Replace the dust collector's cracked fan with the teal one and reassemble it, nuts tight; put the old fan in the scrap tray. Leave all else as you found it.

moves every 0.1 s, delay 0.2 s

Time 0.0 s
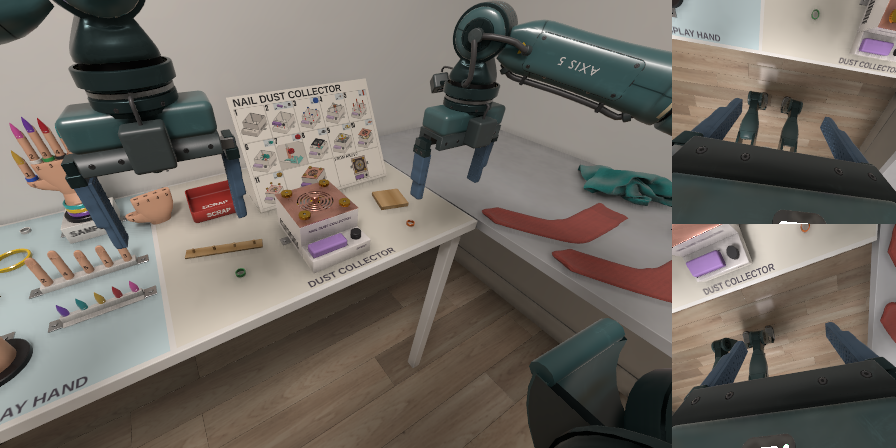C538 R547567359499600500590501543110e603528313 L460553315501600500590499543110e405513265 E474538

hold
E510504
E535515
E566528
E588538
E589538
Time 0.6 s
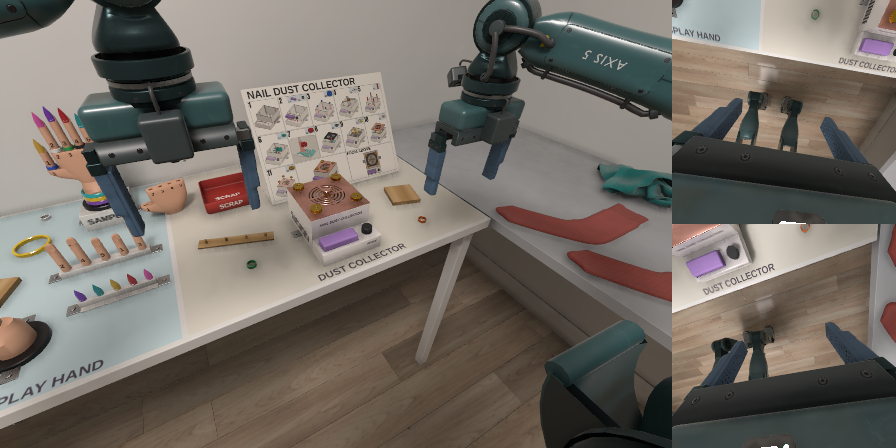C541 R561565354499600500594501533110e612527301 L470552319501600500594499533110e410512276 E481541

E568529
hold
hold
hold
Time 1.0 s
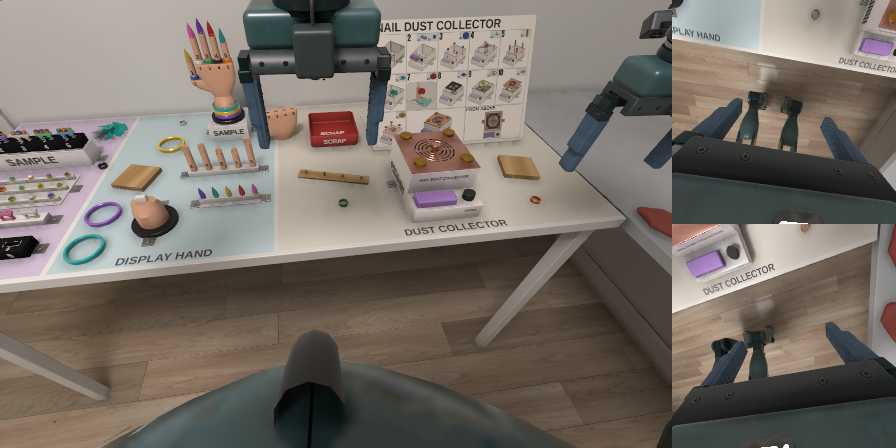C548 R598563330499600500600501502110e630524264 L500549326501600500600499502110e430509304 E499548

hold
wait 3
B501499500
B503496501
B506491501
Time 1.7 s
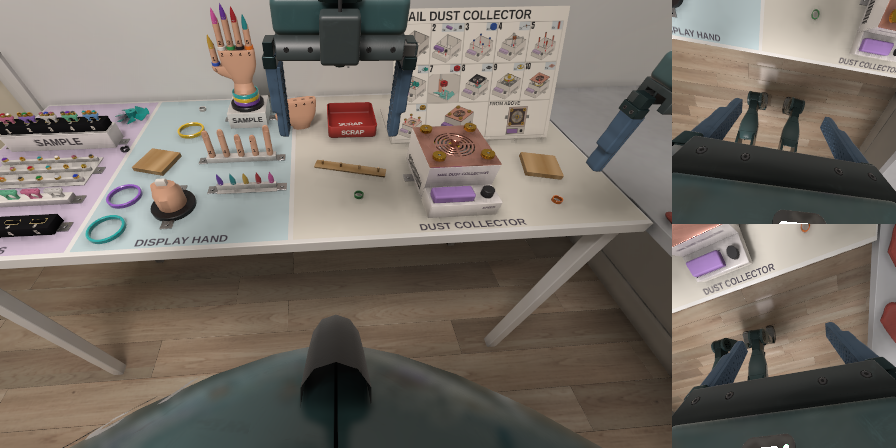C549 R600562328499600500600501500110e630524262 L502549326501600500600499500110e431509305 E500549

B509486502
B513482502
B515478503
B518475503
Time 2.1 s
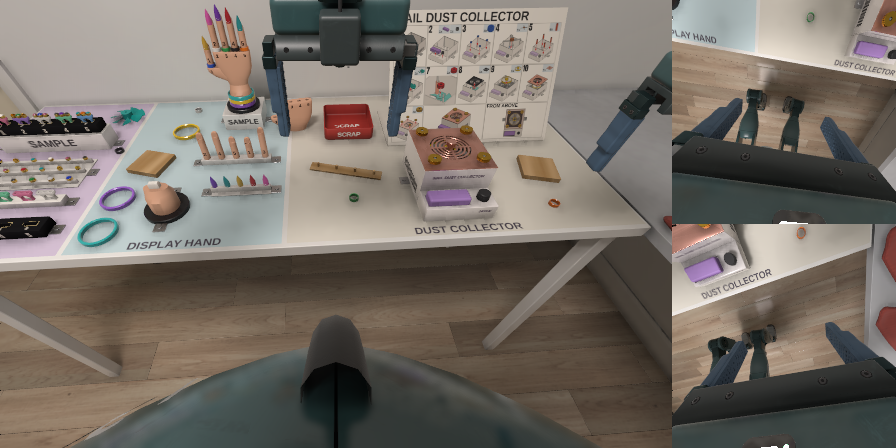C549 R600562328499600500600501500110e630524262 L502549326501600500600499500110e431509305 E500549

B520472504
B522469504
B524466505
B525464505
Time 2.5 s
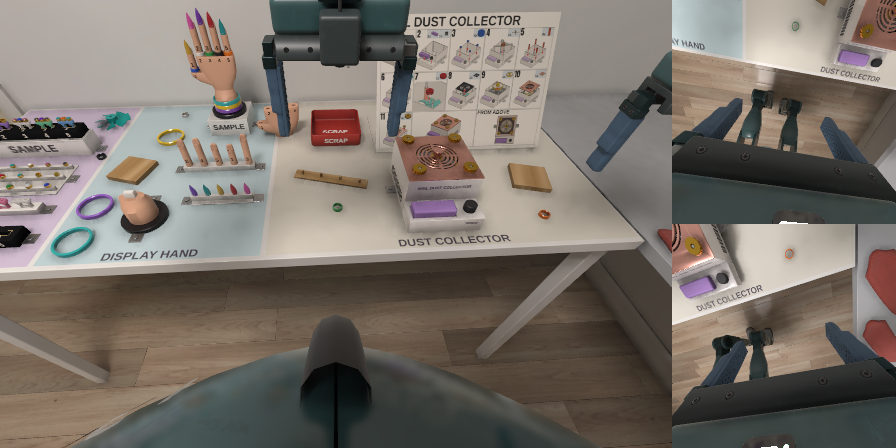C549 R600562328499600500600501500110e630524262 L502549326501600500600499500110e431509305 E500549

B526462505
B527461505
B527462506
B527462506
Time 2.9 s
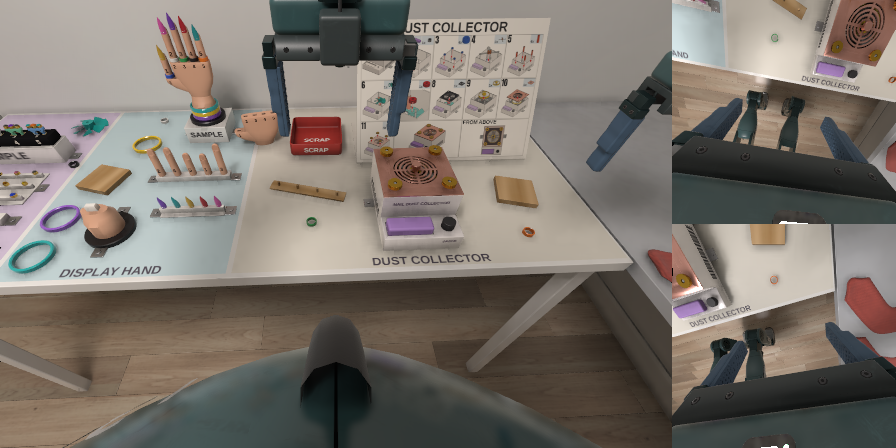C549 R600562328499600500600501500110e628524260 L502549326501600500600499500110e429509304 E500549

B527462505
B526463505
B524465505
B523467504
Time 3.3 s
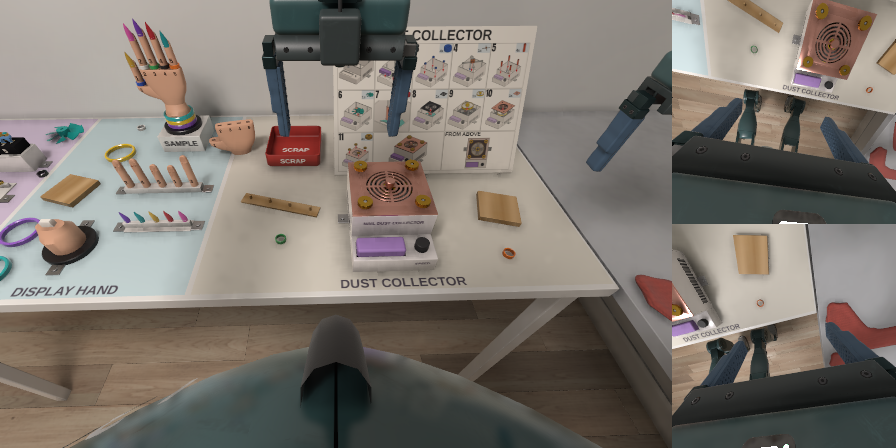C549 R600563328499600500600501500110e630524262 L502549326501600500600499500110e431509305 E500549

B521470504
B519473504
B516477503
B514481502
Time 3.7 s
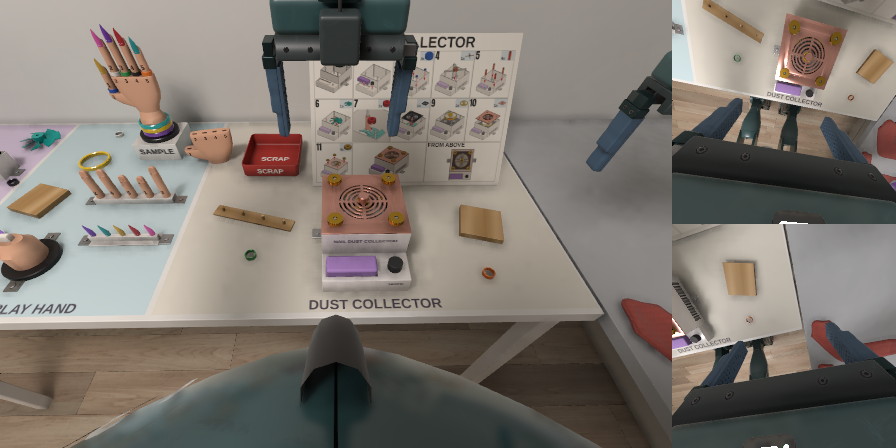C549 R600563328499600500600501500110e630524262 L502549326500600500600500500110e431509305 E500549

B511484502
B508488502
B505493501
hold
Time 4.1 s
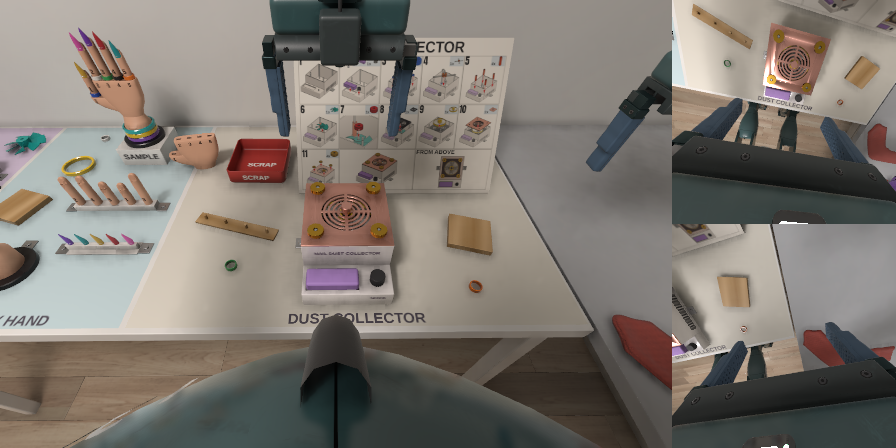C549 R599563328499600500600501500110e630524262 L502549326500600500600500500110e431509305 E500549

hold
hold
hold
hold
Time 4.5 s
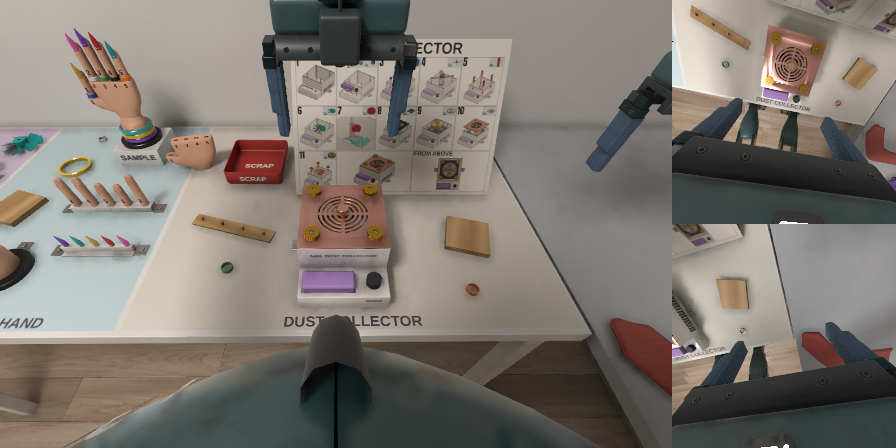C549 R600562328499600500600501500110e630524262 L502549326501600500600499500110e431509305 E500549

R495501500500508500460 L491500500
R488502499500519500460 L480500500
R477504499500534500460 L463500500
R470506499500547500460 L451500500
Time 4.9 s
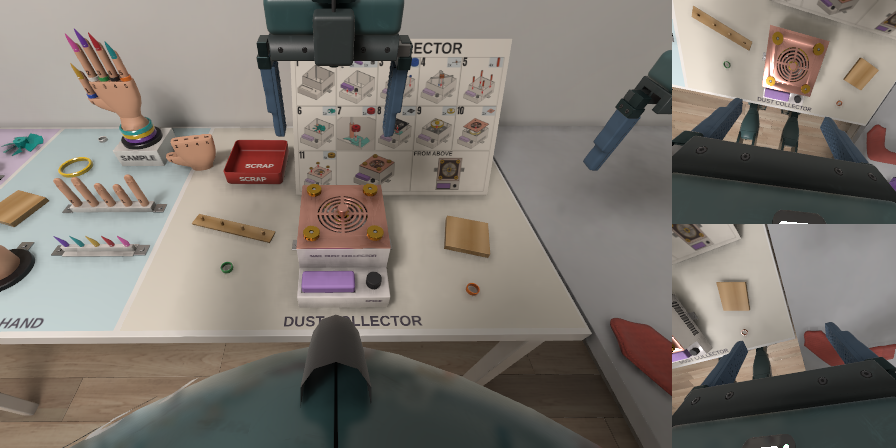C549 R597563328499600500599501487101e630524262 L498549326501600500600499500110e428509305 E500549

R465507499500554500460e493492512 L443500500
R465507499500556500460e492490513 L443500500
R465506498500556500464e491490514 L447500500
R465507498500556501500e490491515 L454500500e466501478
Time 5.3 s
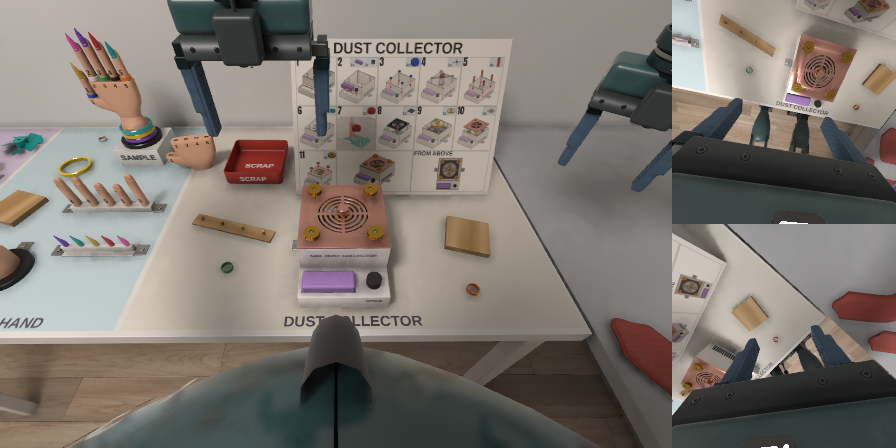C549 R584565328500600500565500424065e627521267 L476549326501600501600499500110e408513299 E500549

R465507499500557501500e488490516 L466500500e476495480
R465507499500557500500e487489517 L479499500e486495487
R465507499500557500500e485489518 L491499500499500500500e494498495
R465508498500557500500e485489517 L497500501
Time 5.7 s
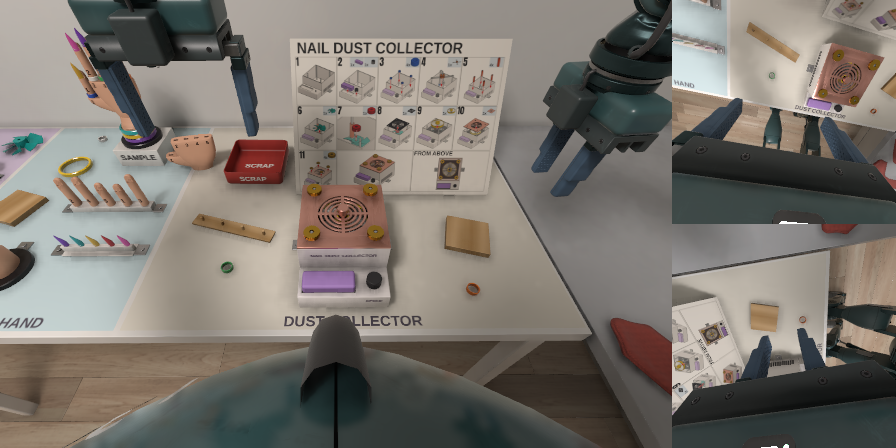C549 R569568327500600500489500401038e622516275 L461549326500600501600500500110e397513291 E500549

R465507498500557500500e483488517
R465506499501557500500e481487517
R465507499501557500500e478486517
R465507498500557501500e476486517
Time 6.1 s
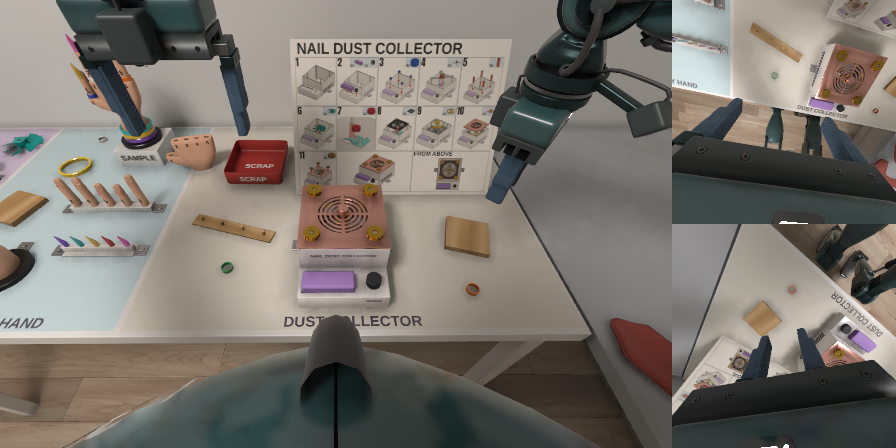C549 R554571327500600500419500441038e614511282 L460549326500600500600500500110e397513290 E500549

R465507498500556501500e474486517
R465507499500556500500e472486517
R465507499500557500500e470487516
R465506499500557500500e468486514
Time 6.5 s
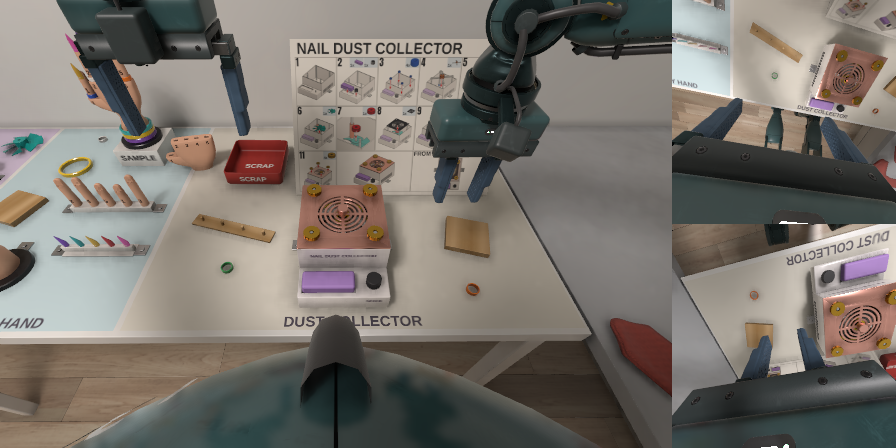C549 R539575326500600500402500518038e603505290 L460549326500600500600500500110e397513290 E500549

R465507498500557500500e466485512
R466507499501556500500
R470506499501550500500
R475506499500542500500
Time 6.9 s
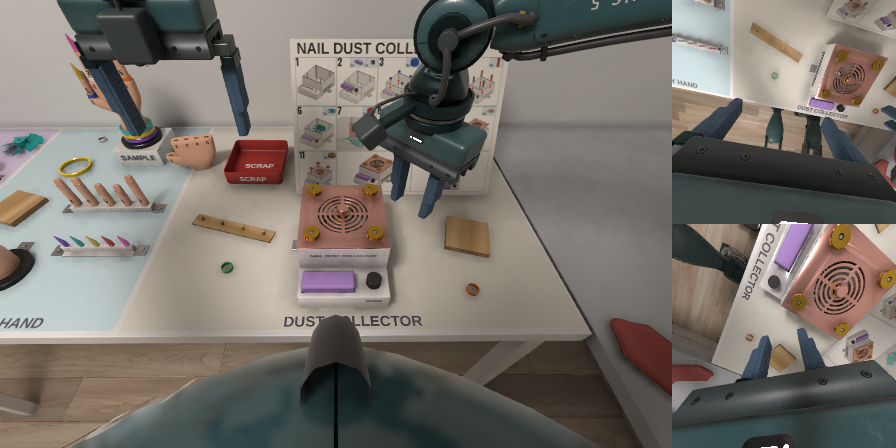C549 R524577325500600500447500585038e588499295 L460549326500600500600500500110e397513290 E500549

R484507500500527500500
R492508500500513500500
hold
R500502500
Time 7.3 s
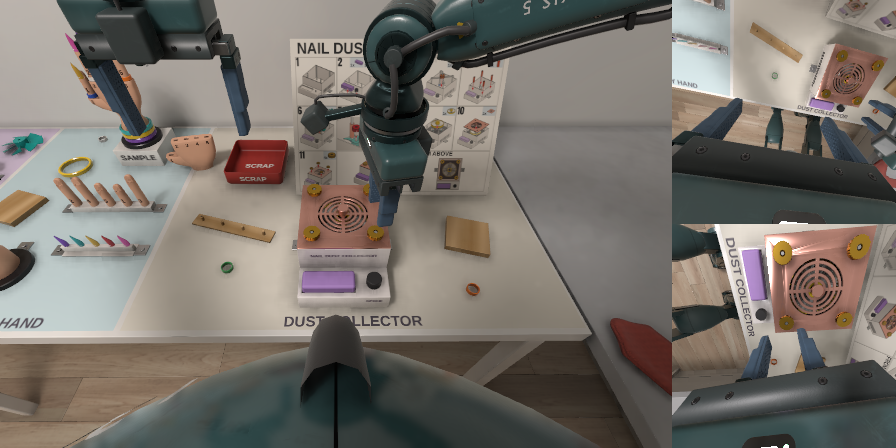C549 R516580325501600500486500599038e580497297 L460549326500600500600500500110e397513290 E500549

hold
hold
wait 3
R500505500500503500500
R500511501500508500500
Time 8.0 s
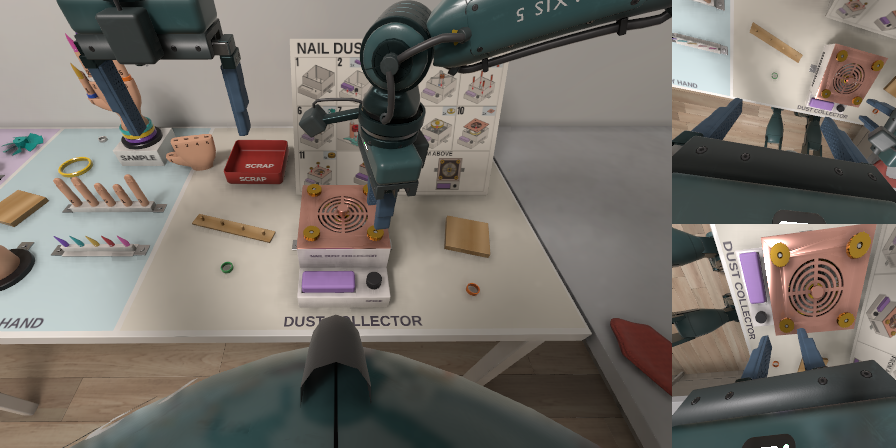C549 R516581325500600500487500599038e579497298 L460549326500600500600500500110e397513290 E500549

R501519503500512500500
R501524503500514500500
R501523502500512500500
R500517501500507500500
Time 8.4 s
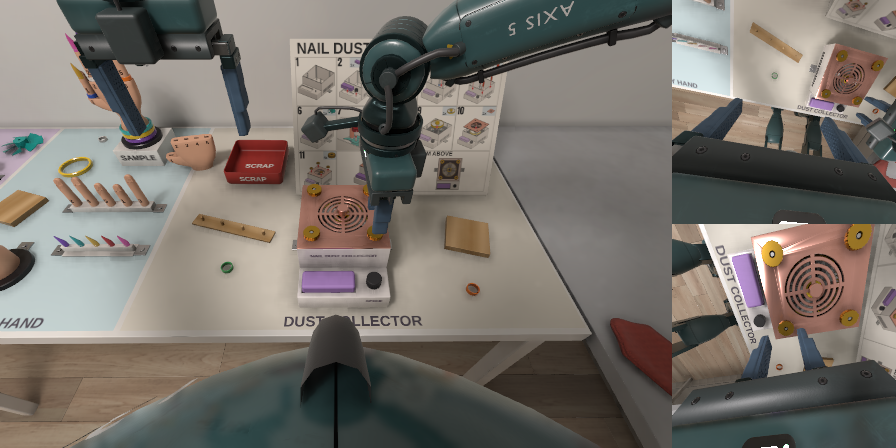C549 R517587326500600500500500600038e578499300 L460549326500600500600500500110e397513290 E500549

R500512501
R500509500
R500505500
hold
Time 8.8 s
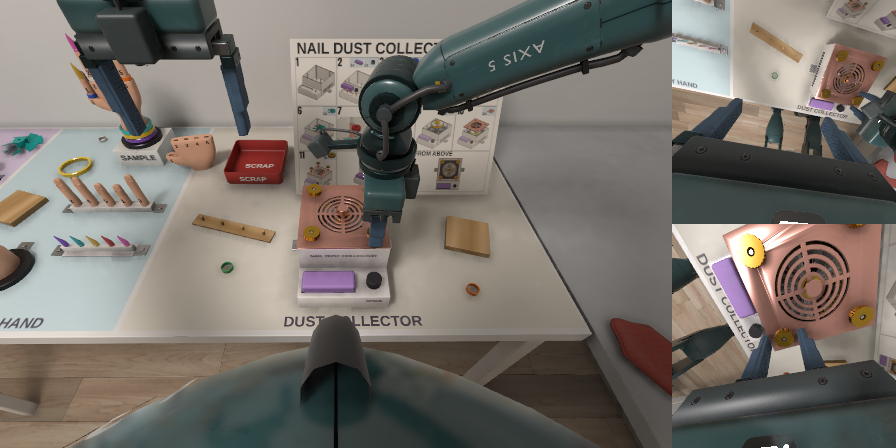C549 R517594327501600500509500600038e576502301 L460549326500600500600500500110e397513290 E500549

hold
R500500500500500500475
hold
hold
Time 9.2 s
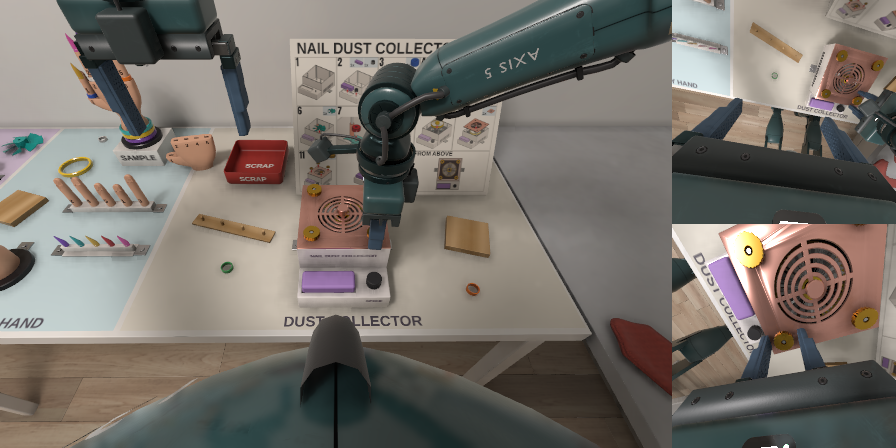C549 R517594327501600500508500600035e576502301 L460549326500600500600500500110e397513290 E500549

hold
hold
hold
R500500500500476501500
R500500500500451501500
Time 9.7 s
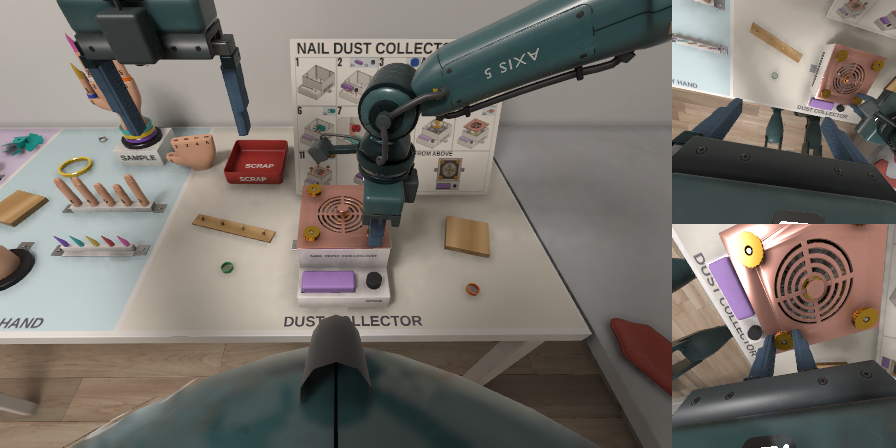C549 R517594326501600500509500600025e576502301 L460549326500600500600500500110e397513290 E500549

R500500500500439501500
R500500500500440500500
R500500501500439500500e508509502
R500499501500439501500
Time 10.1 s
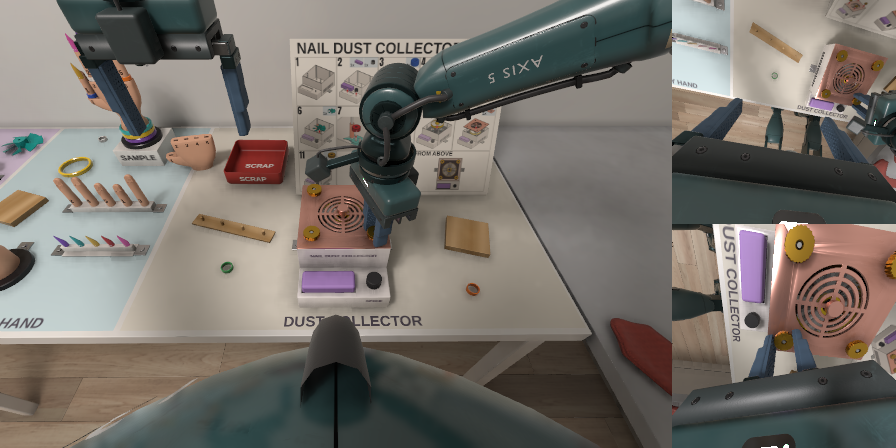C549 R517594326500600500445500583025e580507303 L460549326500600500600500500110e397513290 E500549

R499499501500439501500
R499499501500440500500
R499499501500439500500
R499499501500439501500e504507501
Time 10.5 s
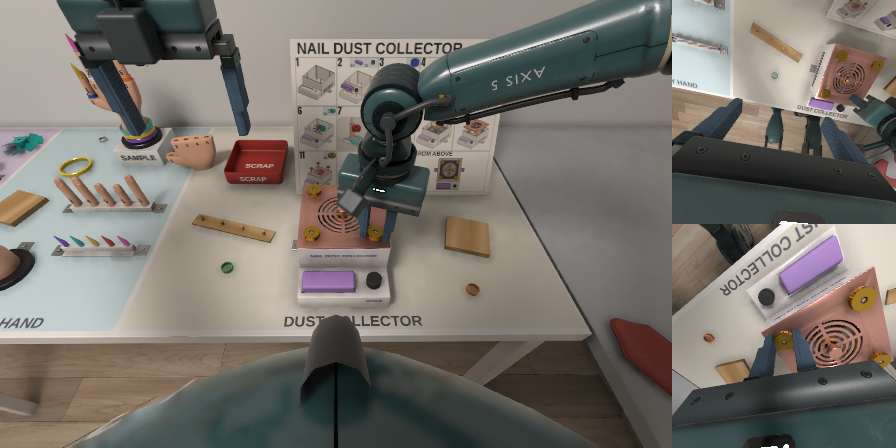C549 R517594326500600500401500510025e582512304 L460549326500600500600500500110e397513290 E500549

R499499501500439501500
R499499501500439501500
R499499501499439501500
R498499501499439500500
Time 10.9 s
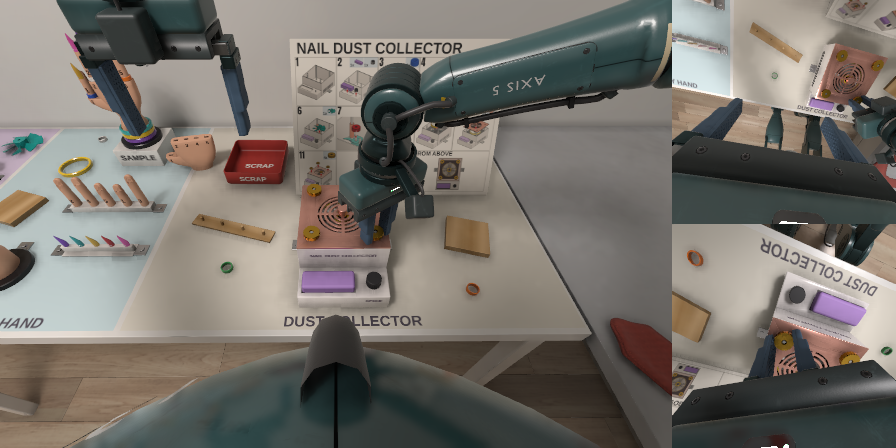C549 R517594326500600500429500430025e584515305 L460549326500600500600500500110e397513290 E500549

R498499501499440500500
R498499500499439501500e502506501
R498499500499439501500
R498499500499439501500
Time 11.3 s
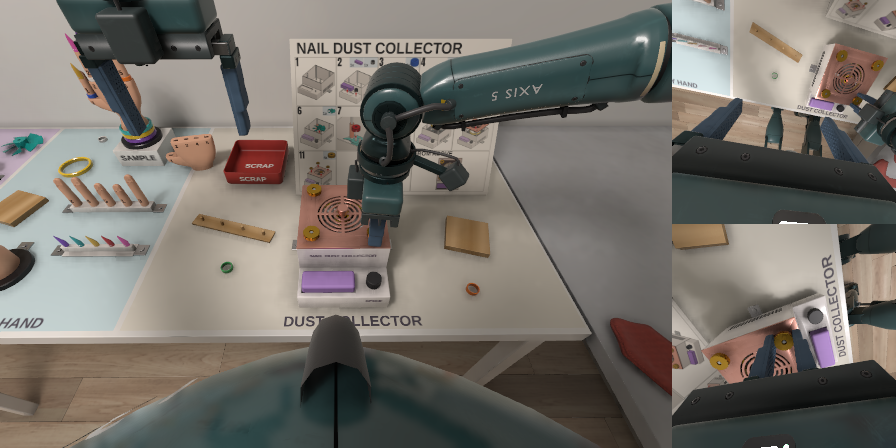C549 R517594326501600500509500400025e585519305 L460548326500600500600500500110e397513290 E500549

R498499500499439501500
R498499500499439500500e500504501
R498499500499439500500
R498499500499439500500
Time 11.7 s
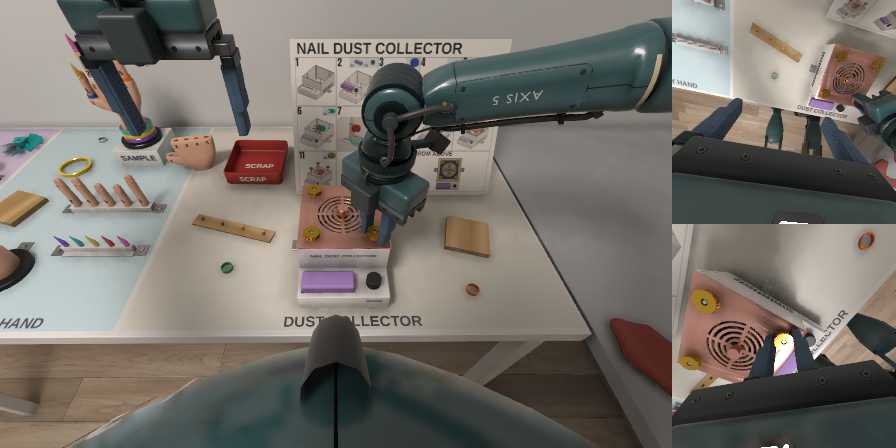C549 R517594326500600500583500444025e587522306 L460549326500600500600500500110e397513290 E500549

R499499500500439500500
R499499500500439500500e501502500
R499499500500439500500
R499499500500443500512
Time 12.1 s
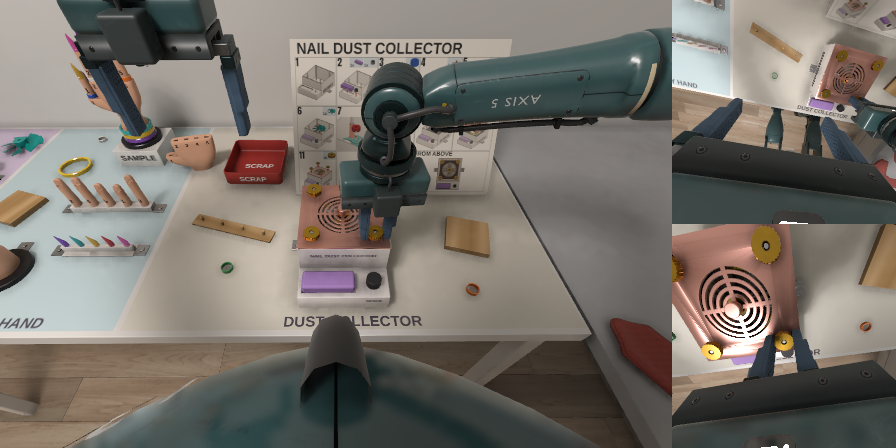C549 R517594326500600500596500529025e587525306 L460549326500600500600500500110e397513290 E500549

R499499500500464500500
R499499500500490500500
R500500500500521500500
R500500500500545500500e498496500
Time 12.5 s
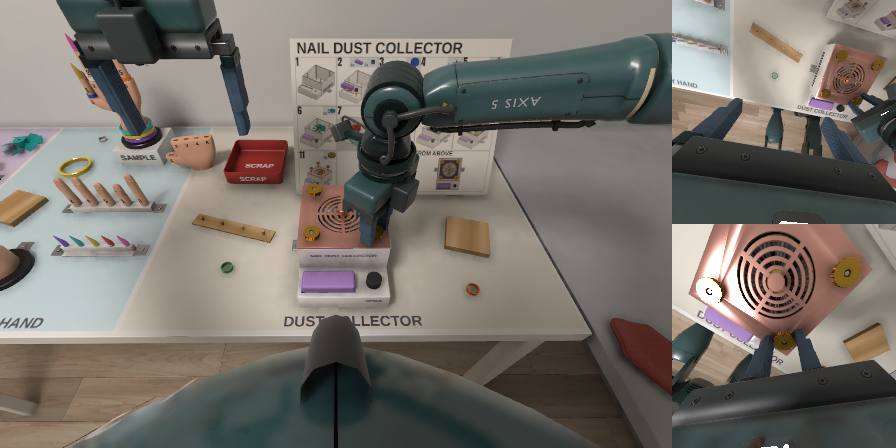C549 R517594327500600500559500581037e587526306 L460548326500600500600500500110e397513290 E500549

R500501499500557500500
R500500499500559500500e499493499
R500500500500559500500
R500500501500558500500
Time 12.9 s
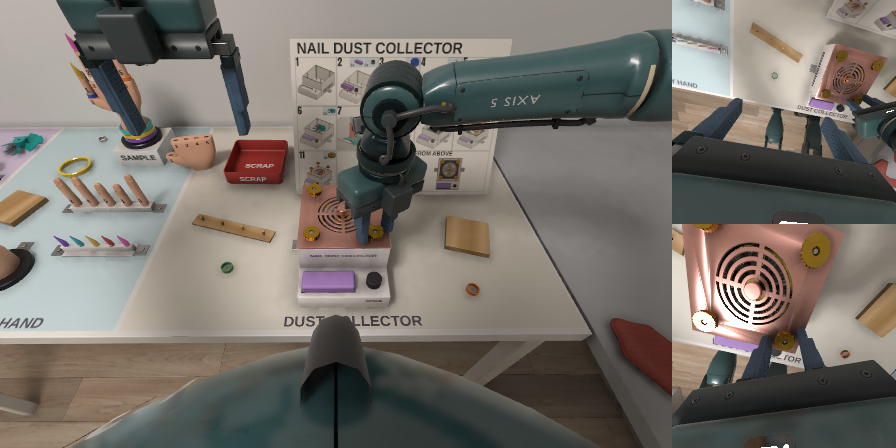C549 R517594326500600500596500529037e587524306 L460549326500600500600500500110e397513290 E500549

R500500500500559500500e500494499
R500500500500559500500
R500500500500559500500
R500500500500559500500e498493499
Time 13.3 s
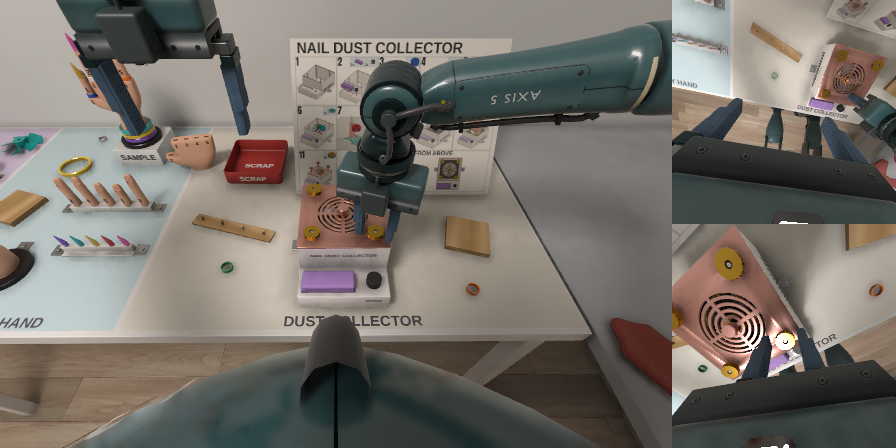C549 R517594327500600500579500439037e586522306 L460548326500600500600500500110e397513290 E500549

R500500500500559500500
R500500500501559500500
R500500500501559500500e498491498
R501500499500558500500
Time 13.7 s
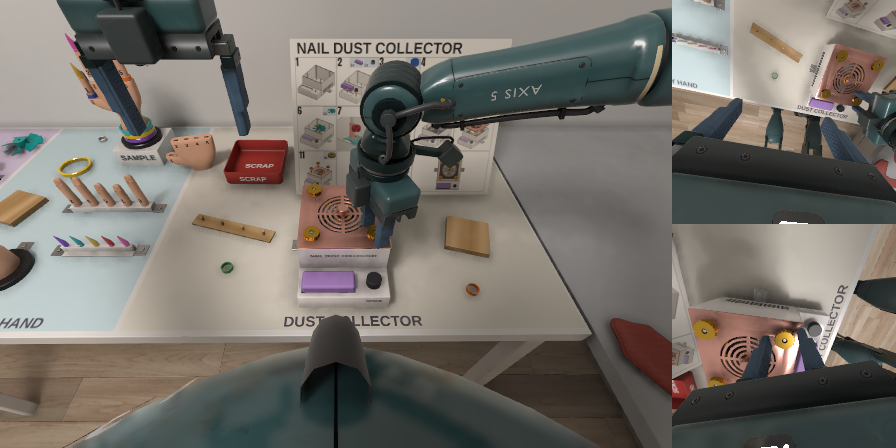C549 R517594327500600500504500400037e585519305 L460549326500600500600500500110e397513290 E500549

R500500500500558500500
R500500500500559500500
R500500500500559500500e496489498
R500500500500559500500
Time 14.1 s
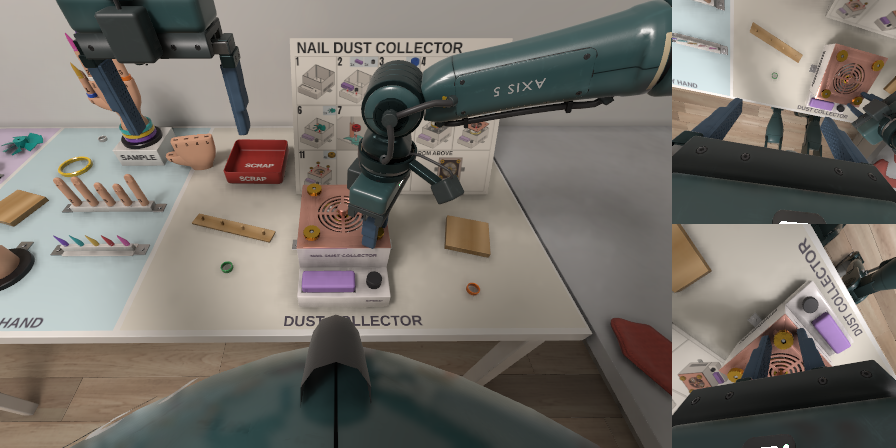C549 R517594326500600500436500424037e584516305 L460548326500600500600500500110e397513290 E500549

R500500500500559500500
R500500500500559500500
R500500500500559499500e494488498
R500500500500558499500
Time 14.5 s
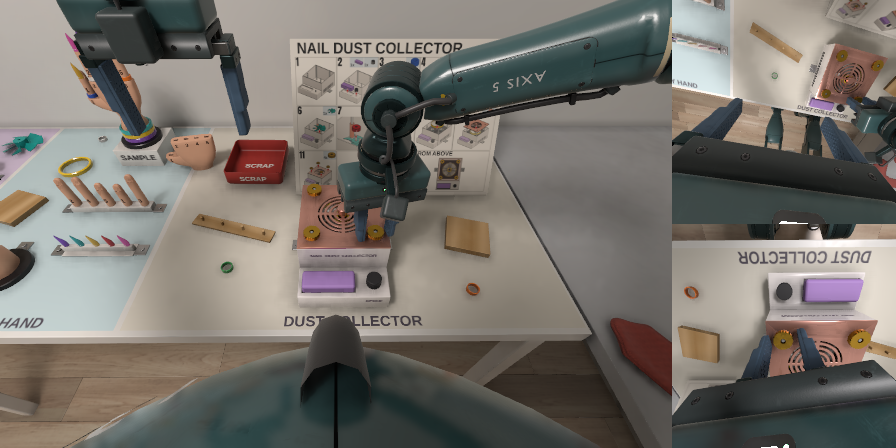C549 R517594326500600500400500499037e583512304 L460548326500600500600500500110e397513290 E500549

R500500500500559500500
R500500500501559500500
R500500500500559500500e491486496
R500500500500555500475
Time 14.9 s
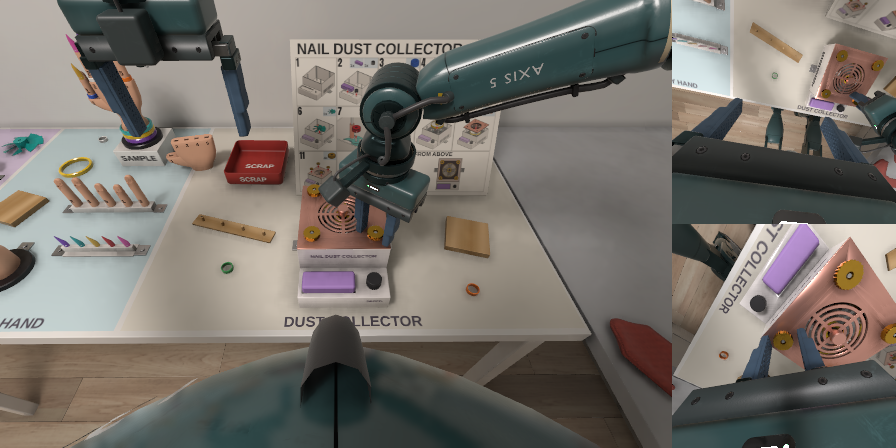C549 R517594326500600500442500582037e580507303 L460549326500600500600500500110e397513290 E500549

R500500500500535500500
R500500499500509500500
R501500500500477500500
R500499500500452500500
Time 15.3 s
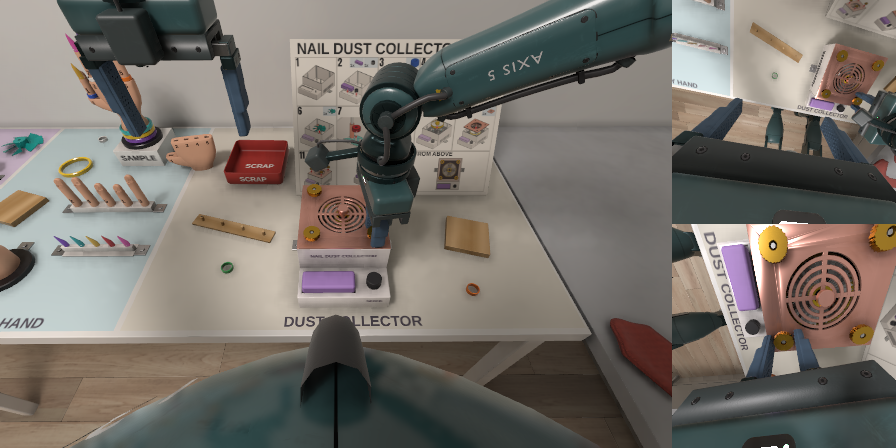C549 R517594326500600500490500599026e577503302 L460549326500600500600500500110e397513290 E500549

R500499501500440500500
R500499501500438500500
R500499501500439500500
R500499501500438500500e505510502
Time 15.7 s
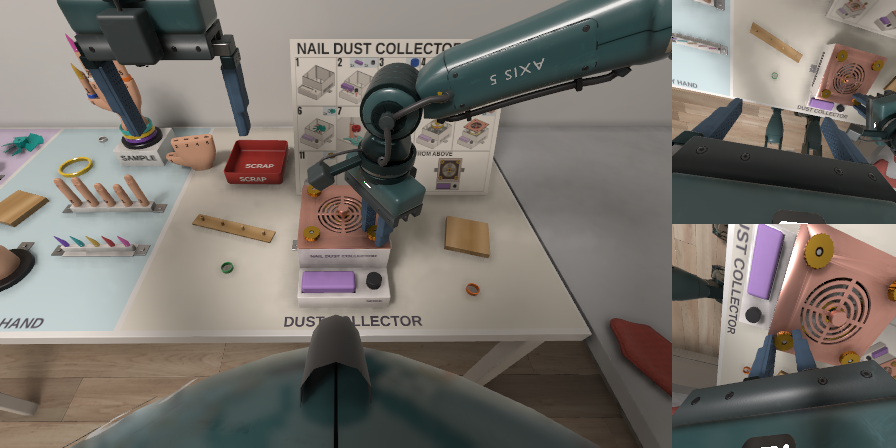C549 R517594326500600500430500571025e581508303 L460549326500600500600500500110e397513290 E500549

R500499501500438500500
R499499501500438500500
R499499501500438500500 L500500500
R499499501500438500500e503508502
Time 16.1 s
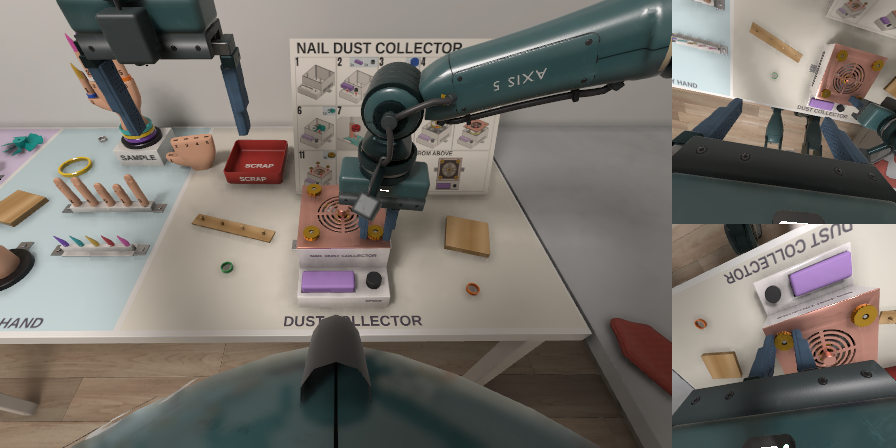C549 R517594326500600500401500490025e584513304 L460548326500600500600500500110e397513290 E500549

R498499501500438500500
R498499501500439500500
R498499501500438500500
R498499501500438501500e502507501
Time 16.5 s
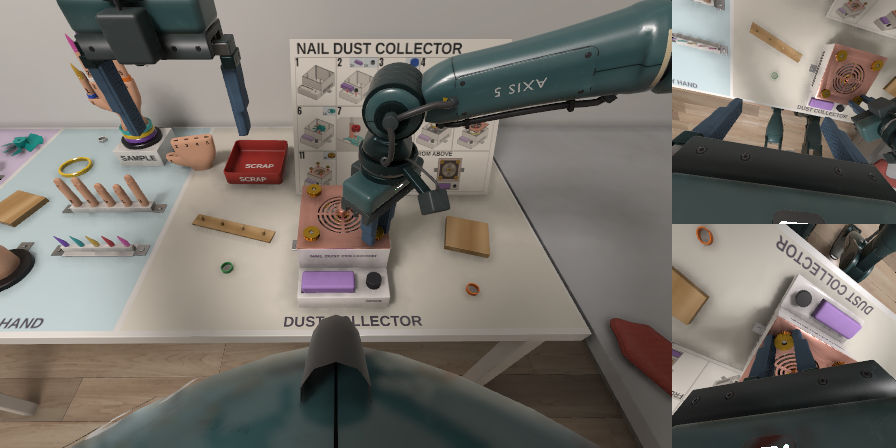C549 R517594326500600500446500416025e585517305 L460549326500600500600500500110e397513290 E500549

R498499501499438501500
R498499500499438500500
R498499500499438500500
R498499500499438501500e501506501
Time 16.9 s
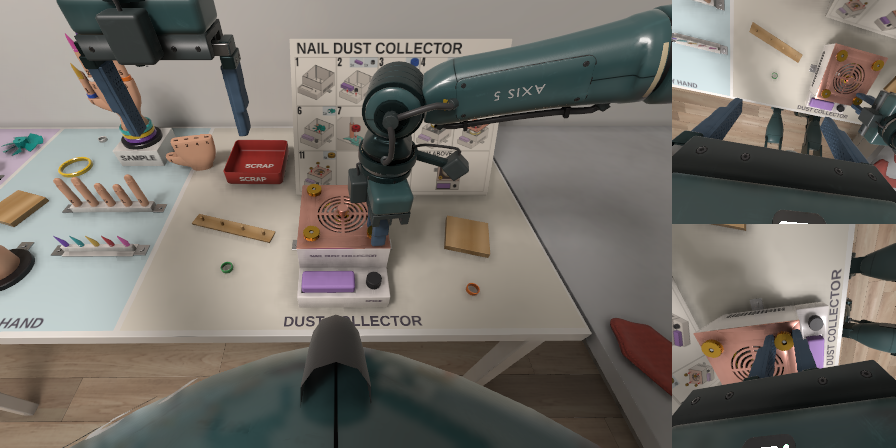C549 R517594327500600500542500409025e586520305 L460549326500600500600500500110e397513290 E500549

R498499500499438500500
R498499500499438500500
R498499500499438500500
R498499499499438500500e500504501
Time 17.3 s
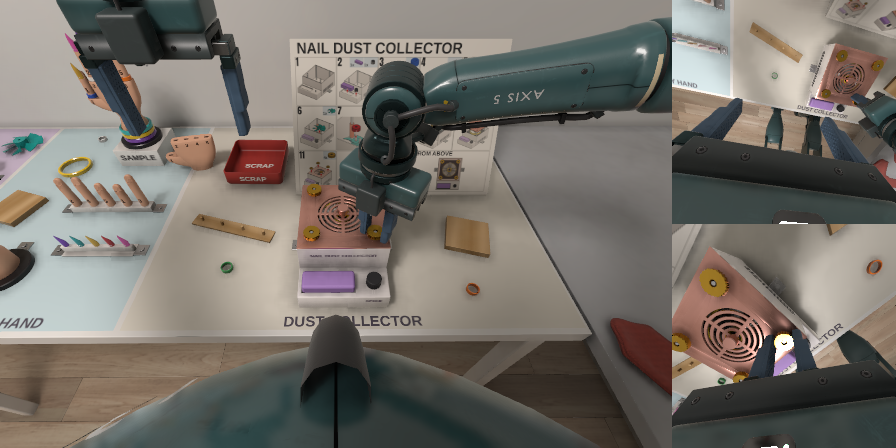C549 R517594327500600500594500466025e587523306 L460549326500600500600500500110e397513290 E500549

R499499499500438500500
R499499499500442500500
R499499500500462500500
hold
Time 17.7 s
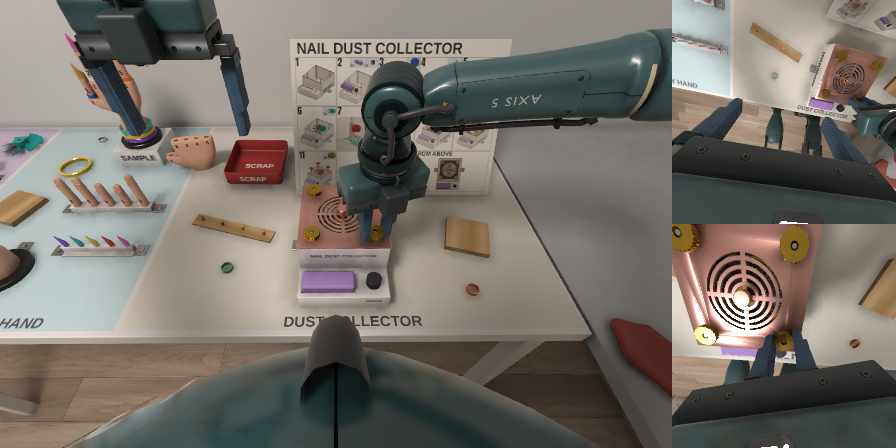C549 R517594326500600500586500552025e587526306 L460549326500600500600500500110e397513290 E500549

hold
R499499500500500500500
R499499500500500500512
hold
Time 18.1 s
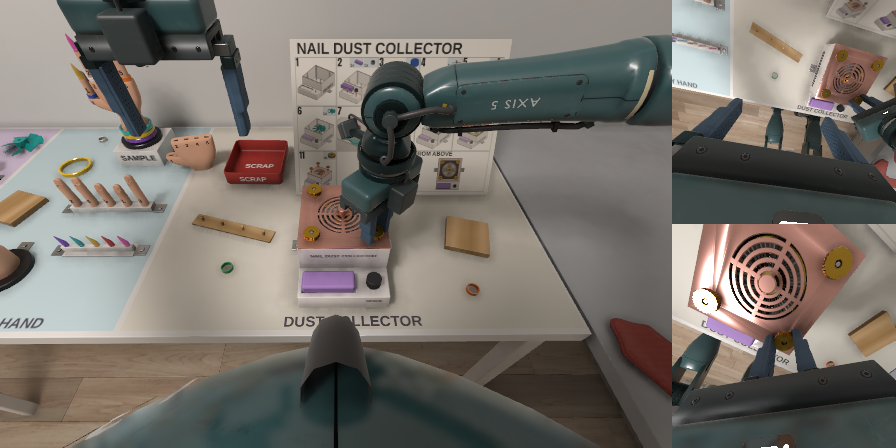C549 R517594327500600500572500570025e587526306 L460549326500600500600500500110e397513290 E500549

R499499500500504500500
R501500500500525500500
R501500500500548500500e499493499
R500500499500560500500
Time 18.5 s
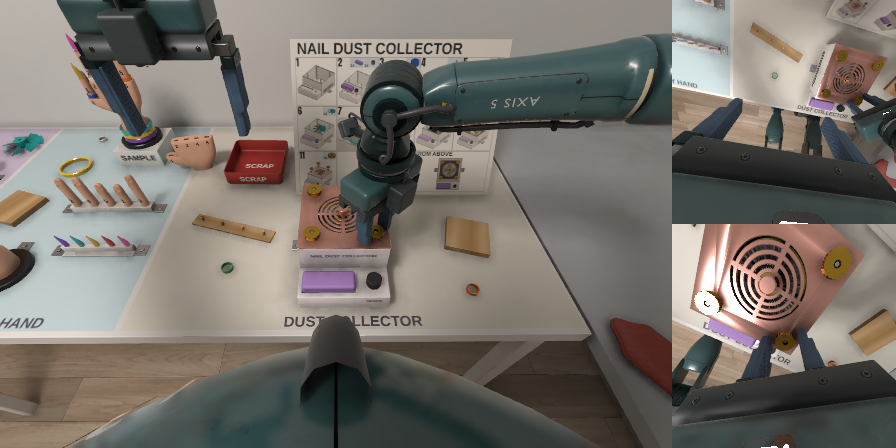C549 R517594327500600500581500559037e587526306 L460549326500600500600500500110e397513290 E500549

R500500500500561500500
R500500500500562500500
R500500500500562500500e499493499
R500500499500561500500
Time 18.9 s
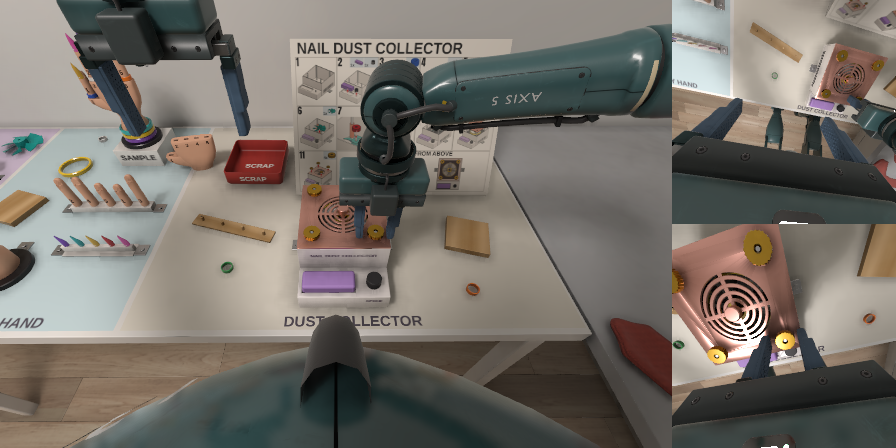C549 R517594327500600500597500475037e587523306 L460549326500600500600500500110e397513290 E500549

R500500500500561500500
R500500500500562500500e498492499
R500500500500562500500
R500500500500562500500
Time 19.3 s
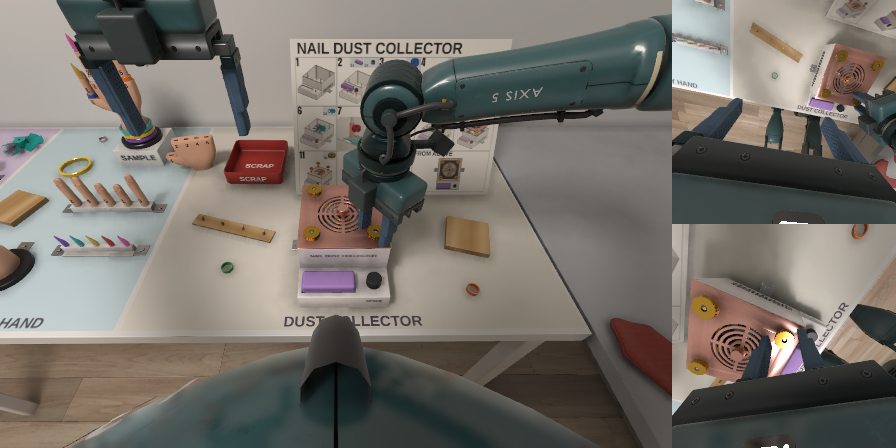C549 R517594326500600500541500409037e586520305 L460549326500600500600500500110e397513290 E500549

R500500500500562500500e499492498
R501500500500562500500
R500500500501562500500
R500500500500562500500e495489498
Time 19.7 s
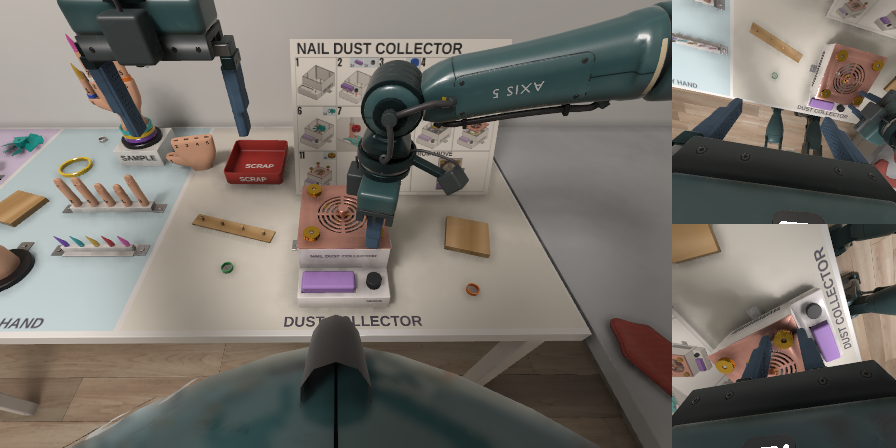C549 R517594326500600500454499411037e585517305 L460549326500600500600500500110e397513290 E500549

R500500500500562500500
R500500500500562499500
R500500500500561499500
R500500500500562500500
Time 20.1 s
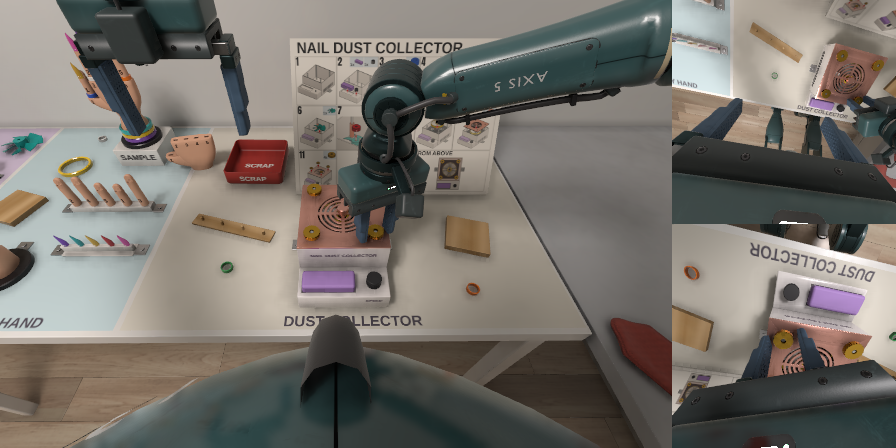C549 R517594326500600500402500480037e583513304 L460548326500600500600500500110e397513290 E500549

R500500500501562500500e494487497
R500500500500561500500
R500500500500562500500
R501500500500562500500
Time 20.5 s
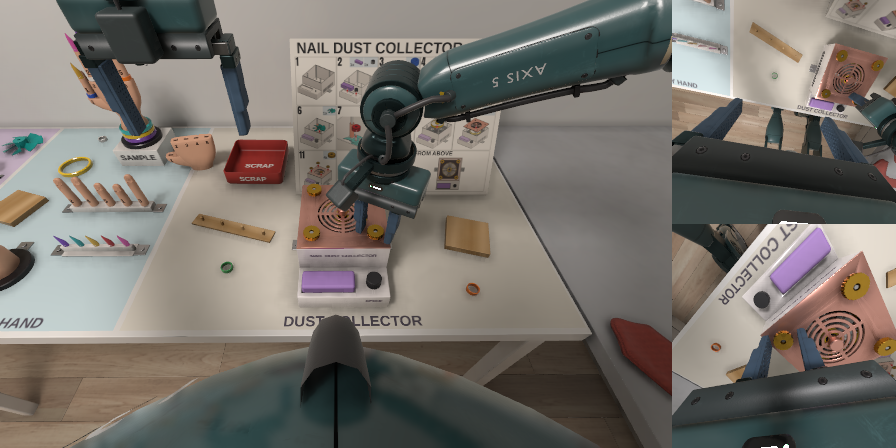C549 R517594327500600500431500573037e581508303 L460549326500600500600500500110e397513290 E500549

R500500500500557500475e490486496
R500500500500537500500
R500500500500510500500
R500500500500477500500
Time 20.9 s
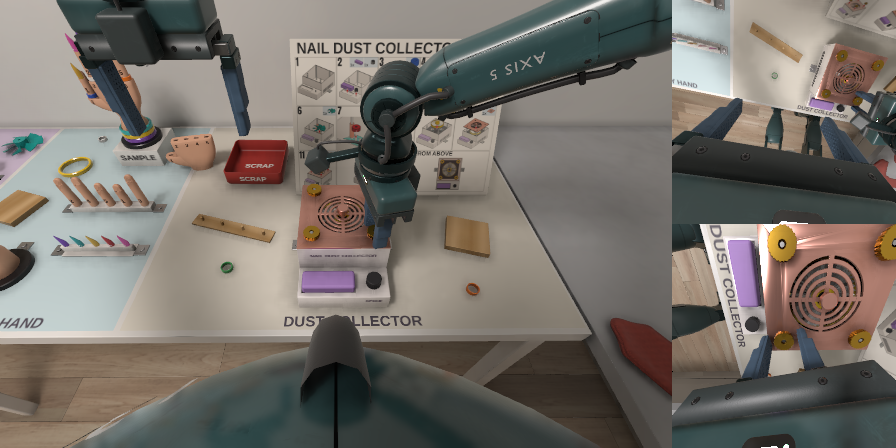C549 R517594327500600500489500599027e578503302 L460549326500600500600500500110e397513290 E500549

R500500500500452500500
R500500501500440500500
R500500501500438500500
R500499501500438500500
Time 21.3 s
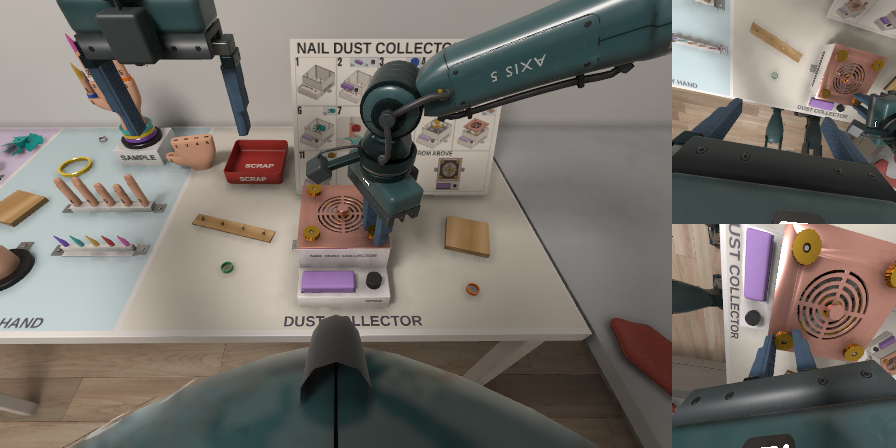C549 R517594326500600500439500579025e580507303 L460549326500600500600500500110e397513290 E500549

R500499501500438500500
R499499501500438500500e504509502
R499499501500438500500
R499499501500438500500
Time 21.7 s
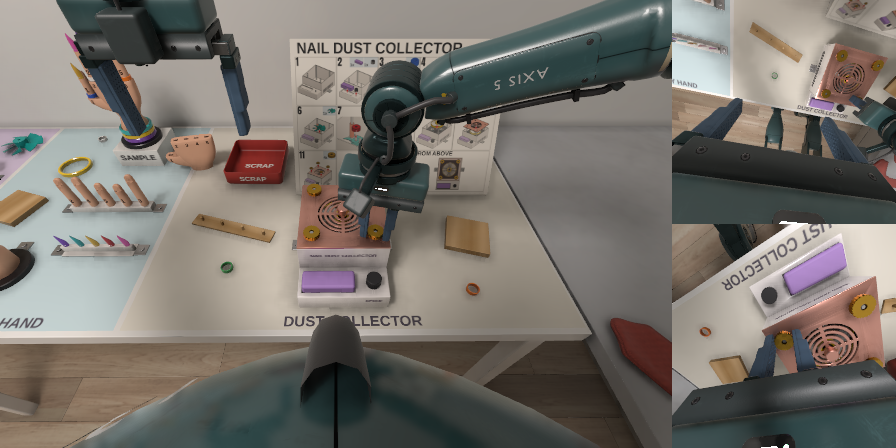C549 R517594326500600500400500501025e583512304 L460548326500600500600500500110e397513290 E500549

R499499501500438500500
R499499501500438500500e502508502
R498499501500439500500
R498499501500439500500
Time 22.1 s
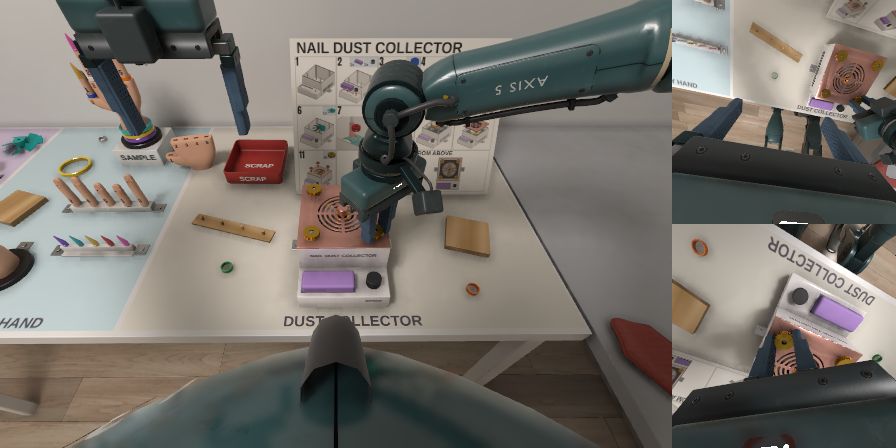C549 R517594326500600500437500422025e585516305 L460548326500600500600500500110e397513290 E500549

R498499501500438501500
R498499501500437501500e502506501
R498499500500438501500
R498499500499438501500
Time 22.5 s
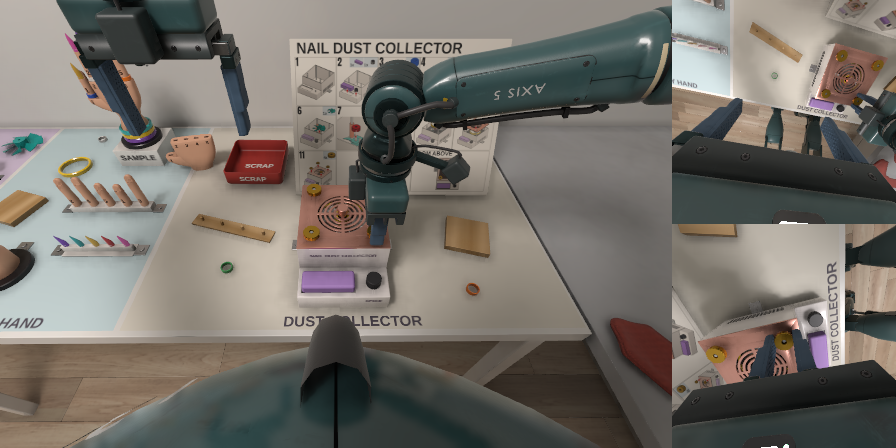C549 R517594326500600500521500402025e586520305 L460549326500600500600500500110e397513290 E500549

R498499500499438500500
R498499500499438500500e500505501
R498499500499438500500
R498499500500438500500
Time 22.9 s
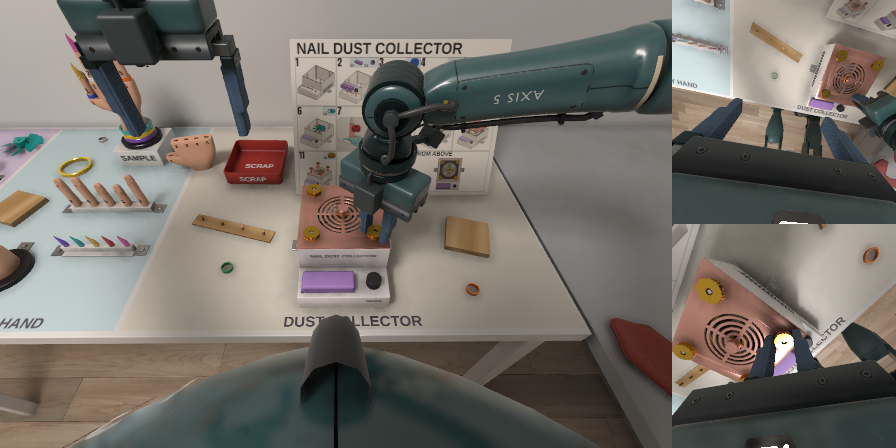C549 R517594327500600500589500455025e587523306 L460549326500600500600500500110e397513290 E500549

R498499500500438500500
R499499500500438500500e499503501
R499499500500442500513
R499499500500463500500
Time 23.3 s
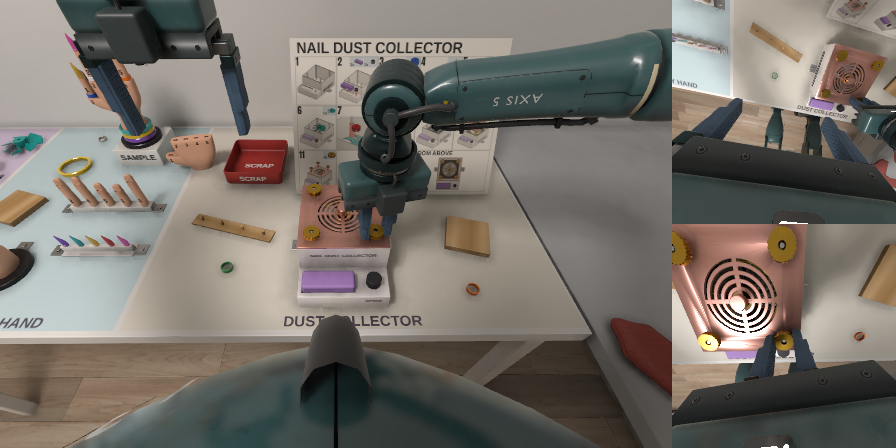C549 R517594327500600500591500542025e587525306 L460548326500600500600500500110e397513290 E500549

R500500499499489500500
R500500500500522500500
R500500500500548500500
R500500500500560500500e499493499
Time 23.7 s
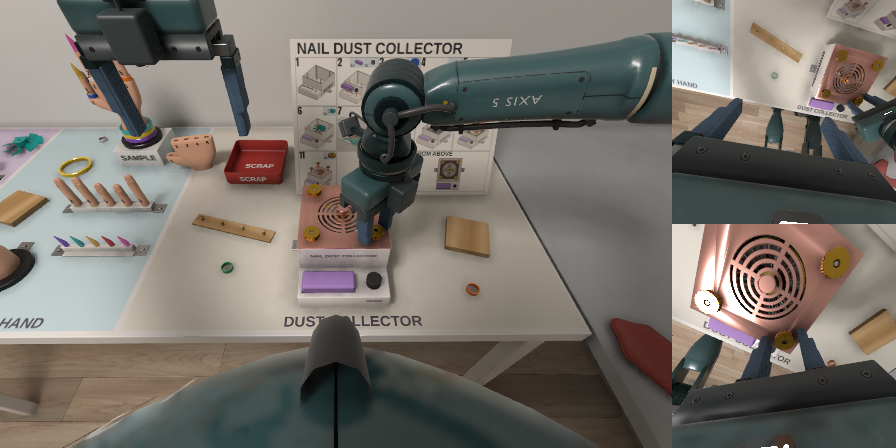C549 R517593327500600500581500559038e587526306 L460549326500600500600500500110e397513290 E500549

R500500500500562500500
R500500500500562500500
R500500499500562500500e499493499
R500500500500562500500
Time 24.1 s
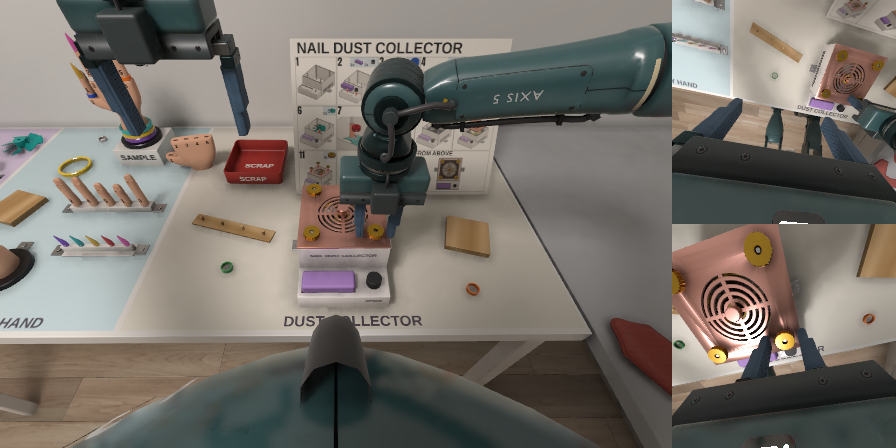C549 R517593327500600500597500475038e587523306 L460549326500600500600500500110e397513290 E500549

R500500500500561500500
R500500500500561500500e498493499
R500500500500562500500
R500500500500562500500
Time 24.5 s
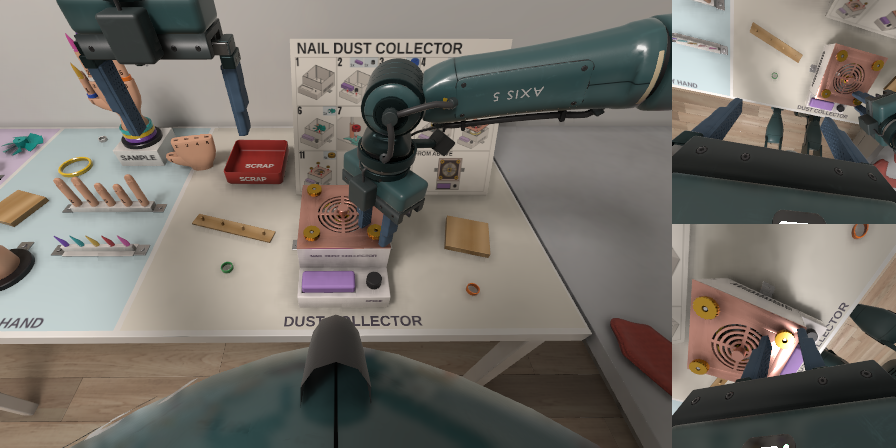C549 R517593326500600500541500409038e586520305 L460549326500600500600500500110e397513290 E500549

R500500500500562500500e496491499
R500500500500562500500
R500500500500562500500
R500500500500562500500
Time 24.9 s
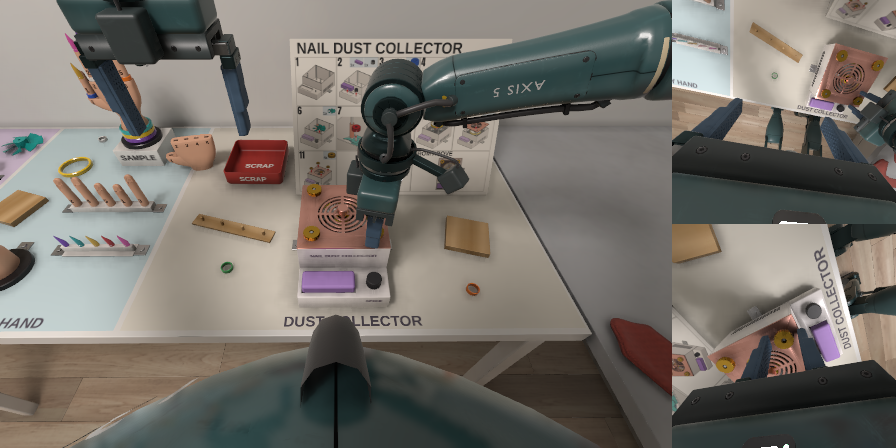C549 R517593327500600500454500411038e585517305 L460549326500600500600500500110e397513290 E500549

R500500500500562500500e495489498
R500500500500561500500
R500500500500561499500
R500500500500562499500
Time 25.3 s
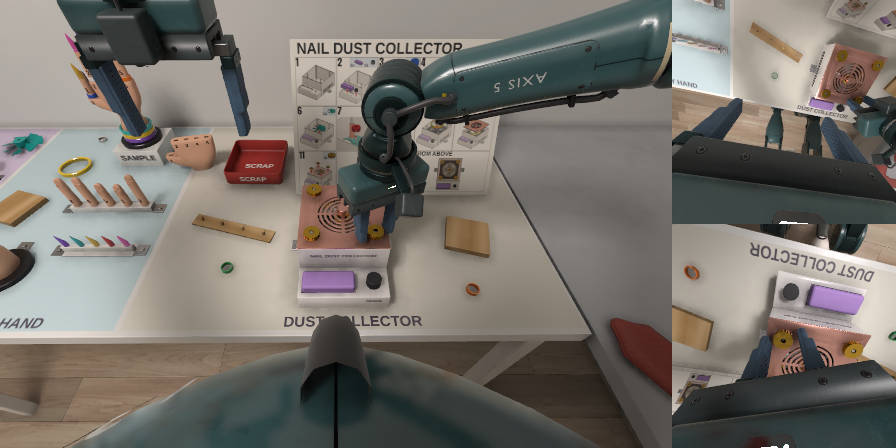C549 R517594327499600500402499480038e584513304 L460549326500600500600500500110e397513290 E500549

R500500500500562500500
R500500500501562500500e493486496
R501500499500562499500
R500499500500561500500
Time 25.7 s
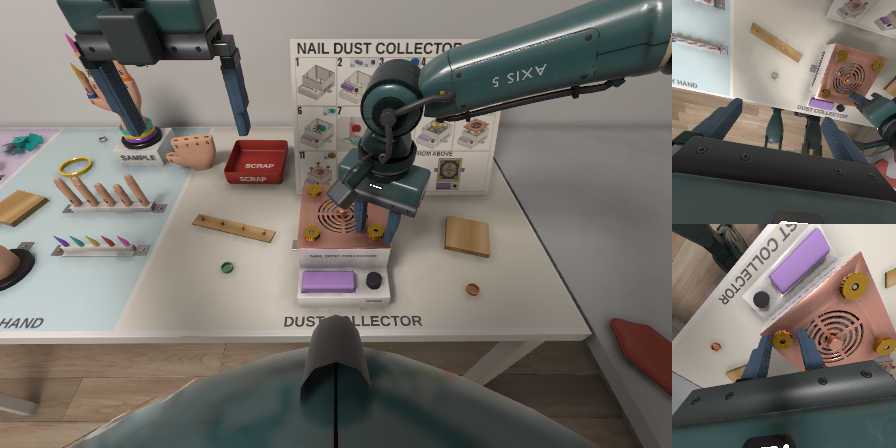C549 R517594327500600500424500565038e581508303 L460549326500600500600500500110e397513290 E500549

R500500500500557500475
R501500500500537500500
hold
R500500500500502500500
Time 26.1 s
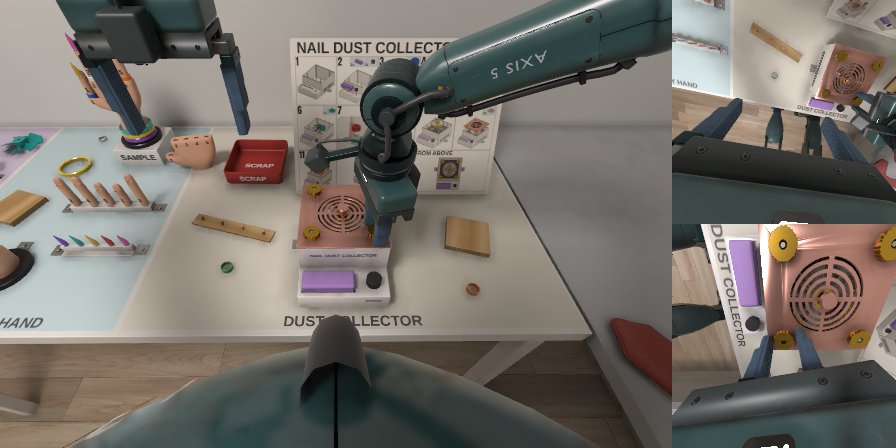C549 R517593326500600500489500599025e578504302 L460548326500600500600500500110e397513290 E500549

hold
hold
R500500500500475500500
R500500500500450500500
R499500500500439500500e507512504
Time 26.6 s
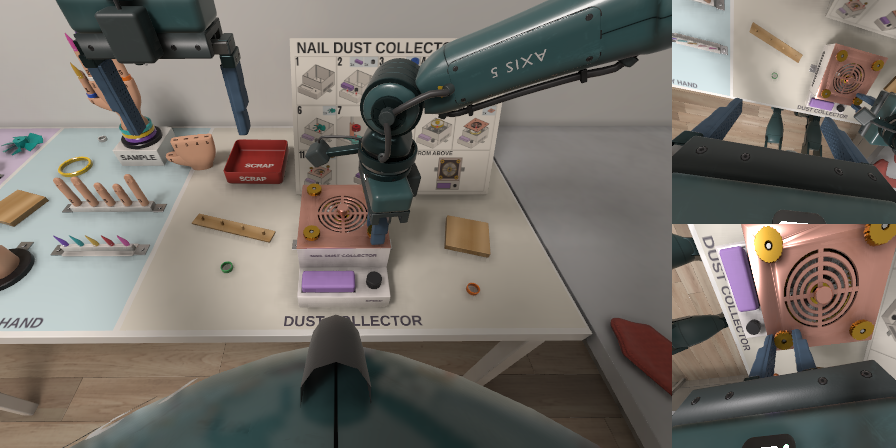C549 R517593326500600500478500598024e579505302 L460548326500600500600500500110e397513290 E500549

R499500500500438500500
R499500500500438500500
R499500501500438500500
R499500501499439500500e504509502
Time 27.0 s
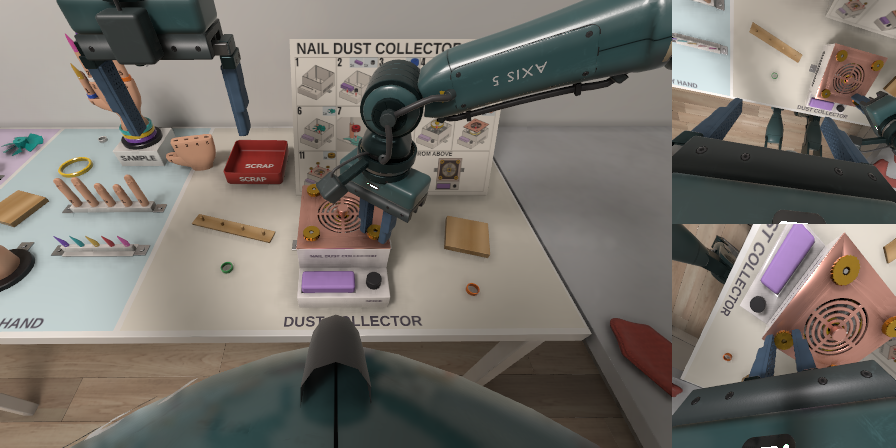C549 R517594326500600500410500544024e582510304 L460549326500600500600500500110e397513290 E500549

R499499501500438500500
R499499501500438500500
R499499501500438501500
R499499501500439501500e504508501
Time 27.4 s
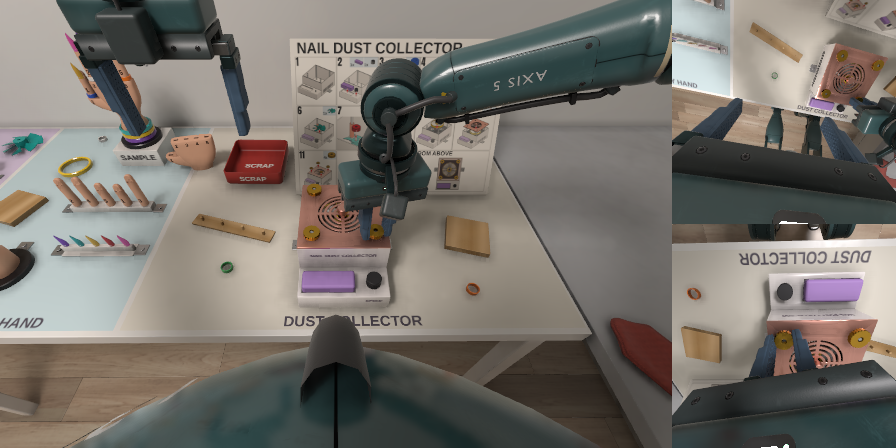C549 R517593326500600500410500457024e584514304 L460548326500600500600500500110e397513290 E500549

R499499501500439501500
R499499500500438501500
R499499500500438501500
R499499500500438500500e502505501
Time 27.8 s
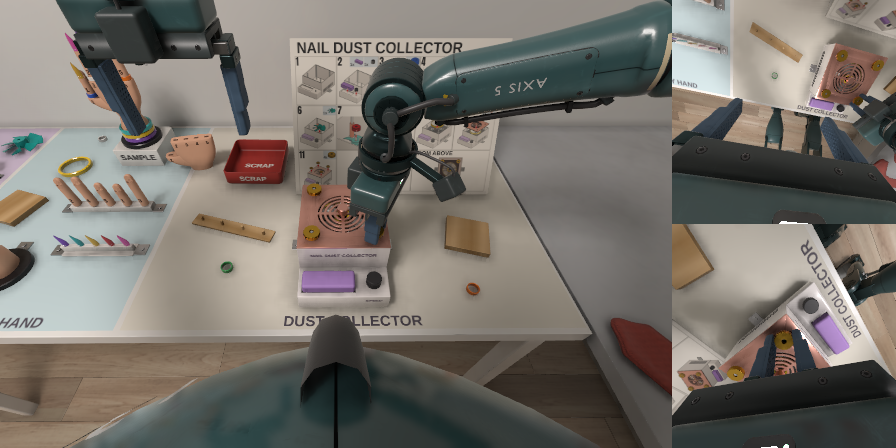C549 R517593326500600500477500403024e586518305 L460548326500600500600500500110e397513290 E500549

R499499500500438500500
R499499500499438500500
R499499500499438500500
R499499500500439500500e500505501
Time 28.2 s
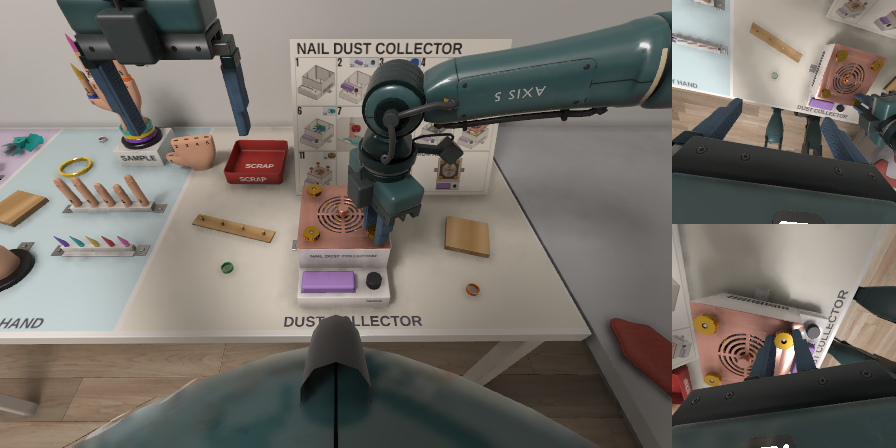C549 R517593326500600500562500421024e587521305 L460549326500600500600500500110e397513290 E500549

R499499500500438500500
R499499500500438500500
R499499500500438500500
R499499500500438500500e499504501
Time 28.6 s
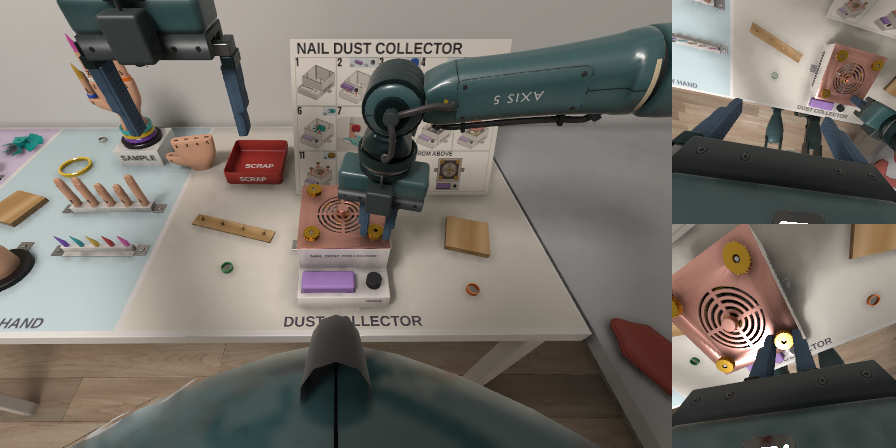C549 R517593326500600500600500499024e587524306 L460549326500600500600500500110e397513290 E500549

R499499501500442500513
R499499501500463500500
R499500500500490500500
R500500499500522500500
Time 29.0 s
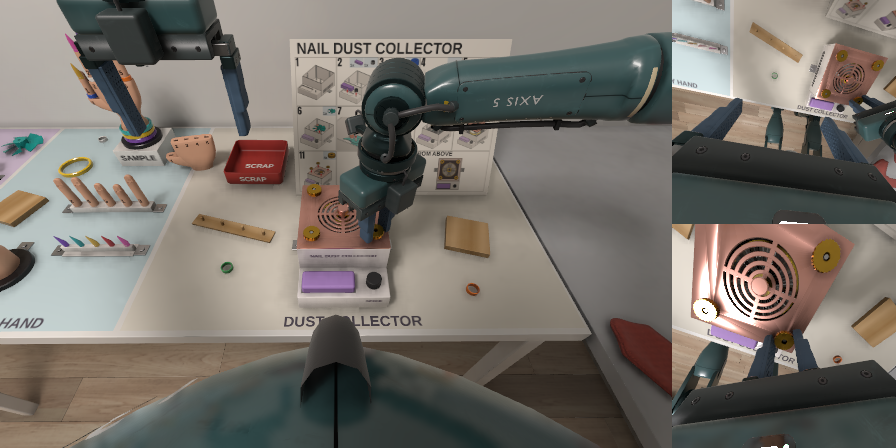C549 R517593327500600500573500568036e588526306 L460549326500600500600500500110e397513290 E500549

R500500499500547500500e497495500
R500500500500560500500
R500500500500562500500e498491499
R500500500500562500500
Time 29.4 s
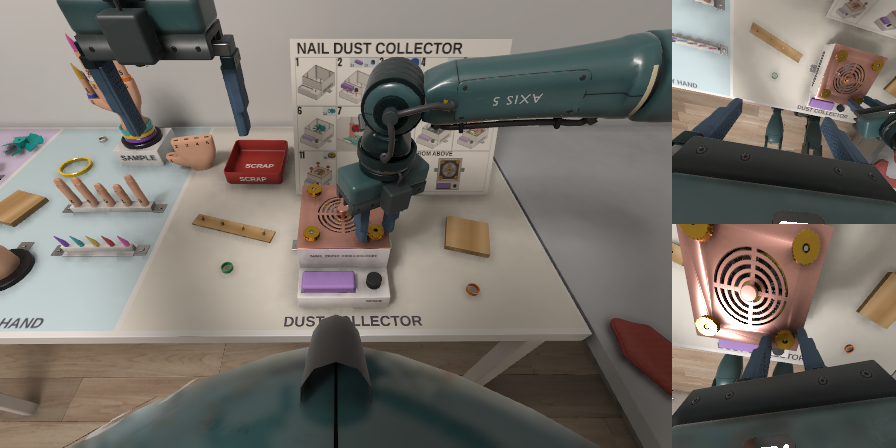C549 R517593326500600500598500520037e587524306 L460549326500600500600500500110e397513290 E500549

R500500500500562500500
R500500500500562500500
R500500500500562500500e499493499
R500500500500562500500
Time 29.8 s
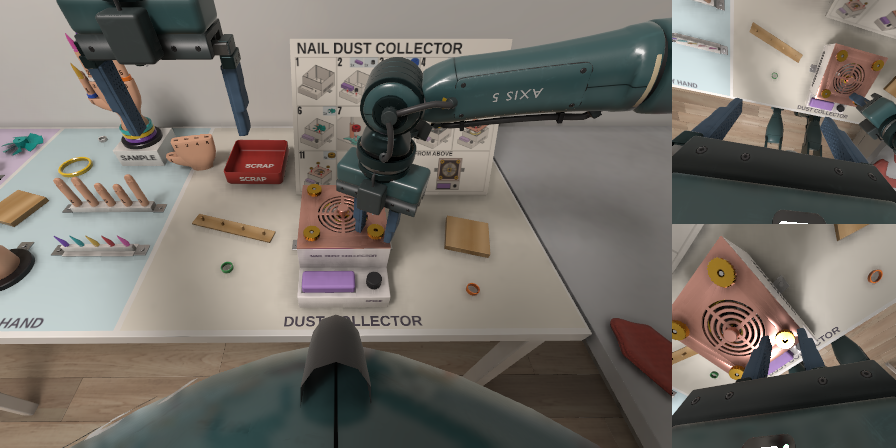C549 R517593326500600500576500436037e586522306 L460549326500600500600500500110e397513290 E500549

R500500500500562500500
R501500500500562500500e499492498
R500500500500562500500
R500500500501561500500
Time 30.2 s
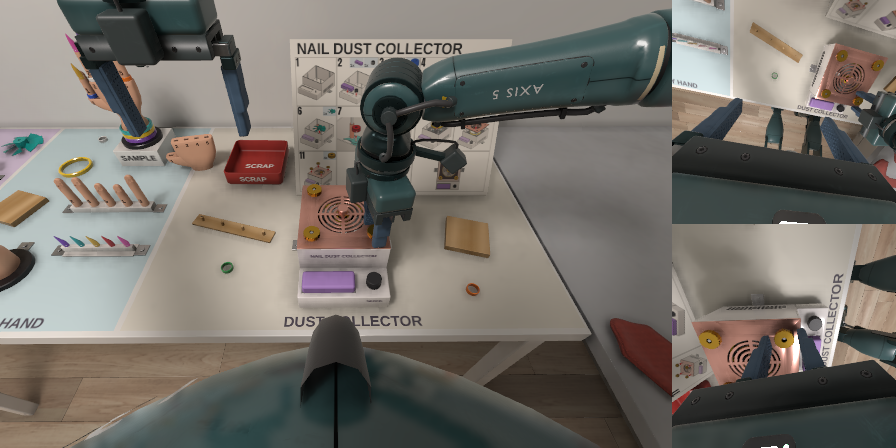C549 R517593326500600500497500400037e586519305 L460549326500600500600500500110e397513290 E500549

R500500500500562500500e497490498
R500500500500562500500
R500500500500561500500
R500500500500561500500
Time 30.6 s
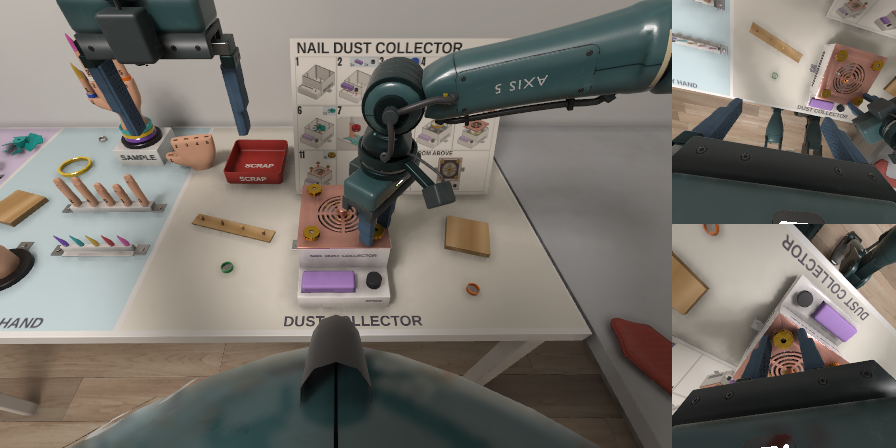C549 R517593327500600500420500440037e584515304 L460548326500600500600500500110e397513290 E500549

R500500500500562499500e494488498
R500500500500562499500
R500500500500562500500
R500500500500562500500
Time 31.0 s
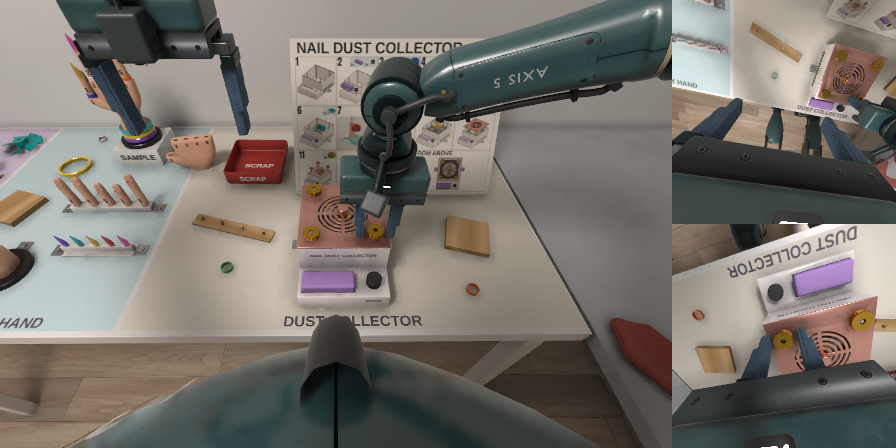C549 R517593327500600500403500525037e582511304 L460548326500600500600500500110e397513290 E500549

R501500500500562500500
R500500500501561499500e491485496
R500500500500558499475
R500500500500537500500
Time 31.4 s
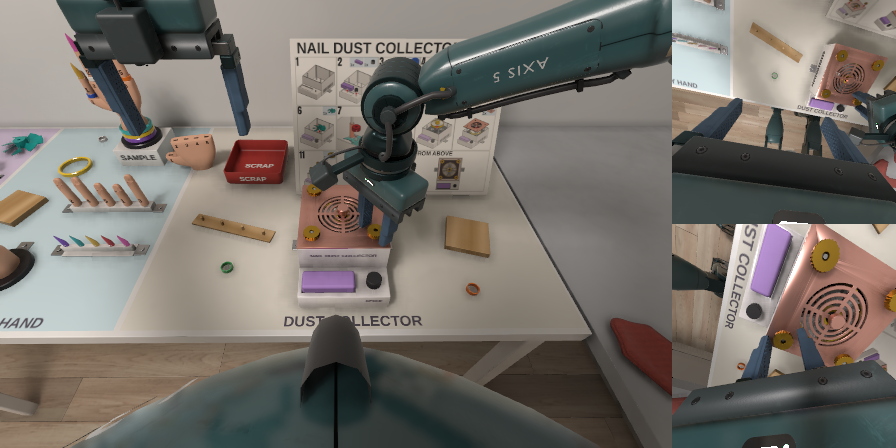C549 R517593327500600500459500591037e580506302 L460548326500600500600500500110e397513290 E500549

R500500500500510500500
R500500500500477500500
R500500500500452500500
R500500500500440501500
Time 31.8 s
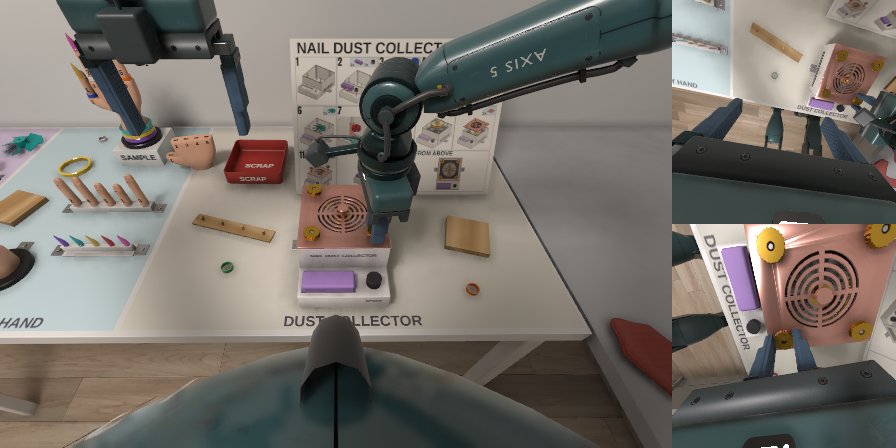C549 R517593326500600500477500597025e579505302 L460548326500600500600500500110e397513290 E500549

R500500501500438500500
R500500501500438500500e505510503
R499500501500439500500
R499500501500439500500
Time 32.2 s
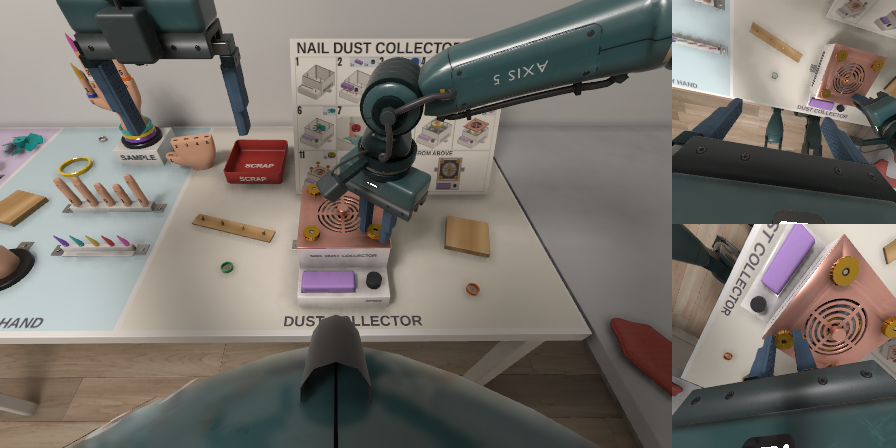C549 R517593326500600500410500544025e582510304 L460548326500600500600500500110e397513290 E500549

R499500501499438500500
R499500501499438500500
R499500501500438501500e503508501
R499500501500439501500
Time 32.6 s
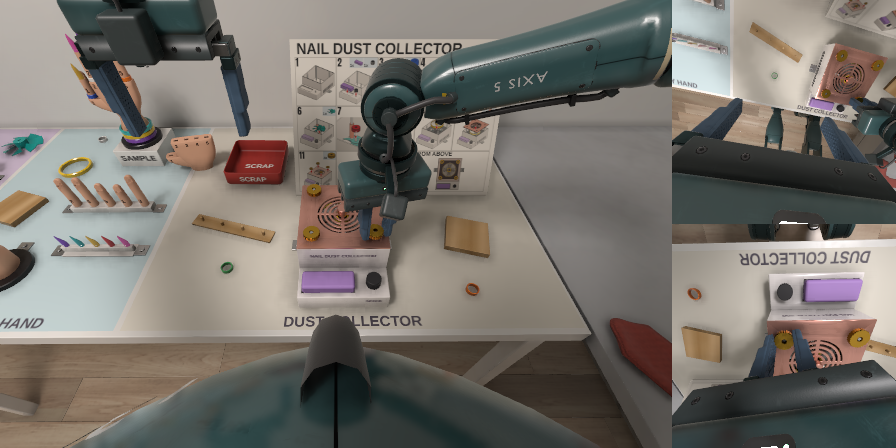C549 R517593326500600500410500457025e584515305 L460549326500600500600500500110e397513290 E500549

R498500501500438501500
R498500501500438501500
R498500501500438501500e501508502
R498500501499438501500
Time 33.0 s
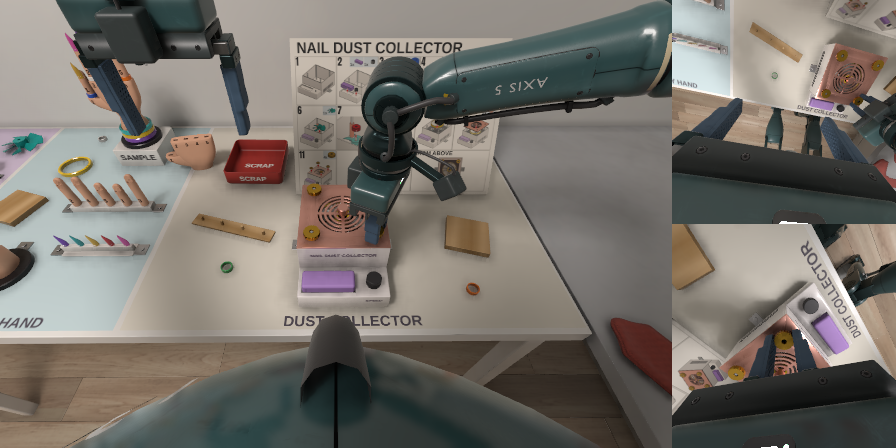C549 R517593326500600500477500403025e586518305 L460548326500600500600500500110e397513290 E500549

R498500500499438501500
R498500500499438501500e501506501
R498500500499438500500
R498500500499438500500
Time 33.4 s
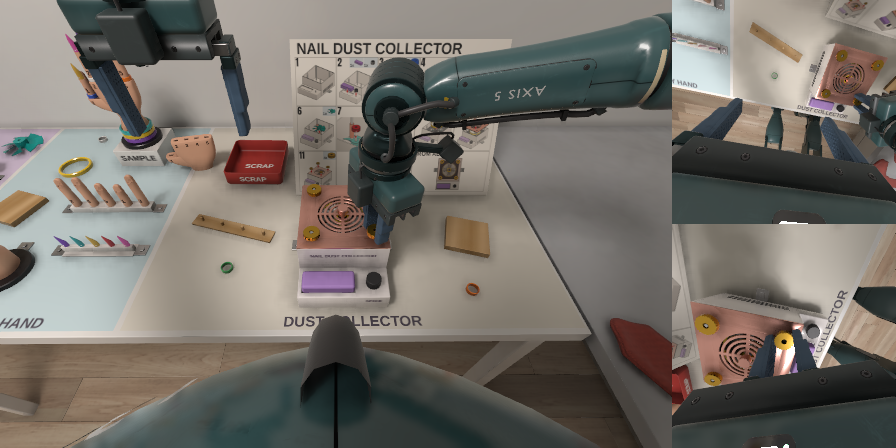C549 R517593326500600500562500421025e587521305 L460549326500600500600500500110e397513290 E500549

R498500500499438500500
R499499500500438500500
R499498500500439501500e501502500
R499497500500438500500
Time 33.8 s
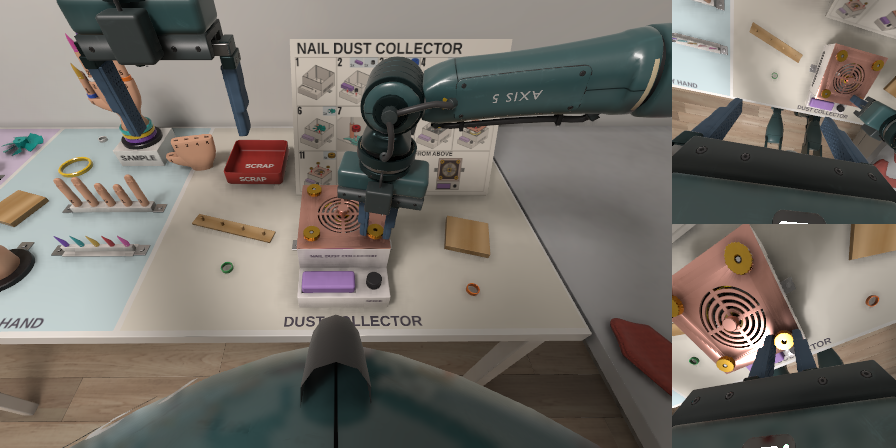C549 R517593327501600500600499499025e587524306 L460549326500600500600500500110e397513290 E500549

R499497500500442500500
R499498500500463500500
hold
R500499500500498500500
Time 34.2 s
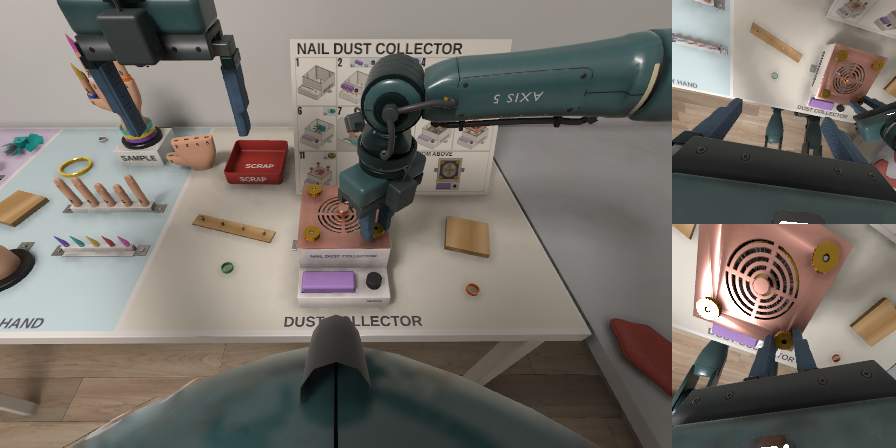C549 R517592326500600500573500568025e587525306 L460549326500600500600500500110e397513290 E500549

hold
hold
R500493500500509500500 L502502501500507500460
R502486499500519500500 L505505504500517500460
R509482496500533500500 L509510507500530500460
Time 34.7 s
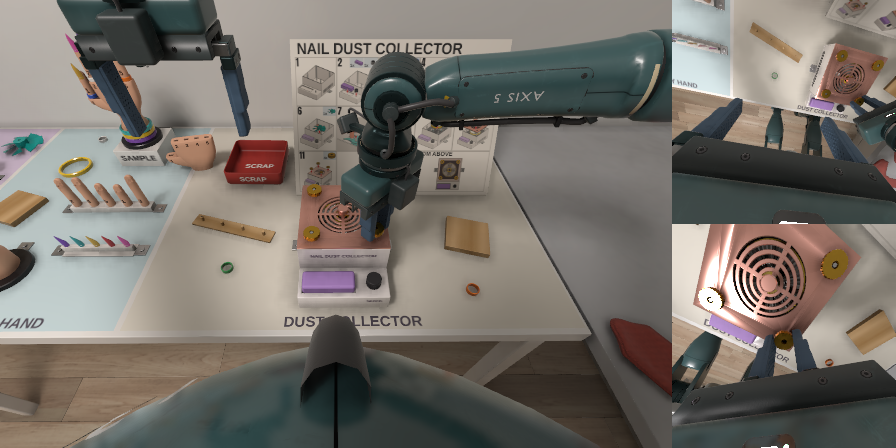C549 R517591326500600500575500566025e588525306 L460549326500600500600500496109e397513291 E500549

R518482492500545500500e518484488 L512513510500542500460
R530489487500552500500e528486482 L514515511500549500460
R539498483500554500500e536493477 L515516511500551500460e513509512
R542505481500556500500e538499475 L515516512500552500465e513509512
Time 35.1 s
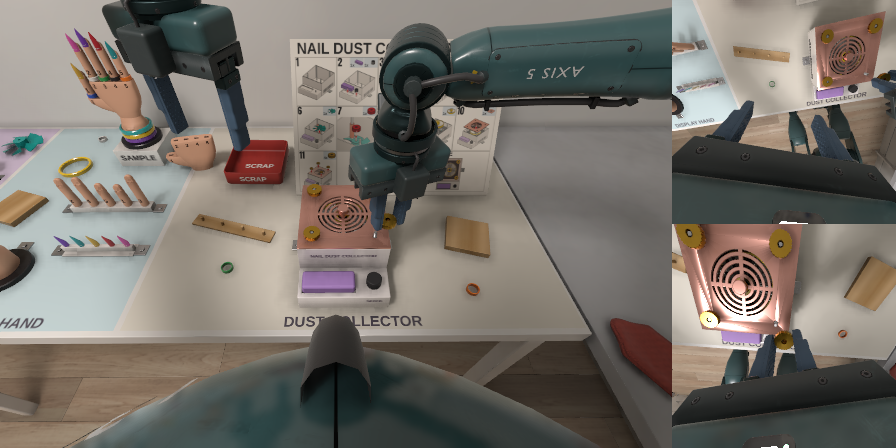C549 R524584323500600500599500513025e595519301 L465554330500600499583500444073e401517295 E500549

R539509482500556500500e535501475 L515516512501552500500e514511512
R531517485499556500500e527505479 L515516512500552499500e512512511
R524524488499556500500e519509485 L515517512500552500500e514512511
R515534493500556500500e510513494 L514516513500552500500e514510510
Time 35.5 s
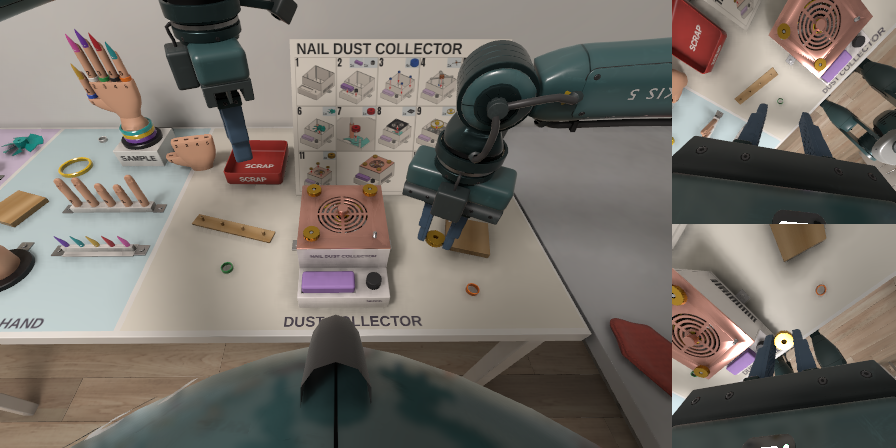C549 R540588316500600500578500437025e609520291 L471561335500600499522499403038e407522301 E500549

R507540497500555500500e503516502 L514516512500552500500e514510509
R502543499500553500500e498518507 L514516512500553500500e514511508
R500541500500549500500e496518508 L515517512500553500500e515510508
R500532500500537500500 L515516512500552499500e516509508
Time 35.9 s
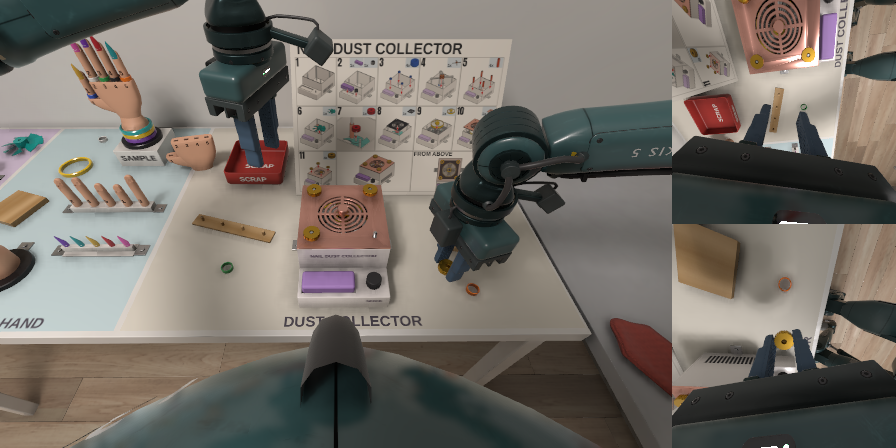C549 R544604314500600500510500400025e611526291 L478568340500600499449499414038e413526305 E500549

R500522499500524500500 L515516512500552499500e515509507
R500515499500512500500 L515516512500552500500e517509507
R500510500 L515516512501552500500e516509506
R500505500 L515516512501553500500e515509505
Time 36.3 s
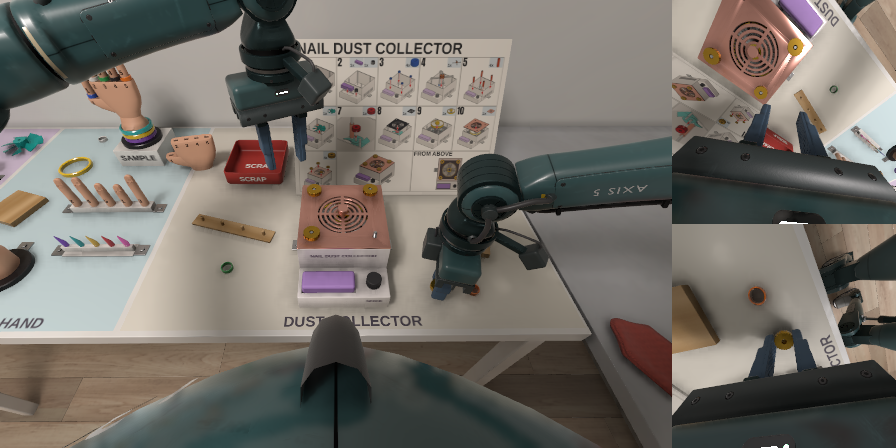C549 R544615314500600499471499404025e610532293 L484575345500600499404499472038e420530308 E500549

R499501500501500500500 L514515512500552500500e517507505
L513514511500547500500
R500500500 L510513509500539500500
L507512505500525500500
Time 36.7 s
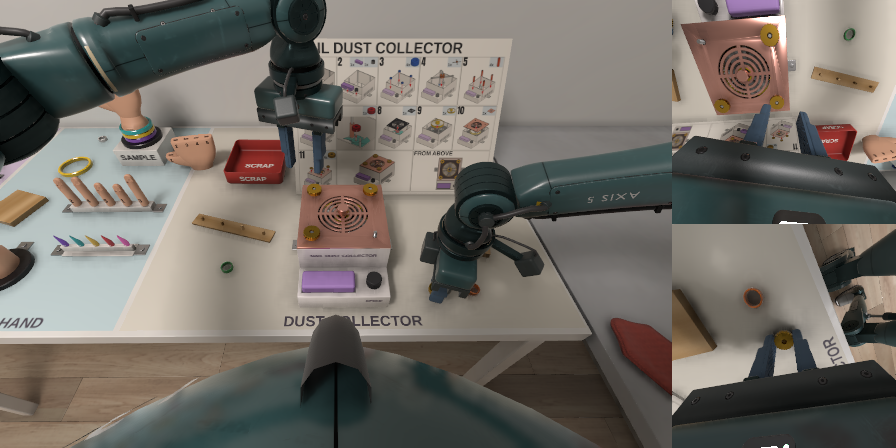C549 R544616314500600500470500405025e610532293 L490581350499600500410500543038e427533310 E500549

L503509502500511500500
L501506501
L500502501500501500500
L500500500
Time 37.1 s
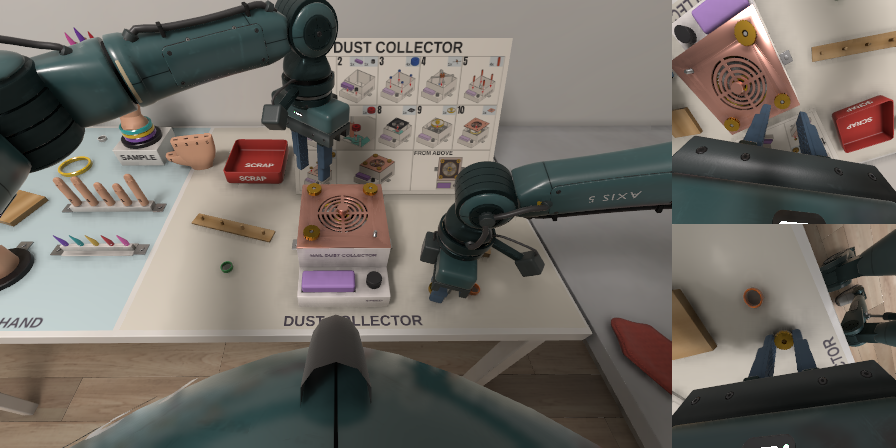C549 R544616314500600500470500405025e610532293 L492585352499600500423500563038e430535311 E500549

hold
hold
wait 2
R500500500500500500512
hold
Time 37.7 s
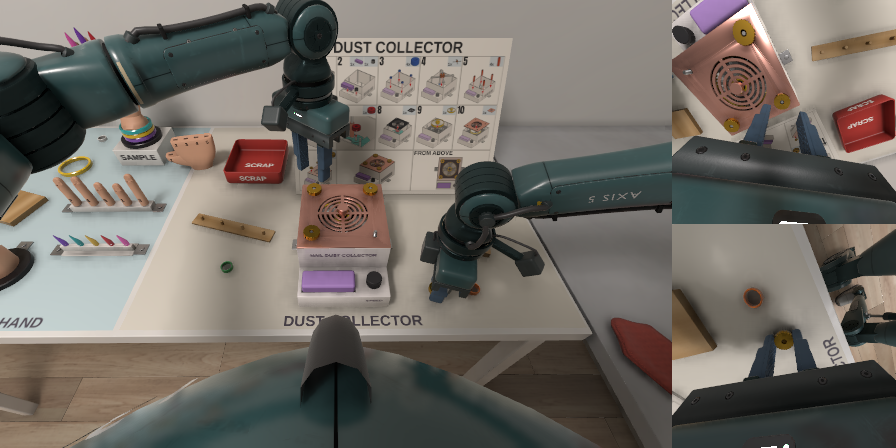C549 R544616314500600500470500405025e610532293 L492585352499600500423500564038e430535311 E500549

hold
hold
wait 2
R500492500 L500507498500503500500
R500483500 L500514496500507500500
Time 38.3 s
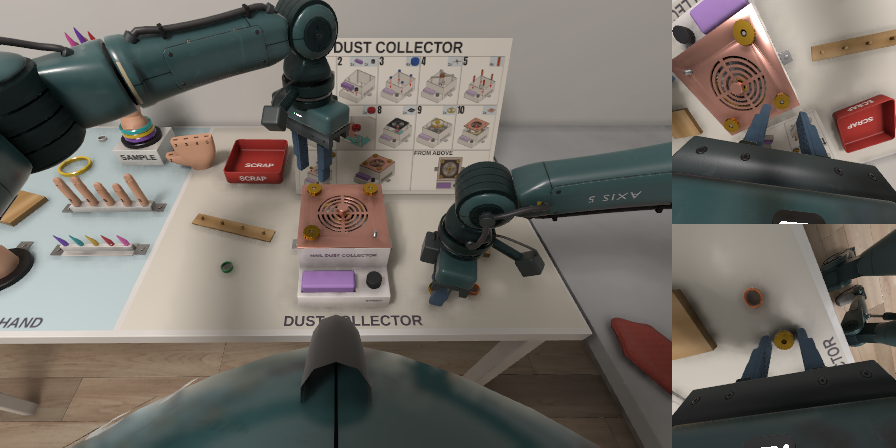C549 R544616314500600500470500405037e610532293 L492585352499600500423500564038e430535311 E500549

R500473501 L500518496500508500500
R500467500 L500518497500506499500
R501465500e503480493 L500516498
R501464500e503481493 L500512499500501500475
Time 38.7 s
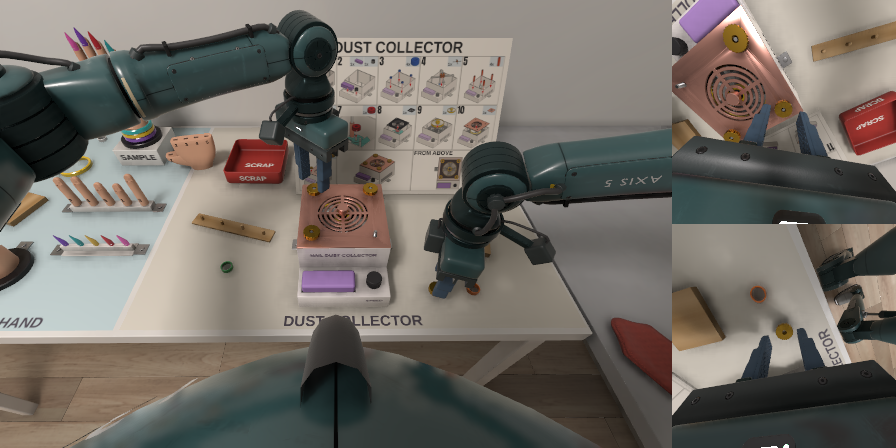C549 R544606314500600500470500405037e612528291 L492591350500600500429500571038e428539311 E500549

R500465500 L500506499
R500467500
R500474500
R500482500
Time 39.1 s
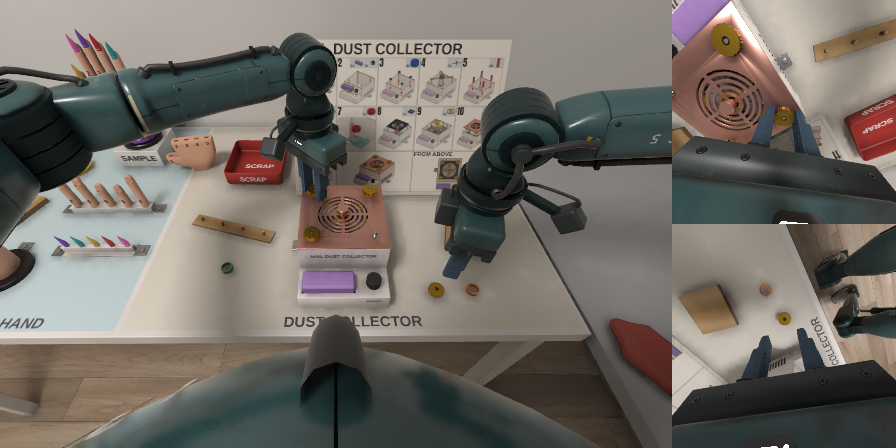C549 R544592314499600500470500405037e613521288 L492595350500600500430500571025e428541310 E500549

R500492500
hold
hold
R500500500 L501500500500476500500
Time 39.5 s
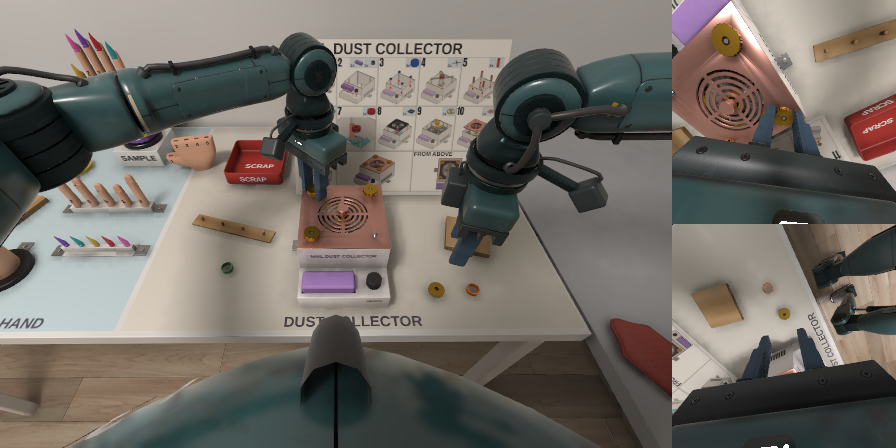C549 R544587314500600500470500405037e613520287 L492595350500600500430500571025e428541310 E500549

L501500499500451500500e500498500
L500500500501439500500
L500500500501439500500
L500500500501440500500
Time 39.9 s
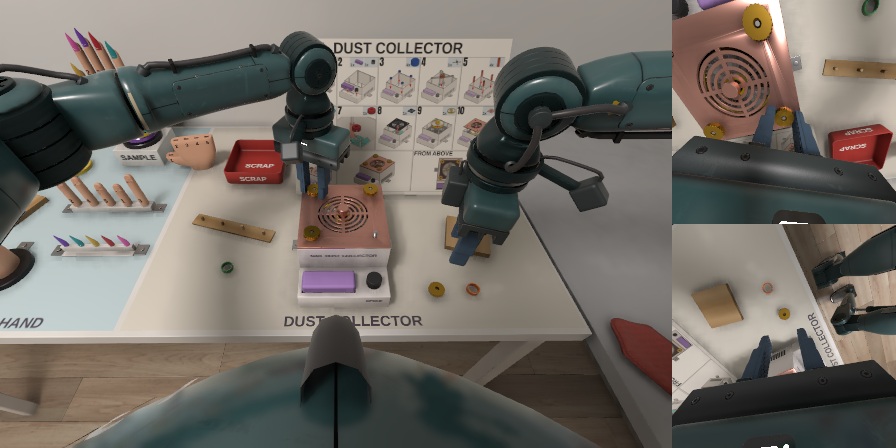C549 R544586314500600500470500405037e613519287 L492594350500600500403500523025e428540310 E500549

L500500500501439500500
L500500499501439500500e500500500
L500500499501439500500
L500500499500440499500
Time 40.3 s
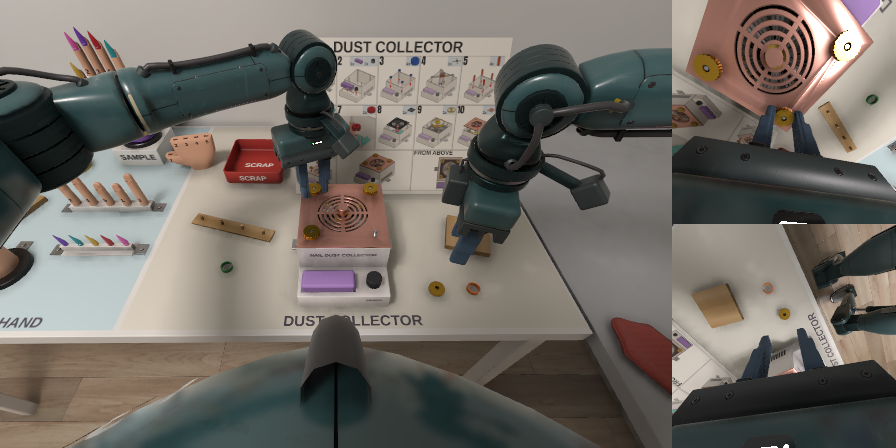C549 R544587314500600500470500405037e613519287 L492595350500600500421500439025e428541310 E500549

L500500499500439499500e499501500
L500500499501439500500
L500500499501439500500
L500500499501439500500e500501500
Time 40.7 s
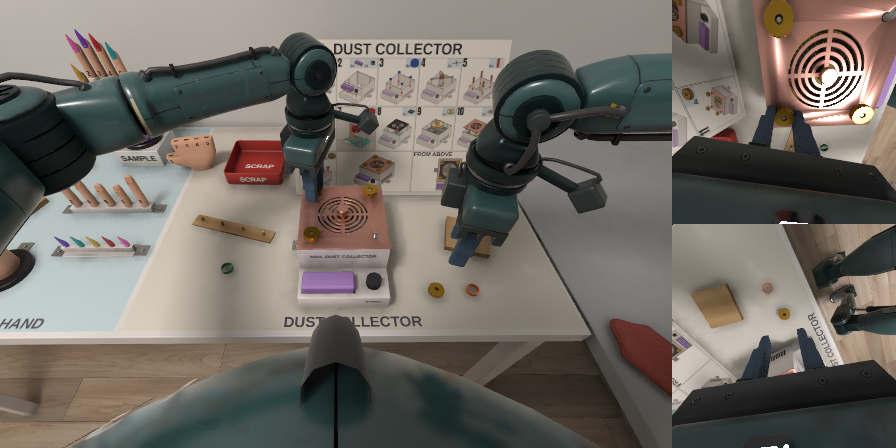C549 R544587314500600500470500405037e613519287 L492595350500600500496500400025e428542310 E500549

L500500499501439500500
L500500499501439500500
L500500499501439500500e499500500
L500500499501439500500
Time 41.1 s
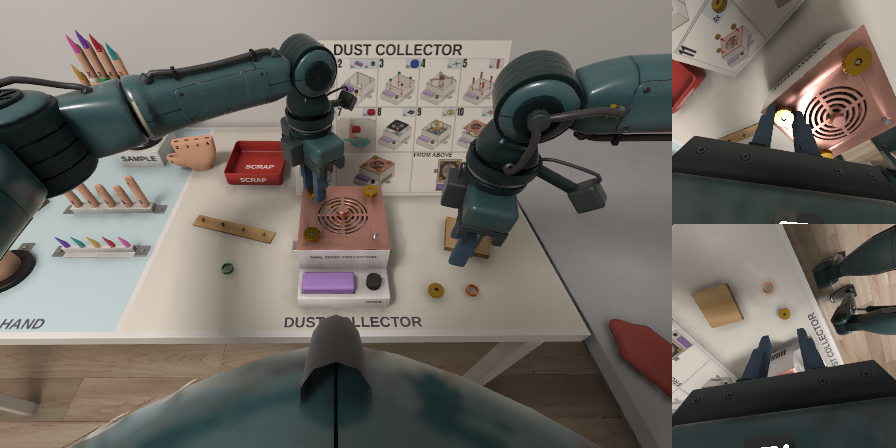C549 R544587314500600500470500405037e613520287 L492595350500600500575500434025e428543310 E500549

L500500499500439500500
L500500499500439500500
L501500499500439500500e500499500
L501500499501440500500
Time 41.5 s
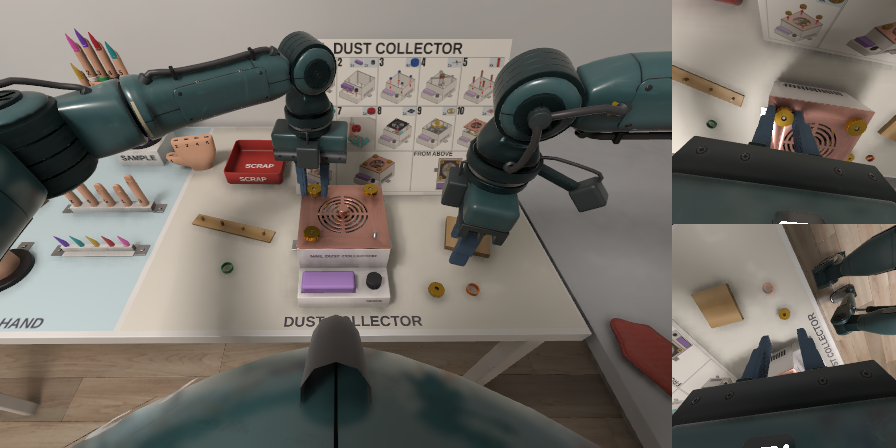C549 R544587314500600500470500405037e613519287 L492595350500600500599500517025e428544310 E500549

L501500499501439500500
L501500499501439500500
R500500500 L501500499500440499500
L501500499501440499500e500502500
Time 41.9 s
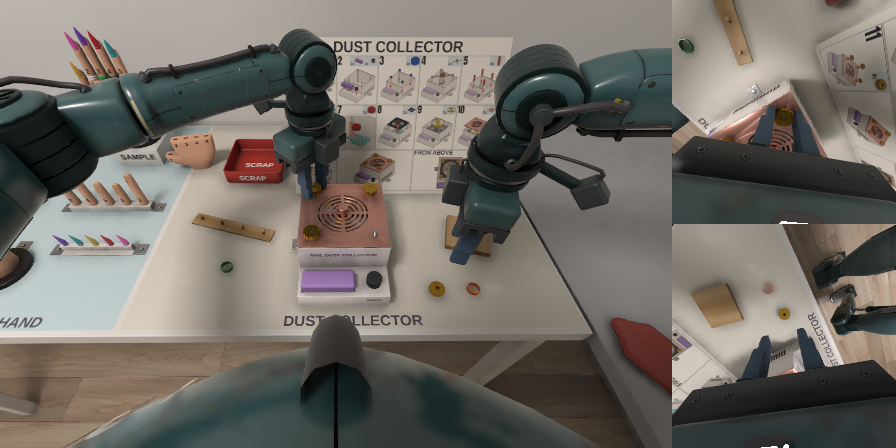C549 R544586314500600500470500405037e613519287 L492594350499600500550500587025e429543310 E500549

L501500499501443499512
L501500499501464500500
L500500500501490500500
L500500500500521500500
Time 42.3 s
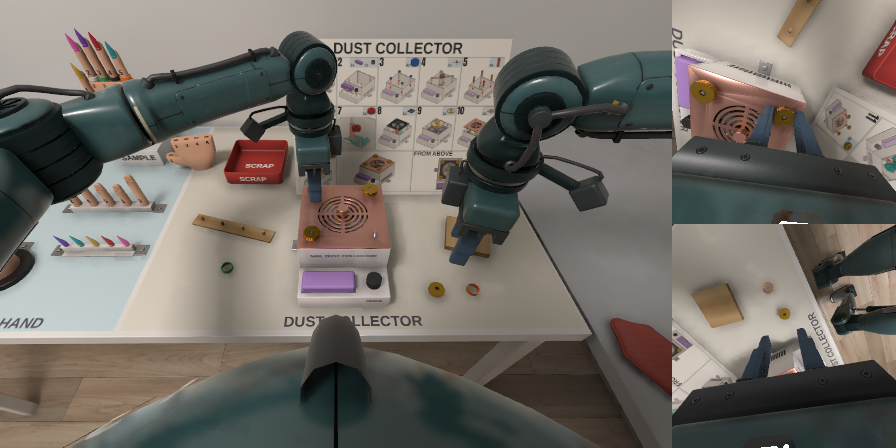C549 R544587314500600500470500405037e613519287 L492595350500600500478500598037e429545310 E500549

L500500500500545500500e499497500
L500500500500557500500
L500499500499559500500
L500500500499559500500e501496501
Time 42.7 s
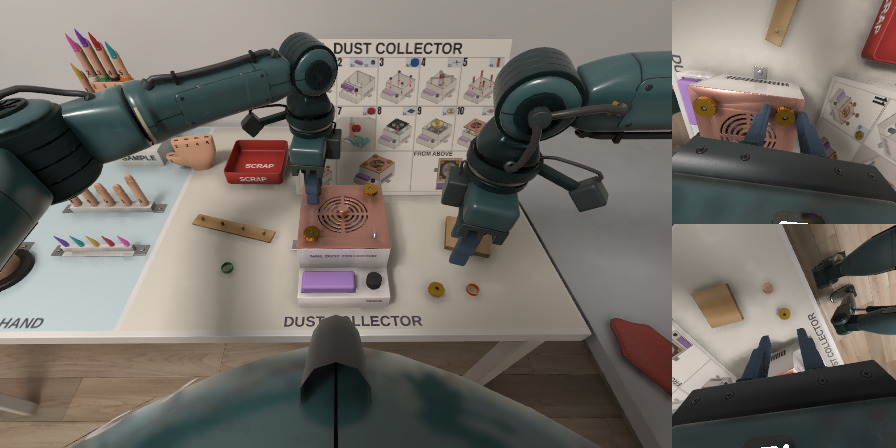C549 R544587314500600500470500405037e613520287 L492595350500600501530499595037e428545310 E500549

L500500500500559500500
L500500500500559500500
L500500500499559500500
L500500500499559500500e500497500
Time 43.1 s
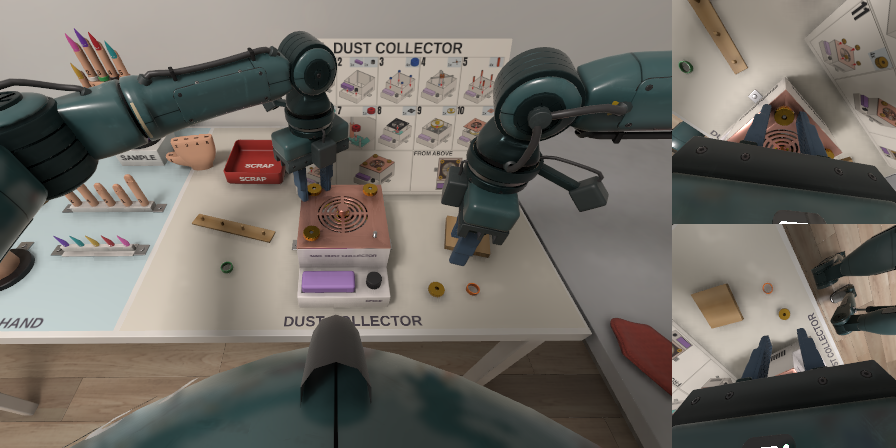C549 R544587314500600500470500405037e613519287 L492594350500600500592500540037e428543310 E500549

L500500500500559500500
L500500500500559500500
L500500500500558501500e500497500
L500500500500559501500
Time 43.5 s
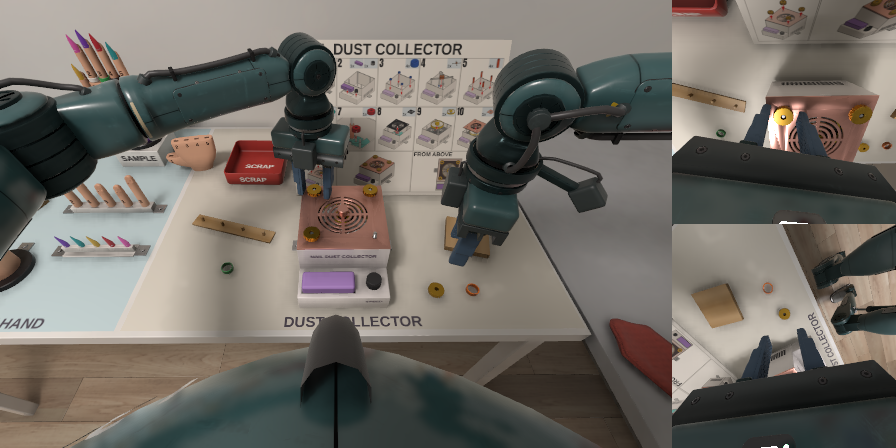C549 R544587314500600500470500405037e613520287 L492595350500600500590500457037e428543310 E500549

L500499500500559500500
L500500500499559500500e500498500
L500500501499559500500
L500500501500559500500
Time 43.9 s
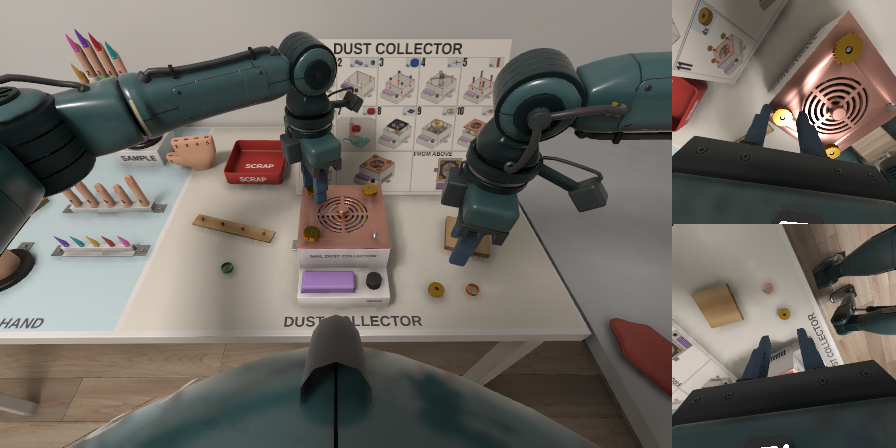C549 R544587314500600500470500405037e613520287 L492595350500600500527500404037e428542310 E500549

L500501500500558500500e499496500
L499501500500559500500
L500499500500559501500
L500499500500559501500
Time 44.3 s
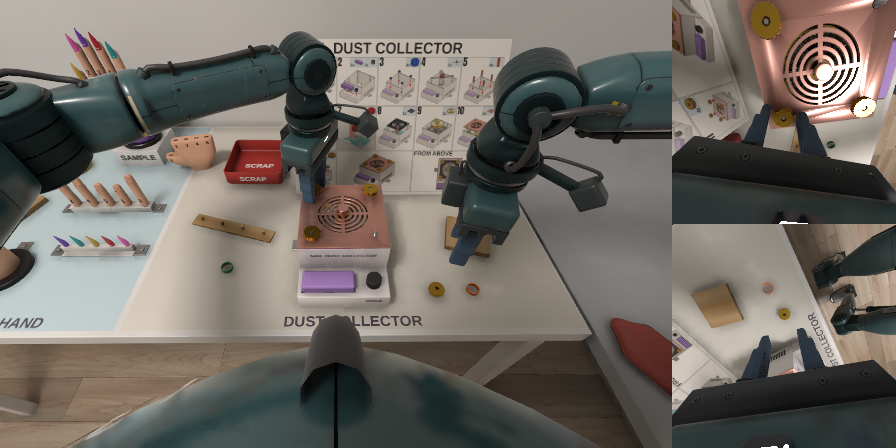C549 R544586314500600500470500405037e613519287 L492594350500600500445500417037e428540310 E500549

L500500500499559500500
L500500500499559500500e500498500
L500500500500559500500
L500500500500559500500
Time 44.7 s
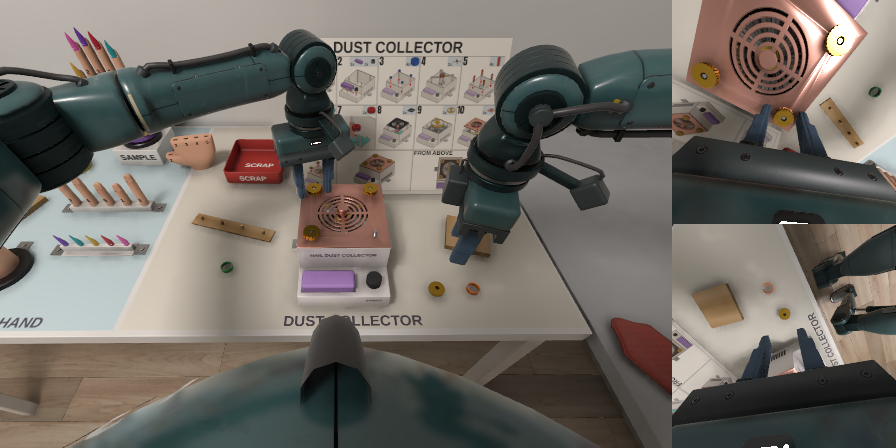C549 R544586314500600500470500405037e613519287 L492594350500600499401500487037e428541310 E500549

L500501500500555500475e499497500
L500500500500535500500
L500499500500509500500
L500500500500477500500
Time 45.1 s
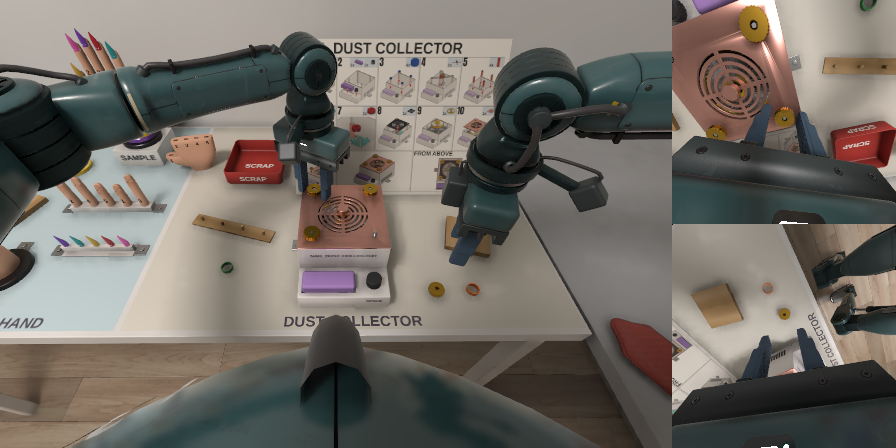C549 R544587314500600500470500405037e613519287 L492594350500600500417500556027e428540310 E500549

L501500500500452500500
L500500500500440500500
L500500500501439500500e500501500
L500500500501438500500
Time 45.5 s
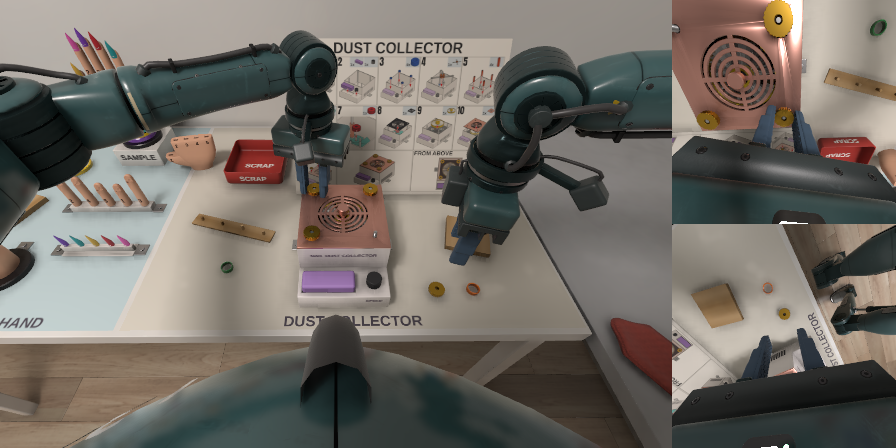C549 R544586314500600500470500405037e613519287 L492594350500600500400500505025e428541310 E500549

L500500500501438500500
L500500500500438499500e499499500
L500500499501438499500
L500500499501438500500
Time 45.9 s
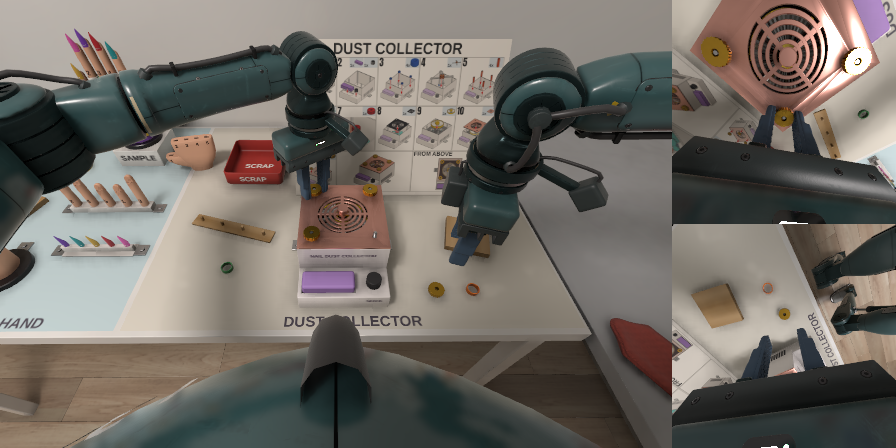C549 R544587314500600500470500405037e613519287 L492595350500600500434499425025e428541310 E500549

L500500499500438500500
L500500499500438500500
L500500499501438500500e500501500
L500500499501438500500
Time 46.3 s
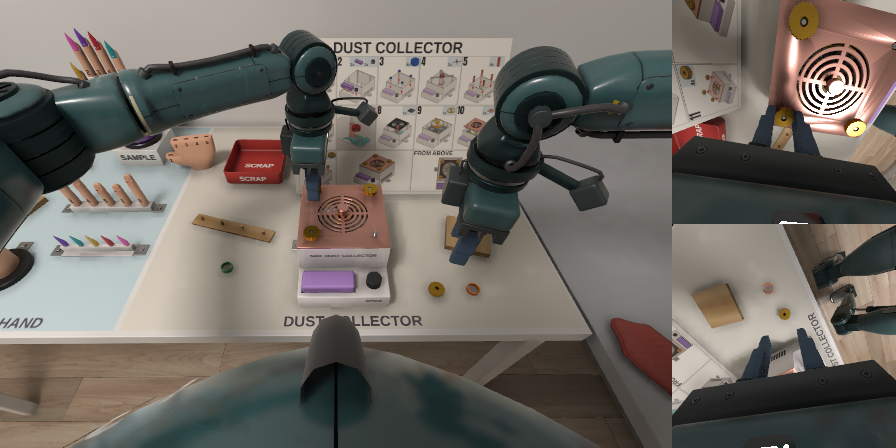C549 R544586314500600500470500405037e613519287 L492594350500600499518500402025e428542310 E500549

L500500499501438500500e499499500
L500500499501439500500
L500500499501438500500
L500499499501438500500
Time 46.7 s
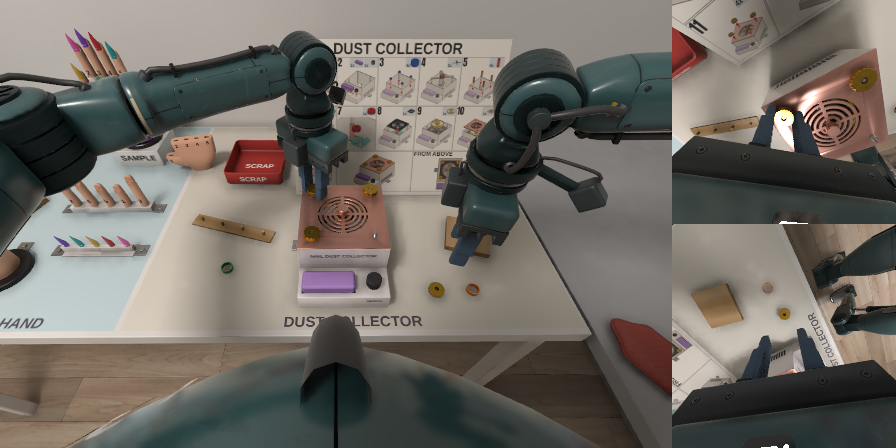C549 R544587314500600500470500405037e613519287 L492594350500600500588500452025e428542310 E500549

L500499499500438500500e500500500
L501499499500438500500
L501499499501438500500
L501499499501438500500
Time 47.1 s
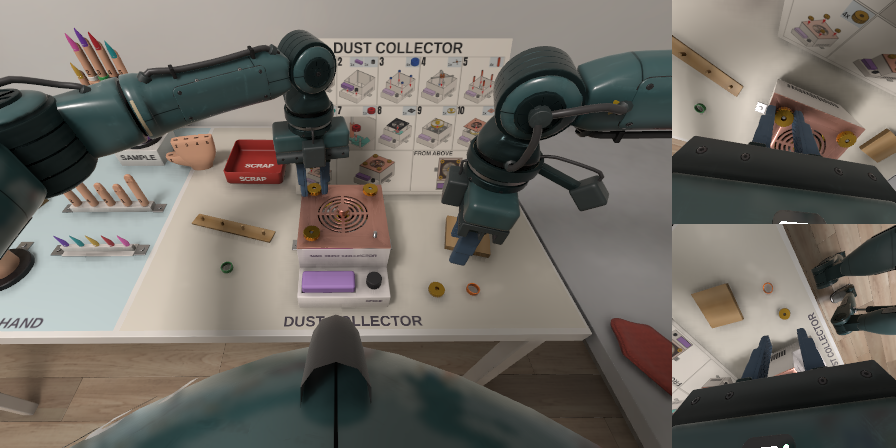C549 R544587314500600500470500405037e613519287 L492595350500600500592500540025e428543310 E500549

L501499499500438500500e501502500
L501499499500438499500
L501499499501443499500
L501499499501463500500e500501500
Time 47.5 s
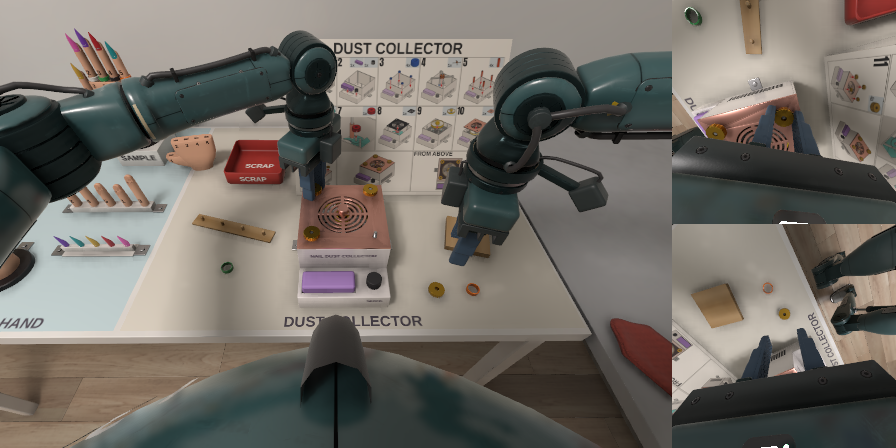C549 R544587314500600500470500405037e613520287 L492595350500600500526500597025e429544310 E500549

hold
hold
hold
L501499499500500499513
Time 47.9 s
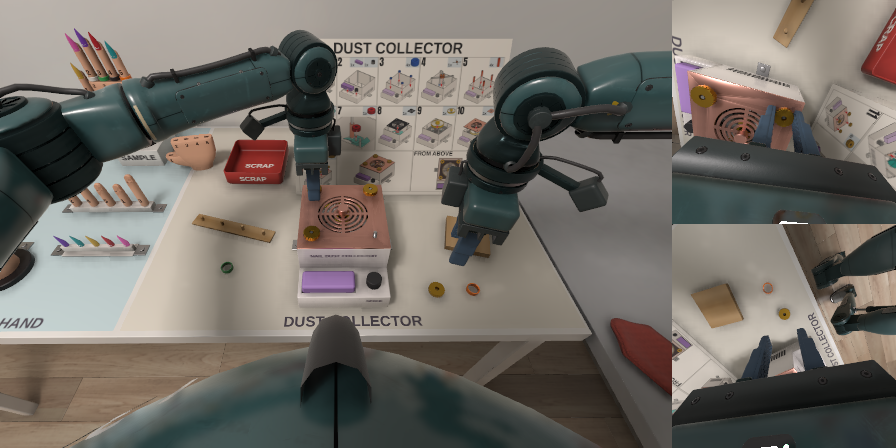C549 R544587314500600500470500405037e613519287 L492594350499600500493500600025e429545310 E500549

L501499499500505499500
L500500500500526500500
L500501500500548500500e499496500
L500501500500559500500
L500499500500561500500
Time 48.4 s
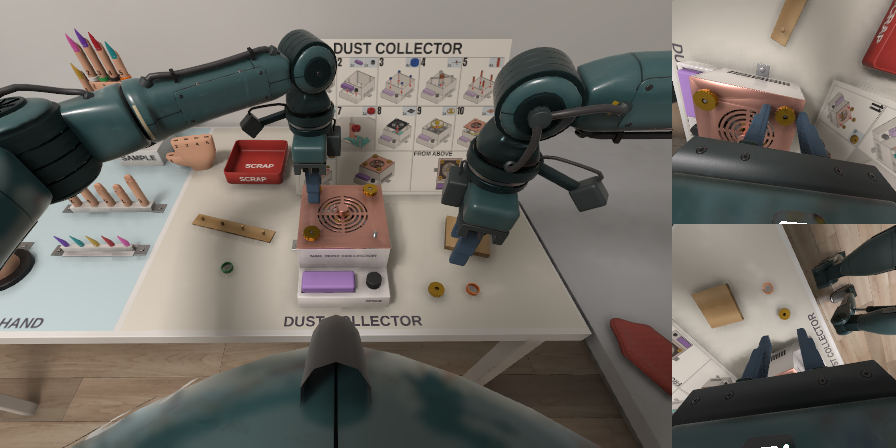C549 R544587314500600500470500405037e613519287 L492594350500600500518500598038e428544310 E500549

L500500500500561500500
L500500500500562500500e499497500
L500500500500562500500
L500499500499562500500
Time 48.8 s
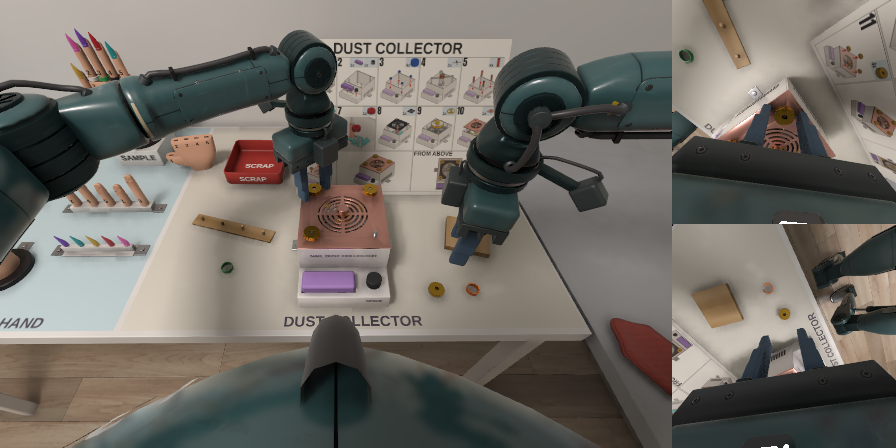C549 R544587314500600500470500405037e613519287 L492594350500600500588500548038e428543310 E500549

L500500500499562501500e500495500
L500500500500562501500
L500500500500562500500
L500500500499562500500
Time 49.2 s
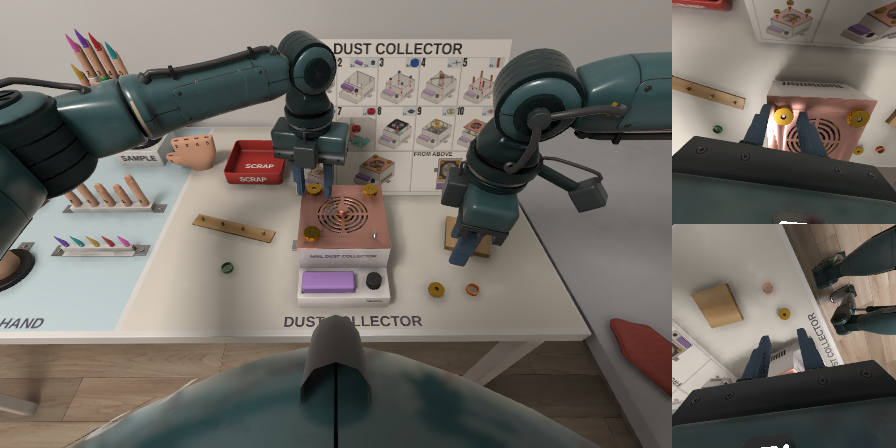C549 R544586314500600500470500405037e613519287 L492594350500600500592500461038e428541310 E500549

L499500501499562500500e500496500
L500500500500561500500
L500500500500561500500
L500500500500562500500
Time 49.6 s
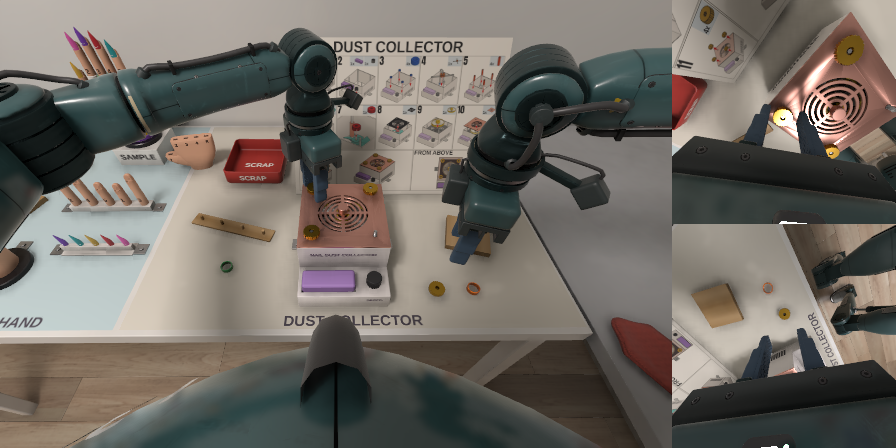C549 R544586314500600500470500405037e613519287 L492594350500600499527499404038e428541310 E500549

L500500501500562500500e500498500
L500500500500562500500
L500500500500562501500
L500500500500562501500e500498500
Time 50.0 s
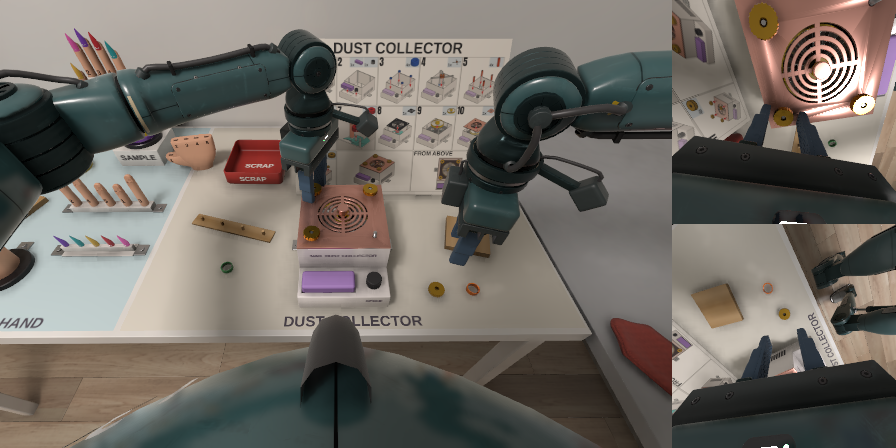C549 R544587314500600500470500405037e613520287 L492595350500600500442500419038e428541310 E500549

L500500500499562500500
L500500500499561500500
L500500500500561500500e499497500
L500500500500557500475
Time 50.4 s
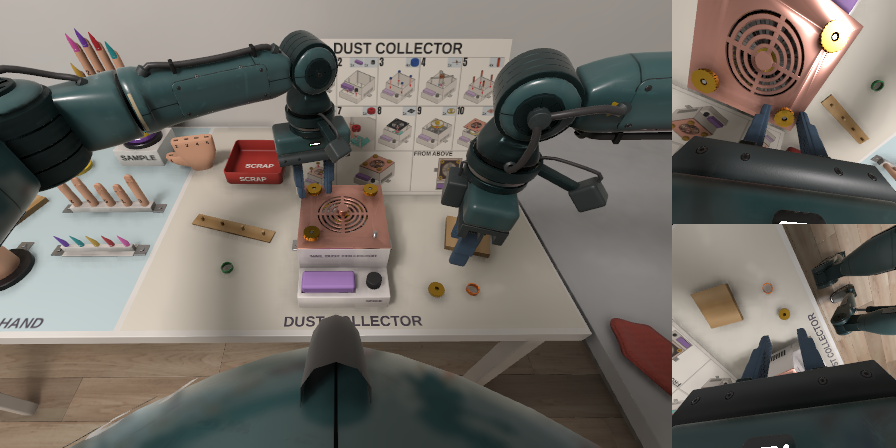C549 R544587314500600500470500405037e613519287 L492594350500600500400500506038e428541310 E500549

L499499500500537500500
L500500500500510500500
L500500500500477500500
L501500500500452500500
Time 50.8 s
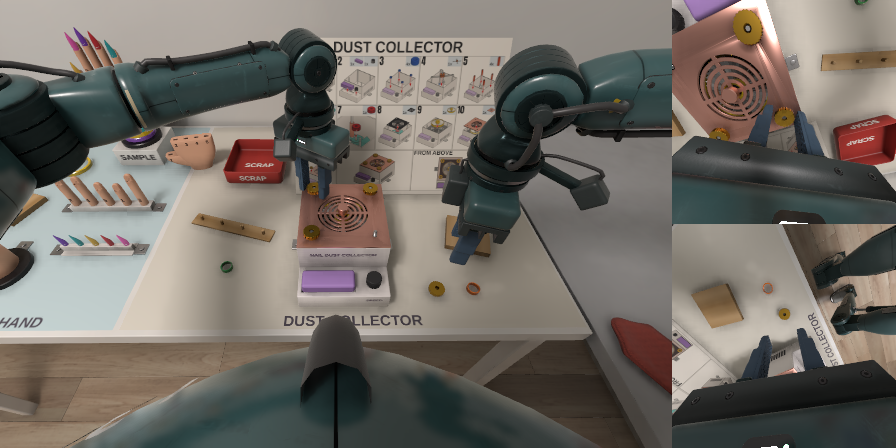C549 R544586314500600500470500405037e613519287 L492594350500600500417500556024e428540310 E500549

L500500500500441500500e500498500
L500500500500439500500
L500500500500438500500
L500500500501438500500
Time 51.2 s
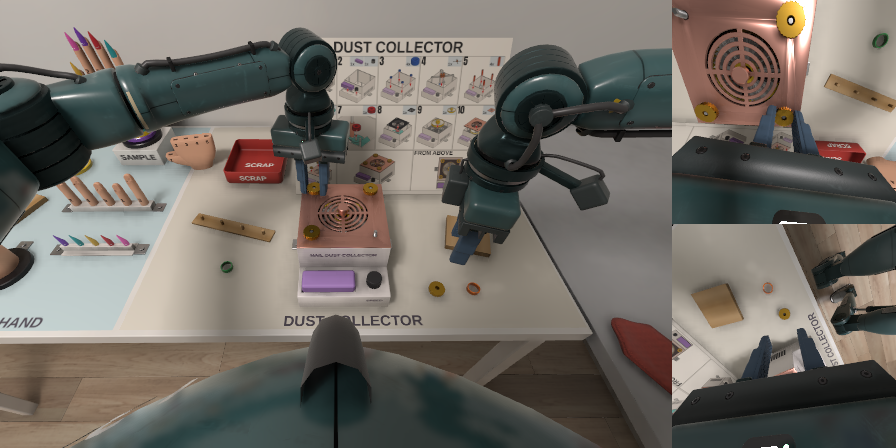C549 R544586314500600500470500405037e613519287 L492593350500600500400500494023e428539310 E500549

L500500500501438500500
L500500500501438500500e500500500
L500500499500438500500
L500500499501438500500
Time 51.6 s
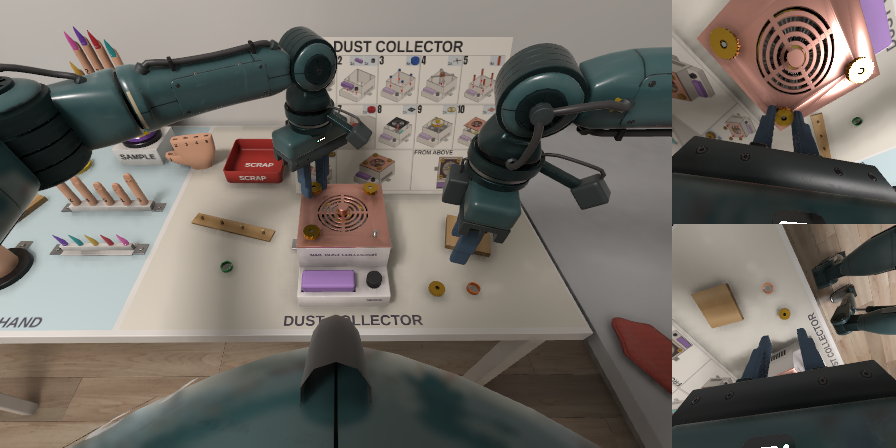C549 R544586314500600500470500405037e613519287 L492593350500600500443500418023e428540310 E500549

L500500499501438500500e500502500
L500500499501439499500
L500500499501438499500e499501500
L500500499500438500500
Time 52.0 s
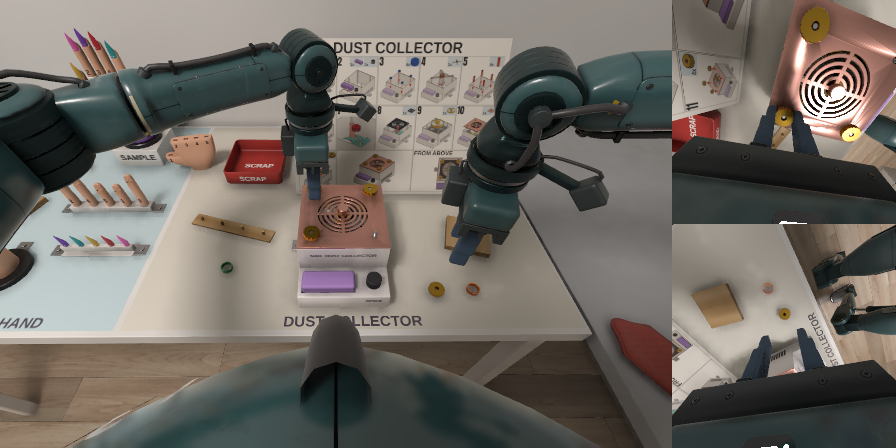C549 R544587314500600500470500405037e613519287 L492594350500600500529500404023e428542310 E500549

L500500499500438500500e500501500
L500500499500438500500
L500500499500438500500e498500499
L500500499501438500500
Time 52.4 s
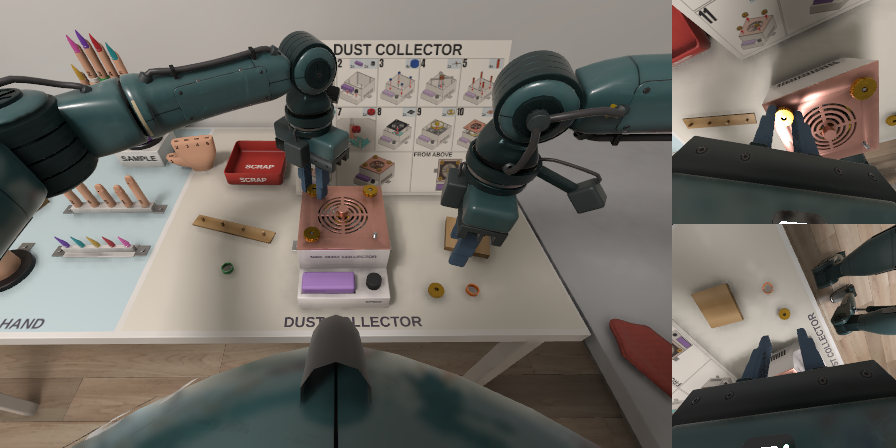C549 R544587314500600500470500405037e613520287 L492594350500600500593500463023e428543310 E500549

L501500499501439500500
L501500499501438500500
L501500499500438500500e500500500
L501500499500439500500
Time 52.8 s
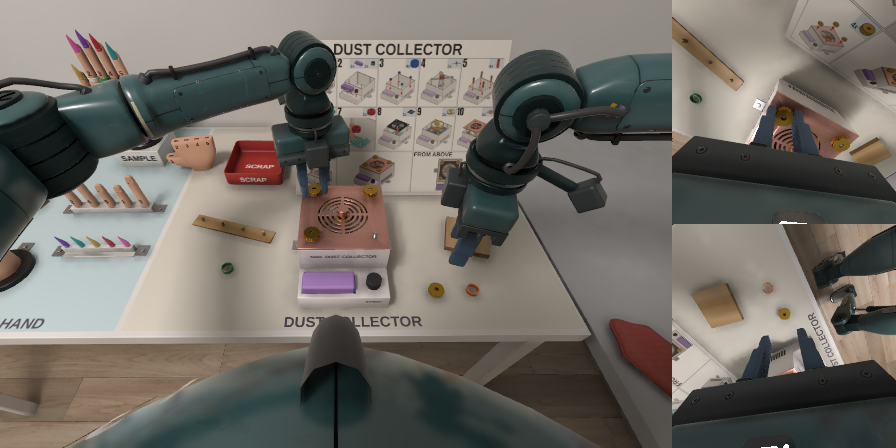C549 R544587314500600500470500405037e613520287 L492594350500600500587500550023e428544310 E500549

L501500499501439500500
L501500499501442500514
L501500499501463500500
L501500500501490500500
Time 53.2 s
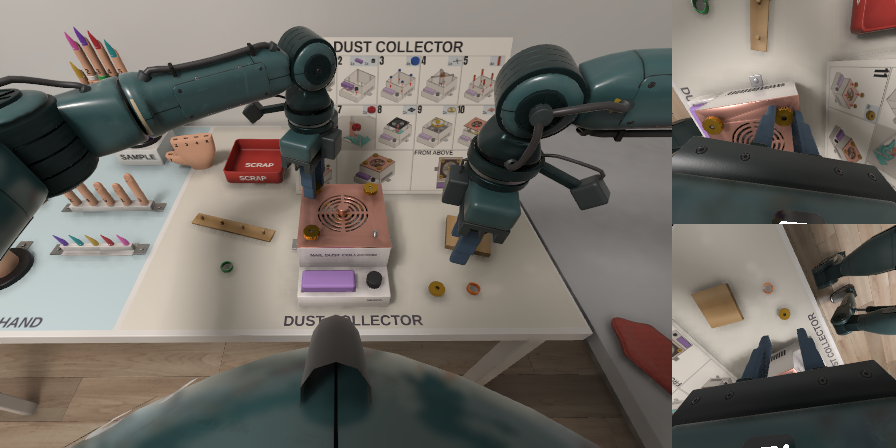C549 R544586314500600500470500405037e613519287 L492593350500600500516500599023e429544310 E500549

L500500500500523500500e499495500
L500500500499548500500
L499500500499559500500
L500500500499561500500
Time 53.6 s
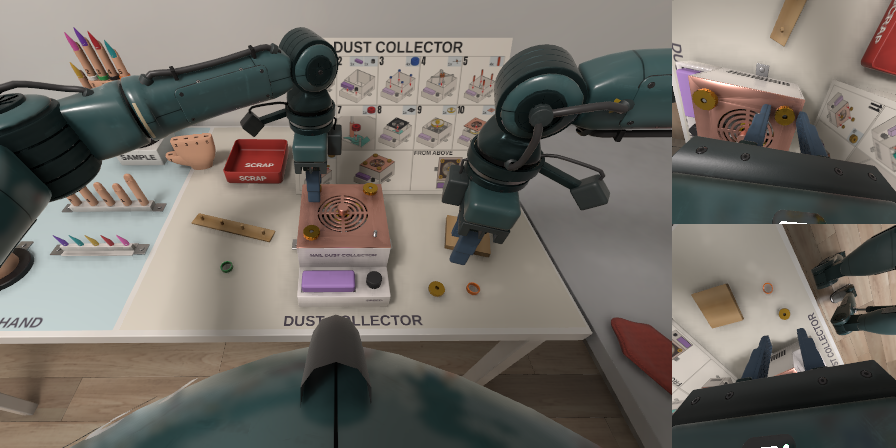C549 R544586314500600500470500405037e613519287 L492594350500600500518500598037e429543310 E500549

L500500500500562500500e499497500
L500500500500562500500
L500500500499562500500
L500500500499562500500e500498500
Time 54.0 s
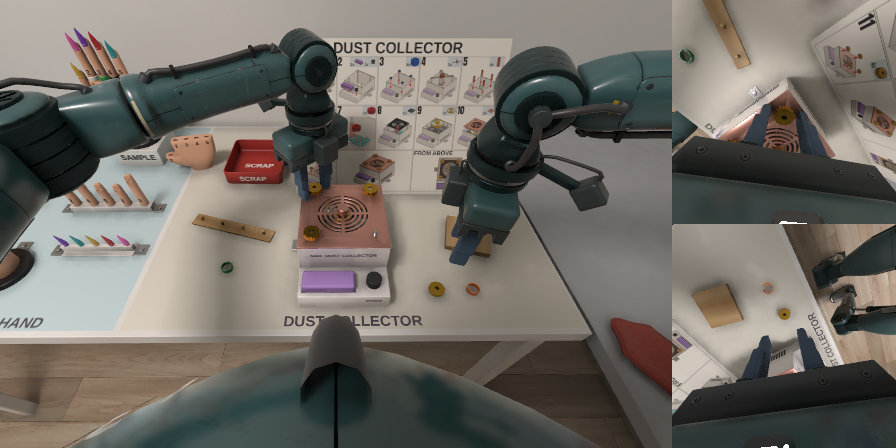C549 R544587314500600500470500405037e613519287 L492594350500600500588500548037e428543310 E500549

L500500500500561500500
L499500500500562500500
L500500500499562500500e500498500
L500500500499562500500
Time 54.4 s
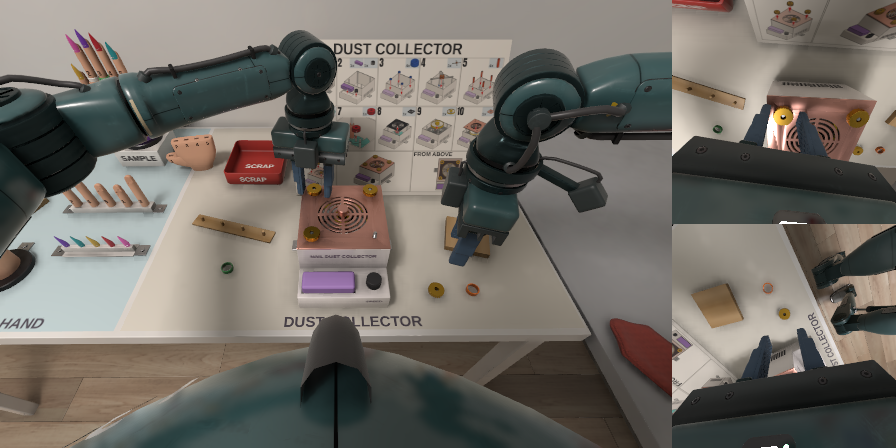C549 R544587314500600500470500405037e613520287 L492594350500600500592500462037e428543310 E500549

L500499500500562500500
L500500500500562500500e500498500
L500500500500562501500
L500500500500562501500
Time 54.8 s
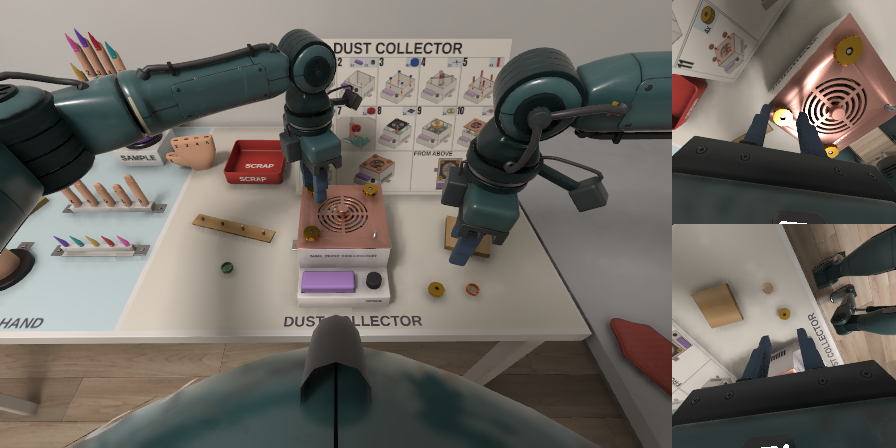C549 R544587314500600500470500405037e613519287 L492594350500600500528500404037e428542310 E500549

L500501500500562500500e501497501
L500500500499561500500
L500500500499562500500
L500500500500562500500
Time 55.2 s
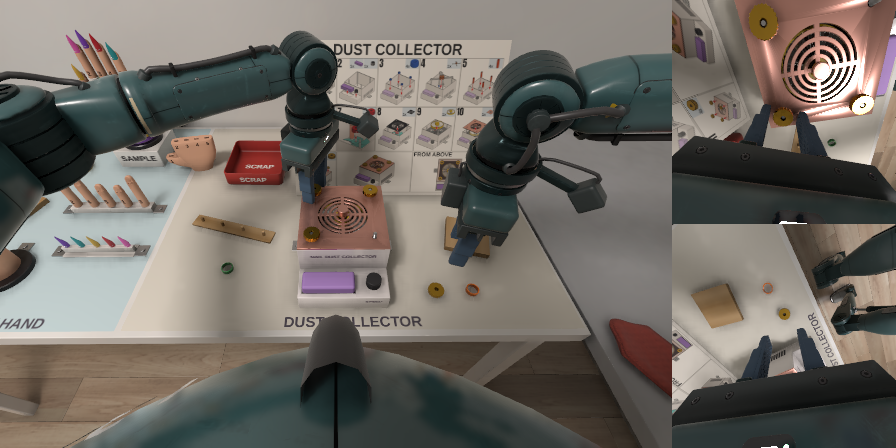C549 R544587314500600500470500405037e613520287 L492595350500600500442500419037e428541310 E500549

L500500501500562500500e499496500
L500499500500562500500
L500499500500562500500
L500500500499558500475
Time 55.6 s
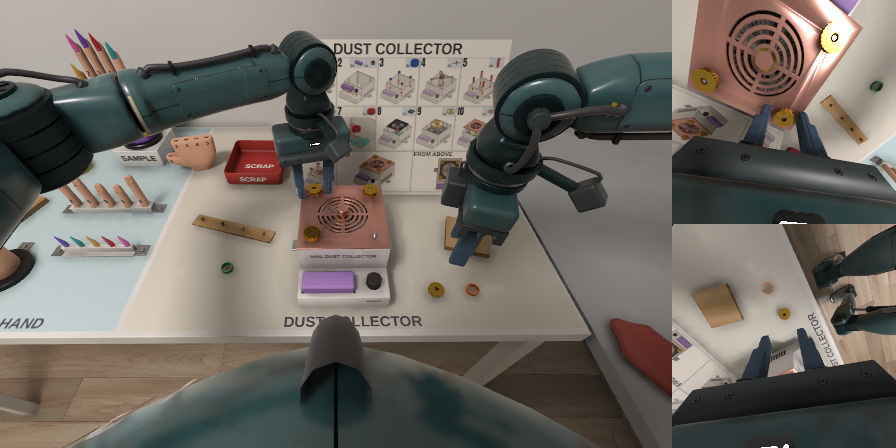C549 R544586314500600500470500405037e613519287 L492593350500600500400500495037e428539310 E500549

L500501500499536500500
L500500500500514500500
hold
hold
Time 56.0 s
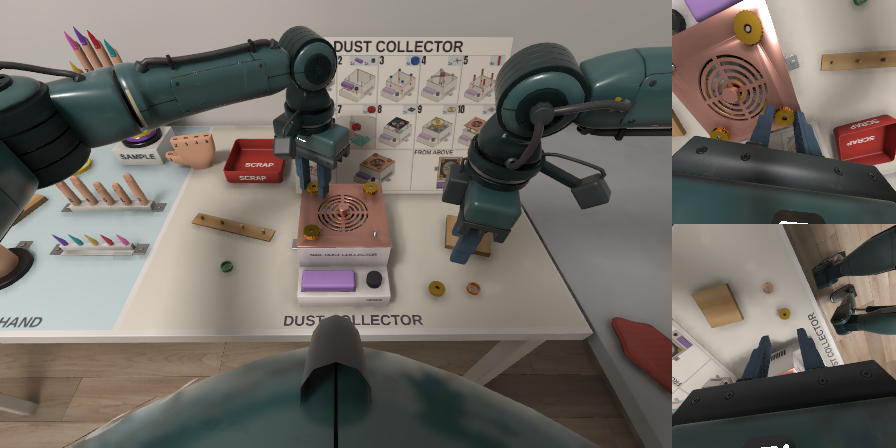C549 R544586314500600500470500405037e613519287 L492593350500600500418500557025e428540310 E500549

L501500500500475500500e501498500
L501500500500450500500
L501500500501439500500
L500500500501438500500e499498500
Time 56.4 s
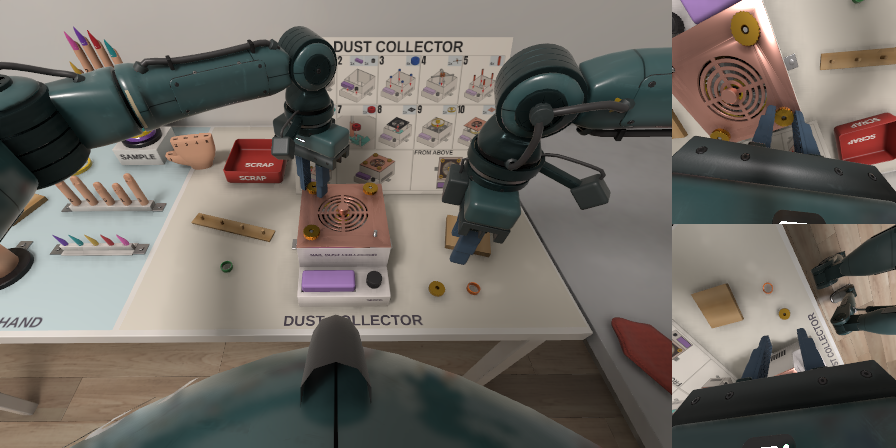C549 R544587314500600500470500405037e613519287 L492594350500600500407500537025e428541310 E500549

L500500500501438500500
L500500500501438500500
L500500500501438500500
L500500500501438500500
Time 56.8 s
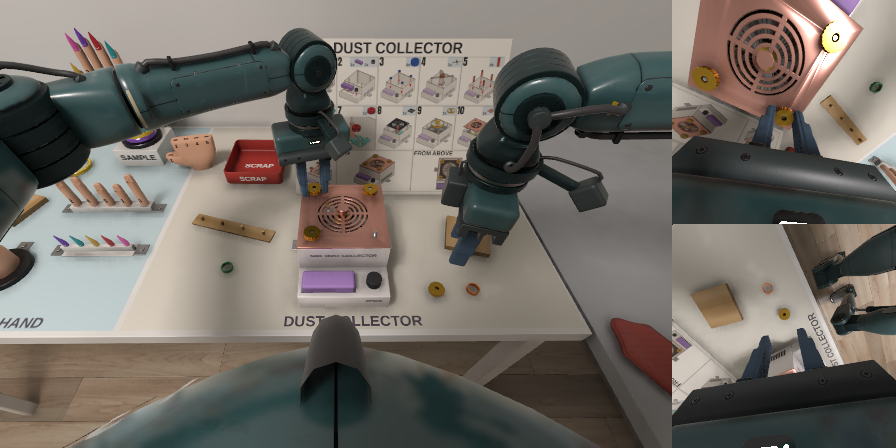C549 R544586314500600500470500405037e613519287 L492594350500600500413500451025e428540310 E500549

L500500500501438500500e500501500
L500500499501438499500
L500500499501438499500e498498500
L500500499501438500500
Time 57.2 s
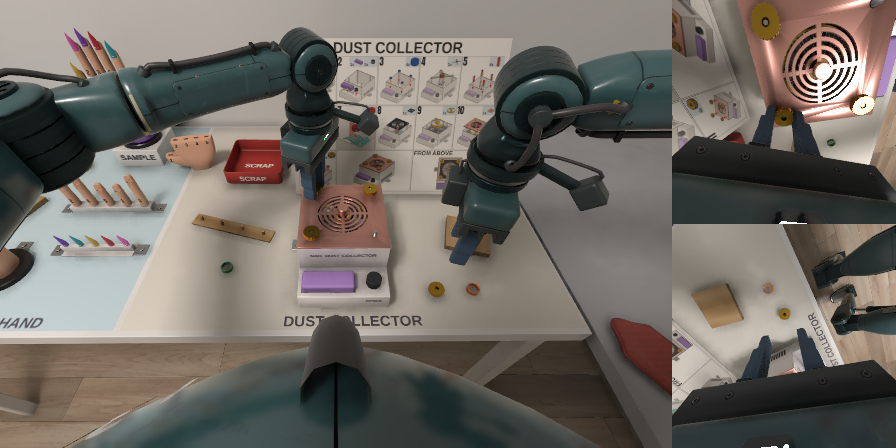C549 R544587314500600500470500405037e613519287 L492594350500600499484499401025e428541310 E500549

L500500499500438500500
L500500499501438500500
L500500499501439500500
L500500499500439500500e500500500
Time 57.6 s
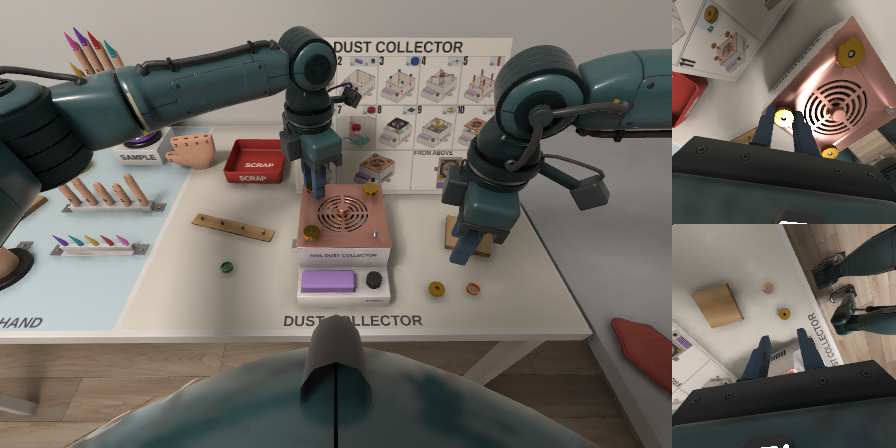C549 R544586314500600500470500405037e613519287 L492593350500600500568500426025e428541310 E500549

L500500499500438500500
L500500499500438500500
L501500498500439500500e500500500
L501500498501439500500
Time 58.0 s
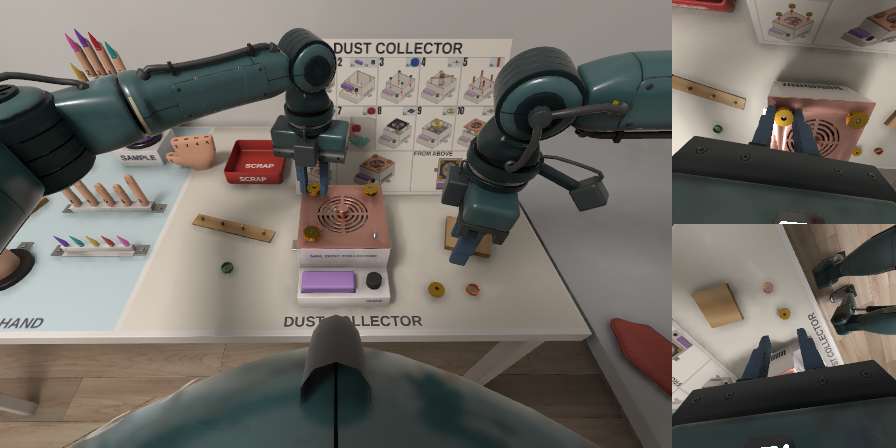C549 R544587314500600500470500405037e613520287 L492594350500600500600500507025e428543310 E500549

L501500499501438500500
L501500499500438500500
L501500499500438499500
L501500499501443499512e499500500
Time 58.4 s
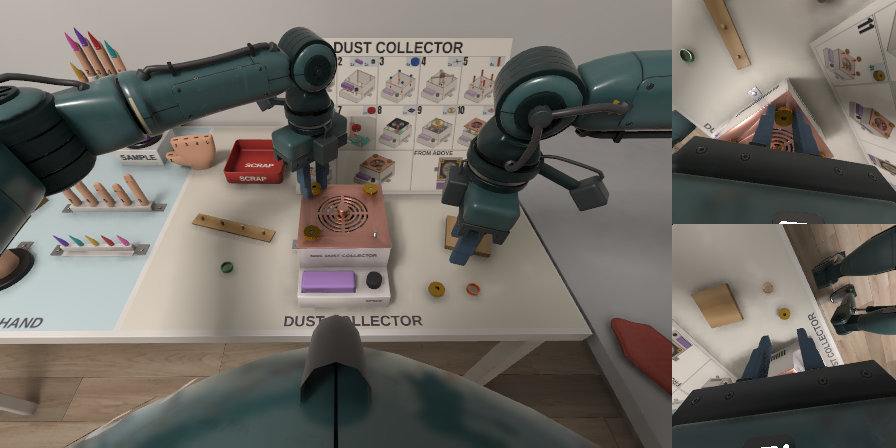C549 R544586314500600500470500405037e613519287 L492594350500600500557500582025e429543310 E500549

L501500499501463500500
L501499500500490500500
L500499500500523500500
L500500500500548500500
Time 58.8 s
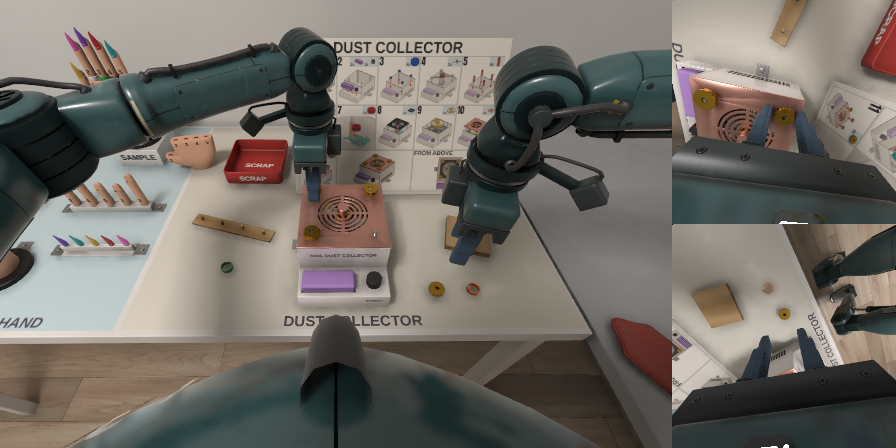C549 R544586314500600500470500405037e613519287 L492593350499600500494500600037e429543310 E500549

L500500500500560500500
L500500500499562500500e499495500
L500500500499561500500
L500500500499562500500
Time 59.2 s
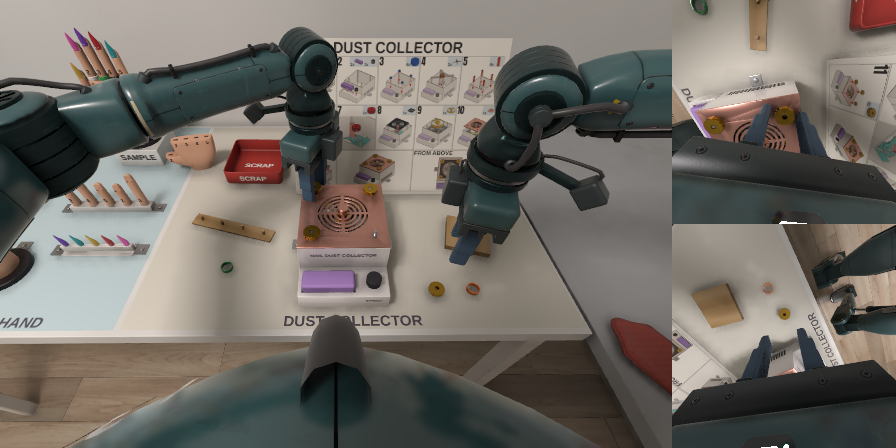C549 R544586314500600500470500405037e613519287 L492593350500600500558500581037e428543310 E500549

L500500500499562500500
L500500500500562500500e500498500
L500500500500561500500
L499500500500561500500
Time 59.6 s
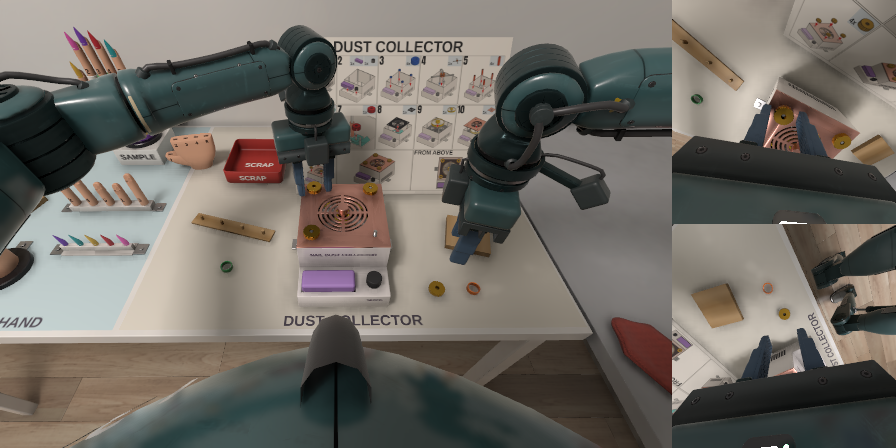C549 R544586314500600500470500405037e613519287 L492593350500600500600500505037e428542310 E500549

L499501500499561500500e499496500
L500500500500562500500
L500499500500562500500
L500499500500562500500
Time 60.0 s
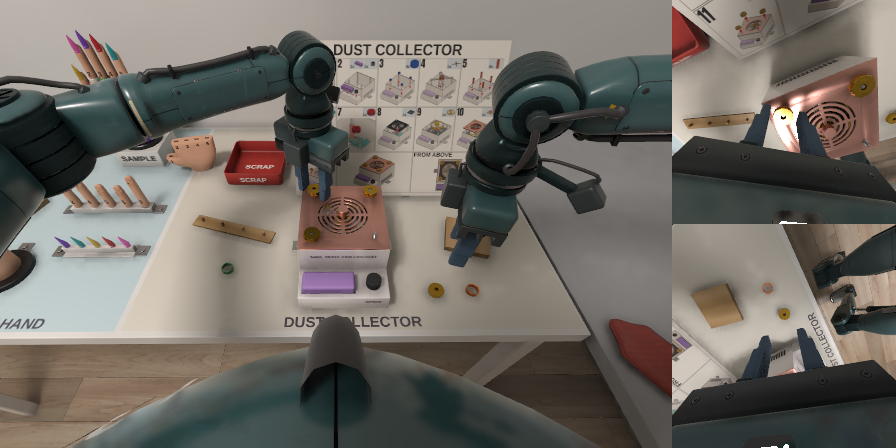C549 R544587314500600500470500405037e613520287 L492594350500600500566499425037e428541310 E500549

L500500500500562501500
L500501500500562501500e500495500
L500500500499561500500
L500499501499561500500
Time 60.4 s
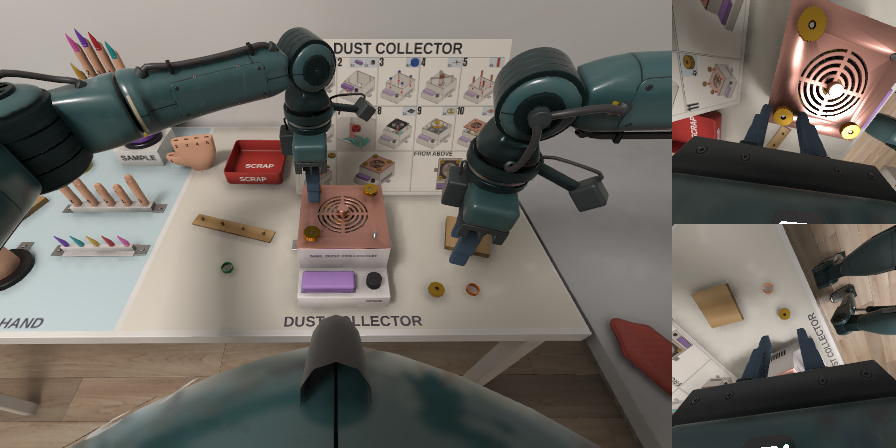C549 R544587314500600500470500405037e613519287 L492594350500600500472500404037e428541310 E500549

L500500500500562500500
L500501500500562500500e499497500
Re499497500 L500500500500562500500
L500500500500561500500
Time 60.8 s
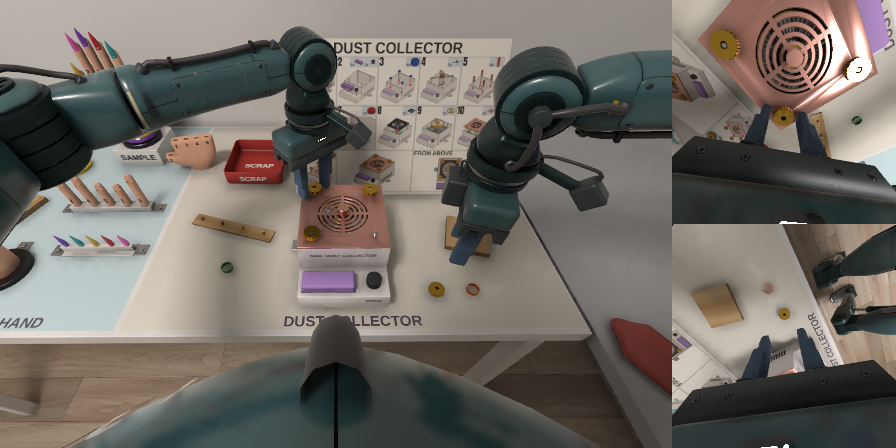C549 R544586314500600500470500405037e613520287 L492593350500600500412500452037e428540310 E500549

L500500500500562500500
L500501500499558500475
L500499500500537500500
L500500500500510500500
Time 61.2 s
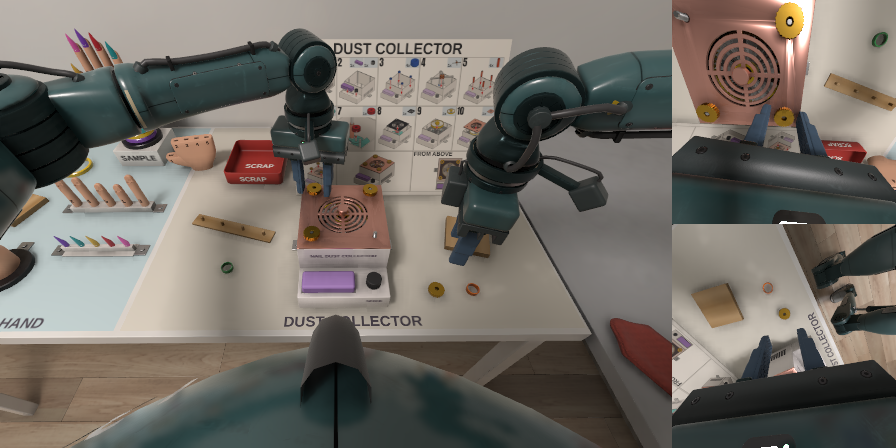C549 R544587314499600500470500405037e613519287 L492594350500600500408500538035e428540310 E500549

L500500499500478500500
L500500499500453500500e500500500
L500500499500440500500
L500500500500437500500
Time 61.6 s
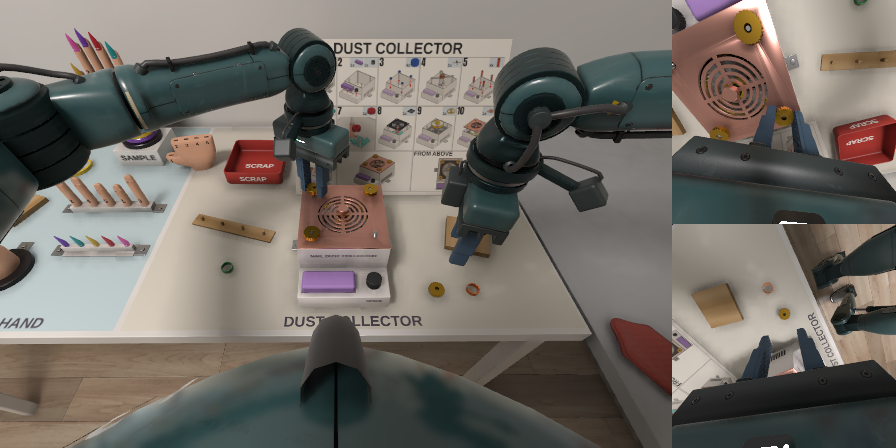C549 R544587314500600500470500405037e613519287 L492594350500600500407500538023e428540310 E500549

L500500500500438500500e500499500
L500500499501438500500
L500500499501438500500
L500500499500438500500
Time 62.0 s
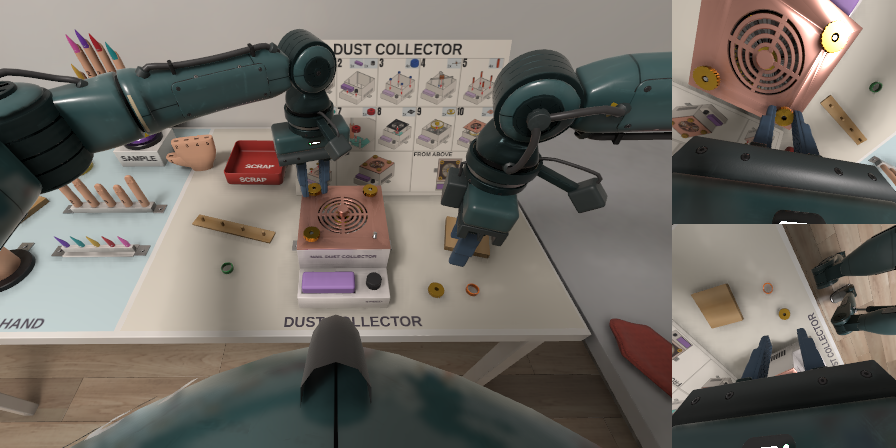C549 R544587314500600500470500405037e613519287 L492594350500600500413500451023e428540310 E500549

L500500499500438500500e500499500
L500500499500438500500
L500500499500438500500
L500500499500438500500
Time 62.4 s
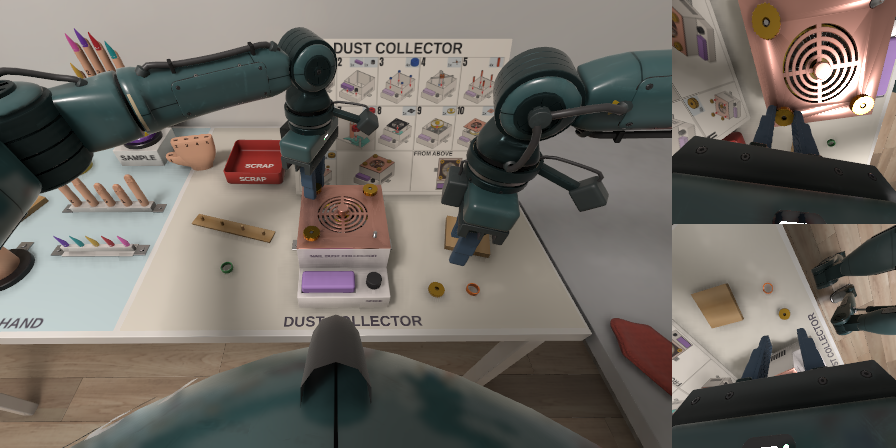C549 R544586314500600500470500405037e613519287 L492593350500600500484500401023e428540310 E500549

L500500499501438500500
L500500499501438500500e500501500
L500500499501438500500
L500500499501438500500e499498500
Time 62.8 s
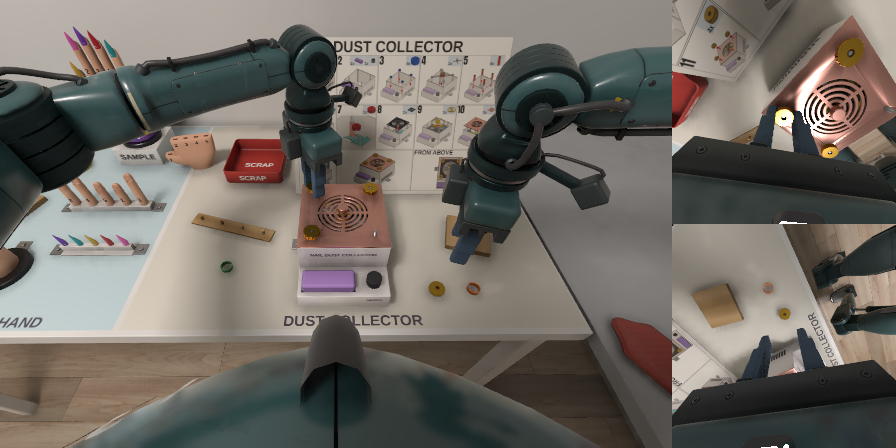C549 R544586314500600500470500405037e613518287 L492593350500600500567500426023e428541310 E500549

L500500499501439500500
L501500499500438500500
L501500499500438500500
L501500499501438500500
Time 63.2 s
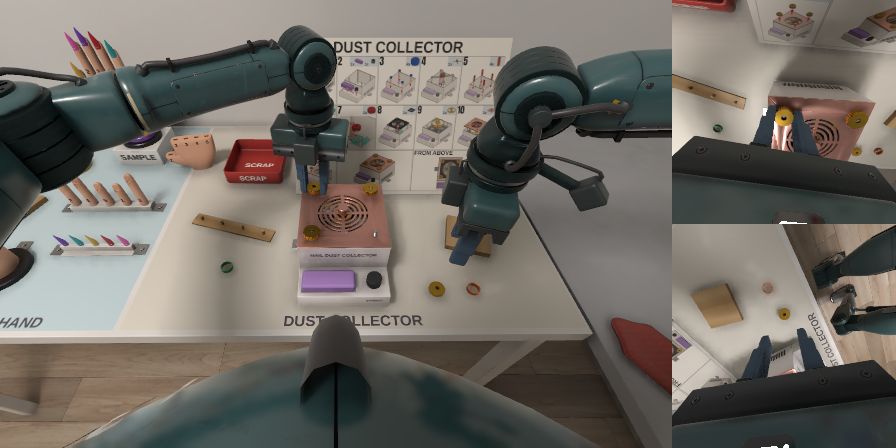C549 R544586314500600500470500405037e613519287 L492593350500600500600500506023e428541310 E500549

L501499499501438500500e500499500
L501498499501439500500
L501497499500439499500
L501498499500442499500
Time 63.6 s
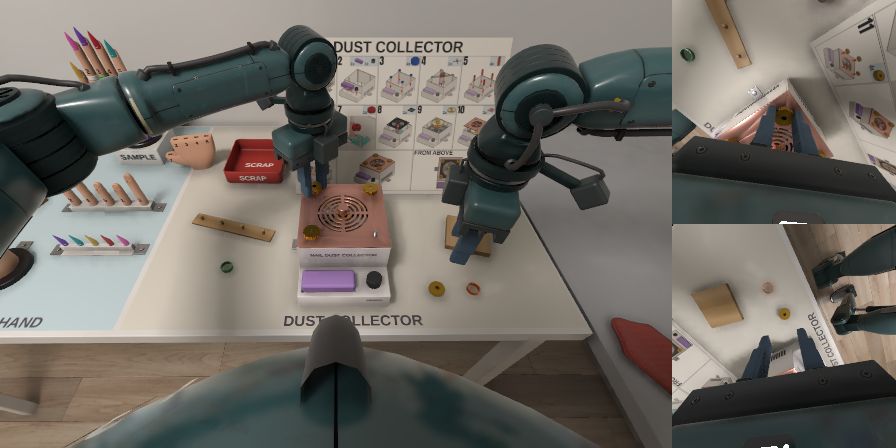C549 R544586314500600500470500405037e613519287 L492593350499600500556500583023e428542310 E500549

L501498499500463500500
hold
L501499500500498500500
hold
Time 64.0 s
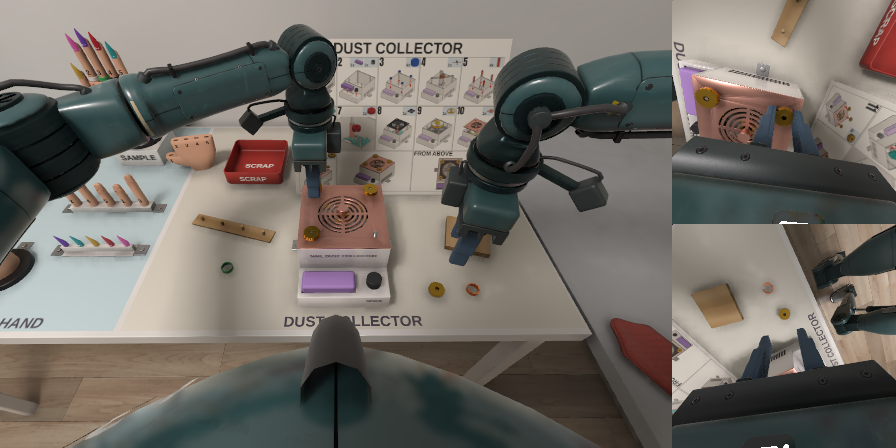C549 R544587314500600500470500405037e613519287 L492593350499600500494500600023e429544310 E500549

R500499500500501500500 L500498500500501499500
R500497501500508500500 L500492500500506499500
R498494503500516500500 L498485500500511500500
R494493508500530500500 L490481503500518500500e494485500
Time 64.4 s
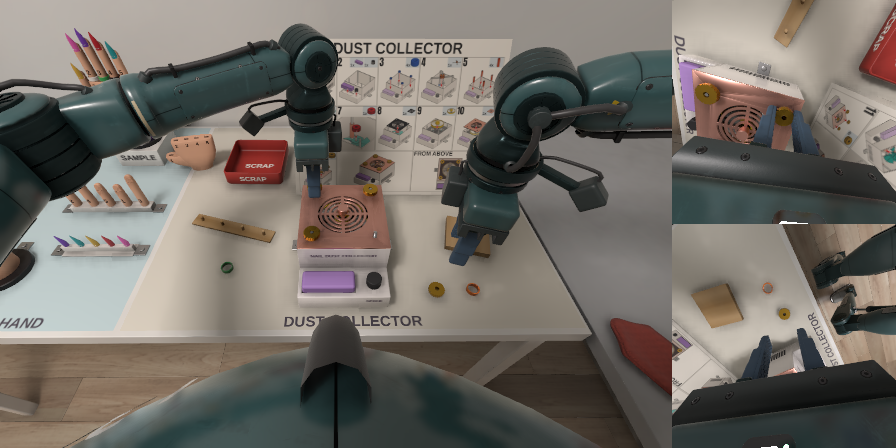C549 R544586314500600500469500405037e613519287 L492592350500600500495500600023e428543310 E500549

R489494515500542500500 L480481507500525500500e487486498
R485497520500549500500 L467488512500530500500
R483500523500552500500e478490516 L457497516499532500500
R483502523500553500500 L451502518499533500500
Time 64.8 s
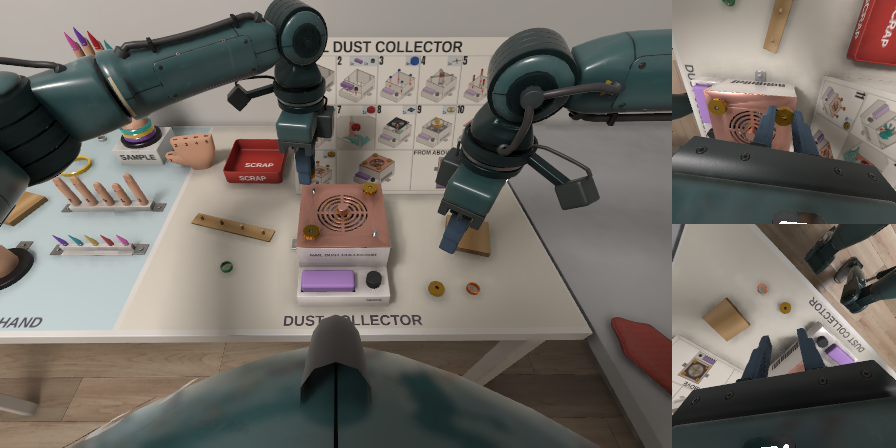C549 R541583318500600500428500431037e608516291 L486584352500600500525500597023e423538309 E500549

R483501524500553500500 L450502518500534500500
R483501523500552500500 L450502518500534500500
R483501524500552500500 L450502518500534501500
R483501523501552500500e474492512 L450503518500535501500
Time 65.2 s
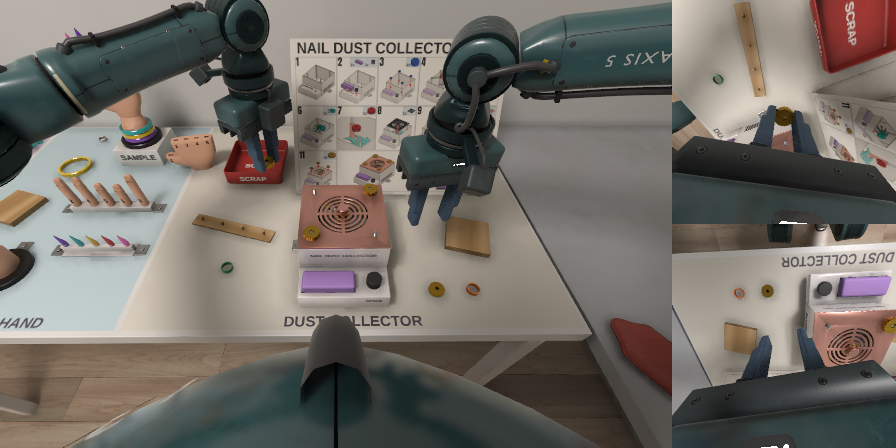C549 R534584328500600500400500500037e598513297 L466585359501600500567500574023e413539305 E500549

R483500524501553499500 L452505518500535500500
R483500523500553499500 L457512516500536500500
R483501523500552500500 L465522513500538500500
R483501523501551500500 L478535508501538501500e495511497
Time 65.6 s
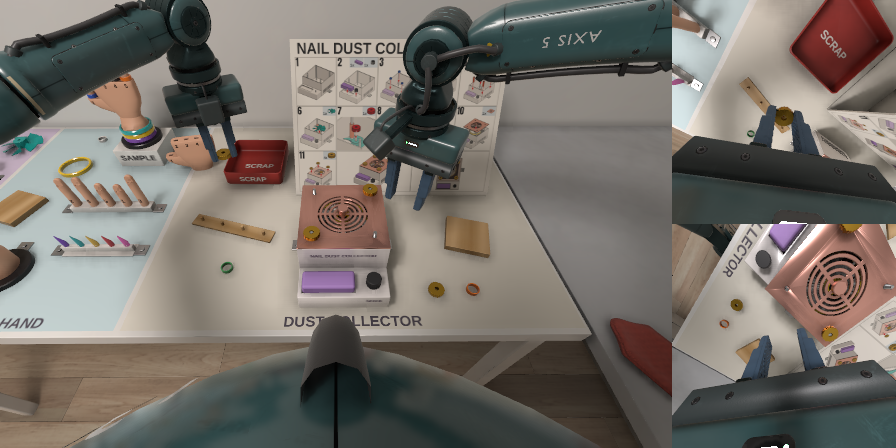C549 R526584339500600500428500570037e587511302 L445587367501600499594500533023e407540302 E500549

R483501523501550500500 L489545504501537501500e498515498
R486501520501544500500 L495547501500533500500
R490502515500535500500 L498543500500528500500
R493504509500522500500 L501531500500520500500
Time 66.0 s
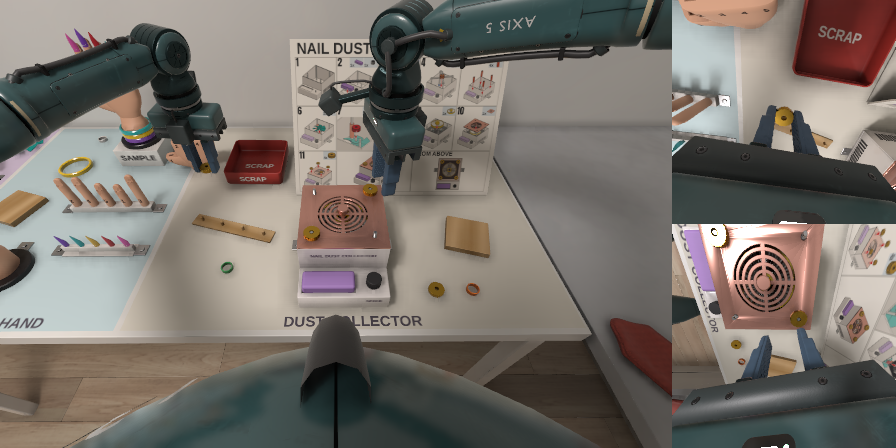C549 R519585348500600500493500600037e576511305 L437603370500600500598500480023e406546302 E500549

R497506504501510500500 L501521500500513500500
R499505501 L501513501500506500500
L500510500
R500500500
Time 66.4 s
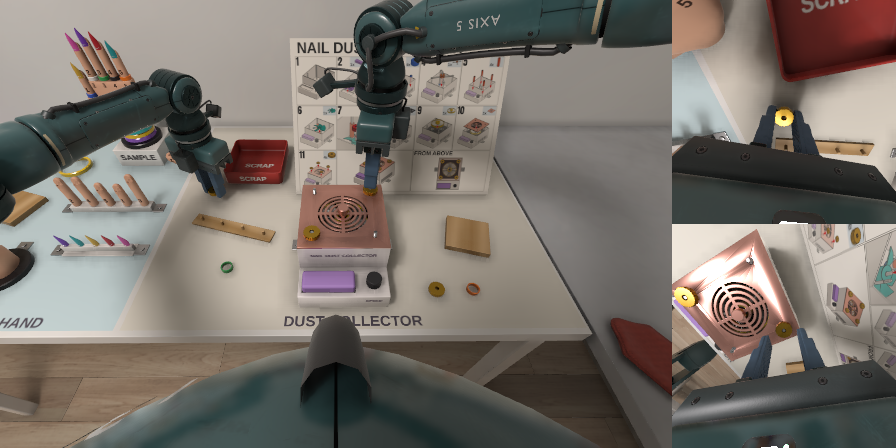C549 R517586351500600500521500598037e573512306 L437615370500600500589500455023e407551301 E500549

hold
hold
L500500500500500500514
hold
hold
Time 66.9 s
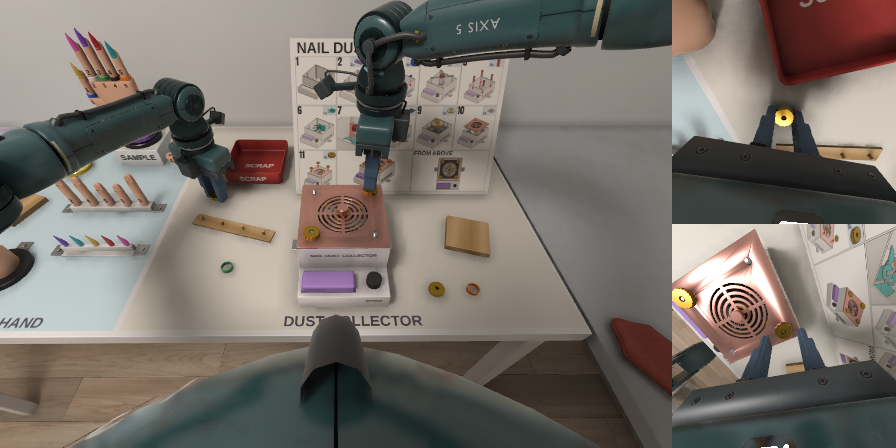C549 R517587351500600500520500598037e573512306 L437617370500600500589500455023e407552302 E500549

hold
hold
hold
hold
hold
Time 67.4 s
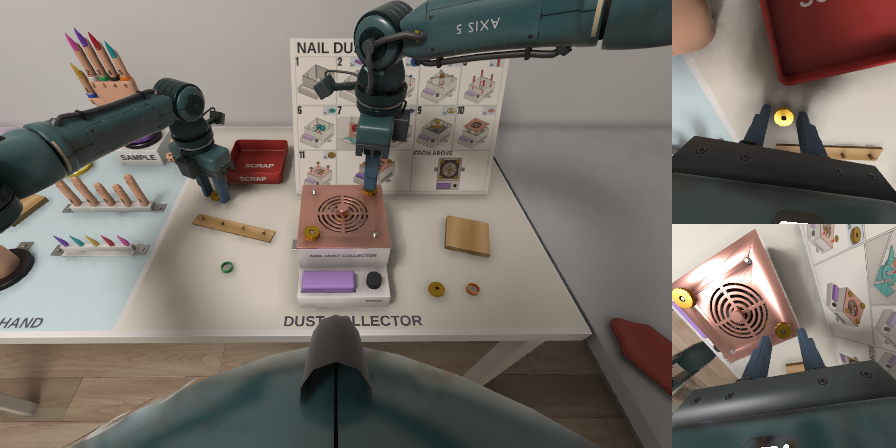C549 R517587351500600500520499598037e573512306 L437617370500600500589500455037e407552302 E500549

R500505500500505500500 L500492500
R499511500500510500500 L500483500
R499514500500510500500 L500473500
R500514500500508500500 L500467499
R500512500 L500464500e496482499
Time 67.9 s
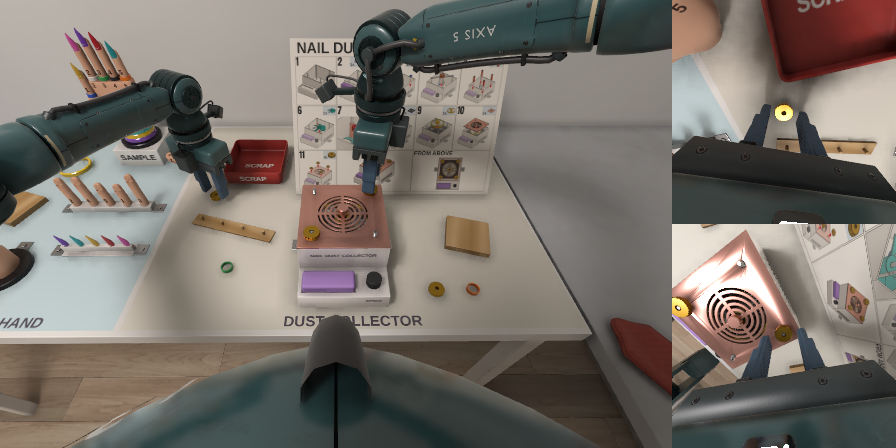C549 R517590351500600500530500595037e572513307 L437611370500600500589500455037e406549301 E500549

R500510500500501500475 L500464500e498479501
R500505500 L500465500e500482502
L500466500
R500500500 L500473500
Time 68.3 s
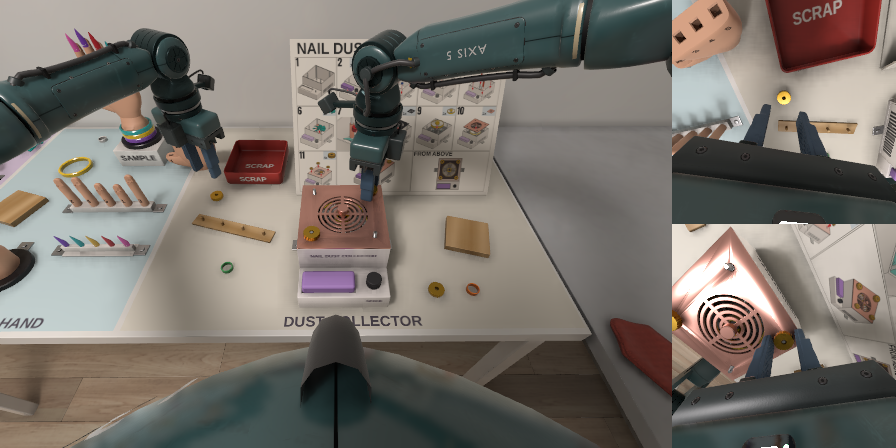C549 R517594351500600500534500594024e572515308 L437594370500600500589500455037e405542302 E500549

L500482500
L500492500
hold
hold
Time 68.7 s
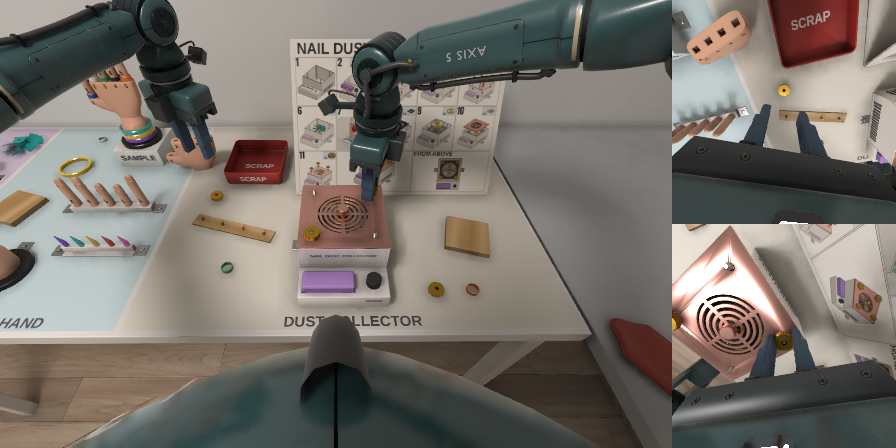C549 R517594351500600500534500594023e572515308 L437587370500600500589500455037e405538302 E500549

R500500500500475500500
R500500500500451500500
R500500500499440500500
R500500501499439500500
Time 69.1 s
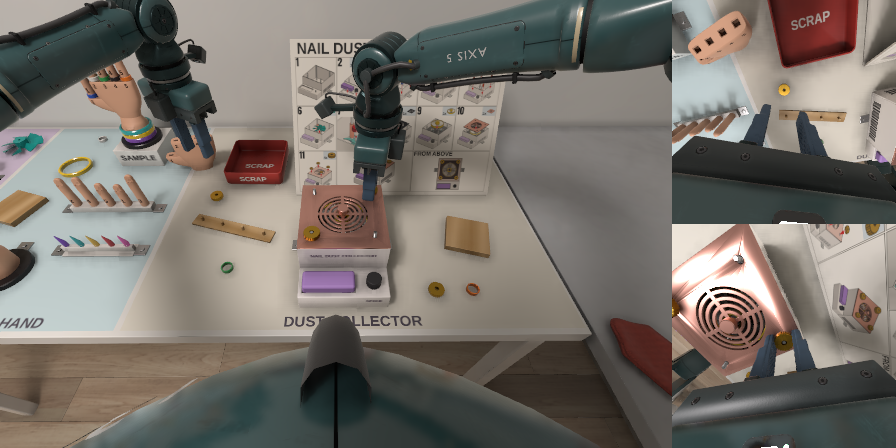C549 R517594351500600500490500599023e573516308 L437587370500600500589500455037e406538302 E500549

R500500501499439500500e503507501
R500499501500440500500
R499499501500439500500 L500500500
R499499501500439500500
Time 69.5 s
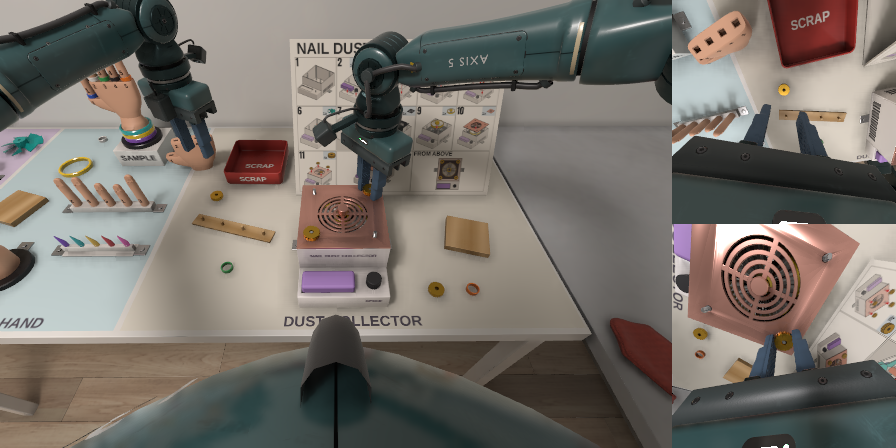C549 R517594351500600500423500564023e575520309 L437587370500600500589500455037e406538302 E500549

R499499501500439500500
R499499501500439501500
R499499501500439501500
R498499501500439500500e500504501
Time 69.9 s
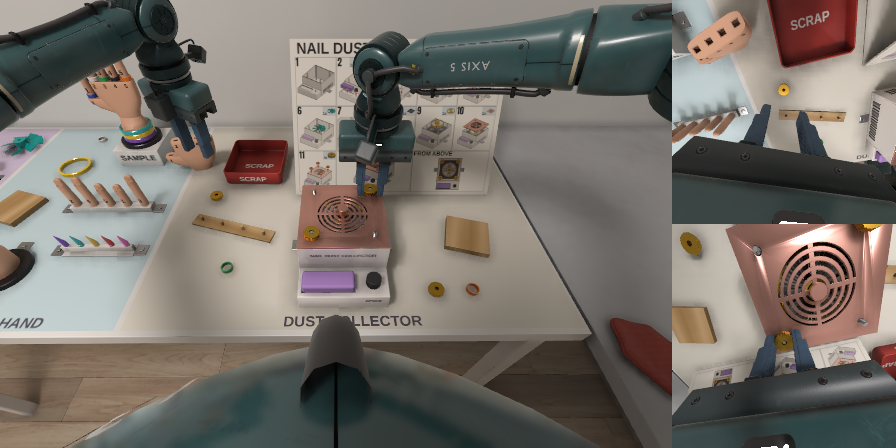C549 R517594351500600500402500481023e576523309 L437587370500600500589500455037e405538302 E500549

R498499501500439500500
R498499501499439501500
R498499501499439501500
R498499501500439501500
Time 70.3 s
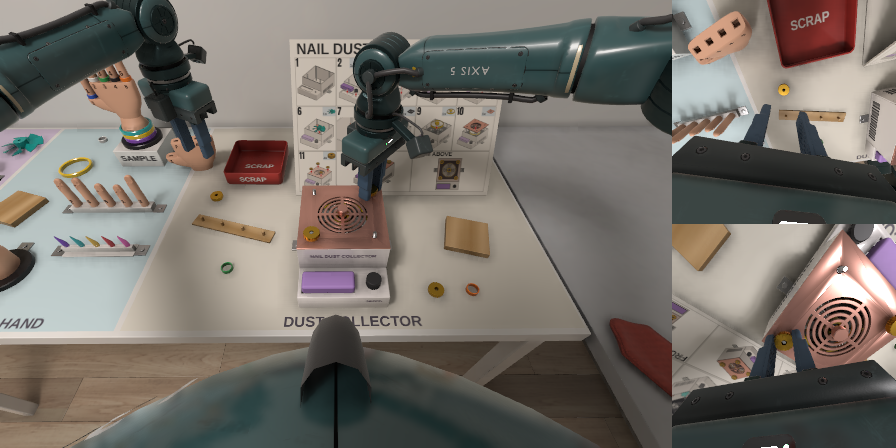C549 R517595351500600500452500412023e577526309 L437587370500600500589500455037e405538302 E500549

R498499501500439501500
R498499501500439501500e499503501
R498499501499439500500
R498499500499439500500
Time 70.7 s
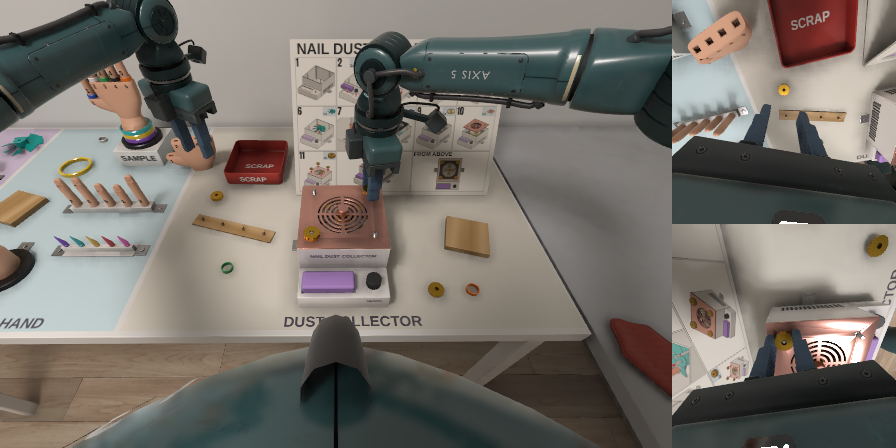C549 R517595351500600500538500407023e578528310 L437587370500600500589500455037e405538302 E500549

R498499500500439500500
R498499500500439500500
R498499500499439500500
R498499500499439500500
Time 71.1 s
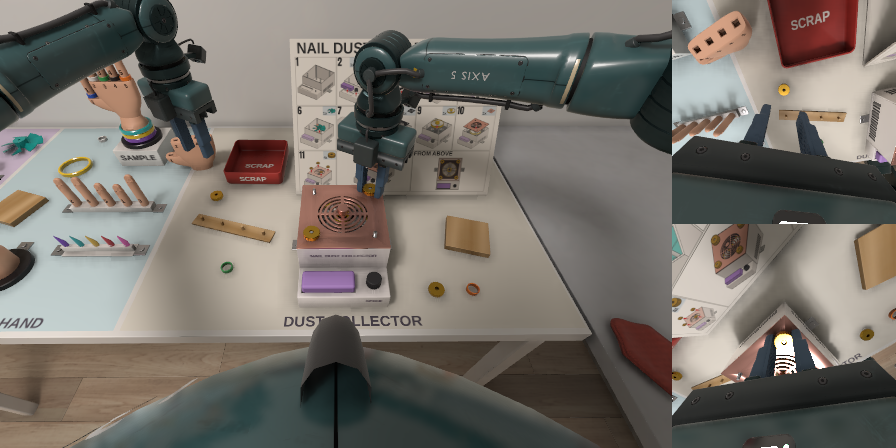C549 R517594351500600500596500471023e578530310 L437587370500600500589500455037e405538302 E500549

R498499500500439500500e500501500
R499499500500443500514
R499499500500463500500
R499499500500490500500
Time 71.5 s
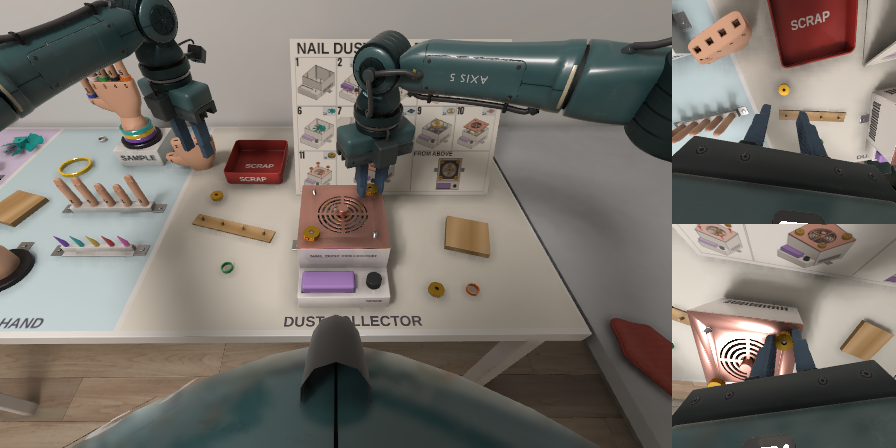C549 R517595351501600500585500553023e578531310 L437587370500600500589500455037e405538302 E500549

R500500500500522500500
R500500500500546500500
R500500500500557500500e498494500
R500500500500558500500
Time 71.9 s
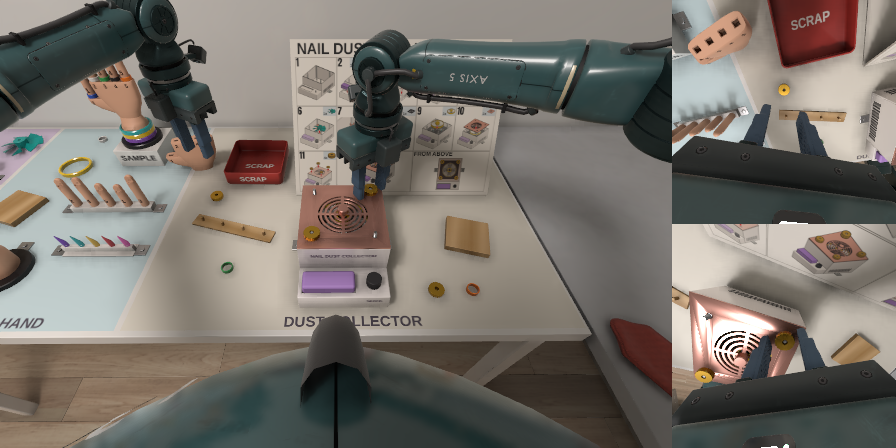C549 R517594352500600500594500535037e578531310 L437587370500600500589500455037e405538302 E500549

R500500500500559500500
R500500500500559500500
R500500500500559500500
R500500500501559500500
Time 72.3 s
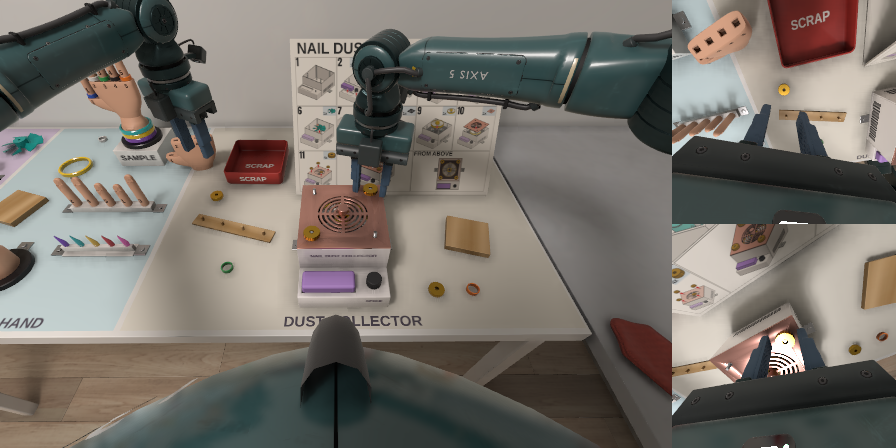C549 R517594352500600500588499452037e578529310 L437587370500600500589500455037e405538302 E500549

R500500500501559500500e500494499
R500500500500559500500
R500500500500559500500
R500501500500558500500
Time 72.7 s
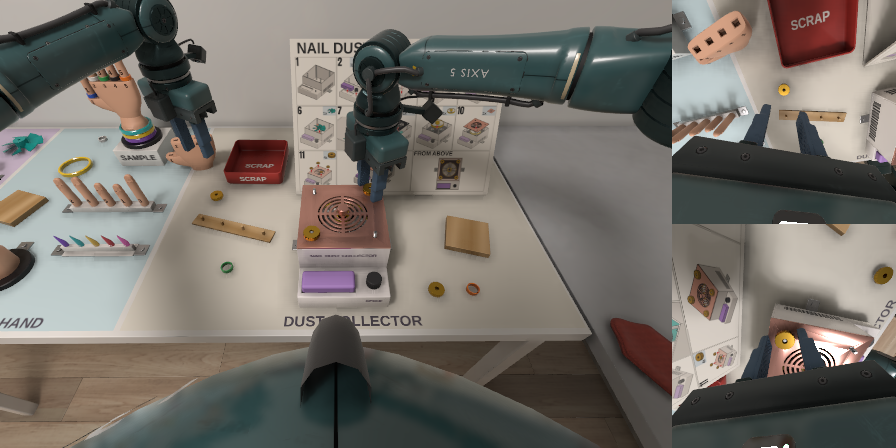C549 R517594352500600500521500402037e577527310 L437587370500600500589500455037e405538302 E500549

R500500500500558500500e499493499
R500499500501559500500
R500499500501560500500
R500501500500559500500
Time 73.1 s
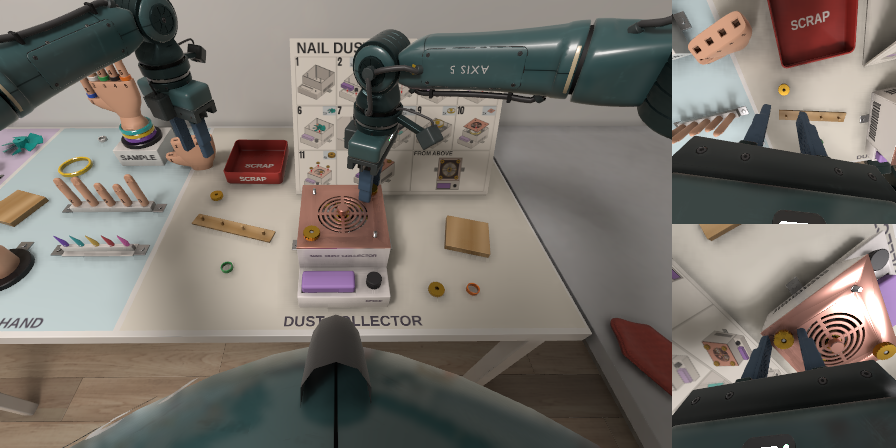C549 R517594352500600500441500419037e577525309 L437587370500600500589500455037e406538302 E500549

R500501500500559500500
R500500500500559500500e497491499
R500499500500559500500
R500500500500559500500
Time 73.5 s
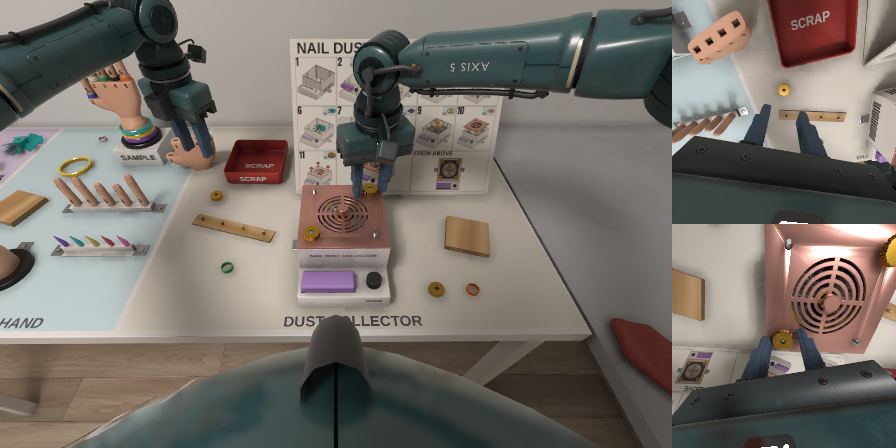C549 R517594352500600500400500492037e576523309 L437587370500600500589500455037e405538302 E500549

R500500500500558500500
R500500499500559500500
R500500499500559500500
R500500500500559500500
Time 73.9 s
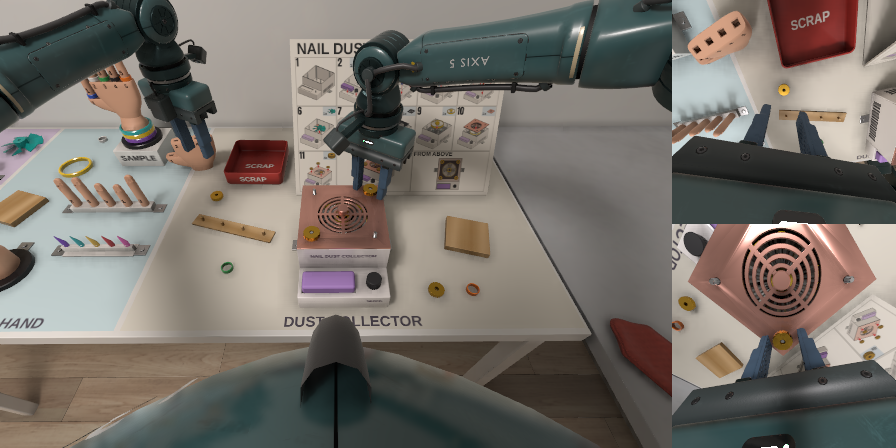C549 R517594351500600500429500571037e575520309 L437587370500600500589500455037e405538302 E500549

R500500500500559500500e494489498
R500500500500555499475
R500500500500535499500
R500500500500509500500
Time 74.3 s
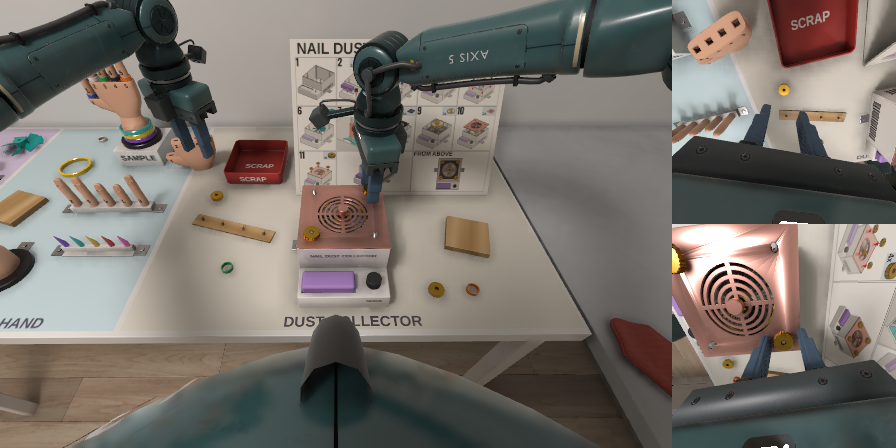C549 R516594351500600500505500600032e573516308 L437587370500600500589500455037e405538302 E500549

R501500500500477500500
R501500500500452500500
R501500501500441500500
R500500501500438500500
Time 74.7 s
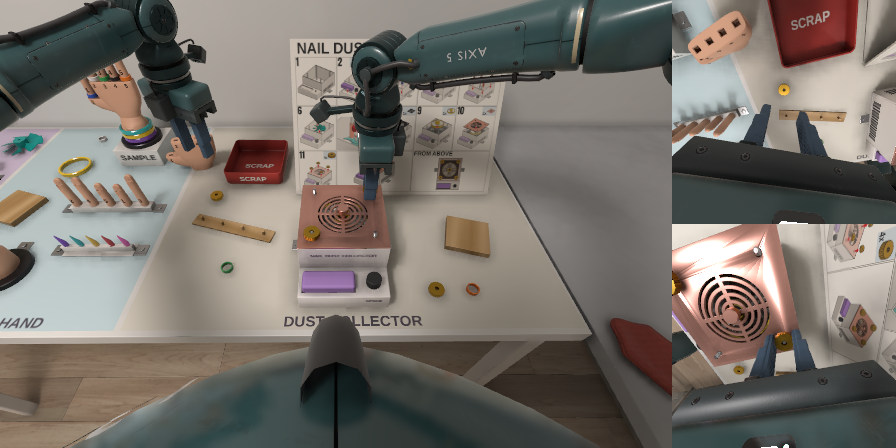C549 R516594351500600500482500598023e573517308 L437587370500600500589500455037e406538302 E500549

R500499501499438500500
R500499502499438500500
R500499502500439500500
R500499502500438500500
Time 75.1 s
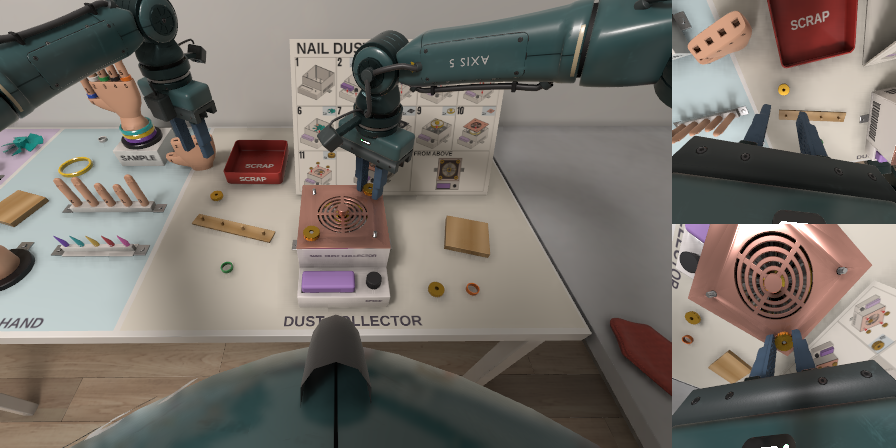C549 R517594351500600500412500548023e575521309 L437587370500600500589500455037e405538302 E500549

R499499502500438501500e501505501
R499499502500438501500
R498499502500438501500
R498499502500438501500
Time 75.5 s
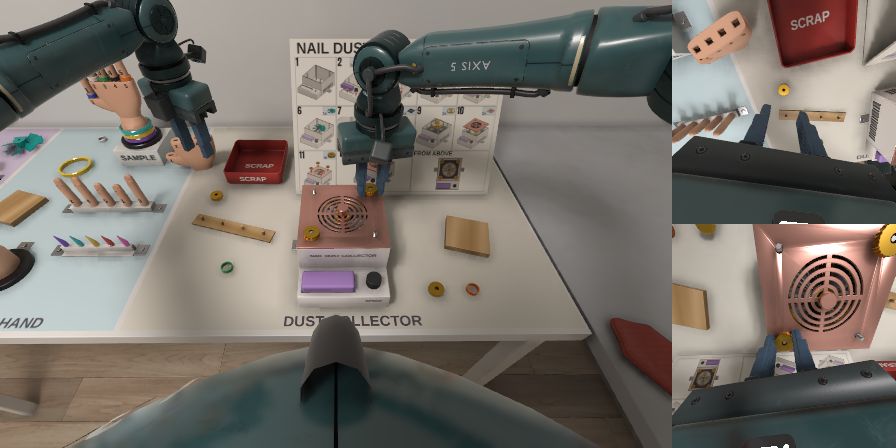C549 R517594351500600500408500461023e576523309 L437587370500600500589500455037e405538302 E500549

R498499502500438501500
R497499502500438501500
R497499501500438501500
R497499501499438501500e499503501
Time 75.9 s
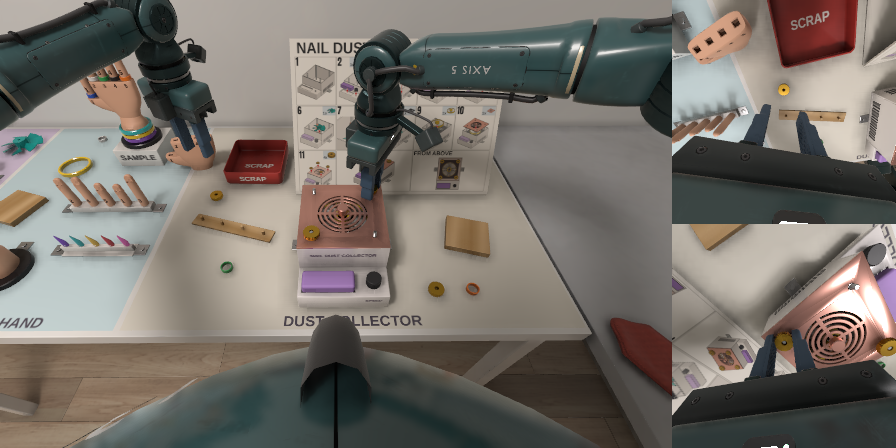C549 R517594351501600500474500404023e577526309 L437587370500600500589500455037e405538302 E500549

R497499501499438501500
R497499500499438501500
R497499500499438501500
R497499500499438500500
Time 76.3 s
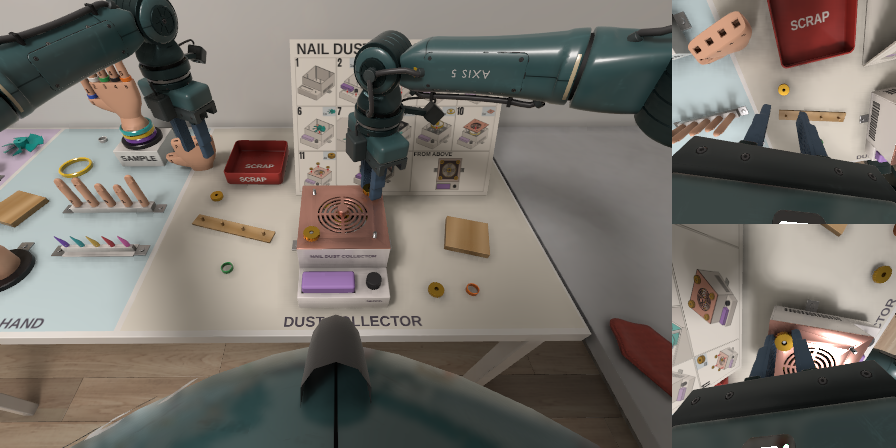C549 R517594352500600500558500419023e578529310 L437587370500600500589500455037e405538302 E500549

R497499500499438500500
R498499499499438500500
R498499499499438500500e499500500
R498499499499442500500 L500500500
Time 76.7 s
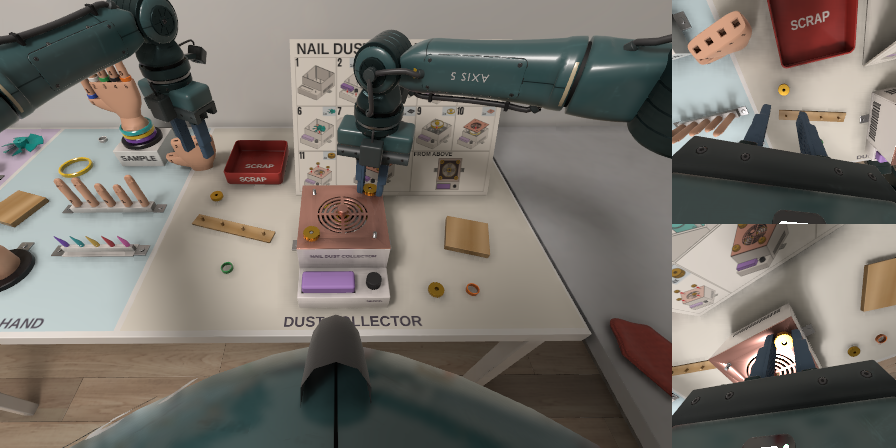C549 R517594352500600500600500496023e578531310 L437587370500600500589500455037e405538302 E500549

R499499499499463500500
R499499499499486500500
hold
hold
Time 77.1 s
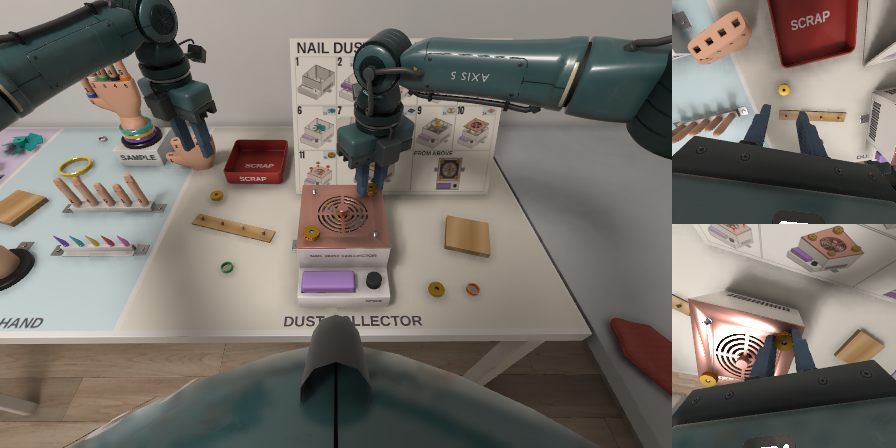C549 R517594352500600500587500548023e578531310 L437587370500600500589500455037e405538302 E500549

R499499499500500500514
R499499499500504500500
R499499500500525500500
R500500500499548500500
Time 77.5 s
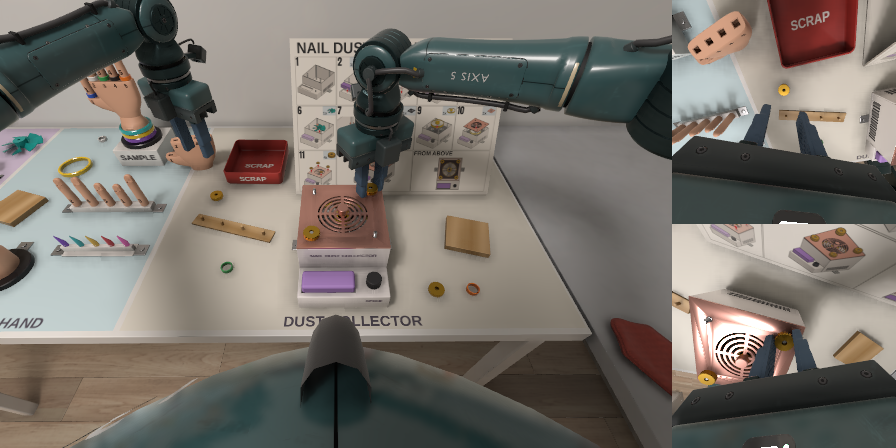C549 R516594351500600500588500547034e578531310 L437587370500600500589500455037e406538302 E500549

R501500500500559500500
R501500500500562500500
R500500500500562500500e500494499
R500501500500562500500
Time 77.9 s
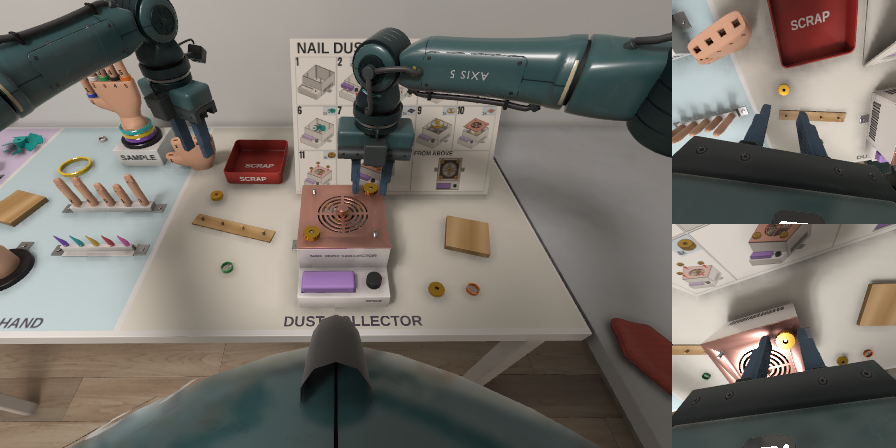C549 R517594351500600500596500472037e578530310 L437587370500600500589500455037e406538302 E500549

R500500500500561500500
R500500500500561500500
R500500500500562500500
R500500500500562500500e499493499
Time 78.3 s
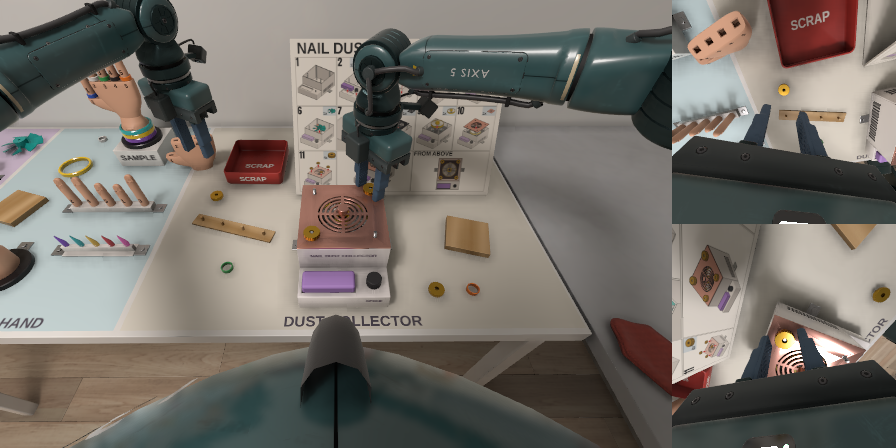C549 R517594351500600500538500407037e578528310 L437587370500600500589500455037e406538302 E500549

R500500500500562500500
R500500500500562500500
R500500500500562500500
R500500500500561500500
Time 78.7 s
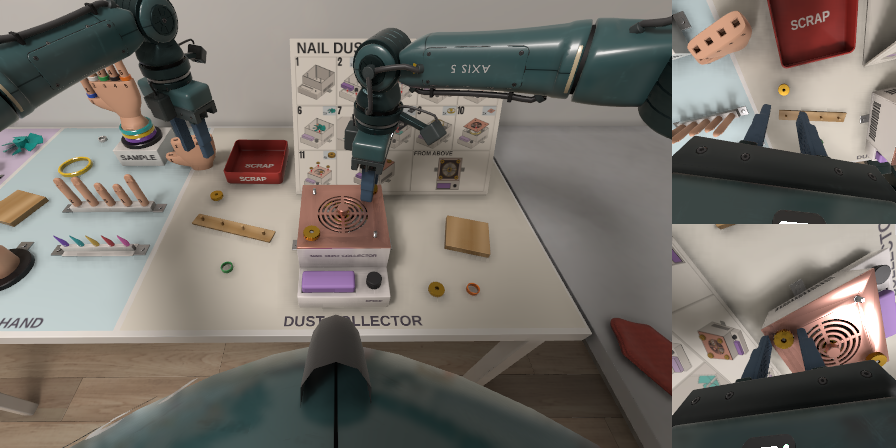C549 R516594351500600500451500413037e577526309 L437587370500600500589500455037e406538302 E500549

R500500500500562500500e497490499
R500500500500562499500
R500500500500561499500
R500500500500562500500
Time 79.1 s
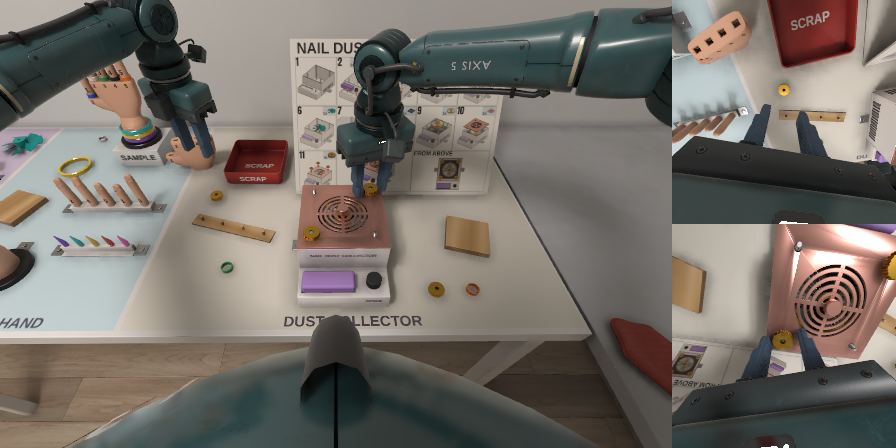C549 R517594352500600500401500484037e576522309 L437587370500600500589500455037e406538302 E500549

R501500500501562500500
R500500500501562500500
R500500500500562500500
R500500500500561500500
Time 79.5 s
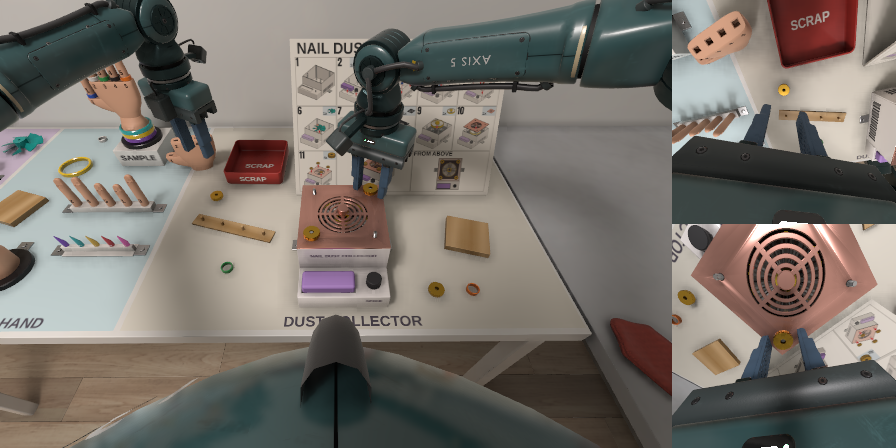C549 R517594351500600501426499567037e575520309 L437587370500600500589500455037e406538302 E500549

R500500500500562500500
R500500500500558500475e494489498
R500500500500536500500
R500500500500510500500
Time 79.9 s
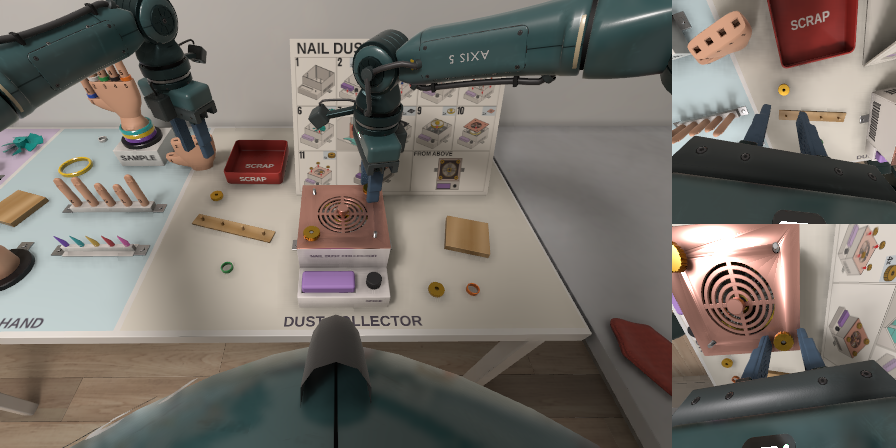C549 R517594352500600500505500600036e573516308 L437587370500600500589500455037e406538302 E500549

R500500500500478500500
R500500500500452500500
R500499501499440500500
R500499501500438500500
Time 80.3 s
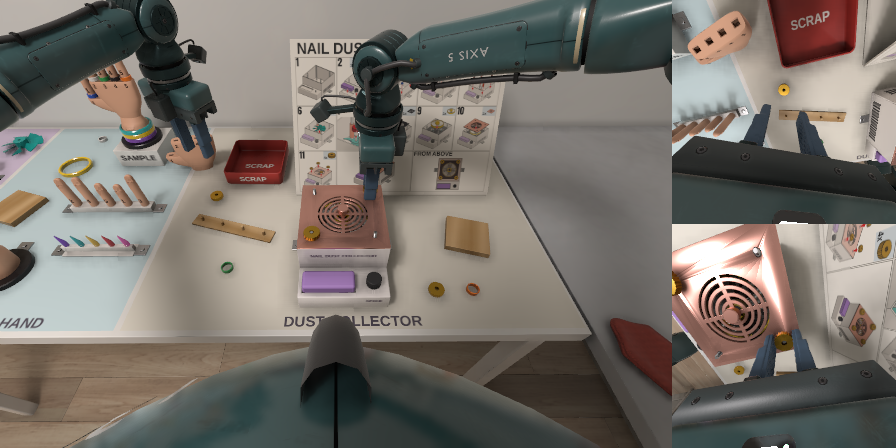C549 R516594351500600500482500598024e574517308 L437587370500600500589500455037e406538302 E500549

R500499501500438500500
R500499501500438500500
R500499502500438500500
R499499502500439500500
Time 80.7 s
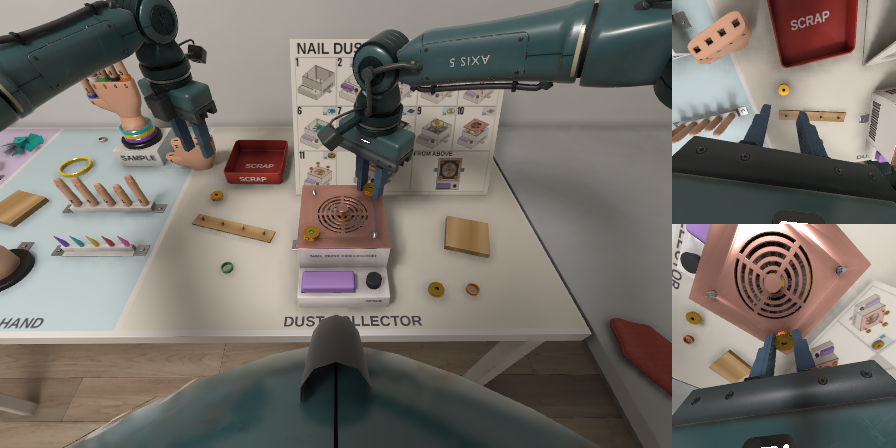C549 R517594351500600500412500547024e575521309 L437587370500600500589500455037e405538302 E500549

R499499502500438501500
R499499502500438501500e502504500
R499499501500438501500
R498499501500438501500
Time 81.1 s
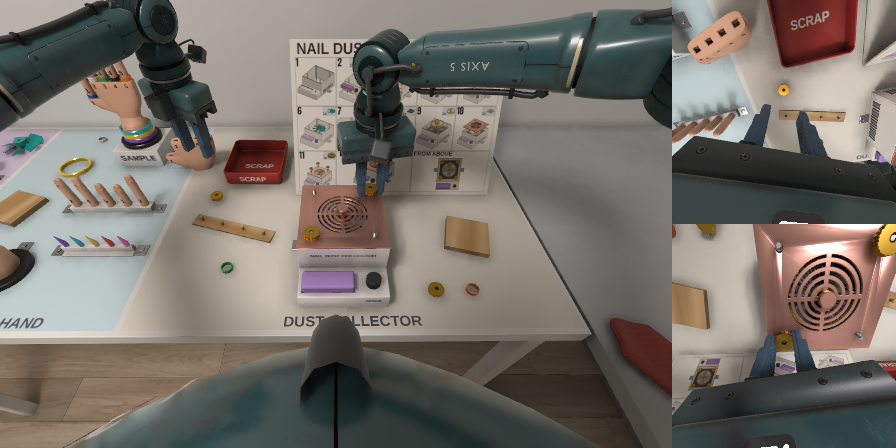C549 R517594351501600499408500461023e576524309 L437587370500600500589500455037e405538302 E500549

R498499501500438501500
R498499501500439501500
R498499501500438501500
R498499501499437501500e499503501
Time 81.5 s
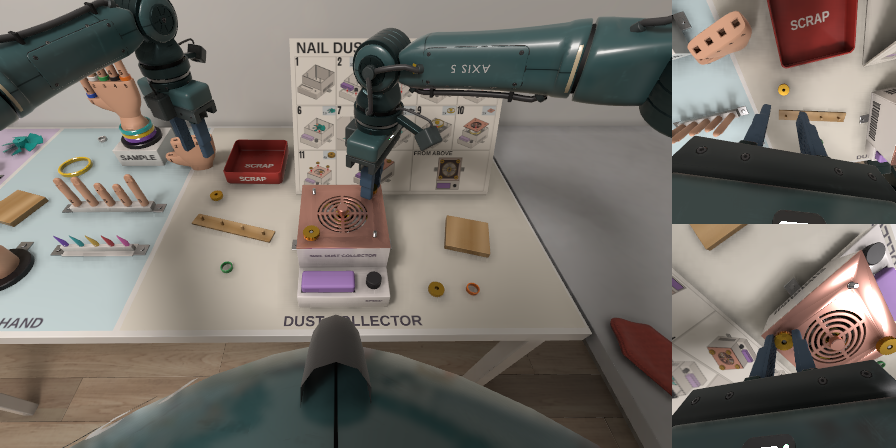C549 R517594351501600500484500401023e577526309 L437587370500600500589500455037e405538302 E500549

R498499501499438501500
R498499501500438501500
R498499500500438500500
R498499500500438500500
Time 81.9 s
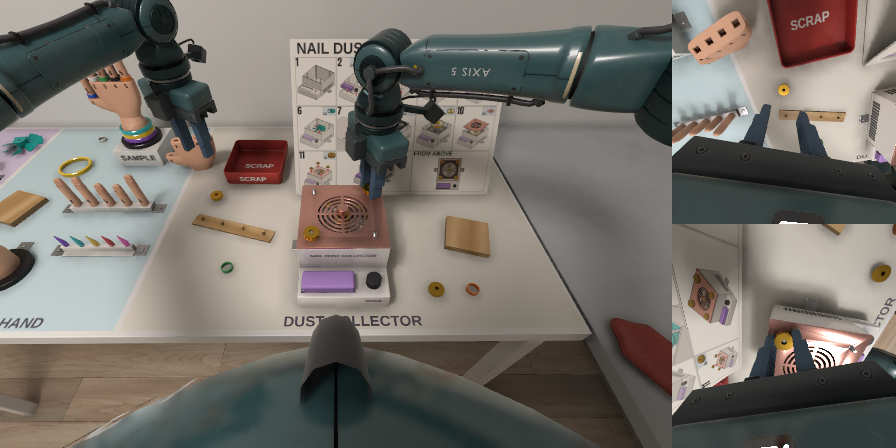C549 R517594351500600500559500419023e578528310 L437587370500600500589500455037e406538302 E500549

R498499500499438500500
R498499500499438500500
R498499500499438500500
R498499500500442500514e500501500
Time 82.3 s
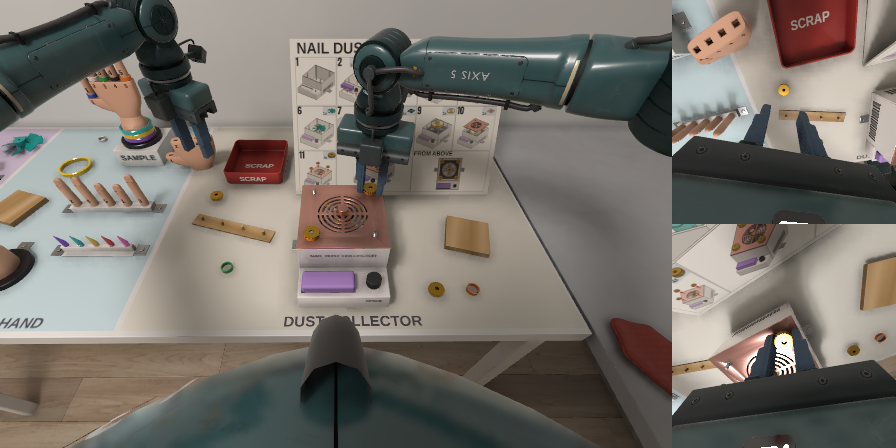C549 R517594351501600500600499495023e578531310 L437587370500600500589500455037e405538302 E500549

R499499500500463500500
R500499500500490500500
R500500500499523500500
R500500500500548500500
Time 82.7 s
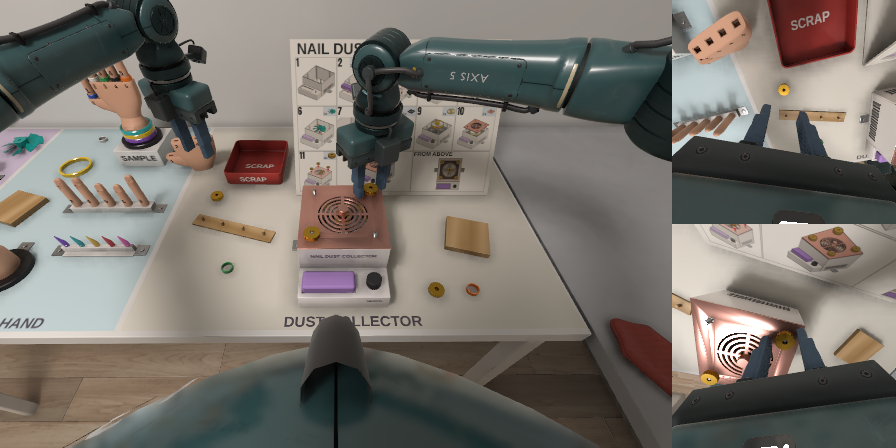C549 R517594352500600500588499547037e578531310 L437587370500600500589500455037e406538302 E500549

R500500500500559500500e498494500
R500500500500561500500
R499500500500562500500
R499500499500562500500
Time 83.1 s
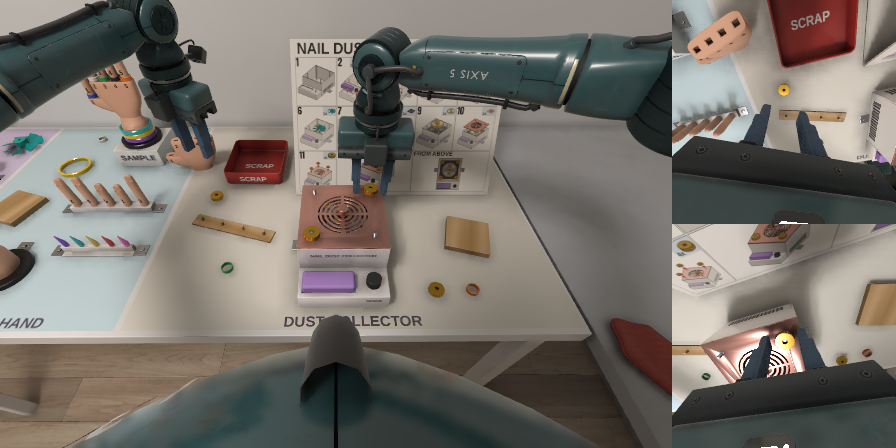C549 R517593352500600500596500472037e578529310 L437587370500600500589500455037e406538302 E500549

R500500500501562500500
R501500500501561500500
R501500500500561500500
R500500500500562500500e499493499
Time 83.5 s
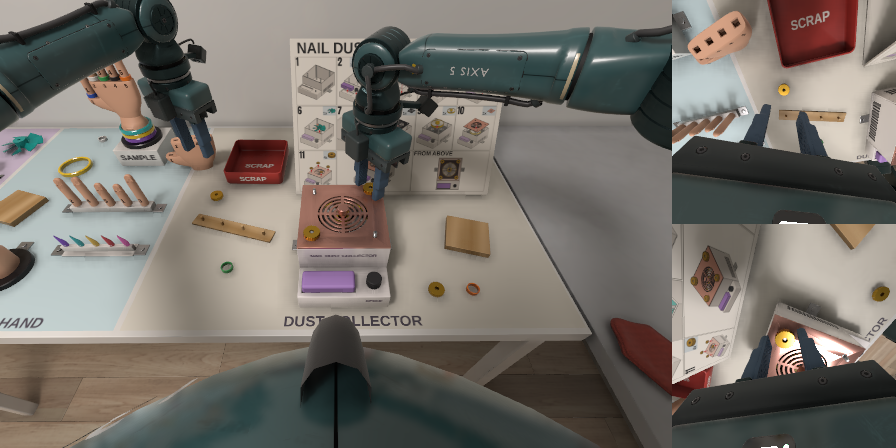C549 R517593351500600500538500407037e578528310 L437587370500600500589500455037e406538302 E500549

R499500500500562500500
R500500500500562500500
R500500500500561500500
R500500500500561500500
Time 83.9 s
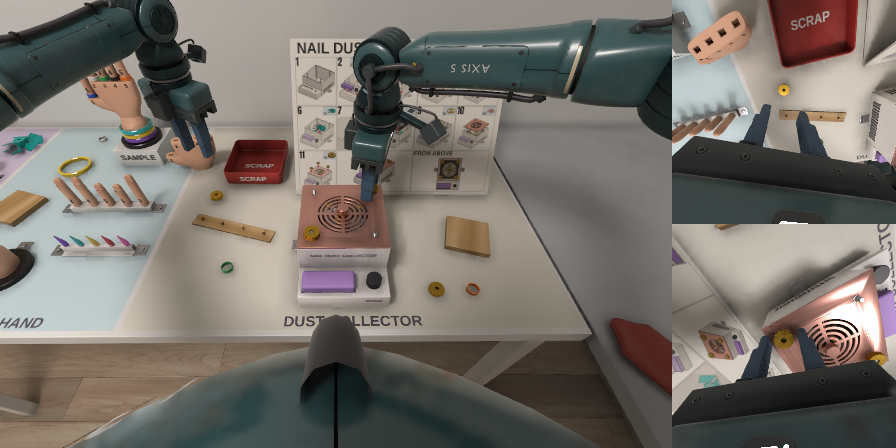C549 R517593352500600500451500413037e577526309 L437587370500600500589500455037e406538302 E500549

R500500500501562500500e498491499
R500500500501562500500
R500500500500562500500
R500501500500562500500
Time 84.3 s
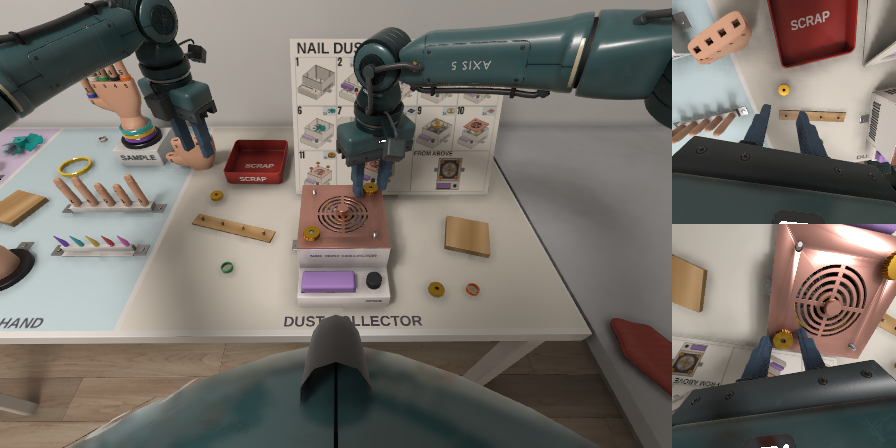C549 R517593352500600501401500484037e577523309 L437587370500600500589500455037e406538302 E500549

R500500500500562500500
R500499499500561500500e495490499
R500500500500562500500
R500500500500562500500
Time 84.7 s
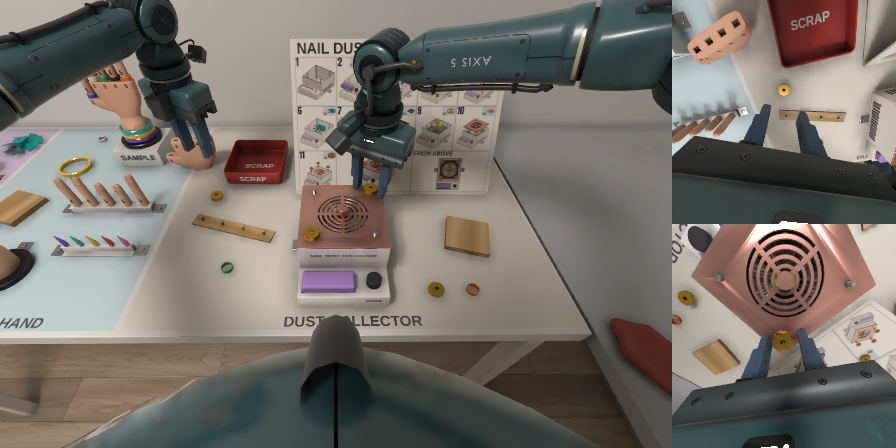C549 R516593351500600501434499575037e575520309 L437587370500600500589500455037e406538302 E500549

R501500500500562500500
R500500500500557500475
R500500500500537500500
R500500500500514500500
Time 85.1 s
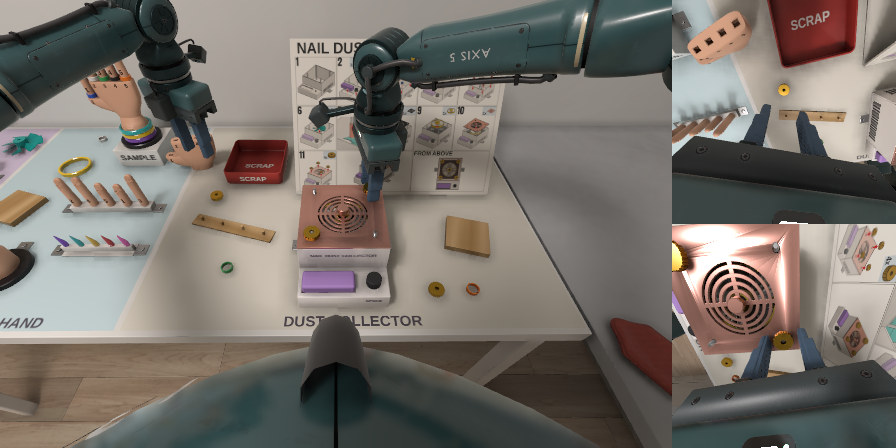C549 R517593351500600500504500600036e574517308 L437587370500600500589500455037e406538302 E500549

hold
hold
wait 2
R500500500500475500500
R500500500500450500500
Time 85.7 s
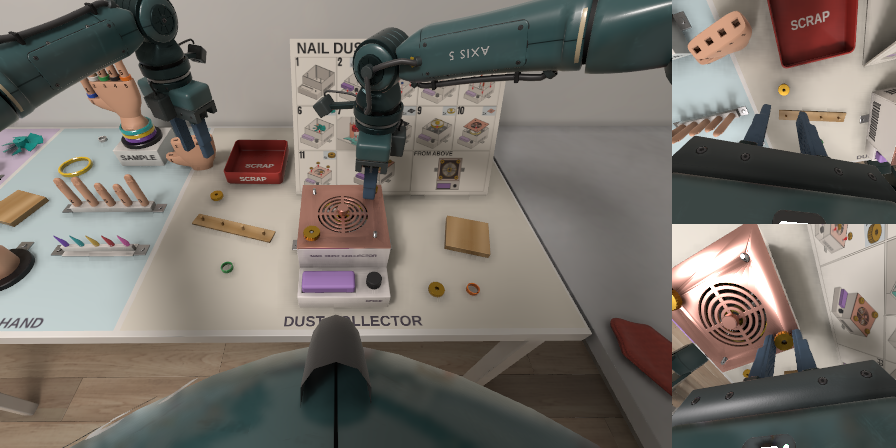C549 R517593351500600500517500599025e573516308 L437587370500600500589500455037e406538302 E500549

R500500501500439500500e503506501
R500500501500439500500
R500500501500438500500
R500500501500438500500
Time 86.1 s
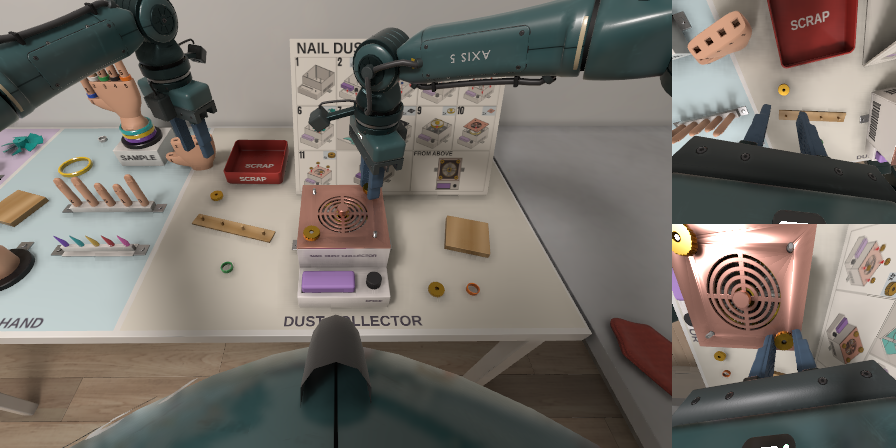C549 R517593351500600500441500581025e575519309 L437587370500600500589500455037e406538302 E500549

R500500501500438500500
R499500502500439500500
R499500502500439500500
R499500502500438500500
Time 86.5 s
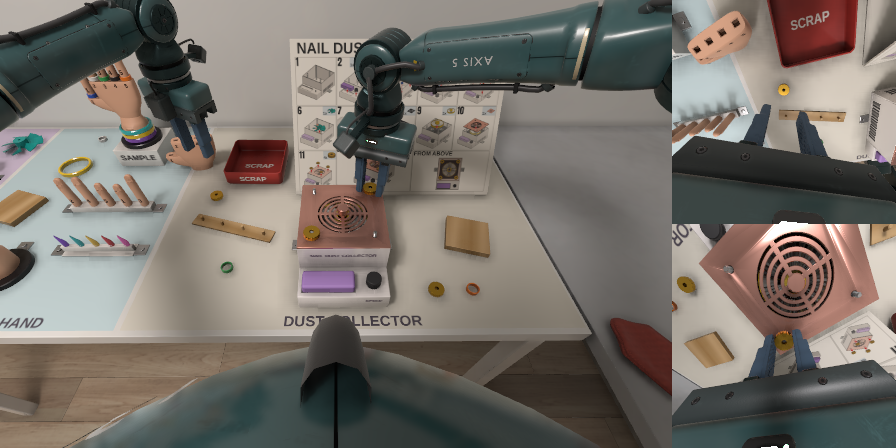C549 R517593351500600500401500515025e577523309 L437587370500600500589500455037e405538302 E500549

R499500502500438500500
R498499502500439500500e499504501
R498499502500438500500
R498499501500438501500
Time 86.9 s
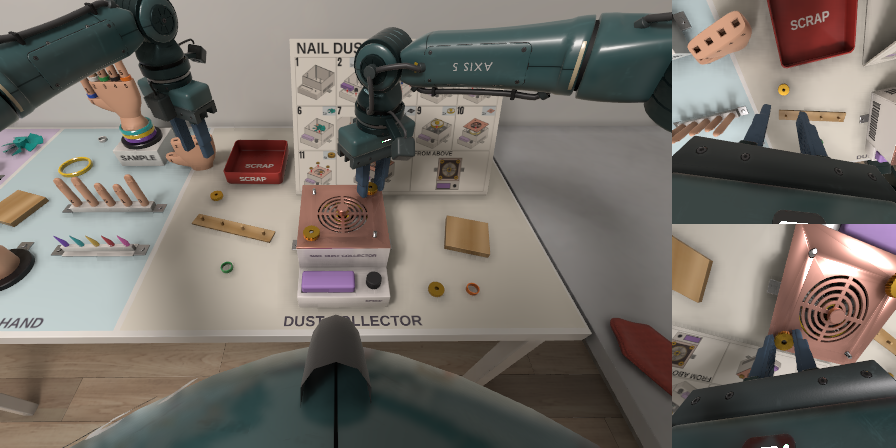C549 R517593351500600500426500433025e577525309 L437587370500600500589500455037e405538302 E500549

R498499501500438501500
R497499501500438501500
R497499501500438501500e500501500
R497499501500438501500
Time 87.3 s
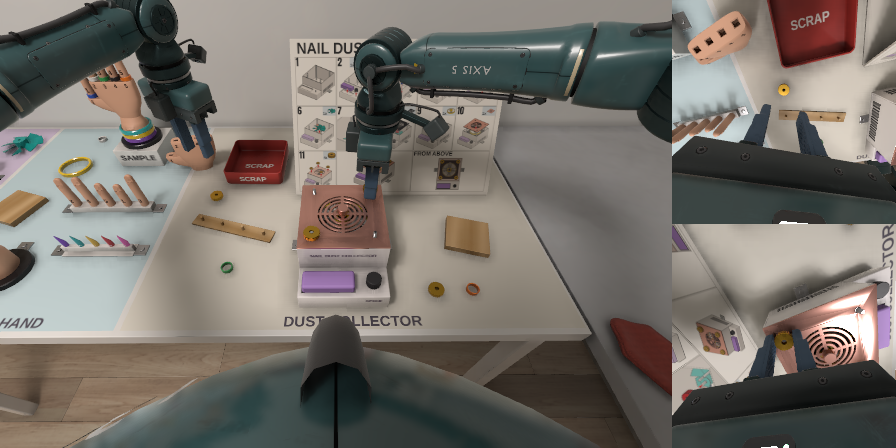C549 R517593351501600500506500400025e578528310 L437587370500600500589500455037e405538302 E500549

R498499500499438501500
R498499500499438500500
R498499500499438500500
R498499500499438500500
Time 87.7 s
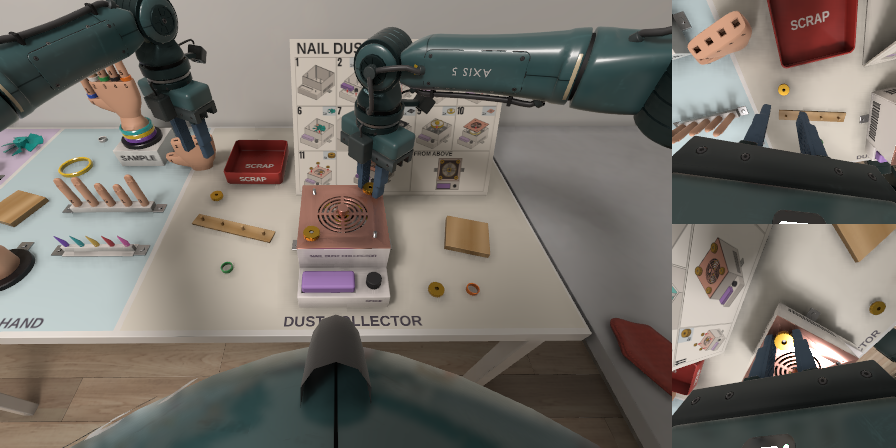C549 R517593351500600500582500443025e578529310 L437587370500600500589500455037e405538302 E500549

R498499500500437500500
R498499500500442500512
R499499500500463500500
R499500500500490500500
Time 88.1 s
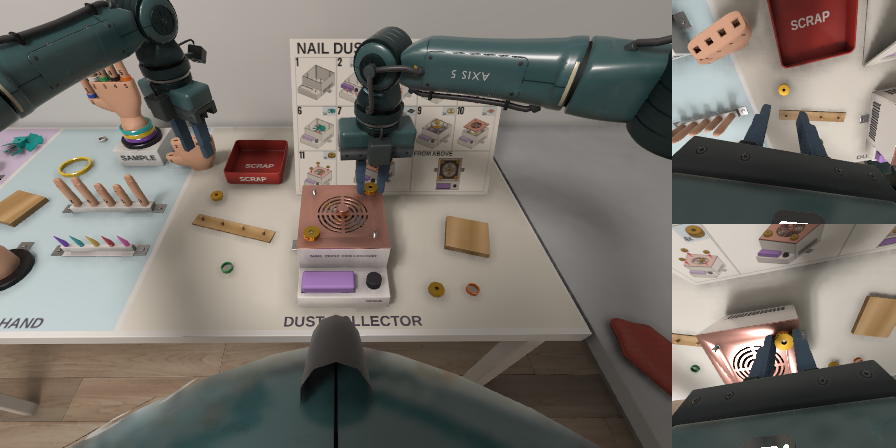C549 R517593352500600500596500528025e578531310 L437587370500600500589500455037e405538302 E500549

R500500500500523500500e499496500
R500500500500548500500
R500500500500559500500
R500500499500561500500
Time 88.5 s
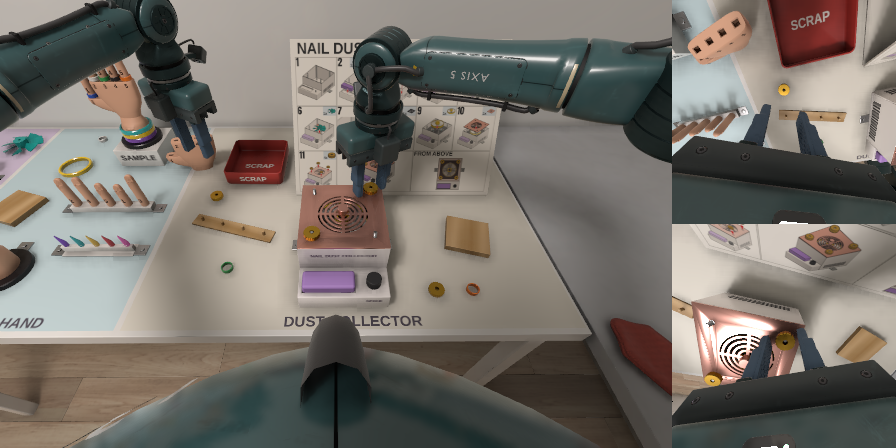C549 R517593352500600500596500526037e578531310 L437587370500600500589500455037e406538302 E500549

R500500500500562500500
R500500500500562500500e499492499
R500500500500561500500
R500500500500561500500
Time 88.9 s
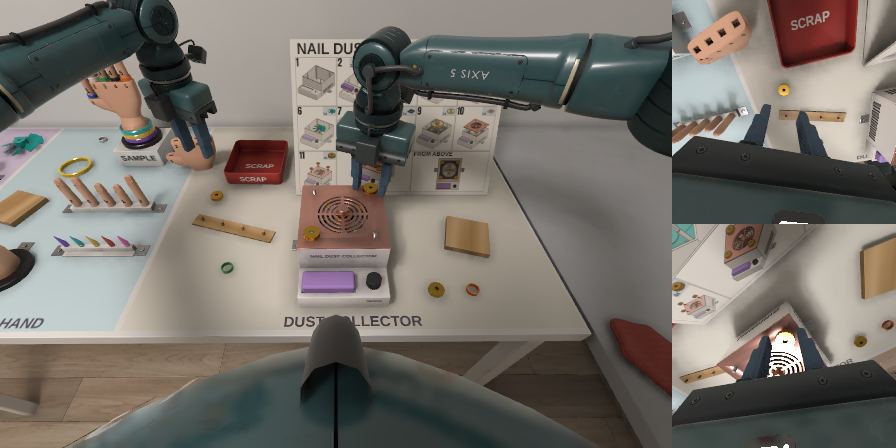C549 R517593352500600500581500441037e578529310 L437587370500600500589500455037e406538302 E500549

R500500500500562500500
R500500500500562500500
R500500500500562500500
R500500500500562500500
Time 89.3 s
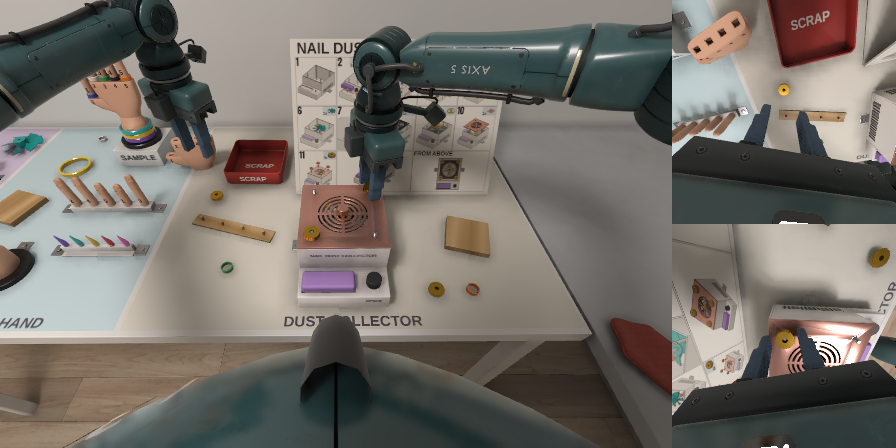C549 R517593352500600500505500400037e577527309 L437587370500600500589500455037e406538302 E500549

R500500500501562500500
R500500500501562500500e498491499
R500500500500562500500
R500500500500561500500
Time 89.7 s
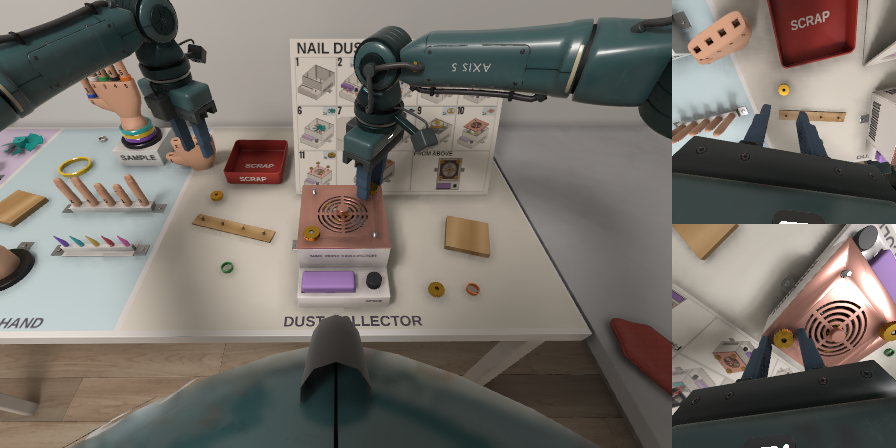C549 R517593352500600500425500434037e577525309 L437587370500600500589500455037e406538302 E500549

R500500500500562500500
R500500500500562500500
R500500500500562500500e496491499
R500500500500562500500
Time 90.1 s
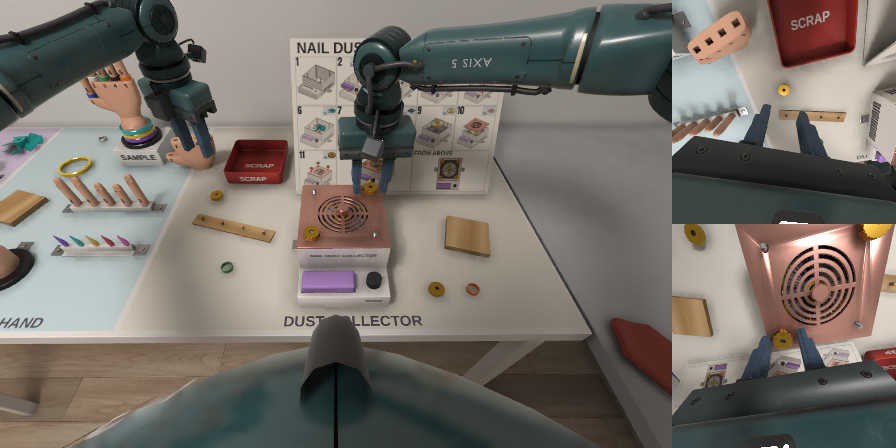C549 R517593352500600500401500517037e576522309 L437587370500600500589500455037e406538302 E500549

R500500499500562500500
R500500500500562500500
R500500500500562500500
R501500500500558500475
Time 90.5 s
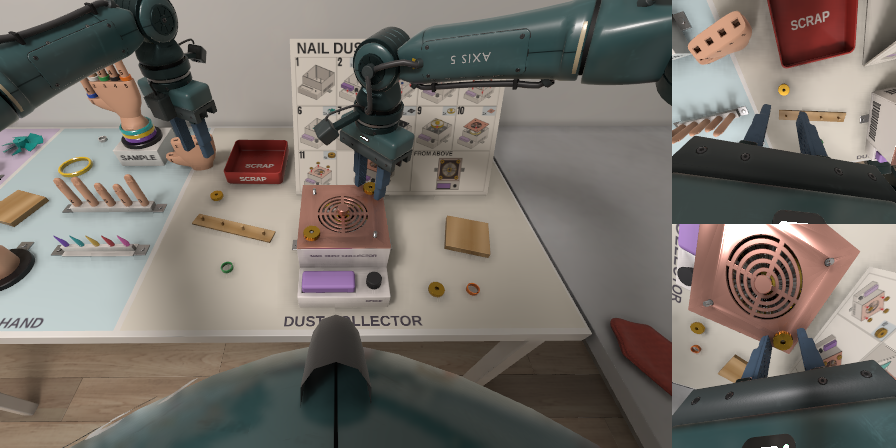C549 R516593351500600500452499588037e575518308 L437587370500600500589500455037e406538302 E500549

R500499500500537500500
R500500500500510500500
R500500501500477500500e499501501
R500500500500452500500
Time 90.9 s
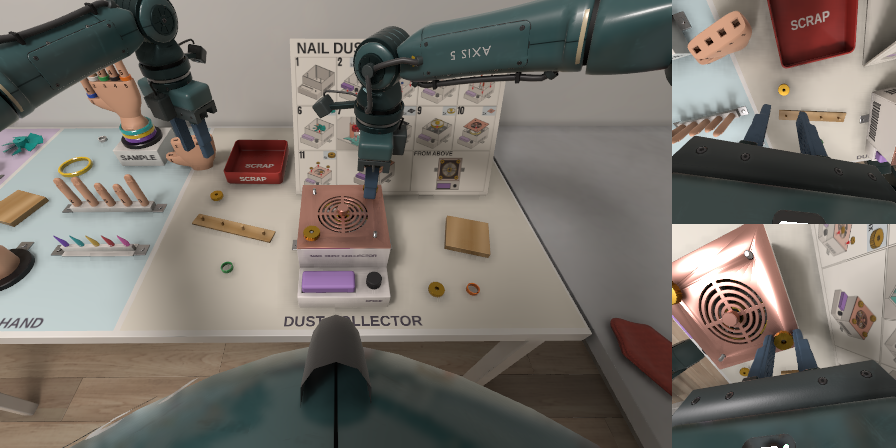C549 R517593351500600500515500599024e574516308 L437587370500600500589500455037e406538302 E500549

R500500501500441500500
R500500501500438500500
R500500501500438500500
R499500501500438500500
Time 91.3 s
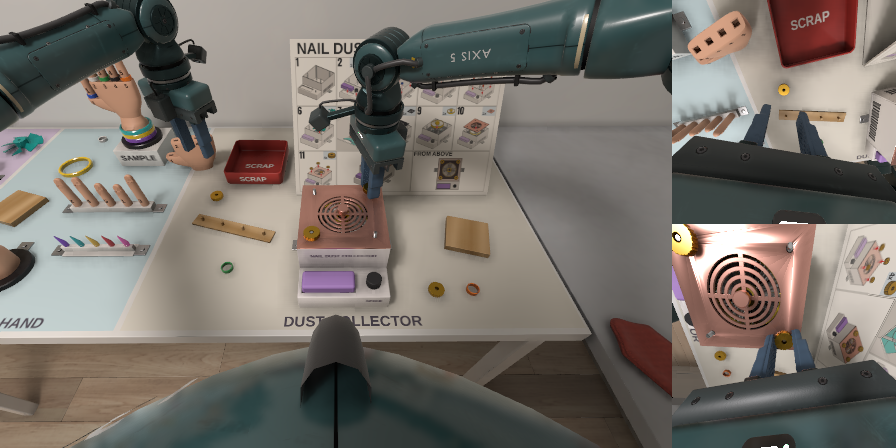C549 R517593351500600500451500587023e575519309 L437587370500600500589500455037e405538302 E500549

R499500501500438500500
R499500501500438500500
R499500501500438500500
R499500501500439500500e500504501
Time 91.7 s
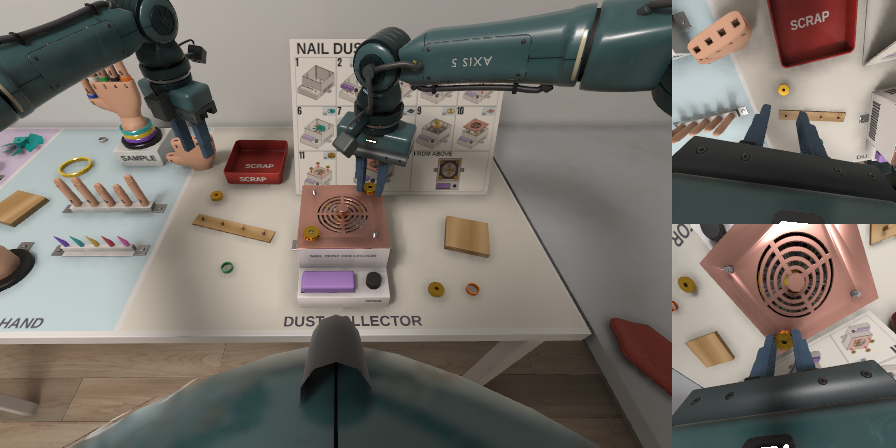C549 R517593351500600500401500516023e577523309 L437587370500600500589500455037e405538302 E500549

R499500501500438500500
R498500501500438500500
R498500501500438500500
R498500501500438500500
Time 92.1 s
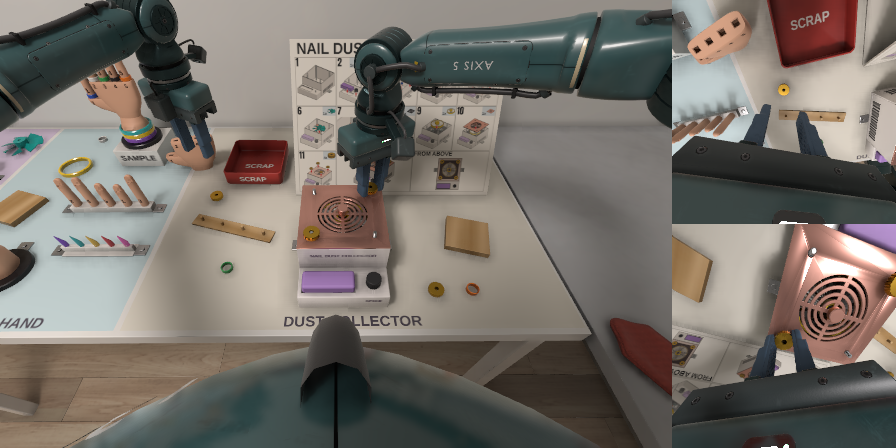C549 R517593351500600500426500433023e577525309 L437587370500600500589500455037e405538302 E500549

R498500501500438500500
R498500501500438500500
R498500501500438500500
R498500501499438500500e497501501
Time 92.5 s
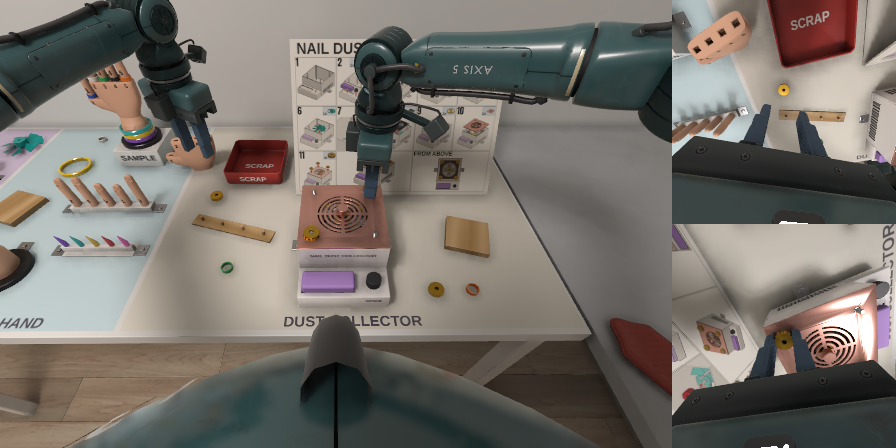C549 R517593351500600500506500400023e578528309 L437587370500600500589500455037e405538302 E500549

R498500500499438500500
R498500500500438500500
R498499500500438501500
R498498500500438501500
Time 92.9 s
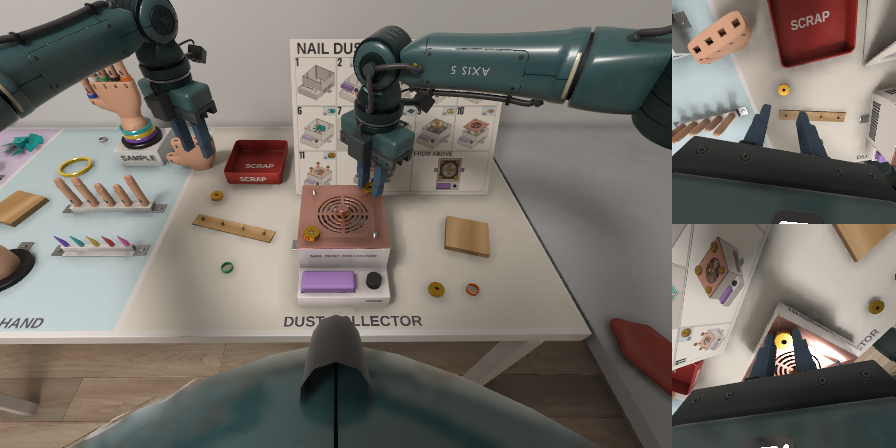C549 R517593351501600500582499443023e578529310 L437587370500600500589500455037e406538302 E500549

R499497500500438500500
R499497500500442500500
R499498500500462500500
hold
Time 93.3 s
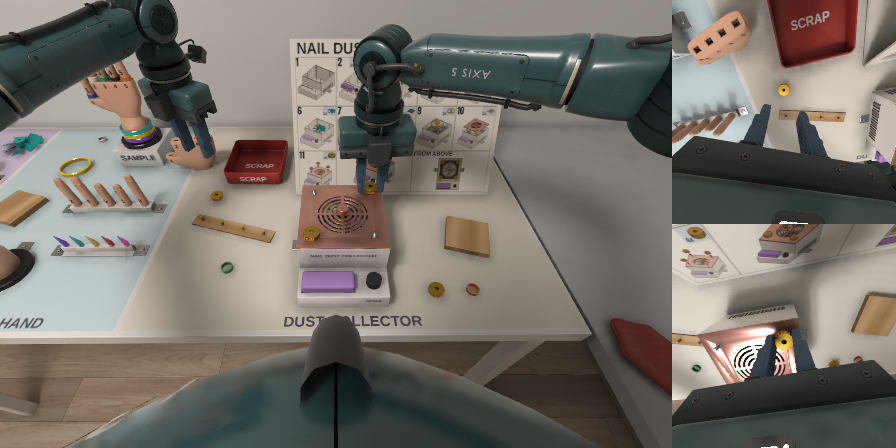C549 R517592351500600500596500528023e578531310 L437587370500600500589500455037e406538302 E500549

hold
R499499500500500500500
R500498500500501500500 L500499500500502500500
R500491500500507500500 L501496499500509500500
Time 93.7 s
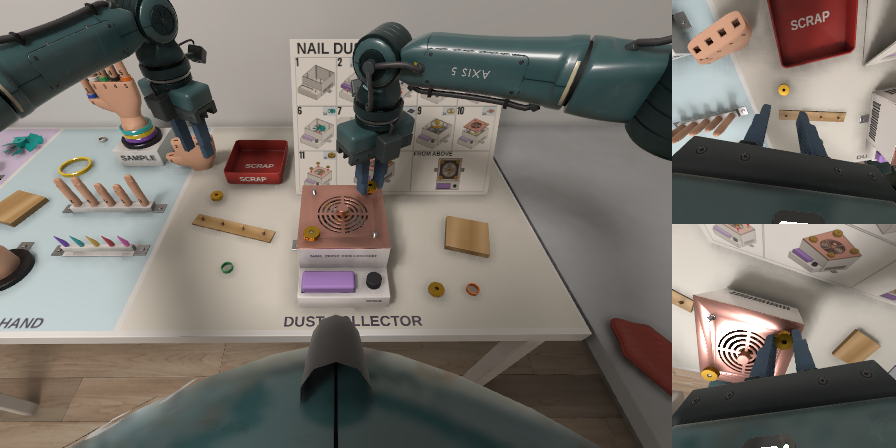C549 R517592351500600500587500549023e578531310 L437587370500600500589500455037e405538302 E500549

R503483498500515500500 L504492497500518500500
R512481492500525500500 L512493490500532500500
R523484485500533500500e525486490 L521496483500544500500
R535491478500539500500e538489484 L527500478499552500500e496498496
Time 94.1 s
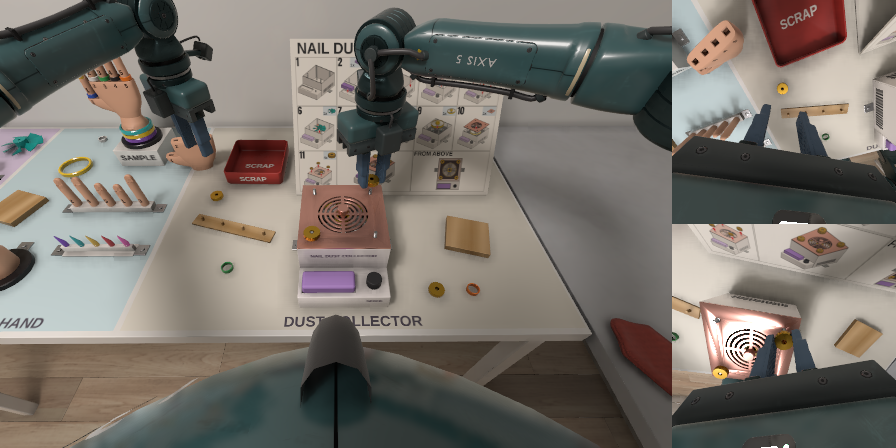C549 R519587350500600500595500530023e581528309 L439585368500600500574500433037e405538301 E500549

R544497472500542500500e548493477 L530500476499555500500
R549502469499543500500e549496473 L530501475500556500500
R549502469499544500500 L530501475500556500500
R548502469500544500500 L530501475499556500500
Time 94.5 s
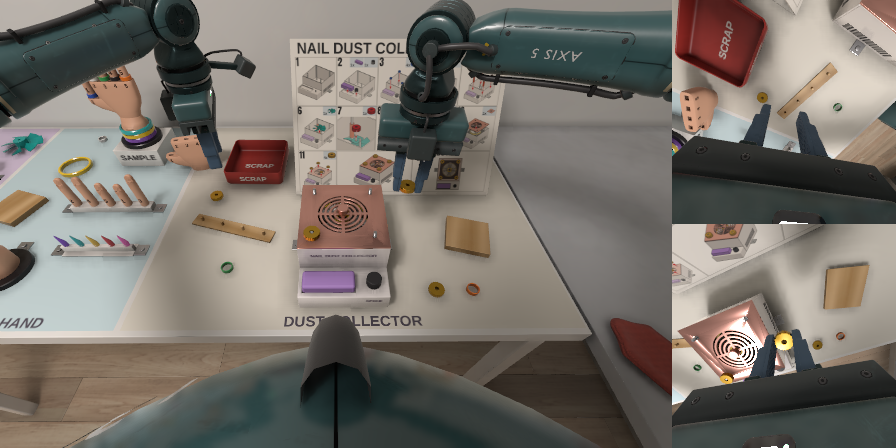C549 R536584339500600500596500471023e599524300 L451585358500600500505500400037e403537301 E500549

R549502468500544500500 L531501475499556500500
R550503468499544500500 L531501475499557500500
R549504469499545500500 L530501476499556500500e508500505
R546508471500546499500 L530501476499556500500e509497505
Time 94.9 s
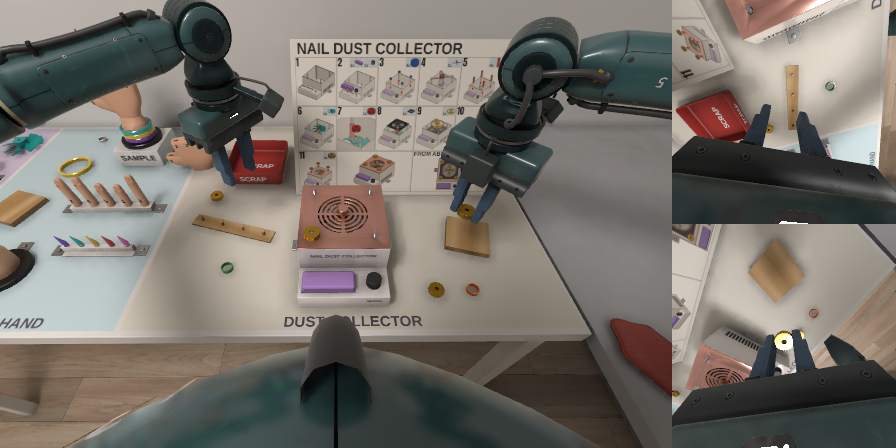C549 R556586326499600500560500420023e618526284 L464585348500600500430500428037e405539302 E500549

R540514474500547499500 L530501476500556500500e509498505
R529529481499548500500 L530500475500556499500e512501507
R517542489500547500500 L529501476499556500500e513501507
R508549495500544500500 L529501476499556500500e516501508
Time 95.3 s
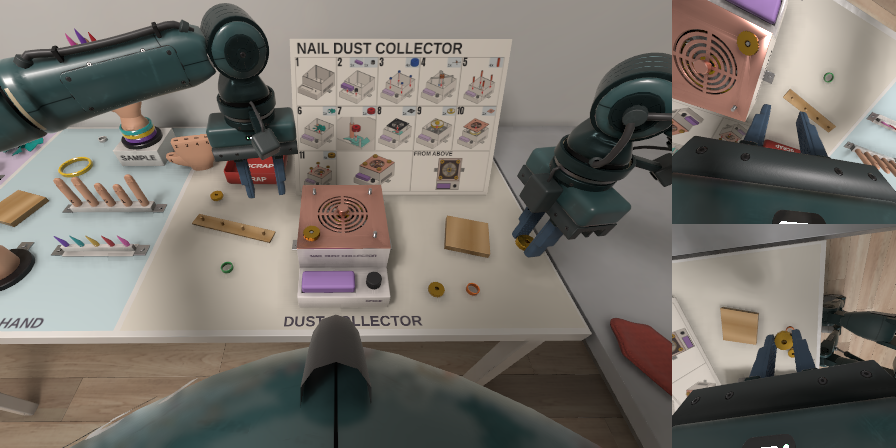C549 R573592315500600500495500400023e629531267 L476585338500600501400500502037e410538304 E500549

R502547498500538500500 L529501476499554500500e518500508
R500539499500529500500 L526501479499548500500e516500507
R500527500500519500500 L521502484500539500500
R500517500501510500500 L513504489500525499500
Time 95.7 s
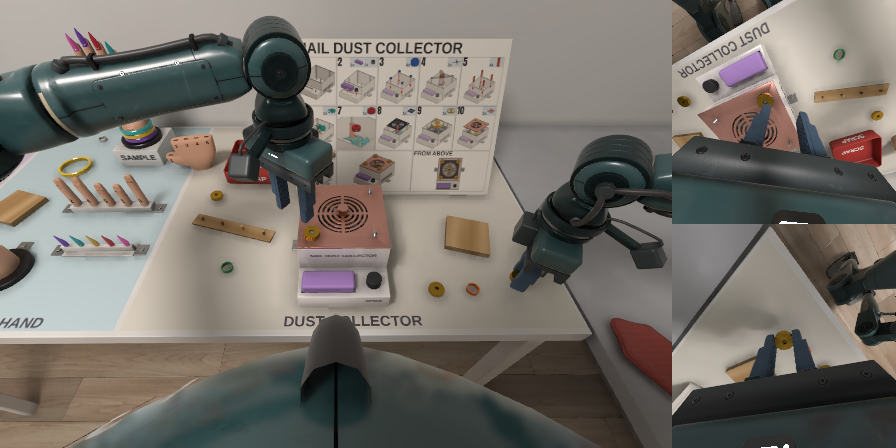C549 R575612314500600499443500418023e629536267 L488585328499600500430499571037e417538307 E500549

R500510500 L506507495499512499500
R499505500
L500502500
L500500500500500500500
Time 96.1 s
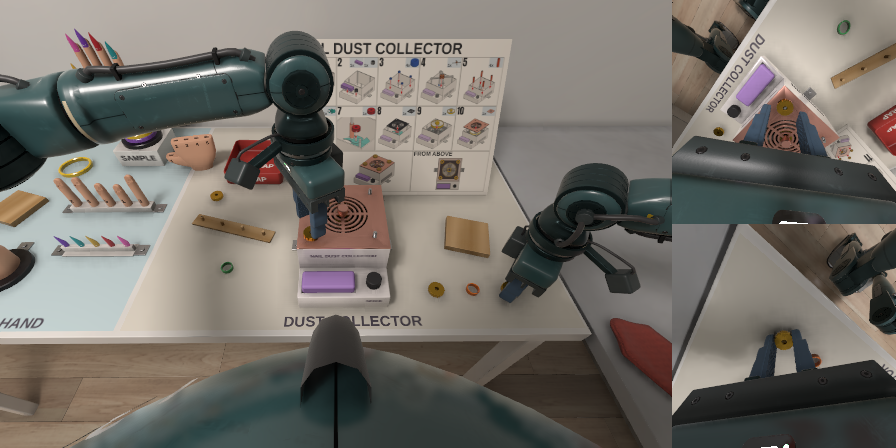C549 R575617314500600500436500423023e629538268 L492587325500600500449500586037e419539308 E500549

hold
hold
R500501500500500500514
hold
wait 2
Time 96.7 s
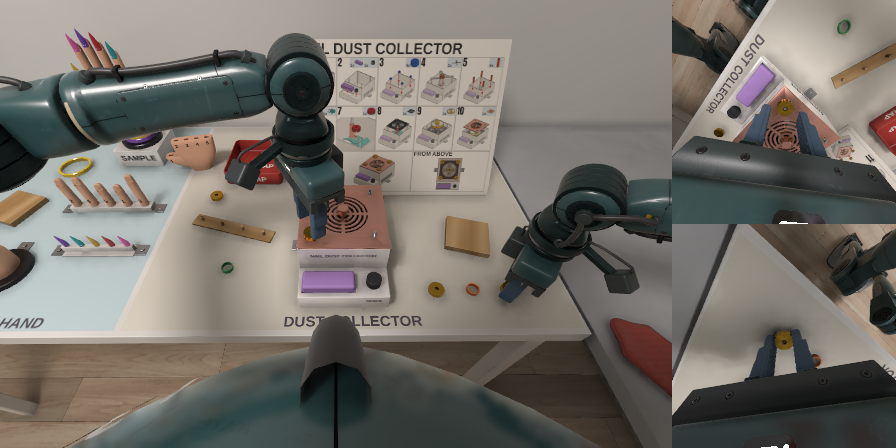C549 R575617314500600500436500423029e629538268 L492587325500600500449500586037e419540308 E500549

hold
hold
R500492500 L500505500500504500500
R500482500 L500510501500507500500
R500473501 L499513501500507500500
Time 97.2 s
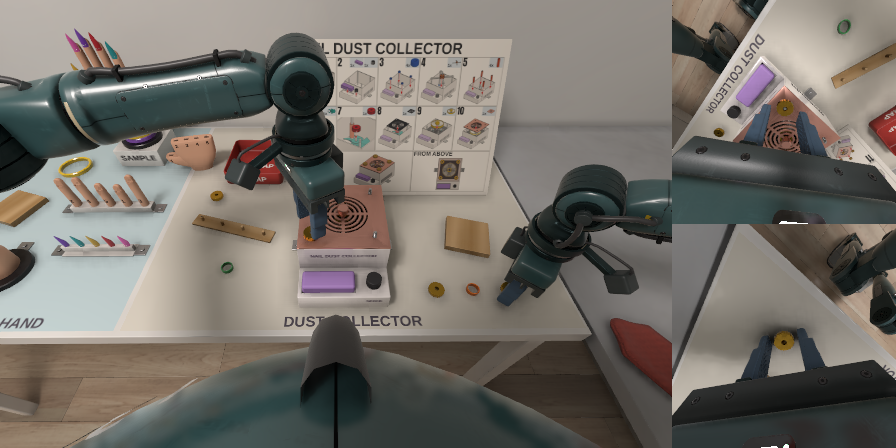C549 R575617314500600500436500423037e629538268 L492587325500600500450500586037e419540308 E500549

R500467501e503489493 L499513501500506500500
R500464500e502487494 L500511500
R500464500 L500508500500501500475
R500464500 L500504500
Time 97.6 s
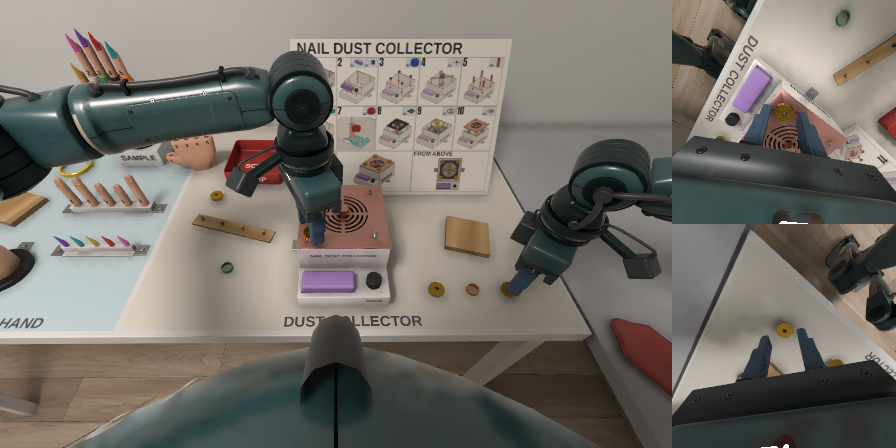C549 R575604314500600501436500423037e630533265 L492592325500600500458500591037e419542308 E500549

R501467500
R501474500
R500483500
R500492500
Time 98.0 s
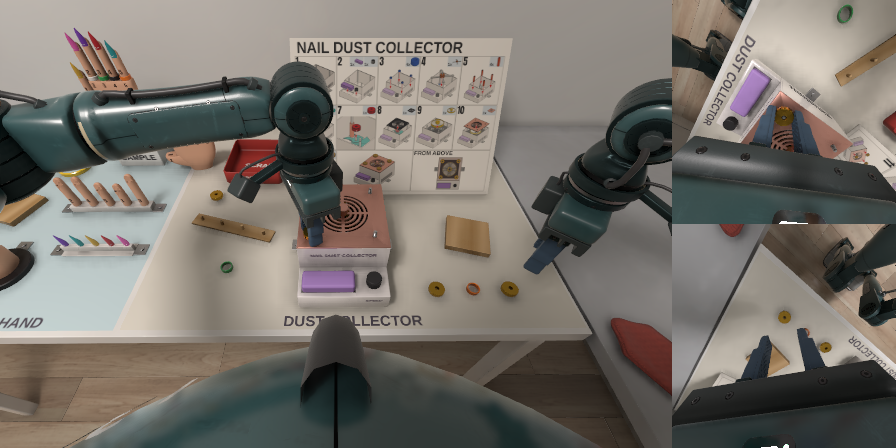C549 R575590314500600501436500423037e631530263 L492594326500600500459500591024e419543308 E500549

hold
R500500500
hold
L500500500500496500500
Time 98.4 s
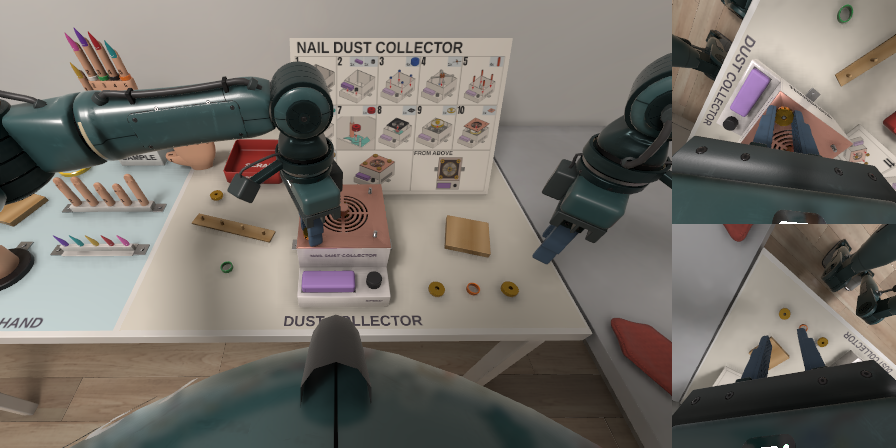C549 R575587314500600500436500423037e631530263 L492594325500600500459500591023e419543308 E500549

L500500500500475500500
L500500500501453500500e500498500
L500500500501441500500
L500500500501439501500
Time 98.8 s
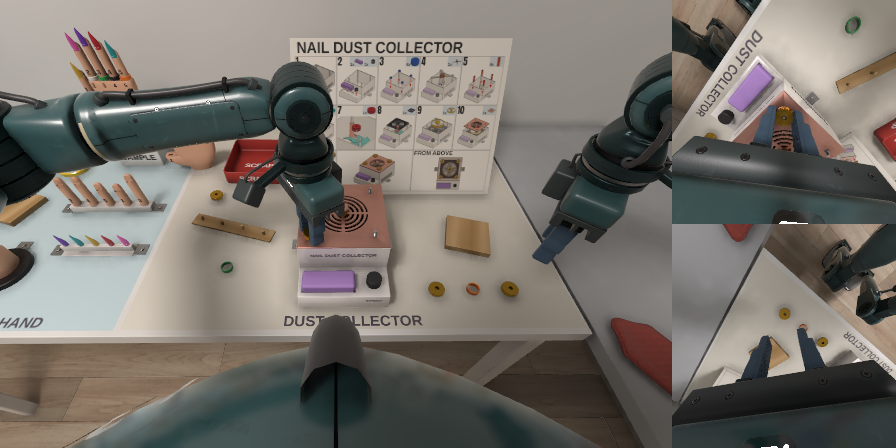C549 R575587314500600500436500423037e631530263 L492594325500600500431500572023e419543308 E500549

L500500500500439501500
L500500500500439501500
L500500500500439501500
L500500500500439501500e500501500
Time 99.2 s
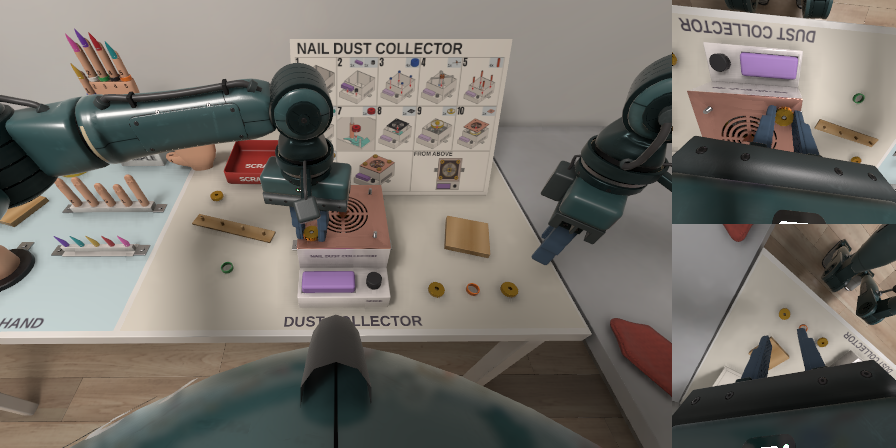C549 R575587314500600500436500423037e631530263 L492594326500600500400500492023e419545308 E500549

L500500500500439501500
L500500500500439501500
L500500500500439501500
L500500500500439501500e500501500
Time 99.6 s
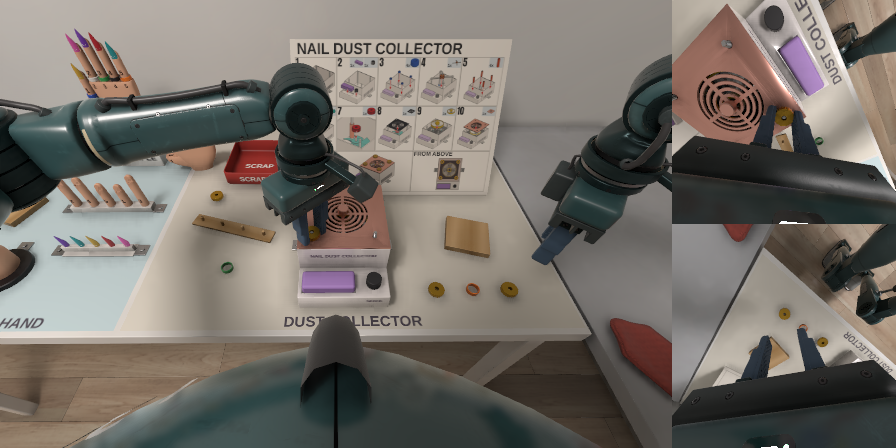C549 R575587314500600500436500423037e631530263 L492594326501600500443500418023e419546308 E500549

L500500500500439501500
L500500500500439501500
L500500500501439501500
L501500499501439501500e500502500
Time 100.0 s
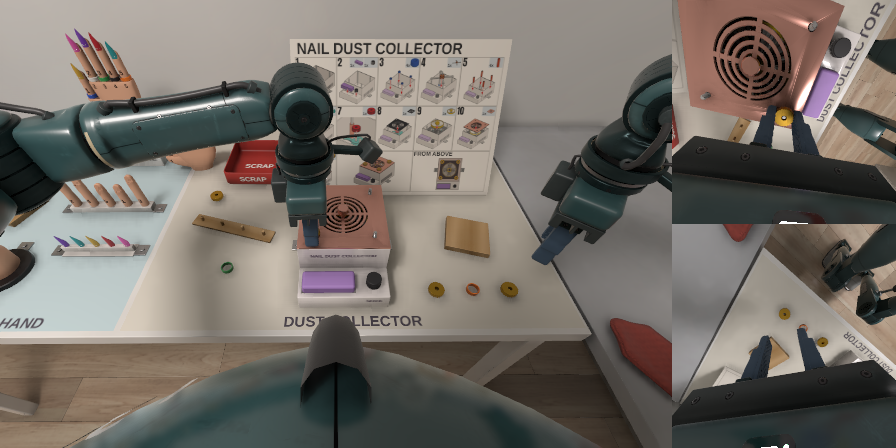C549 R575587314500600500436500423037e631530263 L492594326500600500527499404023e419547308 E500549

L501500499501439501500
L501500499501439500500
L501500499501439500500
L501500499500440500500e501502500
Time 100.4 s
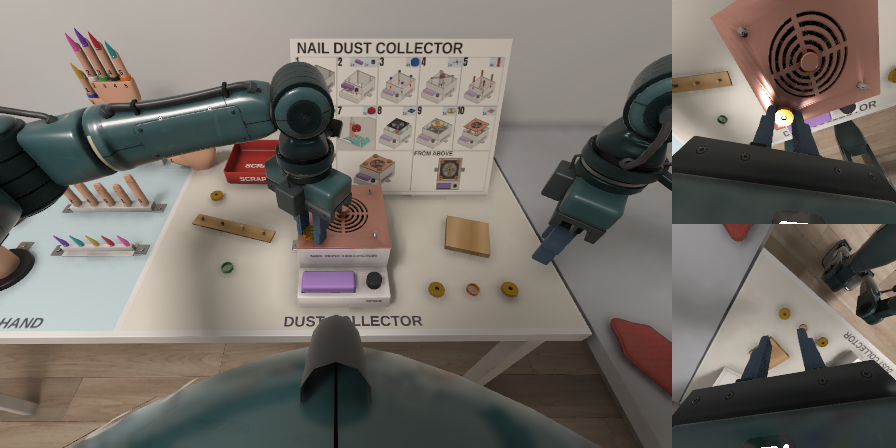C549 R575587314500600500436500423037e631530263 L492594326500600500592500461023e420548307 E500549

L501500499500440500500
L501500499500439500500
L501499499500439500500
L501499499501440501500
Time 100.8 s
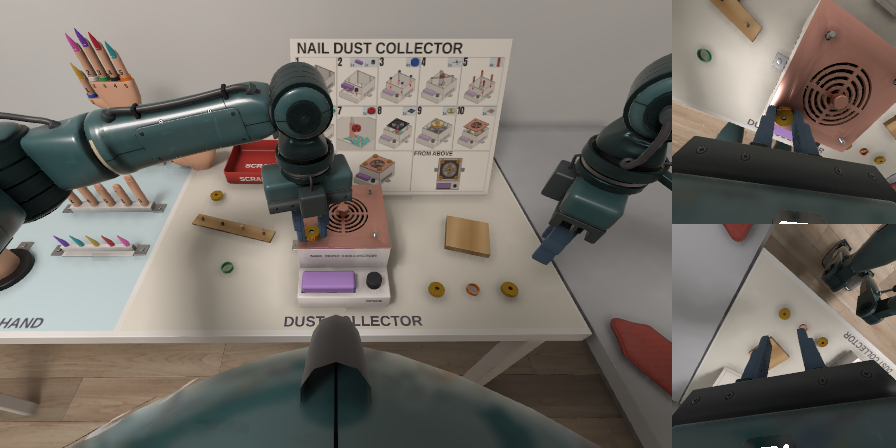C549 R575587314500600500436500423037e631530263 L492594326500600500589500546023e420550307 E500549

L501499499501440501500
L501499499500443500514e501502500
L501499499500463500500
L500500500501490500500
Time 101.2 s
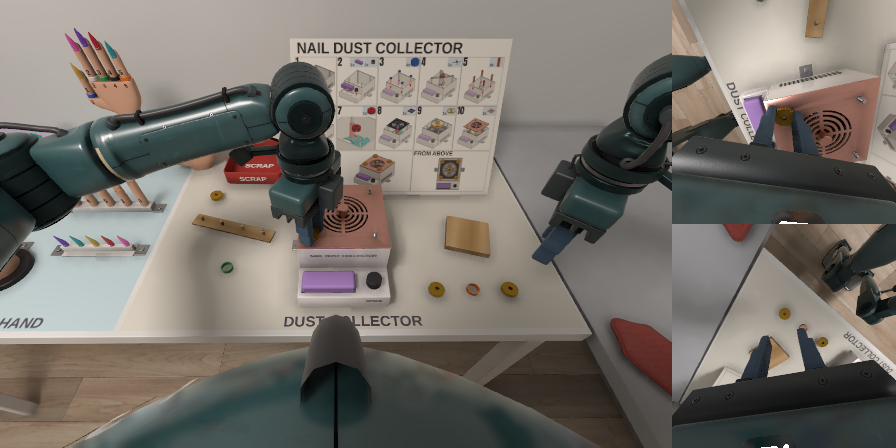C549 R575587314500600500436500423037e631530263 L492594325500600500523500597028e420552307 E500549

L500501501500522500500
L500500500500546500500
L500499500500556500500
L500500500500558500500
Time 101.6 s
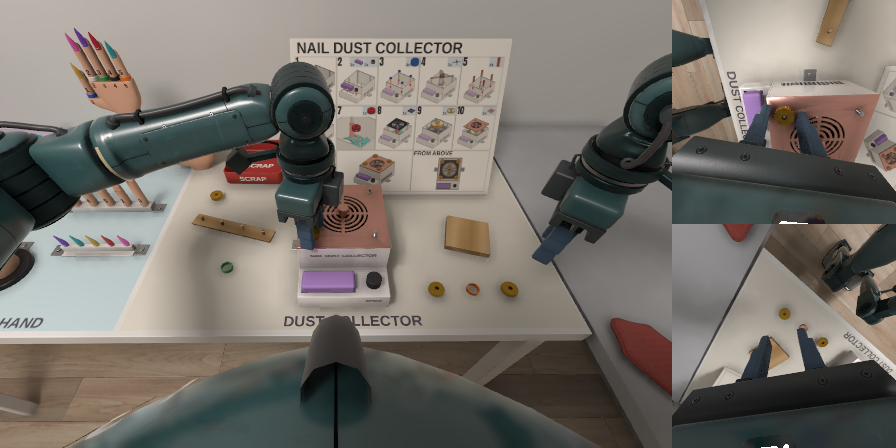C549 R575587314500600500436500423037e631530263 L492594325500600500543500590037e420551307 E500549

L500500500499559500500e500493501
L500500500499559500500
L500500500499559500500
L500500500499559500500
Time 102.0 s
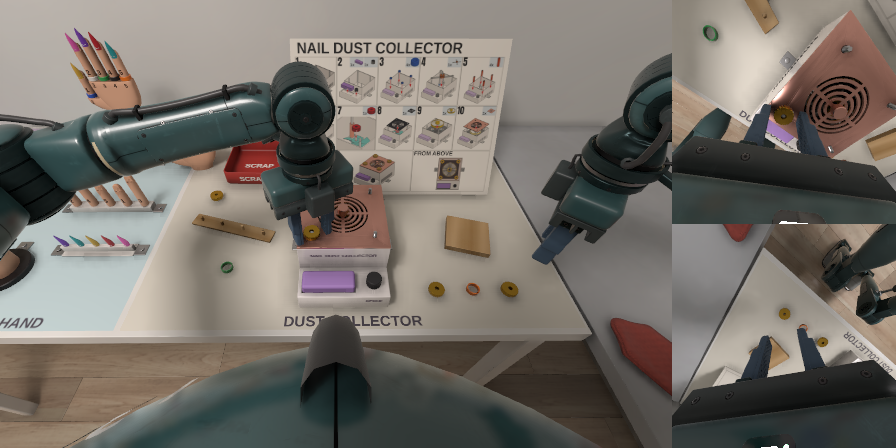C549 R575587314500600500436500423037e631530263 L492594325500600500596500527037e420549307 E500549

L500500500500559500500e498495500
L500500500500559499500
L500500500499558500500
L500500500499558500500
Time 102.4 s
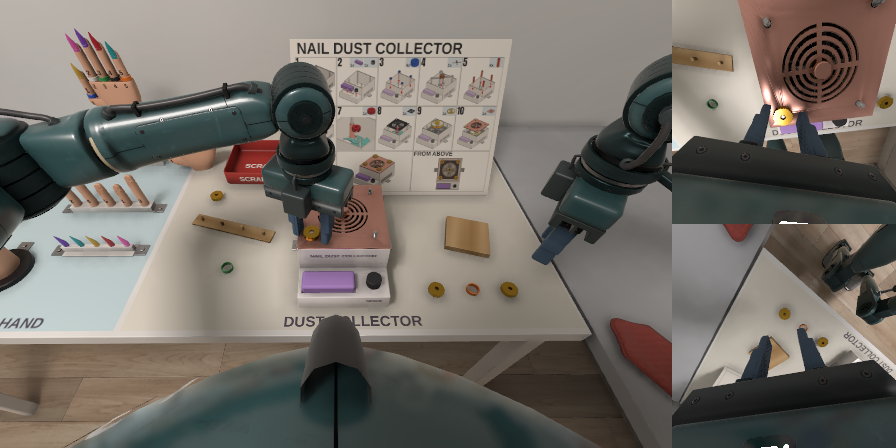C549 R575587314500600500436500423037e631530263 L492594325500600500583500445037e420548307 E500549

L500500500500559500500e500493501
L499500500500559500500
L499500500500559500500
L500500500499559500500
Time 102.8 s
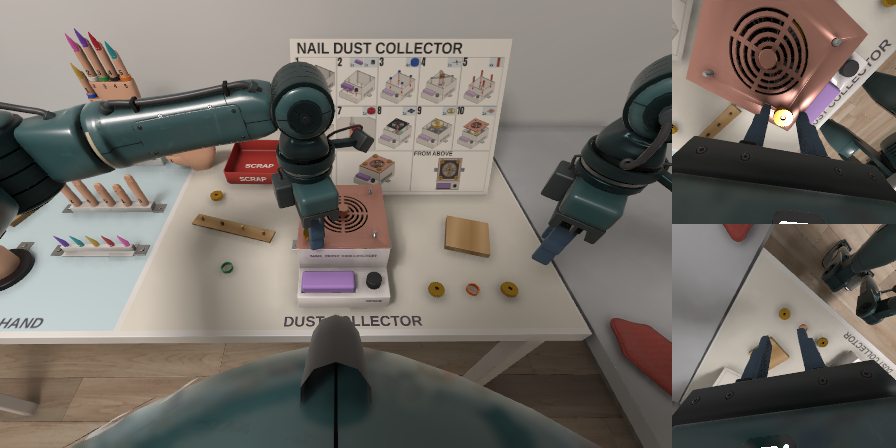C549 R575587314500600500436500423037e631530263 L492594325500600500514500401037e419545308 E500549

L500500500499559500500
L500500501500559500500e499495500
L500500501500559499500
L500500500499559500500
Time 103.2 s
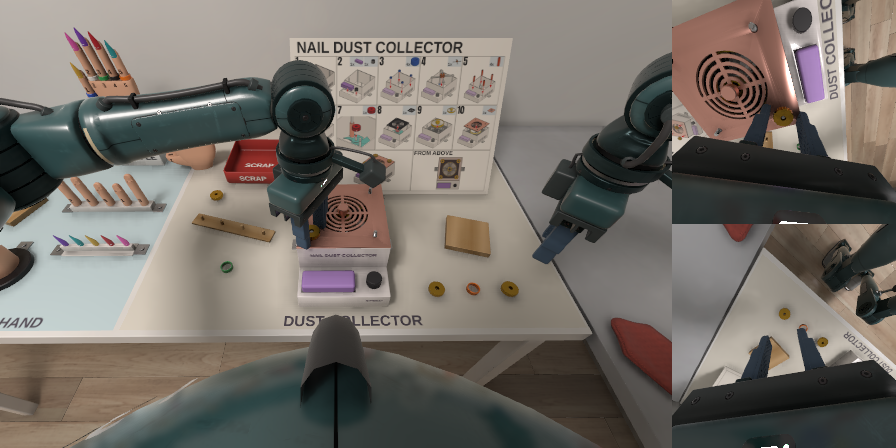C549 R575587314500600500436500423037e630530263 L492594325500600500434500425037e419545308 E500549

L500501499499559500500
L500500500500559500500
L500500500500559499500e499495500
L500500500500559500500
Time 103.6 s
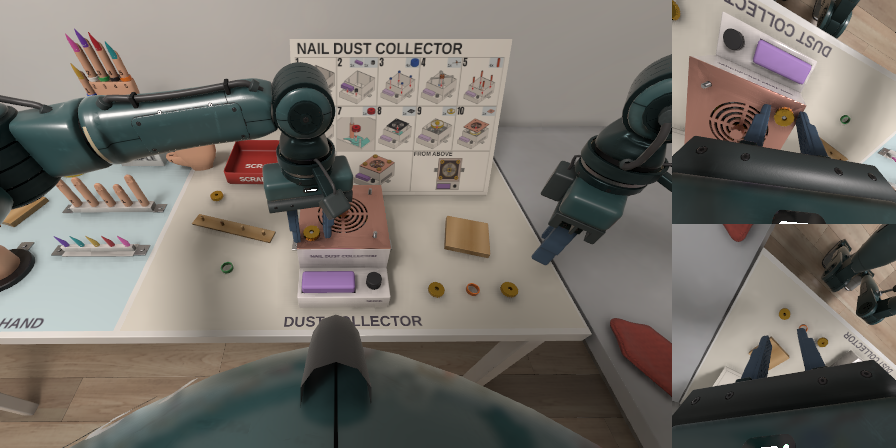C549 R575587314500600500436500423037e630530263 L492594325500600500400500501037e419544308 E500549

L500499500499559500500
L500500500499555500475
L500500500500535500500
L500500500500510500500
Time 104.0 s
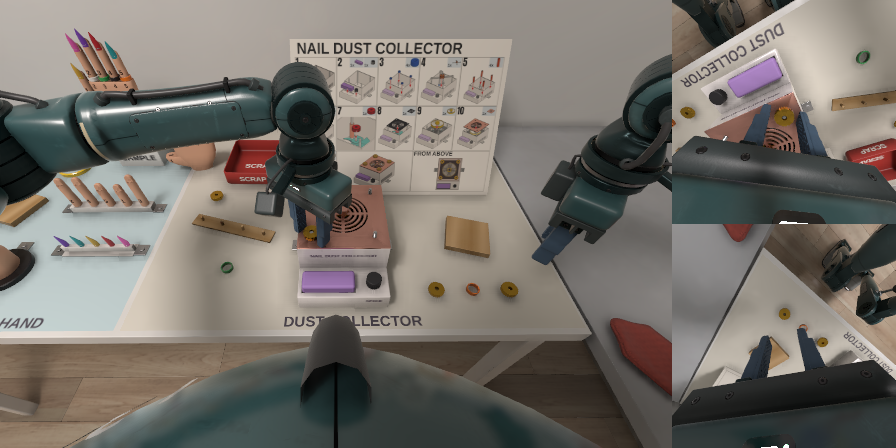C549 R575587314500600500436500423037e631530263 L492594325500600500434500575033e419543308 E500549

L500500500500477500500
L500500500500452500500e500500500
L500500500501440500500
L500500500501438500500
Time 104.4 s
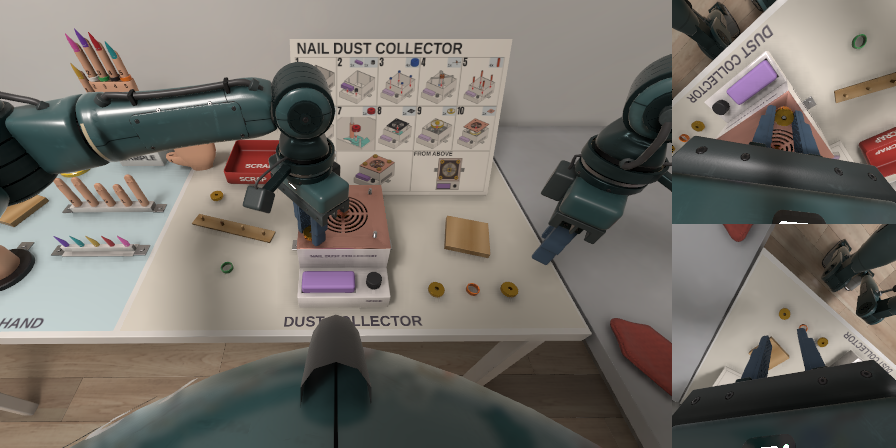C549 R575587314500600500436500423037e631530263 L492594326500600500419500558024e419543308 E500549

L500500500501439500500
L500500500500438500500e500501500
L500499500500438500500
L500499500501438500500
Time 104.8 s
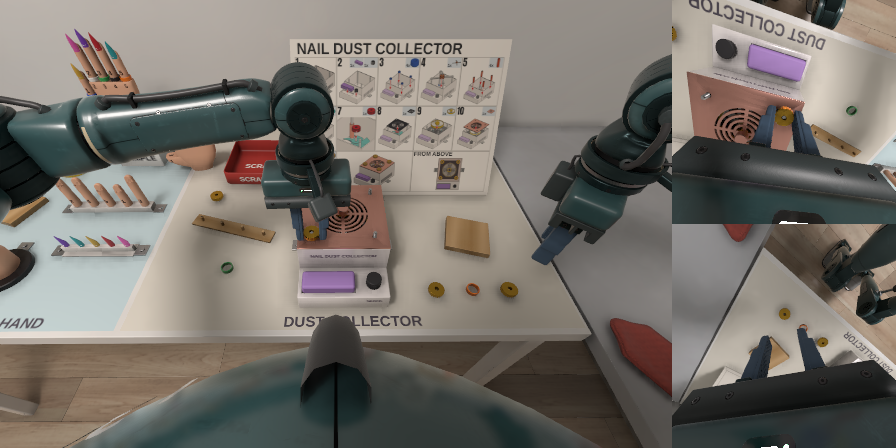C549 R575587314500600500436500423037e631530263 L492594326500600500404500473024e419544308 E500549

L500499500501439501500
L500499500501438501500
L501499500500438500500e500500500
L501499500501438500500
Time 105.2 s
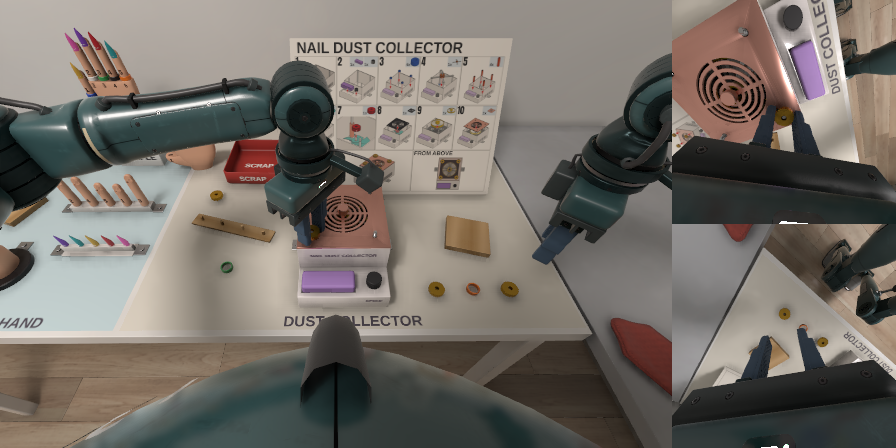C549 R575587314500600500436500423037e630530263 L492594325500600500472500404024e419546308 E500549

L501499500501438500500
L501499500501438500500
L500499499501438500500
L501499499501438500500
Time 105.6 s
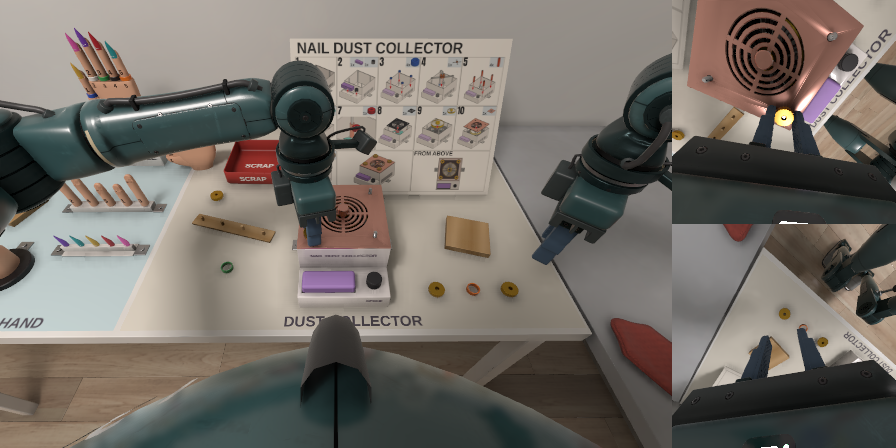C549 R575587314500600500436500423037e631530263 L492594326500600499548500412024e420547308 E500549

L501499499501438500500e501501500
L501499499500438500500
L501499499500438501500
L501499499500438501500
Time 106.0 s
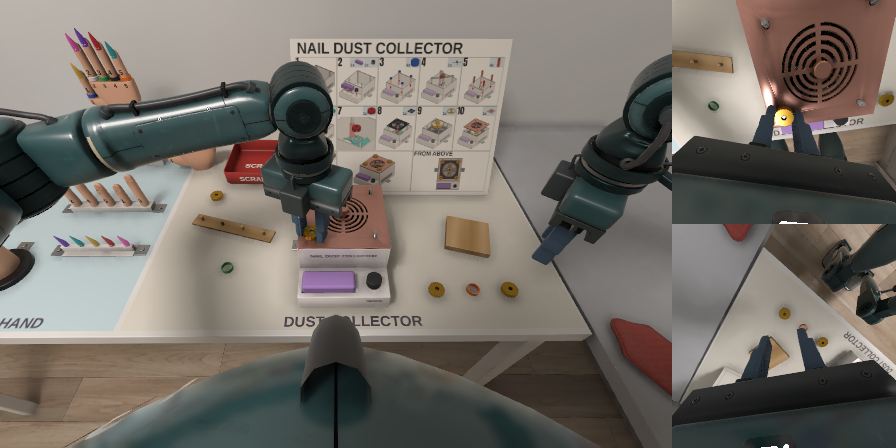C549 R575587314500600500436500423037e631530263 L492594326501600500599499483024e420548307 E500549

L501499499500438500500
L501499499500438500500e501502500
L501499499501439500500
L501499499501443500500
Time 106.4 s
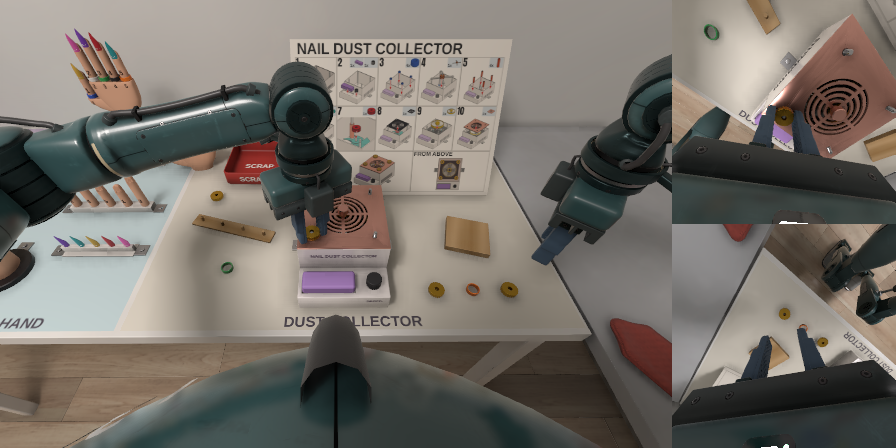C549 R575587314500600500436500423037e631530263 L492594326500600500574500567024e420550307 E500549

L501499499500463500500
hold
L501499499500498500500
hold
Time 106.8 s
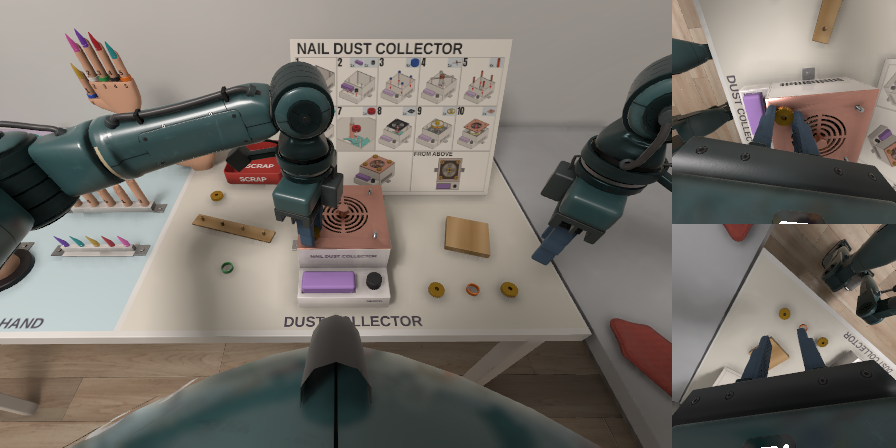C549 R575587314500600500436500423037e631530263 L492594326500600500528500596024e420552307 E500549

L501499499500500500513
hold
L500500500500505500500
L500501500500526500500
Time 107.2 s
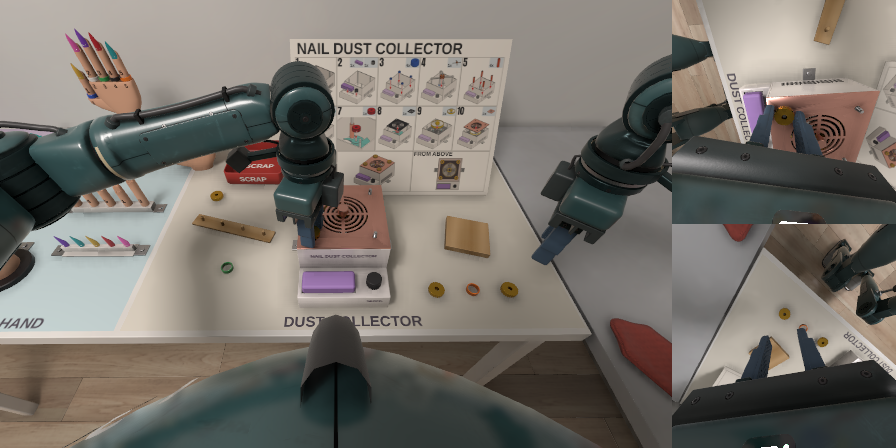C549 R575587314500600500436500423037e630530263 L492594325500600500528500596037e420552307 E500549

L500500500500548500500
L500500500500559500500e499492501
L499500500499562500500
L499500500499561500500
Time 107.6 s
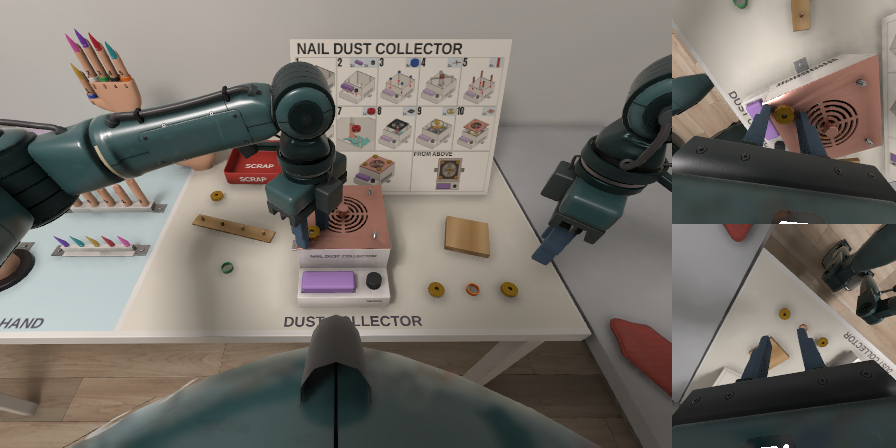C549 R575587314500600500436500423037e631530263 L492594325500600501576500565037e420550307 E500549

L500500500499561500500
L500500500499562500500
L500500500499562500500e500493501
L500500500500562499500
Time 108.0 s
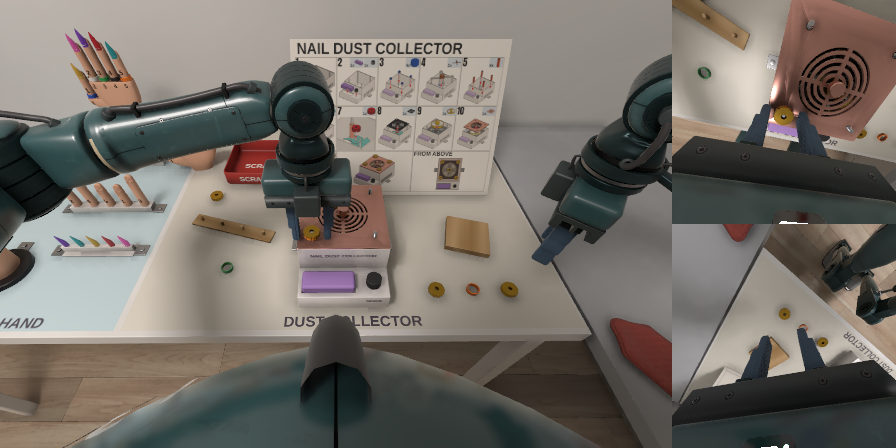C549 R575587314500600500436500423037e631530263 L492594325500600500598500482037e420549308 E500549

L500500501500562499500
L500500500500562500500
L500500500500562500500
L500500500499562500500e501494501
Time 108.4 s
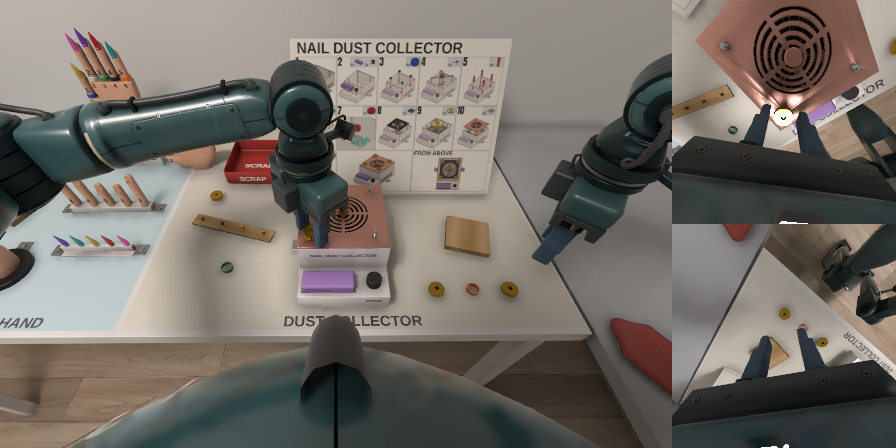C549 R575587314500600500436500423037e631530263 L492594326500600500547500412037e419547308 E500549

L500500500499561500500
L500500500500561500500
L500500500500562500500
L500500500500562500500
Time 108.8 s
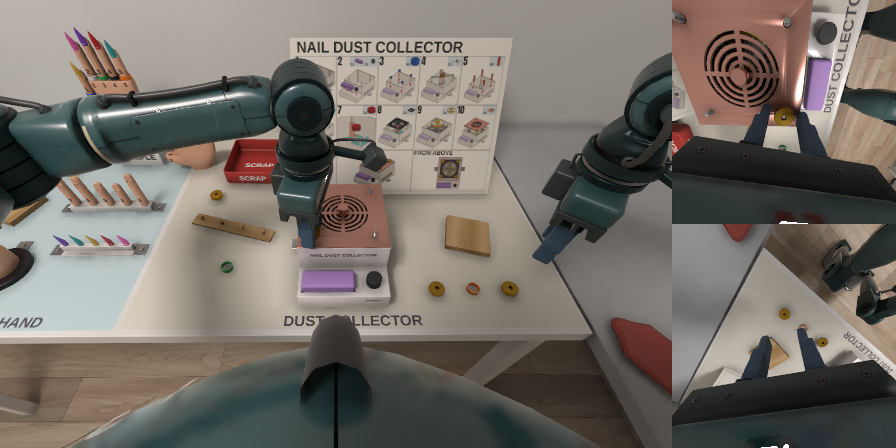C549 R575586314500600500436500423037e630530263 L492593325500600500461500408037e419545308 E500549

L500500500500562500500e499495500
L500500500499562500500
L499500500499562500500
L500500500499561499500
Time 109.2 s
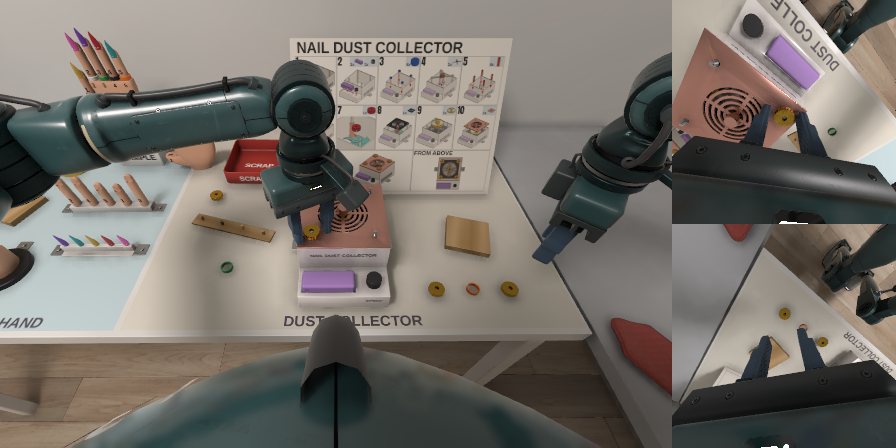C549 R575587314500600500436500423037e631530263 L492594325500600500403500474037e419544308 E500549

L500500500500561499500e500497500
L500500500500562500500
L500500500500558500475
L500500500500537500500
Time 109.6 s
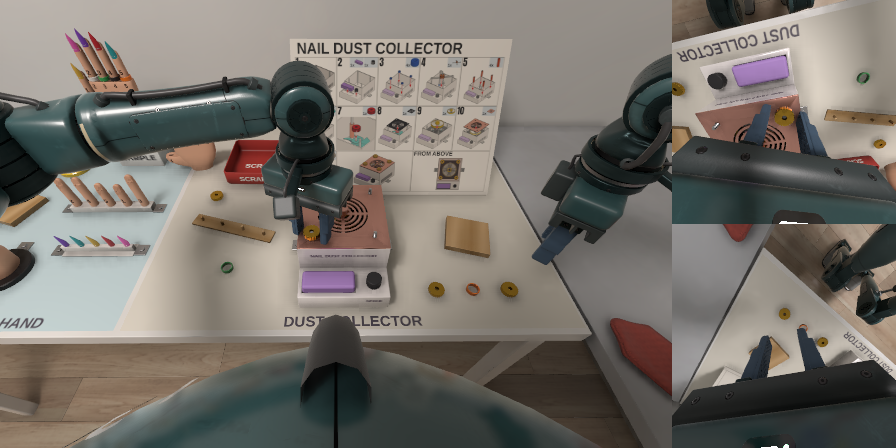C549 R575587314500600500436500423037e631530263 L492594325500600500419500559037e419543308 E500549

L500500500500510500500
L500500500500477500500
L500500500500452500500e499498500
L500500500500441500500
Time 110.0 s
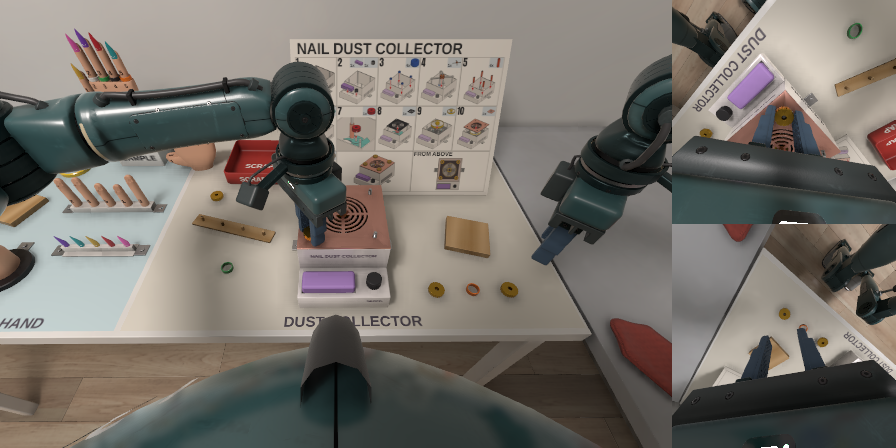C549 R575587314500600500436500423037e631530263 L492594326500600500432500573025e419544308 E500549

L500499500500439500500
L500499500501438500500
L500499500501438500500
L500499500501438500500
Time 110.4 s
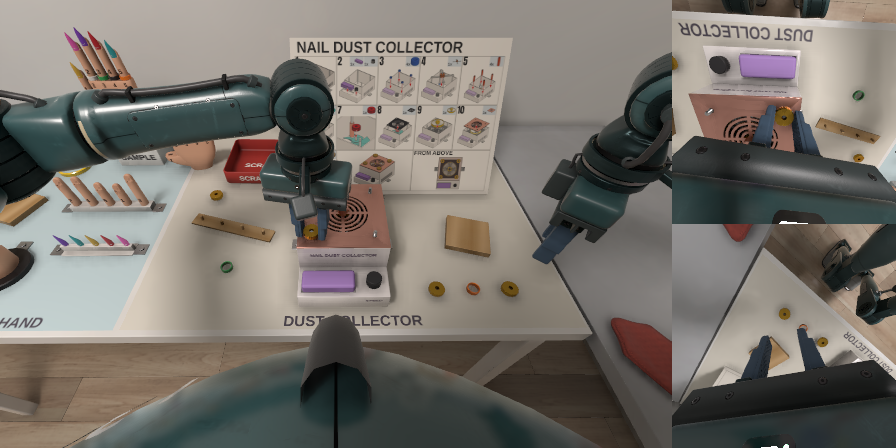C549 R575587314500600500436500423037e631530263 L492593325500600500400500495025e419543308 E500549

L500499500500438500500e501501500
L500499500500438500500
L500499500501438501500
L500499500501438501500
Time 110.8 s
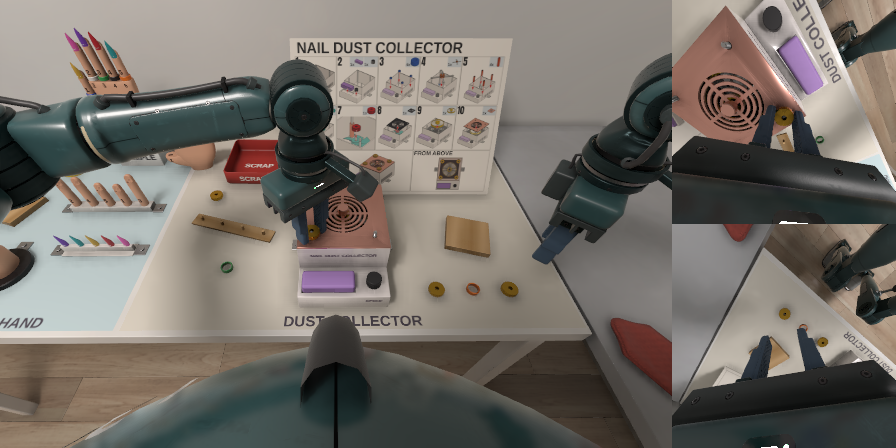C549 R575587314500600500436500423037e631530263 L492594326500600500442500419025e419545308 E500549

L500499500501438500500e500500500
L501499500501438500500
L501499500501438500500
L501499500501438500500
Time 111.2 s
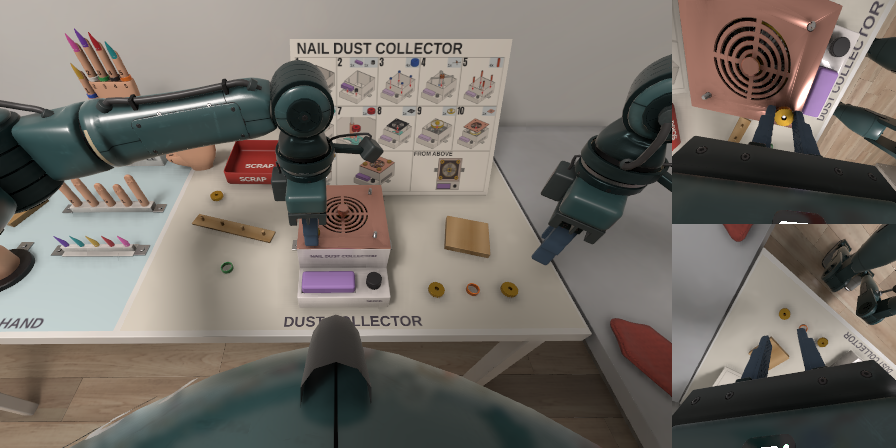C549 R575587314500600500436500423037e631530263 L492594326500600500528500404025e419546308 E500549

L500499499501438500500
L501499499501439501500e500501500
L501499499501438501500
L501499499501438501500
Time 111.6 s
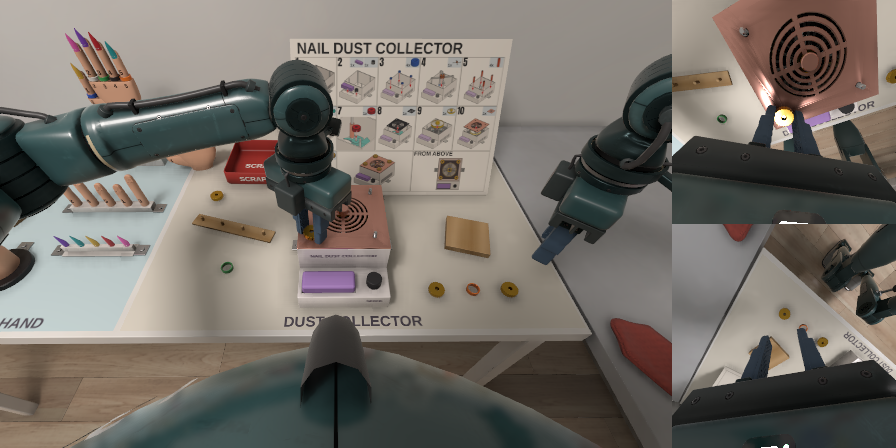C549 R575587314500600500436500423037e631530263 L492594325500600500592499462025e419548307 E500549

L501499499500438500500
L501499499500439500500
L501499499500439500500e501502500
L501499499500438500500
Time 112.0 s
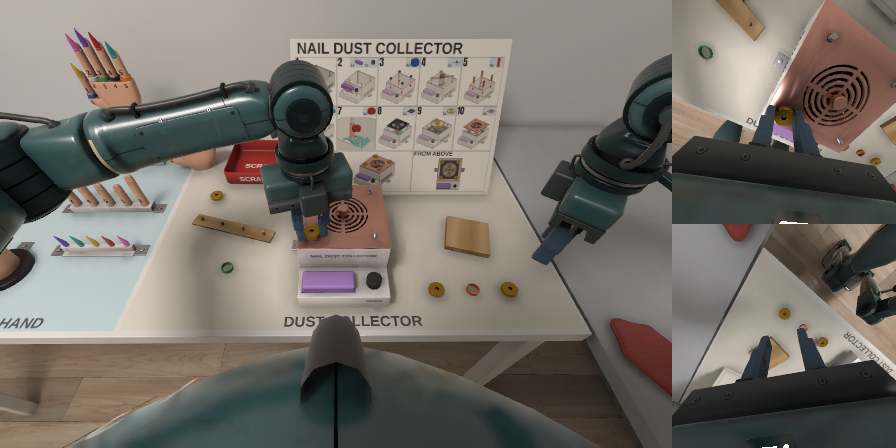C549 R575587314500600500436500423037e631530263 L492594326500600500588500548025e420550307 E500549

L501499499500442500512
L501499499500463500500
L501499500500491501500
L500501500500523501500
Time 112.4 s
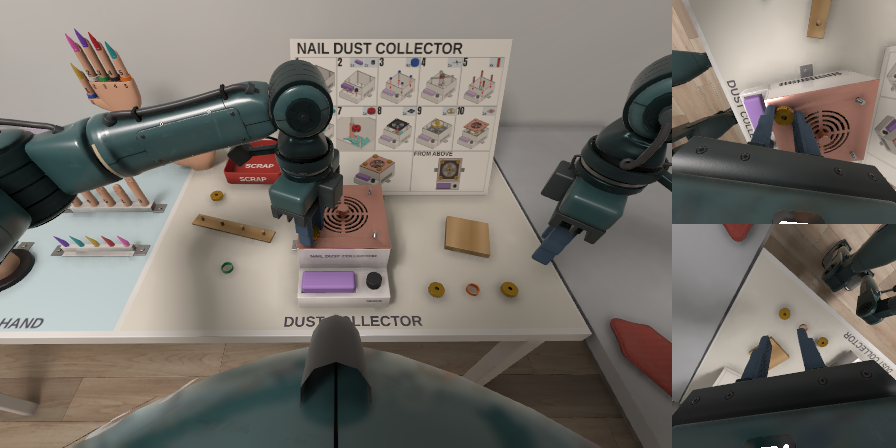C549 R575587314500600500436500423037e631530263 L492593325501600500530500595035e420551307 E500549

L500501500500548500500
L499500500500559499500e497493500
L499500500499561500500
L500500500499562500500
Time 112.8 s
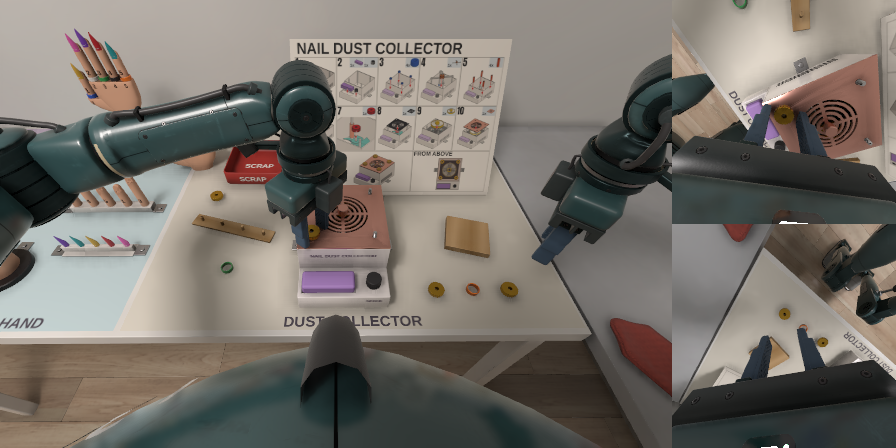C549 R575587314500600500436500423037e631530263 L492594325500600500575500566037e420550307 E500549

L501500500499562500500
L500500500500562500500
L500500500500562500500e497495500
L499500500499562500500
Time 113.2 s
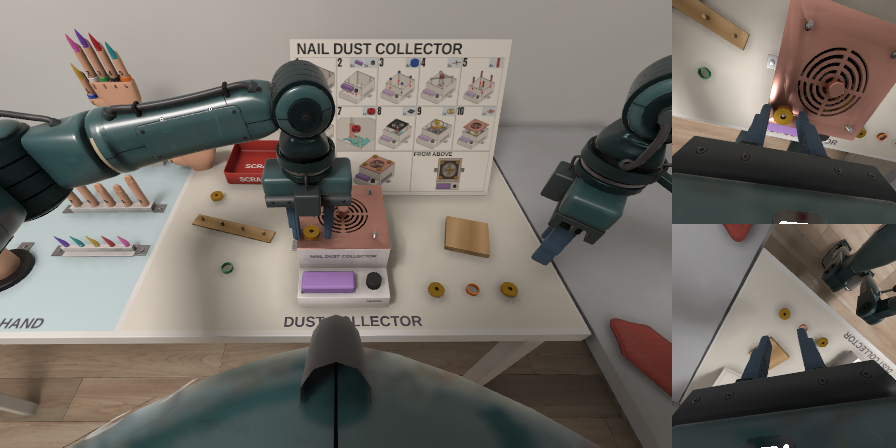C549 R575587314500600500436500423037e631530263 L492594325500600500598500482037e420548308 E500549

L500500500499562500500
L500500500499561499500e498494500
L500500500500562499500
L499500500500562500500
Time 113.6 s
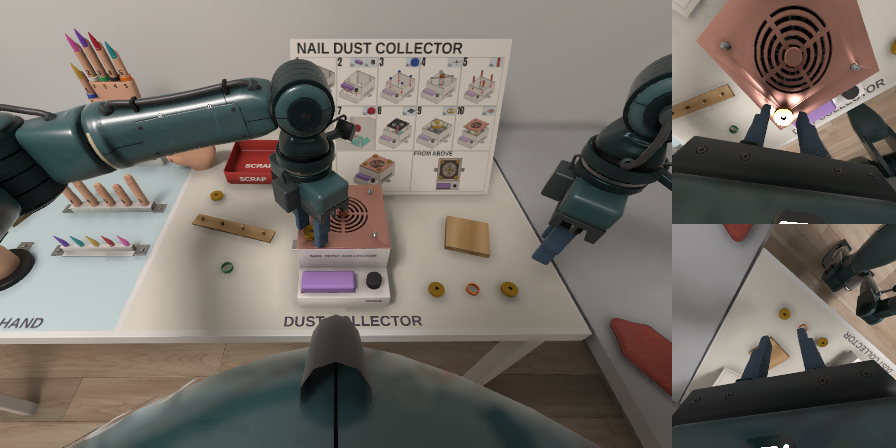C549 R575587314500600500436500423037e631530263 L492593325500600500547499412037e420546308 E500549

L500500500500561500500
L500499500500561500500
L500500500500562500500
L500500500500562500500e499495500
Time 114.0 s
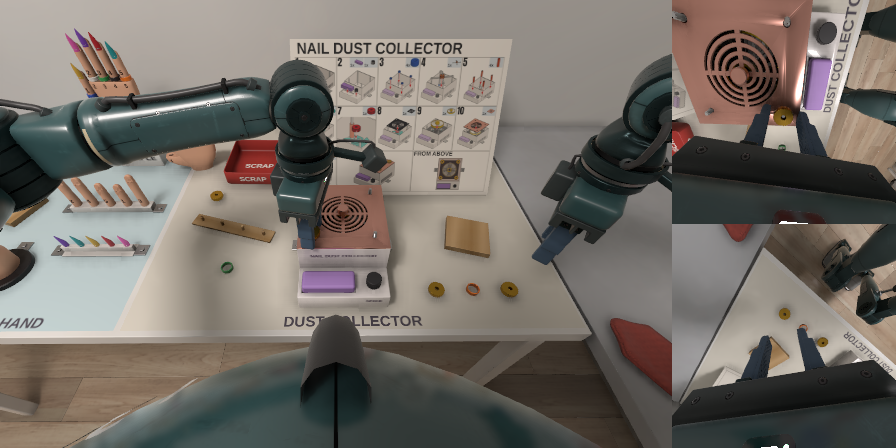C549 R575587314500600500436500423037e631530263 L492593325500600500461500408037e419545308 E500549

L500500501499562500500
L500500501499562500500
L500501500499561500500
L500500499500561500500
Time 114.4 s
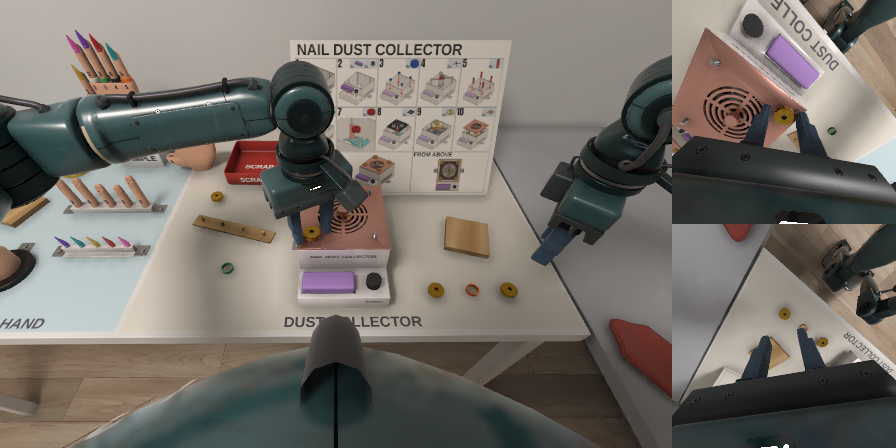C549 R575588314500600500436500423037e631530263 L492594326500600500403500474037e419544308 E500549

L500500500500562500500e498495500
L500500500500562500500
L500499500499557500475
L500499500499536499500
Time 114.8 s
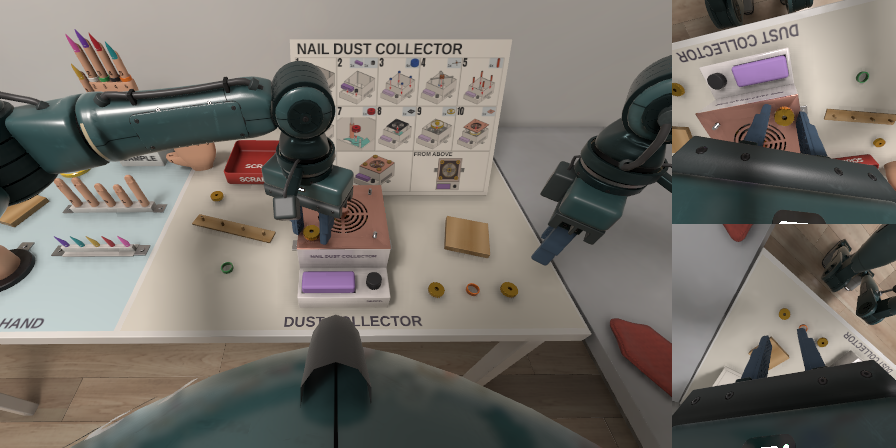C549 R575587314500600500436500423037e631530263 L492593326499600500420499560037e419543308 E500549

L500500500500514499500
hold
L500501500500500500500
hold
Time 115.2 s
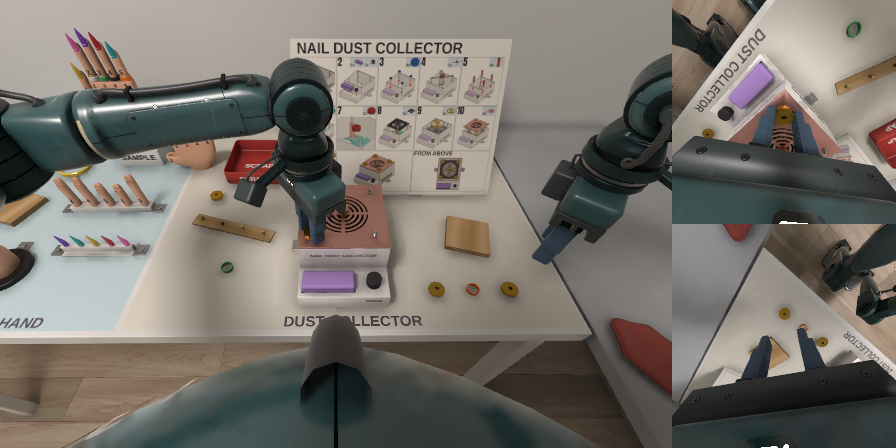C549 R575587314500600500436500423037e631530263 L492593326500600500443500582024e419543308 E500549

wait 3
L500501500500475500500
L500501500500450500500e500500500
L500501500500439501500
L500500500500438501500
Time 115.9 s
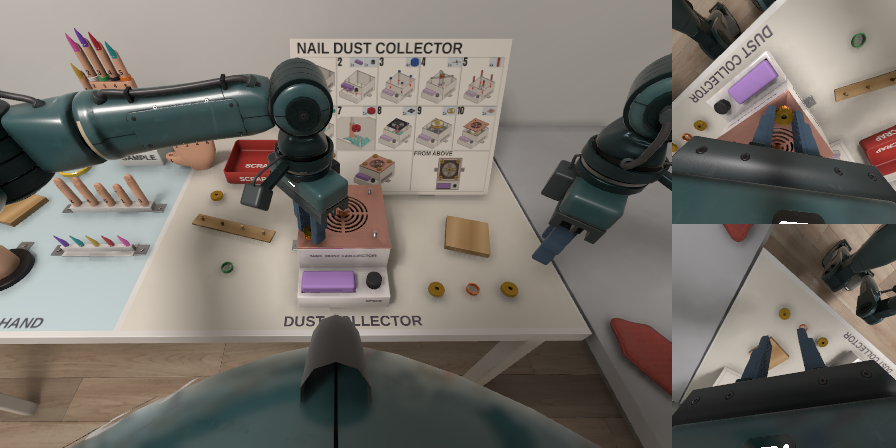C549 R575587314500600500436500423037e631530263 L492593326500600500419500558024e419543308 E500549

L500500500501437501500
L500500500501438501500
L500500500501439501500e500501500
L500500500500438501500
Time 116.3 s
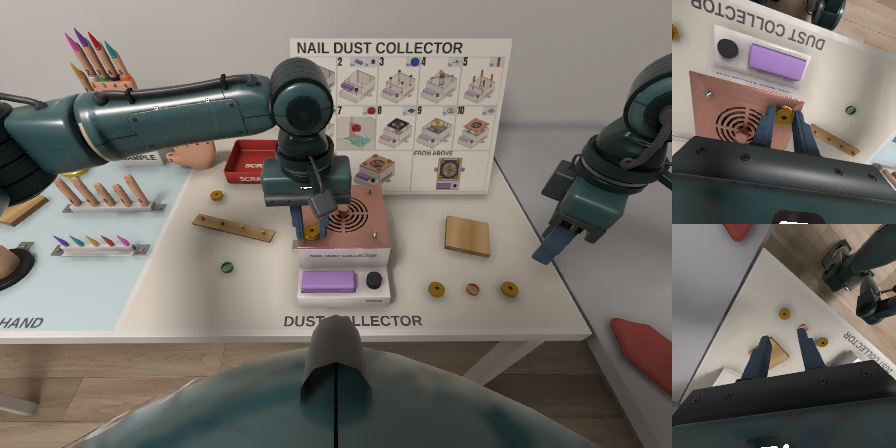C549 R575587314500600500436500423037e631530263 L492593326500600500404500473024e419544308 E500549

L500500500500438501500
L500500500500438500500e501502500
L501500500500438500500
L501500500500438501500
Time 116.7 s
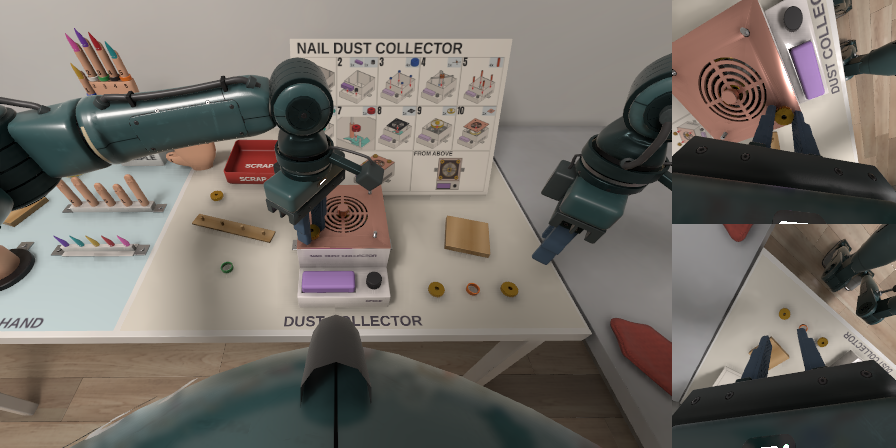C549 R575587314500600500436500423037e631530263 L492593326500600500461500408024e419545308 E500549

L501500500500438501500
L501500500501438500500e500501500
L501500500501438500500
L501500499501438500500
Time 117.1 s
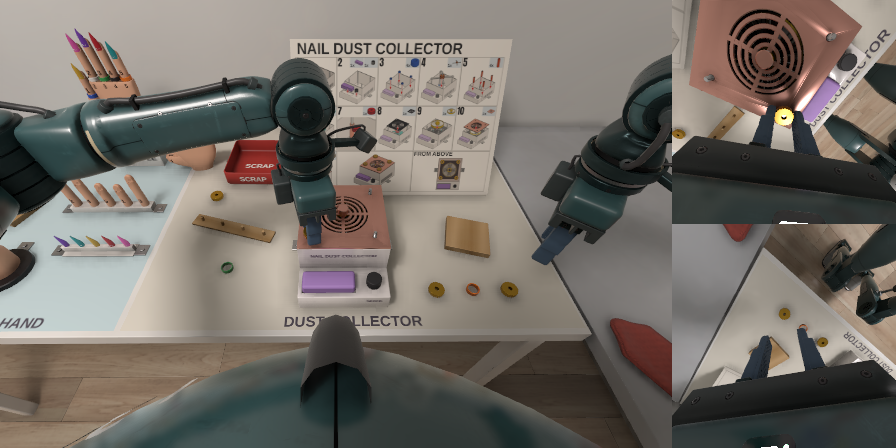C549 R575587314500600500436500423037e631530263 L492593326500600500548500412024e420546308 E500549

L501500499501438500500
L501500499501439500500e501502500
L501500499501439500500
L501500499500438500500
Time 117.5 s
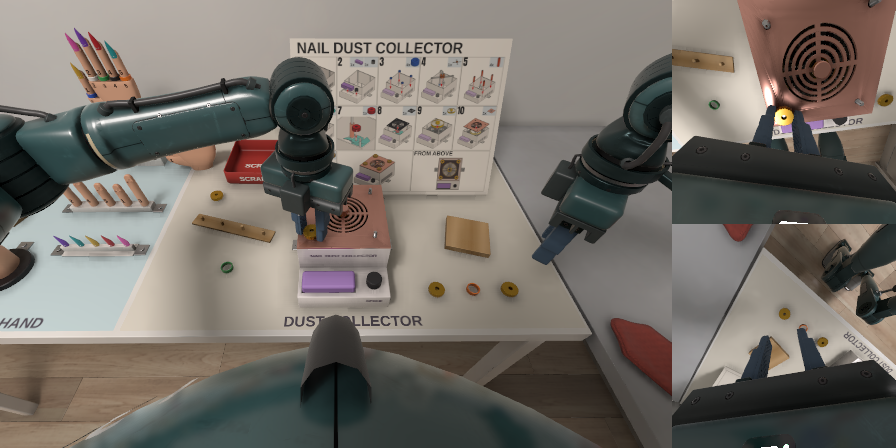C549 R575587314500600500436500423037e631530263 L492593326500600500599500483024e420547308 E500549

L501500499500438500500
L501500499500439500500
L501500499501439500500e501502500
L501500499501442500513
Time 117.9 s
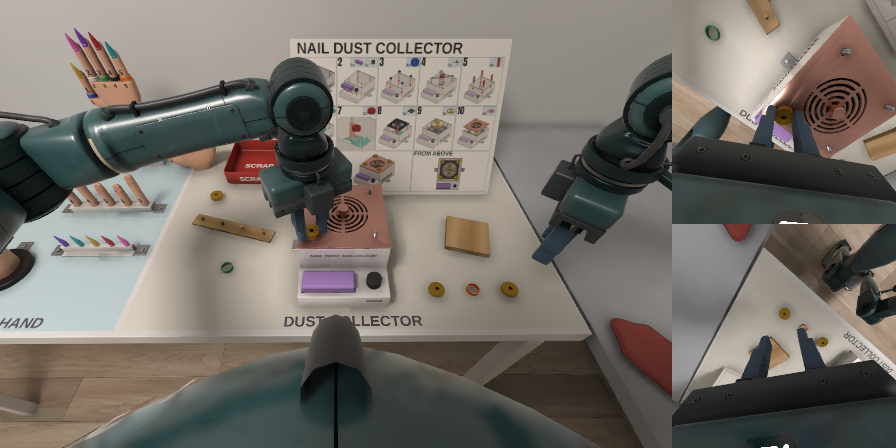C549 R575587314500600500436500423037e631530263 L492593326500600500575500566024e420550307 E500549

L501500499500463500500
L501500500500490500500
L500500501500522500500
L499500500500547500500
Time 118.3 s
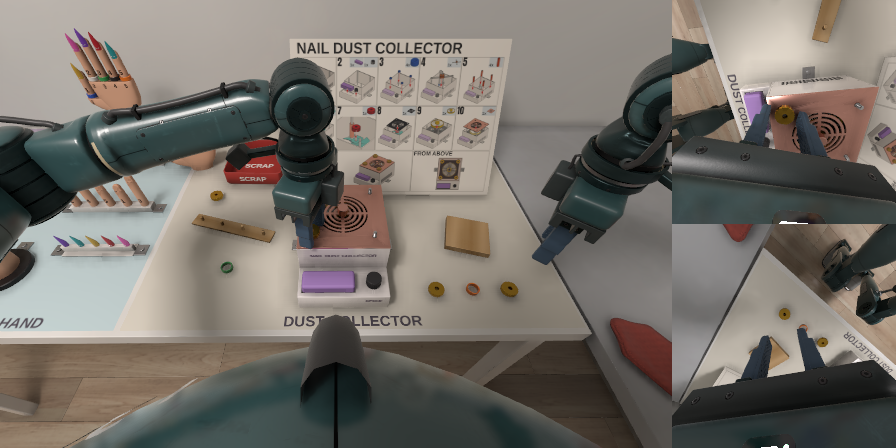C549 R575587314500600500436500423037e631530263 L492593325500600500531500595037e420550307 E500549

L499500500499559500500e497494500
L500500500499562500500
L500500500499562500500
L500500500500562500500
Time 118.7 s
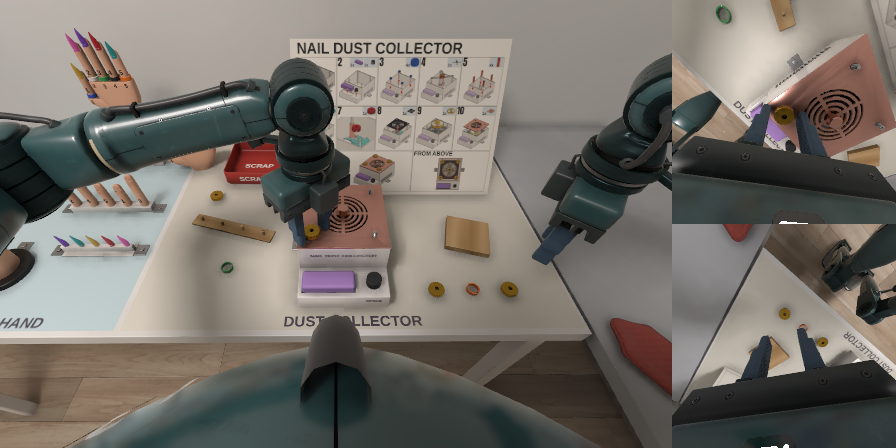C549 R575587314500600500436500423037e631530263 L492593326500600500588500547037e420549307 E500549

L500500500500562500500e498495500
L500500500500561500500
L500500500499562500500
L500500500499562500500
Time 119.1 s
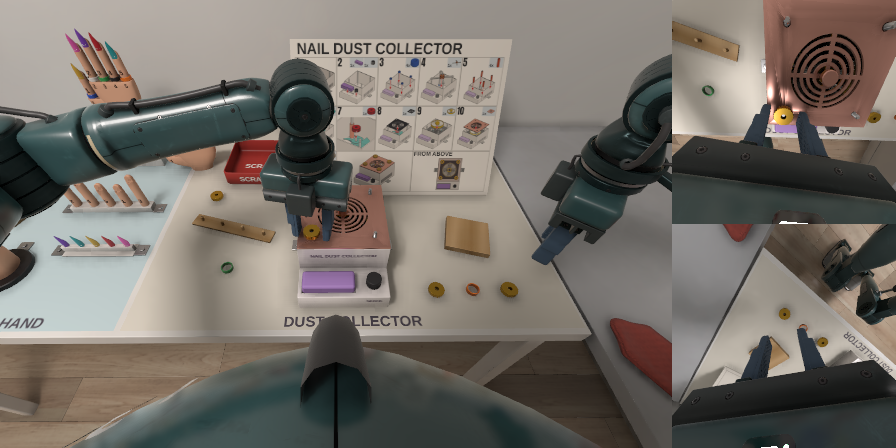C549 R575587314500600500436500423037e631530263 L492593325500600500592500460037e420547308 E500549

L500500500499562500500e498495500
L500500500500561500500
L500500500500561500500
L500500500499562500500
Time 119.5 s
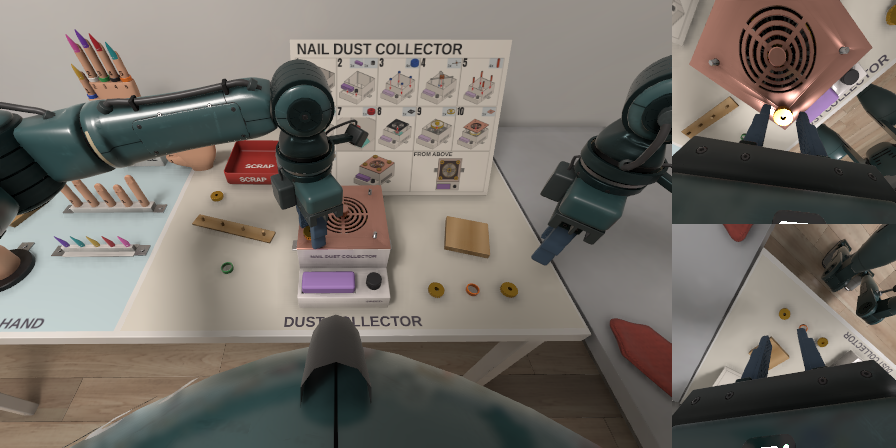C549 R575587314500600500436500423037e631530263 L492594325500600500527500404037e420546308 E500549

L500500500499562500500
L500500500500562500500e498496500
L500500500500562499500
L500499501499562500500
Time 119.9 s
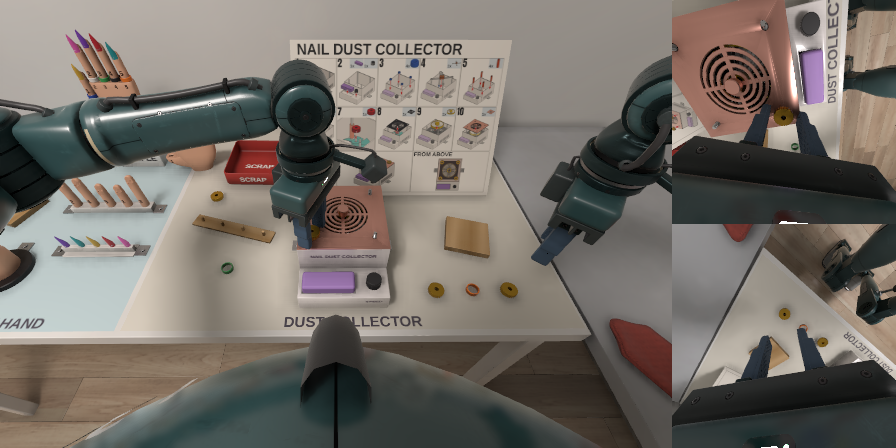C549 R575587314500600500436500423037e631530263 L492593325500600500441500419037e420545308 E500549

L500500500499562500500e499497500
L500500500500562500500
L500500500500561500500
L500500500500562500500e499496500
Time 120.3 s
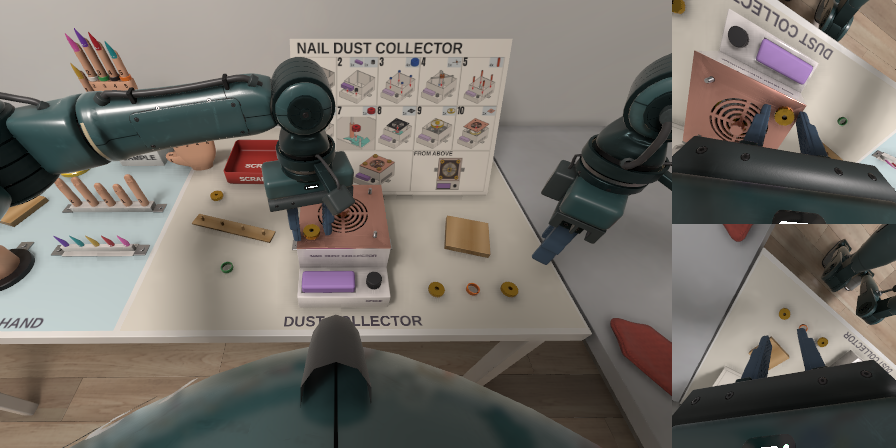C549 R575587314500600500436500423037e630530263 L492593325500600500400500496037e419543308 E500549

L500500500499562500500
L500500500499558500475
L500500500500537500500
L500500500500510499500
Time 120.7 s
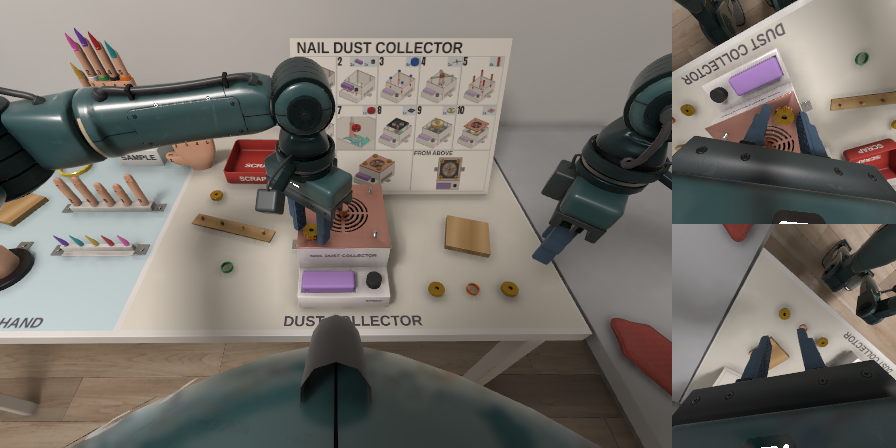C549 R575587314500600500436500423037e631530263 L492593325499600500433500575033e419542308 E500549

L500500500500477499500
L500500500500452500500
L500500500500440500500e500500500
L500500500500438500500
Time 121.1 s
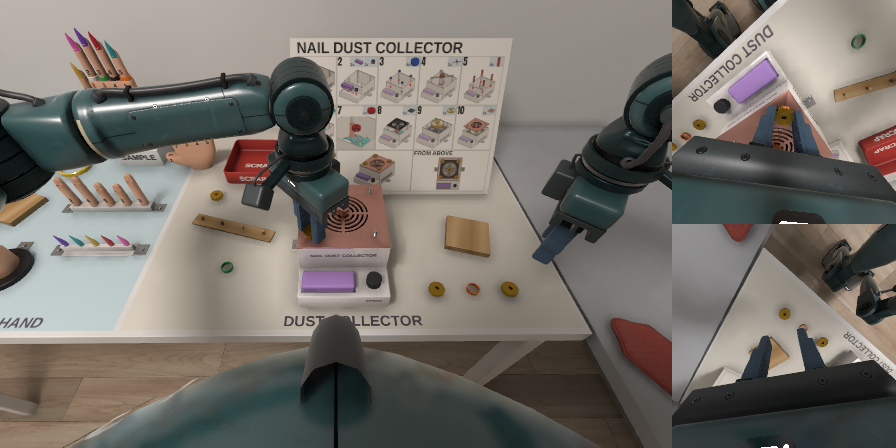C549 R575587314500600500436500423037e631530263 L492593326500600500418500558024e419543308 E500549

L500500500501438500500
L500500500501438500500
L500500500500439500500e500500500
L500500500500439500500
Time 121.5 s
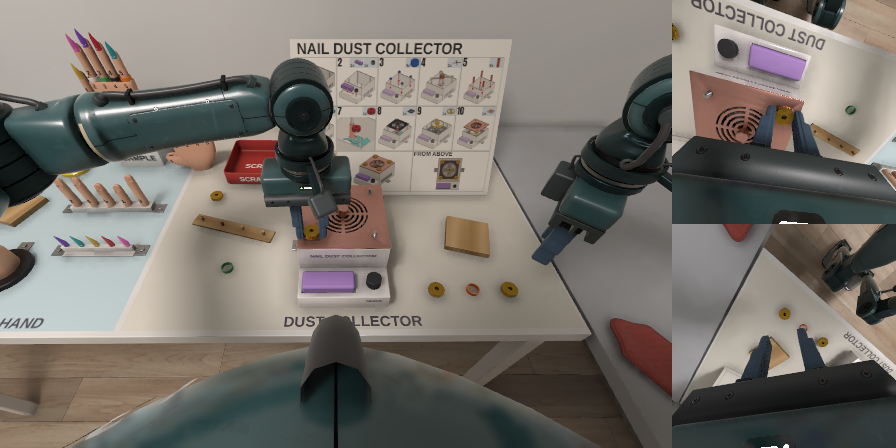C549 R575587314500600500436500423037e631530263 L492593326500600500404500472024e419544308 E500549

L500500500500438501500
L500500500500438501500
L501500500501438500500
L501500500501438500500e500501500
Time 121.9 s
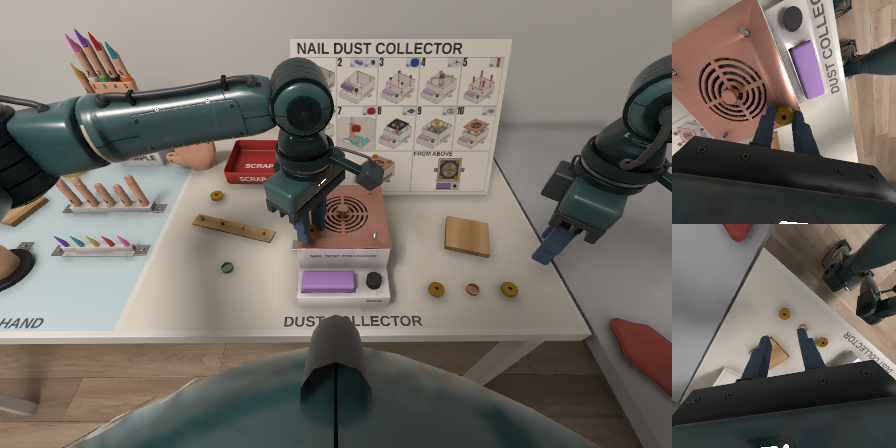C549 R575587314500600500436500423037e631530263 L492593326500600500461500408024e419545308 E500549

L501500500500438500500
L501500500501439500500
L501500500501438500500
L501500500501438500500
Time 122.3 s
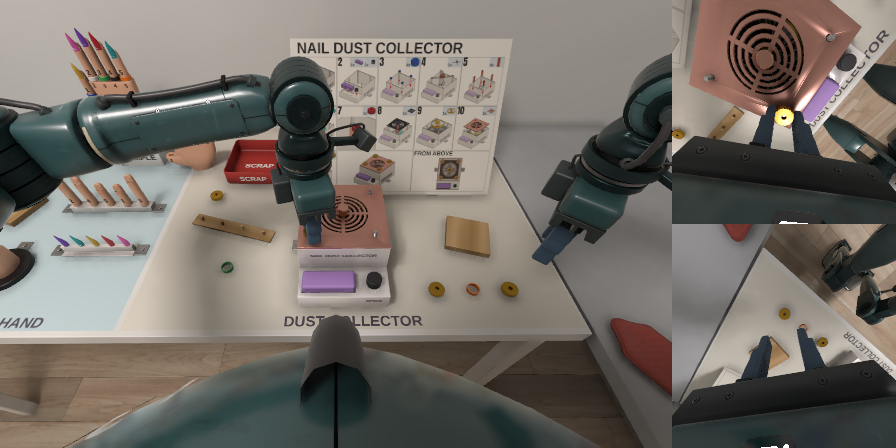C549 R575587314500600500436500423037e631530263 L492593326500600500548500412024e420546308 E500549

L501501500500438500500e501501500
L501501499500439500500
L501501499501438501500
L501500499500438501500
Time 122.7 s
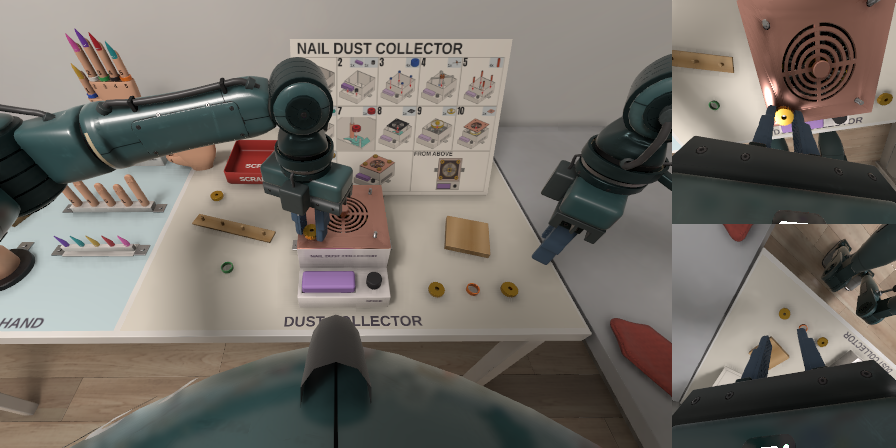C549 R575587314500600500436500423037e631530263 L492593326501600500598499483024e419547308 E500549

L501499500500438500500
L501498500501438500500
L501497500501438500500e500501500
L501497499501442500500
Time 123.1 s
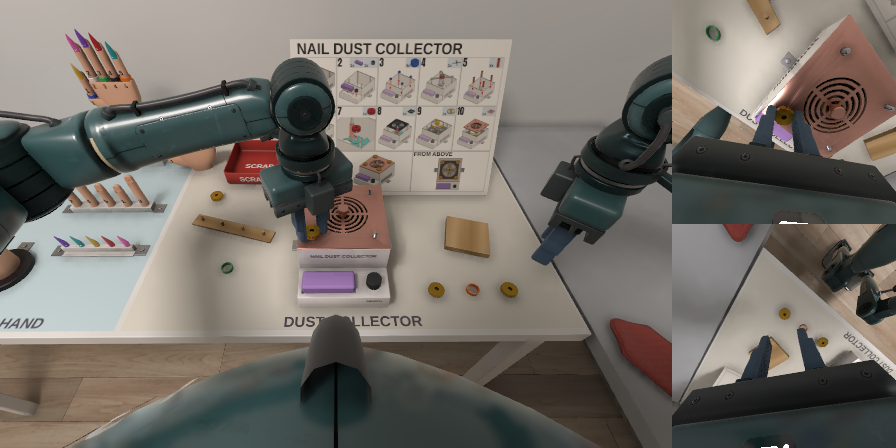C549 R575587314500600500436500423037e631530263 L492593326500600500575500567024e420549307 E500549

L500498500500463500500
hold
hold
hold
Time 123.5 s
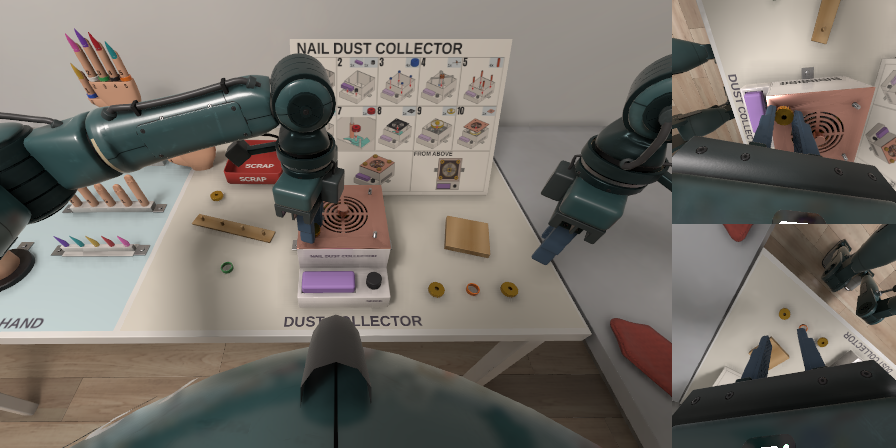C549 R575587314500600500436500423037e631530263 L492592326500600500528500596024e420550308 E500549

L500493500500507500500
L498486500500516499500
L492482502500529499500
L483483504500540500500e485476497
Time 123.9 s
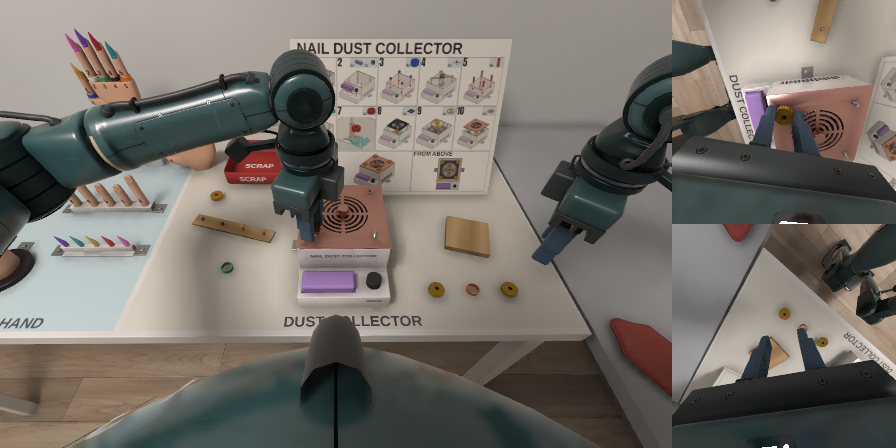C549 R575587314500600500436500423037e630530263 L492589326500600500539500592024e420548308 E500549

L470489506500548500500e472478491
L460497509499551500500e467491486
L458506509499552500500e466504483
L461512509499553500500e470506483
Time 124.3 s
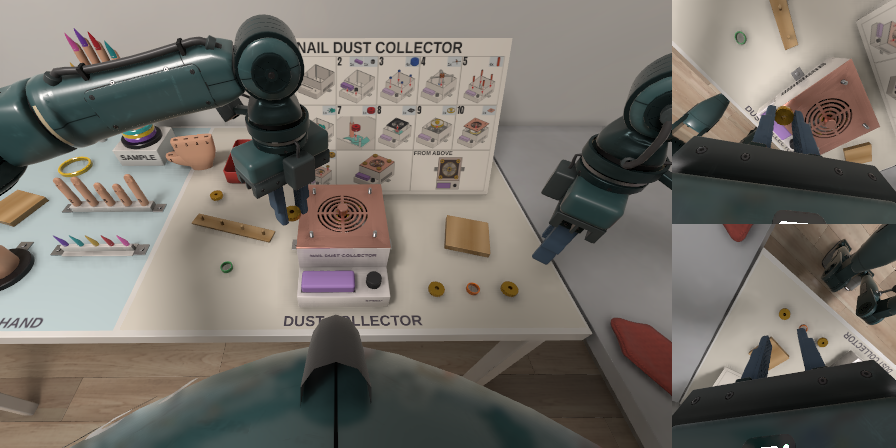C549 R575587314500600500436500423037e630530263 L480585328500600500587500550024e410542304 E500549

L469519507500553500500e478507486
L477527505500553500500e483509488
L487536503500553500500
L494541501500552500500
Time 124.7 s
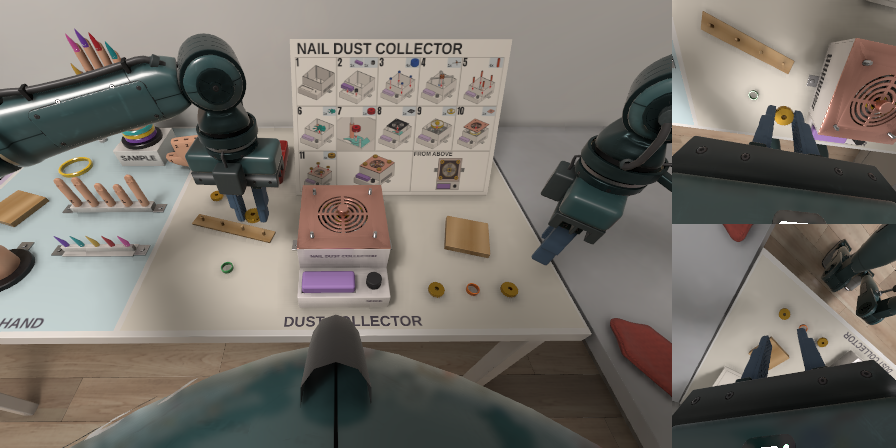C549 R575587314500600500436500423037e631530263 L467592331500600500597500476024e400545298 E500549

L498542500500549500500
L499538500500543500500
L500530500500532500500
L500520500500520500500
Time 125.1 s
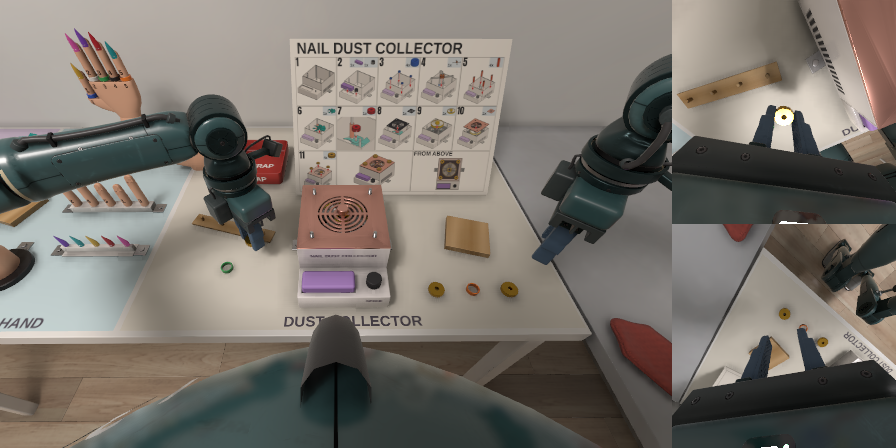C549 R575587314500600500436500423037e631530263 L465609331500600499559500419024e399552296 E500549

L500513500500510500500
L500509500
L500505500
hold
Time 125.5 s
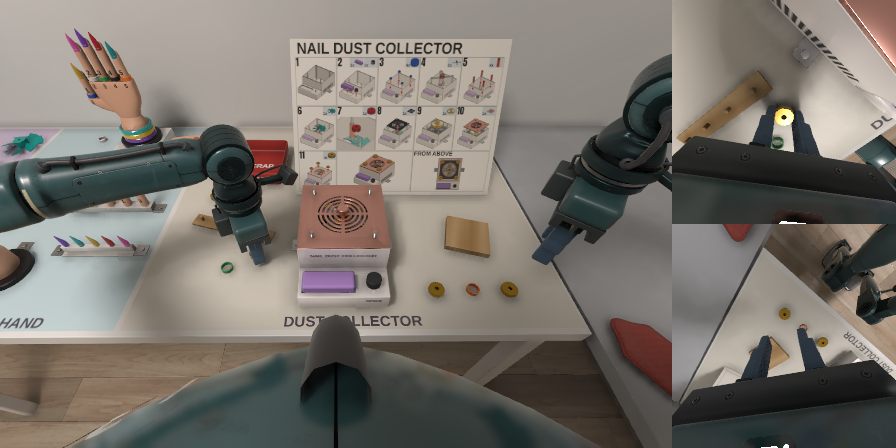C549 R575587314500600500436500423037e631530263 L465616331500600499542500409024e400555296 E500549

hold
L500502500500500500513
hold
hold
hold
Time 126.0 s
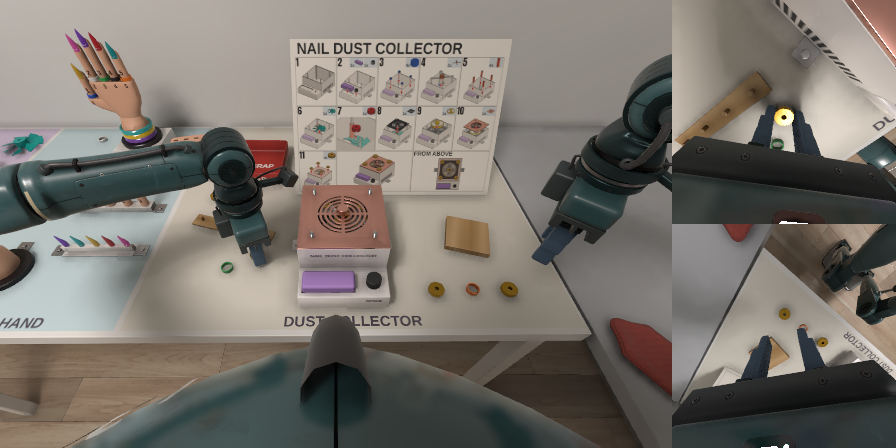C549 R575587314500600500436500423037e631530263 L465617331500600500542500409035e400555296 E500549

hold
hold
R498495501500498500500 L500491500
R493490502500496500495 L500481500
R481492507500493500500 L500466500
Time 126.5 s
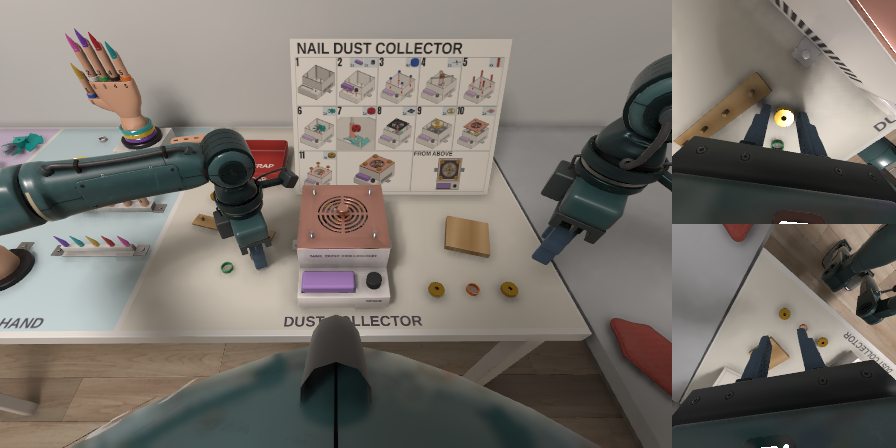C549 R575586314500600500437500422037e630530264 L465616331500600499542500409037e400554296 E500549

R468497512500490500500 L500454500
R457500515500488500500 L498449501
R451501517500487500500e468487545 L494452501
R449501518500486500500 L485463500
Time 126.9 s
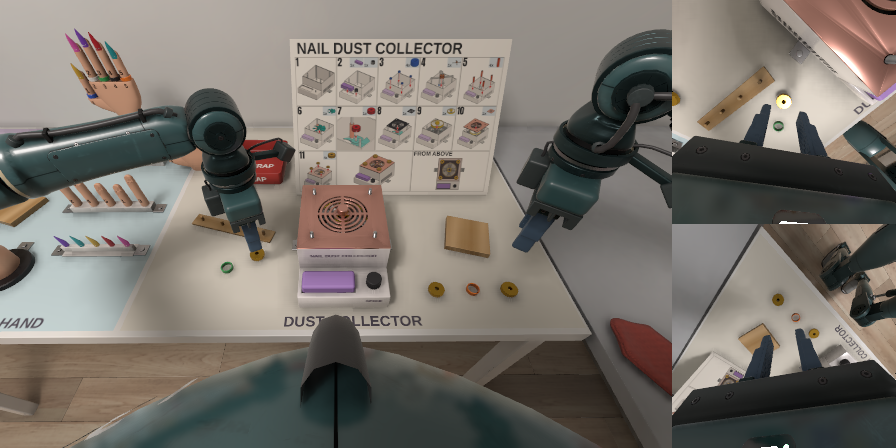C549 R562584318500600500448500415032e624526275 L465598331500600500542500409037e399547297 E500549

R448500518500486500500 L477476500500500499500
R448501518500486501500 L477489499
R448501518500486501500 L483497499
R449501518500486500500 L491501500
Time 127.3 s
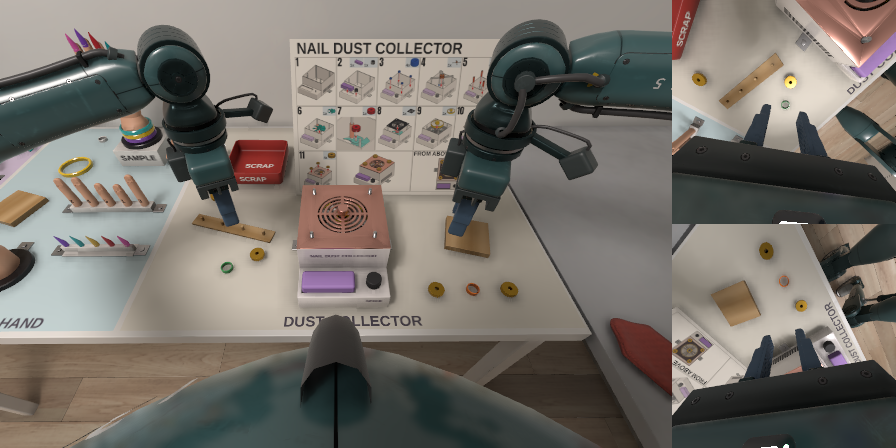C549 R541584326500600500467500406032e608523293 L457587331501600500542500409037e393543293 E500549

R449501518500487500500e453497527
R449501518500487501500
R451501518501487501500
R458500515501488500500
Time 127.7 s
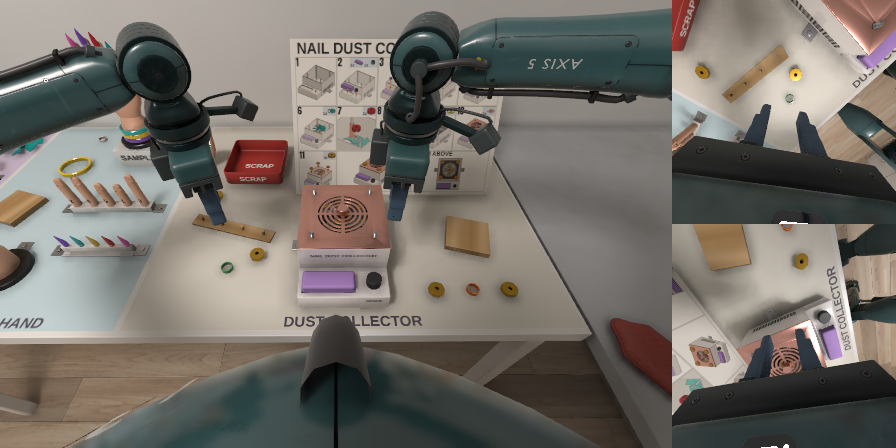C549 R519585334500600499486499401032e588522305 L455587331500600500542500409037e392543292 E500549

R468501512501491500500
R481504508501495501500
R491507504500498501500
hold
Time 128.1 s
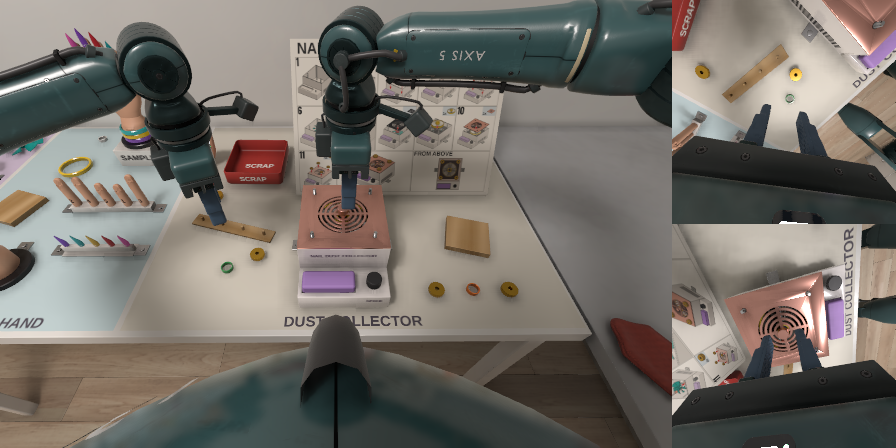C549 R505586339500600500499500400032e574524310 L455587331500600500542500409037e392543292 E500549

R499502500
hold
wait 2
R501505500
R501510499
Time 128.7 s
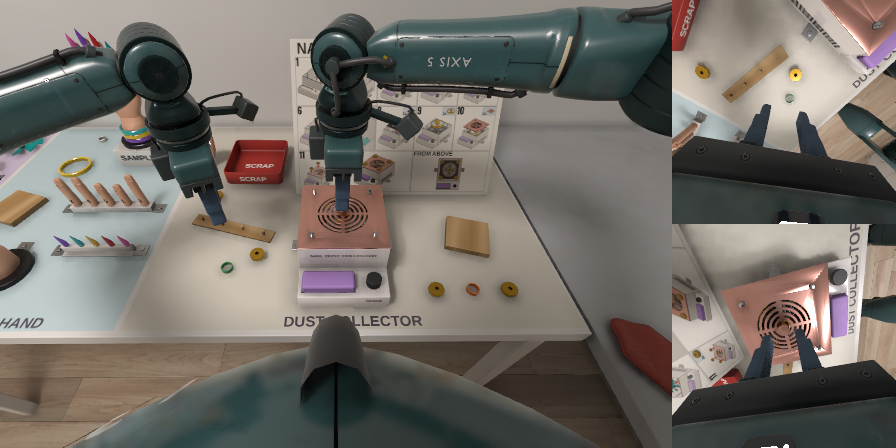C549 R504587339500600500500500400032e573525310 L455587331500600500542500409037e392543292 E500549

R501513499
R501513499
R501512500
R500510500
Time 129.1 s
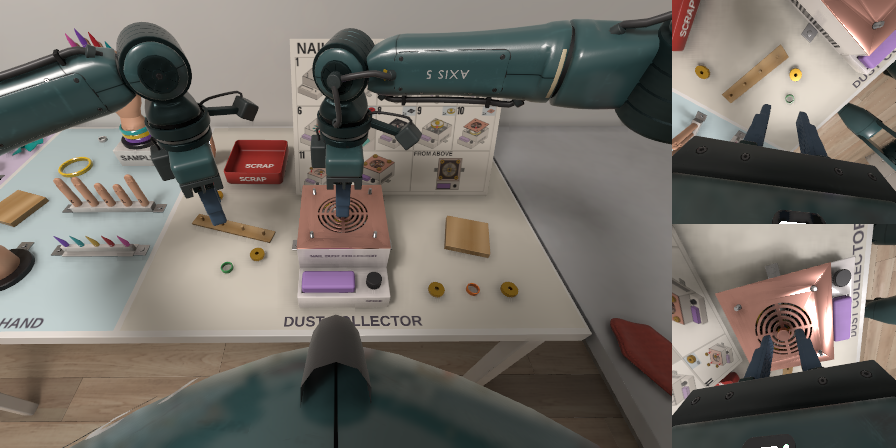C549 R504592339500600500500500400032e573527310 L455587331500600500542500409037e392543292 E500549

R500505500
hold
hold
R500500500500500500468
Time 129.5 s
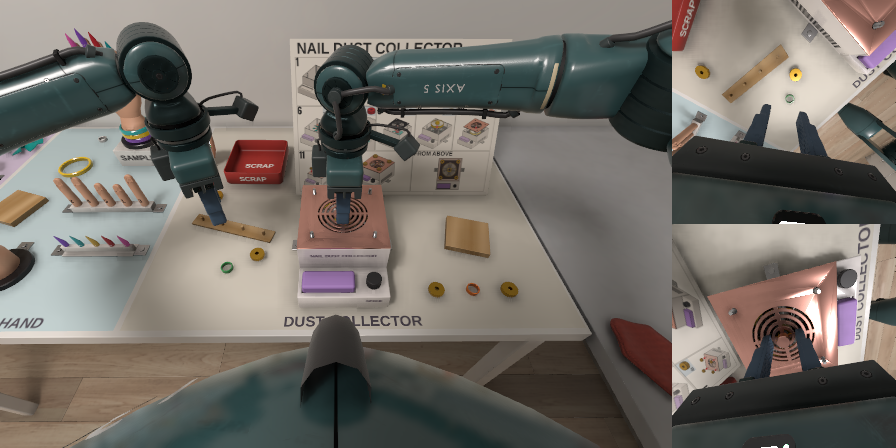C549 R504594339500600500500500400032e573529311 L455587331500600500542500409037e392543292 E500549

hold
hold
hold
hold
hold
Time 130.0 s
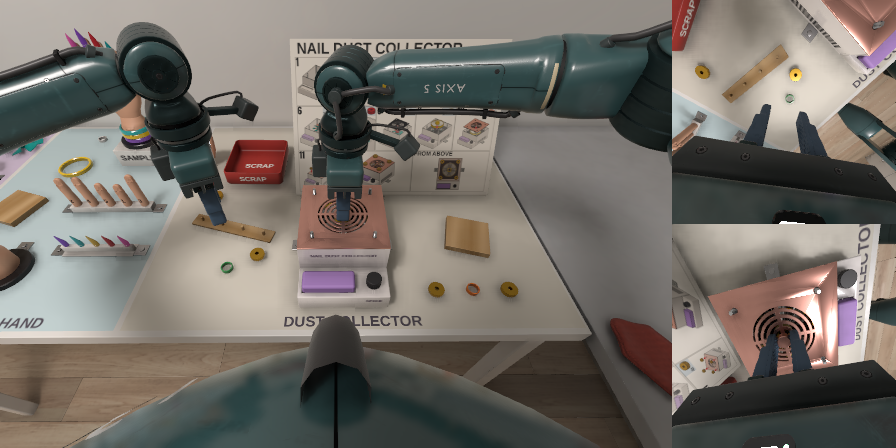C549 R504594339500600500500500400018e573529311 L455587331500600500542500409037e392543292 E500549

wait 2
R500492500 L500500500500522500500
R501483500 L501500500500542500505
R506475501 L507500501500533500500
R514474501 L515500502500513500500e510497509
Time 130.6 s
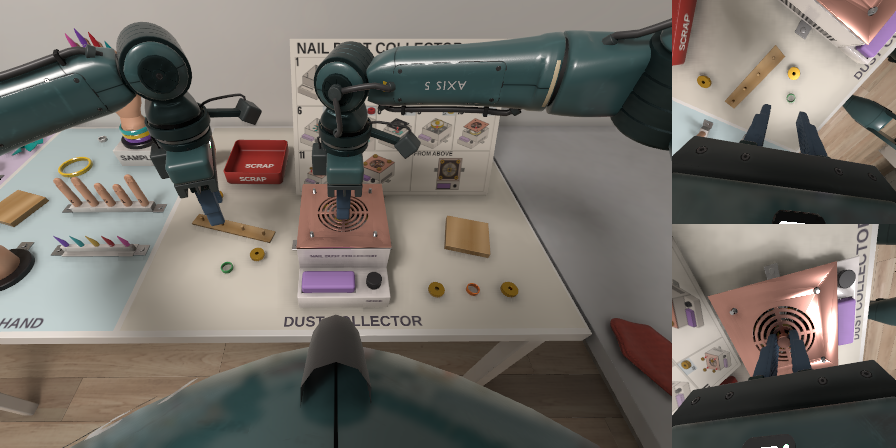C549 R505591339500600499500499400017e573527310 L455587331500600500514500401041e392543292 E500549

R528482503 L529500504e519496516
R541492503 L540499505
R550499504 L548500507
R554501504 L550500507
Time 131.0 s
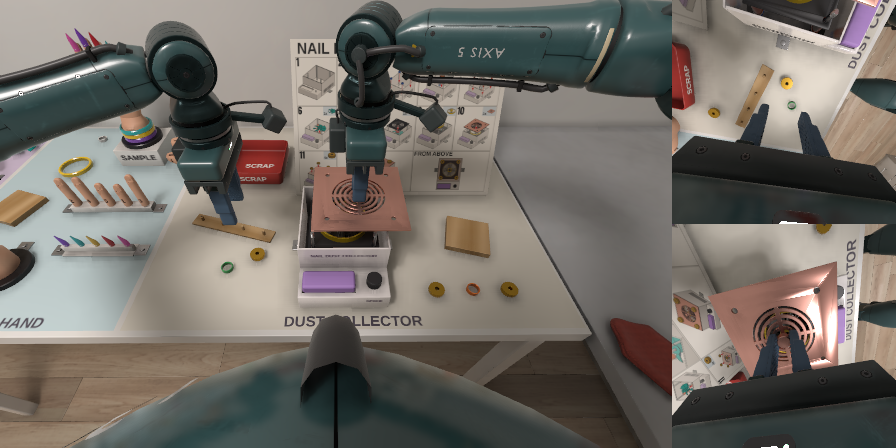C549 R518584340499600500500500400017e583524307 L468587333500600499502499400042e400542298 E500549

R554502504e540501480 L550500506501501500500
R554502504e536500479 L550500506
R553502504 L548500507
R553503504500500499500 L545500507
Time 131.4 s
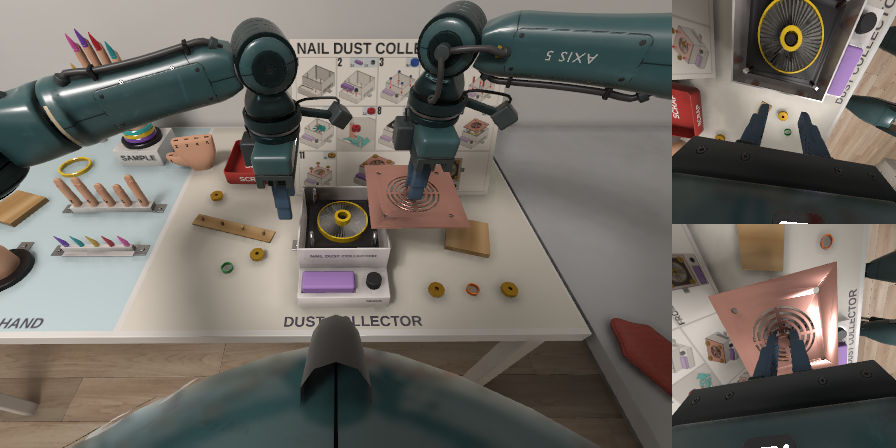C549 R538584341499600500500500400017e600524299 L487587336500600500501500400042e418542308 E500549

R551507504 L537503505500501500500
R546514504 L526506503
R533527503 L513509502e513501502
R520539502 L505510501e503502500
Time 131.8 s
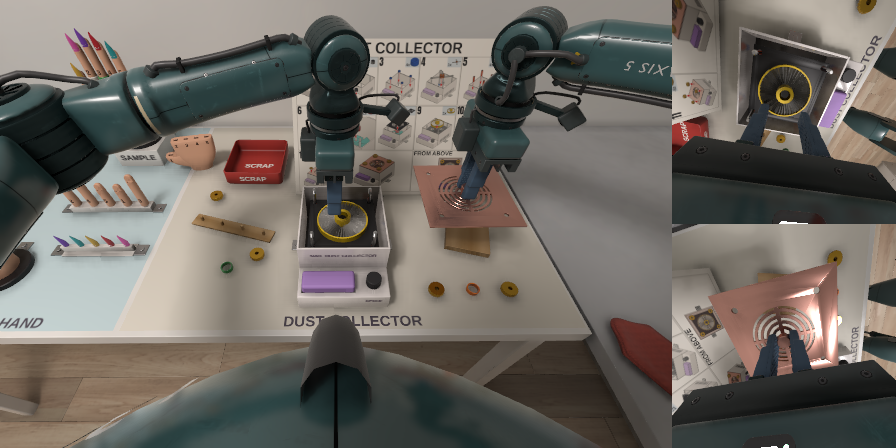C549 R559588343500600500500500400017e612528290 L503588338500600499501499400042e433542311 E500549

R509544500 L501506501e500500500
R503542500 L500503500e500502500
R500533500 Le500501500
R499522500
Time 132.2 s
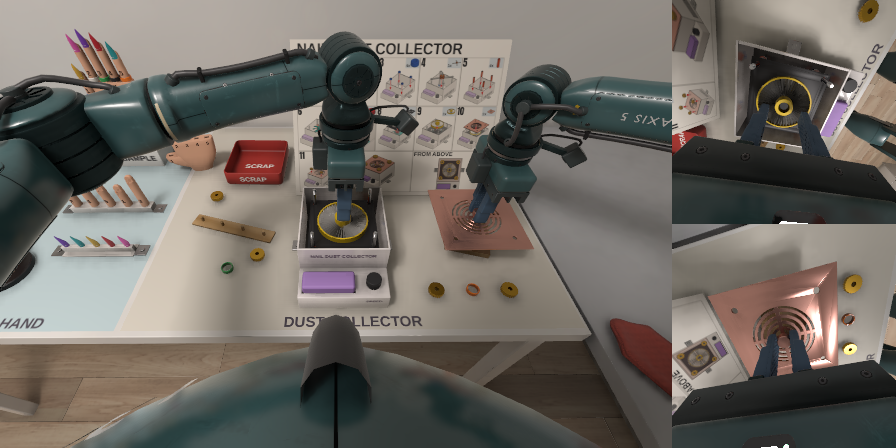C549 R565605343500600499500499400017e614535289 L504591338500600499501499400042e435543311 E500549

R499514500
R500509500
R499504500
hold
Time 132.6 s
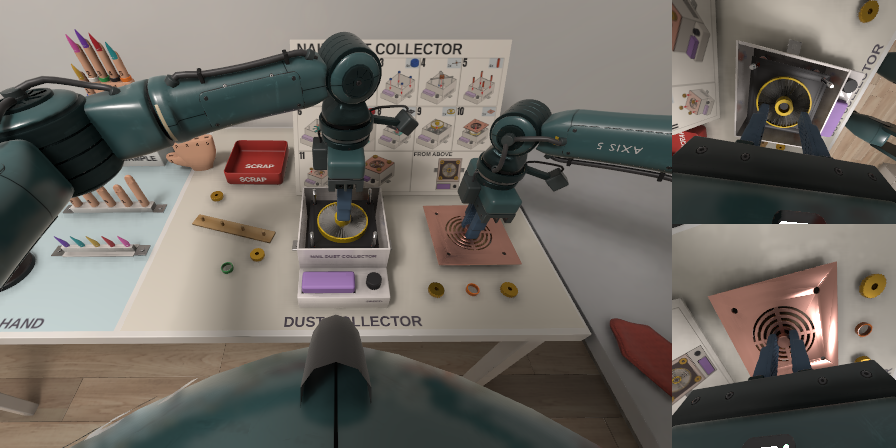C549 R565613343500600500500500400017e613538290 L504591338500600499501499400042e435543311 E500549

hold
R500501500
hold
hold
R500500500
R500500500500500500515
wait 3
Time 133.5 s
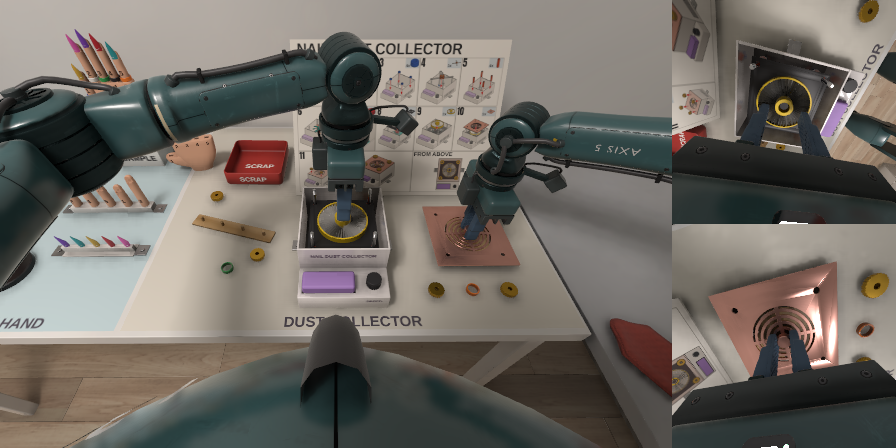C549 R565613343500600500500500400022e613538290 L504591338500600499501499400042e435543311 E500549

hold
hold
R500493500 L500504500
R500486500 L500509500
R500477500 L499513499
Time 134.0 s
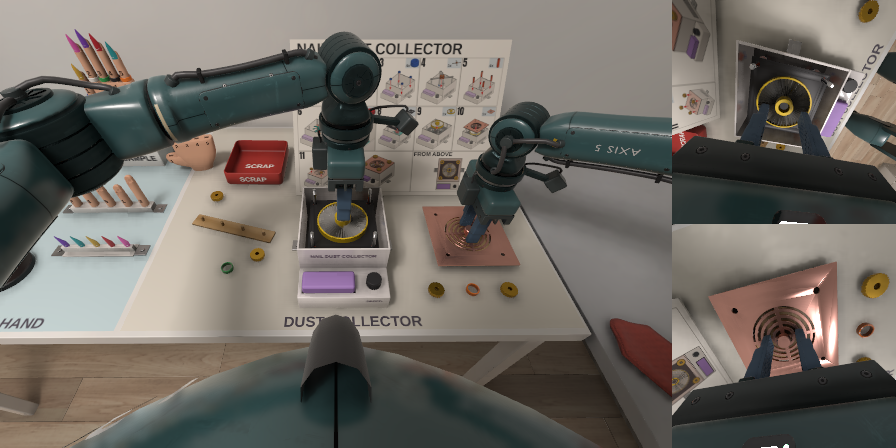C549 R565613343500600500500500400032e613538290 L504591338500600499501499400042e435543311 E500549

R500471500 L499513499
R500468500 L500512499
R501468500 L500509500501500500478
R501469500e501485497
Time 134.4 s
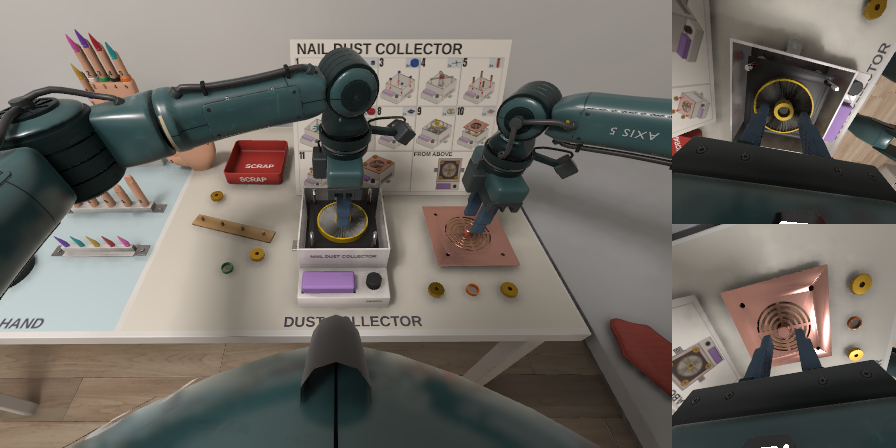C549 R565603343500600500500500400032e615533289 L504596338500600499501499400042e434546311 E500549

R500471500 L500502500
R499478500
R500486501
R500493501
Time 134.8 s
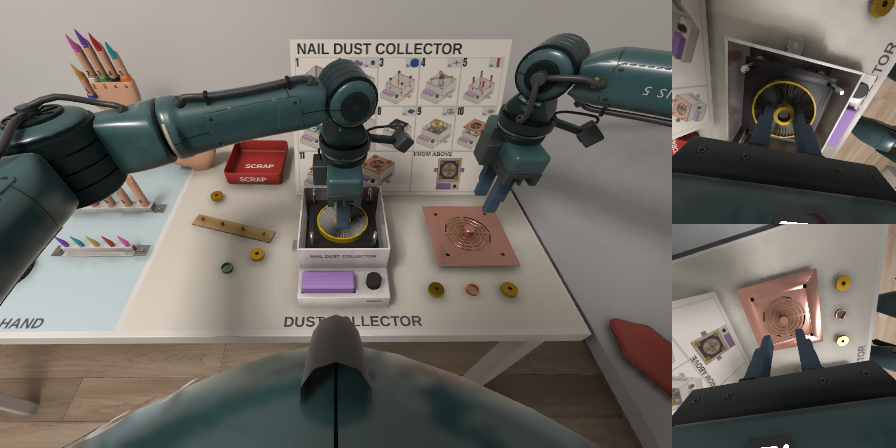C549 R565590343500600500500500400032e615528288 L504598338500600500501500400027e434547311 E500549

L500500500500500500491
hold
hold
hold
hold
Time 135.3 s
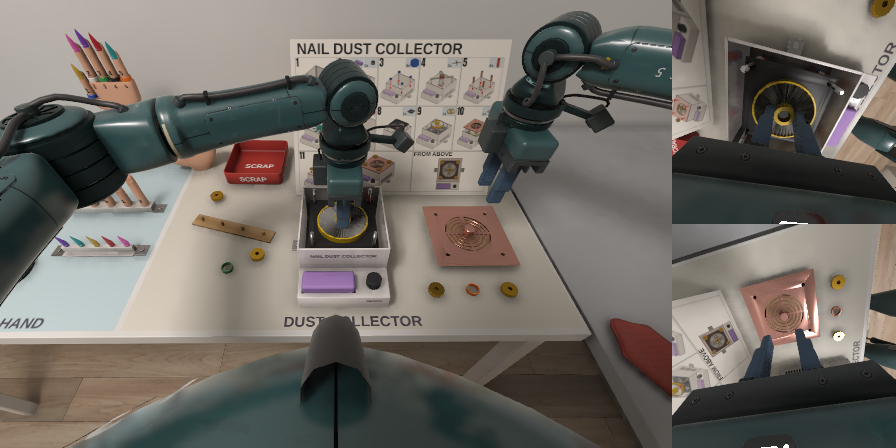C549 R565587343500600500500500400032e615528288 L504598338500600500501500400027e434547311 E500549

L500493500
L500483500
L500471501
L497464503
L489469508
L479480514
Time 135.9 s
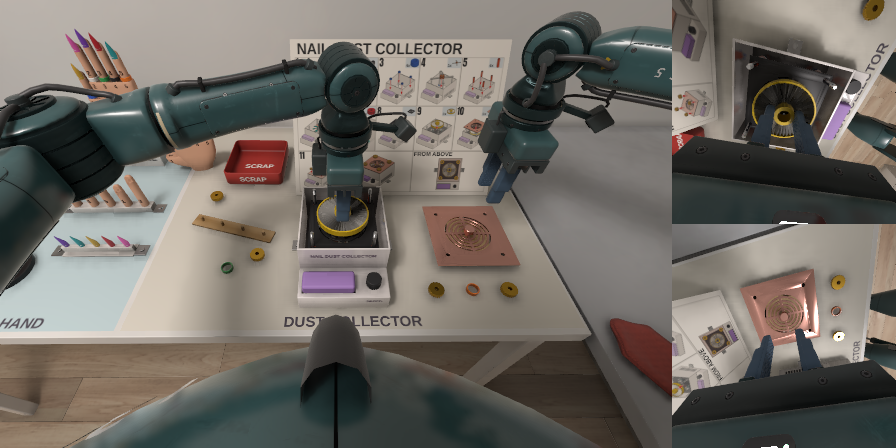C549 R565587343500600500500500400032e615528288 L504587338500600500501500400027e434542311 E500549

L468492522499499500500e480493497
L460499528e477495496
L456502530
L455503530
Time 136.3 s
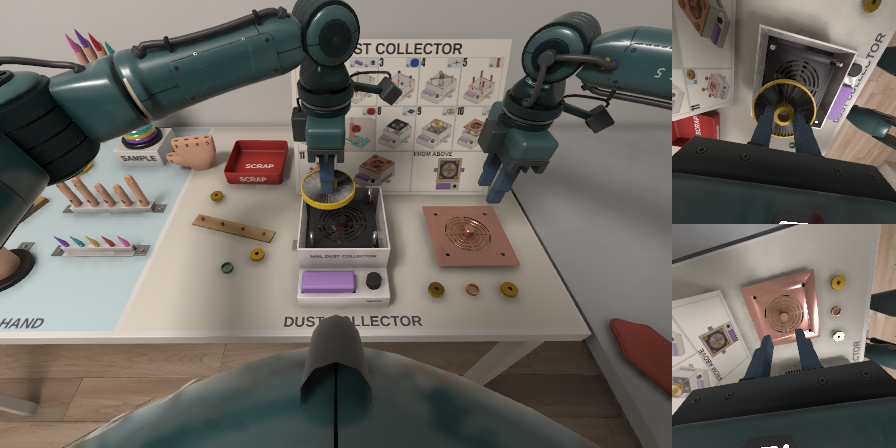C549 R565587343500600500500500400032e615528288 L494582345500600500501500400027e427538310 E500549

L455503531
L457505531
L461512527
L468521521
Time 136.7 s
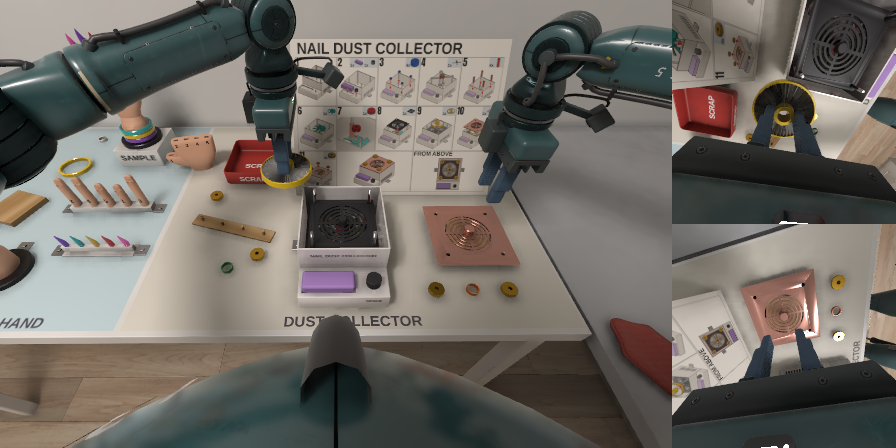C549 R565587343500600500500500400032e615528288 L475583358500600499501499400027e419539308 E500549

L478535514
L489544508
L496548503e500519498
L500543501501500500500
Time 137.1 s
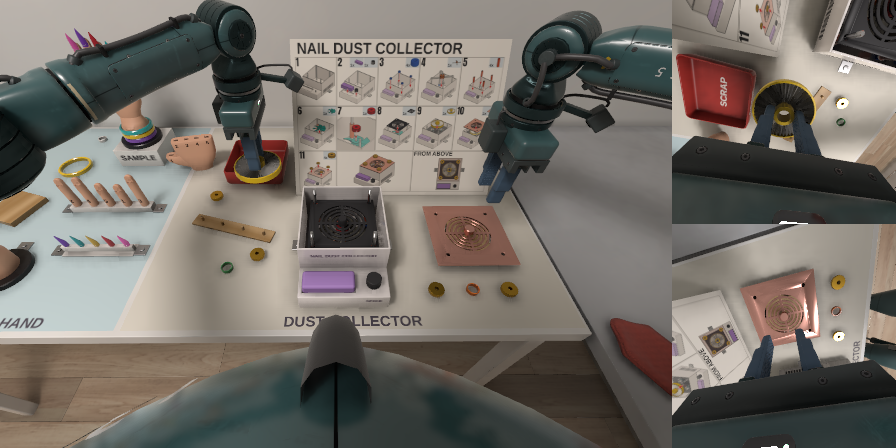C549 R565587343500600500500500400032e615528288 L463595366500600499501499400027e417545307 E500549

L501533500
L500522500
L500514500
L500510500
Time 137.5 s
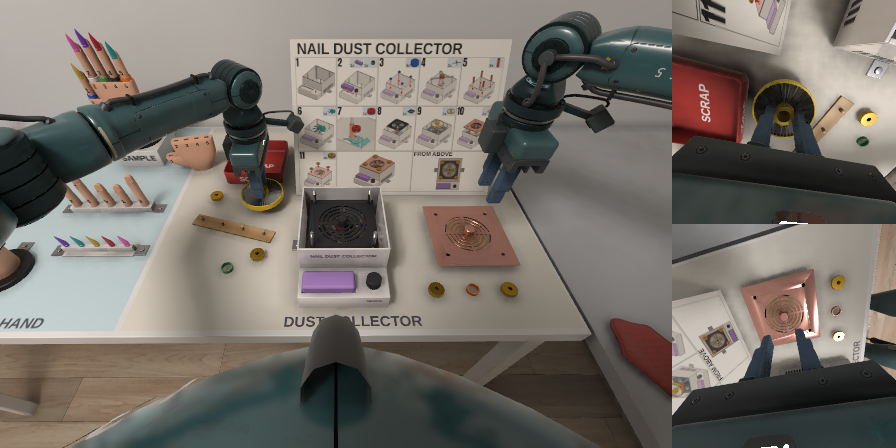C549 R565587343500600500500500400032e615528288 L463611366500600500501500400027e418551306 E500549

L500505500
hold
hold
L500500500
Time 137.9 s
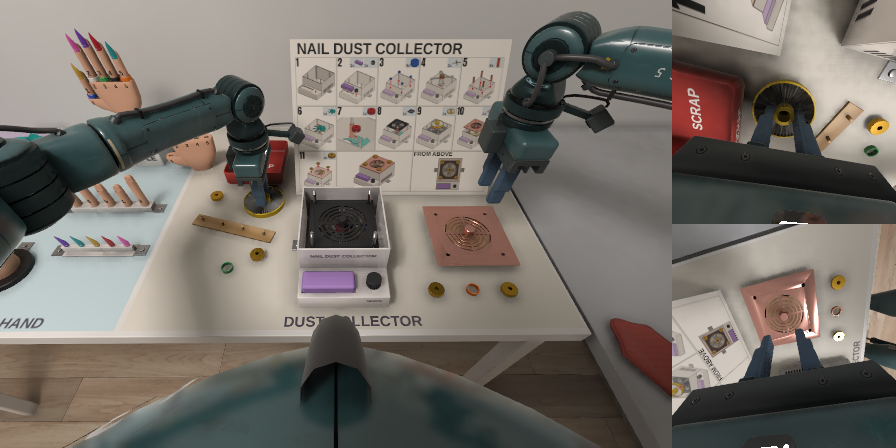C549 R565587343500600500500500400032e615528288 L463615366500600500502500400027e418553306 E500549

L500500500500500500515
hold
hold
hold
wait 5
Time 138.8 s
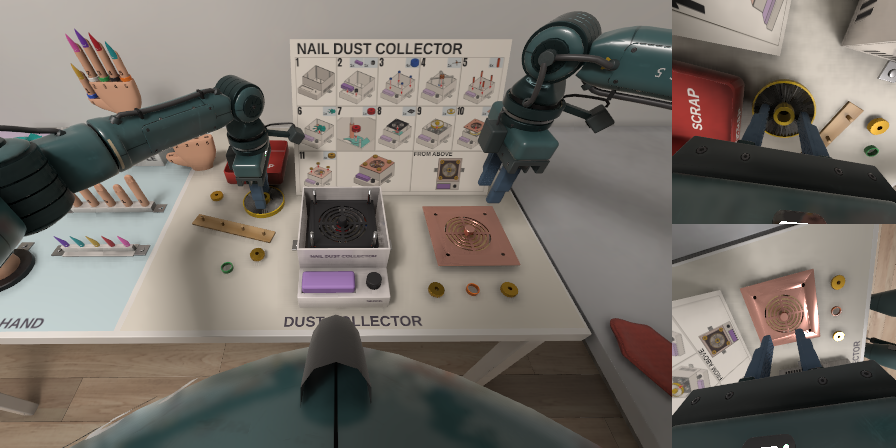C549 R565587343500600500500500400032e615528288 L463615366500600500502500400042e418553306 E500549

hold
L500492500
L500482500
L500467500
L501457499
L505452497e498475502
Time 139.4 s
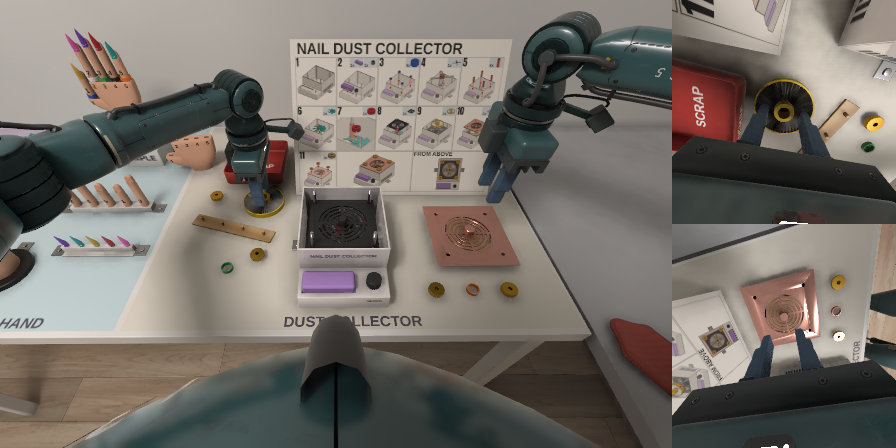C549 R565587343500600500500500400032e615528288 L463607366500600500502500400042e417550306 E500549

L510455494500500500490
L519466487
L530478480
L538490473
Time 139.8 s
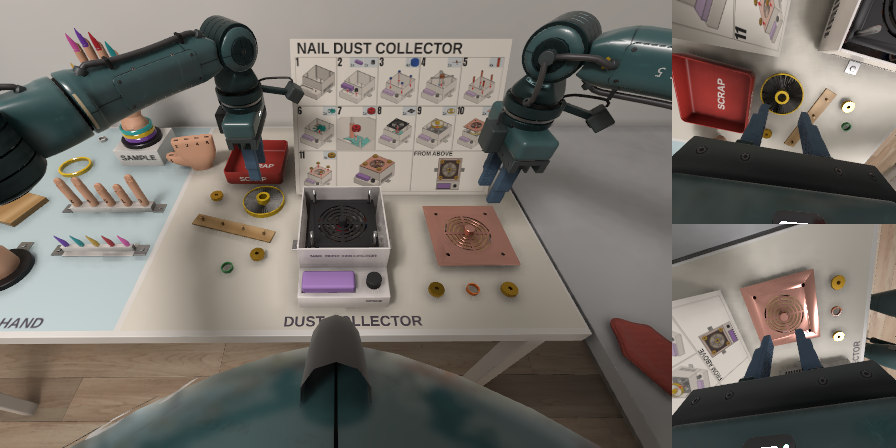C549 R565587343500600500500500400032e615527288 L465590365500600501502501400037e417541307 E500549

L542497471
L544502470499500500500
L545502470
L544502470e524499506
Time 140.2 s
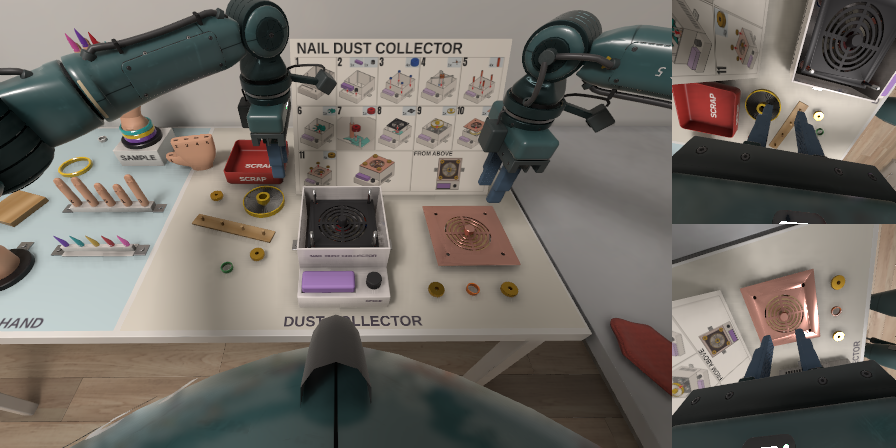C549 R565587343500600500500500400032e615527288 L482586353500600500501500400032e423541309 E500549

L541502471
L533504477
L524507484
L513510491
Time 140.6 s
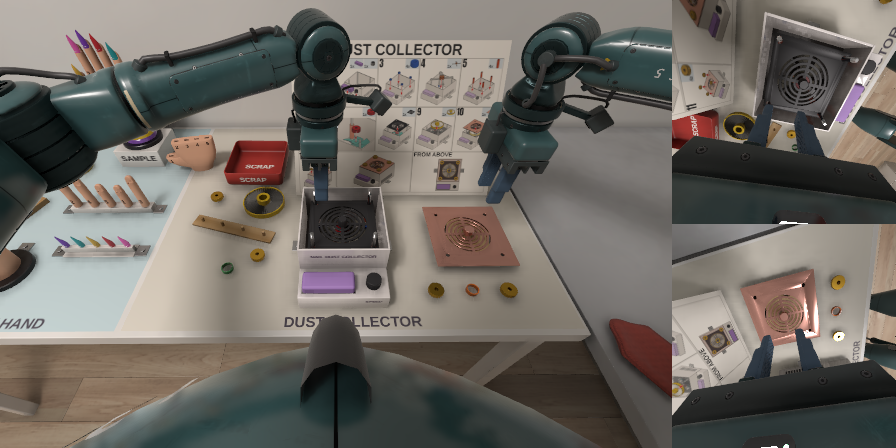C549 R565588343500600500500500400032e615528288 L499588341500600500501500400032e432542311 E500549

L505511496
L501508499
L500503500
hold
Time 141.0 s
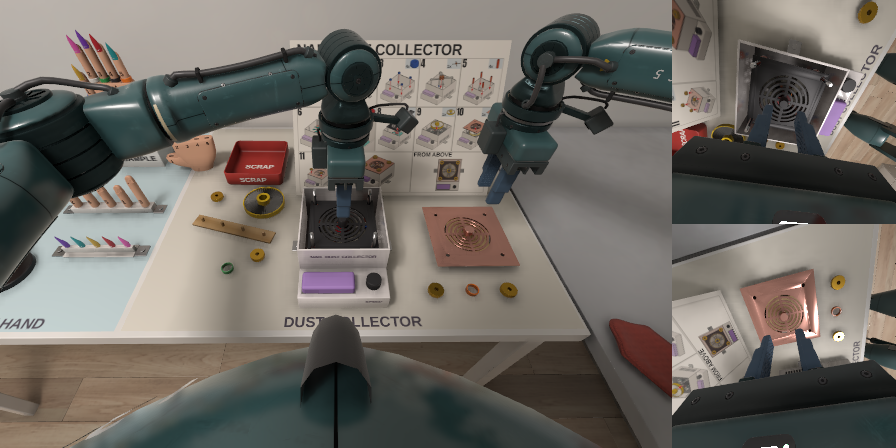C549 R565588343500600500500500400032e615528288 L504591338500600500502500400032e435544311 E500549

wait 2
L500506501
L500513501
L500517500
L499516500
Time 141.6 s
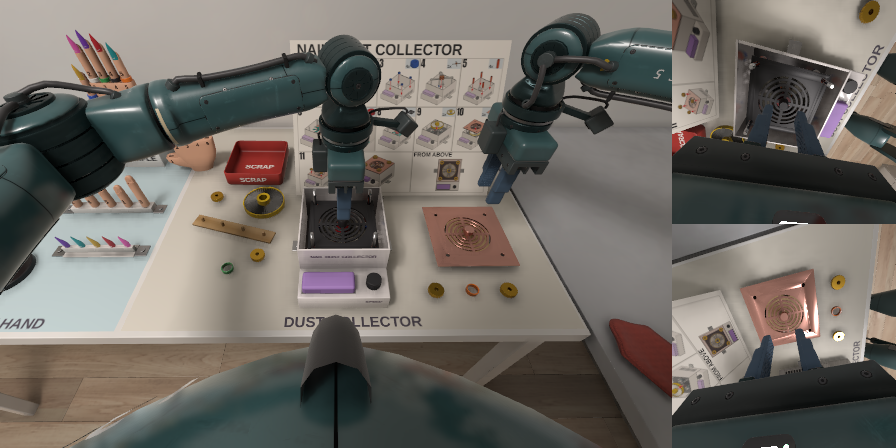C549 R565588343500600500500500400032e615528288 L504593338500600500502500400032e435545311 E500549

L499514500
L500511500
hold
L500502500
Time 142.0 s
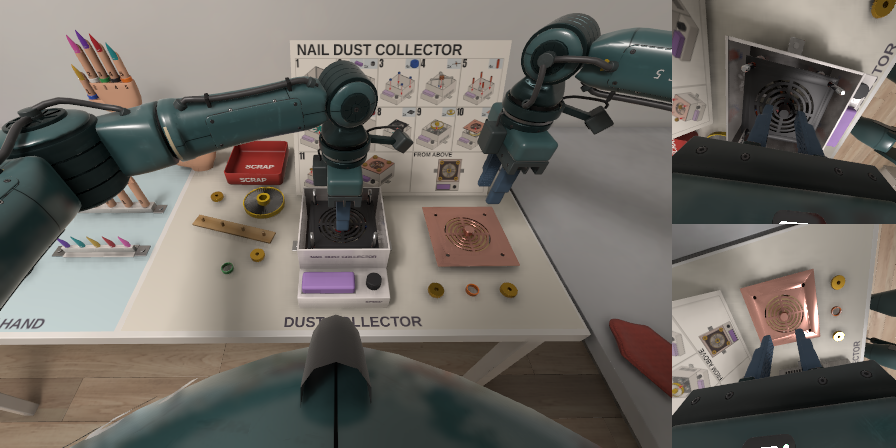C549 R565588343500600500500500400032e615528288 L504600338500600500502500400032e434549311 E500549

L500500500500500500468
hold
L500500500
hold
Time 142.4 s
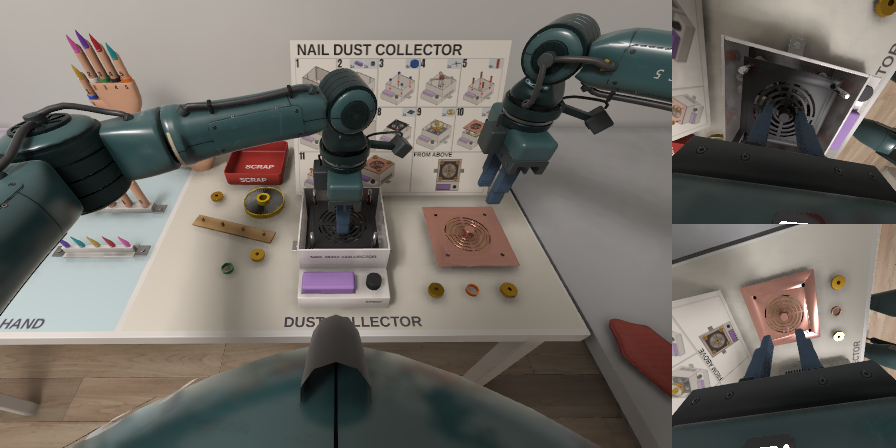C549 R565588343500600500500500400032e615528288 L504601338500600500502500400026e434549311 E500549

hold
hold
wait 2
R495500499500508500504 L500492500
R488500499500518500500 L500482500
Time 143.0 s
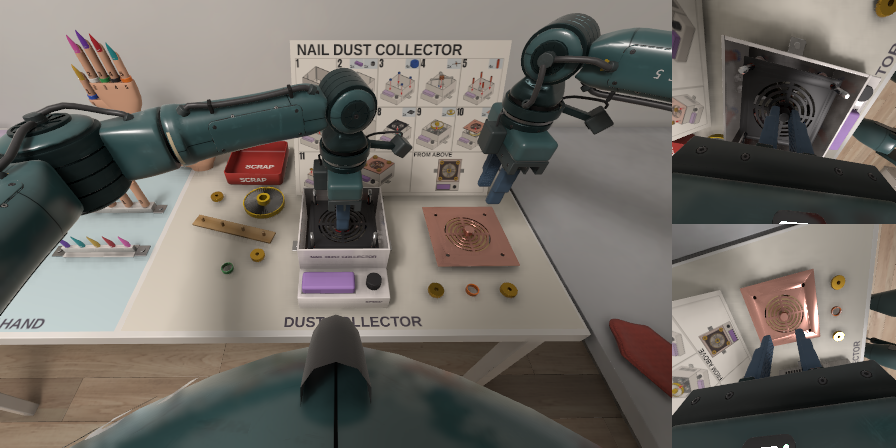C549 R565588343500600500500500400032e615528288 L504601338500600500502500400015e434549311 E500549

R477500498500532500500 L499469500
R470500497500544500500 L496463499e498477502
R465500497501552500500e482493515 L487468497e487481501
R464500497501554500500e480491515 L475479495
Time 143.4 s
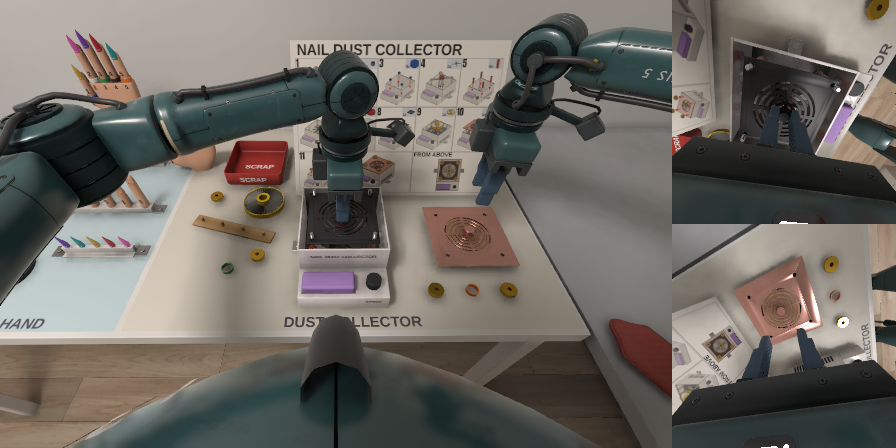C549 R557588343500600499458500409036e611527291 L504589338500600500501500400015e434543311 E500549

R463500497500555500500 L461491492
R463500497500555500500 L451499490499501500500
R463500498500555500500 L447502489
R464500497501555500500 L447502489
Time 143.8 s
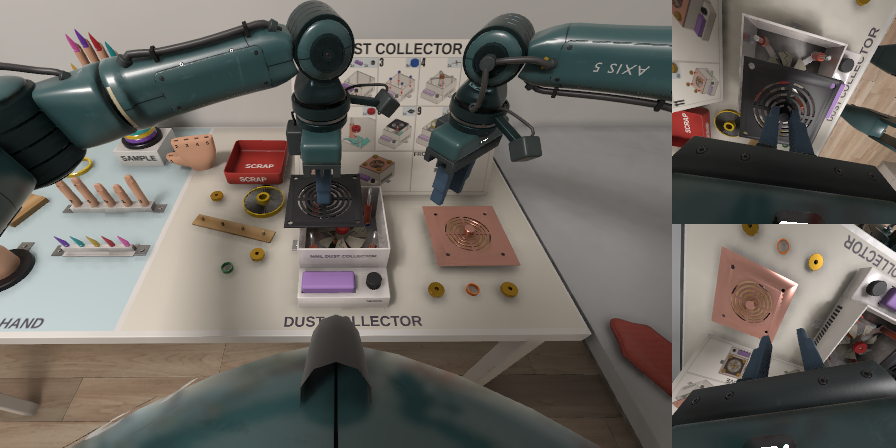C549 R543588342500600500410500457036e601524298 L491584335500600500501500400015e419541308 E500549

R464500497501556500500e473492513 L446502488
R464500497500556500500e471490512 L446502488
R463500497500555501500e470491511 L446501489
R463500497500555501500e471492509 L447502489
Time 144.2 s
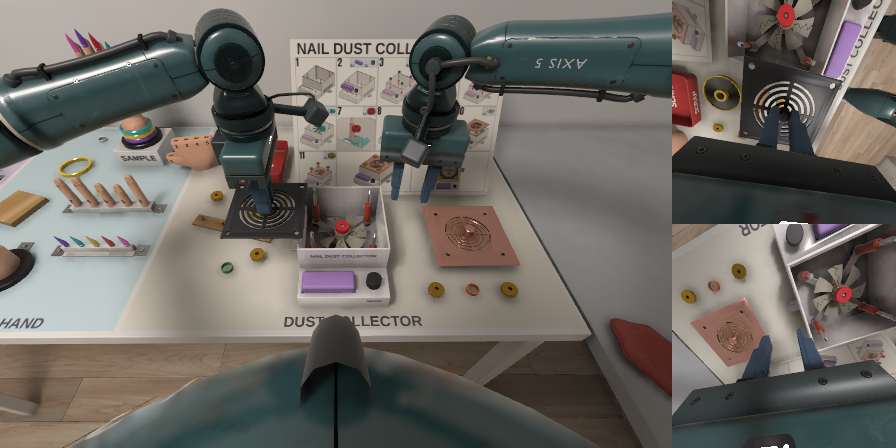C549 R528587340500600500406500535036e590521304 L469584331500600500501500400015e399542298 E500549

R464499497500555500500 L447502489499501500500
R466500497500553500500 L447504489
R472503498500544500500 L452510491
R480506498500534500500 L460519492500500500500
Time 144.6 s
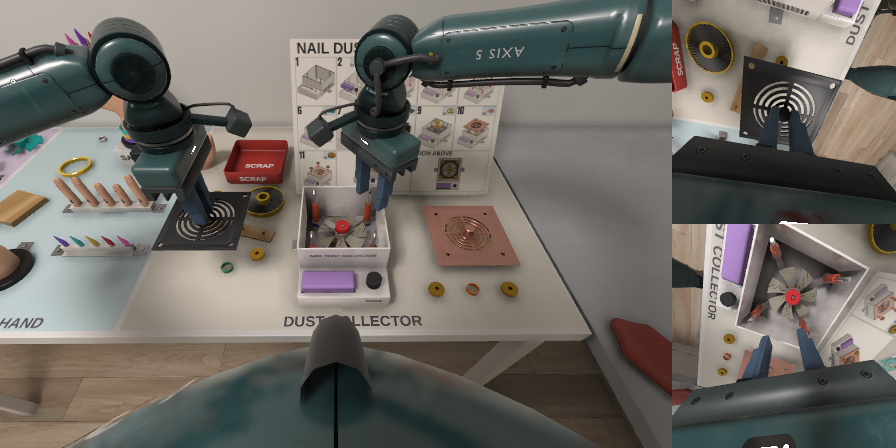C549 R512587339500600500459500591036e577517308 L446585326500600500500500400015e383543282 E500549

R488509499500520500500 L473533495e485506475
R494511499 L484544497e492508485
R499508500 L494548499
L498545499
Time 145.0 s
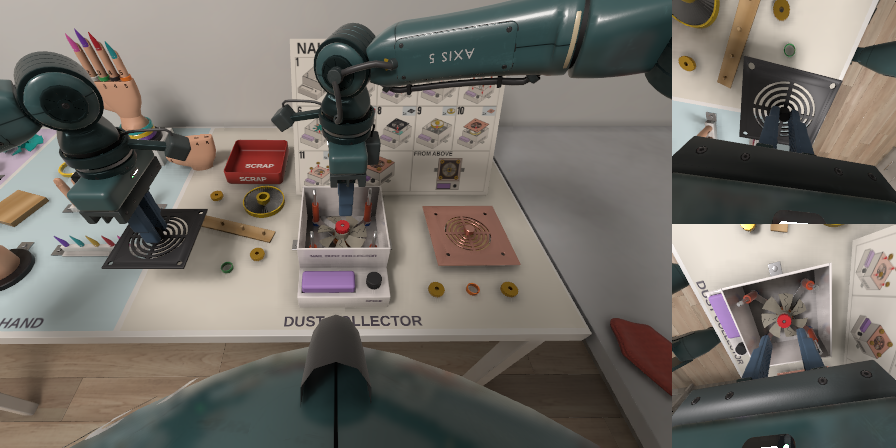C549 R504590339500600500500500600036e571518309 L431596323500600499500499400015e376546271 E500549

L500534500
R500500500 L500523500
L500515500
L501510500
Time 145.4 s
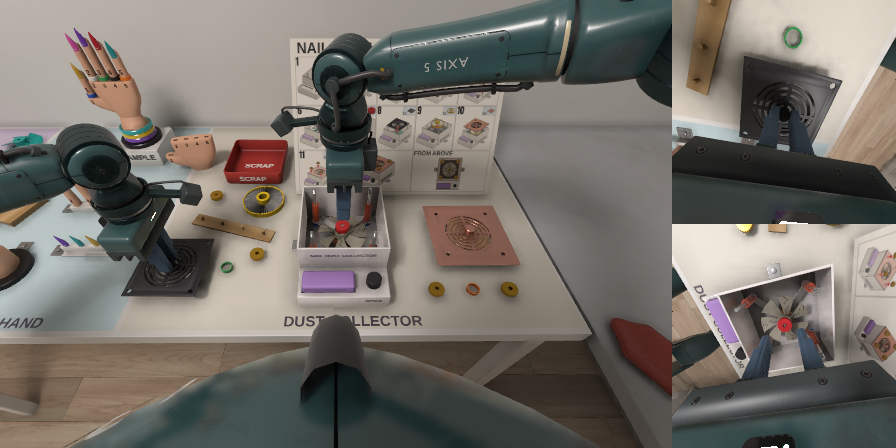C549 R504591338500600500500500600036e571518309 L430612323500600499500499400015e377550271 E500549

L500505500
hold
hold
L500501499
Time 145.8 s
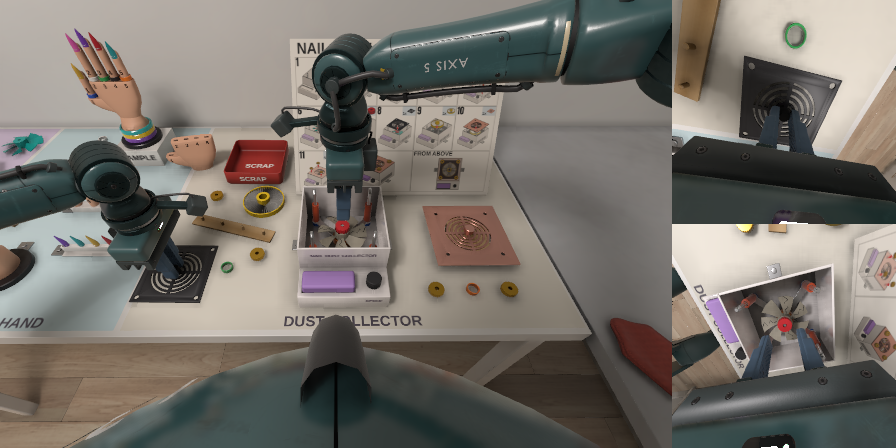C549 R504591339500600500499500600036e571519309 L430615323500600500500500400015e377551271 E500549

L500500500500500500518
hold
hold
hold
hold
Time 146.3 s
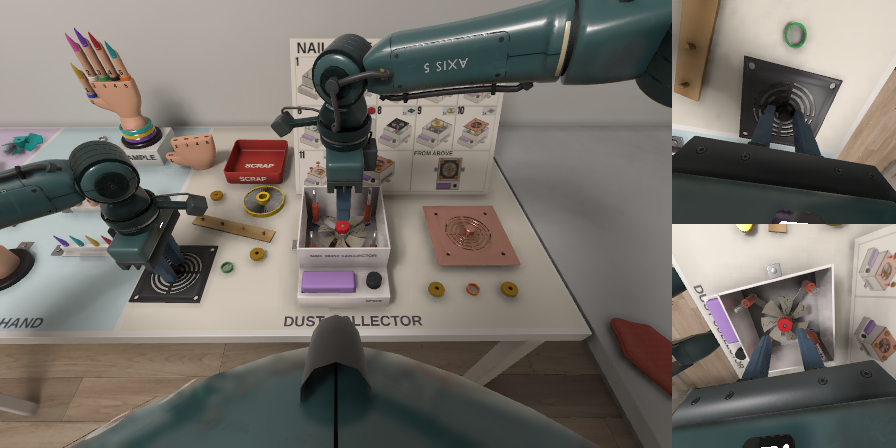C549 R504591338500600500499500600036e571519309 L430615323500600500500500400033e377551271 E500549

hold
R500509501500503500500 L500492500
R500518501500506500500 L500484500
R500524500500507500500 L500475500
R500524500500506500500 L500468500
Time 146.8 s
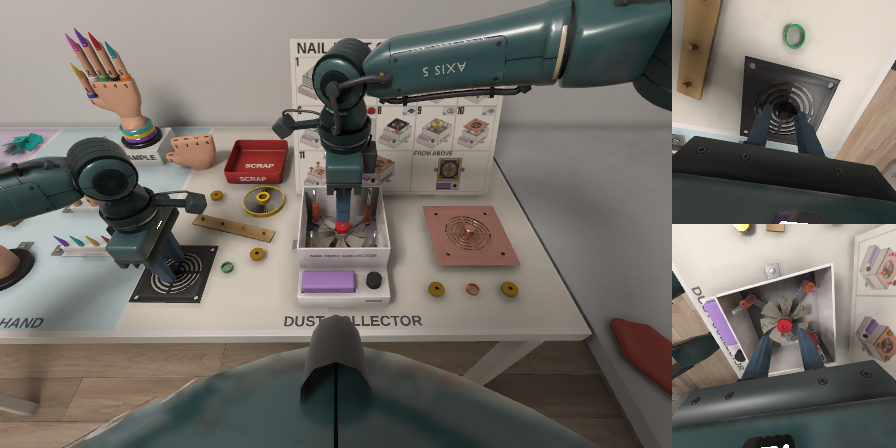C549 R504595339500600500504500600036e570520310 L430612323500600500500500400033e377550271 E500549

R500521500 L500465500
R500515501500501500474 L500465500
R500508500 L501466500
L501468500e500488502
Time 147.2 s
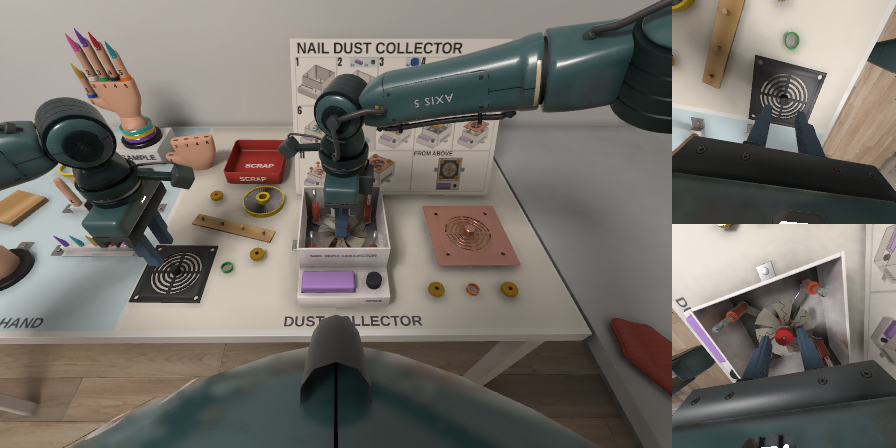C549 R504604339500600500509500600035e569525311 L430598323500600500500500400033e376546271 E500549

L501476500e500489502
L500484500
L500493500
hold
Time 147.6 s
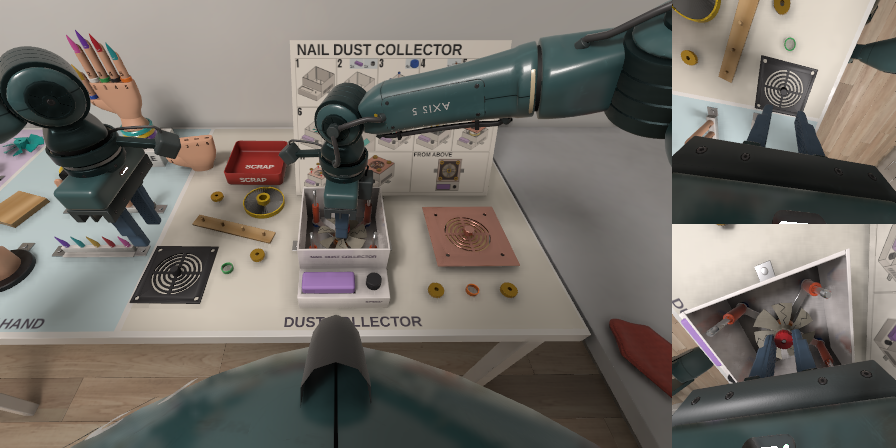C549 R504604339500600500509500600024e569525311 L430587323500600500500500400033e376542271 E500549

L500500500
hold
R500500500501496500500
R500500500501476500500
R500500500500453500500
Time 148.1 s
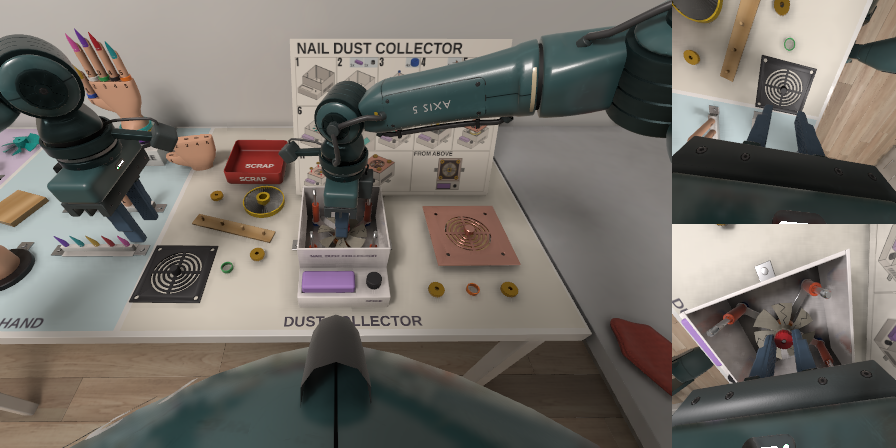C549 R504604339500600500509500600024e569525311 L430587323500600500500500400033e376542272 E500549

R500500501500441500500
R500500501500439500500
R500499500500439501500
R500499500500439501500
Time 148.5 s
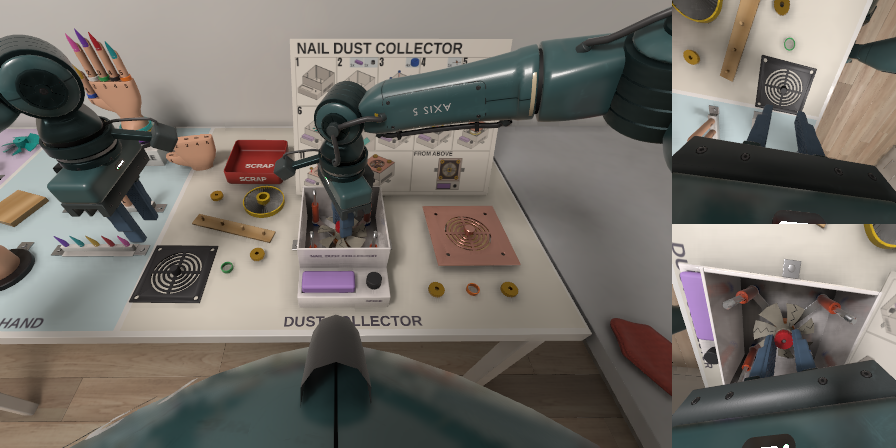C549 R504604339501600500446500584024e570528311 L430587323500600500500500400033e376542272 E500549

R500500500500439500500
R499500500500439500500e500501500
R499500500500439500500
R500499500500439500500
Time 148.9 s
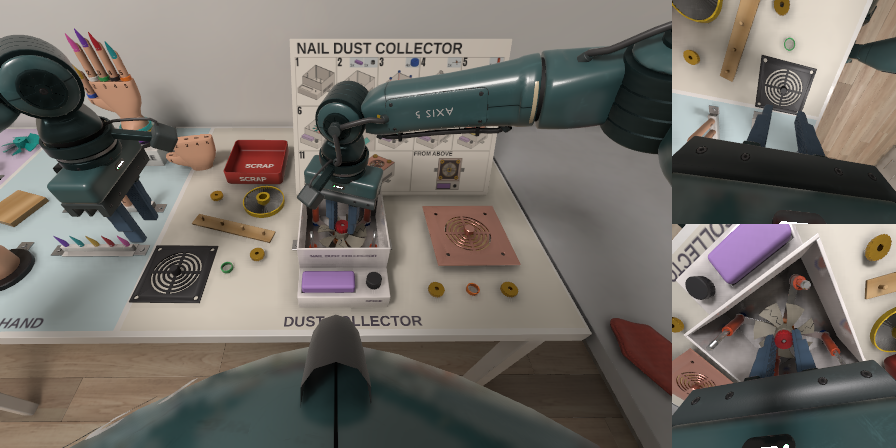C549 R504604339500600500401500511024e571529311 L430587323500600500500500400033e376542272 E500549

R500499500500439500500
R500500500499439500500
R500500500499439500500
R500500500500439500500
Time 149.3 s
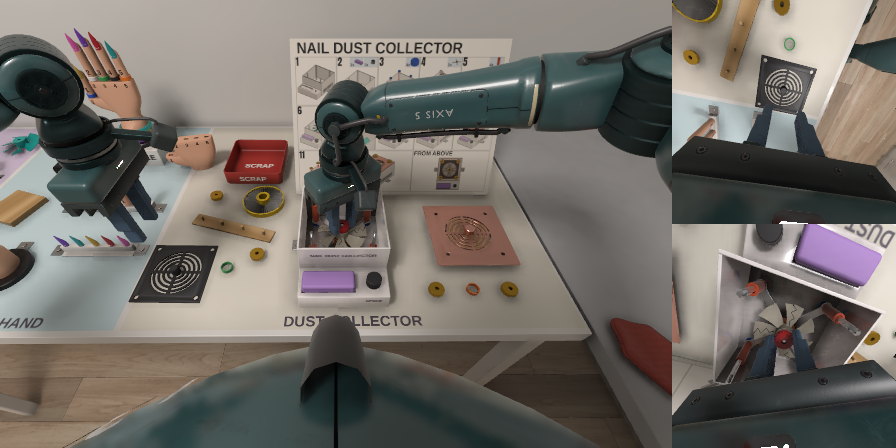C549 R504604339500600500429500430024e571531311 L430587323500600500500500400033e376542272 E500549

R500500500500439500500
R500499500499439500500
R500499500499440500500
R500500500500439500500e500500500
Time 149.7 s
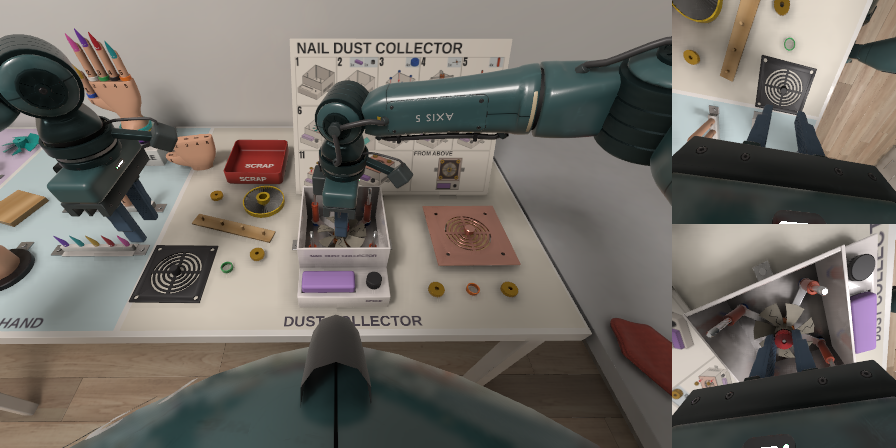C549 R504604339500600500509500400024e572533311 L430587323500600500500500400033e376542272 E500549

R500500500500439500500
R500499500500439500500
R500499500500439500500
R499500500500439500500
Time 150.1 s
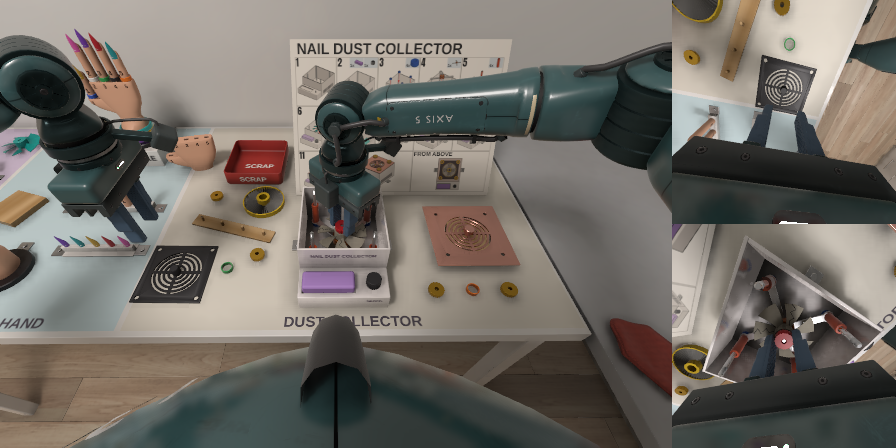C549 R504604339500600500583500444024e572534311 L430587323500600500500500400033e376542272 E500549

R500500500500439500500
R500499500500439500500
R500499500500440500500
R500499500500443500512
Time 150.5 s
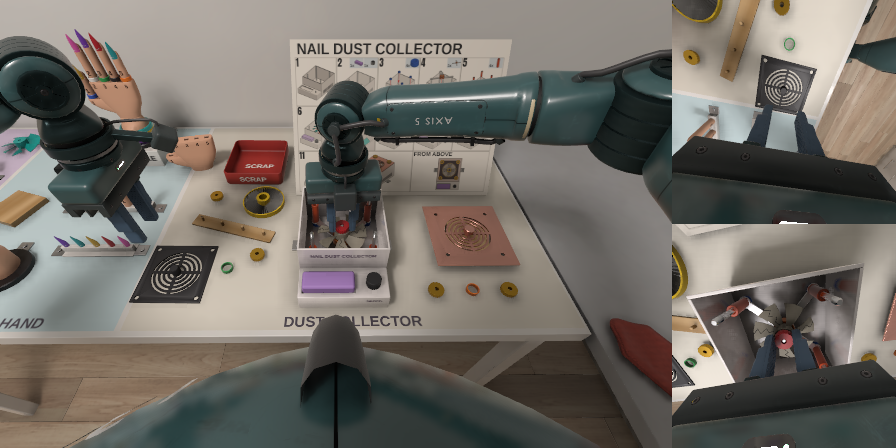C549 R504604339500600500596500528024e573536311 L430587323500600500500500400033e376542272 E500549

R500500500500463500500
R500500500500490500500
R500501500500522500500e499495500
R500500500500545500500
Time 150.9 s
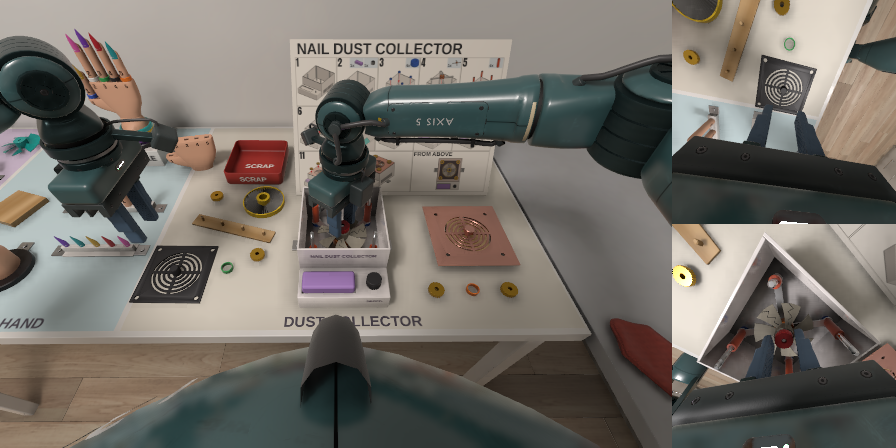C549 R504604339500600500560500580036e573536311 L430587323500600500500500400033e376542272 E500549

R500500500500556500500
R500500500500558500500
R500500500500559500500
R500500500500559500500
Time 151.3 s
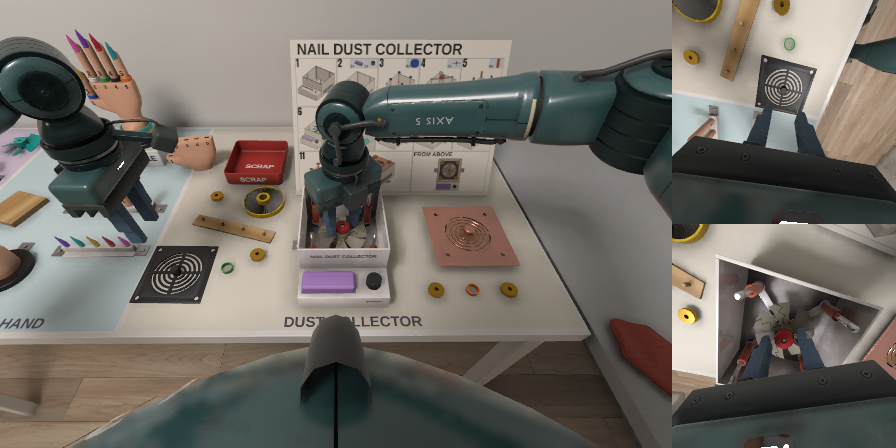C549 R504605339500600500596500529036e572535311 L430587323500600500500500400033e376542272 E500549

R500500500500559500500
R500500500500559500500e498494500
R500500500500560500500
R500500500500559500500
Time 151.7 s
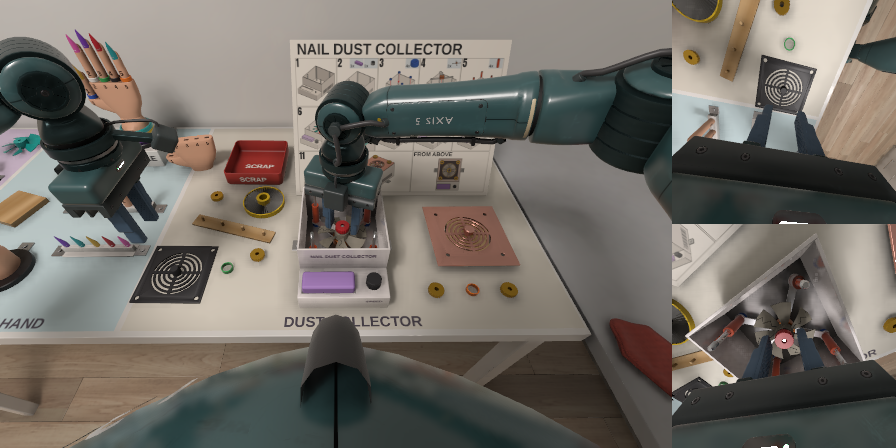C549 R504604339500600500585500447036e572534311 L430587323500600500500500400033e376542272 E500549

R500500500500559500500
R500500500500559500500
R500500500500559500500
R500500500500559500500
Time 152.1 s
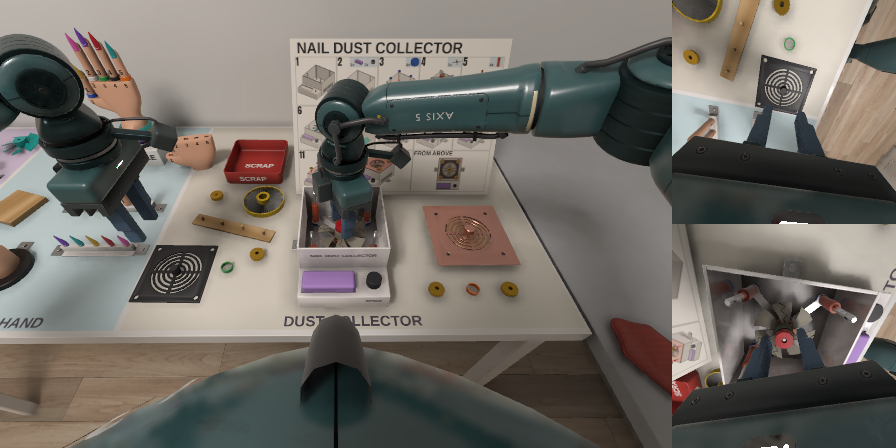C549 R504604339500600500515500401036e572532311 L430587323500600500500500400033e376542272 E500549

R500500500500559500500
R500500500500559500500e498494500
R500500500500559500500
R500500500500559500500
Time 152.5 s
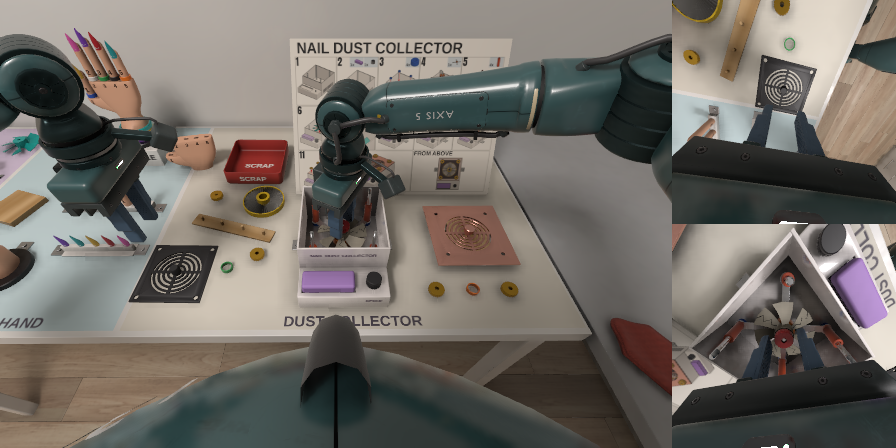C549 R504604339500600500435500424036e572531311 L430587323500600500500500400033e376542272 E500549

R500500500500558500500
R500500500500558499500
R500500500500559499500
R500500500500559500500e498491499
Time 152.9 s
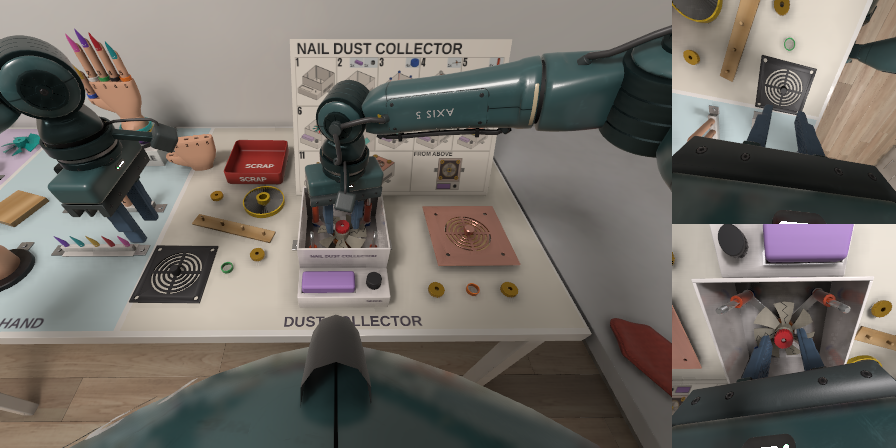C549 R504604339500600500400500499036e571530311 L430587323500600500500500400033e376542272 E500549

R500500500500559500500
R500499500500559500500
R500500500500559500500
R500500500500555499474
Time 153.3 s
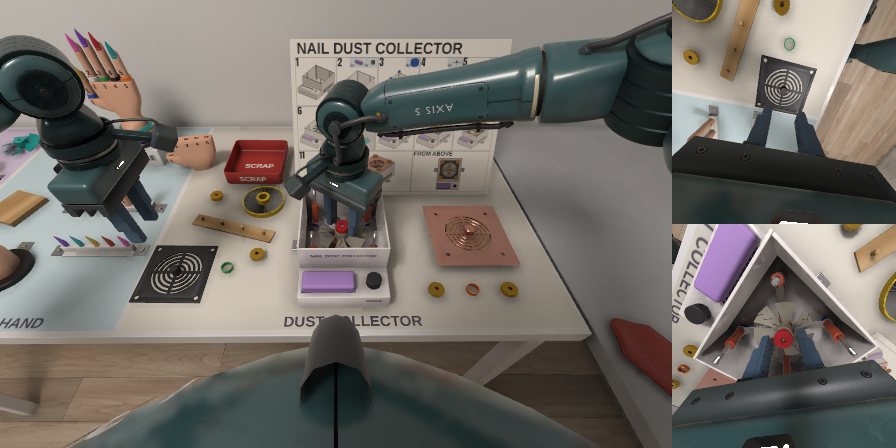C549 R504604339500600500442500582036e570526311 L430587323500600500500500400033e376542272 E500549

R500500500500535499500
R500500500500510500500
R500500500500477501500
R500500500500452500500
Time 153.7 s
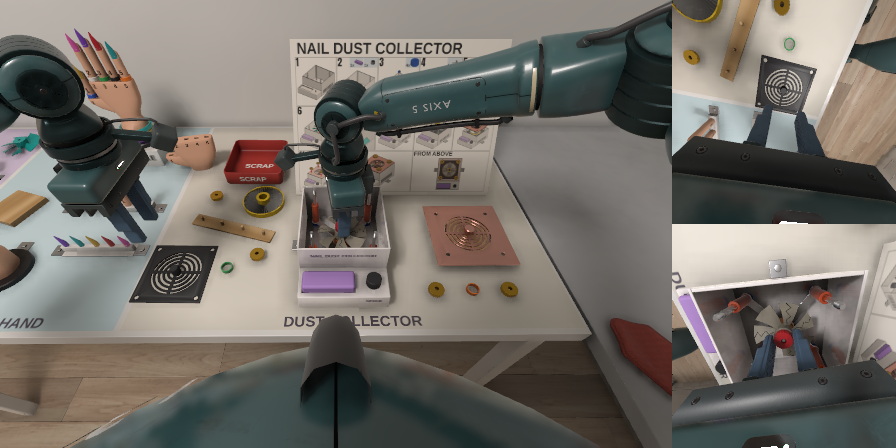C549 R504604339501600500491500600024e569525311 L430587323500600500500500400033e376542272 E500549

R500500500500440500500
R500500500500438500500
R500500500500439501500
R500500500500438501500
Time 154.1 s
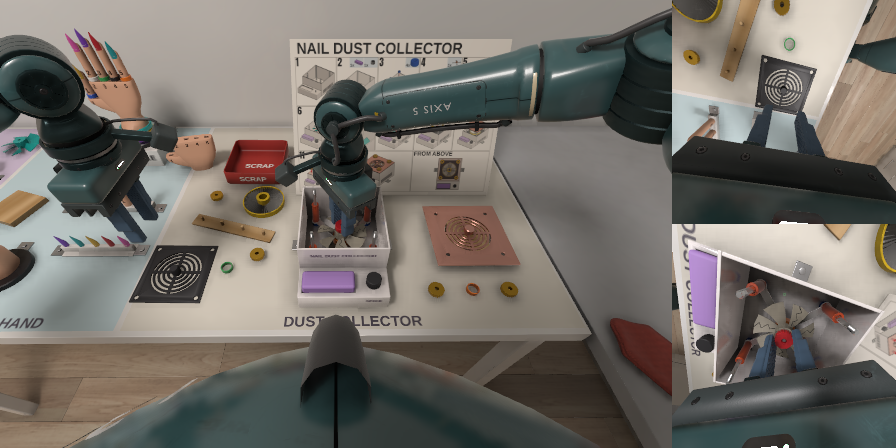C549 R504604339501600500423500564024e570528311 L430587323500600500500500400033e376542272 E500549

R500500500500438500500
R499500500500438500500
R499500500499439500500
R500500500499439500500e501503500
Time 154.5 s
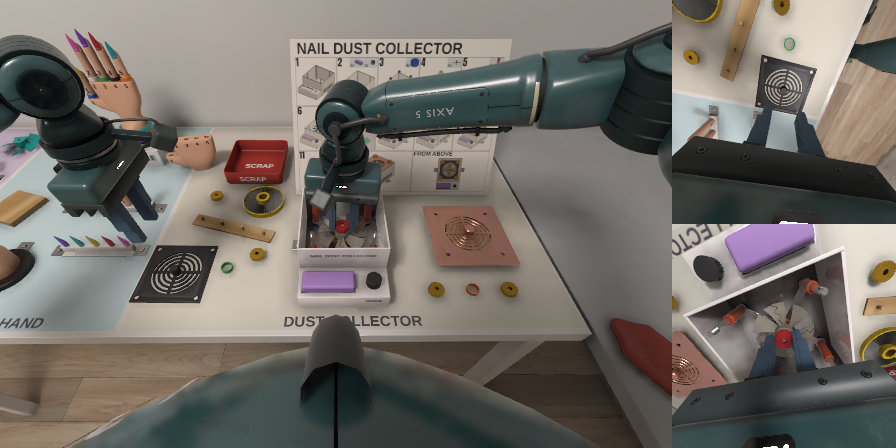C549 R504604339500600501400500490024e571530311 L430587323500600500500500400033e376542272 E500549

R500500500499438500500
R500500500500437500500
R500500500500439500500
R500500500500439500500
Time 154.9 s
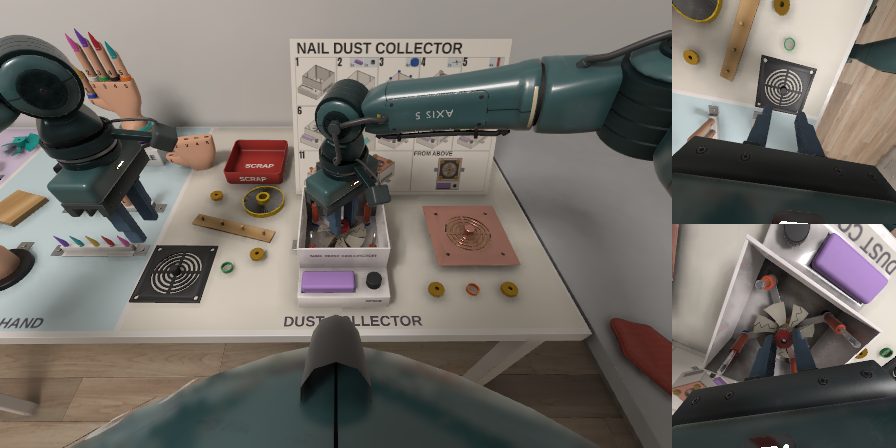C549 R504604339500600500446500416024e572532311 L430587323500600500500500400033e376542272 E500549

R500500500499438500500
R500500500499437500500e500501500
R500500500500438500500
R500500500500439500500
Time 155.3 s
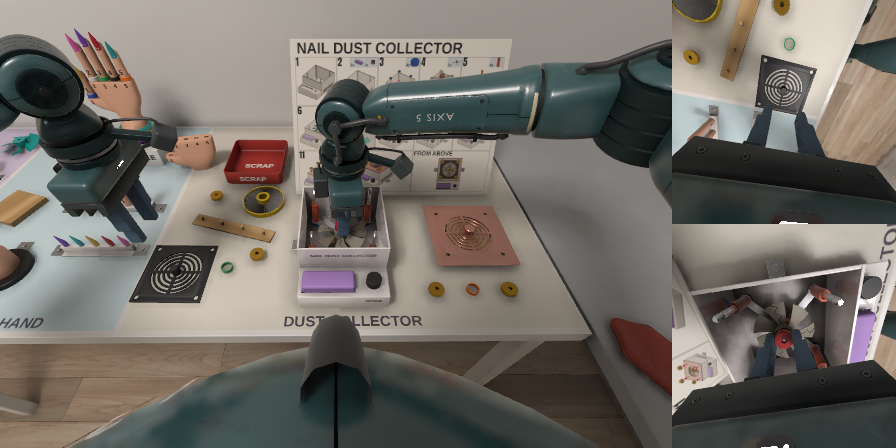C549 R504604339500600500532500405024e572533311 L430587323500600500500500400033e376542272 E500549

R500499500500438500500
R500499500500438500500
R500500500500438500500
R500500500500438499500
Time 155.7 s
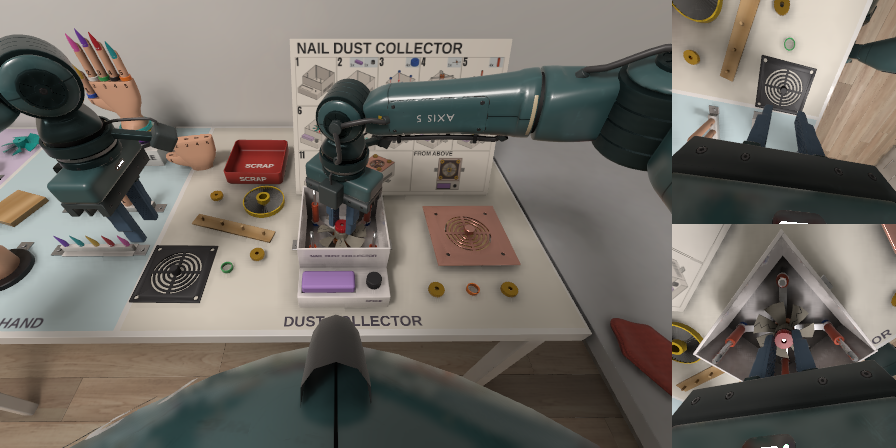C549 R504604339500600500594500465024e573535311 L430587323500600500500500400033e376542272 E500549

R500499500500438500500
R499499500500442500500
R500500500500463500500e499497500
R500500500500486500500
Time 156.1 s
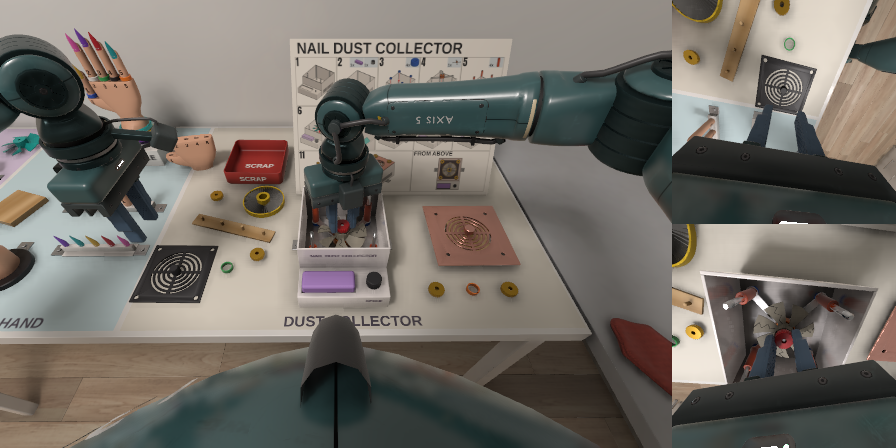C549 R505604339500600500586500552024e573536311 L430587323500600500500500400033e376542272 E500549

hold
hold
R500499500500500500512
R500499500500504500500
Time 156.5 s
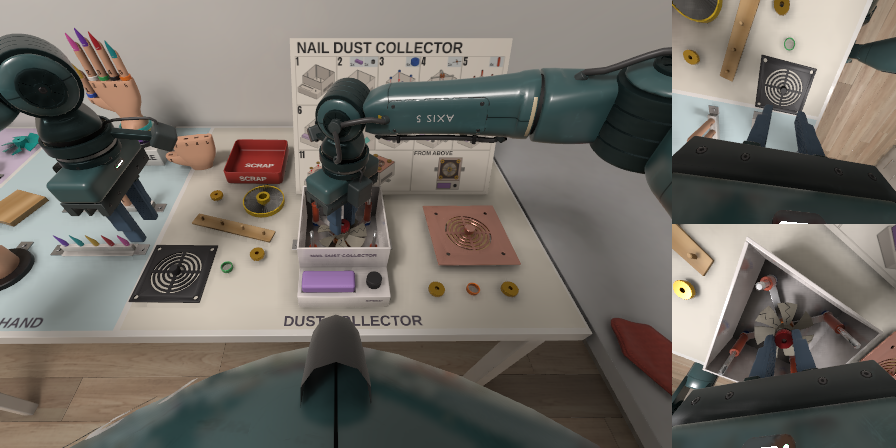C549 R504604339500600500572500569024e573535311 L430587323500600500500500400033e376542272 E500549

R500500500500525500500
R500501500500548499500
R500500500500560499500
R500500500500562500500
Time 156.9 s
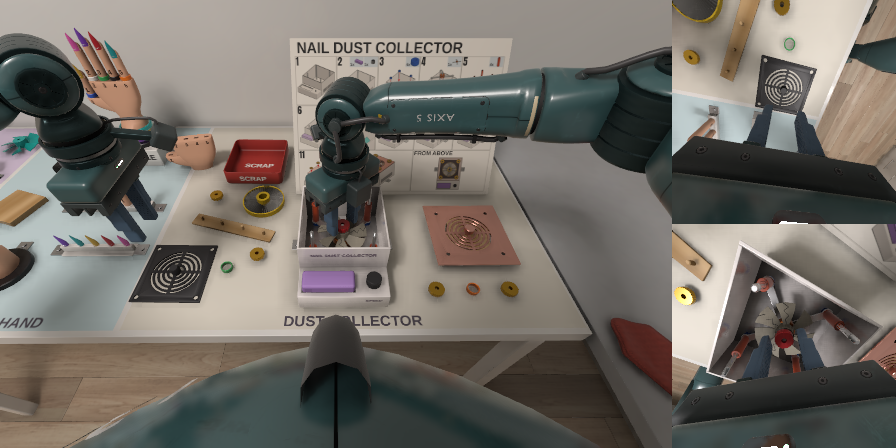C549 R504603339500600500586500550036e572535311 L430587323500600500500500400033e376542272 E500549

R500500500500562500500
R500500500500562500500
R500500500500561500500
R500500500500562500500e499495500
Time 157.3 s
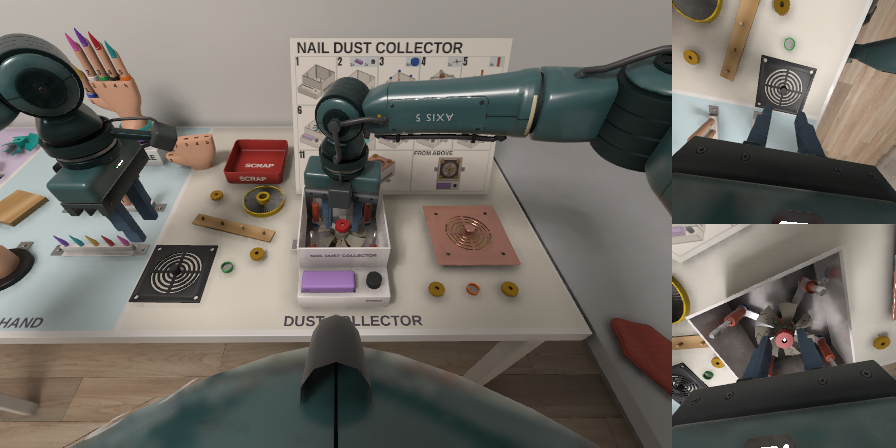C549 R504603339500600499593500464036e572534311 L430587323500600500500500400033e376542272 E500549

R500500500500562500500
R500500500501562500500
R500500500500562500500
R500500500500562500500
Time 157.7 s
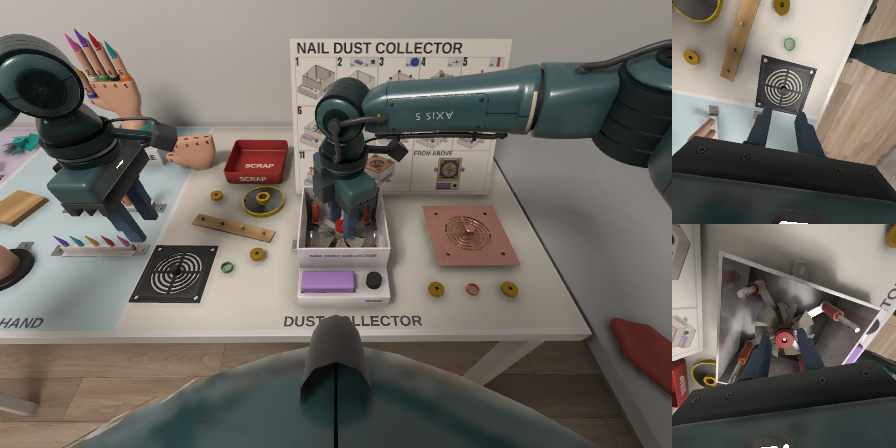C549 R504604339500600500530500405036e572533311 L430587323500600500500500400033e376542272 E500549

R500500500500561500500e498494500
R500500500500562500500
R500500500500562500500
R500500500500562500500
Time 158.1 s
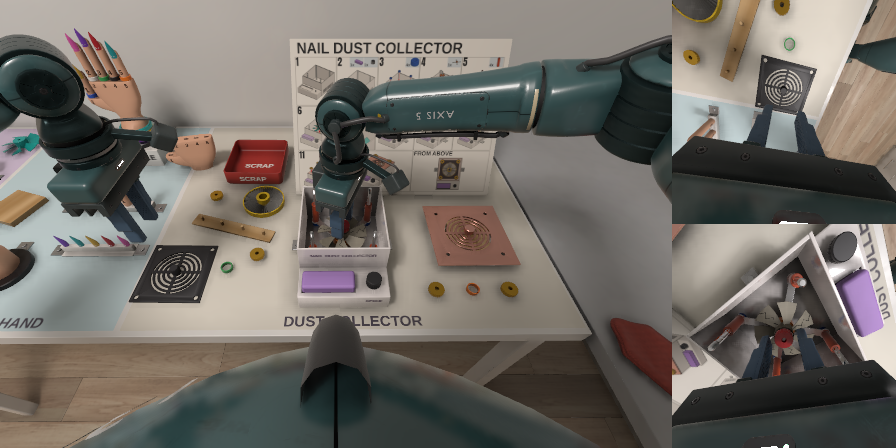C549 R504604339500600500444500417036e572531311 L430587323500600500500500400033e376542272 E500549

R500500500500562500500
R500500500500562500500
R500500500500561500500e496492500
R500500500500562500500
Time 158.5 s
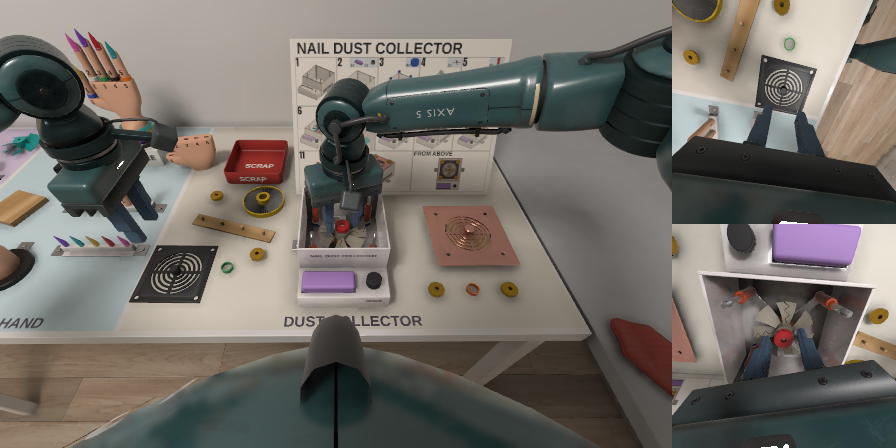C549 R504604339500600500400500492036e571530311 L430587323500600500500500400033e376542272 E500549

R500500500500562499500
R500500500500562500500
R500500500500562500500
R501500499500558500474
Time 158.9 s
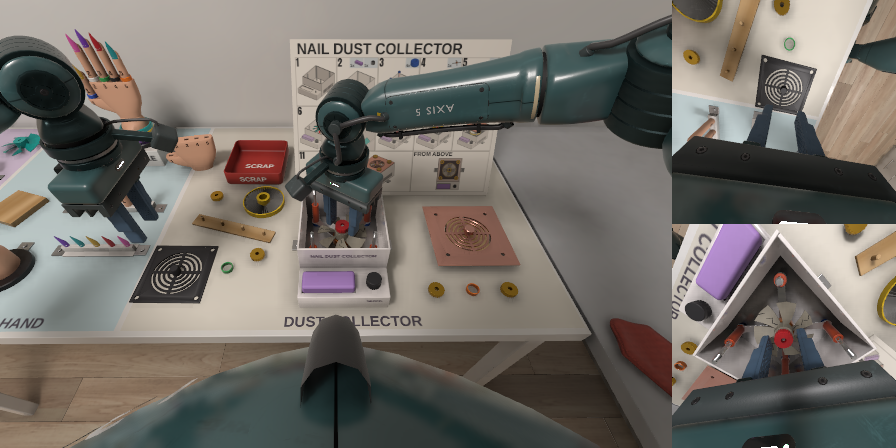C549 R504604339500600500432500573036e570527311 L430587323500600500500500400033e376542272 E500549

R500500500500536500500
R500500500500509500500
R500500500500478500500
R500500500500453500500
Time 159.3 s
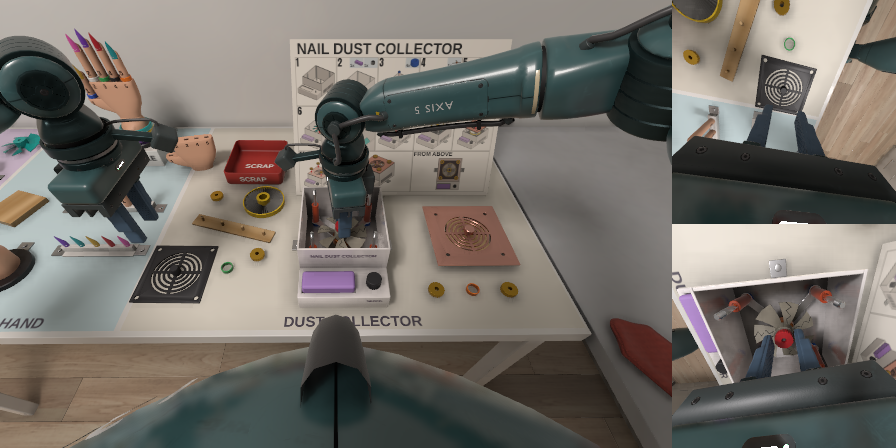C549 R504604339500600500490500600025e570526311 L430587323500600500500500400033e376542272 E500549

R500500500500441500500
R500500500500438500500
R500500500500437500500
R500500500500438500500e501502500
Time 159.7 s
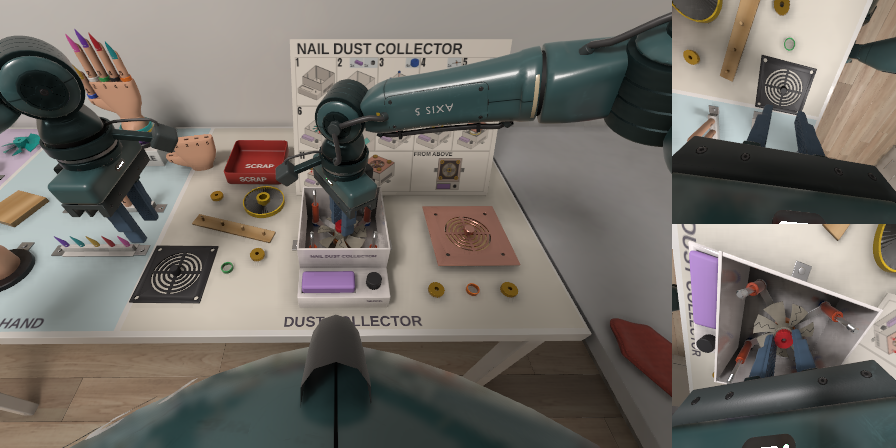C549 R504604339500600500431500572024e571528311 L430587323500600500500500400033e376542272 E500549

R500500500500439500500
R500500500500438500500
R500500500500438500500
R500500500500438500500
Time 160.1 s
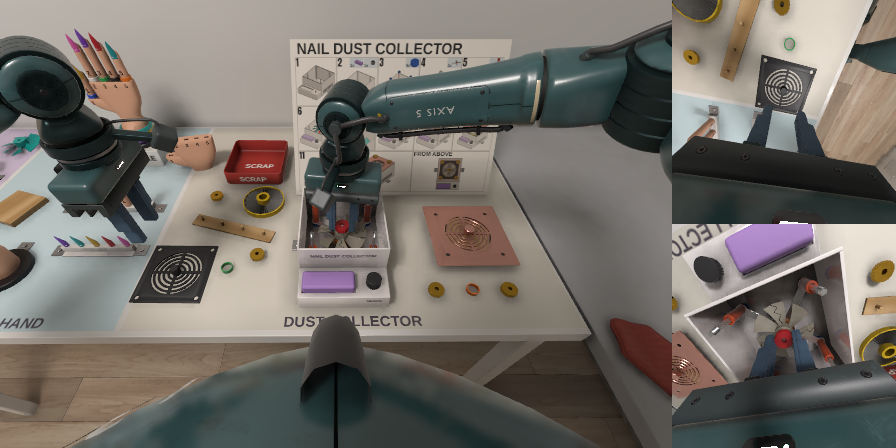C549 R504604339500600500400500491024e572530311 L430587323500600500500500400033e376542272 E500549

R500500500500438500500
R500500500500439500500
R500500500500439500500
R499500500500438500500
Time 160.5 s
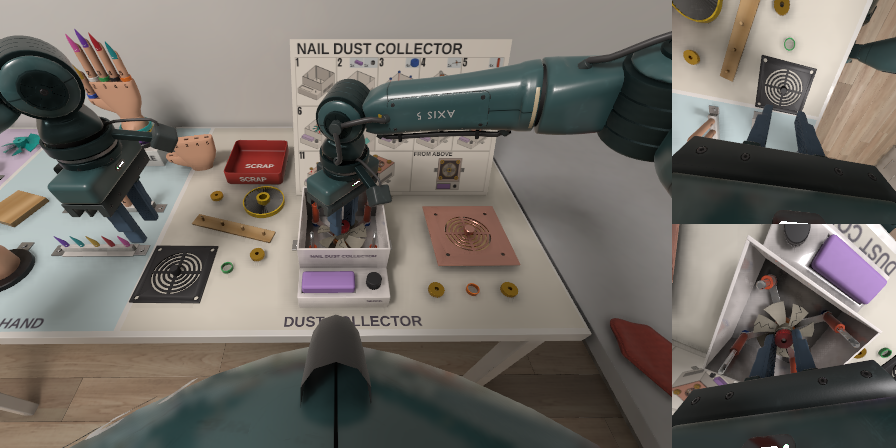C549 R504604339500600500446500416024e572532311 L430587323500600500500500400033e376542272 E500549

R499500500500438500500
R500500500500438500500e500501500
R500500500500438500500
R500499500500438500500
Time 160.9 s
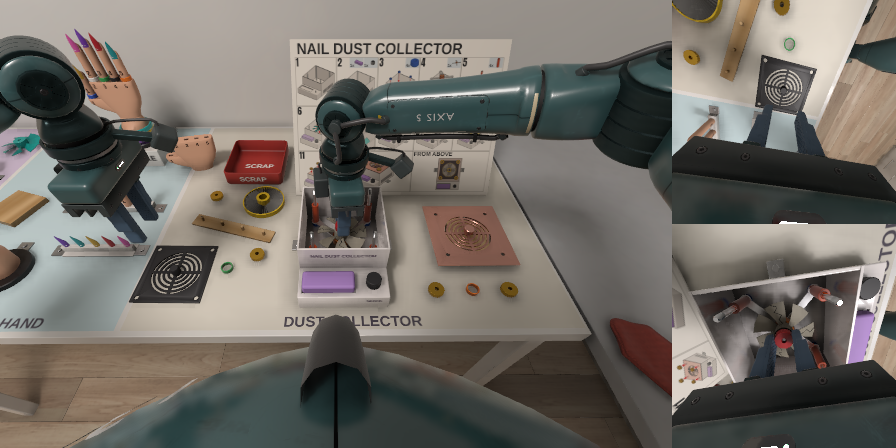C549 R504604339500600500531500405024e572534311 L430587323500600500500500400033e376542272 E500549

R500499500500438500500
R500500500500438500500
R500500500500438500500
R500499500500439500500
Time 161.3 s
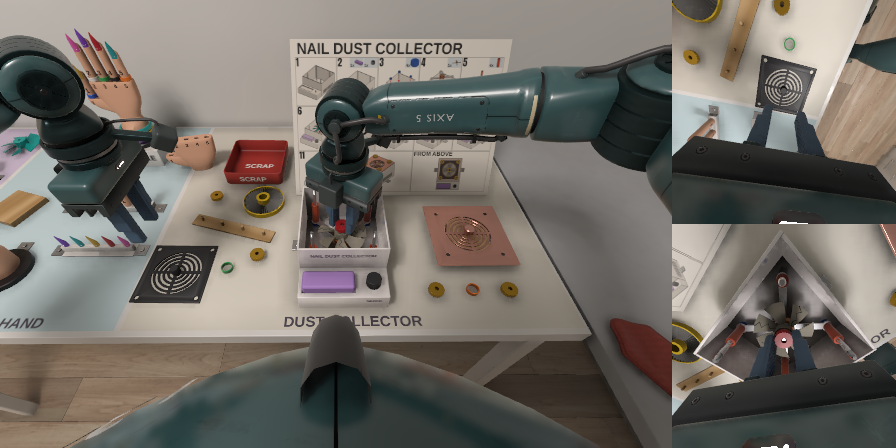C549 R504604339500600500594500466024e573535311 L430587323500600500500500400033e376542272 E500549

R500499500500438500500
R499499500500442500513e499498500
R499500500500463500500
R500500500500489500500
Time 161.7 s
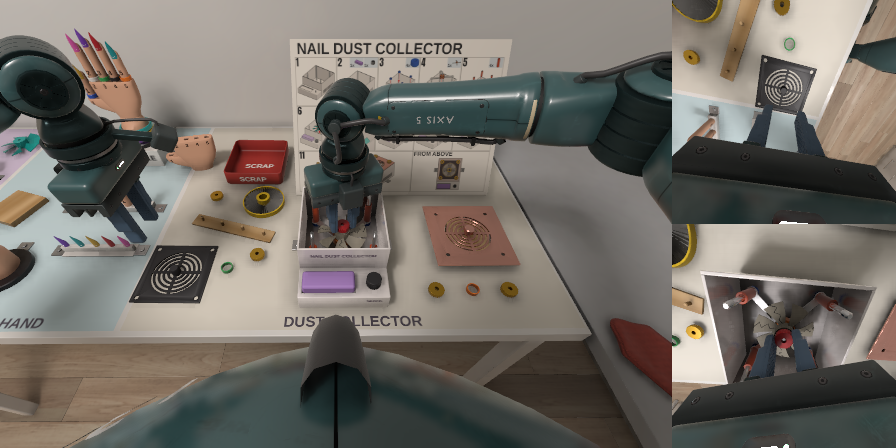C549 R505604339500600500586500551024e573536311 L430587323500600500500500400033e376542272 E500549

R500500500500522500500
R500500500500548500500
R500500500500560500500
R500500500500562500500
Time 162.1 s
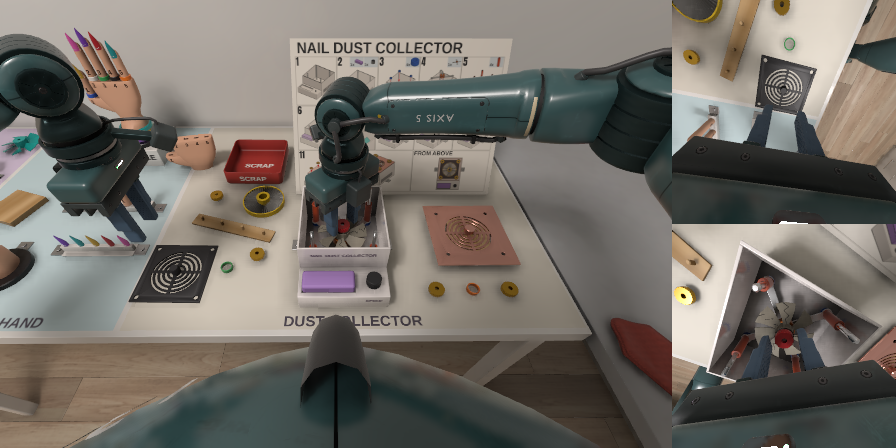C549 R504603339500600500586500550037e572535311 L430587323500600500500500400033e376542272 E500549

R500500500500562500500
R500500500500562500500e499495500
R500500500500562500500
R500500500500562500500
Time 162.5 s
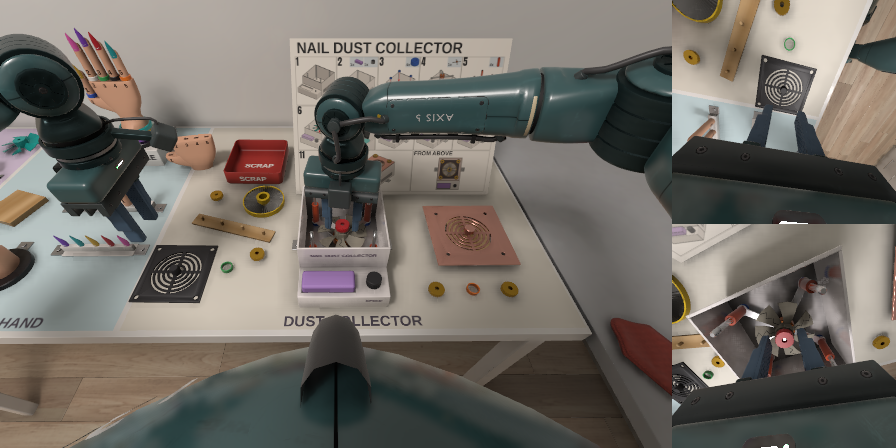C549 R504603339500600500593500464037e572534311 L430587323500600500500500400033e376542272 E500549

R500500500500562500500
R500500500500562500500
R500500500500562500500
R500500500500561500500e498494500
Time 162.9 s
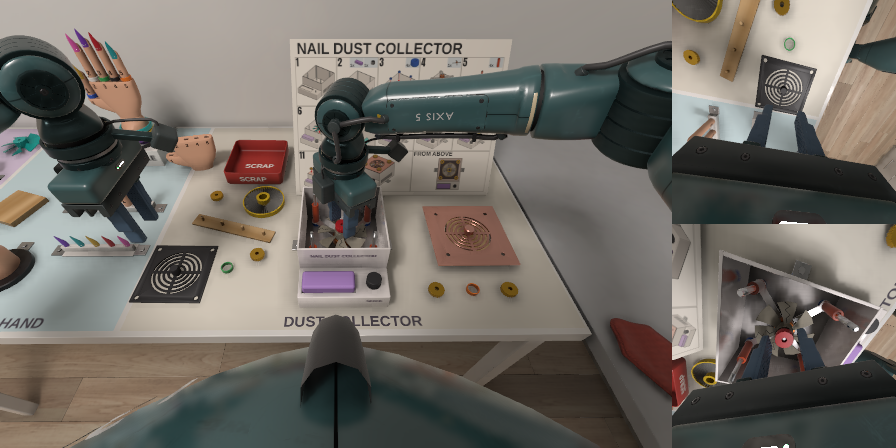C549 R504603339500600500530500405037e572533311 L430587323500600500500500400033e376542272 E500549

R500500500500562500500
R500500500500562500500
R500500500500562500500
R501500500500562499500
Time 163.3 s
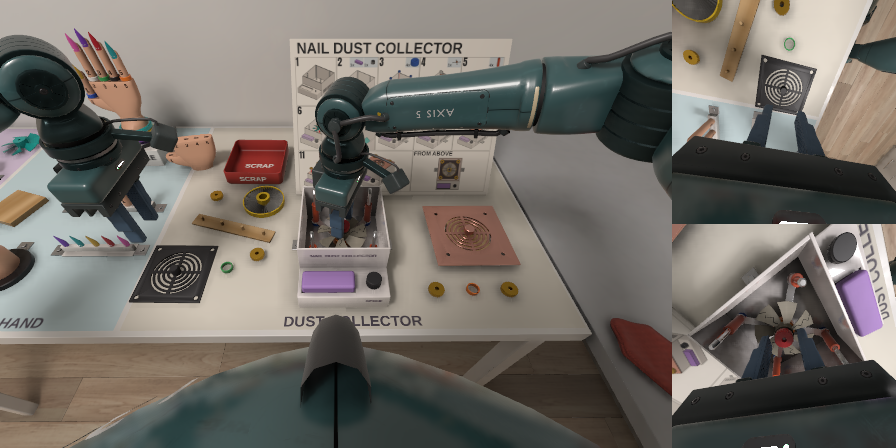C549 R504603339500600500444499417037e572531311 L430587323500600500500500400033e376542272 E500549

R500500500500562499500
R500500500500562500500e497493500
R500500500501561500500
R500500500500561500500
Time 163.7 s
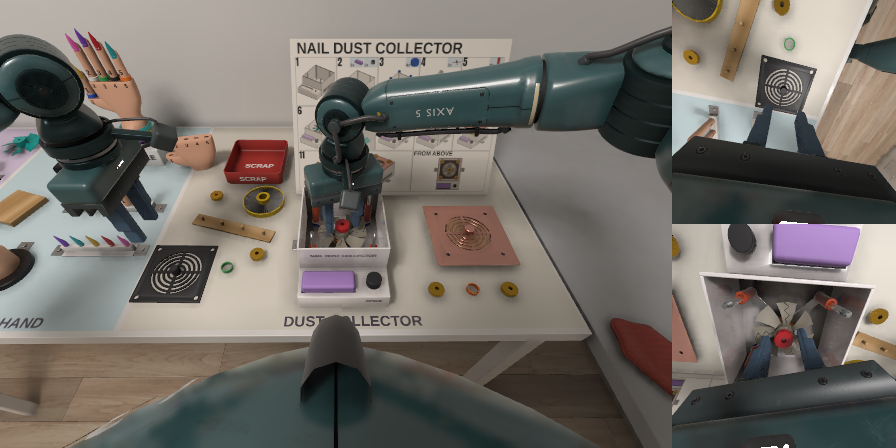C549 R504603339500600500400500492037e571529311 L430587323500600500500500400033e376542272 E500549

R500500500500562500500
R500500500500562500500
R500500500500562500500
R500500500500558500474
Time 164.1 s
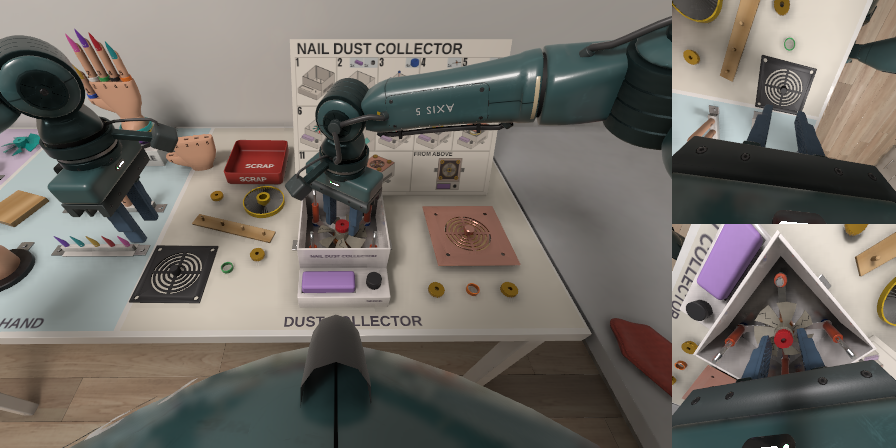C549 R504603339500600500432500573037e571527311 L430587323500600500500500400033e376542272 E500549

R500500500500536500500e497492499
R500500500500514500500
hold
hold
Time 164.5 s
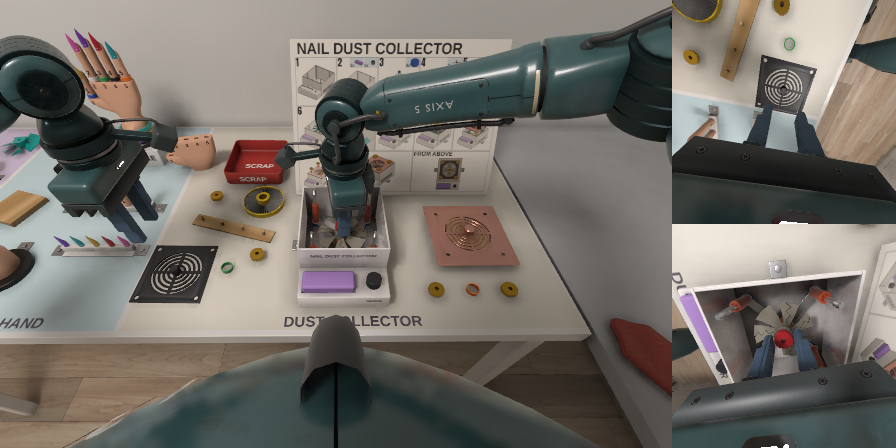C549 R504603339500600500491500600023e569525311 L430587323500600500500500400033e376542272 E500549

R500500500500475500500
R500500500500450500500
R500500500500439500500
R500500500500438500500
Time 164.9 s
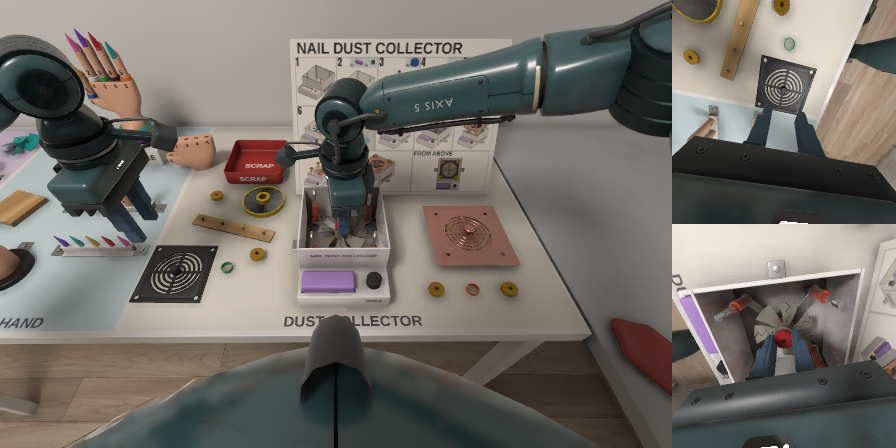C549 R504603339500600500468500595022e570526311 L430587323500600500500500400033e376542272 E500549

R500500500500438500500
R500500500500439500500
R500500500500438500500
R500500500500438500500
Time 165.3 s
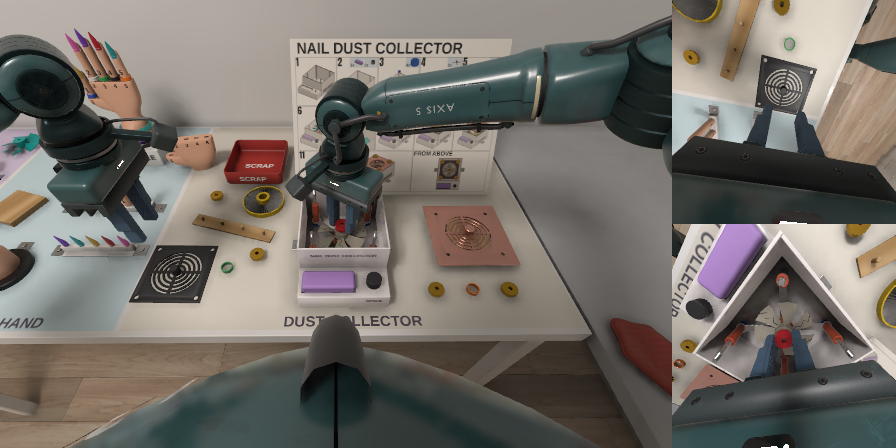C549 R504603339500600500406500535022e571529311 L430587323500600500500500400033e376542272 E500549

R500500500500439500500
R500499500500438500500
R500499500500438500500
R499500500500438500500e500501500
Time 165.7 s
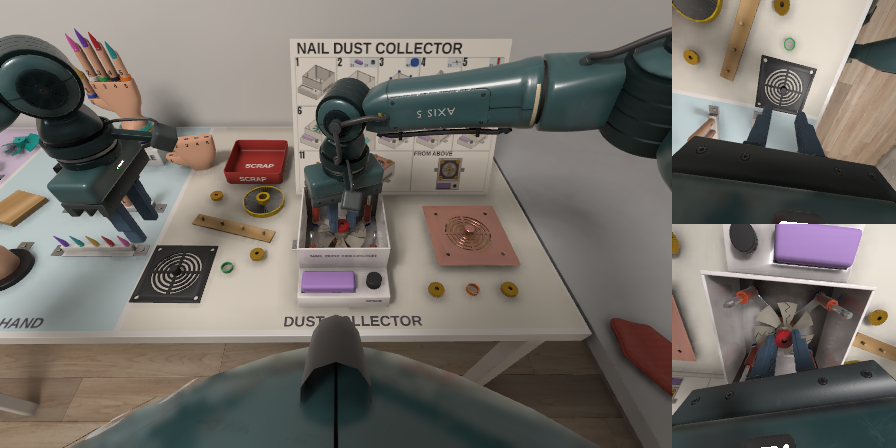C549 R504603339500600500414500449022e572531311 L430587323500600500500500400033e376542272 E500549

R499500500500438500500
R500499500500438500500
R500500500500438500500
R500500500500438500500
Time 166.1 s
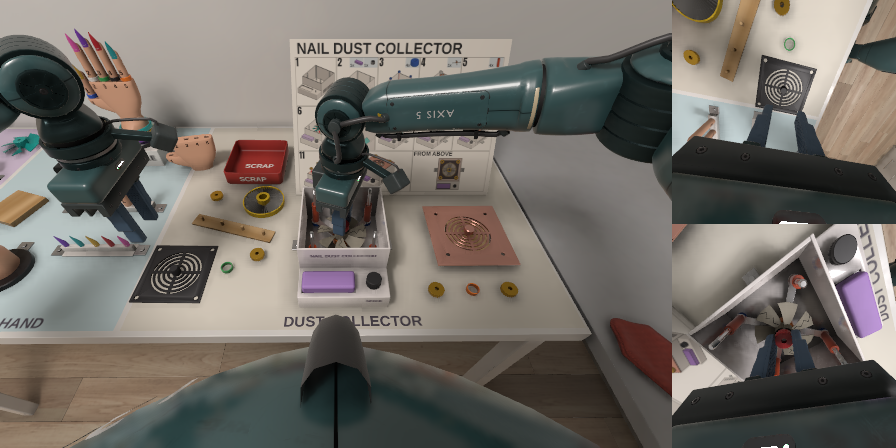C549 R504603339500600500487500401022e572532311 L430587323500600500500500400033e376542272 E500549

R500499500500438500500
R500499500500439500500
R500500500500438500500
R500500500500438500500
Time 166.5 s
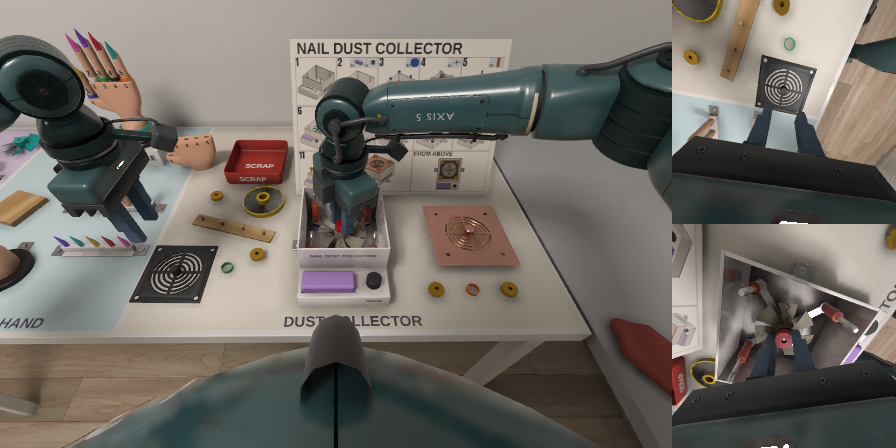C549 R504603339500600500577500436022e573534311 L430587323500600500500500400033e376542272 E500549

R500499500500438500500e500499500
R499499500500438500500
R499499500500439500500
R500500500500443500514
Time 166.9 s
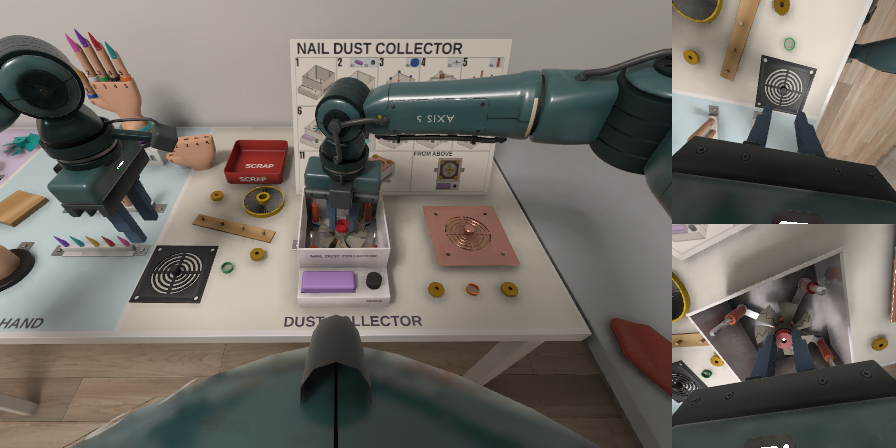C549 R505603339500600500600500510022e573535311 L430587323500600500500500400033e376542272 E500549

R500500500500463500500
R500500500500490500500
R500500500500522500500
R500500500500547500500
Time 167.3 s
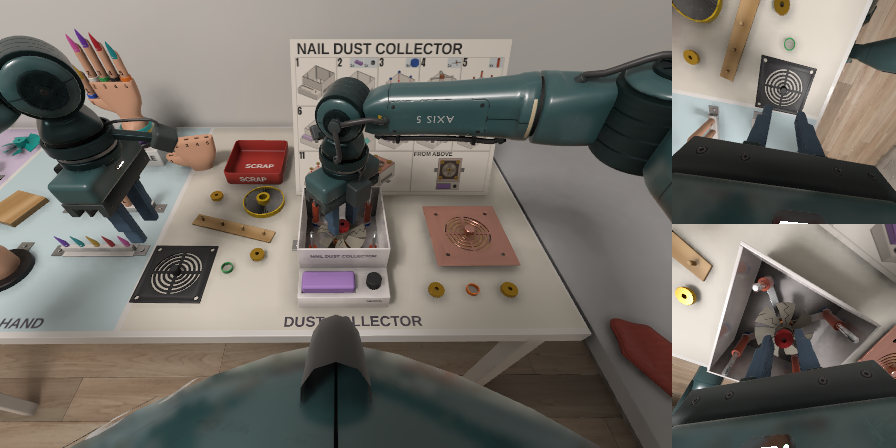C549 R504603339500600500573500568036e573536311 L430587323500600500500500400033e376542272 E500549

R500500500500560500500
R500500500500562500500e499496500
R500500500500562500500
R500500500500562500500
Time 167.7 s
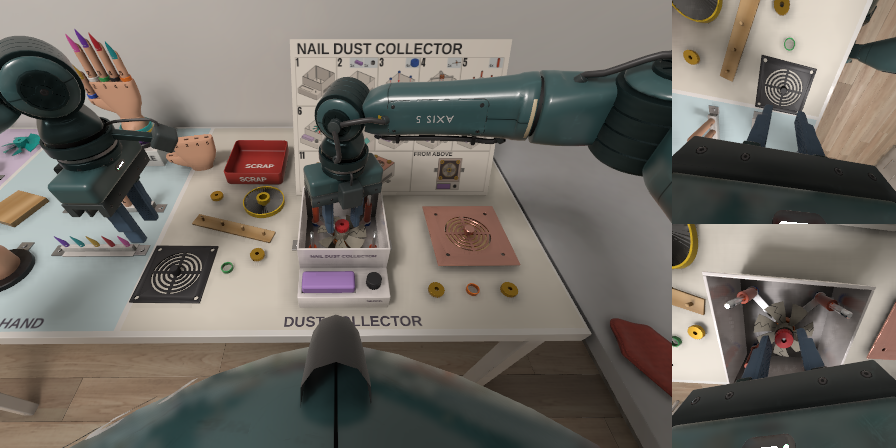C549 R504603339500600500600500508036e573535311 L430587323500600500500500400033e376542272 E500549

R500500500500562500500
R500500500500562500500e498494500
R500500500500561500500
R500500500500561500500
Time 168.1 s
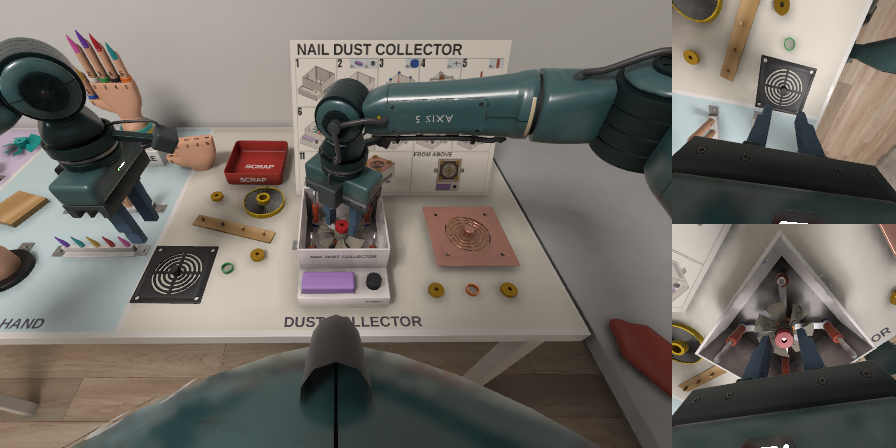C549 R504604339500600500568500427036e572534311 L430588323500600500500500400033e376542272 E500549

R500500500500562500500
R500500500500563500500
R500500500500562500500
R501500500500562500500
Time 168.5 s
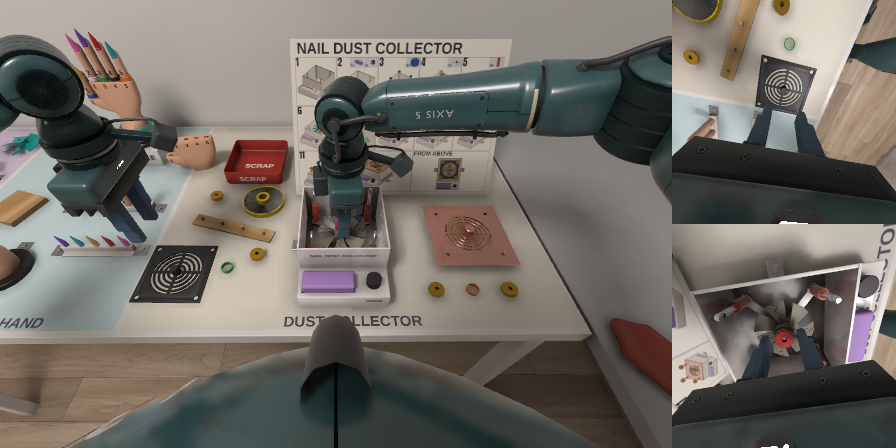C549 R504603339500600500486500401036e572532311 L430587323500600500500500400033e376542272 E500549

R501500500500562500500e498494500
R500500500500562500500
R499500500501561500500
R500500500500562499500
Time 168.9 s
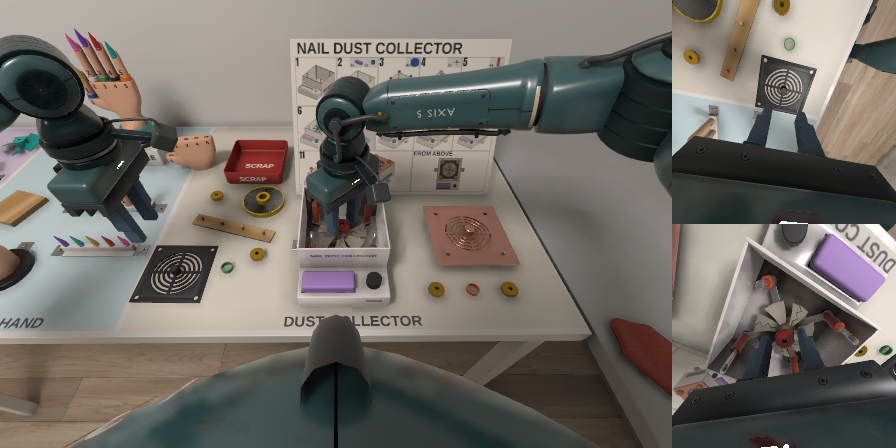C549 R504603339500600500414499450036e572530311 L430587323500600500500500400033e376542272 E500549

R500500500500562500500
R500500500500561500500
R500500500500562500500e498491499
R500500500500562500500
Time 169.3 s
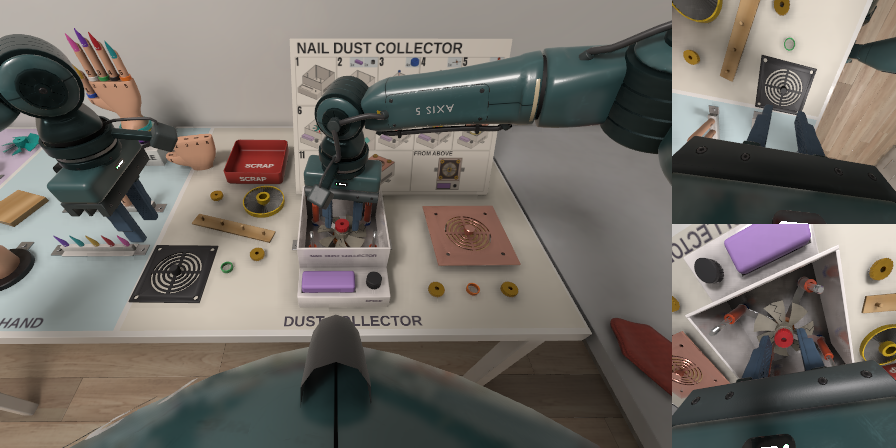C549 R504603339500600500407500536036e571529311 L430587323500600500500500400033e376542272 E500549

R500500500500562500500
R500500499500558500474
R500499500500537500500
R500500500500510500500
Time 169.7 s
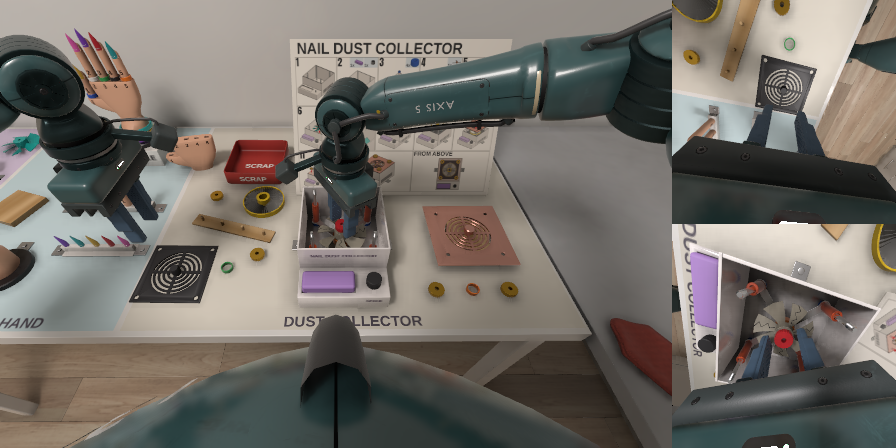C549 R504603339500600500470500595036e570526311 L430587323500600500500500400033e376542272 E500549

R500500500500477500500
R500500500500452500500
R500500500500441500500
R500500500500438500500
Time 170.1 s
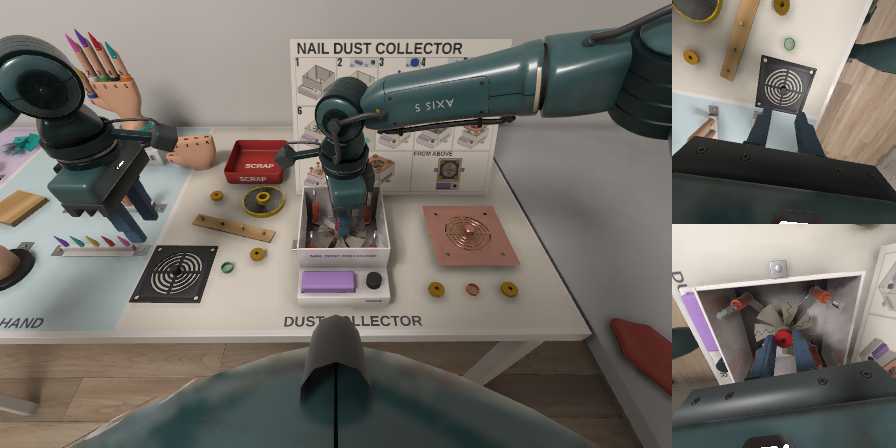C549 R504603339500600500468500595024e570526311 L430587323500600500500500400033e376542272 E500549

R500500500500438500500
R500500500500438500500
R500500500500438500500
R500500500500438500500e501502500
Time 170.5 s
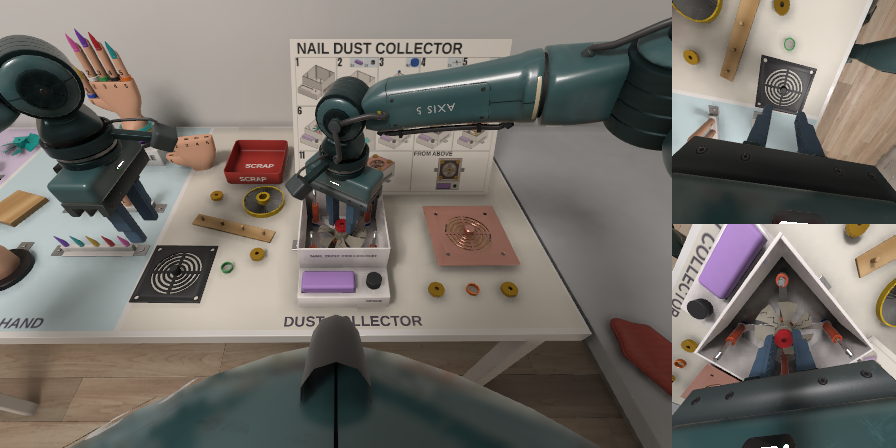C549 R504603339500600500406500535024e571529311 L430587323500600500500500400033e376542272 E500549

R500500500500438500500
R500500500500438500500
R500500500500439500500
R500500500500439500500
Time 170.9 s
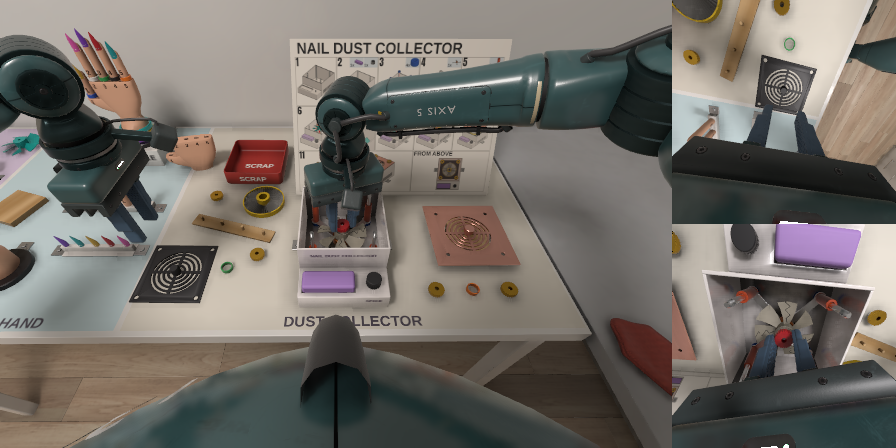C549 R504603339500600500421500439024e572531311 L430587323500600500500500400033e376542272 E500549

R500500500500438500500
R500500500500438500500
R500500500500438500500
R500500500500438500500
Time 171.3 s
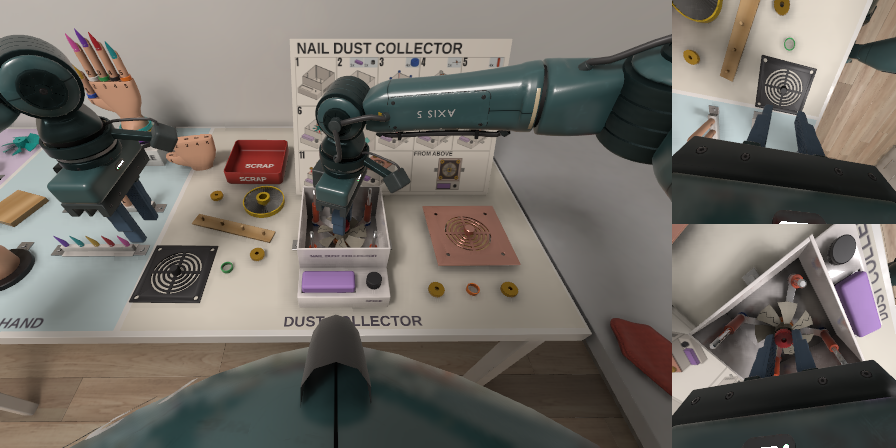C549 R504603339500600500487500401024e572533311 L430587323500600500500500400033e376542272 E500549

R500500500500438500500e500501500
R500500500500438500500
R500500500500438500500
R500500500500438500500
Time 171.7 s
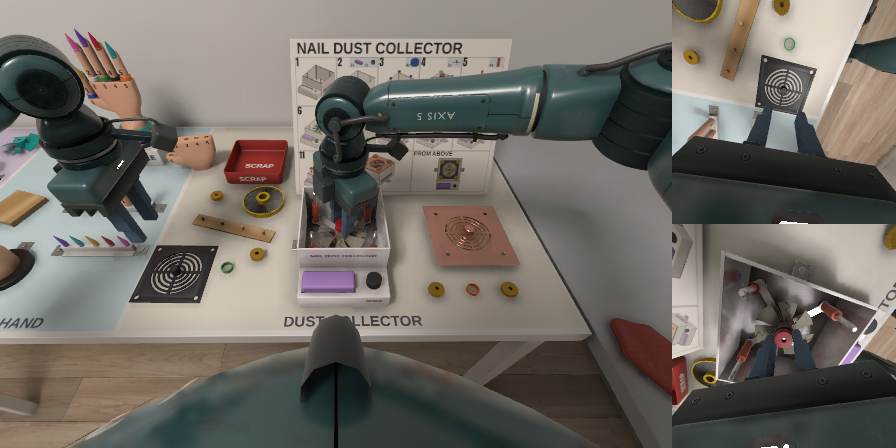C549 R504603339500600500577500436024e573534311 L430587323500600500500500400033e376542272 E500549

R500500500500438500500
R499500500500438500500
R499500500500438500500
R500499500500442500500e500499500
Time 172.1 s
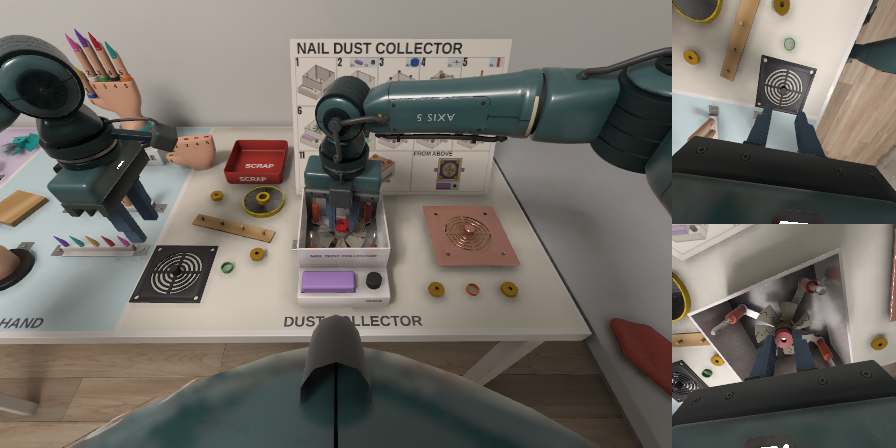C549 R504603339500600500600500510024e573535311 L430587323500600500500500400033e376542272 E500549

R500497500500463500500
R500496500500486500500
R500496500
R500496501
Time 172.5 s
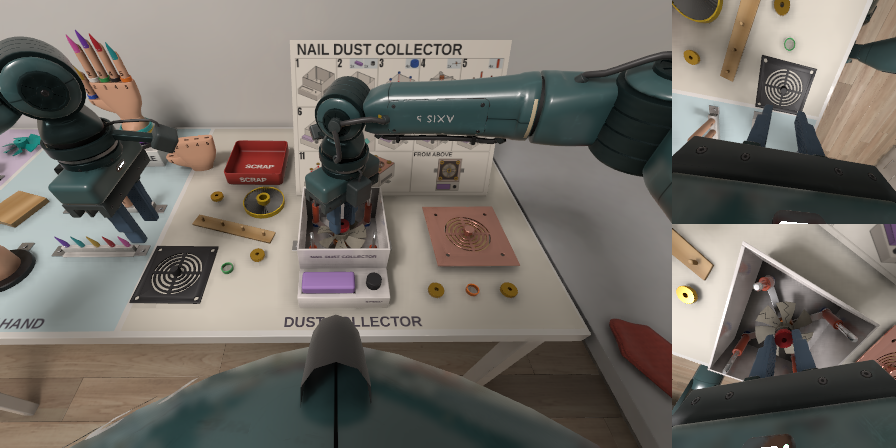C549 R504603339500600500573500569024e573536311 L430588323500600500500500400033e376542272 E500549

R500497500
hold
hold
hold
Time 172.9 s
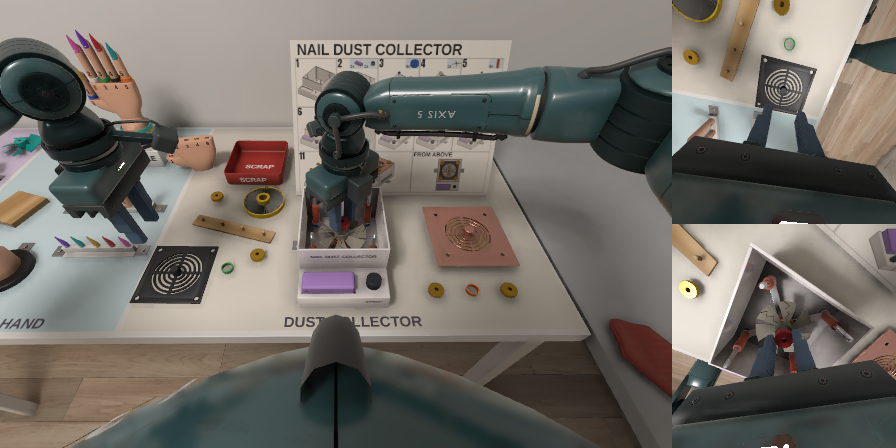C549 R504601339500600500572500569024e573535311 L430588323500600500500500400033e376542272 E500549

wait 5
R500492500500502500500 L507500502500500500507
R500483500500504500500 L517500504
R501470501500506500500 L531500506
R504464501500508500500 L542500508
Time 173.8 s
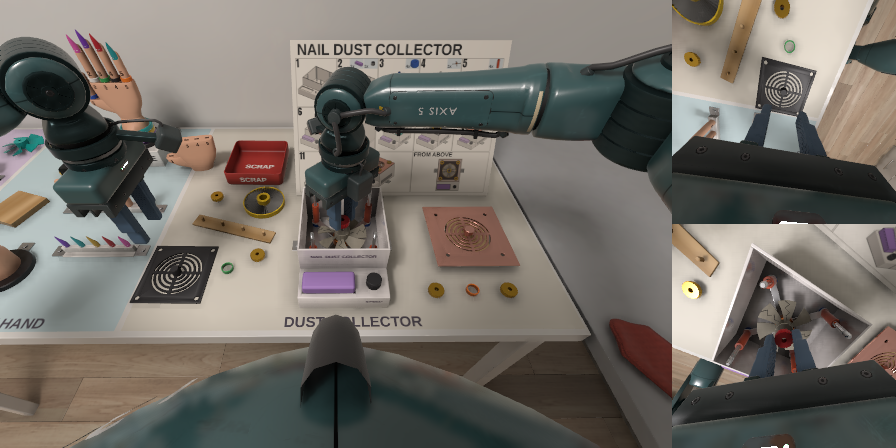C549 R504598339500600500574500567024e573533311 L433588324500600500500500400040e378542274 E500549

R513468500500509500500 L549500510
R525480500500510499500 L551500511
R539491500500510500500 L553500511
R549499500500511500500 L552500510500499500500
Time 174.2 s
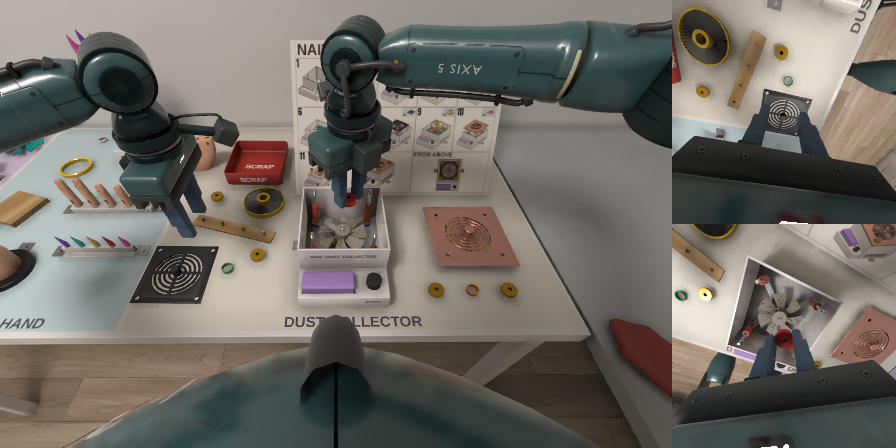C549 R510586339500600500582500557024e578527309 L453588328500600500500500400040e389544289 E500549

R554503499499511500500e543499481 L552500510e542497529
R554503499499511500500 L552500511
R554502500500511500500 L552499511501500500500
R553502500500511499500 L552500511
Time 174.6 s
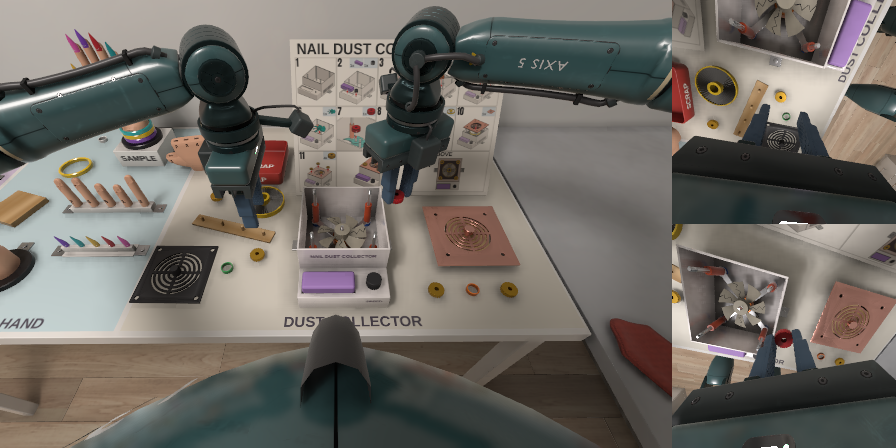C549 R531585339500600500590500543024e596526302 L475587332500600499501499400040e407543303 E500549

R549503499500510499500 L551500511
R542503499500509499500 L547500510
R530502500500506500500 L538503508501500500500
R518501500500504500500 L528506506
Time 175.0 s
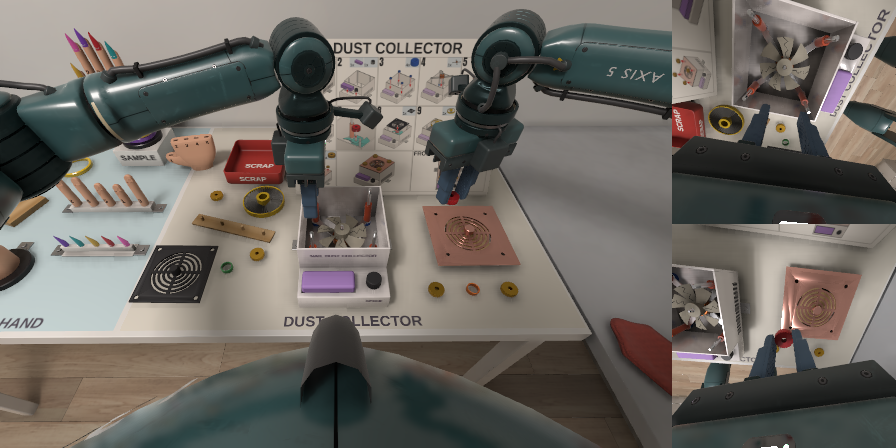C549 R552586338500600500596500529024e610528292 L497587336500600499501499400040e427543310 E500549

R508500500 L515510504
L505511501
L500507500e499500500
hold
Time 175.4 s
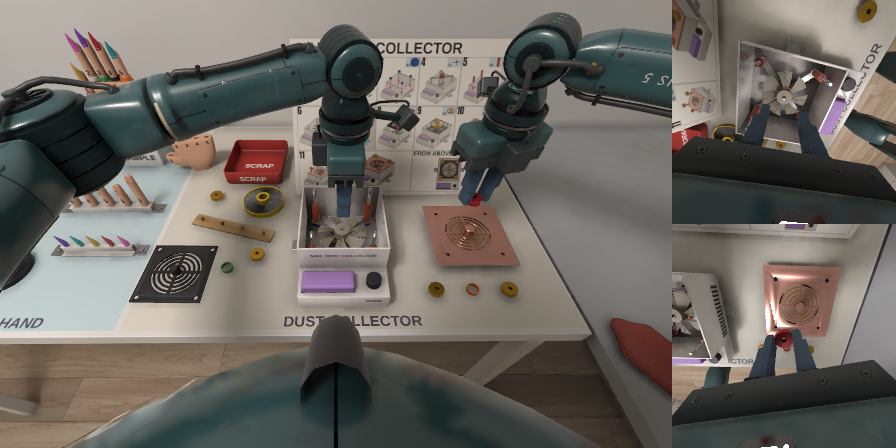C549 R557586338500600500597500526024e613529289 L504591338500600500501500400040e435544311 E500549

L500500500
hold
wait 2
L500506500
L500513500
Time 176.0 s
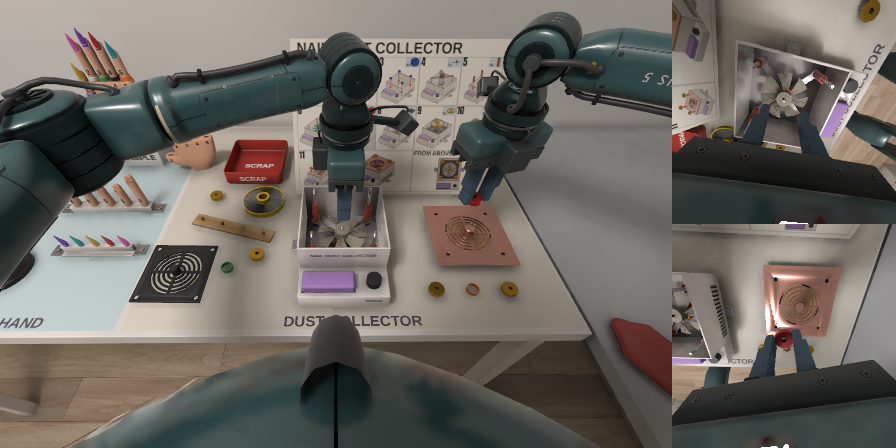C549 R557586338500600500597500526024e613529289 L504591338500600500501500400040e435543311 E500549

L500522500
L500527500
L499525500
L500519500
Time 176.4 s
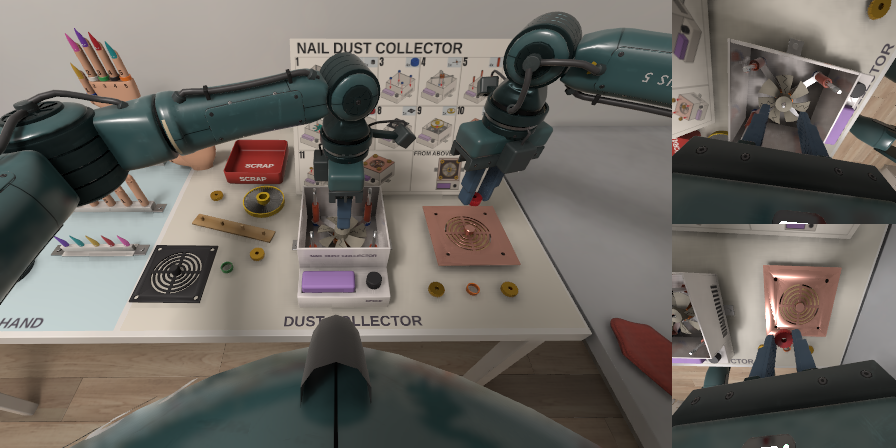C549 R557586338500600500597500526024e613529289 L505599338500600500501500400040e435548311 E500549

L500513500
L500510500
L500506500
L500502500
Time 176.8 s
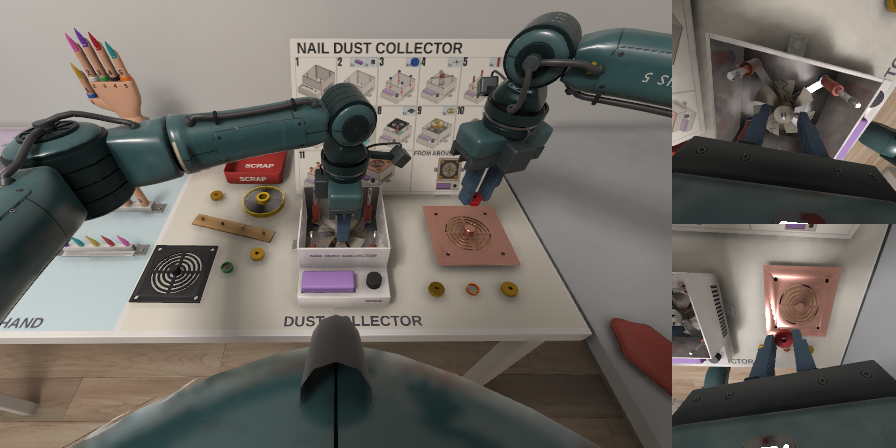C549 R557586338500600500597500526024e613529289 L504606338500600500501500400040e435551310 E500549

hold
L500500500500500500480
hold
L500500500
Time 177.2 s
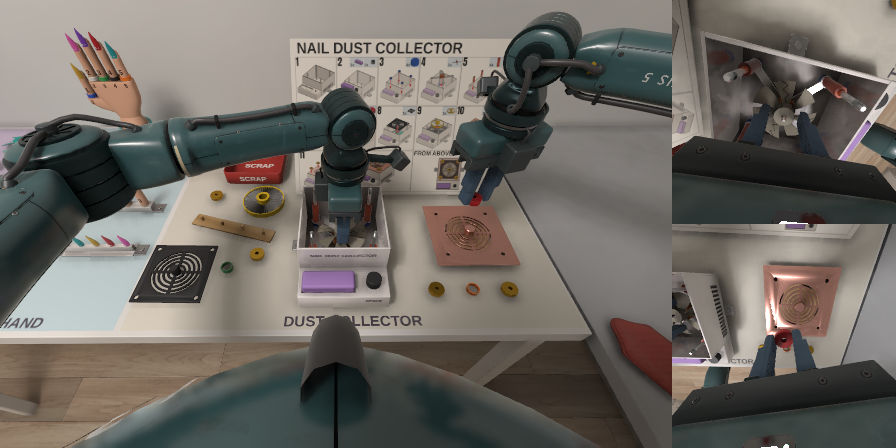C549 R557586338500600500597500526024e613529289 L505606338500600500501500400038e435551310 E500549

hold
hold
hold
L500491500
L500480500500500500490
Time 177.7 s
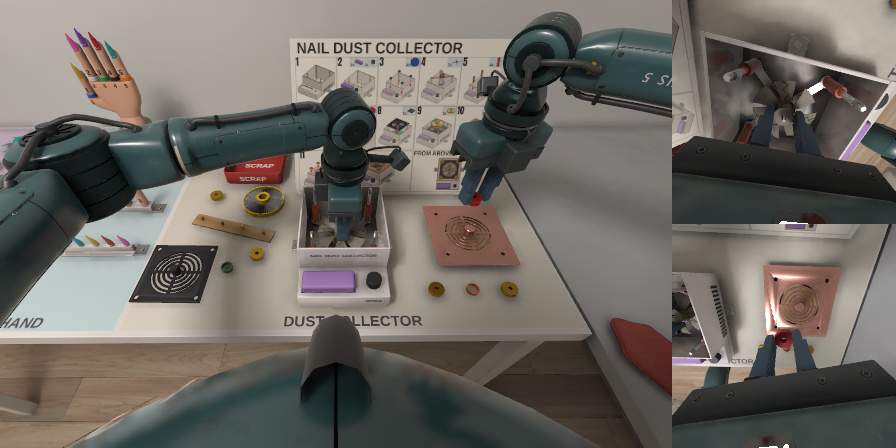C549 R557586338500600500597500526024e613529289 L505606338500600500501500400027e435551310 E500549

L500465500
L500454500e501475503
L497454498e498474502
L491462493
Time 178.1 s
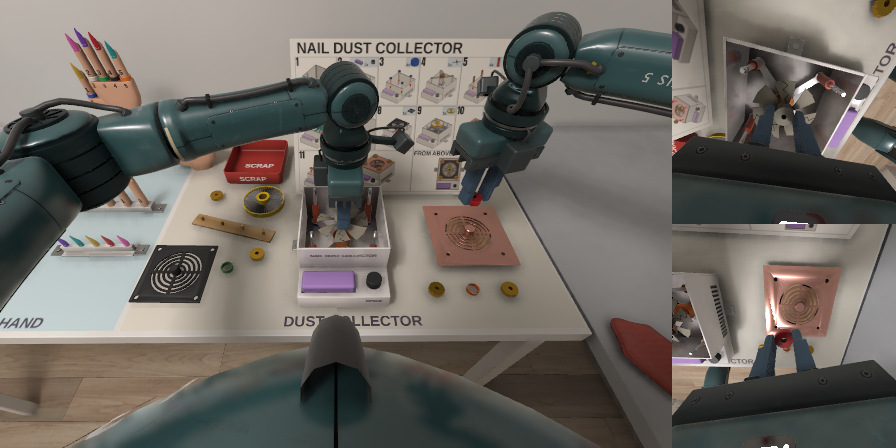C549 R557586338500600500597500526024e613529289 L504593338500600500501500400027e434545311 E500549

L479478485
L468491478
L460499472499500500500
L456502468
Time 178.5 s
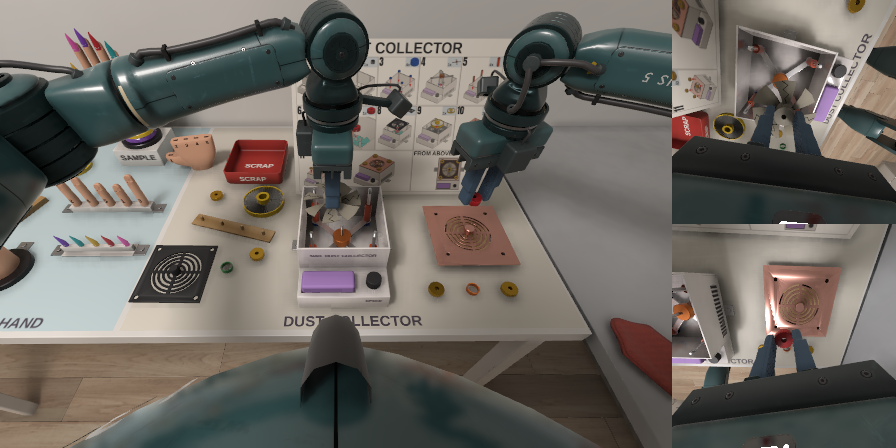C549 R557586338500600500597500526024e613529289 L496582332500600501501501400027e426540310 E500549

L453503466
L454505467
L457510469
L462518473498500500500
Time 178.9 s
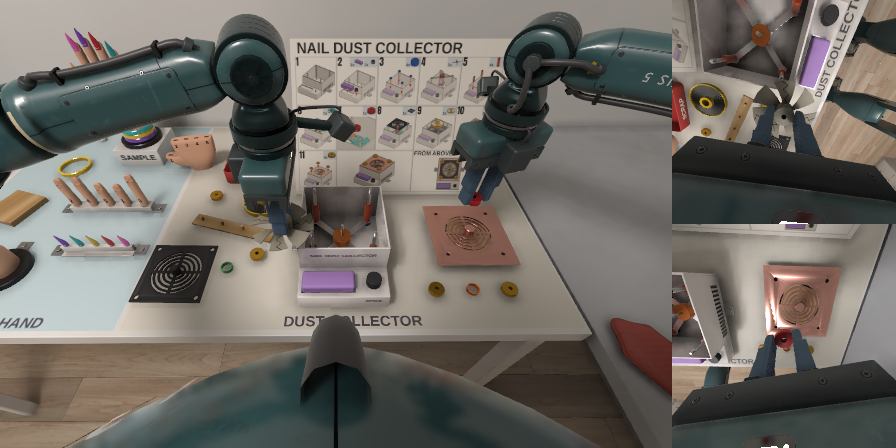C549 R557586338500600500597500526024e613529289 L477583319500600501501501400027e405543302 E500549

L473532481e471512477
L484544489
L493549495
L498547498
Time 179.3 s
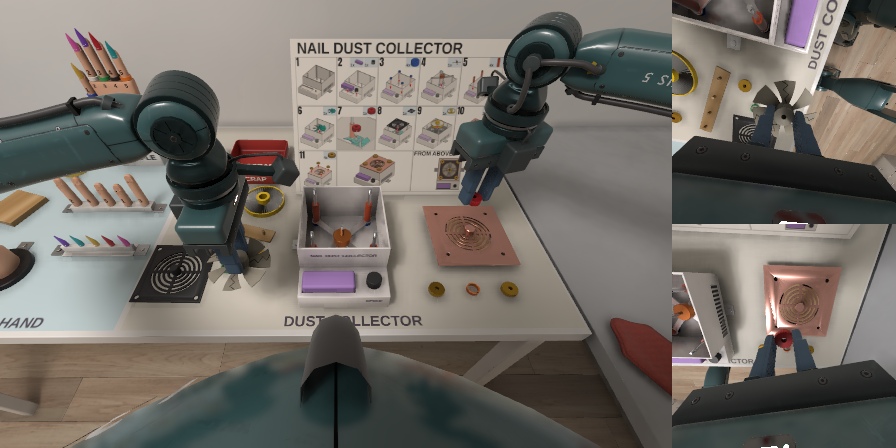C549 R557586338500600500597500526024e613529289 L465596311500600499501499400027e393548292 E500549

L500537499
L500526500
L500517500
L500511500
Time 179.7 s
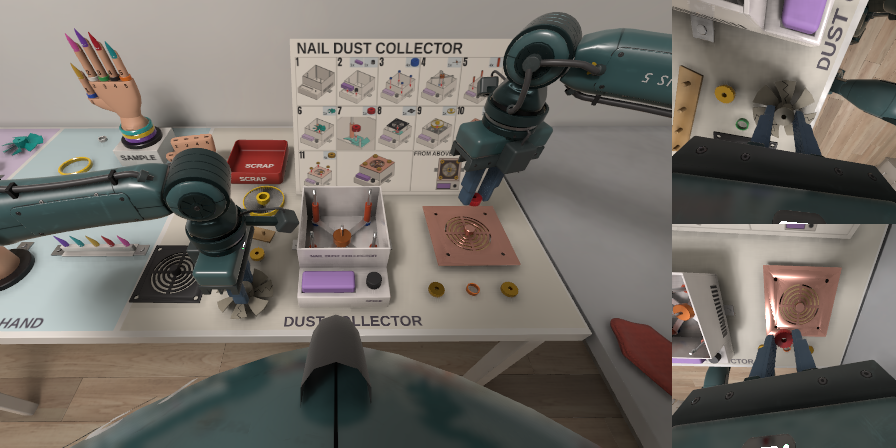C549 R557586338500600500597500526024e613529289 L465612310500600499501499400027e393556290 E500549

L500505500
L500503500500500500500
hold
hold
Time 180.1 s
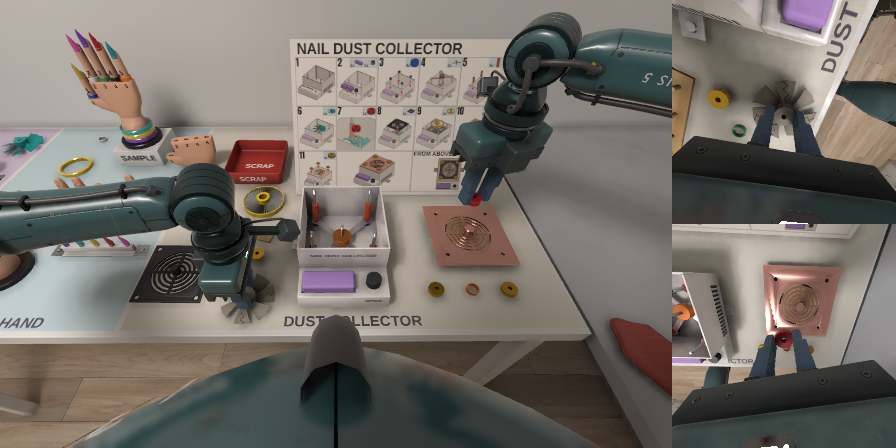C549 R557586338500600500597500526024e613529289 L465614310500600500501500400027e393557290 E500549

L500501500
L500500500500500500512
hold
hold
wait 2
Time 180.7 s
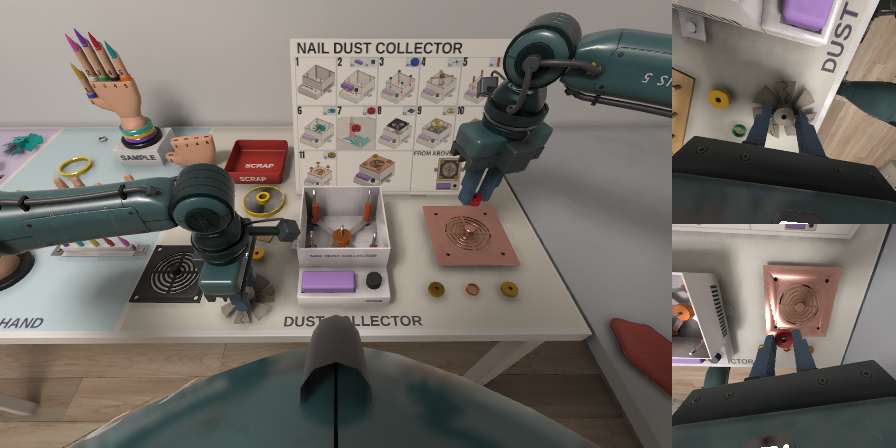C549 R557586338500600500597500526024e613529289 L465614310500600500501500400039e393557290 E500549

hold
R500493499500502500500 L500493500
R500485496500504500500 L500483500
R500480487500506500500e504488493 L500469500
R500481476500508500500 L500458500
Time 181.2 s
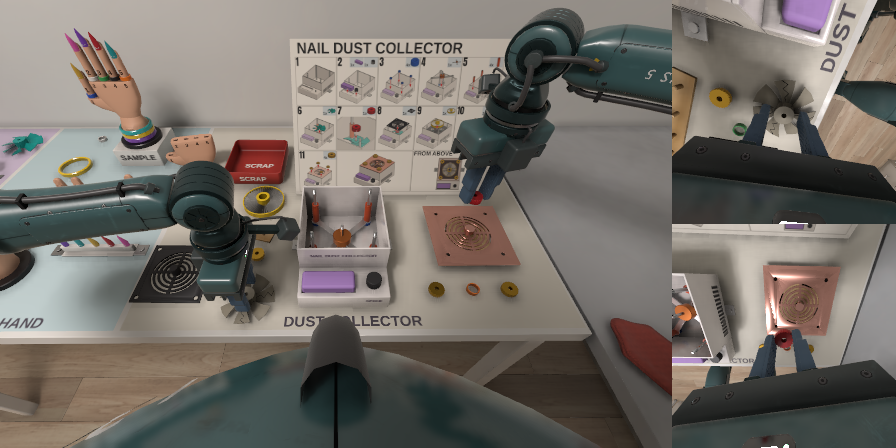C549 R557583338500600500597500523024e614528289 L465611310500600500501500400039e393555290 E500549

R500489462499509500500 L500451500499499500500e501475506
R500497453499509500500 L499449500
R500501452500509500500 L493453500
R500501458500508500500 L485461499
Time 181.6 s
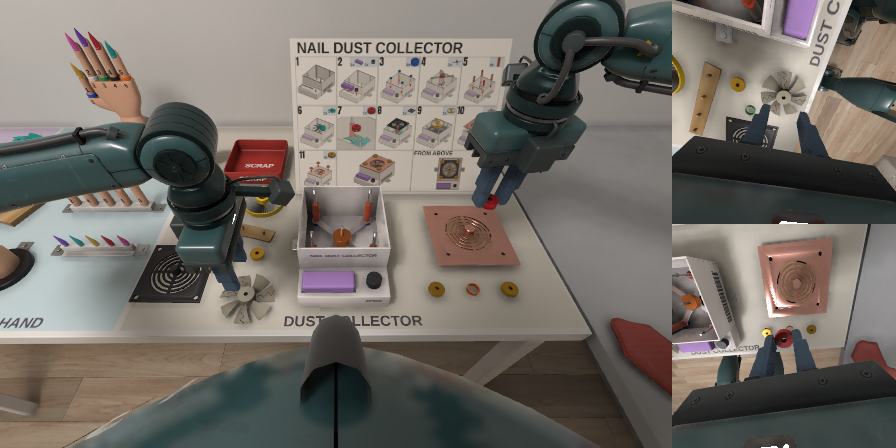C549 R557578323500600500599500511024e619525282 L464591310500600500502500400039e392546292 E500549

R499501470499506500500 L471473499500499500500
R499501482 L460485498
R499500492499501500500 L452495497
R500500497 L451500497500500499500
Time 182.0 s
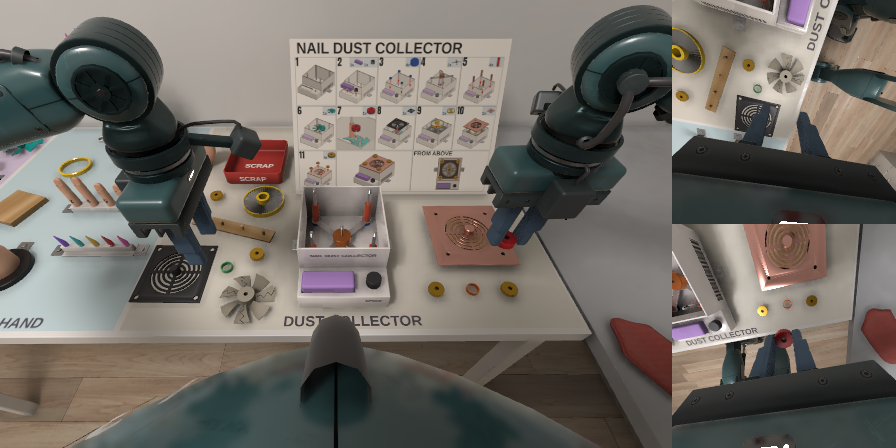C549 R557579310500600500600500502024e623526276 L451579309500600500502500400039e385541284 E500549

L454501498
L461502498
L473501499
L484501499500499501500
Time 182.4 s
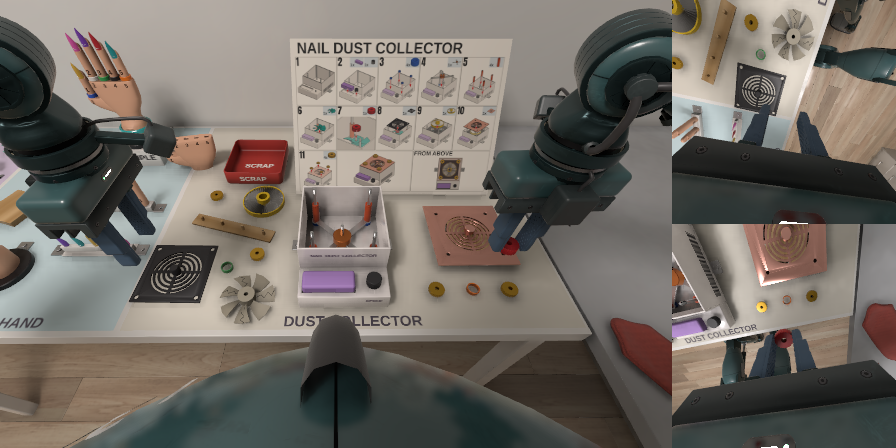C549 R557579309500600500600500502024e624526276 L434579308501600500502500400039e374540266 E500549

L492500500
L497500500
L500500500500500500500
hold
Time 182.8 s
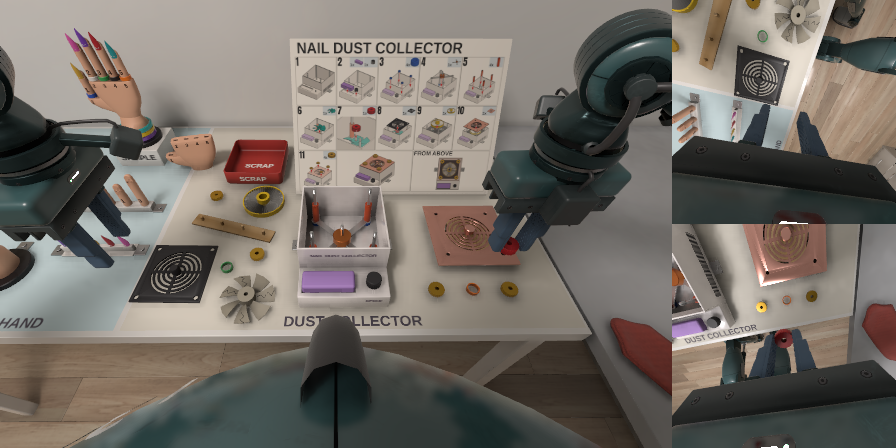C549 R557579309500600499600500502024e623526276 L429579308500600500503500400039e372540262 E500549

hold
B500502500
B501504500
B502506500
B503509500
B504512500
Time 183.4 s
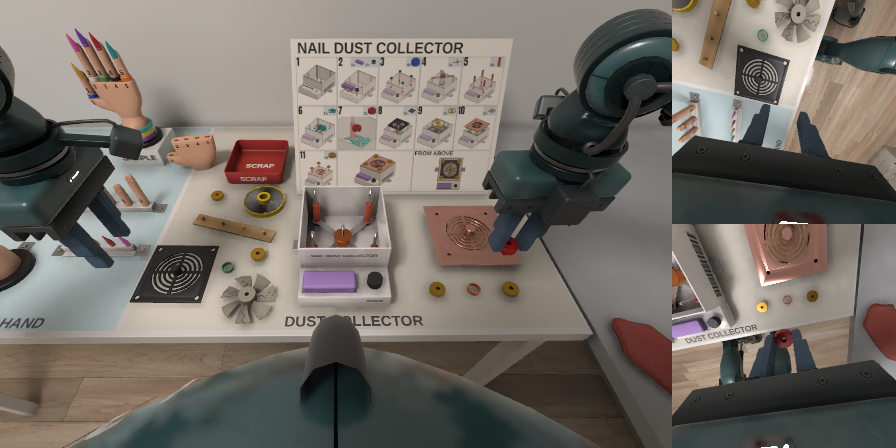C549 R557579309500600500600500502024e623526276 L430579308500600500503500400039e371540263 E500549

B505515500
B506517500
B506519500
B507521500
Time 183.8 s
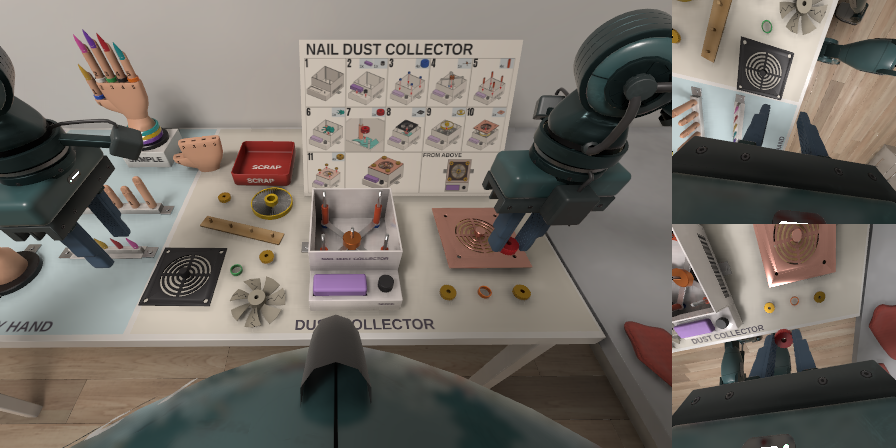C549 R557579309500600500600500502024e622526276 L430579308500600500503500400039e371540263 E500549

B507524500
B508526500
B509528500
B510530500
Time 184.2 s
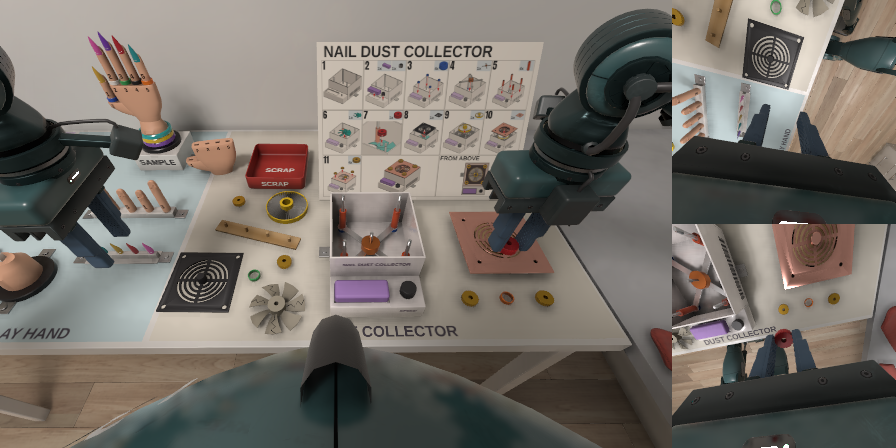C549 R557579309500600499600500502024e622526276 L430579308500600500503500400039e370540263 E500549

B511532500
B511534499
B511535499
B511536500
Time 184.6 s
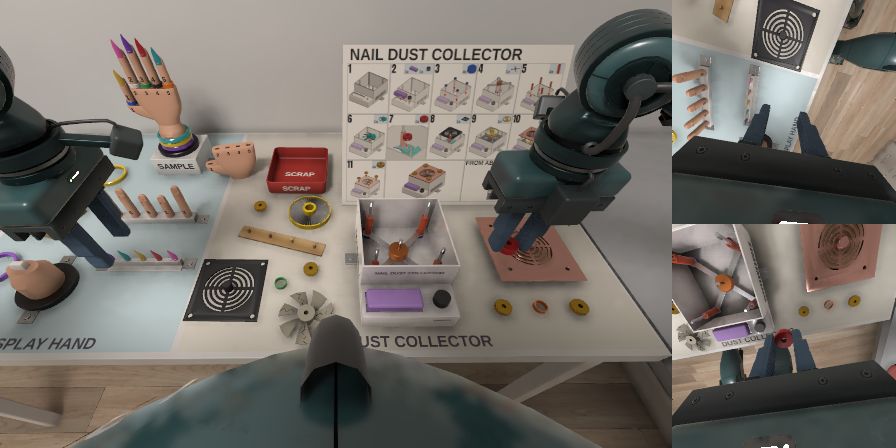C549 R557579309500600500600500502024e622526277 L430579308500600500503500400039e370540263 E500549

B512537500
B513538500
B513539500
B513540500
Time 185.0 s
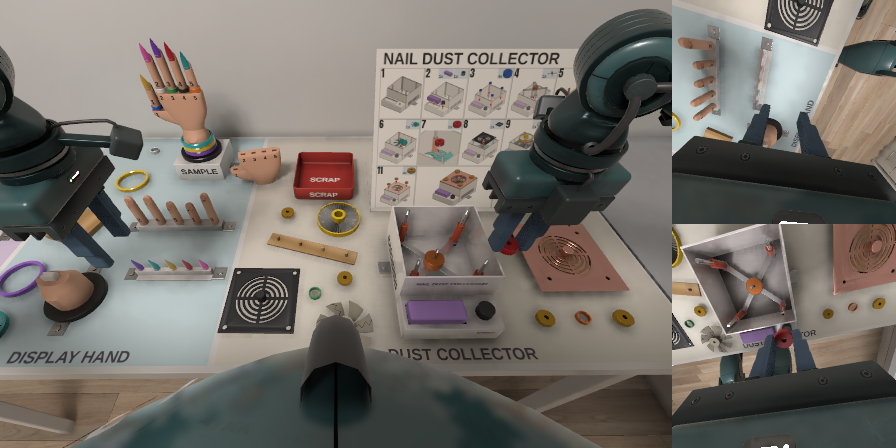C549 R557579309500600500600500502024e623526276 L430579308500600500503500400039e372540263 E500549

B513541500
B513541500
B513541500
B513541500
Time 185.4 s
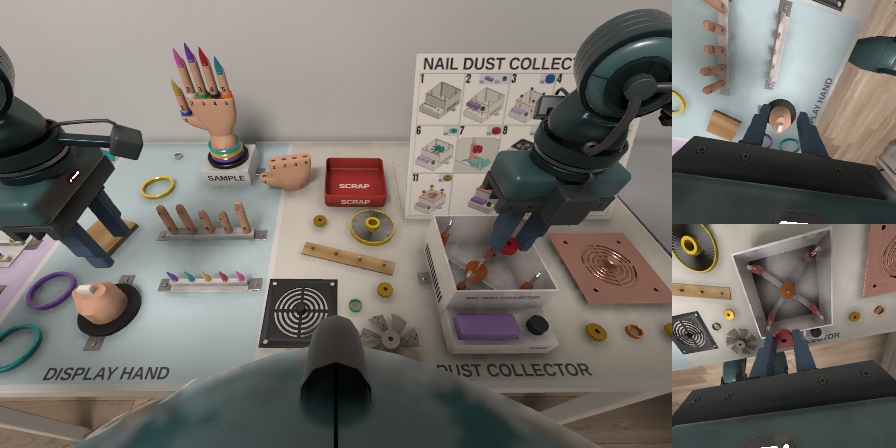C549 R557579309500600499600500502024e621526277 L430579308500600500503500400039e370540263 E500549

B513541500
B513541499
B513540499
B513539500
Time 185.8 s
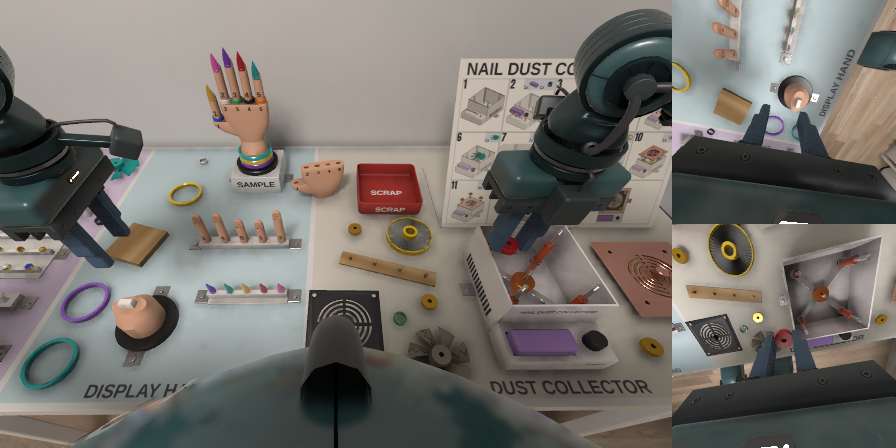C549 R557579309500600499600500502024e621526277 L430579308500600500503500400039e370540263 E500549

B513538500
B512537500
B512536500
B511535500
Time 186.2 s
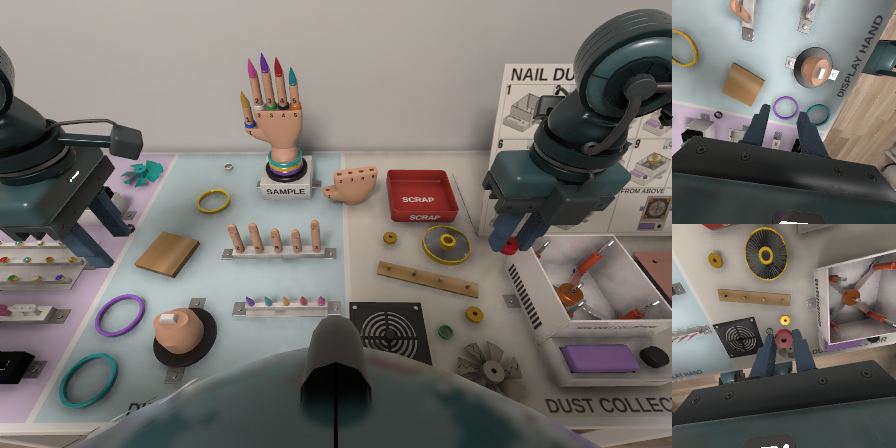C549 R557579309500600499600500502024e622526277 L430579308500600500503500400039e370540263 E500549

B511534500
B510532500
B510530500
B509528500
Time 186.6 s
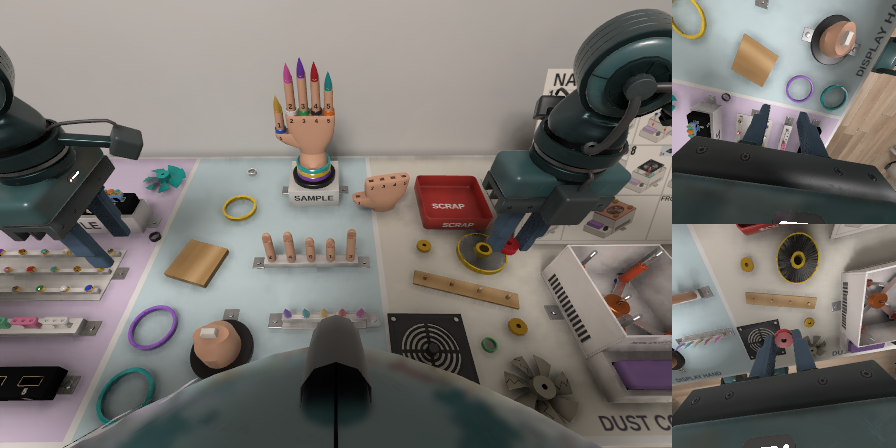C549 R557579309500600499600500502024e622526277 L430579308500600500503500400039e370540263 E500549

B508526500
B508523500
B507521500
B506519500
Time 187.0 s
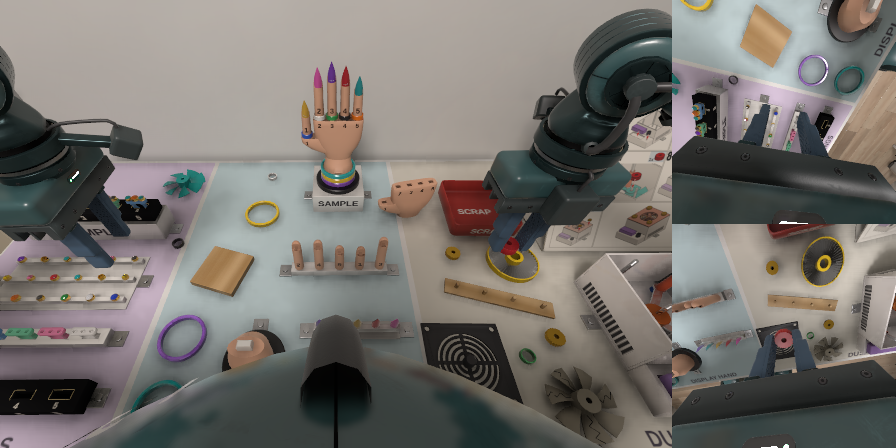C549 R557579309500600499600500502024e622526277 L430579308500600500503500400039e371540263 E500549

B505517500
B505514500
B504512499
B503509499
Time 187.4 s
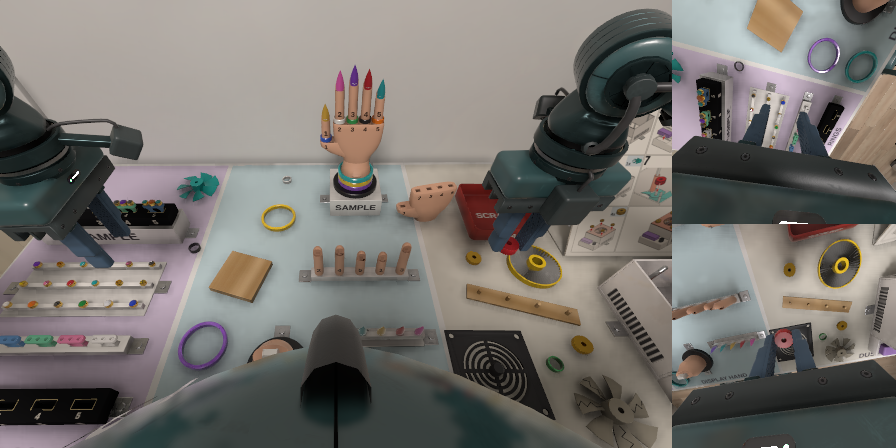C549 R557579309500600500600500502024e623526276 L430579308500600500503500400039e371540263 E500549

B502506500
B501503501
hold
hold
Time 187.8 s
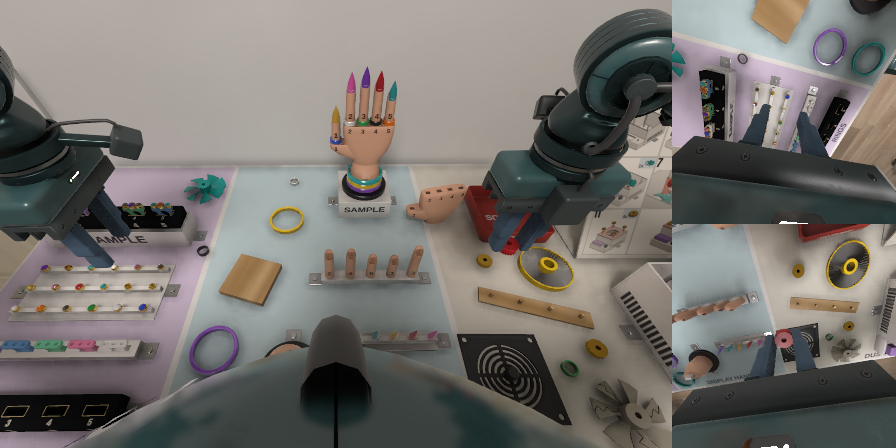C549 R557579309500600499600500502024e623526276 L430579308500600500503500400039e372540263 E500549

L500504508500501500500
L501508518500502500500
L501513532500503500500
L501516545500504500500
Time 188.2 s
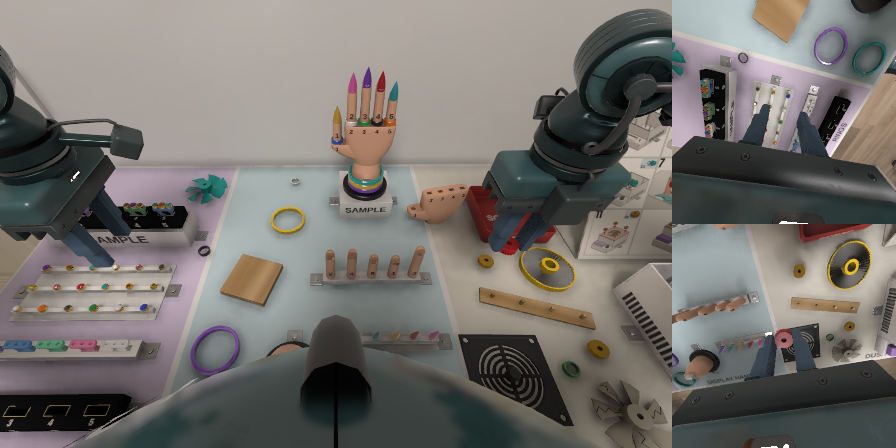C549 R557579309500600500600500502024e623526276 L430580310500600500502500400039e373541265 E500549

L501514553
L500509556501501501500
L499504557
L499501558e526499533
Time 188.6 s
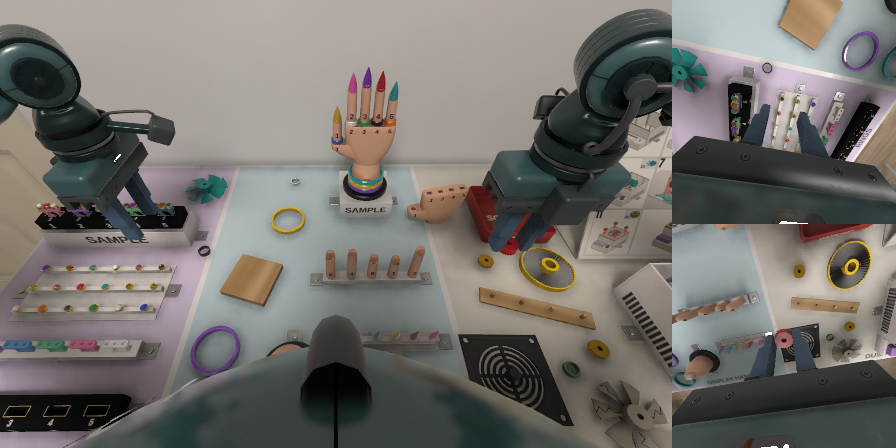C549 R557579309500600500600500502024e623526276 L430586329500600499498499400039e380544278 E500549

L499499558e529495533
L499499559e534494534
L499500558e538494533
L499504556502500501500
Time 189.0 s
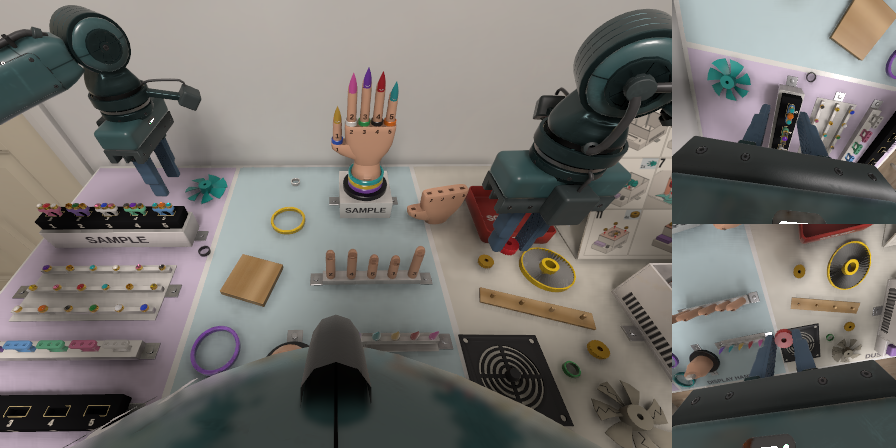C549 R557579309500600500600500502024e623526276 L430587353500600499498499400039e393543292 E500549

L499515546
L499526534
L499532519
L499530508
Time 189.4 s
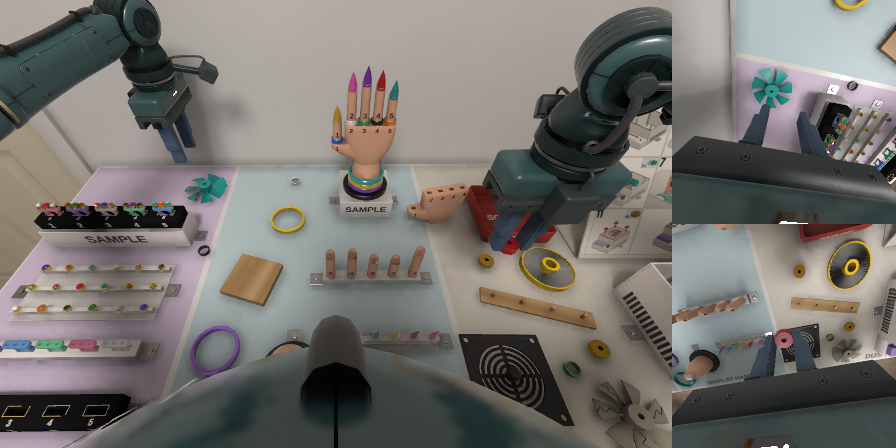C549 R557579309500600500600500502024e623526276 L430592374500600499498499400039e409543303 E500549

L499523503
L500515501
L500507500
hold
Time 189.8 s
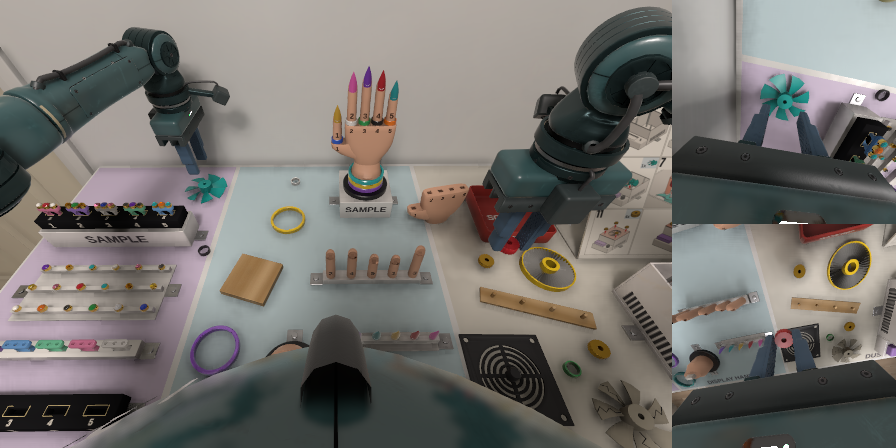C549 R557579309500600500600500502024e623526276 L429603377500600499498499400039e412548304 E500549

hold
hold
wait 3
L500508500
L499515499
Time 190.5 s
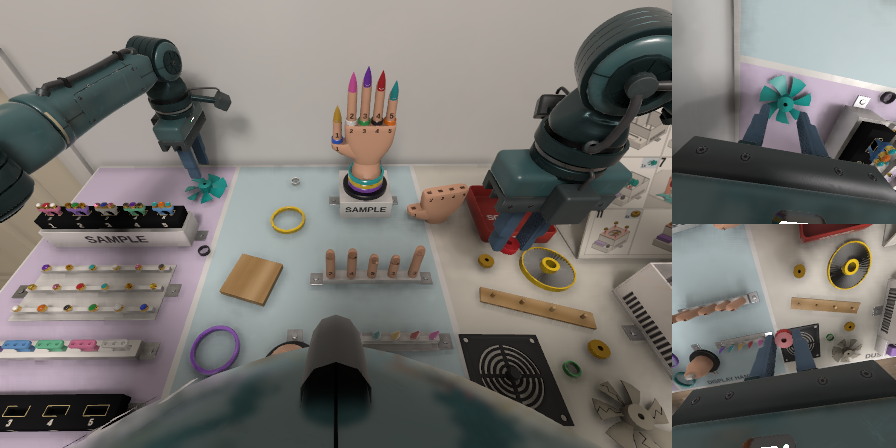C549 R557579309500600499600500502024e623526276 L429604377500600500498500400039e411548304 E500549

L499520498
L499520498
L499518499
L500513500
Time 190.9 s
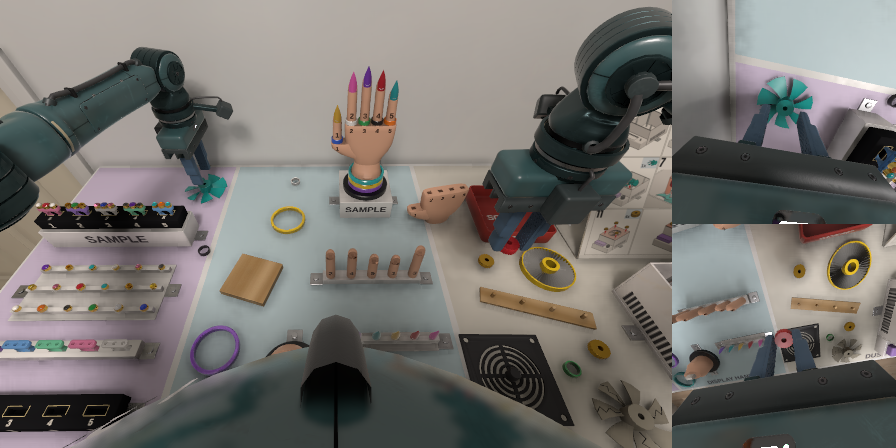C549 R557579309500600499600500502024e623526276 L429610376500600500498500400039e412552304 E500549

L500506500
L500502500
hold
L500500500500500500480
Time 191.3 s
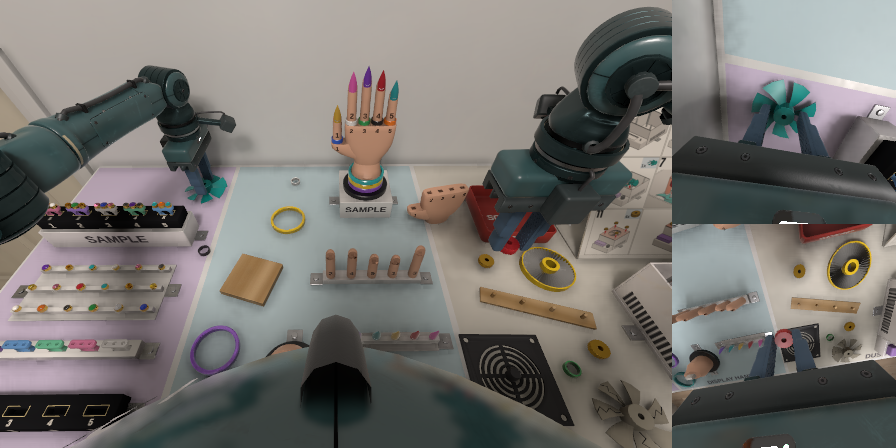C549 R557579309500600500600500502024e623526276 L429615376500600500498500400039e412553304 E500549

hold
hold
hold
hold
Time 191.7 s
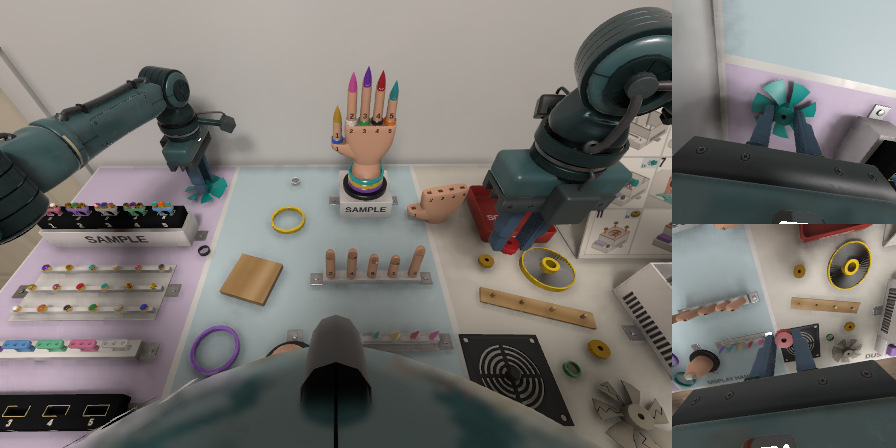C549 R557579309500600500600500502024e623526276 L429615376500600500498500400026e412553304 E500549

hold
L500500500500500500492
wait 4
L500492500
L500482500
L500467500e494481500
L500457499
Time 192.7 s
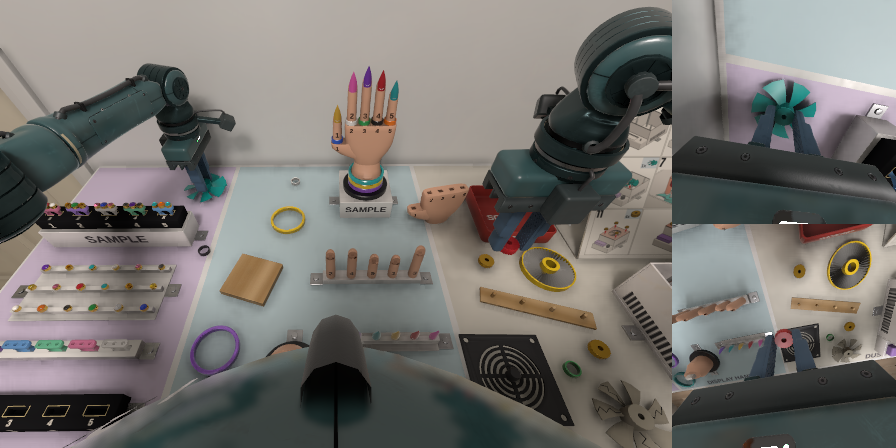C549 R557579309500600499600500502024e623526276 L429611376500600500498500400026e411552303 E500549

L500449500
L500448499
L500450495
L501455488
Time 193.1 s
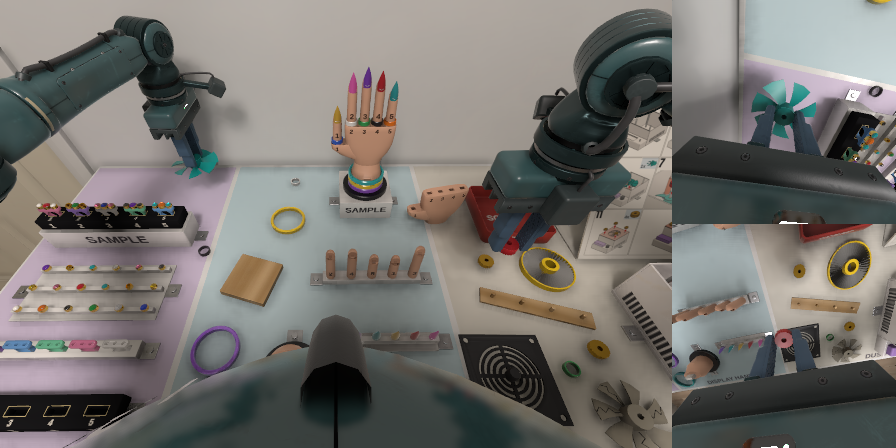C549 R557579309500600499600500502024e623526276 L429592376500600500498500400026e410542304 E500549

L501467475
L501480463
L500492453499500499500e462503474
L501499448e463504471
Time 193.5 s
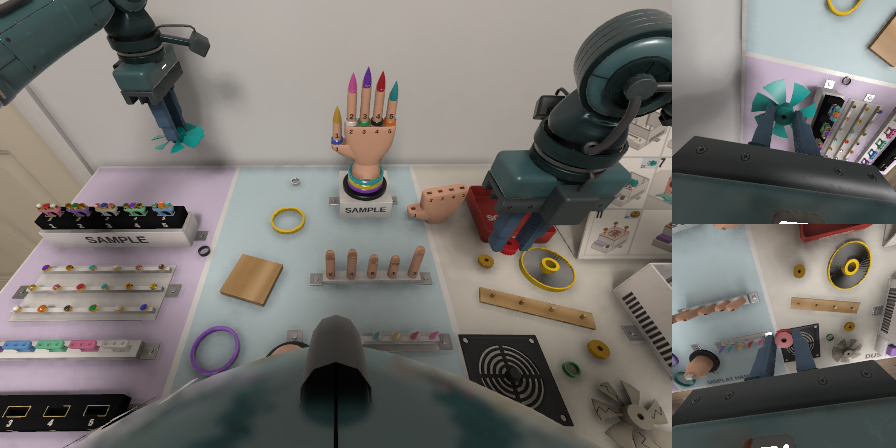C549 R557579309500600499600500502024e623526276 L429577367499600501498501400025e401538299 E500549

L502503445e465505468
L502503445
L503502445498500499500
R500500500 L506503445
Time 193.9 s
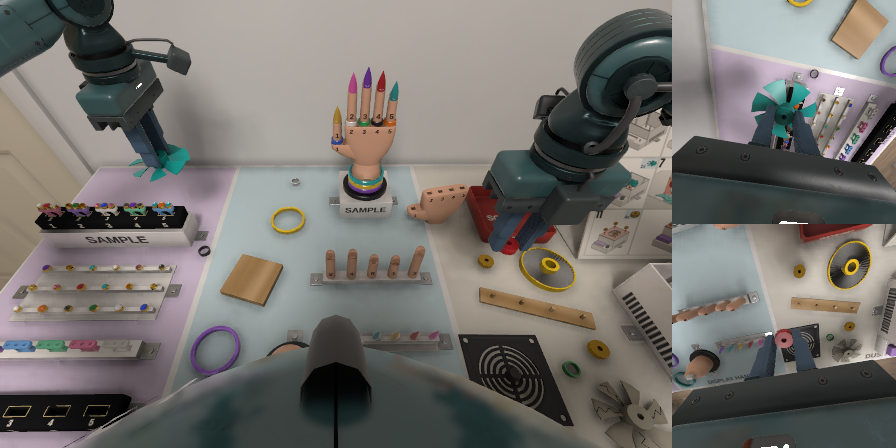C549 R557579309500600499600500502024e623526276 L429576345499600501498501400025e386540286 E500549

L514502448
L523502451
L532501457
L538501463
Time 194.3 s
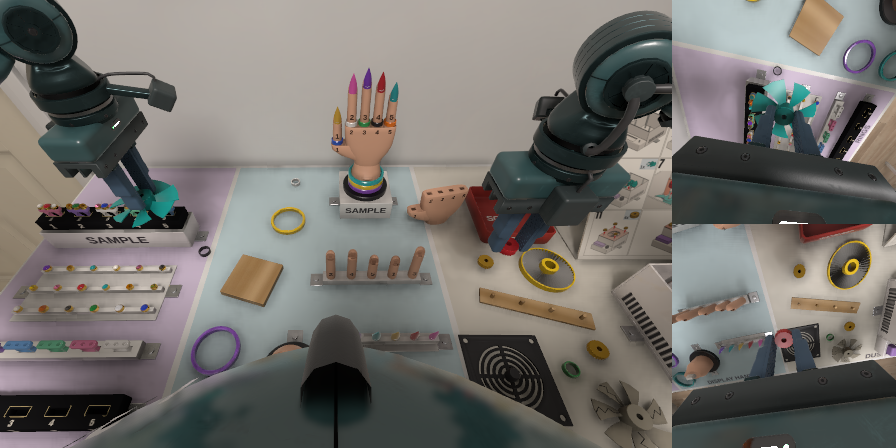C549 R557579309500600499600500502024e624526276 L435577323499600501498501400025e379541277 E500549

L540501471e513497518
L537501478
L527501486
L516500491
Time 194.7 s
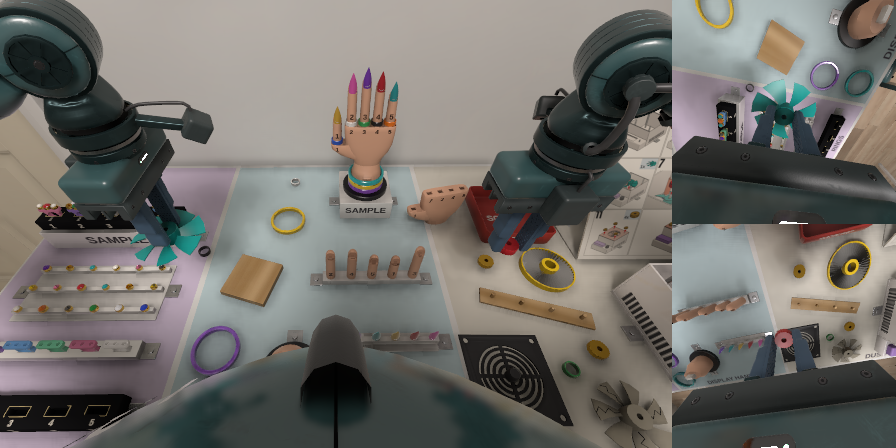C549 R557579309500600499600500502024e623526276 L450577310500600501498501400025e383540282 E500549

L508500496
hold
hold
hold
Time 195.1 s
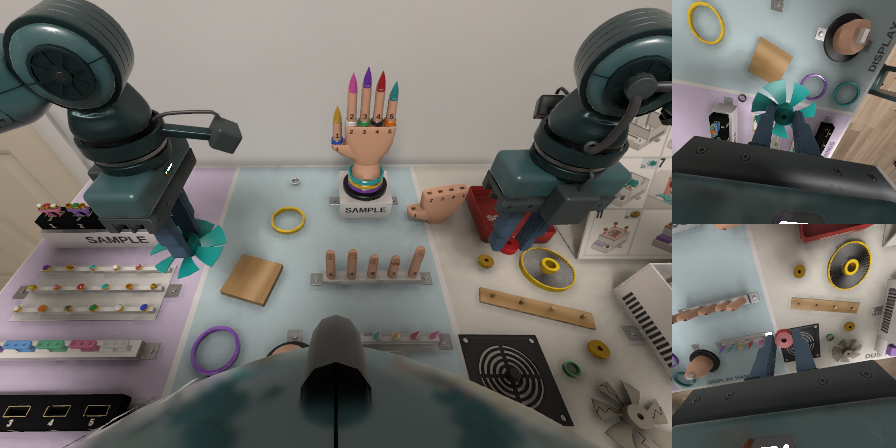C549 R557579309500600500600500502024e623526276 L455577308500600500498500400025e385540285 E500549

hold
B499498500
B498495500
B498492500
B497489500
B496487500
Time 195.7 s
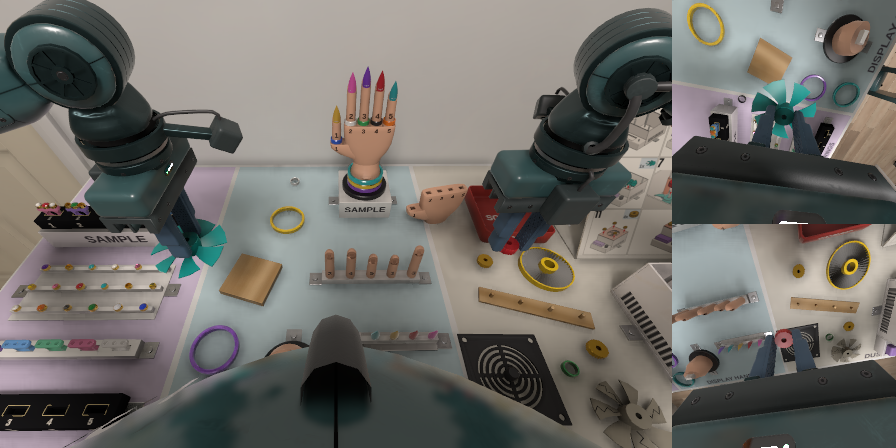C549 R557579309500600499600500502024e624526276 L455577308500600500498500400025e386540285 E500549

B495485500
B494482500
B494479500
B493477500
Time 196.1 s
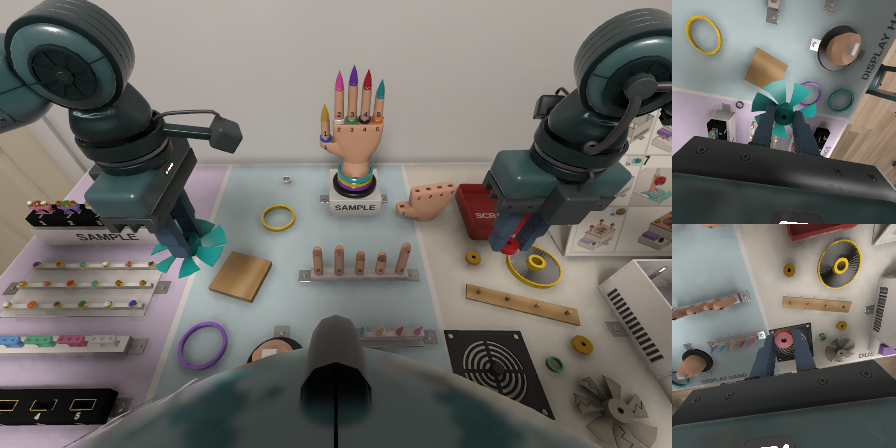C549 R557579309500600499600500502024e625526276 L455577308500600500498500400025e387540285 E500549

B492475500
B491473501
B491471501
B491470500
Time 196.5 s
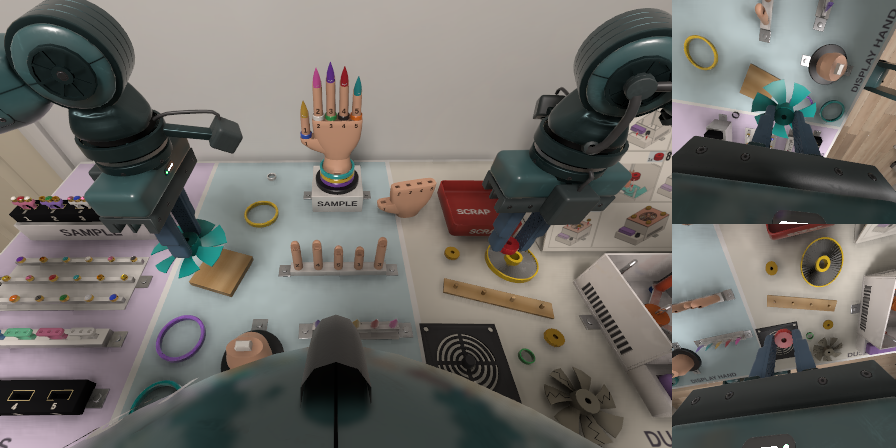C549 R557579309500600499600500502024e625526276 L455577308500600500498500400025e387540285 E500549

B490468500
B489466500
B489464500
B488463500
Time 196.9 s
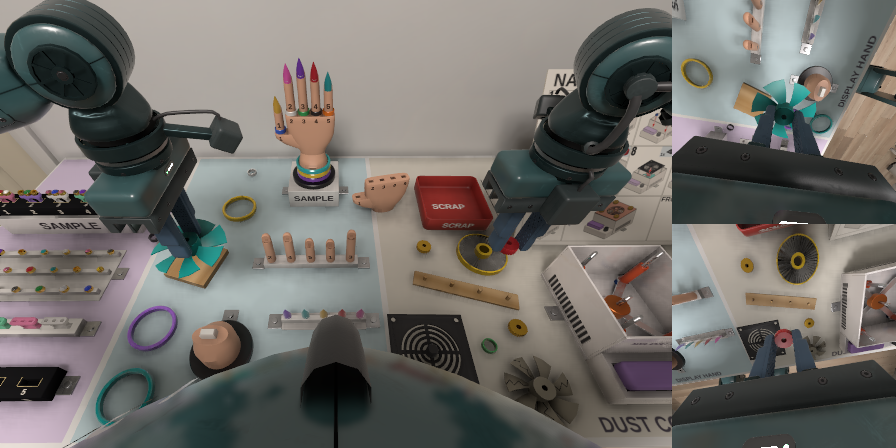C549 R557579309500600499600500502024e625526275 L455577308500600500498500400025e387540285 E500549

L500500500 B488462500
B488462500
B488460500
B487460501
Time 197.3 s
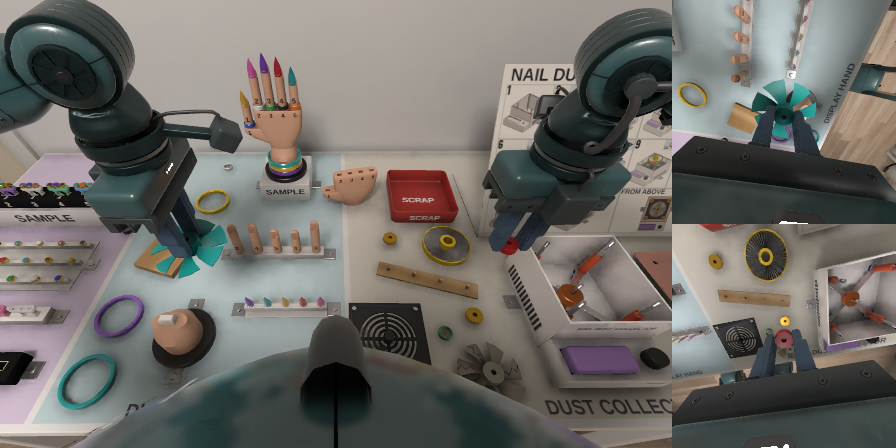C549 R557579309500600500600500502024e626526276 L455577308500600500498500400025e388540285 E500549

B487459501
B487459500
B487459500
B487459500
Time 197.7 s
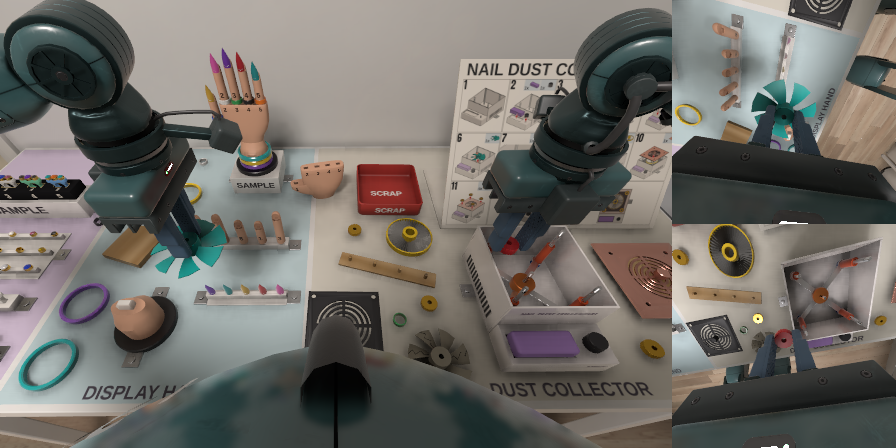C549 R557579309500600500600500502024e626526275 L455577308500600500498500400025e388540285 E500549

B487459500
B487459500
B488460500
B488461500
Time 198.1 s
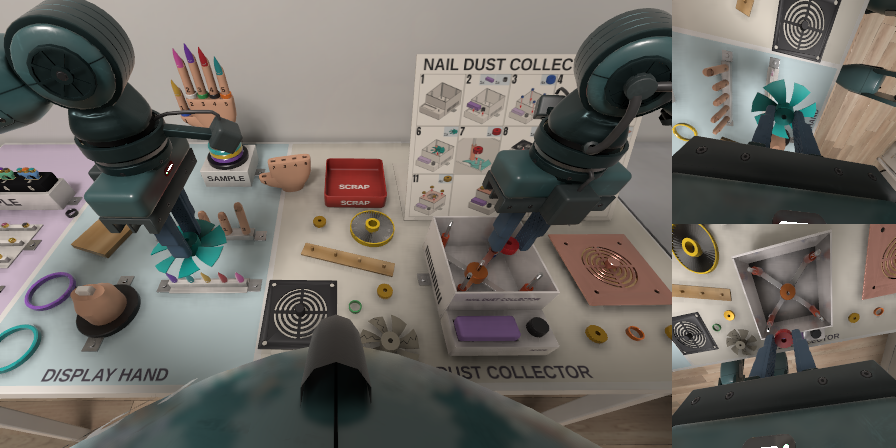C549 R557579309500600499600500502024e626526275 L455577308500600500498500400025e388540284 E500549

B488462500
B488463501
B489464501
B489466500
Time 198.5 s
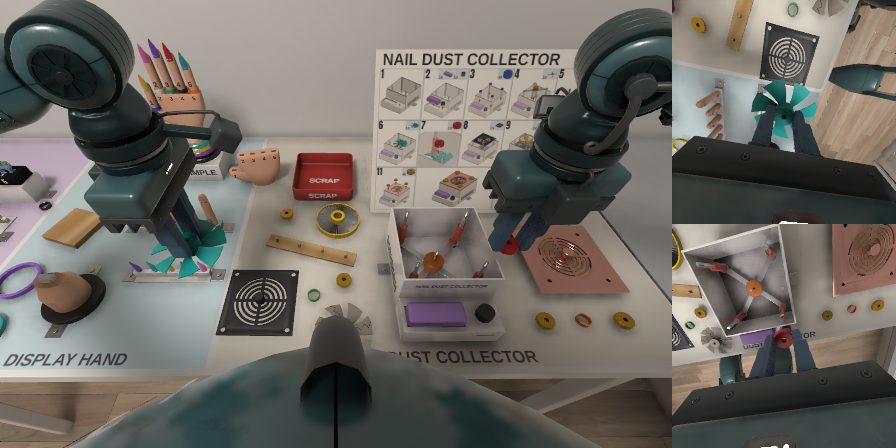C549 R557579309500600499600500502024e625526276 L455577308500600500498500400025e387540284 E500549

B490467500
B490469500
B491470500
B491472500
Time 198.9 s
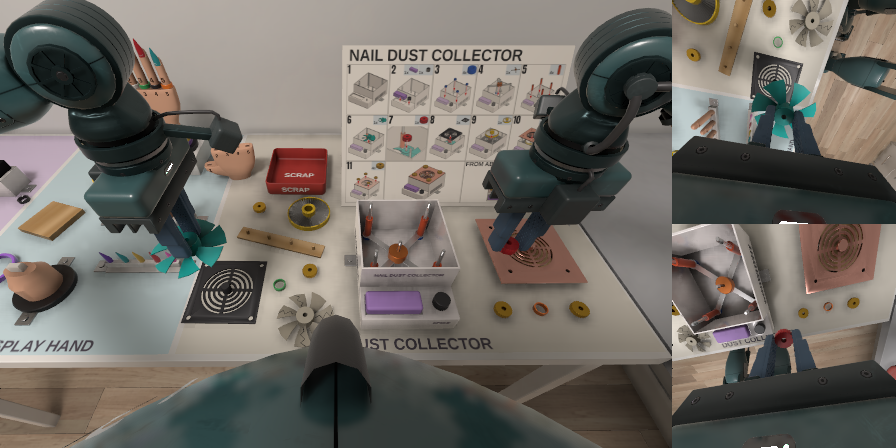C549 R557579309500600500600500502024e625526276 L455577308500600500498500400025e387540285 E500549

B492474500
B493477500
B493479500
B494481500
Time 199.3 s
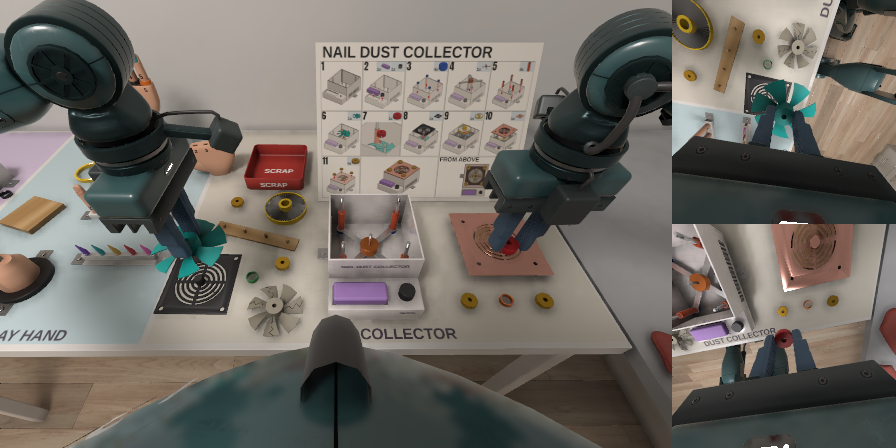C549 R557579309500600500600500502024e624526276 L454577308500600500498500400025e386540285 E500549

B495484500
B496486500
B496489500
B497491500
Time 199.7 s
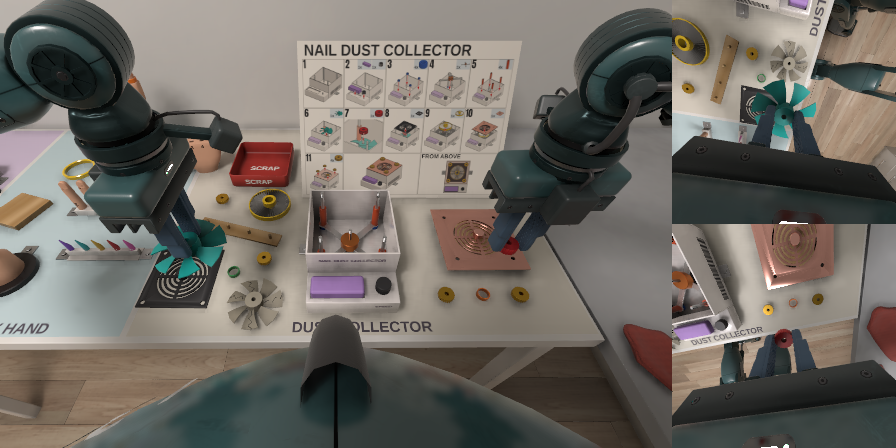C549 R557579309500600500600500502024e624526276 L454577308500600500498500400025e386540285 E500549

B498494500
hold
hold
hold
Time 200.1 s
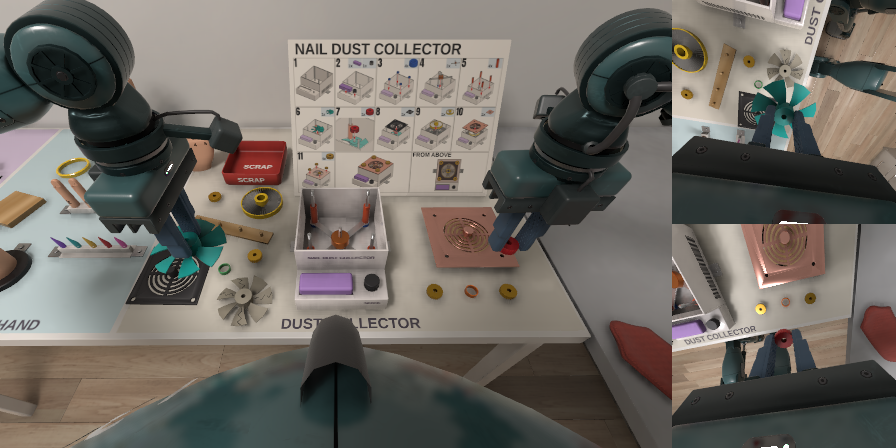C549 R557579309500600500600500502024e623526276 L454577308500600500498500400025e385540285 E500549

L507501504
L515502509
L527504516
L537506522500499500500e533491530
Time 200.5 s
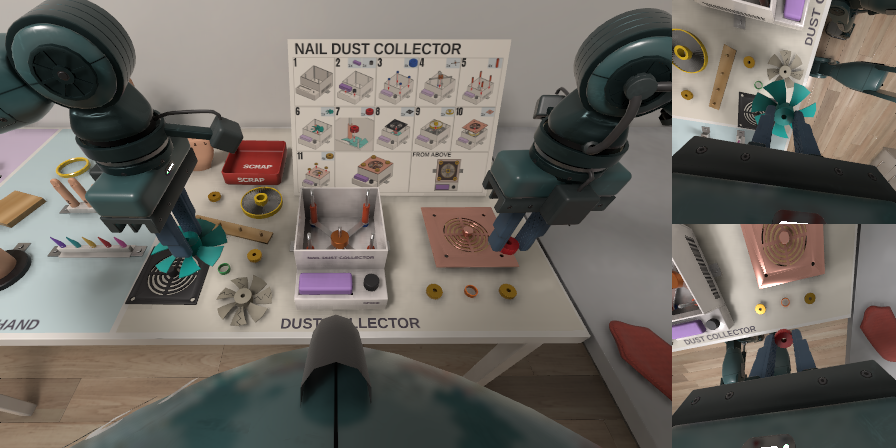C549 R557579309500600500600500502024e624526276 L457577309500600500498500400025e388541288 E500549

L544507526e538489531
L546507528501499500500e542494529
L546508528
L546507528501499500500
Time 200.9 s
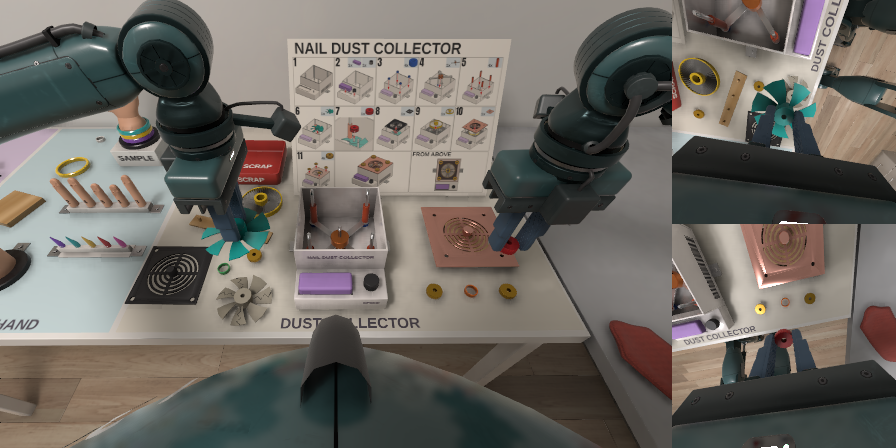C549 R557579309500600500600500502024e623526276 L472579319500600499499499400025e404538301 E500549

L547507528
L545508527
L539515524
L530522519502499499500
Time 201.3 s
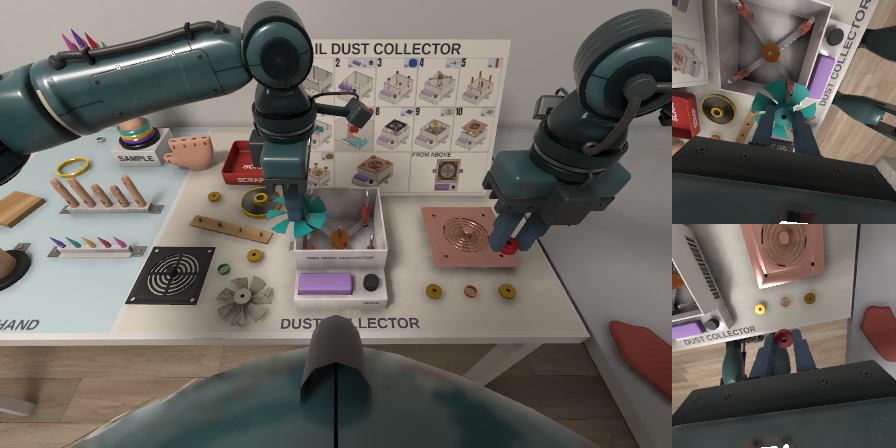C549 R557579309500600500600500502024e623526276 L492583330500600499500499400025e424539309 E500549

L518526511
L509526505
L503521502500500500500
L500514501
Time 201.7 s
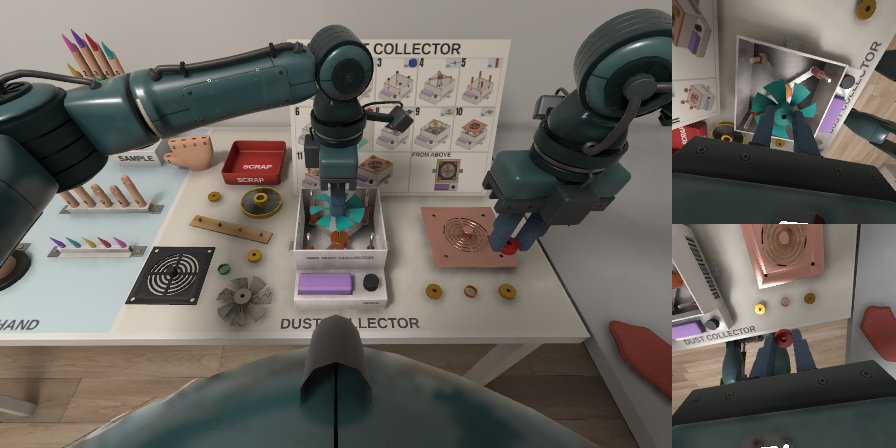C549 R557579309500600499600500502024e623526276 L503592337500600500501500400025e433544311 E500549

L500507500
hold
hold
hold
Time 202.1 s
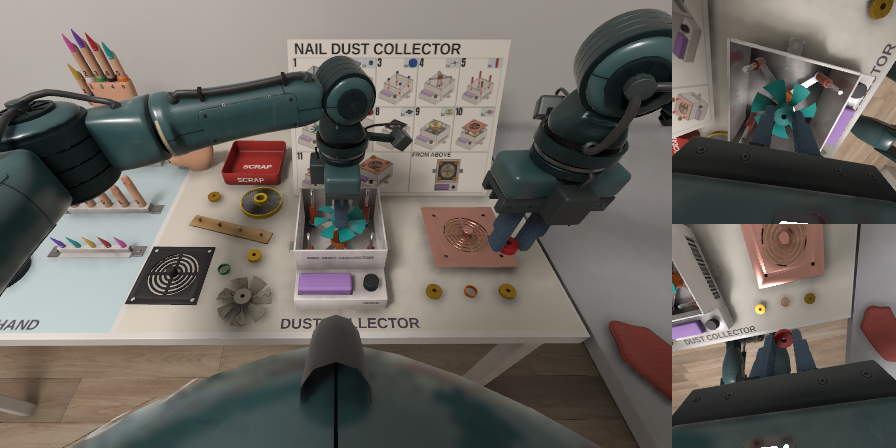C549 R557579309500600499600500502024e623526276 L503597337500600500501500400025e433546311 E500549

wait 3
L499504501e499498500
L499509501
L499511500
L500511500
L500510500
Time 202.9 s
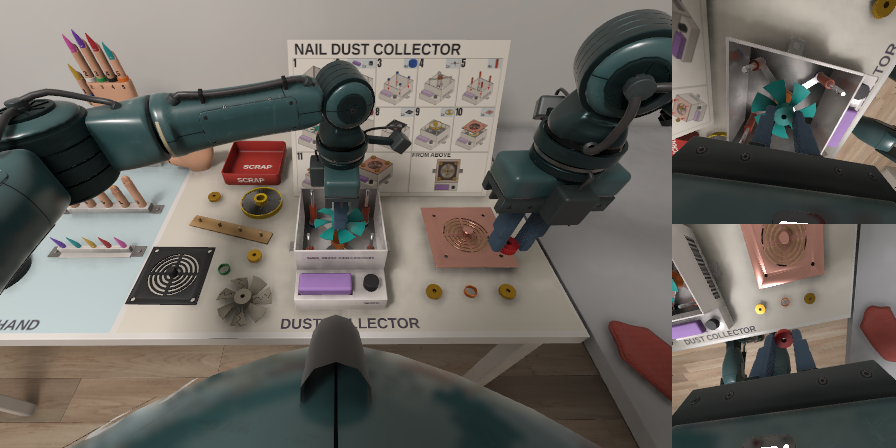C549 R557579309500600500600500502024e623526276 L503599337500600500501500400025e433547311 E500549

L500509500
L500505500
hold
L500500500
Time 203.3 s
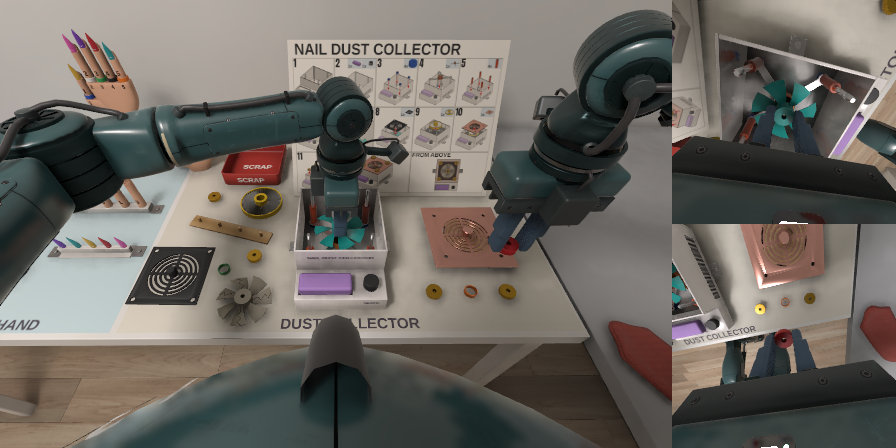C549 R557579309500600499600500502024e623526276 L503603337500600500501500400025e433548311 E500549

hold
L500501500
L500504500
L501508499
L501509499
L500508500
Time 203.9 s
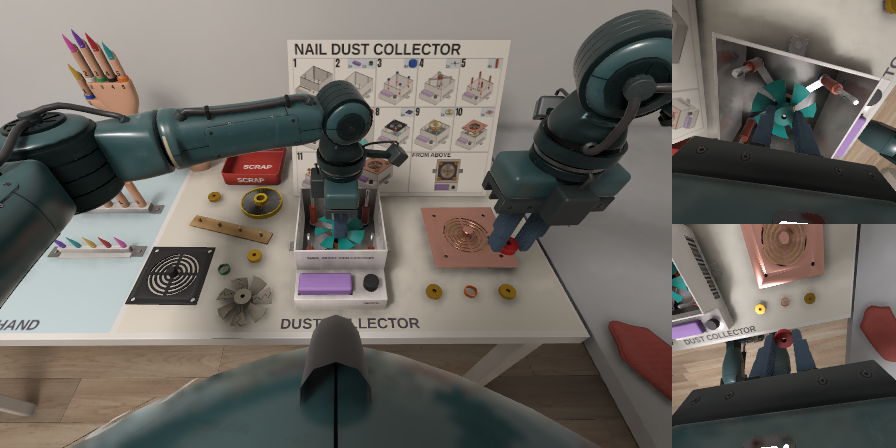C549 R557579309500600500600500502024e623526276 L503605337500600500501500400025e433549311 E500549

hold
hold
hold
L500501500
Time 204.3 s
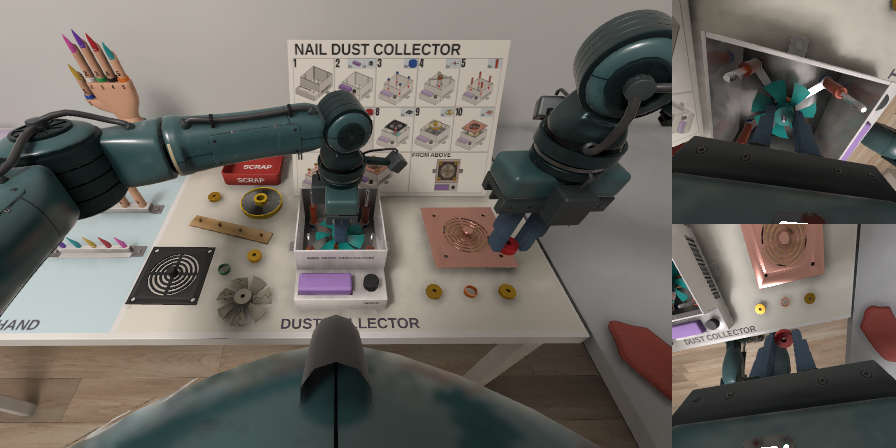C549 R557579309500600500600500502024e623526276 L503607337500600500501500400025e433550310 E500549

L500500500500500500515
hold
hold
hold
hold
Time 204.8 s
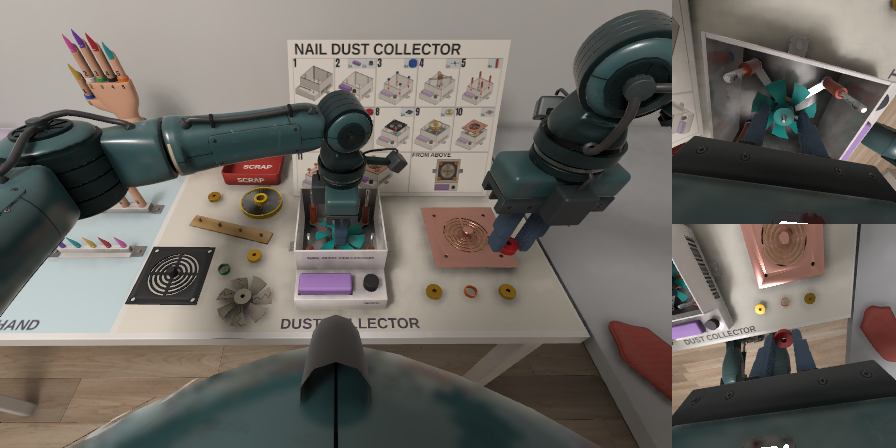C549 R557579309500600499600500502024e623526276 L503607337500600500501500400040e433550310 E500549

hold
R493501504500497500500 L500492500
R483502509500492500500 L499482500
R470504516500486500500 L498468500
R459506522500480500500 L495459499500500500492
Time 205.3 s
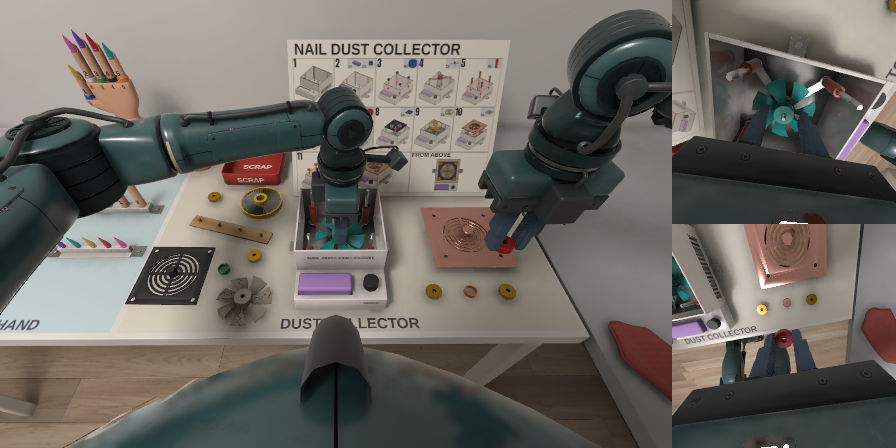C549 R553579311500600499600500507024e621525280 L503603337500600500501500400040e433549311 E500549

R453507525500477500500 L485461497
R451507526500477501500e456499538 L473471494e473484497
R450507526501477501500e455499533 L460483492e462490491
R450507527501476500500 L452493490499500500500e455498486
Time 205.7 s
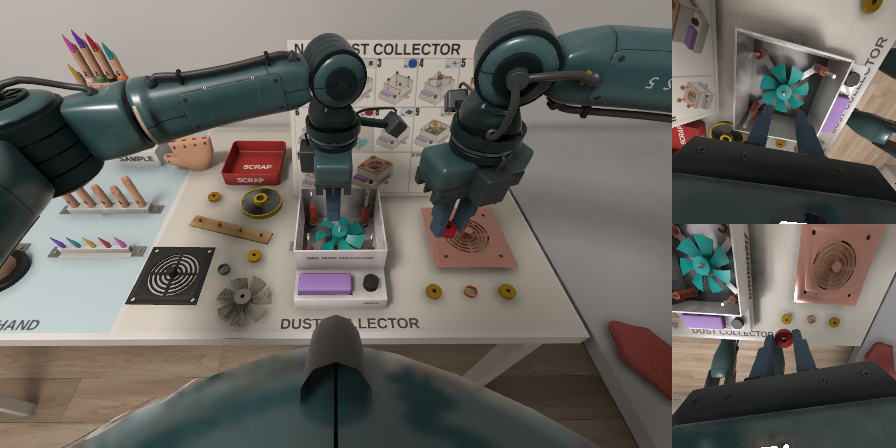C549 R535582321501600499593500537024e605525296 L497588336500600501501501400032e427541310 E500549

R451507527501476500500 L448499490e453502482
R452507526500477501500 L447501489e453502478
R457510523500479501500 L447501489499501500500e453500474
R464513520501481500500 L447501489
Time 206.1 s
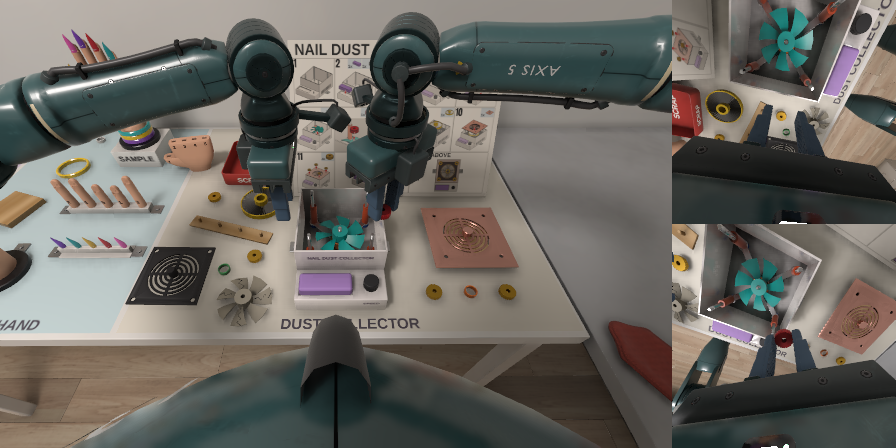C549 R514585332501600499575500567024e584526307 L476586332500600501501501400032e407541303 E500549

R477518513501488500500 L448501489
R489521507 L448500489500500500500
R497519502 L448501490
R499513500 L449502490
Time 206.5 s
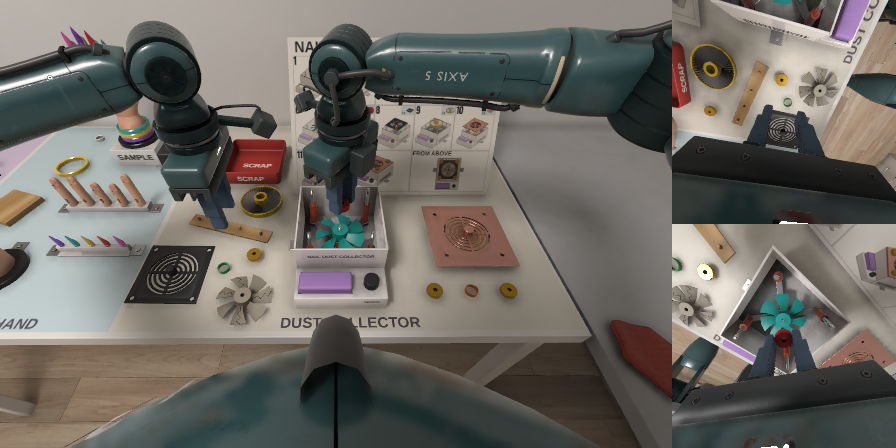C549 R503591338501600500561500579024e572530311 L453586327500600501500501400032e389541289 E500549

R500507500 L453508491
L459517492
L471530494499500500500
L483538497e492506485
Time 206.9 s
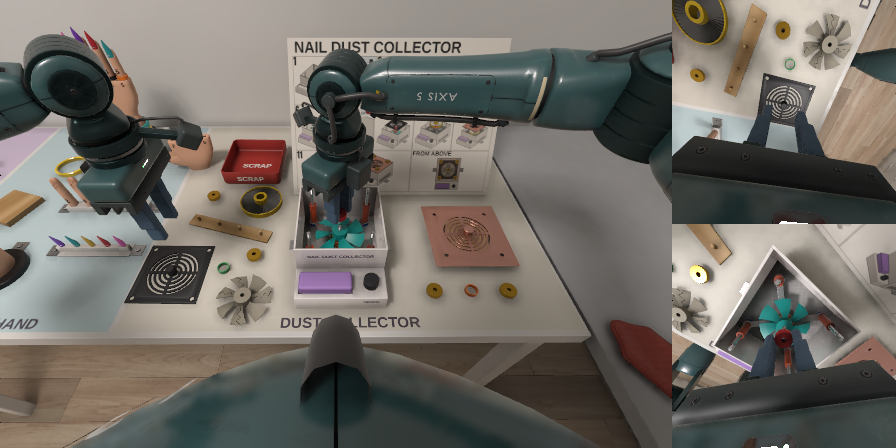C549 R503595338501600500561499579024e572532311 L433589323500600501500501400032e377542273 E500549

L493536499
R501500500 L498529499
L500521499
L500514500
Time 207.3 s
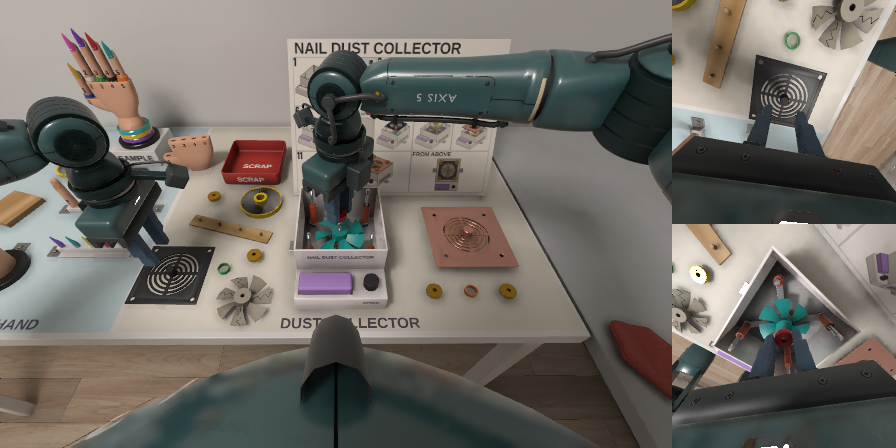C549 R503596338501600500562499579024e572532311 L429604322500600500500500400032e375545269 E500549

hold
hold
L500500500
hold
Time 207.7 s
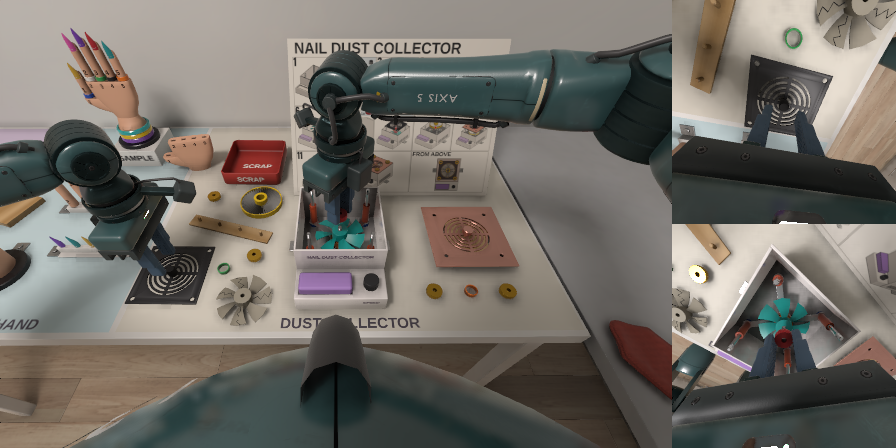C549 R503595338501600500562499579024e572532311 L429608322500600500500500400032e375546270 E500549

hold
R500506500500495500500
R500512500500490500500
R500515500500492500500
R500514500
R500512499
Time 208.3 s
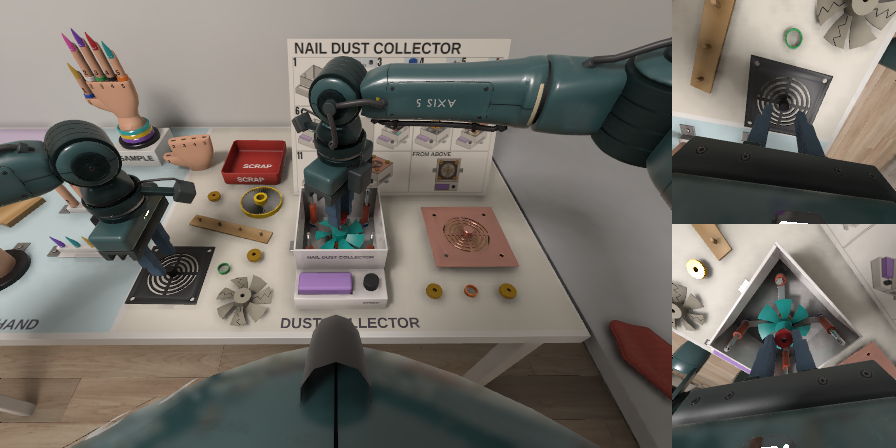C549 R503599338501600500555499584024e572535311 L429608322500600500500500400032e375546269 E500549

R500509500
R500505500
hold
hold
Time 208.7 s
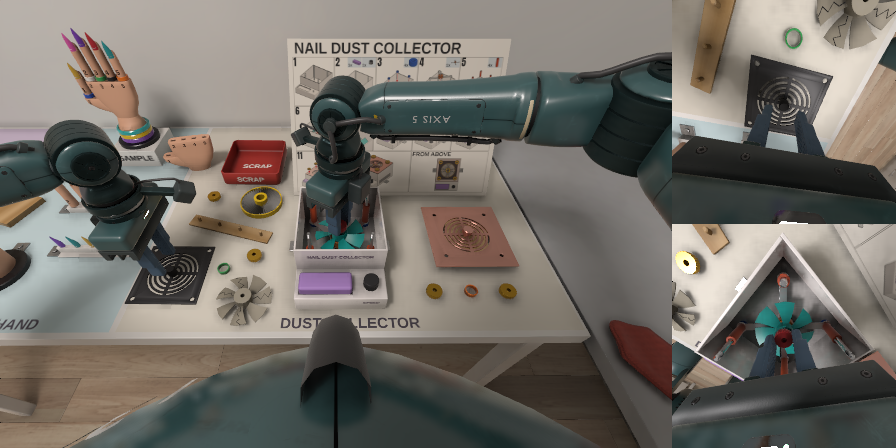C549 R503603338501600500554500584024e572536312 L429608322500600500500500400032e375546270 E500549

R500503500500524500500
R500503500500549500500
R500503500500560500500
R500503500500561500500e499496500
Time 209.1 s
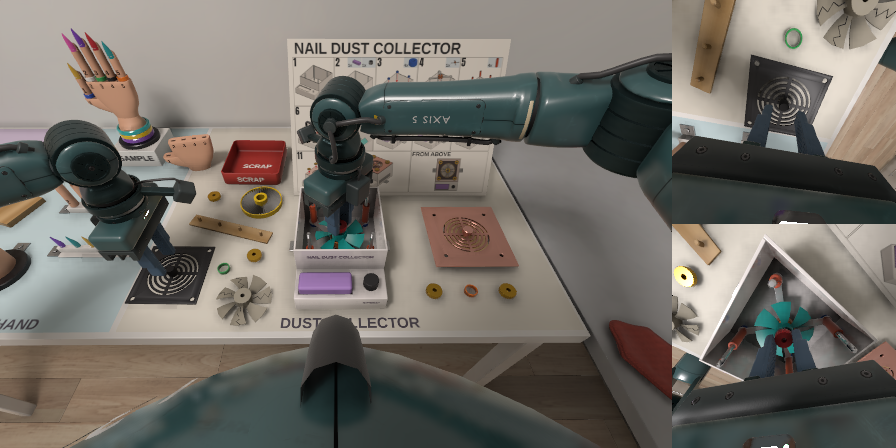C549 R503603338501600500578500562024e572536312 L429608322500600500500500400032e375546270 E500549

R500503500500561500500
R500503500500562500500
R500503500500562500500
R500503500500561500500
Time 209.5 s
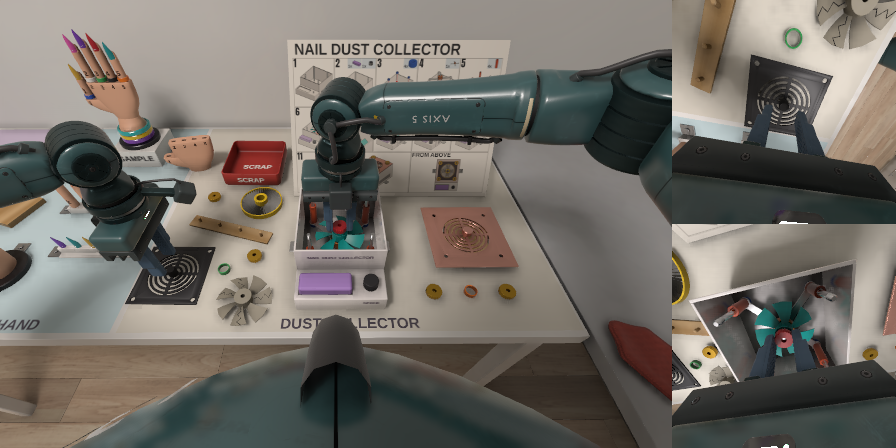C549 R503603338500600500598500479024e572535312 L429608322500600500500500400032e375547270 E500549

R500503500500562500500
R500503500500562500500 L500500501
R500503500500562500500
R500503500500561500500e499496500
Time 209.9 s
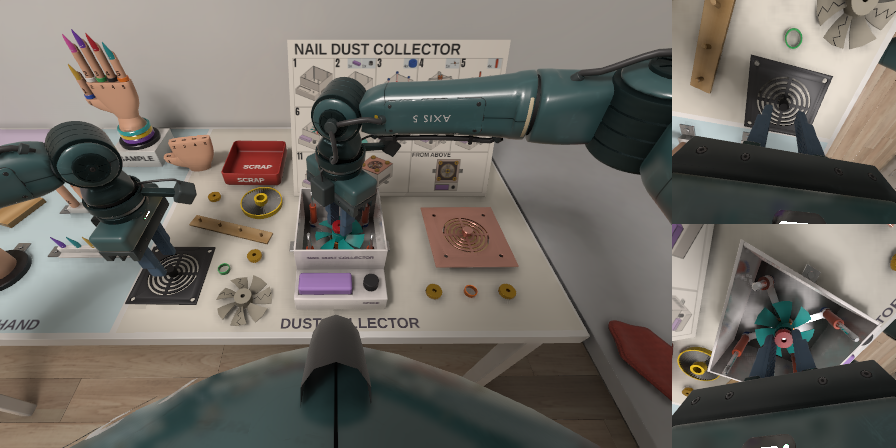C549 R503603338500600500546500411024e572535312 L429608322500600500500500400032e375547270 E500549

R500503500500562500500
R500503500500562500500
R500503500500562500500
R500503500500562500500
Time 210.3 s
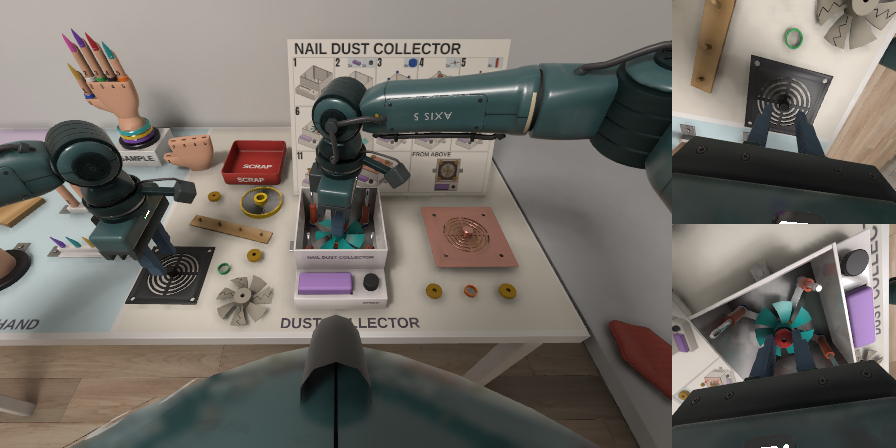C549 R503603338499600500460500408024e572533311 L429608322500600500500500400032e375546270 E500549

R500502500500562500500
R500502500500562500500e498495500
R500502500500561500500
R500502500500561500500 L500500500
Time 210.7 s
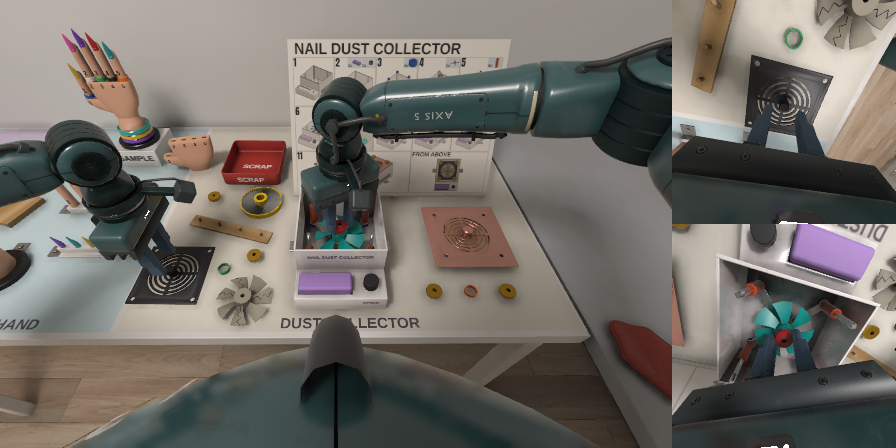C549 R503603338499600500404500473024e572532311 L429608322500600500500500400032e375546270 E500549

R500502500500561500500
R500502500500562500500
R500502500500562500500
R500502500500562500500e497494500
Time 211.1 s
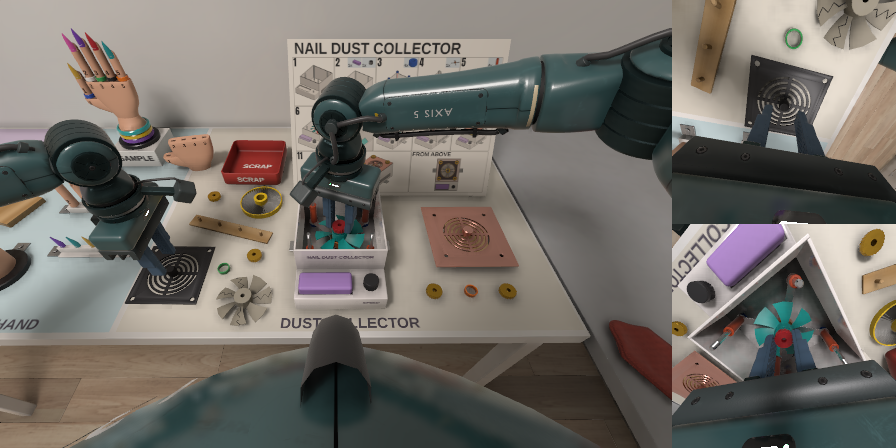C549 R503603338500600501418499557024e571531311 L429608322500600500500500400032e375546270 E500549

R500502500500562500500
R500502500500557500512
R500502500500537500500
R500502500500511500500
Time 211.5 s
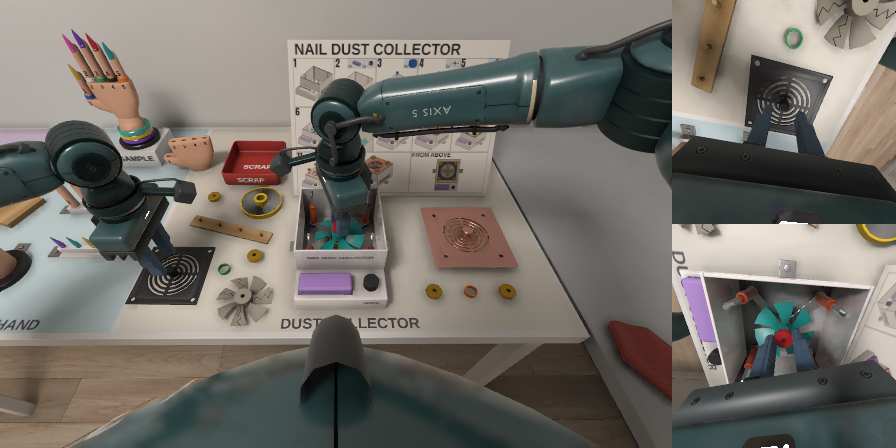C549 R503603338500600501490499599025e570529311 L429608322500600500500500400032e375547270 E500549

R500500500500479500500
R500499500500455500500
R500500500500444500500
R500500500500441500500
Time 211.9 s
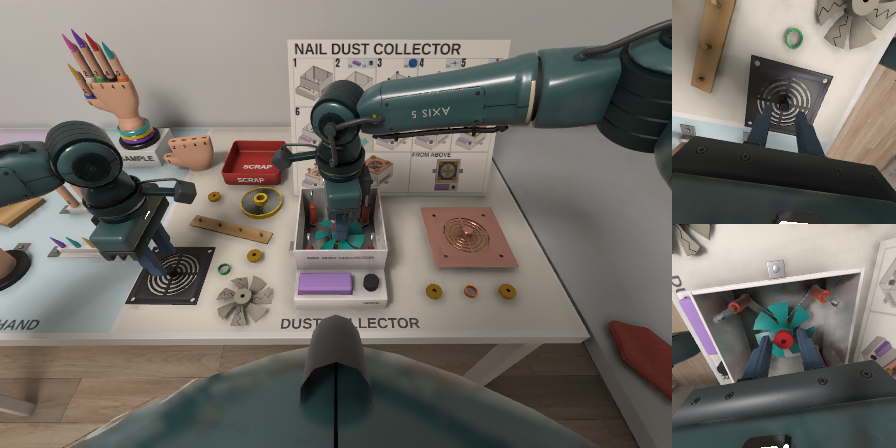C549 R503604338500600501470500595036e570530311 L429608322500600500500500400032e375547270 E500549

R500500500500441500500
R500500500500441500500
R500500500500441500500
R500499500500441500500
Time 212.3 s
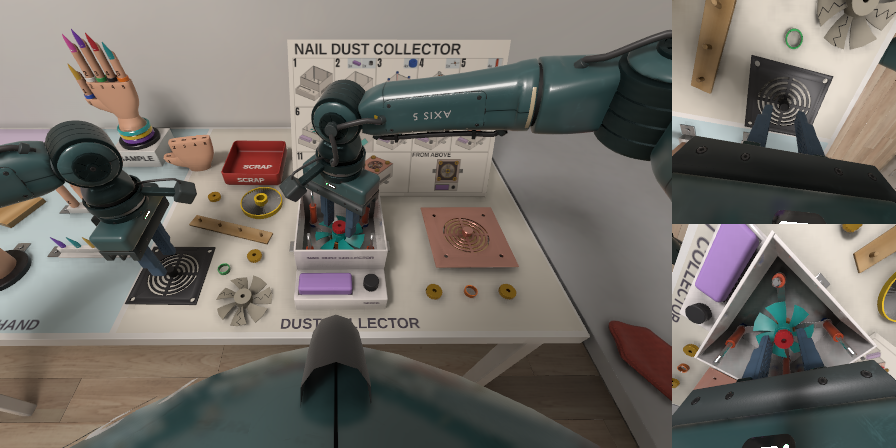C549 R503604338500600500409500540036e571532311 L429608322500600500500500400032e375547270 E500549

R500500500500441500500e500500500
R500500500500441500500
R500500500500441500500
R500500500500441500500
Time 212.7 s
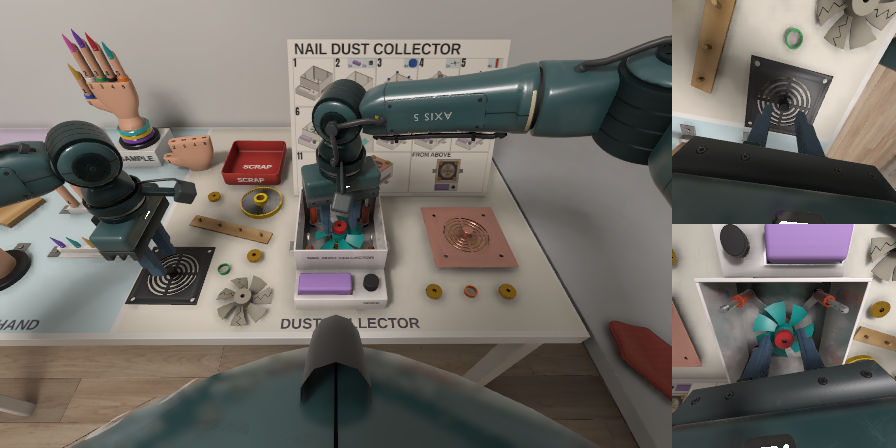C549 R503603338500600500410500457036e571532311 L429608322500600500500500400032e375547270 E500549

R500500500500442500500
R500499500500442500500
R500500500500441500500
R500500500500441500500
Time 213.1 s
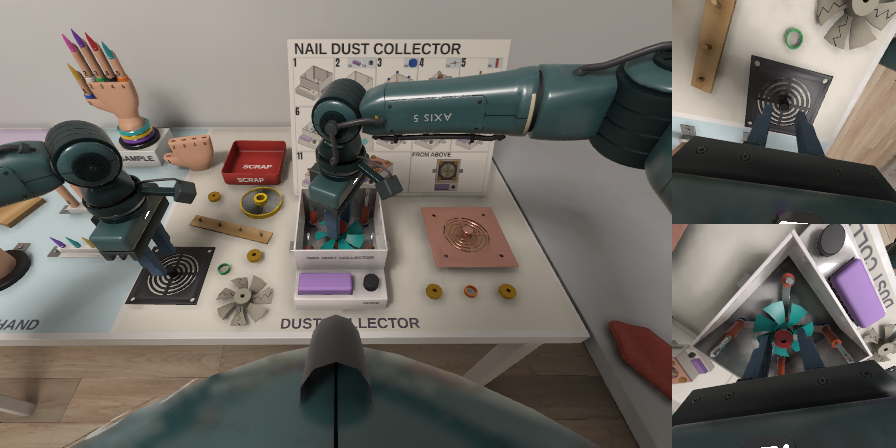C549 R503603338500600500483500401036e572534311 L429608322500600500500500400032e375546270 E500549

R500500500500441500500
R500499500500441500500
R500500500500441500500
R500500500500441500500
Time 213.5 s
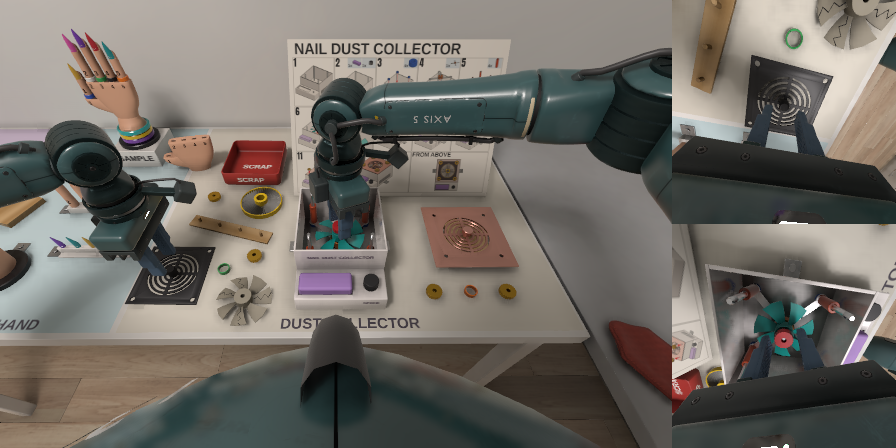C549 R503603338500600500555500416036e572535311 L429608322500600500500500400032e375546270 E500549

R500500500500441500500e500500500
R500500500500441500500
R500500500500441500500
R500500500500441500500
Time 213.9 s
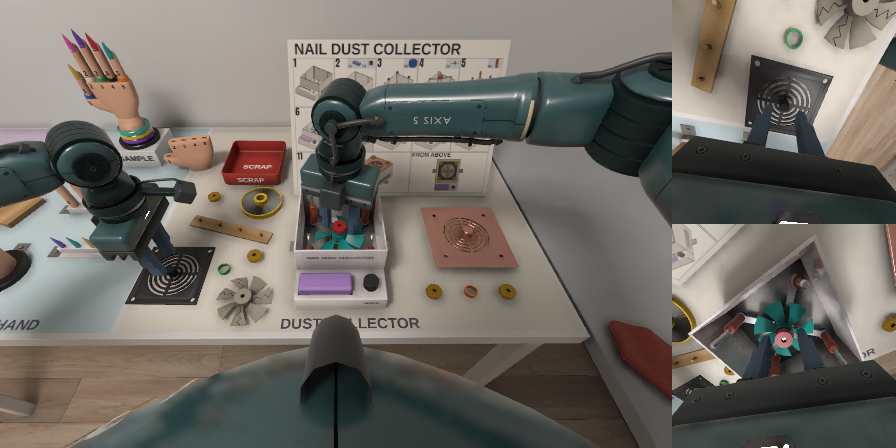C549 R503603338500600500599500487036e572536311 L429609322500600500500500400032e375547270 E500549

R500499500500441499500
R500500500500445499474
R500500500500465500500
R500500500500491500500
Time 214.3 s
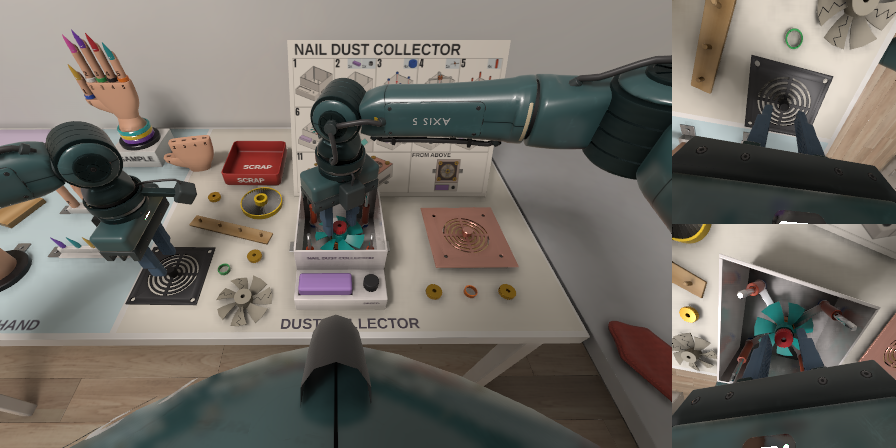C549 R503603338501600500576499565033e572537311 L429609322500600500500500400032e375547270 E500549

R500500500500523500500
R500500500500548500500e499496500
R500500500500560500500
R500500500500561500500
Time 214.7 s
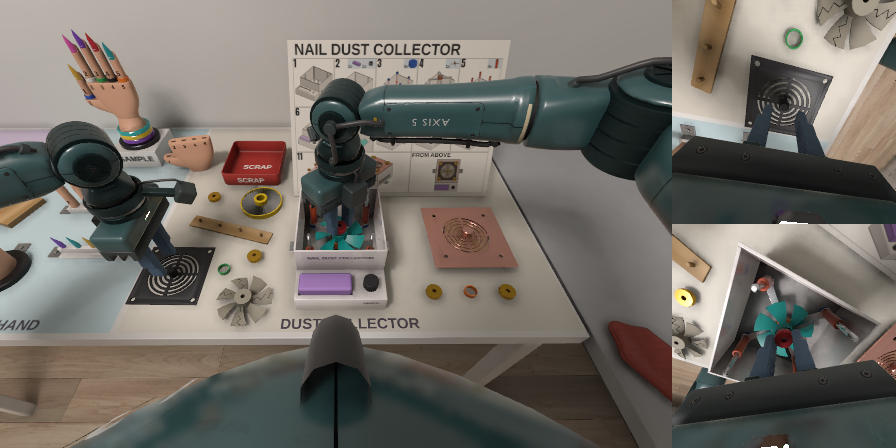C549 R503603338500600500589500546023e572536311 L429608322500600500500500400032e375547270 E500549

R500500500500561500500
R500500500500562500500
R500500500500562500500
R500500500500562500500e499495500
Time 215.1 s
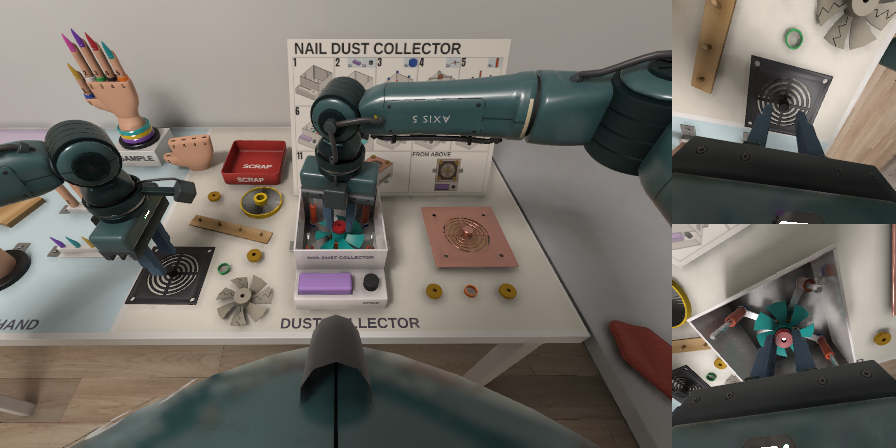C549 R503603338500600499587499450023e572536311 L429608322500600500500500400032e375546270 E500549

R500500500500562500500
R500500500500562500500
R500500500500562500500
R500500500500562500500
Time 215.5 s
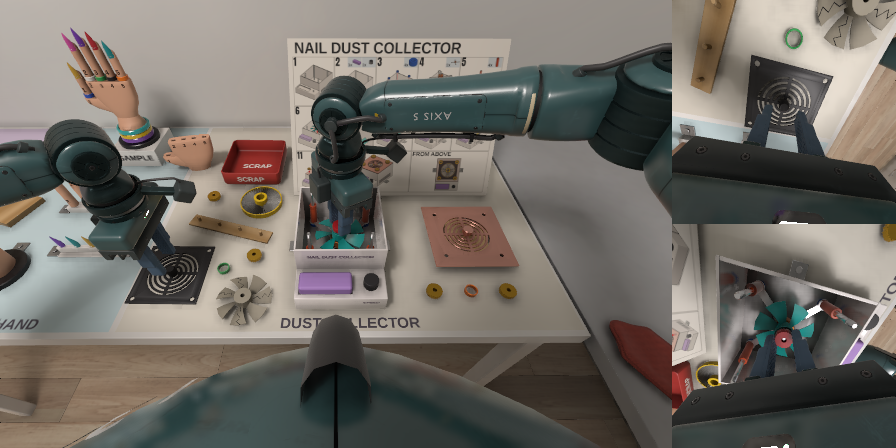C549 R503603338500600499525499403023e572534311 L429608322500600500500500400032e375546270 E500549

R500500500500561500500
R500500500500562500500
R500500500500562500500
R500500500500562500500e498493500
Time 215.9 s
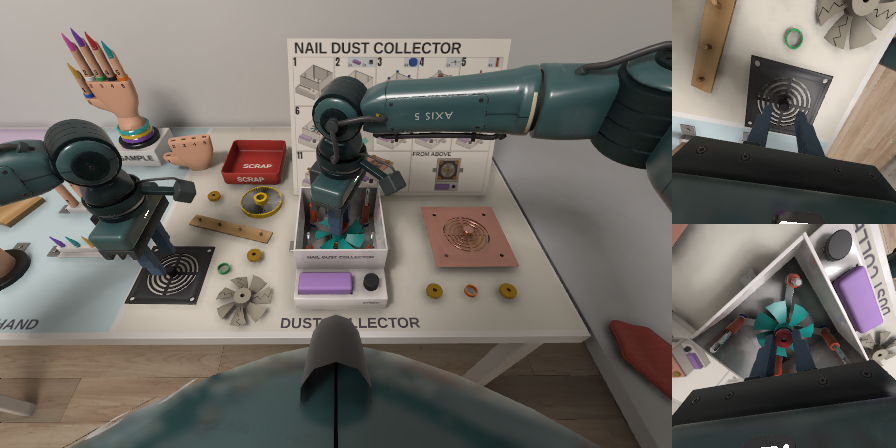C549 R503603338499600500440499420023e572533311 L429608322500600500500500400032e375546270 E500549

R500500500500562500500
R500500500500562500500
R500500500500562500500
R500500500500562499500
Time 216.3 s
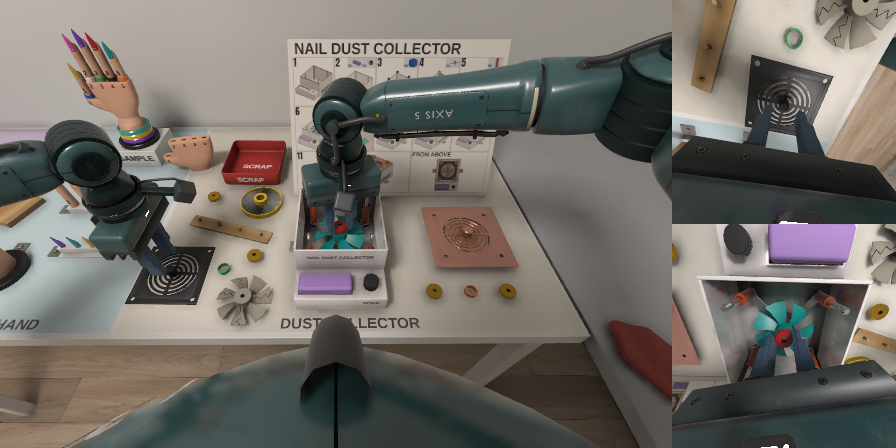C549 R503603338499600500400499497023e572531311 L429608322500600500500500400032e375546270 E500549

R500500500500562499500
R500500500500562500500
R500501500500561500500
R500501500500557500500
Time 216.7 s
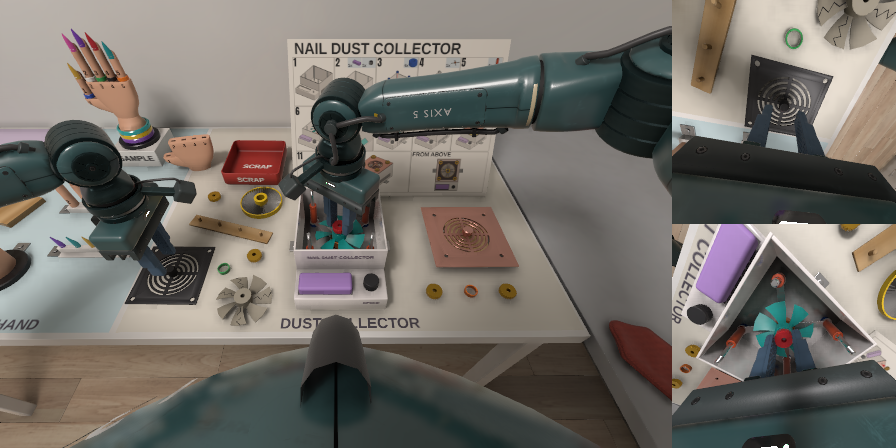C549 R503603338500600501435500576023e571530311 L429608322500600500500500400032e375546270 E500549

R500500500500537500500
hold
R500500500500503500500e498496500
hold
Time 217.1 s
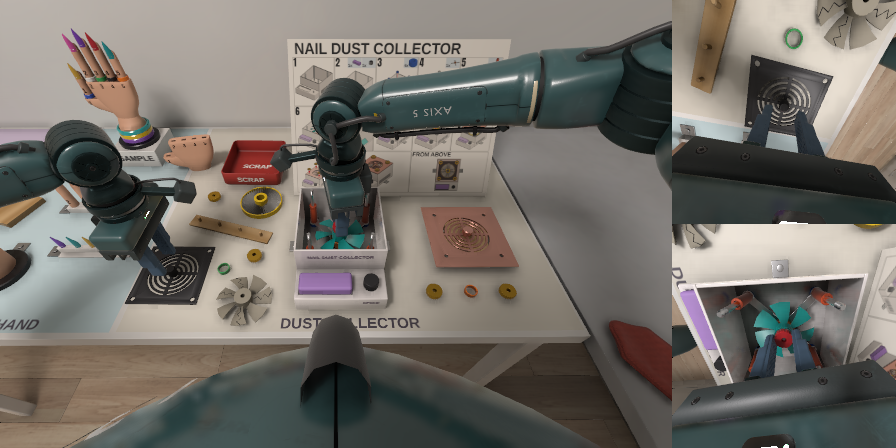C549 R503603338500600501485499599023e571529311 L429608322500600500500500400032e375546270 E500549

hold
R500500500500500500513
R500500500500496500500
R500500500500475500500
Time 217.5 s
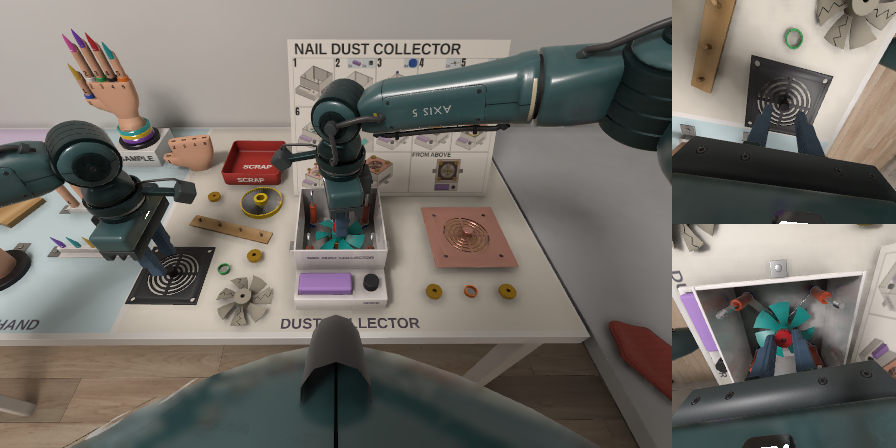C549 R503603338500600501486499599027e570529311 L429608322500600500500500400032e375547270 E500549

R500500500500452500500
R500500500500440500500
R500500500500438500500
R500501500500439500500
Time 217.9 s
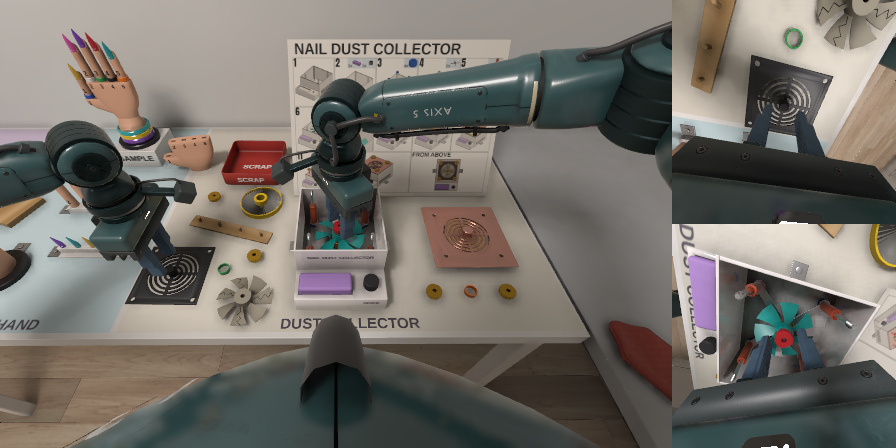C549 R503603338500600501434499575036e571530311 L429608322500600500500500400032e375547270 E500549

R500501500500439500500
R500500501500438500500
R500500501500438500500
R500500500500438500500
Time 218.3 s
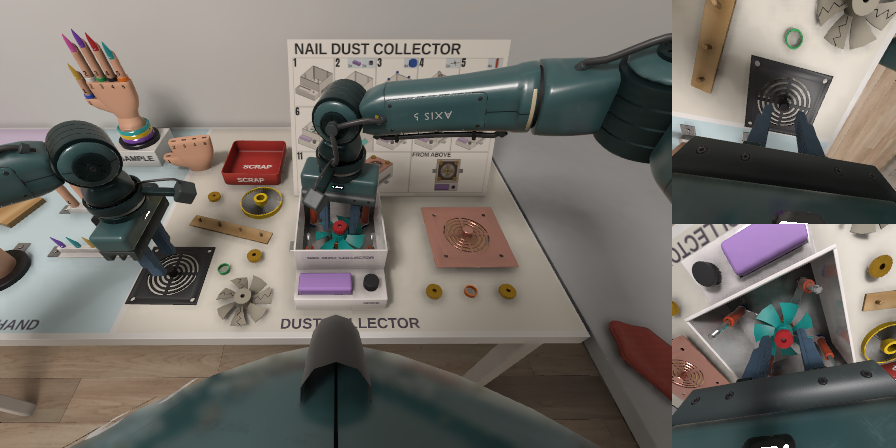C549 R503603338499600500400499496036e572532311 L429608322500600500500500400032e375547270 E500549

R500500500500438500500
R500499500500438500500e500501500
R500500500500439500500
R500500500500438500500
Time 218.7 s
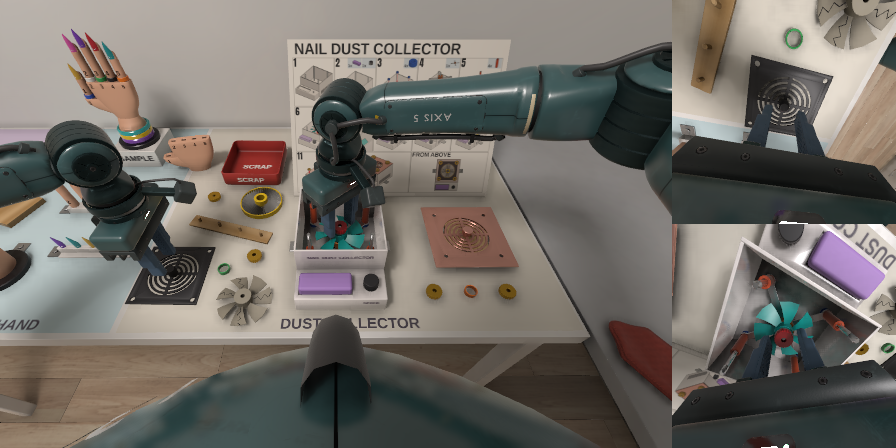C549 R503603338500600500441500419036e572534311 L429608322500600500500500400032e375547270 E500549

R500501499500438500500
R500500500500438500500
R500500500500439500500
R500500500500438500500
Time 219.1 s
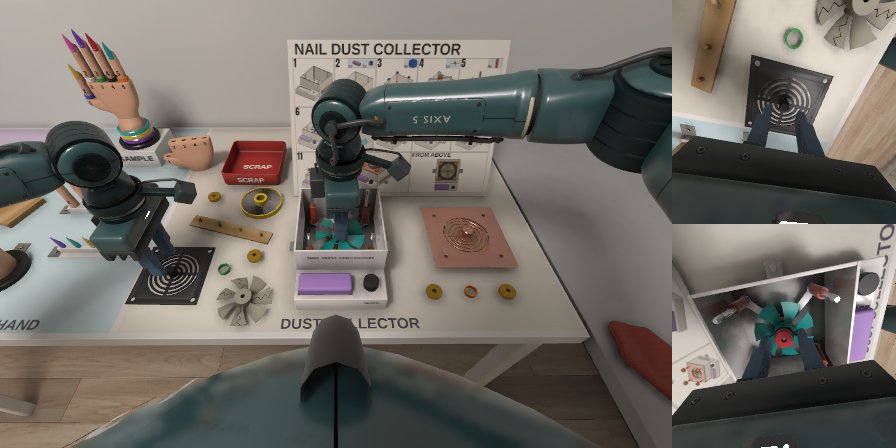C549 R503604338500600500527500404036e572535311 L429608322500600500500500400032e375547270 E500549

R500500500500438500500
R500500500500438500500
R500500500499439500500e499499500
R500500500499438500500
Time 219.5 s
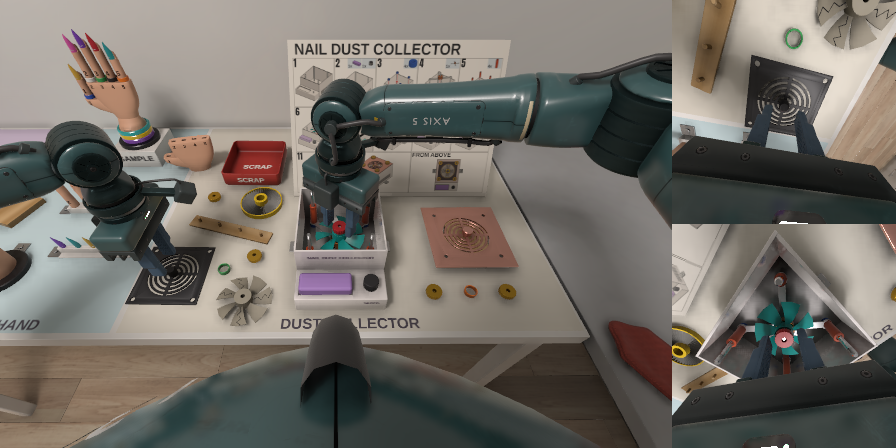C549 R503604338500600500596500472036e572536311 L429608322500600500500500400032e375547270 E500549

R500499500500438500500
R500500500500438500500
R500500500500443500474
R500500500500463500500
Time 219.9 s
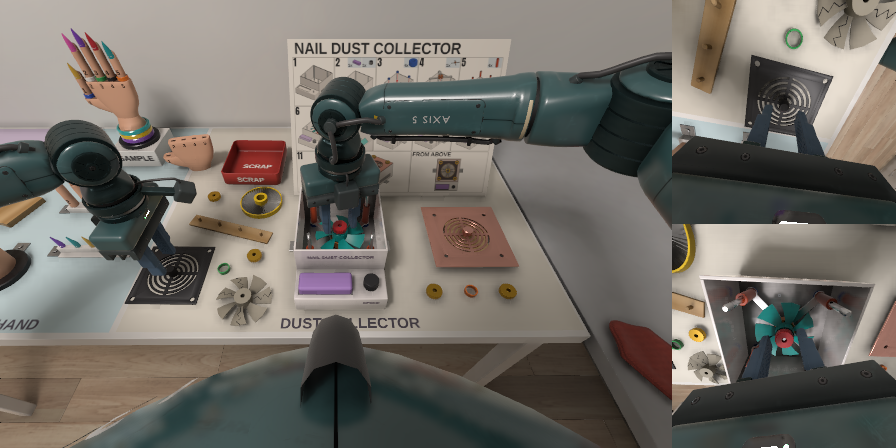C549 R503603338500600500588500548036e572536311 L429608322500600500500500400032e375546270 E500549

R500500500500490500500
R500500500500522500500
R500500500500548500500
R500500500500560500500e499495500
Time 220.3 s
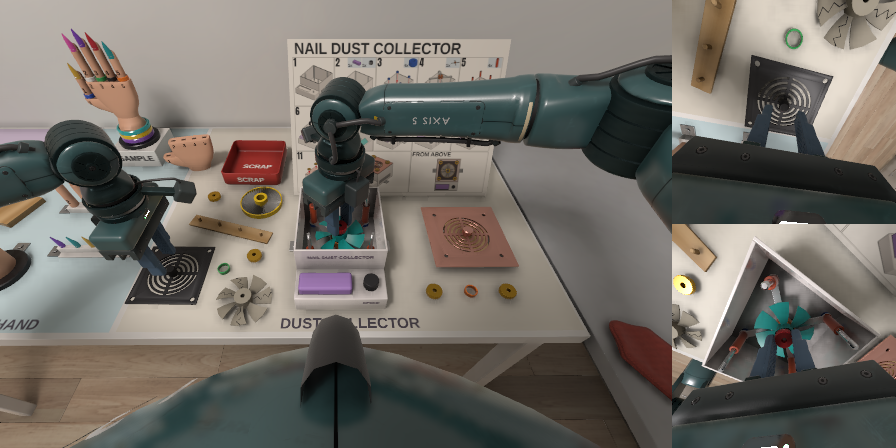C549 R503603338500600500577500564023e572537311 L429608322500600500500500400032e375546270 E500549

R500501500500562500500
R500501500500562500500
R500501500500561500500
R500501500500561500500
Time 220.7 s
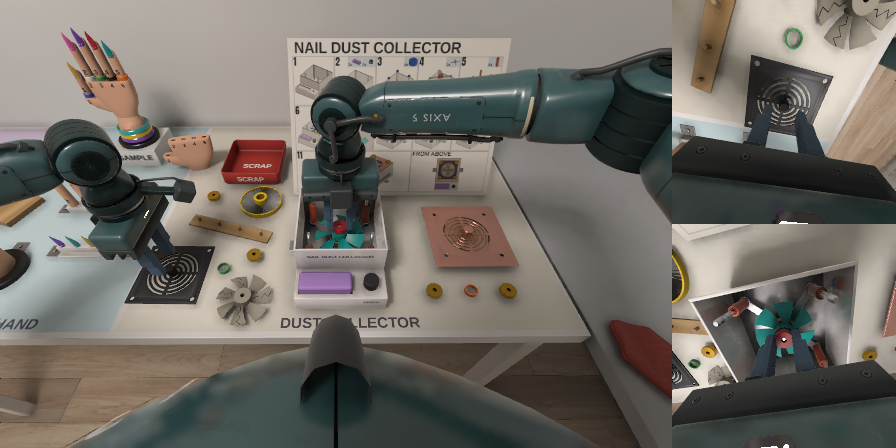C549 R503603338500600499598500481023e572535311 L429608322500600500500500400032e375546270 E500549

R500501500500562500500
R499501500500562500500
R499501500500562500500
R499501500500562500500
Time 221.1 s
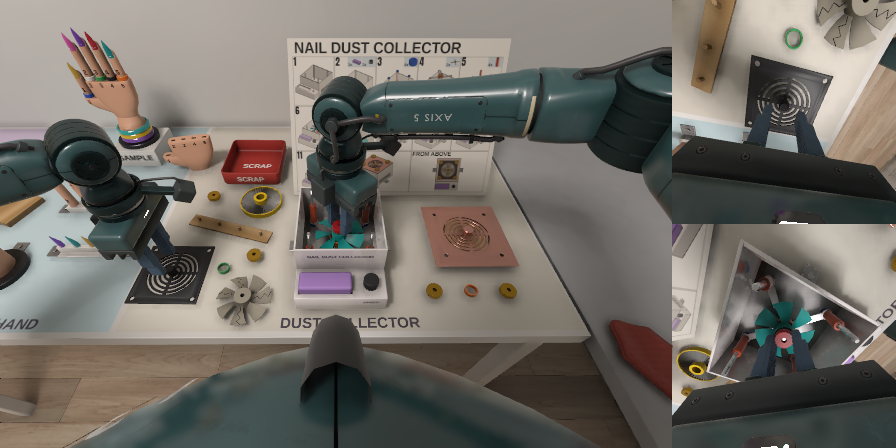C549 R503603338500600499546500411023e572535311 L429608322500600500500500400032e375546270 E500549

R500501500500562500500e499494500
R500501500500562500500
R500501500500561500500
R500501500500562500500
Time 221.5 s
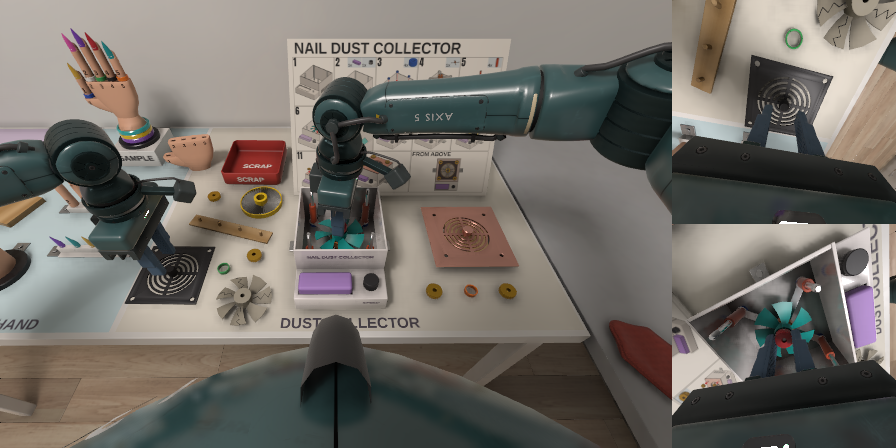C549 R503603338499600500460500409023e572533311 L429608322500600500500500400032e375546270 E500549

R500501501500562500500
R500501501500562500500
R500501501500562500500
R500501501500561500500
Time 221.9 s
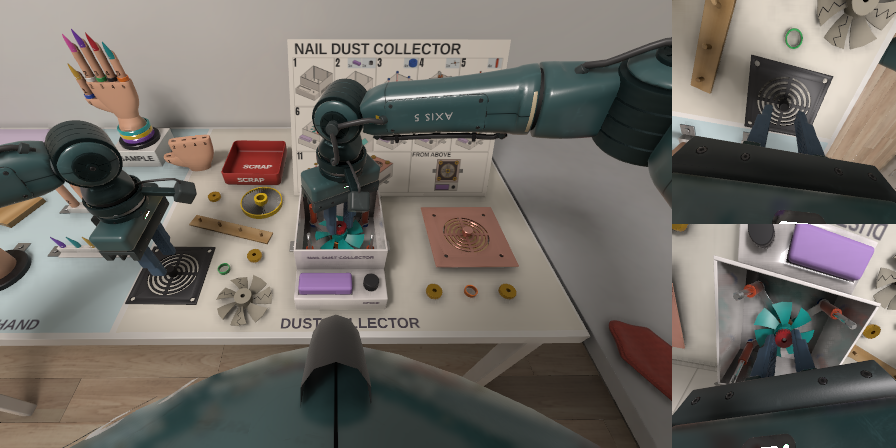C549 R503603338499600500403500475023e572533311 L429608322500600500500500400032e375547270 E500549

R500501501500561500500e497494500
R500501501500562500500
R500501500500562500500
R501501500500562500500
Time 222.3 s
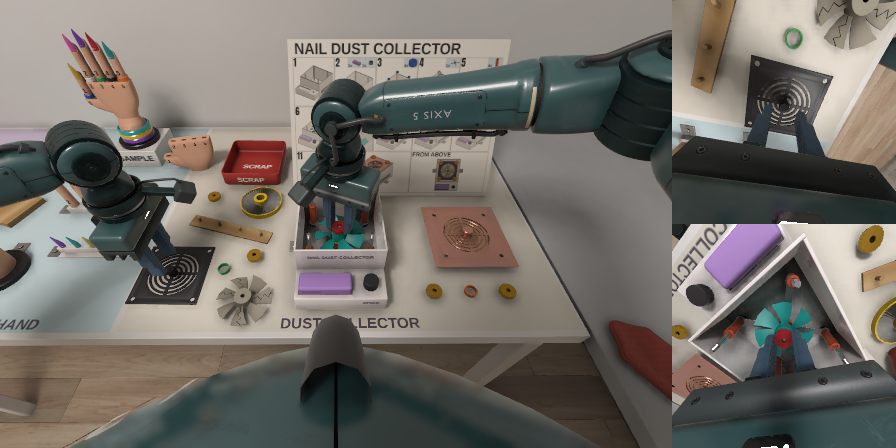C549 R503603338500600501420500560023e571531311 L429608322500600500500500400032e376546270 E500549

R501501500500558500514
R500501500500537500500
R500501500500510500500
R500500500500478500500
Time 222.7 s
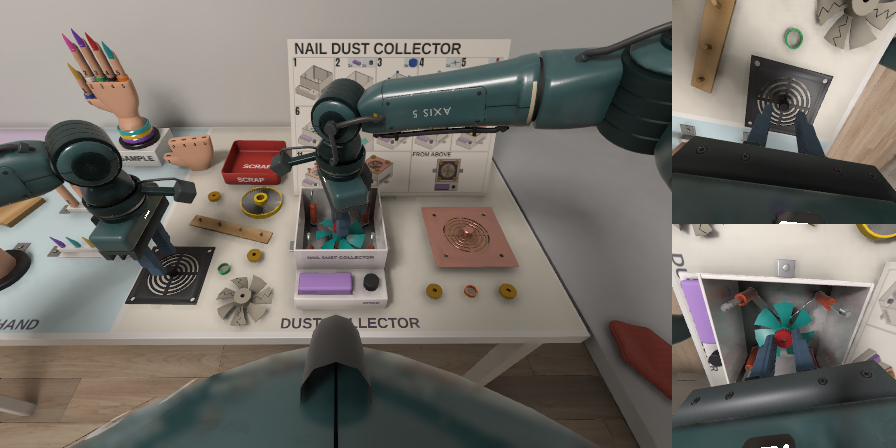C549 R503603338500600500483500599032e570529311 L429608322500600500500500400032e375546270 E500549

R500500500500453500500
R500500500500440500500
R500500500500438500500
R500499500500438500500
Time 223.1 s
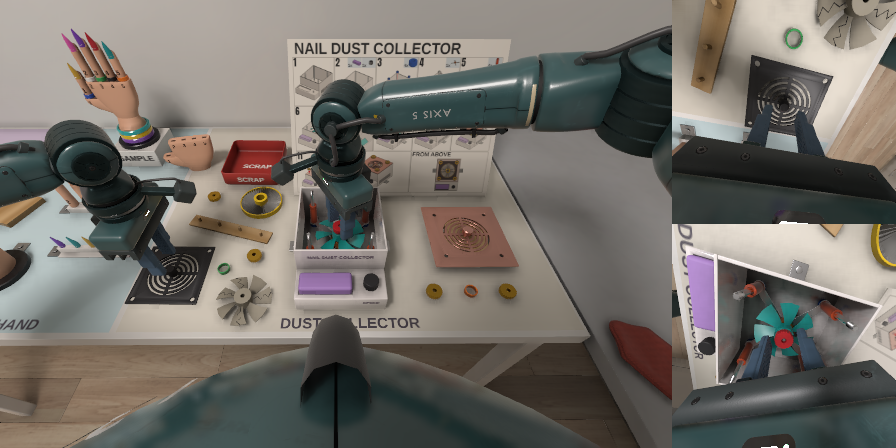C549 R503604338500600501434500575037e571531311 L429608322500600500500500400032e375546270 E500549

R499499500500438500500e500500500
R499500500500438500500
R500500500500439500500
R500500500500438500500
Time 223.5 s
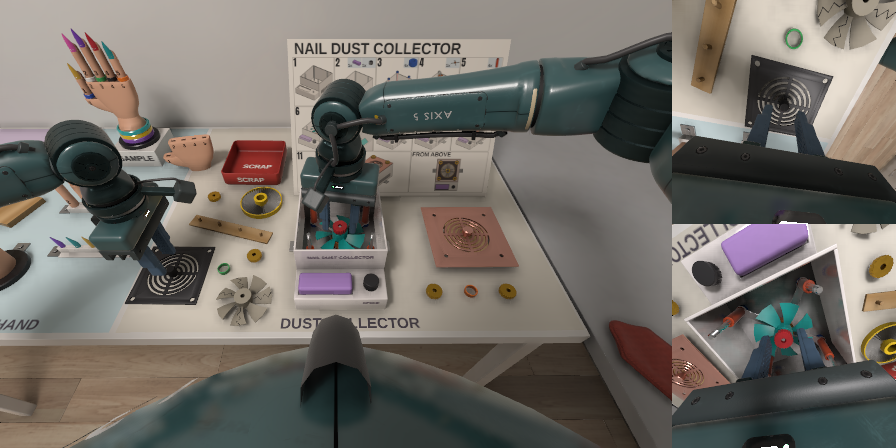C549 R503603338500600501400500495037e571532311 L429608322500600500500500400032e375546270 E500549

R500500500500438500500
R500500500500438500500
R500500501500439500500
R500501500500438500500
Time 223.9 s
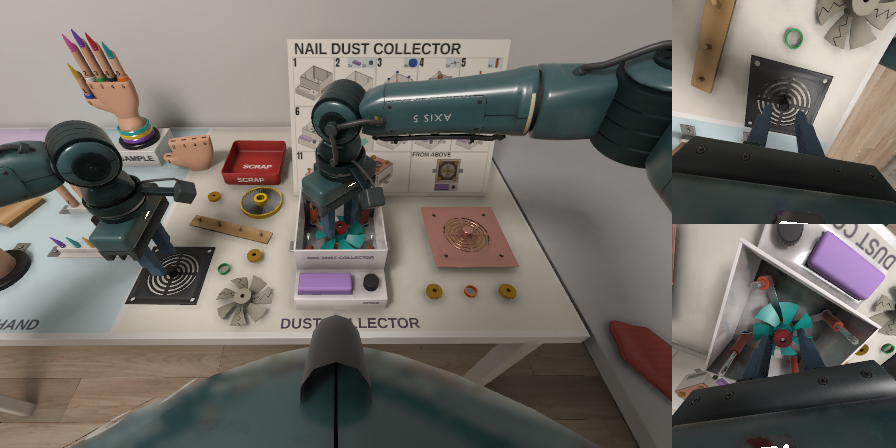C549 R503603338500600500441500419037e572534311 L429608322500600500500500400032e375547270 E500549

R500501500500439500500
R500500500500438500500
R500499500500438500500
R500500500500438500500e500500500
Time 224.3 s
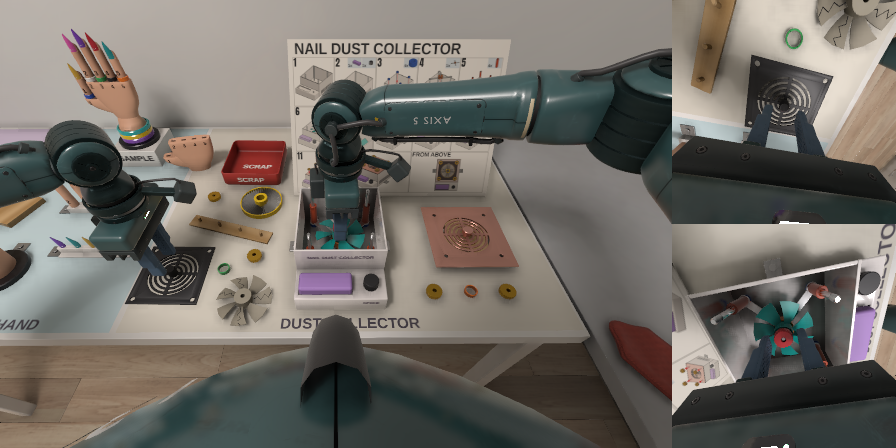C549 R503604338500600500527500404037e572535311 L429608322500600500500500400032e375547270 E500549

R501500500500439500500
R500500500500439500500
R500500500500438500500
R500500500500438500500
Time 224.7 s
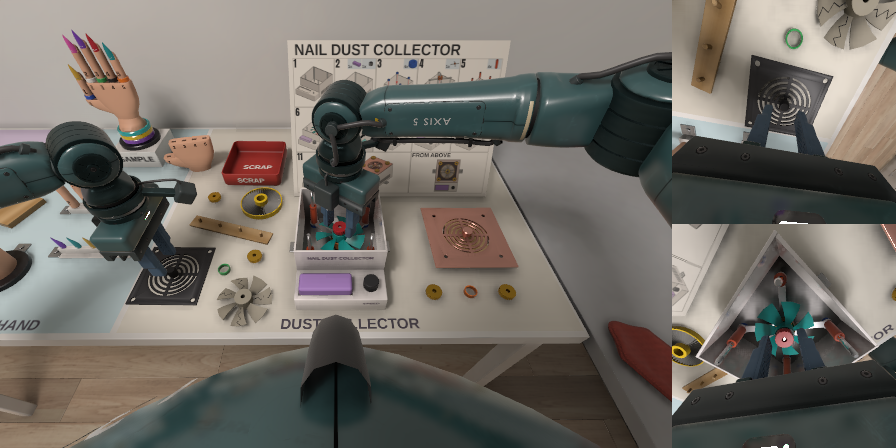C549 R503604338500600500596500471037e572536311 L429609322500600500500500400032e375547270 E500549

R500500500500438499500
R500500500500438499500
R500500500500442500474
R500500500500463500500
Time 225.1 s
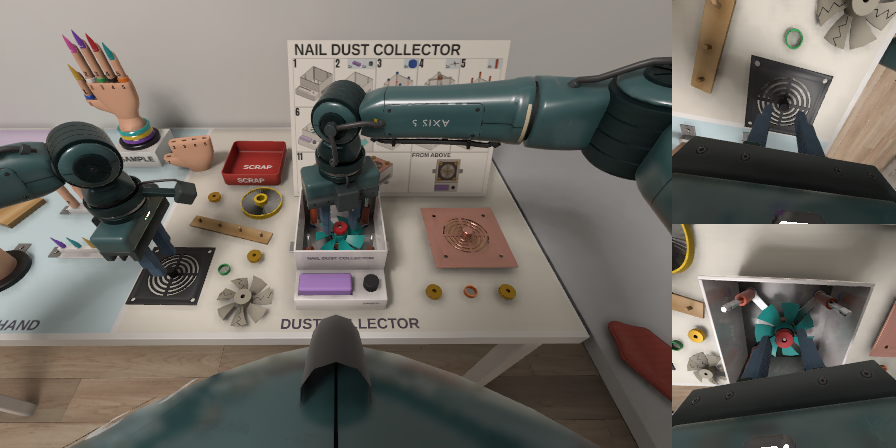C549 R503604338501600500588499547037e572537311 L429609322500600500500500400032e376547270 E500549

R500500500500486500500
hold
R500500500500500500500
hold
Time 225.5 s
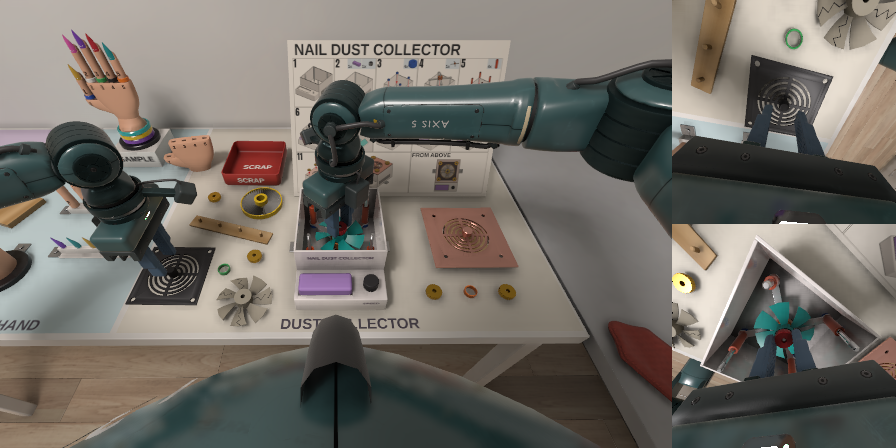C549 R503604338500600500568500574024e572538311 L429609322500600500500500400032e375547270 E500549

hold
R500500500500525500500
R500500500500550500500e499496500
R500500500500561500500
R500500500500561500500
R500500500500562500500
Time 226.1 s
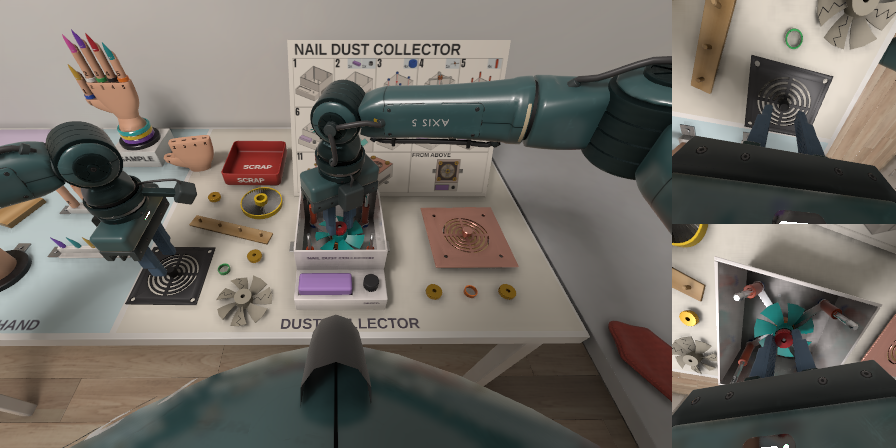C549 R503604338500600500597500525024e572536311 L429608322500600500500500400032e375547270 E500549

R500500500500562500500
R500500500500562500500
R500500500500562500500e499495500
R500500500500562500500
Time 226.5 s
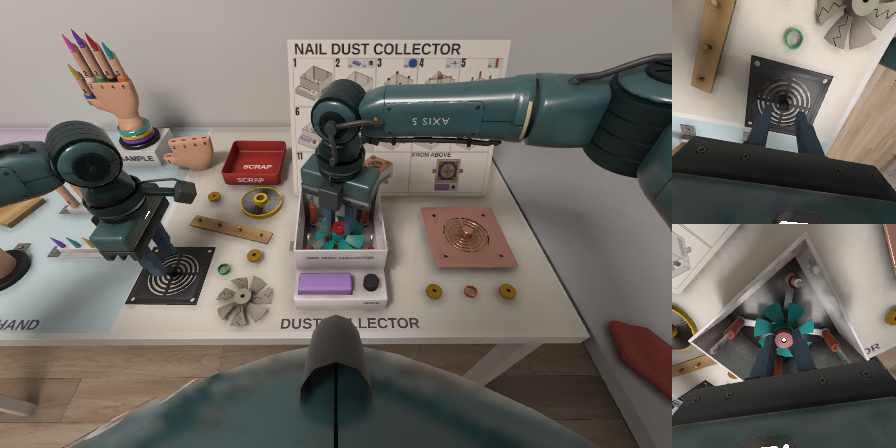C549 R503604338500600499580500440024e572536311 L429608322500600500500500400032e375547270 E500549

R499500500500562500500
R499500500500562500500
R500500500500562500500
R500500500500561500500
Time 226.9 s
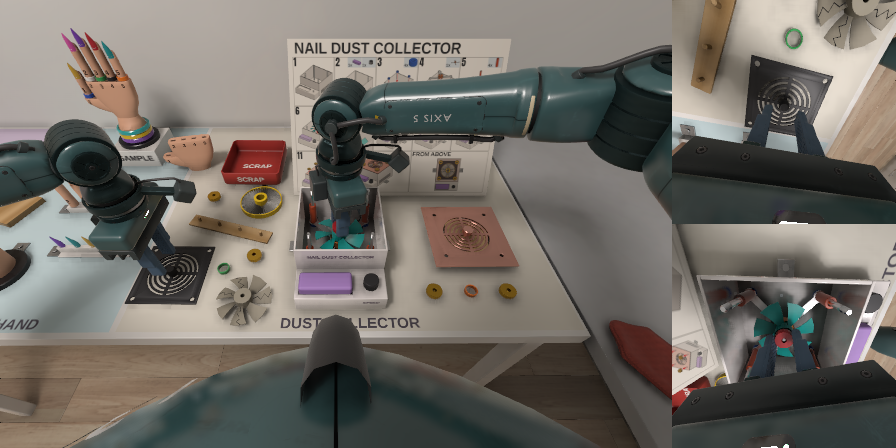C549 R503603338500600500503500400024e572534311 L429608322500600500500500400032e375546270 E500549

R500500500500562500500
R500501500500562500500
R500501500500562500500e498493500
R500501500500562500500
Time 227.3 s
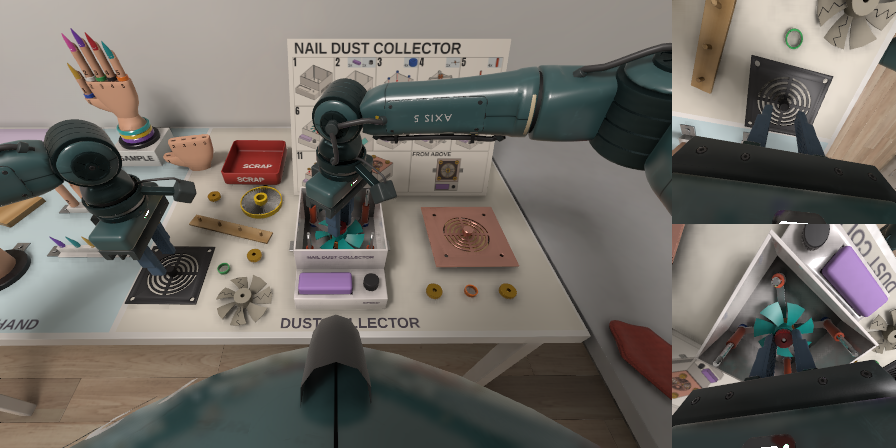C549 R503603338499600500424500435024e572534311 L429608322500600500500500400032e375546270 E500549

R500501500500561500500
R500501500500561500500
R500501500500562500500
R500501500500562500500
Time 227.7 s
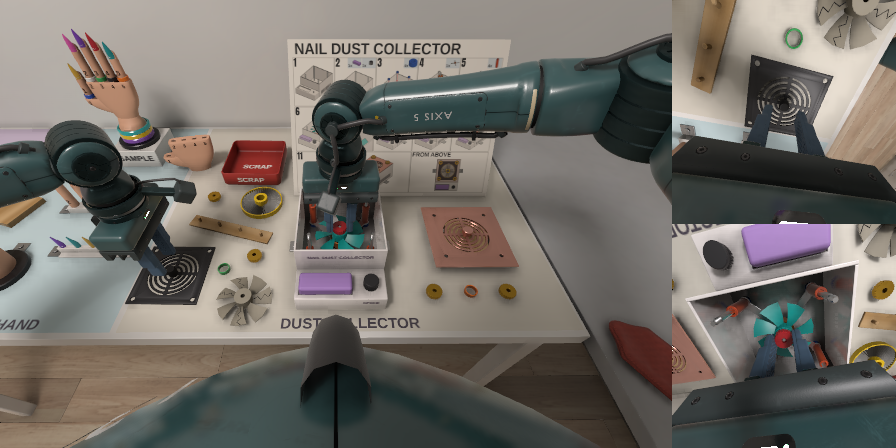C549 R503604338500600500402499519024e571532311 L429608322500600500500500400032e375547270 E500549

R500501500500562500500
R500501500500562500500
R501501500500558500513
R501501500500537500500
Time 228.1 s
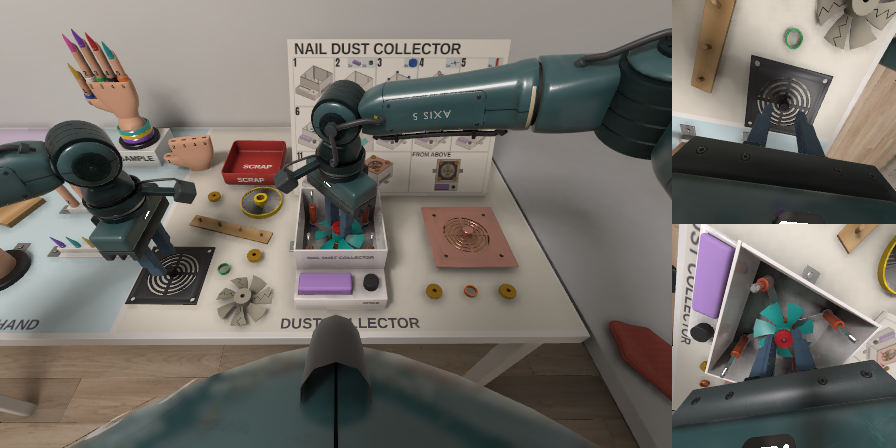C549 R503604338500600501463499593025e571531311 L429608322500600500500500400032e375546270 E500549

R500500500500510500500
R499499500500477500500
R499499500500453500500
R500500500500441500500
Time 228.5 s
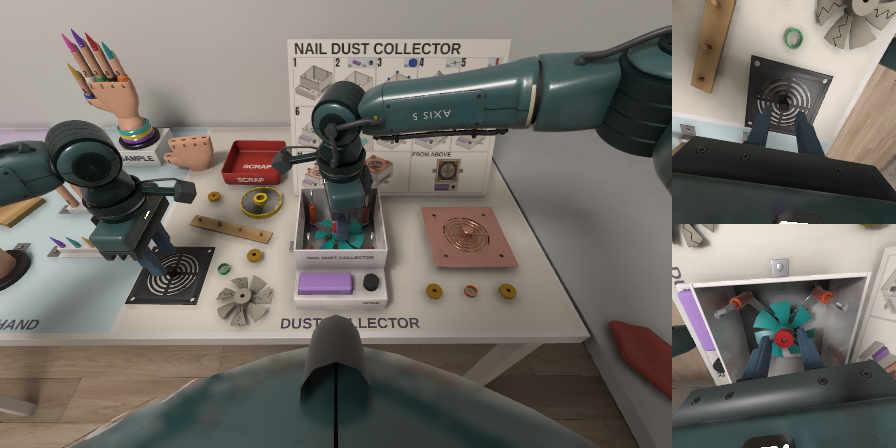C549 R503604338500600501471500596037e571531311 L429608322500600500500500400032e375546270 E500549

R500500500500438500500e501502500
R500500501500438500500
R500500501500438500500
R500500500500438500500
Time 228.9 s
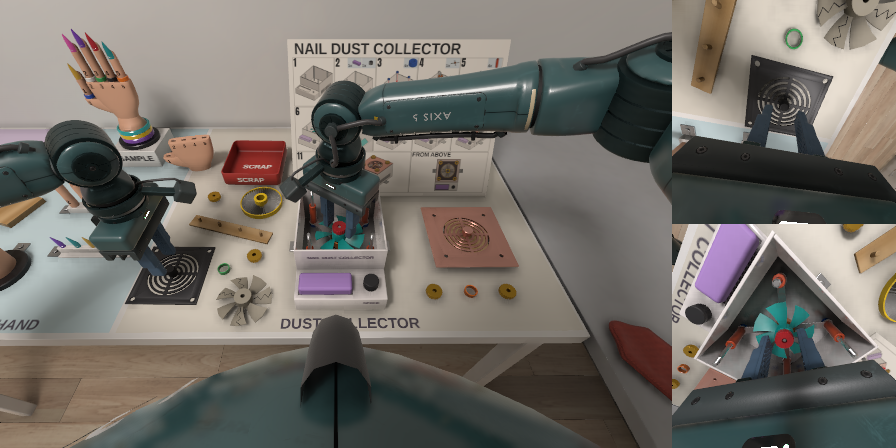C549 R503604338500600500408500539037e571532311 L429608322500600500500500400032e375547270 E500549

R500500500500438500500
R500500500500438500500
R500500500500438500500
R500500500500439500500
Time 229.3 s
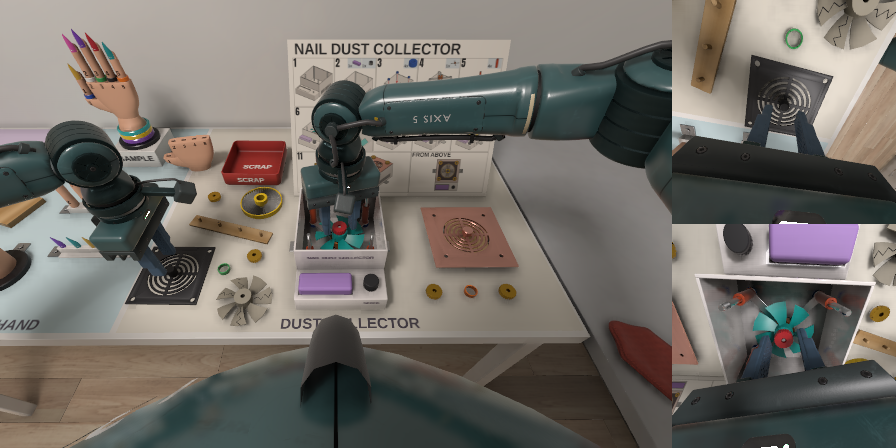C549 R503604338500600500418500443037e572534311 L429608322500600500500500400032e375547270 E500549

R500500500500439500500
R500500500500438500500e500501500
R500500500500438500500
R500500500500438500500
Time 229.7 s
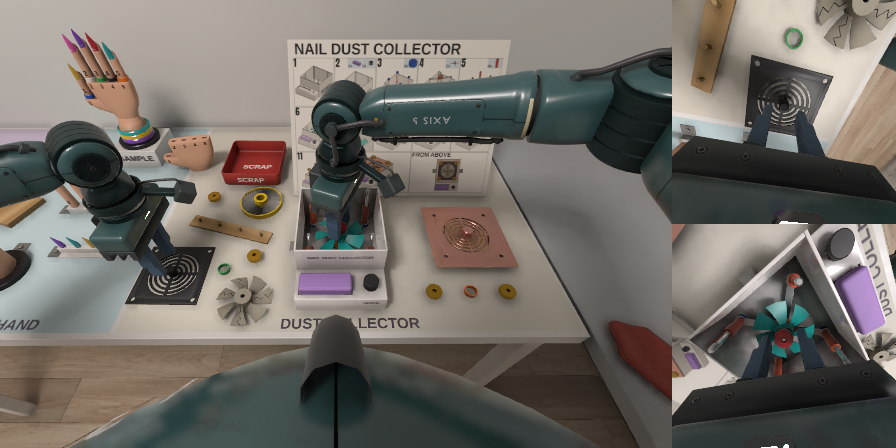C549 R503604338500600500482500402037e572535311 L429608322500600500500500400032e375547270 E500549

R500500500500438500500
R500500500500438500500
R500500500499438500500
R500500500499438500500
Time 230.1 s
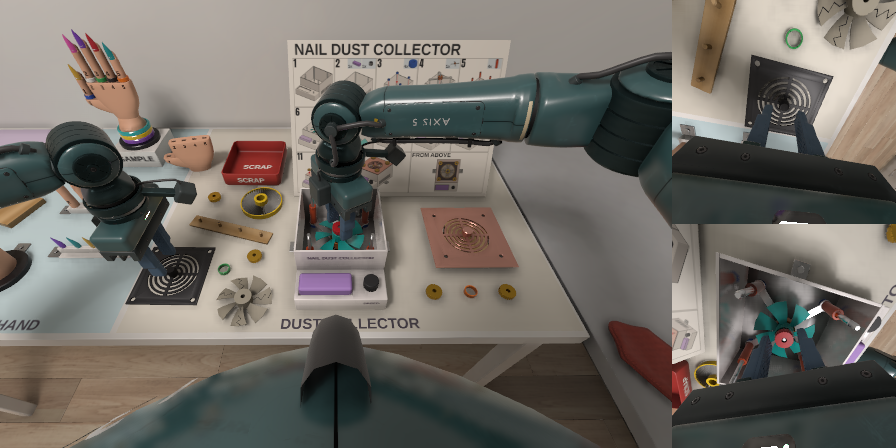C549 R503604338500600500566500425037e572536311 L429609322500600500500500400032e375547270 E500549

R500500500500438500500
R500500500500438500500
R500500500500439500500e499497500
R500500500500438500500
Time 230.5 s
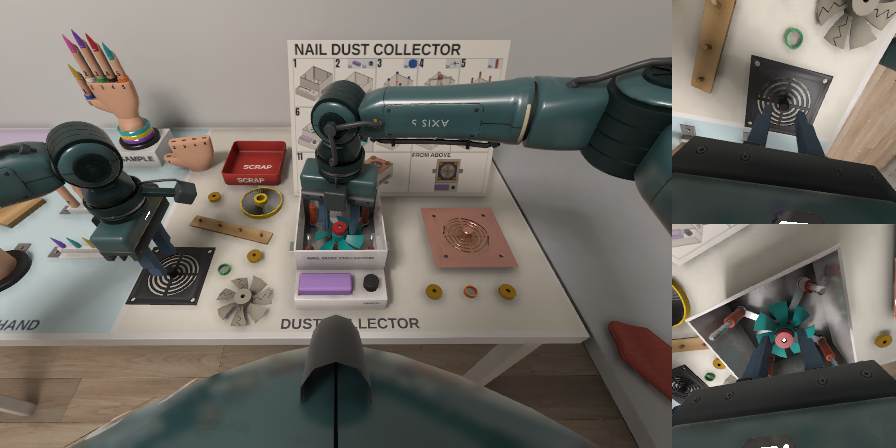C549 R503604338500600499600500505037e572537312 L429609322500600500500500400032e375547270 E500549

R500500500500442500474
R500500500500463500500
R500500500500490500500
R500500500500522500500
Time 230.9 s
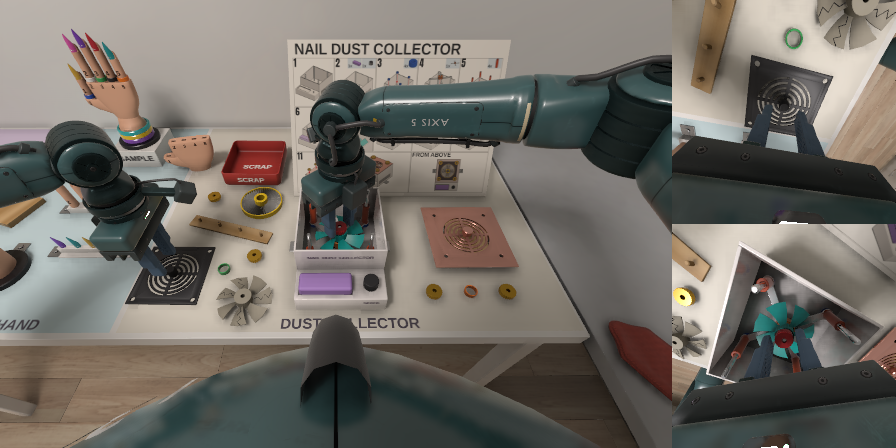C549 R503604338501600500568500573024e572537311 L429608322500600500500500400032e375547270 E500549

R500500500500548500500
R500500500500560500500
R500500500500562500500
R500500500500562500500
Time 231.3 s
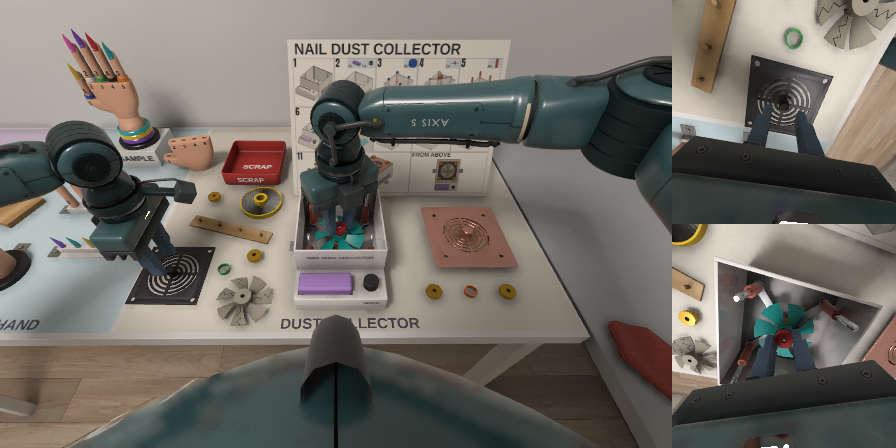C549 R503604338500600500597500525023e572537311 L429608322500600500500500400032e375547270 E500549

R500500500500562500500e499495500
R500500500500562500500
R500500500500561500500
R500500500500562500500
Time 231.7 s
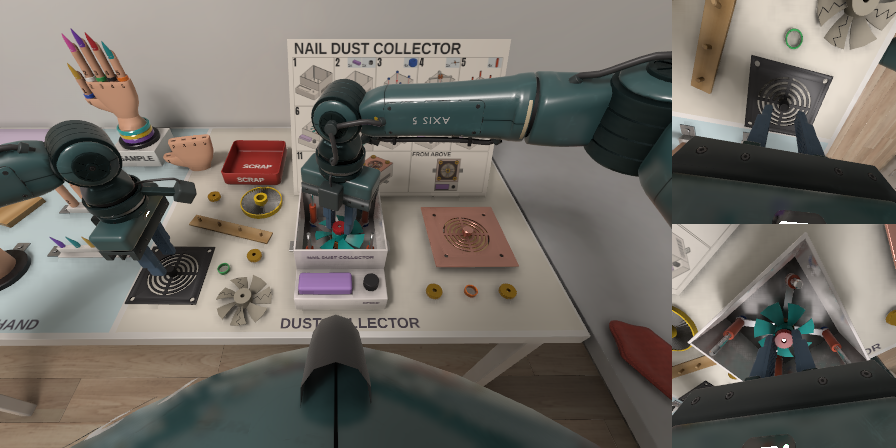C549 R503603338500600499573500431023e572535311 L429608322500600500500500400032e375546270 E500549

R499500500500562500500
R499500500500562500500
R499500500500561500500 L500501500
R500500500500562500500 L500505500
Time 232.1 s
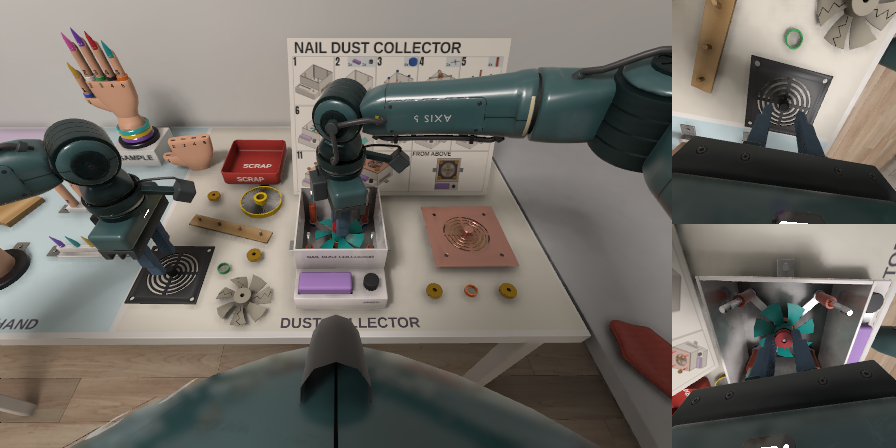C549 R503603338499600500503500400023e572535311 L429608322500600500500500400032e375546270 E500549

R500501500500562500500 L500509500500501500500
R500501500500562500500e499495500 L500513500
R500501500500562500500 L500514499
R500501500500562500500 L500512500
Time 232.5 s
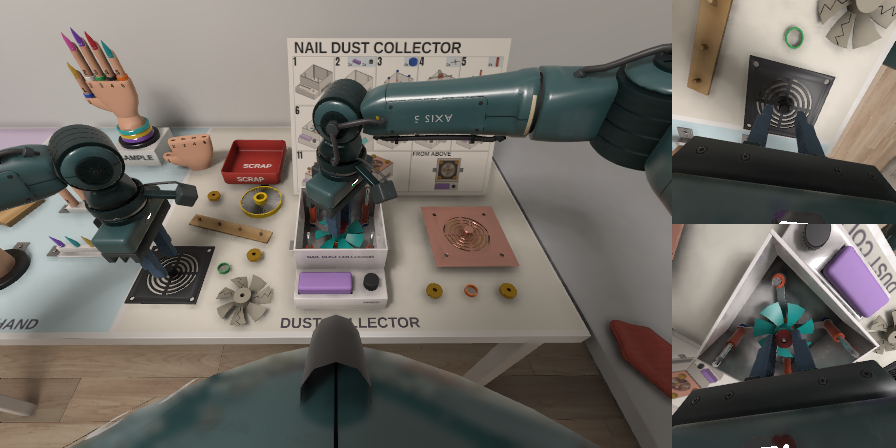C549 R503604338499600500424500435023e572534311 L429611322500600500499500400032e376547270 E500549

R500501500500562500500 L501509500500500500468
R500501500500562500500
R500501500500558500500 L500501500
R499501500500538500500
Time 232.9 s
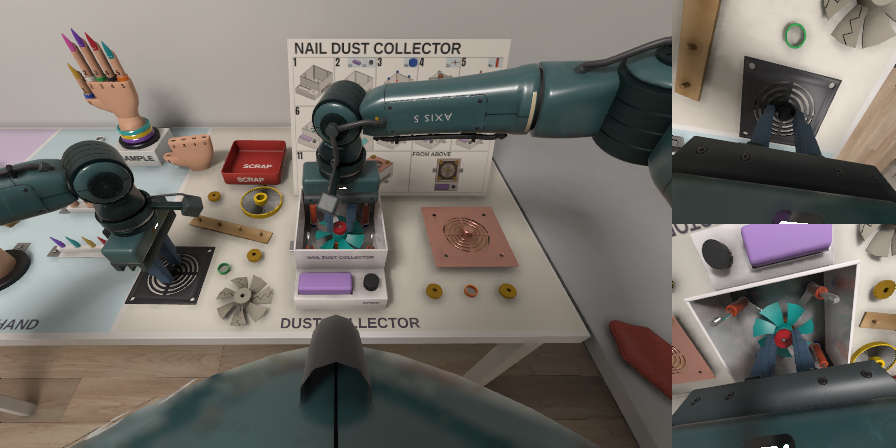C549 R503604338500600501402500518023e571532311 L429615322500600500499500400018e376549270 E500549

R499501500500516500500
hold
hold
R499500500500526501500e499496500
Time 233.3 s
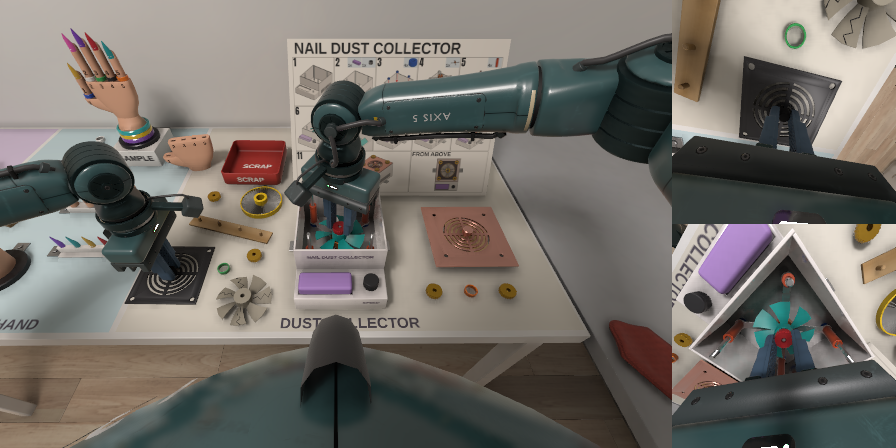C549 R503604338500600501412500548023e571532311 L429615322500600500499500400015e376549270 E500549

R499500500500549501500
R500500500500560500500
R500500501500557500500
R500500501500537500500
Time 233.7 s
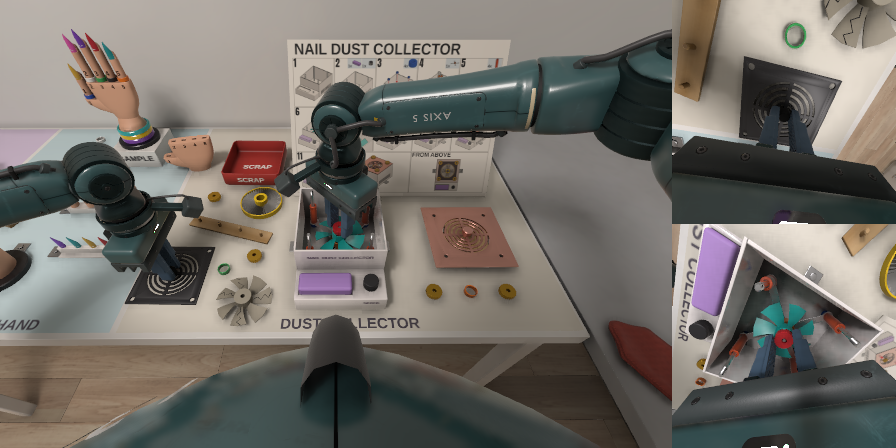C549 R503604338500600501449500586025e571531311 L429615322500600500499500400015e376549270 E500549

R500500500500515500500
R500500501500504500500
hold
R500500501500502500514
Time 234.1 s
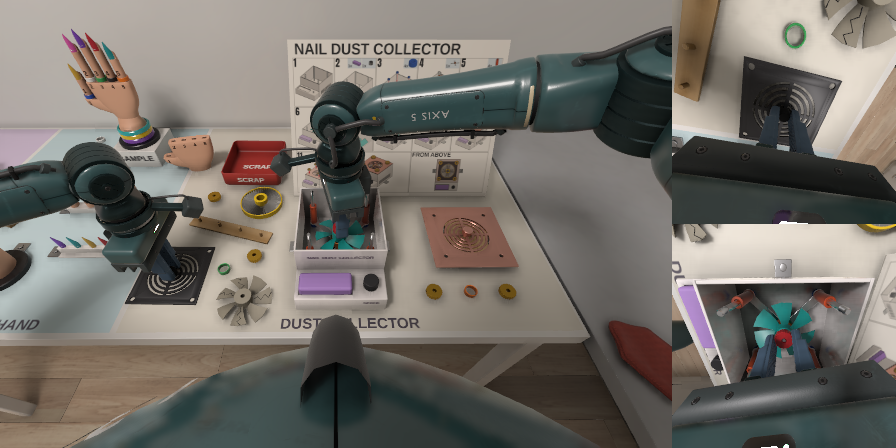C549 R503604338501600501479500598022e570530311 L429615322500600500499500400015e376549270 E500549

hold
hold
hold
hold
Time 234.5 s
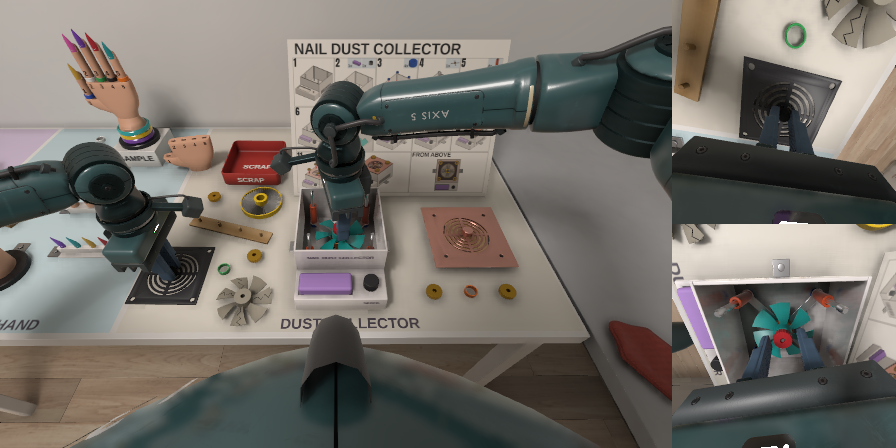C549 R503604338501600501480500598036e570530311 L429615322500600500499500400015e376549270 E500549

hold
R500492499 L500492500
R501482499 L500481500
R506469500 L500465500
R513462501 L501453500
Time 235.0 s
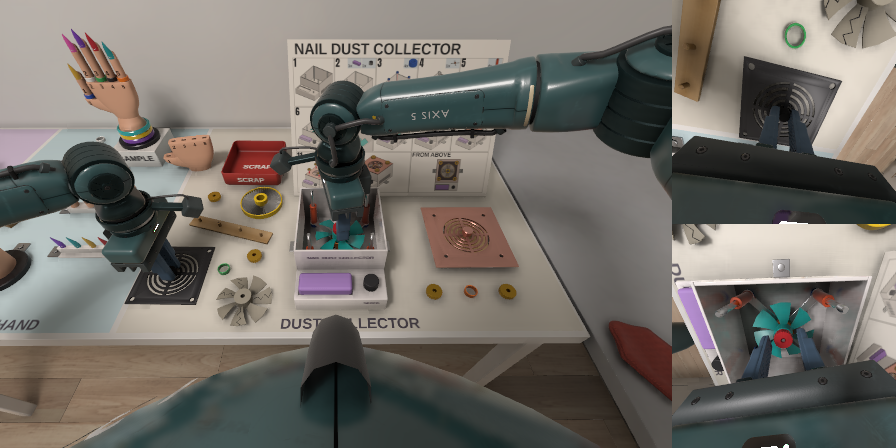C549 R503602338501600500480500598036e571529311 L429613322500600500499500400015e376548270 E500549

R526467500 L503446501
R539479499 L508448502500500500500
R550491500 L520459504
R555498500e545497481 L532472507e517490528
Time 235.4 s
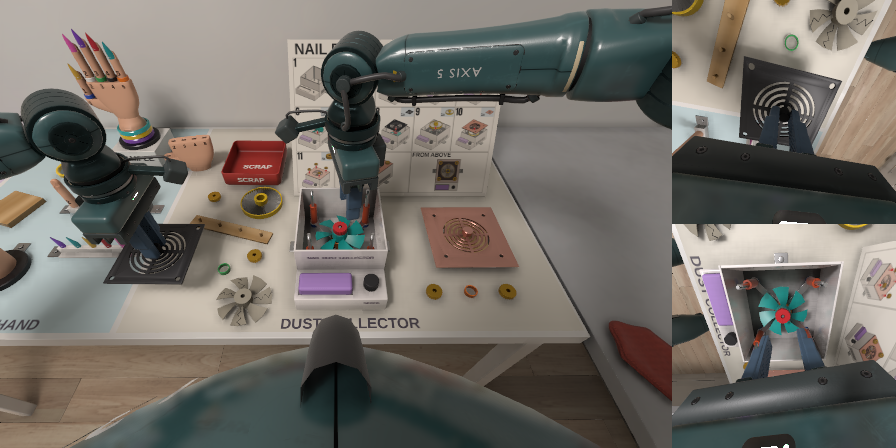C549 R511588338500600501480499598036e581522308 L430593322500600500499500400015e376542271 E500549

R557501500e544498478 L544486509
R556502499 L552495510
R551502499 L555500511500499500500
R545501499 L556501512
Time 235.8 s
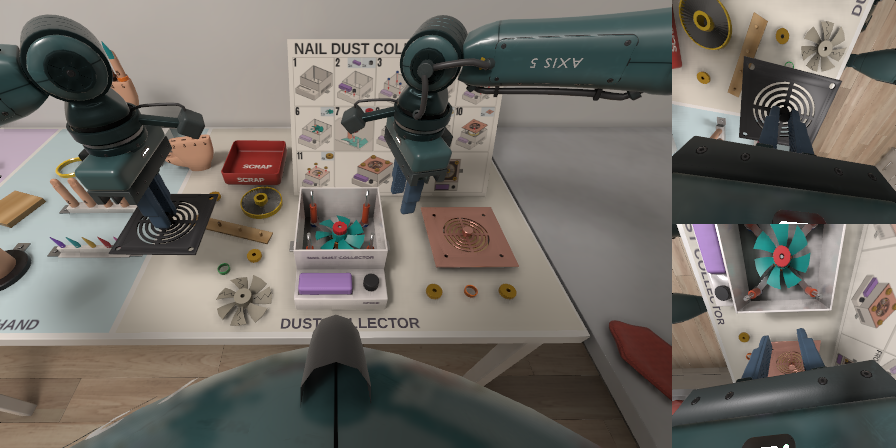C549 R534587338500600501480499598036e600522299 L445583325500600500499500400015e385540285 E500549

R533500500 L556501511
R520500500 L555501511501500500500e545496532
R509501500 L555501512
L555501512
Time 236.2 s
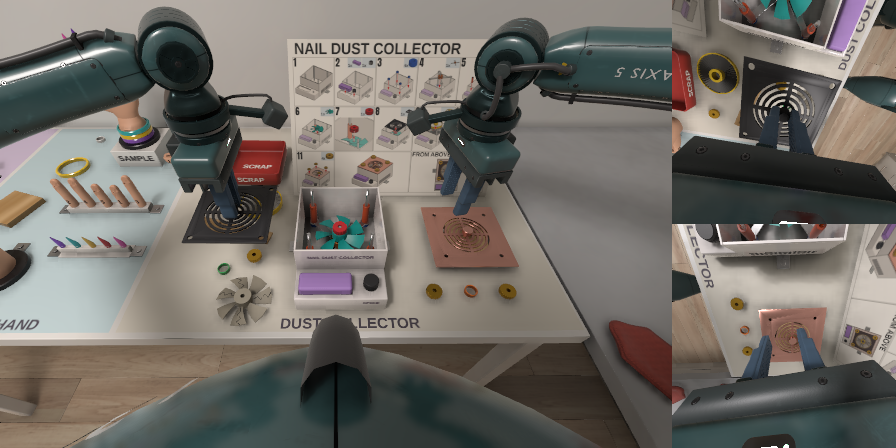C549 R551587337500600501480499598036e610523291 L468583330500600500500500400015e403539301 E500549

L554501511
L551501510501499500500
L542503509
L532506507
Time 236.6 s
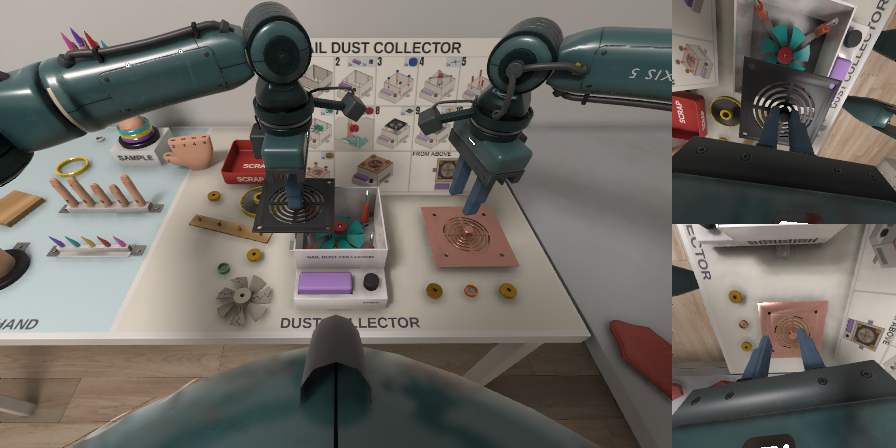C549 R552587337500600501480500598036e610523291 L492583335500600500500500400015e424539310 E500549

L517510504
L506512501
L501508500
L500503500
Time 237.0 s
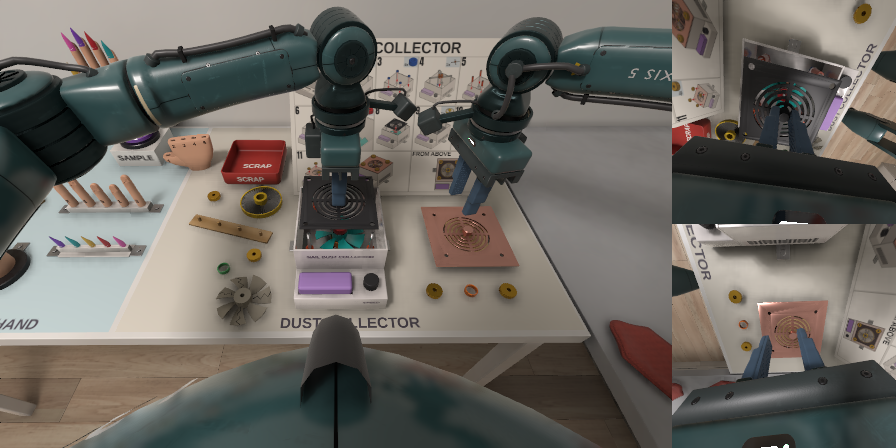C549 R552587337501600501480500598036e610523291 L503586337500600500501500400015e433540311 E500549

hold
hold
hold
hold
hold
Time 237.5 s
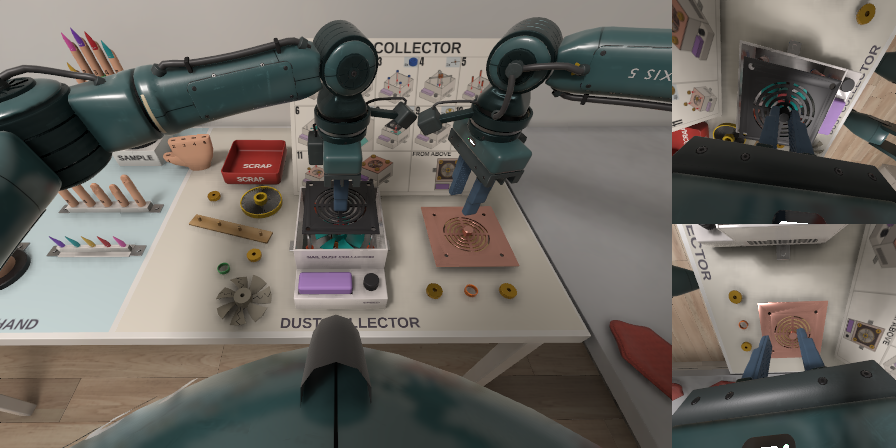C549 R552587337500600500480500598036e610523291 L503588337500600500501500400015e433541311 E500549

L500504500
L500508500
L500510500e500501500
L500510500
R500500500 L499510500
L499509500
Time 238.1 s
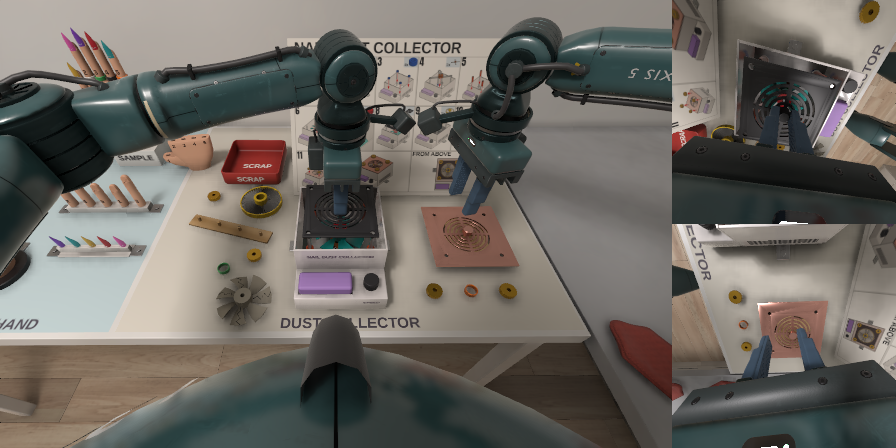C549 R552588337500600501480500598036e610523291 L503591337500600500501500400015e433542311 E500549

L500505501500501500500
hold
hold
hold
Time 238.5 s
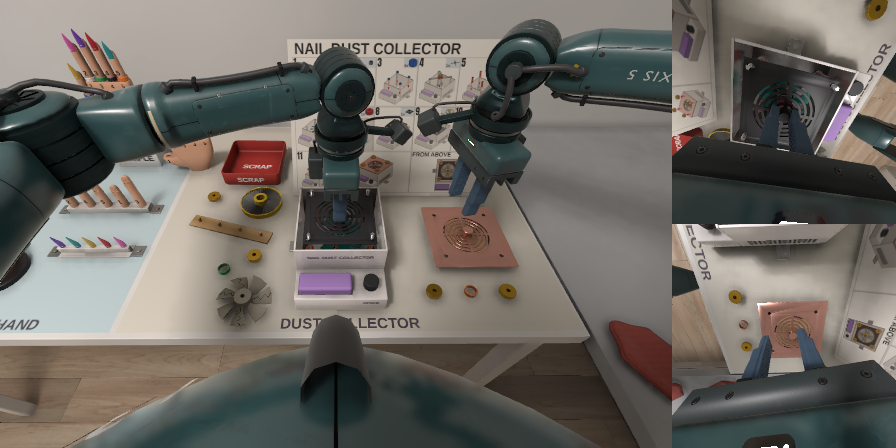C549 R552588337501600500480500598036e610523291 L503595337500600500501500400015e433543311 E500549

L500504500
L500508500
L500511499
L500511499
L500510500
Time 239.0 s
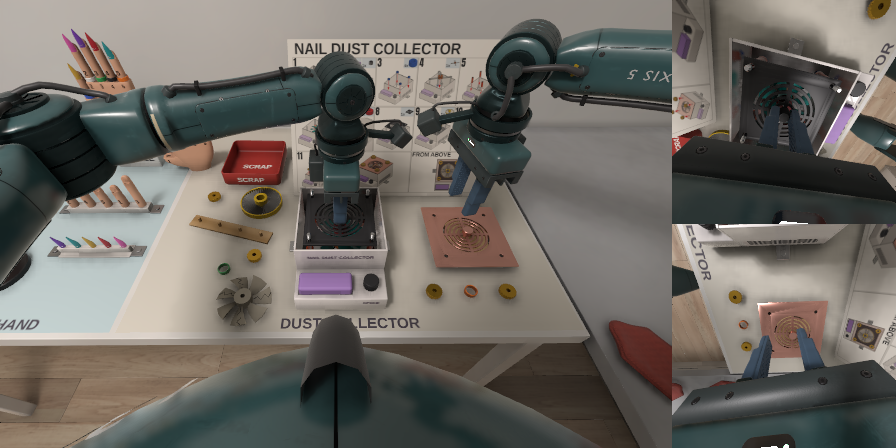C549 R552588338500600501480500598036e610523291 L503597337500600500501500400015e433545311 E500549

L500507500
hold
L500502500
hold
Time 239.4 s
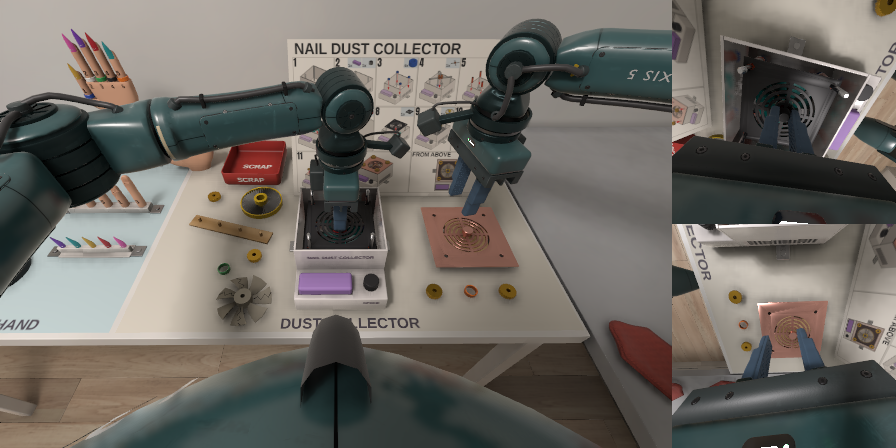C549 R552588338501600501480500598036e610523291 L503600337500600500500500400015e433546311 E500549

hold
L500501500
L500500500501500500518
hold
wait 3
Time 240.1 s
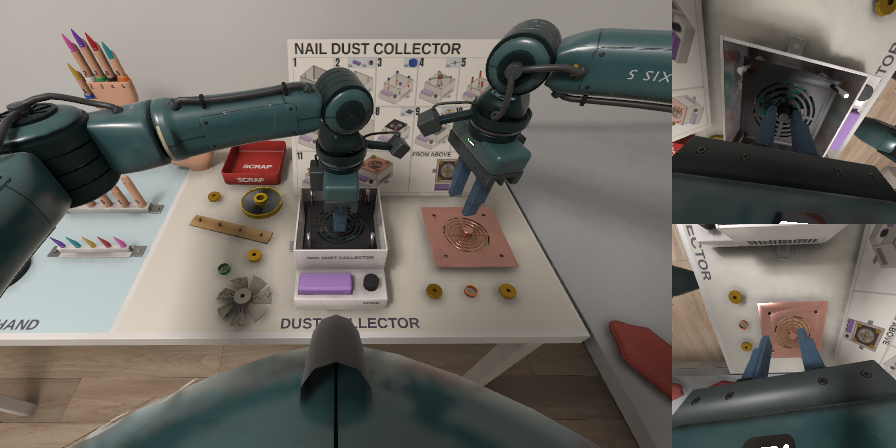C549 R552588337500600500480500598036e610523291 L503600337500600500500500400030e433546311 E500549

hold
L500492500500499500500
L498483501500497500500
L493473505500495500500
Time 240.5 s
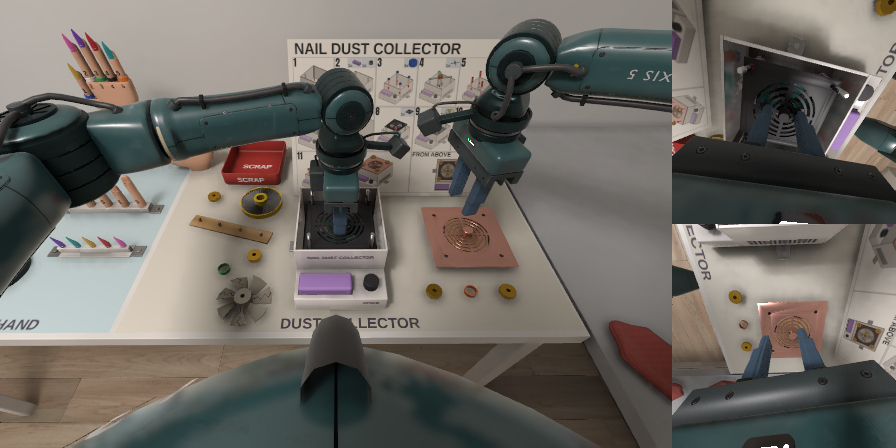C549 R552588337500600500480500598036e610523291 L503598337500600501502501400033e433546311 E500549

L485469510500494500510
L474475518500493500500
L464486525499492500500
L458495529499492500500e478495495
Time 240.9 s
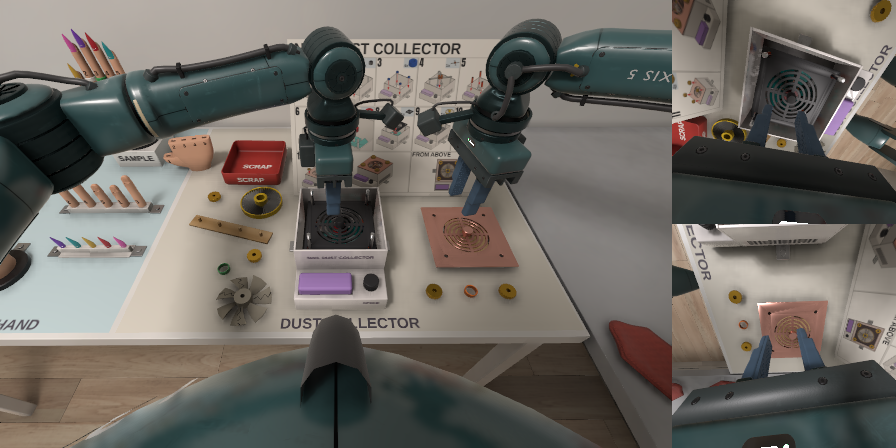C549 R552588338500600501480500598036e610523291 L497588341500600501509501400042e428541311 E500549

L456499531500493500500e478496494
L456501531501494500500e480497494
L456502531501493500500
L458507529500493500500
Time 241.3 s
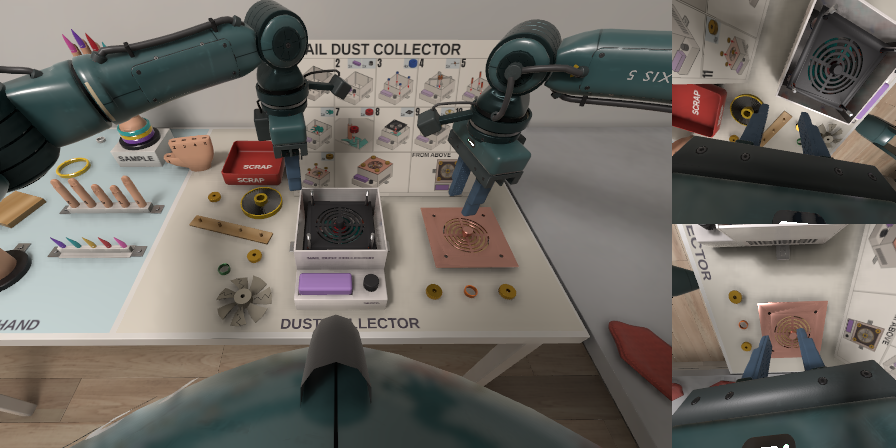C549 R552588338500600501480500598036e610523291 L479587354500600500520500402043e419539308 E500549

L463514526500493500500
L474526518500493500500
L483535512501493501500
L492536505501494501500
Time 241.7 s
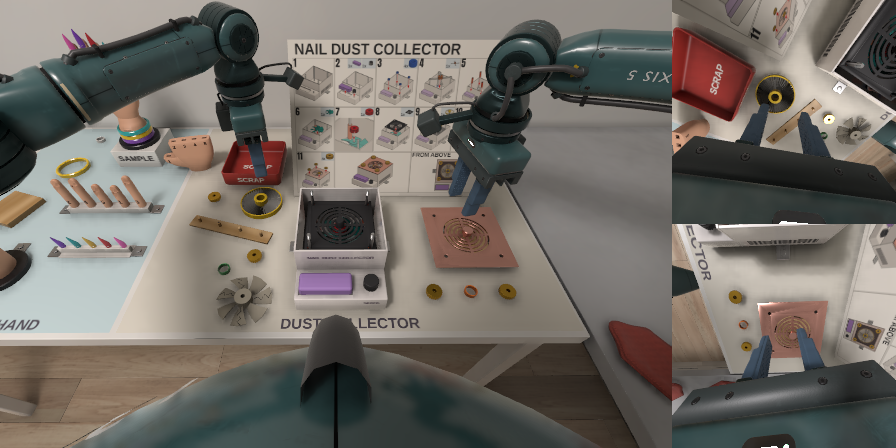C549 R552588337500600501480500598036e610523291 L463593364501600500530500405043e415542306 E500549

L498530502500496500500
L500521500500498500500
L501514500
hold
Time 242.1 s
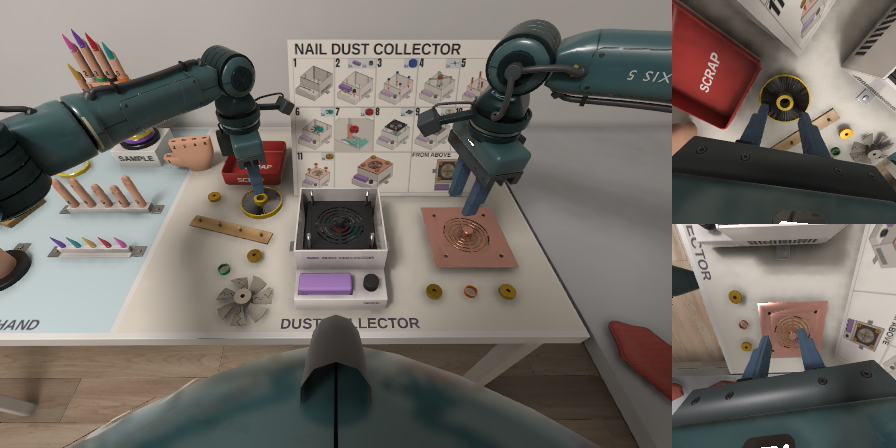C549 R552588337500600501480500598036e610523291 L461606366500600500536500407043e416548306 E500549

L500502500
hold
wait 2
L500504499
L500509499
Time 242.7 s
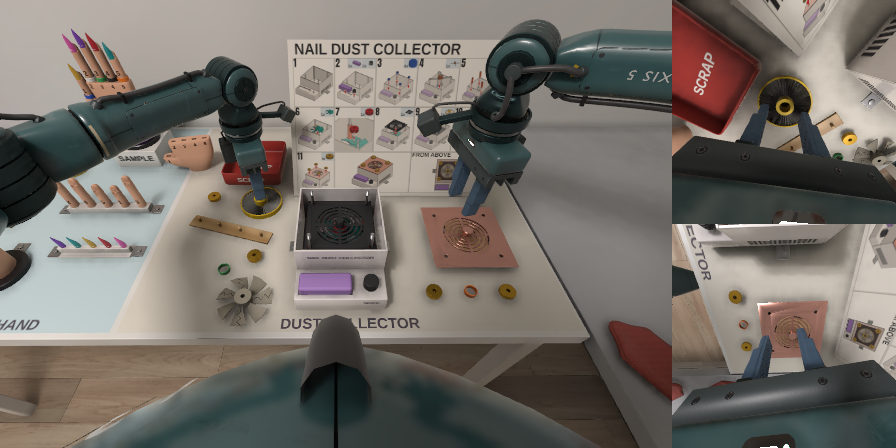C549 R552588338500600501480500598036e610523291 L461607366500600500536500407043e416549306 E500549

L500513499
L501513500e501502500
L500512500
L500508500
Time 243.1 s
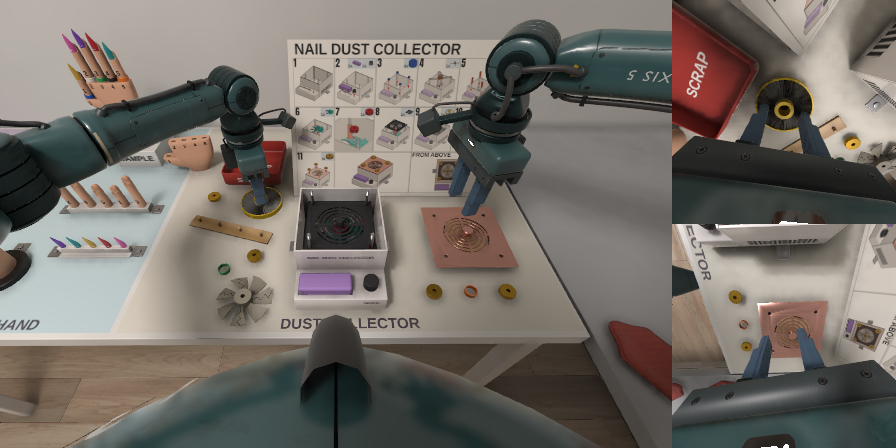C549 R552588337501600500480500598036e610523291 L462612365500600500536500407043e416551306 E500549

L500504500
hold
hold
L500500500500500500478
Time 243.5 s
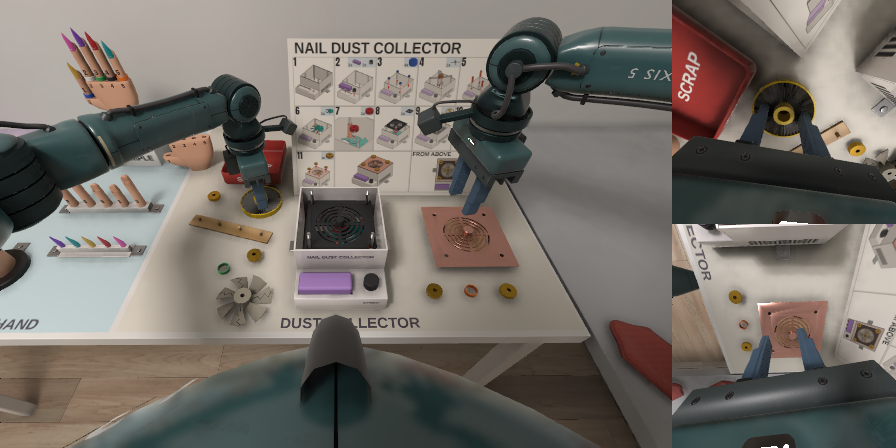C549 R552587338500600501480500598036e610523291 L462614365500600500536500407043e416551306 E500549

hold
hold
hold
hold
hold
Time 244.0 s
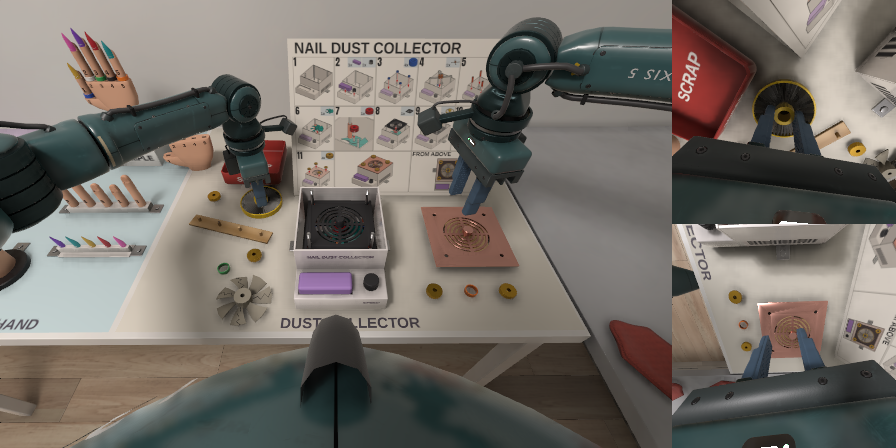C549 R552587337500600500480500598036e610523291 L462614365500600500536500407025e416551306 E500549

L500500500500500500493
L500500500500500500504
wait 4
R502500501500493500496 L500493500500501500500
R505500502500483500500 L500483500500502500500
R509501504500470500500 L500468500500504500500
R512502505500458500500 L500456500500505500500
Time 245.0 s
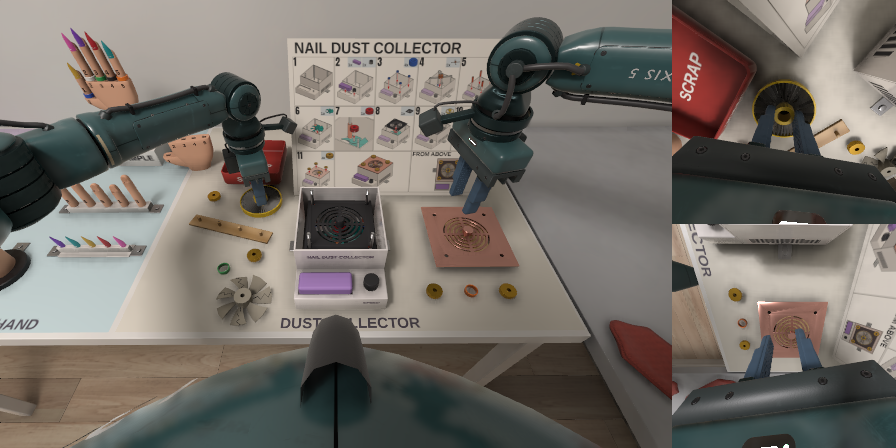C549 R553587338500600501469500595032e611524291 L462611365500600500535500406025e416550306 E500549

R513503505500451500500e505503496 L503450498500507500500
R512504505500449500500e504503497 L506451496500507500500
R511505505500448500500e504504497 L514460490499507500500
R510507504500448500500e503506498 L524472483499507500500
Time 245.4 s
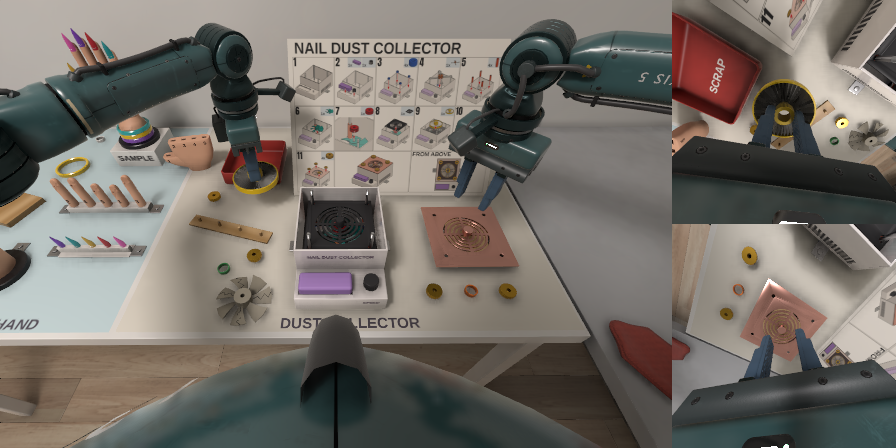C549 R558589340500600501417500556032e613526289 L462591365500600501526501404025e415541306 E500549

R509508504500447500500e503506498 L535485477500508500500
R507509504500447500500e502505499 L541495472500507500500
R506511503500447500500 L544500470499507500500
R505513502500447500500 L544502469499507500500
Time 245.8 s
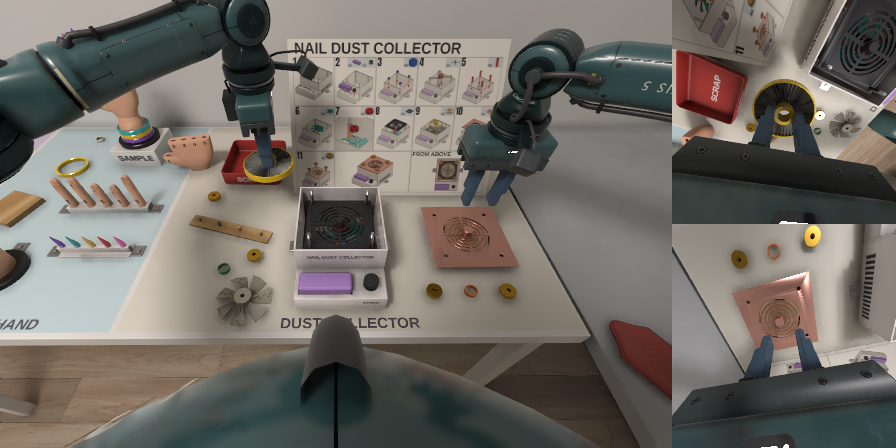C549 R562592342499600500401500483032e614528288 L476583356500600501516501401025e418538308 E500549

R504513501500448500500 L544502470500507500500e521500507
R502514501500448500500 L543502470500506500500e523498506
R501515501500449500500 L537504475500506500500
R501516500500451500500 L528509481500505500500
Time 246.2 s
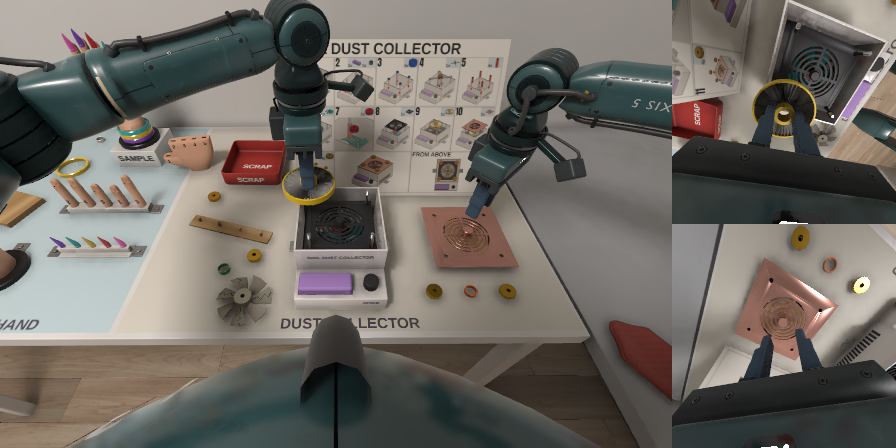C549 R564598342499600500441500420032e615531289 L494584343500600501506501400025e427538310 E500549

R500513500500460500500 L517515488
R500511500500471500500 L508518494
R499510500500484500500 L503516498
R500510500500494500500 L501512500
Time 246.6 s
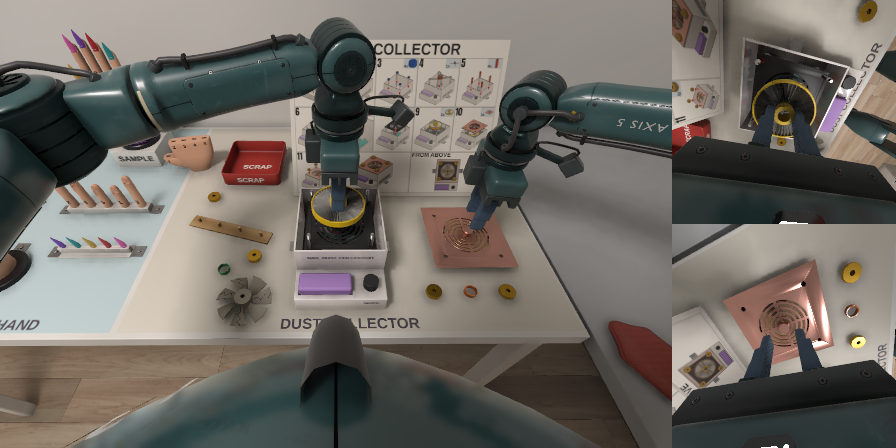C549 R564604343500600500495500400032e614535289 L503590337500600501501501400025e433541311 E500549

R500506500 L499507500
hold
hold
hold
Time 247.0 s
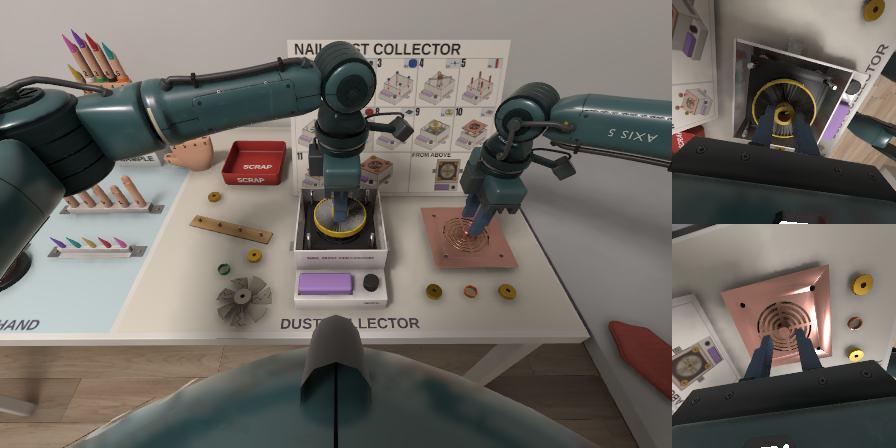C549 R564606343500600500500500400032e614536289 L503593337500600501502501400025e433543311 E500549

hold
R500504499 L501503501
R500509499 L501506501
R500513499 L501509500
R500512500 L500509500
R500510500 L500509500
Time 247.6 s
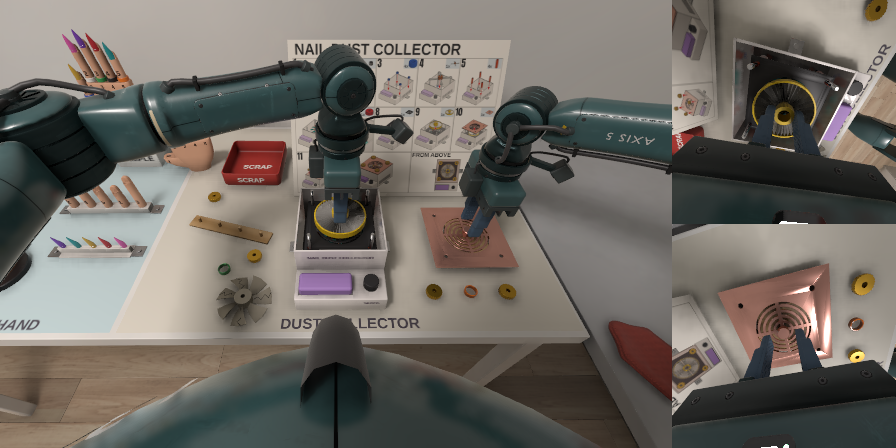C549 R564609342500600500500500400032e614537290 L503595337500600501502501400025e433544311 E500549

R500508500 L499507500
R500505500 L500504500
L500502500
hold
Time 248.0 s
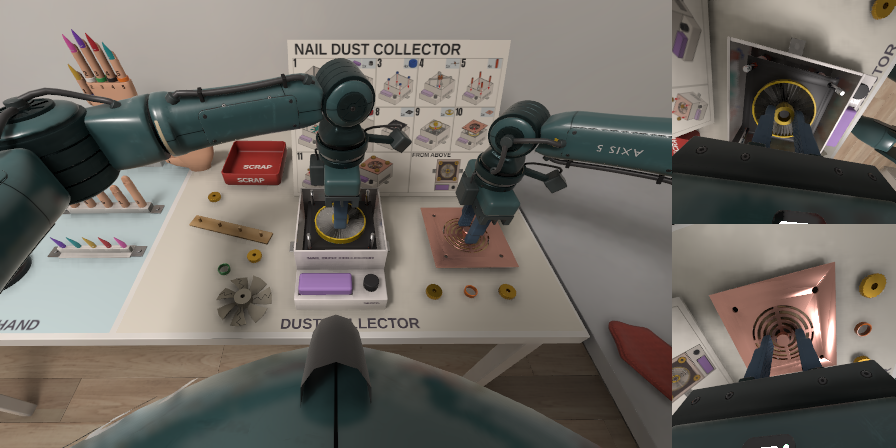C549 R564613342500600500500500400032e614539290 L503598337500600501502501400025e433546311 E500549

R500500500500500500468
hold
hold
hold
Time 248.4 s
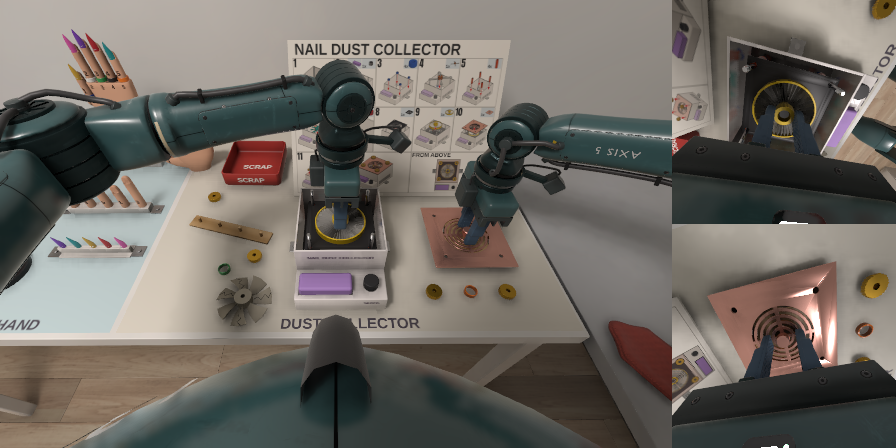C549 R564613342500600500500500400026e614539290 L503598337500600501502501400025e433546311 E500549

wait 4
L500500500
L500499500499501500517
hold
L500499500500500500500
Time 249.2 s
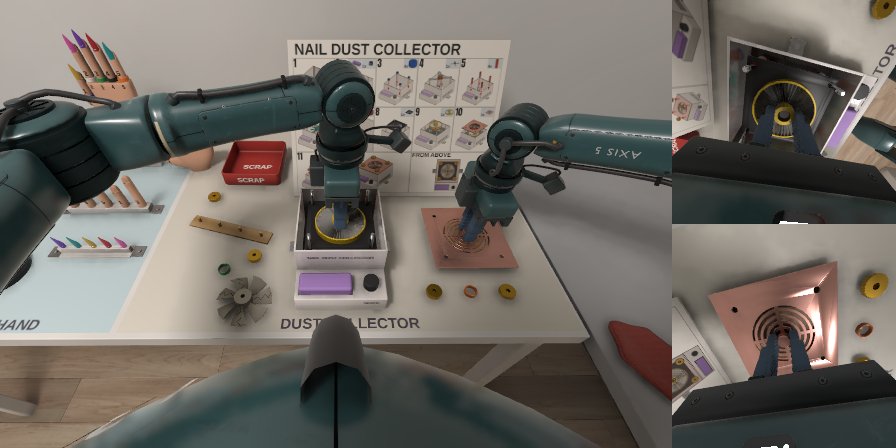C549 R564613342500600500500500400017e614539290 L503598337500600501501501400025e433546311 E500549

L500500500
hold
hold
R500492500 L499493500
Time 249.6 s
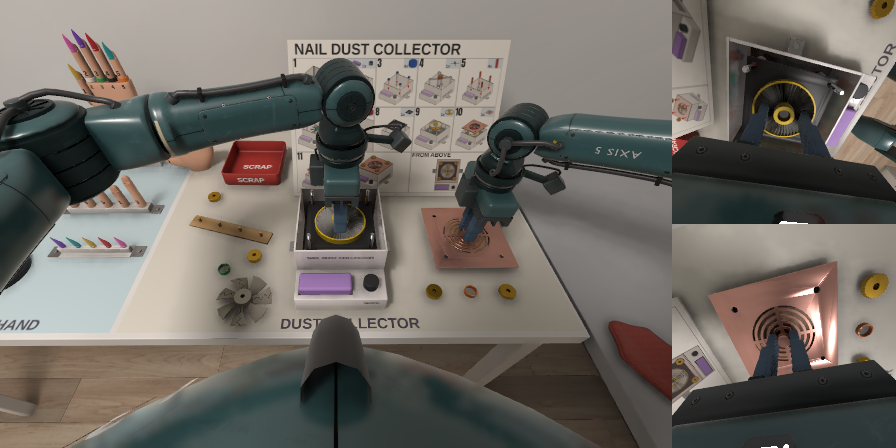C549 R564613342500600500500500400017e614539290 L503598337500600500501500400042e433546311 E500549

R500482501 L497485500
R500467501e502483497 L491477500
R499455500 L483474499e484485498
R496449499 L470479499e473487495
R491452499 L460488499e464493491
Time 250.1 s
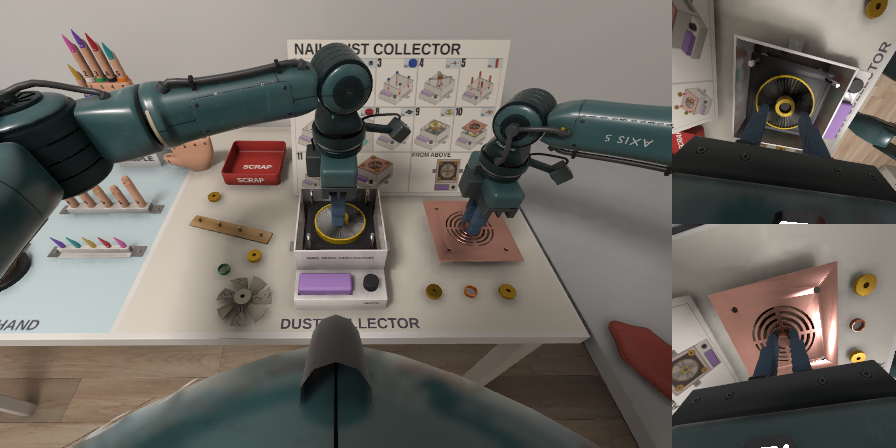C549 R564603342500600500500500400017e614532289 L500590337500600500501500400042e429541311 E500549

R479463499 L453497500
R466475498 L451500500
R455488497 L450502499499500500500
R449496496 L451501499
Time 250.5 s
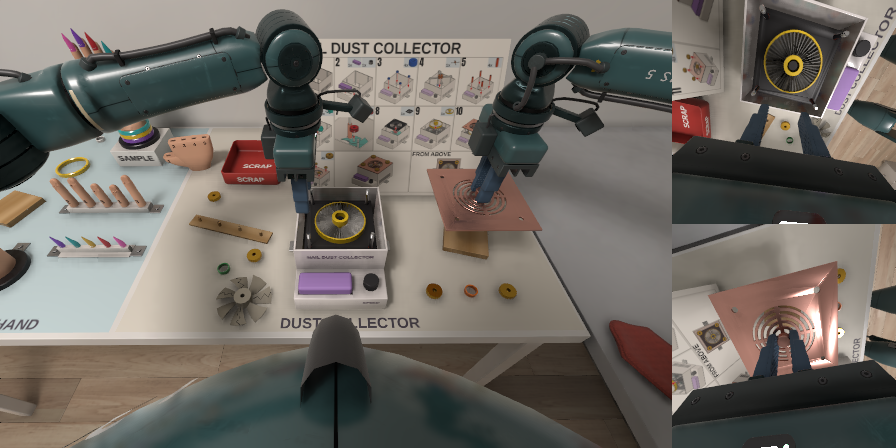C549 R557585342499600500500500400017e611526291 L483586337500600501501501400042e413540306 E500549

R446501496 L456501499
R446501496 L463501500
R446501496 L474501500
R447501496e460497519 L484501500
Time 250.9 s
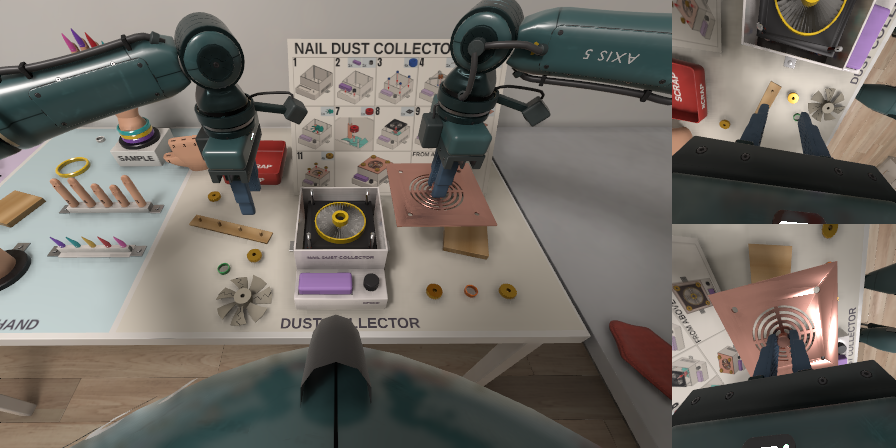C549 R536583340500600500500500400017e597524301 L464586337500600500501500400042e399541297 E500549

R448501496e459496516 L493500500
R451501496e460496513
R460503497e466501510
R472506498
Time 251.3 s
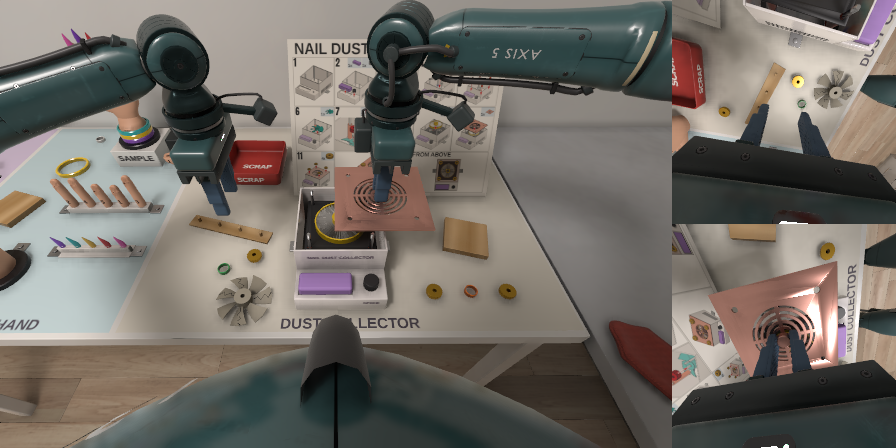C549 R513584338500600499500499400017e579523308 L458587337500600500501500400042e396541295 E500549

R485510499
R494511500
R499507500
R500502500
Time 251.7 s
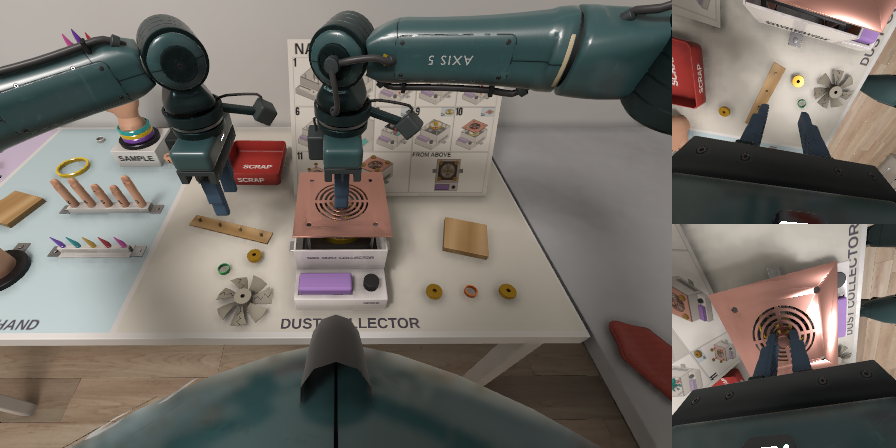C549 R503587338500600500500500400017e572526310 L458587337500600500501500400042e396541295 E500549

hold
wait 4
R500503500
R500507500
R500510500
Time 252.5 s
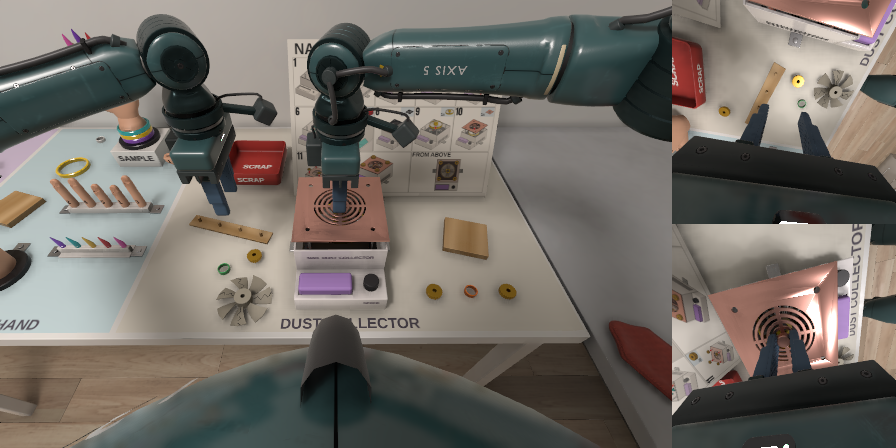C549 R503589338500600500500500400017e572526310 L458587337500600500501500400042e396541295 E500549

R500510499
R500509499
R500507500
R500504500
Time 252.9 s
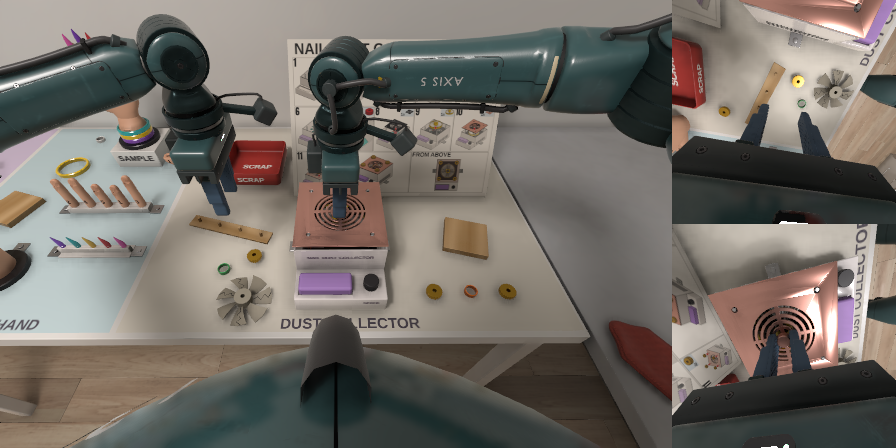C549 R503593338500600500500500400017e572528311 L458587337500600500501500400042e396541295 E500549

R500504500
hold
hold
R500503501
R501503501
R501502502
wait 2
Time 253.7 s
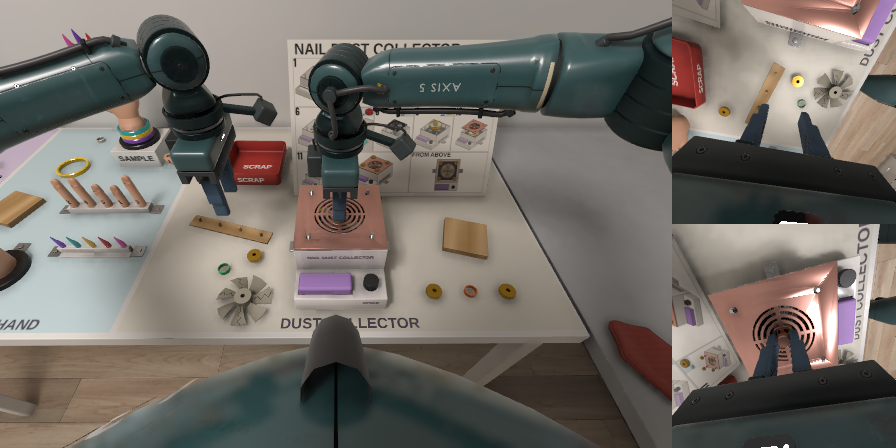C549 R503594338500600500500500400017e572528311 L458587337500600500501500400042e396541295 E500549

hold
R501500501500500500515
hold
hold
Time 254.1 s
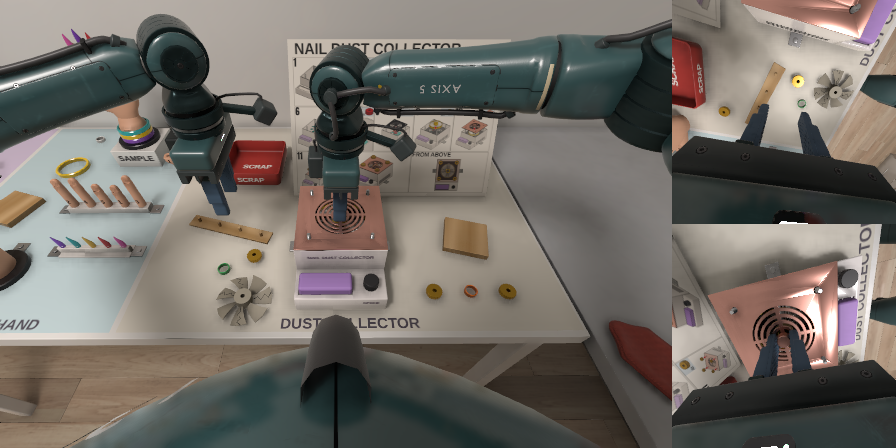C549 R503594338500600500500500400017e572529311 L458587337500600500501500400042e396541295 E500549

hold
hold
hold
R500493500 L504501497500492500495
R502487500 L508502493500483500500
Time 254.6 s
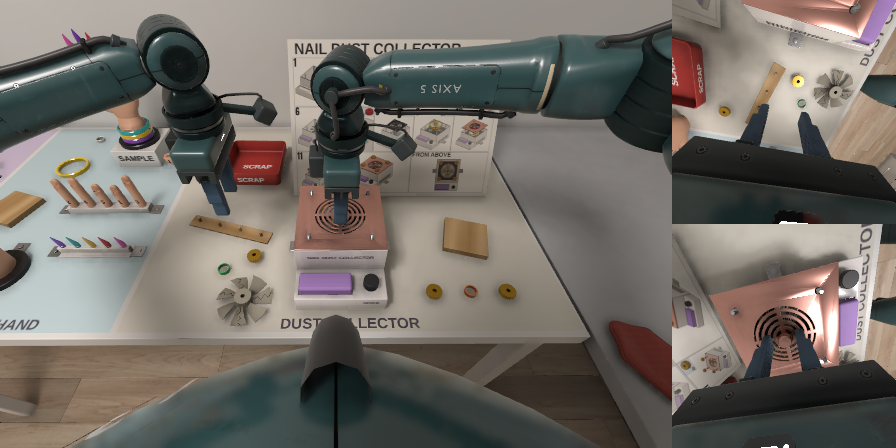C549 R503594338500600500500500400032e572529311 L458587337500600500501500400042e396541295 E500549

R510482500 L512505488500470500500e504500503
R520482500 L514511487500458500500e504502503
R532487500 L512519489500451500500
R542495500 L507526493500448500500
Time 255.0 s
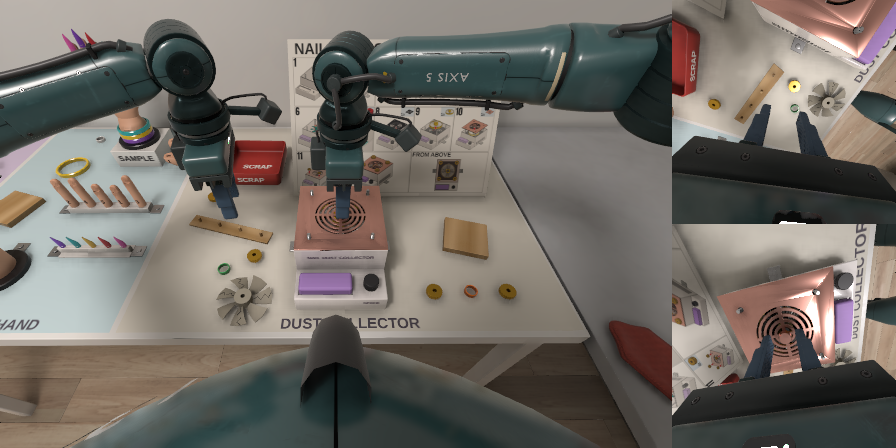C549 R506588338500600500500500400032e577525309 L461588333500600500533500406037e397541296 E500549

R548501499e541499485 L503531496500449500500
R548502500e539498483 L501532499500451500500
R542501500 L500528500500459500500
R535501500 L500522500500470500500
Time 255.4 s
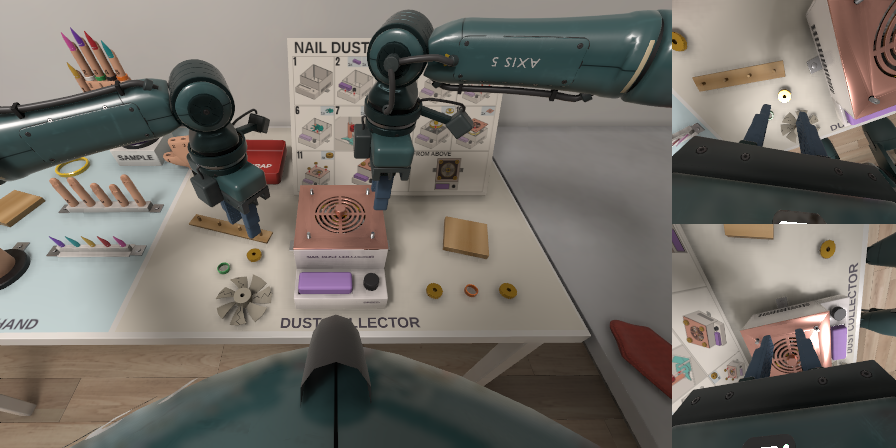C549 R524587338499600500500500400032e593525303 L464599331500600500588500452037e398547296 E500549

R525501500 L500516500500484500500
R515501500 L500512500
R507500500
L500502500
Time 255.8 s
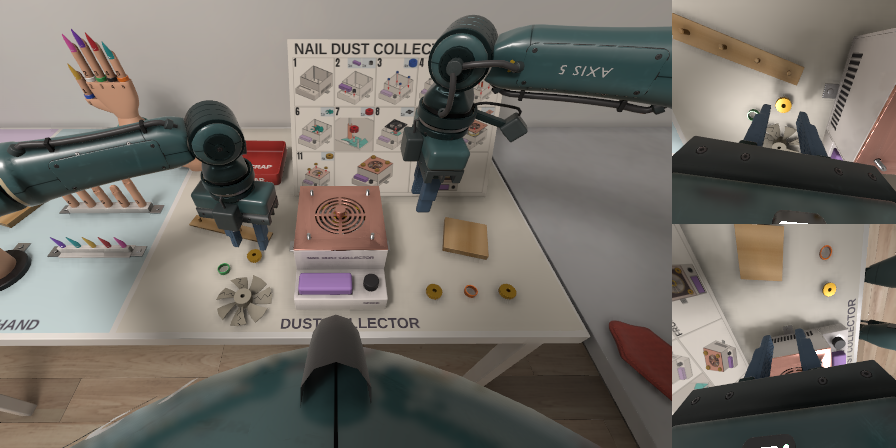C549 R537587338499600500500500400032e601526299 L464608331500600500599500487037e398552295 E500549

hold
hold
hold
L500504499
L499509499
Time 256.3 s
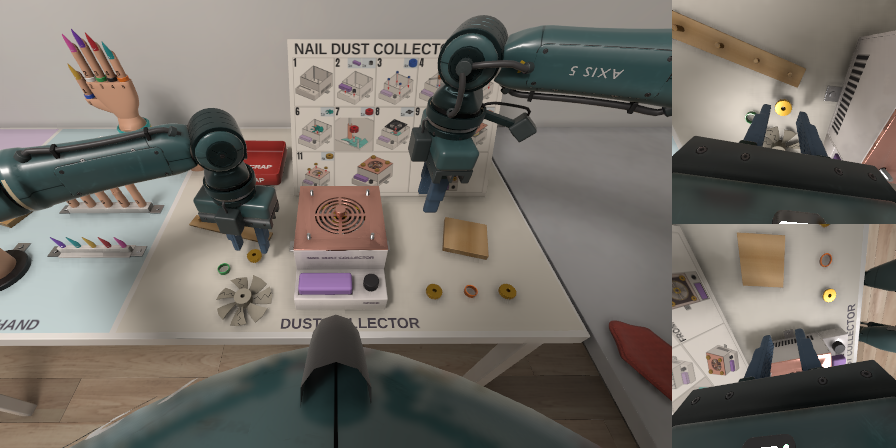C549 R538587338500600500500500400032e602526298 L464609331500600500599500487037e398552295 E500549

L499513499
L499513500
L500511500
L500508500
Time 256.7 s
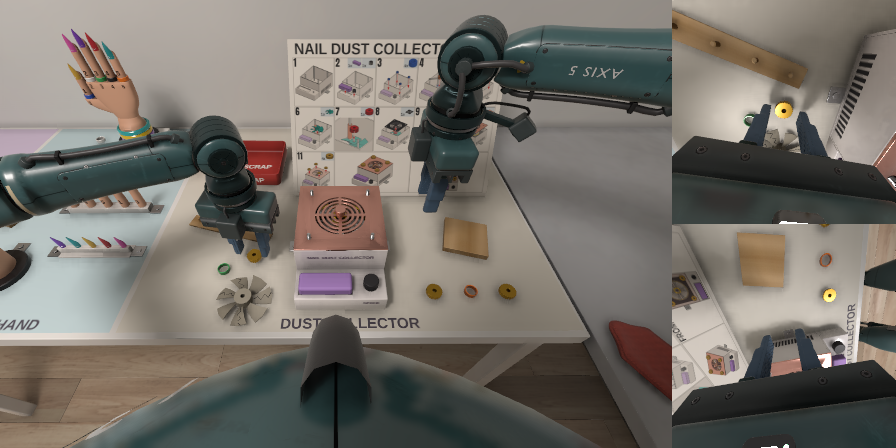C549 R538587338500600500500500400032e602526299 L464613331500600500599500487037e398554295 E500549

hold
L500502500
hold
L500500500500500500475
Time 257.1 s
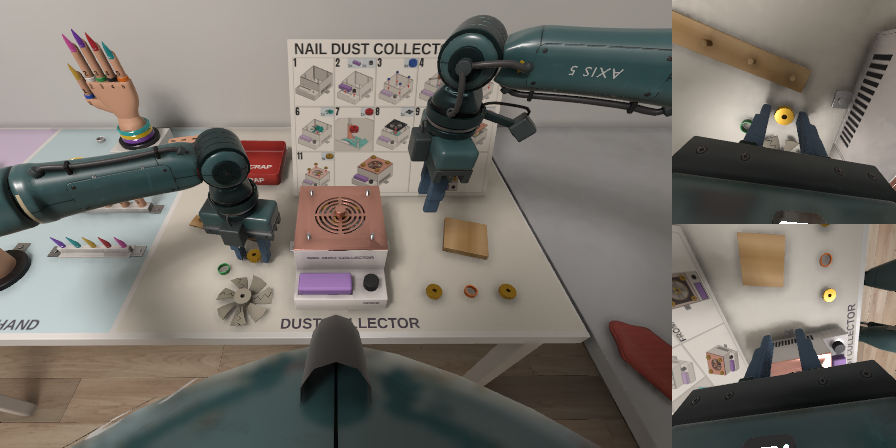C549 R538587338500600500500500400032e602526299 L464616331500600500599500487037e398555295 E500549

hold
hold
hold
hold
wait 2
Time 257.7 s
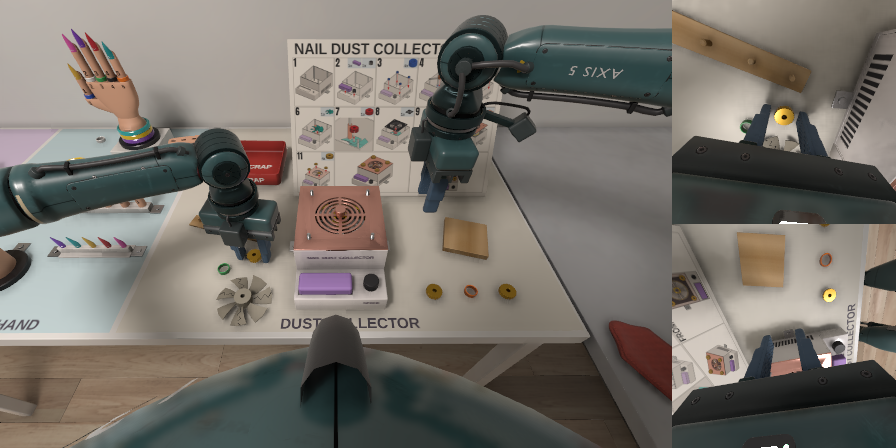C549 R538587338500600500500500400032e602526299 L464616331500600500599500487029e398555295 E500549

hold
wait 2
R506500496500499500505 L501492500500494500500
R513500491500498500500 L501481500500486500500
R524500482500496500500 L501465500501474501500
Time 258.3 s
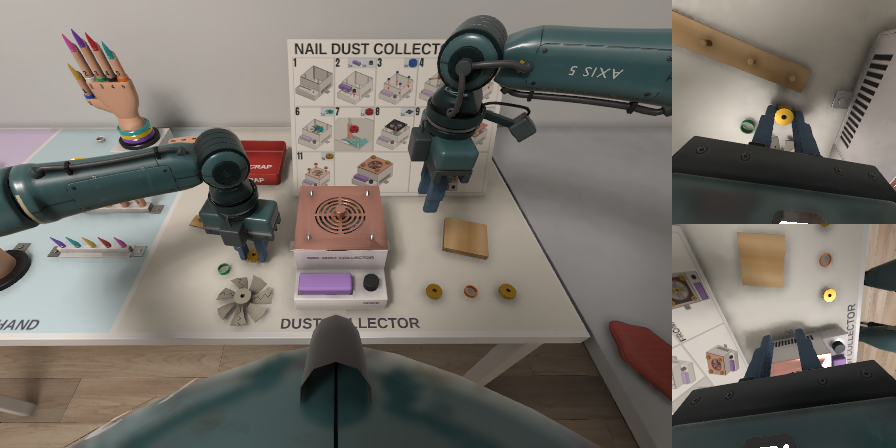C549 R538587338500600500500500400033e602526298 L464616330500600500599500488025e398555295 E500549

R534500476500494500500 L500453500500464501500e498481503
R540500472500492500500 L503448499500459500500e501477505
R541500470500492500500 L508449498500456500500
R541501470500492500500 L519459496500454500500
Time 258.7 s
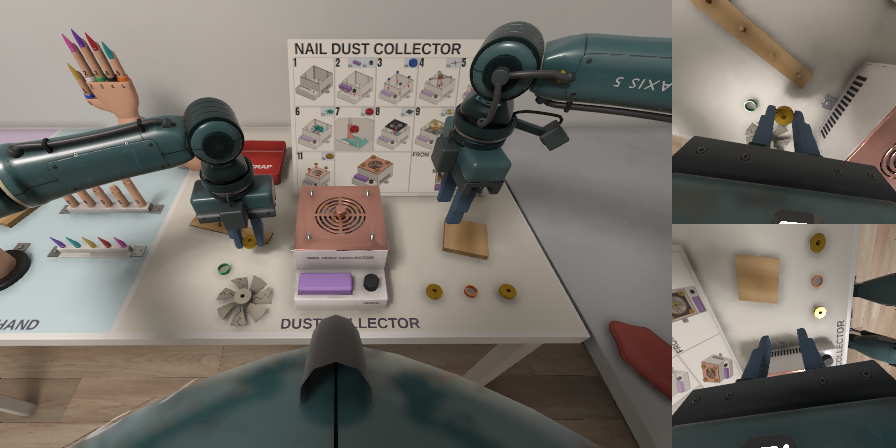C549 R550587330499600500507500400037e615527288 L464600331500600500596500529025e398548296 E500549

R541503471500492500500 L531473494500453501500
R536511475499492500500 L542487491500455501500
R528521480499492500500 L548497489500458500500
R517533487499492499500 L542504491500465500500e532500515
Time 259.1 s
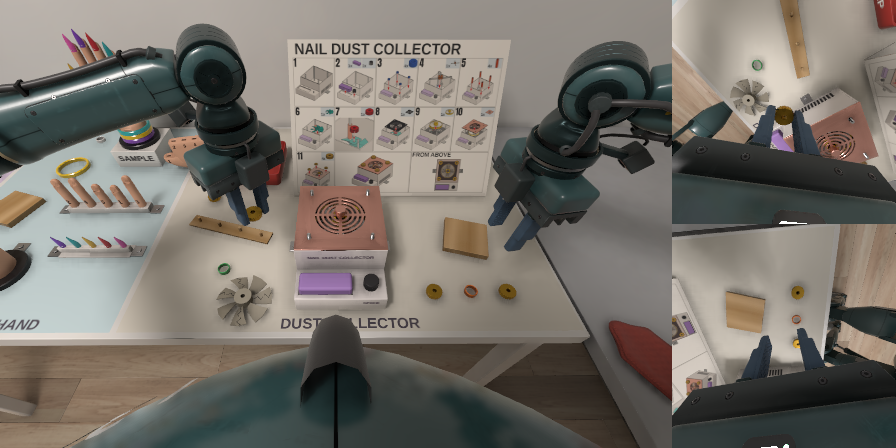C549 R569589316499600500521500402037e628531270 L476585328499600500551500586025e407543303 E500549

R508540493500492499500 L531508493500474500500e525501510
R502536497500494500500 L517511496501485500500e514503505
R501528499500496500500 L507513498
R500519500500498500500 L501508500500499499500
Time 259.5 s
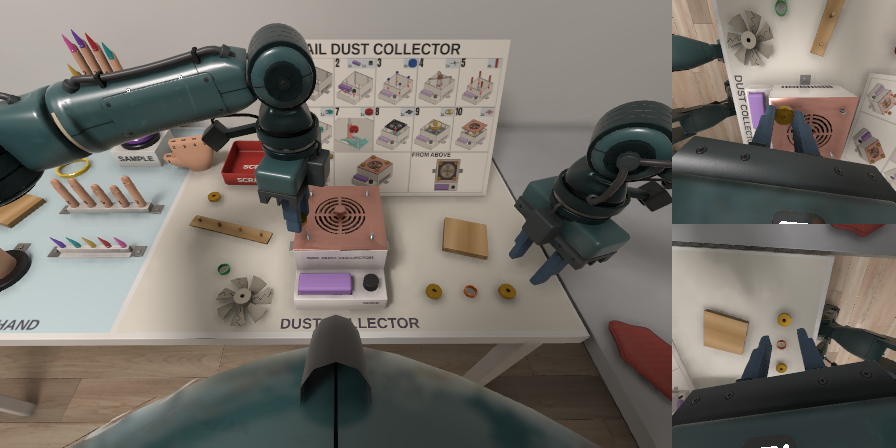C549 R573602313500600500530500405037e630536265 L490587325499600499516501599025e418544308 E500549

R500512501
R500506500e499497501
Re499498502 L500500500
hold
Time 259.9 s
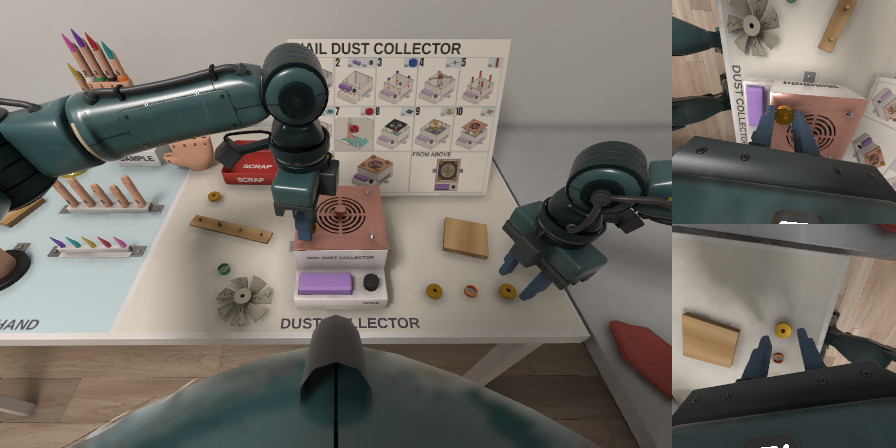C549 R574610313500600499533500406037e630537266 L491589325500600500514500599025e418545307 E500549

hold
hold
hold
L500501500500498500500
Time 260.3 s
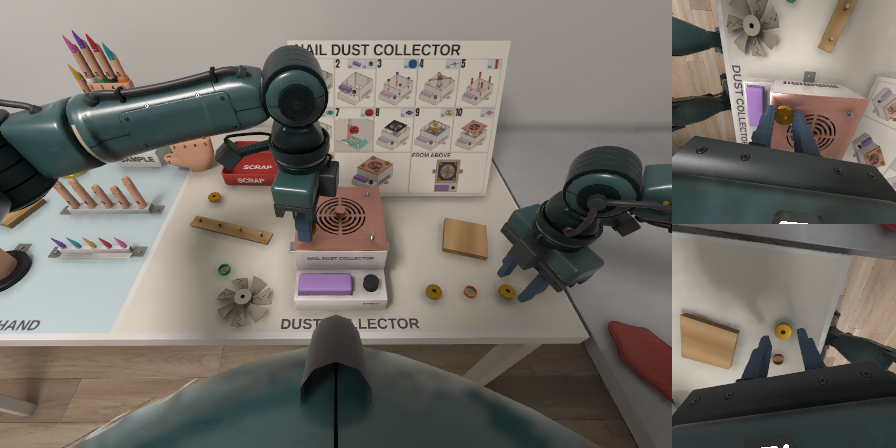C549 R574610313500600500533500406037e630537266 L491590325500600500514500599025e418545307 E500549

L500503500500495500500
L500506500
L499508500
L499508500
L500506500
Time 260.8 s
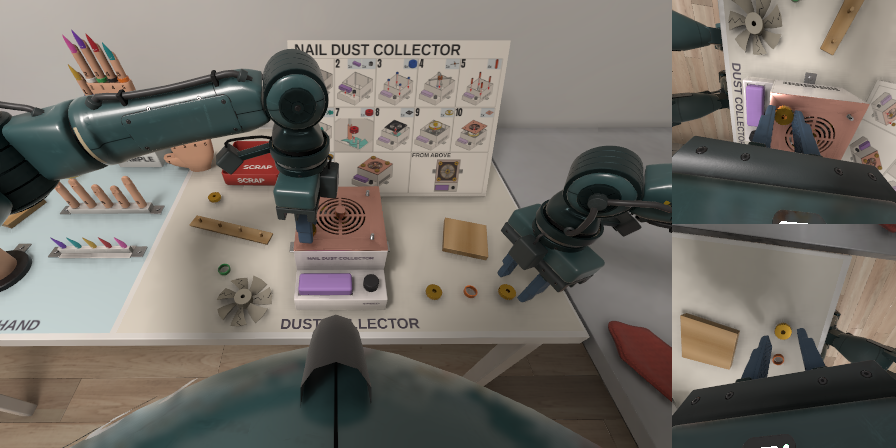C549 R574610313500600500533500406037e630537266 L491592325500600500510500600025e418547307 E500549

L500503500
L499502500
hold
hold
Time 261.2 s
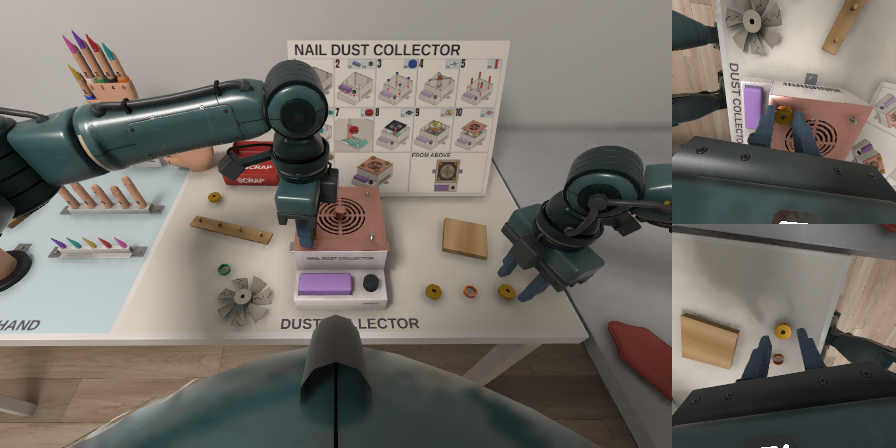C549 R574610313500600500533500405037e630537266 L491593325500600500510500600025e418547307 E500549

L499502500500524501500
L499502500500549501500
L499502500499560500500
L499502500499561500500
L499502500499562500500e498496500
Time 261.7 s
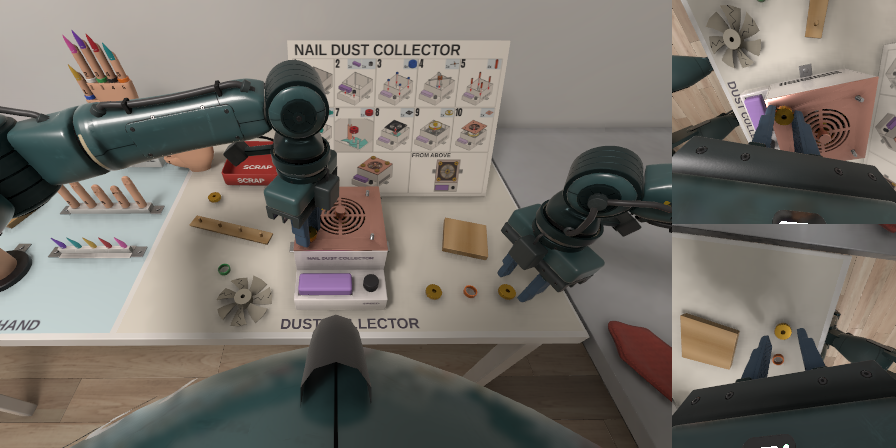C549 R574610313500600500533500406037e630537266 L491593325500600500560500580025e418547307 E500549

L499502500499561500500
L499502500500561500500
L499502500500562500500
L499502500499562501500e499496500
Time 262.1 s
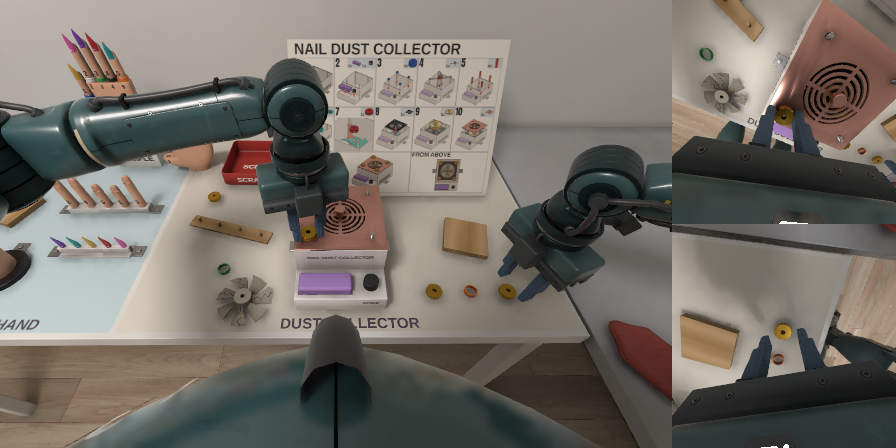C549 R574610313500600500533500406037e630537266 L491593325500600500600500504025e418545307 E500549

L499502500499562501500
L499502500499562500500
L499502500500561500500
L499502500500561500500e499497500
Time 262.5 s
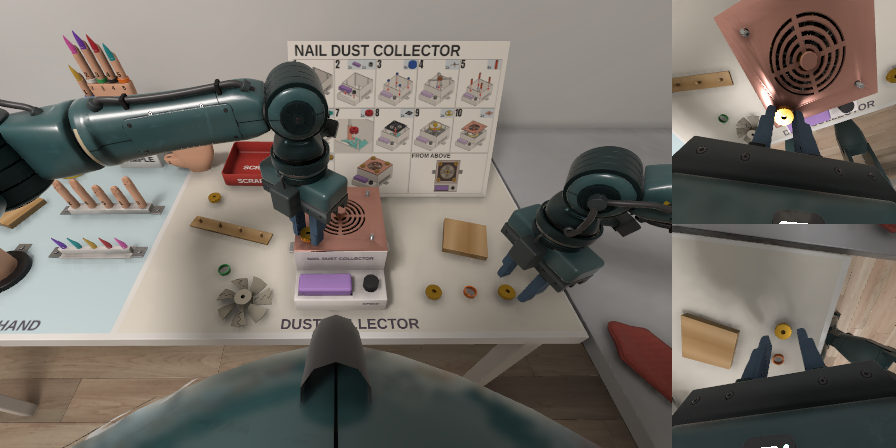C549 R574610313500600500533500406037e630537266 L491594325500600500566500425025e418545307 E500549

L499502500499562500500
L499502500499561500500
L499502500499562500500
L499502500499561500500e499496500
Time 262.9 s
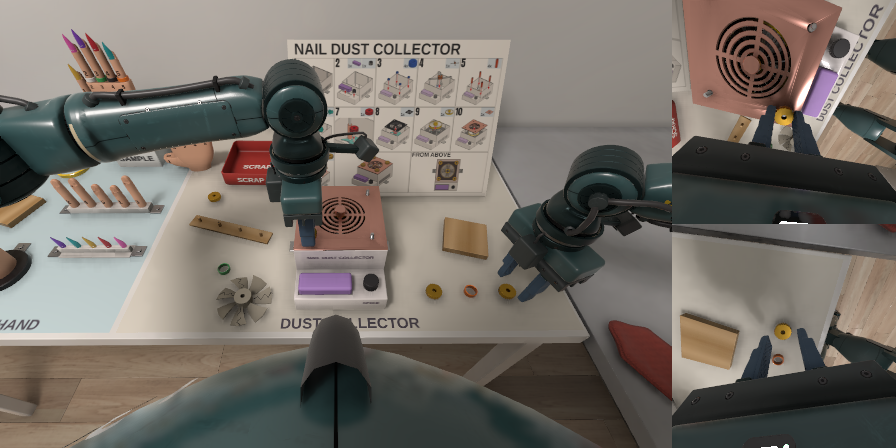C549 R574610313500600500533500406037e630537266 L491593325501600501484501401025e417543307 E500549

L499502500499561500500
L499502500499561501500
L499502500500561501500
L499502500499562500500
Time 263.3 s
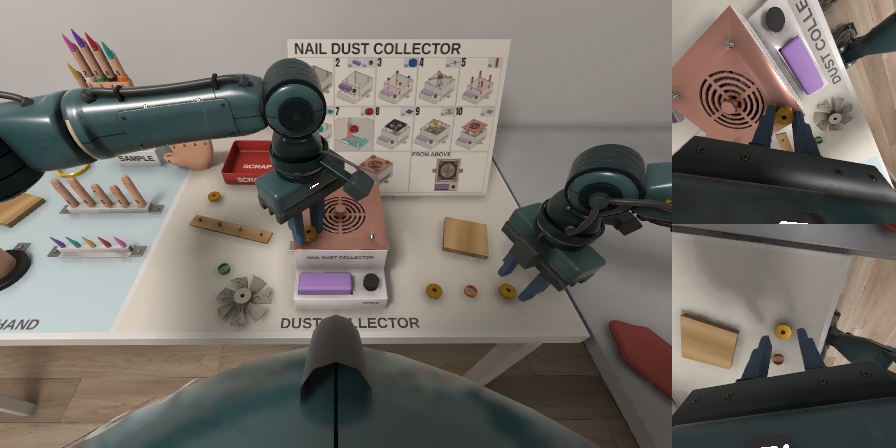C549 R574610313500600500533500405037e630537266 L491593325501600500414501450025e417542307 E500549

L499502500499562501500e499497500
L499501500500561501500
L499501500500561500500
L499501500500561500500
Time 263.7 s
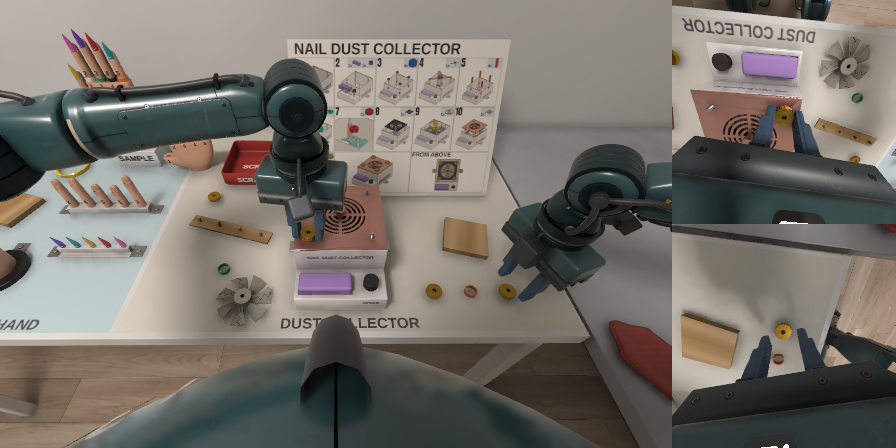C549 R574610313500600500533500405037e630537266 L491593325501600500411501545025e417542307 E500549

L499501500500557500512e500498500
L499501500500537500500
L499501500500510500500
L500500500500479500500
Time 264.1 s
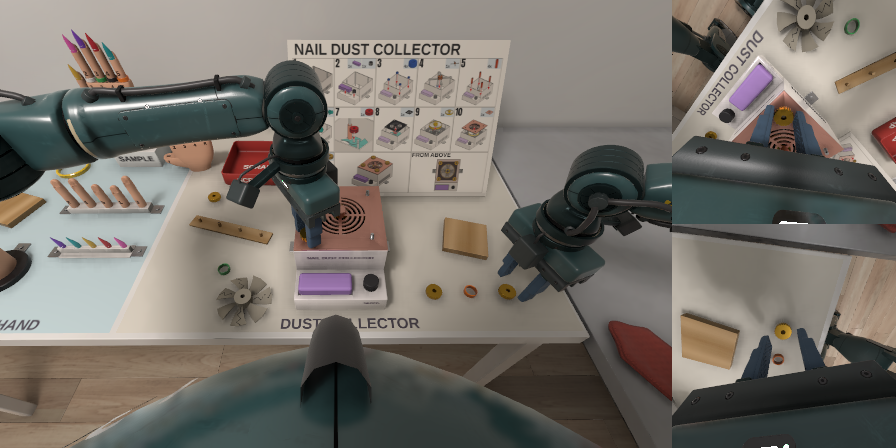C549 R574610313500600500533500406037e630537266 L491594325500600500457500590037e417542307 E500549

L500500500500455500500
L500500500500443500500e500500500
L500500500500441501500
L501499500500441501500
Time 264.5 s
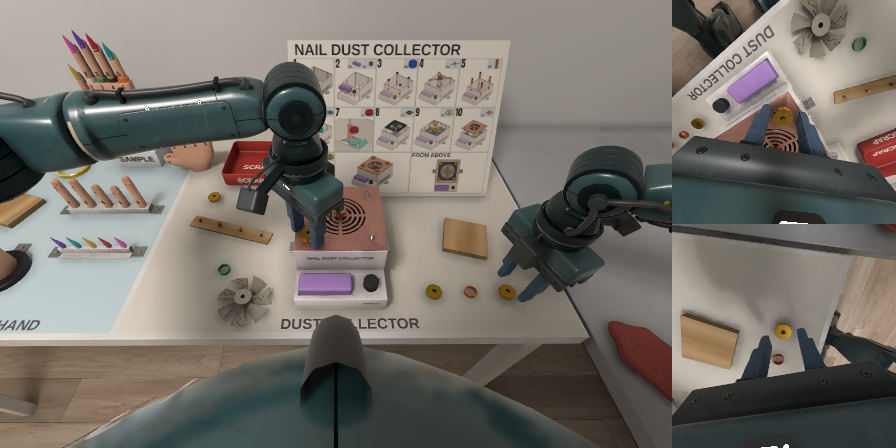C549 R574610313500600500533500406037e630537266 L490594325501600500417501555037e417542307 E500549

L501499500501441500500
L500500500501441500500e500499500
L500500500500441500500
L500500500500441500500
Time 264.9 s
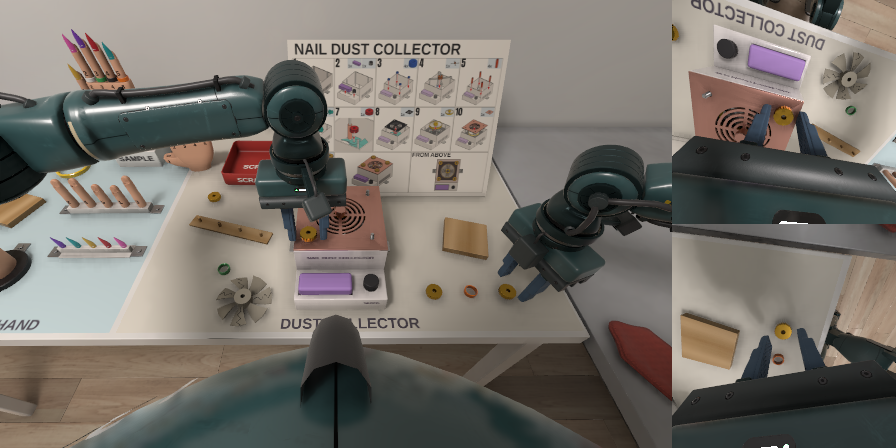C549 R574610313500600500533500406037e630537266 L491593325501600500404501473037e417542307 E500549

L500500500500441501500
L500500500500441501500
L500499500501441500500e500499500
L500500500501442500500
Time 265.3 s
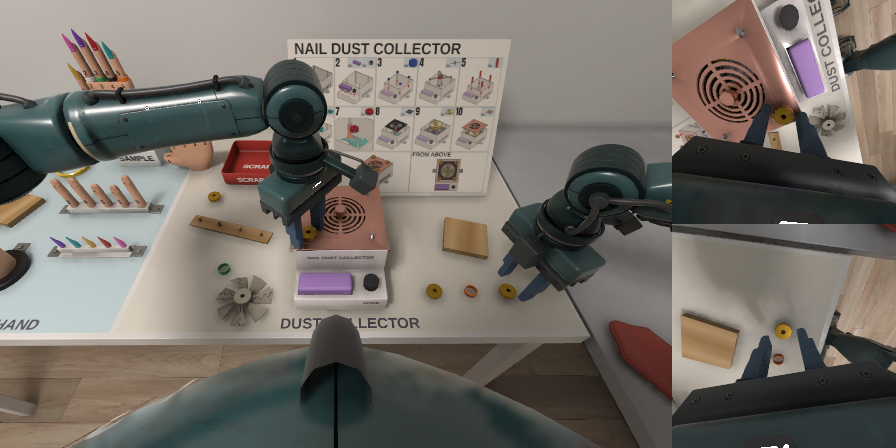C549 R574610313500600500533500406037e630537266 L491593325500600500457500410037e418543307 E500549

L500500500500442500500
L500500500500441500500
L500499500500441500500
L500500500500441500500e500500500
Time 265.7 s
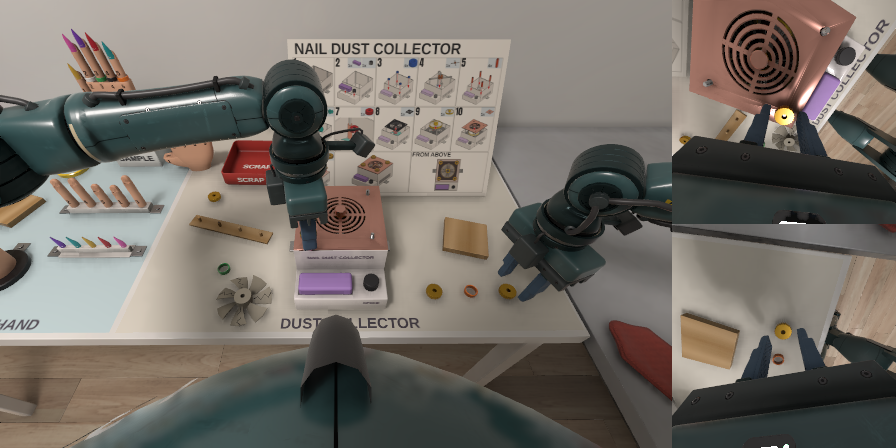C549 R574610313500600500533500405037e630537266 L491593325500600500540500408037e418544307 E500549

L500500500500441501500
L500500500501441501500
L500500500501441500500
L500500500501441500500e500502500
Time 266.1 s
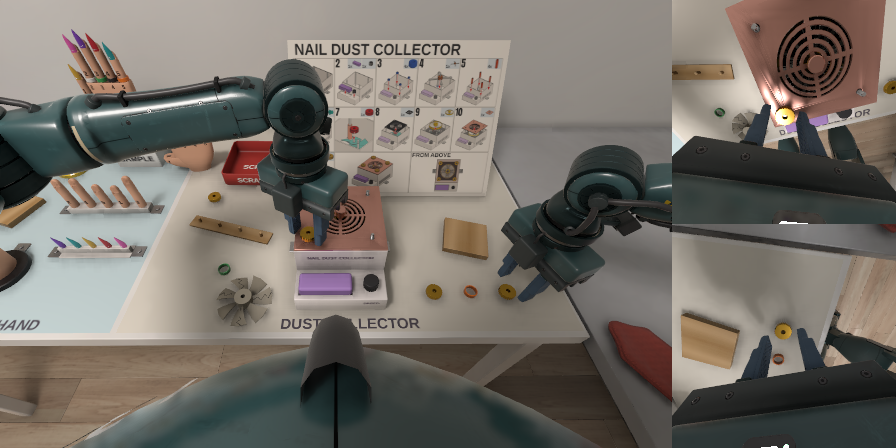C549 R574610313500600500533500406037e630537266 L490593325499600500595501470037e418545307 E500549

L500500500500441500500
L500499500500441500500
L500499500500441500500e501502500
L500500500501441500500
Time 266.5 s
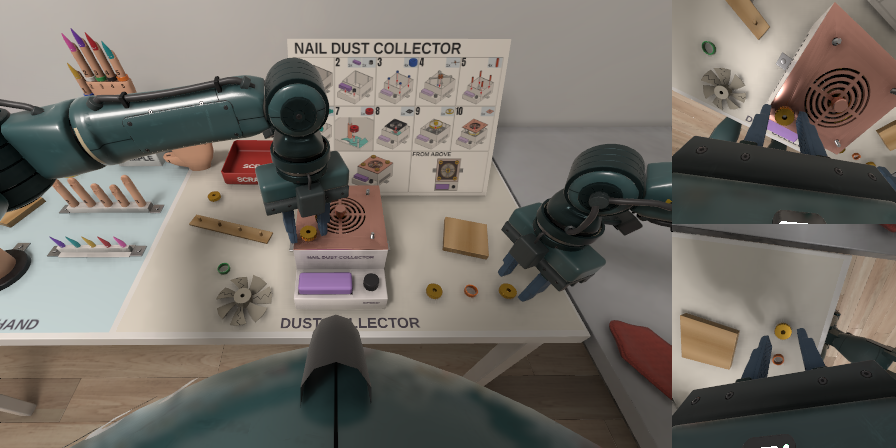C549 R574610313500600500533500406037e630537266 L491593325500600500585500553037e418545307 E500549

L500500500501445500475
L500500500500465500500
L500500500500490500500
L500500500500523500500e499497500
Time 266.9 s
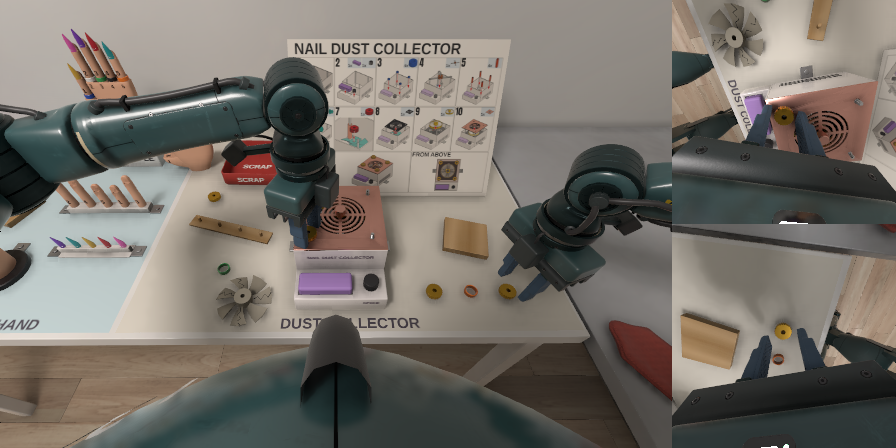C549 R574610313500600500533500405037e630537266 L490593325500600500529500596026e418547307 E500549

L500500500500548500500
L500500500499560500500
L500500499499562500500e498495500
L500501499499562500500
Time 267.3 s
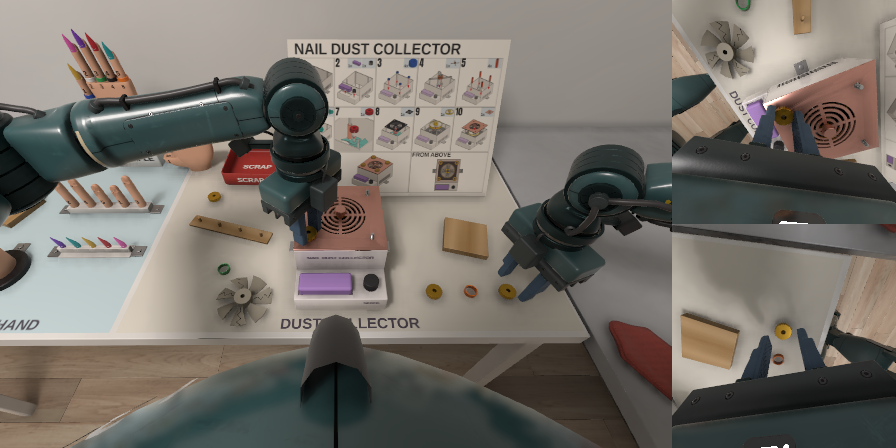C549 R574610313500600500533500406037e630537266 L491593325500600500575500567024e418546307 E500549

L500501499499561500500
L499501499499562500500
L499501499499562500500e499496500
L499501499499562500500
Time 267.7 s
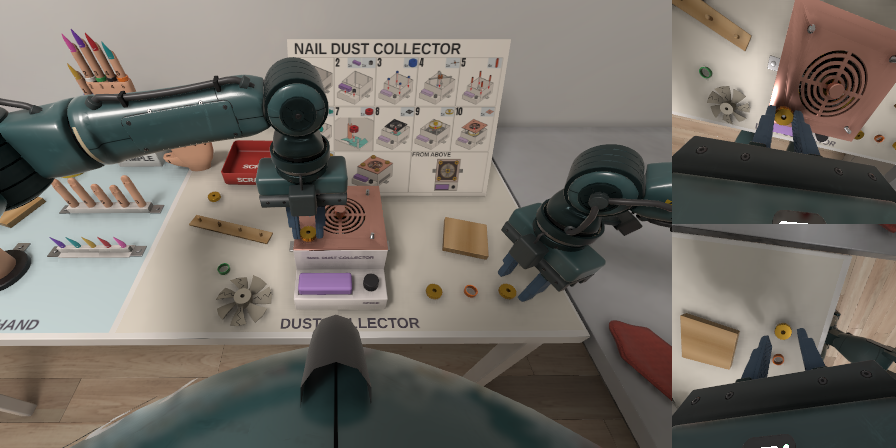C549 R574610313500600500533500406037e630537266 L491593325500600501599500483024e418545307 E500549

L499501499499562500500
L498501499499562500500
L498501499499562500500e500497500
L498501500499562501500
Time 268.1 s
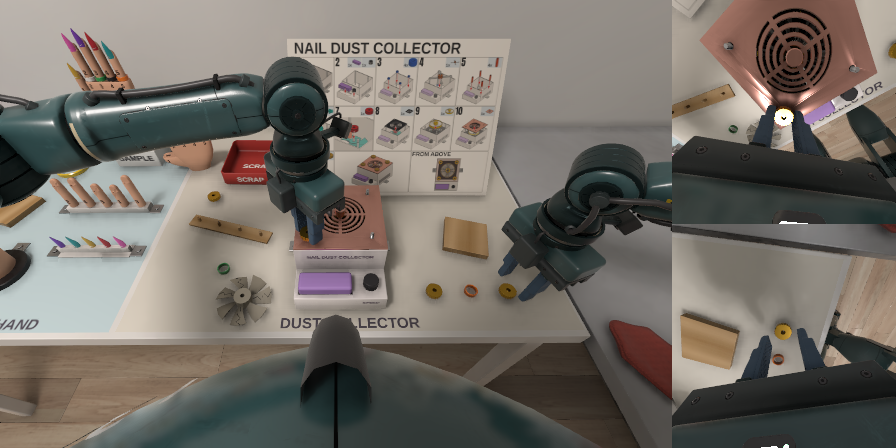C549 R574610313500600500533500406037e630537266 L491593325501600501548500412024e418544307 E500549

L498501500499562501500
L498501500499561500500
L498501500499561500500e500498500
L498501501500561500500
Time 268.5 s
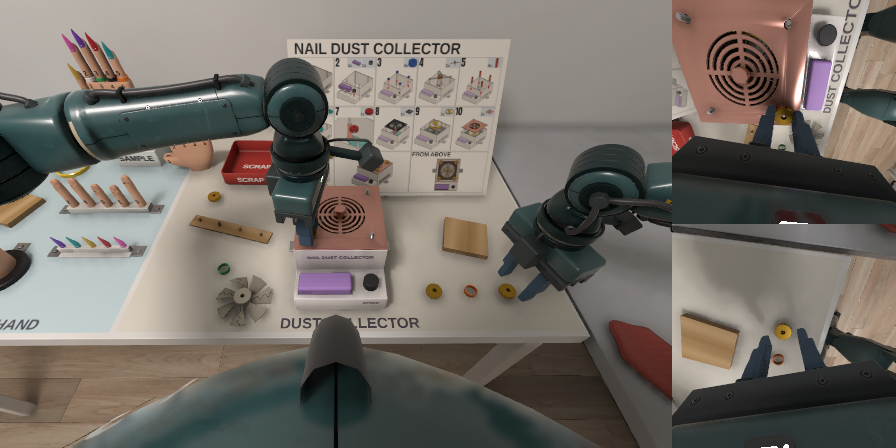C549 R574610313500600500533500405037e630537266 L491593325501600500461501408024e418543307 E500549

L498501501500562501500
L498501501500562501500e499496500
L498501501500562500500
L498501501500561500500
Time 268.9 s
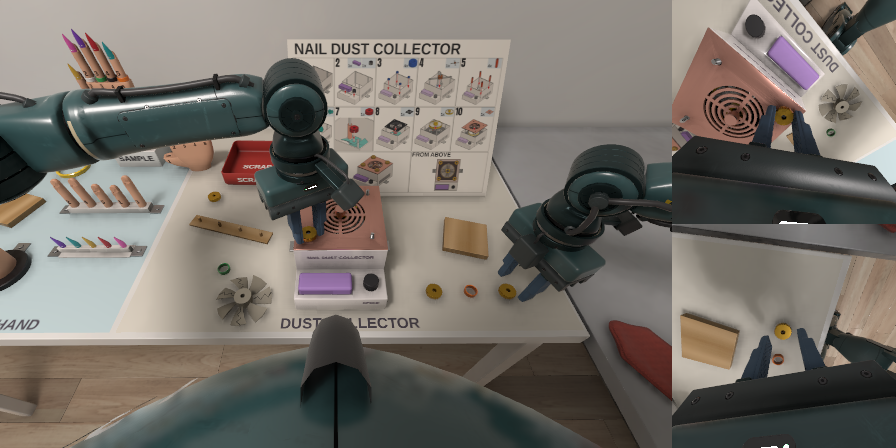C549 R574610313500600500533500406037e630537266 L491593325501600500404501473024e417542307 E500549

L499501501500561500500
L499501501500562500500
L499501501500558500500e500498500
L499501501500537500500
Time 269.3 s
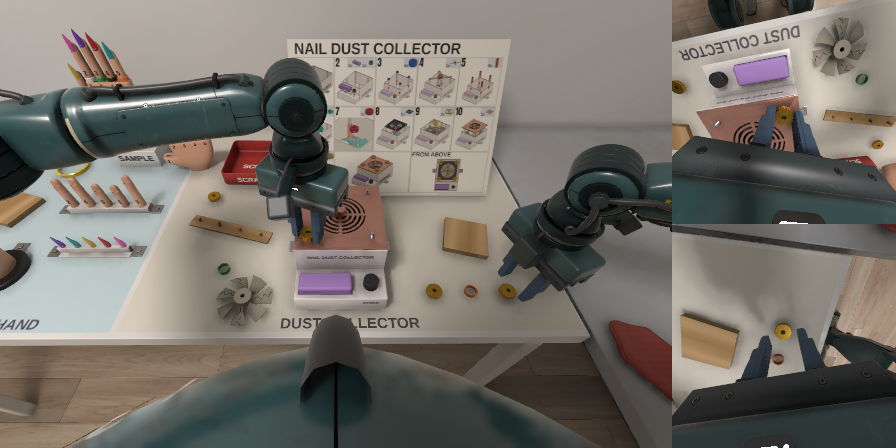C549 R574610313500600500533500406037e630537266 L491593325500600500419500558024e417542307 E500549

L499501501500514500500
hold
hold
L500501501500500500513
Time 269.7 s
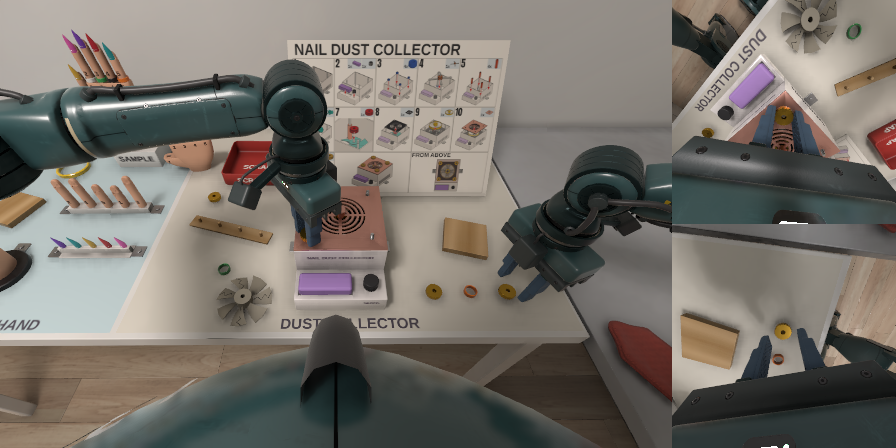C549 R574610313500600500533500405037e630537266 L491593325500600500442500582024e417541307 E500549

L500501501500496500500
L500501500500475500500
L500500500500452500500
L500499500500440500500e500500500
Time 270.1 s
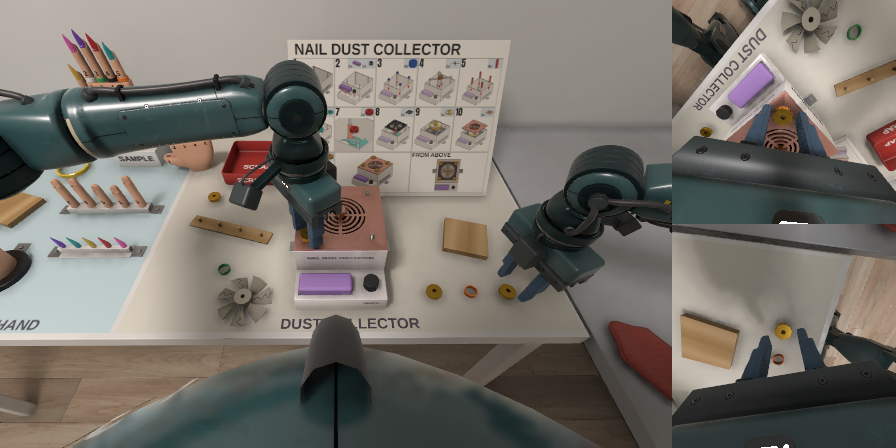C549 R574610313500600500533500406037e630537266 L491593325500600500431500573037e417542307 E500549

L500500500500438501500
L500500500500438501500
L500500500500439500500e500500500
L500500500501439500500
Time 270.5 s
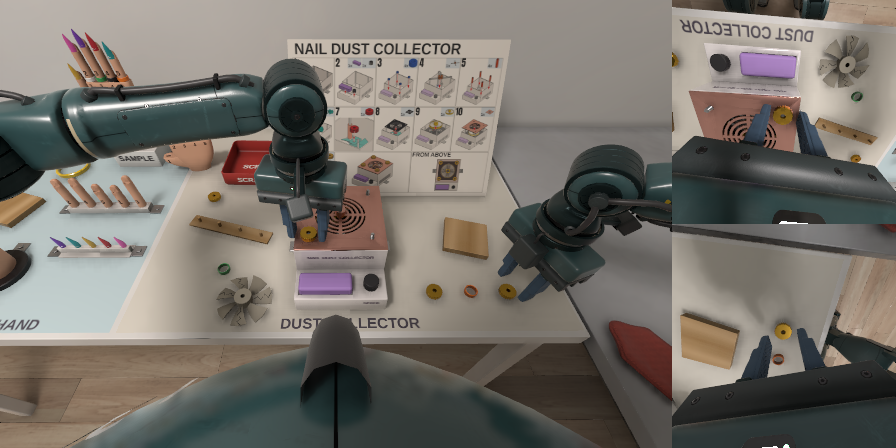C549 R574610313500600500533500406037e630537266 L491593325500600500400500493037e418542307 E500549

L500500500501438500500
L500500500500438500500
L500500500500438500500
L500500500500438501500e500500500
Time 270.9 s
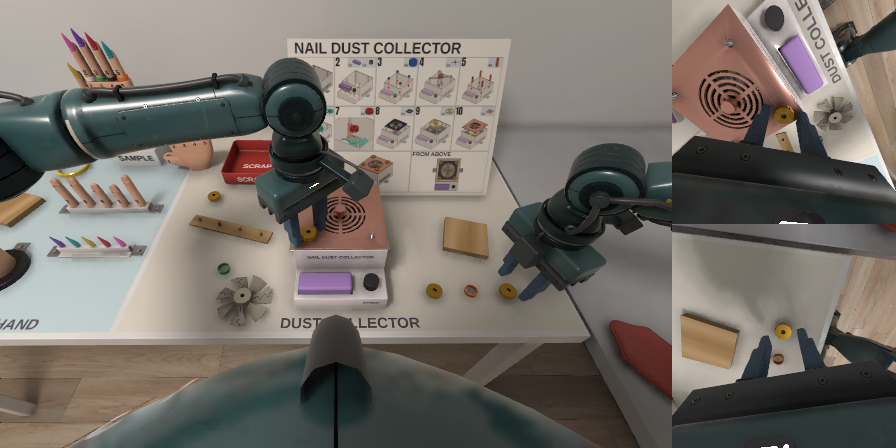C549 R574609313500600500533500406037e630537266 L490593325501600500443500418037e417543307 E500549

L501500500500438501500
L500500500501439500500
L500500500501439500500
L500500500500438500500e499499500
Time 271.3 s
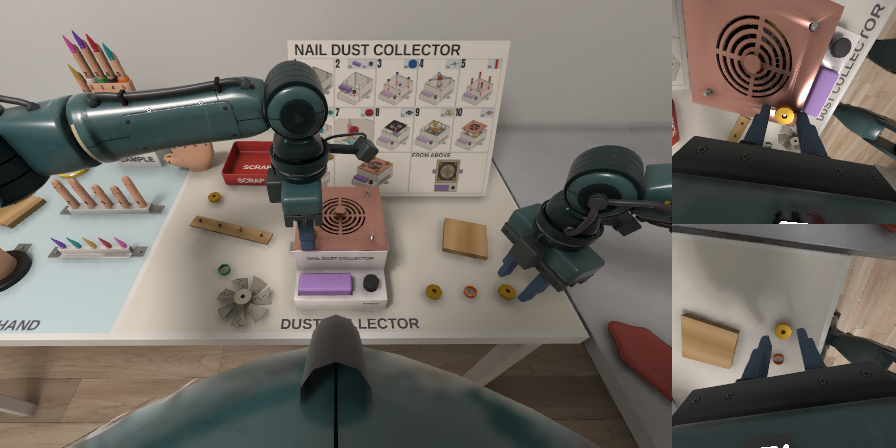C549 R574610313500600500533500406037e630537266 L490593325500600501539501408037e418544307 E500549

L500500500500438500500
L500500500500438500500
L500500500500438500500
L500500500500438501500
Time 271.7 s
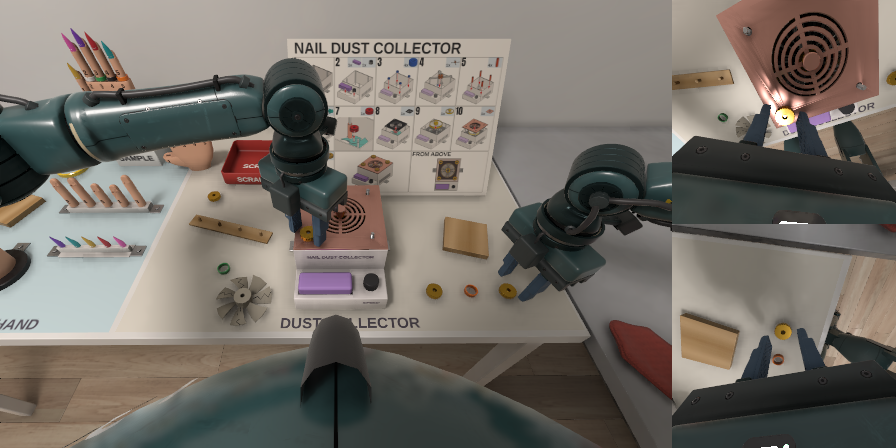C549 R574610313500600500533500405037e630537266 L491593325500600500593500463037e418544307 E500549

L500500500501438501500
L500500500501438500500e501501500
L500500500501439500500
L500500500500438500500
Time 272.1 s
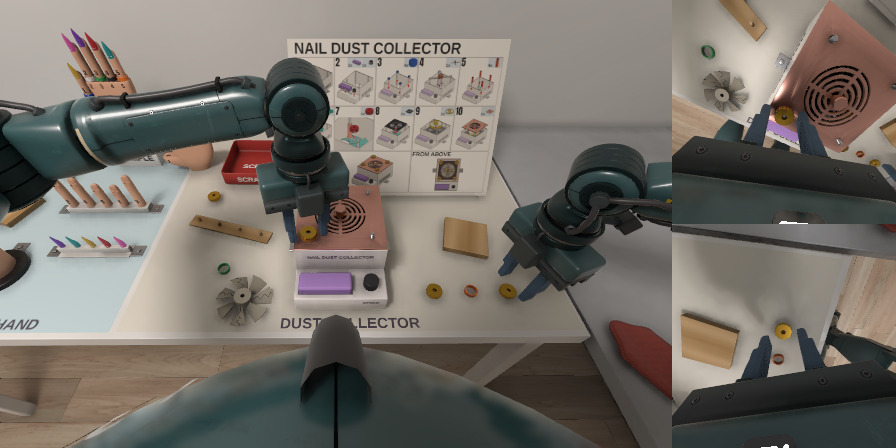C549 R574610313500600500533500406037e630537266 L491593325499600500587500550037e418545307 E500549

L500500500500442500475
L500500500500463500500
L500500500501490500500
L500500500500523500500e498496500
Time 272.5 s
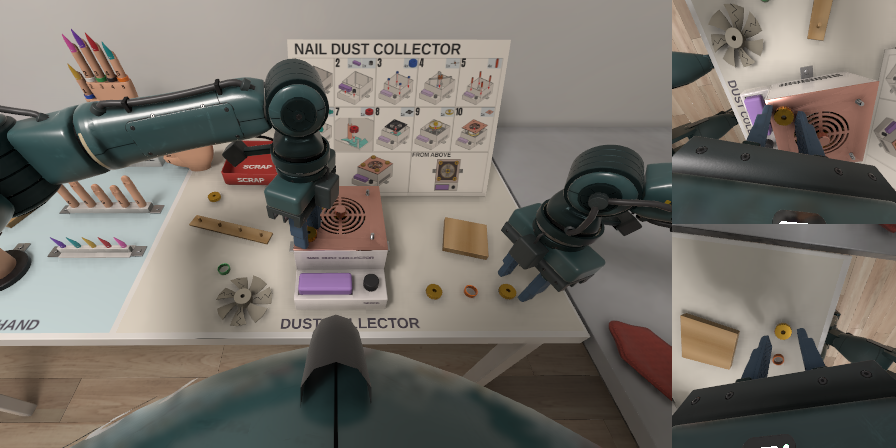C549 R574610313500600500533500406037e630537266 L490593325500600499529501596025e418547307 E500549

L500500500500548500500
L500500500500559500500
L500500499499561500500e499496500
L500500499499562500500
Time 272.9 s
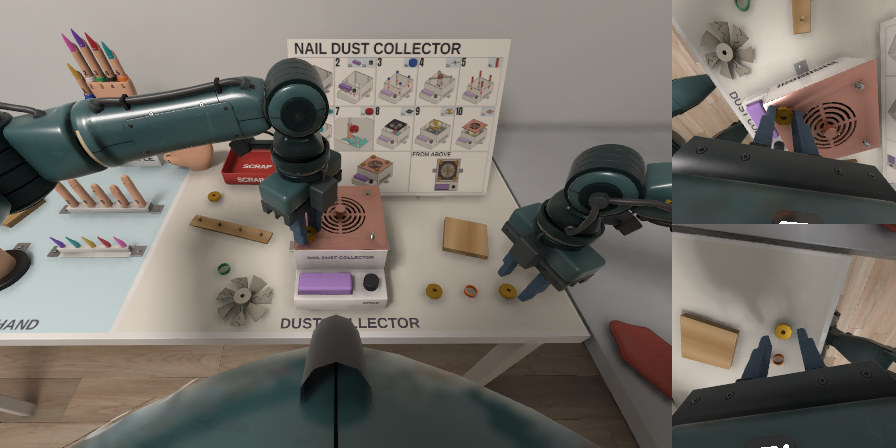C549 R574610313500600500533500406037e630537266 L491593325500600500574500567023e418546307 E500549

L500500499499562500500
L499500499499562500500
L499500499499562500500e499496500
L499500499499562500500
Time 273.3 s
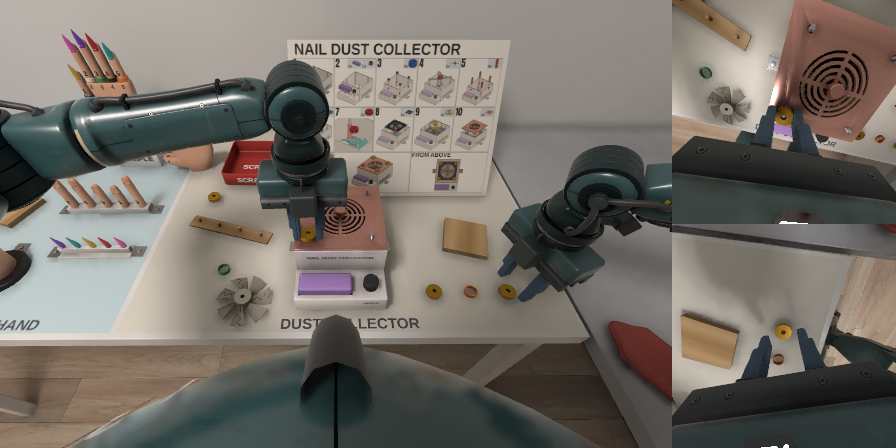C549 R574610313500600500533500405037e630537266 L491593325500600501599500483023e418545307 E500549

L499500499499562500500
L498500499499562501500
L498500499499561501500e499496500
L498500500499562501500
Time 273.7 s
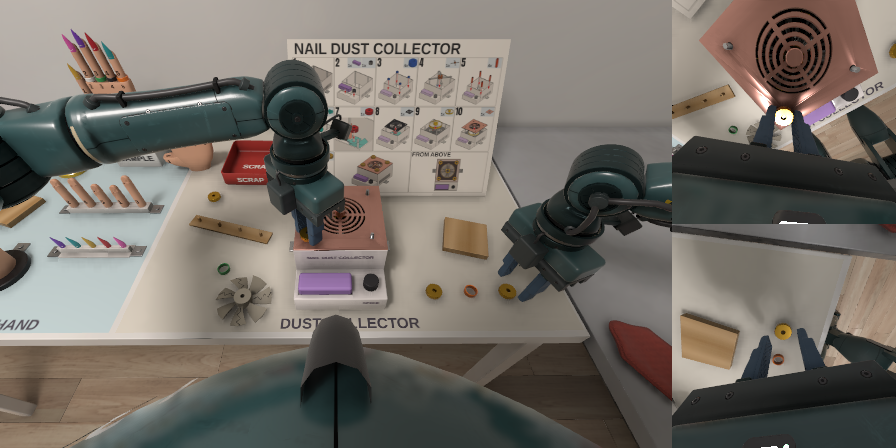C549 R574610313500600500533500406037e630537266 L491593325501600501548501413023e417544307 E500549

L498500500499562501500
L498500500499562501500
L498500500499562501500e499496500
L498500501499561501500
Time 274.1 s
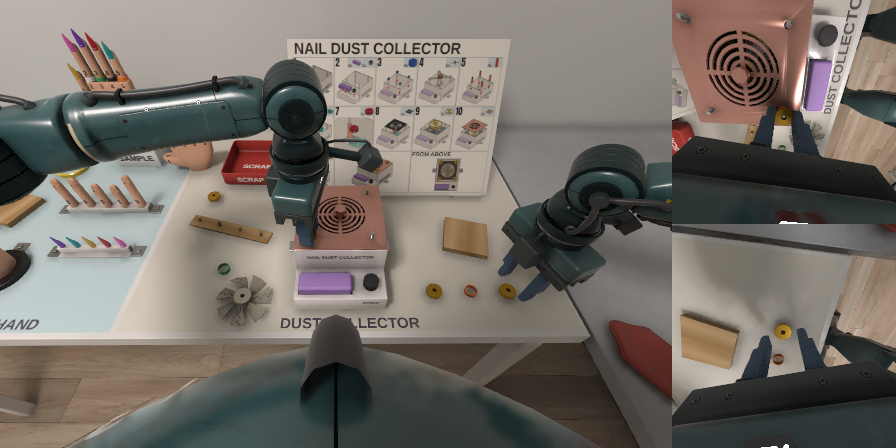C549 R574610313500600500533500406037e630537266 L491593325501600501461501408023e417543307 E500549

L498500501499561501500
L498500501500561501500
L498500501500562501500e500497500
L498501501500562501500
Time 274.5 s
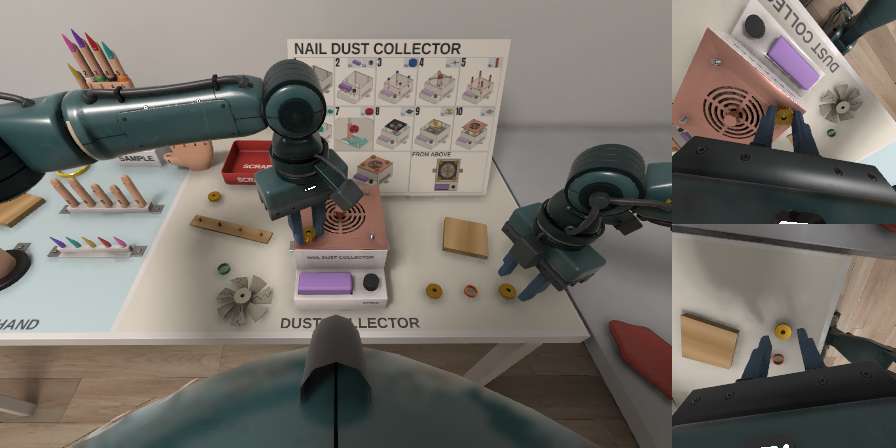C549 R574610313500600500533500406037e630537266 L491593324501600500401501483023e417543307 E500549

L499501501500562501500
L499501501500561500500
L499501501500558500514e499496500
L499501501500537500500
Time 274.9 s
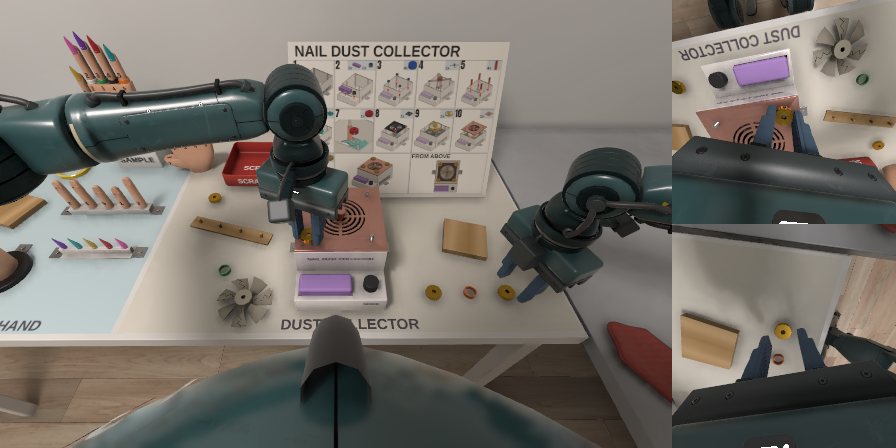C549 R574611313500600500533500406037e630538266 L491594325501600500419501558023e417543307 E500549

L500500501500511500500
L500499500500478500500
L501500500500452500500
L500500500500440500500
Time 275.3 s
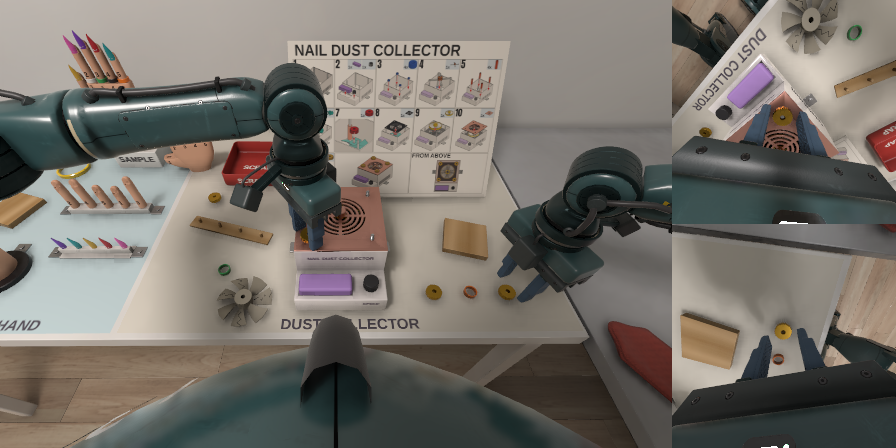C549 R574610313500600500533500406037e630537266 L490594325500600500431500573037e417542307 E500549

L500500500500438500500e500501500
L500500500501438501500
L500500500501438501500
L500500500500439500500
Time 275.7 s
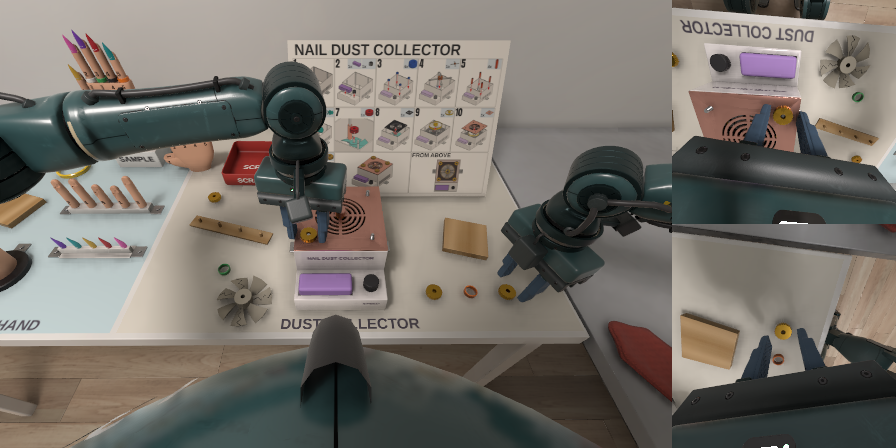C549 R574610313500600500533500405037e630537266 L491593325500600500400500493037e417542307 E500549

L500500500500438500500e500501500
L500500500500438500500
L500500500501438500500
L500500500500438501500e499499500
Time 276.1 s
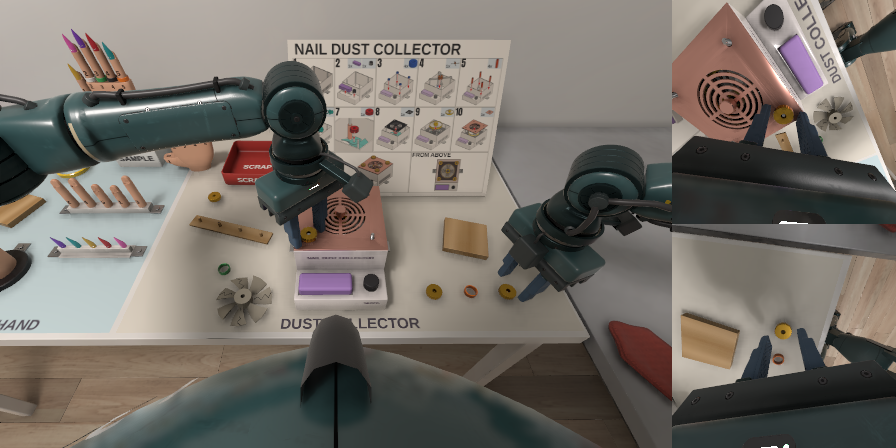C549 R574610313500600500533500406037e630537266 L491594325501600500443500418037e417543307 E500549

L500500500500439500500
L501500500500439500500
L500500500500438500500
L500500500500438501500
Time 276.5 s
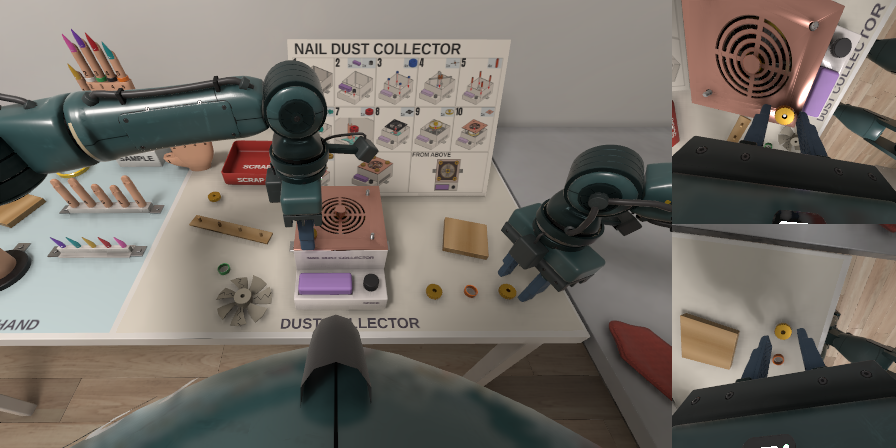C549 R574610313500600500533500406037e630537266 L490594325500600500529500404037e417543307 E500549

L500500500501438501500
L500500500501438500500e500500500
L500500500501439500500
L500500500500438500500
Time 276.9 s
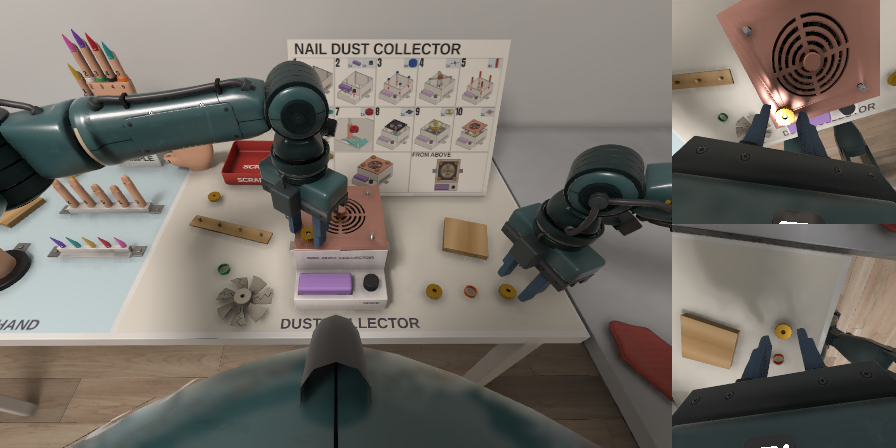C549 R574610313500600500533500406037e630537266 L491593325500600501593500463037e418545307 E500549

L500500499500439500500
L500500500500439500500e500501500
L500500500501438500500
L500500500501438500500
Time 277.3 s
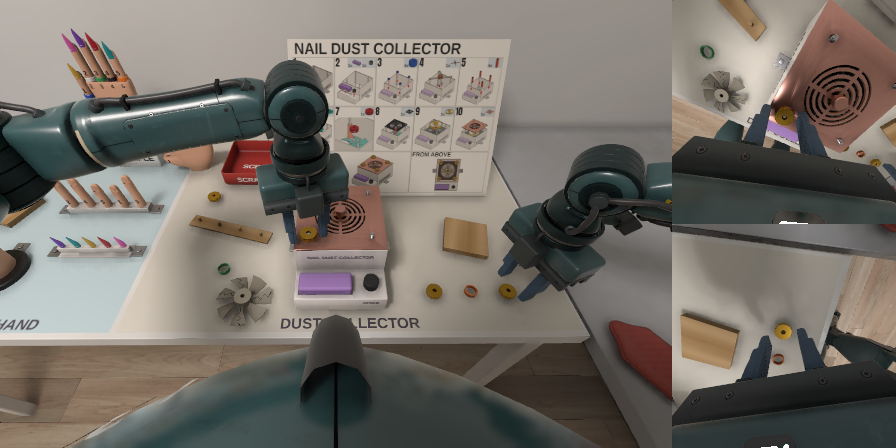C549 R574610313500600500533500406037e630537266 L491593325500600500587500549037e418545307 E500549

L500500500500442500475
L500500500500463500500
L500500500500486500500
hold
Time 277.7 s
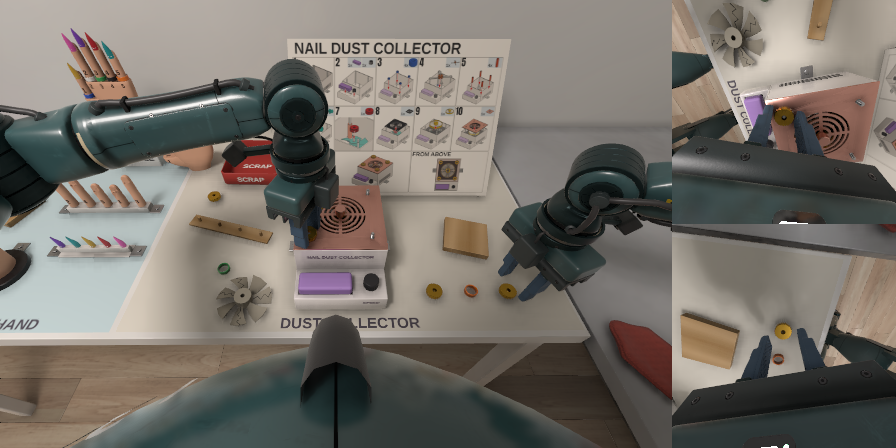C549 R574610313500600500533500406037e630537266 L490593325500600500529500596026e418547307 E500549

hold
L500500500500525500500
L500500500500550500500e499495500
L500500500500561500500
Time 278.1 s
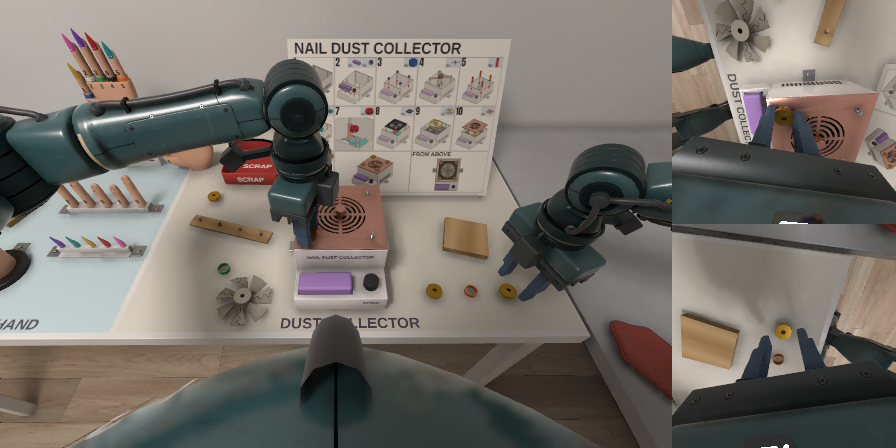C549 R574610313500600500533500405037e630537266 L490593325500600500539500592025e418547307 E500549

L500500499499561500500
L500500499499562500500
L500500499499562500500e498496500
L499500499499562500500
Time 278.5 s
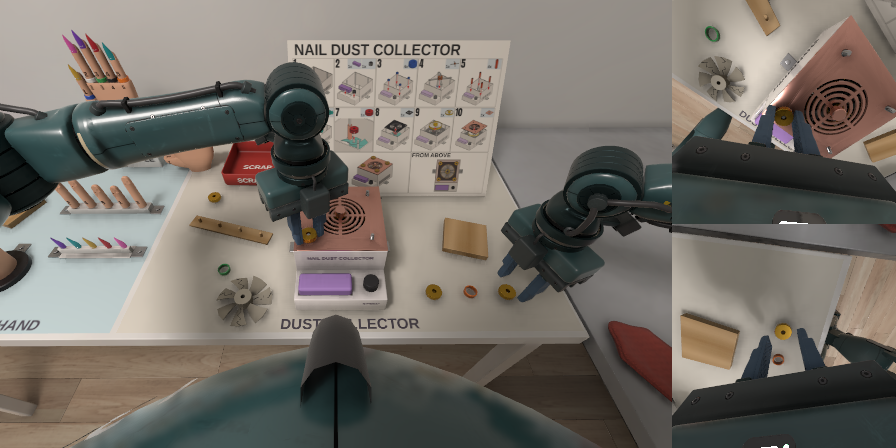C549 R574610313500600500533500406037e630537266 L491594325500600501596500528025e418546307 E500549

L499500499499562500500
L499500499499561500500
L499500499499561500500e499495500
L498500499499562500500
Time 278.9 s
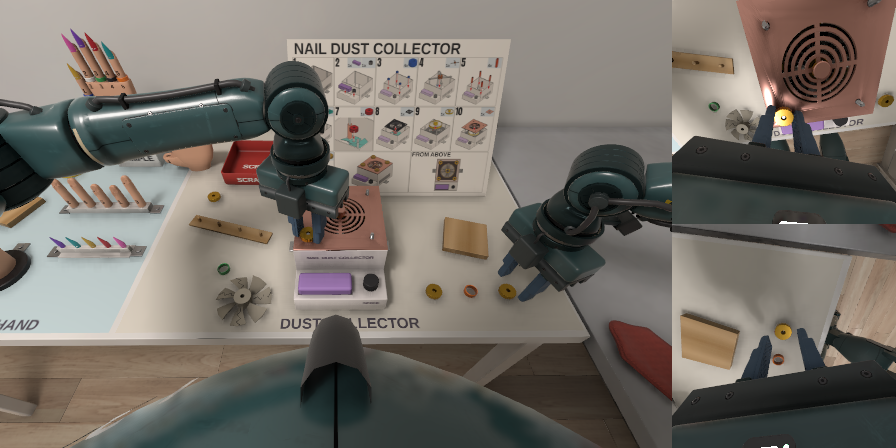C549 R574610313500600500533500406037e630537266 L491593325500600501582500442025e418545307 E500549

L498500499499562501500
L498500500499562501500
L498500500499562501500
L498500500499562501500e499496500
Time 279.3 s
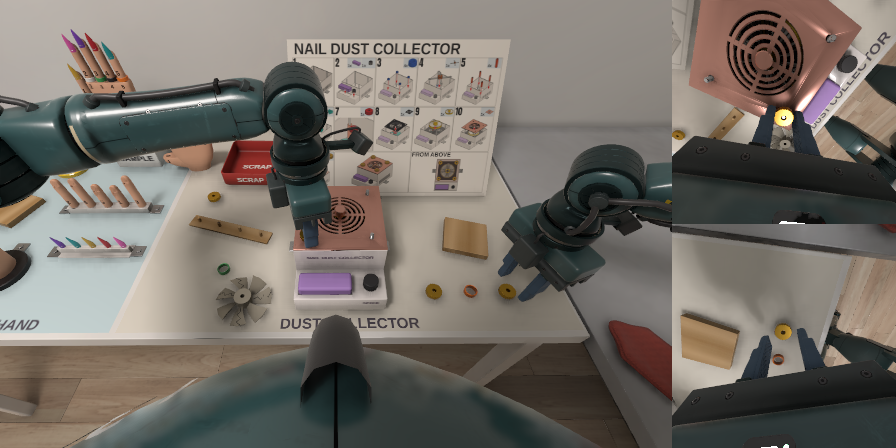C549 R574610313500600500533500406037e630537266 L491594325501600501494501400025e417544307 E500549

L498500500499562501500
L498500501499561501500
L498500501499561501500
L498500501499561501500e499497500
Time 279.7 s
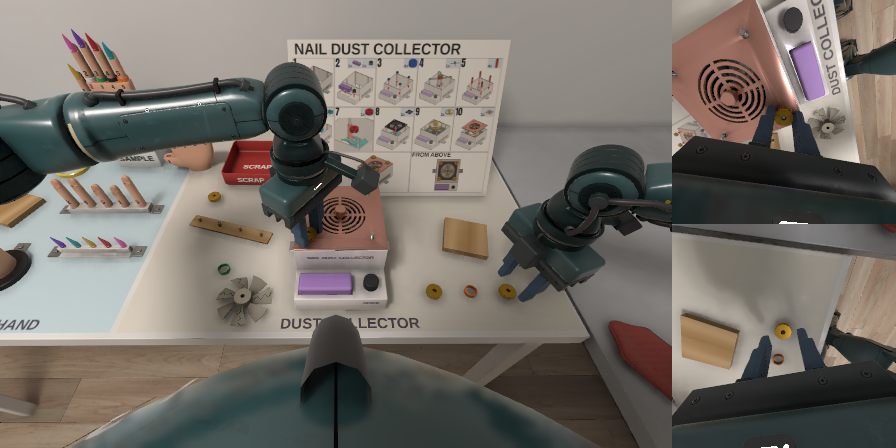C549 R574610313500600500533500405037e630537266 L491594325501600500425501434025e417543307 E500549

L498500501500562501500
L498500501500562501500
L499500501500562501500e502496501
Re499499501 L499500501500562501500
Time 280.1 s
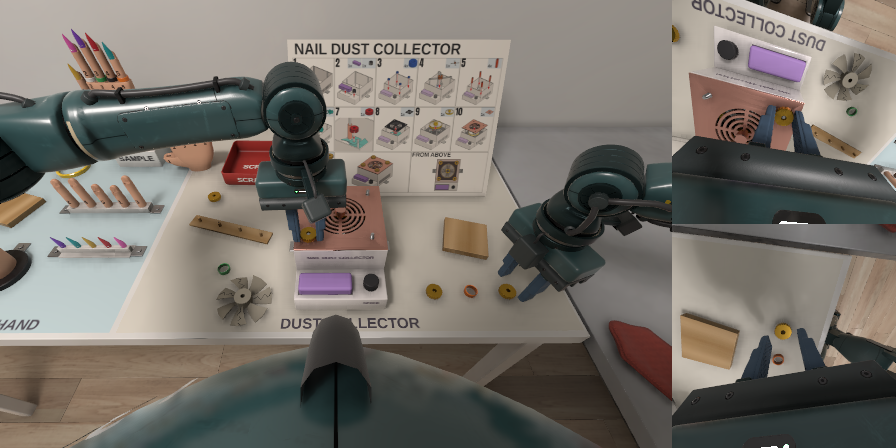C549 R574610313500600500533500406037e630537266 L491594324501600500401501517025e417542307 E500549

L499500501500558500512
L499500501500537500500
L500500500500510501500
L500500500500477501500
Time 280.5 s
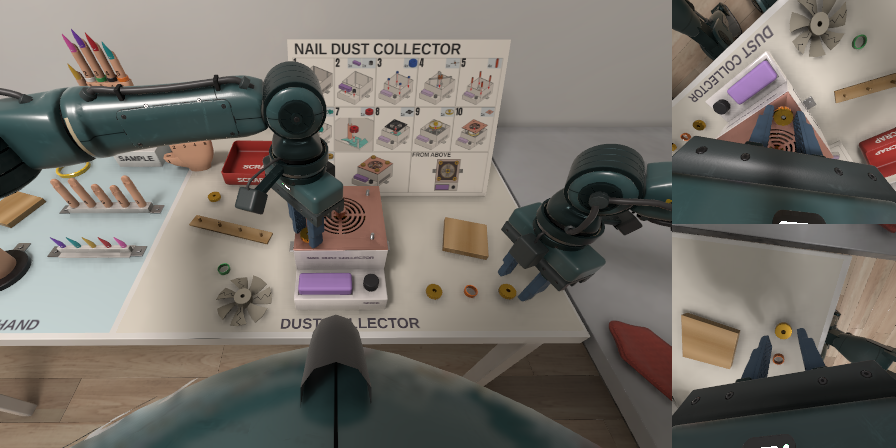C549 R574610313500600500533500406037e630537266 L490594325501600500440501580037e417541307 E500549

L500500500500452500500
L500500500500441500500
L500500500501439500500e500499500
L500500500501438501500
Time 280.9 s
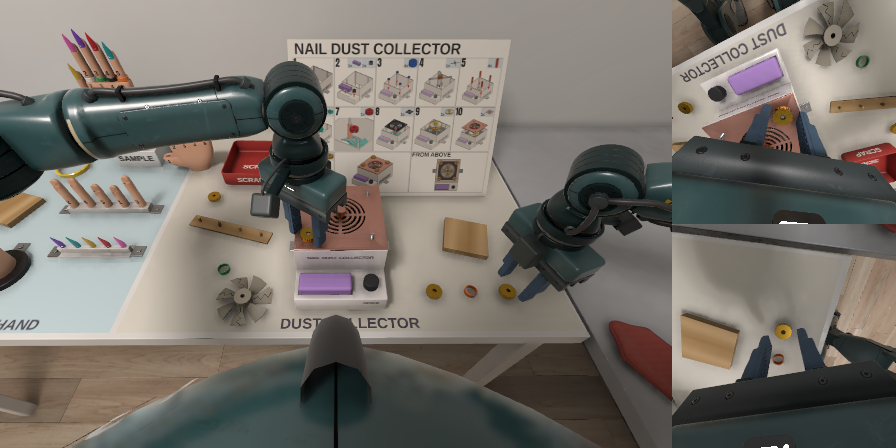C549 R574610313500600500533500406037e630537266 L491594325500600499404501527037e417542307 E500549

L500500500500437500500
L501500500500437500500
L500500500500438500500
L500500500500439501500e499498500
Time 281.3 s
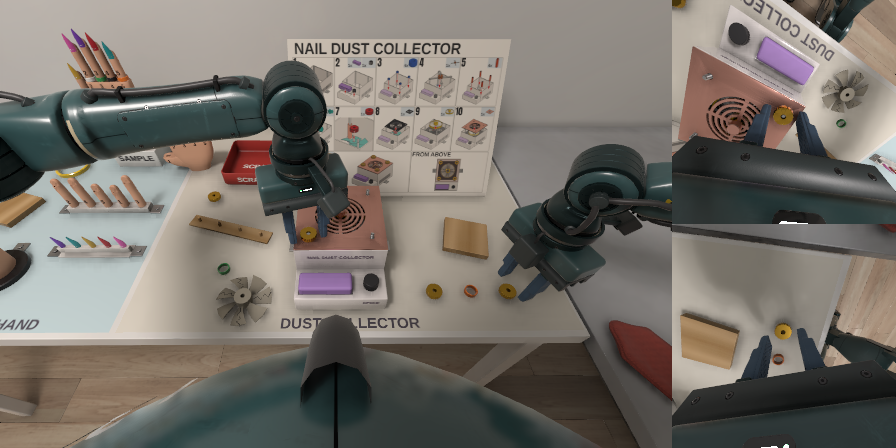C549 R574610313500600500533500406037e630537266 L491594325501600500413500450037e417543307 E500549

L500500500501439501500
L500500500501438501500
L500500500500438500500
L500500500500439500500
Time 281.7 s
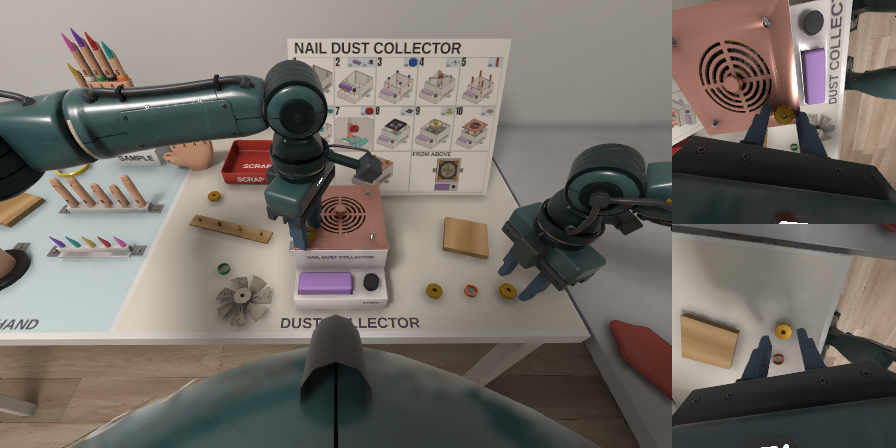C549 R574609313500600500533500406037e630537266 L491593325500600500485500401037e418542307 E500549

L500500500501438500500
L500500500501438500500e501502500
L500500500500438500500
L500500500500438500500
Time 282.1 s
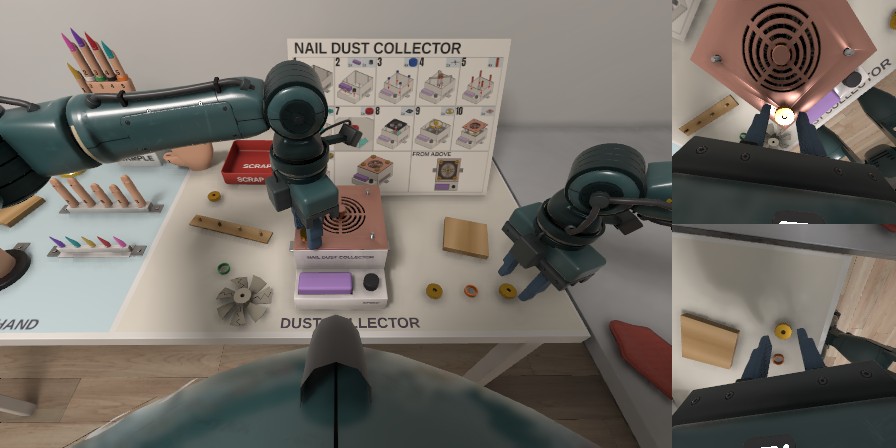C549 R574610313500600500533500406037e630537266 L491593325500600501567501426037e418544307 E500549

L500501500500438500500e500501500
L500500500501438500500
L500500500501438500500
L500500500500439500500
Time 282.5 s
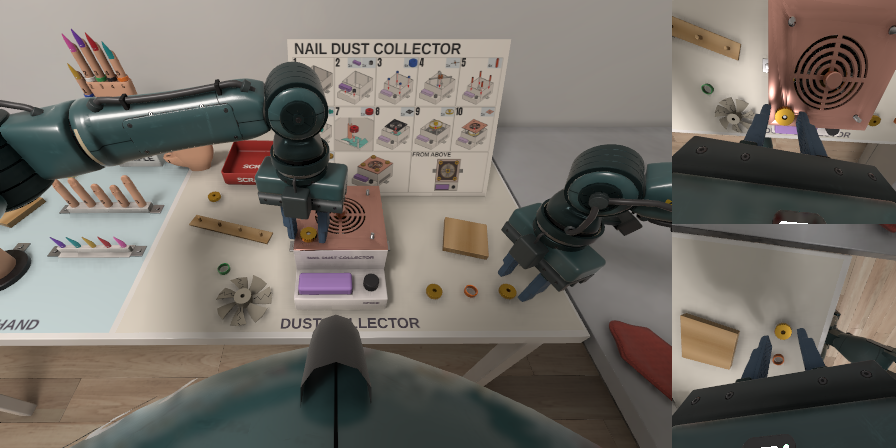C549 R574610313500600500533500405037e630537266 L490594325500600500600500507037e418545307 E500549

L500500500500438500500e501502500
L500500500500438500500
L500500500500442500475
L500500500500463500500
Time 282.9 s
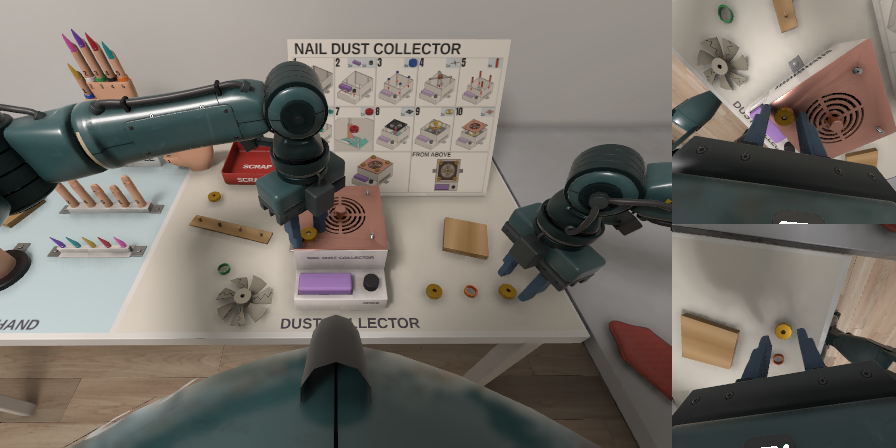C549 R574610313500600500533500406037e630537266 L490594325500600500557500582037e418546307 E500549

L500500500500490501500
L500500500500523500500
L500500500500548500500e498496500
L500500500500560500500
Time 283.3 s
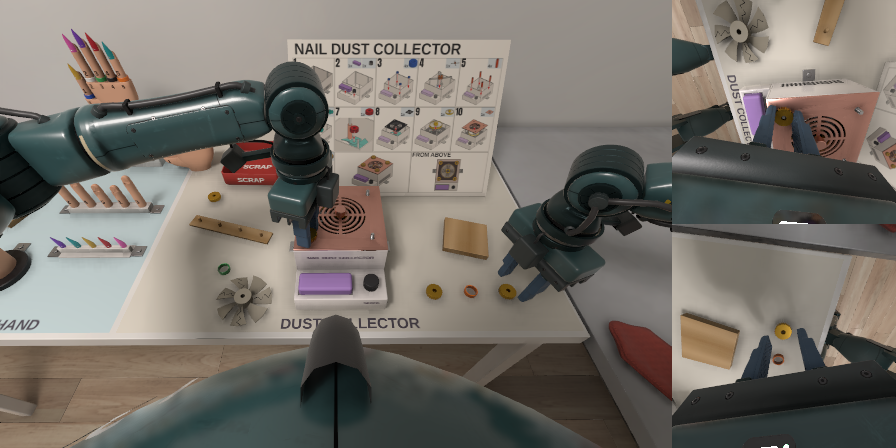C549 R574610313500600500533500406037e630537266 L490594325500600500549500587023e418547307 E500549

L500500499500561500500
L500500499499562500500e498494500
L500500499499562500500
L499500499499562500500
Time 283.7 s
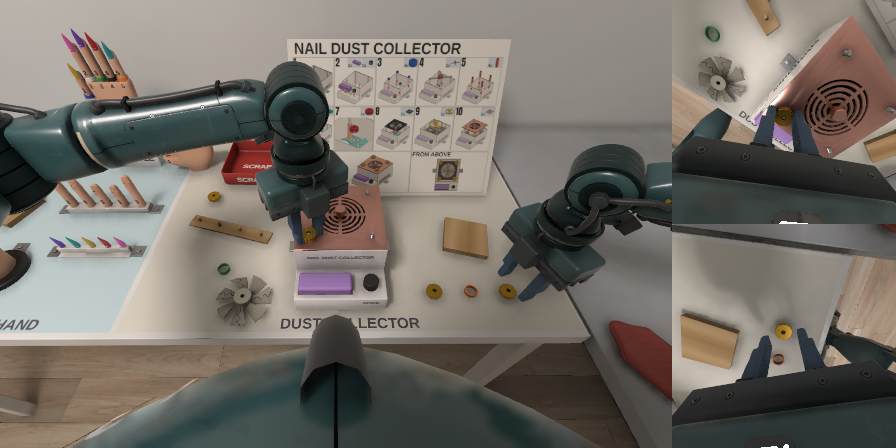C549 R574610313500600500533500406037e630537266 L491594325500600501596500528023e418545307 E500549

L499500499499562500500
L499500499499562500500
L498500499499562500500e500497500
L498500499499561500500
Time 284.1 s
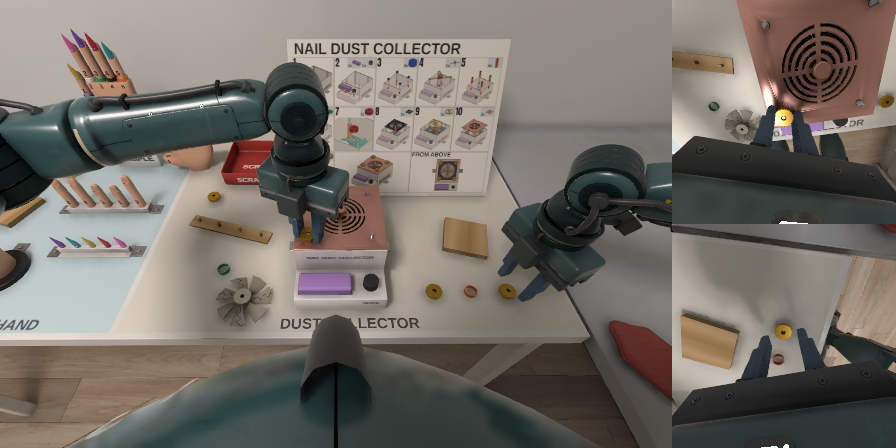C549 R574610313500600500533500406037e630537266 L491594325500600501581500442023e418545307 E500549

L498500499499562501500
R499504501 L498500500499562501500e499497500
R499509501 L498500500499562501500
R499512500 L498500500499561501500
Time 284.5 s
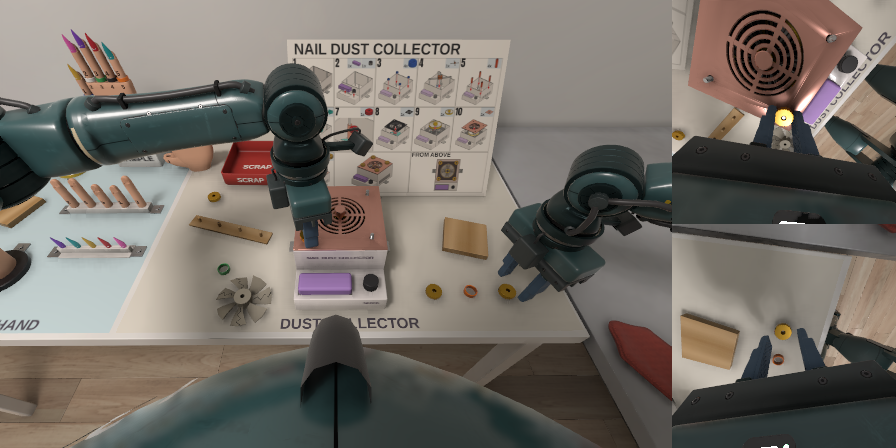C549 R574610313500600500533500406037e630537267 L491594325501600501505501400023e417544307 E500549

R499512500 L497500500499562501500e499495500
R499511501 L498500501499562501500
R500509501500500500475 L498500501499562501500
L498500501500561501500
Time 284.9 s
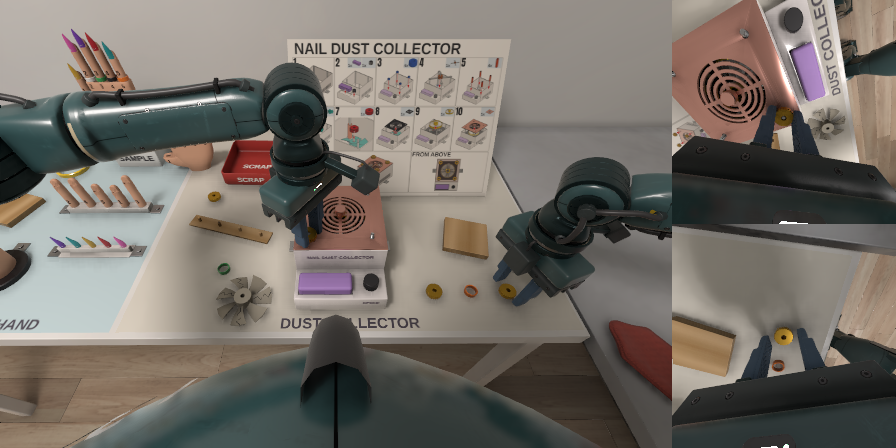C549 R573616313500600500533500405036e629539268 L491594325501600500418501443023e417542307 E500549

L498500501500557501500
L498500501500538501500
L499500501500517500500
hold
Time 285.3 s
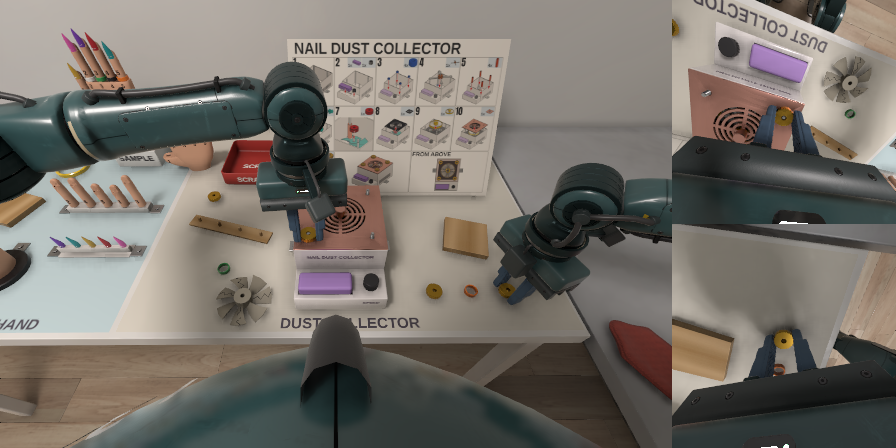C549 R573616313500600500533500406025e629539268 L491594325500600500400500501024e417542307 E500549

hold
L499500501500525500500e500497500
L499500501500549500500
L499500500500560500500
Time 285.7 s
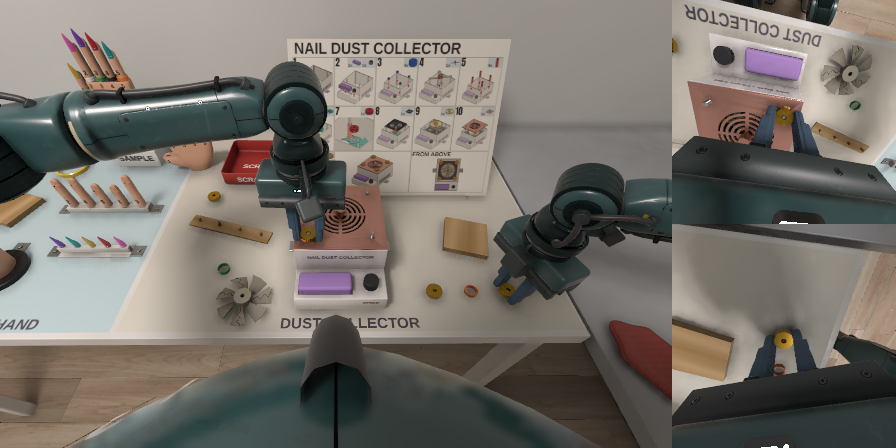C549 R573616313500600500533500405025e629539268 L491594325501600500401501515025e417542307 E500549

L498500499500557500500e500498500
L498500500500536500500
L499500501500514501500
L499500501500504501500
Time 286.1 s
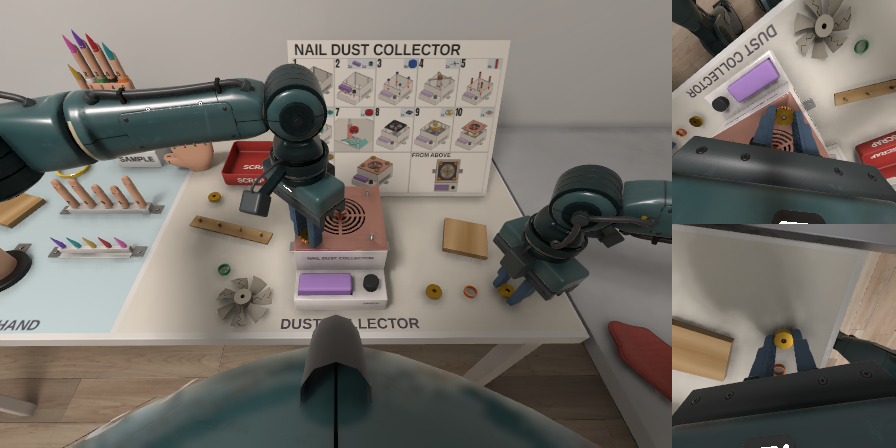C549 R573617313500600500533500405025e629539268 L491594325501600500435501576024e417542307 E500549

hold
L499500501500502500513
hold
hold
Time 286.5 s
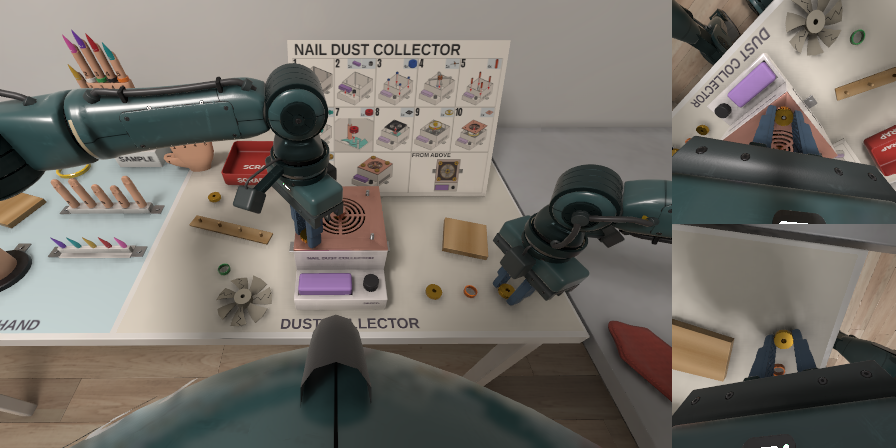C549 R573617313500600500533500406025e629539268 L490594325500600499437500578029e417542307 E500549

hold
hold
hold
R500493500500496500500 L500495500500492500500
R500483500500490500500 L499489501500482500500
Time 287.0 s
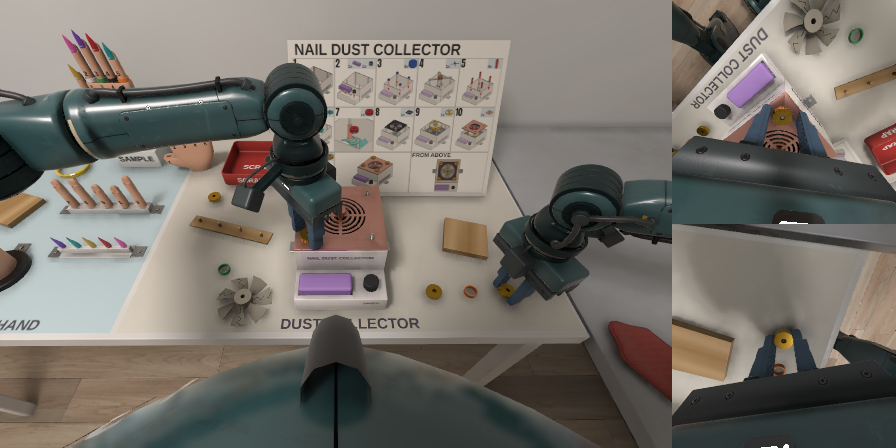C549 R573617313500600500533500405025e629539268 L490594325500600499438500579037e417542307 E500549

R500468500500482500500 L495483505501469500500
R500456500500476500500 L489482510501457500500
R499450501500472500500e502493494 L481487516500450500500e487491495
R496450503500470500500e498485501 L474494520500448500500e483494493
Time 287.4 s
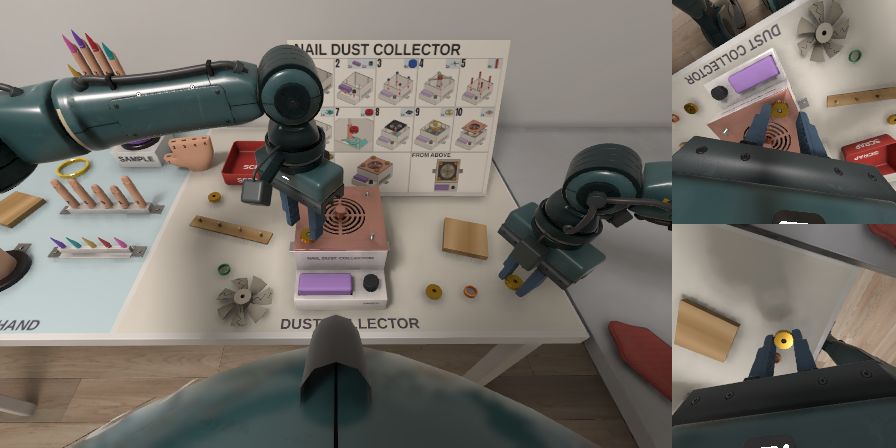C549 R573605313500600500554500416025e630536266 L488588327500600500411500546037e416539307 E500549

R487458508499468499500e493479513 L470498524500446500500e481497493
R478468514499468499500 L469500525500446500500
R468483521499468500500 L469502525500447500500
R460492527500469501500 L469500525500447501500
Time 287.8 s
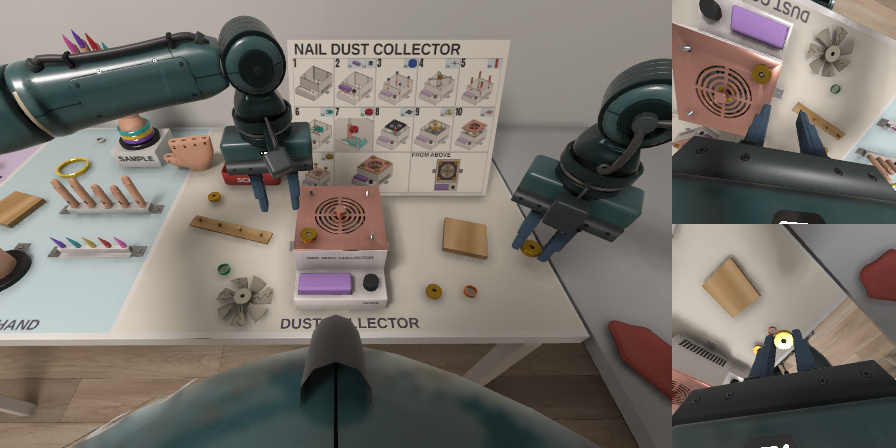C549 R567585317500600499588499453025e627529271 L475586338501600500408501462037e409537304 E500549

R455499529500469500500 L469500526501447501500
R454501529500470500500 L469501526501447501500e491497494
R454501529501470500500 L469501525500447500500
R455501529501471501500 L469500525500447500500
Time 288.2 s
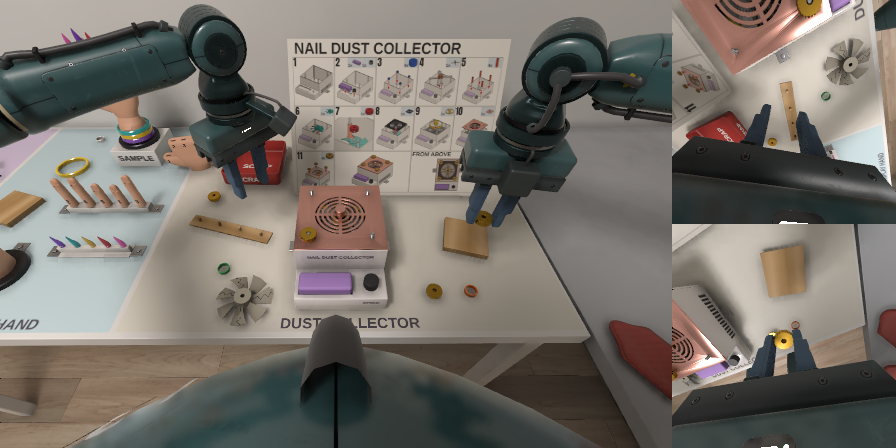C549 R550584328501600499600499491025e613526289 L463587347500600500452500412037e404538301 E500549

R455501530501471501500 L469500525501447500500
R456502529500471500500 L469500525501447500500
R457501528500471500500e455500524 L470501525501447500500e500498500
R459501527501473501500 L471502524500447501500e502498501
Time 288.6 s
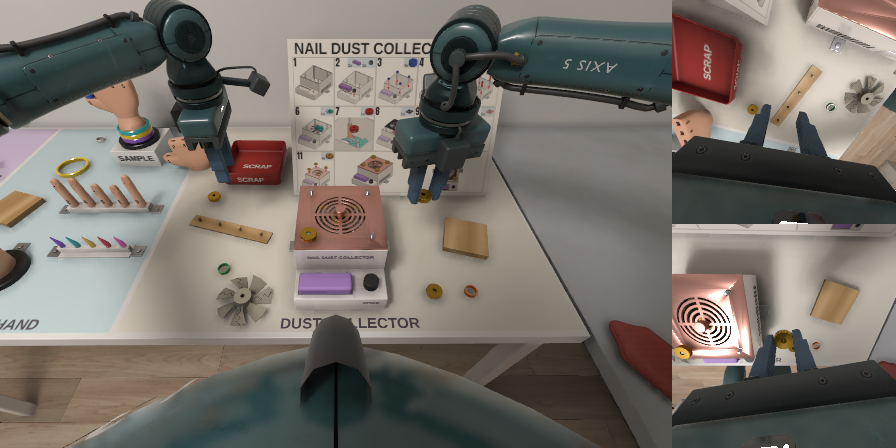C549 R531585340501600499594500534025e595526303 L450587357501600500528500404037e402538300 E500549

R467504522501478501500 L475506521500447500500e503501503
R477508516501484500500 L479512518501447500500e503504502
R488511509500491500500 L483519514501447500500
R495510504 L488524509500447501500
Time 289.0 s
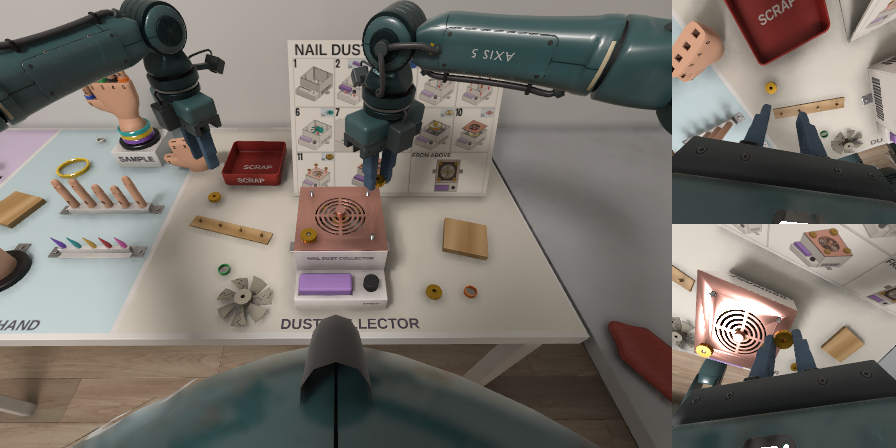C549 R517587349501600499578500562025e580528309 L439590366500600500587500451037e403539300 E500549

R500507501 L493530505500448500500
L498533503501451500500
L499530501501459500500e502512501
L500524500500469500500e502509500
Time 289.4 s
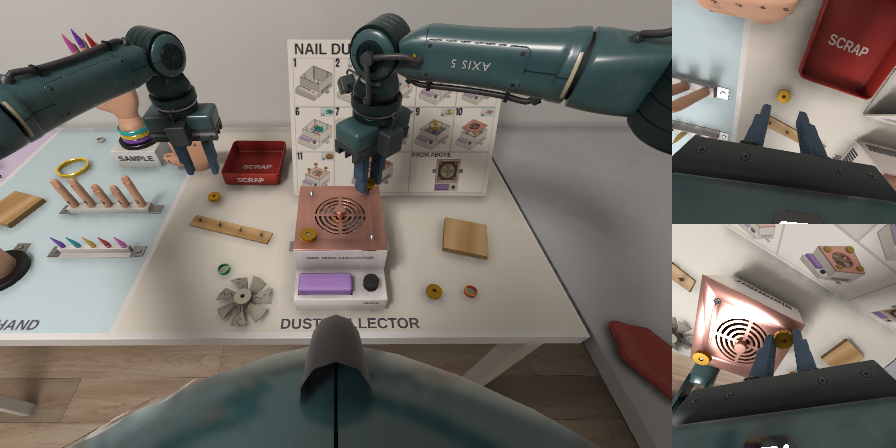C549 R516590350500600499576500565025e578530310 L435604369500600500595500531037e404545301 E500549

L500516499500483500500e501506500
L501512499
L500506500
hold
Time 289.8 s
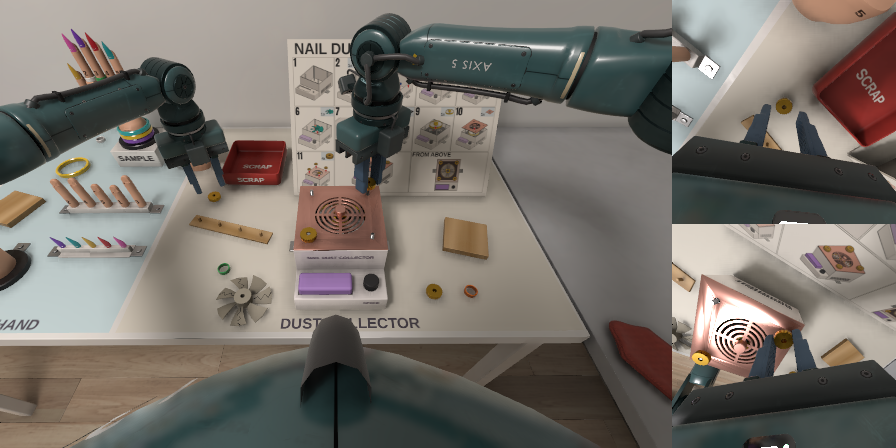C549 R516590350500600499576500564025e578530310 L435610369500600500586500551037e405548301 E500549

hold
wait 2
R500501500500496500500 L500500500
R500503500500492500500
R500505500500493500500
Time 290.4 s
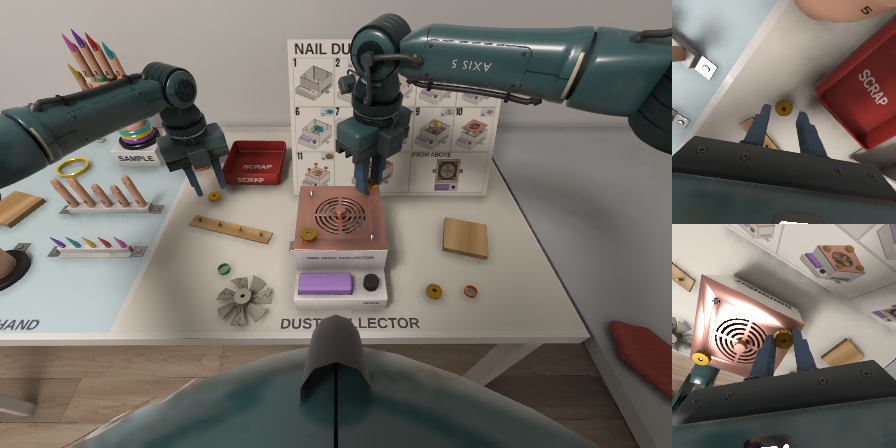C549 R516590350500600499576500565025e578530310 L435611369500600500586500551037e405548301 E500549

R500507500500496500500
R499508500
R499507500
R500504500
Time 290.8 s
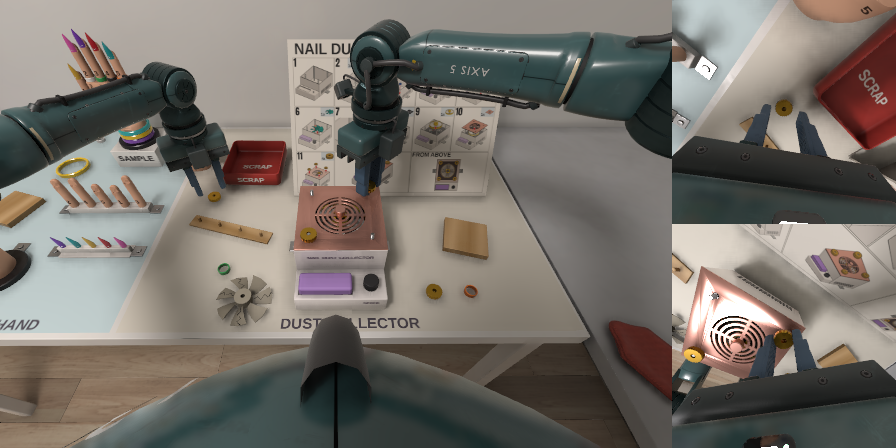C549 R516592350501600499570500571025e578531310 L435611369500600500586500551037e405548301 E500549

hold
hold
R500503500501524500500
R500503500501549500500
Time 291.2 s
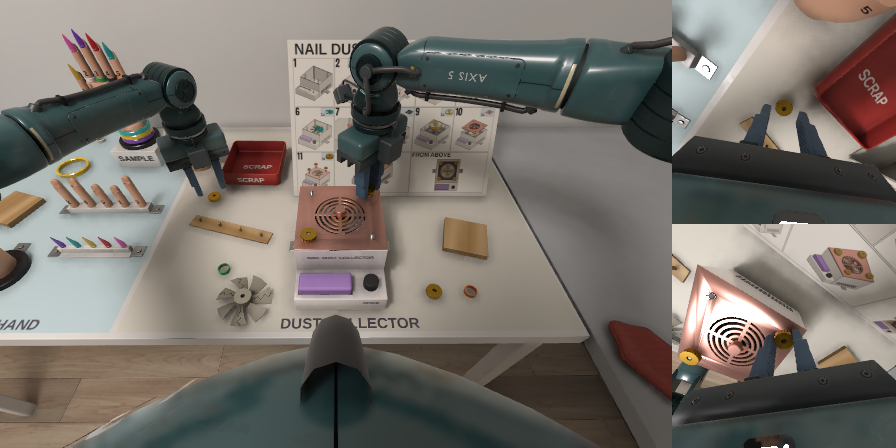C549 R516593350501600500570500571024e578531310 L435611369500600500586500551037e405548301 E500549

R500503500500560500500
R500503500500561500500
R500503500500562500500e499496500
R500503500500562500500
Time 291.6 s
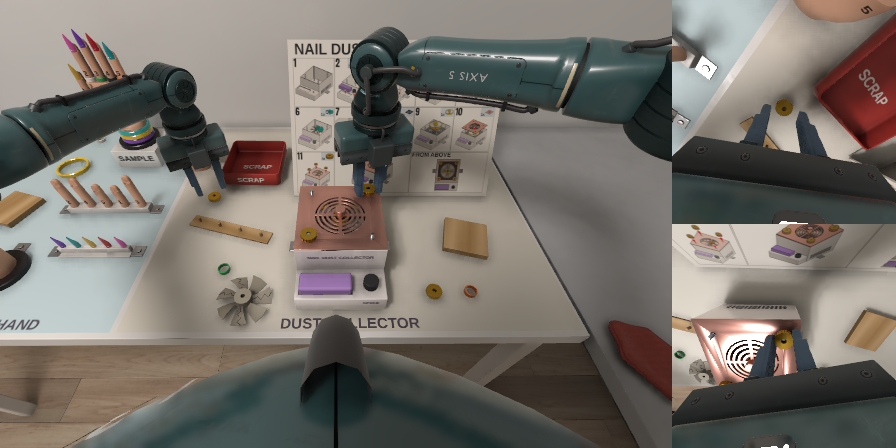C549 R516593350500600500600500491024e578531310 L435611369500600500586500551037e405548301 E500549

R500503500500562500500
R500503500500562500500
R500502500500562500500e498494500
R500502500500561500500
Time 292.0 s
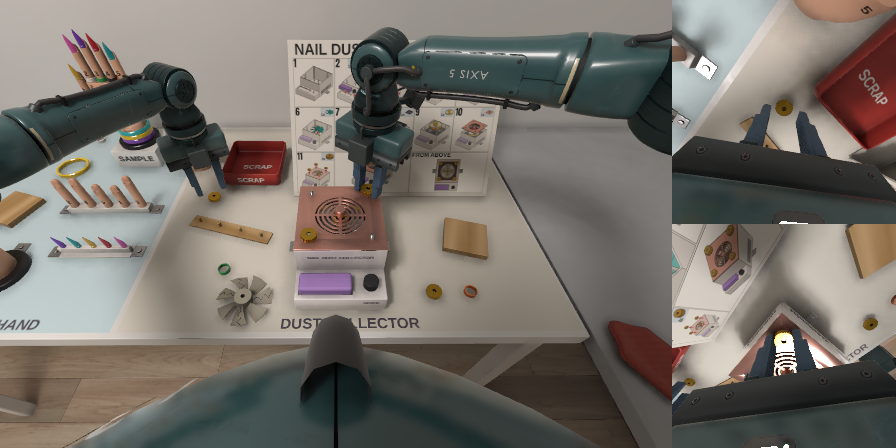C549 R516593350500600500565500424024e578529310 L435611369500600500586500551037e405548301 E500549

R500502500500562500500
R500502500500562500500
R500502500500562500500
R500502500500562500500
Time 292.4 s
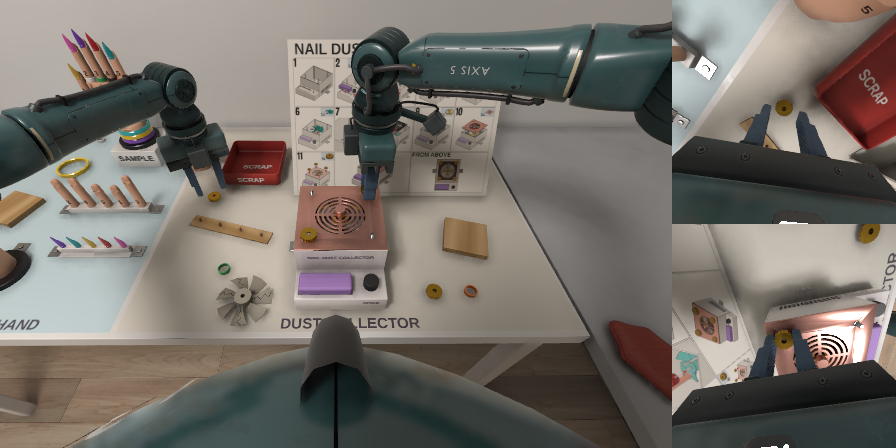C549 R516593350499600500482499402024e577527310 L435611369500600500586500551037e405548301 E500549

R500502500501562500500e498491499
R500502500500561500500
R500502500500562500500
R500502500500562499500
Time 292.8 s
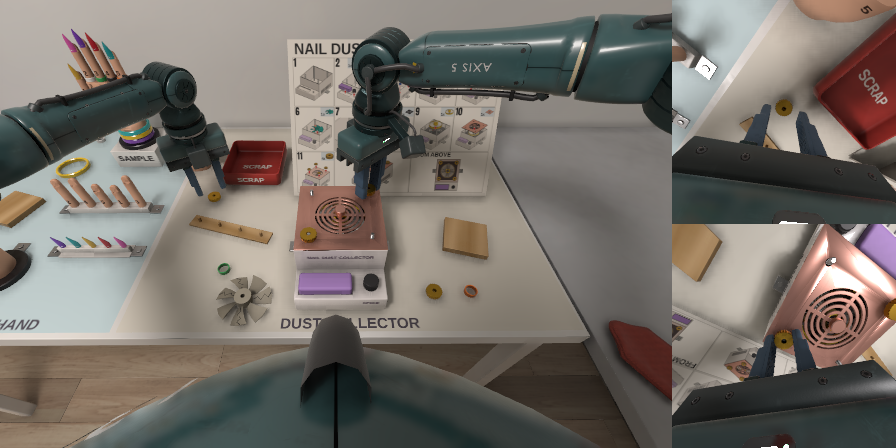C549 R516593351499600500413499451024e577524309 L435610369500600500586500551037e405548301 E500549

R500502500500561499500
R500502500500561500500
R500502500500562500500
R500502500500561500500e495491499
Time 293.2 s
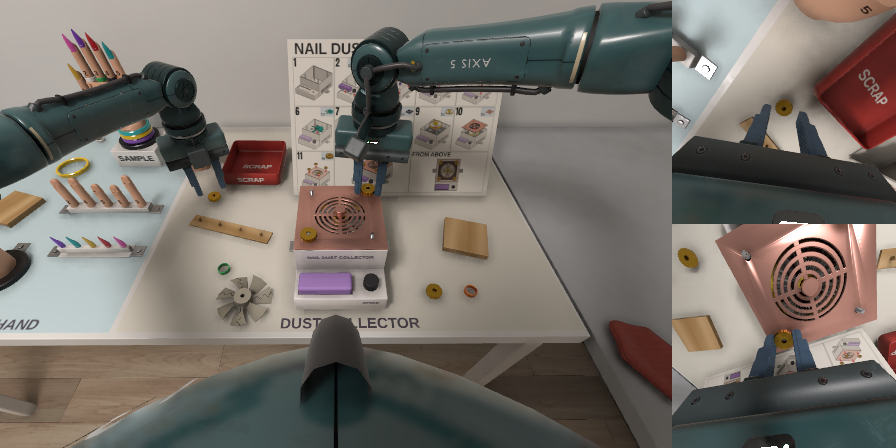C549 R516593351500600501407499537024e576522309 L435610369500600500586500551037e405548301 E500549

R500502500500561500500
R500502500500561500500
R500502500500561500500
R500502500500557500513
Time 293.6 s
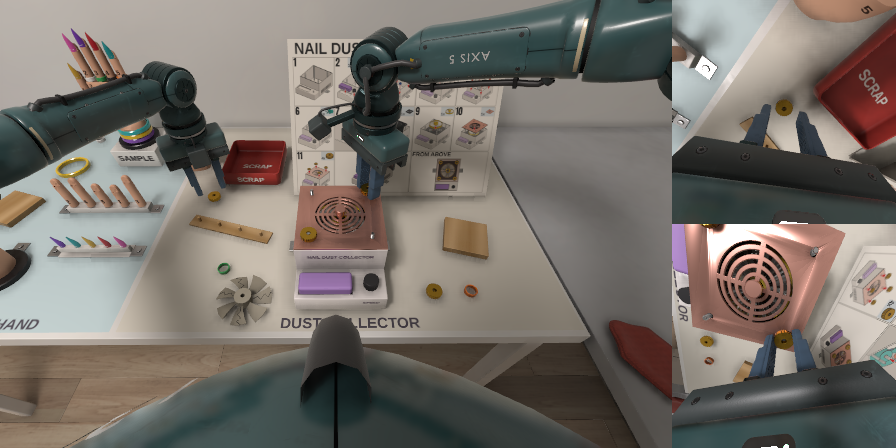C549 R516593351500600501470499595024e574518308 L435610369500600500586500551037e405548301 E500549

R500502500500537500500
R500502500500511500500
R500500500500479500500
R500500500500455500500
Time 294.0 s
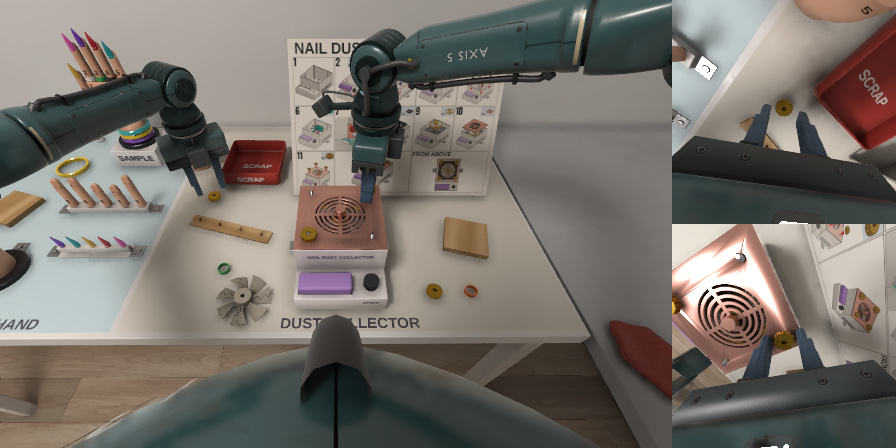C549 R516593350500600500522500598037e573516308 L435610369500600500586500551037e405548301 E500549

R500500500500444500500
R500500500500441500500e503505501
R500500500500441500500
R500499500500441500500
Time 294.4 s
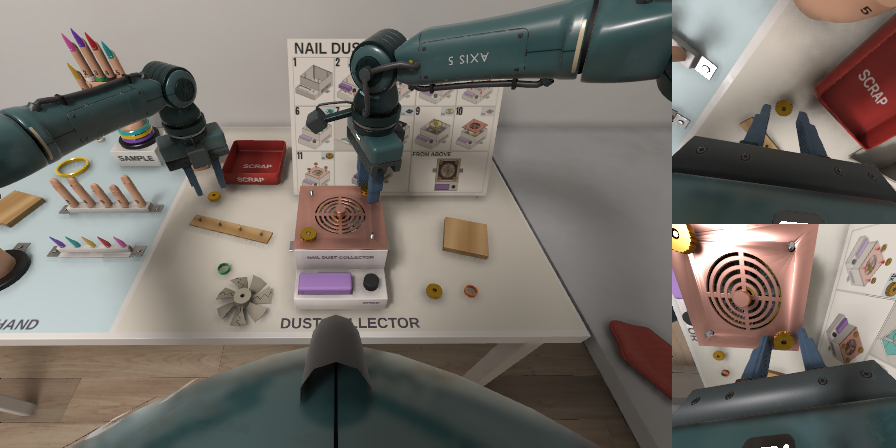C549 R516594350500600500451500587037e575519309 L435610369500600500586500551037e405548301 E500549

R500500500500441500500
R500500500500441500500
R500500500500441500500
R500499500500442500500
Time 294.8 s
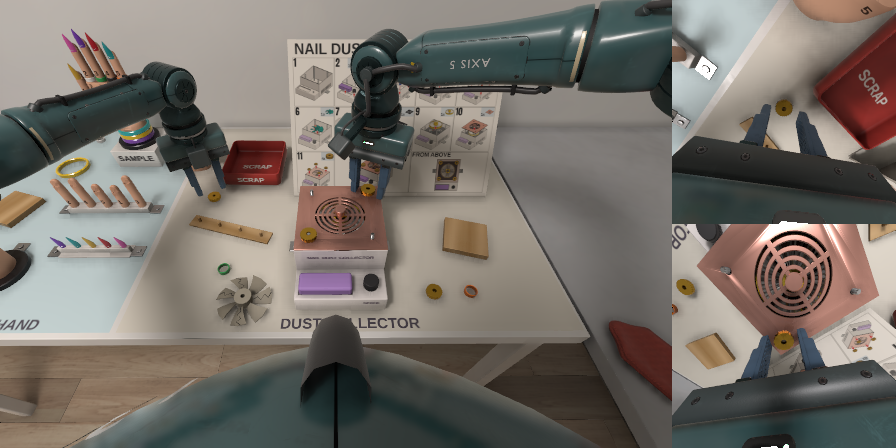C549 R516594350500600500402500519037e576523309 L435611369500600500586500551037e405548301 E500549

R500500500500441500500
R500500500500441500500
R500500500500441500500e500504501
R500500500500441500500
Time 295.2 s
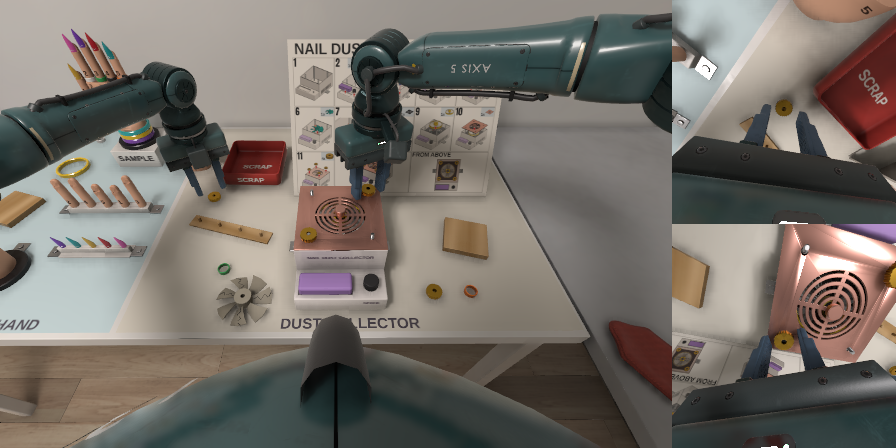C549 R516593350499600500421500439037e577526309 L435611369500600500586500551037e405548301 E500549

R500499500500441500500
R500500500500441500500
R500500500500441500500
R500500500499441500500
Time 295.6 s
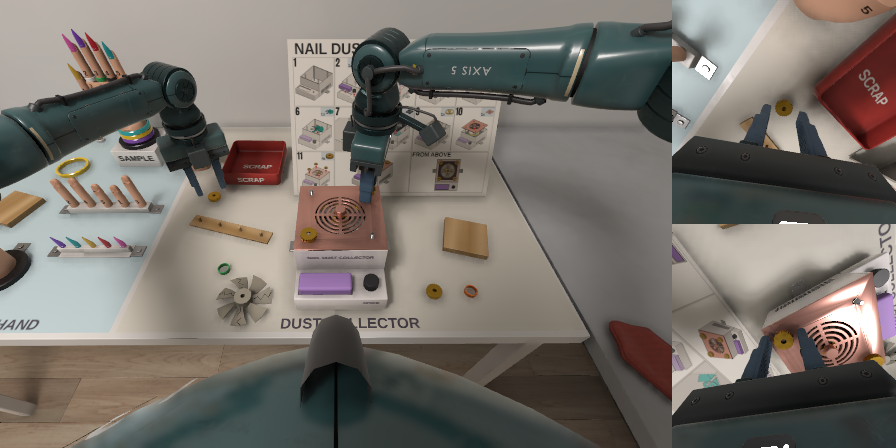C549 R516593350499600500494500400037e578528309 L435610369500600500586500551037e405548301 E500549

R500500500500442500500e498500501
R499500500500441500500
R499499500500441500500
R500500500500441500500
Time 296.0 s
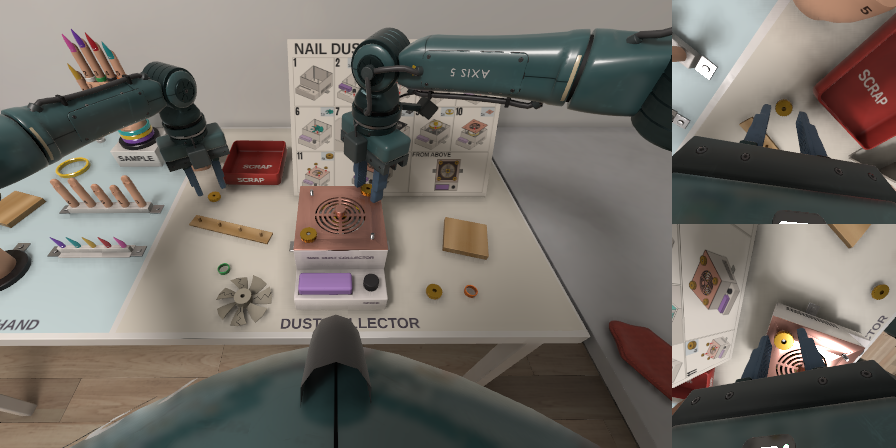C549 R516593350500600500572500430037e578529310 L435610369500600500586500551037e405548301 E500549

R500500500500441500500
R501500500500441500500
R500499501500441500500
R500500500500446500475
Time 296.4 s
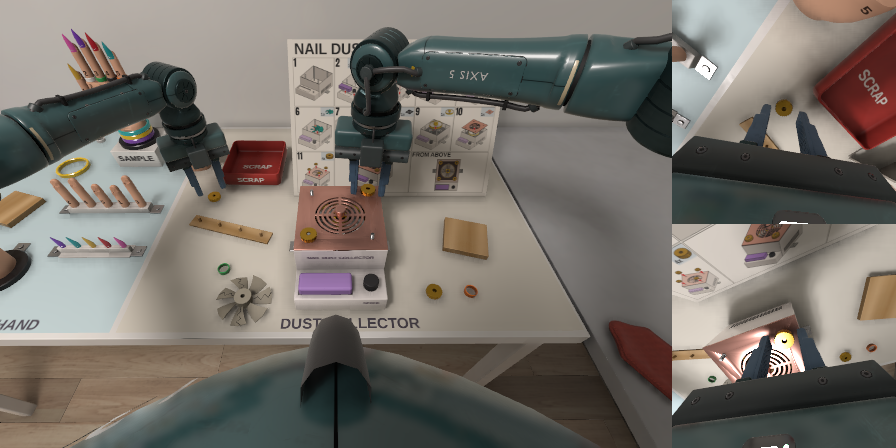C549 R516593350500600500600500509037e578531310 L435611369500600500586500551037e405548301 E500549

R500500500500465499500
R500500500500490499500
R500500500500522500500
R500500500500548500500e500494499
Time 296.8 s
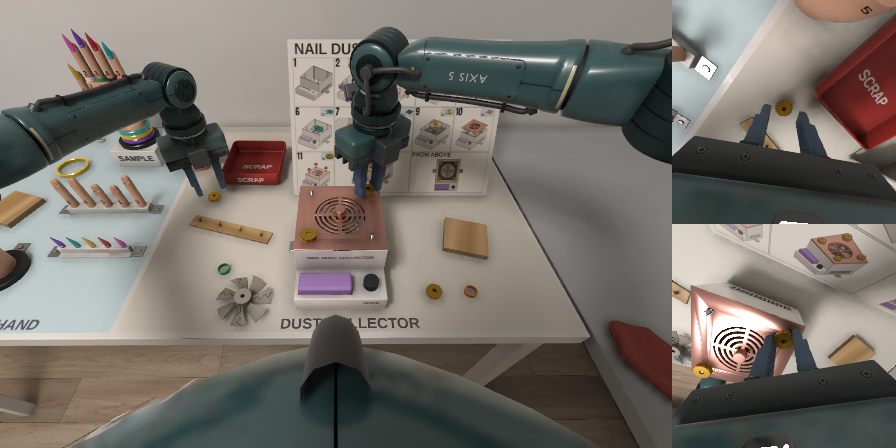C549 R516593350501600500583499556024e578532310 L435611369500600500586500551037e405548301 E500549

R500500500500560500500
R500500500500562500500
R500500500500562500500
R500500500500562500500
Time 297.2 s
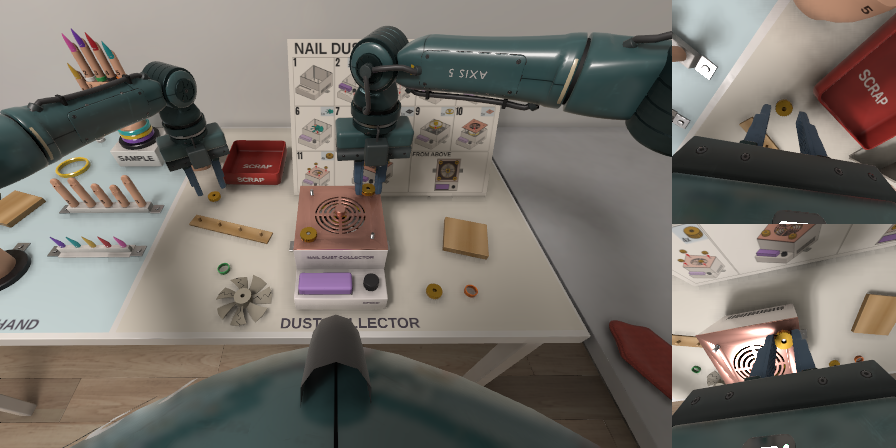C549 R516593350500600499598500482023e578530310 L435610369500600500586500551037e405548301 E500549

R500500500500562500500
R499500500501562500500
R499500500501562500500e500493499
R499500500500562500500
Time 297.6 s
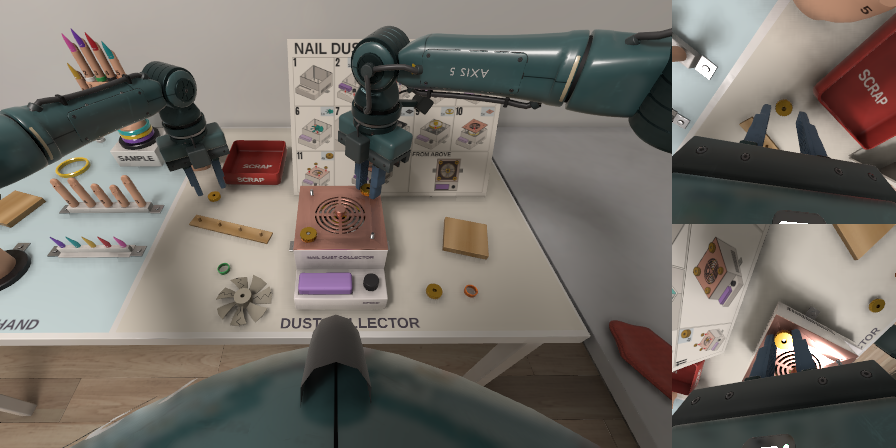C549 R516593350500600499548500412023e578529310 L435610369500600500586500551037e405548301 E500549

R499500500500562500500
R500500500501562500500
R500500500500562500500
R500500500500562500500e497493500
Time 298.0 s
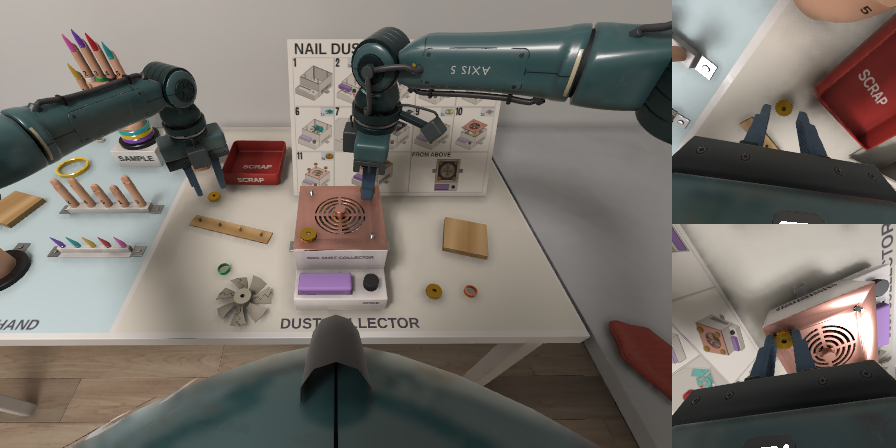C549 R516593350499600500450499413023e578527309 L435610369500600500586500551037e405548301 E500549

R500500500500561500500
R500500500500562500500
R500500500500562499500
R500500500500562499500e496491499
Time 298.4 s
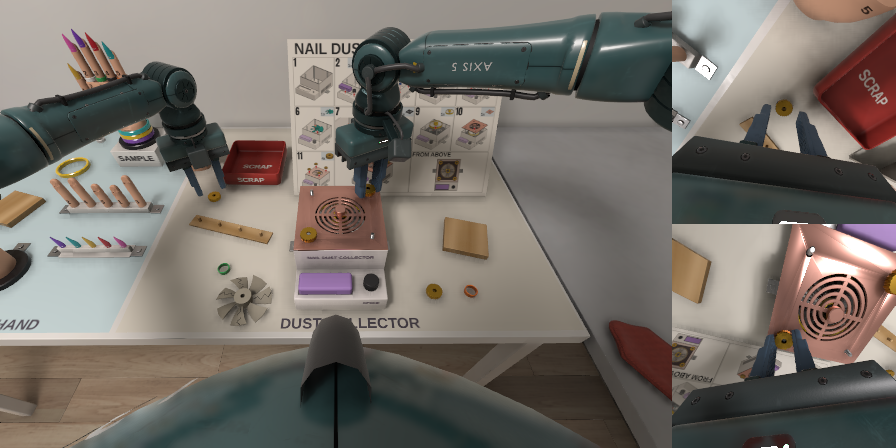C549 R516593350499600500404499473023e577524309 L435610369500600500586500551037e405548301 E500549

R500501500500562499500
R500501500500562499500
R500501500500562499500
R500501500500562499500
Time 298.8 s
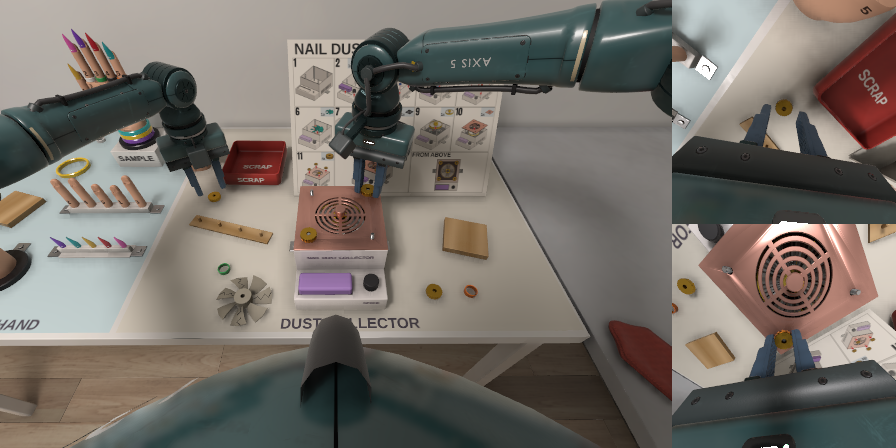C549 R516593350500600500426499567023e576521309 L435610369500600500586500551037e405548301 E500549

R500501500500562499500e494489498
R501501500500558499500
R501501500500537500500
R501501500500514500500
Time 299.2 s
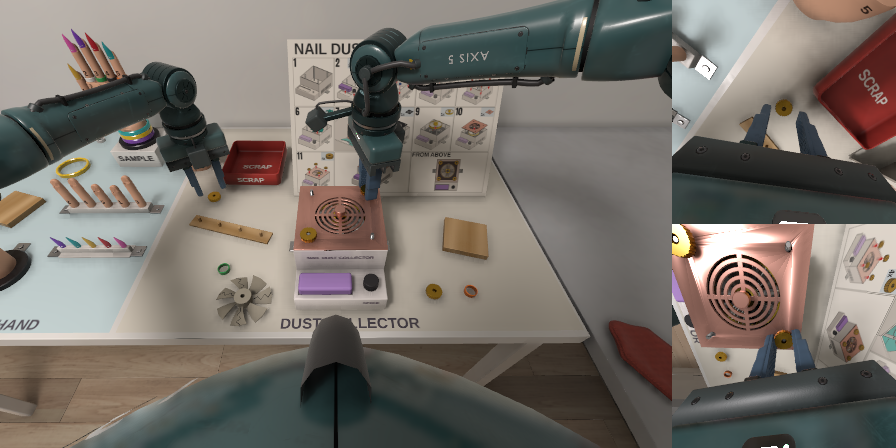C549 R516593351500600501494499600023e574517308 L435611369500600500586500551037e405548301 E500549

hold
hold
R500501500500500499514
R500501500500496499500
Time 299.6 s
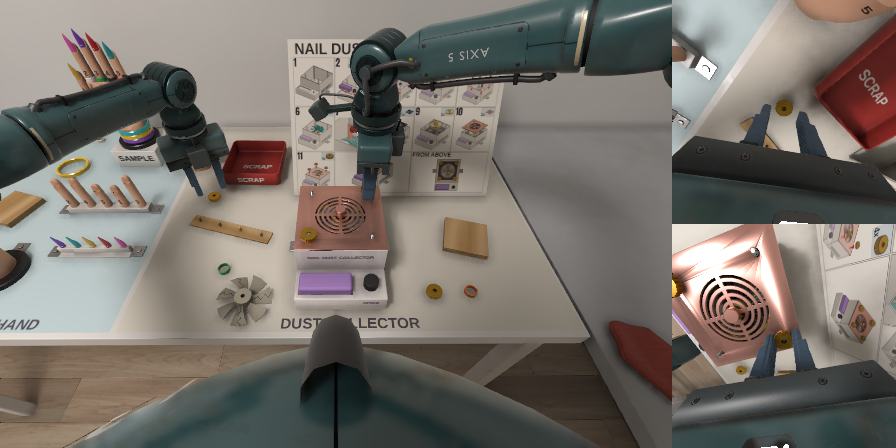C549 R516593350500600501506499600023e574517308 L436610369500600500586500551037e405548301 E500549

R500500500500475500500
R500499500500452501500
R500500500500441500500
R500500501500439500500
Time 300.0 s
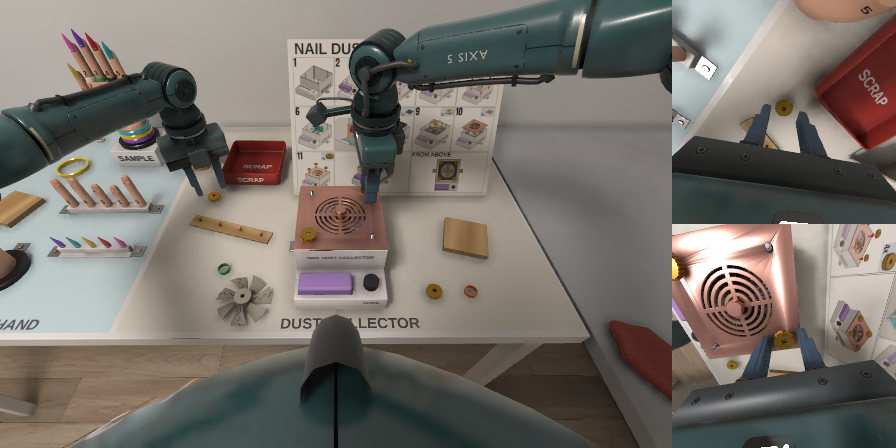C549 R516593350500600501472500596037e574518308 L435610369500600500586500551037e405548301 E500549

R500500500500438500500
R500499500500438500500
R499500500500438500500
R499500500500438500500
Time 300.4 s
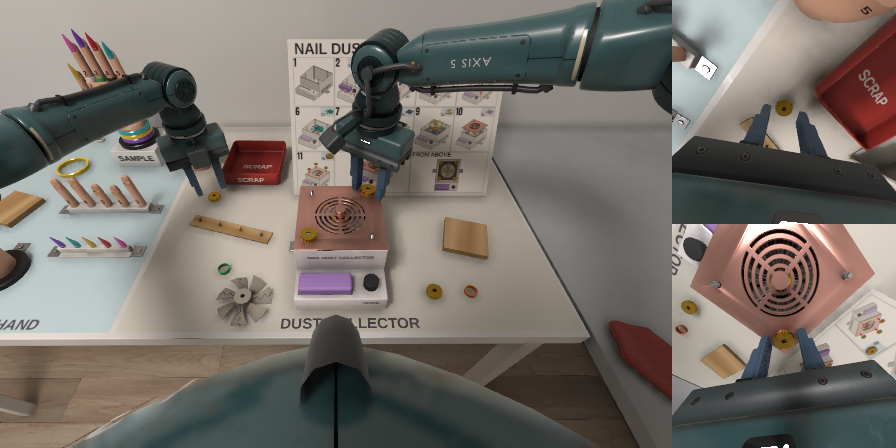C549 R516593350500600501408500538037e576522309 L435610369500600500586500551037e405548301 E500549

R500500500500438500500e501505501
R500500500500439500500
R500500500500439500500
R500500500500438500500
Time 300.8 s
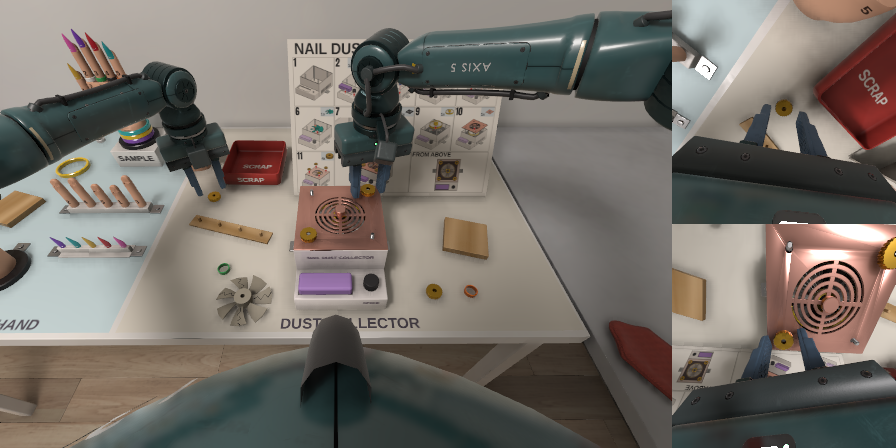C549 R516593350499600500413500451037e577525309 L435610369500600500586500551037e405548301 E500549

R500500500500438500500
R500500500500438500500
R500500500500438500500e499502501
R500500500500439500500
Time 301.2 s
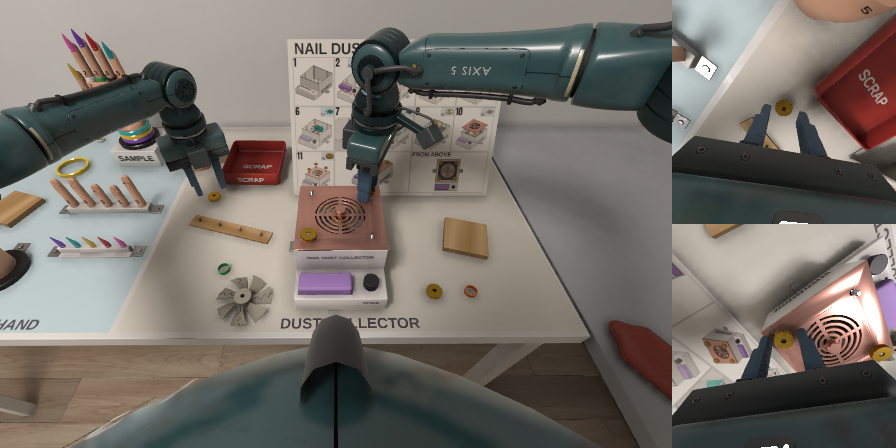C549 R516593350499600500495500400037e578528309 L435610369500600500586500551037e405548301 E500549

R500500500500439500500
R500500500500438500500
R500500500500438500500
R500500500500438500500
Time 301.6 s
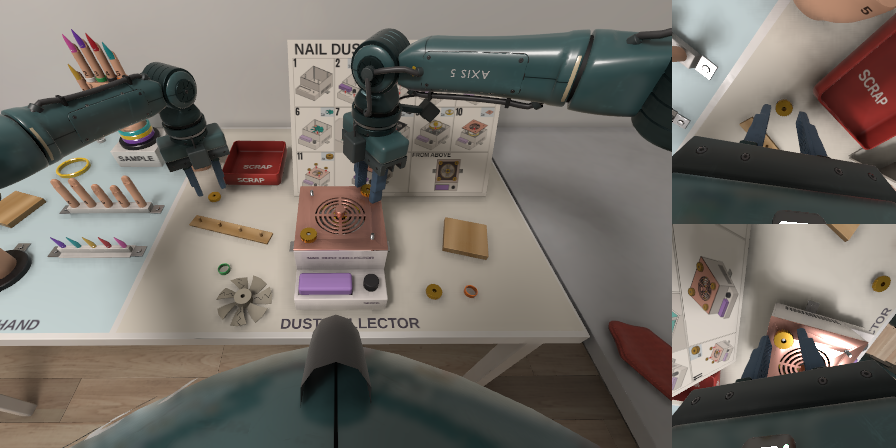C549 R516593350500600500567500426037e578529310 L435611369500600500586500551037e405548301 E500549

R500500500500438499500
R500500501500439499500
R500500500500439500500
R500500500499442500475e499499500
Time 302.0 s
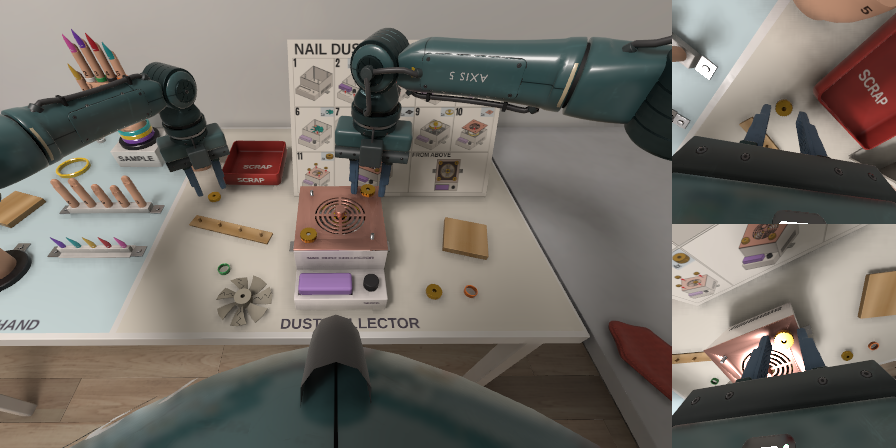C549 R516593350500600500600500506037e578531310 L435611369500600500586500551037e405548301 E500549

R500500500500463500500
R500500500500490500500
R500500500500522500500
R500500499500548500500
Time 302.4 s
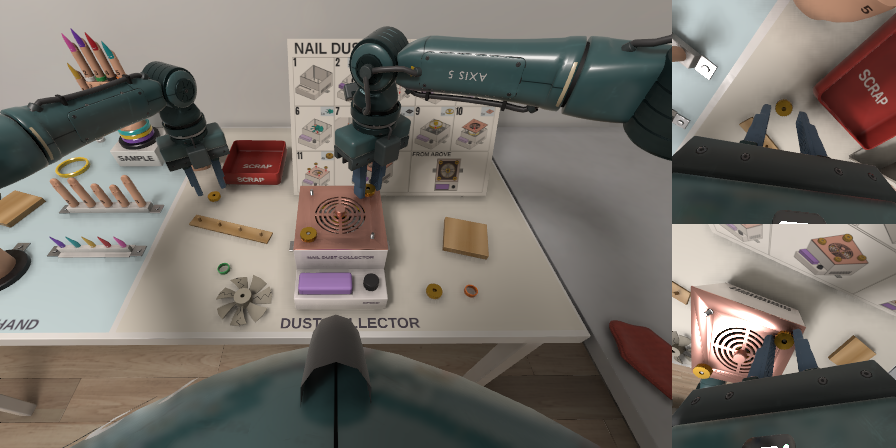C549 R516593351500600500583500556024e578531310 L435610369500600500586500551037e405548301 E500549

R500500499500560500500
R500500499500562500500
R500500499500561500500
R499500499500561500500
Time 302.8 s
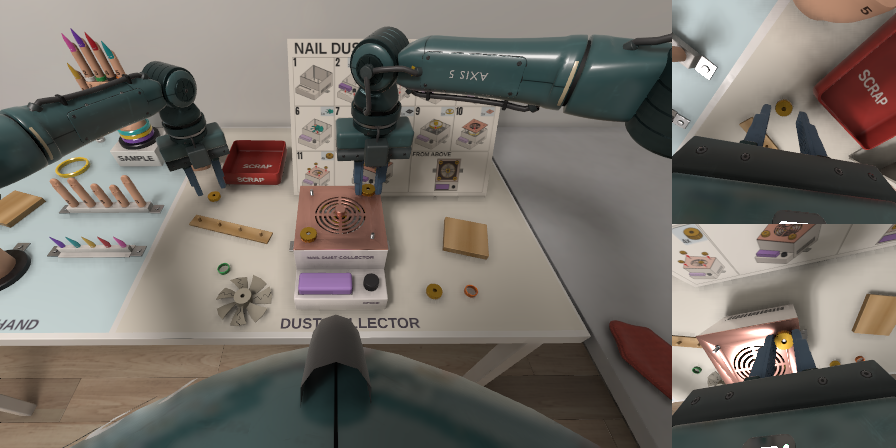C549 R516593350500600500598500482024e578530310 L435610369500600500586500551037e405548301 E500549

R499500499500562500500e498494500
R499500499500562500500
R499500500500562500500
R499501500500562501500
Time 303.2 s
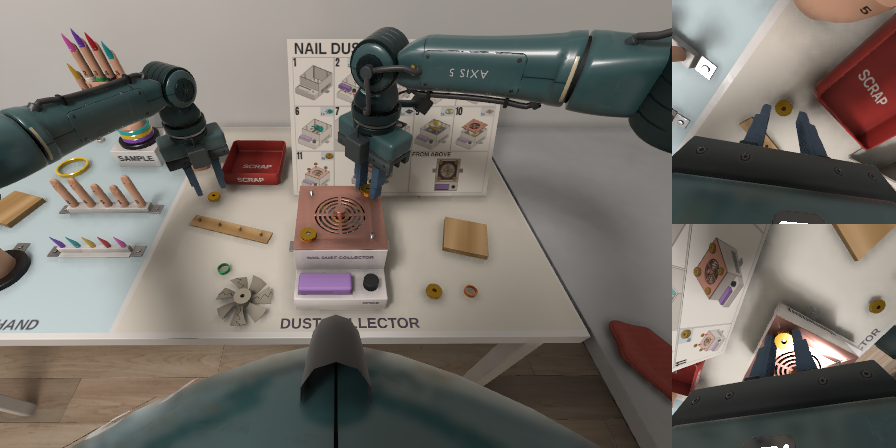C549 R516593350500600500547500412024e578529310 L435610369500600500586500551037e405548301 E500549

R499501500500562501500
R499501500500562500500e499493499
R499501500500562500500
R499501500501562500500
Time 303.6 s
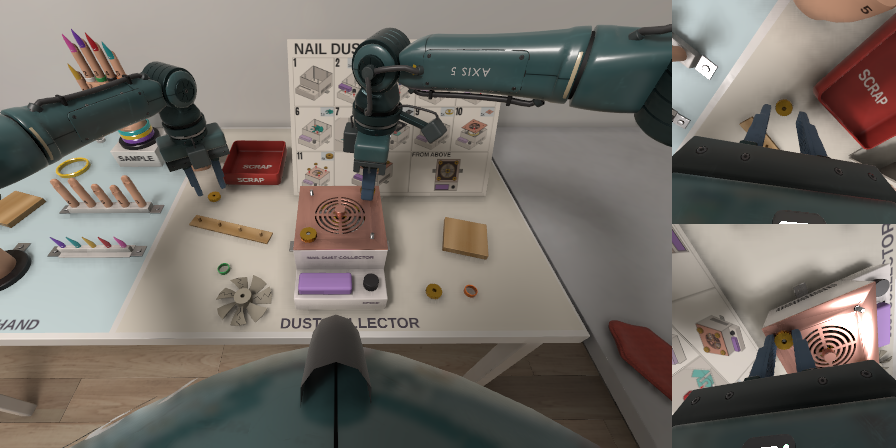C549 R516593350499600500461499408024e577527309 L435610369500600500586500551037e405548301 E500549

R499501500501561500500
R499501501500561500500
R500501501500562500500
R500501501500562500500e496490499
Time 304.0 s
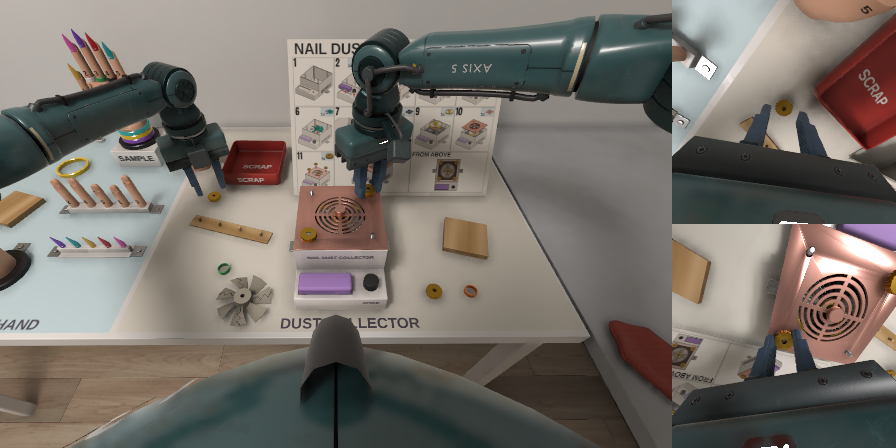C549 R516593350499600500404500473024e577525309 L435610369500600500586500551037e405548301 E500549

R500501501500562500500
R500501501500562499500
R500501500500562499500
R500501500500562499500
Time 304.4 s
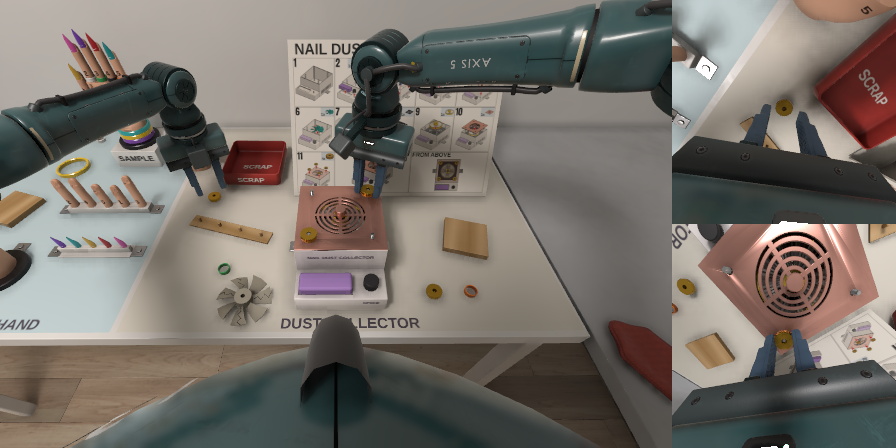C549 R516593350500600500419500559024e575521309 L435610369500600500586500551037e405548301 E500549

R501501500500562500500
R501501500500558500514
R501501500500537500500
R500500501500510500500
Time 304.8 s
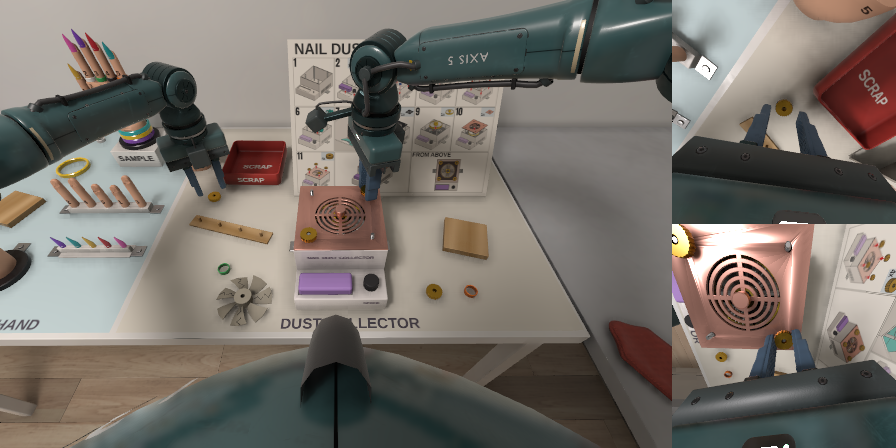C549 R516594350500600500494500600030e574518308 L435611369500600500586500551037e405548301 E500549

R499499500500477500500
R499500500500452500500
R500500500500440500500
R501500500500439500500
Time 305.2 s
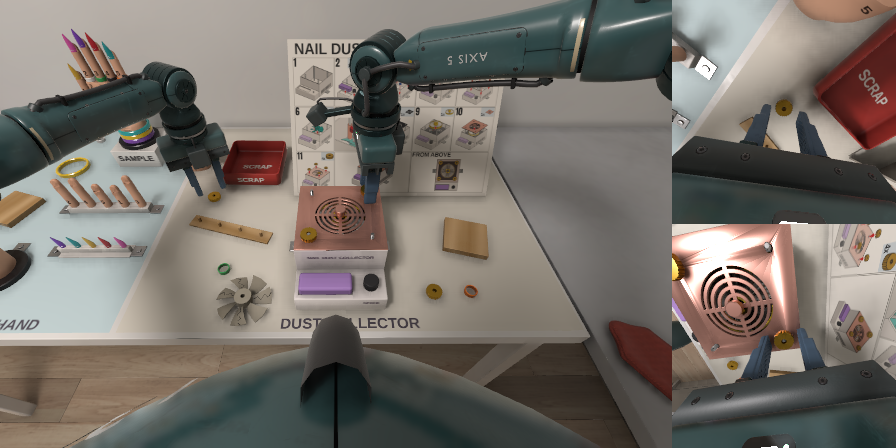C549 R516594350500600500472500596037e575519309 L435611369500600500586500551037e405548301 E500549

R500500500500438500500e503504500
R500500500500438500500
R499500500500438500500
R500500500500438500500
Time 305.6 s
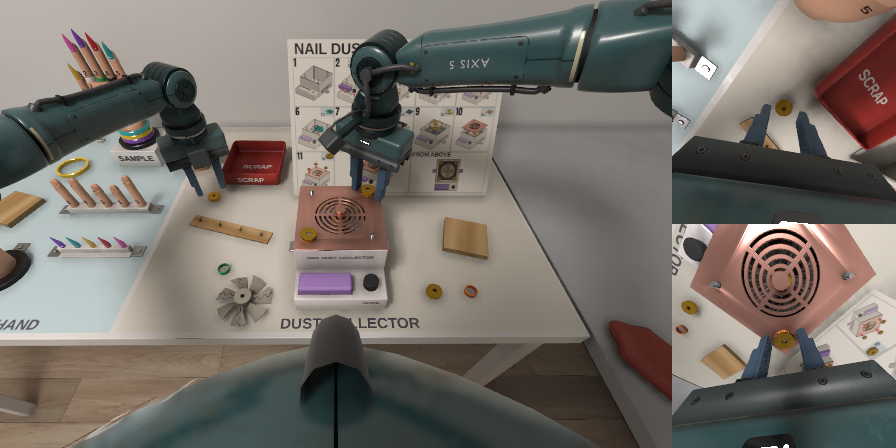C549 R516594350500600501408500538037e576522309 L435610369500600500586500551037e405548301 E500549

R500500500500438500500
R500500500500439500500
R500500500500439500500
R500500500499438500500
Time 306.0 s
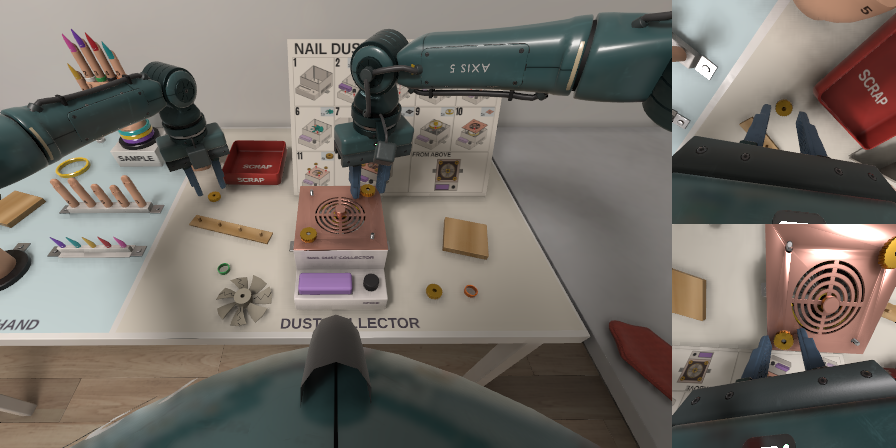C549 R516594350500600501412500452037e577525309 L435610369500600500586500551037e405548301 E500549

R500500500499438500500e501504500
R500500500500438500500
R500500500500438500500
R500500500500438500500
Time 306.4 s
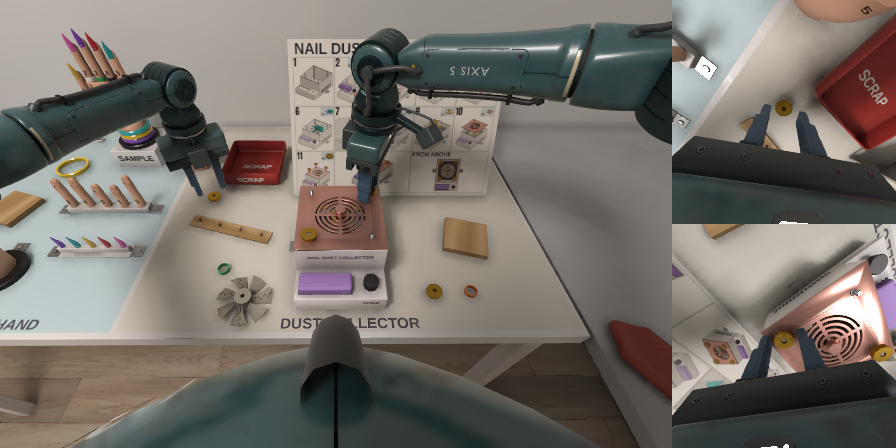C549 R516593350500600500484500401037e578527309 L435610369500600500586500551037e405548301 E500549

R500500500500439500500
R500500500500438500500
R500500500499438500500e500502500
R500500500499438500500
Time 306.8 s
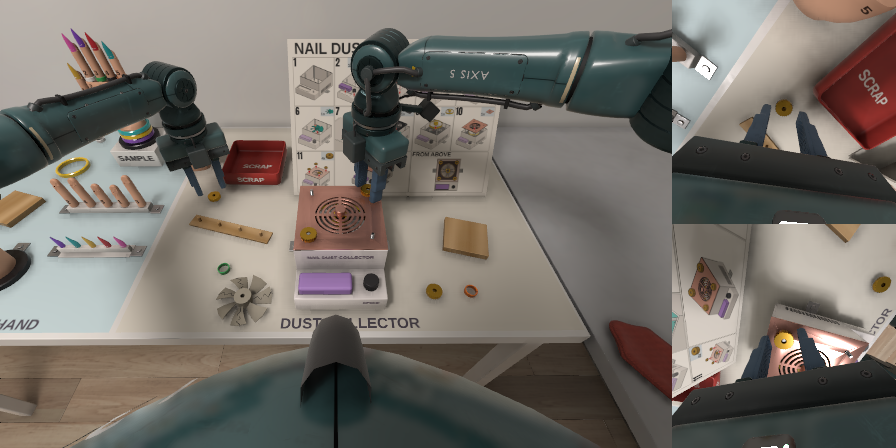C549 R516593350500600500567500426037e578530310 L435610369500600500586500551037e405548301 E500549

R500500500500439500500
R500501500500439500500
R500500500500438500500
R500500500500442500475
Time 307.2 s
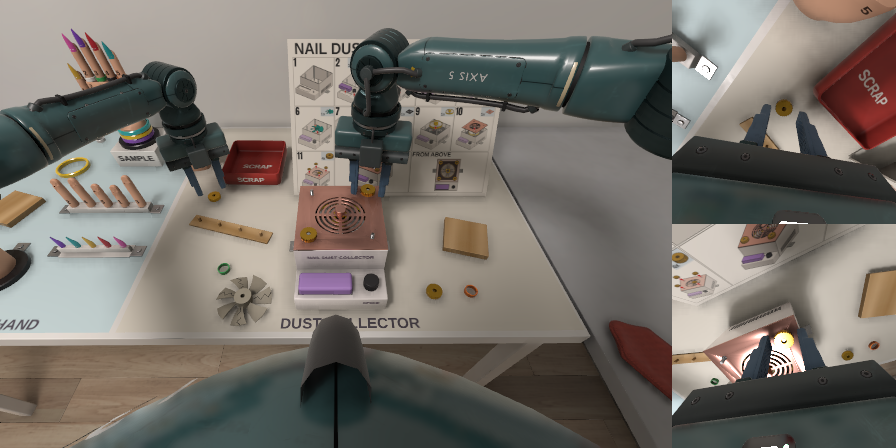C549 R516594350500600500600500506037e578531310 L435610369500600500586500551037e405548301 E500549

R500500500500463500500
R500500500500486500500
hold
hold
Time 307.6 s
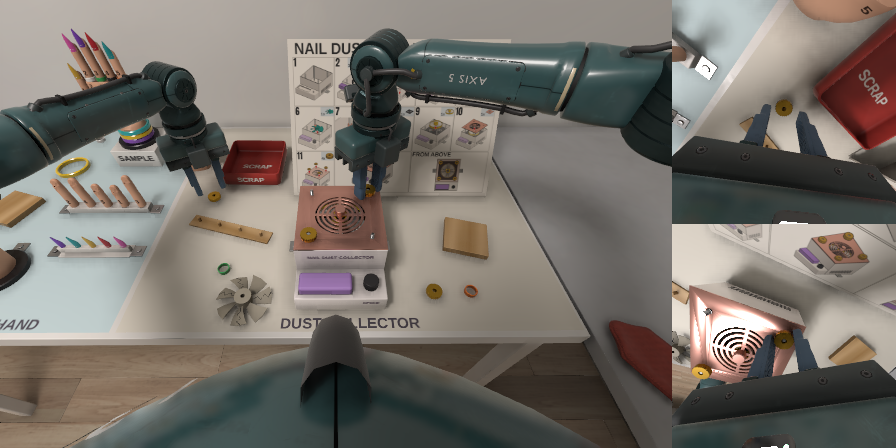C549 R516594350500600500582500558025e578532310 L435610369500600500586500551037e405548301 E500549

R500500500500500500500
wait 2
R500500500500525500500e497495501
R500500500500550500500
R500500500500561500500
R500500500500561500500
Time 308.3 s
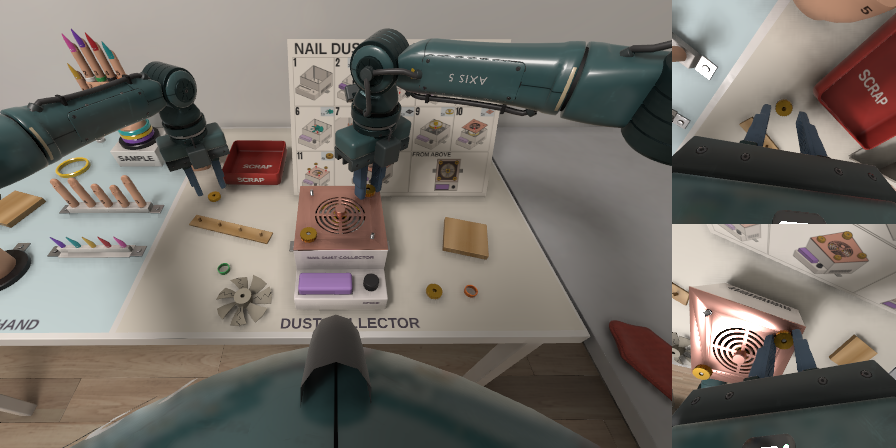C549 R516594350500600500593500537025e578531310 L435610369500600500586500551037e405548301 E500549

R500500500500561500500
R500500500500562500500
R500500500500562500500e498493500
R500500500500562500500
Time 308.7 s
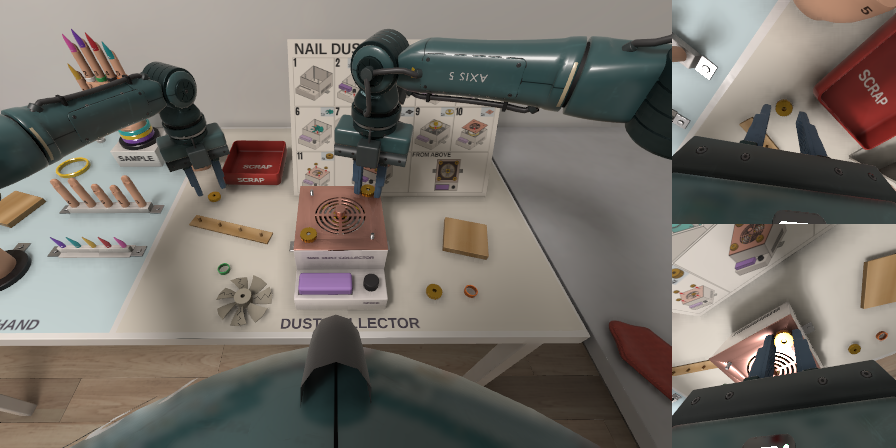C549 R516594350500600499587500451025e578530310 L435611369500600500586500551037e405548301 E500549

R500500500500562500500
R500500500500562500500
R500500500500562500500
R500500500500562500500
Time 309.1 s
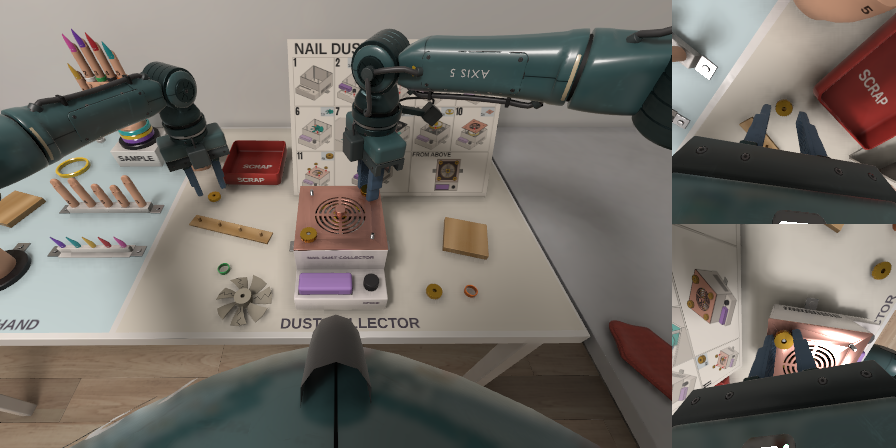C549 R516594350499600500505500400025e578528310 L435610369500600500586500551037e405548301 E500549

R500500500500562500500
R500500500500562500500e498491499
R500500500500562500500
R500500500500562500500
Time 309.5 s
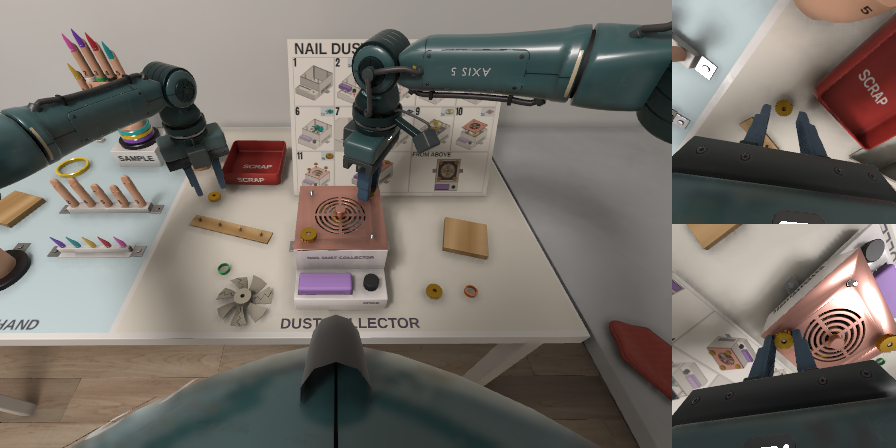C549 R516594350499600500433499426025e577526309 L435610369500600500586500551037e405548301 E500549

R500500500500562500500
R500501500500562500500
R500501500500561500500
R500501500500562499500
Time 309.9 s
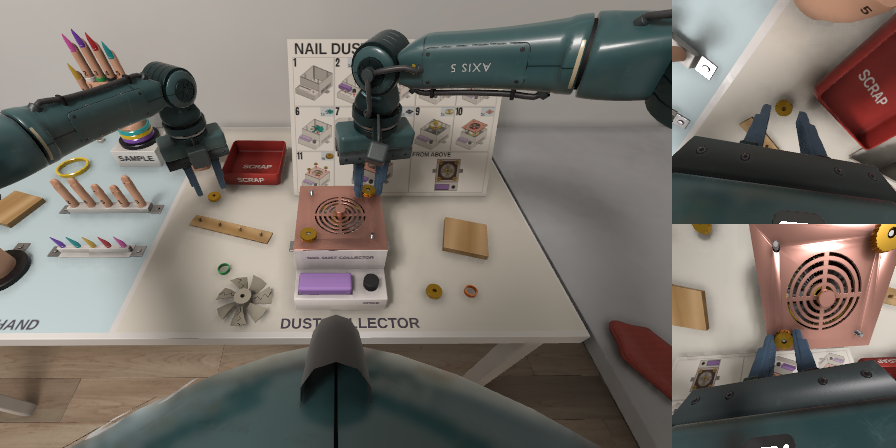C549 R516594350499600501400499507025e577523309 L435610369500600500586500551037e405548301 E500549

R500501500500562499500
R500501500500562500500e495490499
R500501500500562500500
R500501500500558500512
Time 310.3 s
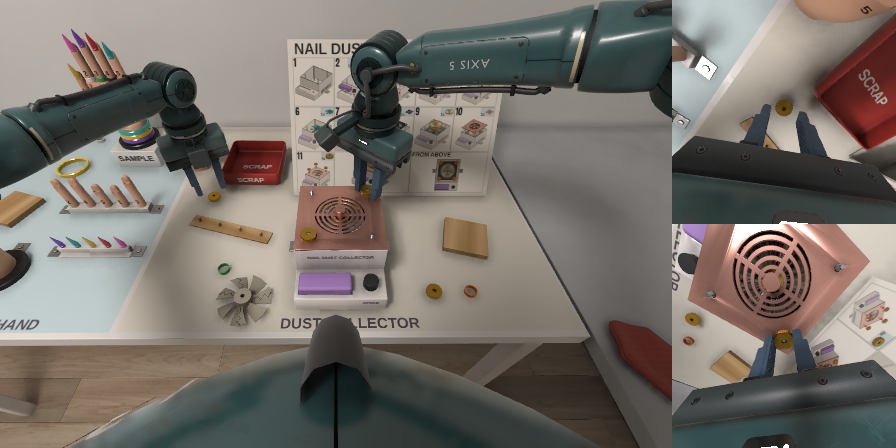C549 R516594351500600501443499582025e575520309 L435610369500600500586500551037e405548301 E500549

R500501500500537500500
R500500500500510500500
R500499500500477500500
R500500500500452500500
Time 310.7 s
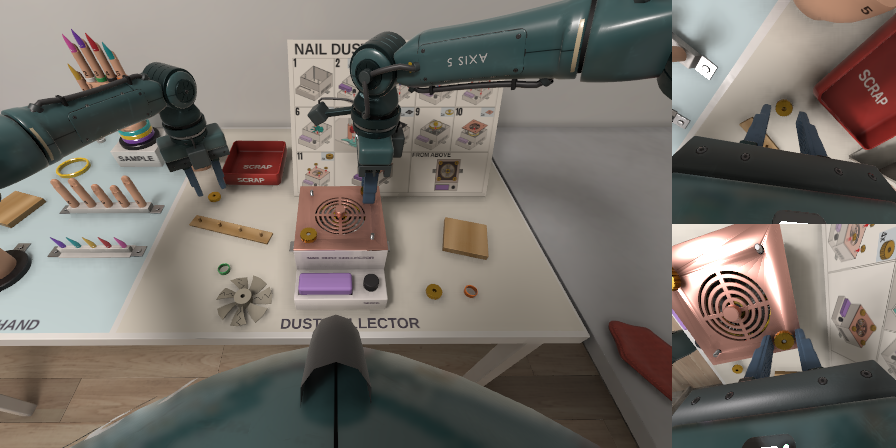C549 R516594350500600500505500600037e574518308 L435611369500600500586500551037e405548301 E500549

R500500500500441500500
R500500500500439500500
R500500500500438500500
R500500500500438500500
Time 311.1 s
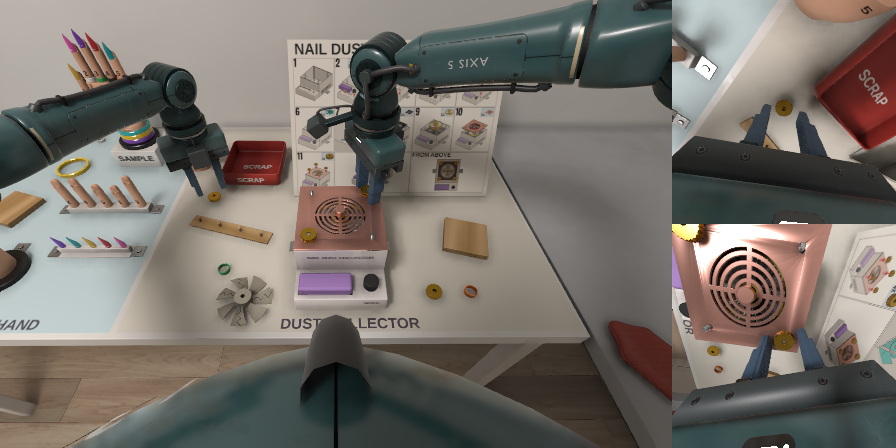C549 R516594350500600501442500582037e576521309 L435611369500600500586500551037e405548301 E500549

R500500500500438500500
R500500500500438500500e502504500
R500500500500438500500
R500500501500438500500
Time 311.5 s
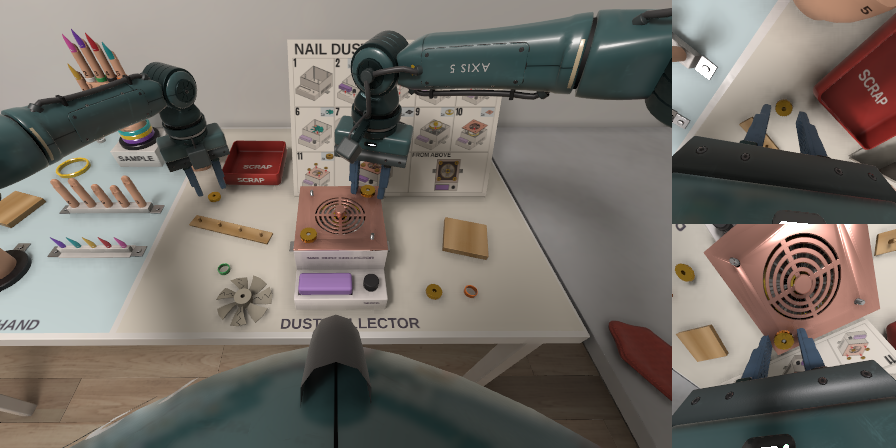C549 R516594350500600500400499505037e577524309 L435611369500600500586500551037e405548301 E500549

R500500500500438500500
R500500500500438500500
R500500500500438500500
R500500500500439500500
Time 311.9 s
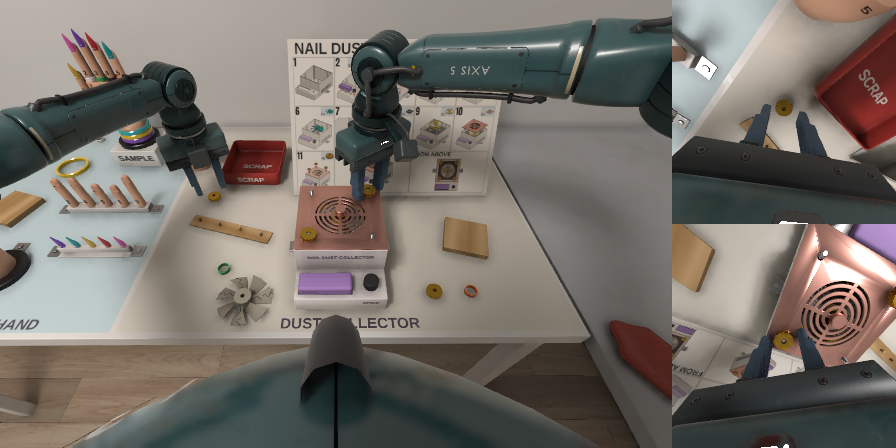C549 R516594350499600500434500425037e578527309 L435610369500600500586500551037e405548301 E500549

R500500500500438500500e499502501
R500500500500438500500
R500500500500438500500
R500500500500438500500
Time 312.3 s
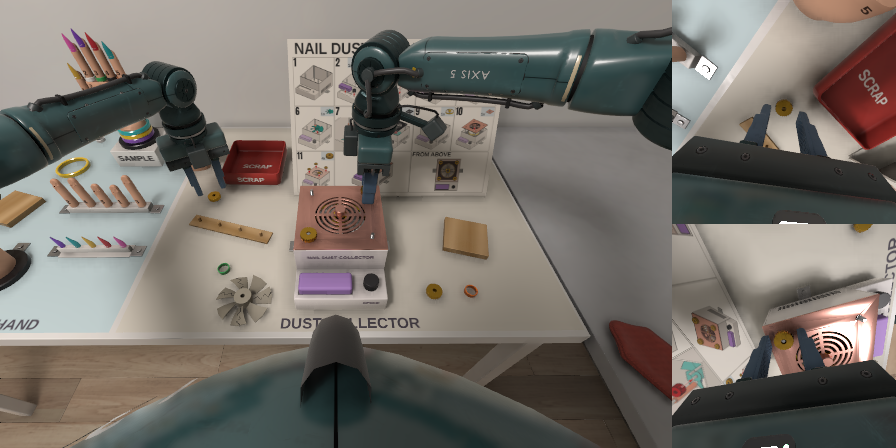C549 R516594350499600500517500401037e578529310 L435610369500600500586500551037e405548301 E500549

R500500500500438500500
R500500500500438500500
R500500500500438499500
R500500500500438500500
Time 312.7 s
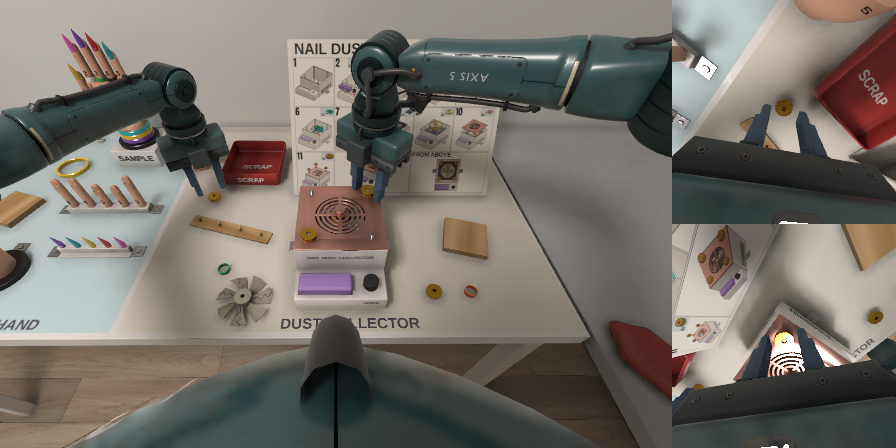C549 R516594350500600500588500452037e578531310 L435611369500600500586500551037e405548301 E500549

R500500500499439500500
R500500500499442500475e499499500
R499500500500463500500
R500500500501489500500
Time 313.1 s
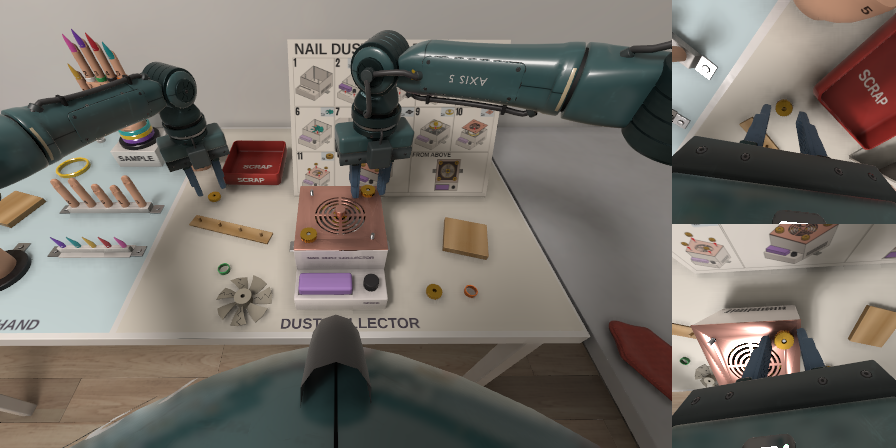C549 R516594350500600499593500538037e578532310 L435611369500600500586500551037e405548301 E500549

R500500500500523500500
R500500500500548500500
R500501500500560500500
R500501500500562500500
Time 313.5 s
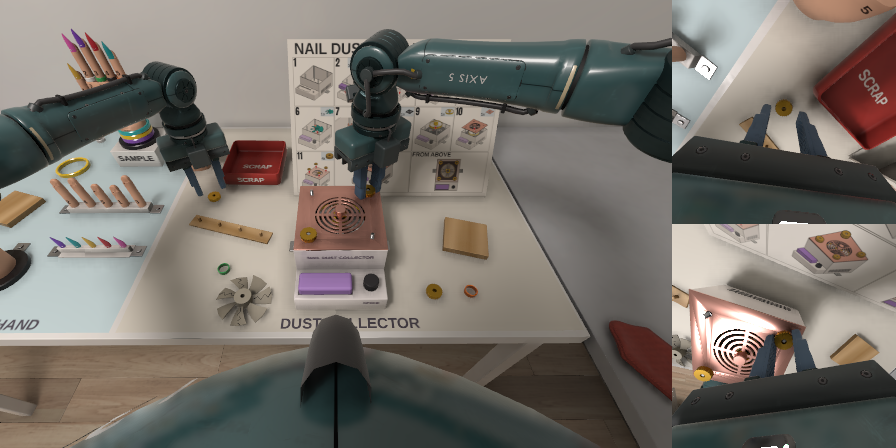C549 R516594350500600500593500537023e578531310 L435610369500600500586500551037e405548301 E500549

R500501500500562500500
R500501500500562500500
R499501500500562500500e498494500
R499501500500562500500
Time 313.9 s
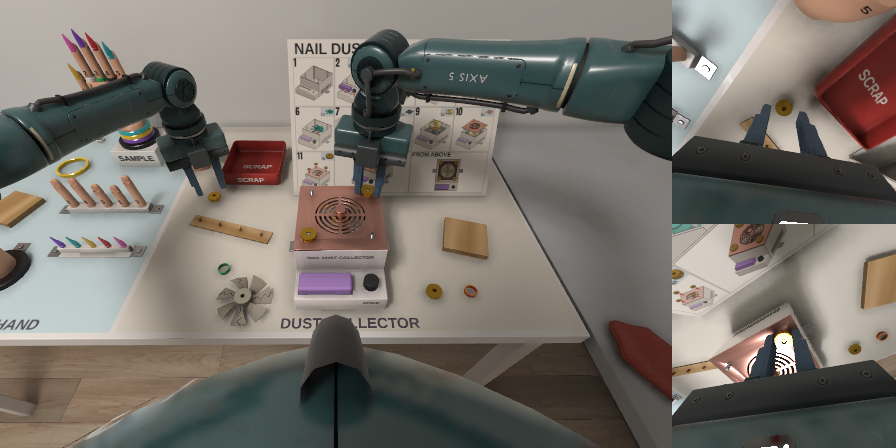C549 R516594351500600500587500451023e578531310 L435610369500600500586500551037e405548301 E500549

R499501500500562500500
R499501500500562500500
R499501500500562500500
R499501500500561500500 L500501500
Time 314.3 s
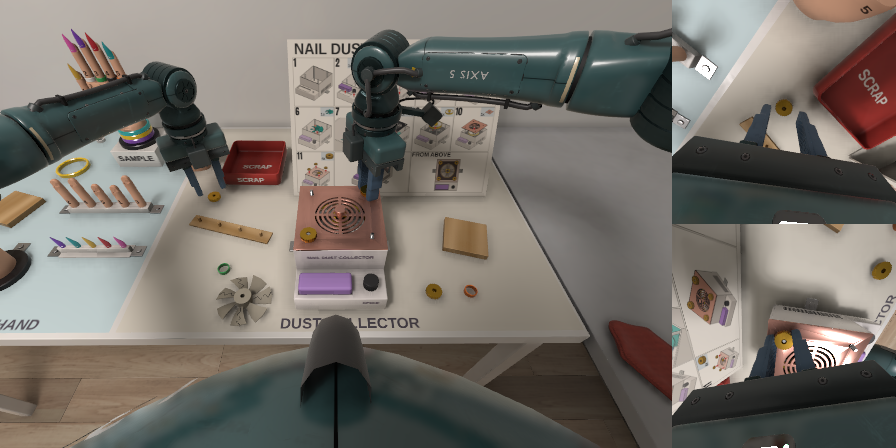C549 R516594350500600500515500401023e578529310 L435610369500600500586500551037e405548301 E500549

R499501500500561500500e498491499 L500505500
R499501500500561500500 L500509500
R499501500500562500500 L500512500
R499501500500562500500 L499512500
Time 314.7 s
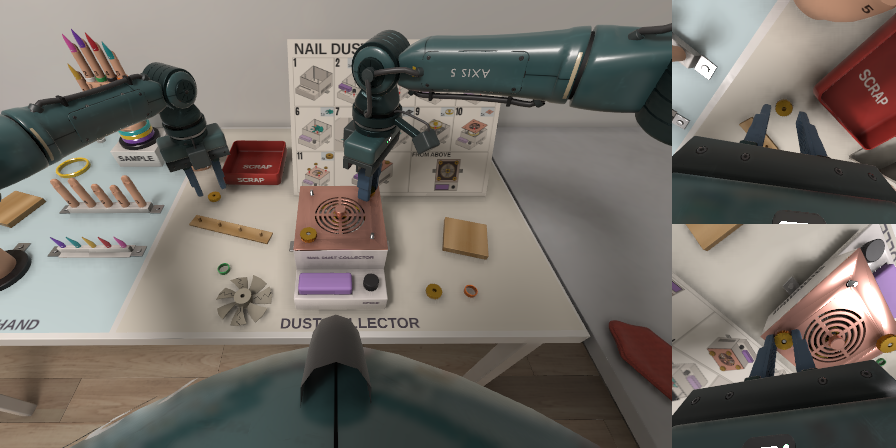C549 R516594350499600500433500426023e577526309 L435612369500600500586500551037e405549301 E500549

R500501501500562500500 L499511500
R500501501500561500500 L500508501500500500475
R500501501500562500500 L500505501
R500501501500558500500
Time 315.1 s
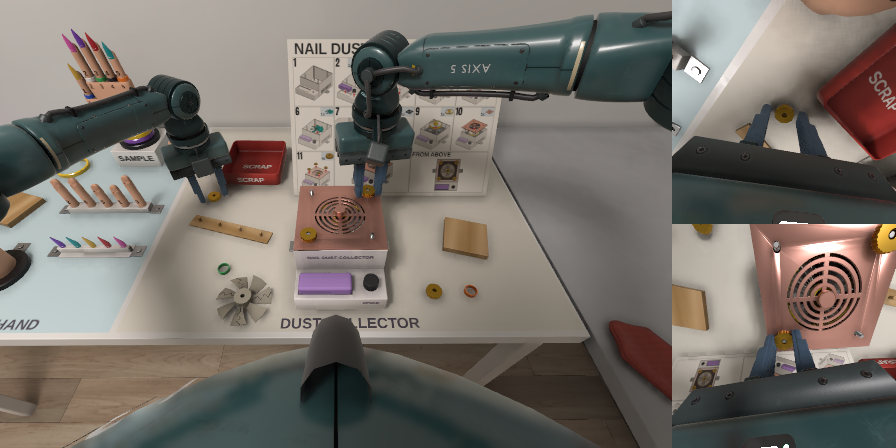C549 R516594350499600500400499507023e577524309 L435616369500600500586500551037e406551301 E500549

R500501500500539499500
hold
hold
L500500500
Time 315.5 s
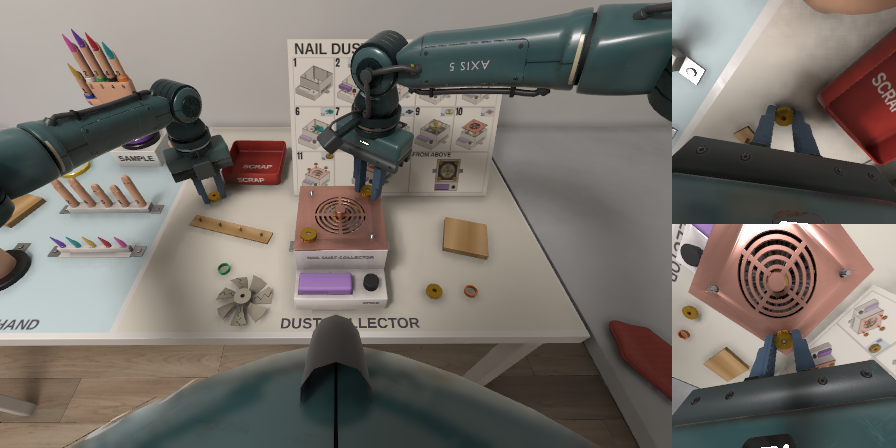C549 R516594350500600501424500565024e576522309 L435617369500600500586500551024e406551301 E500549

hold
R500501500500502500500
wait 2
R500501500500525500500e498495499
R500501500500549500500
R501501500500560500500
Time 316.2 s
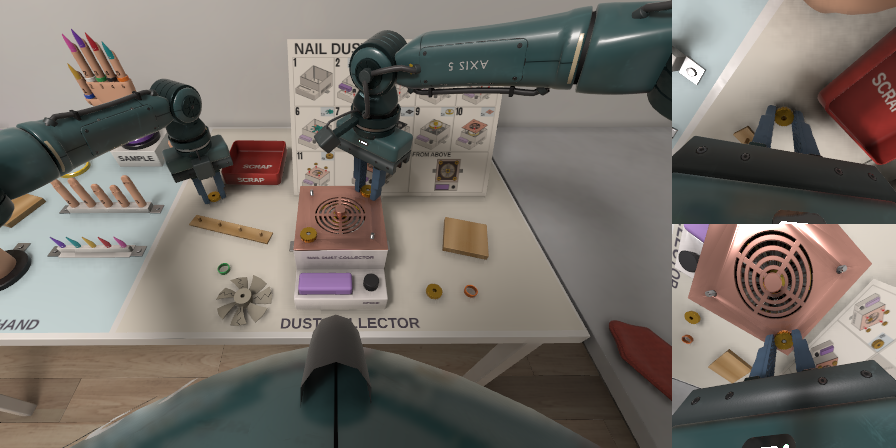C549 R516594350500600501427500568024e575521309 L435617369500600500586500551024e406551301 E500549

R501501500500556500500
R501501500500537500500
hold
R500501500500504500500
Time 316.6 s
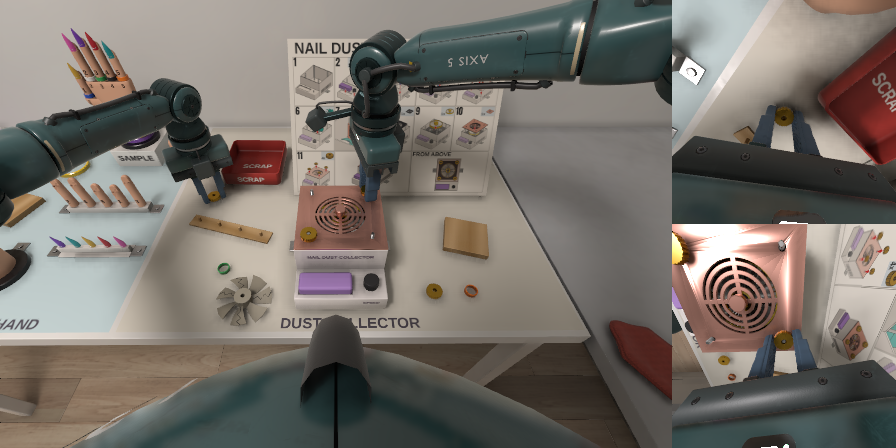C549 R516594350500600501498500600024e574519309 L435617369500600500586500551024e406551301 E500549

hold
hold
R500501500500501500514
hold
hold
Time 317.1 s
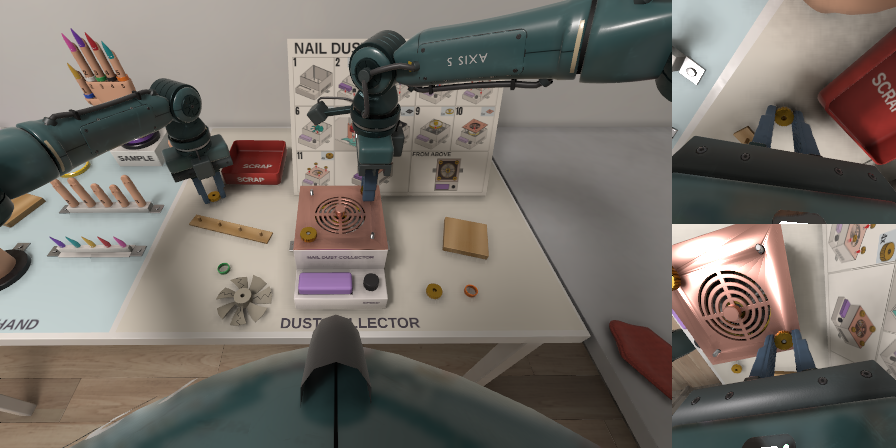C549 R516594350500600501500499600023e574519309 L435617369500600500586500551024e406551301 E500549

R500499500500501500500
hold
hold
hold
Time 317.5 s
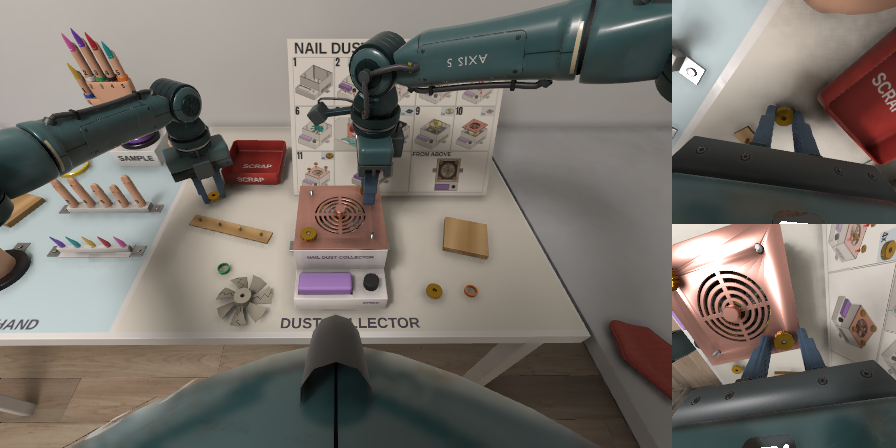C549 R516594350501600500501500600037e574519308 L435617369500600500586500551024e406551301 E500549

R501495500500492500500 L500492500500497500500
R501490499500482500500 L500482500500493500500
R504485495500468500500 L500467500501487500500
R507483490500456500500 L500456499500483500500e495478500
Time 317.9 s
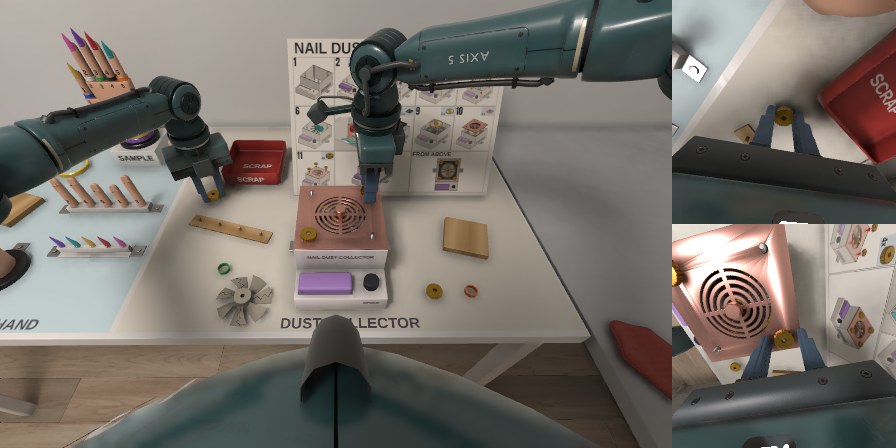C549 R516592350501600500489500599037e575518308 L435613369500600500584500555024e406549301 E500549

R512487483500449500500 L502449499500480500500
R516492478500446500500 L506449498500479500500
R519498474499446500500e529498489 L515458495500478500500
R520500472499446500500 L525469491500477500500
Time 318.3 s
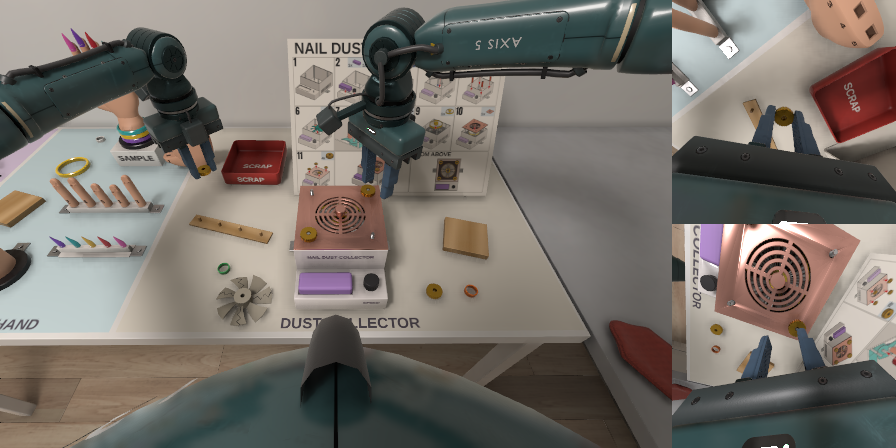C549 R521587344500600501428499569037e584517305 L436593369500600500565500576025e404540301 E500549

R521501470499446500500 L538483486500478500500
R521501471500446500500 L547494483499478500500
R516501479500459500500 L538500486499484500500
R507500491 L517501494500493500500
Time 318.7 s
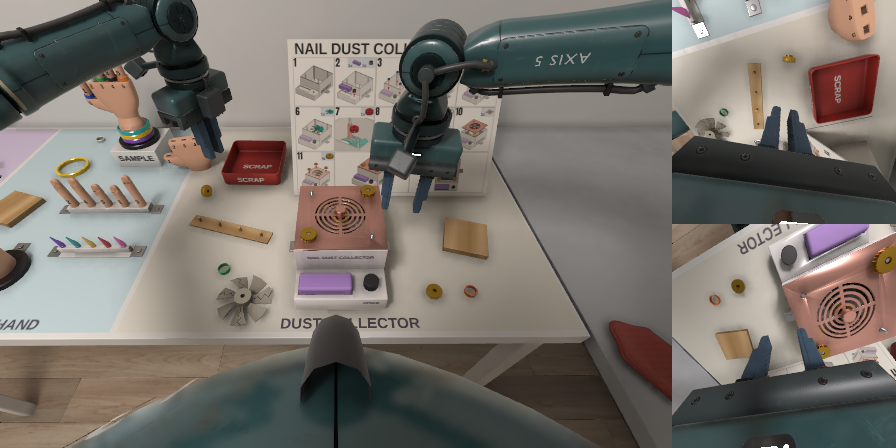C549 R529587332500600501400500497037e596518300 L451585363499600500538500593012e408538303 E500549

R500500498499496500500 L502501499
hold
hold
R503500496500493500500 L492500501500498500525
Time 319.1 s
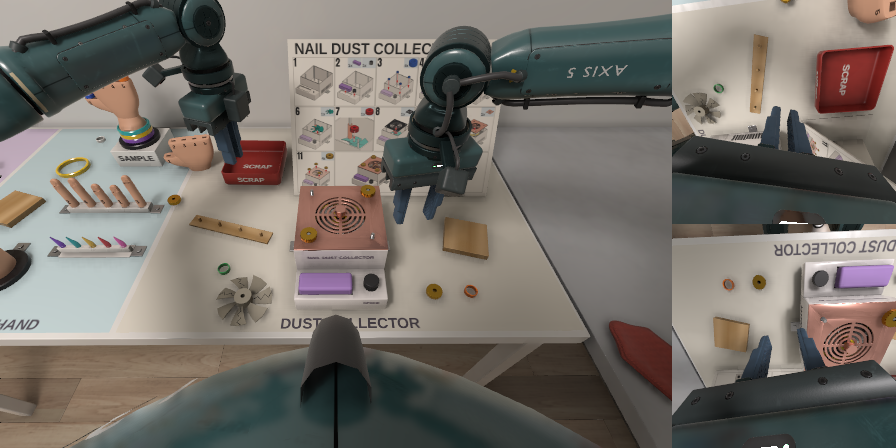C549 R531587329499600500402499480037e599519299 L455585362499600500532500595012e409538304 E500549

R506500491500484500500 L482501503500495500500
R512500485500471500500 L467502505500491500500
R516501479500460500500 L455502507500488500500
R517503477500453500500 L447502507500486499500
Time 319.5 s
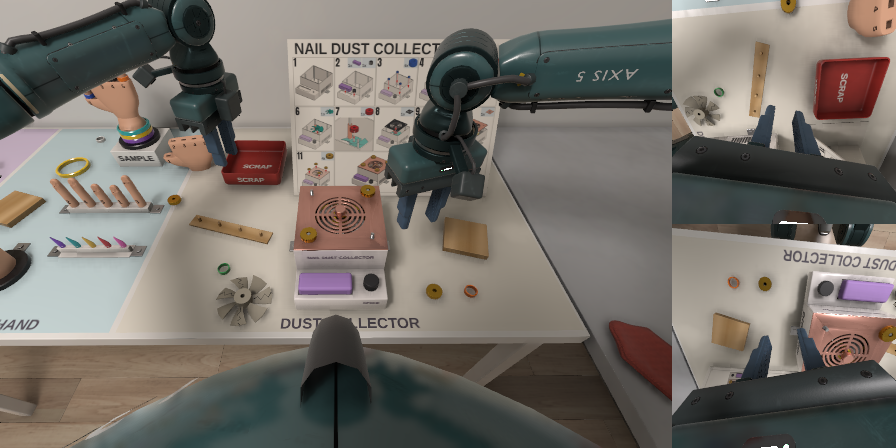C549 R534587326499600500409499458037e602520297 L448585363499600500525500597035e406538302 E500549

R516506478500450499500e518505487 L446503508500485499500
R514510482500450499500e515506489 L448507508501485500500
R511515485500449500500e512507491 L453513507501485500500
R508520489500449500500 L464526505500484500500
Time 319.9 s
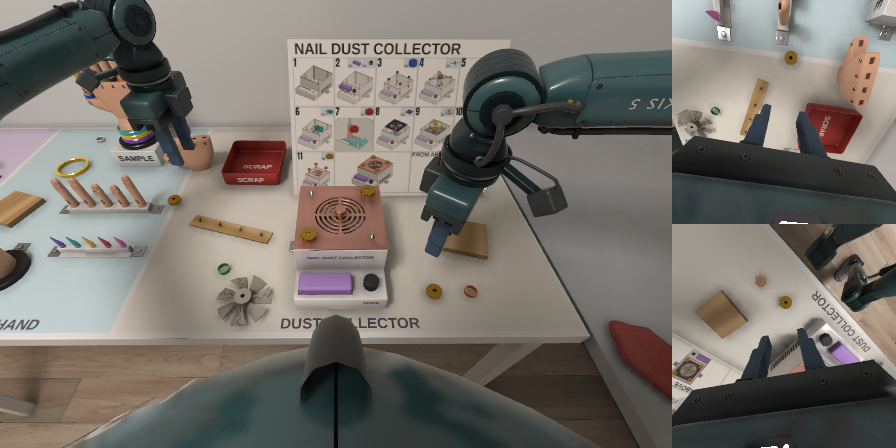C549 R540590317500600500458500409037e610522291 L426587366500600500504500600037e398539297 E500549

R505524492500449500500 L477536504500485500500
R503528496499451500500 L490537502500488501500e500513499
R501529498499454500500 L497530501500491501500e501509499
R500524499500462500500 L500522500
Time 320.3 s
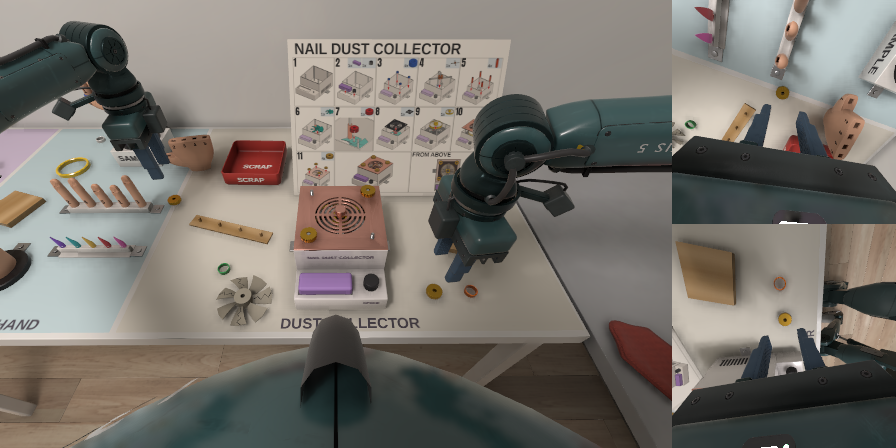C549 R543600313500600500529500404037e612528290 L415600368500600500483500599037e396545295 E500549

R500519500500473500500 L500515500
R500514500500486500500
R500511500500495500500 L501502500
R500506500
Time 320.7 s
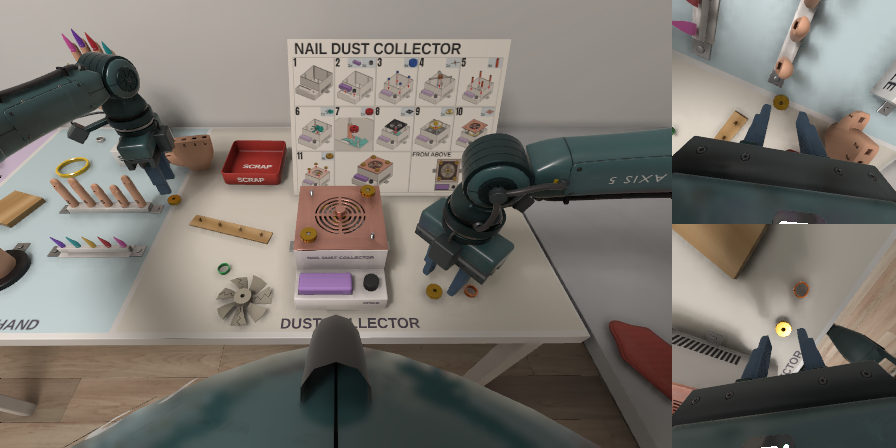C549 R543608313500600500565500424037e612532292 L415607368500600500479500598037e397547295 E500549

L500500500
hold
hold
hold
L500506499
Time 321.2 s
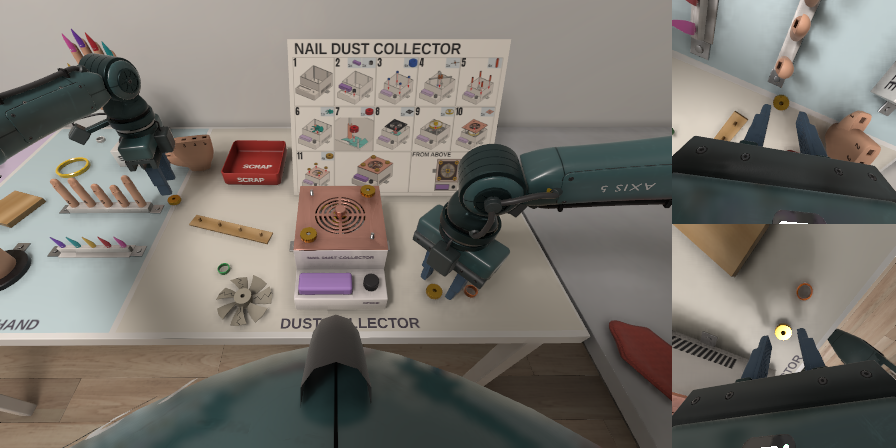C549 R543610313500600500566500425037e611533292 L415607368500600500479500598037e397547295 E500549

L500513498
L500518497
L500518497
L500515498
L500511500
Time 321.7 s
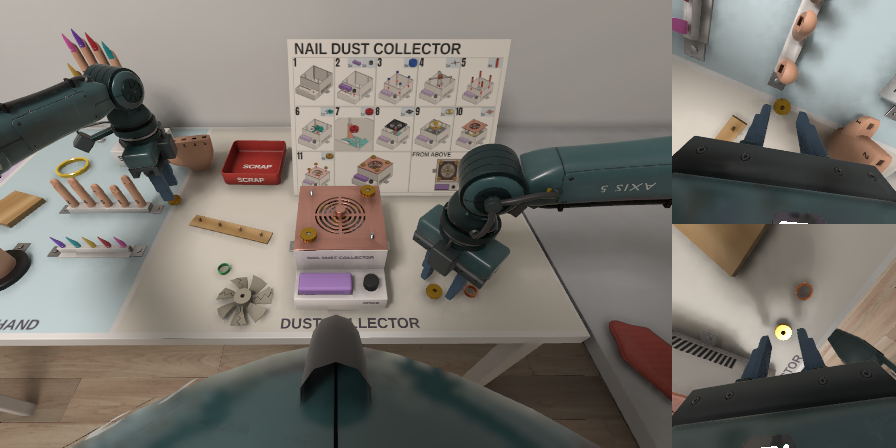C549 R543610313500600500566500425037e611533292 L415612367500600500479500598037e396550295 E500549

L501506500
hold
L500500500
L499500500500499500475
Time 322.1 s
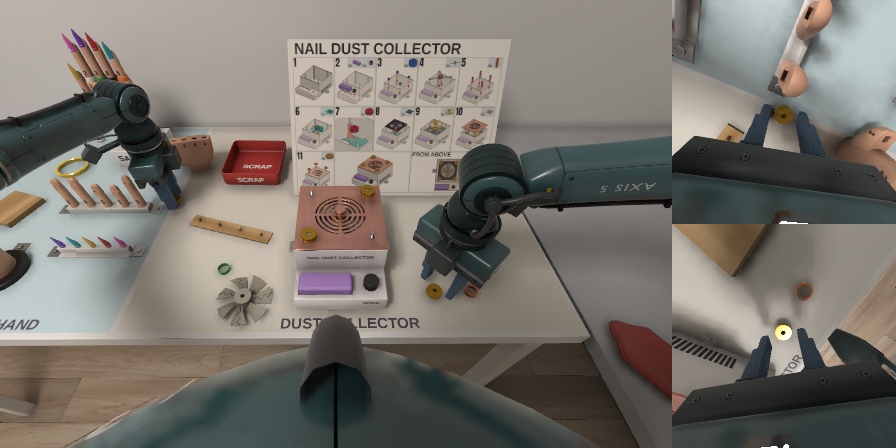C549 R543610313500600500566500425037e611533292 L415616367500600500479500598037e397551295 E500549

hold
L500500500
hold
hold
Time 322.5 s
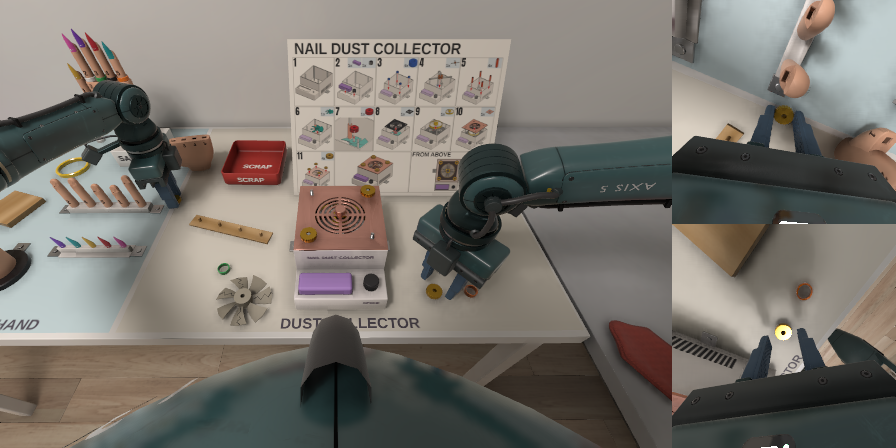C549 R543610313500600500566500425037e611533292 L415616367500600500478500598025e397551295 E500549

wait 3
L500491500
L500481500
L500465500501501500500
L501453500e495478500
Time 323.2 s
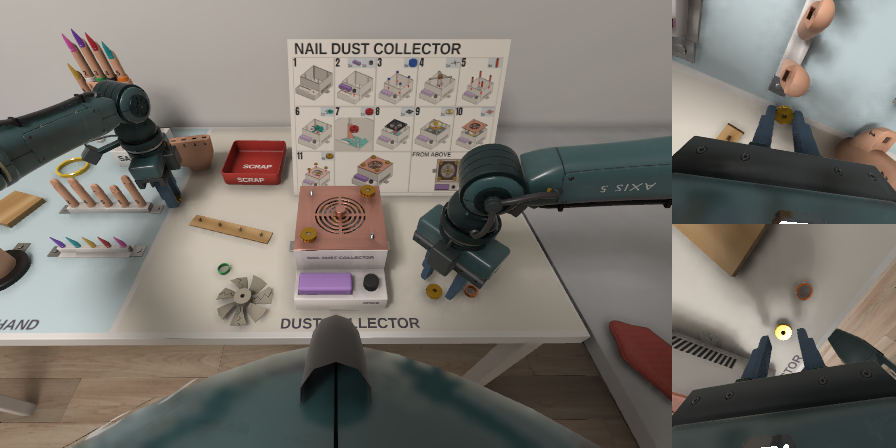C549 R543610313500600500566500425037e611533292 L415614367500600500478500598024e396550294 E500549

L504446499
L509449498499501500500
L522461495
L535474492
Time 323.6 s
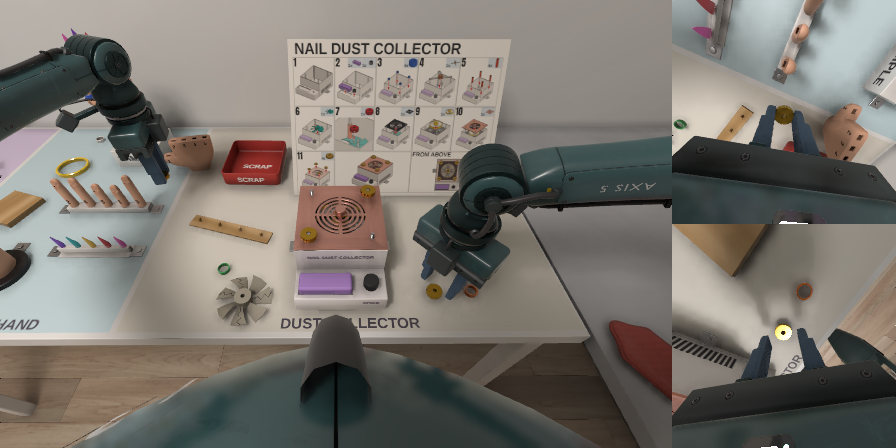C549 R543610313500600500566500425037e611533292 L416594366500600501480499598024e395541294 E500549

L546487489
L552496488e510497508
L555502487500501499500
L556502487
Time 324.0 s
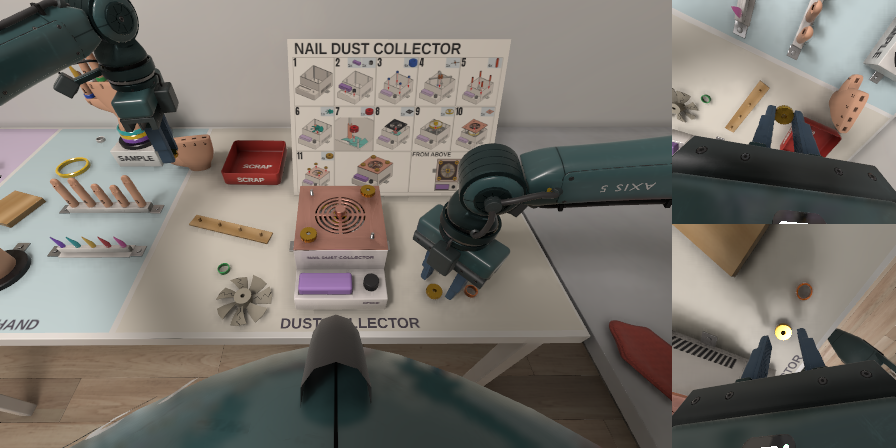C549 R543610313500600500566500425037e611533292 L431585363499600500480500598024e398539297 E500549

L556501486499501500500
L556501487499501500500
L556501487e526498514
L554501487
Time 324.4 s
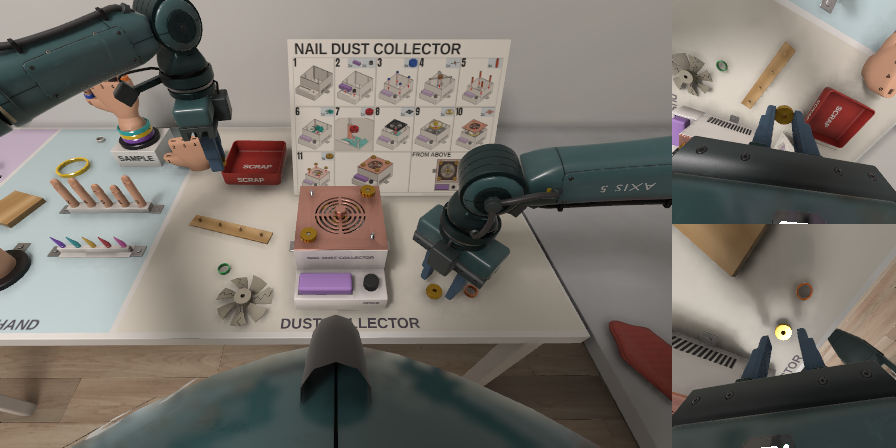C549 R543610313500600500566500425037e611533292 L455585357500600500482500598024e407540303 E500549

L554500487500501500500
L552501488
L543504490
L531507493
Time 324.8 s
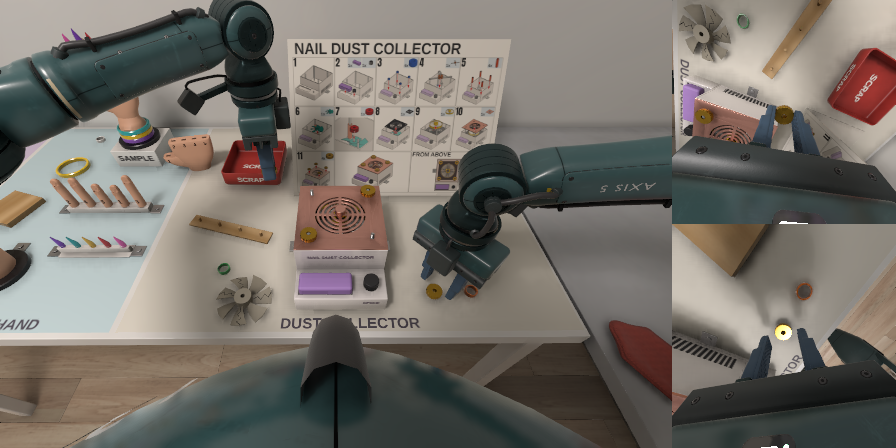C549 R543610313500600500566500425037e611533292 L479585352500600500483500598024e420539308 E500549

L518510496
L507512499
L501508500
L500503500501501500500
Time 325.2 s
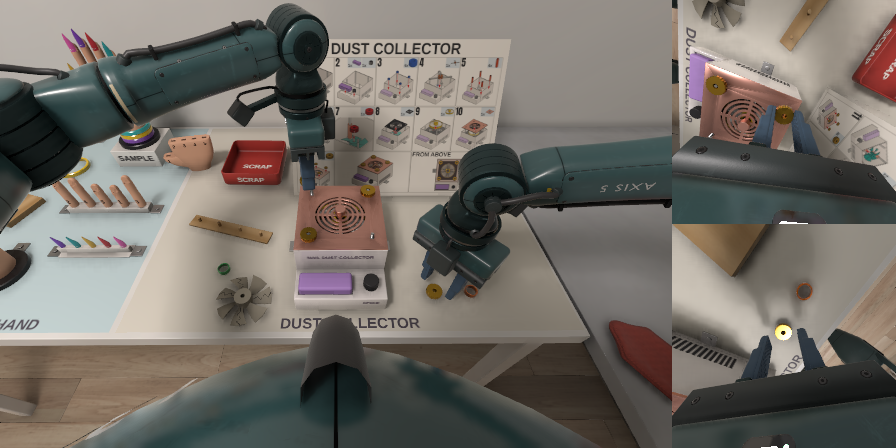C549 R543610313500600500566500425037e611533292 L490589349500600500483500598024e427541310 E500549

hold
hold
hold
L500501500500497500500
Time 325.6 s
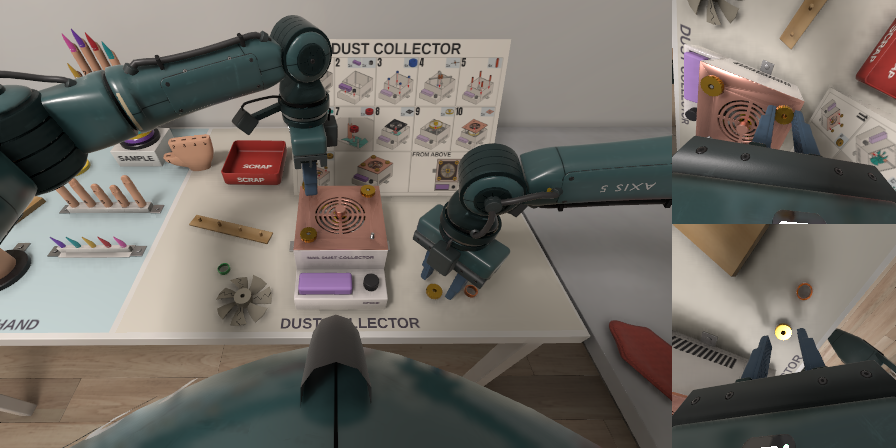C549 R543610313500600500566500425037e611533292 L490590349500600500483500599024e426542310 E500549

L500503500500494500500
L499506500
L499508500
L499510500
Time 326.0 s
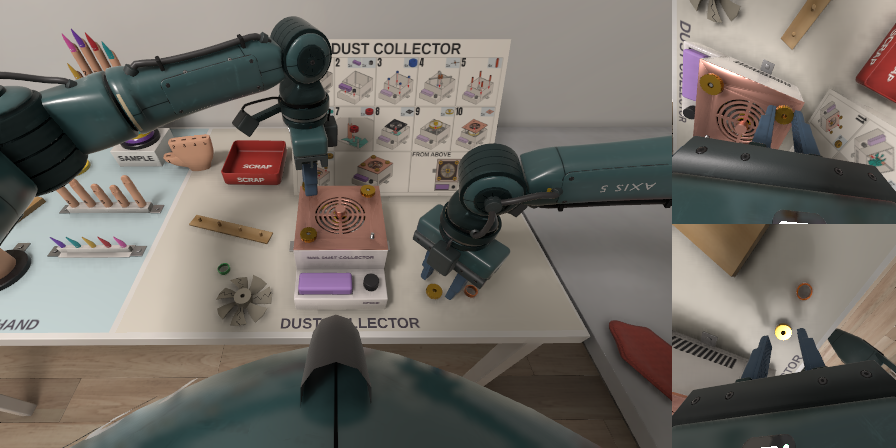C549 R543610313500600500566500425037e611533292 L490591349500600500478500598024e426542310 E500549

L499512500e500502500
hold
L500512500
L500512500499500500500
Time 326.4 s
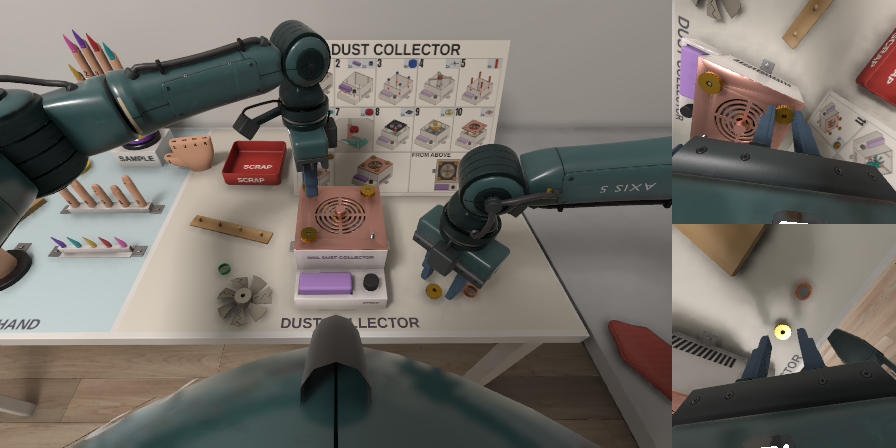C549 R543610313500600500566500425037e611533292 L490591350500600501478499598024e426542310 E500549

hold
hold
L500506500
L500503501
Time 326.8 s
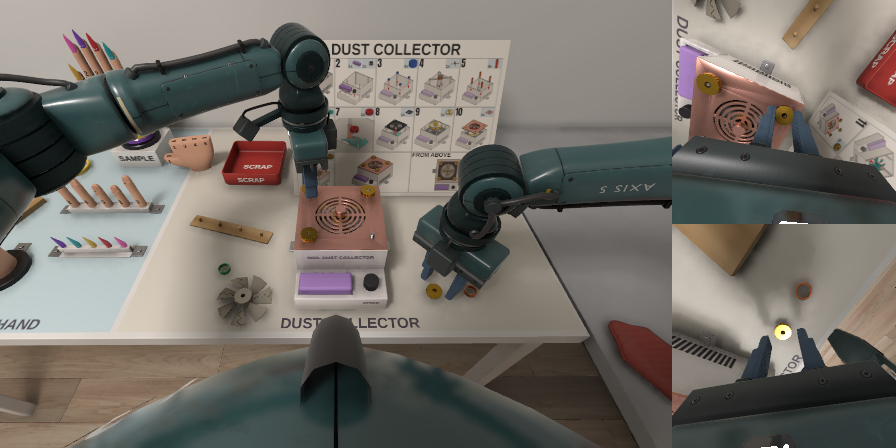C549 R543610313500600500566500425037e611533292 L490592350500600501478499598023e426542310 E500549

hold
L499502501
L498502500
L498500499
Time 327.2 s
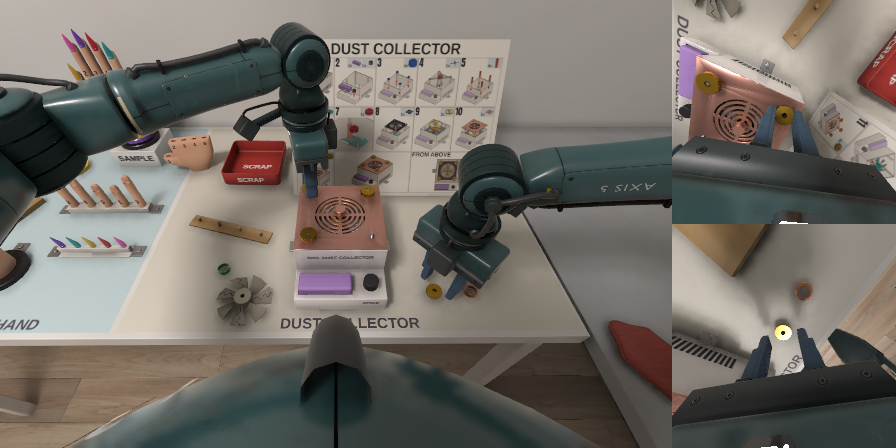C549 R543610313500600500566500425037e611533292 L490592349501600500478500598023e426542310 E500549

hold
L499500498
hold
L500501498
L500501499
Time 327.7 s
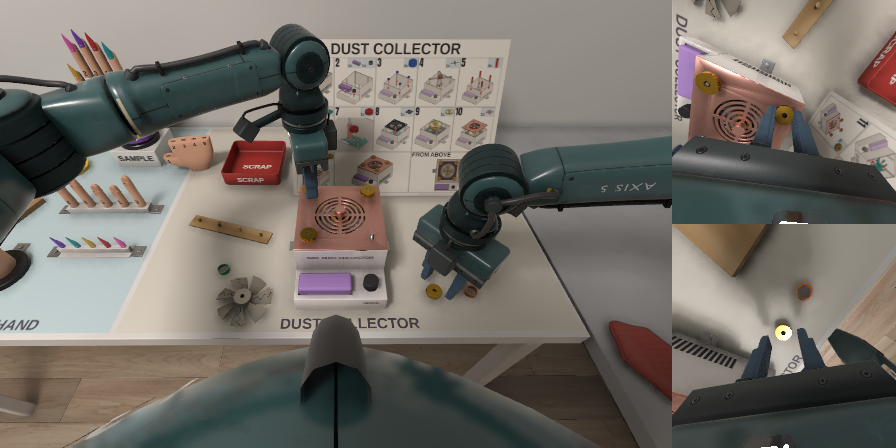C549 R543610313500600500566500425037e611533292 L490592349501600501478499598023e426542310 E500549

hold
L500500500
L500500501
hold
L499500501
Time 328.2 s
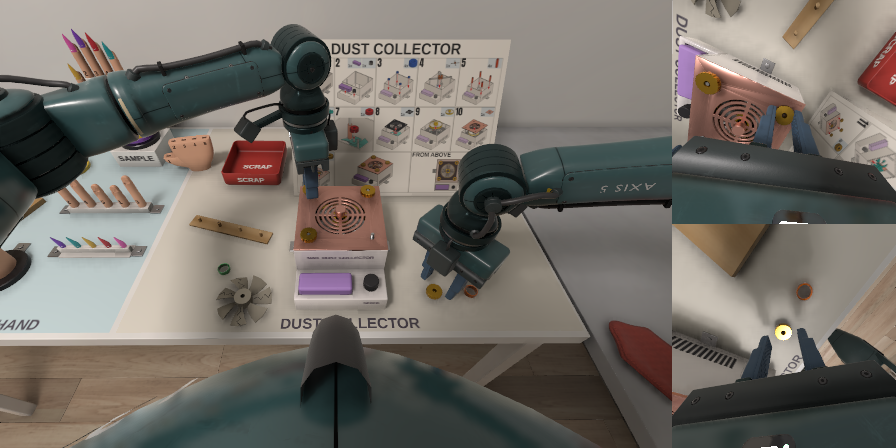C549 R543610313500600500566500425037e611533292 L490592349500600500478500598023e426542310 E500549

L499500500
L499500499
hold
hold
L499504500
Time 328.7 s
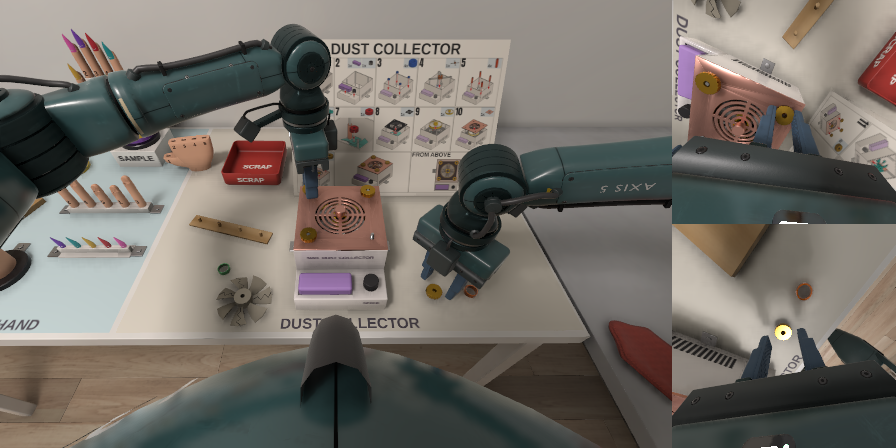C549 R543610313500600500566500425037e611533292 L490592349500600500478500598023e426543310 E500549

L499506500
L499506500
hold
hold
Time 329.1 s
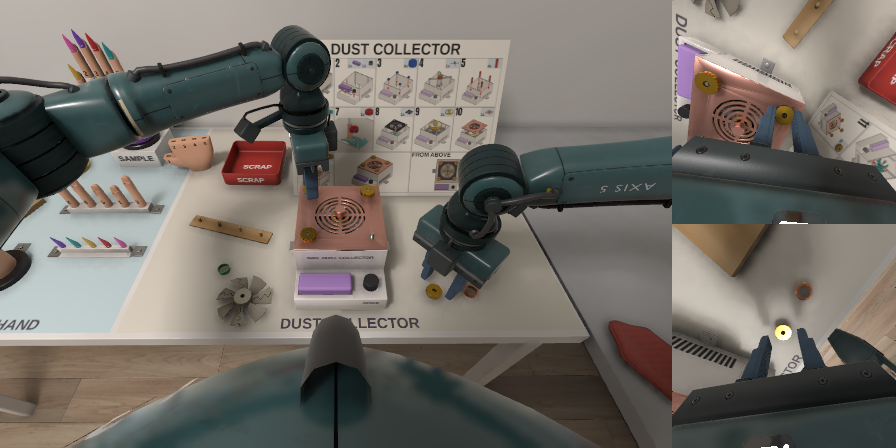C549 R543610313500600500566500425037e611533292 L490593350500600501478499598023e426543310 E500549

L499506500499524501500
L499506500499549501500
L499506500499561500500e499498500
L499506500499561500500e499497500
L499506500499562500500e500500500
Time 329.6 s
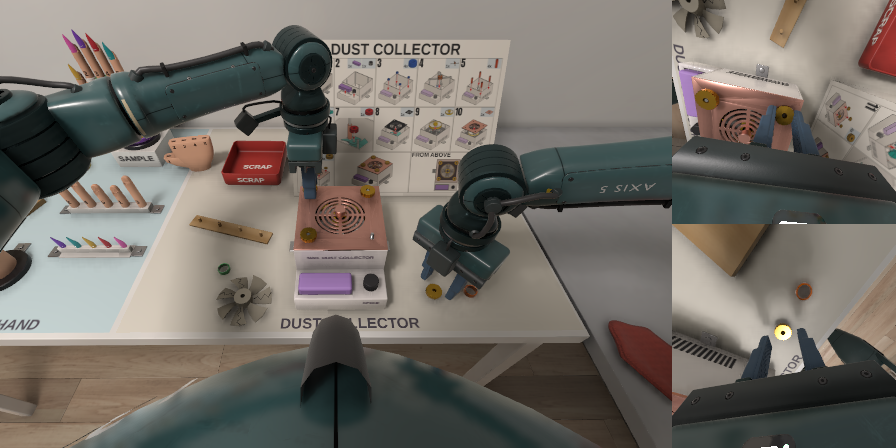C549 R543610313500600500566500425037e611533292 L490593350500600500532500595023e426542310 E500549

L498506499499562500500e499502500
L498505499499562500500e499501500
L498505500499562501500e500501500
L498505500499562501500
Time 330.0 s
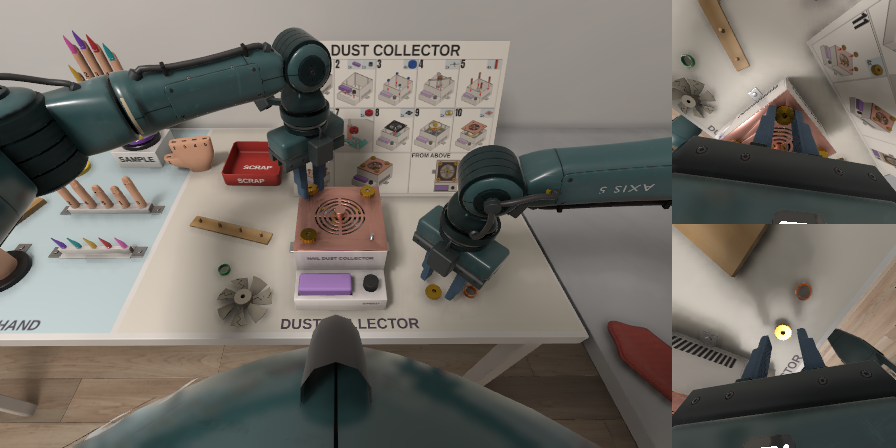C549 R543610313500600500566500425037e611533292 L490593350500600501589499545023e426541310 E500549

L498505500499562501500
L498505500499561501500e500500500
L498505500499561501500e500498500
L498505500499562501500e500499500
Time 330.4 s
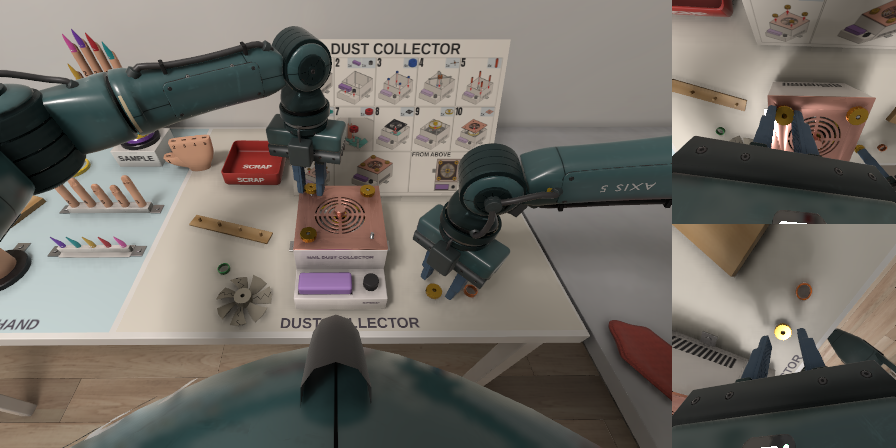C549 R543610313500600500566500425037e611533292 L491593350501600501591500459023e426541310 E500549

L498504500499561501500e500500500
L498505500499562501500e500500500
L498504500499562502500e501500500
L498504500499562502500
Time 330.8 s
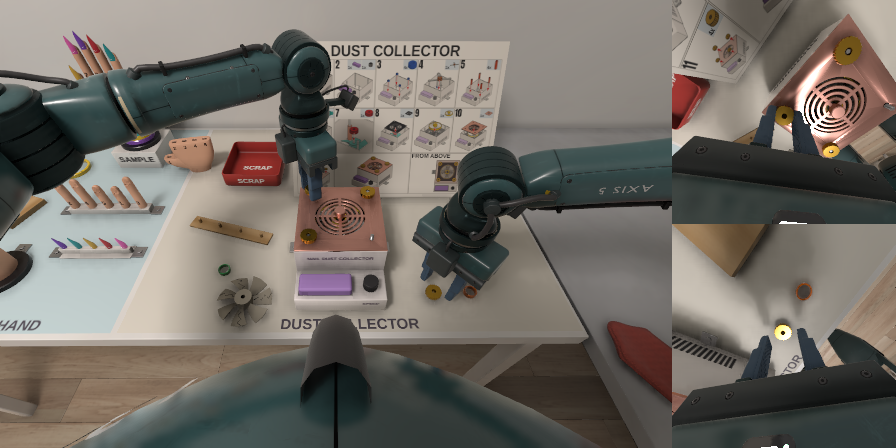C549 R543610313500600500566500425037e611533292 L491594350501600500516500401023e426541310 E500549

L498505500499562502500
L498504500500561501500e499499500
L497505500500561501500e499499500
L497504500499562501500e499498500
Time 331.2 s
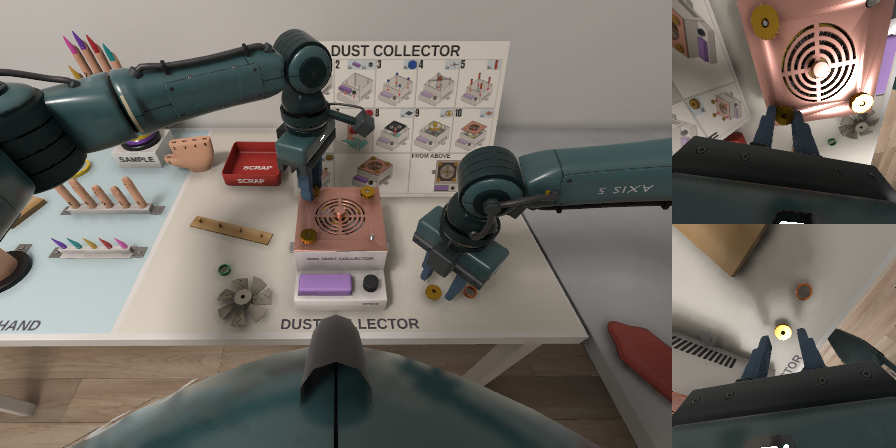C549 R543610313500600500566500425037e611533292 L491594350501600500442500418023e426541310 E500549

L497504500499561501500e500499500
L498504500500561501500
L498504500500561501500
L498504500500562501500
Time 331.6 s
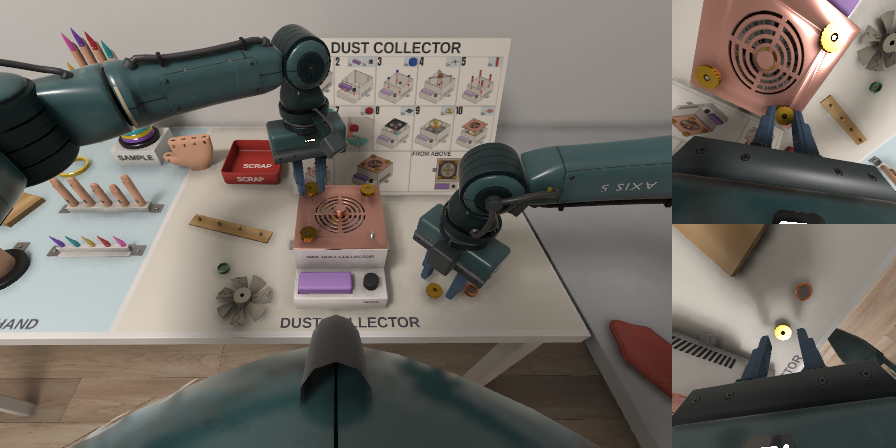C549 R543609313500600500566500425037e611533292 L490593349501600500400501493023e426539310 E500549

L498505500500558501514e499498500
L498505500500537501500e500498500
L499501500500511500500
L500499500500479500500
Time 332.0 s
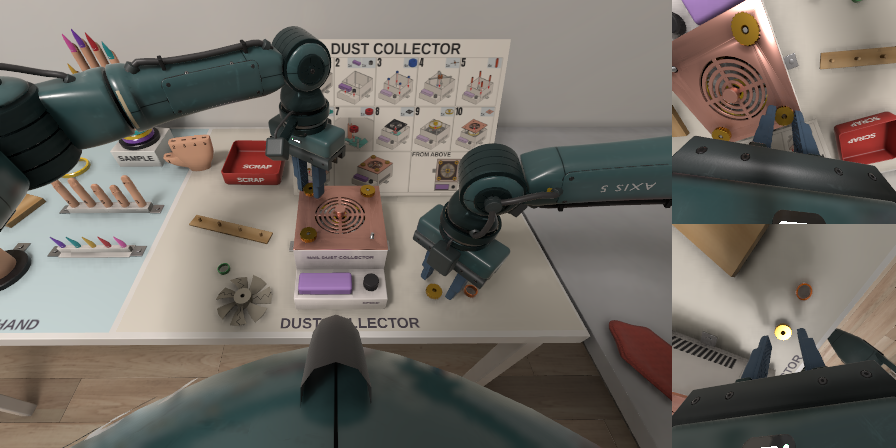C549 R543609313500600500566500425037e611533292 L490594349500600500427500569033e426539310 E500549

L500500500500455500500
L501500500501444500500
L501499500501441500500e500497500
L500500500500440500500
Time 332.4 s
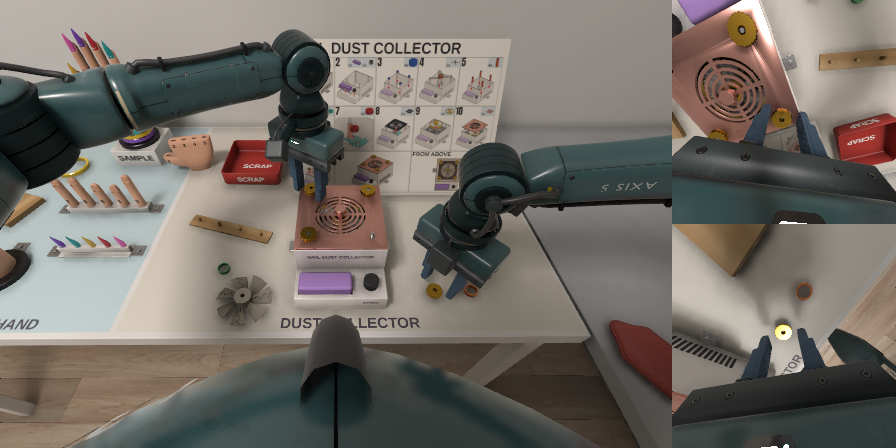C549 R543609313500600500566500425037e611533292 L490594349500600500407500537037e426540310 E500549

L500500500500441500500
L500500500500442500500
L500500500500441500500
L500500500500441500500e500499500
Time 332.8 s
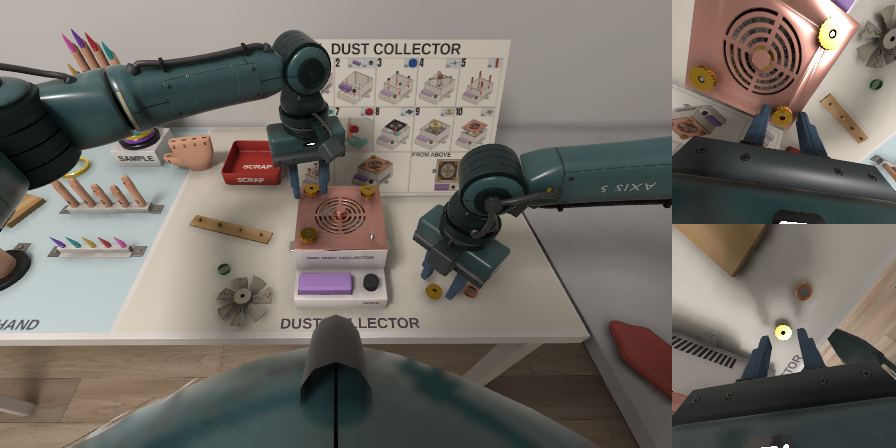C549 R543610313500600500566500425037e611533292 L490594349500600500411500454037e426540310 E500549

L500500500501441500500
L500499500501441500500
L500500500500441500500
L500500500500441500500e500498500
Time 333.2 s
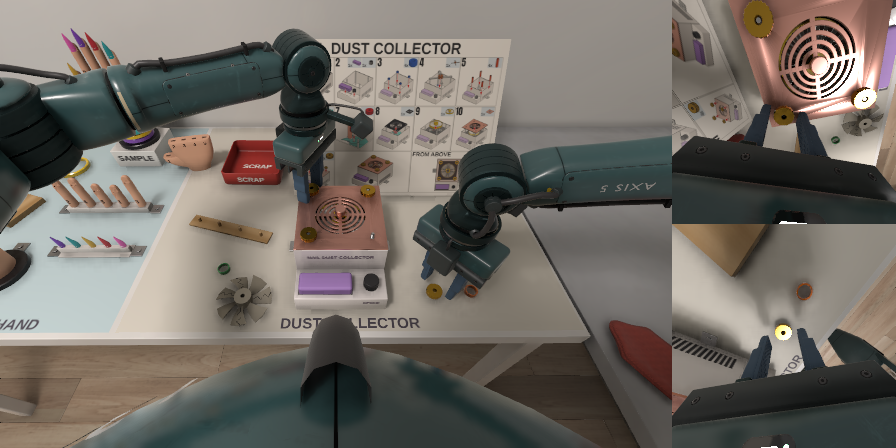C549 R543610313500600500566500425037e611533292 L490594349500600500477500403037e426540310 E500549

L500500500500442500500
L500499500501441500500
L500500500500441500500
L500500500500441500500
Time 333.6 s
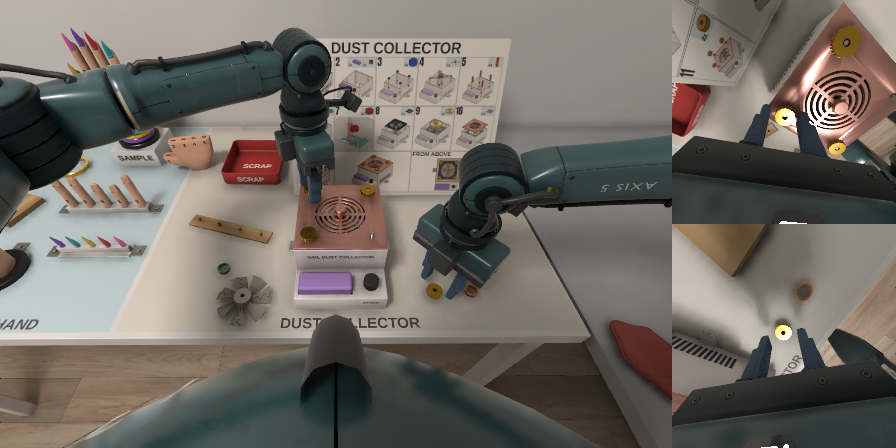C549 R543609313500600500566500425037e611533292 L490593349500600500558500419037e426540310 E500549

L500500500501441500500e500501500
L500500500501441500500
L500500500501441500500e498499499
L500500500500441499500
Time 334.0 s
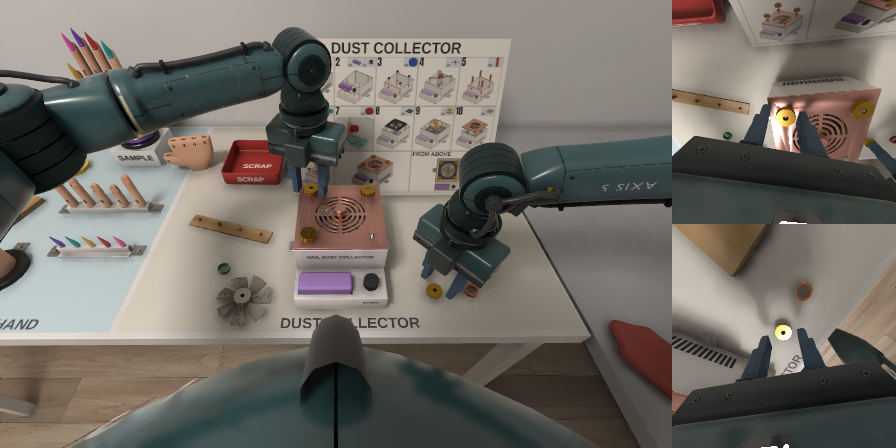C549 R543610313500600500566500425037e611533292 L490594349500600500600500502037e426542310 E500549

L500500500500441499500
L500500500500441500500e500500500
L500500500500441500500
L500499500501441500500
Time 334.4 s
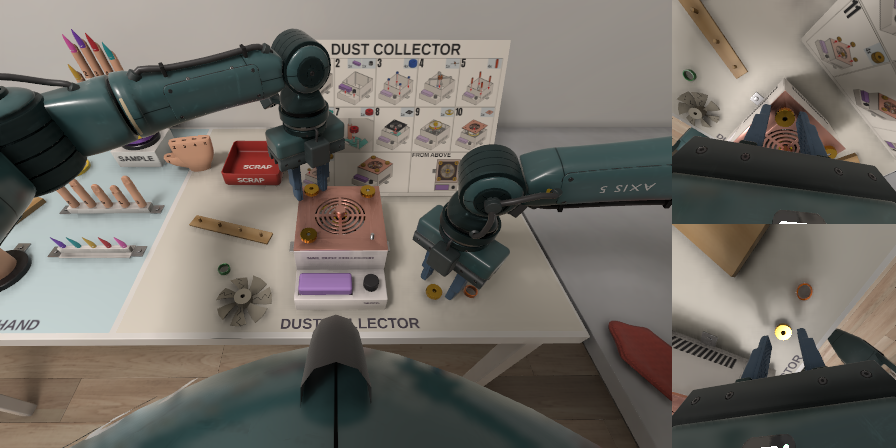C549 R543610313500600500566500425037e611533292 L490594349500600500564500577037e426542310 E500549

L500500500501445500475
L500500500500465500500
L500500500500491500500
L500500500500523500500e500497500
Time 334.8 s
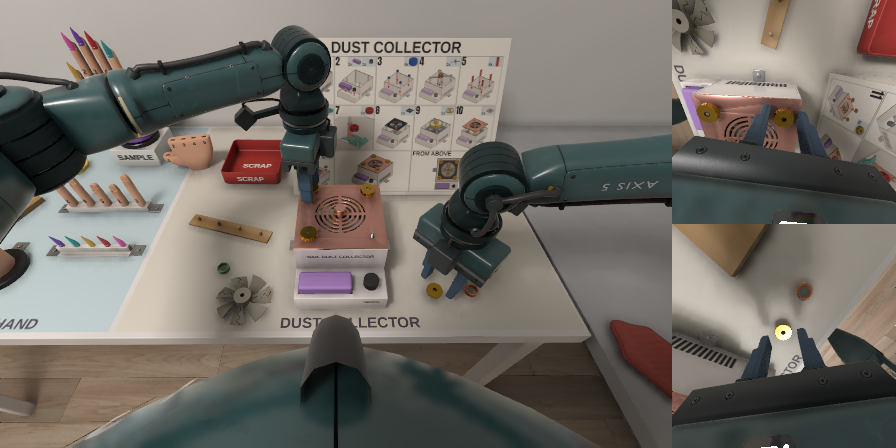C549 R543609313500600500566500425037e612533292 L490593349500600500500500600029e426542310 E500549

L500500500500548500500
L500500500500560500500
L500500499499562500500e499496500
L500500499499562500500
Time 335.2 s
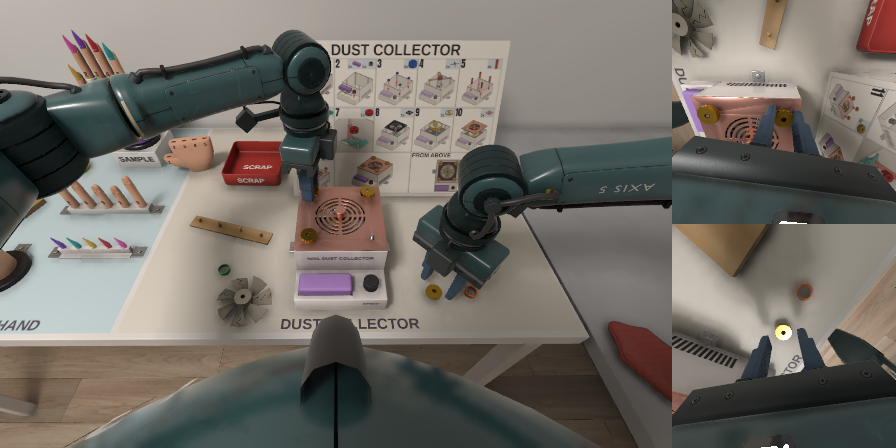C549 R543611313500600500566500425037e611533292 L490594350500600501540499592024e426543310 E500549

L500500498499562501500
L499500498499561501500
L499500498499561501500e500497500
L498500498499562501500
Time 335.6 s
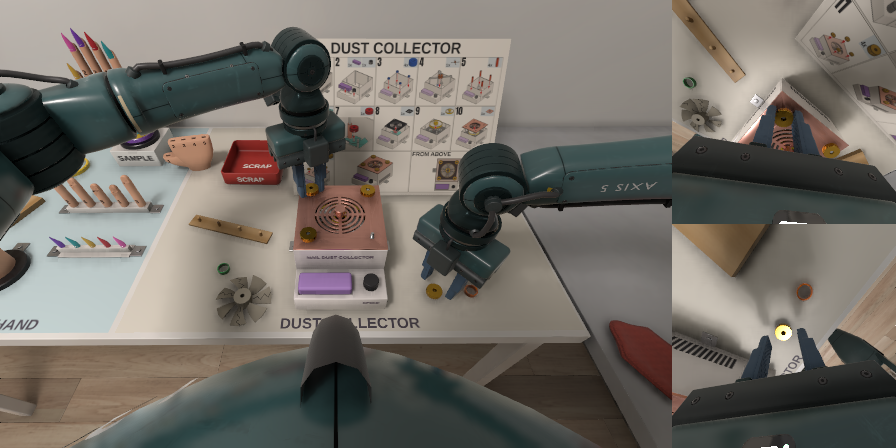C549 R543610313500600500566500425037e611533292 L490593350500600501597499526023e426542310 E500549

L498500498499563501500
L497500498499562501500
L497500498499561501500e499495500
L497500499499562501500
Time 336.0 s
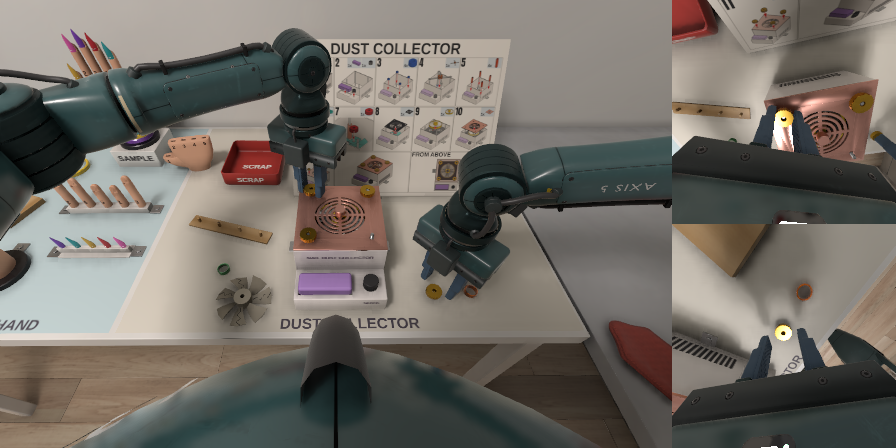C549 R543610313500600500566500425037e611533292 L491594350501600500580499440023e426542310 E500549

L497500499500561502500
L496500499500561502500
L496500500500562502500e500499500
L496500500500562501500e499497500
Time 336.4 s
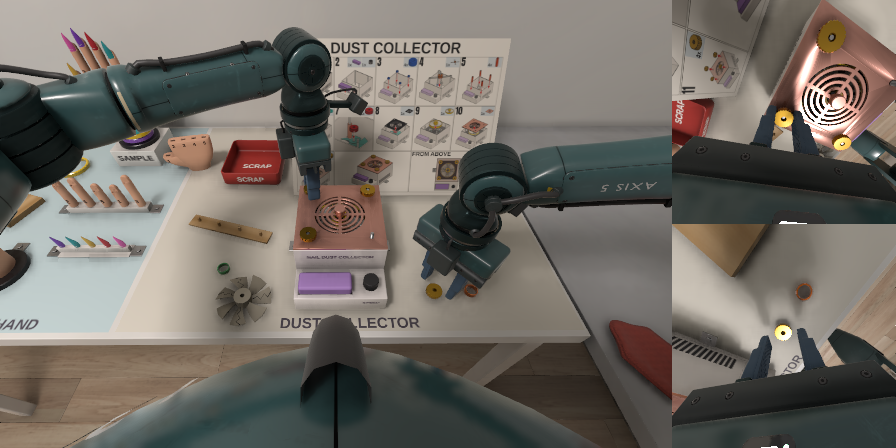C549 R543610313500600500566500425037e611533292 L491593349501600500492500400023e426540310 E500549

L496500500500562501500e499497500
L496500501500561502500e500498500
L496500501500561501500e499498500
L497500501500561501500e500499500
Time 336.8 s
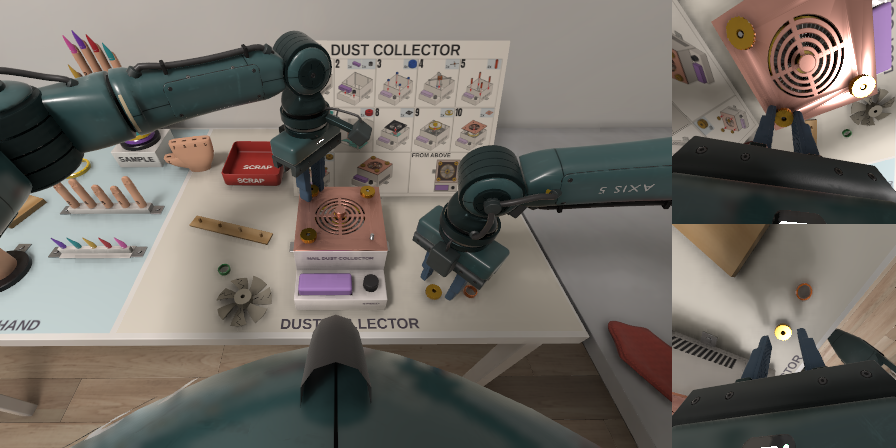C549 R543610313500600500566500425037e611533292 L491594349501600500424501436023e426541310 E500549

L497500501500561501500
L497500502500562501500
L498500502500558501500e500497500
L498500502501536501500
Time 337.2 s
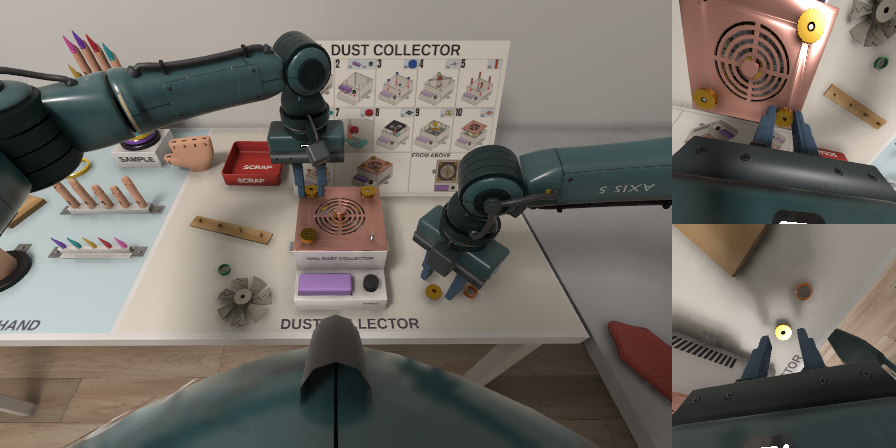C549 R543610313500600500566500425037e611533292 L491594349501600500402501519023e426541310 E500549

L498500501501514501500
hold
hold
L499500501500499501514
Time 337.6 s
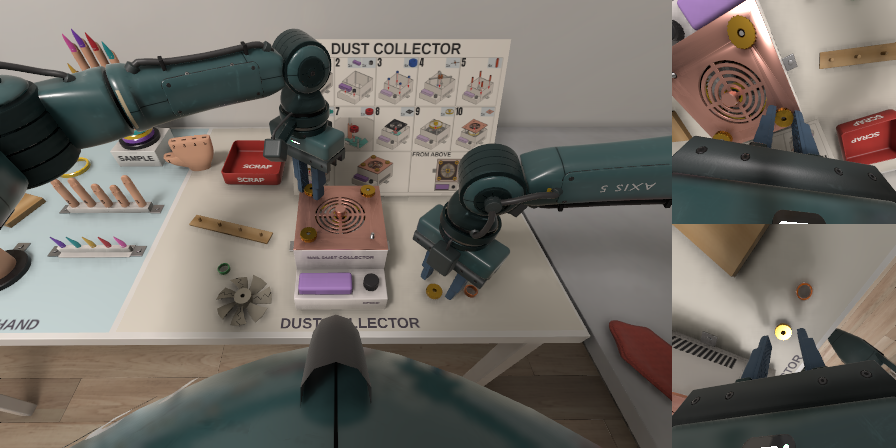C549 R543610313500600500566500425037e611533292 L490594349501600500420501560023e426539310 E500549

L499500501500495501500
L499500501501474500500
L499500501501452500500
L498500501501440501500e500500500
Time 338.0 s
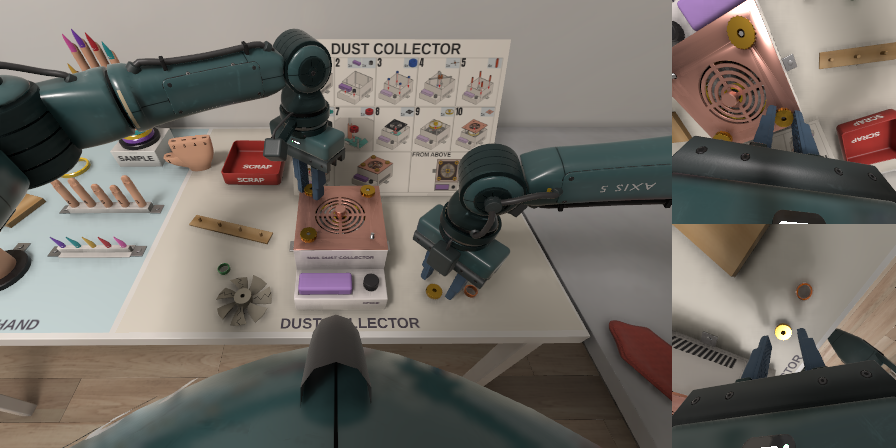C549 R543610313500600500566500425037e611533292 L490594349500600499416501555023e426540310 E500549

L498500501501437501500
L499500501501438500500e499497500
L500501500500438500500
L500500500500438500500
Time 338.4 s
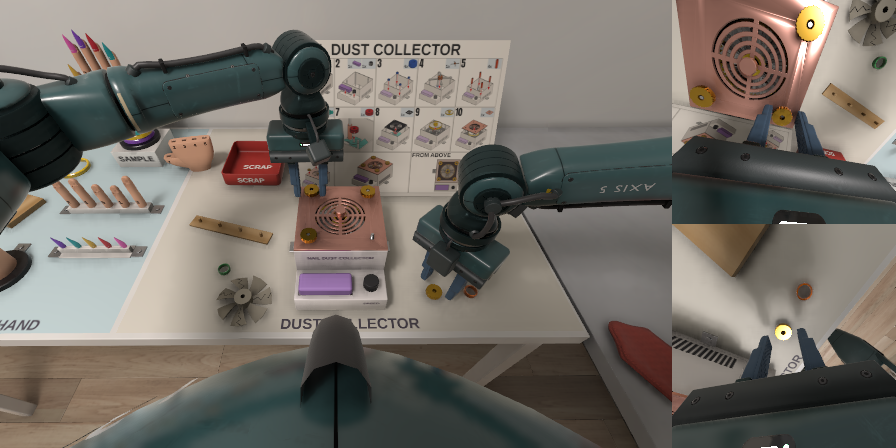C549 R543610313500600500566500425037e611533292 L490594349500600500404500473037e426540310 E500549

L501499500500438500500
L500500500500438500500
L500500500501439500500e500500500
L500500500501439500500
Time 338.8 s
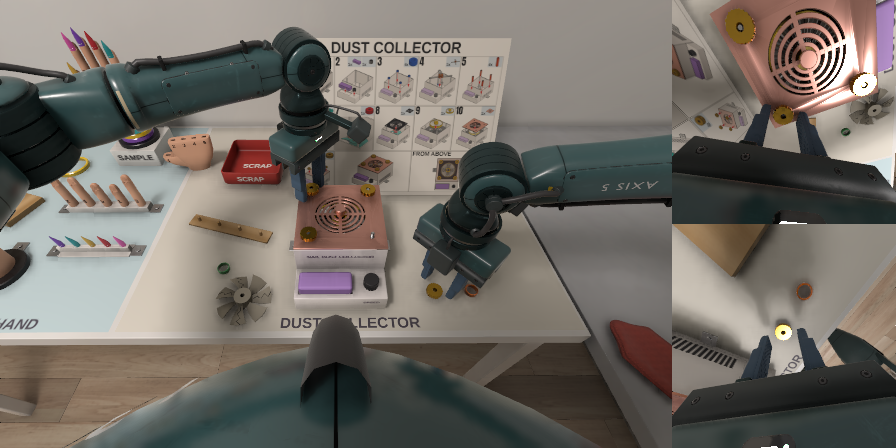C549 R543609313500600500566500425037e611533292 L490593349500600500461500408037e426540310 E500549

L500500500501438500500e500499500
L500501500500438500500
L501500500500438499500
L501500500500438499500e500501500
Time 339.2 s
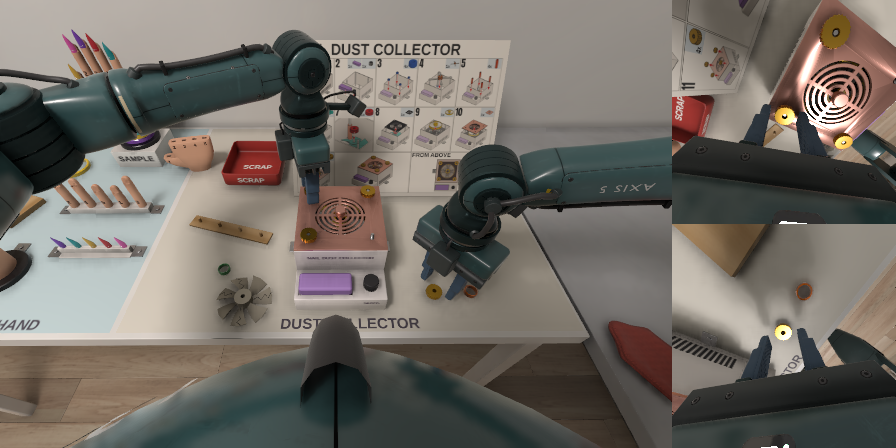C549 R543610313500600500566500425037e611533292 L490594349500600500548500412037e426541310 E500549

L500500500500438500500
L500500500500438500500
L500501499501439500500e499500500
L499500500501439500500
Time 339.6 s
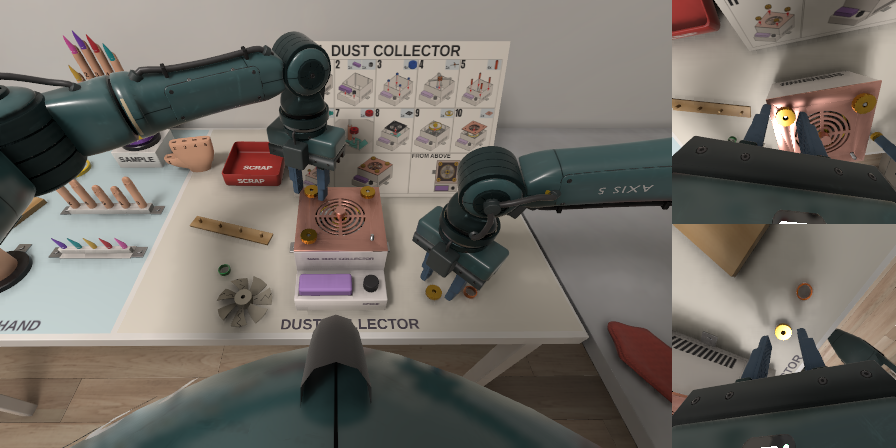C549 R543611313500600500566500425037e611533292 L490595349500600500599500483037e426543310 E500549

L500499500500438500500
L500499500500438500500
L500500500500438500500e500499500
L500500500501438500500
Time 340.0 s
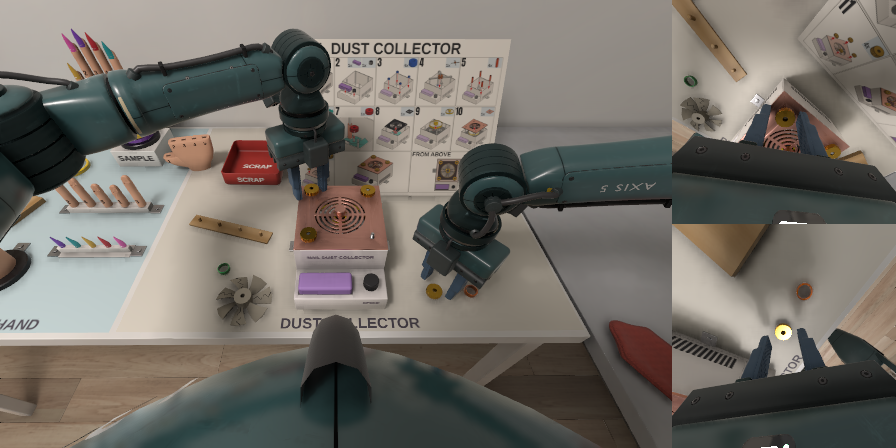C549 R543610313500600500566500425037e611533292 L490594349500600500575500566037e426542310 E500549

L500500500501442500475
L500501500500463500500
L500500500500490500500
L500500500500523500500
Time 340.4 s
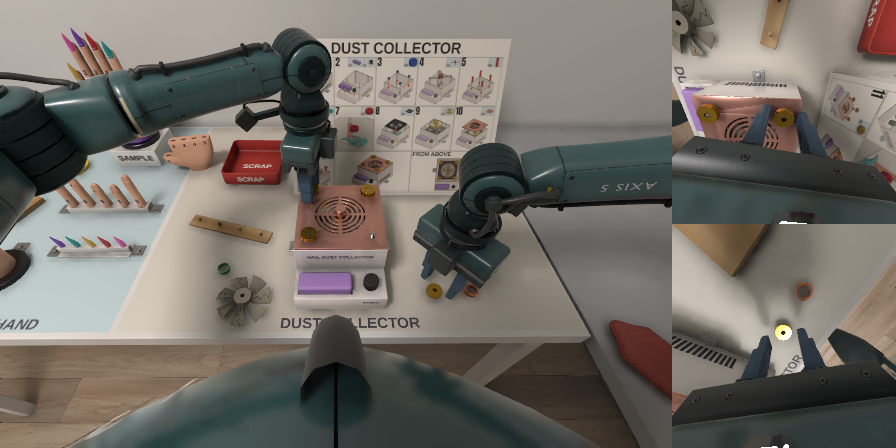C549 R543609313500600500566500425037e611533292 L490594349500600500501500600032e426542310 E500549

L500500500500548500500
L500500500500560500500e499496500
L500500499499562500500
L500500499499562500500
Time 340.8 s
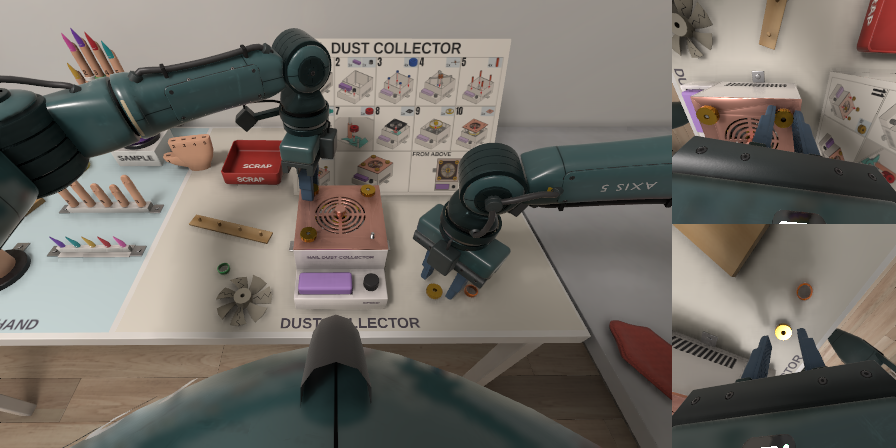C549 R543610313500600500566500425037e611533292 L490594350500600500540500592024e426542310 E500549

L500500498499562500500e500499500
L499500498499561500500
L499500498499562501500
L498500498499562501500e499496500
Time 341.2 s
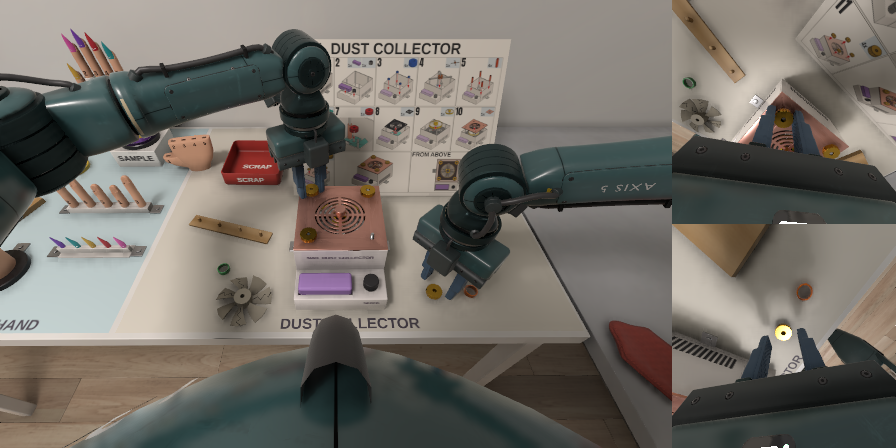C549 R543610313500600500566500425037e611533292 L490595350501600501597499526024e426542310 E500549

L498500498499562501500
L497500498499562501500
L497500498499562501500
L496500498499562502500e500496500
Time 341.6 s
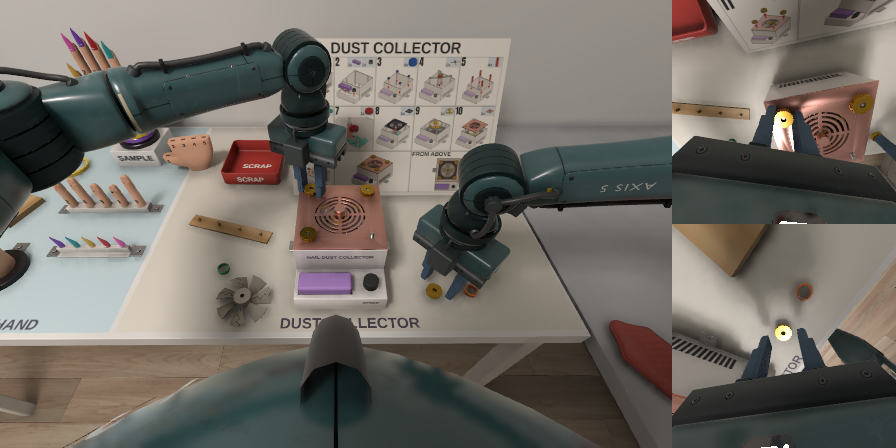C549 R543609313500600500566500425037e611533292 L491594350501600501580499441024e426541310 E500549

L497500500500561501500e499494500
Re498498501 L497500500500562501500
L497500500500561501500
L497500500500561501500
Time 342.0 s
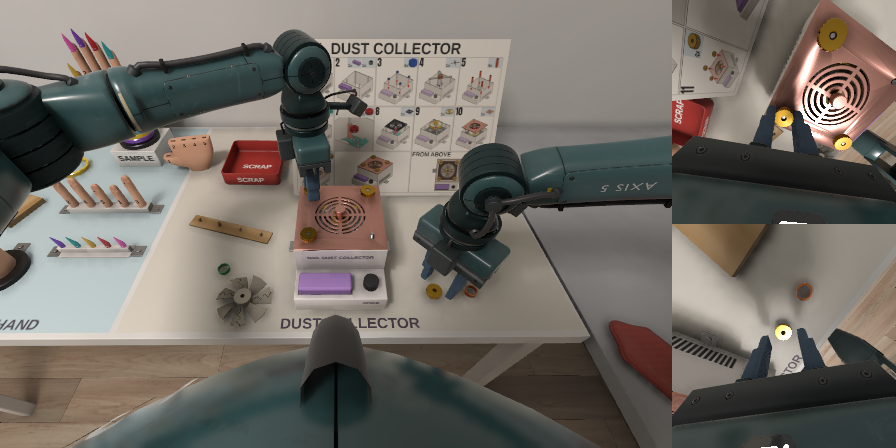C549 R543609313500600500566500425037e611532292 L491593349501600500503500400023e426539310 E500549

L497500500500562501500
L497500500500562501500
L497500500500561501500e499496500
L497500500500562501500
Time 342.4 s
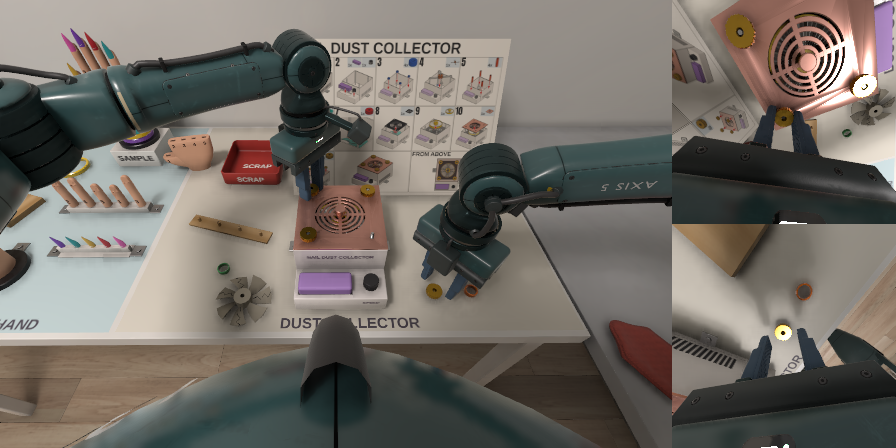C549 R543610313500600500566500425037e611532292 L491594349501600500424500435023e426540310 E500549

L497500500500562501500
L498500501500561501500
L498500501500557501514e500496500
L498500501500537500500
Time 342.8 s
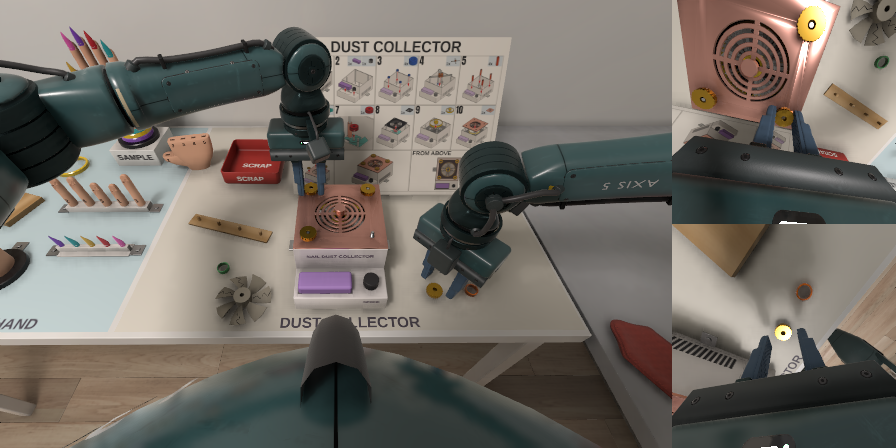C549 R543609313500600500566500425037e611532292 L491593349501600500402501519023e426540310 E500549

L499500500500510500500
L500500500501478500500
L500500500501453500500
L500500500500441500500
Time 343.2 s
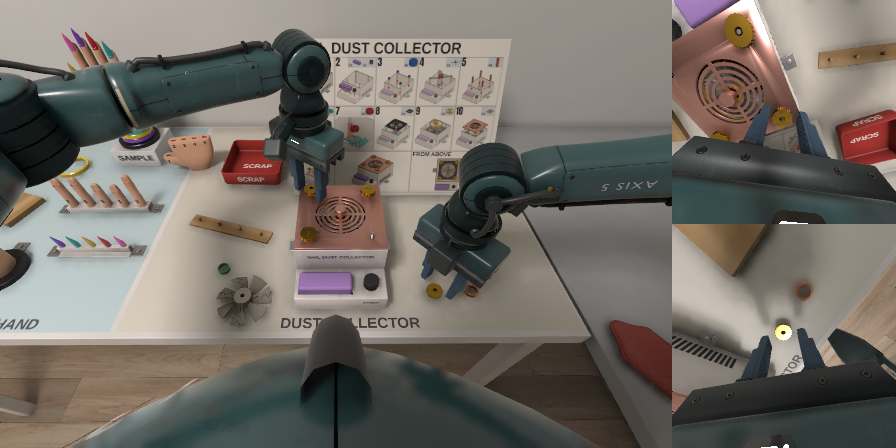C549 R543609313500600500566500425037e611532292 L490594349500600500416500554037e426539310 E500549

L500500500500438500500e500499500
L500500500500437500500
L500500500500438500500
L500500500500438500500
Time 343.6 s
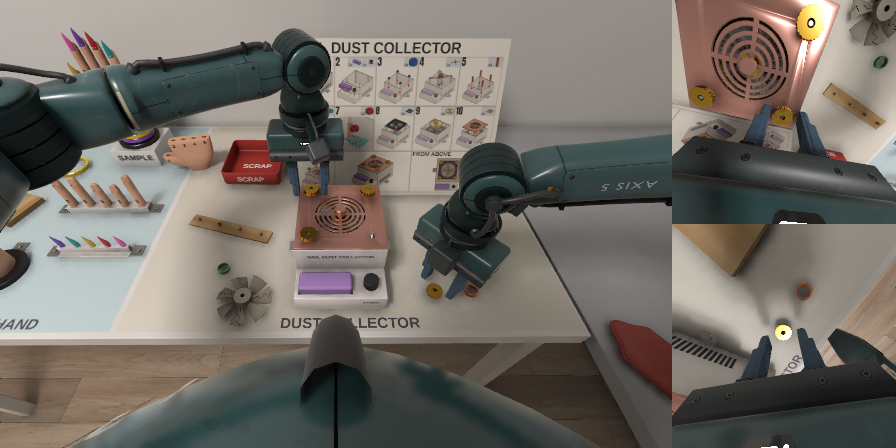C549 R543609313500600500566500425037e611532292 L490593349500600500404500473037e426539310 E500549

L500500500500438500500e500498500
L500500499501438500500
L500500500501439500500
L500501500500439500500
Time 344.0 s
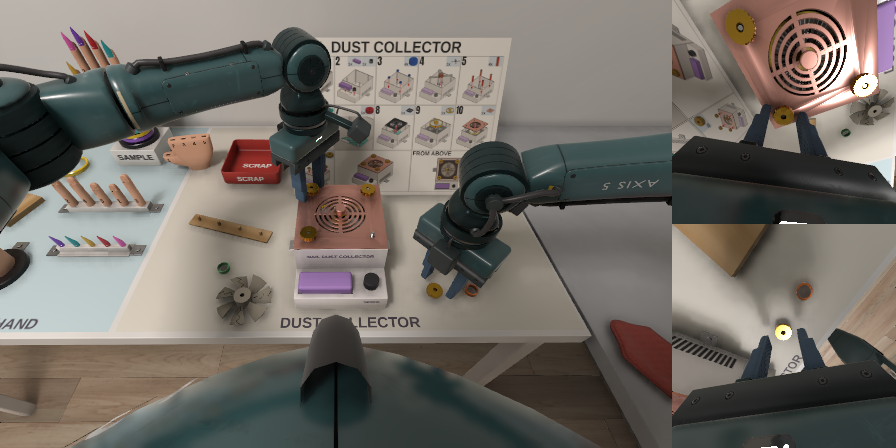C549 R543609313500600500566500425037e611532292 L490594349500600500461500408037e426540310 E500549

L500500500500438500500
L500500500500438500500e500499500
L500500500500438500500
L500499500501438500500
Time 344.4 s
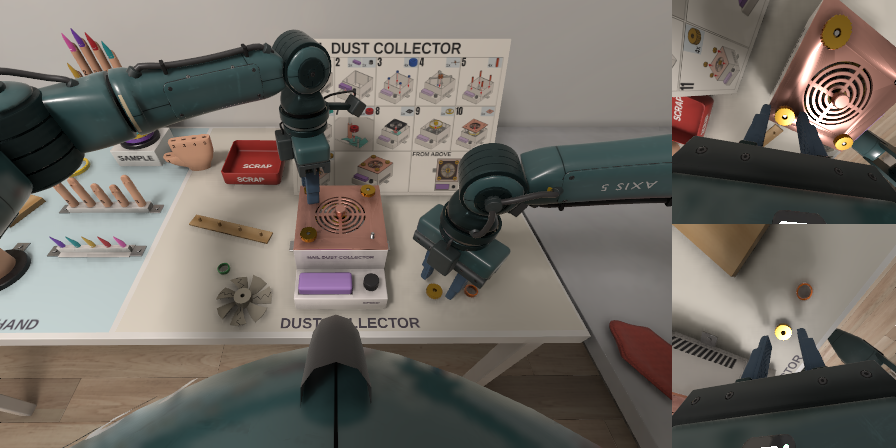C549 R543610313500600500566500425037e611532292 L490594349500600500548500412037e426541310 E500549

L500500500501438500500
L500500500501438500500e500500500
L500500500500438499500
L500500500500439499500
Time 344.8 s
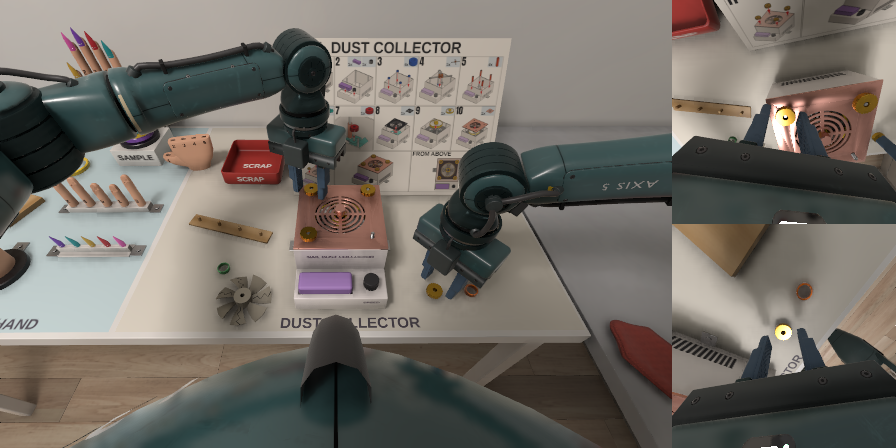C549 R543609313500600500566500425037e611532292 L490594349500600500599500483037e426541310 E500549

L500501500500438500500
L500500500500438500500e500500500
L500500500501438500500
L500499500501438500500
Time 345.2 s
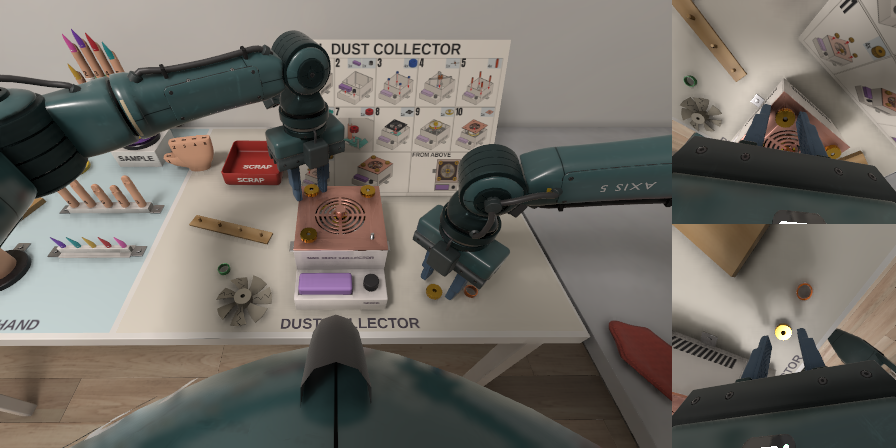C549 R543610313500600500566500425037e611532292 L490594349500600500575500566037e426542310 E500549

L500500500500443500475
L500500500500464500500e500499500
L500500500500486500500
hold
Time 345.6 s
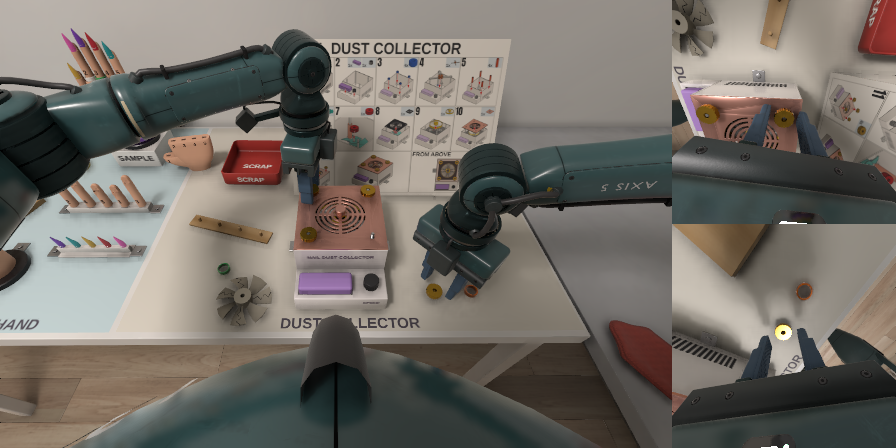C549 R543610313500600500566500425037e611532292 L490594349500600500501500600031e426543310 E500549

hold
hold
hold
L500500500500525500500
L500500500500550500500
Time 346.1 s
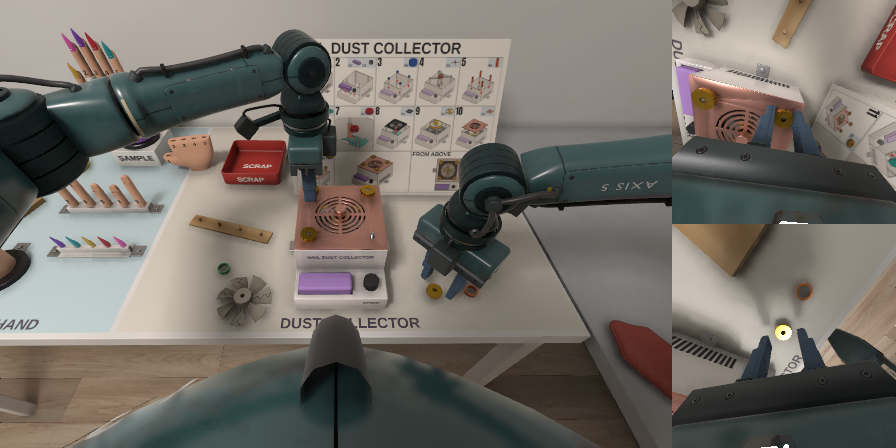C549 R543610313500600500566500425037e611532292 L490594349500600500496500600025e426542310 E500549

L500500500500561500500e499496500
L500500499500562500500
L500500499499562500500
L500500498499562500500
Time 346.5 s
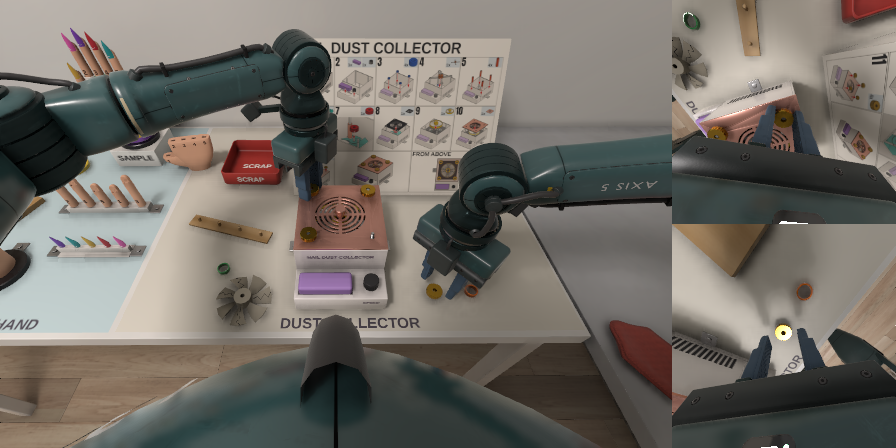C549 R543609313500600500566500425037e611532292 L490594350500600500568500573025e426541310 E500549

L499500498499562500500e499496500
L499500498499562501500
L498500498499562501500
L498500498499562501500
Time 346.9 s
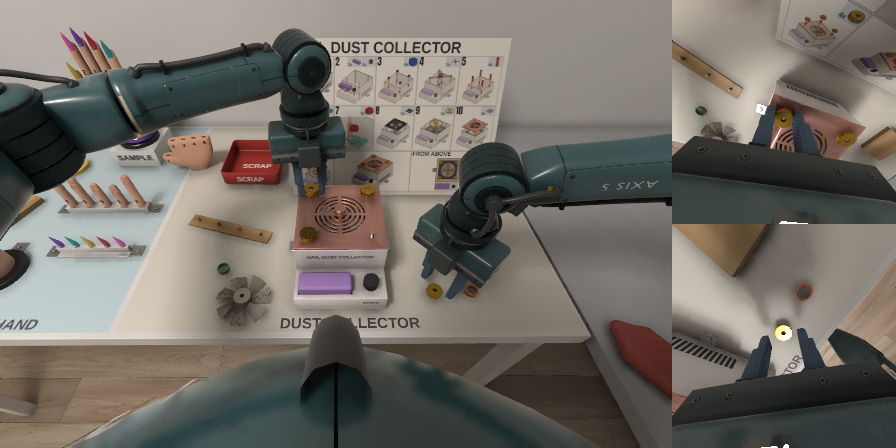C549 R543609313500600500566500425037e611532292 L491594350501600501598499481025e426541310 E500549

L497500498499562501500e499496500
L497500498499562501500
L496500498499561502500
L496500499500561502500
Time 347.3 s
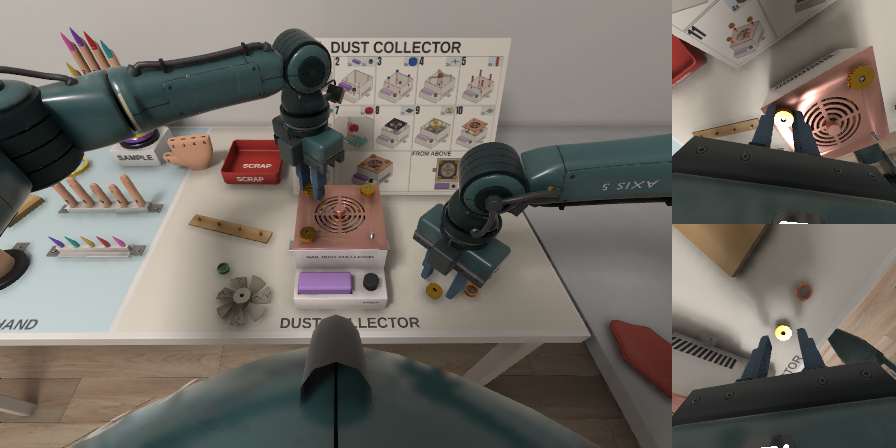C549 R543609313500600500566500425037e611532292 L491594350501600500556500417025e426540310 E500549

L496500499500562502500e500498500
L496500500500562502500e498496499
L496500500500561501500e499496500
L496500501500561501500e499497500
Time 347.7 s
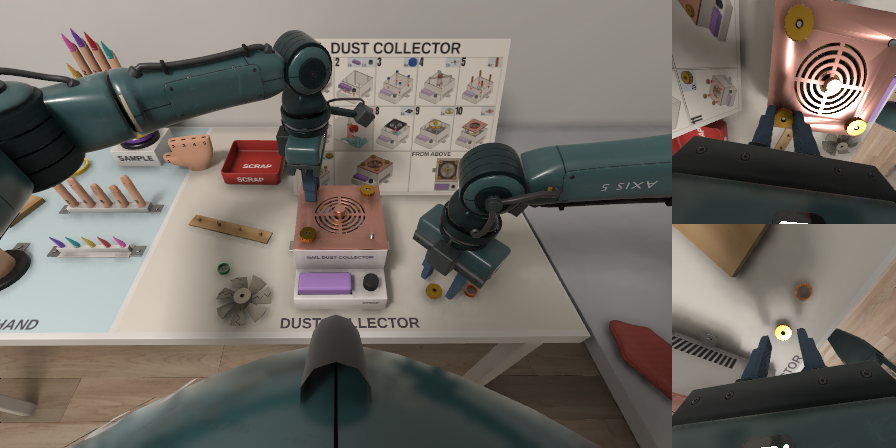C549 R543610313500600500566500425037e611532292 L491595349501600500470500405025e426541310 E500549

L496500501500561501500
L496500501500562501500
L496500502500562501500
L497500502500561501500e500497500
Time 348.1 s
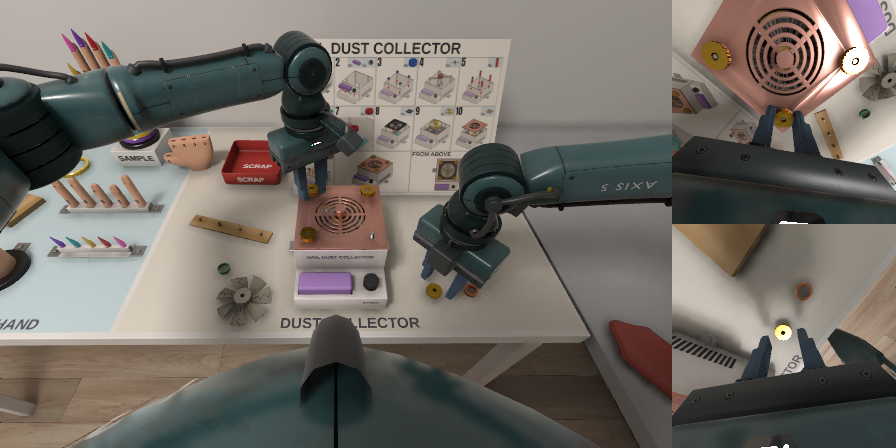C549 R543610313500600500566500425037e611532292 L491594349501600500407501464025e426540310 E500549

L497500502501561501500
L498500502501558501512
L498500502500537501500
L499500501500510501500
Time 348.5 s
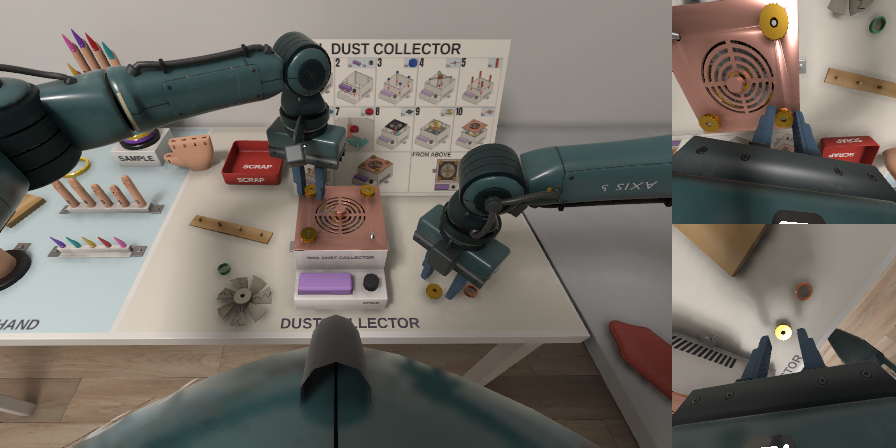C549 R543610313500600500566500425037e611532292 L490594349500600500413500549029e426540310 E500549

L500500500500477500500e500498500
L500500500501452500500
L500500500501440500500
L500501499500438500500e499499500
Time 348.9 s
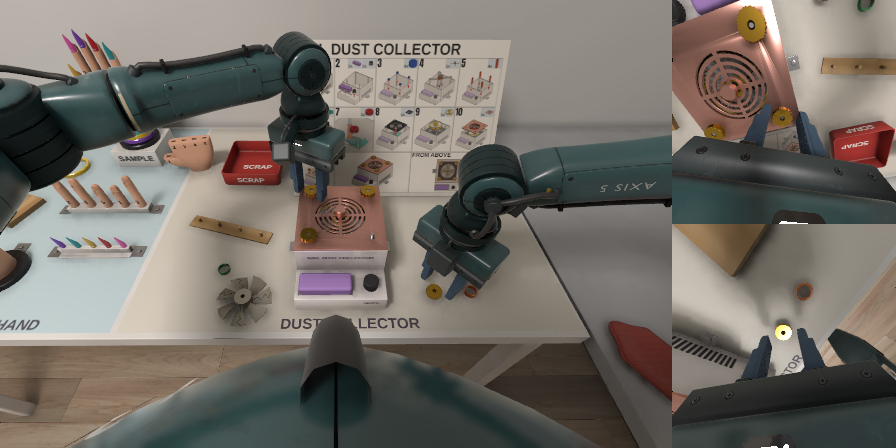C549 R543610313500600500566500425037e611532292 L490595350500600500404500528037e426540310 E500549

L500500500500439500500
L500499500500439500500
L500499500501438500500
L500501500501438500500
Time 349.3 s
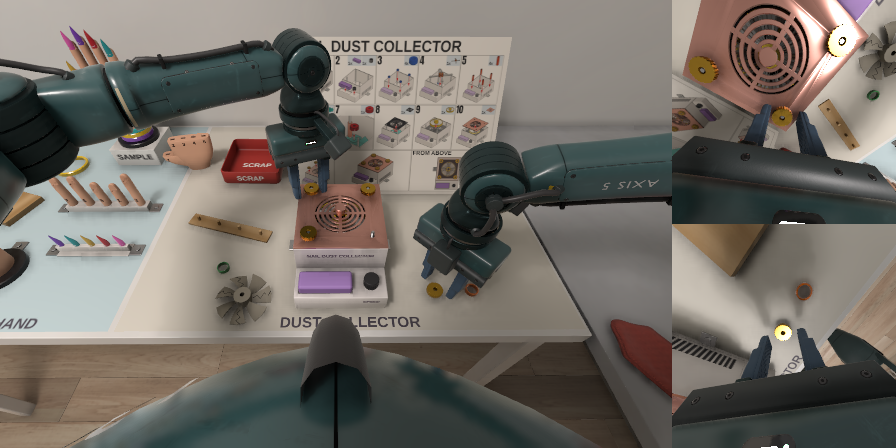C549 R543609313500600500566500425037e611532292 L490593349500600500418500443037e426539310 E500549

L500500500500438500500e500499500
L500500500500438500500
L500500500500438500500
L500501500500438500500
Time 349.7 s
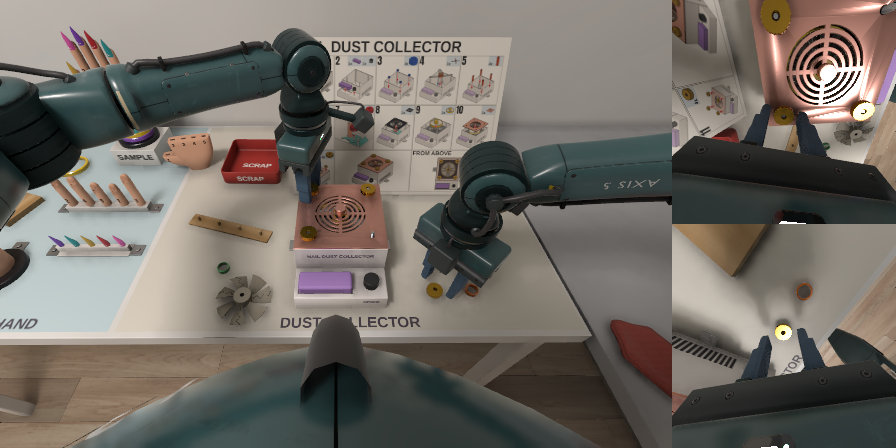C549 R543609313500600500566500425037e611532292 L490593349500600500494500400037e426539310 E500549

L500500500500438500500e500499500
L500500500501438500500
L500499500501439500500
L500501500500439500500
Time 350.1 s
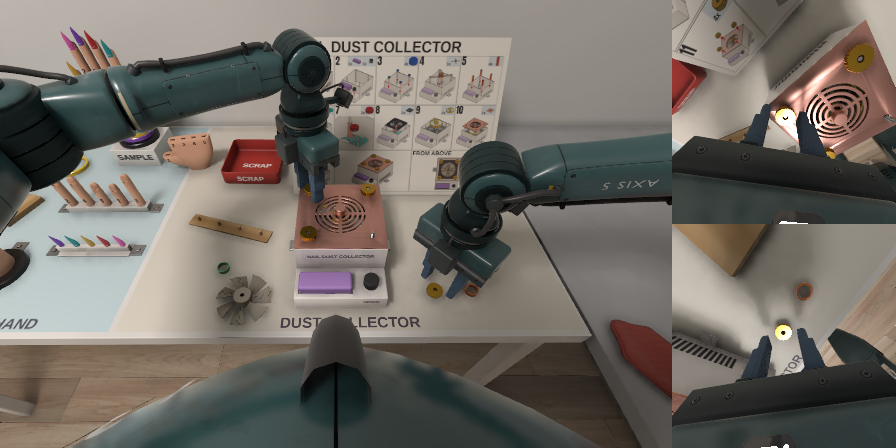C549 R543609313500600500566500425037e611532292 L490594349500600500574500433037e426540310 E500549

L500500500500438500500
L501500500501438500500e500498500
L500500500501438500500
L500500500501438500500
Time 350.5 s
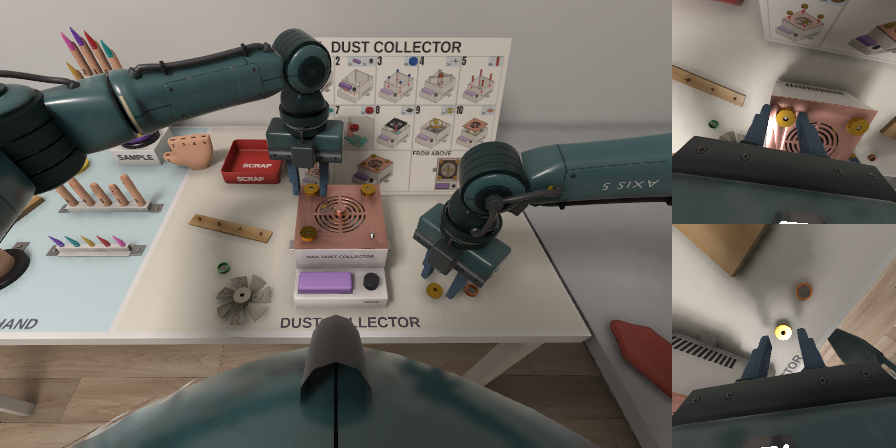C549 R543609313500600500566500425037e611532292 L490594349500600500599500516037e426541310 E500549

L500500500500438499500
L500500500500438499500
L500500500500438500500e501501500
L500500500501442500475
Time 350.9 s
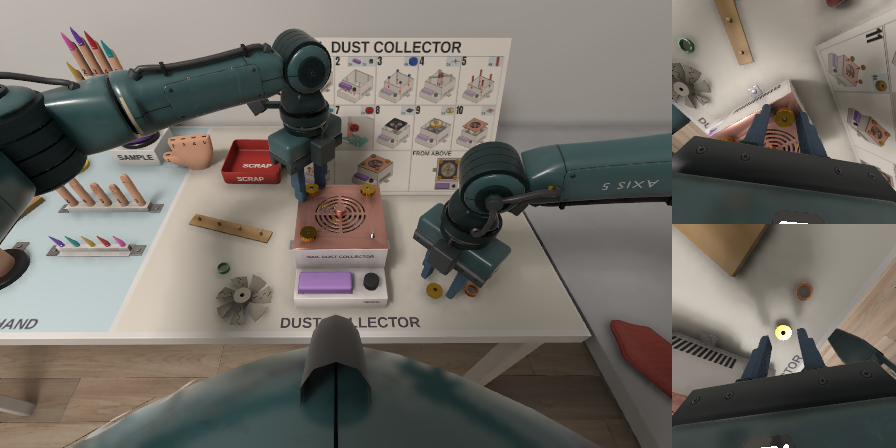C549 R543609313500600500566500425037e611532292 L490594349500600500549500587037e426542310 E500549

L500500500501463500500
L500501500500490500500
L500500500500523500500
L500500500500548500500e499497500
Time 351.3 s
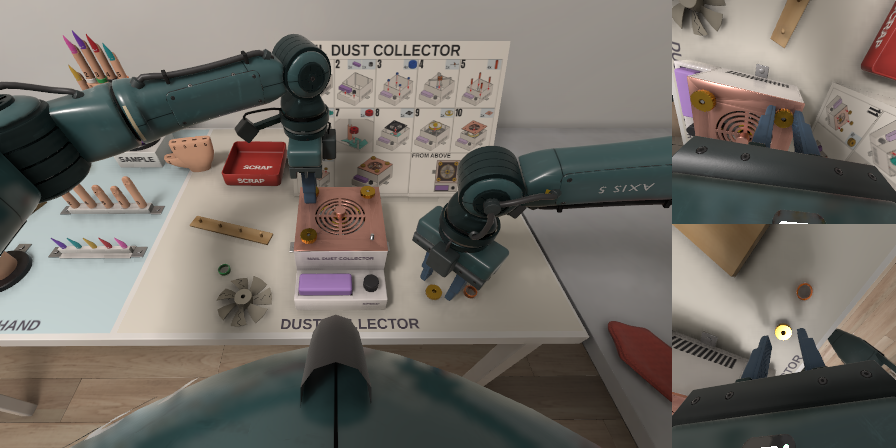C549 R543610313500600500566500425037e611532292 L490595349500600500497500600024e426544310 E500549

L500500500499559500500
L500500499499562501500
L500500499499562501500e500496500
L499500499499562501500
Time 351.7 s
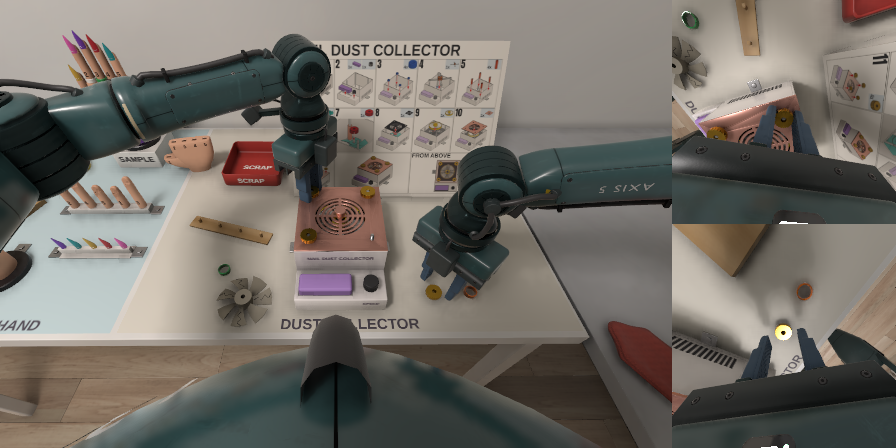C549 R543610313500600500566500425037e611532292 L490595350500600501568499573023e426543310 E500549

L499500498499562501500
L499500498499562501500
L498500498499562501500e499495500
L498500498499562501500
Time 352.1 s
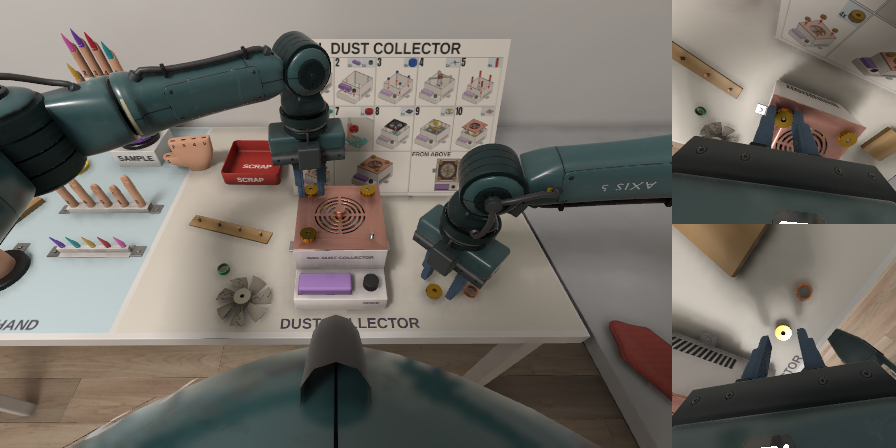C549 R543610313500600500566500425037e611532292 L491594350501600501600499493023e426542310 E500549

L497500498499562502500
R499500500 L497500498499562502500
R499504500 L497500499499562502500e501497500
R499508500 L496500499500561502500
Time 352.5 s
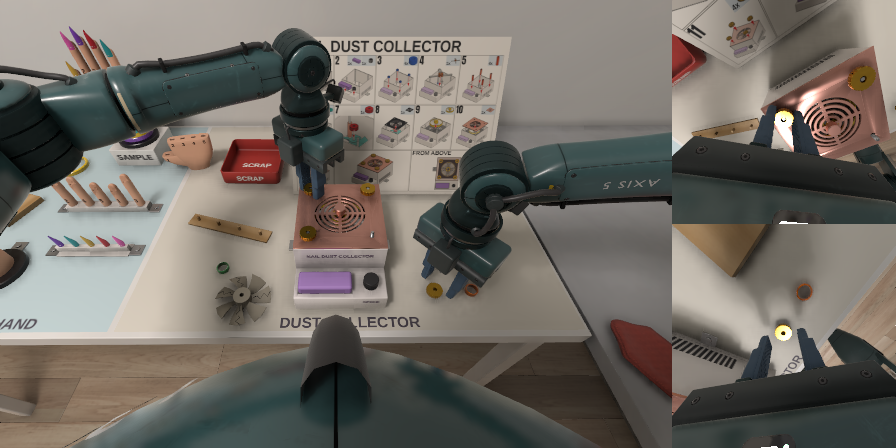C549 R543609313500600500566500425037e611532292 L491594349501600500556499417023e426541310 E500549

R499512500 L496500499500561501500
R499513499 L496500500500562501500e499498500
R499511499 L496500500500562501500e499495500
R499508500500500500475 L496500500500561501500
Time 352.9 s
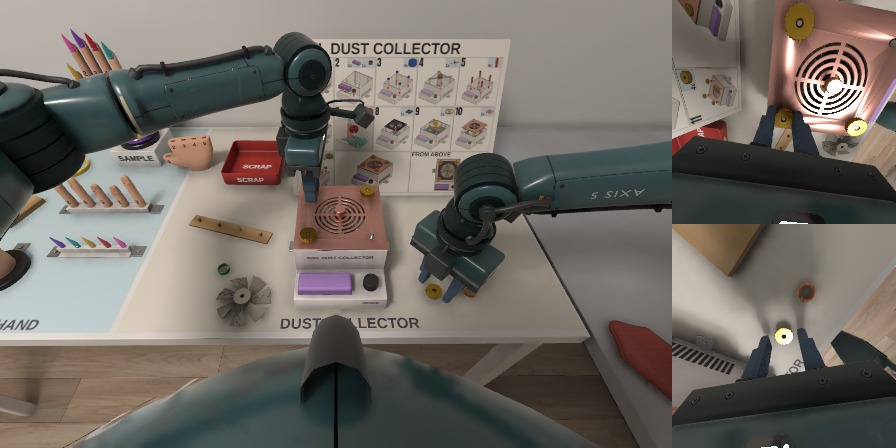C549 R543614313500600500566500425037e610534293 L491594349501600500470500405023e426541310 E500549

L496500501500561501500
R500501500 L496500501500557501500
L497500501500537501500
L497500502501514501500
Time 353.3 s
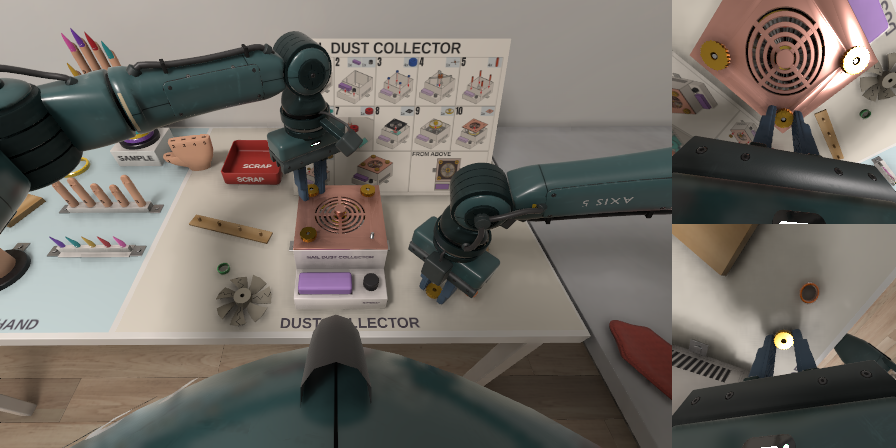C549 R543616313500600500566500425024e610535293 L491594349501600499405501469023e426540310 E500549

hold
hold
L497500502500518501500e500496500
L497500502500533501500
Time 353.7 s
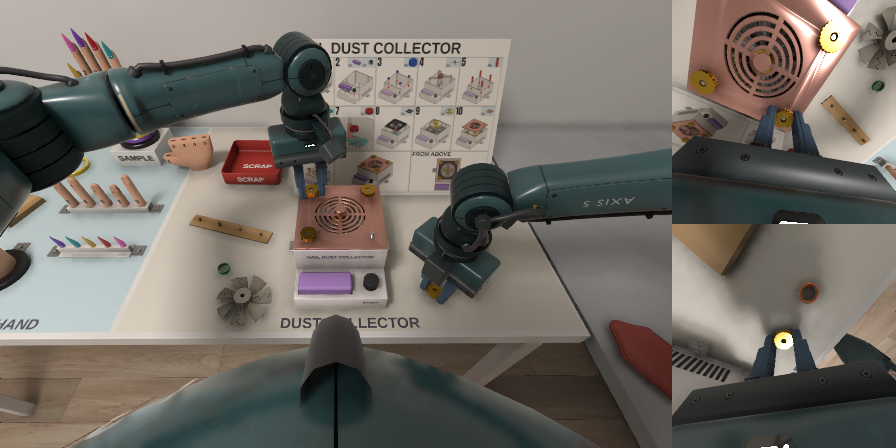C549 R543616313500600500566500425024e610535293 L491594349501600500403501474023e426541310 E500549

L497500502501526501500
hold
hold
hold
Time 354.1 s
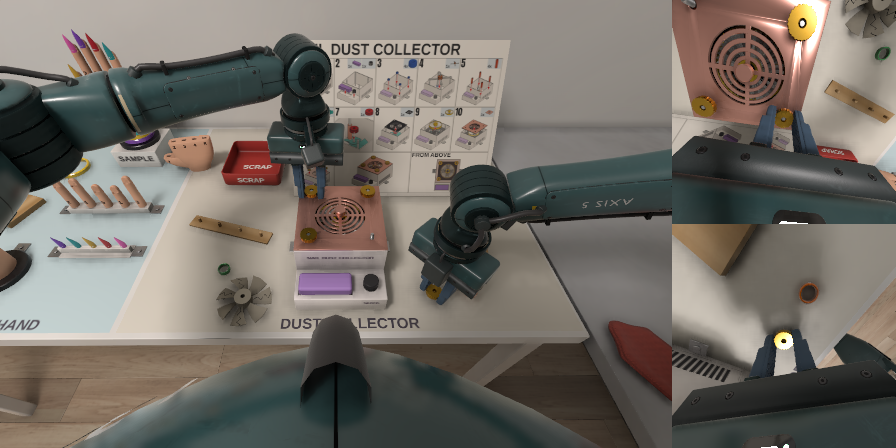C549 R543617313500600500566500425024e610536293 L491595349501600500400501507023e426540310 E500549

L498500502500518501500
L498500502500533501500
L498500502500526501500
hold
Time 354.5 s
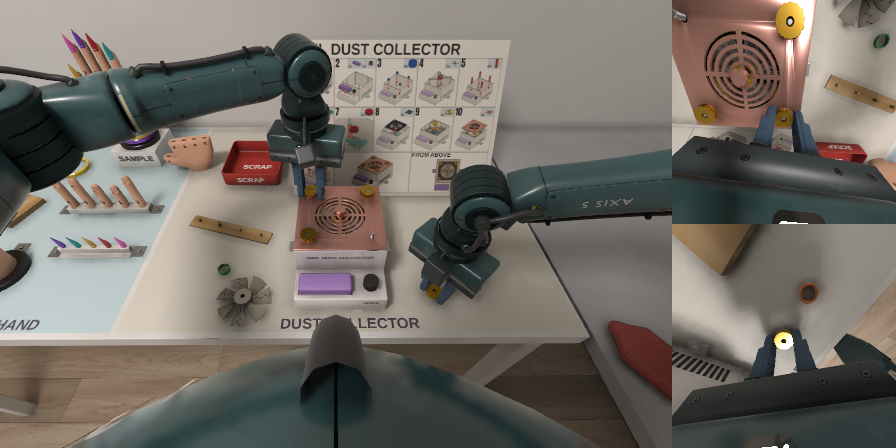C549 R543617313500600500566500425024e610536293 L491595349500600500405500530023e426541310 E500549

hold
hold
L498500502500518500500
L498500502500533500500e499496500
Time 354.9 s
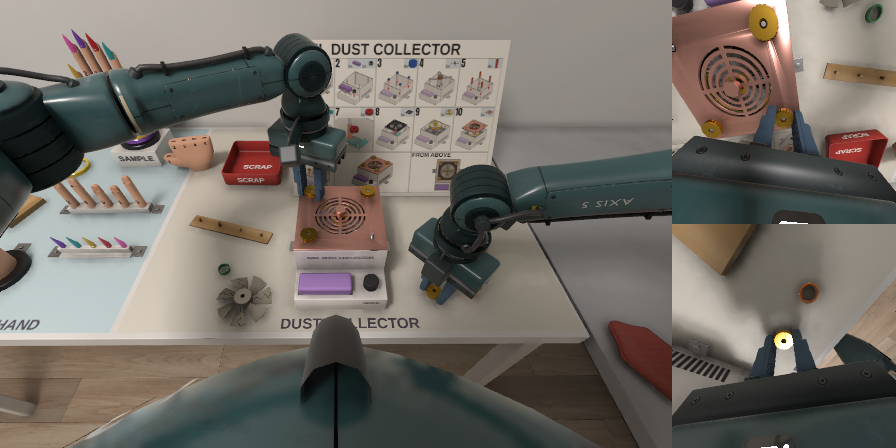C549 R543617313500600500566500425024e610536293 L491595349500600500408500539023e426541310 E500549

L498500502500526501500
hold
hold
hold
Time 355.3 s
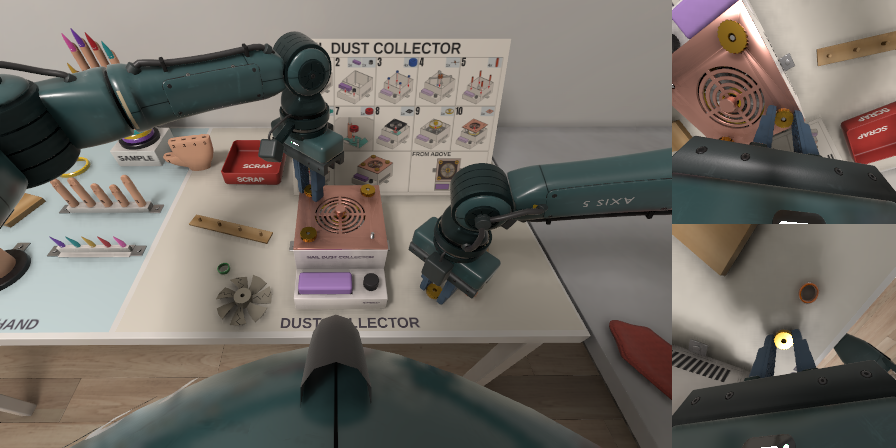C549 R543616313500600500566500425024e610535293 L490594349500600500425500567023e426539310 E500549

L499500501501499500514
L499500501501495500500
L499500501500475500500
L500500501500453500500
L500500500500441500500
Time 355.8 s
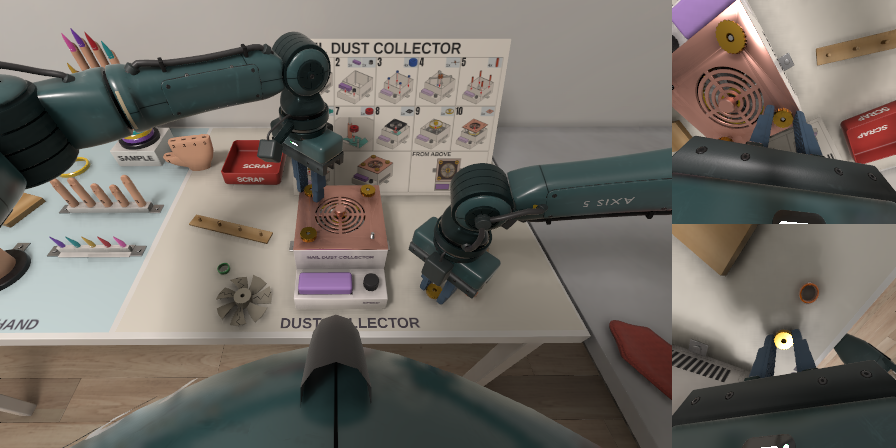C549 R543616313500600500566500425024e610535293 L490594349500600500421500562037e426540310 E500549

L500500500500438500500e502499501
L500500500500438500500
L500500500501438500500
L500500499500438500500
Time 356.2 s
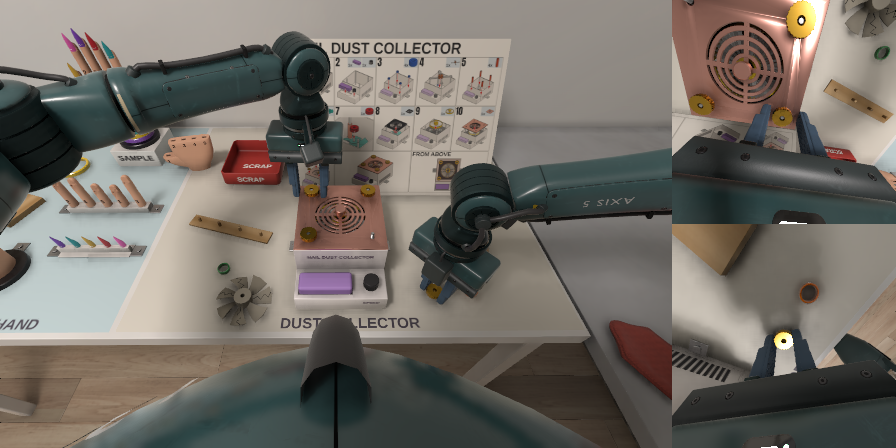C549 R543616313500600500566500425024e610535293 L490595349500600500402500483037e426540310 E500549

L500500500500438500500e500498500
L500500500500438500500
L500499500500443500475
L500500500500463500500
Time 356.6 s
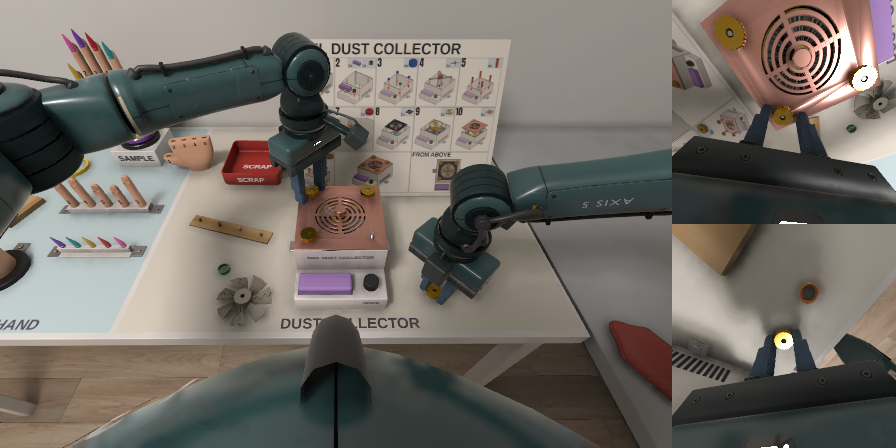C549 R543616313500600500566500425024e610535293 L490595349500600500453500412037e426540310 E500549

L500500500500489501500
L500500500500522501500
L500500500500544500500
L500500500499535500500e500496500
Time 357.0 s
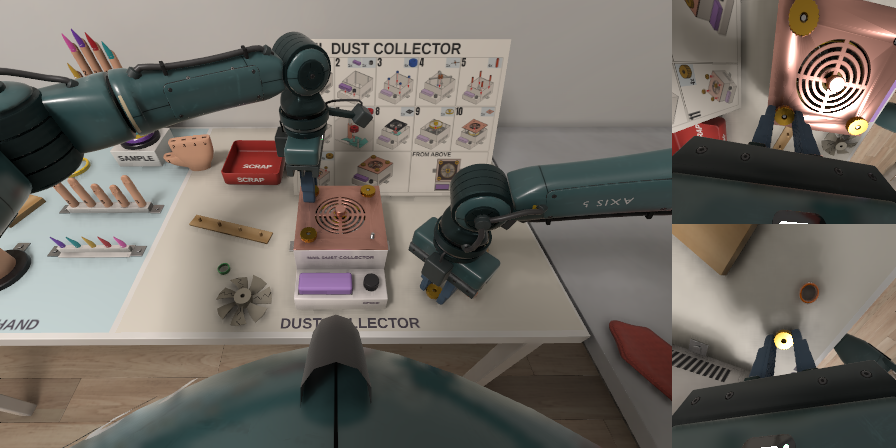C549 R543616313500600500566500425024e610535293 L490595349500600500490500401024e426541310 E500549

L500500499500514500500
L500500499500503500500
hold
hold
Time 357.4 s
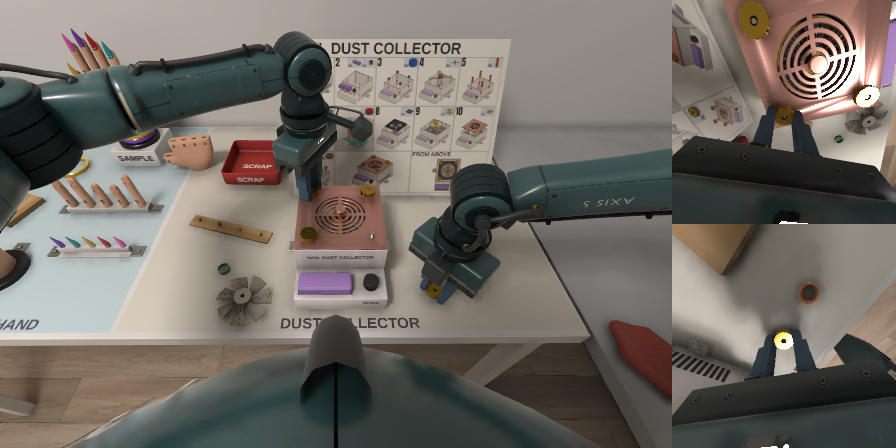C549 R543616313500600500566500425024e610535293 L490594350500600500452500412023e426540310 E500549

L500500499499518500500
L500500499499533500500
L499500499500526500500
L499500499500511500500
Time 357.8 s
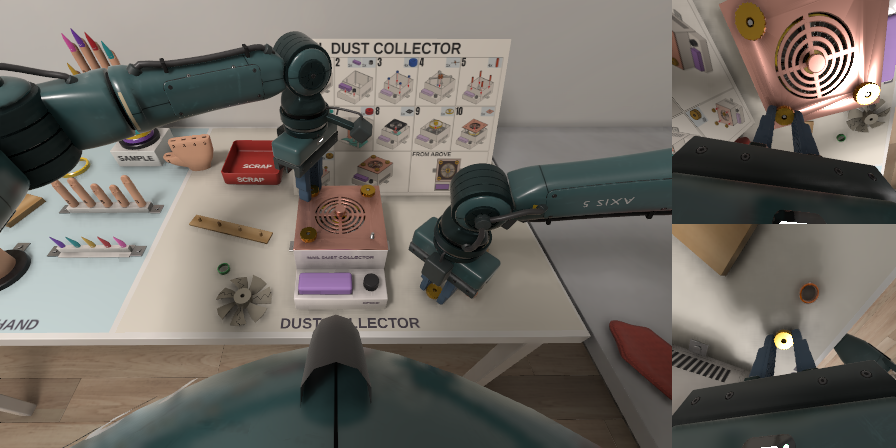C549 R543616313500600500566500425024e610535293 L490595350500600500433500426023e426540310 E500549

hold
hold
L499500498499518500500
L499500498499533500500
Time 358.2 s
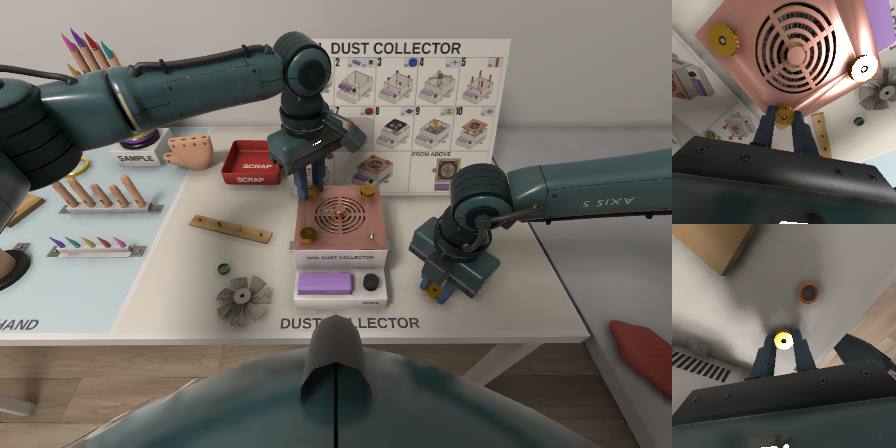C549 R543616313500600500566500425024e610535293 L490595350500600501426500433023e426540310 E500549

L499500498499526500500
hold
L499500498499502501500
hold
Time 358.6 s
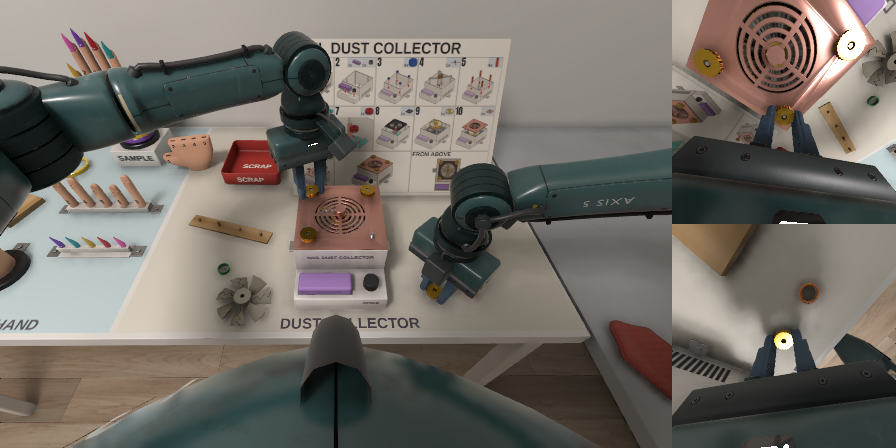C549 R543616313500600500566500425024e610535293 L490595350500600501409501459023e426540310 E500549

hold
L498500498499518500500e499498500
L498500498499534501500
L498500498499527501500
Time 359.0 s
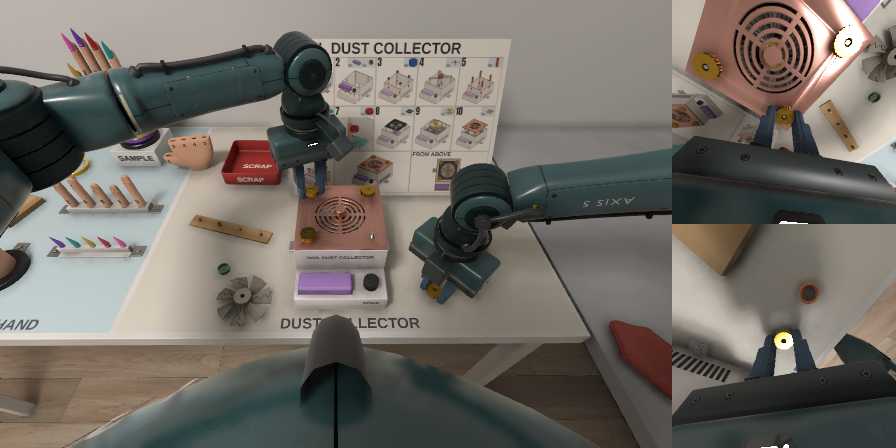C549 R543616313500600500566500425024e610535293 L490595350500600500405501469023e426540310 E500549

hold
hold
hold
L498500498499518501500
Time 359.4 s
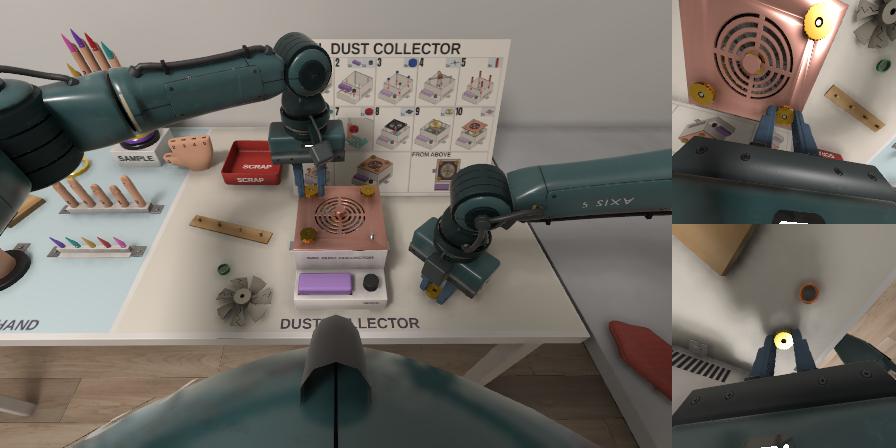C549 R543616313500600500566500425024e610535293 L491595350500600501400500492023e426540310 E500549

L498500498499534501500
L498500498499526501500
L497500498499510501500
hold
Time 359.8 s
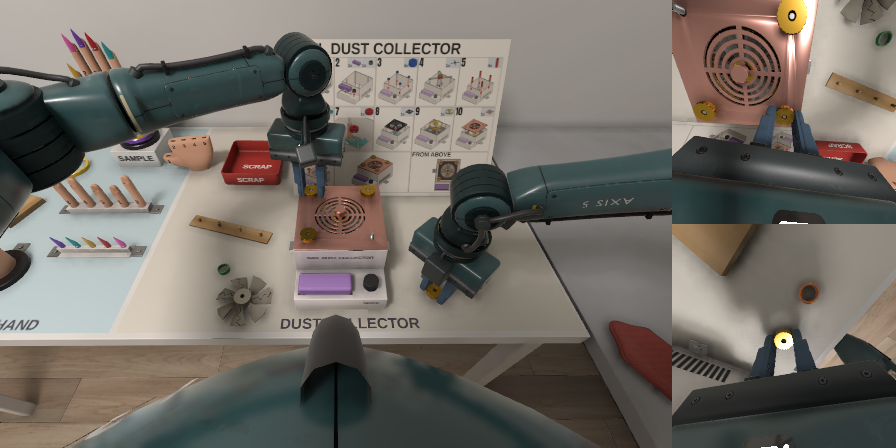C549 R543616313500600500566500425024e610535293 L491595350501600501403500523023e426541310 E500549

hold
L497500498499518501500e499495500
L497500498499534501500
L497500498499527501500
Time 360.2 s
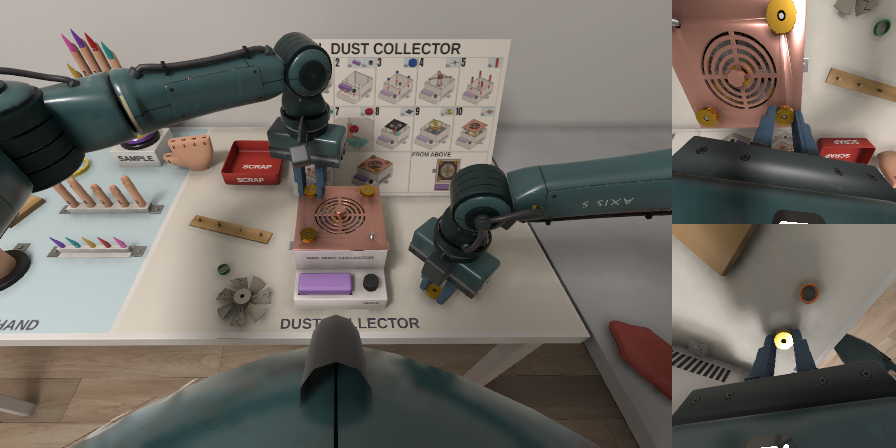C549 R543616313500600500566500425024e610535293 L491595350501600501406500534023e426540310 E500549

hold
hold
hold
L496500498499516501500
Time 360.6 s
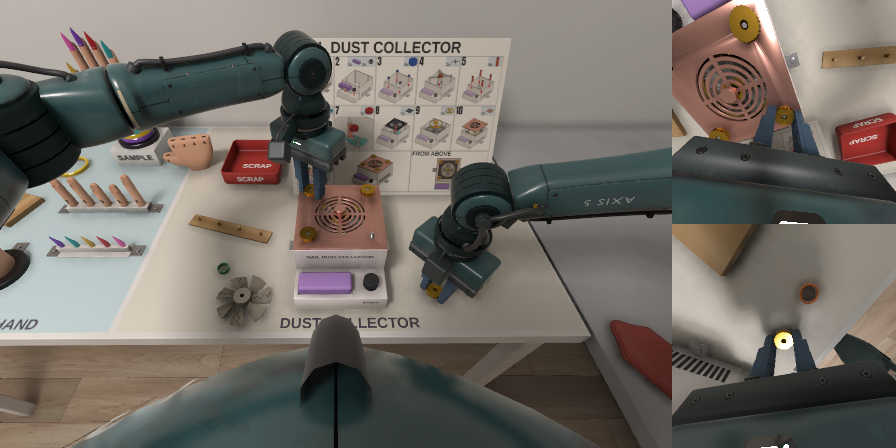C549 R543616313500600500566500425024e610535293 L491594350501600501416500555023e426539310 E500549

L496500498499530501500
L496500498499523501500
L496500499499509501500
hold
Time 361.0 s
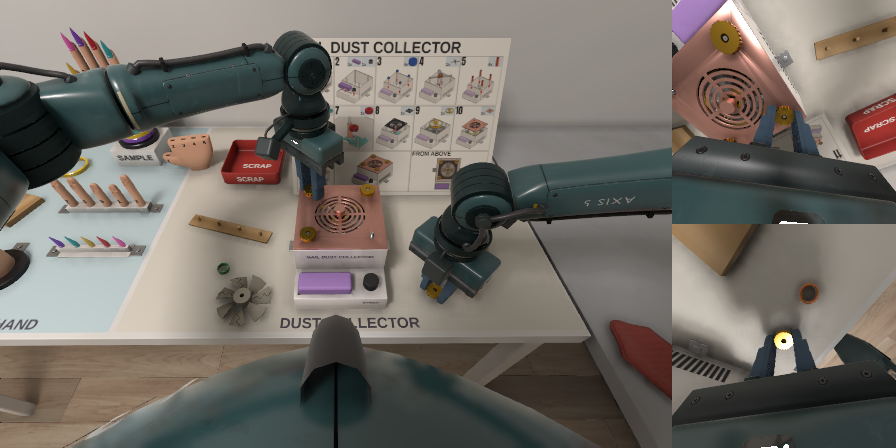C549 R543616313500600500566500425024e610535293 L491594350501600501435500576023e426540310 E500549

hold
L496500499500499501514
L496500499500495501500
L497500499499475501500
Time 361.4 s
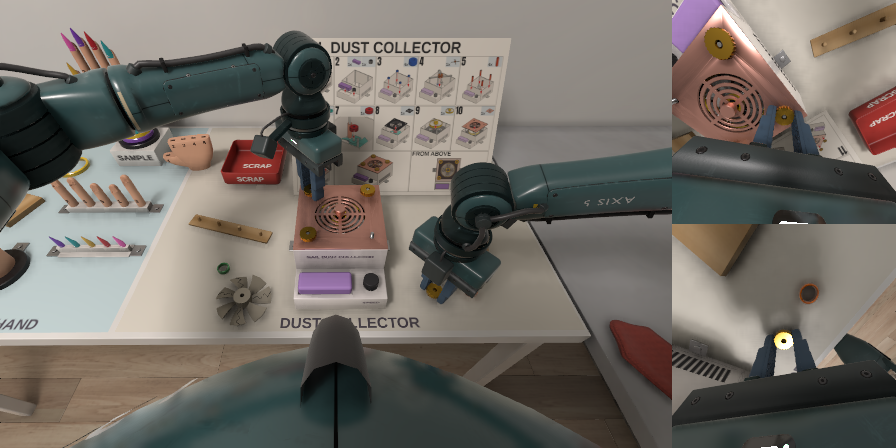C549 R543616313500600500566500425024e610535293 L491594350501600501436500577025e426540310 E500549

L500499500499453500500e501499500
L501500500500441500500
Re500499500 L500500500501438500500e500498500
L500501500500438500500
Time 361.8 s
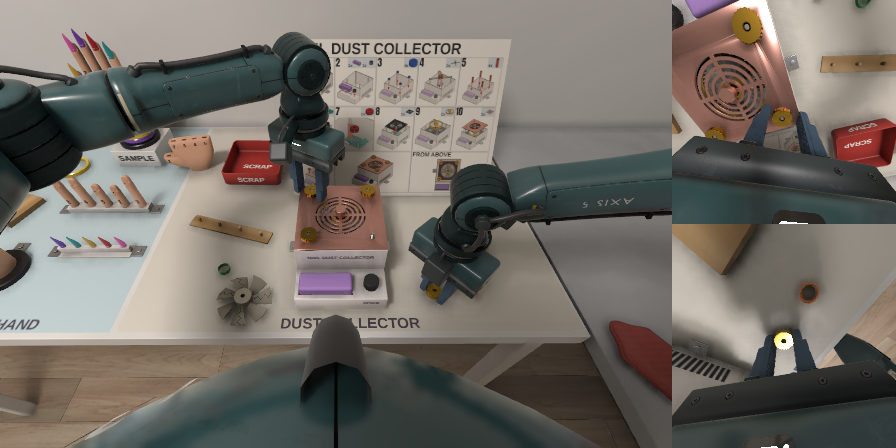C549 R543617313500600500566500425024e610536293 L490595350500600500405500530037e426541310 E500549

L500499500500438500500
L500500500500438500500e500499500
L500500500501438500500
L500500500501438500500
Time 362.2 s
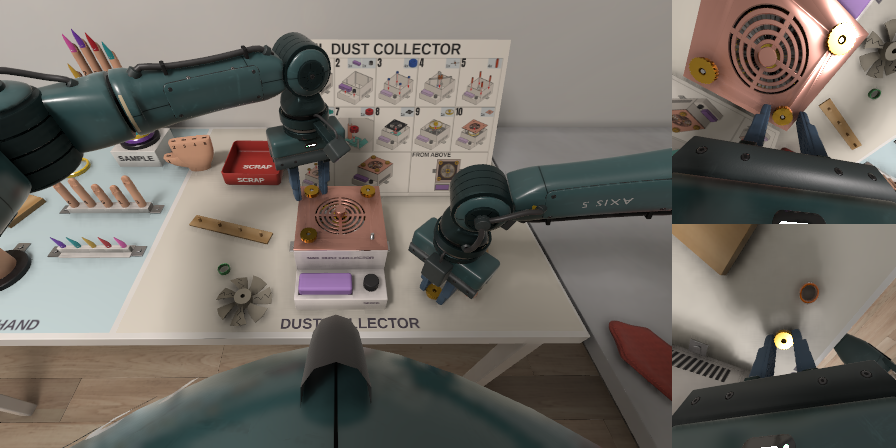C549 R543616313500600500566500425024e610535293 L490595349500600500417500444037e426540310 E500549

L500500499500442500475
L500500500500463500500
L500500500500490500500
L500500500499523500500e500496500
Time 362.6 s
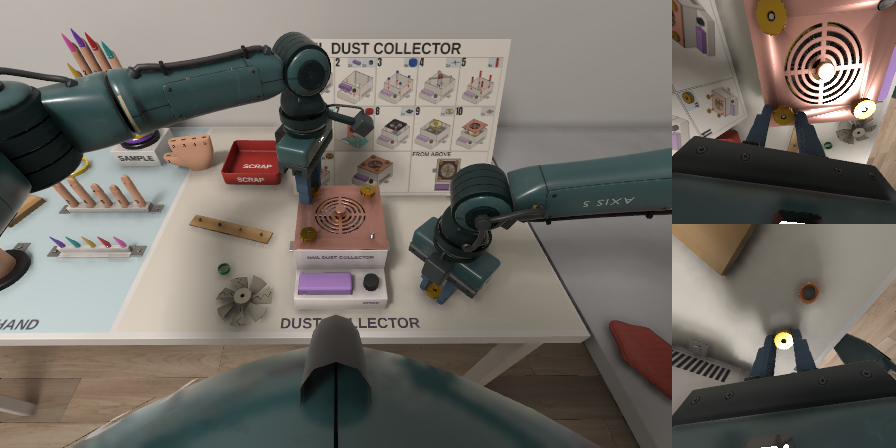C549 R543616313500600500566500425024e610535293 L490594349500600500478500402025e426541310 E500549

L500500500499544500500
L499500499500535501500
L499500499
hold
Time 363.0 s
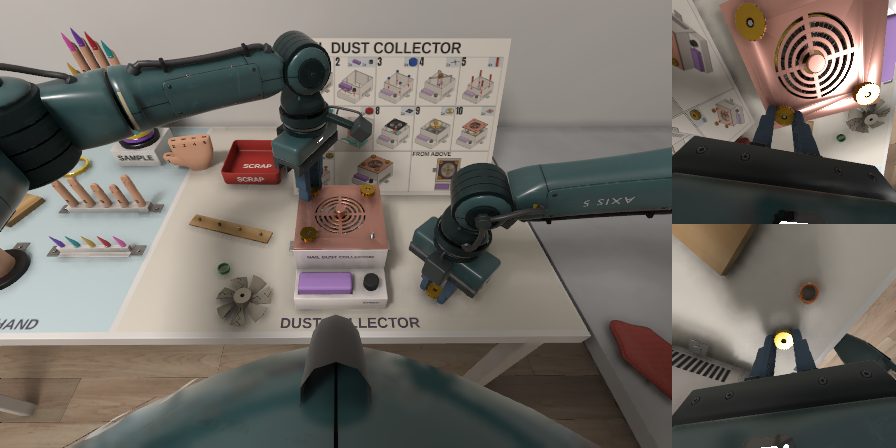C549 R543616313500600500566500425024e610535293 L490594350500600500441500419024e426540310 E500549

L499500499499500500500
hold
hold
L499500499500518501500
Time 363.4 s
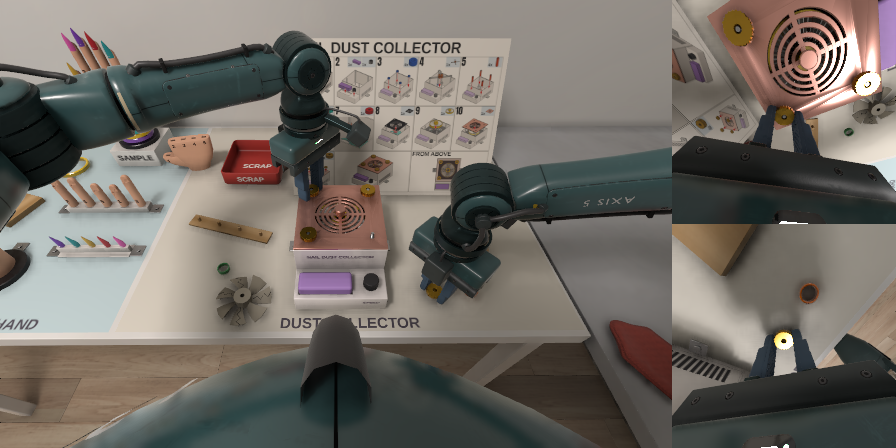C549 R543616313500600500566500425024e610535293 L490594350500600500439500421024e426540310 E500549

L499500499499533501500
L499500499499526500500
hold
hold
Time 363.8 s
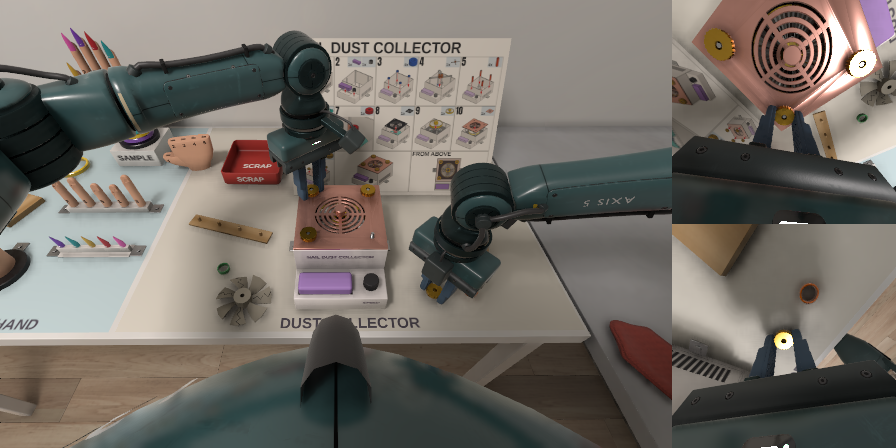C549 R543616313500600500566500425024e610535293 L490594350500600500418500443024e426540310 E500549

L499500498500500501500
hold
L499500498499503500500
L499500498499518500500
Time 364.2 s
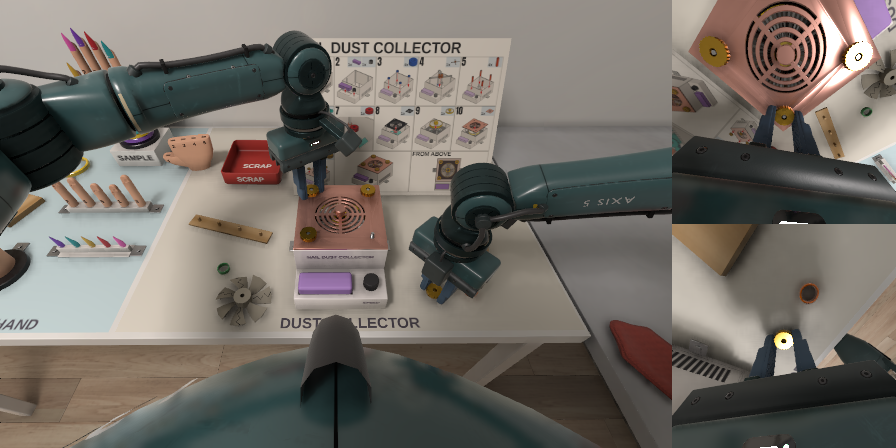C549 R543616313500600500566500425024e610535293 L490594350500600501417500444024e426540310 E500549

L499500498499531501500e500496500
L498500498499525501500
L498500499
L498500499500502500500
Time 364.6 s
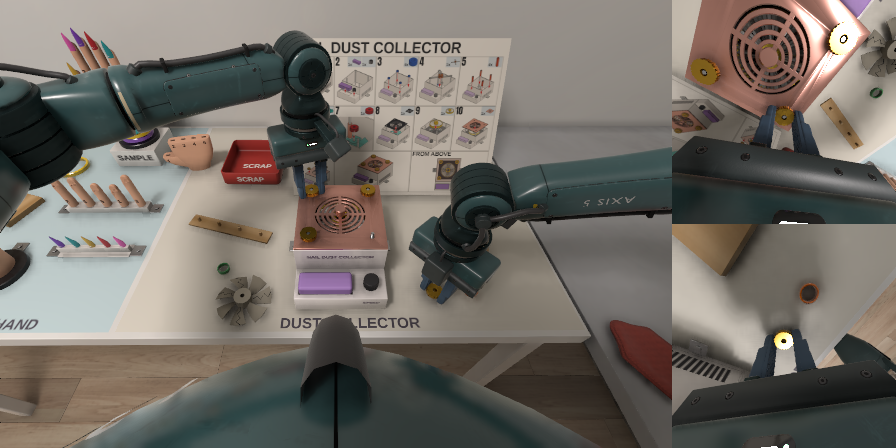C549 R543616313500600500566500425024e610535293 L490594350500600500403500474023e426539310 E500549

hold
hold
L498500499499517501500
L498500499499533501500
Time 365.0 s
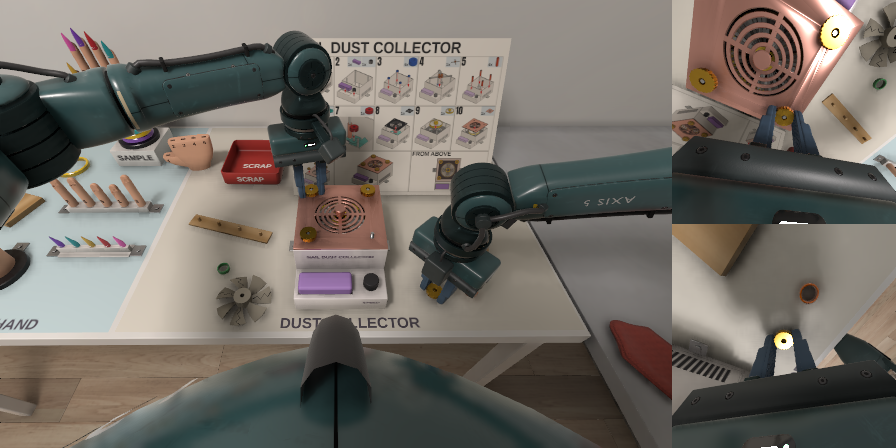C549 R543616313500600500566500425024e610535293 L491594350500600501403500475023e426539310 E500549

L498500499499526501500
L498500499500510501500
hold
hold
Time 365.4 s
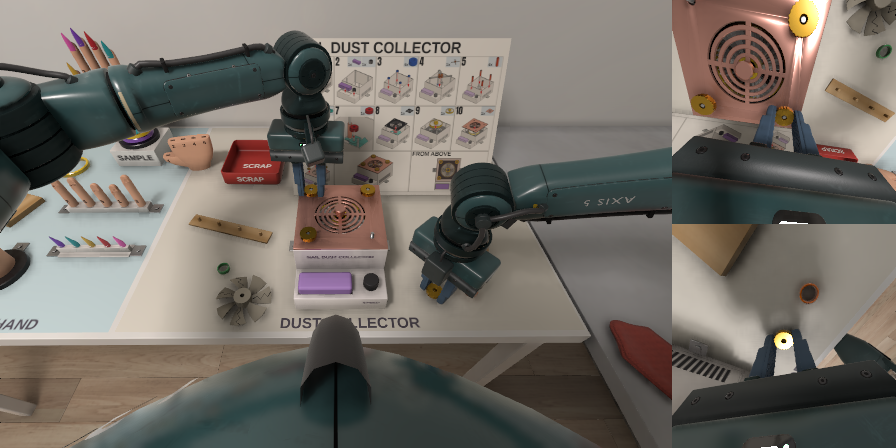C549 R543616313500600500566500425024e610535293 L491594350500600500400500507023e426540310 E500549

L498500499499518501500
L498500499499533501500
L497500499500526501500
L497500499500510500500
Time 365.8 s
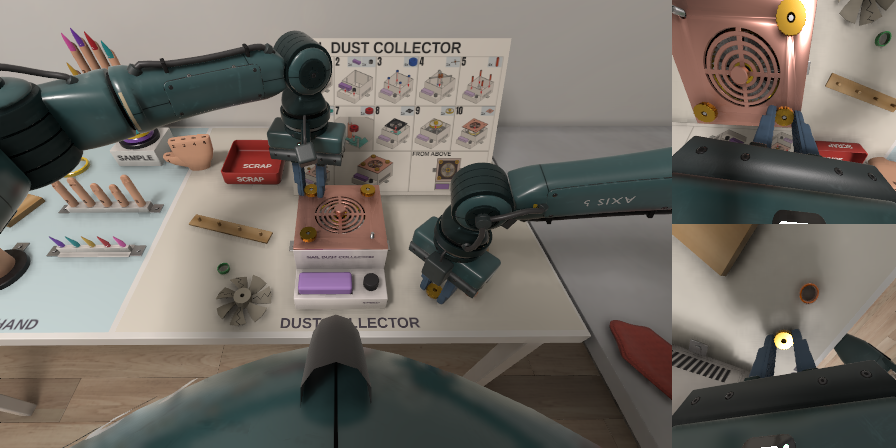C549 R543616313500600500566500425024e610535293 L491594350500600500405500530023e426540310 E500549

hold
L497500499499500501500
hold
hold
L497500499500517501500e499495500
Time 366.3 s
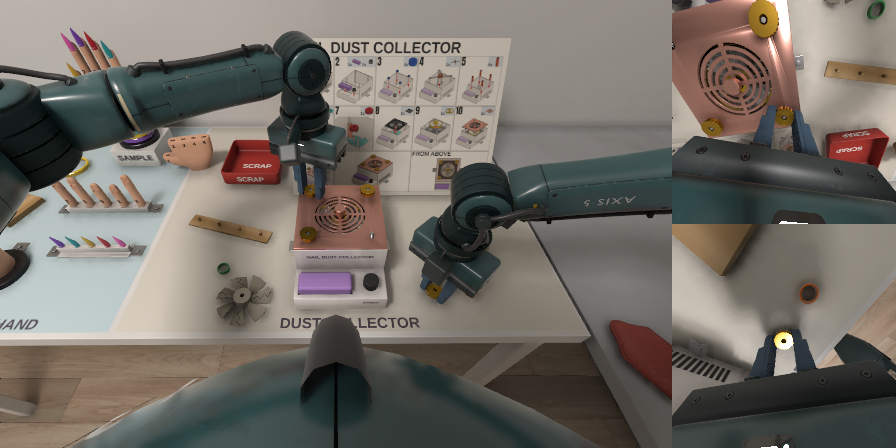C549 R543616313500600500566500425024e610535293 L491594350501600500408500539023e426540310 E500549

L497500499500533501500
L497500499499526501500
L497500499499510501500
hold
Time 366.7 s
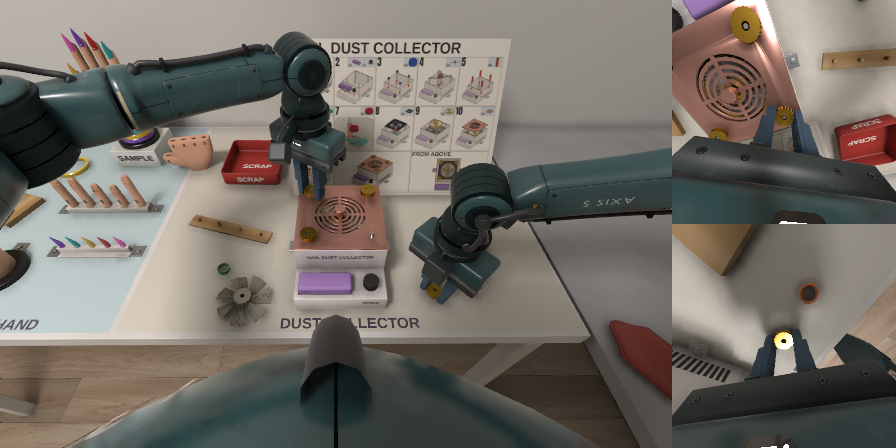C549 R543616313500600500566500425024e610535293 L491595349501600500423500564023e426540310 E500549

hold
L497500499500500501514
L497500499500496501500
L497500499500475501500
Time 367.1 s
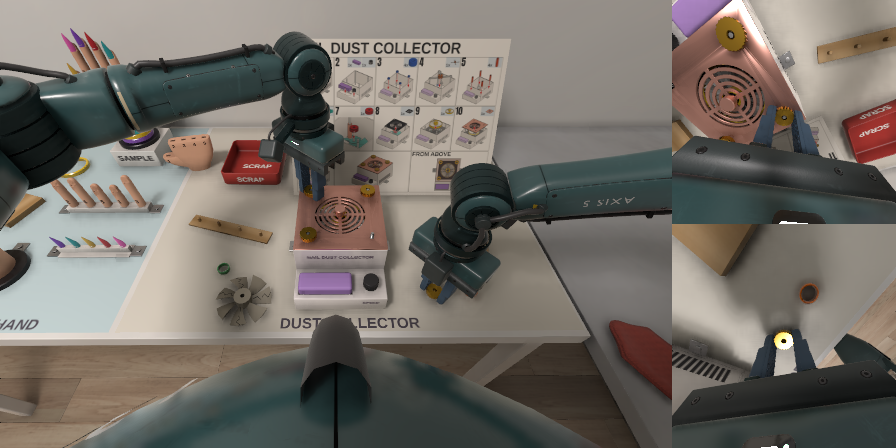C549 R543616313500600500566500425024e610535293 L491595349501600501425500567024e426540310 E500549

L500499500500452500500
L501500500500441500500e501500500
L500500500500439500500
L500500500500438500500
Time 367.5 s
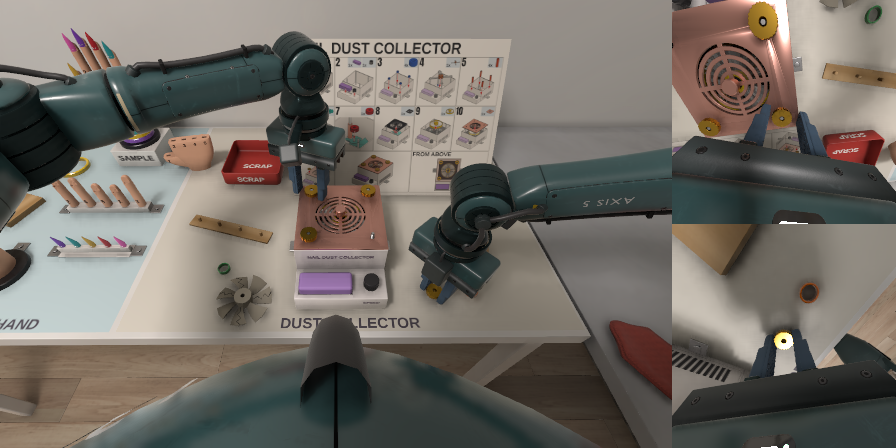C549 R543617313500600500566500425024e610536293 L490595349500600500400500505037e426541310 E500549

L500500500500438500500e500500500
L500500500501438500500
L500500501501438500500
L500500500500438500500e500499500
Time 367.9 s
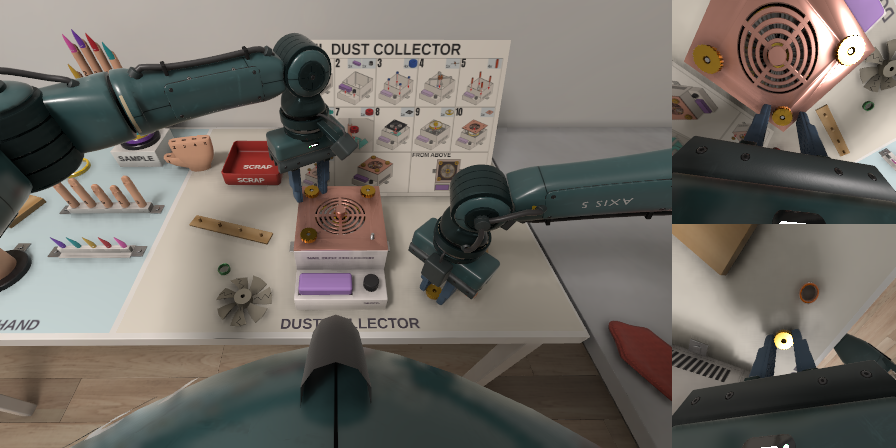C549 R543616313500600500566500425024e610535293 L490594349500600500426500433037e426540310 E500549

L500500500500442500475
L500500500500463500500
L500500500500490500500
L500500500500522500500
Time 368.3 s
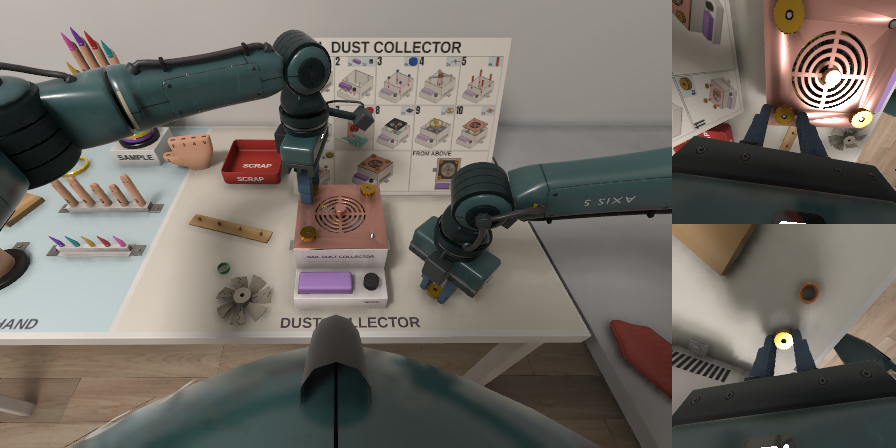C549 R543616313500600500566500425024e610535293 L490594349500600500492500400028e426540310 E500549

L500500500500544500500
L500500500500535500500
L500500499500515500500
hold
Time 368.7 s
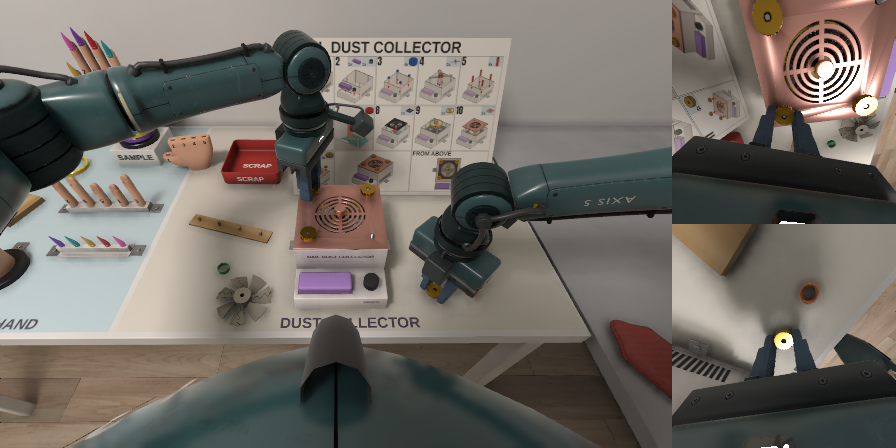C549 R543616313500600500566500425024e610535293 L490594350500600500455500411024e426540310 E500549

hold
L500500499499526500500e500496500
L500500499499549500500
L500500498500560500500
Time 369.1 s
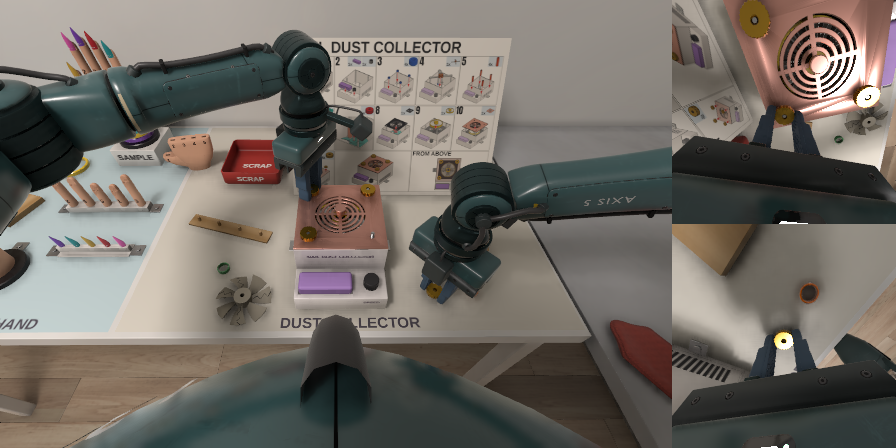C549 R543616313500600500566500425024e610535293 L490594350500600500443500418025e426540310 E500549

L500500498500556500500
L498500498499536501500
L498500499499516501500
hold
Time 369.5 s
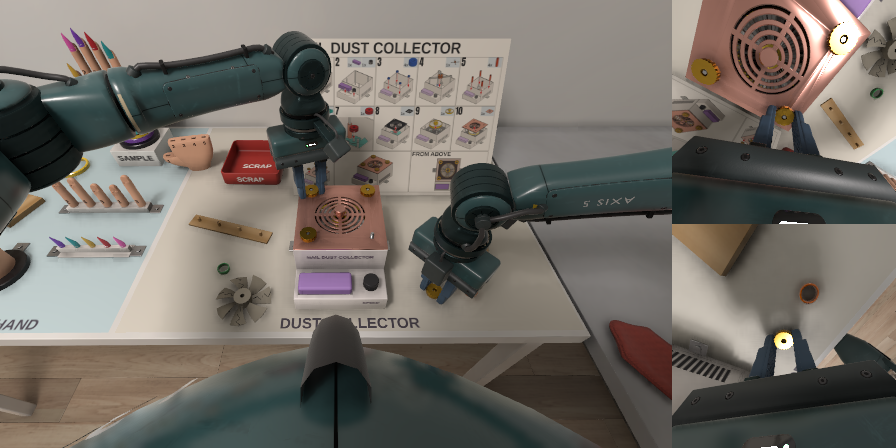C549 R543616313500600500566500425024e610535293 L491594350500600500403501474024e426540310 E500549

L498500499
L498500499500501500513
hold
hold
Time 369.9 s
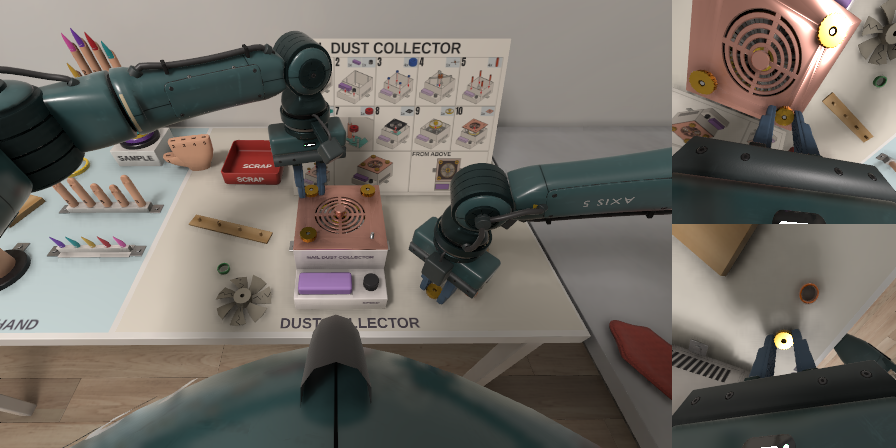C549 R543616313500600500566500425024e610535293 L491594350500600500403500477024e426540310 E500549

hold
hold
hold
R500491500500492500500 L499491499500494500500e500491501
R500480500500483500500 L497483496500487500500
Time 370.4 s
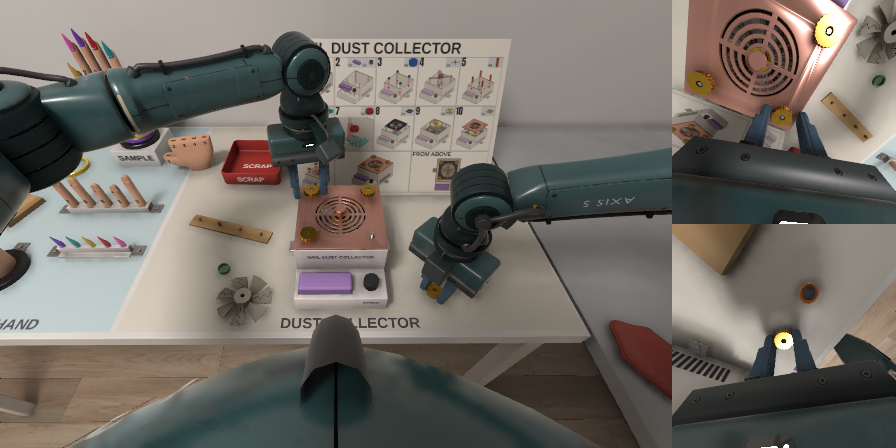C549 R543616313500600500566500425024e610535293 L490594349500600500402500478037e426541310 E500549

R500464500500469500500 L491480486500479500503
R499452501500458500500 L484483475500472500500
R497446502500451500500 L476490464500467500500
R492448504500447500500 L471497455499465500500
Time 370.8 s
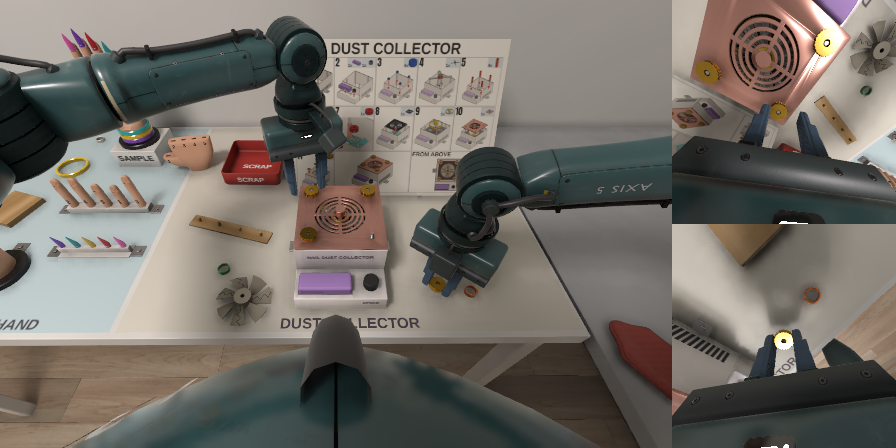C549 R543606313500600500587500450024e612529291 L487588346500600500410500457040e420536308 E500549

R480461509500445499500e483482511 L469501451499465500500
R468474515500445499500e470486522 L468503451499464500500
R458489520500447500500e460494528 L469506453499464500500
R453498523500450500500e456501529 L471512456499463500500
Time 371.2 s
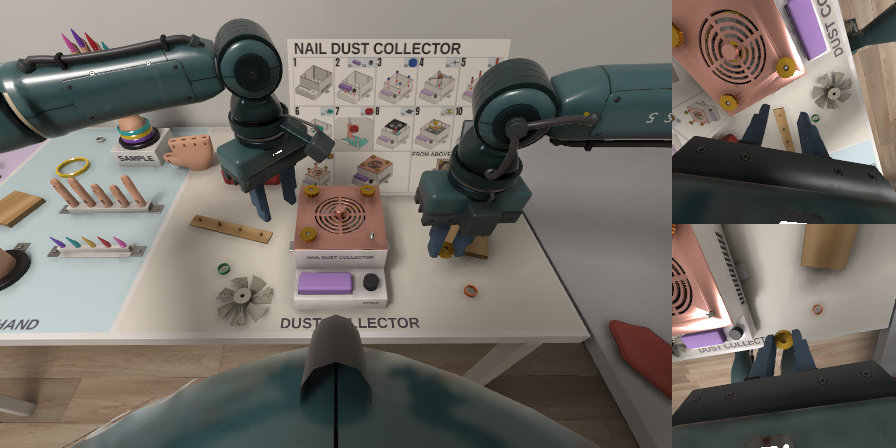C549 R537586316500600500597500524024e605521295 L475587327500600501442501419040e403537300 E500549

R458505520500458500500e458505525 L478525466499462500500
R468507515500468500500 L485536477499463500500
R483511508500482501500 L493537488499469500500
R493512504 L497533496499477501500
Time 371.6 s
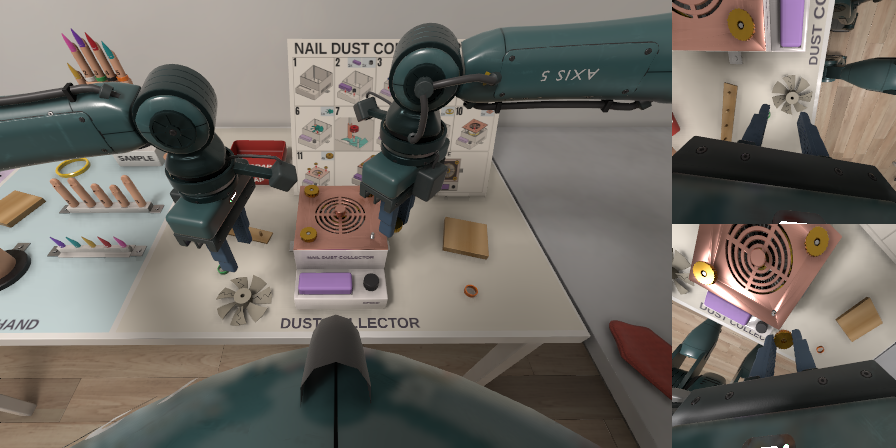C549 R519586324501600499561500579024e589523305 L465594311500600501492501400040e392541291 E500549

R499509501 L500524499499488501500
L501516500500496500500
L500508500
hold
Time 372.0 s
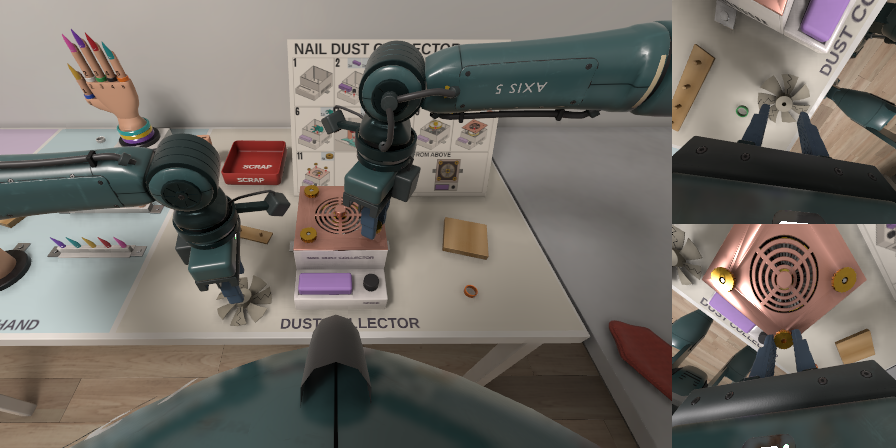C549 R516590325500600500553500585024e587525306 L464606309500600500520500402040e391547290 E500549

L500500500500500500500
hold
hold
R500501500500496500500
R500503501500492500500
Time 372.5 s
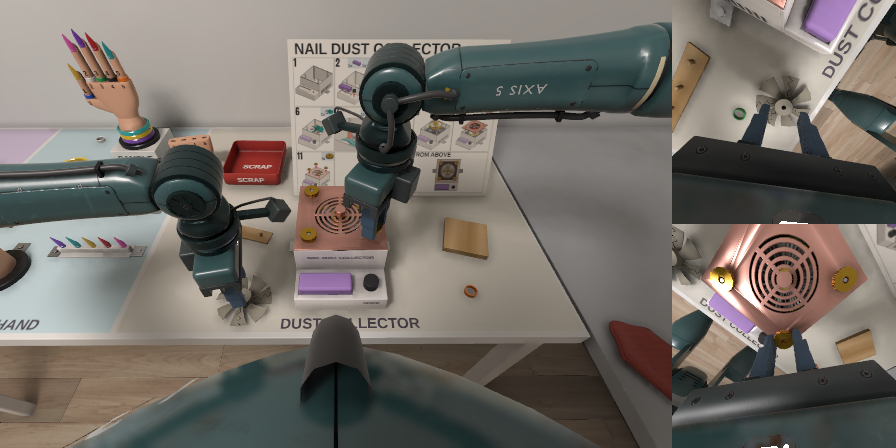C549 R516590325500600500553500585024e587525306 L463608309500600500521500402040e391547290 E500549

R500505500500493500500
R500507500500496500500
R500508500
R500507500
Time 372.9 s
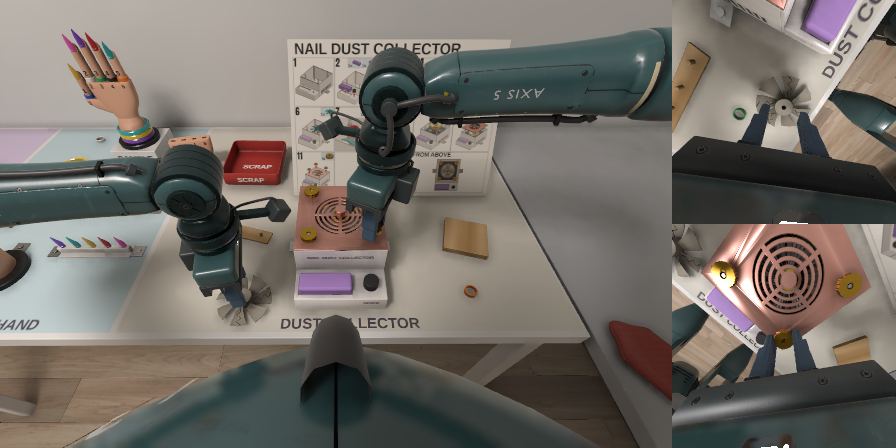C549 R516592326500600500545500589024e587526306 L464608309500600500521500402040e391547290 E500549

R500504500
hold
hold
R500502501501525500500
R500502501501549500500e498497500
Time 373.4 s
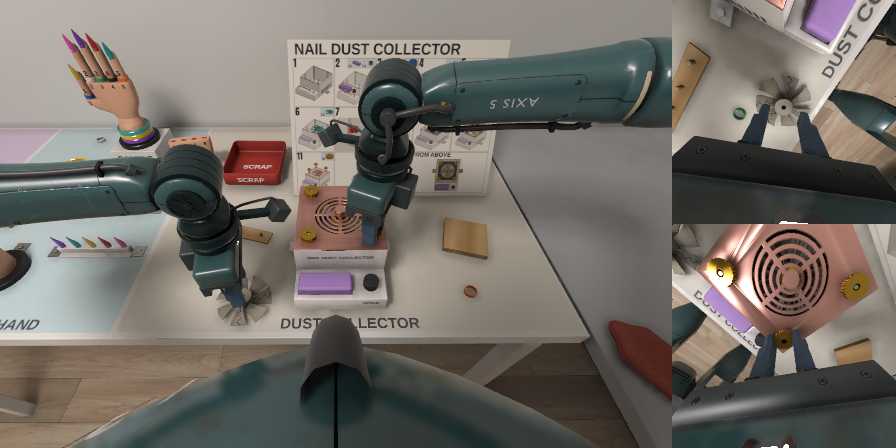C549 R516593326500600499545500589023e587527306 L464608309500600500521500402040e391547290 E500549

R500502501500560500500
R500502501500561500500e497495500
R500502501501562500500
R500502501500562500500 L500500501
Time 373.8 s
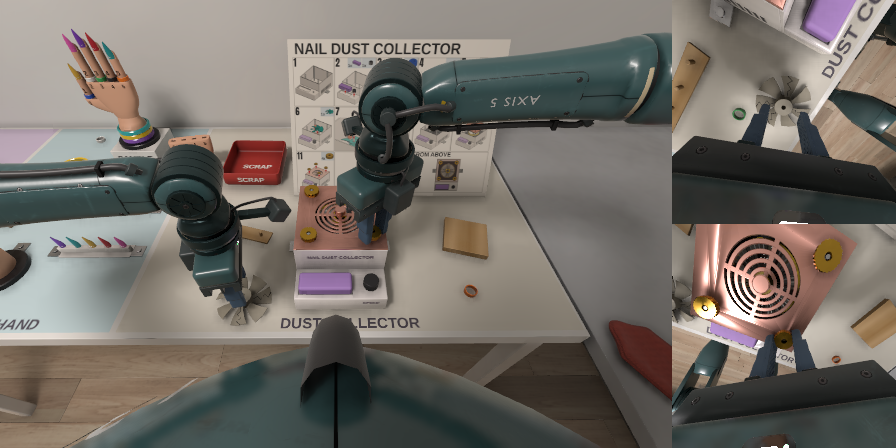C549 R516593326500600499594500533023e587525306 L464608309500600500521500402040e391547290 E500549

R500502501500562500500e497495500
R500502501500561500500
R500502501500562500500
R500502501500562499500e498491499
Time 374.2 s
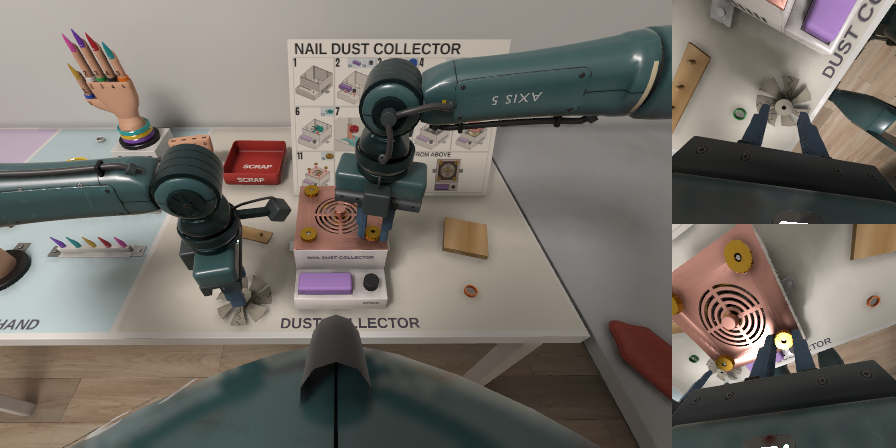C549 R516593326500600500590500457023e587523306 L464608309500600500521500402040e391547290 E500549

R500502501500562499500
R500502501500562500500
R500502501500561500500
R500502501500561500500e497492499
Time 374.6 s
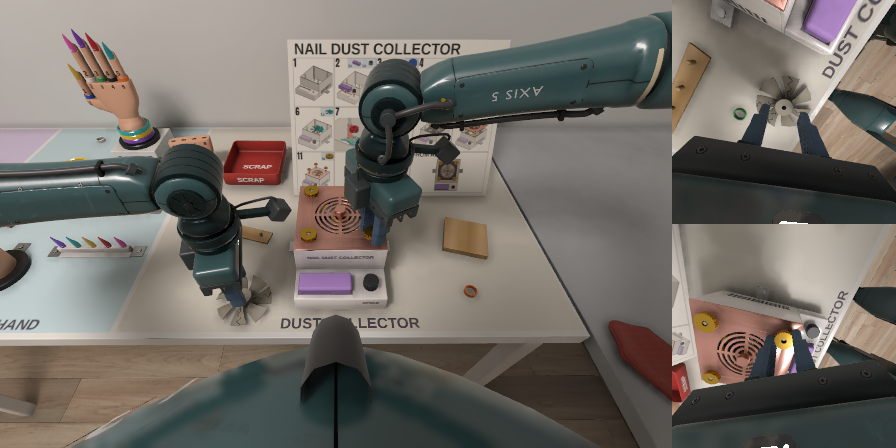C549 R516593326500600500524500403023e586520306 L464608309500600500521500402040e391547291 E500549

R500502501500562500500
R501502501500562499500
R501502501500562500500
R501502500500562500500e495490498
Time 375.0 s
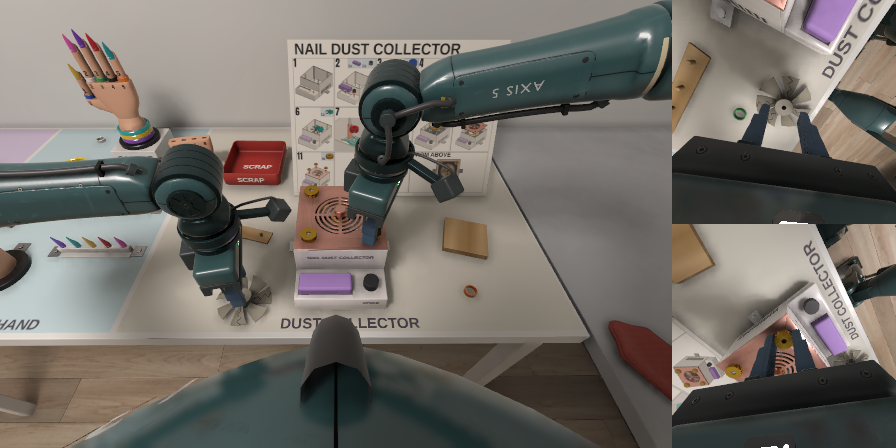C549 R516593326500600500440500420023e585517305 L464608309500600500521500402040e391547290 E500549

R500502500500561499500
R500502500500562500500
R501502500500562500500
R501502500500562500500
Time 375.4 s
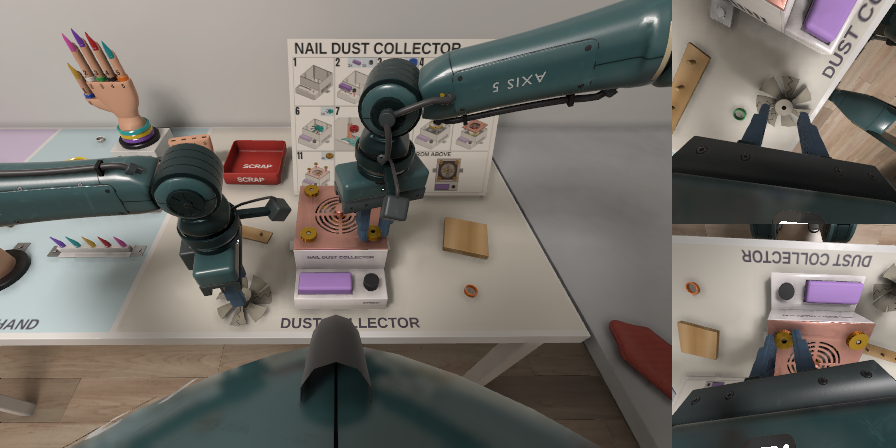C549 R516593326500600500400500495023e583513304 L464607309500600500521500402040e391547290 E500549

R501502500500562500500e492488498
R500502500500562500500
R500502500500561500500
R501502500500557500514
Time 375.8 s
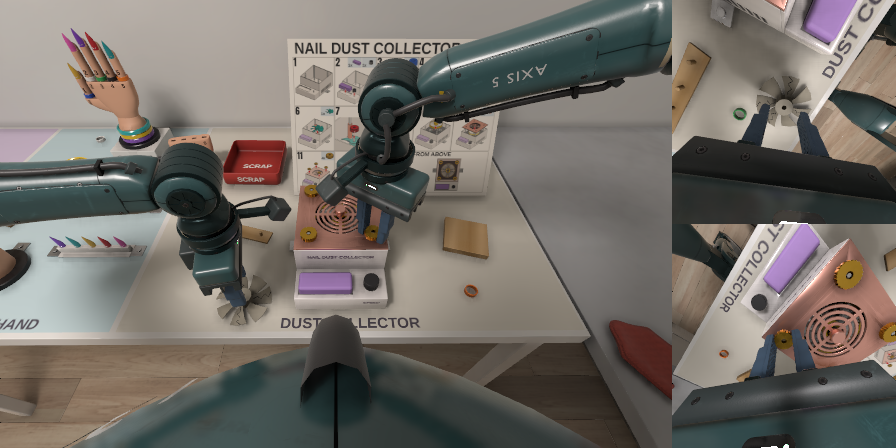C549 R516593326500600500433500574023e581508303 L464607309500600500521500402040e391547290 E500549

R501502500500537500500
R500501500500511500500
R499499500500479500500
R500499500500455500500
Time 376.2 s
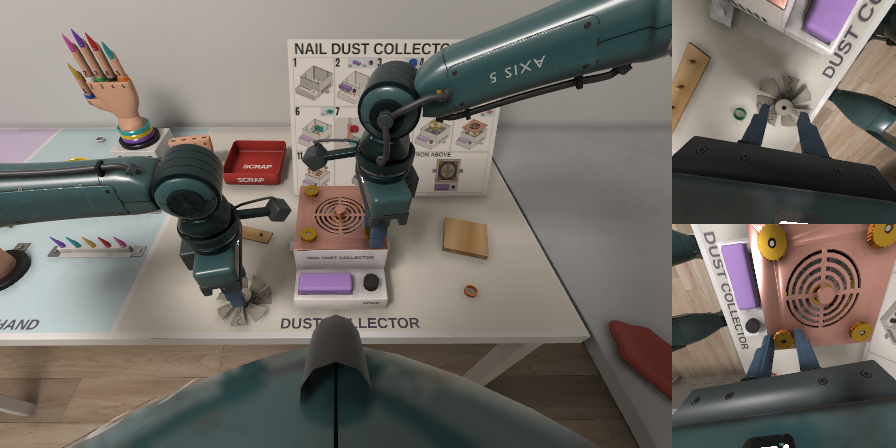C549 R516594326500600500491500600037e579506302 L464608309500600500521500402040e391547290 E500549

R501500500500443500500e505510503
R500500500500441500500
R499500500500441500500
R500500501500441500500
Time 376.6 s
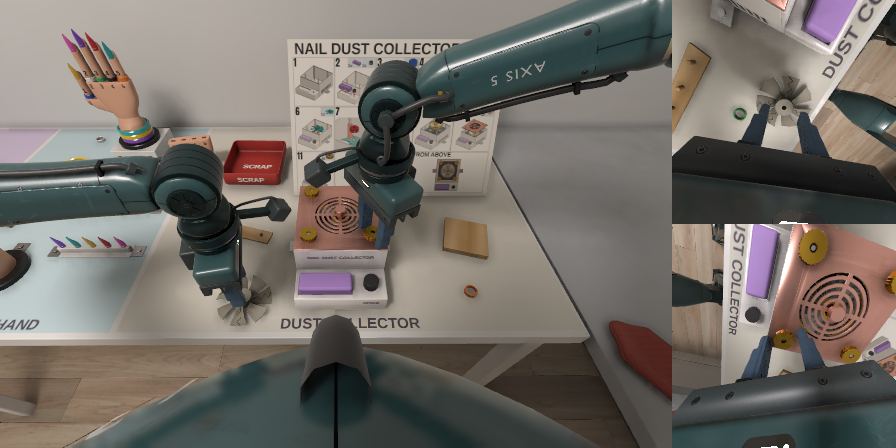C549 R516594326500600500434500575037e581510304 L464608309500600500521500402040e391547290 E500549

R500500501500441500500
R500500500500442500500
R500500500500442500500e502507501
R500500500500441500500
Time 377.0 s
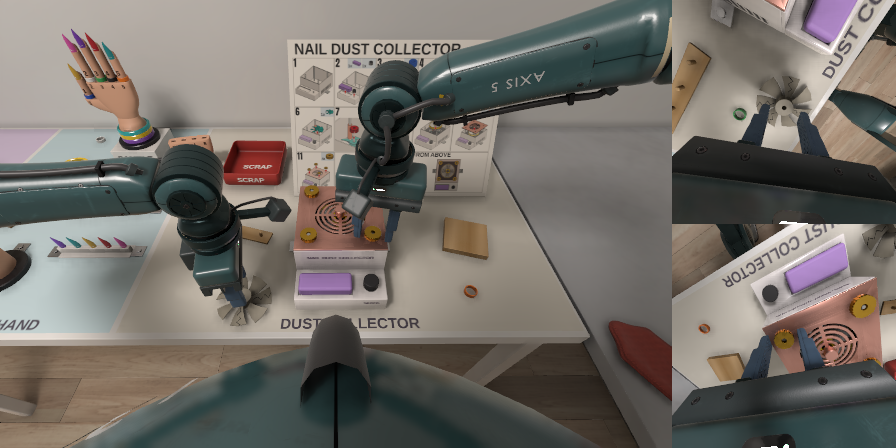C549 R516594326500600500400500500037e584515305 L464608309500600500521500402040e391547290 E500549

R500500500500441500500
R500500500500441500500
R500500500500441500500e502505501
R499500499500441500500
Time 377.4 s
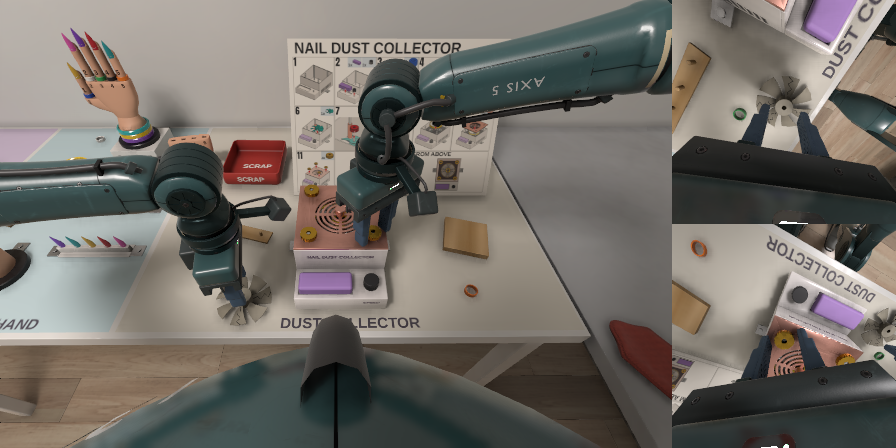C549 R516593326500600500434500424037e585518305 L464607309500600500521500402040e391547290 E500549

R500500500500441500500
R500500500500441500500
R500500500499441500500
R500500500500441500500e500505501
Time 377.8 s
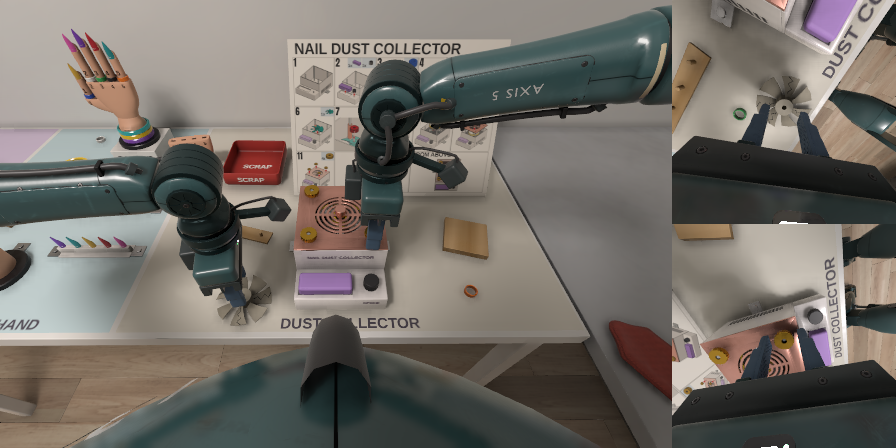C549 R516593326500600500514500401037e586521306 L464608309500600500521500402040e391547290 E500549

R500500501500441500500
R500500500500441500500
R500500500500441500500
R500500500500441500500e502503500
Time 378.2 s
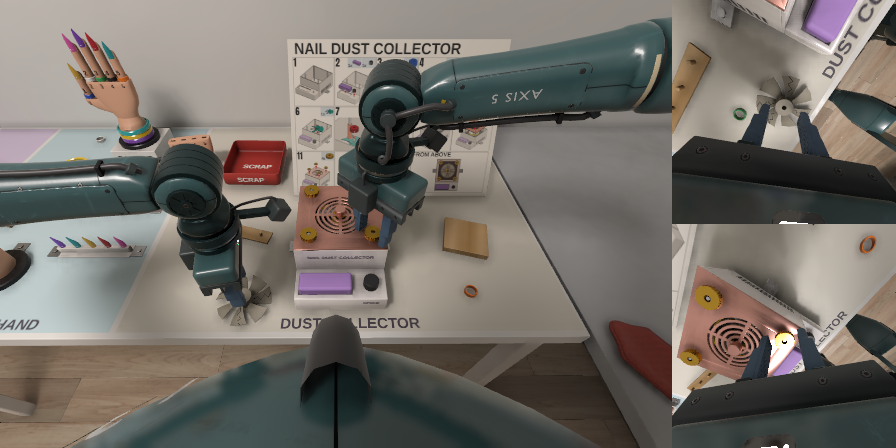C549 R516593326500600500584500446037e587523306 L464608309500600500521500402040e391547290 E500549

R500500500500441500500
R500499500500441500500
R500500500500441500500
R500500500500446500475
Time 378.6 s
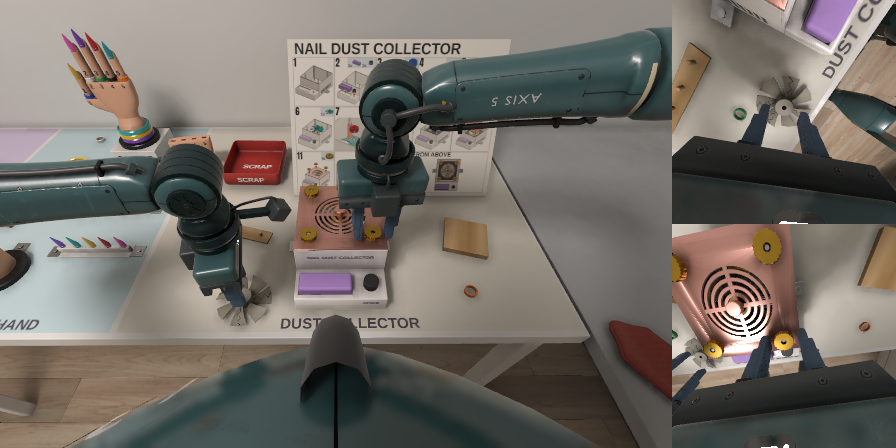C549 R516593326500600500596500529037e587525306 L464608309500600500521500402040e391547290 E500549

R500500500500465500500
R500500500500490500500
R501501500500522499500e498495500
R500501500500548499500
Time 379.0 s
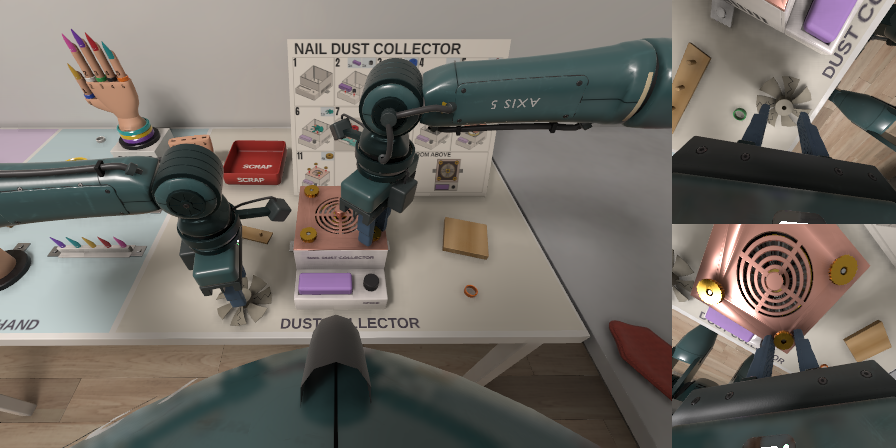C549 R516593326500600500561500579024e587527306 L464608309500600500521500402040e391547290 E500549

R500501500500560500500
R500501500500562500500e500494499
R500501500500562500500
R500501500500562500500
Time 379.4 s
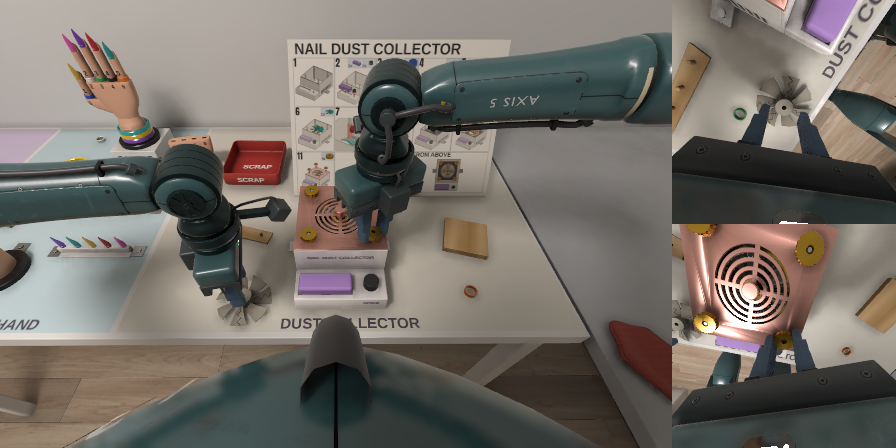C549 R516593326500600500597500524023e587525306 L464608309500600500521500402040e391547290 E500549

R500501500500562500500
R500501500500562500500e498492499
R500501500500562500500
R500501500500562500500
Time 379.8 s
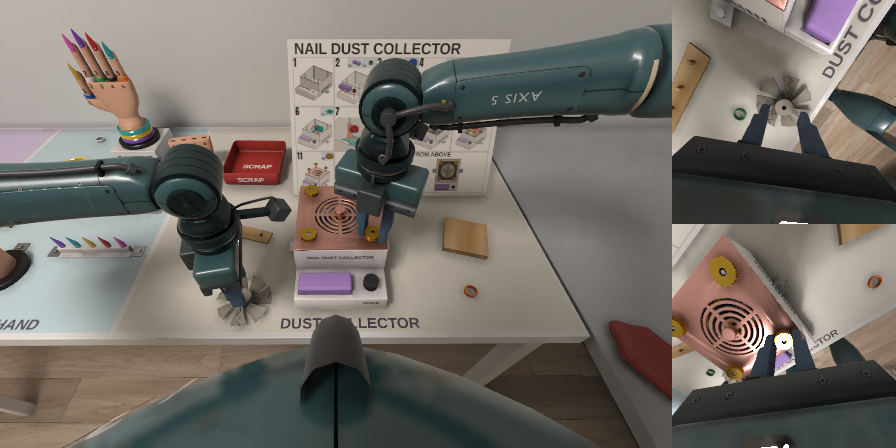C549 R516593326500600500572500431023e586522306 L464608309500600500521500402040e391547290 E500549

R499501500500562500500
R499501500500562500500e497491499
R499501501500562500500
R499501501500561500500
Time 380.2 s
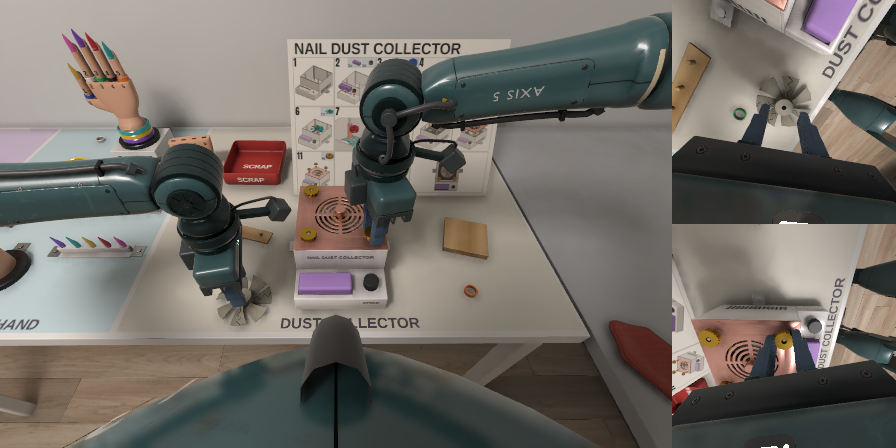C549 R516593326500600500502500400023e586519305 L464608309500600500521500402040e391547290 E500549

R500501501500562500500
R500501501500562500500e495491499
R500501501500562500500
R500501501500562500500
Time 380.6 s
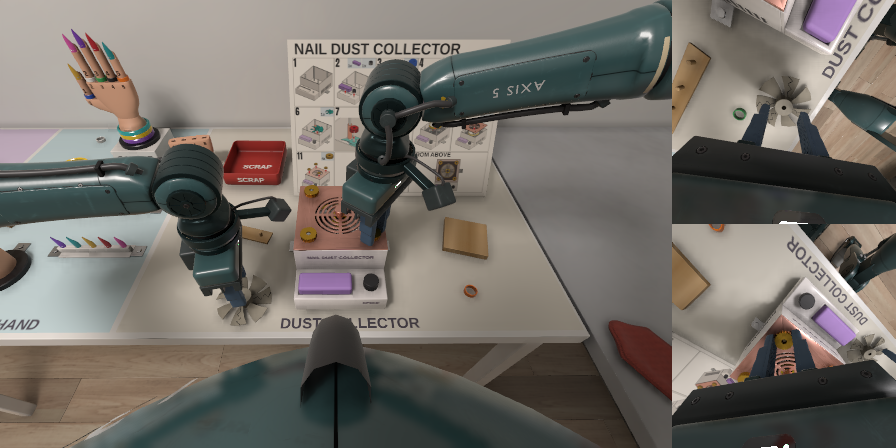C549 R516593325500600500423500436023e585516305 L464608309500600500521500402040e391547290 E500549

R500501501500562500500
R500501501500562499500e493489498
R501501501500562499500
R501501501500562500500
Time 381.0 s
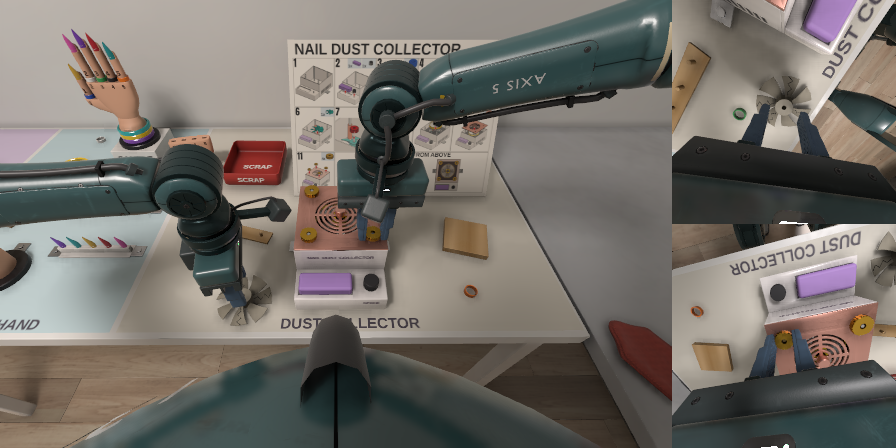C549 R516593325500600500402500520023e583512304 L464608309500600500521500402040e391547290 E500549

R501501501500563500500
R501501501500558499500e492487497
R501501501500537499500
hold
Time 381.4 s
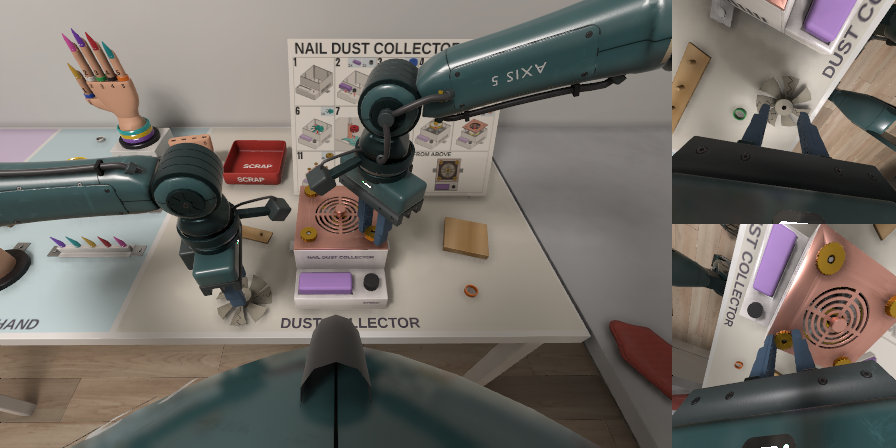C549 R516593325500600500455500589023e580507303 L464607309500600500521500402040e391547290 E500549

R501501501500503500500
hold
hold
R502501501500499499514
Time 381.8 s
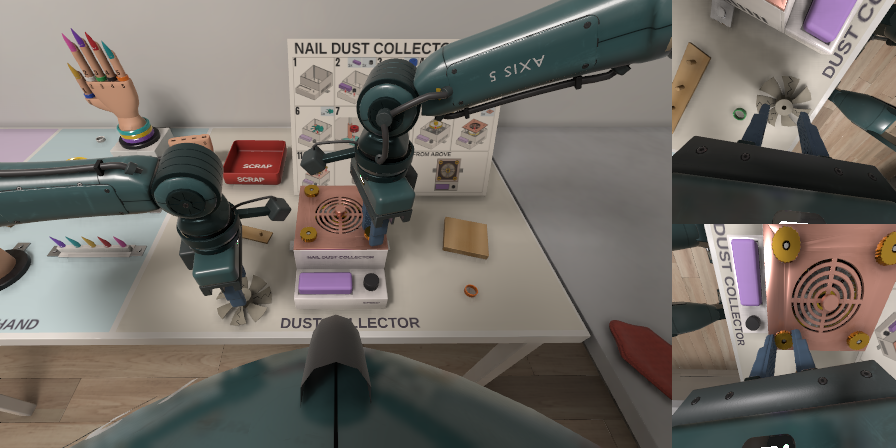C549 R515593326500600500476500597023e579506303 L464607309500600500521500402040e391547290 E500549

R501501501500495499500
R500501500500475500500
R499500500500452501500
R500500500500441500500
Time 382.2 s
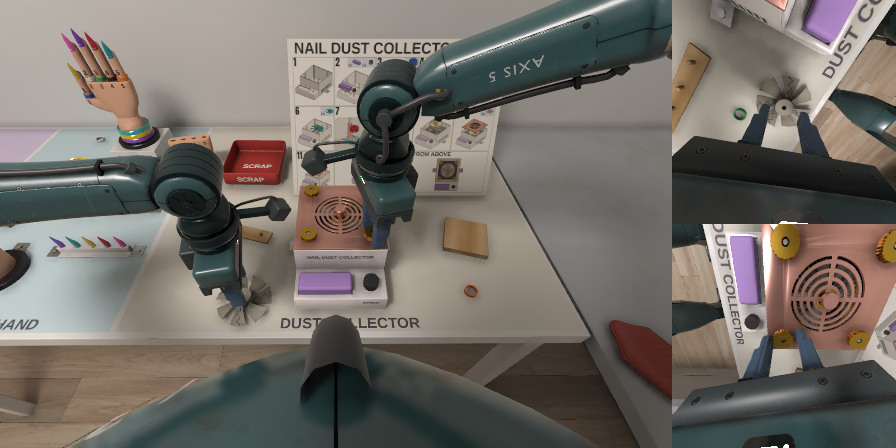C549 R516593326501600500470500595037e580507303 L464607309500600500521500402040e391547290 E500549

R500500500500438500500
R500500500500439500500e505509502
R500500500500438500500
R500500500500438500500
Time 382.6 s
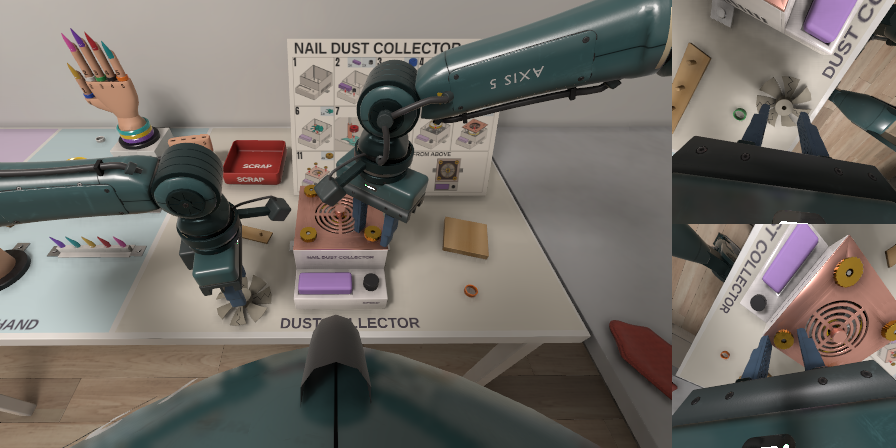C549 R516593326500600500405500530037e583512304 L464607309500600500521500402040e391547290 E500549

R500500500500438500500
R500500500500439500500
R500500500500438500500e502506501
R500500500500438500500
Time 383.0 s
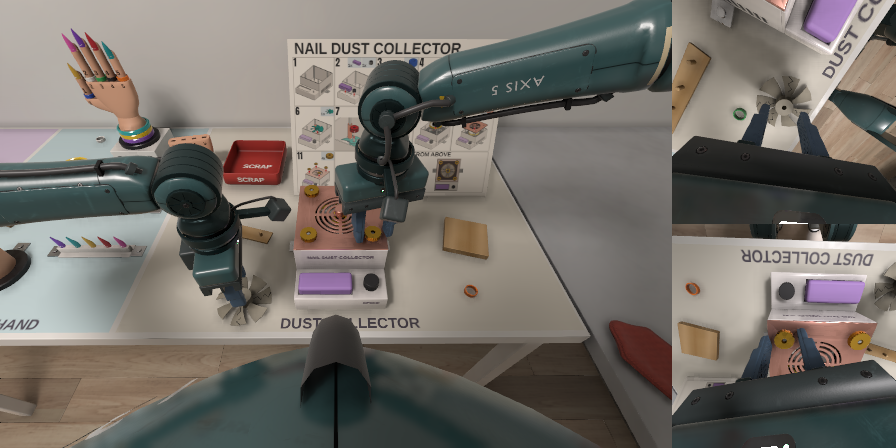C549 R516593326500600500411500454037e585517305 L464608309500600500521500402040e391547290 E500549

R499500500500439500500
R500500500499439500500
R500500500500438500500
R500500500500438500500e501505501
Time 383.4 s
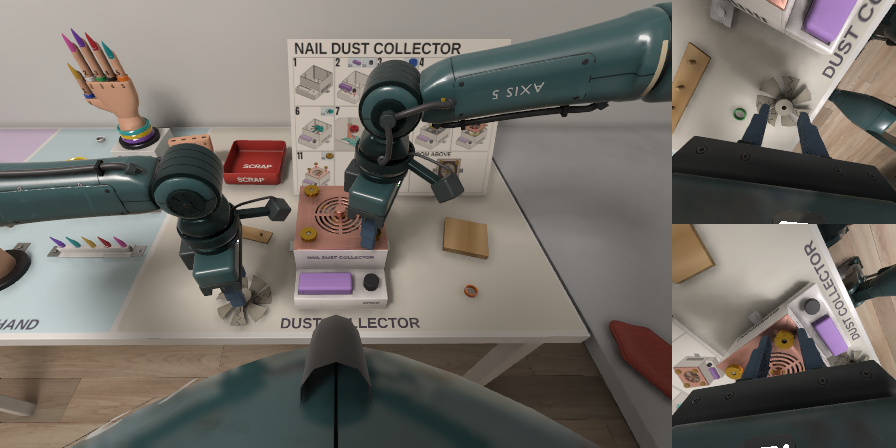C549 R516593326500600500492500400037e586520306 L464607309500600500521500402040e391547290 E500549

R500500500500438500500
R500500500500438500500
R500500500500438500500
R500500500500438500500e499505501
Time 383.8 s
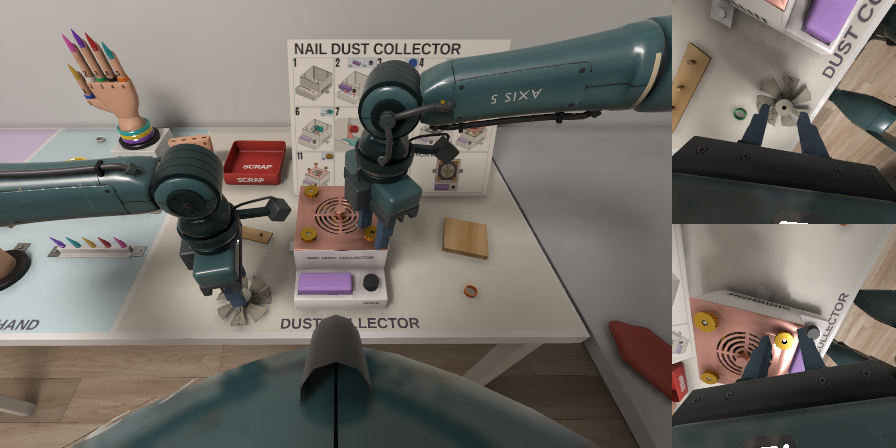C549 R516594326500600500565500424037e586523306 L464608309500600500521500402040e391547290 E500549

R500500500500438500500
R500500500500439500500
R500500500500439500500e499504501
R500500500500438500500
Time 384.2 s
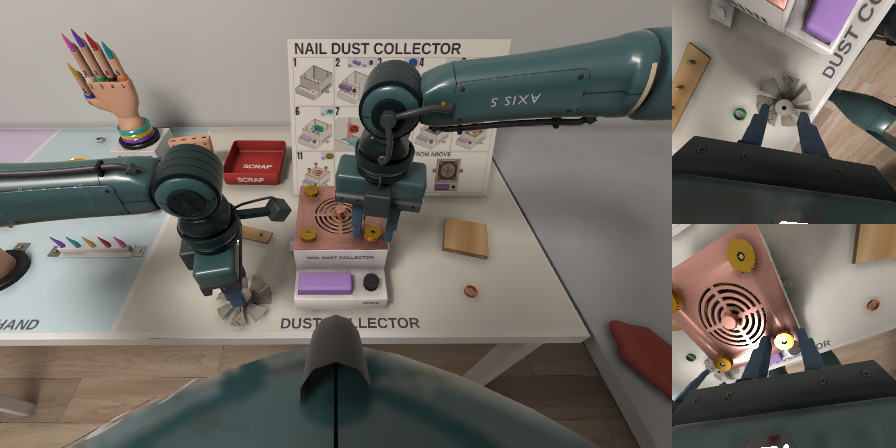C549 R516593326500600500600500504037e587525306 L464608309500600500521500402040e391547290 E500549

R500500500500442500475
R500500500500464500500
R500500500500490499500
R500500500500522499500
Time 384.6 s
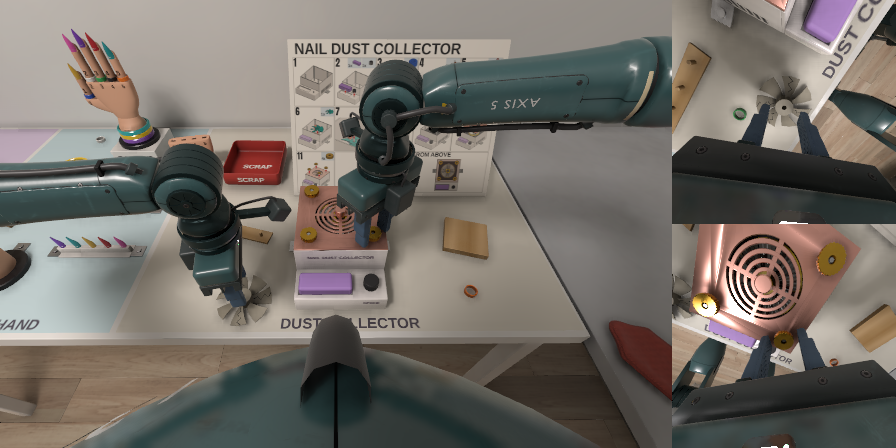C549 R516594326500600500564500577029e587527306 L464608309500600500521500402040e391547290 E500549

R500500500500548500500e500494499
R500500500500560500500
R500500500500562500500
R500500500500562500500e500494499
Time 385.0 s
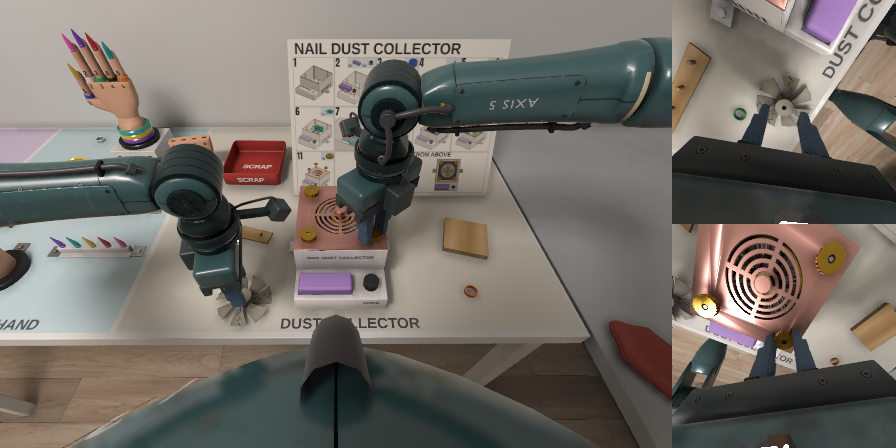C549 R516593326500600500589500545024e587525306 L464608309500600500521500402040e391547290 E500549

R500500500500562500500
R500500500500561500500
R500501500500562500500e499493499
R500501500500562500500
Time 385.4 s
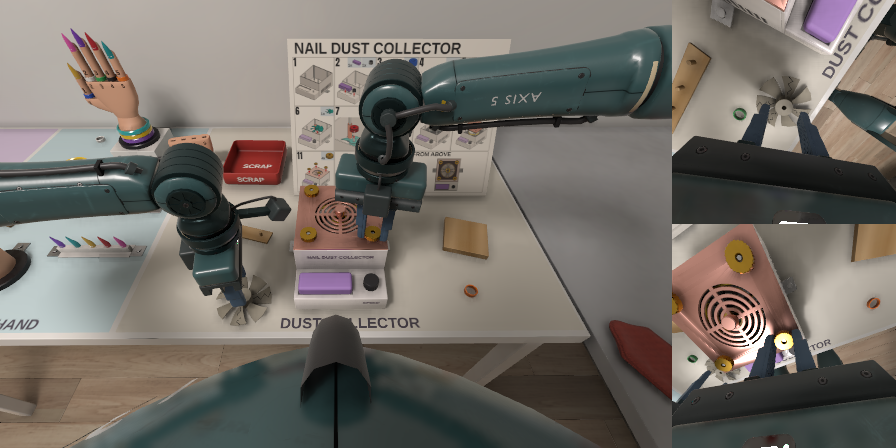C549 R516593326500600500591500458024e587523306 L464607309500600500521500402040e391547290 E500549

R500501500500562500500
R500501500500562500500
R500501500500562500500e497491499
R500501501500562500500
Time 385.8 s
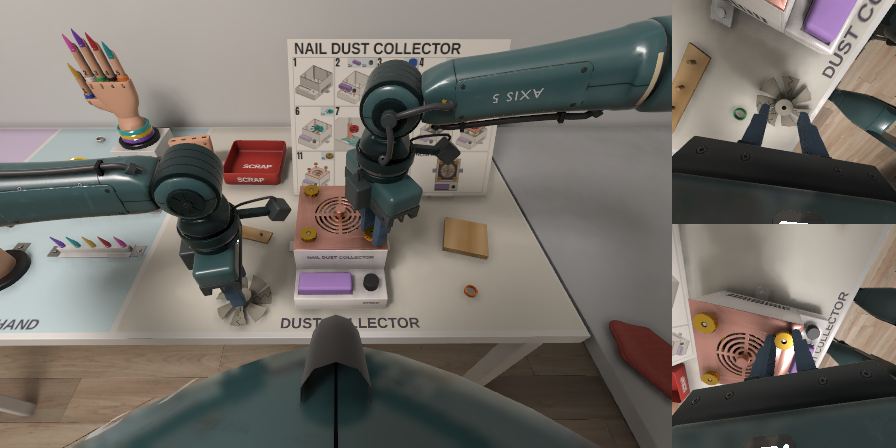C549 R516593326500600500524500403024e586521306 L464607309500600500521500402040e391547290 E500549

R500501501500562500500
R500501501500562500500
R500501501500562500500e495491499
R500501501500561500500
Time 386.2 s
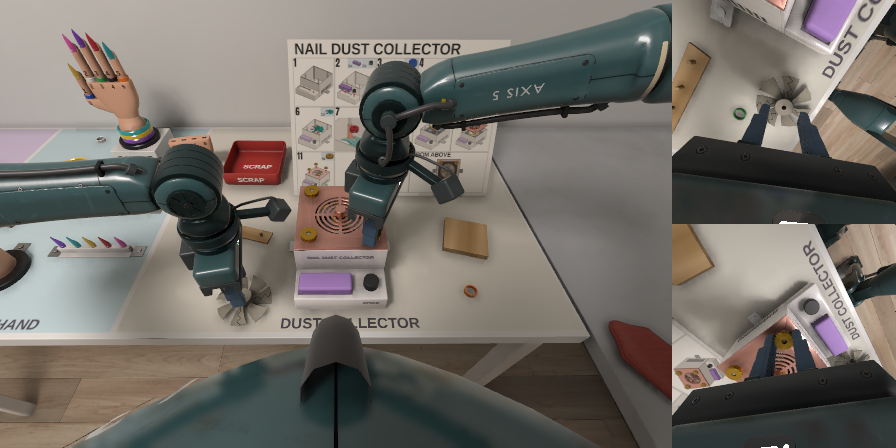C549 R516594326500600500439500421024e585518305 L464608309500600500521500402040e391547290 E500549

R500501501500562499500
R500501501500562499500
R500501501500562500500e494489498
R501501501500562500500
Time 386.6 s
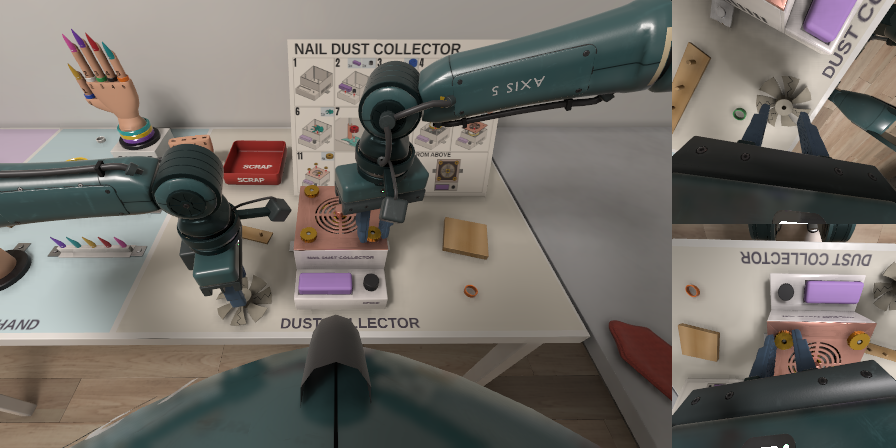C549 R516594325500600500400500498024e583514305 L464608309500600500521500402040e391547290 E500549

R501501501500562499500
R501501501500562499500
R501501501500558499514
R501501501500537499500
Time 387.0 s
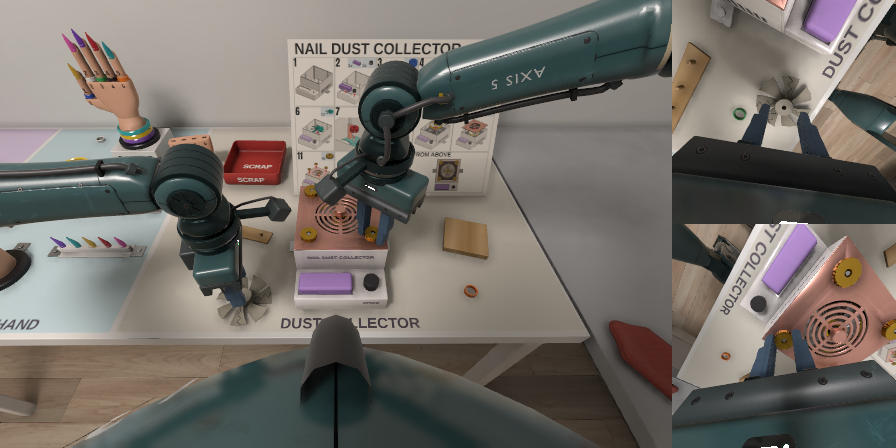C549 R516594326500600500436500577023e581509304 L464608309500600500521500402040e391547290 E500549

R501501500500510500500
R500500500500478500500
R500500500500452500500
R500500500500440500500e504509502
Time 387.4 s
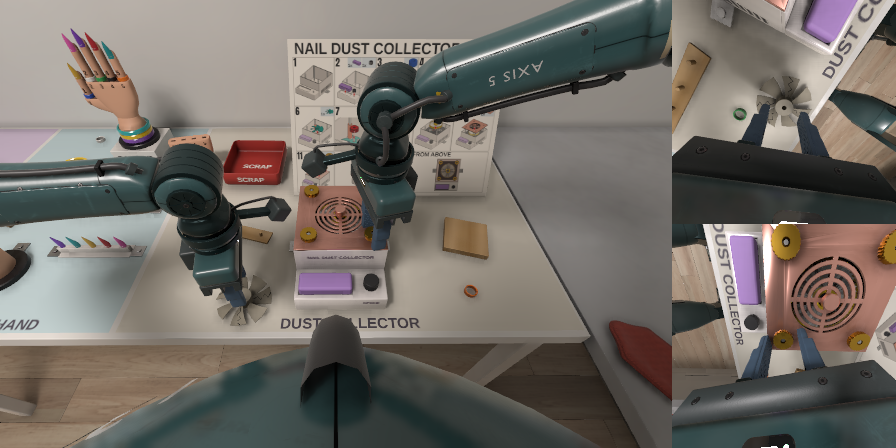C549 R516594326500600500462500593037e581509303 L464608309500600500521500402040e391547290 E500549

R500500500500439500500
R499499500500438500500
R499500500500438500500
R500500500500438500500
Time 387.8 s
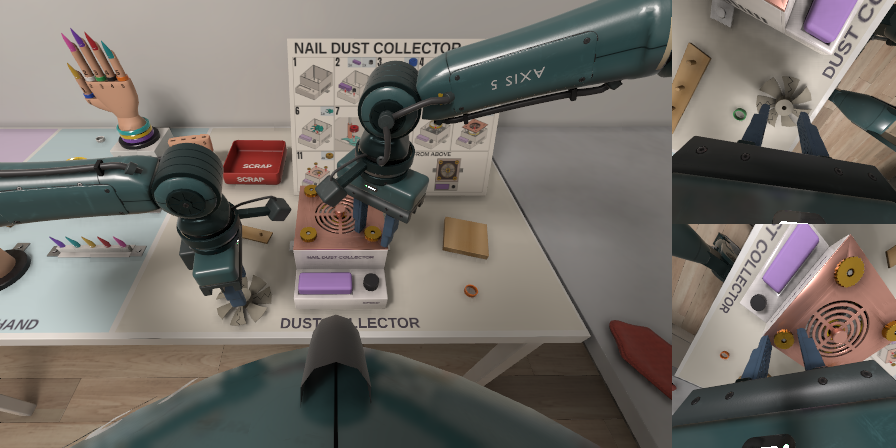C549 R516594326500600500409500541037e583513304 L464607309500600500521500402040e391547290 E500549

R500500500500439500500e502508502
R500500500500439500500
R500500500500438500500
R500500500500438500500
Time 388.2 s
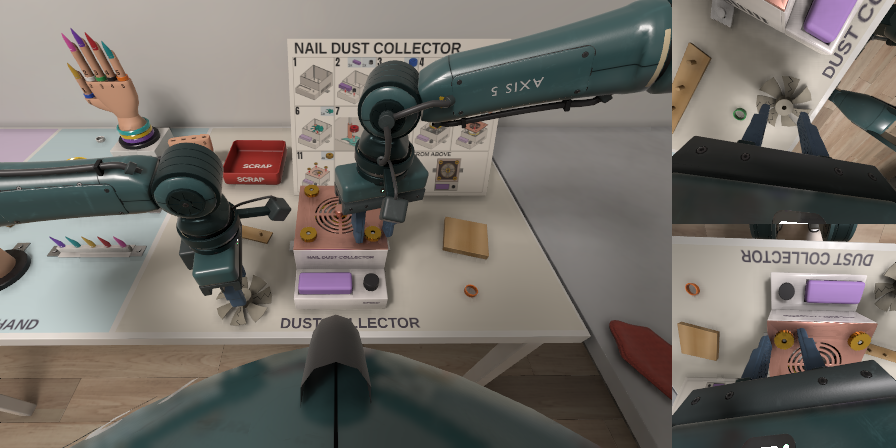C549 R516594326500600500411500454037e584517305 L464607309500600500521500402040e391547290 E500549

R500500500500438500500e502506501
R500500500500438500500
R500500500499438500500
R500500500499439500500
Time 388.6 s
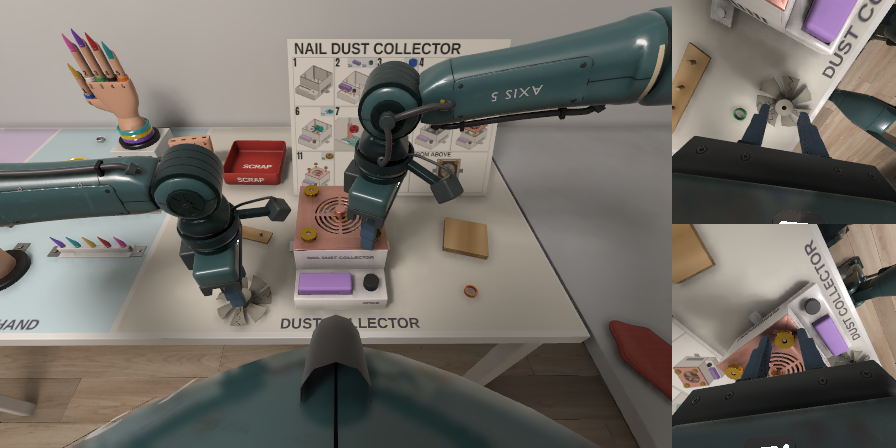C549 R516594326500600501481501402037e586520306 L464608309500600500521500402040e391547290 E500549

R500500500500439500500e500506501
R500500500500438500500
R500500500500438500500
R500500500500438500500e502503500
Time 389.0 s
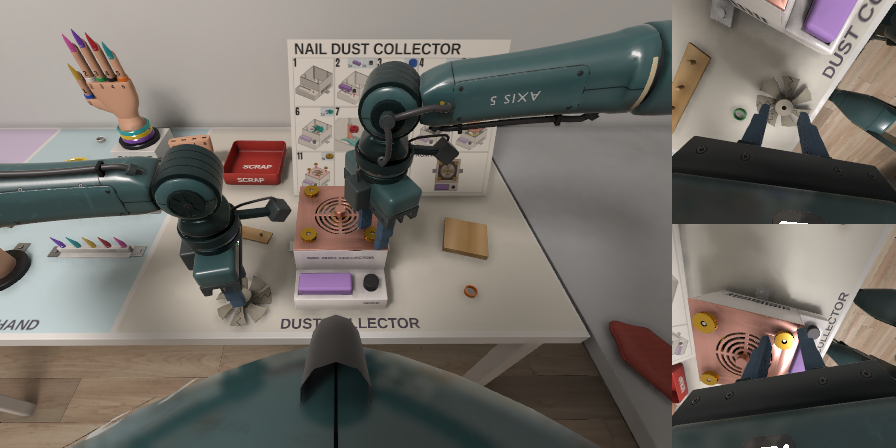C549 R516594326500600500565500424037e586523306 L464608309500600500521500402040e391547290 E500549

R500500500500438500500
R500500500500438500500
R500501500500439500500
R500500500500439500500
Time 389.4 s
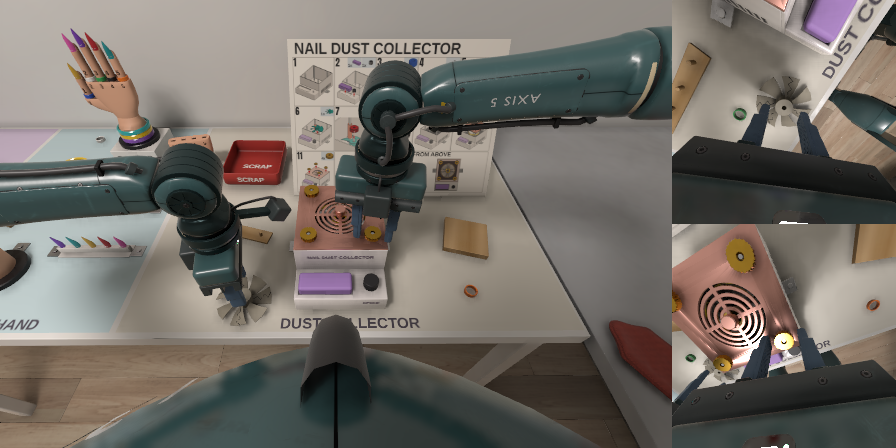C549 R516594326500600500599500515037e587525306 L464607309500600500521500402040e391547290 E500549

R500500500500442500475e501502500
R500500500500463500500
R500500500500486500500
hold
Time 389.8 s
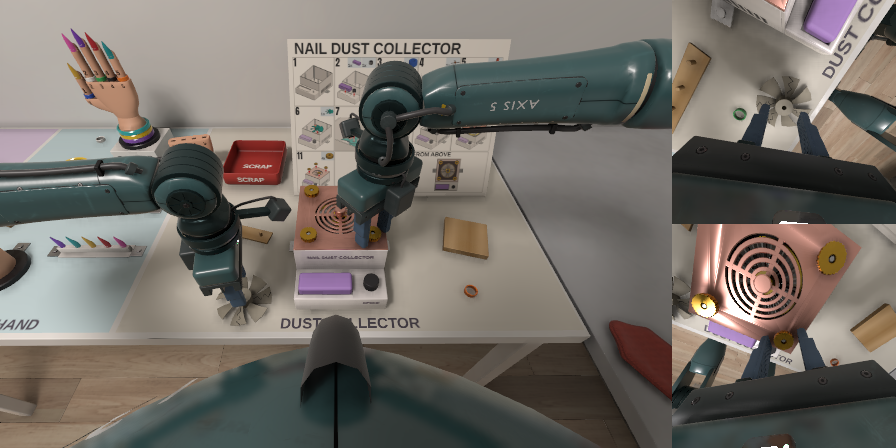C549 R516594326500600500564500577032e587527306 L464608309500600500521500402040e391547290 E500549

hold
hold
hold
R500500501500525500500
R500500501500550500500
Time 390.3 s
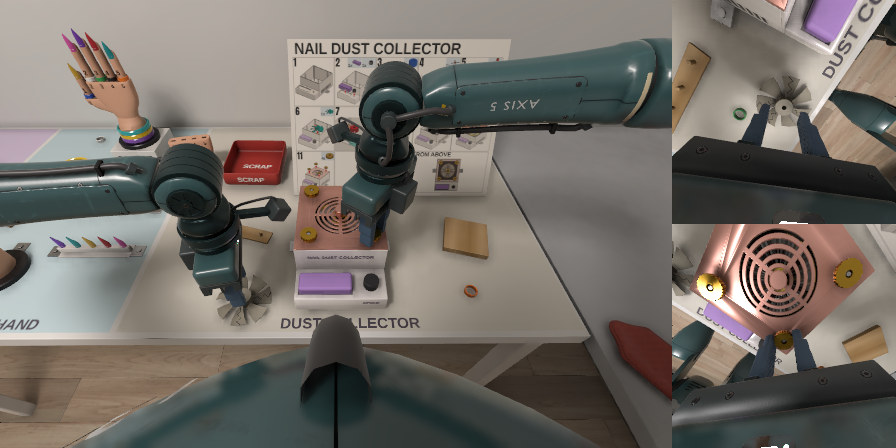C549 R516594325500600500560500580025e587527306 L464608309500600500521500402040e391547290 E500549

R500500501500561500500e497494500
R500500501500562500500
R500500501500562500500
R500500501500562500500
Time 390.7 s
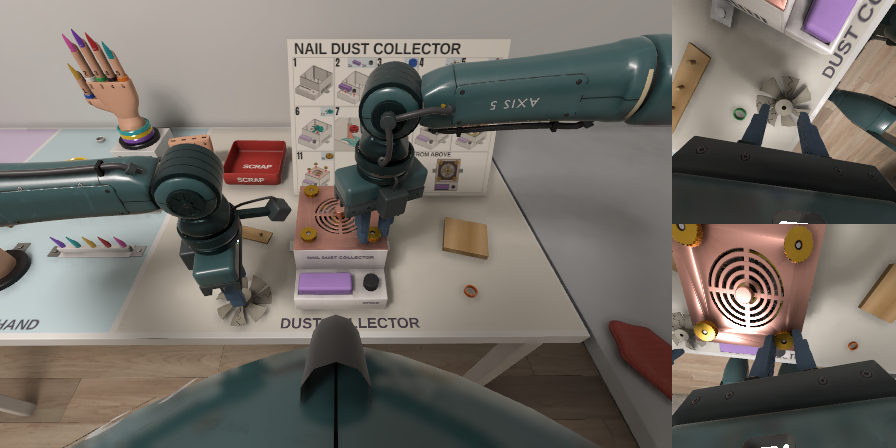C549 R516594326500600500599500514025e587525306 L464608309500600500521500402040e391547290 E500549

R500500501500563500500e499493499
R500500501500563500500
R500500501500562500500
R500500501500562500500e496493500
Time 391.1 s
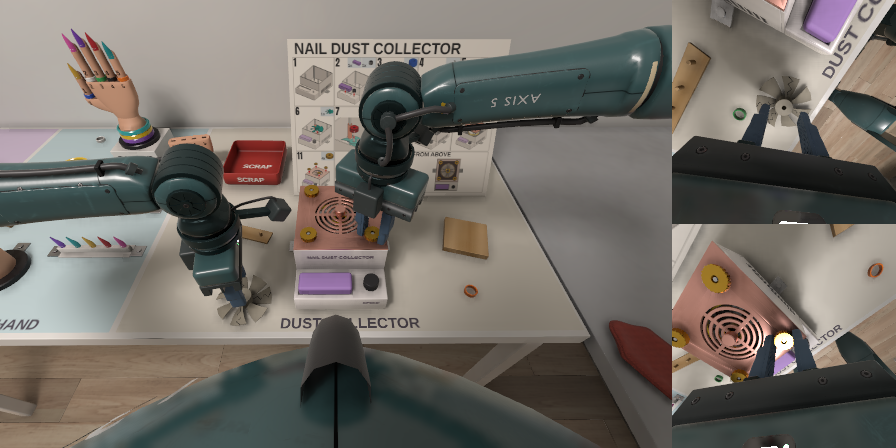C549 R516594326500600500572500431025e586523306 L464607309500600500521500402040e391547290 E500549

R500500501500562500500
R500500501500563500500
R500500501500563500500e497492499
R500500501500563500500
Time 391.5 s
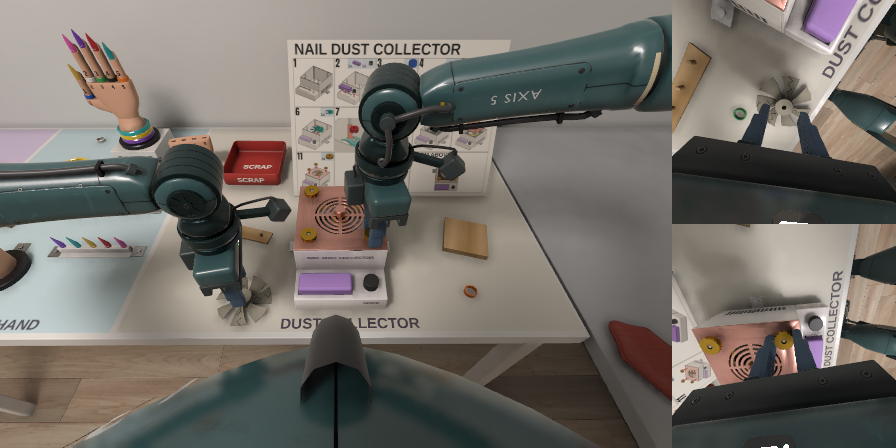C549 R516594326500600500480500402025e586521306 L464608309500600500521500402040e391547290 E500549

R500500501500562500500
R500500501500563500500e496492499
R500501501500562500500
R500501501500563500500
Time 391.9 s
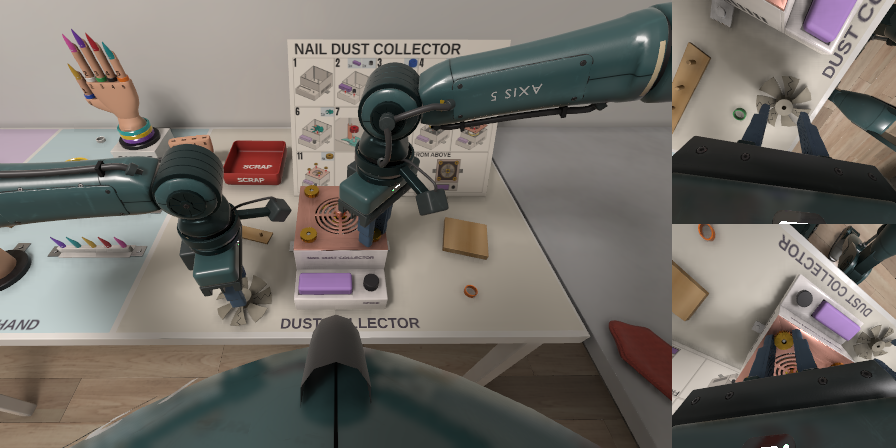C549 R516594326500600500417500445025e584517305 L464608309500600500521500402040e391547290 E500549

R500501501500563500500e495489498
R500501501500562500500
R500501501500562500500
R501501501500562500500
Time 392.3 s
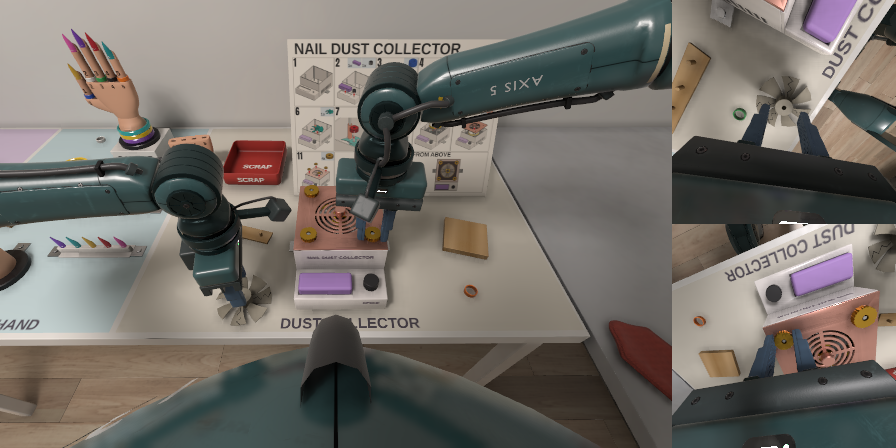C549 R516594326500600500405500531025e583513305 L464608309500600500521500402040e391547290 E500549

R501501501500562499500
R501501501500558499512e493487497
R501501501500537500500
R500500500500510500500
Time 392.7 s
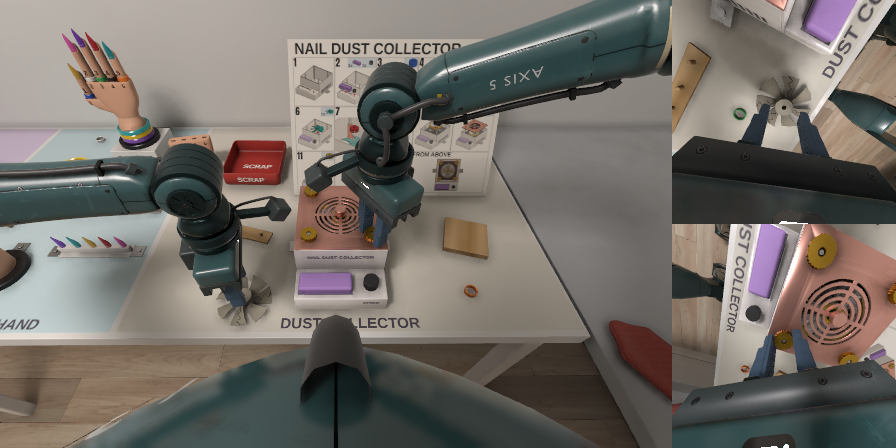C549 R516594326500600500463500593031e581509303 L464608309500600500521500402040e391547290 E500549

R500500499500478500500
R500500500500453500500
R500500500500441500500
R500500500500438500500
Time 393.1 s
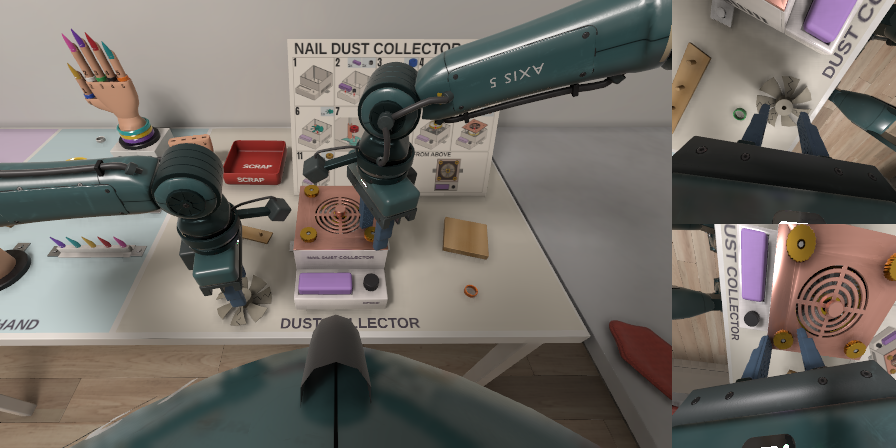C549 R516594326500600500444500583037e581510304 L464607309500600500521500402040e391547290 E500549

R500500500500438500500
R500500500500438500500e503508502
R499500500500438500500
R499500500500438500500
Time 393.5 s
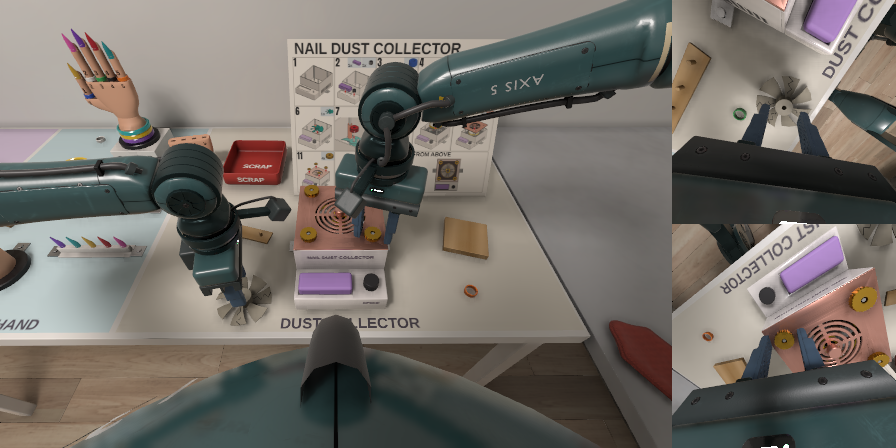C549 R516594326500600500400500508037e583515305 L464608309500600500521500402040e391547290 E500549

R500501500500439500500
R500500500500439500500
R500500500500438500500e501506501
R500500500500438500500
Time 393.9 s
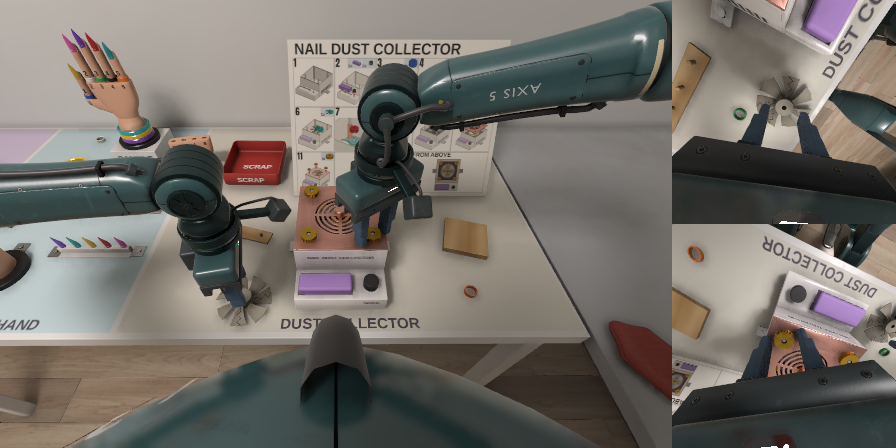C549 R516594326500600500440500420037e585519305 L464608309500600500521500402040e391547290 E500549

R500500500500438500500
R500500500499438500500
R500500500500439500500e503504500
R500500500500438500500
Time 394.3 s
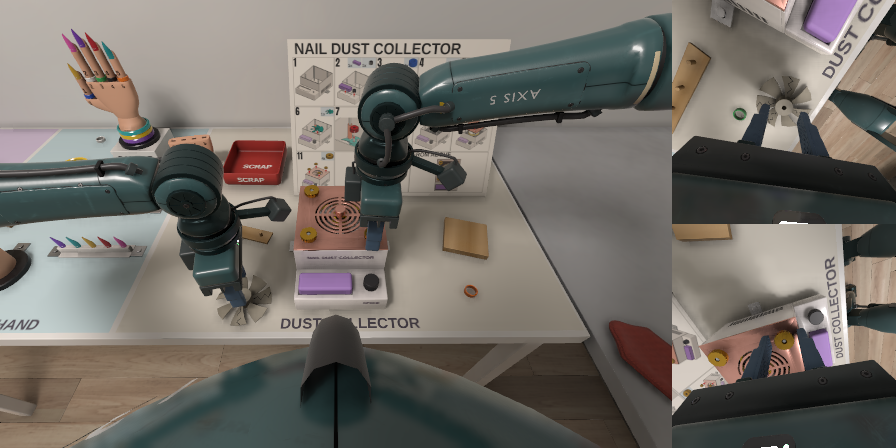C549 R516594326500600500514500401037e586522306 L464608309500600500521500402040e391547290 E500549

R500499500500438500500
R500500500499438500500
R500501500500438500500e502504500
R500500500500439500500
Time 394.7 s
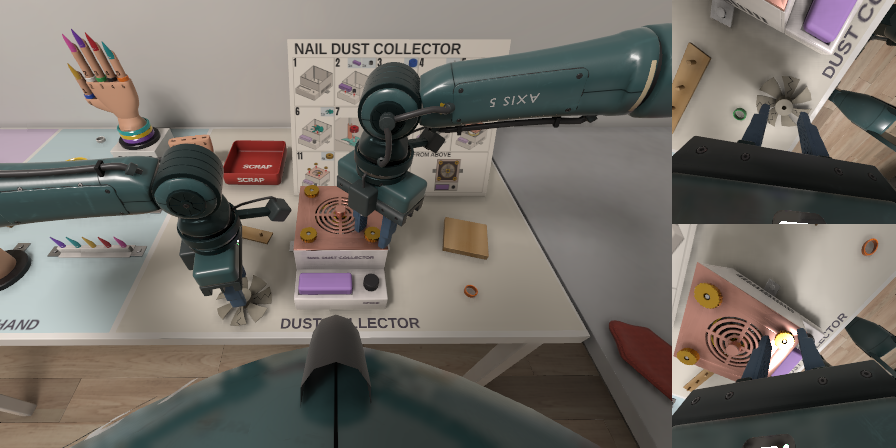C549 R516594326500600500587500450037e586524306 L464608309500600500521500402040e391547290 E500549

R500499500500438500500
R500500500500438500500
R500501500500438500500
R500500500500443500475e501502500
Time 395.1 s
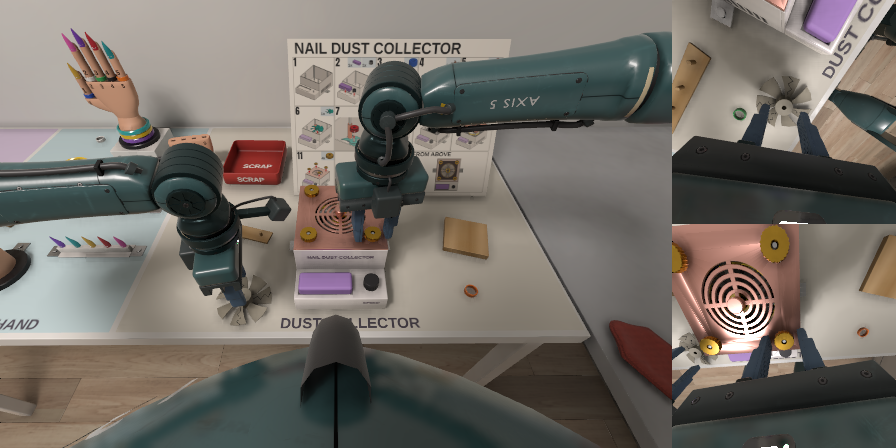C549 R516594326500600500593500536037e587526306 L464607309500600500521500402040e391547290 E500549

R500500500500463500500
R500500500500490500500
R500500501500522499500
R500500501500548500500
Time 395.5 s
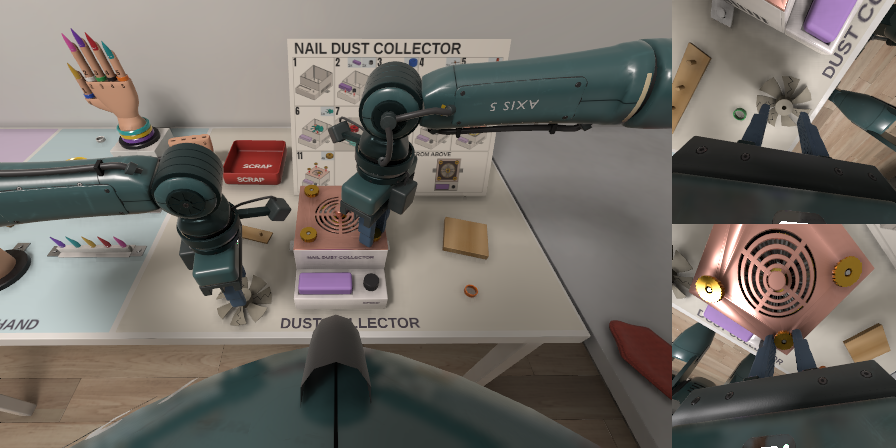C549 R516594326500600500562500579024e587527306 L464607309500600500521500402040e391547290 E500549

R500500501500560500500e498495500
R500500500500562500500
R500501500500561500500
R500501500500562500500e499493499
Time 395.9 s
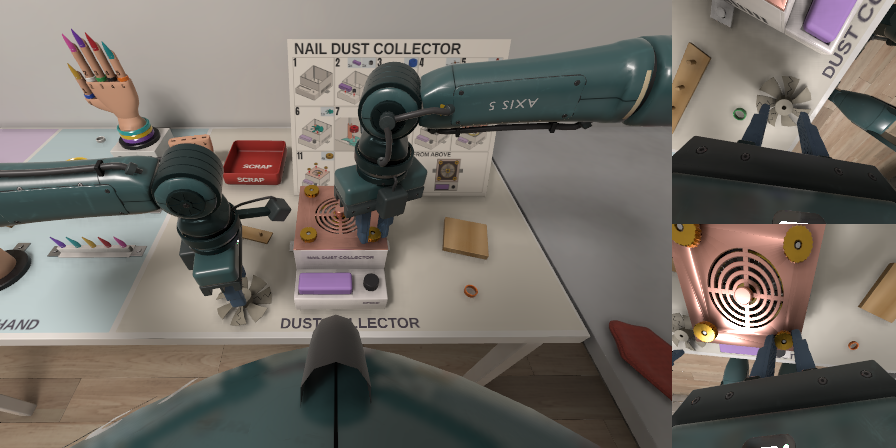C549 R516594326500600500599500514023e587526306 L464608309500600500521500402040e391547290 E500549

R500501500500562500500
R500501500500562500500
R500501501500562500500
R500501501500562500500
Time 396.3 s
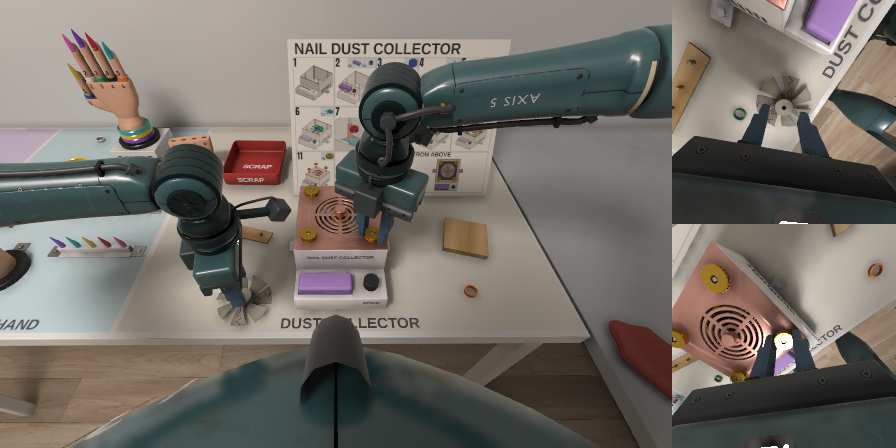C549 R516594326500600500572500431023e586523306 L464608309500600500521500402040e391547290 E500549

R500501501500562500500e498492499
R500501501500562500500
R500501501500562499500 L500504500
R500501501500562499500 L500509500
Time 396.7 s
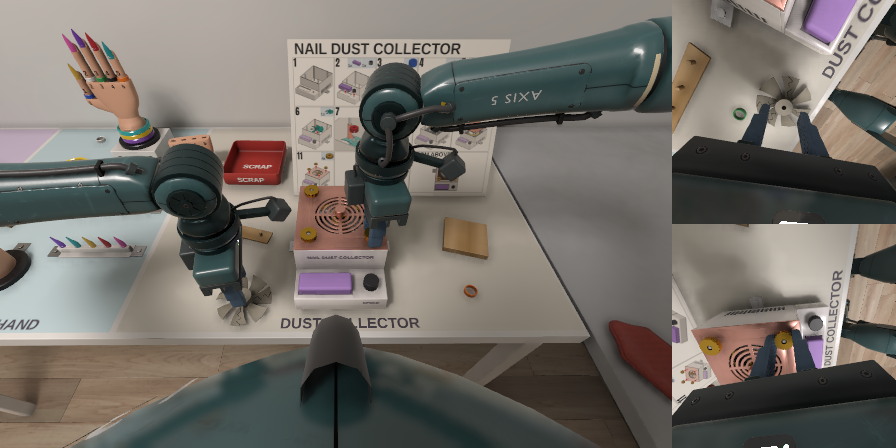C549 R516594326499600500491500400023e586521306 L464608309500600500521500402040e391547290 E500549

R500501501500562500500e496491499 L500512500
R500501501500562500500 L499512500
R500501501500561500500 L499511500
R500501501500561500500 L500509500500500500479
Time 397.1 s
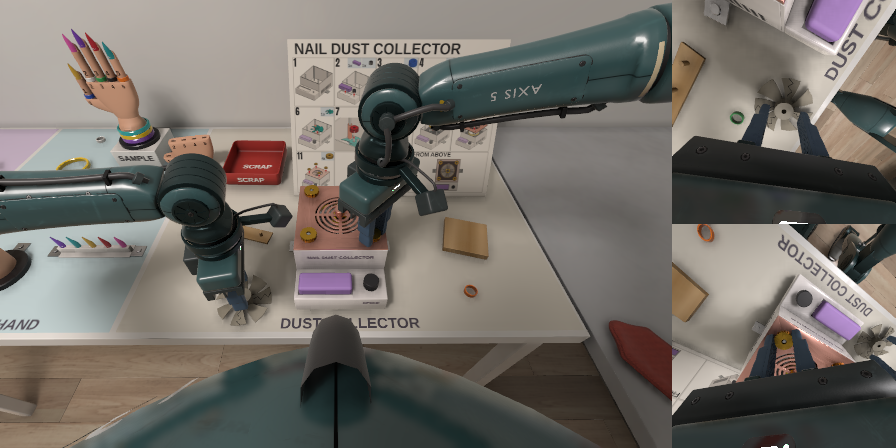C549 R516594326500600500416500446023e585518305 L464612309500600500521500402040e391549290 E500549

R500501501500562500500e495489498
R500501501500559499500 Le500497501
R500501501500539499500
L500500500
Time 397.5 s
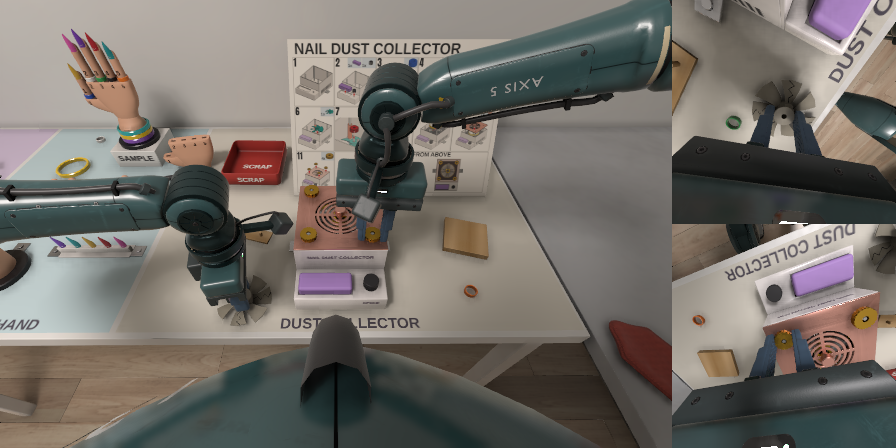C549 R516594326500600500404500527024e583513305 L464614309500600500521500402027e391550290 E500549

R500501500
L500500500500500500490
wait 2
R500501500500525500500
R500501500500549500500
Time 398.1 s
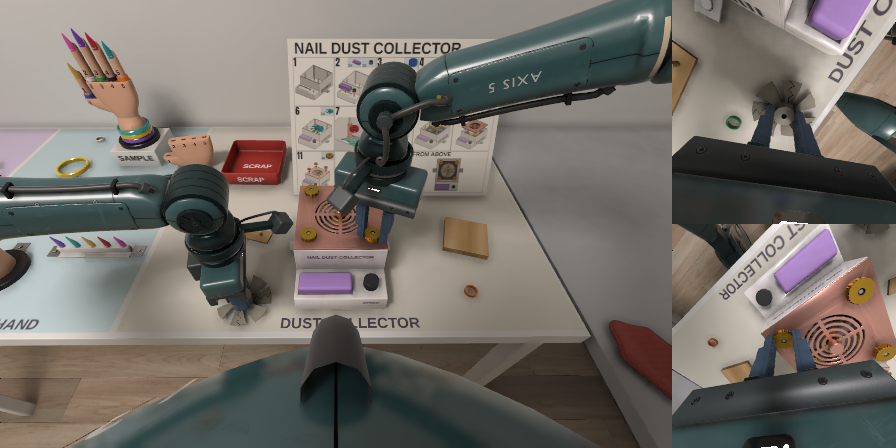C549 R516594326500600500408500540024e582513304 L464614309500600500521500402026e391549290 E500549

R500501500501560500500
R500501500501556500500
R500500500500536500500
hold
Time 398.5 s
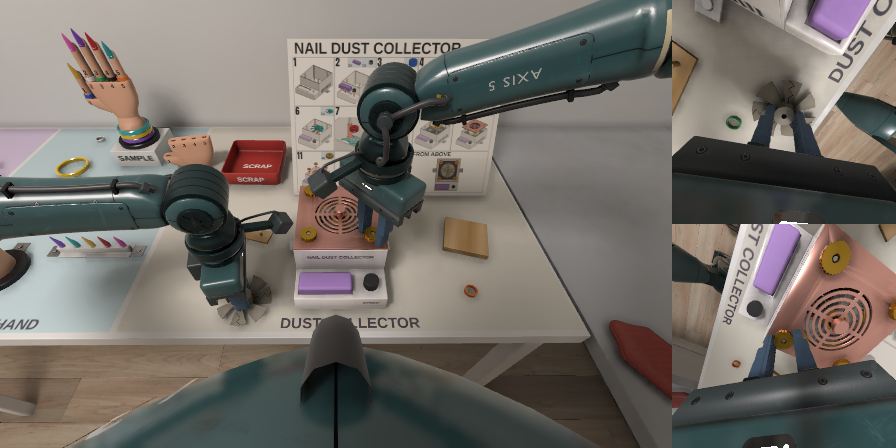C549 R516594326500600500451500587024e581510304 L464614309500600500521500402026e391549290 E500549

hold
R500500500500502500500
hold
R500500500500502500513
hold
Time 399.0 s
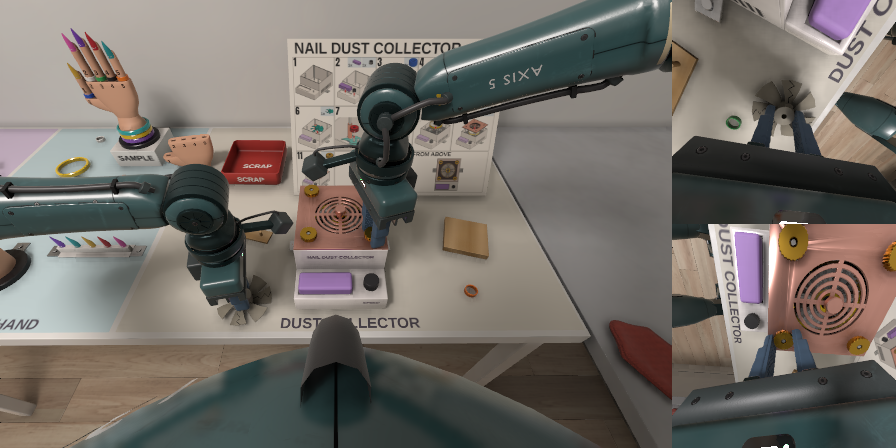C549 R516594326500600500469500595025e581509304 L464614309500600500521500402026e391549290 E500549

hold
hold
hold
hold
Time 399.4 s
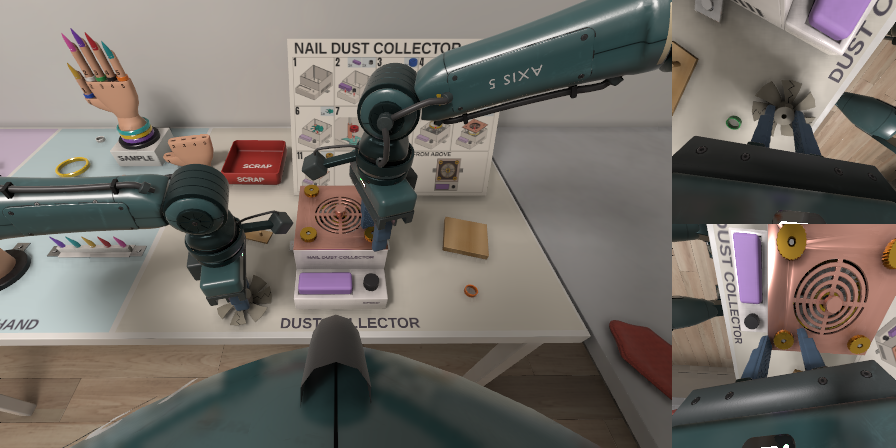C549 R516594326500600500471500596038e581509304 L464614309500600500521500402026e391549290 E500549

R500493500500498500500 L500492500
R501485500500496500500 L500482500
R505474500500493500500 L500467500
R511468500500490500540 L500455500
R522471500500487500540 L500448500
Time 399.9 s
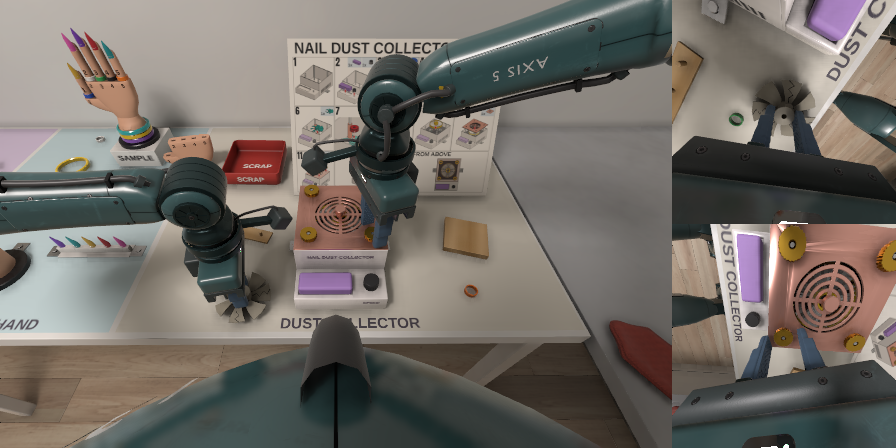C549 R516590326500600500467500594038e583507302 L464609309500600500521500402026e391546290 E500549

R533480500500487500540 L500447501499499500500
R543490500500487500540e520500489 L498450507e501475501
R547497500500488500540e538504479 L494457514e500477500
R545501500500489500540e537509478 L488470526
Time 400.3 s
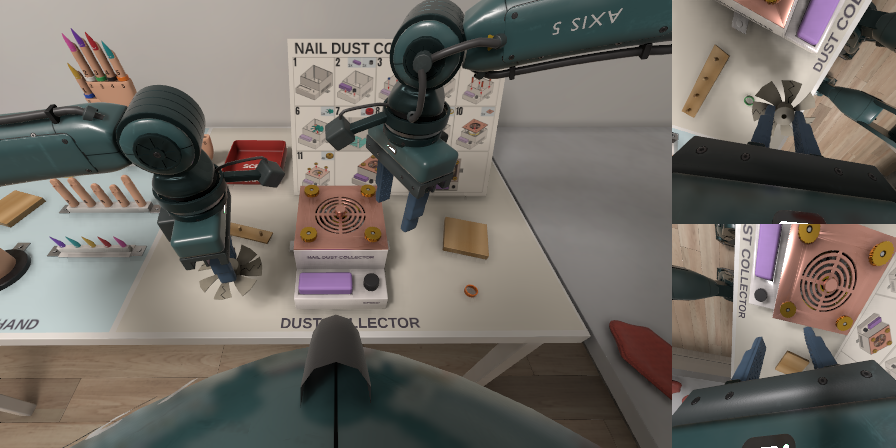C549 R527579326500600500451500587063e595504295 L463587310500600500521500402026e391536291 E500549

R538503499500491500533 L483484536
R525501500500494500500 L480494540501500500500
R515500500499496499500 L481500537
R507500500 L486501527
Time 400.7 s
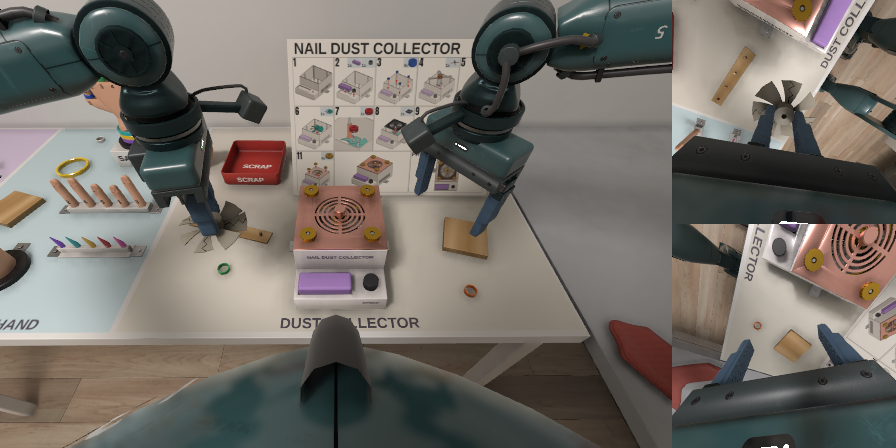C549 R544579325500600500438499579099e608508287 L457576321500600499521499402026e390533290 E500549

R502500500500500500500 L491501517
L496501508
R500500500
hold
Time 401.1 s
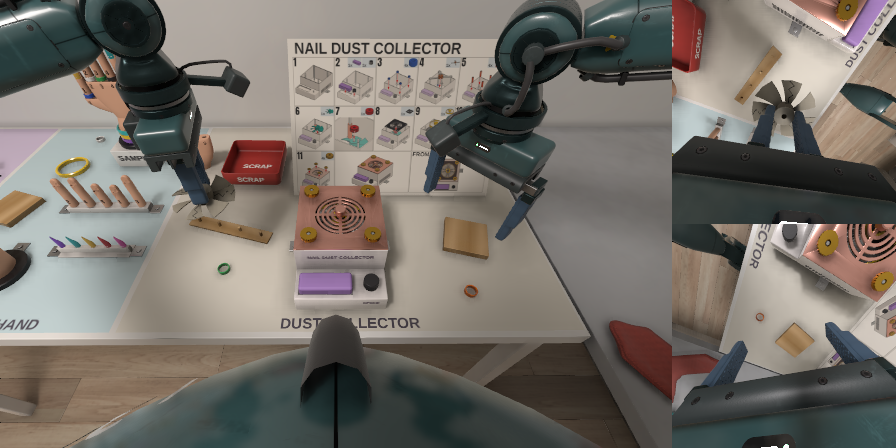C549 R547579325500600500436500577110e609509286 L452576331500600500521500402026e391534290 E500549

hold
L500500500 B504499500
B517498500
B533496500
B543495500
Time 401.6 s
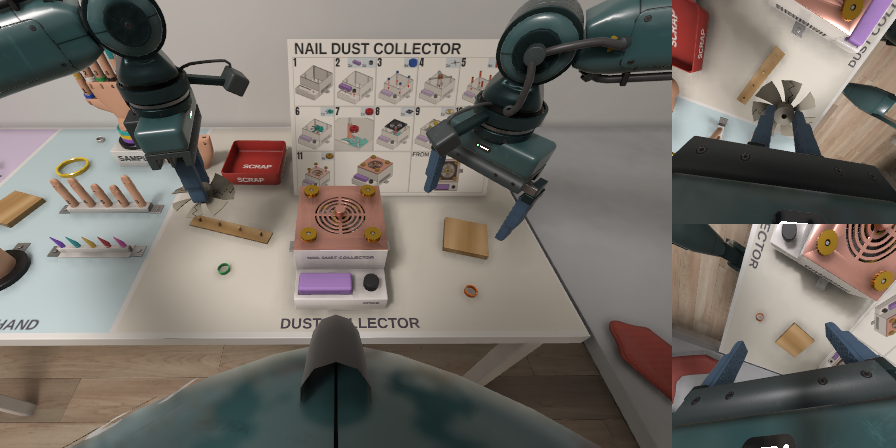C549 R547579326500600500437500577110e609509288 L452576332500600500521500402026e391534292 E500549

B543494500
B533495500
B516498500
hold
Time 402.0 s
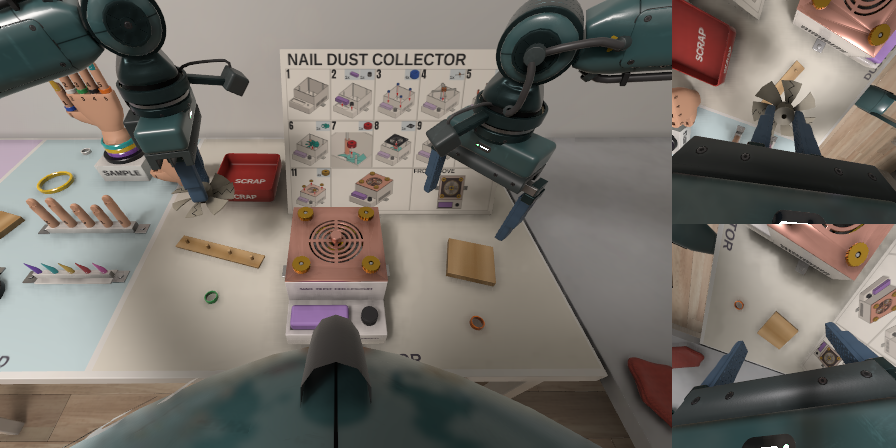C549 R547580325500600500437500577110e609508287 L452577332500600500521500402026e391534292 E500549

hold
hold
hold
hold
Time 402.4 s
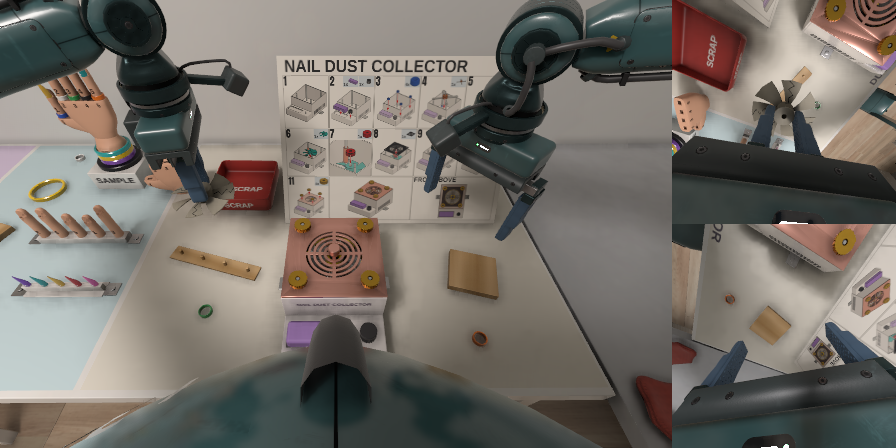C549 R547579326500600500437500577110e609509287 L452576332500600500521500402026e391534291 E500549

hold
L500500507
L500500516
L500500530
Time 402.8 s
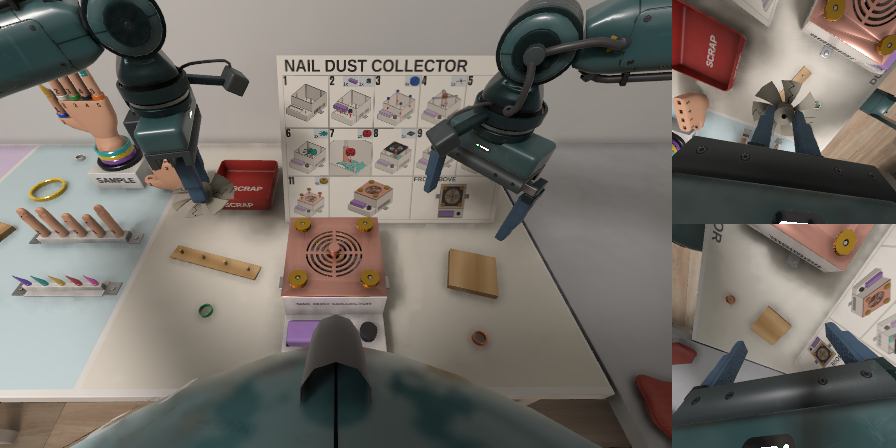C549 R547580325500600500437500577110e609509286 L452576332500600500521500402026e391534291 E500549

L500500542
L500500549501500500500
L499499552
L499499553e533493520
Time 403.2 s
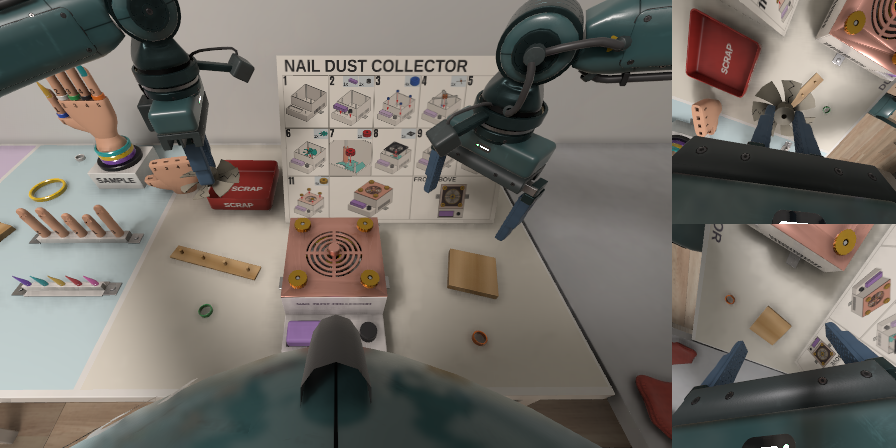C549 R547580325500600500437500577110e609509286 L452577346500600499521499402026e399534297 E500549

L499500552502500501500
L499506548
L499515540
L499530528
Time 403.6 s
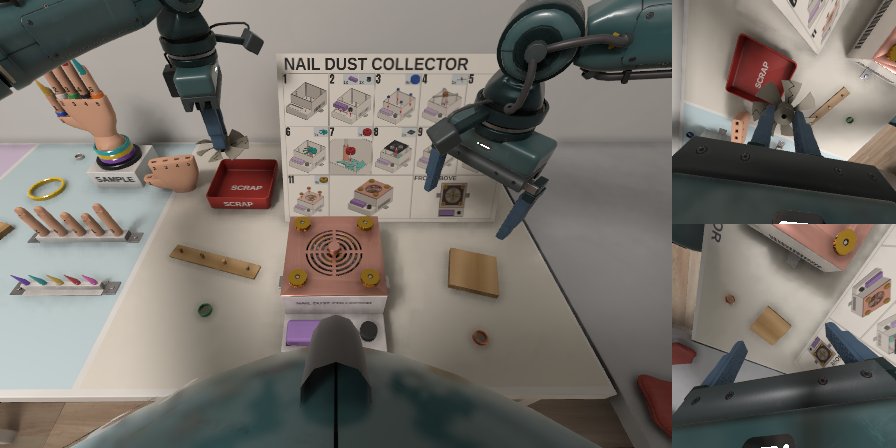C549 R547579325500600500437500577110e609508286 L452576367500600499521499402026e414532306 E500549

L500540516
L499543507
L499537503
L500527501
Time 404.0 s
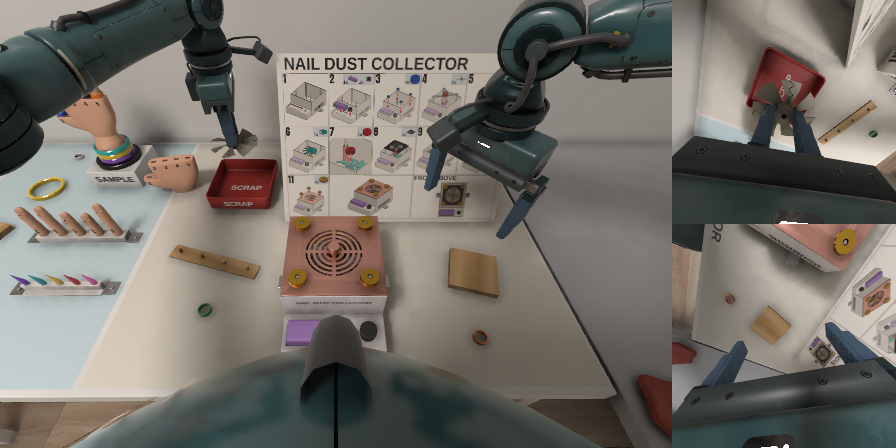C549 R547579325500600500437500577110e609508286 L452590377500600500521500402026e421539309 E500549

L501516500
L500507500
hold
hold
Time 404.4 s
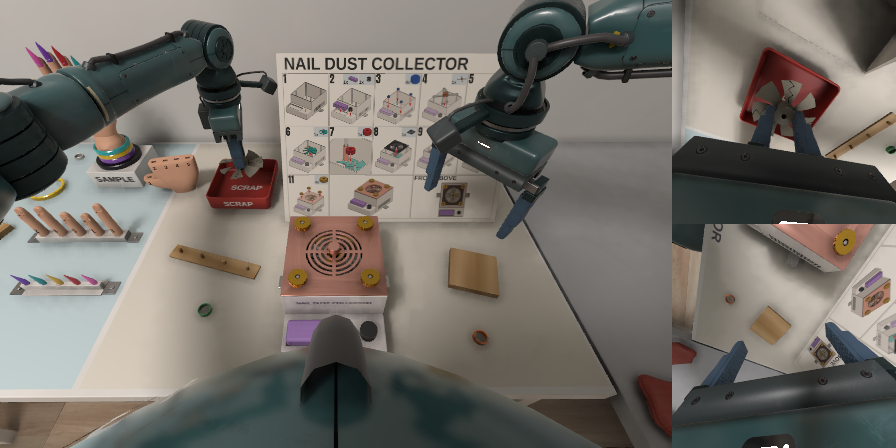C549 R547579325500600500437500577110e609508286 L452600377500600500521500402026e422543309 E500549

hold
L500506497e496499498
L499512495
L499520496
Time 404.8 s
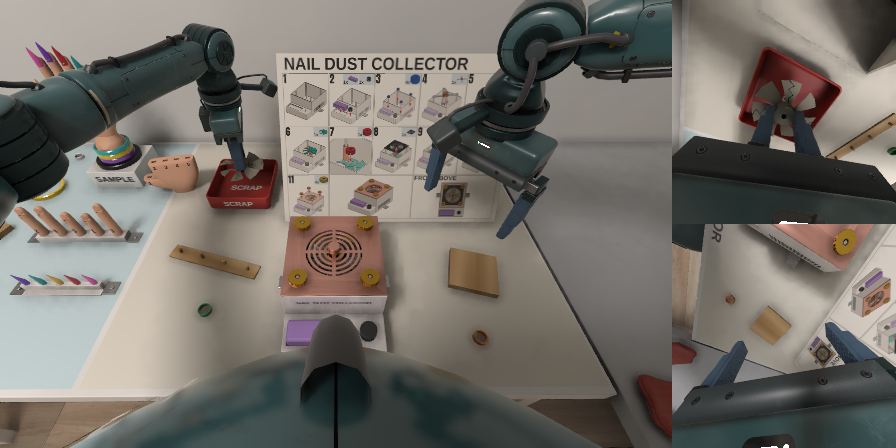C549 R547579325500600500437500577110e609508286 L452601377500600500521500402026e421543308 E500549

L499524499
L500520500
L500514500
L501510500
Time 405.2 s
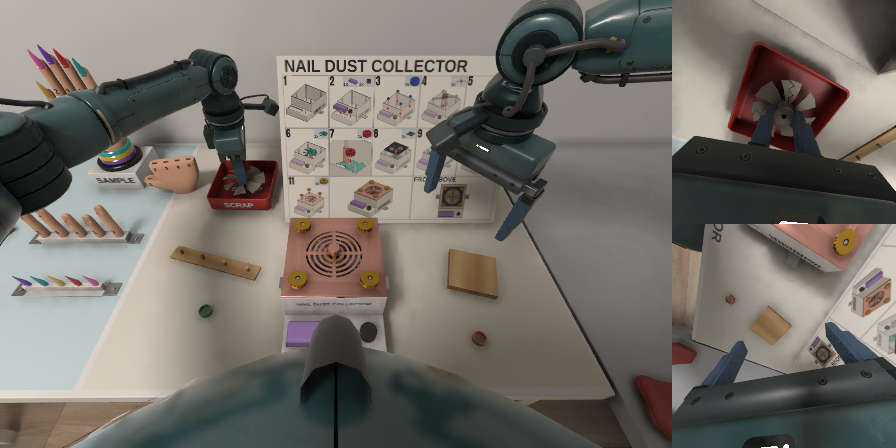C549 R547580325500600500437500577110e609509286 L451611376500600500521500402026e421548308 E500549

L501508500
L500504500
hold
hold
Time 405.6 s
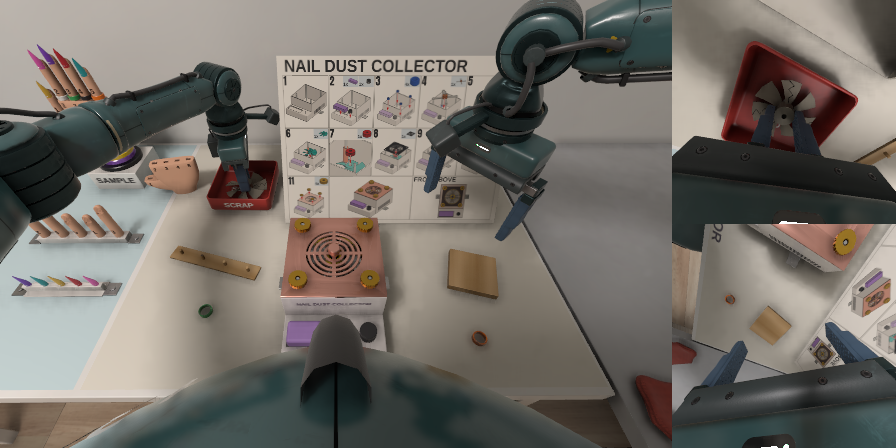C549 R547580325500600500437500577110e609509286 L452614376500600500521500402026e421549308 E500549

L500501500
L500503500
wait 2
L500501500
L500500500500500500513
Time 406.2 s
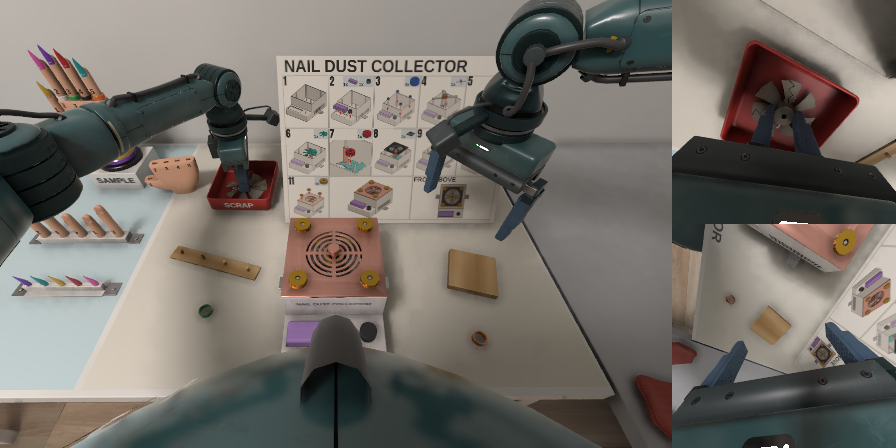C549 R547580325500600500437500577110e609509286 L452614376500600500521500402026e422550308 E500549

hold
hold
hold
hold
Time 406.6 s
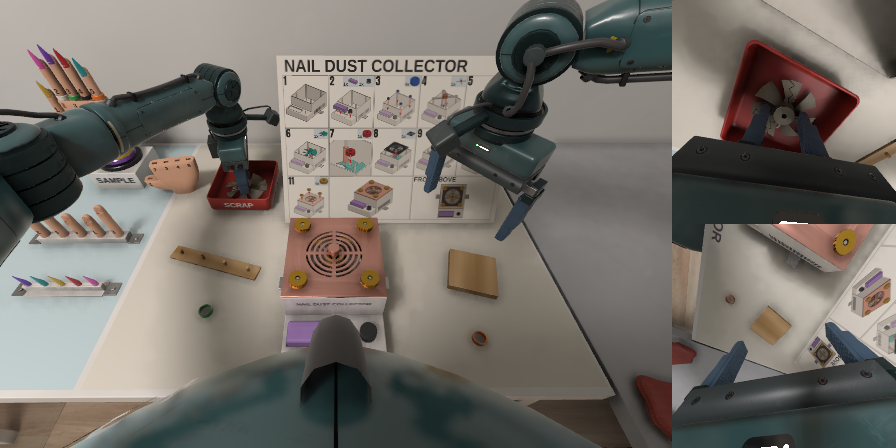C549 R547580325500600500437500577110e609509286 L452614376500600500521500402039e422549308 E500549

hold
L500491500
L500481500
L500466500
L500454499
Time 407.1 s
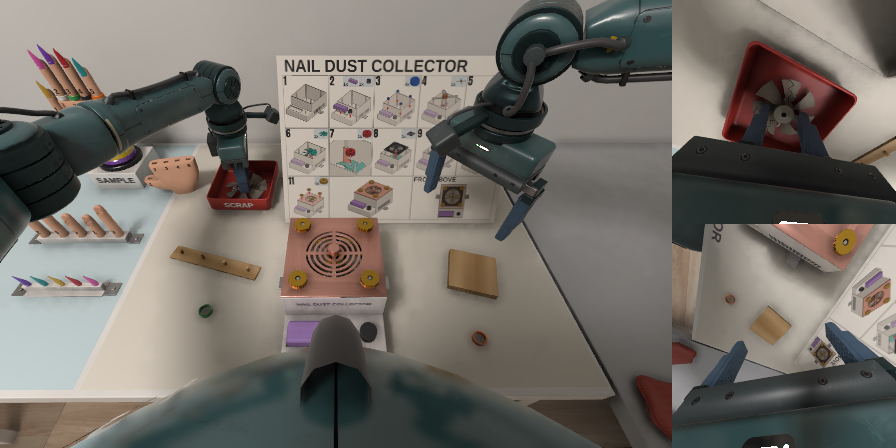C549 R547580325500600500437500577110e609509286 L452610376500600500521500402039e421548308 E500549

L500446497e493471500
L501447493500500500540
L500455482500500500540
L501467469499500500540
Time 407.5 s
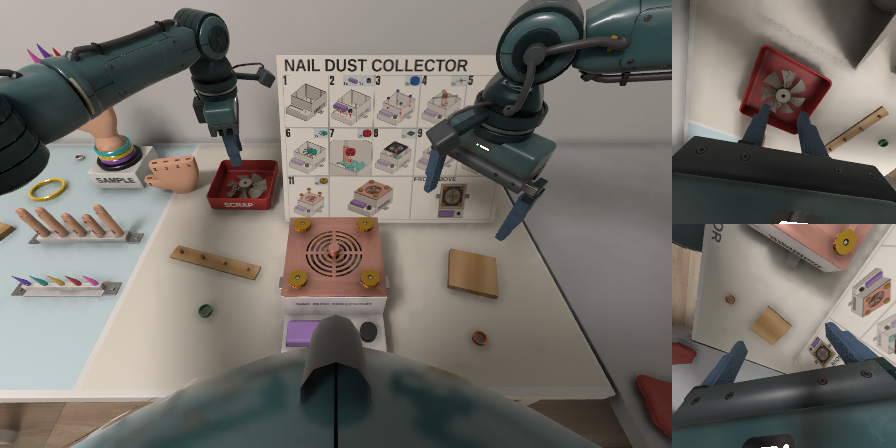C549 R547579325500600500437500577110e609508286 L452589375500600500521500402043e418537308 E500549

L500482457499500500540
L501492448499500500540
L501498443499500499540e461501476
L501501444
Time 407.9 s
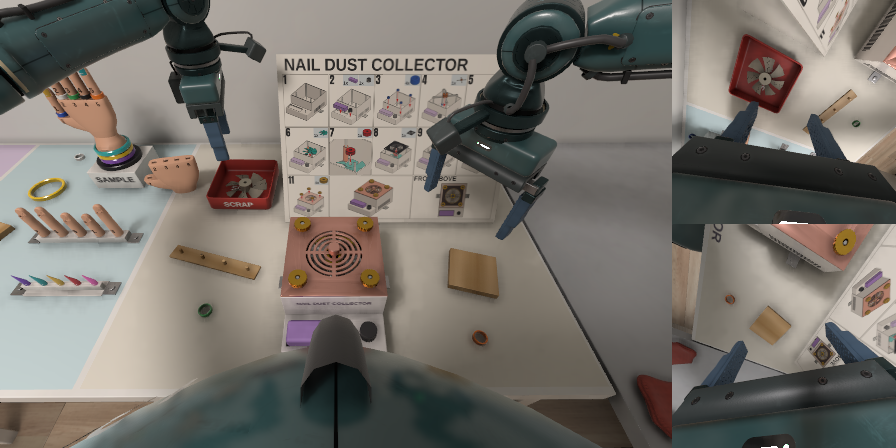C549 R547579325500600500437500577110e609508286 L452579358499600501521501402079e404534301 E500549

L501502448
L501502455
L500501468
L500501480
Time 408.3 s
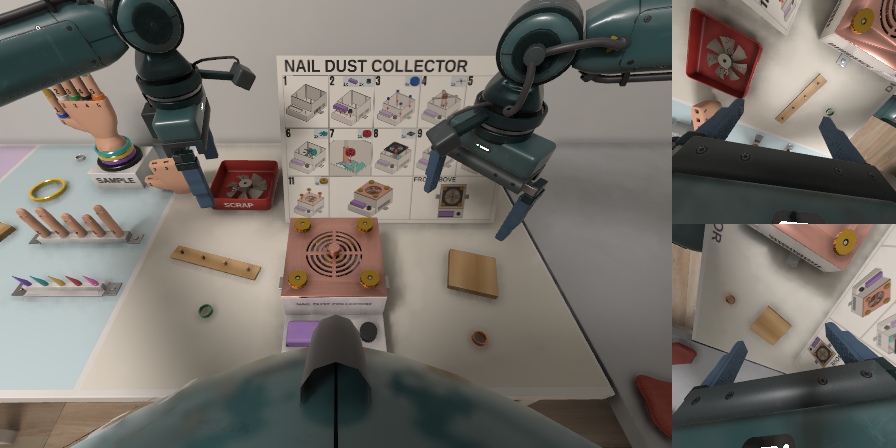C549 R547580325500600500437500577110e609509286 L452579337500600501521501402110e392535292 E500549

L501502490
hold
L500500500499500500500
hold
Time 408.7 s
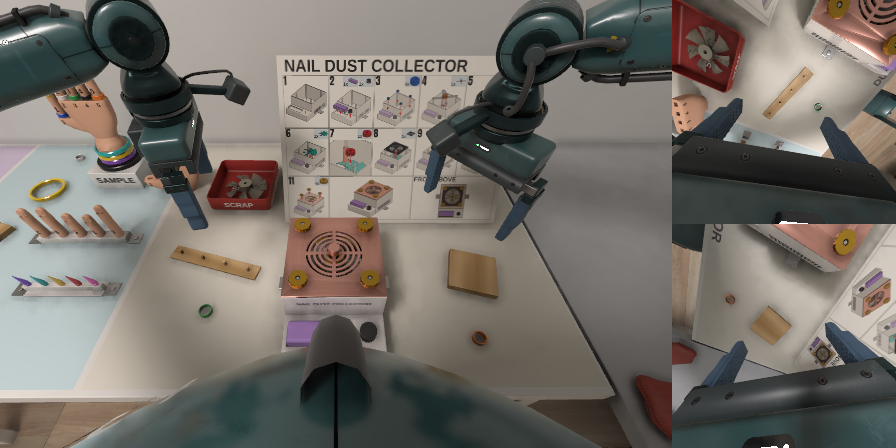C549 R547580325500600500437500577110e609509286 L452579331500600501521501402110e390535290 E500549

L500500500
hold
hold
hold
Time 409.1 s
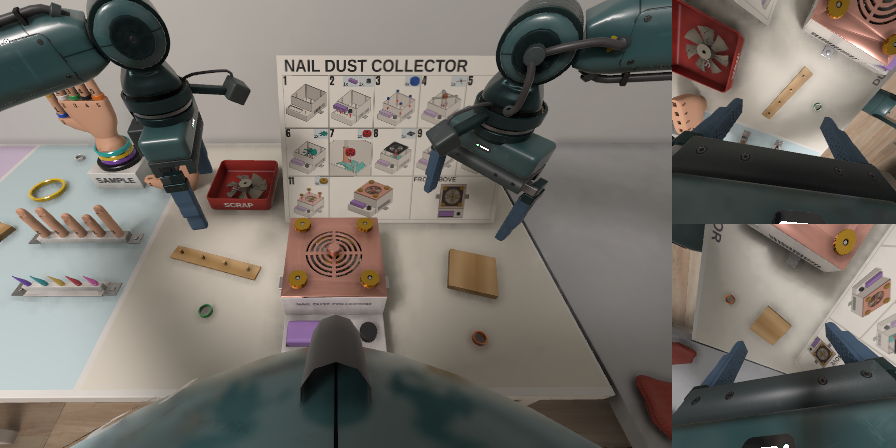C549 R547580325500600500437500577110e609509286 L452579331500600500521500402110e390535290 E500549

hold
hold
hold
hold
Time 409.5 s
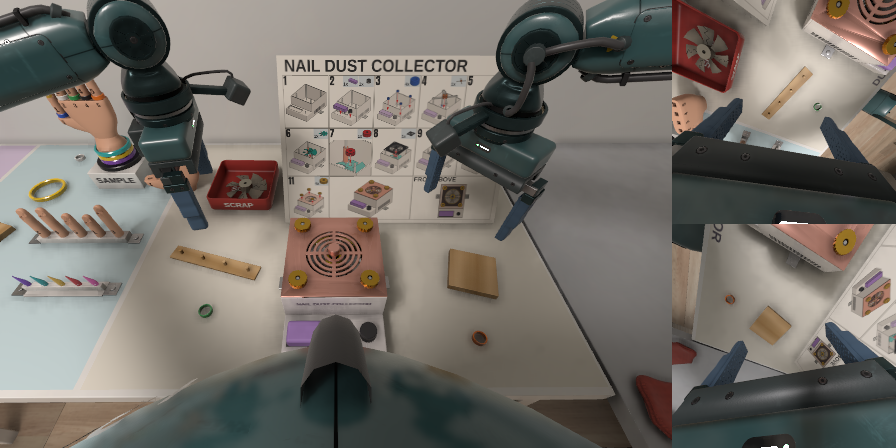C549 R547580325500600500437500577110e609509286 L452579331500600500521500402110e390536290 E500549

hold
hold
hold
hold
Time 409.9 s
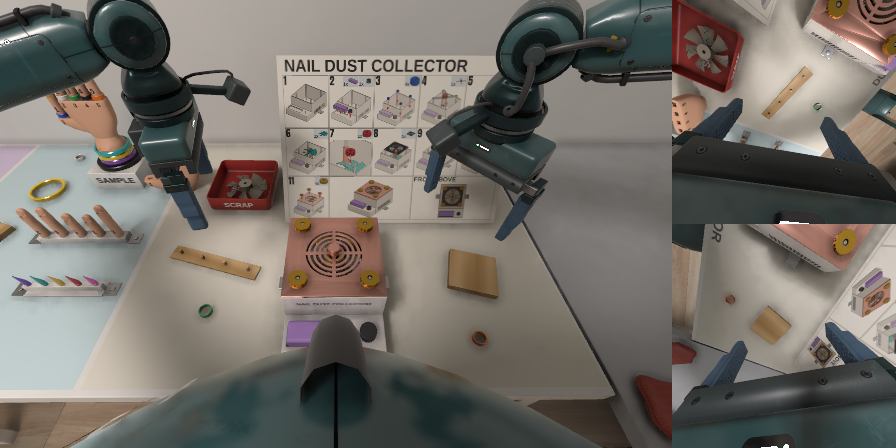C549 R547580325500600500437500577110e609509286 L452579331500600500521500402110e390536290 E500549

done
